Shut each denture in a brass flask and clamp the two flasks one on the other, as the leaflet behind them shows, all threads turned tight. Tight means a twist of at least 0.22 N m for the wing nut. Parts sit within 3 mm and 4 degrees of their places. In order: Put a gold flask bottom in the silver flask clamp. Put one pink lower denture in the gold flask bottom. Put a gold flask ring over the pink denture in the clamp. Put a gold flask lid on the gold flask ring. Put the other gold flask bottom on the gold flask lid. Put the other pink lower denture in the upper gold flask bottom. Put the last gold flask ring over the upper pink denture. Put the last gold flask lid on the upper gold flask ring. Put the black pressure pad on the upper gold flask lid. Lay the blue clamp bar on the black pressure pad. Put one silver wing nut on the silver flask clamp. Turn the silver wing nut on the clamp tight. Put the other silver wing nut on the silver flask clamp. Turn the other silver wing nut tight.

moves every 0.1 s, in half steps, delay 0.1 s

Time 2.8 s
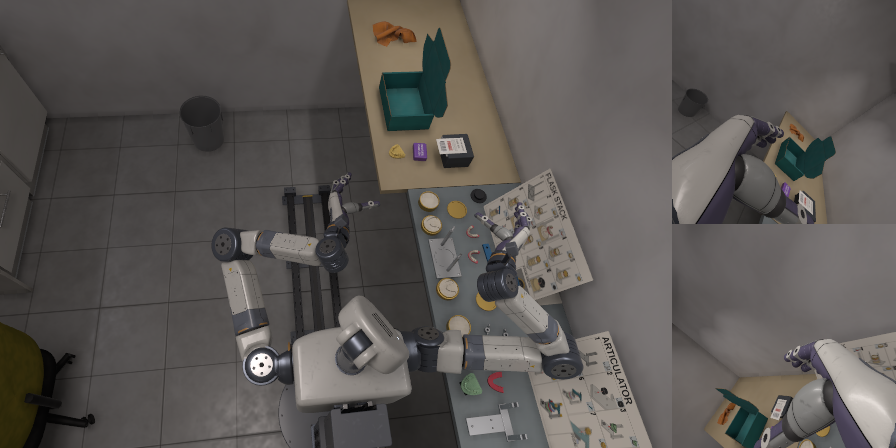C564 R623750386475524594597499526096t515488623i521606624m504606625r487607622l472604602e666790303 L534764406575516564565493425096t515512623i521394624m504394625r487393622l472396602e446796375

hold
R500498500 L500498500
R500490500e500490500 L500490500e500490500
R500480500e500480500 L500480500e500480500
R500470500e501470503 L500468500e500468500
R500462500e500460500 L500460500e500460500
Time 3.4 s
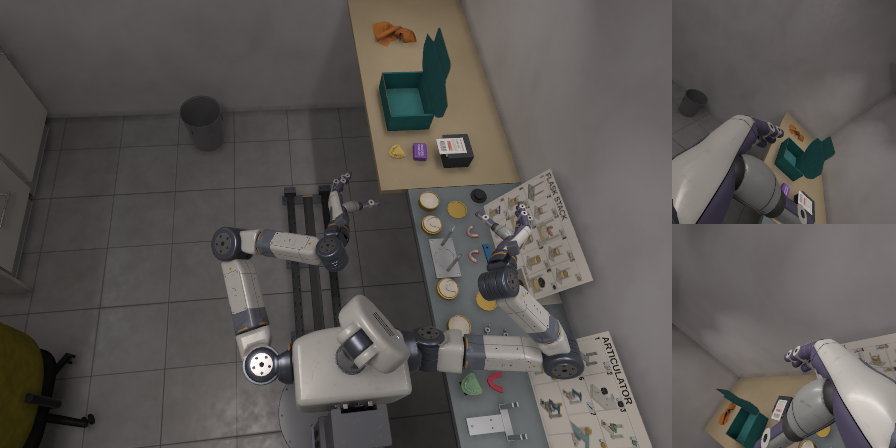C564 R623747386475524594597499526096t515488623i521606624m504606625r487607622l472604602e666788303 L534762406575516564565493425096t515512623i521394624m504394625r487393622l472396602e446794375

R500452500e499450497 L500450500e500452500
R500442500e497442493 L500444500e503446499
R498444499e496444495 L498446499e503450499
R500450500e498450496 L500452500e502454501
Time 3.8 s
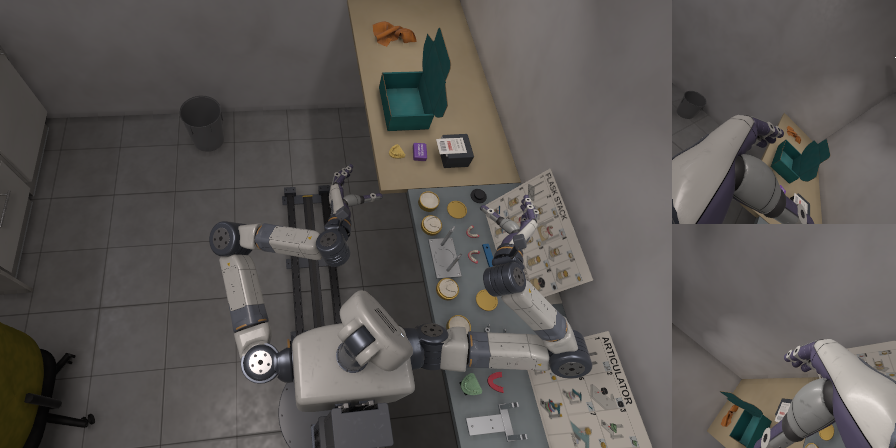C564 R623738386475524594597499526096t515488623i521606624m504606625r487607622l472604602e666779302 L534753407575516564565493425096t515512623i521394624m504394625r487393622l472396602e446785375

R500452500e499452497 L500452500e500452500
R500452500e500452500 L500452500e500452500
R500454500e501456503 L500454500e500454500
R500458500e501460503 L500458500e500458500
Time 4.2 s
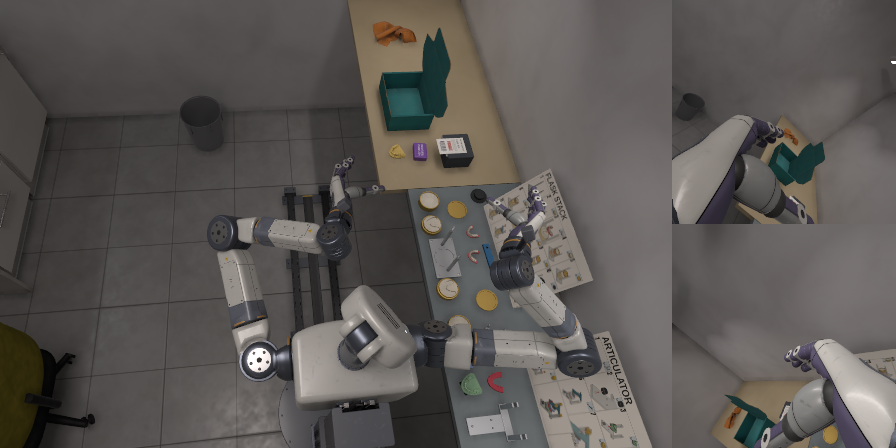C564 R623728386475524594597499526096t515488623i521606624m504606625r487607622l472604602e666769301 L534743406575516564565493425096t515512623i521394624m504394625r487393622l472396602e447775375

R500460500e500460500 L500460500e500460500
R500460500e500458500 L500460500e500458500
R500456500e500456500 L500456500e500454500
R500456500e502456501 L500456500e500454500
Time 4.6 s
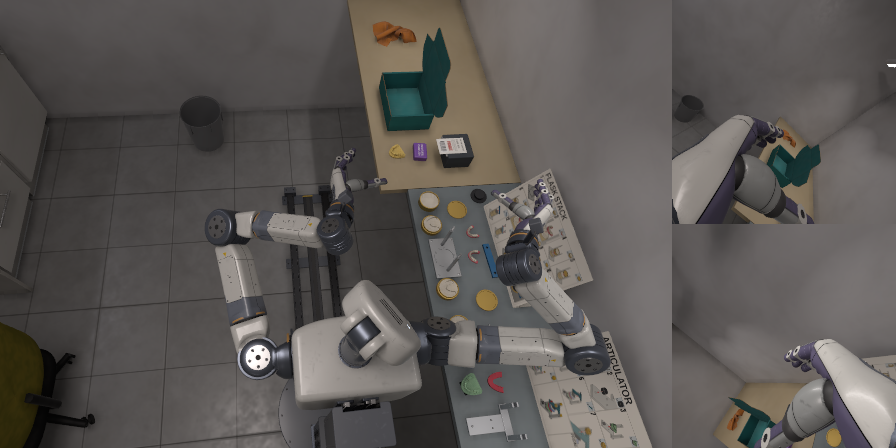C564 R623720386475524594597499526096t515488623i521606624m504606625r487607622l472604602e666760301 L534735406575516564565493425096t515512623i521394624m504394625r487393622l472396602e447767375

R500454500e502456501 L500454500e500454500
R500452500e500454500 L500454500e500454500
R500456500e500456500 L500456500e500456500
R500458500e500456500 L500458500e500456500
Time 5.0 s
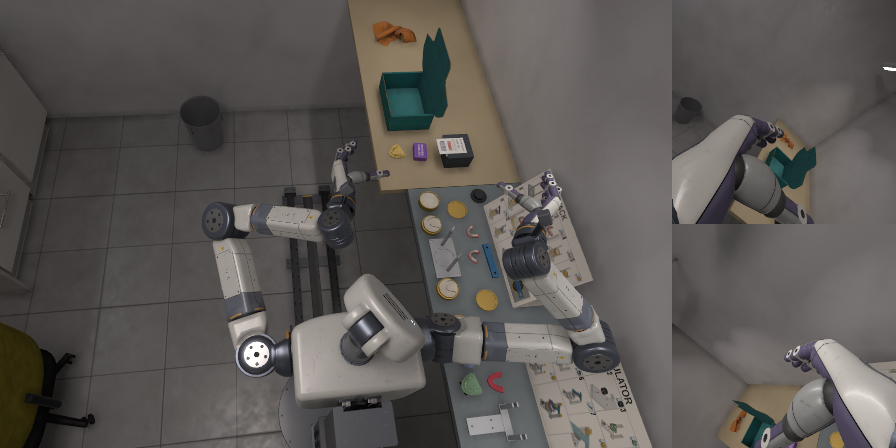C564 R623711386475524594597499526096t515488623i521606624m504606625r487607622l472604602e666751301 L534726406575516564565493425096t515512623i521394624m504394625r487393622l472396602e447758375

R500454500e502454501 L500454500e500454500
R500452500e501454503 L500452500e500452500
R500454500e500454500 L500452500e500454500
R500456500e500454500 L500454500e500454500
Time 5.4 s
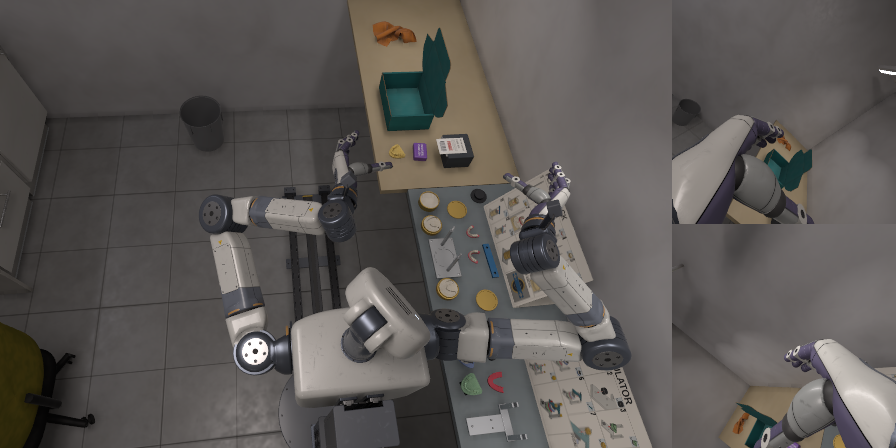C564 R623702386475524594597499526096t515488623i521606624m504606625r487607622l472604602e666742302 L534717406575516564565493425096t515512623i521394624m504394625r487393622l472396602e447749375

R500452500e500452500 L500454500e500454500
R500454500e501456503 L500456500e500454500
R500462500e501462506 L500462500e498458499
R500472500e504474509 L500472500e497466501
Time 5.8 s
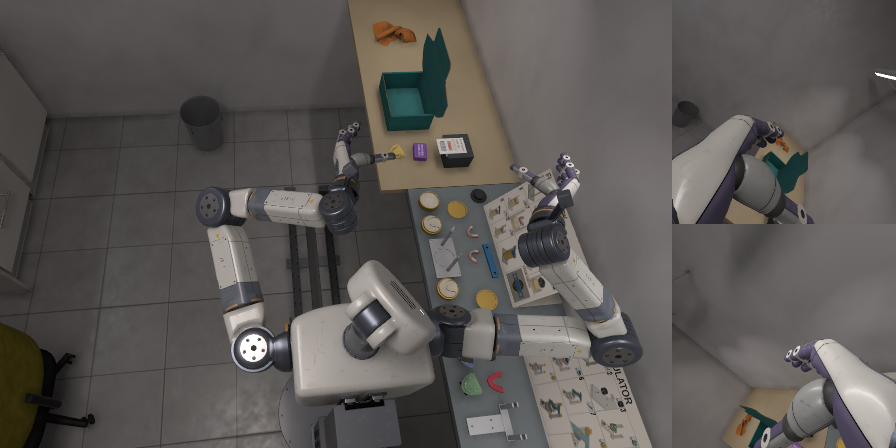C564 R623693386475524594597499526096t515488623i521606624m504606625r487607622l472604602e666733302 L534707406575516564565493425096t515512623i521394624m504394625r487393622l472396602e447740375

R500482500e503484507 L500484500e496480502
hold
hold
hold
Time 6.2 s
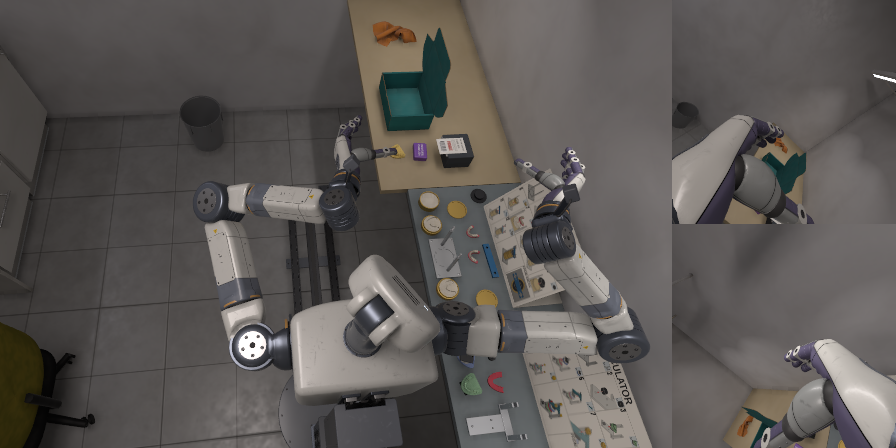C564 R623689386475524594597499526096t515488623i521606624m504606625r487607622l472604602e667729303 L534704406575516564565493425096t515512623i521394624m504394625r487393622l472396602e446735375

L500496500
hold
hold
B501500498
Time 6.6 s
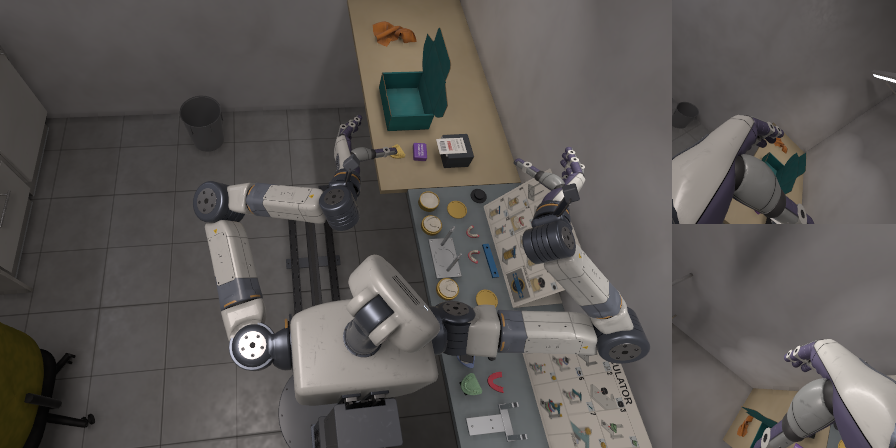C564 R623689386475524594597499526096t515488623i521606624m504606625r487607622l472604602e666729303 L534703406575516564565493425096t515512623i521394624m504394625r487393622l472396602e446735375

B502500493
B504500485
B506500477
B508500470
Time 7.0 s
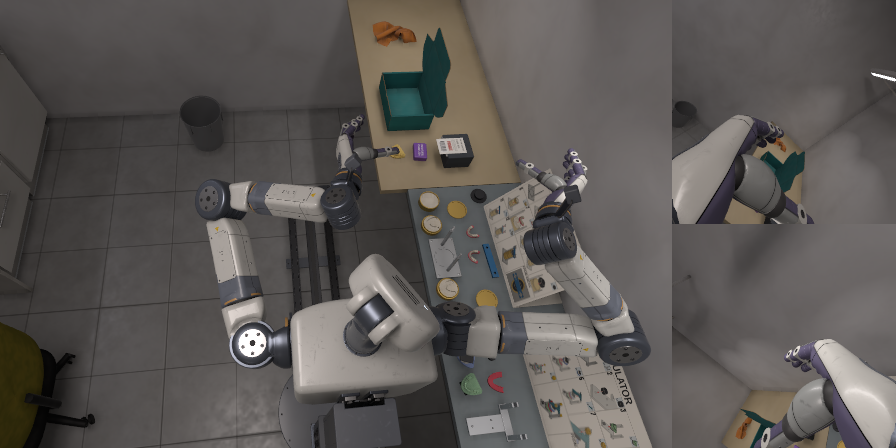C564 R624689385477524594597499524096t515488623i521606624m504606625r487607622l472604602e667729301 L536703407576516563564493423096t515512623i521394624m504394625r487393622l472396602e448735377

B511500464
B513501457
B515502450
B517502444
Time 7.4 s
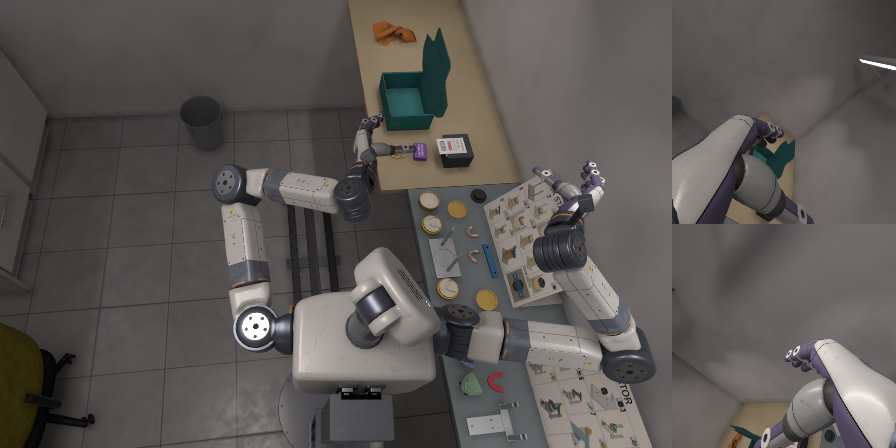C564 R634689379486524596599499514096t515488623i521606624m504606625r487607622l472604602e667729291 L548703410582516555556493417096t515512623i521394624m504394625r487393622l472396602e457735389

B519503438
B521504433
B523505429
B525507424
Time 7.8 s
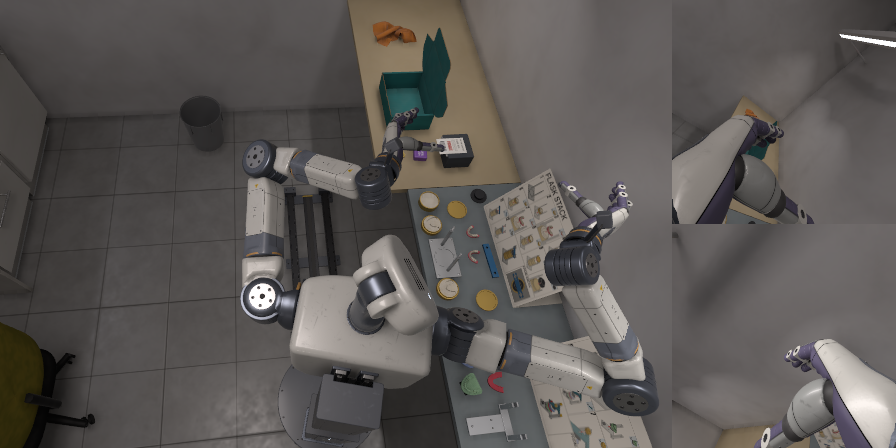C564 R646689367503524597600499497096t515488623i521606624m504606625r487607622l472604602e665729275 L567703413590516540541493409096t515512623i521394624m504394625r487393622l472396602e474735408

B526510421
B527512417
B528514415
B528516413
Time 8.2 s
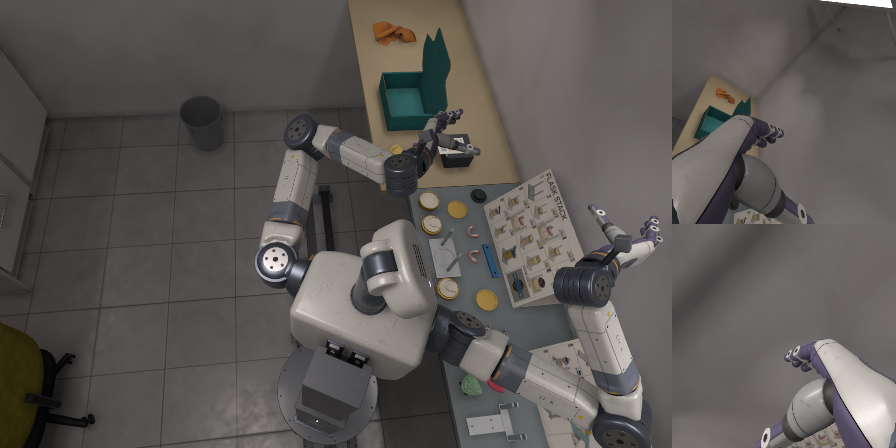C564 R658689350524524594597499475096t515488623i521606624m504606625r487607622l472604602e655729257 L591703412597516518520493402096t515512623i521394624m504394625r487393622l472396602e499735428

B528518412
B527520410
B525521410
B524523411
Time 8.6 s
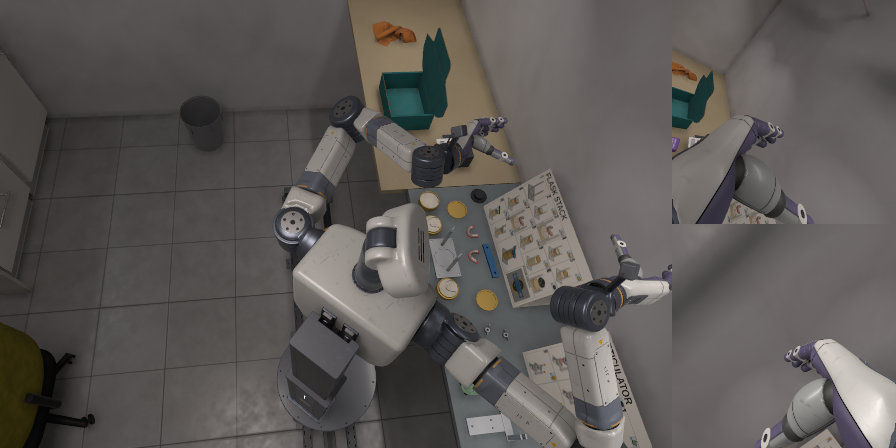C564 R663689330547524585587499452096t515488623i521606624m504606625r487607622l472604602e636729240 L613703407599516493495493400096t515512623i521394624m504394625r487393622l472396602e528735445

B522524411
B520525414
B517524415
B515524419
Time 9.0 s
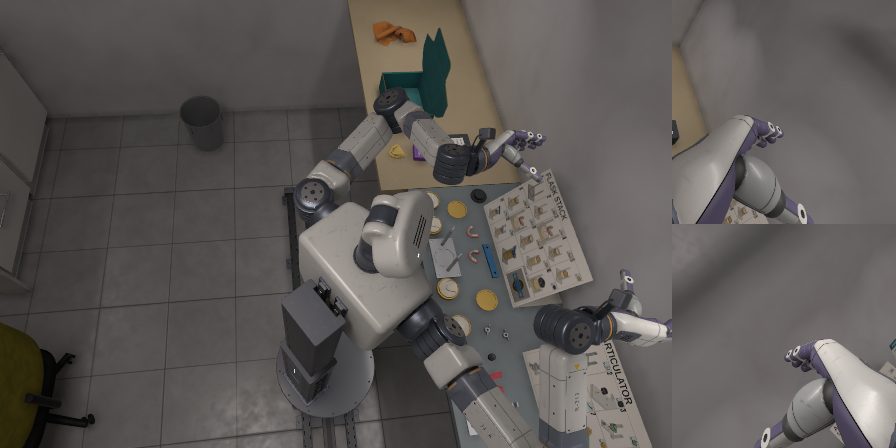C564 R659689309567524570573499431096t515488623i521606624m504606625r487607622l472604602e611729228 L630703395594516469470493405096t515512623i521394624m504394625r487393622l472396602e558735454

B512524422
B510523426
B509521431
B507519436
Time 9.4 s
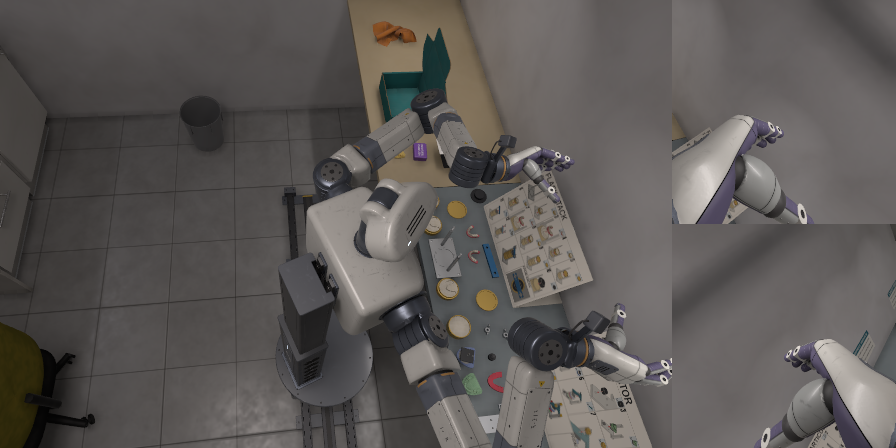C564 R648689290581524553555499417096t515488623i521606624m504606625r487607622l472604602e583729222 L640703381584516449449493414096t515512623i521394624m504394625r487393622l472396602e582735454

B505518441
B503515447
B502513453
B502511460
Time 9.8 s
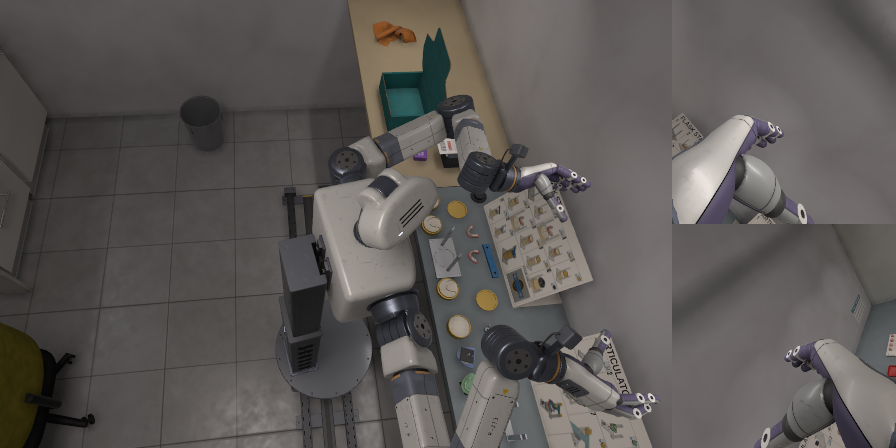C564 R636689277589524539540499408096t515488623i521606624m504606625r487607622l472604602e560729222 L643703368574516435435493424096t515512623i521394624m504394625r487393622l472396602e599735450

B501510467
B500508474
B501505481
B501503488
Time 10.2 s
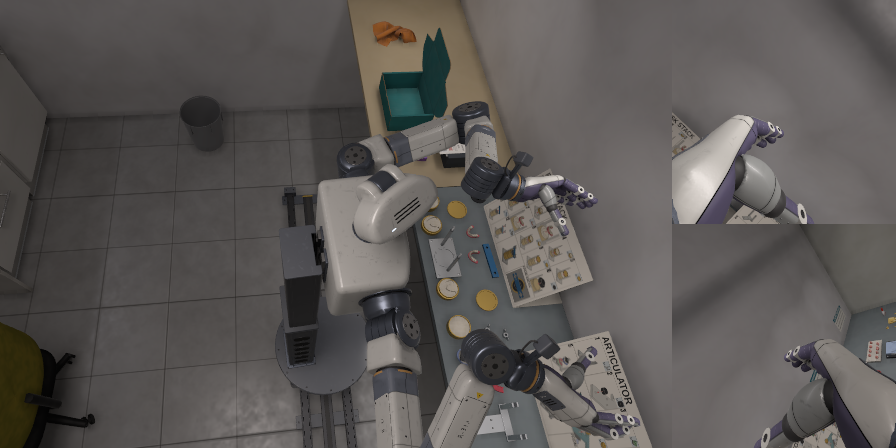C564 R627689270592524530531499405096t515488623i521606624m504606625r487607622l472604602e546729223 L643703360567516428428493431096t515512623i521394624m504394625r487393622l472396602e608735446

hold
hold
hold
hold
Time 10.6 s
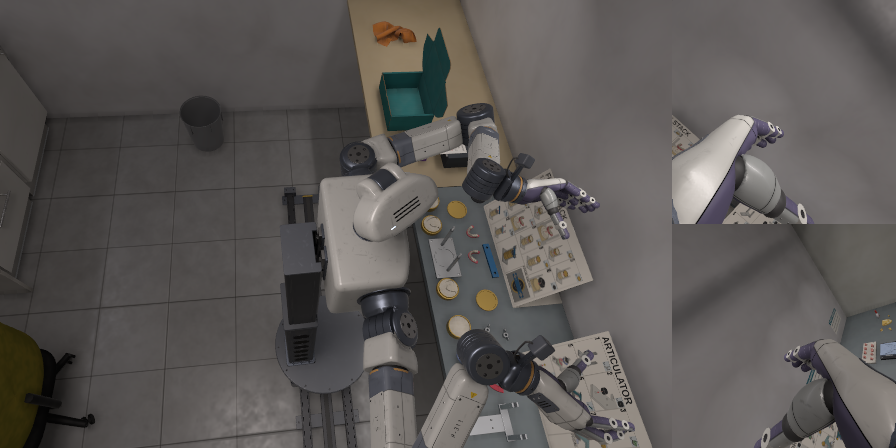C564 R625689269593524527529499404096t515488623i521606624m504606625r487607622l472604602e543729223 L643703358566516426426493433096t515512623i521394624m504394625r487393622l472396602e610735445

hold
hold
hold
hold
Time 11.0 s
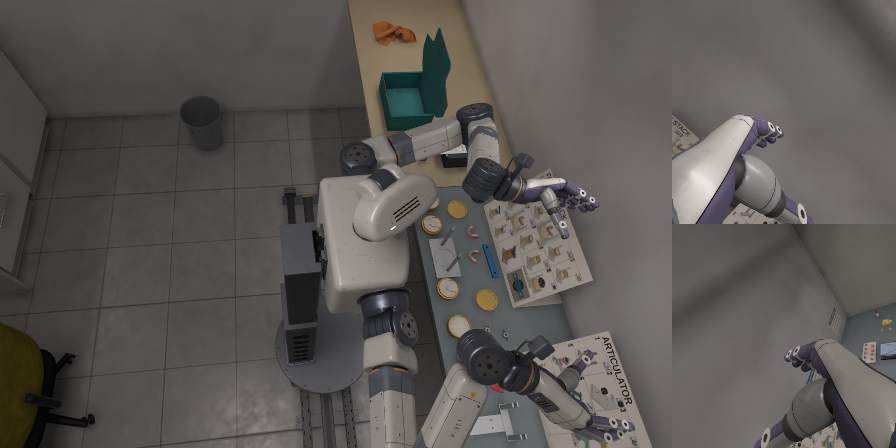C564 R625689269593524528529499404096t515488623i521606624m504606625r487607622l472604602e543729223 L643703358566516426426493433096t515512623i521394624m504394625r487393622l472396602e610735445

hold
R503506499499500502500
R515518498497498505500
R528538497492496512500
R544558497490494520500
R555580500486490526500
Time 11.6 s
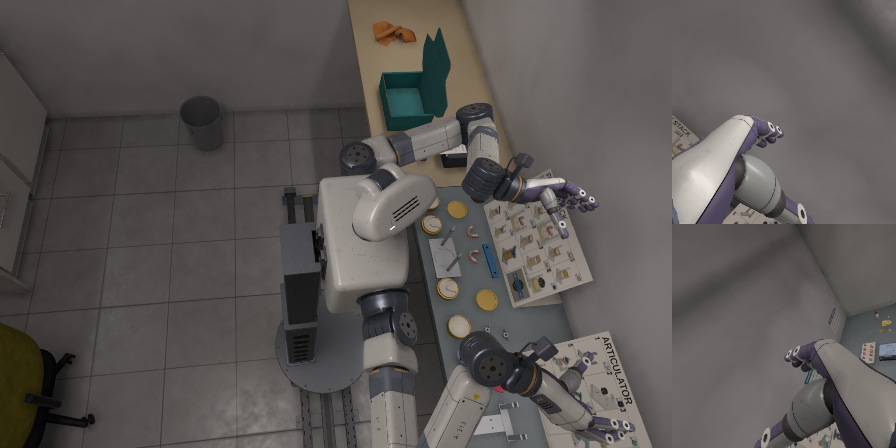C564 R627692269592528528530498405096t515488623i521606624m504606625r487607622l472604602e546731222 L643703358566516426426493433096t515512623i521394624m504394625r487393622l472396602e610735445

R565600506481486530500e551544495
R571620519476480534500e562554497
R572636532471476538500e570558502
R569652551466468542500e579570510
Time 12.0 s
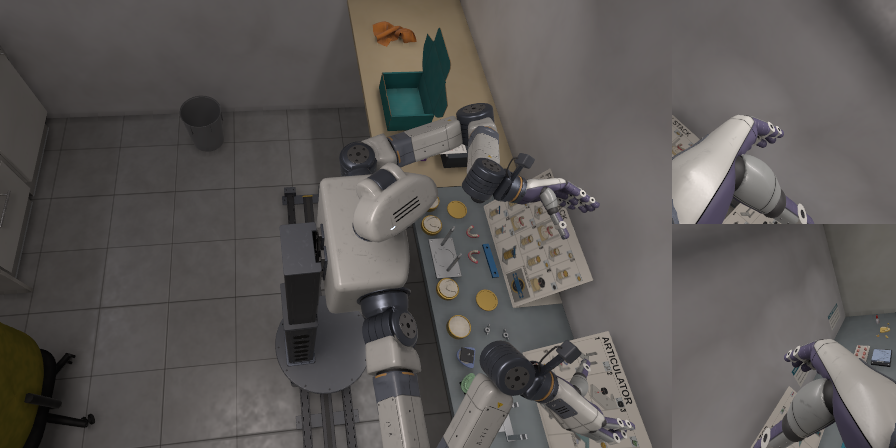C564 R639711270582549531539493408096t515488623i521606624m504606625r487607622l472604602e555739221 L643703358566516427427493433096t515512623i521394624m504394625r487393622l472396602e610735445

R561662568463462543500e587570516
R551668587460454543500e589574524
R535666605458448540500e593572536
R516664620455442537500e593576543
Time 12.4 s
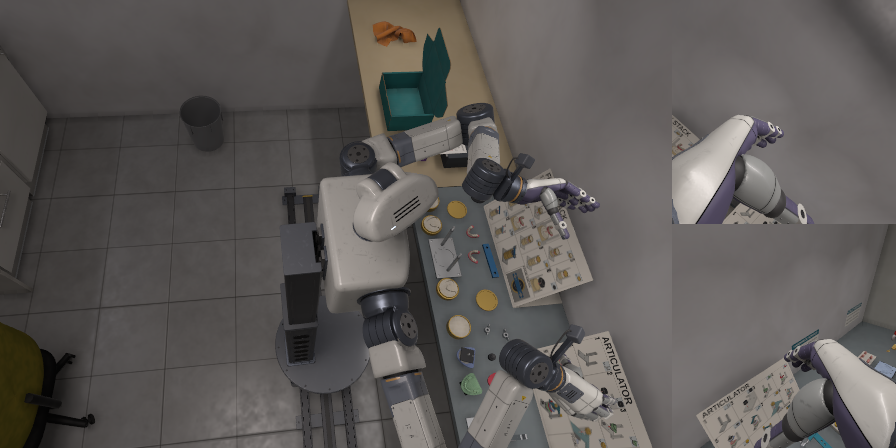C564 R650744283555577533564487424096t515488623i521606624m504606625r487607622l472604602e572753224 L643703358566516427427493433096t515512623i521394624m504394625r487393622l472396602e610735445

R498658629452436534500e591574551
R481646633453432529500e585570559
R465632632456430524500e578564564
R454616625459430519500e568556567
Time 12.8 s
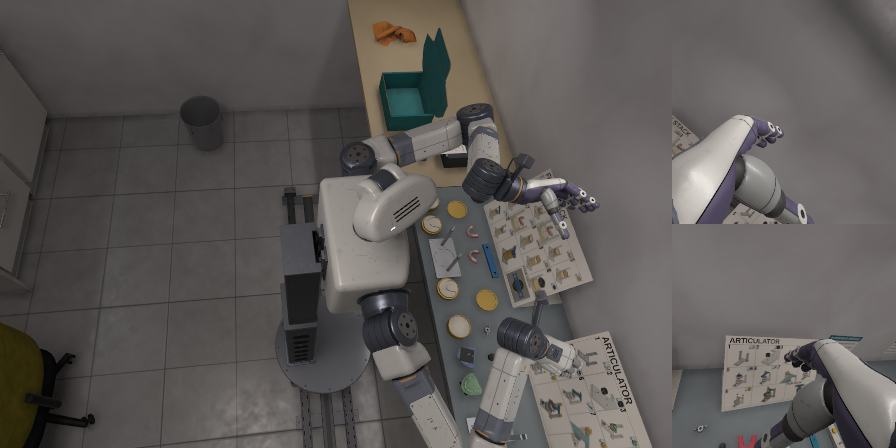C564 R650776307523595521592486463096t515488623i521606624m504606625r487607622l472604602e590768234 L643703358566516427427493433096t515512623i521394624m504394625r487393622l472396602e610735445

R445602616460432515500e564550567
R439584603463436510500
R440568590470440507500
R444556576473446504500
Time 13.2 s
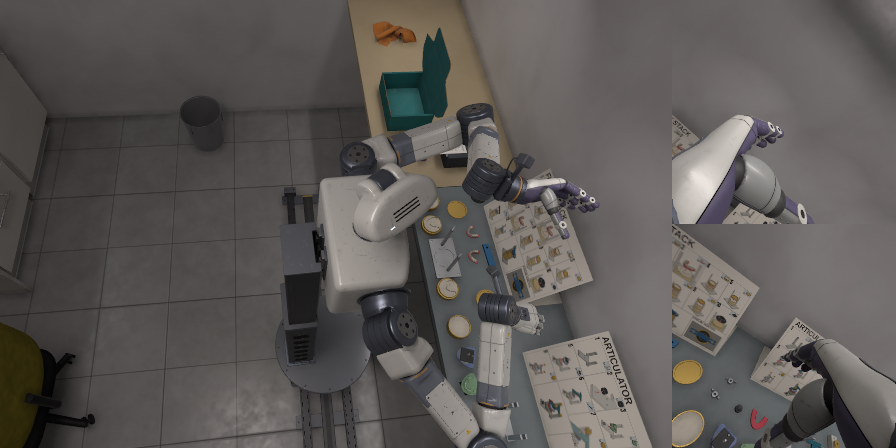C564 R639797329507600500599493511096t515488623i521606624m504606625r487607622l472604602e603778248 L643703358566516427427493433096t515512623i521394624m504394625r487393622l472396602e610735445

R451544559480456501500
R459532545484466499500
R469522530490476501500
R484512518494486501500
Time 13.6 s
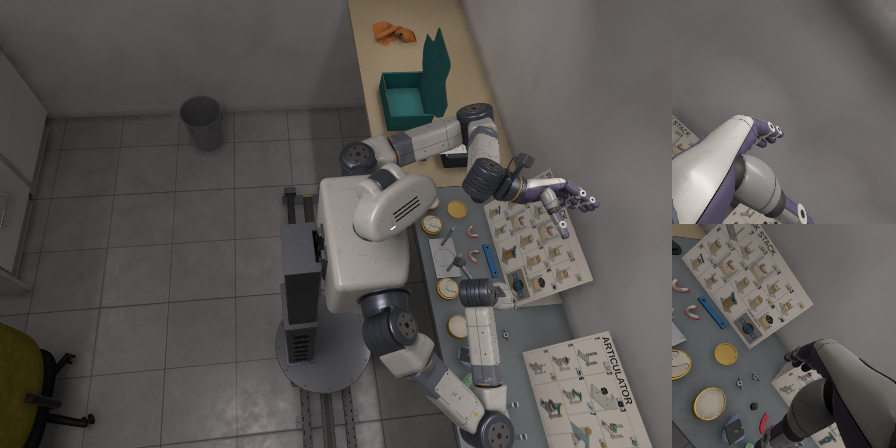C564 R629806342508599486590498543096t515488623i521606624m504606625r487607622l472604602e609784258 L643703358566516427427493433096t515512623i521394624m504394625r487393622l472396602e610735445

hold
R500502500500498500500
hold
hold
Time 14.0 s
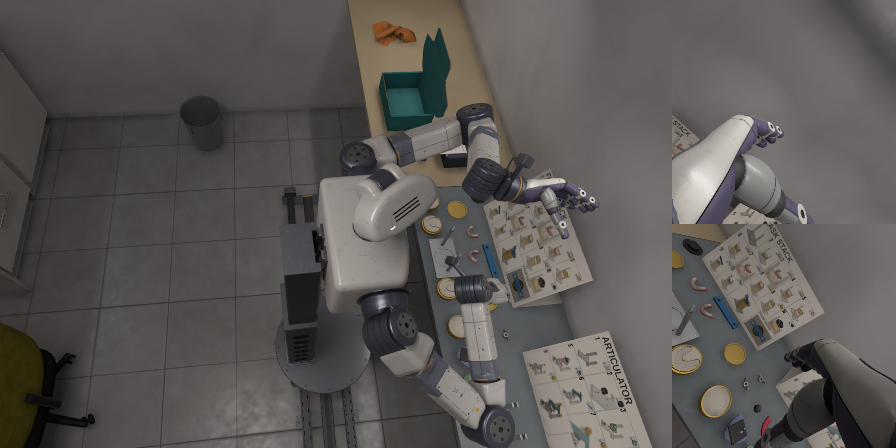C564 R627808344509598484587500549096t515488623i521606624m504606625r487607622l472604602e610785260 L643703358566516426426493433096t515512623i521394624m504394625r487393622l472396602e610735445

hold
hold
L503504507
L509510513501500503500
L515518524502500504500e498528518
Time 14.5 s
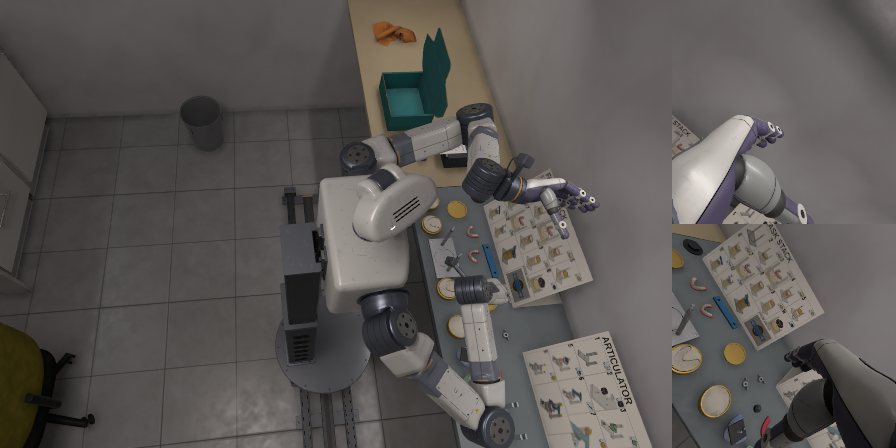C564 R627808344509598484587500549096t515488623i521606624m504606625r487607622l472604602e609785260 L643704358566516426426493433096t515512623i521394624m504394625r487393622l472396602e610735445

L519526533505500508500e497536524
R499500502 L524534544506500509500e493546529
L528542553506500509500e489558536
L531552563508500510500e484564544
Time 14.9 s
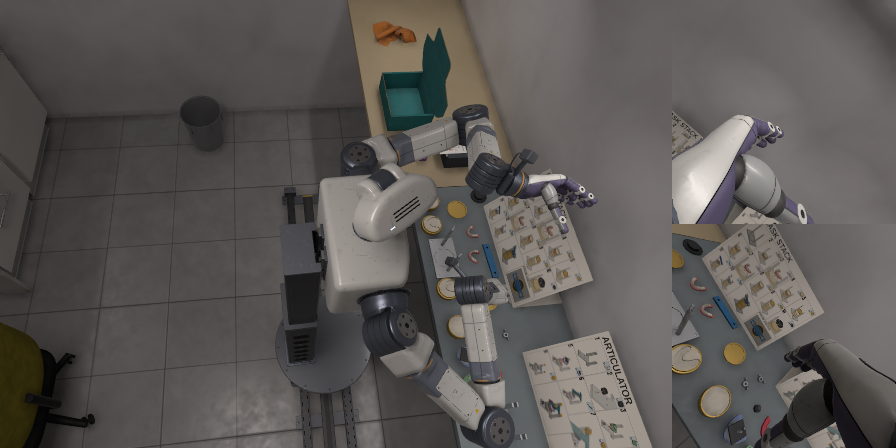C564 R627808344509598484587500549096t515488623i521606624m504606625r487607622l472604602e609785260 L647708364565520427427492432096t515512623i521394624m504394625r487393622l472396602e609742450

L531560570510500511500e476570549
L530570579511500512500e468576551
L528582587513498513500e459586557
L522590592516498512500e449586558
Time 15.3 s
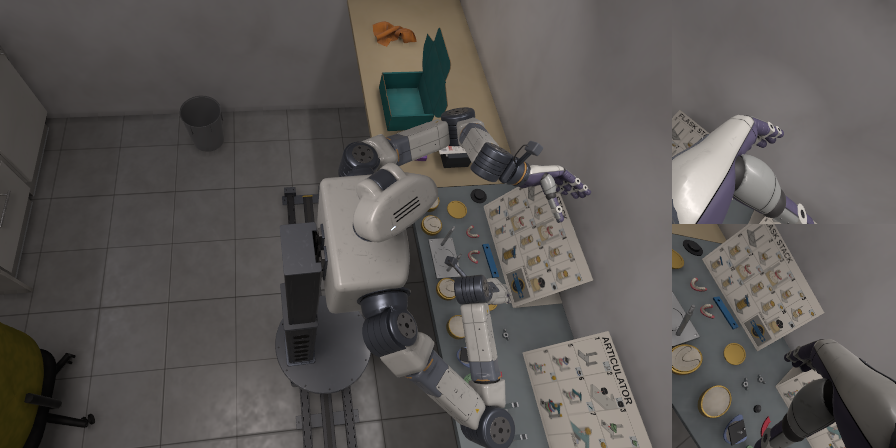C564 R626808344509598485587500549096t515488623i521606624m504606625r487607622l472604602e609784260 L653720378563530428427490432096t515512623i521394624m504394625r487393622l472396602e604756459

L517596596519498515500e440584561
L509604601521500516500e426582560
L500610604525500516500e416578560
R500500500 L490614605528502516500e406572558
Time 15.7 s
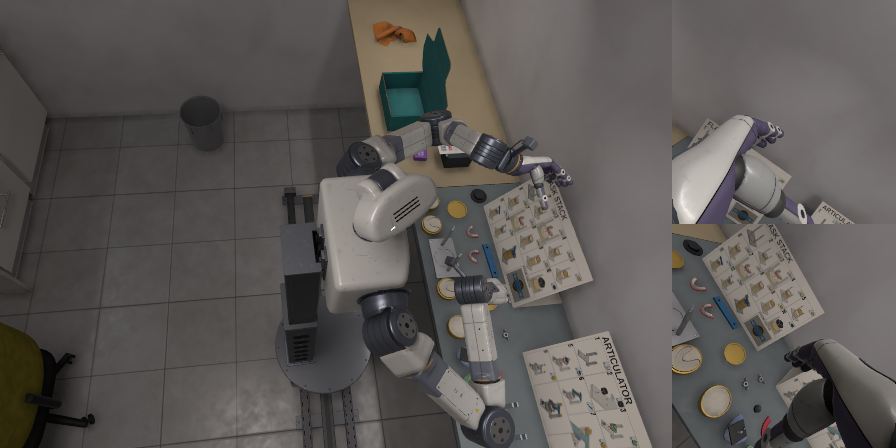C564 R626808344509598485587500549096t515488623i521606624m504606625r487607622l472604602e610785260 L656740397560544433429492430096t515512623i521394624m504394625r487393622l472396602e592772471

L478616605532502516500e398562556
L469614601534504517500e393548553
L459610597536506518500e389534550
L451606592538508519500e387524547
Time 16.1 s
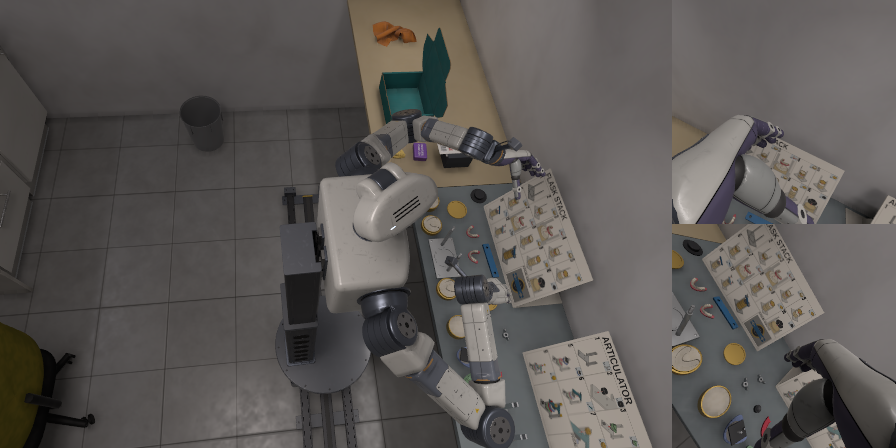C564 R627808344509598485587500549096t515488623i521606624m504606625r487607622l472604602e609784260 L652763418553563443428498431096t515512623i521394624m504394625r487393622l472396602e573785482

L442598587542510520500e389506543
L438588579542514520500e394492539
L436580571544516521500e401480536
L434572562544518521500e409474532
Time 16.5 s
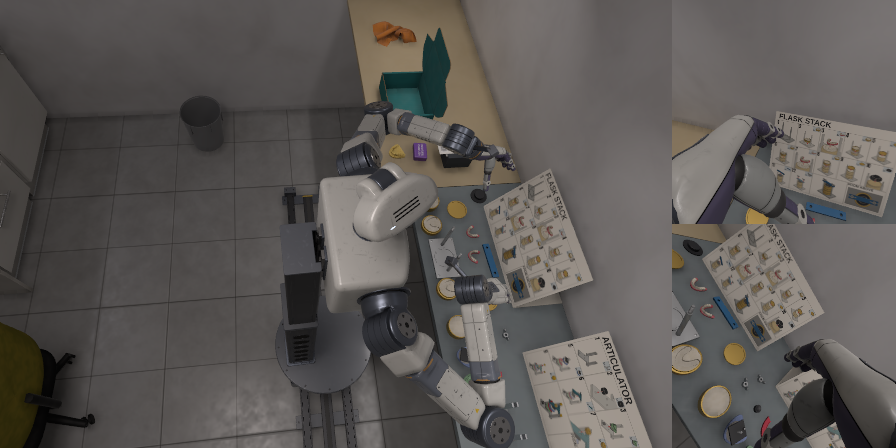C564 R626808344509598485587500549096t515488623i521606624m504606625r487607622l472604602e609785260 L641783436540582460423507437096t515512623i521394624m504394625r487393622l472396602e550787491

L434564555543522522500e418460528
L437556547541524521500e427454525
L441544541538524522500e441452522
L443538533536526521500e450450518
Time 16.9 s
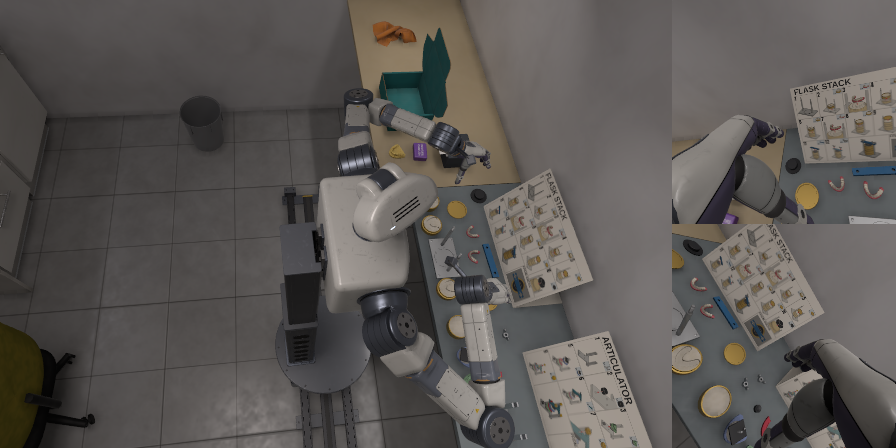C564 R626808344509598485587500549096t515488623i521606624m504606625r487607622l472604602e609784260 L627797448523596481413511451096t515512623i521394624m504394625r487393622l472396602e533780496

L449532527532526520500e459448516
L455528521529526518500e466452512
L461522516527524517500
L466518512524522515500
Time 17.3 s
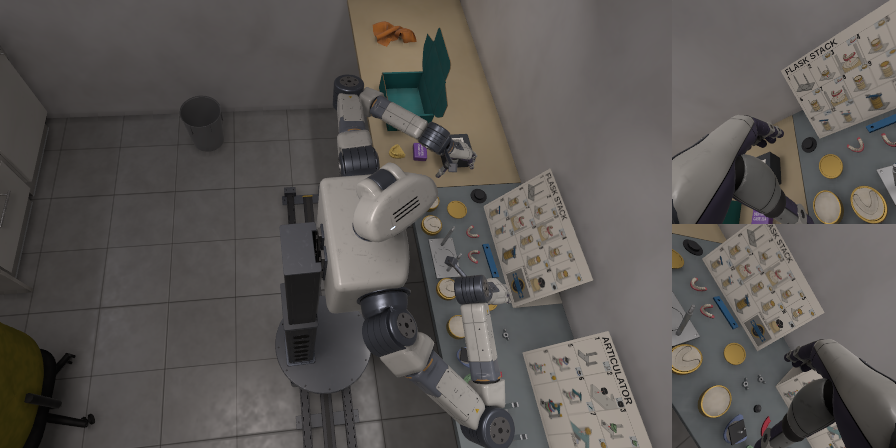C564 R626808344509598485587500549096t515488623i521606624m504606625r487607622l472604602e609785260 L616804454508600501405508470096t515512623i521394624m504394625r487393622l472396602e525770499

L471514508519520512500e487462506
L477512507515516510500e491472504
L483508504511512509500
L491504504507508507500
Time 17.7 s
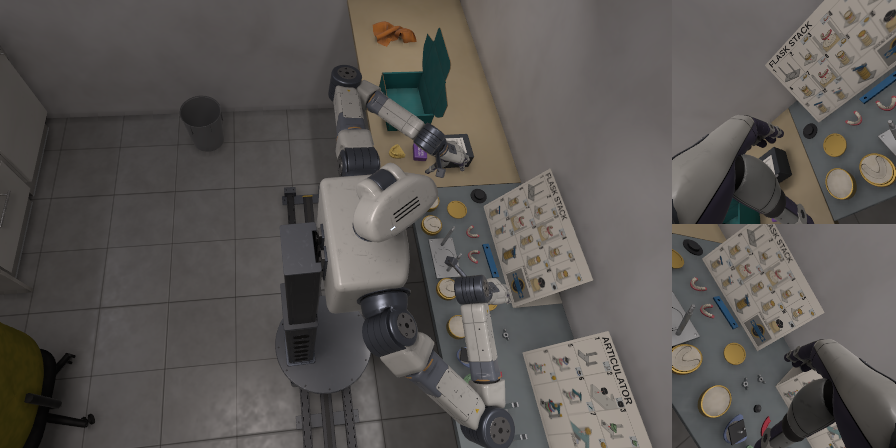C564 R626808344509598484587500549096t515488623i521606624m504606625r487607622l472604602e610785260 L610807457500599514401502484096t515512623i521394624m504394625r487393622l472396602e522763501

L494504501
L497502501502502501500
hold
hold
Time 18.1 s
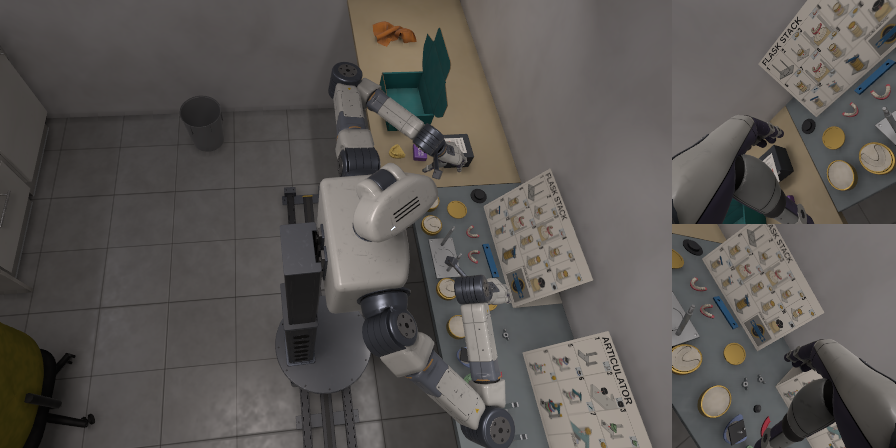C564 R627808344509598484587500549096t515488623i521606624m504606625r487607622l472604602e610785260 L608808457498598518401500488096t515512623i521394624m504394625r487393622l472396602e522761501

hold
hold
Lr500504501
Li501500500m501500500r500524499l501512505
Li502500500m502500500r501558481l505543504
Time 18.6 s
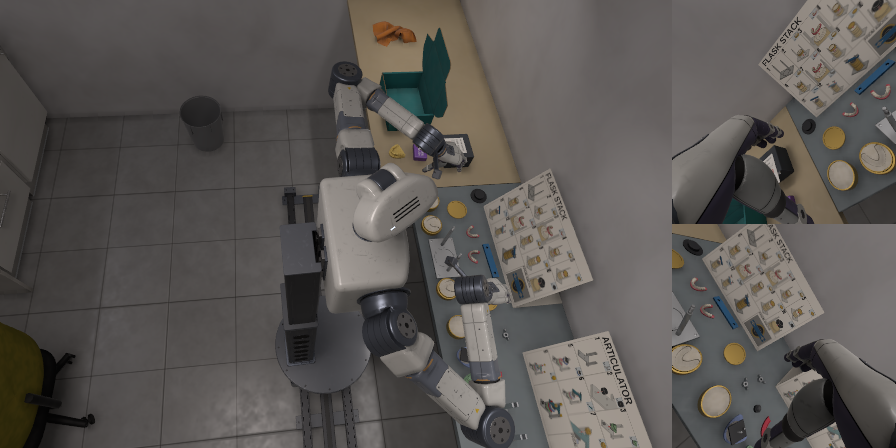C564 R626808344509598484587500549096t515488623i521606624m504606625r487607622l472604602e610785260 L608808457498598518401500488096t515512623i521394624m504394625r487395622l472396602e522760501

Lr502560455l507563481
Li502500500r502540450l506551455
Lr502513466l502524457
Lr501502488l500503475
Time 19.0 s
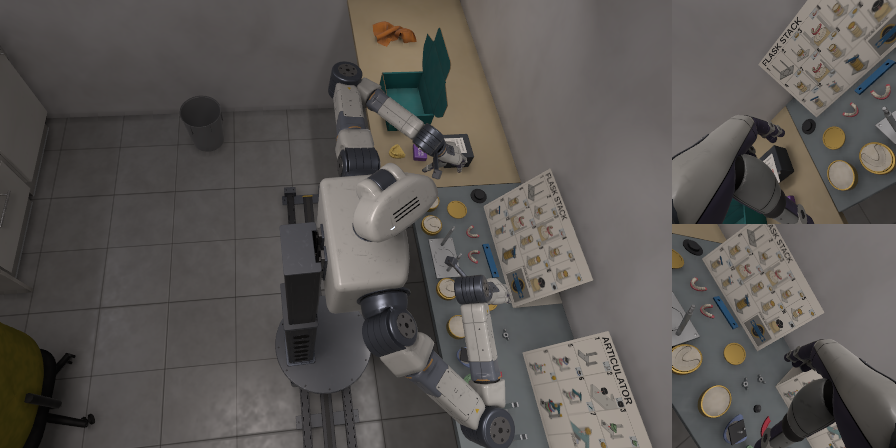C564 R626808344509598484587500549096t515488623i521606624m504606625r487607622l472604602e610785260 L608808457498598518401500488096t515512623i523395624m506394625r489460576l479462576e522760501

Ll500500494
Lr500499495l501499496
Rr500497501
Ri501500500m501500500r500476499l501488505 Lr500500498l501500498
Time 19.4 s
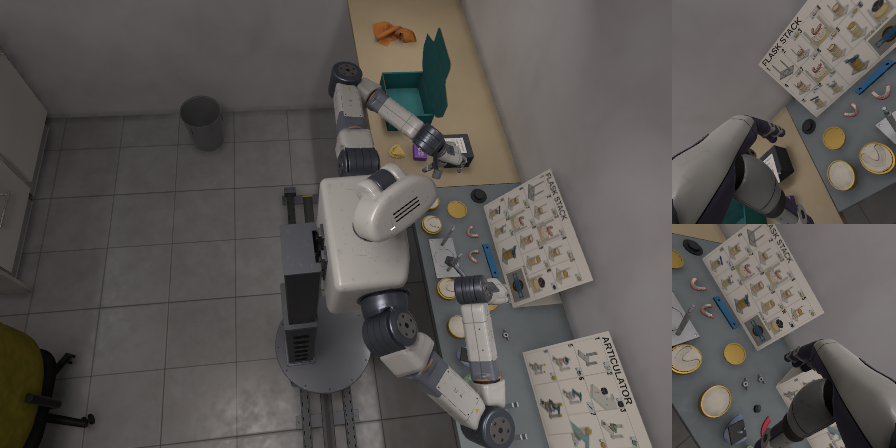C564 R626808344509598484587500549096t515488623i521606624m504606625r487607622l472604602e610785260 L608808457498598518401500488096t515512623i524395624m506394625r490460568l479461561e522760501

Ri502500500m502500500r501442481l504457504 Lr500500499l500500499
Rr502439455l507437481
Ri502500500r503460449l506448456
Rl503476456
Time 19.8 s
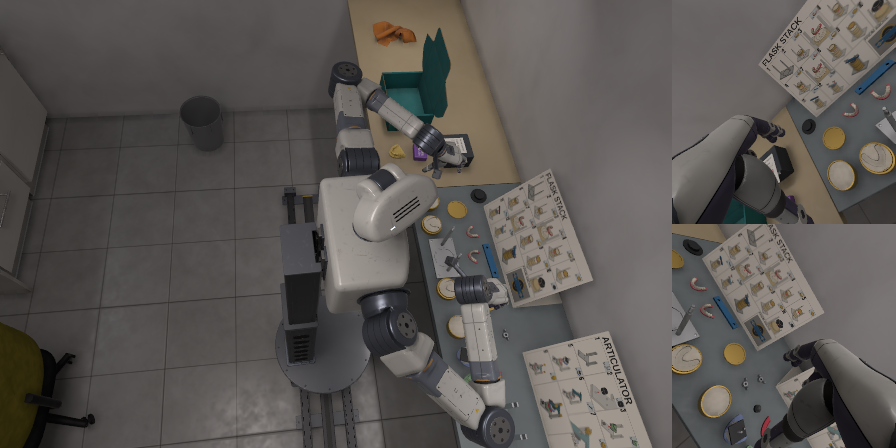C564 R626808344509598484587500549096t515488623i523605624m506606625r489544592l477550598e610785260 L608808457498598518401500488096t515512623i524395624m506394625r490460566l479461559e522760501

Rl500498474
Rl501501494
R500504500t500504501i500495501m500495500r500501496l501501496 L501504498t500495501i500505501m500505500
R503516499 L503518495
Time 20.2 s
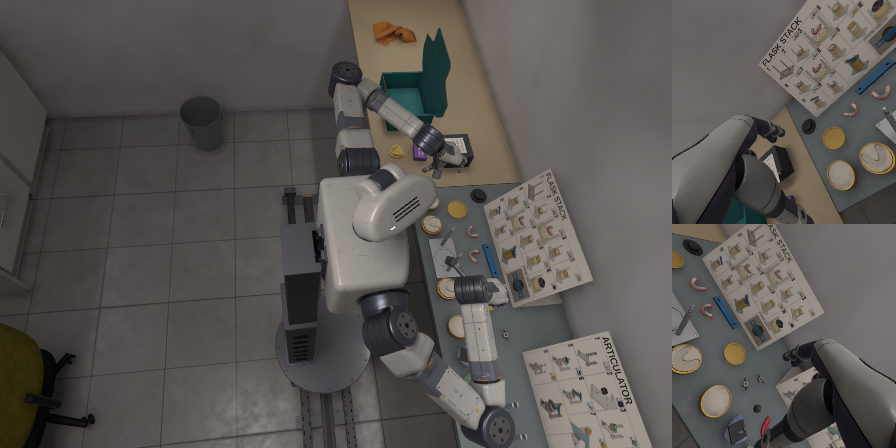C564 R626808344509598484587500549096t515488623i524605624m506606625r490540569l479539562e610785260 L608808457498598518401500488096t515512623i524395624m506394625r490460566l479461559e522760501

R506536499t500504501 L506538490t500496501
R508564498r500500499 L512566481
R510588499e469526482 L516590475
R513602499t500501500e466528483 L518604469
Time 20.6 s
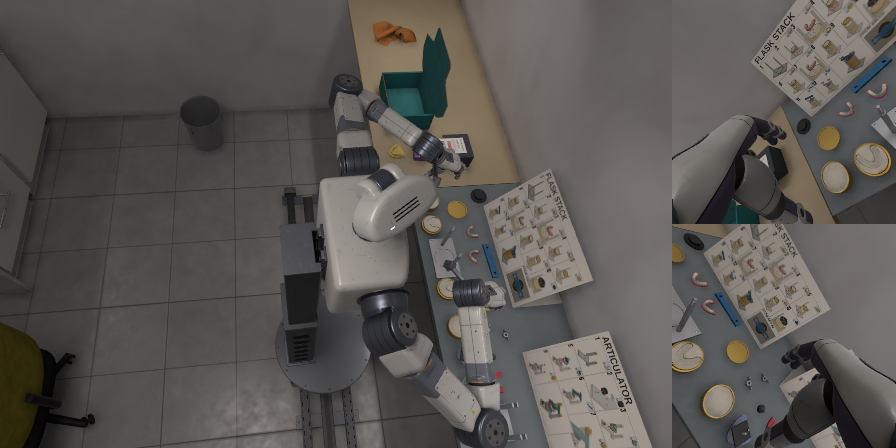C564 R627817344509598484587500549094t515492624i524600625m506602625r490540566l479539559e607787258 L610817455498598518401500488093t515508624i524400625m506399625r490460566l479461559e523771499

R513608499500500500500e465530487 L519608467
R513610499e465532492 L519608467
R513608499e469530497 L518608469
R513610499e472530499 L518610469
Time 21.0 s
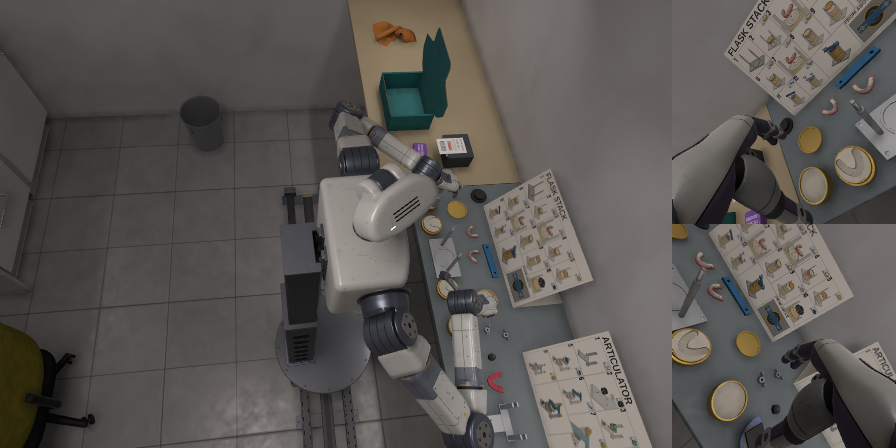C564 R630838344508598484587500549093t515493624i524600625m506602625r490540566l479539559e600793256 L614838448497598518401500488093t515507624i524400625m506399625r490460566l479461559e526791491

R513608499 L517610470
R513604499 L517606473
R513592499 L511596479
R508570498 L507574485
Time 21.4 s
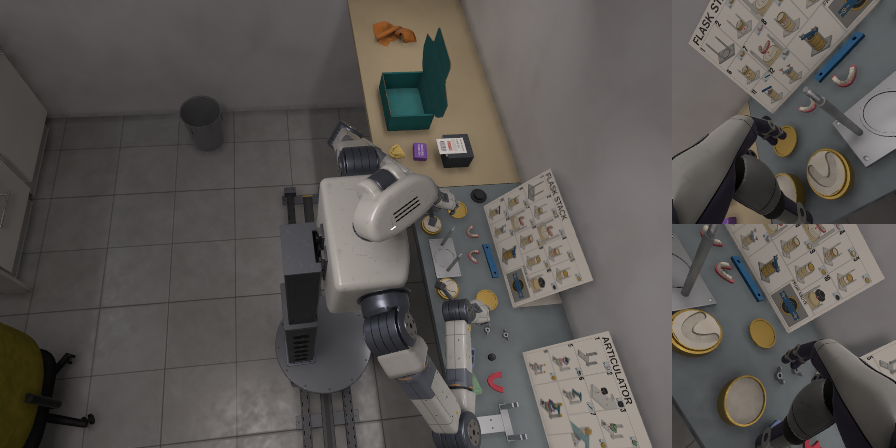C564 R633859343508598484587500549093t515493624i524600625m506602625r490540566l479539559e595799256 L617859443497598518401499488093t515507624i524400625m506399625r490460566l479461559e526805481

R506544499 L502548494
R502520501 L500522500
hold
hold
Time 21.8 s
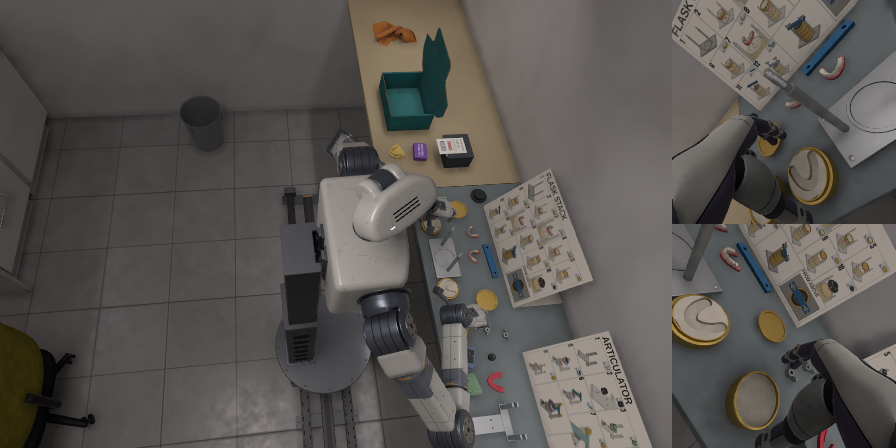C564 R634867343509598484587500549093t515493624i524600625m506602625r490540566l479539559e593803258 L618868442498598518401500488093t515507624i524400625m506399625r490460566l479461559e526810476

R500498500
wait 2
L500514500
L500530500
L500550500
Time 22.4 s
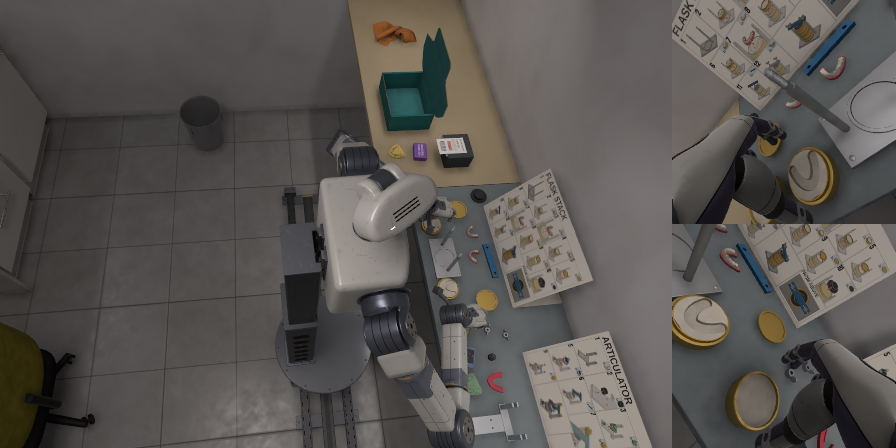C564 R633867343509598484587500549093t515493624i524600625m506602625r490540566l479539559e593803258 L618868442498598518401500488093t515507624i524400625m506399625r490460566l479461559e526810476

L501558498
L499552497
L498536499e501508491
L500516500e501502498
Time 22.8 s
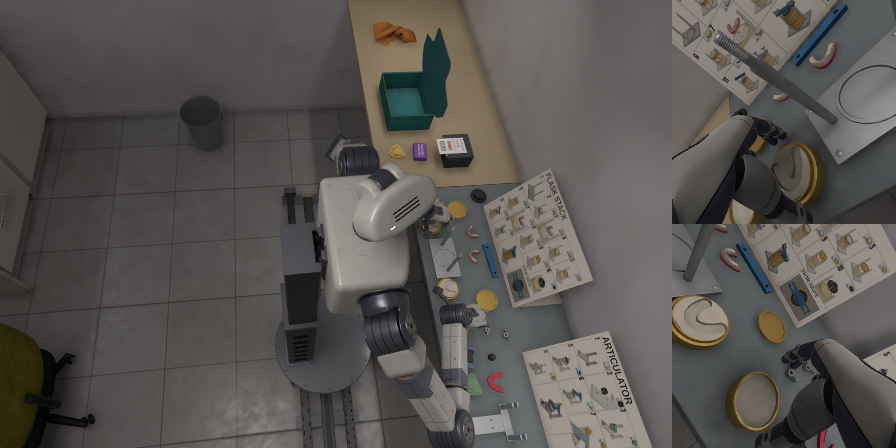C564 R634867343509598484587500549093t515493624i524600625m506602625r490540566l479539559e593803258 L618879442497598518401500488093t515507624i524400625m506399625r490460566l479461559e525813473

Le502500501
L500500500
Lt500495500i500505500m500505500
hold
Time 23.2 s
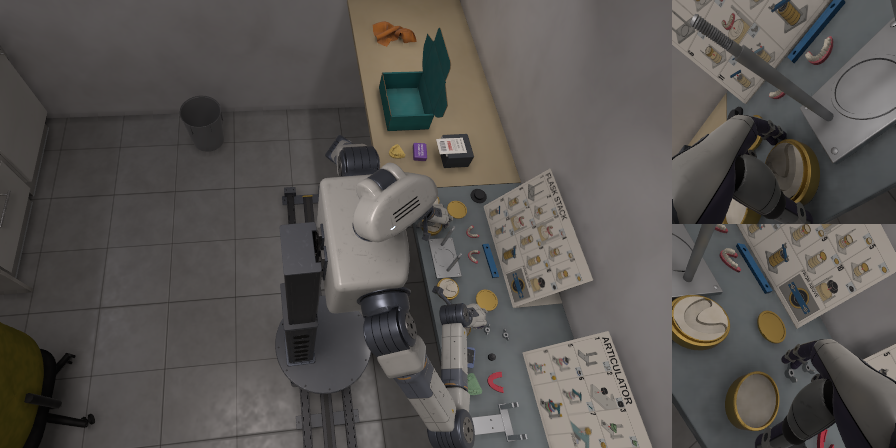C564 R634867343509598484587500549093t515493624i524600625m506602625r490540566l479539559e593803258 L618881442498598518401500488093t515507624i524400625m506399625r490460566l479461559e525814473

Lt500495500i500505500m500505500
Lt500495500i500504500m500505500
Lt500495500i500505500m500505500
Lt500499500i500505500m501505500
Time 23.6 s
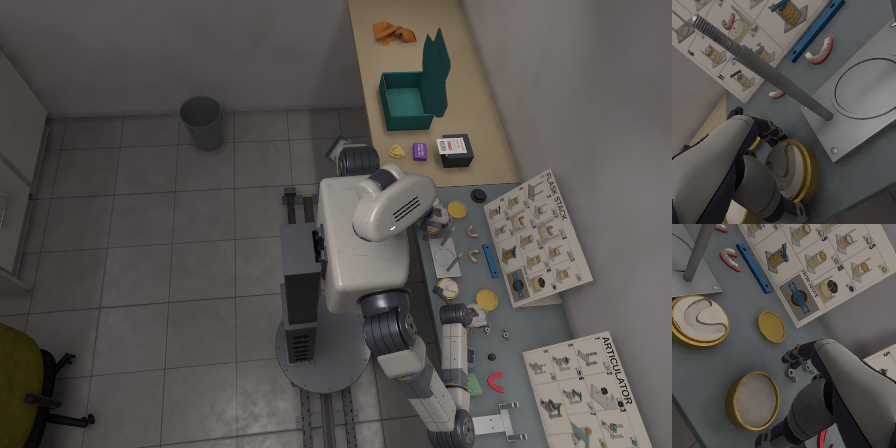C564 R634867343509598484587500549093t515493624i524600625m506602625r490540566l479539559e593803258 L618881442498598518401500488080t515501624i524407625m506406625r490460566l479461559e525814473

Lt500501500i500505500m501505500
Li500499500m500505500
Li500499500m500505500
Lt500491501i500503500m500502500
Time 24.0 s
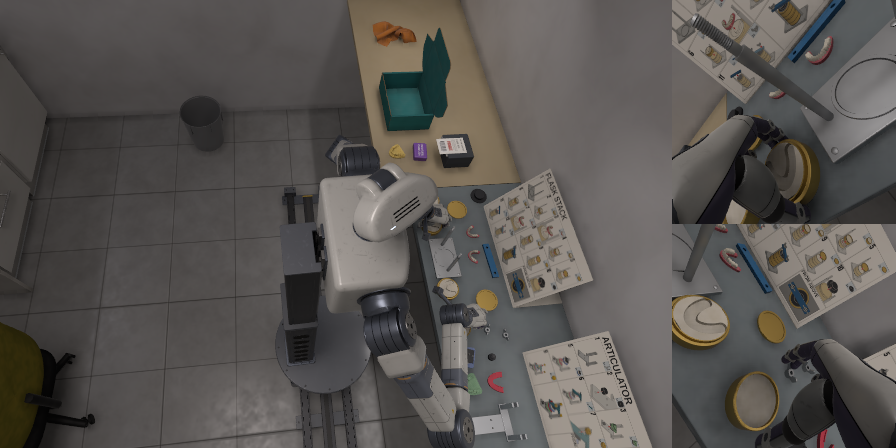C564 R634867343509598484587500549093t515493624i524600625m506602625r490540566l479539559e593803258 L618881442498598518401500488078t515502624i524409625m506411625r490460566l479461559e525814473

Lt501477500i499511500m500508499r500500497l500500498
Lt501464498i499517500m500515498l501500497
Lt502462496i499518499m500517497r500500497
Lt502463496i499520499m500519497r500500497l501499497
Lr500500497
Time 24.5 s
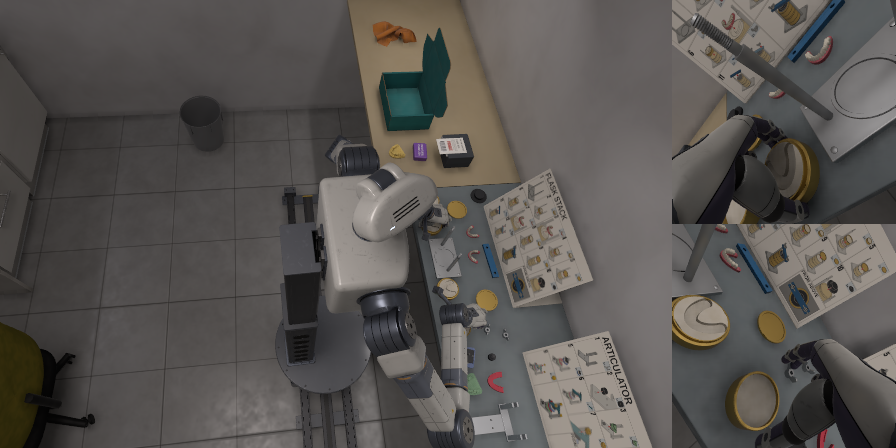C564 R633867343509598484587500549093t515493624i524600625m506602625r490540566l479539559e593803258 L618881442498598518401500488072t515498625i524411625m507411625r490460563l479461557e525814473

Li498519499r500500497l500500498
Lr500500497l500500498
hold
L500492500r500499497l500499498
L500480500
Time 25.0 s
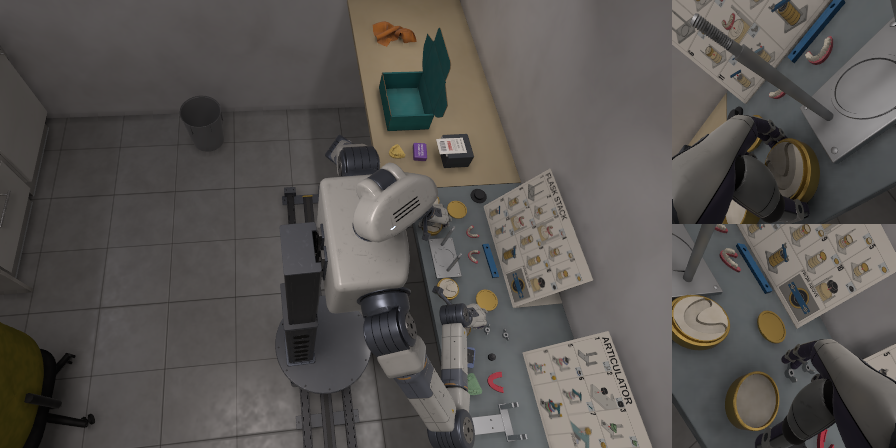C564 R634867343509598484587500549093t515493624i524600625m506602625r490540566l479539559e593803258 L618881442498598518401500488072t515498625i524411625m507411625r490460559l479460553e525814473

L500456500
L501432498r500499499l500499499
L501406498
L500392500
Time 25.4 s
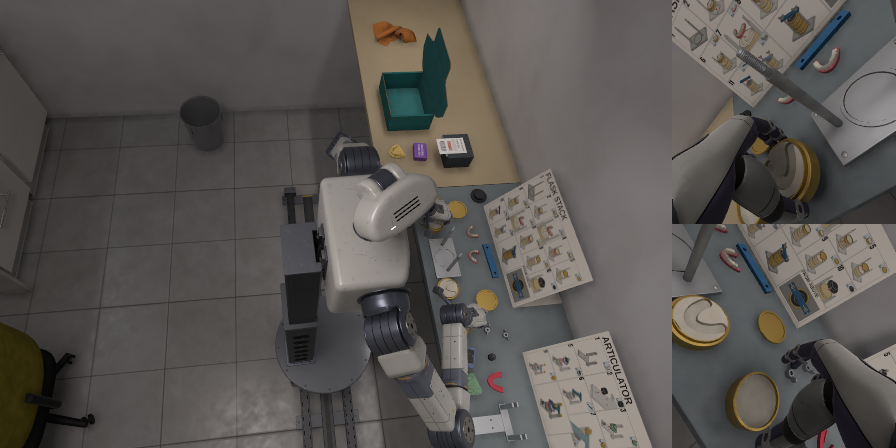C564 R634867343509598484587500549093t515493624i524600625m506602625r490540566l479539559e593803258 L618872442498598518401500488072t515498625i524411625m507411625r490459557l478459552e525812475

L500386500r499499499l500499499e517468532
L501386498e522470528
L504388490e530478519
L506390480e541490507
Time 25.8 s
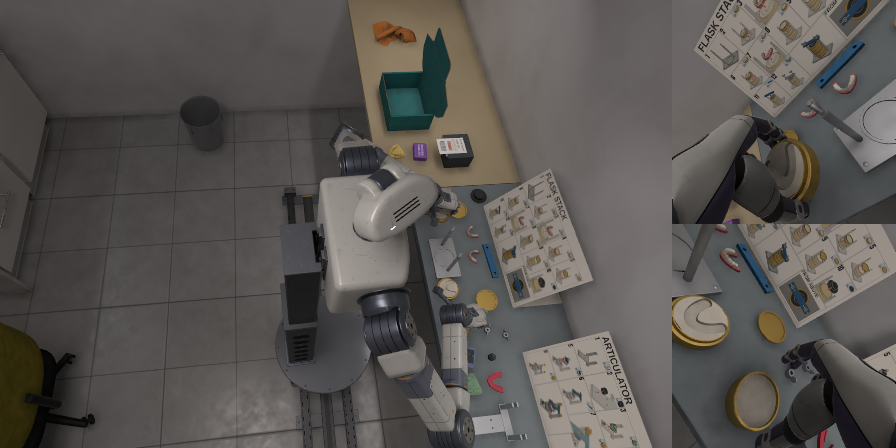C564 R634867343509598484587500549093t515493624i524600625m506602625r490540566l479539559e593803258 L618850441498598518401500488072t515498625i524411625m507411625r490458556l478458551e528806481

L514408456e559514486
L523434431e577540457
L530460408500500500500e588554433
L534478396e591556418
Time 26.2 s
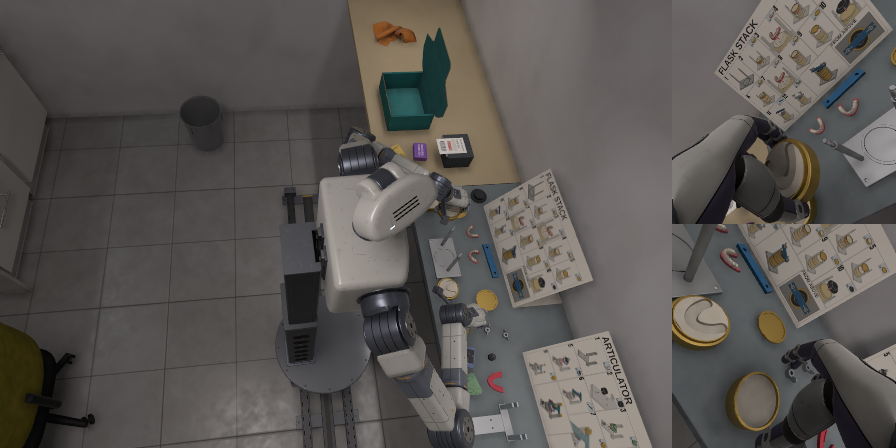C564 R633867343509598484587500549093t515493624i524600625m506602625r490540566l479539559e593803258 L621834432498598518401500488071t514498625i524411625m507412625r490458556l478458551e538808478

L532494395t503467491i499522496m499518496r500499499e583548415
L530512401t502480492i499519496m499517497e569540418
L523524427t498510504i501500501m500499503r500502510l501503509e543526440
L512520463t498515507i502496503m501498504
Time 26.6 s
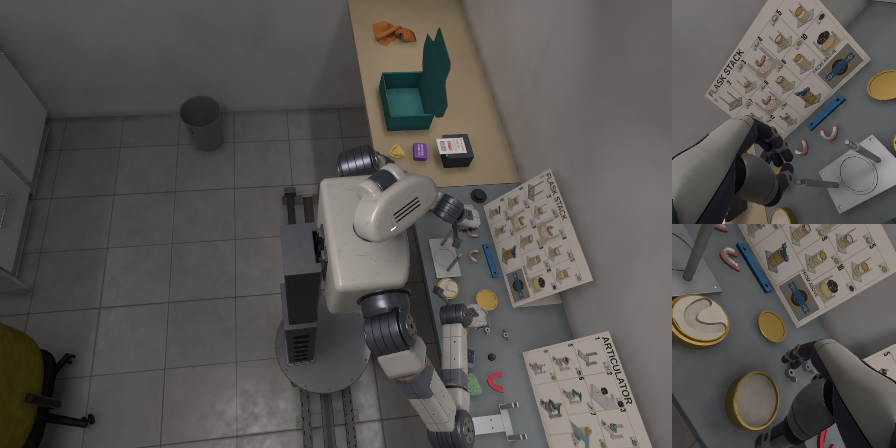C564 R634867343509598484587500549093t515493624i524600625m506602625r490540566l479539559e593803258 L627833412498598518401500488000t517452616i522441622m506440621r490458556l478458551e554817462

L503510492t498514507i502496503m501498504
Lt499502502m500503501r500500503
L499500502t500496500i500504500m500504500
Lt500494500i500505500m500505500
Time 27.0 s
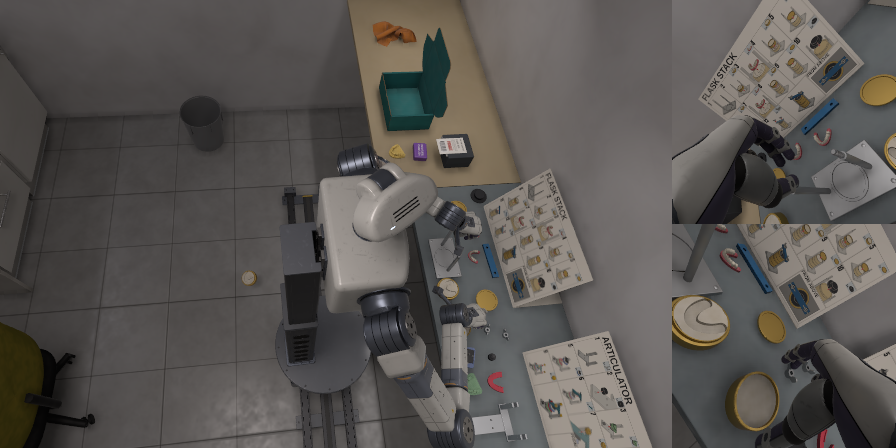C564 R633867343509598484587500549093t515493624i524600625m506602625r490540566l479539559e593803258 L628835410498598518401500488016t515467624i524436625m506437625r490460566l479461560e557819458

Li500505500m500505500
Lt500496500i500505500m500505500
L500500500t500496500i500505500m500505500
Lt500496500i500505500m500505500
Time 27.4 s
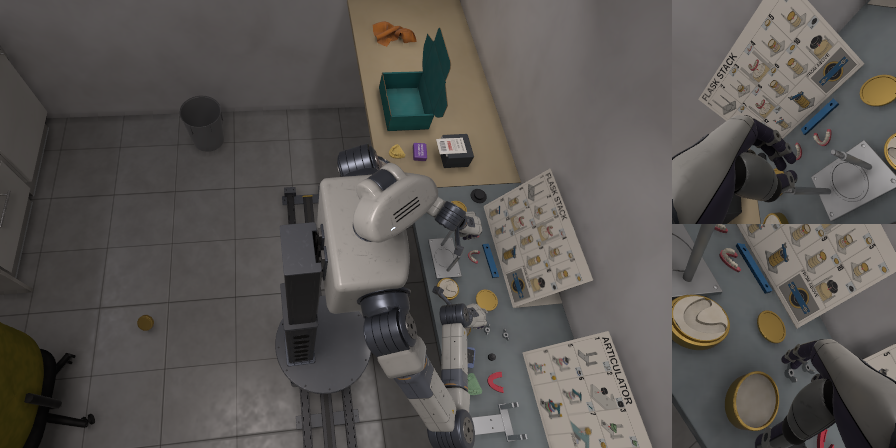C564 R634867343509598484587500549093t515493624i524600625m506602625r490540566l479539559e593803258 L628835409498598518401500488004t515462624i524442625m506443625r490460566l479461560e557819459

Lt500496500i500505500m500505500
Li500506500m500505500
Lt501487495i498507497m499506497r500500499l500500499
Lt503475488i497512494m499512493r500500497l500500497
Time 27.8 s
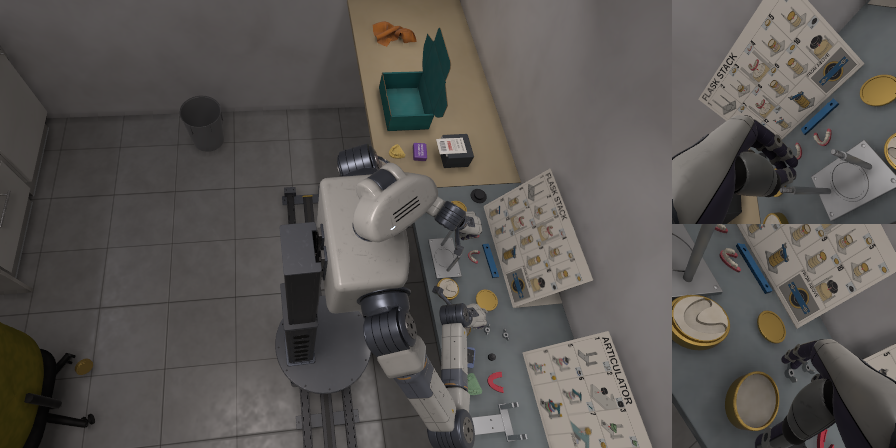C564 R634867343509598484587500549093t515493624i524600625m506602625r490540566l479539559e593803258 L628835409498598518401500488000t515458625i524448626m507448626r490460566l479461560e557819459

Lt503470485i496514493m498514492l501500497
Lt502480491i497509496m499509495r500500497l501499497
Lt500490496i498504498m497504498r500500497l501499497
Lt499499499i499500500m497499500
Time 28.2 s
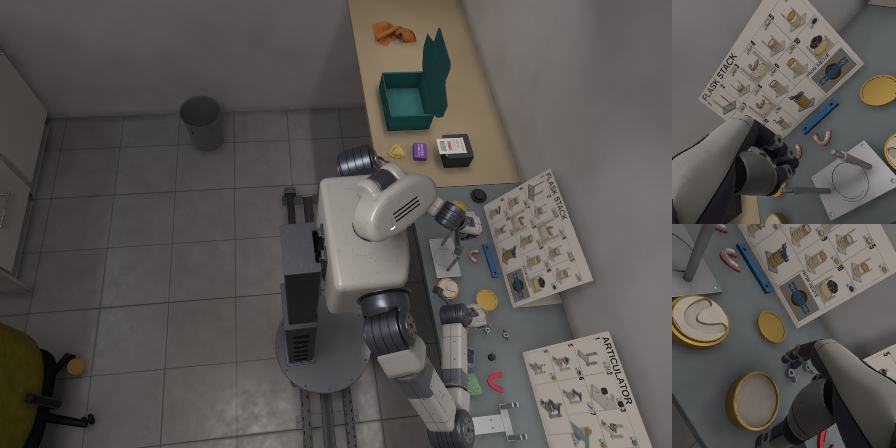C564 R634867343509598484587500549093t515493624i524600625m506602625r490540566l479539559e593803258 L628835409498598518401500488000t516454623i524449625m508450624r490460563l479460556e557819459

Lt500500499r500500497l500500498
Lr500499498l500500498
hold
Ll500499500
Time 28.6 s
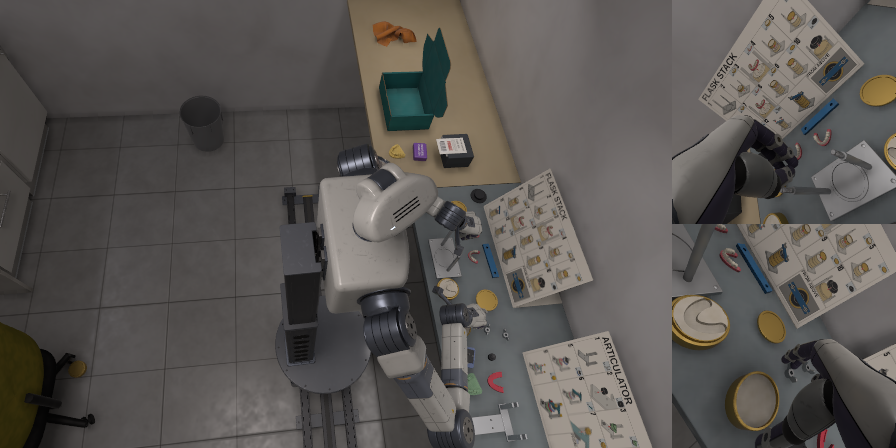C564 R634867343509598484587500549093t515493624i524600625m506602625r490540566l479539559e593803258 L628835409498598518401500488000t516456623i525448625m505448625r490460559l479460554e557819459

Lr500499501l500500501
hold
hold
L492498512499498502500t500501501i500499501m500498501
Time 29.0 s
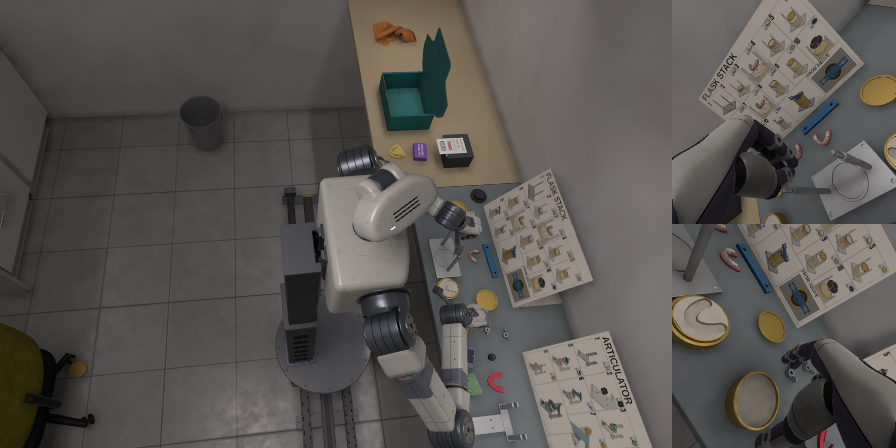C564 R634867343509598484587500549093t515493624i524600625m506602625r490540566l479539559e593803258 L628835409498598518401500488000t516456623i525448625m505448625r490459560l478460554e557819459

L483498530497498505500t500518504i501484503m501482504r500500502l500500502
L469498556495496508500t500539504i502465503m501465504
L455498578490494512500t500550500i502456500m501455501
L445498590489492514500i498465497m500469498r500500502l500500502
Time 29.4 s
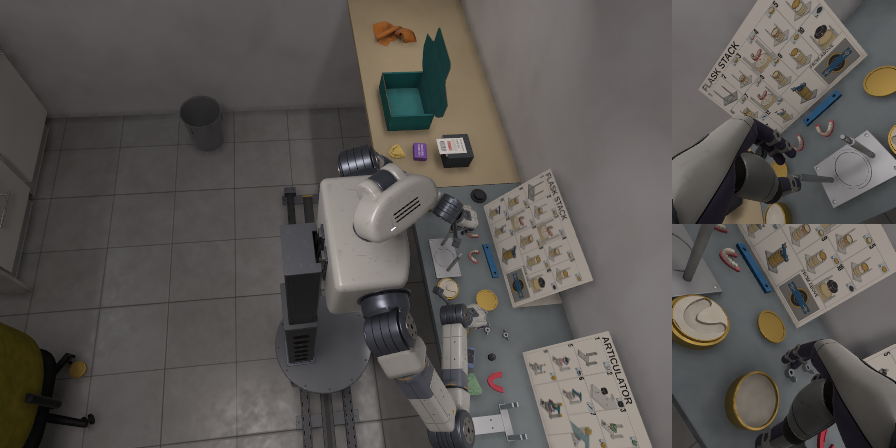C564 R634867343509598484587500549093t515493624i524600625m506602625r490540566l479539559e593803258 L624835417494599515401496486041t515480628i526424629m506425629r490459562l478460556e553818463

L440502594488492516500m500481496
L433512590488492516500r500500502
L428522582488490516500r500500502l500500501
L421534571488490516500
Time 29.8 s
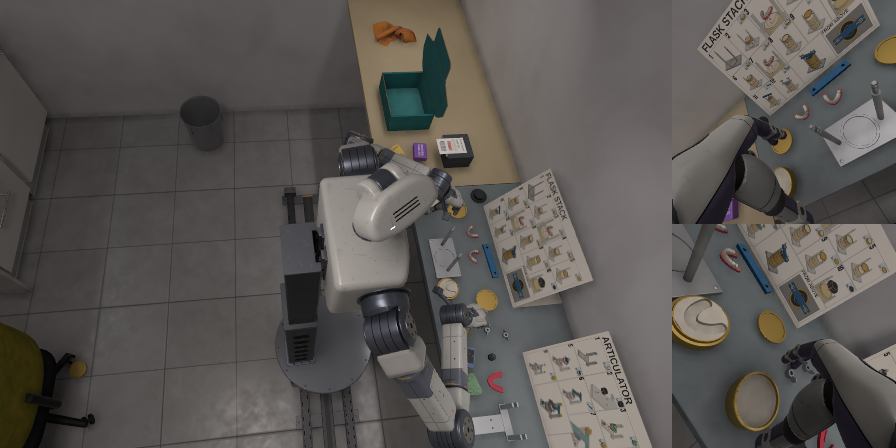C564 R634867343509598484587500549093t515493624i524600625m506602625r490540566l479539559e593803258 L611836434483598506403484482095t515509624i524399626m506399625r490459564l478460558e537810476

L417544559488492516500r500501501
L416554546489492514500r500501501e409428539
L414564535489492514500l501501501
L417570523490494512500
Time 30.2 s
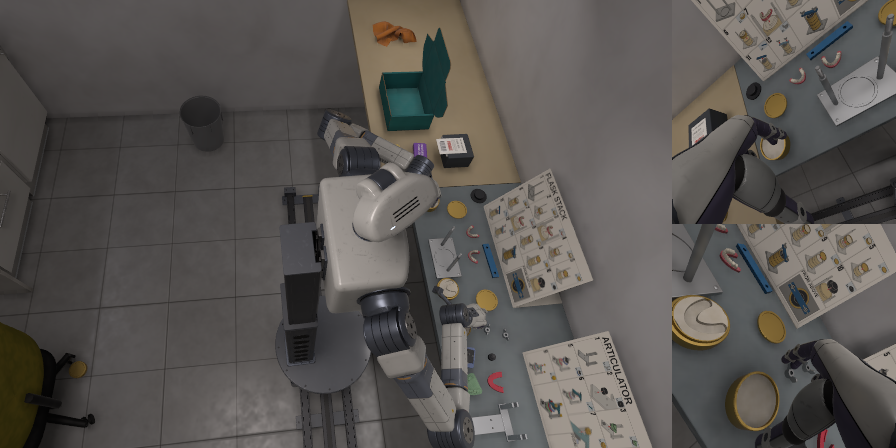C564 R633867343509598484587500549093t515493624i524600625m506602625r490540566l479539559e593803258 L594845445473596496406473477096t515509624i524399626m506398625r490460566l478460558e517797486

L418574514490494512500
L418578509491494511500
L416578508491494511500
L416578508491494511500
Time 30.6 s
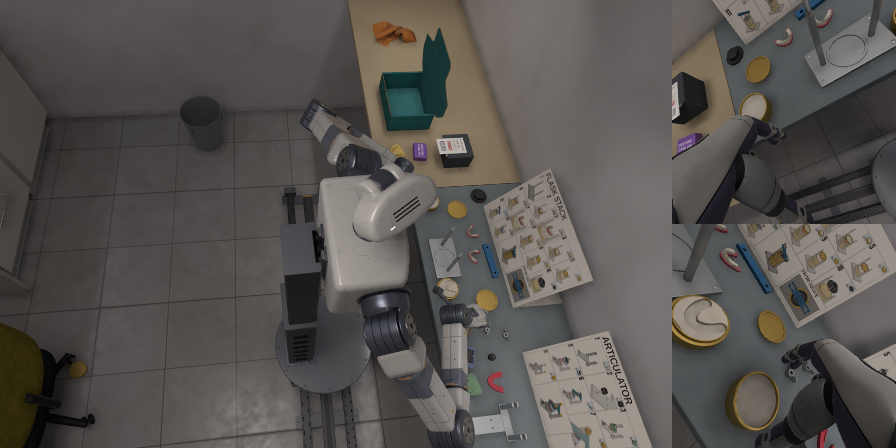C564 R634867343509598484587500549093t515493624i524600625m506602625r490540566l479539559e593803258 L578860447466593488410464476096t515509624i524399626m506398625r490460566l479461559e503788488

L416578508491494511500
L421574509492494509500
L426568508492494509500
L442554506495496508500
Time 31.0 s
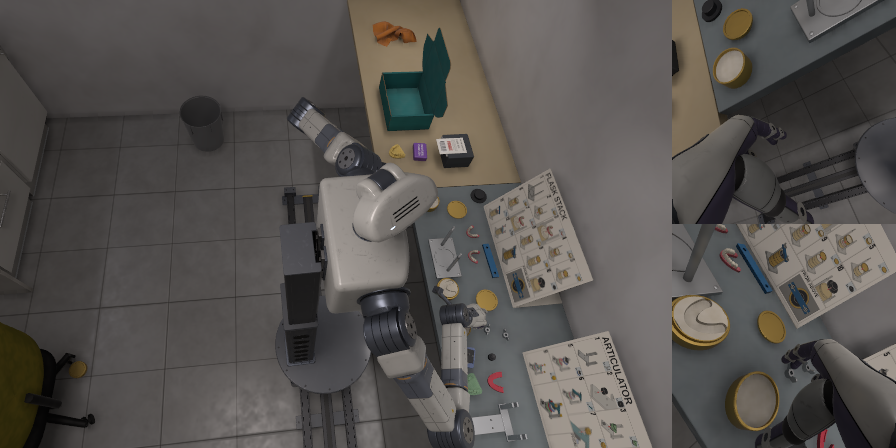C564 R634867343509598484587500549093t515493624i524600625m506602625r490540566l479539559e593803258 L562875448461590481413457475096t515509624i524399626m506398625r490460566l479461559e493784485

L462536504497496505500
L483518501
L494506501499500502500
hold
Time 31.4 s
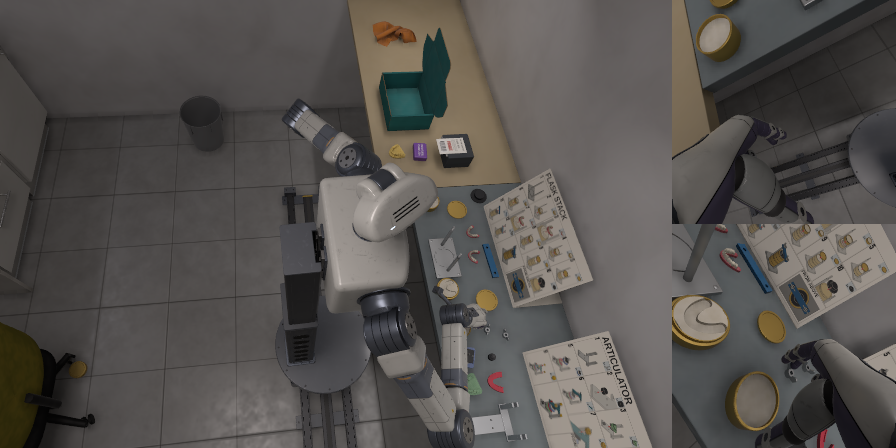C564 R634867343509598484587500549093t515493624i524600625m506602625r490540566l479539559e593803258 L555881449458588478415454474096t515509624i524399626m506398625r490460566l479461559e489784483

L502500501
hold
L496500502502496501500
L490500508505488503500
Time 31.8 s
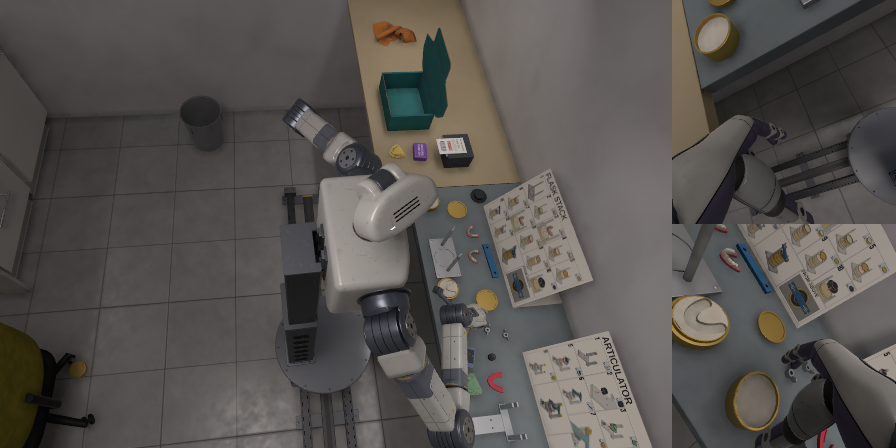C564 R634867343509598484587500549093t515493624i524600625m506602625r490540566l479539559e593803258 L555881449458588478416453475096t515509624i524399626m506398625r490460566l479461559e489784483

L481500514510474506500
L473500523517460511500
L465500530521450516500
L460500534524444518500
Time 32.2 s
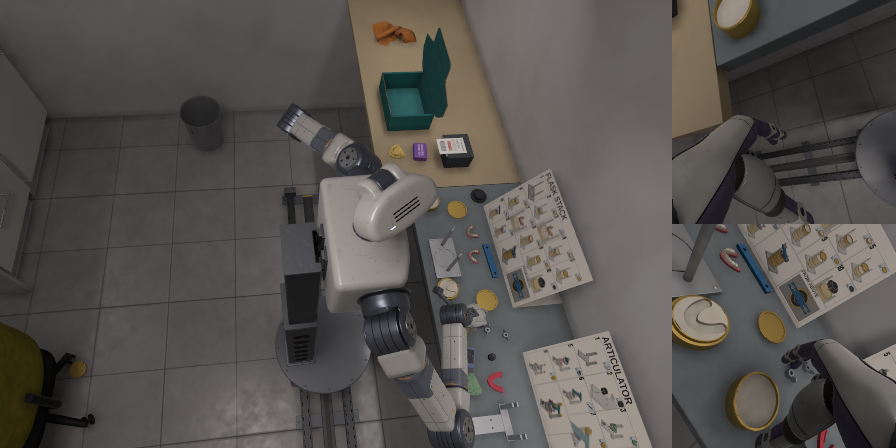C564 R634867343509598484587500549093t515493624i524600625m506602625r490540566l479539559e593803258 L551881452457587476425451454096t515509624i524399626m506398625r490460566l479461559e485786479

L460500534526442519500
L460500534526442519500e483530463
L462500533525442521500
L464500534523444520500
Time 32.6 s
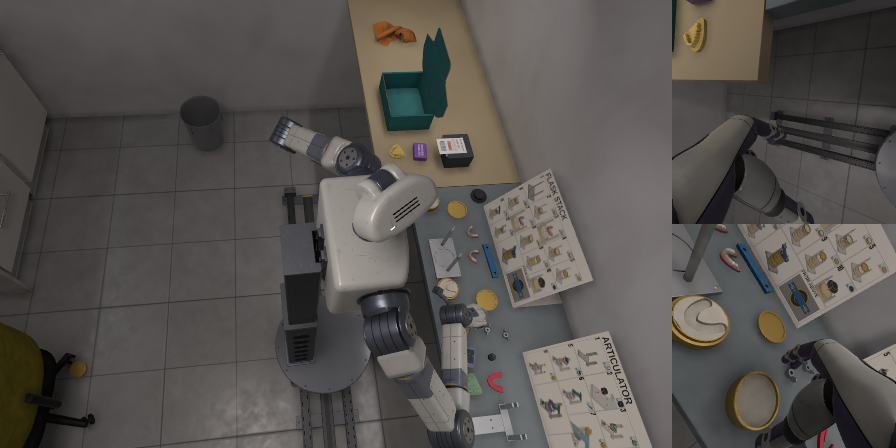C564 R633867343509598484587500549093t515493624i524600625m506602625r490540566l479539559e593803258 L542881459456586474456454423096t515509624i524399626m506398625r490460566l479461559e479791471

L462502533524442518500
L460500534526442519500
L460500534526444519500
L462500533523446520500
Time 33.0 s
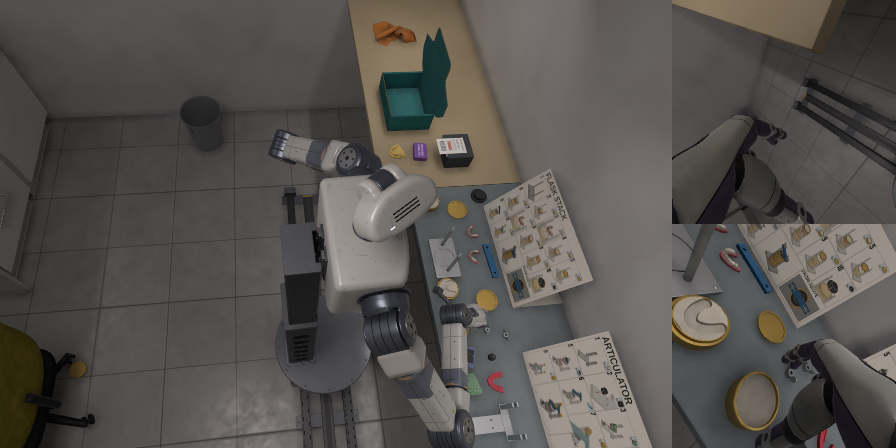C564 R634867343509598484587500549093t515493624i524600625m506602625r490540566l479539559e593803258 L535881465457585470497466406096t515509624i524399626m506398625r490460566l479461559e478797464

L467502529519454515500e506522480
L474502522514466511500
L484500514509480508500
hold
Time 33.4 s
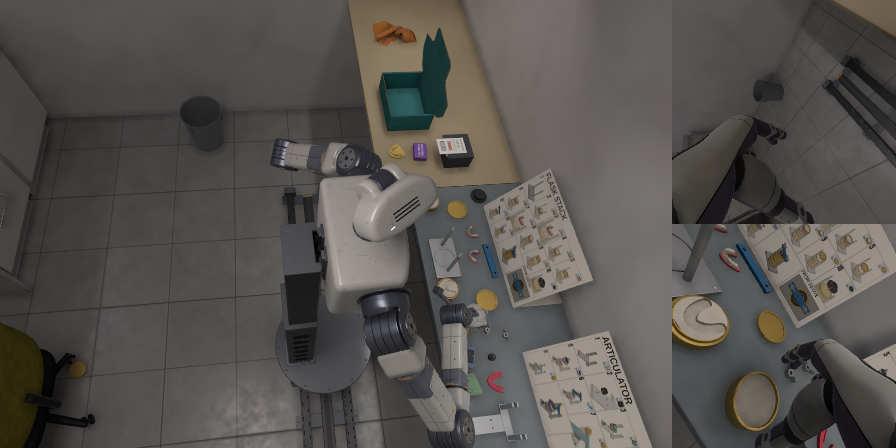C564 R634867343509598484587500549093t515493624i524600625m506602625r490540566l479539559e593803258 L529881470458585468527478406096t515509624i524399626m506398625r490460566l479461559e478802459

hold
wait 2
Li499498499m500499500r500501505l500501501
Lt500502499i498496498m499498500r499499525l501503515
Lt500503499i498495498m498496500r496474550l499491538
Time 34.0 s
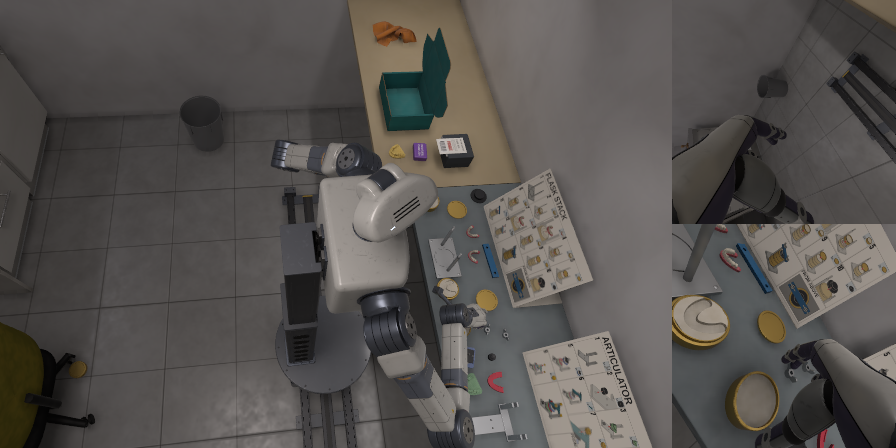C564 R634867343509598484587500549093t515493624i524600625m506602625r490540566l479539559e593803258 L528881471457585468529479406096t515509624i524399626m506398625r490460567l479461559e479803459

Li498494498r496443550l494458547
Lr498441531l491437530
Lr500456507l494447508
Lr501483498l499473494
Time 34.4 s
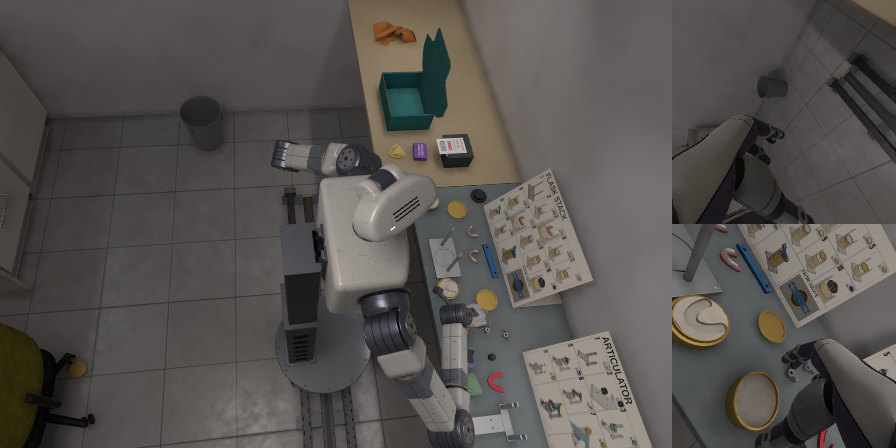C564 R634867343509598484587500549093t515493624i524600625m506602625r490540566l479539559e593803258 L528881471457585468529479406096t515512623i521396625m504394625r486414623l474427610e479803459

Lr501491498l500489494
hold
R500492500 L505494503499500494500t500483501i500512501m500512500r500511500l500510504
R501480498 L512484510496500488500r500512500
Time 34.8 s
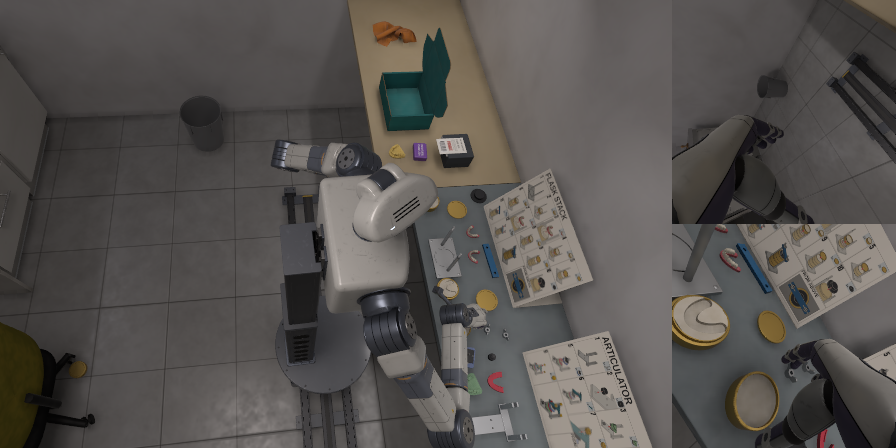C564 R634867343509598484587500549093t515493624i524600625m506602625r490540566l479539559e593803258 L528881471457585468529479406096t515512623i521395624m504394625r488394621l472400605e479803459

R500456496 L525466523490500475500i500513500m500512500r500512500l500512504
R500430493 L541446536483500460500t499488500i500510500m500512500r500511500
R500408488 L556430546478502448500t499493500i500512500m500512500r500512500l499501499
R504398479499500497500e516454472 L566424549476502442500t500493500i500511500m500512500r500511500l499498499
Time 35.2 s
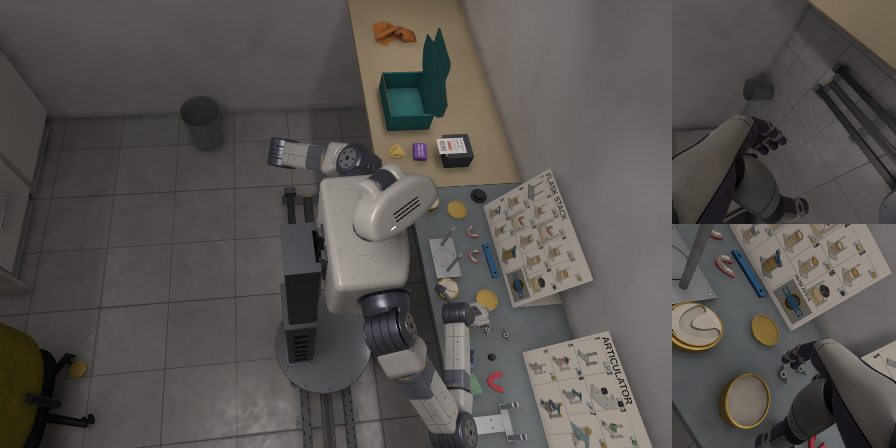C564 R634859343509598484587500549093t515493624i524600625m506602625r490540566l479539559e594800256 L533875474471588463525469408070t515494624i521410625m504409625r488409622l473416611e475798459

R505402465500498496500 L570426550476502442500t500495500i500504500m500505500r500505500l499497498e482504469
R509408449502498494500 L576430548476502442500t500499500m499500500r500503500l499500498e497524467
R509420430503496495500 L581436545477502443500t500491500i500504500m500502500l499501498
R513434416503496492500 L586442541479502444500t500499500i500502500m500502500l500497498
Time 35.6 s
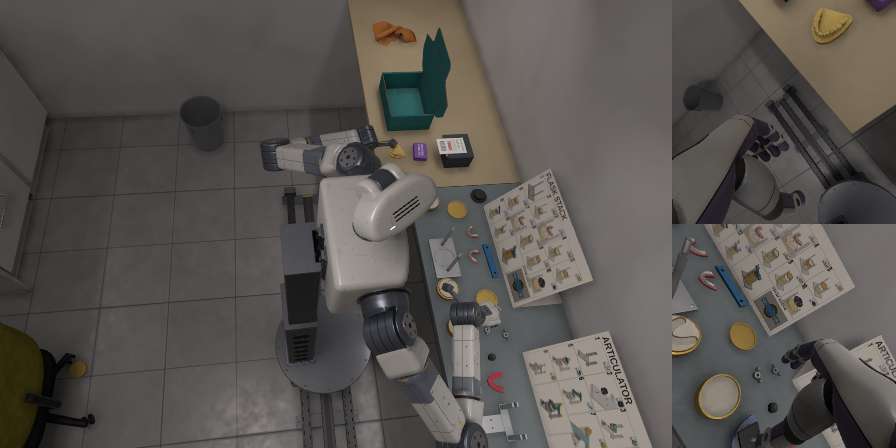C564 R635840336512598485587497549093t515493624i524600625m506602625r490540566l479539559e595790248 L548861484505585448507448415053t515487624i521419626m504418625r488419622l473417611e471797455

R514450407504496490500 L592450538480500447500t501491499i500505499m500504499l500500499
R516462401505496489500 L597458534479500451500t500503500i500499500m500501500
R515470398505494489500 L603464532481502452500l500502500
R516474401505494489500 L606470527481502455500
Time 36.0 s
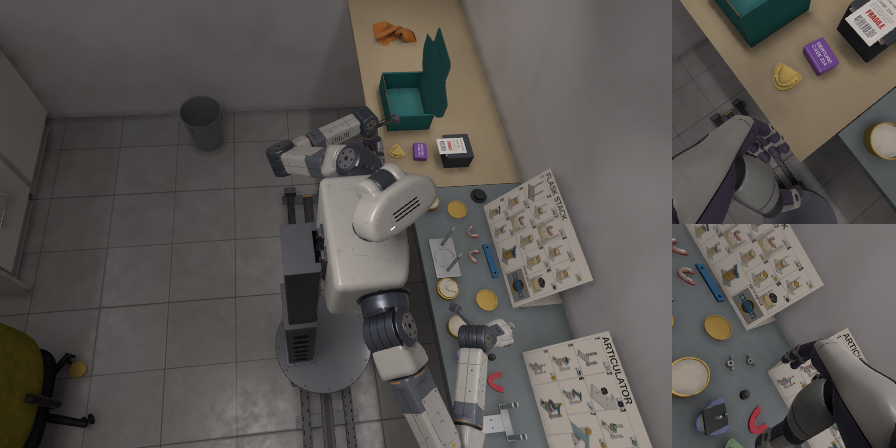C564 R638829319518598488585490552093t515493624i524600625m506602625r490540566l479539559e583774232 L567850491533570437485438423044t515481624i521423625m504421625r488420622l473418609e478803456

R513478416504496490500 L608474524481500455500
R510486440503498492500 L609478522482500458500
R507492467 L610480521482500458500
R504498486 L610480521484502459500
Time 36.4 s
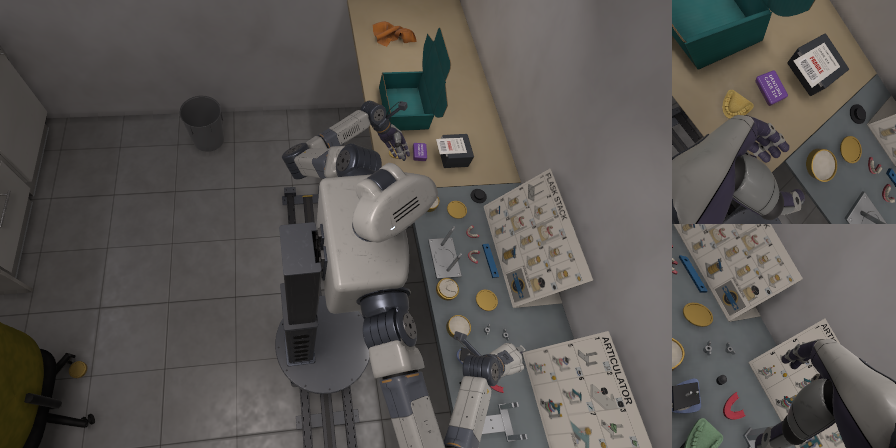C564 R640824302525596491583483554093t515493624i524600625m506602625r490540566l479539559e569758224 L589843496550548428464436432050t515486624i521421625m504421625r488420622l473418609e491811460

L611480519484500459500
L613480520484500459500
L611482519484500459500
L607482518483500460500
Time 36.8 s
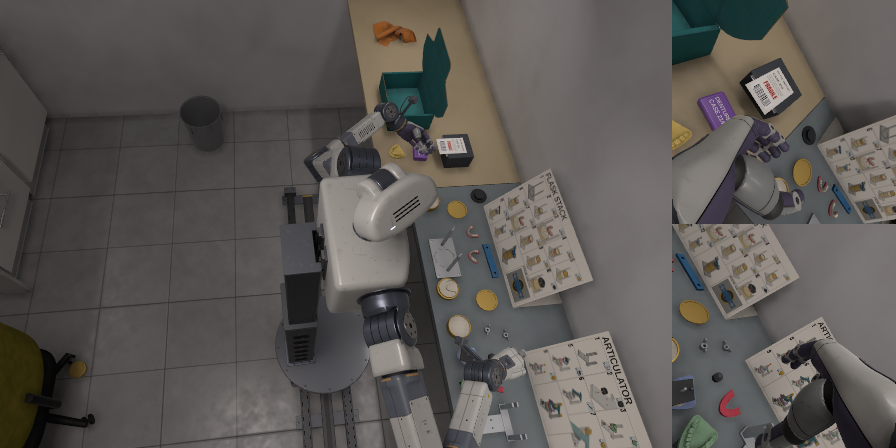C564 R641824301526596491582483554093t515493624i524600625m506602625r490540566l479539559e568756223 L611838500560524424446442439050t515486624i521421625m504421625r488420622l473418609e510818463

L592484516485500467500
L568488513491500477500
L539494506494500487500
L515498502
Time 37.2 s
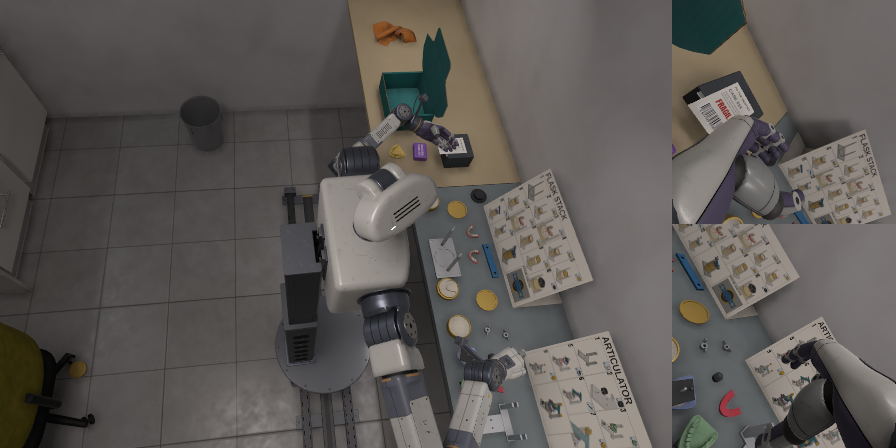C564 R641824301525596491582483554093t515493624i524600625m506602625r490540566l479539559e568756223 L630834503562502422433450445050t515486624i521420625m504421625r488420622l473418609e529821464

hold
hold
hold
L500500500 B500501499
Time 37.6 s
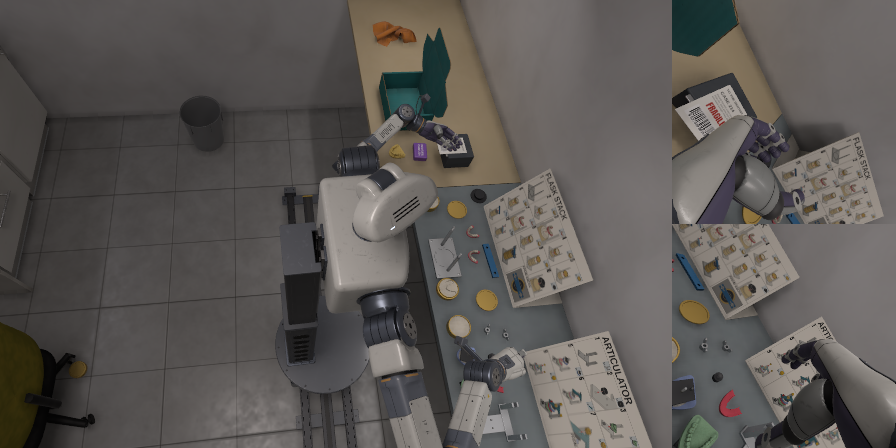C564 R641824301526596491582483554093t515493624i524600625m506602625r490540566l479539559e568756223 L632834503562500422432451446050t515486624i521420625m504421625r488420622l473418609e532821464

B500506493
B500513486
B500515483
hold
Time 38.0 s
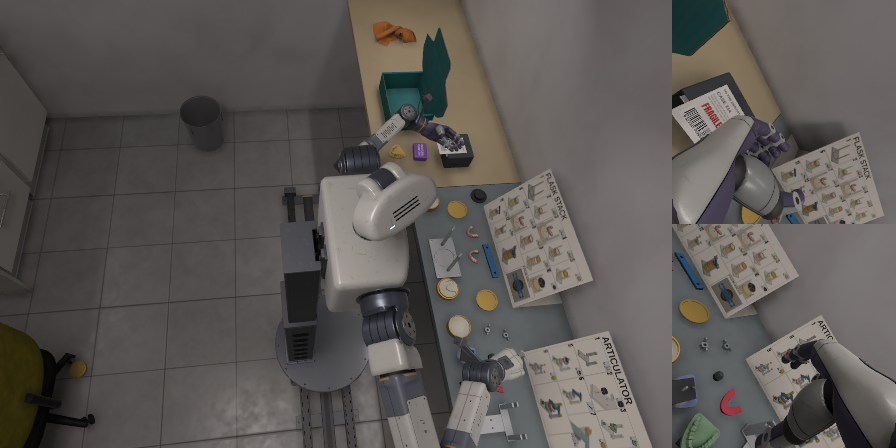C564 R640824300525596491583483552093t515493624i524600625m506602625r490540566l479539559e565756225 L634833503561500421431451447050t515486624i521420625m504421625r488420622l473418609e533821466

B500503496
B500501499
B500502497
B500503496
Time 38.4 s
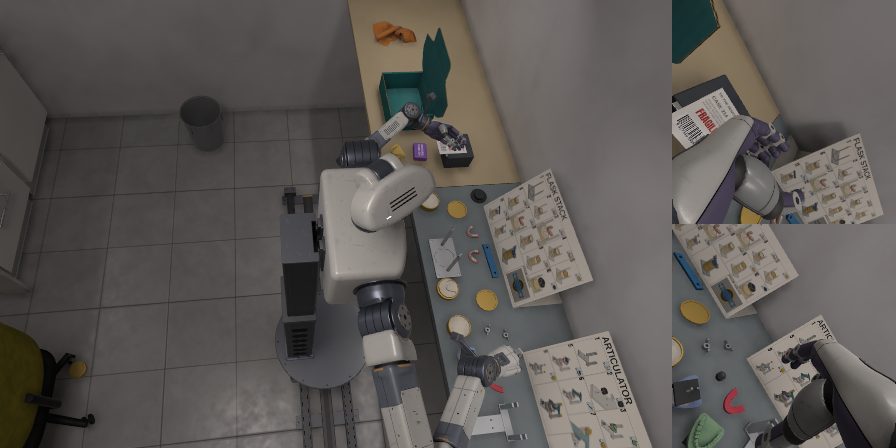C564 R638824301525596490584483551093t515493624i524600625m506602625r490540566l479539559e562756226 L637834504559500419430451448050t515486624i521420625m504421625r488420622l473418609e535821468

B500505495
B500506494
B500507493
B500507492
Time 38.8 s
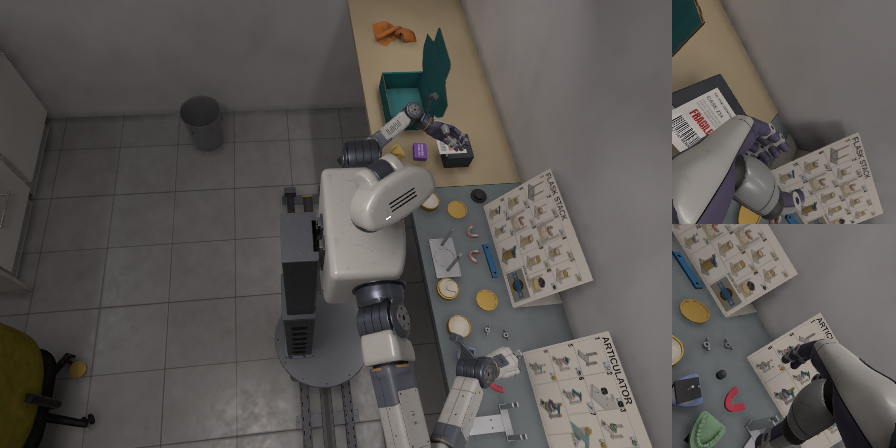C564 R637824301525596490585483550093t515493624i524600625m506602625r490540566l479539559e560756228 L638834504558500419429451449050t515486624i521420625m504421625r488420622l473418609e536821470

B500508491
B500509490
B499510489
B499510489
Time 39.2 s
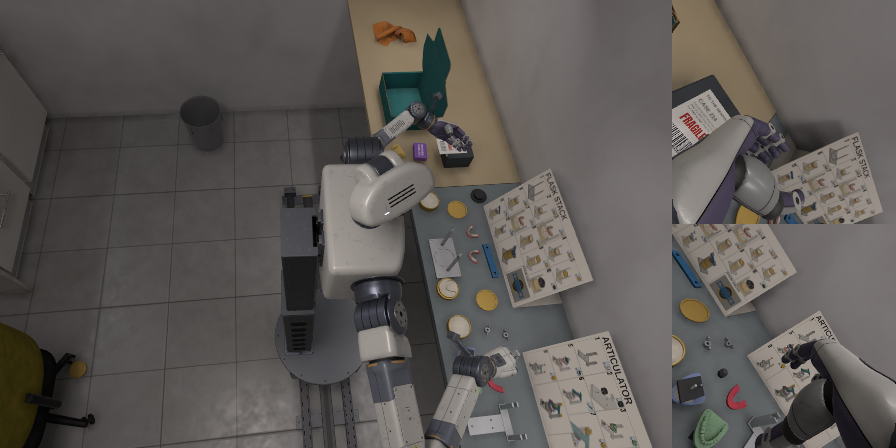C564 R635824301525596490586483547093t515493624i524600625m506602625r490540566l479539559e556756230 L641834504556500417428451451050t515486624i521420625m504421625r488420622l473418609e539821472

B500511488
B500511488
B499511488
B499511488
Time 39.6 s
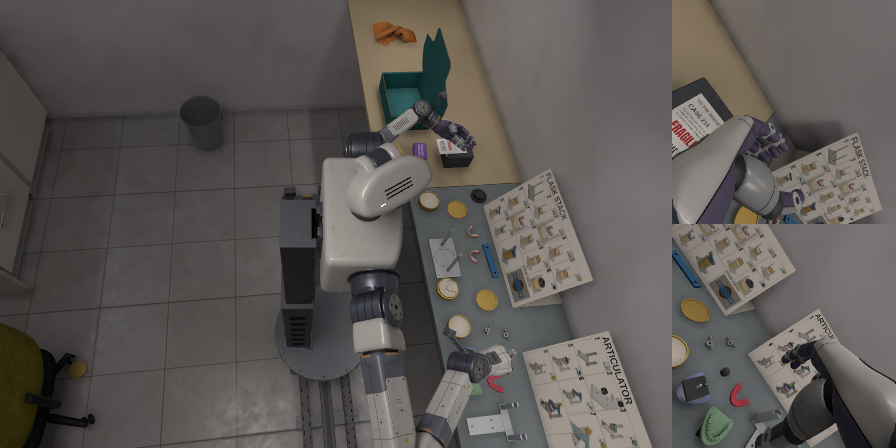C564 R632824302524596489588483545093t515493624i524600625m506602625r490540566l479539559e551756233 L645834504553500415426451454050t515486624i521420625m504421625r488420622l473418609e542821476

B499511487
B499511487
B499511488
B498510489
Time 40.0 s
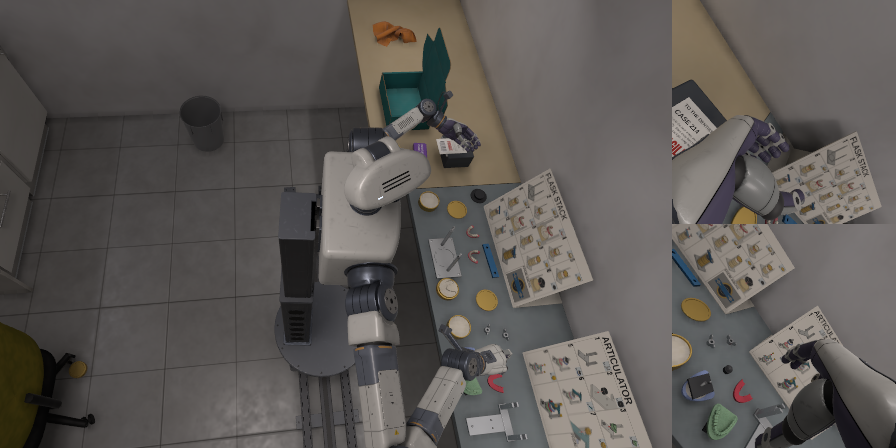C564 R629824302524596488589483541093t515493624i524600625m506602625r490540566l479539559e545756237 L649834504550500414425451456050t515486624i521420625m504421625r488420622l473418609e545821480

B498510489
B499509489
B499509490
B499508491
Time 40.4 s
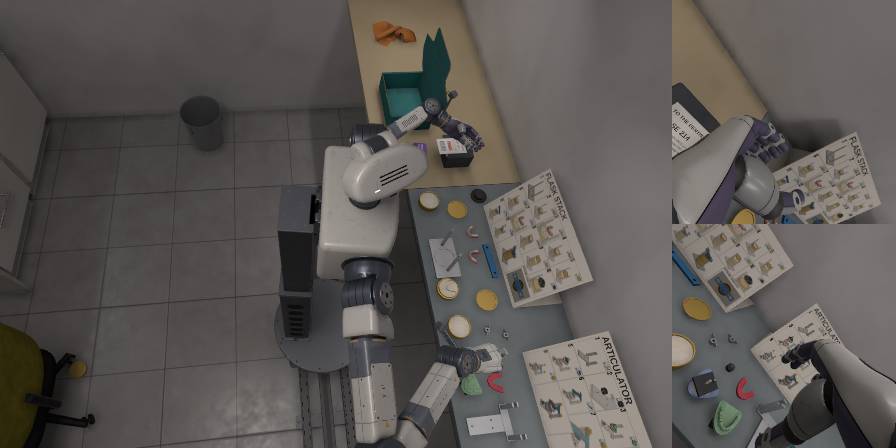C564 R626824303524596487591483538093t515493624i524600625m506602625r490540566l479539559e540756240 L653834504547500412423451459050t515486624i521420625m504421625r488420622l473418609e547821483

B499508492
B499507493
B499506494
B499504495
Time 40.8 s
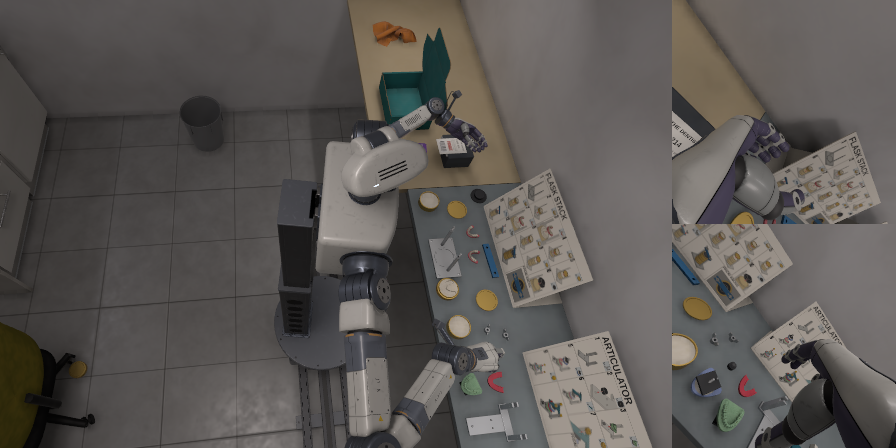C564 R624824304523596486592483536093t515493624i524600625m506602625r490540566l479539559e536756243 L656834504545500411422451461050t515486624i521420625m504421625r488420622l473418609e550821486

B499503496
B500503497
hold
hold
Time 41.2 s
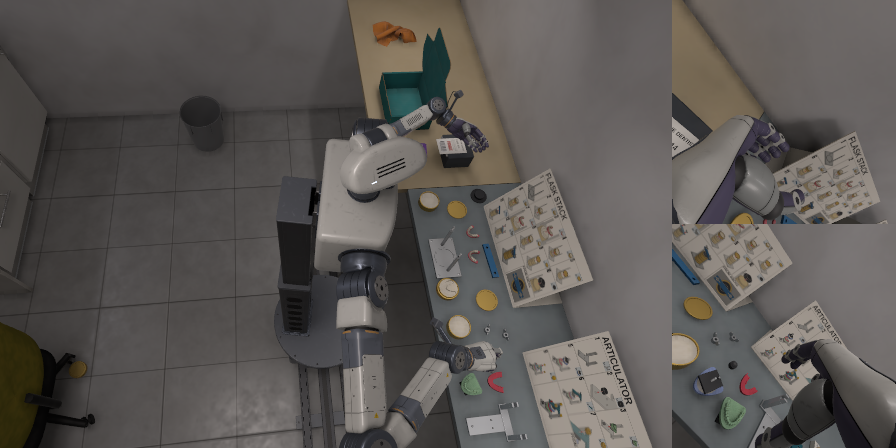C564 R622824304523596486592483535093t515493624i524600625m506602625r490540566l479539559e534756244 L657834504544500410422451461050t515486624i521420625m504421625r488420622l473418609e551821487

B499500499
L498498499501500498500
L498498499 B500501499
B500502499
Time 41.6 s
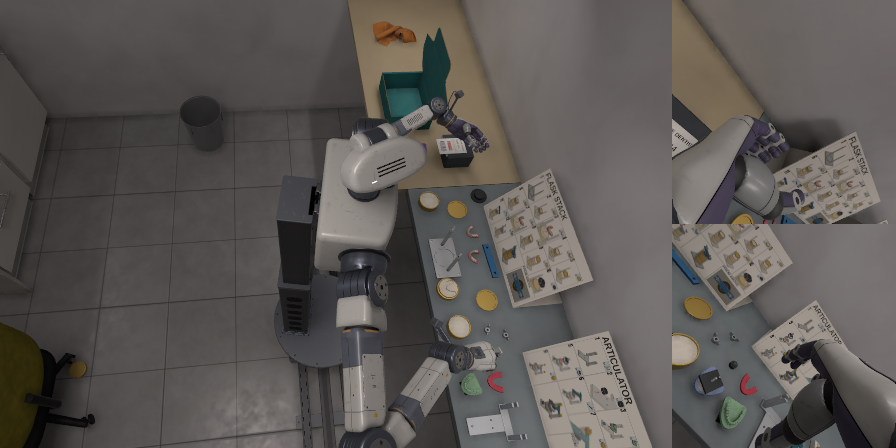C564 R622824304523596486592483535093t515493624i524600625m506602625r490540566l479539559e534756244 L657834504544500410422451462050t515486624i521420625m504421625r488420622l473418609e551821487

B500502498
B500502497
B499502497
B499503497
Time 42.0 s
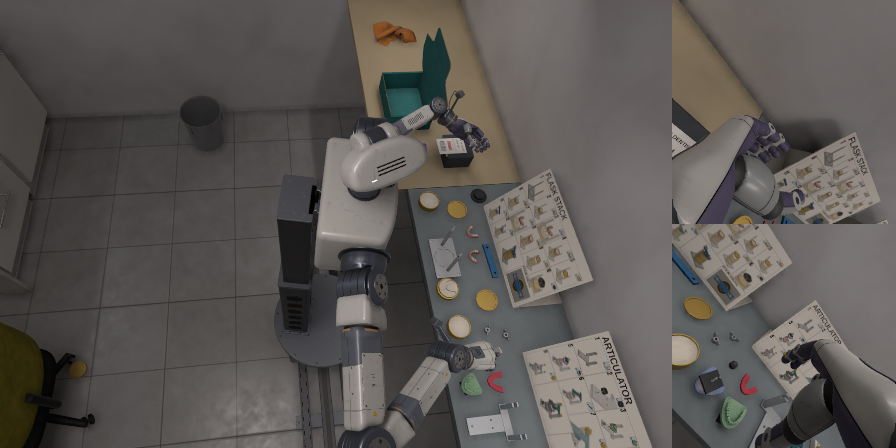C564 R622824304523596486592483534093t515493624i524600625m506602625r490540566l479539559e533756245 L658834504544500410421452462050t515486624i521420625m504421625r488420622l473418609e551821487

B500503497
B499504496
B499504496
B499504495
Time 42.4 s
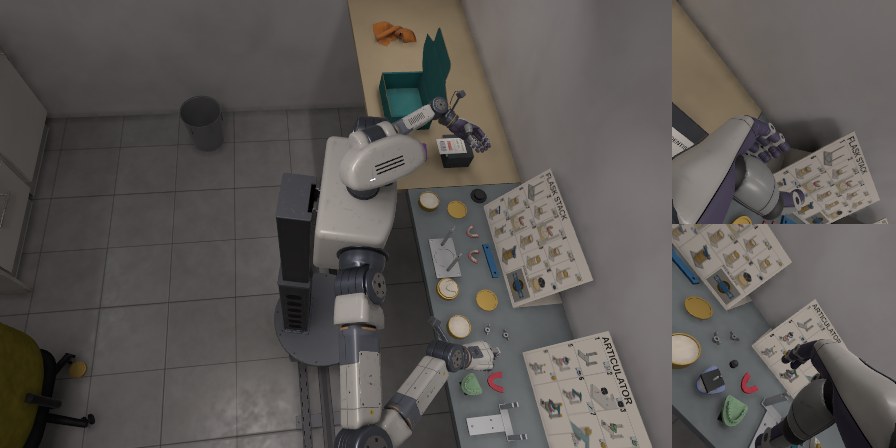C564 R621824304523596486593483534093t515493624i524600625m506602625r490540566l479539559e531756246 L658834504543500410421452463050t515486624i521420625m504421625r488420622l473418609e552821488

B499504495
B499505495
B499505495
B499505495
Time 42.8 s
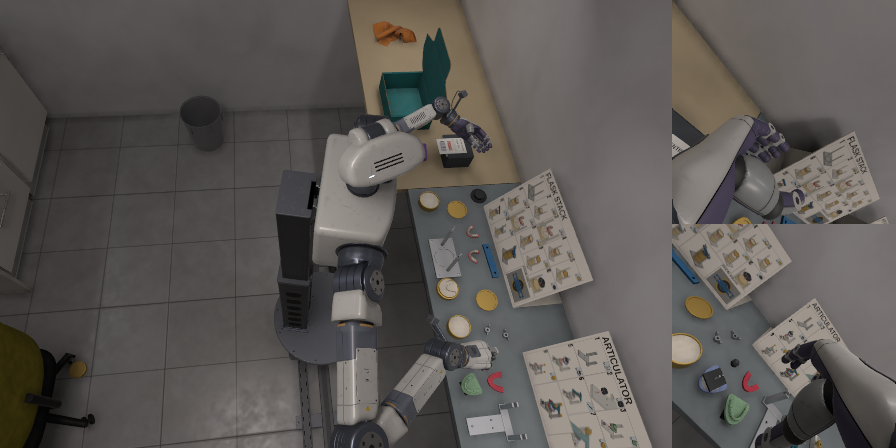C564 R619824305523596485593483532093t515493624i524600625m506602625r490540566l479539559e529756248 L660834503541500409420452464050t515486624i521420625m504421625r488420622l473418609e553821490

B499505494
B499505494
B499505494
B499505494
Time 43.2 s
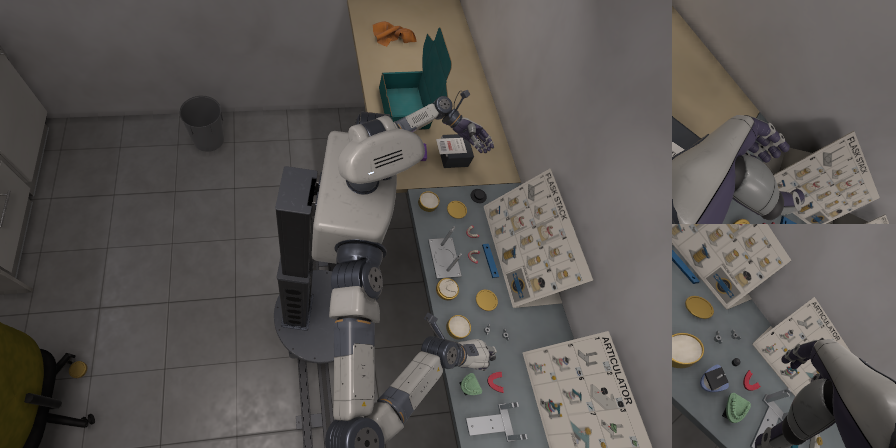C564 R618824305522596485594483531093t515493624i524600625m506602625r490540566l479539559e527756250 L661834503540500408420452465050t515486624i521420625m504421625r488420622l473418609e555821491

B498506494
B498506494
B499506494
B499505493
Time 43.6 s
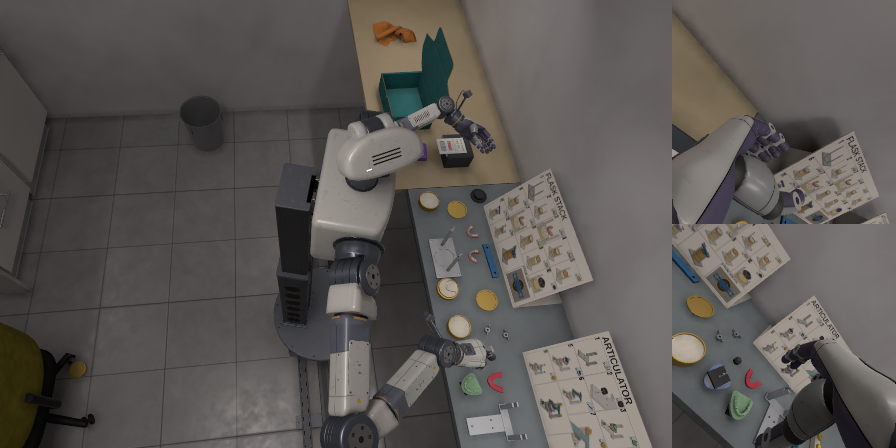C564 R616824306522596485594483529093t515493624i524600625m506602625r490540566l479539559e524756252 L663834503538500408419452466050t515486624i521420625m504421625r488420622l473418609e556821493

B498505493
B498505494
B499506494
B499506494
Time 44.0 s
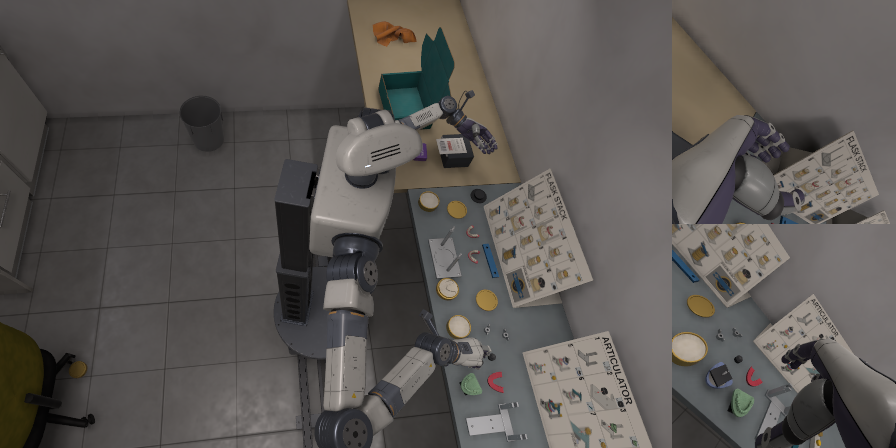C564 R614824306522596484595483527093t515493624i524600625m506602625r490540566l479539559e521756254 L665834503537500407419452468050t515486624i521420625m504421625r488420622l473418609e557821494

B498505494
B498505495
B499505495
B499505495
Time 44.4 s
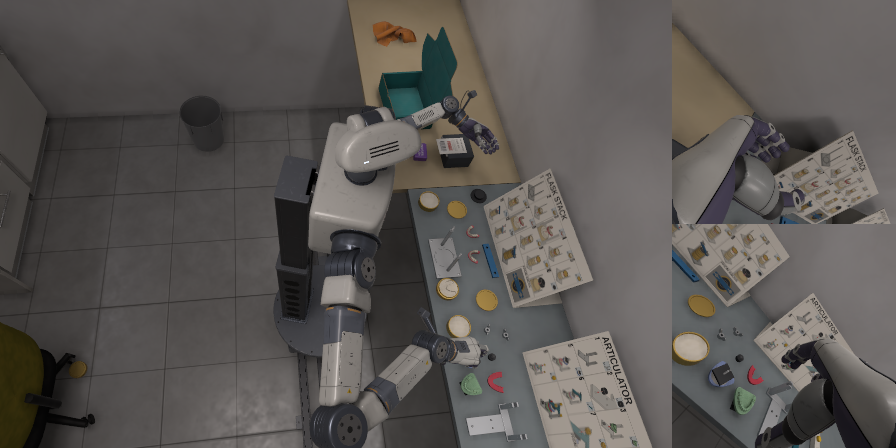C564 R612824307522596484595483526093t515493624i524600625m506602625r490540566l479539559e518756256 L666834502535500406418452469050t515486624i521420625m504421625r488420622l473418609e559821496

B499504495
B499504495
B499504495
B499504496
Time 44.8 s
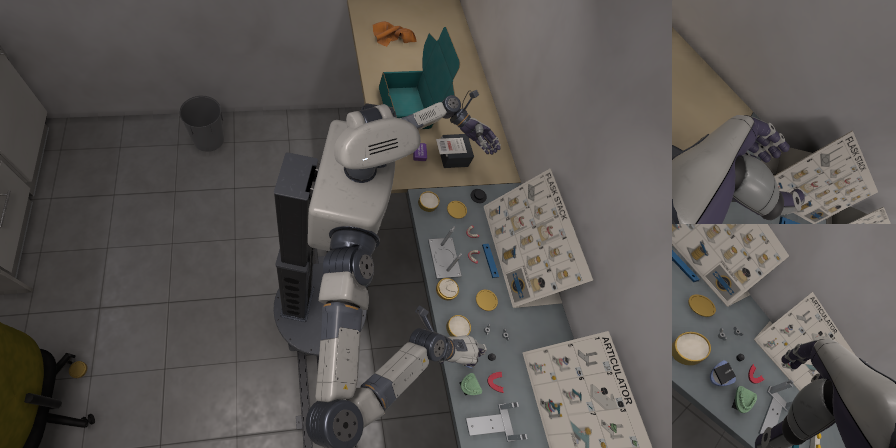C564 R611824308521596484595483524093t515493624i524600625m506602625r490540566l479539559e516756258 L667834502534500406418452470050t515486624i521420625m504421625r488420622l473418609e560821497

B499503496
B499503497
B499502497
B499502497
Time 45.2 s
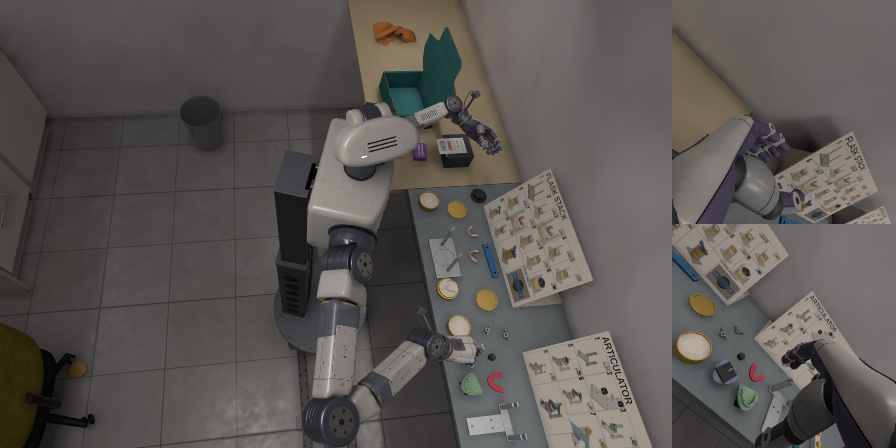C564 R609824308521596483596483523093t515493624i524600625m506602625r490540566l479539559e514756260 L668834502533500406417452471050t515486624i521420625m504421625r488420622l473418609e561821498

B499502497
hold
B500501499
hold
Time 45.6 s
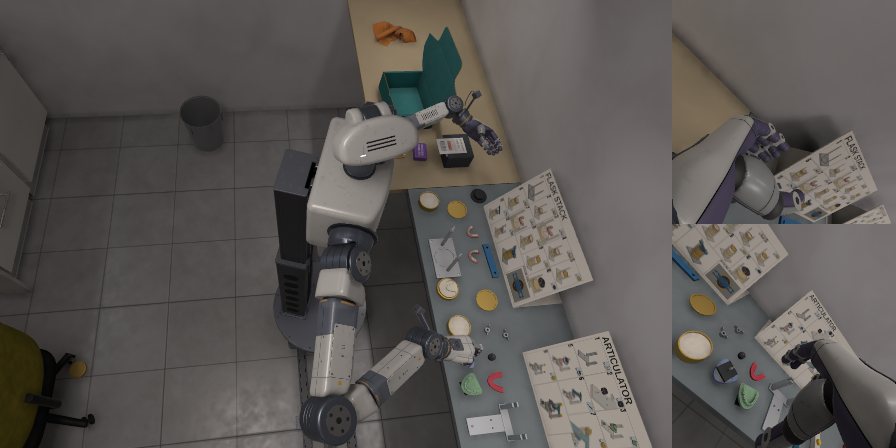C564 R608824308521596483596483523093t515493624i524600625m506602625r490540566l479539559e513756261 L669834502532500405417452472050t515486624i521420625m504421625r488420622l473418609e561821499

B500501499
hold
B499501499
B499502497
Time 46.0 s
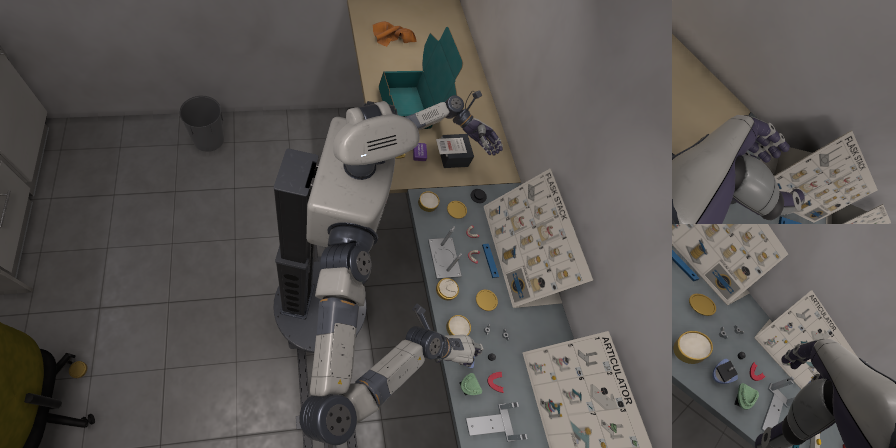C564 R609824308521596483596483522093t515493624i524600625m506602625r490540566l479539559e513756261 L669834502532500405417452472050t515486624i521420625m504421625r488420622l473418609e562821499

B499505495
B498506493
B497507492
B497508491
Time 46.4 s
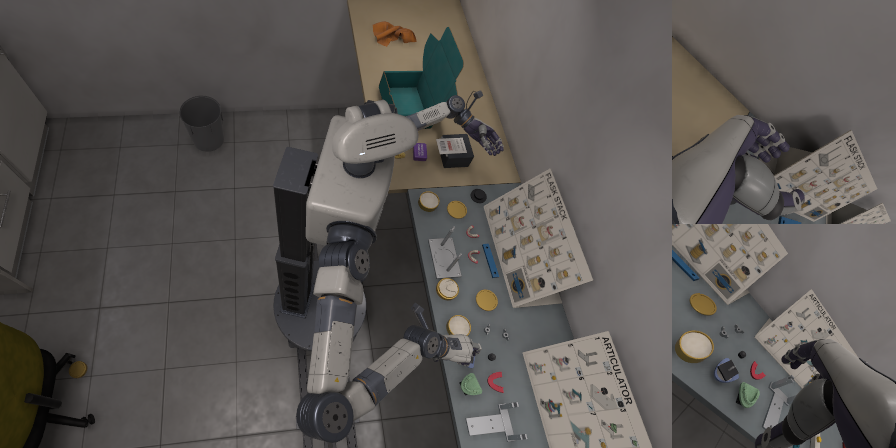C564 R607824309521596483596483521093t515493624i524600625m506602625r490540566l479539559e511756262 L670834501531500405417452473050t515486624i521420625m504421625r488420622l473418609e563821500

B497509490
B497510489
B496510488
B496510488
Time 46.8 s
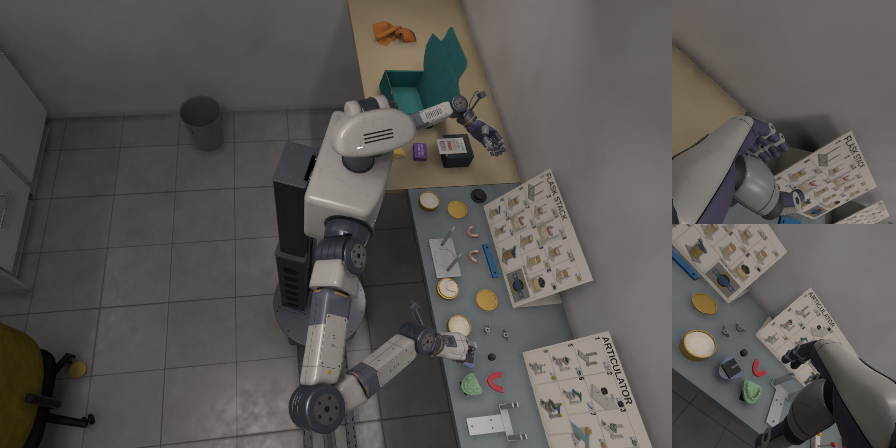C564 R604824310520596482597483519093t515493624i524600625m506602625r490540566l479539559e507756266 L672834501528500404416452476050t515486624i521420625m504421625r488420622l473418609e565821502

B496510488
B496509489
B496509490
B497508491
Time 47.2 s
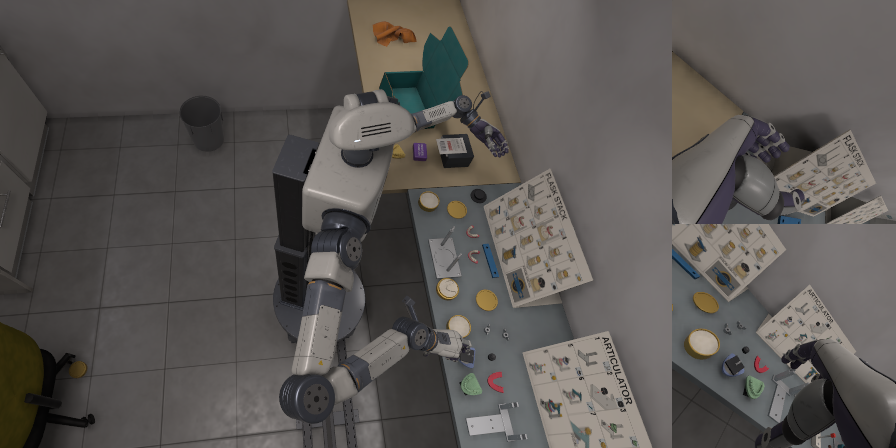C564 R600824312520596482597483515093t515493624i524600625m506602625r490540566l479539559e501756271 L675834500525500403415452478050t515486624i521420625m504421625r488420622l473418609e567821505

B497507491
B498506493
B498504495
B498503497
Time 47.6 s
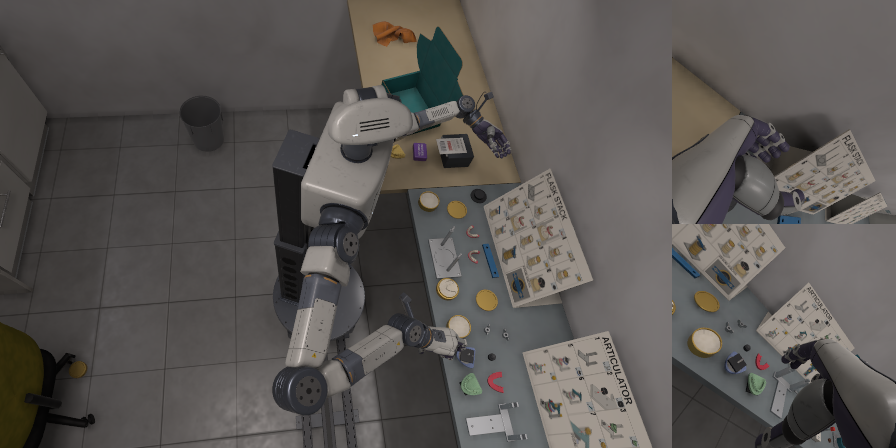C564 R597824313519596481598483513093t515493624i524600625m506602625r490540566l479539559e497756275 L677834499522500403415452481050t515486624i521420625m504421625r488420622l473418609e569821507

B499502498
B498507492
B493516479
B488526468
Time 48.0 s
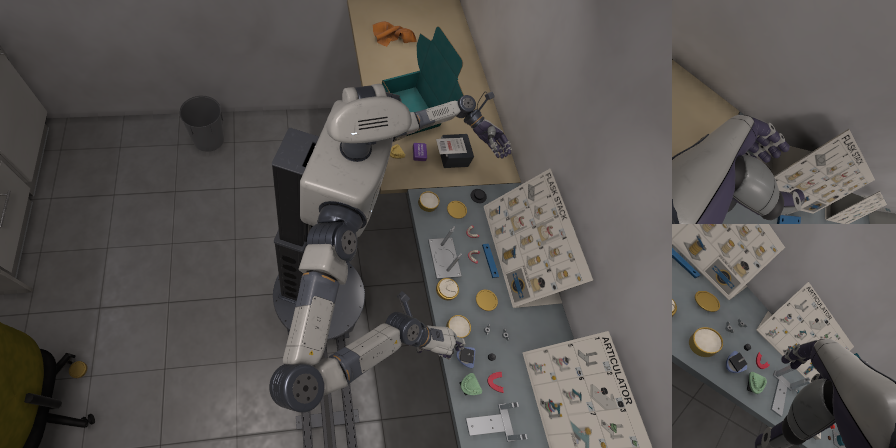C564 R596824313519596481598483512093t515493624i524600625m506602625r490540566l479539559e496756277 L677834499521500402414452481050t515486624i521420625m504421625r488420622l473418609e570821508

B487526468
B491516481
hold
hold
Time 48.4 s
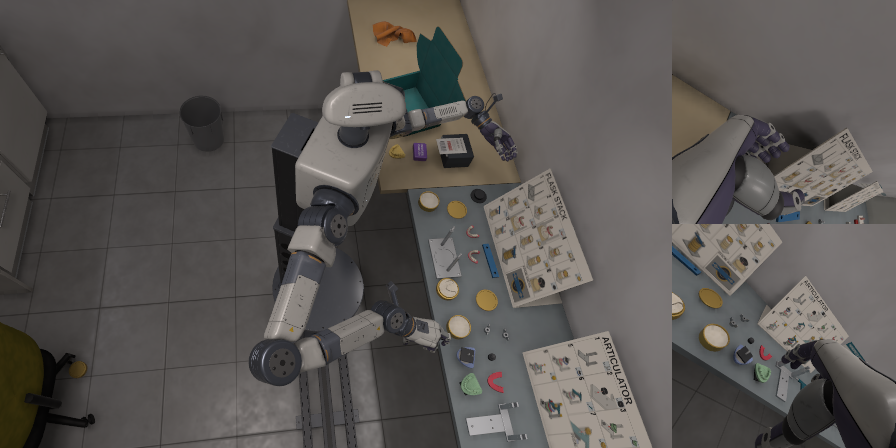C564 R585823319518596479598483504093t515493624i524600625m506602625r490540566l479539559e483756289 L681834497513499401413452489050t515486624i521420625m504421625r488420622l473418609e576821513

hold
hold
hold
hold
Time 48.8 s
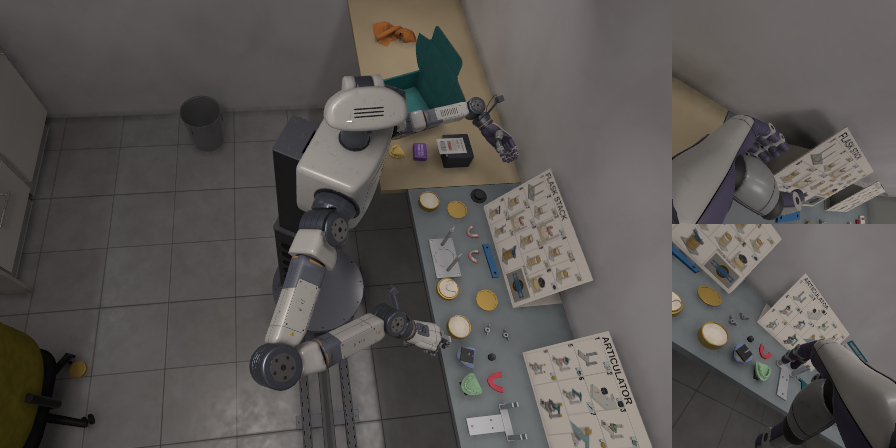C564 R586825316517596480598483504093t515493624i524600625m506602625r490540566l479539559e483756288 L682834494514500401413452488050t515486624i521420625m504421625r488420622l473418609e576821513

hold
hold
hold
hold
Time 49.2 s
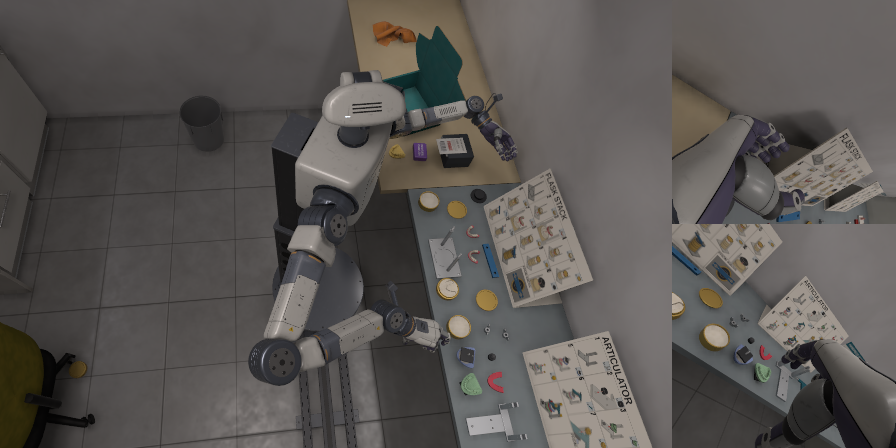C564 R586824317518596479598483504093t515493624i524600625m506602625r490540566l479539559e483756288 L682834496514500401413452488050t515486624i521420625m504421625r488420622l473418609e575821513

L505510492t500496500i500504500m500503500r500504500l500504500
L514526478t500495500i500502500m500501500r500505500l500505500
L530548453t501484498i500508499m500504499
L542562434t500495500i500503500m500502500
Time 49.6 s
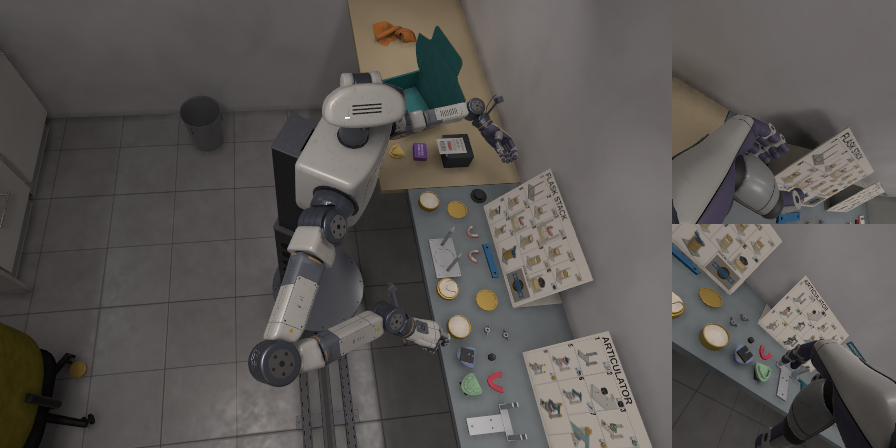C564 R586824317518596479598483504093t515493624i524600625m506602625r490540566l479539559e483756288 L683836494514500401413452488046t515483624i521423625m504422625r488423622l473421609e577821512

L544562424502502501500t501484497i500510499m500506499
L536552426t500506501i500499501m500502501
L524532432i500498500
L515516436
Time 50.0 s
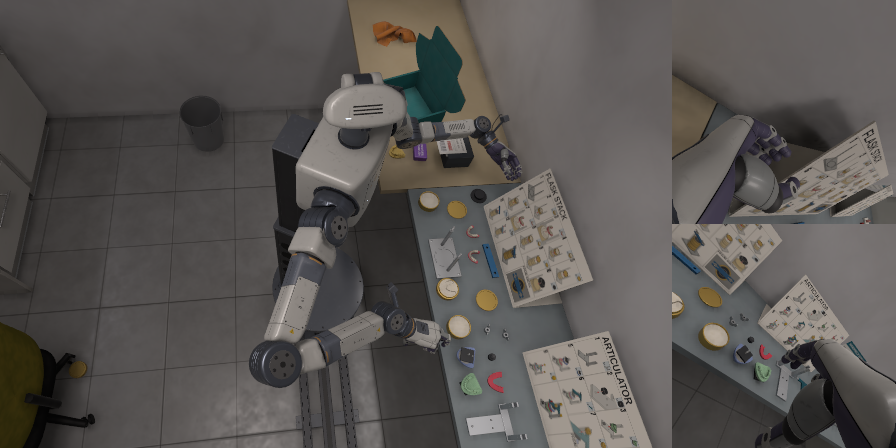C564 R586824317517596480598483504093t515493624i524600625m506602625r490540566l479539559e483756288 L691847480512500401413451489027t516471623i521430625m504427625r488425622l473423609e585822503

L509504437500500500500
L508500436
L508500436
L507500438
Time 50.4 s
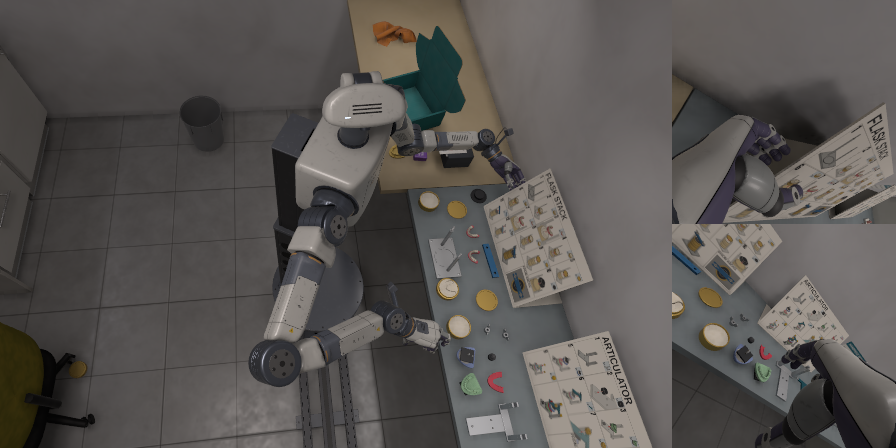C564 R586824317518596479598483504093t515493624i524600625m506602625r490540566l479539559e483756288 L693849468512500401413451489040t515480624i521426625m504426626r488425622l473423609e586823496

L505500448
L503500462
L504500472
L504500479
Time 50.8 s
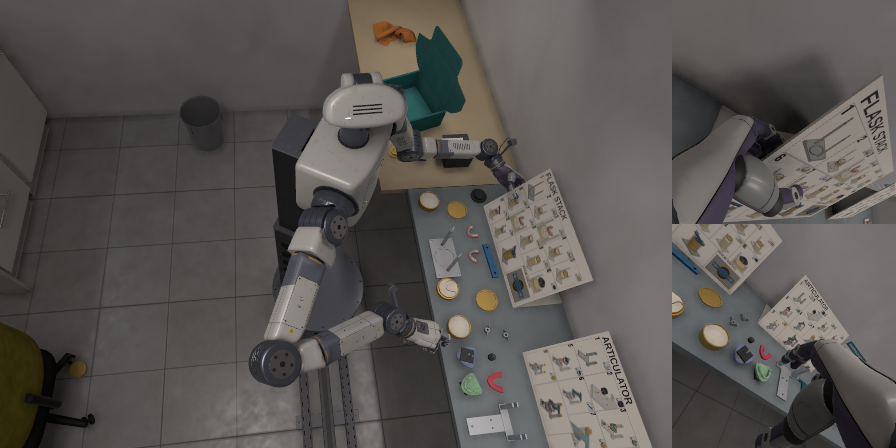C564 R586824317518596480598483504093t515493624i524600625m506602625r490540566l479539559e483756288 L694849457512500401413451489040t515480624i521426625m504426626r488425622l473423609e586825491

L503500488
L500500496
hold
Lt500495500i500504500m500506500r500505500l500505500
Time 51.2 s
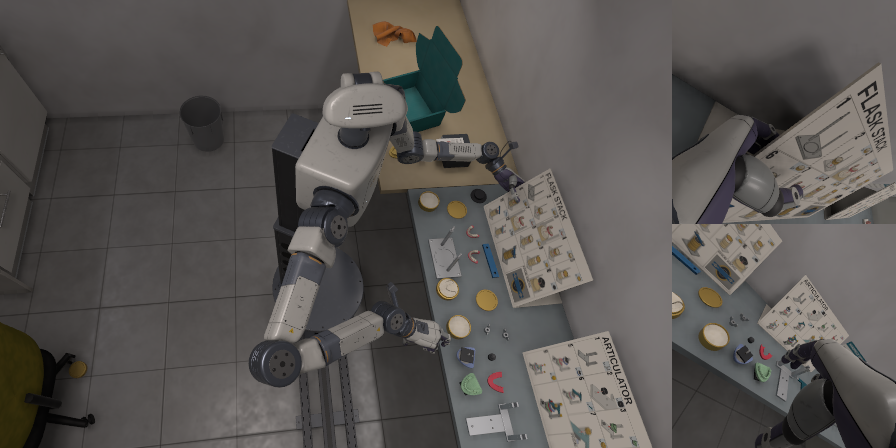C564 R586824317518596480598483504093t515493624i524600625m506602625r490540566l479539559e483756288 L695849454512500401413451489040t515480624i521426625m504426626r488425622l473423609e586825490

hold
Lt500495500i500504500m500506500r500505500l500505500
Lt500496500i500504500m500506500r500505500l500505500
Lt500496500i500504500m500506500r500505500l500505500
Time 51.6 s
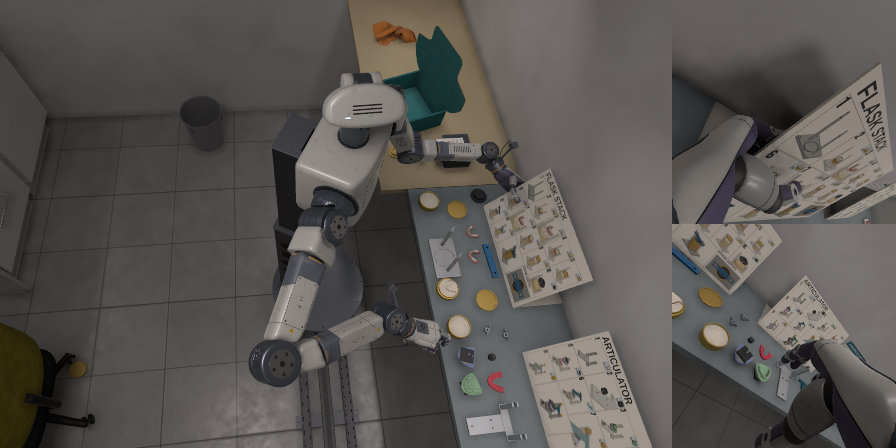C564 R586824317518596480598483504093t515493624i524600625m506602625r490540566l479539559e483756288 L695849454512500401413451489030t515476624i521430625m504432626r488430622l472428609e586825490

Lt499496500i500504500m500506500r500505500l500505500
Lt499495500i500504500m500506499r500505500l500505500
Lt500495500i500504500m500506500r500505500l500505500
Lt500495500i500504500m500506500r500505500l500505500
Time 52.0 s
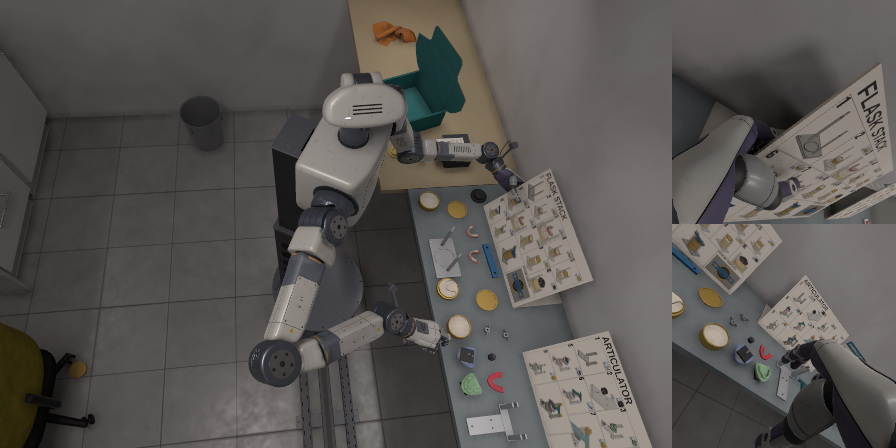C564 R586824317518596480598483504093t515493624i524600625m506602625r490540566l479539559e483756288 L695849454512500401413451489018t515471625i521435625m504440625r488436622l472435609e586825490

Lt500495500i500504500m500505500r500505500l500505500
Lt500495500i500504500m500506500r500505500l500505500
Lt500495500i500505500m500506500r500505500l500505500
Lt500495500i500505500m500500499r500505500l500505500
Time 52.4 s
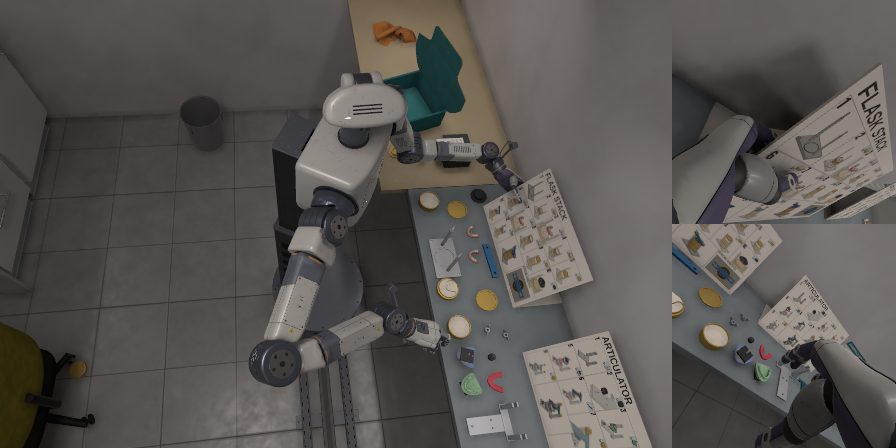C564 R586824317518596480598483504093t515493624i524600625m506602625r490540566l479539559e483756288 L695849454512500401413451489007t515465625i521440625m504446626r488442622l472441609e586825490

Lt500495500i500505500r500505500l500505500
Lt500500499i500505500m500498499r500505500
Li500505500
Lt500499499r500501499l501502500
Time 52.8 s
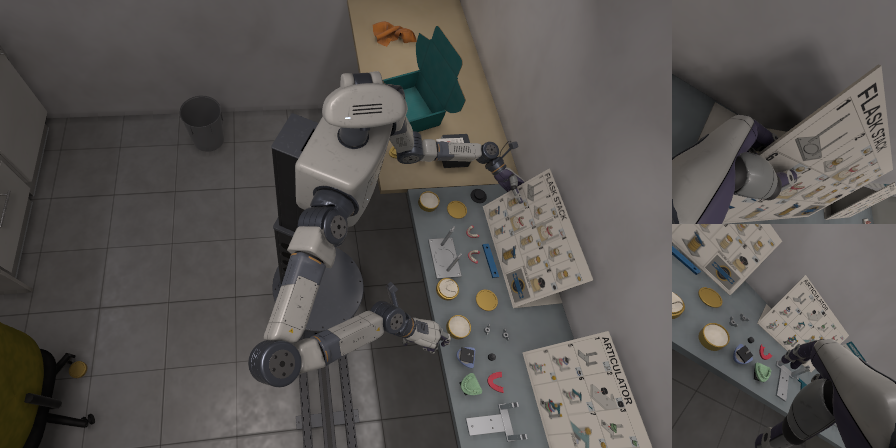C564 R586824317518596480598483504093t515493624i524600625m506602625r490540566l479539559e483756288 L695849454512500401413451489002t515462625i521445626m504445625r488447622l472446609e586825490

Lt501484495i500506497m500503498r500503498
Lt503470488i499511494m500506497r500504498
Lt505463482i499516491m501509496r501505498
Li499518491r501506497l500502499
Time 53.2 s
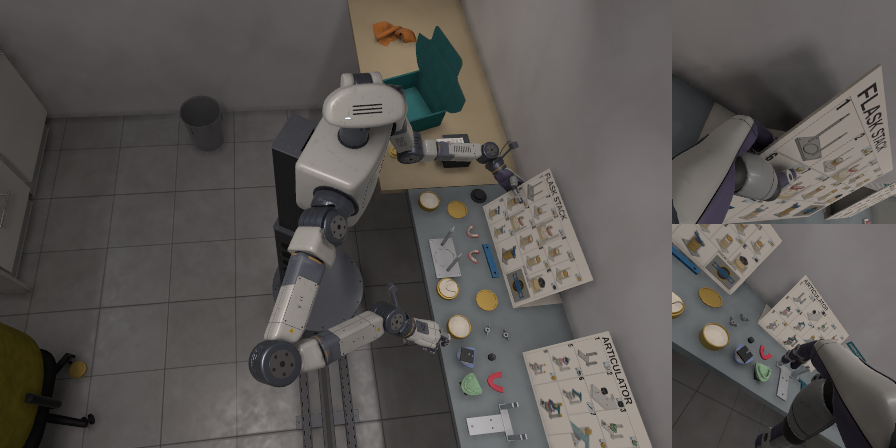C564 R586824317518596480598483504093t515493624i524600625m506602625r490540566l479539559e483756288 L695849454512500401413452489000t515459624i520447625m504446624r487447622l473447609e586825490

Lr502507497
Lr501507497
Lm500508496l501502499
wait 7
L500498500
L498494499
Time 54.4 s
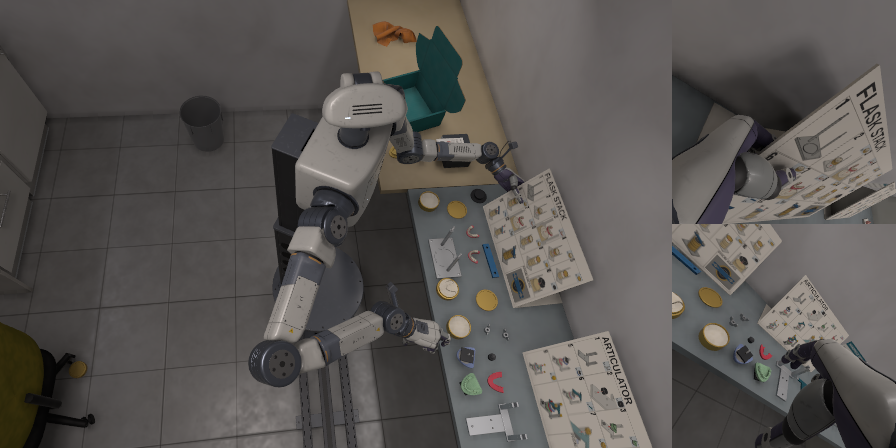C564 R586824317518596480598483504093t515493624i524600625m506602625r490540566l479539559e483756288 L695849454512500401413452489000t515459624i519447625m505447624r487448622l472448609e586825490

L497490501
L497488501
L496486500
L496486500
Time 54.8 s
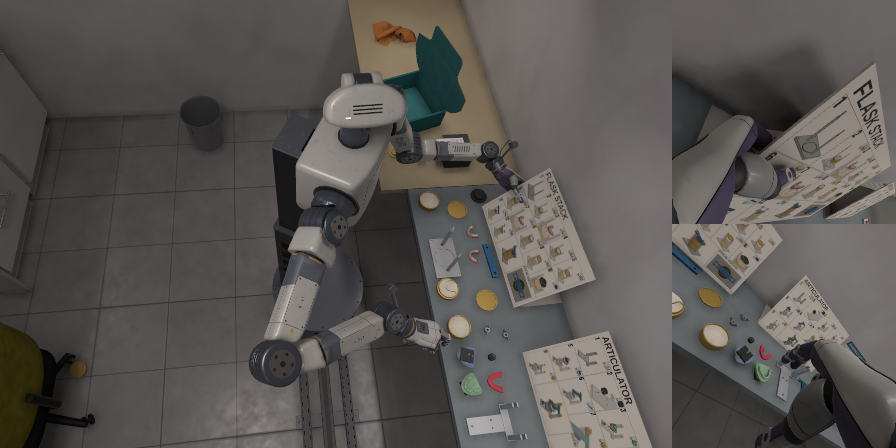C564 R586824317517596480598483504093t515493624i524600625m506602625r490540566l479539559e483756288 L694848454512500401413452489000t515459624i519447625m505447624r487448622l473449609e585825490

L496486500
L497488501
L497488501
L497488501t504467482m500509495l499500500
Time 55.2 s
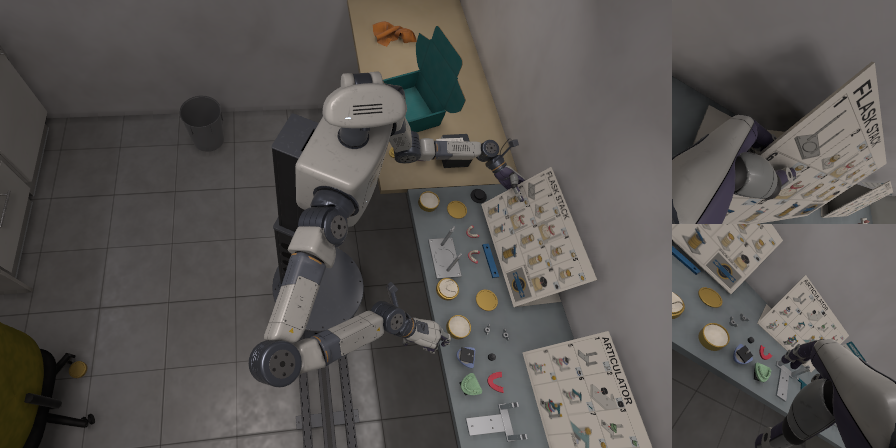C564 R586824317518596480598483504093t515493624i524600625m506602625r490540566l479539559e483756288 L694845454512500401413451489000t515459624i519447625m505447624r487448622l473449608e584826491

L496490500499500502500
L497492501
hold
L500498500
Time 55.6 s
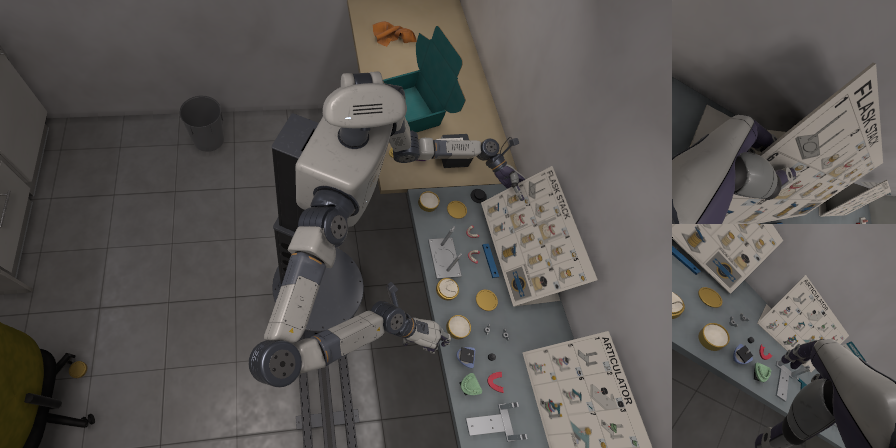C564 R586824317518596480598483504093t515493624i524600625m506602625r490540566l479539559e483756288 L693843454512500401413451489000t515459624i519447625m505447624r487449621l472449608e583826492

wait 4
L498498499
hold
hold
hold
L500498500497502501500t504462477i500521489m500510494l501501500
L500496500496506500500t505461476i500522489r501506497
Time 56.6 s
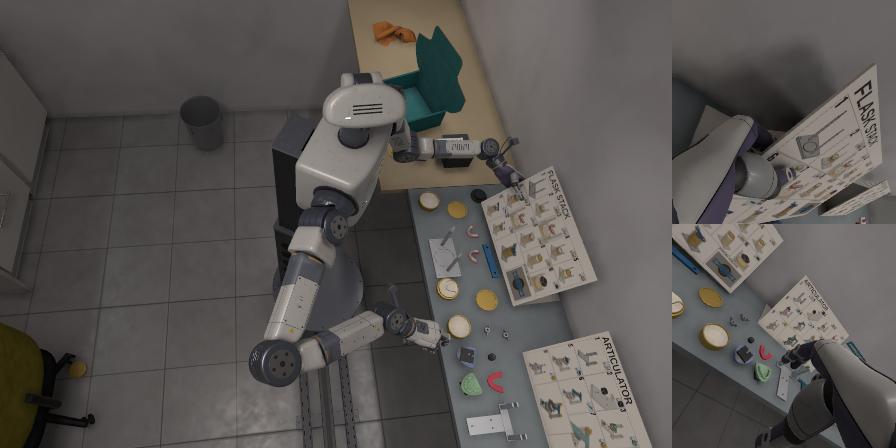C564 R586824317518596480598483504093t515493624i524600625m506602625r490540566l479539559e483756288 L693843454512500401413451489000t515459624i519447625m505447624r487449621l472449608e583826492

L500494500496508500500
L500492500496508500500i498520489
L500492500496508500500
L499492502496510500500
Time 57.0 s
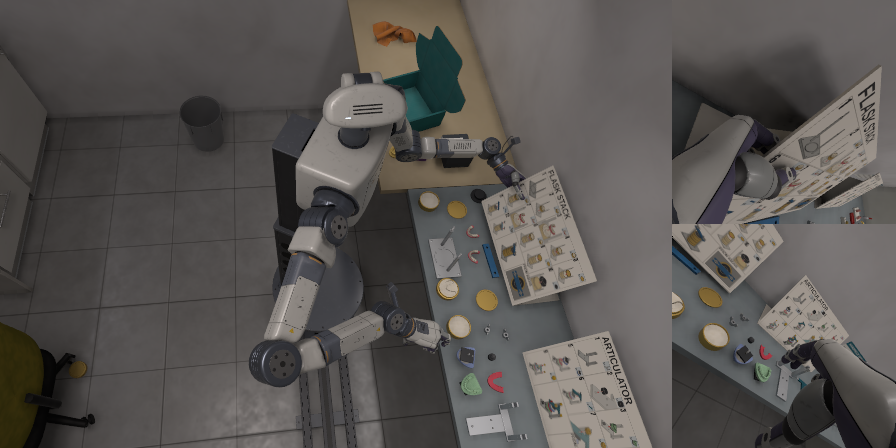C564 R586824317517596480598483504093t515493624i524600625m506602625r490540566l479539559e483756288 L693842454508497400413451495000t516459624i522447625m505447624r487449621l473450608e585825492

L499492502494510498500
L500494500493508500500
L498494499493508500500
L498494499494510501500
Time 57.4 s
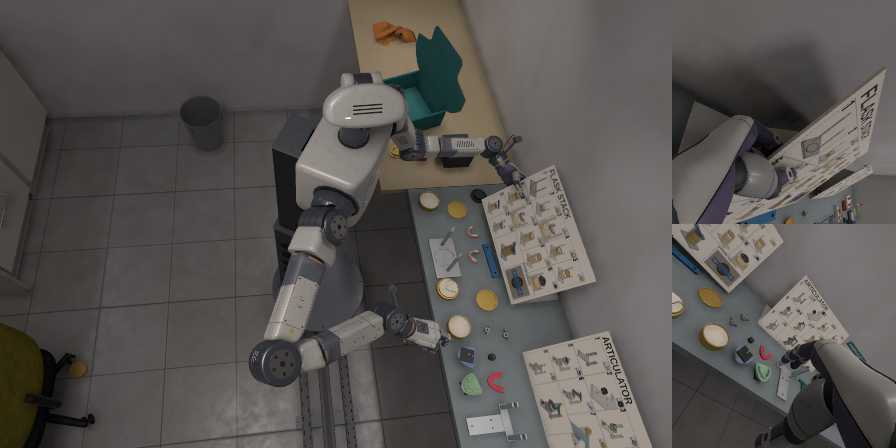C564 R586824317517596480598483504093t515493624i524600625m506602625r490540566l479539559e483756288 L692841454502493400412452502000t516459624i522446625m505447624r487449621l473450608e588824492

L500494500496510500500
L500494500496508500500
hold
hold
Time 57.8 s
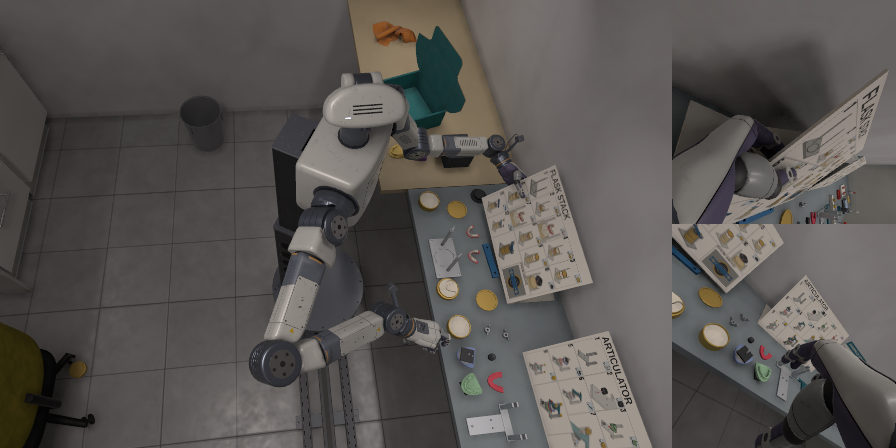C564 R586824317517596480598483504093t515493624i524600625m506602625r490540566l479539559e483756288 L692840454496491400413452508000t516459624i522446625m505447624r487450621l473450608e591822492

Lt504460475i498520490r501504499
hold
hold
L500494500496500500500i499522489m500511494
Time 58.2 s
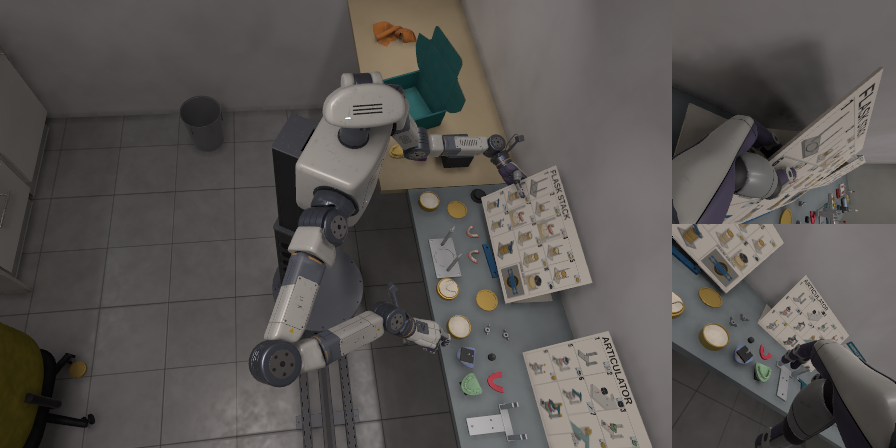C564 R586824317518596480598483504093t515493624i524600625m506602625r490540566l479539559e483756288 L692840454496491400413452508000t516458624i520446625m505447624r488450621l473450608e591822493

L498488499493500500500
L498484499491500499500
L498484499491502499500t503460475i498521490
L500484500491502499500
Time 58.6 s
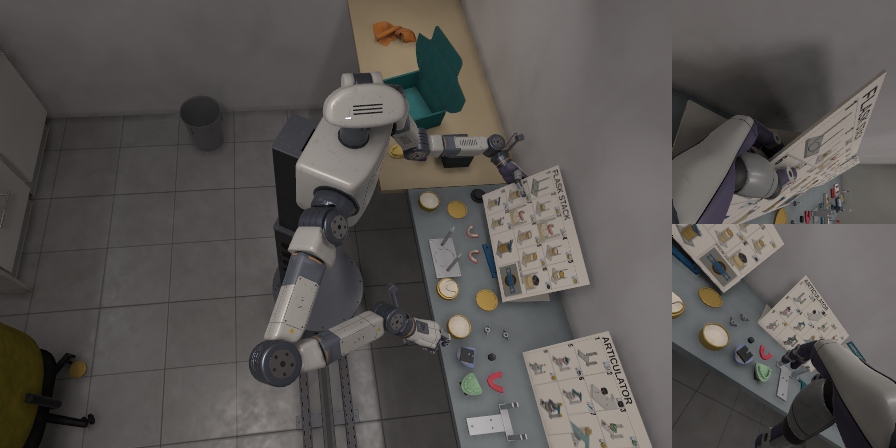C564 R586824317517596480598483504093t515493624i524600625m506602625r490540566l479539559e483756288 L692838454496488401412453509000t517459624i522446625m506447623r488450621l473450608e591822492

L500484500490500501500
L500484500490500501500
L498484499489500498500
L500482500489500498500
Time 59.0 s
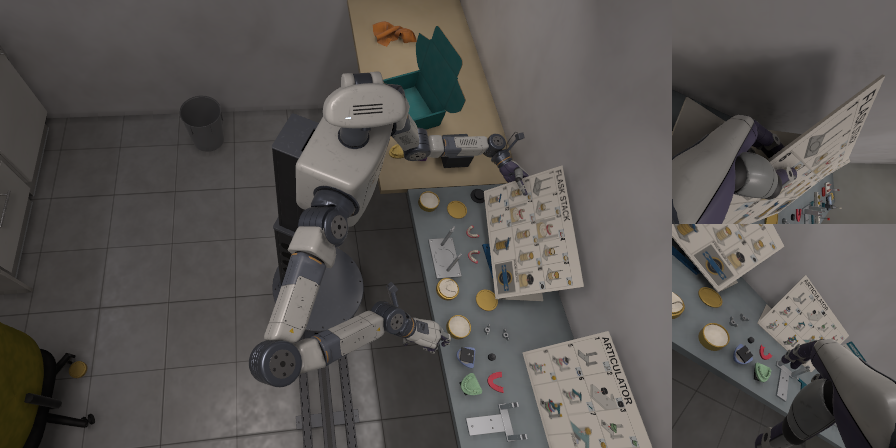C564 R586824317517596480598483504093t515493624i524600625m506602625r490540566l479539559e483756288 L692835454495483402412454512000t517459624i521446625m506447623r488450621l473450608e591822492

L500486500491500499500i498522489m499512494
L500490500
hold
Li497520490m497513493
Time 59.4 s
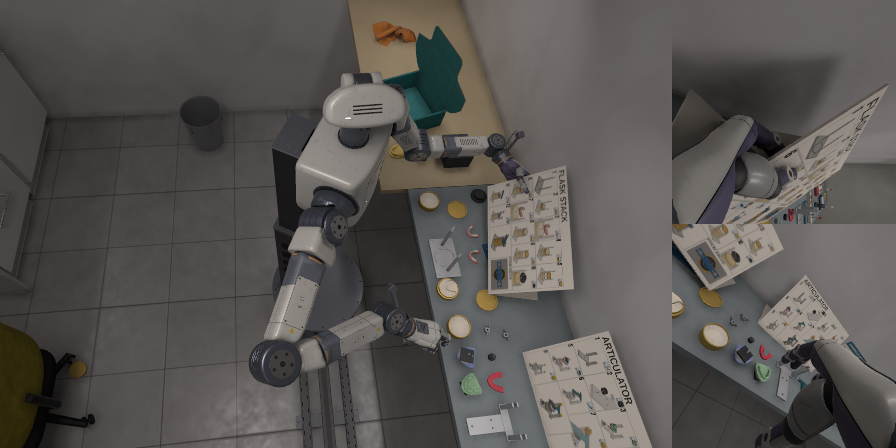C564 R586824317517596480598483504093t515493624i524600625m506602625r490540566l479539559e483756288 L692832454495479402412455514000t517459624i522446625m508447624r488450621l473450608e591822491

hold
L498498499497500501500
L498498499498498503500
L496496500498498506500
L494494498498496511500
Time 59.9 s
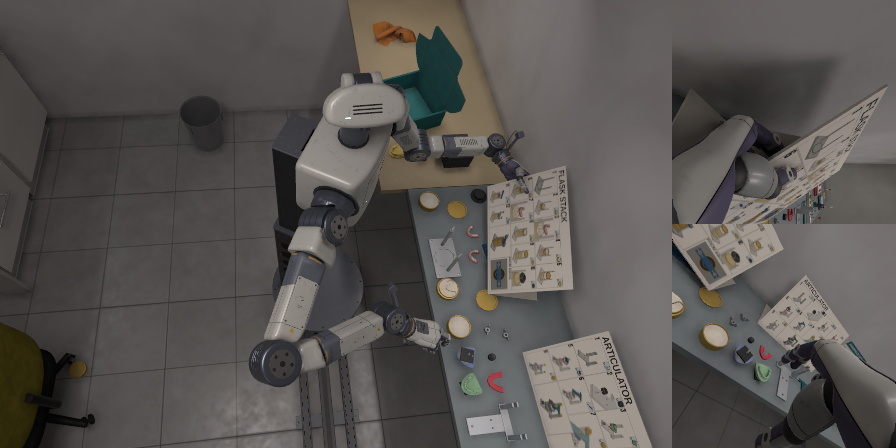C564 R586824317517596480598483504093t515493624i524600625m506602625r490540566l479539559e483756288 L692832454496479402412455514000t516459624i522446625m507447624r488450621l473450608e591822491

L491492499499494513500
L491494499498494515500
L491492499498494515500
L491492499496494517500
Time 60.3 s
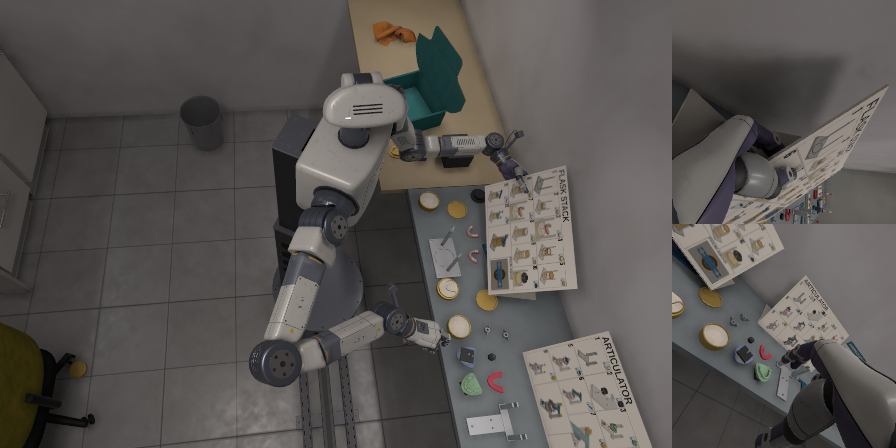C564 R586824317517596480598483504093t515493624i524600625m506602625r490540566l479539559e483756288 L691831454501479402415448511000t516459624i522446625m507447624r488450621l473450608e587824492

L491492499498492515500
L491492499498492515500
L491490499498494515500
L491490499498494515500
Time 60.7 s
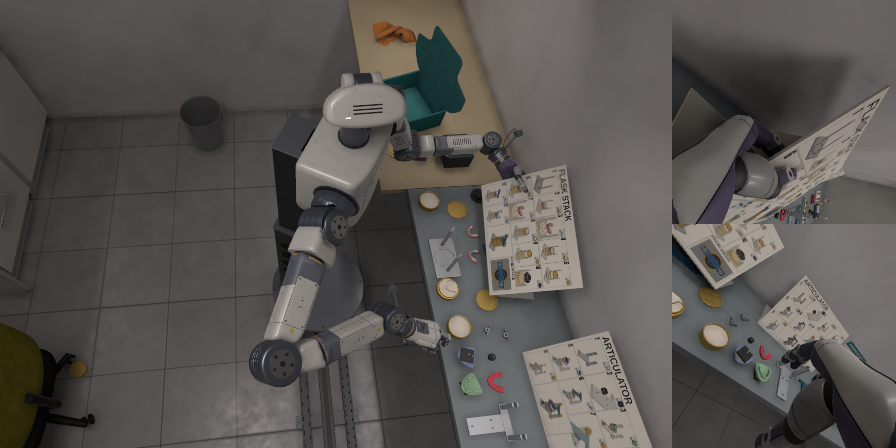C564 R586824317517596480598483504093t515493624i524600625m506602625r490540566l479539559e483756288 L690830454508478403421439507000t516459624i522446625m507447624r488450621l473450608e583826493

L491492499498494515500
L491492499498494515500
L491492499498494518500
L491490499499494516500
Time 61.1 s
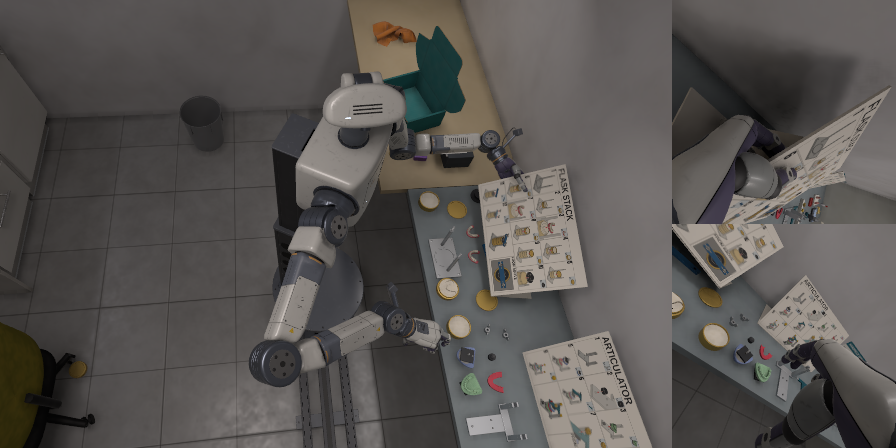C564 R586824317517596480598483504093t515493624i524600625m506602625r490540566l479539559e483756288 L688828453515479403427432504000t516459624i522446625m507447624r488449621l473450608e580827495

L491492499498494515500
L491492499498492515500
L491492499498492515500t503459474r501506498
L492490497498494515500
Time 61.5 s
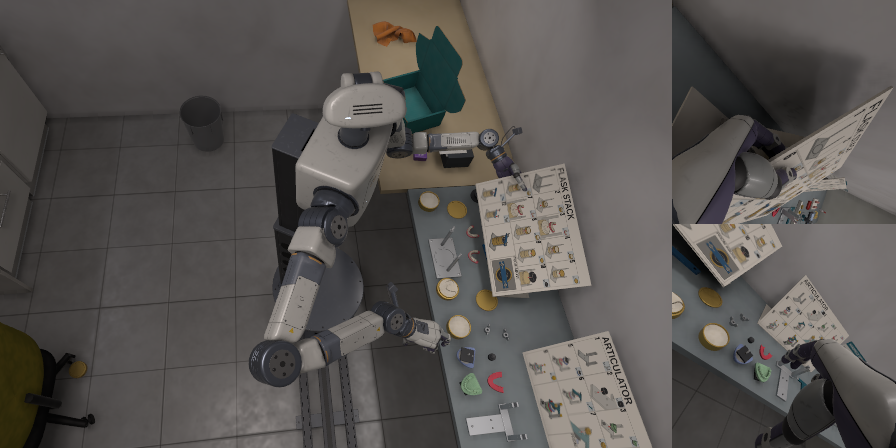C564 R586824317517596480598483504093t515493624i524600625m506602625r490540566l479539559e483756288 L687827453522481404435424500000t516459624i522446625m507447624r488449621l473450608e577827497

L491492499498494515500
L494490498496496514500
L494490498494496510500
L494486498490498508500
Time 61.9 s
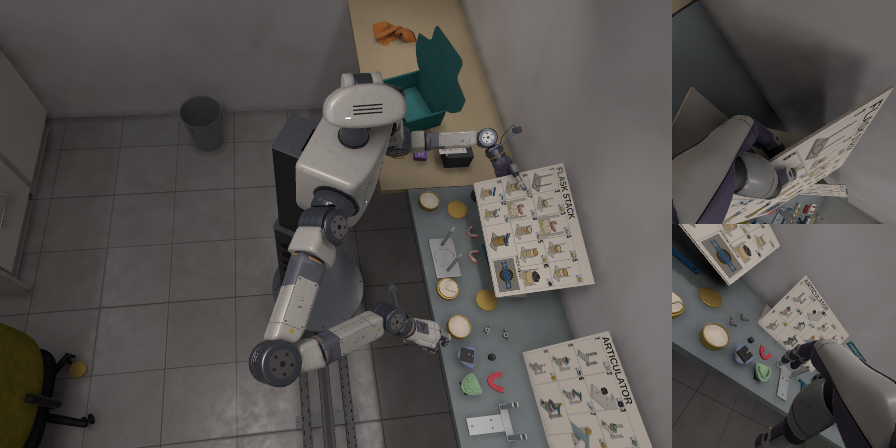C564 R586824317517596480598483504093t515493624i524600625m506602625r490540566l479539559e483756288 L686826453528483405443418498000t516459624i522446625m507447624r488449622l473450608e575827498

L494486498487498506500
L496484500485498505500m498513493r501507497
L496484500483498504500
L496484500483498504500
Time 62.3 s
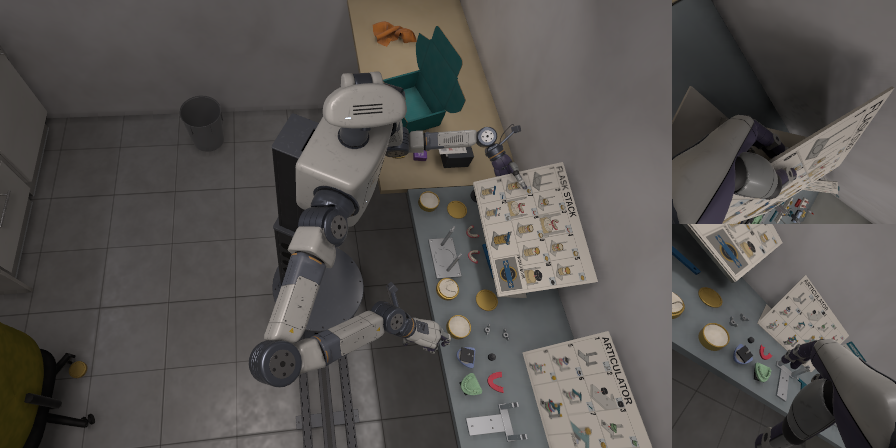C564 R586824317517596480598483504093t515493624i524600625m506602625r490540566l479539559e483756288 L685823453530478407446416502000t516459624i522446625m507447624r487449622l473450608e574828497

L496484500483498504500
L497484498485500502500m499512494r502508497
L497486498486500503500
L497488498489500502500
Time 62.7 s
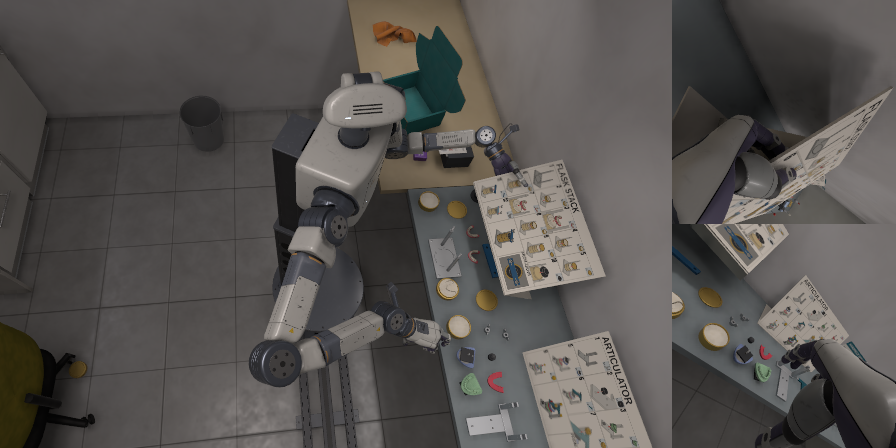C564 R586824317517596480598483504093t515493624i524600625m506602625r490540566l479539559e483756288 L684820453532471410448415509000t516459624i522446625m506447624r487449622l473450608e573828496

L498494499492498502500
hold
hold
hold
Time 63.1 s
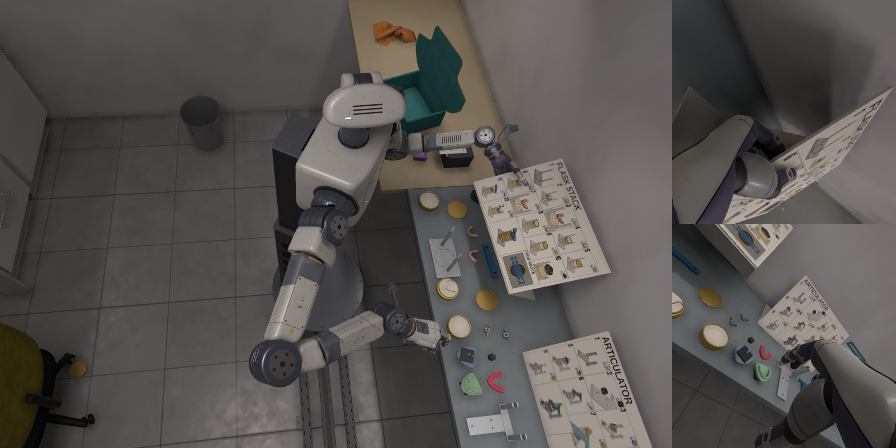C564 R586824317517596480598483504093t515493624i524600625m506602625r490540566l479539559e483756288 L684819453533467411449415513000t516459624i522446625m507447624r488449622l473450608e573829495

L497482501
L493462500
L491442499
L489432498
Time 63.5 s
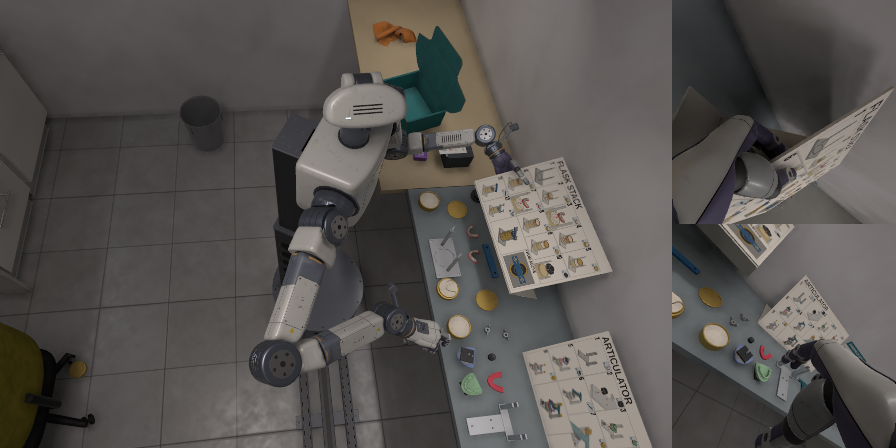C564 R586824317517596480598483504093t515493624i524600625m506602625r490540566l479539559e483756288 L684815453533467411449415513000t516459624i522446625m507447624r488449622l473450608e573828496

L489424498
L487422499
L485422498
L482424498497502501500
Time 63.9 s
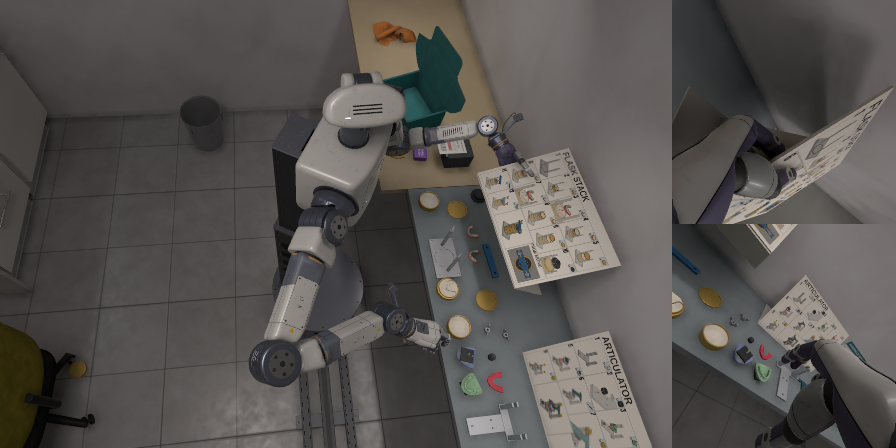C564 R586824317518596480598483504093t515493624i524600625m506602625r490540566l479539559e483756288 L681802453533467411449415512000t516459624i522446625m507446624r488449622l473450608e575827499

L472430496497506501500
L458438495494510501500
L442454494494514501500
L431470494495516504500
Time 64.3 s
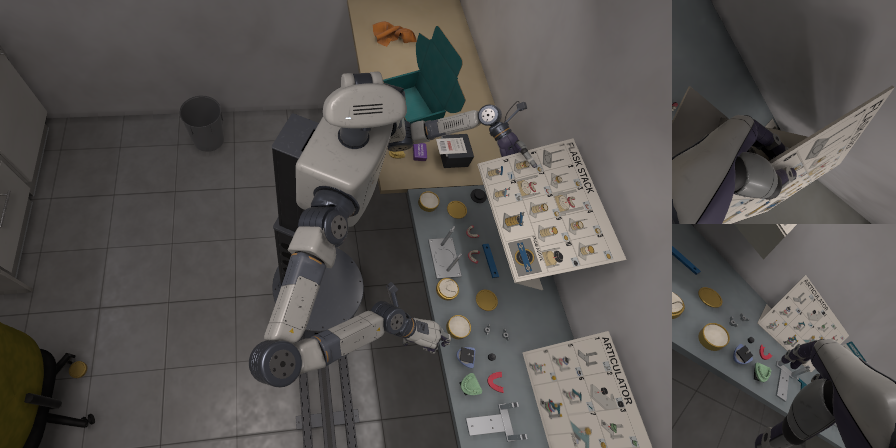C564 R586824317517596480598483504093t515493624i524600625m506602625r490540566l479539559e483756288 L676788452530467410450415514000t516459624i522446625m507446624r488449622l473450608e577825503

L424484492495518504500
L423490491495520504500
L423494491493520503500
L421496490495520504500
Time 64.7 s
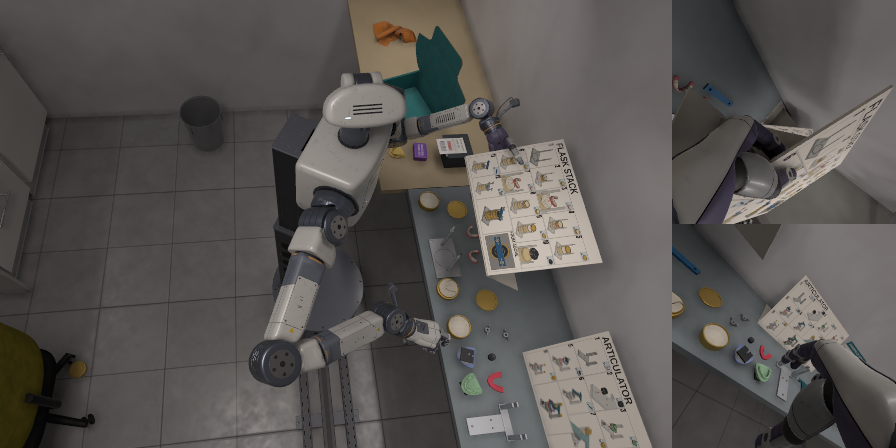C564 R586824317518596480598483504093t515493624i524600625m506602625r490540566l479539559e483756288 L662784450521467408454414521000t516459624i522446625m507446624r488449622l473450608e571825506

L423498491495520504500
L423496491495520504500
L423496491495520504500
L424496492494520506500
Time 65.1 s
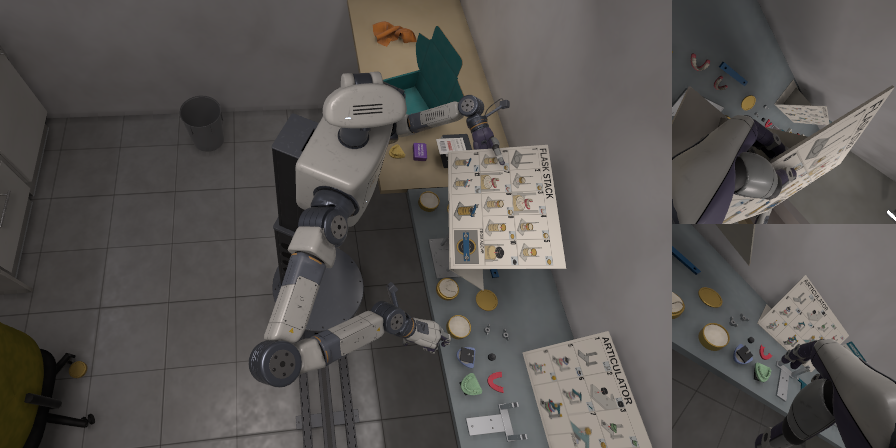C564 R586824317518596480598483504093t515493624i524600625m506602625r490540566l479539559e483756288 L646783448509466407460413528000t516459624i522446625m507446624r488449622l473450608e563826509

L434498491495518504500
L451498495495514504500
L472498496
hold
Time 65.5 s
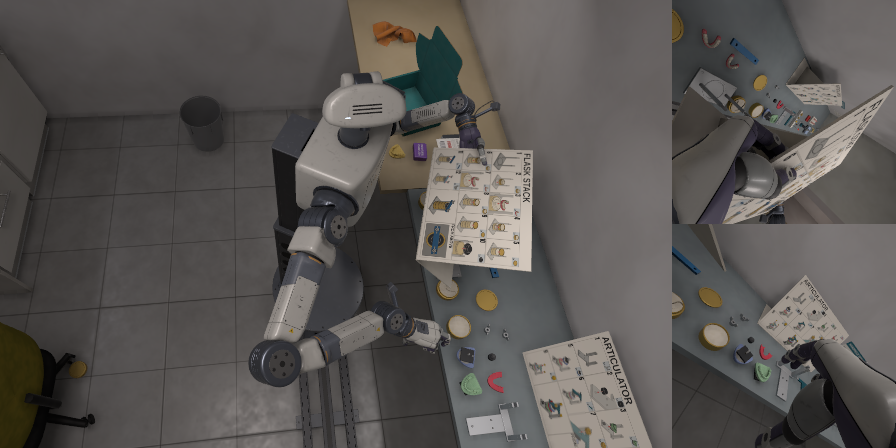C564 R586824317518596480598483504093t515493624i524600625m506602625r490540566l479539559e483756288 L632783447499464407465412534000t516459624i522446625m507446624r488449622l473450608e556826510

hold
hold
hold
hold
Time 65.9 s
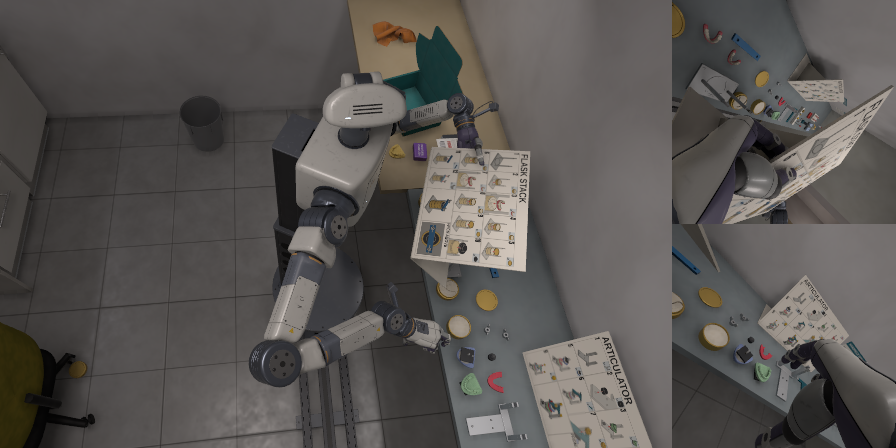C564 R586824317517596480598483504093t515493624i524600625m506602625r490540566l479539559e483756288 L631783447499464407466412534000t516459624i522446625m507446624r488449622l473450608e555826510

B500500502
B500500506
B500500510
B501500514
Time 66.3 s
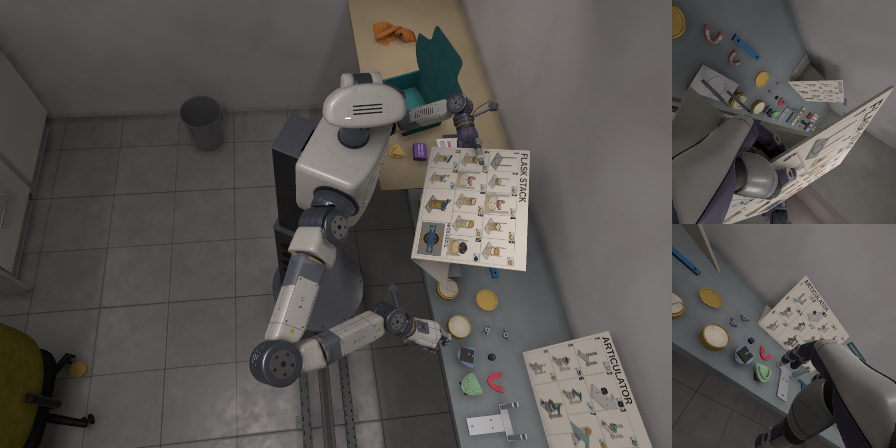C564 R587824318518596480598483505093t515493624i524600625m506602625r490540566l479539559e484756288 L631783447499464407466412534000t516459624i522446625m507446624r488449622l473450608e555826511

B501500518
B500499523
B500499528
B501499532
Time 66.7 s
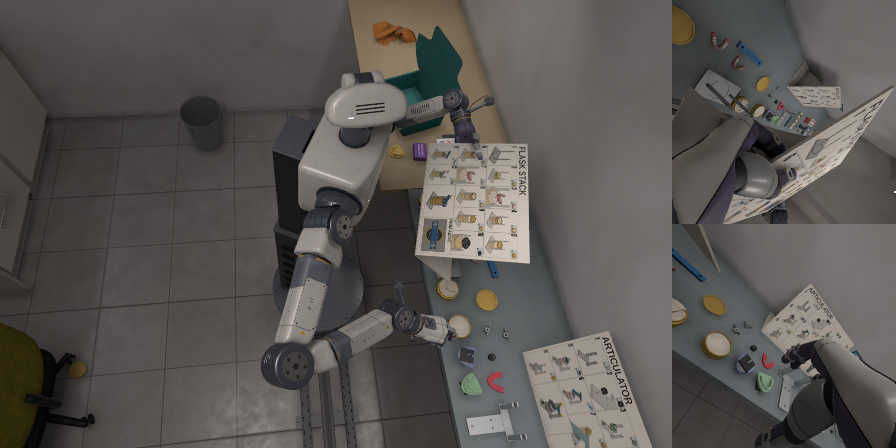C564 R592824321518596481598483510093t515493624i524600625m506602625r490540566l479539559e491756287 L630783453504464407464412532000t516459624i522446625m507446624r488449622l473450608e551826513

B501499535
B500498538
B500498542
L498498499 B501498547
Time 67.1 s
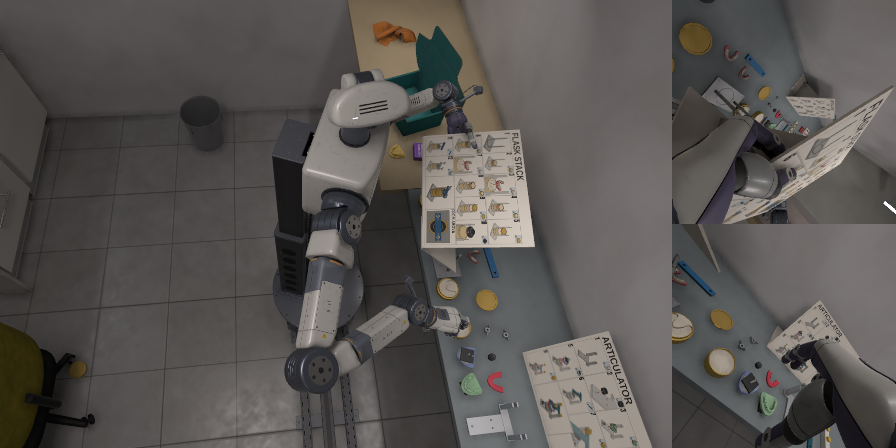C564 R603824329520596482597483519093t515493624i524600625m506602625r490540566l479539559e505756285 L627783464513464408461412529000t516459624i522446625m507446624r488449622l473450608e542826515

B502497551
B501496554
B501495557
B501495560
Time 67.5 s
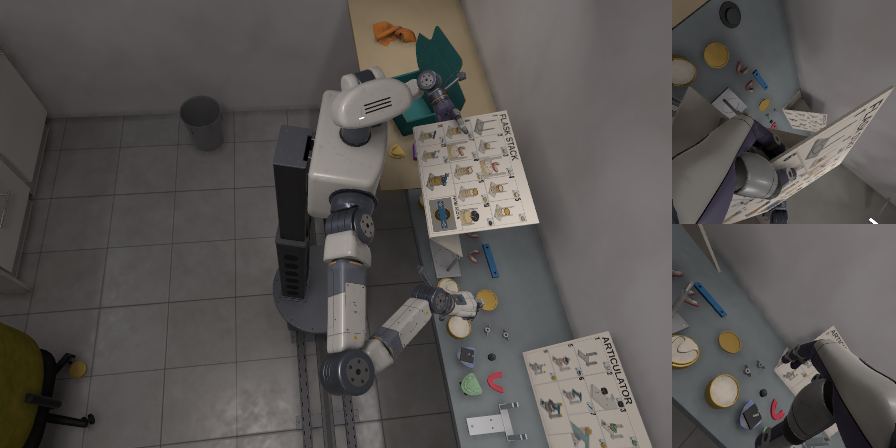C564 R616824341523596485593483533093t515493624i524600625m506602625r490540566l479539559e526756284 L621783478526464410457412523000t516459624i522446625m507446624r488449622l473450608e530826517

B501494563
B501493568
B501492571
Lt504459473i498519490m498511494r501509495 B500491573
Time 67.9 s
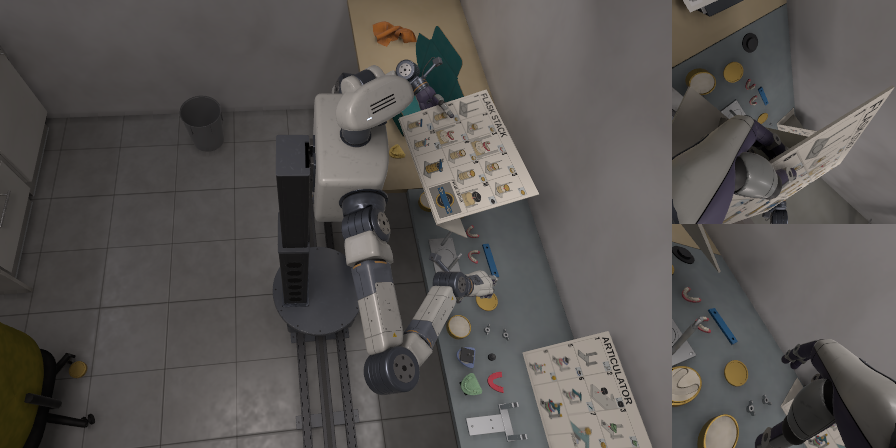C564 R629824359525596490586483549093t515493624i524600625m506602625r490540566l479539559e552756286 L610783494542464416454412515000t516459624i522446625m507446624r488449622l473450608e513826516

L501498498497500501500 B500490575
B499489577
Lt504459474i499521490m501507498r502508496 B498488581
Li499522489m501506498 B498487583
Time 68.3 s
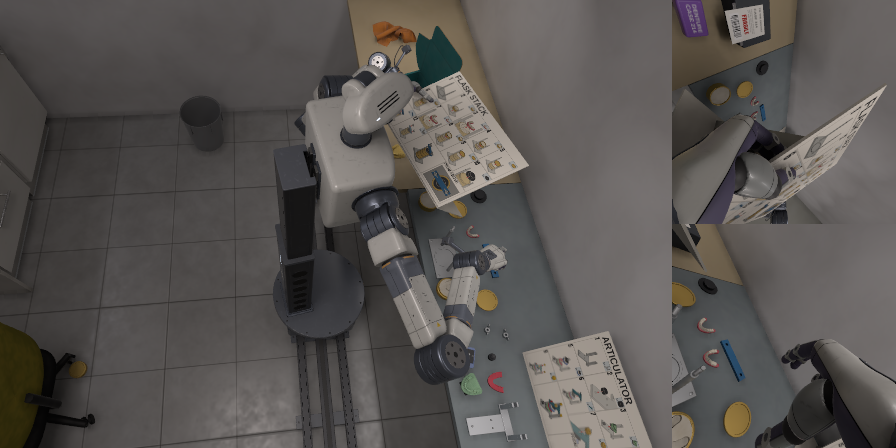C564 R641824381526596495573483566093t515493624i524600625m506602625r490540566l479539559e581756293 L593783509559464427452412504000t516458623i520445625m503447623r488450621l473450608e494826510

B497486584
Lm500508496r500506497 B495486586
L499500497497500501500i498520490r500506497 B494485587
L497498498 B493485589
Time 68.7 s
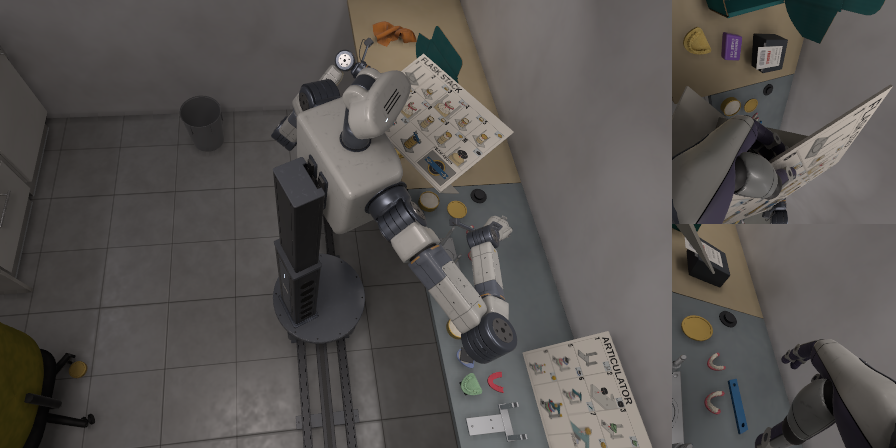C564 R648824407527596502555483582093t515493624i524600625m506602625r490540566l479539559e610756307 L571783520574464443453412493000t516458624i522445625m503446624r489448621l473450608e474826497

Li498521490m501507497r501507497 B492484590
Li499522489 B491484592
B489485591
B488486592
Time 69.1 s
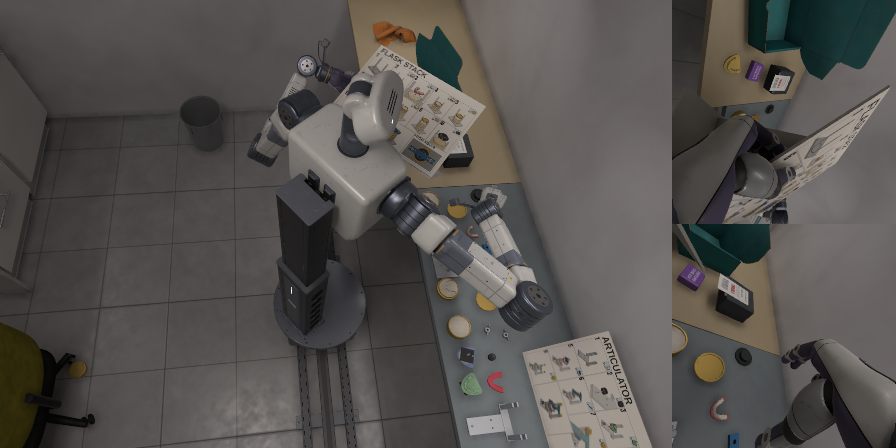C564 R646824434525596508533483593093t515493624i524600625m506602625r490540566l479539559e635756328 L542783524587465465456412481000t515458623i521445625m502446624r488448621l473450608e455826477

Li498521490 B487486593
B486487592
B485487592
B484488593
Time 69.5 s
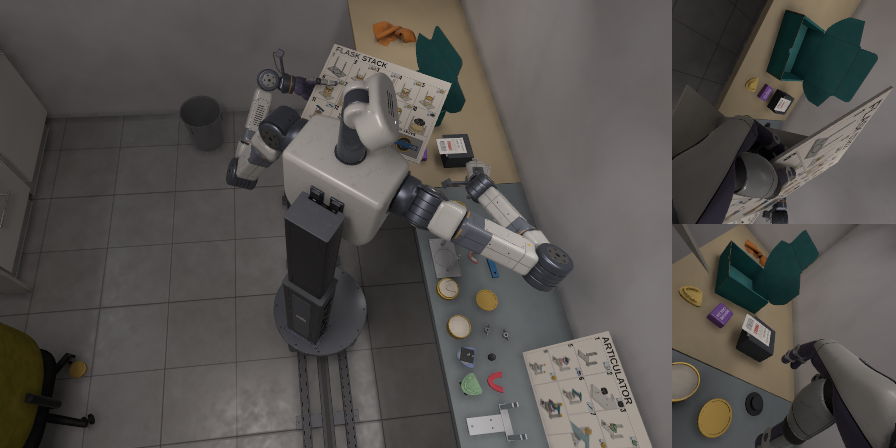C564 R635824459522596515507483598093t515493624i524600625m506602625r490540566l479539559e652756354 L511783519593465489463412470000t515458623i520445625m502445624r488448621l473450608e439826451

Lt503460475i499522489m502508497 B483490593
B483492592
B483492591
L499500502497500498500i498521490m501509495 B483493591
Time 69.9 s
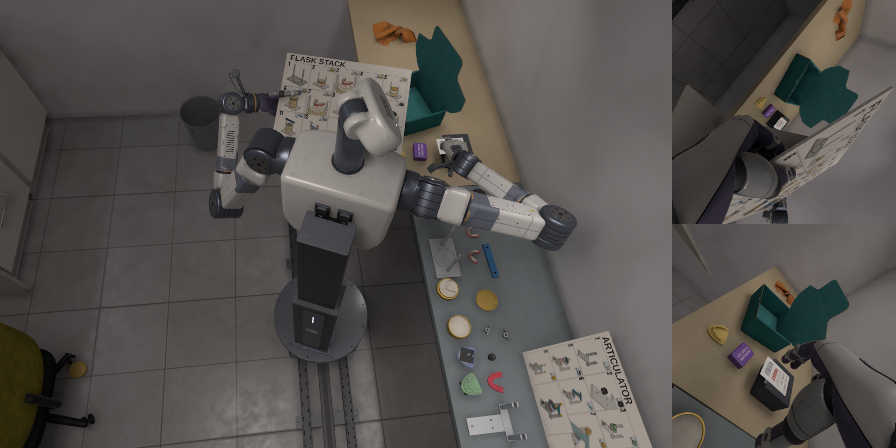C564 R616824480518596520481483597093t515493624i524600625m506602625r490540566l479539559e660756383 L482783505593465513472412462000t515458623i522445625m503445625r488447622l473450608e429826421

Lm501510495r501508496l498499501 B484495589
B484497588
Ll500499500 B485498586
B485498583
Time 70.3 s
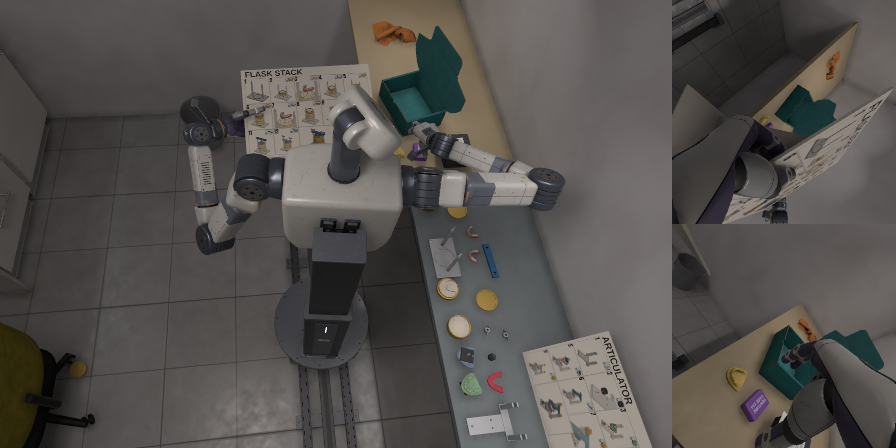C564 R591824495512596524457483589093t515493624i524600625m506602625r490540566l479539559e658756413 L455783485586465537483411457000t515458623i520445625m504445624r488448621l471449609e425826390

L500500500501500498500 B486499582
B487500580
L503498499 B488501577
B489502575
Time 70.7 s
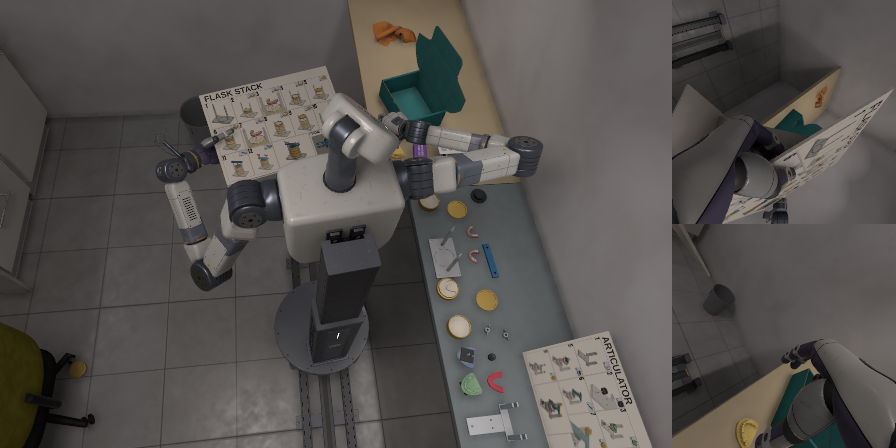C564 R564824503506596526437483576093t515493624i524600625m506602625r490540566l479539559e649756439 L433783461575466556494412453000t515458623i520445625m504445624r488447621l473449609e427826362

B490502573
B491502570
Li499522489r501507497l500501500 B492502567
B493503565
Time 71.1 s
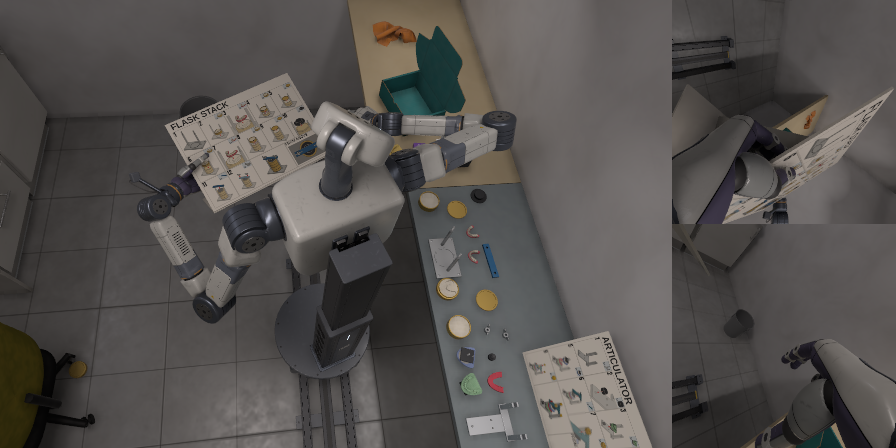C564 R537824506500596527423483561093t515493624i524600625m506602625r490540566l479539559e634756460 L418783438562466570504412453000t515458623i520445625m504445624r488447621l473449609e433826339

B495503561
Li498521490 B495502558
B496502553
B496502550
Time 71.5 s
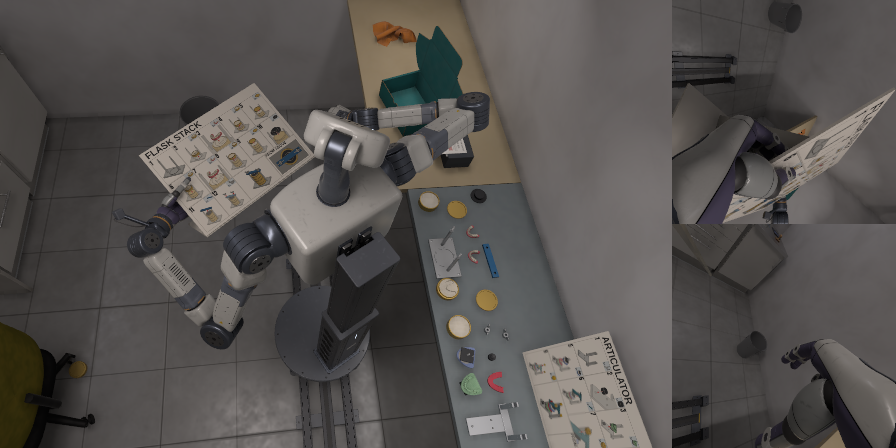C564 R514824504496596526413483547093t515493624i524600625m506602625r490540566l479539559e617756477 L409783416549466580512412455000t515458623i521445625m504445624r487447621l473450609e441826322

L503498499504502498500i497520491m501511495l499499500 B497502546
B497502543
B498502539
L499500502502500497500t502460475m500512494l501501500 B498501535
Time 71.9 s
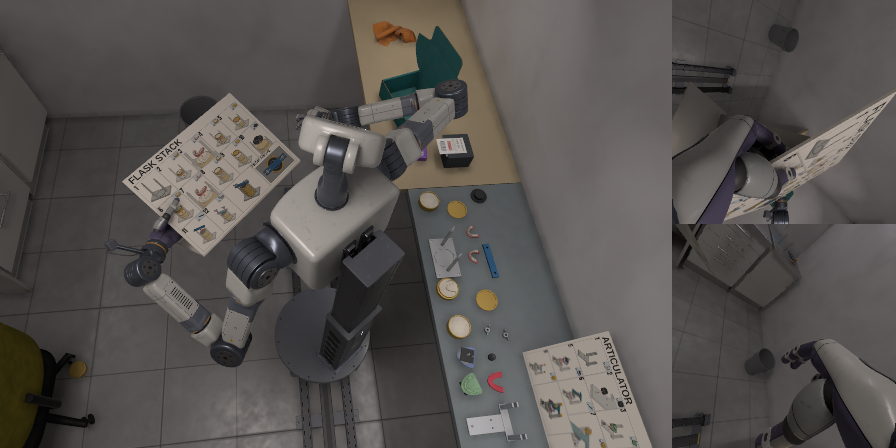C564 R496824500492596526408483535093t515493624i524600625m506602625r490540566l479539559e602756487 L404783399538465586518412456000t516458624i522445625m505445624r487447621l472449609e449826310

B499501531
B499501527
B499501522
Li498521490m501511495l498499500 B499500518
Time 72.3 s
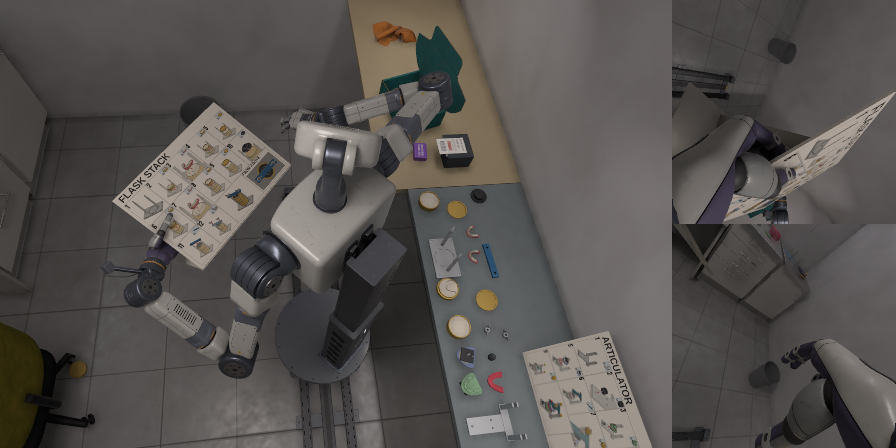C564 R484824497490596525405483526093t515493624i524600625m506602625r490540566l479539559e591756493 L402783387530465589522412458000t515458624i522445625m504445624r487447621l473449609e454826303

B500500514
Ll501500500 B500500510
B500500506
Li499522489m500512494
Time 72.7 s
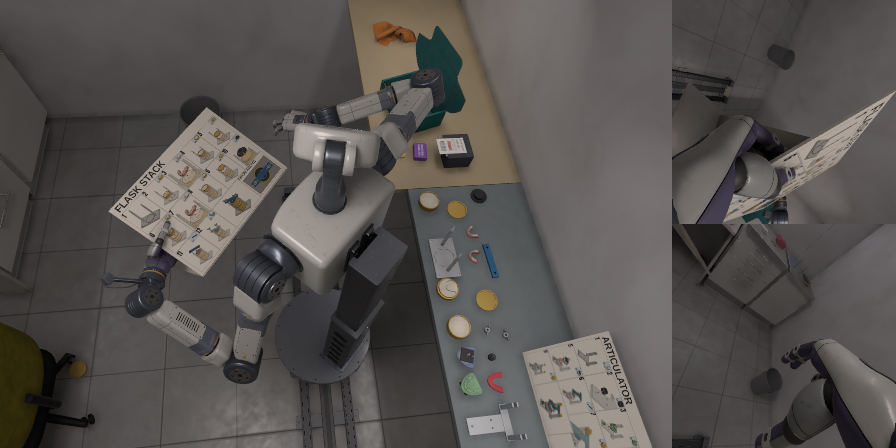C564 R479824495489596524404483522093t515493624i524600625m506602625r490540566l479539559e586756496 L401783382526465590524412459000t515458623i520445625m504445624r487447621l471449609e457826300

hold
hold
L490502489501492498500i498520490m502510495l498500500
L481504478503484499500m502510495l500501500
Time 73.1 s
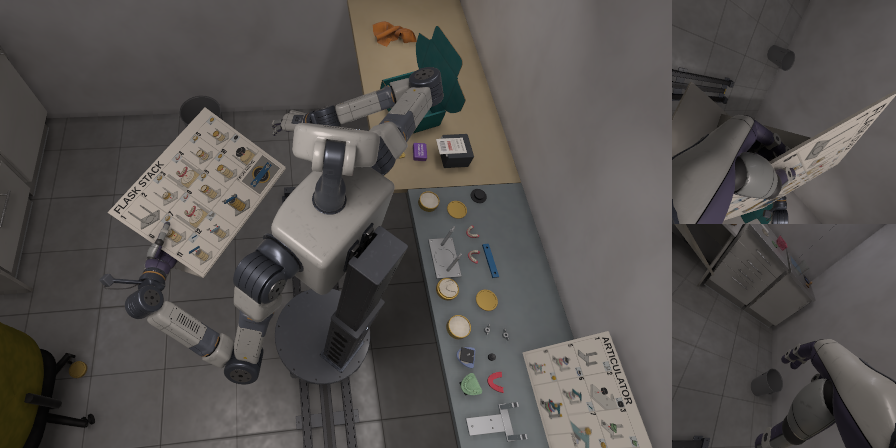C564 R478824495488596524404483521093t515493624i524600625m506602625r490540566l479539559e585756496 L401783382526465590524412459000t515458624i522446625m503446624r487447621l473449609e458826300

L468508465503474499500
R498500499 L461510456503468499500i499522489m501511494r502507497l501500500
R485496493497494501500 L456512450503466499500
R468494487497488501500 L455512452503464499500l498499500
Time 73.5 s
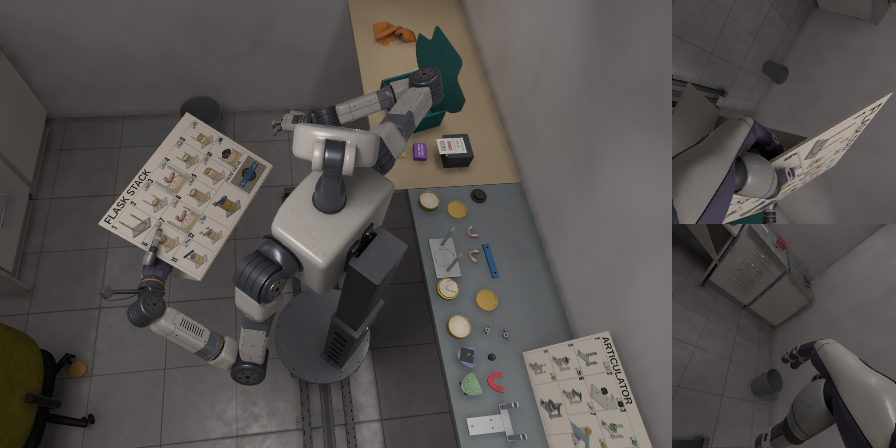C564 R478824495488596524404483521093t515493624i524600625m506602625r490540566l479539559e585756496 L395785376512465593530412463000t514458623i520445625m504445624r488447621l473450609e463826299

R439488477494480501500 L454514454503464499500i497520491m500512494r501506498l498500500
R415484469490472501500 L455514455503464499500e531510518
R398480463487466501500 L455514452503464499500t503460475i497519491r500505498l500501500e532510520
R393480460487462501500 L456512450503462499500e531510522
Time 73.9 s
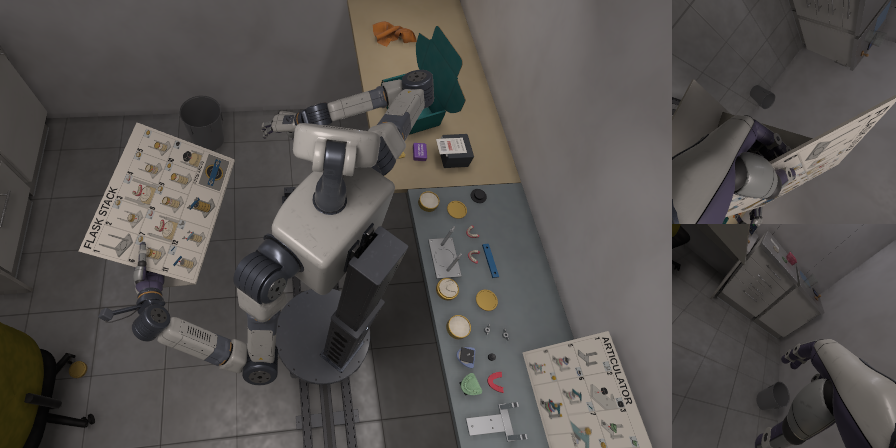C564 R468822491485597519402483510093t515493624i524600625m506602625r490540566l479539559e578763500 L386787366490465593539413471000t515458624i523446625m503445624r489446622l472448609e470827300

R392480457488462504500 L459514450503462499500i497519490m502511495l501500500e530508524
R392478457488462504500 L460514451503462499500i500522488m502510495r501506498e529508521
R394478458486462503500 L461516449504462500500e532498502
R391478459487462501500 L463516450504460500500t505460475i499520490m501512494l500501499e536490478
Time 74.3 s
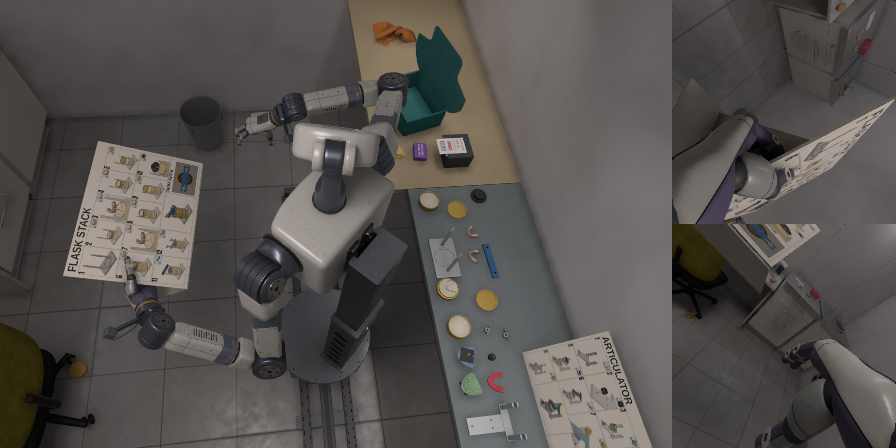C564 R446818482481598506403482486093t515493624i524600625m506602625r490540566l479539559e559771504 L376790356467464587546413482000t513458623i521446625m504445624r488446622l472448609e475829304

R391480459487462501500 L464518449503460499500i498519491l501502499e534488477
R392480457488462504500 L467518448502460501500e530492486
R395480459488464504500 L468518446502460501500t506460475i500521490r500506497l501502499e527492491
R402482464489466502500 L470520447504460500500i501523489e524494492
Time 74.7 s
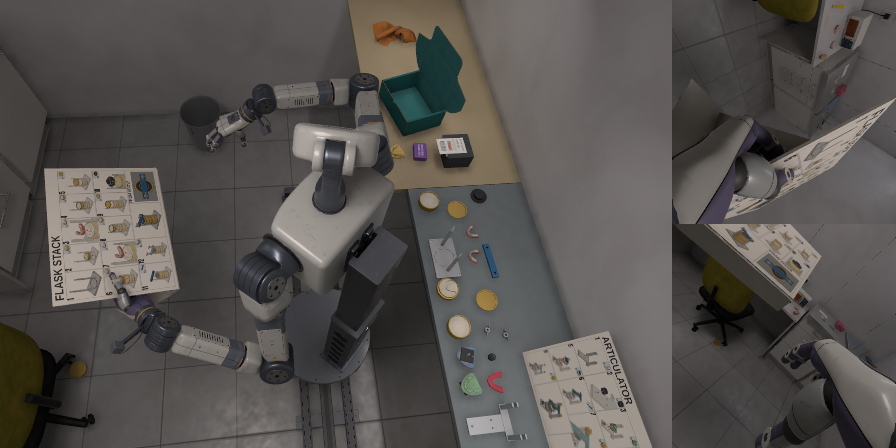C564 R425814473480598492409479463093t515493624i524600625m506602625r490540566l479539559e536775505 L368794345445464575550413495000t513458623i518445625m503445624r489446622l473449609e481827300

R421484471492474502500 L470518447504458500500e519498500
R447490478493482503500 L471520446503458502500i499521490l500501500e516512531
R476496489 L473520445503458502500e509526568
R494498498 L477520447503458502500t507460475i498520490e502534594
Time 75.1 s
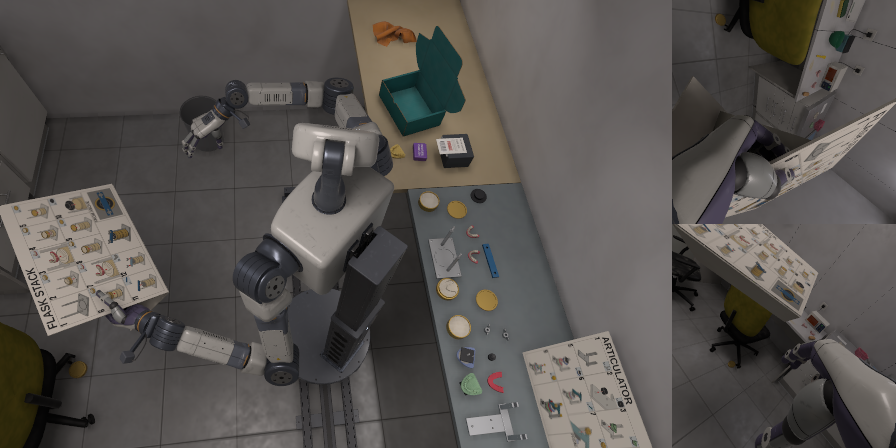C564 R409811467481597483418475449093t515493624i524600625m506602625r490540566l479539559e517777501 L361798334427463557550414508000t513458623i522446625m504445624r488446621l473449609e485826301

R502500504500500500500 L476520449503458502500i497519491e494534603
L474520448501458503500
L476516456503464502500i498520490r500505498
L481514467503474502500e487510558
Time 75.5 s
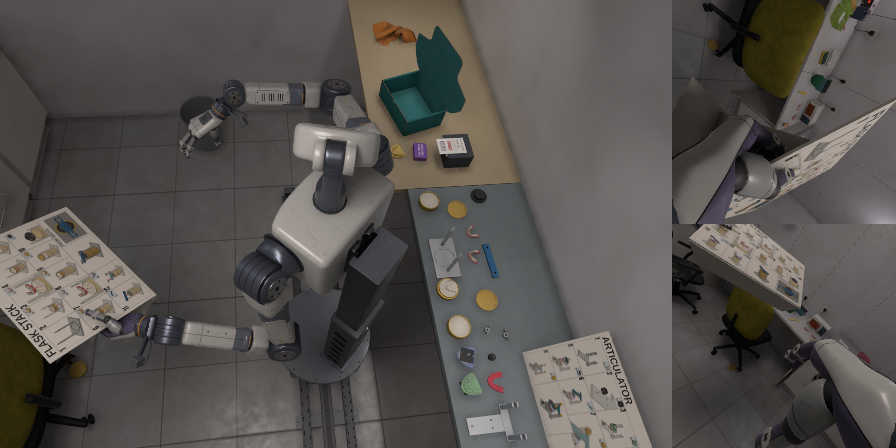C564 R408811467481596482419474448093t515493624i524600625m506602625r490540566l479539559e516778501 L356802322414462535547414522000t513458623i521446625m503445624r488446621l473449609e484832319

L490506482503486502500e494504525
L498502492502494501500
Lt507460475i497518491r501506498
hold
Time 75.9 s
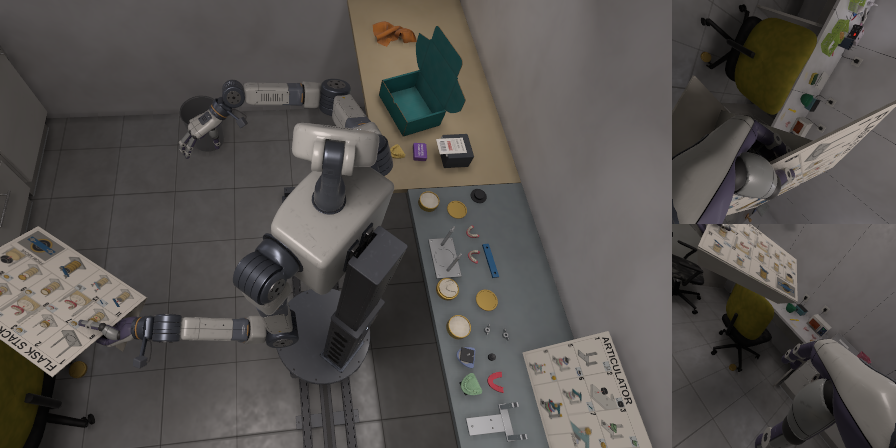C564 R408811466481597482419474448093t515493624i524600625m506602625r490540566l479539559e516778501 L353804317411462524544414527000t514458623i523446625m504445624r488445621l473448609e482833326

L499498502502500504500i498520490
L499498502t508460475i501522489
L500498500502500504500
hold
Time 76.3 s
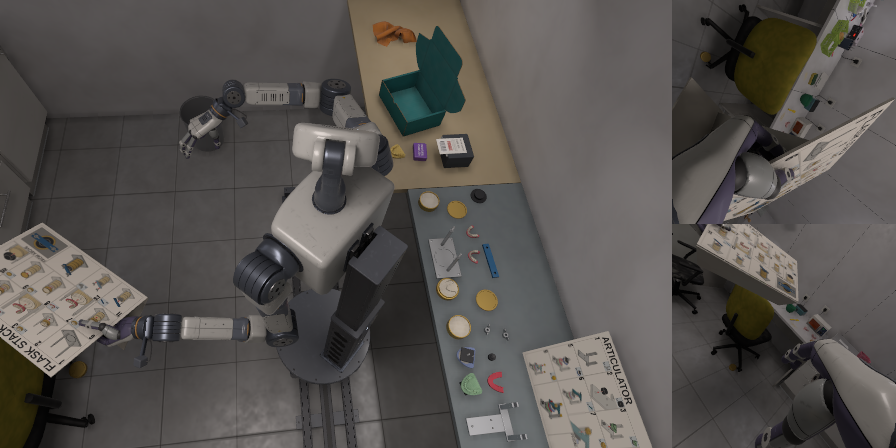C564 R408811466481597482419474448093t515493624i524600625m506602625r490540566l479539559e516778501 L353804317411462524544414527000t513458623i519445625m503445624r488446621l473449609e481834326

Li499521490m501513493r500505498
L502500501
R500506500e500506500 L502504501e501506498
R500514500e500514500 L502512501502500504500t508460475m502512494e501514498
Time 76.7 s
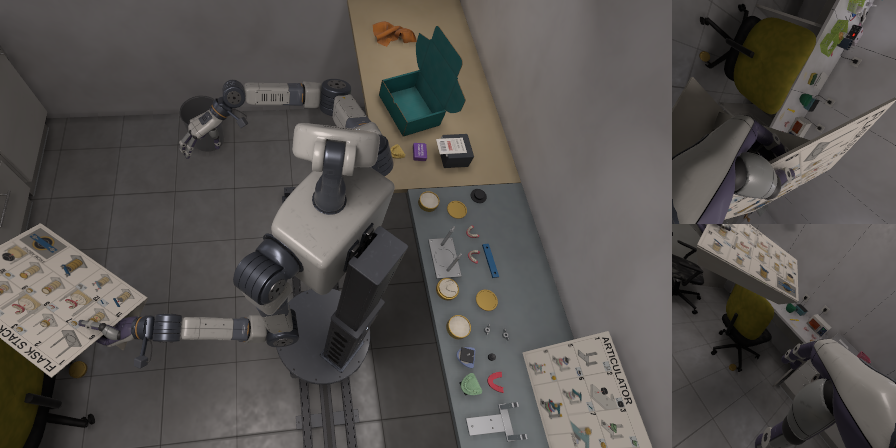C564 R408811466481597482419474448093t515493624i524600625m506602625r490540566l479539559e516778501 L353804317411461523544415527000t514458623i521446625m502445624r488446621l473449609e482833326

R501522498e500522500 L500518500e498522499
R500526500e500528500 L499526502e497528501
R502532501e500534500 L499532502e497534501
R502540501e500542500 L500538500e497542501
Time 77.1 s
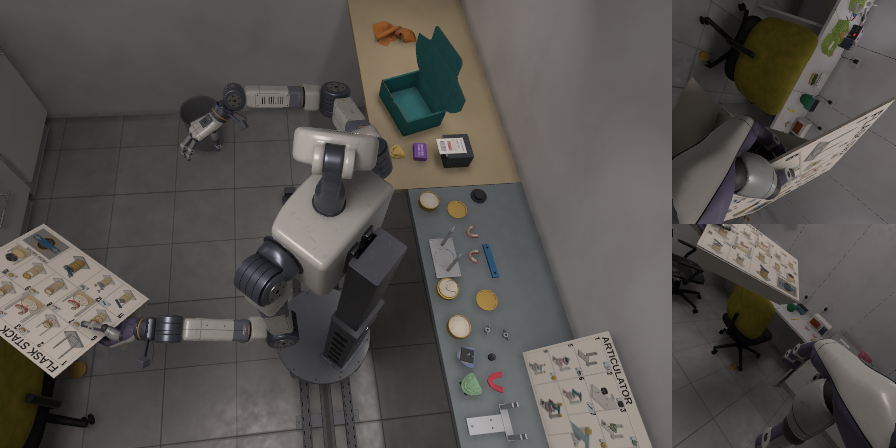C564 R408815466481597482419474448093t515493624i524600625m506602625r490540566l479539559e516781501 L353808317411461523545415527000t513458623i520446625m502445624r488446621l473449609e482837326

R500546500e500546500 L500544500e500546500
R500552500e501550498 L500550500e502546501
R500556500e501552498 L502556501e504546500
R503556499e501552498 L502554501e504546500
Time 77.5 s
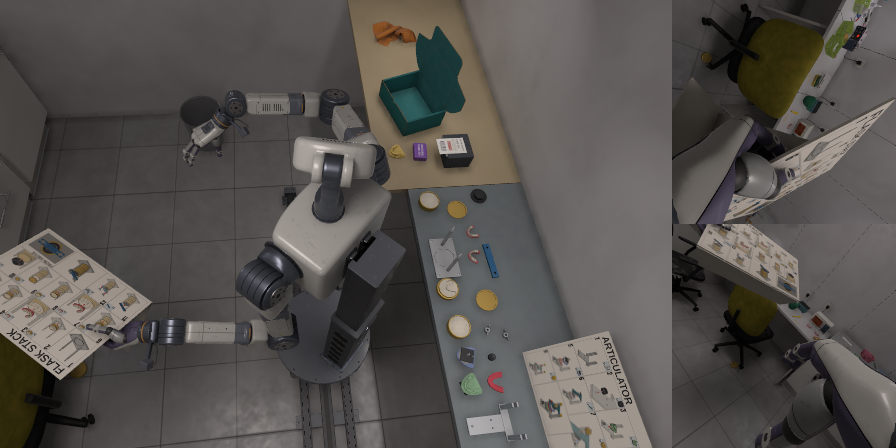C564 R408824466481597482419474448093t515493624i524600625m506602625r490540566l479539559e516790501 L353817317411461523545415527000t513458623i520446625m502445624r488446621l473449609e482846326

R502550501e500548500 L502546501e500546500
R502548501e500548500 L500546500e499546502
R500546500e500546500 L501544498t509460475l499500500e499546502
R501548498e500546500 L500546500e500546500
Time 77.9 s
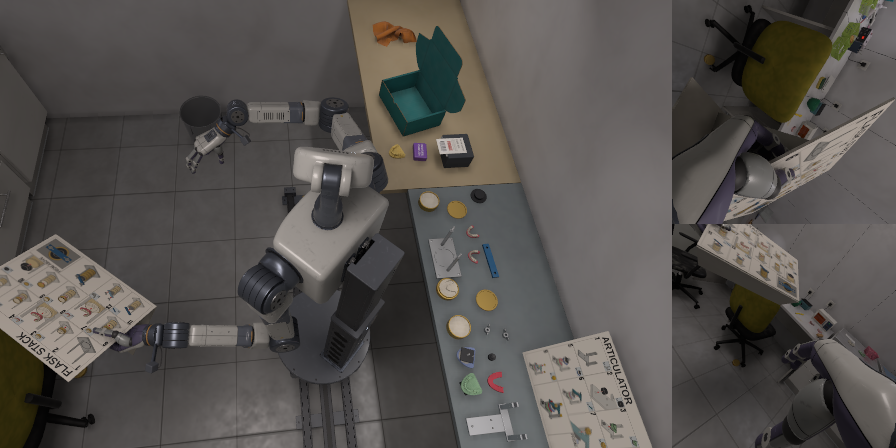C564 R408834466481596482419474448093t515493624i524600625m506602625r490540566l479539559e516800500 L353828317411461523545415527000t513458623i520446625m502445624r488446621l473449609e483855326

R500542500e500544500 L500542500e498546499
R500544500e500546500 L500544500e498546499
R500546500e500546500 L500544500e499546502
R501546498e500546500 L502544501e499546502
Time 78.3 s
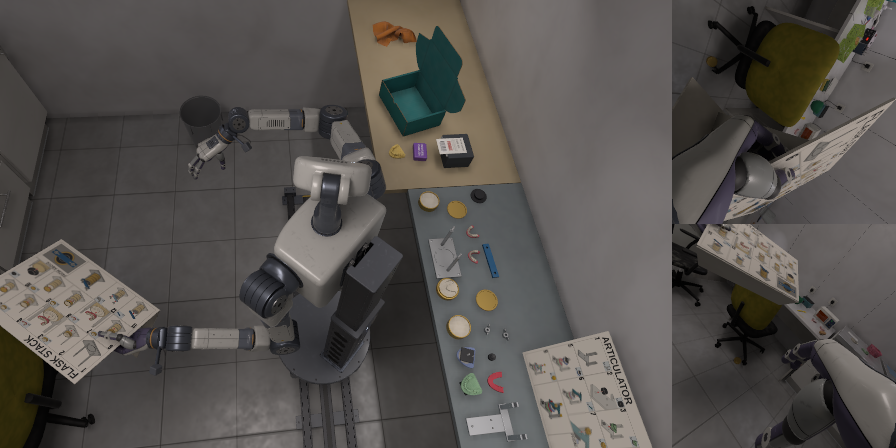C564 R408843466481596482419474448093t515493624i524600625m506602625r490540566l479539559e516809500 L353837317411461523545415527000t514458623i520446625m502445624r488446621l472449609e483864326

R502546501e500546500 L502544501e500546500
R502544501e500546500 L500544500e498546499
R502546501e500546500 L500544500m503513493r501504499e497546501
R500546500e500546500 L500544500e499546502
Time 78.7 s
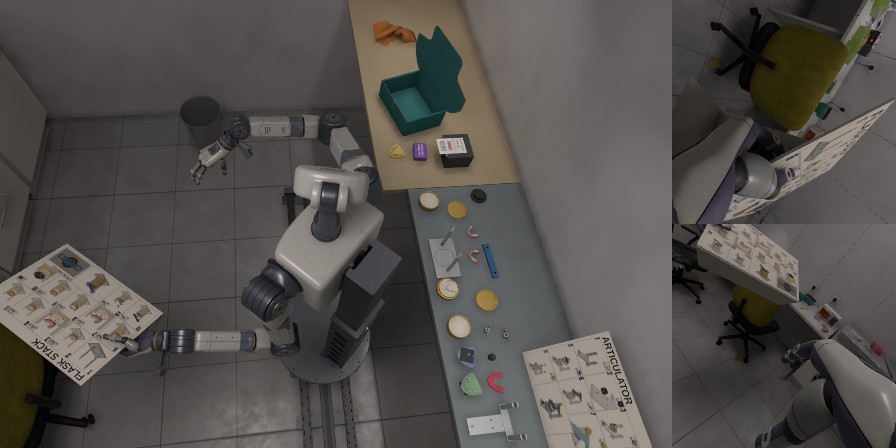C564 R408853466481597482419474448093t515493624i524600625m506602625r490540566l479539559e516818500 L353846317411461523545415527000t514458623i520446625m502445624r488446621l472449609e483874326

R500546500e500546500 L500544500e500546500
R500544500e500546500 L500544500e498546499
R500546500e500548500 L502544501e500546500
R500546500e500548500 L502544501e499548502
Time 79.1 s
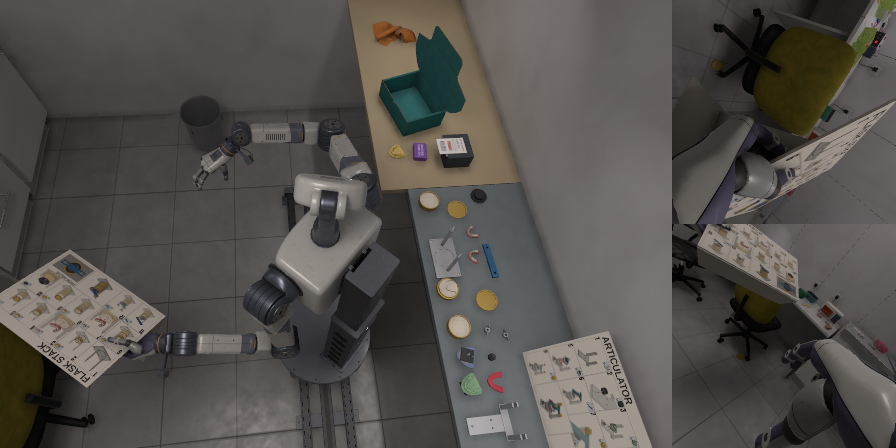C564 R408862466481597482419474448093t515493624i524600625m506602625r490540566l479539559e516828500 L353855317411461523545415527000t514458624i521446625m504445624r488446622l472448609e482883326

R502550501e500550500 L502546501m501514492r500505498l500502499e500548500
R502548501e500548500 L500548500e500548500
R502548501e500548500 L500546500e498548499
R501546498e500548500 L500546500e497548501
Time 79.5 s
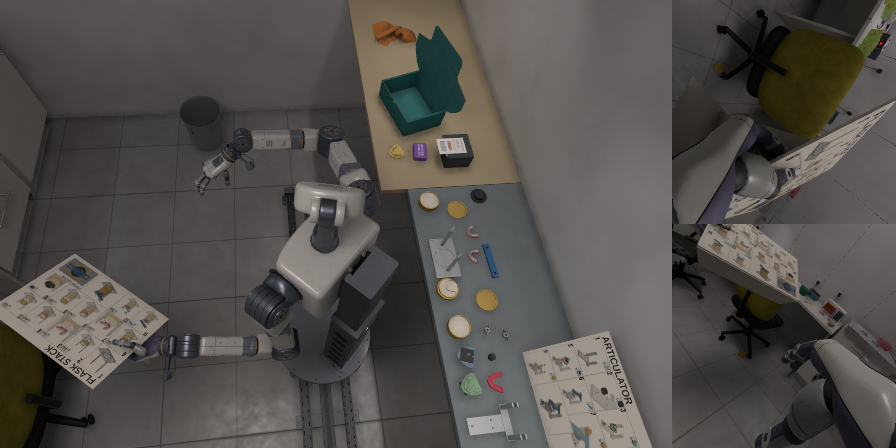C564 R408871466481597482419474448093t515493624i524600625m506602625r490540566l479539559e516837500 L353865317411461523545415527000t515458624i521446625m506445624r488446622l472449609e483892326

R501548498e500548500 L500544500t508460475i499520490m499515492l501501500e497548501
R500548500e500548500 L500546500e499546502
R500548500e500548500 L500546500e500546500
R500546500e500546500 L500546500m503512494e500546500
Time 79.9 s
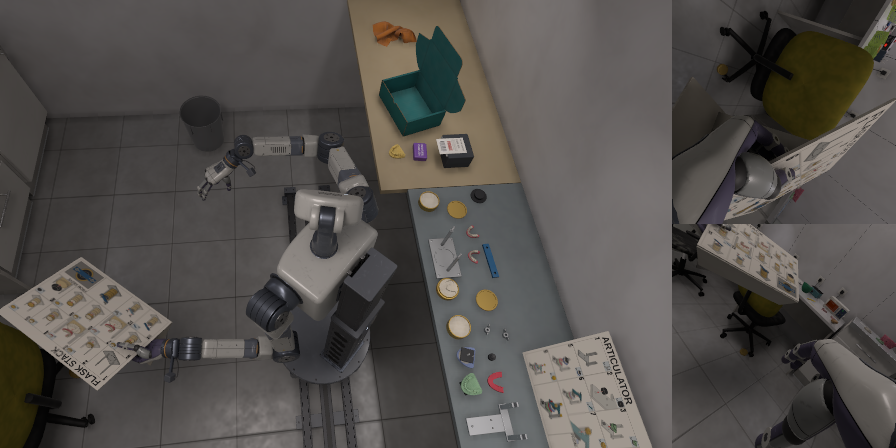C564 R408881466481597482419474448093t515493624i524600625m506602625r490540566l479539559e516847500 L353874317411461523545415527000t514458624i520446625m501445624r488446621l473449609e482902326

R500544500e500546500 L500544500e498546499
R500546500e500546500 L502546501i500521490l498499500e500546500
R502548501e500548500 L502546501e500548500
R502548501e500548500 L502544501m503513493r500503499e499548502
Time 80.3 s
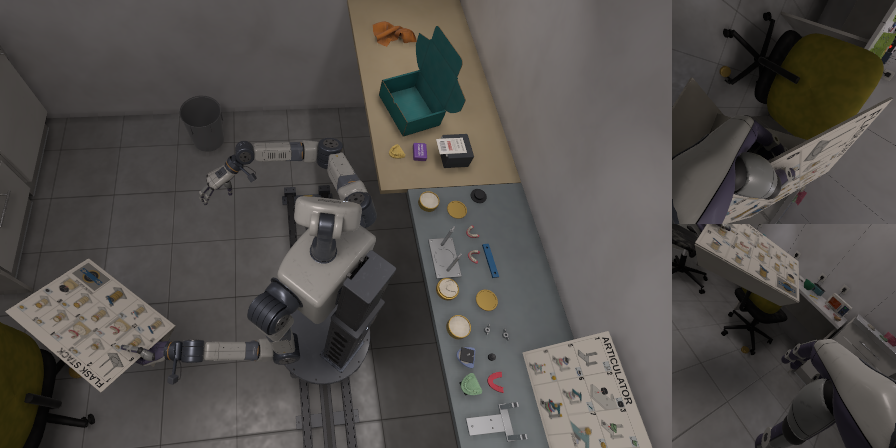C564 R408890466481597482419474448093t515493624i524600625m506602625r490540566l479539559e516856500 L353883317411461523545415527000t514458624i520446625m501445624r488447621l473449609e482911326

R502546501e500548500 L500544500l501501500e497548501
R500548500e500548500 L500546500e497548501
R500550500e500548500 L500548500e500548500
R500546500e500548500 L500546500e499548502
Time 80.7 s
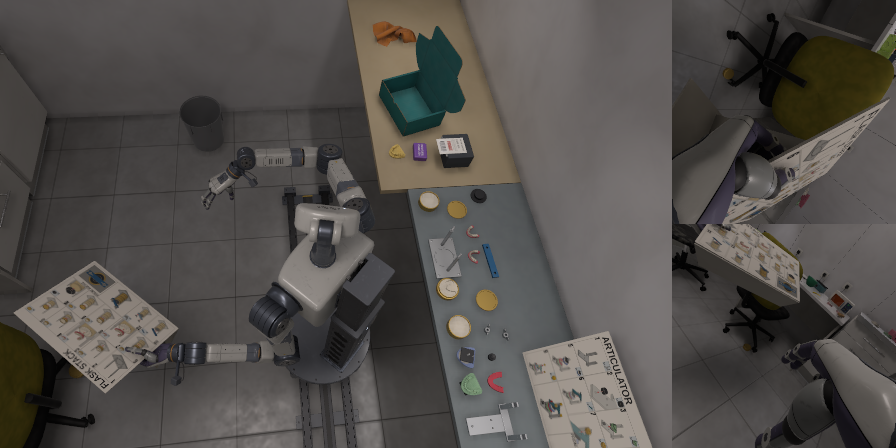C564 R408899466481597482419474448093t515493624i524600625m506602625r490540566l479539559e516865500 L353893317411461523545415527000t514458624i519446625m501446624r487447621l472449609e482921326

R500542500e500546500 L500540500e497548501
R501534498e499542502 L500534500i500522489l498499500e493548500
R500528500e499532502 L500526500e494538498
R500520500e500522500 L500518500i500521489l501500500e497524501
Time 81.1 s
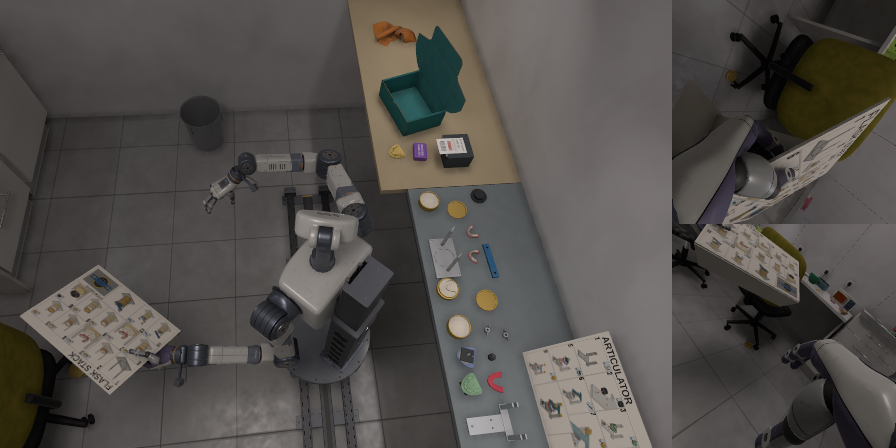C564 R408908466481597482419474448093t515493624i524600625m506602625r490540566l479539559e516874501 L353901317411461523545415527000t514458624i520446625m501446624r487447621l472449609e482930326

R500512500 L500510500e500512500
L502506501e502504501
Le502500501
R502502501
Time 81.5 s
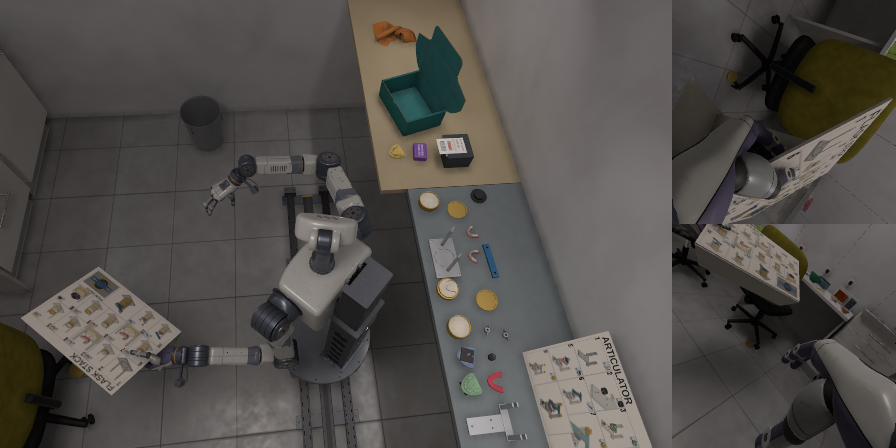C564 R408911466481597482419474448093t515493624i524600625m506602625r490540566l479539559e516878501 L353904317411461523545415527000t514458624i520446625m501445624r487447621l473449609e482934326

hold
hold
Lt508460475i499521490m504514492l498500500
R500502500 L500500500l500501500
R500508500e500508500 L500506500e498508499
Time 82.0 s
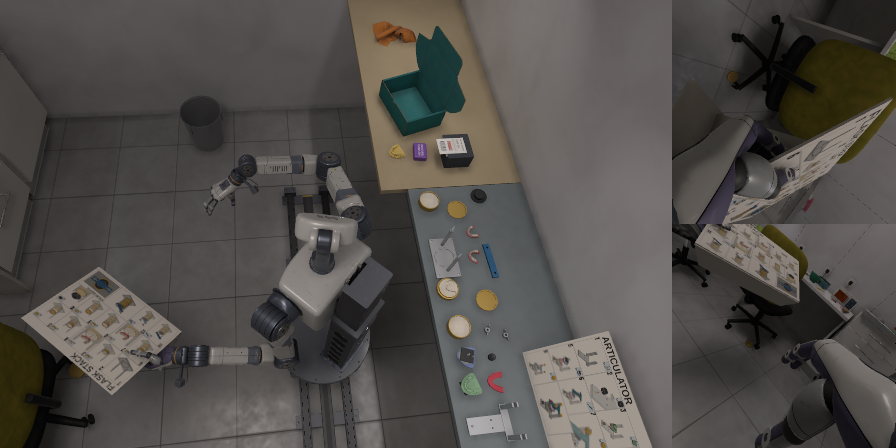C564 R408911466481597482419474448093t515493624i524600625m506602625r490540566l479539559e516878501 L353904317411461523545415527000t514458624i521446625m501445624r487447621l472449609e482934326

R500516500e500516500 L500516500e498516499
R500526500e500526500 L500526500m504515492l498499500e497528501
R500534500e500534500 L499532502e499534502
R501544498e500544500 L500540500e499542502
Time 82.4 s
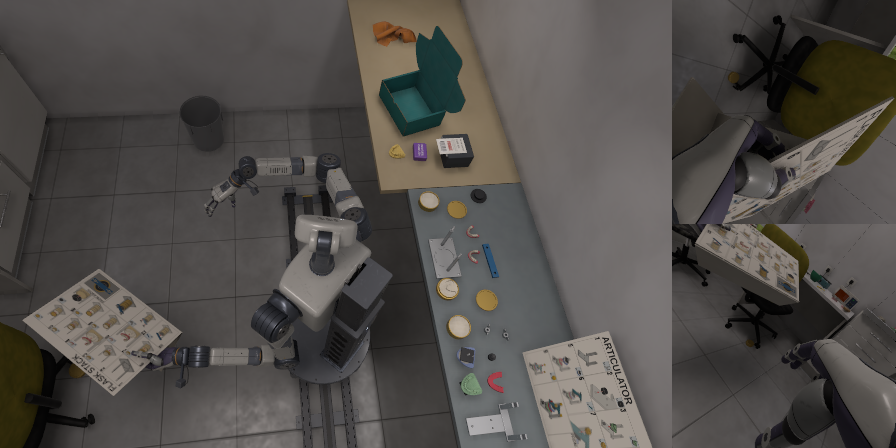C564 R408915466481597482419474448093t515493624i524600625m506602625r490540566l479539559e516880501 L353908317411461523545415527000t515458624i521446625m505445624r487446622l472449609e482936326

R500550500e501550498 L500548500e500546500
R500558500e501554498 L500556500i498519491m496514492l501501499e504548500
R500558500e501552498 L500556500e504546500
R501552498e501550498 L502550501e502546501
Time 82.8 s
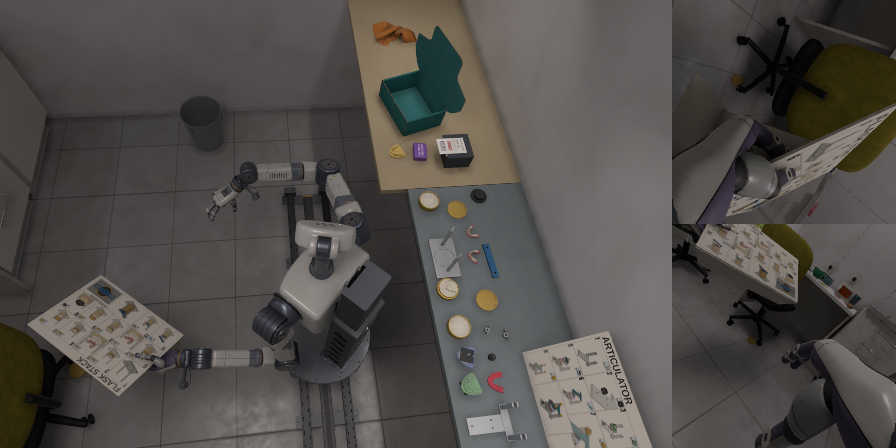C564 R408925466481596482419474448093t515493624i524600625m506602625r490540566l479539559e516890500 L353918317411461523545415527000t515458624i521446625m507445624r487445622l472448609e482945326

R500546500e500546500 L500544500e500546500
R502544501e500546500 L500544500e498546499
R502546501e500546500 L500544500e498546499
R500548500e500548500 L500546500e499546502
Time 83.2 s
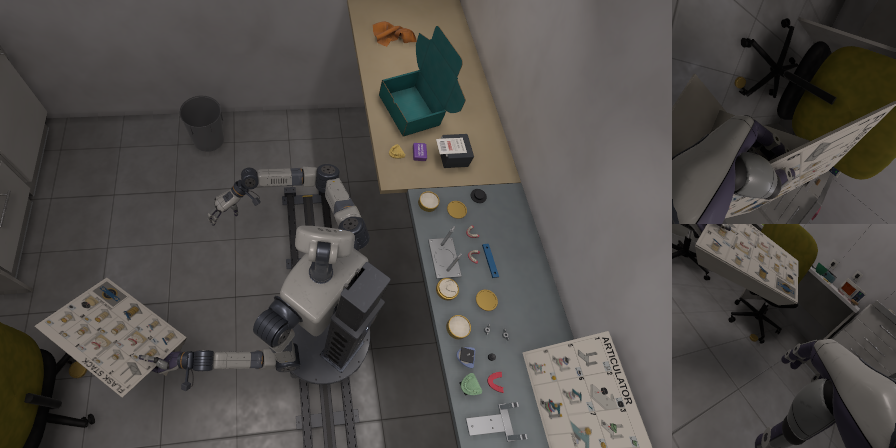C564 R408934466481597482419474448093t515493624i524600625m506602625r490540566l479539559e516899500 L353928317411461523545415527000t514458624i521446625m505445624r487446622l472448609e483954326

R500546500e500546500 L500544500e499546502
R500548500e500546500 L500546500e499546502
R500544500e500544500 L502542501e498546499
R500546500e500548500 L502544501i498520490l502502500e500548500
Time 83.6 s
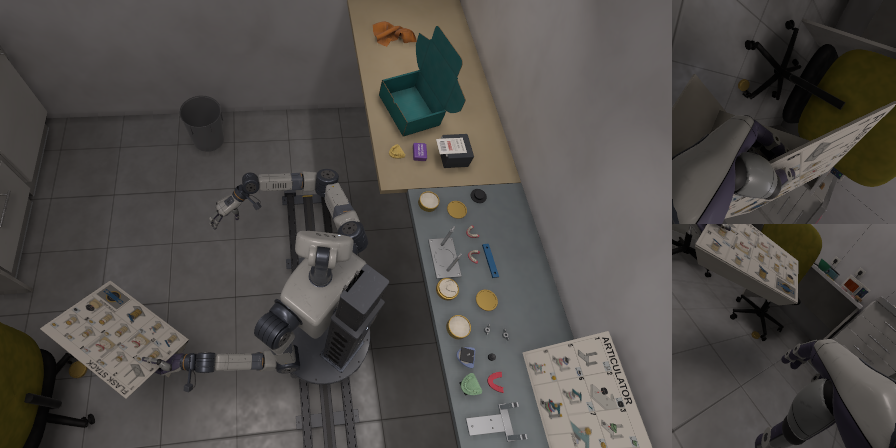C564 R408944466481597482419474448093t515493624i524600625m506602625r490540566l479539559e516908500 L353937317411461523545415527000t514458624i521446625m505445624r487446622l472448609e483964326

R500548500e500548500 L499546502e500548500
R500548500e500548500 L500546500e497548501
R502548501e500548500 L500546500e497548501
R502546501e500548500 L500546500e500548500
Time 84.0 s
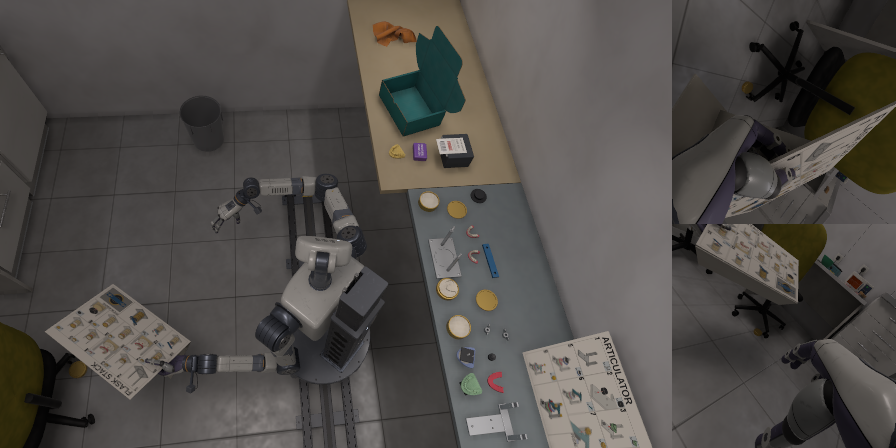C564 R408953466481597482419474448093t515493624i524600625m506602625r490540566l479539559e516918500 L353947317411461523545415527000t515458624i523446625m505445624r487446622l472448609e483973326

R500548500e501550498 L500548500e500546500
R500546500e500546500 L500544500e498546499
R500548500e500546500 L500546500e500546500
R500546500e502546501 L500544500e499546502
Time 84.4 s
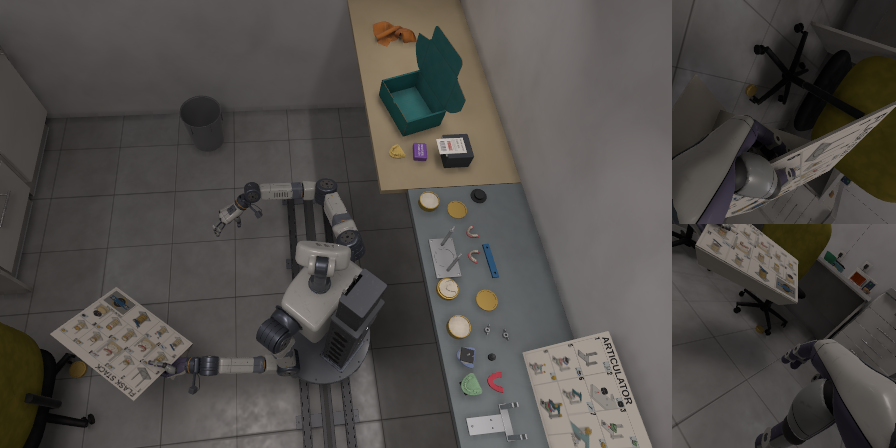C564 R408963466481597482419474448093t515493624i524600625m506602625r490540566l479539559e516927500 L353956317411461523545415527000t515458624i523446625m505445624r487446622l472448609e483982326

R501546498e500548500 L500544500t509460475l502502499e499546502
R500544500e500546500 L500542500e499546502
R502544501e500546500 L500544500e498546499
R500546500e500546500 L499544502e500548500
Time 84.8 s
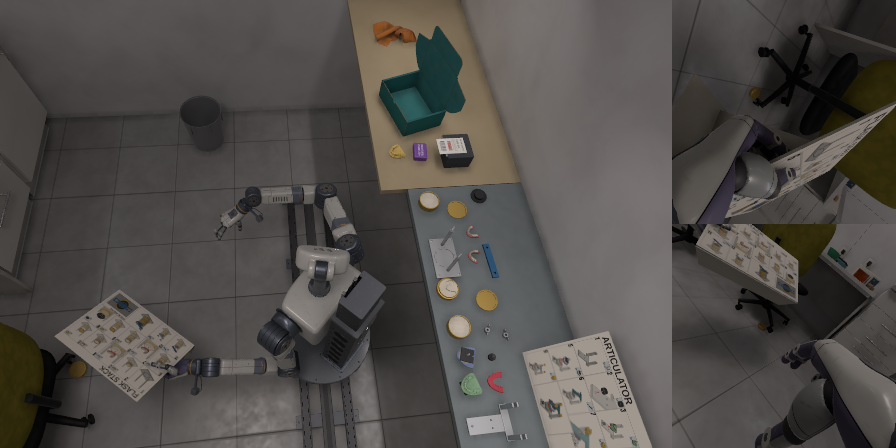C564 R408972466481597482419474448093t515493624i524600625m506602625r490540566l479539559e516936500 L353965317411461523545415527000t515458624i523446625m505446624r487446622l473448609e482992326

R500546500e500546500 L499544502e500546500
R500546500e500546500 L502544501e500546500
R500542500e500544500 L500540500e497546501
R500534500e499540502 L500534500e494548501
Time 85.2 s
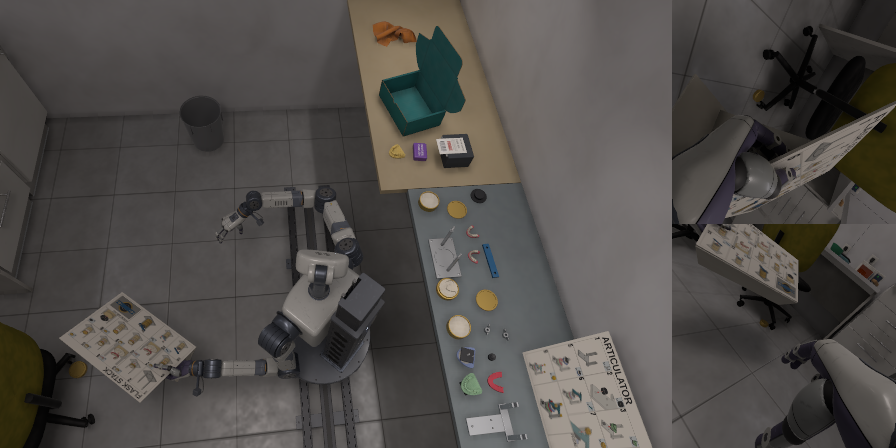C564 R408981466481597482419474448093t515493624i524600625m506602625r490540566l479539559e516946500 L353974317411461523545415527000t515458624i523446625m505446624r487446622l473448609e482999326

R500524500e499530502 L500522500e493536500
R500514500 L500514500e498520499
Le500504500
R500502500 L500502500
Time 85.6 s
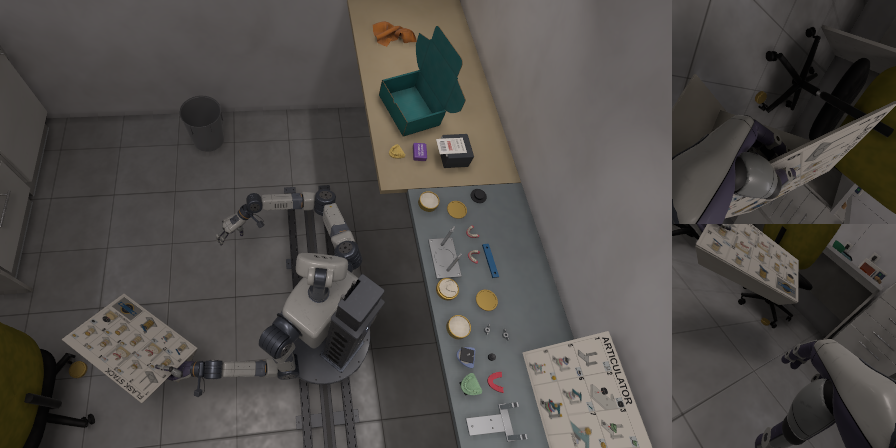C564 R408985466481597482419474448093t515493624i524600625m506602625r490540566l479539559e516952501 L353978317411460523545415527000t515458624i523446625m505446624r487446622l473448609e482999326

hold
hold
hold
L500516496e509498489
L501534491502496501500e518496479
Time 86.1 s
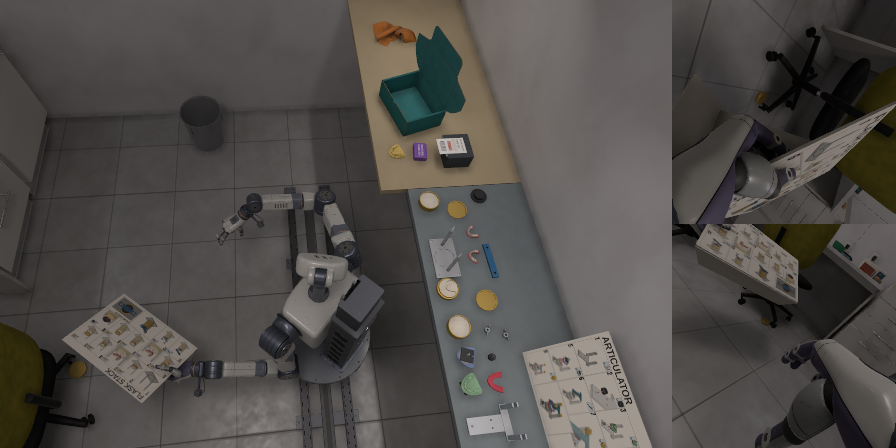C564 R408985466481597482419474448093t515493624i524600625m506602625r490540566l479539559e516952501 L353979317411461523545415527000t515458624i523446625m505446624r487446622l473448609e482999326

L504556483502494501500e526494478
L504568479503492502500e527492480
L503576476503492502500e526492486
L503578476503490502500t510460474i496521489r501505498l500502499e519494486
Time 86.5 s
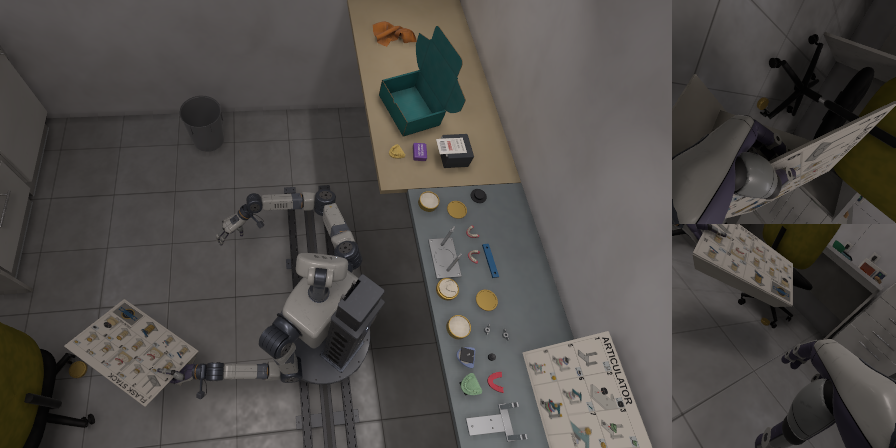C564 R408985466481597482419474448093t515493624i524600625m506602625r490540566l479539559e516952501 L354988314410461520544415528000t515458624i523446625m505446624r487446622l473448609e486999322

L503578476502490501500e513498501
L503578476502490501500e506502513
L500578474503490502500e498504522
L497576472503490502500e490504522
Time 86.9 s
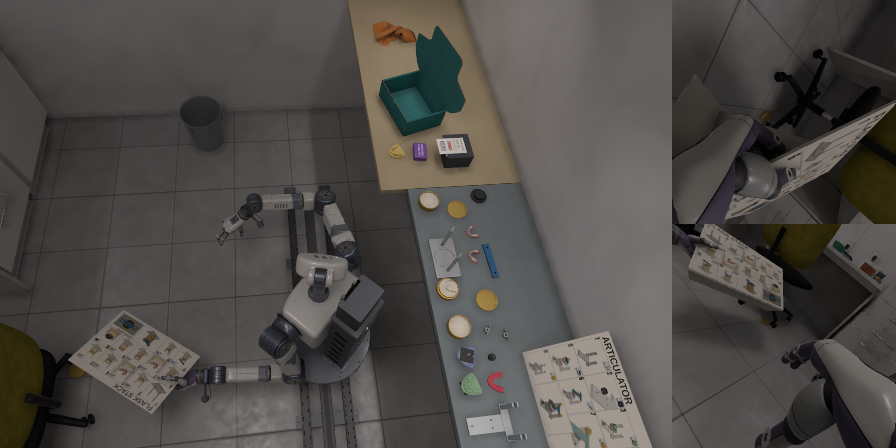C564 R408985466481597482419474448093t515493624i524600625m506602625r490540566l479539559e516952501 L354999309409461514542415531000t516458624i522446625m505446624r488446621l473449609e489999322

L492572471502488501500e482506524
L491570470502486501500e476506527
L486566470502484501500e467508529
L483562468503484499500
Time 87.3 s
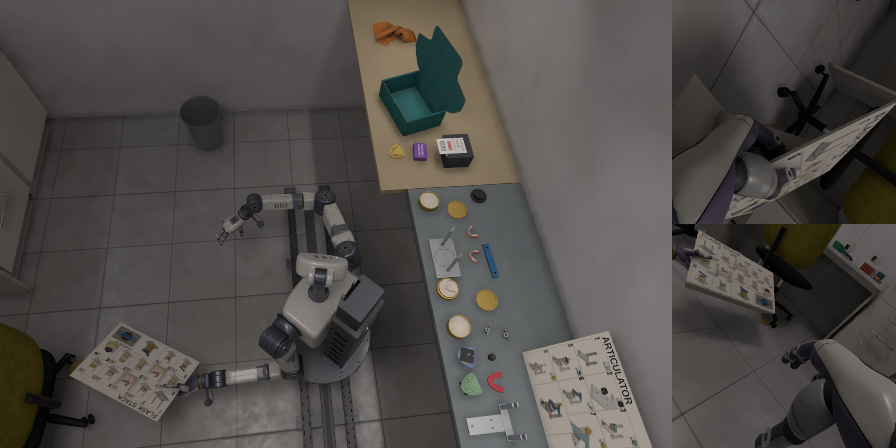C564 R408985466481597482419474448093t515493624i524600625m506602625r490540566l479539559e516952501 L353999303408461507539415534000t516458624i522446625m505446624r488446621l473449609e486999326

L480558464503482499500
L479556465502482501500
L478556464502482501500i497521489r501504499l502502499
L478554464502482501500
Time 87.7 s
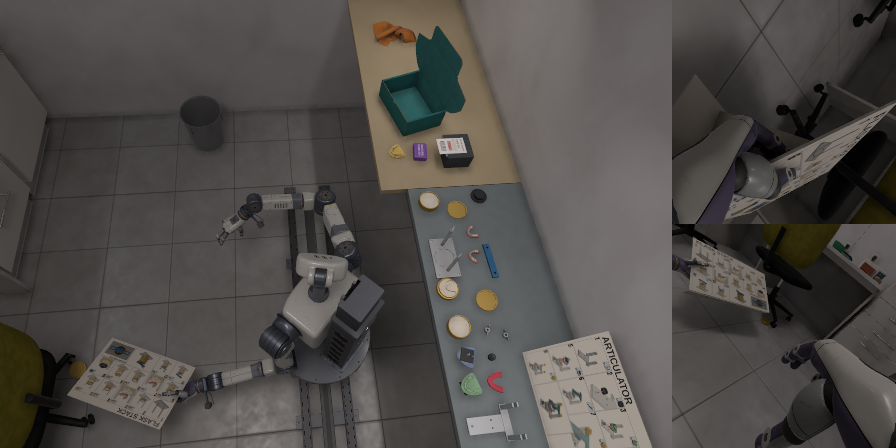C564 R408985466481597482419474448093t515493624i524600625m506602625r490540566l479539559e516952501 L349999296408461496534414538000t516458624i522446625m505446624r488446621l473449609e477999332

L480548468502484501500
L483536478502488501500
L491520487502492501500
hold
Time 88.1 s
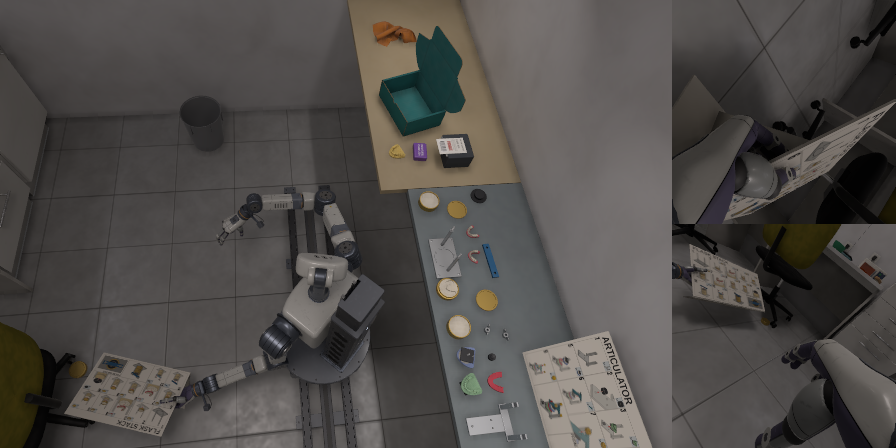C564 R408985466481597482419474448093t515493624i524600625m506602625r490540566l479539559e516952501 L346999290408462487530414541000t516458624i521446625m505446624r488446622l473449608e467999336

Ll500501500
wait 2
L500498500501500503500
hold
R500506500e500506500 L498496499e505506496
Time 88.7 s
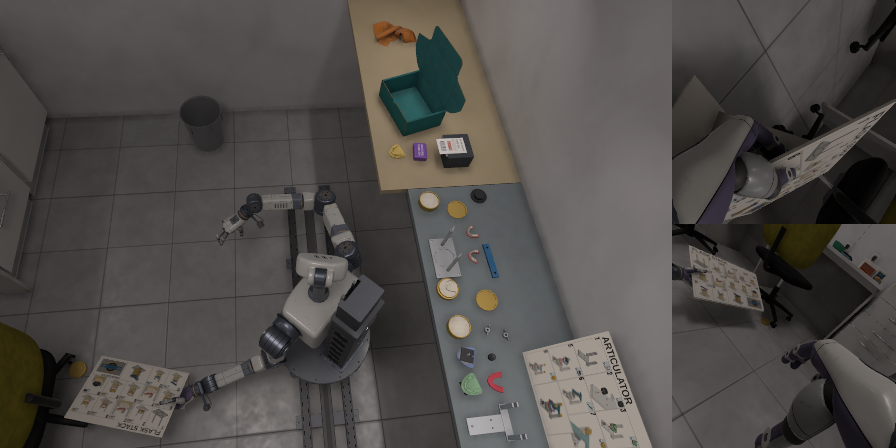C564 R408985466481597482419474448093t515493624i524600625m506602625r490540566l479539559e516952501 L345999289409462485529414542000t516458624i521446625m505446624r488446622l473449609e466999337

R500516500e500516500 Le507516500
R502526501e500528500 Le508526505
R502532501e500532500 Le510532511
R500532500e500534500 Le509534513
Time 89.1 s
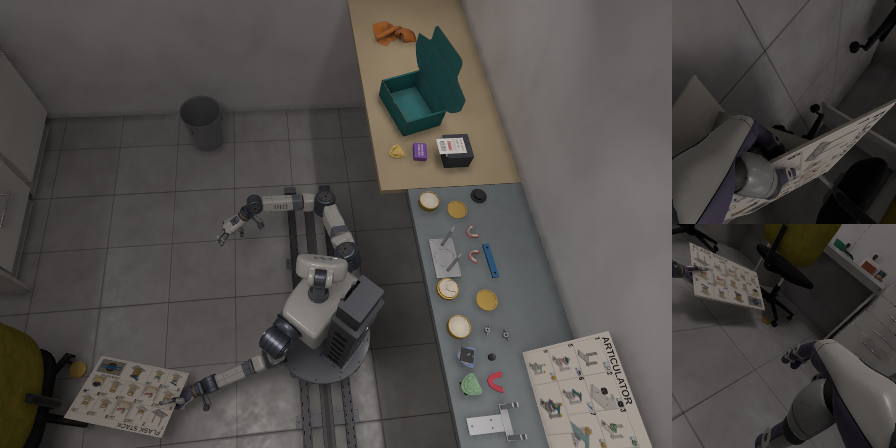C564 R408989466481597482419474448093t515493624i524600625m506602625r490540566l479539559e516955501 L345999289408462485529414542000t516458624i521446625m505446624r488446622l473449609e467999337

R500530500e500532500 L500498500e507532512
R500522500e500524500 Le506524506
hold
R500504500 L500498500
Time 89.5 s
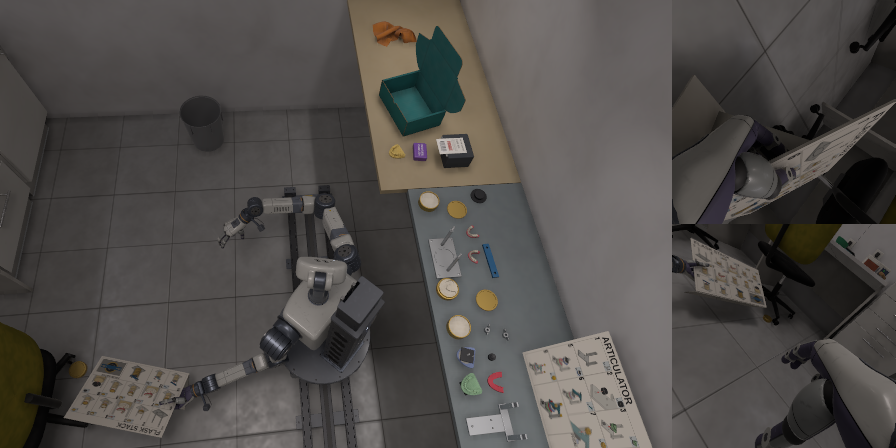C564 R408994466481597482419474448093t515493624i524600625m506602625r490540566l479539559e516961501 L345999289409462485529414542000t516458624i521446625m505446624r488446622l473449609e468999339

R500500500
hold
hold
hold
L507502485
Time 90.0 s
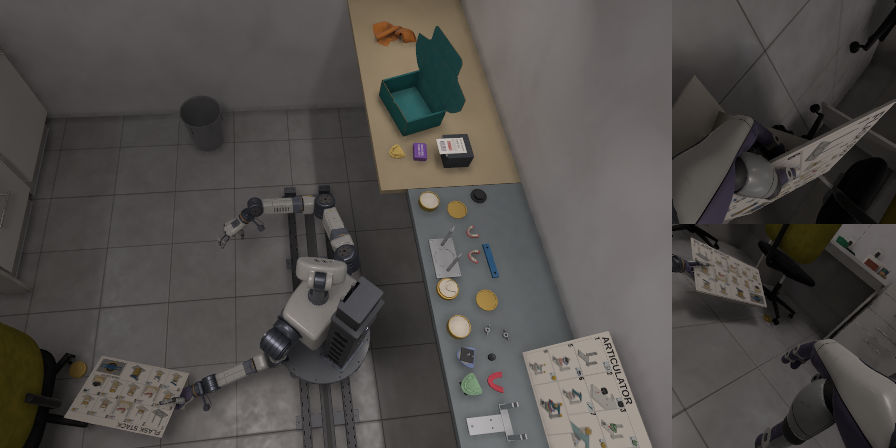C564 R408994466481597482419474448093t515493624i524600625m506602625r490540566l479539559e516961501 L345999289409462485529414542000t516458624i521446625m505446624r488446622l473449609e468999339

L514504471499498502500
L520506454
L523506446498498503500
L526508441498498503500
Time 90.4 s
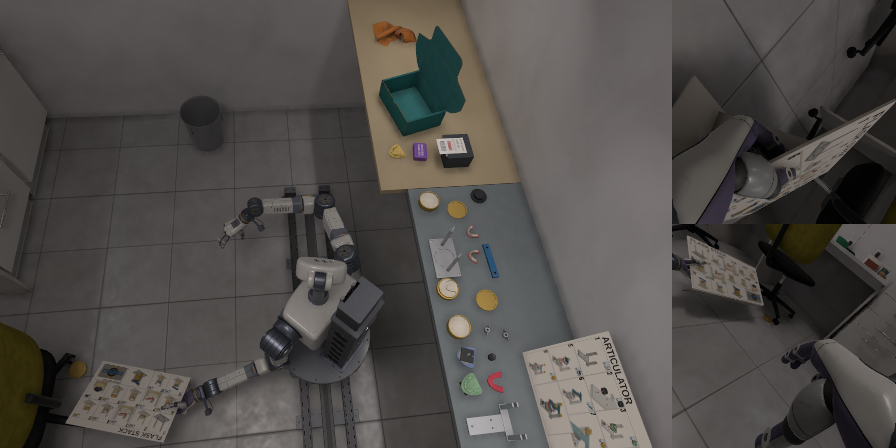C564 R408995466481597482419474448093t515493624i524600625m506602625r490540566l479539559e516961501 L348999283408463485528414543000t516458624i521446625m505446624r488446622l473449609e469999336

L528510442499496502500
L527508443499496502500
L528506442499496502500
L525508442496498502500
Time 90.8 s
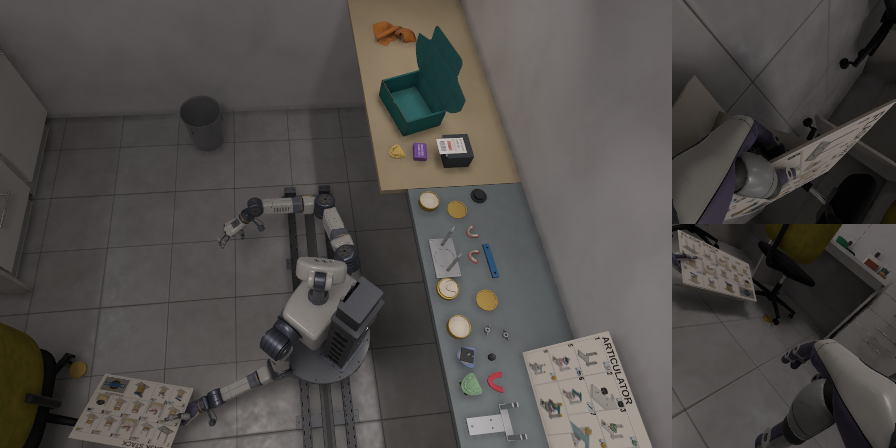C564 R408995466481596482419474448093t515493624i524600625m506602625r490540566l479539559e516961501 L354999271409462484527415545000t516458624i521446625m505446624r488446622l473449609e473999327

L526512445492498502500e512492451
L521514456482498503500e505492458
L518516471475498503500
L512518493467500503500
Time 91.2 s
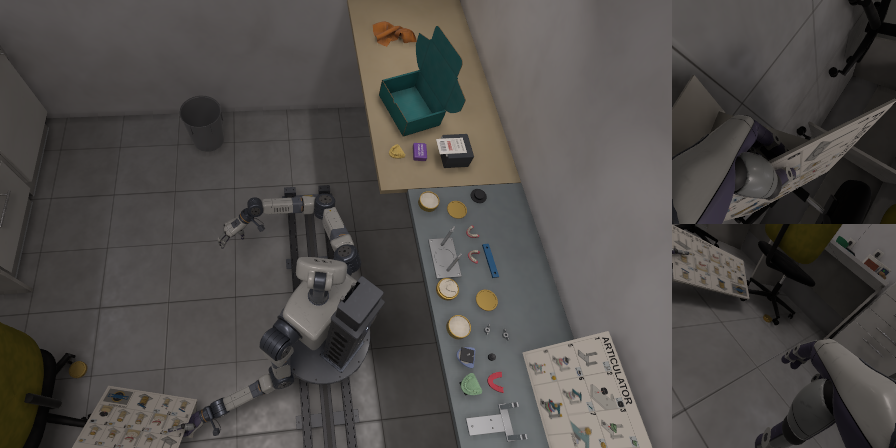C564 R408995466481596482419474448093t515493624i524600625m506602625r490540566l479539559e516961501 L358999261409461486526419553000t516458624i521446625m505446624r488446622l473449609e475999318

L510518511467502503500
L505514525470502502500
L505510529475502503500
L506510532477502502500
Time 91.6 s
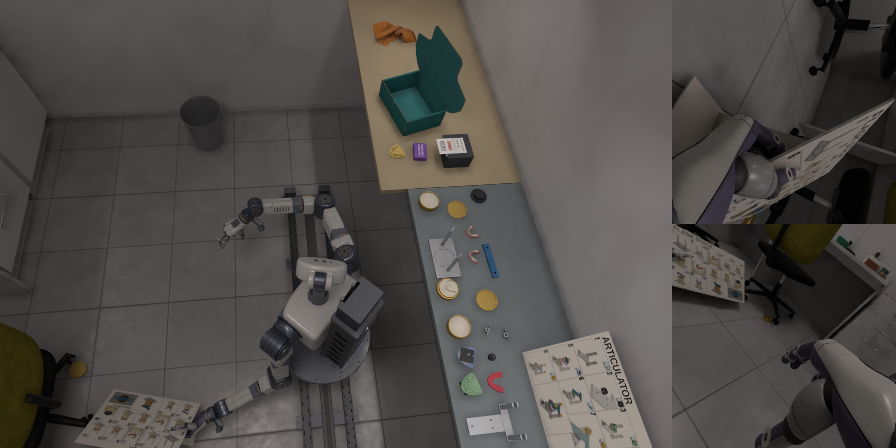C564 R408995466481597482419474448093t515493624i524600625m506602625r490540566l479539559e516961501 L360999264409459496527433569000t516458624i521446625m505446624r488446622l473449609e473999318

L506512532478502500500
L504512531477502499500
L504510531477502499500
L504510531475504498500
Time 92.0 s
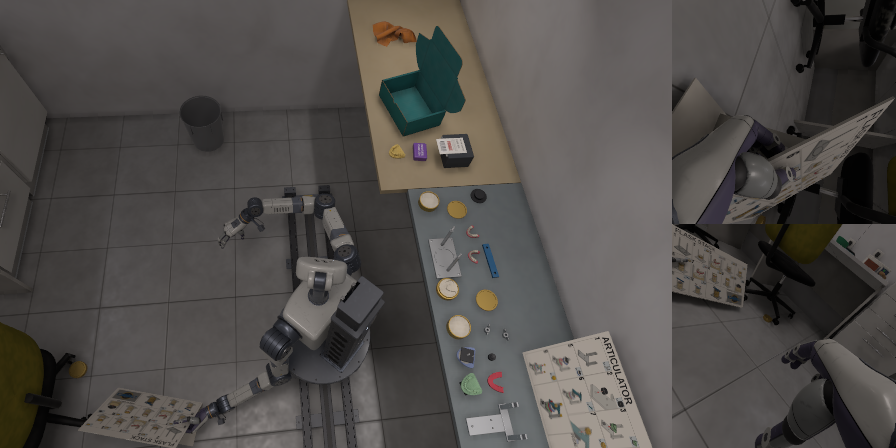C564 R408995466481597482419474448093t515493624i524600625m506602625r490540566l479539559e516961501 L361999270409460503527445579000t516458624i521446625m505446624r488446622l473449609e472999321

L504512531474506495500
L502510530473506494500
L501508532473506494500
L501502532473506494500
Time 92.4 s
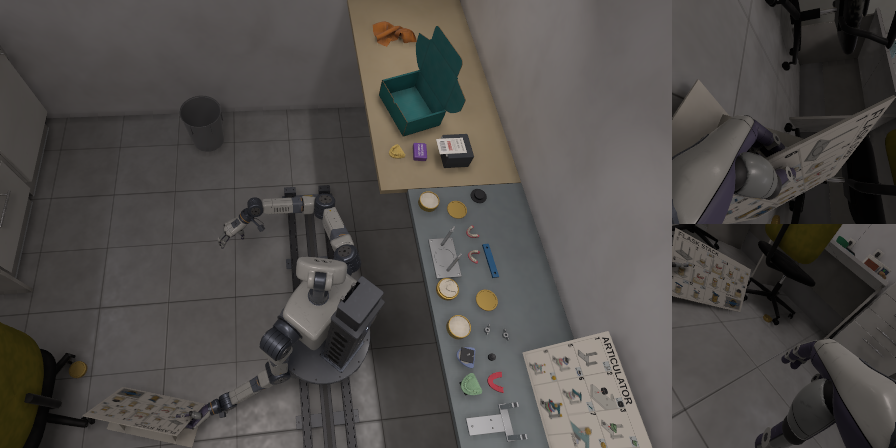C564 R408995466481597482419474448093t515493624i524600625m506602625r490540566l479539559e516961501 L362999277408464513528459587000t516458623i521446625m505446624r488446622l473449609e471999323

L500496533473506494500
L498488532474504493500
L497482531474506493500
L496480528475506491500
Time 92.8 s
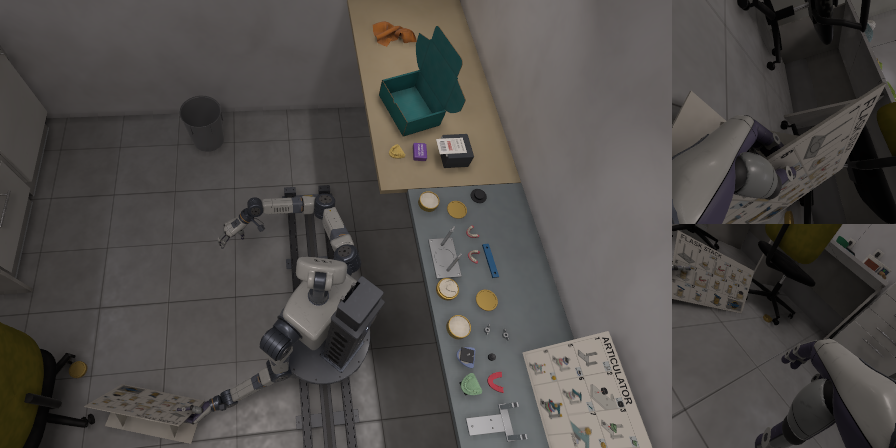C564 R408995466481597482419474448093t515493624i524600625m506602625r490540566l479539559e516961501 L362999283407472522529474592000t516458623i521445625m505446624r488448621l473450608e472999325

L496482528475506491500
L495482530473506490500
L493482529473506490500
L491480530471506489500
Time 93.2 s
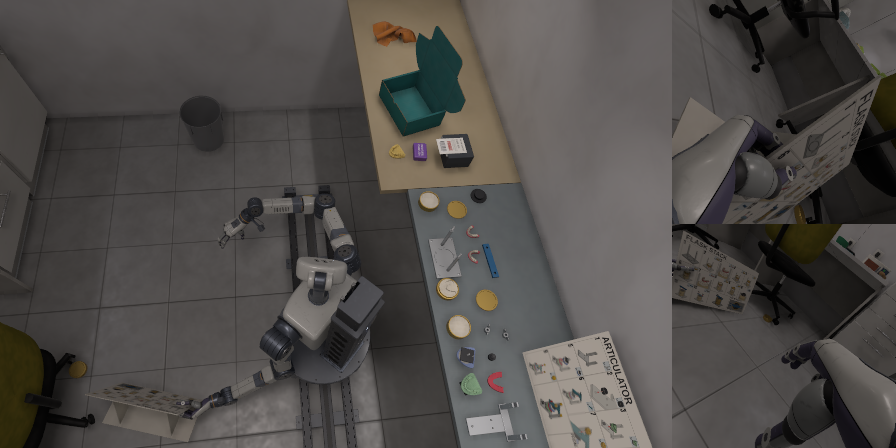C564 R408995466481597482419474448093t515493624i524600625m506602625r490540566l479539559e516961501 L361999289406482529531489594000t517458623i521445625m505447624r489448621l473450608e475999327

L489480529471506489500
L489482529473506487500e517498499
L487484527474506488500e514498493
L482488529475506491500e506498487
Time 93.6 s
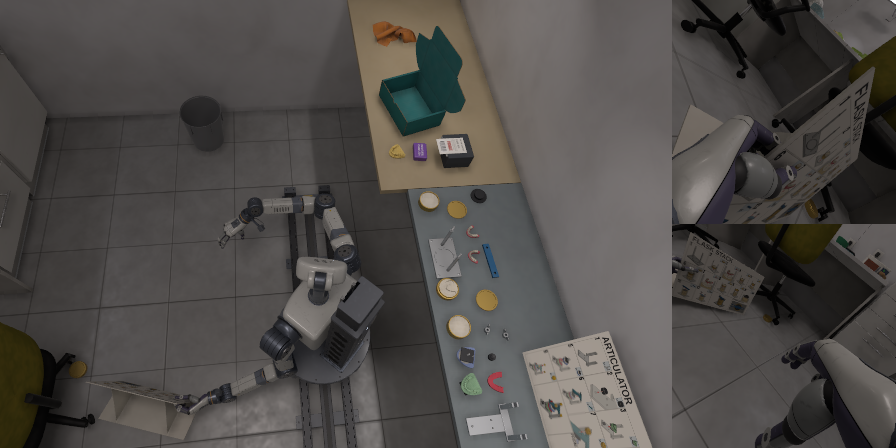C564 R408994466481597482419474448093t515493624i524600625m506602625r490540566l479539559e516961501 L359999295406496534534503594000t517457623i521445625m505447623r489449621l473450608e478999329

L477490528475506494500t507462476i498523489m500511494r500503498e496500488
L477494525475506494500e491500492
L475496524477506495500e487502499
L477496521480504494500e487502501
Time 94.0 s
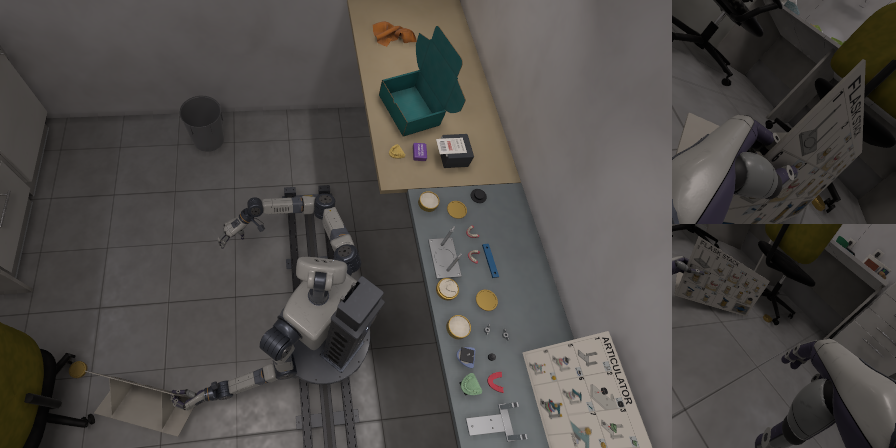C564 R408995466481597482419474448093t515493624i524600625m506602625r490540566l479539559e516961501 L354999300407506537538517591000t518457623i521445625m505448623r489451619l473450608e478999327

L480496520482504495500i498524488r500500501e489500502
Le493500500
L494500506
Lt504462477m500509495r500502499
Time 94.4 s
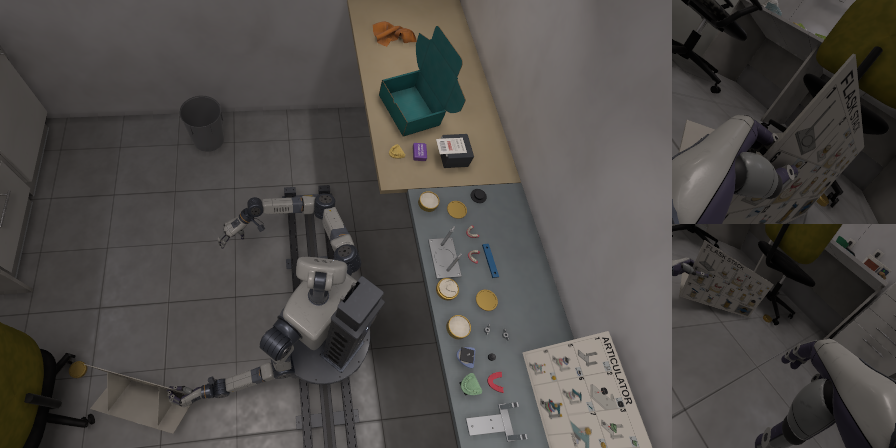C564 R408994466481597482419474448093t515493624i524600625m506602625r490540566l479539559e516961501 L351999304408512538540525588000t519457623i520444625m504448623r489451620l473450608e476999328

hold
hold
L498498506496502500500
L495496511490502501500
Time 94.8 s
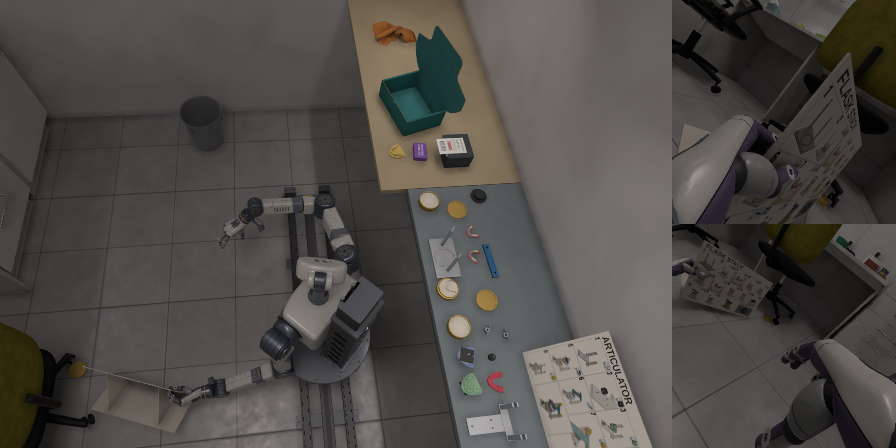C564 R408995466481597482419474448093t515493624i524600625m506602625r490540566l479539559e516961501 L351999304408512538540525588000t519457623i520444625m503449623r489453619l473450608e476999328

L494494517487504501500t503463477m502507497
L494492517485504502500
L494492517485504502500
L493492519483502504500t502463477m501508496
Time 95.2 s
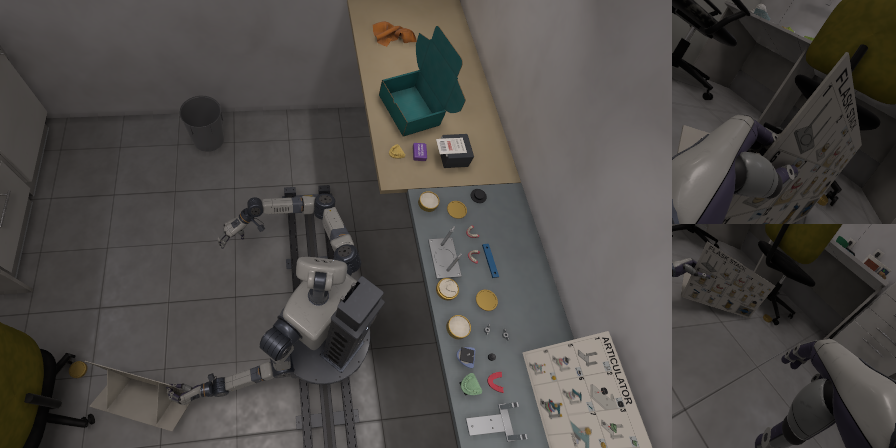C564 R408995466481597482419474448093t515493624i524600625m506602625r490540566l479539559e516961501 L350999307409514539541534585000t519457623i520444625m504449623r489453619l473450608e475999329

L493494519486504503500
L494494517486504503500
L493492515486504503500t501463477
L493494515487502501500
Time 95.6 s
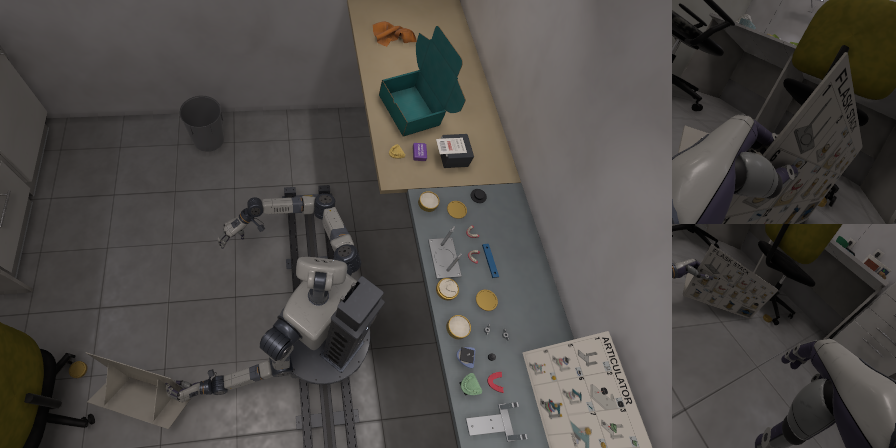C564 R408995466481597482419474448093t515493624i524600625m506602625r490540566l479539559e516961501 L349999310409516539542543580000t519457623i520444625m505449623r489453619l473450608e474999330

L496496510492502502500
hold
Lt500463477
hold
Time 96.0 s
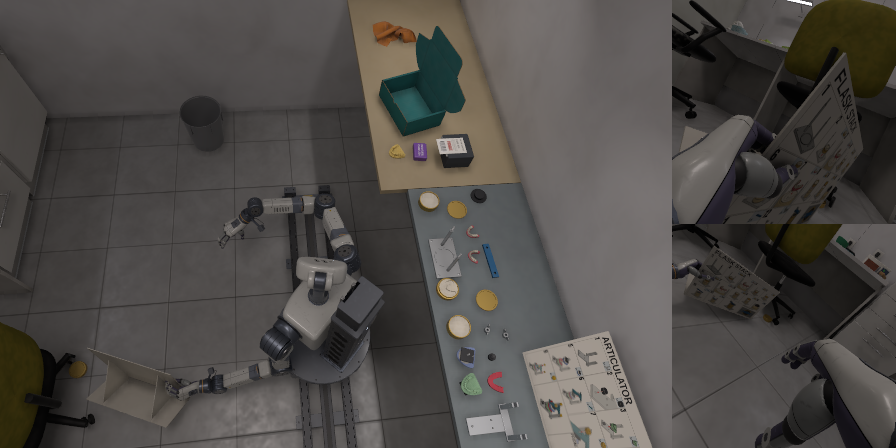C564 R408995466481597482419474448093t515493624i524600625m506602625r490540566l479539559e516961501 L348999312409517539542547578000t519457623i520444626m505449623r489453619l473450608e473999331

hold
hold
L489500498498496499500t499463477
L478500493497490501500
L468500494496488500500
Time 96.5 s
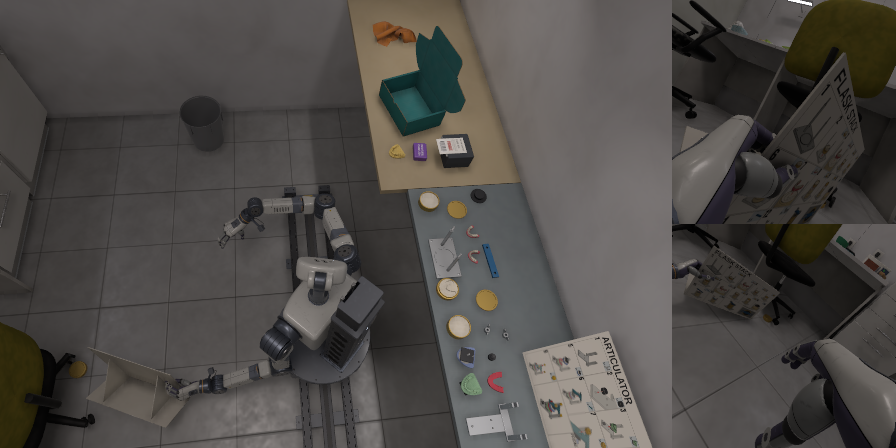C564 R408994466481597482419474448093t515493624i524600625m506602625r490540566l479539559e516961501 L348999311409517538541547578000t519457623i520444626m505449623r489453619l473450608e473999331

L465502492496490500500
L463500491496492500500
L462500490t498463478i499526487m500507496
L462500490
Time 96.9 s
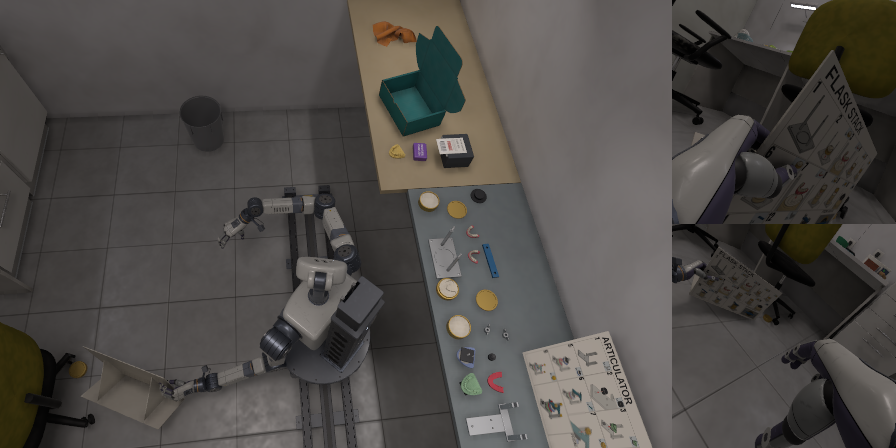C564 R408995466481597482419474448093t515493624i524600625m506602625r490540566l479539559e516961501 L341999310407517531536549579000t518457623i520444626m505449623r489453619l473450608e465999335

L462500490
L460500491
L460500491498502499500
L460500491t497464477i498527486m500508495r500501500
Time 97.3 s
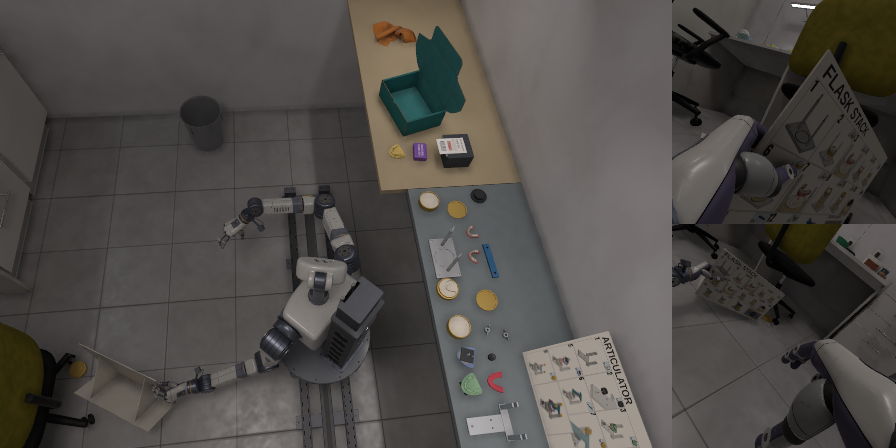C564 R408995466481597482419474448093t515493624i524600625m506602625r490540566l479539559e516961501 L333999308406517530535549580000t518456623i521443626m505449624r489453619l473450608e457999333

L462500490
L465500492500502500500
L472500492
L483498496t496465478r500503499
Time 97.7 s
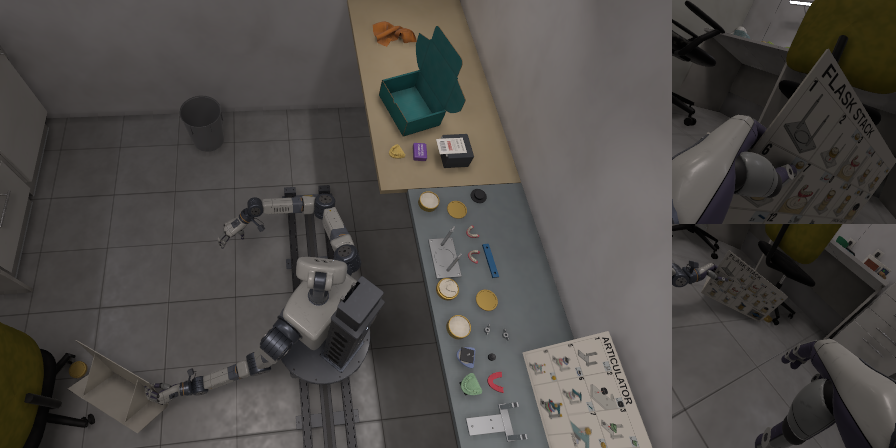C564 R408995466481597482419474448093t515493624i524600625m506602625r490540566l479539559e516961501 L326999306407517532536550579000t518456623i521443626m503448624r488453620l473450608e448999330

L494498498
hold
hold
R500502500 Lt495465478r501504498
R500506500
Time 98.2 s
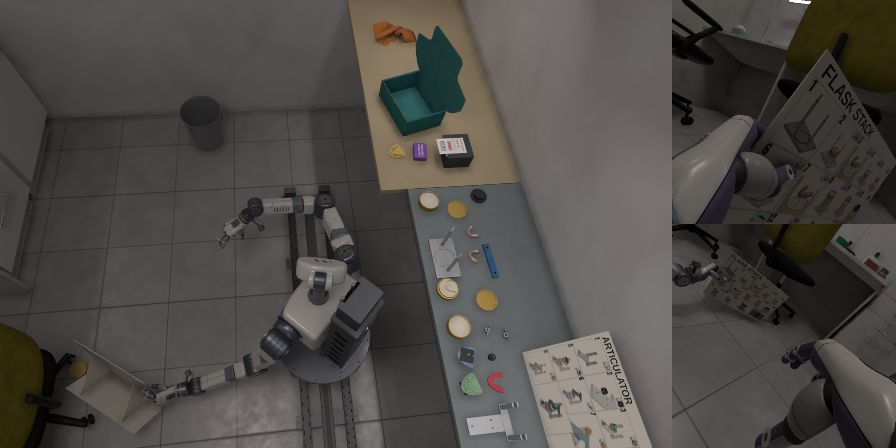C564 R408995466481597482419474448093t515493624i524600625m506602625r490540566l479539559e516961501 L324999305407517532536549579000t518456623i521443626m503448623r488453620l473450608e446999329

R500512500e500512500 Le506514502
R500518500e500520500 Le511524502
R500524500e500528500 Le517534504
R500528500e500530500 Le517536504
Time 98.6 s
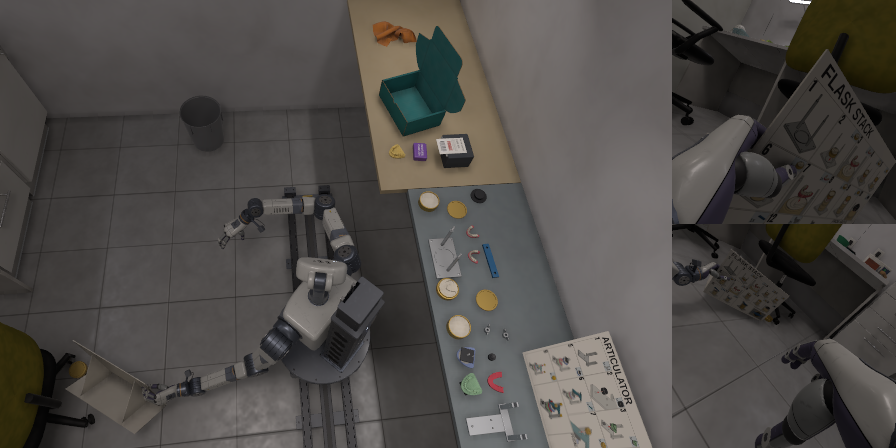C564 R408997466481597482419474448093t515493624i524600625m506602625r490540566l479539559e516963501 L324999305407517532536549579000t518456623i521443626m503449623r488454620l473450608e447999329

R500536500e500534500 Lt494465478m501508496e518542502
R500540500e500538500 L499496502e518546502
R500540500e500542500 Le518548502
R500544500e500544500 L500498500e516548501
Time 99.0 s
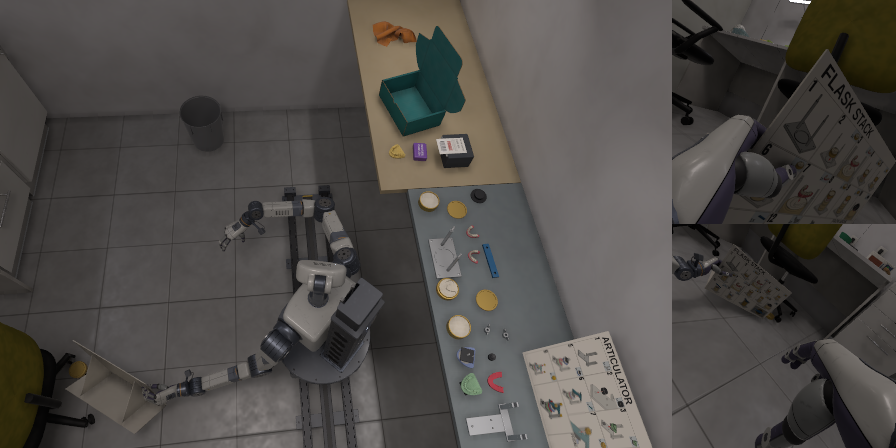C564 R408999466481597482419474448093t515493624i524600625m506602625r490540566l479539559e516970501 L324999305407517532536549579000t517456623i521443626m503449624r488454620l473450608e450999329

R500546500e500546500 Le514548500
R500546500e500546500 Le511548498
R500546500e500546500 Le511548498
R500546500e500544500 Le509548496
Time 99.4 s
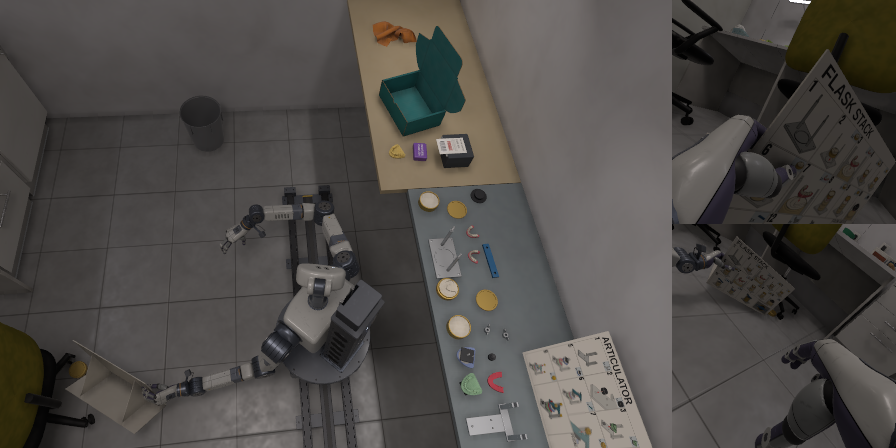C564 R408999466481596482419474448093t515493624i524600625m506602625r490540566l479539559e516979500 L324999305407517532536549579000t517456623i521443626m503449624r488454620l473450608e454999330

R500544500e500544500 Le509548496
R500540500e502542501 Lt493465478r501505497e508546495
R500534500e502538501 L500500500e505540496
R500528500e500532500 Le503532495
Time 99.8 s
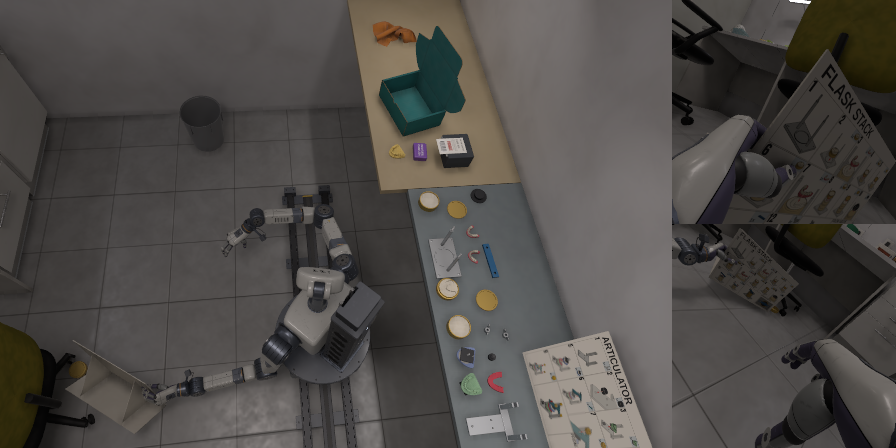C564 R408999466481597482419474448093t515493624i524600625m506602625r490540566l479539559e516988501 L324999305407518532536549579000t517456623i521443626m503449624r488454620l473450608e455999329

R500524500e500526500 Le502526497
R500520500e500520500
R500514500 L500502500
hold
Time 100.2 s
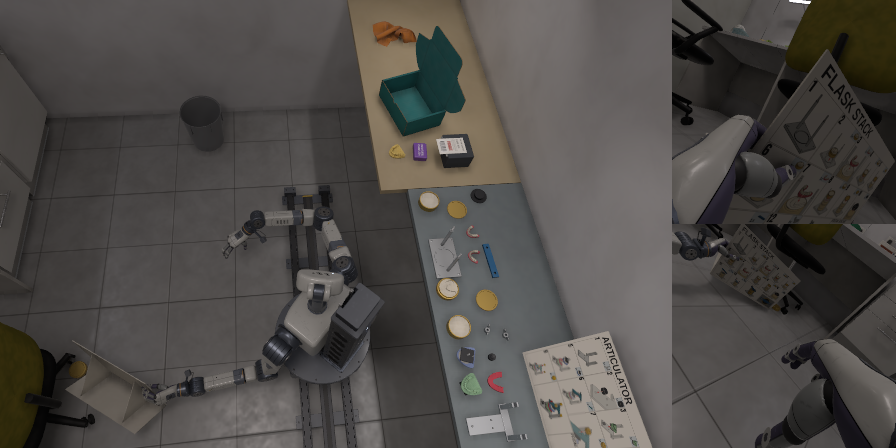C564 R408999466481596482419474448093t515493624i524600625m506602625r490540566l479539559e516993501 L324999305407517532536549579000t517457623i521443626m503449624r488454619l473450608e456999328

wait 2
R500502500
hold
Le502502485
hold
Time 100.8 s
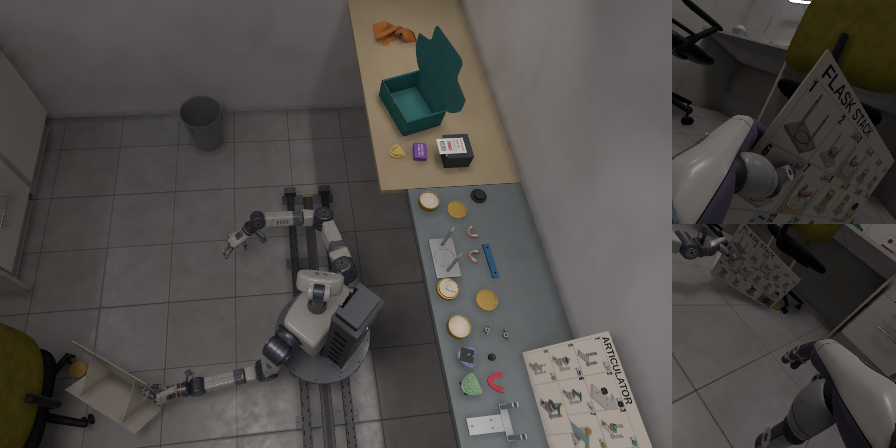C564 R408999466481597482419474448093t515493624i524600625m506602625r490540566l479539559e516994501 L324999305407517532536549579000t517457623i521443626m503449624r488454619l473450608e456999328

Le503500476
hold
Le505498474
hold
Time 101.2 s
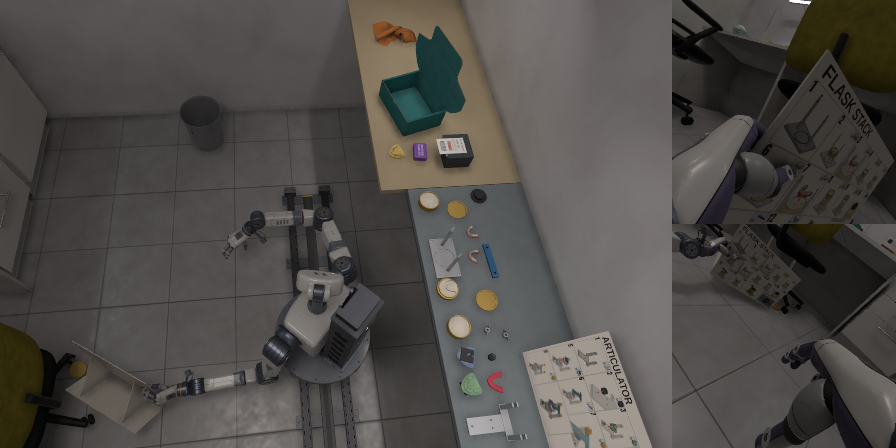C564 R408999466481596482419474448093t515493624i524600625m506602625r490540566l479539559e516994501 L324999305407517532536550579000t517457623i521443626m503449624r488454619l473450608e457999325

Le504496472
Le502496471
Le503494466
Le502494468
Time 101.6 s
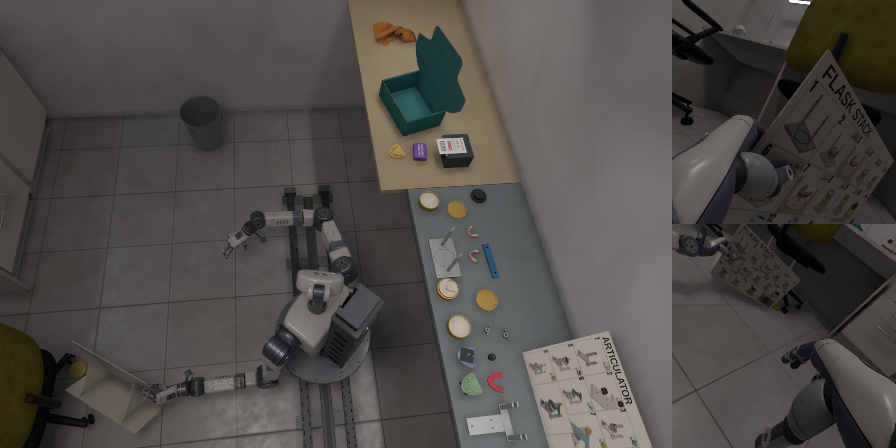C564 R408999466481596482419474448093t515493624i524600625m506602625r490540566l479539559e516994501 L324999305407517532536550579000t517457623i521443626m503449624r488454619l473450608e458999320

Le502492463
Le501490458
Lt494464478m502507497r501505497e501486451
Le497480441
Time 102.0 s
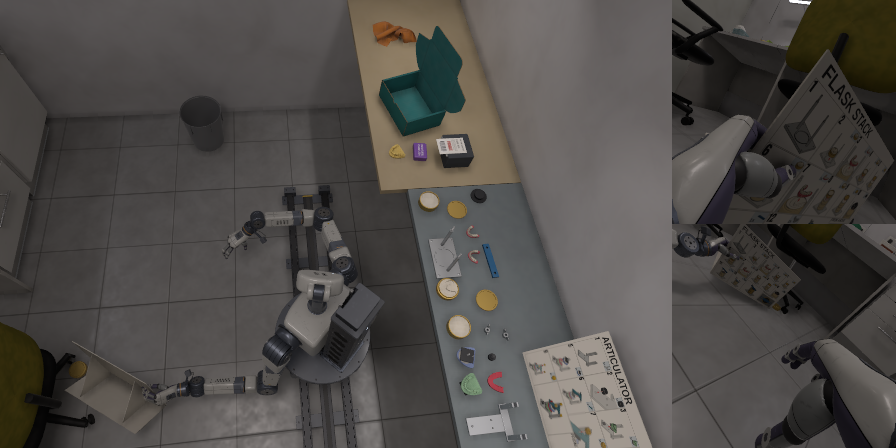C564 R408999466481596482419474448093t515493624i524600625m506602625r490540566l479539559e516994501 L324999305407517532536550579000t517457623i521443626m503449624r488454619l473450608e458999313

Le495476433
Lm500506497e492474435
L500500500498498499500
L500500500498496499500
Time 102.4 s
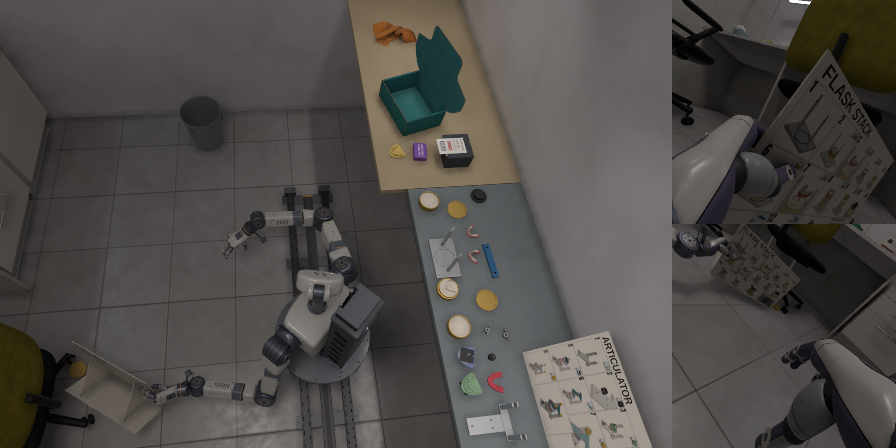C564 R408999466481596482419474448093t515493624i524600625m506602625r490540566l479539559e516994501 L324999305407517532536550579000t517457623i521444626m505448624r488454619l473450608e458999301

L502500501499490502500
L504500500499486502500
L504502500497480501500
L507502500497476501500
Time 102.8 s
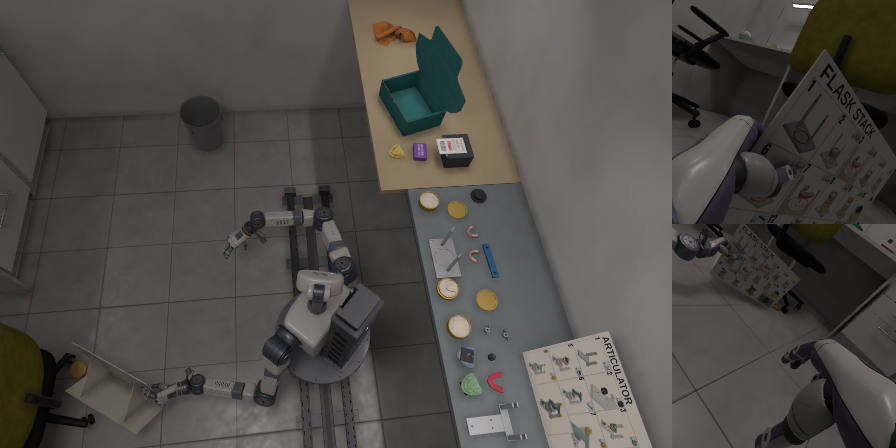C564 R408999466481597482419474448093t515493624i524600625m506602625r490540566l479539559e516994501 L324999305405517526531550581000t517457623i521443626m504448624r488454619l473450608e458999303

L506502502496474502500
L507500500496474502500
L504500500497478501500
L503500499497482501500e494504525
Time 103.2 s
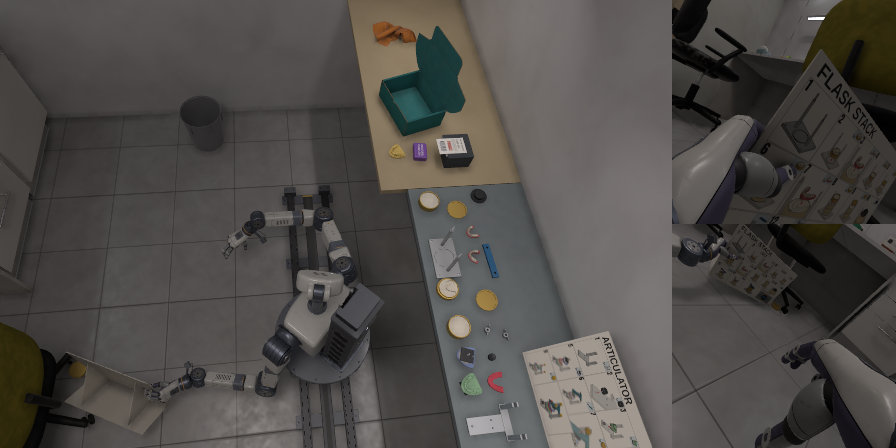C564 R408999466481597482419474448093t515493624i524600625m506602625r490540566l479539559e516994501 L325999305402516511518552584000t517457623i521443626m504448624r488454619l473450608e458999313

L503500499497488501500
L502500501497492501500
hold
hold
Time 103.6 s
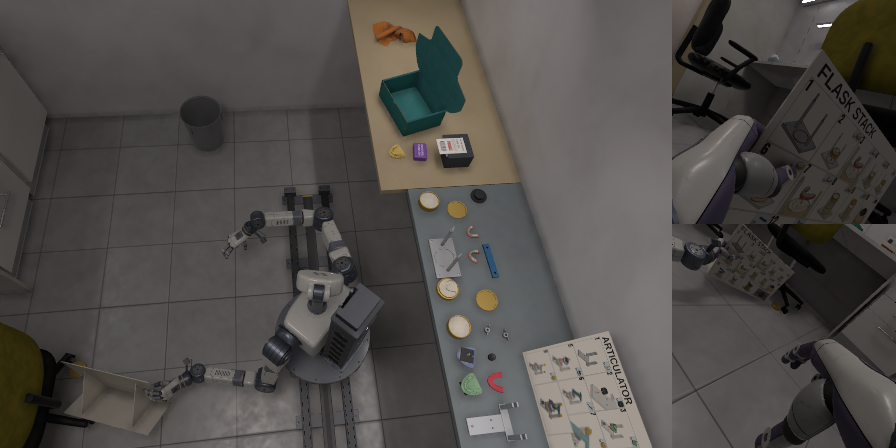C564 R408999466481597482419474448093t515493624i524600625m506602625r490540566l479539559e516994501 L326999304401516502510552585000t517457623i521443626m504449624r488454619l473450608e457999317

hold
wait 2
L499500497
hold
hold
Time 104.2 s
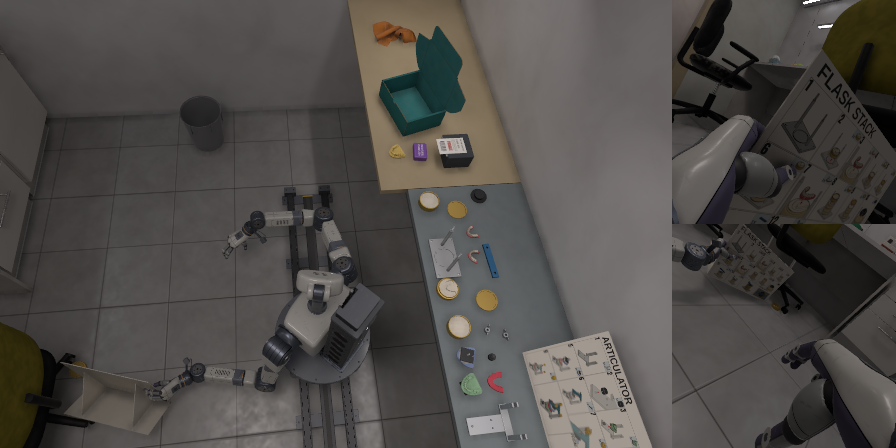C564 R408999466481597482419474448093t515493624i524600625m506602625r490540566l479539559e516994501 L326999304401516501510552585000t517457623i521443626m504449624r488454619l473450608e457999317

hold
L488500497497500501500
L477500495497502501500
L465500495496504500500
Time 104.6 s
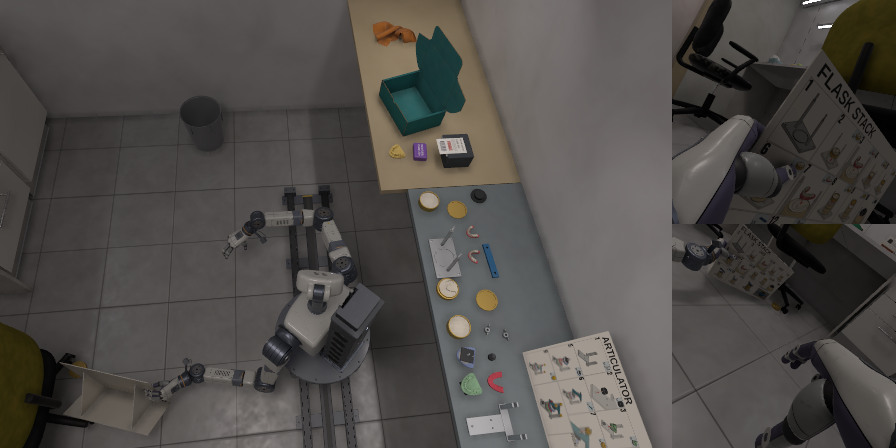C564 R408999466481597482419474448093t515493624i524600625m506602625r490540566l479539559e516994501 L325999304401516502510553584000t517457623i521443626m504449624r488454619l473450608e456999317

L463500495496504500500
L463500495496504500500
L464500493497504501500
L464500493
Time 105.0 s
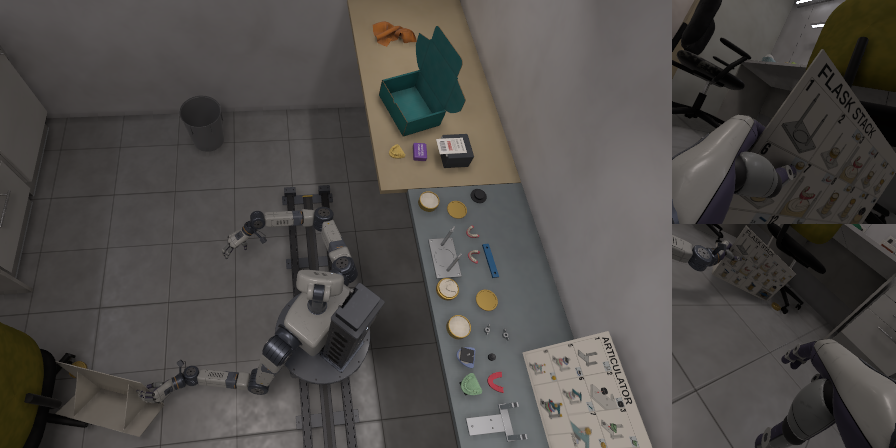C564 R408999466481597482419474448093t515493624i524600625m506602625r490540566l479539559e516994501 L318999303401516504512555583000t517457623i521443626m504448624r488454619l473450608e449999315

L464500493498502499500i498528485r501506496
L467500493498504499500
L468500494
L468500494500502500500
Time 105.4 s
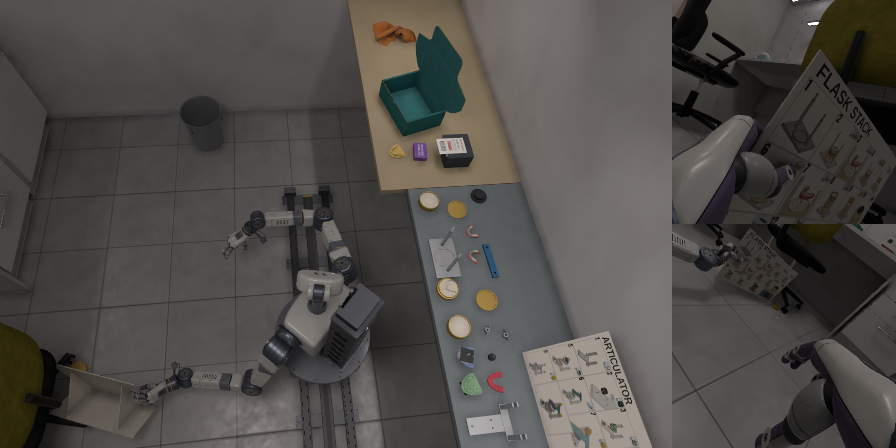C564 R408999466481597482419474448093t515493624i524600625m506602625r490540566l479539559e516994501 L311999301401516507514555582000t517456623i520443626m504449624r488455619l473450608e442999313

L469500497501502498500
L472500496
L475500498498502499500
L476500497498502499500
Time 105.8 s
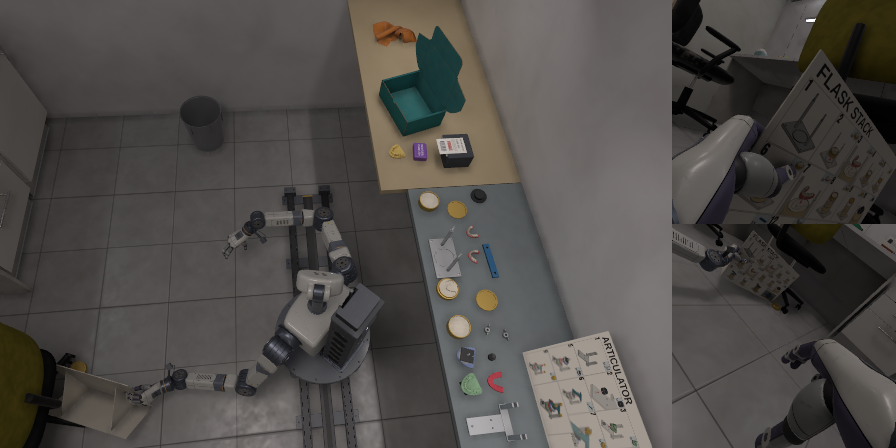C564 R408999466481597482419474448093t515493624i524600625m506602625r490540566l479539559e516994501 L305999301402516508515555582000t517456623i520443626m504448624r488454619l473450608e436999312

L476500497
L475500498
L475500498500502500500
L478500498
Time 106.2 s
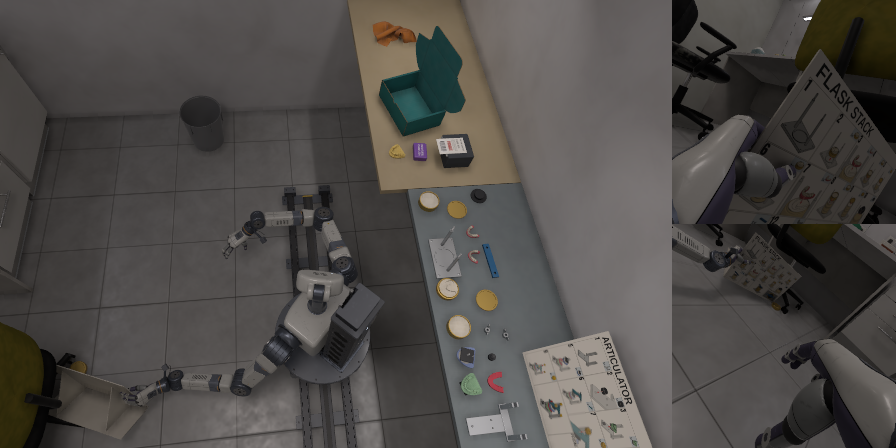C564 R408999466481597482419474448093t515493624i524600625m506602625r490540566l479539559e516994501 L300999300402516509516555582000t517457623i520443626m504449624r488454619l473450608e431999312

L481500497
L487500499
hold
hold
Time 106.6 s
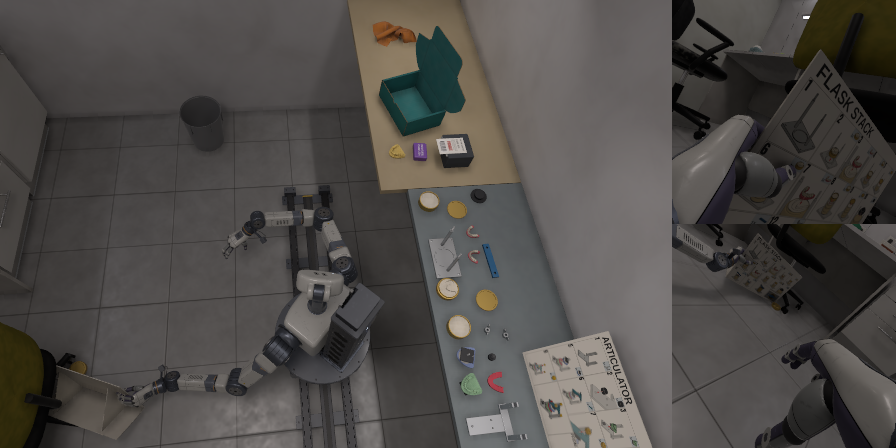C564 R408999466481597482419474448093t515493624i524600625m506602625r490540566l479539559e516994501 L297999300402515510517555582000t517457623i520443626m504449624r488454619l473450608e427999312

hold
L500498500505508496500
L500498500513516494500
L498496496526530493500
L498496496534540491500
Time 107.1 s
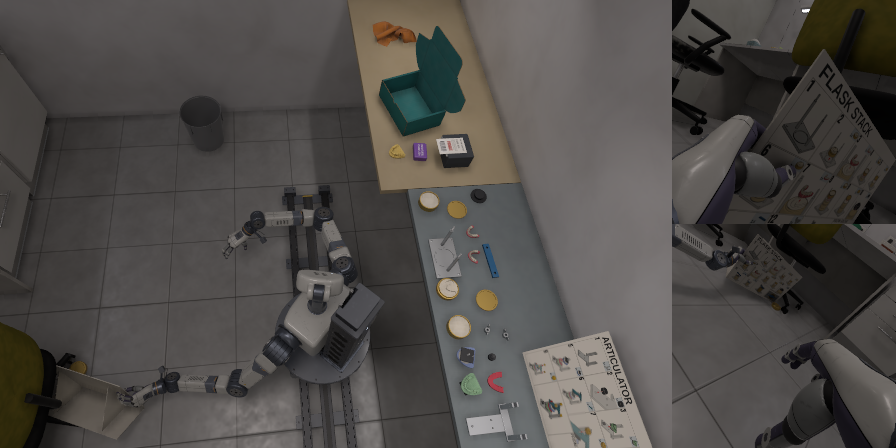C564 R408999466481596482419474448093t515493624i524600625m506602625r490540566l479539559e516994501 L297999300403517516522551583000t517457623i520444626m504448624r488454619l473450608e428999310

L498496496537542490500
L500498504531536492500
L503498514520524494500t495463477r501504498
L507498523509514496500
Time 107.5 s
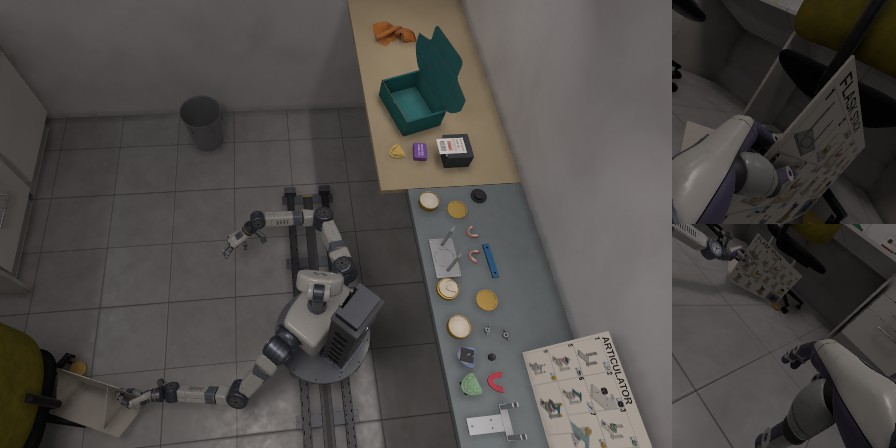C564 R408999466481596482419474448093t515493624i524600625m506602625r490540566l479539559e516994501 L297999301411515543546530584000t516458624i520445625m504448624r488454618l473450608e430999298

L509498530
L511498531502504501500
L512498534502504501500
L513498532
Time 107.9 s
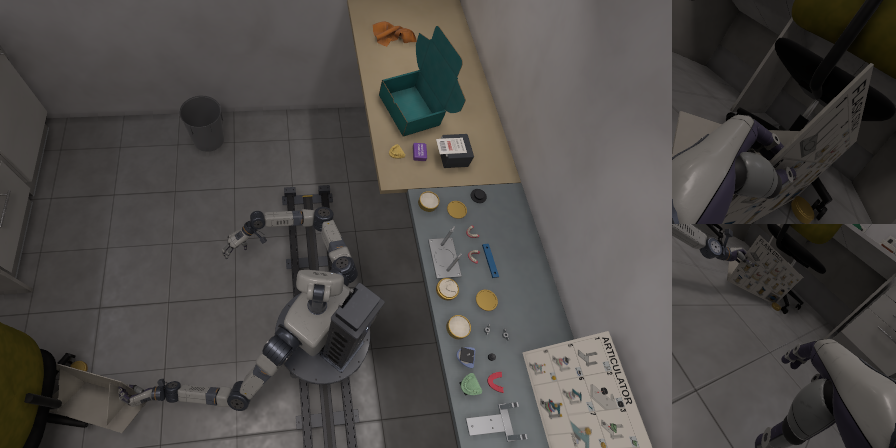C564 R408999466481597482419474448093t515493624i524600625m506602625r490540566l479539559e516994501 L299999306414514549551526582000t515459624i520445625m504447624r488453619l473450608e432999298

L513498535502506501500i499525486
L513496535502508501500e512504496
L513496535
L515496536503508499500i499523487r502508496
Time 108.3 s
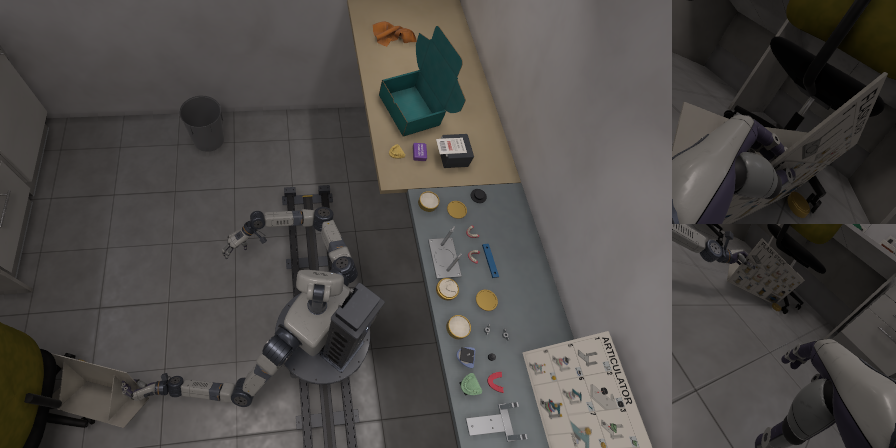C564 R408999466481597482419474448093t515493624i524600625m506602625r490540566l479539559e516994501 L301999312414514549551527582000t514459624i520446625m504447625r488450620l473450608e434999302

L517498537503510499500
L518496538503512499500
L518496538503512499500i499522488m501510495r501510495l495498501
L518498538
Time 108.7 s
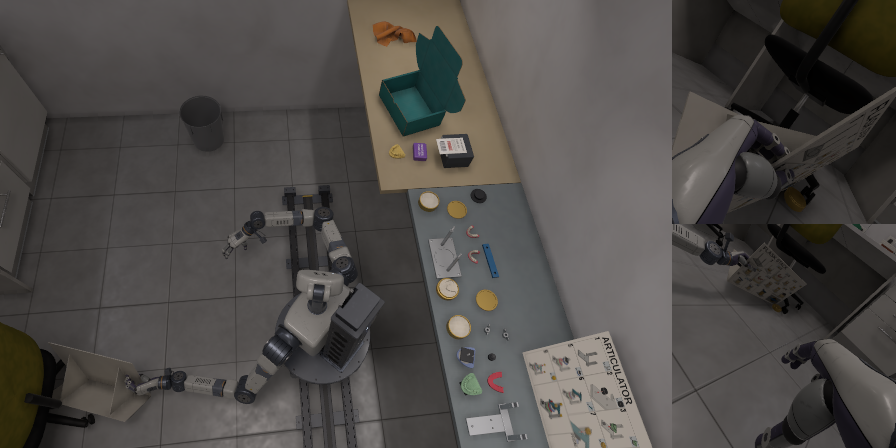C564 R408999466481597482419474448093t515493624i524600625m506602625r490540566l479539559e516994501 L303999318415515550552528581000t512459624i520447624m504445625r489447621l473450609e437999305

L517496537506512499500
L516498531i499521490r501510494
L509496523504512498500
Lt500463478m500510496l501501500
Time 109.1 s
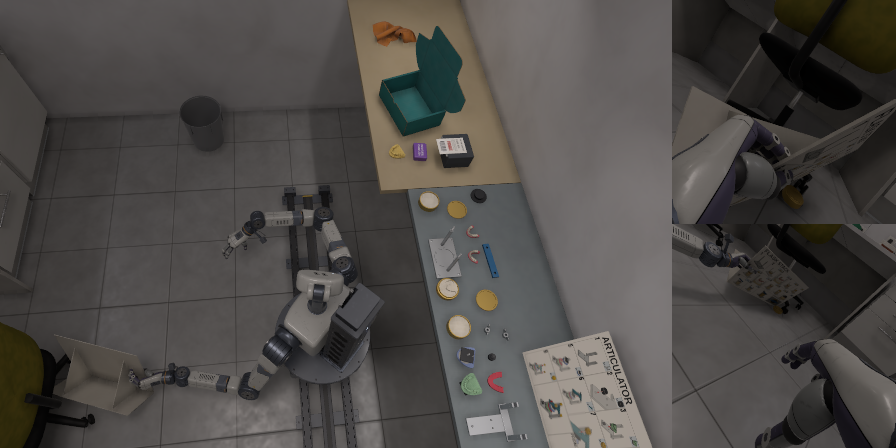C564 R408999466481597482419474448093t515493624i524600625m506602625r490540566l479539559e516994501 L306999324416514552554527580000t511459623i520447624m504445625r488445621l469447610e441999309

hold
L502500501503506499500r501509495l502501499
hold
hold
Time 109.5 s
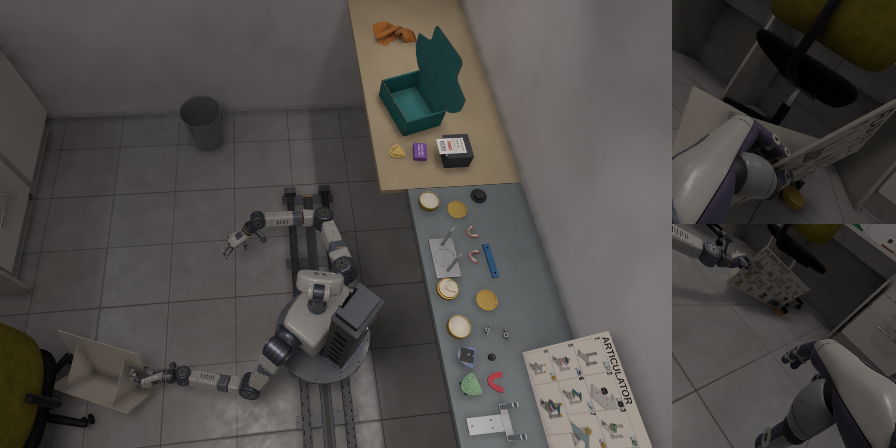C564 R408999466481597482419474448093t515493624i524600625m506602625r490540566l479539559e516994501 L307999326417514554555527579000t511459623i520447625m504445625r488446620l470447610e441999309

Li499520490m501511495r500508496l502503499
L501500503
L503504507502506501500
L506506516502508501500t502463479l503503499
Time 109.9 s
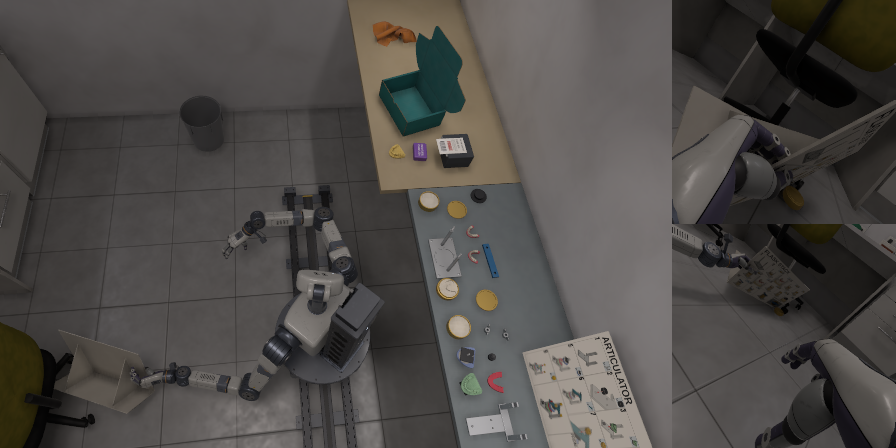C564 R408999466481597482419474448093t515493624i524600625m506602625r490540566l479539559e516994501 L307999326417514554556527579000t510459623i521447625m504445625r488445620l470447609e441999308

L510504525502510501500
L514502537500510500500
L518500550500512500500
L524500563500514500500t504463479i499519490l504504499
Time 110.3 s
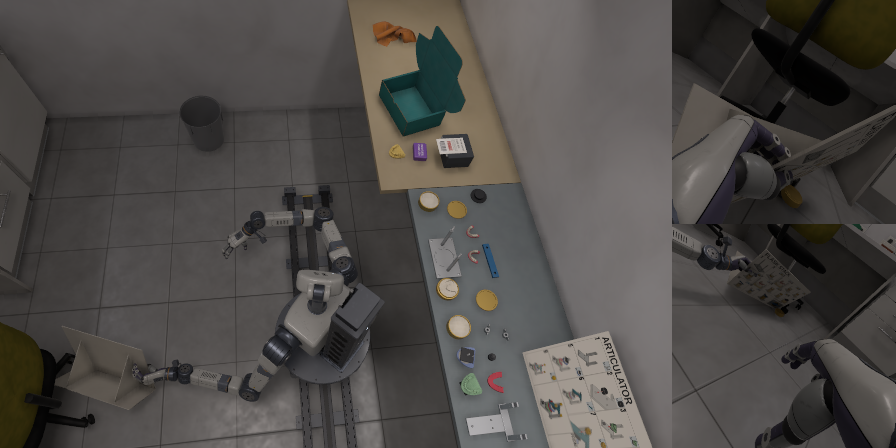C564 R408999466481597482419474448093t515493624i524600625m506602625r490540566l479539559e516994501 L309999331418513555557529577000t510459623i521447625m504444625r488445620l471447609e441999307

L529500570500516500500
L528502563503518499500
L524500541509522496500
L513498520515528495500
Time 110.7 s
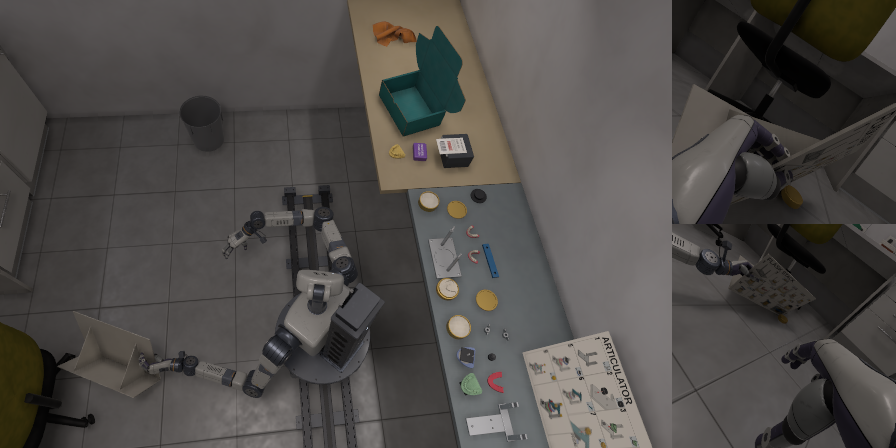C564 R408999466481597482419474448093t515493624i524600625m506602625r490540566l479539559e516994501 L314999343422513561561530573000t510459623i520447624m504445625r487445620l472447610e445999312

L506496509517532492500t505463479m501511494
L499496502517534492500
L493494496516534489500
L487494491516536489500
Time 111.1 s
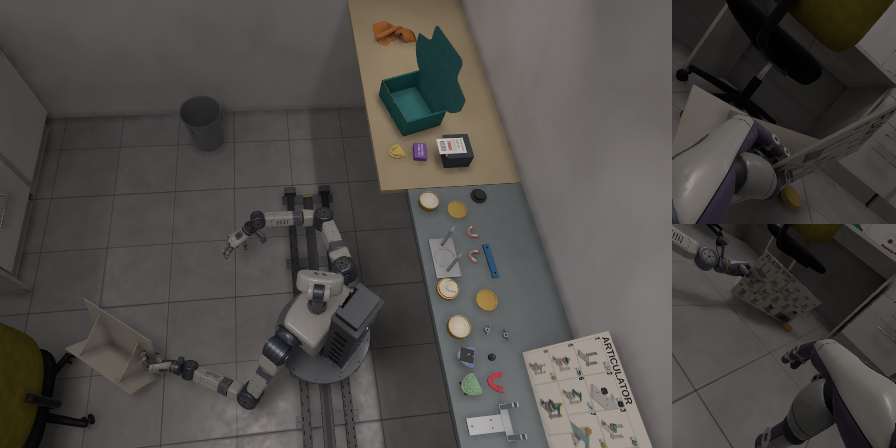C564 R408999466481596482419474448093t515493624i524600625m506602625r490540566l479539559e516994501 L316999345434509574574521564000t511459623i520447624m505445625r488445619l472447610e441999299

L484492492516536486500t506463479i500519491
L483494496513536487500
L487494501510536488500
L491496506508534491500t507463479
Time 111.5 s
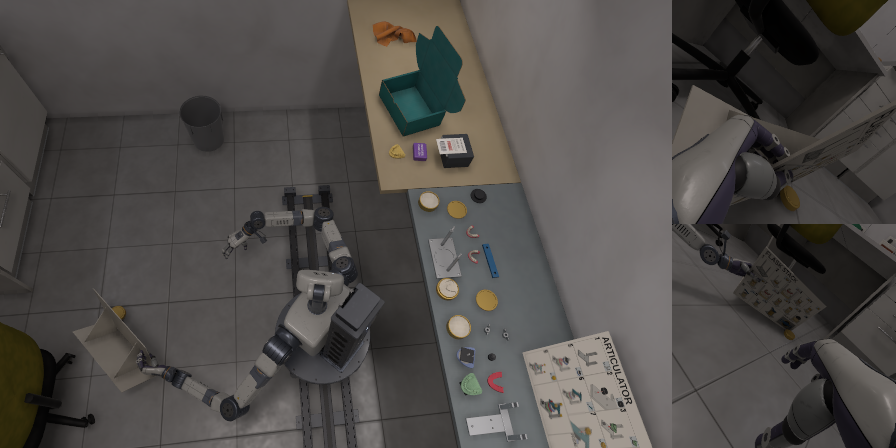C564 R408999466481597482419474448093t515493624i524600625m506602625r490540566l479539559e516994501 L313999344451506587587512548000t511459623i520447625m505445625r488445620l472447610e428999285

L498496511507534493500
L504498519504532493500
L508496521504532493500
L514498523503530495500
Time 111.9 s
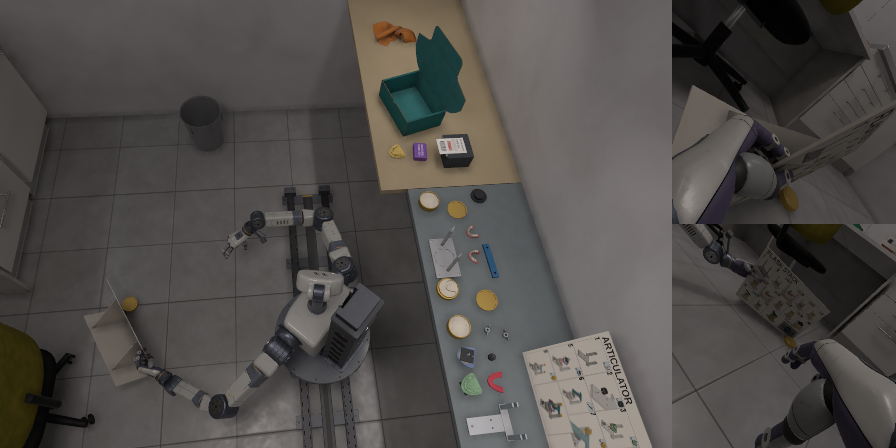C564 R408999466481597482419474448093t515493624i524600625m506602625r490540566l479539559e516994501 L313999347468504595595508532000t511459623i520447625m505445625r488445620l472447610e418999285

L517498522502528497500t508463479i500519491r502509495
L518498524501526498500
L516498520501522498500
L513498513501516498500t509463479r500507496l503504498
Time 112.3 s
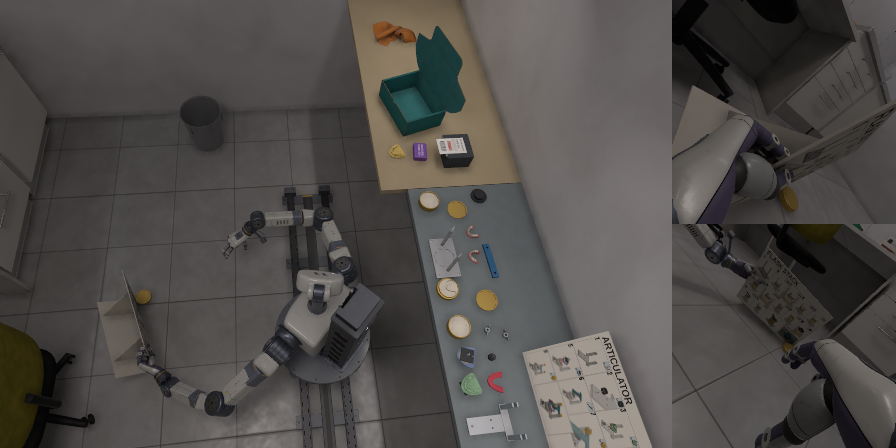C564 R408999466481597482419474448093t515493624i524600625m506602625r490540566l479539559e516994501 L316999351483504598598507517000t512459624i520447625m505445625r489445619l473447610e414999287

L511498509501512498500
hold
L506498506
L505498503502508497500
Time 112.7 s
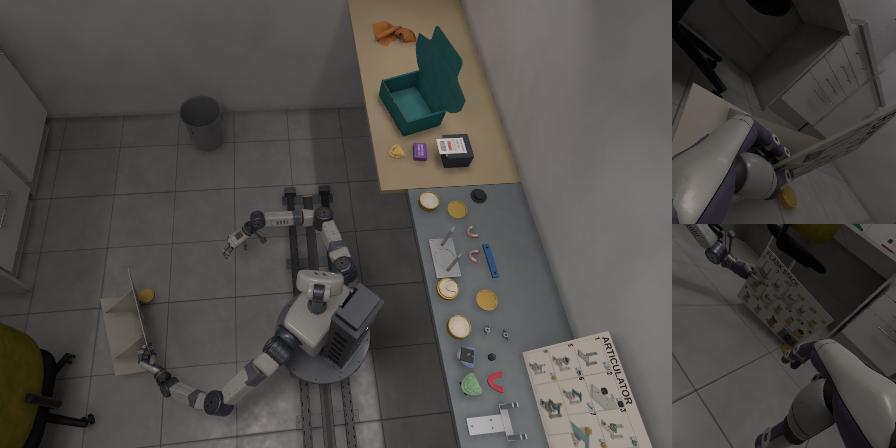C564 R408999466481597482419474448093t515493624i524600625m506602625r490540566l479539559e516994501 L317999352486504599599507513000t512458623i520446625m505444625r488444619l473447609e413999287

hold
L503498502
Lt510463479i500518492m499513494r501507497l502504498
hold
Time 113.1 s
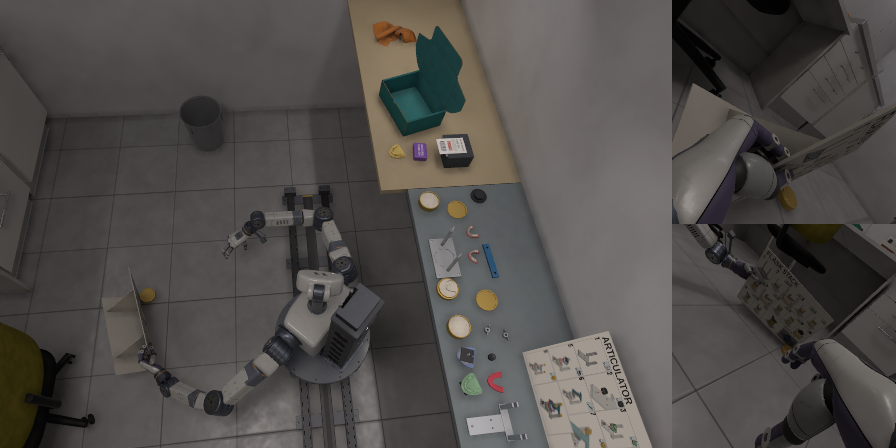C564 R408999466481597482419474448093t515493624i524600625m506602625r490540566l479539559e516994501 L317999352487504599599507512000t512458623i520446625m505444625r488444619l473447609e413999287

hold
hold
hold
Lt512463479i501518491r500506497l501503499
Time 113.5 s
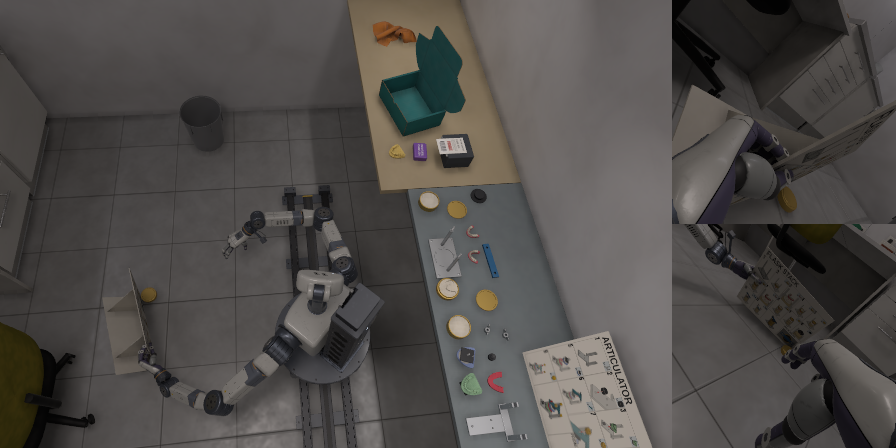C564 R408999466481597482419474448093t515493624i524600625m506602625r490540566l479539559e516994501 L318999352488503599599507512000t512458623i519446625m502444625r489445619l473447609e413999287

hold
hold
hold
hold
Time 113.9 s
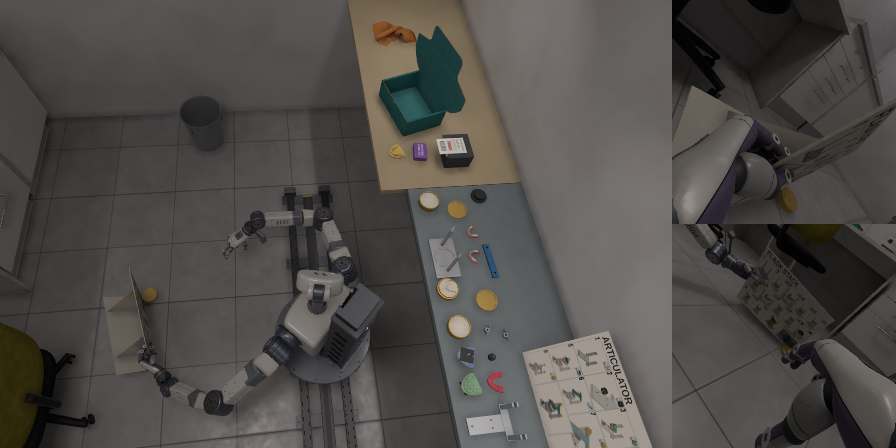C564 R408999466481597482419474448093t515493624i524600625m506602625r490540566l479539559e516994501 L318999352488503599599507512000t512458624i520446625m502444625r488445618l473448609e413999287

hold
R501502498 L503498502499506497500
R501504498 L504498505498508496500
R503504499 L509498508498510496500t512463479i499517492m503514493l500503499
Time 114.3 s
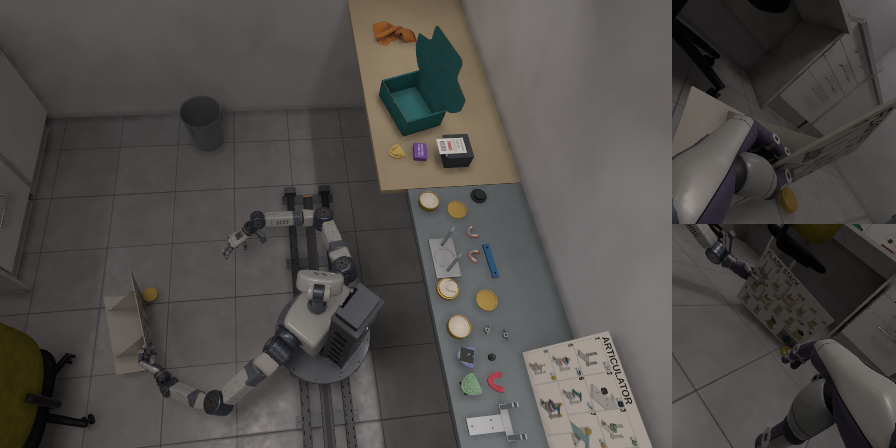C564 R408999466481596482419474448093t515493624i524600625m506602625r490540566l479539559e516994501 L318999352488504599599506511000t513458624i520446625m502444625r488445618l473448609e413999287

R502504501503502499500 L514500511499512497500
R503506499 L521500516501516498500
R502510497503504499500 L528498520501522498500
R505512496503504499500 L534496522502526497500i494516493m498514492l500505498
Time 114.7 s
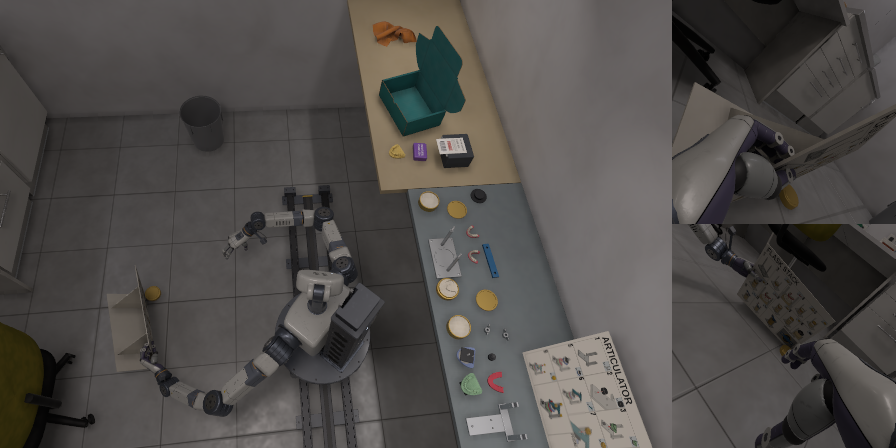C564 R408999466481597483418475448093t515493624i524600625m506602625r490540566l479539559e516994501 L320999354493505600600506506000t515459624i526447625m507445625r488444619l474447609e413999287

R505514496506504499500 L539496520502526497500
R505516496506504499500 L545496522504522498500
R505518496507504497500 L553498522502520497500t510462478i491516492
R507520497507506497500 L559500523503518495500
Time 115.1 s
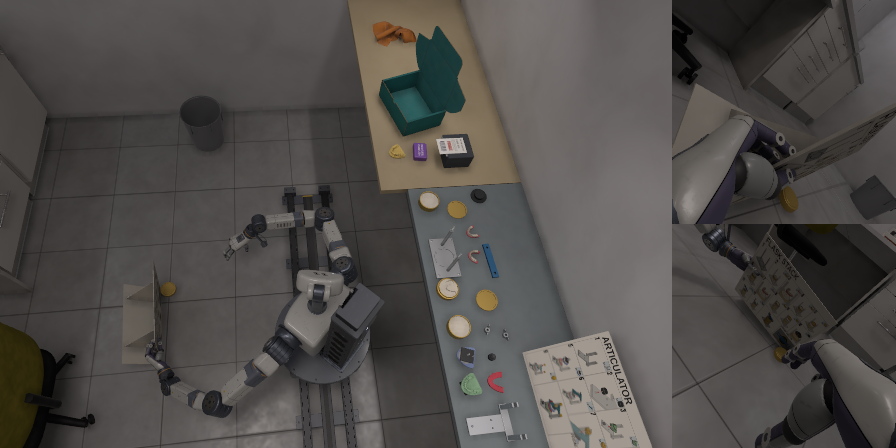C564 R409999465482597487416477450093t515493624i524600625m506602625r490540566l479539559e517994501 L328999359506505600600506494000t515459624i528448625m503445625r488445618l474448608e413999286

R507520497508506498500 L560498522502518494500i492518491
R509524496508506498500 L561500520502518494500
R509524494508506498500 L562498518502518494500
R508526495508508498500 L574498519500514496500
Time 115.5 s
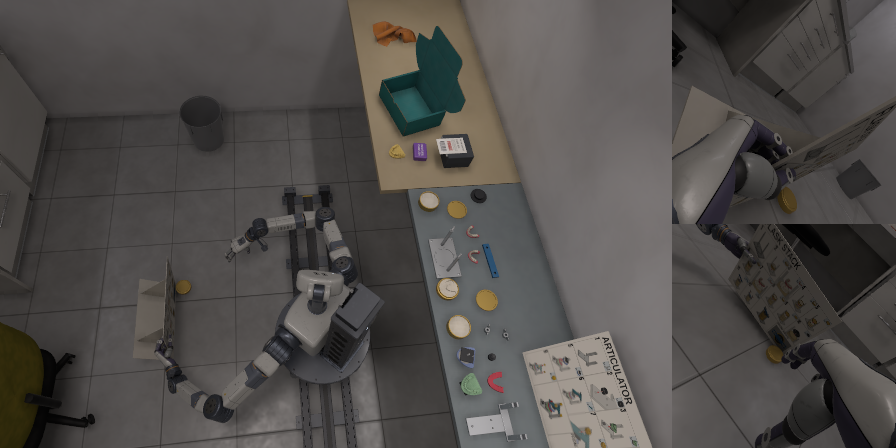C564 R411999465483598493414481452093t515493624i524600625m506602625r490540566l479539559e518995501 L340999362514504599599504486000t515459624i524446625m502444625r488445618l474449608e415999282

R508526495508508498500 L582498520500510496500
R508524495508506498500 L590496519500508496500
R506522494507506497500 L591498520502510494500
R506522494507506497500e500498500 L591498518i495520490m503515491r501505498
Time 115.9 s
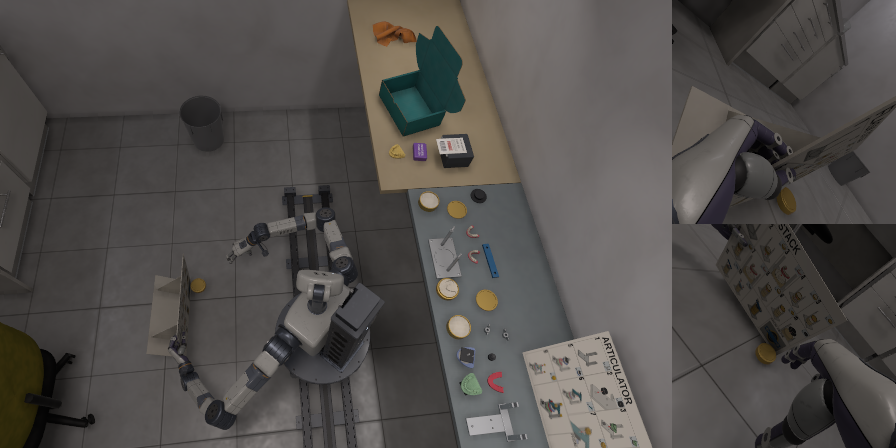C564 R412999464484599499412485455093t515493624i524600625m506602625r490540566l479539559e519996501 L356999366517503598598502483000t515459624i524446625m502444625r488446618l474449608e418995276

R506520494507506497500 L589498517500510496500
R507516497506504499500 L587496516
R505516496506504499500 L585498516500510496500m496513493r500504498
R504514498506504499500 L572498513
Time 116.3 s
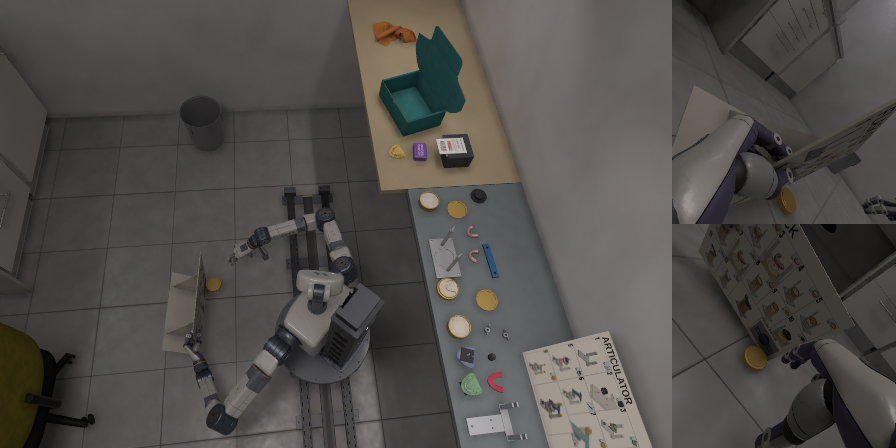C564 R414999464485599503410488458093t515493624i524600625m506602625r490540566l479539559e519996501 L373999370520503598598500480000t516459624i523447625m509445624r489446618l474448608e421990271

R502512497 L558498509500508496500
R503508499503502499500 L539498506
R503506499 L524500503
R503504499 L503508499502502494500
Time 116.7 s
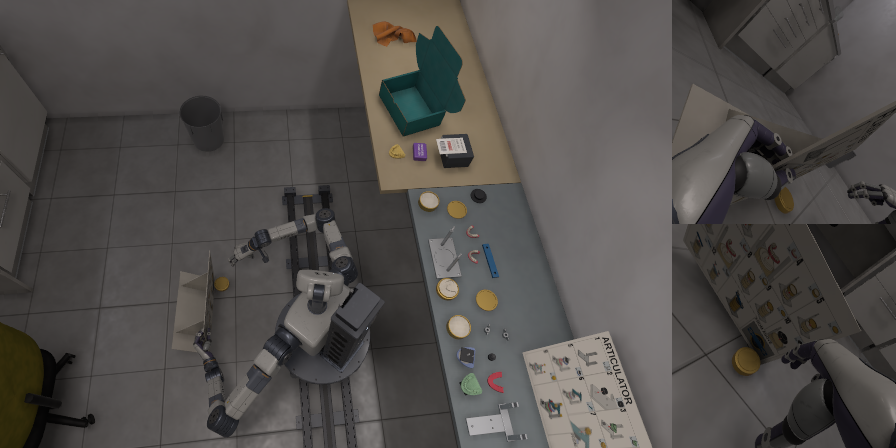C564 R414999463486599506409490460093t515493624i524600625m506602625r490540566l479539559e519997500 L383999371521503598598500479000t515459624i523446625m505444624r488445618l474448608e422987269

R501506498501502498500t500499500i500501500 L484514492503496492500
R493510496503502499500 L459524483502486489500
R483516489504502498500i500501500 L443528478503480488500
R471530482507504497500 L436530478501478487500
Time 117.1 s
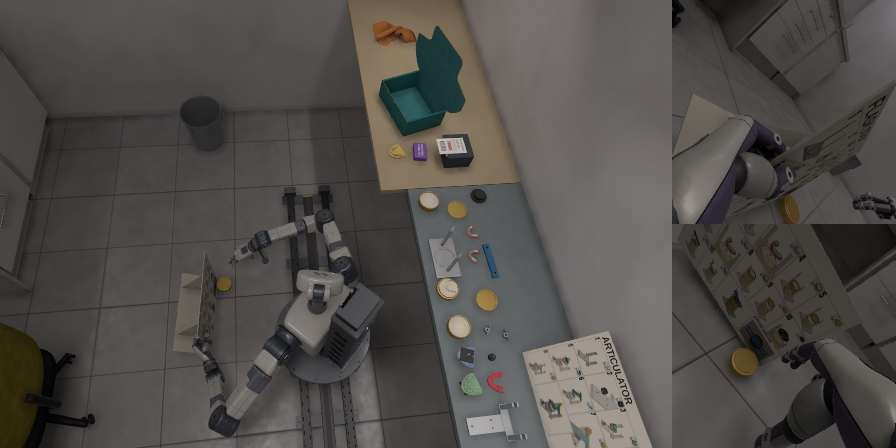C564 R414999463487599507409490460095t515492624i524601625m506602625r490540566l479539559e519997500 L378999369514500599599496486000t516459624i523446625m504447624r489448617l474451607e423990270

R458540473508506498500 L434528481500478486500t511462477i496522488m501513492r500502500l499498501
R450548470508508498500 L434526484497482486500i496523488m501513492r499496503
R448550469508508498500 L436524485497486486500
R447552468511508498500 L436522485497488486500i497525487r500497503
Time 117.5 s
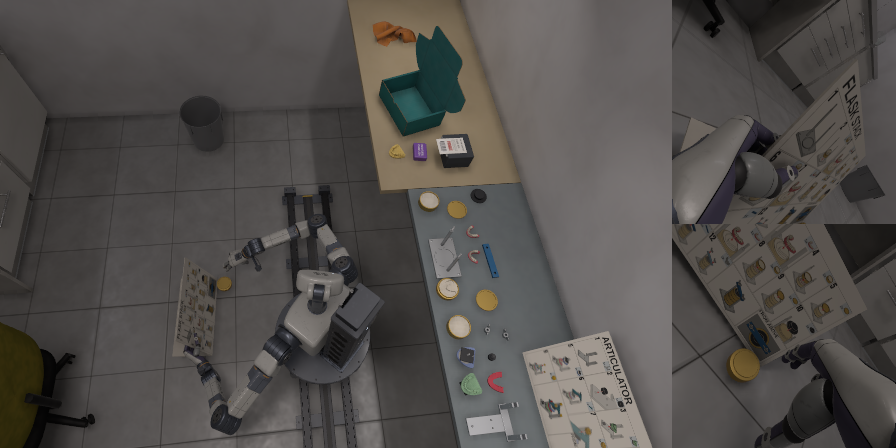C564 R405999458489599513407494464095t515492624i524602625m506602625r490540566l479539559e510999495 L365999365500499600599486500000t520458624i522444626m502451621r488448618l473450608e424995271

R447552468511508498500 L436520485498488485500
R448550469511508498500 L437522488496488483500t503464478m503508495e490514515
R452546472508508498500 L438520489496490483500r500502499e488514516
R463536476507506500500 L446516492497492486500e488512516
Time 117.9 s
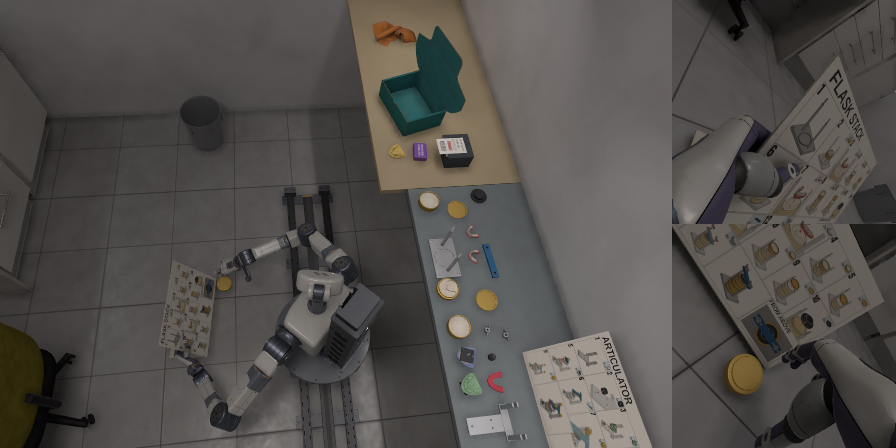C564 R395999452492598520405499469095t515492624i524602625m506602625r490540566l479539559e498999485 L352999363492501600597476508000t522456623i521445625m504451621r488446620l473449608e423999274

R475526484504504500500 L458514492498494489500t501465479m500508496e492510512
R488512492503502499500 L477508495499494494500e496504507
Lt499465479i499524488e499502502
Lt499465479m501510495
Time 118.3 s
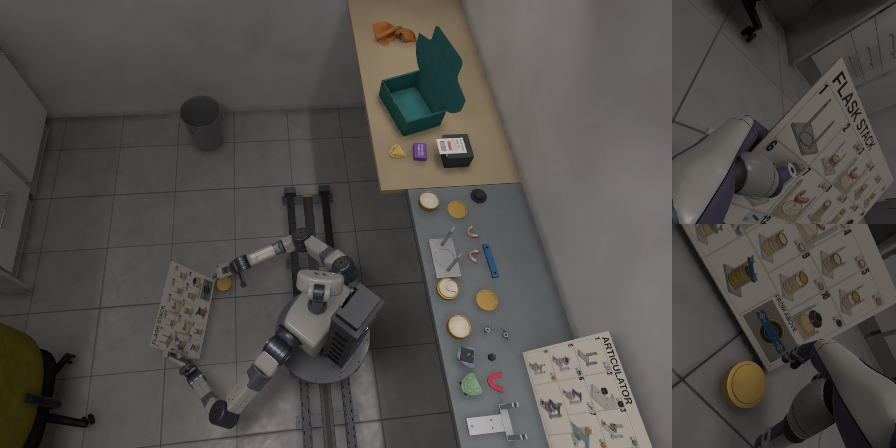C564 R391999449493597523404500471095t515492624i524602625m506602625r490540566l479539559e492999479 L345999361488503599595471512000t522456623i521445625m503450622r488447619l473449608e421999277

hold
Lt499465479m503511494
R497504498t500499500i500501500m500501500 L493502500499498497500
R493510493497500501500 L480500501499498494500t498465479m503511493
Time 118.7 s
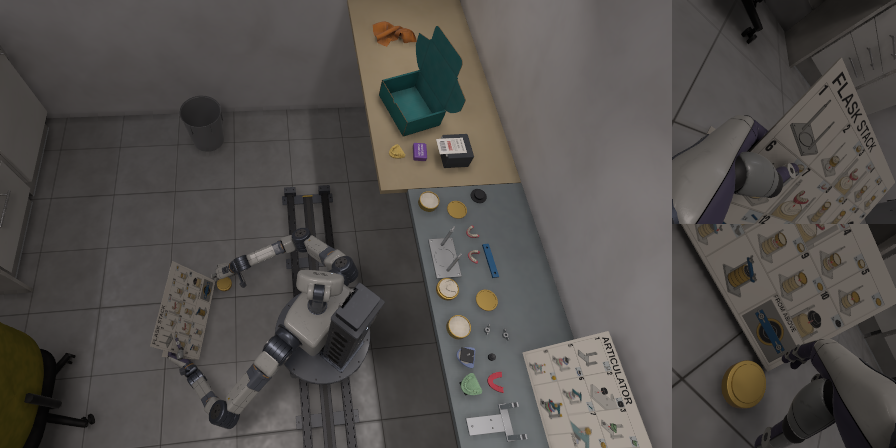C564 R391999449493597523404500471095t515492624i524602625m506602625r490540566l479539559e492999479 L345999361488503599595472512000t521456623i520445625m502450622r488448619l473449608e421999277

R486520489496500500500 L464496501500500493500
R482526484494500498500 L453494499498500492500t497465479
R481532485494500498500 L444492498499500490500m499508496
R484534485 L443492499498500489500
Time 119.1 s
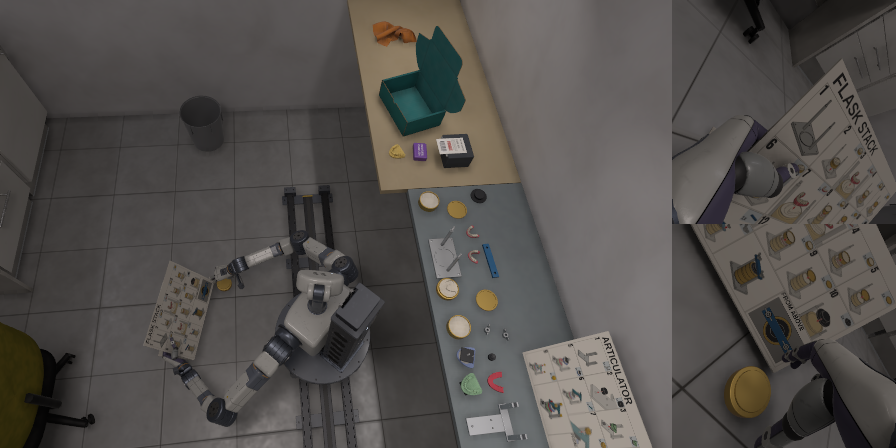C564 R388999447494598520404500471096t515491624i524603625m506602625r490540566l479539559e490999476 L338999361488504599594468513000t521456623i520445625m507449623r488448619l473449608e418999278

R488540492498500499500 L446494499499498490500
R492544495498500499500e490508479 L456498498498498492500t495466479m500509495
R496546500e493508481 L469498499
R497546501 L484498499
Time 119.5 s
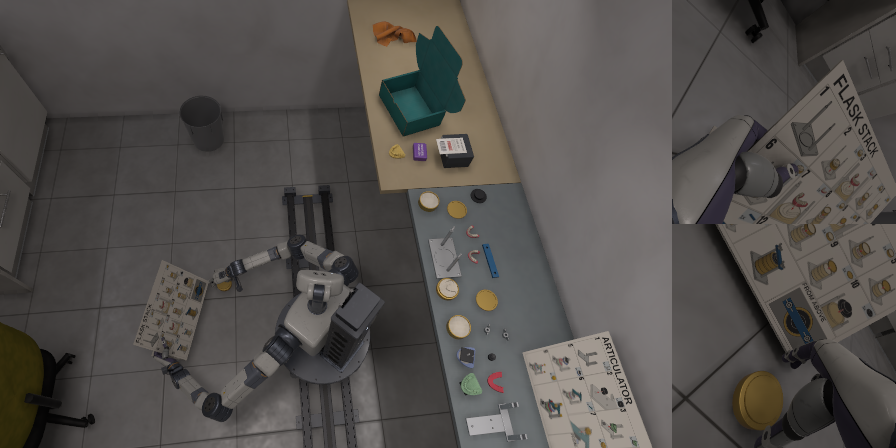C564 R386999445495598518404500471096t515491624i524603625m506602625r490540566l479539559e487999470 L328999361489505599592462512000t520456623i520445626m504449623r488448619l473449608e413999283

R498542499
R498534499 L498502499498498499500t494466479m501510494
R500524500
R500520500
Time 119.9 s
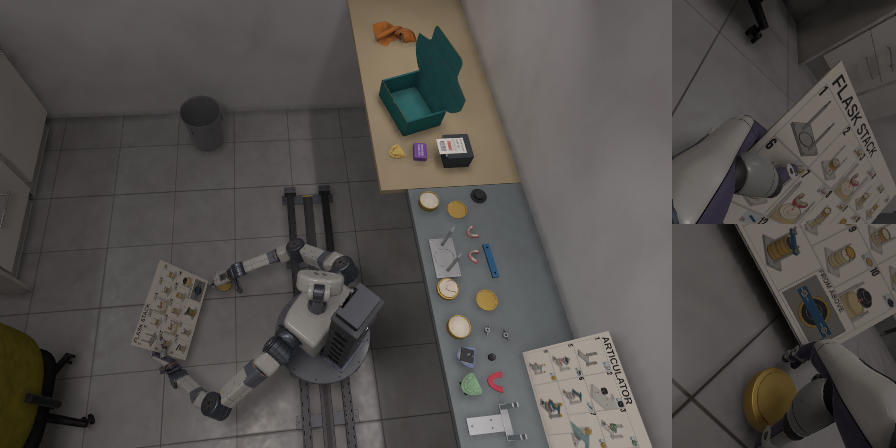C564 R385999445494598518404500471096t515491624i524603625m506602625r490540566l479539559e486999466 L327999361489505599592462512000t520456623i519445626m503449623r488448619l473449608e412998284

R500514500
Lt493466479i500525487
hold
hold
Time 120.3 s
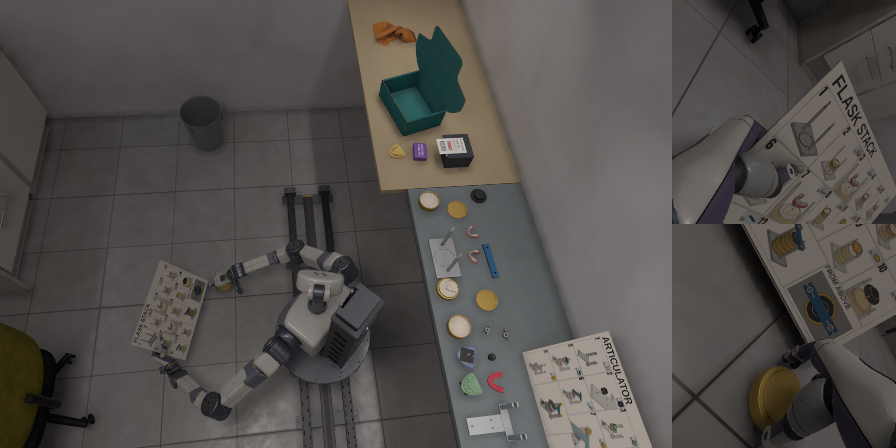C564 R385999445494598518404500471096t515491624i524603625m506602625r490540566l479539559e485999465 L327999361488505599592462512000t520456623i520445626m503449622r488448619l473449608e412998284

Lt492466479
hold
hold
L499500502499496502500m502513494l499500500
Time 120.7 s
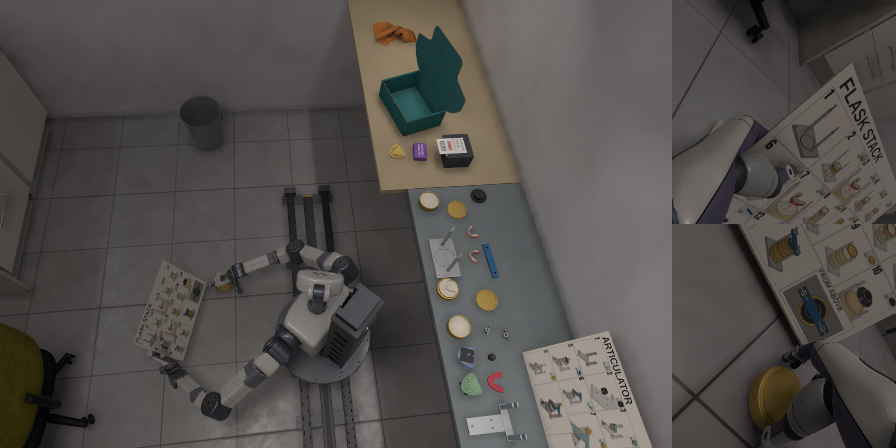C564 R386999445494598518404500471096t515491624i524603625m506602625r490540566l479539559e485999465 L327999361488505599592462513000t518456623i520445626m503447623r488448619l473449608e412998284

hold
L499500502
Lm504514492r500501500
hold
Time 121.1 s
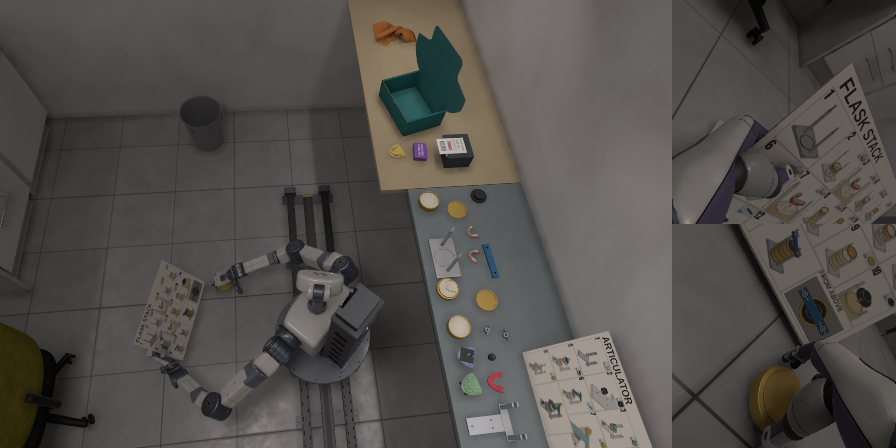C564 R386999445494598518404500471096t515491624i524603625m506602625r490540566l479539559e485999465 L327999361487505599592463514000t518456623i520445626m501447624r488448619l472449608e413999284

hold
Rt500506500i500495500m500495500 L500500500500498500500
hold
Ri500496500m500495500
Rt500504500i500496500m500495500
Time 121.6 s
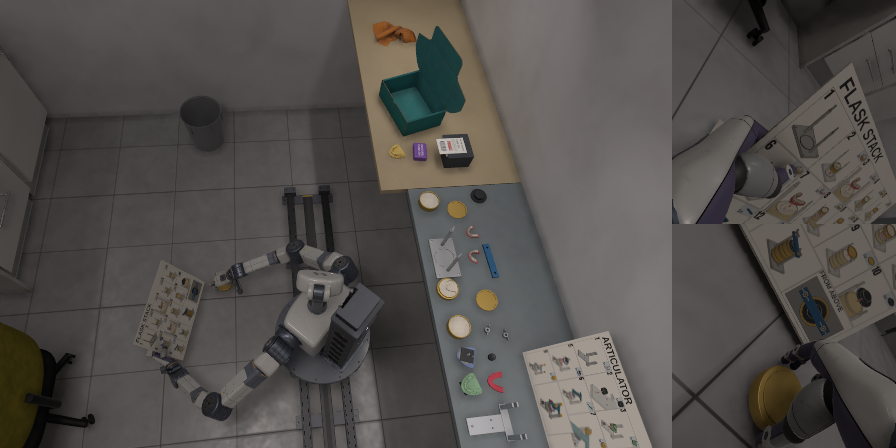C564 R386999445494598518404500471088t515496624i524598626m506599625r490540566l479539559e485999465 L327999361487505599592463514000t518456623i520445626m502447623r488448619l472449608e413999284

Rt500506500i500495500m501495500
Rt500506500m501495500 Lm503513493r501502500l501500500
Rt500501500i500496500m500495500
Ri500496500m500495500
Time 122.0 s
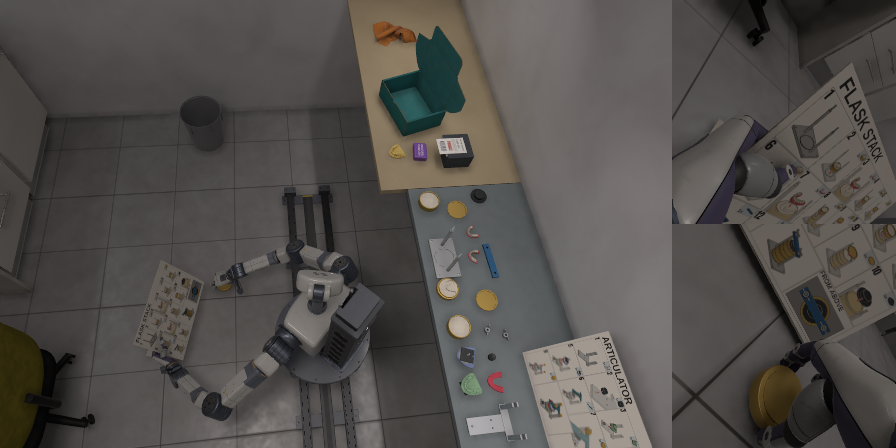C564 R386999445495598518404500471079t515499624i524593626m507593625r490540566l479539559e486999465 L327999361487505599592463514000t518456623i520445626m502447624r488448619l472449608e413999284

Ri500496500m500499500 Lm501511495r500502499
R500500500i500496500m500501500
Rt500503501i500501500m500499500 Lm500510495r500503499l499500500
Rt500516501i499494500m500493499r500500499l500500499
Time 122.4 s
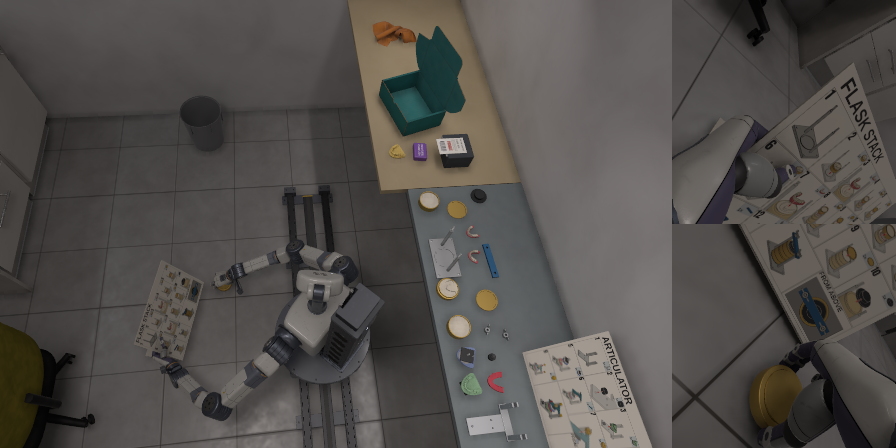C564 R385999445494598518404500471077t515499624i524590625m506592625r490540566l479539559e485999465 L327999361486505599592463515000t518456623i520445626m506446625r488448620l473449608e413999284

Rt501529499i499487500m500486498r500500497l500500497
Rt502538496i499481499m500482497
Rr500500497 Lr501504498l501501500
Rm499481498r500500497l501500498
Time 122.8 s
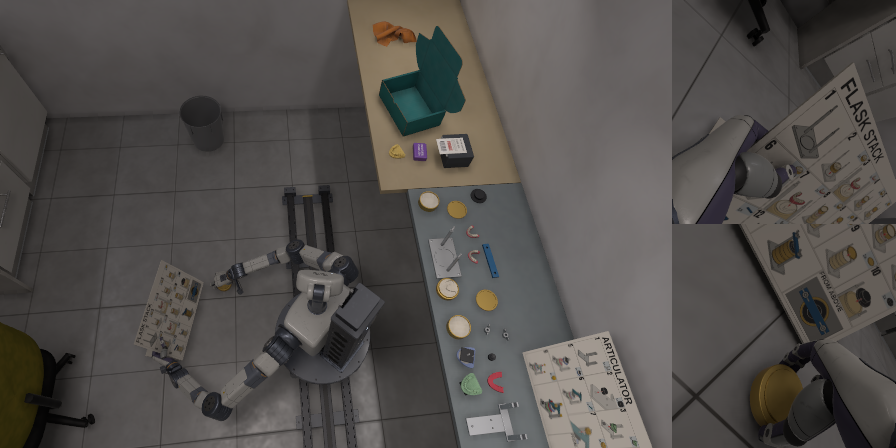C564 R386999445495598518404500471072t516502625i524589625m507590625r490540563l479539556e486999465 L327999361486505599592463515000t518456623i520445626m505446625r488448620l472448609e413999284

Rl501501498
Rr500500497l500501498
Ri498482499r500500497l500500498 Le508512498
Le514518497
Rr500501497l500501498 Le517522496
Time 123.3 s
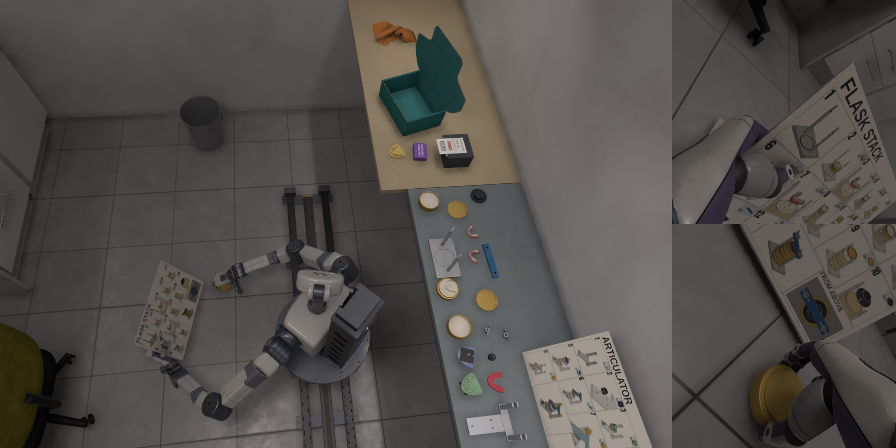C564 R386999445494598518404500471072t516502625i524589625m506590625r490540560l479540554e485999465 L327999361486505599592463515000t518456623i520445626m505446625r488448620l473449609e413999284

R500488500 L502498501500498496500l502501500
R500474500 L507496504502494494500
R502454501t501536496r499501499l500501499 L515492510504488490500e529520485
R507444504 L525492516504482486500
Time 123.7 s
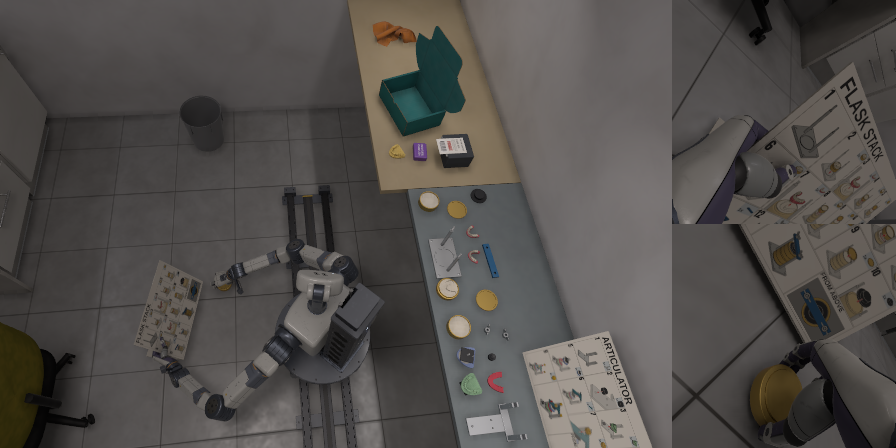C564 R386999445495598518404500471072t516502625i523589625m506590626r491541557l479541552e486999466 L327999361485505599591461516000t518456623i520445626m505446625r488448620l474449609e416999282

R523440517500502500500 L531490522505478482500
R537442531500504500500t500536496r500502499 L536486525507476478500
R551442542500506500500 L535484520509476475500
R560440548500506500500e558480568 L532482516512478470500
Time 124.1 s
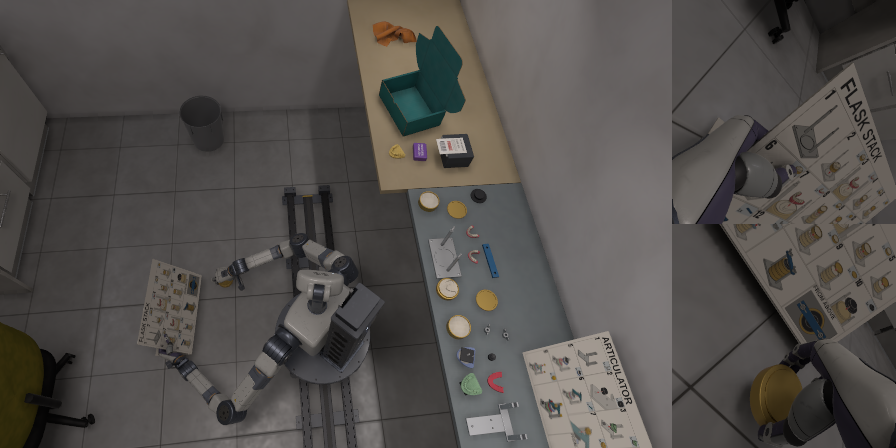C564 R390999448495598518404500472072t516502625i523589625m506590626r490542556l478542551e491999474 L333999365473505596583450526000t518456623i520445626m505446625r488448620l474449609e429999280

R565438551500508500500e564474567 L527482513514482466500
R566436552500508500500e564472563 L526484514517488466500
R566438552500508500500e566472556 L520486513520496465500
R565438551500506500500e565470551 L516490512523502465500
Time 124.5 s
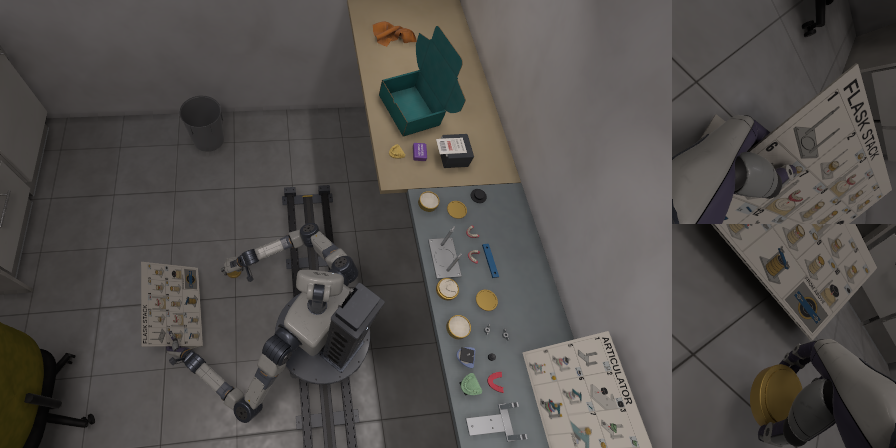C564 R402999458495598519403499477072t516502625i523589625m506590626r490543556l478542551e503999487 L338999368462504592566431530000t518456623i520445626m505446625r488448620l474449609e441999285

R565438554498506499500e567466548 L512490510523508467500
R565440551498508499500e565464544 L515492510525514468500i499524487l499501499
R555450544 L513494509526518474500
R540462530501504498500t499536495m501482497 L513494509528520478500i499522488r500506497
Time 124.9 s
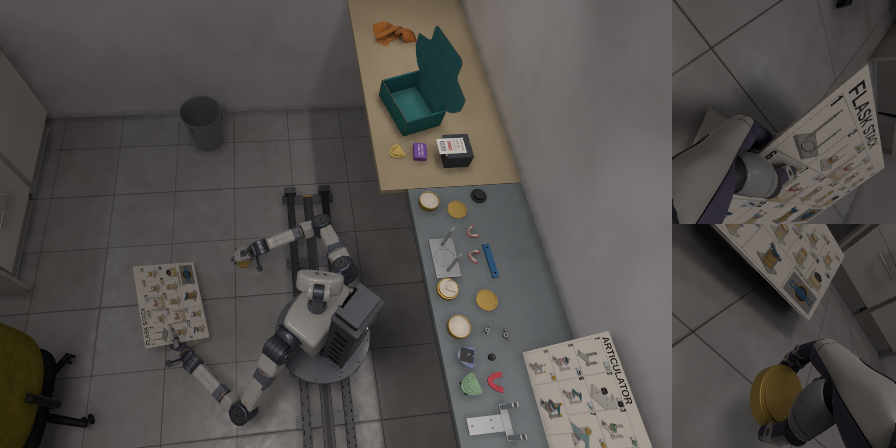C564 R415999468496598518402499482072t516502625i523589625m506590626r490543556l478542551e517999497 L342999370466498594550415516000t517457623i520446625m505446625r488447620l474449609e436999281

R521476518 L513494509529520485500t495464478i498520490
R508488505 L512492508527518491500
L510494506522516495500
R500496500 L507494504517512496500i498517492r501508496l502501500
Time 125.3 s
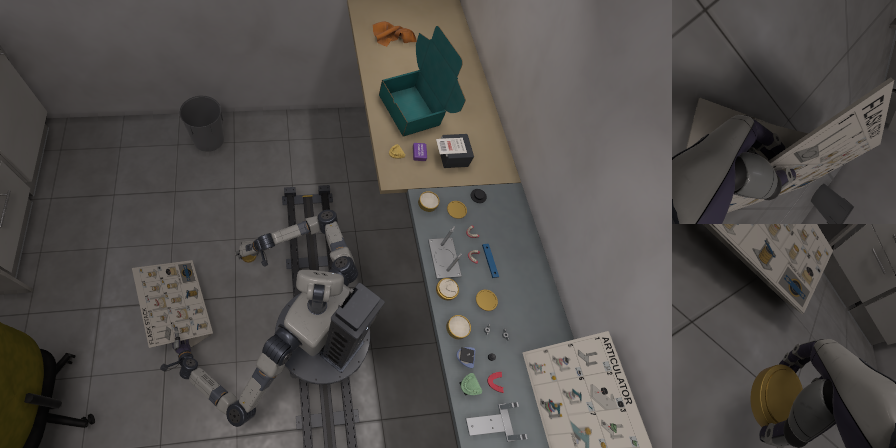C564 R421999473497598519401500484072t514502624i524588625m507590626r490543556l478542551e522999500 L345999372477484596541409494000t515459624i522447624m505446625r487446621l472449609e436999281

L503494502510508499500
Rt502536496 Li498519490l501500500
Li501522488r502506497l499500500
hold
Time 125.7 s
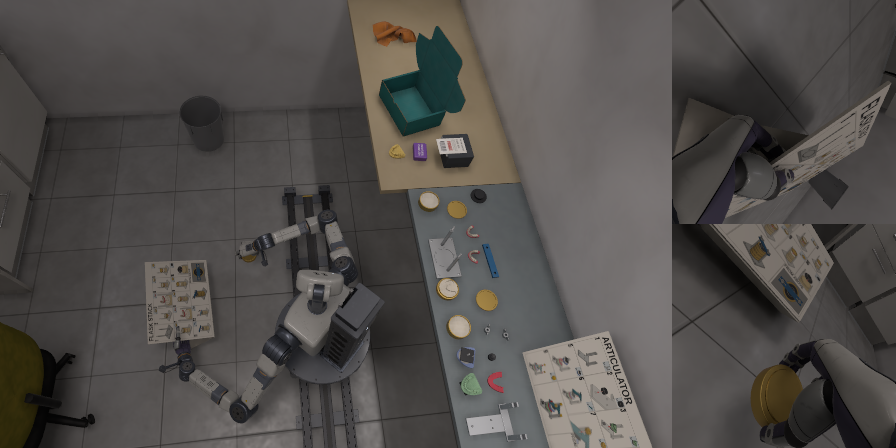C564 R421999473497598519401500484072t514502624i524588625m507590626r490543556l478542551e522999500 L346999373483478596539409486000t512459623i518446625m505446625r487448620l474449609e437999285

Lt499463479i498519491l497500500
Li498517492r501506497
R500492500 L502494501
R500486500e500490500 L502488501e502492501
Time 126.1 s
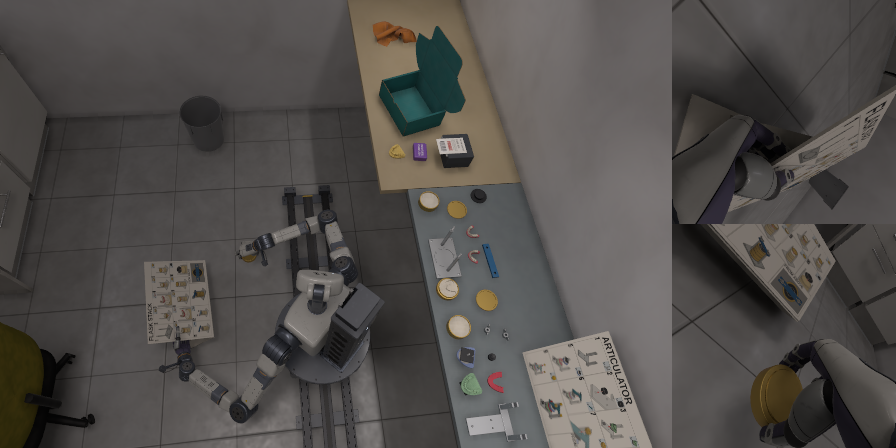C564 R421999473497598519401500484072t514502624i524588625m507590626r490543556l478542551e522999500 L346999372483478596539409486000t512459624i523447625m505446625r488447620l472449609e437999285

R500478500t503536496m499481497e500480500 L500480500t501463479l501501500e503484502
R500472500e500472500 L499472502e502476504
R500466500e500468500 L499468502e504474505
R500458500e500462500 L500460500e504466505
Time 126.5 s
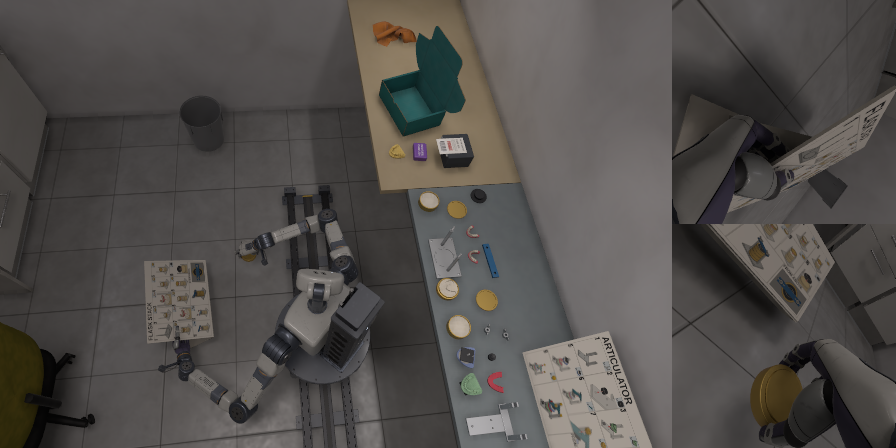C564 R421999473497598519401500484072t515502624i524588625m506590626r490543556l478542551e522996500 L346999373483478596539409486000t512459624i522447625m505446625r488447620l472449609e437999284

R501450498e500454500 L500452500t502463479l502501500e505460503
R501446498e500450500 L500446500e503456499
R500440500e501450503 L500442500e502454497
R500446500e499452502 L500446500e503456499
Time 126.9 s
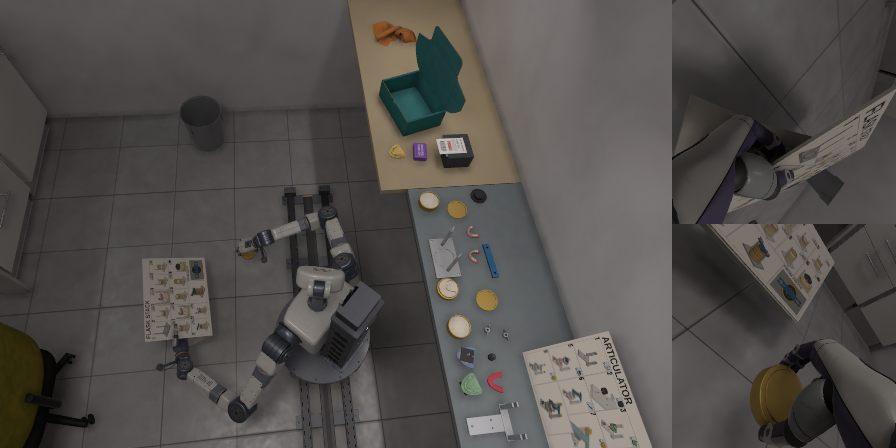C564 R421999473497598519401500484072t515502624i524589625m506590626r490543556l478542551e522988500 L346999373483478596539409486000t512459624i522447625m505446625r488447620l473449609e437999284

R500448500e500452500 L502450501e503458502
R500452500e500452500 L502452501e503458502
R500448500e500452500 L500452500t503463479l501501499e503458502
R500448500e500452500 L500450500e502458504
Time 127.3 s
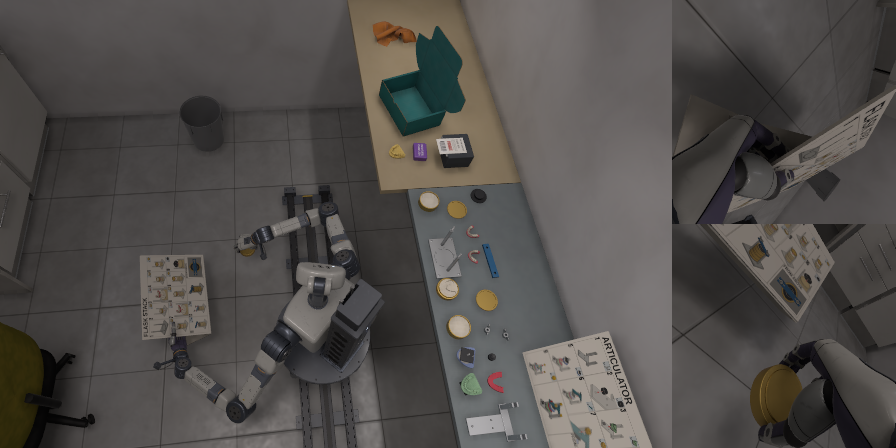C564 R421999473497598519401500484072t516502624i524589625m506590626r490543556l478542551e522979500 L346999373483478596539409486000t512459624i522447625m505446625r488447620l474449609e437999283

R500450500e500452500 L500452500e504460505
R500450500e500452500 L500450500e503458502
R501452498e500454500 L500454500t504463479r500506497l501501499e502458504
R501450498e500452500 L500452500e502458504
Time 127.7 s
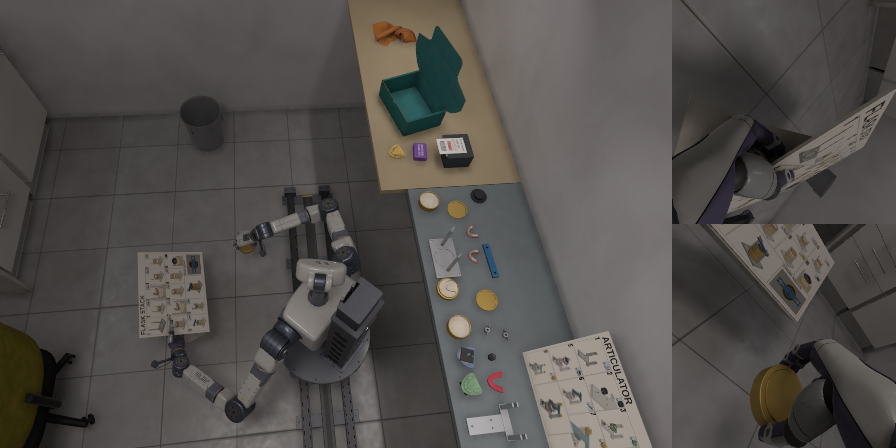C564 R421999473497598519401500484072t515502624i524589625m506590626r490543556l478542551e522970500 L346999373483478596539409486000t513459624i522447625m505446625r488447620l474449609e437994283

R500452500e500452500 L501454503e504460505
R500450500e499452502 L499450502e503458502
R500450500e500454500 L500450500t505462479m500511494l500499500e503458502
R501452498e500454500 L500452500e503460502
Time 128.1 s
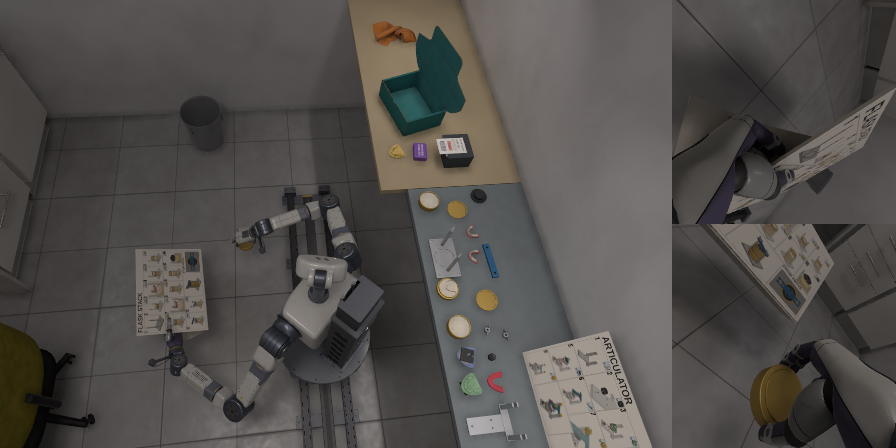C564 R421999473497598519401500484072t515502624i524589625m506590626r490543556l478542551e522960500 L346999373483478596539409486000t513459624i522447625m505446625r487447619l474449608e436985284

R500452500e500454500 L502454501e505460503
R500454500e500454500 L502456501t505463479l498499501e504462505
R500448500e500452500 L500450500e503458502
R501450498e500454500 L500452500e503458502
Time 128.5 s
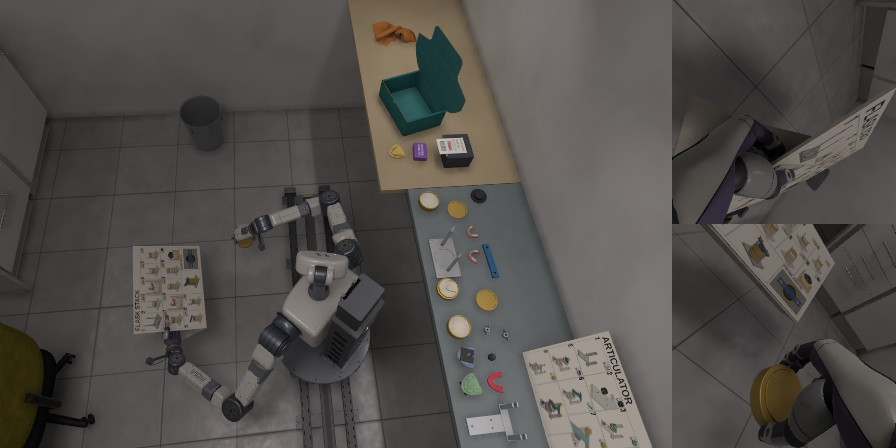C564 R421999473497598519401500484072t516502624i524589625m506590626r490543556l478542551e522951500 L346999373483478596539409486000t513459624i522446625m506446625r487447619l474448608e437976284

R500450500e500454500 L500452500e503458502
R500454500e500454500 L500454500t506463479r502507496l500502500e504460505
R500450500e500452500 L500450500e503458502
R501450498e500452500 L500452500e503460502
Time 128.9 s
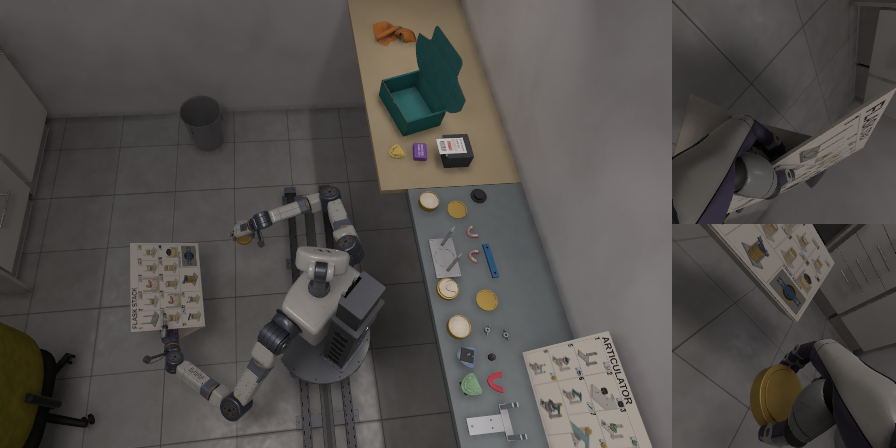C564 R421994473497598519401500484072t516502624i524589625m506590626r490543556l478542551e522943500 L346991373483478596539409486000t514459624i522447625m506446625r487447619l472448609e436967284

R500452500e500454500 L502454501e503460502
R500452500e500454500 L502454501t506462478m498512493r500505497l499500500e505460503
R500450500e500452500 L500450500e503458502
R501450498t500536496m500482497e500452500 L500452500e504460505
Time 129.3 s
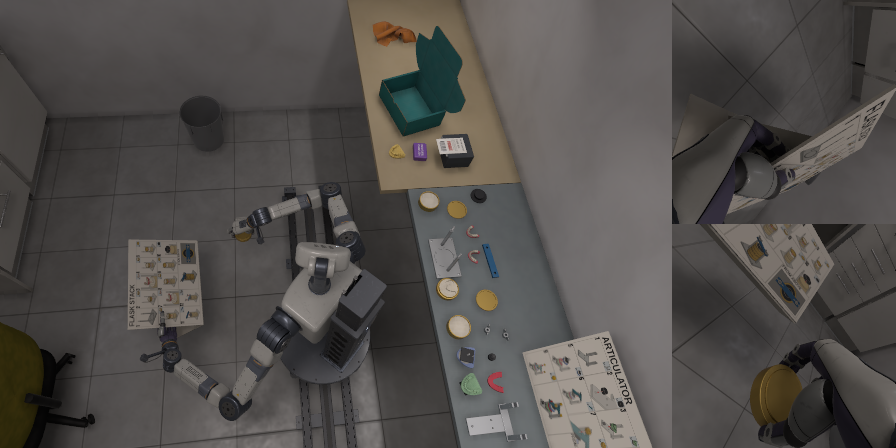C564 R421985473497598519401500484072t516502624i524589625m506590626r490543556l478542551e522934500 L346982373483478596539409486000t514459624i522446625m506446624r489447619l472449609e436958284

R501452498e500454500 L500454500e504460505
R500450500e500452500 L500452500t507462478r501504498l501500500e503458502
R500448500e500452500 L500450500e502456501
R500450500e500452500 L502450501e503458502
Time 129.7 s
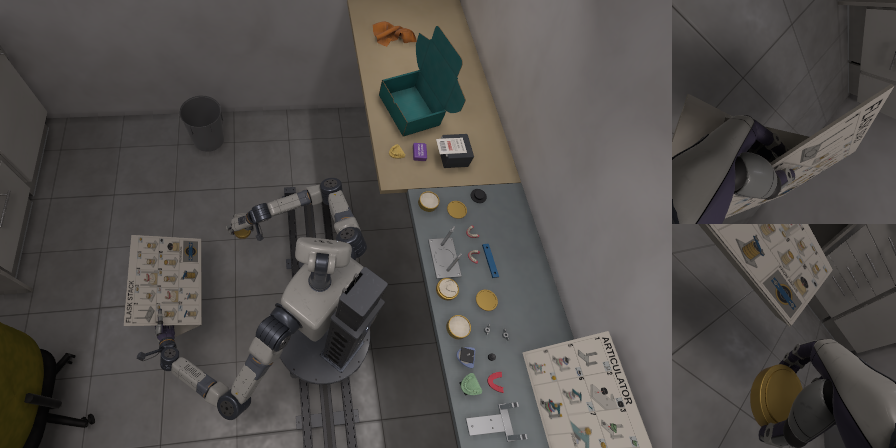C564 R421976473497598519401500484072t515502624i524589625m506590626r490543556l478542551e522924500 L346973373483478596539409486000t514459624i522446625m502446624r488448618l472449609e436949284

R500450500e500452500 L502452501e503458502
R500452500e500454500 L500452500e505460503
R501452498e500454500 L500454500e503460502
R501452498e500456500 L500454500m503513493r500503498e503460502
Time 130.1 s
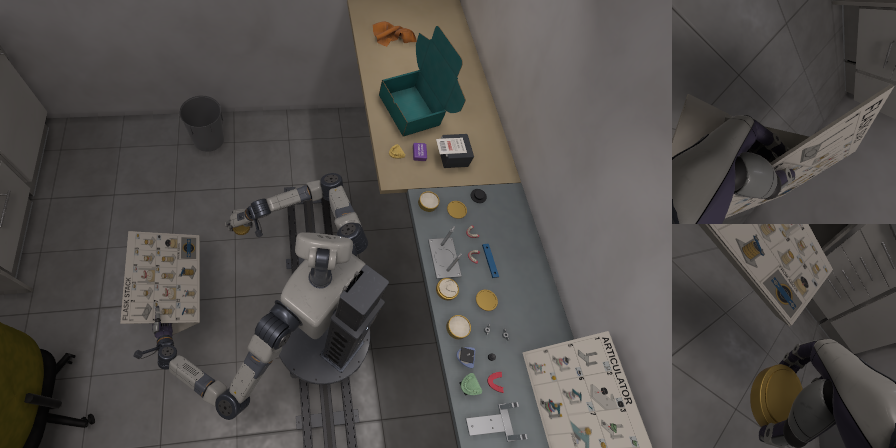C564 R420967473497598519401500484072t515502624i524589625m506590626r490543556l478542551e522915500 L346963373483478596539409486000t514459624i522446625m502446624r488448618l473449609e436940284

R501452498e500454500 L500454500e503460502
R500454500e500456500 L500456500e505462503
R500458500e500456500 L500458500e506464506
R500462500e501458498 L502464501t507462478r500502499e506466509
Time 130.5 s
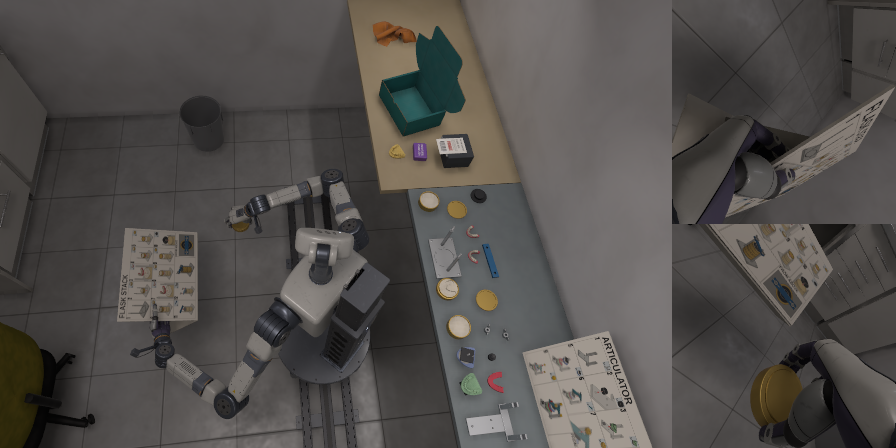C564 R421958473497598519401500484072t515502624i524588625m506590626r490543556l478542551e522907500 L346955373483478596539409486000t514459624i522446625m502446624r488447618l473449609e436931284

R501470498e501466498 L502472501e506472506
R501478498e501478498 L502480501e504482505
R500488500e500490500 L500488500e503494502
R500490500e500496500
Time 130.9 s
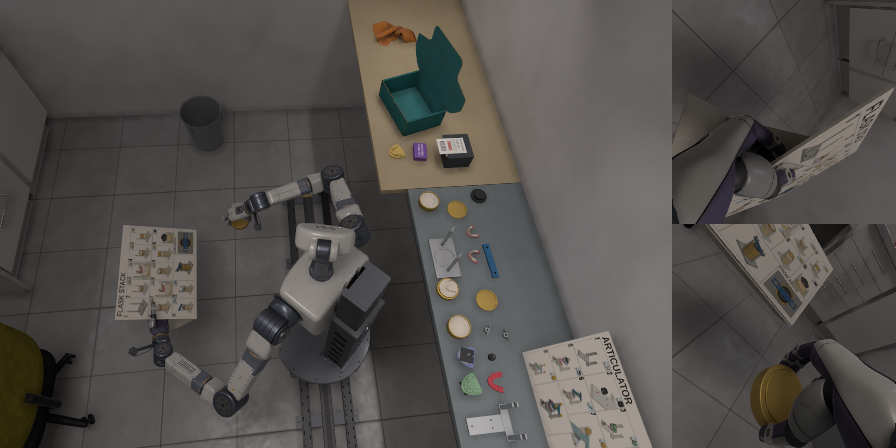C564 R421953473497598519401500484072t515502624i524588625m506590626r490543556l478542551e522900500 L346949373483478596539409486000t514459624i522446625m502446624r488447618l473449609e437925285

Re500498500
hold
hold
R500496500
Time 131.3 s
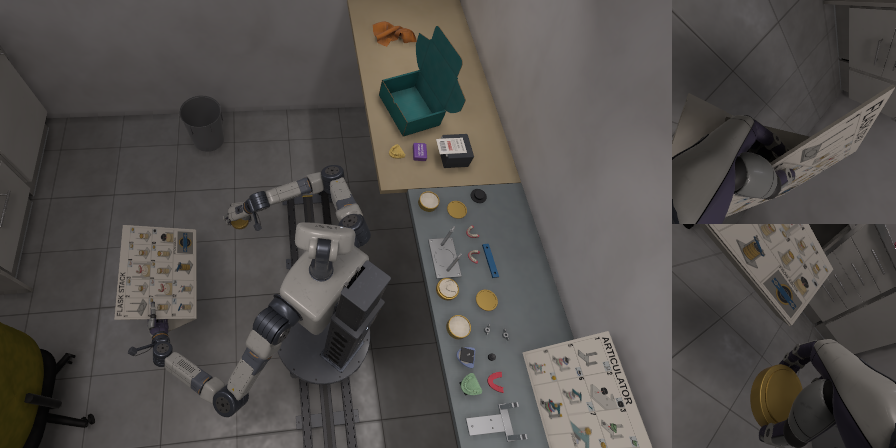C564 R421952473497598519401500484072t515502624i524588625m506590626r490543556l478542551e522900500 L346949373483478596539409486000t514459624i522446625m502446624r488447618l473449609e437924285

Lt508462477i498519491m503514492
R500494500 L501494498
R500488500e499490502 L501488498e503496499
R501480498e499482502 L500480500e503488502
R501472498e502474501 L502472501e503480502
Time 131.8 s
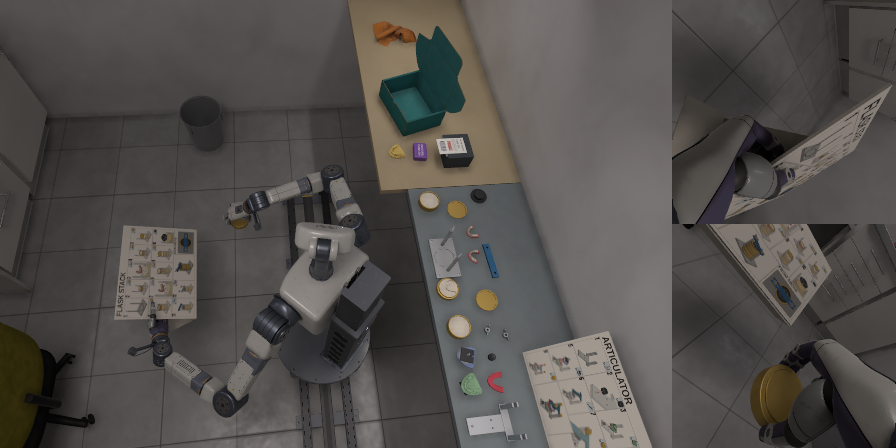C564 R420951473497598519401500484072t515502624i524588625m506590626r490543556l478542551e522899500 L346948373483478596539409486000t514458624i519446625m502445624r488447618l473449609e437924284

R501466498e500468500 L502468501e502474504
R500460500t502536496e500462500 L502462501t508462478m503515492r500501500e503468502
R500452500e500456500 L500454500e503462502
R500446500e502452501 L500448500e502458501
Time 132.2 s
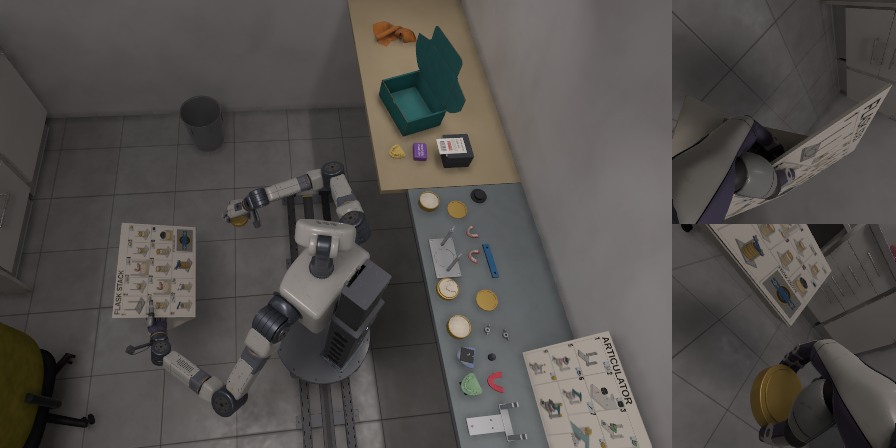C564 R420945473497598519401500484072t515502624i524589625m506590626r490543556l478542551e522894500 L346941373483478596539409486000t514458624i519446625m502445624r488447618l473449609e437918284

R501440498e501450503 L500442500e501454498
R503444499e501450503 L500446500e501454498
R501448498e502452501 L500448500e503456499
R500452500e500454500 L503454499e505460503
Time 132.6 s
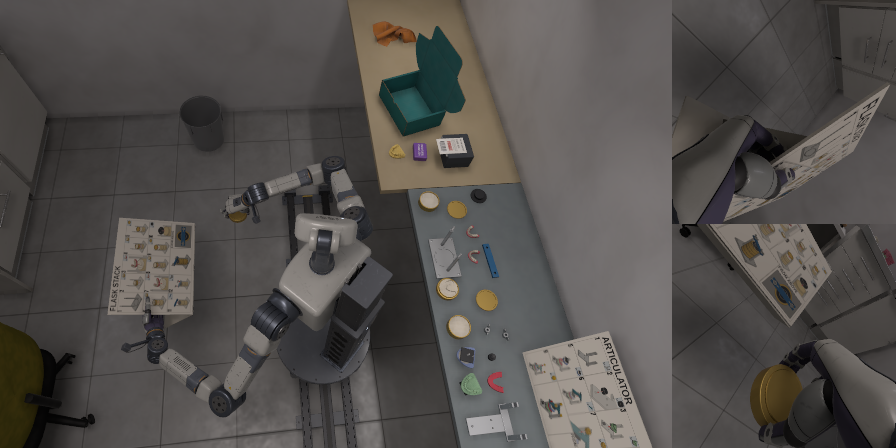C564 R421935473497598519401500484072t515502624i524589625m506590626r490543556l478542551e522884500 L346931373483478596539409486000t514458624i519446625m502446624r488447618l473449609e436909284

R500450500e500452500 L502450501e503458502
R501450498e500452500 L502452501e503458502
R501448498e500452500 L500450500e503458502
R501452498e500454500 L501454498e504460505
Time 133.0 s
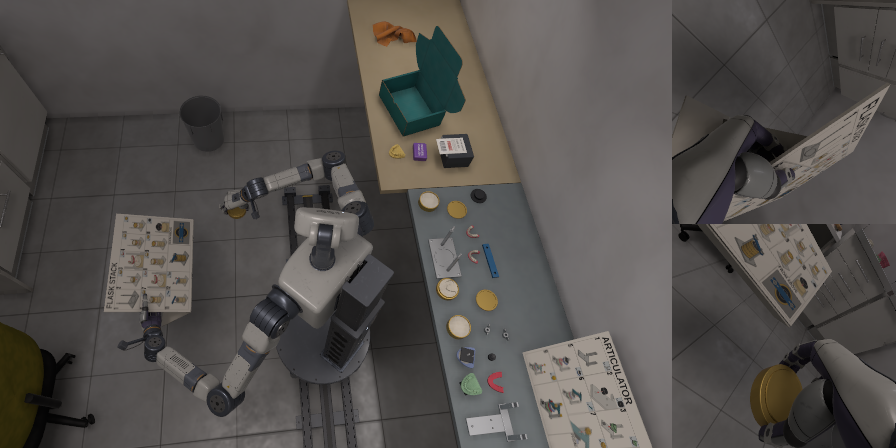C564 R421925473497598519401500484072t515502624i524589625m506590626r490543556l478542551e522875500 L346922373483478596539409486000t514458624i519446625m502446624r488447618l473449609e436899283

R500452500e500452500 L500452500e503458502
R502454501e500454500 L500454500e502460504
R500448500e500452500 L500450500e503458502
R501450498e500454500 L501454498e505460503
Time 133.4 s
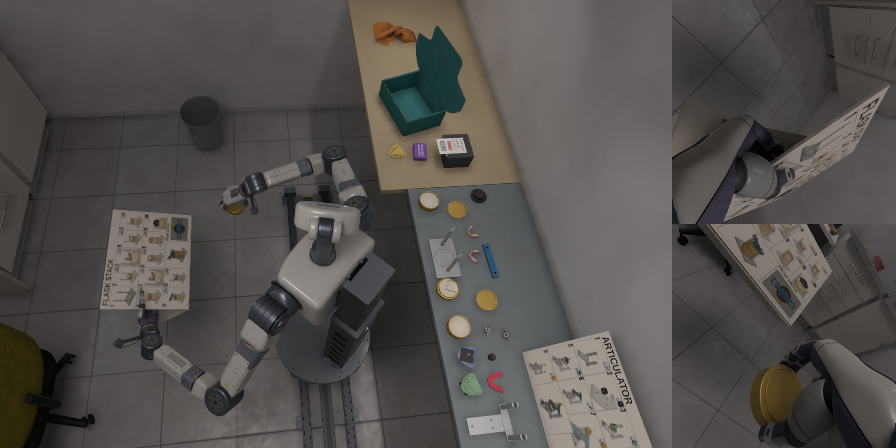C564 R420917473497598519401500484072t515502624i524589625m506590626r490543556l478542551e522866500 L346913373483478596539409486000t514458624i519446625m502446624r488447618l473449609e436890284

R501452498e500454500 L502454501i500520490m504516491e503458502
R501450498e500454500 L502452501e503458502
R500450500e500452500 L500450500e503458502
R500450500e500452500 L501452498e503458502
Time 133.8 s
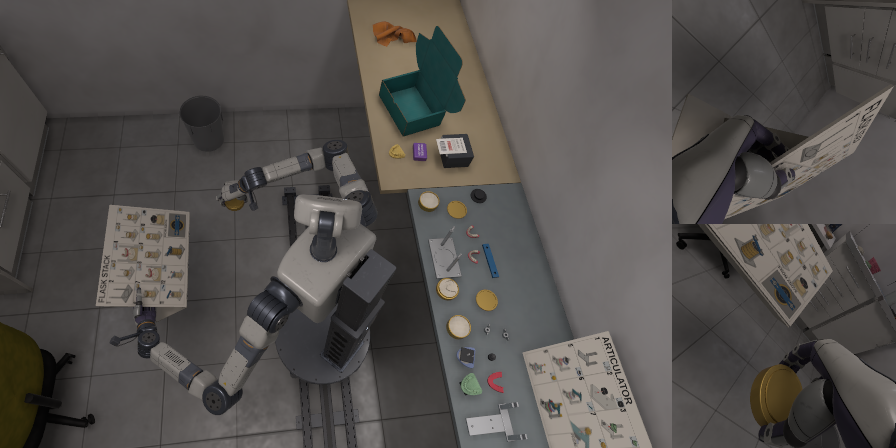C564 R420907473497598519401500484072t515502624i524589625m506590626r490543556l478542551e522857500 L346904373483478596539409486000t514459624i522446625m502446624r488447618l473449609e436881284

R501450498e500452500 L501452498e503458502
R501450498e500452500 L502450501e503458502
R501450498e500452500 L500450500e502458504
R502450501e500452500 L502450501e503458502
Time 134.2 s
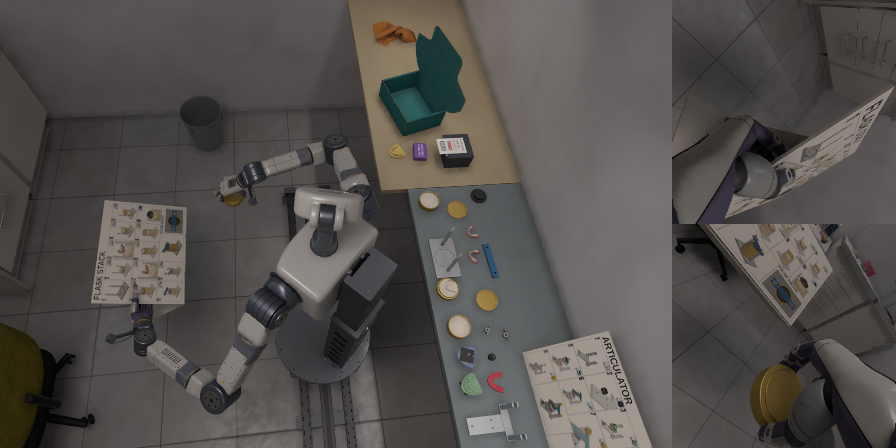C564 R420898473497598519401500484072t515502624i524589625m506590626r490543556l478542551e522848500 L346895373483478596539409486000t514459624i522446625m502446624r488447618l473449609e437872283

R500450500e500452500 L500452500e503458502
R500452500e500454500 L500454500e503460502
R501454498e500456500 L500456500e502462504
R501454498e500456500 L502456501e505462503
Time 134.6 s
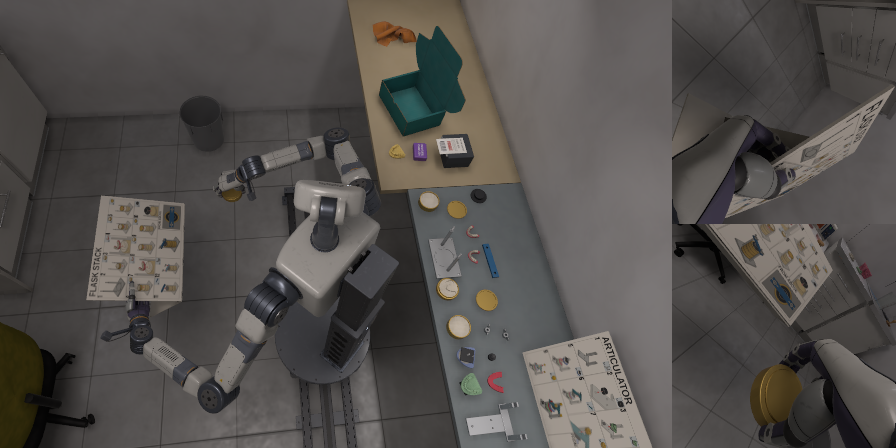C564 R420889473497598519401500484072t515502624i524589625m506590626r490543556l478542551e522839500 L346886373483478596539409486000t514459624i522446625m502446624r488447618l473449609e436863284

R501452498e500454500 L503452499e503460502
R501450498e500452500 L503450499e503458502
R501448498e500452500 L501450498e503458502
R501448498e500452500 L500452500e502458504
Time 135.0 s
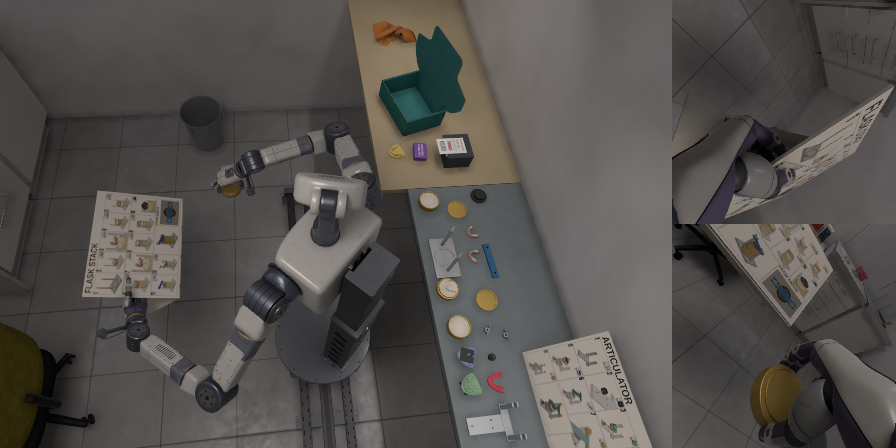C564 R420881473497598519401500484072t515502624i524589625m506590626r490543556l478542551e522830500 L346877373483478596539409486000t514459624i522446625m502446624r488447618l473449609e437854283

R500450500e500454500 L500454500e502458504
R502450501e502452501 L502452501e503458502
R503454499e502454501 L502454501e503460502
R503454499e500454500 L500454500e503460502
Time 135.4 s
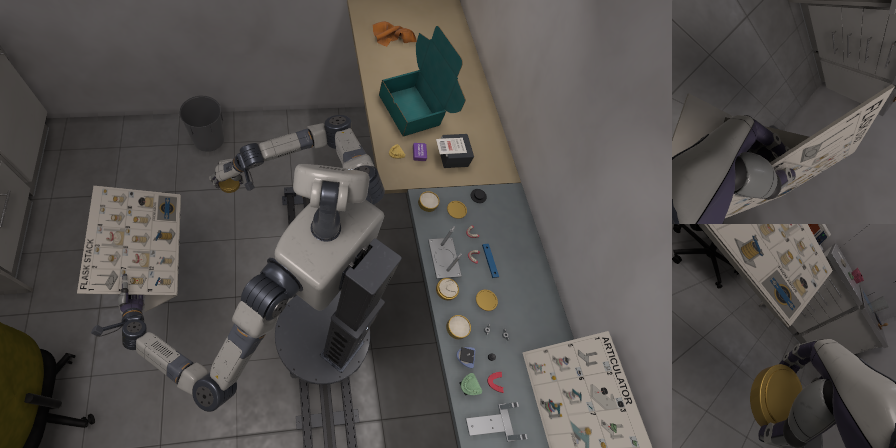C564 R420871473497598519401500484072t515502624i524589625m506590626r490543556l478542551e522821500 L346868373483478596539409486000t514459624i522446625m502446624r488447618l473449609e437845284

R501452498e500456500 L501452498e503460502
R500452500e500454500 L501454498e505460503
R501450498e500454500 L503452499t508461477r500500501e503458502
R501452498e500454500 L502454501e502458504
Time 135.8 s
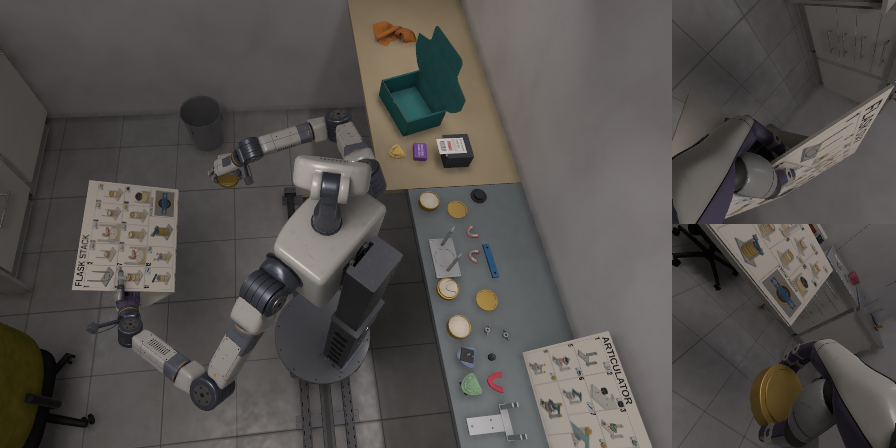C564 R420863473497598519401500484072t515502624i524589625m506590626r490543556l478542551e522812500 L346859373483478596539409486000t514459624i522446625m502446624r488447618l473449609e437836284

R501452498e500454500 L502454501e504460505
R501460498e500456500 L500462500r500502499e505464508
R501468498e501462498 L500468500e506470509
R500476500e501474498 L500476500e504480505
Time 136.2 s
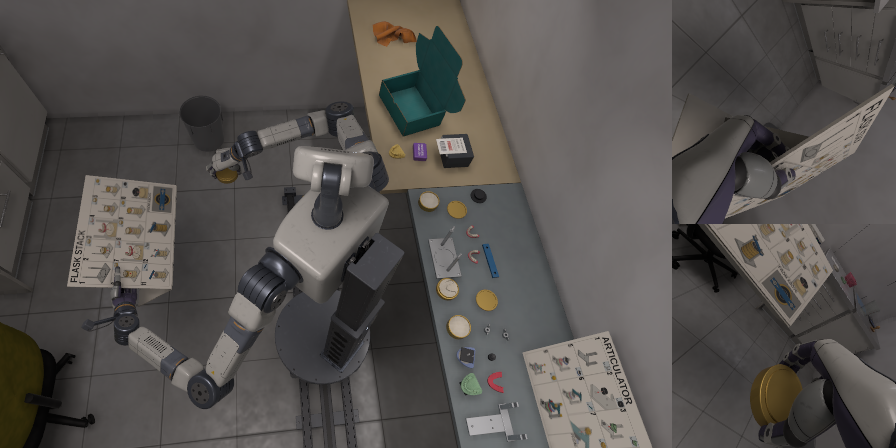C564 R421855473497598519401500484072t515502624i524589625m506590626r490543556l478542551e522803500 L346851373483478596539409486000t514458624i522446625m502446624r487447619l473449609e437828284

R500482500e500486500 L503484499e505490503
Re500494500
hold
L500496500
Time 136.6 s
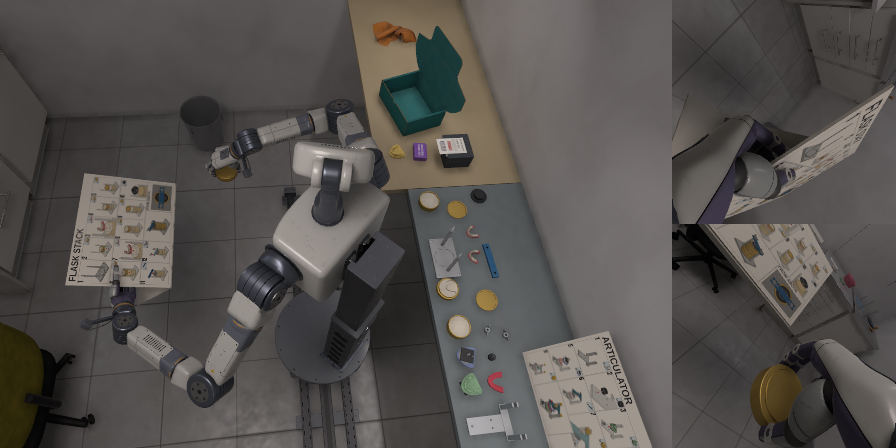C564 R420852473497598519401500484072t515502624i524589625m506590626r490543556l478542551e522800500 L346849373483478596539409486000t514458624i522446625m502446624r487447619l473449609e437824285

hold
hold
hold
R515488507500504500500 L507480500504500498500
R530478517500508500500 L515462502504502498500
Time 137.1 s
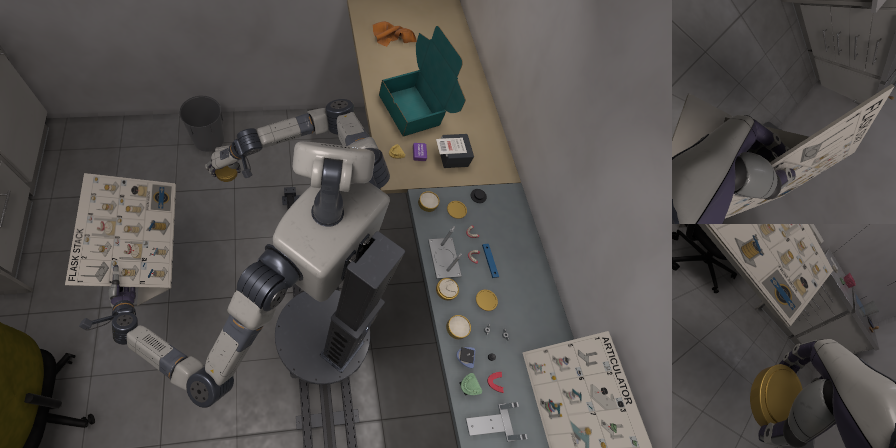C564 R420852473497598519401500484072t515502624i524589625m506590626r490543556l478542551e522800500 L346849373483478596539409486000t514459624i522446625m502446624r487447619l473449609e437824285

R552466533500512500500 L525432506505504496500
R567460540500514500500 L533412507506506494500
R576454548500514500500 L540398509507508493500
R577452547500516500500 L543398511507508493500
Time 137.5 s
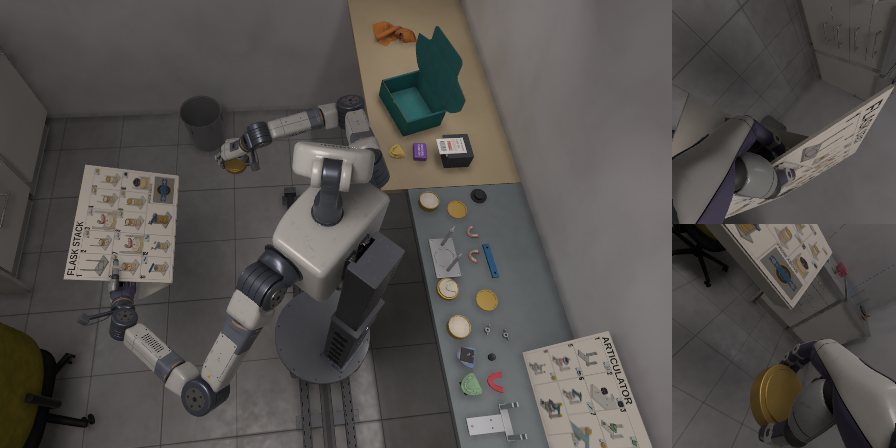C564 R431847480498598519400500492072t515502624i524589625m506590626r490543556l478542551e531797503 L350835374484477596536408484000t514459624i522446625m502446624r487447619l473449609e436818279

R576452548500516500500e580458516 L546400510509508494500
R576454548500516500500e579456510 L548400510509508494500
R576454548500516500500e579454506 L553404510509510494500
R577454547500516500500 L556404512507510493500
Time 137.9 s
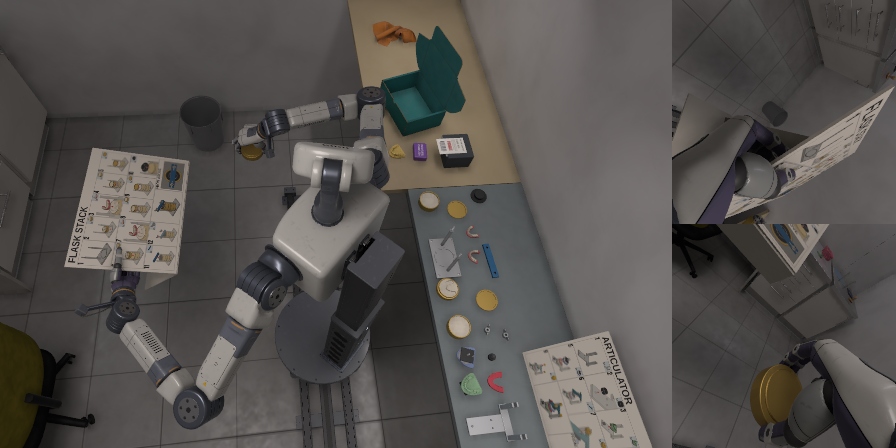C564 R445838490500598519400500503072t515502624i524589625m506590626r490543556l478542551e547789506 L359816376488475596531407479000t514459624i522446625m502446624r487447619l473449609e435807270

R576454548500516500500 L561410513507510493500
R575452550501516498500 L565410513507508493500
R576454548501516498500 L570416514507510493500
R572454544500516500500 L570418514510510492500
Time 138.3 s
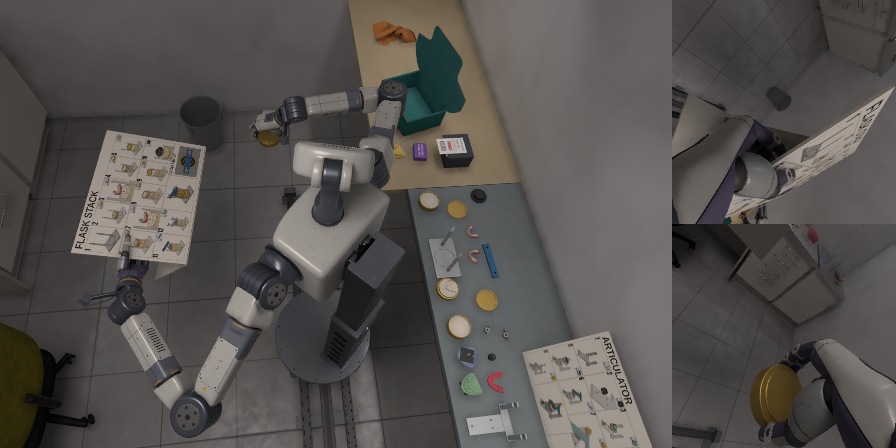C564 R460829499502598519401500514072t515502624i524589625m506590626r490543556l478542551e563781505 L372799379493473596525406475000t514459624i522446625m502446624r487447619l473449609e436798265

R559462538500512500500 L572422513510510492500
R542472527500508500500 L572426513508508491500i498521490
R522486514 L559442512506508494500
R508492505 L541460507505506496500e502494497
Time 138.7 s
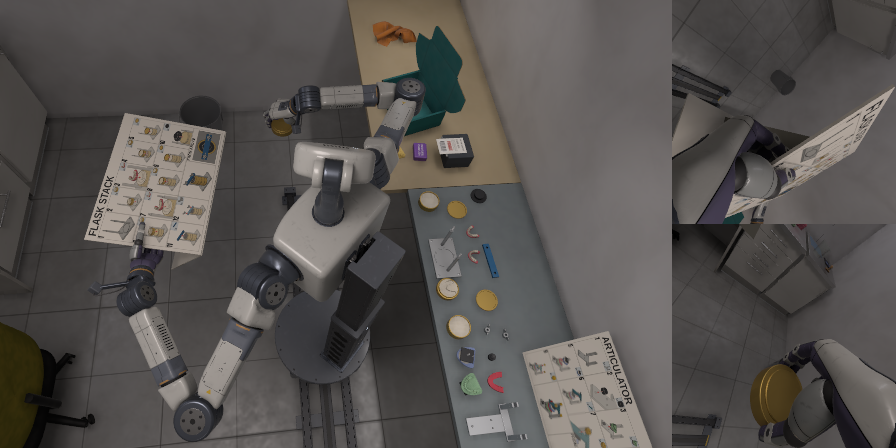C564 R471823506503598518402499521072t515502624i524589625m506590626r490543556l478542551e575774502 L386784382497470595518406471000t514458624i520446625m502446624r487447619l473449609e438796263

L519480503i500520490
hold
hold
hold
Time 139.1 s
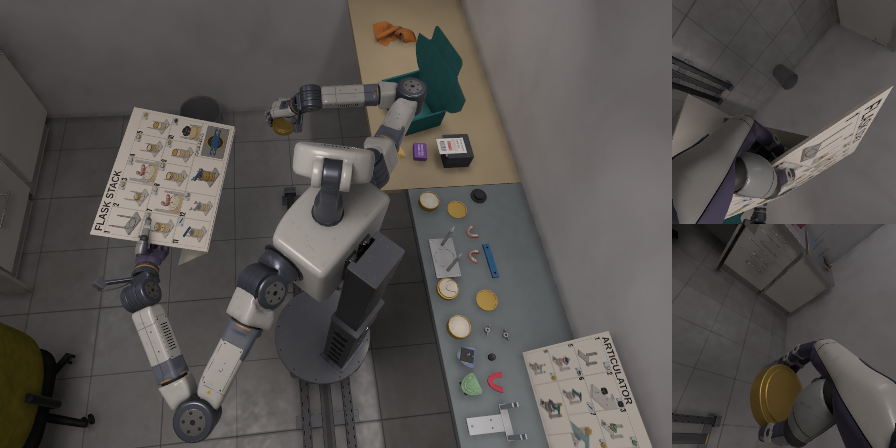C564 R471823507504598518402500521072t515502624i524589625m506590626r490543556l478542551e576773501 L390780382498469595517406470000t514458624i520446625m502446624r487447619l473449609e438795263

hold
L501498498504500498500
hold
B500500498
B500500495
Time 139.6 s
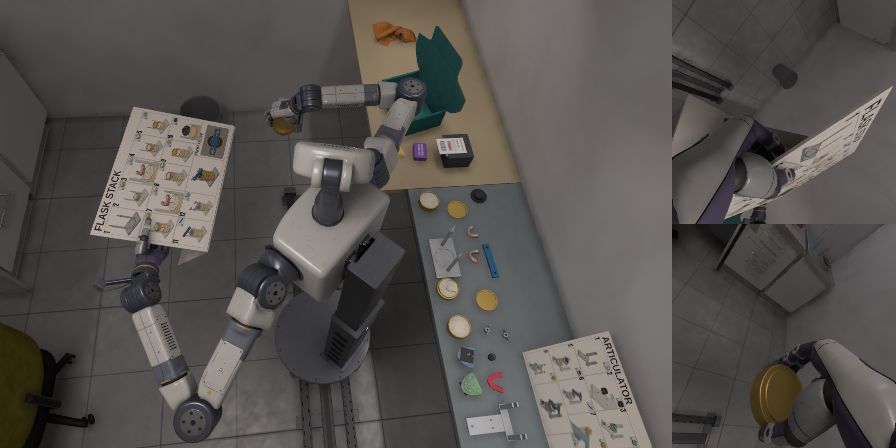C564 R471823507504598518402500521072t515502624i524589625m506590626r490543556l478542551e576773501 L390780382498469595517406470000t514458624i521446625m502446624r487447619l473449609e438795263

B500500490
B501500486
L502498501 B501500481
B501499477
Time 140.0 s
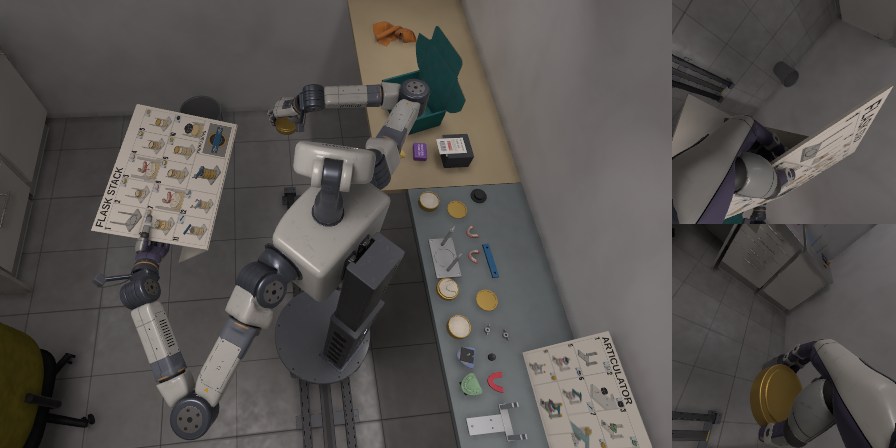C564 R475823508504598518403500524072t515502624i524589625m506590626r490543556l478542551e579773500 L390780385501469595516406469000t514458624i521446625m502446624r487447619l473449609e435795265

B500499473
B501499469
B501499464
B502498460
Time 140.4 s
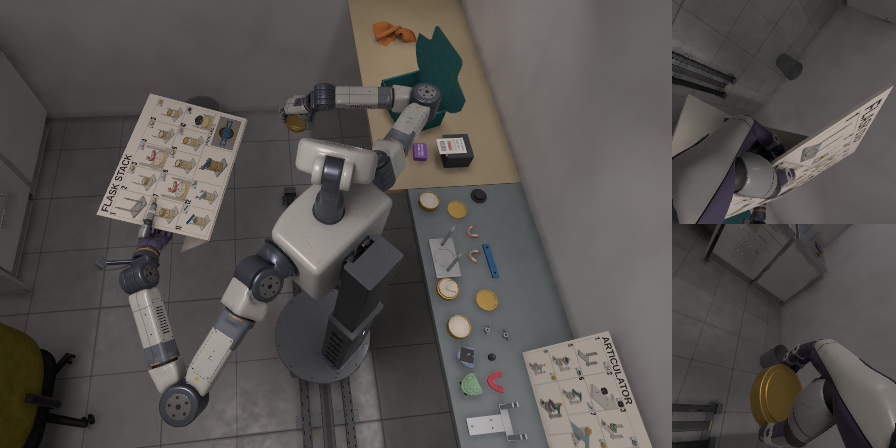C564 R485823511505598518405500531072t515502624i524589625m506590626r490543556l478542551e589773495 L391780396508469595514406468000t514458624i521446625m502446624r487447619l473449609e428795272

B502498457
B503498453
B503498449
B504498445
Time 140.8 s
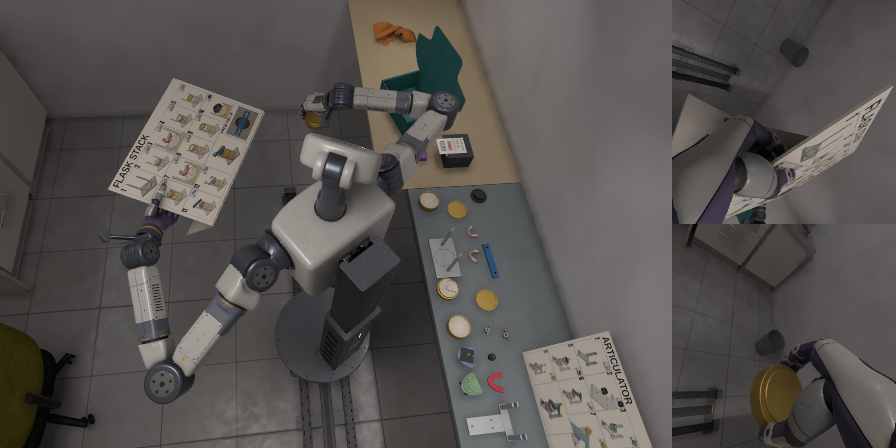C564 R502823516508598517409500542072t515502624i524589625m506590626r490543556l478542551e603773487 L395780412519469593509406467000t514458624i521446625m502446624r487447619l473449609e416795285

B504497442
B505497439
B506497436
L501498498 B507497433
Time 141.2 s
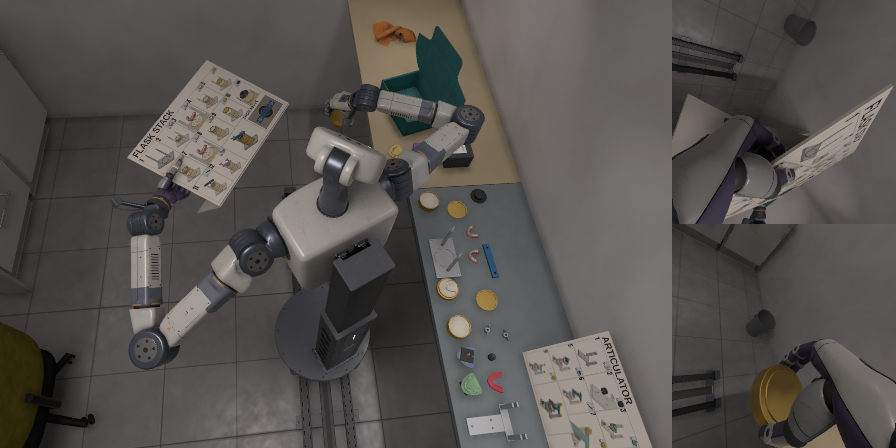C564 R526823518510598516417500556072t515502624i524589625m506590626r490543556l478542551e621773474 L404780434534469589504406466000t514458624i521446625m502446624r487447619l473449609e403795305

B509497429
B510497427
B510497424
B511497422
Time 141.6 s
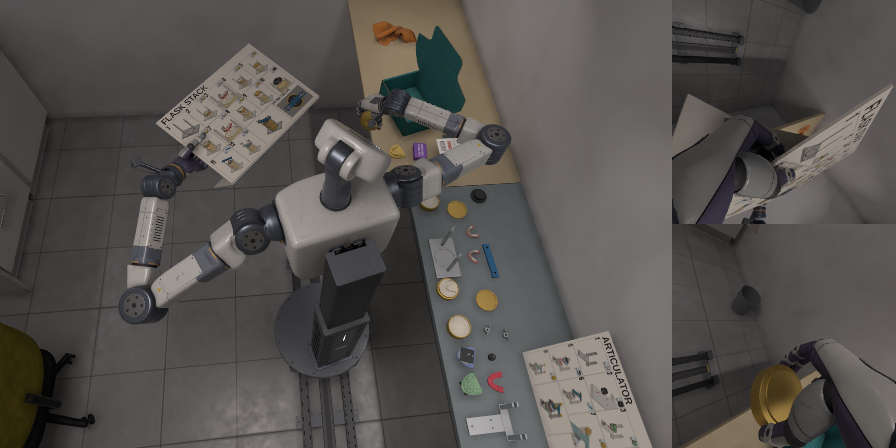C564 R554823518513598514430499572072t515502624i524589625m506590626r490543556l478542551e639773456 L418780459551469580497406466000t514458624i521446625m502446624r487447619l473449609e392795333

B512498419
B514499417
B515500415
B516500413
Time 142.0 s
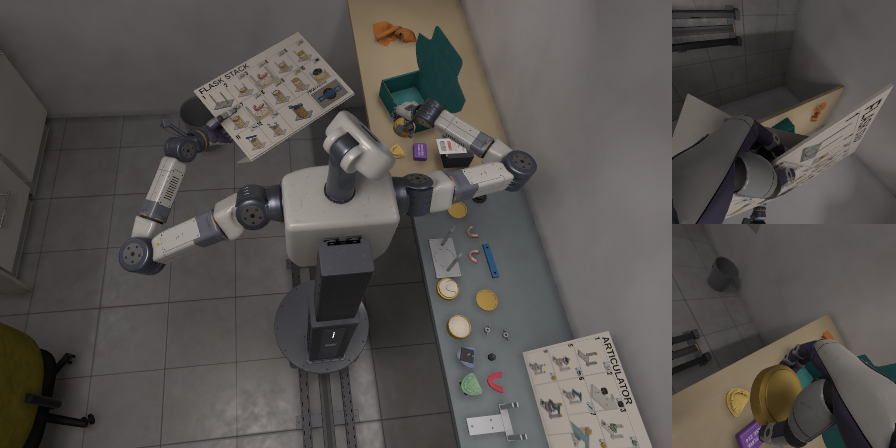C564 R585823511516598510448499586072t515502624i524589625m506590626r490543556l478542551e653773431 L439780485568469566489406467000t514458624i521446625m502446624r487447619l473449609e385795368

B516501413
B517502411
B518503410
L499498497502500497500 B518505410
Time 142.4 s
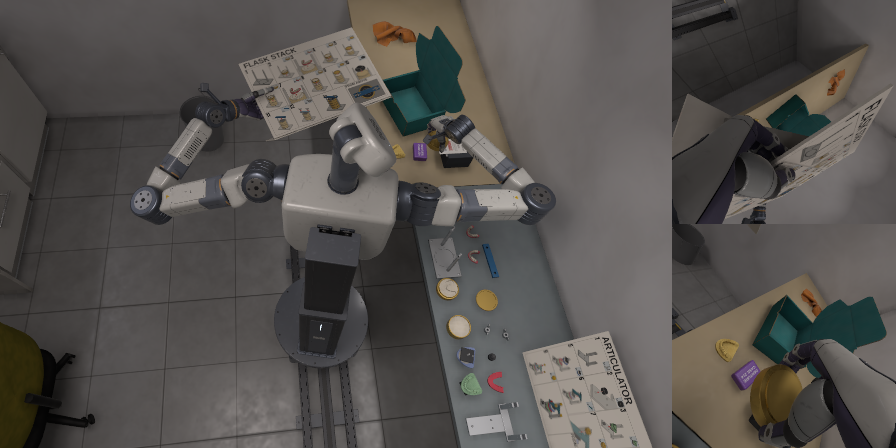C564 R615823497518598506471500596072t515502624i524589625m506590626r490543556l478542551e661773403 L467780509582469547481406471000t514458624i521446625m502446624r487447619l473449609e385795409

B518507409
Li499521490m503516492 B518507407
R498496499498502499500 B517508407
R501498498 Lm502514493 B516510407
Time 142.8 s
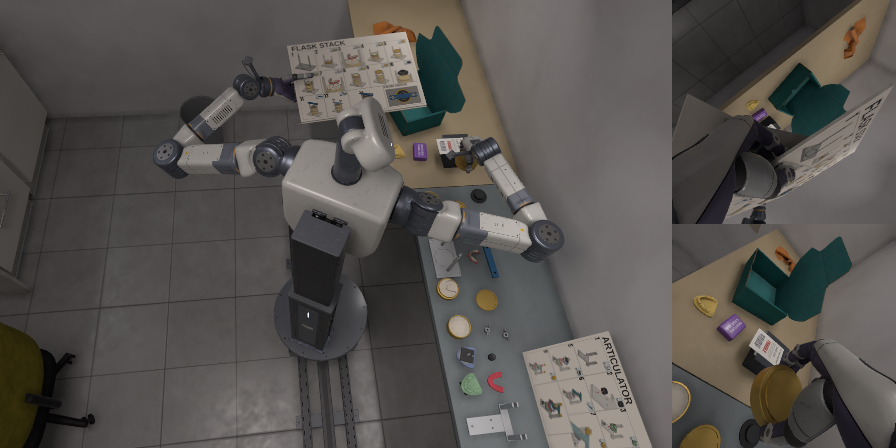C564 R639823476519598501497499600072t515502624i524589625m506590626r490543556l478542551e659773373 L499780526592468524474406476000t515458624i521446625m503446624r487447619l473449609e394795450

Lm498510496l501501499 B516511408
B516512407
Lm500513494 B514513408
B513513409
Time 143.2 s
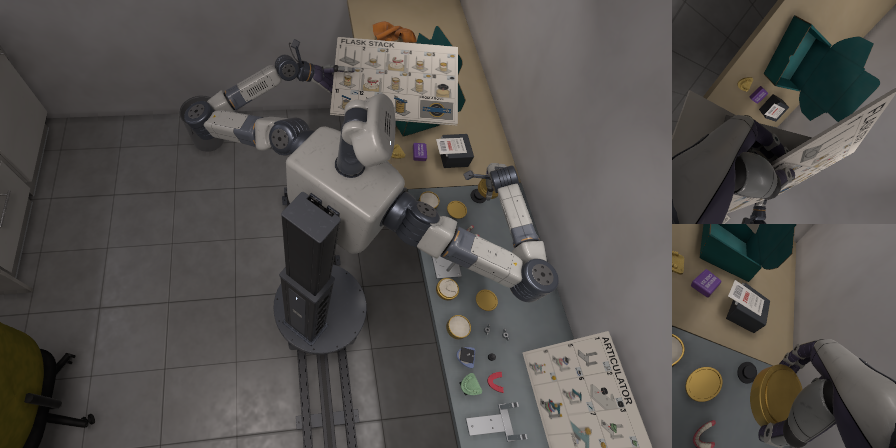C564 R655823448518598495525500597072t515502624i524589625m506590626r490543556l478542551e647773344 L533780534595468499469406484000t514458624i520446625m505445625r487446619l473448609e412795489

B512514410
Lt509462477m501514493 B510514411
B509514412
B508514413
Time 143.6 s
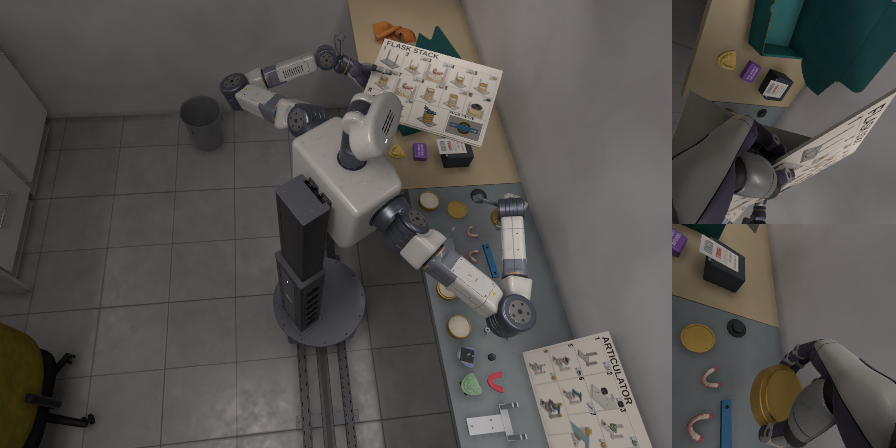C564 R661823419516598491549500587072t515502624i524589625m506590626r490543556l478542551e626773320 L565780532591469475466406493000t514458624i520446625m504445625r487446619l473448609e437795520

B507514415
B506513417
B504513418
L498498499500500500500 B503512421
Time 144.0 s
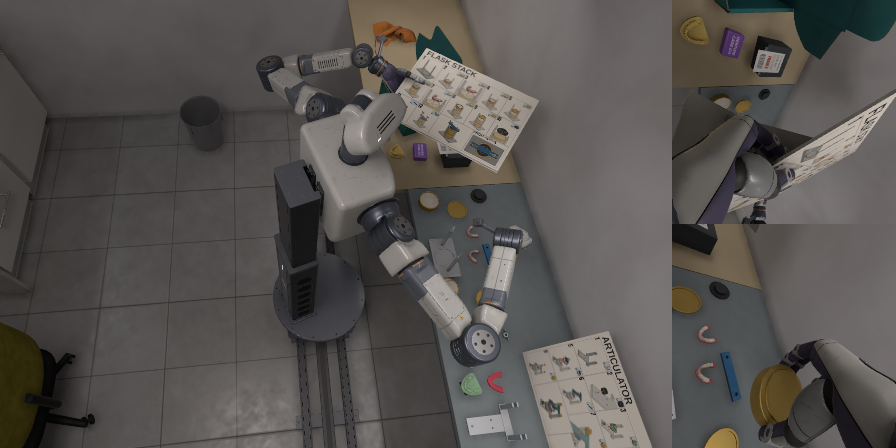C564 R658823389514598487569500573072t515502624i524589625m506590626r490543556l478542551e600773302 L593780523582468453465406501000t514458624i520446625m505445625r487446619l473448609e465795542

B503511423
B502510425
B500509428
B500508431
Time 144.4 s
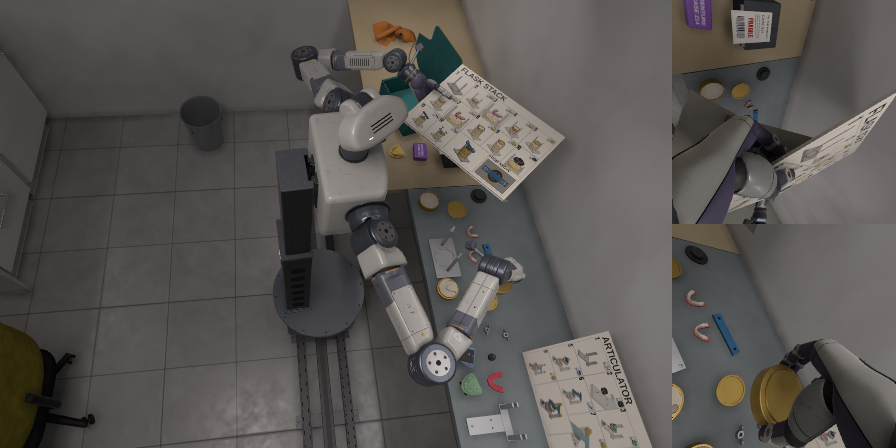C564 R648823363510598484583500556072t515502624i524589625m506590626r490543556l478542551e572773291 L614780508570470436467406508000t514458624i520446625m505445625r487446619l473448609e493795555

B500508435
L497498501497500498500t509462477i499520490r501503499l499501500 B500507438
B499506441
B499505444
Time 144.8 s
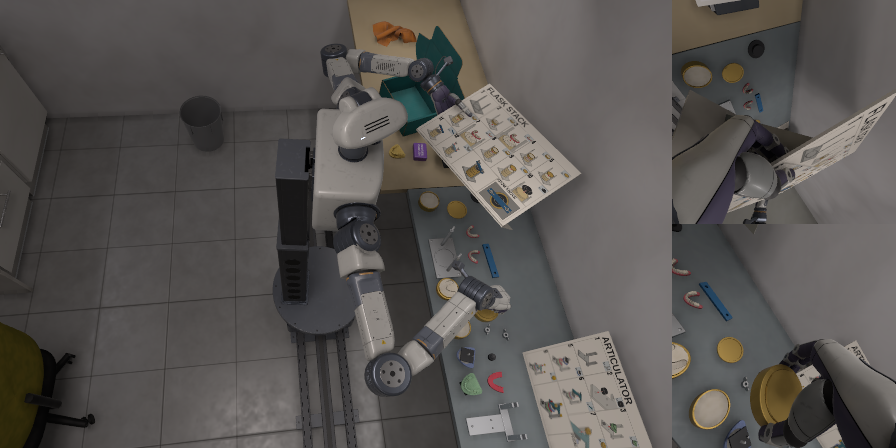C564 R633823342507598483592500539072t515502624i524589625m506590626r490543556l478542551e546773285 L627780490557469423469406514000t514458624i521446625m505445625r487446619l473448609e519795560

Li498521489 B499504447
B500503451
B500503455
Li500520491l500501500 B499503459
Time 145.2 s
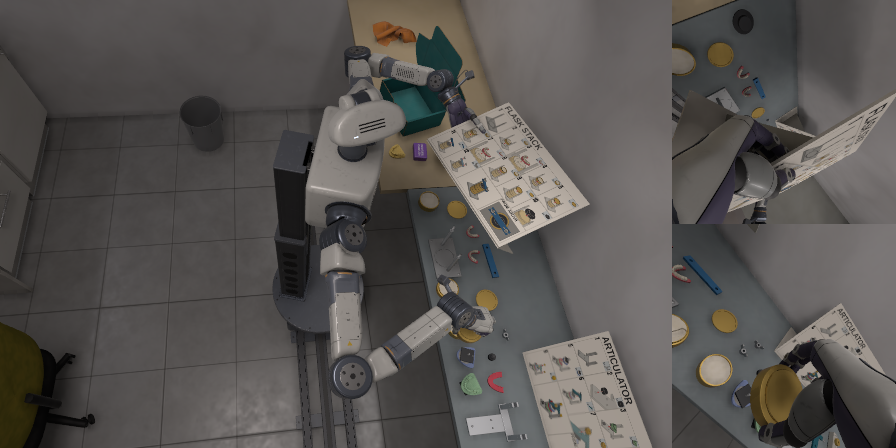C564 R619823326505598482597500525072t515502624i524589625m506590626r490543556l478542551e524773284 L636780474544469416471406519000t514458624i520446625m505445625r488446619l472448609e539795559

B498502463
B499502467
B500501471
B500501475
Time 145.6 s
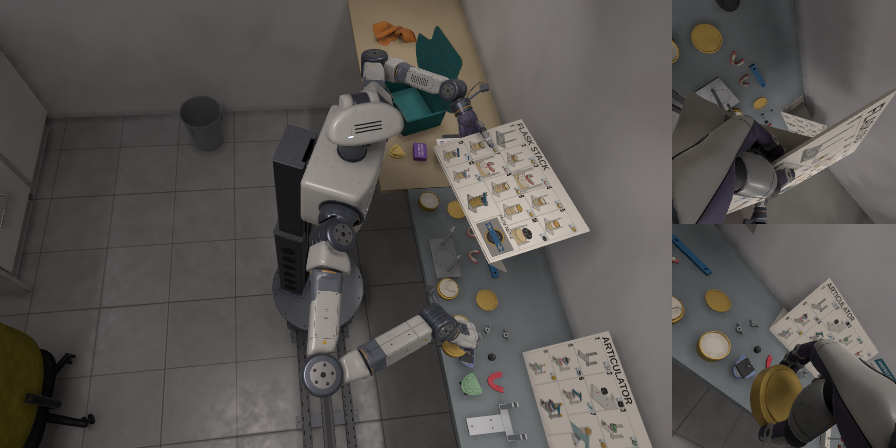C564 R607823317502598481599500514072t515502624i524589625m506590626r490543556l478542551e508773285 L640780462535469411473406522000t514458624i519446625m505445625r488446619l472449609e553795557

B500501480
B500501484
B499500488
Rt500535496i499481499 L496498502 B500500492
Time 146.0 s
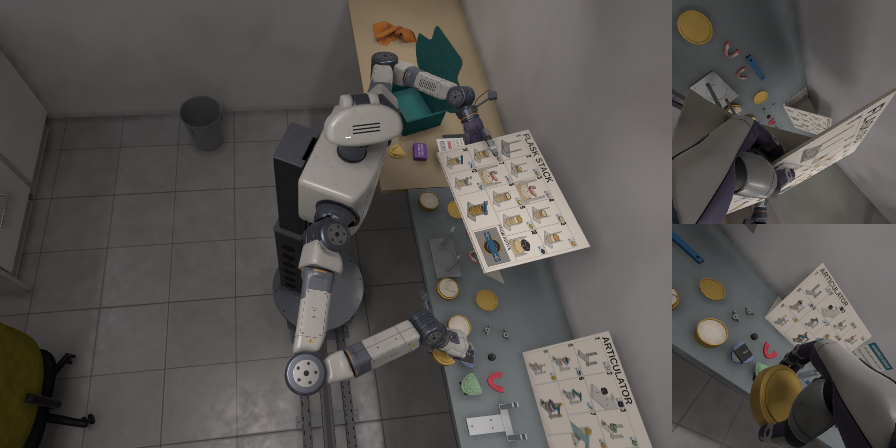C564 R601823311501598481600500508072t515502624i524589625m506590626r490543556l478542551e499773286 L642780454529469409475406524000t514458624i519446625m505445625r488446619l472449609e561795554

hold
hold
hold
hold
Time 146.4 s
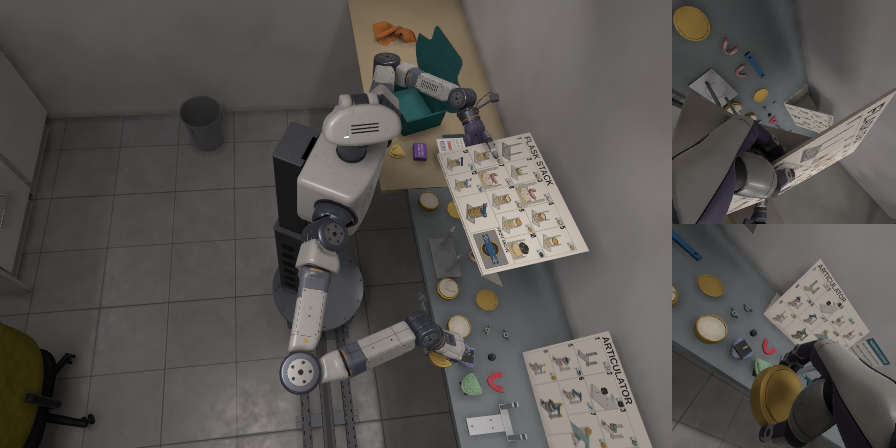C564 R599823310501598481600500506072t515502624i524588625m506590626r490543556l478542551e497773286 L642780452528469409475406524000t514458624i519446625m505445625r488446619l472449609e562795554

Lt510462477m500514492
hold
hold
Rt502535496
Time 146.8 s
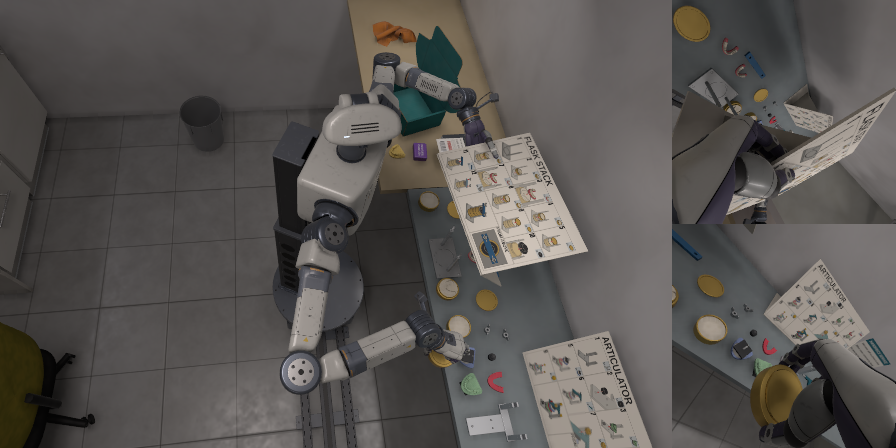C564 R599823310501598481600500506072t514502624i524588625m507590626r490543556l478542551e497773286 L642780452528469409475406524000t514458624i519446625m504445624r488446619l472449609e562795554

hold
Li501520491m502515492
hold
R498496503 L499500502501500498500
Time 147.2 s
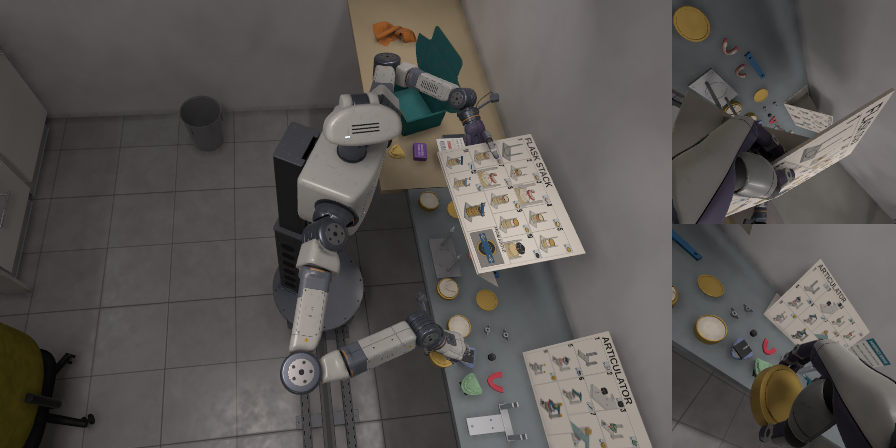C564 R599823310501598481600500506072t515502624i524588625m507590626r490543556l478542551e497773286 L642780452528469409475406524000t514458624i519446625m503445624r488446619l472449609e562795554

R504496517 L506508502t510462477i500520490m504516490
R509498534500498500500 L516518501
R517498563500494500500 L535534501498502499500
R522500585500494500500 L552548505498502496500i501519491m501514493l501500500
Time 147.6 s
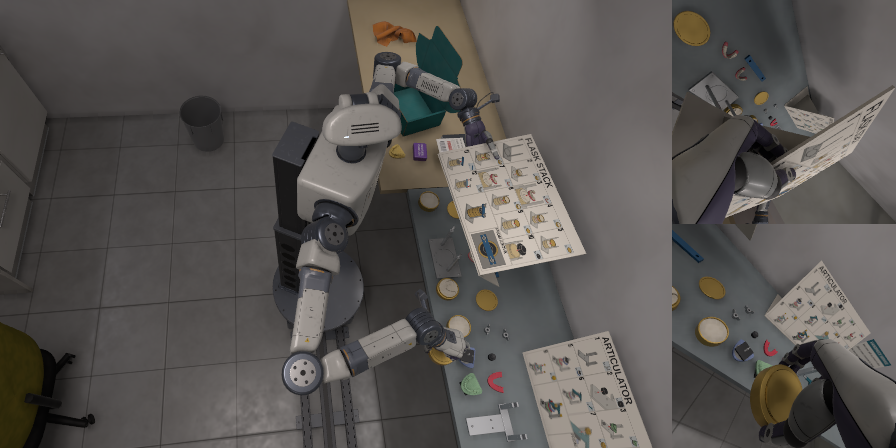C564 R599823313501598481600500507072t515502624i524588625m507590626r490543556l478542551e499775286 L644782452528471408474406522000t515458624i519446625m504446624r488447619l472449609e563794554

R527498603500492500500 L562560504499502494500
R528500605500492500500 L566564504499502494500m498513494
R526498604500492500500t503535496i498481499 L564566503502502494500m495511495
R524500603500494500500e598532518 L564566503502502494500m496512494l501502499
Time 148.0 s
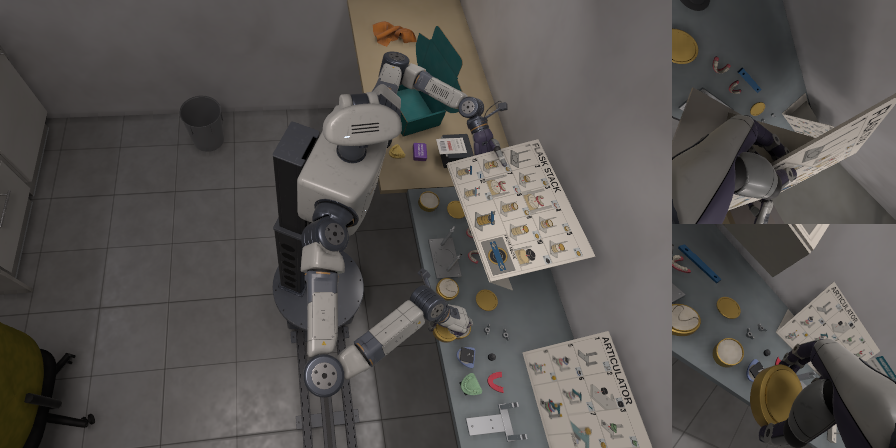C564 R604824331502598481599500512072t515502624i524588625m507590626r490543556l478542551e513781286 L655793453525470408471407522000t516458624i521446625m508445624r488445619l473448610e570793553

R524498603500494500500 L563566505500502496500m501515492l500502499
R524498603500492500500 L563564505499502494500
R524500603500492500500 L562564504500502493500
R523500605500492500500 L558564502500502493500
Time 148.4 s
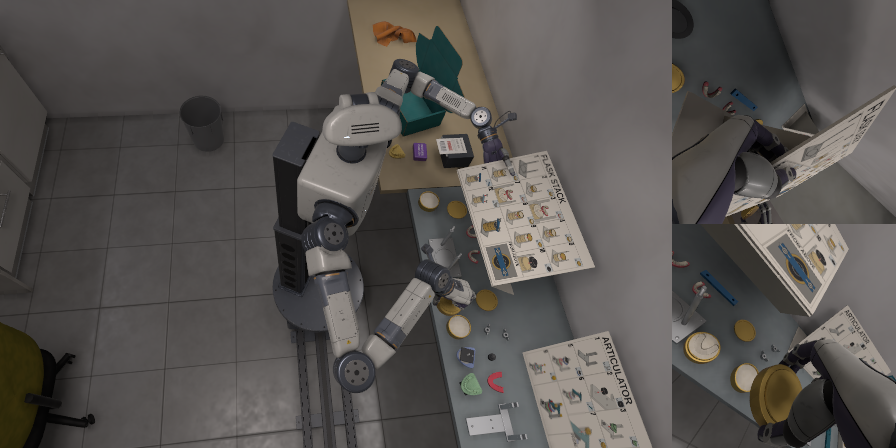C564 R609824351503598481599500516072t516502624i524588625m506589626r490543556l478542551e533788291 L667806453522471407468408521000t516458624i520446625m504445625r488446619l473449609e578799548

R519500607500492500500 L551558502500500493500
R515500610500492500500 L539550501500500493500
R513500613501490498500e593518569 L532544502501500491500t507463477i499520490m501515491r500503499
R513500617501490498500e590514574 L529544502498500492500
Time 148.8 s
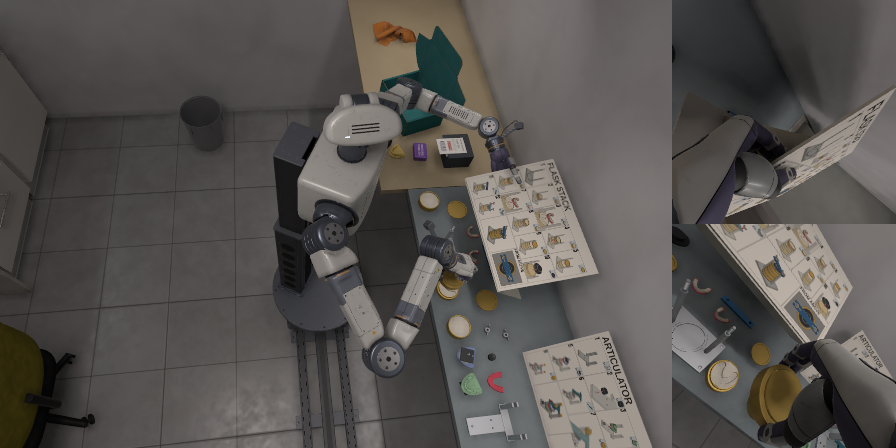C564 R613825372504598481598501521072t516502624i524588625m506589626r490543556l478542551e552794302 L678818454519472406463409520000t516458624i520446625m504445625r488446619l473449609e583810539

R510500618500490500500e588512585 L528544504499500490500
R509500620500490500500e582512591 L527544503499500490500i498519491m496512494
R506500620500488500500e573510594 L527546503499500490500
R505500622501488498500t500536496e566508597 L525546502499502487500
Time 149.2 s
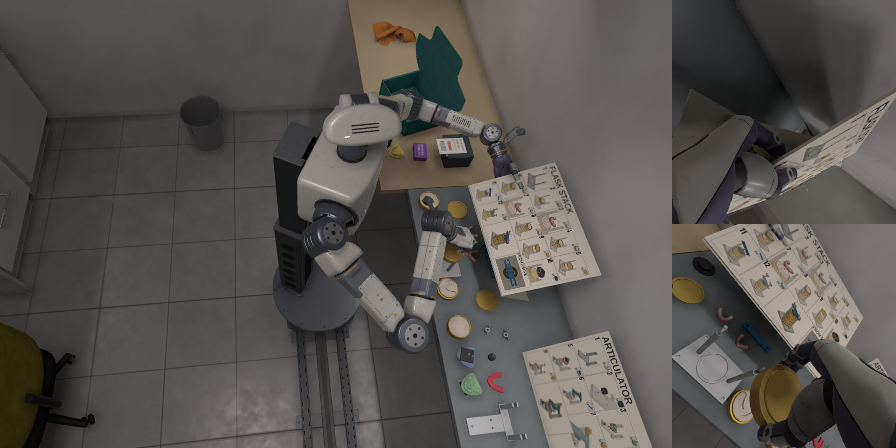C564 R616826395505598482596501528072t516502624i524588625m506589626r490543556l478542551e569797318 L684827454517472406457412519000t517458624i522446625m508445624r487446619l473449609e586817532

R505502622501490498500e560506603 L523544501502500485500t507463478m501515491
R506502620501490498500e553502603 L523540501506498483500
R506504618500490500500e544496602 L519528503517494477500
R505510619500488500500e543476596 L513520501528490471500
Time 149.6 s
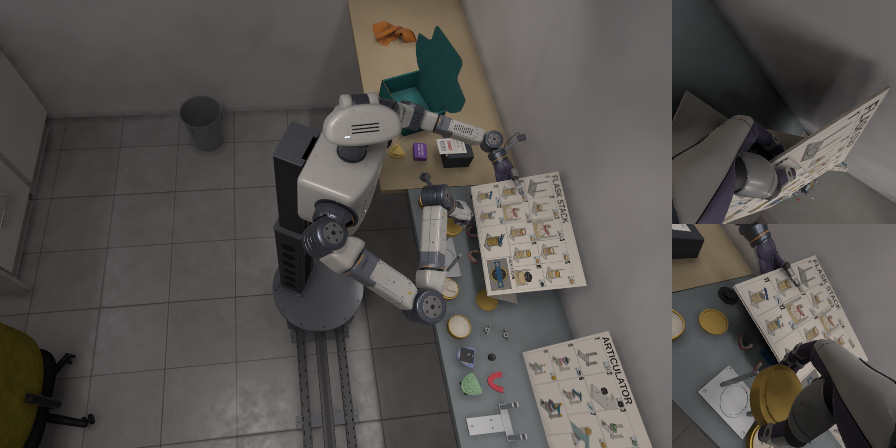C564 R617826419507598482594500535072t516502624i524588625m506589626r490543556l478542551e581798338 L689836455514473405448416516000t515458624i519445625m501446624r487448618l473450609e588823525

R506532606500490500500e532482584 L509510501537488464500
R506556587501492498500 L509510501538484463500
R506584554e489546543 L515512502538482463500t504463478i500522490m504514492r501499501l500499500
R509600527e476562523 L518518502536480462500
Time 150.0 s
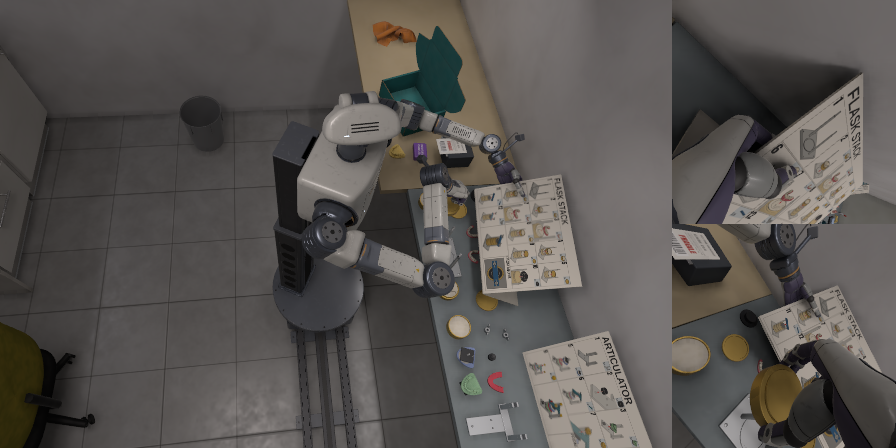C564 R618833440508598482591500541072t516502624i524588625m506589626r490543556l478542551e588796355 L692839455517491402430429495000t518457623i519445626m502449622r488449618l473450609e587822526

R512608508500498500500e466572509 L521524504532482461500t502462477i500522489m503509494
R516614501e455584504 L528528504525486461500t502459474i498522488m502503499
R518612497e446586506 L528532504515490469500
R517610499e444580509 L527536506508494479500
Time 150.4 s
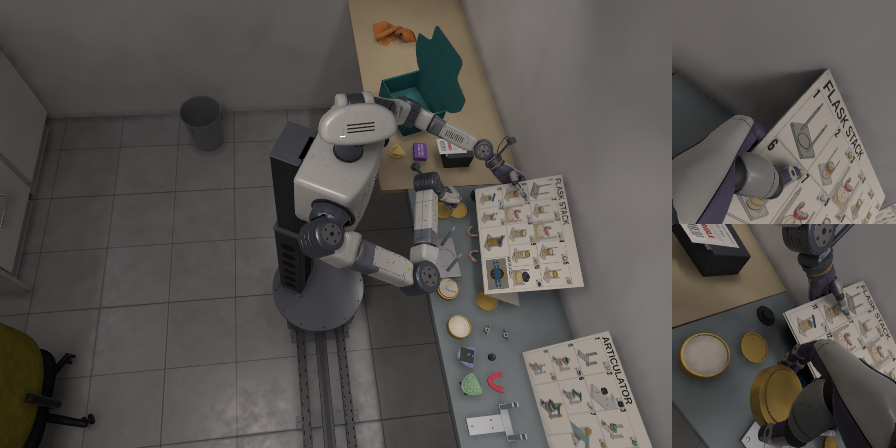C564 R619852444509598482591500542072t516502624i524588625m506589626r490543556l478542551e581810359 L693840455526505404415454474000t523461625i520448624m504456619r488448619l473449609e585822528

R517588499e459554509 L525534506504496490500t498456474
R514566500e469540508 Li498516491
R514536500e481522504
hold
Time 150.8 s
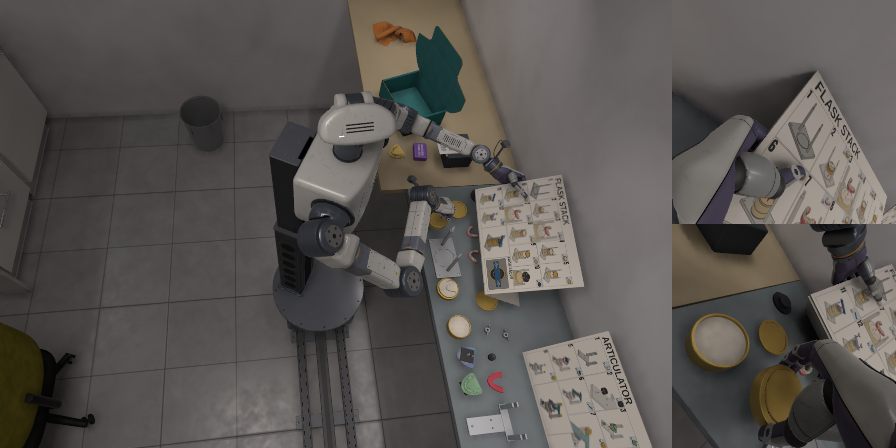C564 R620870444509598482591499542072t516502624i524588625m506589626r490543556l478542551e573822361 L694841455528504404410466472000t528463625i521452623m505456620r489448619l473449609e583826524

Li498514492
hold
R512502500
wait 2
R514504500
R518506502 L520530506
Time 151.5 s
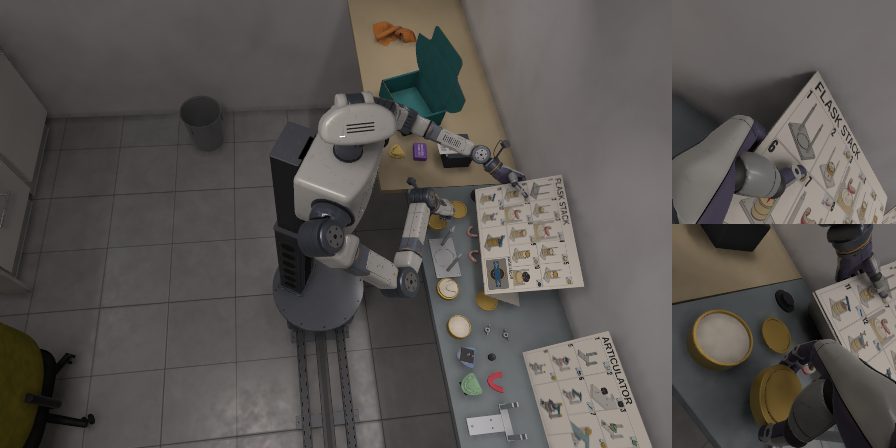C564 R620871443509598483591499542072t516502624i524588625m506589626r490543556l478542551e571823361 L694841455529504404410466472000t529463625i520454622m505456620r489448619l473449609e583826524

R521506501
hold
hold
hold
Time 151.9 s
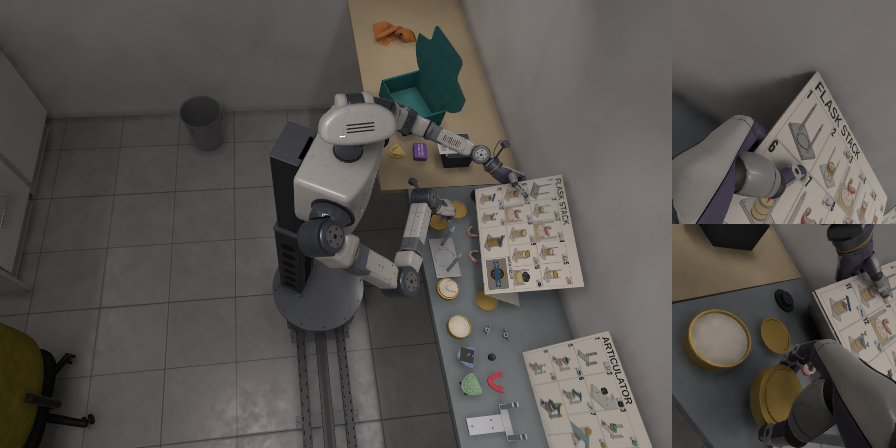C564 R621872443509598482591499542072t516502624i524588625m506589626r490543556l478542551e572823361 L694841455529504404410466472000t529463625i520454622m505456620r489448619l473449609e583826524

R511510502 L516522505
R512516500 L508516505e508478521
R511522502 L504508505t494456474e505472529
R509524501501502503500 L500500504e503474525
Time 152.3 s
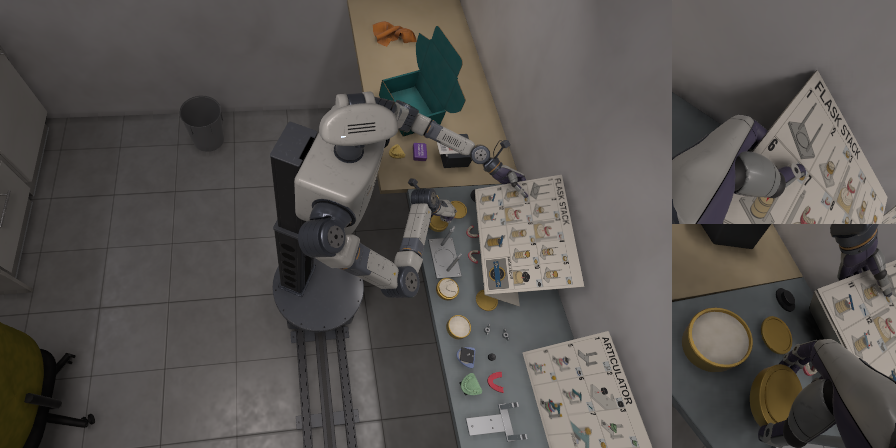C564 R622874443509598483591499542072t516502624i524588625m506589626r490543556l478542551e571824362 L693841454529505404411466471000t529460624i520452623m505456620r489448619l473449609e583825526

R504524500 L497492505e499482521
R502522501e485516505 L492484505t494460476i499518490e498484518
R497516501e481520507 L493476503t494464478i499521489e497488512
R496512500e481518507 L496474502t493466479i499524487m500501499e498492506
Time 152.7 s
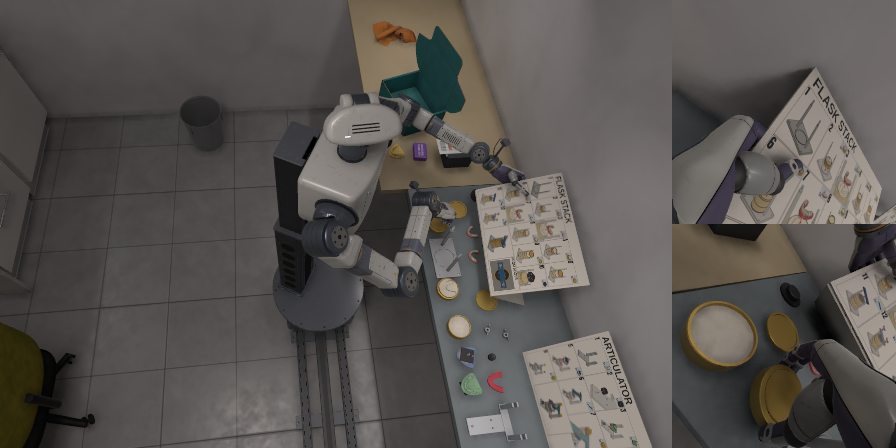C564 R623879444507598483591501542072t516502624i524588625m506589626r490543556l478542551e570825362 L692839455529505404411464471000t529454622i520447624m505455620r489448619l473449609e583821530

R498508499e488510504 L505476503502498501500e502496501
R501508498 L511484505
R501510498 L517492504t493468480i499525486
R501512498 L517500504
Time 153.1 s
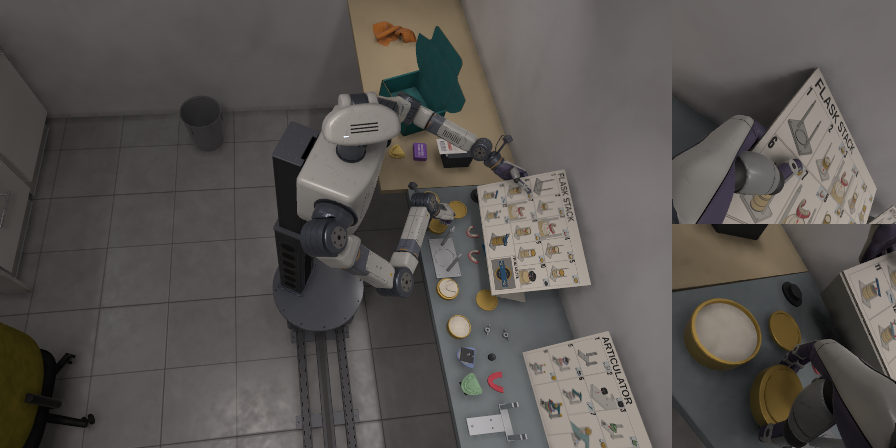C564 R623880444508598483591500542072t515502624i524588626m506589625r490543556l478542551e567828363 L693835455530506405412464470000t528454622i520446625m505455620r489448619l473449609e583820531

L512502503
R499512497
hold
hold
R506510499t501518500i499491500m500491499 L504502498500500500500
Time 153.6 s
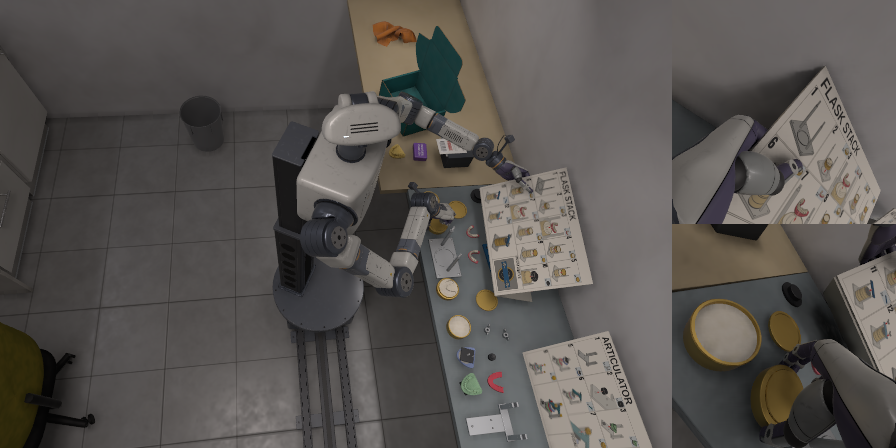C564 R623880444508598483591499542072t514502624i524588626m506589625r490543556l478542551e567828363 L694835455530506405412464470000t528454622i520446625m505454620r489448619l473449609e585819531

R509506501t501500500i500499500m500499500 L504502498502498497500
R509504501t500498500i500502500m500502500 L505502496504498490500i499526485m500503498
Rt500497500i500505500m500505500 L506502494504498486500t493468481
Rt500493500i500513500m500512500r500499502l500499501 L507504493505498482500
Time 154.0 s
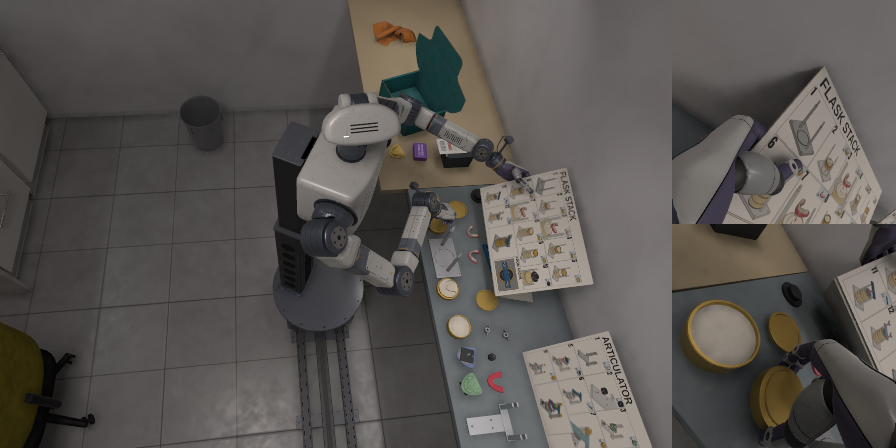C564 R624880444508598483591500542076t514498624i524588625m506589625r490543556l478542551e567828364 L695835455531507405411467469000t528454622i520446625m505454620r489448619l473449609e585820530

R500498500t501491499i500513500m500512500r500497503l500498505 L505506492504496479500
R500486500t501494500r500499505l500499503 L507508493505496482500e526474512
R501470498t501499500m500503500r500499503l501498505 L508512495503496488500e531458518
R501448498r500500502l501499504 L510512504502496489500e527466513
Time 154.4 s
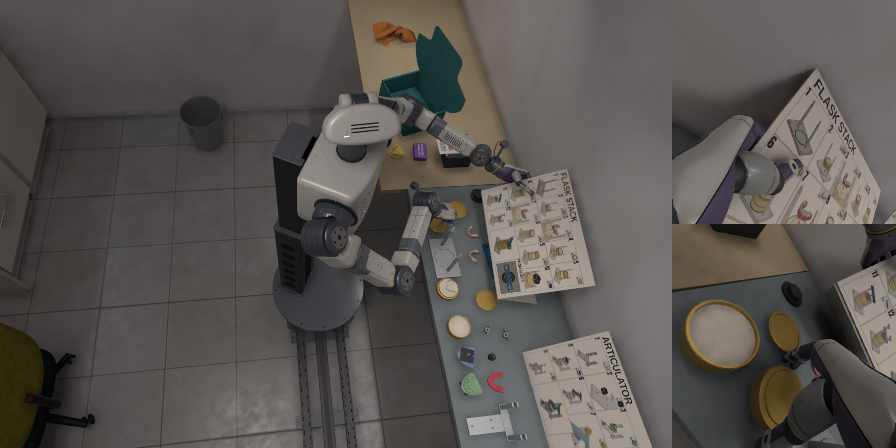C564 R624879444508598483591500542096t515490623i524603625m506602625r490541559l478540555e568827364 L696836453533504406408480467000t528454622i520447624m505455620r489448619l473449609e587819530

R501432498r500501504 L507516504503496492500
R498420496r500500504 L507514504502496494500
R495416492l500500502e526470488 L506514502502496494500
R493410488e540450478 L508514503502496494500
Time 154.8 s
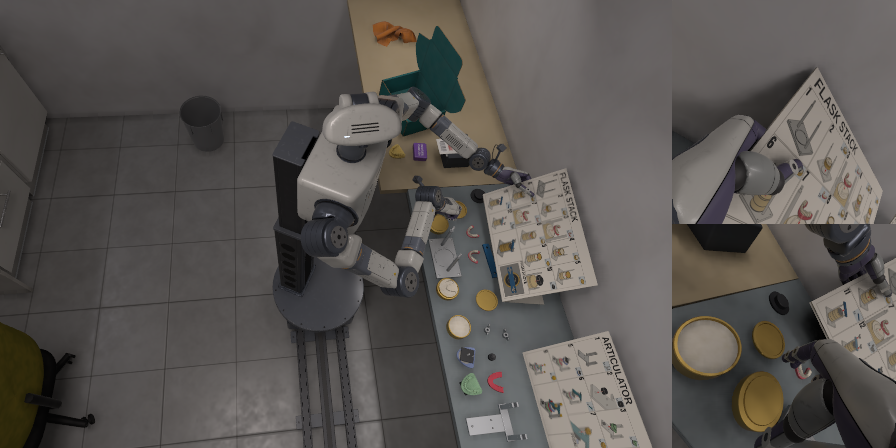C564 R624867444508598483591500542096t515491624i524603625m506603625r490542563l479539558e571825363 L697838453535503406407486465000t528454622i520447624m505455619r489448619l473449609e590814531

R493402486r500499501e547438475 L509514501503496495500
R492400483r500499501e552424471 L509516501503496495500t493469481i499526485m500501500
R490400482e554410471 L507516500503496495500
R490400482r500500501e552400471 L509512501503496495500
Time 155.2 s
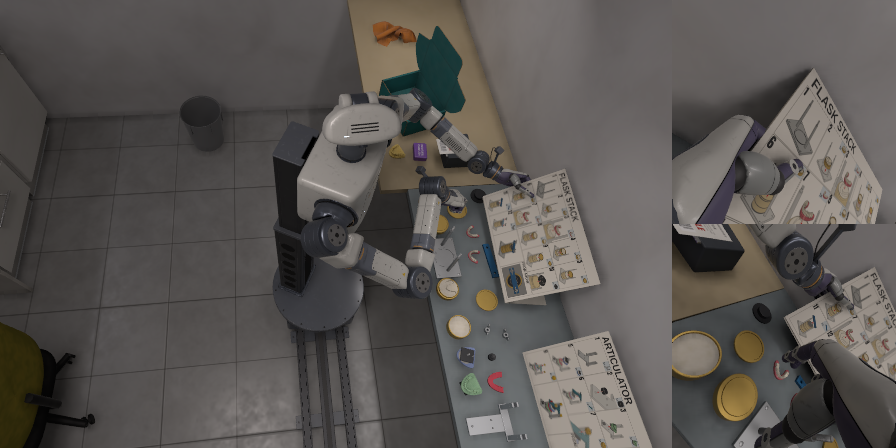C564 R622848441508598483591500542096t515491624i524603625m506602625r490540565l478539560e579814358 L698840453537500407408489463000t529454622i520448624m505456619r489448619l473449609e592815530

R489404484e545396474 L509510501504494498500
R491424487e533410481
R494448491e520438487 L503506502
R498476496 L502502504503498499500
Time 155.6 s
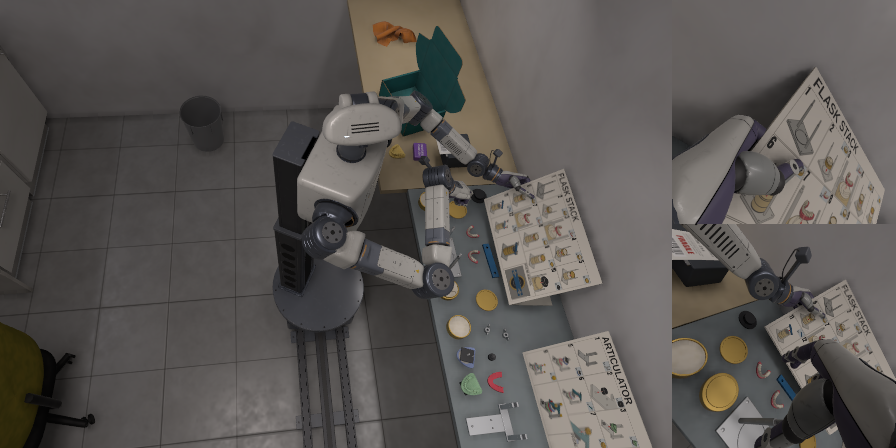C564 R620830438508598483591500542096t515491624i524603625m506602625r490540566l478539560e588794353 L699841453538500408408492462000t529455622i520448624m505456620r489448619l473449609e592816528

Lt491469482
hold
hold
R500500500
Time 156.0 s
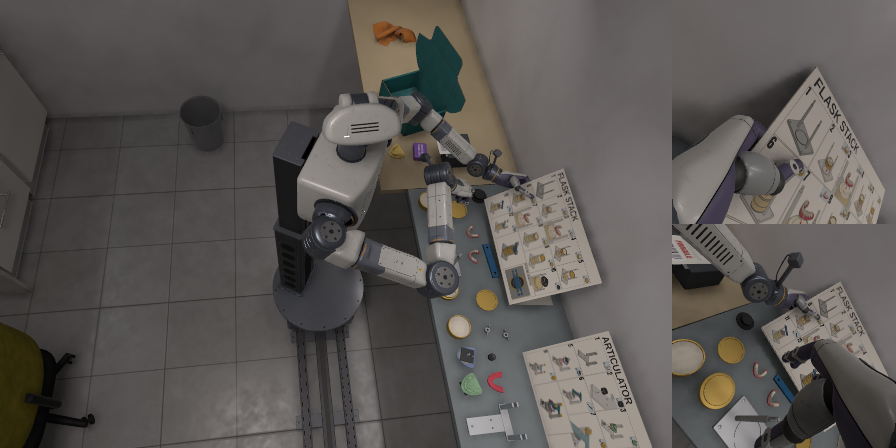C564 R620827437507598483591500542096t515491624i524603625m506602625r490540566l478539560e589791352 L699841453538499408408492462000t529455623i520448624m505456620r489448619l473449609e592816528

Li498527484
hold
R498498499 L503504502
R494496498
R491496499 L503506502
R493498500
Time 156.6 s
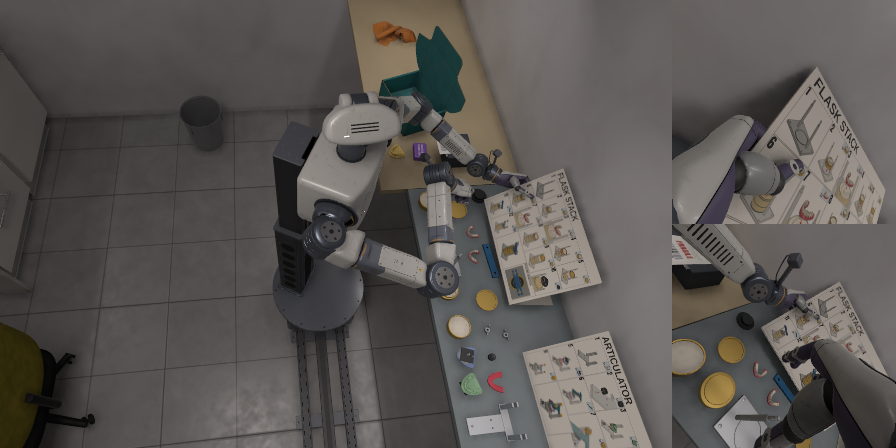C564 R619826437507598483591500542096t515491624i524603625m506602625r490540566l478539560e589791352 L699842453538499408408492462000t529455623i521448624m505456620r489448619l473449609e592816528

hold
R500500500
Lt491470483i498527483
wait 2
L502502501504498500500
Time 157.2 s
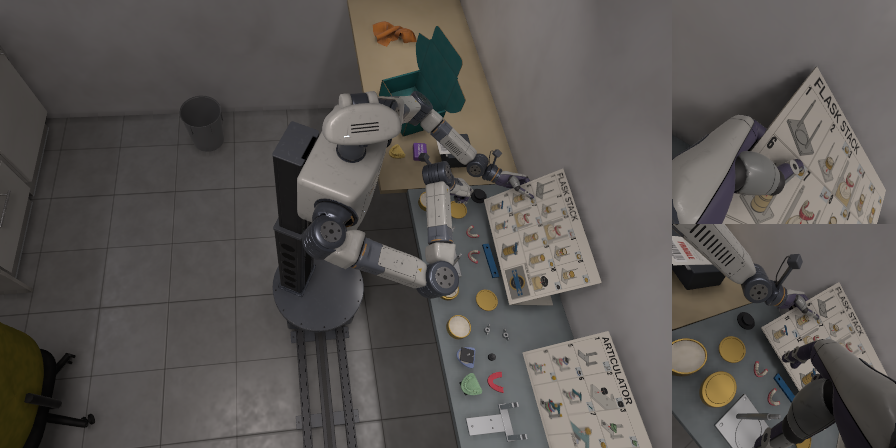C564 R619826437507598483591500542096t515491624i524603625m506602625r490540566l478539560e589791352 L699842453538499408408492462000t529455623i521448624m505456620r489448619l473449609e593816528

L502504501504498498500
L503504499503496495500
L503506499505496492500
L503506499505496489500t490470483m500499500
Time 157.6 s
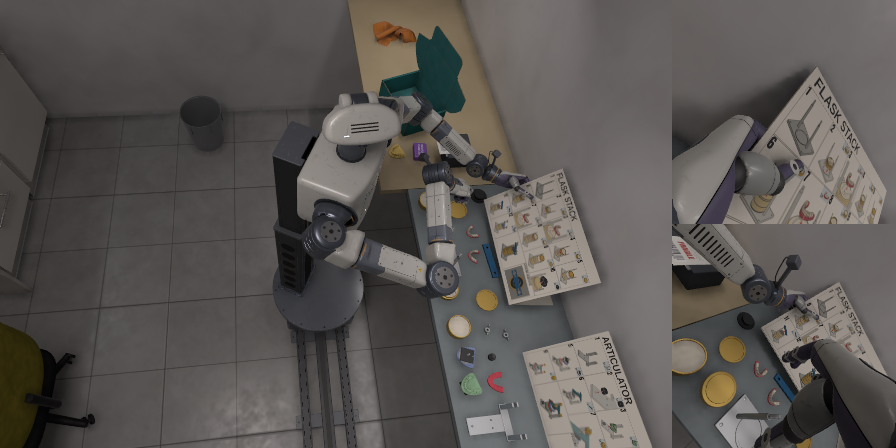C564 R619826437507598483591500542096t515491624i524603625m506602625r490540566l478539560e589791352 L699842453539498408408494461000t529455623i521448624m505456620r489448619l473449609e593816528

L503506499506496487500
L503506499505494489500
L501506498505494492500
L500504500503496495500
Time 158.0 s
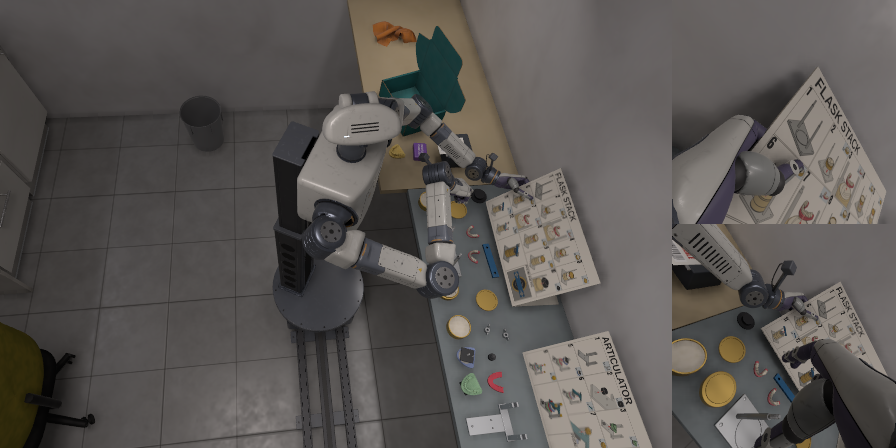C564 R619826437507598483591500542096t515491624i524603625m506602625r490540566l478539560e589791352 L699843453540497408408502460000t529455623i521448624m505455620r489448619l473449609e593818526

L502502501502498497500
hold
Lt490471484
hold
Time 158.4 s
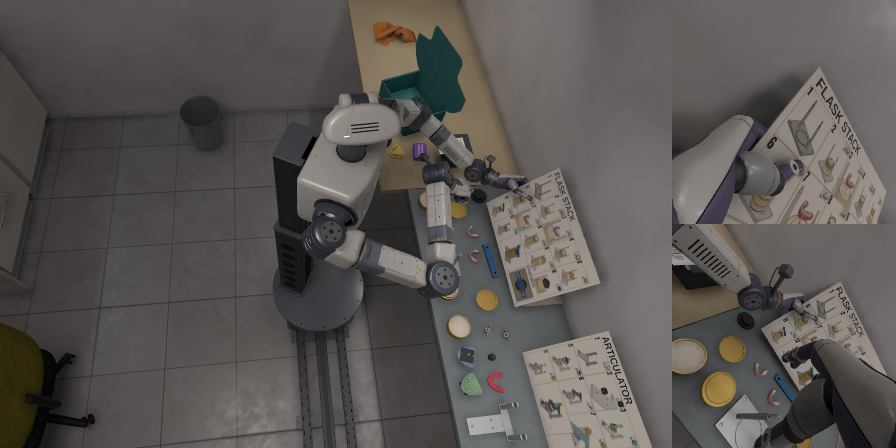C564 R619826437507598483591500542096t515491624i524603625m506602625r490540566l478539560e589791352 L699844453541496409409505459000t529455623i521448624m505455620r489448619l473449609e593819525

hold
hold
hold
L501500498t490470484i498528483m500501500
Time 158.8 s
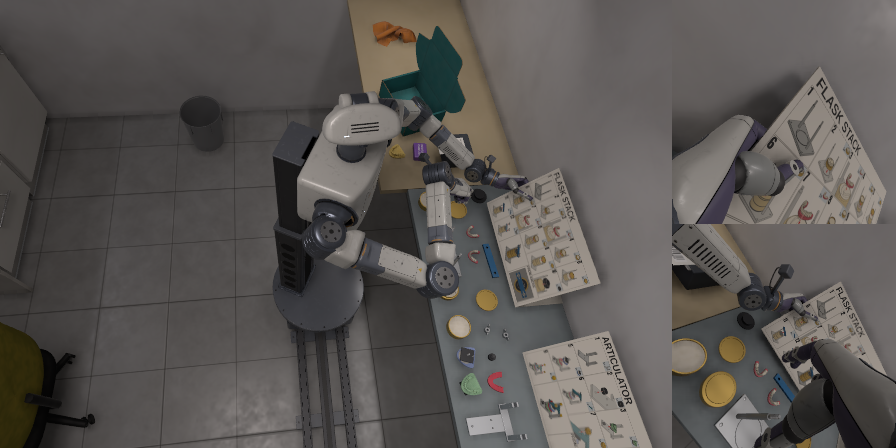C564 R619826437507598483591500542096t515491624i524603625m506602625r490540566l478539560e589791352 L699843453541496409409505459000t529455623i521448624m505455620r489448619l473449609e593819525

L499498497
hold
L500500500
hold
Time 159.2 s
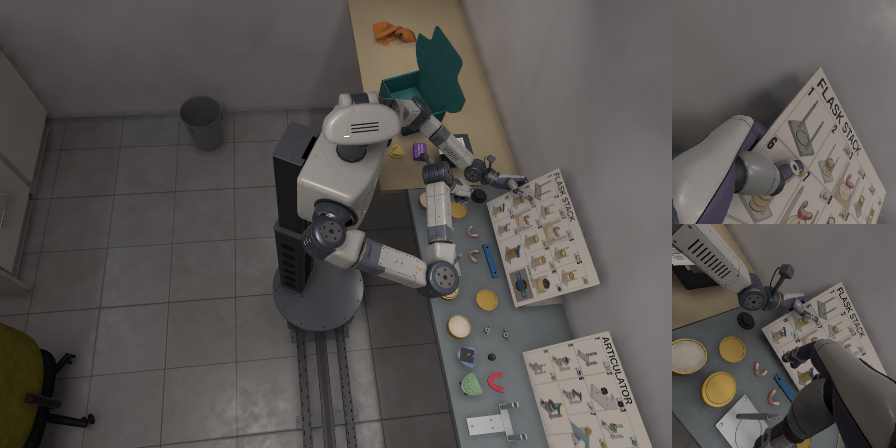C564 R619826437507598483591500542096t515491624i524603625m506602625r490540566l478539560e589791352 L699843453541496409409505459000t529456623i520448624m505455620r489448619l473449609e592819525

hold
L500504500498502506500
L496510502498506511500
L495514504498510515500
L495516504496510517500
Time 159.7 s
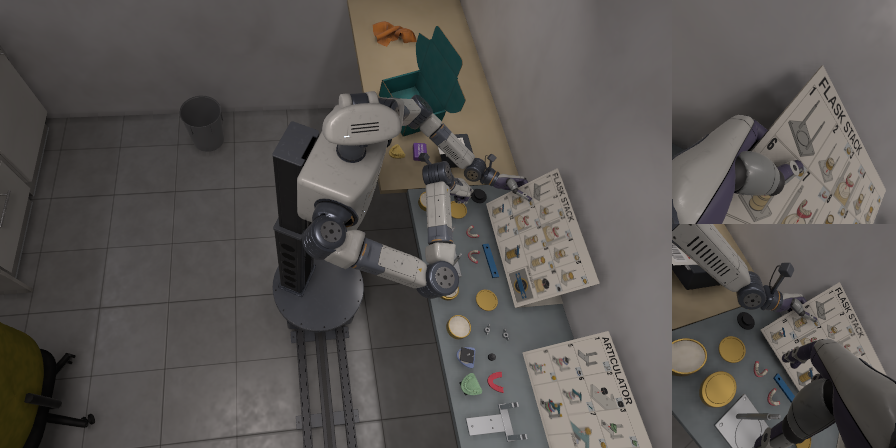C564 R619826437507598483591500542096t515491624i524603625m506602625r490540566l478539560e589791352 L698845453539497408408501461000t528456623i520448624m505455620r489448619l473449609e593818526

L493514503496512517500
L491516504497512519500i498528482m500503498
L492514505497512519500
L492514505495512518500
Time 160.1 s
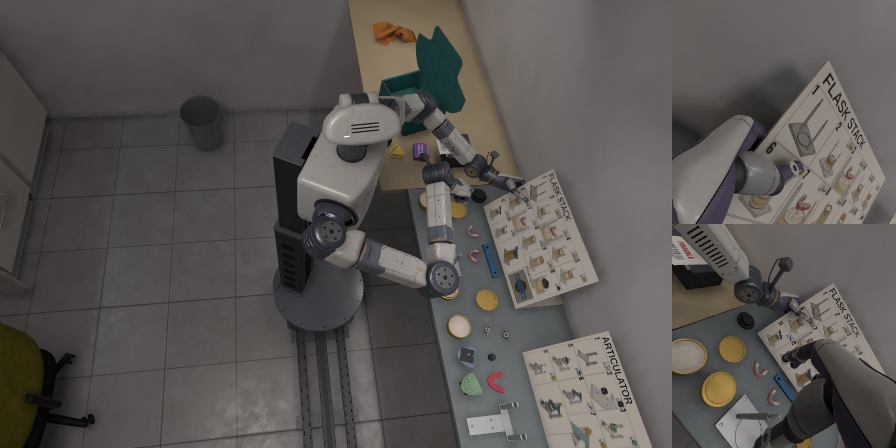C564 R619826437507598483591500542096t515491624i524603625m506602625r490540566l478539560e589791352 L696848453532499405406489469000t528456623i521448624m505453621r489448619l473449609e595813529

L493514503496512517500
R500500500 L495514504497512512500t497476488i499522488
L496512502499508509500t497491497i499508497m500502499
Lt500501500i500499500m500500499r500499500l500499500
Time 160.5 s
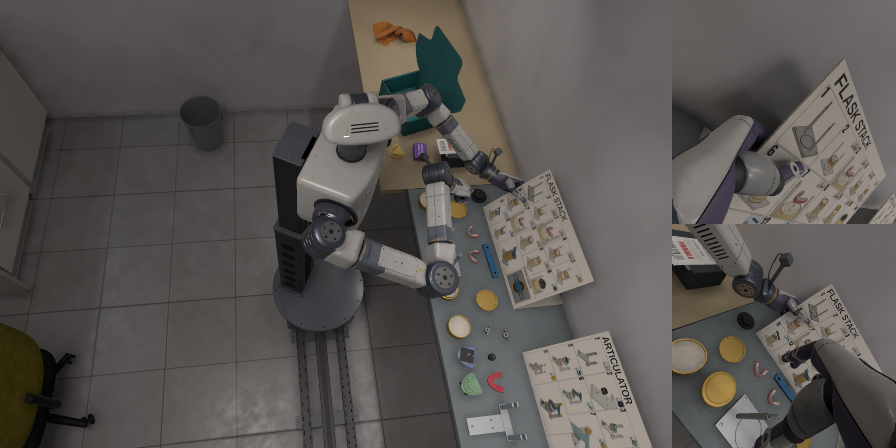C564 R619826437508598483591500542096t515491624i524603625m506602625r490540566l478539560e589791352 L695849454524498403405480477000t529457624i520448624m506452622r489448619l473449609e599807530

L496510502t499503500i500497500m500498500r500496500l500496500
Lt498504500i501495500m500496500r500494500l499494500
Lt492518500i500483500m500485501r500487501l499481501
Lt489521499i501484501m499484502r499488502
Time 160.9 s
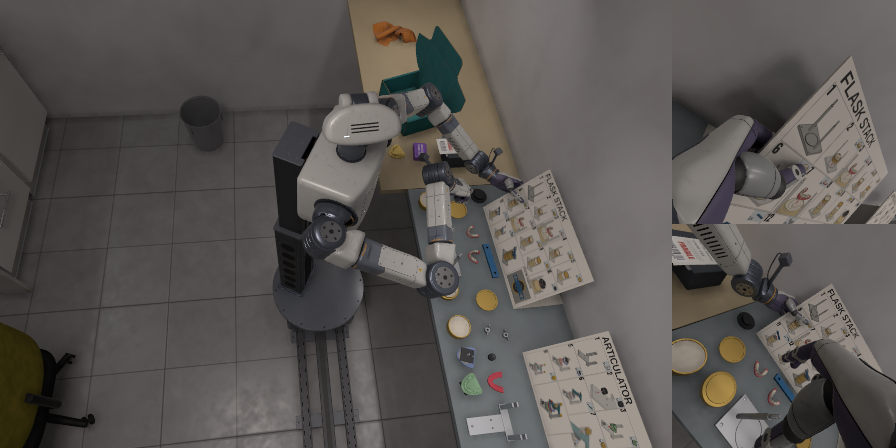C564 R619826437507598483591500542096t515491624i524603625m506602625r490540566l478539560e589791352 L695851454524499403405478477001t528462624i521444624m506448622r489443619l473444609e599807530

Lt489515500i500489501m499485503r499489502
Lt493505500m499492502r499494501l500494500
Lt496499501m499496501r500496501
R499500497t500502501i500498500m500498500 L501498503t498503500i500495500m499493500r500493500l500493500
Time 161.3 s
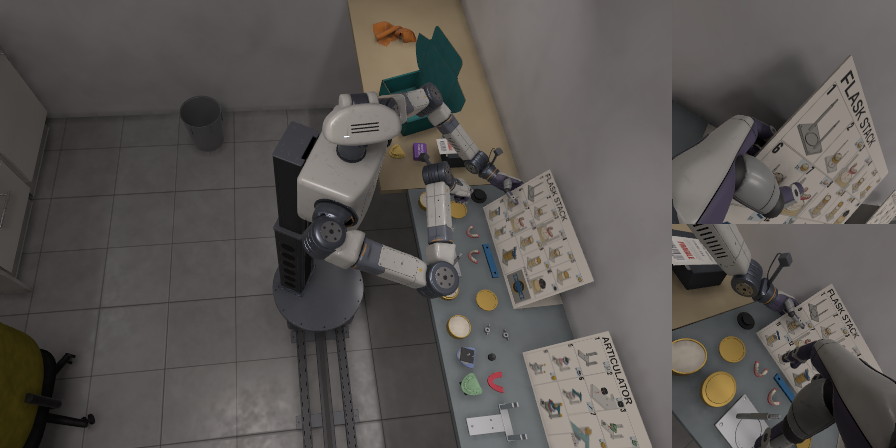C564 R619826437507598483591500542096t515491624i524603625m506602625r490540566l478539560e589791352 L695851454524499403405478477033t517479624i521430625m505431625r488431621l472428610e599807530

R497502486500502500500t500507501i500499500r500500499l500500499e501484487 L499498516503500499500t499505500i500494500m500493500r500493500l500493500
R493502470500508500500t500502501i500499500r499500500e501474472 L497496534506500502500m500494500
R488504445500514500500t500505501m500499500e494478454 L494492553509500501500t500502500
R484506425500520500500t500498500l501500500e484494440 L491488566512500500500
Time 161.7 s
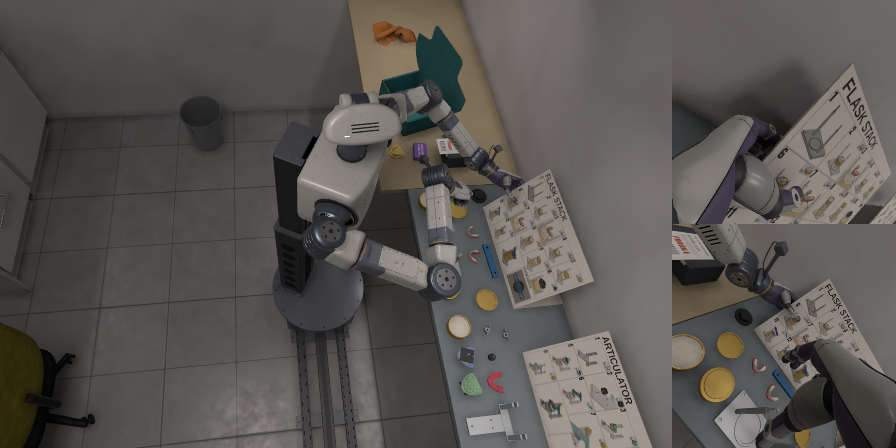C564 R618827433507598483592500539092t515495625i524601625m506601625r490540566l478539559e589788350 L694850458524501403405478476043t515482624i521424625m504424625r487424621l472421610e599805532

R481508414500522500500e477502433 L490488572513500501500
R482508410500524500500r501500500 L487486572514500500500t500506500i500494500m500494500r500494500l500495500
R482508410500524500500 L471476560519506493500t500518500i500482500m500482500r500482500l500485498
R482508410500524500500 L453462548527514484500t500523500i500475500m500476500r500478501l500479494
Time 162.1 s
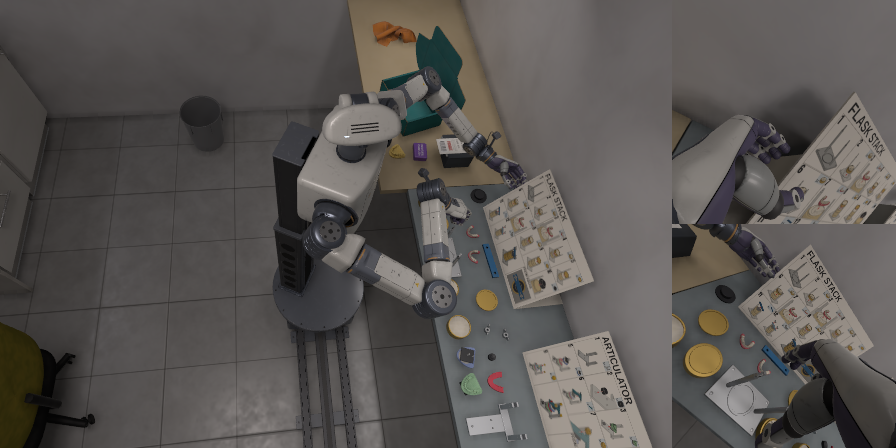C564 R614828416505598482597500524093t515493625i524601626m506600625r490540566l479539559e585788337 L692848472524510403405481475049t515485624i521421626m504421625r487420621l472418610e596796539

R481508412499524502500 L433446531532520476500t500520500m500480500r500481500
R481508412499524502500 L420436518535524468500l500492496
R481508412500524500500m500501500e455500436 L413432506536528466500r500495499
R483506415500522500500e454496438 L416436505535528468500t500501500r500498500
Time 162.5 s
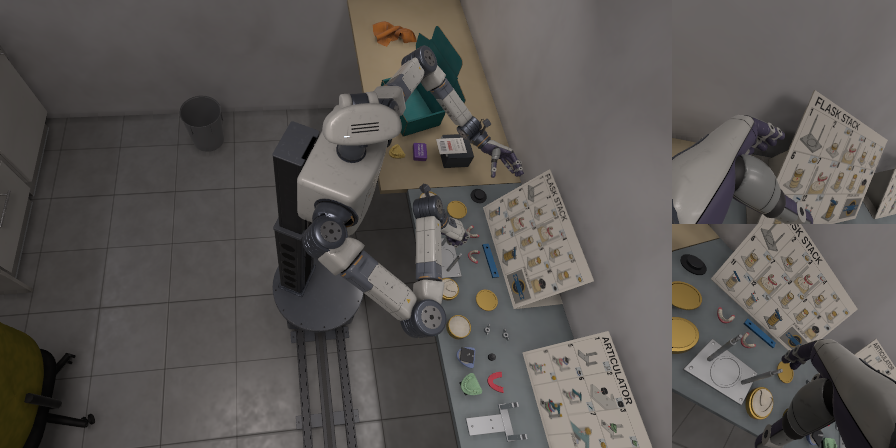C564 R611830399501598482600500508093t515493625i524601626m506600625r490540566l479539559e577790324 L678838478514529405401502486095t515508624i521398625m504398625r487399622l473402605e589782548

R486506432500518500500e462496452 L434448503528522475500
R490504453499512502500 L453466503519514481500
R495504478499506502500 L477484502508508491500
L493494503502504497500
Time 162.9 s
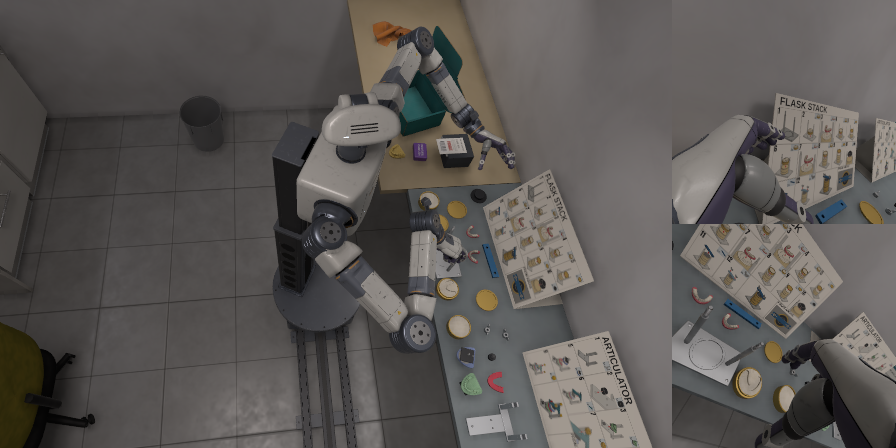C564 R608831386499598482600500497094t515493625i524601626m506601625r490540566l479539559e569789314 L666829479508544410402520501096t515509624i521398625m504398625r487397622l473401605e583766553

R502500501
hold
hold
hold
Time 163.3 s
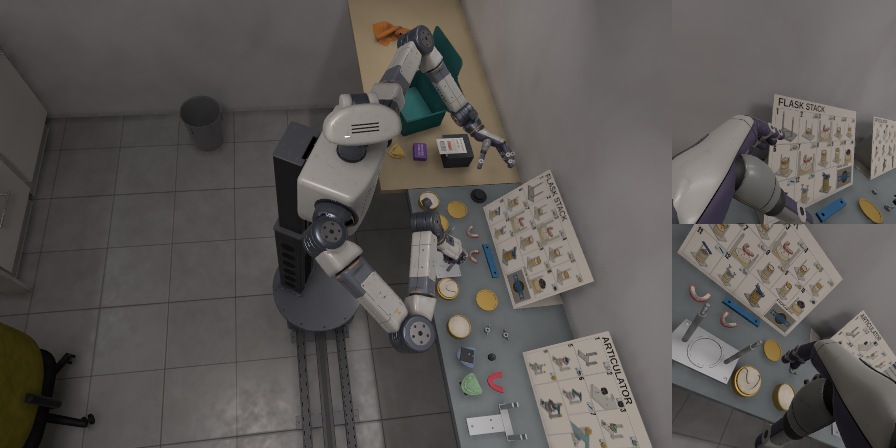C564 R608831386499598482600501497094t515493625i524601626m506601625r490540566l479539559e569789313 L666829479507544410402520502096t515509624i521398625m504398625r487397622l473401605e582765553

hold
L500500500
hold
L498500499
hold
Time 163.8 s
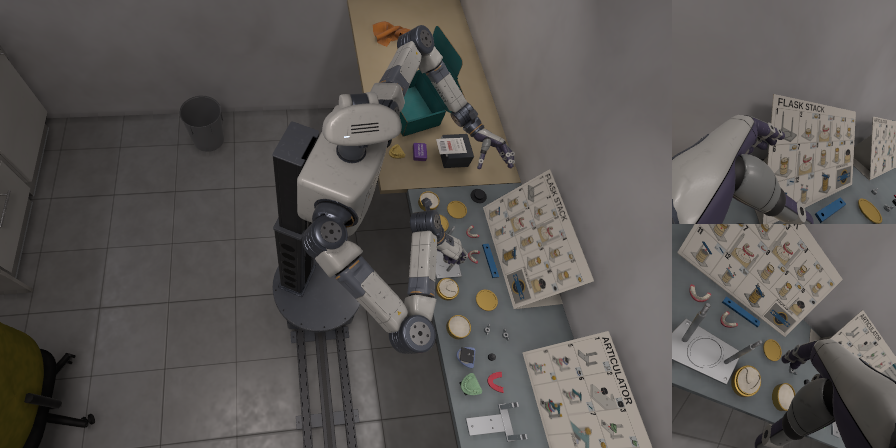C564 R608831386499598482600501497094t515493625i524601626m506601625r490540566l479539559e569789313 L665829479507544410402520502096t515509624i521398625m504398625r487397622l473401605e582765553

hold
hold
R500496500 L500496500
R500484500e500484500 L500482500e500484500
R500464500e500466500 L500464500e500466500
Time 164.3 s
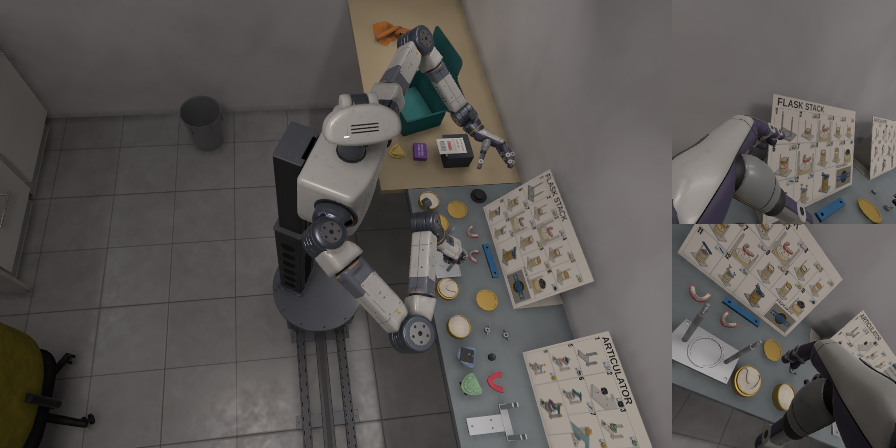C564 R608830386499598482600501497094t515493625i524601626m506601625r490540566l479539559e569789313 L665829479507544410402520502096t515509624i521398625m504398625r487397622l473401605e582765553

R500448500e500452500 L500448500e500452500
R500444500e502448501 L499446502e499446502
R500448500e500450500 L500448500e500450500
R500454500e500452500 L500456500e500454500
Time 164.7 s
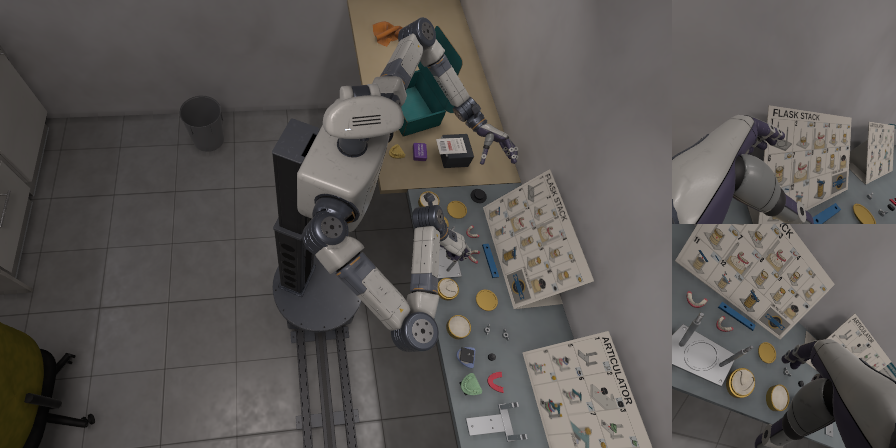C564 R608822386499598482600501497094t515493625i524601626m506601625r490540566l479539559e569781313 L665820479507544410402520502096t515509624i521398625m504398625r487397622l473401605e582757554

R500468500e497460501 L501466498e504462498
R500484500e498476499
hold
hold
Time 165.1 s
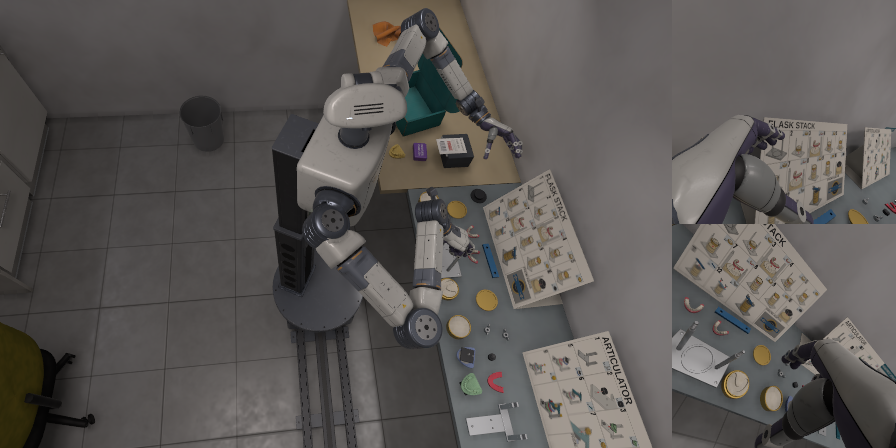C564 R608815386499598482600501497094t515493625i524601626m506601625r490540566l479539559e569773313 L665813479507544410402520502096t515509624i521398625m504398625r487397622l473401605e582749553

hold
hold
hold
R498500499 B501497503
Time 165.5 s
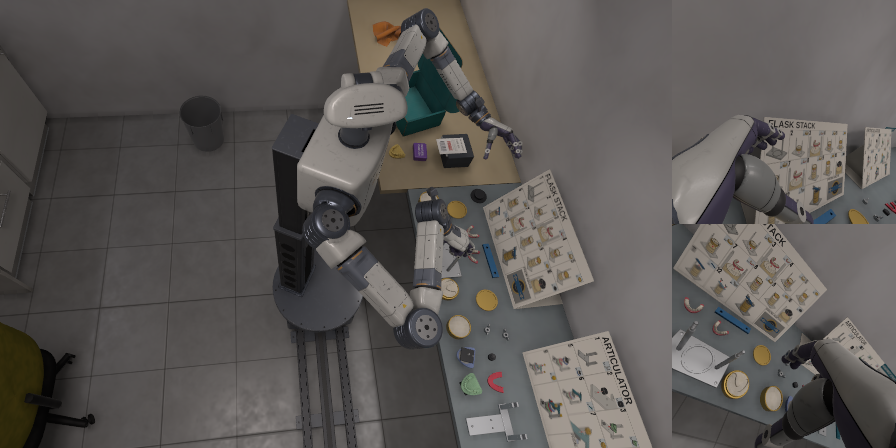C564 R608815386499598482600501497094t515493625i524601626m506601625r490540566l479539559e569773313 L665813479507544410402520502096t515509624i521398625m504398625r487397622l473401605e582749553

B505490512
B511479526
B517466541
B522455553
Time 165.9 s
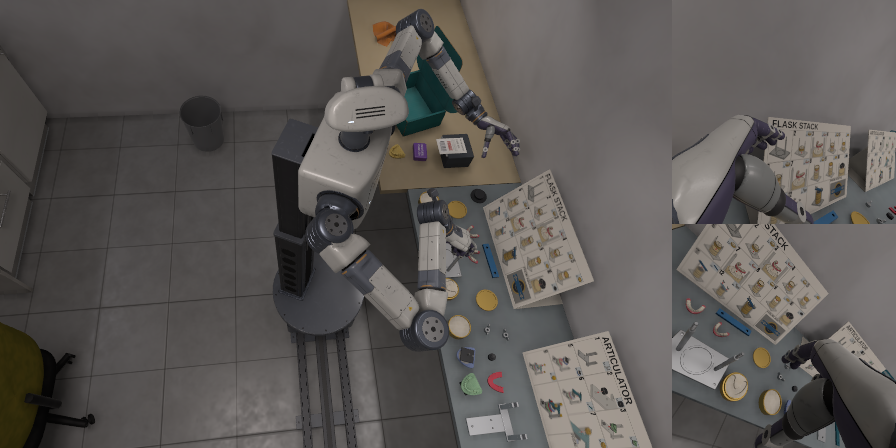C564 R610815386500598481600501501094t515493625i524601626m506601625r490540566l479539559e573773311 L663813481512543411402520497096t515509624i521398625m504398625r487397622l473401605e579749551

B524446562
L500498493 B523440567
B522437570
B519437571
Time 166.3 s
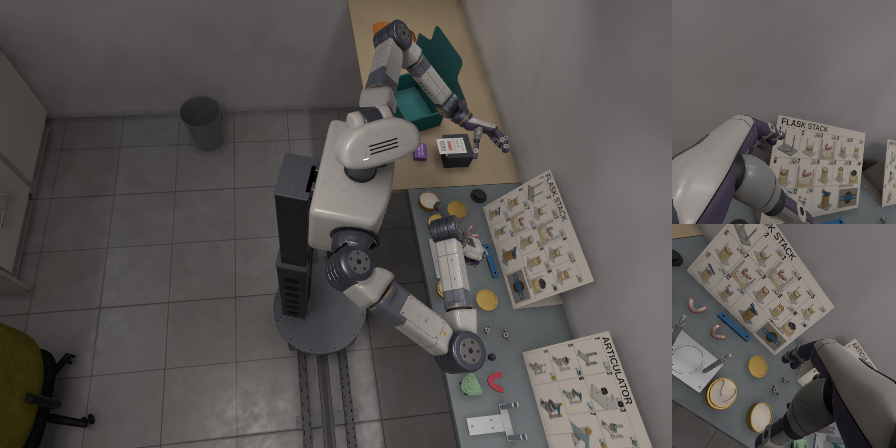C564 R618815378503598482598501519094t515493625i524601626m506601625r490540566l479539559e594773300 L654813481527544414404520480096t515509624i521398625m504398625r487397622l473401605e559749538

B515438568
B510443562
B506452552
B503463541
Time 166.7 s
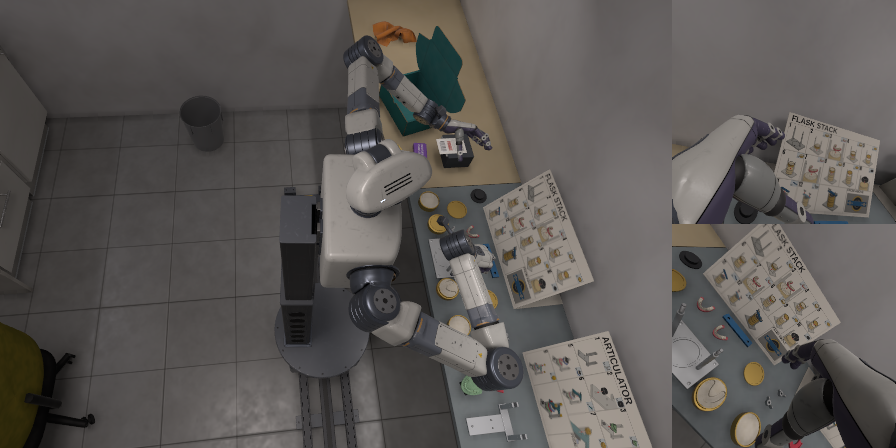C564 R623815372506598483593501537094t515493625i524601626m506601625r490540566l479539559e615773290 L639813480543544421410520462096t515509624i521398625m504398625r487397622l473401605e535749517

B502475528
B501488514
hold
hold
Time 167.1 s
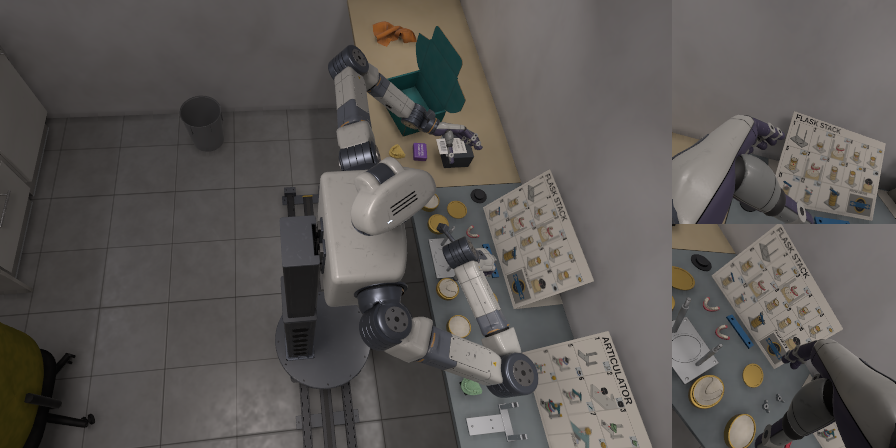C564 R624815370507598484590501544094t515493625i524601626m506601625r490540566l479539559e624773288 L632813478548544424413520456096t515509624i521398625m504398625r487397622l473401605e524749507

hold
hold
hold
hold
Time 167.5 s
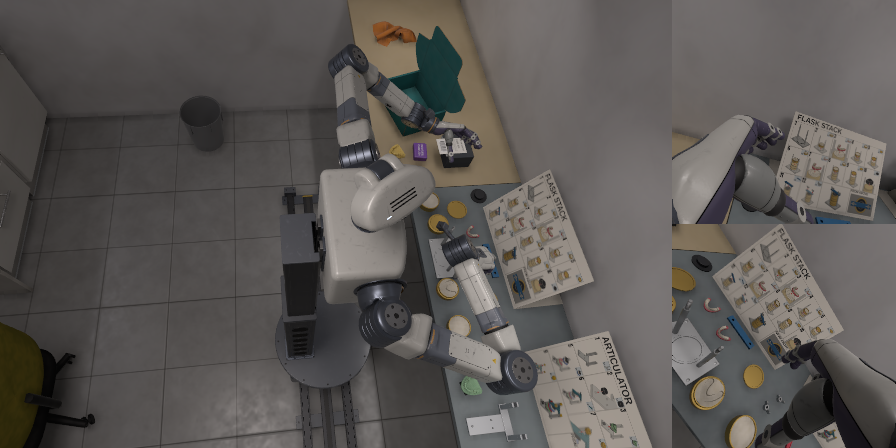C564 R624815371507598483590501543094t515493625i524601626m506601625r490540566l479539559e623773288 L632813479548543424412520456096t515509624i521398625m504398625r487397622l473401605e524749507

hold
hold
hold
hold
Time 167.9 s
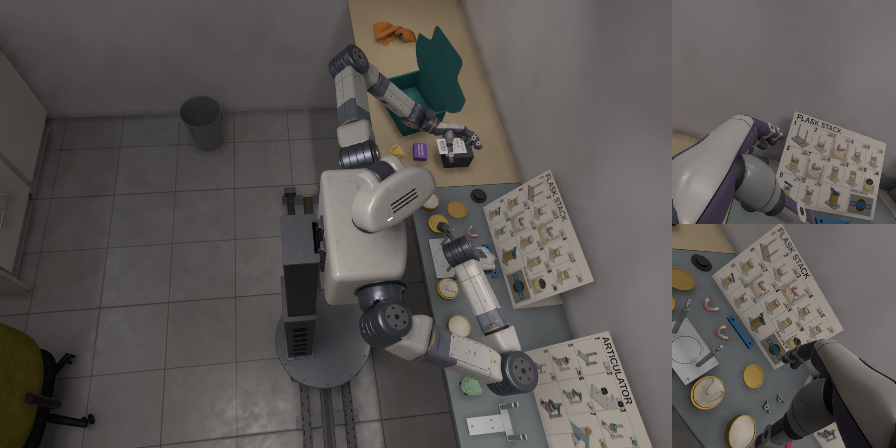C564 R624815371507598483590501544094t515493625i524601626m506601625r490540566l479539559e624773288 L632813479548544424412520456096t515509624i521398625m504398625r487397622l473401605e524749507

hold
L501500498
L506504494506500499500
L512506489513502499500
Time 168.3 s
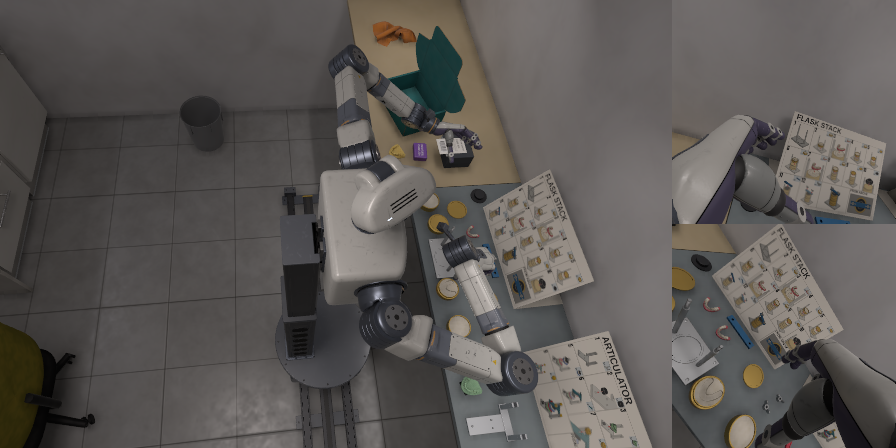C564 R624815370507598483590501544094t515493625i524601626m506601625r490540566l479539559e624773288 L632813479548544424412520456096t515509624i521398625m504398625r487397622l473401605e524749507

L517510480518504497500
L524512473527506496500
L530516464534508495500
L534514458541510495500
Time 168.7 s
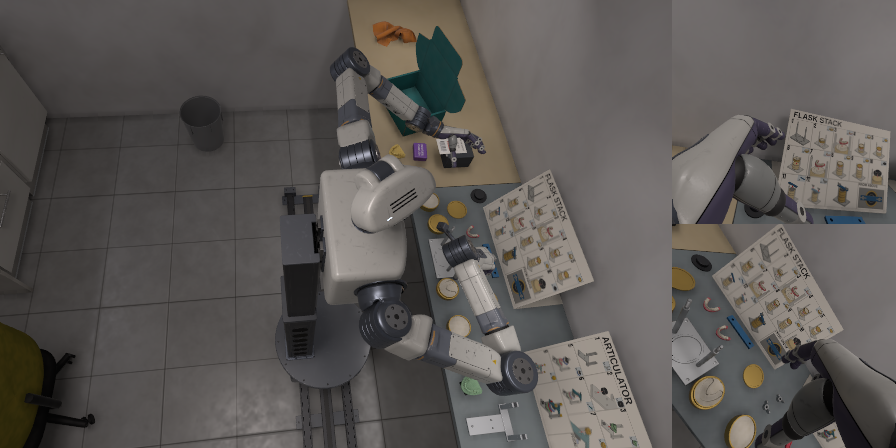C564 R624815370507598483590501543094t515493625i524601626m506601625r490540566l479539559e624773288 L636815475547553430412528462096t515509624i521398625m504398625r487397622l473401605e525752507

L536516452546512494500
L536514447551516495500
L535512442556520493500
L534506439559524493500
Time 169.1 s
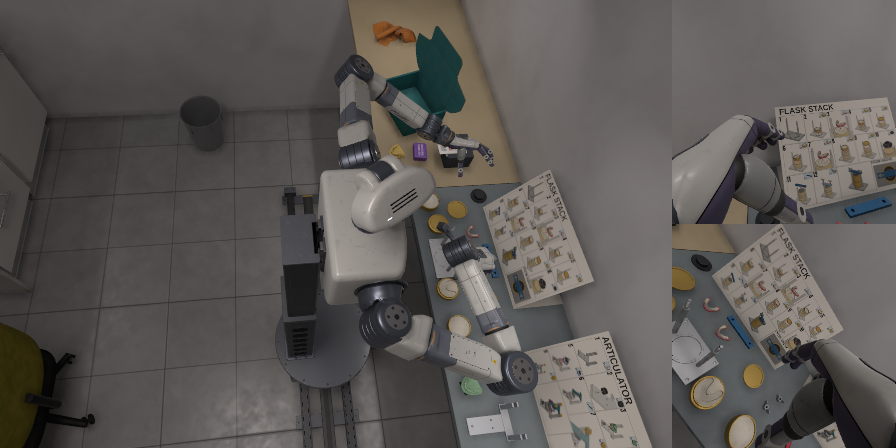C564 R624815370507598483590501544094t515493625i524601626m506601625r490540566l479539559e624773288 L643819466543572446410540482096t515509624i521398625m504398625r487397622l473401605e529759507

L530504438562528492500e533542493
L528496437565532492500e539538491
L521494437565536492500e540538490
L517486440565540492500e541536488
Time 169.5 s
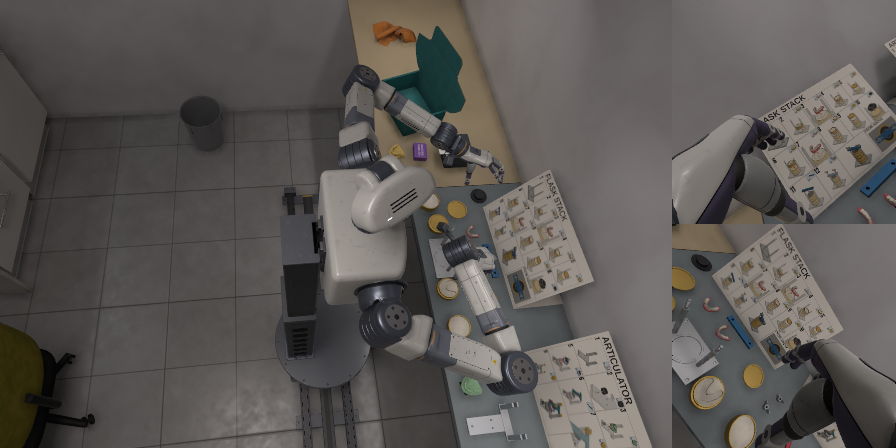C564 R624815370507598483590501543094t515493625i524601626m506601625r490540566l479539559e624773288 L649820455539588472412545518096t515509624i521398625m504398625r487397622l473401605e535767505

L511482445565542492500e540538485
L507476448562544492500e540534485
L501476453559544490500e539530484
L501472458554542490500e536526485
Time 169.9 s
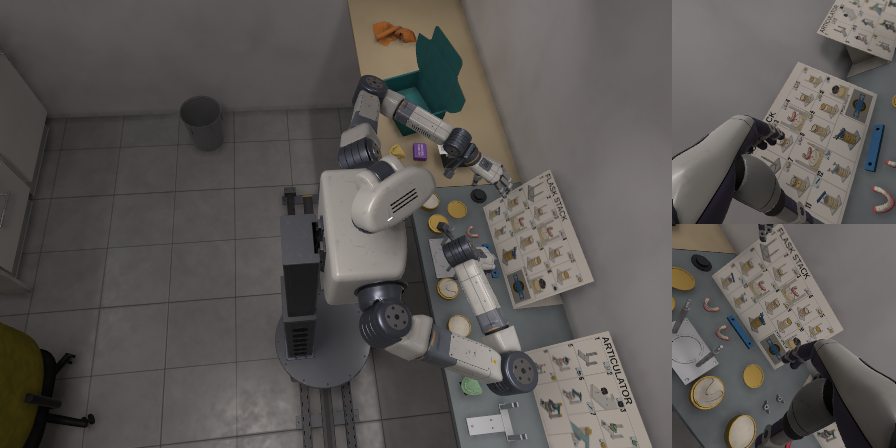C564 R624815370507598483590501544094t515493625i524601626m506601625r490540566l479539559e624773288 L651817445540592500426532559096t515509624i521398625m504398625r487397622l473401605e543774503

L499472464549540491500e532522487
L498474470543538492500e533520485
L496476473538534493500e527518487
L494480480530528493500e522514488
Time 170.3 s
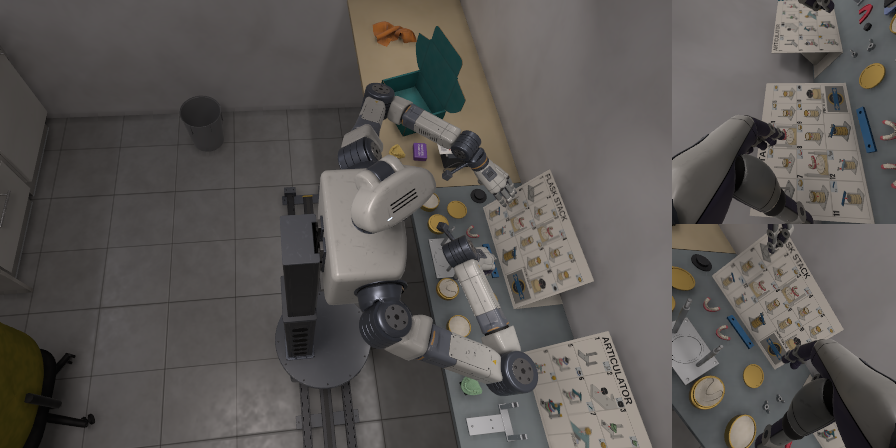C564 R624815370507598483590501543094t515493625i524601626m506601625r490540566l479539559e624773288 L651811439548586517447513584096t515509624i521398625m504398625r487397622l473401605e550779500

L495482485525522495500e517510492
L496488491517516496500e513506494
L499492494508510498500
L501498498503504499500
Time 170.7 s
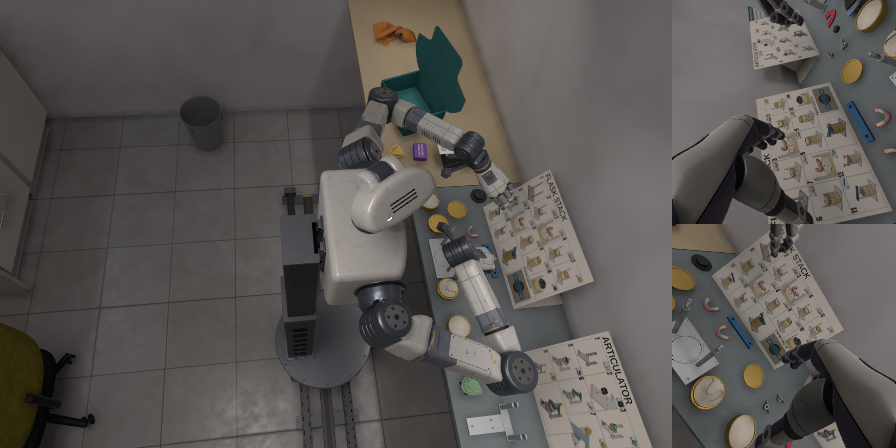C564 R624815370507598483590501543094t515493625i524601626m506601625r490540566l479539559e624774288 L650808436554581523460501591096t515509624i521398625m504398625r487397622l473401605e554781498

L500500500
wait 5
L502500501
hold
hold
hold
Lm500502500
Lt500501500i498499500m500517498r500510501l499500500
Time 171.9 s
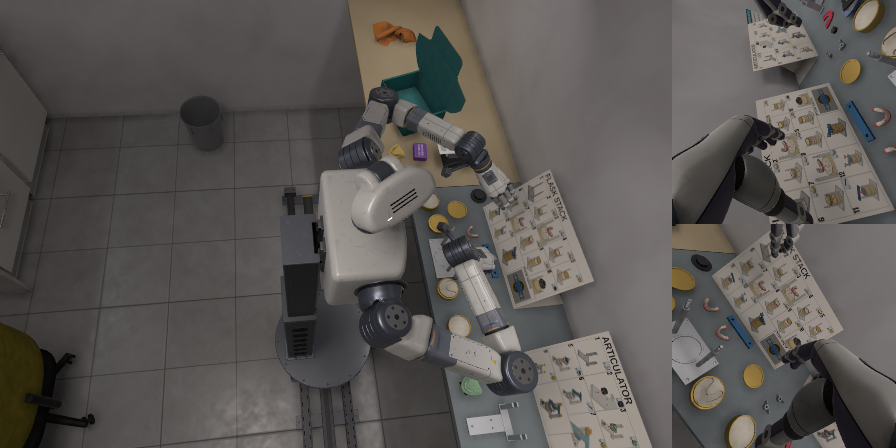C564 R624815370507598483590501544094t515493625i524601626m506601625r490540566l479539559e624773288 L650808436554581523460500592096t515509624i521398625m504398625r487397622l473401605e554781498

Lt500502499i496497499m501546481r500534494l502521505
Lt500503499i495497498m501552462r502559468l506551493
Lm502538458r503552451l507559465
Li498498499m501516470r502527452l503537453
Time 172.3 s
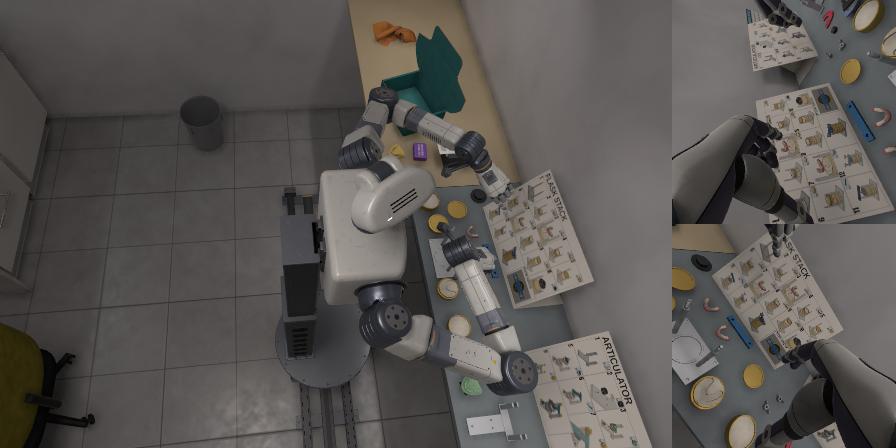C564 R624815370507598483590501544094t515493625i524601626m506601625r490540566l479539559e624773288 L650808436554581523460500592074t515511623i517396624m505448599r488446605l476438607e554781498

Ll501511462
Lt500501500m500502493r500500490l500498485
Lm500500495l501500495
Lr500500499l501500498
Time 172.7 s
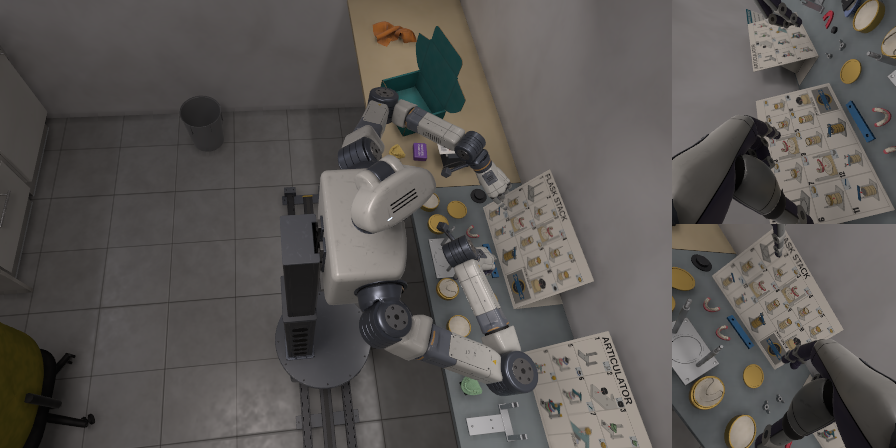C564 R624815370507598483590501544094t515493625i524601626m506601625r490540566l479539559e624773288 L650808436554581523460500592072t515512623i515394624m506457577r490460567l478461562e554781498

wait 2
Ll500500499
R500508500 L501508503t500487502i500518502
R501524503 L503522507
R503552507 L506548513t500487501i500515501
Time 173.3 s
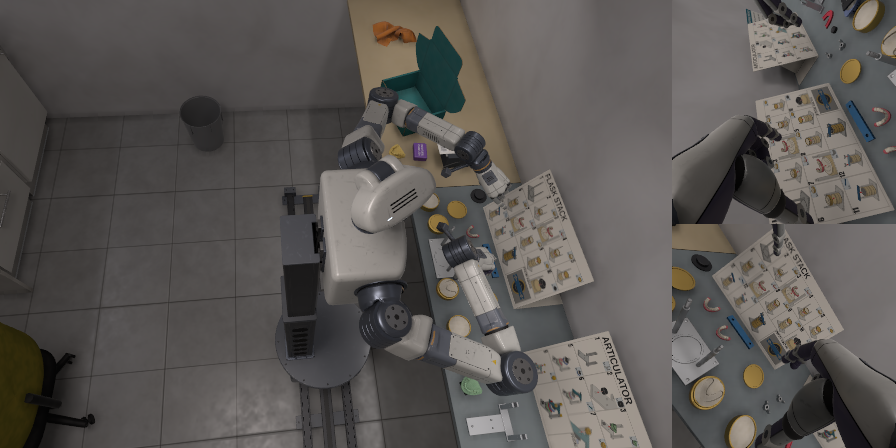C564 R624816371507598484590501544094t515493625i524601626m506601625r490540566l479539559e623774288 L651808436554581523460500592061t515506625i515404625m506456574r490460566l478461560e554781498

R504582512 L509576520t500491500i500510500
R505604515e484546506 L510598525t500492499i500504500
R506614516e481550507 L512606529501498498500t500492500i500504500
R507616514e480550509 L512610529t500491500i500510499m500500499r500500499l500499499
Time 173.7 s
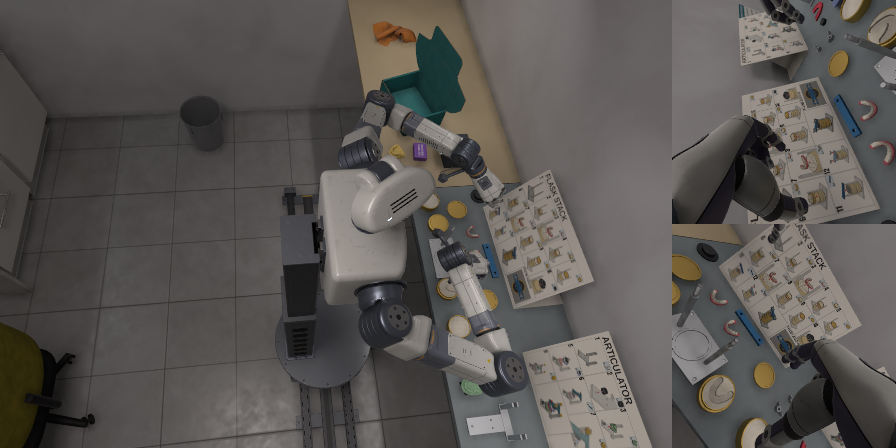C564 R625832373507598483590501544094t515493625i524601626m506601625r490540566l479539559e621781289 L652824440554581523460500592042t515493625i515416626m506456574r490460566l478461560e551784497

R505618515e478552512 L512612529t500497500i500502500m500501500l501500500
R505616515501500498500e478550517 L512608529t501489499i501512499m500500499l501500499
R505612515e476548518 L512604529t500501499i500496500m500500501l501500500
R504596512e479542518 L510590525t500502500r500500501
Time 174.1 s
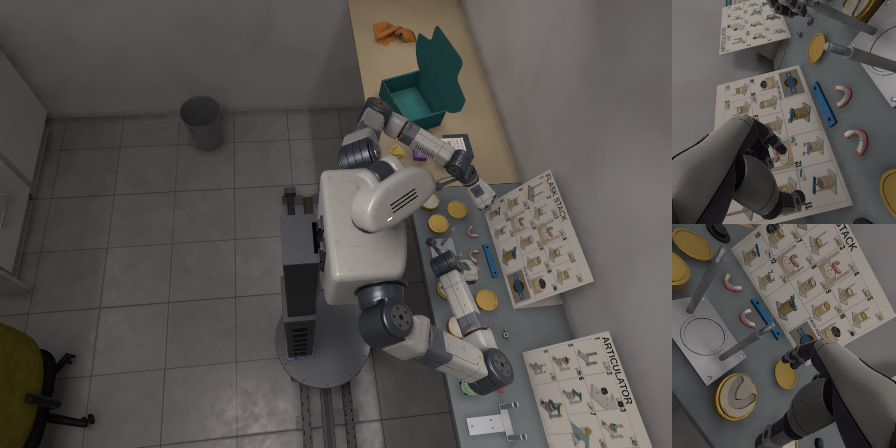C564 R626855376507598483590501543094t515493625i524601626m506601625r490540566l479539559e617791292 L655845446554581524460500591029t515484624i516424625m506456574r490460566l479461559e550790495

R504570509e484530514 L508564517
R502540504 L504536509
R501516503 L502514504
R500504500
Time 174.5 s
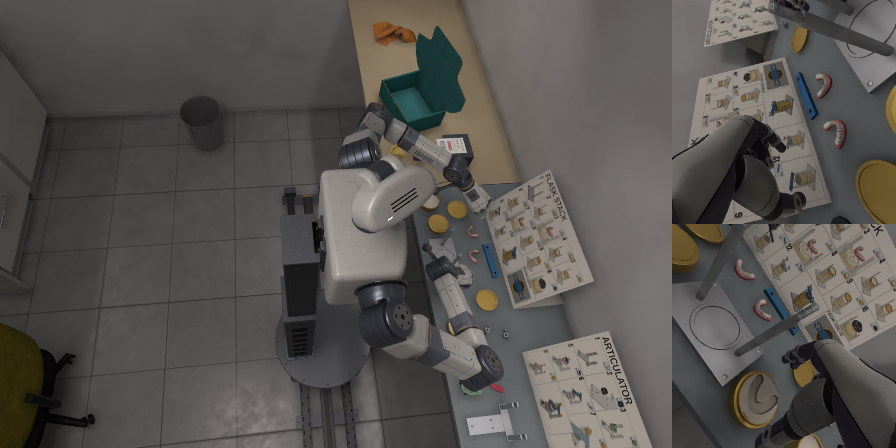C564 R627868377508598483590500544094t515493625i524601626m506601625r490540566l479539559e614797294 L656857449554581524460500591036t515489625i515418625m506456575r490460566l479461559e551794492

hold
L500500500
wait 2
R500512500
R500528500
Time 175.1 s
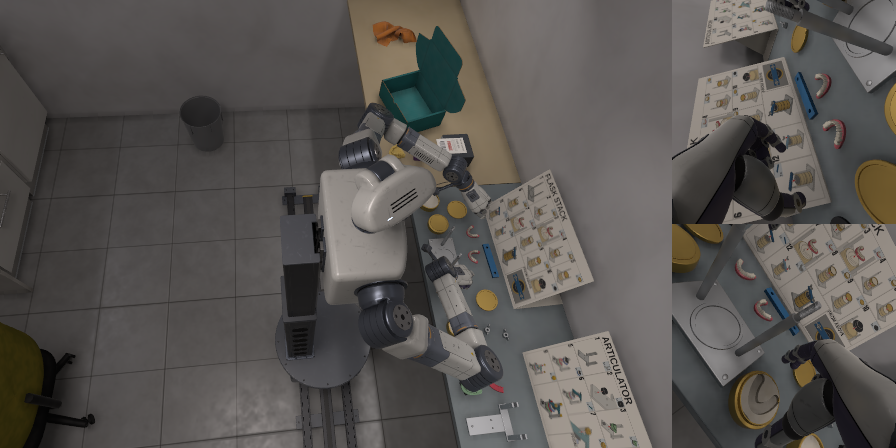C564 R627868377508598484590500544094t515493625i524601626m506601625r490540566l479539559e614797295 L656857449554581524460500591037t515489625i515418625m506456575r490460566l479461559e551794492

R499548502
R500558500e488520511
R500552500
R500534500
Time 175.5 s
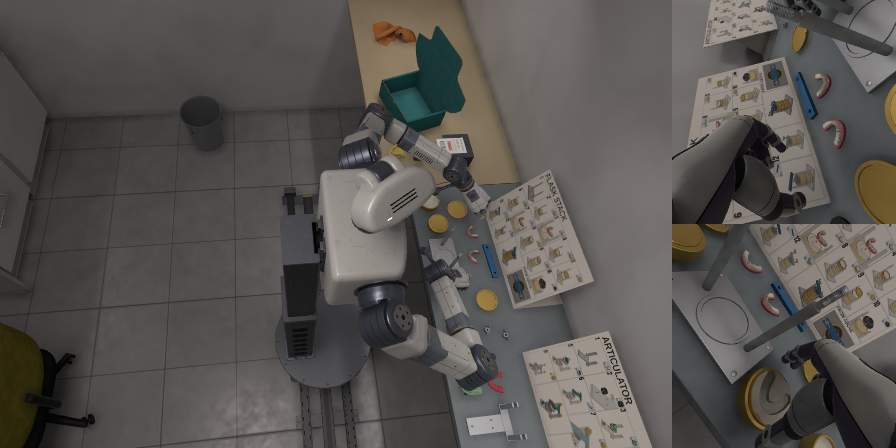C564 R627876378508598483590500544094t515493625i524601626m506601625r490540566l479539559e611801296 L656857449554581524460500591037t515489625i515418625m506456575r490460566l479461559e551794492

R499516502
hold
R500500500
Rt500504500i500495500m500495500
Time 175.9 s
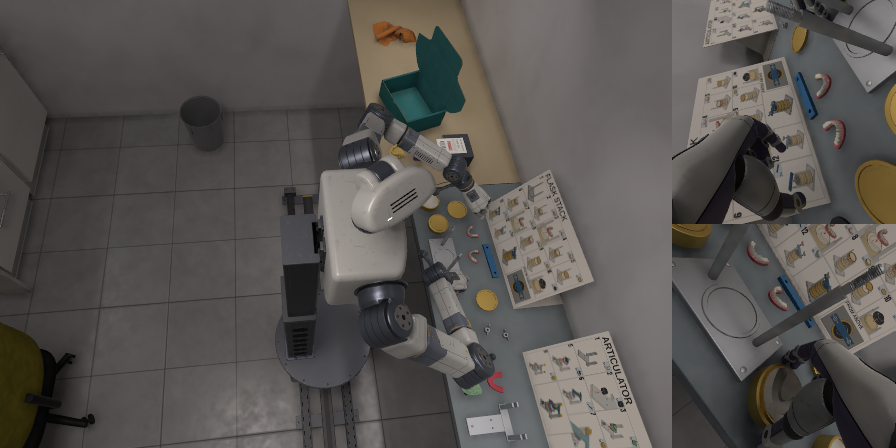C564 R627880378508598484590500544094t515493625i524601626m506601625r490540566l479539559e610802297 L656857449554581524460500591037t515489625i515418625m506456575r490460566l479461559e551794492

hold
Rt500504500m500495500
Rt500503500i500496500m500495500
Rt500504500i500496500m500495500
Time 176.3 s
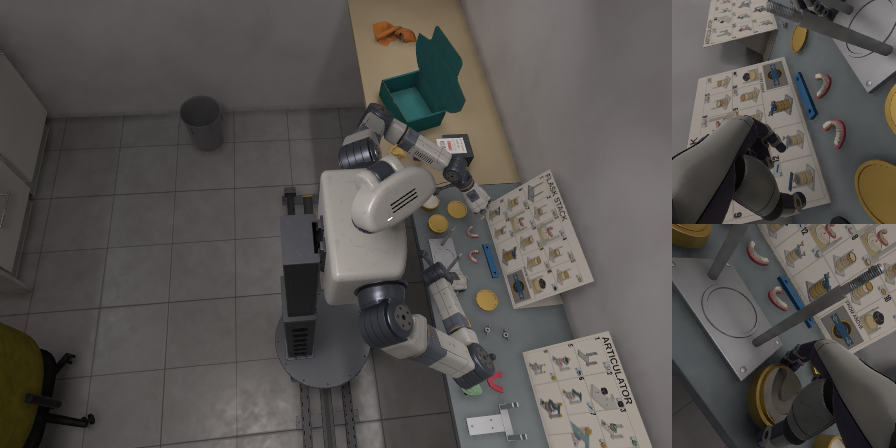C564 R627880378508598484590500544084t515497625i524596626m506596625r490540566l479539559e610802297 L656857449554581524460500591037t515489625i515418625m506456575r490460566l479461559e551794492

Ri500496500m500495500
Rt500499500i500496500m500495500
Ri500496500m500495500
Ri500496500m500495500
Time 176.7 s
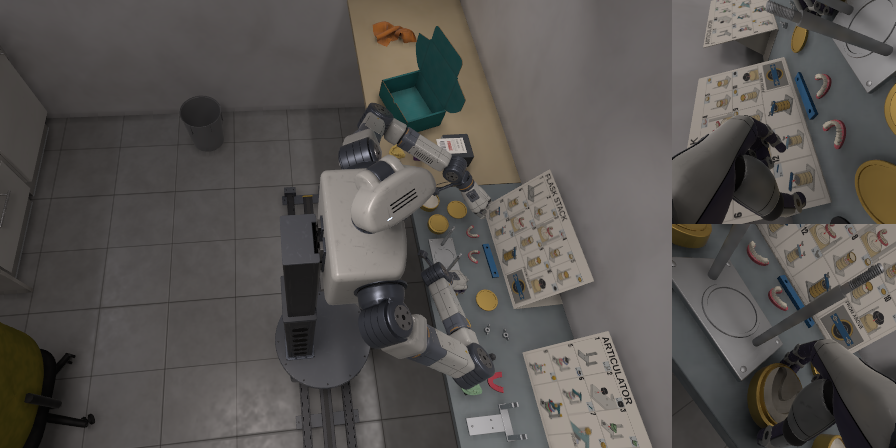C564 R627880378508598484590500544078t515498625i524591626m506590625r490540566l479539559e610802297 L656857449554581524460500591037t515489625i515418625m506456575r490460566l479461559e551794492

Rt500499500i500496500m500501500
Rt500513501i500496500m500495499r500500499l500500499
Rt501527500i499489500m500488498r500500497l500500498
Rt501538498i499483499m500482497l500500497
Rt502535498r500500497
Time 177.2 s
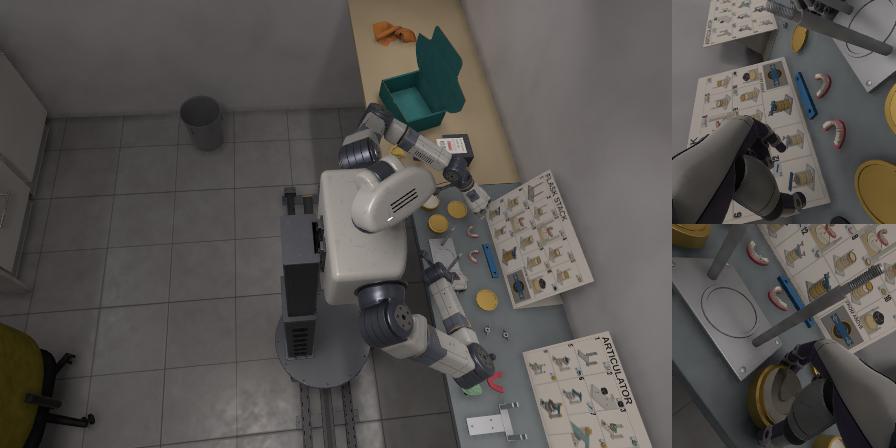C564 R627880378508598484590500544074t515500625i524589625m506588625r490540565l479539558e610802297 L656857449554581524460500591037t515489625i515418625m506456575r490460566l479461559e551794492

Rt502535497i499481499m500481497r500500497l501501497
hold
Rr500500497l501501498
Rr499500497l500500498
hold
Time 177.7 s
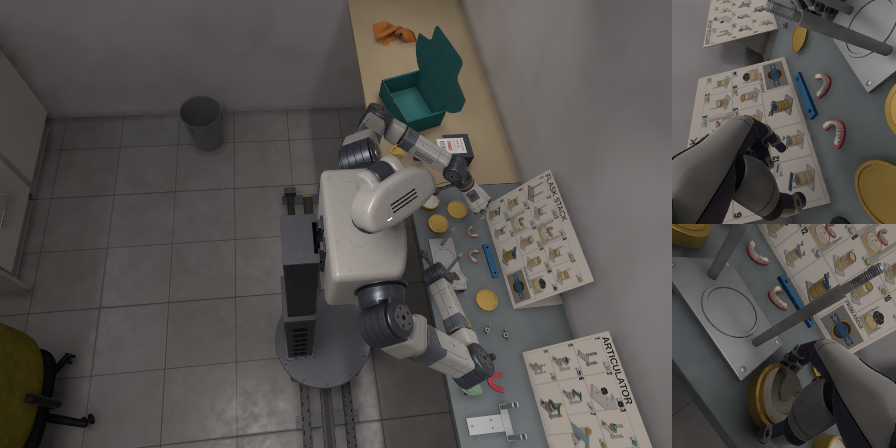C564 R627880378508598484590500544073t515501625i524588625m506588625r491540560l479540554e610802297 L656857449554581524460500591037t515489625i515418625m506456575r490460566l479461559e551794492

Rr500501497l500500498
R501500503
hold
Rt502536497i498482499r499501499l500501499
hold
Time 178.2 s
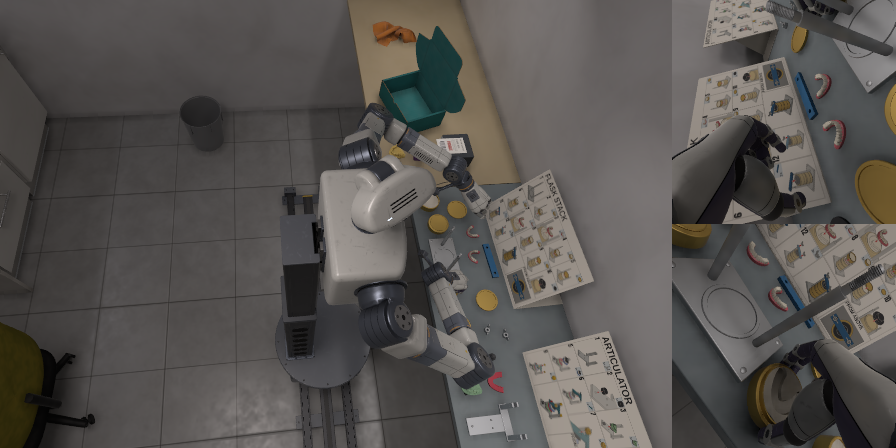C564 R627880378508598484590500544073t515500625i524588625m506588625r490541557l479541552e610802297 L656857449554581524460500591037t515489625i515418625m506456575r490460566l479461559e551794492

hold
R500484500r500502499l500501499
R500464500
R502432501
R502404501e525462487
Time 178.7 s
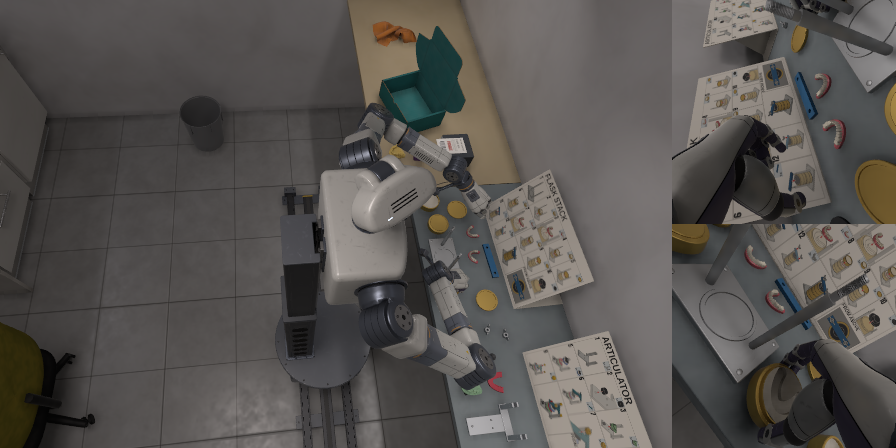C564 R627877378508598484590500544073t516500625i524588625m506588625r490543556l478542551e611802296 L656857449554581524460500591037t515489625i515418625m506456575r490460566l479461559e551794492

R499384502e532450487
R500378500e531448492
R500376504e530450498
R501376513e528452508
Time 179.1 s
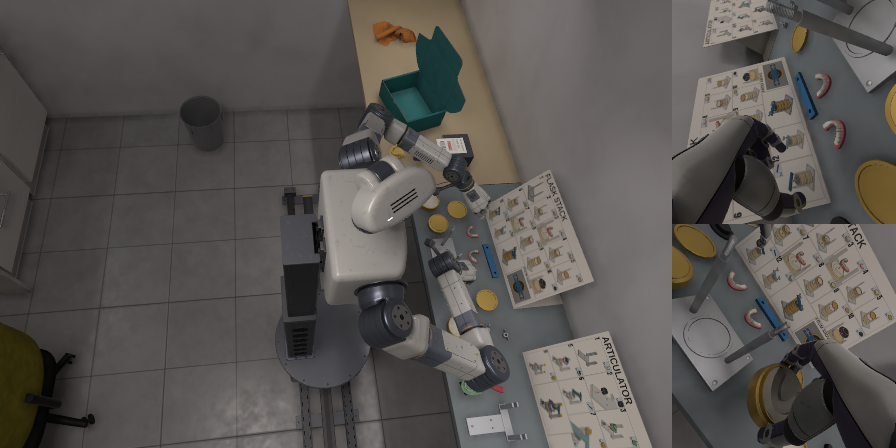C564 R627855378508598484590500543073t516500625i524588625m506588625r490543556l478542551e616794294 L656857449554581524460500591037t515489625i515418625m506456575r490460566l479461559e551794492

R500388533e529458533
R501404558500502500500e528466560
R502436589e522480592
R504468609e510492611
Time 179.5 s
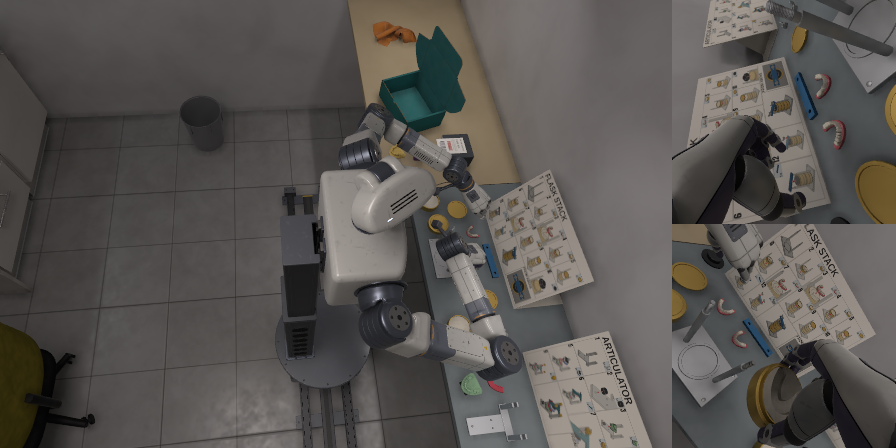C564 R627834385508598484590500543073t516500625i524588625m506588625r490543556l478542551e622785299 L656857449554581524460500591037t515489625i515418625m506456575r490460566l479461559e551794492

R505494619e499500616
R504506609e490502605
R503520573e487508568
R500528533e490512531
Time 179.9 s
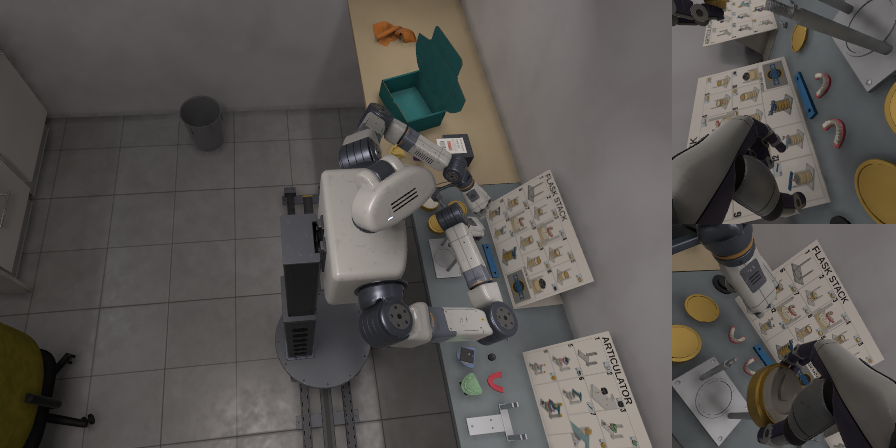C564 R628833407507598483590500543073t516500625i524588625m506588625r490543556l478542551e622785321 L656857450554581524460500591037t515489625i515418625m506456575r490460566l479461559e551794492

R501524506
hold
hold
hold
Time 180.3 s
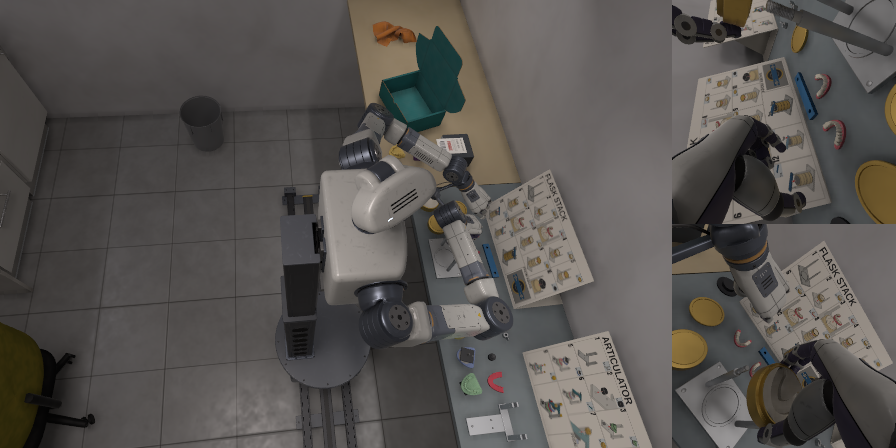C564 R628837409508598484590500543073t516500625i524588625m506588625r490543556l478542551e620786325 L656857449554581524460500591037t515489625i515418625m506456575r490460566l479461559e551794492

hold
R498514499
R498534496500498500500
R499562494
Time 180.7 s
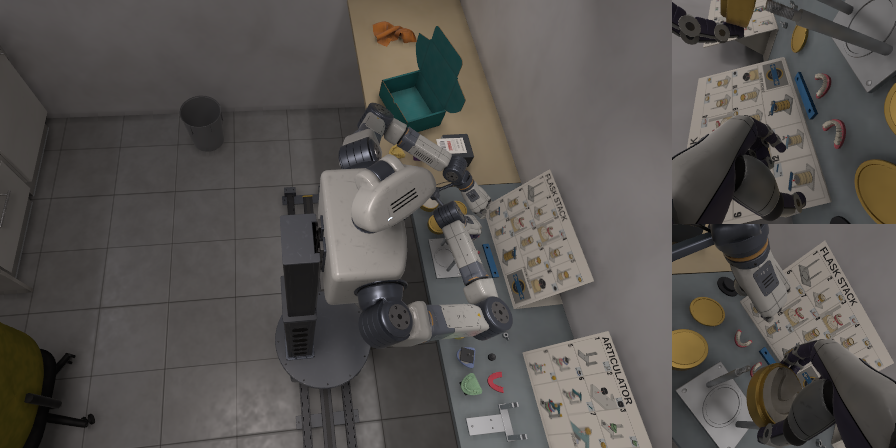C564 R628839410508598484590500543073t516500625i524588625m506587625r490543556l478542551e620787325 L656857449554581524460500591037t515489625i515418625m506456575r490460566l479461559e551794492

R499580497e482532498
R498594499e477538502
R499598502e475538505
R499598502e474538507
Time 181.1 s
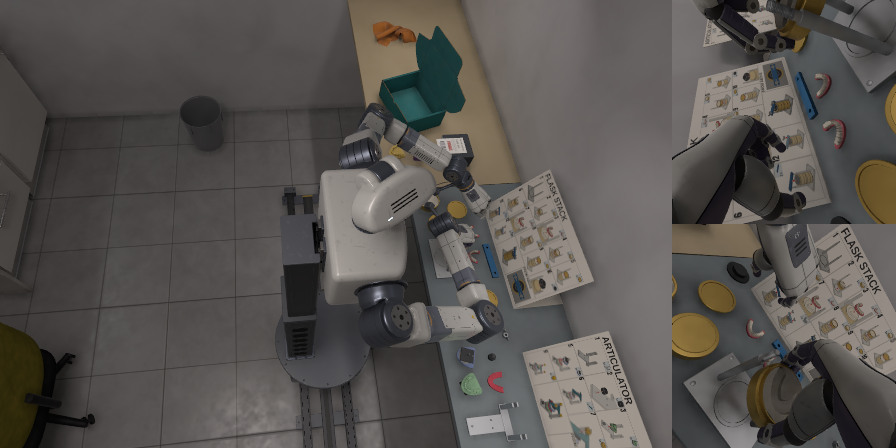C564 R628856409508598483590500543073t516500625i524588625m506588625r490543556l478542551e617793324 L656857449554581524460500591037t515489625i515418625m506456575r490460566l479461559e551794492

R500594500e466546505
R498578499e461552501
R498558499e461550499
R499534502e469536497
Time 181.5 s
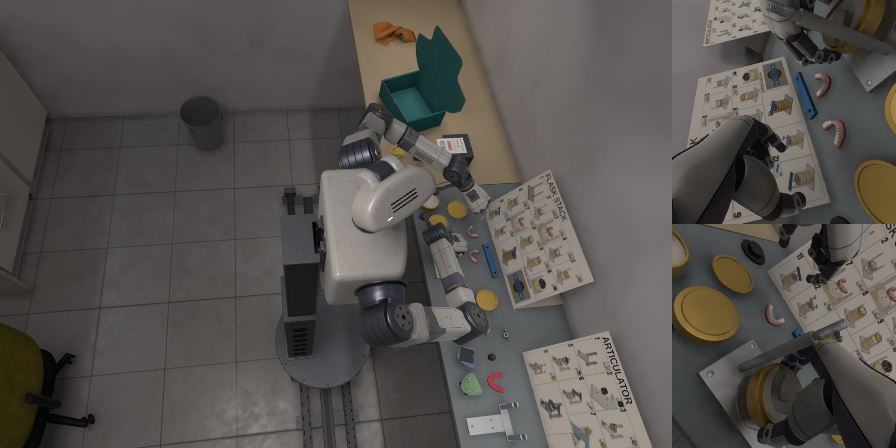C564 R628874409508598483590500543073t516500625i524588625m506588625r490543556l478542551e610802325 L656857449554581524460500591037t515489625i515418625m506456575r490460566l479461559e551794492

R500518500e478524498
R499510502e483518496
R500510500e485516498
Rt500535497
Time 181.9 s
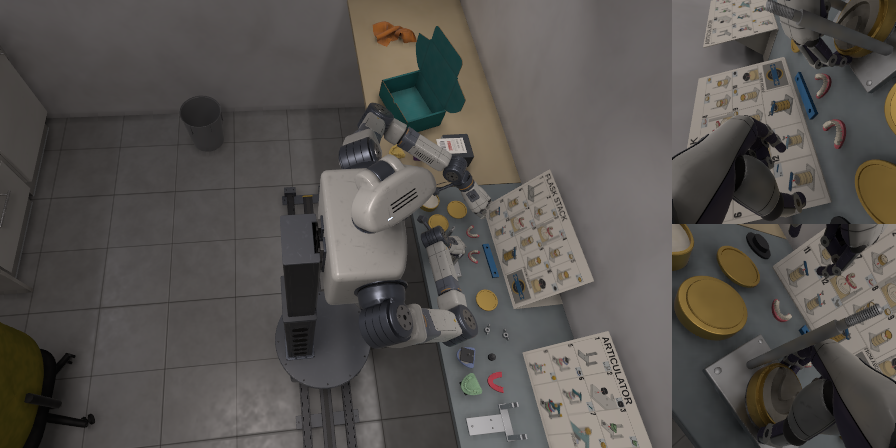C564 R628878409508598484590500544073t516500625i524588625m506587625r490543556l478542551e605808325 L656857449554581524460500591037t515489625i515418625m506456575r490460566l479461559e551794492

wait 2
R499506497t500527499i499486499m500487498
R499504497t500509501i500495500m500495500
Rt500499500i500501500m500501500
Rt500497500i500503500m500503500
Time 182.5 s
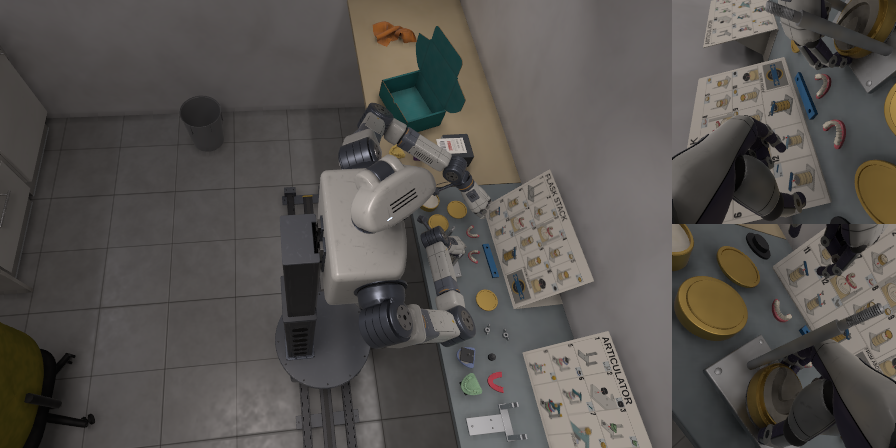C564 R628878409508598484590500543074t515499625i524589625m506588625r490543556l478542551e604809325 L656857449554581524460500591037t515489625i515418625m506456575r490460566l479461559e551794492

Rt500496500i500505500m500505500
Rt500490499i500514500m500515500r500498504l500498504
Rt500492499i500512500m500513500r500499503l500499503
Rt500497500i500507500m500508500r500498507l501498506
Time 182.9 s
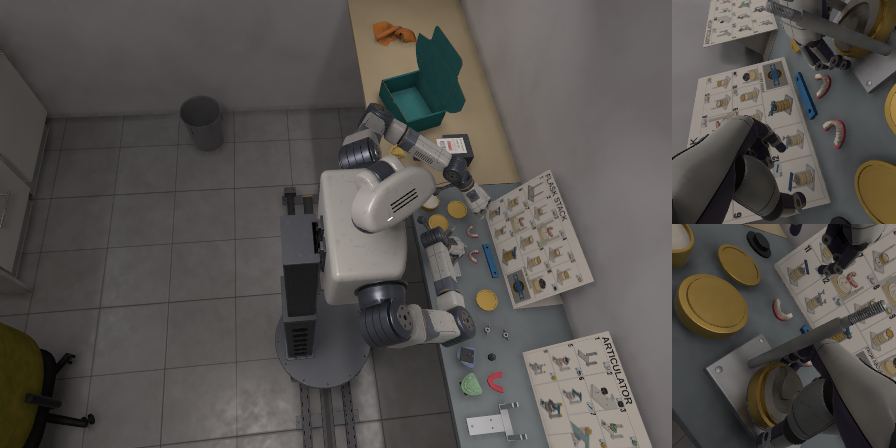C564 R628879409508598484590500544093t515492624i524600626m506598626r490542558l478541552e604809325 L656857449554581524460500591037t515489625i515418625m506456575r490460566l479461559e551794492

R500496500r500499504l500499503 L498502499
R500484500r500500504l500500503 L502510489
R500466500r500500502l500500502 L503524476
R500438500r500500502 L505544456
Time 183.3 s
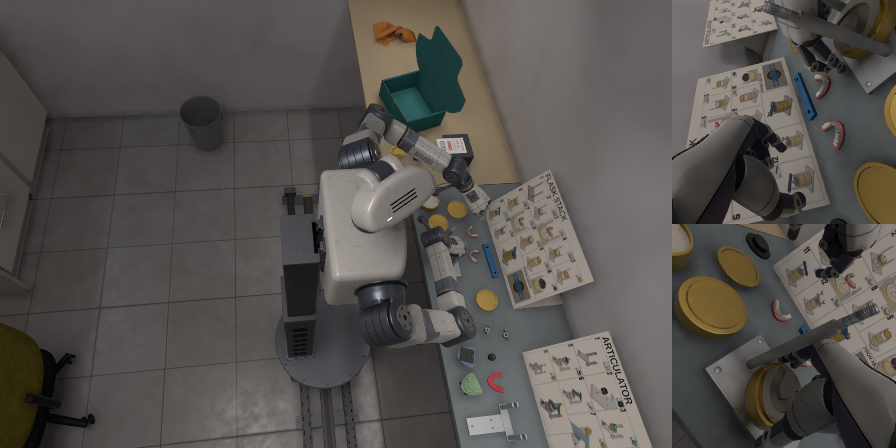C564 R628877409508598484590500544096t515491624i524602625m506603625r490541563l478540557e604809324 L656858448554581524459500591037t515489625i515418625m506456575r490460566l479461559e551795492

R501414498r500500502e528472489 L503558443
R500396496500498500500r500500502l501500501e535464487 L506552447
R501394487t500501500r500499502l501499502e535464482 L505536463
R502414456t500506502i500497501m500497501r500499500l501499501e530472453 L502518482
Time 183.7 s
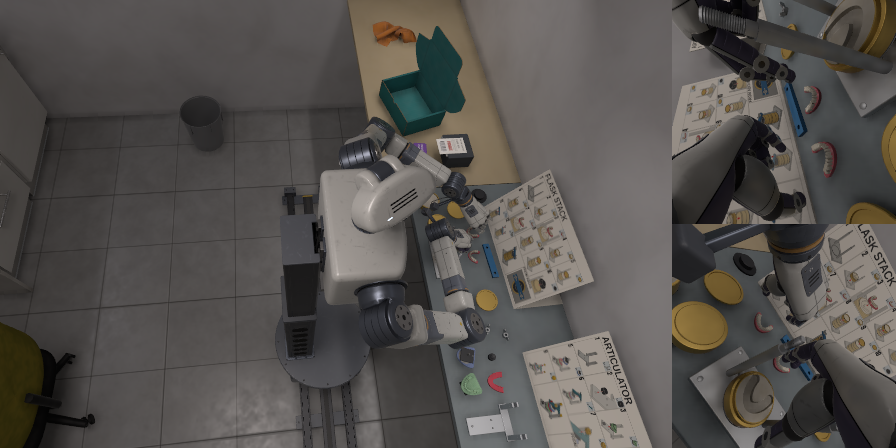C564 R628860408508598484590499544096t515491624i524603625m506603625r490541565l479540558e609804322 L657868439554581524460500591037t515489625i515418625m506456575r490460566l479461559e553803485

R506444421499498502500t500501500i500499500m501500500r500499500e522480421 L500508493
R507482396t500506501i500497501m500497500e512488396
R510506388500498500500t500510502i500496501m500496500r500500497l500500498e500492388
R508520387500498500500t500498500i500500499m500500499r500500501l500500501e490492386
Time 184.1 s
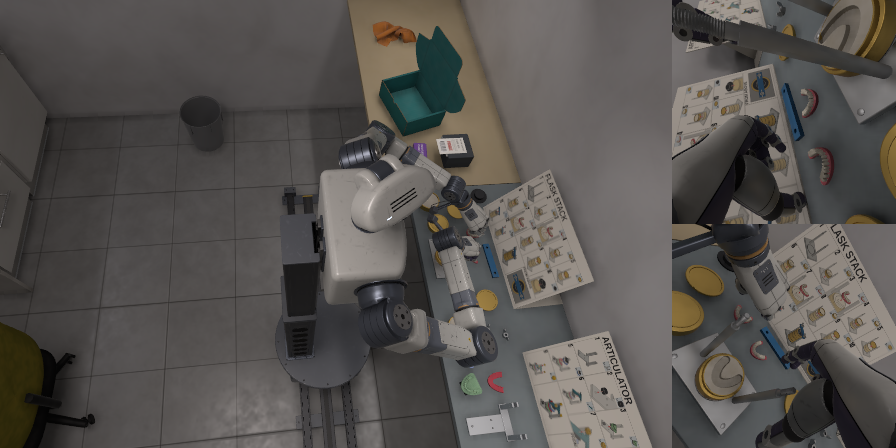C564 R629850393508598484589500545090t515496625i524600626m507601626r490540566l479539559e614800309 L658870437554581524460500591037t515489625i515418625m506456575r490460566l479461559e554805483

R508524387i500501499m500501500r500500501e483488385
R506524387499498502500e477484388
R506526387m500501500e471480389
R507524388500498500500e466474393
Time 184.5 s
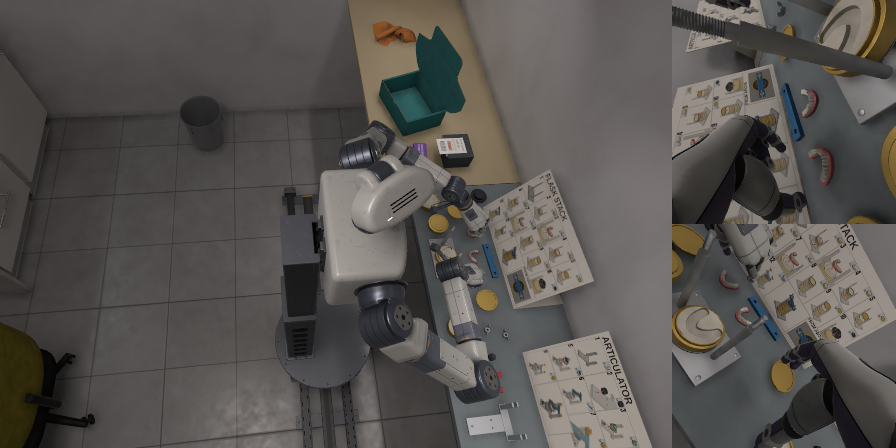C564 R631855371508598484588500547092t515493625i524600625m506601625r490540566l479539560e611798286 L658870437554581524460500591037t515489625i515418625m506456575r490460566l479461559e554805483

R507528388
R507534396500498500500
R506542404
R505542437
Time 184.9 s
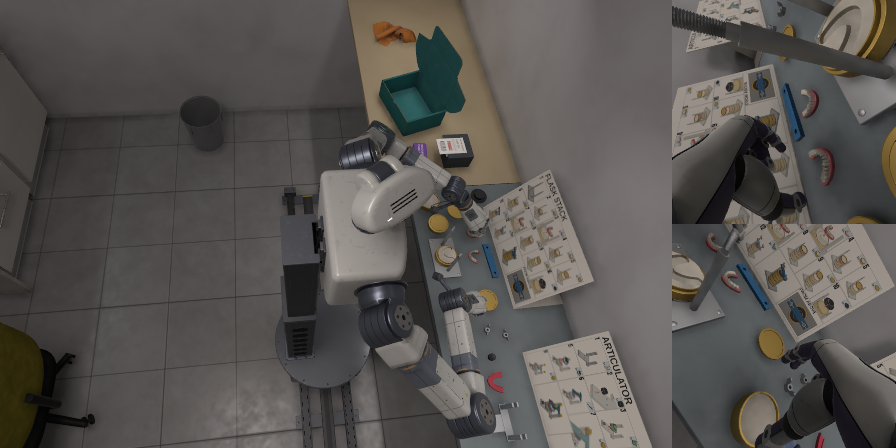C564 R632861349509598485588500548093t515493625i524600625m506601625r490540566l479539560e603793266 L658869437554581524460500591037t515489625i515418625m506456575r490460566l479461559e554805483

R503538469
R502522494
R500510500
hold
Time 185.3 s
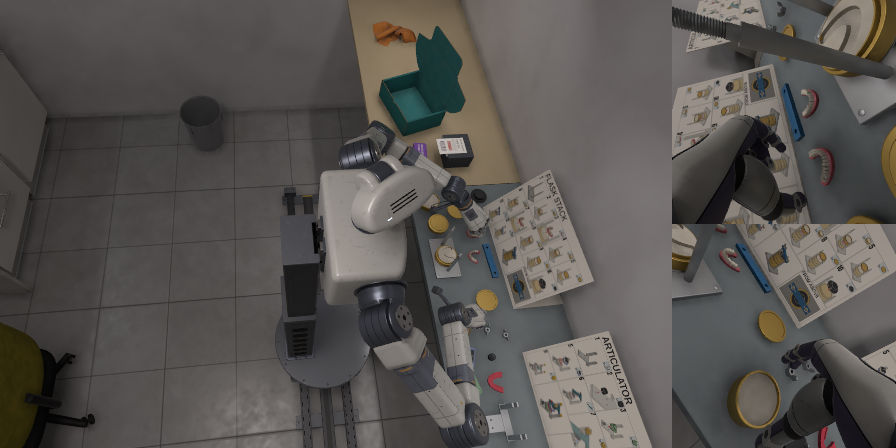C564 R633867343508598485588500548093t515493625i524600625m506601625r490540566l479539560e598793259 L658869437554581524460500591037t515489625i515418625m506456575r490460566l479461559e554805483

hold
L498514499
L498530499
L500552500
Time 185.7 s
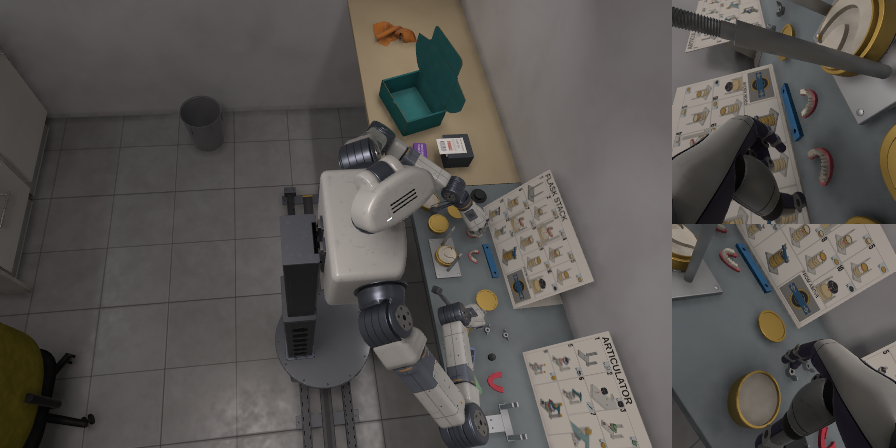C564 R633867343509598485588500548093t515493625i524600625m506601625r490540566l479539560e598793259 L657871437554581524459500591037t515489625i515418625m506456575r490460566l479461559e554805483

L500560500
R500500500500498500500 L502552501
L500536500
hold
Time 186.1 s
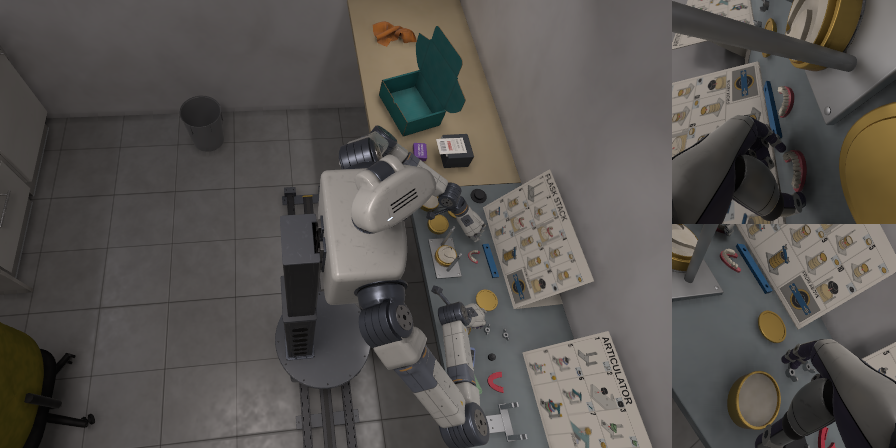C564 R633867343509598485588500548093t515493625i524600625m506601625r490540566l479539560e598793259 L658881437554581524460500591037t515489625i515418625m506456575r490460566l479461559e556808480

L497506501
Li500499500
Lt501494500i500505500
hold
Lt501495500
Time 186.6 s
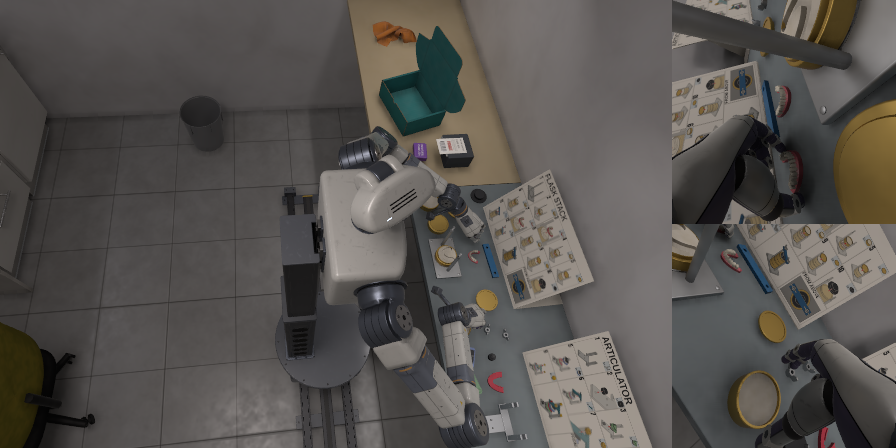C564 R633867343509598485587500548093t515493625i524600625m506601625r490540566l479539560e598793259 L658882437554580524460500591036t514489624i515418625m506456575r490460566l479461559e556808479

Lt502496500i501505500
Lt502496500
Lt502496500i501505500
Lt502496500
Lt502498500i501502500m500500499
Lt502493499i501507499m500500498r500500498l500500499
Lt502488498i501512498m500500497r500500497l500500497
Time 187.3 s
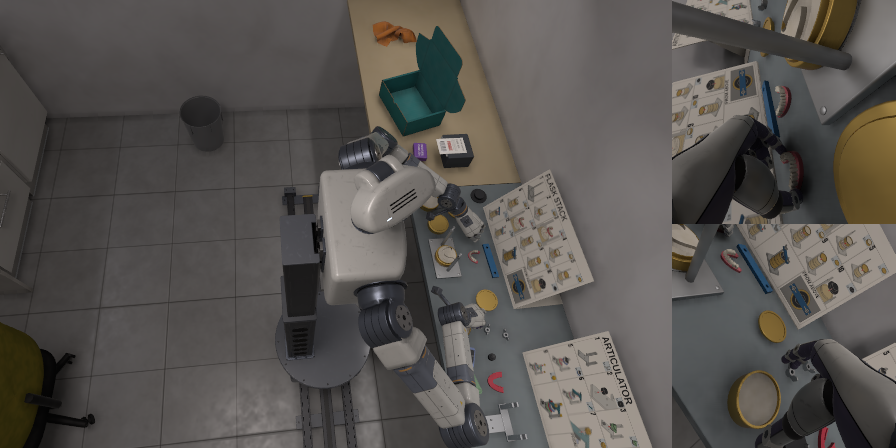C564 R633867343509598485587500548093t515493625i524600625m506601625r490540566l479539560e598793259 L658882437555580524460500591030t513484625i515422625m506456574r490460566l479461559e556808479

Lt502487498i501513498m500500497
Lt502487498i501514498m500500497r500500497
Lm500500497r500500497l501499498
Lt503487498m500500497l501499498
Lm500500497r500500497l501499498
Lm500500497l500500498
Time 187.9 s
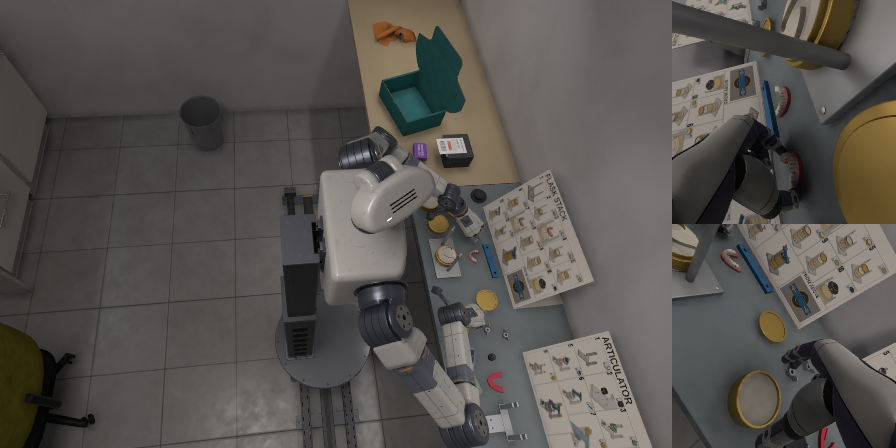C564 R633867343509598485587500548093t515493625i524600625m506601625r490540566l479539560e598793259 L658882437554580524460500591028t513483624i514424625m506456569r490460561l479460555e556808479

L500496500m500500497r500499497l500500498
L500480500
L489458502502502501500t502487498i502513498m500500497r500499498l500499498
L470438507500506500500
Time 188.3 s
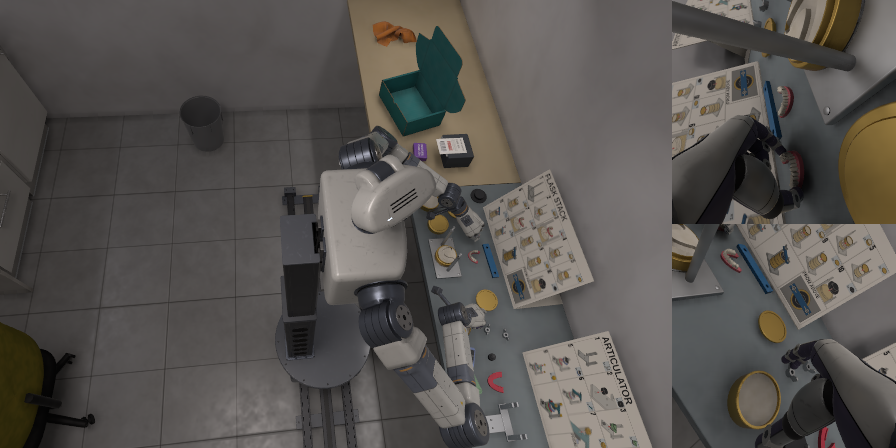C564 R633867343509598485587500548093t515493625i524600625m506601625r490540566l479539560e598793259 L658880437554581524460500591028t515483624i514424625m506456565r490460558l479460553e556808480

L439436513500508500500
L411448521500510500500t500487498m500499499r500499499l500499499
L388464523499510502500
L382472524499510502500
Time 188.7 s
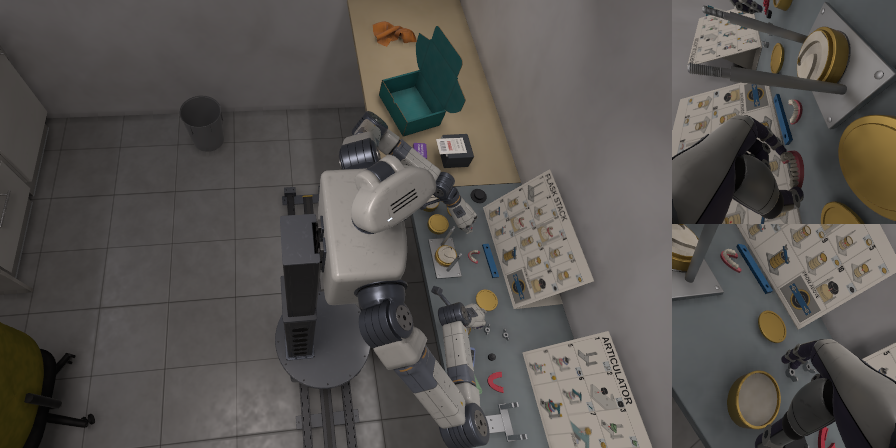C564 R633867343509598485587500548093t515493625i524600625m506601625r490540566l479539560e598793259 L644869440555581521465499594028t515483624i515424625m506456563r490459557l478458551e547801489

L383474508499510502500t500487498r500499499
L387472487500512500500
L401472454500514500500
L424472423500514500500
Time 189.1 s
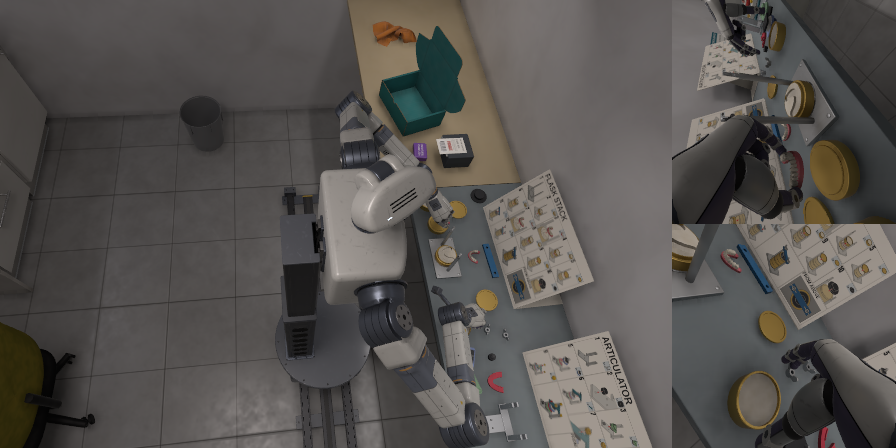C564 R633867343509598485587500548093t515493625i524600625m506601625r490540566l479539560e598793259 L622863440557581517472500596028t514483624i515424625m506455563r490458556l478458551e532788498

L450474399500512500500
L471478386500510500500e485572457
L493496389500510500500e507586445
L512522399499512502500e527586439
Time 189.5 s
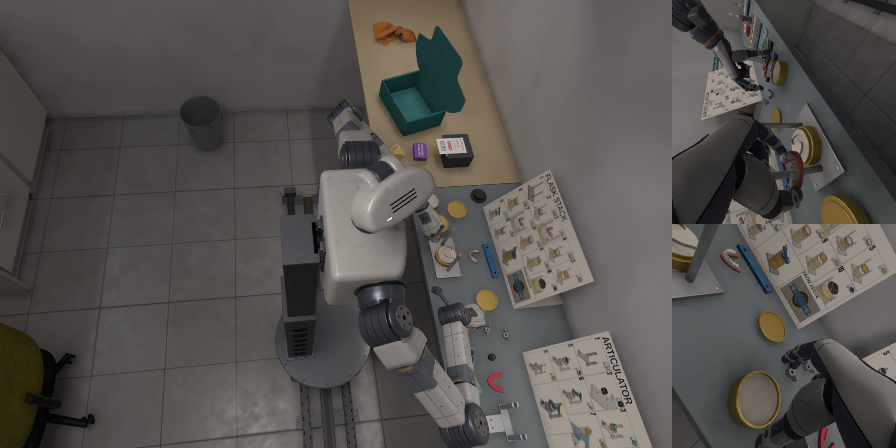C564 R633867343509598485587500548093t515493625i524600625m506601625r490540566l479539560e598793259 L612858420558581512480499598028t514483624i515424625m506455563r490458556l478458551e525794495

L526538429500512500500e540564452
L530542464500510500500
L523532491
hold
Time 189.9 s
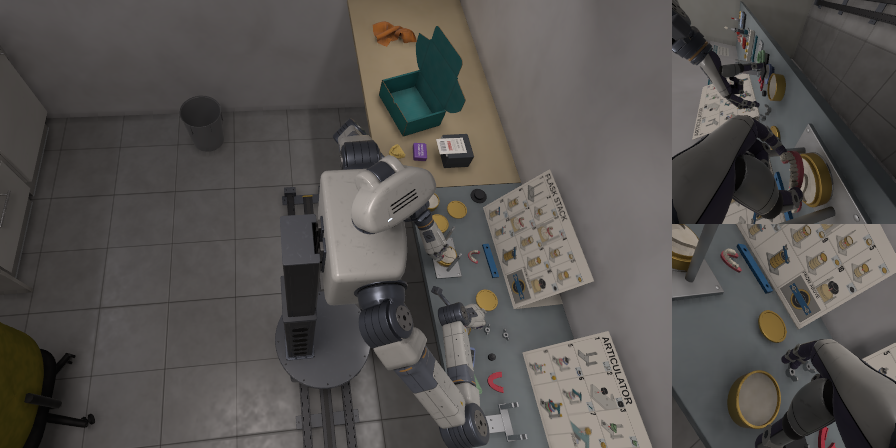C564 R633867343509598485587500548093t515493625i524600625m506601625r490540566l479539560e598793259 L617865408559581509487499599028t514483624i515424625m506455563r490458556l478458551e531807485

L502506501
hold
L500500500
L502500501
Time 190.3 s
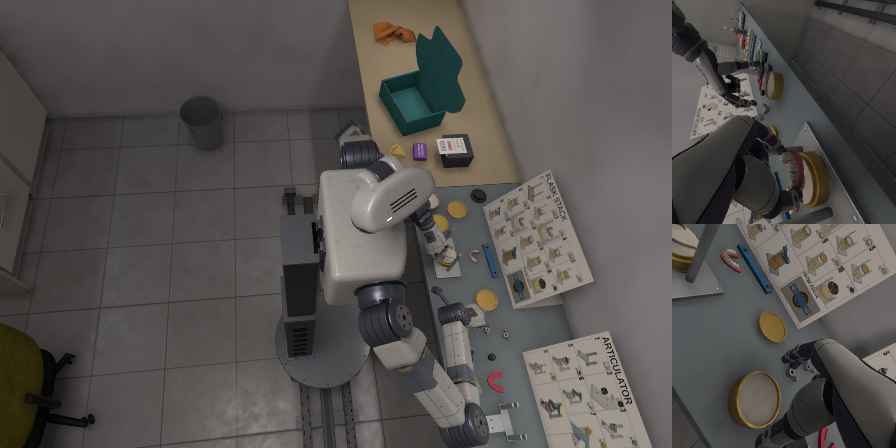C564 R633867343509598485587500548093t515493625i524600625m506601625r490540566l479539560e598793259 L618867408558581508487499599028t514483624i515424625m506455563r490458556l478458551e533808485

L513504501
L528508504
L542512505
L549514505499502502500
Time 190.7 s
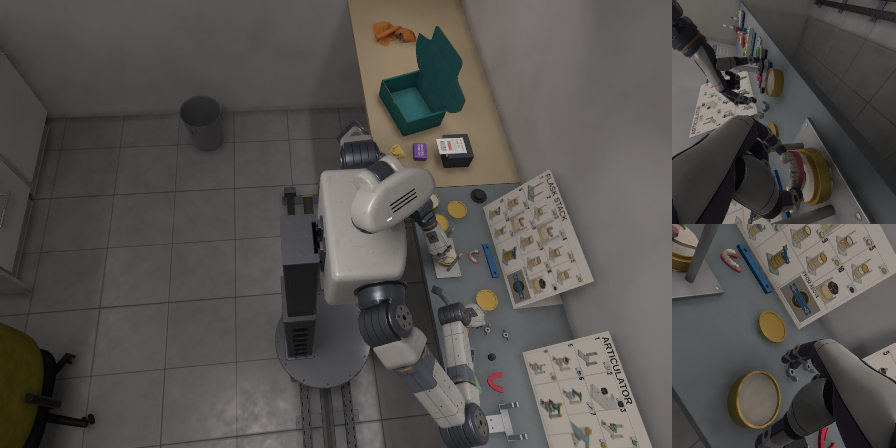C564 R633867343509598485587500548093t515493625i524600625m506601625r490540566l479539560e598793259 L621867408559581508487499599028t514483624i515424625m506455563r490458556l478458551e535808484

L540520504
L526520505
L510518504
L502514501
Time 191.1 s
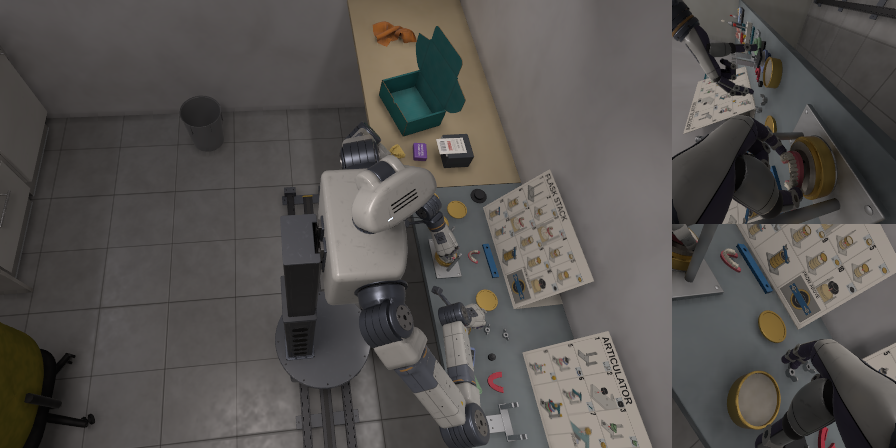C564 R633867343509598485587500548093t515493625i524600625m506601625r490540566l479539560e598793259 L628871409558581507488500599028t514483624i515424625m506455563r490458556l478458551e542808483

hold
hold
hold
hold
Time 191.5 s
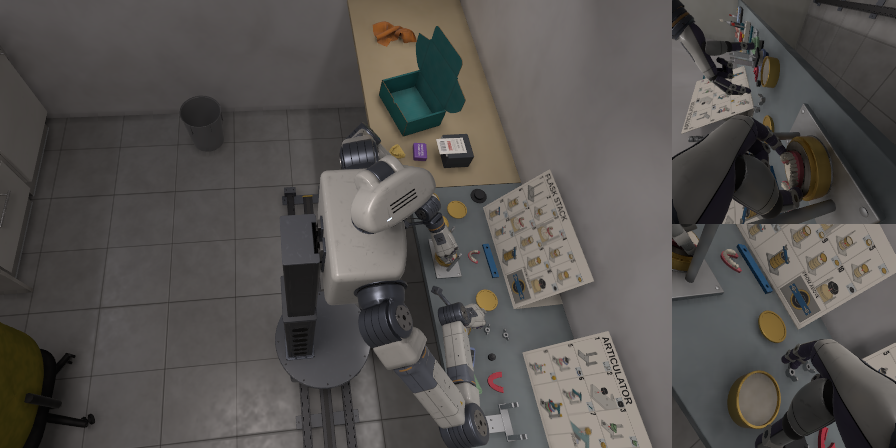C564 R633867343509598485587500548093t515493625i524600625m506601625r490540566l479539560e598793259 L628873409558581507488500599028t514483624i515424625m506455563r490458556l478458551e542809483

hold
L501500503
Lt500490499i502510499
Lt500497500i501503500
L501498503t500501500i500499500
Lt500502500i499499500
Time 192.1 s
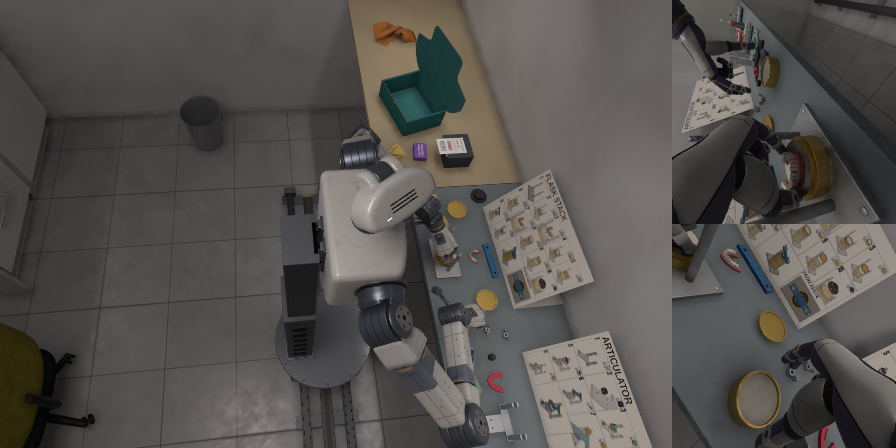C564 R633867343509598485587500548093t515493625i524600625m506601625r490540566l479539560e598793259 L628872409558581507488500599029t514482624i515423625m506455563r490458556l478458551e542809483

hold
hold
Lt499503500
hold
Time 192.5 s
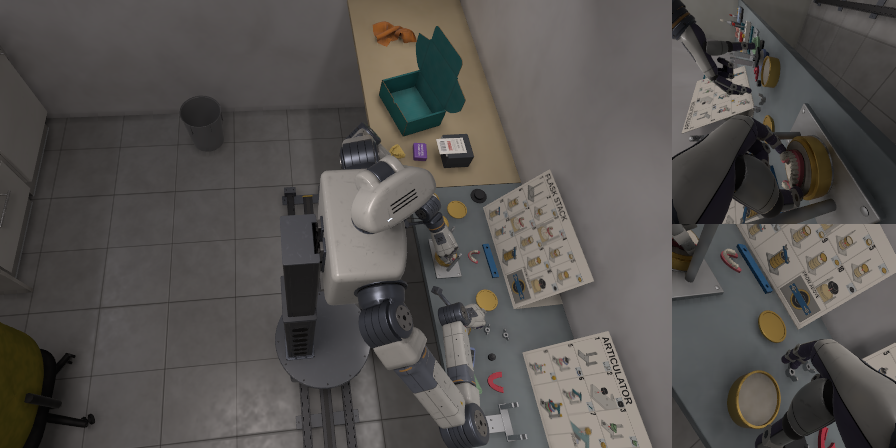C564 R633867343509598485587500548093t515493625i524600625m506601625r490540566l479539560e598793259 L628872409558581507488500599030t515482624i514421625m506455563r490458556l478458551e542809483

Lt499504500
hold
Lt499504499
Lt498505499
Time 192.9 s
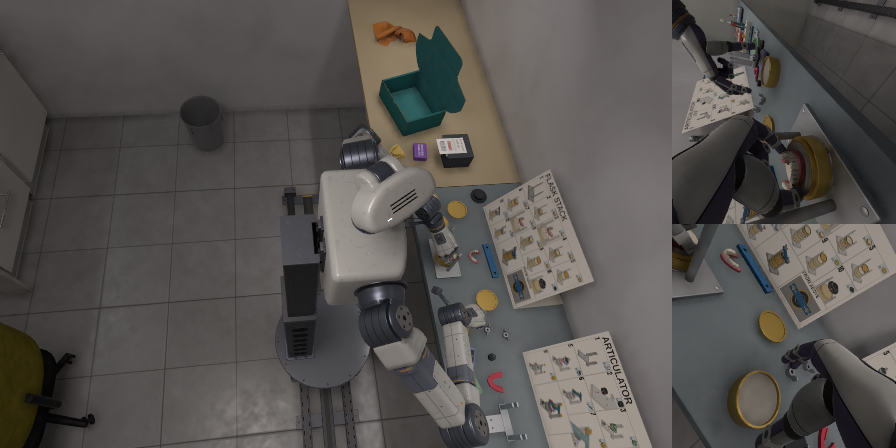C564 R633867343509598485587500548093t515493625i524600625m506601625r490540566l479539560e598793259 L628872409558581507488500599030t515483624i514421625m506455563r490458556l478458551e542809483

Li500502499
L499500502500494500500i501502499
L499500502500488500500t498506500i501502499
L497500501500484500500
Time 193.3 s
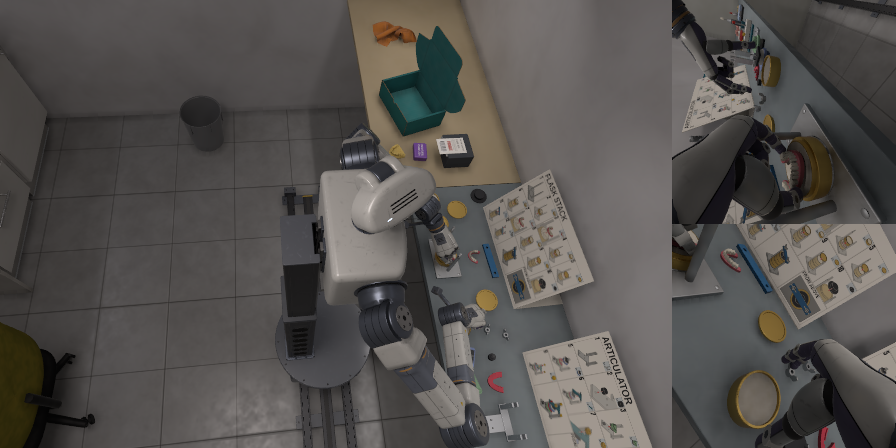C564 R633867343509598485587500548093t515493625i524600625m506601625r490540566l479539560e598793259 L628872409558581509485500599030t514484624i515422625m506455563r490458556l478458551e541809482

L497500501500484500500
L497500501
L499500502500496500500t500501500i500500501m500500501
L501500503
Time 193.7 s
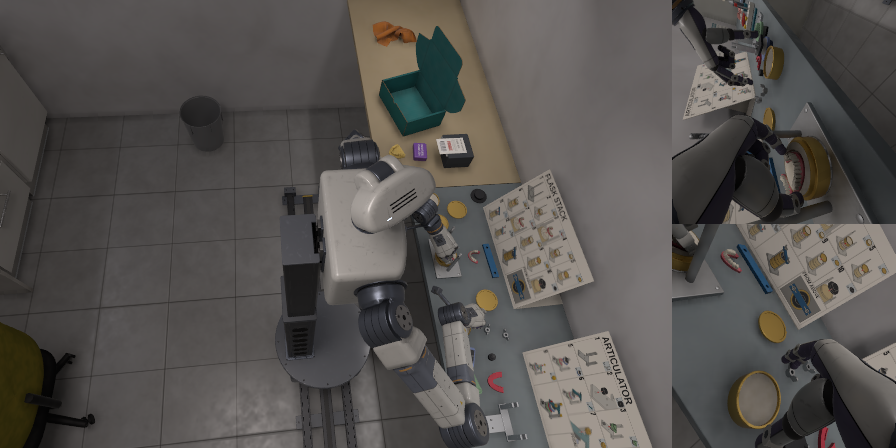C564 R633867343509598485587500548093t515493625i524600625m506601625r490540566l479539560e598793259 L627872409557581513477500597034t513488624i515423624m506455563r490458556l478458551e536813479

Lt500500501i499500501
L501502503
Lt500500501
L500500500
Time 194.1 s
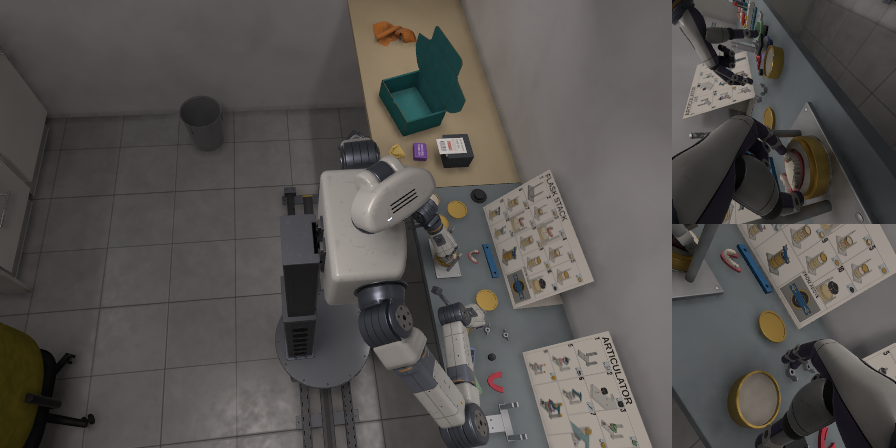C564 R633867343509598485587500548093t515493625i524600625m506601625r490540566l479539560e598793259 L627872410557581514477500597033t513487625i514422625m506455564r490458556l478458551e536813479

Lt500499500
Li500500499
hold
Li501500499
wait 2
Li500500501
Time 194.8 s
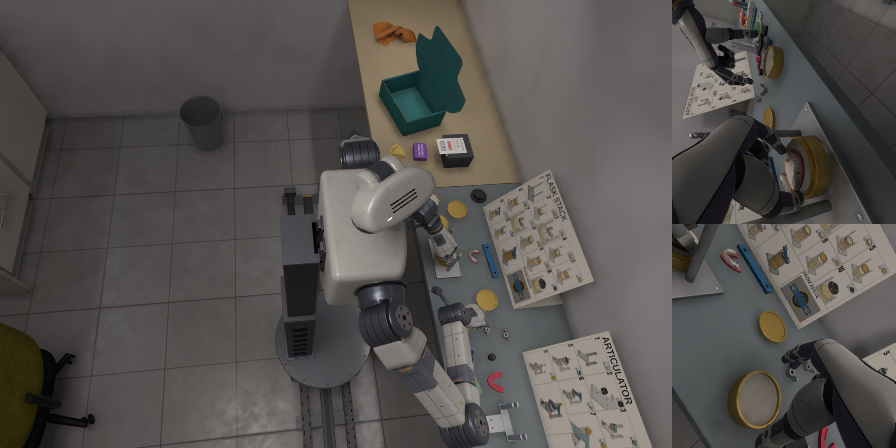C564 R633867343509598485587500548093t515493625i524600625m506601625r490540566l479539560e598793259 L627872410557581514477500597032t514486625i515422624m506455564r490458556l478458551e536813479

R500506500 L498494499
R500520500e504504509 L497484498
R499538502 L485470498t501500499m500501503r500502502l500501501
R499554502 L463456495t501499500m500501505r500502506l500500503
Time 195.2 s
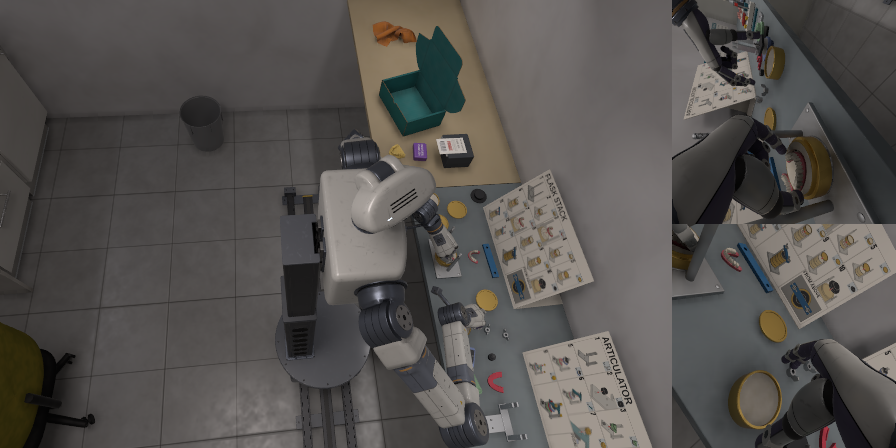C564 R633868343509598485588500548093t515493625i524600625m506601625r490540566l479539560e598793260 L627871409557581514477500597032t514486625i515422625m506455564r490458556l478458551e536813479

R497558501 L443440492m500500506l500501504
R498546499 L433426490m500500506l501502506
R500526500t500504500i500495500m500495500 L446414496500498500500m500500505r500500502
L477408509499494502500r500500502e487476520
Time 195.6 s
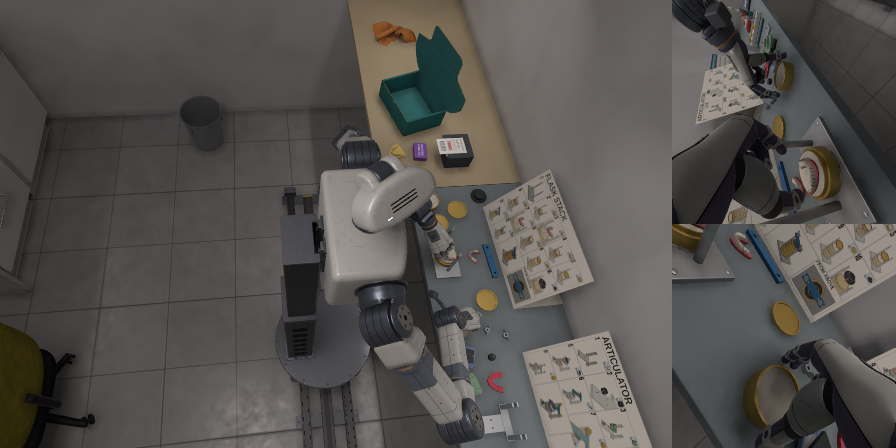C564 R632878344509598485587500549093t515493625i524600625m506601625r490540566l479539560e597797262 L618860408557581514477500597031t514485625i515422625m506456570r490460562l478459555e529810482

Ri500495500m500495500 L513420532497486508500t501511500i500489500m500500502r500500502l500500502
R502500501t500503500i500495500m500495500 L541454562493476515500t501522500i500478500r500500502
Rt500504500i500495500m500495500 L557490586493468519500t500522499i500481500r500500502
Ri500495500m500495500 L562512596490464520500i500486499r500500502
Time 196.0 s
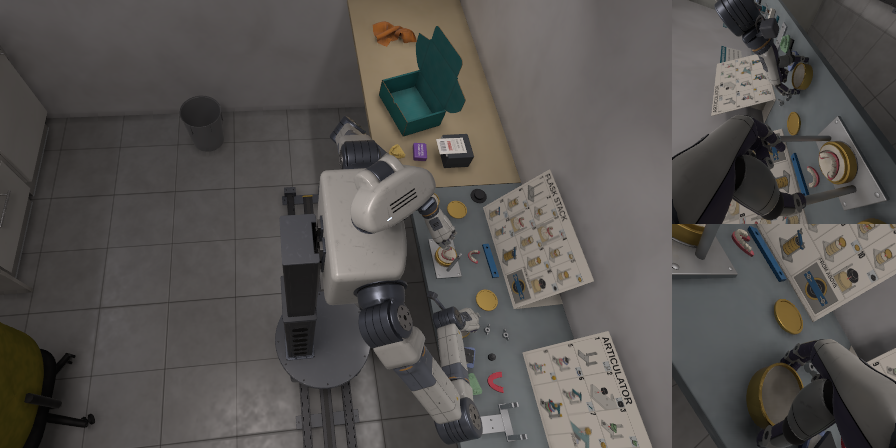C564 R632880343509598485587500548083t515497625i524594625m506595625r490540566l479539560e597798263 L617845413552584517468501595045t515494625i515411626m506456574r490460564l478461559e529805487

Rt500503500i500495500m500495500 L562520596490462520500i500495499
Rt500498500i500499500m500495500 L560522595488462519500t500502500
Rt500511501i500495501r500500499l500501499 L559522597488464519500
Rt501526500i499489500m500490499r500500497l501500497 L559522597486464517500
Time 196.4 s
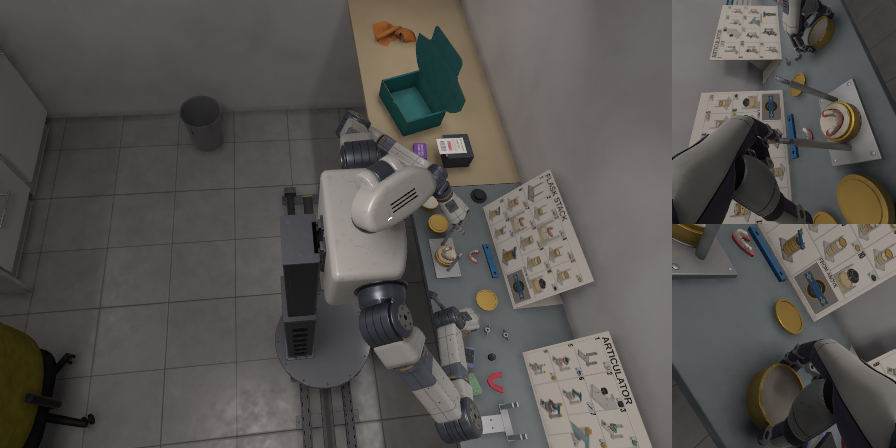C564 R632880344509598485587500548077t515499624i524590625m506590625r490540566l479539560e597798263 L629849433535591521446501584066t515508624i515398625m506456574r490460566l478461559e533801490

Rt502540497i499482500m500485498 L560526595486464517500
R500500500t502537497m500484498r500500497l501500497 L558534594485460516500
Rt502536496i498481499m500483497r500500497l501500497 L552548583483460515500
Rr500500497 L541568566482458517500
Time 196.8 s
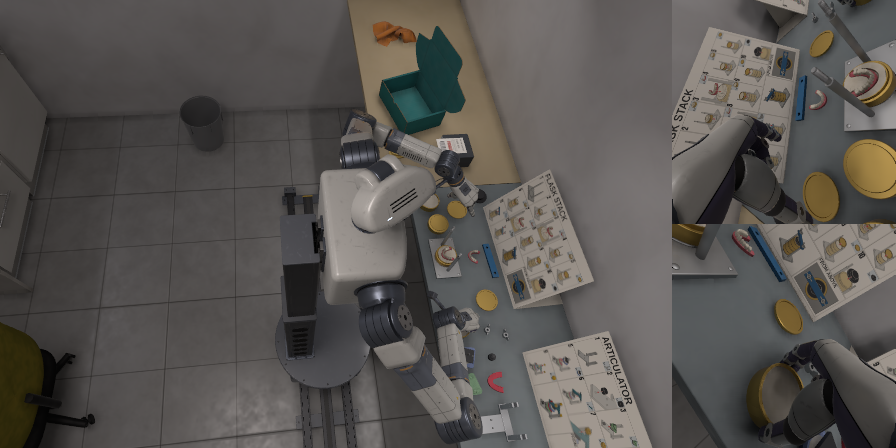C564 R632880343509598485587500548073t515502625i524589626m506590625r490540563l479539557e597798263 L639854451519597518426501568067t515509624i515398625m506456574r490460566l478461559e539800490

Rr500500497l500500498 L527572543484464514500
Rr500500497l500500498 L513562520489474510500
L503538507493486503500
Rr500501498l500501498 L500518500
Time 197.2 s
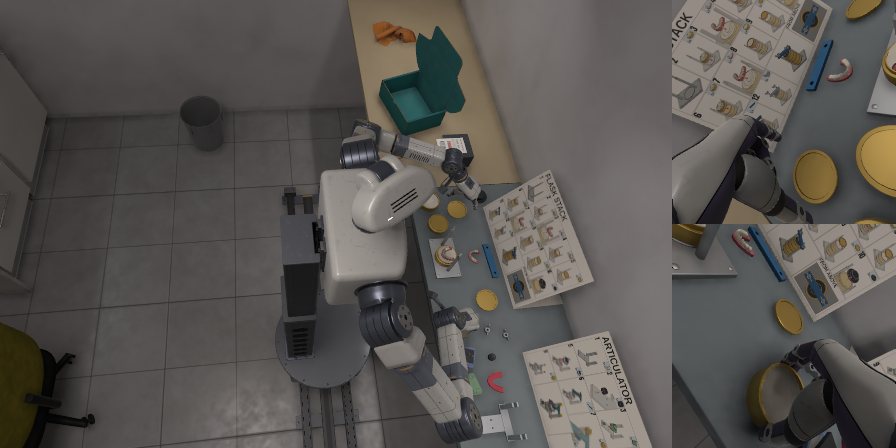C564 R633880344509598485587500548073t515502625i524589626m506590625r491540560l479539554e597798263 L645867461505599510412500548067t515509624i515398625m506456574r490460566l478461559e543806485

hold
hold
Rr499501498l500501499
R500498500
R500486500
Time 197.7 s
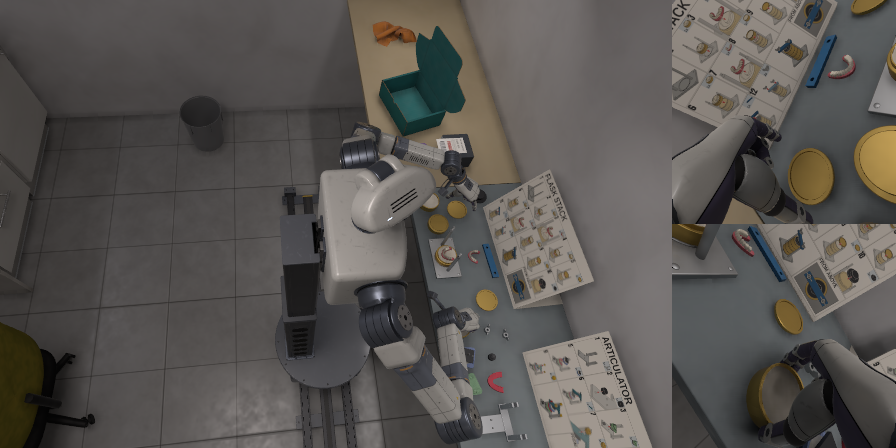C564 R632880343509598485587500548073t515502625i524589626m506590625r490541558l479540552e597798263 L645869461505599509411500546067t515509624i515398625m506456574r490460566l478461559e543807484

R500468500r500502499l500501499
R502436501498502499500e513472487
R500410500e518462483
R500390504500502500500e519456481
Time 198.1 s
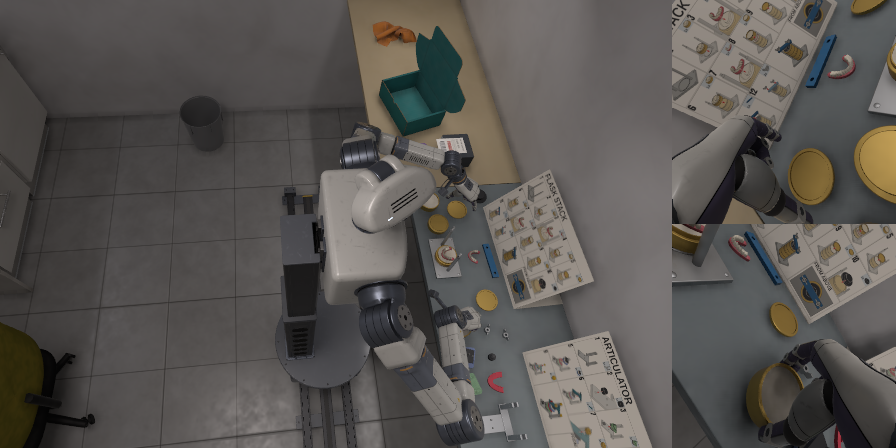C564 R633874343509598484588500548073t515502625i524589626m506589625r490542556l478542551e597796261 L645869461505599509411500546067t515509624i515398625m506456574r490460566l478461559e543807484

R497384508e519456486
R498386529500502500500e531466508
R497396550e542480534
R495420582499502502500e556502572
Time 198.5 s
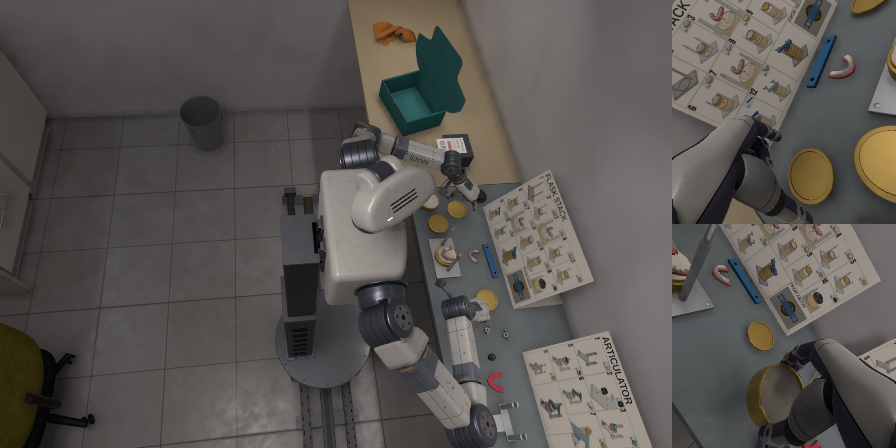C564 R632852345509598484588499547073t515502625i524589626m506590625r490543556l478542551e602787259 L645869461505599509411500546067t515509624i515398625m506456574r490460566l478461559e543807484

R494442603499504502500e560514600
R492462616e557522619
R493470619e548520626
R491476622500502500500e539518629
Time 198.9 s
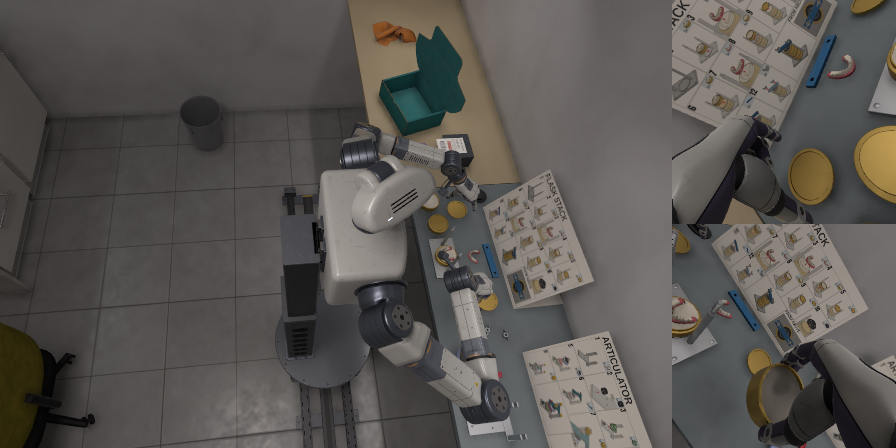C564 R631839363508598484589500545073t515502625i524589626m506590625r490543556l478542551e612789276 L645869461505599509411500546067t515509624i515398625m506456574r490460566l478461559e543807484

R492476621e530510631
R493476619500502500500
R493478619500502500500t500536497
R493484619
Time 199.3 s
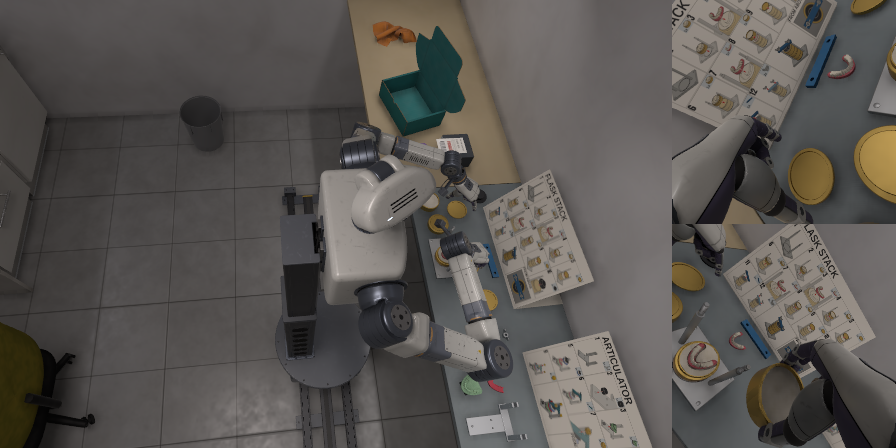C564 R629835387508598483590500544073t515502625i524589626m506590625r490543556l478542551e619792301 L645869461505599509411500546067t515509624i515398625m506456574r490460566l478461559e543807484

R492496613501502498500e493498614
R493512581501502498500e490500582
R495524544
R500522512
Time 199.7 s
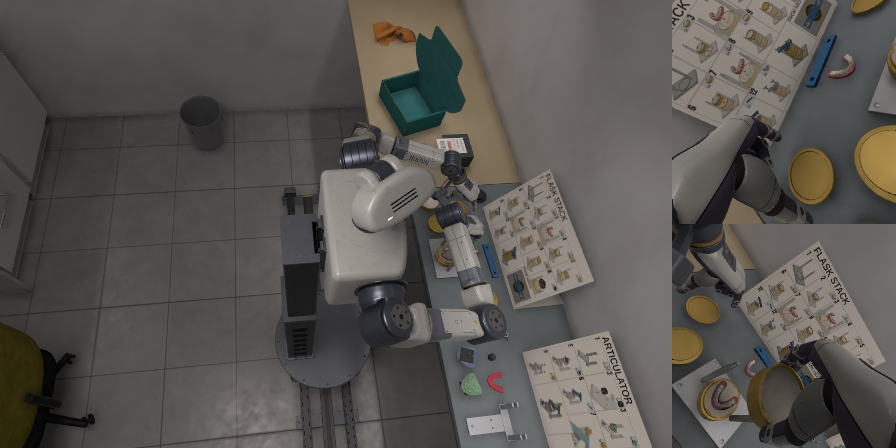C564 R628834408508598483591500542073t514502625i524589626m506590625r490543556l478542551e618792324 L645869461505599509411500546067t515509624i515398625m506456574r490460566l478461559e543807484

Rt503536496i498482499
hold
hold
R499498502
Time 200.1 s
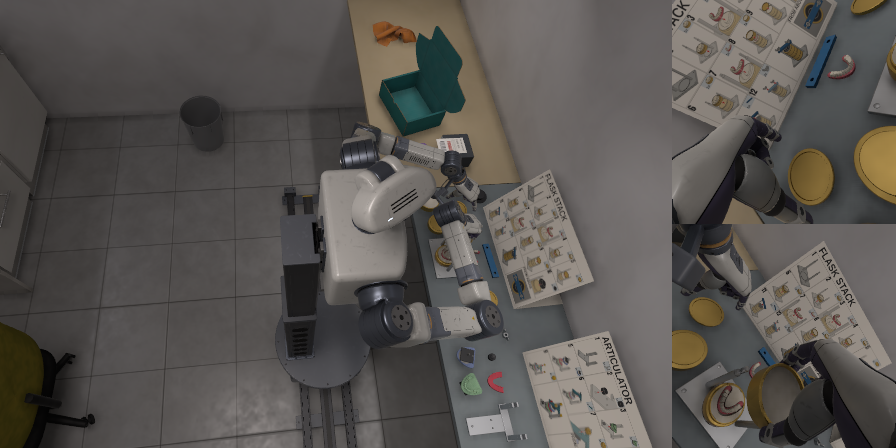C564 R628837410508598483591500542073t514502625i524589626m506590625r490543556l478542551e617793325 L645869461505599509411500546067t515509624i515398625m506456574r490460566l478461559e543807484

R499504502
R498518499
R497538498
R497562498502502501500
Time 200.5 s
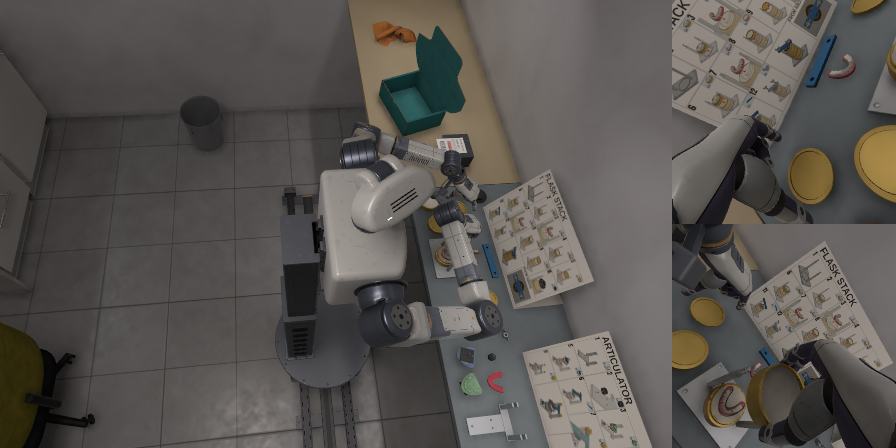C564 R628838410508598483591500542073t515502625i524589626m506590625r490543556l478542551e616794325 L645869461505599509411500546067t515509624i515398625m506456574r490460566l478461559e543807484

R498580499e481530497
R498590499500500500500e479530499
R500590500e480528501
R500588500e476530504
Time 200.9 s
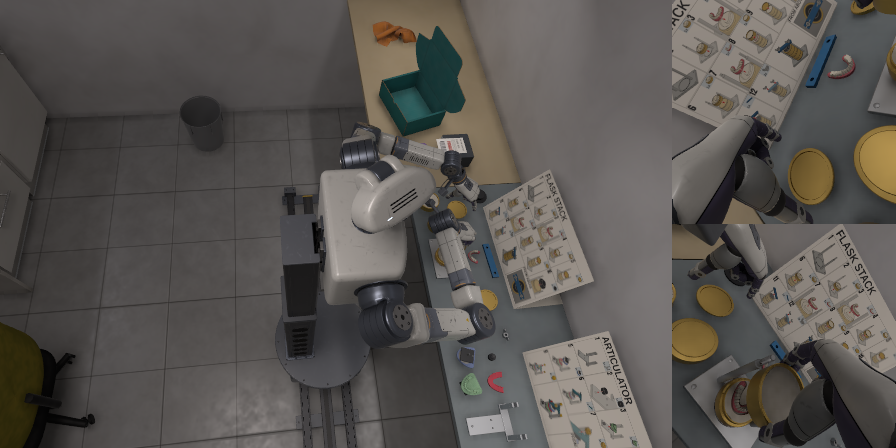C564 R627853410507598484591500542073t515502625i524589626m506590625r490543556l478542551e613799324 L645869461505599509411500546067t515509624i515398625m506456574r490460566l478461559e543807484

R500576500e478526505
R498556499e483518504
R500534500e488514504
R500520500e487514501
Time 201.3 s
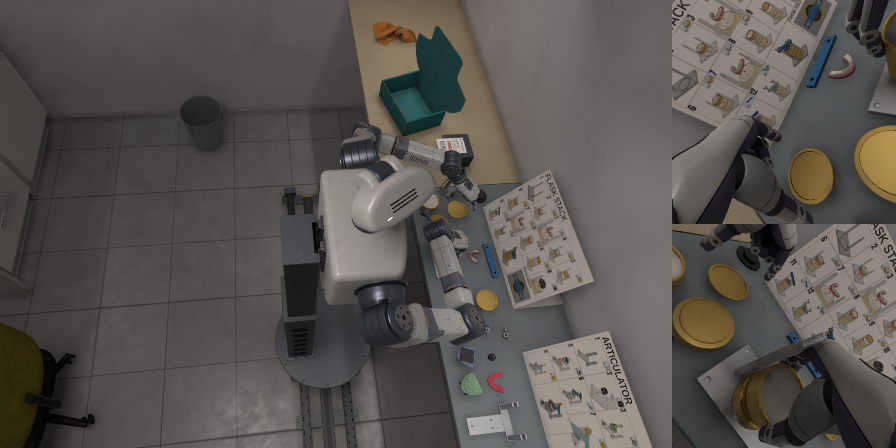C564 R627868410507598483591500542073t515502625i524589626m506590625r490543556l478542551e609804325 L645869461505599509411500546067t515509624i515398625m506456574r490460566l478461559e543807484

R500514500e484518499
R500510500e485518498
R498508499e487516499
hold
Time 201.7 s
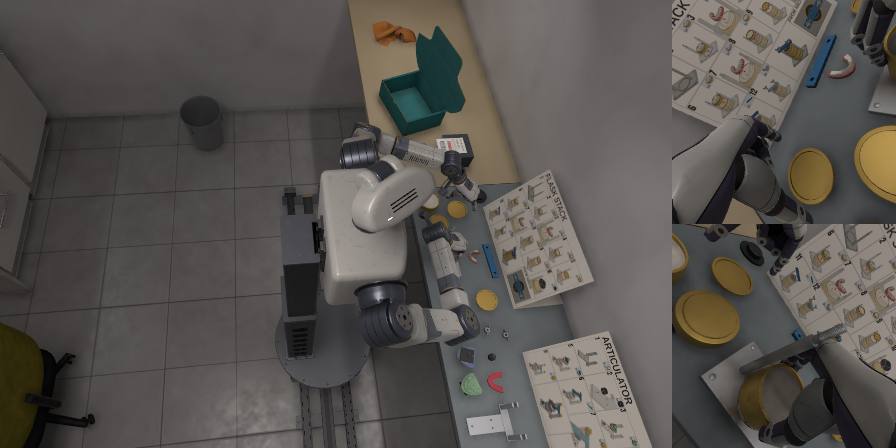C564 R627872410508598484591500542073t515502625i524589626m506589625r490543556l478542551e606807325 L645869461505599509411500546067t515509624i515398625m506456574r490460566l478461559e543807484

hold
R500504500
hold
R498506499t502529498i499485499m500487498
R498504499t500511501i500495500m500495500 L500500500
Rt500499500i500501500m500501500
R500502500t500497500i500503500m500503500
Rt500496500i500505500m500505500
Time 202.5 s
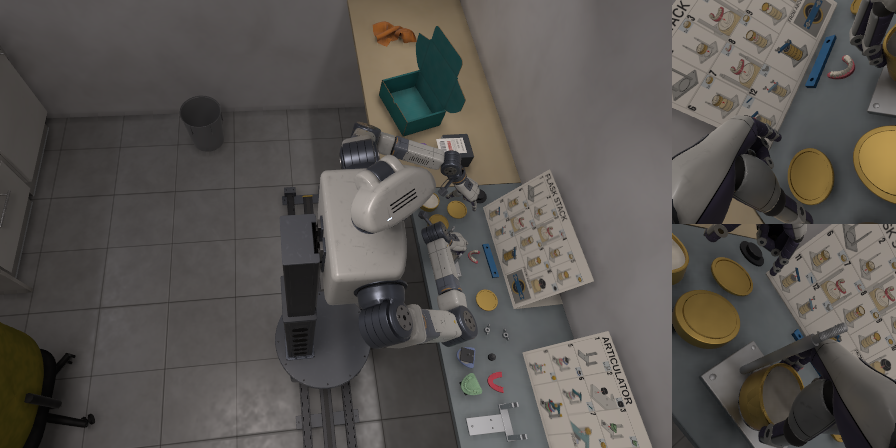C564 R627872410508598484591500542075t515501625i524590625m506590625r490543556l478542551e605808325 L645869461505599509411500546067t515509624i515398625m506456574r490460566l478461559e543807484

Rt501490499i499510501m500513500r500499502l500499501
Ri499508500m500511500r500498506l501498505
Rt500496500i500506500m500506500r500499505l500498504
Rr500499503
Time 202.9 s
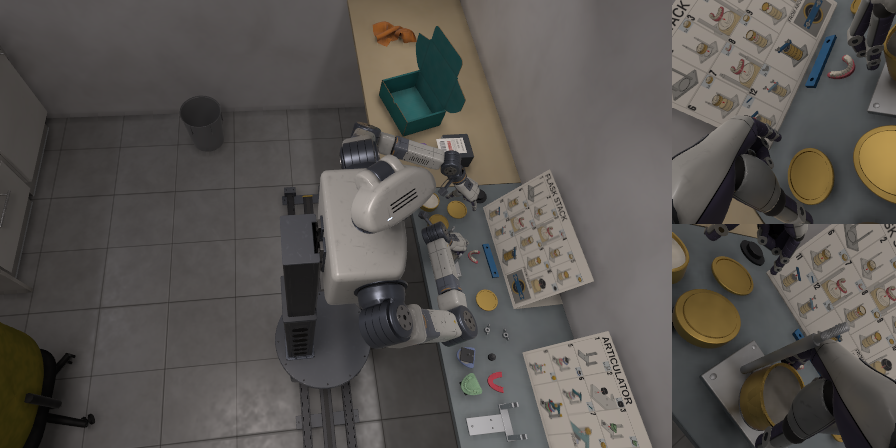C564 R627872410508598484591500542095t515491624i523601626m506602625r490542558l478541552e605808325 L645869461505599509411500546067t515509624i515398625m506456574r490460566l478461559e543807484

R500500500r500498503l501498503 Lm500500501
Rr500498504 Lt500501500i502499500m500500510
Lt500502500i505498500m499489533
Rl500500501 Lt500503499i507497499m499459547
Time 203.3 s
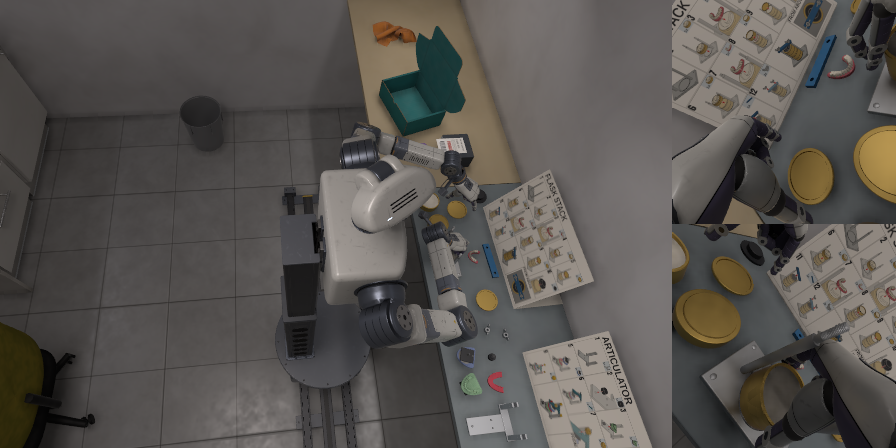C564 R627872410508598484591500542095t515492624i524600626m506602625r490539563l479538557e605808325 L645869461505599509411500546067t515509624i515398625m506456576r490460566l478461559e543807484

Rr500501501l500501501 Li507498499m500445539
Rr500501501 Lm501450519
Rr500501501l500501501 Lm501471504
Lm501487500
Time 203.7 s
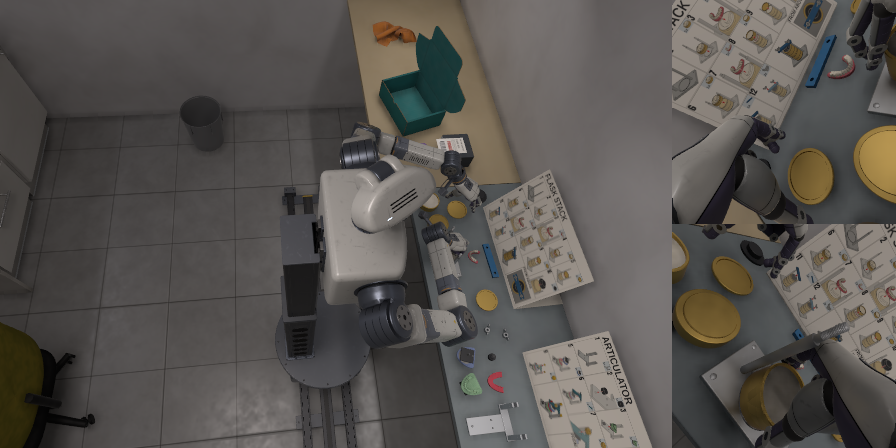C564 R627872410508598484591500542095t515492624i524600626m506602625r490540565l479538558e605808325 L645869461505599509411500546094t515511623i523398626m505406625r490460566l478461559e543807484

Rl500500501
Rl500500501
hold
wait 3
R500486500 L500518500t500495501i500501500m500505500
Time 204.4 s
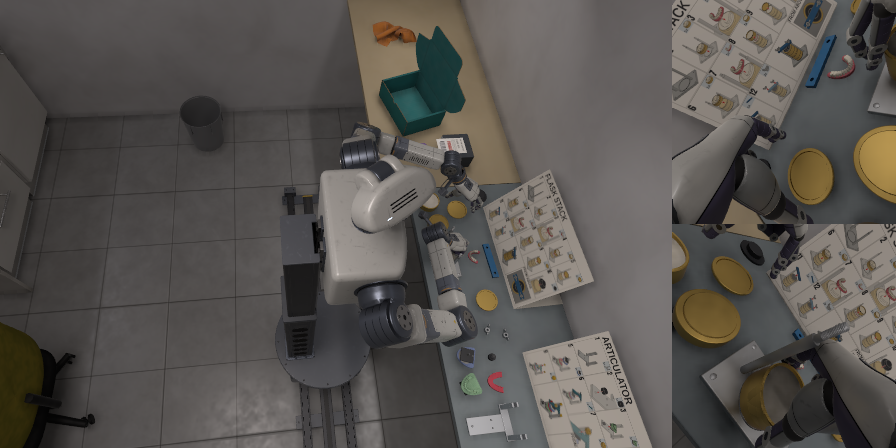C564 R627872410508598484591500542095t515492624i524600626m506602625r490540566l478539560e605808325 L645869461505599509411500546096t515512623i523399626m506394625r490460566l478461559e543807484

R500468500 L500536500
R500440500505500496500 L498554499m500505500
R500420496510500492500e523480479 L500560500t500495501i500496499m500501500
R500404486517498485500e527478458 L500552500t500491502i500498499m500503500r500500498l501500499
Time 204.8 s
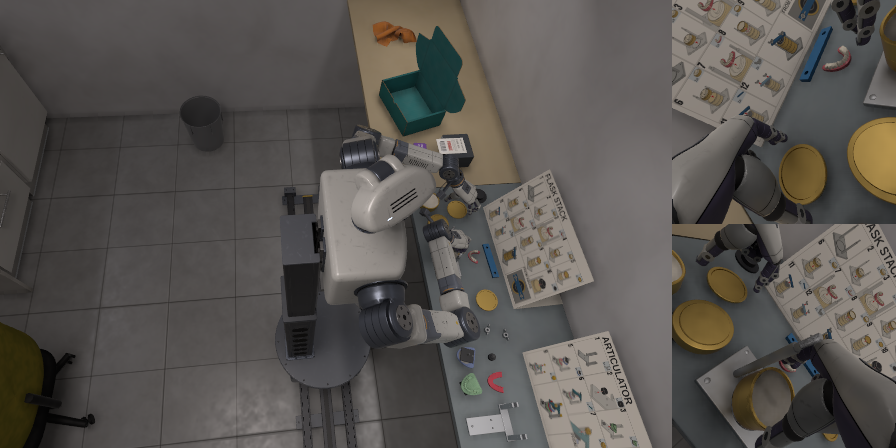C564 R627864410509599486591498542095t515492624i524600626m506602625r490540566l478539560e606807324 L645877461505599509411500546090t515507624i523404627m506399625r490460566l478461559e543809482

R501402469522498481500e524480440 L500536500t500494500i501497498m500505500r499500500l500500501
R502414442524498477500e518486412 L500516500i501500499
R504428419525498476500e511486390 L498510499i501502499m500505500r500500501
R508442406525498476500e501484375 Lt501495500i500505500m500505500
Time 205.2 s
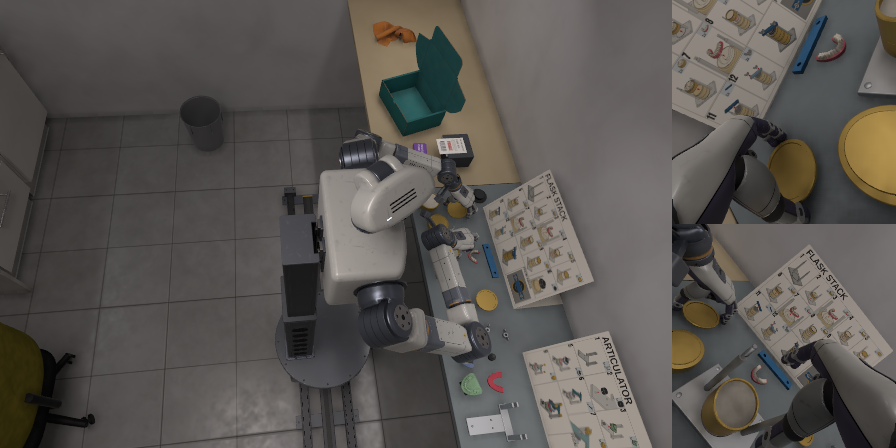C564 R628846403522597501589480542095t515492624i524600626m506602625r490540566l478539560e611803312 L645882461505599509411501546086t514503624i523401625m506402625r490460566l478461560e544811480

R511448400524498477500e490482368 Lt501493500m500505500
R510452399523496479500e479478366 Li500507500m500505500
R507452400523496479500e469472366 Lt501492500m500505500
R508454403523498479500e461466371 Lt501497500i500507500m500505500
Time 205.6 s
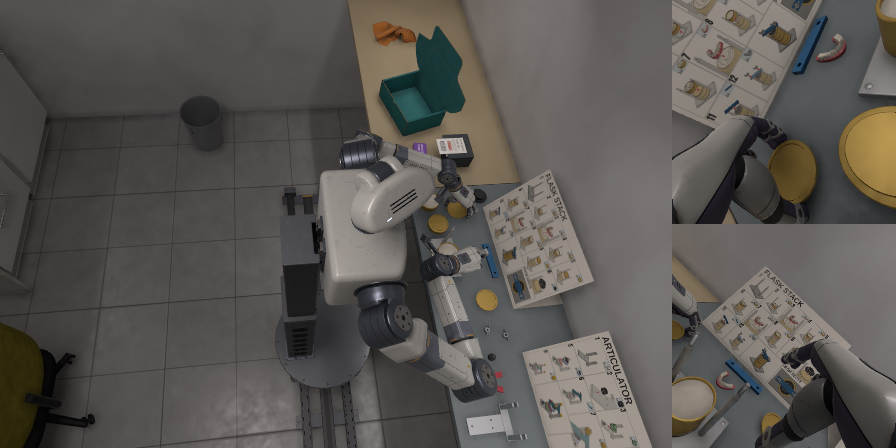C564 R630835384537591517583459538095t515492624i524600626m506602625r490540566l478539560e610800287 L645882461505599509411501546080t514501624i523404625m506407625r490460566l478461560e545811479

R509458411522498481500e456464384 Lt501498501i500508501m500501500
R508470432517498485500e460470410 Li500508501
R506480457511498490500 Li501508501
R503490481506500494500 Lt501498500
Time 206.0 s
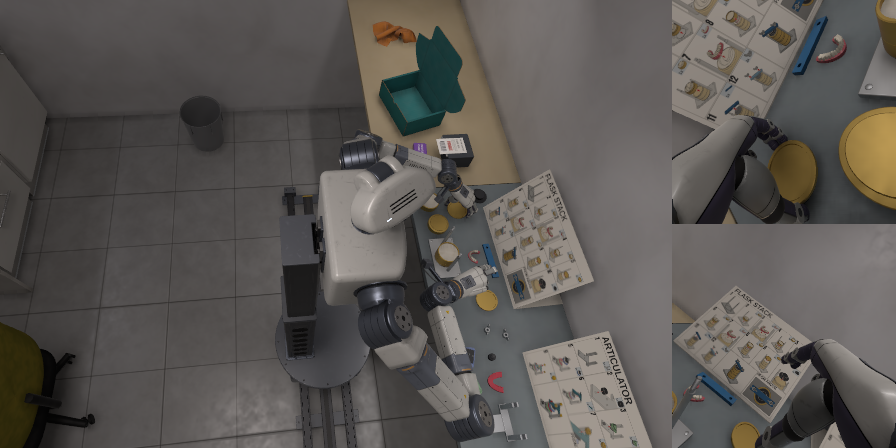C564 R631827368547583530577445533095t515492624i524600626m506602625r490540566l478539560e602793264 L645882461506599509411501546078t514501624i523407625m506409625r490460566l478461560e545811479

Lt501499500
hold
hold
Lt501497500i500502500
Lt501486501i499507501m500506500r500500499l501500499
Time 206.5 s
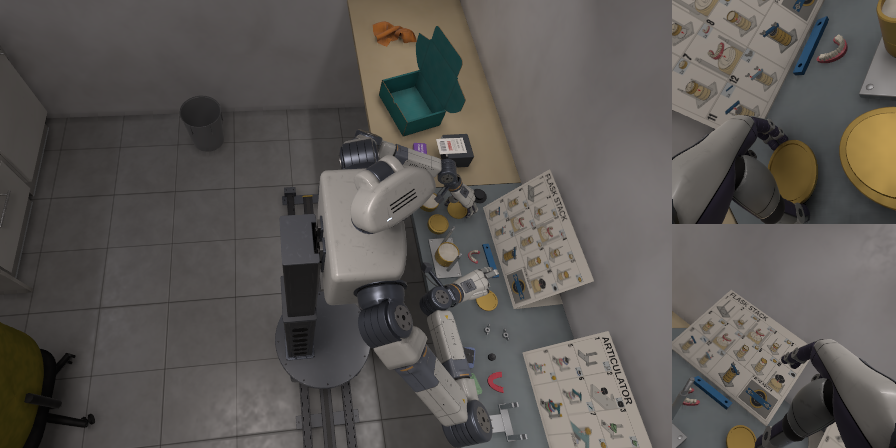C564 R632826367548582531576443532095t515492624i524600626m506602625r490540566l478539560e600792261 L646882461506599509411501546078t514501624i524408625m506409625r490460566l478461560e545811479

Lt502475500i499512500m500511499r500500497l501500497
Lt502466498i499518500m500515498
Lt502468498r500500497
Lt502468498i499518500m500516498r500500497l500500498
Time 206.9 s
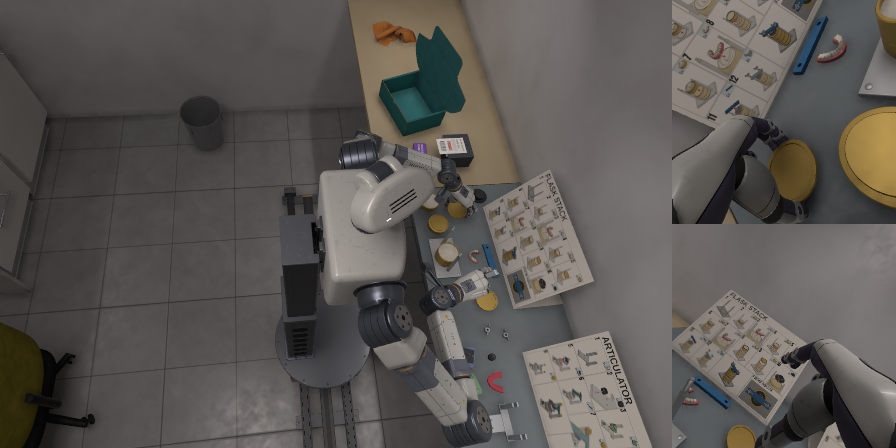C564 R632826367548582531576443532095t515492624i524600626m506602625r490540566l478539560e600792261 L645882461506599509411501546073t514498624i524409625m506410625r490460563l479460557e545811479

Ll501500498
Lt502468497r500500497l501500498
Lr500500497l500499498
R503502502
Lr500499497l500500498
Ll500499498
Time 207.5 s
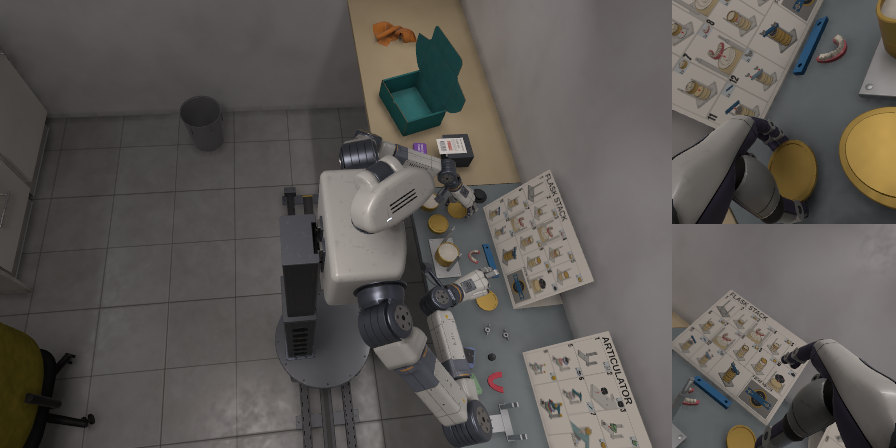C564 R632826367548582531576443532095t515492624i524600626m506602625r490540566l478539560e600792261 L645882461506599509411501546073t514498624i524410625m506411625r490460559l479460554e545811479

hold
hold
L497494501r499499499l500499499
L497476498
L500444488502502501500
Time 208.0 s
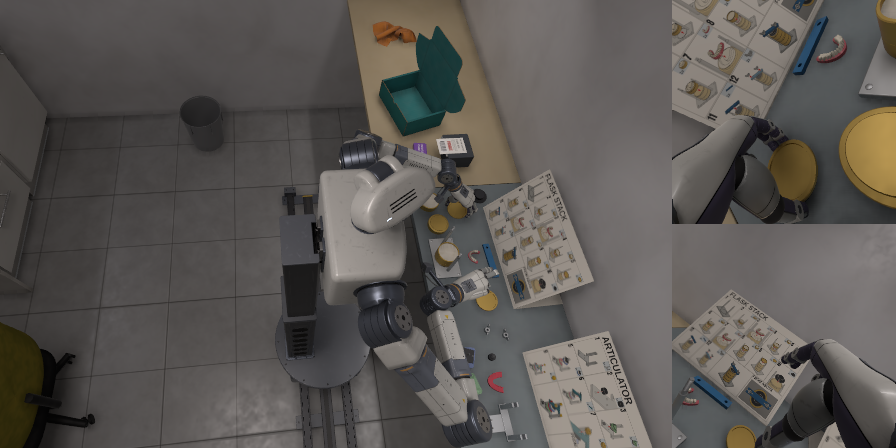C564 R632826367548582531576443532095t515492624i524600626m506602625r490540566l478539560e600792261 L645882461505599509411501546072t515498624i524410625m506411625r490459557l478458552e544811480

L507416471r500498499
L511404443500504500500
L513410420500506500500
L513416406500506500500e526512481
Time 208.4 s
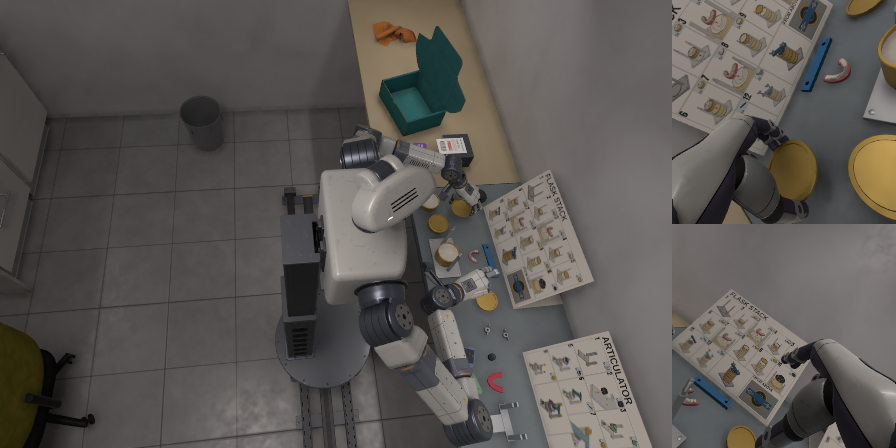C564 R632826367548582531576443532095t515492624i524600626m506602625r490540566l478539560e600792261 L646869456505599509412500547072t515498624i524410625m506411625r490457556l478458551e544809482

L509422404500506500500
L499420405
L485420408500506500500
L469418411
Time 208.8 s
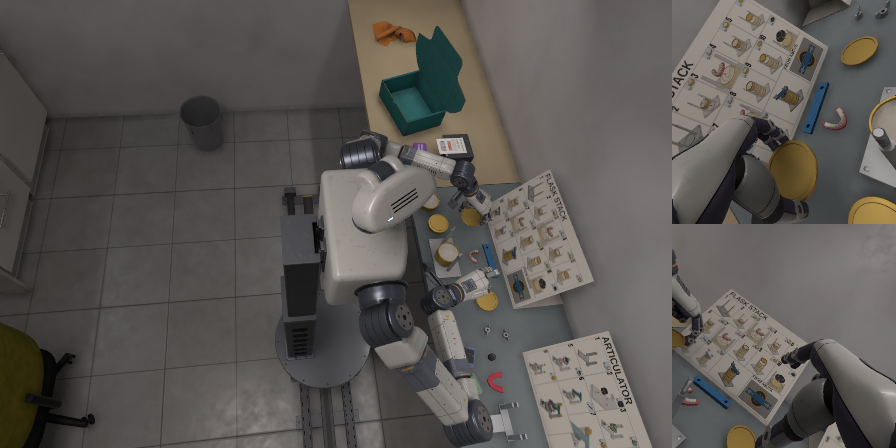C564 R632826367548582531576443532095t515492624i524600626m506602625r490540566l478539560e600792261 L648853437506599509413500550072t515498624i524410625m506411625r490457556l478458551e550811478

L455422419500506500500
L442424423499506502500
L432432428499506502500
L429462433499506502500
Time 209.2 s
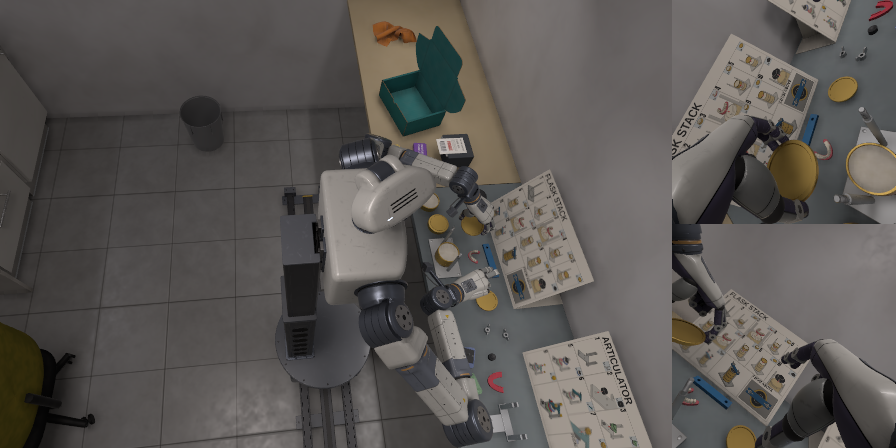C564 R632826367548582531576443532095t515492624i524600626m506602625r490540566l478539560e600792261 L640838421506599509415500553072t515498624i524410625m506411625r490457556l478458551e553812476

L432496440500508500500
L455526459
L482534484500504500500
L497526498
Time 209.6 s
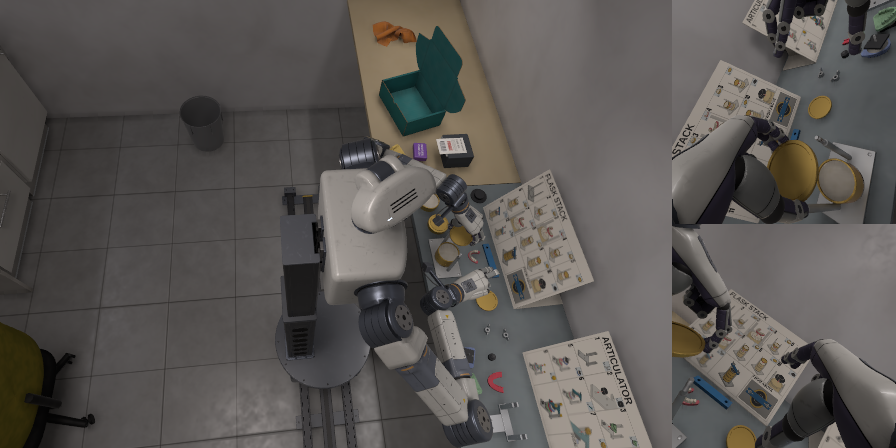C564 R632826367548582531576443532095t515492624i524600626m506602625r490540566l478539560e600792261 L628835409507599509418500557072t515498624i524410625m506411625r490457556l478458551e550815474

hold
hold
hold
hold
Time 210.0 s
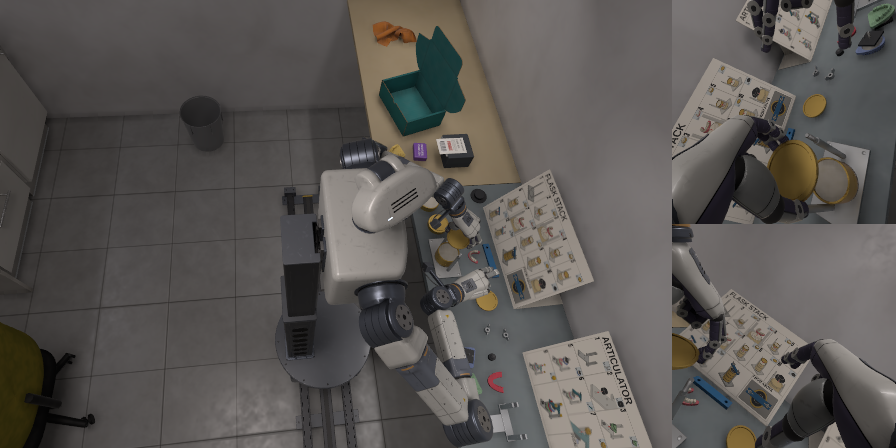C564 R632826367548582531576443532095t515492624i524600626m506602625r490540566l478539560e600792261 L627838409506599509418500557072t515498624i524410625m506411625r490457556l478458551e549815474

hold
L503514499
L504534500
L503562499t500468497m501515498
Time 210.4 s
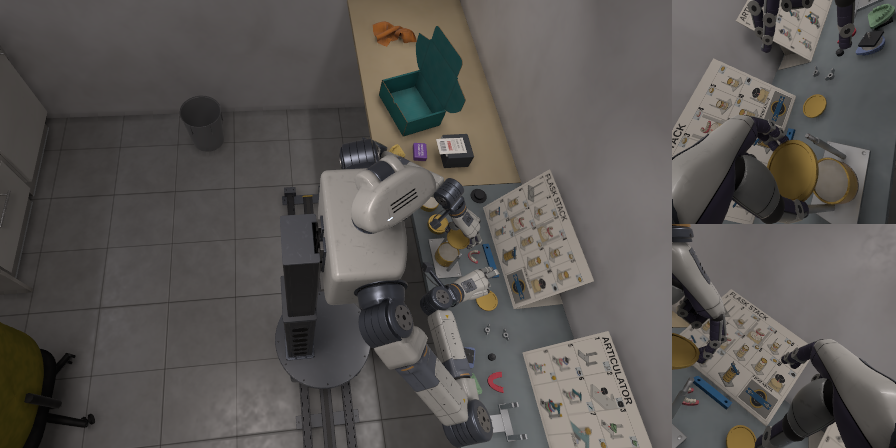C564 R632826367548582531576443532095t515492624i524600626m506602625r490540566l478539560e600792261 L627839409506599509418500557072t515498624i524410625m506411625r490457556l478458551e549815474

L500580500
L498594499
L500592500
L500576500
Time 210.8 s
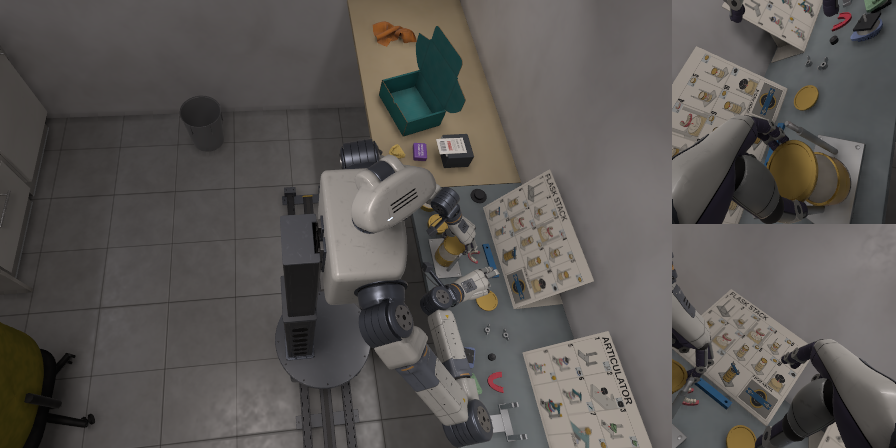C564 R632826367548582531576443532095t515492624i524600626m506602625r490540566l478539560e600792261 L628854409506599509418500557072t513498624i525410625m506411625r490457556l478458551e544818472

L498554499t503469497i497517499
L498532499
L498520499
L500510500
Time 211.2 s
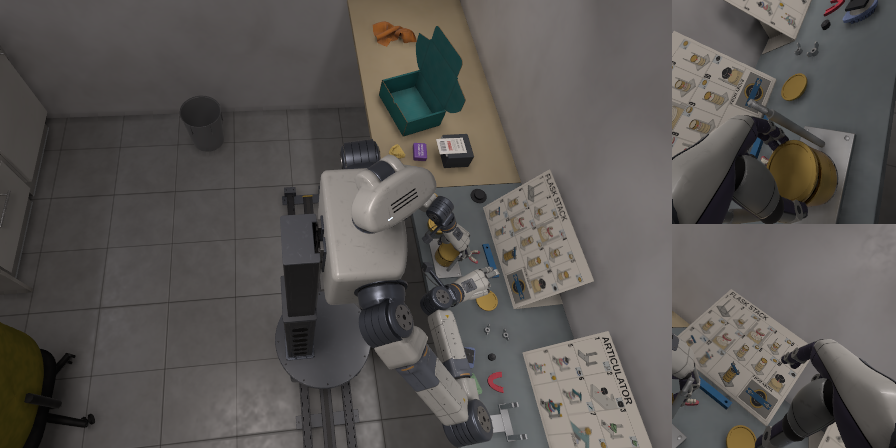C564 R632826367548582531576443532095t515492624i524600626m506602625r490540566l478539560e600792261 L628866409506599509418500557072t514498624i524410625m506411625r490457556l478458551e541820470

L500508500
L500504500
hold
hold
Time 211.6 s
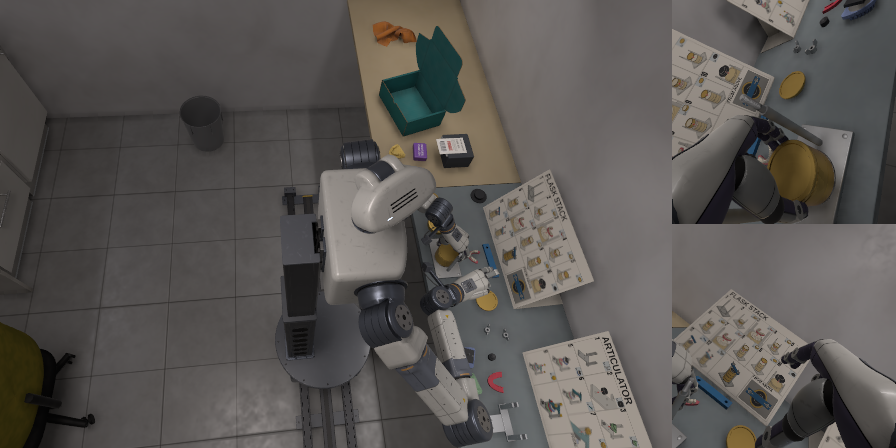C564 R632826367548582531576443532095t515492624i524600626m506602625r490540566l478539560e600792261 L628868409507599509418500557072t514498624i524410625m506411625r490457556l478458551e540820469

L500502500t501484500i499509500m500508499
Lt500501500i500501500m500501500
L500500500t500502500i500498500m500498500
Lt500504500i500496500m500495500
Lt500508500i500489500m500489500r500501502l500501501
Lt501510499i500489500m500488500r500504503l501502505
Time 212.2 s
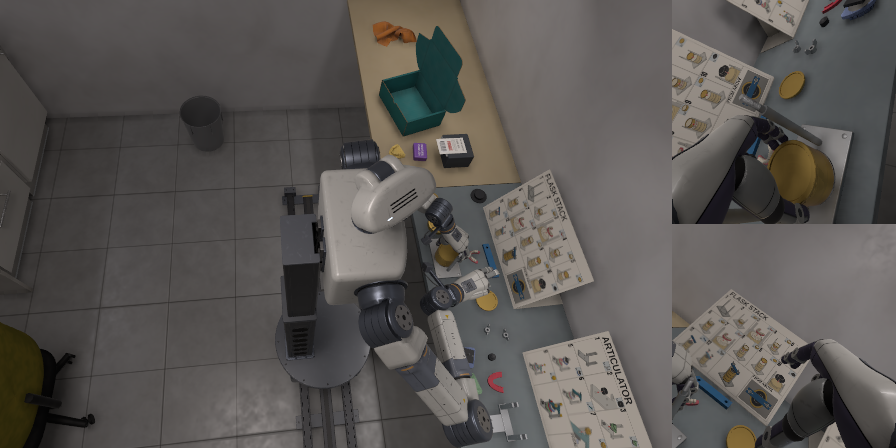C564 R632826367548582531576443532095t515492624i524600626m506602625r490540566l478539560e600792261 L628868409506599509418500557080t514502624i524407625m506407625r490457556l478458551e540820469

Lt501506500m500492500r500502506l500501503
Lt501501500r500501504l501502505
L500492500r500500503l500501504
L500476500r500499504
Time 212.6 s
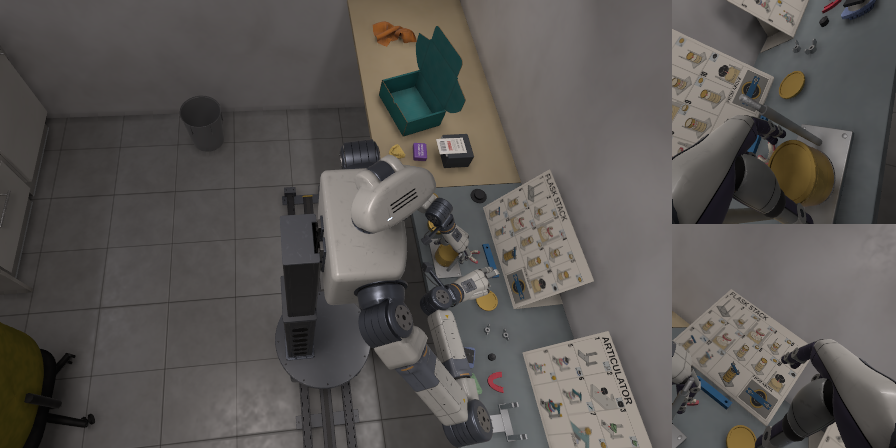C564 R632826367548582531576443532095t515492624i524600626m506602625r490540566l478539560e600792261 L628868409506599509418500557096t515510624i524397625m506398625r490460561l478460556e540820469

L499450502501500498500i500501500
L497422505509502494500r500500503l501500501
L494412525516502489500l501500501
L491418556522502483500r500501501
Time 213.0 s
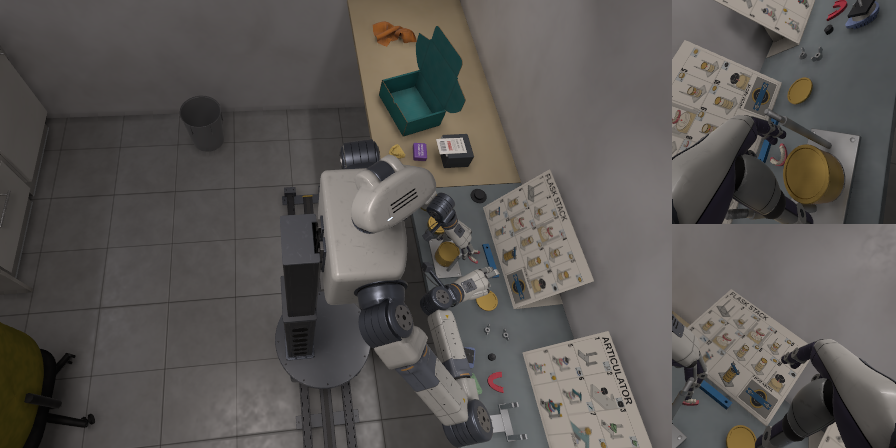C564 R632826367548582531576443532095t515492624i524600626m506602625r490540566l478539560e600792261 L627857410509599512419500558096t515509624i524398625m506398625r490459565l479461559e541819471

L488434585526502481500r500500501
L484442599529502481500
L485458602530502479500
L484476599532502476500
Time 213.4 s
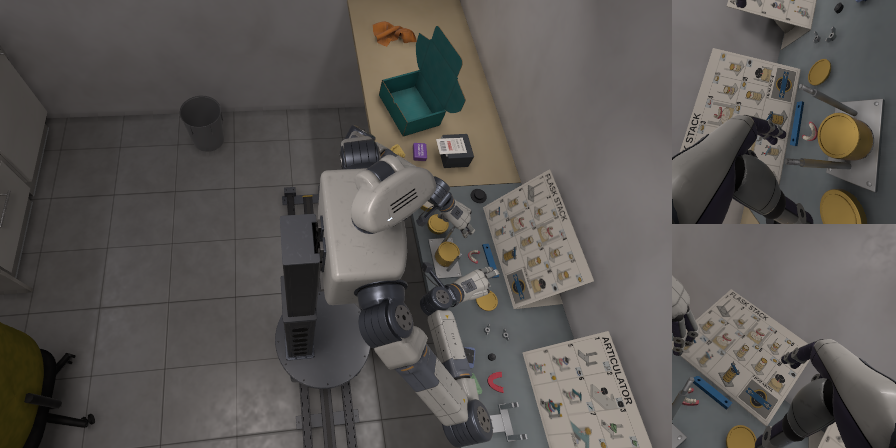C564 R632826367548582531576443532095t515492624i524600626m506602625r490540566l478539560e600792261 L625844427522593529419500559096t515509624i524398625m506398625r490460566l479461559e538810482

L487518580535502475500
L492566554536502473500
L493606526535502475500
L495618508531504477500
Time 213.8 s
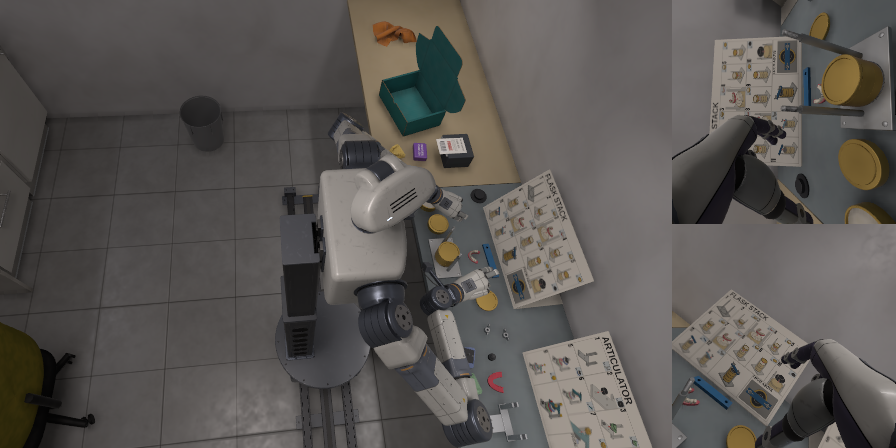C564 R632826367548582531576443532095t515492624i524600626m506602625r490540566l478539560e600792261 L624849442537579549420500560096t515509624i524398625m506398625r490460566l479461559e527803488

L496602500524504482500
L495576497516502486500
L498544496510500492500
L499520497505500496500
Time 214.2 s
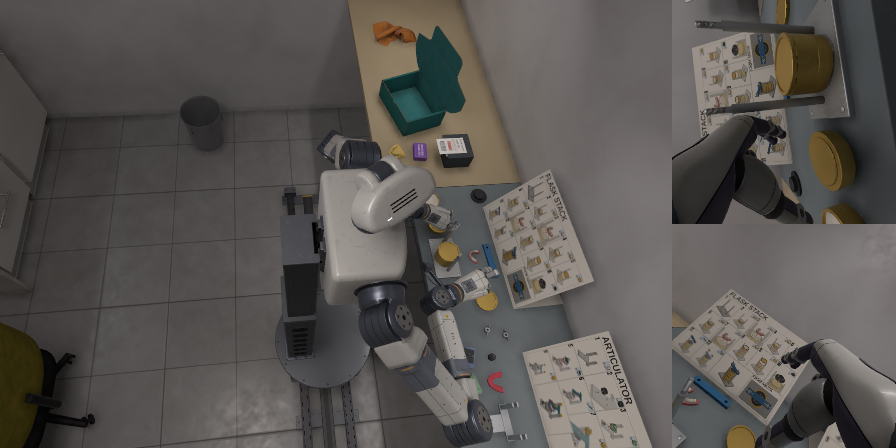C564 R632826367548582531576443532095t515492624i524600626m506602625r490540566l478539560e600792261 L623867443547566559421500562096t515509624i524398625m506398625r490460566l479461559e518813477

hold
hold
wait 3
L502498501
hold
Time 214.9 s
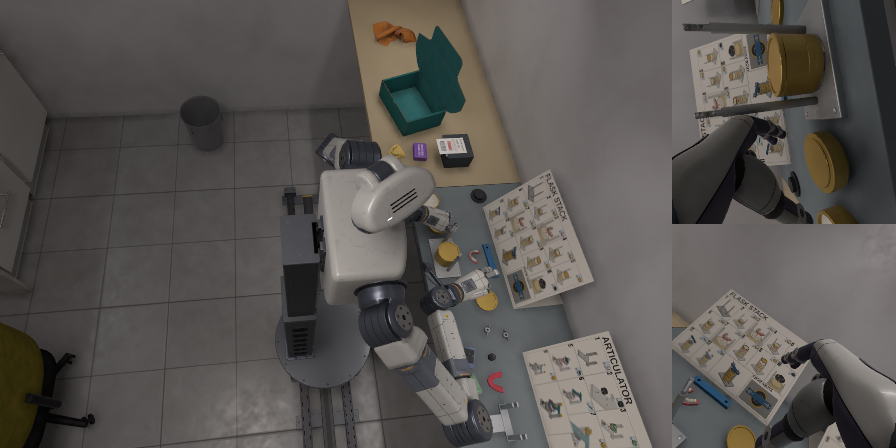C564 R632826367548582531576443532095t515492624i524600626m506602625r490540566l478539560e600792261 L623868442547565560421500562096t515509624i524398625m506398625r490460566l479461559e517815475

hold
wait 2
Li498499500m500506500
Lt501501500i496498500m499529494
Lt500503499i493497499m499552473
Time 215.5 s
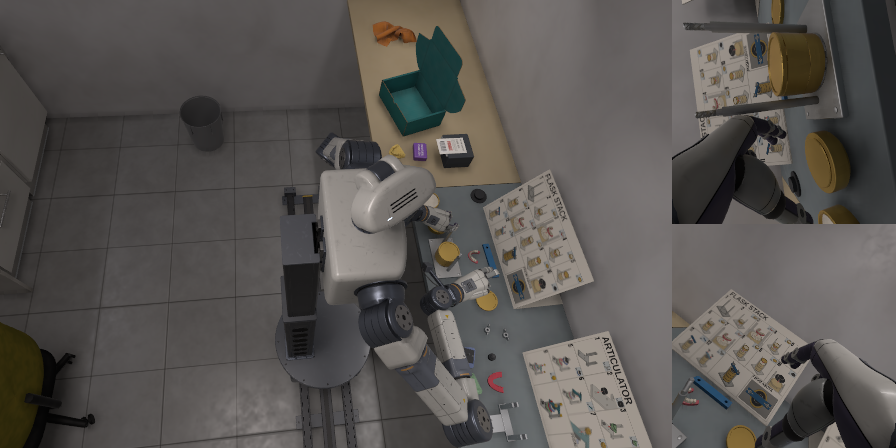C564 R632826367548582531576443532095t515492624i524600626m506602625r490540566l478539560e600792261 L623868442547565560421500562096t515509624i524398625m506399625r490460566l479461559e517815475

Li493498499m500549456
Lm501529460
hold
Lt500501500m501503493
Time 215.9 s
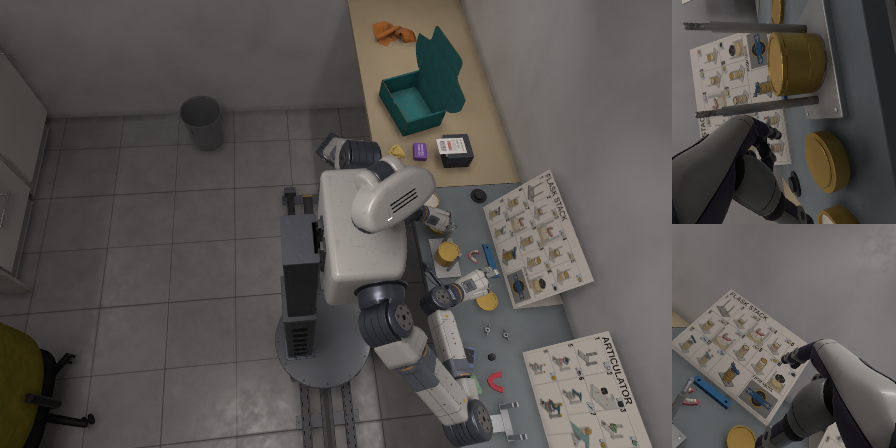C564 R632826367548582531576443532095t515492624i524600626m506602625r490540566l478539560e600792261 L623868442547565560421500562072t515511623i516395624m506454586r490460566l479461559e517815475

Lm500501494
hold
L500502500t500495501i499505501
L498514499i500505501
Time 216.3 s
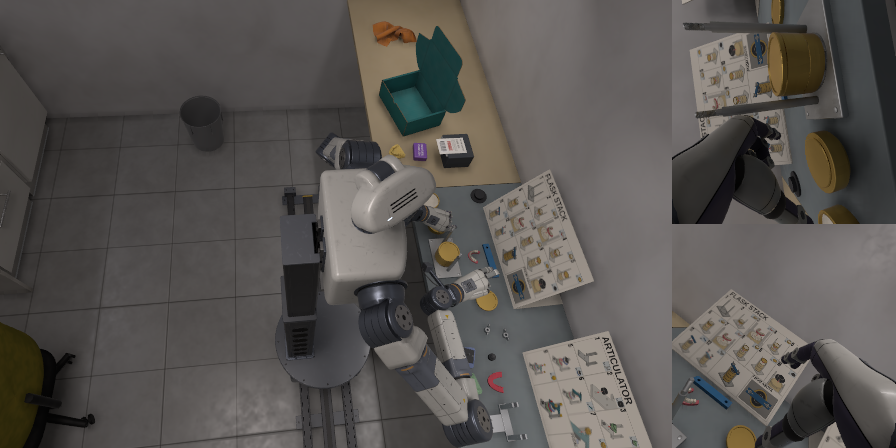C564 R632826367548582531576443532095t515492624i524600626m506602625r490540566l478539560e600792261 L623868442547565560421500562072t515513623i515395624m506457575r490460566l479461559e517815475

L497530498
L495548497
L497558498
L498552499
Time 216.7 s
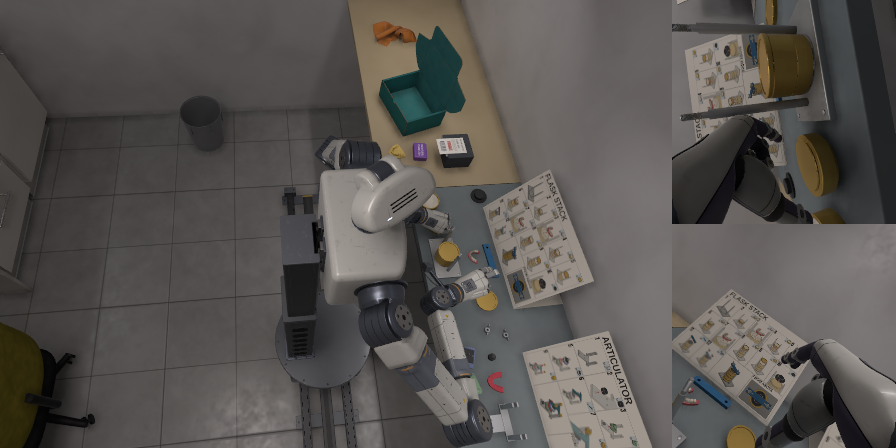C564 R632826367548582531576443532095t515492624i524600626m506602625r490540566l478539560e600792261 L623873442547565560421500562064t515508624i515400625m506457574r490460566l479461559e516816473

L500536500
L501516498
hold
hold
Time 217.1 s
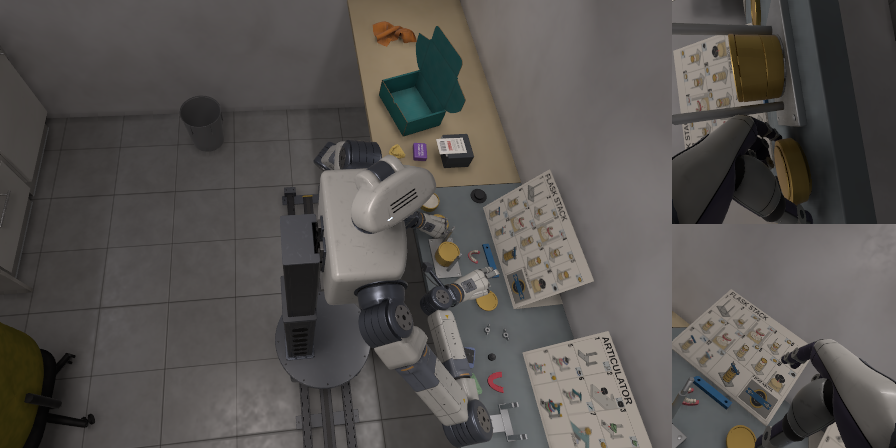C564 R632826367548582531576443532095t515492624i524600626m506602625r490540566l478539560e600792261 L623881442547565560421500562064t515508624i515400625m506457574r490460566l479461559e516819469

L500500500t500493501i500507501
hold
Li500506500
Lt500496500i500504500
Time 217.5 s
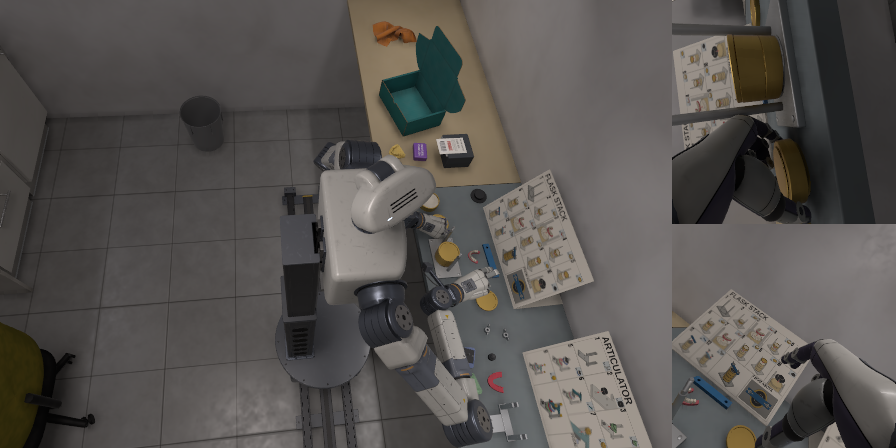C564 R632826367548582531576443532095t515492624i524600626m506602625r490540566l478539560e600792261 L623881442547565560421500562056t515502625i515406626m506457574r490460566l479461559e516819468

Lt500497500i500504500
Lt500497500i499500500
Lt500496500i500506500
Lt501482500i501519500m500500497r500500498l500500498
Lt501469499i502533498r500500497
Lt502464497i503536496m500500497l501500497
Lt502463496i503537495m500500497r500500497
Lm500500497r500500497l501500498
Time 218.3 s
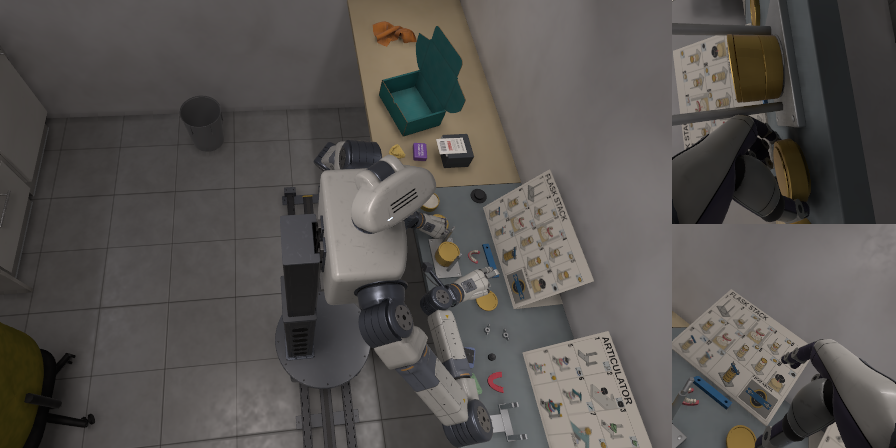C564 R632826367548582531576443532095t515492624i524600626m506602625r490540566l478539560e600792261 L623881442547565560421500562050t515498625i515410626m506457571r490460563l479461557e516819469

Lm500500497l500500498
Lm500500497r500500497l500500498
hold
Lm500500497r500500497l500499498
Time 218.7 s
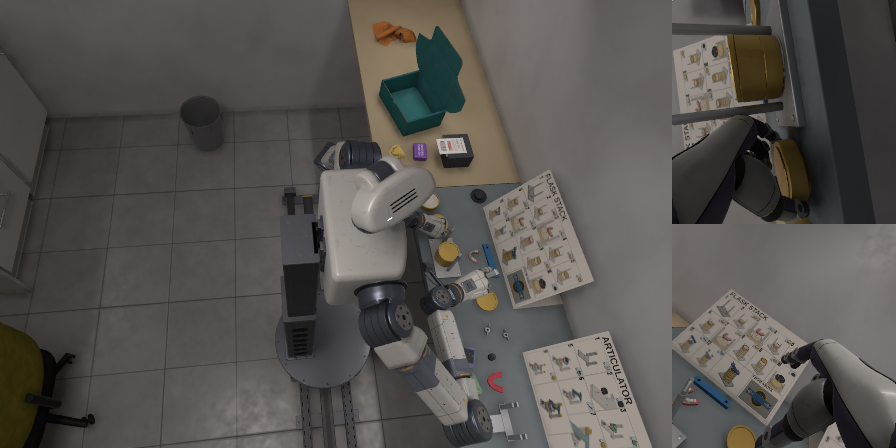C564 R632826367548582531576443532095t515492624i524600626m506602625r490540566l478539560e600792261 L623881442547565560421500562049t515498625i515410626m506456567r491460560l479461555e516819468

L500492500
L500478500m501500497r499499498l500499498
L502462501497498501500
L506452506492494502500
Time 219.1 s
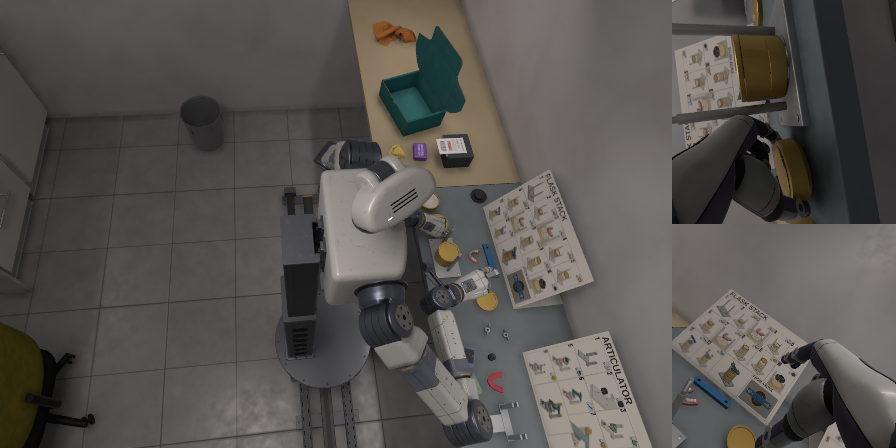C564 R632826367548582531576443532095t515492624i524600626m506602625r490540566l478539560e600792261 L623879442547565560421500562049t517498625i516410626m506456564r490459557l479459552e516819469

L511454512481484504500t500463495m500499499r500499499l500499499
L520470520467474507500
L528484527455464511500
L529492533449462513500m500499500r500498499
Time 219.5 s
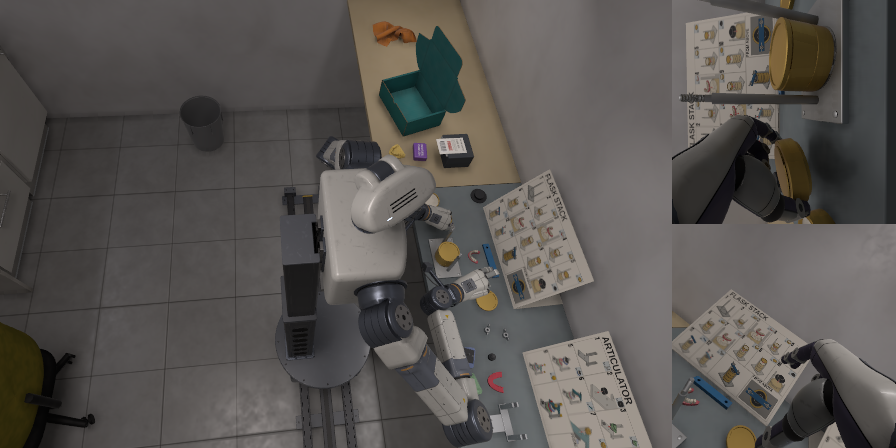C564 R632826367548582531576443532095t515492624i524600626m506602625r490540566l478539560e600792261 L625872445537576554414506551050t516497625i516410626m507456563r490458556l478458551e518817473

L529492533449460513500
L526494533450460511500
L527492532449460510500
L526494531449460510500e524494511
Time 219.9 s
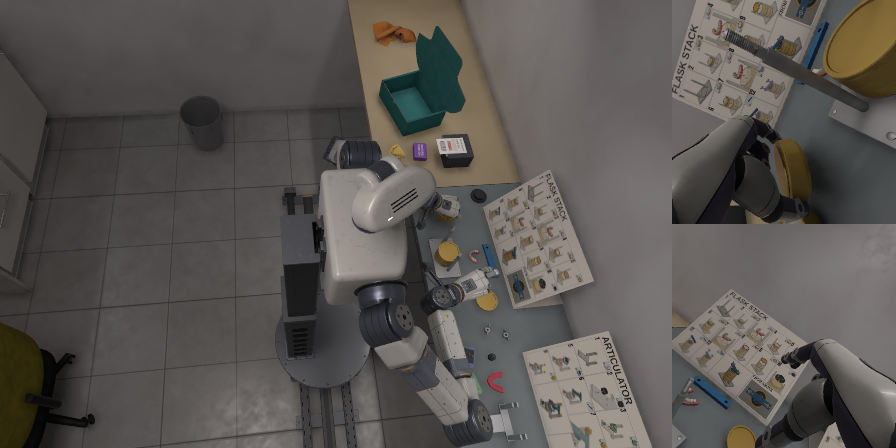C564 R632826367548582531576443532095t515492624i524600626m506602625r490540566l478539560e600792261 L630872450518593531403512522050t516498625i516410626m507455563r490457556l478458551e523816474

L528494527448462507500
L527496524448462503500
L526496519447462497500
L525496513448460493500
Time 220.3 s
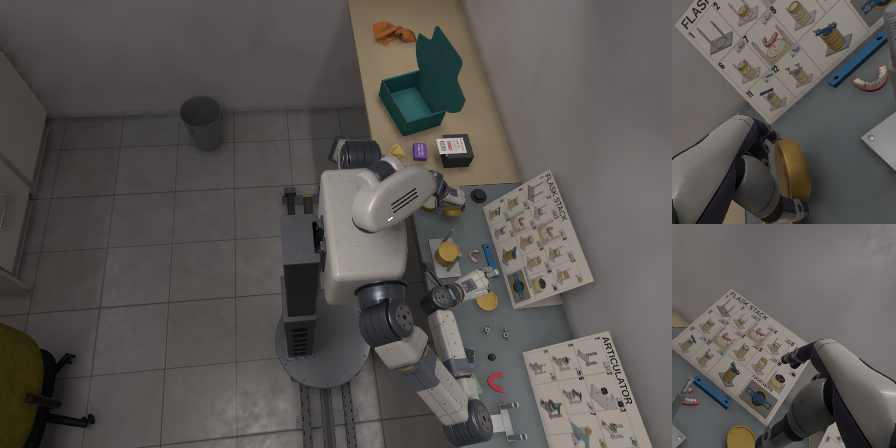C564 R632826367548582531576443532095t515492624i524600626m506602625r490540566l478539560e600792261 L635872454511599499401511492050t515497625i516410626m507455563r490457556l478458551e526816476

L523498508448460488500
L523498501450460482500
L524500496452460479500
L523500491454460475500
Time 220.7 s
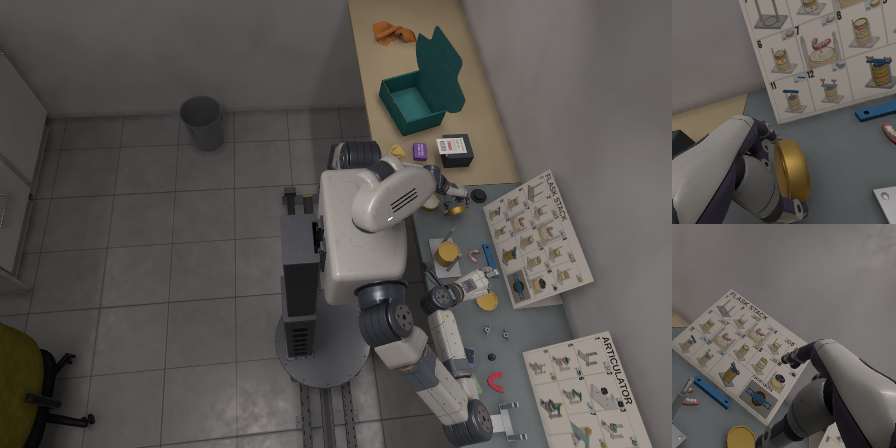C564 R632826367548582531576443532095t515492624i524600626m506602625r490540566l478539560e600792261 L641872455524592469408511462050t514497625i516410626m507455563r490457556l478458551e525820470

L520502487455460474500
L519502481456460469500
L518502479457460468500
L520502477459460467500t505463496
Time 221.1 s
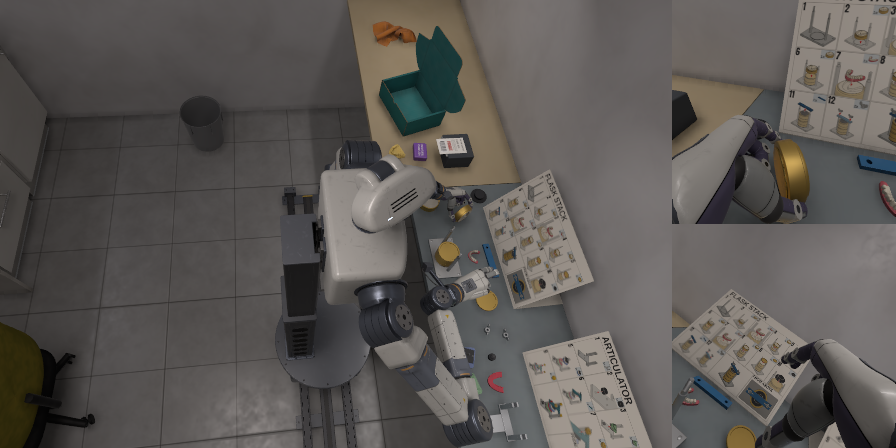C564 R632826367548582531576443532095t515492624i524600626m506602625r490540566l478539560e600792261 L646872451550573453424511435050t513497624i516410626m507455563r490457556l478458551e522828455

L521504475460460470500
L521504475460462470500
L518504479467470474500
L512508484477478483500
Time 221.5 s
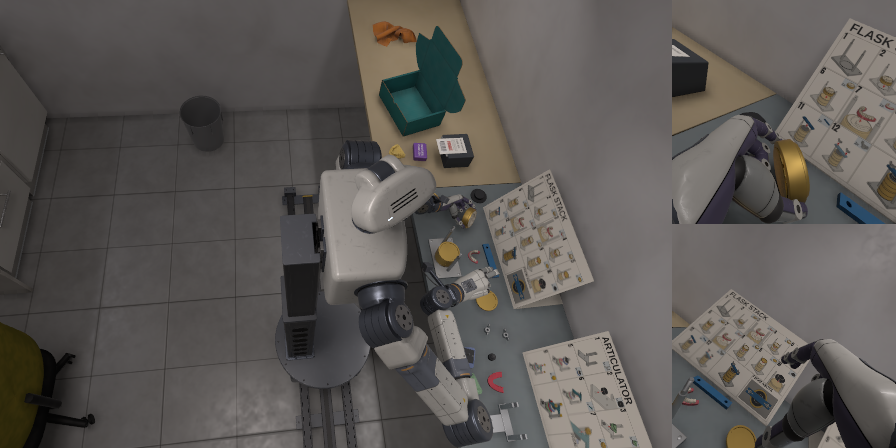C564 R632826367548582531576443532095t515492624i524600626m506602625r490540566l478539560e600792261 L651872447575546453446504416050t513498625i515410626m507455563r490457556l478458551e522834434

L507512493488486490500
L502514497t506463496
L500512500
hold
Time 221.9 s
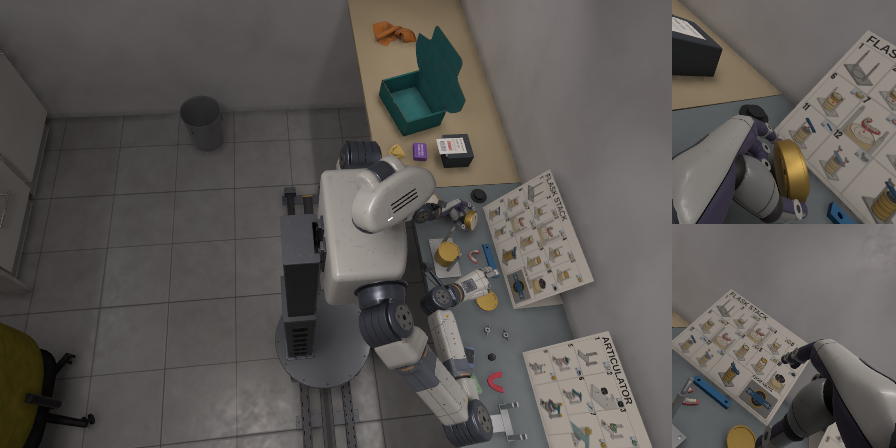C564 R632826367548582531576443532095t515492624i524600626m506602625r490540566l478539560e600792261 L653874445582537457453500412050t513498625i515410626m507455563r490457556l478458551e525835427

hold
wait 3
L499500497
hold
hold
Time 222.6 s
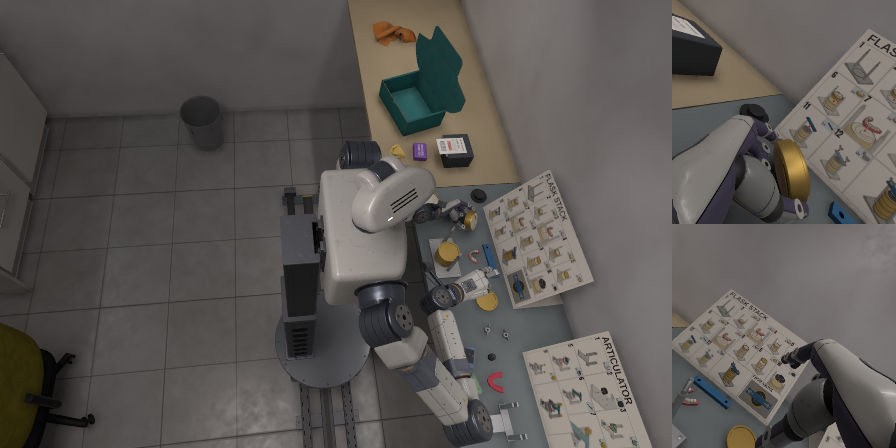C564 R632826367548582531576443532095t515492624i524600626m506602625r490540566l478539560e600792261 L653875445582538456453500412050t515498625i515410626m507455563r490457556l478458551e525835428

L498500499
hold
hold
Lt502481500i500519500
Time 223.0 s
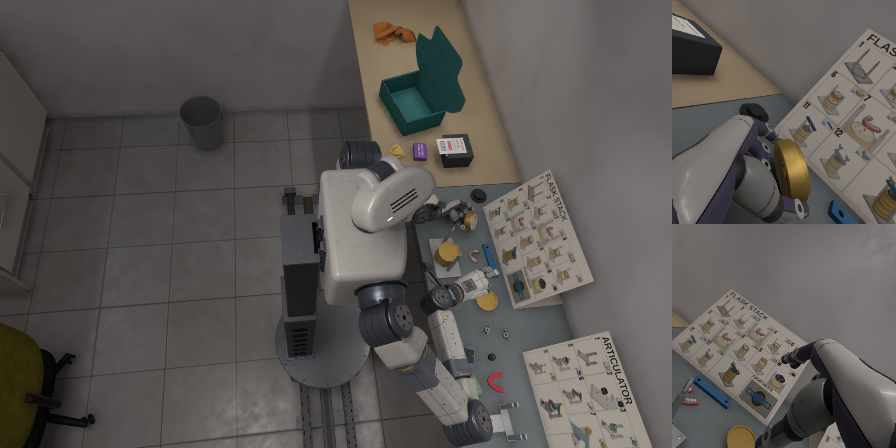C564 R632826367548582531576443532095t515492624i524600626m506602625r490540566l478539560e600792261 L653875445582538456453500412050t515498625i515410626m507455563r490457556l478458551e525835427

L501498498t499500500i500500501
Lt500502500i500498500
Lt500504500i501496500
Lt501509499i501490499m500501503r500501502l500501501
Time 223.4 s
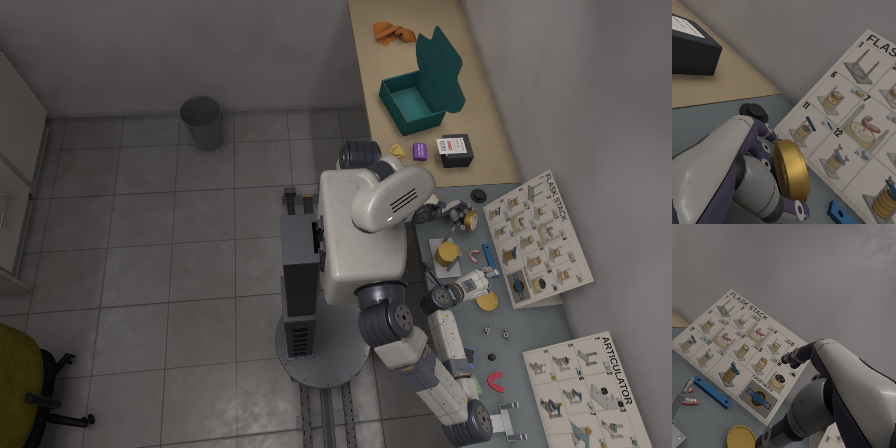C564 R632826367548582531576443532095t515492624i524600626m506602625r490540566l478539560e600792261 L653875445582537456453500412053t514500624i515408626m507455563r490457556l478458551e525835427

Lt500510499i500490499m500501506r500504503l500501504
Lt500507499m500503507r500501505l500501503
Lt500502500m499501509r500501503l501501505
Lm499499507r500499505l500500503
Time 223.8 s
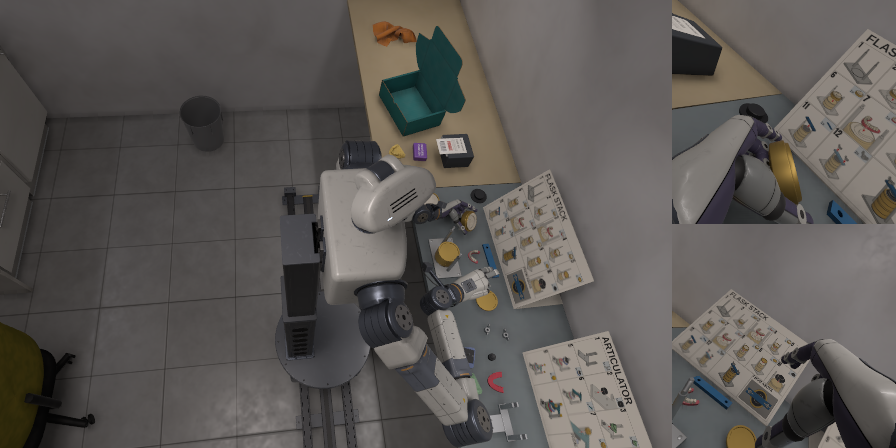C564 R632826367548582531576443532095t515492624i524600626m506602625r490540566l478539560e600792261 L653875445582537456453500412068t515510624i515398625m507456568r490460559l478460554e525835427

Lm499498508r500501505l500500503
L497498501t500499500m500499506r500501505l500500502
L487490506r500500502
L474480514r500500501
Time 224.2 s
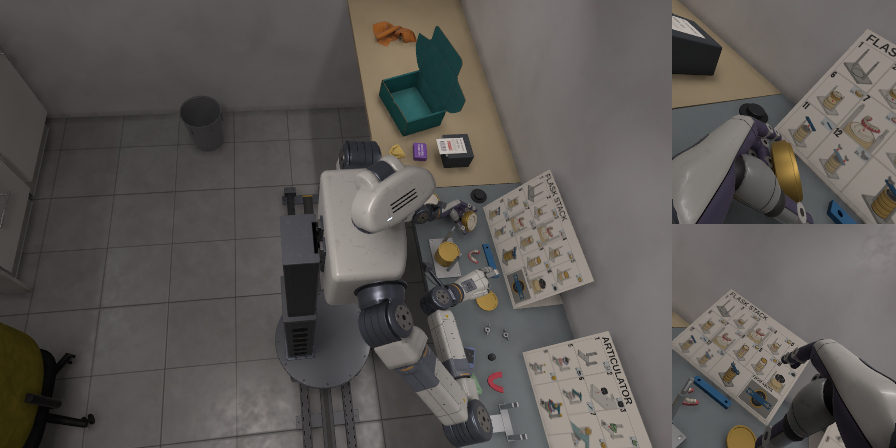C564 R632826367548582531576443532095t515492624i524600626m506602625r490540566l478539560e600792261 L653875445582537456453500412068t515509624i515397625m506456577r490460565l478460558e525835427

L459468524m500500502l501501501
L449462527m500500501
L454464523m500500498
L468474517m500500495
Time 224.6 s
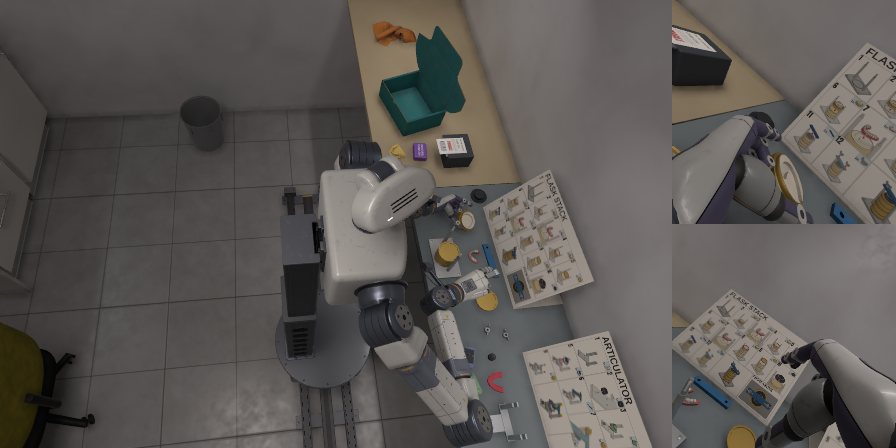C564 R632826367548582531576443532095t515492624i524600626m506602625r490540566l478539560e600792261 L645869449582538457453500412067t515509624i515397625m506456580r490460566l479461559e517833429

L485486509
hold
L499500502
hold
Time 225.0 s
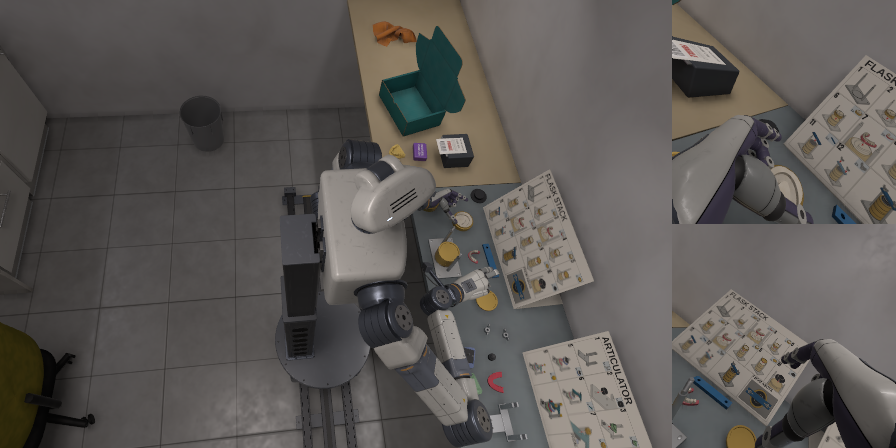C564 R632826367548582531576443532095t515492624i524600626m506602625r490540566l478539560e600792261 L641865451582538456453500412067t515509624i515397625m506456575r490460566l479461559e512832430

hold
hold
hold
Li501500500m500501505
Lt500501500i504498500m499494524
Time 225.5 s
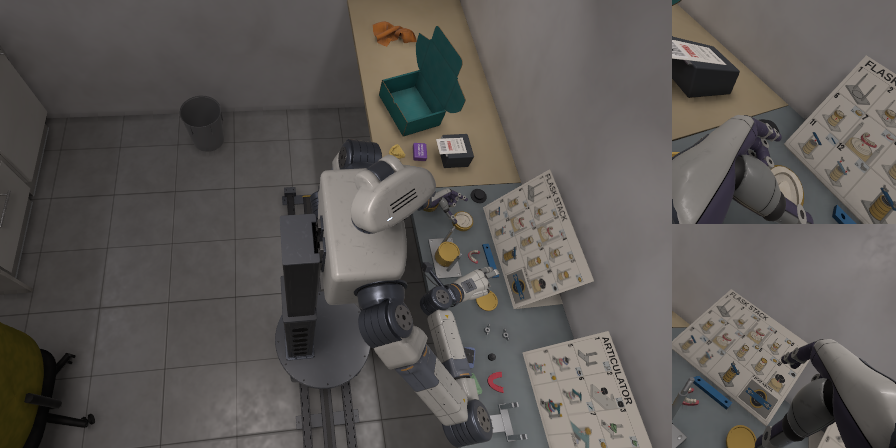C564 R632826367548582531576443532095t515492624i524600626m506602625r490540566l478539560e600792261 L641865451582538456453500412067t515509624i515397625m506456575r490460566l479461559e512832430

Lt500503500i507497500m499469545
Lt500503499i507497499m500443543
Lm501450526
Lm501464506
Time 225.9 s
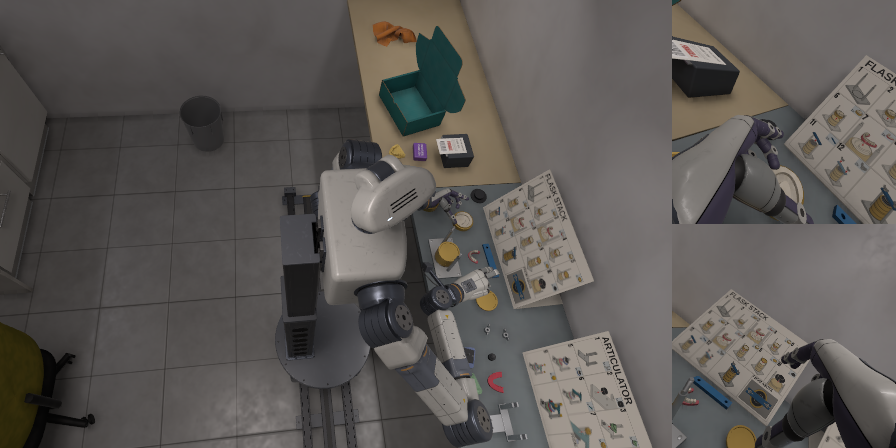C564 R632826367548582531576443532095t515492624i524600626m506602625r490540566l478539560e600792261 L641865451582538456453500412084t515512623i521396625m505431619r490460566l479461559e512832430

Lm501485500
hold
L500500500501502503500t500496501i501500500m500501500
L500496500505506508500t500490503m500505500
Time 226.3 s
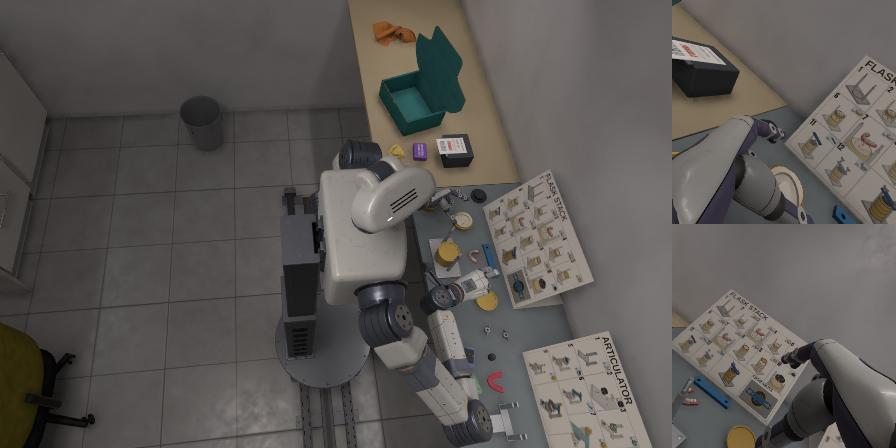C564 R632826367548582531576443532095t515492624i524600626m506602625r490540566l478539560e600792261 L641865451582538456453500412096t515512623i523398626m506395625r490460566l479461559e512832430

L502492501512510515500t500496501i501501500
L504484500523518527500t500491502m500502501r500500499
L506480499533524538500t500487502i500502501m500504501r500500497l500500498e515498536
L507476500539528544500t500502500i500496499m501500500r500500501l500500501e524494563
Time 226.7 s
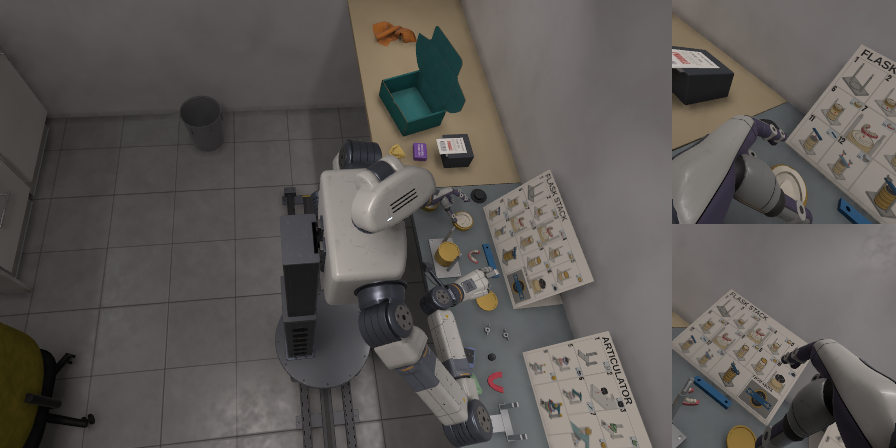C564 R632826367548582531576443532095t515492624i524600626m506602625r490540566l478539560e600792261 L641865451575549454447502415089t515505625i524403627m506399625r490460566l479461559e513832432

L507478500540530545500i500495498m500500499r500500501l500500501
L508478498539530546500
L509480496540532545500t500504499i500499499
L509482496539536539500
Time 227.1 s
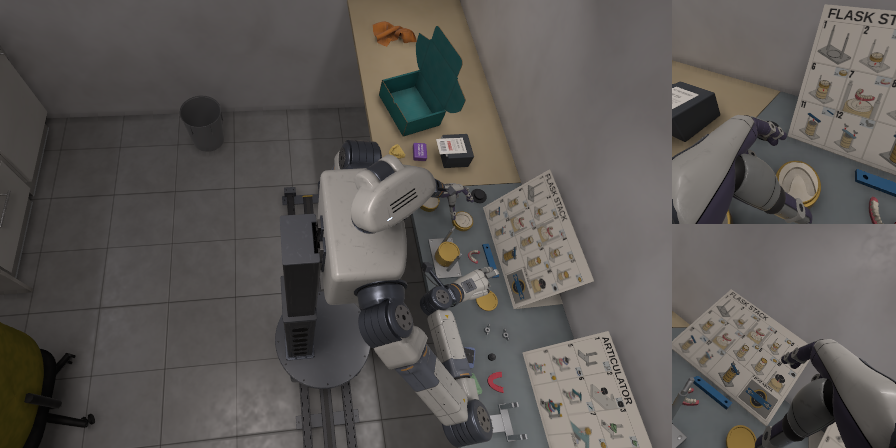C564 R632826367548582531576443532095t515492624i524600626m506602625r490540566l478539560e600792261 L641861451546579460431504428091t515506625i524400626m506400625r490460566l479461560e519831444

L507486497537544531500
L507492497531552518500
L507498497526560505500
L507502497522564500500
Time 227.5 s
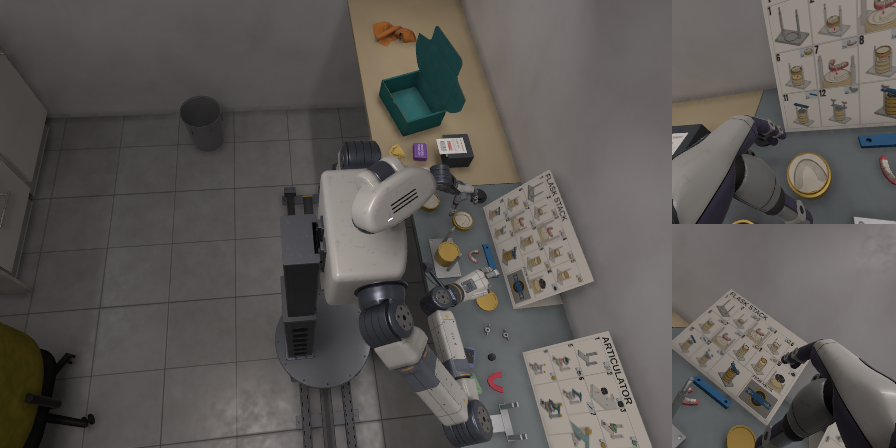C564 R632826367548582531576443532095t515492624i524600626m506602625r490540566l478539560e600792261 L642859451518595473412503452093t515507625i524399625m506400625r490460566l479461560e529826459

L505500496518566497500
L508500495518566497500
L508500495519564496500
L508500495519564496500
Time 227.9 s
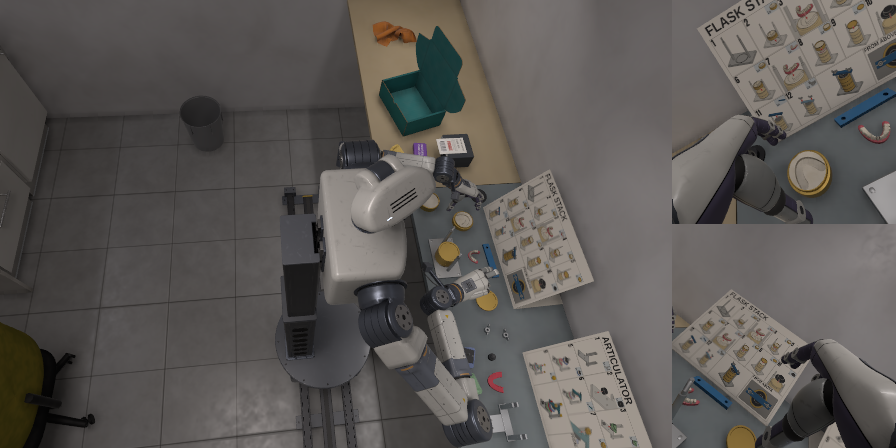C564 R632826367548582531576443532095t515492624i524600626m506602625r490540566l478539560e600792261 L643859450508598481400507495093t515507625i524399625m506400625r490460566l479461560e533817475

L506500494518564495500
L505500496518566497500
L505500496519566496500
L505500496519566496500
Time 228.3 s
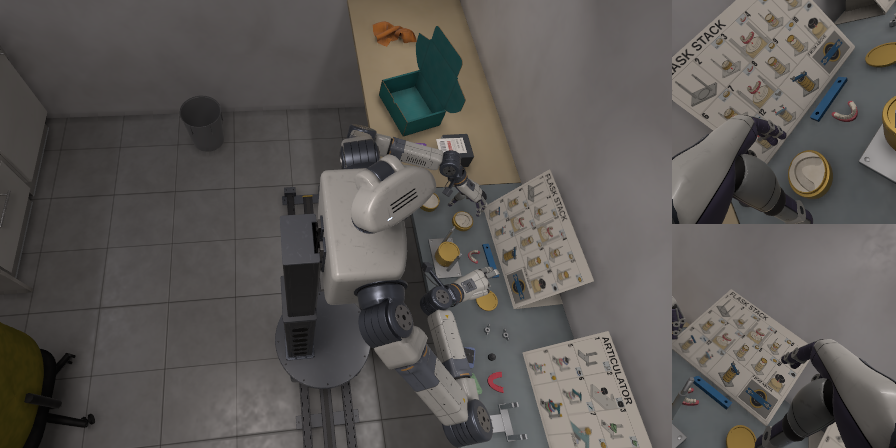C564 R632826367548582531576443532095t515492624i524600626m506602625r490540566l478539560e600792261 L644860450505600492408508539093t515507625i524399625m506400625r490460566l479461560e541808484

L504504493517566496500
L505504496515566495500
L505506496510568495500
L505508496506568494500
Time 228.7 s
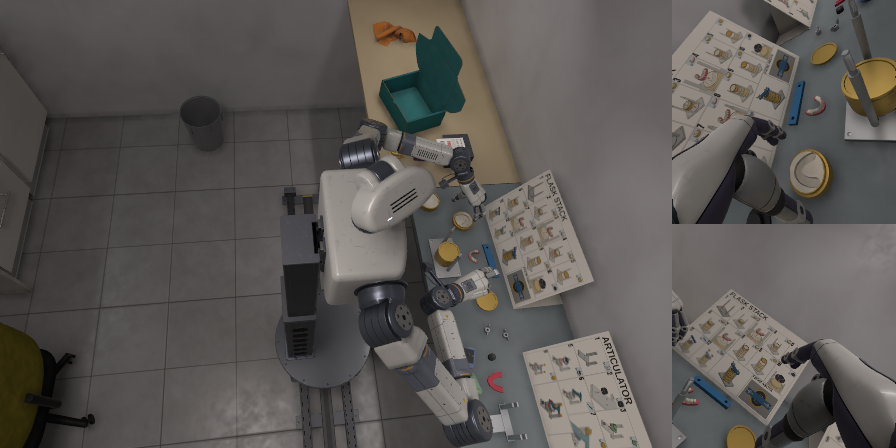C564 R632826367548582531576443532095t515492624i524600626m506602625r490540566l478539560e600792261 L645860449506600502434503575093t515507625i524399625m506400625r490460566l479461560e549804485

L505510496503568495500
L506510499502568494500
L506510499500568496500
L504512500500568496500
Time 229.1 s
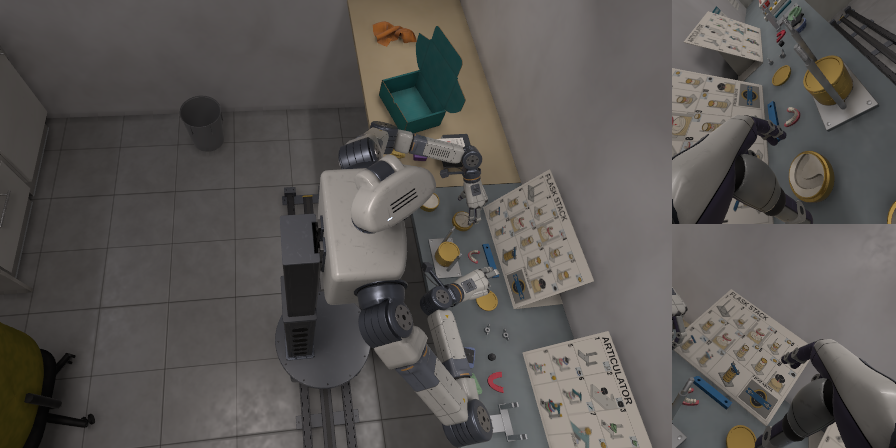C564 R632826367548582531576443532095t515492624i524600626m506602625r490540566l478539560e600792261 L646862449511599501475502597093t515507625i524399625m506400625r490460566l479461560e559803482

L506512499500568496500
L506512499499568494500
L506510499499566494500
L504512500500568496500
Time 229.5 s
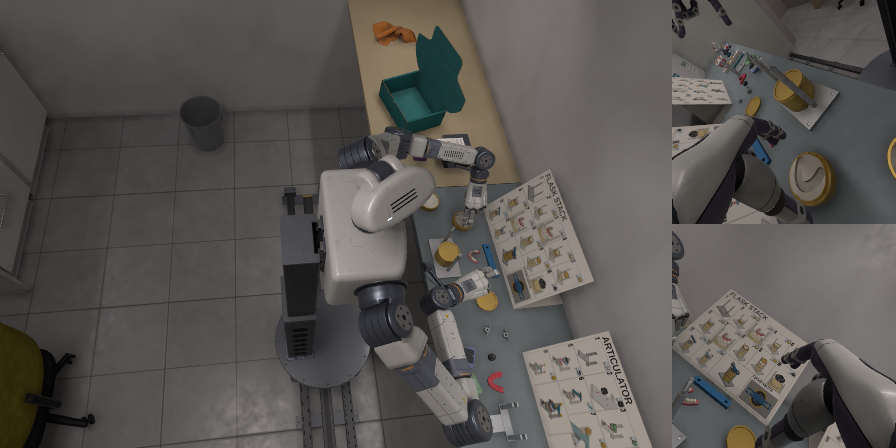C564 R632826367548582531576443532095t515492624i524600626m506602625r490540566l478539560e600792261 L647864448513599495521503598093t515507625i524399625m506400625r490460566l479461560e571802477

L506512502500568496500
L507512500500566496500
L506510499500560496500
L504508498499548497500
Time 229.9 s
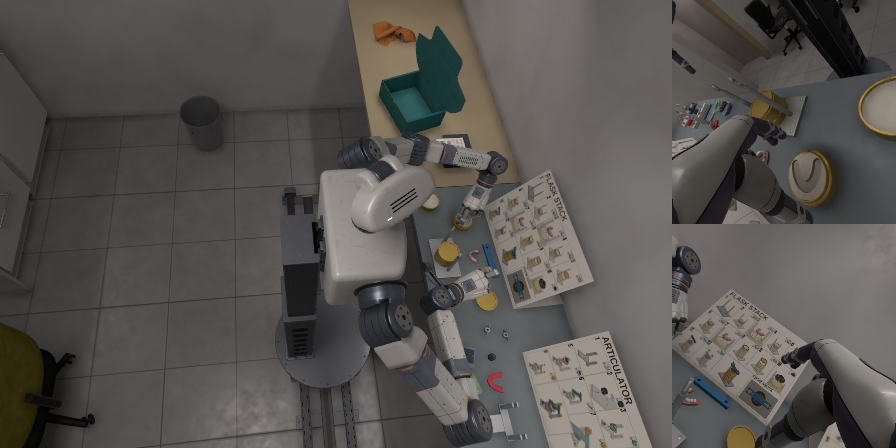C564 R632826367548582531576443532095t515492624i524600626m506602625r490540566l478539560e600792261 L648866448512599488562502578093t515507625i524399625m506400625r490460566l479461560e583799469

L503506499501532498500
L502504501501516498500
hold
hold
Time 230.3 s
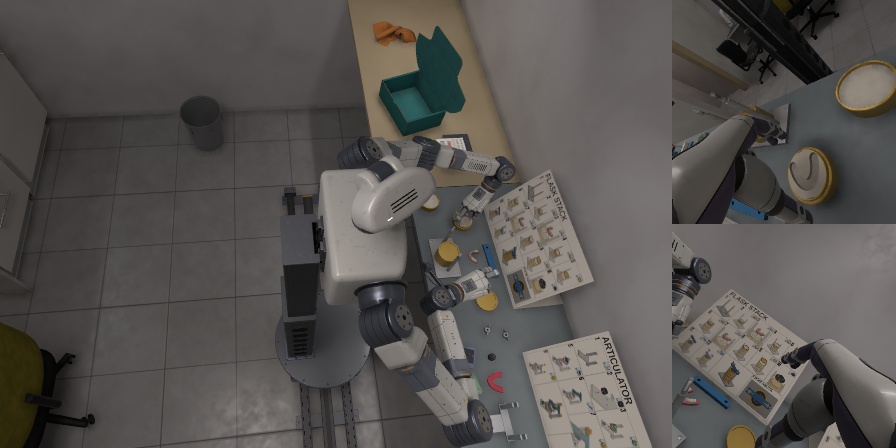C564 R632826367548582531576443532095t515492624i524600626m506602625r490540566l478539560e600792261 L649867448511598485580500561093t515507625i524399625m506400625r490460566l479461560e590796464

L500500500
Rt500501500i500503499m500499500
R507504497498498503500t500504501i500502499 L500508500
R518512495494496506500t500511502i500498500m500495500r500500498l501501498 L500522500
R538526489488494511500t500504501i500501500m500498500r499500500l501500500 L499542497
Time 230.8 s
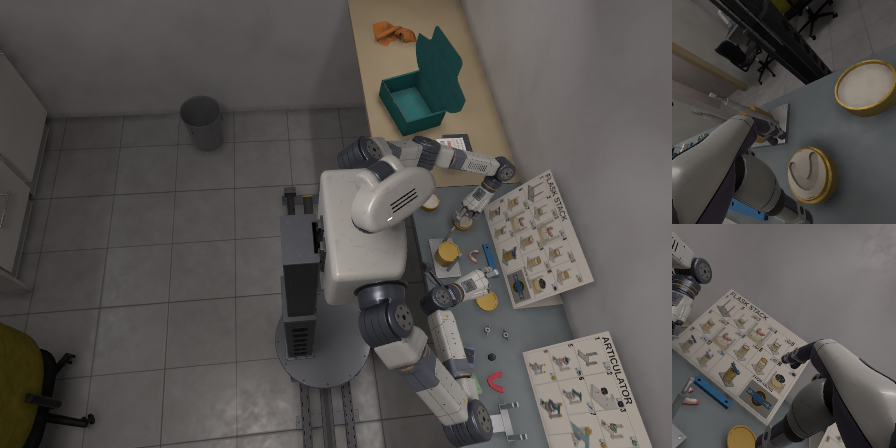C564 R632827367548582531576444532093t515493624i524601626m506602625r490540566l478539560e600792261 L649868448511598485580500561093t515507625i524399625m506400625r490460566l479461560e590796463

R558540483481490519500t500509501i500499500m500495500r500500498l500500498 L501558498500502500500
R574550476477486525500t500494499i500506498m500502500r500500501l500500501e530442493 L501556498
R583556475473484530500i500504498r500500501e539434501 L503542499i500501500m500502500
R585558474472482529500i501507498e544436514 L502524501t500496500i500505500m500506500
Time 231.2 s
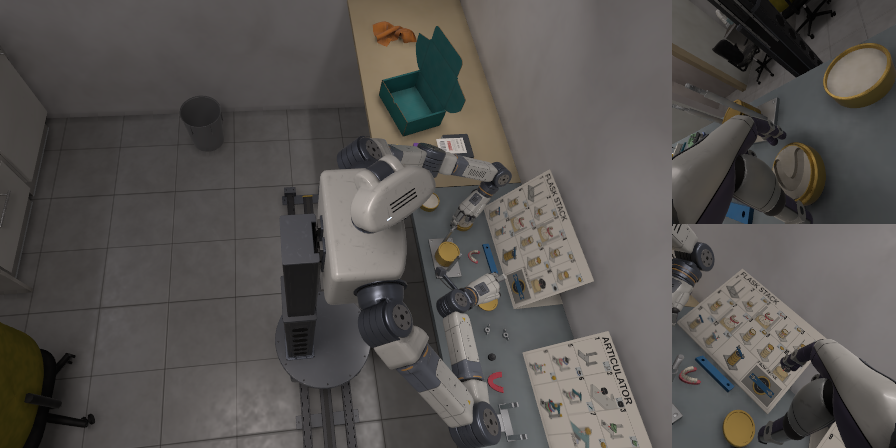C564 R642834364536590524579457543081t515501626i523596627m506598625r490540564l479539558e604785259 L648877448511598485580501560093t515507625i524399625m506400625r490460566l479461560e594797456

R583558477470482528500e547442527 Li500505500
R575562479468484527500e552448545 Lt500496500i500505500m500506500
R567568484469484526500i500503499e555452559 Lt500497499i500505500m500505500
R547562490474486522500 Lt500496500i500505500m500505500
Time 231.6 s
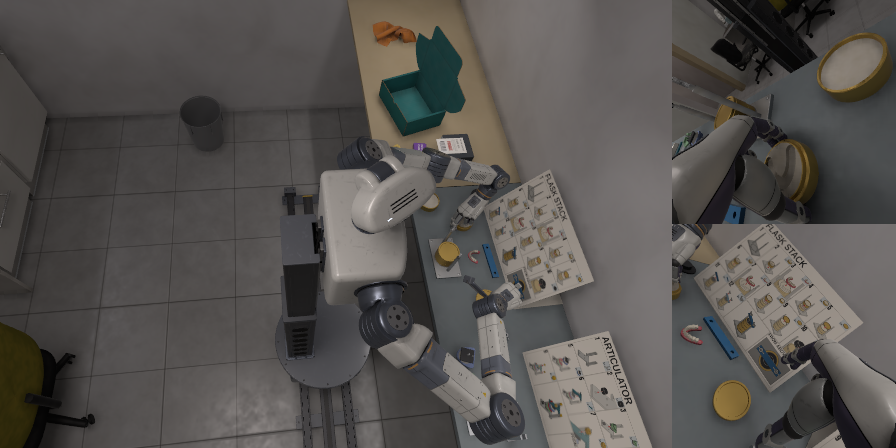C564 R658846358516598507579483559092t515494625i524600626m506601625r490540566l479539559e613773264 L648880448511598485580500560083t515503625i524405625m506405625r490460566l479461560e596796452

R528546494481490514500i500502499 Lt500496500i500505500m500505500
R507528497490496508500 Lt500495500i500501500m500500501
R498512499 Lt500498500i500501500m500501500
Ri500504498 Lt500484501i500507501m500507500r500500498l500500498
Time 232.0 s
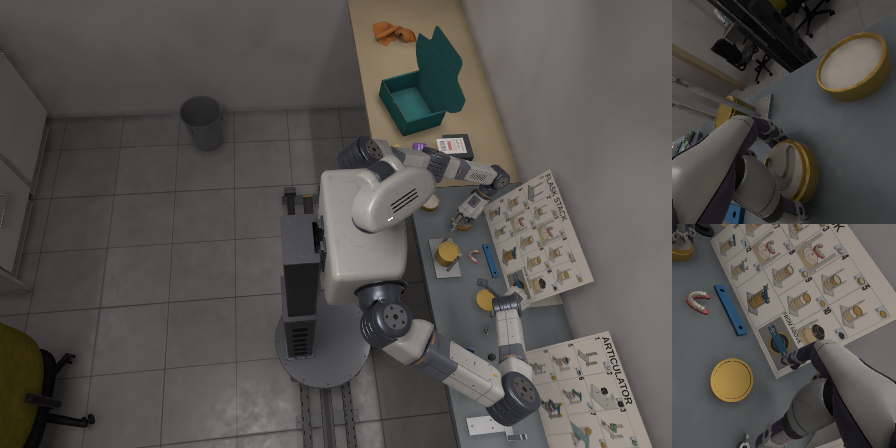C564 R664856356505600494575500566092t515493625i524598627m506601625r490540566l479539559e619768273 L649881448511598485580500560076t515500624i524409625m506409625r490460566l479461560e596797453

Lt501471499i499515500m500515498r500500497
Lt502462497i499518500m500518498l501500497
Lr500500497l501499497
Lt502463496i498519499m500518497r500500497
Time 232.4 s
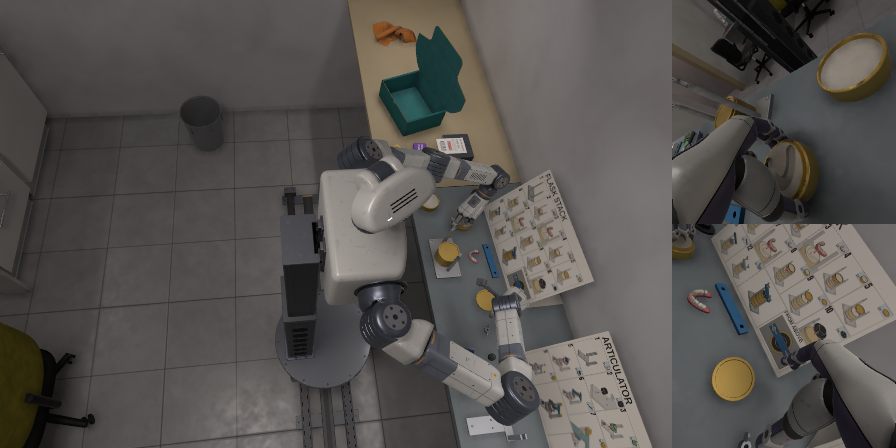C564 R664856356505600494576500565091t515493625i523598627m506601625r490540566l479539559e619769274 L648881448511598485580500560073t515497625i524410626m506410625r490460563l479461557e596796453

Ll500500498
L500500500r500500497l500500498
Ll500500498
hold
Lr500499498l500499498
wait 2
Lr499499499l500499499
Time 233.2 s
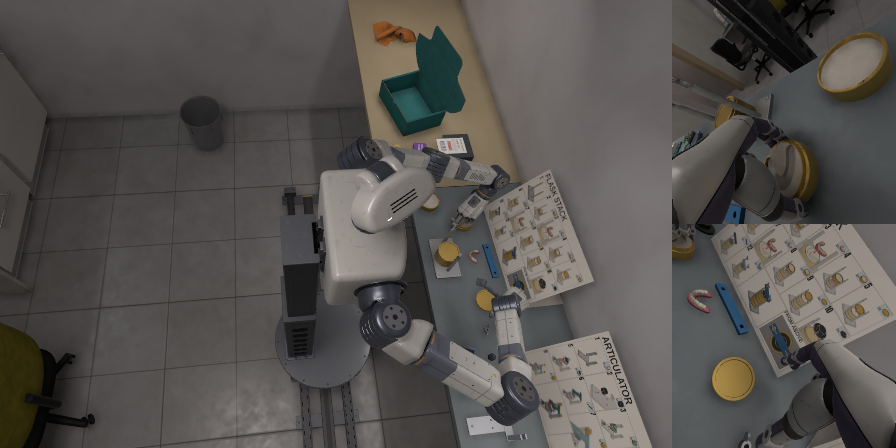C564 R664856356505600494576500565091t515493625i523598627m506601625r490540566l479539559e619769274 L648881448511598485580500560072t515497625i524410625m506410625r491459558l479459552e596797453

hold
hold
R498500499 Lr500499499
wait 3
L502484501500498500500
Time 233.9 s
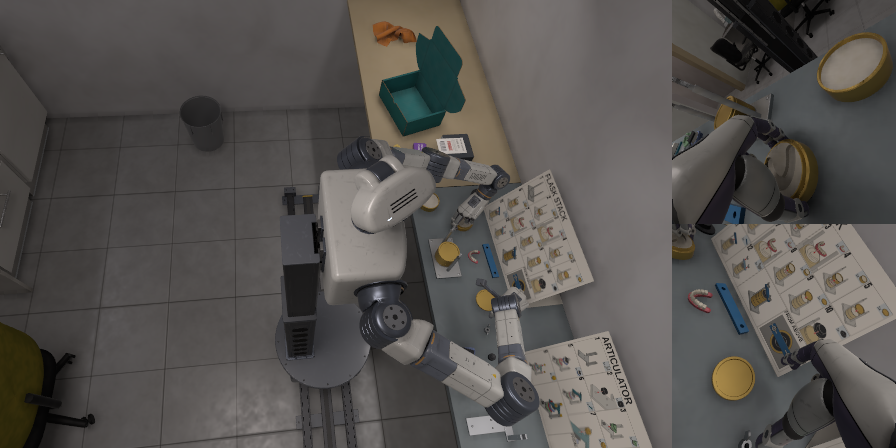C564 R663856356505600494576500565091t515493625i523598627m506601625r490540566l479539559e619769273 L648881448511598485580500560072t515497625i524410625m506410625r490458556l478458551e596797453

L502468501500492500500
L499448502499474502500
L496432500499456502500
L496422500500442500500e423512584
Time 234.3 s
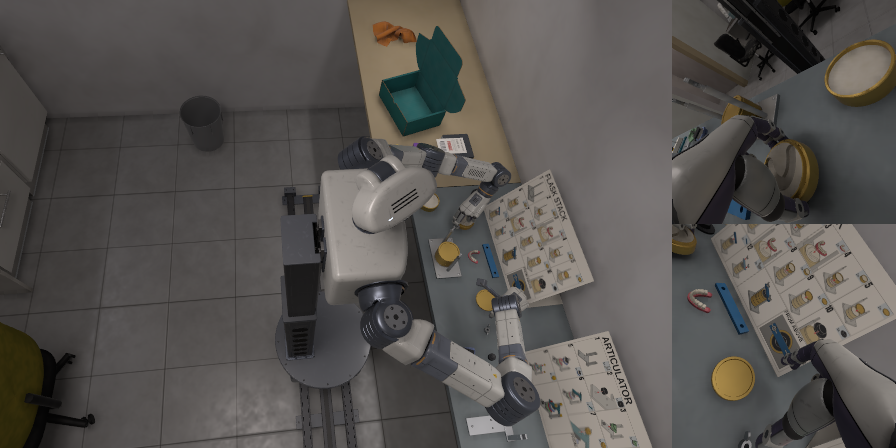C564 R664857356505600494576500565092t515493625i523598627m506601625r490540566l479539559e619769273 L649876448512598486576500565072t515497625i524410625m506410625r490458556l478458551e591798460

L498422496500436500500e423506576
L499428490498434499500e427506562
L500434481498432499500e432508551
L501440472498432499500e436508540
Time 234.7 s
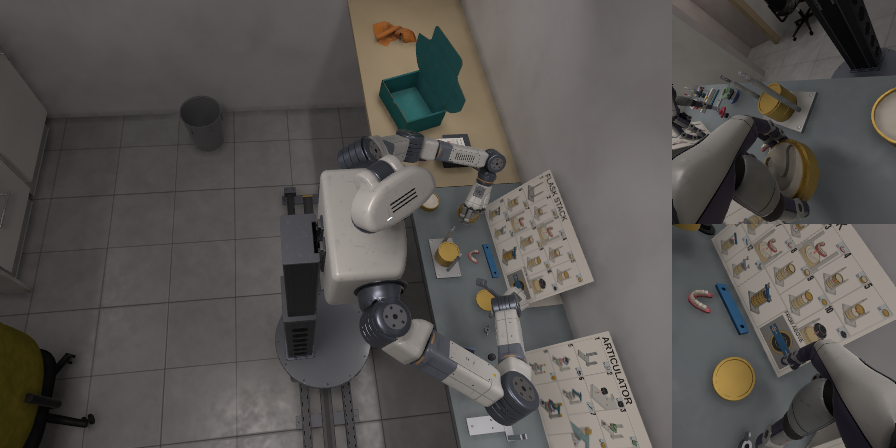C564 R663856356505600494576500565092t515493625i523598627m506601625r490540566l479539559e619769273 L649862448516598493543500590072t515497625i524410625m506410625r490458556l478458551e576800474

L502446463500432500500e445506531
L503452454500432500500e452508524
L504458446500434500500e461508516
L504464438498434499500
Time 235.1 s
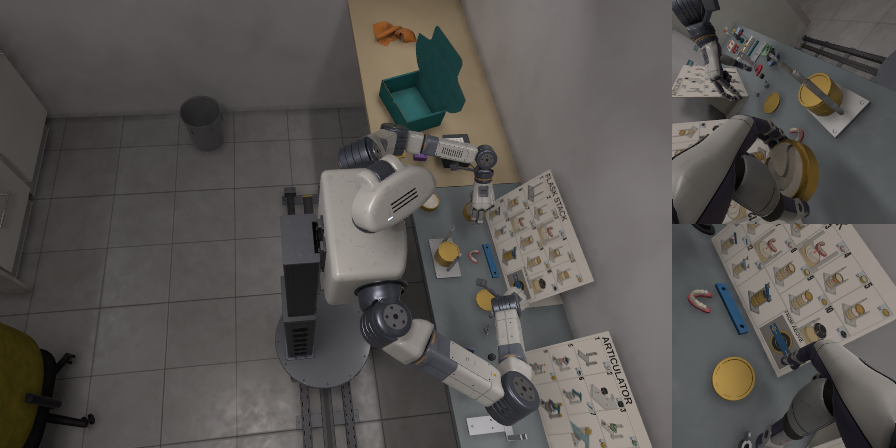C564 R664856356505600494576500565092t515493625i523598627m506601625r490540566l479539559e619769273 L649851442518598501498499600072t515497625i524410625m506410625r490458556l478458551e565802481

L503468436498434499500
L496470436498432499500
L490470437499432502500
L480470442499432502500
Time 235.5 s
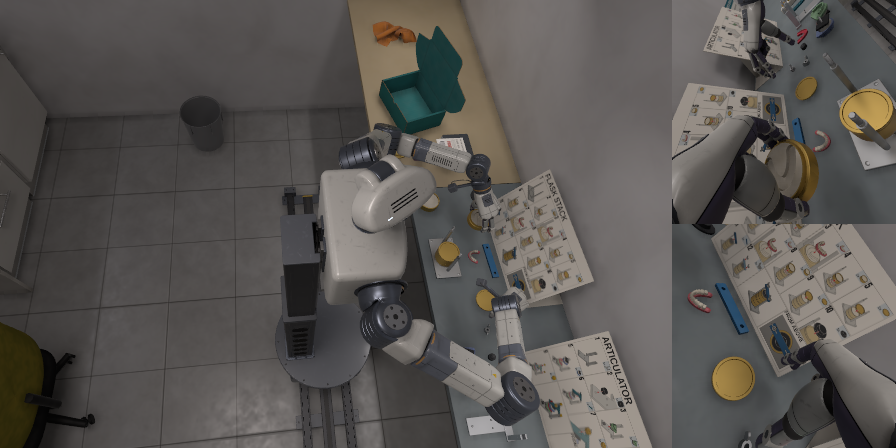C564 R664857356505600494576500565092t515493625i523598627m506601625r490540566l479539559e619769273 L650845430516598509454499589072t515497625i524410625m506410625r490458556l478458551e560804481

L475468446500432500500
L466470452500432500500e488546456
L460468458500432500500
L452470464500432500500
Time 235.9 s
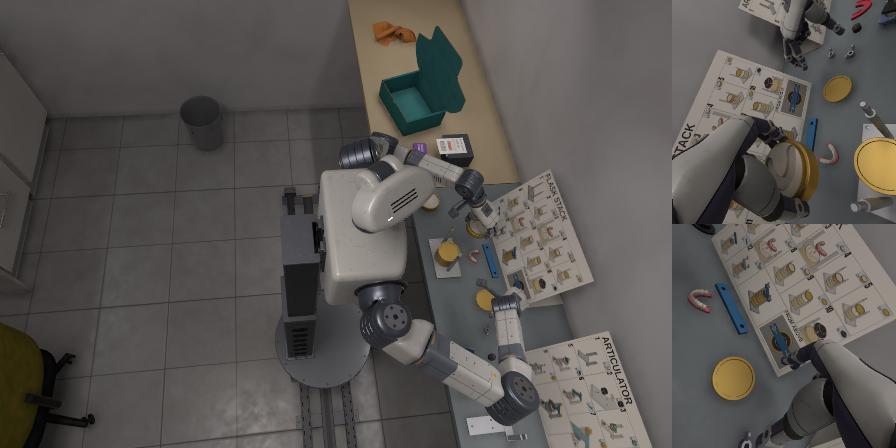C564 R664857356505600494576500565092t515493625i523599627m506601625r490540566l479539559e619769273 L645840420510598515420499560072t515497625i524410625m506410625r490458556l478458551e558811475

L449470468500432500500
L447478471500432500500
L451484473502432501500
L456496476502434501500
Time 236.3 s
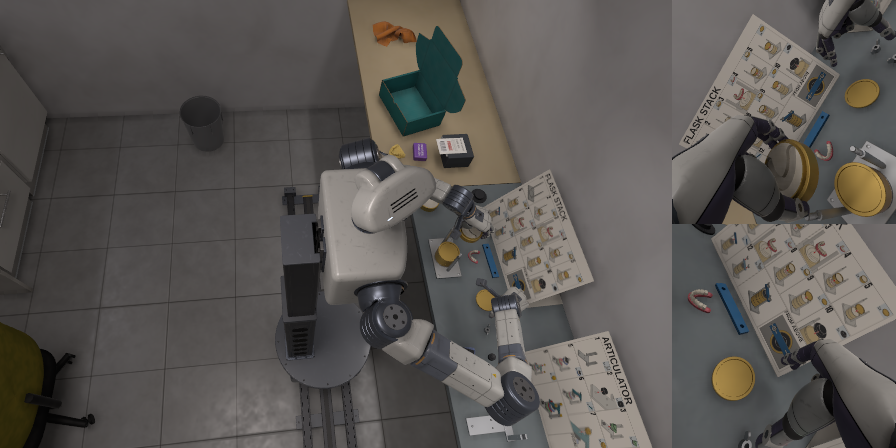C564 R664856356505600494576500565092t515493625i523599626m506601625r490540566l479539559e619769273 L635835413503599517402500518072t515497625i524410625m506410625r490458556l478458551e556820464

L465506480502438501500
L477516488501452503500
L490518494501466503500
L498512499
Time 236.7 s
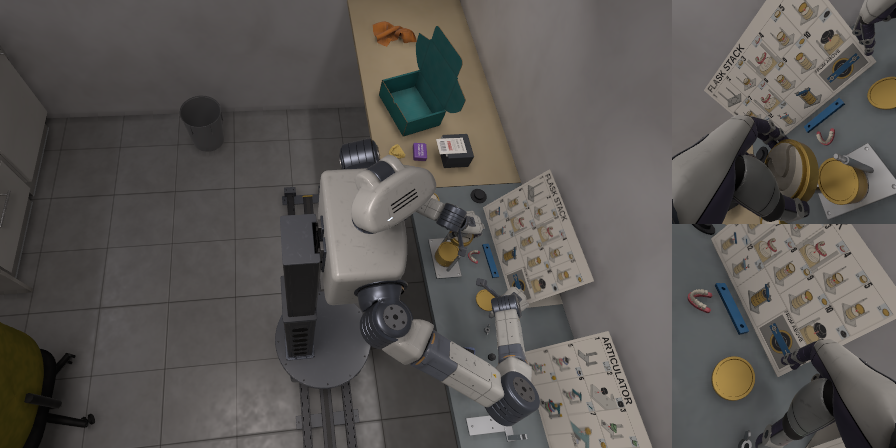C564 R664856356505600494576500565092t515493625i523599626m506601625r490540566l479539559e619769273 L628835409496599517403500477072t515497625i524410625m506410625r490458556l478458551e556826450

L500506500502494501500
hold
hold
hold
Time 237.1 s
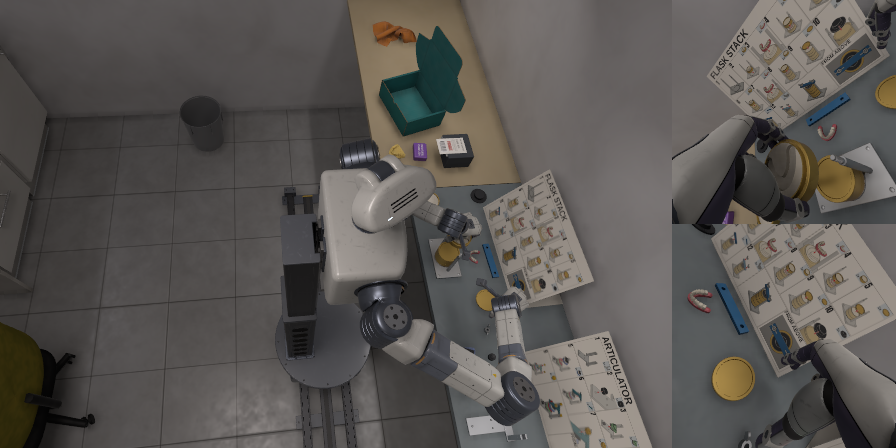C564 R664857356505600494576500565092t515493625i523599626m506601625r490540566l479539559e619769273 L628837409494598517405500469072t515497625i524410625m506410625r490458556l478458551e556827448

L499510497
L500528496500502500500
L500556496
L499576497
L498588499
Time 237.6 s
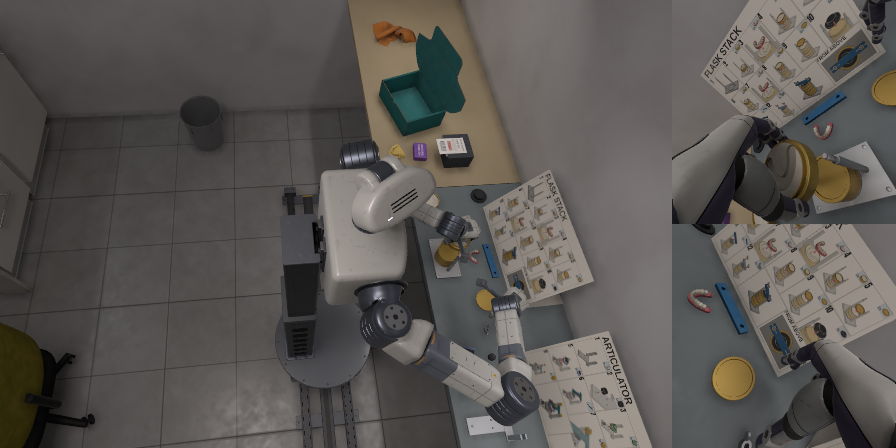C564 R664857356505600494576500565092t515493625i523599626m506601625r490540566l479539559e619769273 L628843409494598517405500470072t515497625i524410625m506410625r490458556l478458551e554828448

L498584499e469504508
L497568501e479502508
L500546500
L498528499
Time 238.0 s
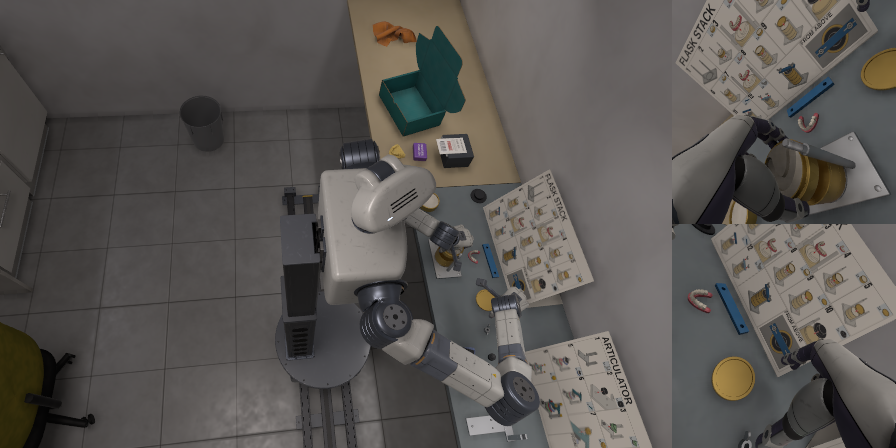C564 R664856356505600494576500565092t515493625i523599626m506601625r490540566l479539559e619769273 L628859409494598517405500470072t515497625i524410625m506410625r490458556l478458551e547829449

L500514500
L498508499
L500508500
hold
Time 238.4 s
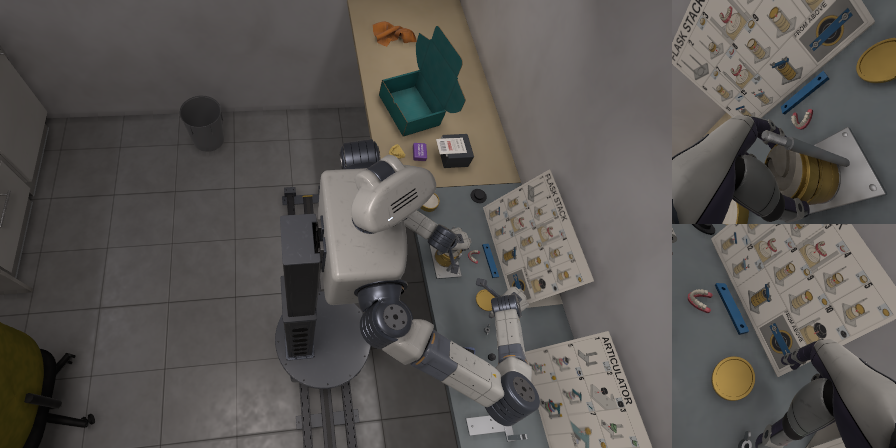C564 R664857356505600494576500565092t515493625i523599626m506601625r490540566l479539559e619769273 L628864409494598517405500470072t515497625i524410625m506410625r490458556l478458551e546829449

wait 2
Lt500482500i499510500m501509499
Lt500499500i500500501m500501500
Lt500502500i500498500m500498500
Lt500504500i500496500m500496500
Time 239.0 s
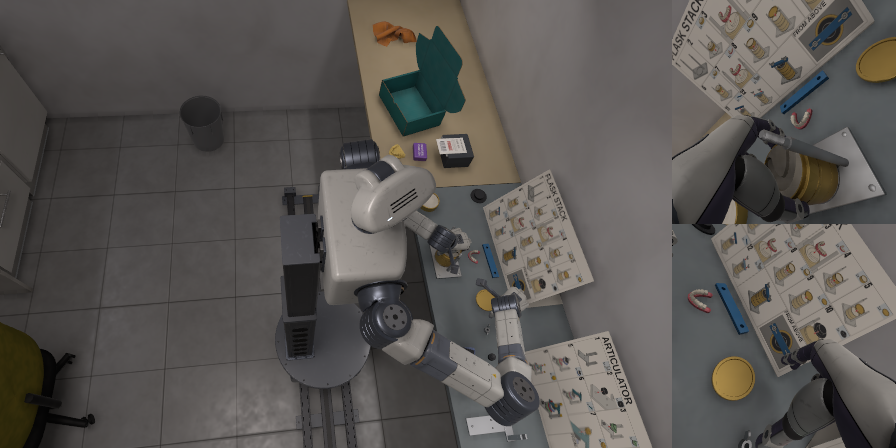C564 R664856356505600494576500565092t515493625i523599626m506601625r490540566l479539559e619769273 L628865408494598517405500470074t515498625i524410626m506409625r490458556l478458551e546829449

Lt500509499i500489499m500488500r500501502l500501501
Lt500510499r500503503l500502504
Lt500506500m500493500r500501506l500501503
Lr500501504l501501505
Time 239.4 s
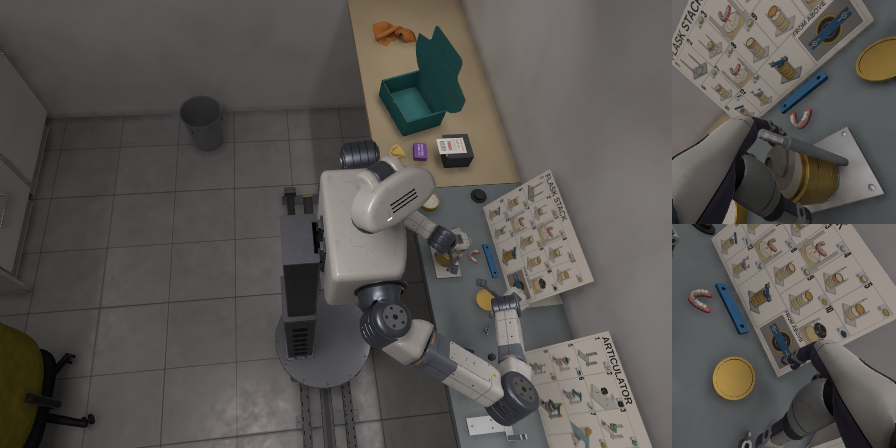C564 R663857356505600494576500565092t515493625i523599626m506601625r490540566l479539559e619769273 L628865408494598517405500470093t515507624i524400625m506399625r490459558l478459553e546829449

L500490500r500500503l501501504
L500476500r500500502l501501504
L503450499500504500500r500500502l500500502
L507424500502508501500r500500502l500500502
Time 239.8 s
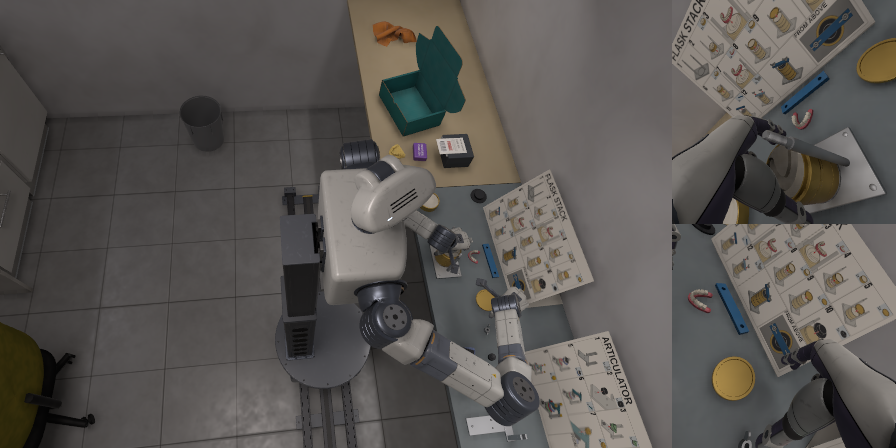C564 R663856356505600494576500565092t515493625i523599626m506601625r490540566l479539559e619769273 L627863409494598517405500470096t515509624i524398625m506397625r490460563l479461558e546829449

L518420502503522499500r500500502
L534446503504542500500r500500502e541474540
L548472507507560500500
L554488508510566499500
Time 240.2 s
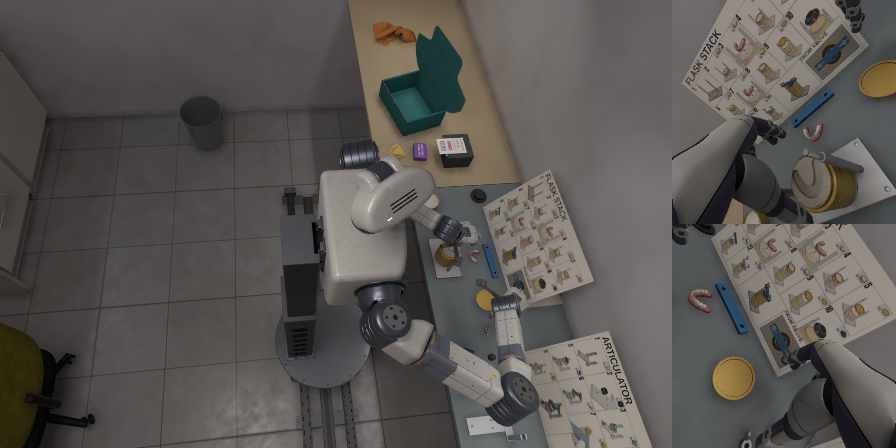C564 R663856356505600494576500565092t515493625i523599626m506601625r490540566l479539559e619769273 L631850409497598519401500485096t515509624i524398625m506398625r490460565l479461560e552827453

L552494507508568498500
L552496505507568497500
L551496506507566497500
R500500500 L552496507507566497500
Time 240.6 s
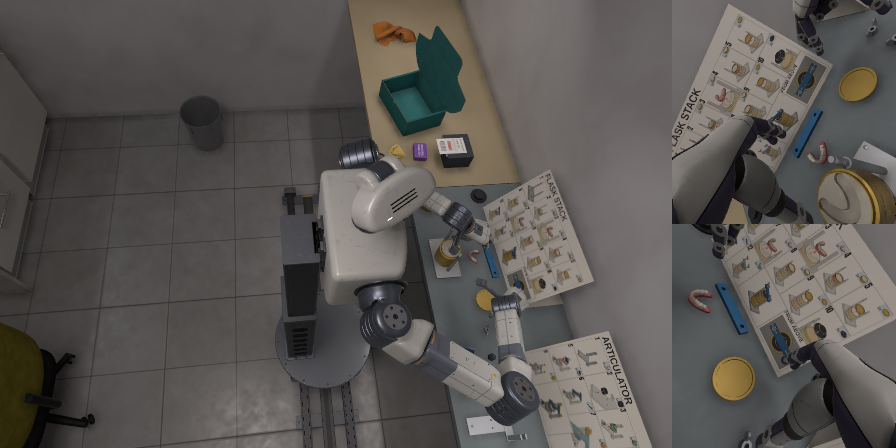C564 R664856356505600494576500565092t515493625i523600626m506601625r490540566l479539559e619769273 L642848410508597524404500530096t515509624i524398625m506398625r490460566l479461560e558819464

L547500509505566496500
L542508508504568493500
L531520508503568492500
L522528507503566492500
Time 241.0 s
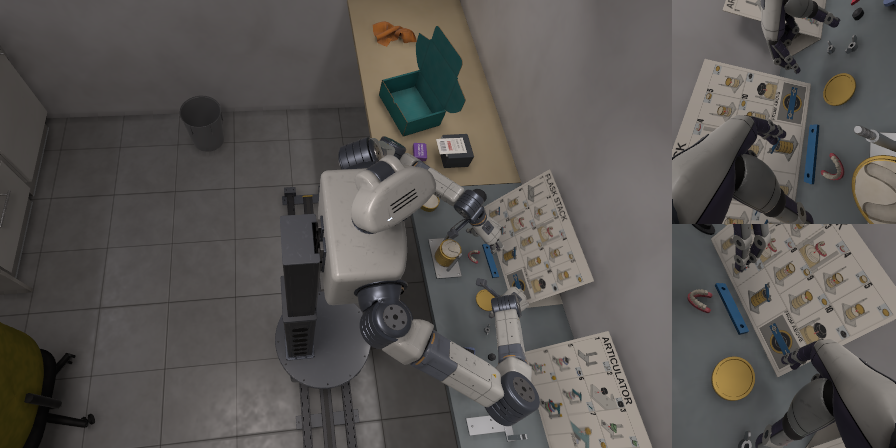C564 R664857356505600494576500565092t515493625i523600626m506601625r490540566l479539559e619769273 L651848411521595522427500568096t515509624i524398625m506398625r490460566l479461560e564810473

L515536507503566492500
L510542504501566491500
L507548504501566491500
L504552505501568491500
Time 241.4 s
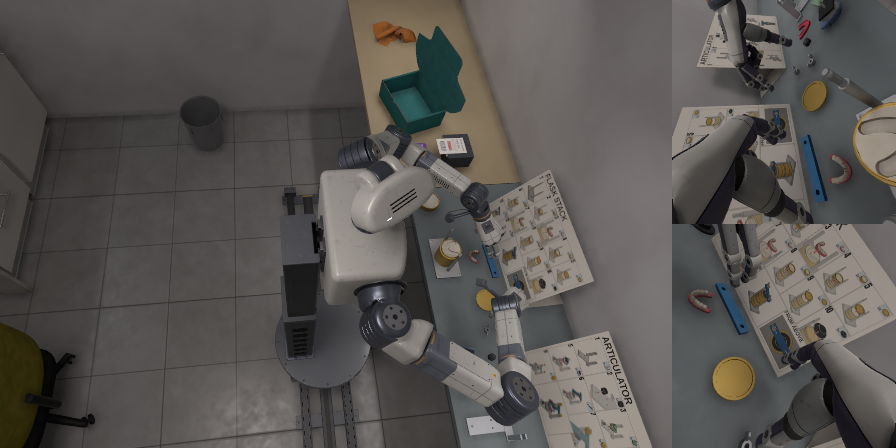C564 R663856356505600494576500565092t515493625i523600626m506601625r490540566l479539559e619769273 L655854412534593512464501593096t515509624i524398625m506398625r490460566l479461560e568802478

L501552506501566491500
L500552504501566491500
L499546502500556493500
L500532500500542496500
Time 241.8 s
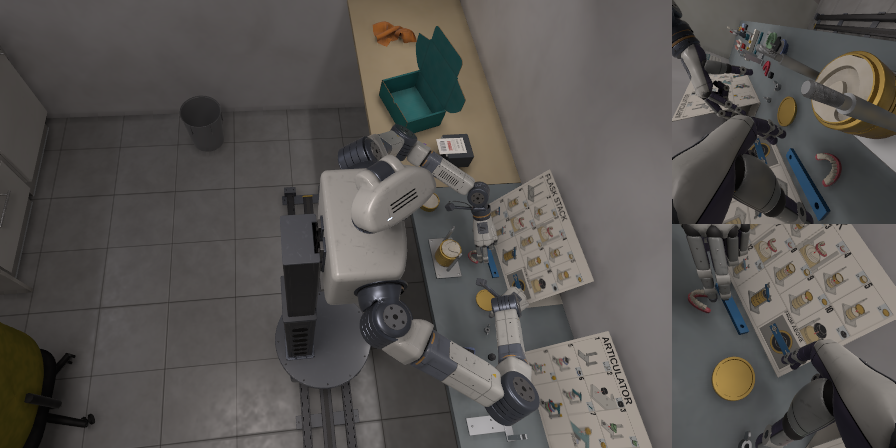C564 R664856356505600494576500565092t515493625i523600626m506601625r490540566l479539559e619769273 L656864413541591496508501600096t515509624i524398625m506398625r490460566l479461560e572802476

L498520499502526497500
L500508500501512498500
hold
L500500500
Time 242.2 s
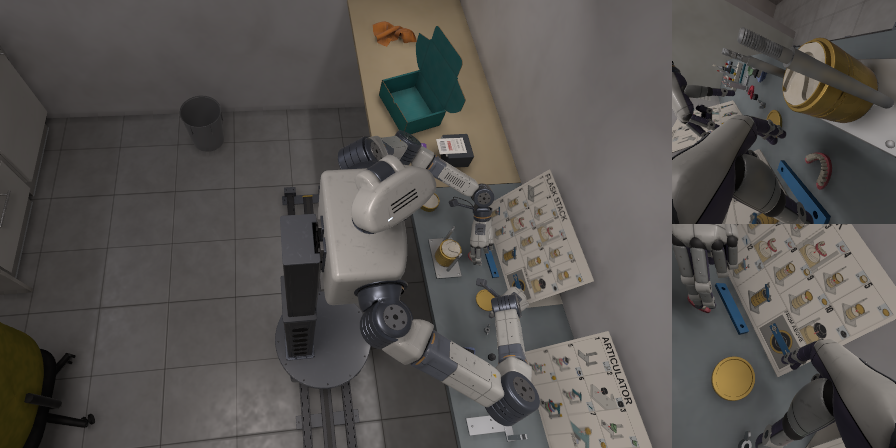C564 R664857356505600494576500565092t515493625i523600626m506601625r490540566l479539559e619769273 L656869412542590487529500596096t515509624i524398625m506398625r490460566l479461560e575803472

hold
Li499500500
Li498499500m500507500
Ri500502499 Lt500501500i496498500m499529494
Lt500503499i493497499m499552473
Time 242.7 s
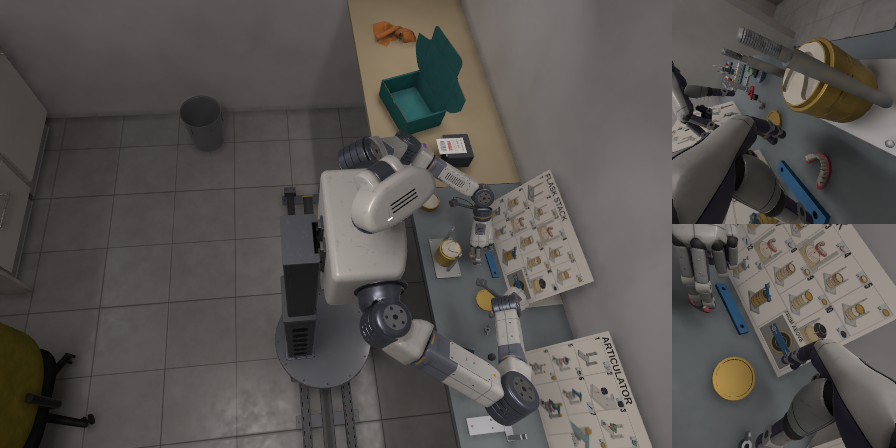C564 R664856356505600494576500565093t515493625i523600626m506601625r490540566l479539559e619769273 L656869412541590487529500596095t515509624i523398625m506399625r490460566l479461560e575803472

Lt500503499i493498499m500549456
Lm501529460
Lm501509475
Ri501505498 Lt500501500m501502490
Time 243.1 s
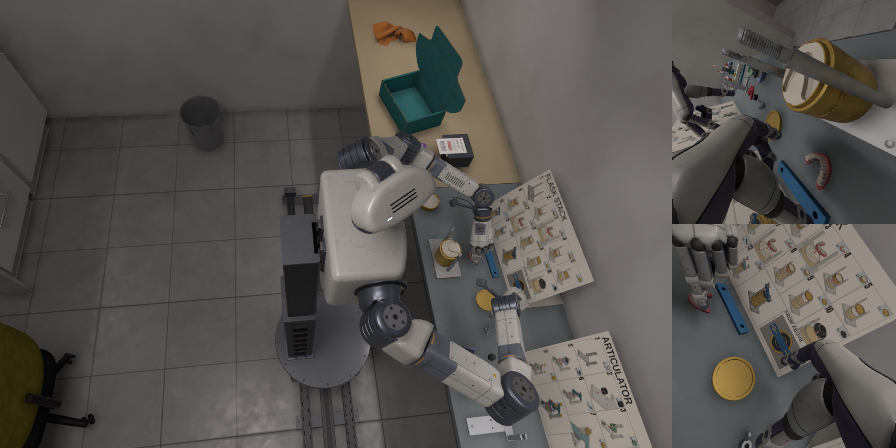C564 R664856356505600494576500565091t515493625i523598627m506601625r490540566l479539559e619769273 L656869412541590487529500596072t515511623i516395624m505455585r490460566l479461560e575803472

Lm500501495
Lt500490501i500505501
L500502500t500488502i500511502
L500506500t500486501i500512501
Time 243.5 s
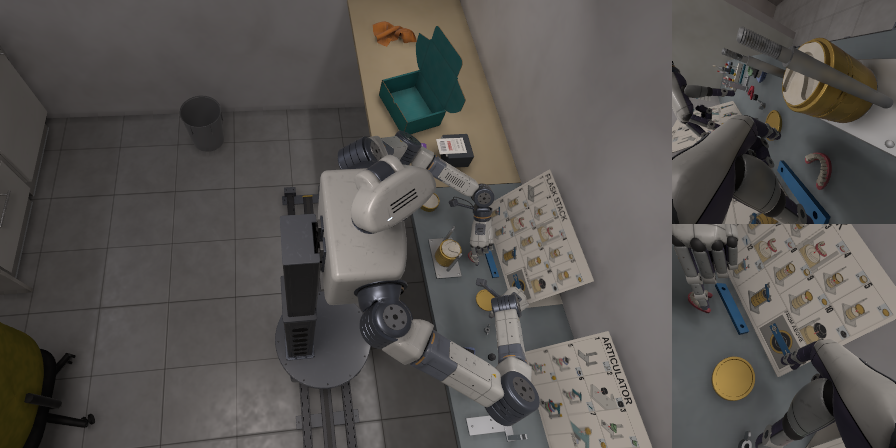C564 R664856356505600494576500565092t515493625i524599627m506601625r490540566l479539559e619769273 L656869412541590487529500596070t515511623i515396624m506457575r490460566l479461560e575803472

L500512500i499513500
L500518500i499511500
L500526500i500505500
L500530500t500498498i500505500
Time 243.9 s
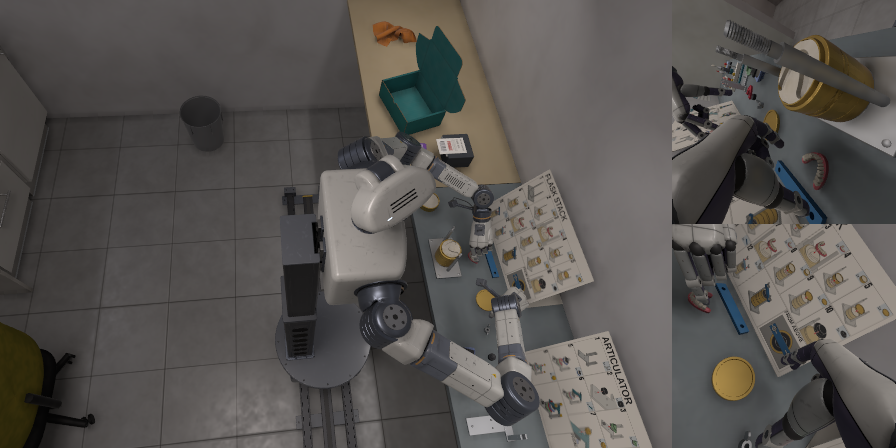C564 R664856356505600494576500565092t515493625i524599626m506601625r490540566l479539559e619769273 L656871412541590487529500596046t515496626i515412625m506457575r490460566l479461560e575804471

L500532500t500496500i501500500
L500530500t500497500i500506500m500500499l500500499
L500528500t500497500i500502500l501500500
L500524500t500497500
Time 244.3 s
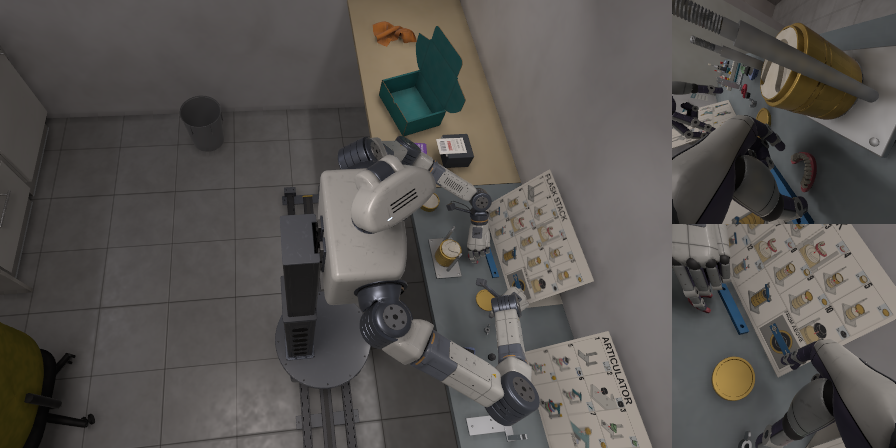C564 R664856356505600494576500565092t515493625i524599626m506601625r490540566l479539559e619769273 L656877412541590487529500596042t515493625i515416625m506457575r490460566l479461560e575807468

L500518500t500497500
L500514500t500501500
L500510500t500497500i500505500r500500499l500500499
L500508500t500498500i500501500r500499500l499500500
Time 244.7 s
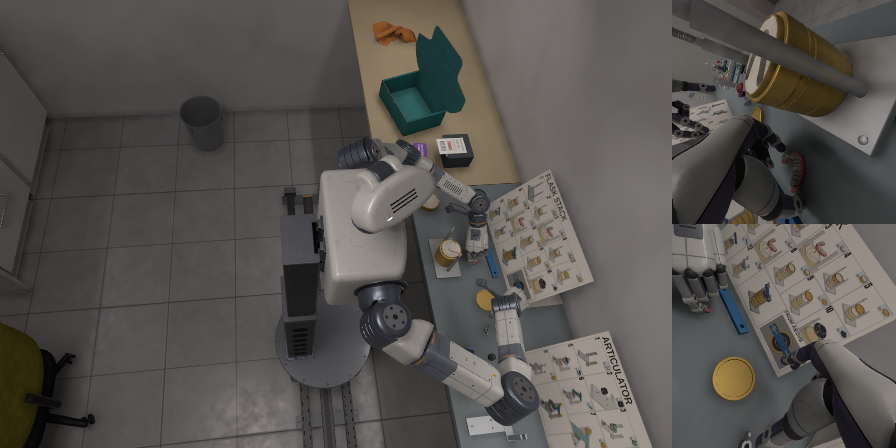C564 R664856356505600494576500565092t515493625i524599626m506601625r490540566l479539559e619769273 L656881412541590487529500596038t515491625i515418625m506457574r490460566l479461560e575808466

Lt500496500i500504500
Lt500498500i500497500r500500501
Lt500496500i500505500
Lt501496500i500505500l501500500
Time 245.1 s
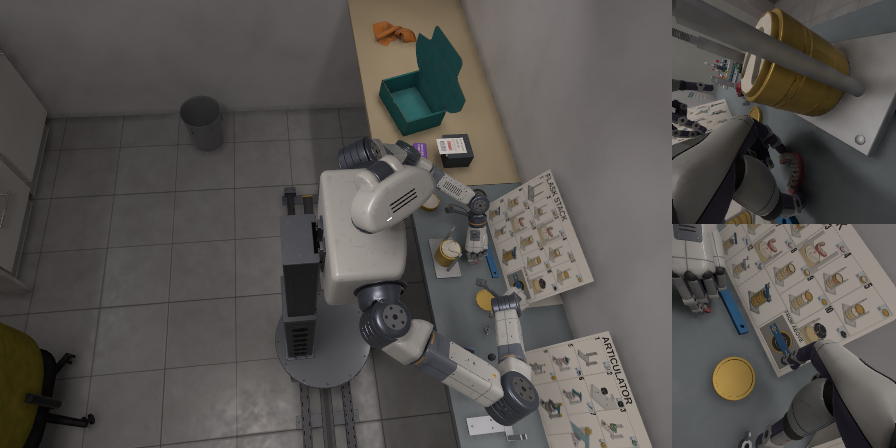C564 R663856356505600494576500565092t515493625i524599626m506601625r490540566l479539559e619769273 L656882412542590487529500596036t514489625i515420625m506457574r490460566l478461560e575808466

Lt501496500
Lt501495500i500505500
Li500506500m500500501
Lt501496500
Lt501498500i501503500
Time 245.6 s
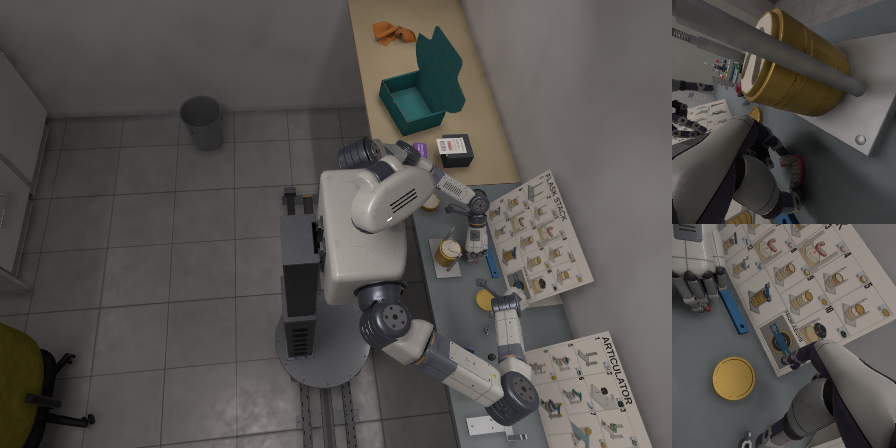C564 R663856356505600494576500565092t515493625i524599626m506601625r490540566l479539559e619769273 L656882412541590487529500596030t514486625i514426626m506457574r490460566l479461560e575808466

Lt501493499i501507499m500499499r500500498l500500499
Lt502488498i502512497m500500497r500500497l500500497
Lt501486498i501514497
Lt501485498i502515497m500500497r500500497l501500497
Li501514497m500500497r500500497l501499497
L500502500m500500497
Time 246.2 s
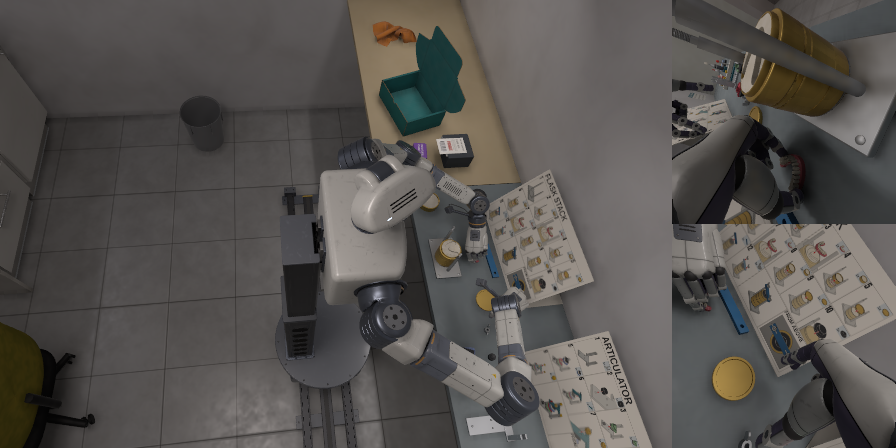C564 R663856356505600494576500565092t515493625i524599626m506601625r490540566l479539559e619769273 L656882412541590487529500596027t514485624i515428625m506457571r490460563l479461556e575808466

Lm500500497r500500497l500500498
Lt502486498m500500497r500500497l500500498
L500500500
L500488500m500500497r500499497l500499498
L500470500
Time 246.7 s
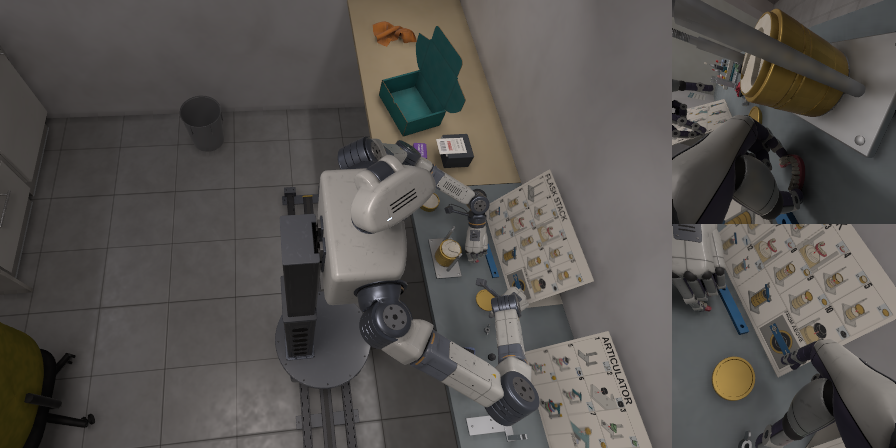C564 R663856356505600494576500565092t515493625i524599626m506601625r490540566l479539559e619769273 L656882412541590487529500596027t514485624i514428625m506457567r491460559l479460553e575808466

L503442499500496500500
L501420498500492500500m500499498r499499499l500499499
L500402500500490500500e493462548
L500392500500488500500e495456549
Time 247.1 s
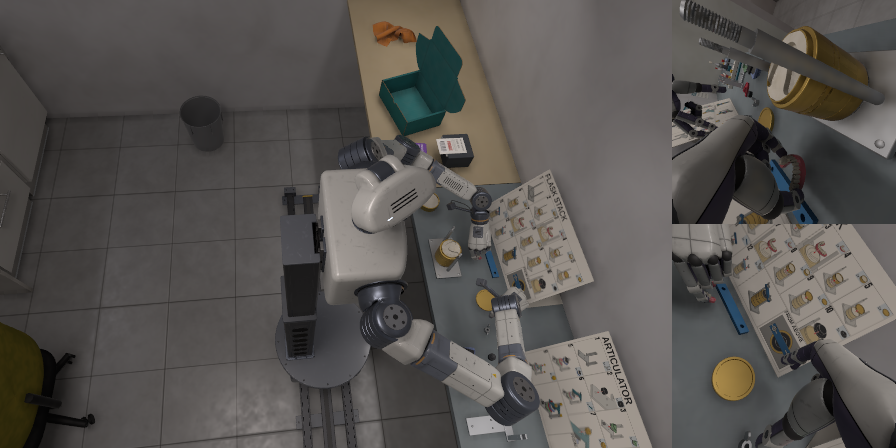C564 R664857356505600494576500565092t515493625i524599626m506601625r490540566l479539559e619769273 L656872412542590489526500596028t515485624i514428625m506456564r490459557l479459552e574805471

L498386499500488500500t500485498m500499499r500498499
L490388496500486500500
L473394494500484500500
L452408493498484499500
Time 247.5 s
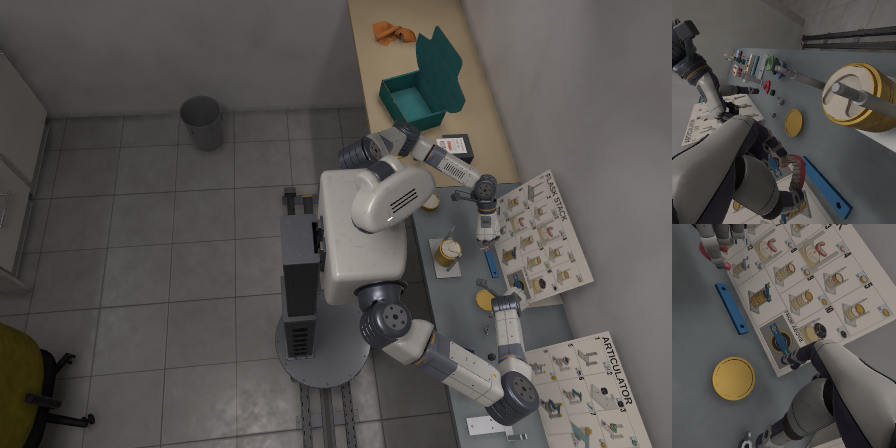C564 R664857356505600494576500565092t515493625i524599626m506601625r490540566l479539559e619769273 L655850412543590493518500598028t514485624i514428625m506455563r490457556l478459551e573797480

L424440489497484501500
L402476487499486502500
L389504484499486502500
L387512484500488500500
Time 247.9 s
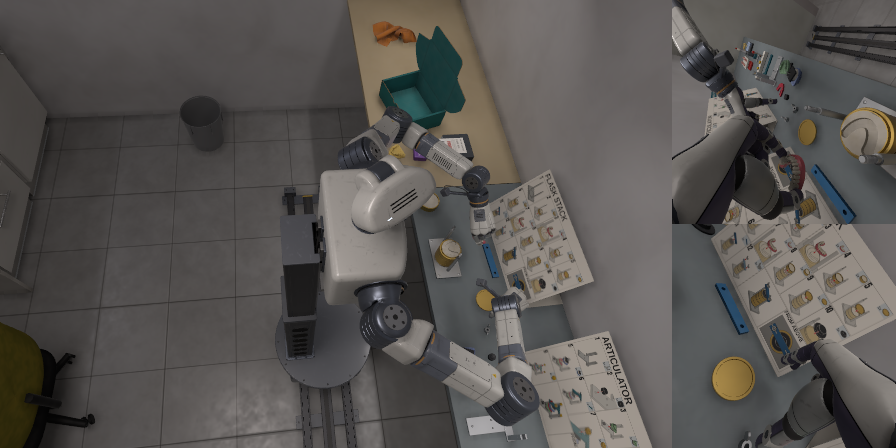C564 R664856356505600494576500565092t515493625i524599626m506601625r490540566l479539559e619769273 L642837410544590497507500600028t514484624i514428625m506455563r490457556l478459551e564792489

L387516484500488500500
L394522484499486502500
L427544489499484502500
L462566492499484502500
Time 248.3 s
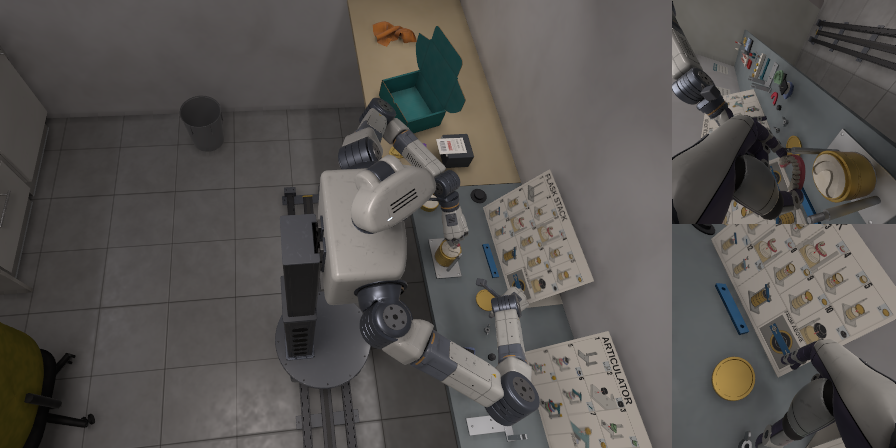C564 R664856356505600494576500565092t515493625i524599626m506601625r490540566l479539559e619769273 L620840408544590501498500600028t514484624i514428625m506455563r490457556l478459551e550790495

L497564498500488500500
L512546500500492500500
L513522501
hold
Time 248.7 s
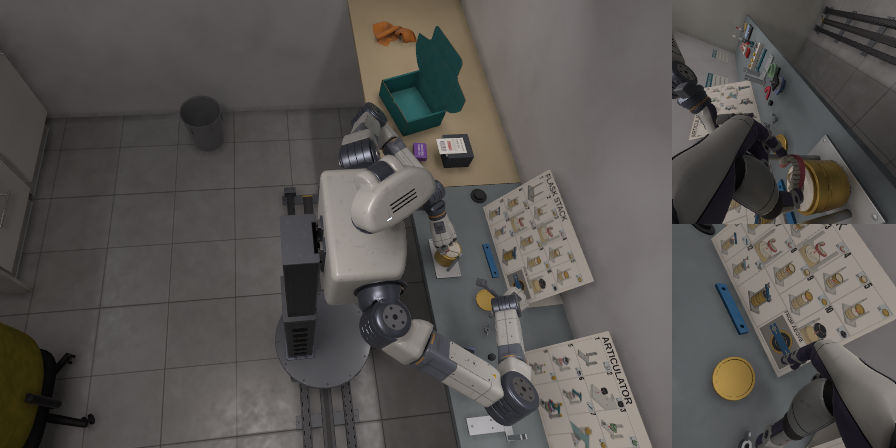C564 R664856356505600494576500565092t515493625i524599626m506601625r490540566l479539559e619769273 L616851407543590504489501599028t514484624i514428625m506455563r490457556l478459551e546796493

hold
hold
L513504501
L528510504500502500500
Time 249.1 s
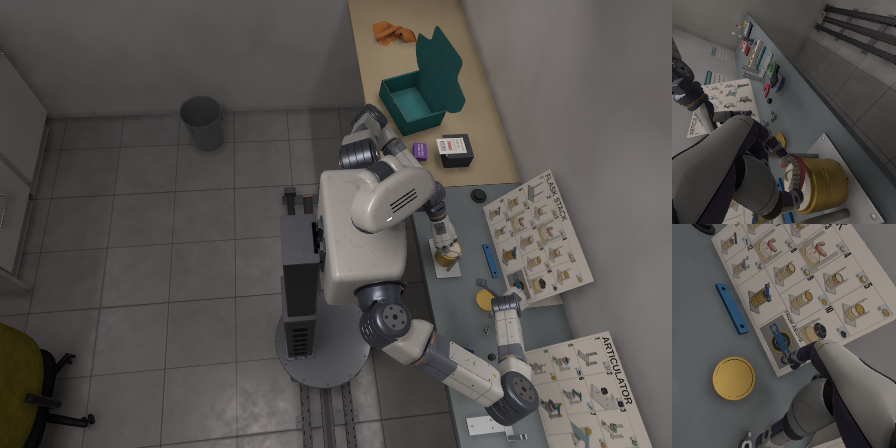C564 R663856356505600494576500565092t515493625i524599626m506601625r490540566l479539559e619769273 L617852407543590504489500599028t514484624i514428625m506455563r490457556l478459551e546796492

L544514505500504500500
L549518505501506498500
L539520506
L523522505
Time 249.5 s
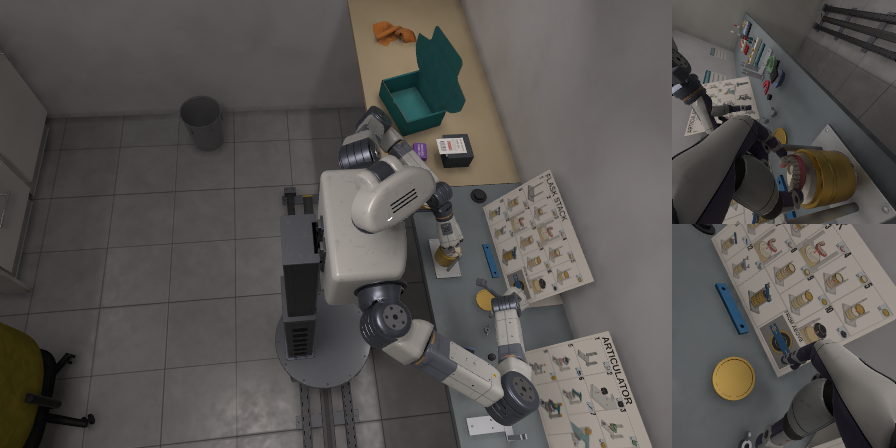C564 R664856356505600494576500565092t515493625i524600626m506601625r490540566l479539559e619769273 L624855408544590504491500600028t514484624i514428625m506455563r490457556l478459551e550797490

L508518503
L502512501
L500506500
L500504500
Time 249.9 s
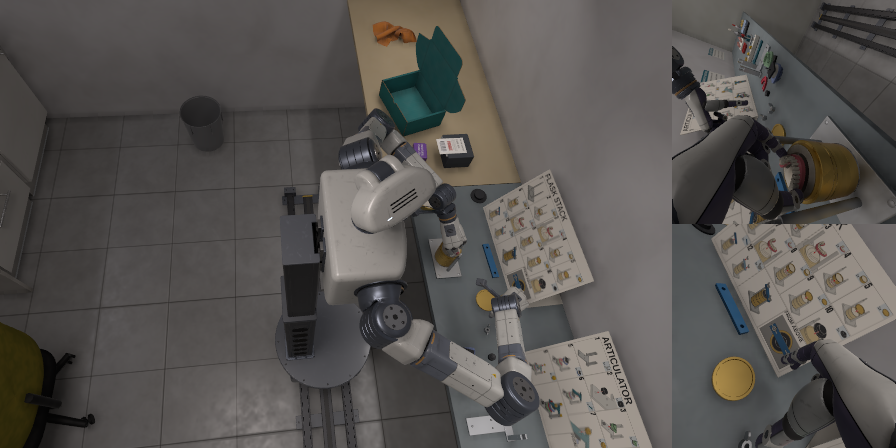C564 R663856356505600494576500565092t515493625i524600626m506601625r490540566l479539559e619769273 L627858408544590504492500600028t514484624i514428625m506455563r490457556l478459551e552798489

hold
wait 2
Ri500503499
Lt500489499i502510499
L500498500t500496500i501503500
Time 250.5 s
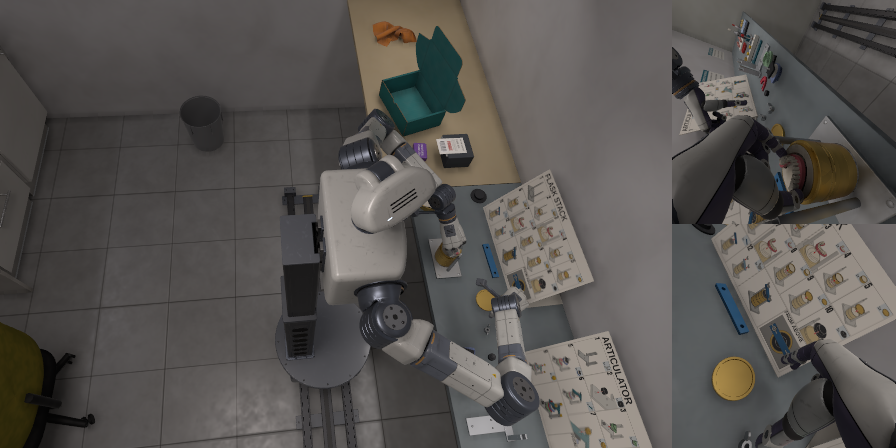C564 R664856356505600494576500565092t515493625i524600626m506601625r490540566l479539559e619769273 L627859408544590504492500600028t514484624i514428625m506455563r490457556l478459551e552798489

Lt500501500i500499500
Lt500503500i499498500
hold
hold
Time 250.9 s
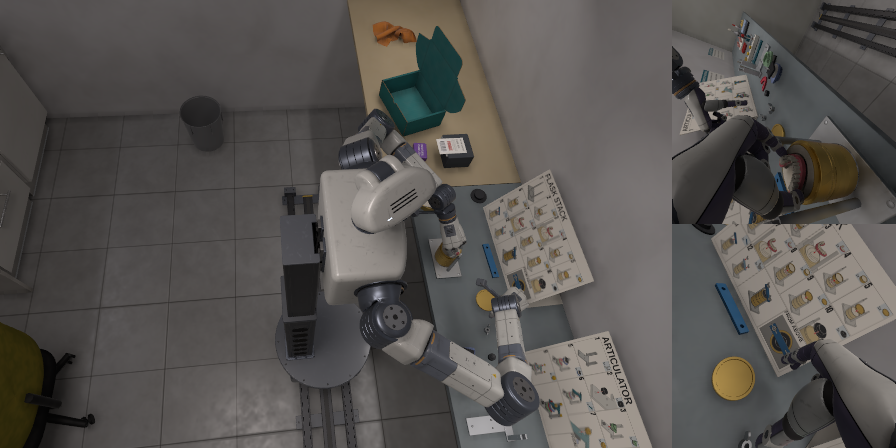C564 R664856356505600494576500565092t515493625i524600626m506601625r490540566l479539559e619769273 L627859408544590504492500600031t514486624i514425626m506455563r490457556l478459551e552798489

hold
hold
Lt500502500
Lt500503500
hold
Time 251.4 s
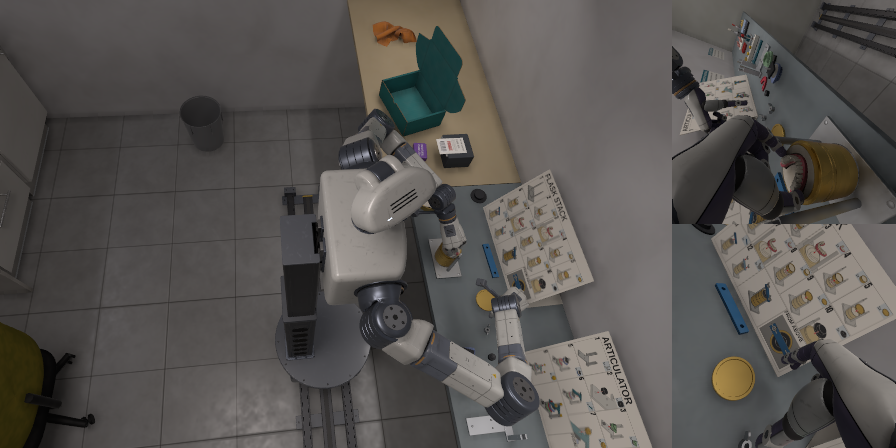C564 R664856356505600494576500565092t515493625i524600626m506601625r490540566l479539559e619769273 L627859408544590504492500600031t514486624i514425626m506455563r490457556l478459551e552798489

hold
L499500502
Lt499503499
Lt499504499
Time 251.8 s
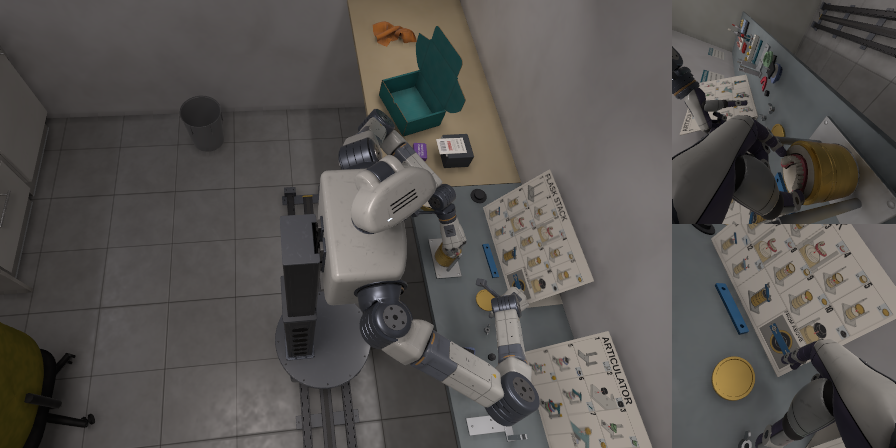C564 R664856356505600494576500565092t515493625i524600626m506601625r490540566l479539559e619769273 L627858408544590504492500600031t514486624i514425626m506455563r490457556l478459551e552798489

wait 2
L499500502500492500500
L496500502500482500500t499505500
L494500501500478500500
L494498501500480500500
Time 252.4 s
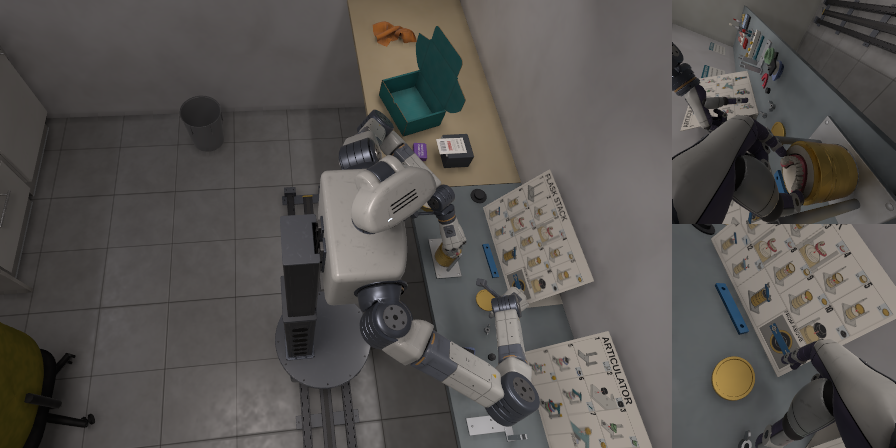C564 R664857356505600494576500565092t515493625i524600626m506601625r490540566l479539559e619769273 L627859408544590506487500599033t514488624i514425626m506455563r490457556l478459551e551799489

L494500501500486500500t500498501i500498500m500501502r500501501l500501501
L499500502t501495501i501498500m500501505r500501502l501502503
L501502503t501494501m500501506l501502503
Lt501496500m500500506r500501506l500501505
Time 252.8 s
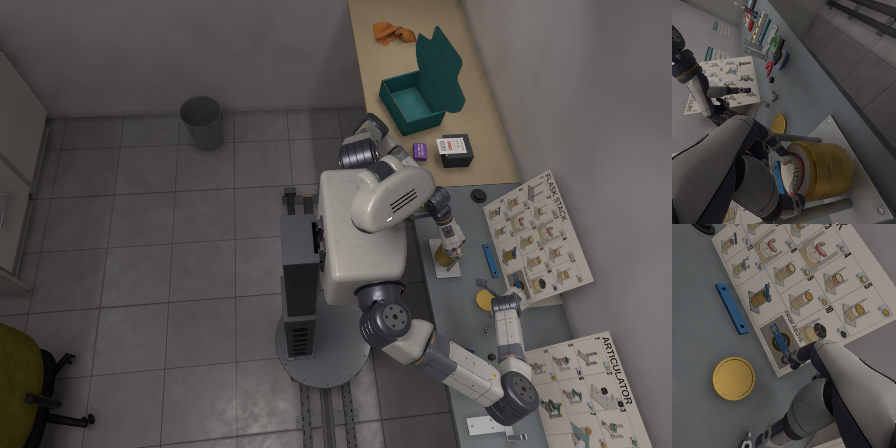C564 R663856356505600494576500565092t515493625i524600626m506601625r490540566l479539559e619769273 L626858409543590510477500597034t514489624i514423626m506456564r490458557l478460552e548802488

Lm500500506r500501504l500501503
Lm500500505
Lr500500502l500500502
L500500496t500499500m500500502
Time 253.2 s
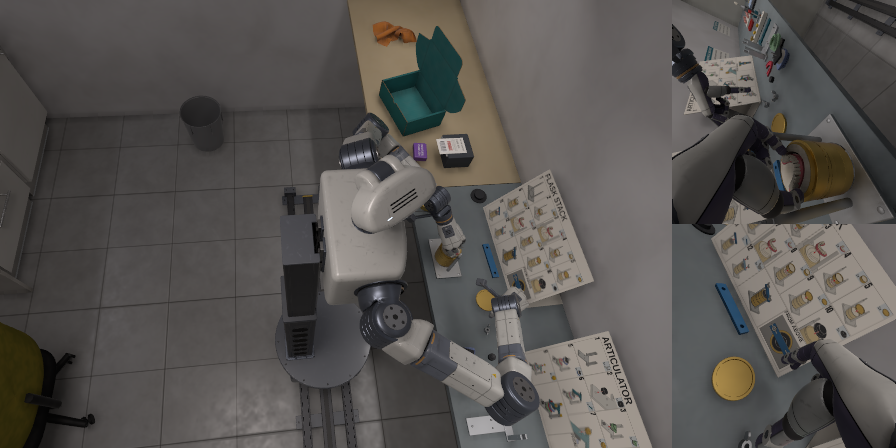C564 R664856356505600494576500565092t515493625i524600626m506601625r490540566l479539559e619769273 L626859409543590510477500597030t515485624i515423626m506456572r490459562l478461556e548802488

Lr500500502l501500502
Lr500500502l501500502
hold
Lr500500502
Lr500501501
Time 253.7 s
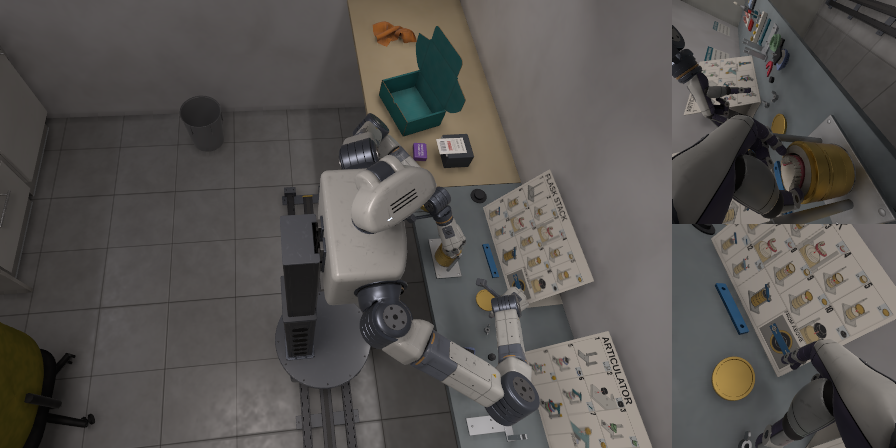C564 R664856356505600494576500565092t515493625i524600626m506601625r490540566l479539559e619769273 L626859409543590510477500597029t515484625i515423626m506456574r490459565l479461559e548802487

Lr500501501
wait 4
L497488501
L491474499
L474456495
L457442494
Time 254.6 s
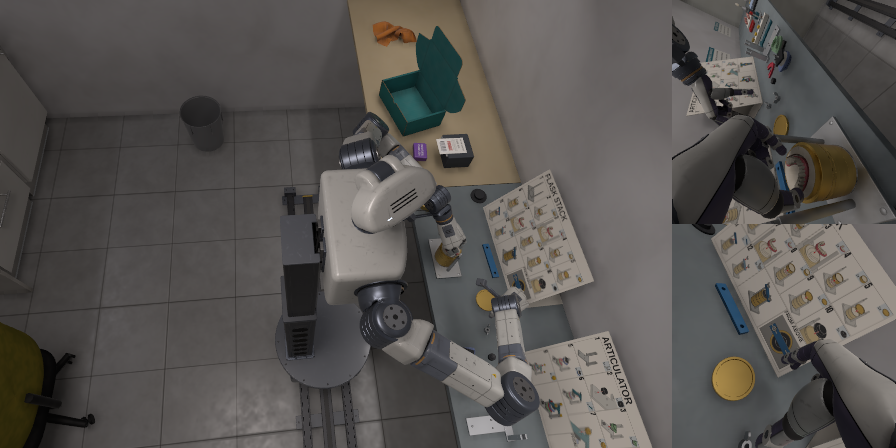C564 R664857356505600494576500565092t515493625i524600626m506601625r490540566l479539559e619769273 L625855408543590510477500597029t515484625i515423626m506456574r490460566l479461559e548801488

L448426495501492503500
L452420505501480503500t500506500i500495500
L456452536498466503500t500518500i500483500
L456496572498456503500t500524500i500477500
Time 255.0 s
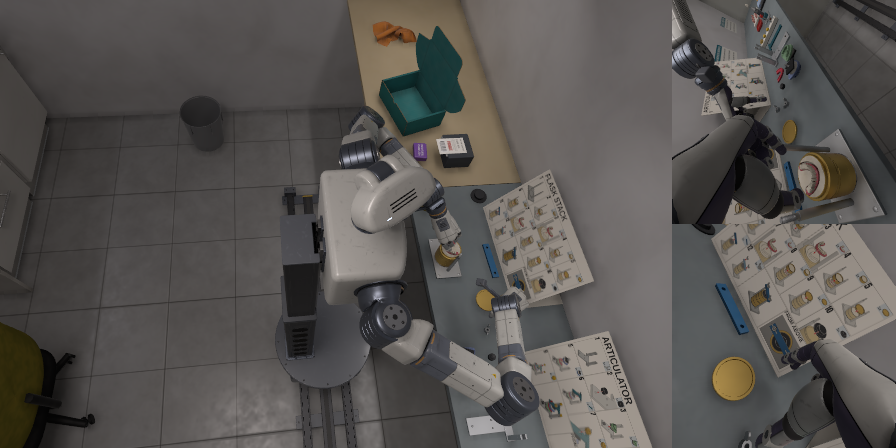C564 R663856356505600494576500565092t515493625i524600626m506601625r490540566l479539559e619769273 L616841409541590514469500595033t515486625i515420626m506456574r490460566l479461559e544798492

L457530593497452505500
L460540596498452503500i501491499
L472546596498454503500
L486548596498454503500i500499500
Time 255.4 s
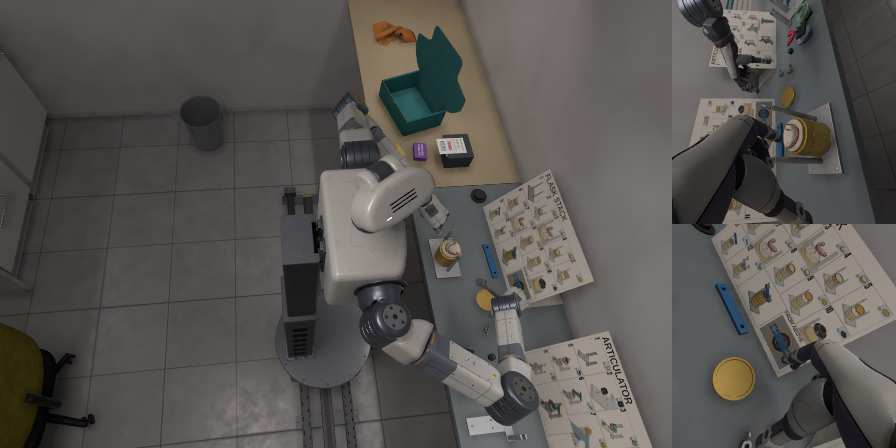C564 R663856356505600494576500565092t515493625i524600626m506601625r490540566l479539559e619769273 L607846426533592524440500580065t514508624i515399625m506456574r490460566l479461559e529789498

L503550599498454503500
L515548600498454503500
L526548597498454503500e489500498
L534546595498454503500
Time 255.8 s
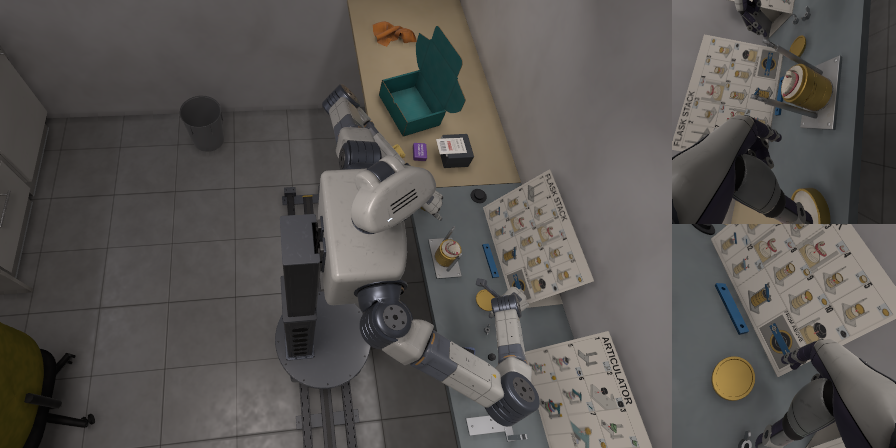C564 R664856356505600494576500565092t515493625i524600626m506601625r490540566l479539559e619769273 L607856446522593530419500558066t515508624i515398625m506456574r490460566l479461559e521783500

L542544591496456502500
L543542585496460502500
L535530565497470501500
L522520543500480500500
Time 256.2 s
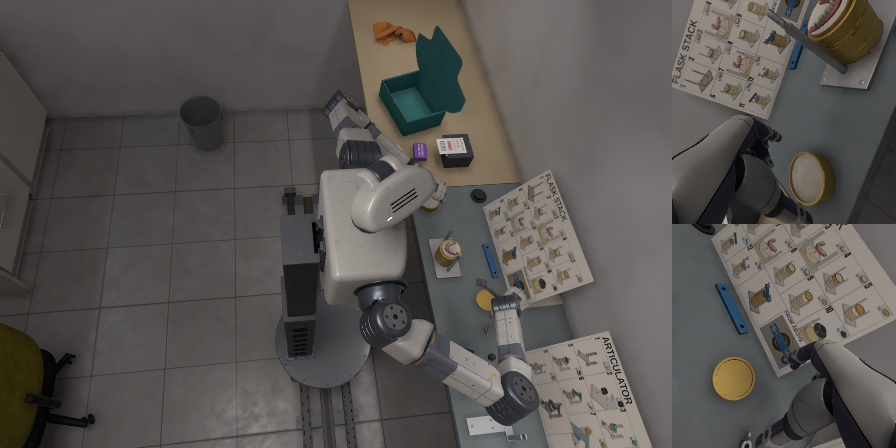C564 R664856356505600494576500565092t515493625i524600626m506601625r490540566l479539559e619769273 L615865464511594532405500532066t515508624i515398625m506456574r490460566l479461559e521787498

L510510518
hold
L500498500500500500500
hold
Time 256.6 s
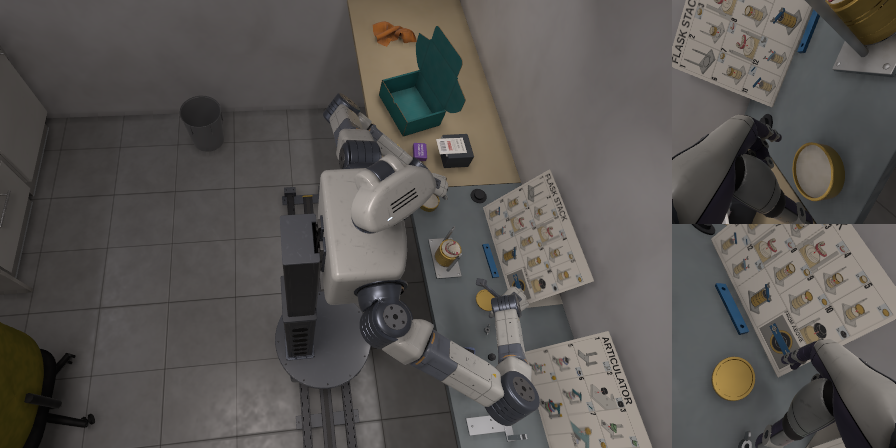C564 R663856356505600494576500565092t515493625i524600626m506601625r490540566l479539559e619769273 L616866468509594533404500527066t515508624i515398625m506456574r490460566l479461559e522790496

hold
Li501500500m500500501
Lt500501500i503499500m499499512
L500500500t501503500i506497500m499491532
Lt501503499i507495499m499463547
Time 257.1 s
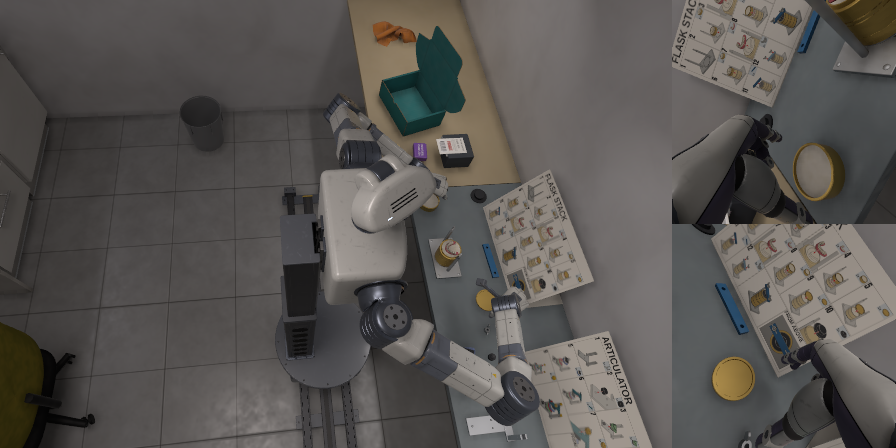C564 R664856356505600494576500565092t515493625i524600626m506601625r490540566l479539559e619768273 L616866468509594533404500527066t515509624i516399625m506457577r490460566l479461559e522790496

Lt500503499i506496499m501441538
Lm501453519
Lm501471503
Lm500488500
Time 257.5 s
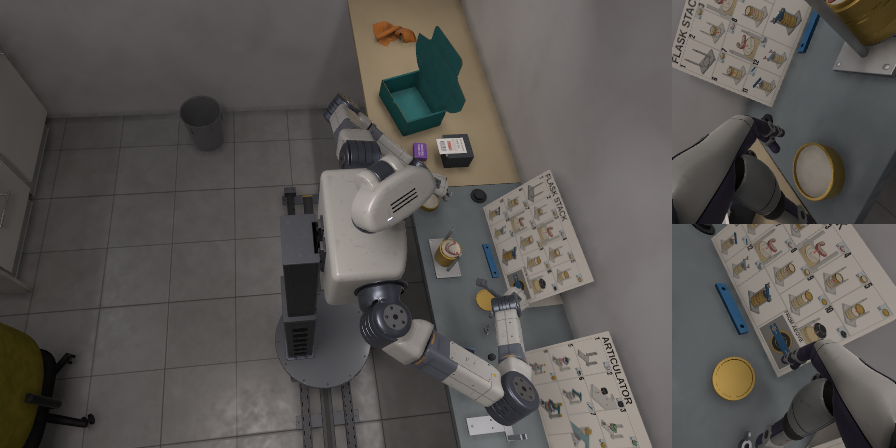C564 R664856356505600494576500565092t515493625i524600626m506601625r490540566l479539559e619768273 L616866468509594533404500527096t515512623i523394624m506406626r490460566l479461559e522790496

Lm500493500
hold
L500502500t500495501i500505501m500504499
L500514500m500504500
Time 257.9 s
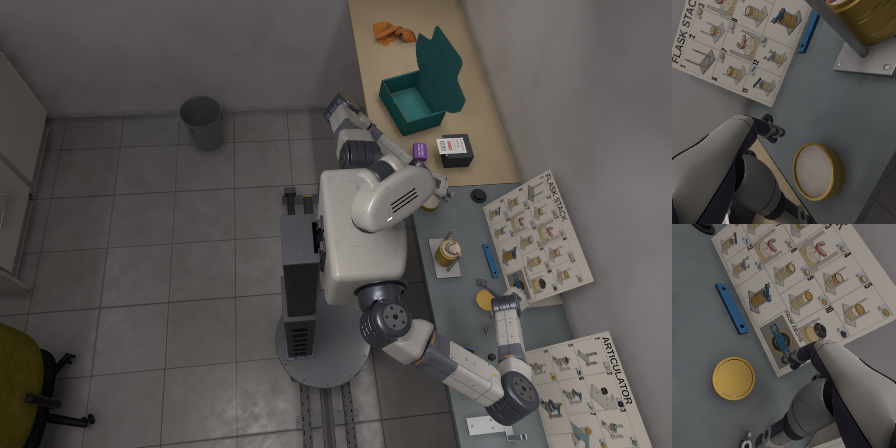C564 R664856356505600494576500565092t515493625i524600626m506601625r490540566l479539559e619768273 L616866468509594533404500527096t515512623i524394624m506394626r490460566l479461559e522790496

L500530500t500496501m500504500
L500550500
L500560500
L499552497
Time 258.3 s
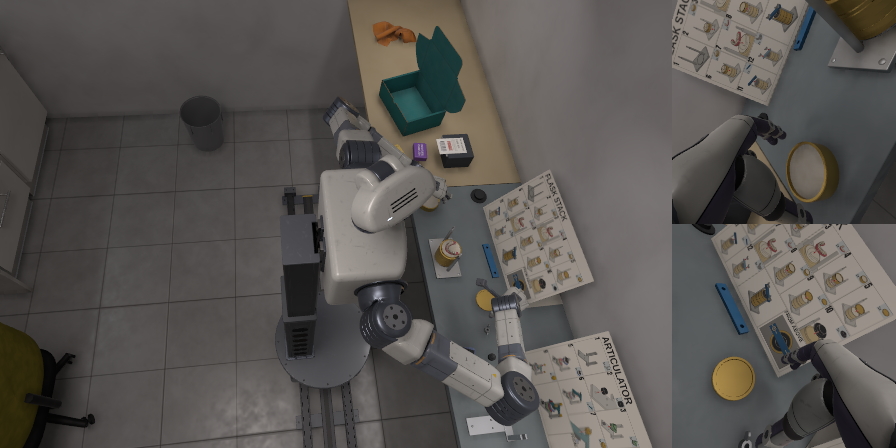C564 R664856356505600494576500565092t515493625i524600626m506601625r490540566l479539559e619768273 L616871468509594533404500527094t515508624i524399625m506399625r490460566l479461559e522793494

L500534500
L500516500
L500506500
hold
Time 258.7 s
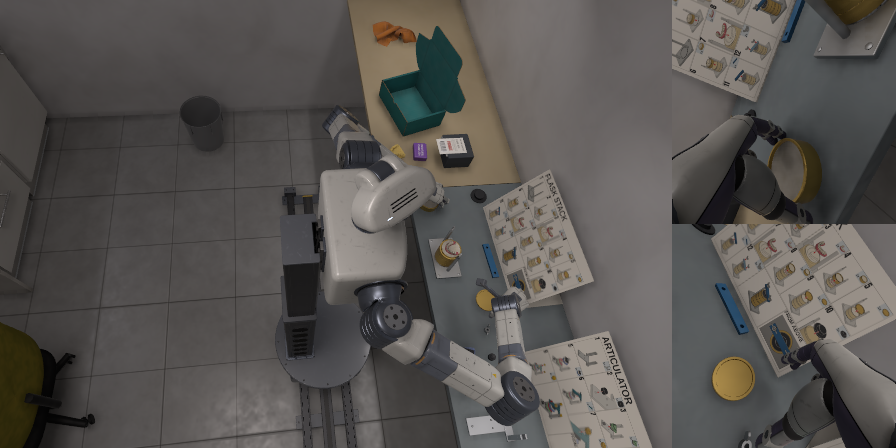C564 R664856356505600494576500565092t515493625i524600626m506601625r490540566l479539559e619768273 L616879467509594533404500527094t515508624i524399625m506399625r490460566l479461559e521798491

Lt500494500i500505500m500505500
hold
Lt500495500i500505500m500505500
Lt500495500i500505500m500505500
Lt500494500i500505500m500505500
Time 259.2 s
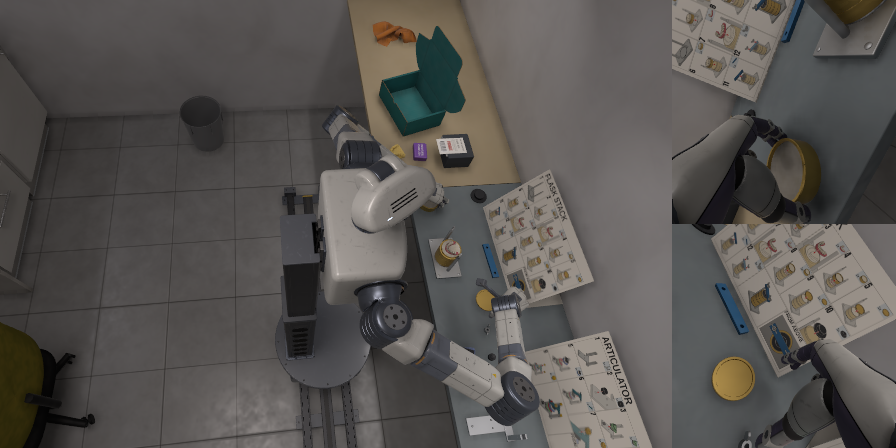C564 R664856356505600494576500565092t515493625i524600626m506601625r490540566l479539559e619768273 L616879467509594533404500527083t515502624i524404625m506403625r490460566l479461559e521798491

Li500505500m500505500
Lt500499500i501500500m500505500
Lt500493501i500503501m500503500
Lt501479500i499510501m500509500r500500498l500499498
Lt502465497i498517500m500515498r500500497l500500497
Lt502462495i498519499m500517497l501500497
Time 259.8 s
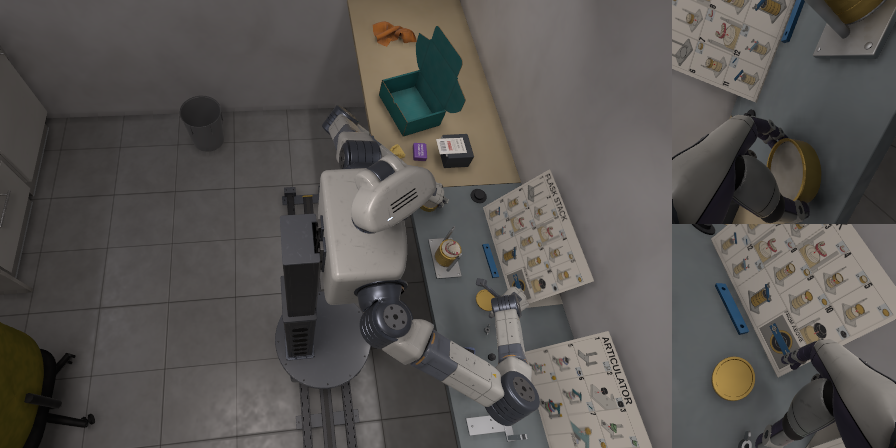C564 R664856356505600494576500565092t515493625i524600626m506601625r490540566l479539559e619768273 L616879467509594533404500527075t515498625i524408626m506408625r490460566l479461559e521798491

Lr500500497l501500497
Lm500517498r500500497
Ll500500498
Lr500500497l500500498
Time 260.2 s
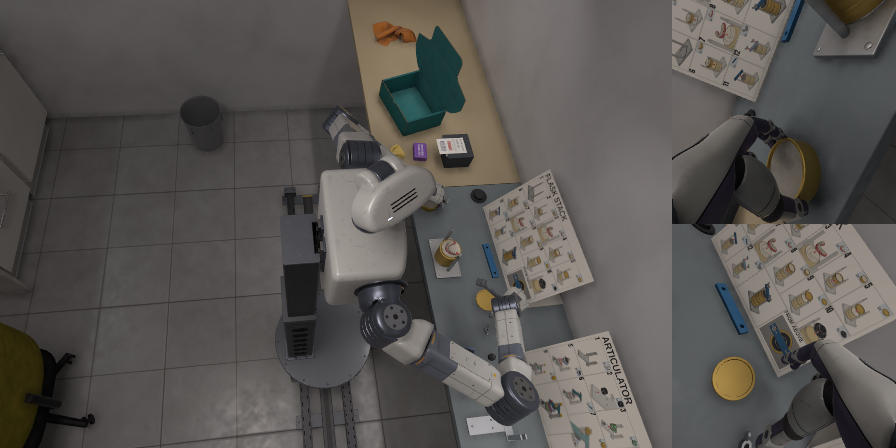C564 R664857356505600494576500565092t515493625i524600626m506601625r490540566l479539559e619768273 L616879467509594533404500527072t515496625i524408625m506409625r491460561l479461555e522798491

hold
L500492500i499520500r500499497l500499498
L500478500
L500454500
L500428500500498500500r499499499l500499499
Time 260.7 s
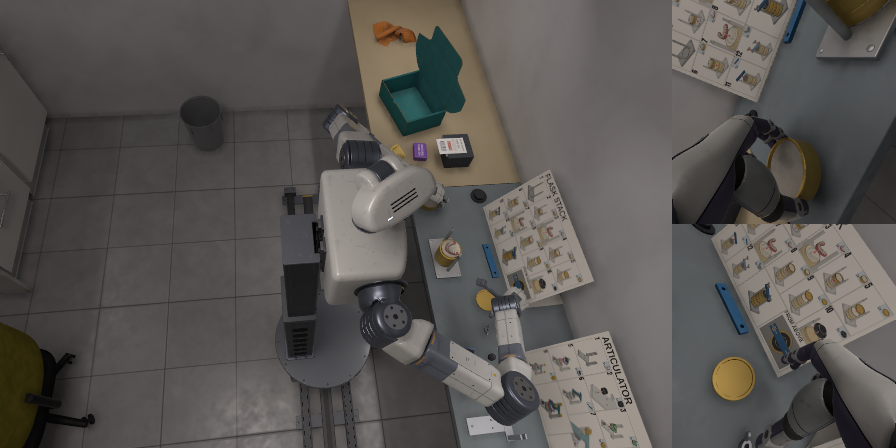C564 R664857356505600494576500565092t515493625i524600626m506601625r490540566l479539559e619769273 L616877468509594533404499527072t515496625i524408625m506408625r491459558l479460552e521797492

L500404500
L499390497500498500500
L503388488500498500500m500518498r500499499l500499499
L506392473500496500500
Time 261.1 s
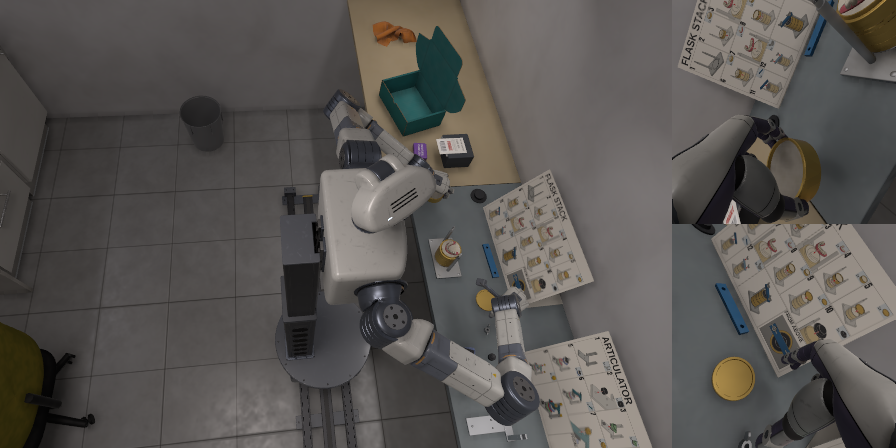C564 R664856356505600494576500565092t515493625i524600626m506601625r490540566l479539559e619768273 L616858467508594533403500525072t515496625i525408626m506408625r490459557l478459552e522787498

L510406447
L514424423500498500500
L518448402500498500500
L518462393
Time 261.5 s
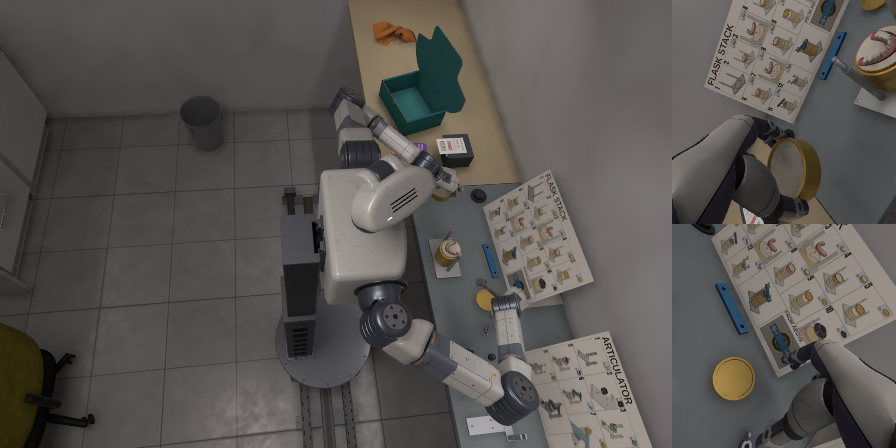C564 R663856356505600494576500565092t515493625i524600626m506601625r490540566l479539559e619769273 L618841456508594533403500523072t515496625i525408626m506408625r490458556l478458551e526785499

L519472389500498500500
L520474387500498500500
L520476387500498500500e587584416
L520476387500498500500e590570411
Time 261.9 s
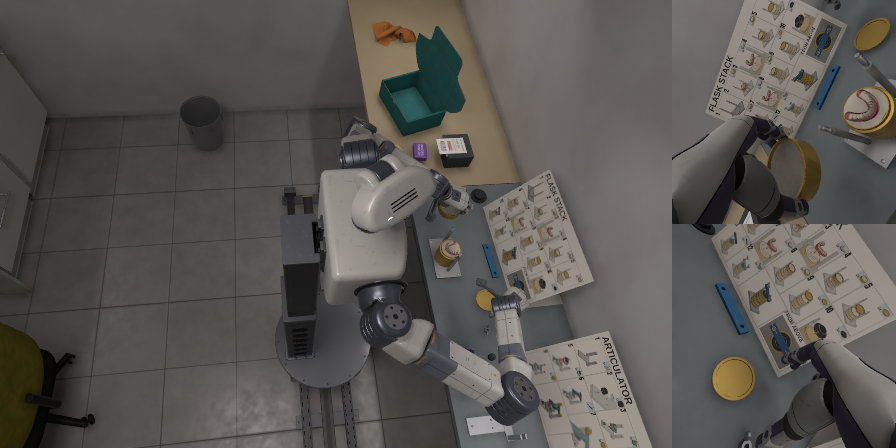C564 R664856356505600494576500565092t515493625i524600626m506601625r490540566l479539559e619768273 L622836434507594533402500522072t515496625i525408626m506408625r490458556l478458551e538805486

L519482389500496500500e586560406
L518490390
L514506412
L507520448
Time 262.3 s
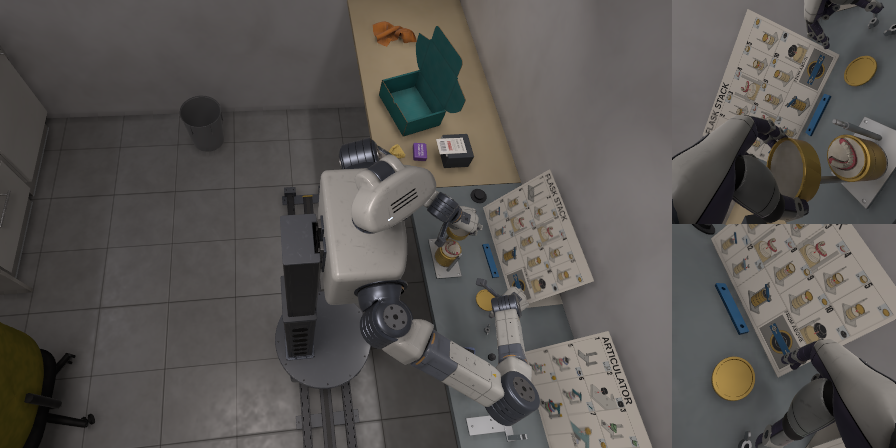C564 R664857356505600494576500565092t515493625i524600626m506601625r490540566l479539559e619769273 L626833413507594533402500520072t515496625i525408626m506408625r490458556l478458551e555817468

L503524481500498500500
hold
hold
hold
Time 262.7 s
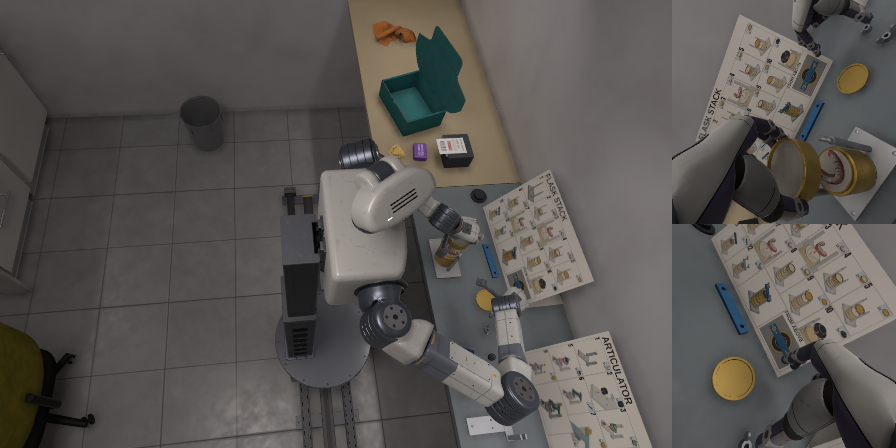C564 R664856356505600494576500565092t515493625i524600626m506601625r490540566l479539559e619769273 L627836409506594534402500519072t515496625i525408626m506408625r490458556l478458551e558820462

hold
L501516498i497520500m501518498r500499499
L501536498
L498566499
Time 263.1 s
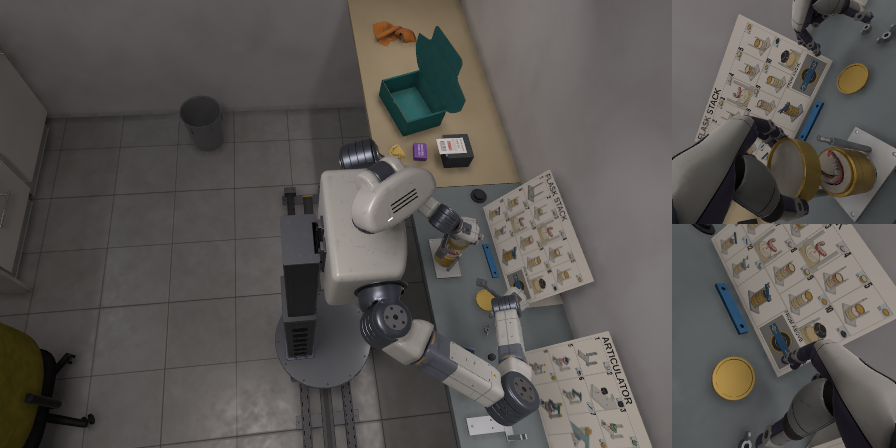C564 R664857356505600494576500565092t515493625i524600626m506601625r490540566l479539559e619769273 L627838408506594534402500519072t515496625i524408626m506408625r490457556l478458551e557820462

L497582501
L498580499
L500562500
L501540498e490500505
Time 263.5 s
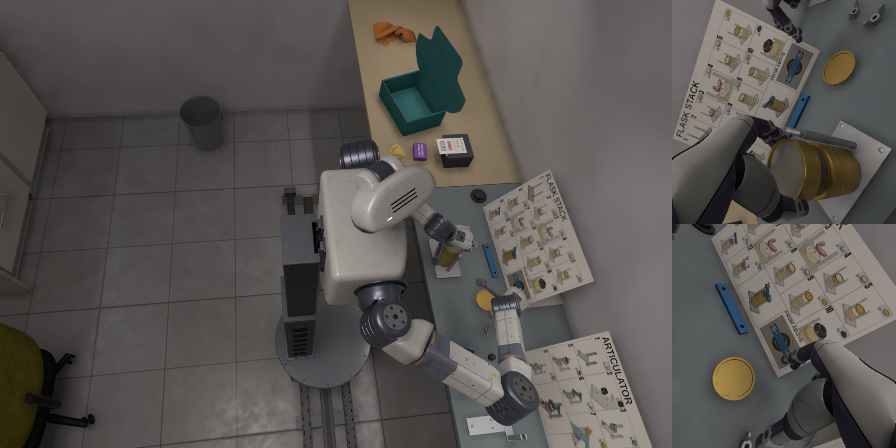C564 R664856356505600494576500565092t515493625i524600626m506601625r490540566l479539559e619769273 L627853408506594534402500519072t515496625i524408626m506408625r490457556l478458551e551822462

L500522500
L500512500
L500510500
hold
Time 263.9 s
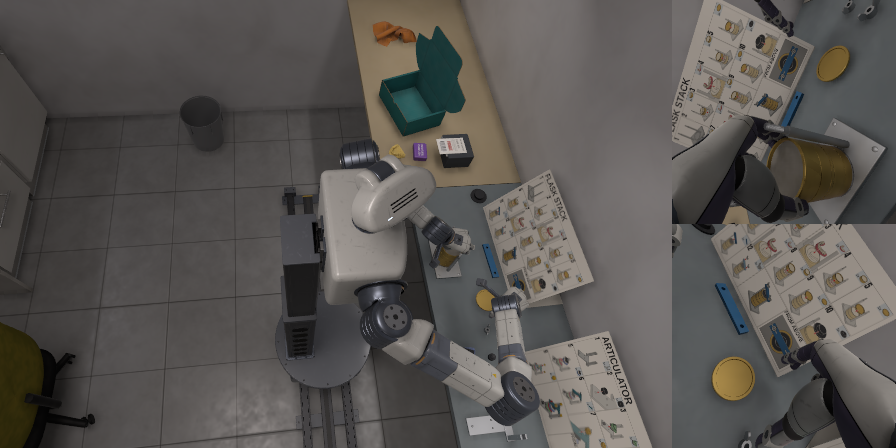C564 R664857356505600494576500565092t515493625i524600626m506601625r490540566l479539559e619769273 L627858408507594534402500519072t515496625i524408626m506408625r490457556l478458551e550822463

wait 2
Lt502473498i498515500m500514499
Lt501491500i499505500m500505500
Lt500501500i500499500m500499500
Lt500503500i500497500m500497500
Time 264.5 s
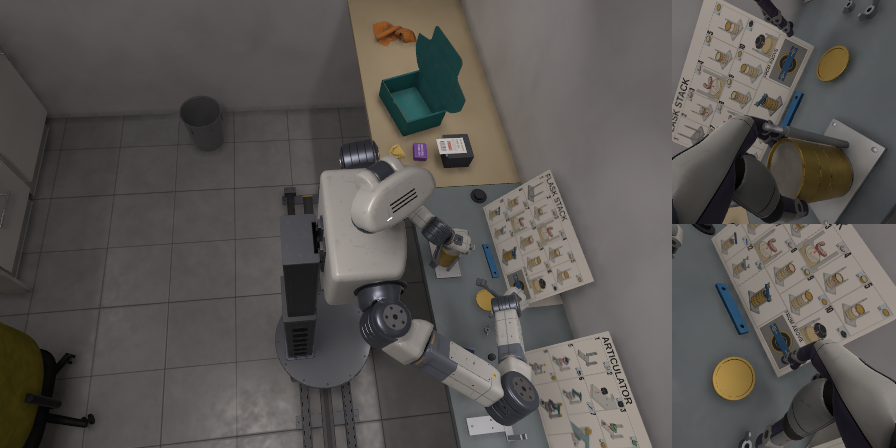C564 R663856356505600494576500565092t515493625i524600626m506601625r490540566l479539559e619769273 L627858408507594533402500519074t515497624i524408626m506408626r490457556l478458551e550822463

Lt500504500i500495500m500495500
Lt501512499i500488499m500488500r500502504l500502504
Lt500510500i500492500m500491500l500501503
Lt500506500i500497500m500495500r500502507l501502506
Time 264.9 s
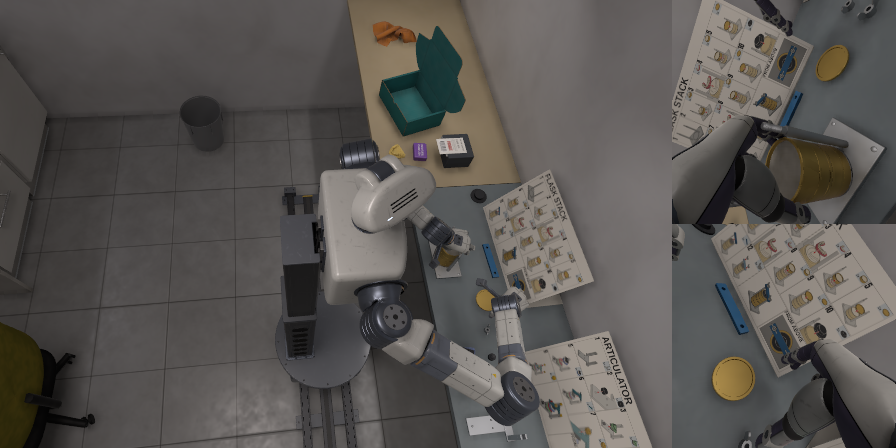C564 R664857356505600494576500565092t515493625i524600626m506601625r490540566l479539559e619769273 L627858408506594534402500519092t515506624i524398625m506399626r490458558l478459553e549822463

R499502502 L500496500l500500503
R498510511 L500484500i500501500r500500504l500500503
R497524524 L500468500501502498500r500500502l500500502
R494544543 L500440500503506499500r500500502
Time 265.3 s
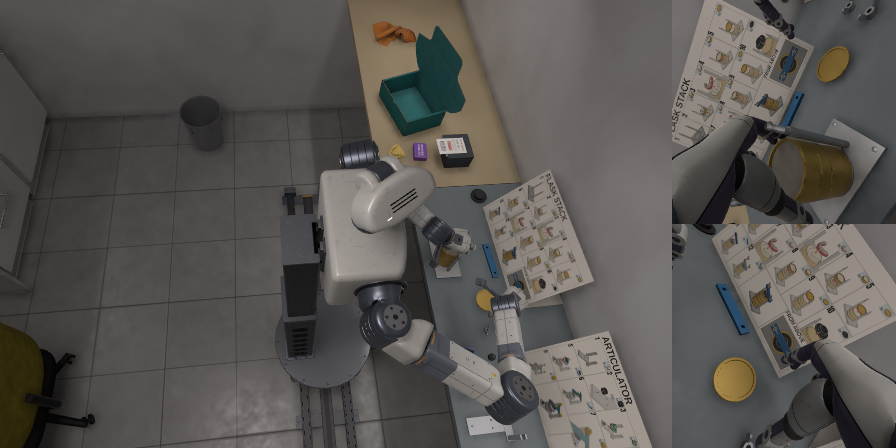C564 R663858357505600494576500565092t515493625i524600626m506601625r490540566l479539559e619769274 L627857408507594534402500519096t515508624i524398625m506397626r490459563l478460557e550822463

R492558557 L502418504504512498500r500500502
R493554552i500502499 L514418523507522497500l500500501
R497538538 L526436548509532496500
R499518521 L541472574512534496500
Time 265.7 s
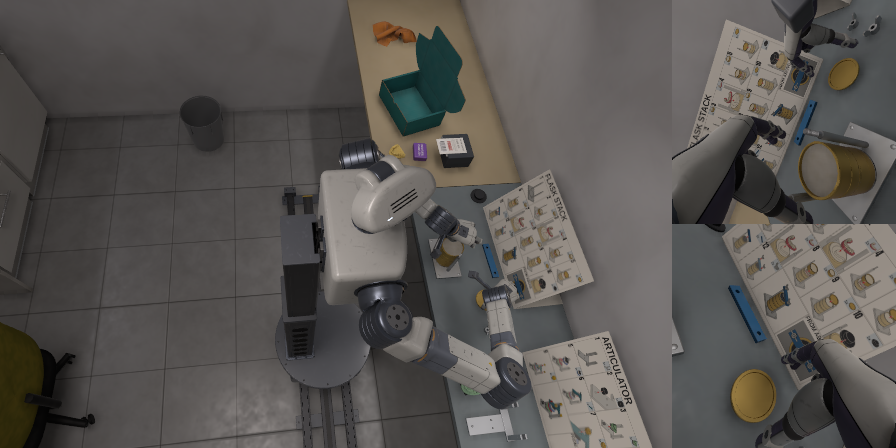C564 R662868367505600494576500565092t515493625i524599626m506601625r490540566l479539559e621778283 L629842411512593536405501530096t515508624i524398625m506397626r490459565l478460559e554819466

Ri500504499 L549502586510534495500l501501501
L554526594509530496500
L555532592508528495500
Ri500500499 L556534595509528494500
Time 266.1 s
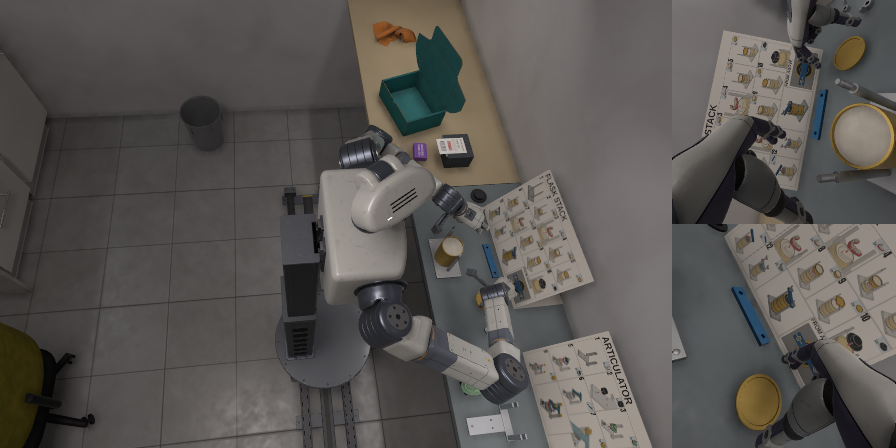C564 R662869369505600494576500565093t515493625i523602626m506601625r490540566l479539559e621780286 L639843428523589539414500550096t515508624i524398625m506397626r490459566l479461560e552808481

L554536594507528493500
L556536595506528494500
L555536592506528494500
L555534592507528493500
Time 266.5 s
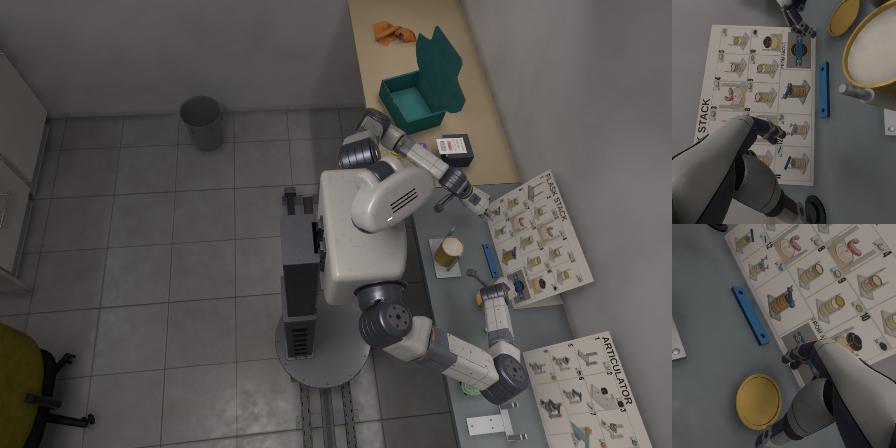C564 R662869369505600494576500565093t515493625i523601625m506601625r490540566l479539559e621780286 L650850446533586538425500566096t515508624i524398625m506397626r490459566l479461560e549798490

L552534590505528492500
L548532585505526492500
L544530576504524493500
L540530568504522493500
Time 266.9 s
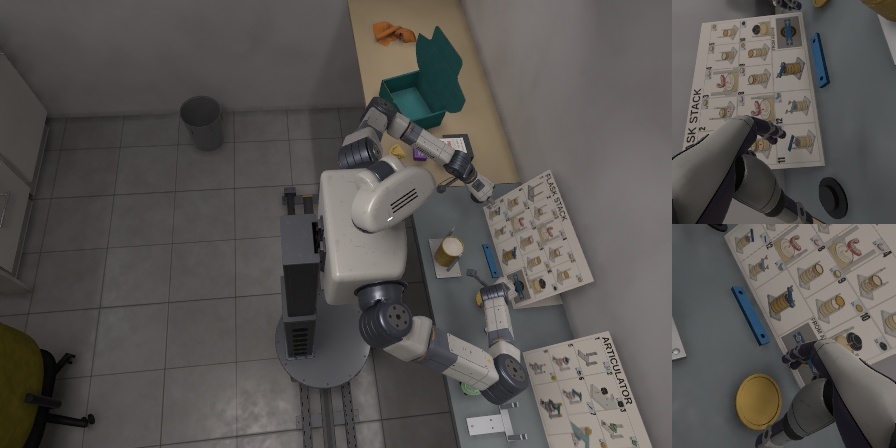C564 R662869369505600494576500565093t515493625i523601625m506601625r490540566l479539559e621780286 L660856464544583534438500579096t515508624i524398625m506397626r490459566l479461560e552789494

L534530558504520493500e533484497
L529532552506518494500e523512486
L524532541505516496500e512540474
L517532530502514497500e503552469
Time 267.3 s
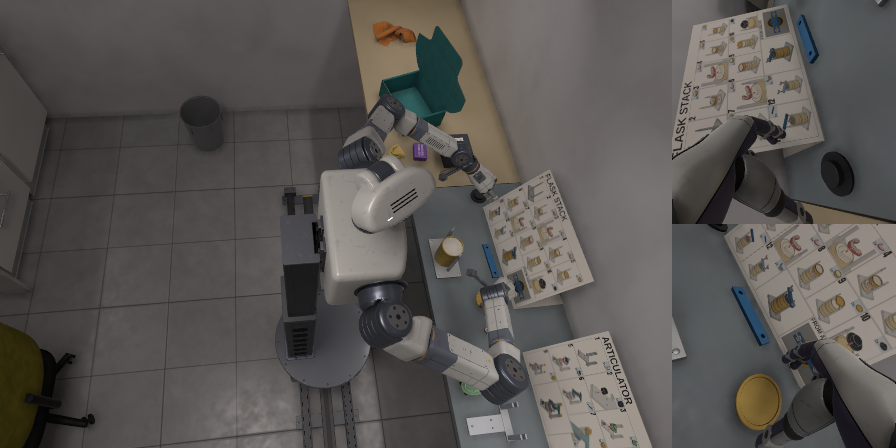C564 R662869369505600494576500565093t515493625i523601625m506601625r490540566l479539559e621780286 L667862475551580531449500586096t515509624i524398625m506397626r490459566l479461560e559786494

L509534515500512496500
L504524505502508497500
hold
hold
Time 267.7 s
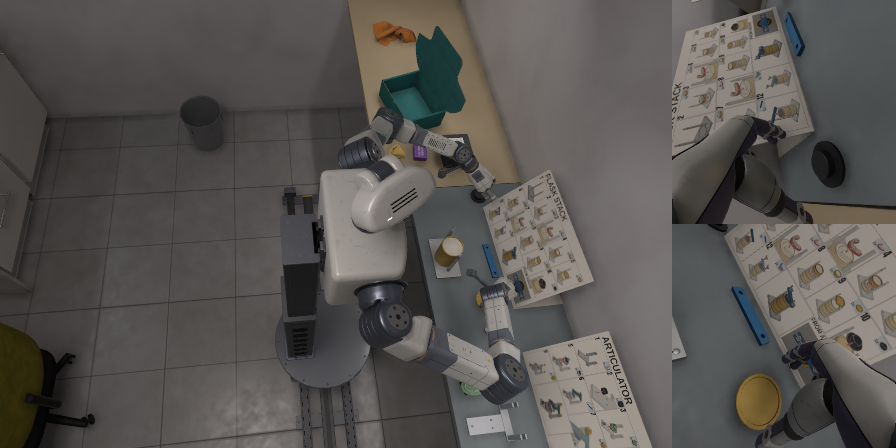C564 R662869369505600494576500565093t515493625i523601625m506601625r490540566l479539559e621780286 L669867478555579528455500589096t515509624i524398625m506397626r490459566l479461560e559795489

hold
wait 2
Li498499500m500507500
Lt500502500i496498500m499530494
Lt500503499i493498499m499552472
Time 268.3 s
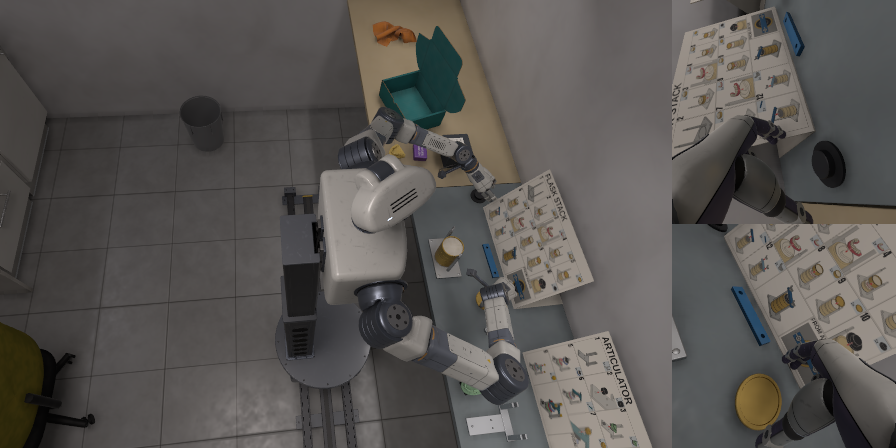C564 R662869369505600494576500565093t515493625i523601625m506601625r490540566l479539559e621780286 L669867478555579528455500589096t515509624i523397625m506398626r490459566l479461560e559795489

Lt500503499i493498499m500549455
Lm501529457
Lm501509479
Lm501502493
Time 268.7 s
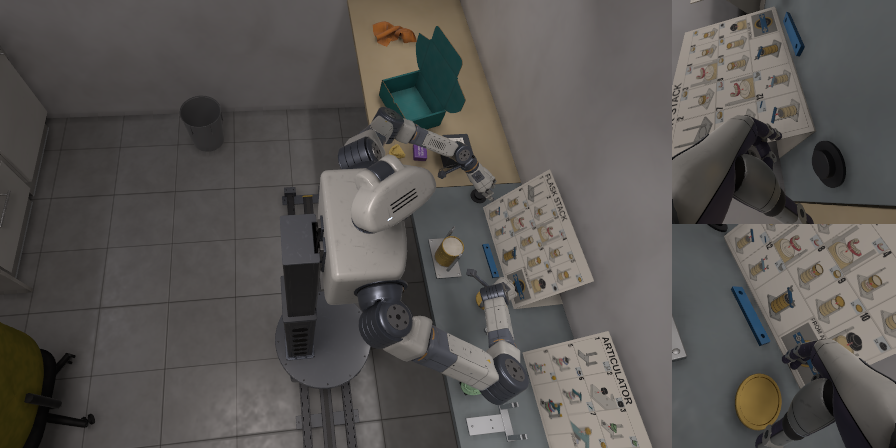C564 R662869369505600494576500565093t515493625i523601625m506601625r490540566l479539559e621780286 L669867478555578528455500589071t515511623i516395624m505454584r490459566l479461560e559795489

Lm500500496
R500502500 Lm500500496
R500516500 Lm500500497
R500532500
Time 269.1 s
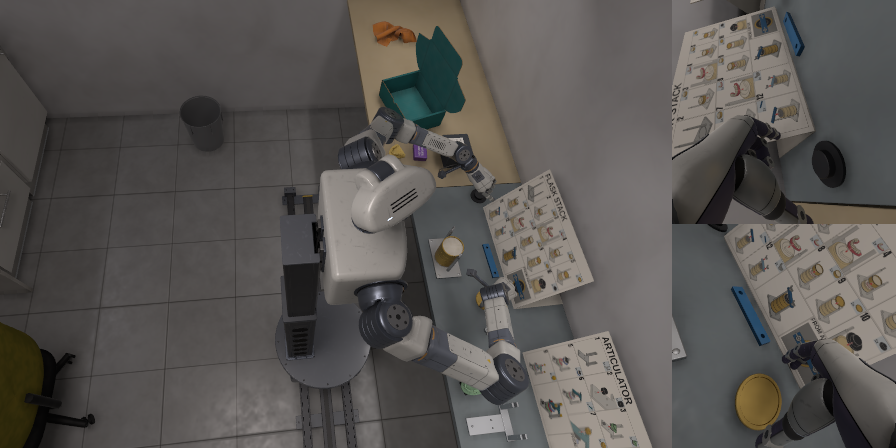C564 R662869369505600494576500565093t515493625i523601625m506601625r490540566l479539559e621780286 L669867478555578528455500589072t515512623i515394624m506456575r490459566l479461560e559795489

R498552499e495526518
R501560498
R500554500
R500534500
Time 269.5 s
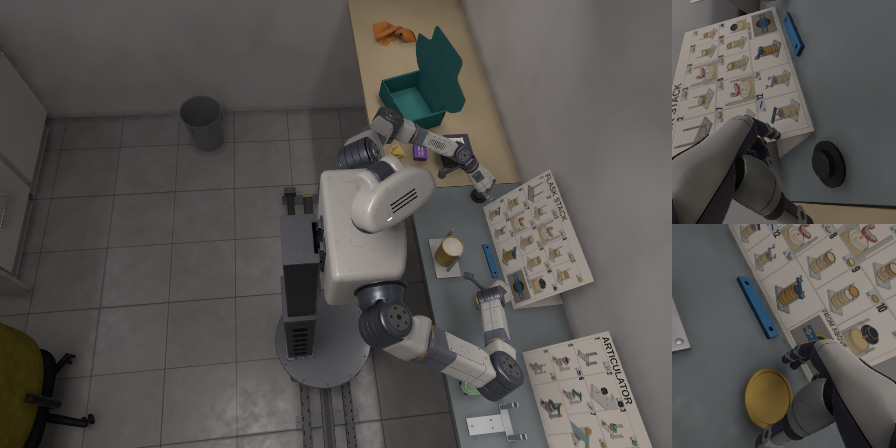C564 R662878369505600494576500565093t515493625i523601625m506601625r490540566l479539559e620785289 L669867478555579528455500589072t515512623i515394624m506456574r490459566l479461560e559795489

R499516502
hold
hold
Rt500504499i500494500m501495500
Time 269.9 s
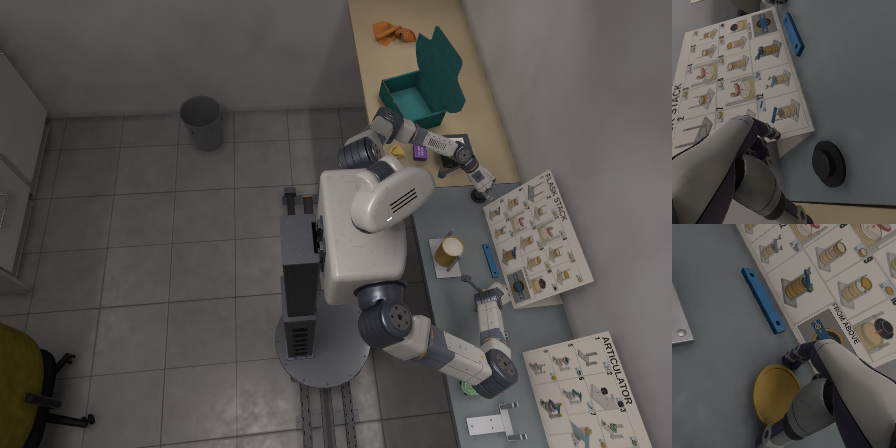C564 R662882369506600495576499565093t515493625i523601625m506600625r490540566l479539559e618788290 L669867478555578528455500589072t515512623i515394624m506456574r490459566l479461560e559795489

hold
Rt500504500i500494500m500494500
Rt500506500i500493500m500494500
Rt500507501i500493501m500494501
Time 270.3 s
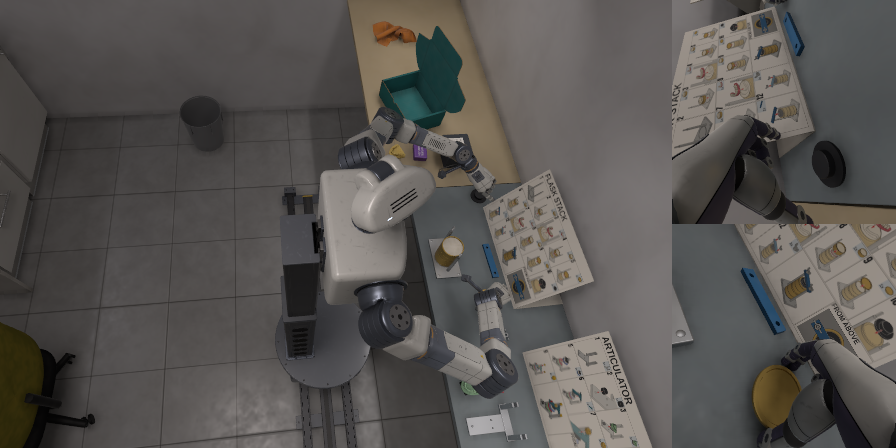C564 R662882369506600495576499565086t515496624i523596625m506597625r490540566l479539559e618788290 L669867478555579528455500589072t515512623i515394624m506456574r490459566l479461560e559795489

Ri500492500m500494500 L500500500
Rt501506500i500493500m500495500
Rt501501500m500495500
Rt501506501i500496501m500498500
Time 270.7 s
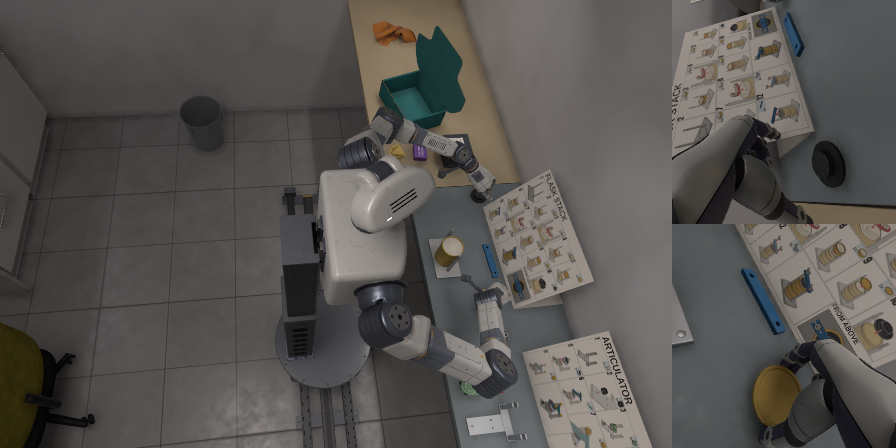C564 R662882369505600495576499565077t514500624i523591625m506591625r490540566l479539559e618788290 L669867478555578528455500589072t515512623i515394624m506456574r490459566l479461560e559795489

Rt501517501i500491501m500493500r500500498l500500498
Rt501530499i500486501m500488499r500500497
Rt501532498i499484500m500486498l501500497
R499506497i499483500m500485498r500500497
Rm500484498r500500497l501501498
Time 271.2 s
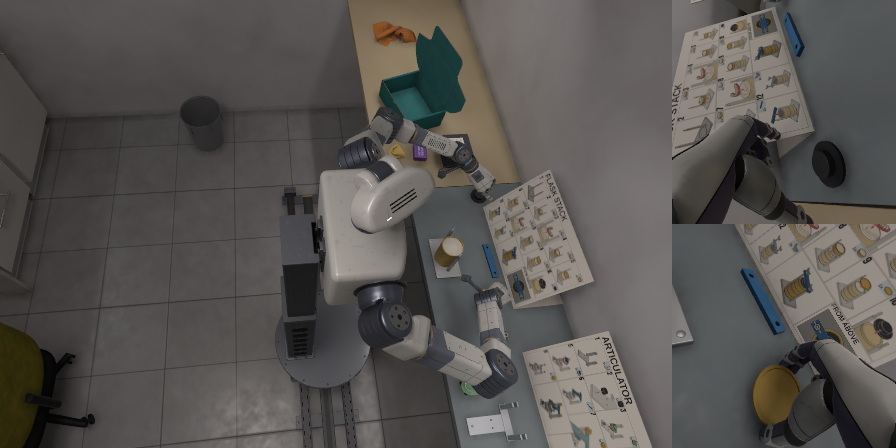C564 R662882369505600495576499565073t515502625i524590625m506591625r490540563l479539557e618788290 L669867478555578528455500589072t515512623i515394624m506456574r490459566l479461560e559795489

Rl501500498
Rr500500497l500500498
hold
Rm500485498r500501497l500500498
R498498496 Lt500484502i500511502
R498482496r500501498l500501498
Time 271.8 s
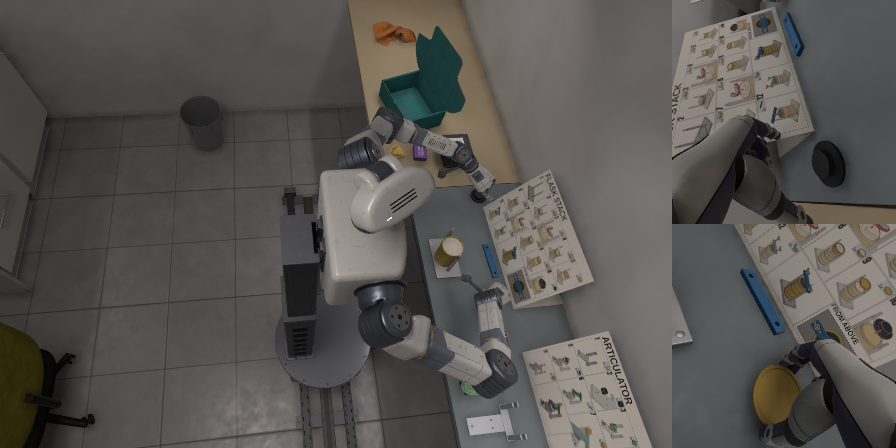C564 R662882369505600495576499565073t515502625i524590625m506590625r490541559l479540553e618788290 L669867478555578528455500589071t515512623i515395624m506456574r490459566l479461560e559795489

R498454499 Lt500486501i500515501
R502420501 Lt500491500i500511500
R501392503t502531497r500501499l500501499e522428476 Lt500491499i500510499
R498378503499498502500 Lt500489500i500511500
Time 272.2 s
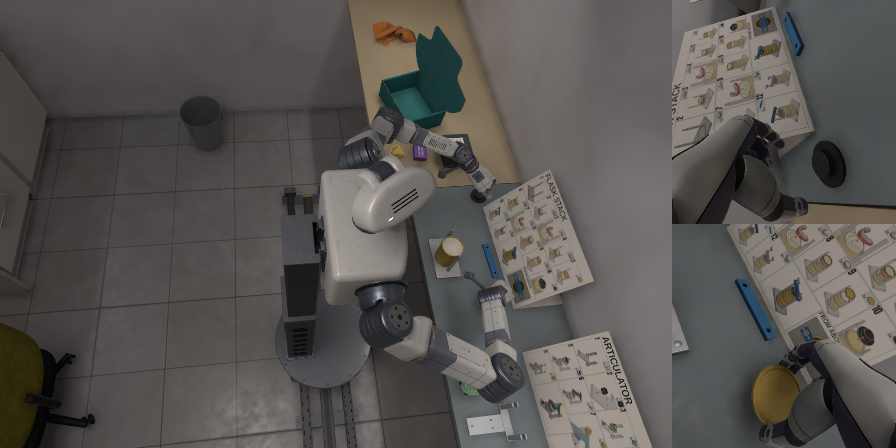C564 R662872368505600494576500565073t515502625i524589626m506590625r490541557l478541552e620783287 L669867478555579528455500589044t515494625i515412626m506456574r490459566l479461560e559795489

R489378514 Lt500497500i500504500
R477384528r499501499 Lt501487499i501515499m500500498r500500498l500500498
R459404550e516454515 Lt500498500i500503500m500501500r500500501l500499500
R441426569e518472538 Lt500498500i500502500m500500501r500500501l500500501
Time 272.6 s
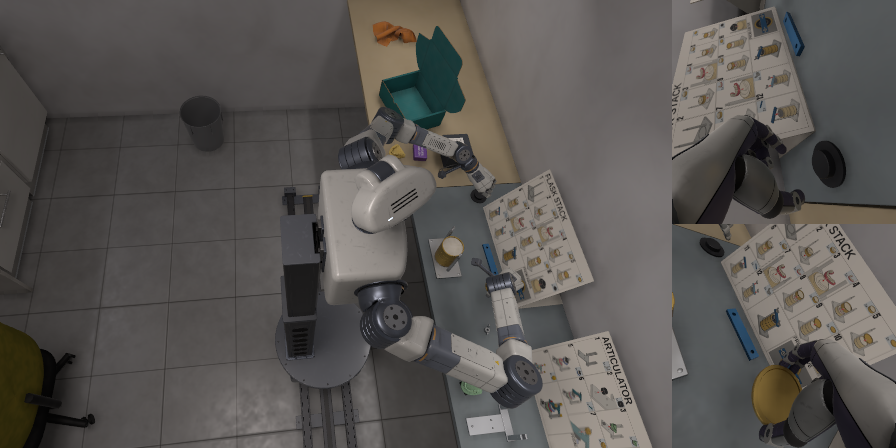C564 R659849372505600494575500566073t515502624i524589626m506590625r490542556l478541551e623769283 L669867478555579528455500589028t515483625i516425625m506456573r490459565l479461559e559795489

R429450585500498500500e518492557 Lm500500501l500500501
R425460592e517502570 Lt500501500
R423468591e516502579
R424468589e513500587
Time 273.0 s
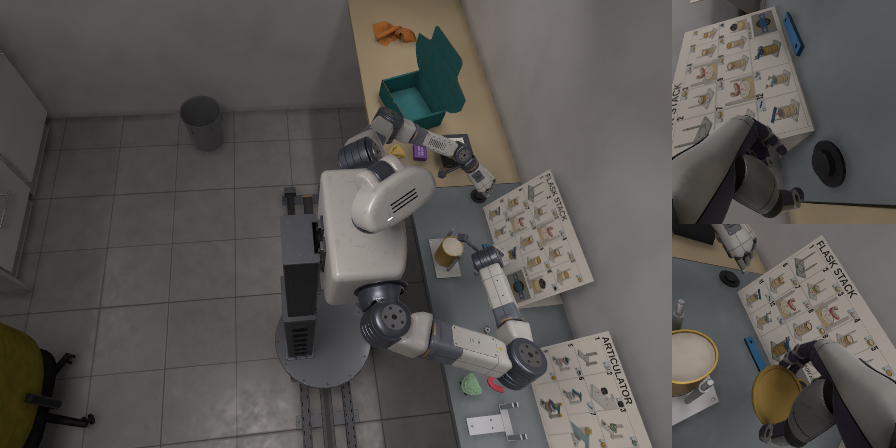C564 R645839388505600494575500566073t515502624i524589626m506590625r490543556l478541551e626766292 L669867478555579528455500589029t515484625i515423625m506456574r490460566l479461560e559795489

R424474589e508504591
R425480587500498500500e502512594
R436498573e497516579
R461516546e494520553
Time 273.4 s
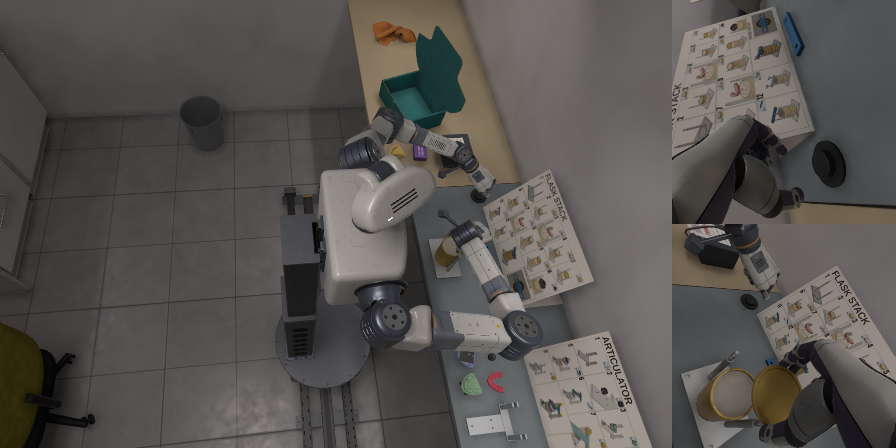C564 R630835405505600494574500567073t515502624i524589626m506590625r490543556l478541551e628767309 L669867478555579528455500589029t515484625i515423625m506456574r490460566l479461560e559794489

R484522518e495516523
hold
R499502497
hold
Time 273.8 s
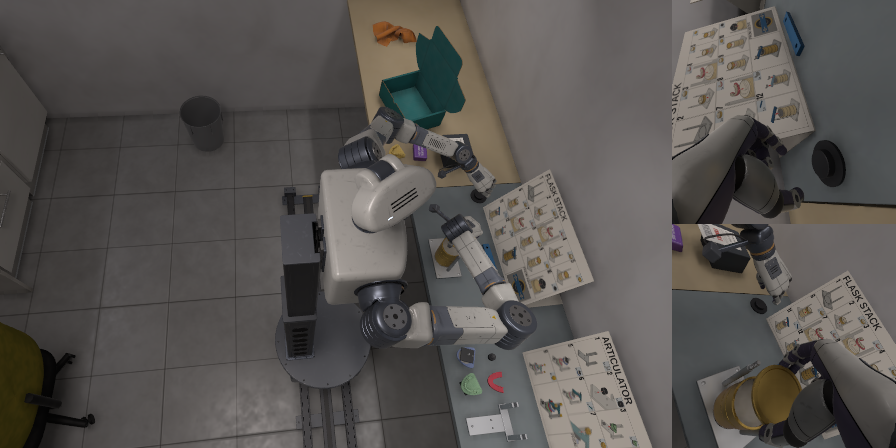C564 R627839409505600494574500567073t515502624i524589626m506590625r490543556l478541551e627770316 L669867478555579528455500589029t515484625i515423625m506456574r490460566l479461560e559795489

hold
hold
hold
R502512501
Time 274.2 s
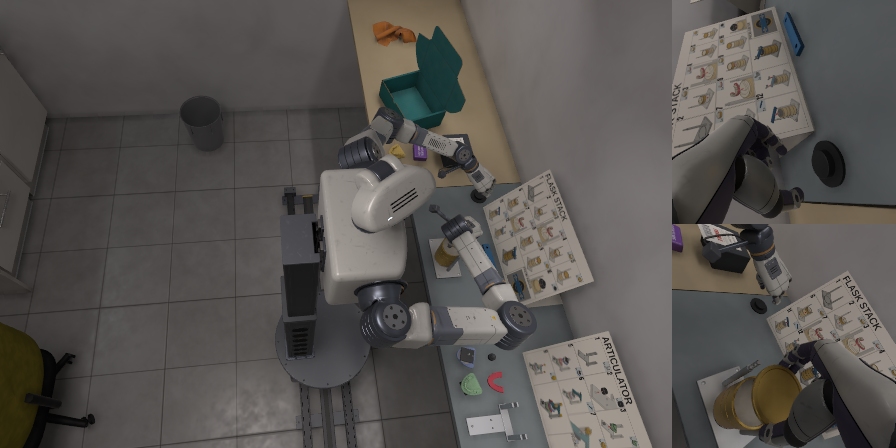C564 R627839409505600494574500567073t515502624i524589626m506590625r490543556l478541551e627770316 L669867478555579528455500589029t515484625i515423625m506456574r490460566l479461560e559795489

R502528501
R499552502
R497564501e488536507
R498558499e490530508
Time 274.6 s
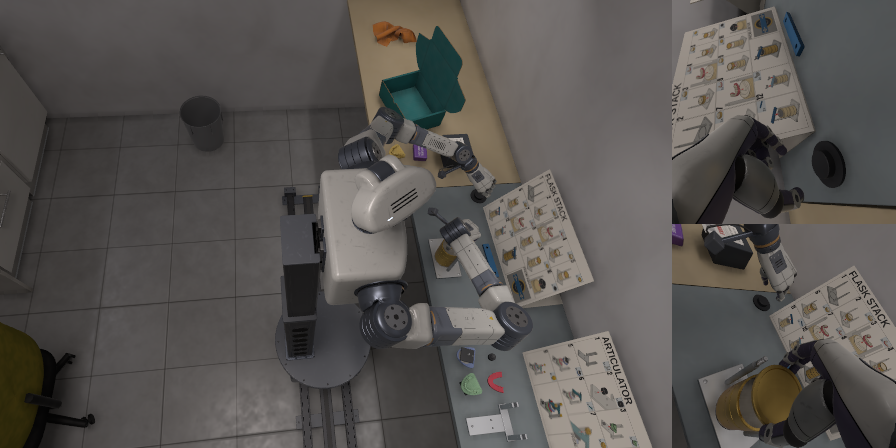C564 R627846409505600494574500567073t515502624i524589626m506590625r490543556l478541551e626774317 L669867478555579528455500589029t515484625i515423625m506456574r490460566l479461560e559795489

R500538500
R500522500
R500512500
R500510500
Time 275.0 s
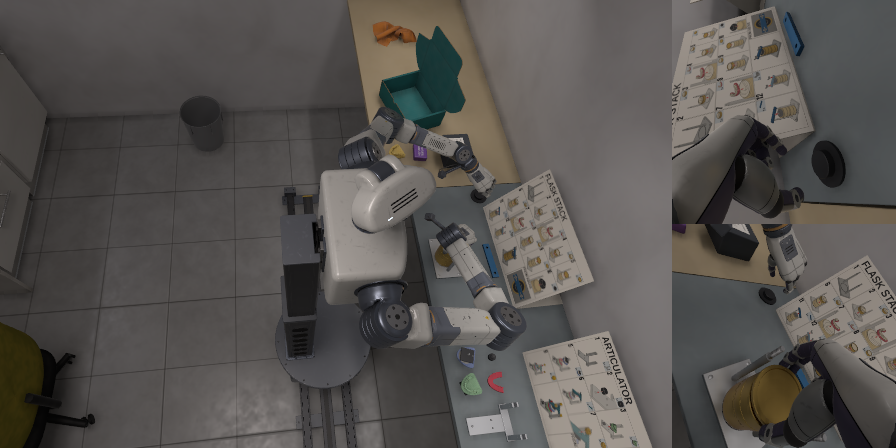C564 R627853410505600494574500567073t515502624i524589626m506590625r490543556l478541551e625779318 L669867478555579528455500589029t515484625i515423625m506456574r490460566l479461560e559795489

R500508500
R500506500
hold
hold
hold
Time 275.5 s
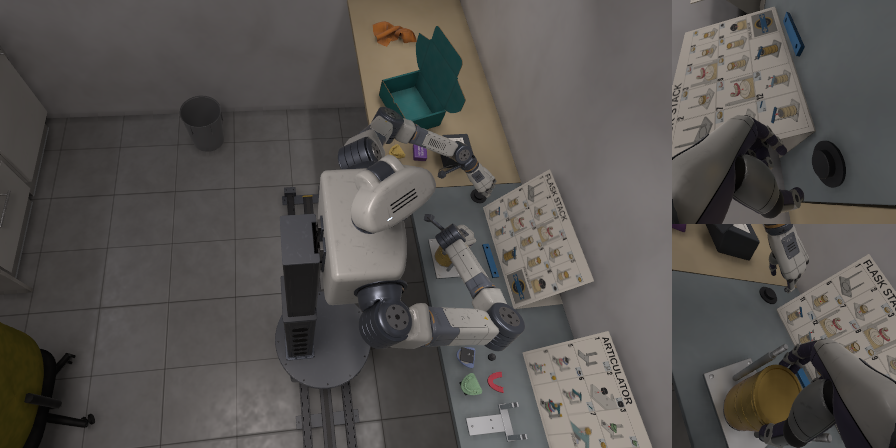C564 R627855410505600494574500567073t515502624i524589626m506590625r490543556l478541551e624780318 L669867478555578528455500589029t515484625i515423625m506456574r490460566l479461560e559795489

Rt500516500i499492500m500492499
Rt500499500i500499500m500499500
Rt500498500i500502500m500502500
Rt500496500i500504500m500504500
Rt500492500i500511500m500511500r500499502l500500501
Rt500490499i499508501m500511500r501497503l500499504
Rt500494500i499507500m500508500r500498506l500499503
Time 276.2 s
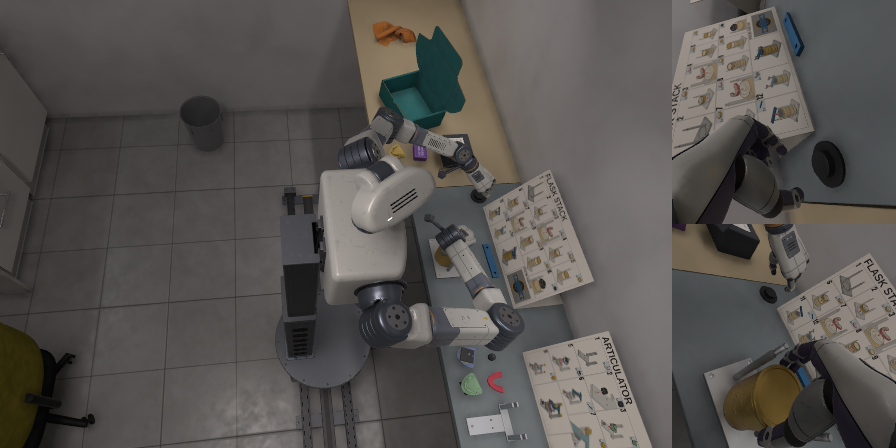C564 R627855409505600494574500567084t515497624i524595626m506595625r490542556l478541551e624780318 L669867478555579528455500589029t515484625i515423625m506456574r490460566l479461560e559795489

R500498500i500502500r500499504l501498505
R500490500r500500503l501500503 L500504500
R500474500r500500502l500500503 L500514500
R502452497500502500500r500500502l500500502 L500528500
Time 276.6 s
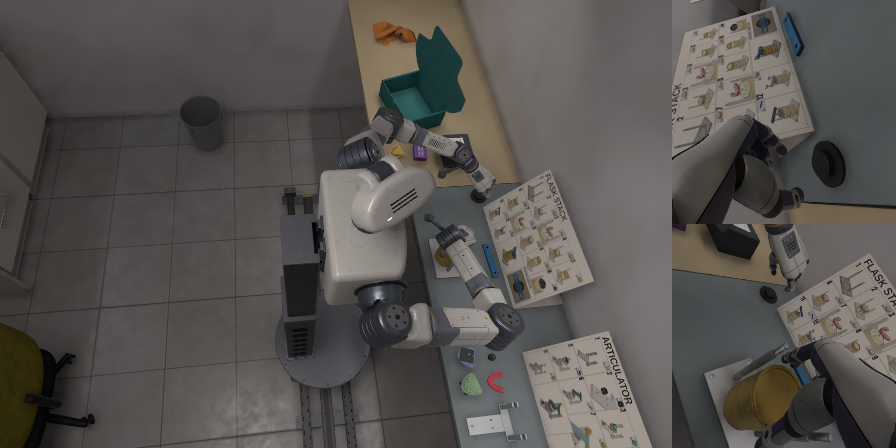C564 R627854409505600494574500567096t515490624i524601626m506603625r490540562l478540556e624780318 L669867478555578528455500589029t515484625i515423625m506456574r490460566l479461560e559795489

R505428489500506500500r500500502e516456486 L500544500
R518428464500510500500r500500502e516452463 L500550500t500499500i500501500
R537454431502514501500r500500502l501500501e511464431 L500544500
R551484402502516501500r500500502e504478405 L500534500500500500500t500497500i500502500
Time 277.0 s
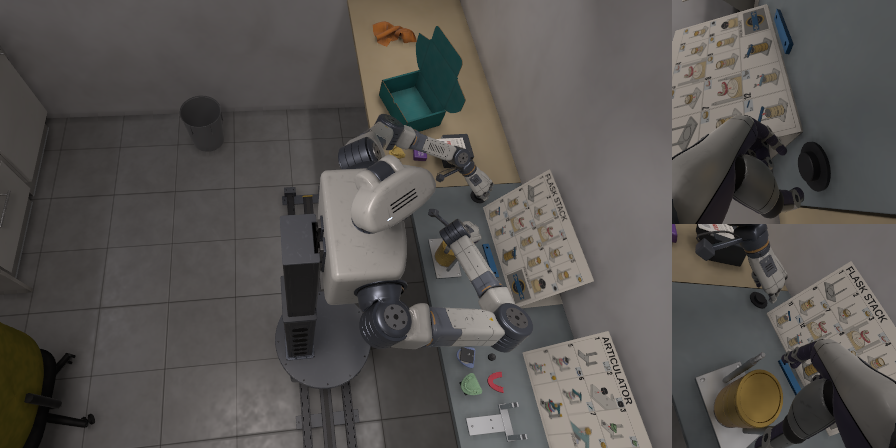C564 R628843407505600494576500565096t515491624i524602626m506603625r490540564l478540558e627773315 L669875478555579528455500589029t515484625i515423625m506456574r490460566l479461560e561800485

R556500391502516501500e496486395 L499526497t501490499i501508499m500500498r500500498l500500499
R555504392502514501500l500499501e489486398 L501516498t500497500i500502500m500500499r500500499l501500500
R557506392502514501500e483486401 L500512500t500491499i500509499m500500498r500500498l500500499
R555508395502514501500e478486405 L499510502t501485496i501515497m500500497r500500497l500500497
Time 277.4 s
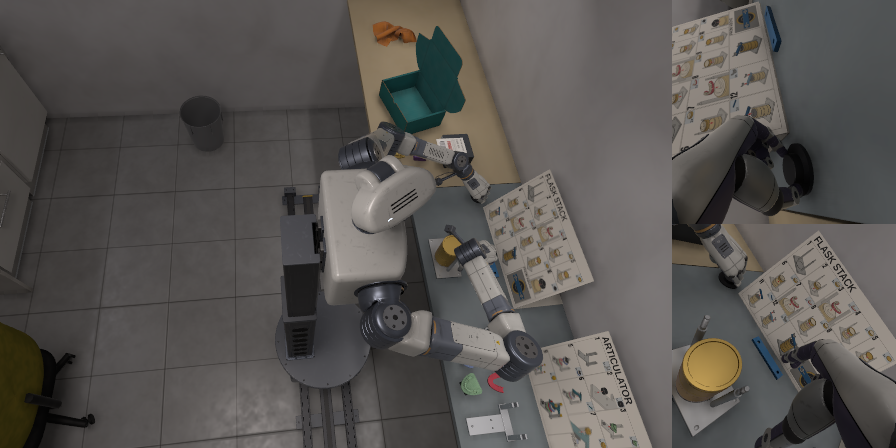C564 R639841387504600495583500556096t515491624i524602626m506603625r490540566l479539559e626769295 L669880478555579528455500589022t515479624i516427625m506456573r490460565l479461559e562803481

R555508395502514501500e473488409 Lt502480495i502519495l500500497
R555508395502514501500e470486414 Lt503481495m500500497r500500497
R558508395502514501500e466486419 L500506500t503480495i503520495m500500497r500500497l501499498
R558508395502516501500e465486425 Lm500500497l501499498
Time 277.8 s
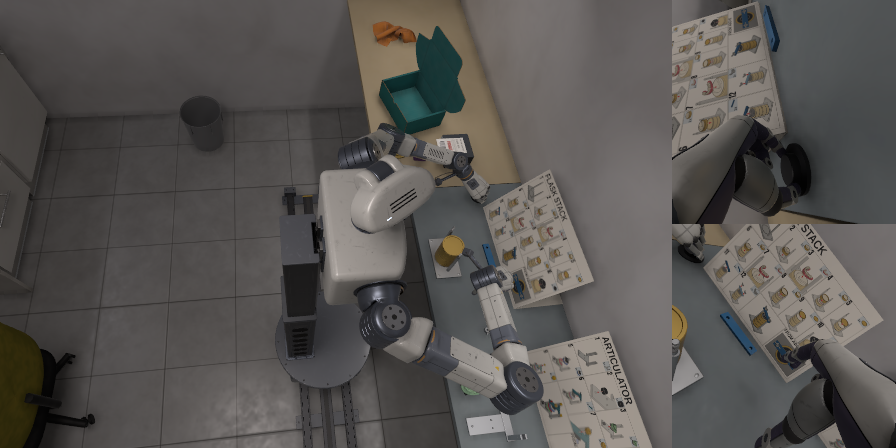C564 R649842366503600496588499548096t515491624i524602626m506603625r490540566l478539560e621767277 L669881478555578528455500589020t514478624i515428625m506456570r490460562l479461556e562804480

R556508394502514501500e463486431 Lm500500497r500500497l501499498
R556508394502514501500e463484436 Lm500500497r500500497l500500498
R558508395502514501500e463486443
R556510394502516501500e466486452 Lm500500497r499499498l500500498
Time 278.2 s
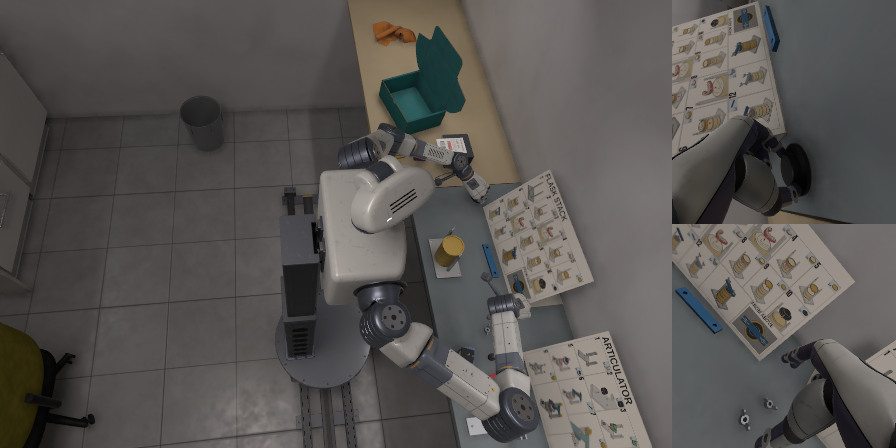C564 R660844345502600498592499539096t515491624i524602626m506603625r490540566l478539560e614764263 L669881478555578528455500589020t514478624i515428625m506456566r491460559l479460554e562804480

R556512394502516501500
R554516397502514501500
R554522401502514501500 Lt504480495m500499499r500499499l500499499
R543530421502514501500
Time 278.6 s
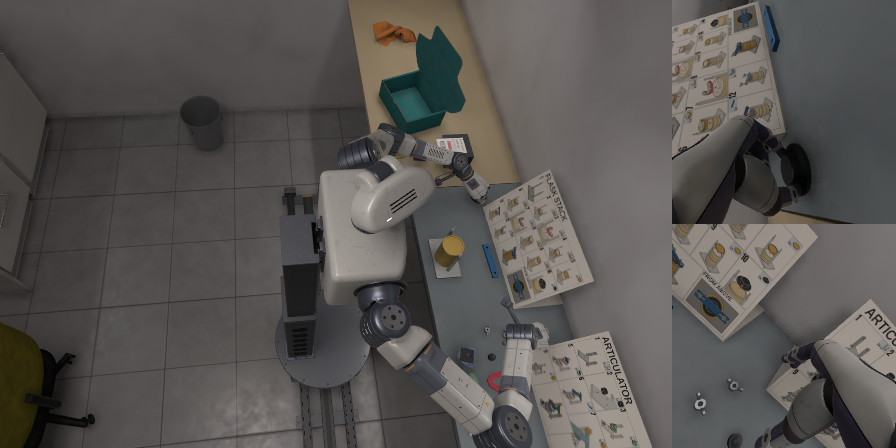C564 R671846324501600499596500529096t515491624i524602626m506603625r490540566l478539560e608762254 L669881478555578528455500589020t514478624i515428625m506456564r490459557l479460552e562804480

R527534451502512501500
R513528480 Lr500499499l500499499
R506514494
hold
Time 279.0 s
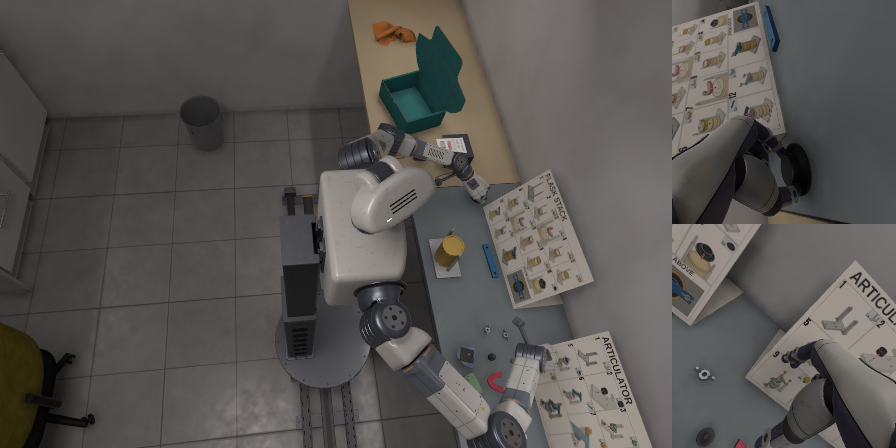C564 R677852313500600500598500522096t515491624i524602626m506603625r490540566l478539560e606764252 L669880478555578528455500589021t514478624i515428625m506455563r490458556l478459551e562804480

hold
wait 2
R503502502
hold
hold
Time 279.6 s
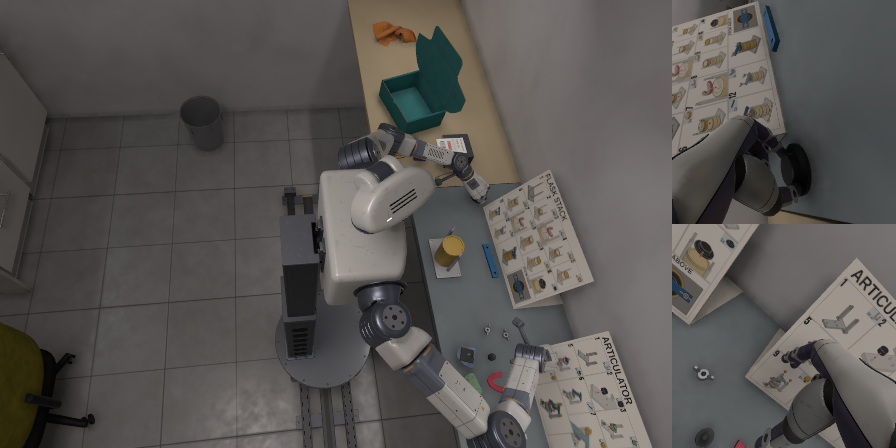C564 R678852313500600500598500522096t515491624i524602626m506603625r490540566l478539560e606764252 L669880478555578528455500589021t514477624i515428625m506455563r490458556l478458551e562804480

hold
R502500501 L498490499
L494474491499502502500
L482452469500504500500t503483496i502516496
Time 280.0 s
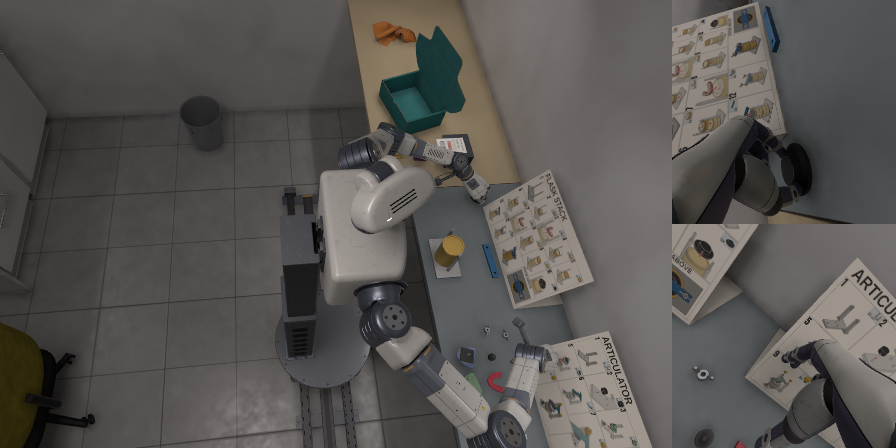C564 R678853313500600500598500522096t515491624i524602626m506603625r490540566l478539560e606764252 L669880478555579528455500589021t516478624i515429625m506455563r490458556l478458551e562803481

L466438442500508500500t501481496i502518496
L450428423500510500500t501480495i502519495e467430562
L443426414500512500500t500480495
L443430411498512499500
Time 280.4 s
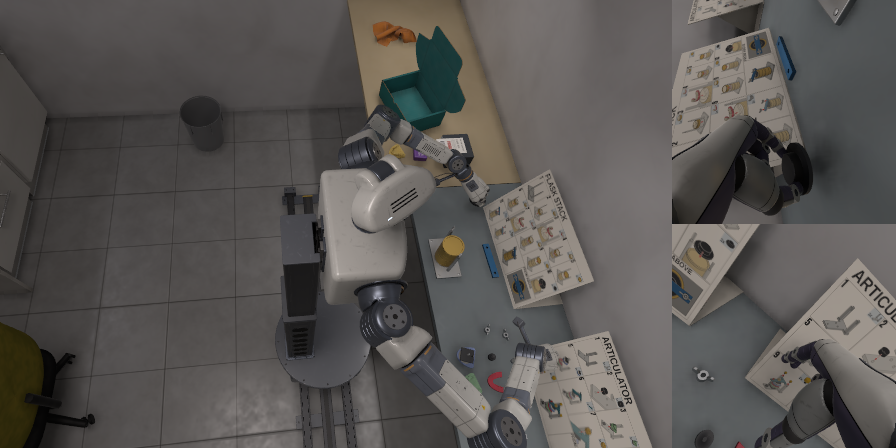C564 R678852313500600500598500522096t515491624i524602626m506603625r490540566l478539560e606764253 L662868466556579525460499591021t517478624i515428625m506455563r490458556l478458551e556794490

L444430410498512499500
L446430411497510501500
L445430412499510502500
L443432411499512502500
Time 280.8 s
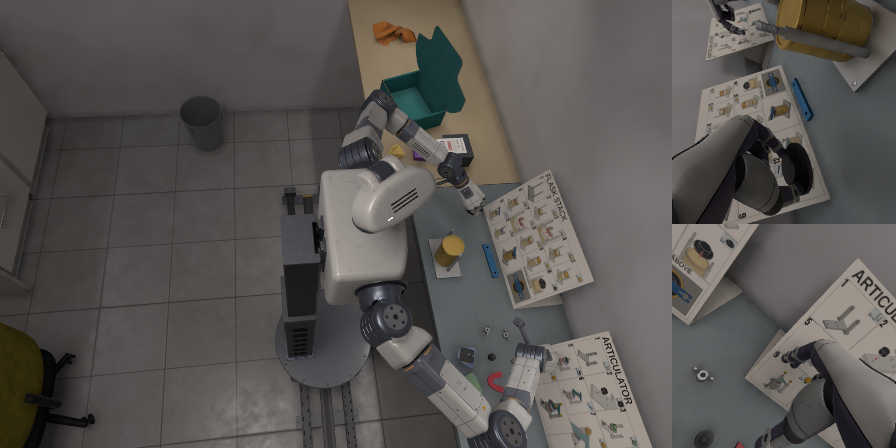C564 R678852313500600500598500522096t515491624i524602626m506603625r490540566l478539560e606764252 L651855449558579521467500594021t516478624i515428625m506455563r490458556l478458551e551785497

L445430412500512500500
L446430411500512500500
L446432413500510500500
L445434412500512500500
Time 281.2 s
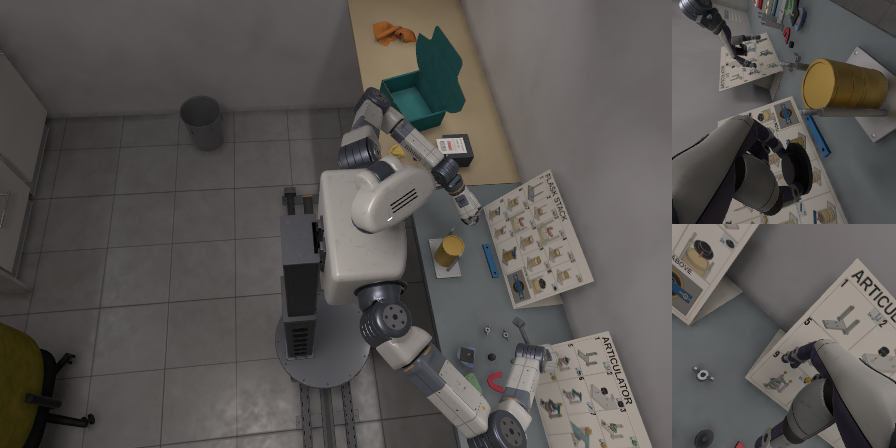C564 R678852313500600500598500522096t515491624i524602626m506603625r490540566l478539560e606764252 L640841431560579516474500597021t516478624i515428625m506455563r490458556l478458551e546784499

L443442411500512500500
L445468412500516500500t499480495
L450496418497516501500
L468524446499514502500
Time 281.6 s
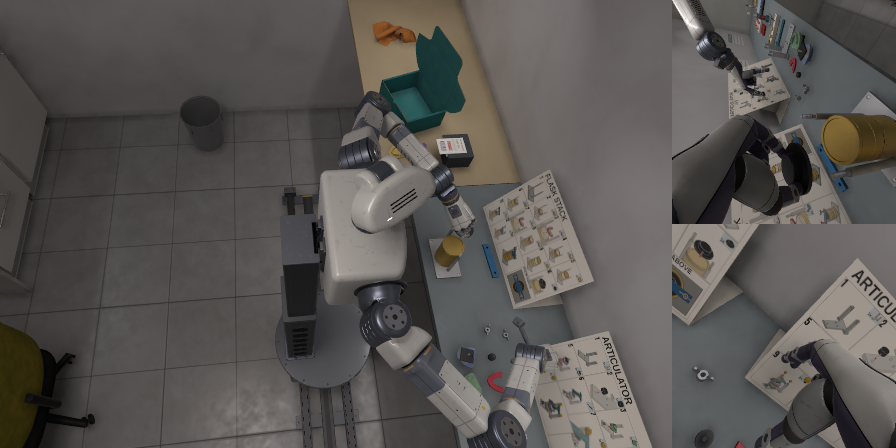C564 R678852313500600500598500522096t515491624i524602626m506603625r490540566l478539560e606764252 L629832414561578511483499599021t516477624i515428625m506455563r490458556l478458551e547786497

L485534476
L497528498500504500500
hold
hold
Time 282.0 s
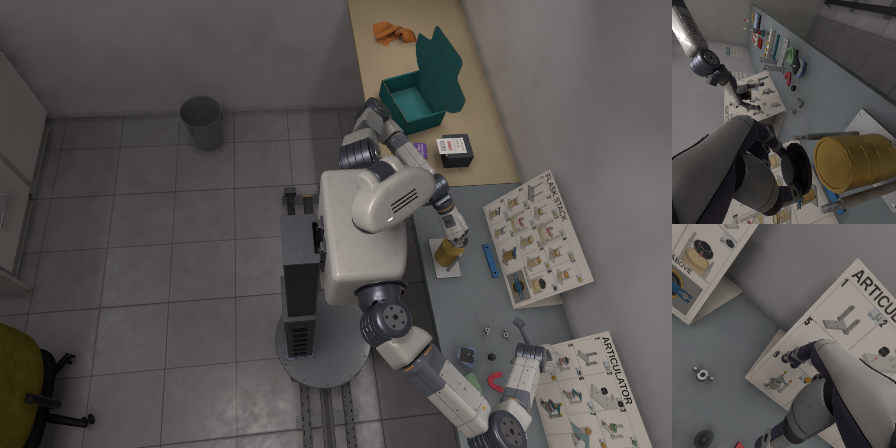C564 R678852313500600500598500522096t515491624i524602626m506603625r490540566l478539560e606764252 L627837409561579507488500599021t515477624i515428625m506455563r490458556l478458551e548791495

L498498499
hold
hold
L500510500
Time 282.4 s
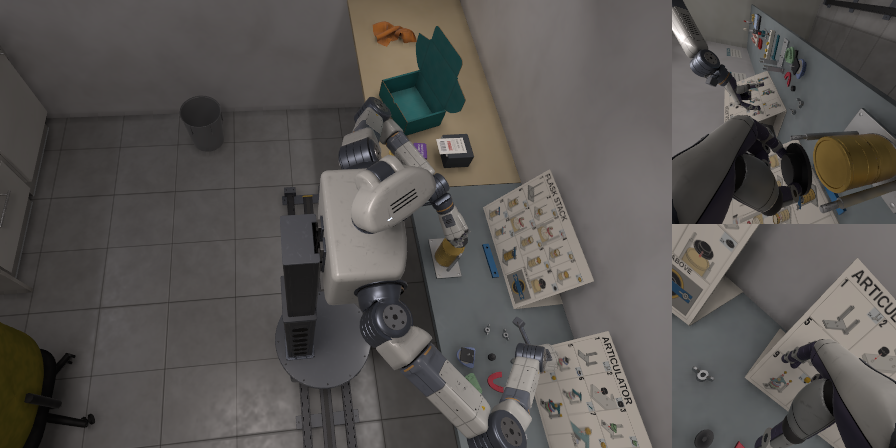C564 R678852313500600500598500522096t515491624i524602626m506603625r490540566l478539560e606764252 L626837409561579507488500599021t515477624i515428625m506455563r490458556l478458551e548791495

L498526499
L498546499
L498556499
L500548500
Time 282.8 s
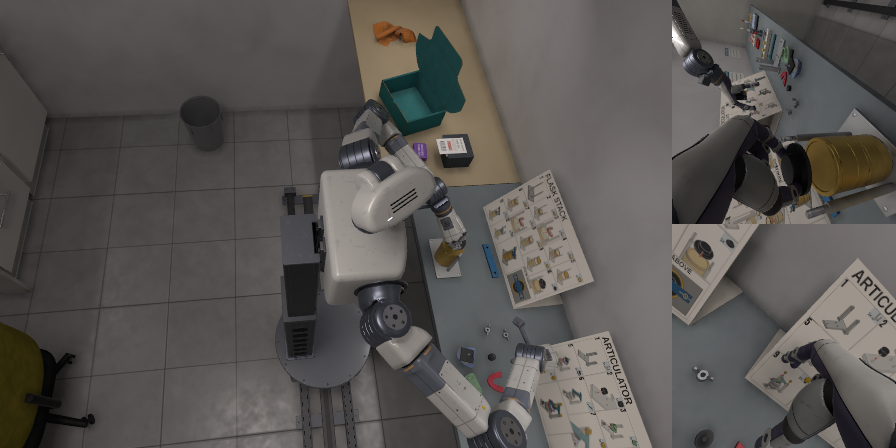C564 R678852313500600500598500522096t515491624i524602626m506603625r490540566l478539560e606764252 L626844409561579507488500599021t515477624i515428625m506455563r490458556l478458551e547793494

L499532502
L500516500
L498512499
L498510499
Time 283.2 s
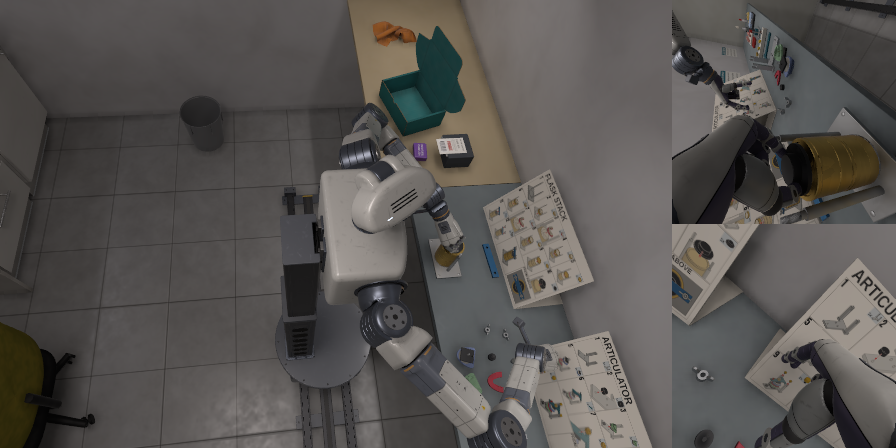C564 R678852313500600500598500522096t515491624i524602626m506603625r490540566l478539560e606764252 L626850409561579507488500599021t515477624i515428625m506455563r490458556l478458551e546795493

L500508500
L500506500
hold
hold
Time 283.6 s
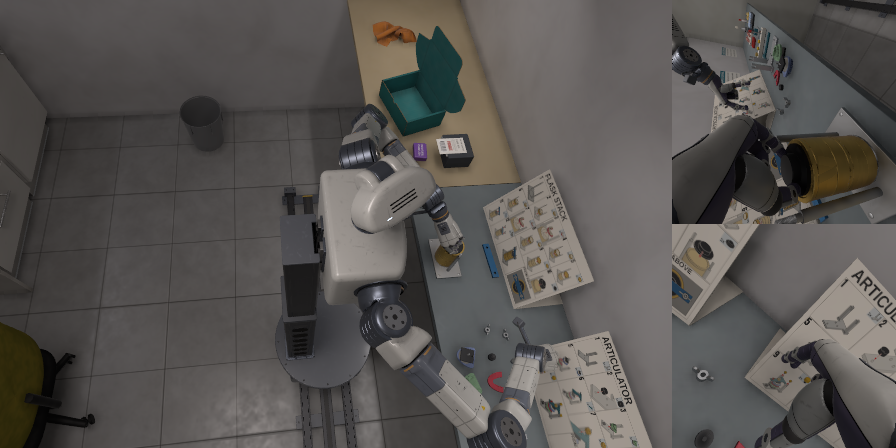C564 R678852313500600500598500522096t515491624i524602626m506603625r490540566l478539560e606764252 L626851409562578507488500599020t513477624i515428625m506455563r490458556l478458551e546796492

Lt502485497i503515497
L500502500t501495499i501505499
Lt500501500i500499500
L499502502t500503500i500497500
Lt500505500i500495500
Lt501507500i500494500m500501505r500500503l500502504
Lt501505500i500494500m500502507r500501504l500501503
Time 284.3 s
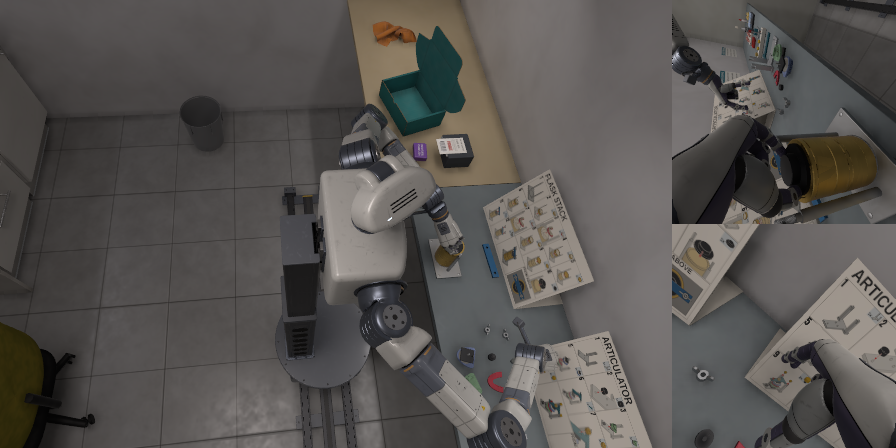C564 R678852313500600500598500522096t515491624i524602626m506603625r490540566l478539560e606764252 L626851409561579507488500599026t513481624i514425625m506455563r490458556l478458551e546796492

Lt501502500i501494500m500501509r500502507l501502506
L500494500t501500500m500500506r500501504l500500503
L501484498i501500500m500499504r500500504l500500503
L501466498i500503500r500500502l500500502
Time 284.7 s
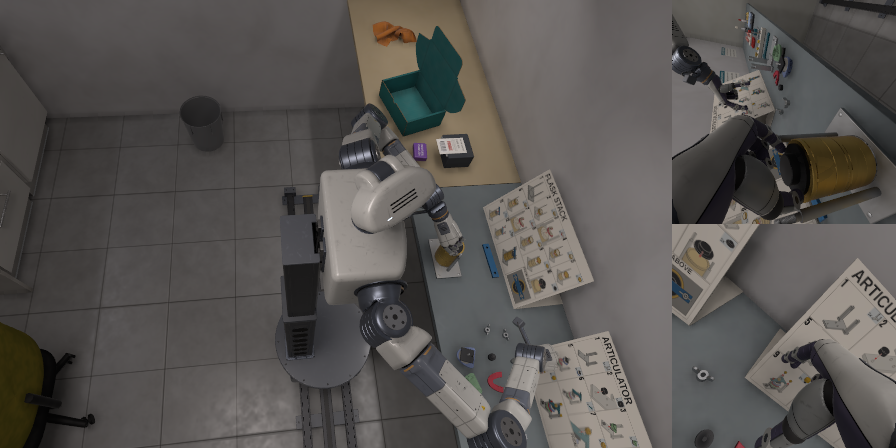C564 R678852313500600500598500522096t515491624i524602626m506603625r490540566l478539560e606764252 L626851409561579507488500599032t514485624i515418625m506457572r490459562l478460556e546796492

L500448500r500500502
L499442502m500500501r500500502
L500452500r500500502l501500501
L500472500
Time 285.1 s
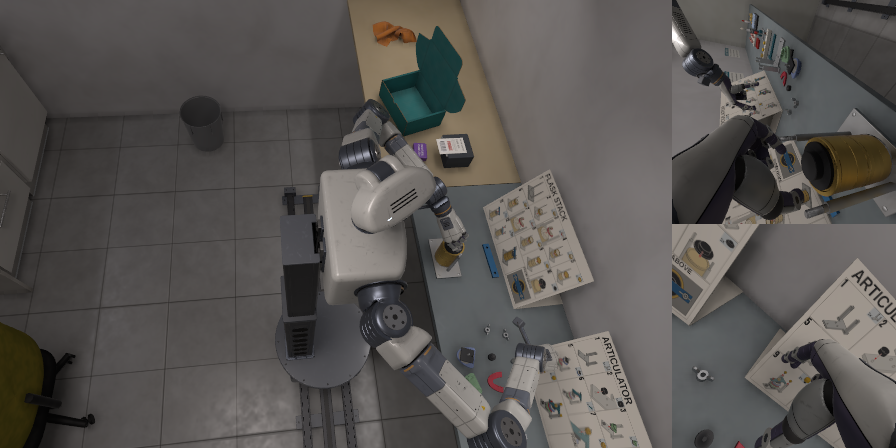C564 R678852313500600500598500522096t515491624i524602626m506603625r490540566l478539560e606764252 L626841409561579507488500599031t515485624i515421625m506456574r490459565l478460558e547793494

Lr500501501
Ll500501501
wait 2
Lt500501500i500499501m500500501
Lt500506501i501492502m499499512
Lt500516501i504486502m498491532
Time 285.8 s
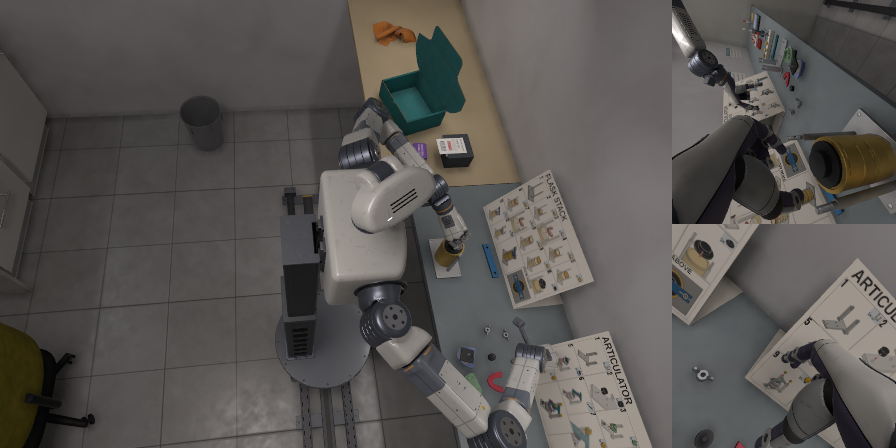C564 R678852313500600500598500522096t515491624i524602626m506603625r490540566l478539560e606764252 L626839409561579507488500599031t515485624i515421625m506456574r490460566l479461560e547791495

Lt500523500i505478499m499463547
Lt501521498i506481497m501441538
Li505487497m502453519
Lm502471503
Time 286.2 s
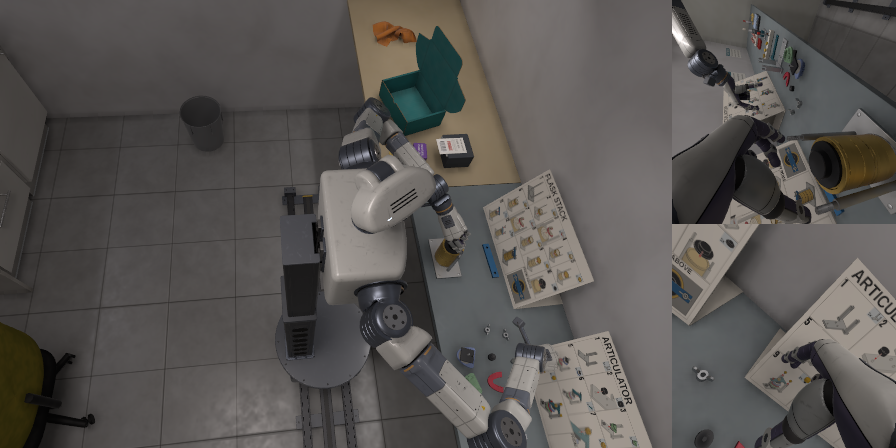C564 R678852313500600500598500522096t515491624i524602626m506603625r490540566l478539560e606764252 L626839409561579507488500599079t515507624i520400626m504425622r490460566l479461560e547791495

Li502498500m500488500
Lm500493500
Ri499501499m500498500
Ri497502499m499483498
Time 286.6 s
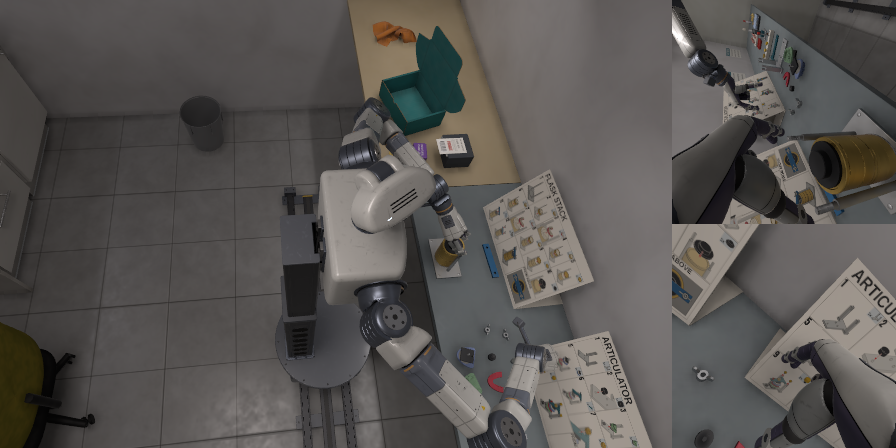C564 R678852313500600500598500522096t515491624i524602626m506603625r490540566l478539560e606764252 L626839409561579507488500599096t515512623i524394624m506395626r490460566l479461560e547791495

Rt500498500i494503499m498457485
Rt500497500i493505498m499446461
Ri494505498m501460454
Rm502482465
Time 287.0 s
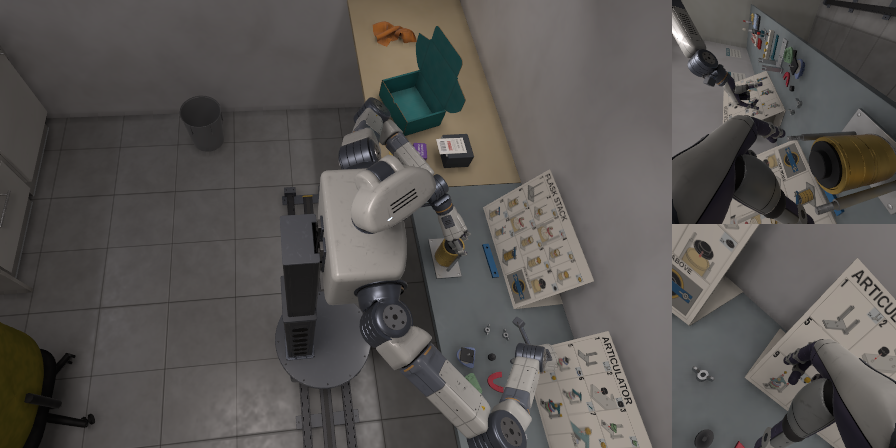C564 R678852313500600500598500522078t515489623i519602625m505561611r490540566l478539560e606764252 L626839409561579507488500599096t516512623i524396625m506394625r490460566l479461560e547791495

Rm501496484
Rm500499494
Rm500500498
Rt500516501i500489501 L501494498499494502500
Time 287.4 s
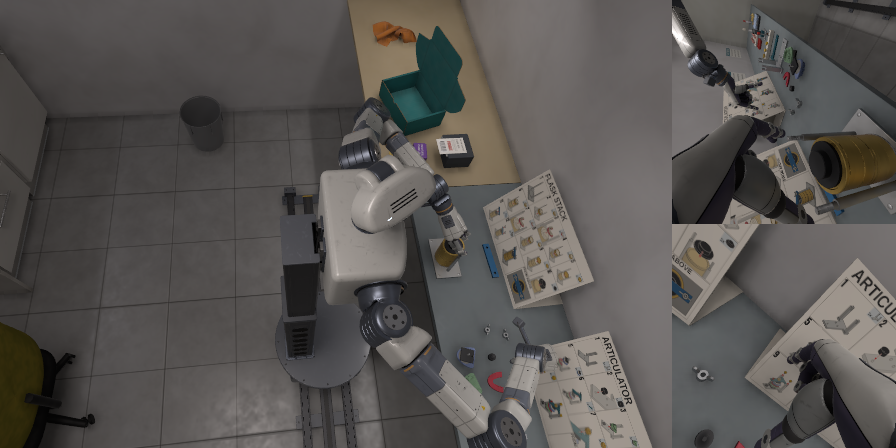C564 R678852313500600500598500522071t515488623i515605624m506543575r490540566l478539560e606764252 L626839409561579507488500599096t516512623i524396625m506394625r490460566l479461560e547791495

L503484499500486504500
Rt500514501i500487501 L512478496498474511500
Rt500511500i500487500 L528482497494458517500
Rt500513500i500487500 L546496494489446521500t499489501i500512501m500511500
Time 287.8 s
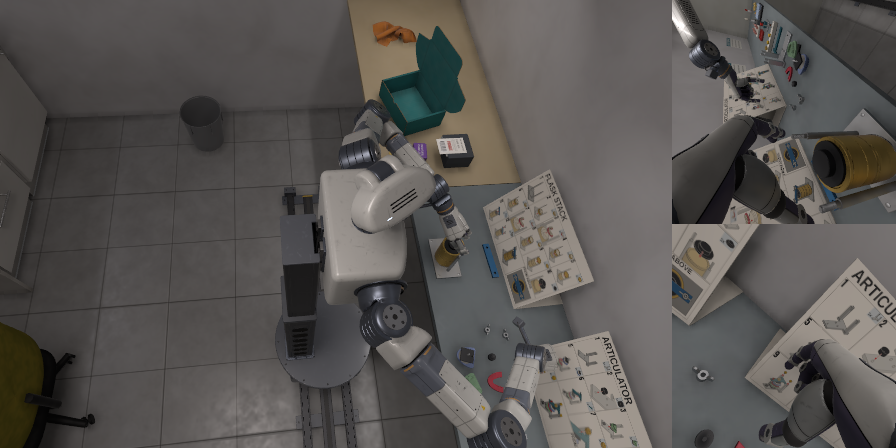C564 R678852313500600500598500522050t515503624i515594625m506543574r490540566l478539560e606764252 L627837409558581512480500598096t516512623i524396625m506394625r490460566l479461560e548793493

Rt500513500i500488500 L563516495487440520500m500512500
Rt500511500i500488500 L571534496487440520500t500486501i500511500m500511500
Rt500509500i500488500 L578546497484438521500t500488500i500508499m500512500
Rt500499500i500498500 L579552498484438518500t500488500i500510500m500512500
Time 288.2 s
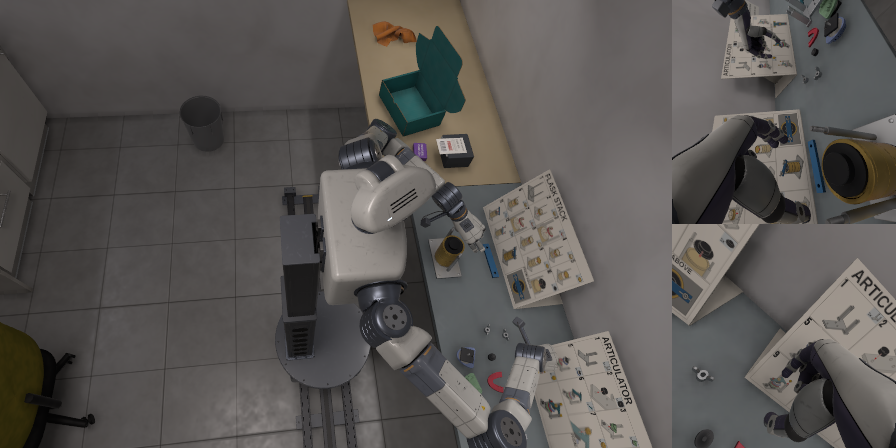C564 R678852313500600500598500522029t515517625i515578625m506544574r490540566l478539560e606764252 L637839409539589523444502583079t515501624i523408626m506405625r490460566l479461560e556805482

Rt501506499i501493499m500500498r500500499l501501499 L580554497482438517500t500488500i500511500m500512500
Rt500503500i500497500m499500500r500501500 L579554498481438514500t500488500i500512500m500512500
Rm500500501 L581554500478438512500t500490500i500511500m500512500
Rt500504500i500497500m500500501 L578554500477440509500t500491500i500505500m500507500
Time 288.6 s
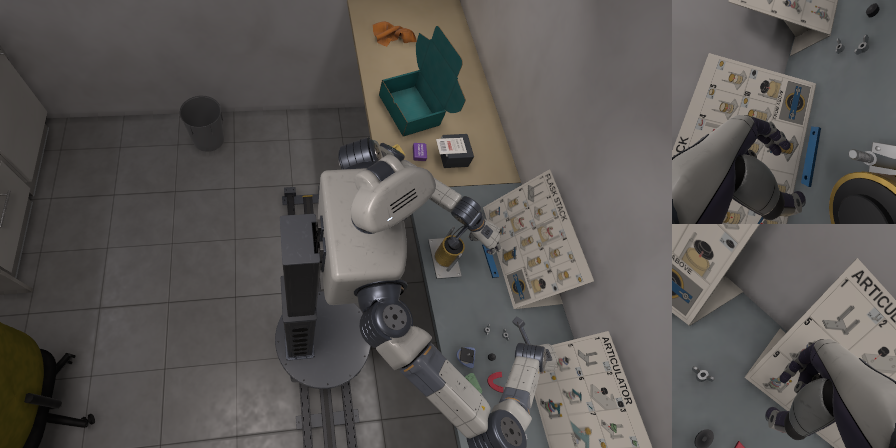C564 R678852313500600500598500522019t515523624i516570625m506543573r490540565l479539559e606764252 L652850408516596523415502552051t515486625i523420626m506419626r490460566l479461560e564816466

Rt501512497i501488497m500500497r500500498l500500498 L577554502477440507500t500498500i500505500m500506500
Rt500501500i499500500m500501500r500499500l500499501 L569558504478440505500t500497500i500504500
Rm500500501 L560562503476440504500i500503499m500502499
Rt499494501m500500502 L541556503480448501500t501491498i500505499m500505498r500500498l500500499
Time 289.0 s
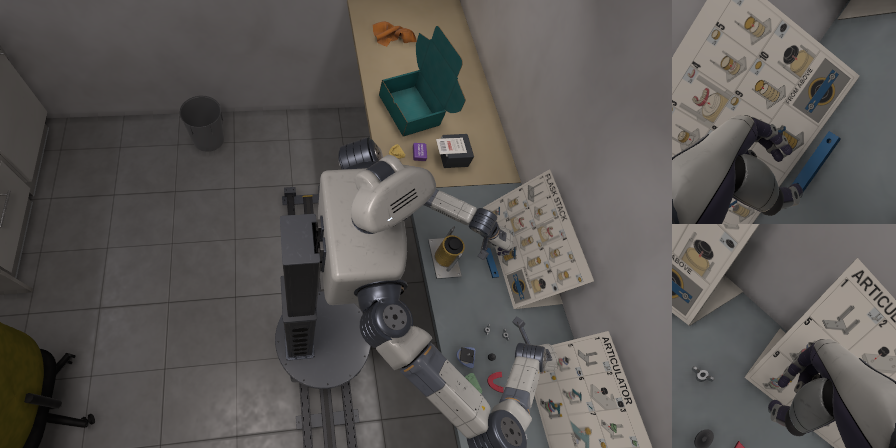C564 R678852313500600500598500522008t516531623i516562624m506543572r490540565l479539558e606764252 L666860408503599511401501513036t515479625i523428626m506429626r490460566l479461560e570821450

L522544502486462500500t500497499i500502499m500502499r499500500l501500500
Ri500501500 L508528503491478499500t501492498i500504499m500504499r500499498l500500498
L503514502t500503501i500498501m500498501r500500501l500500501
hold
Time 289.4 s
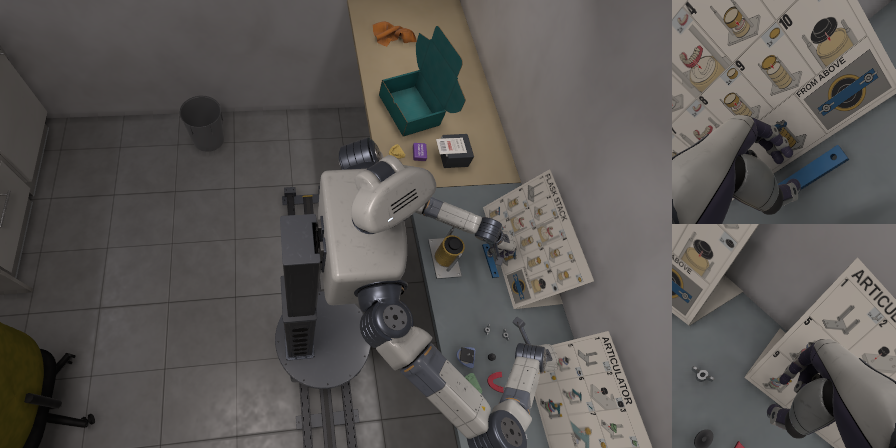C564 R678852313500600500598500522017t515525624i515569625m506543574r490540566l479539560e606764252 L671870408499600500401499485026t515473623i523432624m506432624r490460565l479461559e572823440

hold
hold
hold
hold
hold
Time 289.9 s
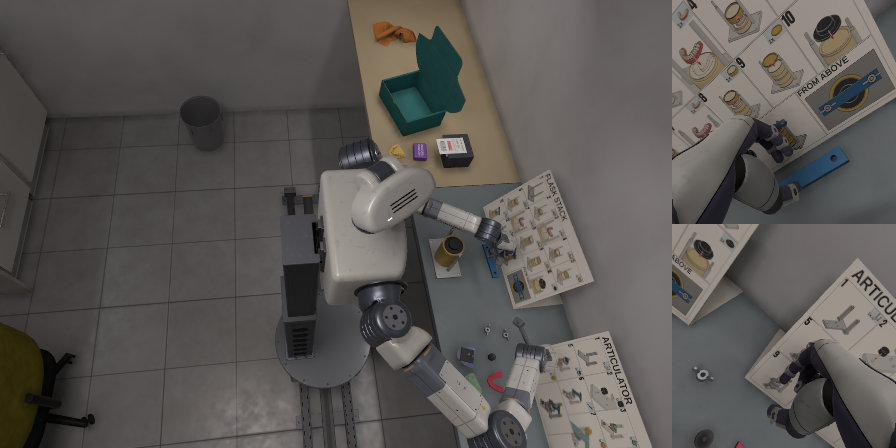C564 R678852313500600500598500522017t515525624i515569625m506543574r490540566l479539560e606764252 L672870408500600500401500484031t515476624i523430626m506430625r490460566l478461560e572823440

R498500499
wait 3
L498510499
L497522501
L496538500
L497542501
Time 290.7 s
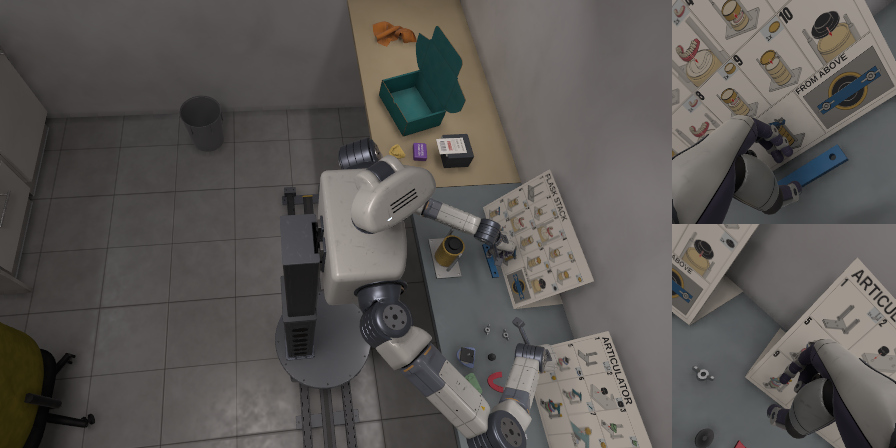C564 R678852313500600500598500522017t515525624i515569625m506543574r490540566l479539560e606764252 L671872408500600500401500484031t515476624i523430626m506430625r490460566l478461560e572823440

L498540499
L500530500
L498518499
L494508498
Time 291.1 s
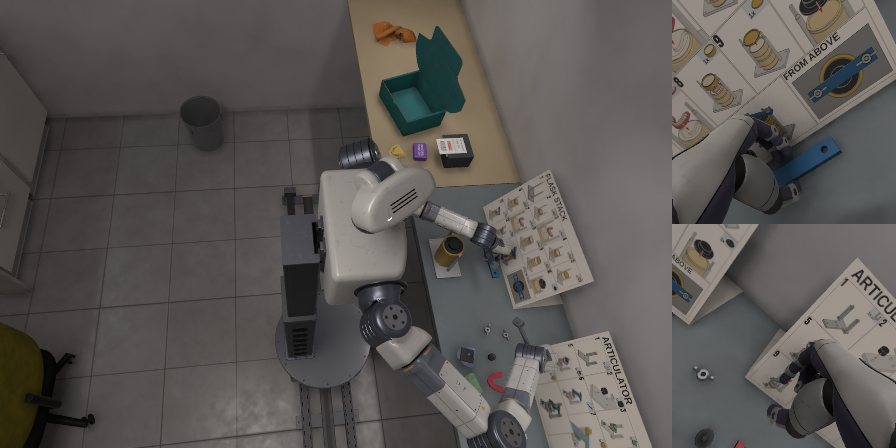C564 R678852313500600500598500522017t515525624i515569625m506543574r490540566l479539560e606764252 L671879408500600500401500484031t515476624i523430626m506430625r490460566l478461560e571824438

L491504499
L491504499
L493506500
L497508501
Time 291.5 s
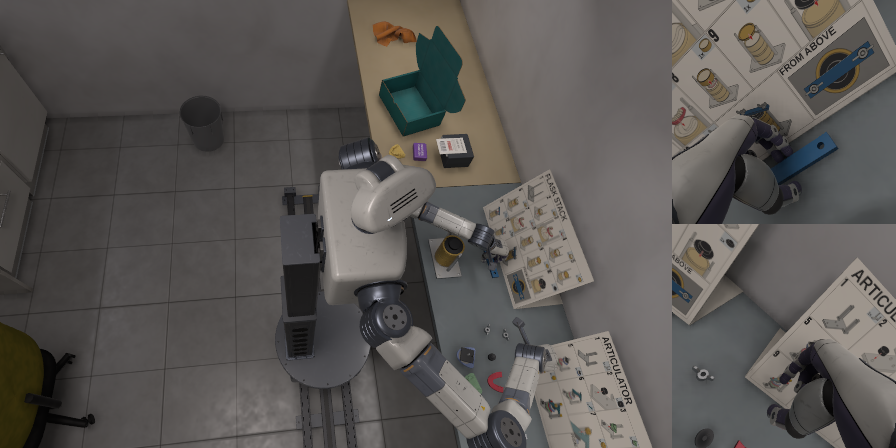C564 R678852313500600500598500522017t515525624i515569625m506543574r490540566l479539560e606764252 L670881408500600500401500484032t515476624i523429626m506429625r490460566l478461560e570824438

hold
hold
L500502500
Lt500494500i500506500m500505500
hold
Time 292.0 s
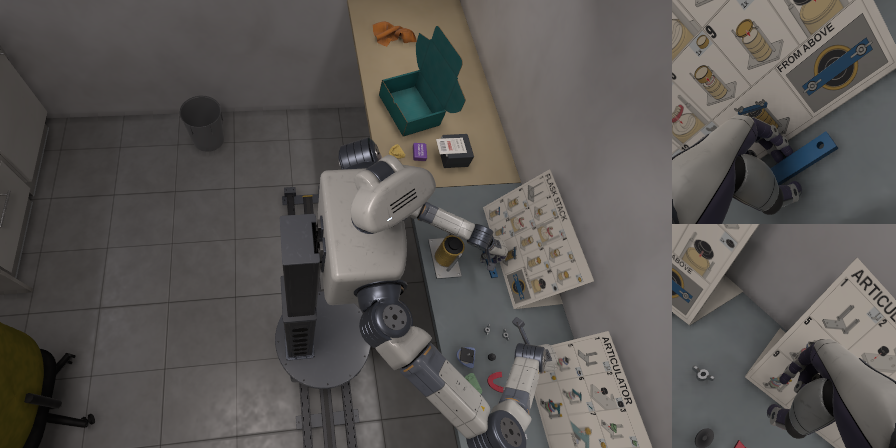C564 R678852313500600500598500522017t515525624i515569625m506543574r490540566l479539560e606764252 L669882408500600500401500484032t515477624i523430626m506430625r490460566l478461560e569825438

Li500506500m500505500
Lt500495500i500501500m500498500
Lt500496500
Lt500497499i500504499m500502499
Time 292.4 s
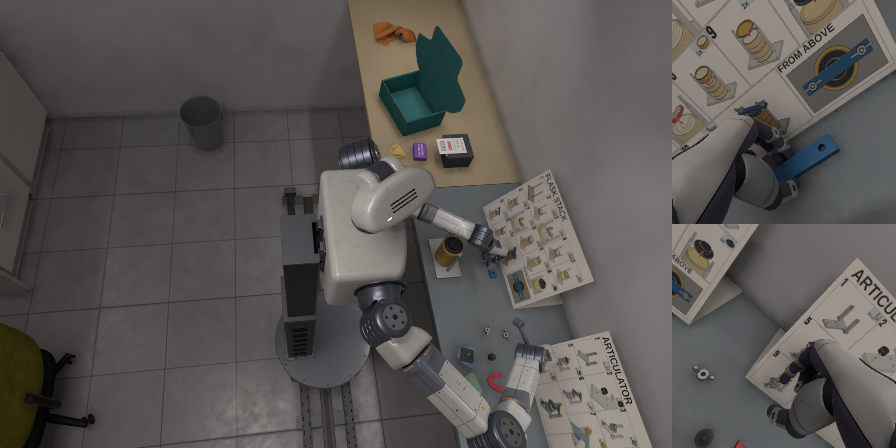C564 R678852313500600500598500522017t515525624i515569625m506543574r490540566l479539560e606764252 L669882408500600500401500484023t515472625i524434626m506434625r490460566l478461560e569825438

Lt501490497i499509498m500508498r500499498l501500498
Lt501484495i499512497m500511497r500500497
Lt502481494i498512497m500510497l501500497
Li499512496r500500497l501500497
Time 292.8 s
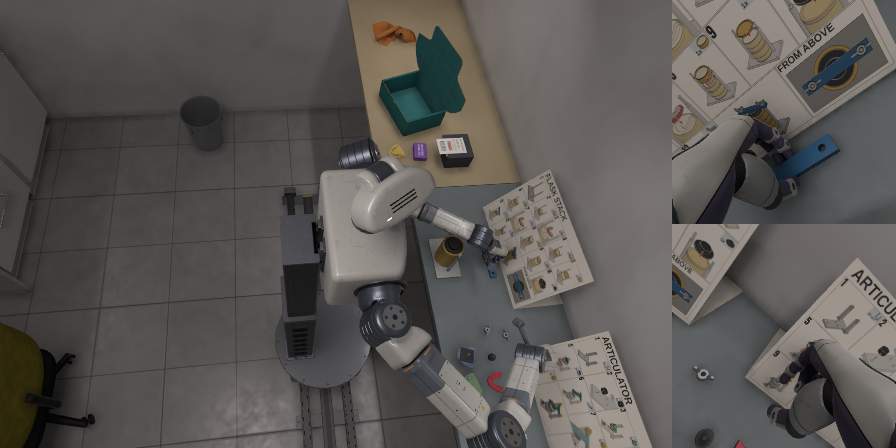C564 R678852313500600500598500522017t515525624i515569625m506543574r490540566l479539560e606764252 L669882408500600500401500484020t515470624i524435626m506435625r490460565l479461559e569825438

Lt502480493r500500497
Lr500500497l501500497
Li498511497r500500497
L500500500
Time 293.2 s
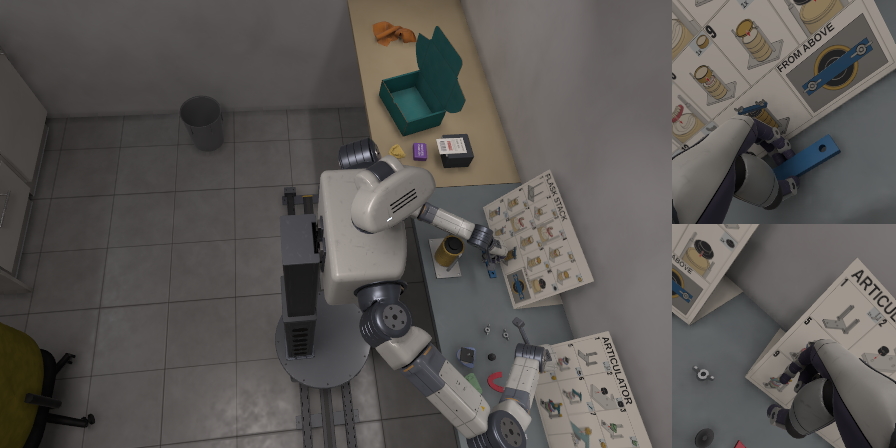C564 R678852313500600500598500522017t515525624i515569625m506543574r490540566l479539560e606764252 L669882408500600500401500484019t516470624i525436625m507436625r490460561l479461555e569825438

L500488500t502481494m499509497r500499497l500500498
L500474500e502494511
L497446501e500494519
L487426501r499499498l500499499e494496525
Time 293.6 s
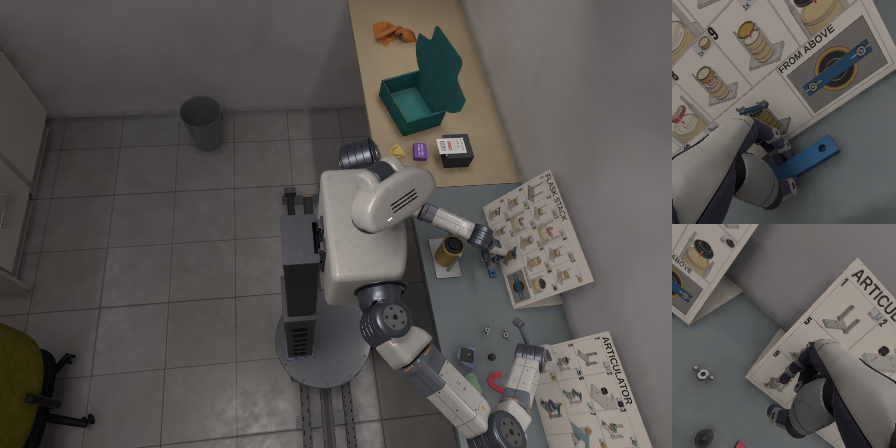C564 R678852313500600500598500522017t515525624i515569625m506543574r490540566l479539560e606764252 L669880408500600500401500484019t515470624i524436626m507436625r491459558l479461553e569824439

L462416500500502500500
L440416502
L425420502500502500500
L420424503r500498499l500499499
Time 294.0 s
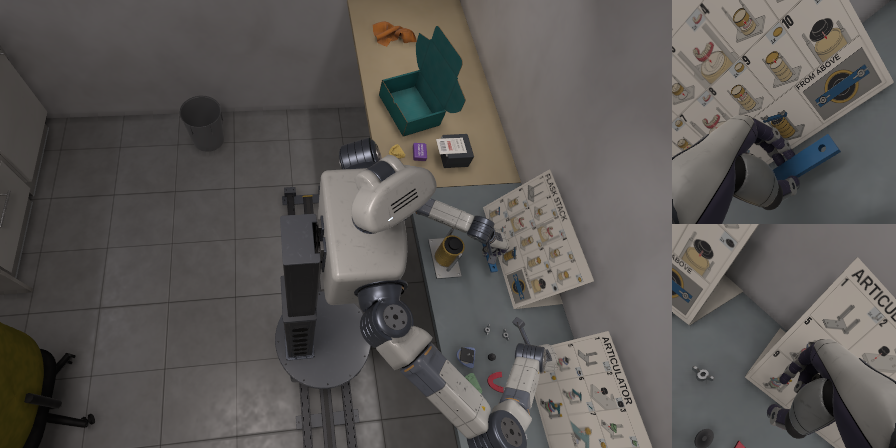C564 R678853313500600500598500522017t515525624i515569625m506543574r490540566l479539560e606764252 L663865408500600500401500485019t515470624i524436626m506436625r490459557l479460552e565825444

L418426502500502500500
L418426502
L418426502499502502500
L418428502e472498529
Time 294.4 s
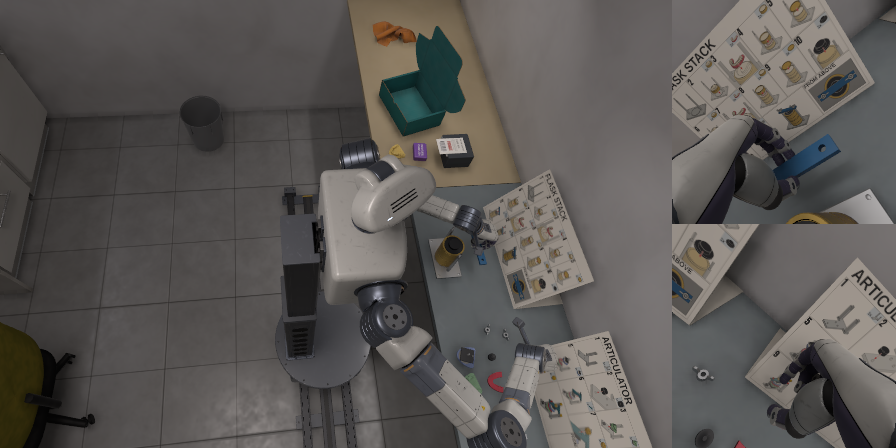C564 R678852313500600500598500522017t515525624i515569625m506543574r490540566l479539560e606764252 L647850408501600500401501486019t515470624i524436626m506436625r490457556l478459551e556826450

L418436502501502503500
L422448503502502501500
L442480501
L470506502499502502500
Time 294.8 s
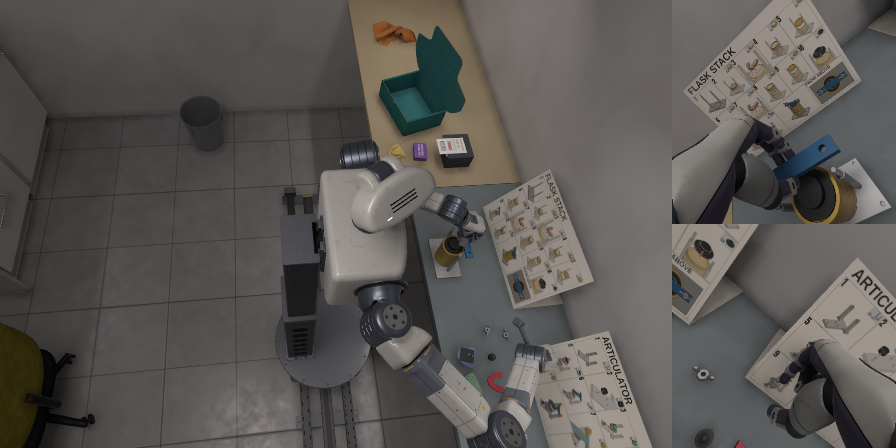C564 R678852313500600500598500522017t515525624i515569625m506543574r490540566l479539560e606764252 L631838409501600500401501487019t515470624i524436626m506436625r490457556l478459551e550826455

L488516500
hold
R500500500
hold
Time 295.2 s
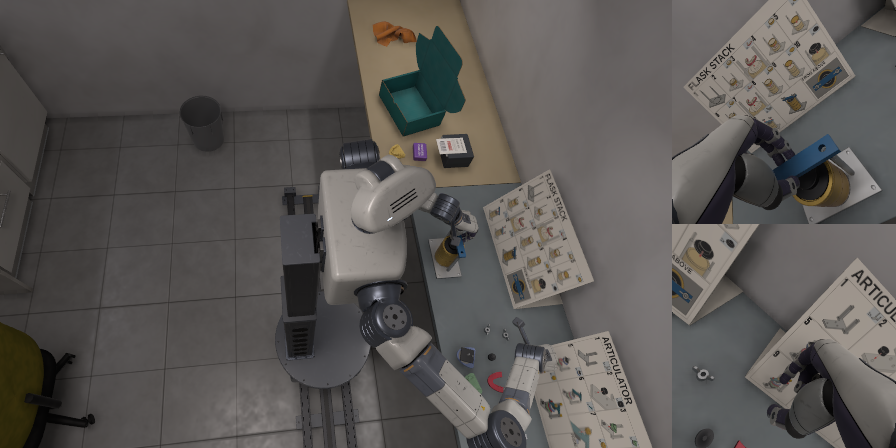C564 R678852313500600500598500522017t515525624i515569625m506543574r490540566l479539560e606764252 L627839409500600500401500488019t515470624i524436626m506436625r490457556l478459551e546826456

hold
L500498500501500498500
L503500499
L503502499499500497500
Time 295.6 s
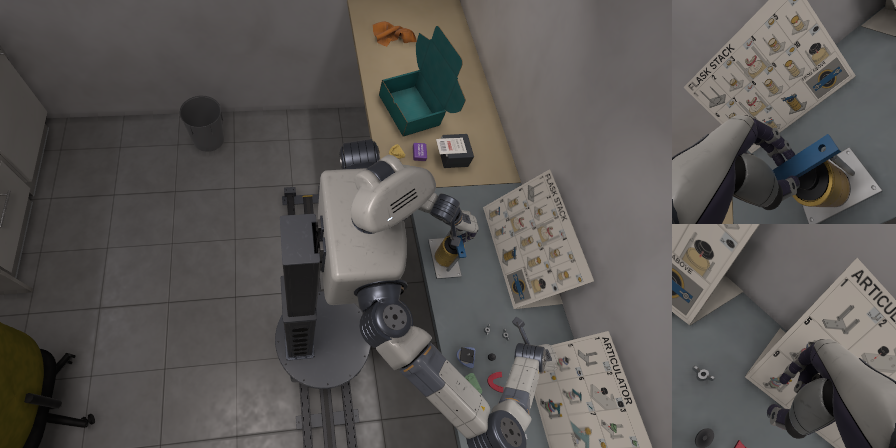C564 R678852313500600500598500522017t515525624i515569625m506543574r490540566l479539560e606764252 L627839409500600500401500488019t515470624i524436626m506436625r490457556l478459551e546826456

L502504501
L499506502
L500508500
L500508500
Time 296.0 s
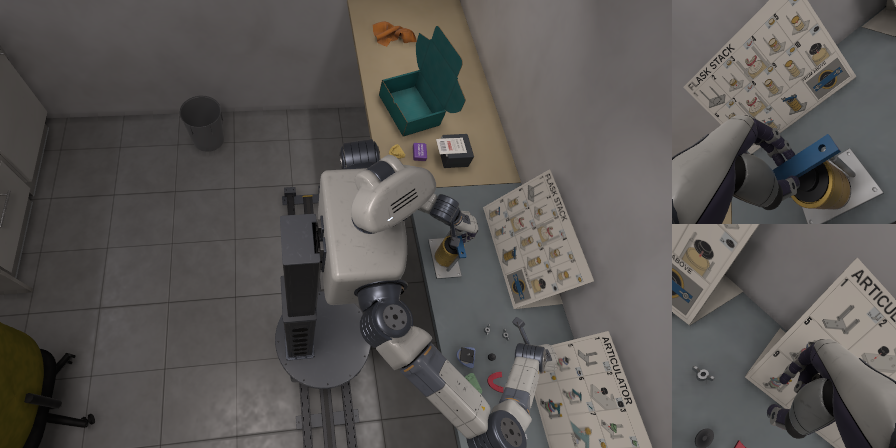C564 R678852313500600500598500522017t515525624i515569625m506543574r490540566l479539560e606764252 L627840409501600500401501488019t515470624i524436626m506436625r490457556l478459551e546826457

L500508500
L500506500
hold
hold
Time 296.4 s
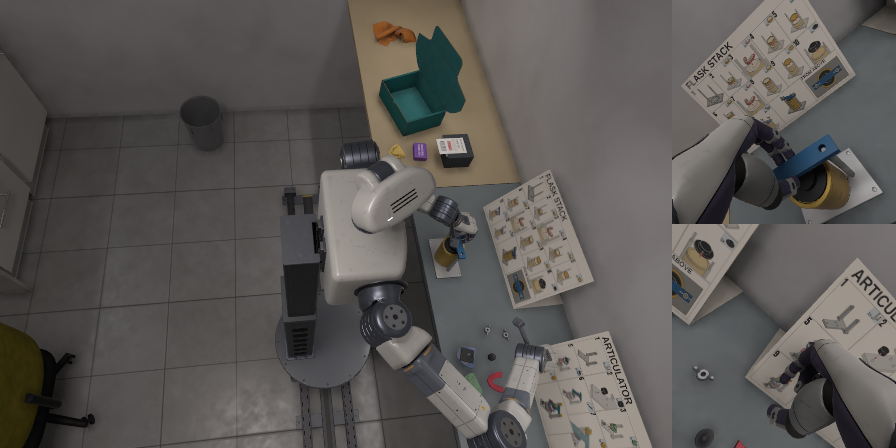C564 R678852313500600500598500522017t515525624i515569625m506543574r490540566l479539560e606764252 L628842409501600500401501488019t515470624i524436626m506436625r490457556l478459551e545827457

hold
L500508500
L500516500
L497524501
L497522501
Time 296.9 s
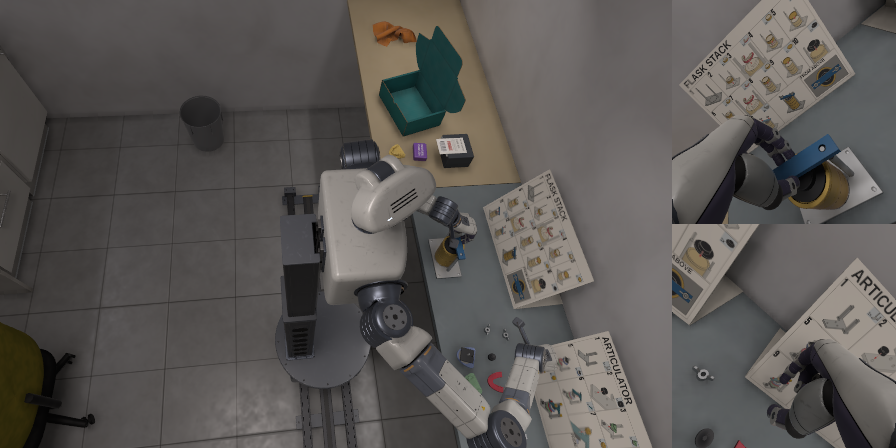C564 R678852313500600500598500522017t515525624i515569625m506543574r490540566l479539560e606764252 L628844409501600500401501488019t515470624i524436626m506436625r490457556l478459551e544827457

L500518500
L500514500
hold
hold
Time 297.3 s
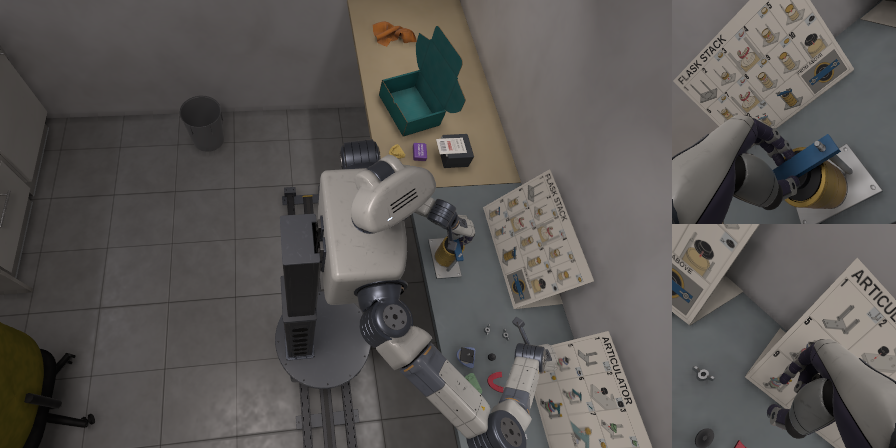C564 R678852313500600500598500522017t515525624i515569625m506543574r490540566l479539560e606764252 L627848409501600500401501488019t515470624i524436626m506436625r490457556l478459551e542827457

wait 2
Lt501490497i499506498m500505498
L500500500t499500500i500501500m500501500
Lt500502500i500498500m500498500
Lt500504500i500495500m500495500
Lt500506500i500492500m500492500r500501502l500501501
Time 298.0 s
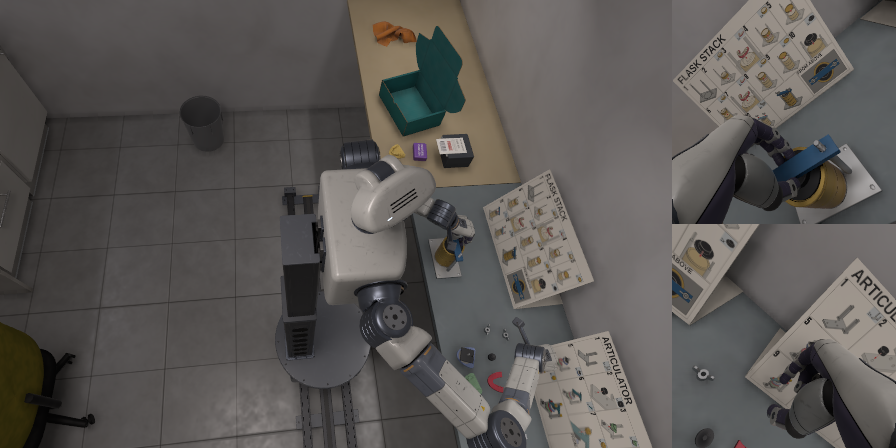C564 R678852313500600500598500522017t515525624i515569625m506543574r490540566l479539560e606764252 L627848409501600500401501488023t515472624i524435626m507434625r490457556l478459551e542827457

Lt500506500m500494500r500503503l500502505
Lt500504500i500497500m500497500r500502506
Lr500501504
L500494500l501500502
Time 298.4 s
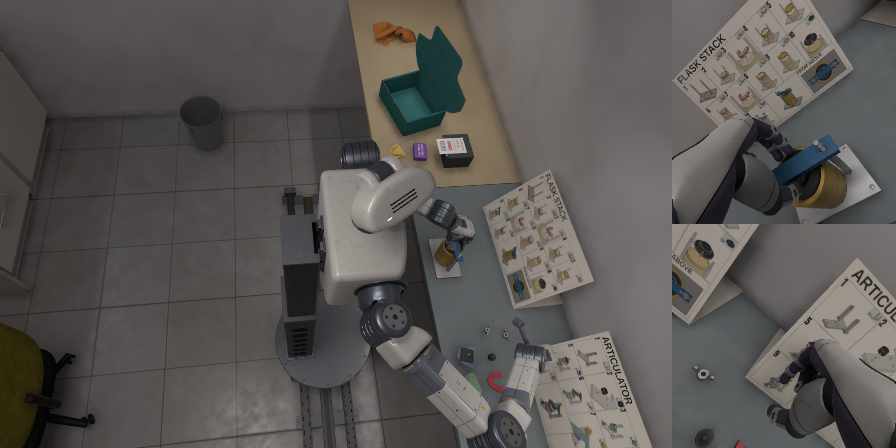C564 R678852313500600500598500522017t515525624i515569625m506543574r490540566l479539560e606764252 L627848409501600500401501488035t515478624i524428626m507428625r490460560l478461555e542827457

L500484500r500500502l501500502
L500468500
L500452500r500500502l500500502
L502448501r500500502l500500502
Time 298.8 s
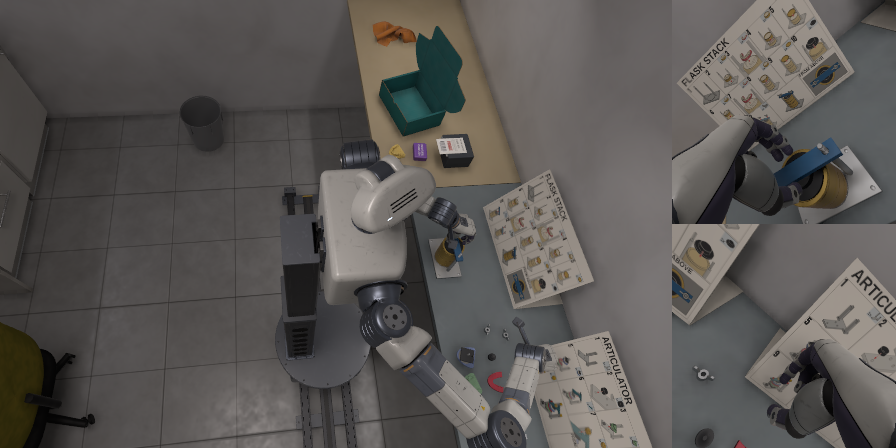C564 R678852313500600500598500522017t515525624i515569625m506543574r490540566l479539560e606764252 L627844409501600500401501488035t515478624i524428626m507428625r490459563l479461557e543827457

L502458501r500500502
L500476500502500501500r500500502
L500488500r500500502
hold
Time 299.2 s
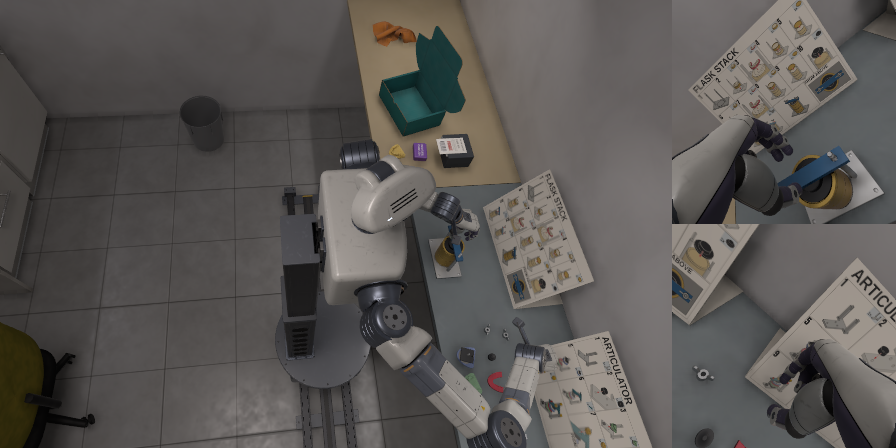C564 R678852313500600500598500522017t515525624i515569625m506543574r490540566l479539560e606764252 L627836409501600500401501488035t515478624i524428626m507428625r490459565l478461559e547826456

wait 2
Lt500501500i500499500m500501500
Lt500508501i498490501m499509496
Lt500520501i496478501m498522479
Lt500529500i493471499m499527459
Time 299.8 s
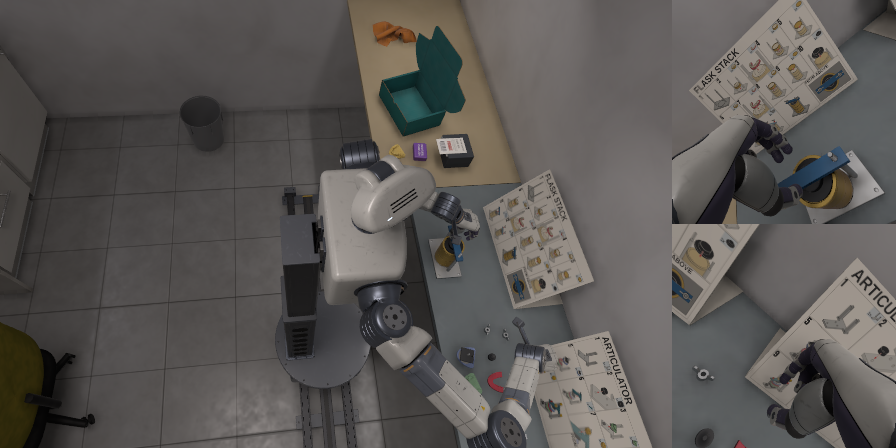C564 R678852313500600500598500522017t515525624i515569625m506543574r490540566l479539560e606764252 L627836409501600500401501488039t515482625i523423627m506433623r490459566l478461559e548826456

Lt500527498i494476497m501519459
Li495487496
Lm501500488
Lm500499494
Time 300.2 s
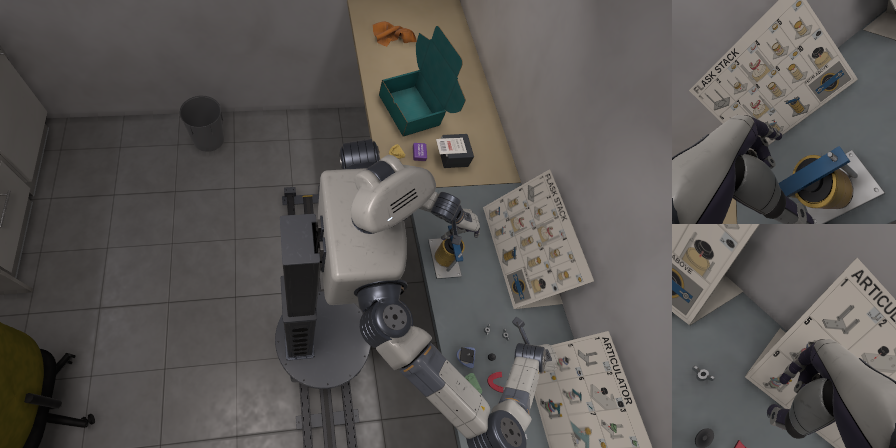C564 R678852313500600500598500522017t515525624i515569625m506543574r490540566l479539560e606764252 L627836409501600500401501488069t515511623i516396624m506457579r490459566l478461559e548826456

hold
Lm500500498
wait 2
L506506487500502500500t500490501i499510502
L514512471500506500500t500483501i499519502
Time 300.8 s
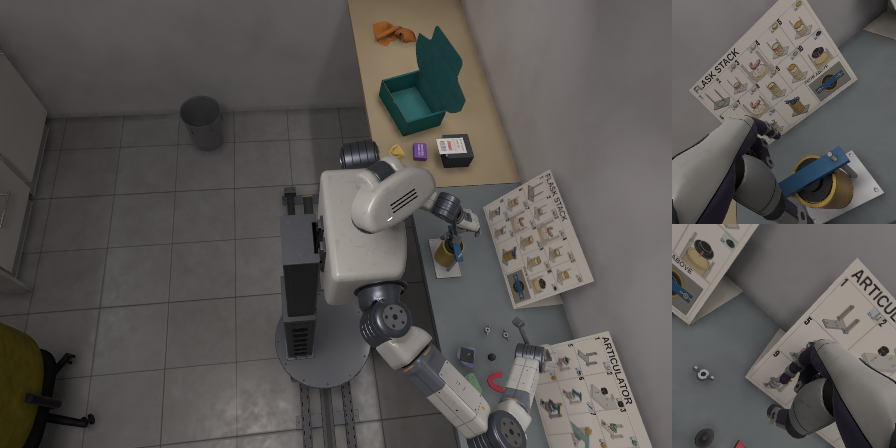C564 R678852313500600500598500522017t515525624i515569625m506543574r490540566l479539560e606764252 L627836409501600500401501488072t515512623i515394623m506456574r490459566l478461559e548826456

L526522445500510500500i500518502
L534530424500514500500t500487500i500513500e536506462
L539538409500518500500t500486500i500512500
L544538405500518500500t500485500i500512500
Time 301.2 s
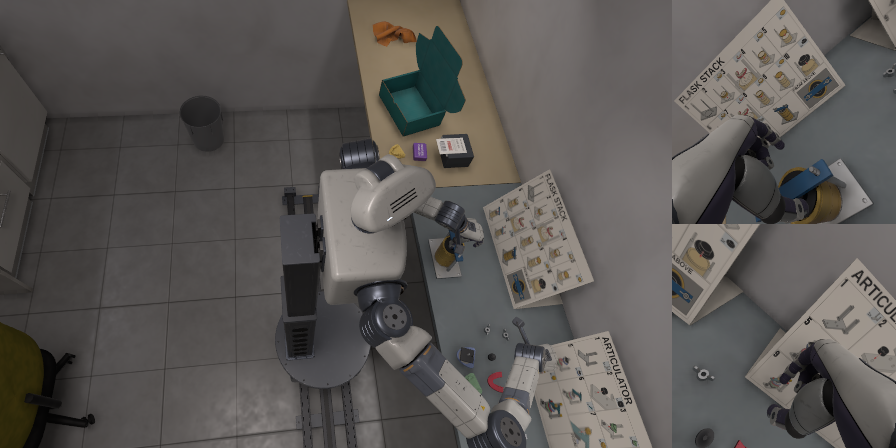C564 R678852313500600500598500522017t515525624i515569625m506543574r490540566l479539560e606764252 L632840400501600500400501494045t515495624i515414625m506456574r490459566l478461559e552828450

L545538403500518500500t500487500i500512500e546500444
L544538402498518499500t500490500i500505500e559488459
L543540404498518499500i500505500e559484464
L544540405500518500500t500499500i500504500
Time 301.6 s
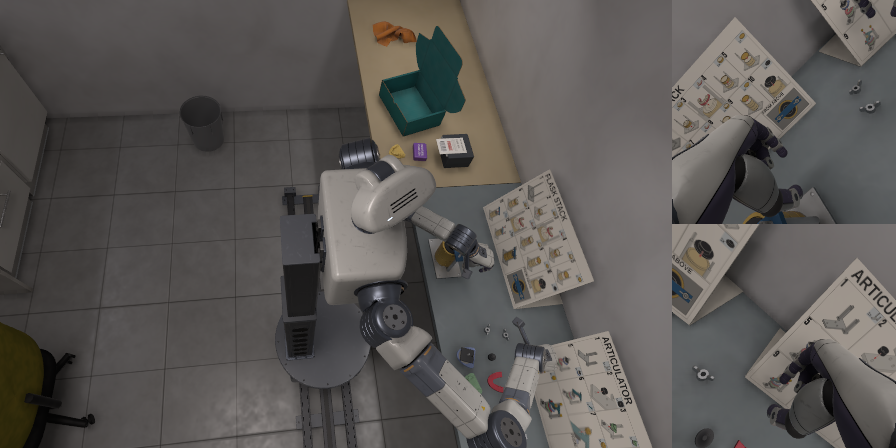C564 R678852313500600500598500522017t515525624i515569625m506543574r490540566l479539560e606764252 L640848381501600501400501506023t515479624i515427625m506456574r490459566l478461559e562827440

L544540405500518500500t500502500i500501500
L544538405500518500500t501495499i501507499m500500499r500500499
L543540404498520499500t500498500i500501500m499500500r500501500
L543542404498520499500t501494499i501508499m500500499r500500499e551472442
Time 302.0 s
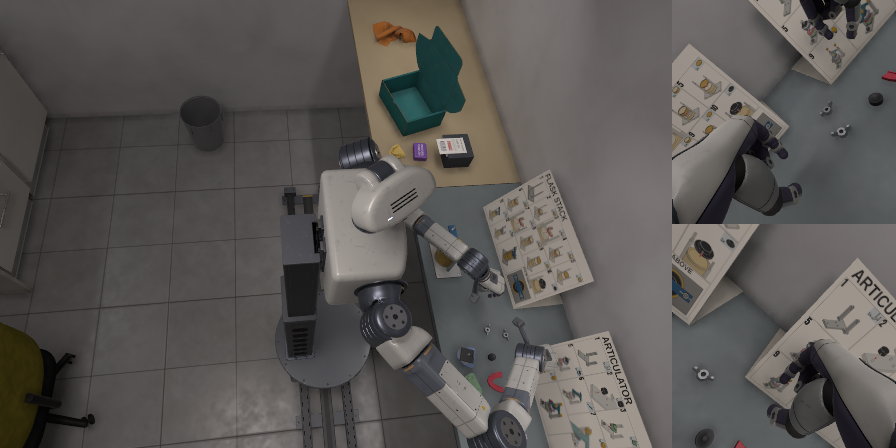C564 R678852313500600500598500522017t515525624i515569625m506543574r490540566l479539560e606764252 L649856362500600501402500519020t515478624i515430625m506456574r490459566l478461559e572824429

L540550412497520501500t500502500i500499500m500500501r500500501e565458458
L536552426500518500500t500501500e570448471
L526550452500514500500e553458484
L513540475498508499500e534472495
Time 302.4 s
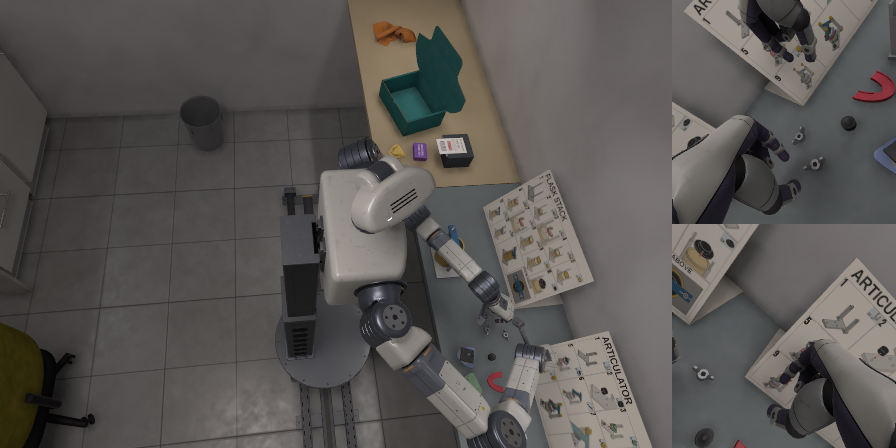C564 R678852313500600500598500522017t515525624i515569625m506543574r490540566l479539560e606764252 L657865345500600501405500532016t515475624i516433625m506456574r490460566l478461559e584817419

L503524495e514488504
L500508500
hold
hold
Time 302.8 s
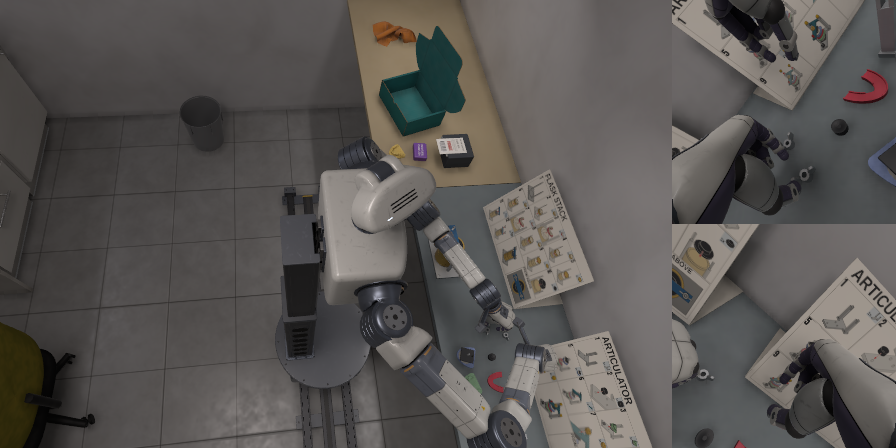C564 R678852313500600500598500522017t515525624i515569625m506543574r490540566l479539560e606764252 L659870342500600501406500535017t515476624i516431625m506456575r490460566l478461559e588813418

hold
hold
L500512500e506494502
L499526502e511490502
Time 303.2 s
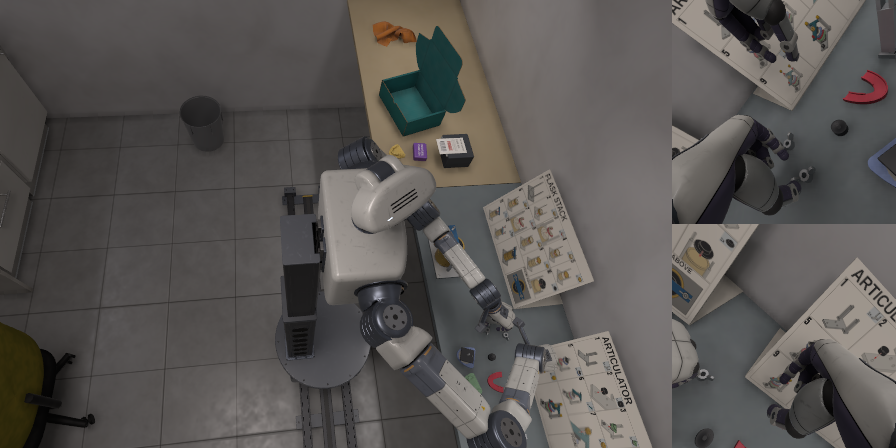C564 R678852313500600500598500522017t515525624i515569625m506543574r490540566l479539560e606764252 L659870341500600500406500535017t515476624i516431625m506456575r490460566l478461559e588813418

L499544502500498500500e513488499
L500552500e510490492
L500548500e509492489
L502532501e507494493
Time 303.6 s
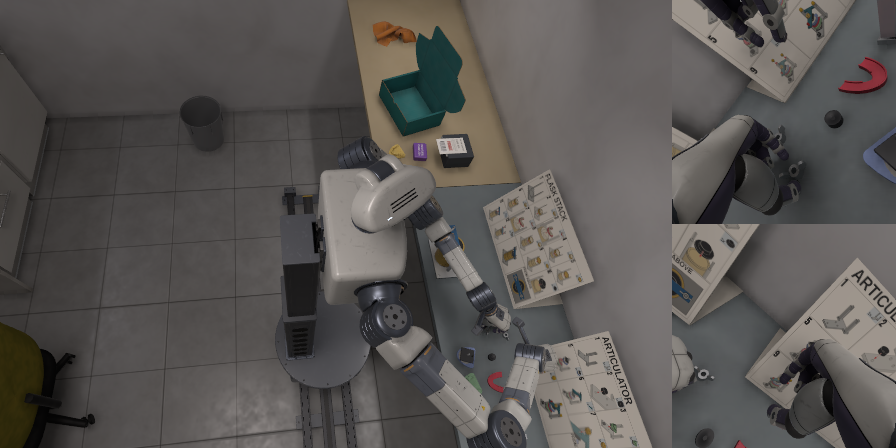C564 R678852313500600500598500522017t515525624i515569625m506543574r490540566l479539560e606764252 L659879342500600500406500534017t515476624i516431625m506456575r490460566l478461559e590811418

hold
L500504500
hold
Lt500495499i500504499m500500499r500500499
Lt501491498i501508498m500500497r500500497l501499498
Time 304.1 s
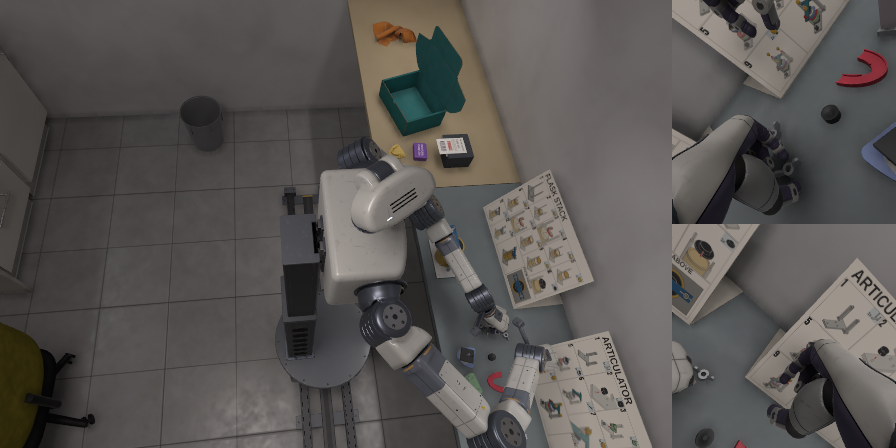C564 R678852313500600500598500522017t515525624i515569625m506543574r490540566l479539560e606764252 L659882342500600500406500534017t515476624i516432625m506456575r490460566l478461559e591810417

Lt501489498i501510498
Lm500500497r500500497l501499497
Lt500495499i500505499m500500497r500500497
Lt500495499i500505499m500500497r500500497l500500498
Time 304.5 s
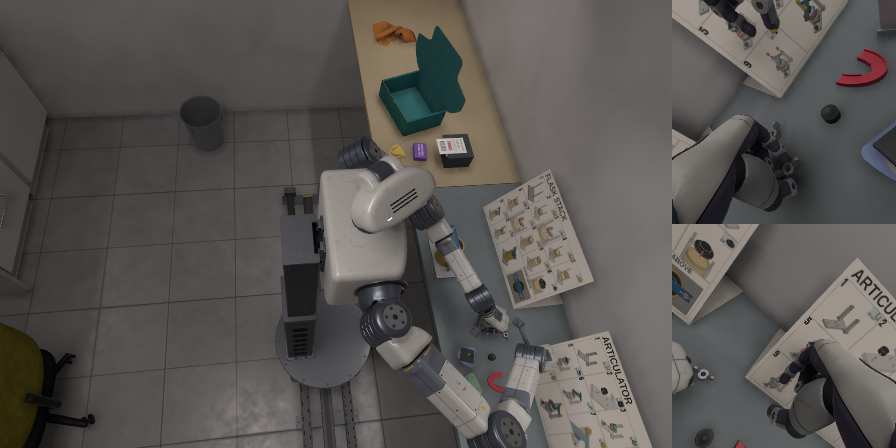C564 R678852313500600500598500522017t515525624i515569625m506543574r490540566l479539560e606764252 L659882342500600500406500534005t516468623i516438624m506456571r490460563l479460557e591810417

Lt500494499i500506499m500500497r500500497l500500498
Lm500500497r500500497l500500498
Lt500493499i501507499m500500497l500499498
Lt500492498i501508498m500500497r500499497l500499498
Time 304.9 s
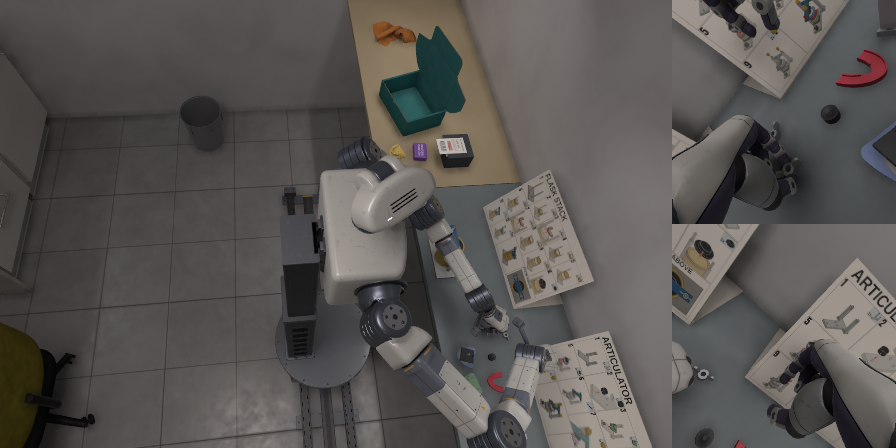C564 R678852313500600500598500522017t515525624i515569625m506543574r490540566l479539560e606764252 L659882342500600500406500534005t516467623i516439624m506456567r490460560l479460554e591810417

Lm500500497l500499498
L500500500t500491498i501508498l500499498
L501488503t500493498i501507498m500499498r499499498e511490509
L499474509500498500500t500496499i500503499e520482525
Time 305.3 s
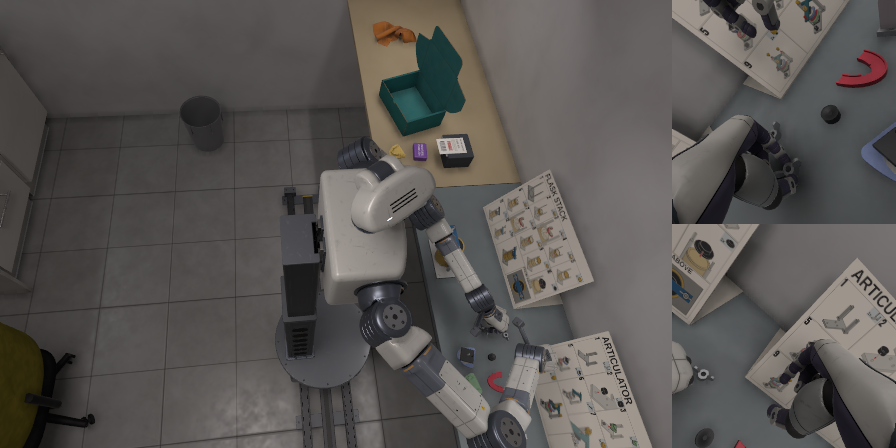C564 R678852313500600500598500522017t515525624i515569625m506543574r490540566l479539560e606764252 L659881342500600500406500534004t515467623i516439625m507456564r490459557l478458552e591810417

L499460535500492500500t500498500i500503499m500499501r499499500l500501501e516484549
L496456562500484500500m500500502r500500502e506494568
L496452588500478500500m500501503l501501502e497498583
L494450598500476500500t501495499i501505499e492496587
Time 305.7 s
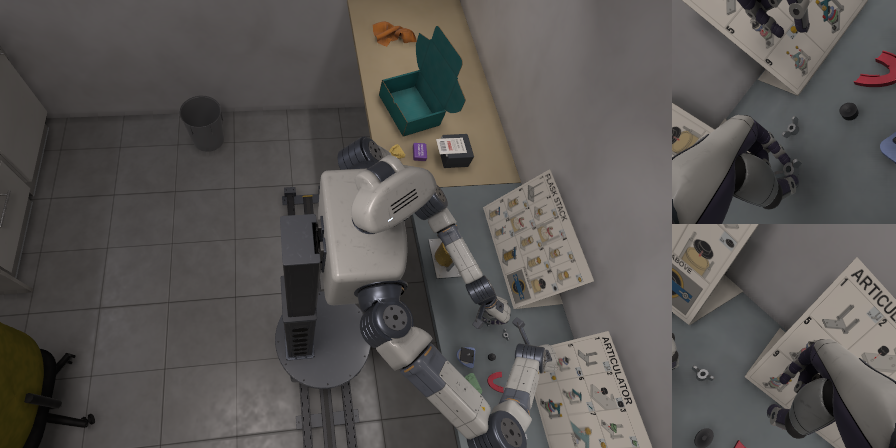C564 R678852313500600500598500522017t515525624i515569625m506543574r490540566l479539560e606764252 L658874350501600500404501527006t515468624i515439625m507455565r490458558l478459552e594808425

L495448604501474503500t501494498m500500501e487494587
L493450600501474503500t501493498i501507498m500499499r500499499l500499499e485492583
L489450600500474500500t501492498i501508498m500499498r500499498e482490581
L482450598500474500500i501509497m500499498l500499498e478488579
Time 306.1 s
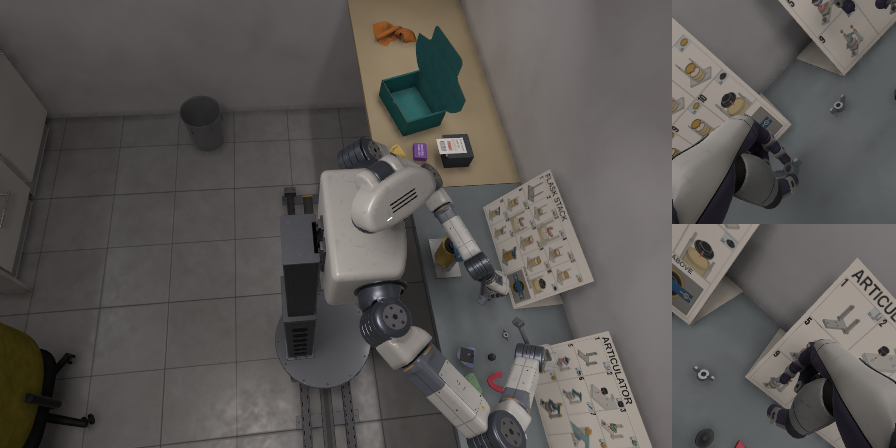C564 R678852313500600500598500522017t515525624i515569625m506543574r490540566l479539560e606764252 L657864370500600500401500510005t515467624i516439625m507456565r490458558l478459553e591807443

L474448597500474500500t501491498i502510497m500500498e473486575
L466448594502474501500t501490497i502510497e470486573
L461448591502474501500m500500499r500499499e466486568
L455450590501472503500e464486567
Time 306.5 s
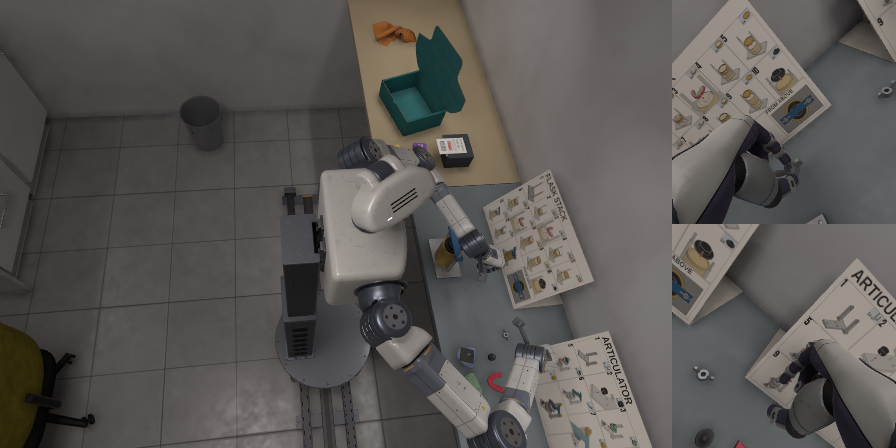C564 R678852313500600500598500522017t515525624i515569625m506543574r490540566l479539560e606764252 L651853389501600500400501492004t515467624i516440625m507455563r490457557l478458551e586805458

L446450584499474502500e461484565
L439450580500474500500e457484563
L436452578502474501500e455482559
L433456578502472501500e454482556
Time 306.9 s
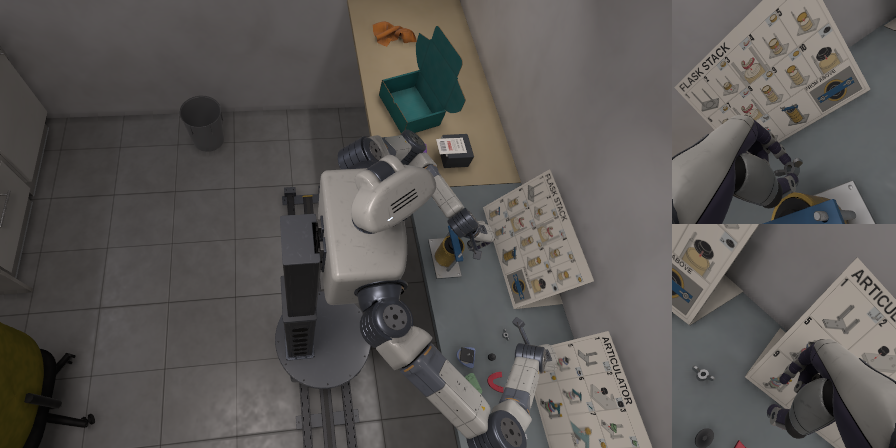C564 R678852313500600500598500522017t515525624i515569625m506543574r490540566l479539560e606764252 L641843405501600500403501474004t515466624i516440625m507455563r490457556l478458551e578802471

L433464576501472503500e451480554
L435474572501472503500e450484549
L455494552501476503500e462492530
L474514529500482500500e477502514
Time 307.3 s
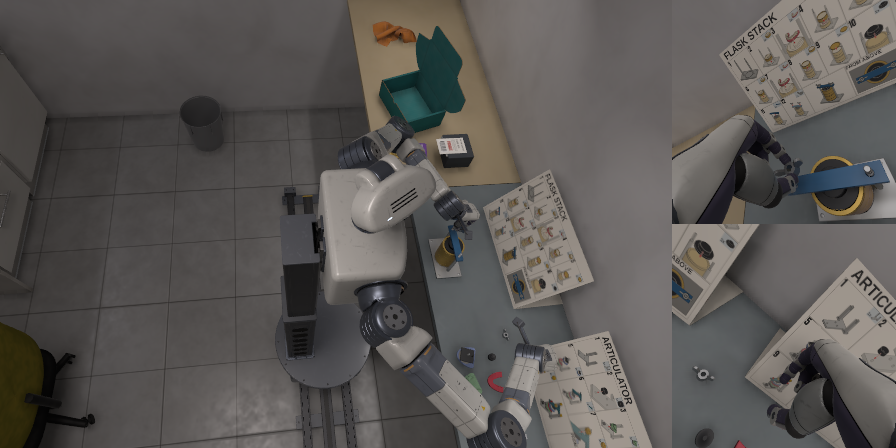C564 R678852313500600500598500522017t515525624i515569625m506543574r490540566l479539560e606764252 L628836420500600500410501457004t515466624i516440625m507455563r490457556l478458551e568798482

L492516509
Lt501494498i501507498
Lt501497499i500504499m500500501r500501501l500500501
Lm500501502r500501502l501501502
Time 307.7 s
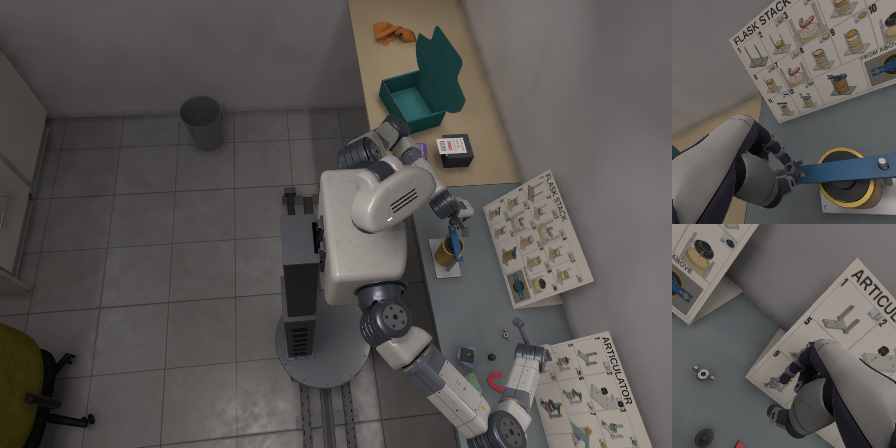C564 R678852313500600500598500522017t515525624i515569625m506543574r490540566l479539560e606764252 L626839422501600500412501452005t515467624i516439625m507455563r490457556l478458551e565798484

Lm500501503
Lt500496499r500501502
L501500503
L501502503
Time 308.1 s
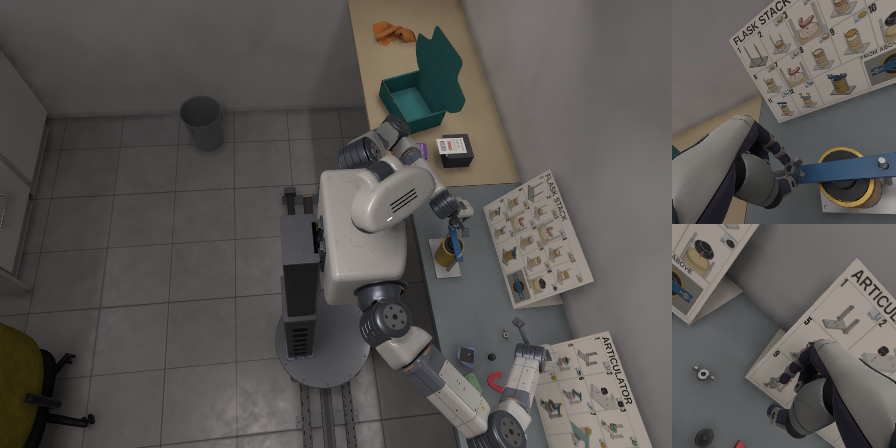C564 R678852313500600500598500522017t515525624i515569625m506543574r490540566l479539560e606764252 L626839422501600500412501452005t516467624i516439625m507456566r490458558l479459553e565798484

L501506503
L499510502
L500512500
L500512500
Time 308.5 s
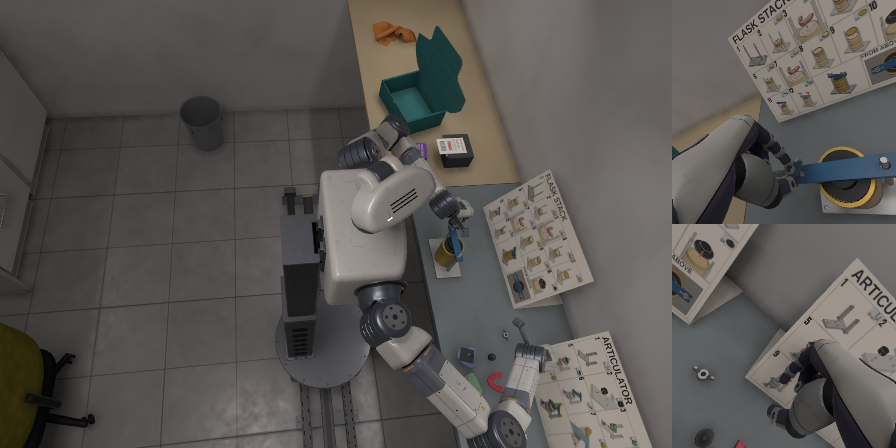C564 R678852313500600500598500522017t515525624i515569625m506543574r490540566l479539560e606764252 L626840423501600500412501452005t516468624i516439625m507456566r490459559l479459553e564798484

L500512500
L500512500
L500512500
L500510500
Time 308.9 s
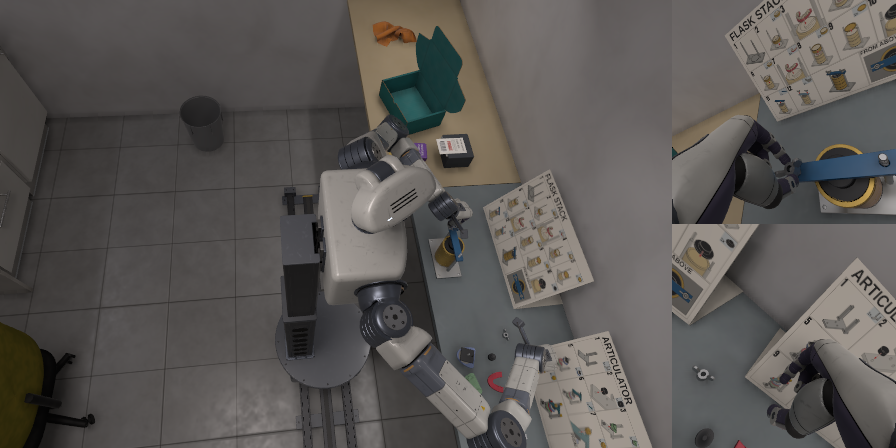C564 R678852313500600500598500522017t515525624i515569625m506543574r490540566l479539560e606764252 L626842422501600500412501452005t516467624i516439625m507456566r490459559l479459553e564799484

L500510500
L500508500m500500501l500500501
Li500503499
L500500500t500494499i500505499
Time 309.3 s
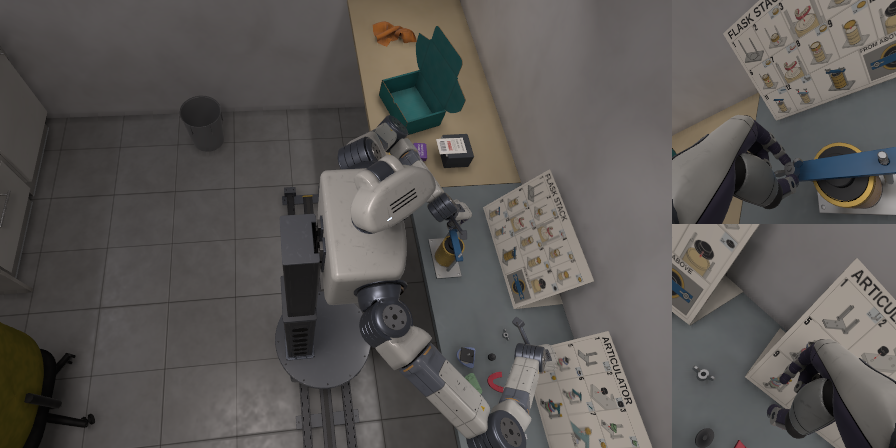C564 R677852313500600500598500522017t515525624i515569625m506543574r490540566l479539560e606764252 L626844422501600500412501452004t515467624i516440625m507456566r490458559l479459553e563799484

Lm500500499
Li501505499r500499499l500500499
Lt501494498m500499499
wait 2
L500500500t500496499i500504499
L500498500t500499500i500501500
L500496500t500502500i500498500
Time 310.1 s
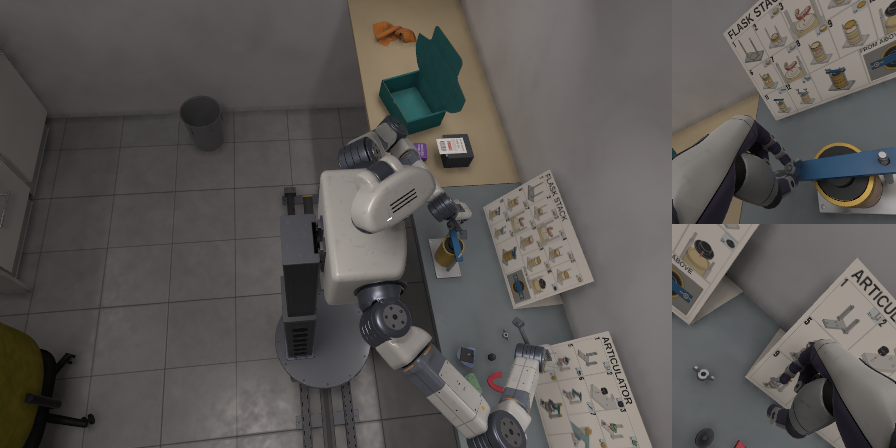C564 R678852313500600500598500522017t515525624i515569625m506543574r490540566l479539560e606764252 L626844422501600500412501452004t515467624i516440625m507455565r490458558l478459553e563799484

L500496500t500504500i500496500
L500496500t500507500i500493500m500501501r500500501l500500501
L498496499t500512500i499488500m500500502r500502503l500500503
L494496494m500501506r500502504
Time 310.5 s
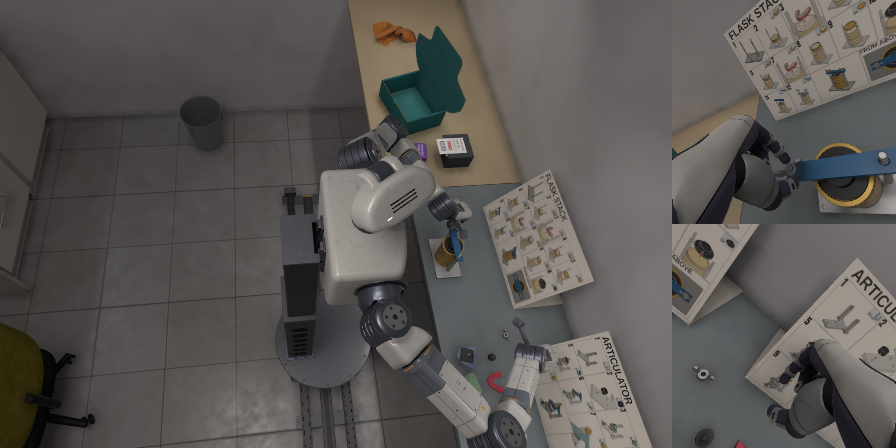C564 R678852313500600500598500522017t515525624i515569625m506543574r490540566l479539560e606764252 L626843422501600500412501452010t515471624i516436625m507455565r490458558l478459553e563799484

L490498486m499500506r500501502l500500503
L492500476m499500506r500500502
L494502468i500499500r500500502l500500502
L491500466m500500502
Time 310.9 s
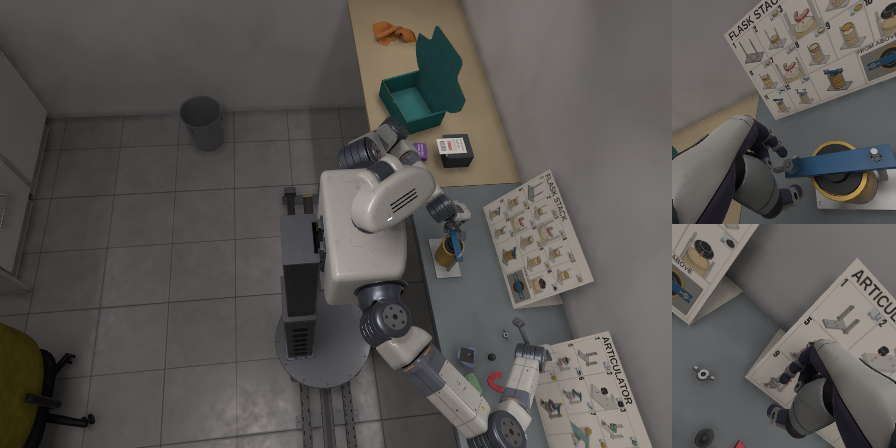C564 R678852313500600500598500522017t515525624i515569625m506543574r490540566l479539560e606764252 L624843420501600500412501452024t515480624i515426625m506456572r490459562l478459556e564800482

L481500471r500500502
L470500483r500500503l501502502
L463502495
L465502511i501505500
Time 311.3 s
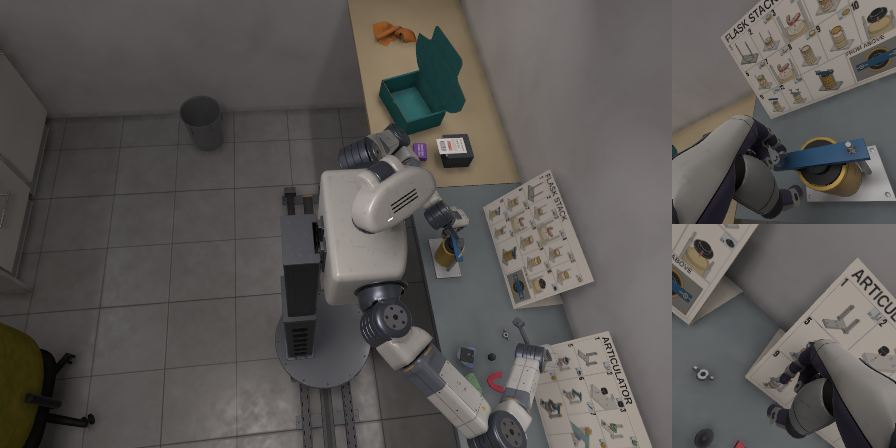C564 R678852313500600500598500522017t515525624i515569625m506543574r490540566l479539560e606764252 L621843415501600500412501452027t515481624i514421626m506456574r490459564l478460558e565804479

L469502523501500503500i500507500
L481502538i498508499
L496502543i498504499e481474533
L513502539e490474527
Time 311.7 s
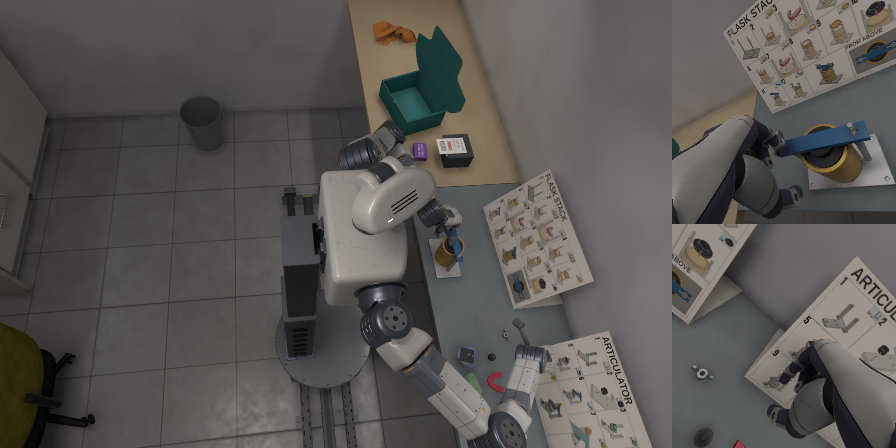C564 R678853312500600500598500522017t515525624i515569625m506543574r490540566l479539560e606764252 L616843417500600500412500453024t515481624i516427626m506456574r490460566l479461560e561802482

L527502529
L536502514i498496500
L538504500i498494501
L534502484500500500500i499493501
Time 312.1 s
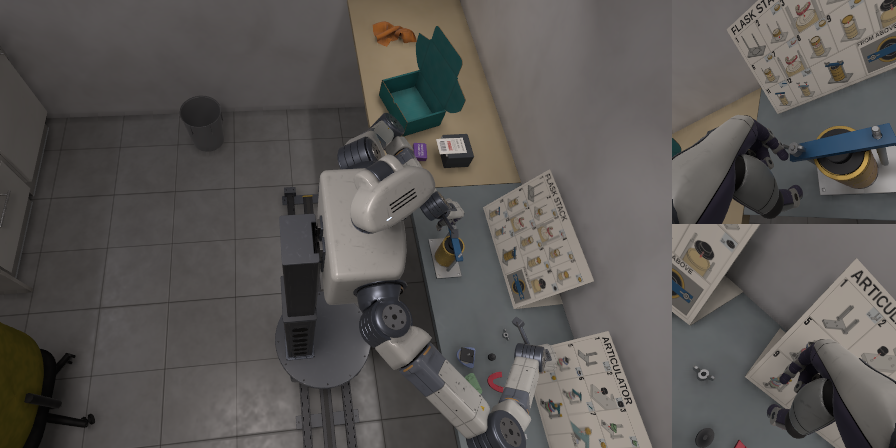C564 R677852313500600500598500522017t515525624i515569625m506543574r490540566l479539560e606764252 L619843423500600500412500452022t515481624i515432624m506456574r490460566l479461560e560799486

L524500473i499494501
L508500465i500495500
L492500464
L479500470i501500500
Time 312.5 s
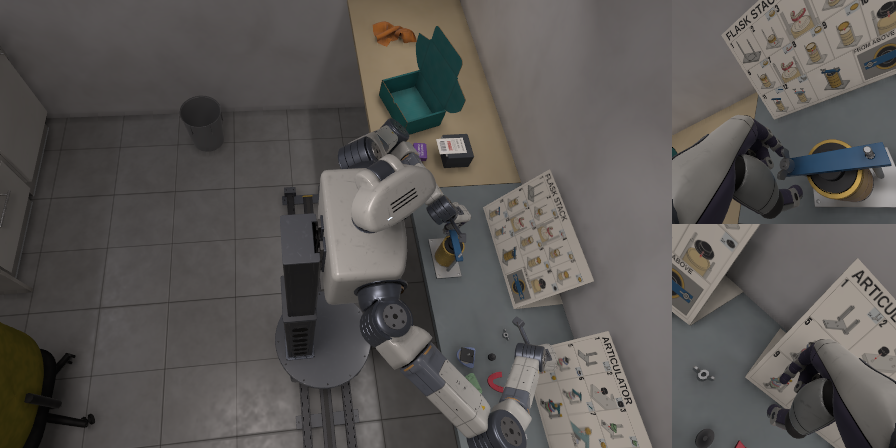C564 R678852313500600500598500522017t515525624i515569625m506543574r490540566l479539560e606764252 L624843419500600500412500452026t515481624i513423625m506456574r490460566l479461560e565801481

L470500481i502503500
L463500495i502506500
L463502510500502500500i502508500
L469502526i500510500e476482530
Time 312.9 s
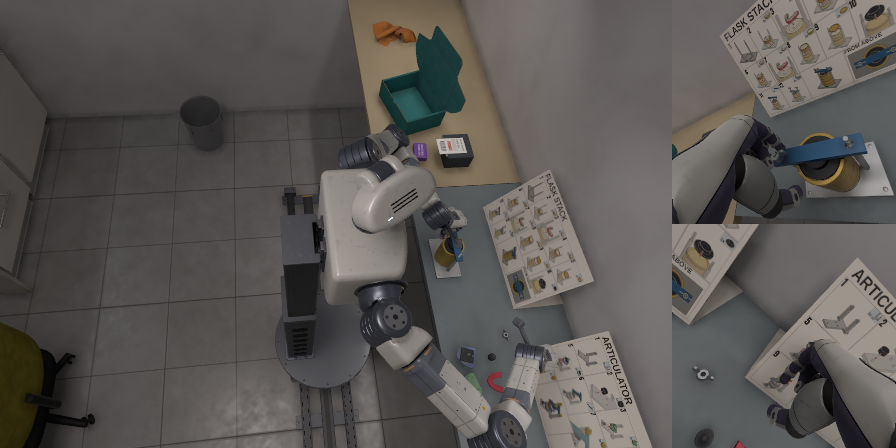C564 R678852313500600500598500522017t515525624i515569625m506543574r490540566l479539560e606764252 L620843415500600500412500452029t515481624i515418626m506456574r490460566l479461560e565804479

L478502538i499513499
L491504547i498511499
L508504543i498505499
L526504531
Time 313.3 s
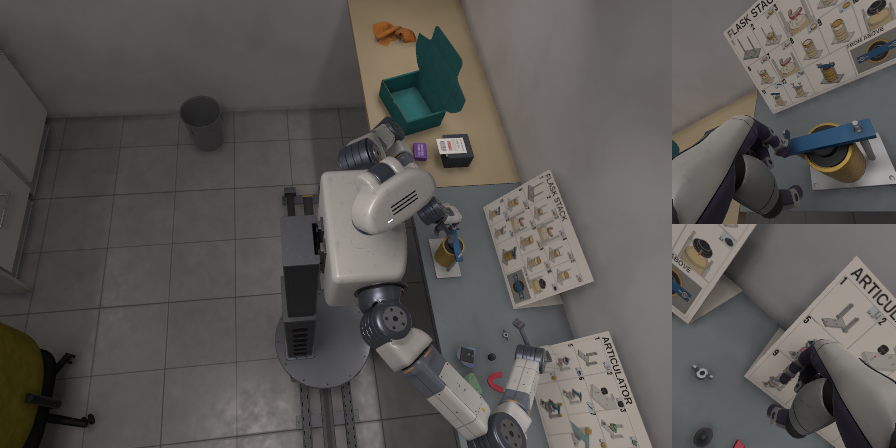C564 R678852312500600500598500522017t515525624i515569625m506543574r490540566l479539560e606764252 L616843419501600500411501454023t515481624i518430625m506456574r490460566l479461560e560800484

L538502515i497496500
L538504496i497493500
L532504483i497491501
L521502471i498490501
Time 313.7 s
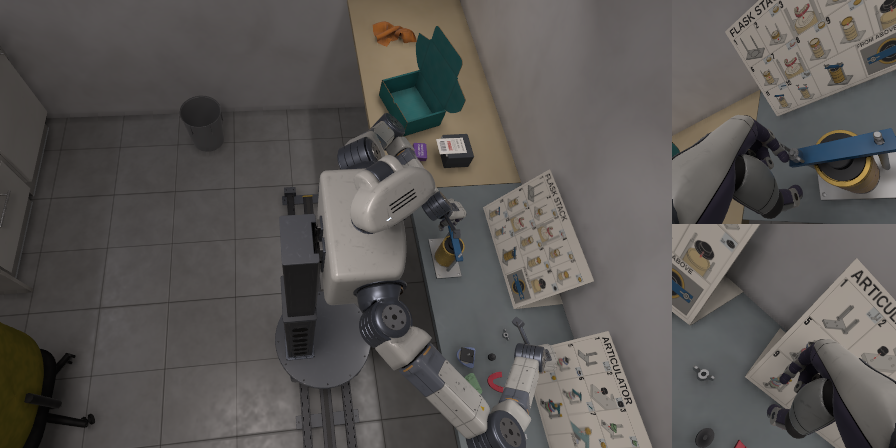C564 R677852313500600500598500522017t515525624i515569625m506543574r490540566l479539560e606764252 L621843422500600501412501453021t515481624i515434624m506456574r490460566l479461560e561799485

L508502465i499493501
L492500464
L477500469
L466500483500502500500i501502500e497504498
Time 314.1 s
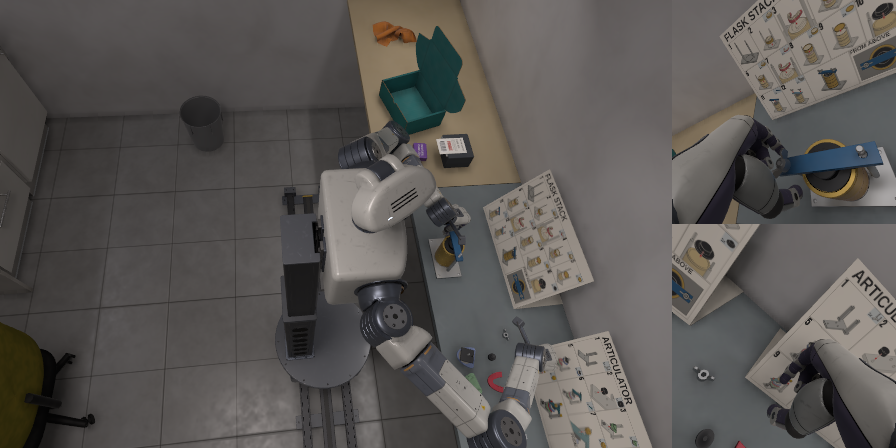C564 R678852313500600500598500522017t515525624i515569625m506543574r490540566l479539560e606764252 L624843417500600501412500453027t515481624i513421626m506456574r490460566l479461560e565802480

L462500497i501505500
L465500513i502508500
L470502528i500511499
L479502541i499515499
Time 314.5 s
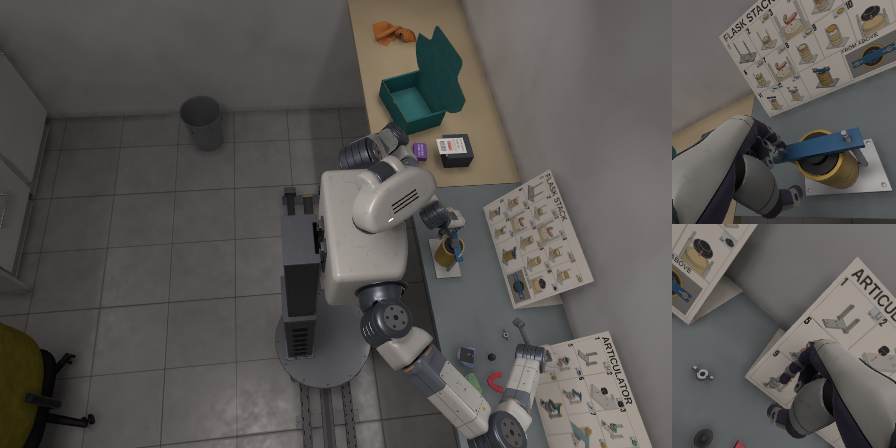C564 R678853313500600500598500522017t515525624i515569625m506543574r490540566l479539560e606764252 L619843415501600500411501454031t515481624i517415626m506456574r490460566l479461560e564803481

L489504547i496517498
L504504550i494518498
L514506549i492518497
L522506540i491516496
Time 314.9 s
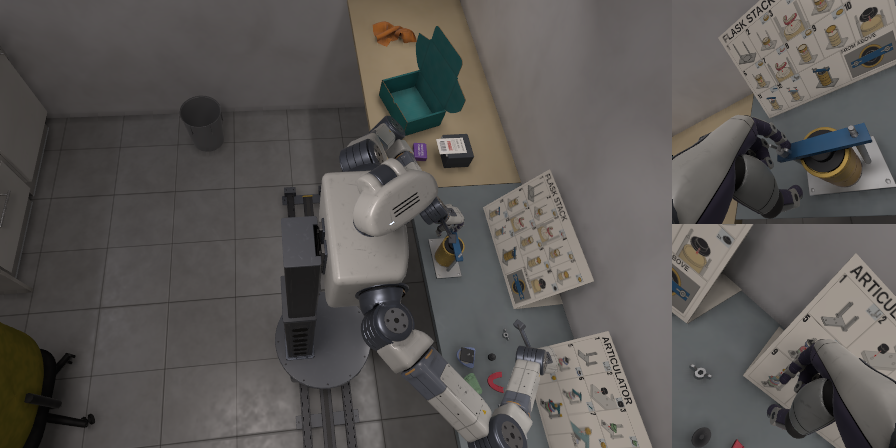C564 R678853311500600501598500522017t515525624i515569625m506543574r490540566l479539560e605764252 L619843417501600498410501457027t515481624i524421627m506456574r490460566l479461560e560800485

L524506530i491511497
L518506516i491507497
L508506503i493502499e524508482
L492506479i495500500
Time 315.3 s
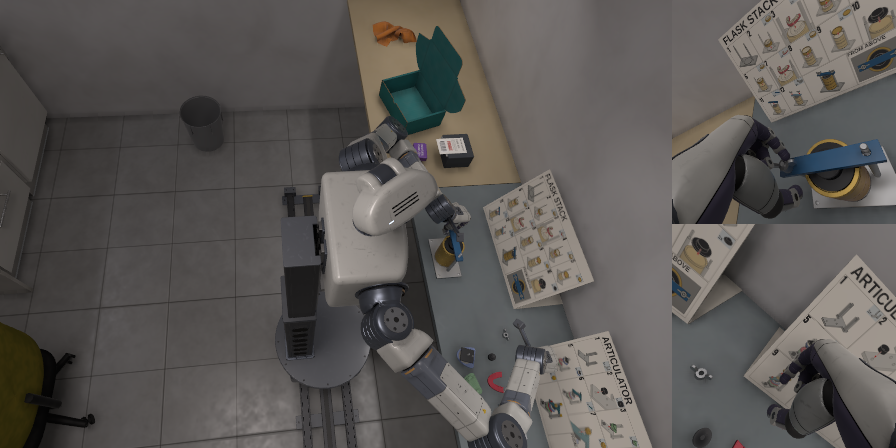C564 R678853312500600500598500522017t515525624i515569625m506543574r490540566l479539560e606764252 L624843420501600500411501455021t515481624i516434624m506456574r490460566l479461560e563800484

L484506469i495498500
L473506468501500503500i495498500
L465506480i496501500
L461504501
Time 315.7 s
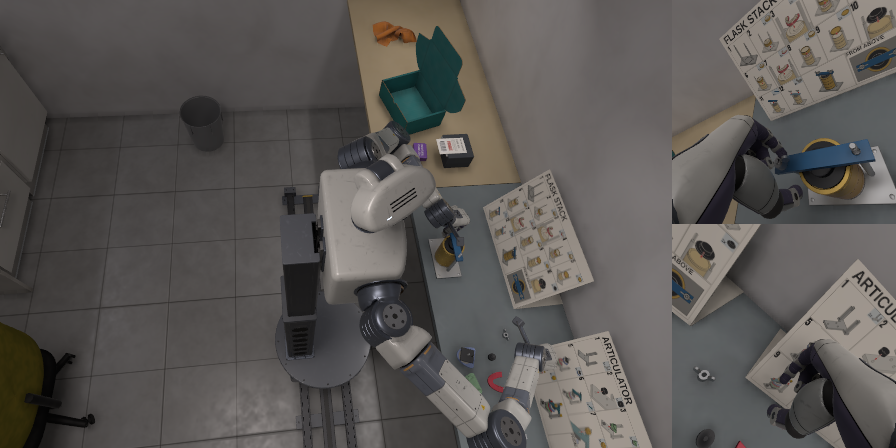C564 R678853313500600500598500522017t515525624i515569625m506543574r490540566l479539560e606764252 L622843416501600501411501454024t515481624i514427625m506456574r490460566l479461560e566802480

L462502518i497503499
L472502532i497504499
L485502538m500500501
L504502538500500500500i497501500
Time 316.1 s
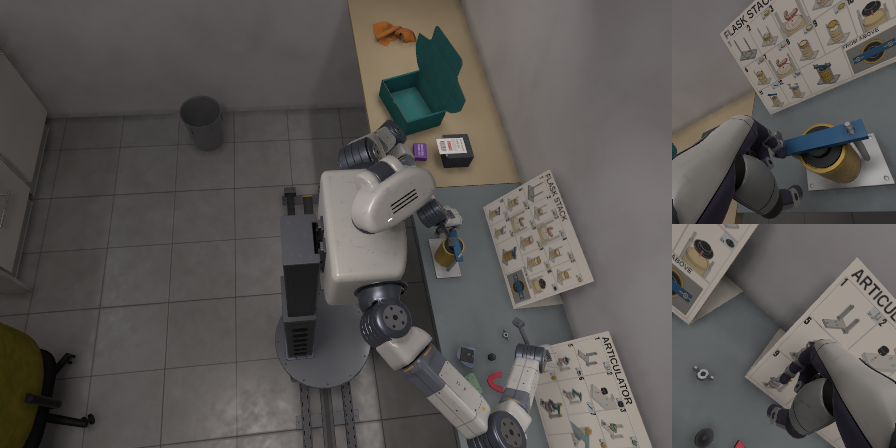C564 R678852313500600500598500522017t515525624i515569625m506543574r490540566l479539560e606764252 L616844417500600500411500454024t515481624i514428625m506456574r490460566l479461560e562802482

L518502535i497499500
L530504524i497497500
L535504513i497495500
L534504495i497493500e525502487
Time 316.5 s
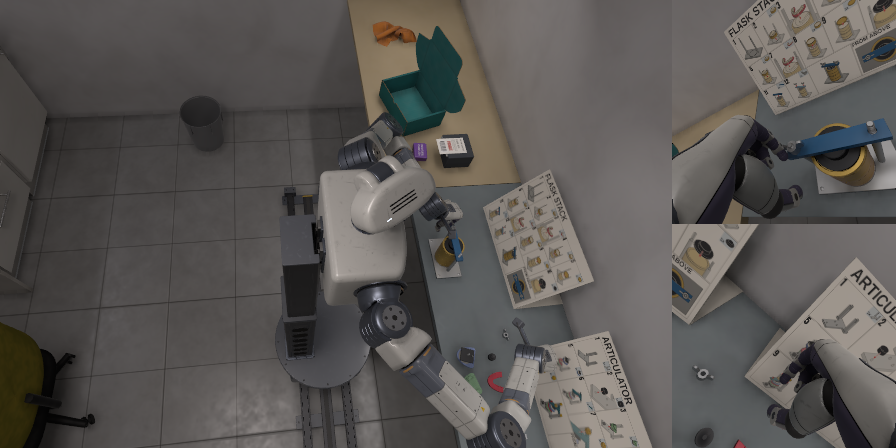C564 R677852313500600500598500522017t515525624i515569625m506543574r490540566l479539560e606764252 L619843422501600500411501455022t515481624i515432625m506457574r490460566l479461560e559798486

L532504483t500495500i499503500e528506482
L522502483t500489500i500504500
L512500493i501505500
L504500500t500497500i501505500
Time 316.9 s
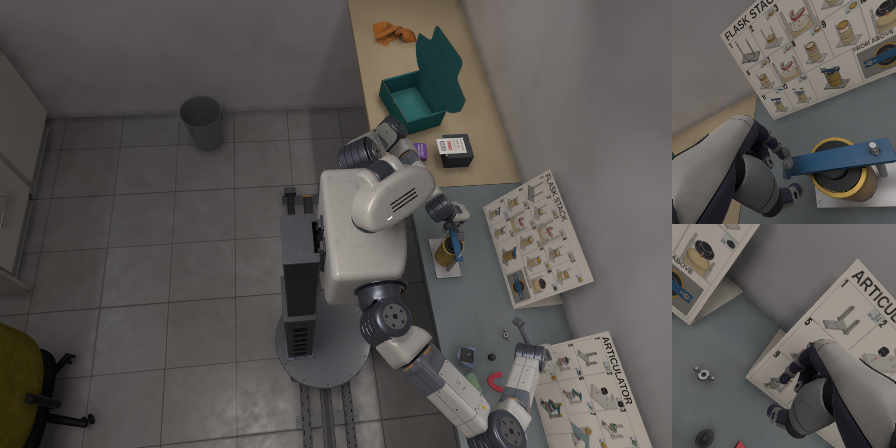C564 R678852313500600500598500522017t515525624i515569625m506543574r490540566l479539560e606764252 L624844421500600500411500454018t515477624i514430625m506456574r490460566l479461560e564799484

L504500505t500498500i501502500
L506500506t500501500i501503500
L508500505t501495499i501506498m500500498r500500498l500499498
L505500503t501490498i501511497m500500497r500500497l501500497
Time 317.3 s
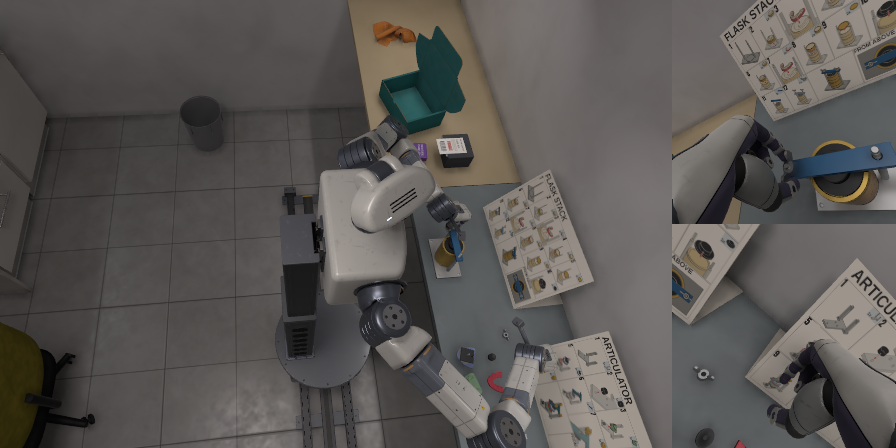C564 R677852313500600500598500522017t515525624i515569625m506543574r490540566l479539560e606764252 L625844422500600500411500454012t515472624i515433625m506456574r490460566l479461560e564799484

Lt501492498i501508498m500500497
Lt499496499i500504499m500500497r500500497l501500497
Lt499496499i500503500m500500497r500500497
Lm500500497l500500498
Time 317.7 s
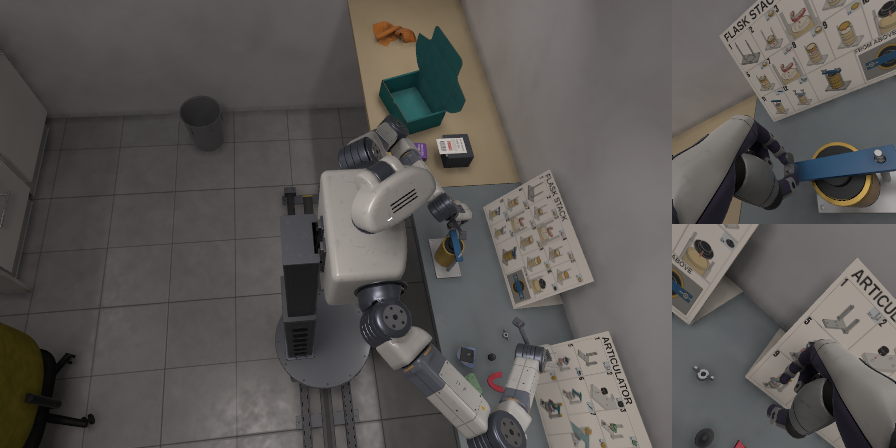C564 R678852313500600500598500522017t515525624i515569625m506543574r490540566l479539560e606764252 L626844422500600500411500454005t516468623i516439624m506456571r491460563l479461556e564799484

L500500500500516500500t499497500i501502500m500500497r499500497l500500498
L500500500500542500500t498498500i500501500m500500497l500499498
L499500502500570500500r499499498
L499500502500592500500t499498499
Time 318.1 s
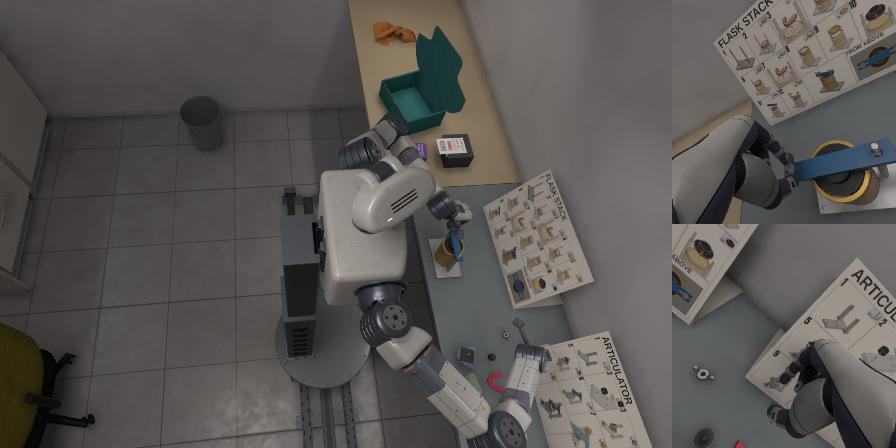C564 R678852313500600500598500522017t515525624i515569625m506543574r490540566l479539560e606764252 L626844422500600500406500465005t516468624i516439625m507456567r490460560l479460554e562796487

L499500502499606502500t499496499i500504499
L499502502499608502500t499497499r500499500l500500501e477420547
L502500501499598502500
L500500500498584499500i501504499
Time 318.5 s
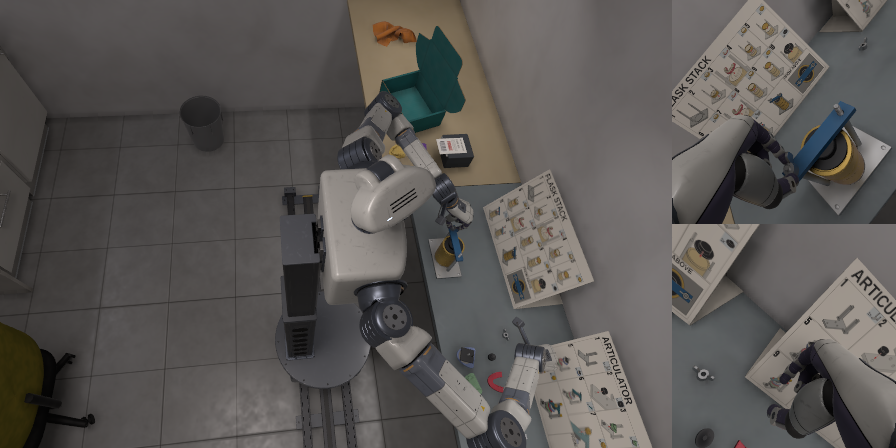C564 R678852313500600500598500522017t515525624i515569625m506543574r490540566l479539560e606764252 L626844422499600501405499531005t516467623i515438625m507456566r490459559l479460553e556783497

L502500501498572499500i501505499
L502500501498562499500i501504499
L500498500500554500500
L500500500500552500500t498498500
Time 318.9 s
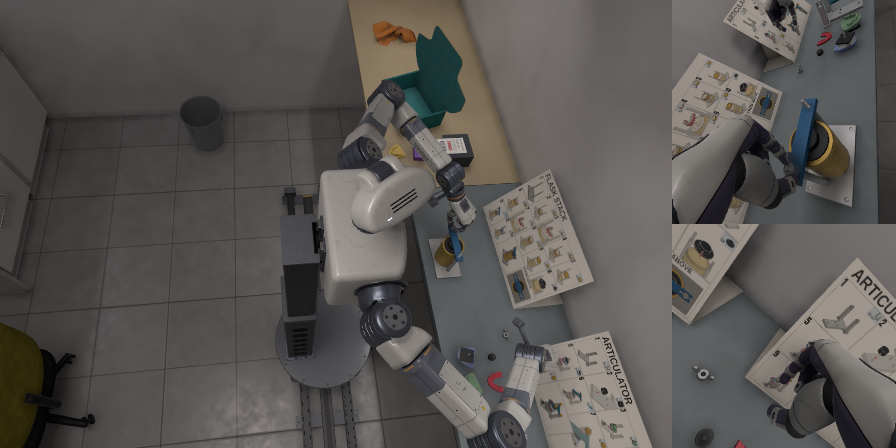C564 R678852313500600500598500522017t515525624i515569625m506543574r490540566l479539560e606764252 L626844422500600501432500573005t516467623i516438625m507456566r490458559l478460554e557775499

L500500500500552500500t498499500i500503499m500500501
L500500500499552502500r500500501
L499500502500552500500i500502500m500500502
L500500500500552500500t498500500i500502500r500500502l501500501
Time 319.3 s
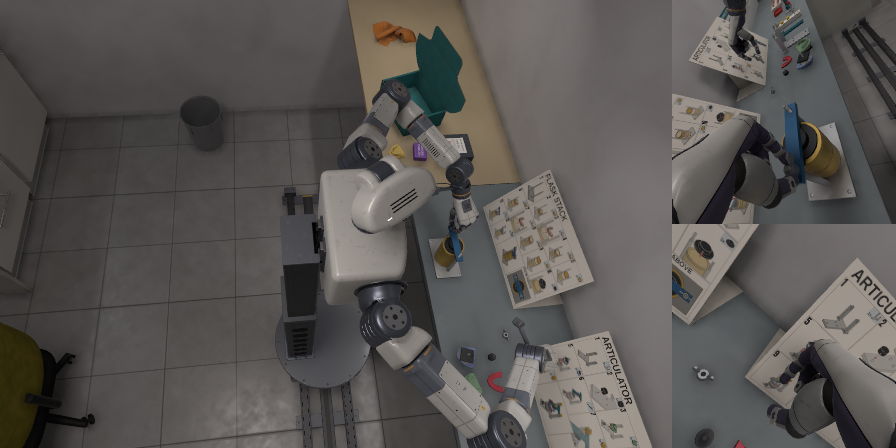C564 R678852313500600500598500522017t515525624i515569625m506543574r490540566l479539560e606764252 L626844422500600500461500592005t516467624i515438625m507456567r490458559l478460554e561774498

L500500500500552500500i500501500m500500502l501501502
L500500500500552500500t499501500m500500502r500501502
L500500500500552500500i500501500m500500503r500501502l500501502e536504480
L500500500500552500500i500501500
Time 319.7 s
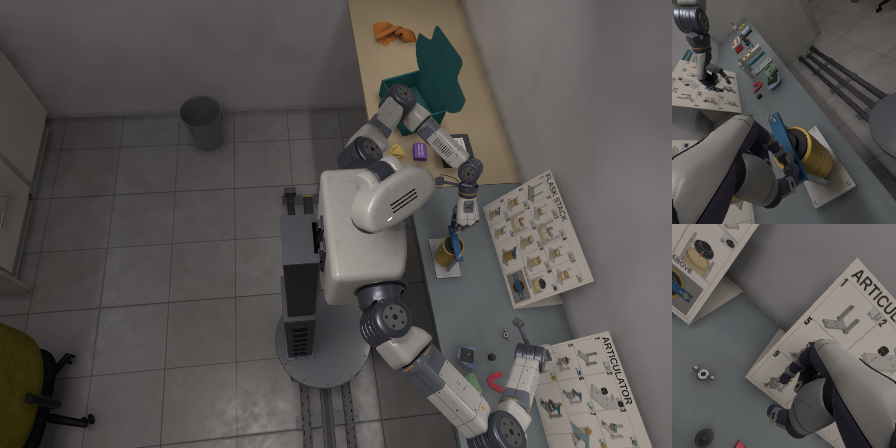C564 R678852313500600500598500522017t515525624i515569625m506543574r490540566l479539560e606764252 L626844422500600500495500600006t515468624i515437625m507457569r490459561l479460556e567775495

L500500500500552500500t499501500r500500502
L500500500500552500500m499500501l500500501
L500500500502550501500i500500499m499500501
L500500500502550501500r500500501
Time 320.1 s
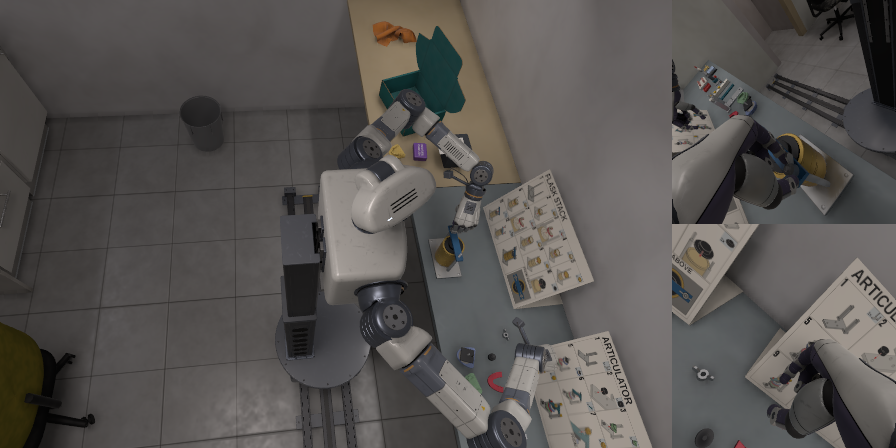C564 R678852313500600500598500522017t515525624i515569625m506543574r490540566l479539560e606764252 L626844422500600500530500595007t515469624i515437626m507457571r490459563l478461557e574777491

L499500502502550501500m500500501l501500501
L499500502500552500500t499498500i500503500e539498473
L499500502500552500500t500497499i501505499m500500499r500500499l501500499
L500500500500552500500t501496499m500500497r500500497l500499498
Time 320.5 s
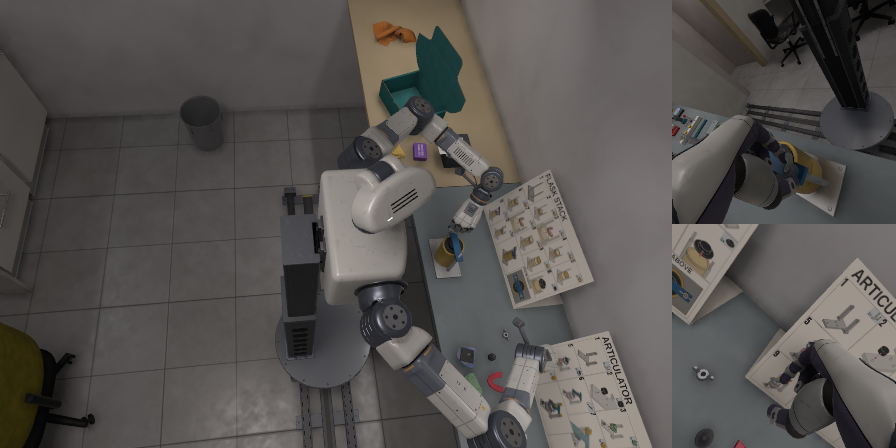C564 R678852313500600500598500522017t515525624i515569625m506543574r490540566l479539560e606764252 L626844422500600500561500580007t515469624i515436625m506457572r490459564l479461558e581777486

L500500500502550501500i501504499
L500500500502550501500m500500498r500499498l500499498
L499500502500550500500t499498500
L499500502500552500500m500500499r500499499
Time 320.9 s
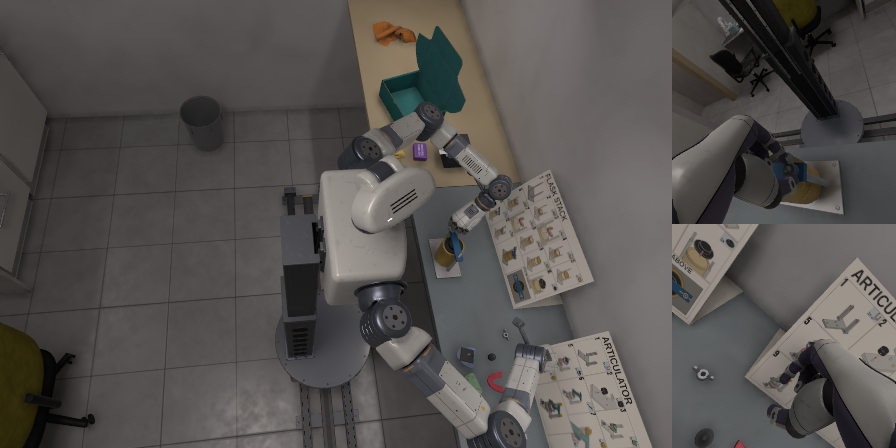C564 R678852313500600500598500522017t515525624i515569625m506543574r490540566l479539560e606764252 L626844422500600500584500554005t516467624i516438625m506456569r490459562l479460556e588778480

L499500502500550500500e529490473
L500500500502550501500i500502499
L499500502500552500500t500499500i500501500
L500500500500552500500m500500501r500501501l500500501
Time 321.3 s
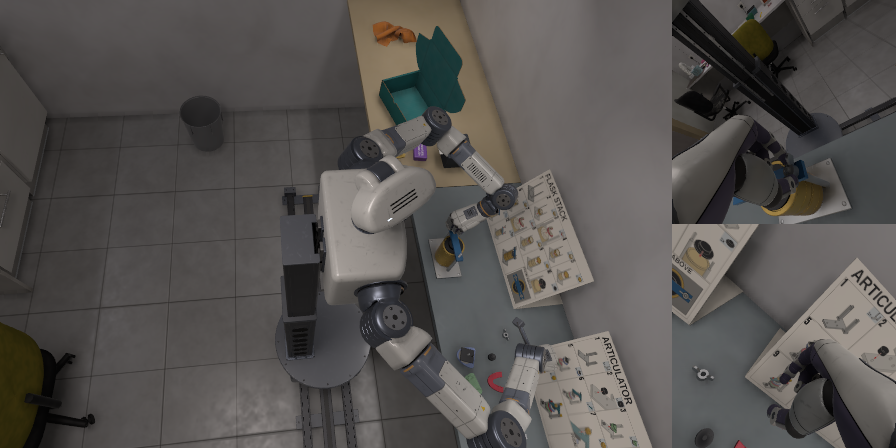C564 R678852313500600500598500522017t515525624i515569625m506543574r490540566l479539560e606764252 L626844422500600500597500522005t515468624i516438625m506456569r490458561l479460555e593776475

L499500502500544500500i500501500
L499500502503532499500t500500499i500501500m500500502r500501502
L499500502501522498500i500500499m500500502l501501501
L500500500500518500500r500500502l501501501e510488492
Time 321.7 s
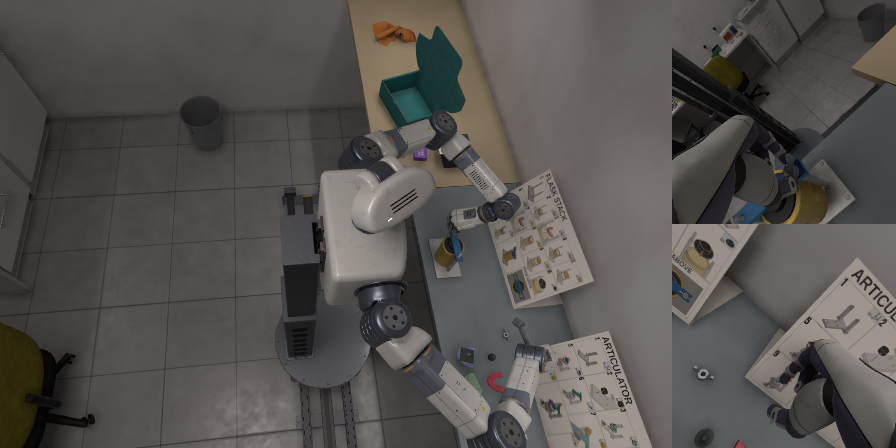C564 R678852313500600500598500522017t515525624i515569625m506543574r490540566l479539560e606764252 L626844422500600500600500493006t515468624i515438625m506456570r490459562l478460556e596776471

L502500501500516500500l500501501e513482491
L502500501500516500500t500496500i501503500e515476491
L500500500500516500500i501504500m500500499r500500498l500499499
L500500500500518500500t500495499i501505499m500500497l501499498
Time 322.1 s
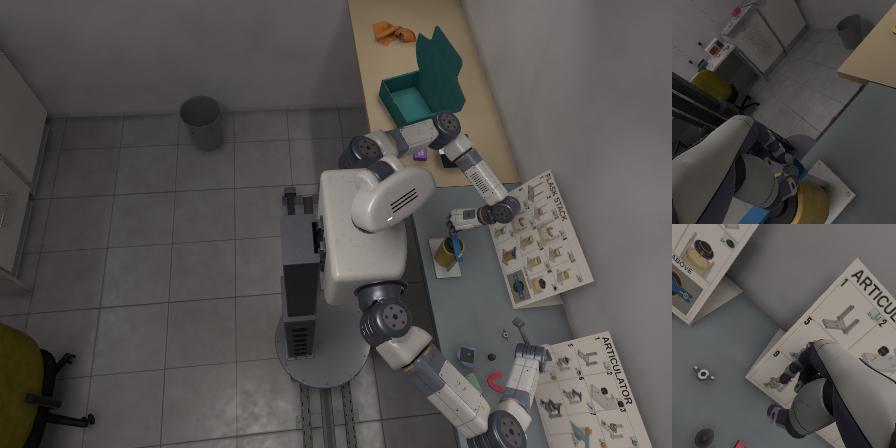C564 R678852313500600500598500522017t515525624i515569625m506543574r490540566l479539560e606764252 L626844422500600500598500481007t515468624i515437625m506456571r490460564l478461557e598773470

L499500502500518500500t499497499i500504499r500500497
L499500502500516500500r499499498
L499500502500516500500l500500499
L500500500500518500500t500497499e510486492
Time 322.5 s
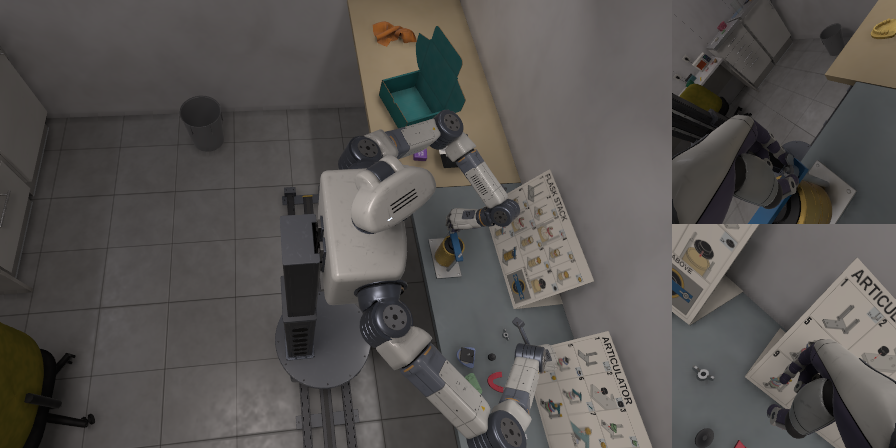C564 R678852313500600500598500522017t515525624i515569625m506543574r490540566l479539560e606764252 L626844422500600500595500470006t515468624i515438625m506456569r490459561l479460555e599772469

L500500500500496500500i500502499e499500502
hold
hold
hold
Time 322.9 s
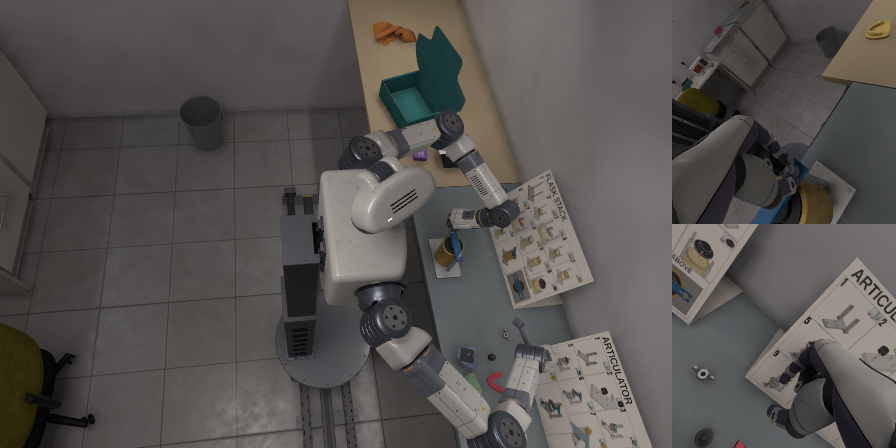C564 R678852313500600500598500522017t515525624i515569625m506543574r490540566l479539560e606764252 L626844422500600500595500469005t515468624i515439625m506456568r490459560l479460555e600772468

hold
L500500500500484500500i500502500
L500498500500468500500i500501500
L499498502500458500500t500499500
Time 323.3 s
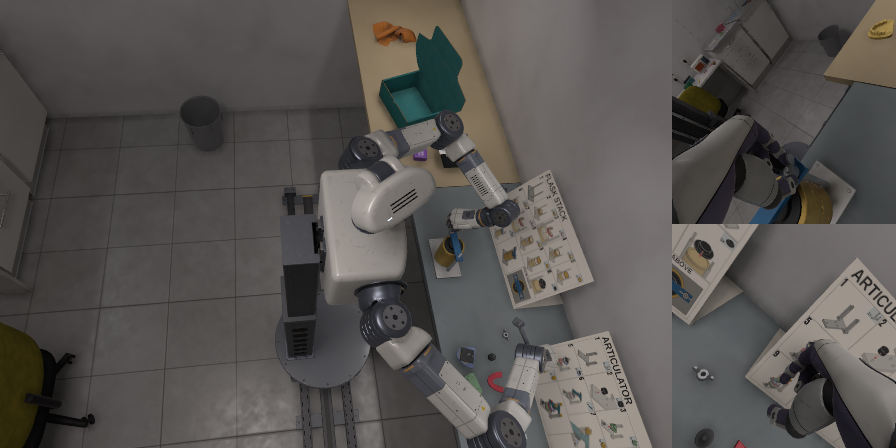C564 R678852313500600500598500522017t515525624i515569625m506543574r490540566l479539560e606764252 L626844422500600500596500471005t515468624i515439625m506456568r490459560l479460555e599772469

L499498502500462500500t500501500i500499500
L500500500500474500500t500504500i500496500
Lt500505500i500495500
Lt500505500m500500501r500500501l500500501
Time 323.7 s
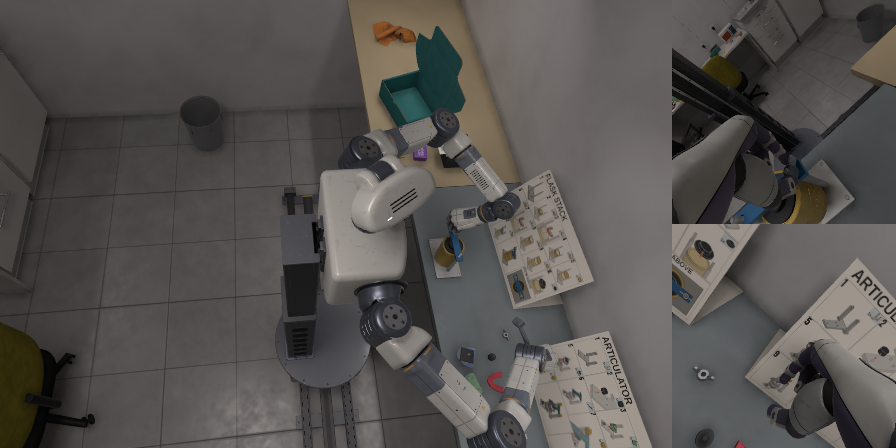C564 R678852313500600500598500522017t515525624i515569625m506543574r490540566l479539560e606764252 L626844422500600500600500496006t515468624i516438625m506456568r490459560l479460555e597773471

L500500500t500504500i499496500m500500502r500500502l500500502
Lt500503501r500501503
L499500502500506500500t501497501i500502501m500500505r500501505l501501504
L500500500500516500500i500502501
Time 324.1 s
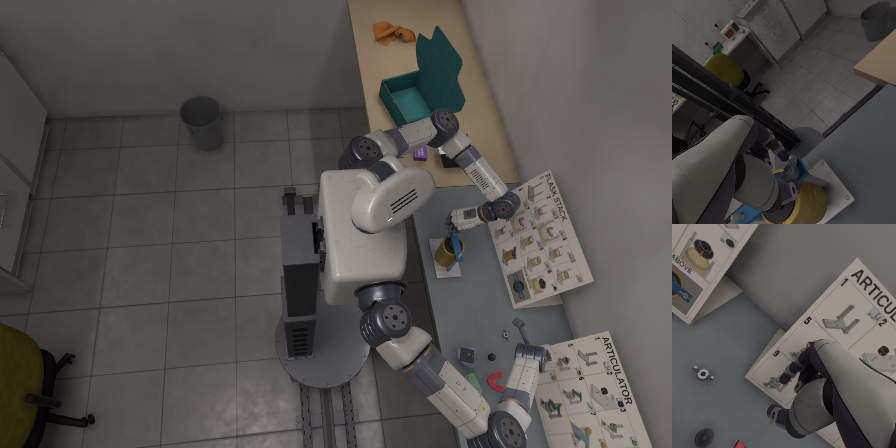C564 R678852313500600500598500522017t515525624i515569625m506543574r490540566l479539560e606764252 L626844422500600500600500497014t514474624i515433625m507456570r490459562l478460556e597773472

L501500498500526500500i500503500
L501502498500534500500t500496499i500503499
L500502500500538500500t501492498i501507498m500500498r500500498l500500499
L500500500500538500500t500498500i500502500m499500500r500500499l501500500e516480486
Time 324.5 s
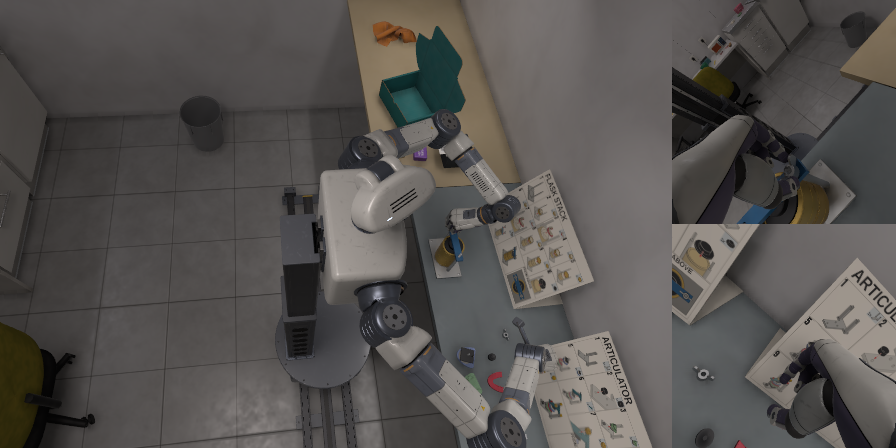C564 R678852313500600500598500522017t515525624i515569625m506543574r490540566l479539560e606764252 L626844422500600500598500481009t515470624i515435625m507457574r490460566l479461559e598773470

L500500500500534500500t500495499i500504499m500500499r500500499l500500499e519470486
L500500500500530500500t500491497i501507498m500500497r500500497l500500497
L499500502500526500500t500495498i501505498l501500497
L499500502502526501500t499499500i500501500m500500497
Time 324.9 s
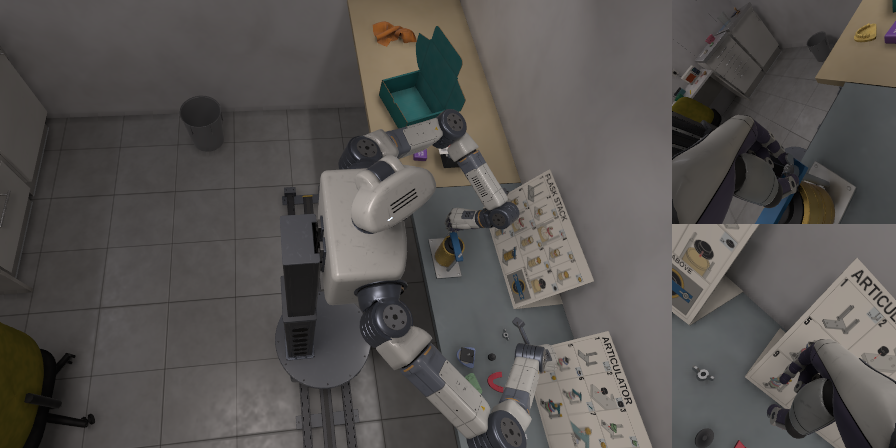C564 R678852313500600500598500522017t515525624i515569625m506543574r490540566l479539560e606764252 L626844422500600500591499459005t516467624i515438625m506457572r490460565l479461558e601769467

L499500502502526501500t499499500m500500497r500499497l501499498e511482490
L500500500500526500500i500501500r500499498e515470488
L500500500500524500500l500499499
L500500500500524500500t499497499r500499499
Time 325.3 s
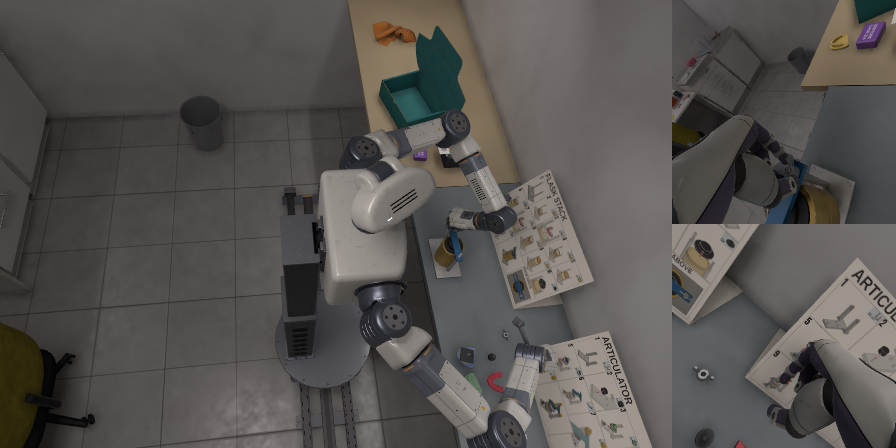C564 R678852313500600500598500522017t515525624i515569625m506543574r490540566l479539560e606764252 L626844422500600500582500443006t516468624i515438625m507456568r490459561l479460555e603766466

L499500502500526500500i500502500e506486494
L499500502500526500500
L500500500500526500500
L500500500500524500500
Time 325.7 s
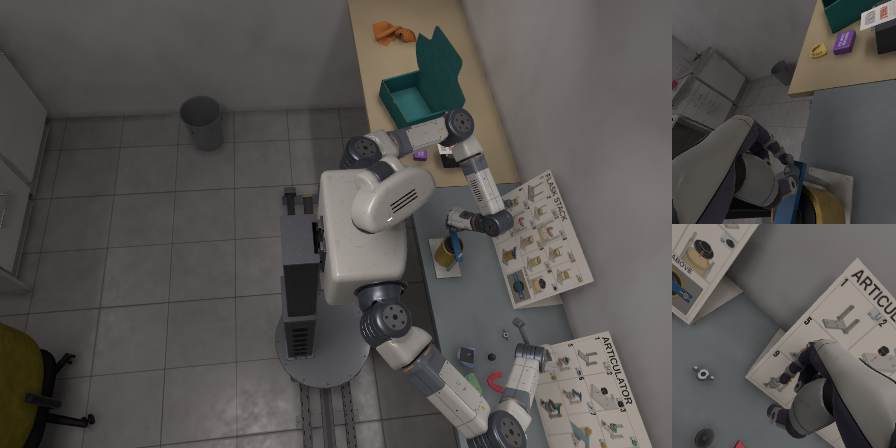C564 R678852313500600500598500522017t515525624i515569625m506543574r490540566l479539560e606764252 L626844422500600500571500430006t516468624i515438625m507456568r490459560l479460555e604763464

L499500502500526500500t499498500i500501500m500500501r500500501
L499500502500526500500l500500501e505486496
L500500500500520500500t498499500i500500499m500500502r500501502
L500500500i500499500m500500502l500501502
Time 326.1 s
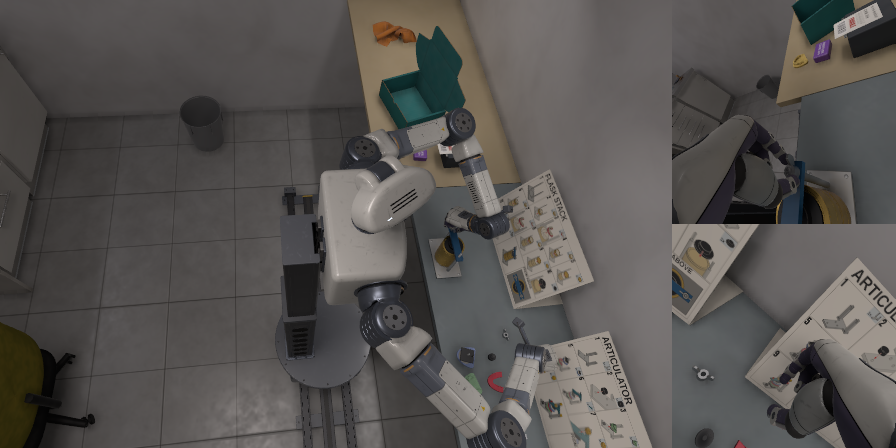C564 R678852313500600500598500522017t515525624i515569625m506543574r490540566l479539560e606764252 L626844422500600500558500419006t516468624i515438625m507457568r490459561l479460555e605761464

L500500500500504500500m500500502r500501502
Lm500500502
Lt499500500l500500501
L500500500500496500500m500500502r500500501
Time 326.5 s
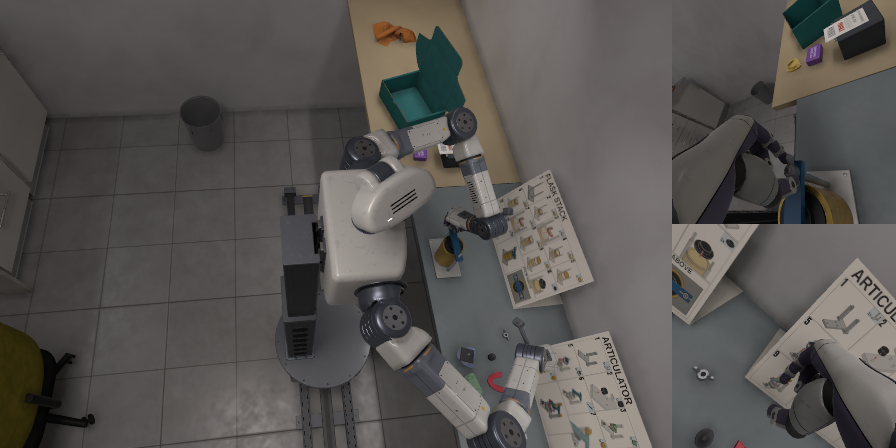C564 R678852313500600500598500522017t515525624i515569625m506543574r490540566l479539560e606764252 L626844422500600500554500416007t516468624i515437625m507457570r490460563l478461557e605761463

L500502500500476500500
L500502500500458500500e496508502
L499500502500464500500m500500499
L499500502t501501500i500499500r500500499
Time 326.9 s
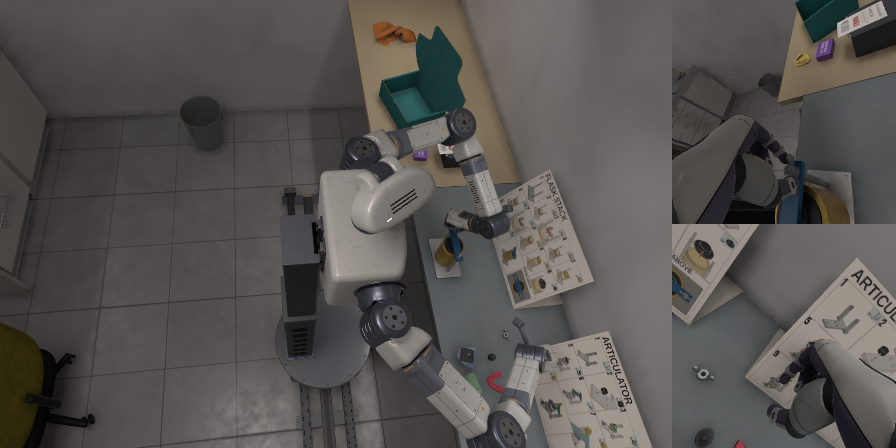C564 R678852313500600500598500522017t515525624i515569625m506543574r490540566l479539560e606764252 L626844422500600500565500424007t515469624i515437625m507457572r490460564l478461557e605762464

Lt501503500i500496500
Lt501505500i500494500
Lt500516500i499486500m500500501r500500501l500500501
Lt500514500i500488500m500500502r500500502
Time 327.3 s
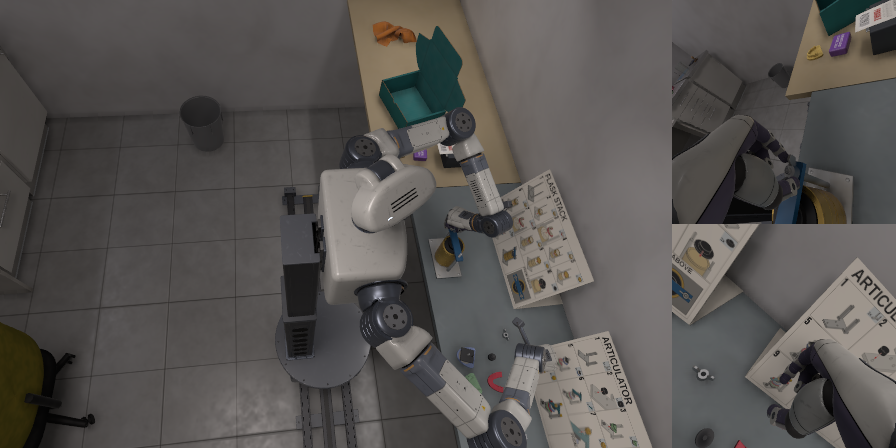C564 R678852313500600500598500522017t515525624i515569625m506543574r490540566l479539560e606764252 L626844422500600500571500429011t515471625i515434625m507457571r490460563l478461557e605762464

Lt500510500
Li500497500m499500502r500500502l501500501
hold
hold
hold
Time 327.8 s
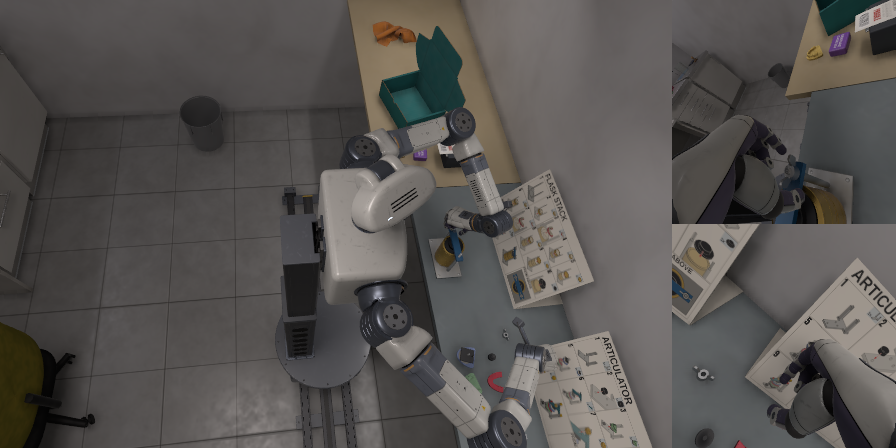C564 R678852313500600500598500522017t515525624i515569625m506543574r490540566l479539560e606764252 L626844422500600500571500429031t515485625i515422625m506457574r490460566l479461559e605762464

L500500500500492500500
L500500500500456500500
L500500500500414500500e487514520
L500500500500388500500
L502500501500384500500
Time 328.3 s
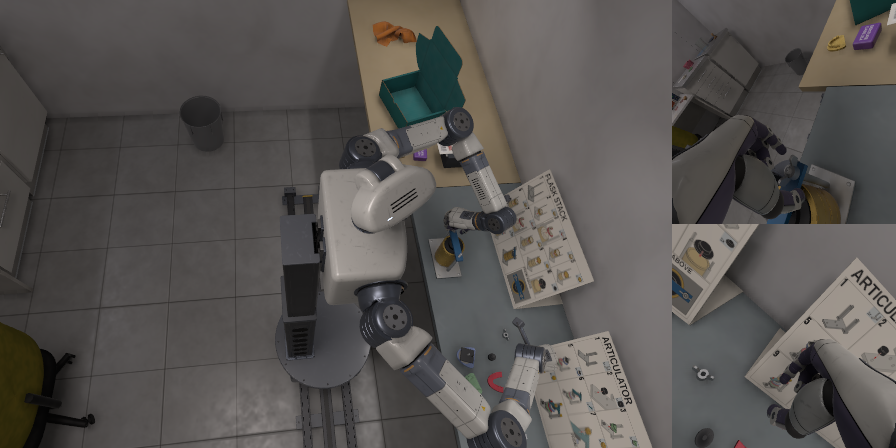C564 R678852313500600500598500522017t515525624i515569625m506543574r490540566l479539560e606764252 L626844422501600500587500451031t515485625i515422625m506457574r490460566l479461559e603763466

L501500503498382499500e458516554
L499500502498382499500
L497500501498382499500
L497500501497384501500e431504570
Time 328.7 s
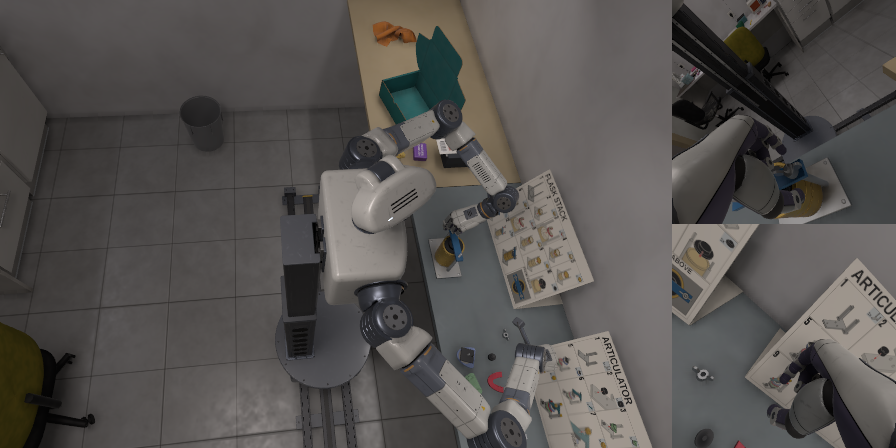C564 R678852313500600500598500522017t515525624i515569625m506543574r490540566l479539560e606764252 L626844422501600501596499529031t515485625i515422625m506457574r490460566l479461559e596766475

L500500500498382499500
L500500500498380499500
L498502499498380499500e416488565
L497500501498386499500
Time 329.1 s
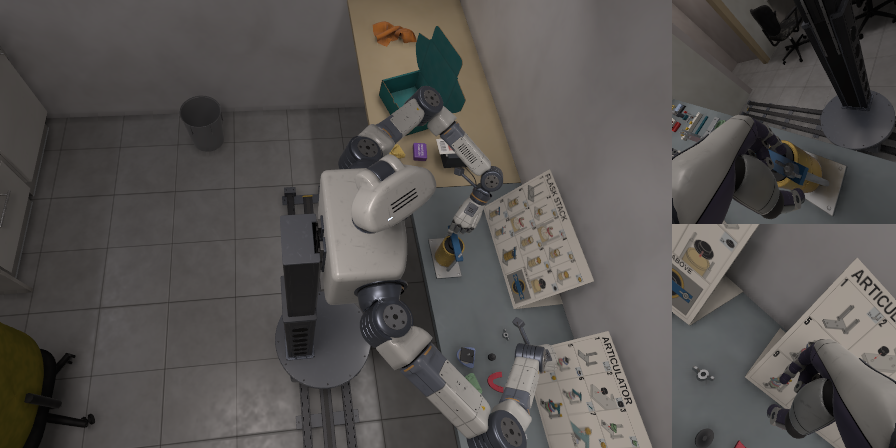C564 R678852313500600500598500522017t515525624i515569625m506543574r490540566l479539560e606764252 L626844422500600501546499589031t515485625i515422625m506457574r490460566l479461559e582767489

L498498499499400497500
L498500499499416497500
L499500497498424499500e468478520
L498500499498428499500
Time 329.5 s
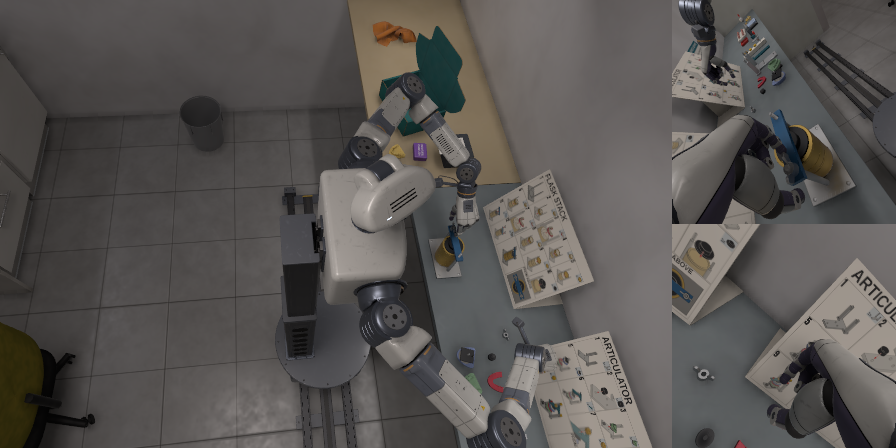C564 R677852313500600500598500522017t515525624i515569625m506543574r490540566l479539560e606764252 L626844422500600501478499598031t515485625i515422625m506457574r490460566l479461559e569763497

L498498496498432499500e468510513
L497500498499434502500e460540510
L500500500499440502500e463550505
L503500502500462500500
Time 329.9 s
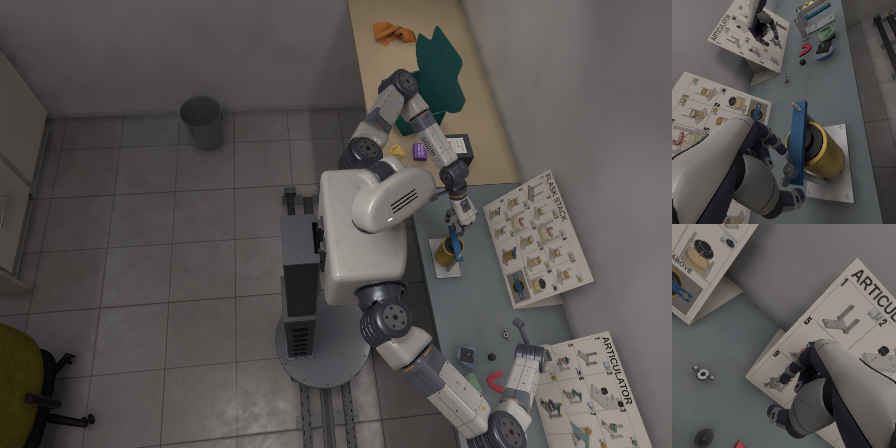C564 R678852313500600500598500522017t515525624i515569625m506543574r490540566l479539560e606764252 L625844422500600500436500577031t515485625i515422625m506457574r490460566l479461559e563765500

hold
hold
Lt500489500i500510500
Lt500487500i500512500
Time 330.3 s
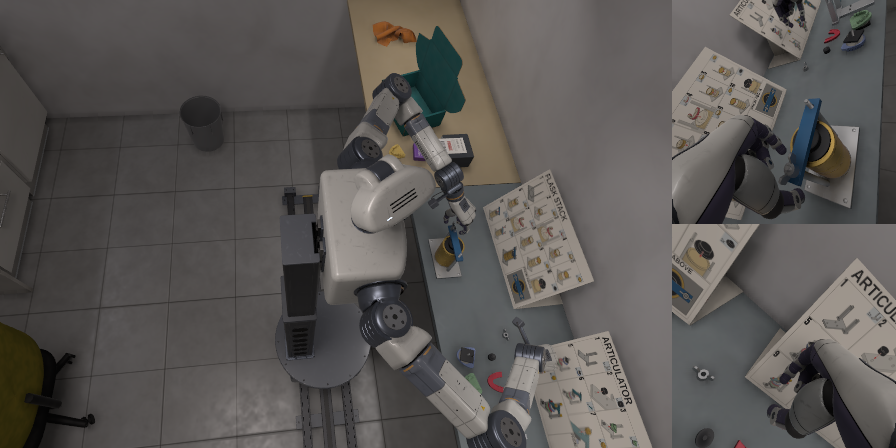C564 R678852313500600500598500522017t515525624i515569625m506543574r490540566l479539560e606764252 L626844422500600500424500565031t515485625i515422625m506457574r490460566l479461559e560768500

Lt499487500i500512500
Lt500497499i500504499
Lt500499500i500503500
Lt500498499i500503499
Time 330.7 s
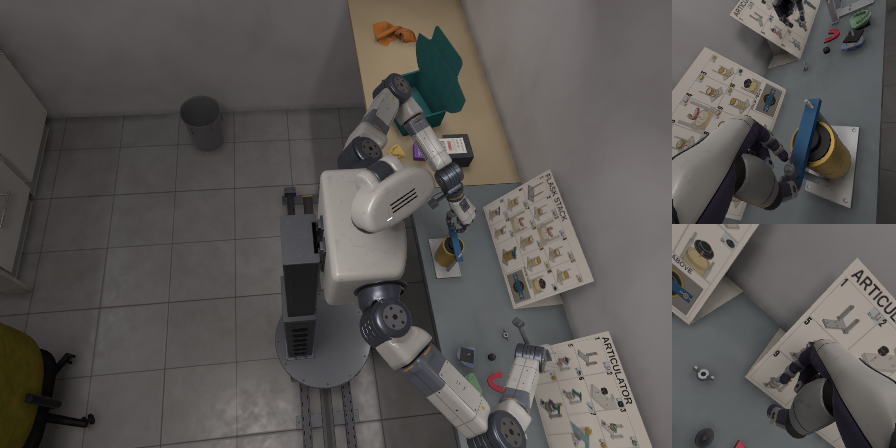C564 R678852313500600500598500522017t515525624i515569625m506543574r490540566l479539560e606764252 L626844422500600500424500566012t515473624i515434625m506457574r490460566l479461559e560768500

Lt501493499i501508499m500500498r500500498l500500499
Lt500499500i500501500m500500501r499500500l500500501
Lt500497499i500503499m500499500l500501500
Lt500495498i501506498m500499498r500499498l500500498
Lt500490497i501510497m500500497r500500497l501500497
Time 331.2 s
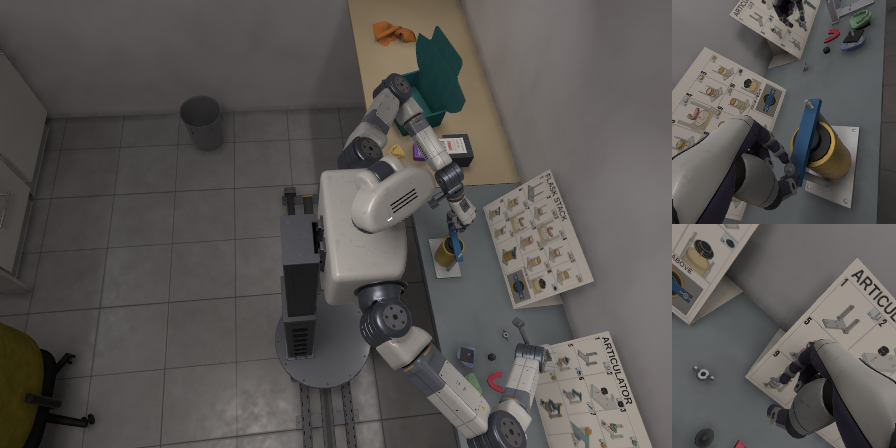C564 R678852313500600500598500522017t515525624i515569625m506543574r490540566l479539560e606764252 L626844422500600500424500566008t515470624i516437625m506457574r490460565l479461559e560768500

Lm500500497
Lt501495499i501507498m500500497r500500497l501499498
Lt500499500i500503499m500500497l500500498
Li500503500m500500497r500500497l500500498
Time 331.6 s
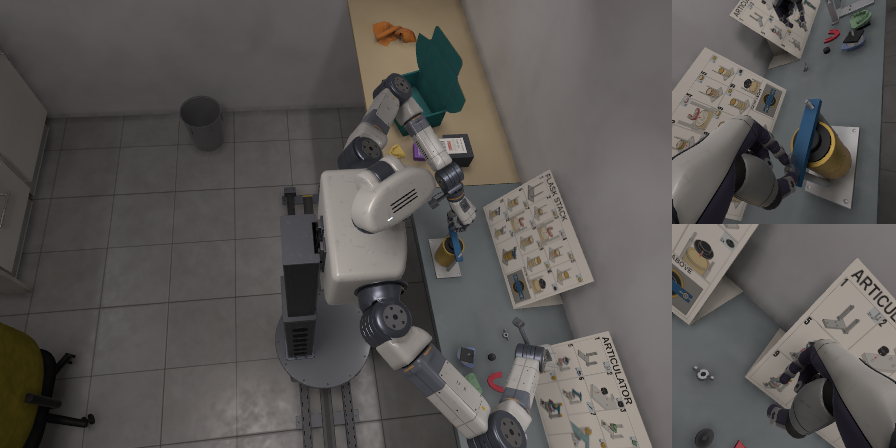C564 R678852313500600500598500522017t515525624i515569625m506543574r490540566l479539560e606764252 L626844422500600500424500566003t515466623i516440624m506456570r490460562l479461556e561768500

L499500502500502500500t500498500m500500497r500499498l500499498
L499500502500516500500m500500499
L499502502500534500500t500497500i501505499
L500502500500542500500t500497499i501506498
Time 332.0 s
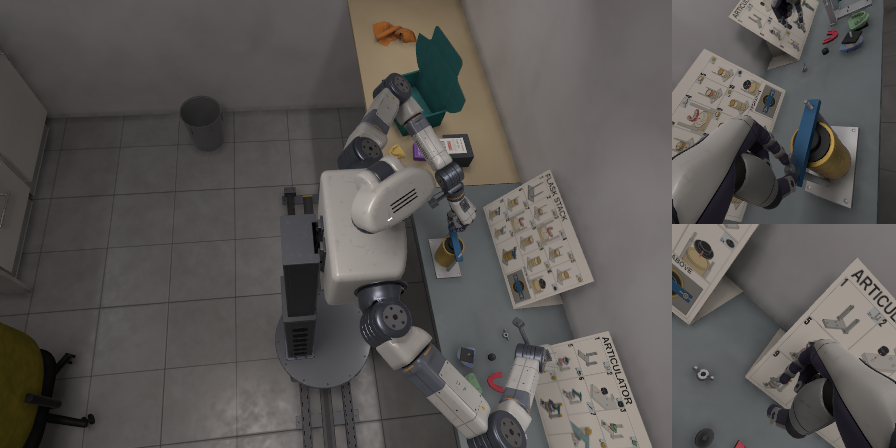C564 R678852313500600500598500522017t515525624i515569625m506543574r490540566l479539560e606764252 L626844422500600500427500568003t515466623i515439625m506456567r490459560l479459554e561768500

L500502500500540500500t500498500i501505499m500500499r500499499
L499502502500538500500t499500500i500503499
L499502502500536500500i500502499m500500501r500500501l500500501
L499502502500536500500t498501500l500501501
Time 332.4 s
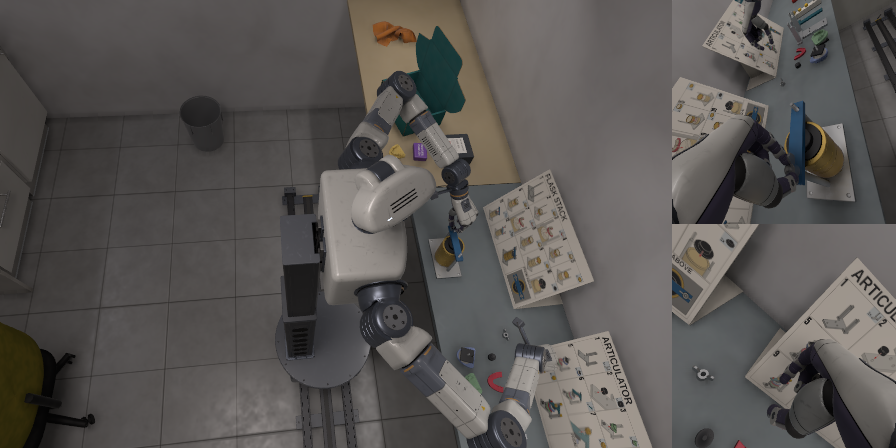C564 R678852313500600500598500522017t515525624i515569625m506543574r490540566l479539560e606764252 L626844422500600500448500585003t516466623i516439625m506456566r490458559l479459553e564765499

L500502500500536500500i500501500m500500503r500501502l500501502
L500502500500538500500t498502500m500500503r500501502l501501502
L500500500500538500500r500500502
L500500500500536500500m500500502r500500502l501500502
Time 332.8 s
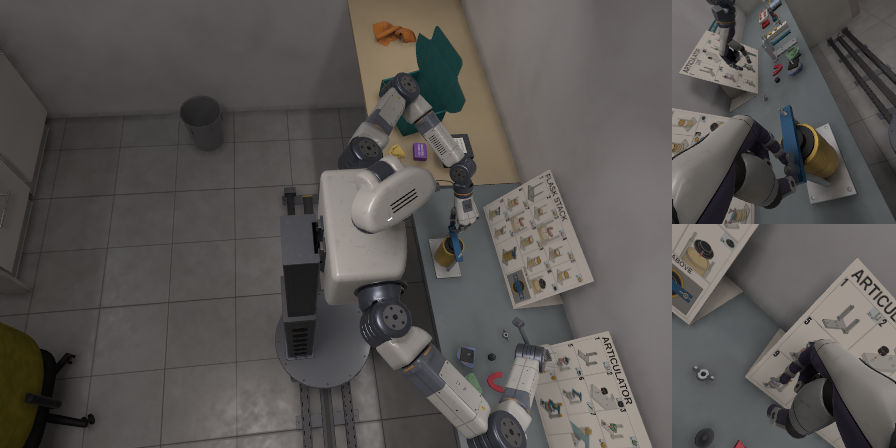C564 R678852313500600500598500522017t515525624i515569625m506543574r490540566l479539560e606764252 L626844422500600500470500595005t516467624i515438625m506456569r490459561l478460555e566766498

L500500500500536500500
L500500500500536500500m500500501r500500501
L500500500500536500500i500501500m500500501r500500501l500500501e526502486
L500500500500536500500
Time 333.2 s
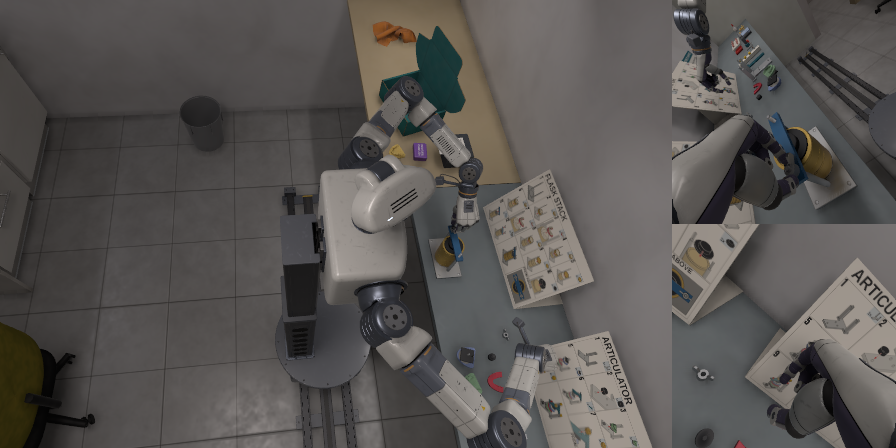C564 R678852313500600500598500522017t515525624i515569625m506543574r490540566l479539560e606764252 L626844422500600500494500600006t515468624i515438625m506457571r490459563l479460557e570768496

L499500502500536500500m500500501
L500500500500536500500m500500501r500500501
L500500500500536500500t500500501
L500500500503536499500
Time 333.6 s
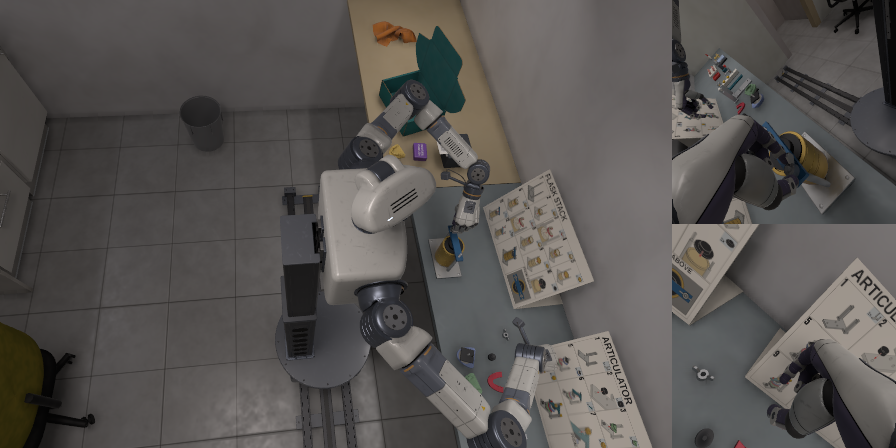C564 R678852313500600500598500522017t515525624i515569625m506543574r490540566l479539560e606764252 L626844422500600499519500598006t515468624i515437626m507457572r490459564l479460558e574768493

L499500502503534499500m500500501
L500502500500536500500
L497502501500536500500
L499502502500536500500e526498481
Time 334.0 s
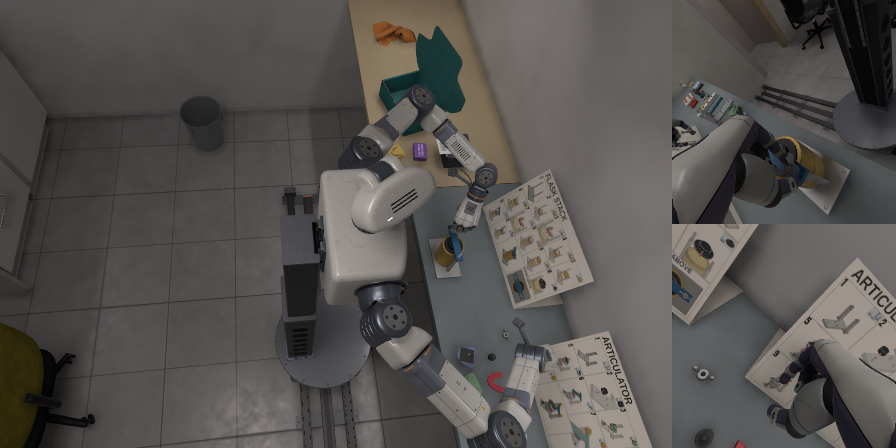C564 R678852313500600500598500522017t515525624i515569625m506543574r490540566l479539560e606764252 L626844422501600500542500591007t515469625i515437626m507457573r490459564l479460558e579770490

L499500502502536501500l500500501
L500500500502536501500
L500500500500536500500
L499500502500534500500
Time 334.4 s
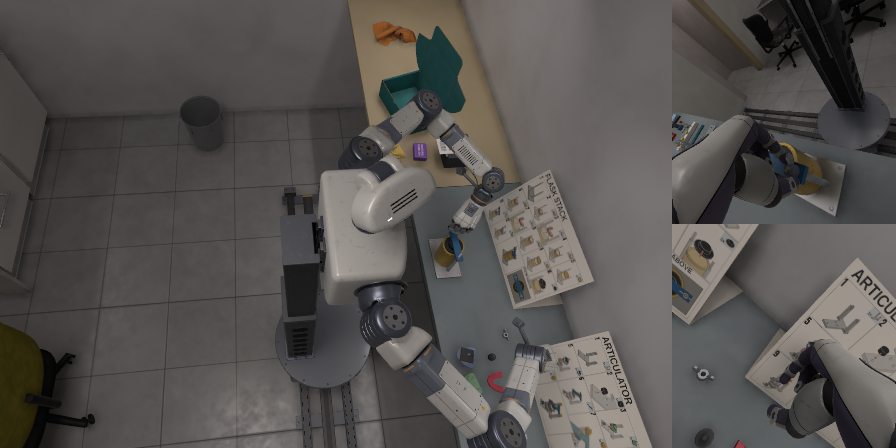C564 R678852313500600500598500522017t515525624i515569625m506543574r490540566l479539560e606764252 L626844422500600500563500578007t515469625i515437626m507457573r490459564l479460559e585770486

L499500502500534500500
L499500502502536501500
L499500502502536501500e523494479
L499500502500536500500
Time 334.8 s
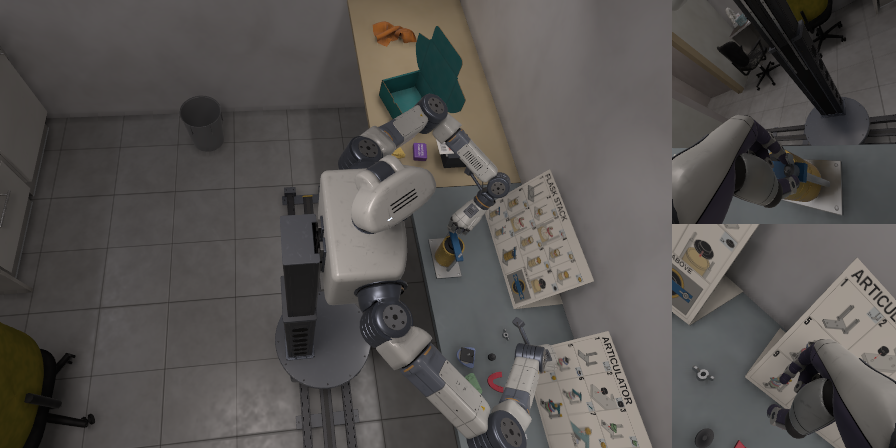C564 R678852313500600500598500522017t515525624i515569625m506543574r490540566l479539560e606764252 L626844422500600500579500561007t515469625i515437626m507457573r490459565l479460559e589770482

L499500502500536500500
L500500500500536500500
L500500500500536500500
L500500500500536500500
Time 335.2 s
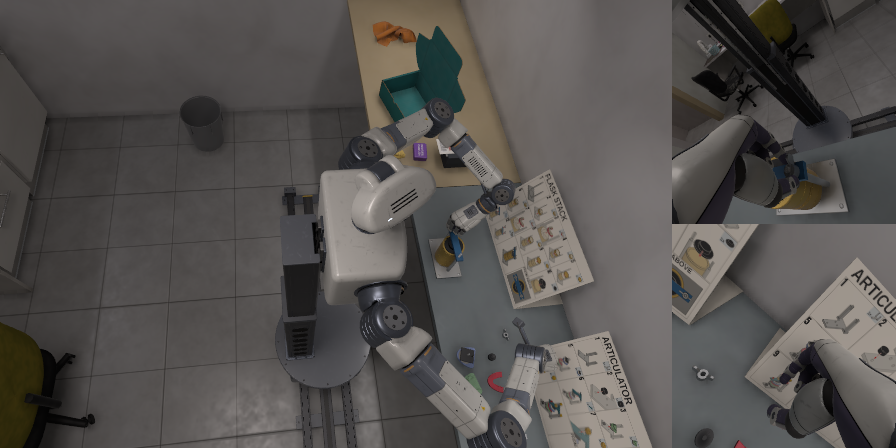C564 R678852313500600500598500522017t515525624i515569625m506543574r490540566l479539560e606764252 L626844422500600500592500539007t515469625i515437626m507457573r490459565l479460559e593770478

L499500502502536501500
L499500502503536499500e520488480
L499500502500534500500
L500500500500528500500
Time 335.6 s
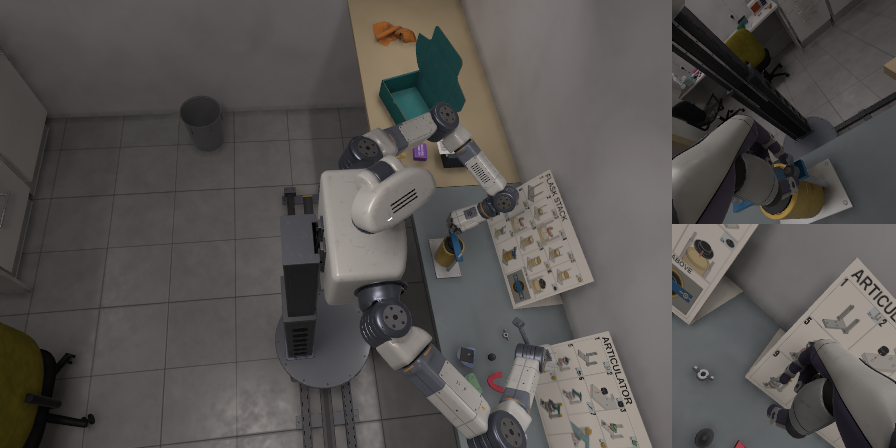C564 R678852313500600500598500522017t515525624i515569625m506543574r490540566l479539560e606764252 L626844422500600500599500516007t515469625i515437626m507457573r490459565l479460559e596769474

L500500500500520500500
L502500501500514500500
L501500503500512500500
L499500502500512500500
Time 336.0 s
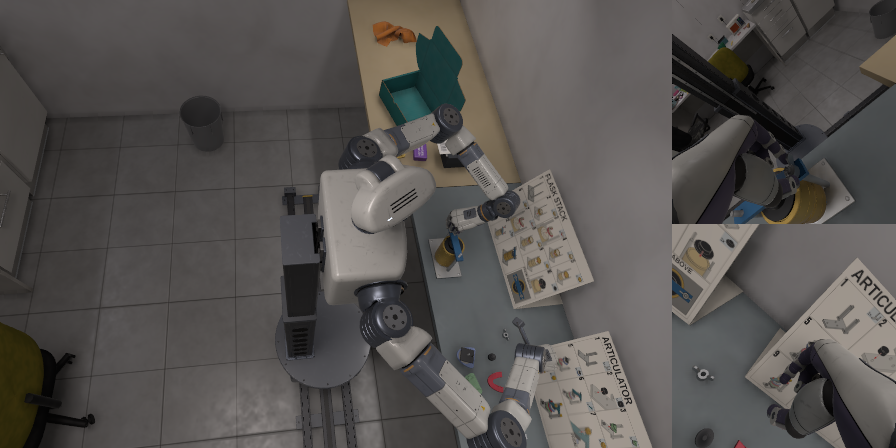C564 R678852313500600500598500522017t515525624i515569625m506543574r490540566l479539560e606764252 L626844422500600500600500500007t516469625i515437626m507457573r490459565l479460559e598768472

L500500500500512500500
L500500500500512500500
L502500501500512500500
L499500502500512500500
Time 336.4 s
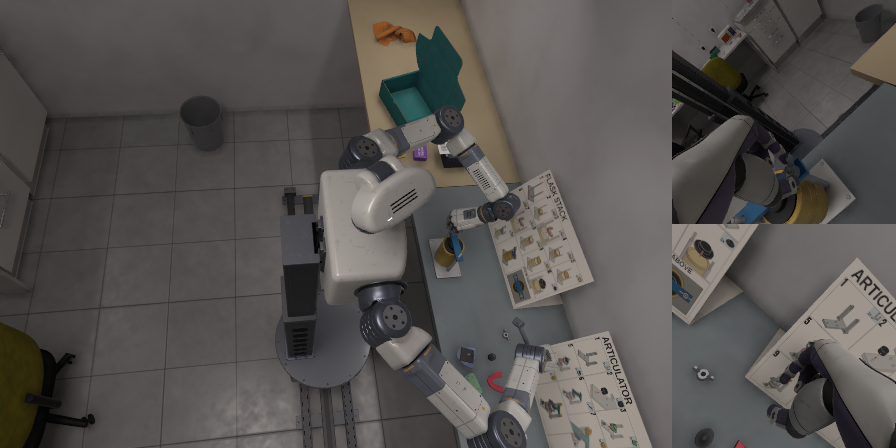C564 R678852313500600500598500522017t515525624i515569625m506543574r490540566l479539560e606764252 L626844422500600500600500492007t516469625i515437626m507457573r490459565l479460559e599768471

L500500500500512500500
L500500500500512500500
L502500501500512500500
hold
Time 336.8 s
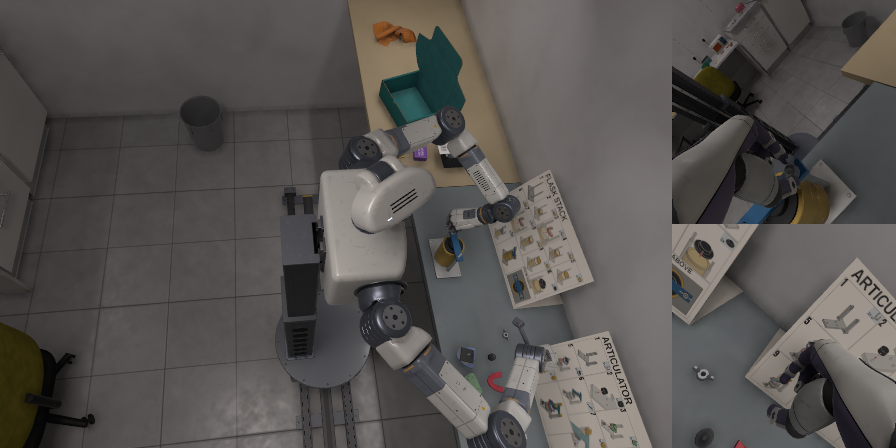C564 R678852313500600500598500522017t515525624i515569625m506543574r490540566l479539560e606764252 L626844422500600500599500484007t516469625i515437626m507457573r490459565l479460559e600768470

hold
L500500500500514500500
L500500500500528500500
L500500500500536500500
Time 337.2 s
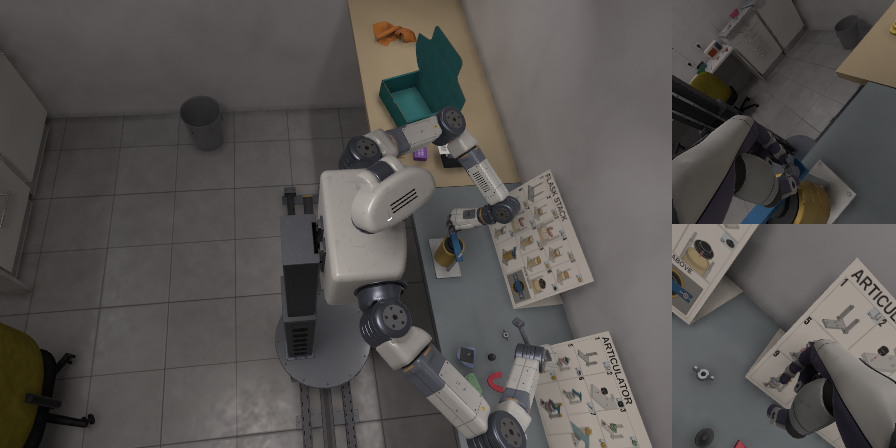C564 R678852313500600500598500522017t515525624i515569625m506543574r490540566l479539560e606764252 L626844422500600500598500479007t516469625i515437626m507457573r490459565l479460559e600768469

L500500500501536498500i500500499
L500500500501536498500e509490489
L500500500502536501500
L499500502502536501500i500501500
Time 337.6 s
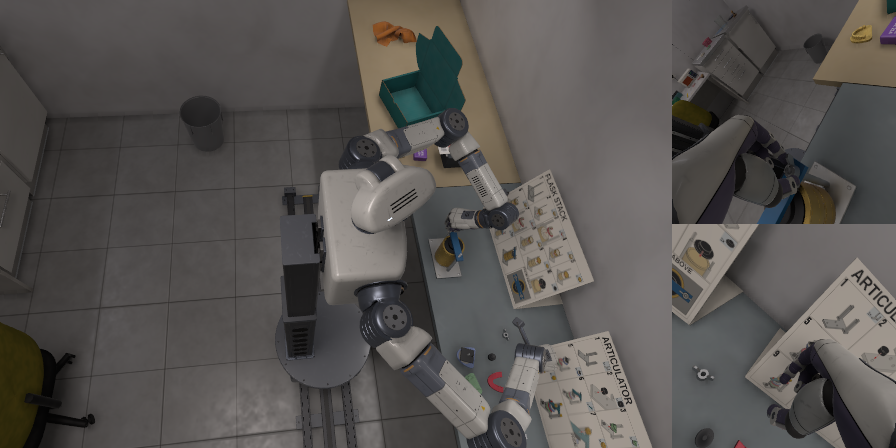C564 R678852313500600500598500522017t515525624i515569625m506543574r490540566l479539560e606764252 L626844422501600500590499456007t516469625i515437625m507457573r490459565l479460559e602767467

L500500500500536500500
L500500500500536500500e507486493
L500500500500536500500e512474489
L500500500500536500500e514470485
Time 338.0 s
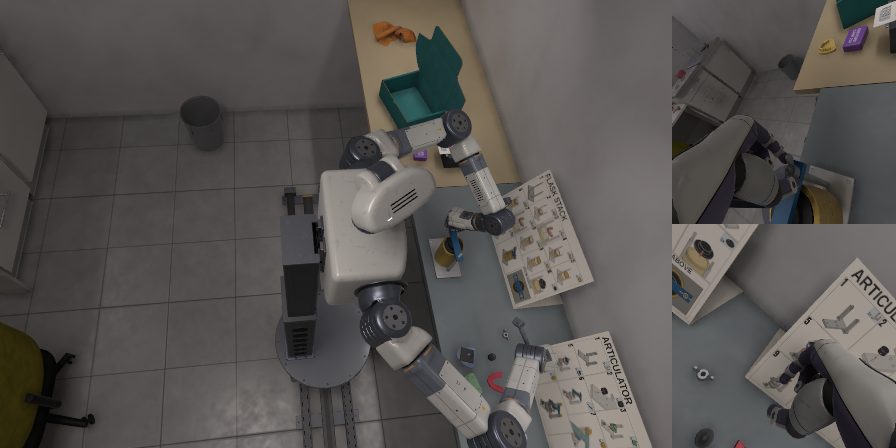C564 R678852313500600500598500522017t515525624i515569625m506543574r490540566l479539560e606764252 L626844422500600500576500435008t516469625i515436625m507457573r490459565l479460559e604765465

L500500500500534500500
L500500500500522500500
hold
hold
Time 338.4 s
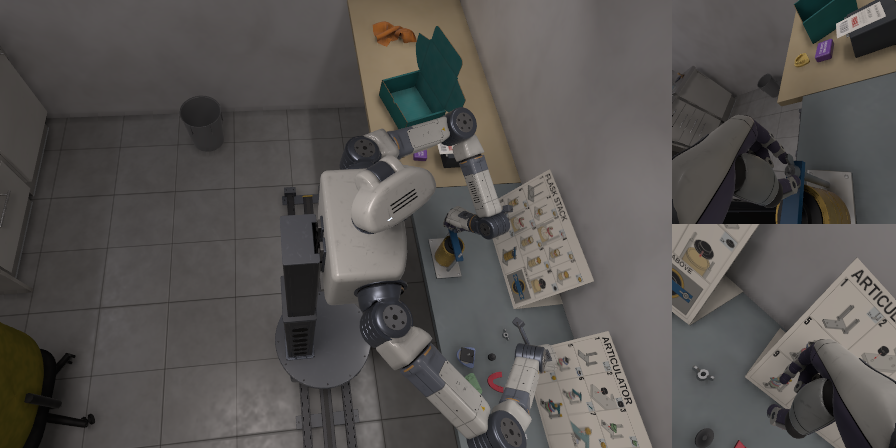C564 R678852313500600500598500522017t515525624i515569625m506543574r490540566l479539560e606764252 L626844422500600500561500420008t517469625i515436625m507457573r490459565l479460559e605761463

L500500500500478500500
L500500500500458500500e497504505
L501502503500462500500t498503499i500497500r500501501
Lt499510500i500490501m500500501
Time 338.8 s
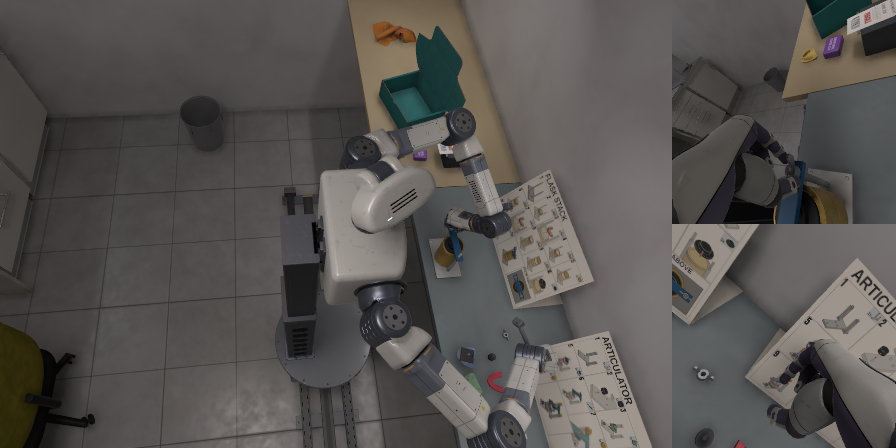C564 R678852313500600500598500522017t515525624i515569625m506543574r490540566l479539560e606764252 L626844422501600500570500429007t516469625i515437625m507457573r490459565l479460559e605762464

L500500500t500515500i500485500l500501501
Lr500500501
hold
L500500500
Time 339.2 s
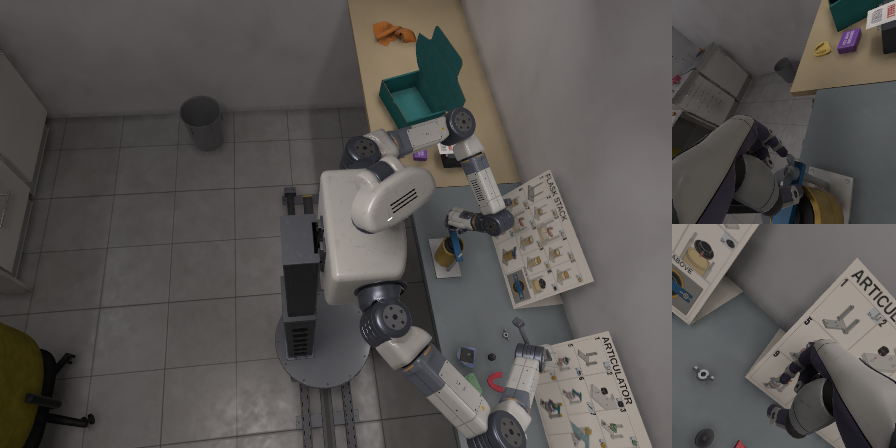C564 R678852313500600500598500522017t515525624i515569625m506543574r490540566l479539560e606764252 L626844422501600500575500434026t515482625i515424625m507457574r490460566l478461560e605762464

hold
hold
hold
L500500500500492500500
L500500500500456500500
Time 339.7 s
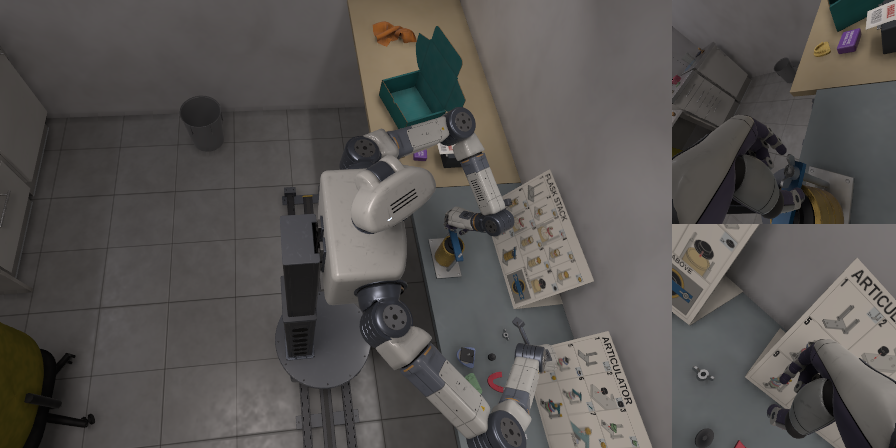C564 R678852313500600500598500522017t515525624i515569625m506543574r490540566l479539560e606764252 L626844422501600500575500434030t515484625i515422625m507457574r490460566l478461560e605762464

L500500500500414500500
L501500503500388500500e474516538
L499502502497382501500
L500500500498382499500
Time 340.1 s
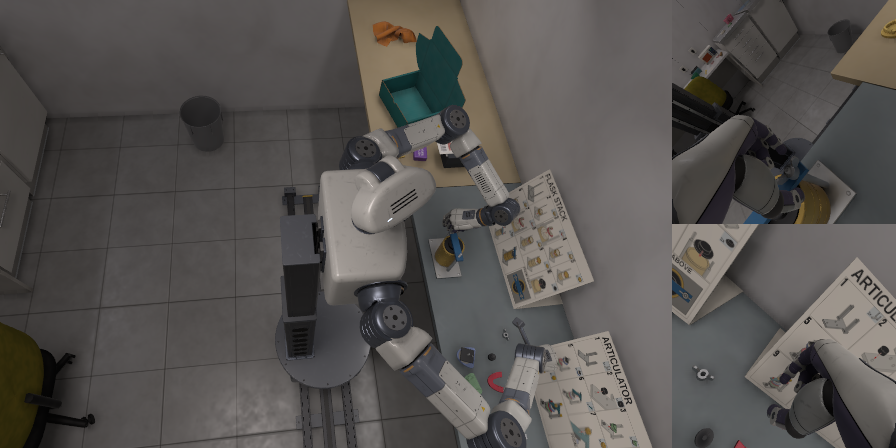C564 R678852313500600500598500522017t515525624i515569625m506543574r490540566l479539560e606764252 L626844422501600501599500486030t515484625i515422625m507457574r490460566l478461560e602765468

L500500500498382499500e445514564
L500498500498382499500
L499500502498382499500e428500572
L499500502498382499500
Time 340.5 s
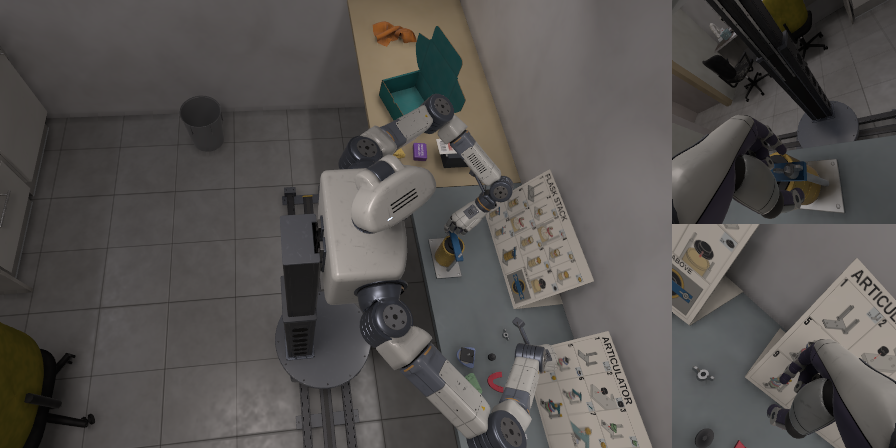C564 R678852313500600500598500522017t515525624i515569625m506543574r490540566l479539560e606764252 L626844422501600501579499562030t515484625i515422625m507457574r490460566l478461560e592767480

L500500500498382499500e419488567
L498500499498382499500
L498500499498386499500
L498498499498402499500e439478539
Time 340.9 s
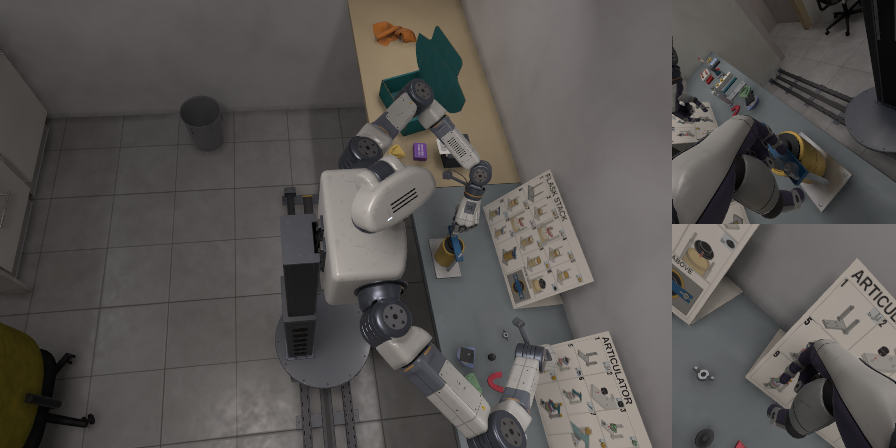C564 R678852313500600500598500522017t515525624i515569625m506543574r490540566l479539560e606764252 L626844422500600501511499599030t515484625i515422625m507457574r490460566l478461560e577765493

L498498499498418499500
L499500497499430497500
L498502496498434499500
L498500496498434499500e470518509
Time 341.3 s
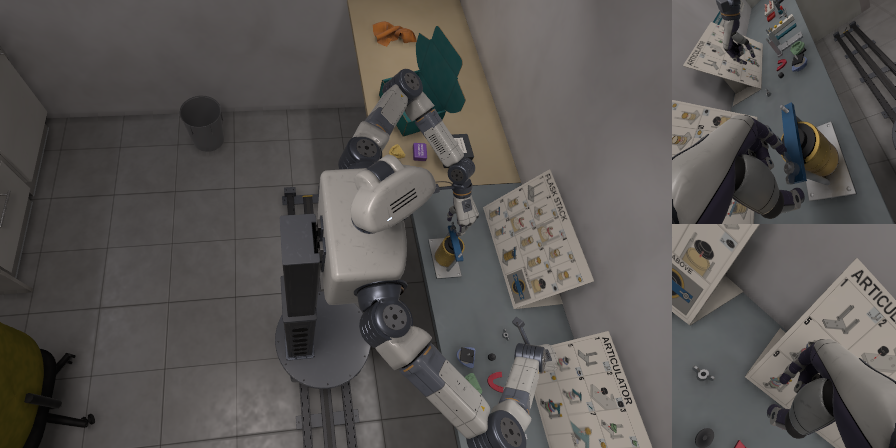C564 R678852313500600500598500522017t515525624i515569625m506543574r490540566l479539560e606764252 L626844422500600501457499590030t515484625i515422625m507457574r490460566l478461560e567762498

L498498499500434500500e461544509
L500500500500436500500e463558502
L502498501498456499500
hold
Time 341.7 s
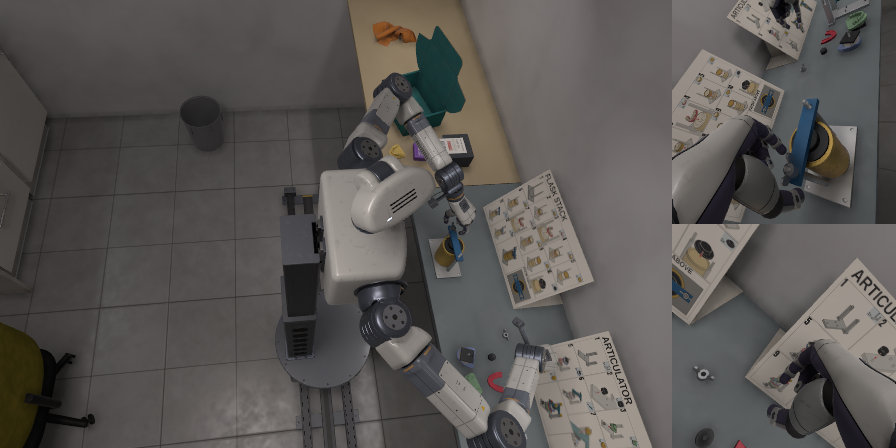C564 R678852313500600500598500522017t515525624i515569625m506543574r490540566l479539560e606764252 L625844422500600500423500564030t515484625i515422625m507457574r490460566l478461560e561768500

L503500502501496498500
Lt500494500i500505500
Lt500487500i500512500
Lt500487500
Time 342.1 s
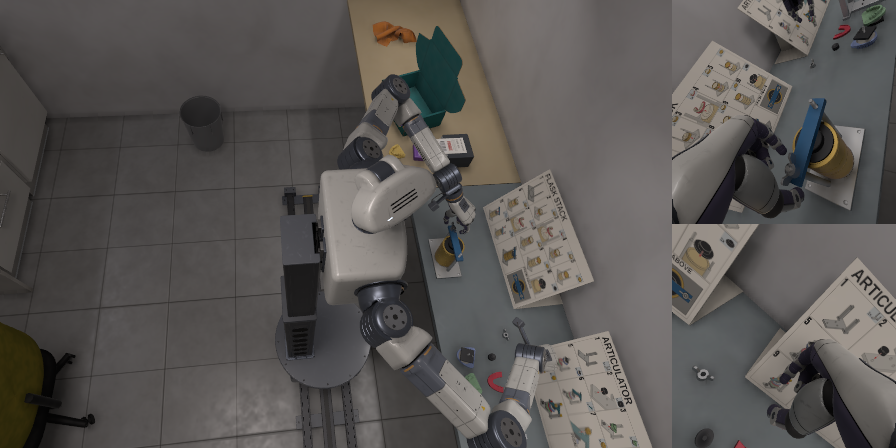C564 R678852313500600500598500522017t515525624i515569625m506543574r490540566l479539560e606764252 L626844422501600500420500560026t515482625i515424625m507457574r490460566l478461560e560770500

Lt500496500i500506500
Lt500495499i500505499m500500499r500500499l500499499
Lt500497500i500503500m500500501r499500500l501500500
Lt500497499m499500500
Lt501494499i501506499m500500499r500500498l500500499
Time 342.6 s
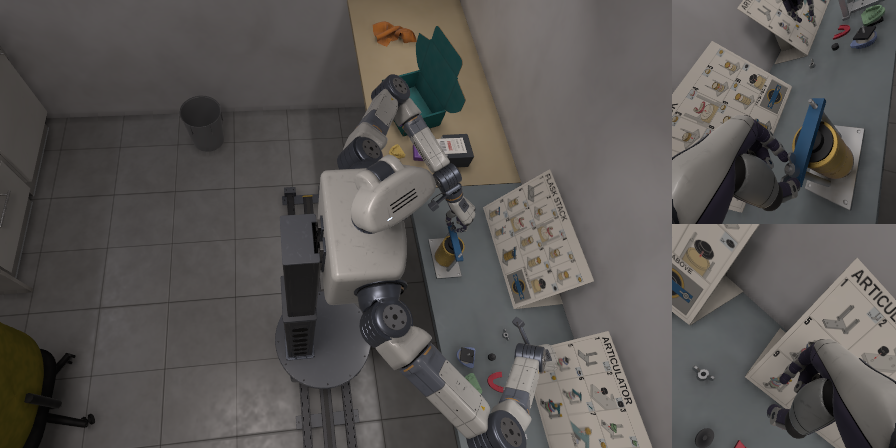C564 R678852313500600500598500522017t515525624i515569625m506543574r490540566l479539560e606764252 L626844422501600500420500560010t515471624i515435625m507457573r490460566l479461559e560770500

Lt500499500i500501500m499500500r501500500l500499500
Lt500496499i500504499m500500499r500500499l500500499
Lt500493498i501507498m500500497r500499498l501500498
Lt499502500i499499500m500500501r500500501l500500501
Lt499504501i499498501l500500501
Lr500500502
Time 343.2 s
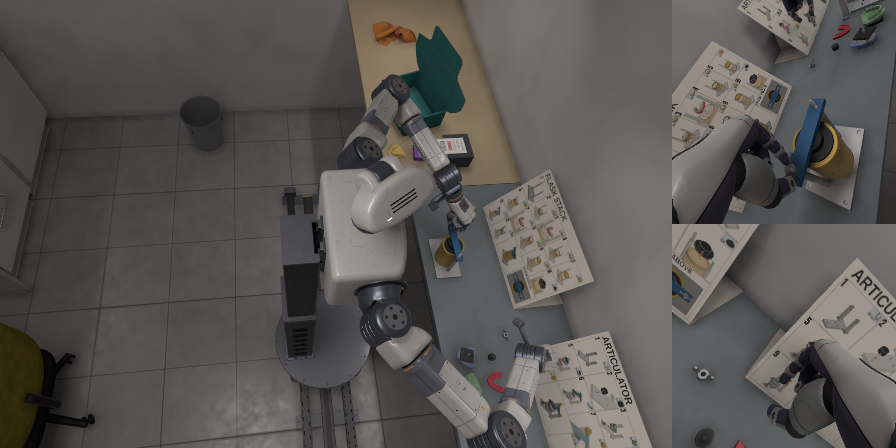C564 R678852313500600500598500522017t515525624i515569625m506543574r490540566l479539560e606764252 L626844422501600500420500560003t516466623i516439625m506457571r490460564l479461558e560770500

Lt500499500i500501500
Lt500501500i500501500
L500500500500508500500
L498500499500526500500t500501500
L500500500500540500500
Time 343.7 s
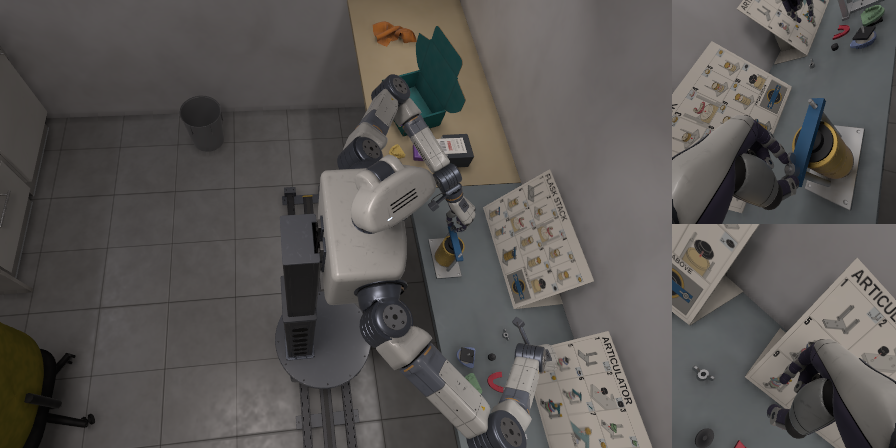C564 R678852313500600500598500522017t515525624i515569625m506543574r490540566l479539560e606764252 L626844422501600500421500562008t515469624i515437626m506457574r490460566l479461559e560770500

L502500501500542500500
L500500500500540500500
L500500500500536500500
L500500500500536500500
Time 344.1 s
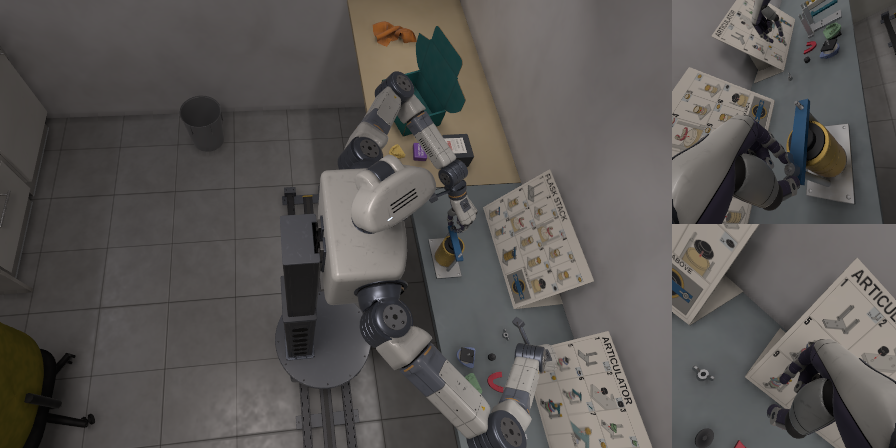C564 R678852313500600500598500522017t515525624i515569625m506543574r490540566l479539560e606764252 L626844422501600500440500580009t516470624i515436626m506457574r490460566l479461559e562766500

L500500500500536500500t498499500
L500500500502536501500
L500500500502536501500i500502499
L498500499500538500500t497499500
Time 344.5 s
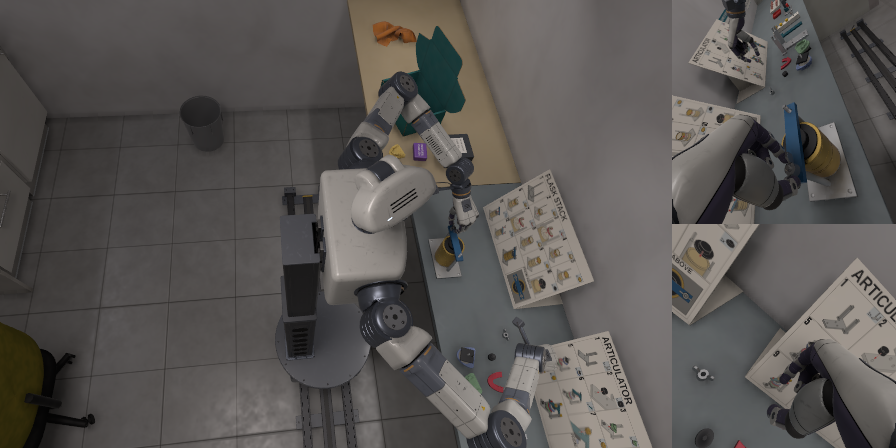C564 R678852313500600500598500522017t515525624i515569625m506543574r490540566l479539560e606764252 L626844422501600500461500592009t517470624i515436626m506457574r490460566l479461559e565766499

L498500499498538499500
L498500499500536500500t496499500
L498500499500536500500i500503499
L498500499500536500500i501503499
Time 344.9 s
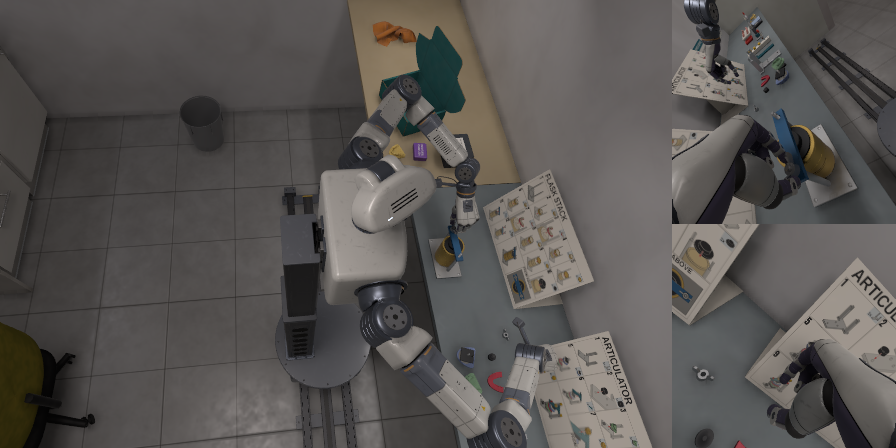C564 R678852313500600500598500522017t515525624i515569625m506543574r490540566l479539560e606764252 L626844422501600500484500599009t516470625i515435625m506457574r490460566l479461559e568767497

L498500499499538502500i501504499
L498500499502536501500t496498499
L498500499502536501500t495498499
L497500501500536500500
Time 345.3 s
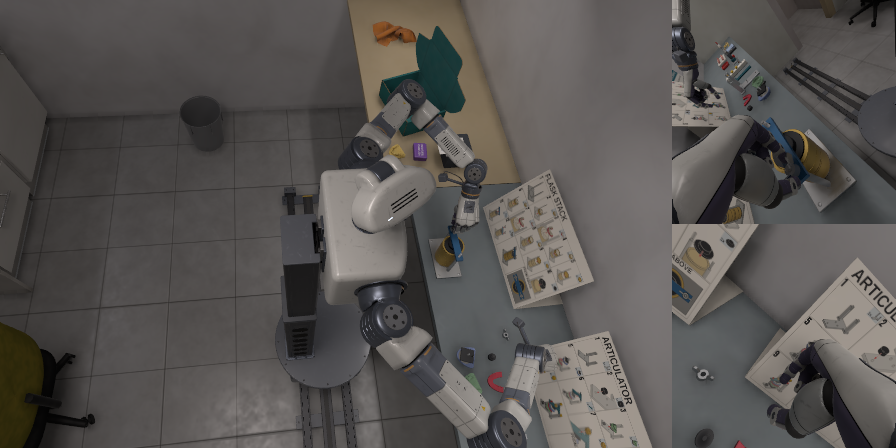C564 R678852313500600500598500522017t515525624i515569625m506543574r490540566l479539560e606764252 L626844422500600500509500600009t517470625i515436625m506457574r490460566l479461559e572769494

L497500501500538500500e528500482
L497500501500534500500t494498499i501504499
L497500501502524501500t494497499i501505499
L497500501500516500500
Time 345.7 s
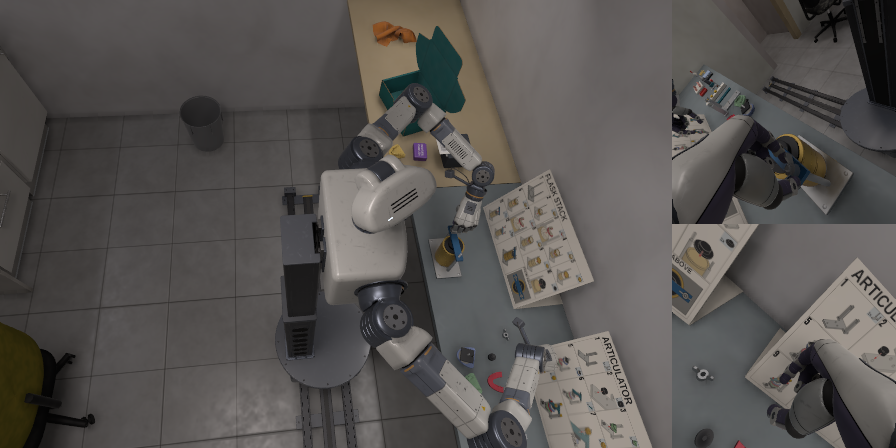C564 R678852313500600500598500522017t515525624i515569625m506543574r490540566l479539560e606764252 L626844422501600500532500595010t517471625i515436625m506457574r490460566l479461559e577769491

L497500501500514500500t493497499
L497500501500514500500
L497500501502512501500
L497500501502512501500t492496499i501506499
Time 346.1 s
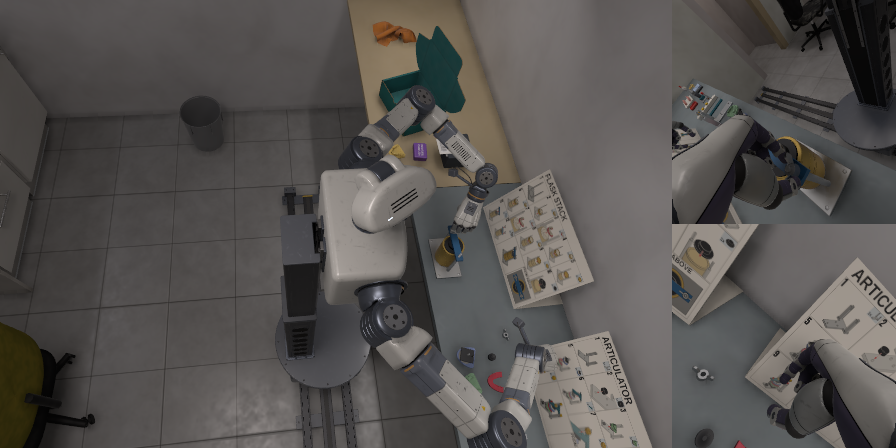C564 R678852313500600500598500522017t515525624i515569625m506543574r490540566l479539560e606764252 L626844422501600500541500591010t517471625i515436625m506457574r490460566l479461559e579770490

L497500501500514500500
L497500501500514500500
L497500501500514500500t491495498
L497500501502514501500
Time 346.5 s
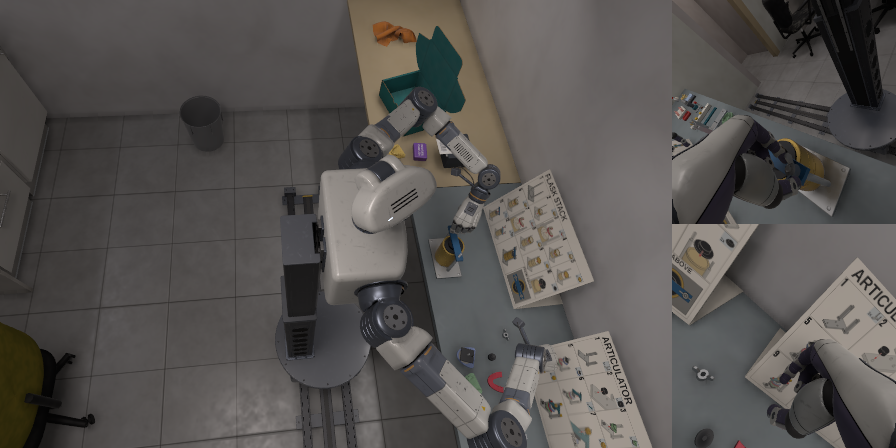C564 R678852313500600500598500522017t515525624i515569625m506543574r490540566l479539560e606764252 L626844422501600500548500588009t517471625i515436626m506457574r490460566l479461559e581770489

L497500501502514501500
L497500501500514500500t490495498
L496500502500514500500i501507498
L497500501500514500500
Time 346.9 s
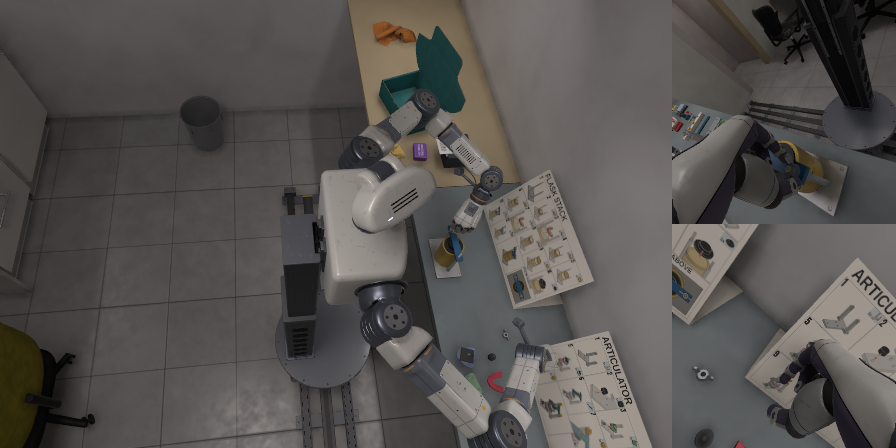C564 R678852313500600500598500522017t515525624i515569625m506543574r490540566l479539560e606764252 L626844422500600500555500583009t517471625i515436626m506457574r490460566l479461559e582771487

L497500501502514501500t489494497
L497500501503514499500
L496500502501514498500
L498500499500500500500
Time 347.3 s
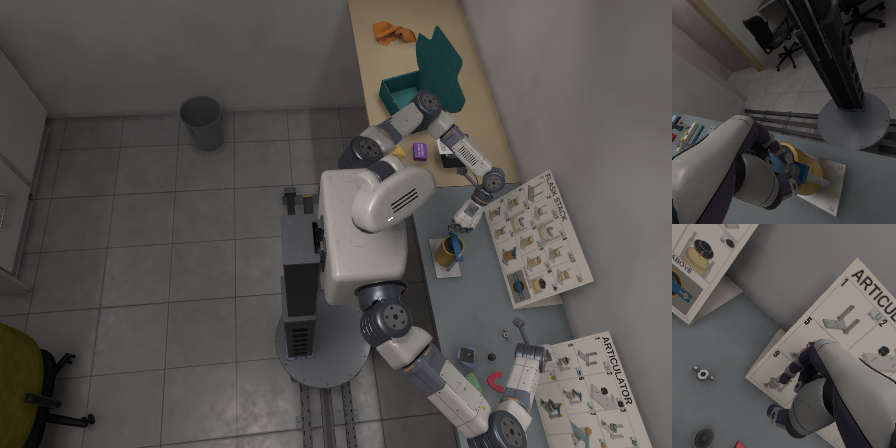C564 R678852313500600500598500522017t515525624i515569625m506543574r490540566l479539560e606764252 L626844422500600500562500579009t517471624i515436626m506457574r490460566l479461559e584771486

Lt488494498i501508498
hold
Lt488493497
L500500500i502508498
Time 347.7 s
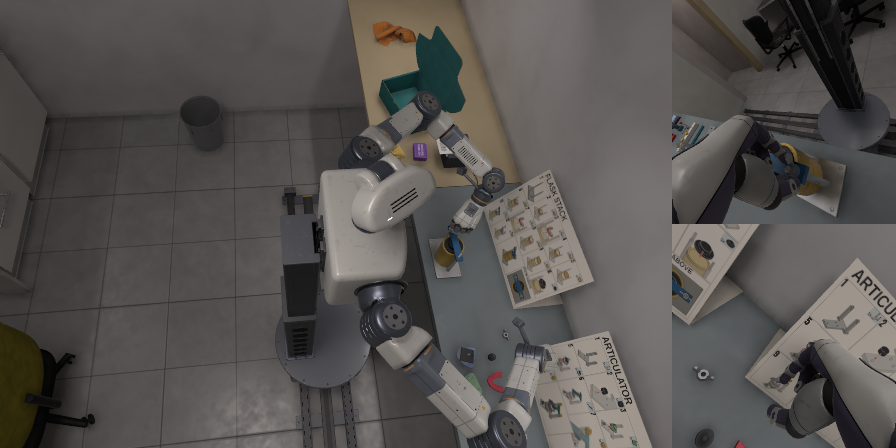C564 R678852313500600500598500522017t515525624i515569625m506543574r490540566l479539560e606764252 L626844422500600500561500579009t516471625i515436626m506457574r490460566l479461559e584771486

hold
L500498500500492500500t488492497
L500498500500478500500t488494497i501507498
L500498500500466500500t488499497i501501498
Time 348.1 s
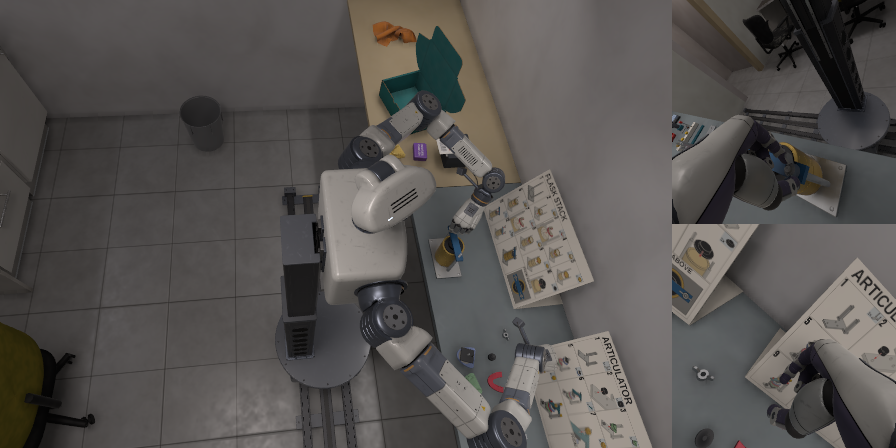C564 R678852313500600500598500522017t515525624i515569625m506543574r490540566l479539560e606764252 L626844422500600500559500580009t515470624i515436626m506457574r490460566l479461559e583771486

L500496500500462500500t489501498i501500498
L501496498500470500500t491502498i501499498
Lt494502499i501498499
Lt497502499i500498500
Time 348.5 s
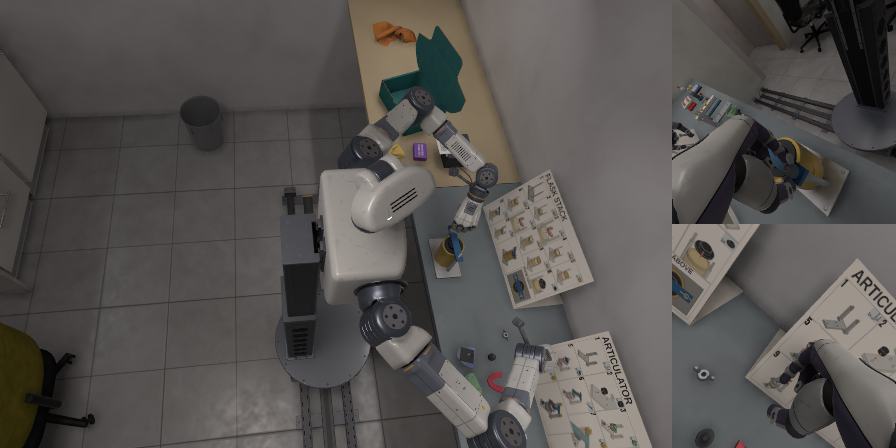C564 R677852313500600500598500522017t515525624i515569625m506543574r490540566l479539560e606764252 L626843422500600500539500592011t509472623i516435624m506457574r490460566l479461559e578771490

Lt499501500i500497501
Lt503499501i499496502
R501502503 L501496498t506494500i500500501m500500499r500500499l500500499
R498510515 L500482500t506490499i500506499m500500497r500500497l501500497
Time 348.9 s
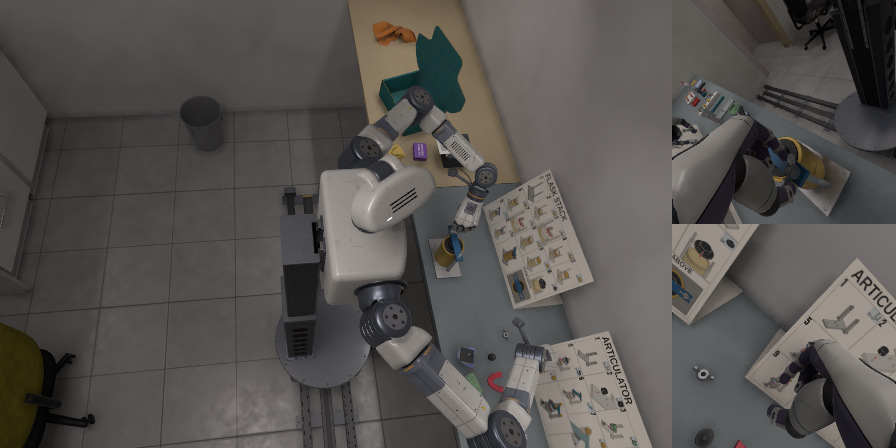C564 R678852313500600500598500522017t515525624i515569625m506543574r490540566l479539560e606764252 L626843422500600500537500593015t509475623i516432625m506457574r490460566l479461559e578771490

R497522531 L499462502499496497500t504502501i499500500m500499500r499500500l501500500e492478512
R492542557 L498438506495482490500t502506501m500500501r500500501l500500501e466466531
R490556579 L495426518491466480500t501514501i499490501l500500502e430460550
R487564594 L490440546489452472500t500518500i500483500r500500501e392464561
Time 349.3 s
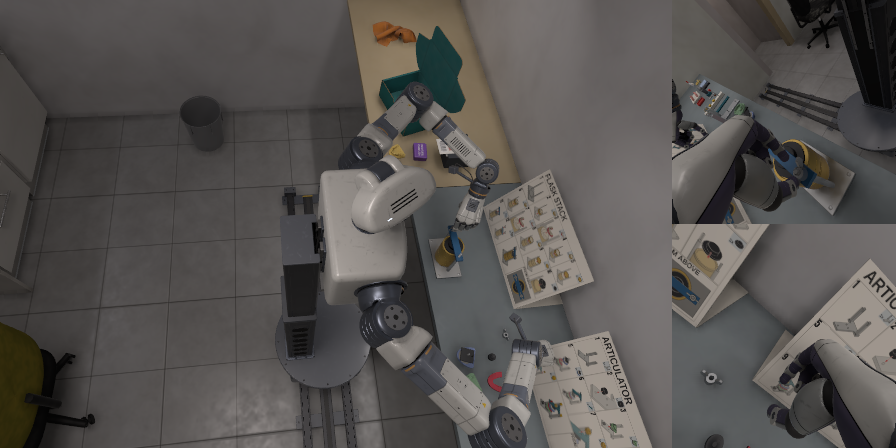C564 R677856318500600500598500522017t515525624i515569625m506543574r490540566l479539560e608767256 L626837422502600499534500594013t515473624i515432625m506456573r490460565l479461559e576767493

R488560590 L484464573490444467500i500485500e370466559
R489546569 L481486590493442467500
R494530543 L482492595494442465500
R497514519 L485496595498442466500
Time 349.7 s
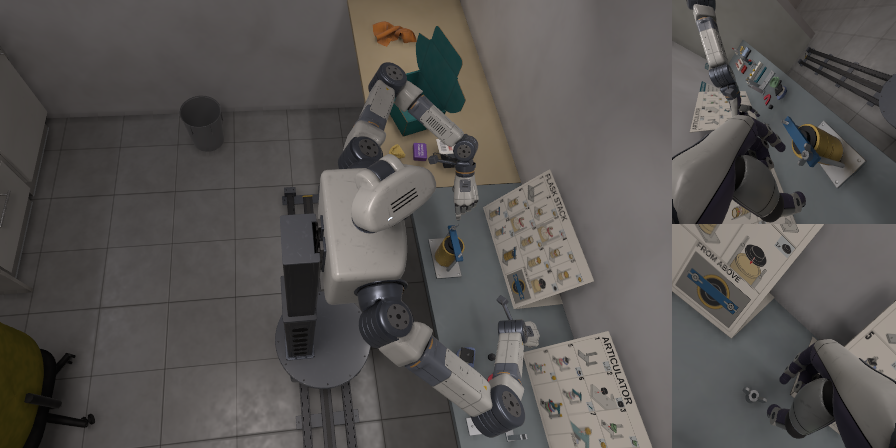C564 R675868335499600500597501522017t515525624i515569625m506543574r490540566l479539560e613777268 L625828434524597498499503600038t515489624i515416625m506457574r490460566l479461560e552760504

R500506504 L487496591501444465500
R500500500500498500500 L489496573502454471500
L490498560503464476500
L494498551503470481500
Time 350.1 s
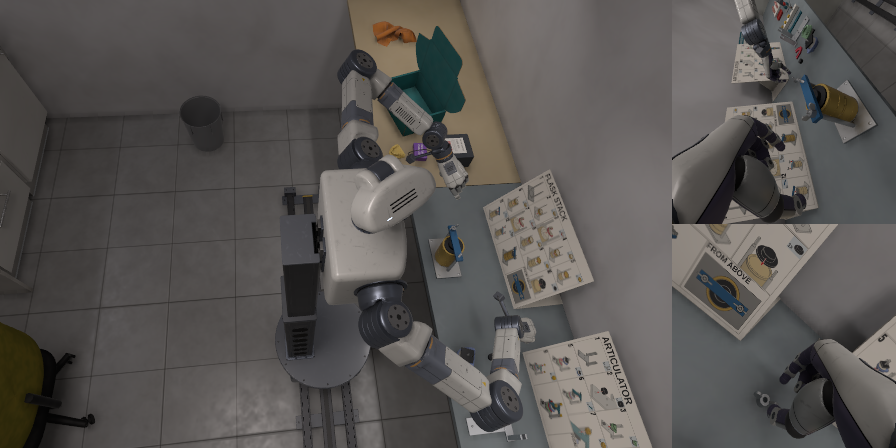C564 R674870338500600500597500522017t515525624i515569625m506543574r490540566l479539560e614779270 L622827452544589510464507593039t515491624i515416625m506457574r490460566l479461560e529753507

L494498546504472483500
L494498539502476485500
L496498528502482489500
L498498515502490494500
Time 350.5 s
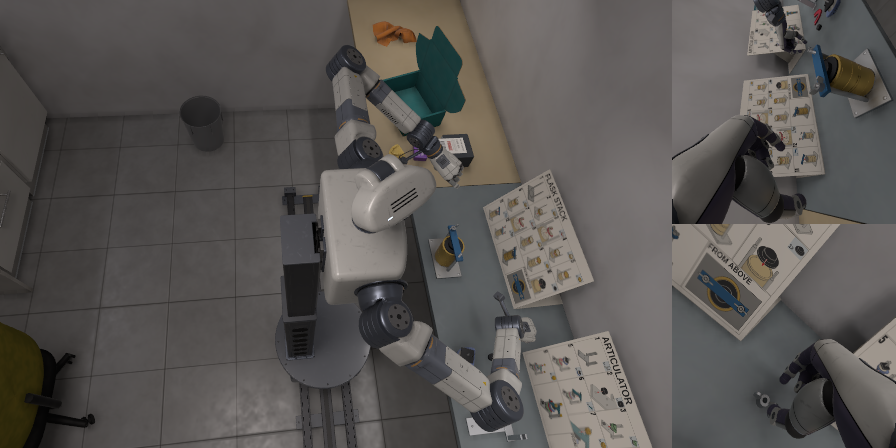C564 R674870338500600500597500523017t515525624i515569625m506543574r490540566l479539560e614779270 L621826461551583521448511585039t515491624i515416625m506457574r490460566l479461560e521750506

hold
hold
hold
R500514500
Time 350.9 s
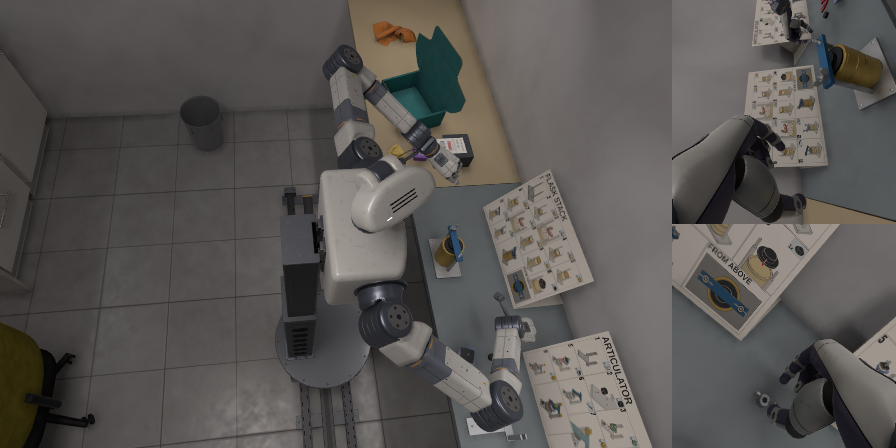C564 R674870338500600500597500523017t515525624i515569625m506543574r490540566l479539560e614779270 L621826463552582524444512582039t515491624i515416625m506457574r490460566l479461560e519749506

R500526500500502500500
R498544499
R501552498
R500548500
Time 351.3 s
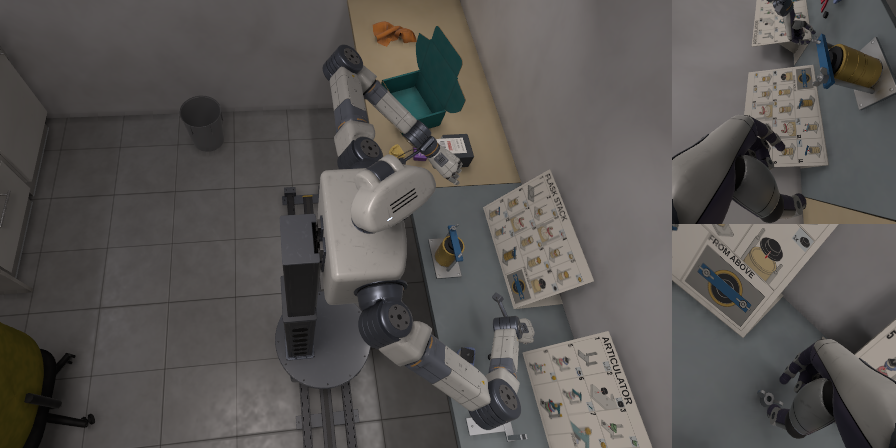C564 R674874338500600500598500522017t515525624i515569625m506543574r490540566l479539560e614782272 L621826463552582524444512582039t515491624i515416625m506457574r490460566l479461560e520750506

R501532503
R500514500e501502506
hold
hold
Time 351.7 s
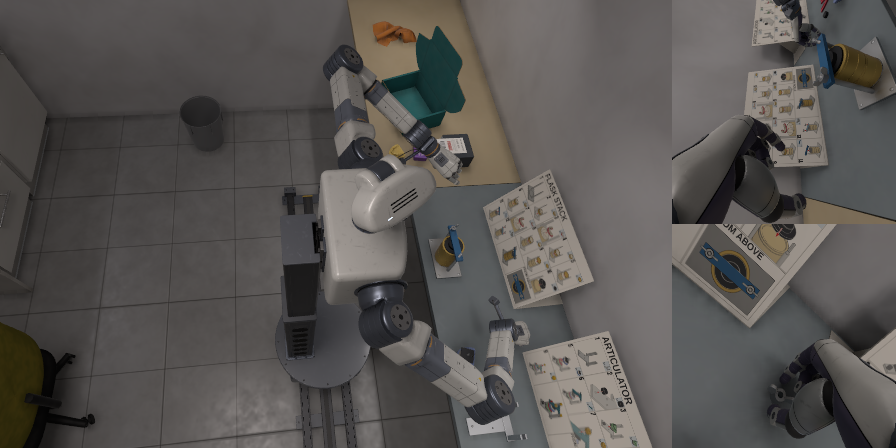C564 R674881338499600500598501522017t515525624i515569625m506543574r490540566l479539560e613786274 L621826463552582524444512582039t515491624i515416625m506457574r490460566l479461560e520750506

Rt500504500i500495500
hold
Rt500504500i500495500
Rt500503500i500495500
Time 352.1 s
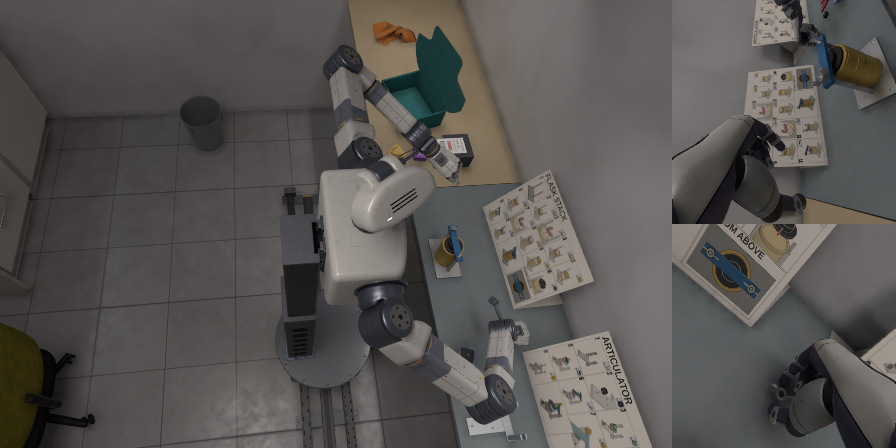C564 R674881338500600500598500522013t515527624i515566625m506543574r490540566l479539560e613785274 L621826463552582524444512582039t515491624i515416625m506457574r490460566l479461560e520750506

Rt500503500i500495500
Rt500503500i500495500
Rt500503500i501495500
Rt500501500i500499500
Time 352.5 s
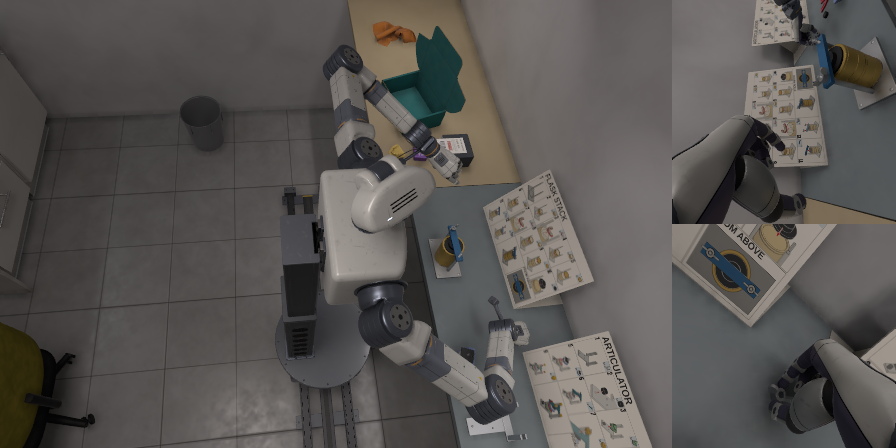C564 R674881338500600500598500522007t515531624i515561626m506543574r490540566l479539560e613785274 L621826463552582524444512582039t515491624i515416625m506457574r490460566l479461560e520750506

Rt500503499i501495498m500500499l500501499
Rt501506498i501494497m500500497r500500497l500500497
Ri501494498
Rt501507499i501494499m500500497r500500497l501500497
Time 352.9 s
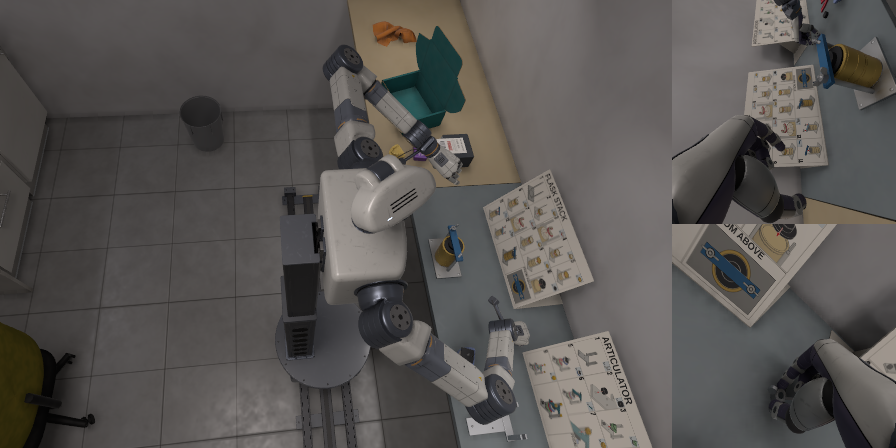C564 R674881338500600500598500522006t515531624i516559625m506544573r490540565l479539559e613785274 L621826463552582524444512582039t515491624i515416625m506457574r490460566l479461560e520750506

Rm500500497r500500497l501501497
R500500500m500500497r500500497
Rt501507498i501493498m500500497r500500497l500500498
Rm500500497r500501498l500500498
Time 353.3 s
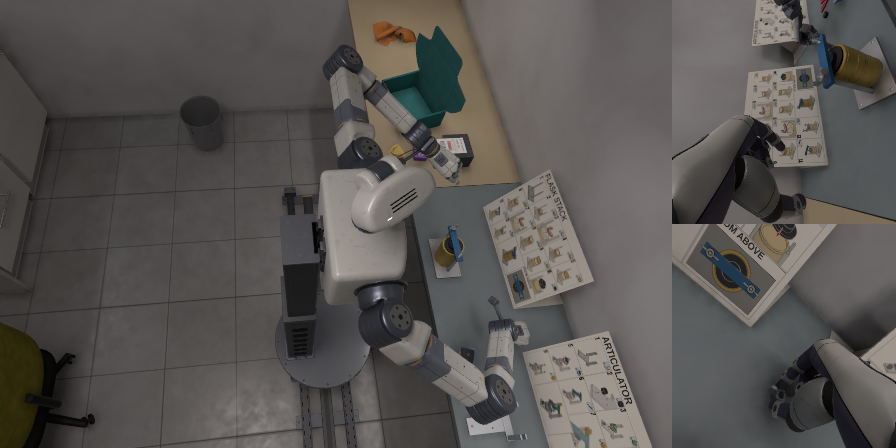C564 R674881338500600500598500522005t515532624i516559626m506544569r490540561l479540555e613785274 L621826463552582524444512582039t515491624i515416625m506457574r490460566l479461560e520750506

R500494500
R498480503500498500500t501508498i501492498m500500497r500501498l500501498
R490464515500486500500m500500497
R477456533500468500500i501492497r500501498 L500500500
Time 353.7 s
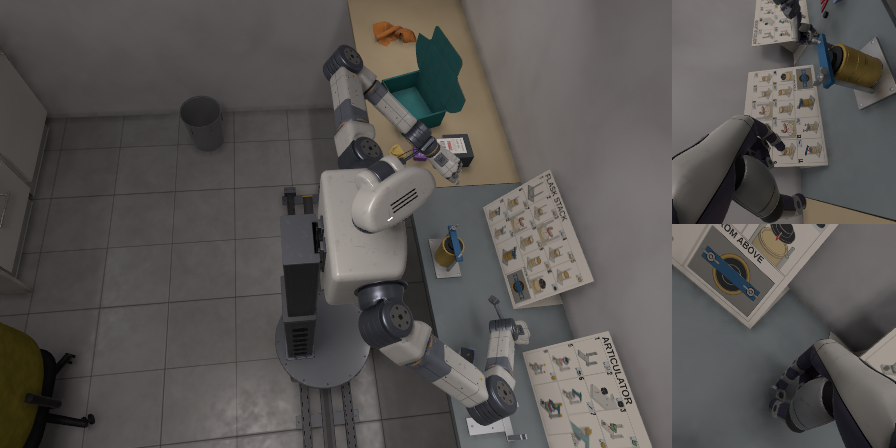C564 R674879338500600500597500523005t515532624i516559626m506544566r490541559l479540553e613785274 L621826463552582524444512582039t515491624i515416625m506457574r490460566l479461560e520750506

R463452547500450500500m500501498l500501499
R455452559500440500500t501509498i501492497e519446496
R453452562500436500500r499501499l500501499e528436508
R452452564502436501500t501510497i501491497m500500499e535424523
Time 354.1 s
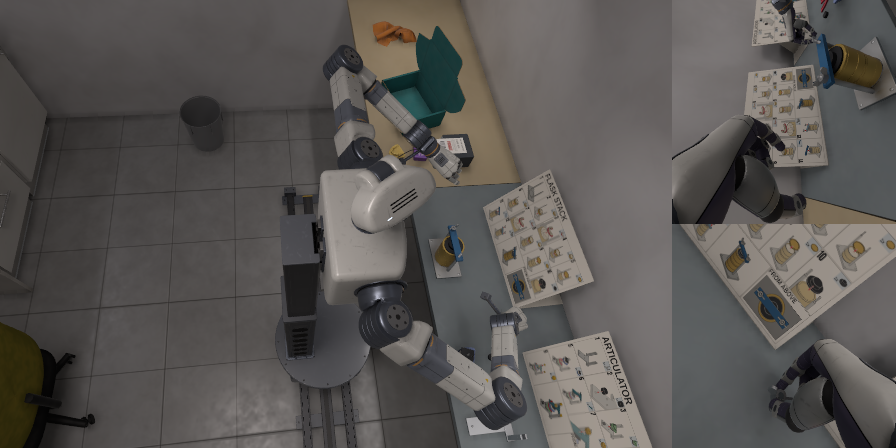C564 R667870348500600500584500554005t515532624i516558625m506545564r490541557l478541552e616777272 L621826463552582524444512582039t515491624i515416625m506457574r490460566l479461560e520750506

R452452564502434501500t501511497i501490497r499501499e538416534
R452452564502434501500r500501499e543406556
R454456561500440500500i502489496e545396578
R462460552499450502500e536396592
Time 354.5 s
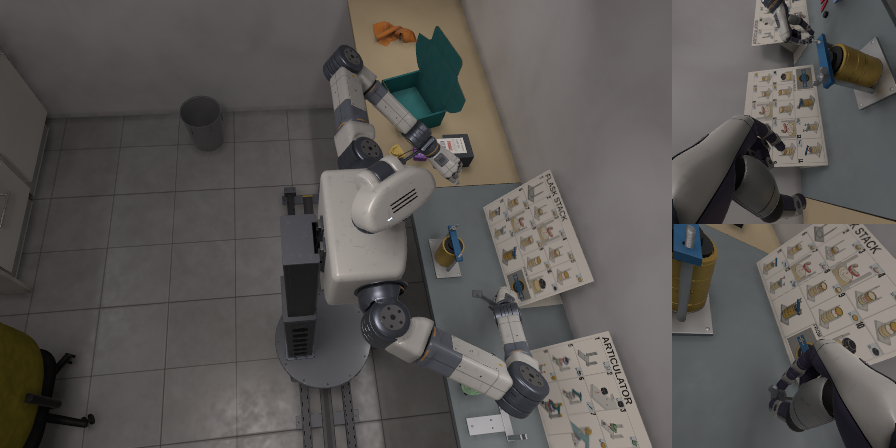C564 R657860360500600500552499585004t515533624i516558626m506545563r490542556l478542551e623762278 L621826463552582524444511582039t515491624i515416625m506457574r490460566l479461560e520750506

R468466543499458502500e527400595
R475470536500464500500e517420589
R479478525500472500500e509452560
R485486516499480502500
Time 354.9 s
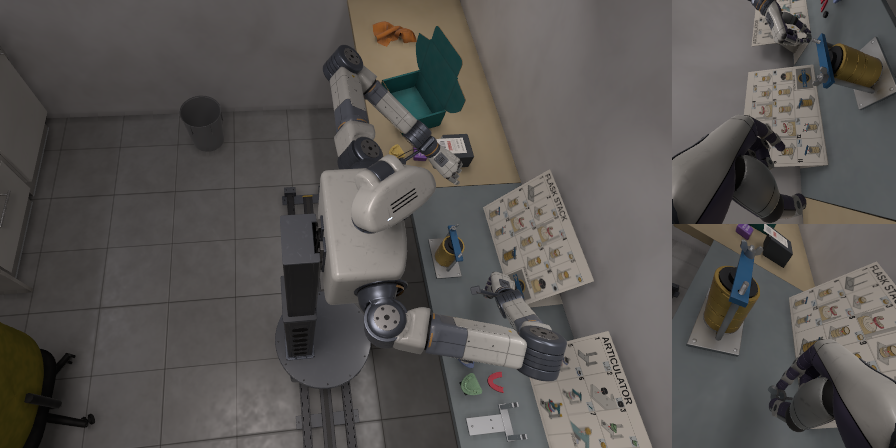C564 R651854368501600500527500596004t515532624i516558625m506545563r490543556l478542551e628743295 L621826464552582524444512582039t515491624i515416625m506457574r490460566l479461560e520750506

R487490513499484502500
R489488514499484502500
R489490514502486501500e500496507
R490490515500486500500e500496504
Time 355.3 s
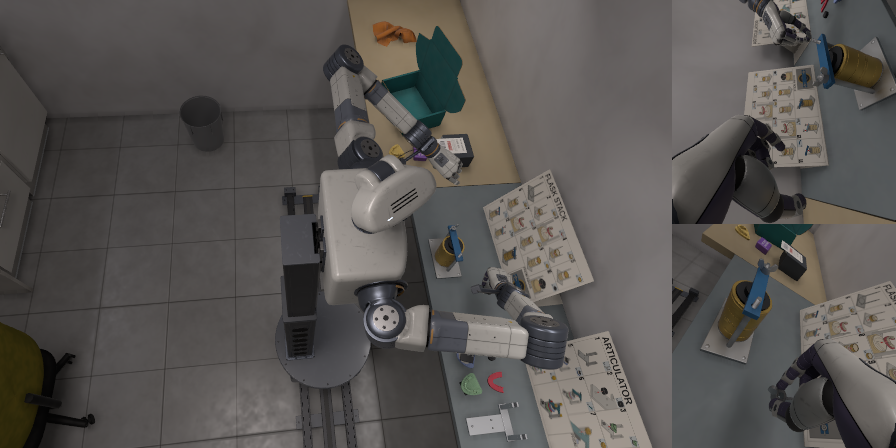C564 R648852371500600500516501599004t515532624i516558625m506545563r490543556l478542551e629739300 L621826463552582524444511582039t515491624i515416625m506457574r490460566l479461560e520749506

R489490514500486500500e500496507
R489488514500486500500e500490514
R486486517500482500500
R475474536500466500500
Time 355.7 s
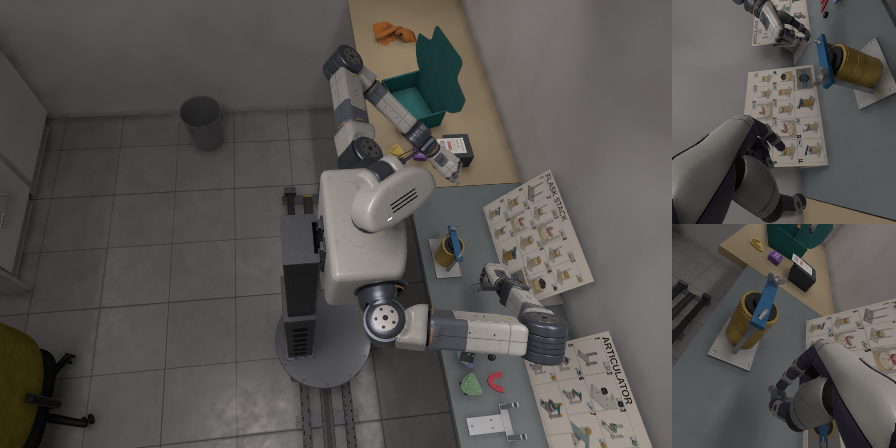C564 R646850373500600500507500600004t515532624i516558625m506545563r490543556l478542551e629738302 L621826463552582524444512582039t515491624i515416625m506457574r490460566l479461560e520750506

R461460553502448501500e499478542
R453452562502436501500e500488538
R451456561500436500500t501512496i501490497e500498533
R455460559500436500500e502514530
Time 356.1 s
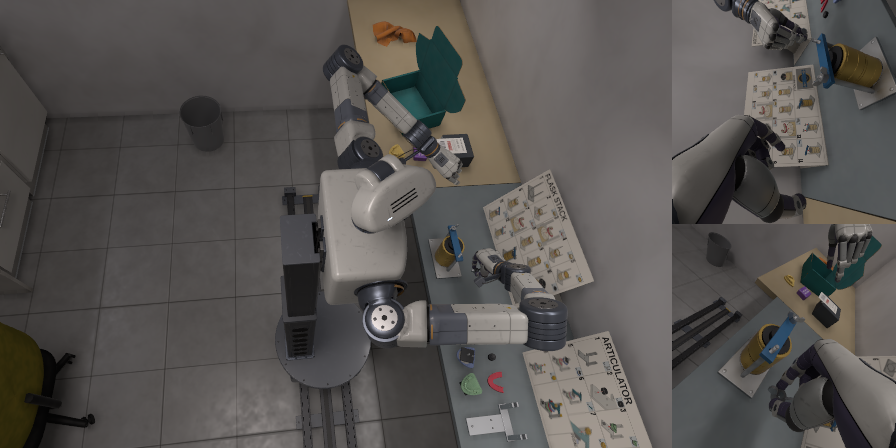C564 R639842383500600500471500596004t515532624i516558625m506545563r490543556l478542551e629734309 L621826464552582524444512582039t515491624i515416625m506457574r490460566l479461560e520750506

R457466556500436500500e503526528
R463478547500438500500e505542529
R469490542500442500500t502510497i502488496e505550534
R481506526500456500500e504554524
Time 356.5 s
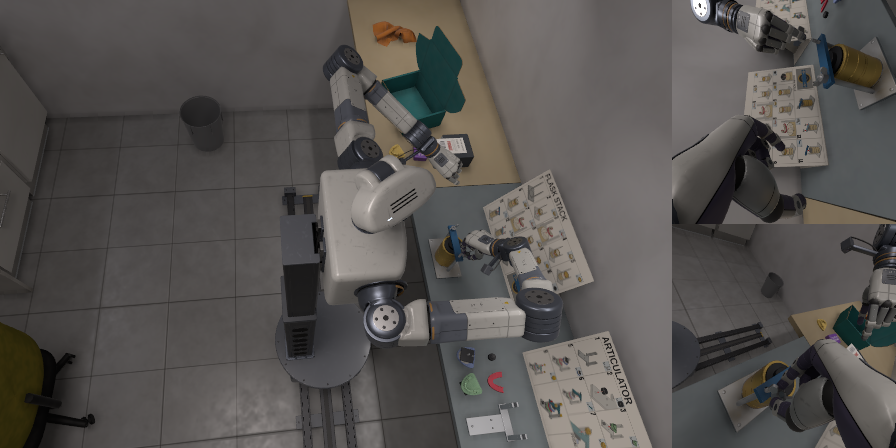C564 R631836394500600500434500575004t515534624i516559626m506545563r490543556l478542551e629739315 L621826463552582524444511582039t515491624i515416625m506457574r490460566l479461560e520750506

R490516512500470500500e502546515
hold
hold
R500500500
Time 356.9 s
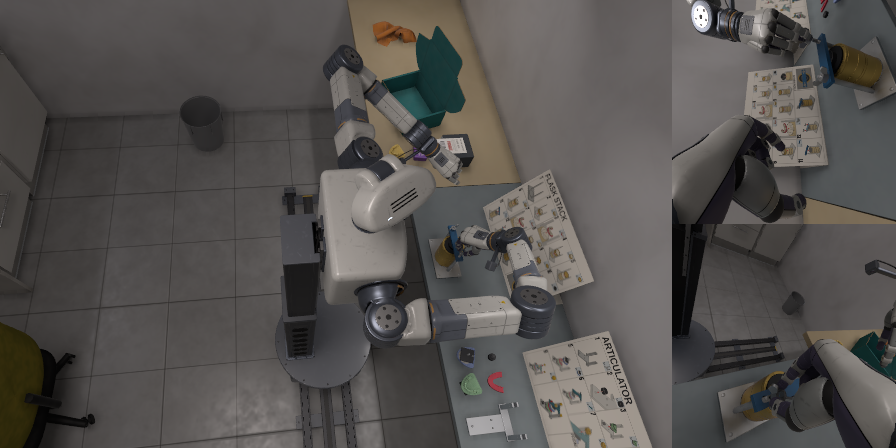C564 R629838396500600500421500562004t516533624i516559626m506545563r490543556l478542551e630747319 L621826464552582524444512582039t515491624i515416625m506457574r490460566l479461560e520750506

hold
hold
R500500500
hold
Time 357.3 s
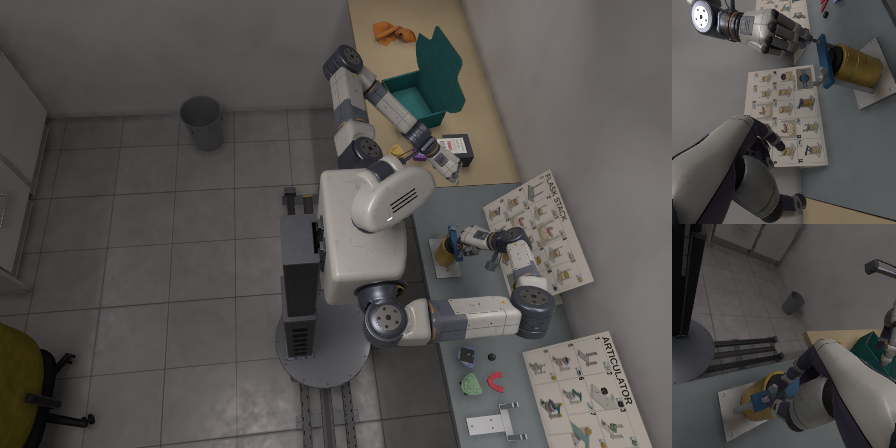C564 R629839396500600500422500562004t516533624i516559626m506545563r490543556l478542551e630747319 L621826464552582524444512582039t515491624i515416625m506457574r490460566l479461560e520750506

R499500494
R498502492502498501500t500510497e501512487 L500500500
R500504493e502518485
R500508496e500522488
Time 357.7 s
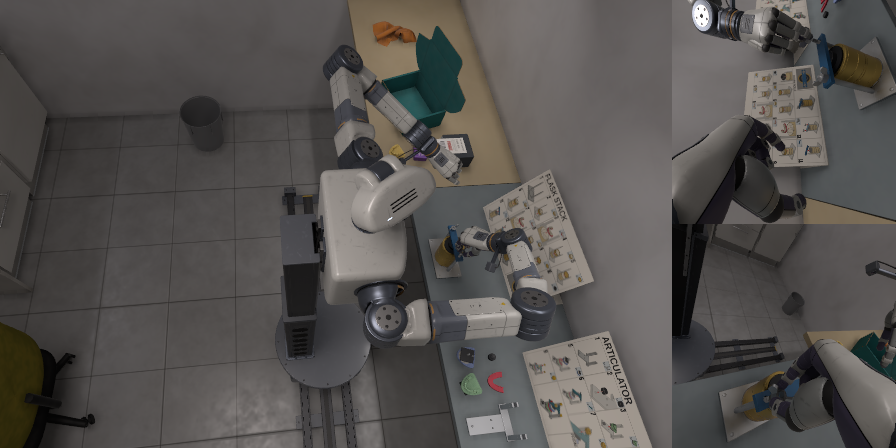C564 R628839395500600500421500562004t516533624i516559626m506545563r490543556l478542551e630748318 L621826464552582524444512582039t515491624i515416625m506457574r490460566l479461560e520750506

R502510501e500520496
R500512500e500522496
R500510500e500522496
R500510500e499514497
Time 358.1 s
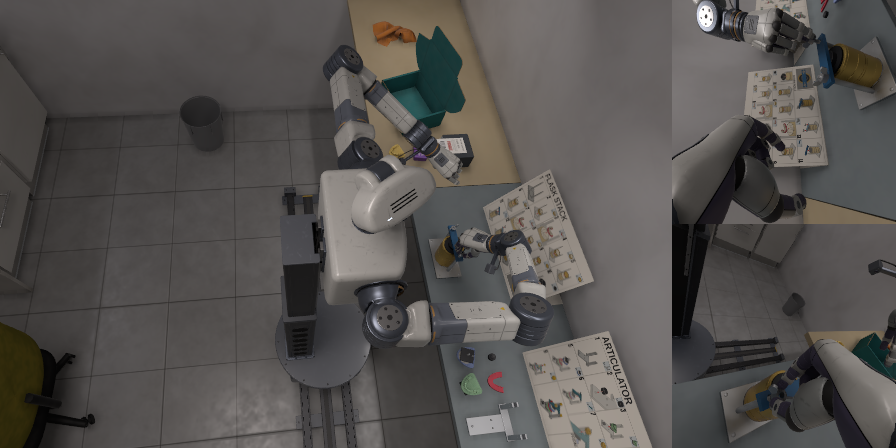C564 R629841395500600501421499561004t516533624i516559626m506545563r490543556l478542551e630752316 L621826464552582524444512582039t515491624i515416625m506457574r490460566l479461560e520750506

R500512500e499516497
R500512500e499508502
R500512500e499506502
R500508500e499502502
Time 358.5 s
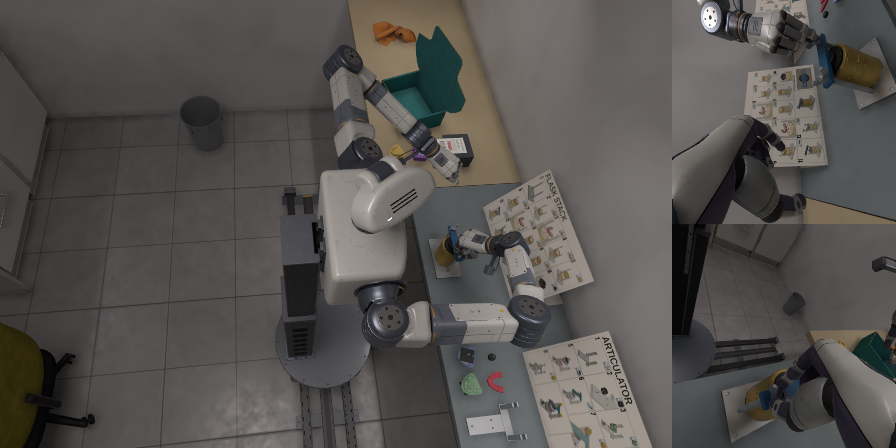C564 R629843395500600500421499561004t516533624i516559626m506545563r490543556l478542551e630755315 L621826463552582524444511582039t515491624i515416625m506457574r490460566l479461560e520750506

R500506500e500506500
Re500500500
hold
hold
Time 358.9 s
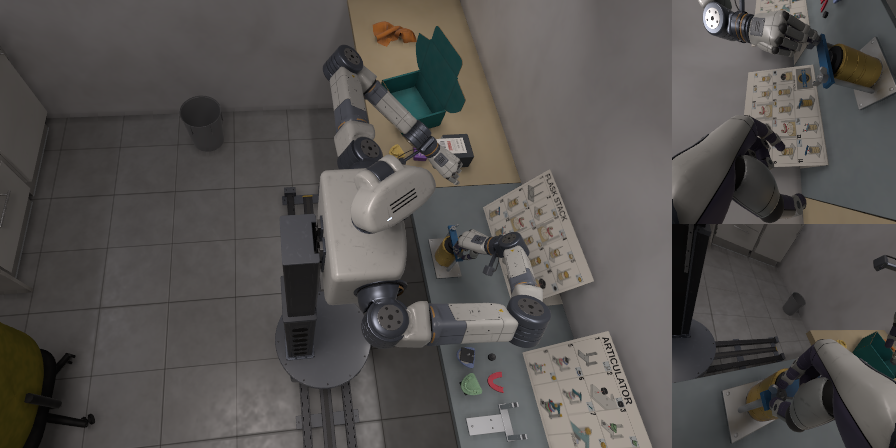C564 R628844395500600501421499562004t516533624i516559626m506545563r490543556l478542551e630756316 L621826463552582524444512582039t515491624i515416625m506457574r490460566l479461560e520750506

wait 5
R502500501t500506498i501492497
R502498501t500501500i500498500
R502496501t500499500i500502500
R500496500t500497500i500504500
R500496500t500494500i500508500m500500501r500500501l500500501
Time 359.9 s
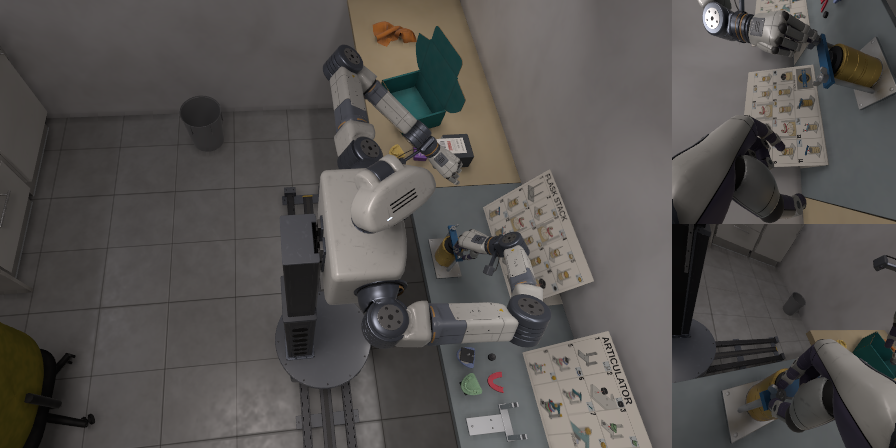C564 R628843395500600501421499561006t516532624i516560626m506545563r490543556l478542551e630755316 L621826464552582524444512582039t515491624i515416625m506457574r490460566l479461560e520750506

R503496499t499485500i499516499m500499505r500500503l501498503
R510496499t499489500i499512499m500499504r500499503l501498505
R517498499t500493500m500498508r500498507l500499503
R526500505i500501500m500500506r500499504l500500502
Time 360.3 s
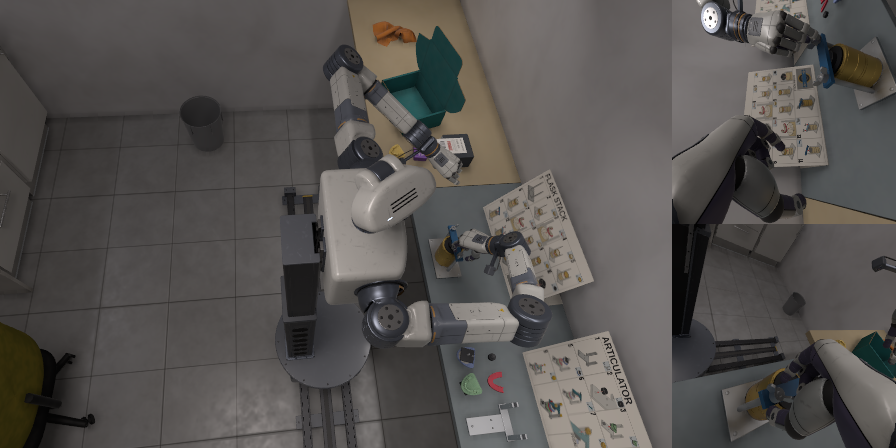C564 R629843395500600501421500561023t515521624i515574625m506544566r490542559l479540554e630755316 L621826464552582524444512582039t515491624i515416625m506457574r490460566l479461560e520750506

R531502510m500500506r500500504l500500502
R535502505500502500500r500500502
R533502493m500500502r500500502
R528500478r500500502l500500502
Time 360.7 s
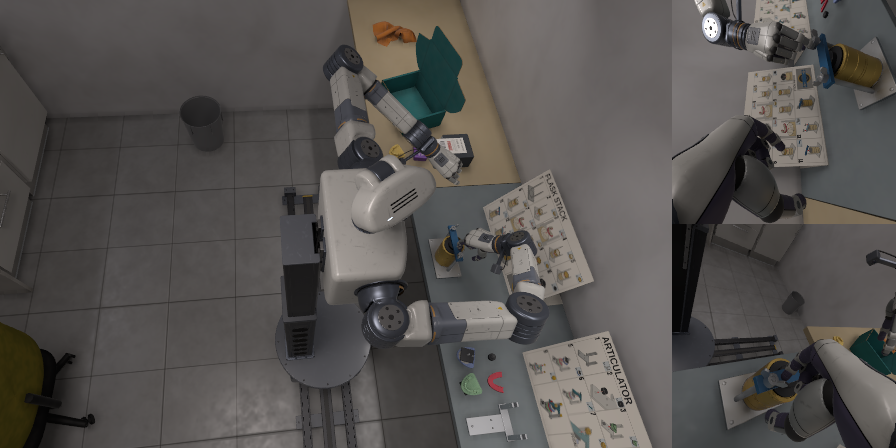C564 R635843396500600501421499562025t515519624i515575625m506543573r490541564l478540557e629757318 L621826464552582524444511582039t515491624i515416625m506457574r490460566l479461560e520750506

R519500467i500498500r500500502
R505500463i500496500r500499501
R489502465i501495500l501500501
R475502472498502499500i501494500
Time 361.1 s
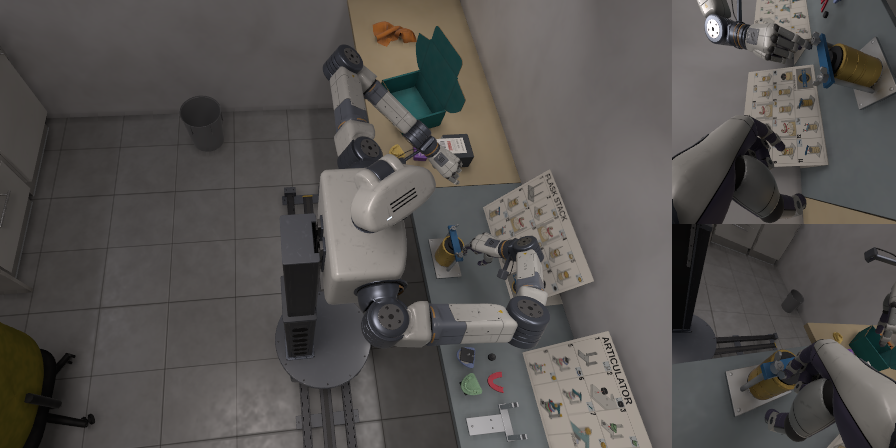C564 R639843391500600501422499562027t515519624i514578626m506543574r490541566l478540558e630757314 L621826464552582524444512582039t515491624i515416625m506457574r490460566l479461560e520750506

R464502482i502494500
R459502497l500499501
R462500511
R469502526i502502500
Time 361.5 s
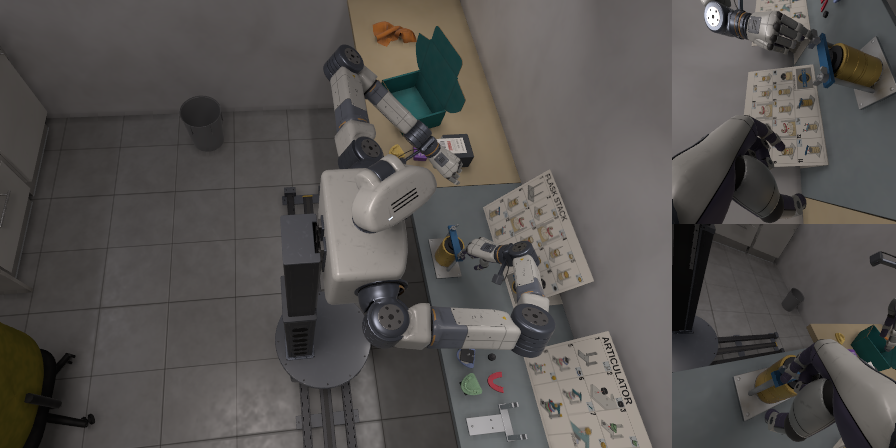C564 R634843388501600500423500564023t515519624i515570625m507543574r490540566l479539559e630754310 L621826464552582524444512582039t515491624i515416625m506457574r490460566l479461560e520750506

R482504536499500502500i501506500
R500502540i500510501
R516502539i498514502
R534500532i497516503
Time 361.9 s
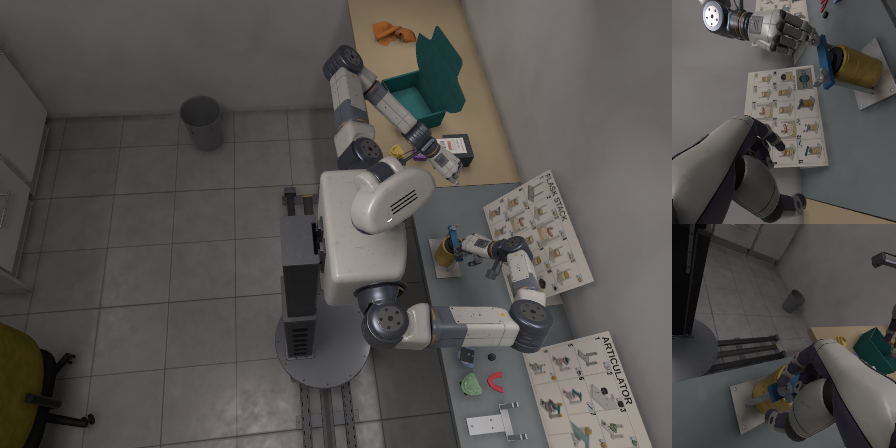C564 R630843392499600499423500563019t515519624i518563623m506543574r490540566l479539560e630755314 L621826463552582524444511582039t515491624i515416625m506457574r490460566l479461560e520750506

R540504516501502498500i498509501
R538502496i498504500
R527502477i498499500
R514500464500502500500i498495500
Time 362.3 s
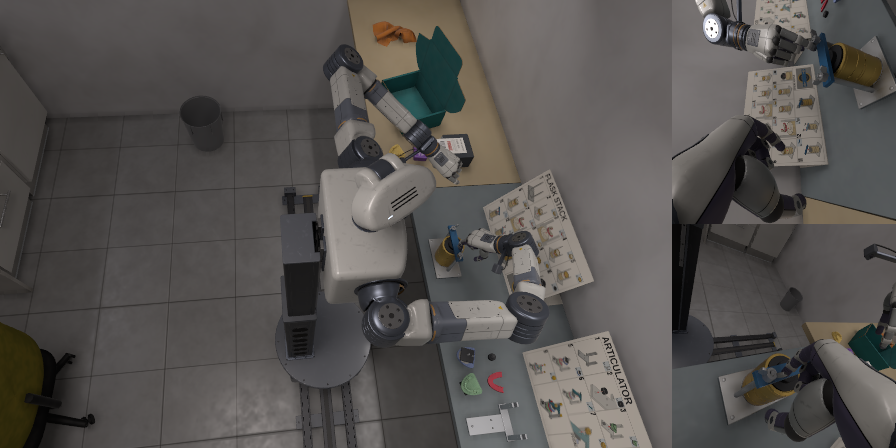C564 R637843396500600500423500564029t515519624i515583626m506543574r490540566l479539560e629757317 L621826464552582524444512582039t515491624i515416625m506457574r490460566l479461560e520750506

R501500461i500492500
R487500465i501491499
R473500476500500500500i502491499
R459502486499500502500i502492499
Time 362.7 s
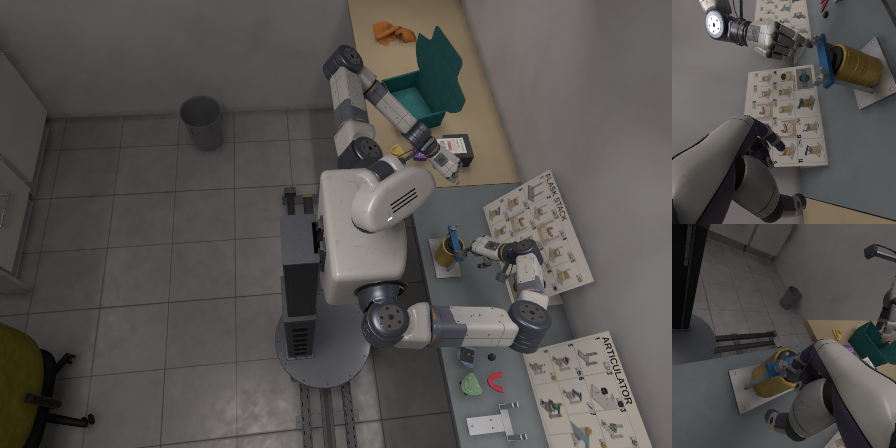C564 R638843390500600501424500565028t515519624i513580626m506543574r490540566l479539560e630756312 L621826464552582524444512582039t515491624i515416625m506457574r490460566l479461560e520750506

R456500498i502496500
R461500513
R469502526i501502501
R486504536i501505501
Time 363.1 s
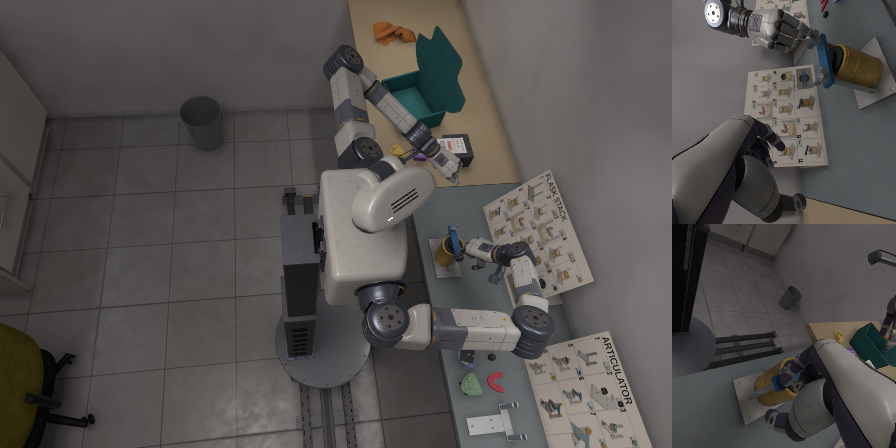C564 R632843389500600500425500566022t515519624i515568624m507543574r490540566l479539560e630754309 L621826463552582524444511582039t515491624i515416625m506457574r490460566l479461560e520749506

R503504540500500500500i500509502
R521502537i498512502
R536502530i498513502
R540504511500502500500i498507500
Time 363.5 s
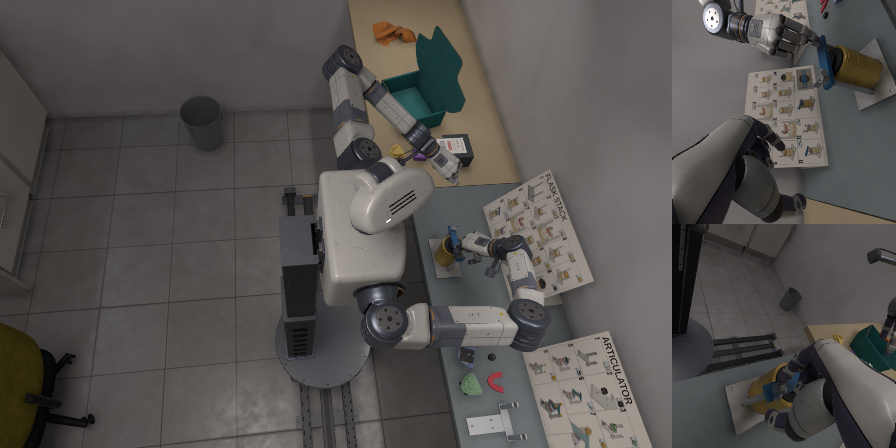C564 R631843394500600500424500565024t515519624i517572626m506543574r490540566l479539560e630756315 L620825463552582524444511582039t515491624i515416625m506457574r490460566l479461560e520750506

R537502490i498503500
R526500474i498499500
R512498463501502498500i498496500
R498500463i500493499
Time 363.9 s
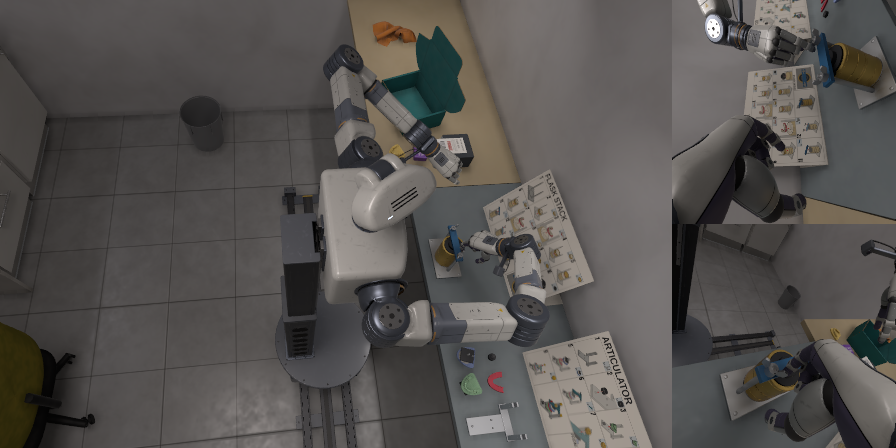C564 R638844394500600500425500566029t515519624i514582626m506543574r490540566l479539560e629757315 L621826464552582524444512582039t515491624i515416625m506457574r490460566l479461560e520750506

R483502468500502500500i501492499
R469502478i502492499
R459502486i502493500
R458500502
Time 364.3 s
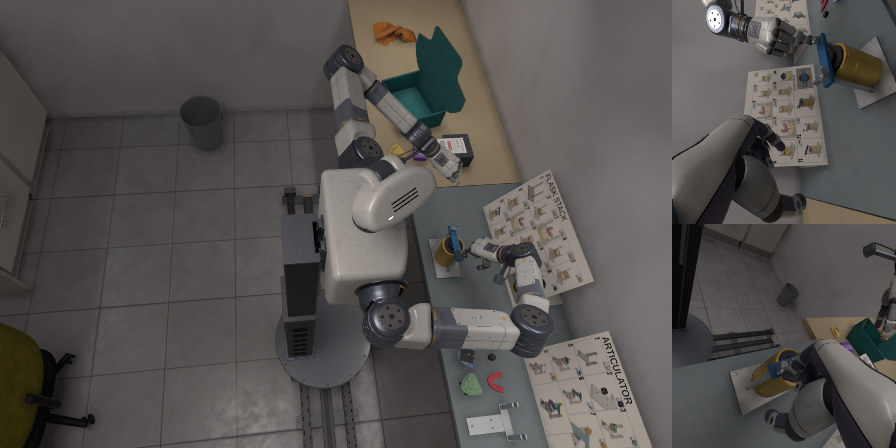C564 R637844388500600501426500567025t515519624i514574625m507543574r490540566l479539560e630756309 L621826464552582524444512582039t515491624i515416625m506457574r490460566l479461560e520749506

R461500516499500502500
R472502529i501502501
R486504536i501506501
R506504539i499511502
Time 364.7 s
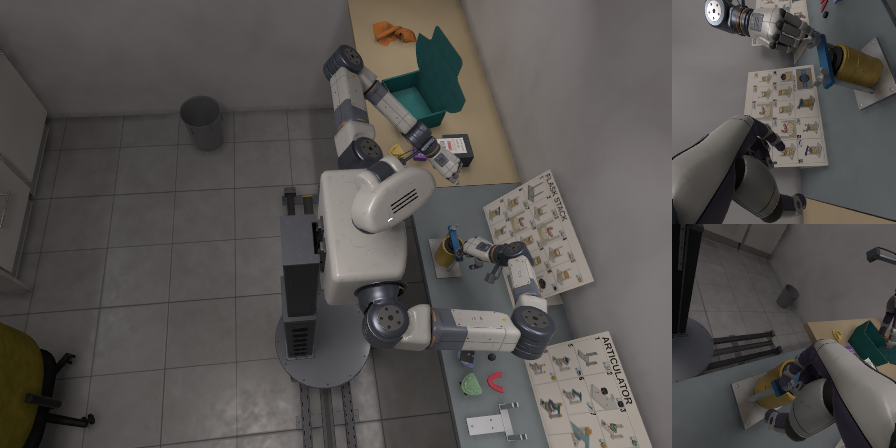C564 R631843390500600500427500568020t515519624i516564624m507543574r490540566l479539560e630754309 L621826463552582524444511582039t515491624i515416625m506457574r490460566l479461560e520750506

R521502537i498515502
R537502531i496520503
R550502525502504497500i495522503
R554504516i493523502
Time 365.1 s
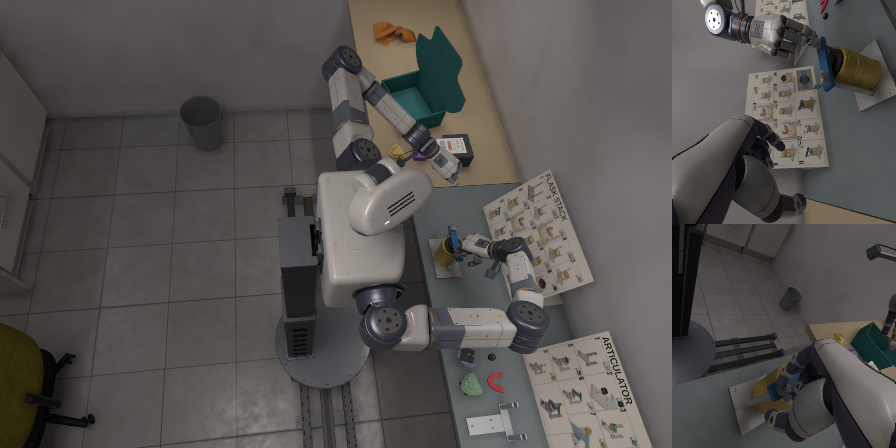C564 R631843391498600499425499566019t515519624i520563623m506543574r490540566l479539560e630756314 L620825462553581524444511582039t515491624i515416625m506457574r490460566l479461560e520749506

R550506508i490520501
R536506499503508495500i488515500
R519508496503510495500i486509499
R500508496i485503499
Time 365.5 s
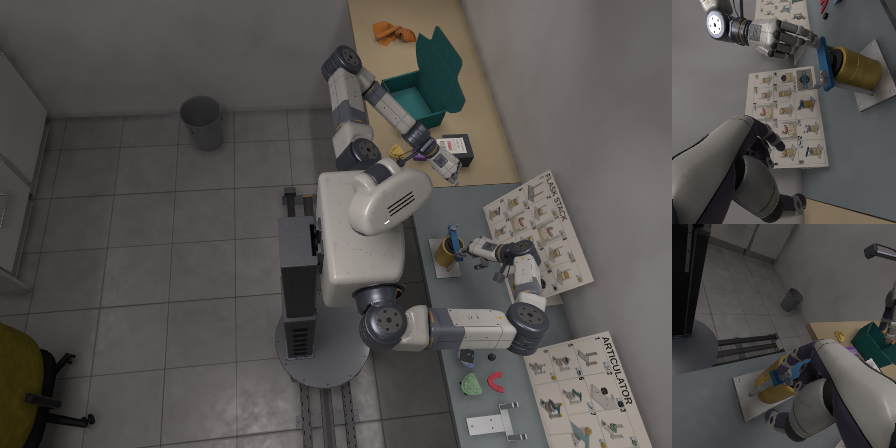C564 R636843388498600499424499565029t515519624i523583626m506543574r490540566l479539560e630757312 L620825462553582524444511582039t515491624i515416625m506457574r490460566l479461560e520750506

R487506499i487498498
R479506508i489495499
R475504520i493495499
R477504528501506498500i495496499
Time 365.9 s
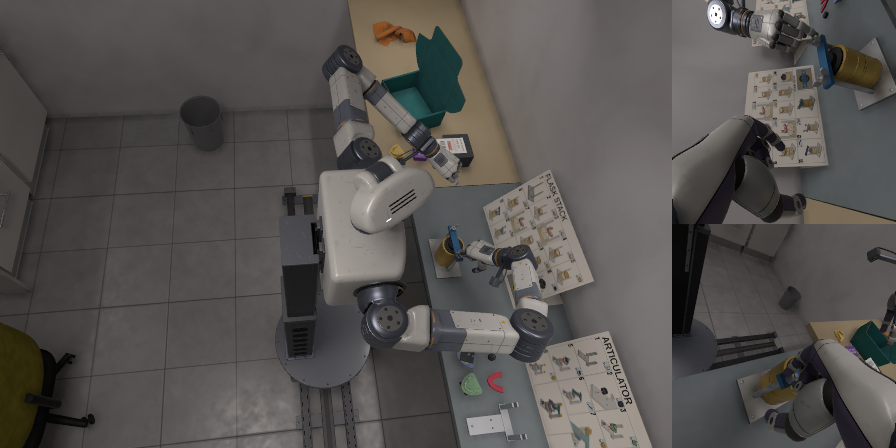C564 R633844386499600500426499567029t515519624i513581626m506543574r490540566l479539560e630755308 L621826463552582524444512582039t515491624i515416625m506457574r490460566l479461560e520750506

R485500535i496497499
R497500538i496497499
R507500538500502500500t500504500i499499499
R507500526t500511500i501500500
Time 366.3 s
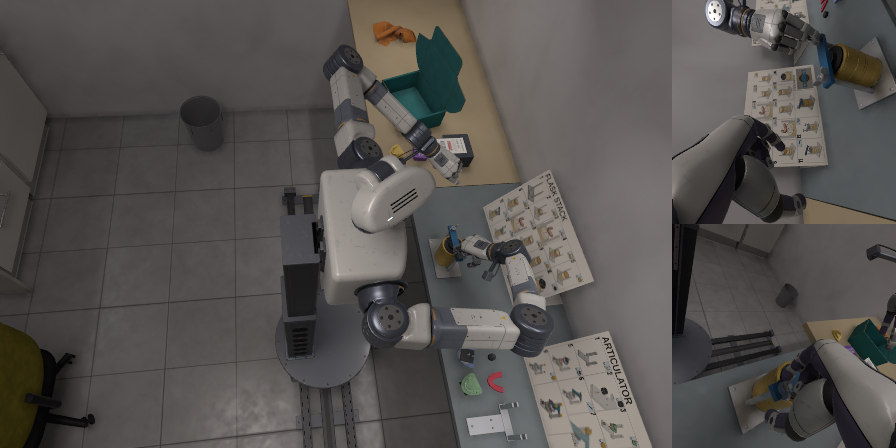C564 R630844392500600500427500569026t515519624i513576625m507543574r490540566l479539560e630755311 L621826463552582524444511582039t515491624i515416625m506457574r490460566l479461560e520750506

R503500514t499508500i501499500
R497500505t500501500i502494500m500500499l500500499
R493500503t500501499i501489499m500500497r500500497l501500498
R491500504t501504498i502488498l501500497
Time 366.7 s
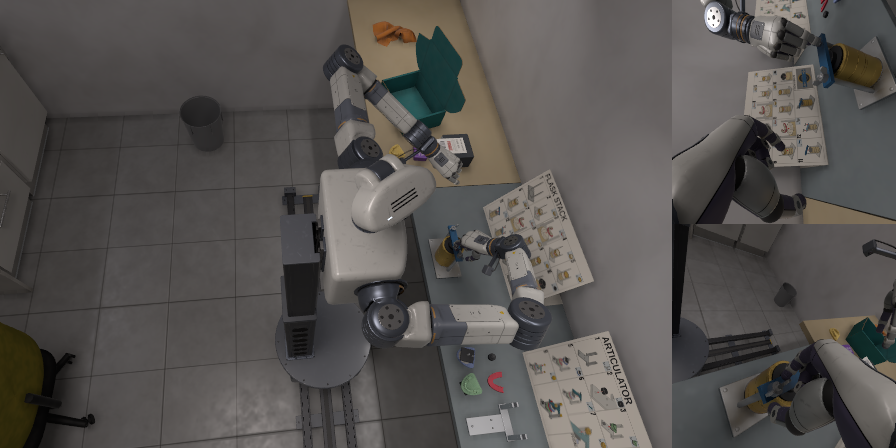C564 R631844395500600500428500569018t515527624i515575625m507543574r490540566l479539560e630756314 L621826464552582524444512582039t515491624i515416625m506457574r490460566l479461560e520750506

R491500504i501491498m500500497r500500497l501501497 L500500500
Rt501508498i501490498m500500497r500500497
Rm500500497r500500497l501500497
R500500500t500503500i500497500m500500497r500500497l500500498
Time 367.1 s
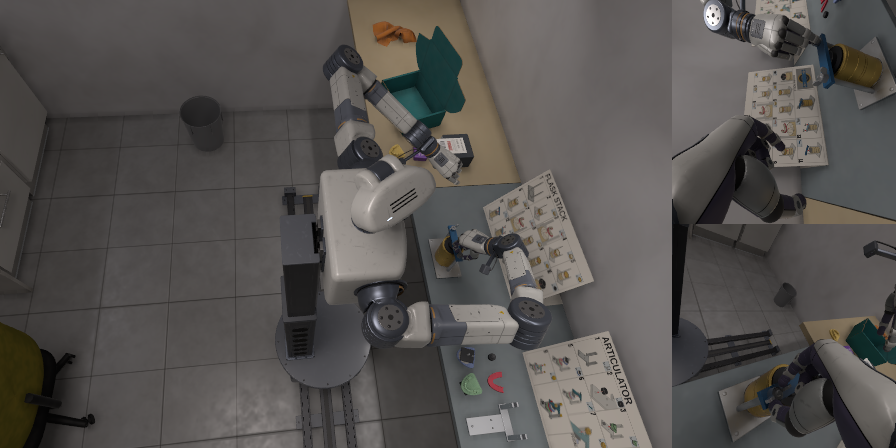C564 R629844396500600500428500569008t516531622i516563623m507543570r490540562l479539556e630755314 L621826464552582524444512582039t515491624i515416625m506457574r490460566l479461560e520750506

Rm500500497r500500497l500500498
Rm500500497r500501497l500500498
R500500500500516500500t500503500i500497500m500500497l500501498
R500500500500542500500t501504500i500496500l500501498
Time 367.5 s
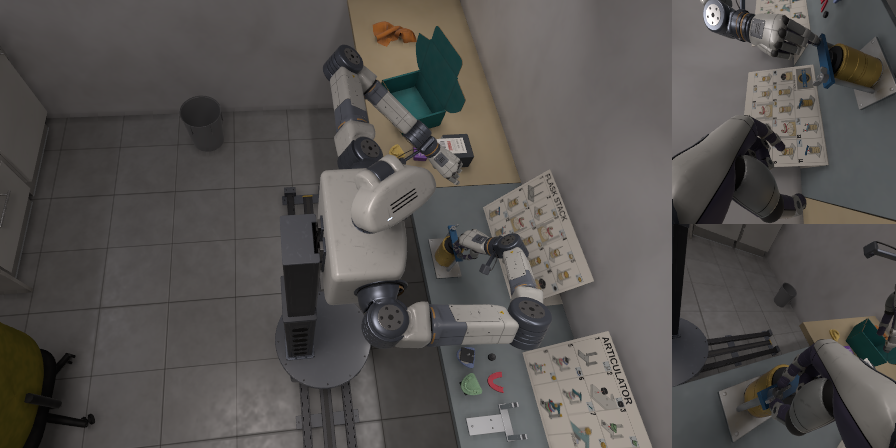C564 R629844396500600500428500569006t515532623i516562624m507543566r490540559l479539554e630755314 L621826464552582524444512582039t515491624i515416625m506457574r490460566l479461560e520750506

R500500500500570500500t501503500i500498500m500501498r499501499e501462465
R499502502500594500500t501504499i500497499r499502499l500501499
R499502502500590500500t501505499i500496499m500501500l500501500
R499500502502566501500t501506499i500496499
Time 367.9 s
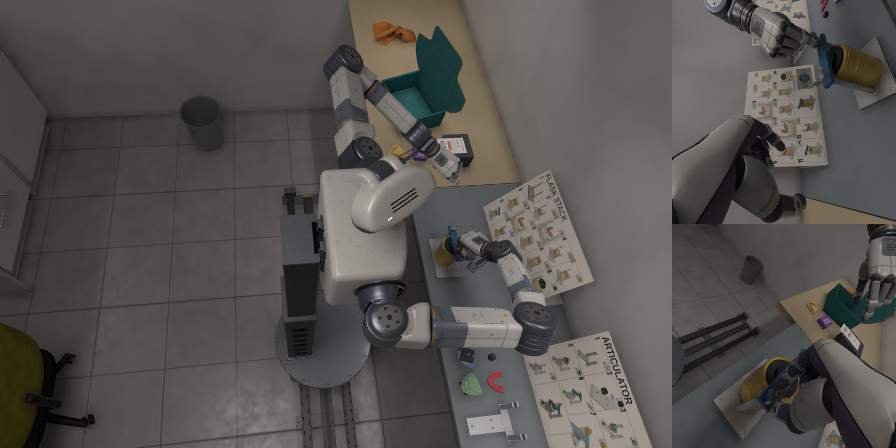C564 R629844396500600500462500592006t515532623i516561624m507544563r490541557l478541552e630748310 L621826463552582524444512582039t515491624i515416625m506457574r490460566l479461560e520749506

R501500503502544501500t502507499i500495499
R501502503500534500500t503508498i501494498m500501500l500500499
R499500502500532500500m500501499r500501499
R498500503500530500500t502506498i500497499e486466544
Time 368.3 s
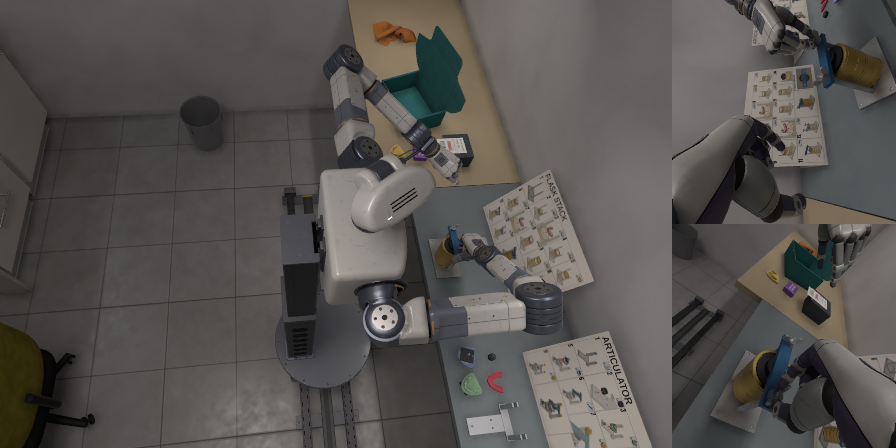C564 R629844396500600500498500600005t514532624i516559624m507544564r490542557l478541552e628733319 L621826464552582524444512582039t515491624i515416625m506457574r490460566l479461560e520749506

R500500504500534500500t502505499i500498500e491482530
R500502504500546500500m500500501l501500501e492486523
R499502502500560500500r500500501e493490526
R499502502498562499500t503504499i499500500m500499501e496498521
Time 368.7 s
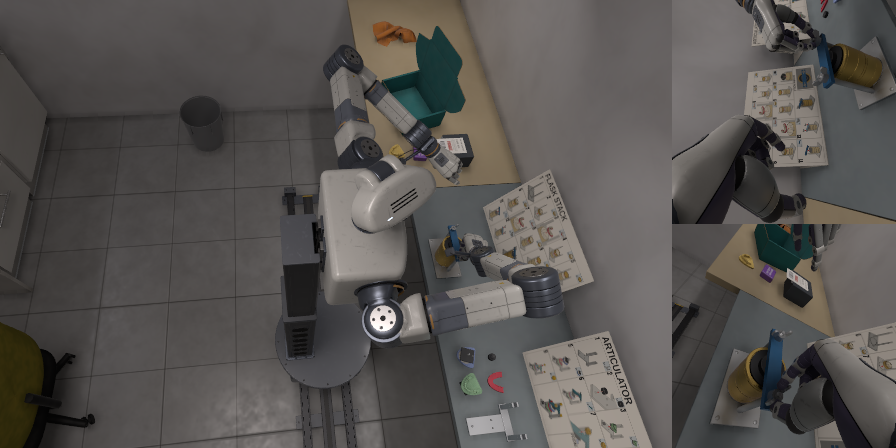C564 R629844396500600501523499597006t514531624i516559624m507545563r490543556l478541551e626728325 L621826463552582524444511582039t515491624i515416625m506457574r490460566l479461560e520749506

R499502502498556499500t503503500i499501500m500499502r500499502l500500501e501510510
R501502503499552502500t503501500m500499503r500499502l500499502e506522499
R501502503499550502500t502500500i500502500m500499504r500499503l500499503e509532489
R499502502500550500500m500500504r500499503l501499503e512544484
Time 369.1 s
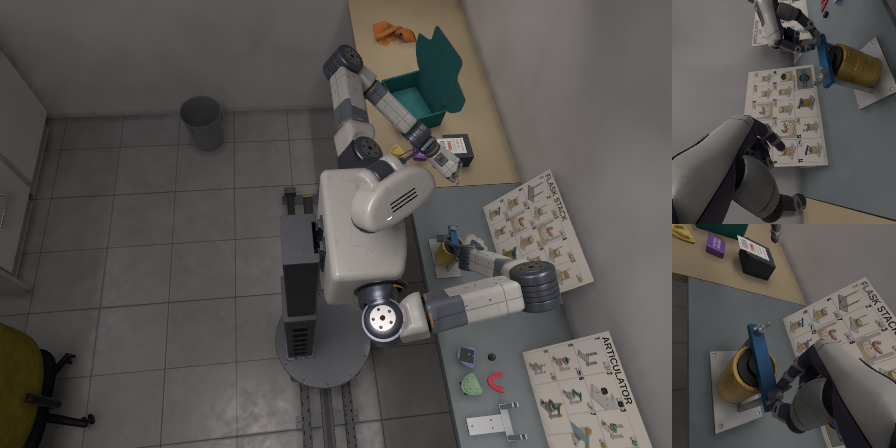C564 R629844396500600500559500581006t514532624i516560625m507544565r490542558l478541552e626729328 L621826464552582524444512582039t515491624i515416625m506457574r490460566l479461560e520749506

R499502502500552500500m499500503r500499503l501499503e514554483
R498502503500552500500t502503499i500499500m499500502e514564478
R501502503500552500500t503507498i501494498m499500500r500499500l501500500e511574483
R499500502500550500500t502509498i501491498m500500497r500500497l500501498e508578484
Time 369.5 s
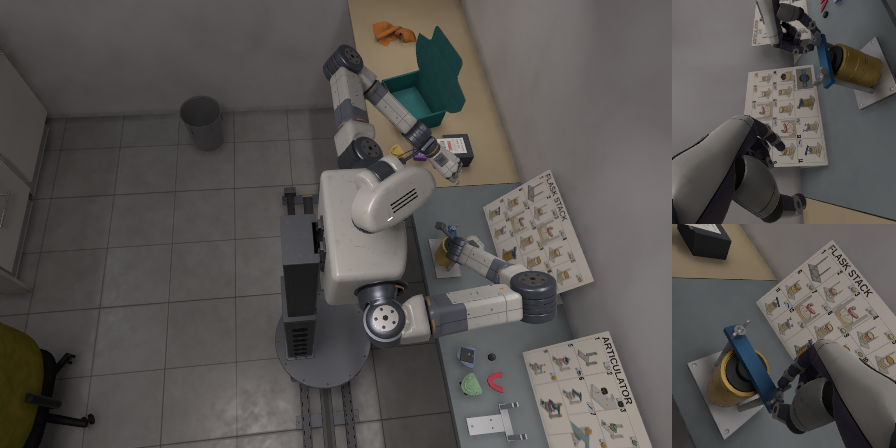C564 R629844396500600500583500556007t514531624i516562625m506544569r490541562l479540556e628739324 L621826464552582524444512582039t515491624i515416625m506457574r490460566l479461560e520750506

R501500503500550500500e504580486
R501500503500552500500m501500497l500500498e499584494
R501500503500552500500m500500497r500501497l500501498e494582501
R501500503500552500500t501505499i500496499l500501498
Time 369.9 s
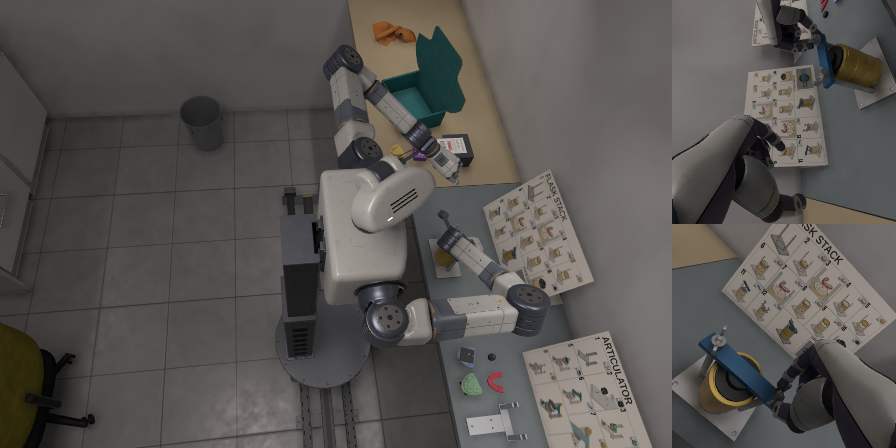C564 R629844396500600500597500524005t514533624i516560625m506544566r490541559l478540554e629754321 L621826464552582524444511582039t515491624i515416625m506457574r490460566l479461560e520749506

R501502503500552500500t501503499i500498499m500501499
R499500502500550500500t502502500i500499500m500501501r500500501l501500500
R499502502500550500500t502501500i500500499m500500503r500500502l501499502e487544525
R501500503500552500500i499500500m500499504r500499503l501499503e482564517
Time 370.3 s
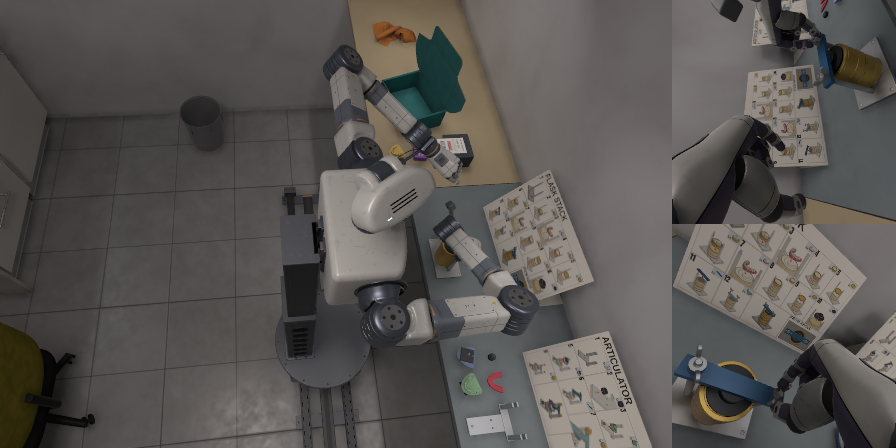C564 R629844396500600500599500490006t513532624i516561625m507544564r490542557l478541552e627764325 L621826464552582524444512582039t515491624i515416625m506457574r490460566l479461560e520750506

R502502501500552500500i500499500m500499504r500499503l500499503e477578514
R502502501500552500500m500500503r500499503l500499503e471582515
R500502500498550499500t502500500i500499500m500500503r500500503e466580516
R500502500498550499500e464570522
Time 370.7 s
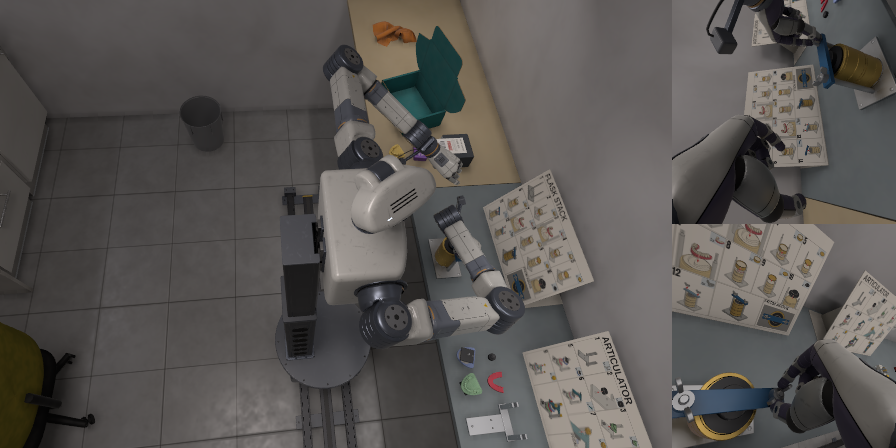C564 R629844396499600501590501456006t513532624i516561625m507543569r490541561l479540556e623777328 L621826463552582524444511582039t515491624i515416625m506457574r490460566l479461560e520750506

R500502500498550499500m500500502r500500502l500500501e474540529
R500502500500552500500m500500502e490500534
R502500501500552500500l500500501e502472537
R501500503500552500500r500500501e503466535
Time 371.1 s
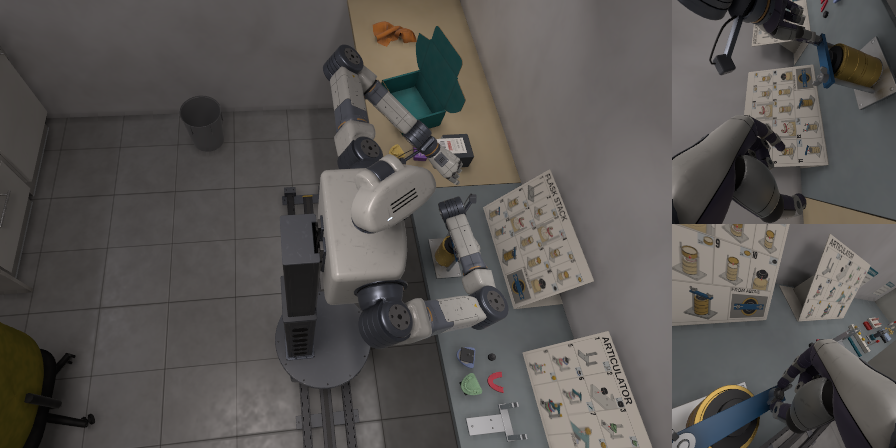C564 R629844396500600500570500428006t514532624i516561625m507543571r490541563l478539557e618786333 L621826464552582524444512582039t515491624i515416625m506457574r490460566l479461560e520749506

R501500503500550500500e501472536
R500500500500550500500e499476528
R500500500500550500500l501500501e497480527
R500500500500550500500i500499500e497486524
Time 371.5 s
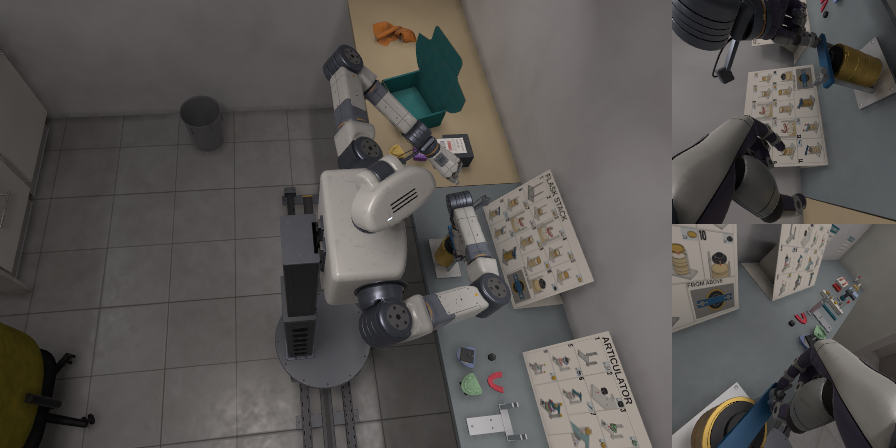C564 R629844396500600500541500409006t514531624i515562625m507543572r490541564l478539558e619780340 L621826464552582524444511582039t515491624i515416625m506457574r490460566l479461560e520749506

R503502502499548502500
R505502503499530502500e494498513
Ri500499500
R502500501500502500500
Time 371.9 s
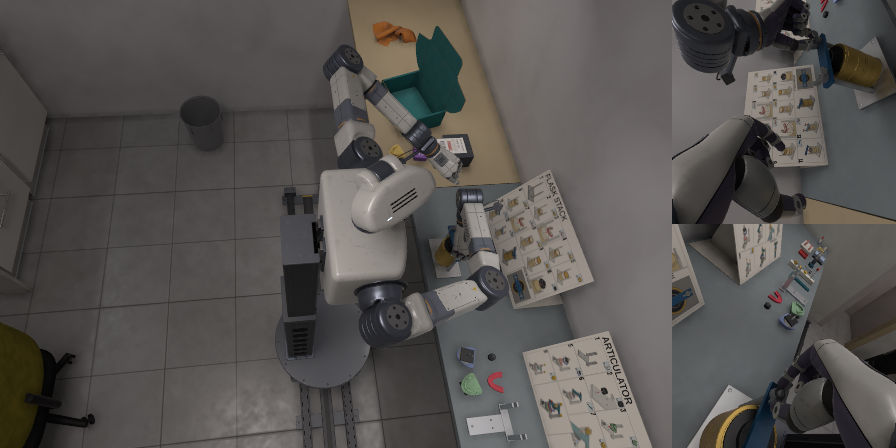C564 R629844396499600500512500401007t513531624i515562626m507543572r490541564l479539559e618779344 L621826464552582524444512582039t515491624i515416625m506457574r490460566l479461560e520749506

hold
hold
R498500499501478498500
R498500499501458498500t502500500m500500501e507502481
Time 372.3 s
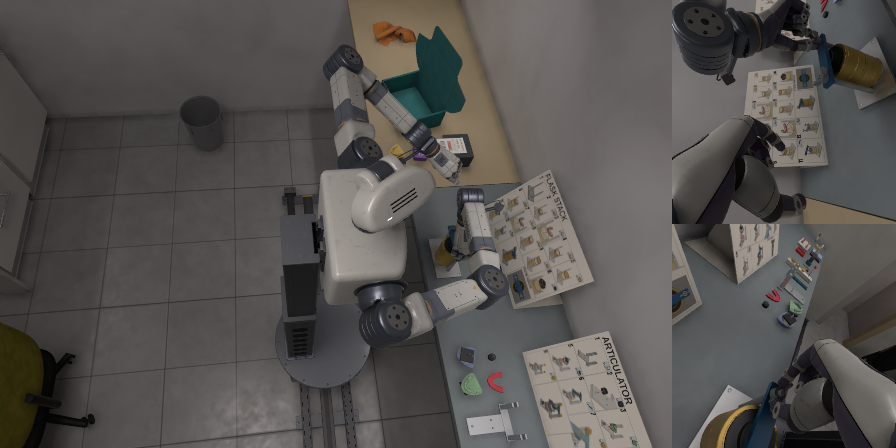C564 R629844396499600500511500401007t513531624i515563626m507543572r490541564l479539559e618778344 L621826464552582524444512582039t515491624i515416625m506457574r490460566l479461560e520749506

R498500499500462500500t501496501i500503500r500500501
R498500499t501489501i500510500m500500502l500500501
Rt500485501i500515500
Rt500487500
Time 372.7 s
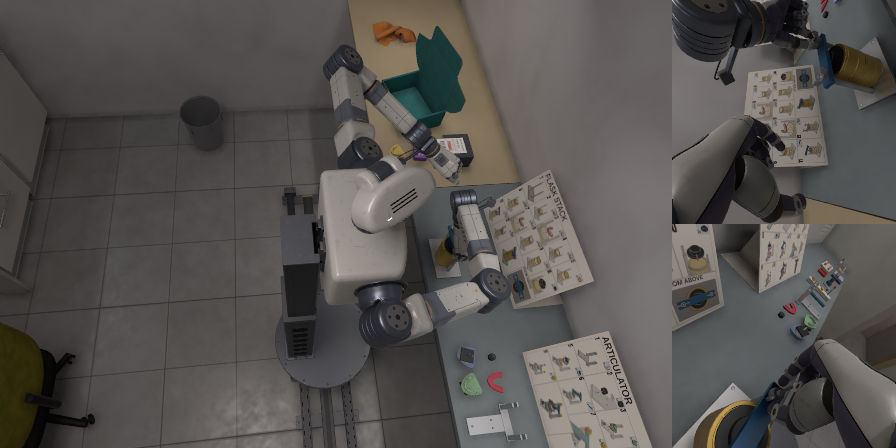C564 R629844396500600500531500405016t515525625i515568626m507543574r490541565l479539559e619778341 L621826463552582524444512582039t515491624i515416625m506457574r490460566l479461560e520749506

Rr500499501
hold
hold
hold
hold
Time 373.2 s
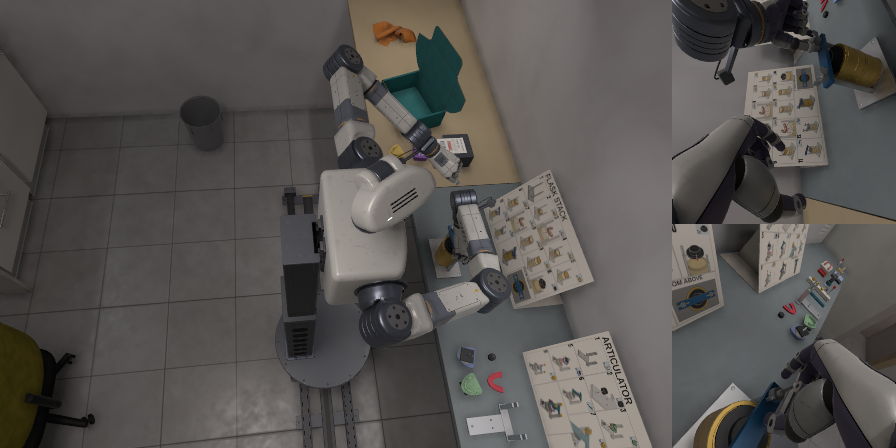C564 R629844396500600500531500405031t515515625i515578626m507543574r490540566l479539560e619778341 L621826464552582524444512582039t515491624i515416625m506457574r490460566l479461560e520749506

R500500500500492500500
R500500500502456501500e503516476
R501500498502414501500e506532447
R501500498501388498500e509536427
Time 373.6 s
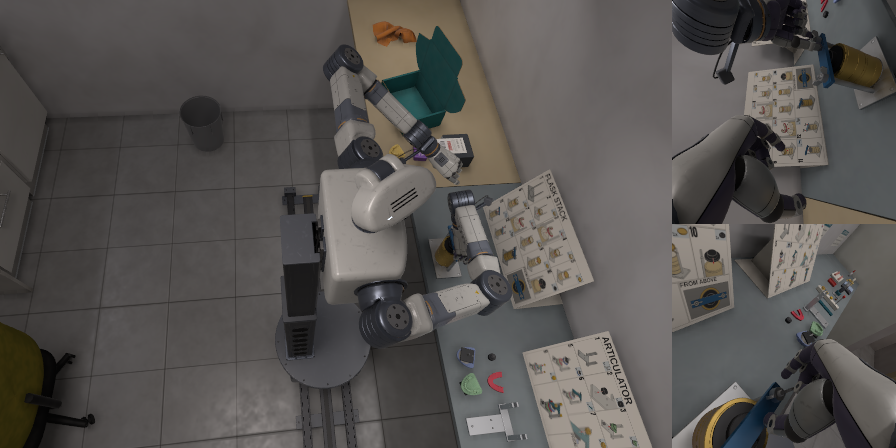C564 R629844396499600500547501412031t515515625i515578626m507543574r490540566l479539560e619779340 L621826464552582524444512582039t515491624i515416625m506457574r490460566l479461560e520749506

R501500498501382498500
R500500500501382498500
R500500500500382500500e529464414
R499500502500382500500
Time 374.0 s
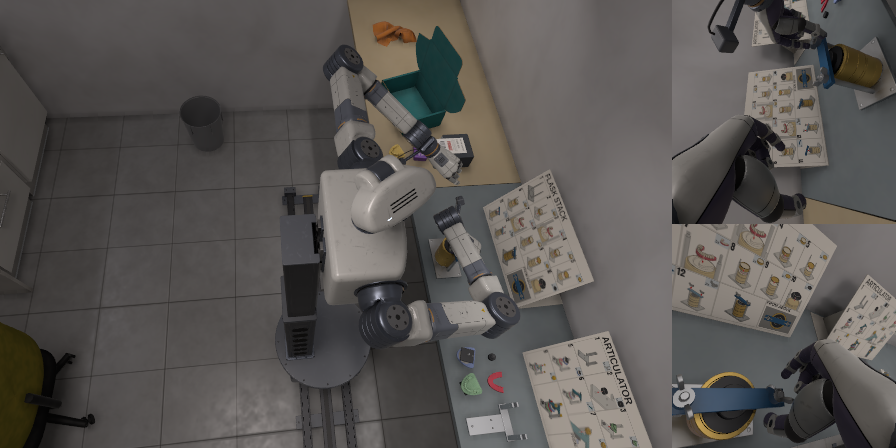C564 R629844396500600500596500472031t515515625i515578626m507543574r490540566l479539560e623780326 L621826463552582524444512582039t515491624i515416625m506457574r490460566l479461560e520749506

R500500500500382500500e522452407
R501500498502382501500e519438410
R501500498502382501500
R502500501502382501500e511426438
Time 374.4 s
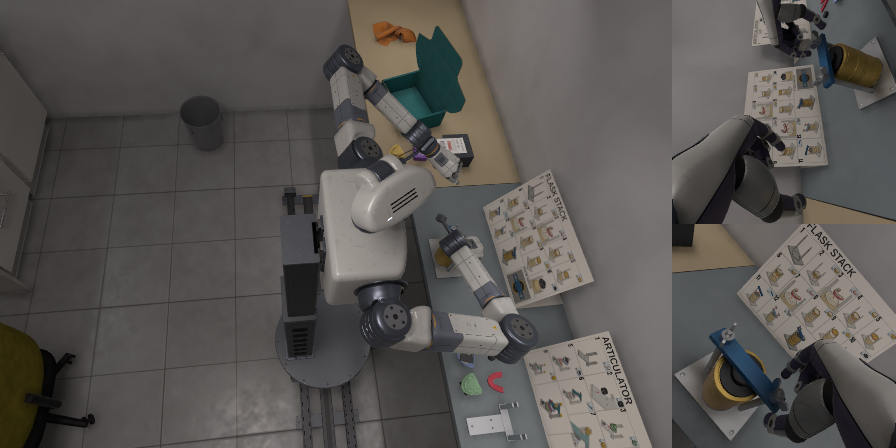C564 R629844396500600499587500550031t515515625i515578626m507543574r490540566l479539560e627771308 L621826464552582524444512582039t515491624i515416625m506457574r490460566l479461560e520749506

R502500501502384501500
R502498501502404501500e511406502
R501498503502426501500
R500500504502438501500e504388569
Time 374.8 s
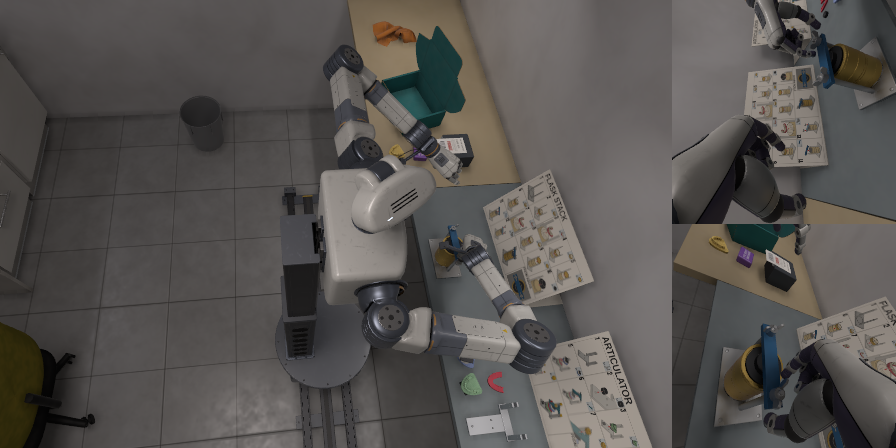C564 R629844396500600500532500595031t515515625i515578626m507543574r490540566l479539560e629756301 L621826463552582524444511582039t515491624i515416625m506457574r490460566l479461560e520749506

R502500504502444501500
R507496504503458499500
R505496503502472501500e477424595
R499498502502480501500e488472545
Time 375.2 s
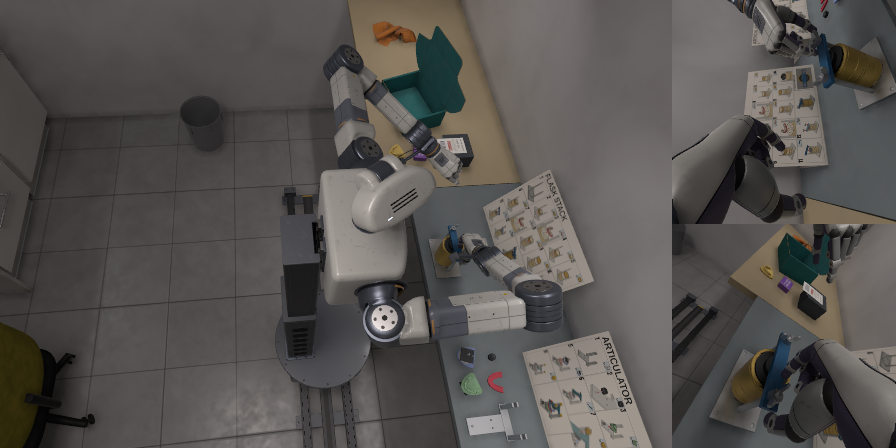C564 R629844396501600501499499600031t515515625i515578626m507543574r490540566l479539560e628734319 L621826464552582524444512582039t515491624i515416625m506457574r490460566l479461560e520749506

R499500497499480502500e496496517
R502500497500480500500e502508501
R501502498500480500500
R499500502500480500500e500502504
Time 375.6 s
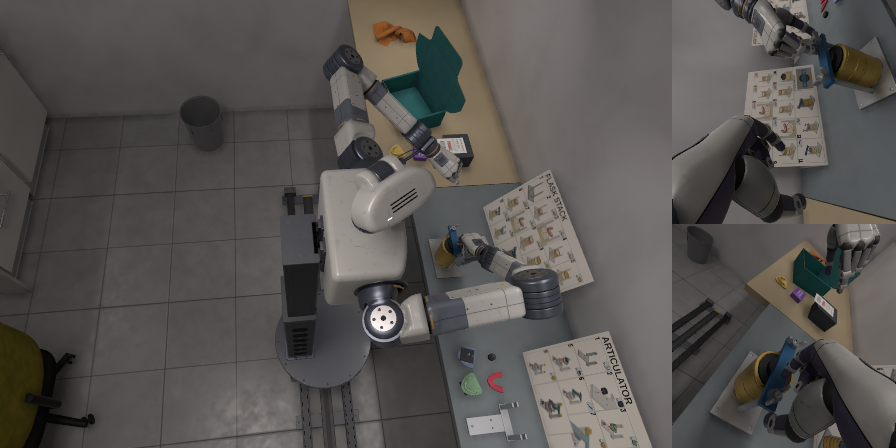C564 R629844396500600501485499599031t515515625i515578626m507543574r490540566l479539560e627730325 L621826463552582524444511582039t515491624i515416625m506457574r490460566l479461560e520749506

R499500502498480499500
R499500502500480500500e501508506
R500500500500480500500
R501500498500480500500e502508501
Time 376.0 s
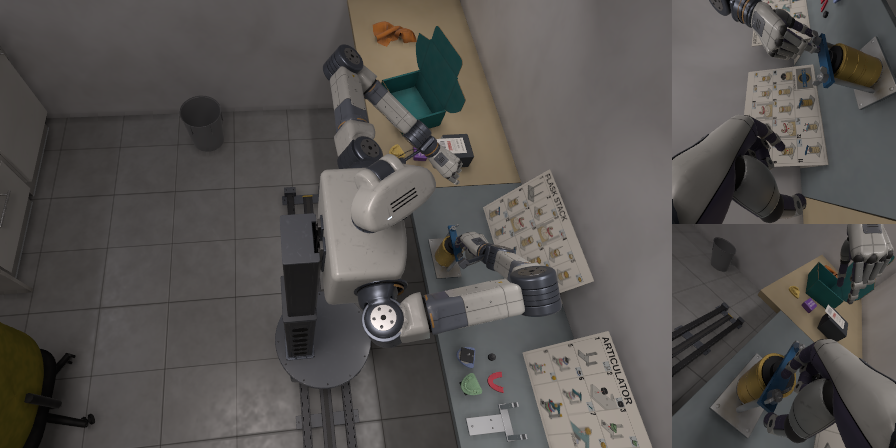C564 R629844396500600500472500596031t515515625i515578626m507543574r490540566l479539560e626731326 L621826464552582524444512582039t515491624i515416625m506457574r490460566l479461560e520749506

R501500498500482500500
hold
hold
hold
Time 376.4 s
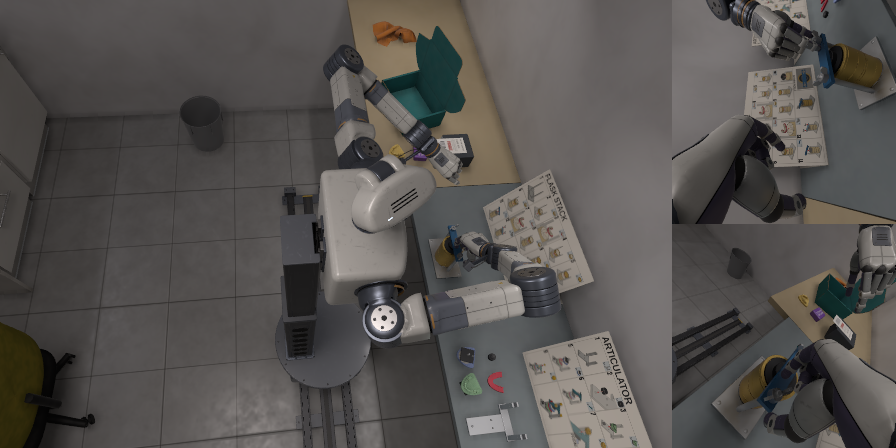C564 R629844396500600500463500593031t515515625i515578626m507543574r490540566l479539560e627732326 L621826464552582524444511582039t515491624i515416625m506457574r490460566l479461560e520749506

Rt500510500i500491500
Rt500513500i500487500
Rt500513500i500487500
Rt500504499i500496499
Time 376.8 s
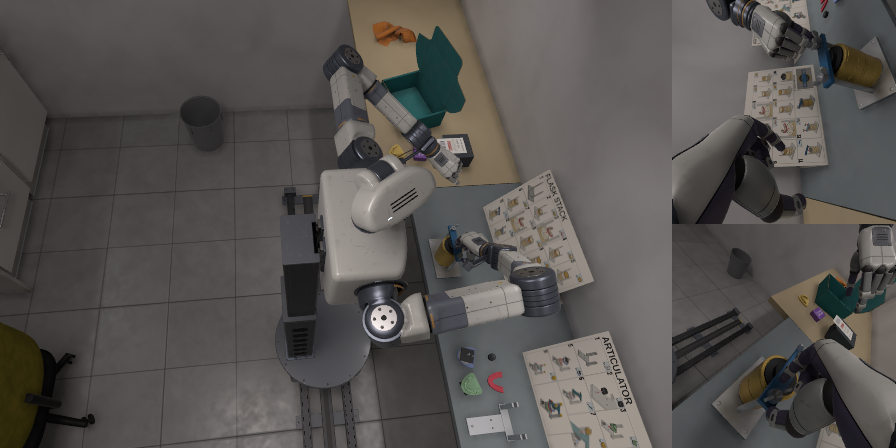C564 R629844396500600500463500593017t515524625i515569626m507543574r490540566l479539560e627732326 L621826464552582524444512582039t515491624i515416625m506457574r490460566l479461560e520749506

Rt500501500i500497500
Rt500502499i500496499
Rt501507499i501491499m500500498r500501498l500500499
Rt500501500i500499500m500500499r500500499l500499500
Rt500501500i500499500m499500500
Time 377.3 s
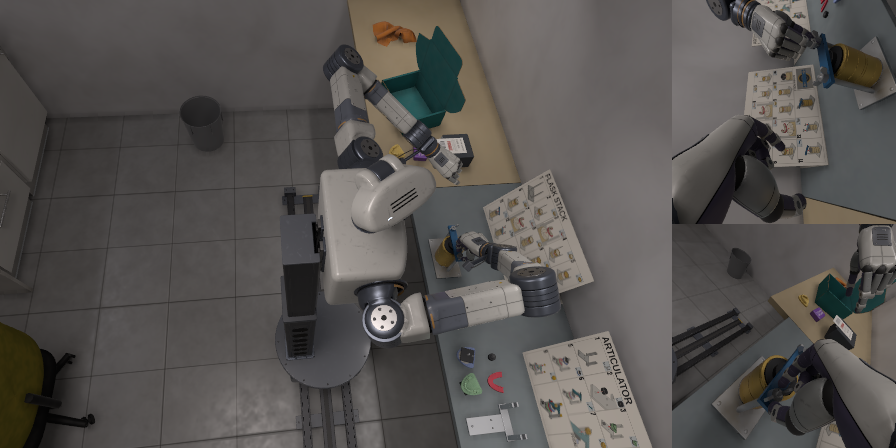C564 R629844396500600500463500593008t515529624i516561625m507543574r490540566l479539559e627732326 L621826464552582524444512582039t515491624i515416625m506457574r490460566l479461560e520749506

Ri499504500r500500501l500500501
hold
Ri500502500
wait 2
R500500500500510500500
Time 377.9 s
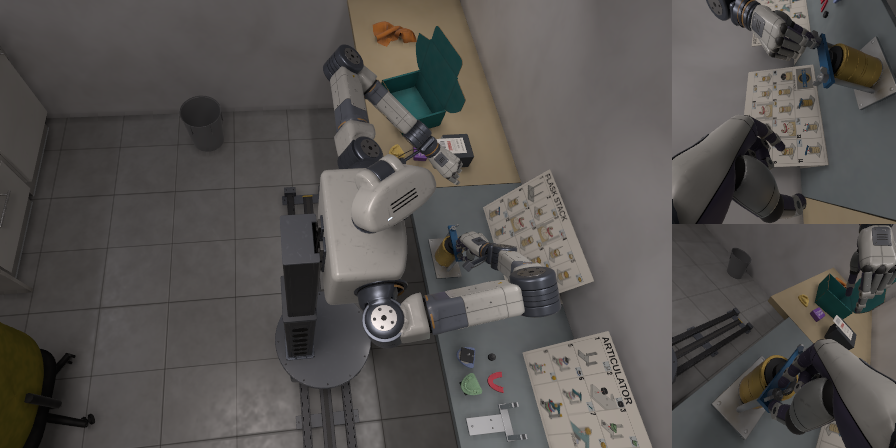C564 R629844396500600500463500593008t515530624i516563625m506543574r490540566l479539560e627732326 L621826464552582524444512582039t515491624i515416625m506457574r490460566l479461560e520749506

R500500500500526500500e504502479
R500500500500540500500t499500501
R500500500500548500500
R500500500500550500500
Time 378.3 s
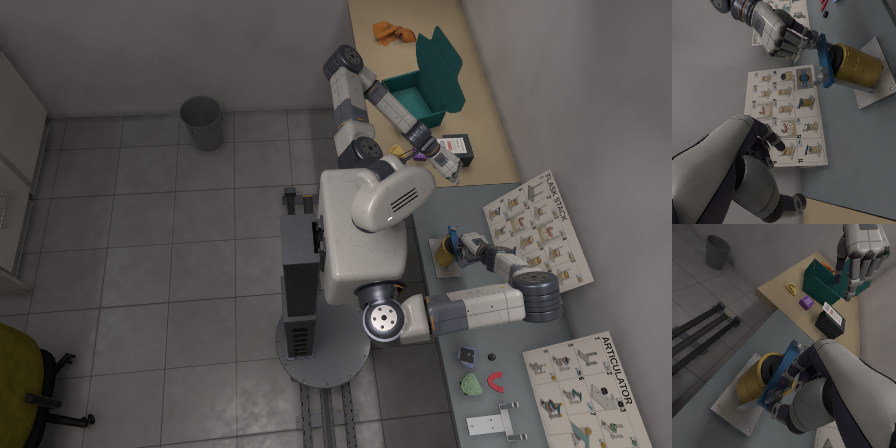C564 R629844396500600500481500598009t515530625i516563625m506543574r490540566l479539560e627732323 L621826464552582524444512582039t515491624i515416625m506457574r490460566l479461560e520749506

R500500500500552500500t500501500
R500500500500552500500t501501499i499500500
R500500500500552500500
R500500500500550500500t502501499e508530469
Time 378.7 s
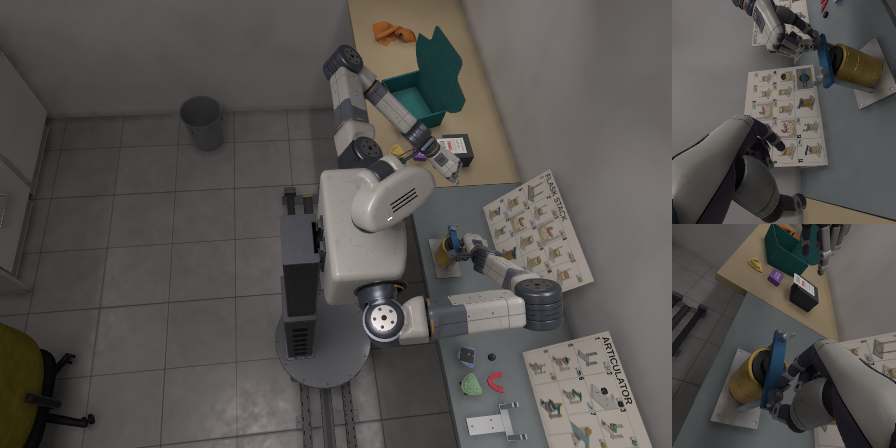C564 R629844396500600500516500599009t513529625i516563625m506543574r490540566l479539560e628733319 L621826464552582524444512582039t515491624i515416625m506457574r490460566l479461560e520749506

R500500500500550500500t502502500e509546463
R500500500500550500500t503502500e509562456
R500500500500552500500i499501501e507574459
R500500500500552500500t503502500e503580462
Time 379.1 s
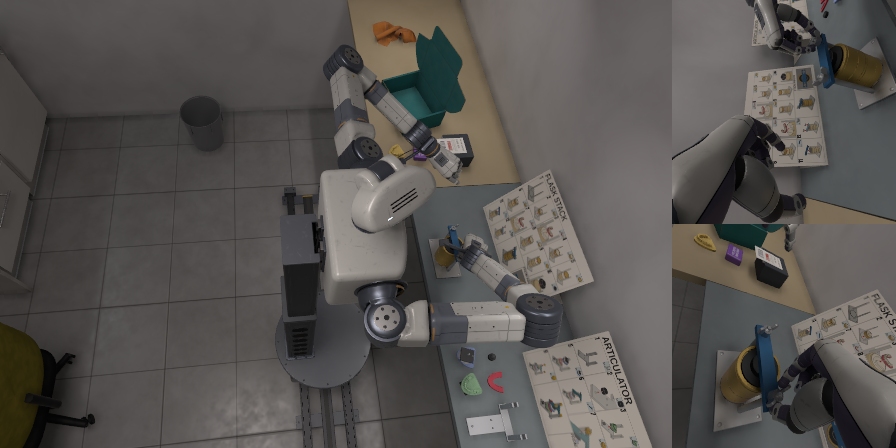C564 R629844396500600501548500588009t514529624i515563625m506543574r490540566l479539560e630741312 L621826464552582524444512582039t515491624i515416625m506457574r490460566l479461560e520749506

R498500499498552499500e498588473
R500500500498550499500t503502500e495586482
R499500502500550500500
R499500502500550500500t503502499i500499499
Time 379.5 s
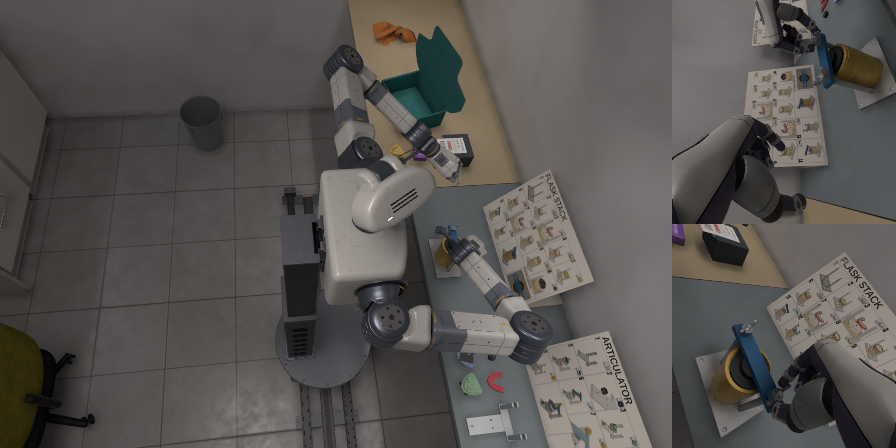C564 R629844396500600500575500566009t515530625i515564626m506543574r490540566l479539560e630757306 L621826464552582524444512582039t515491624i515416625m506457574r490460566l479461560e520749506

R499500502500552500500
R499500502500552500500i500498499
R501500503500552500500e495524542
R501500503498550499500t502501500
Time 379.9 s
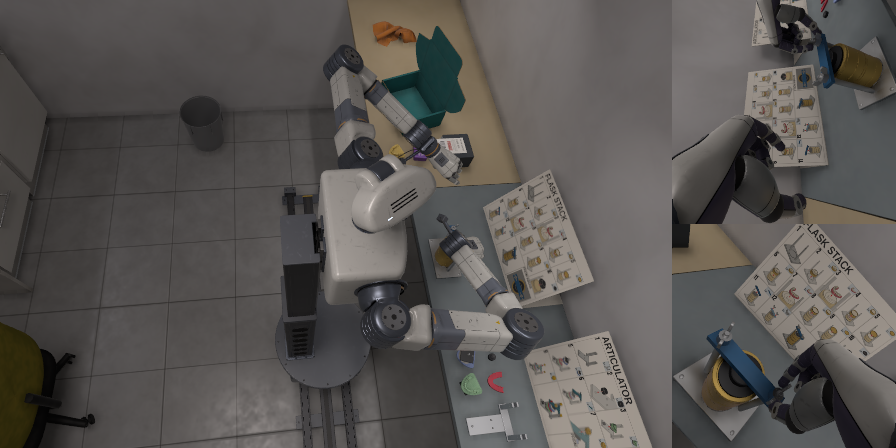C564 R629844396499600501593500536008t515531624i515564625m506543574r490540566l479539560e628766310 L621826464552582524444511582039t515491624i515416625m506457574r490460566l479461560e520749506

R501500503498550499500
R498500503500552500500
R501500503500552500500e490524541
R501500503500550500500
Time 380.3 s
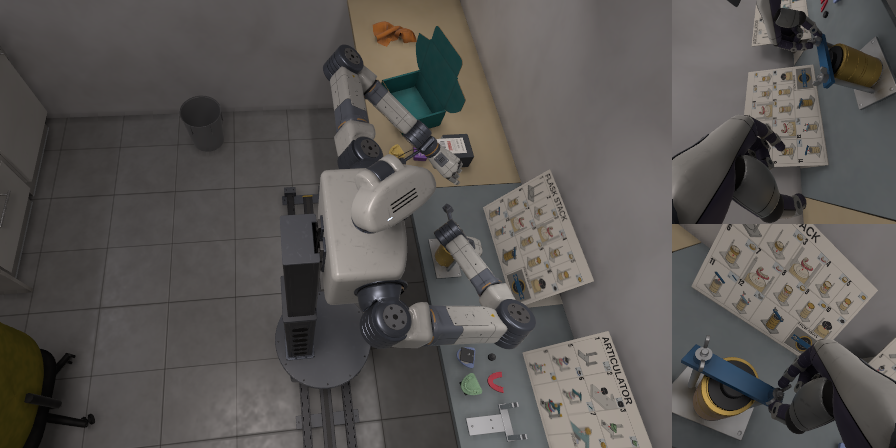C564 R629844396499600501600501502008t515531624i515563625m506543574r490540566l479539560e627771317 L621826464552582524444511582039t515491624i515416625m506457574r490460566l479461560e520749506

R501500503498550499500
R501500503498550499500t502501500
R501500503500552500500
R501500503500552500500e476548527
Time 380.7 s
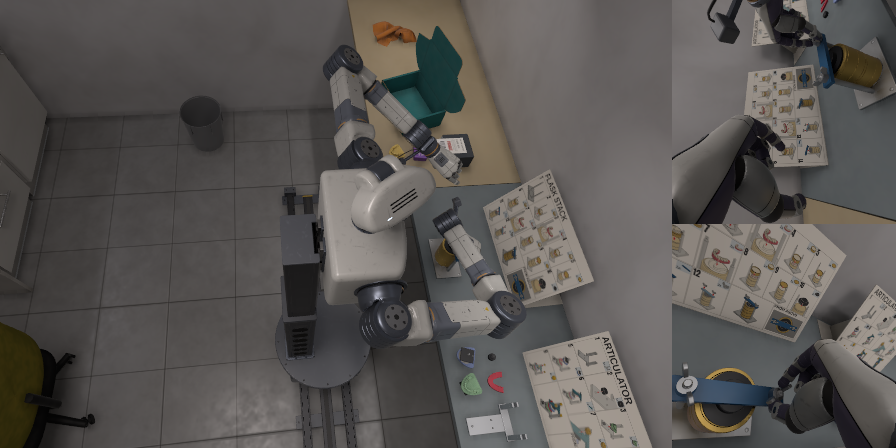C564 R629844396500600500595500468008t515530624i515563625m506543574r490540566l479539560e625776325 L621826464552582524444511582039t515491624i515416625m506457574r490460566l479461560e520750506

R502502501500552500500e469558526
R501502503498552499500
R502500501498550499500e481524533
R501500503498550499500e493494536
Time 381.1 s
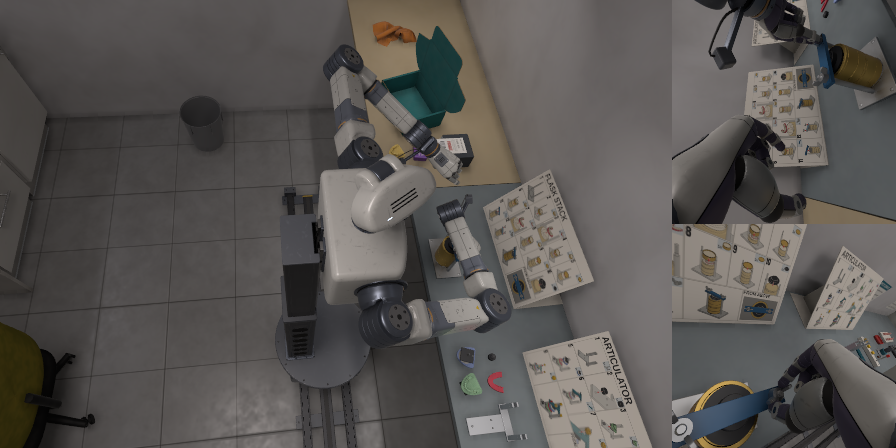C564 R629844396500600500577500437008t515530624i515563625m506543574r490540566l479539560e620785330 L621826463552582524444512582039t515491624i515416625m506457574r490460566l479461560e520749506

R502500501500550500500t501501500e502474534
R502500501500552500500e503466535
R502500501500552500500e500472533
R500500500500550500500e499478528
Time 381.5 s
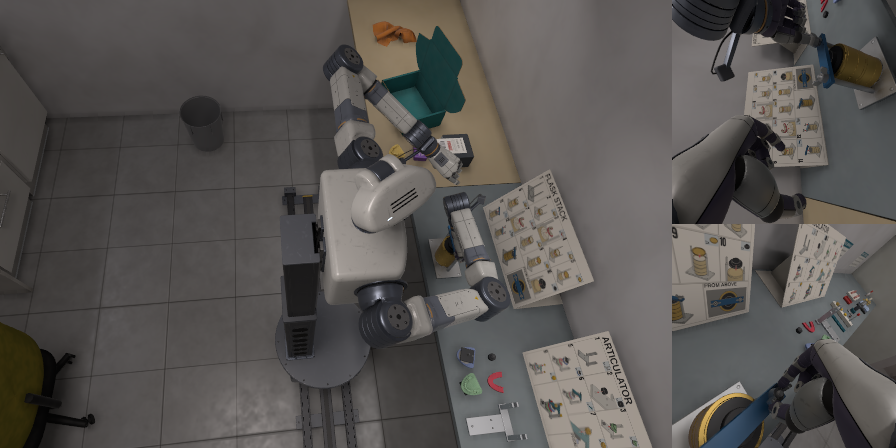C564 R629844396500600500551500414008t514530624i515563625m506543574r490540566l479539560e619782337 L621826464552582524444512582039t515491624i515416625m506457574r490460566l479461560e520749506

R500500500500550500500t503501500i499500500e497482527
R500500500500550500500e497486524
R502500501500544500500t504501500
R502502501500526500500t505501500
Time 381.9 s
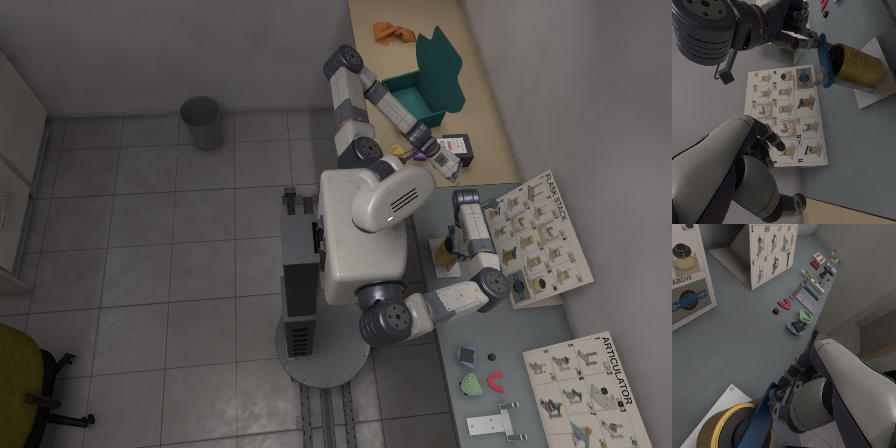C564 R629844396500600500520500402009t513530624i515563625m506543574r490540566l479539560e618778342 L621826464552582524444511582039t515491624i515416625m506457574r490460566l479461560e520749506

hold
Rt506501500
hold
Rt507501500
R500500500500494500500e504492498
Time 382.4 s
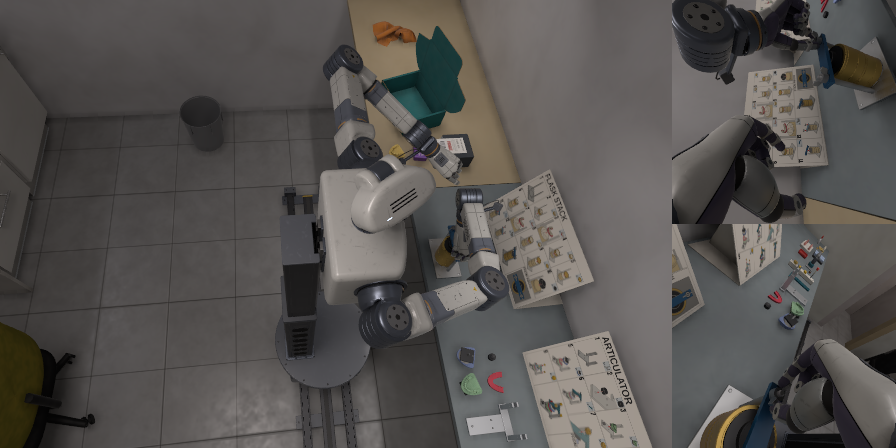C564 R629844396500600500513500401009t513530624i515564626m506543574r490540566l479539560e618779343 L621826463552582524444512582039t515491624i515416625m506457574r490460566l479461560e520749506

R500500500499474502500t507501500e505494492
R502502501499460502500t507493500i499508499e505498484
R502502501500468500500t506483500i499517499
Rt505481499i500518499
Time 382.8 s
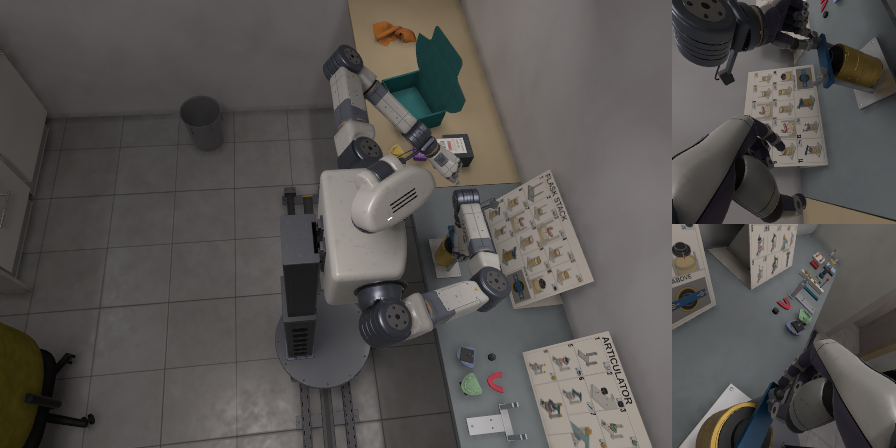C564 R629844396499600500527500404010t516529624i515564625m506543574r490540566l479539560e619778342 L621826464552582524444512582039t515491624i515416625m506457574r490460566l479461560e520750506

Rt500487499i500509500
Rt496497500
Rt494502501i500498501
R498500499500488500500e501508491
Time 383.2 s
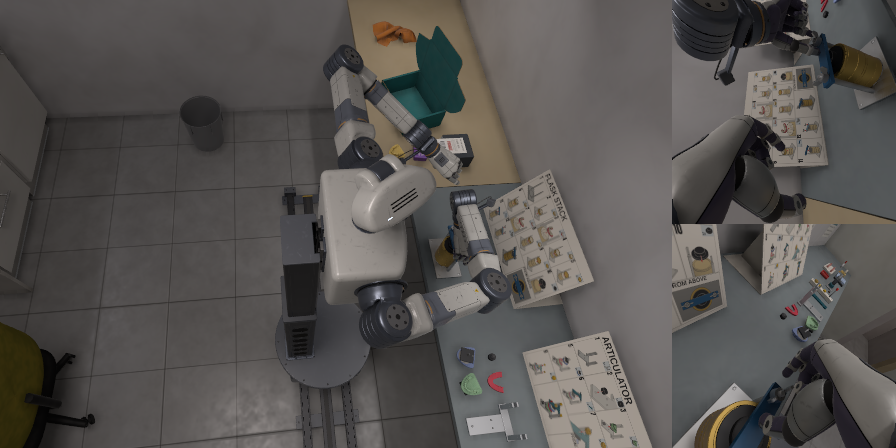C564 R629844396500600500533500406035t519512624i515580625m506543574r490540566l479539560e619778341 L621826464552582524444512582039t515491624i515416625m506457574r490460566l479461560e520749506

R500500500502448501500t498502500e503522469
R501500498502408501500e506536442
R501498498500386500500
R499500497501382498500
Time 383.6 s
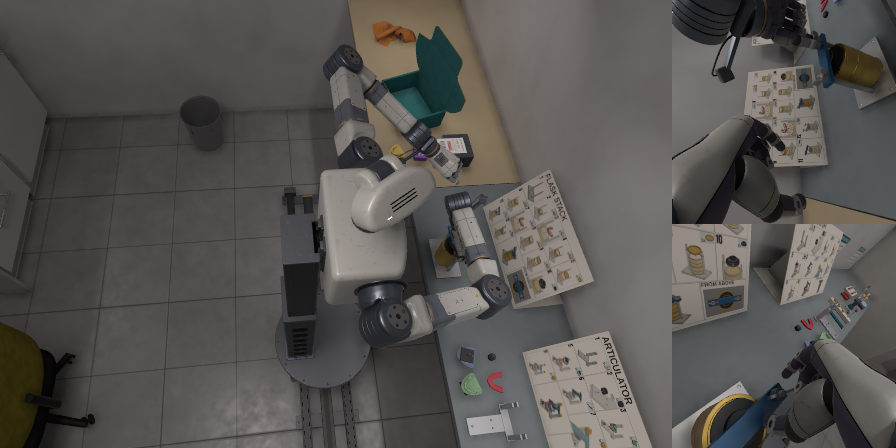C564 R629844396499600500560501420031t515515625i515579626m506543574r490540566l479539560e619782336 L621826464552582524444512582039t515491624i515416625m506457574r490460566l479461560e520750506

R500500500501380498500
R500500500500382500500e533442419
R500500500500384500500
R500500500502382501500e522436414
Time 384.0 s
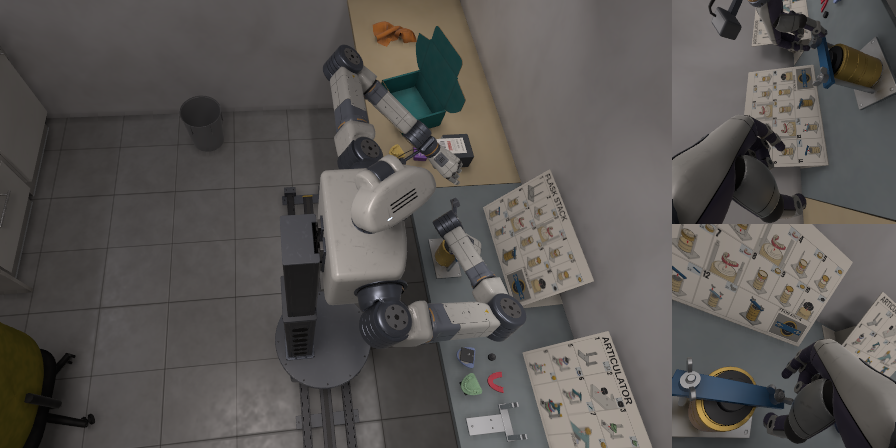C564 R629844396500600500599500488031t515515624i515579626m506543574r490540566l479539560e625775321 L621826464552582524444512582039t515491624i515416625m506457574r490460566l479461560e520750506

R500500500502382501500
R502498501502382501500e511432431
R500500500502382501500e509420449
R500500500502386501500
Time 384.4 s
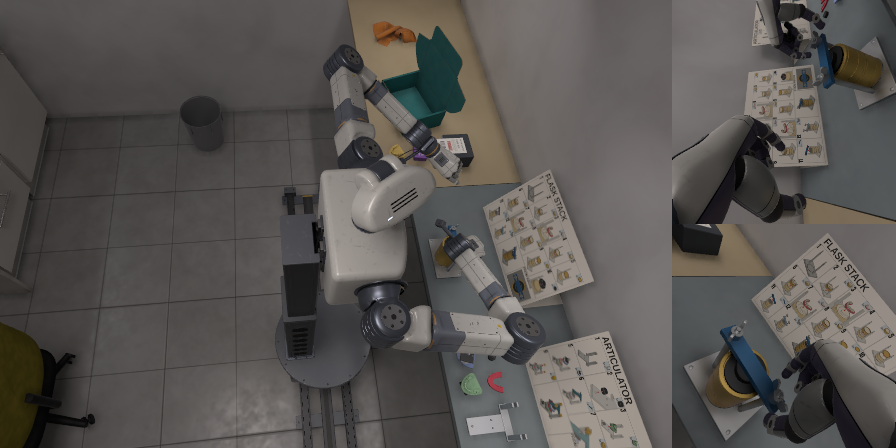C564 R629844396500600499578501563031t515515624i515579626m506543574r490540566l479539560e629763306 L621826463552582524444512582039t515491624i515416625m506457574r490460566l479461560e520749506

R502500501502400501500e504392527
R501500506502414501500
R506496506502428501500
R508494505503442499500e477404614
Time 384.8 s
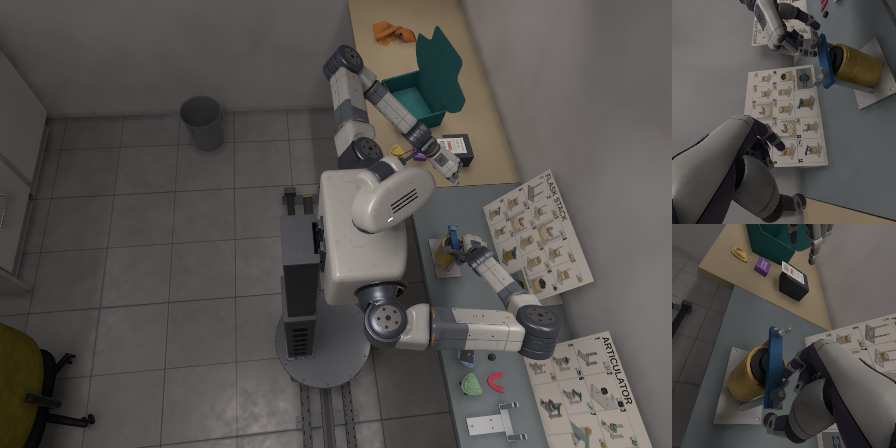C564 R628845396500600500518500598031t515515624i515579626m506543574r490540566l479539560e630743310 L621826463552582524444511582039t515491624i515416625m506457574r490460566l479461560e520750506

R508494503503456499500e485456561
R497502498499464502500e496498521
R500502496499466502500
R502500497500464500500e500508512
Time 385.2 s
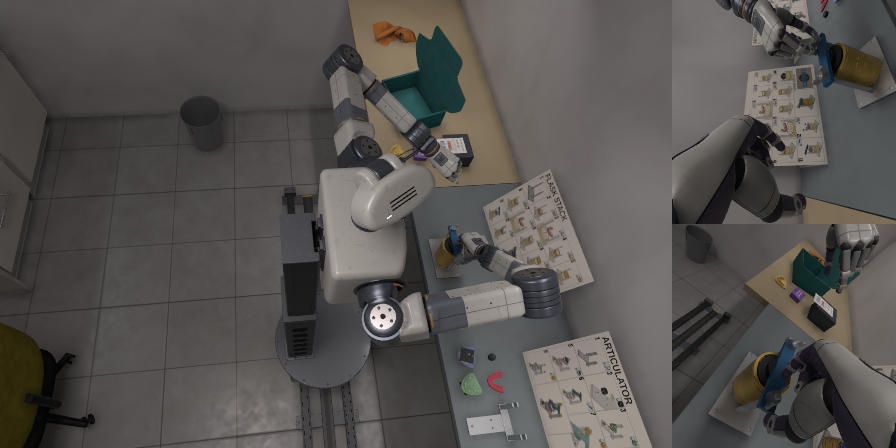C564 R629844397500600500484500599031t515515624i515579626m506543574r490540566l479539560e627731324 L621826464552582524444512582039t515491624i515416625m506457574r490460566l479461560e520749506

R502498501500464500500
R498500503500472500500e502512504
hold
hold
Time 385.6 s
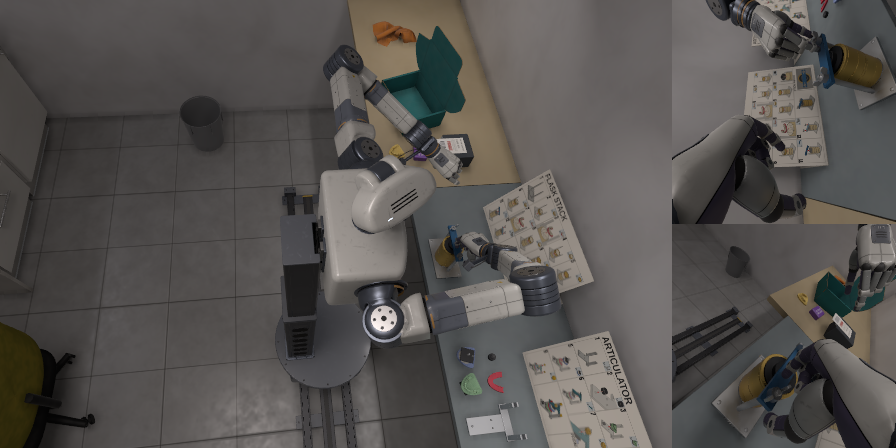C564 R629844396500600500462500593031t515515624i515579626m506543574r490540566l479539560e626732327 L621826464552582524444511582039t515491624i515416625m506457574r490460566l479461560e520750506

Rt500501500i500498500
Rt500512500i500487500
hold
Rt500511500i500487500
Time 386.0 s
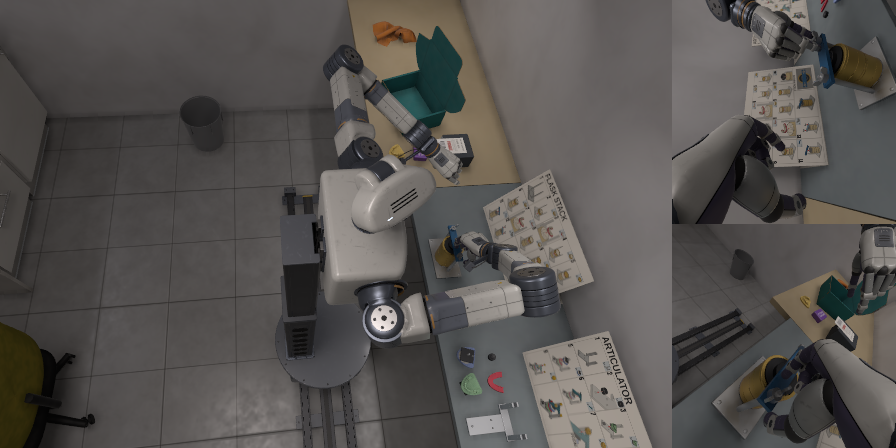C564 R629844396500600500461500592028t515517624i515576626m506543574r490540566l479539560e627733326 L621826463552582524444511582039t515491624i515416625m506457574r490460566l479461560e520749506

Rt500504500
Rt500503500
Rt500501500
Rt500504499i501495499r500500499l500500499
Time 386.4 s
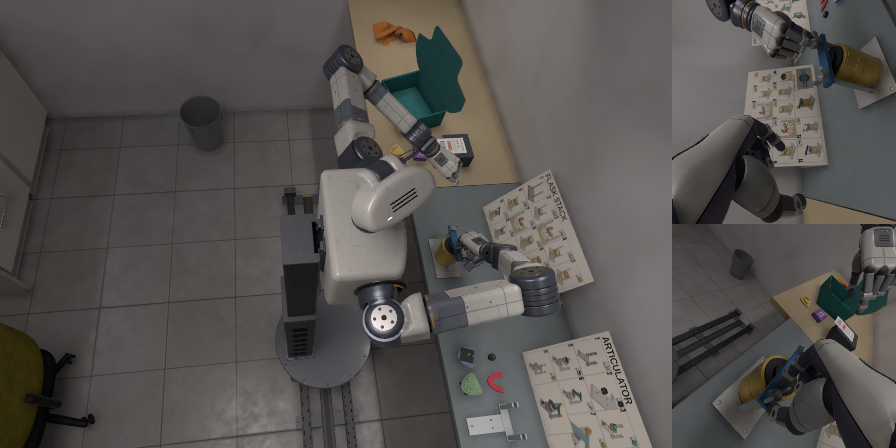C564 R629844396500600500461500592012t515527625i515563626m506543574r490540566l479539560e627733326 L621826464552582524444512582039t515491624i515416625m506457574r490460566l479461560e520749506

Rt500503500i500500499r499500500
Rt500502500i500501500
hold
Rl501500500
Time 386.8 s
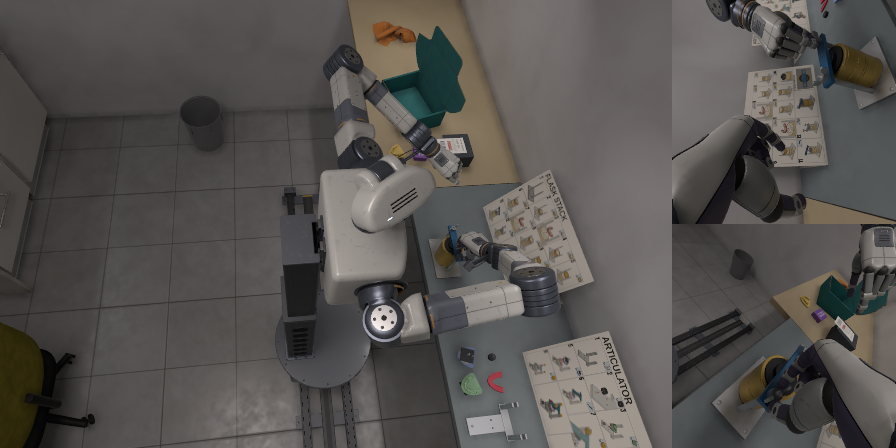C564 R629844396500600500461500592008t515530624i516562625m506543574r490540566l478539559e627733326 L621826464552582524444512582039t515491624i515416625m506457574r490460566l479461560e520749506

hold
hold
R500500500500516500500
R500500500500532500500e505504477
R500500500500544500500
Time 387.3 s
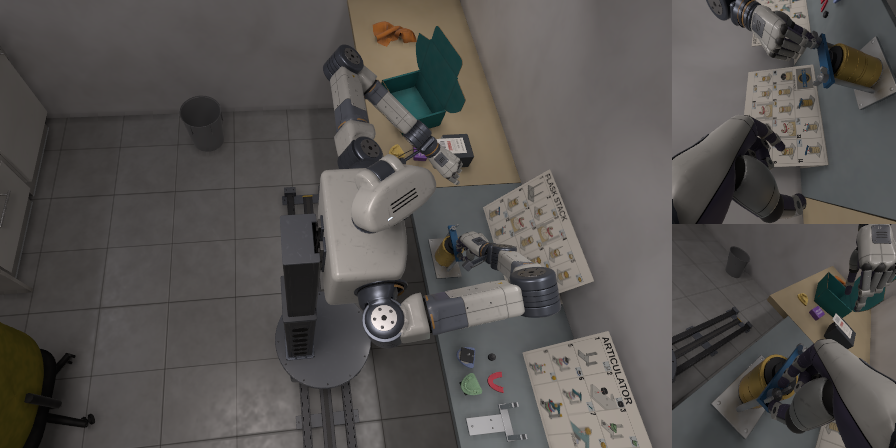C564 R629844396500600500467500594009t515530624i515563626m506543574r490540566l479539559e627732326 L621826464552582524444512582039t515491624i515416625m506457574r490460566l479461560e520749506

R500500500500548500500
R500500500500550500500
R502500501500552500500
R503500499500552500500
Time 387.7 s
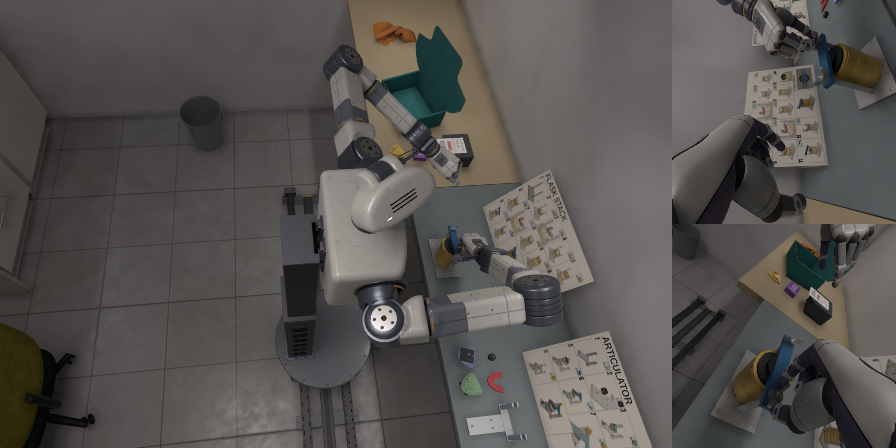C564 R629844396500600500498500600010t512529624i516564626m506543574r490540566l479539559e627732322 L621826464552582524444512582039t515491624i515416625m506457574r490460566l479461560e520749506

R503500499500552500500t504502500e505516477
R503500499500552500500e508530469
R503500499500552500500t505503500i498500500e510546459
R501500498500552500500i498500499e510562454
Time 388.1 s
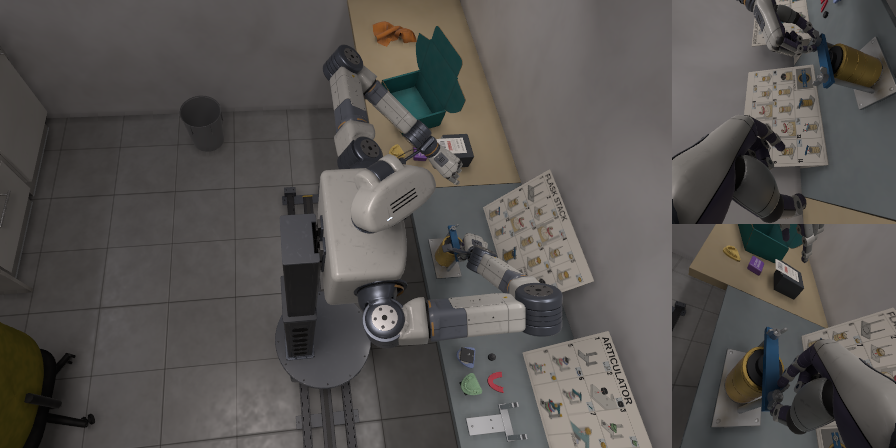C564 R629844396499600500533500594010t512529625i516563626m506543574r490540566l479539559e629735317 L621826464552582524444512582039t515491624i515416625m506457574r490460566l479461560e520750506

R501500498500552500500t506504499e507574455
R501500498498552499500t507504499e503584462
R502500501498552499500e499584471
R502500501498552499500t508503500e495588482
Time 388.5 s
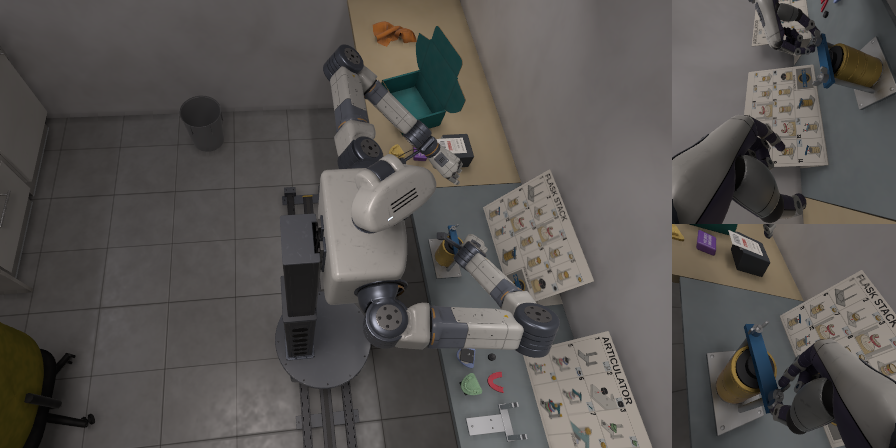C564 R629844396499600500563500577009t512530624i515564625m506543574r490540566l479539559e630749309 L621826464552582524444512582039t515491624i515416625m506457574r490460566l479461560e520749506

R500500500500550500500t504505499i500498499e491582492
R500500500500540500500t504509498i501494498m500500498r500500498l500500498
R500500500500528500500t504513497i502490497m500500497r500500497
R500498500498518499500l501500497
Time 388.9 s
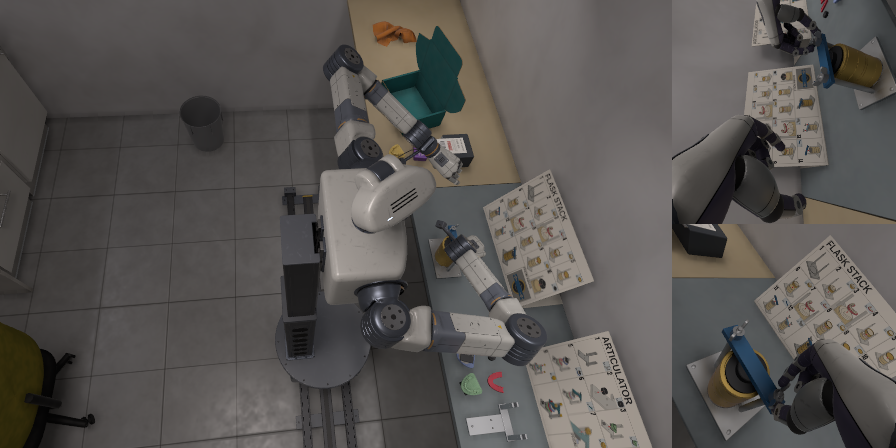C564 R629844396499600500583501555009t511530624i516563625m506543573r490540565l479539558e629764306 L621826464552582524444512582039t515491624i515416625m506457574r490460566l479461560e520749506

R500498500498518499500m500500497r500500497
R500498500500518500500m500500497r500500497l501501498
R500500500500518500500m500500497l500500498
R500500500500518500500m500500497r500500497l500500498
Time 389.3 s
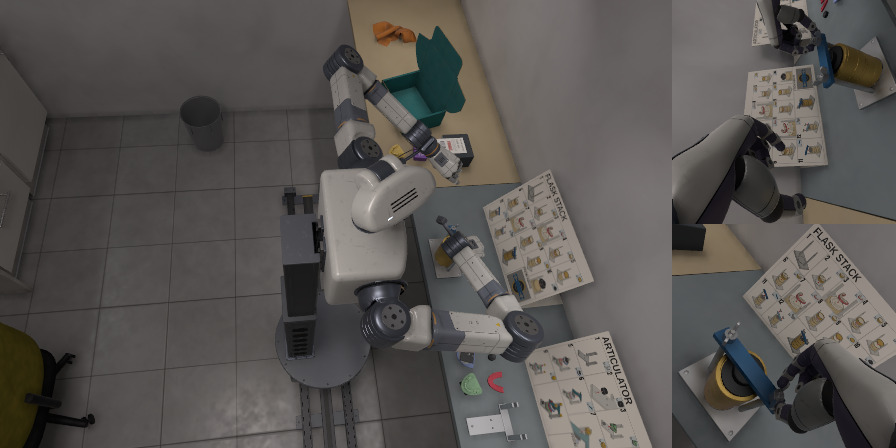C564 R629844396499600500589501545006t509532624i517562625m506544569r490540562l479540556e628766309 L621826464552582524444512582039t515491624i515416625m506457574r490460566l479461560e520749506

R500498500500518500500t507510498i500492498m500500497l500500498
R501498498500518500500t507509498m500500497r500501497l500501498
R501500498498518499500i500493498m500500497l500501498
R500500500498518499500t506507498i499494498m500500497r500501498l500501498
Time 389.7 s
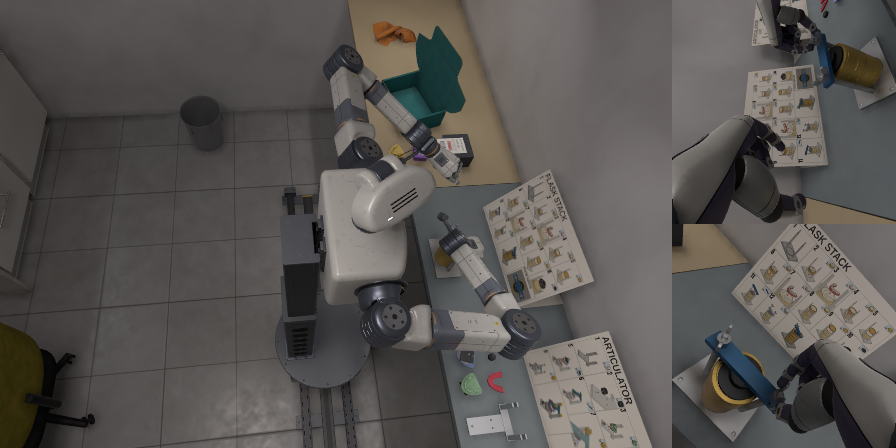C564 R629844396499600501594501535006t509532624i517562625m506544566r490540559l478540553e628768310 L621826464552582524444512582039t515491624i515416625m506457574r490460566l479461560e520749506

R500500500500518500500t506506499i499496499m500501498r500501499l500501499
R500500500500518500500t506504499i499497499m500501500r500502500
R499498497500520500500t507504500m500500502r500501501l501500501
R499500497500520500500i499497500m500500503r500500502l501499502
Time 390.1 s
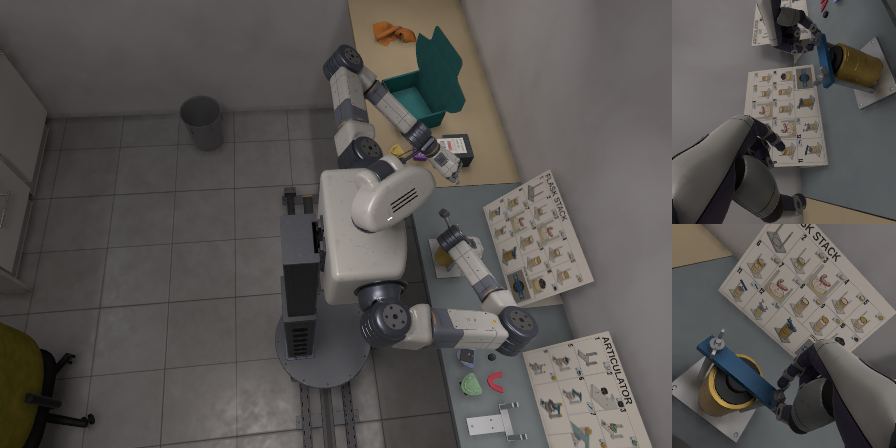C564 R629844396500600500597500524007t508531624i516562625m506544564r490542557l478541552e627770313 L621826464552582524444512582039t515491624i515416625m506457574r490460566l479461560e520749506

R501500498500518500500m500500503
R498500499498518499500i500496499
R498500499498518499500t507504500i500497499r500500501l500500501
R498500499499518502500t507503500i500498499m500500502r500500501l500500501
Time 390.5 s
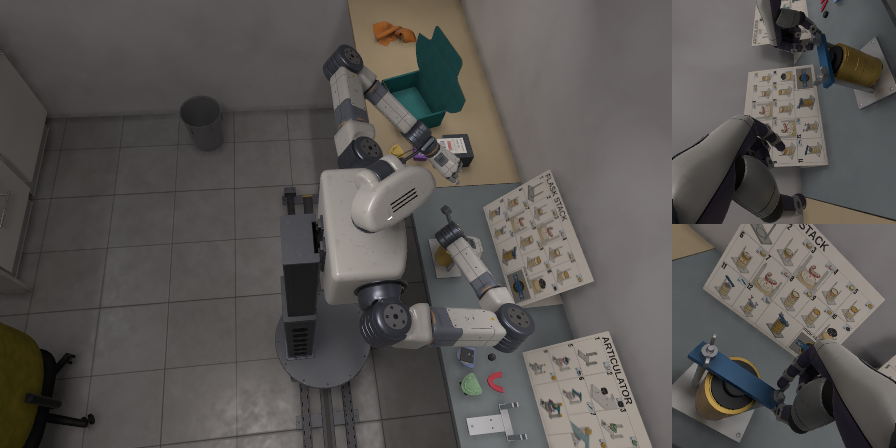C564 R629844396500600500599500512007t508531624i516562625m506544567r490541559l479540554e627772315 L621826464552582524444512582039t515491624i515416625m506457574r490460566l479461560e520749506

R500500500499518502500t507502500i499498500r500500502l500500502
R498500499500518500500t507501500i499499500m500499503e498504515
R498500499500518500500r500499502l501499502
R498500499500520500500m500500502r500499502l501499502
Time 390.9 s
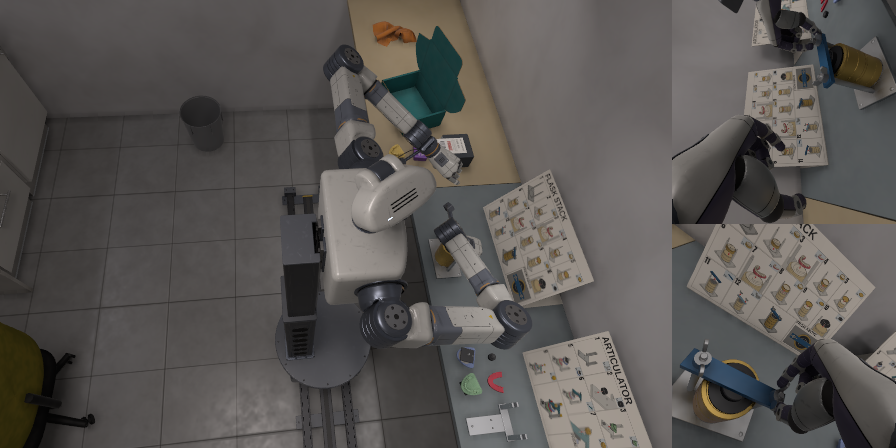C564 R629844396500600500600500501008t508531624i517563626m506544569r490541561l478540556e626774318 L621826464552582524444512582039t515491624i515416625m506457574r490460566l479461560e520749506

R498500499500520500500m500500502
R498500499500518500500r500500502
R498500499500518500500t507501500l500500501
R498500499499518502500i499500500m500500501
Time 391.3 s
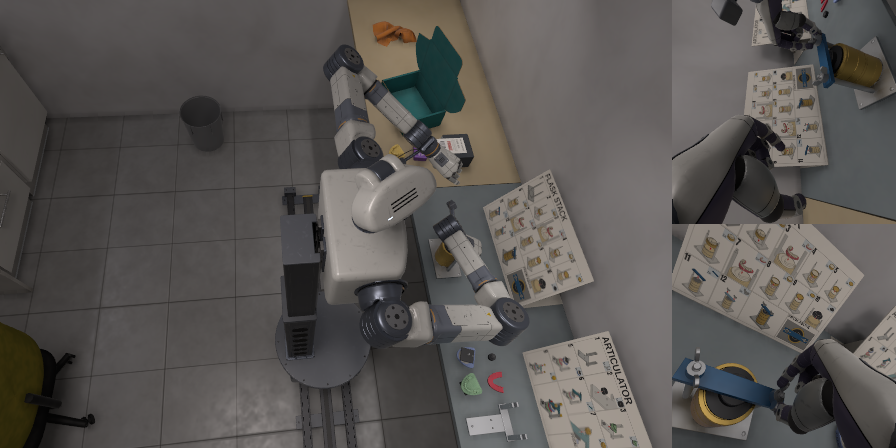C564 R629844396500600501599500489008t508531624i517563626m506543571r490541564l479539557e625775320 L621826464552582524444512582039t515491624i515416625m506457574r490460566l479461560e520749506

R498500499499518502500
R498500499500518500500
R498500499500520500500
R497500501500520500500
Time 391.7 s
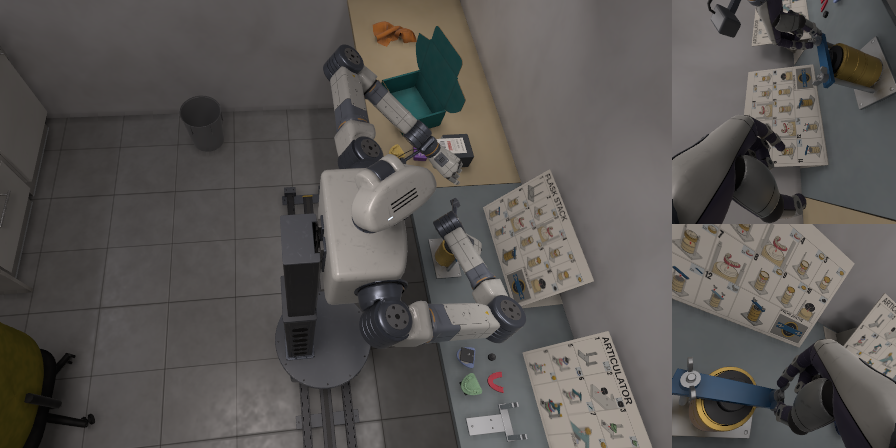C564 R630844396500600501598500478008t508531623i517563626m506543572r490541564l479539558e624777322 L621826464552582524444512582039t515491624i515416625m506457574r490460566l479461560e520749506

R497500501499518502500m500500501e495504518
R498500499500518500500
R498500499500518500500
R497500501500520500500
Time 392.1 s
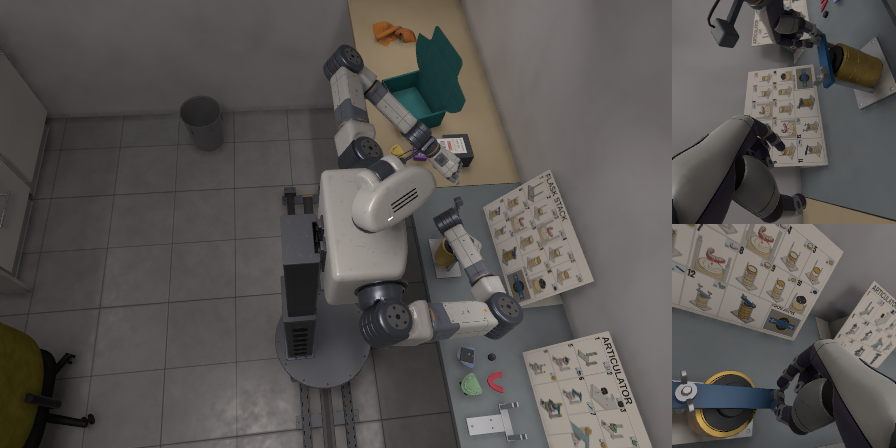C564 R630844396500600501594500467008t508531623i517563626m506543573r490541564l479539558e624778325 L621826464552582524444512582039t515491624i515416625m506457574r490460566l479461560e520749506

R497500501499520502500
R497500501499518502500
R498500499499518502500e489522510
R497500501500518500500
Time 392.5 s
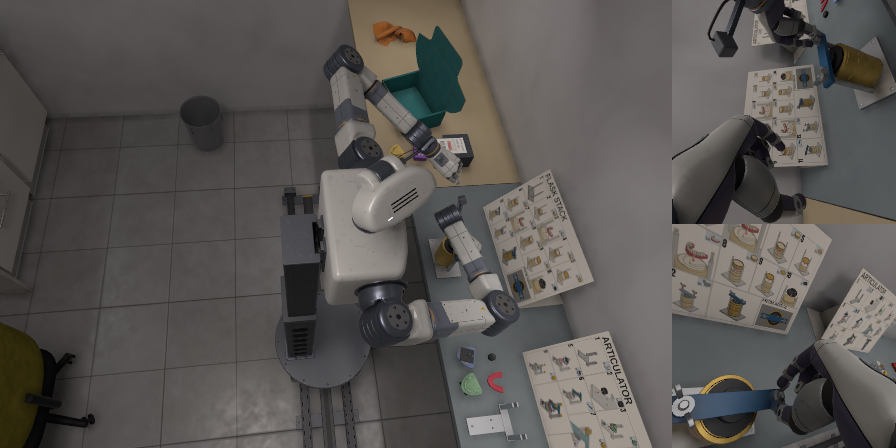C564 R630844396500600500590500456007t507531623i517563626m506543573r490541564l479539558e622780327 L621826464552582524444511582039t515491624i515416625m506457574r490460566l479461560e520749506

R497500501500520500500e486526510
R498500499500496500500e503494499
R498500499e506488494
hold
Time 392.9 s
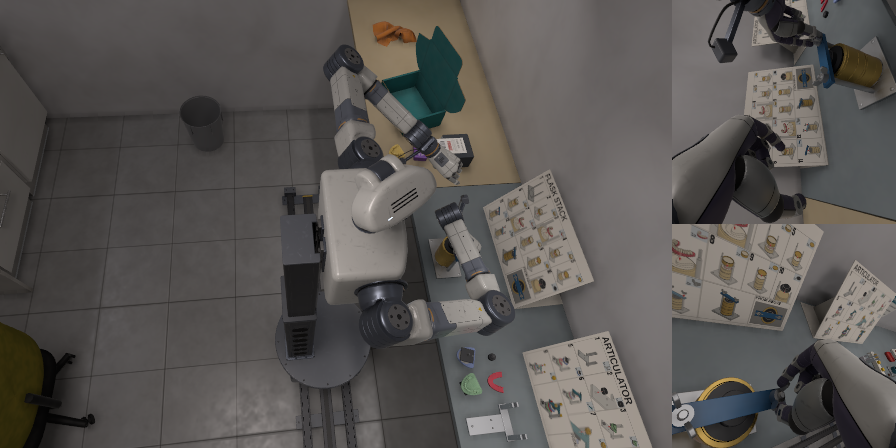C564 R630844396500600500589500454007t508531623i517563626m506543573r490541564l479539558e621784328 L621826464552582524444512582039t515491624i515416625m506457574r490460566l479461560e520749506

hold
hold
R500498500500486500500
R500498500500470500500t507500501r500500501l500500501
R500498500500462500500t507499501i499501500
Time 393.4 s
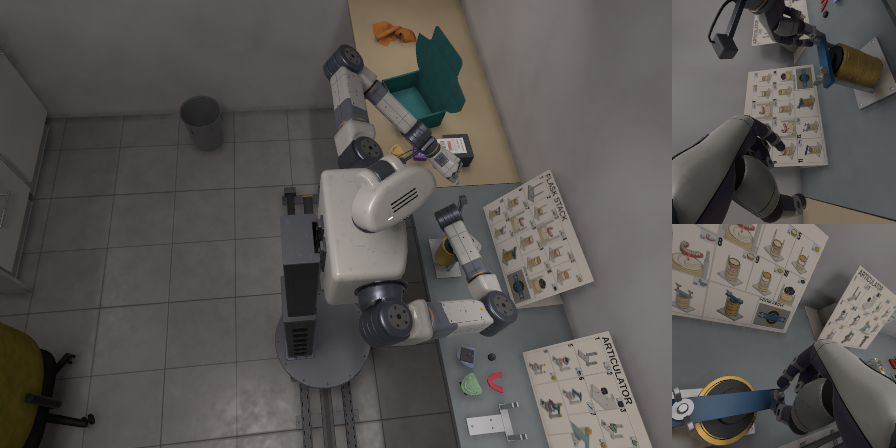C564 R630844396500600500590500457008t509531623i517563626m506543573r490541564l479539558e622782327 L621826464552582524444512582039t515491624i515416625m506457574r490460566l479461560e520749506

R500498500500464500500t505496501i499504500m500500501
R499498502500476500500t504494501i499506500r500500501l500500501
Rt503494500i499506500
R501500503502498501500t502495500
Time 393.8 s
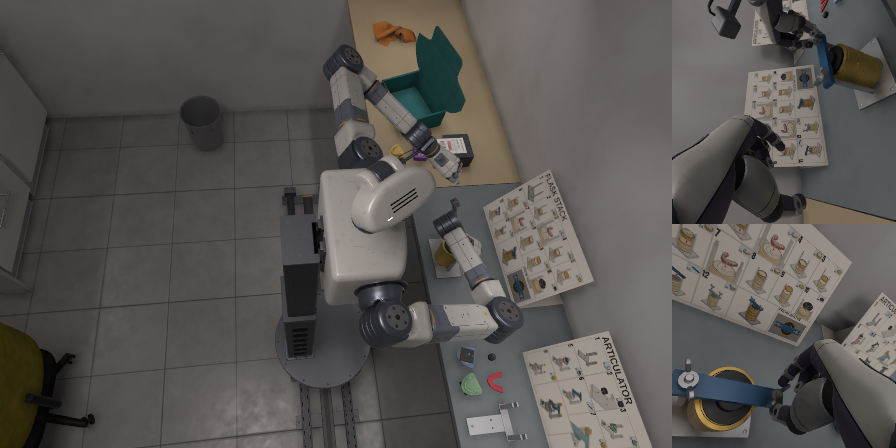C564 R629844396500600500598500479012t514528625i516566626m506543574r490541565l478539559e624779322 L621826463552582524444512582039t515491624i515416625m506457574r490460566l479461560e520749506

hold
R500500500
R498500499500504500500t501506500i500494500
R498500499500508500500
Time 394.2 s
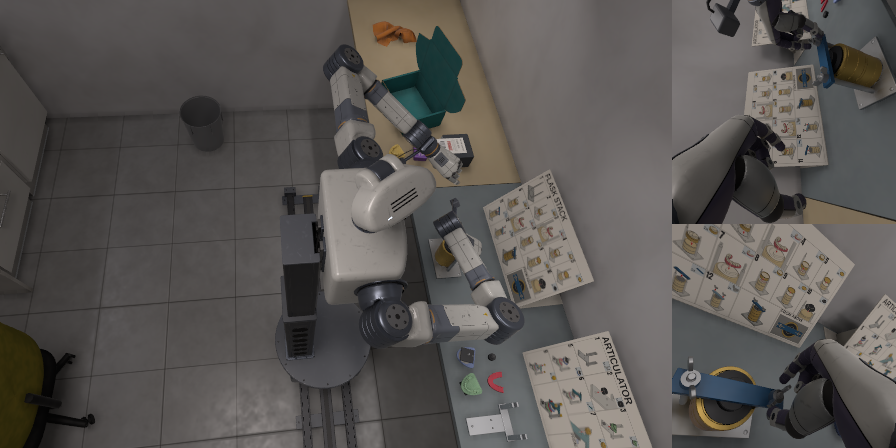C564 R629844396499600501598501480019t515523624i515570626m506543574r490541566l478539560e624779321 L621826464552582524444512582039t515491624i515416625m506457574r490460566l479461560e520749506

R499500502500516500500
R499502502500524500500i500496499e494506520
R499502502498528499500t502509498i501491498m500500498r500500498l501500498
R500502500498528499500t503512497i502488497m500500497r500500497
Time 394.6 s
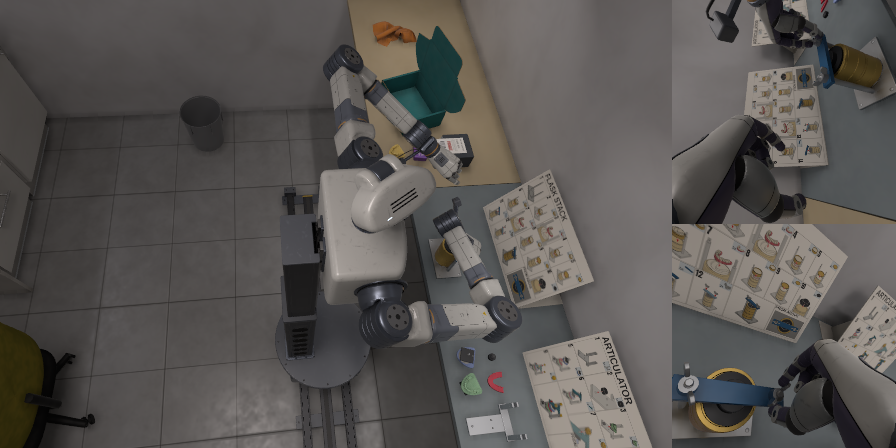C564 R629844396499600501596501471013t513527625i515565626m506543574r490541566l478539560e623780323 L621826464552582524444512582039t515491624i515416625m506457574r490460566l479461560e520749506

R500502500499528502500t503513497i501488497m500500497l501501497
R500500500500528500500t505512497i501488496m500500497r500500497e484534511
R498500499500524500500t506510498i500491497m500500497r500500497l501500498
R498500499500516500500t507508499i500493498m500500497l500500498
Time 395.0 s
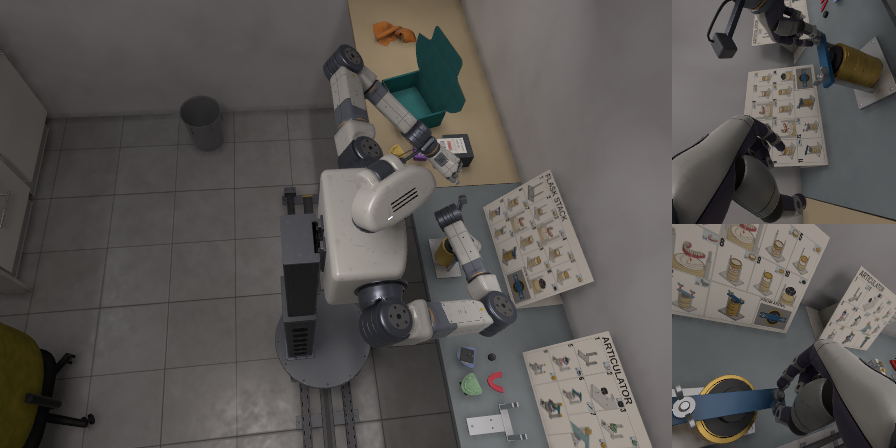C564 R629844396500600500589501454008t508530624i517562625m506543571r490541563l479540557e621783327 L621826464552582524444512582039t515491624i515416625m506457574r490460566l479461560e520749506

R497500498499512502500t508506499i500494498m500500497r500500497l500500498
R497500498499510502500i499495498m500500497l500500498
R498500496499510502500t508505500i499496499m500501498r500501498l500501498
R499500497500510500500t508504500i499496499m500501500l500501499
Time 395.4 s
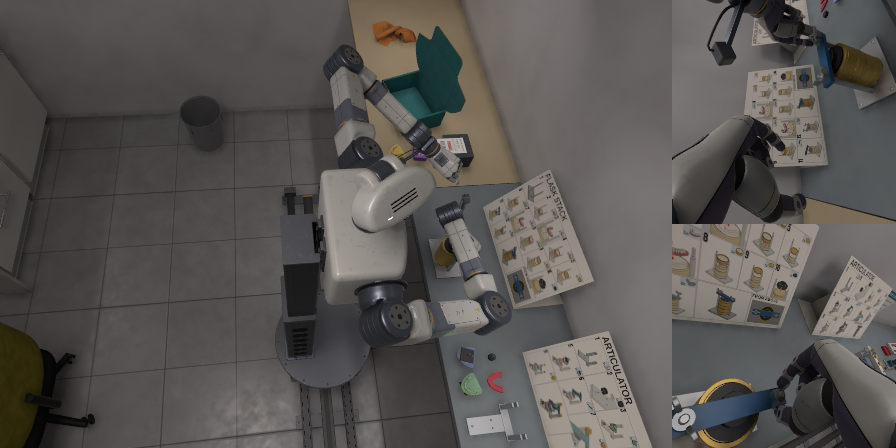C564 R629844396499600500585501447008t507530623i517563625m506543567r490541559l479540554e620786328 L621826464552582524444512582039t515491624i515416625m506457574r490460566l479461560e520749506

R498500496500510500500t508508499i499493498
R497500498500512500500t508508499m500500499
R497500498499512502500t508506500i499495499m500500499
R497500498497510501500t508505500i499496499
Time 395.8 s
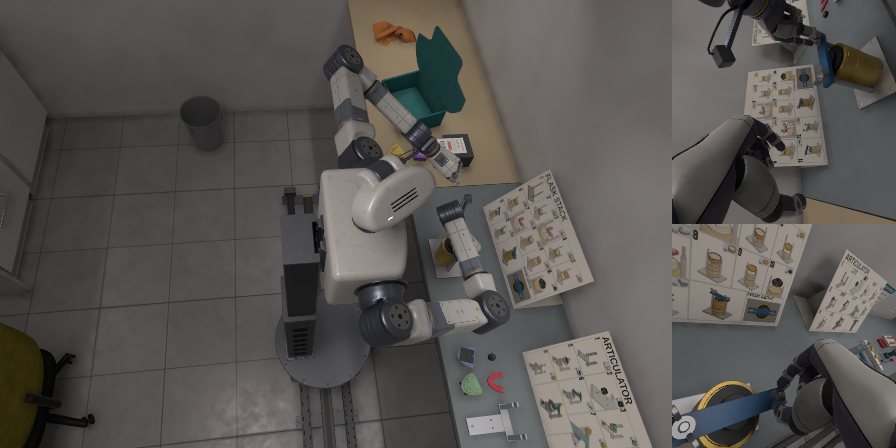C564 R629844396500600501581501442009t507530623i517562625m506544566r490541558l479541553e619787329 L621826464552582524444512582039t515491624i515416625m506457574r490460566l479461560e520749506

R497500498498510499500t508504500i499497499m500500501r499500501l500500501
R498500499500500500500m500500502r499500502
R498500499502496501500m500500503l500499502
Rr500500502
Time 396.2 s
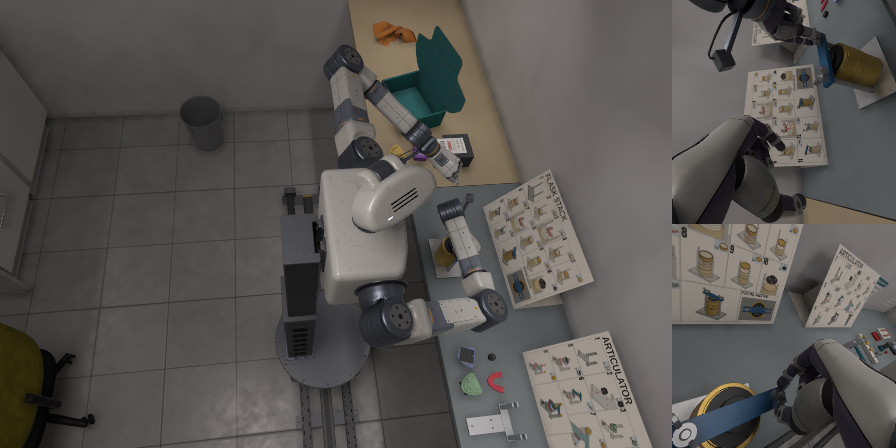C564 R629844397500600501579500439009t506530624i517563625m506544566r490541559l478541554e618788330 L621826464552582524444512582039t515491624i515416625m506457574r490460566l479461560e520749506

hold
hold
R498498499500486500500t508503500i499498499m500499501
R498498499500470500500r500500501l501500501
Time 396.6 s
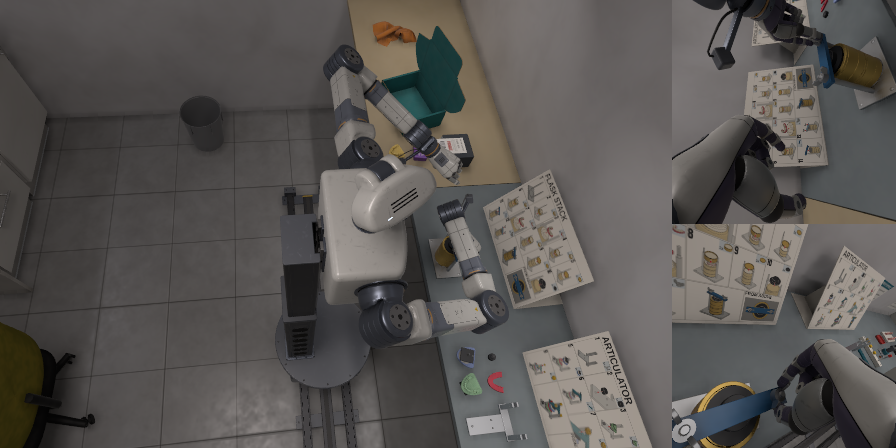C564 R629844396499600501580501440009t507530624i517563625m506544568r490541561l478540555e619787329 L621826464552582524444512582039t515491624i515416625m506457574r490460566l479461560e520749506

R500498500500458500500m500500502
R500498500500458500500
R502498501500458500500t505501500i500499500m500500502r500499501l500500501e517474473
R502498501500462500500t503497500i499503500m500500502r500500502l500500502
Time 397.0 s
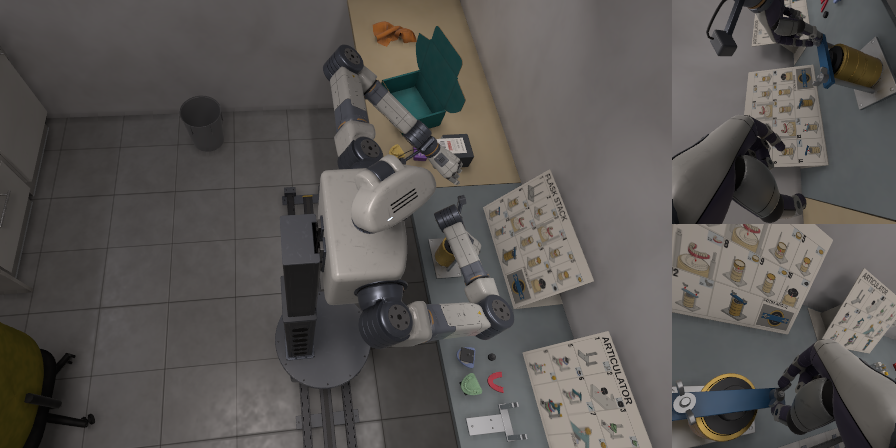C564 R629844396499600501592501462009t512530624i516563625m506544570r490541562l479540556e621785325 L621826463552582524444512582039t515491624i515416625m506457574r490460566l479461560e520749506

R502498501500474500500t502495500i499507500m500499503r500500502
Rt502495500m500500502r500500502l500500502
Rt502496500m500500502r500500502
Rt501498500
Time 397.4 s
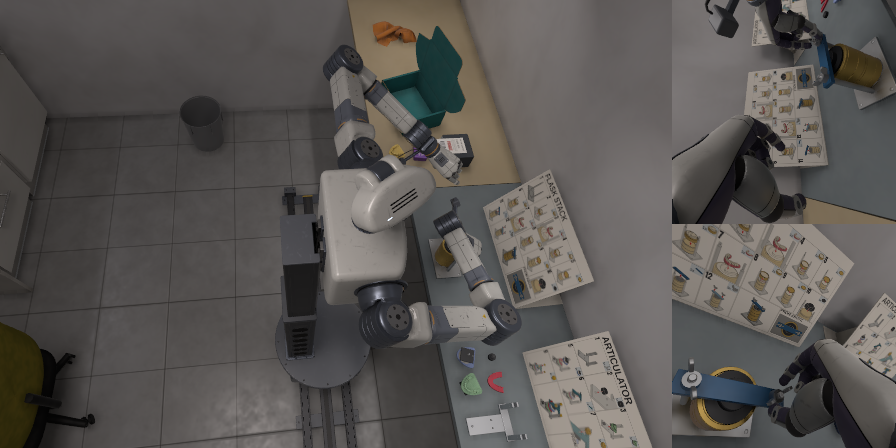C564 R629844396499600501598501480015t514526624i515568625m507543573r490541564l478540558e623781321 L621826464552582524444512582039t515491624i515416625m506457574r490460566l479461560e520750506

Rr500499501l501499501
R500492500
R500478500
R500464488502494494500t500487500i500513500
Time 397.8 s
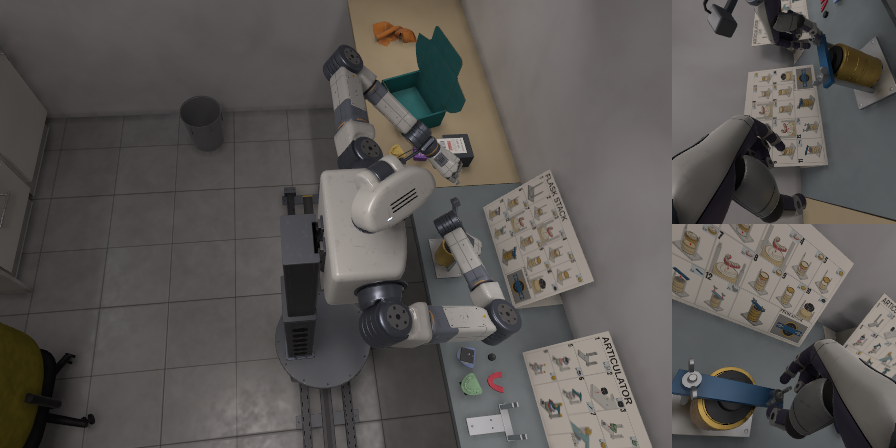C564 R629843396499600501598501479018t515524624i515569625m507543574r490540566l479539560e623781321 L621826464552582524444512582039t515491624i515416625m506457574r490460566l479461560e520750506

R501454469502484482500t500476500i500525500
R501454446503472469500
R502462430506464461500t500486500e516454420
R503472421509458456500i500504500e511452405
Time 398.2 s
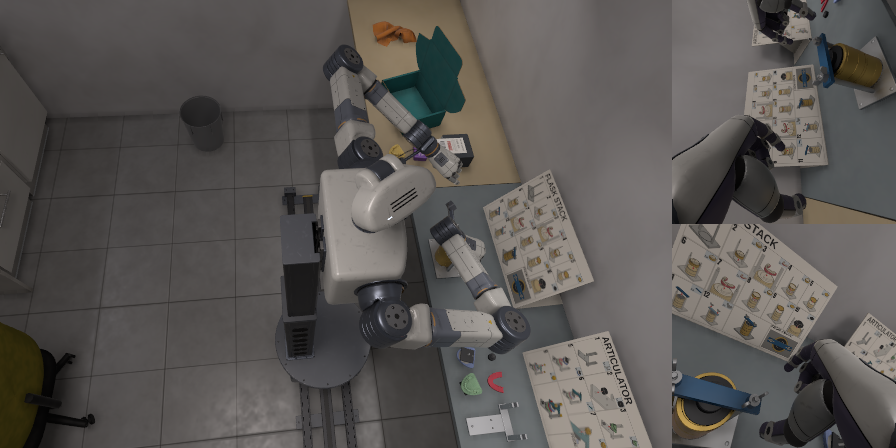C564 R630834390513599503599487492051t515502624i515592625m507543574r490540566l479539560e626776315 L621826464552582524444512582039t515491624i515416625m506457574r490460566l479461560e520750506

R502476418512458455500e504454398
R501478420513458458500e493460391
R501478425514460459500e484466388
R500480436513466465500e471488389
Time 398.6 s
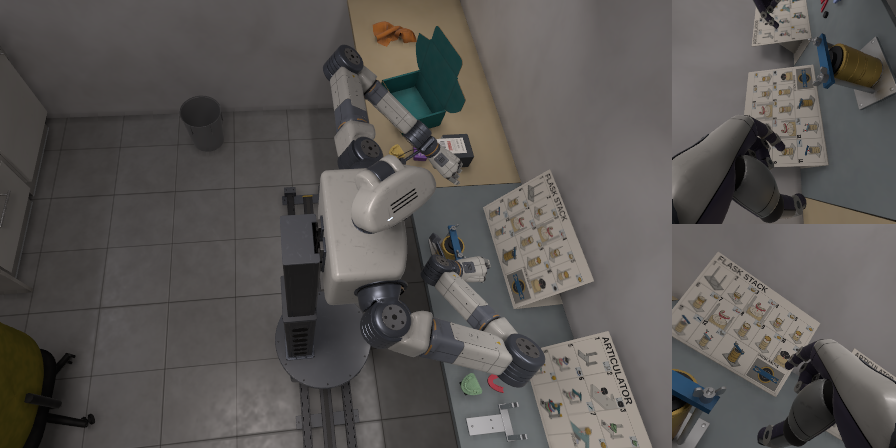C564 R632829374538590518589459517055t515499625i515595625m507543574r490540566l479539560e627768295 L621826464552582524444512582039t515491624i515416625m506457574r490460566l479461560e520750506

R499486454511476476500e465508402
R500492474507486485500e471514434
R502498489e485508467
Re496504495
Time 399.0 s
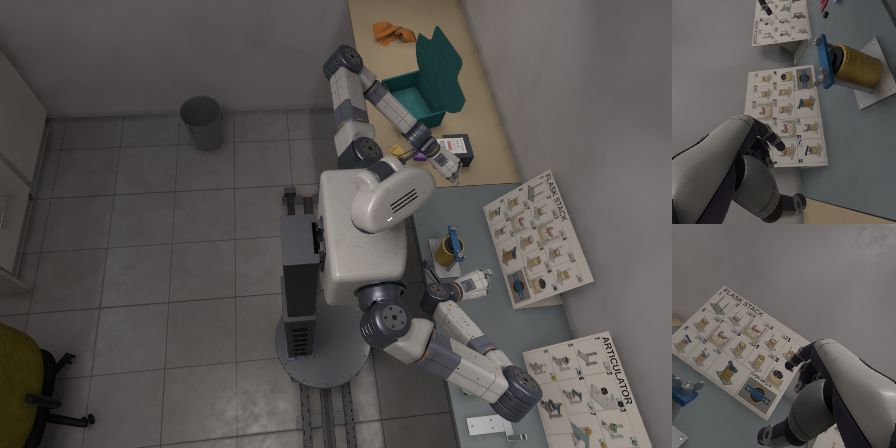C564 R632826366548582531578444527055t515499625i515594625m507543574r490540566l479539560e621767276 L621826463552582524444512582039t515491624i515416625m506457574r490460566l479461560e520749506

hold
hold
hold
hold
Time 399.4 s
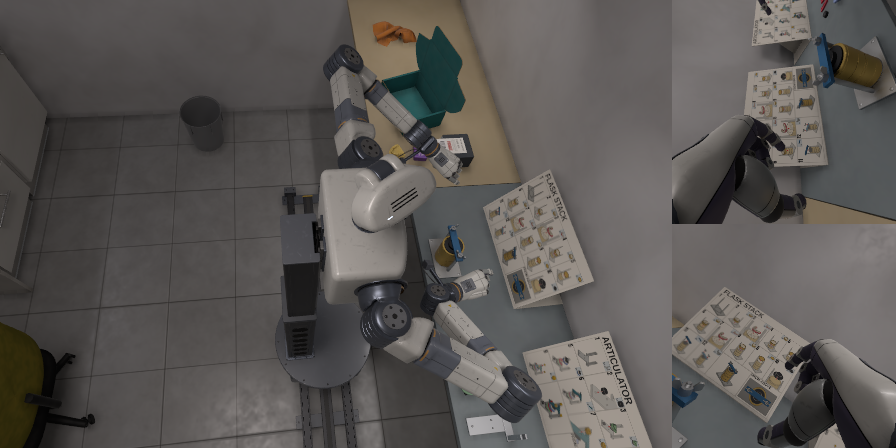C564 R632826367548582531578444527055t515499625i515594625m507543574r490540566l479539560e620767275 L621826464552582524444512582039t515491624i515416625m506457574r490460566l479461560e520749506

R501500498
hold
hold
hold
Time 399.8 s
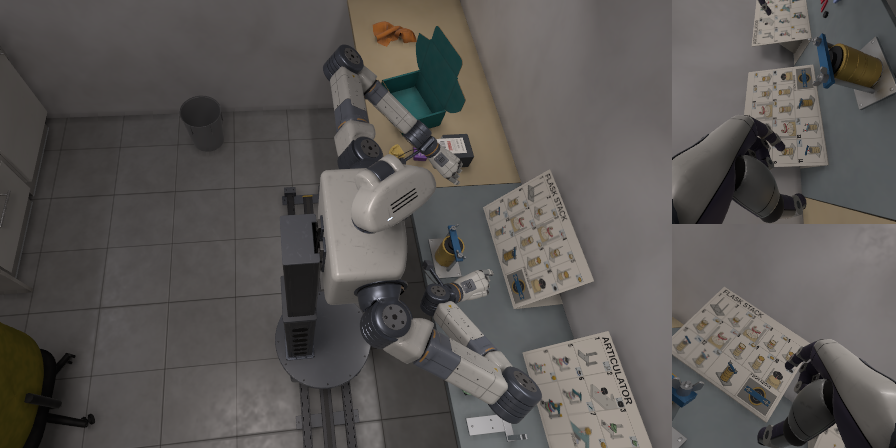C564 R632826366548582531578444527055t515499625i515594625m507543574r490540566l479539560e620767275 L621826464552582524444512582039t515491624i515416625m506457574r490460566l479461560e520749506

R501500498
hold
hold
hold
hold
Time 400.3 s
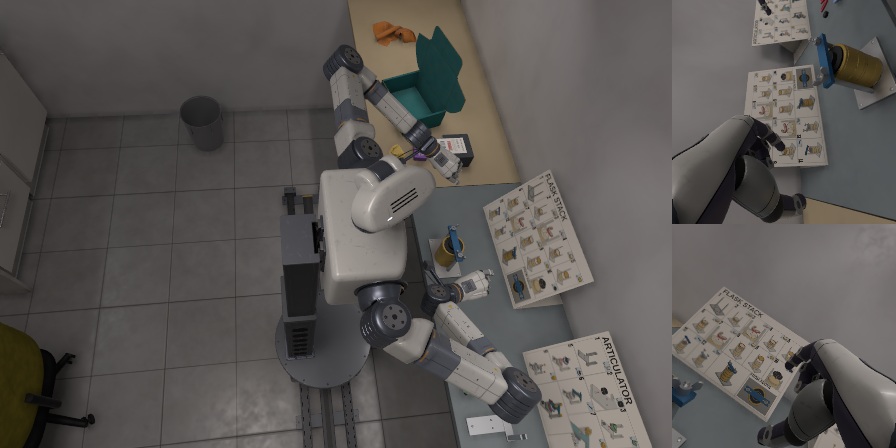C564 R632826366548582531578444527055t515499625i515594625m507543574r490540566l479539560e620767275 L621826464552582524444512582039t515491624i515416625m506457574r490460566l479461560e520749506

hold
hold
hold
hold
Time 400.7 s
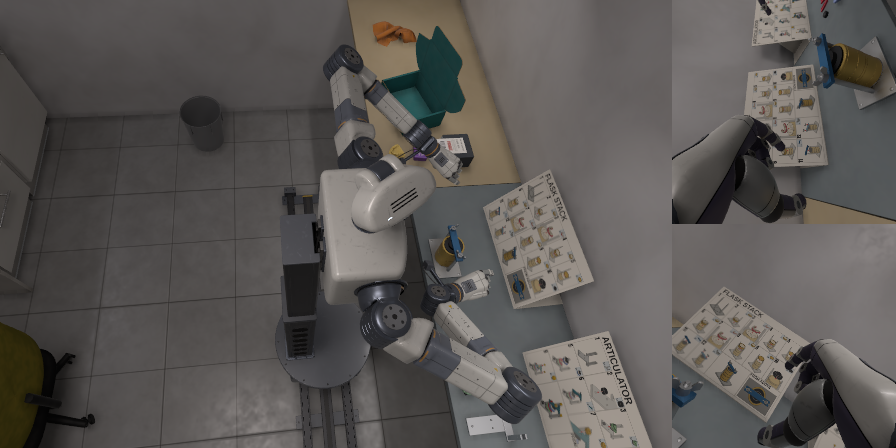C564 R632826366548582531578444527055t515499625i515594625m507543574r490540566l479539560e620767275 L621826464552582524444512582039t515491624i515416625m506457574r490460566l479461560e520749506

hold
hold
hold
hold
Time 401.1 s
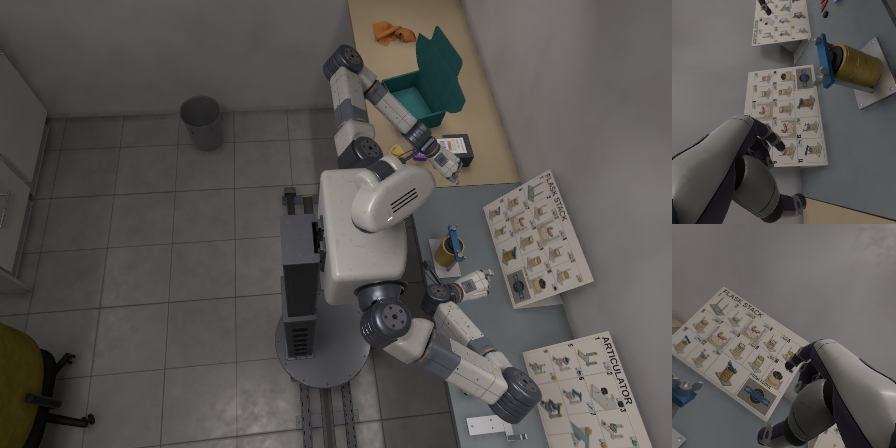C564 R632826366548582531578444527055t515499625i515594625m507543574r490540566l479539560e620767275 L621826464552582524444512582039t515491624i515416625m506457574r490460566l479461560e520749506

done
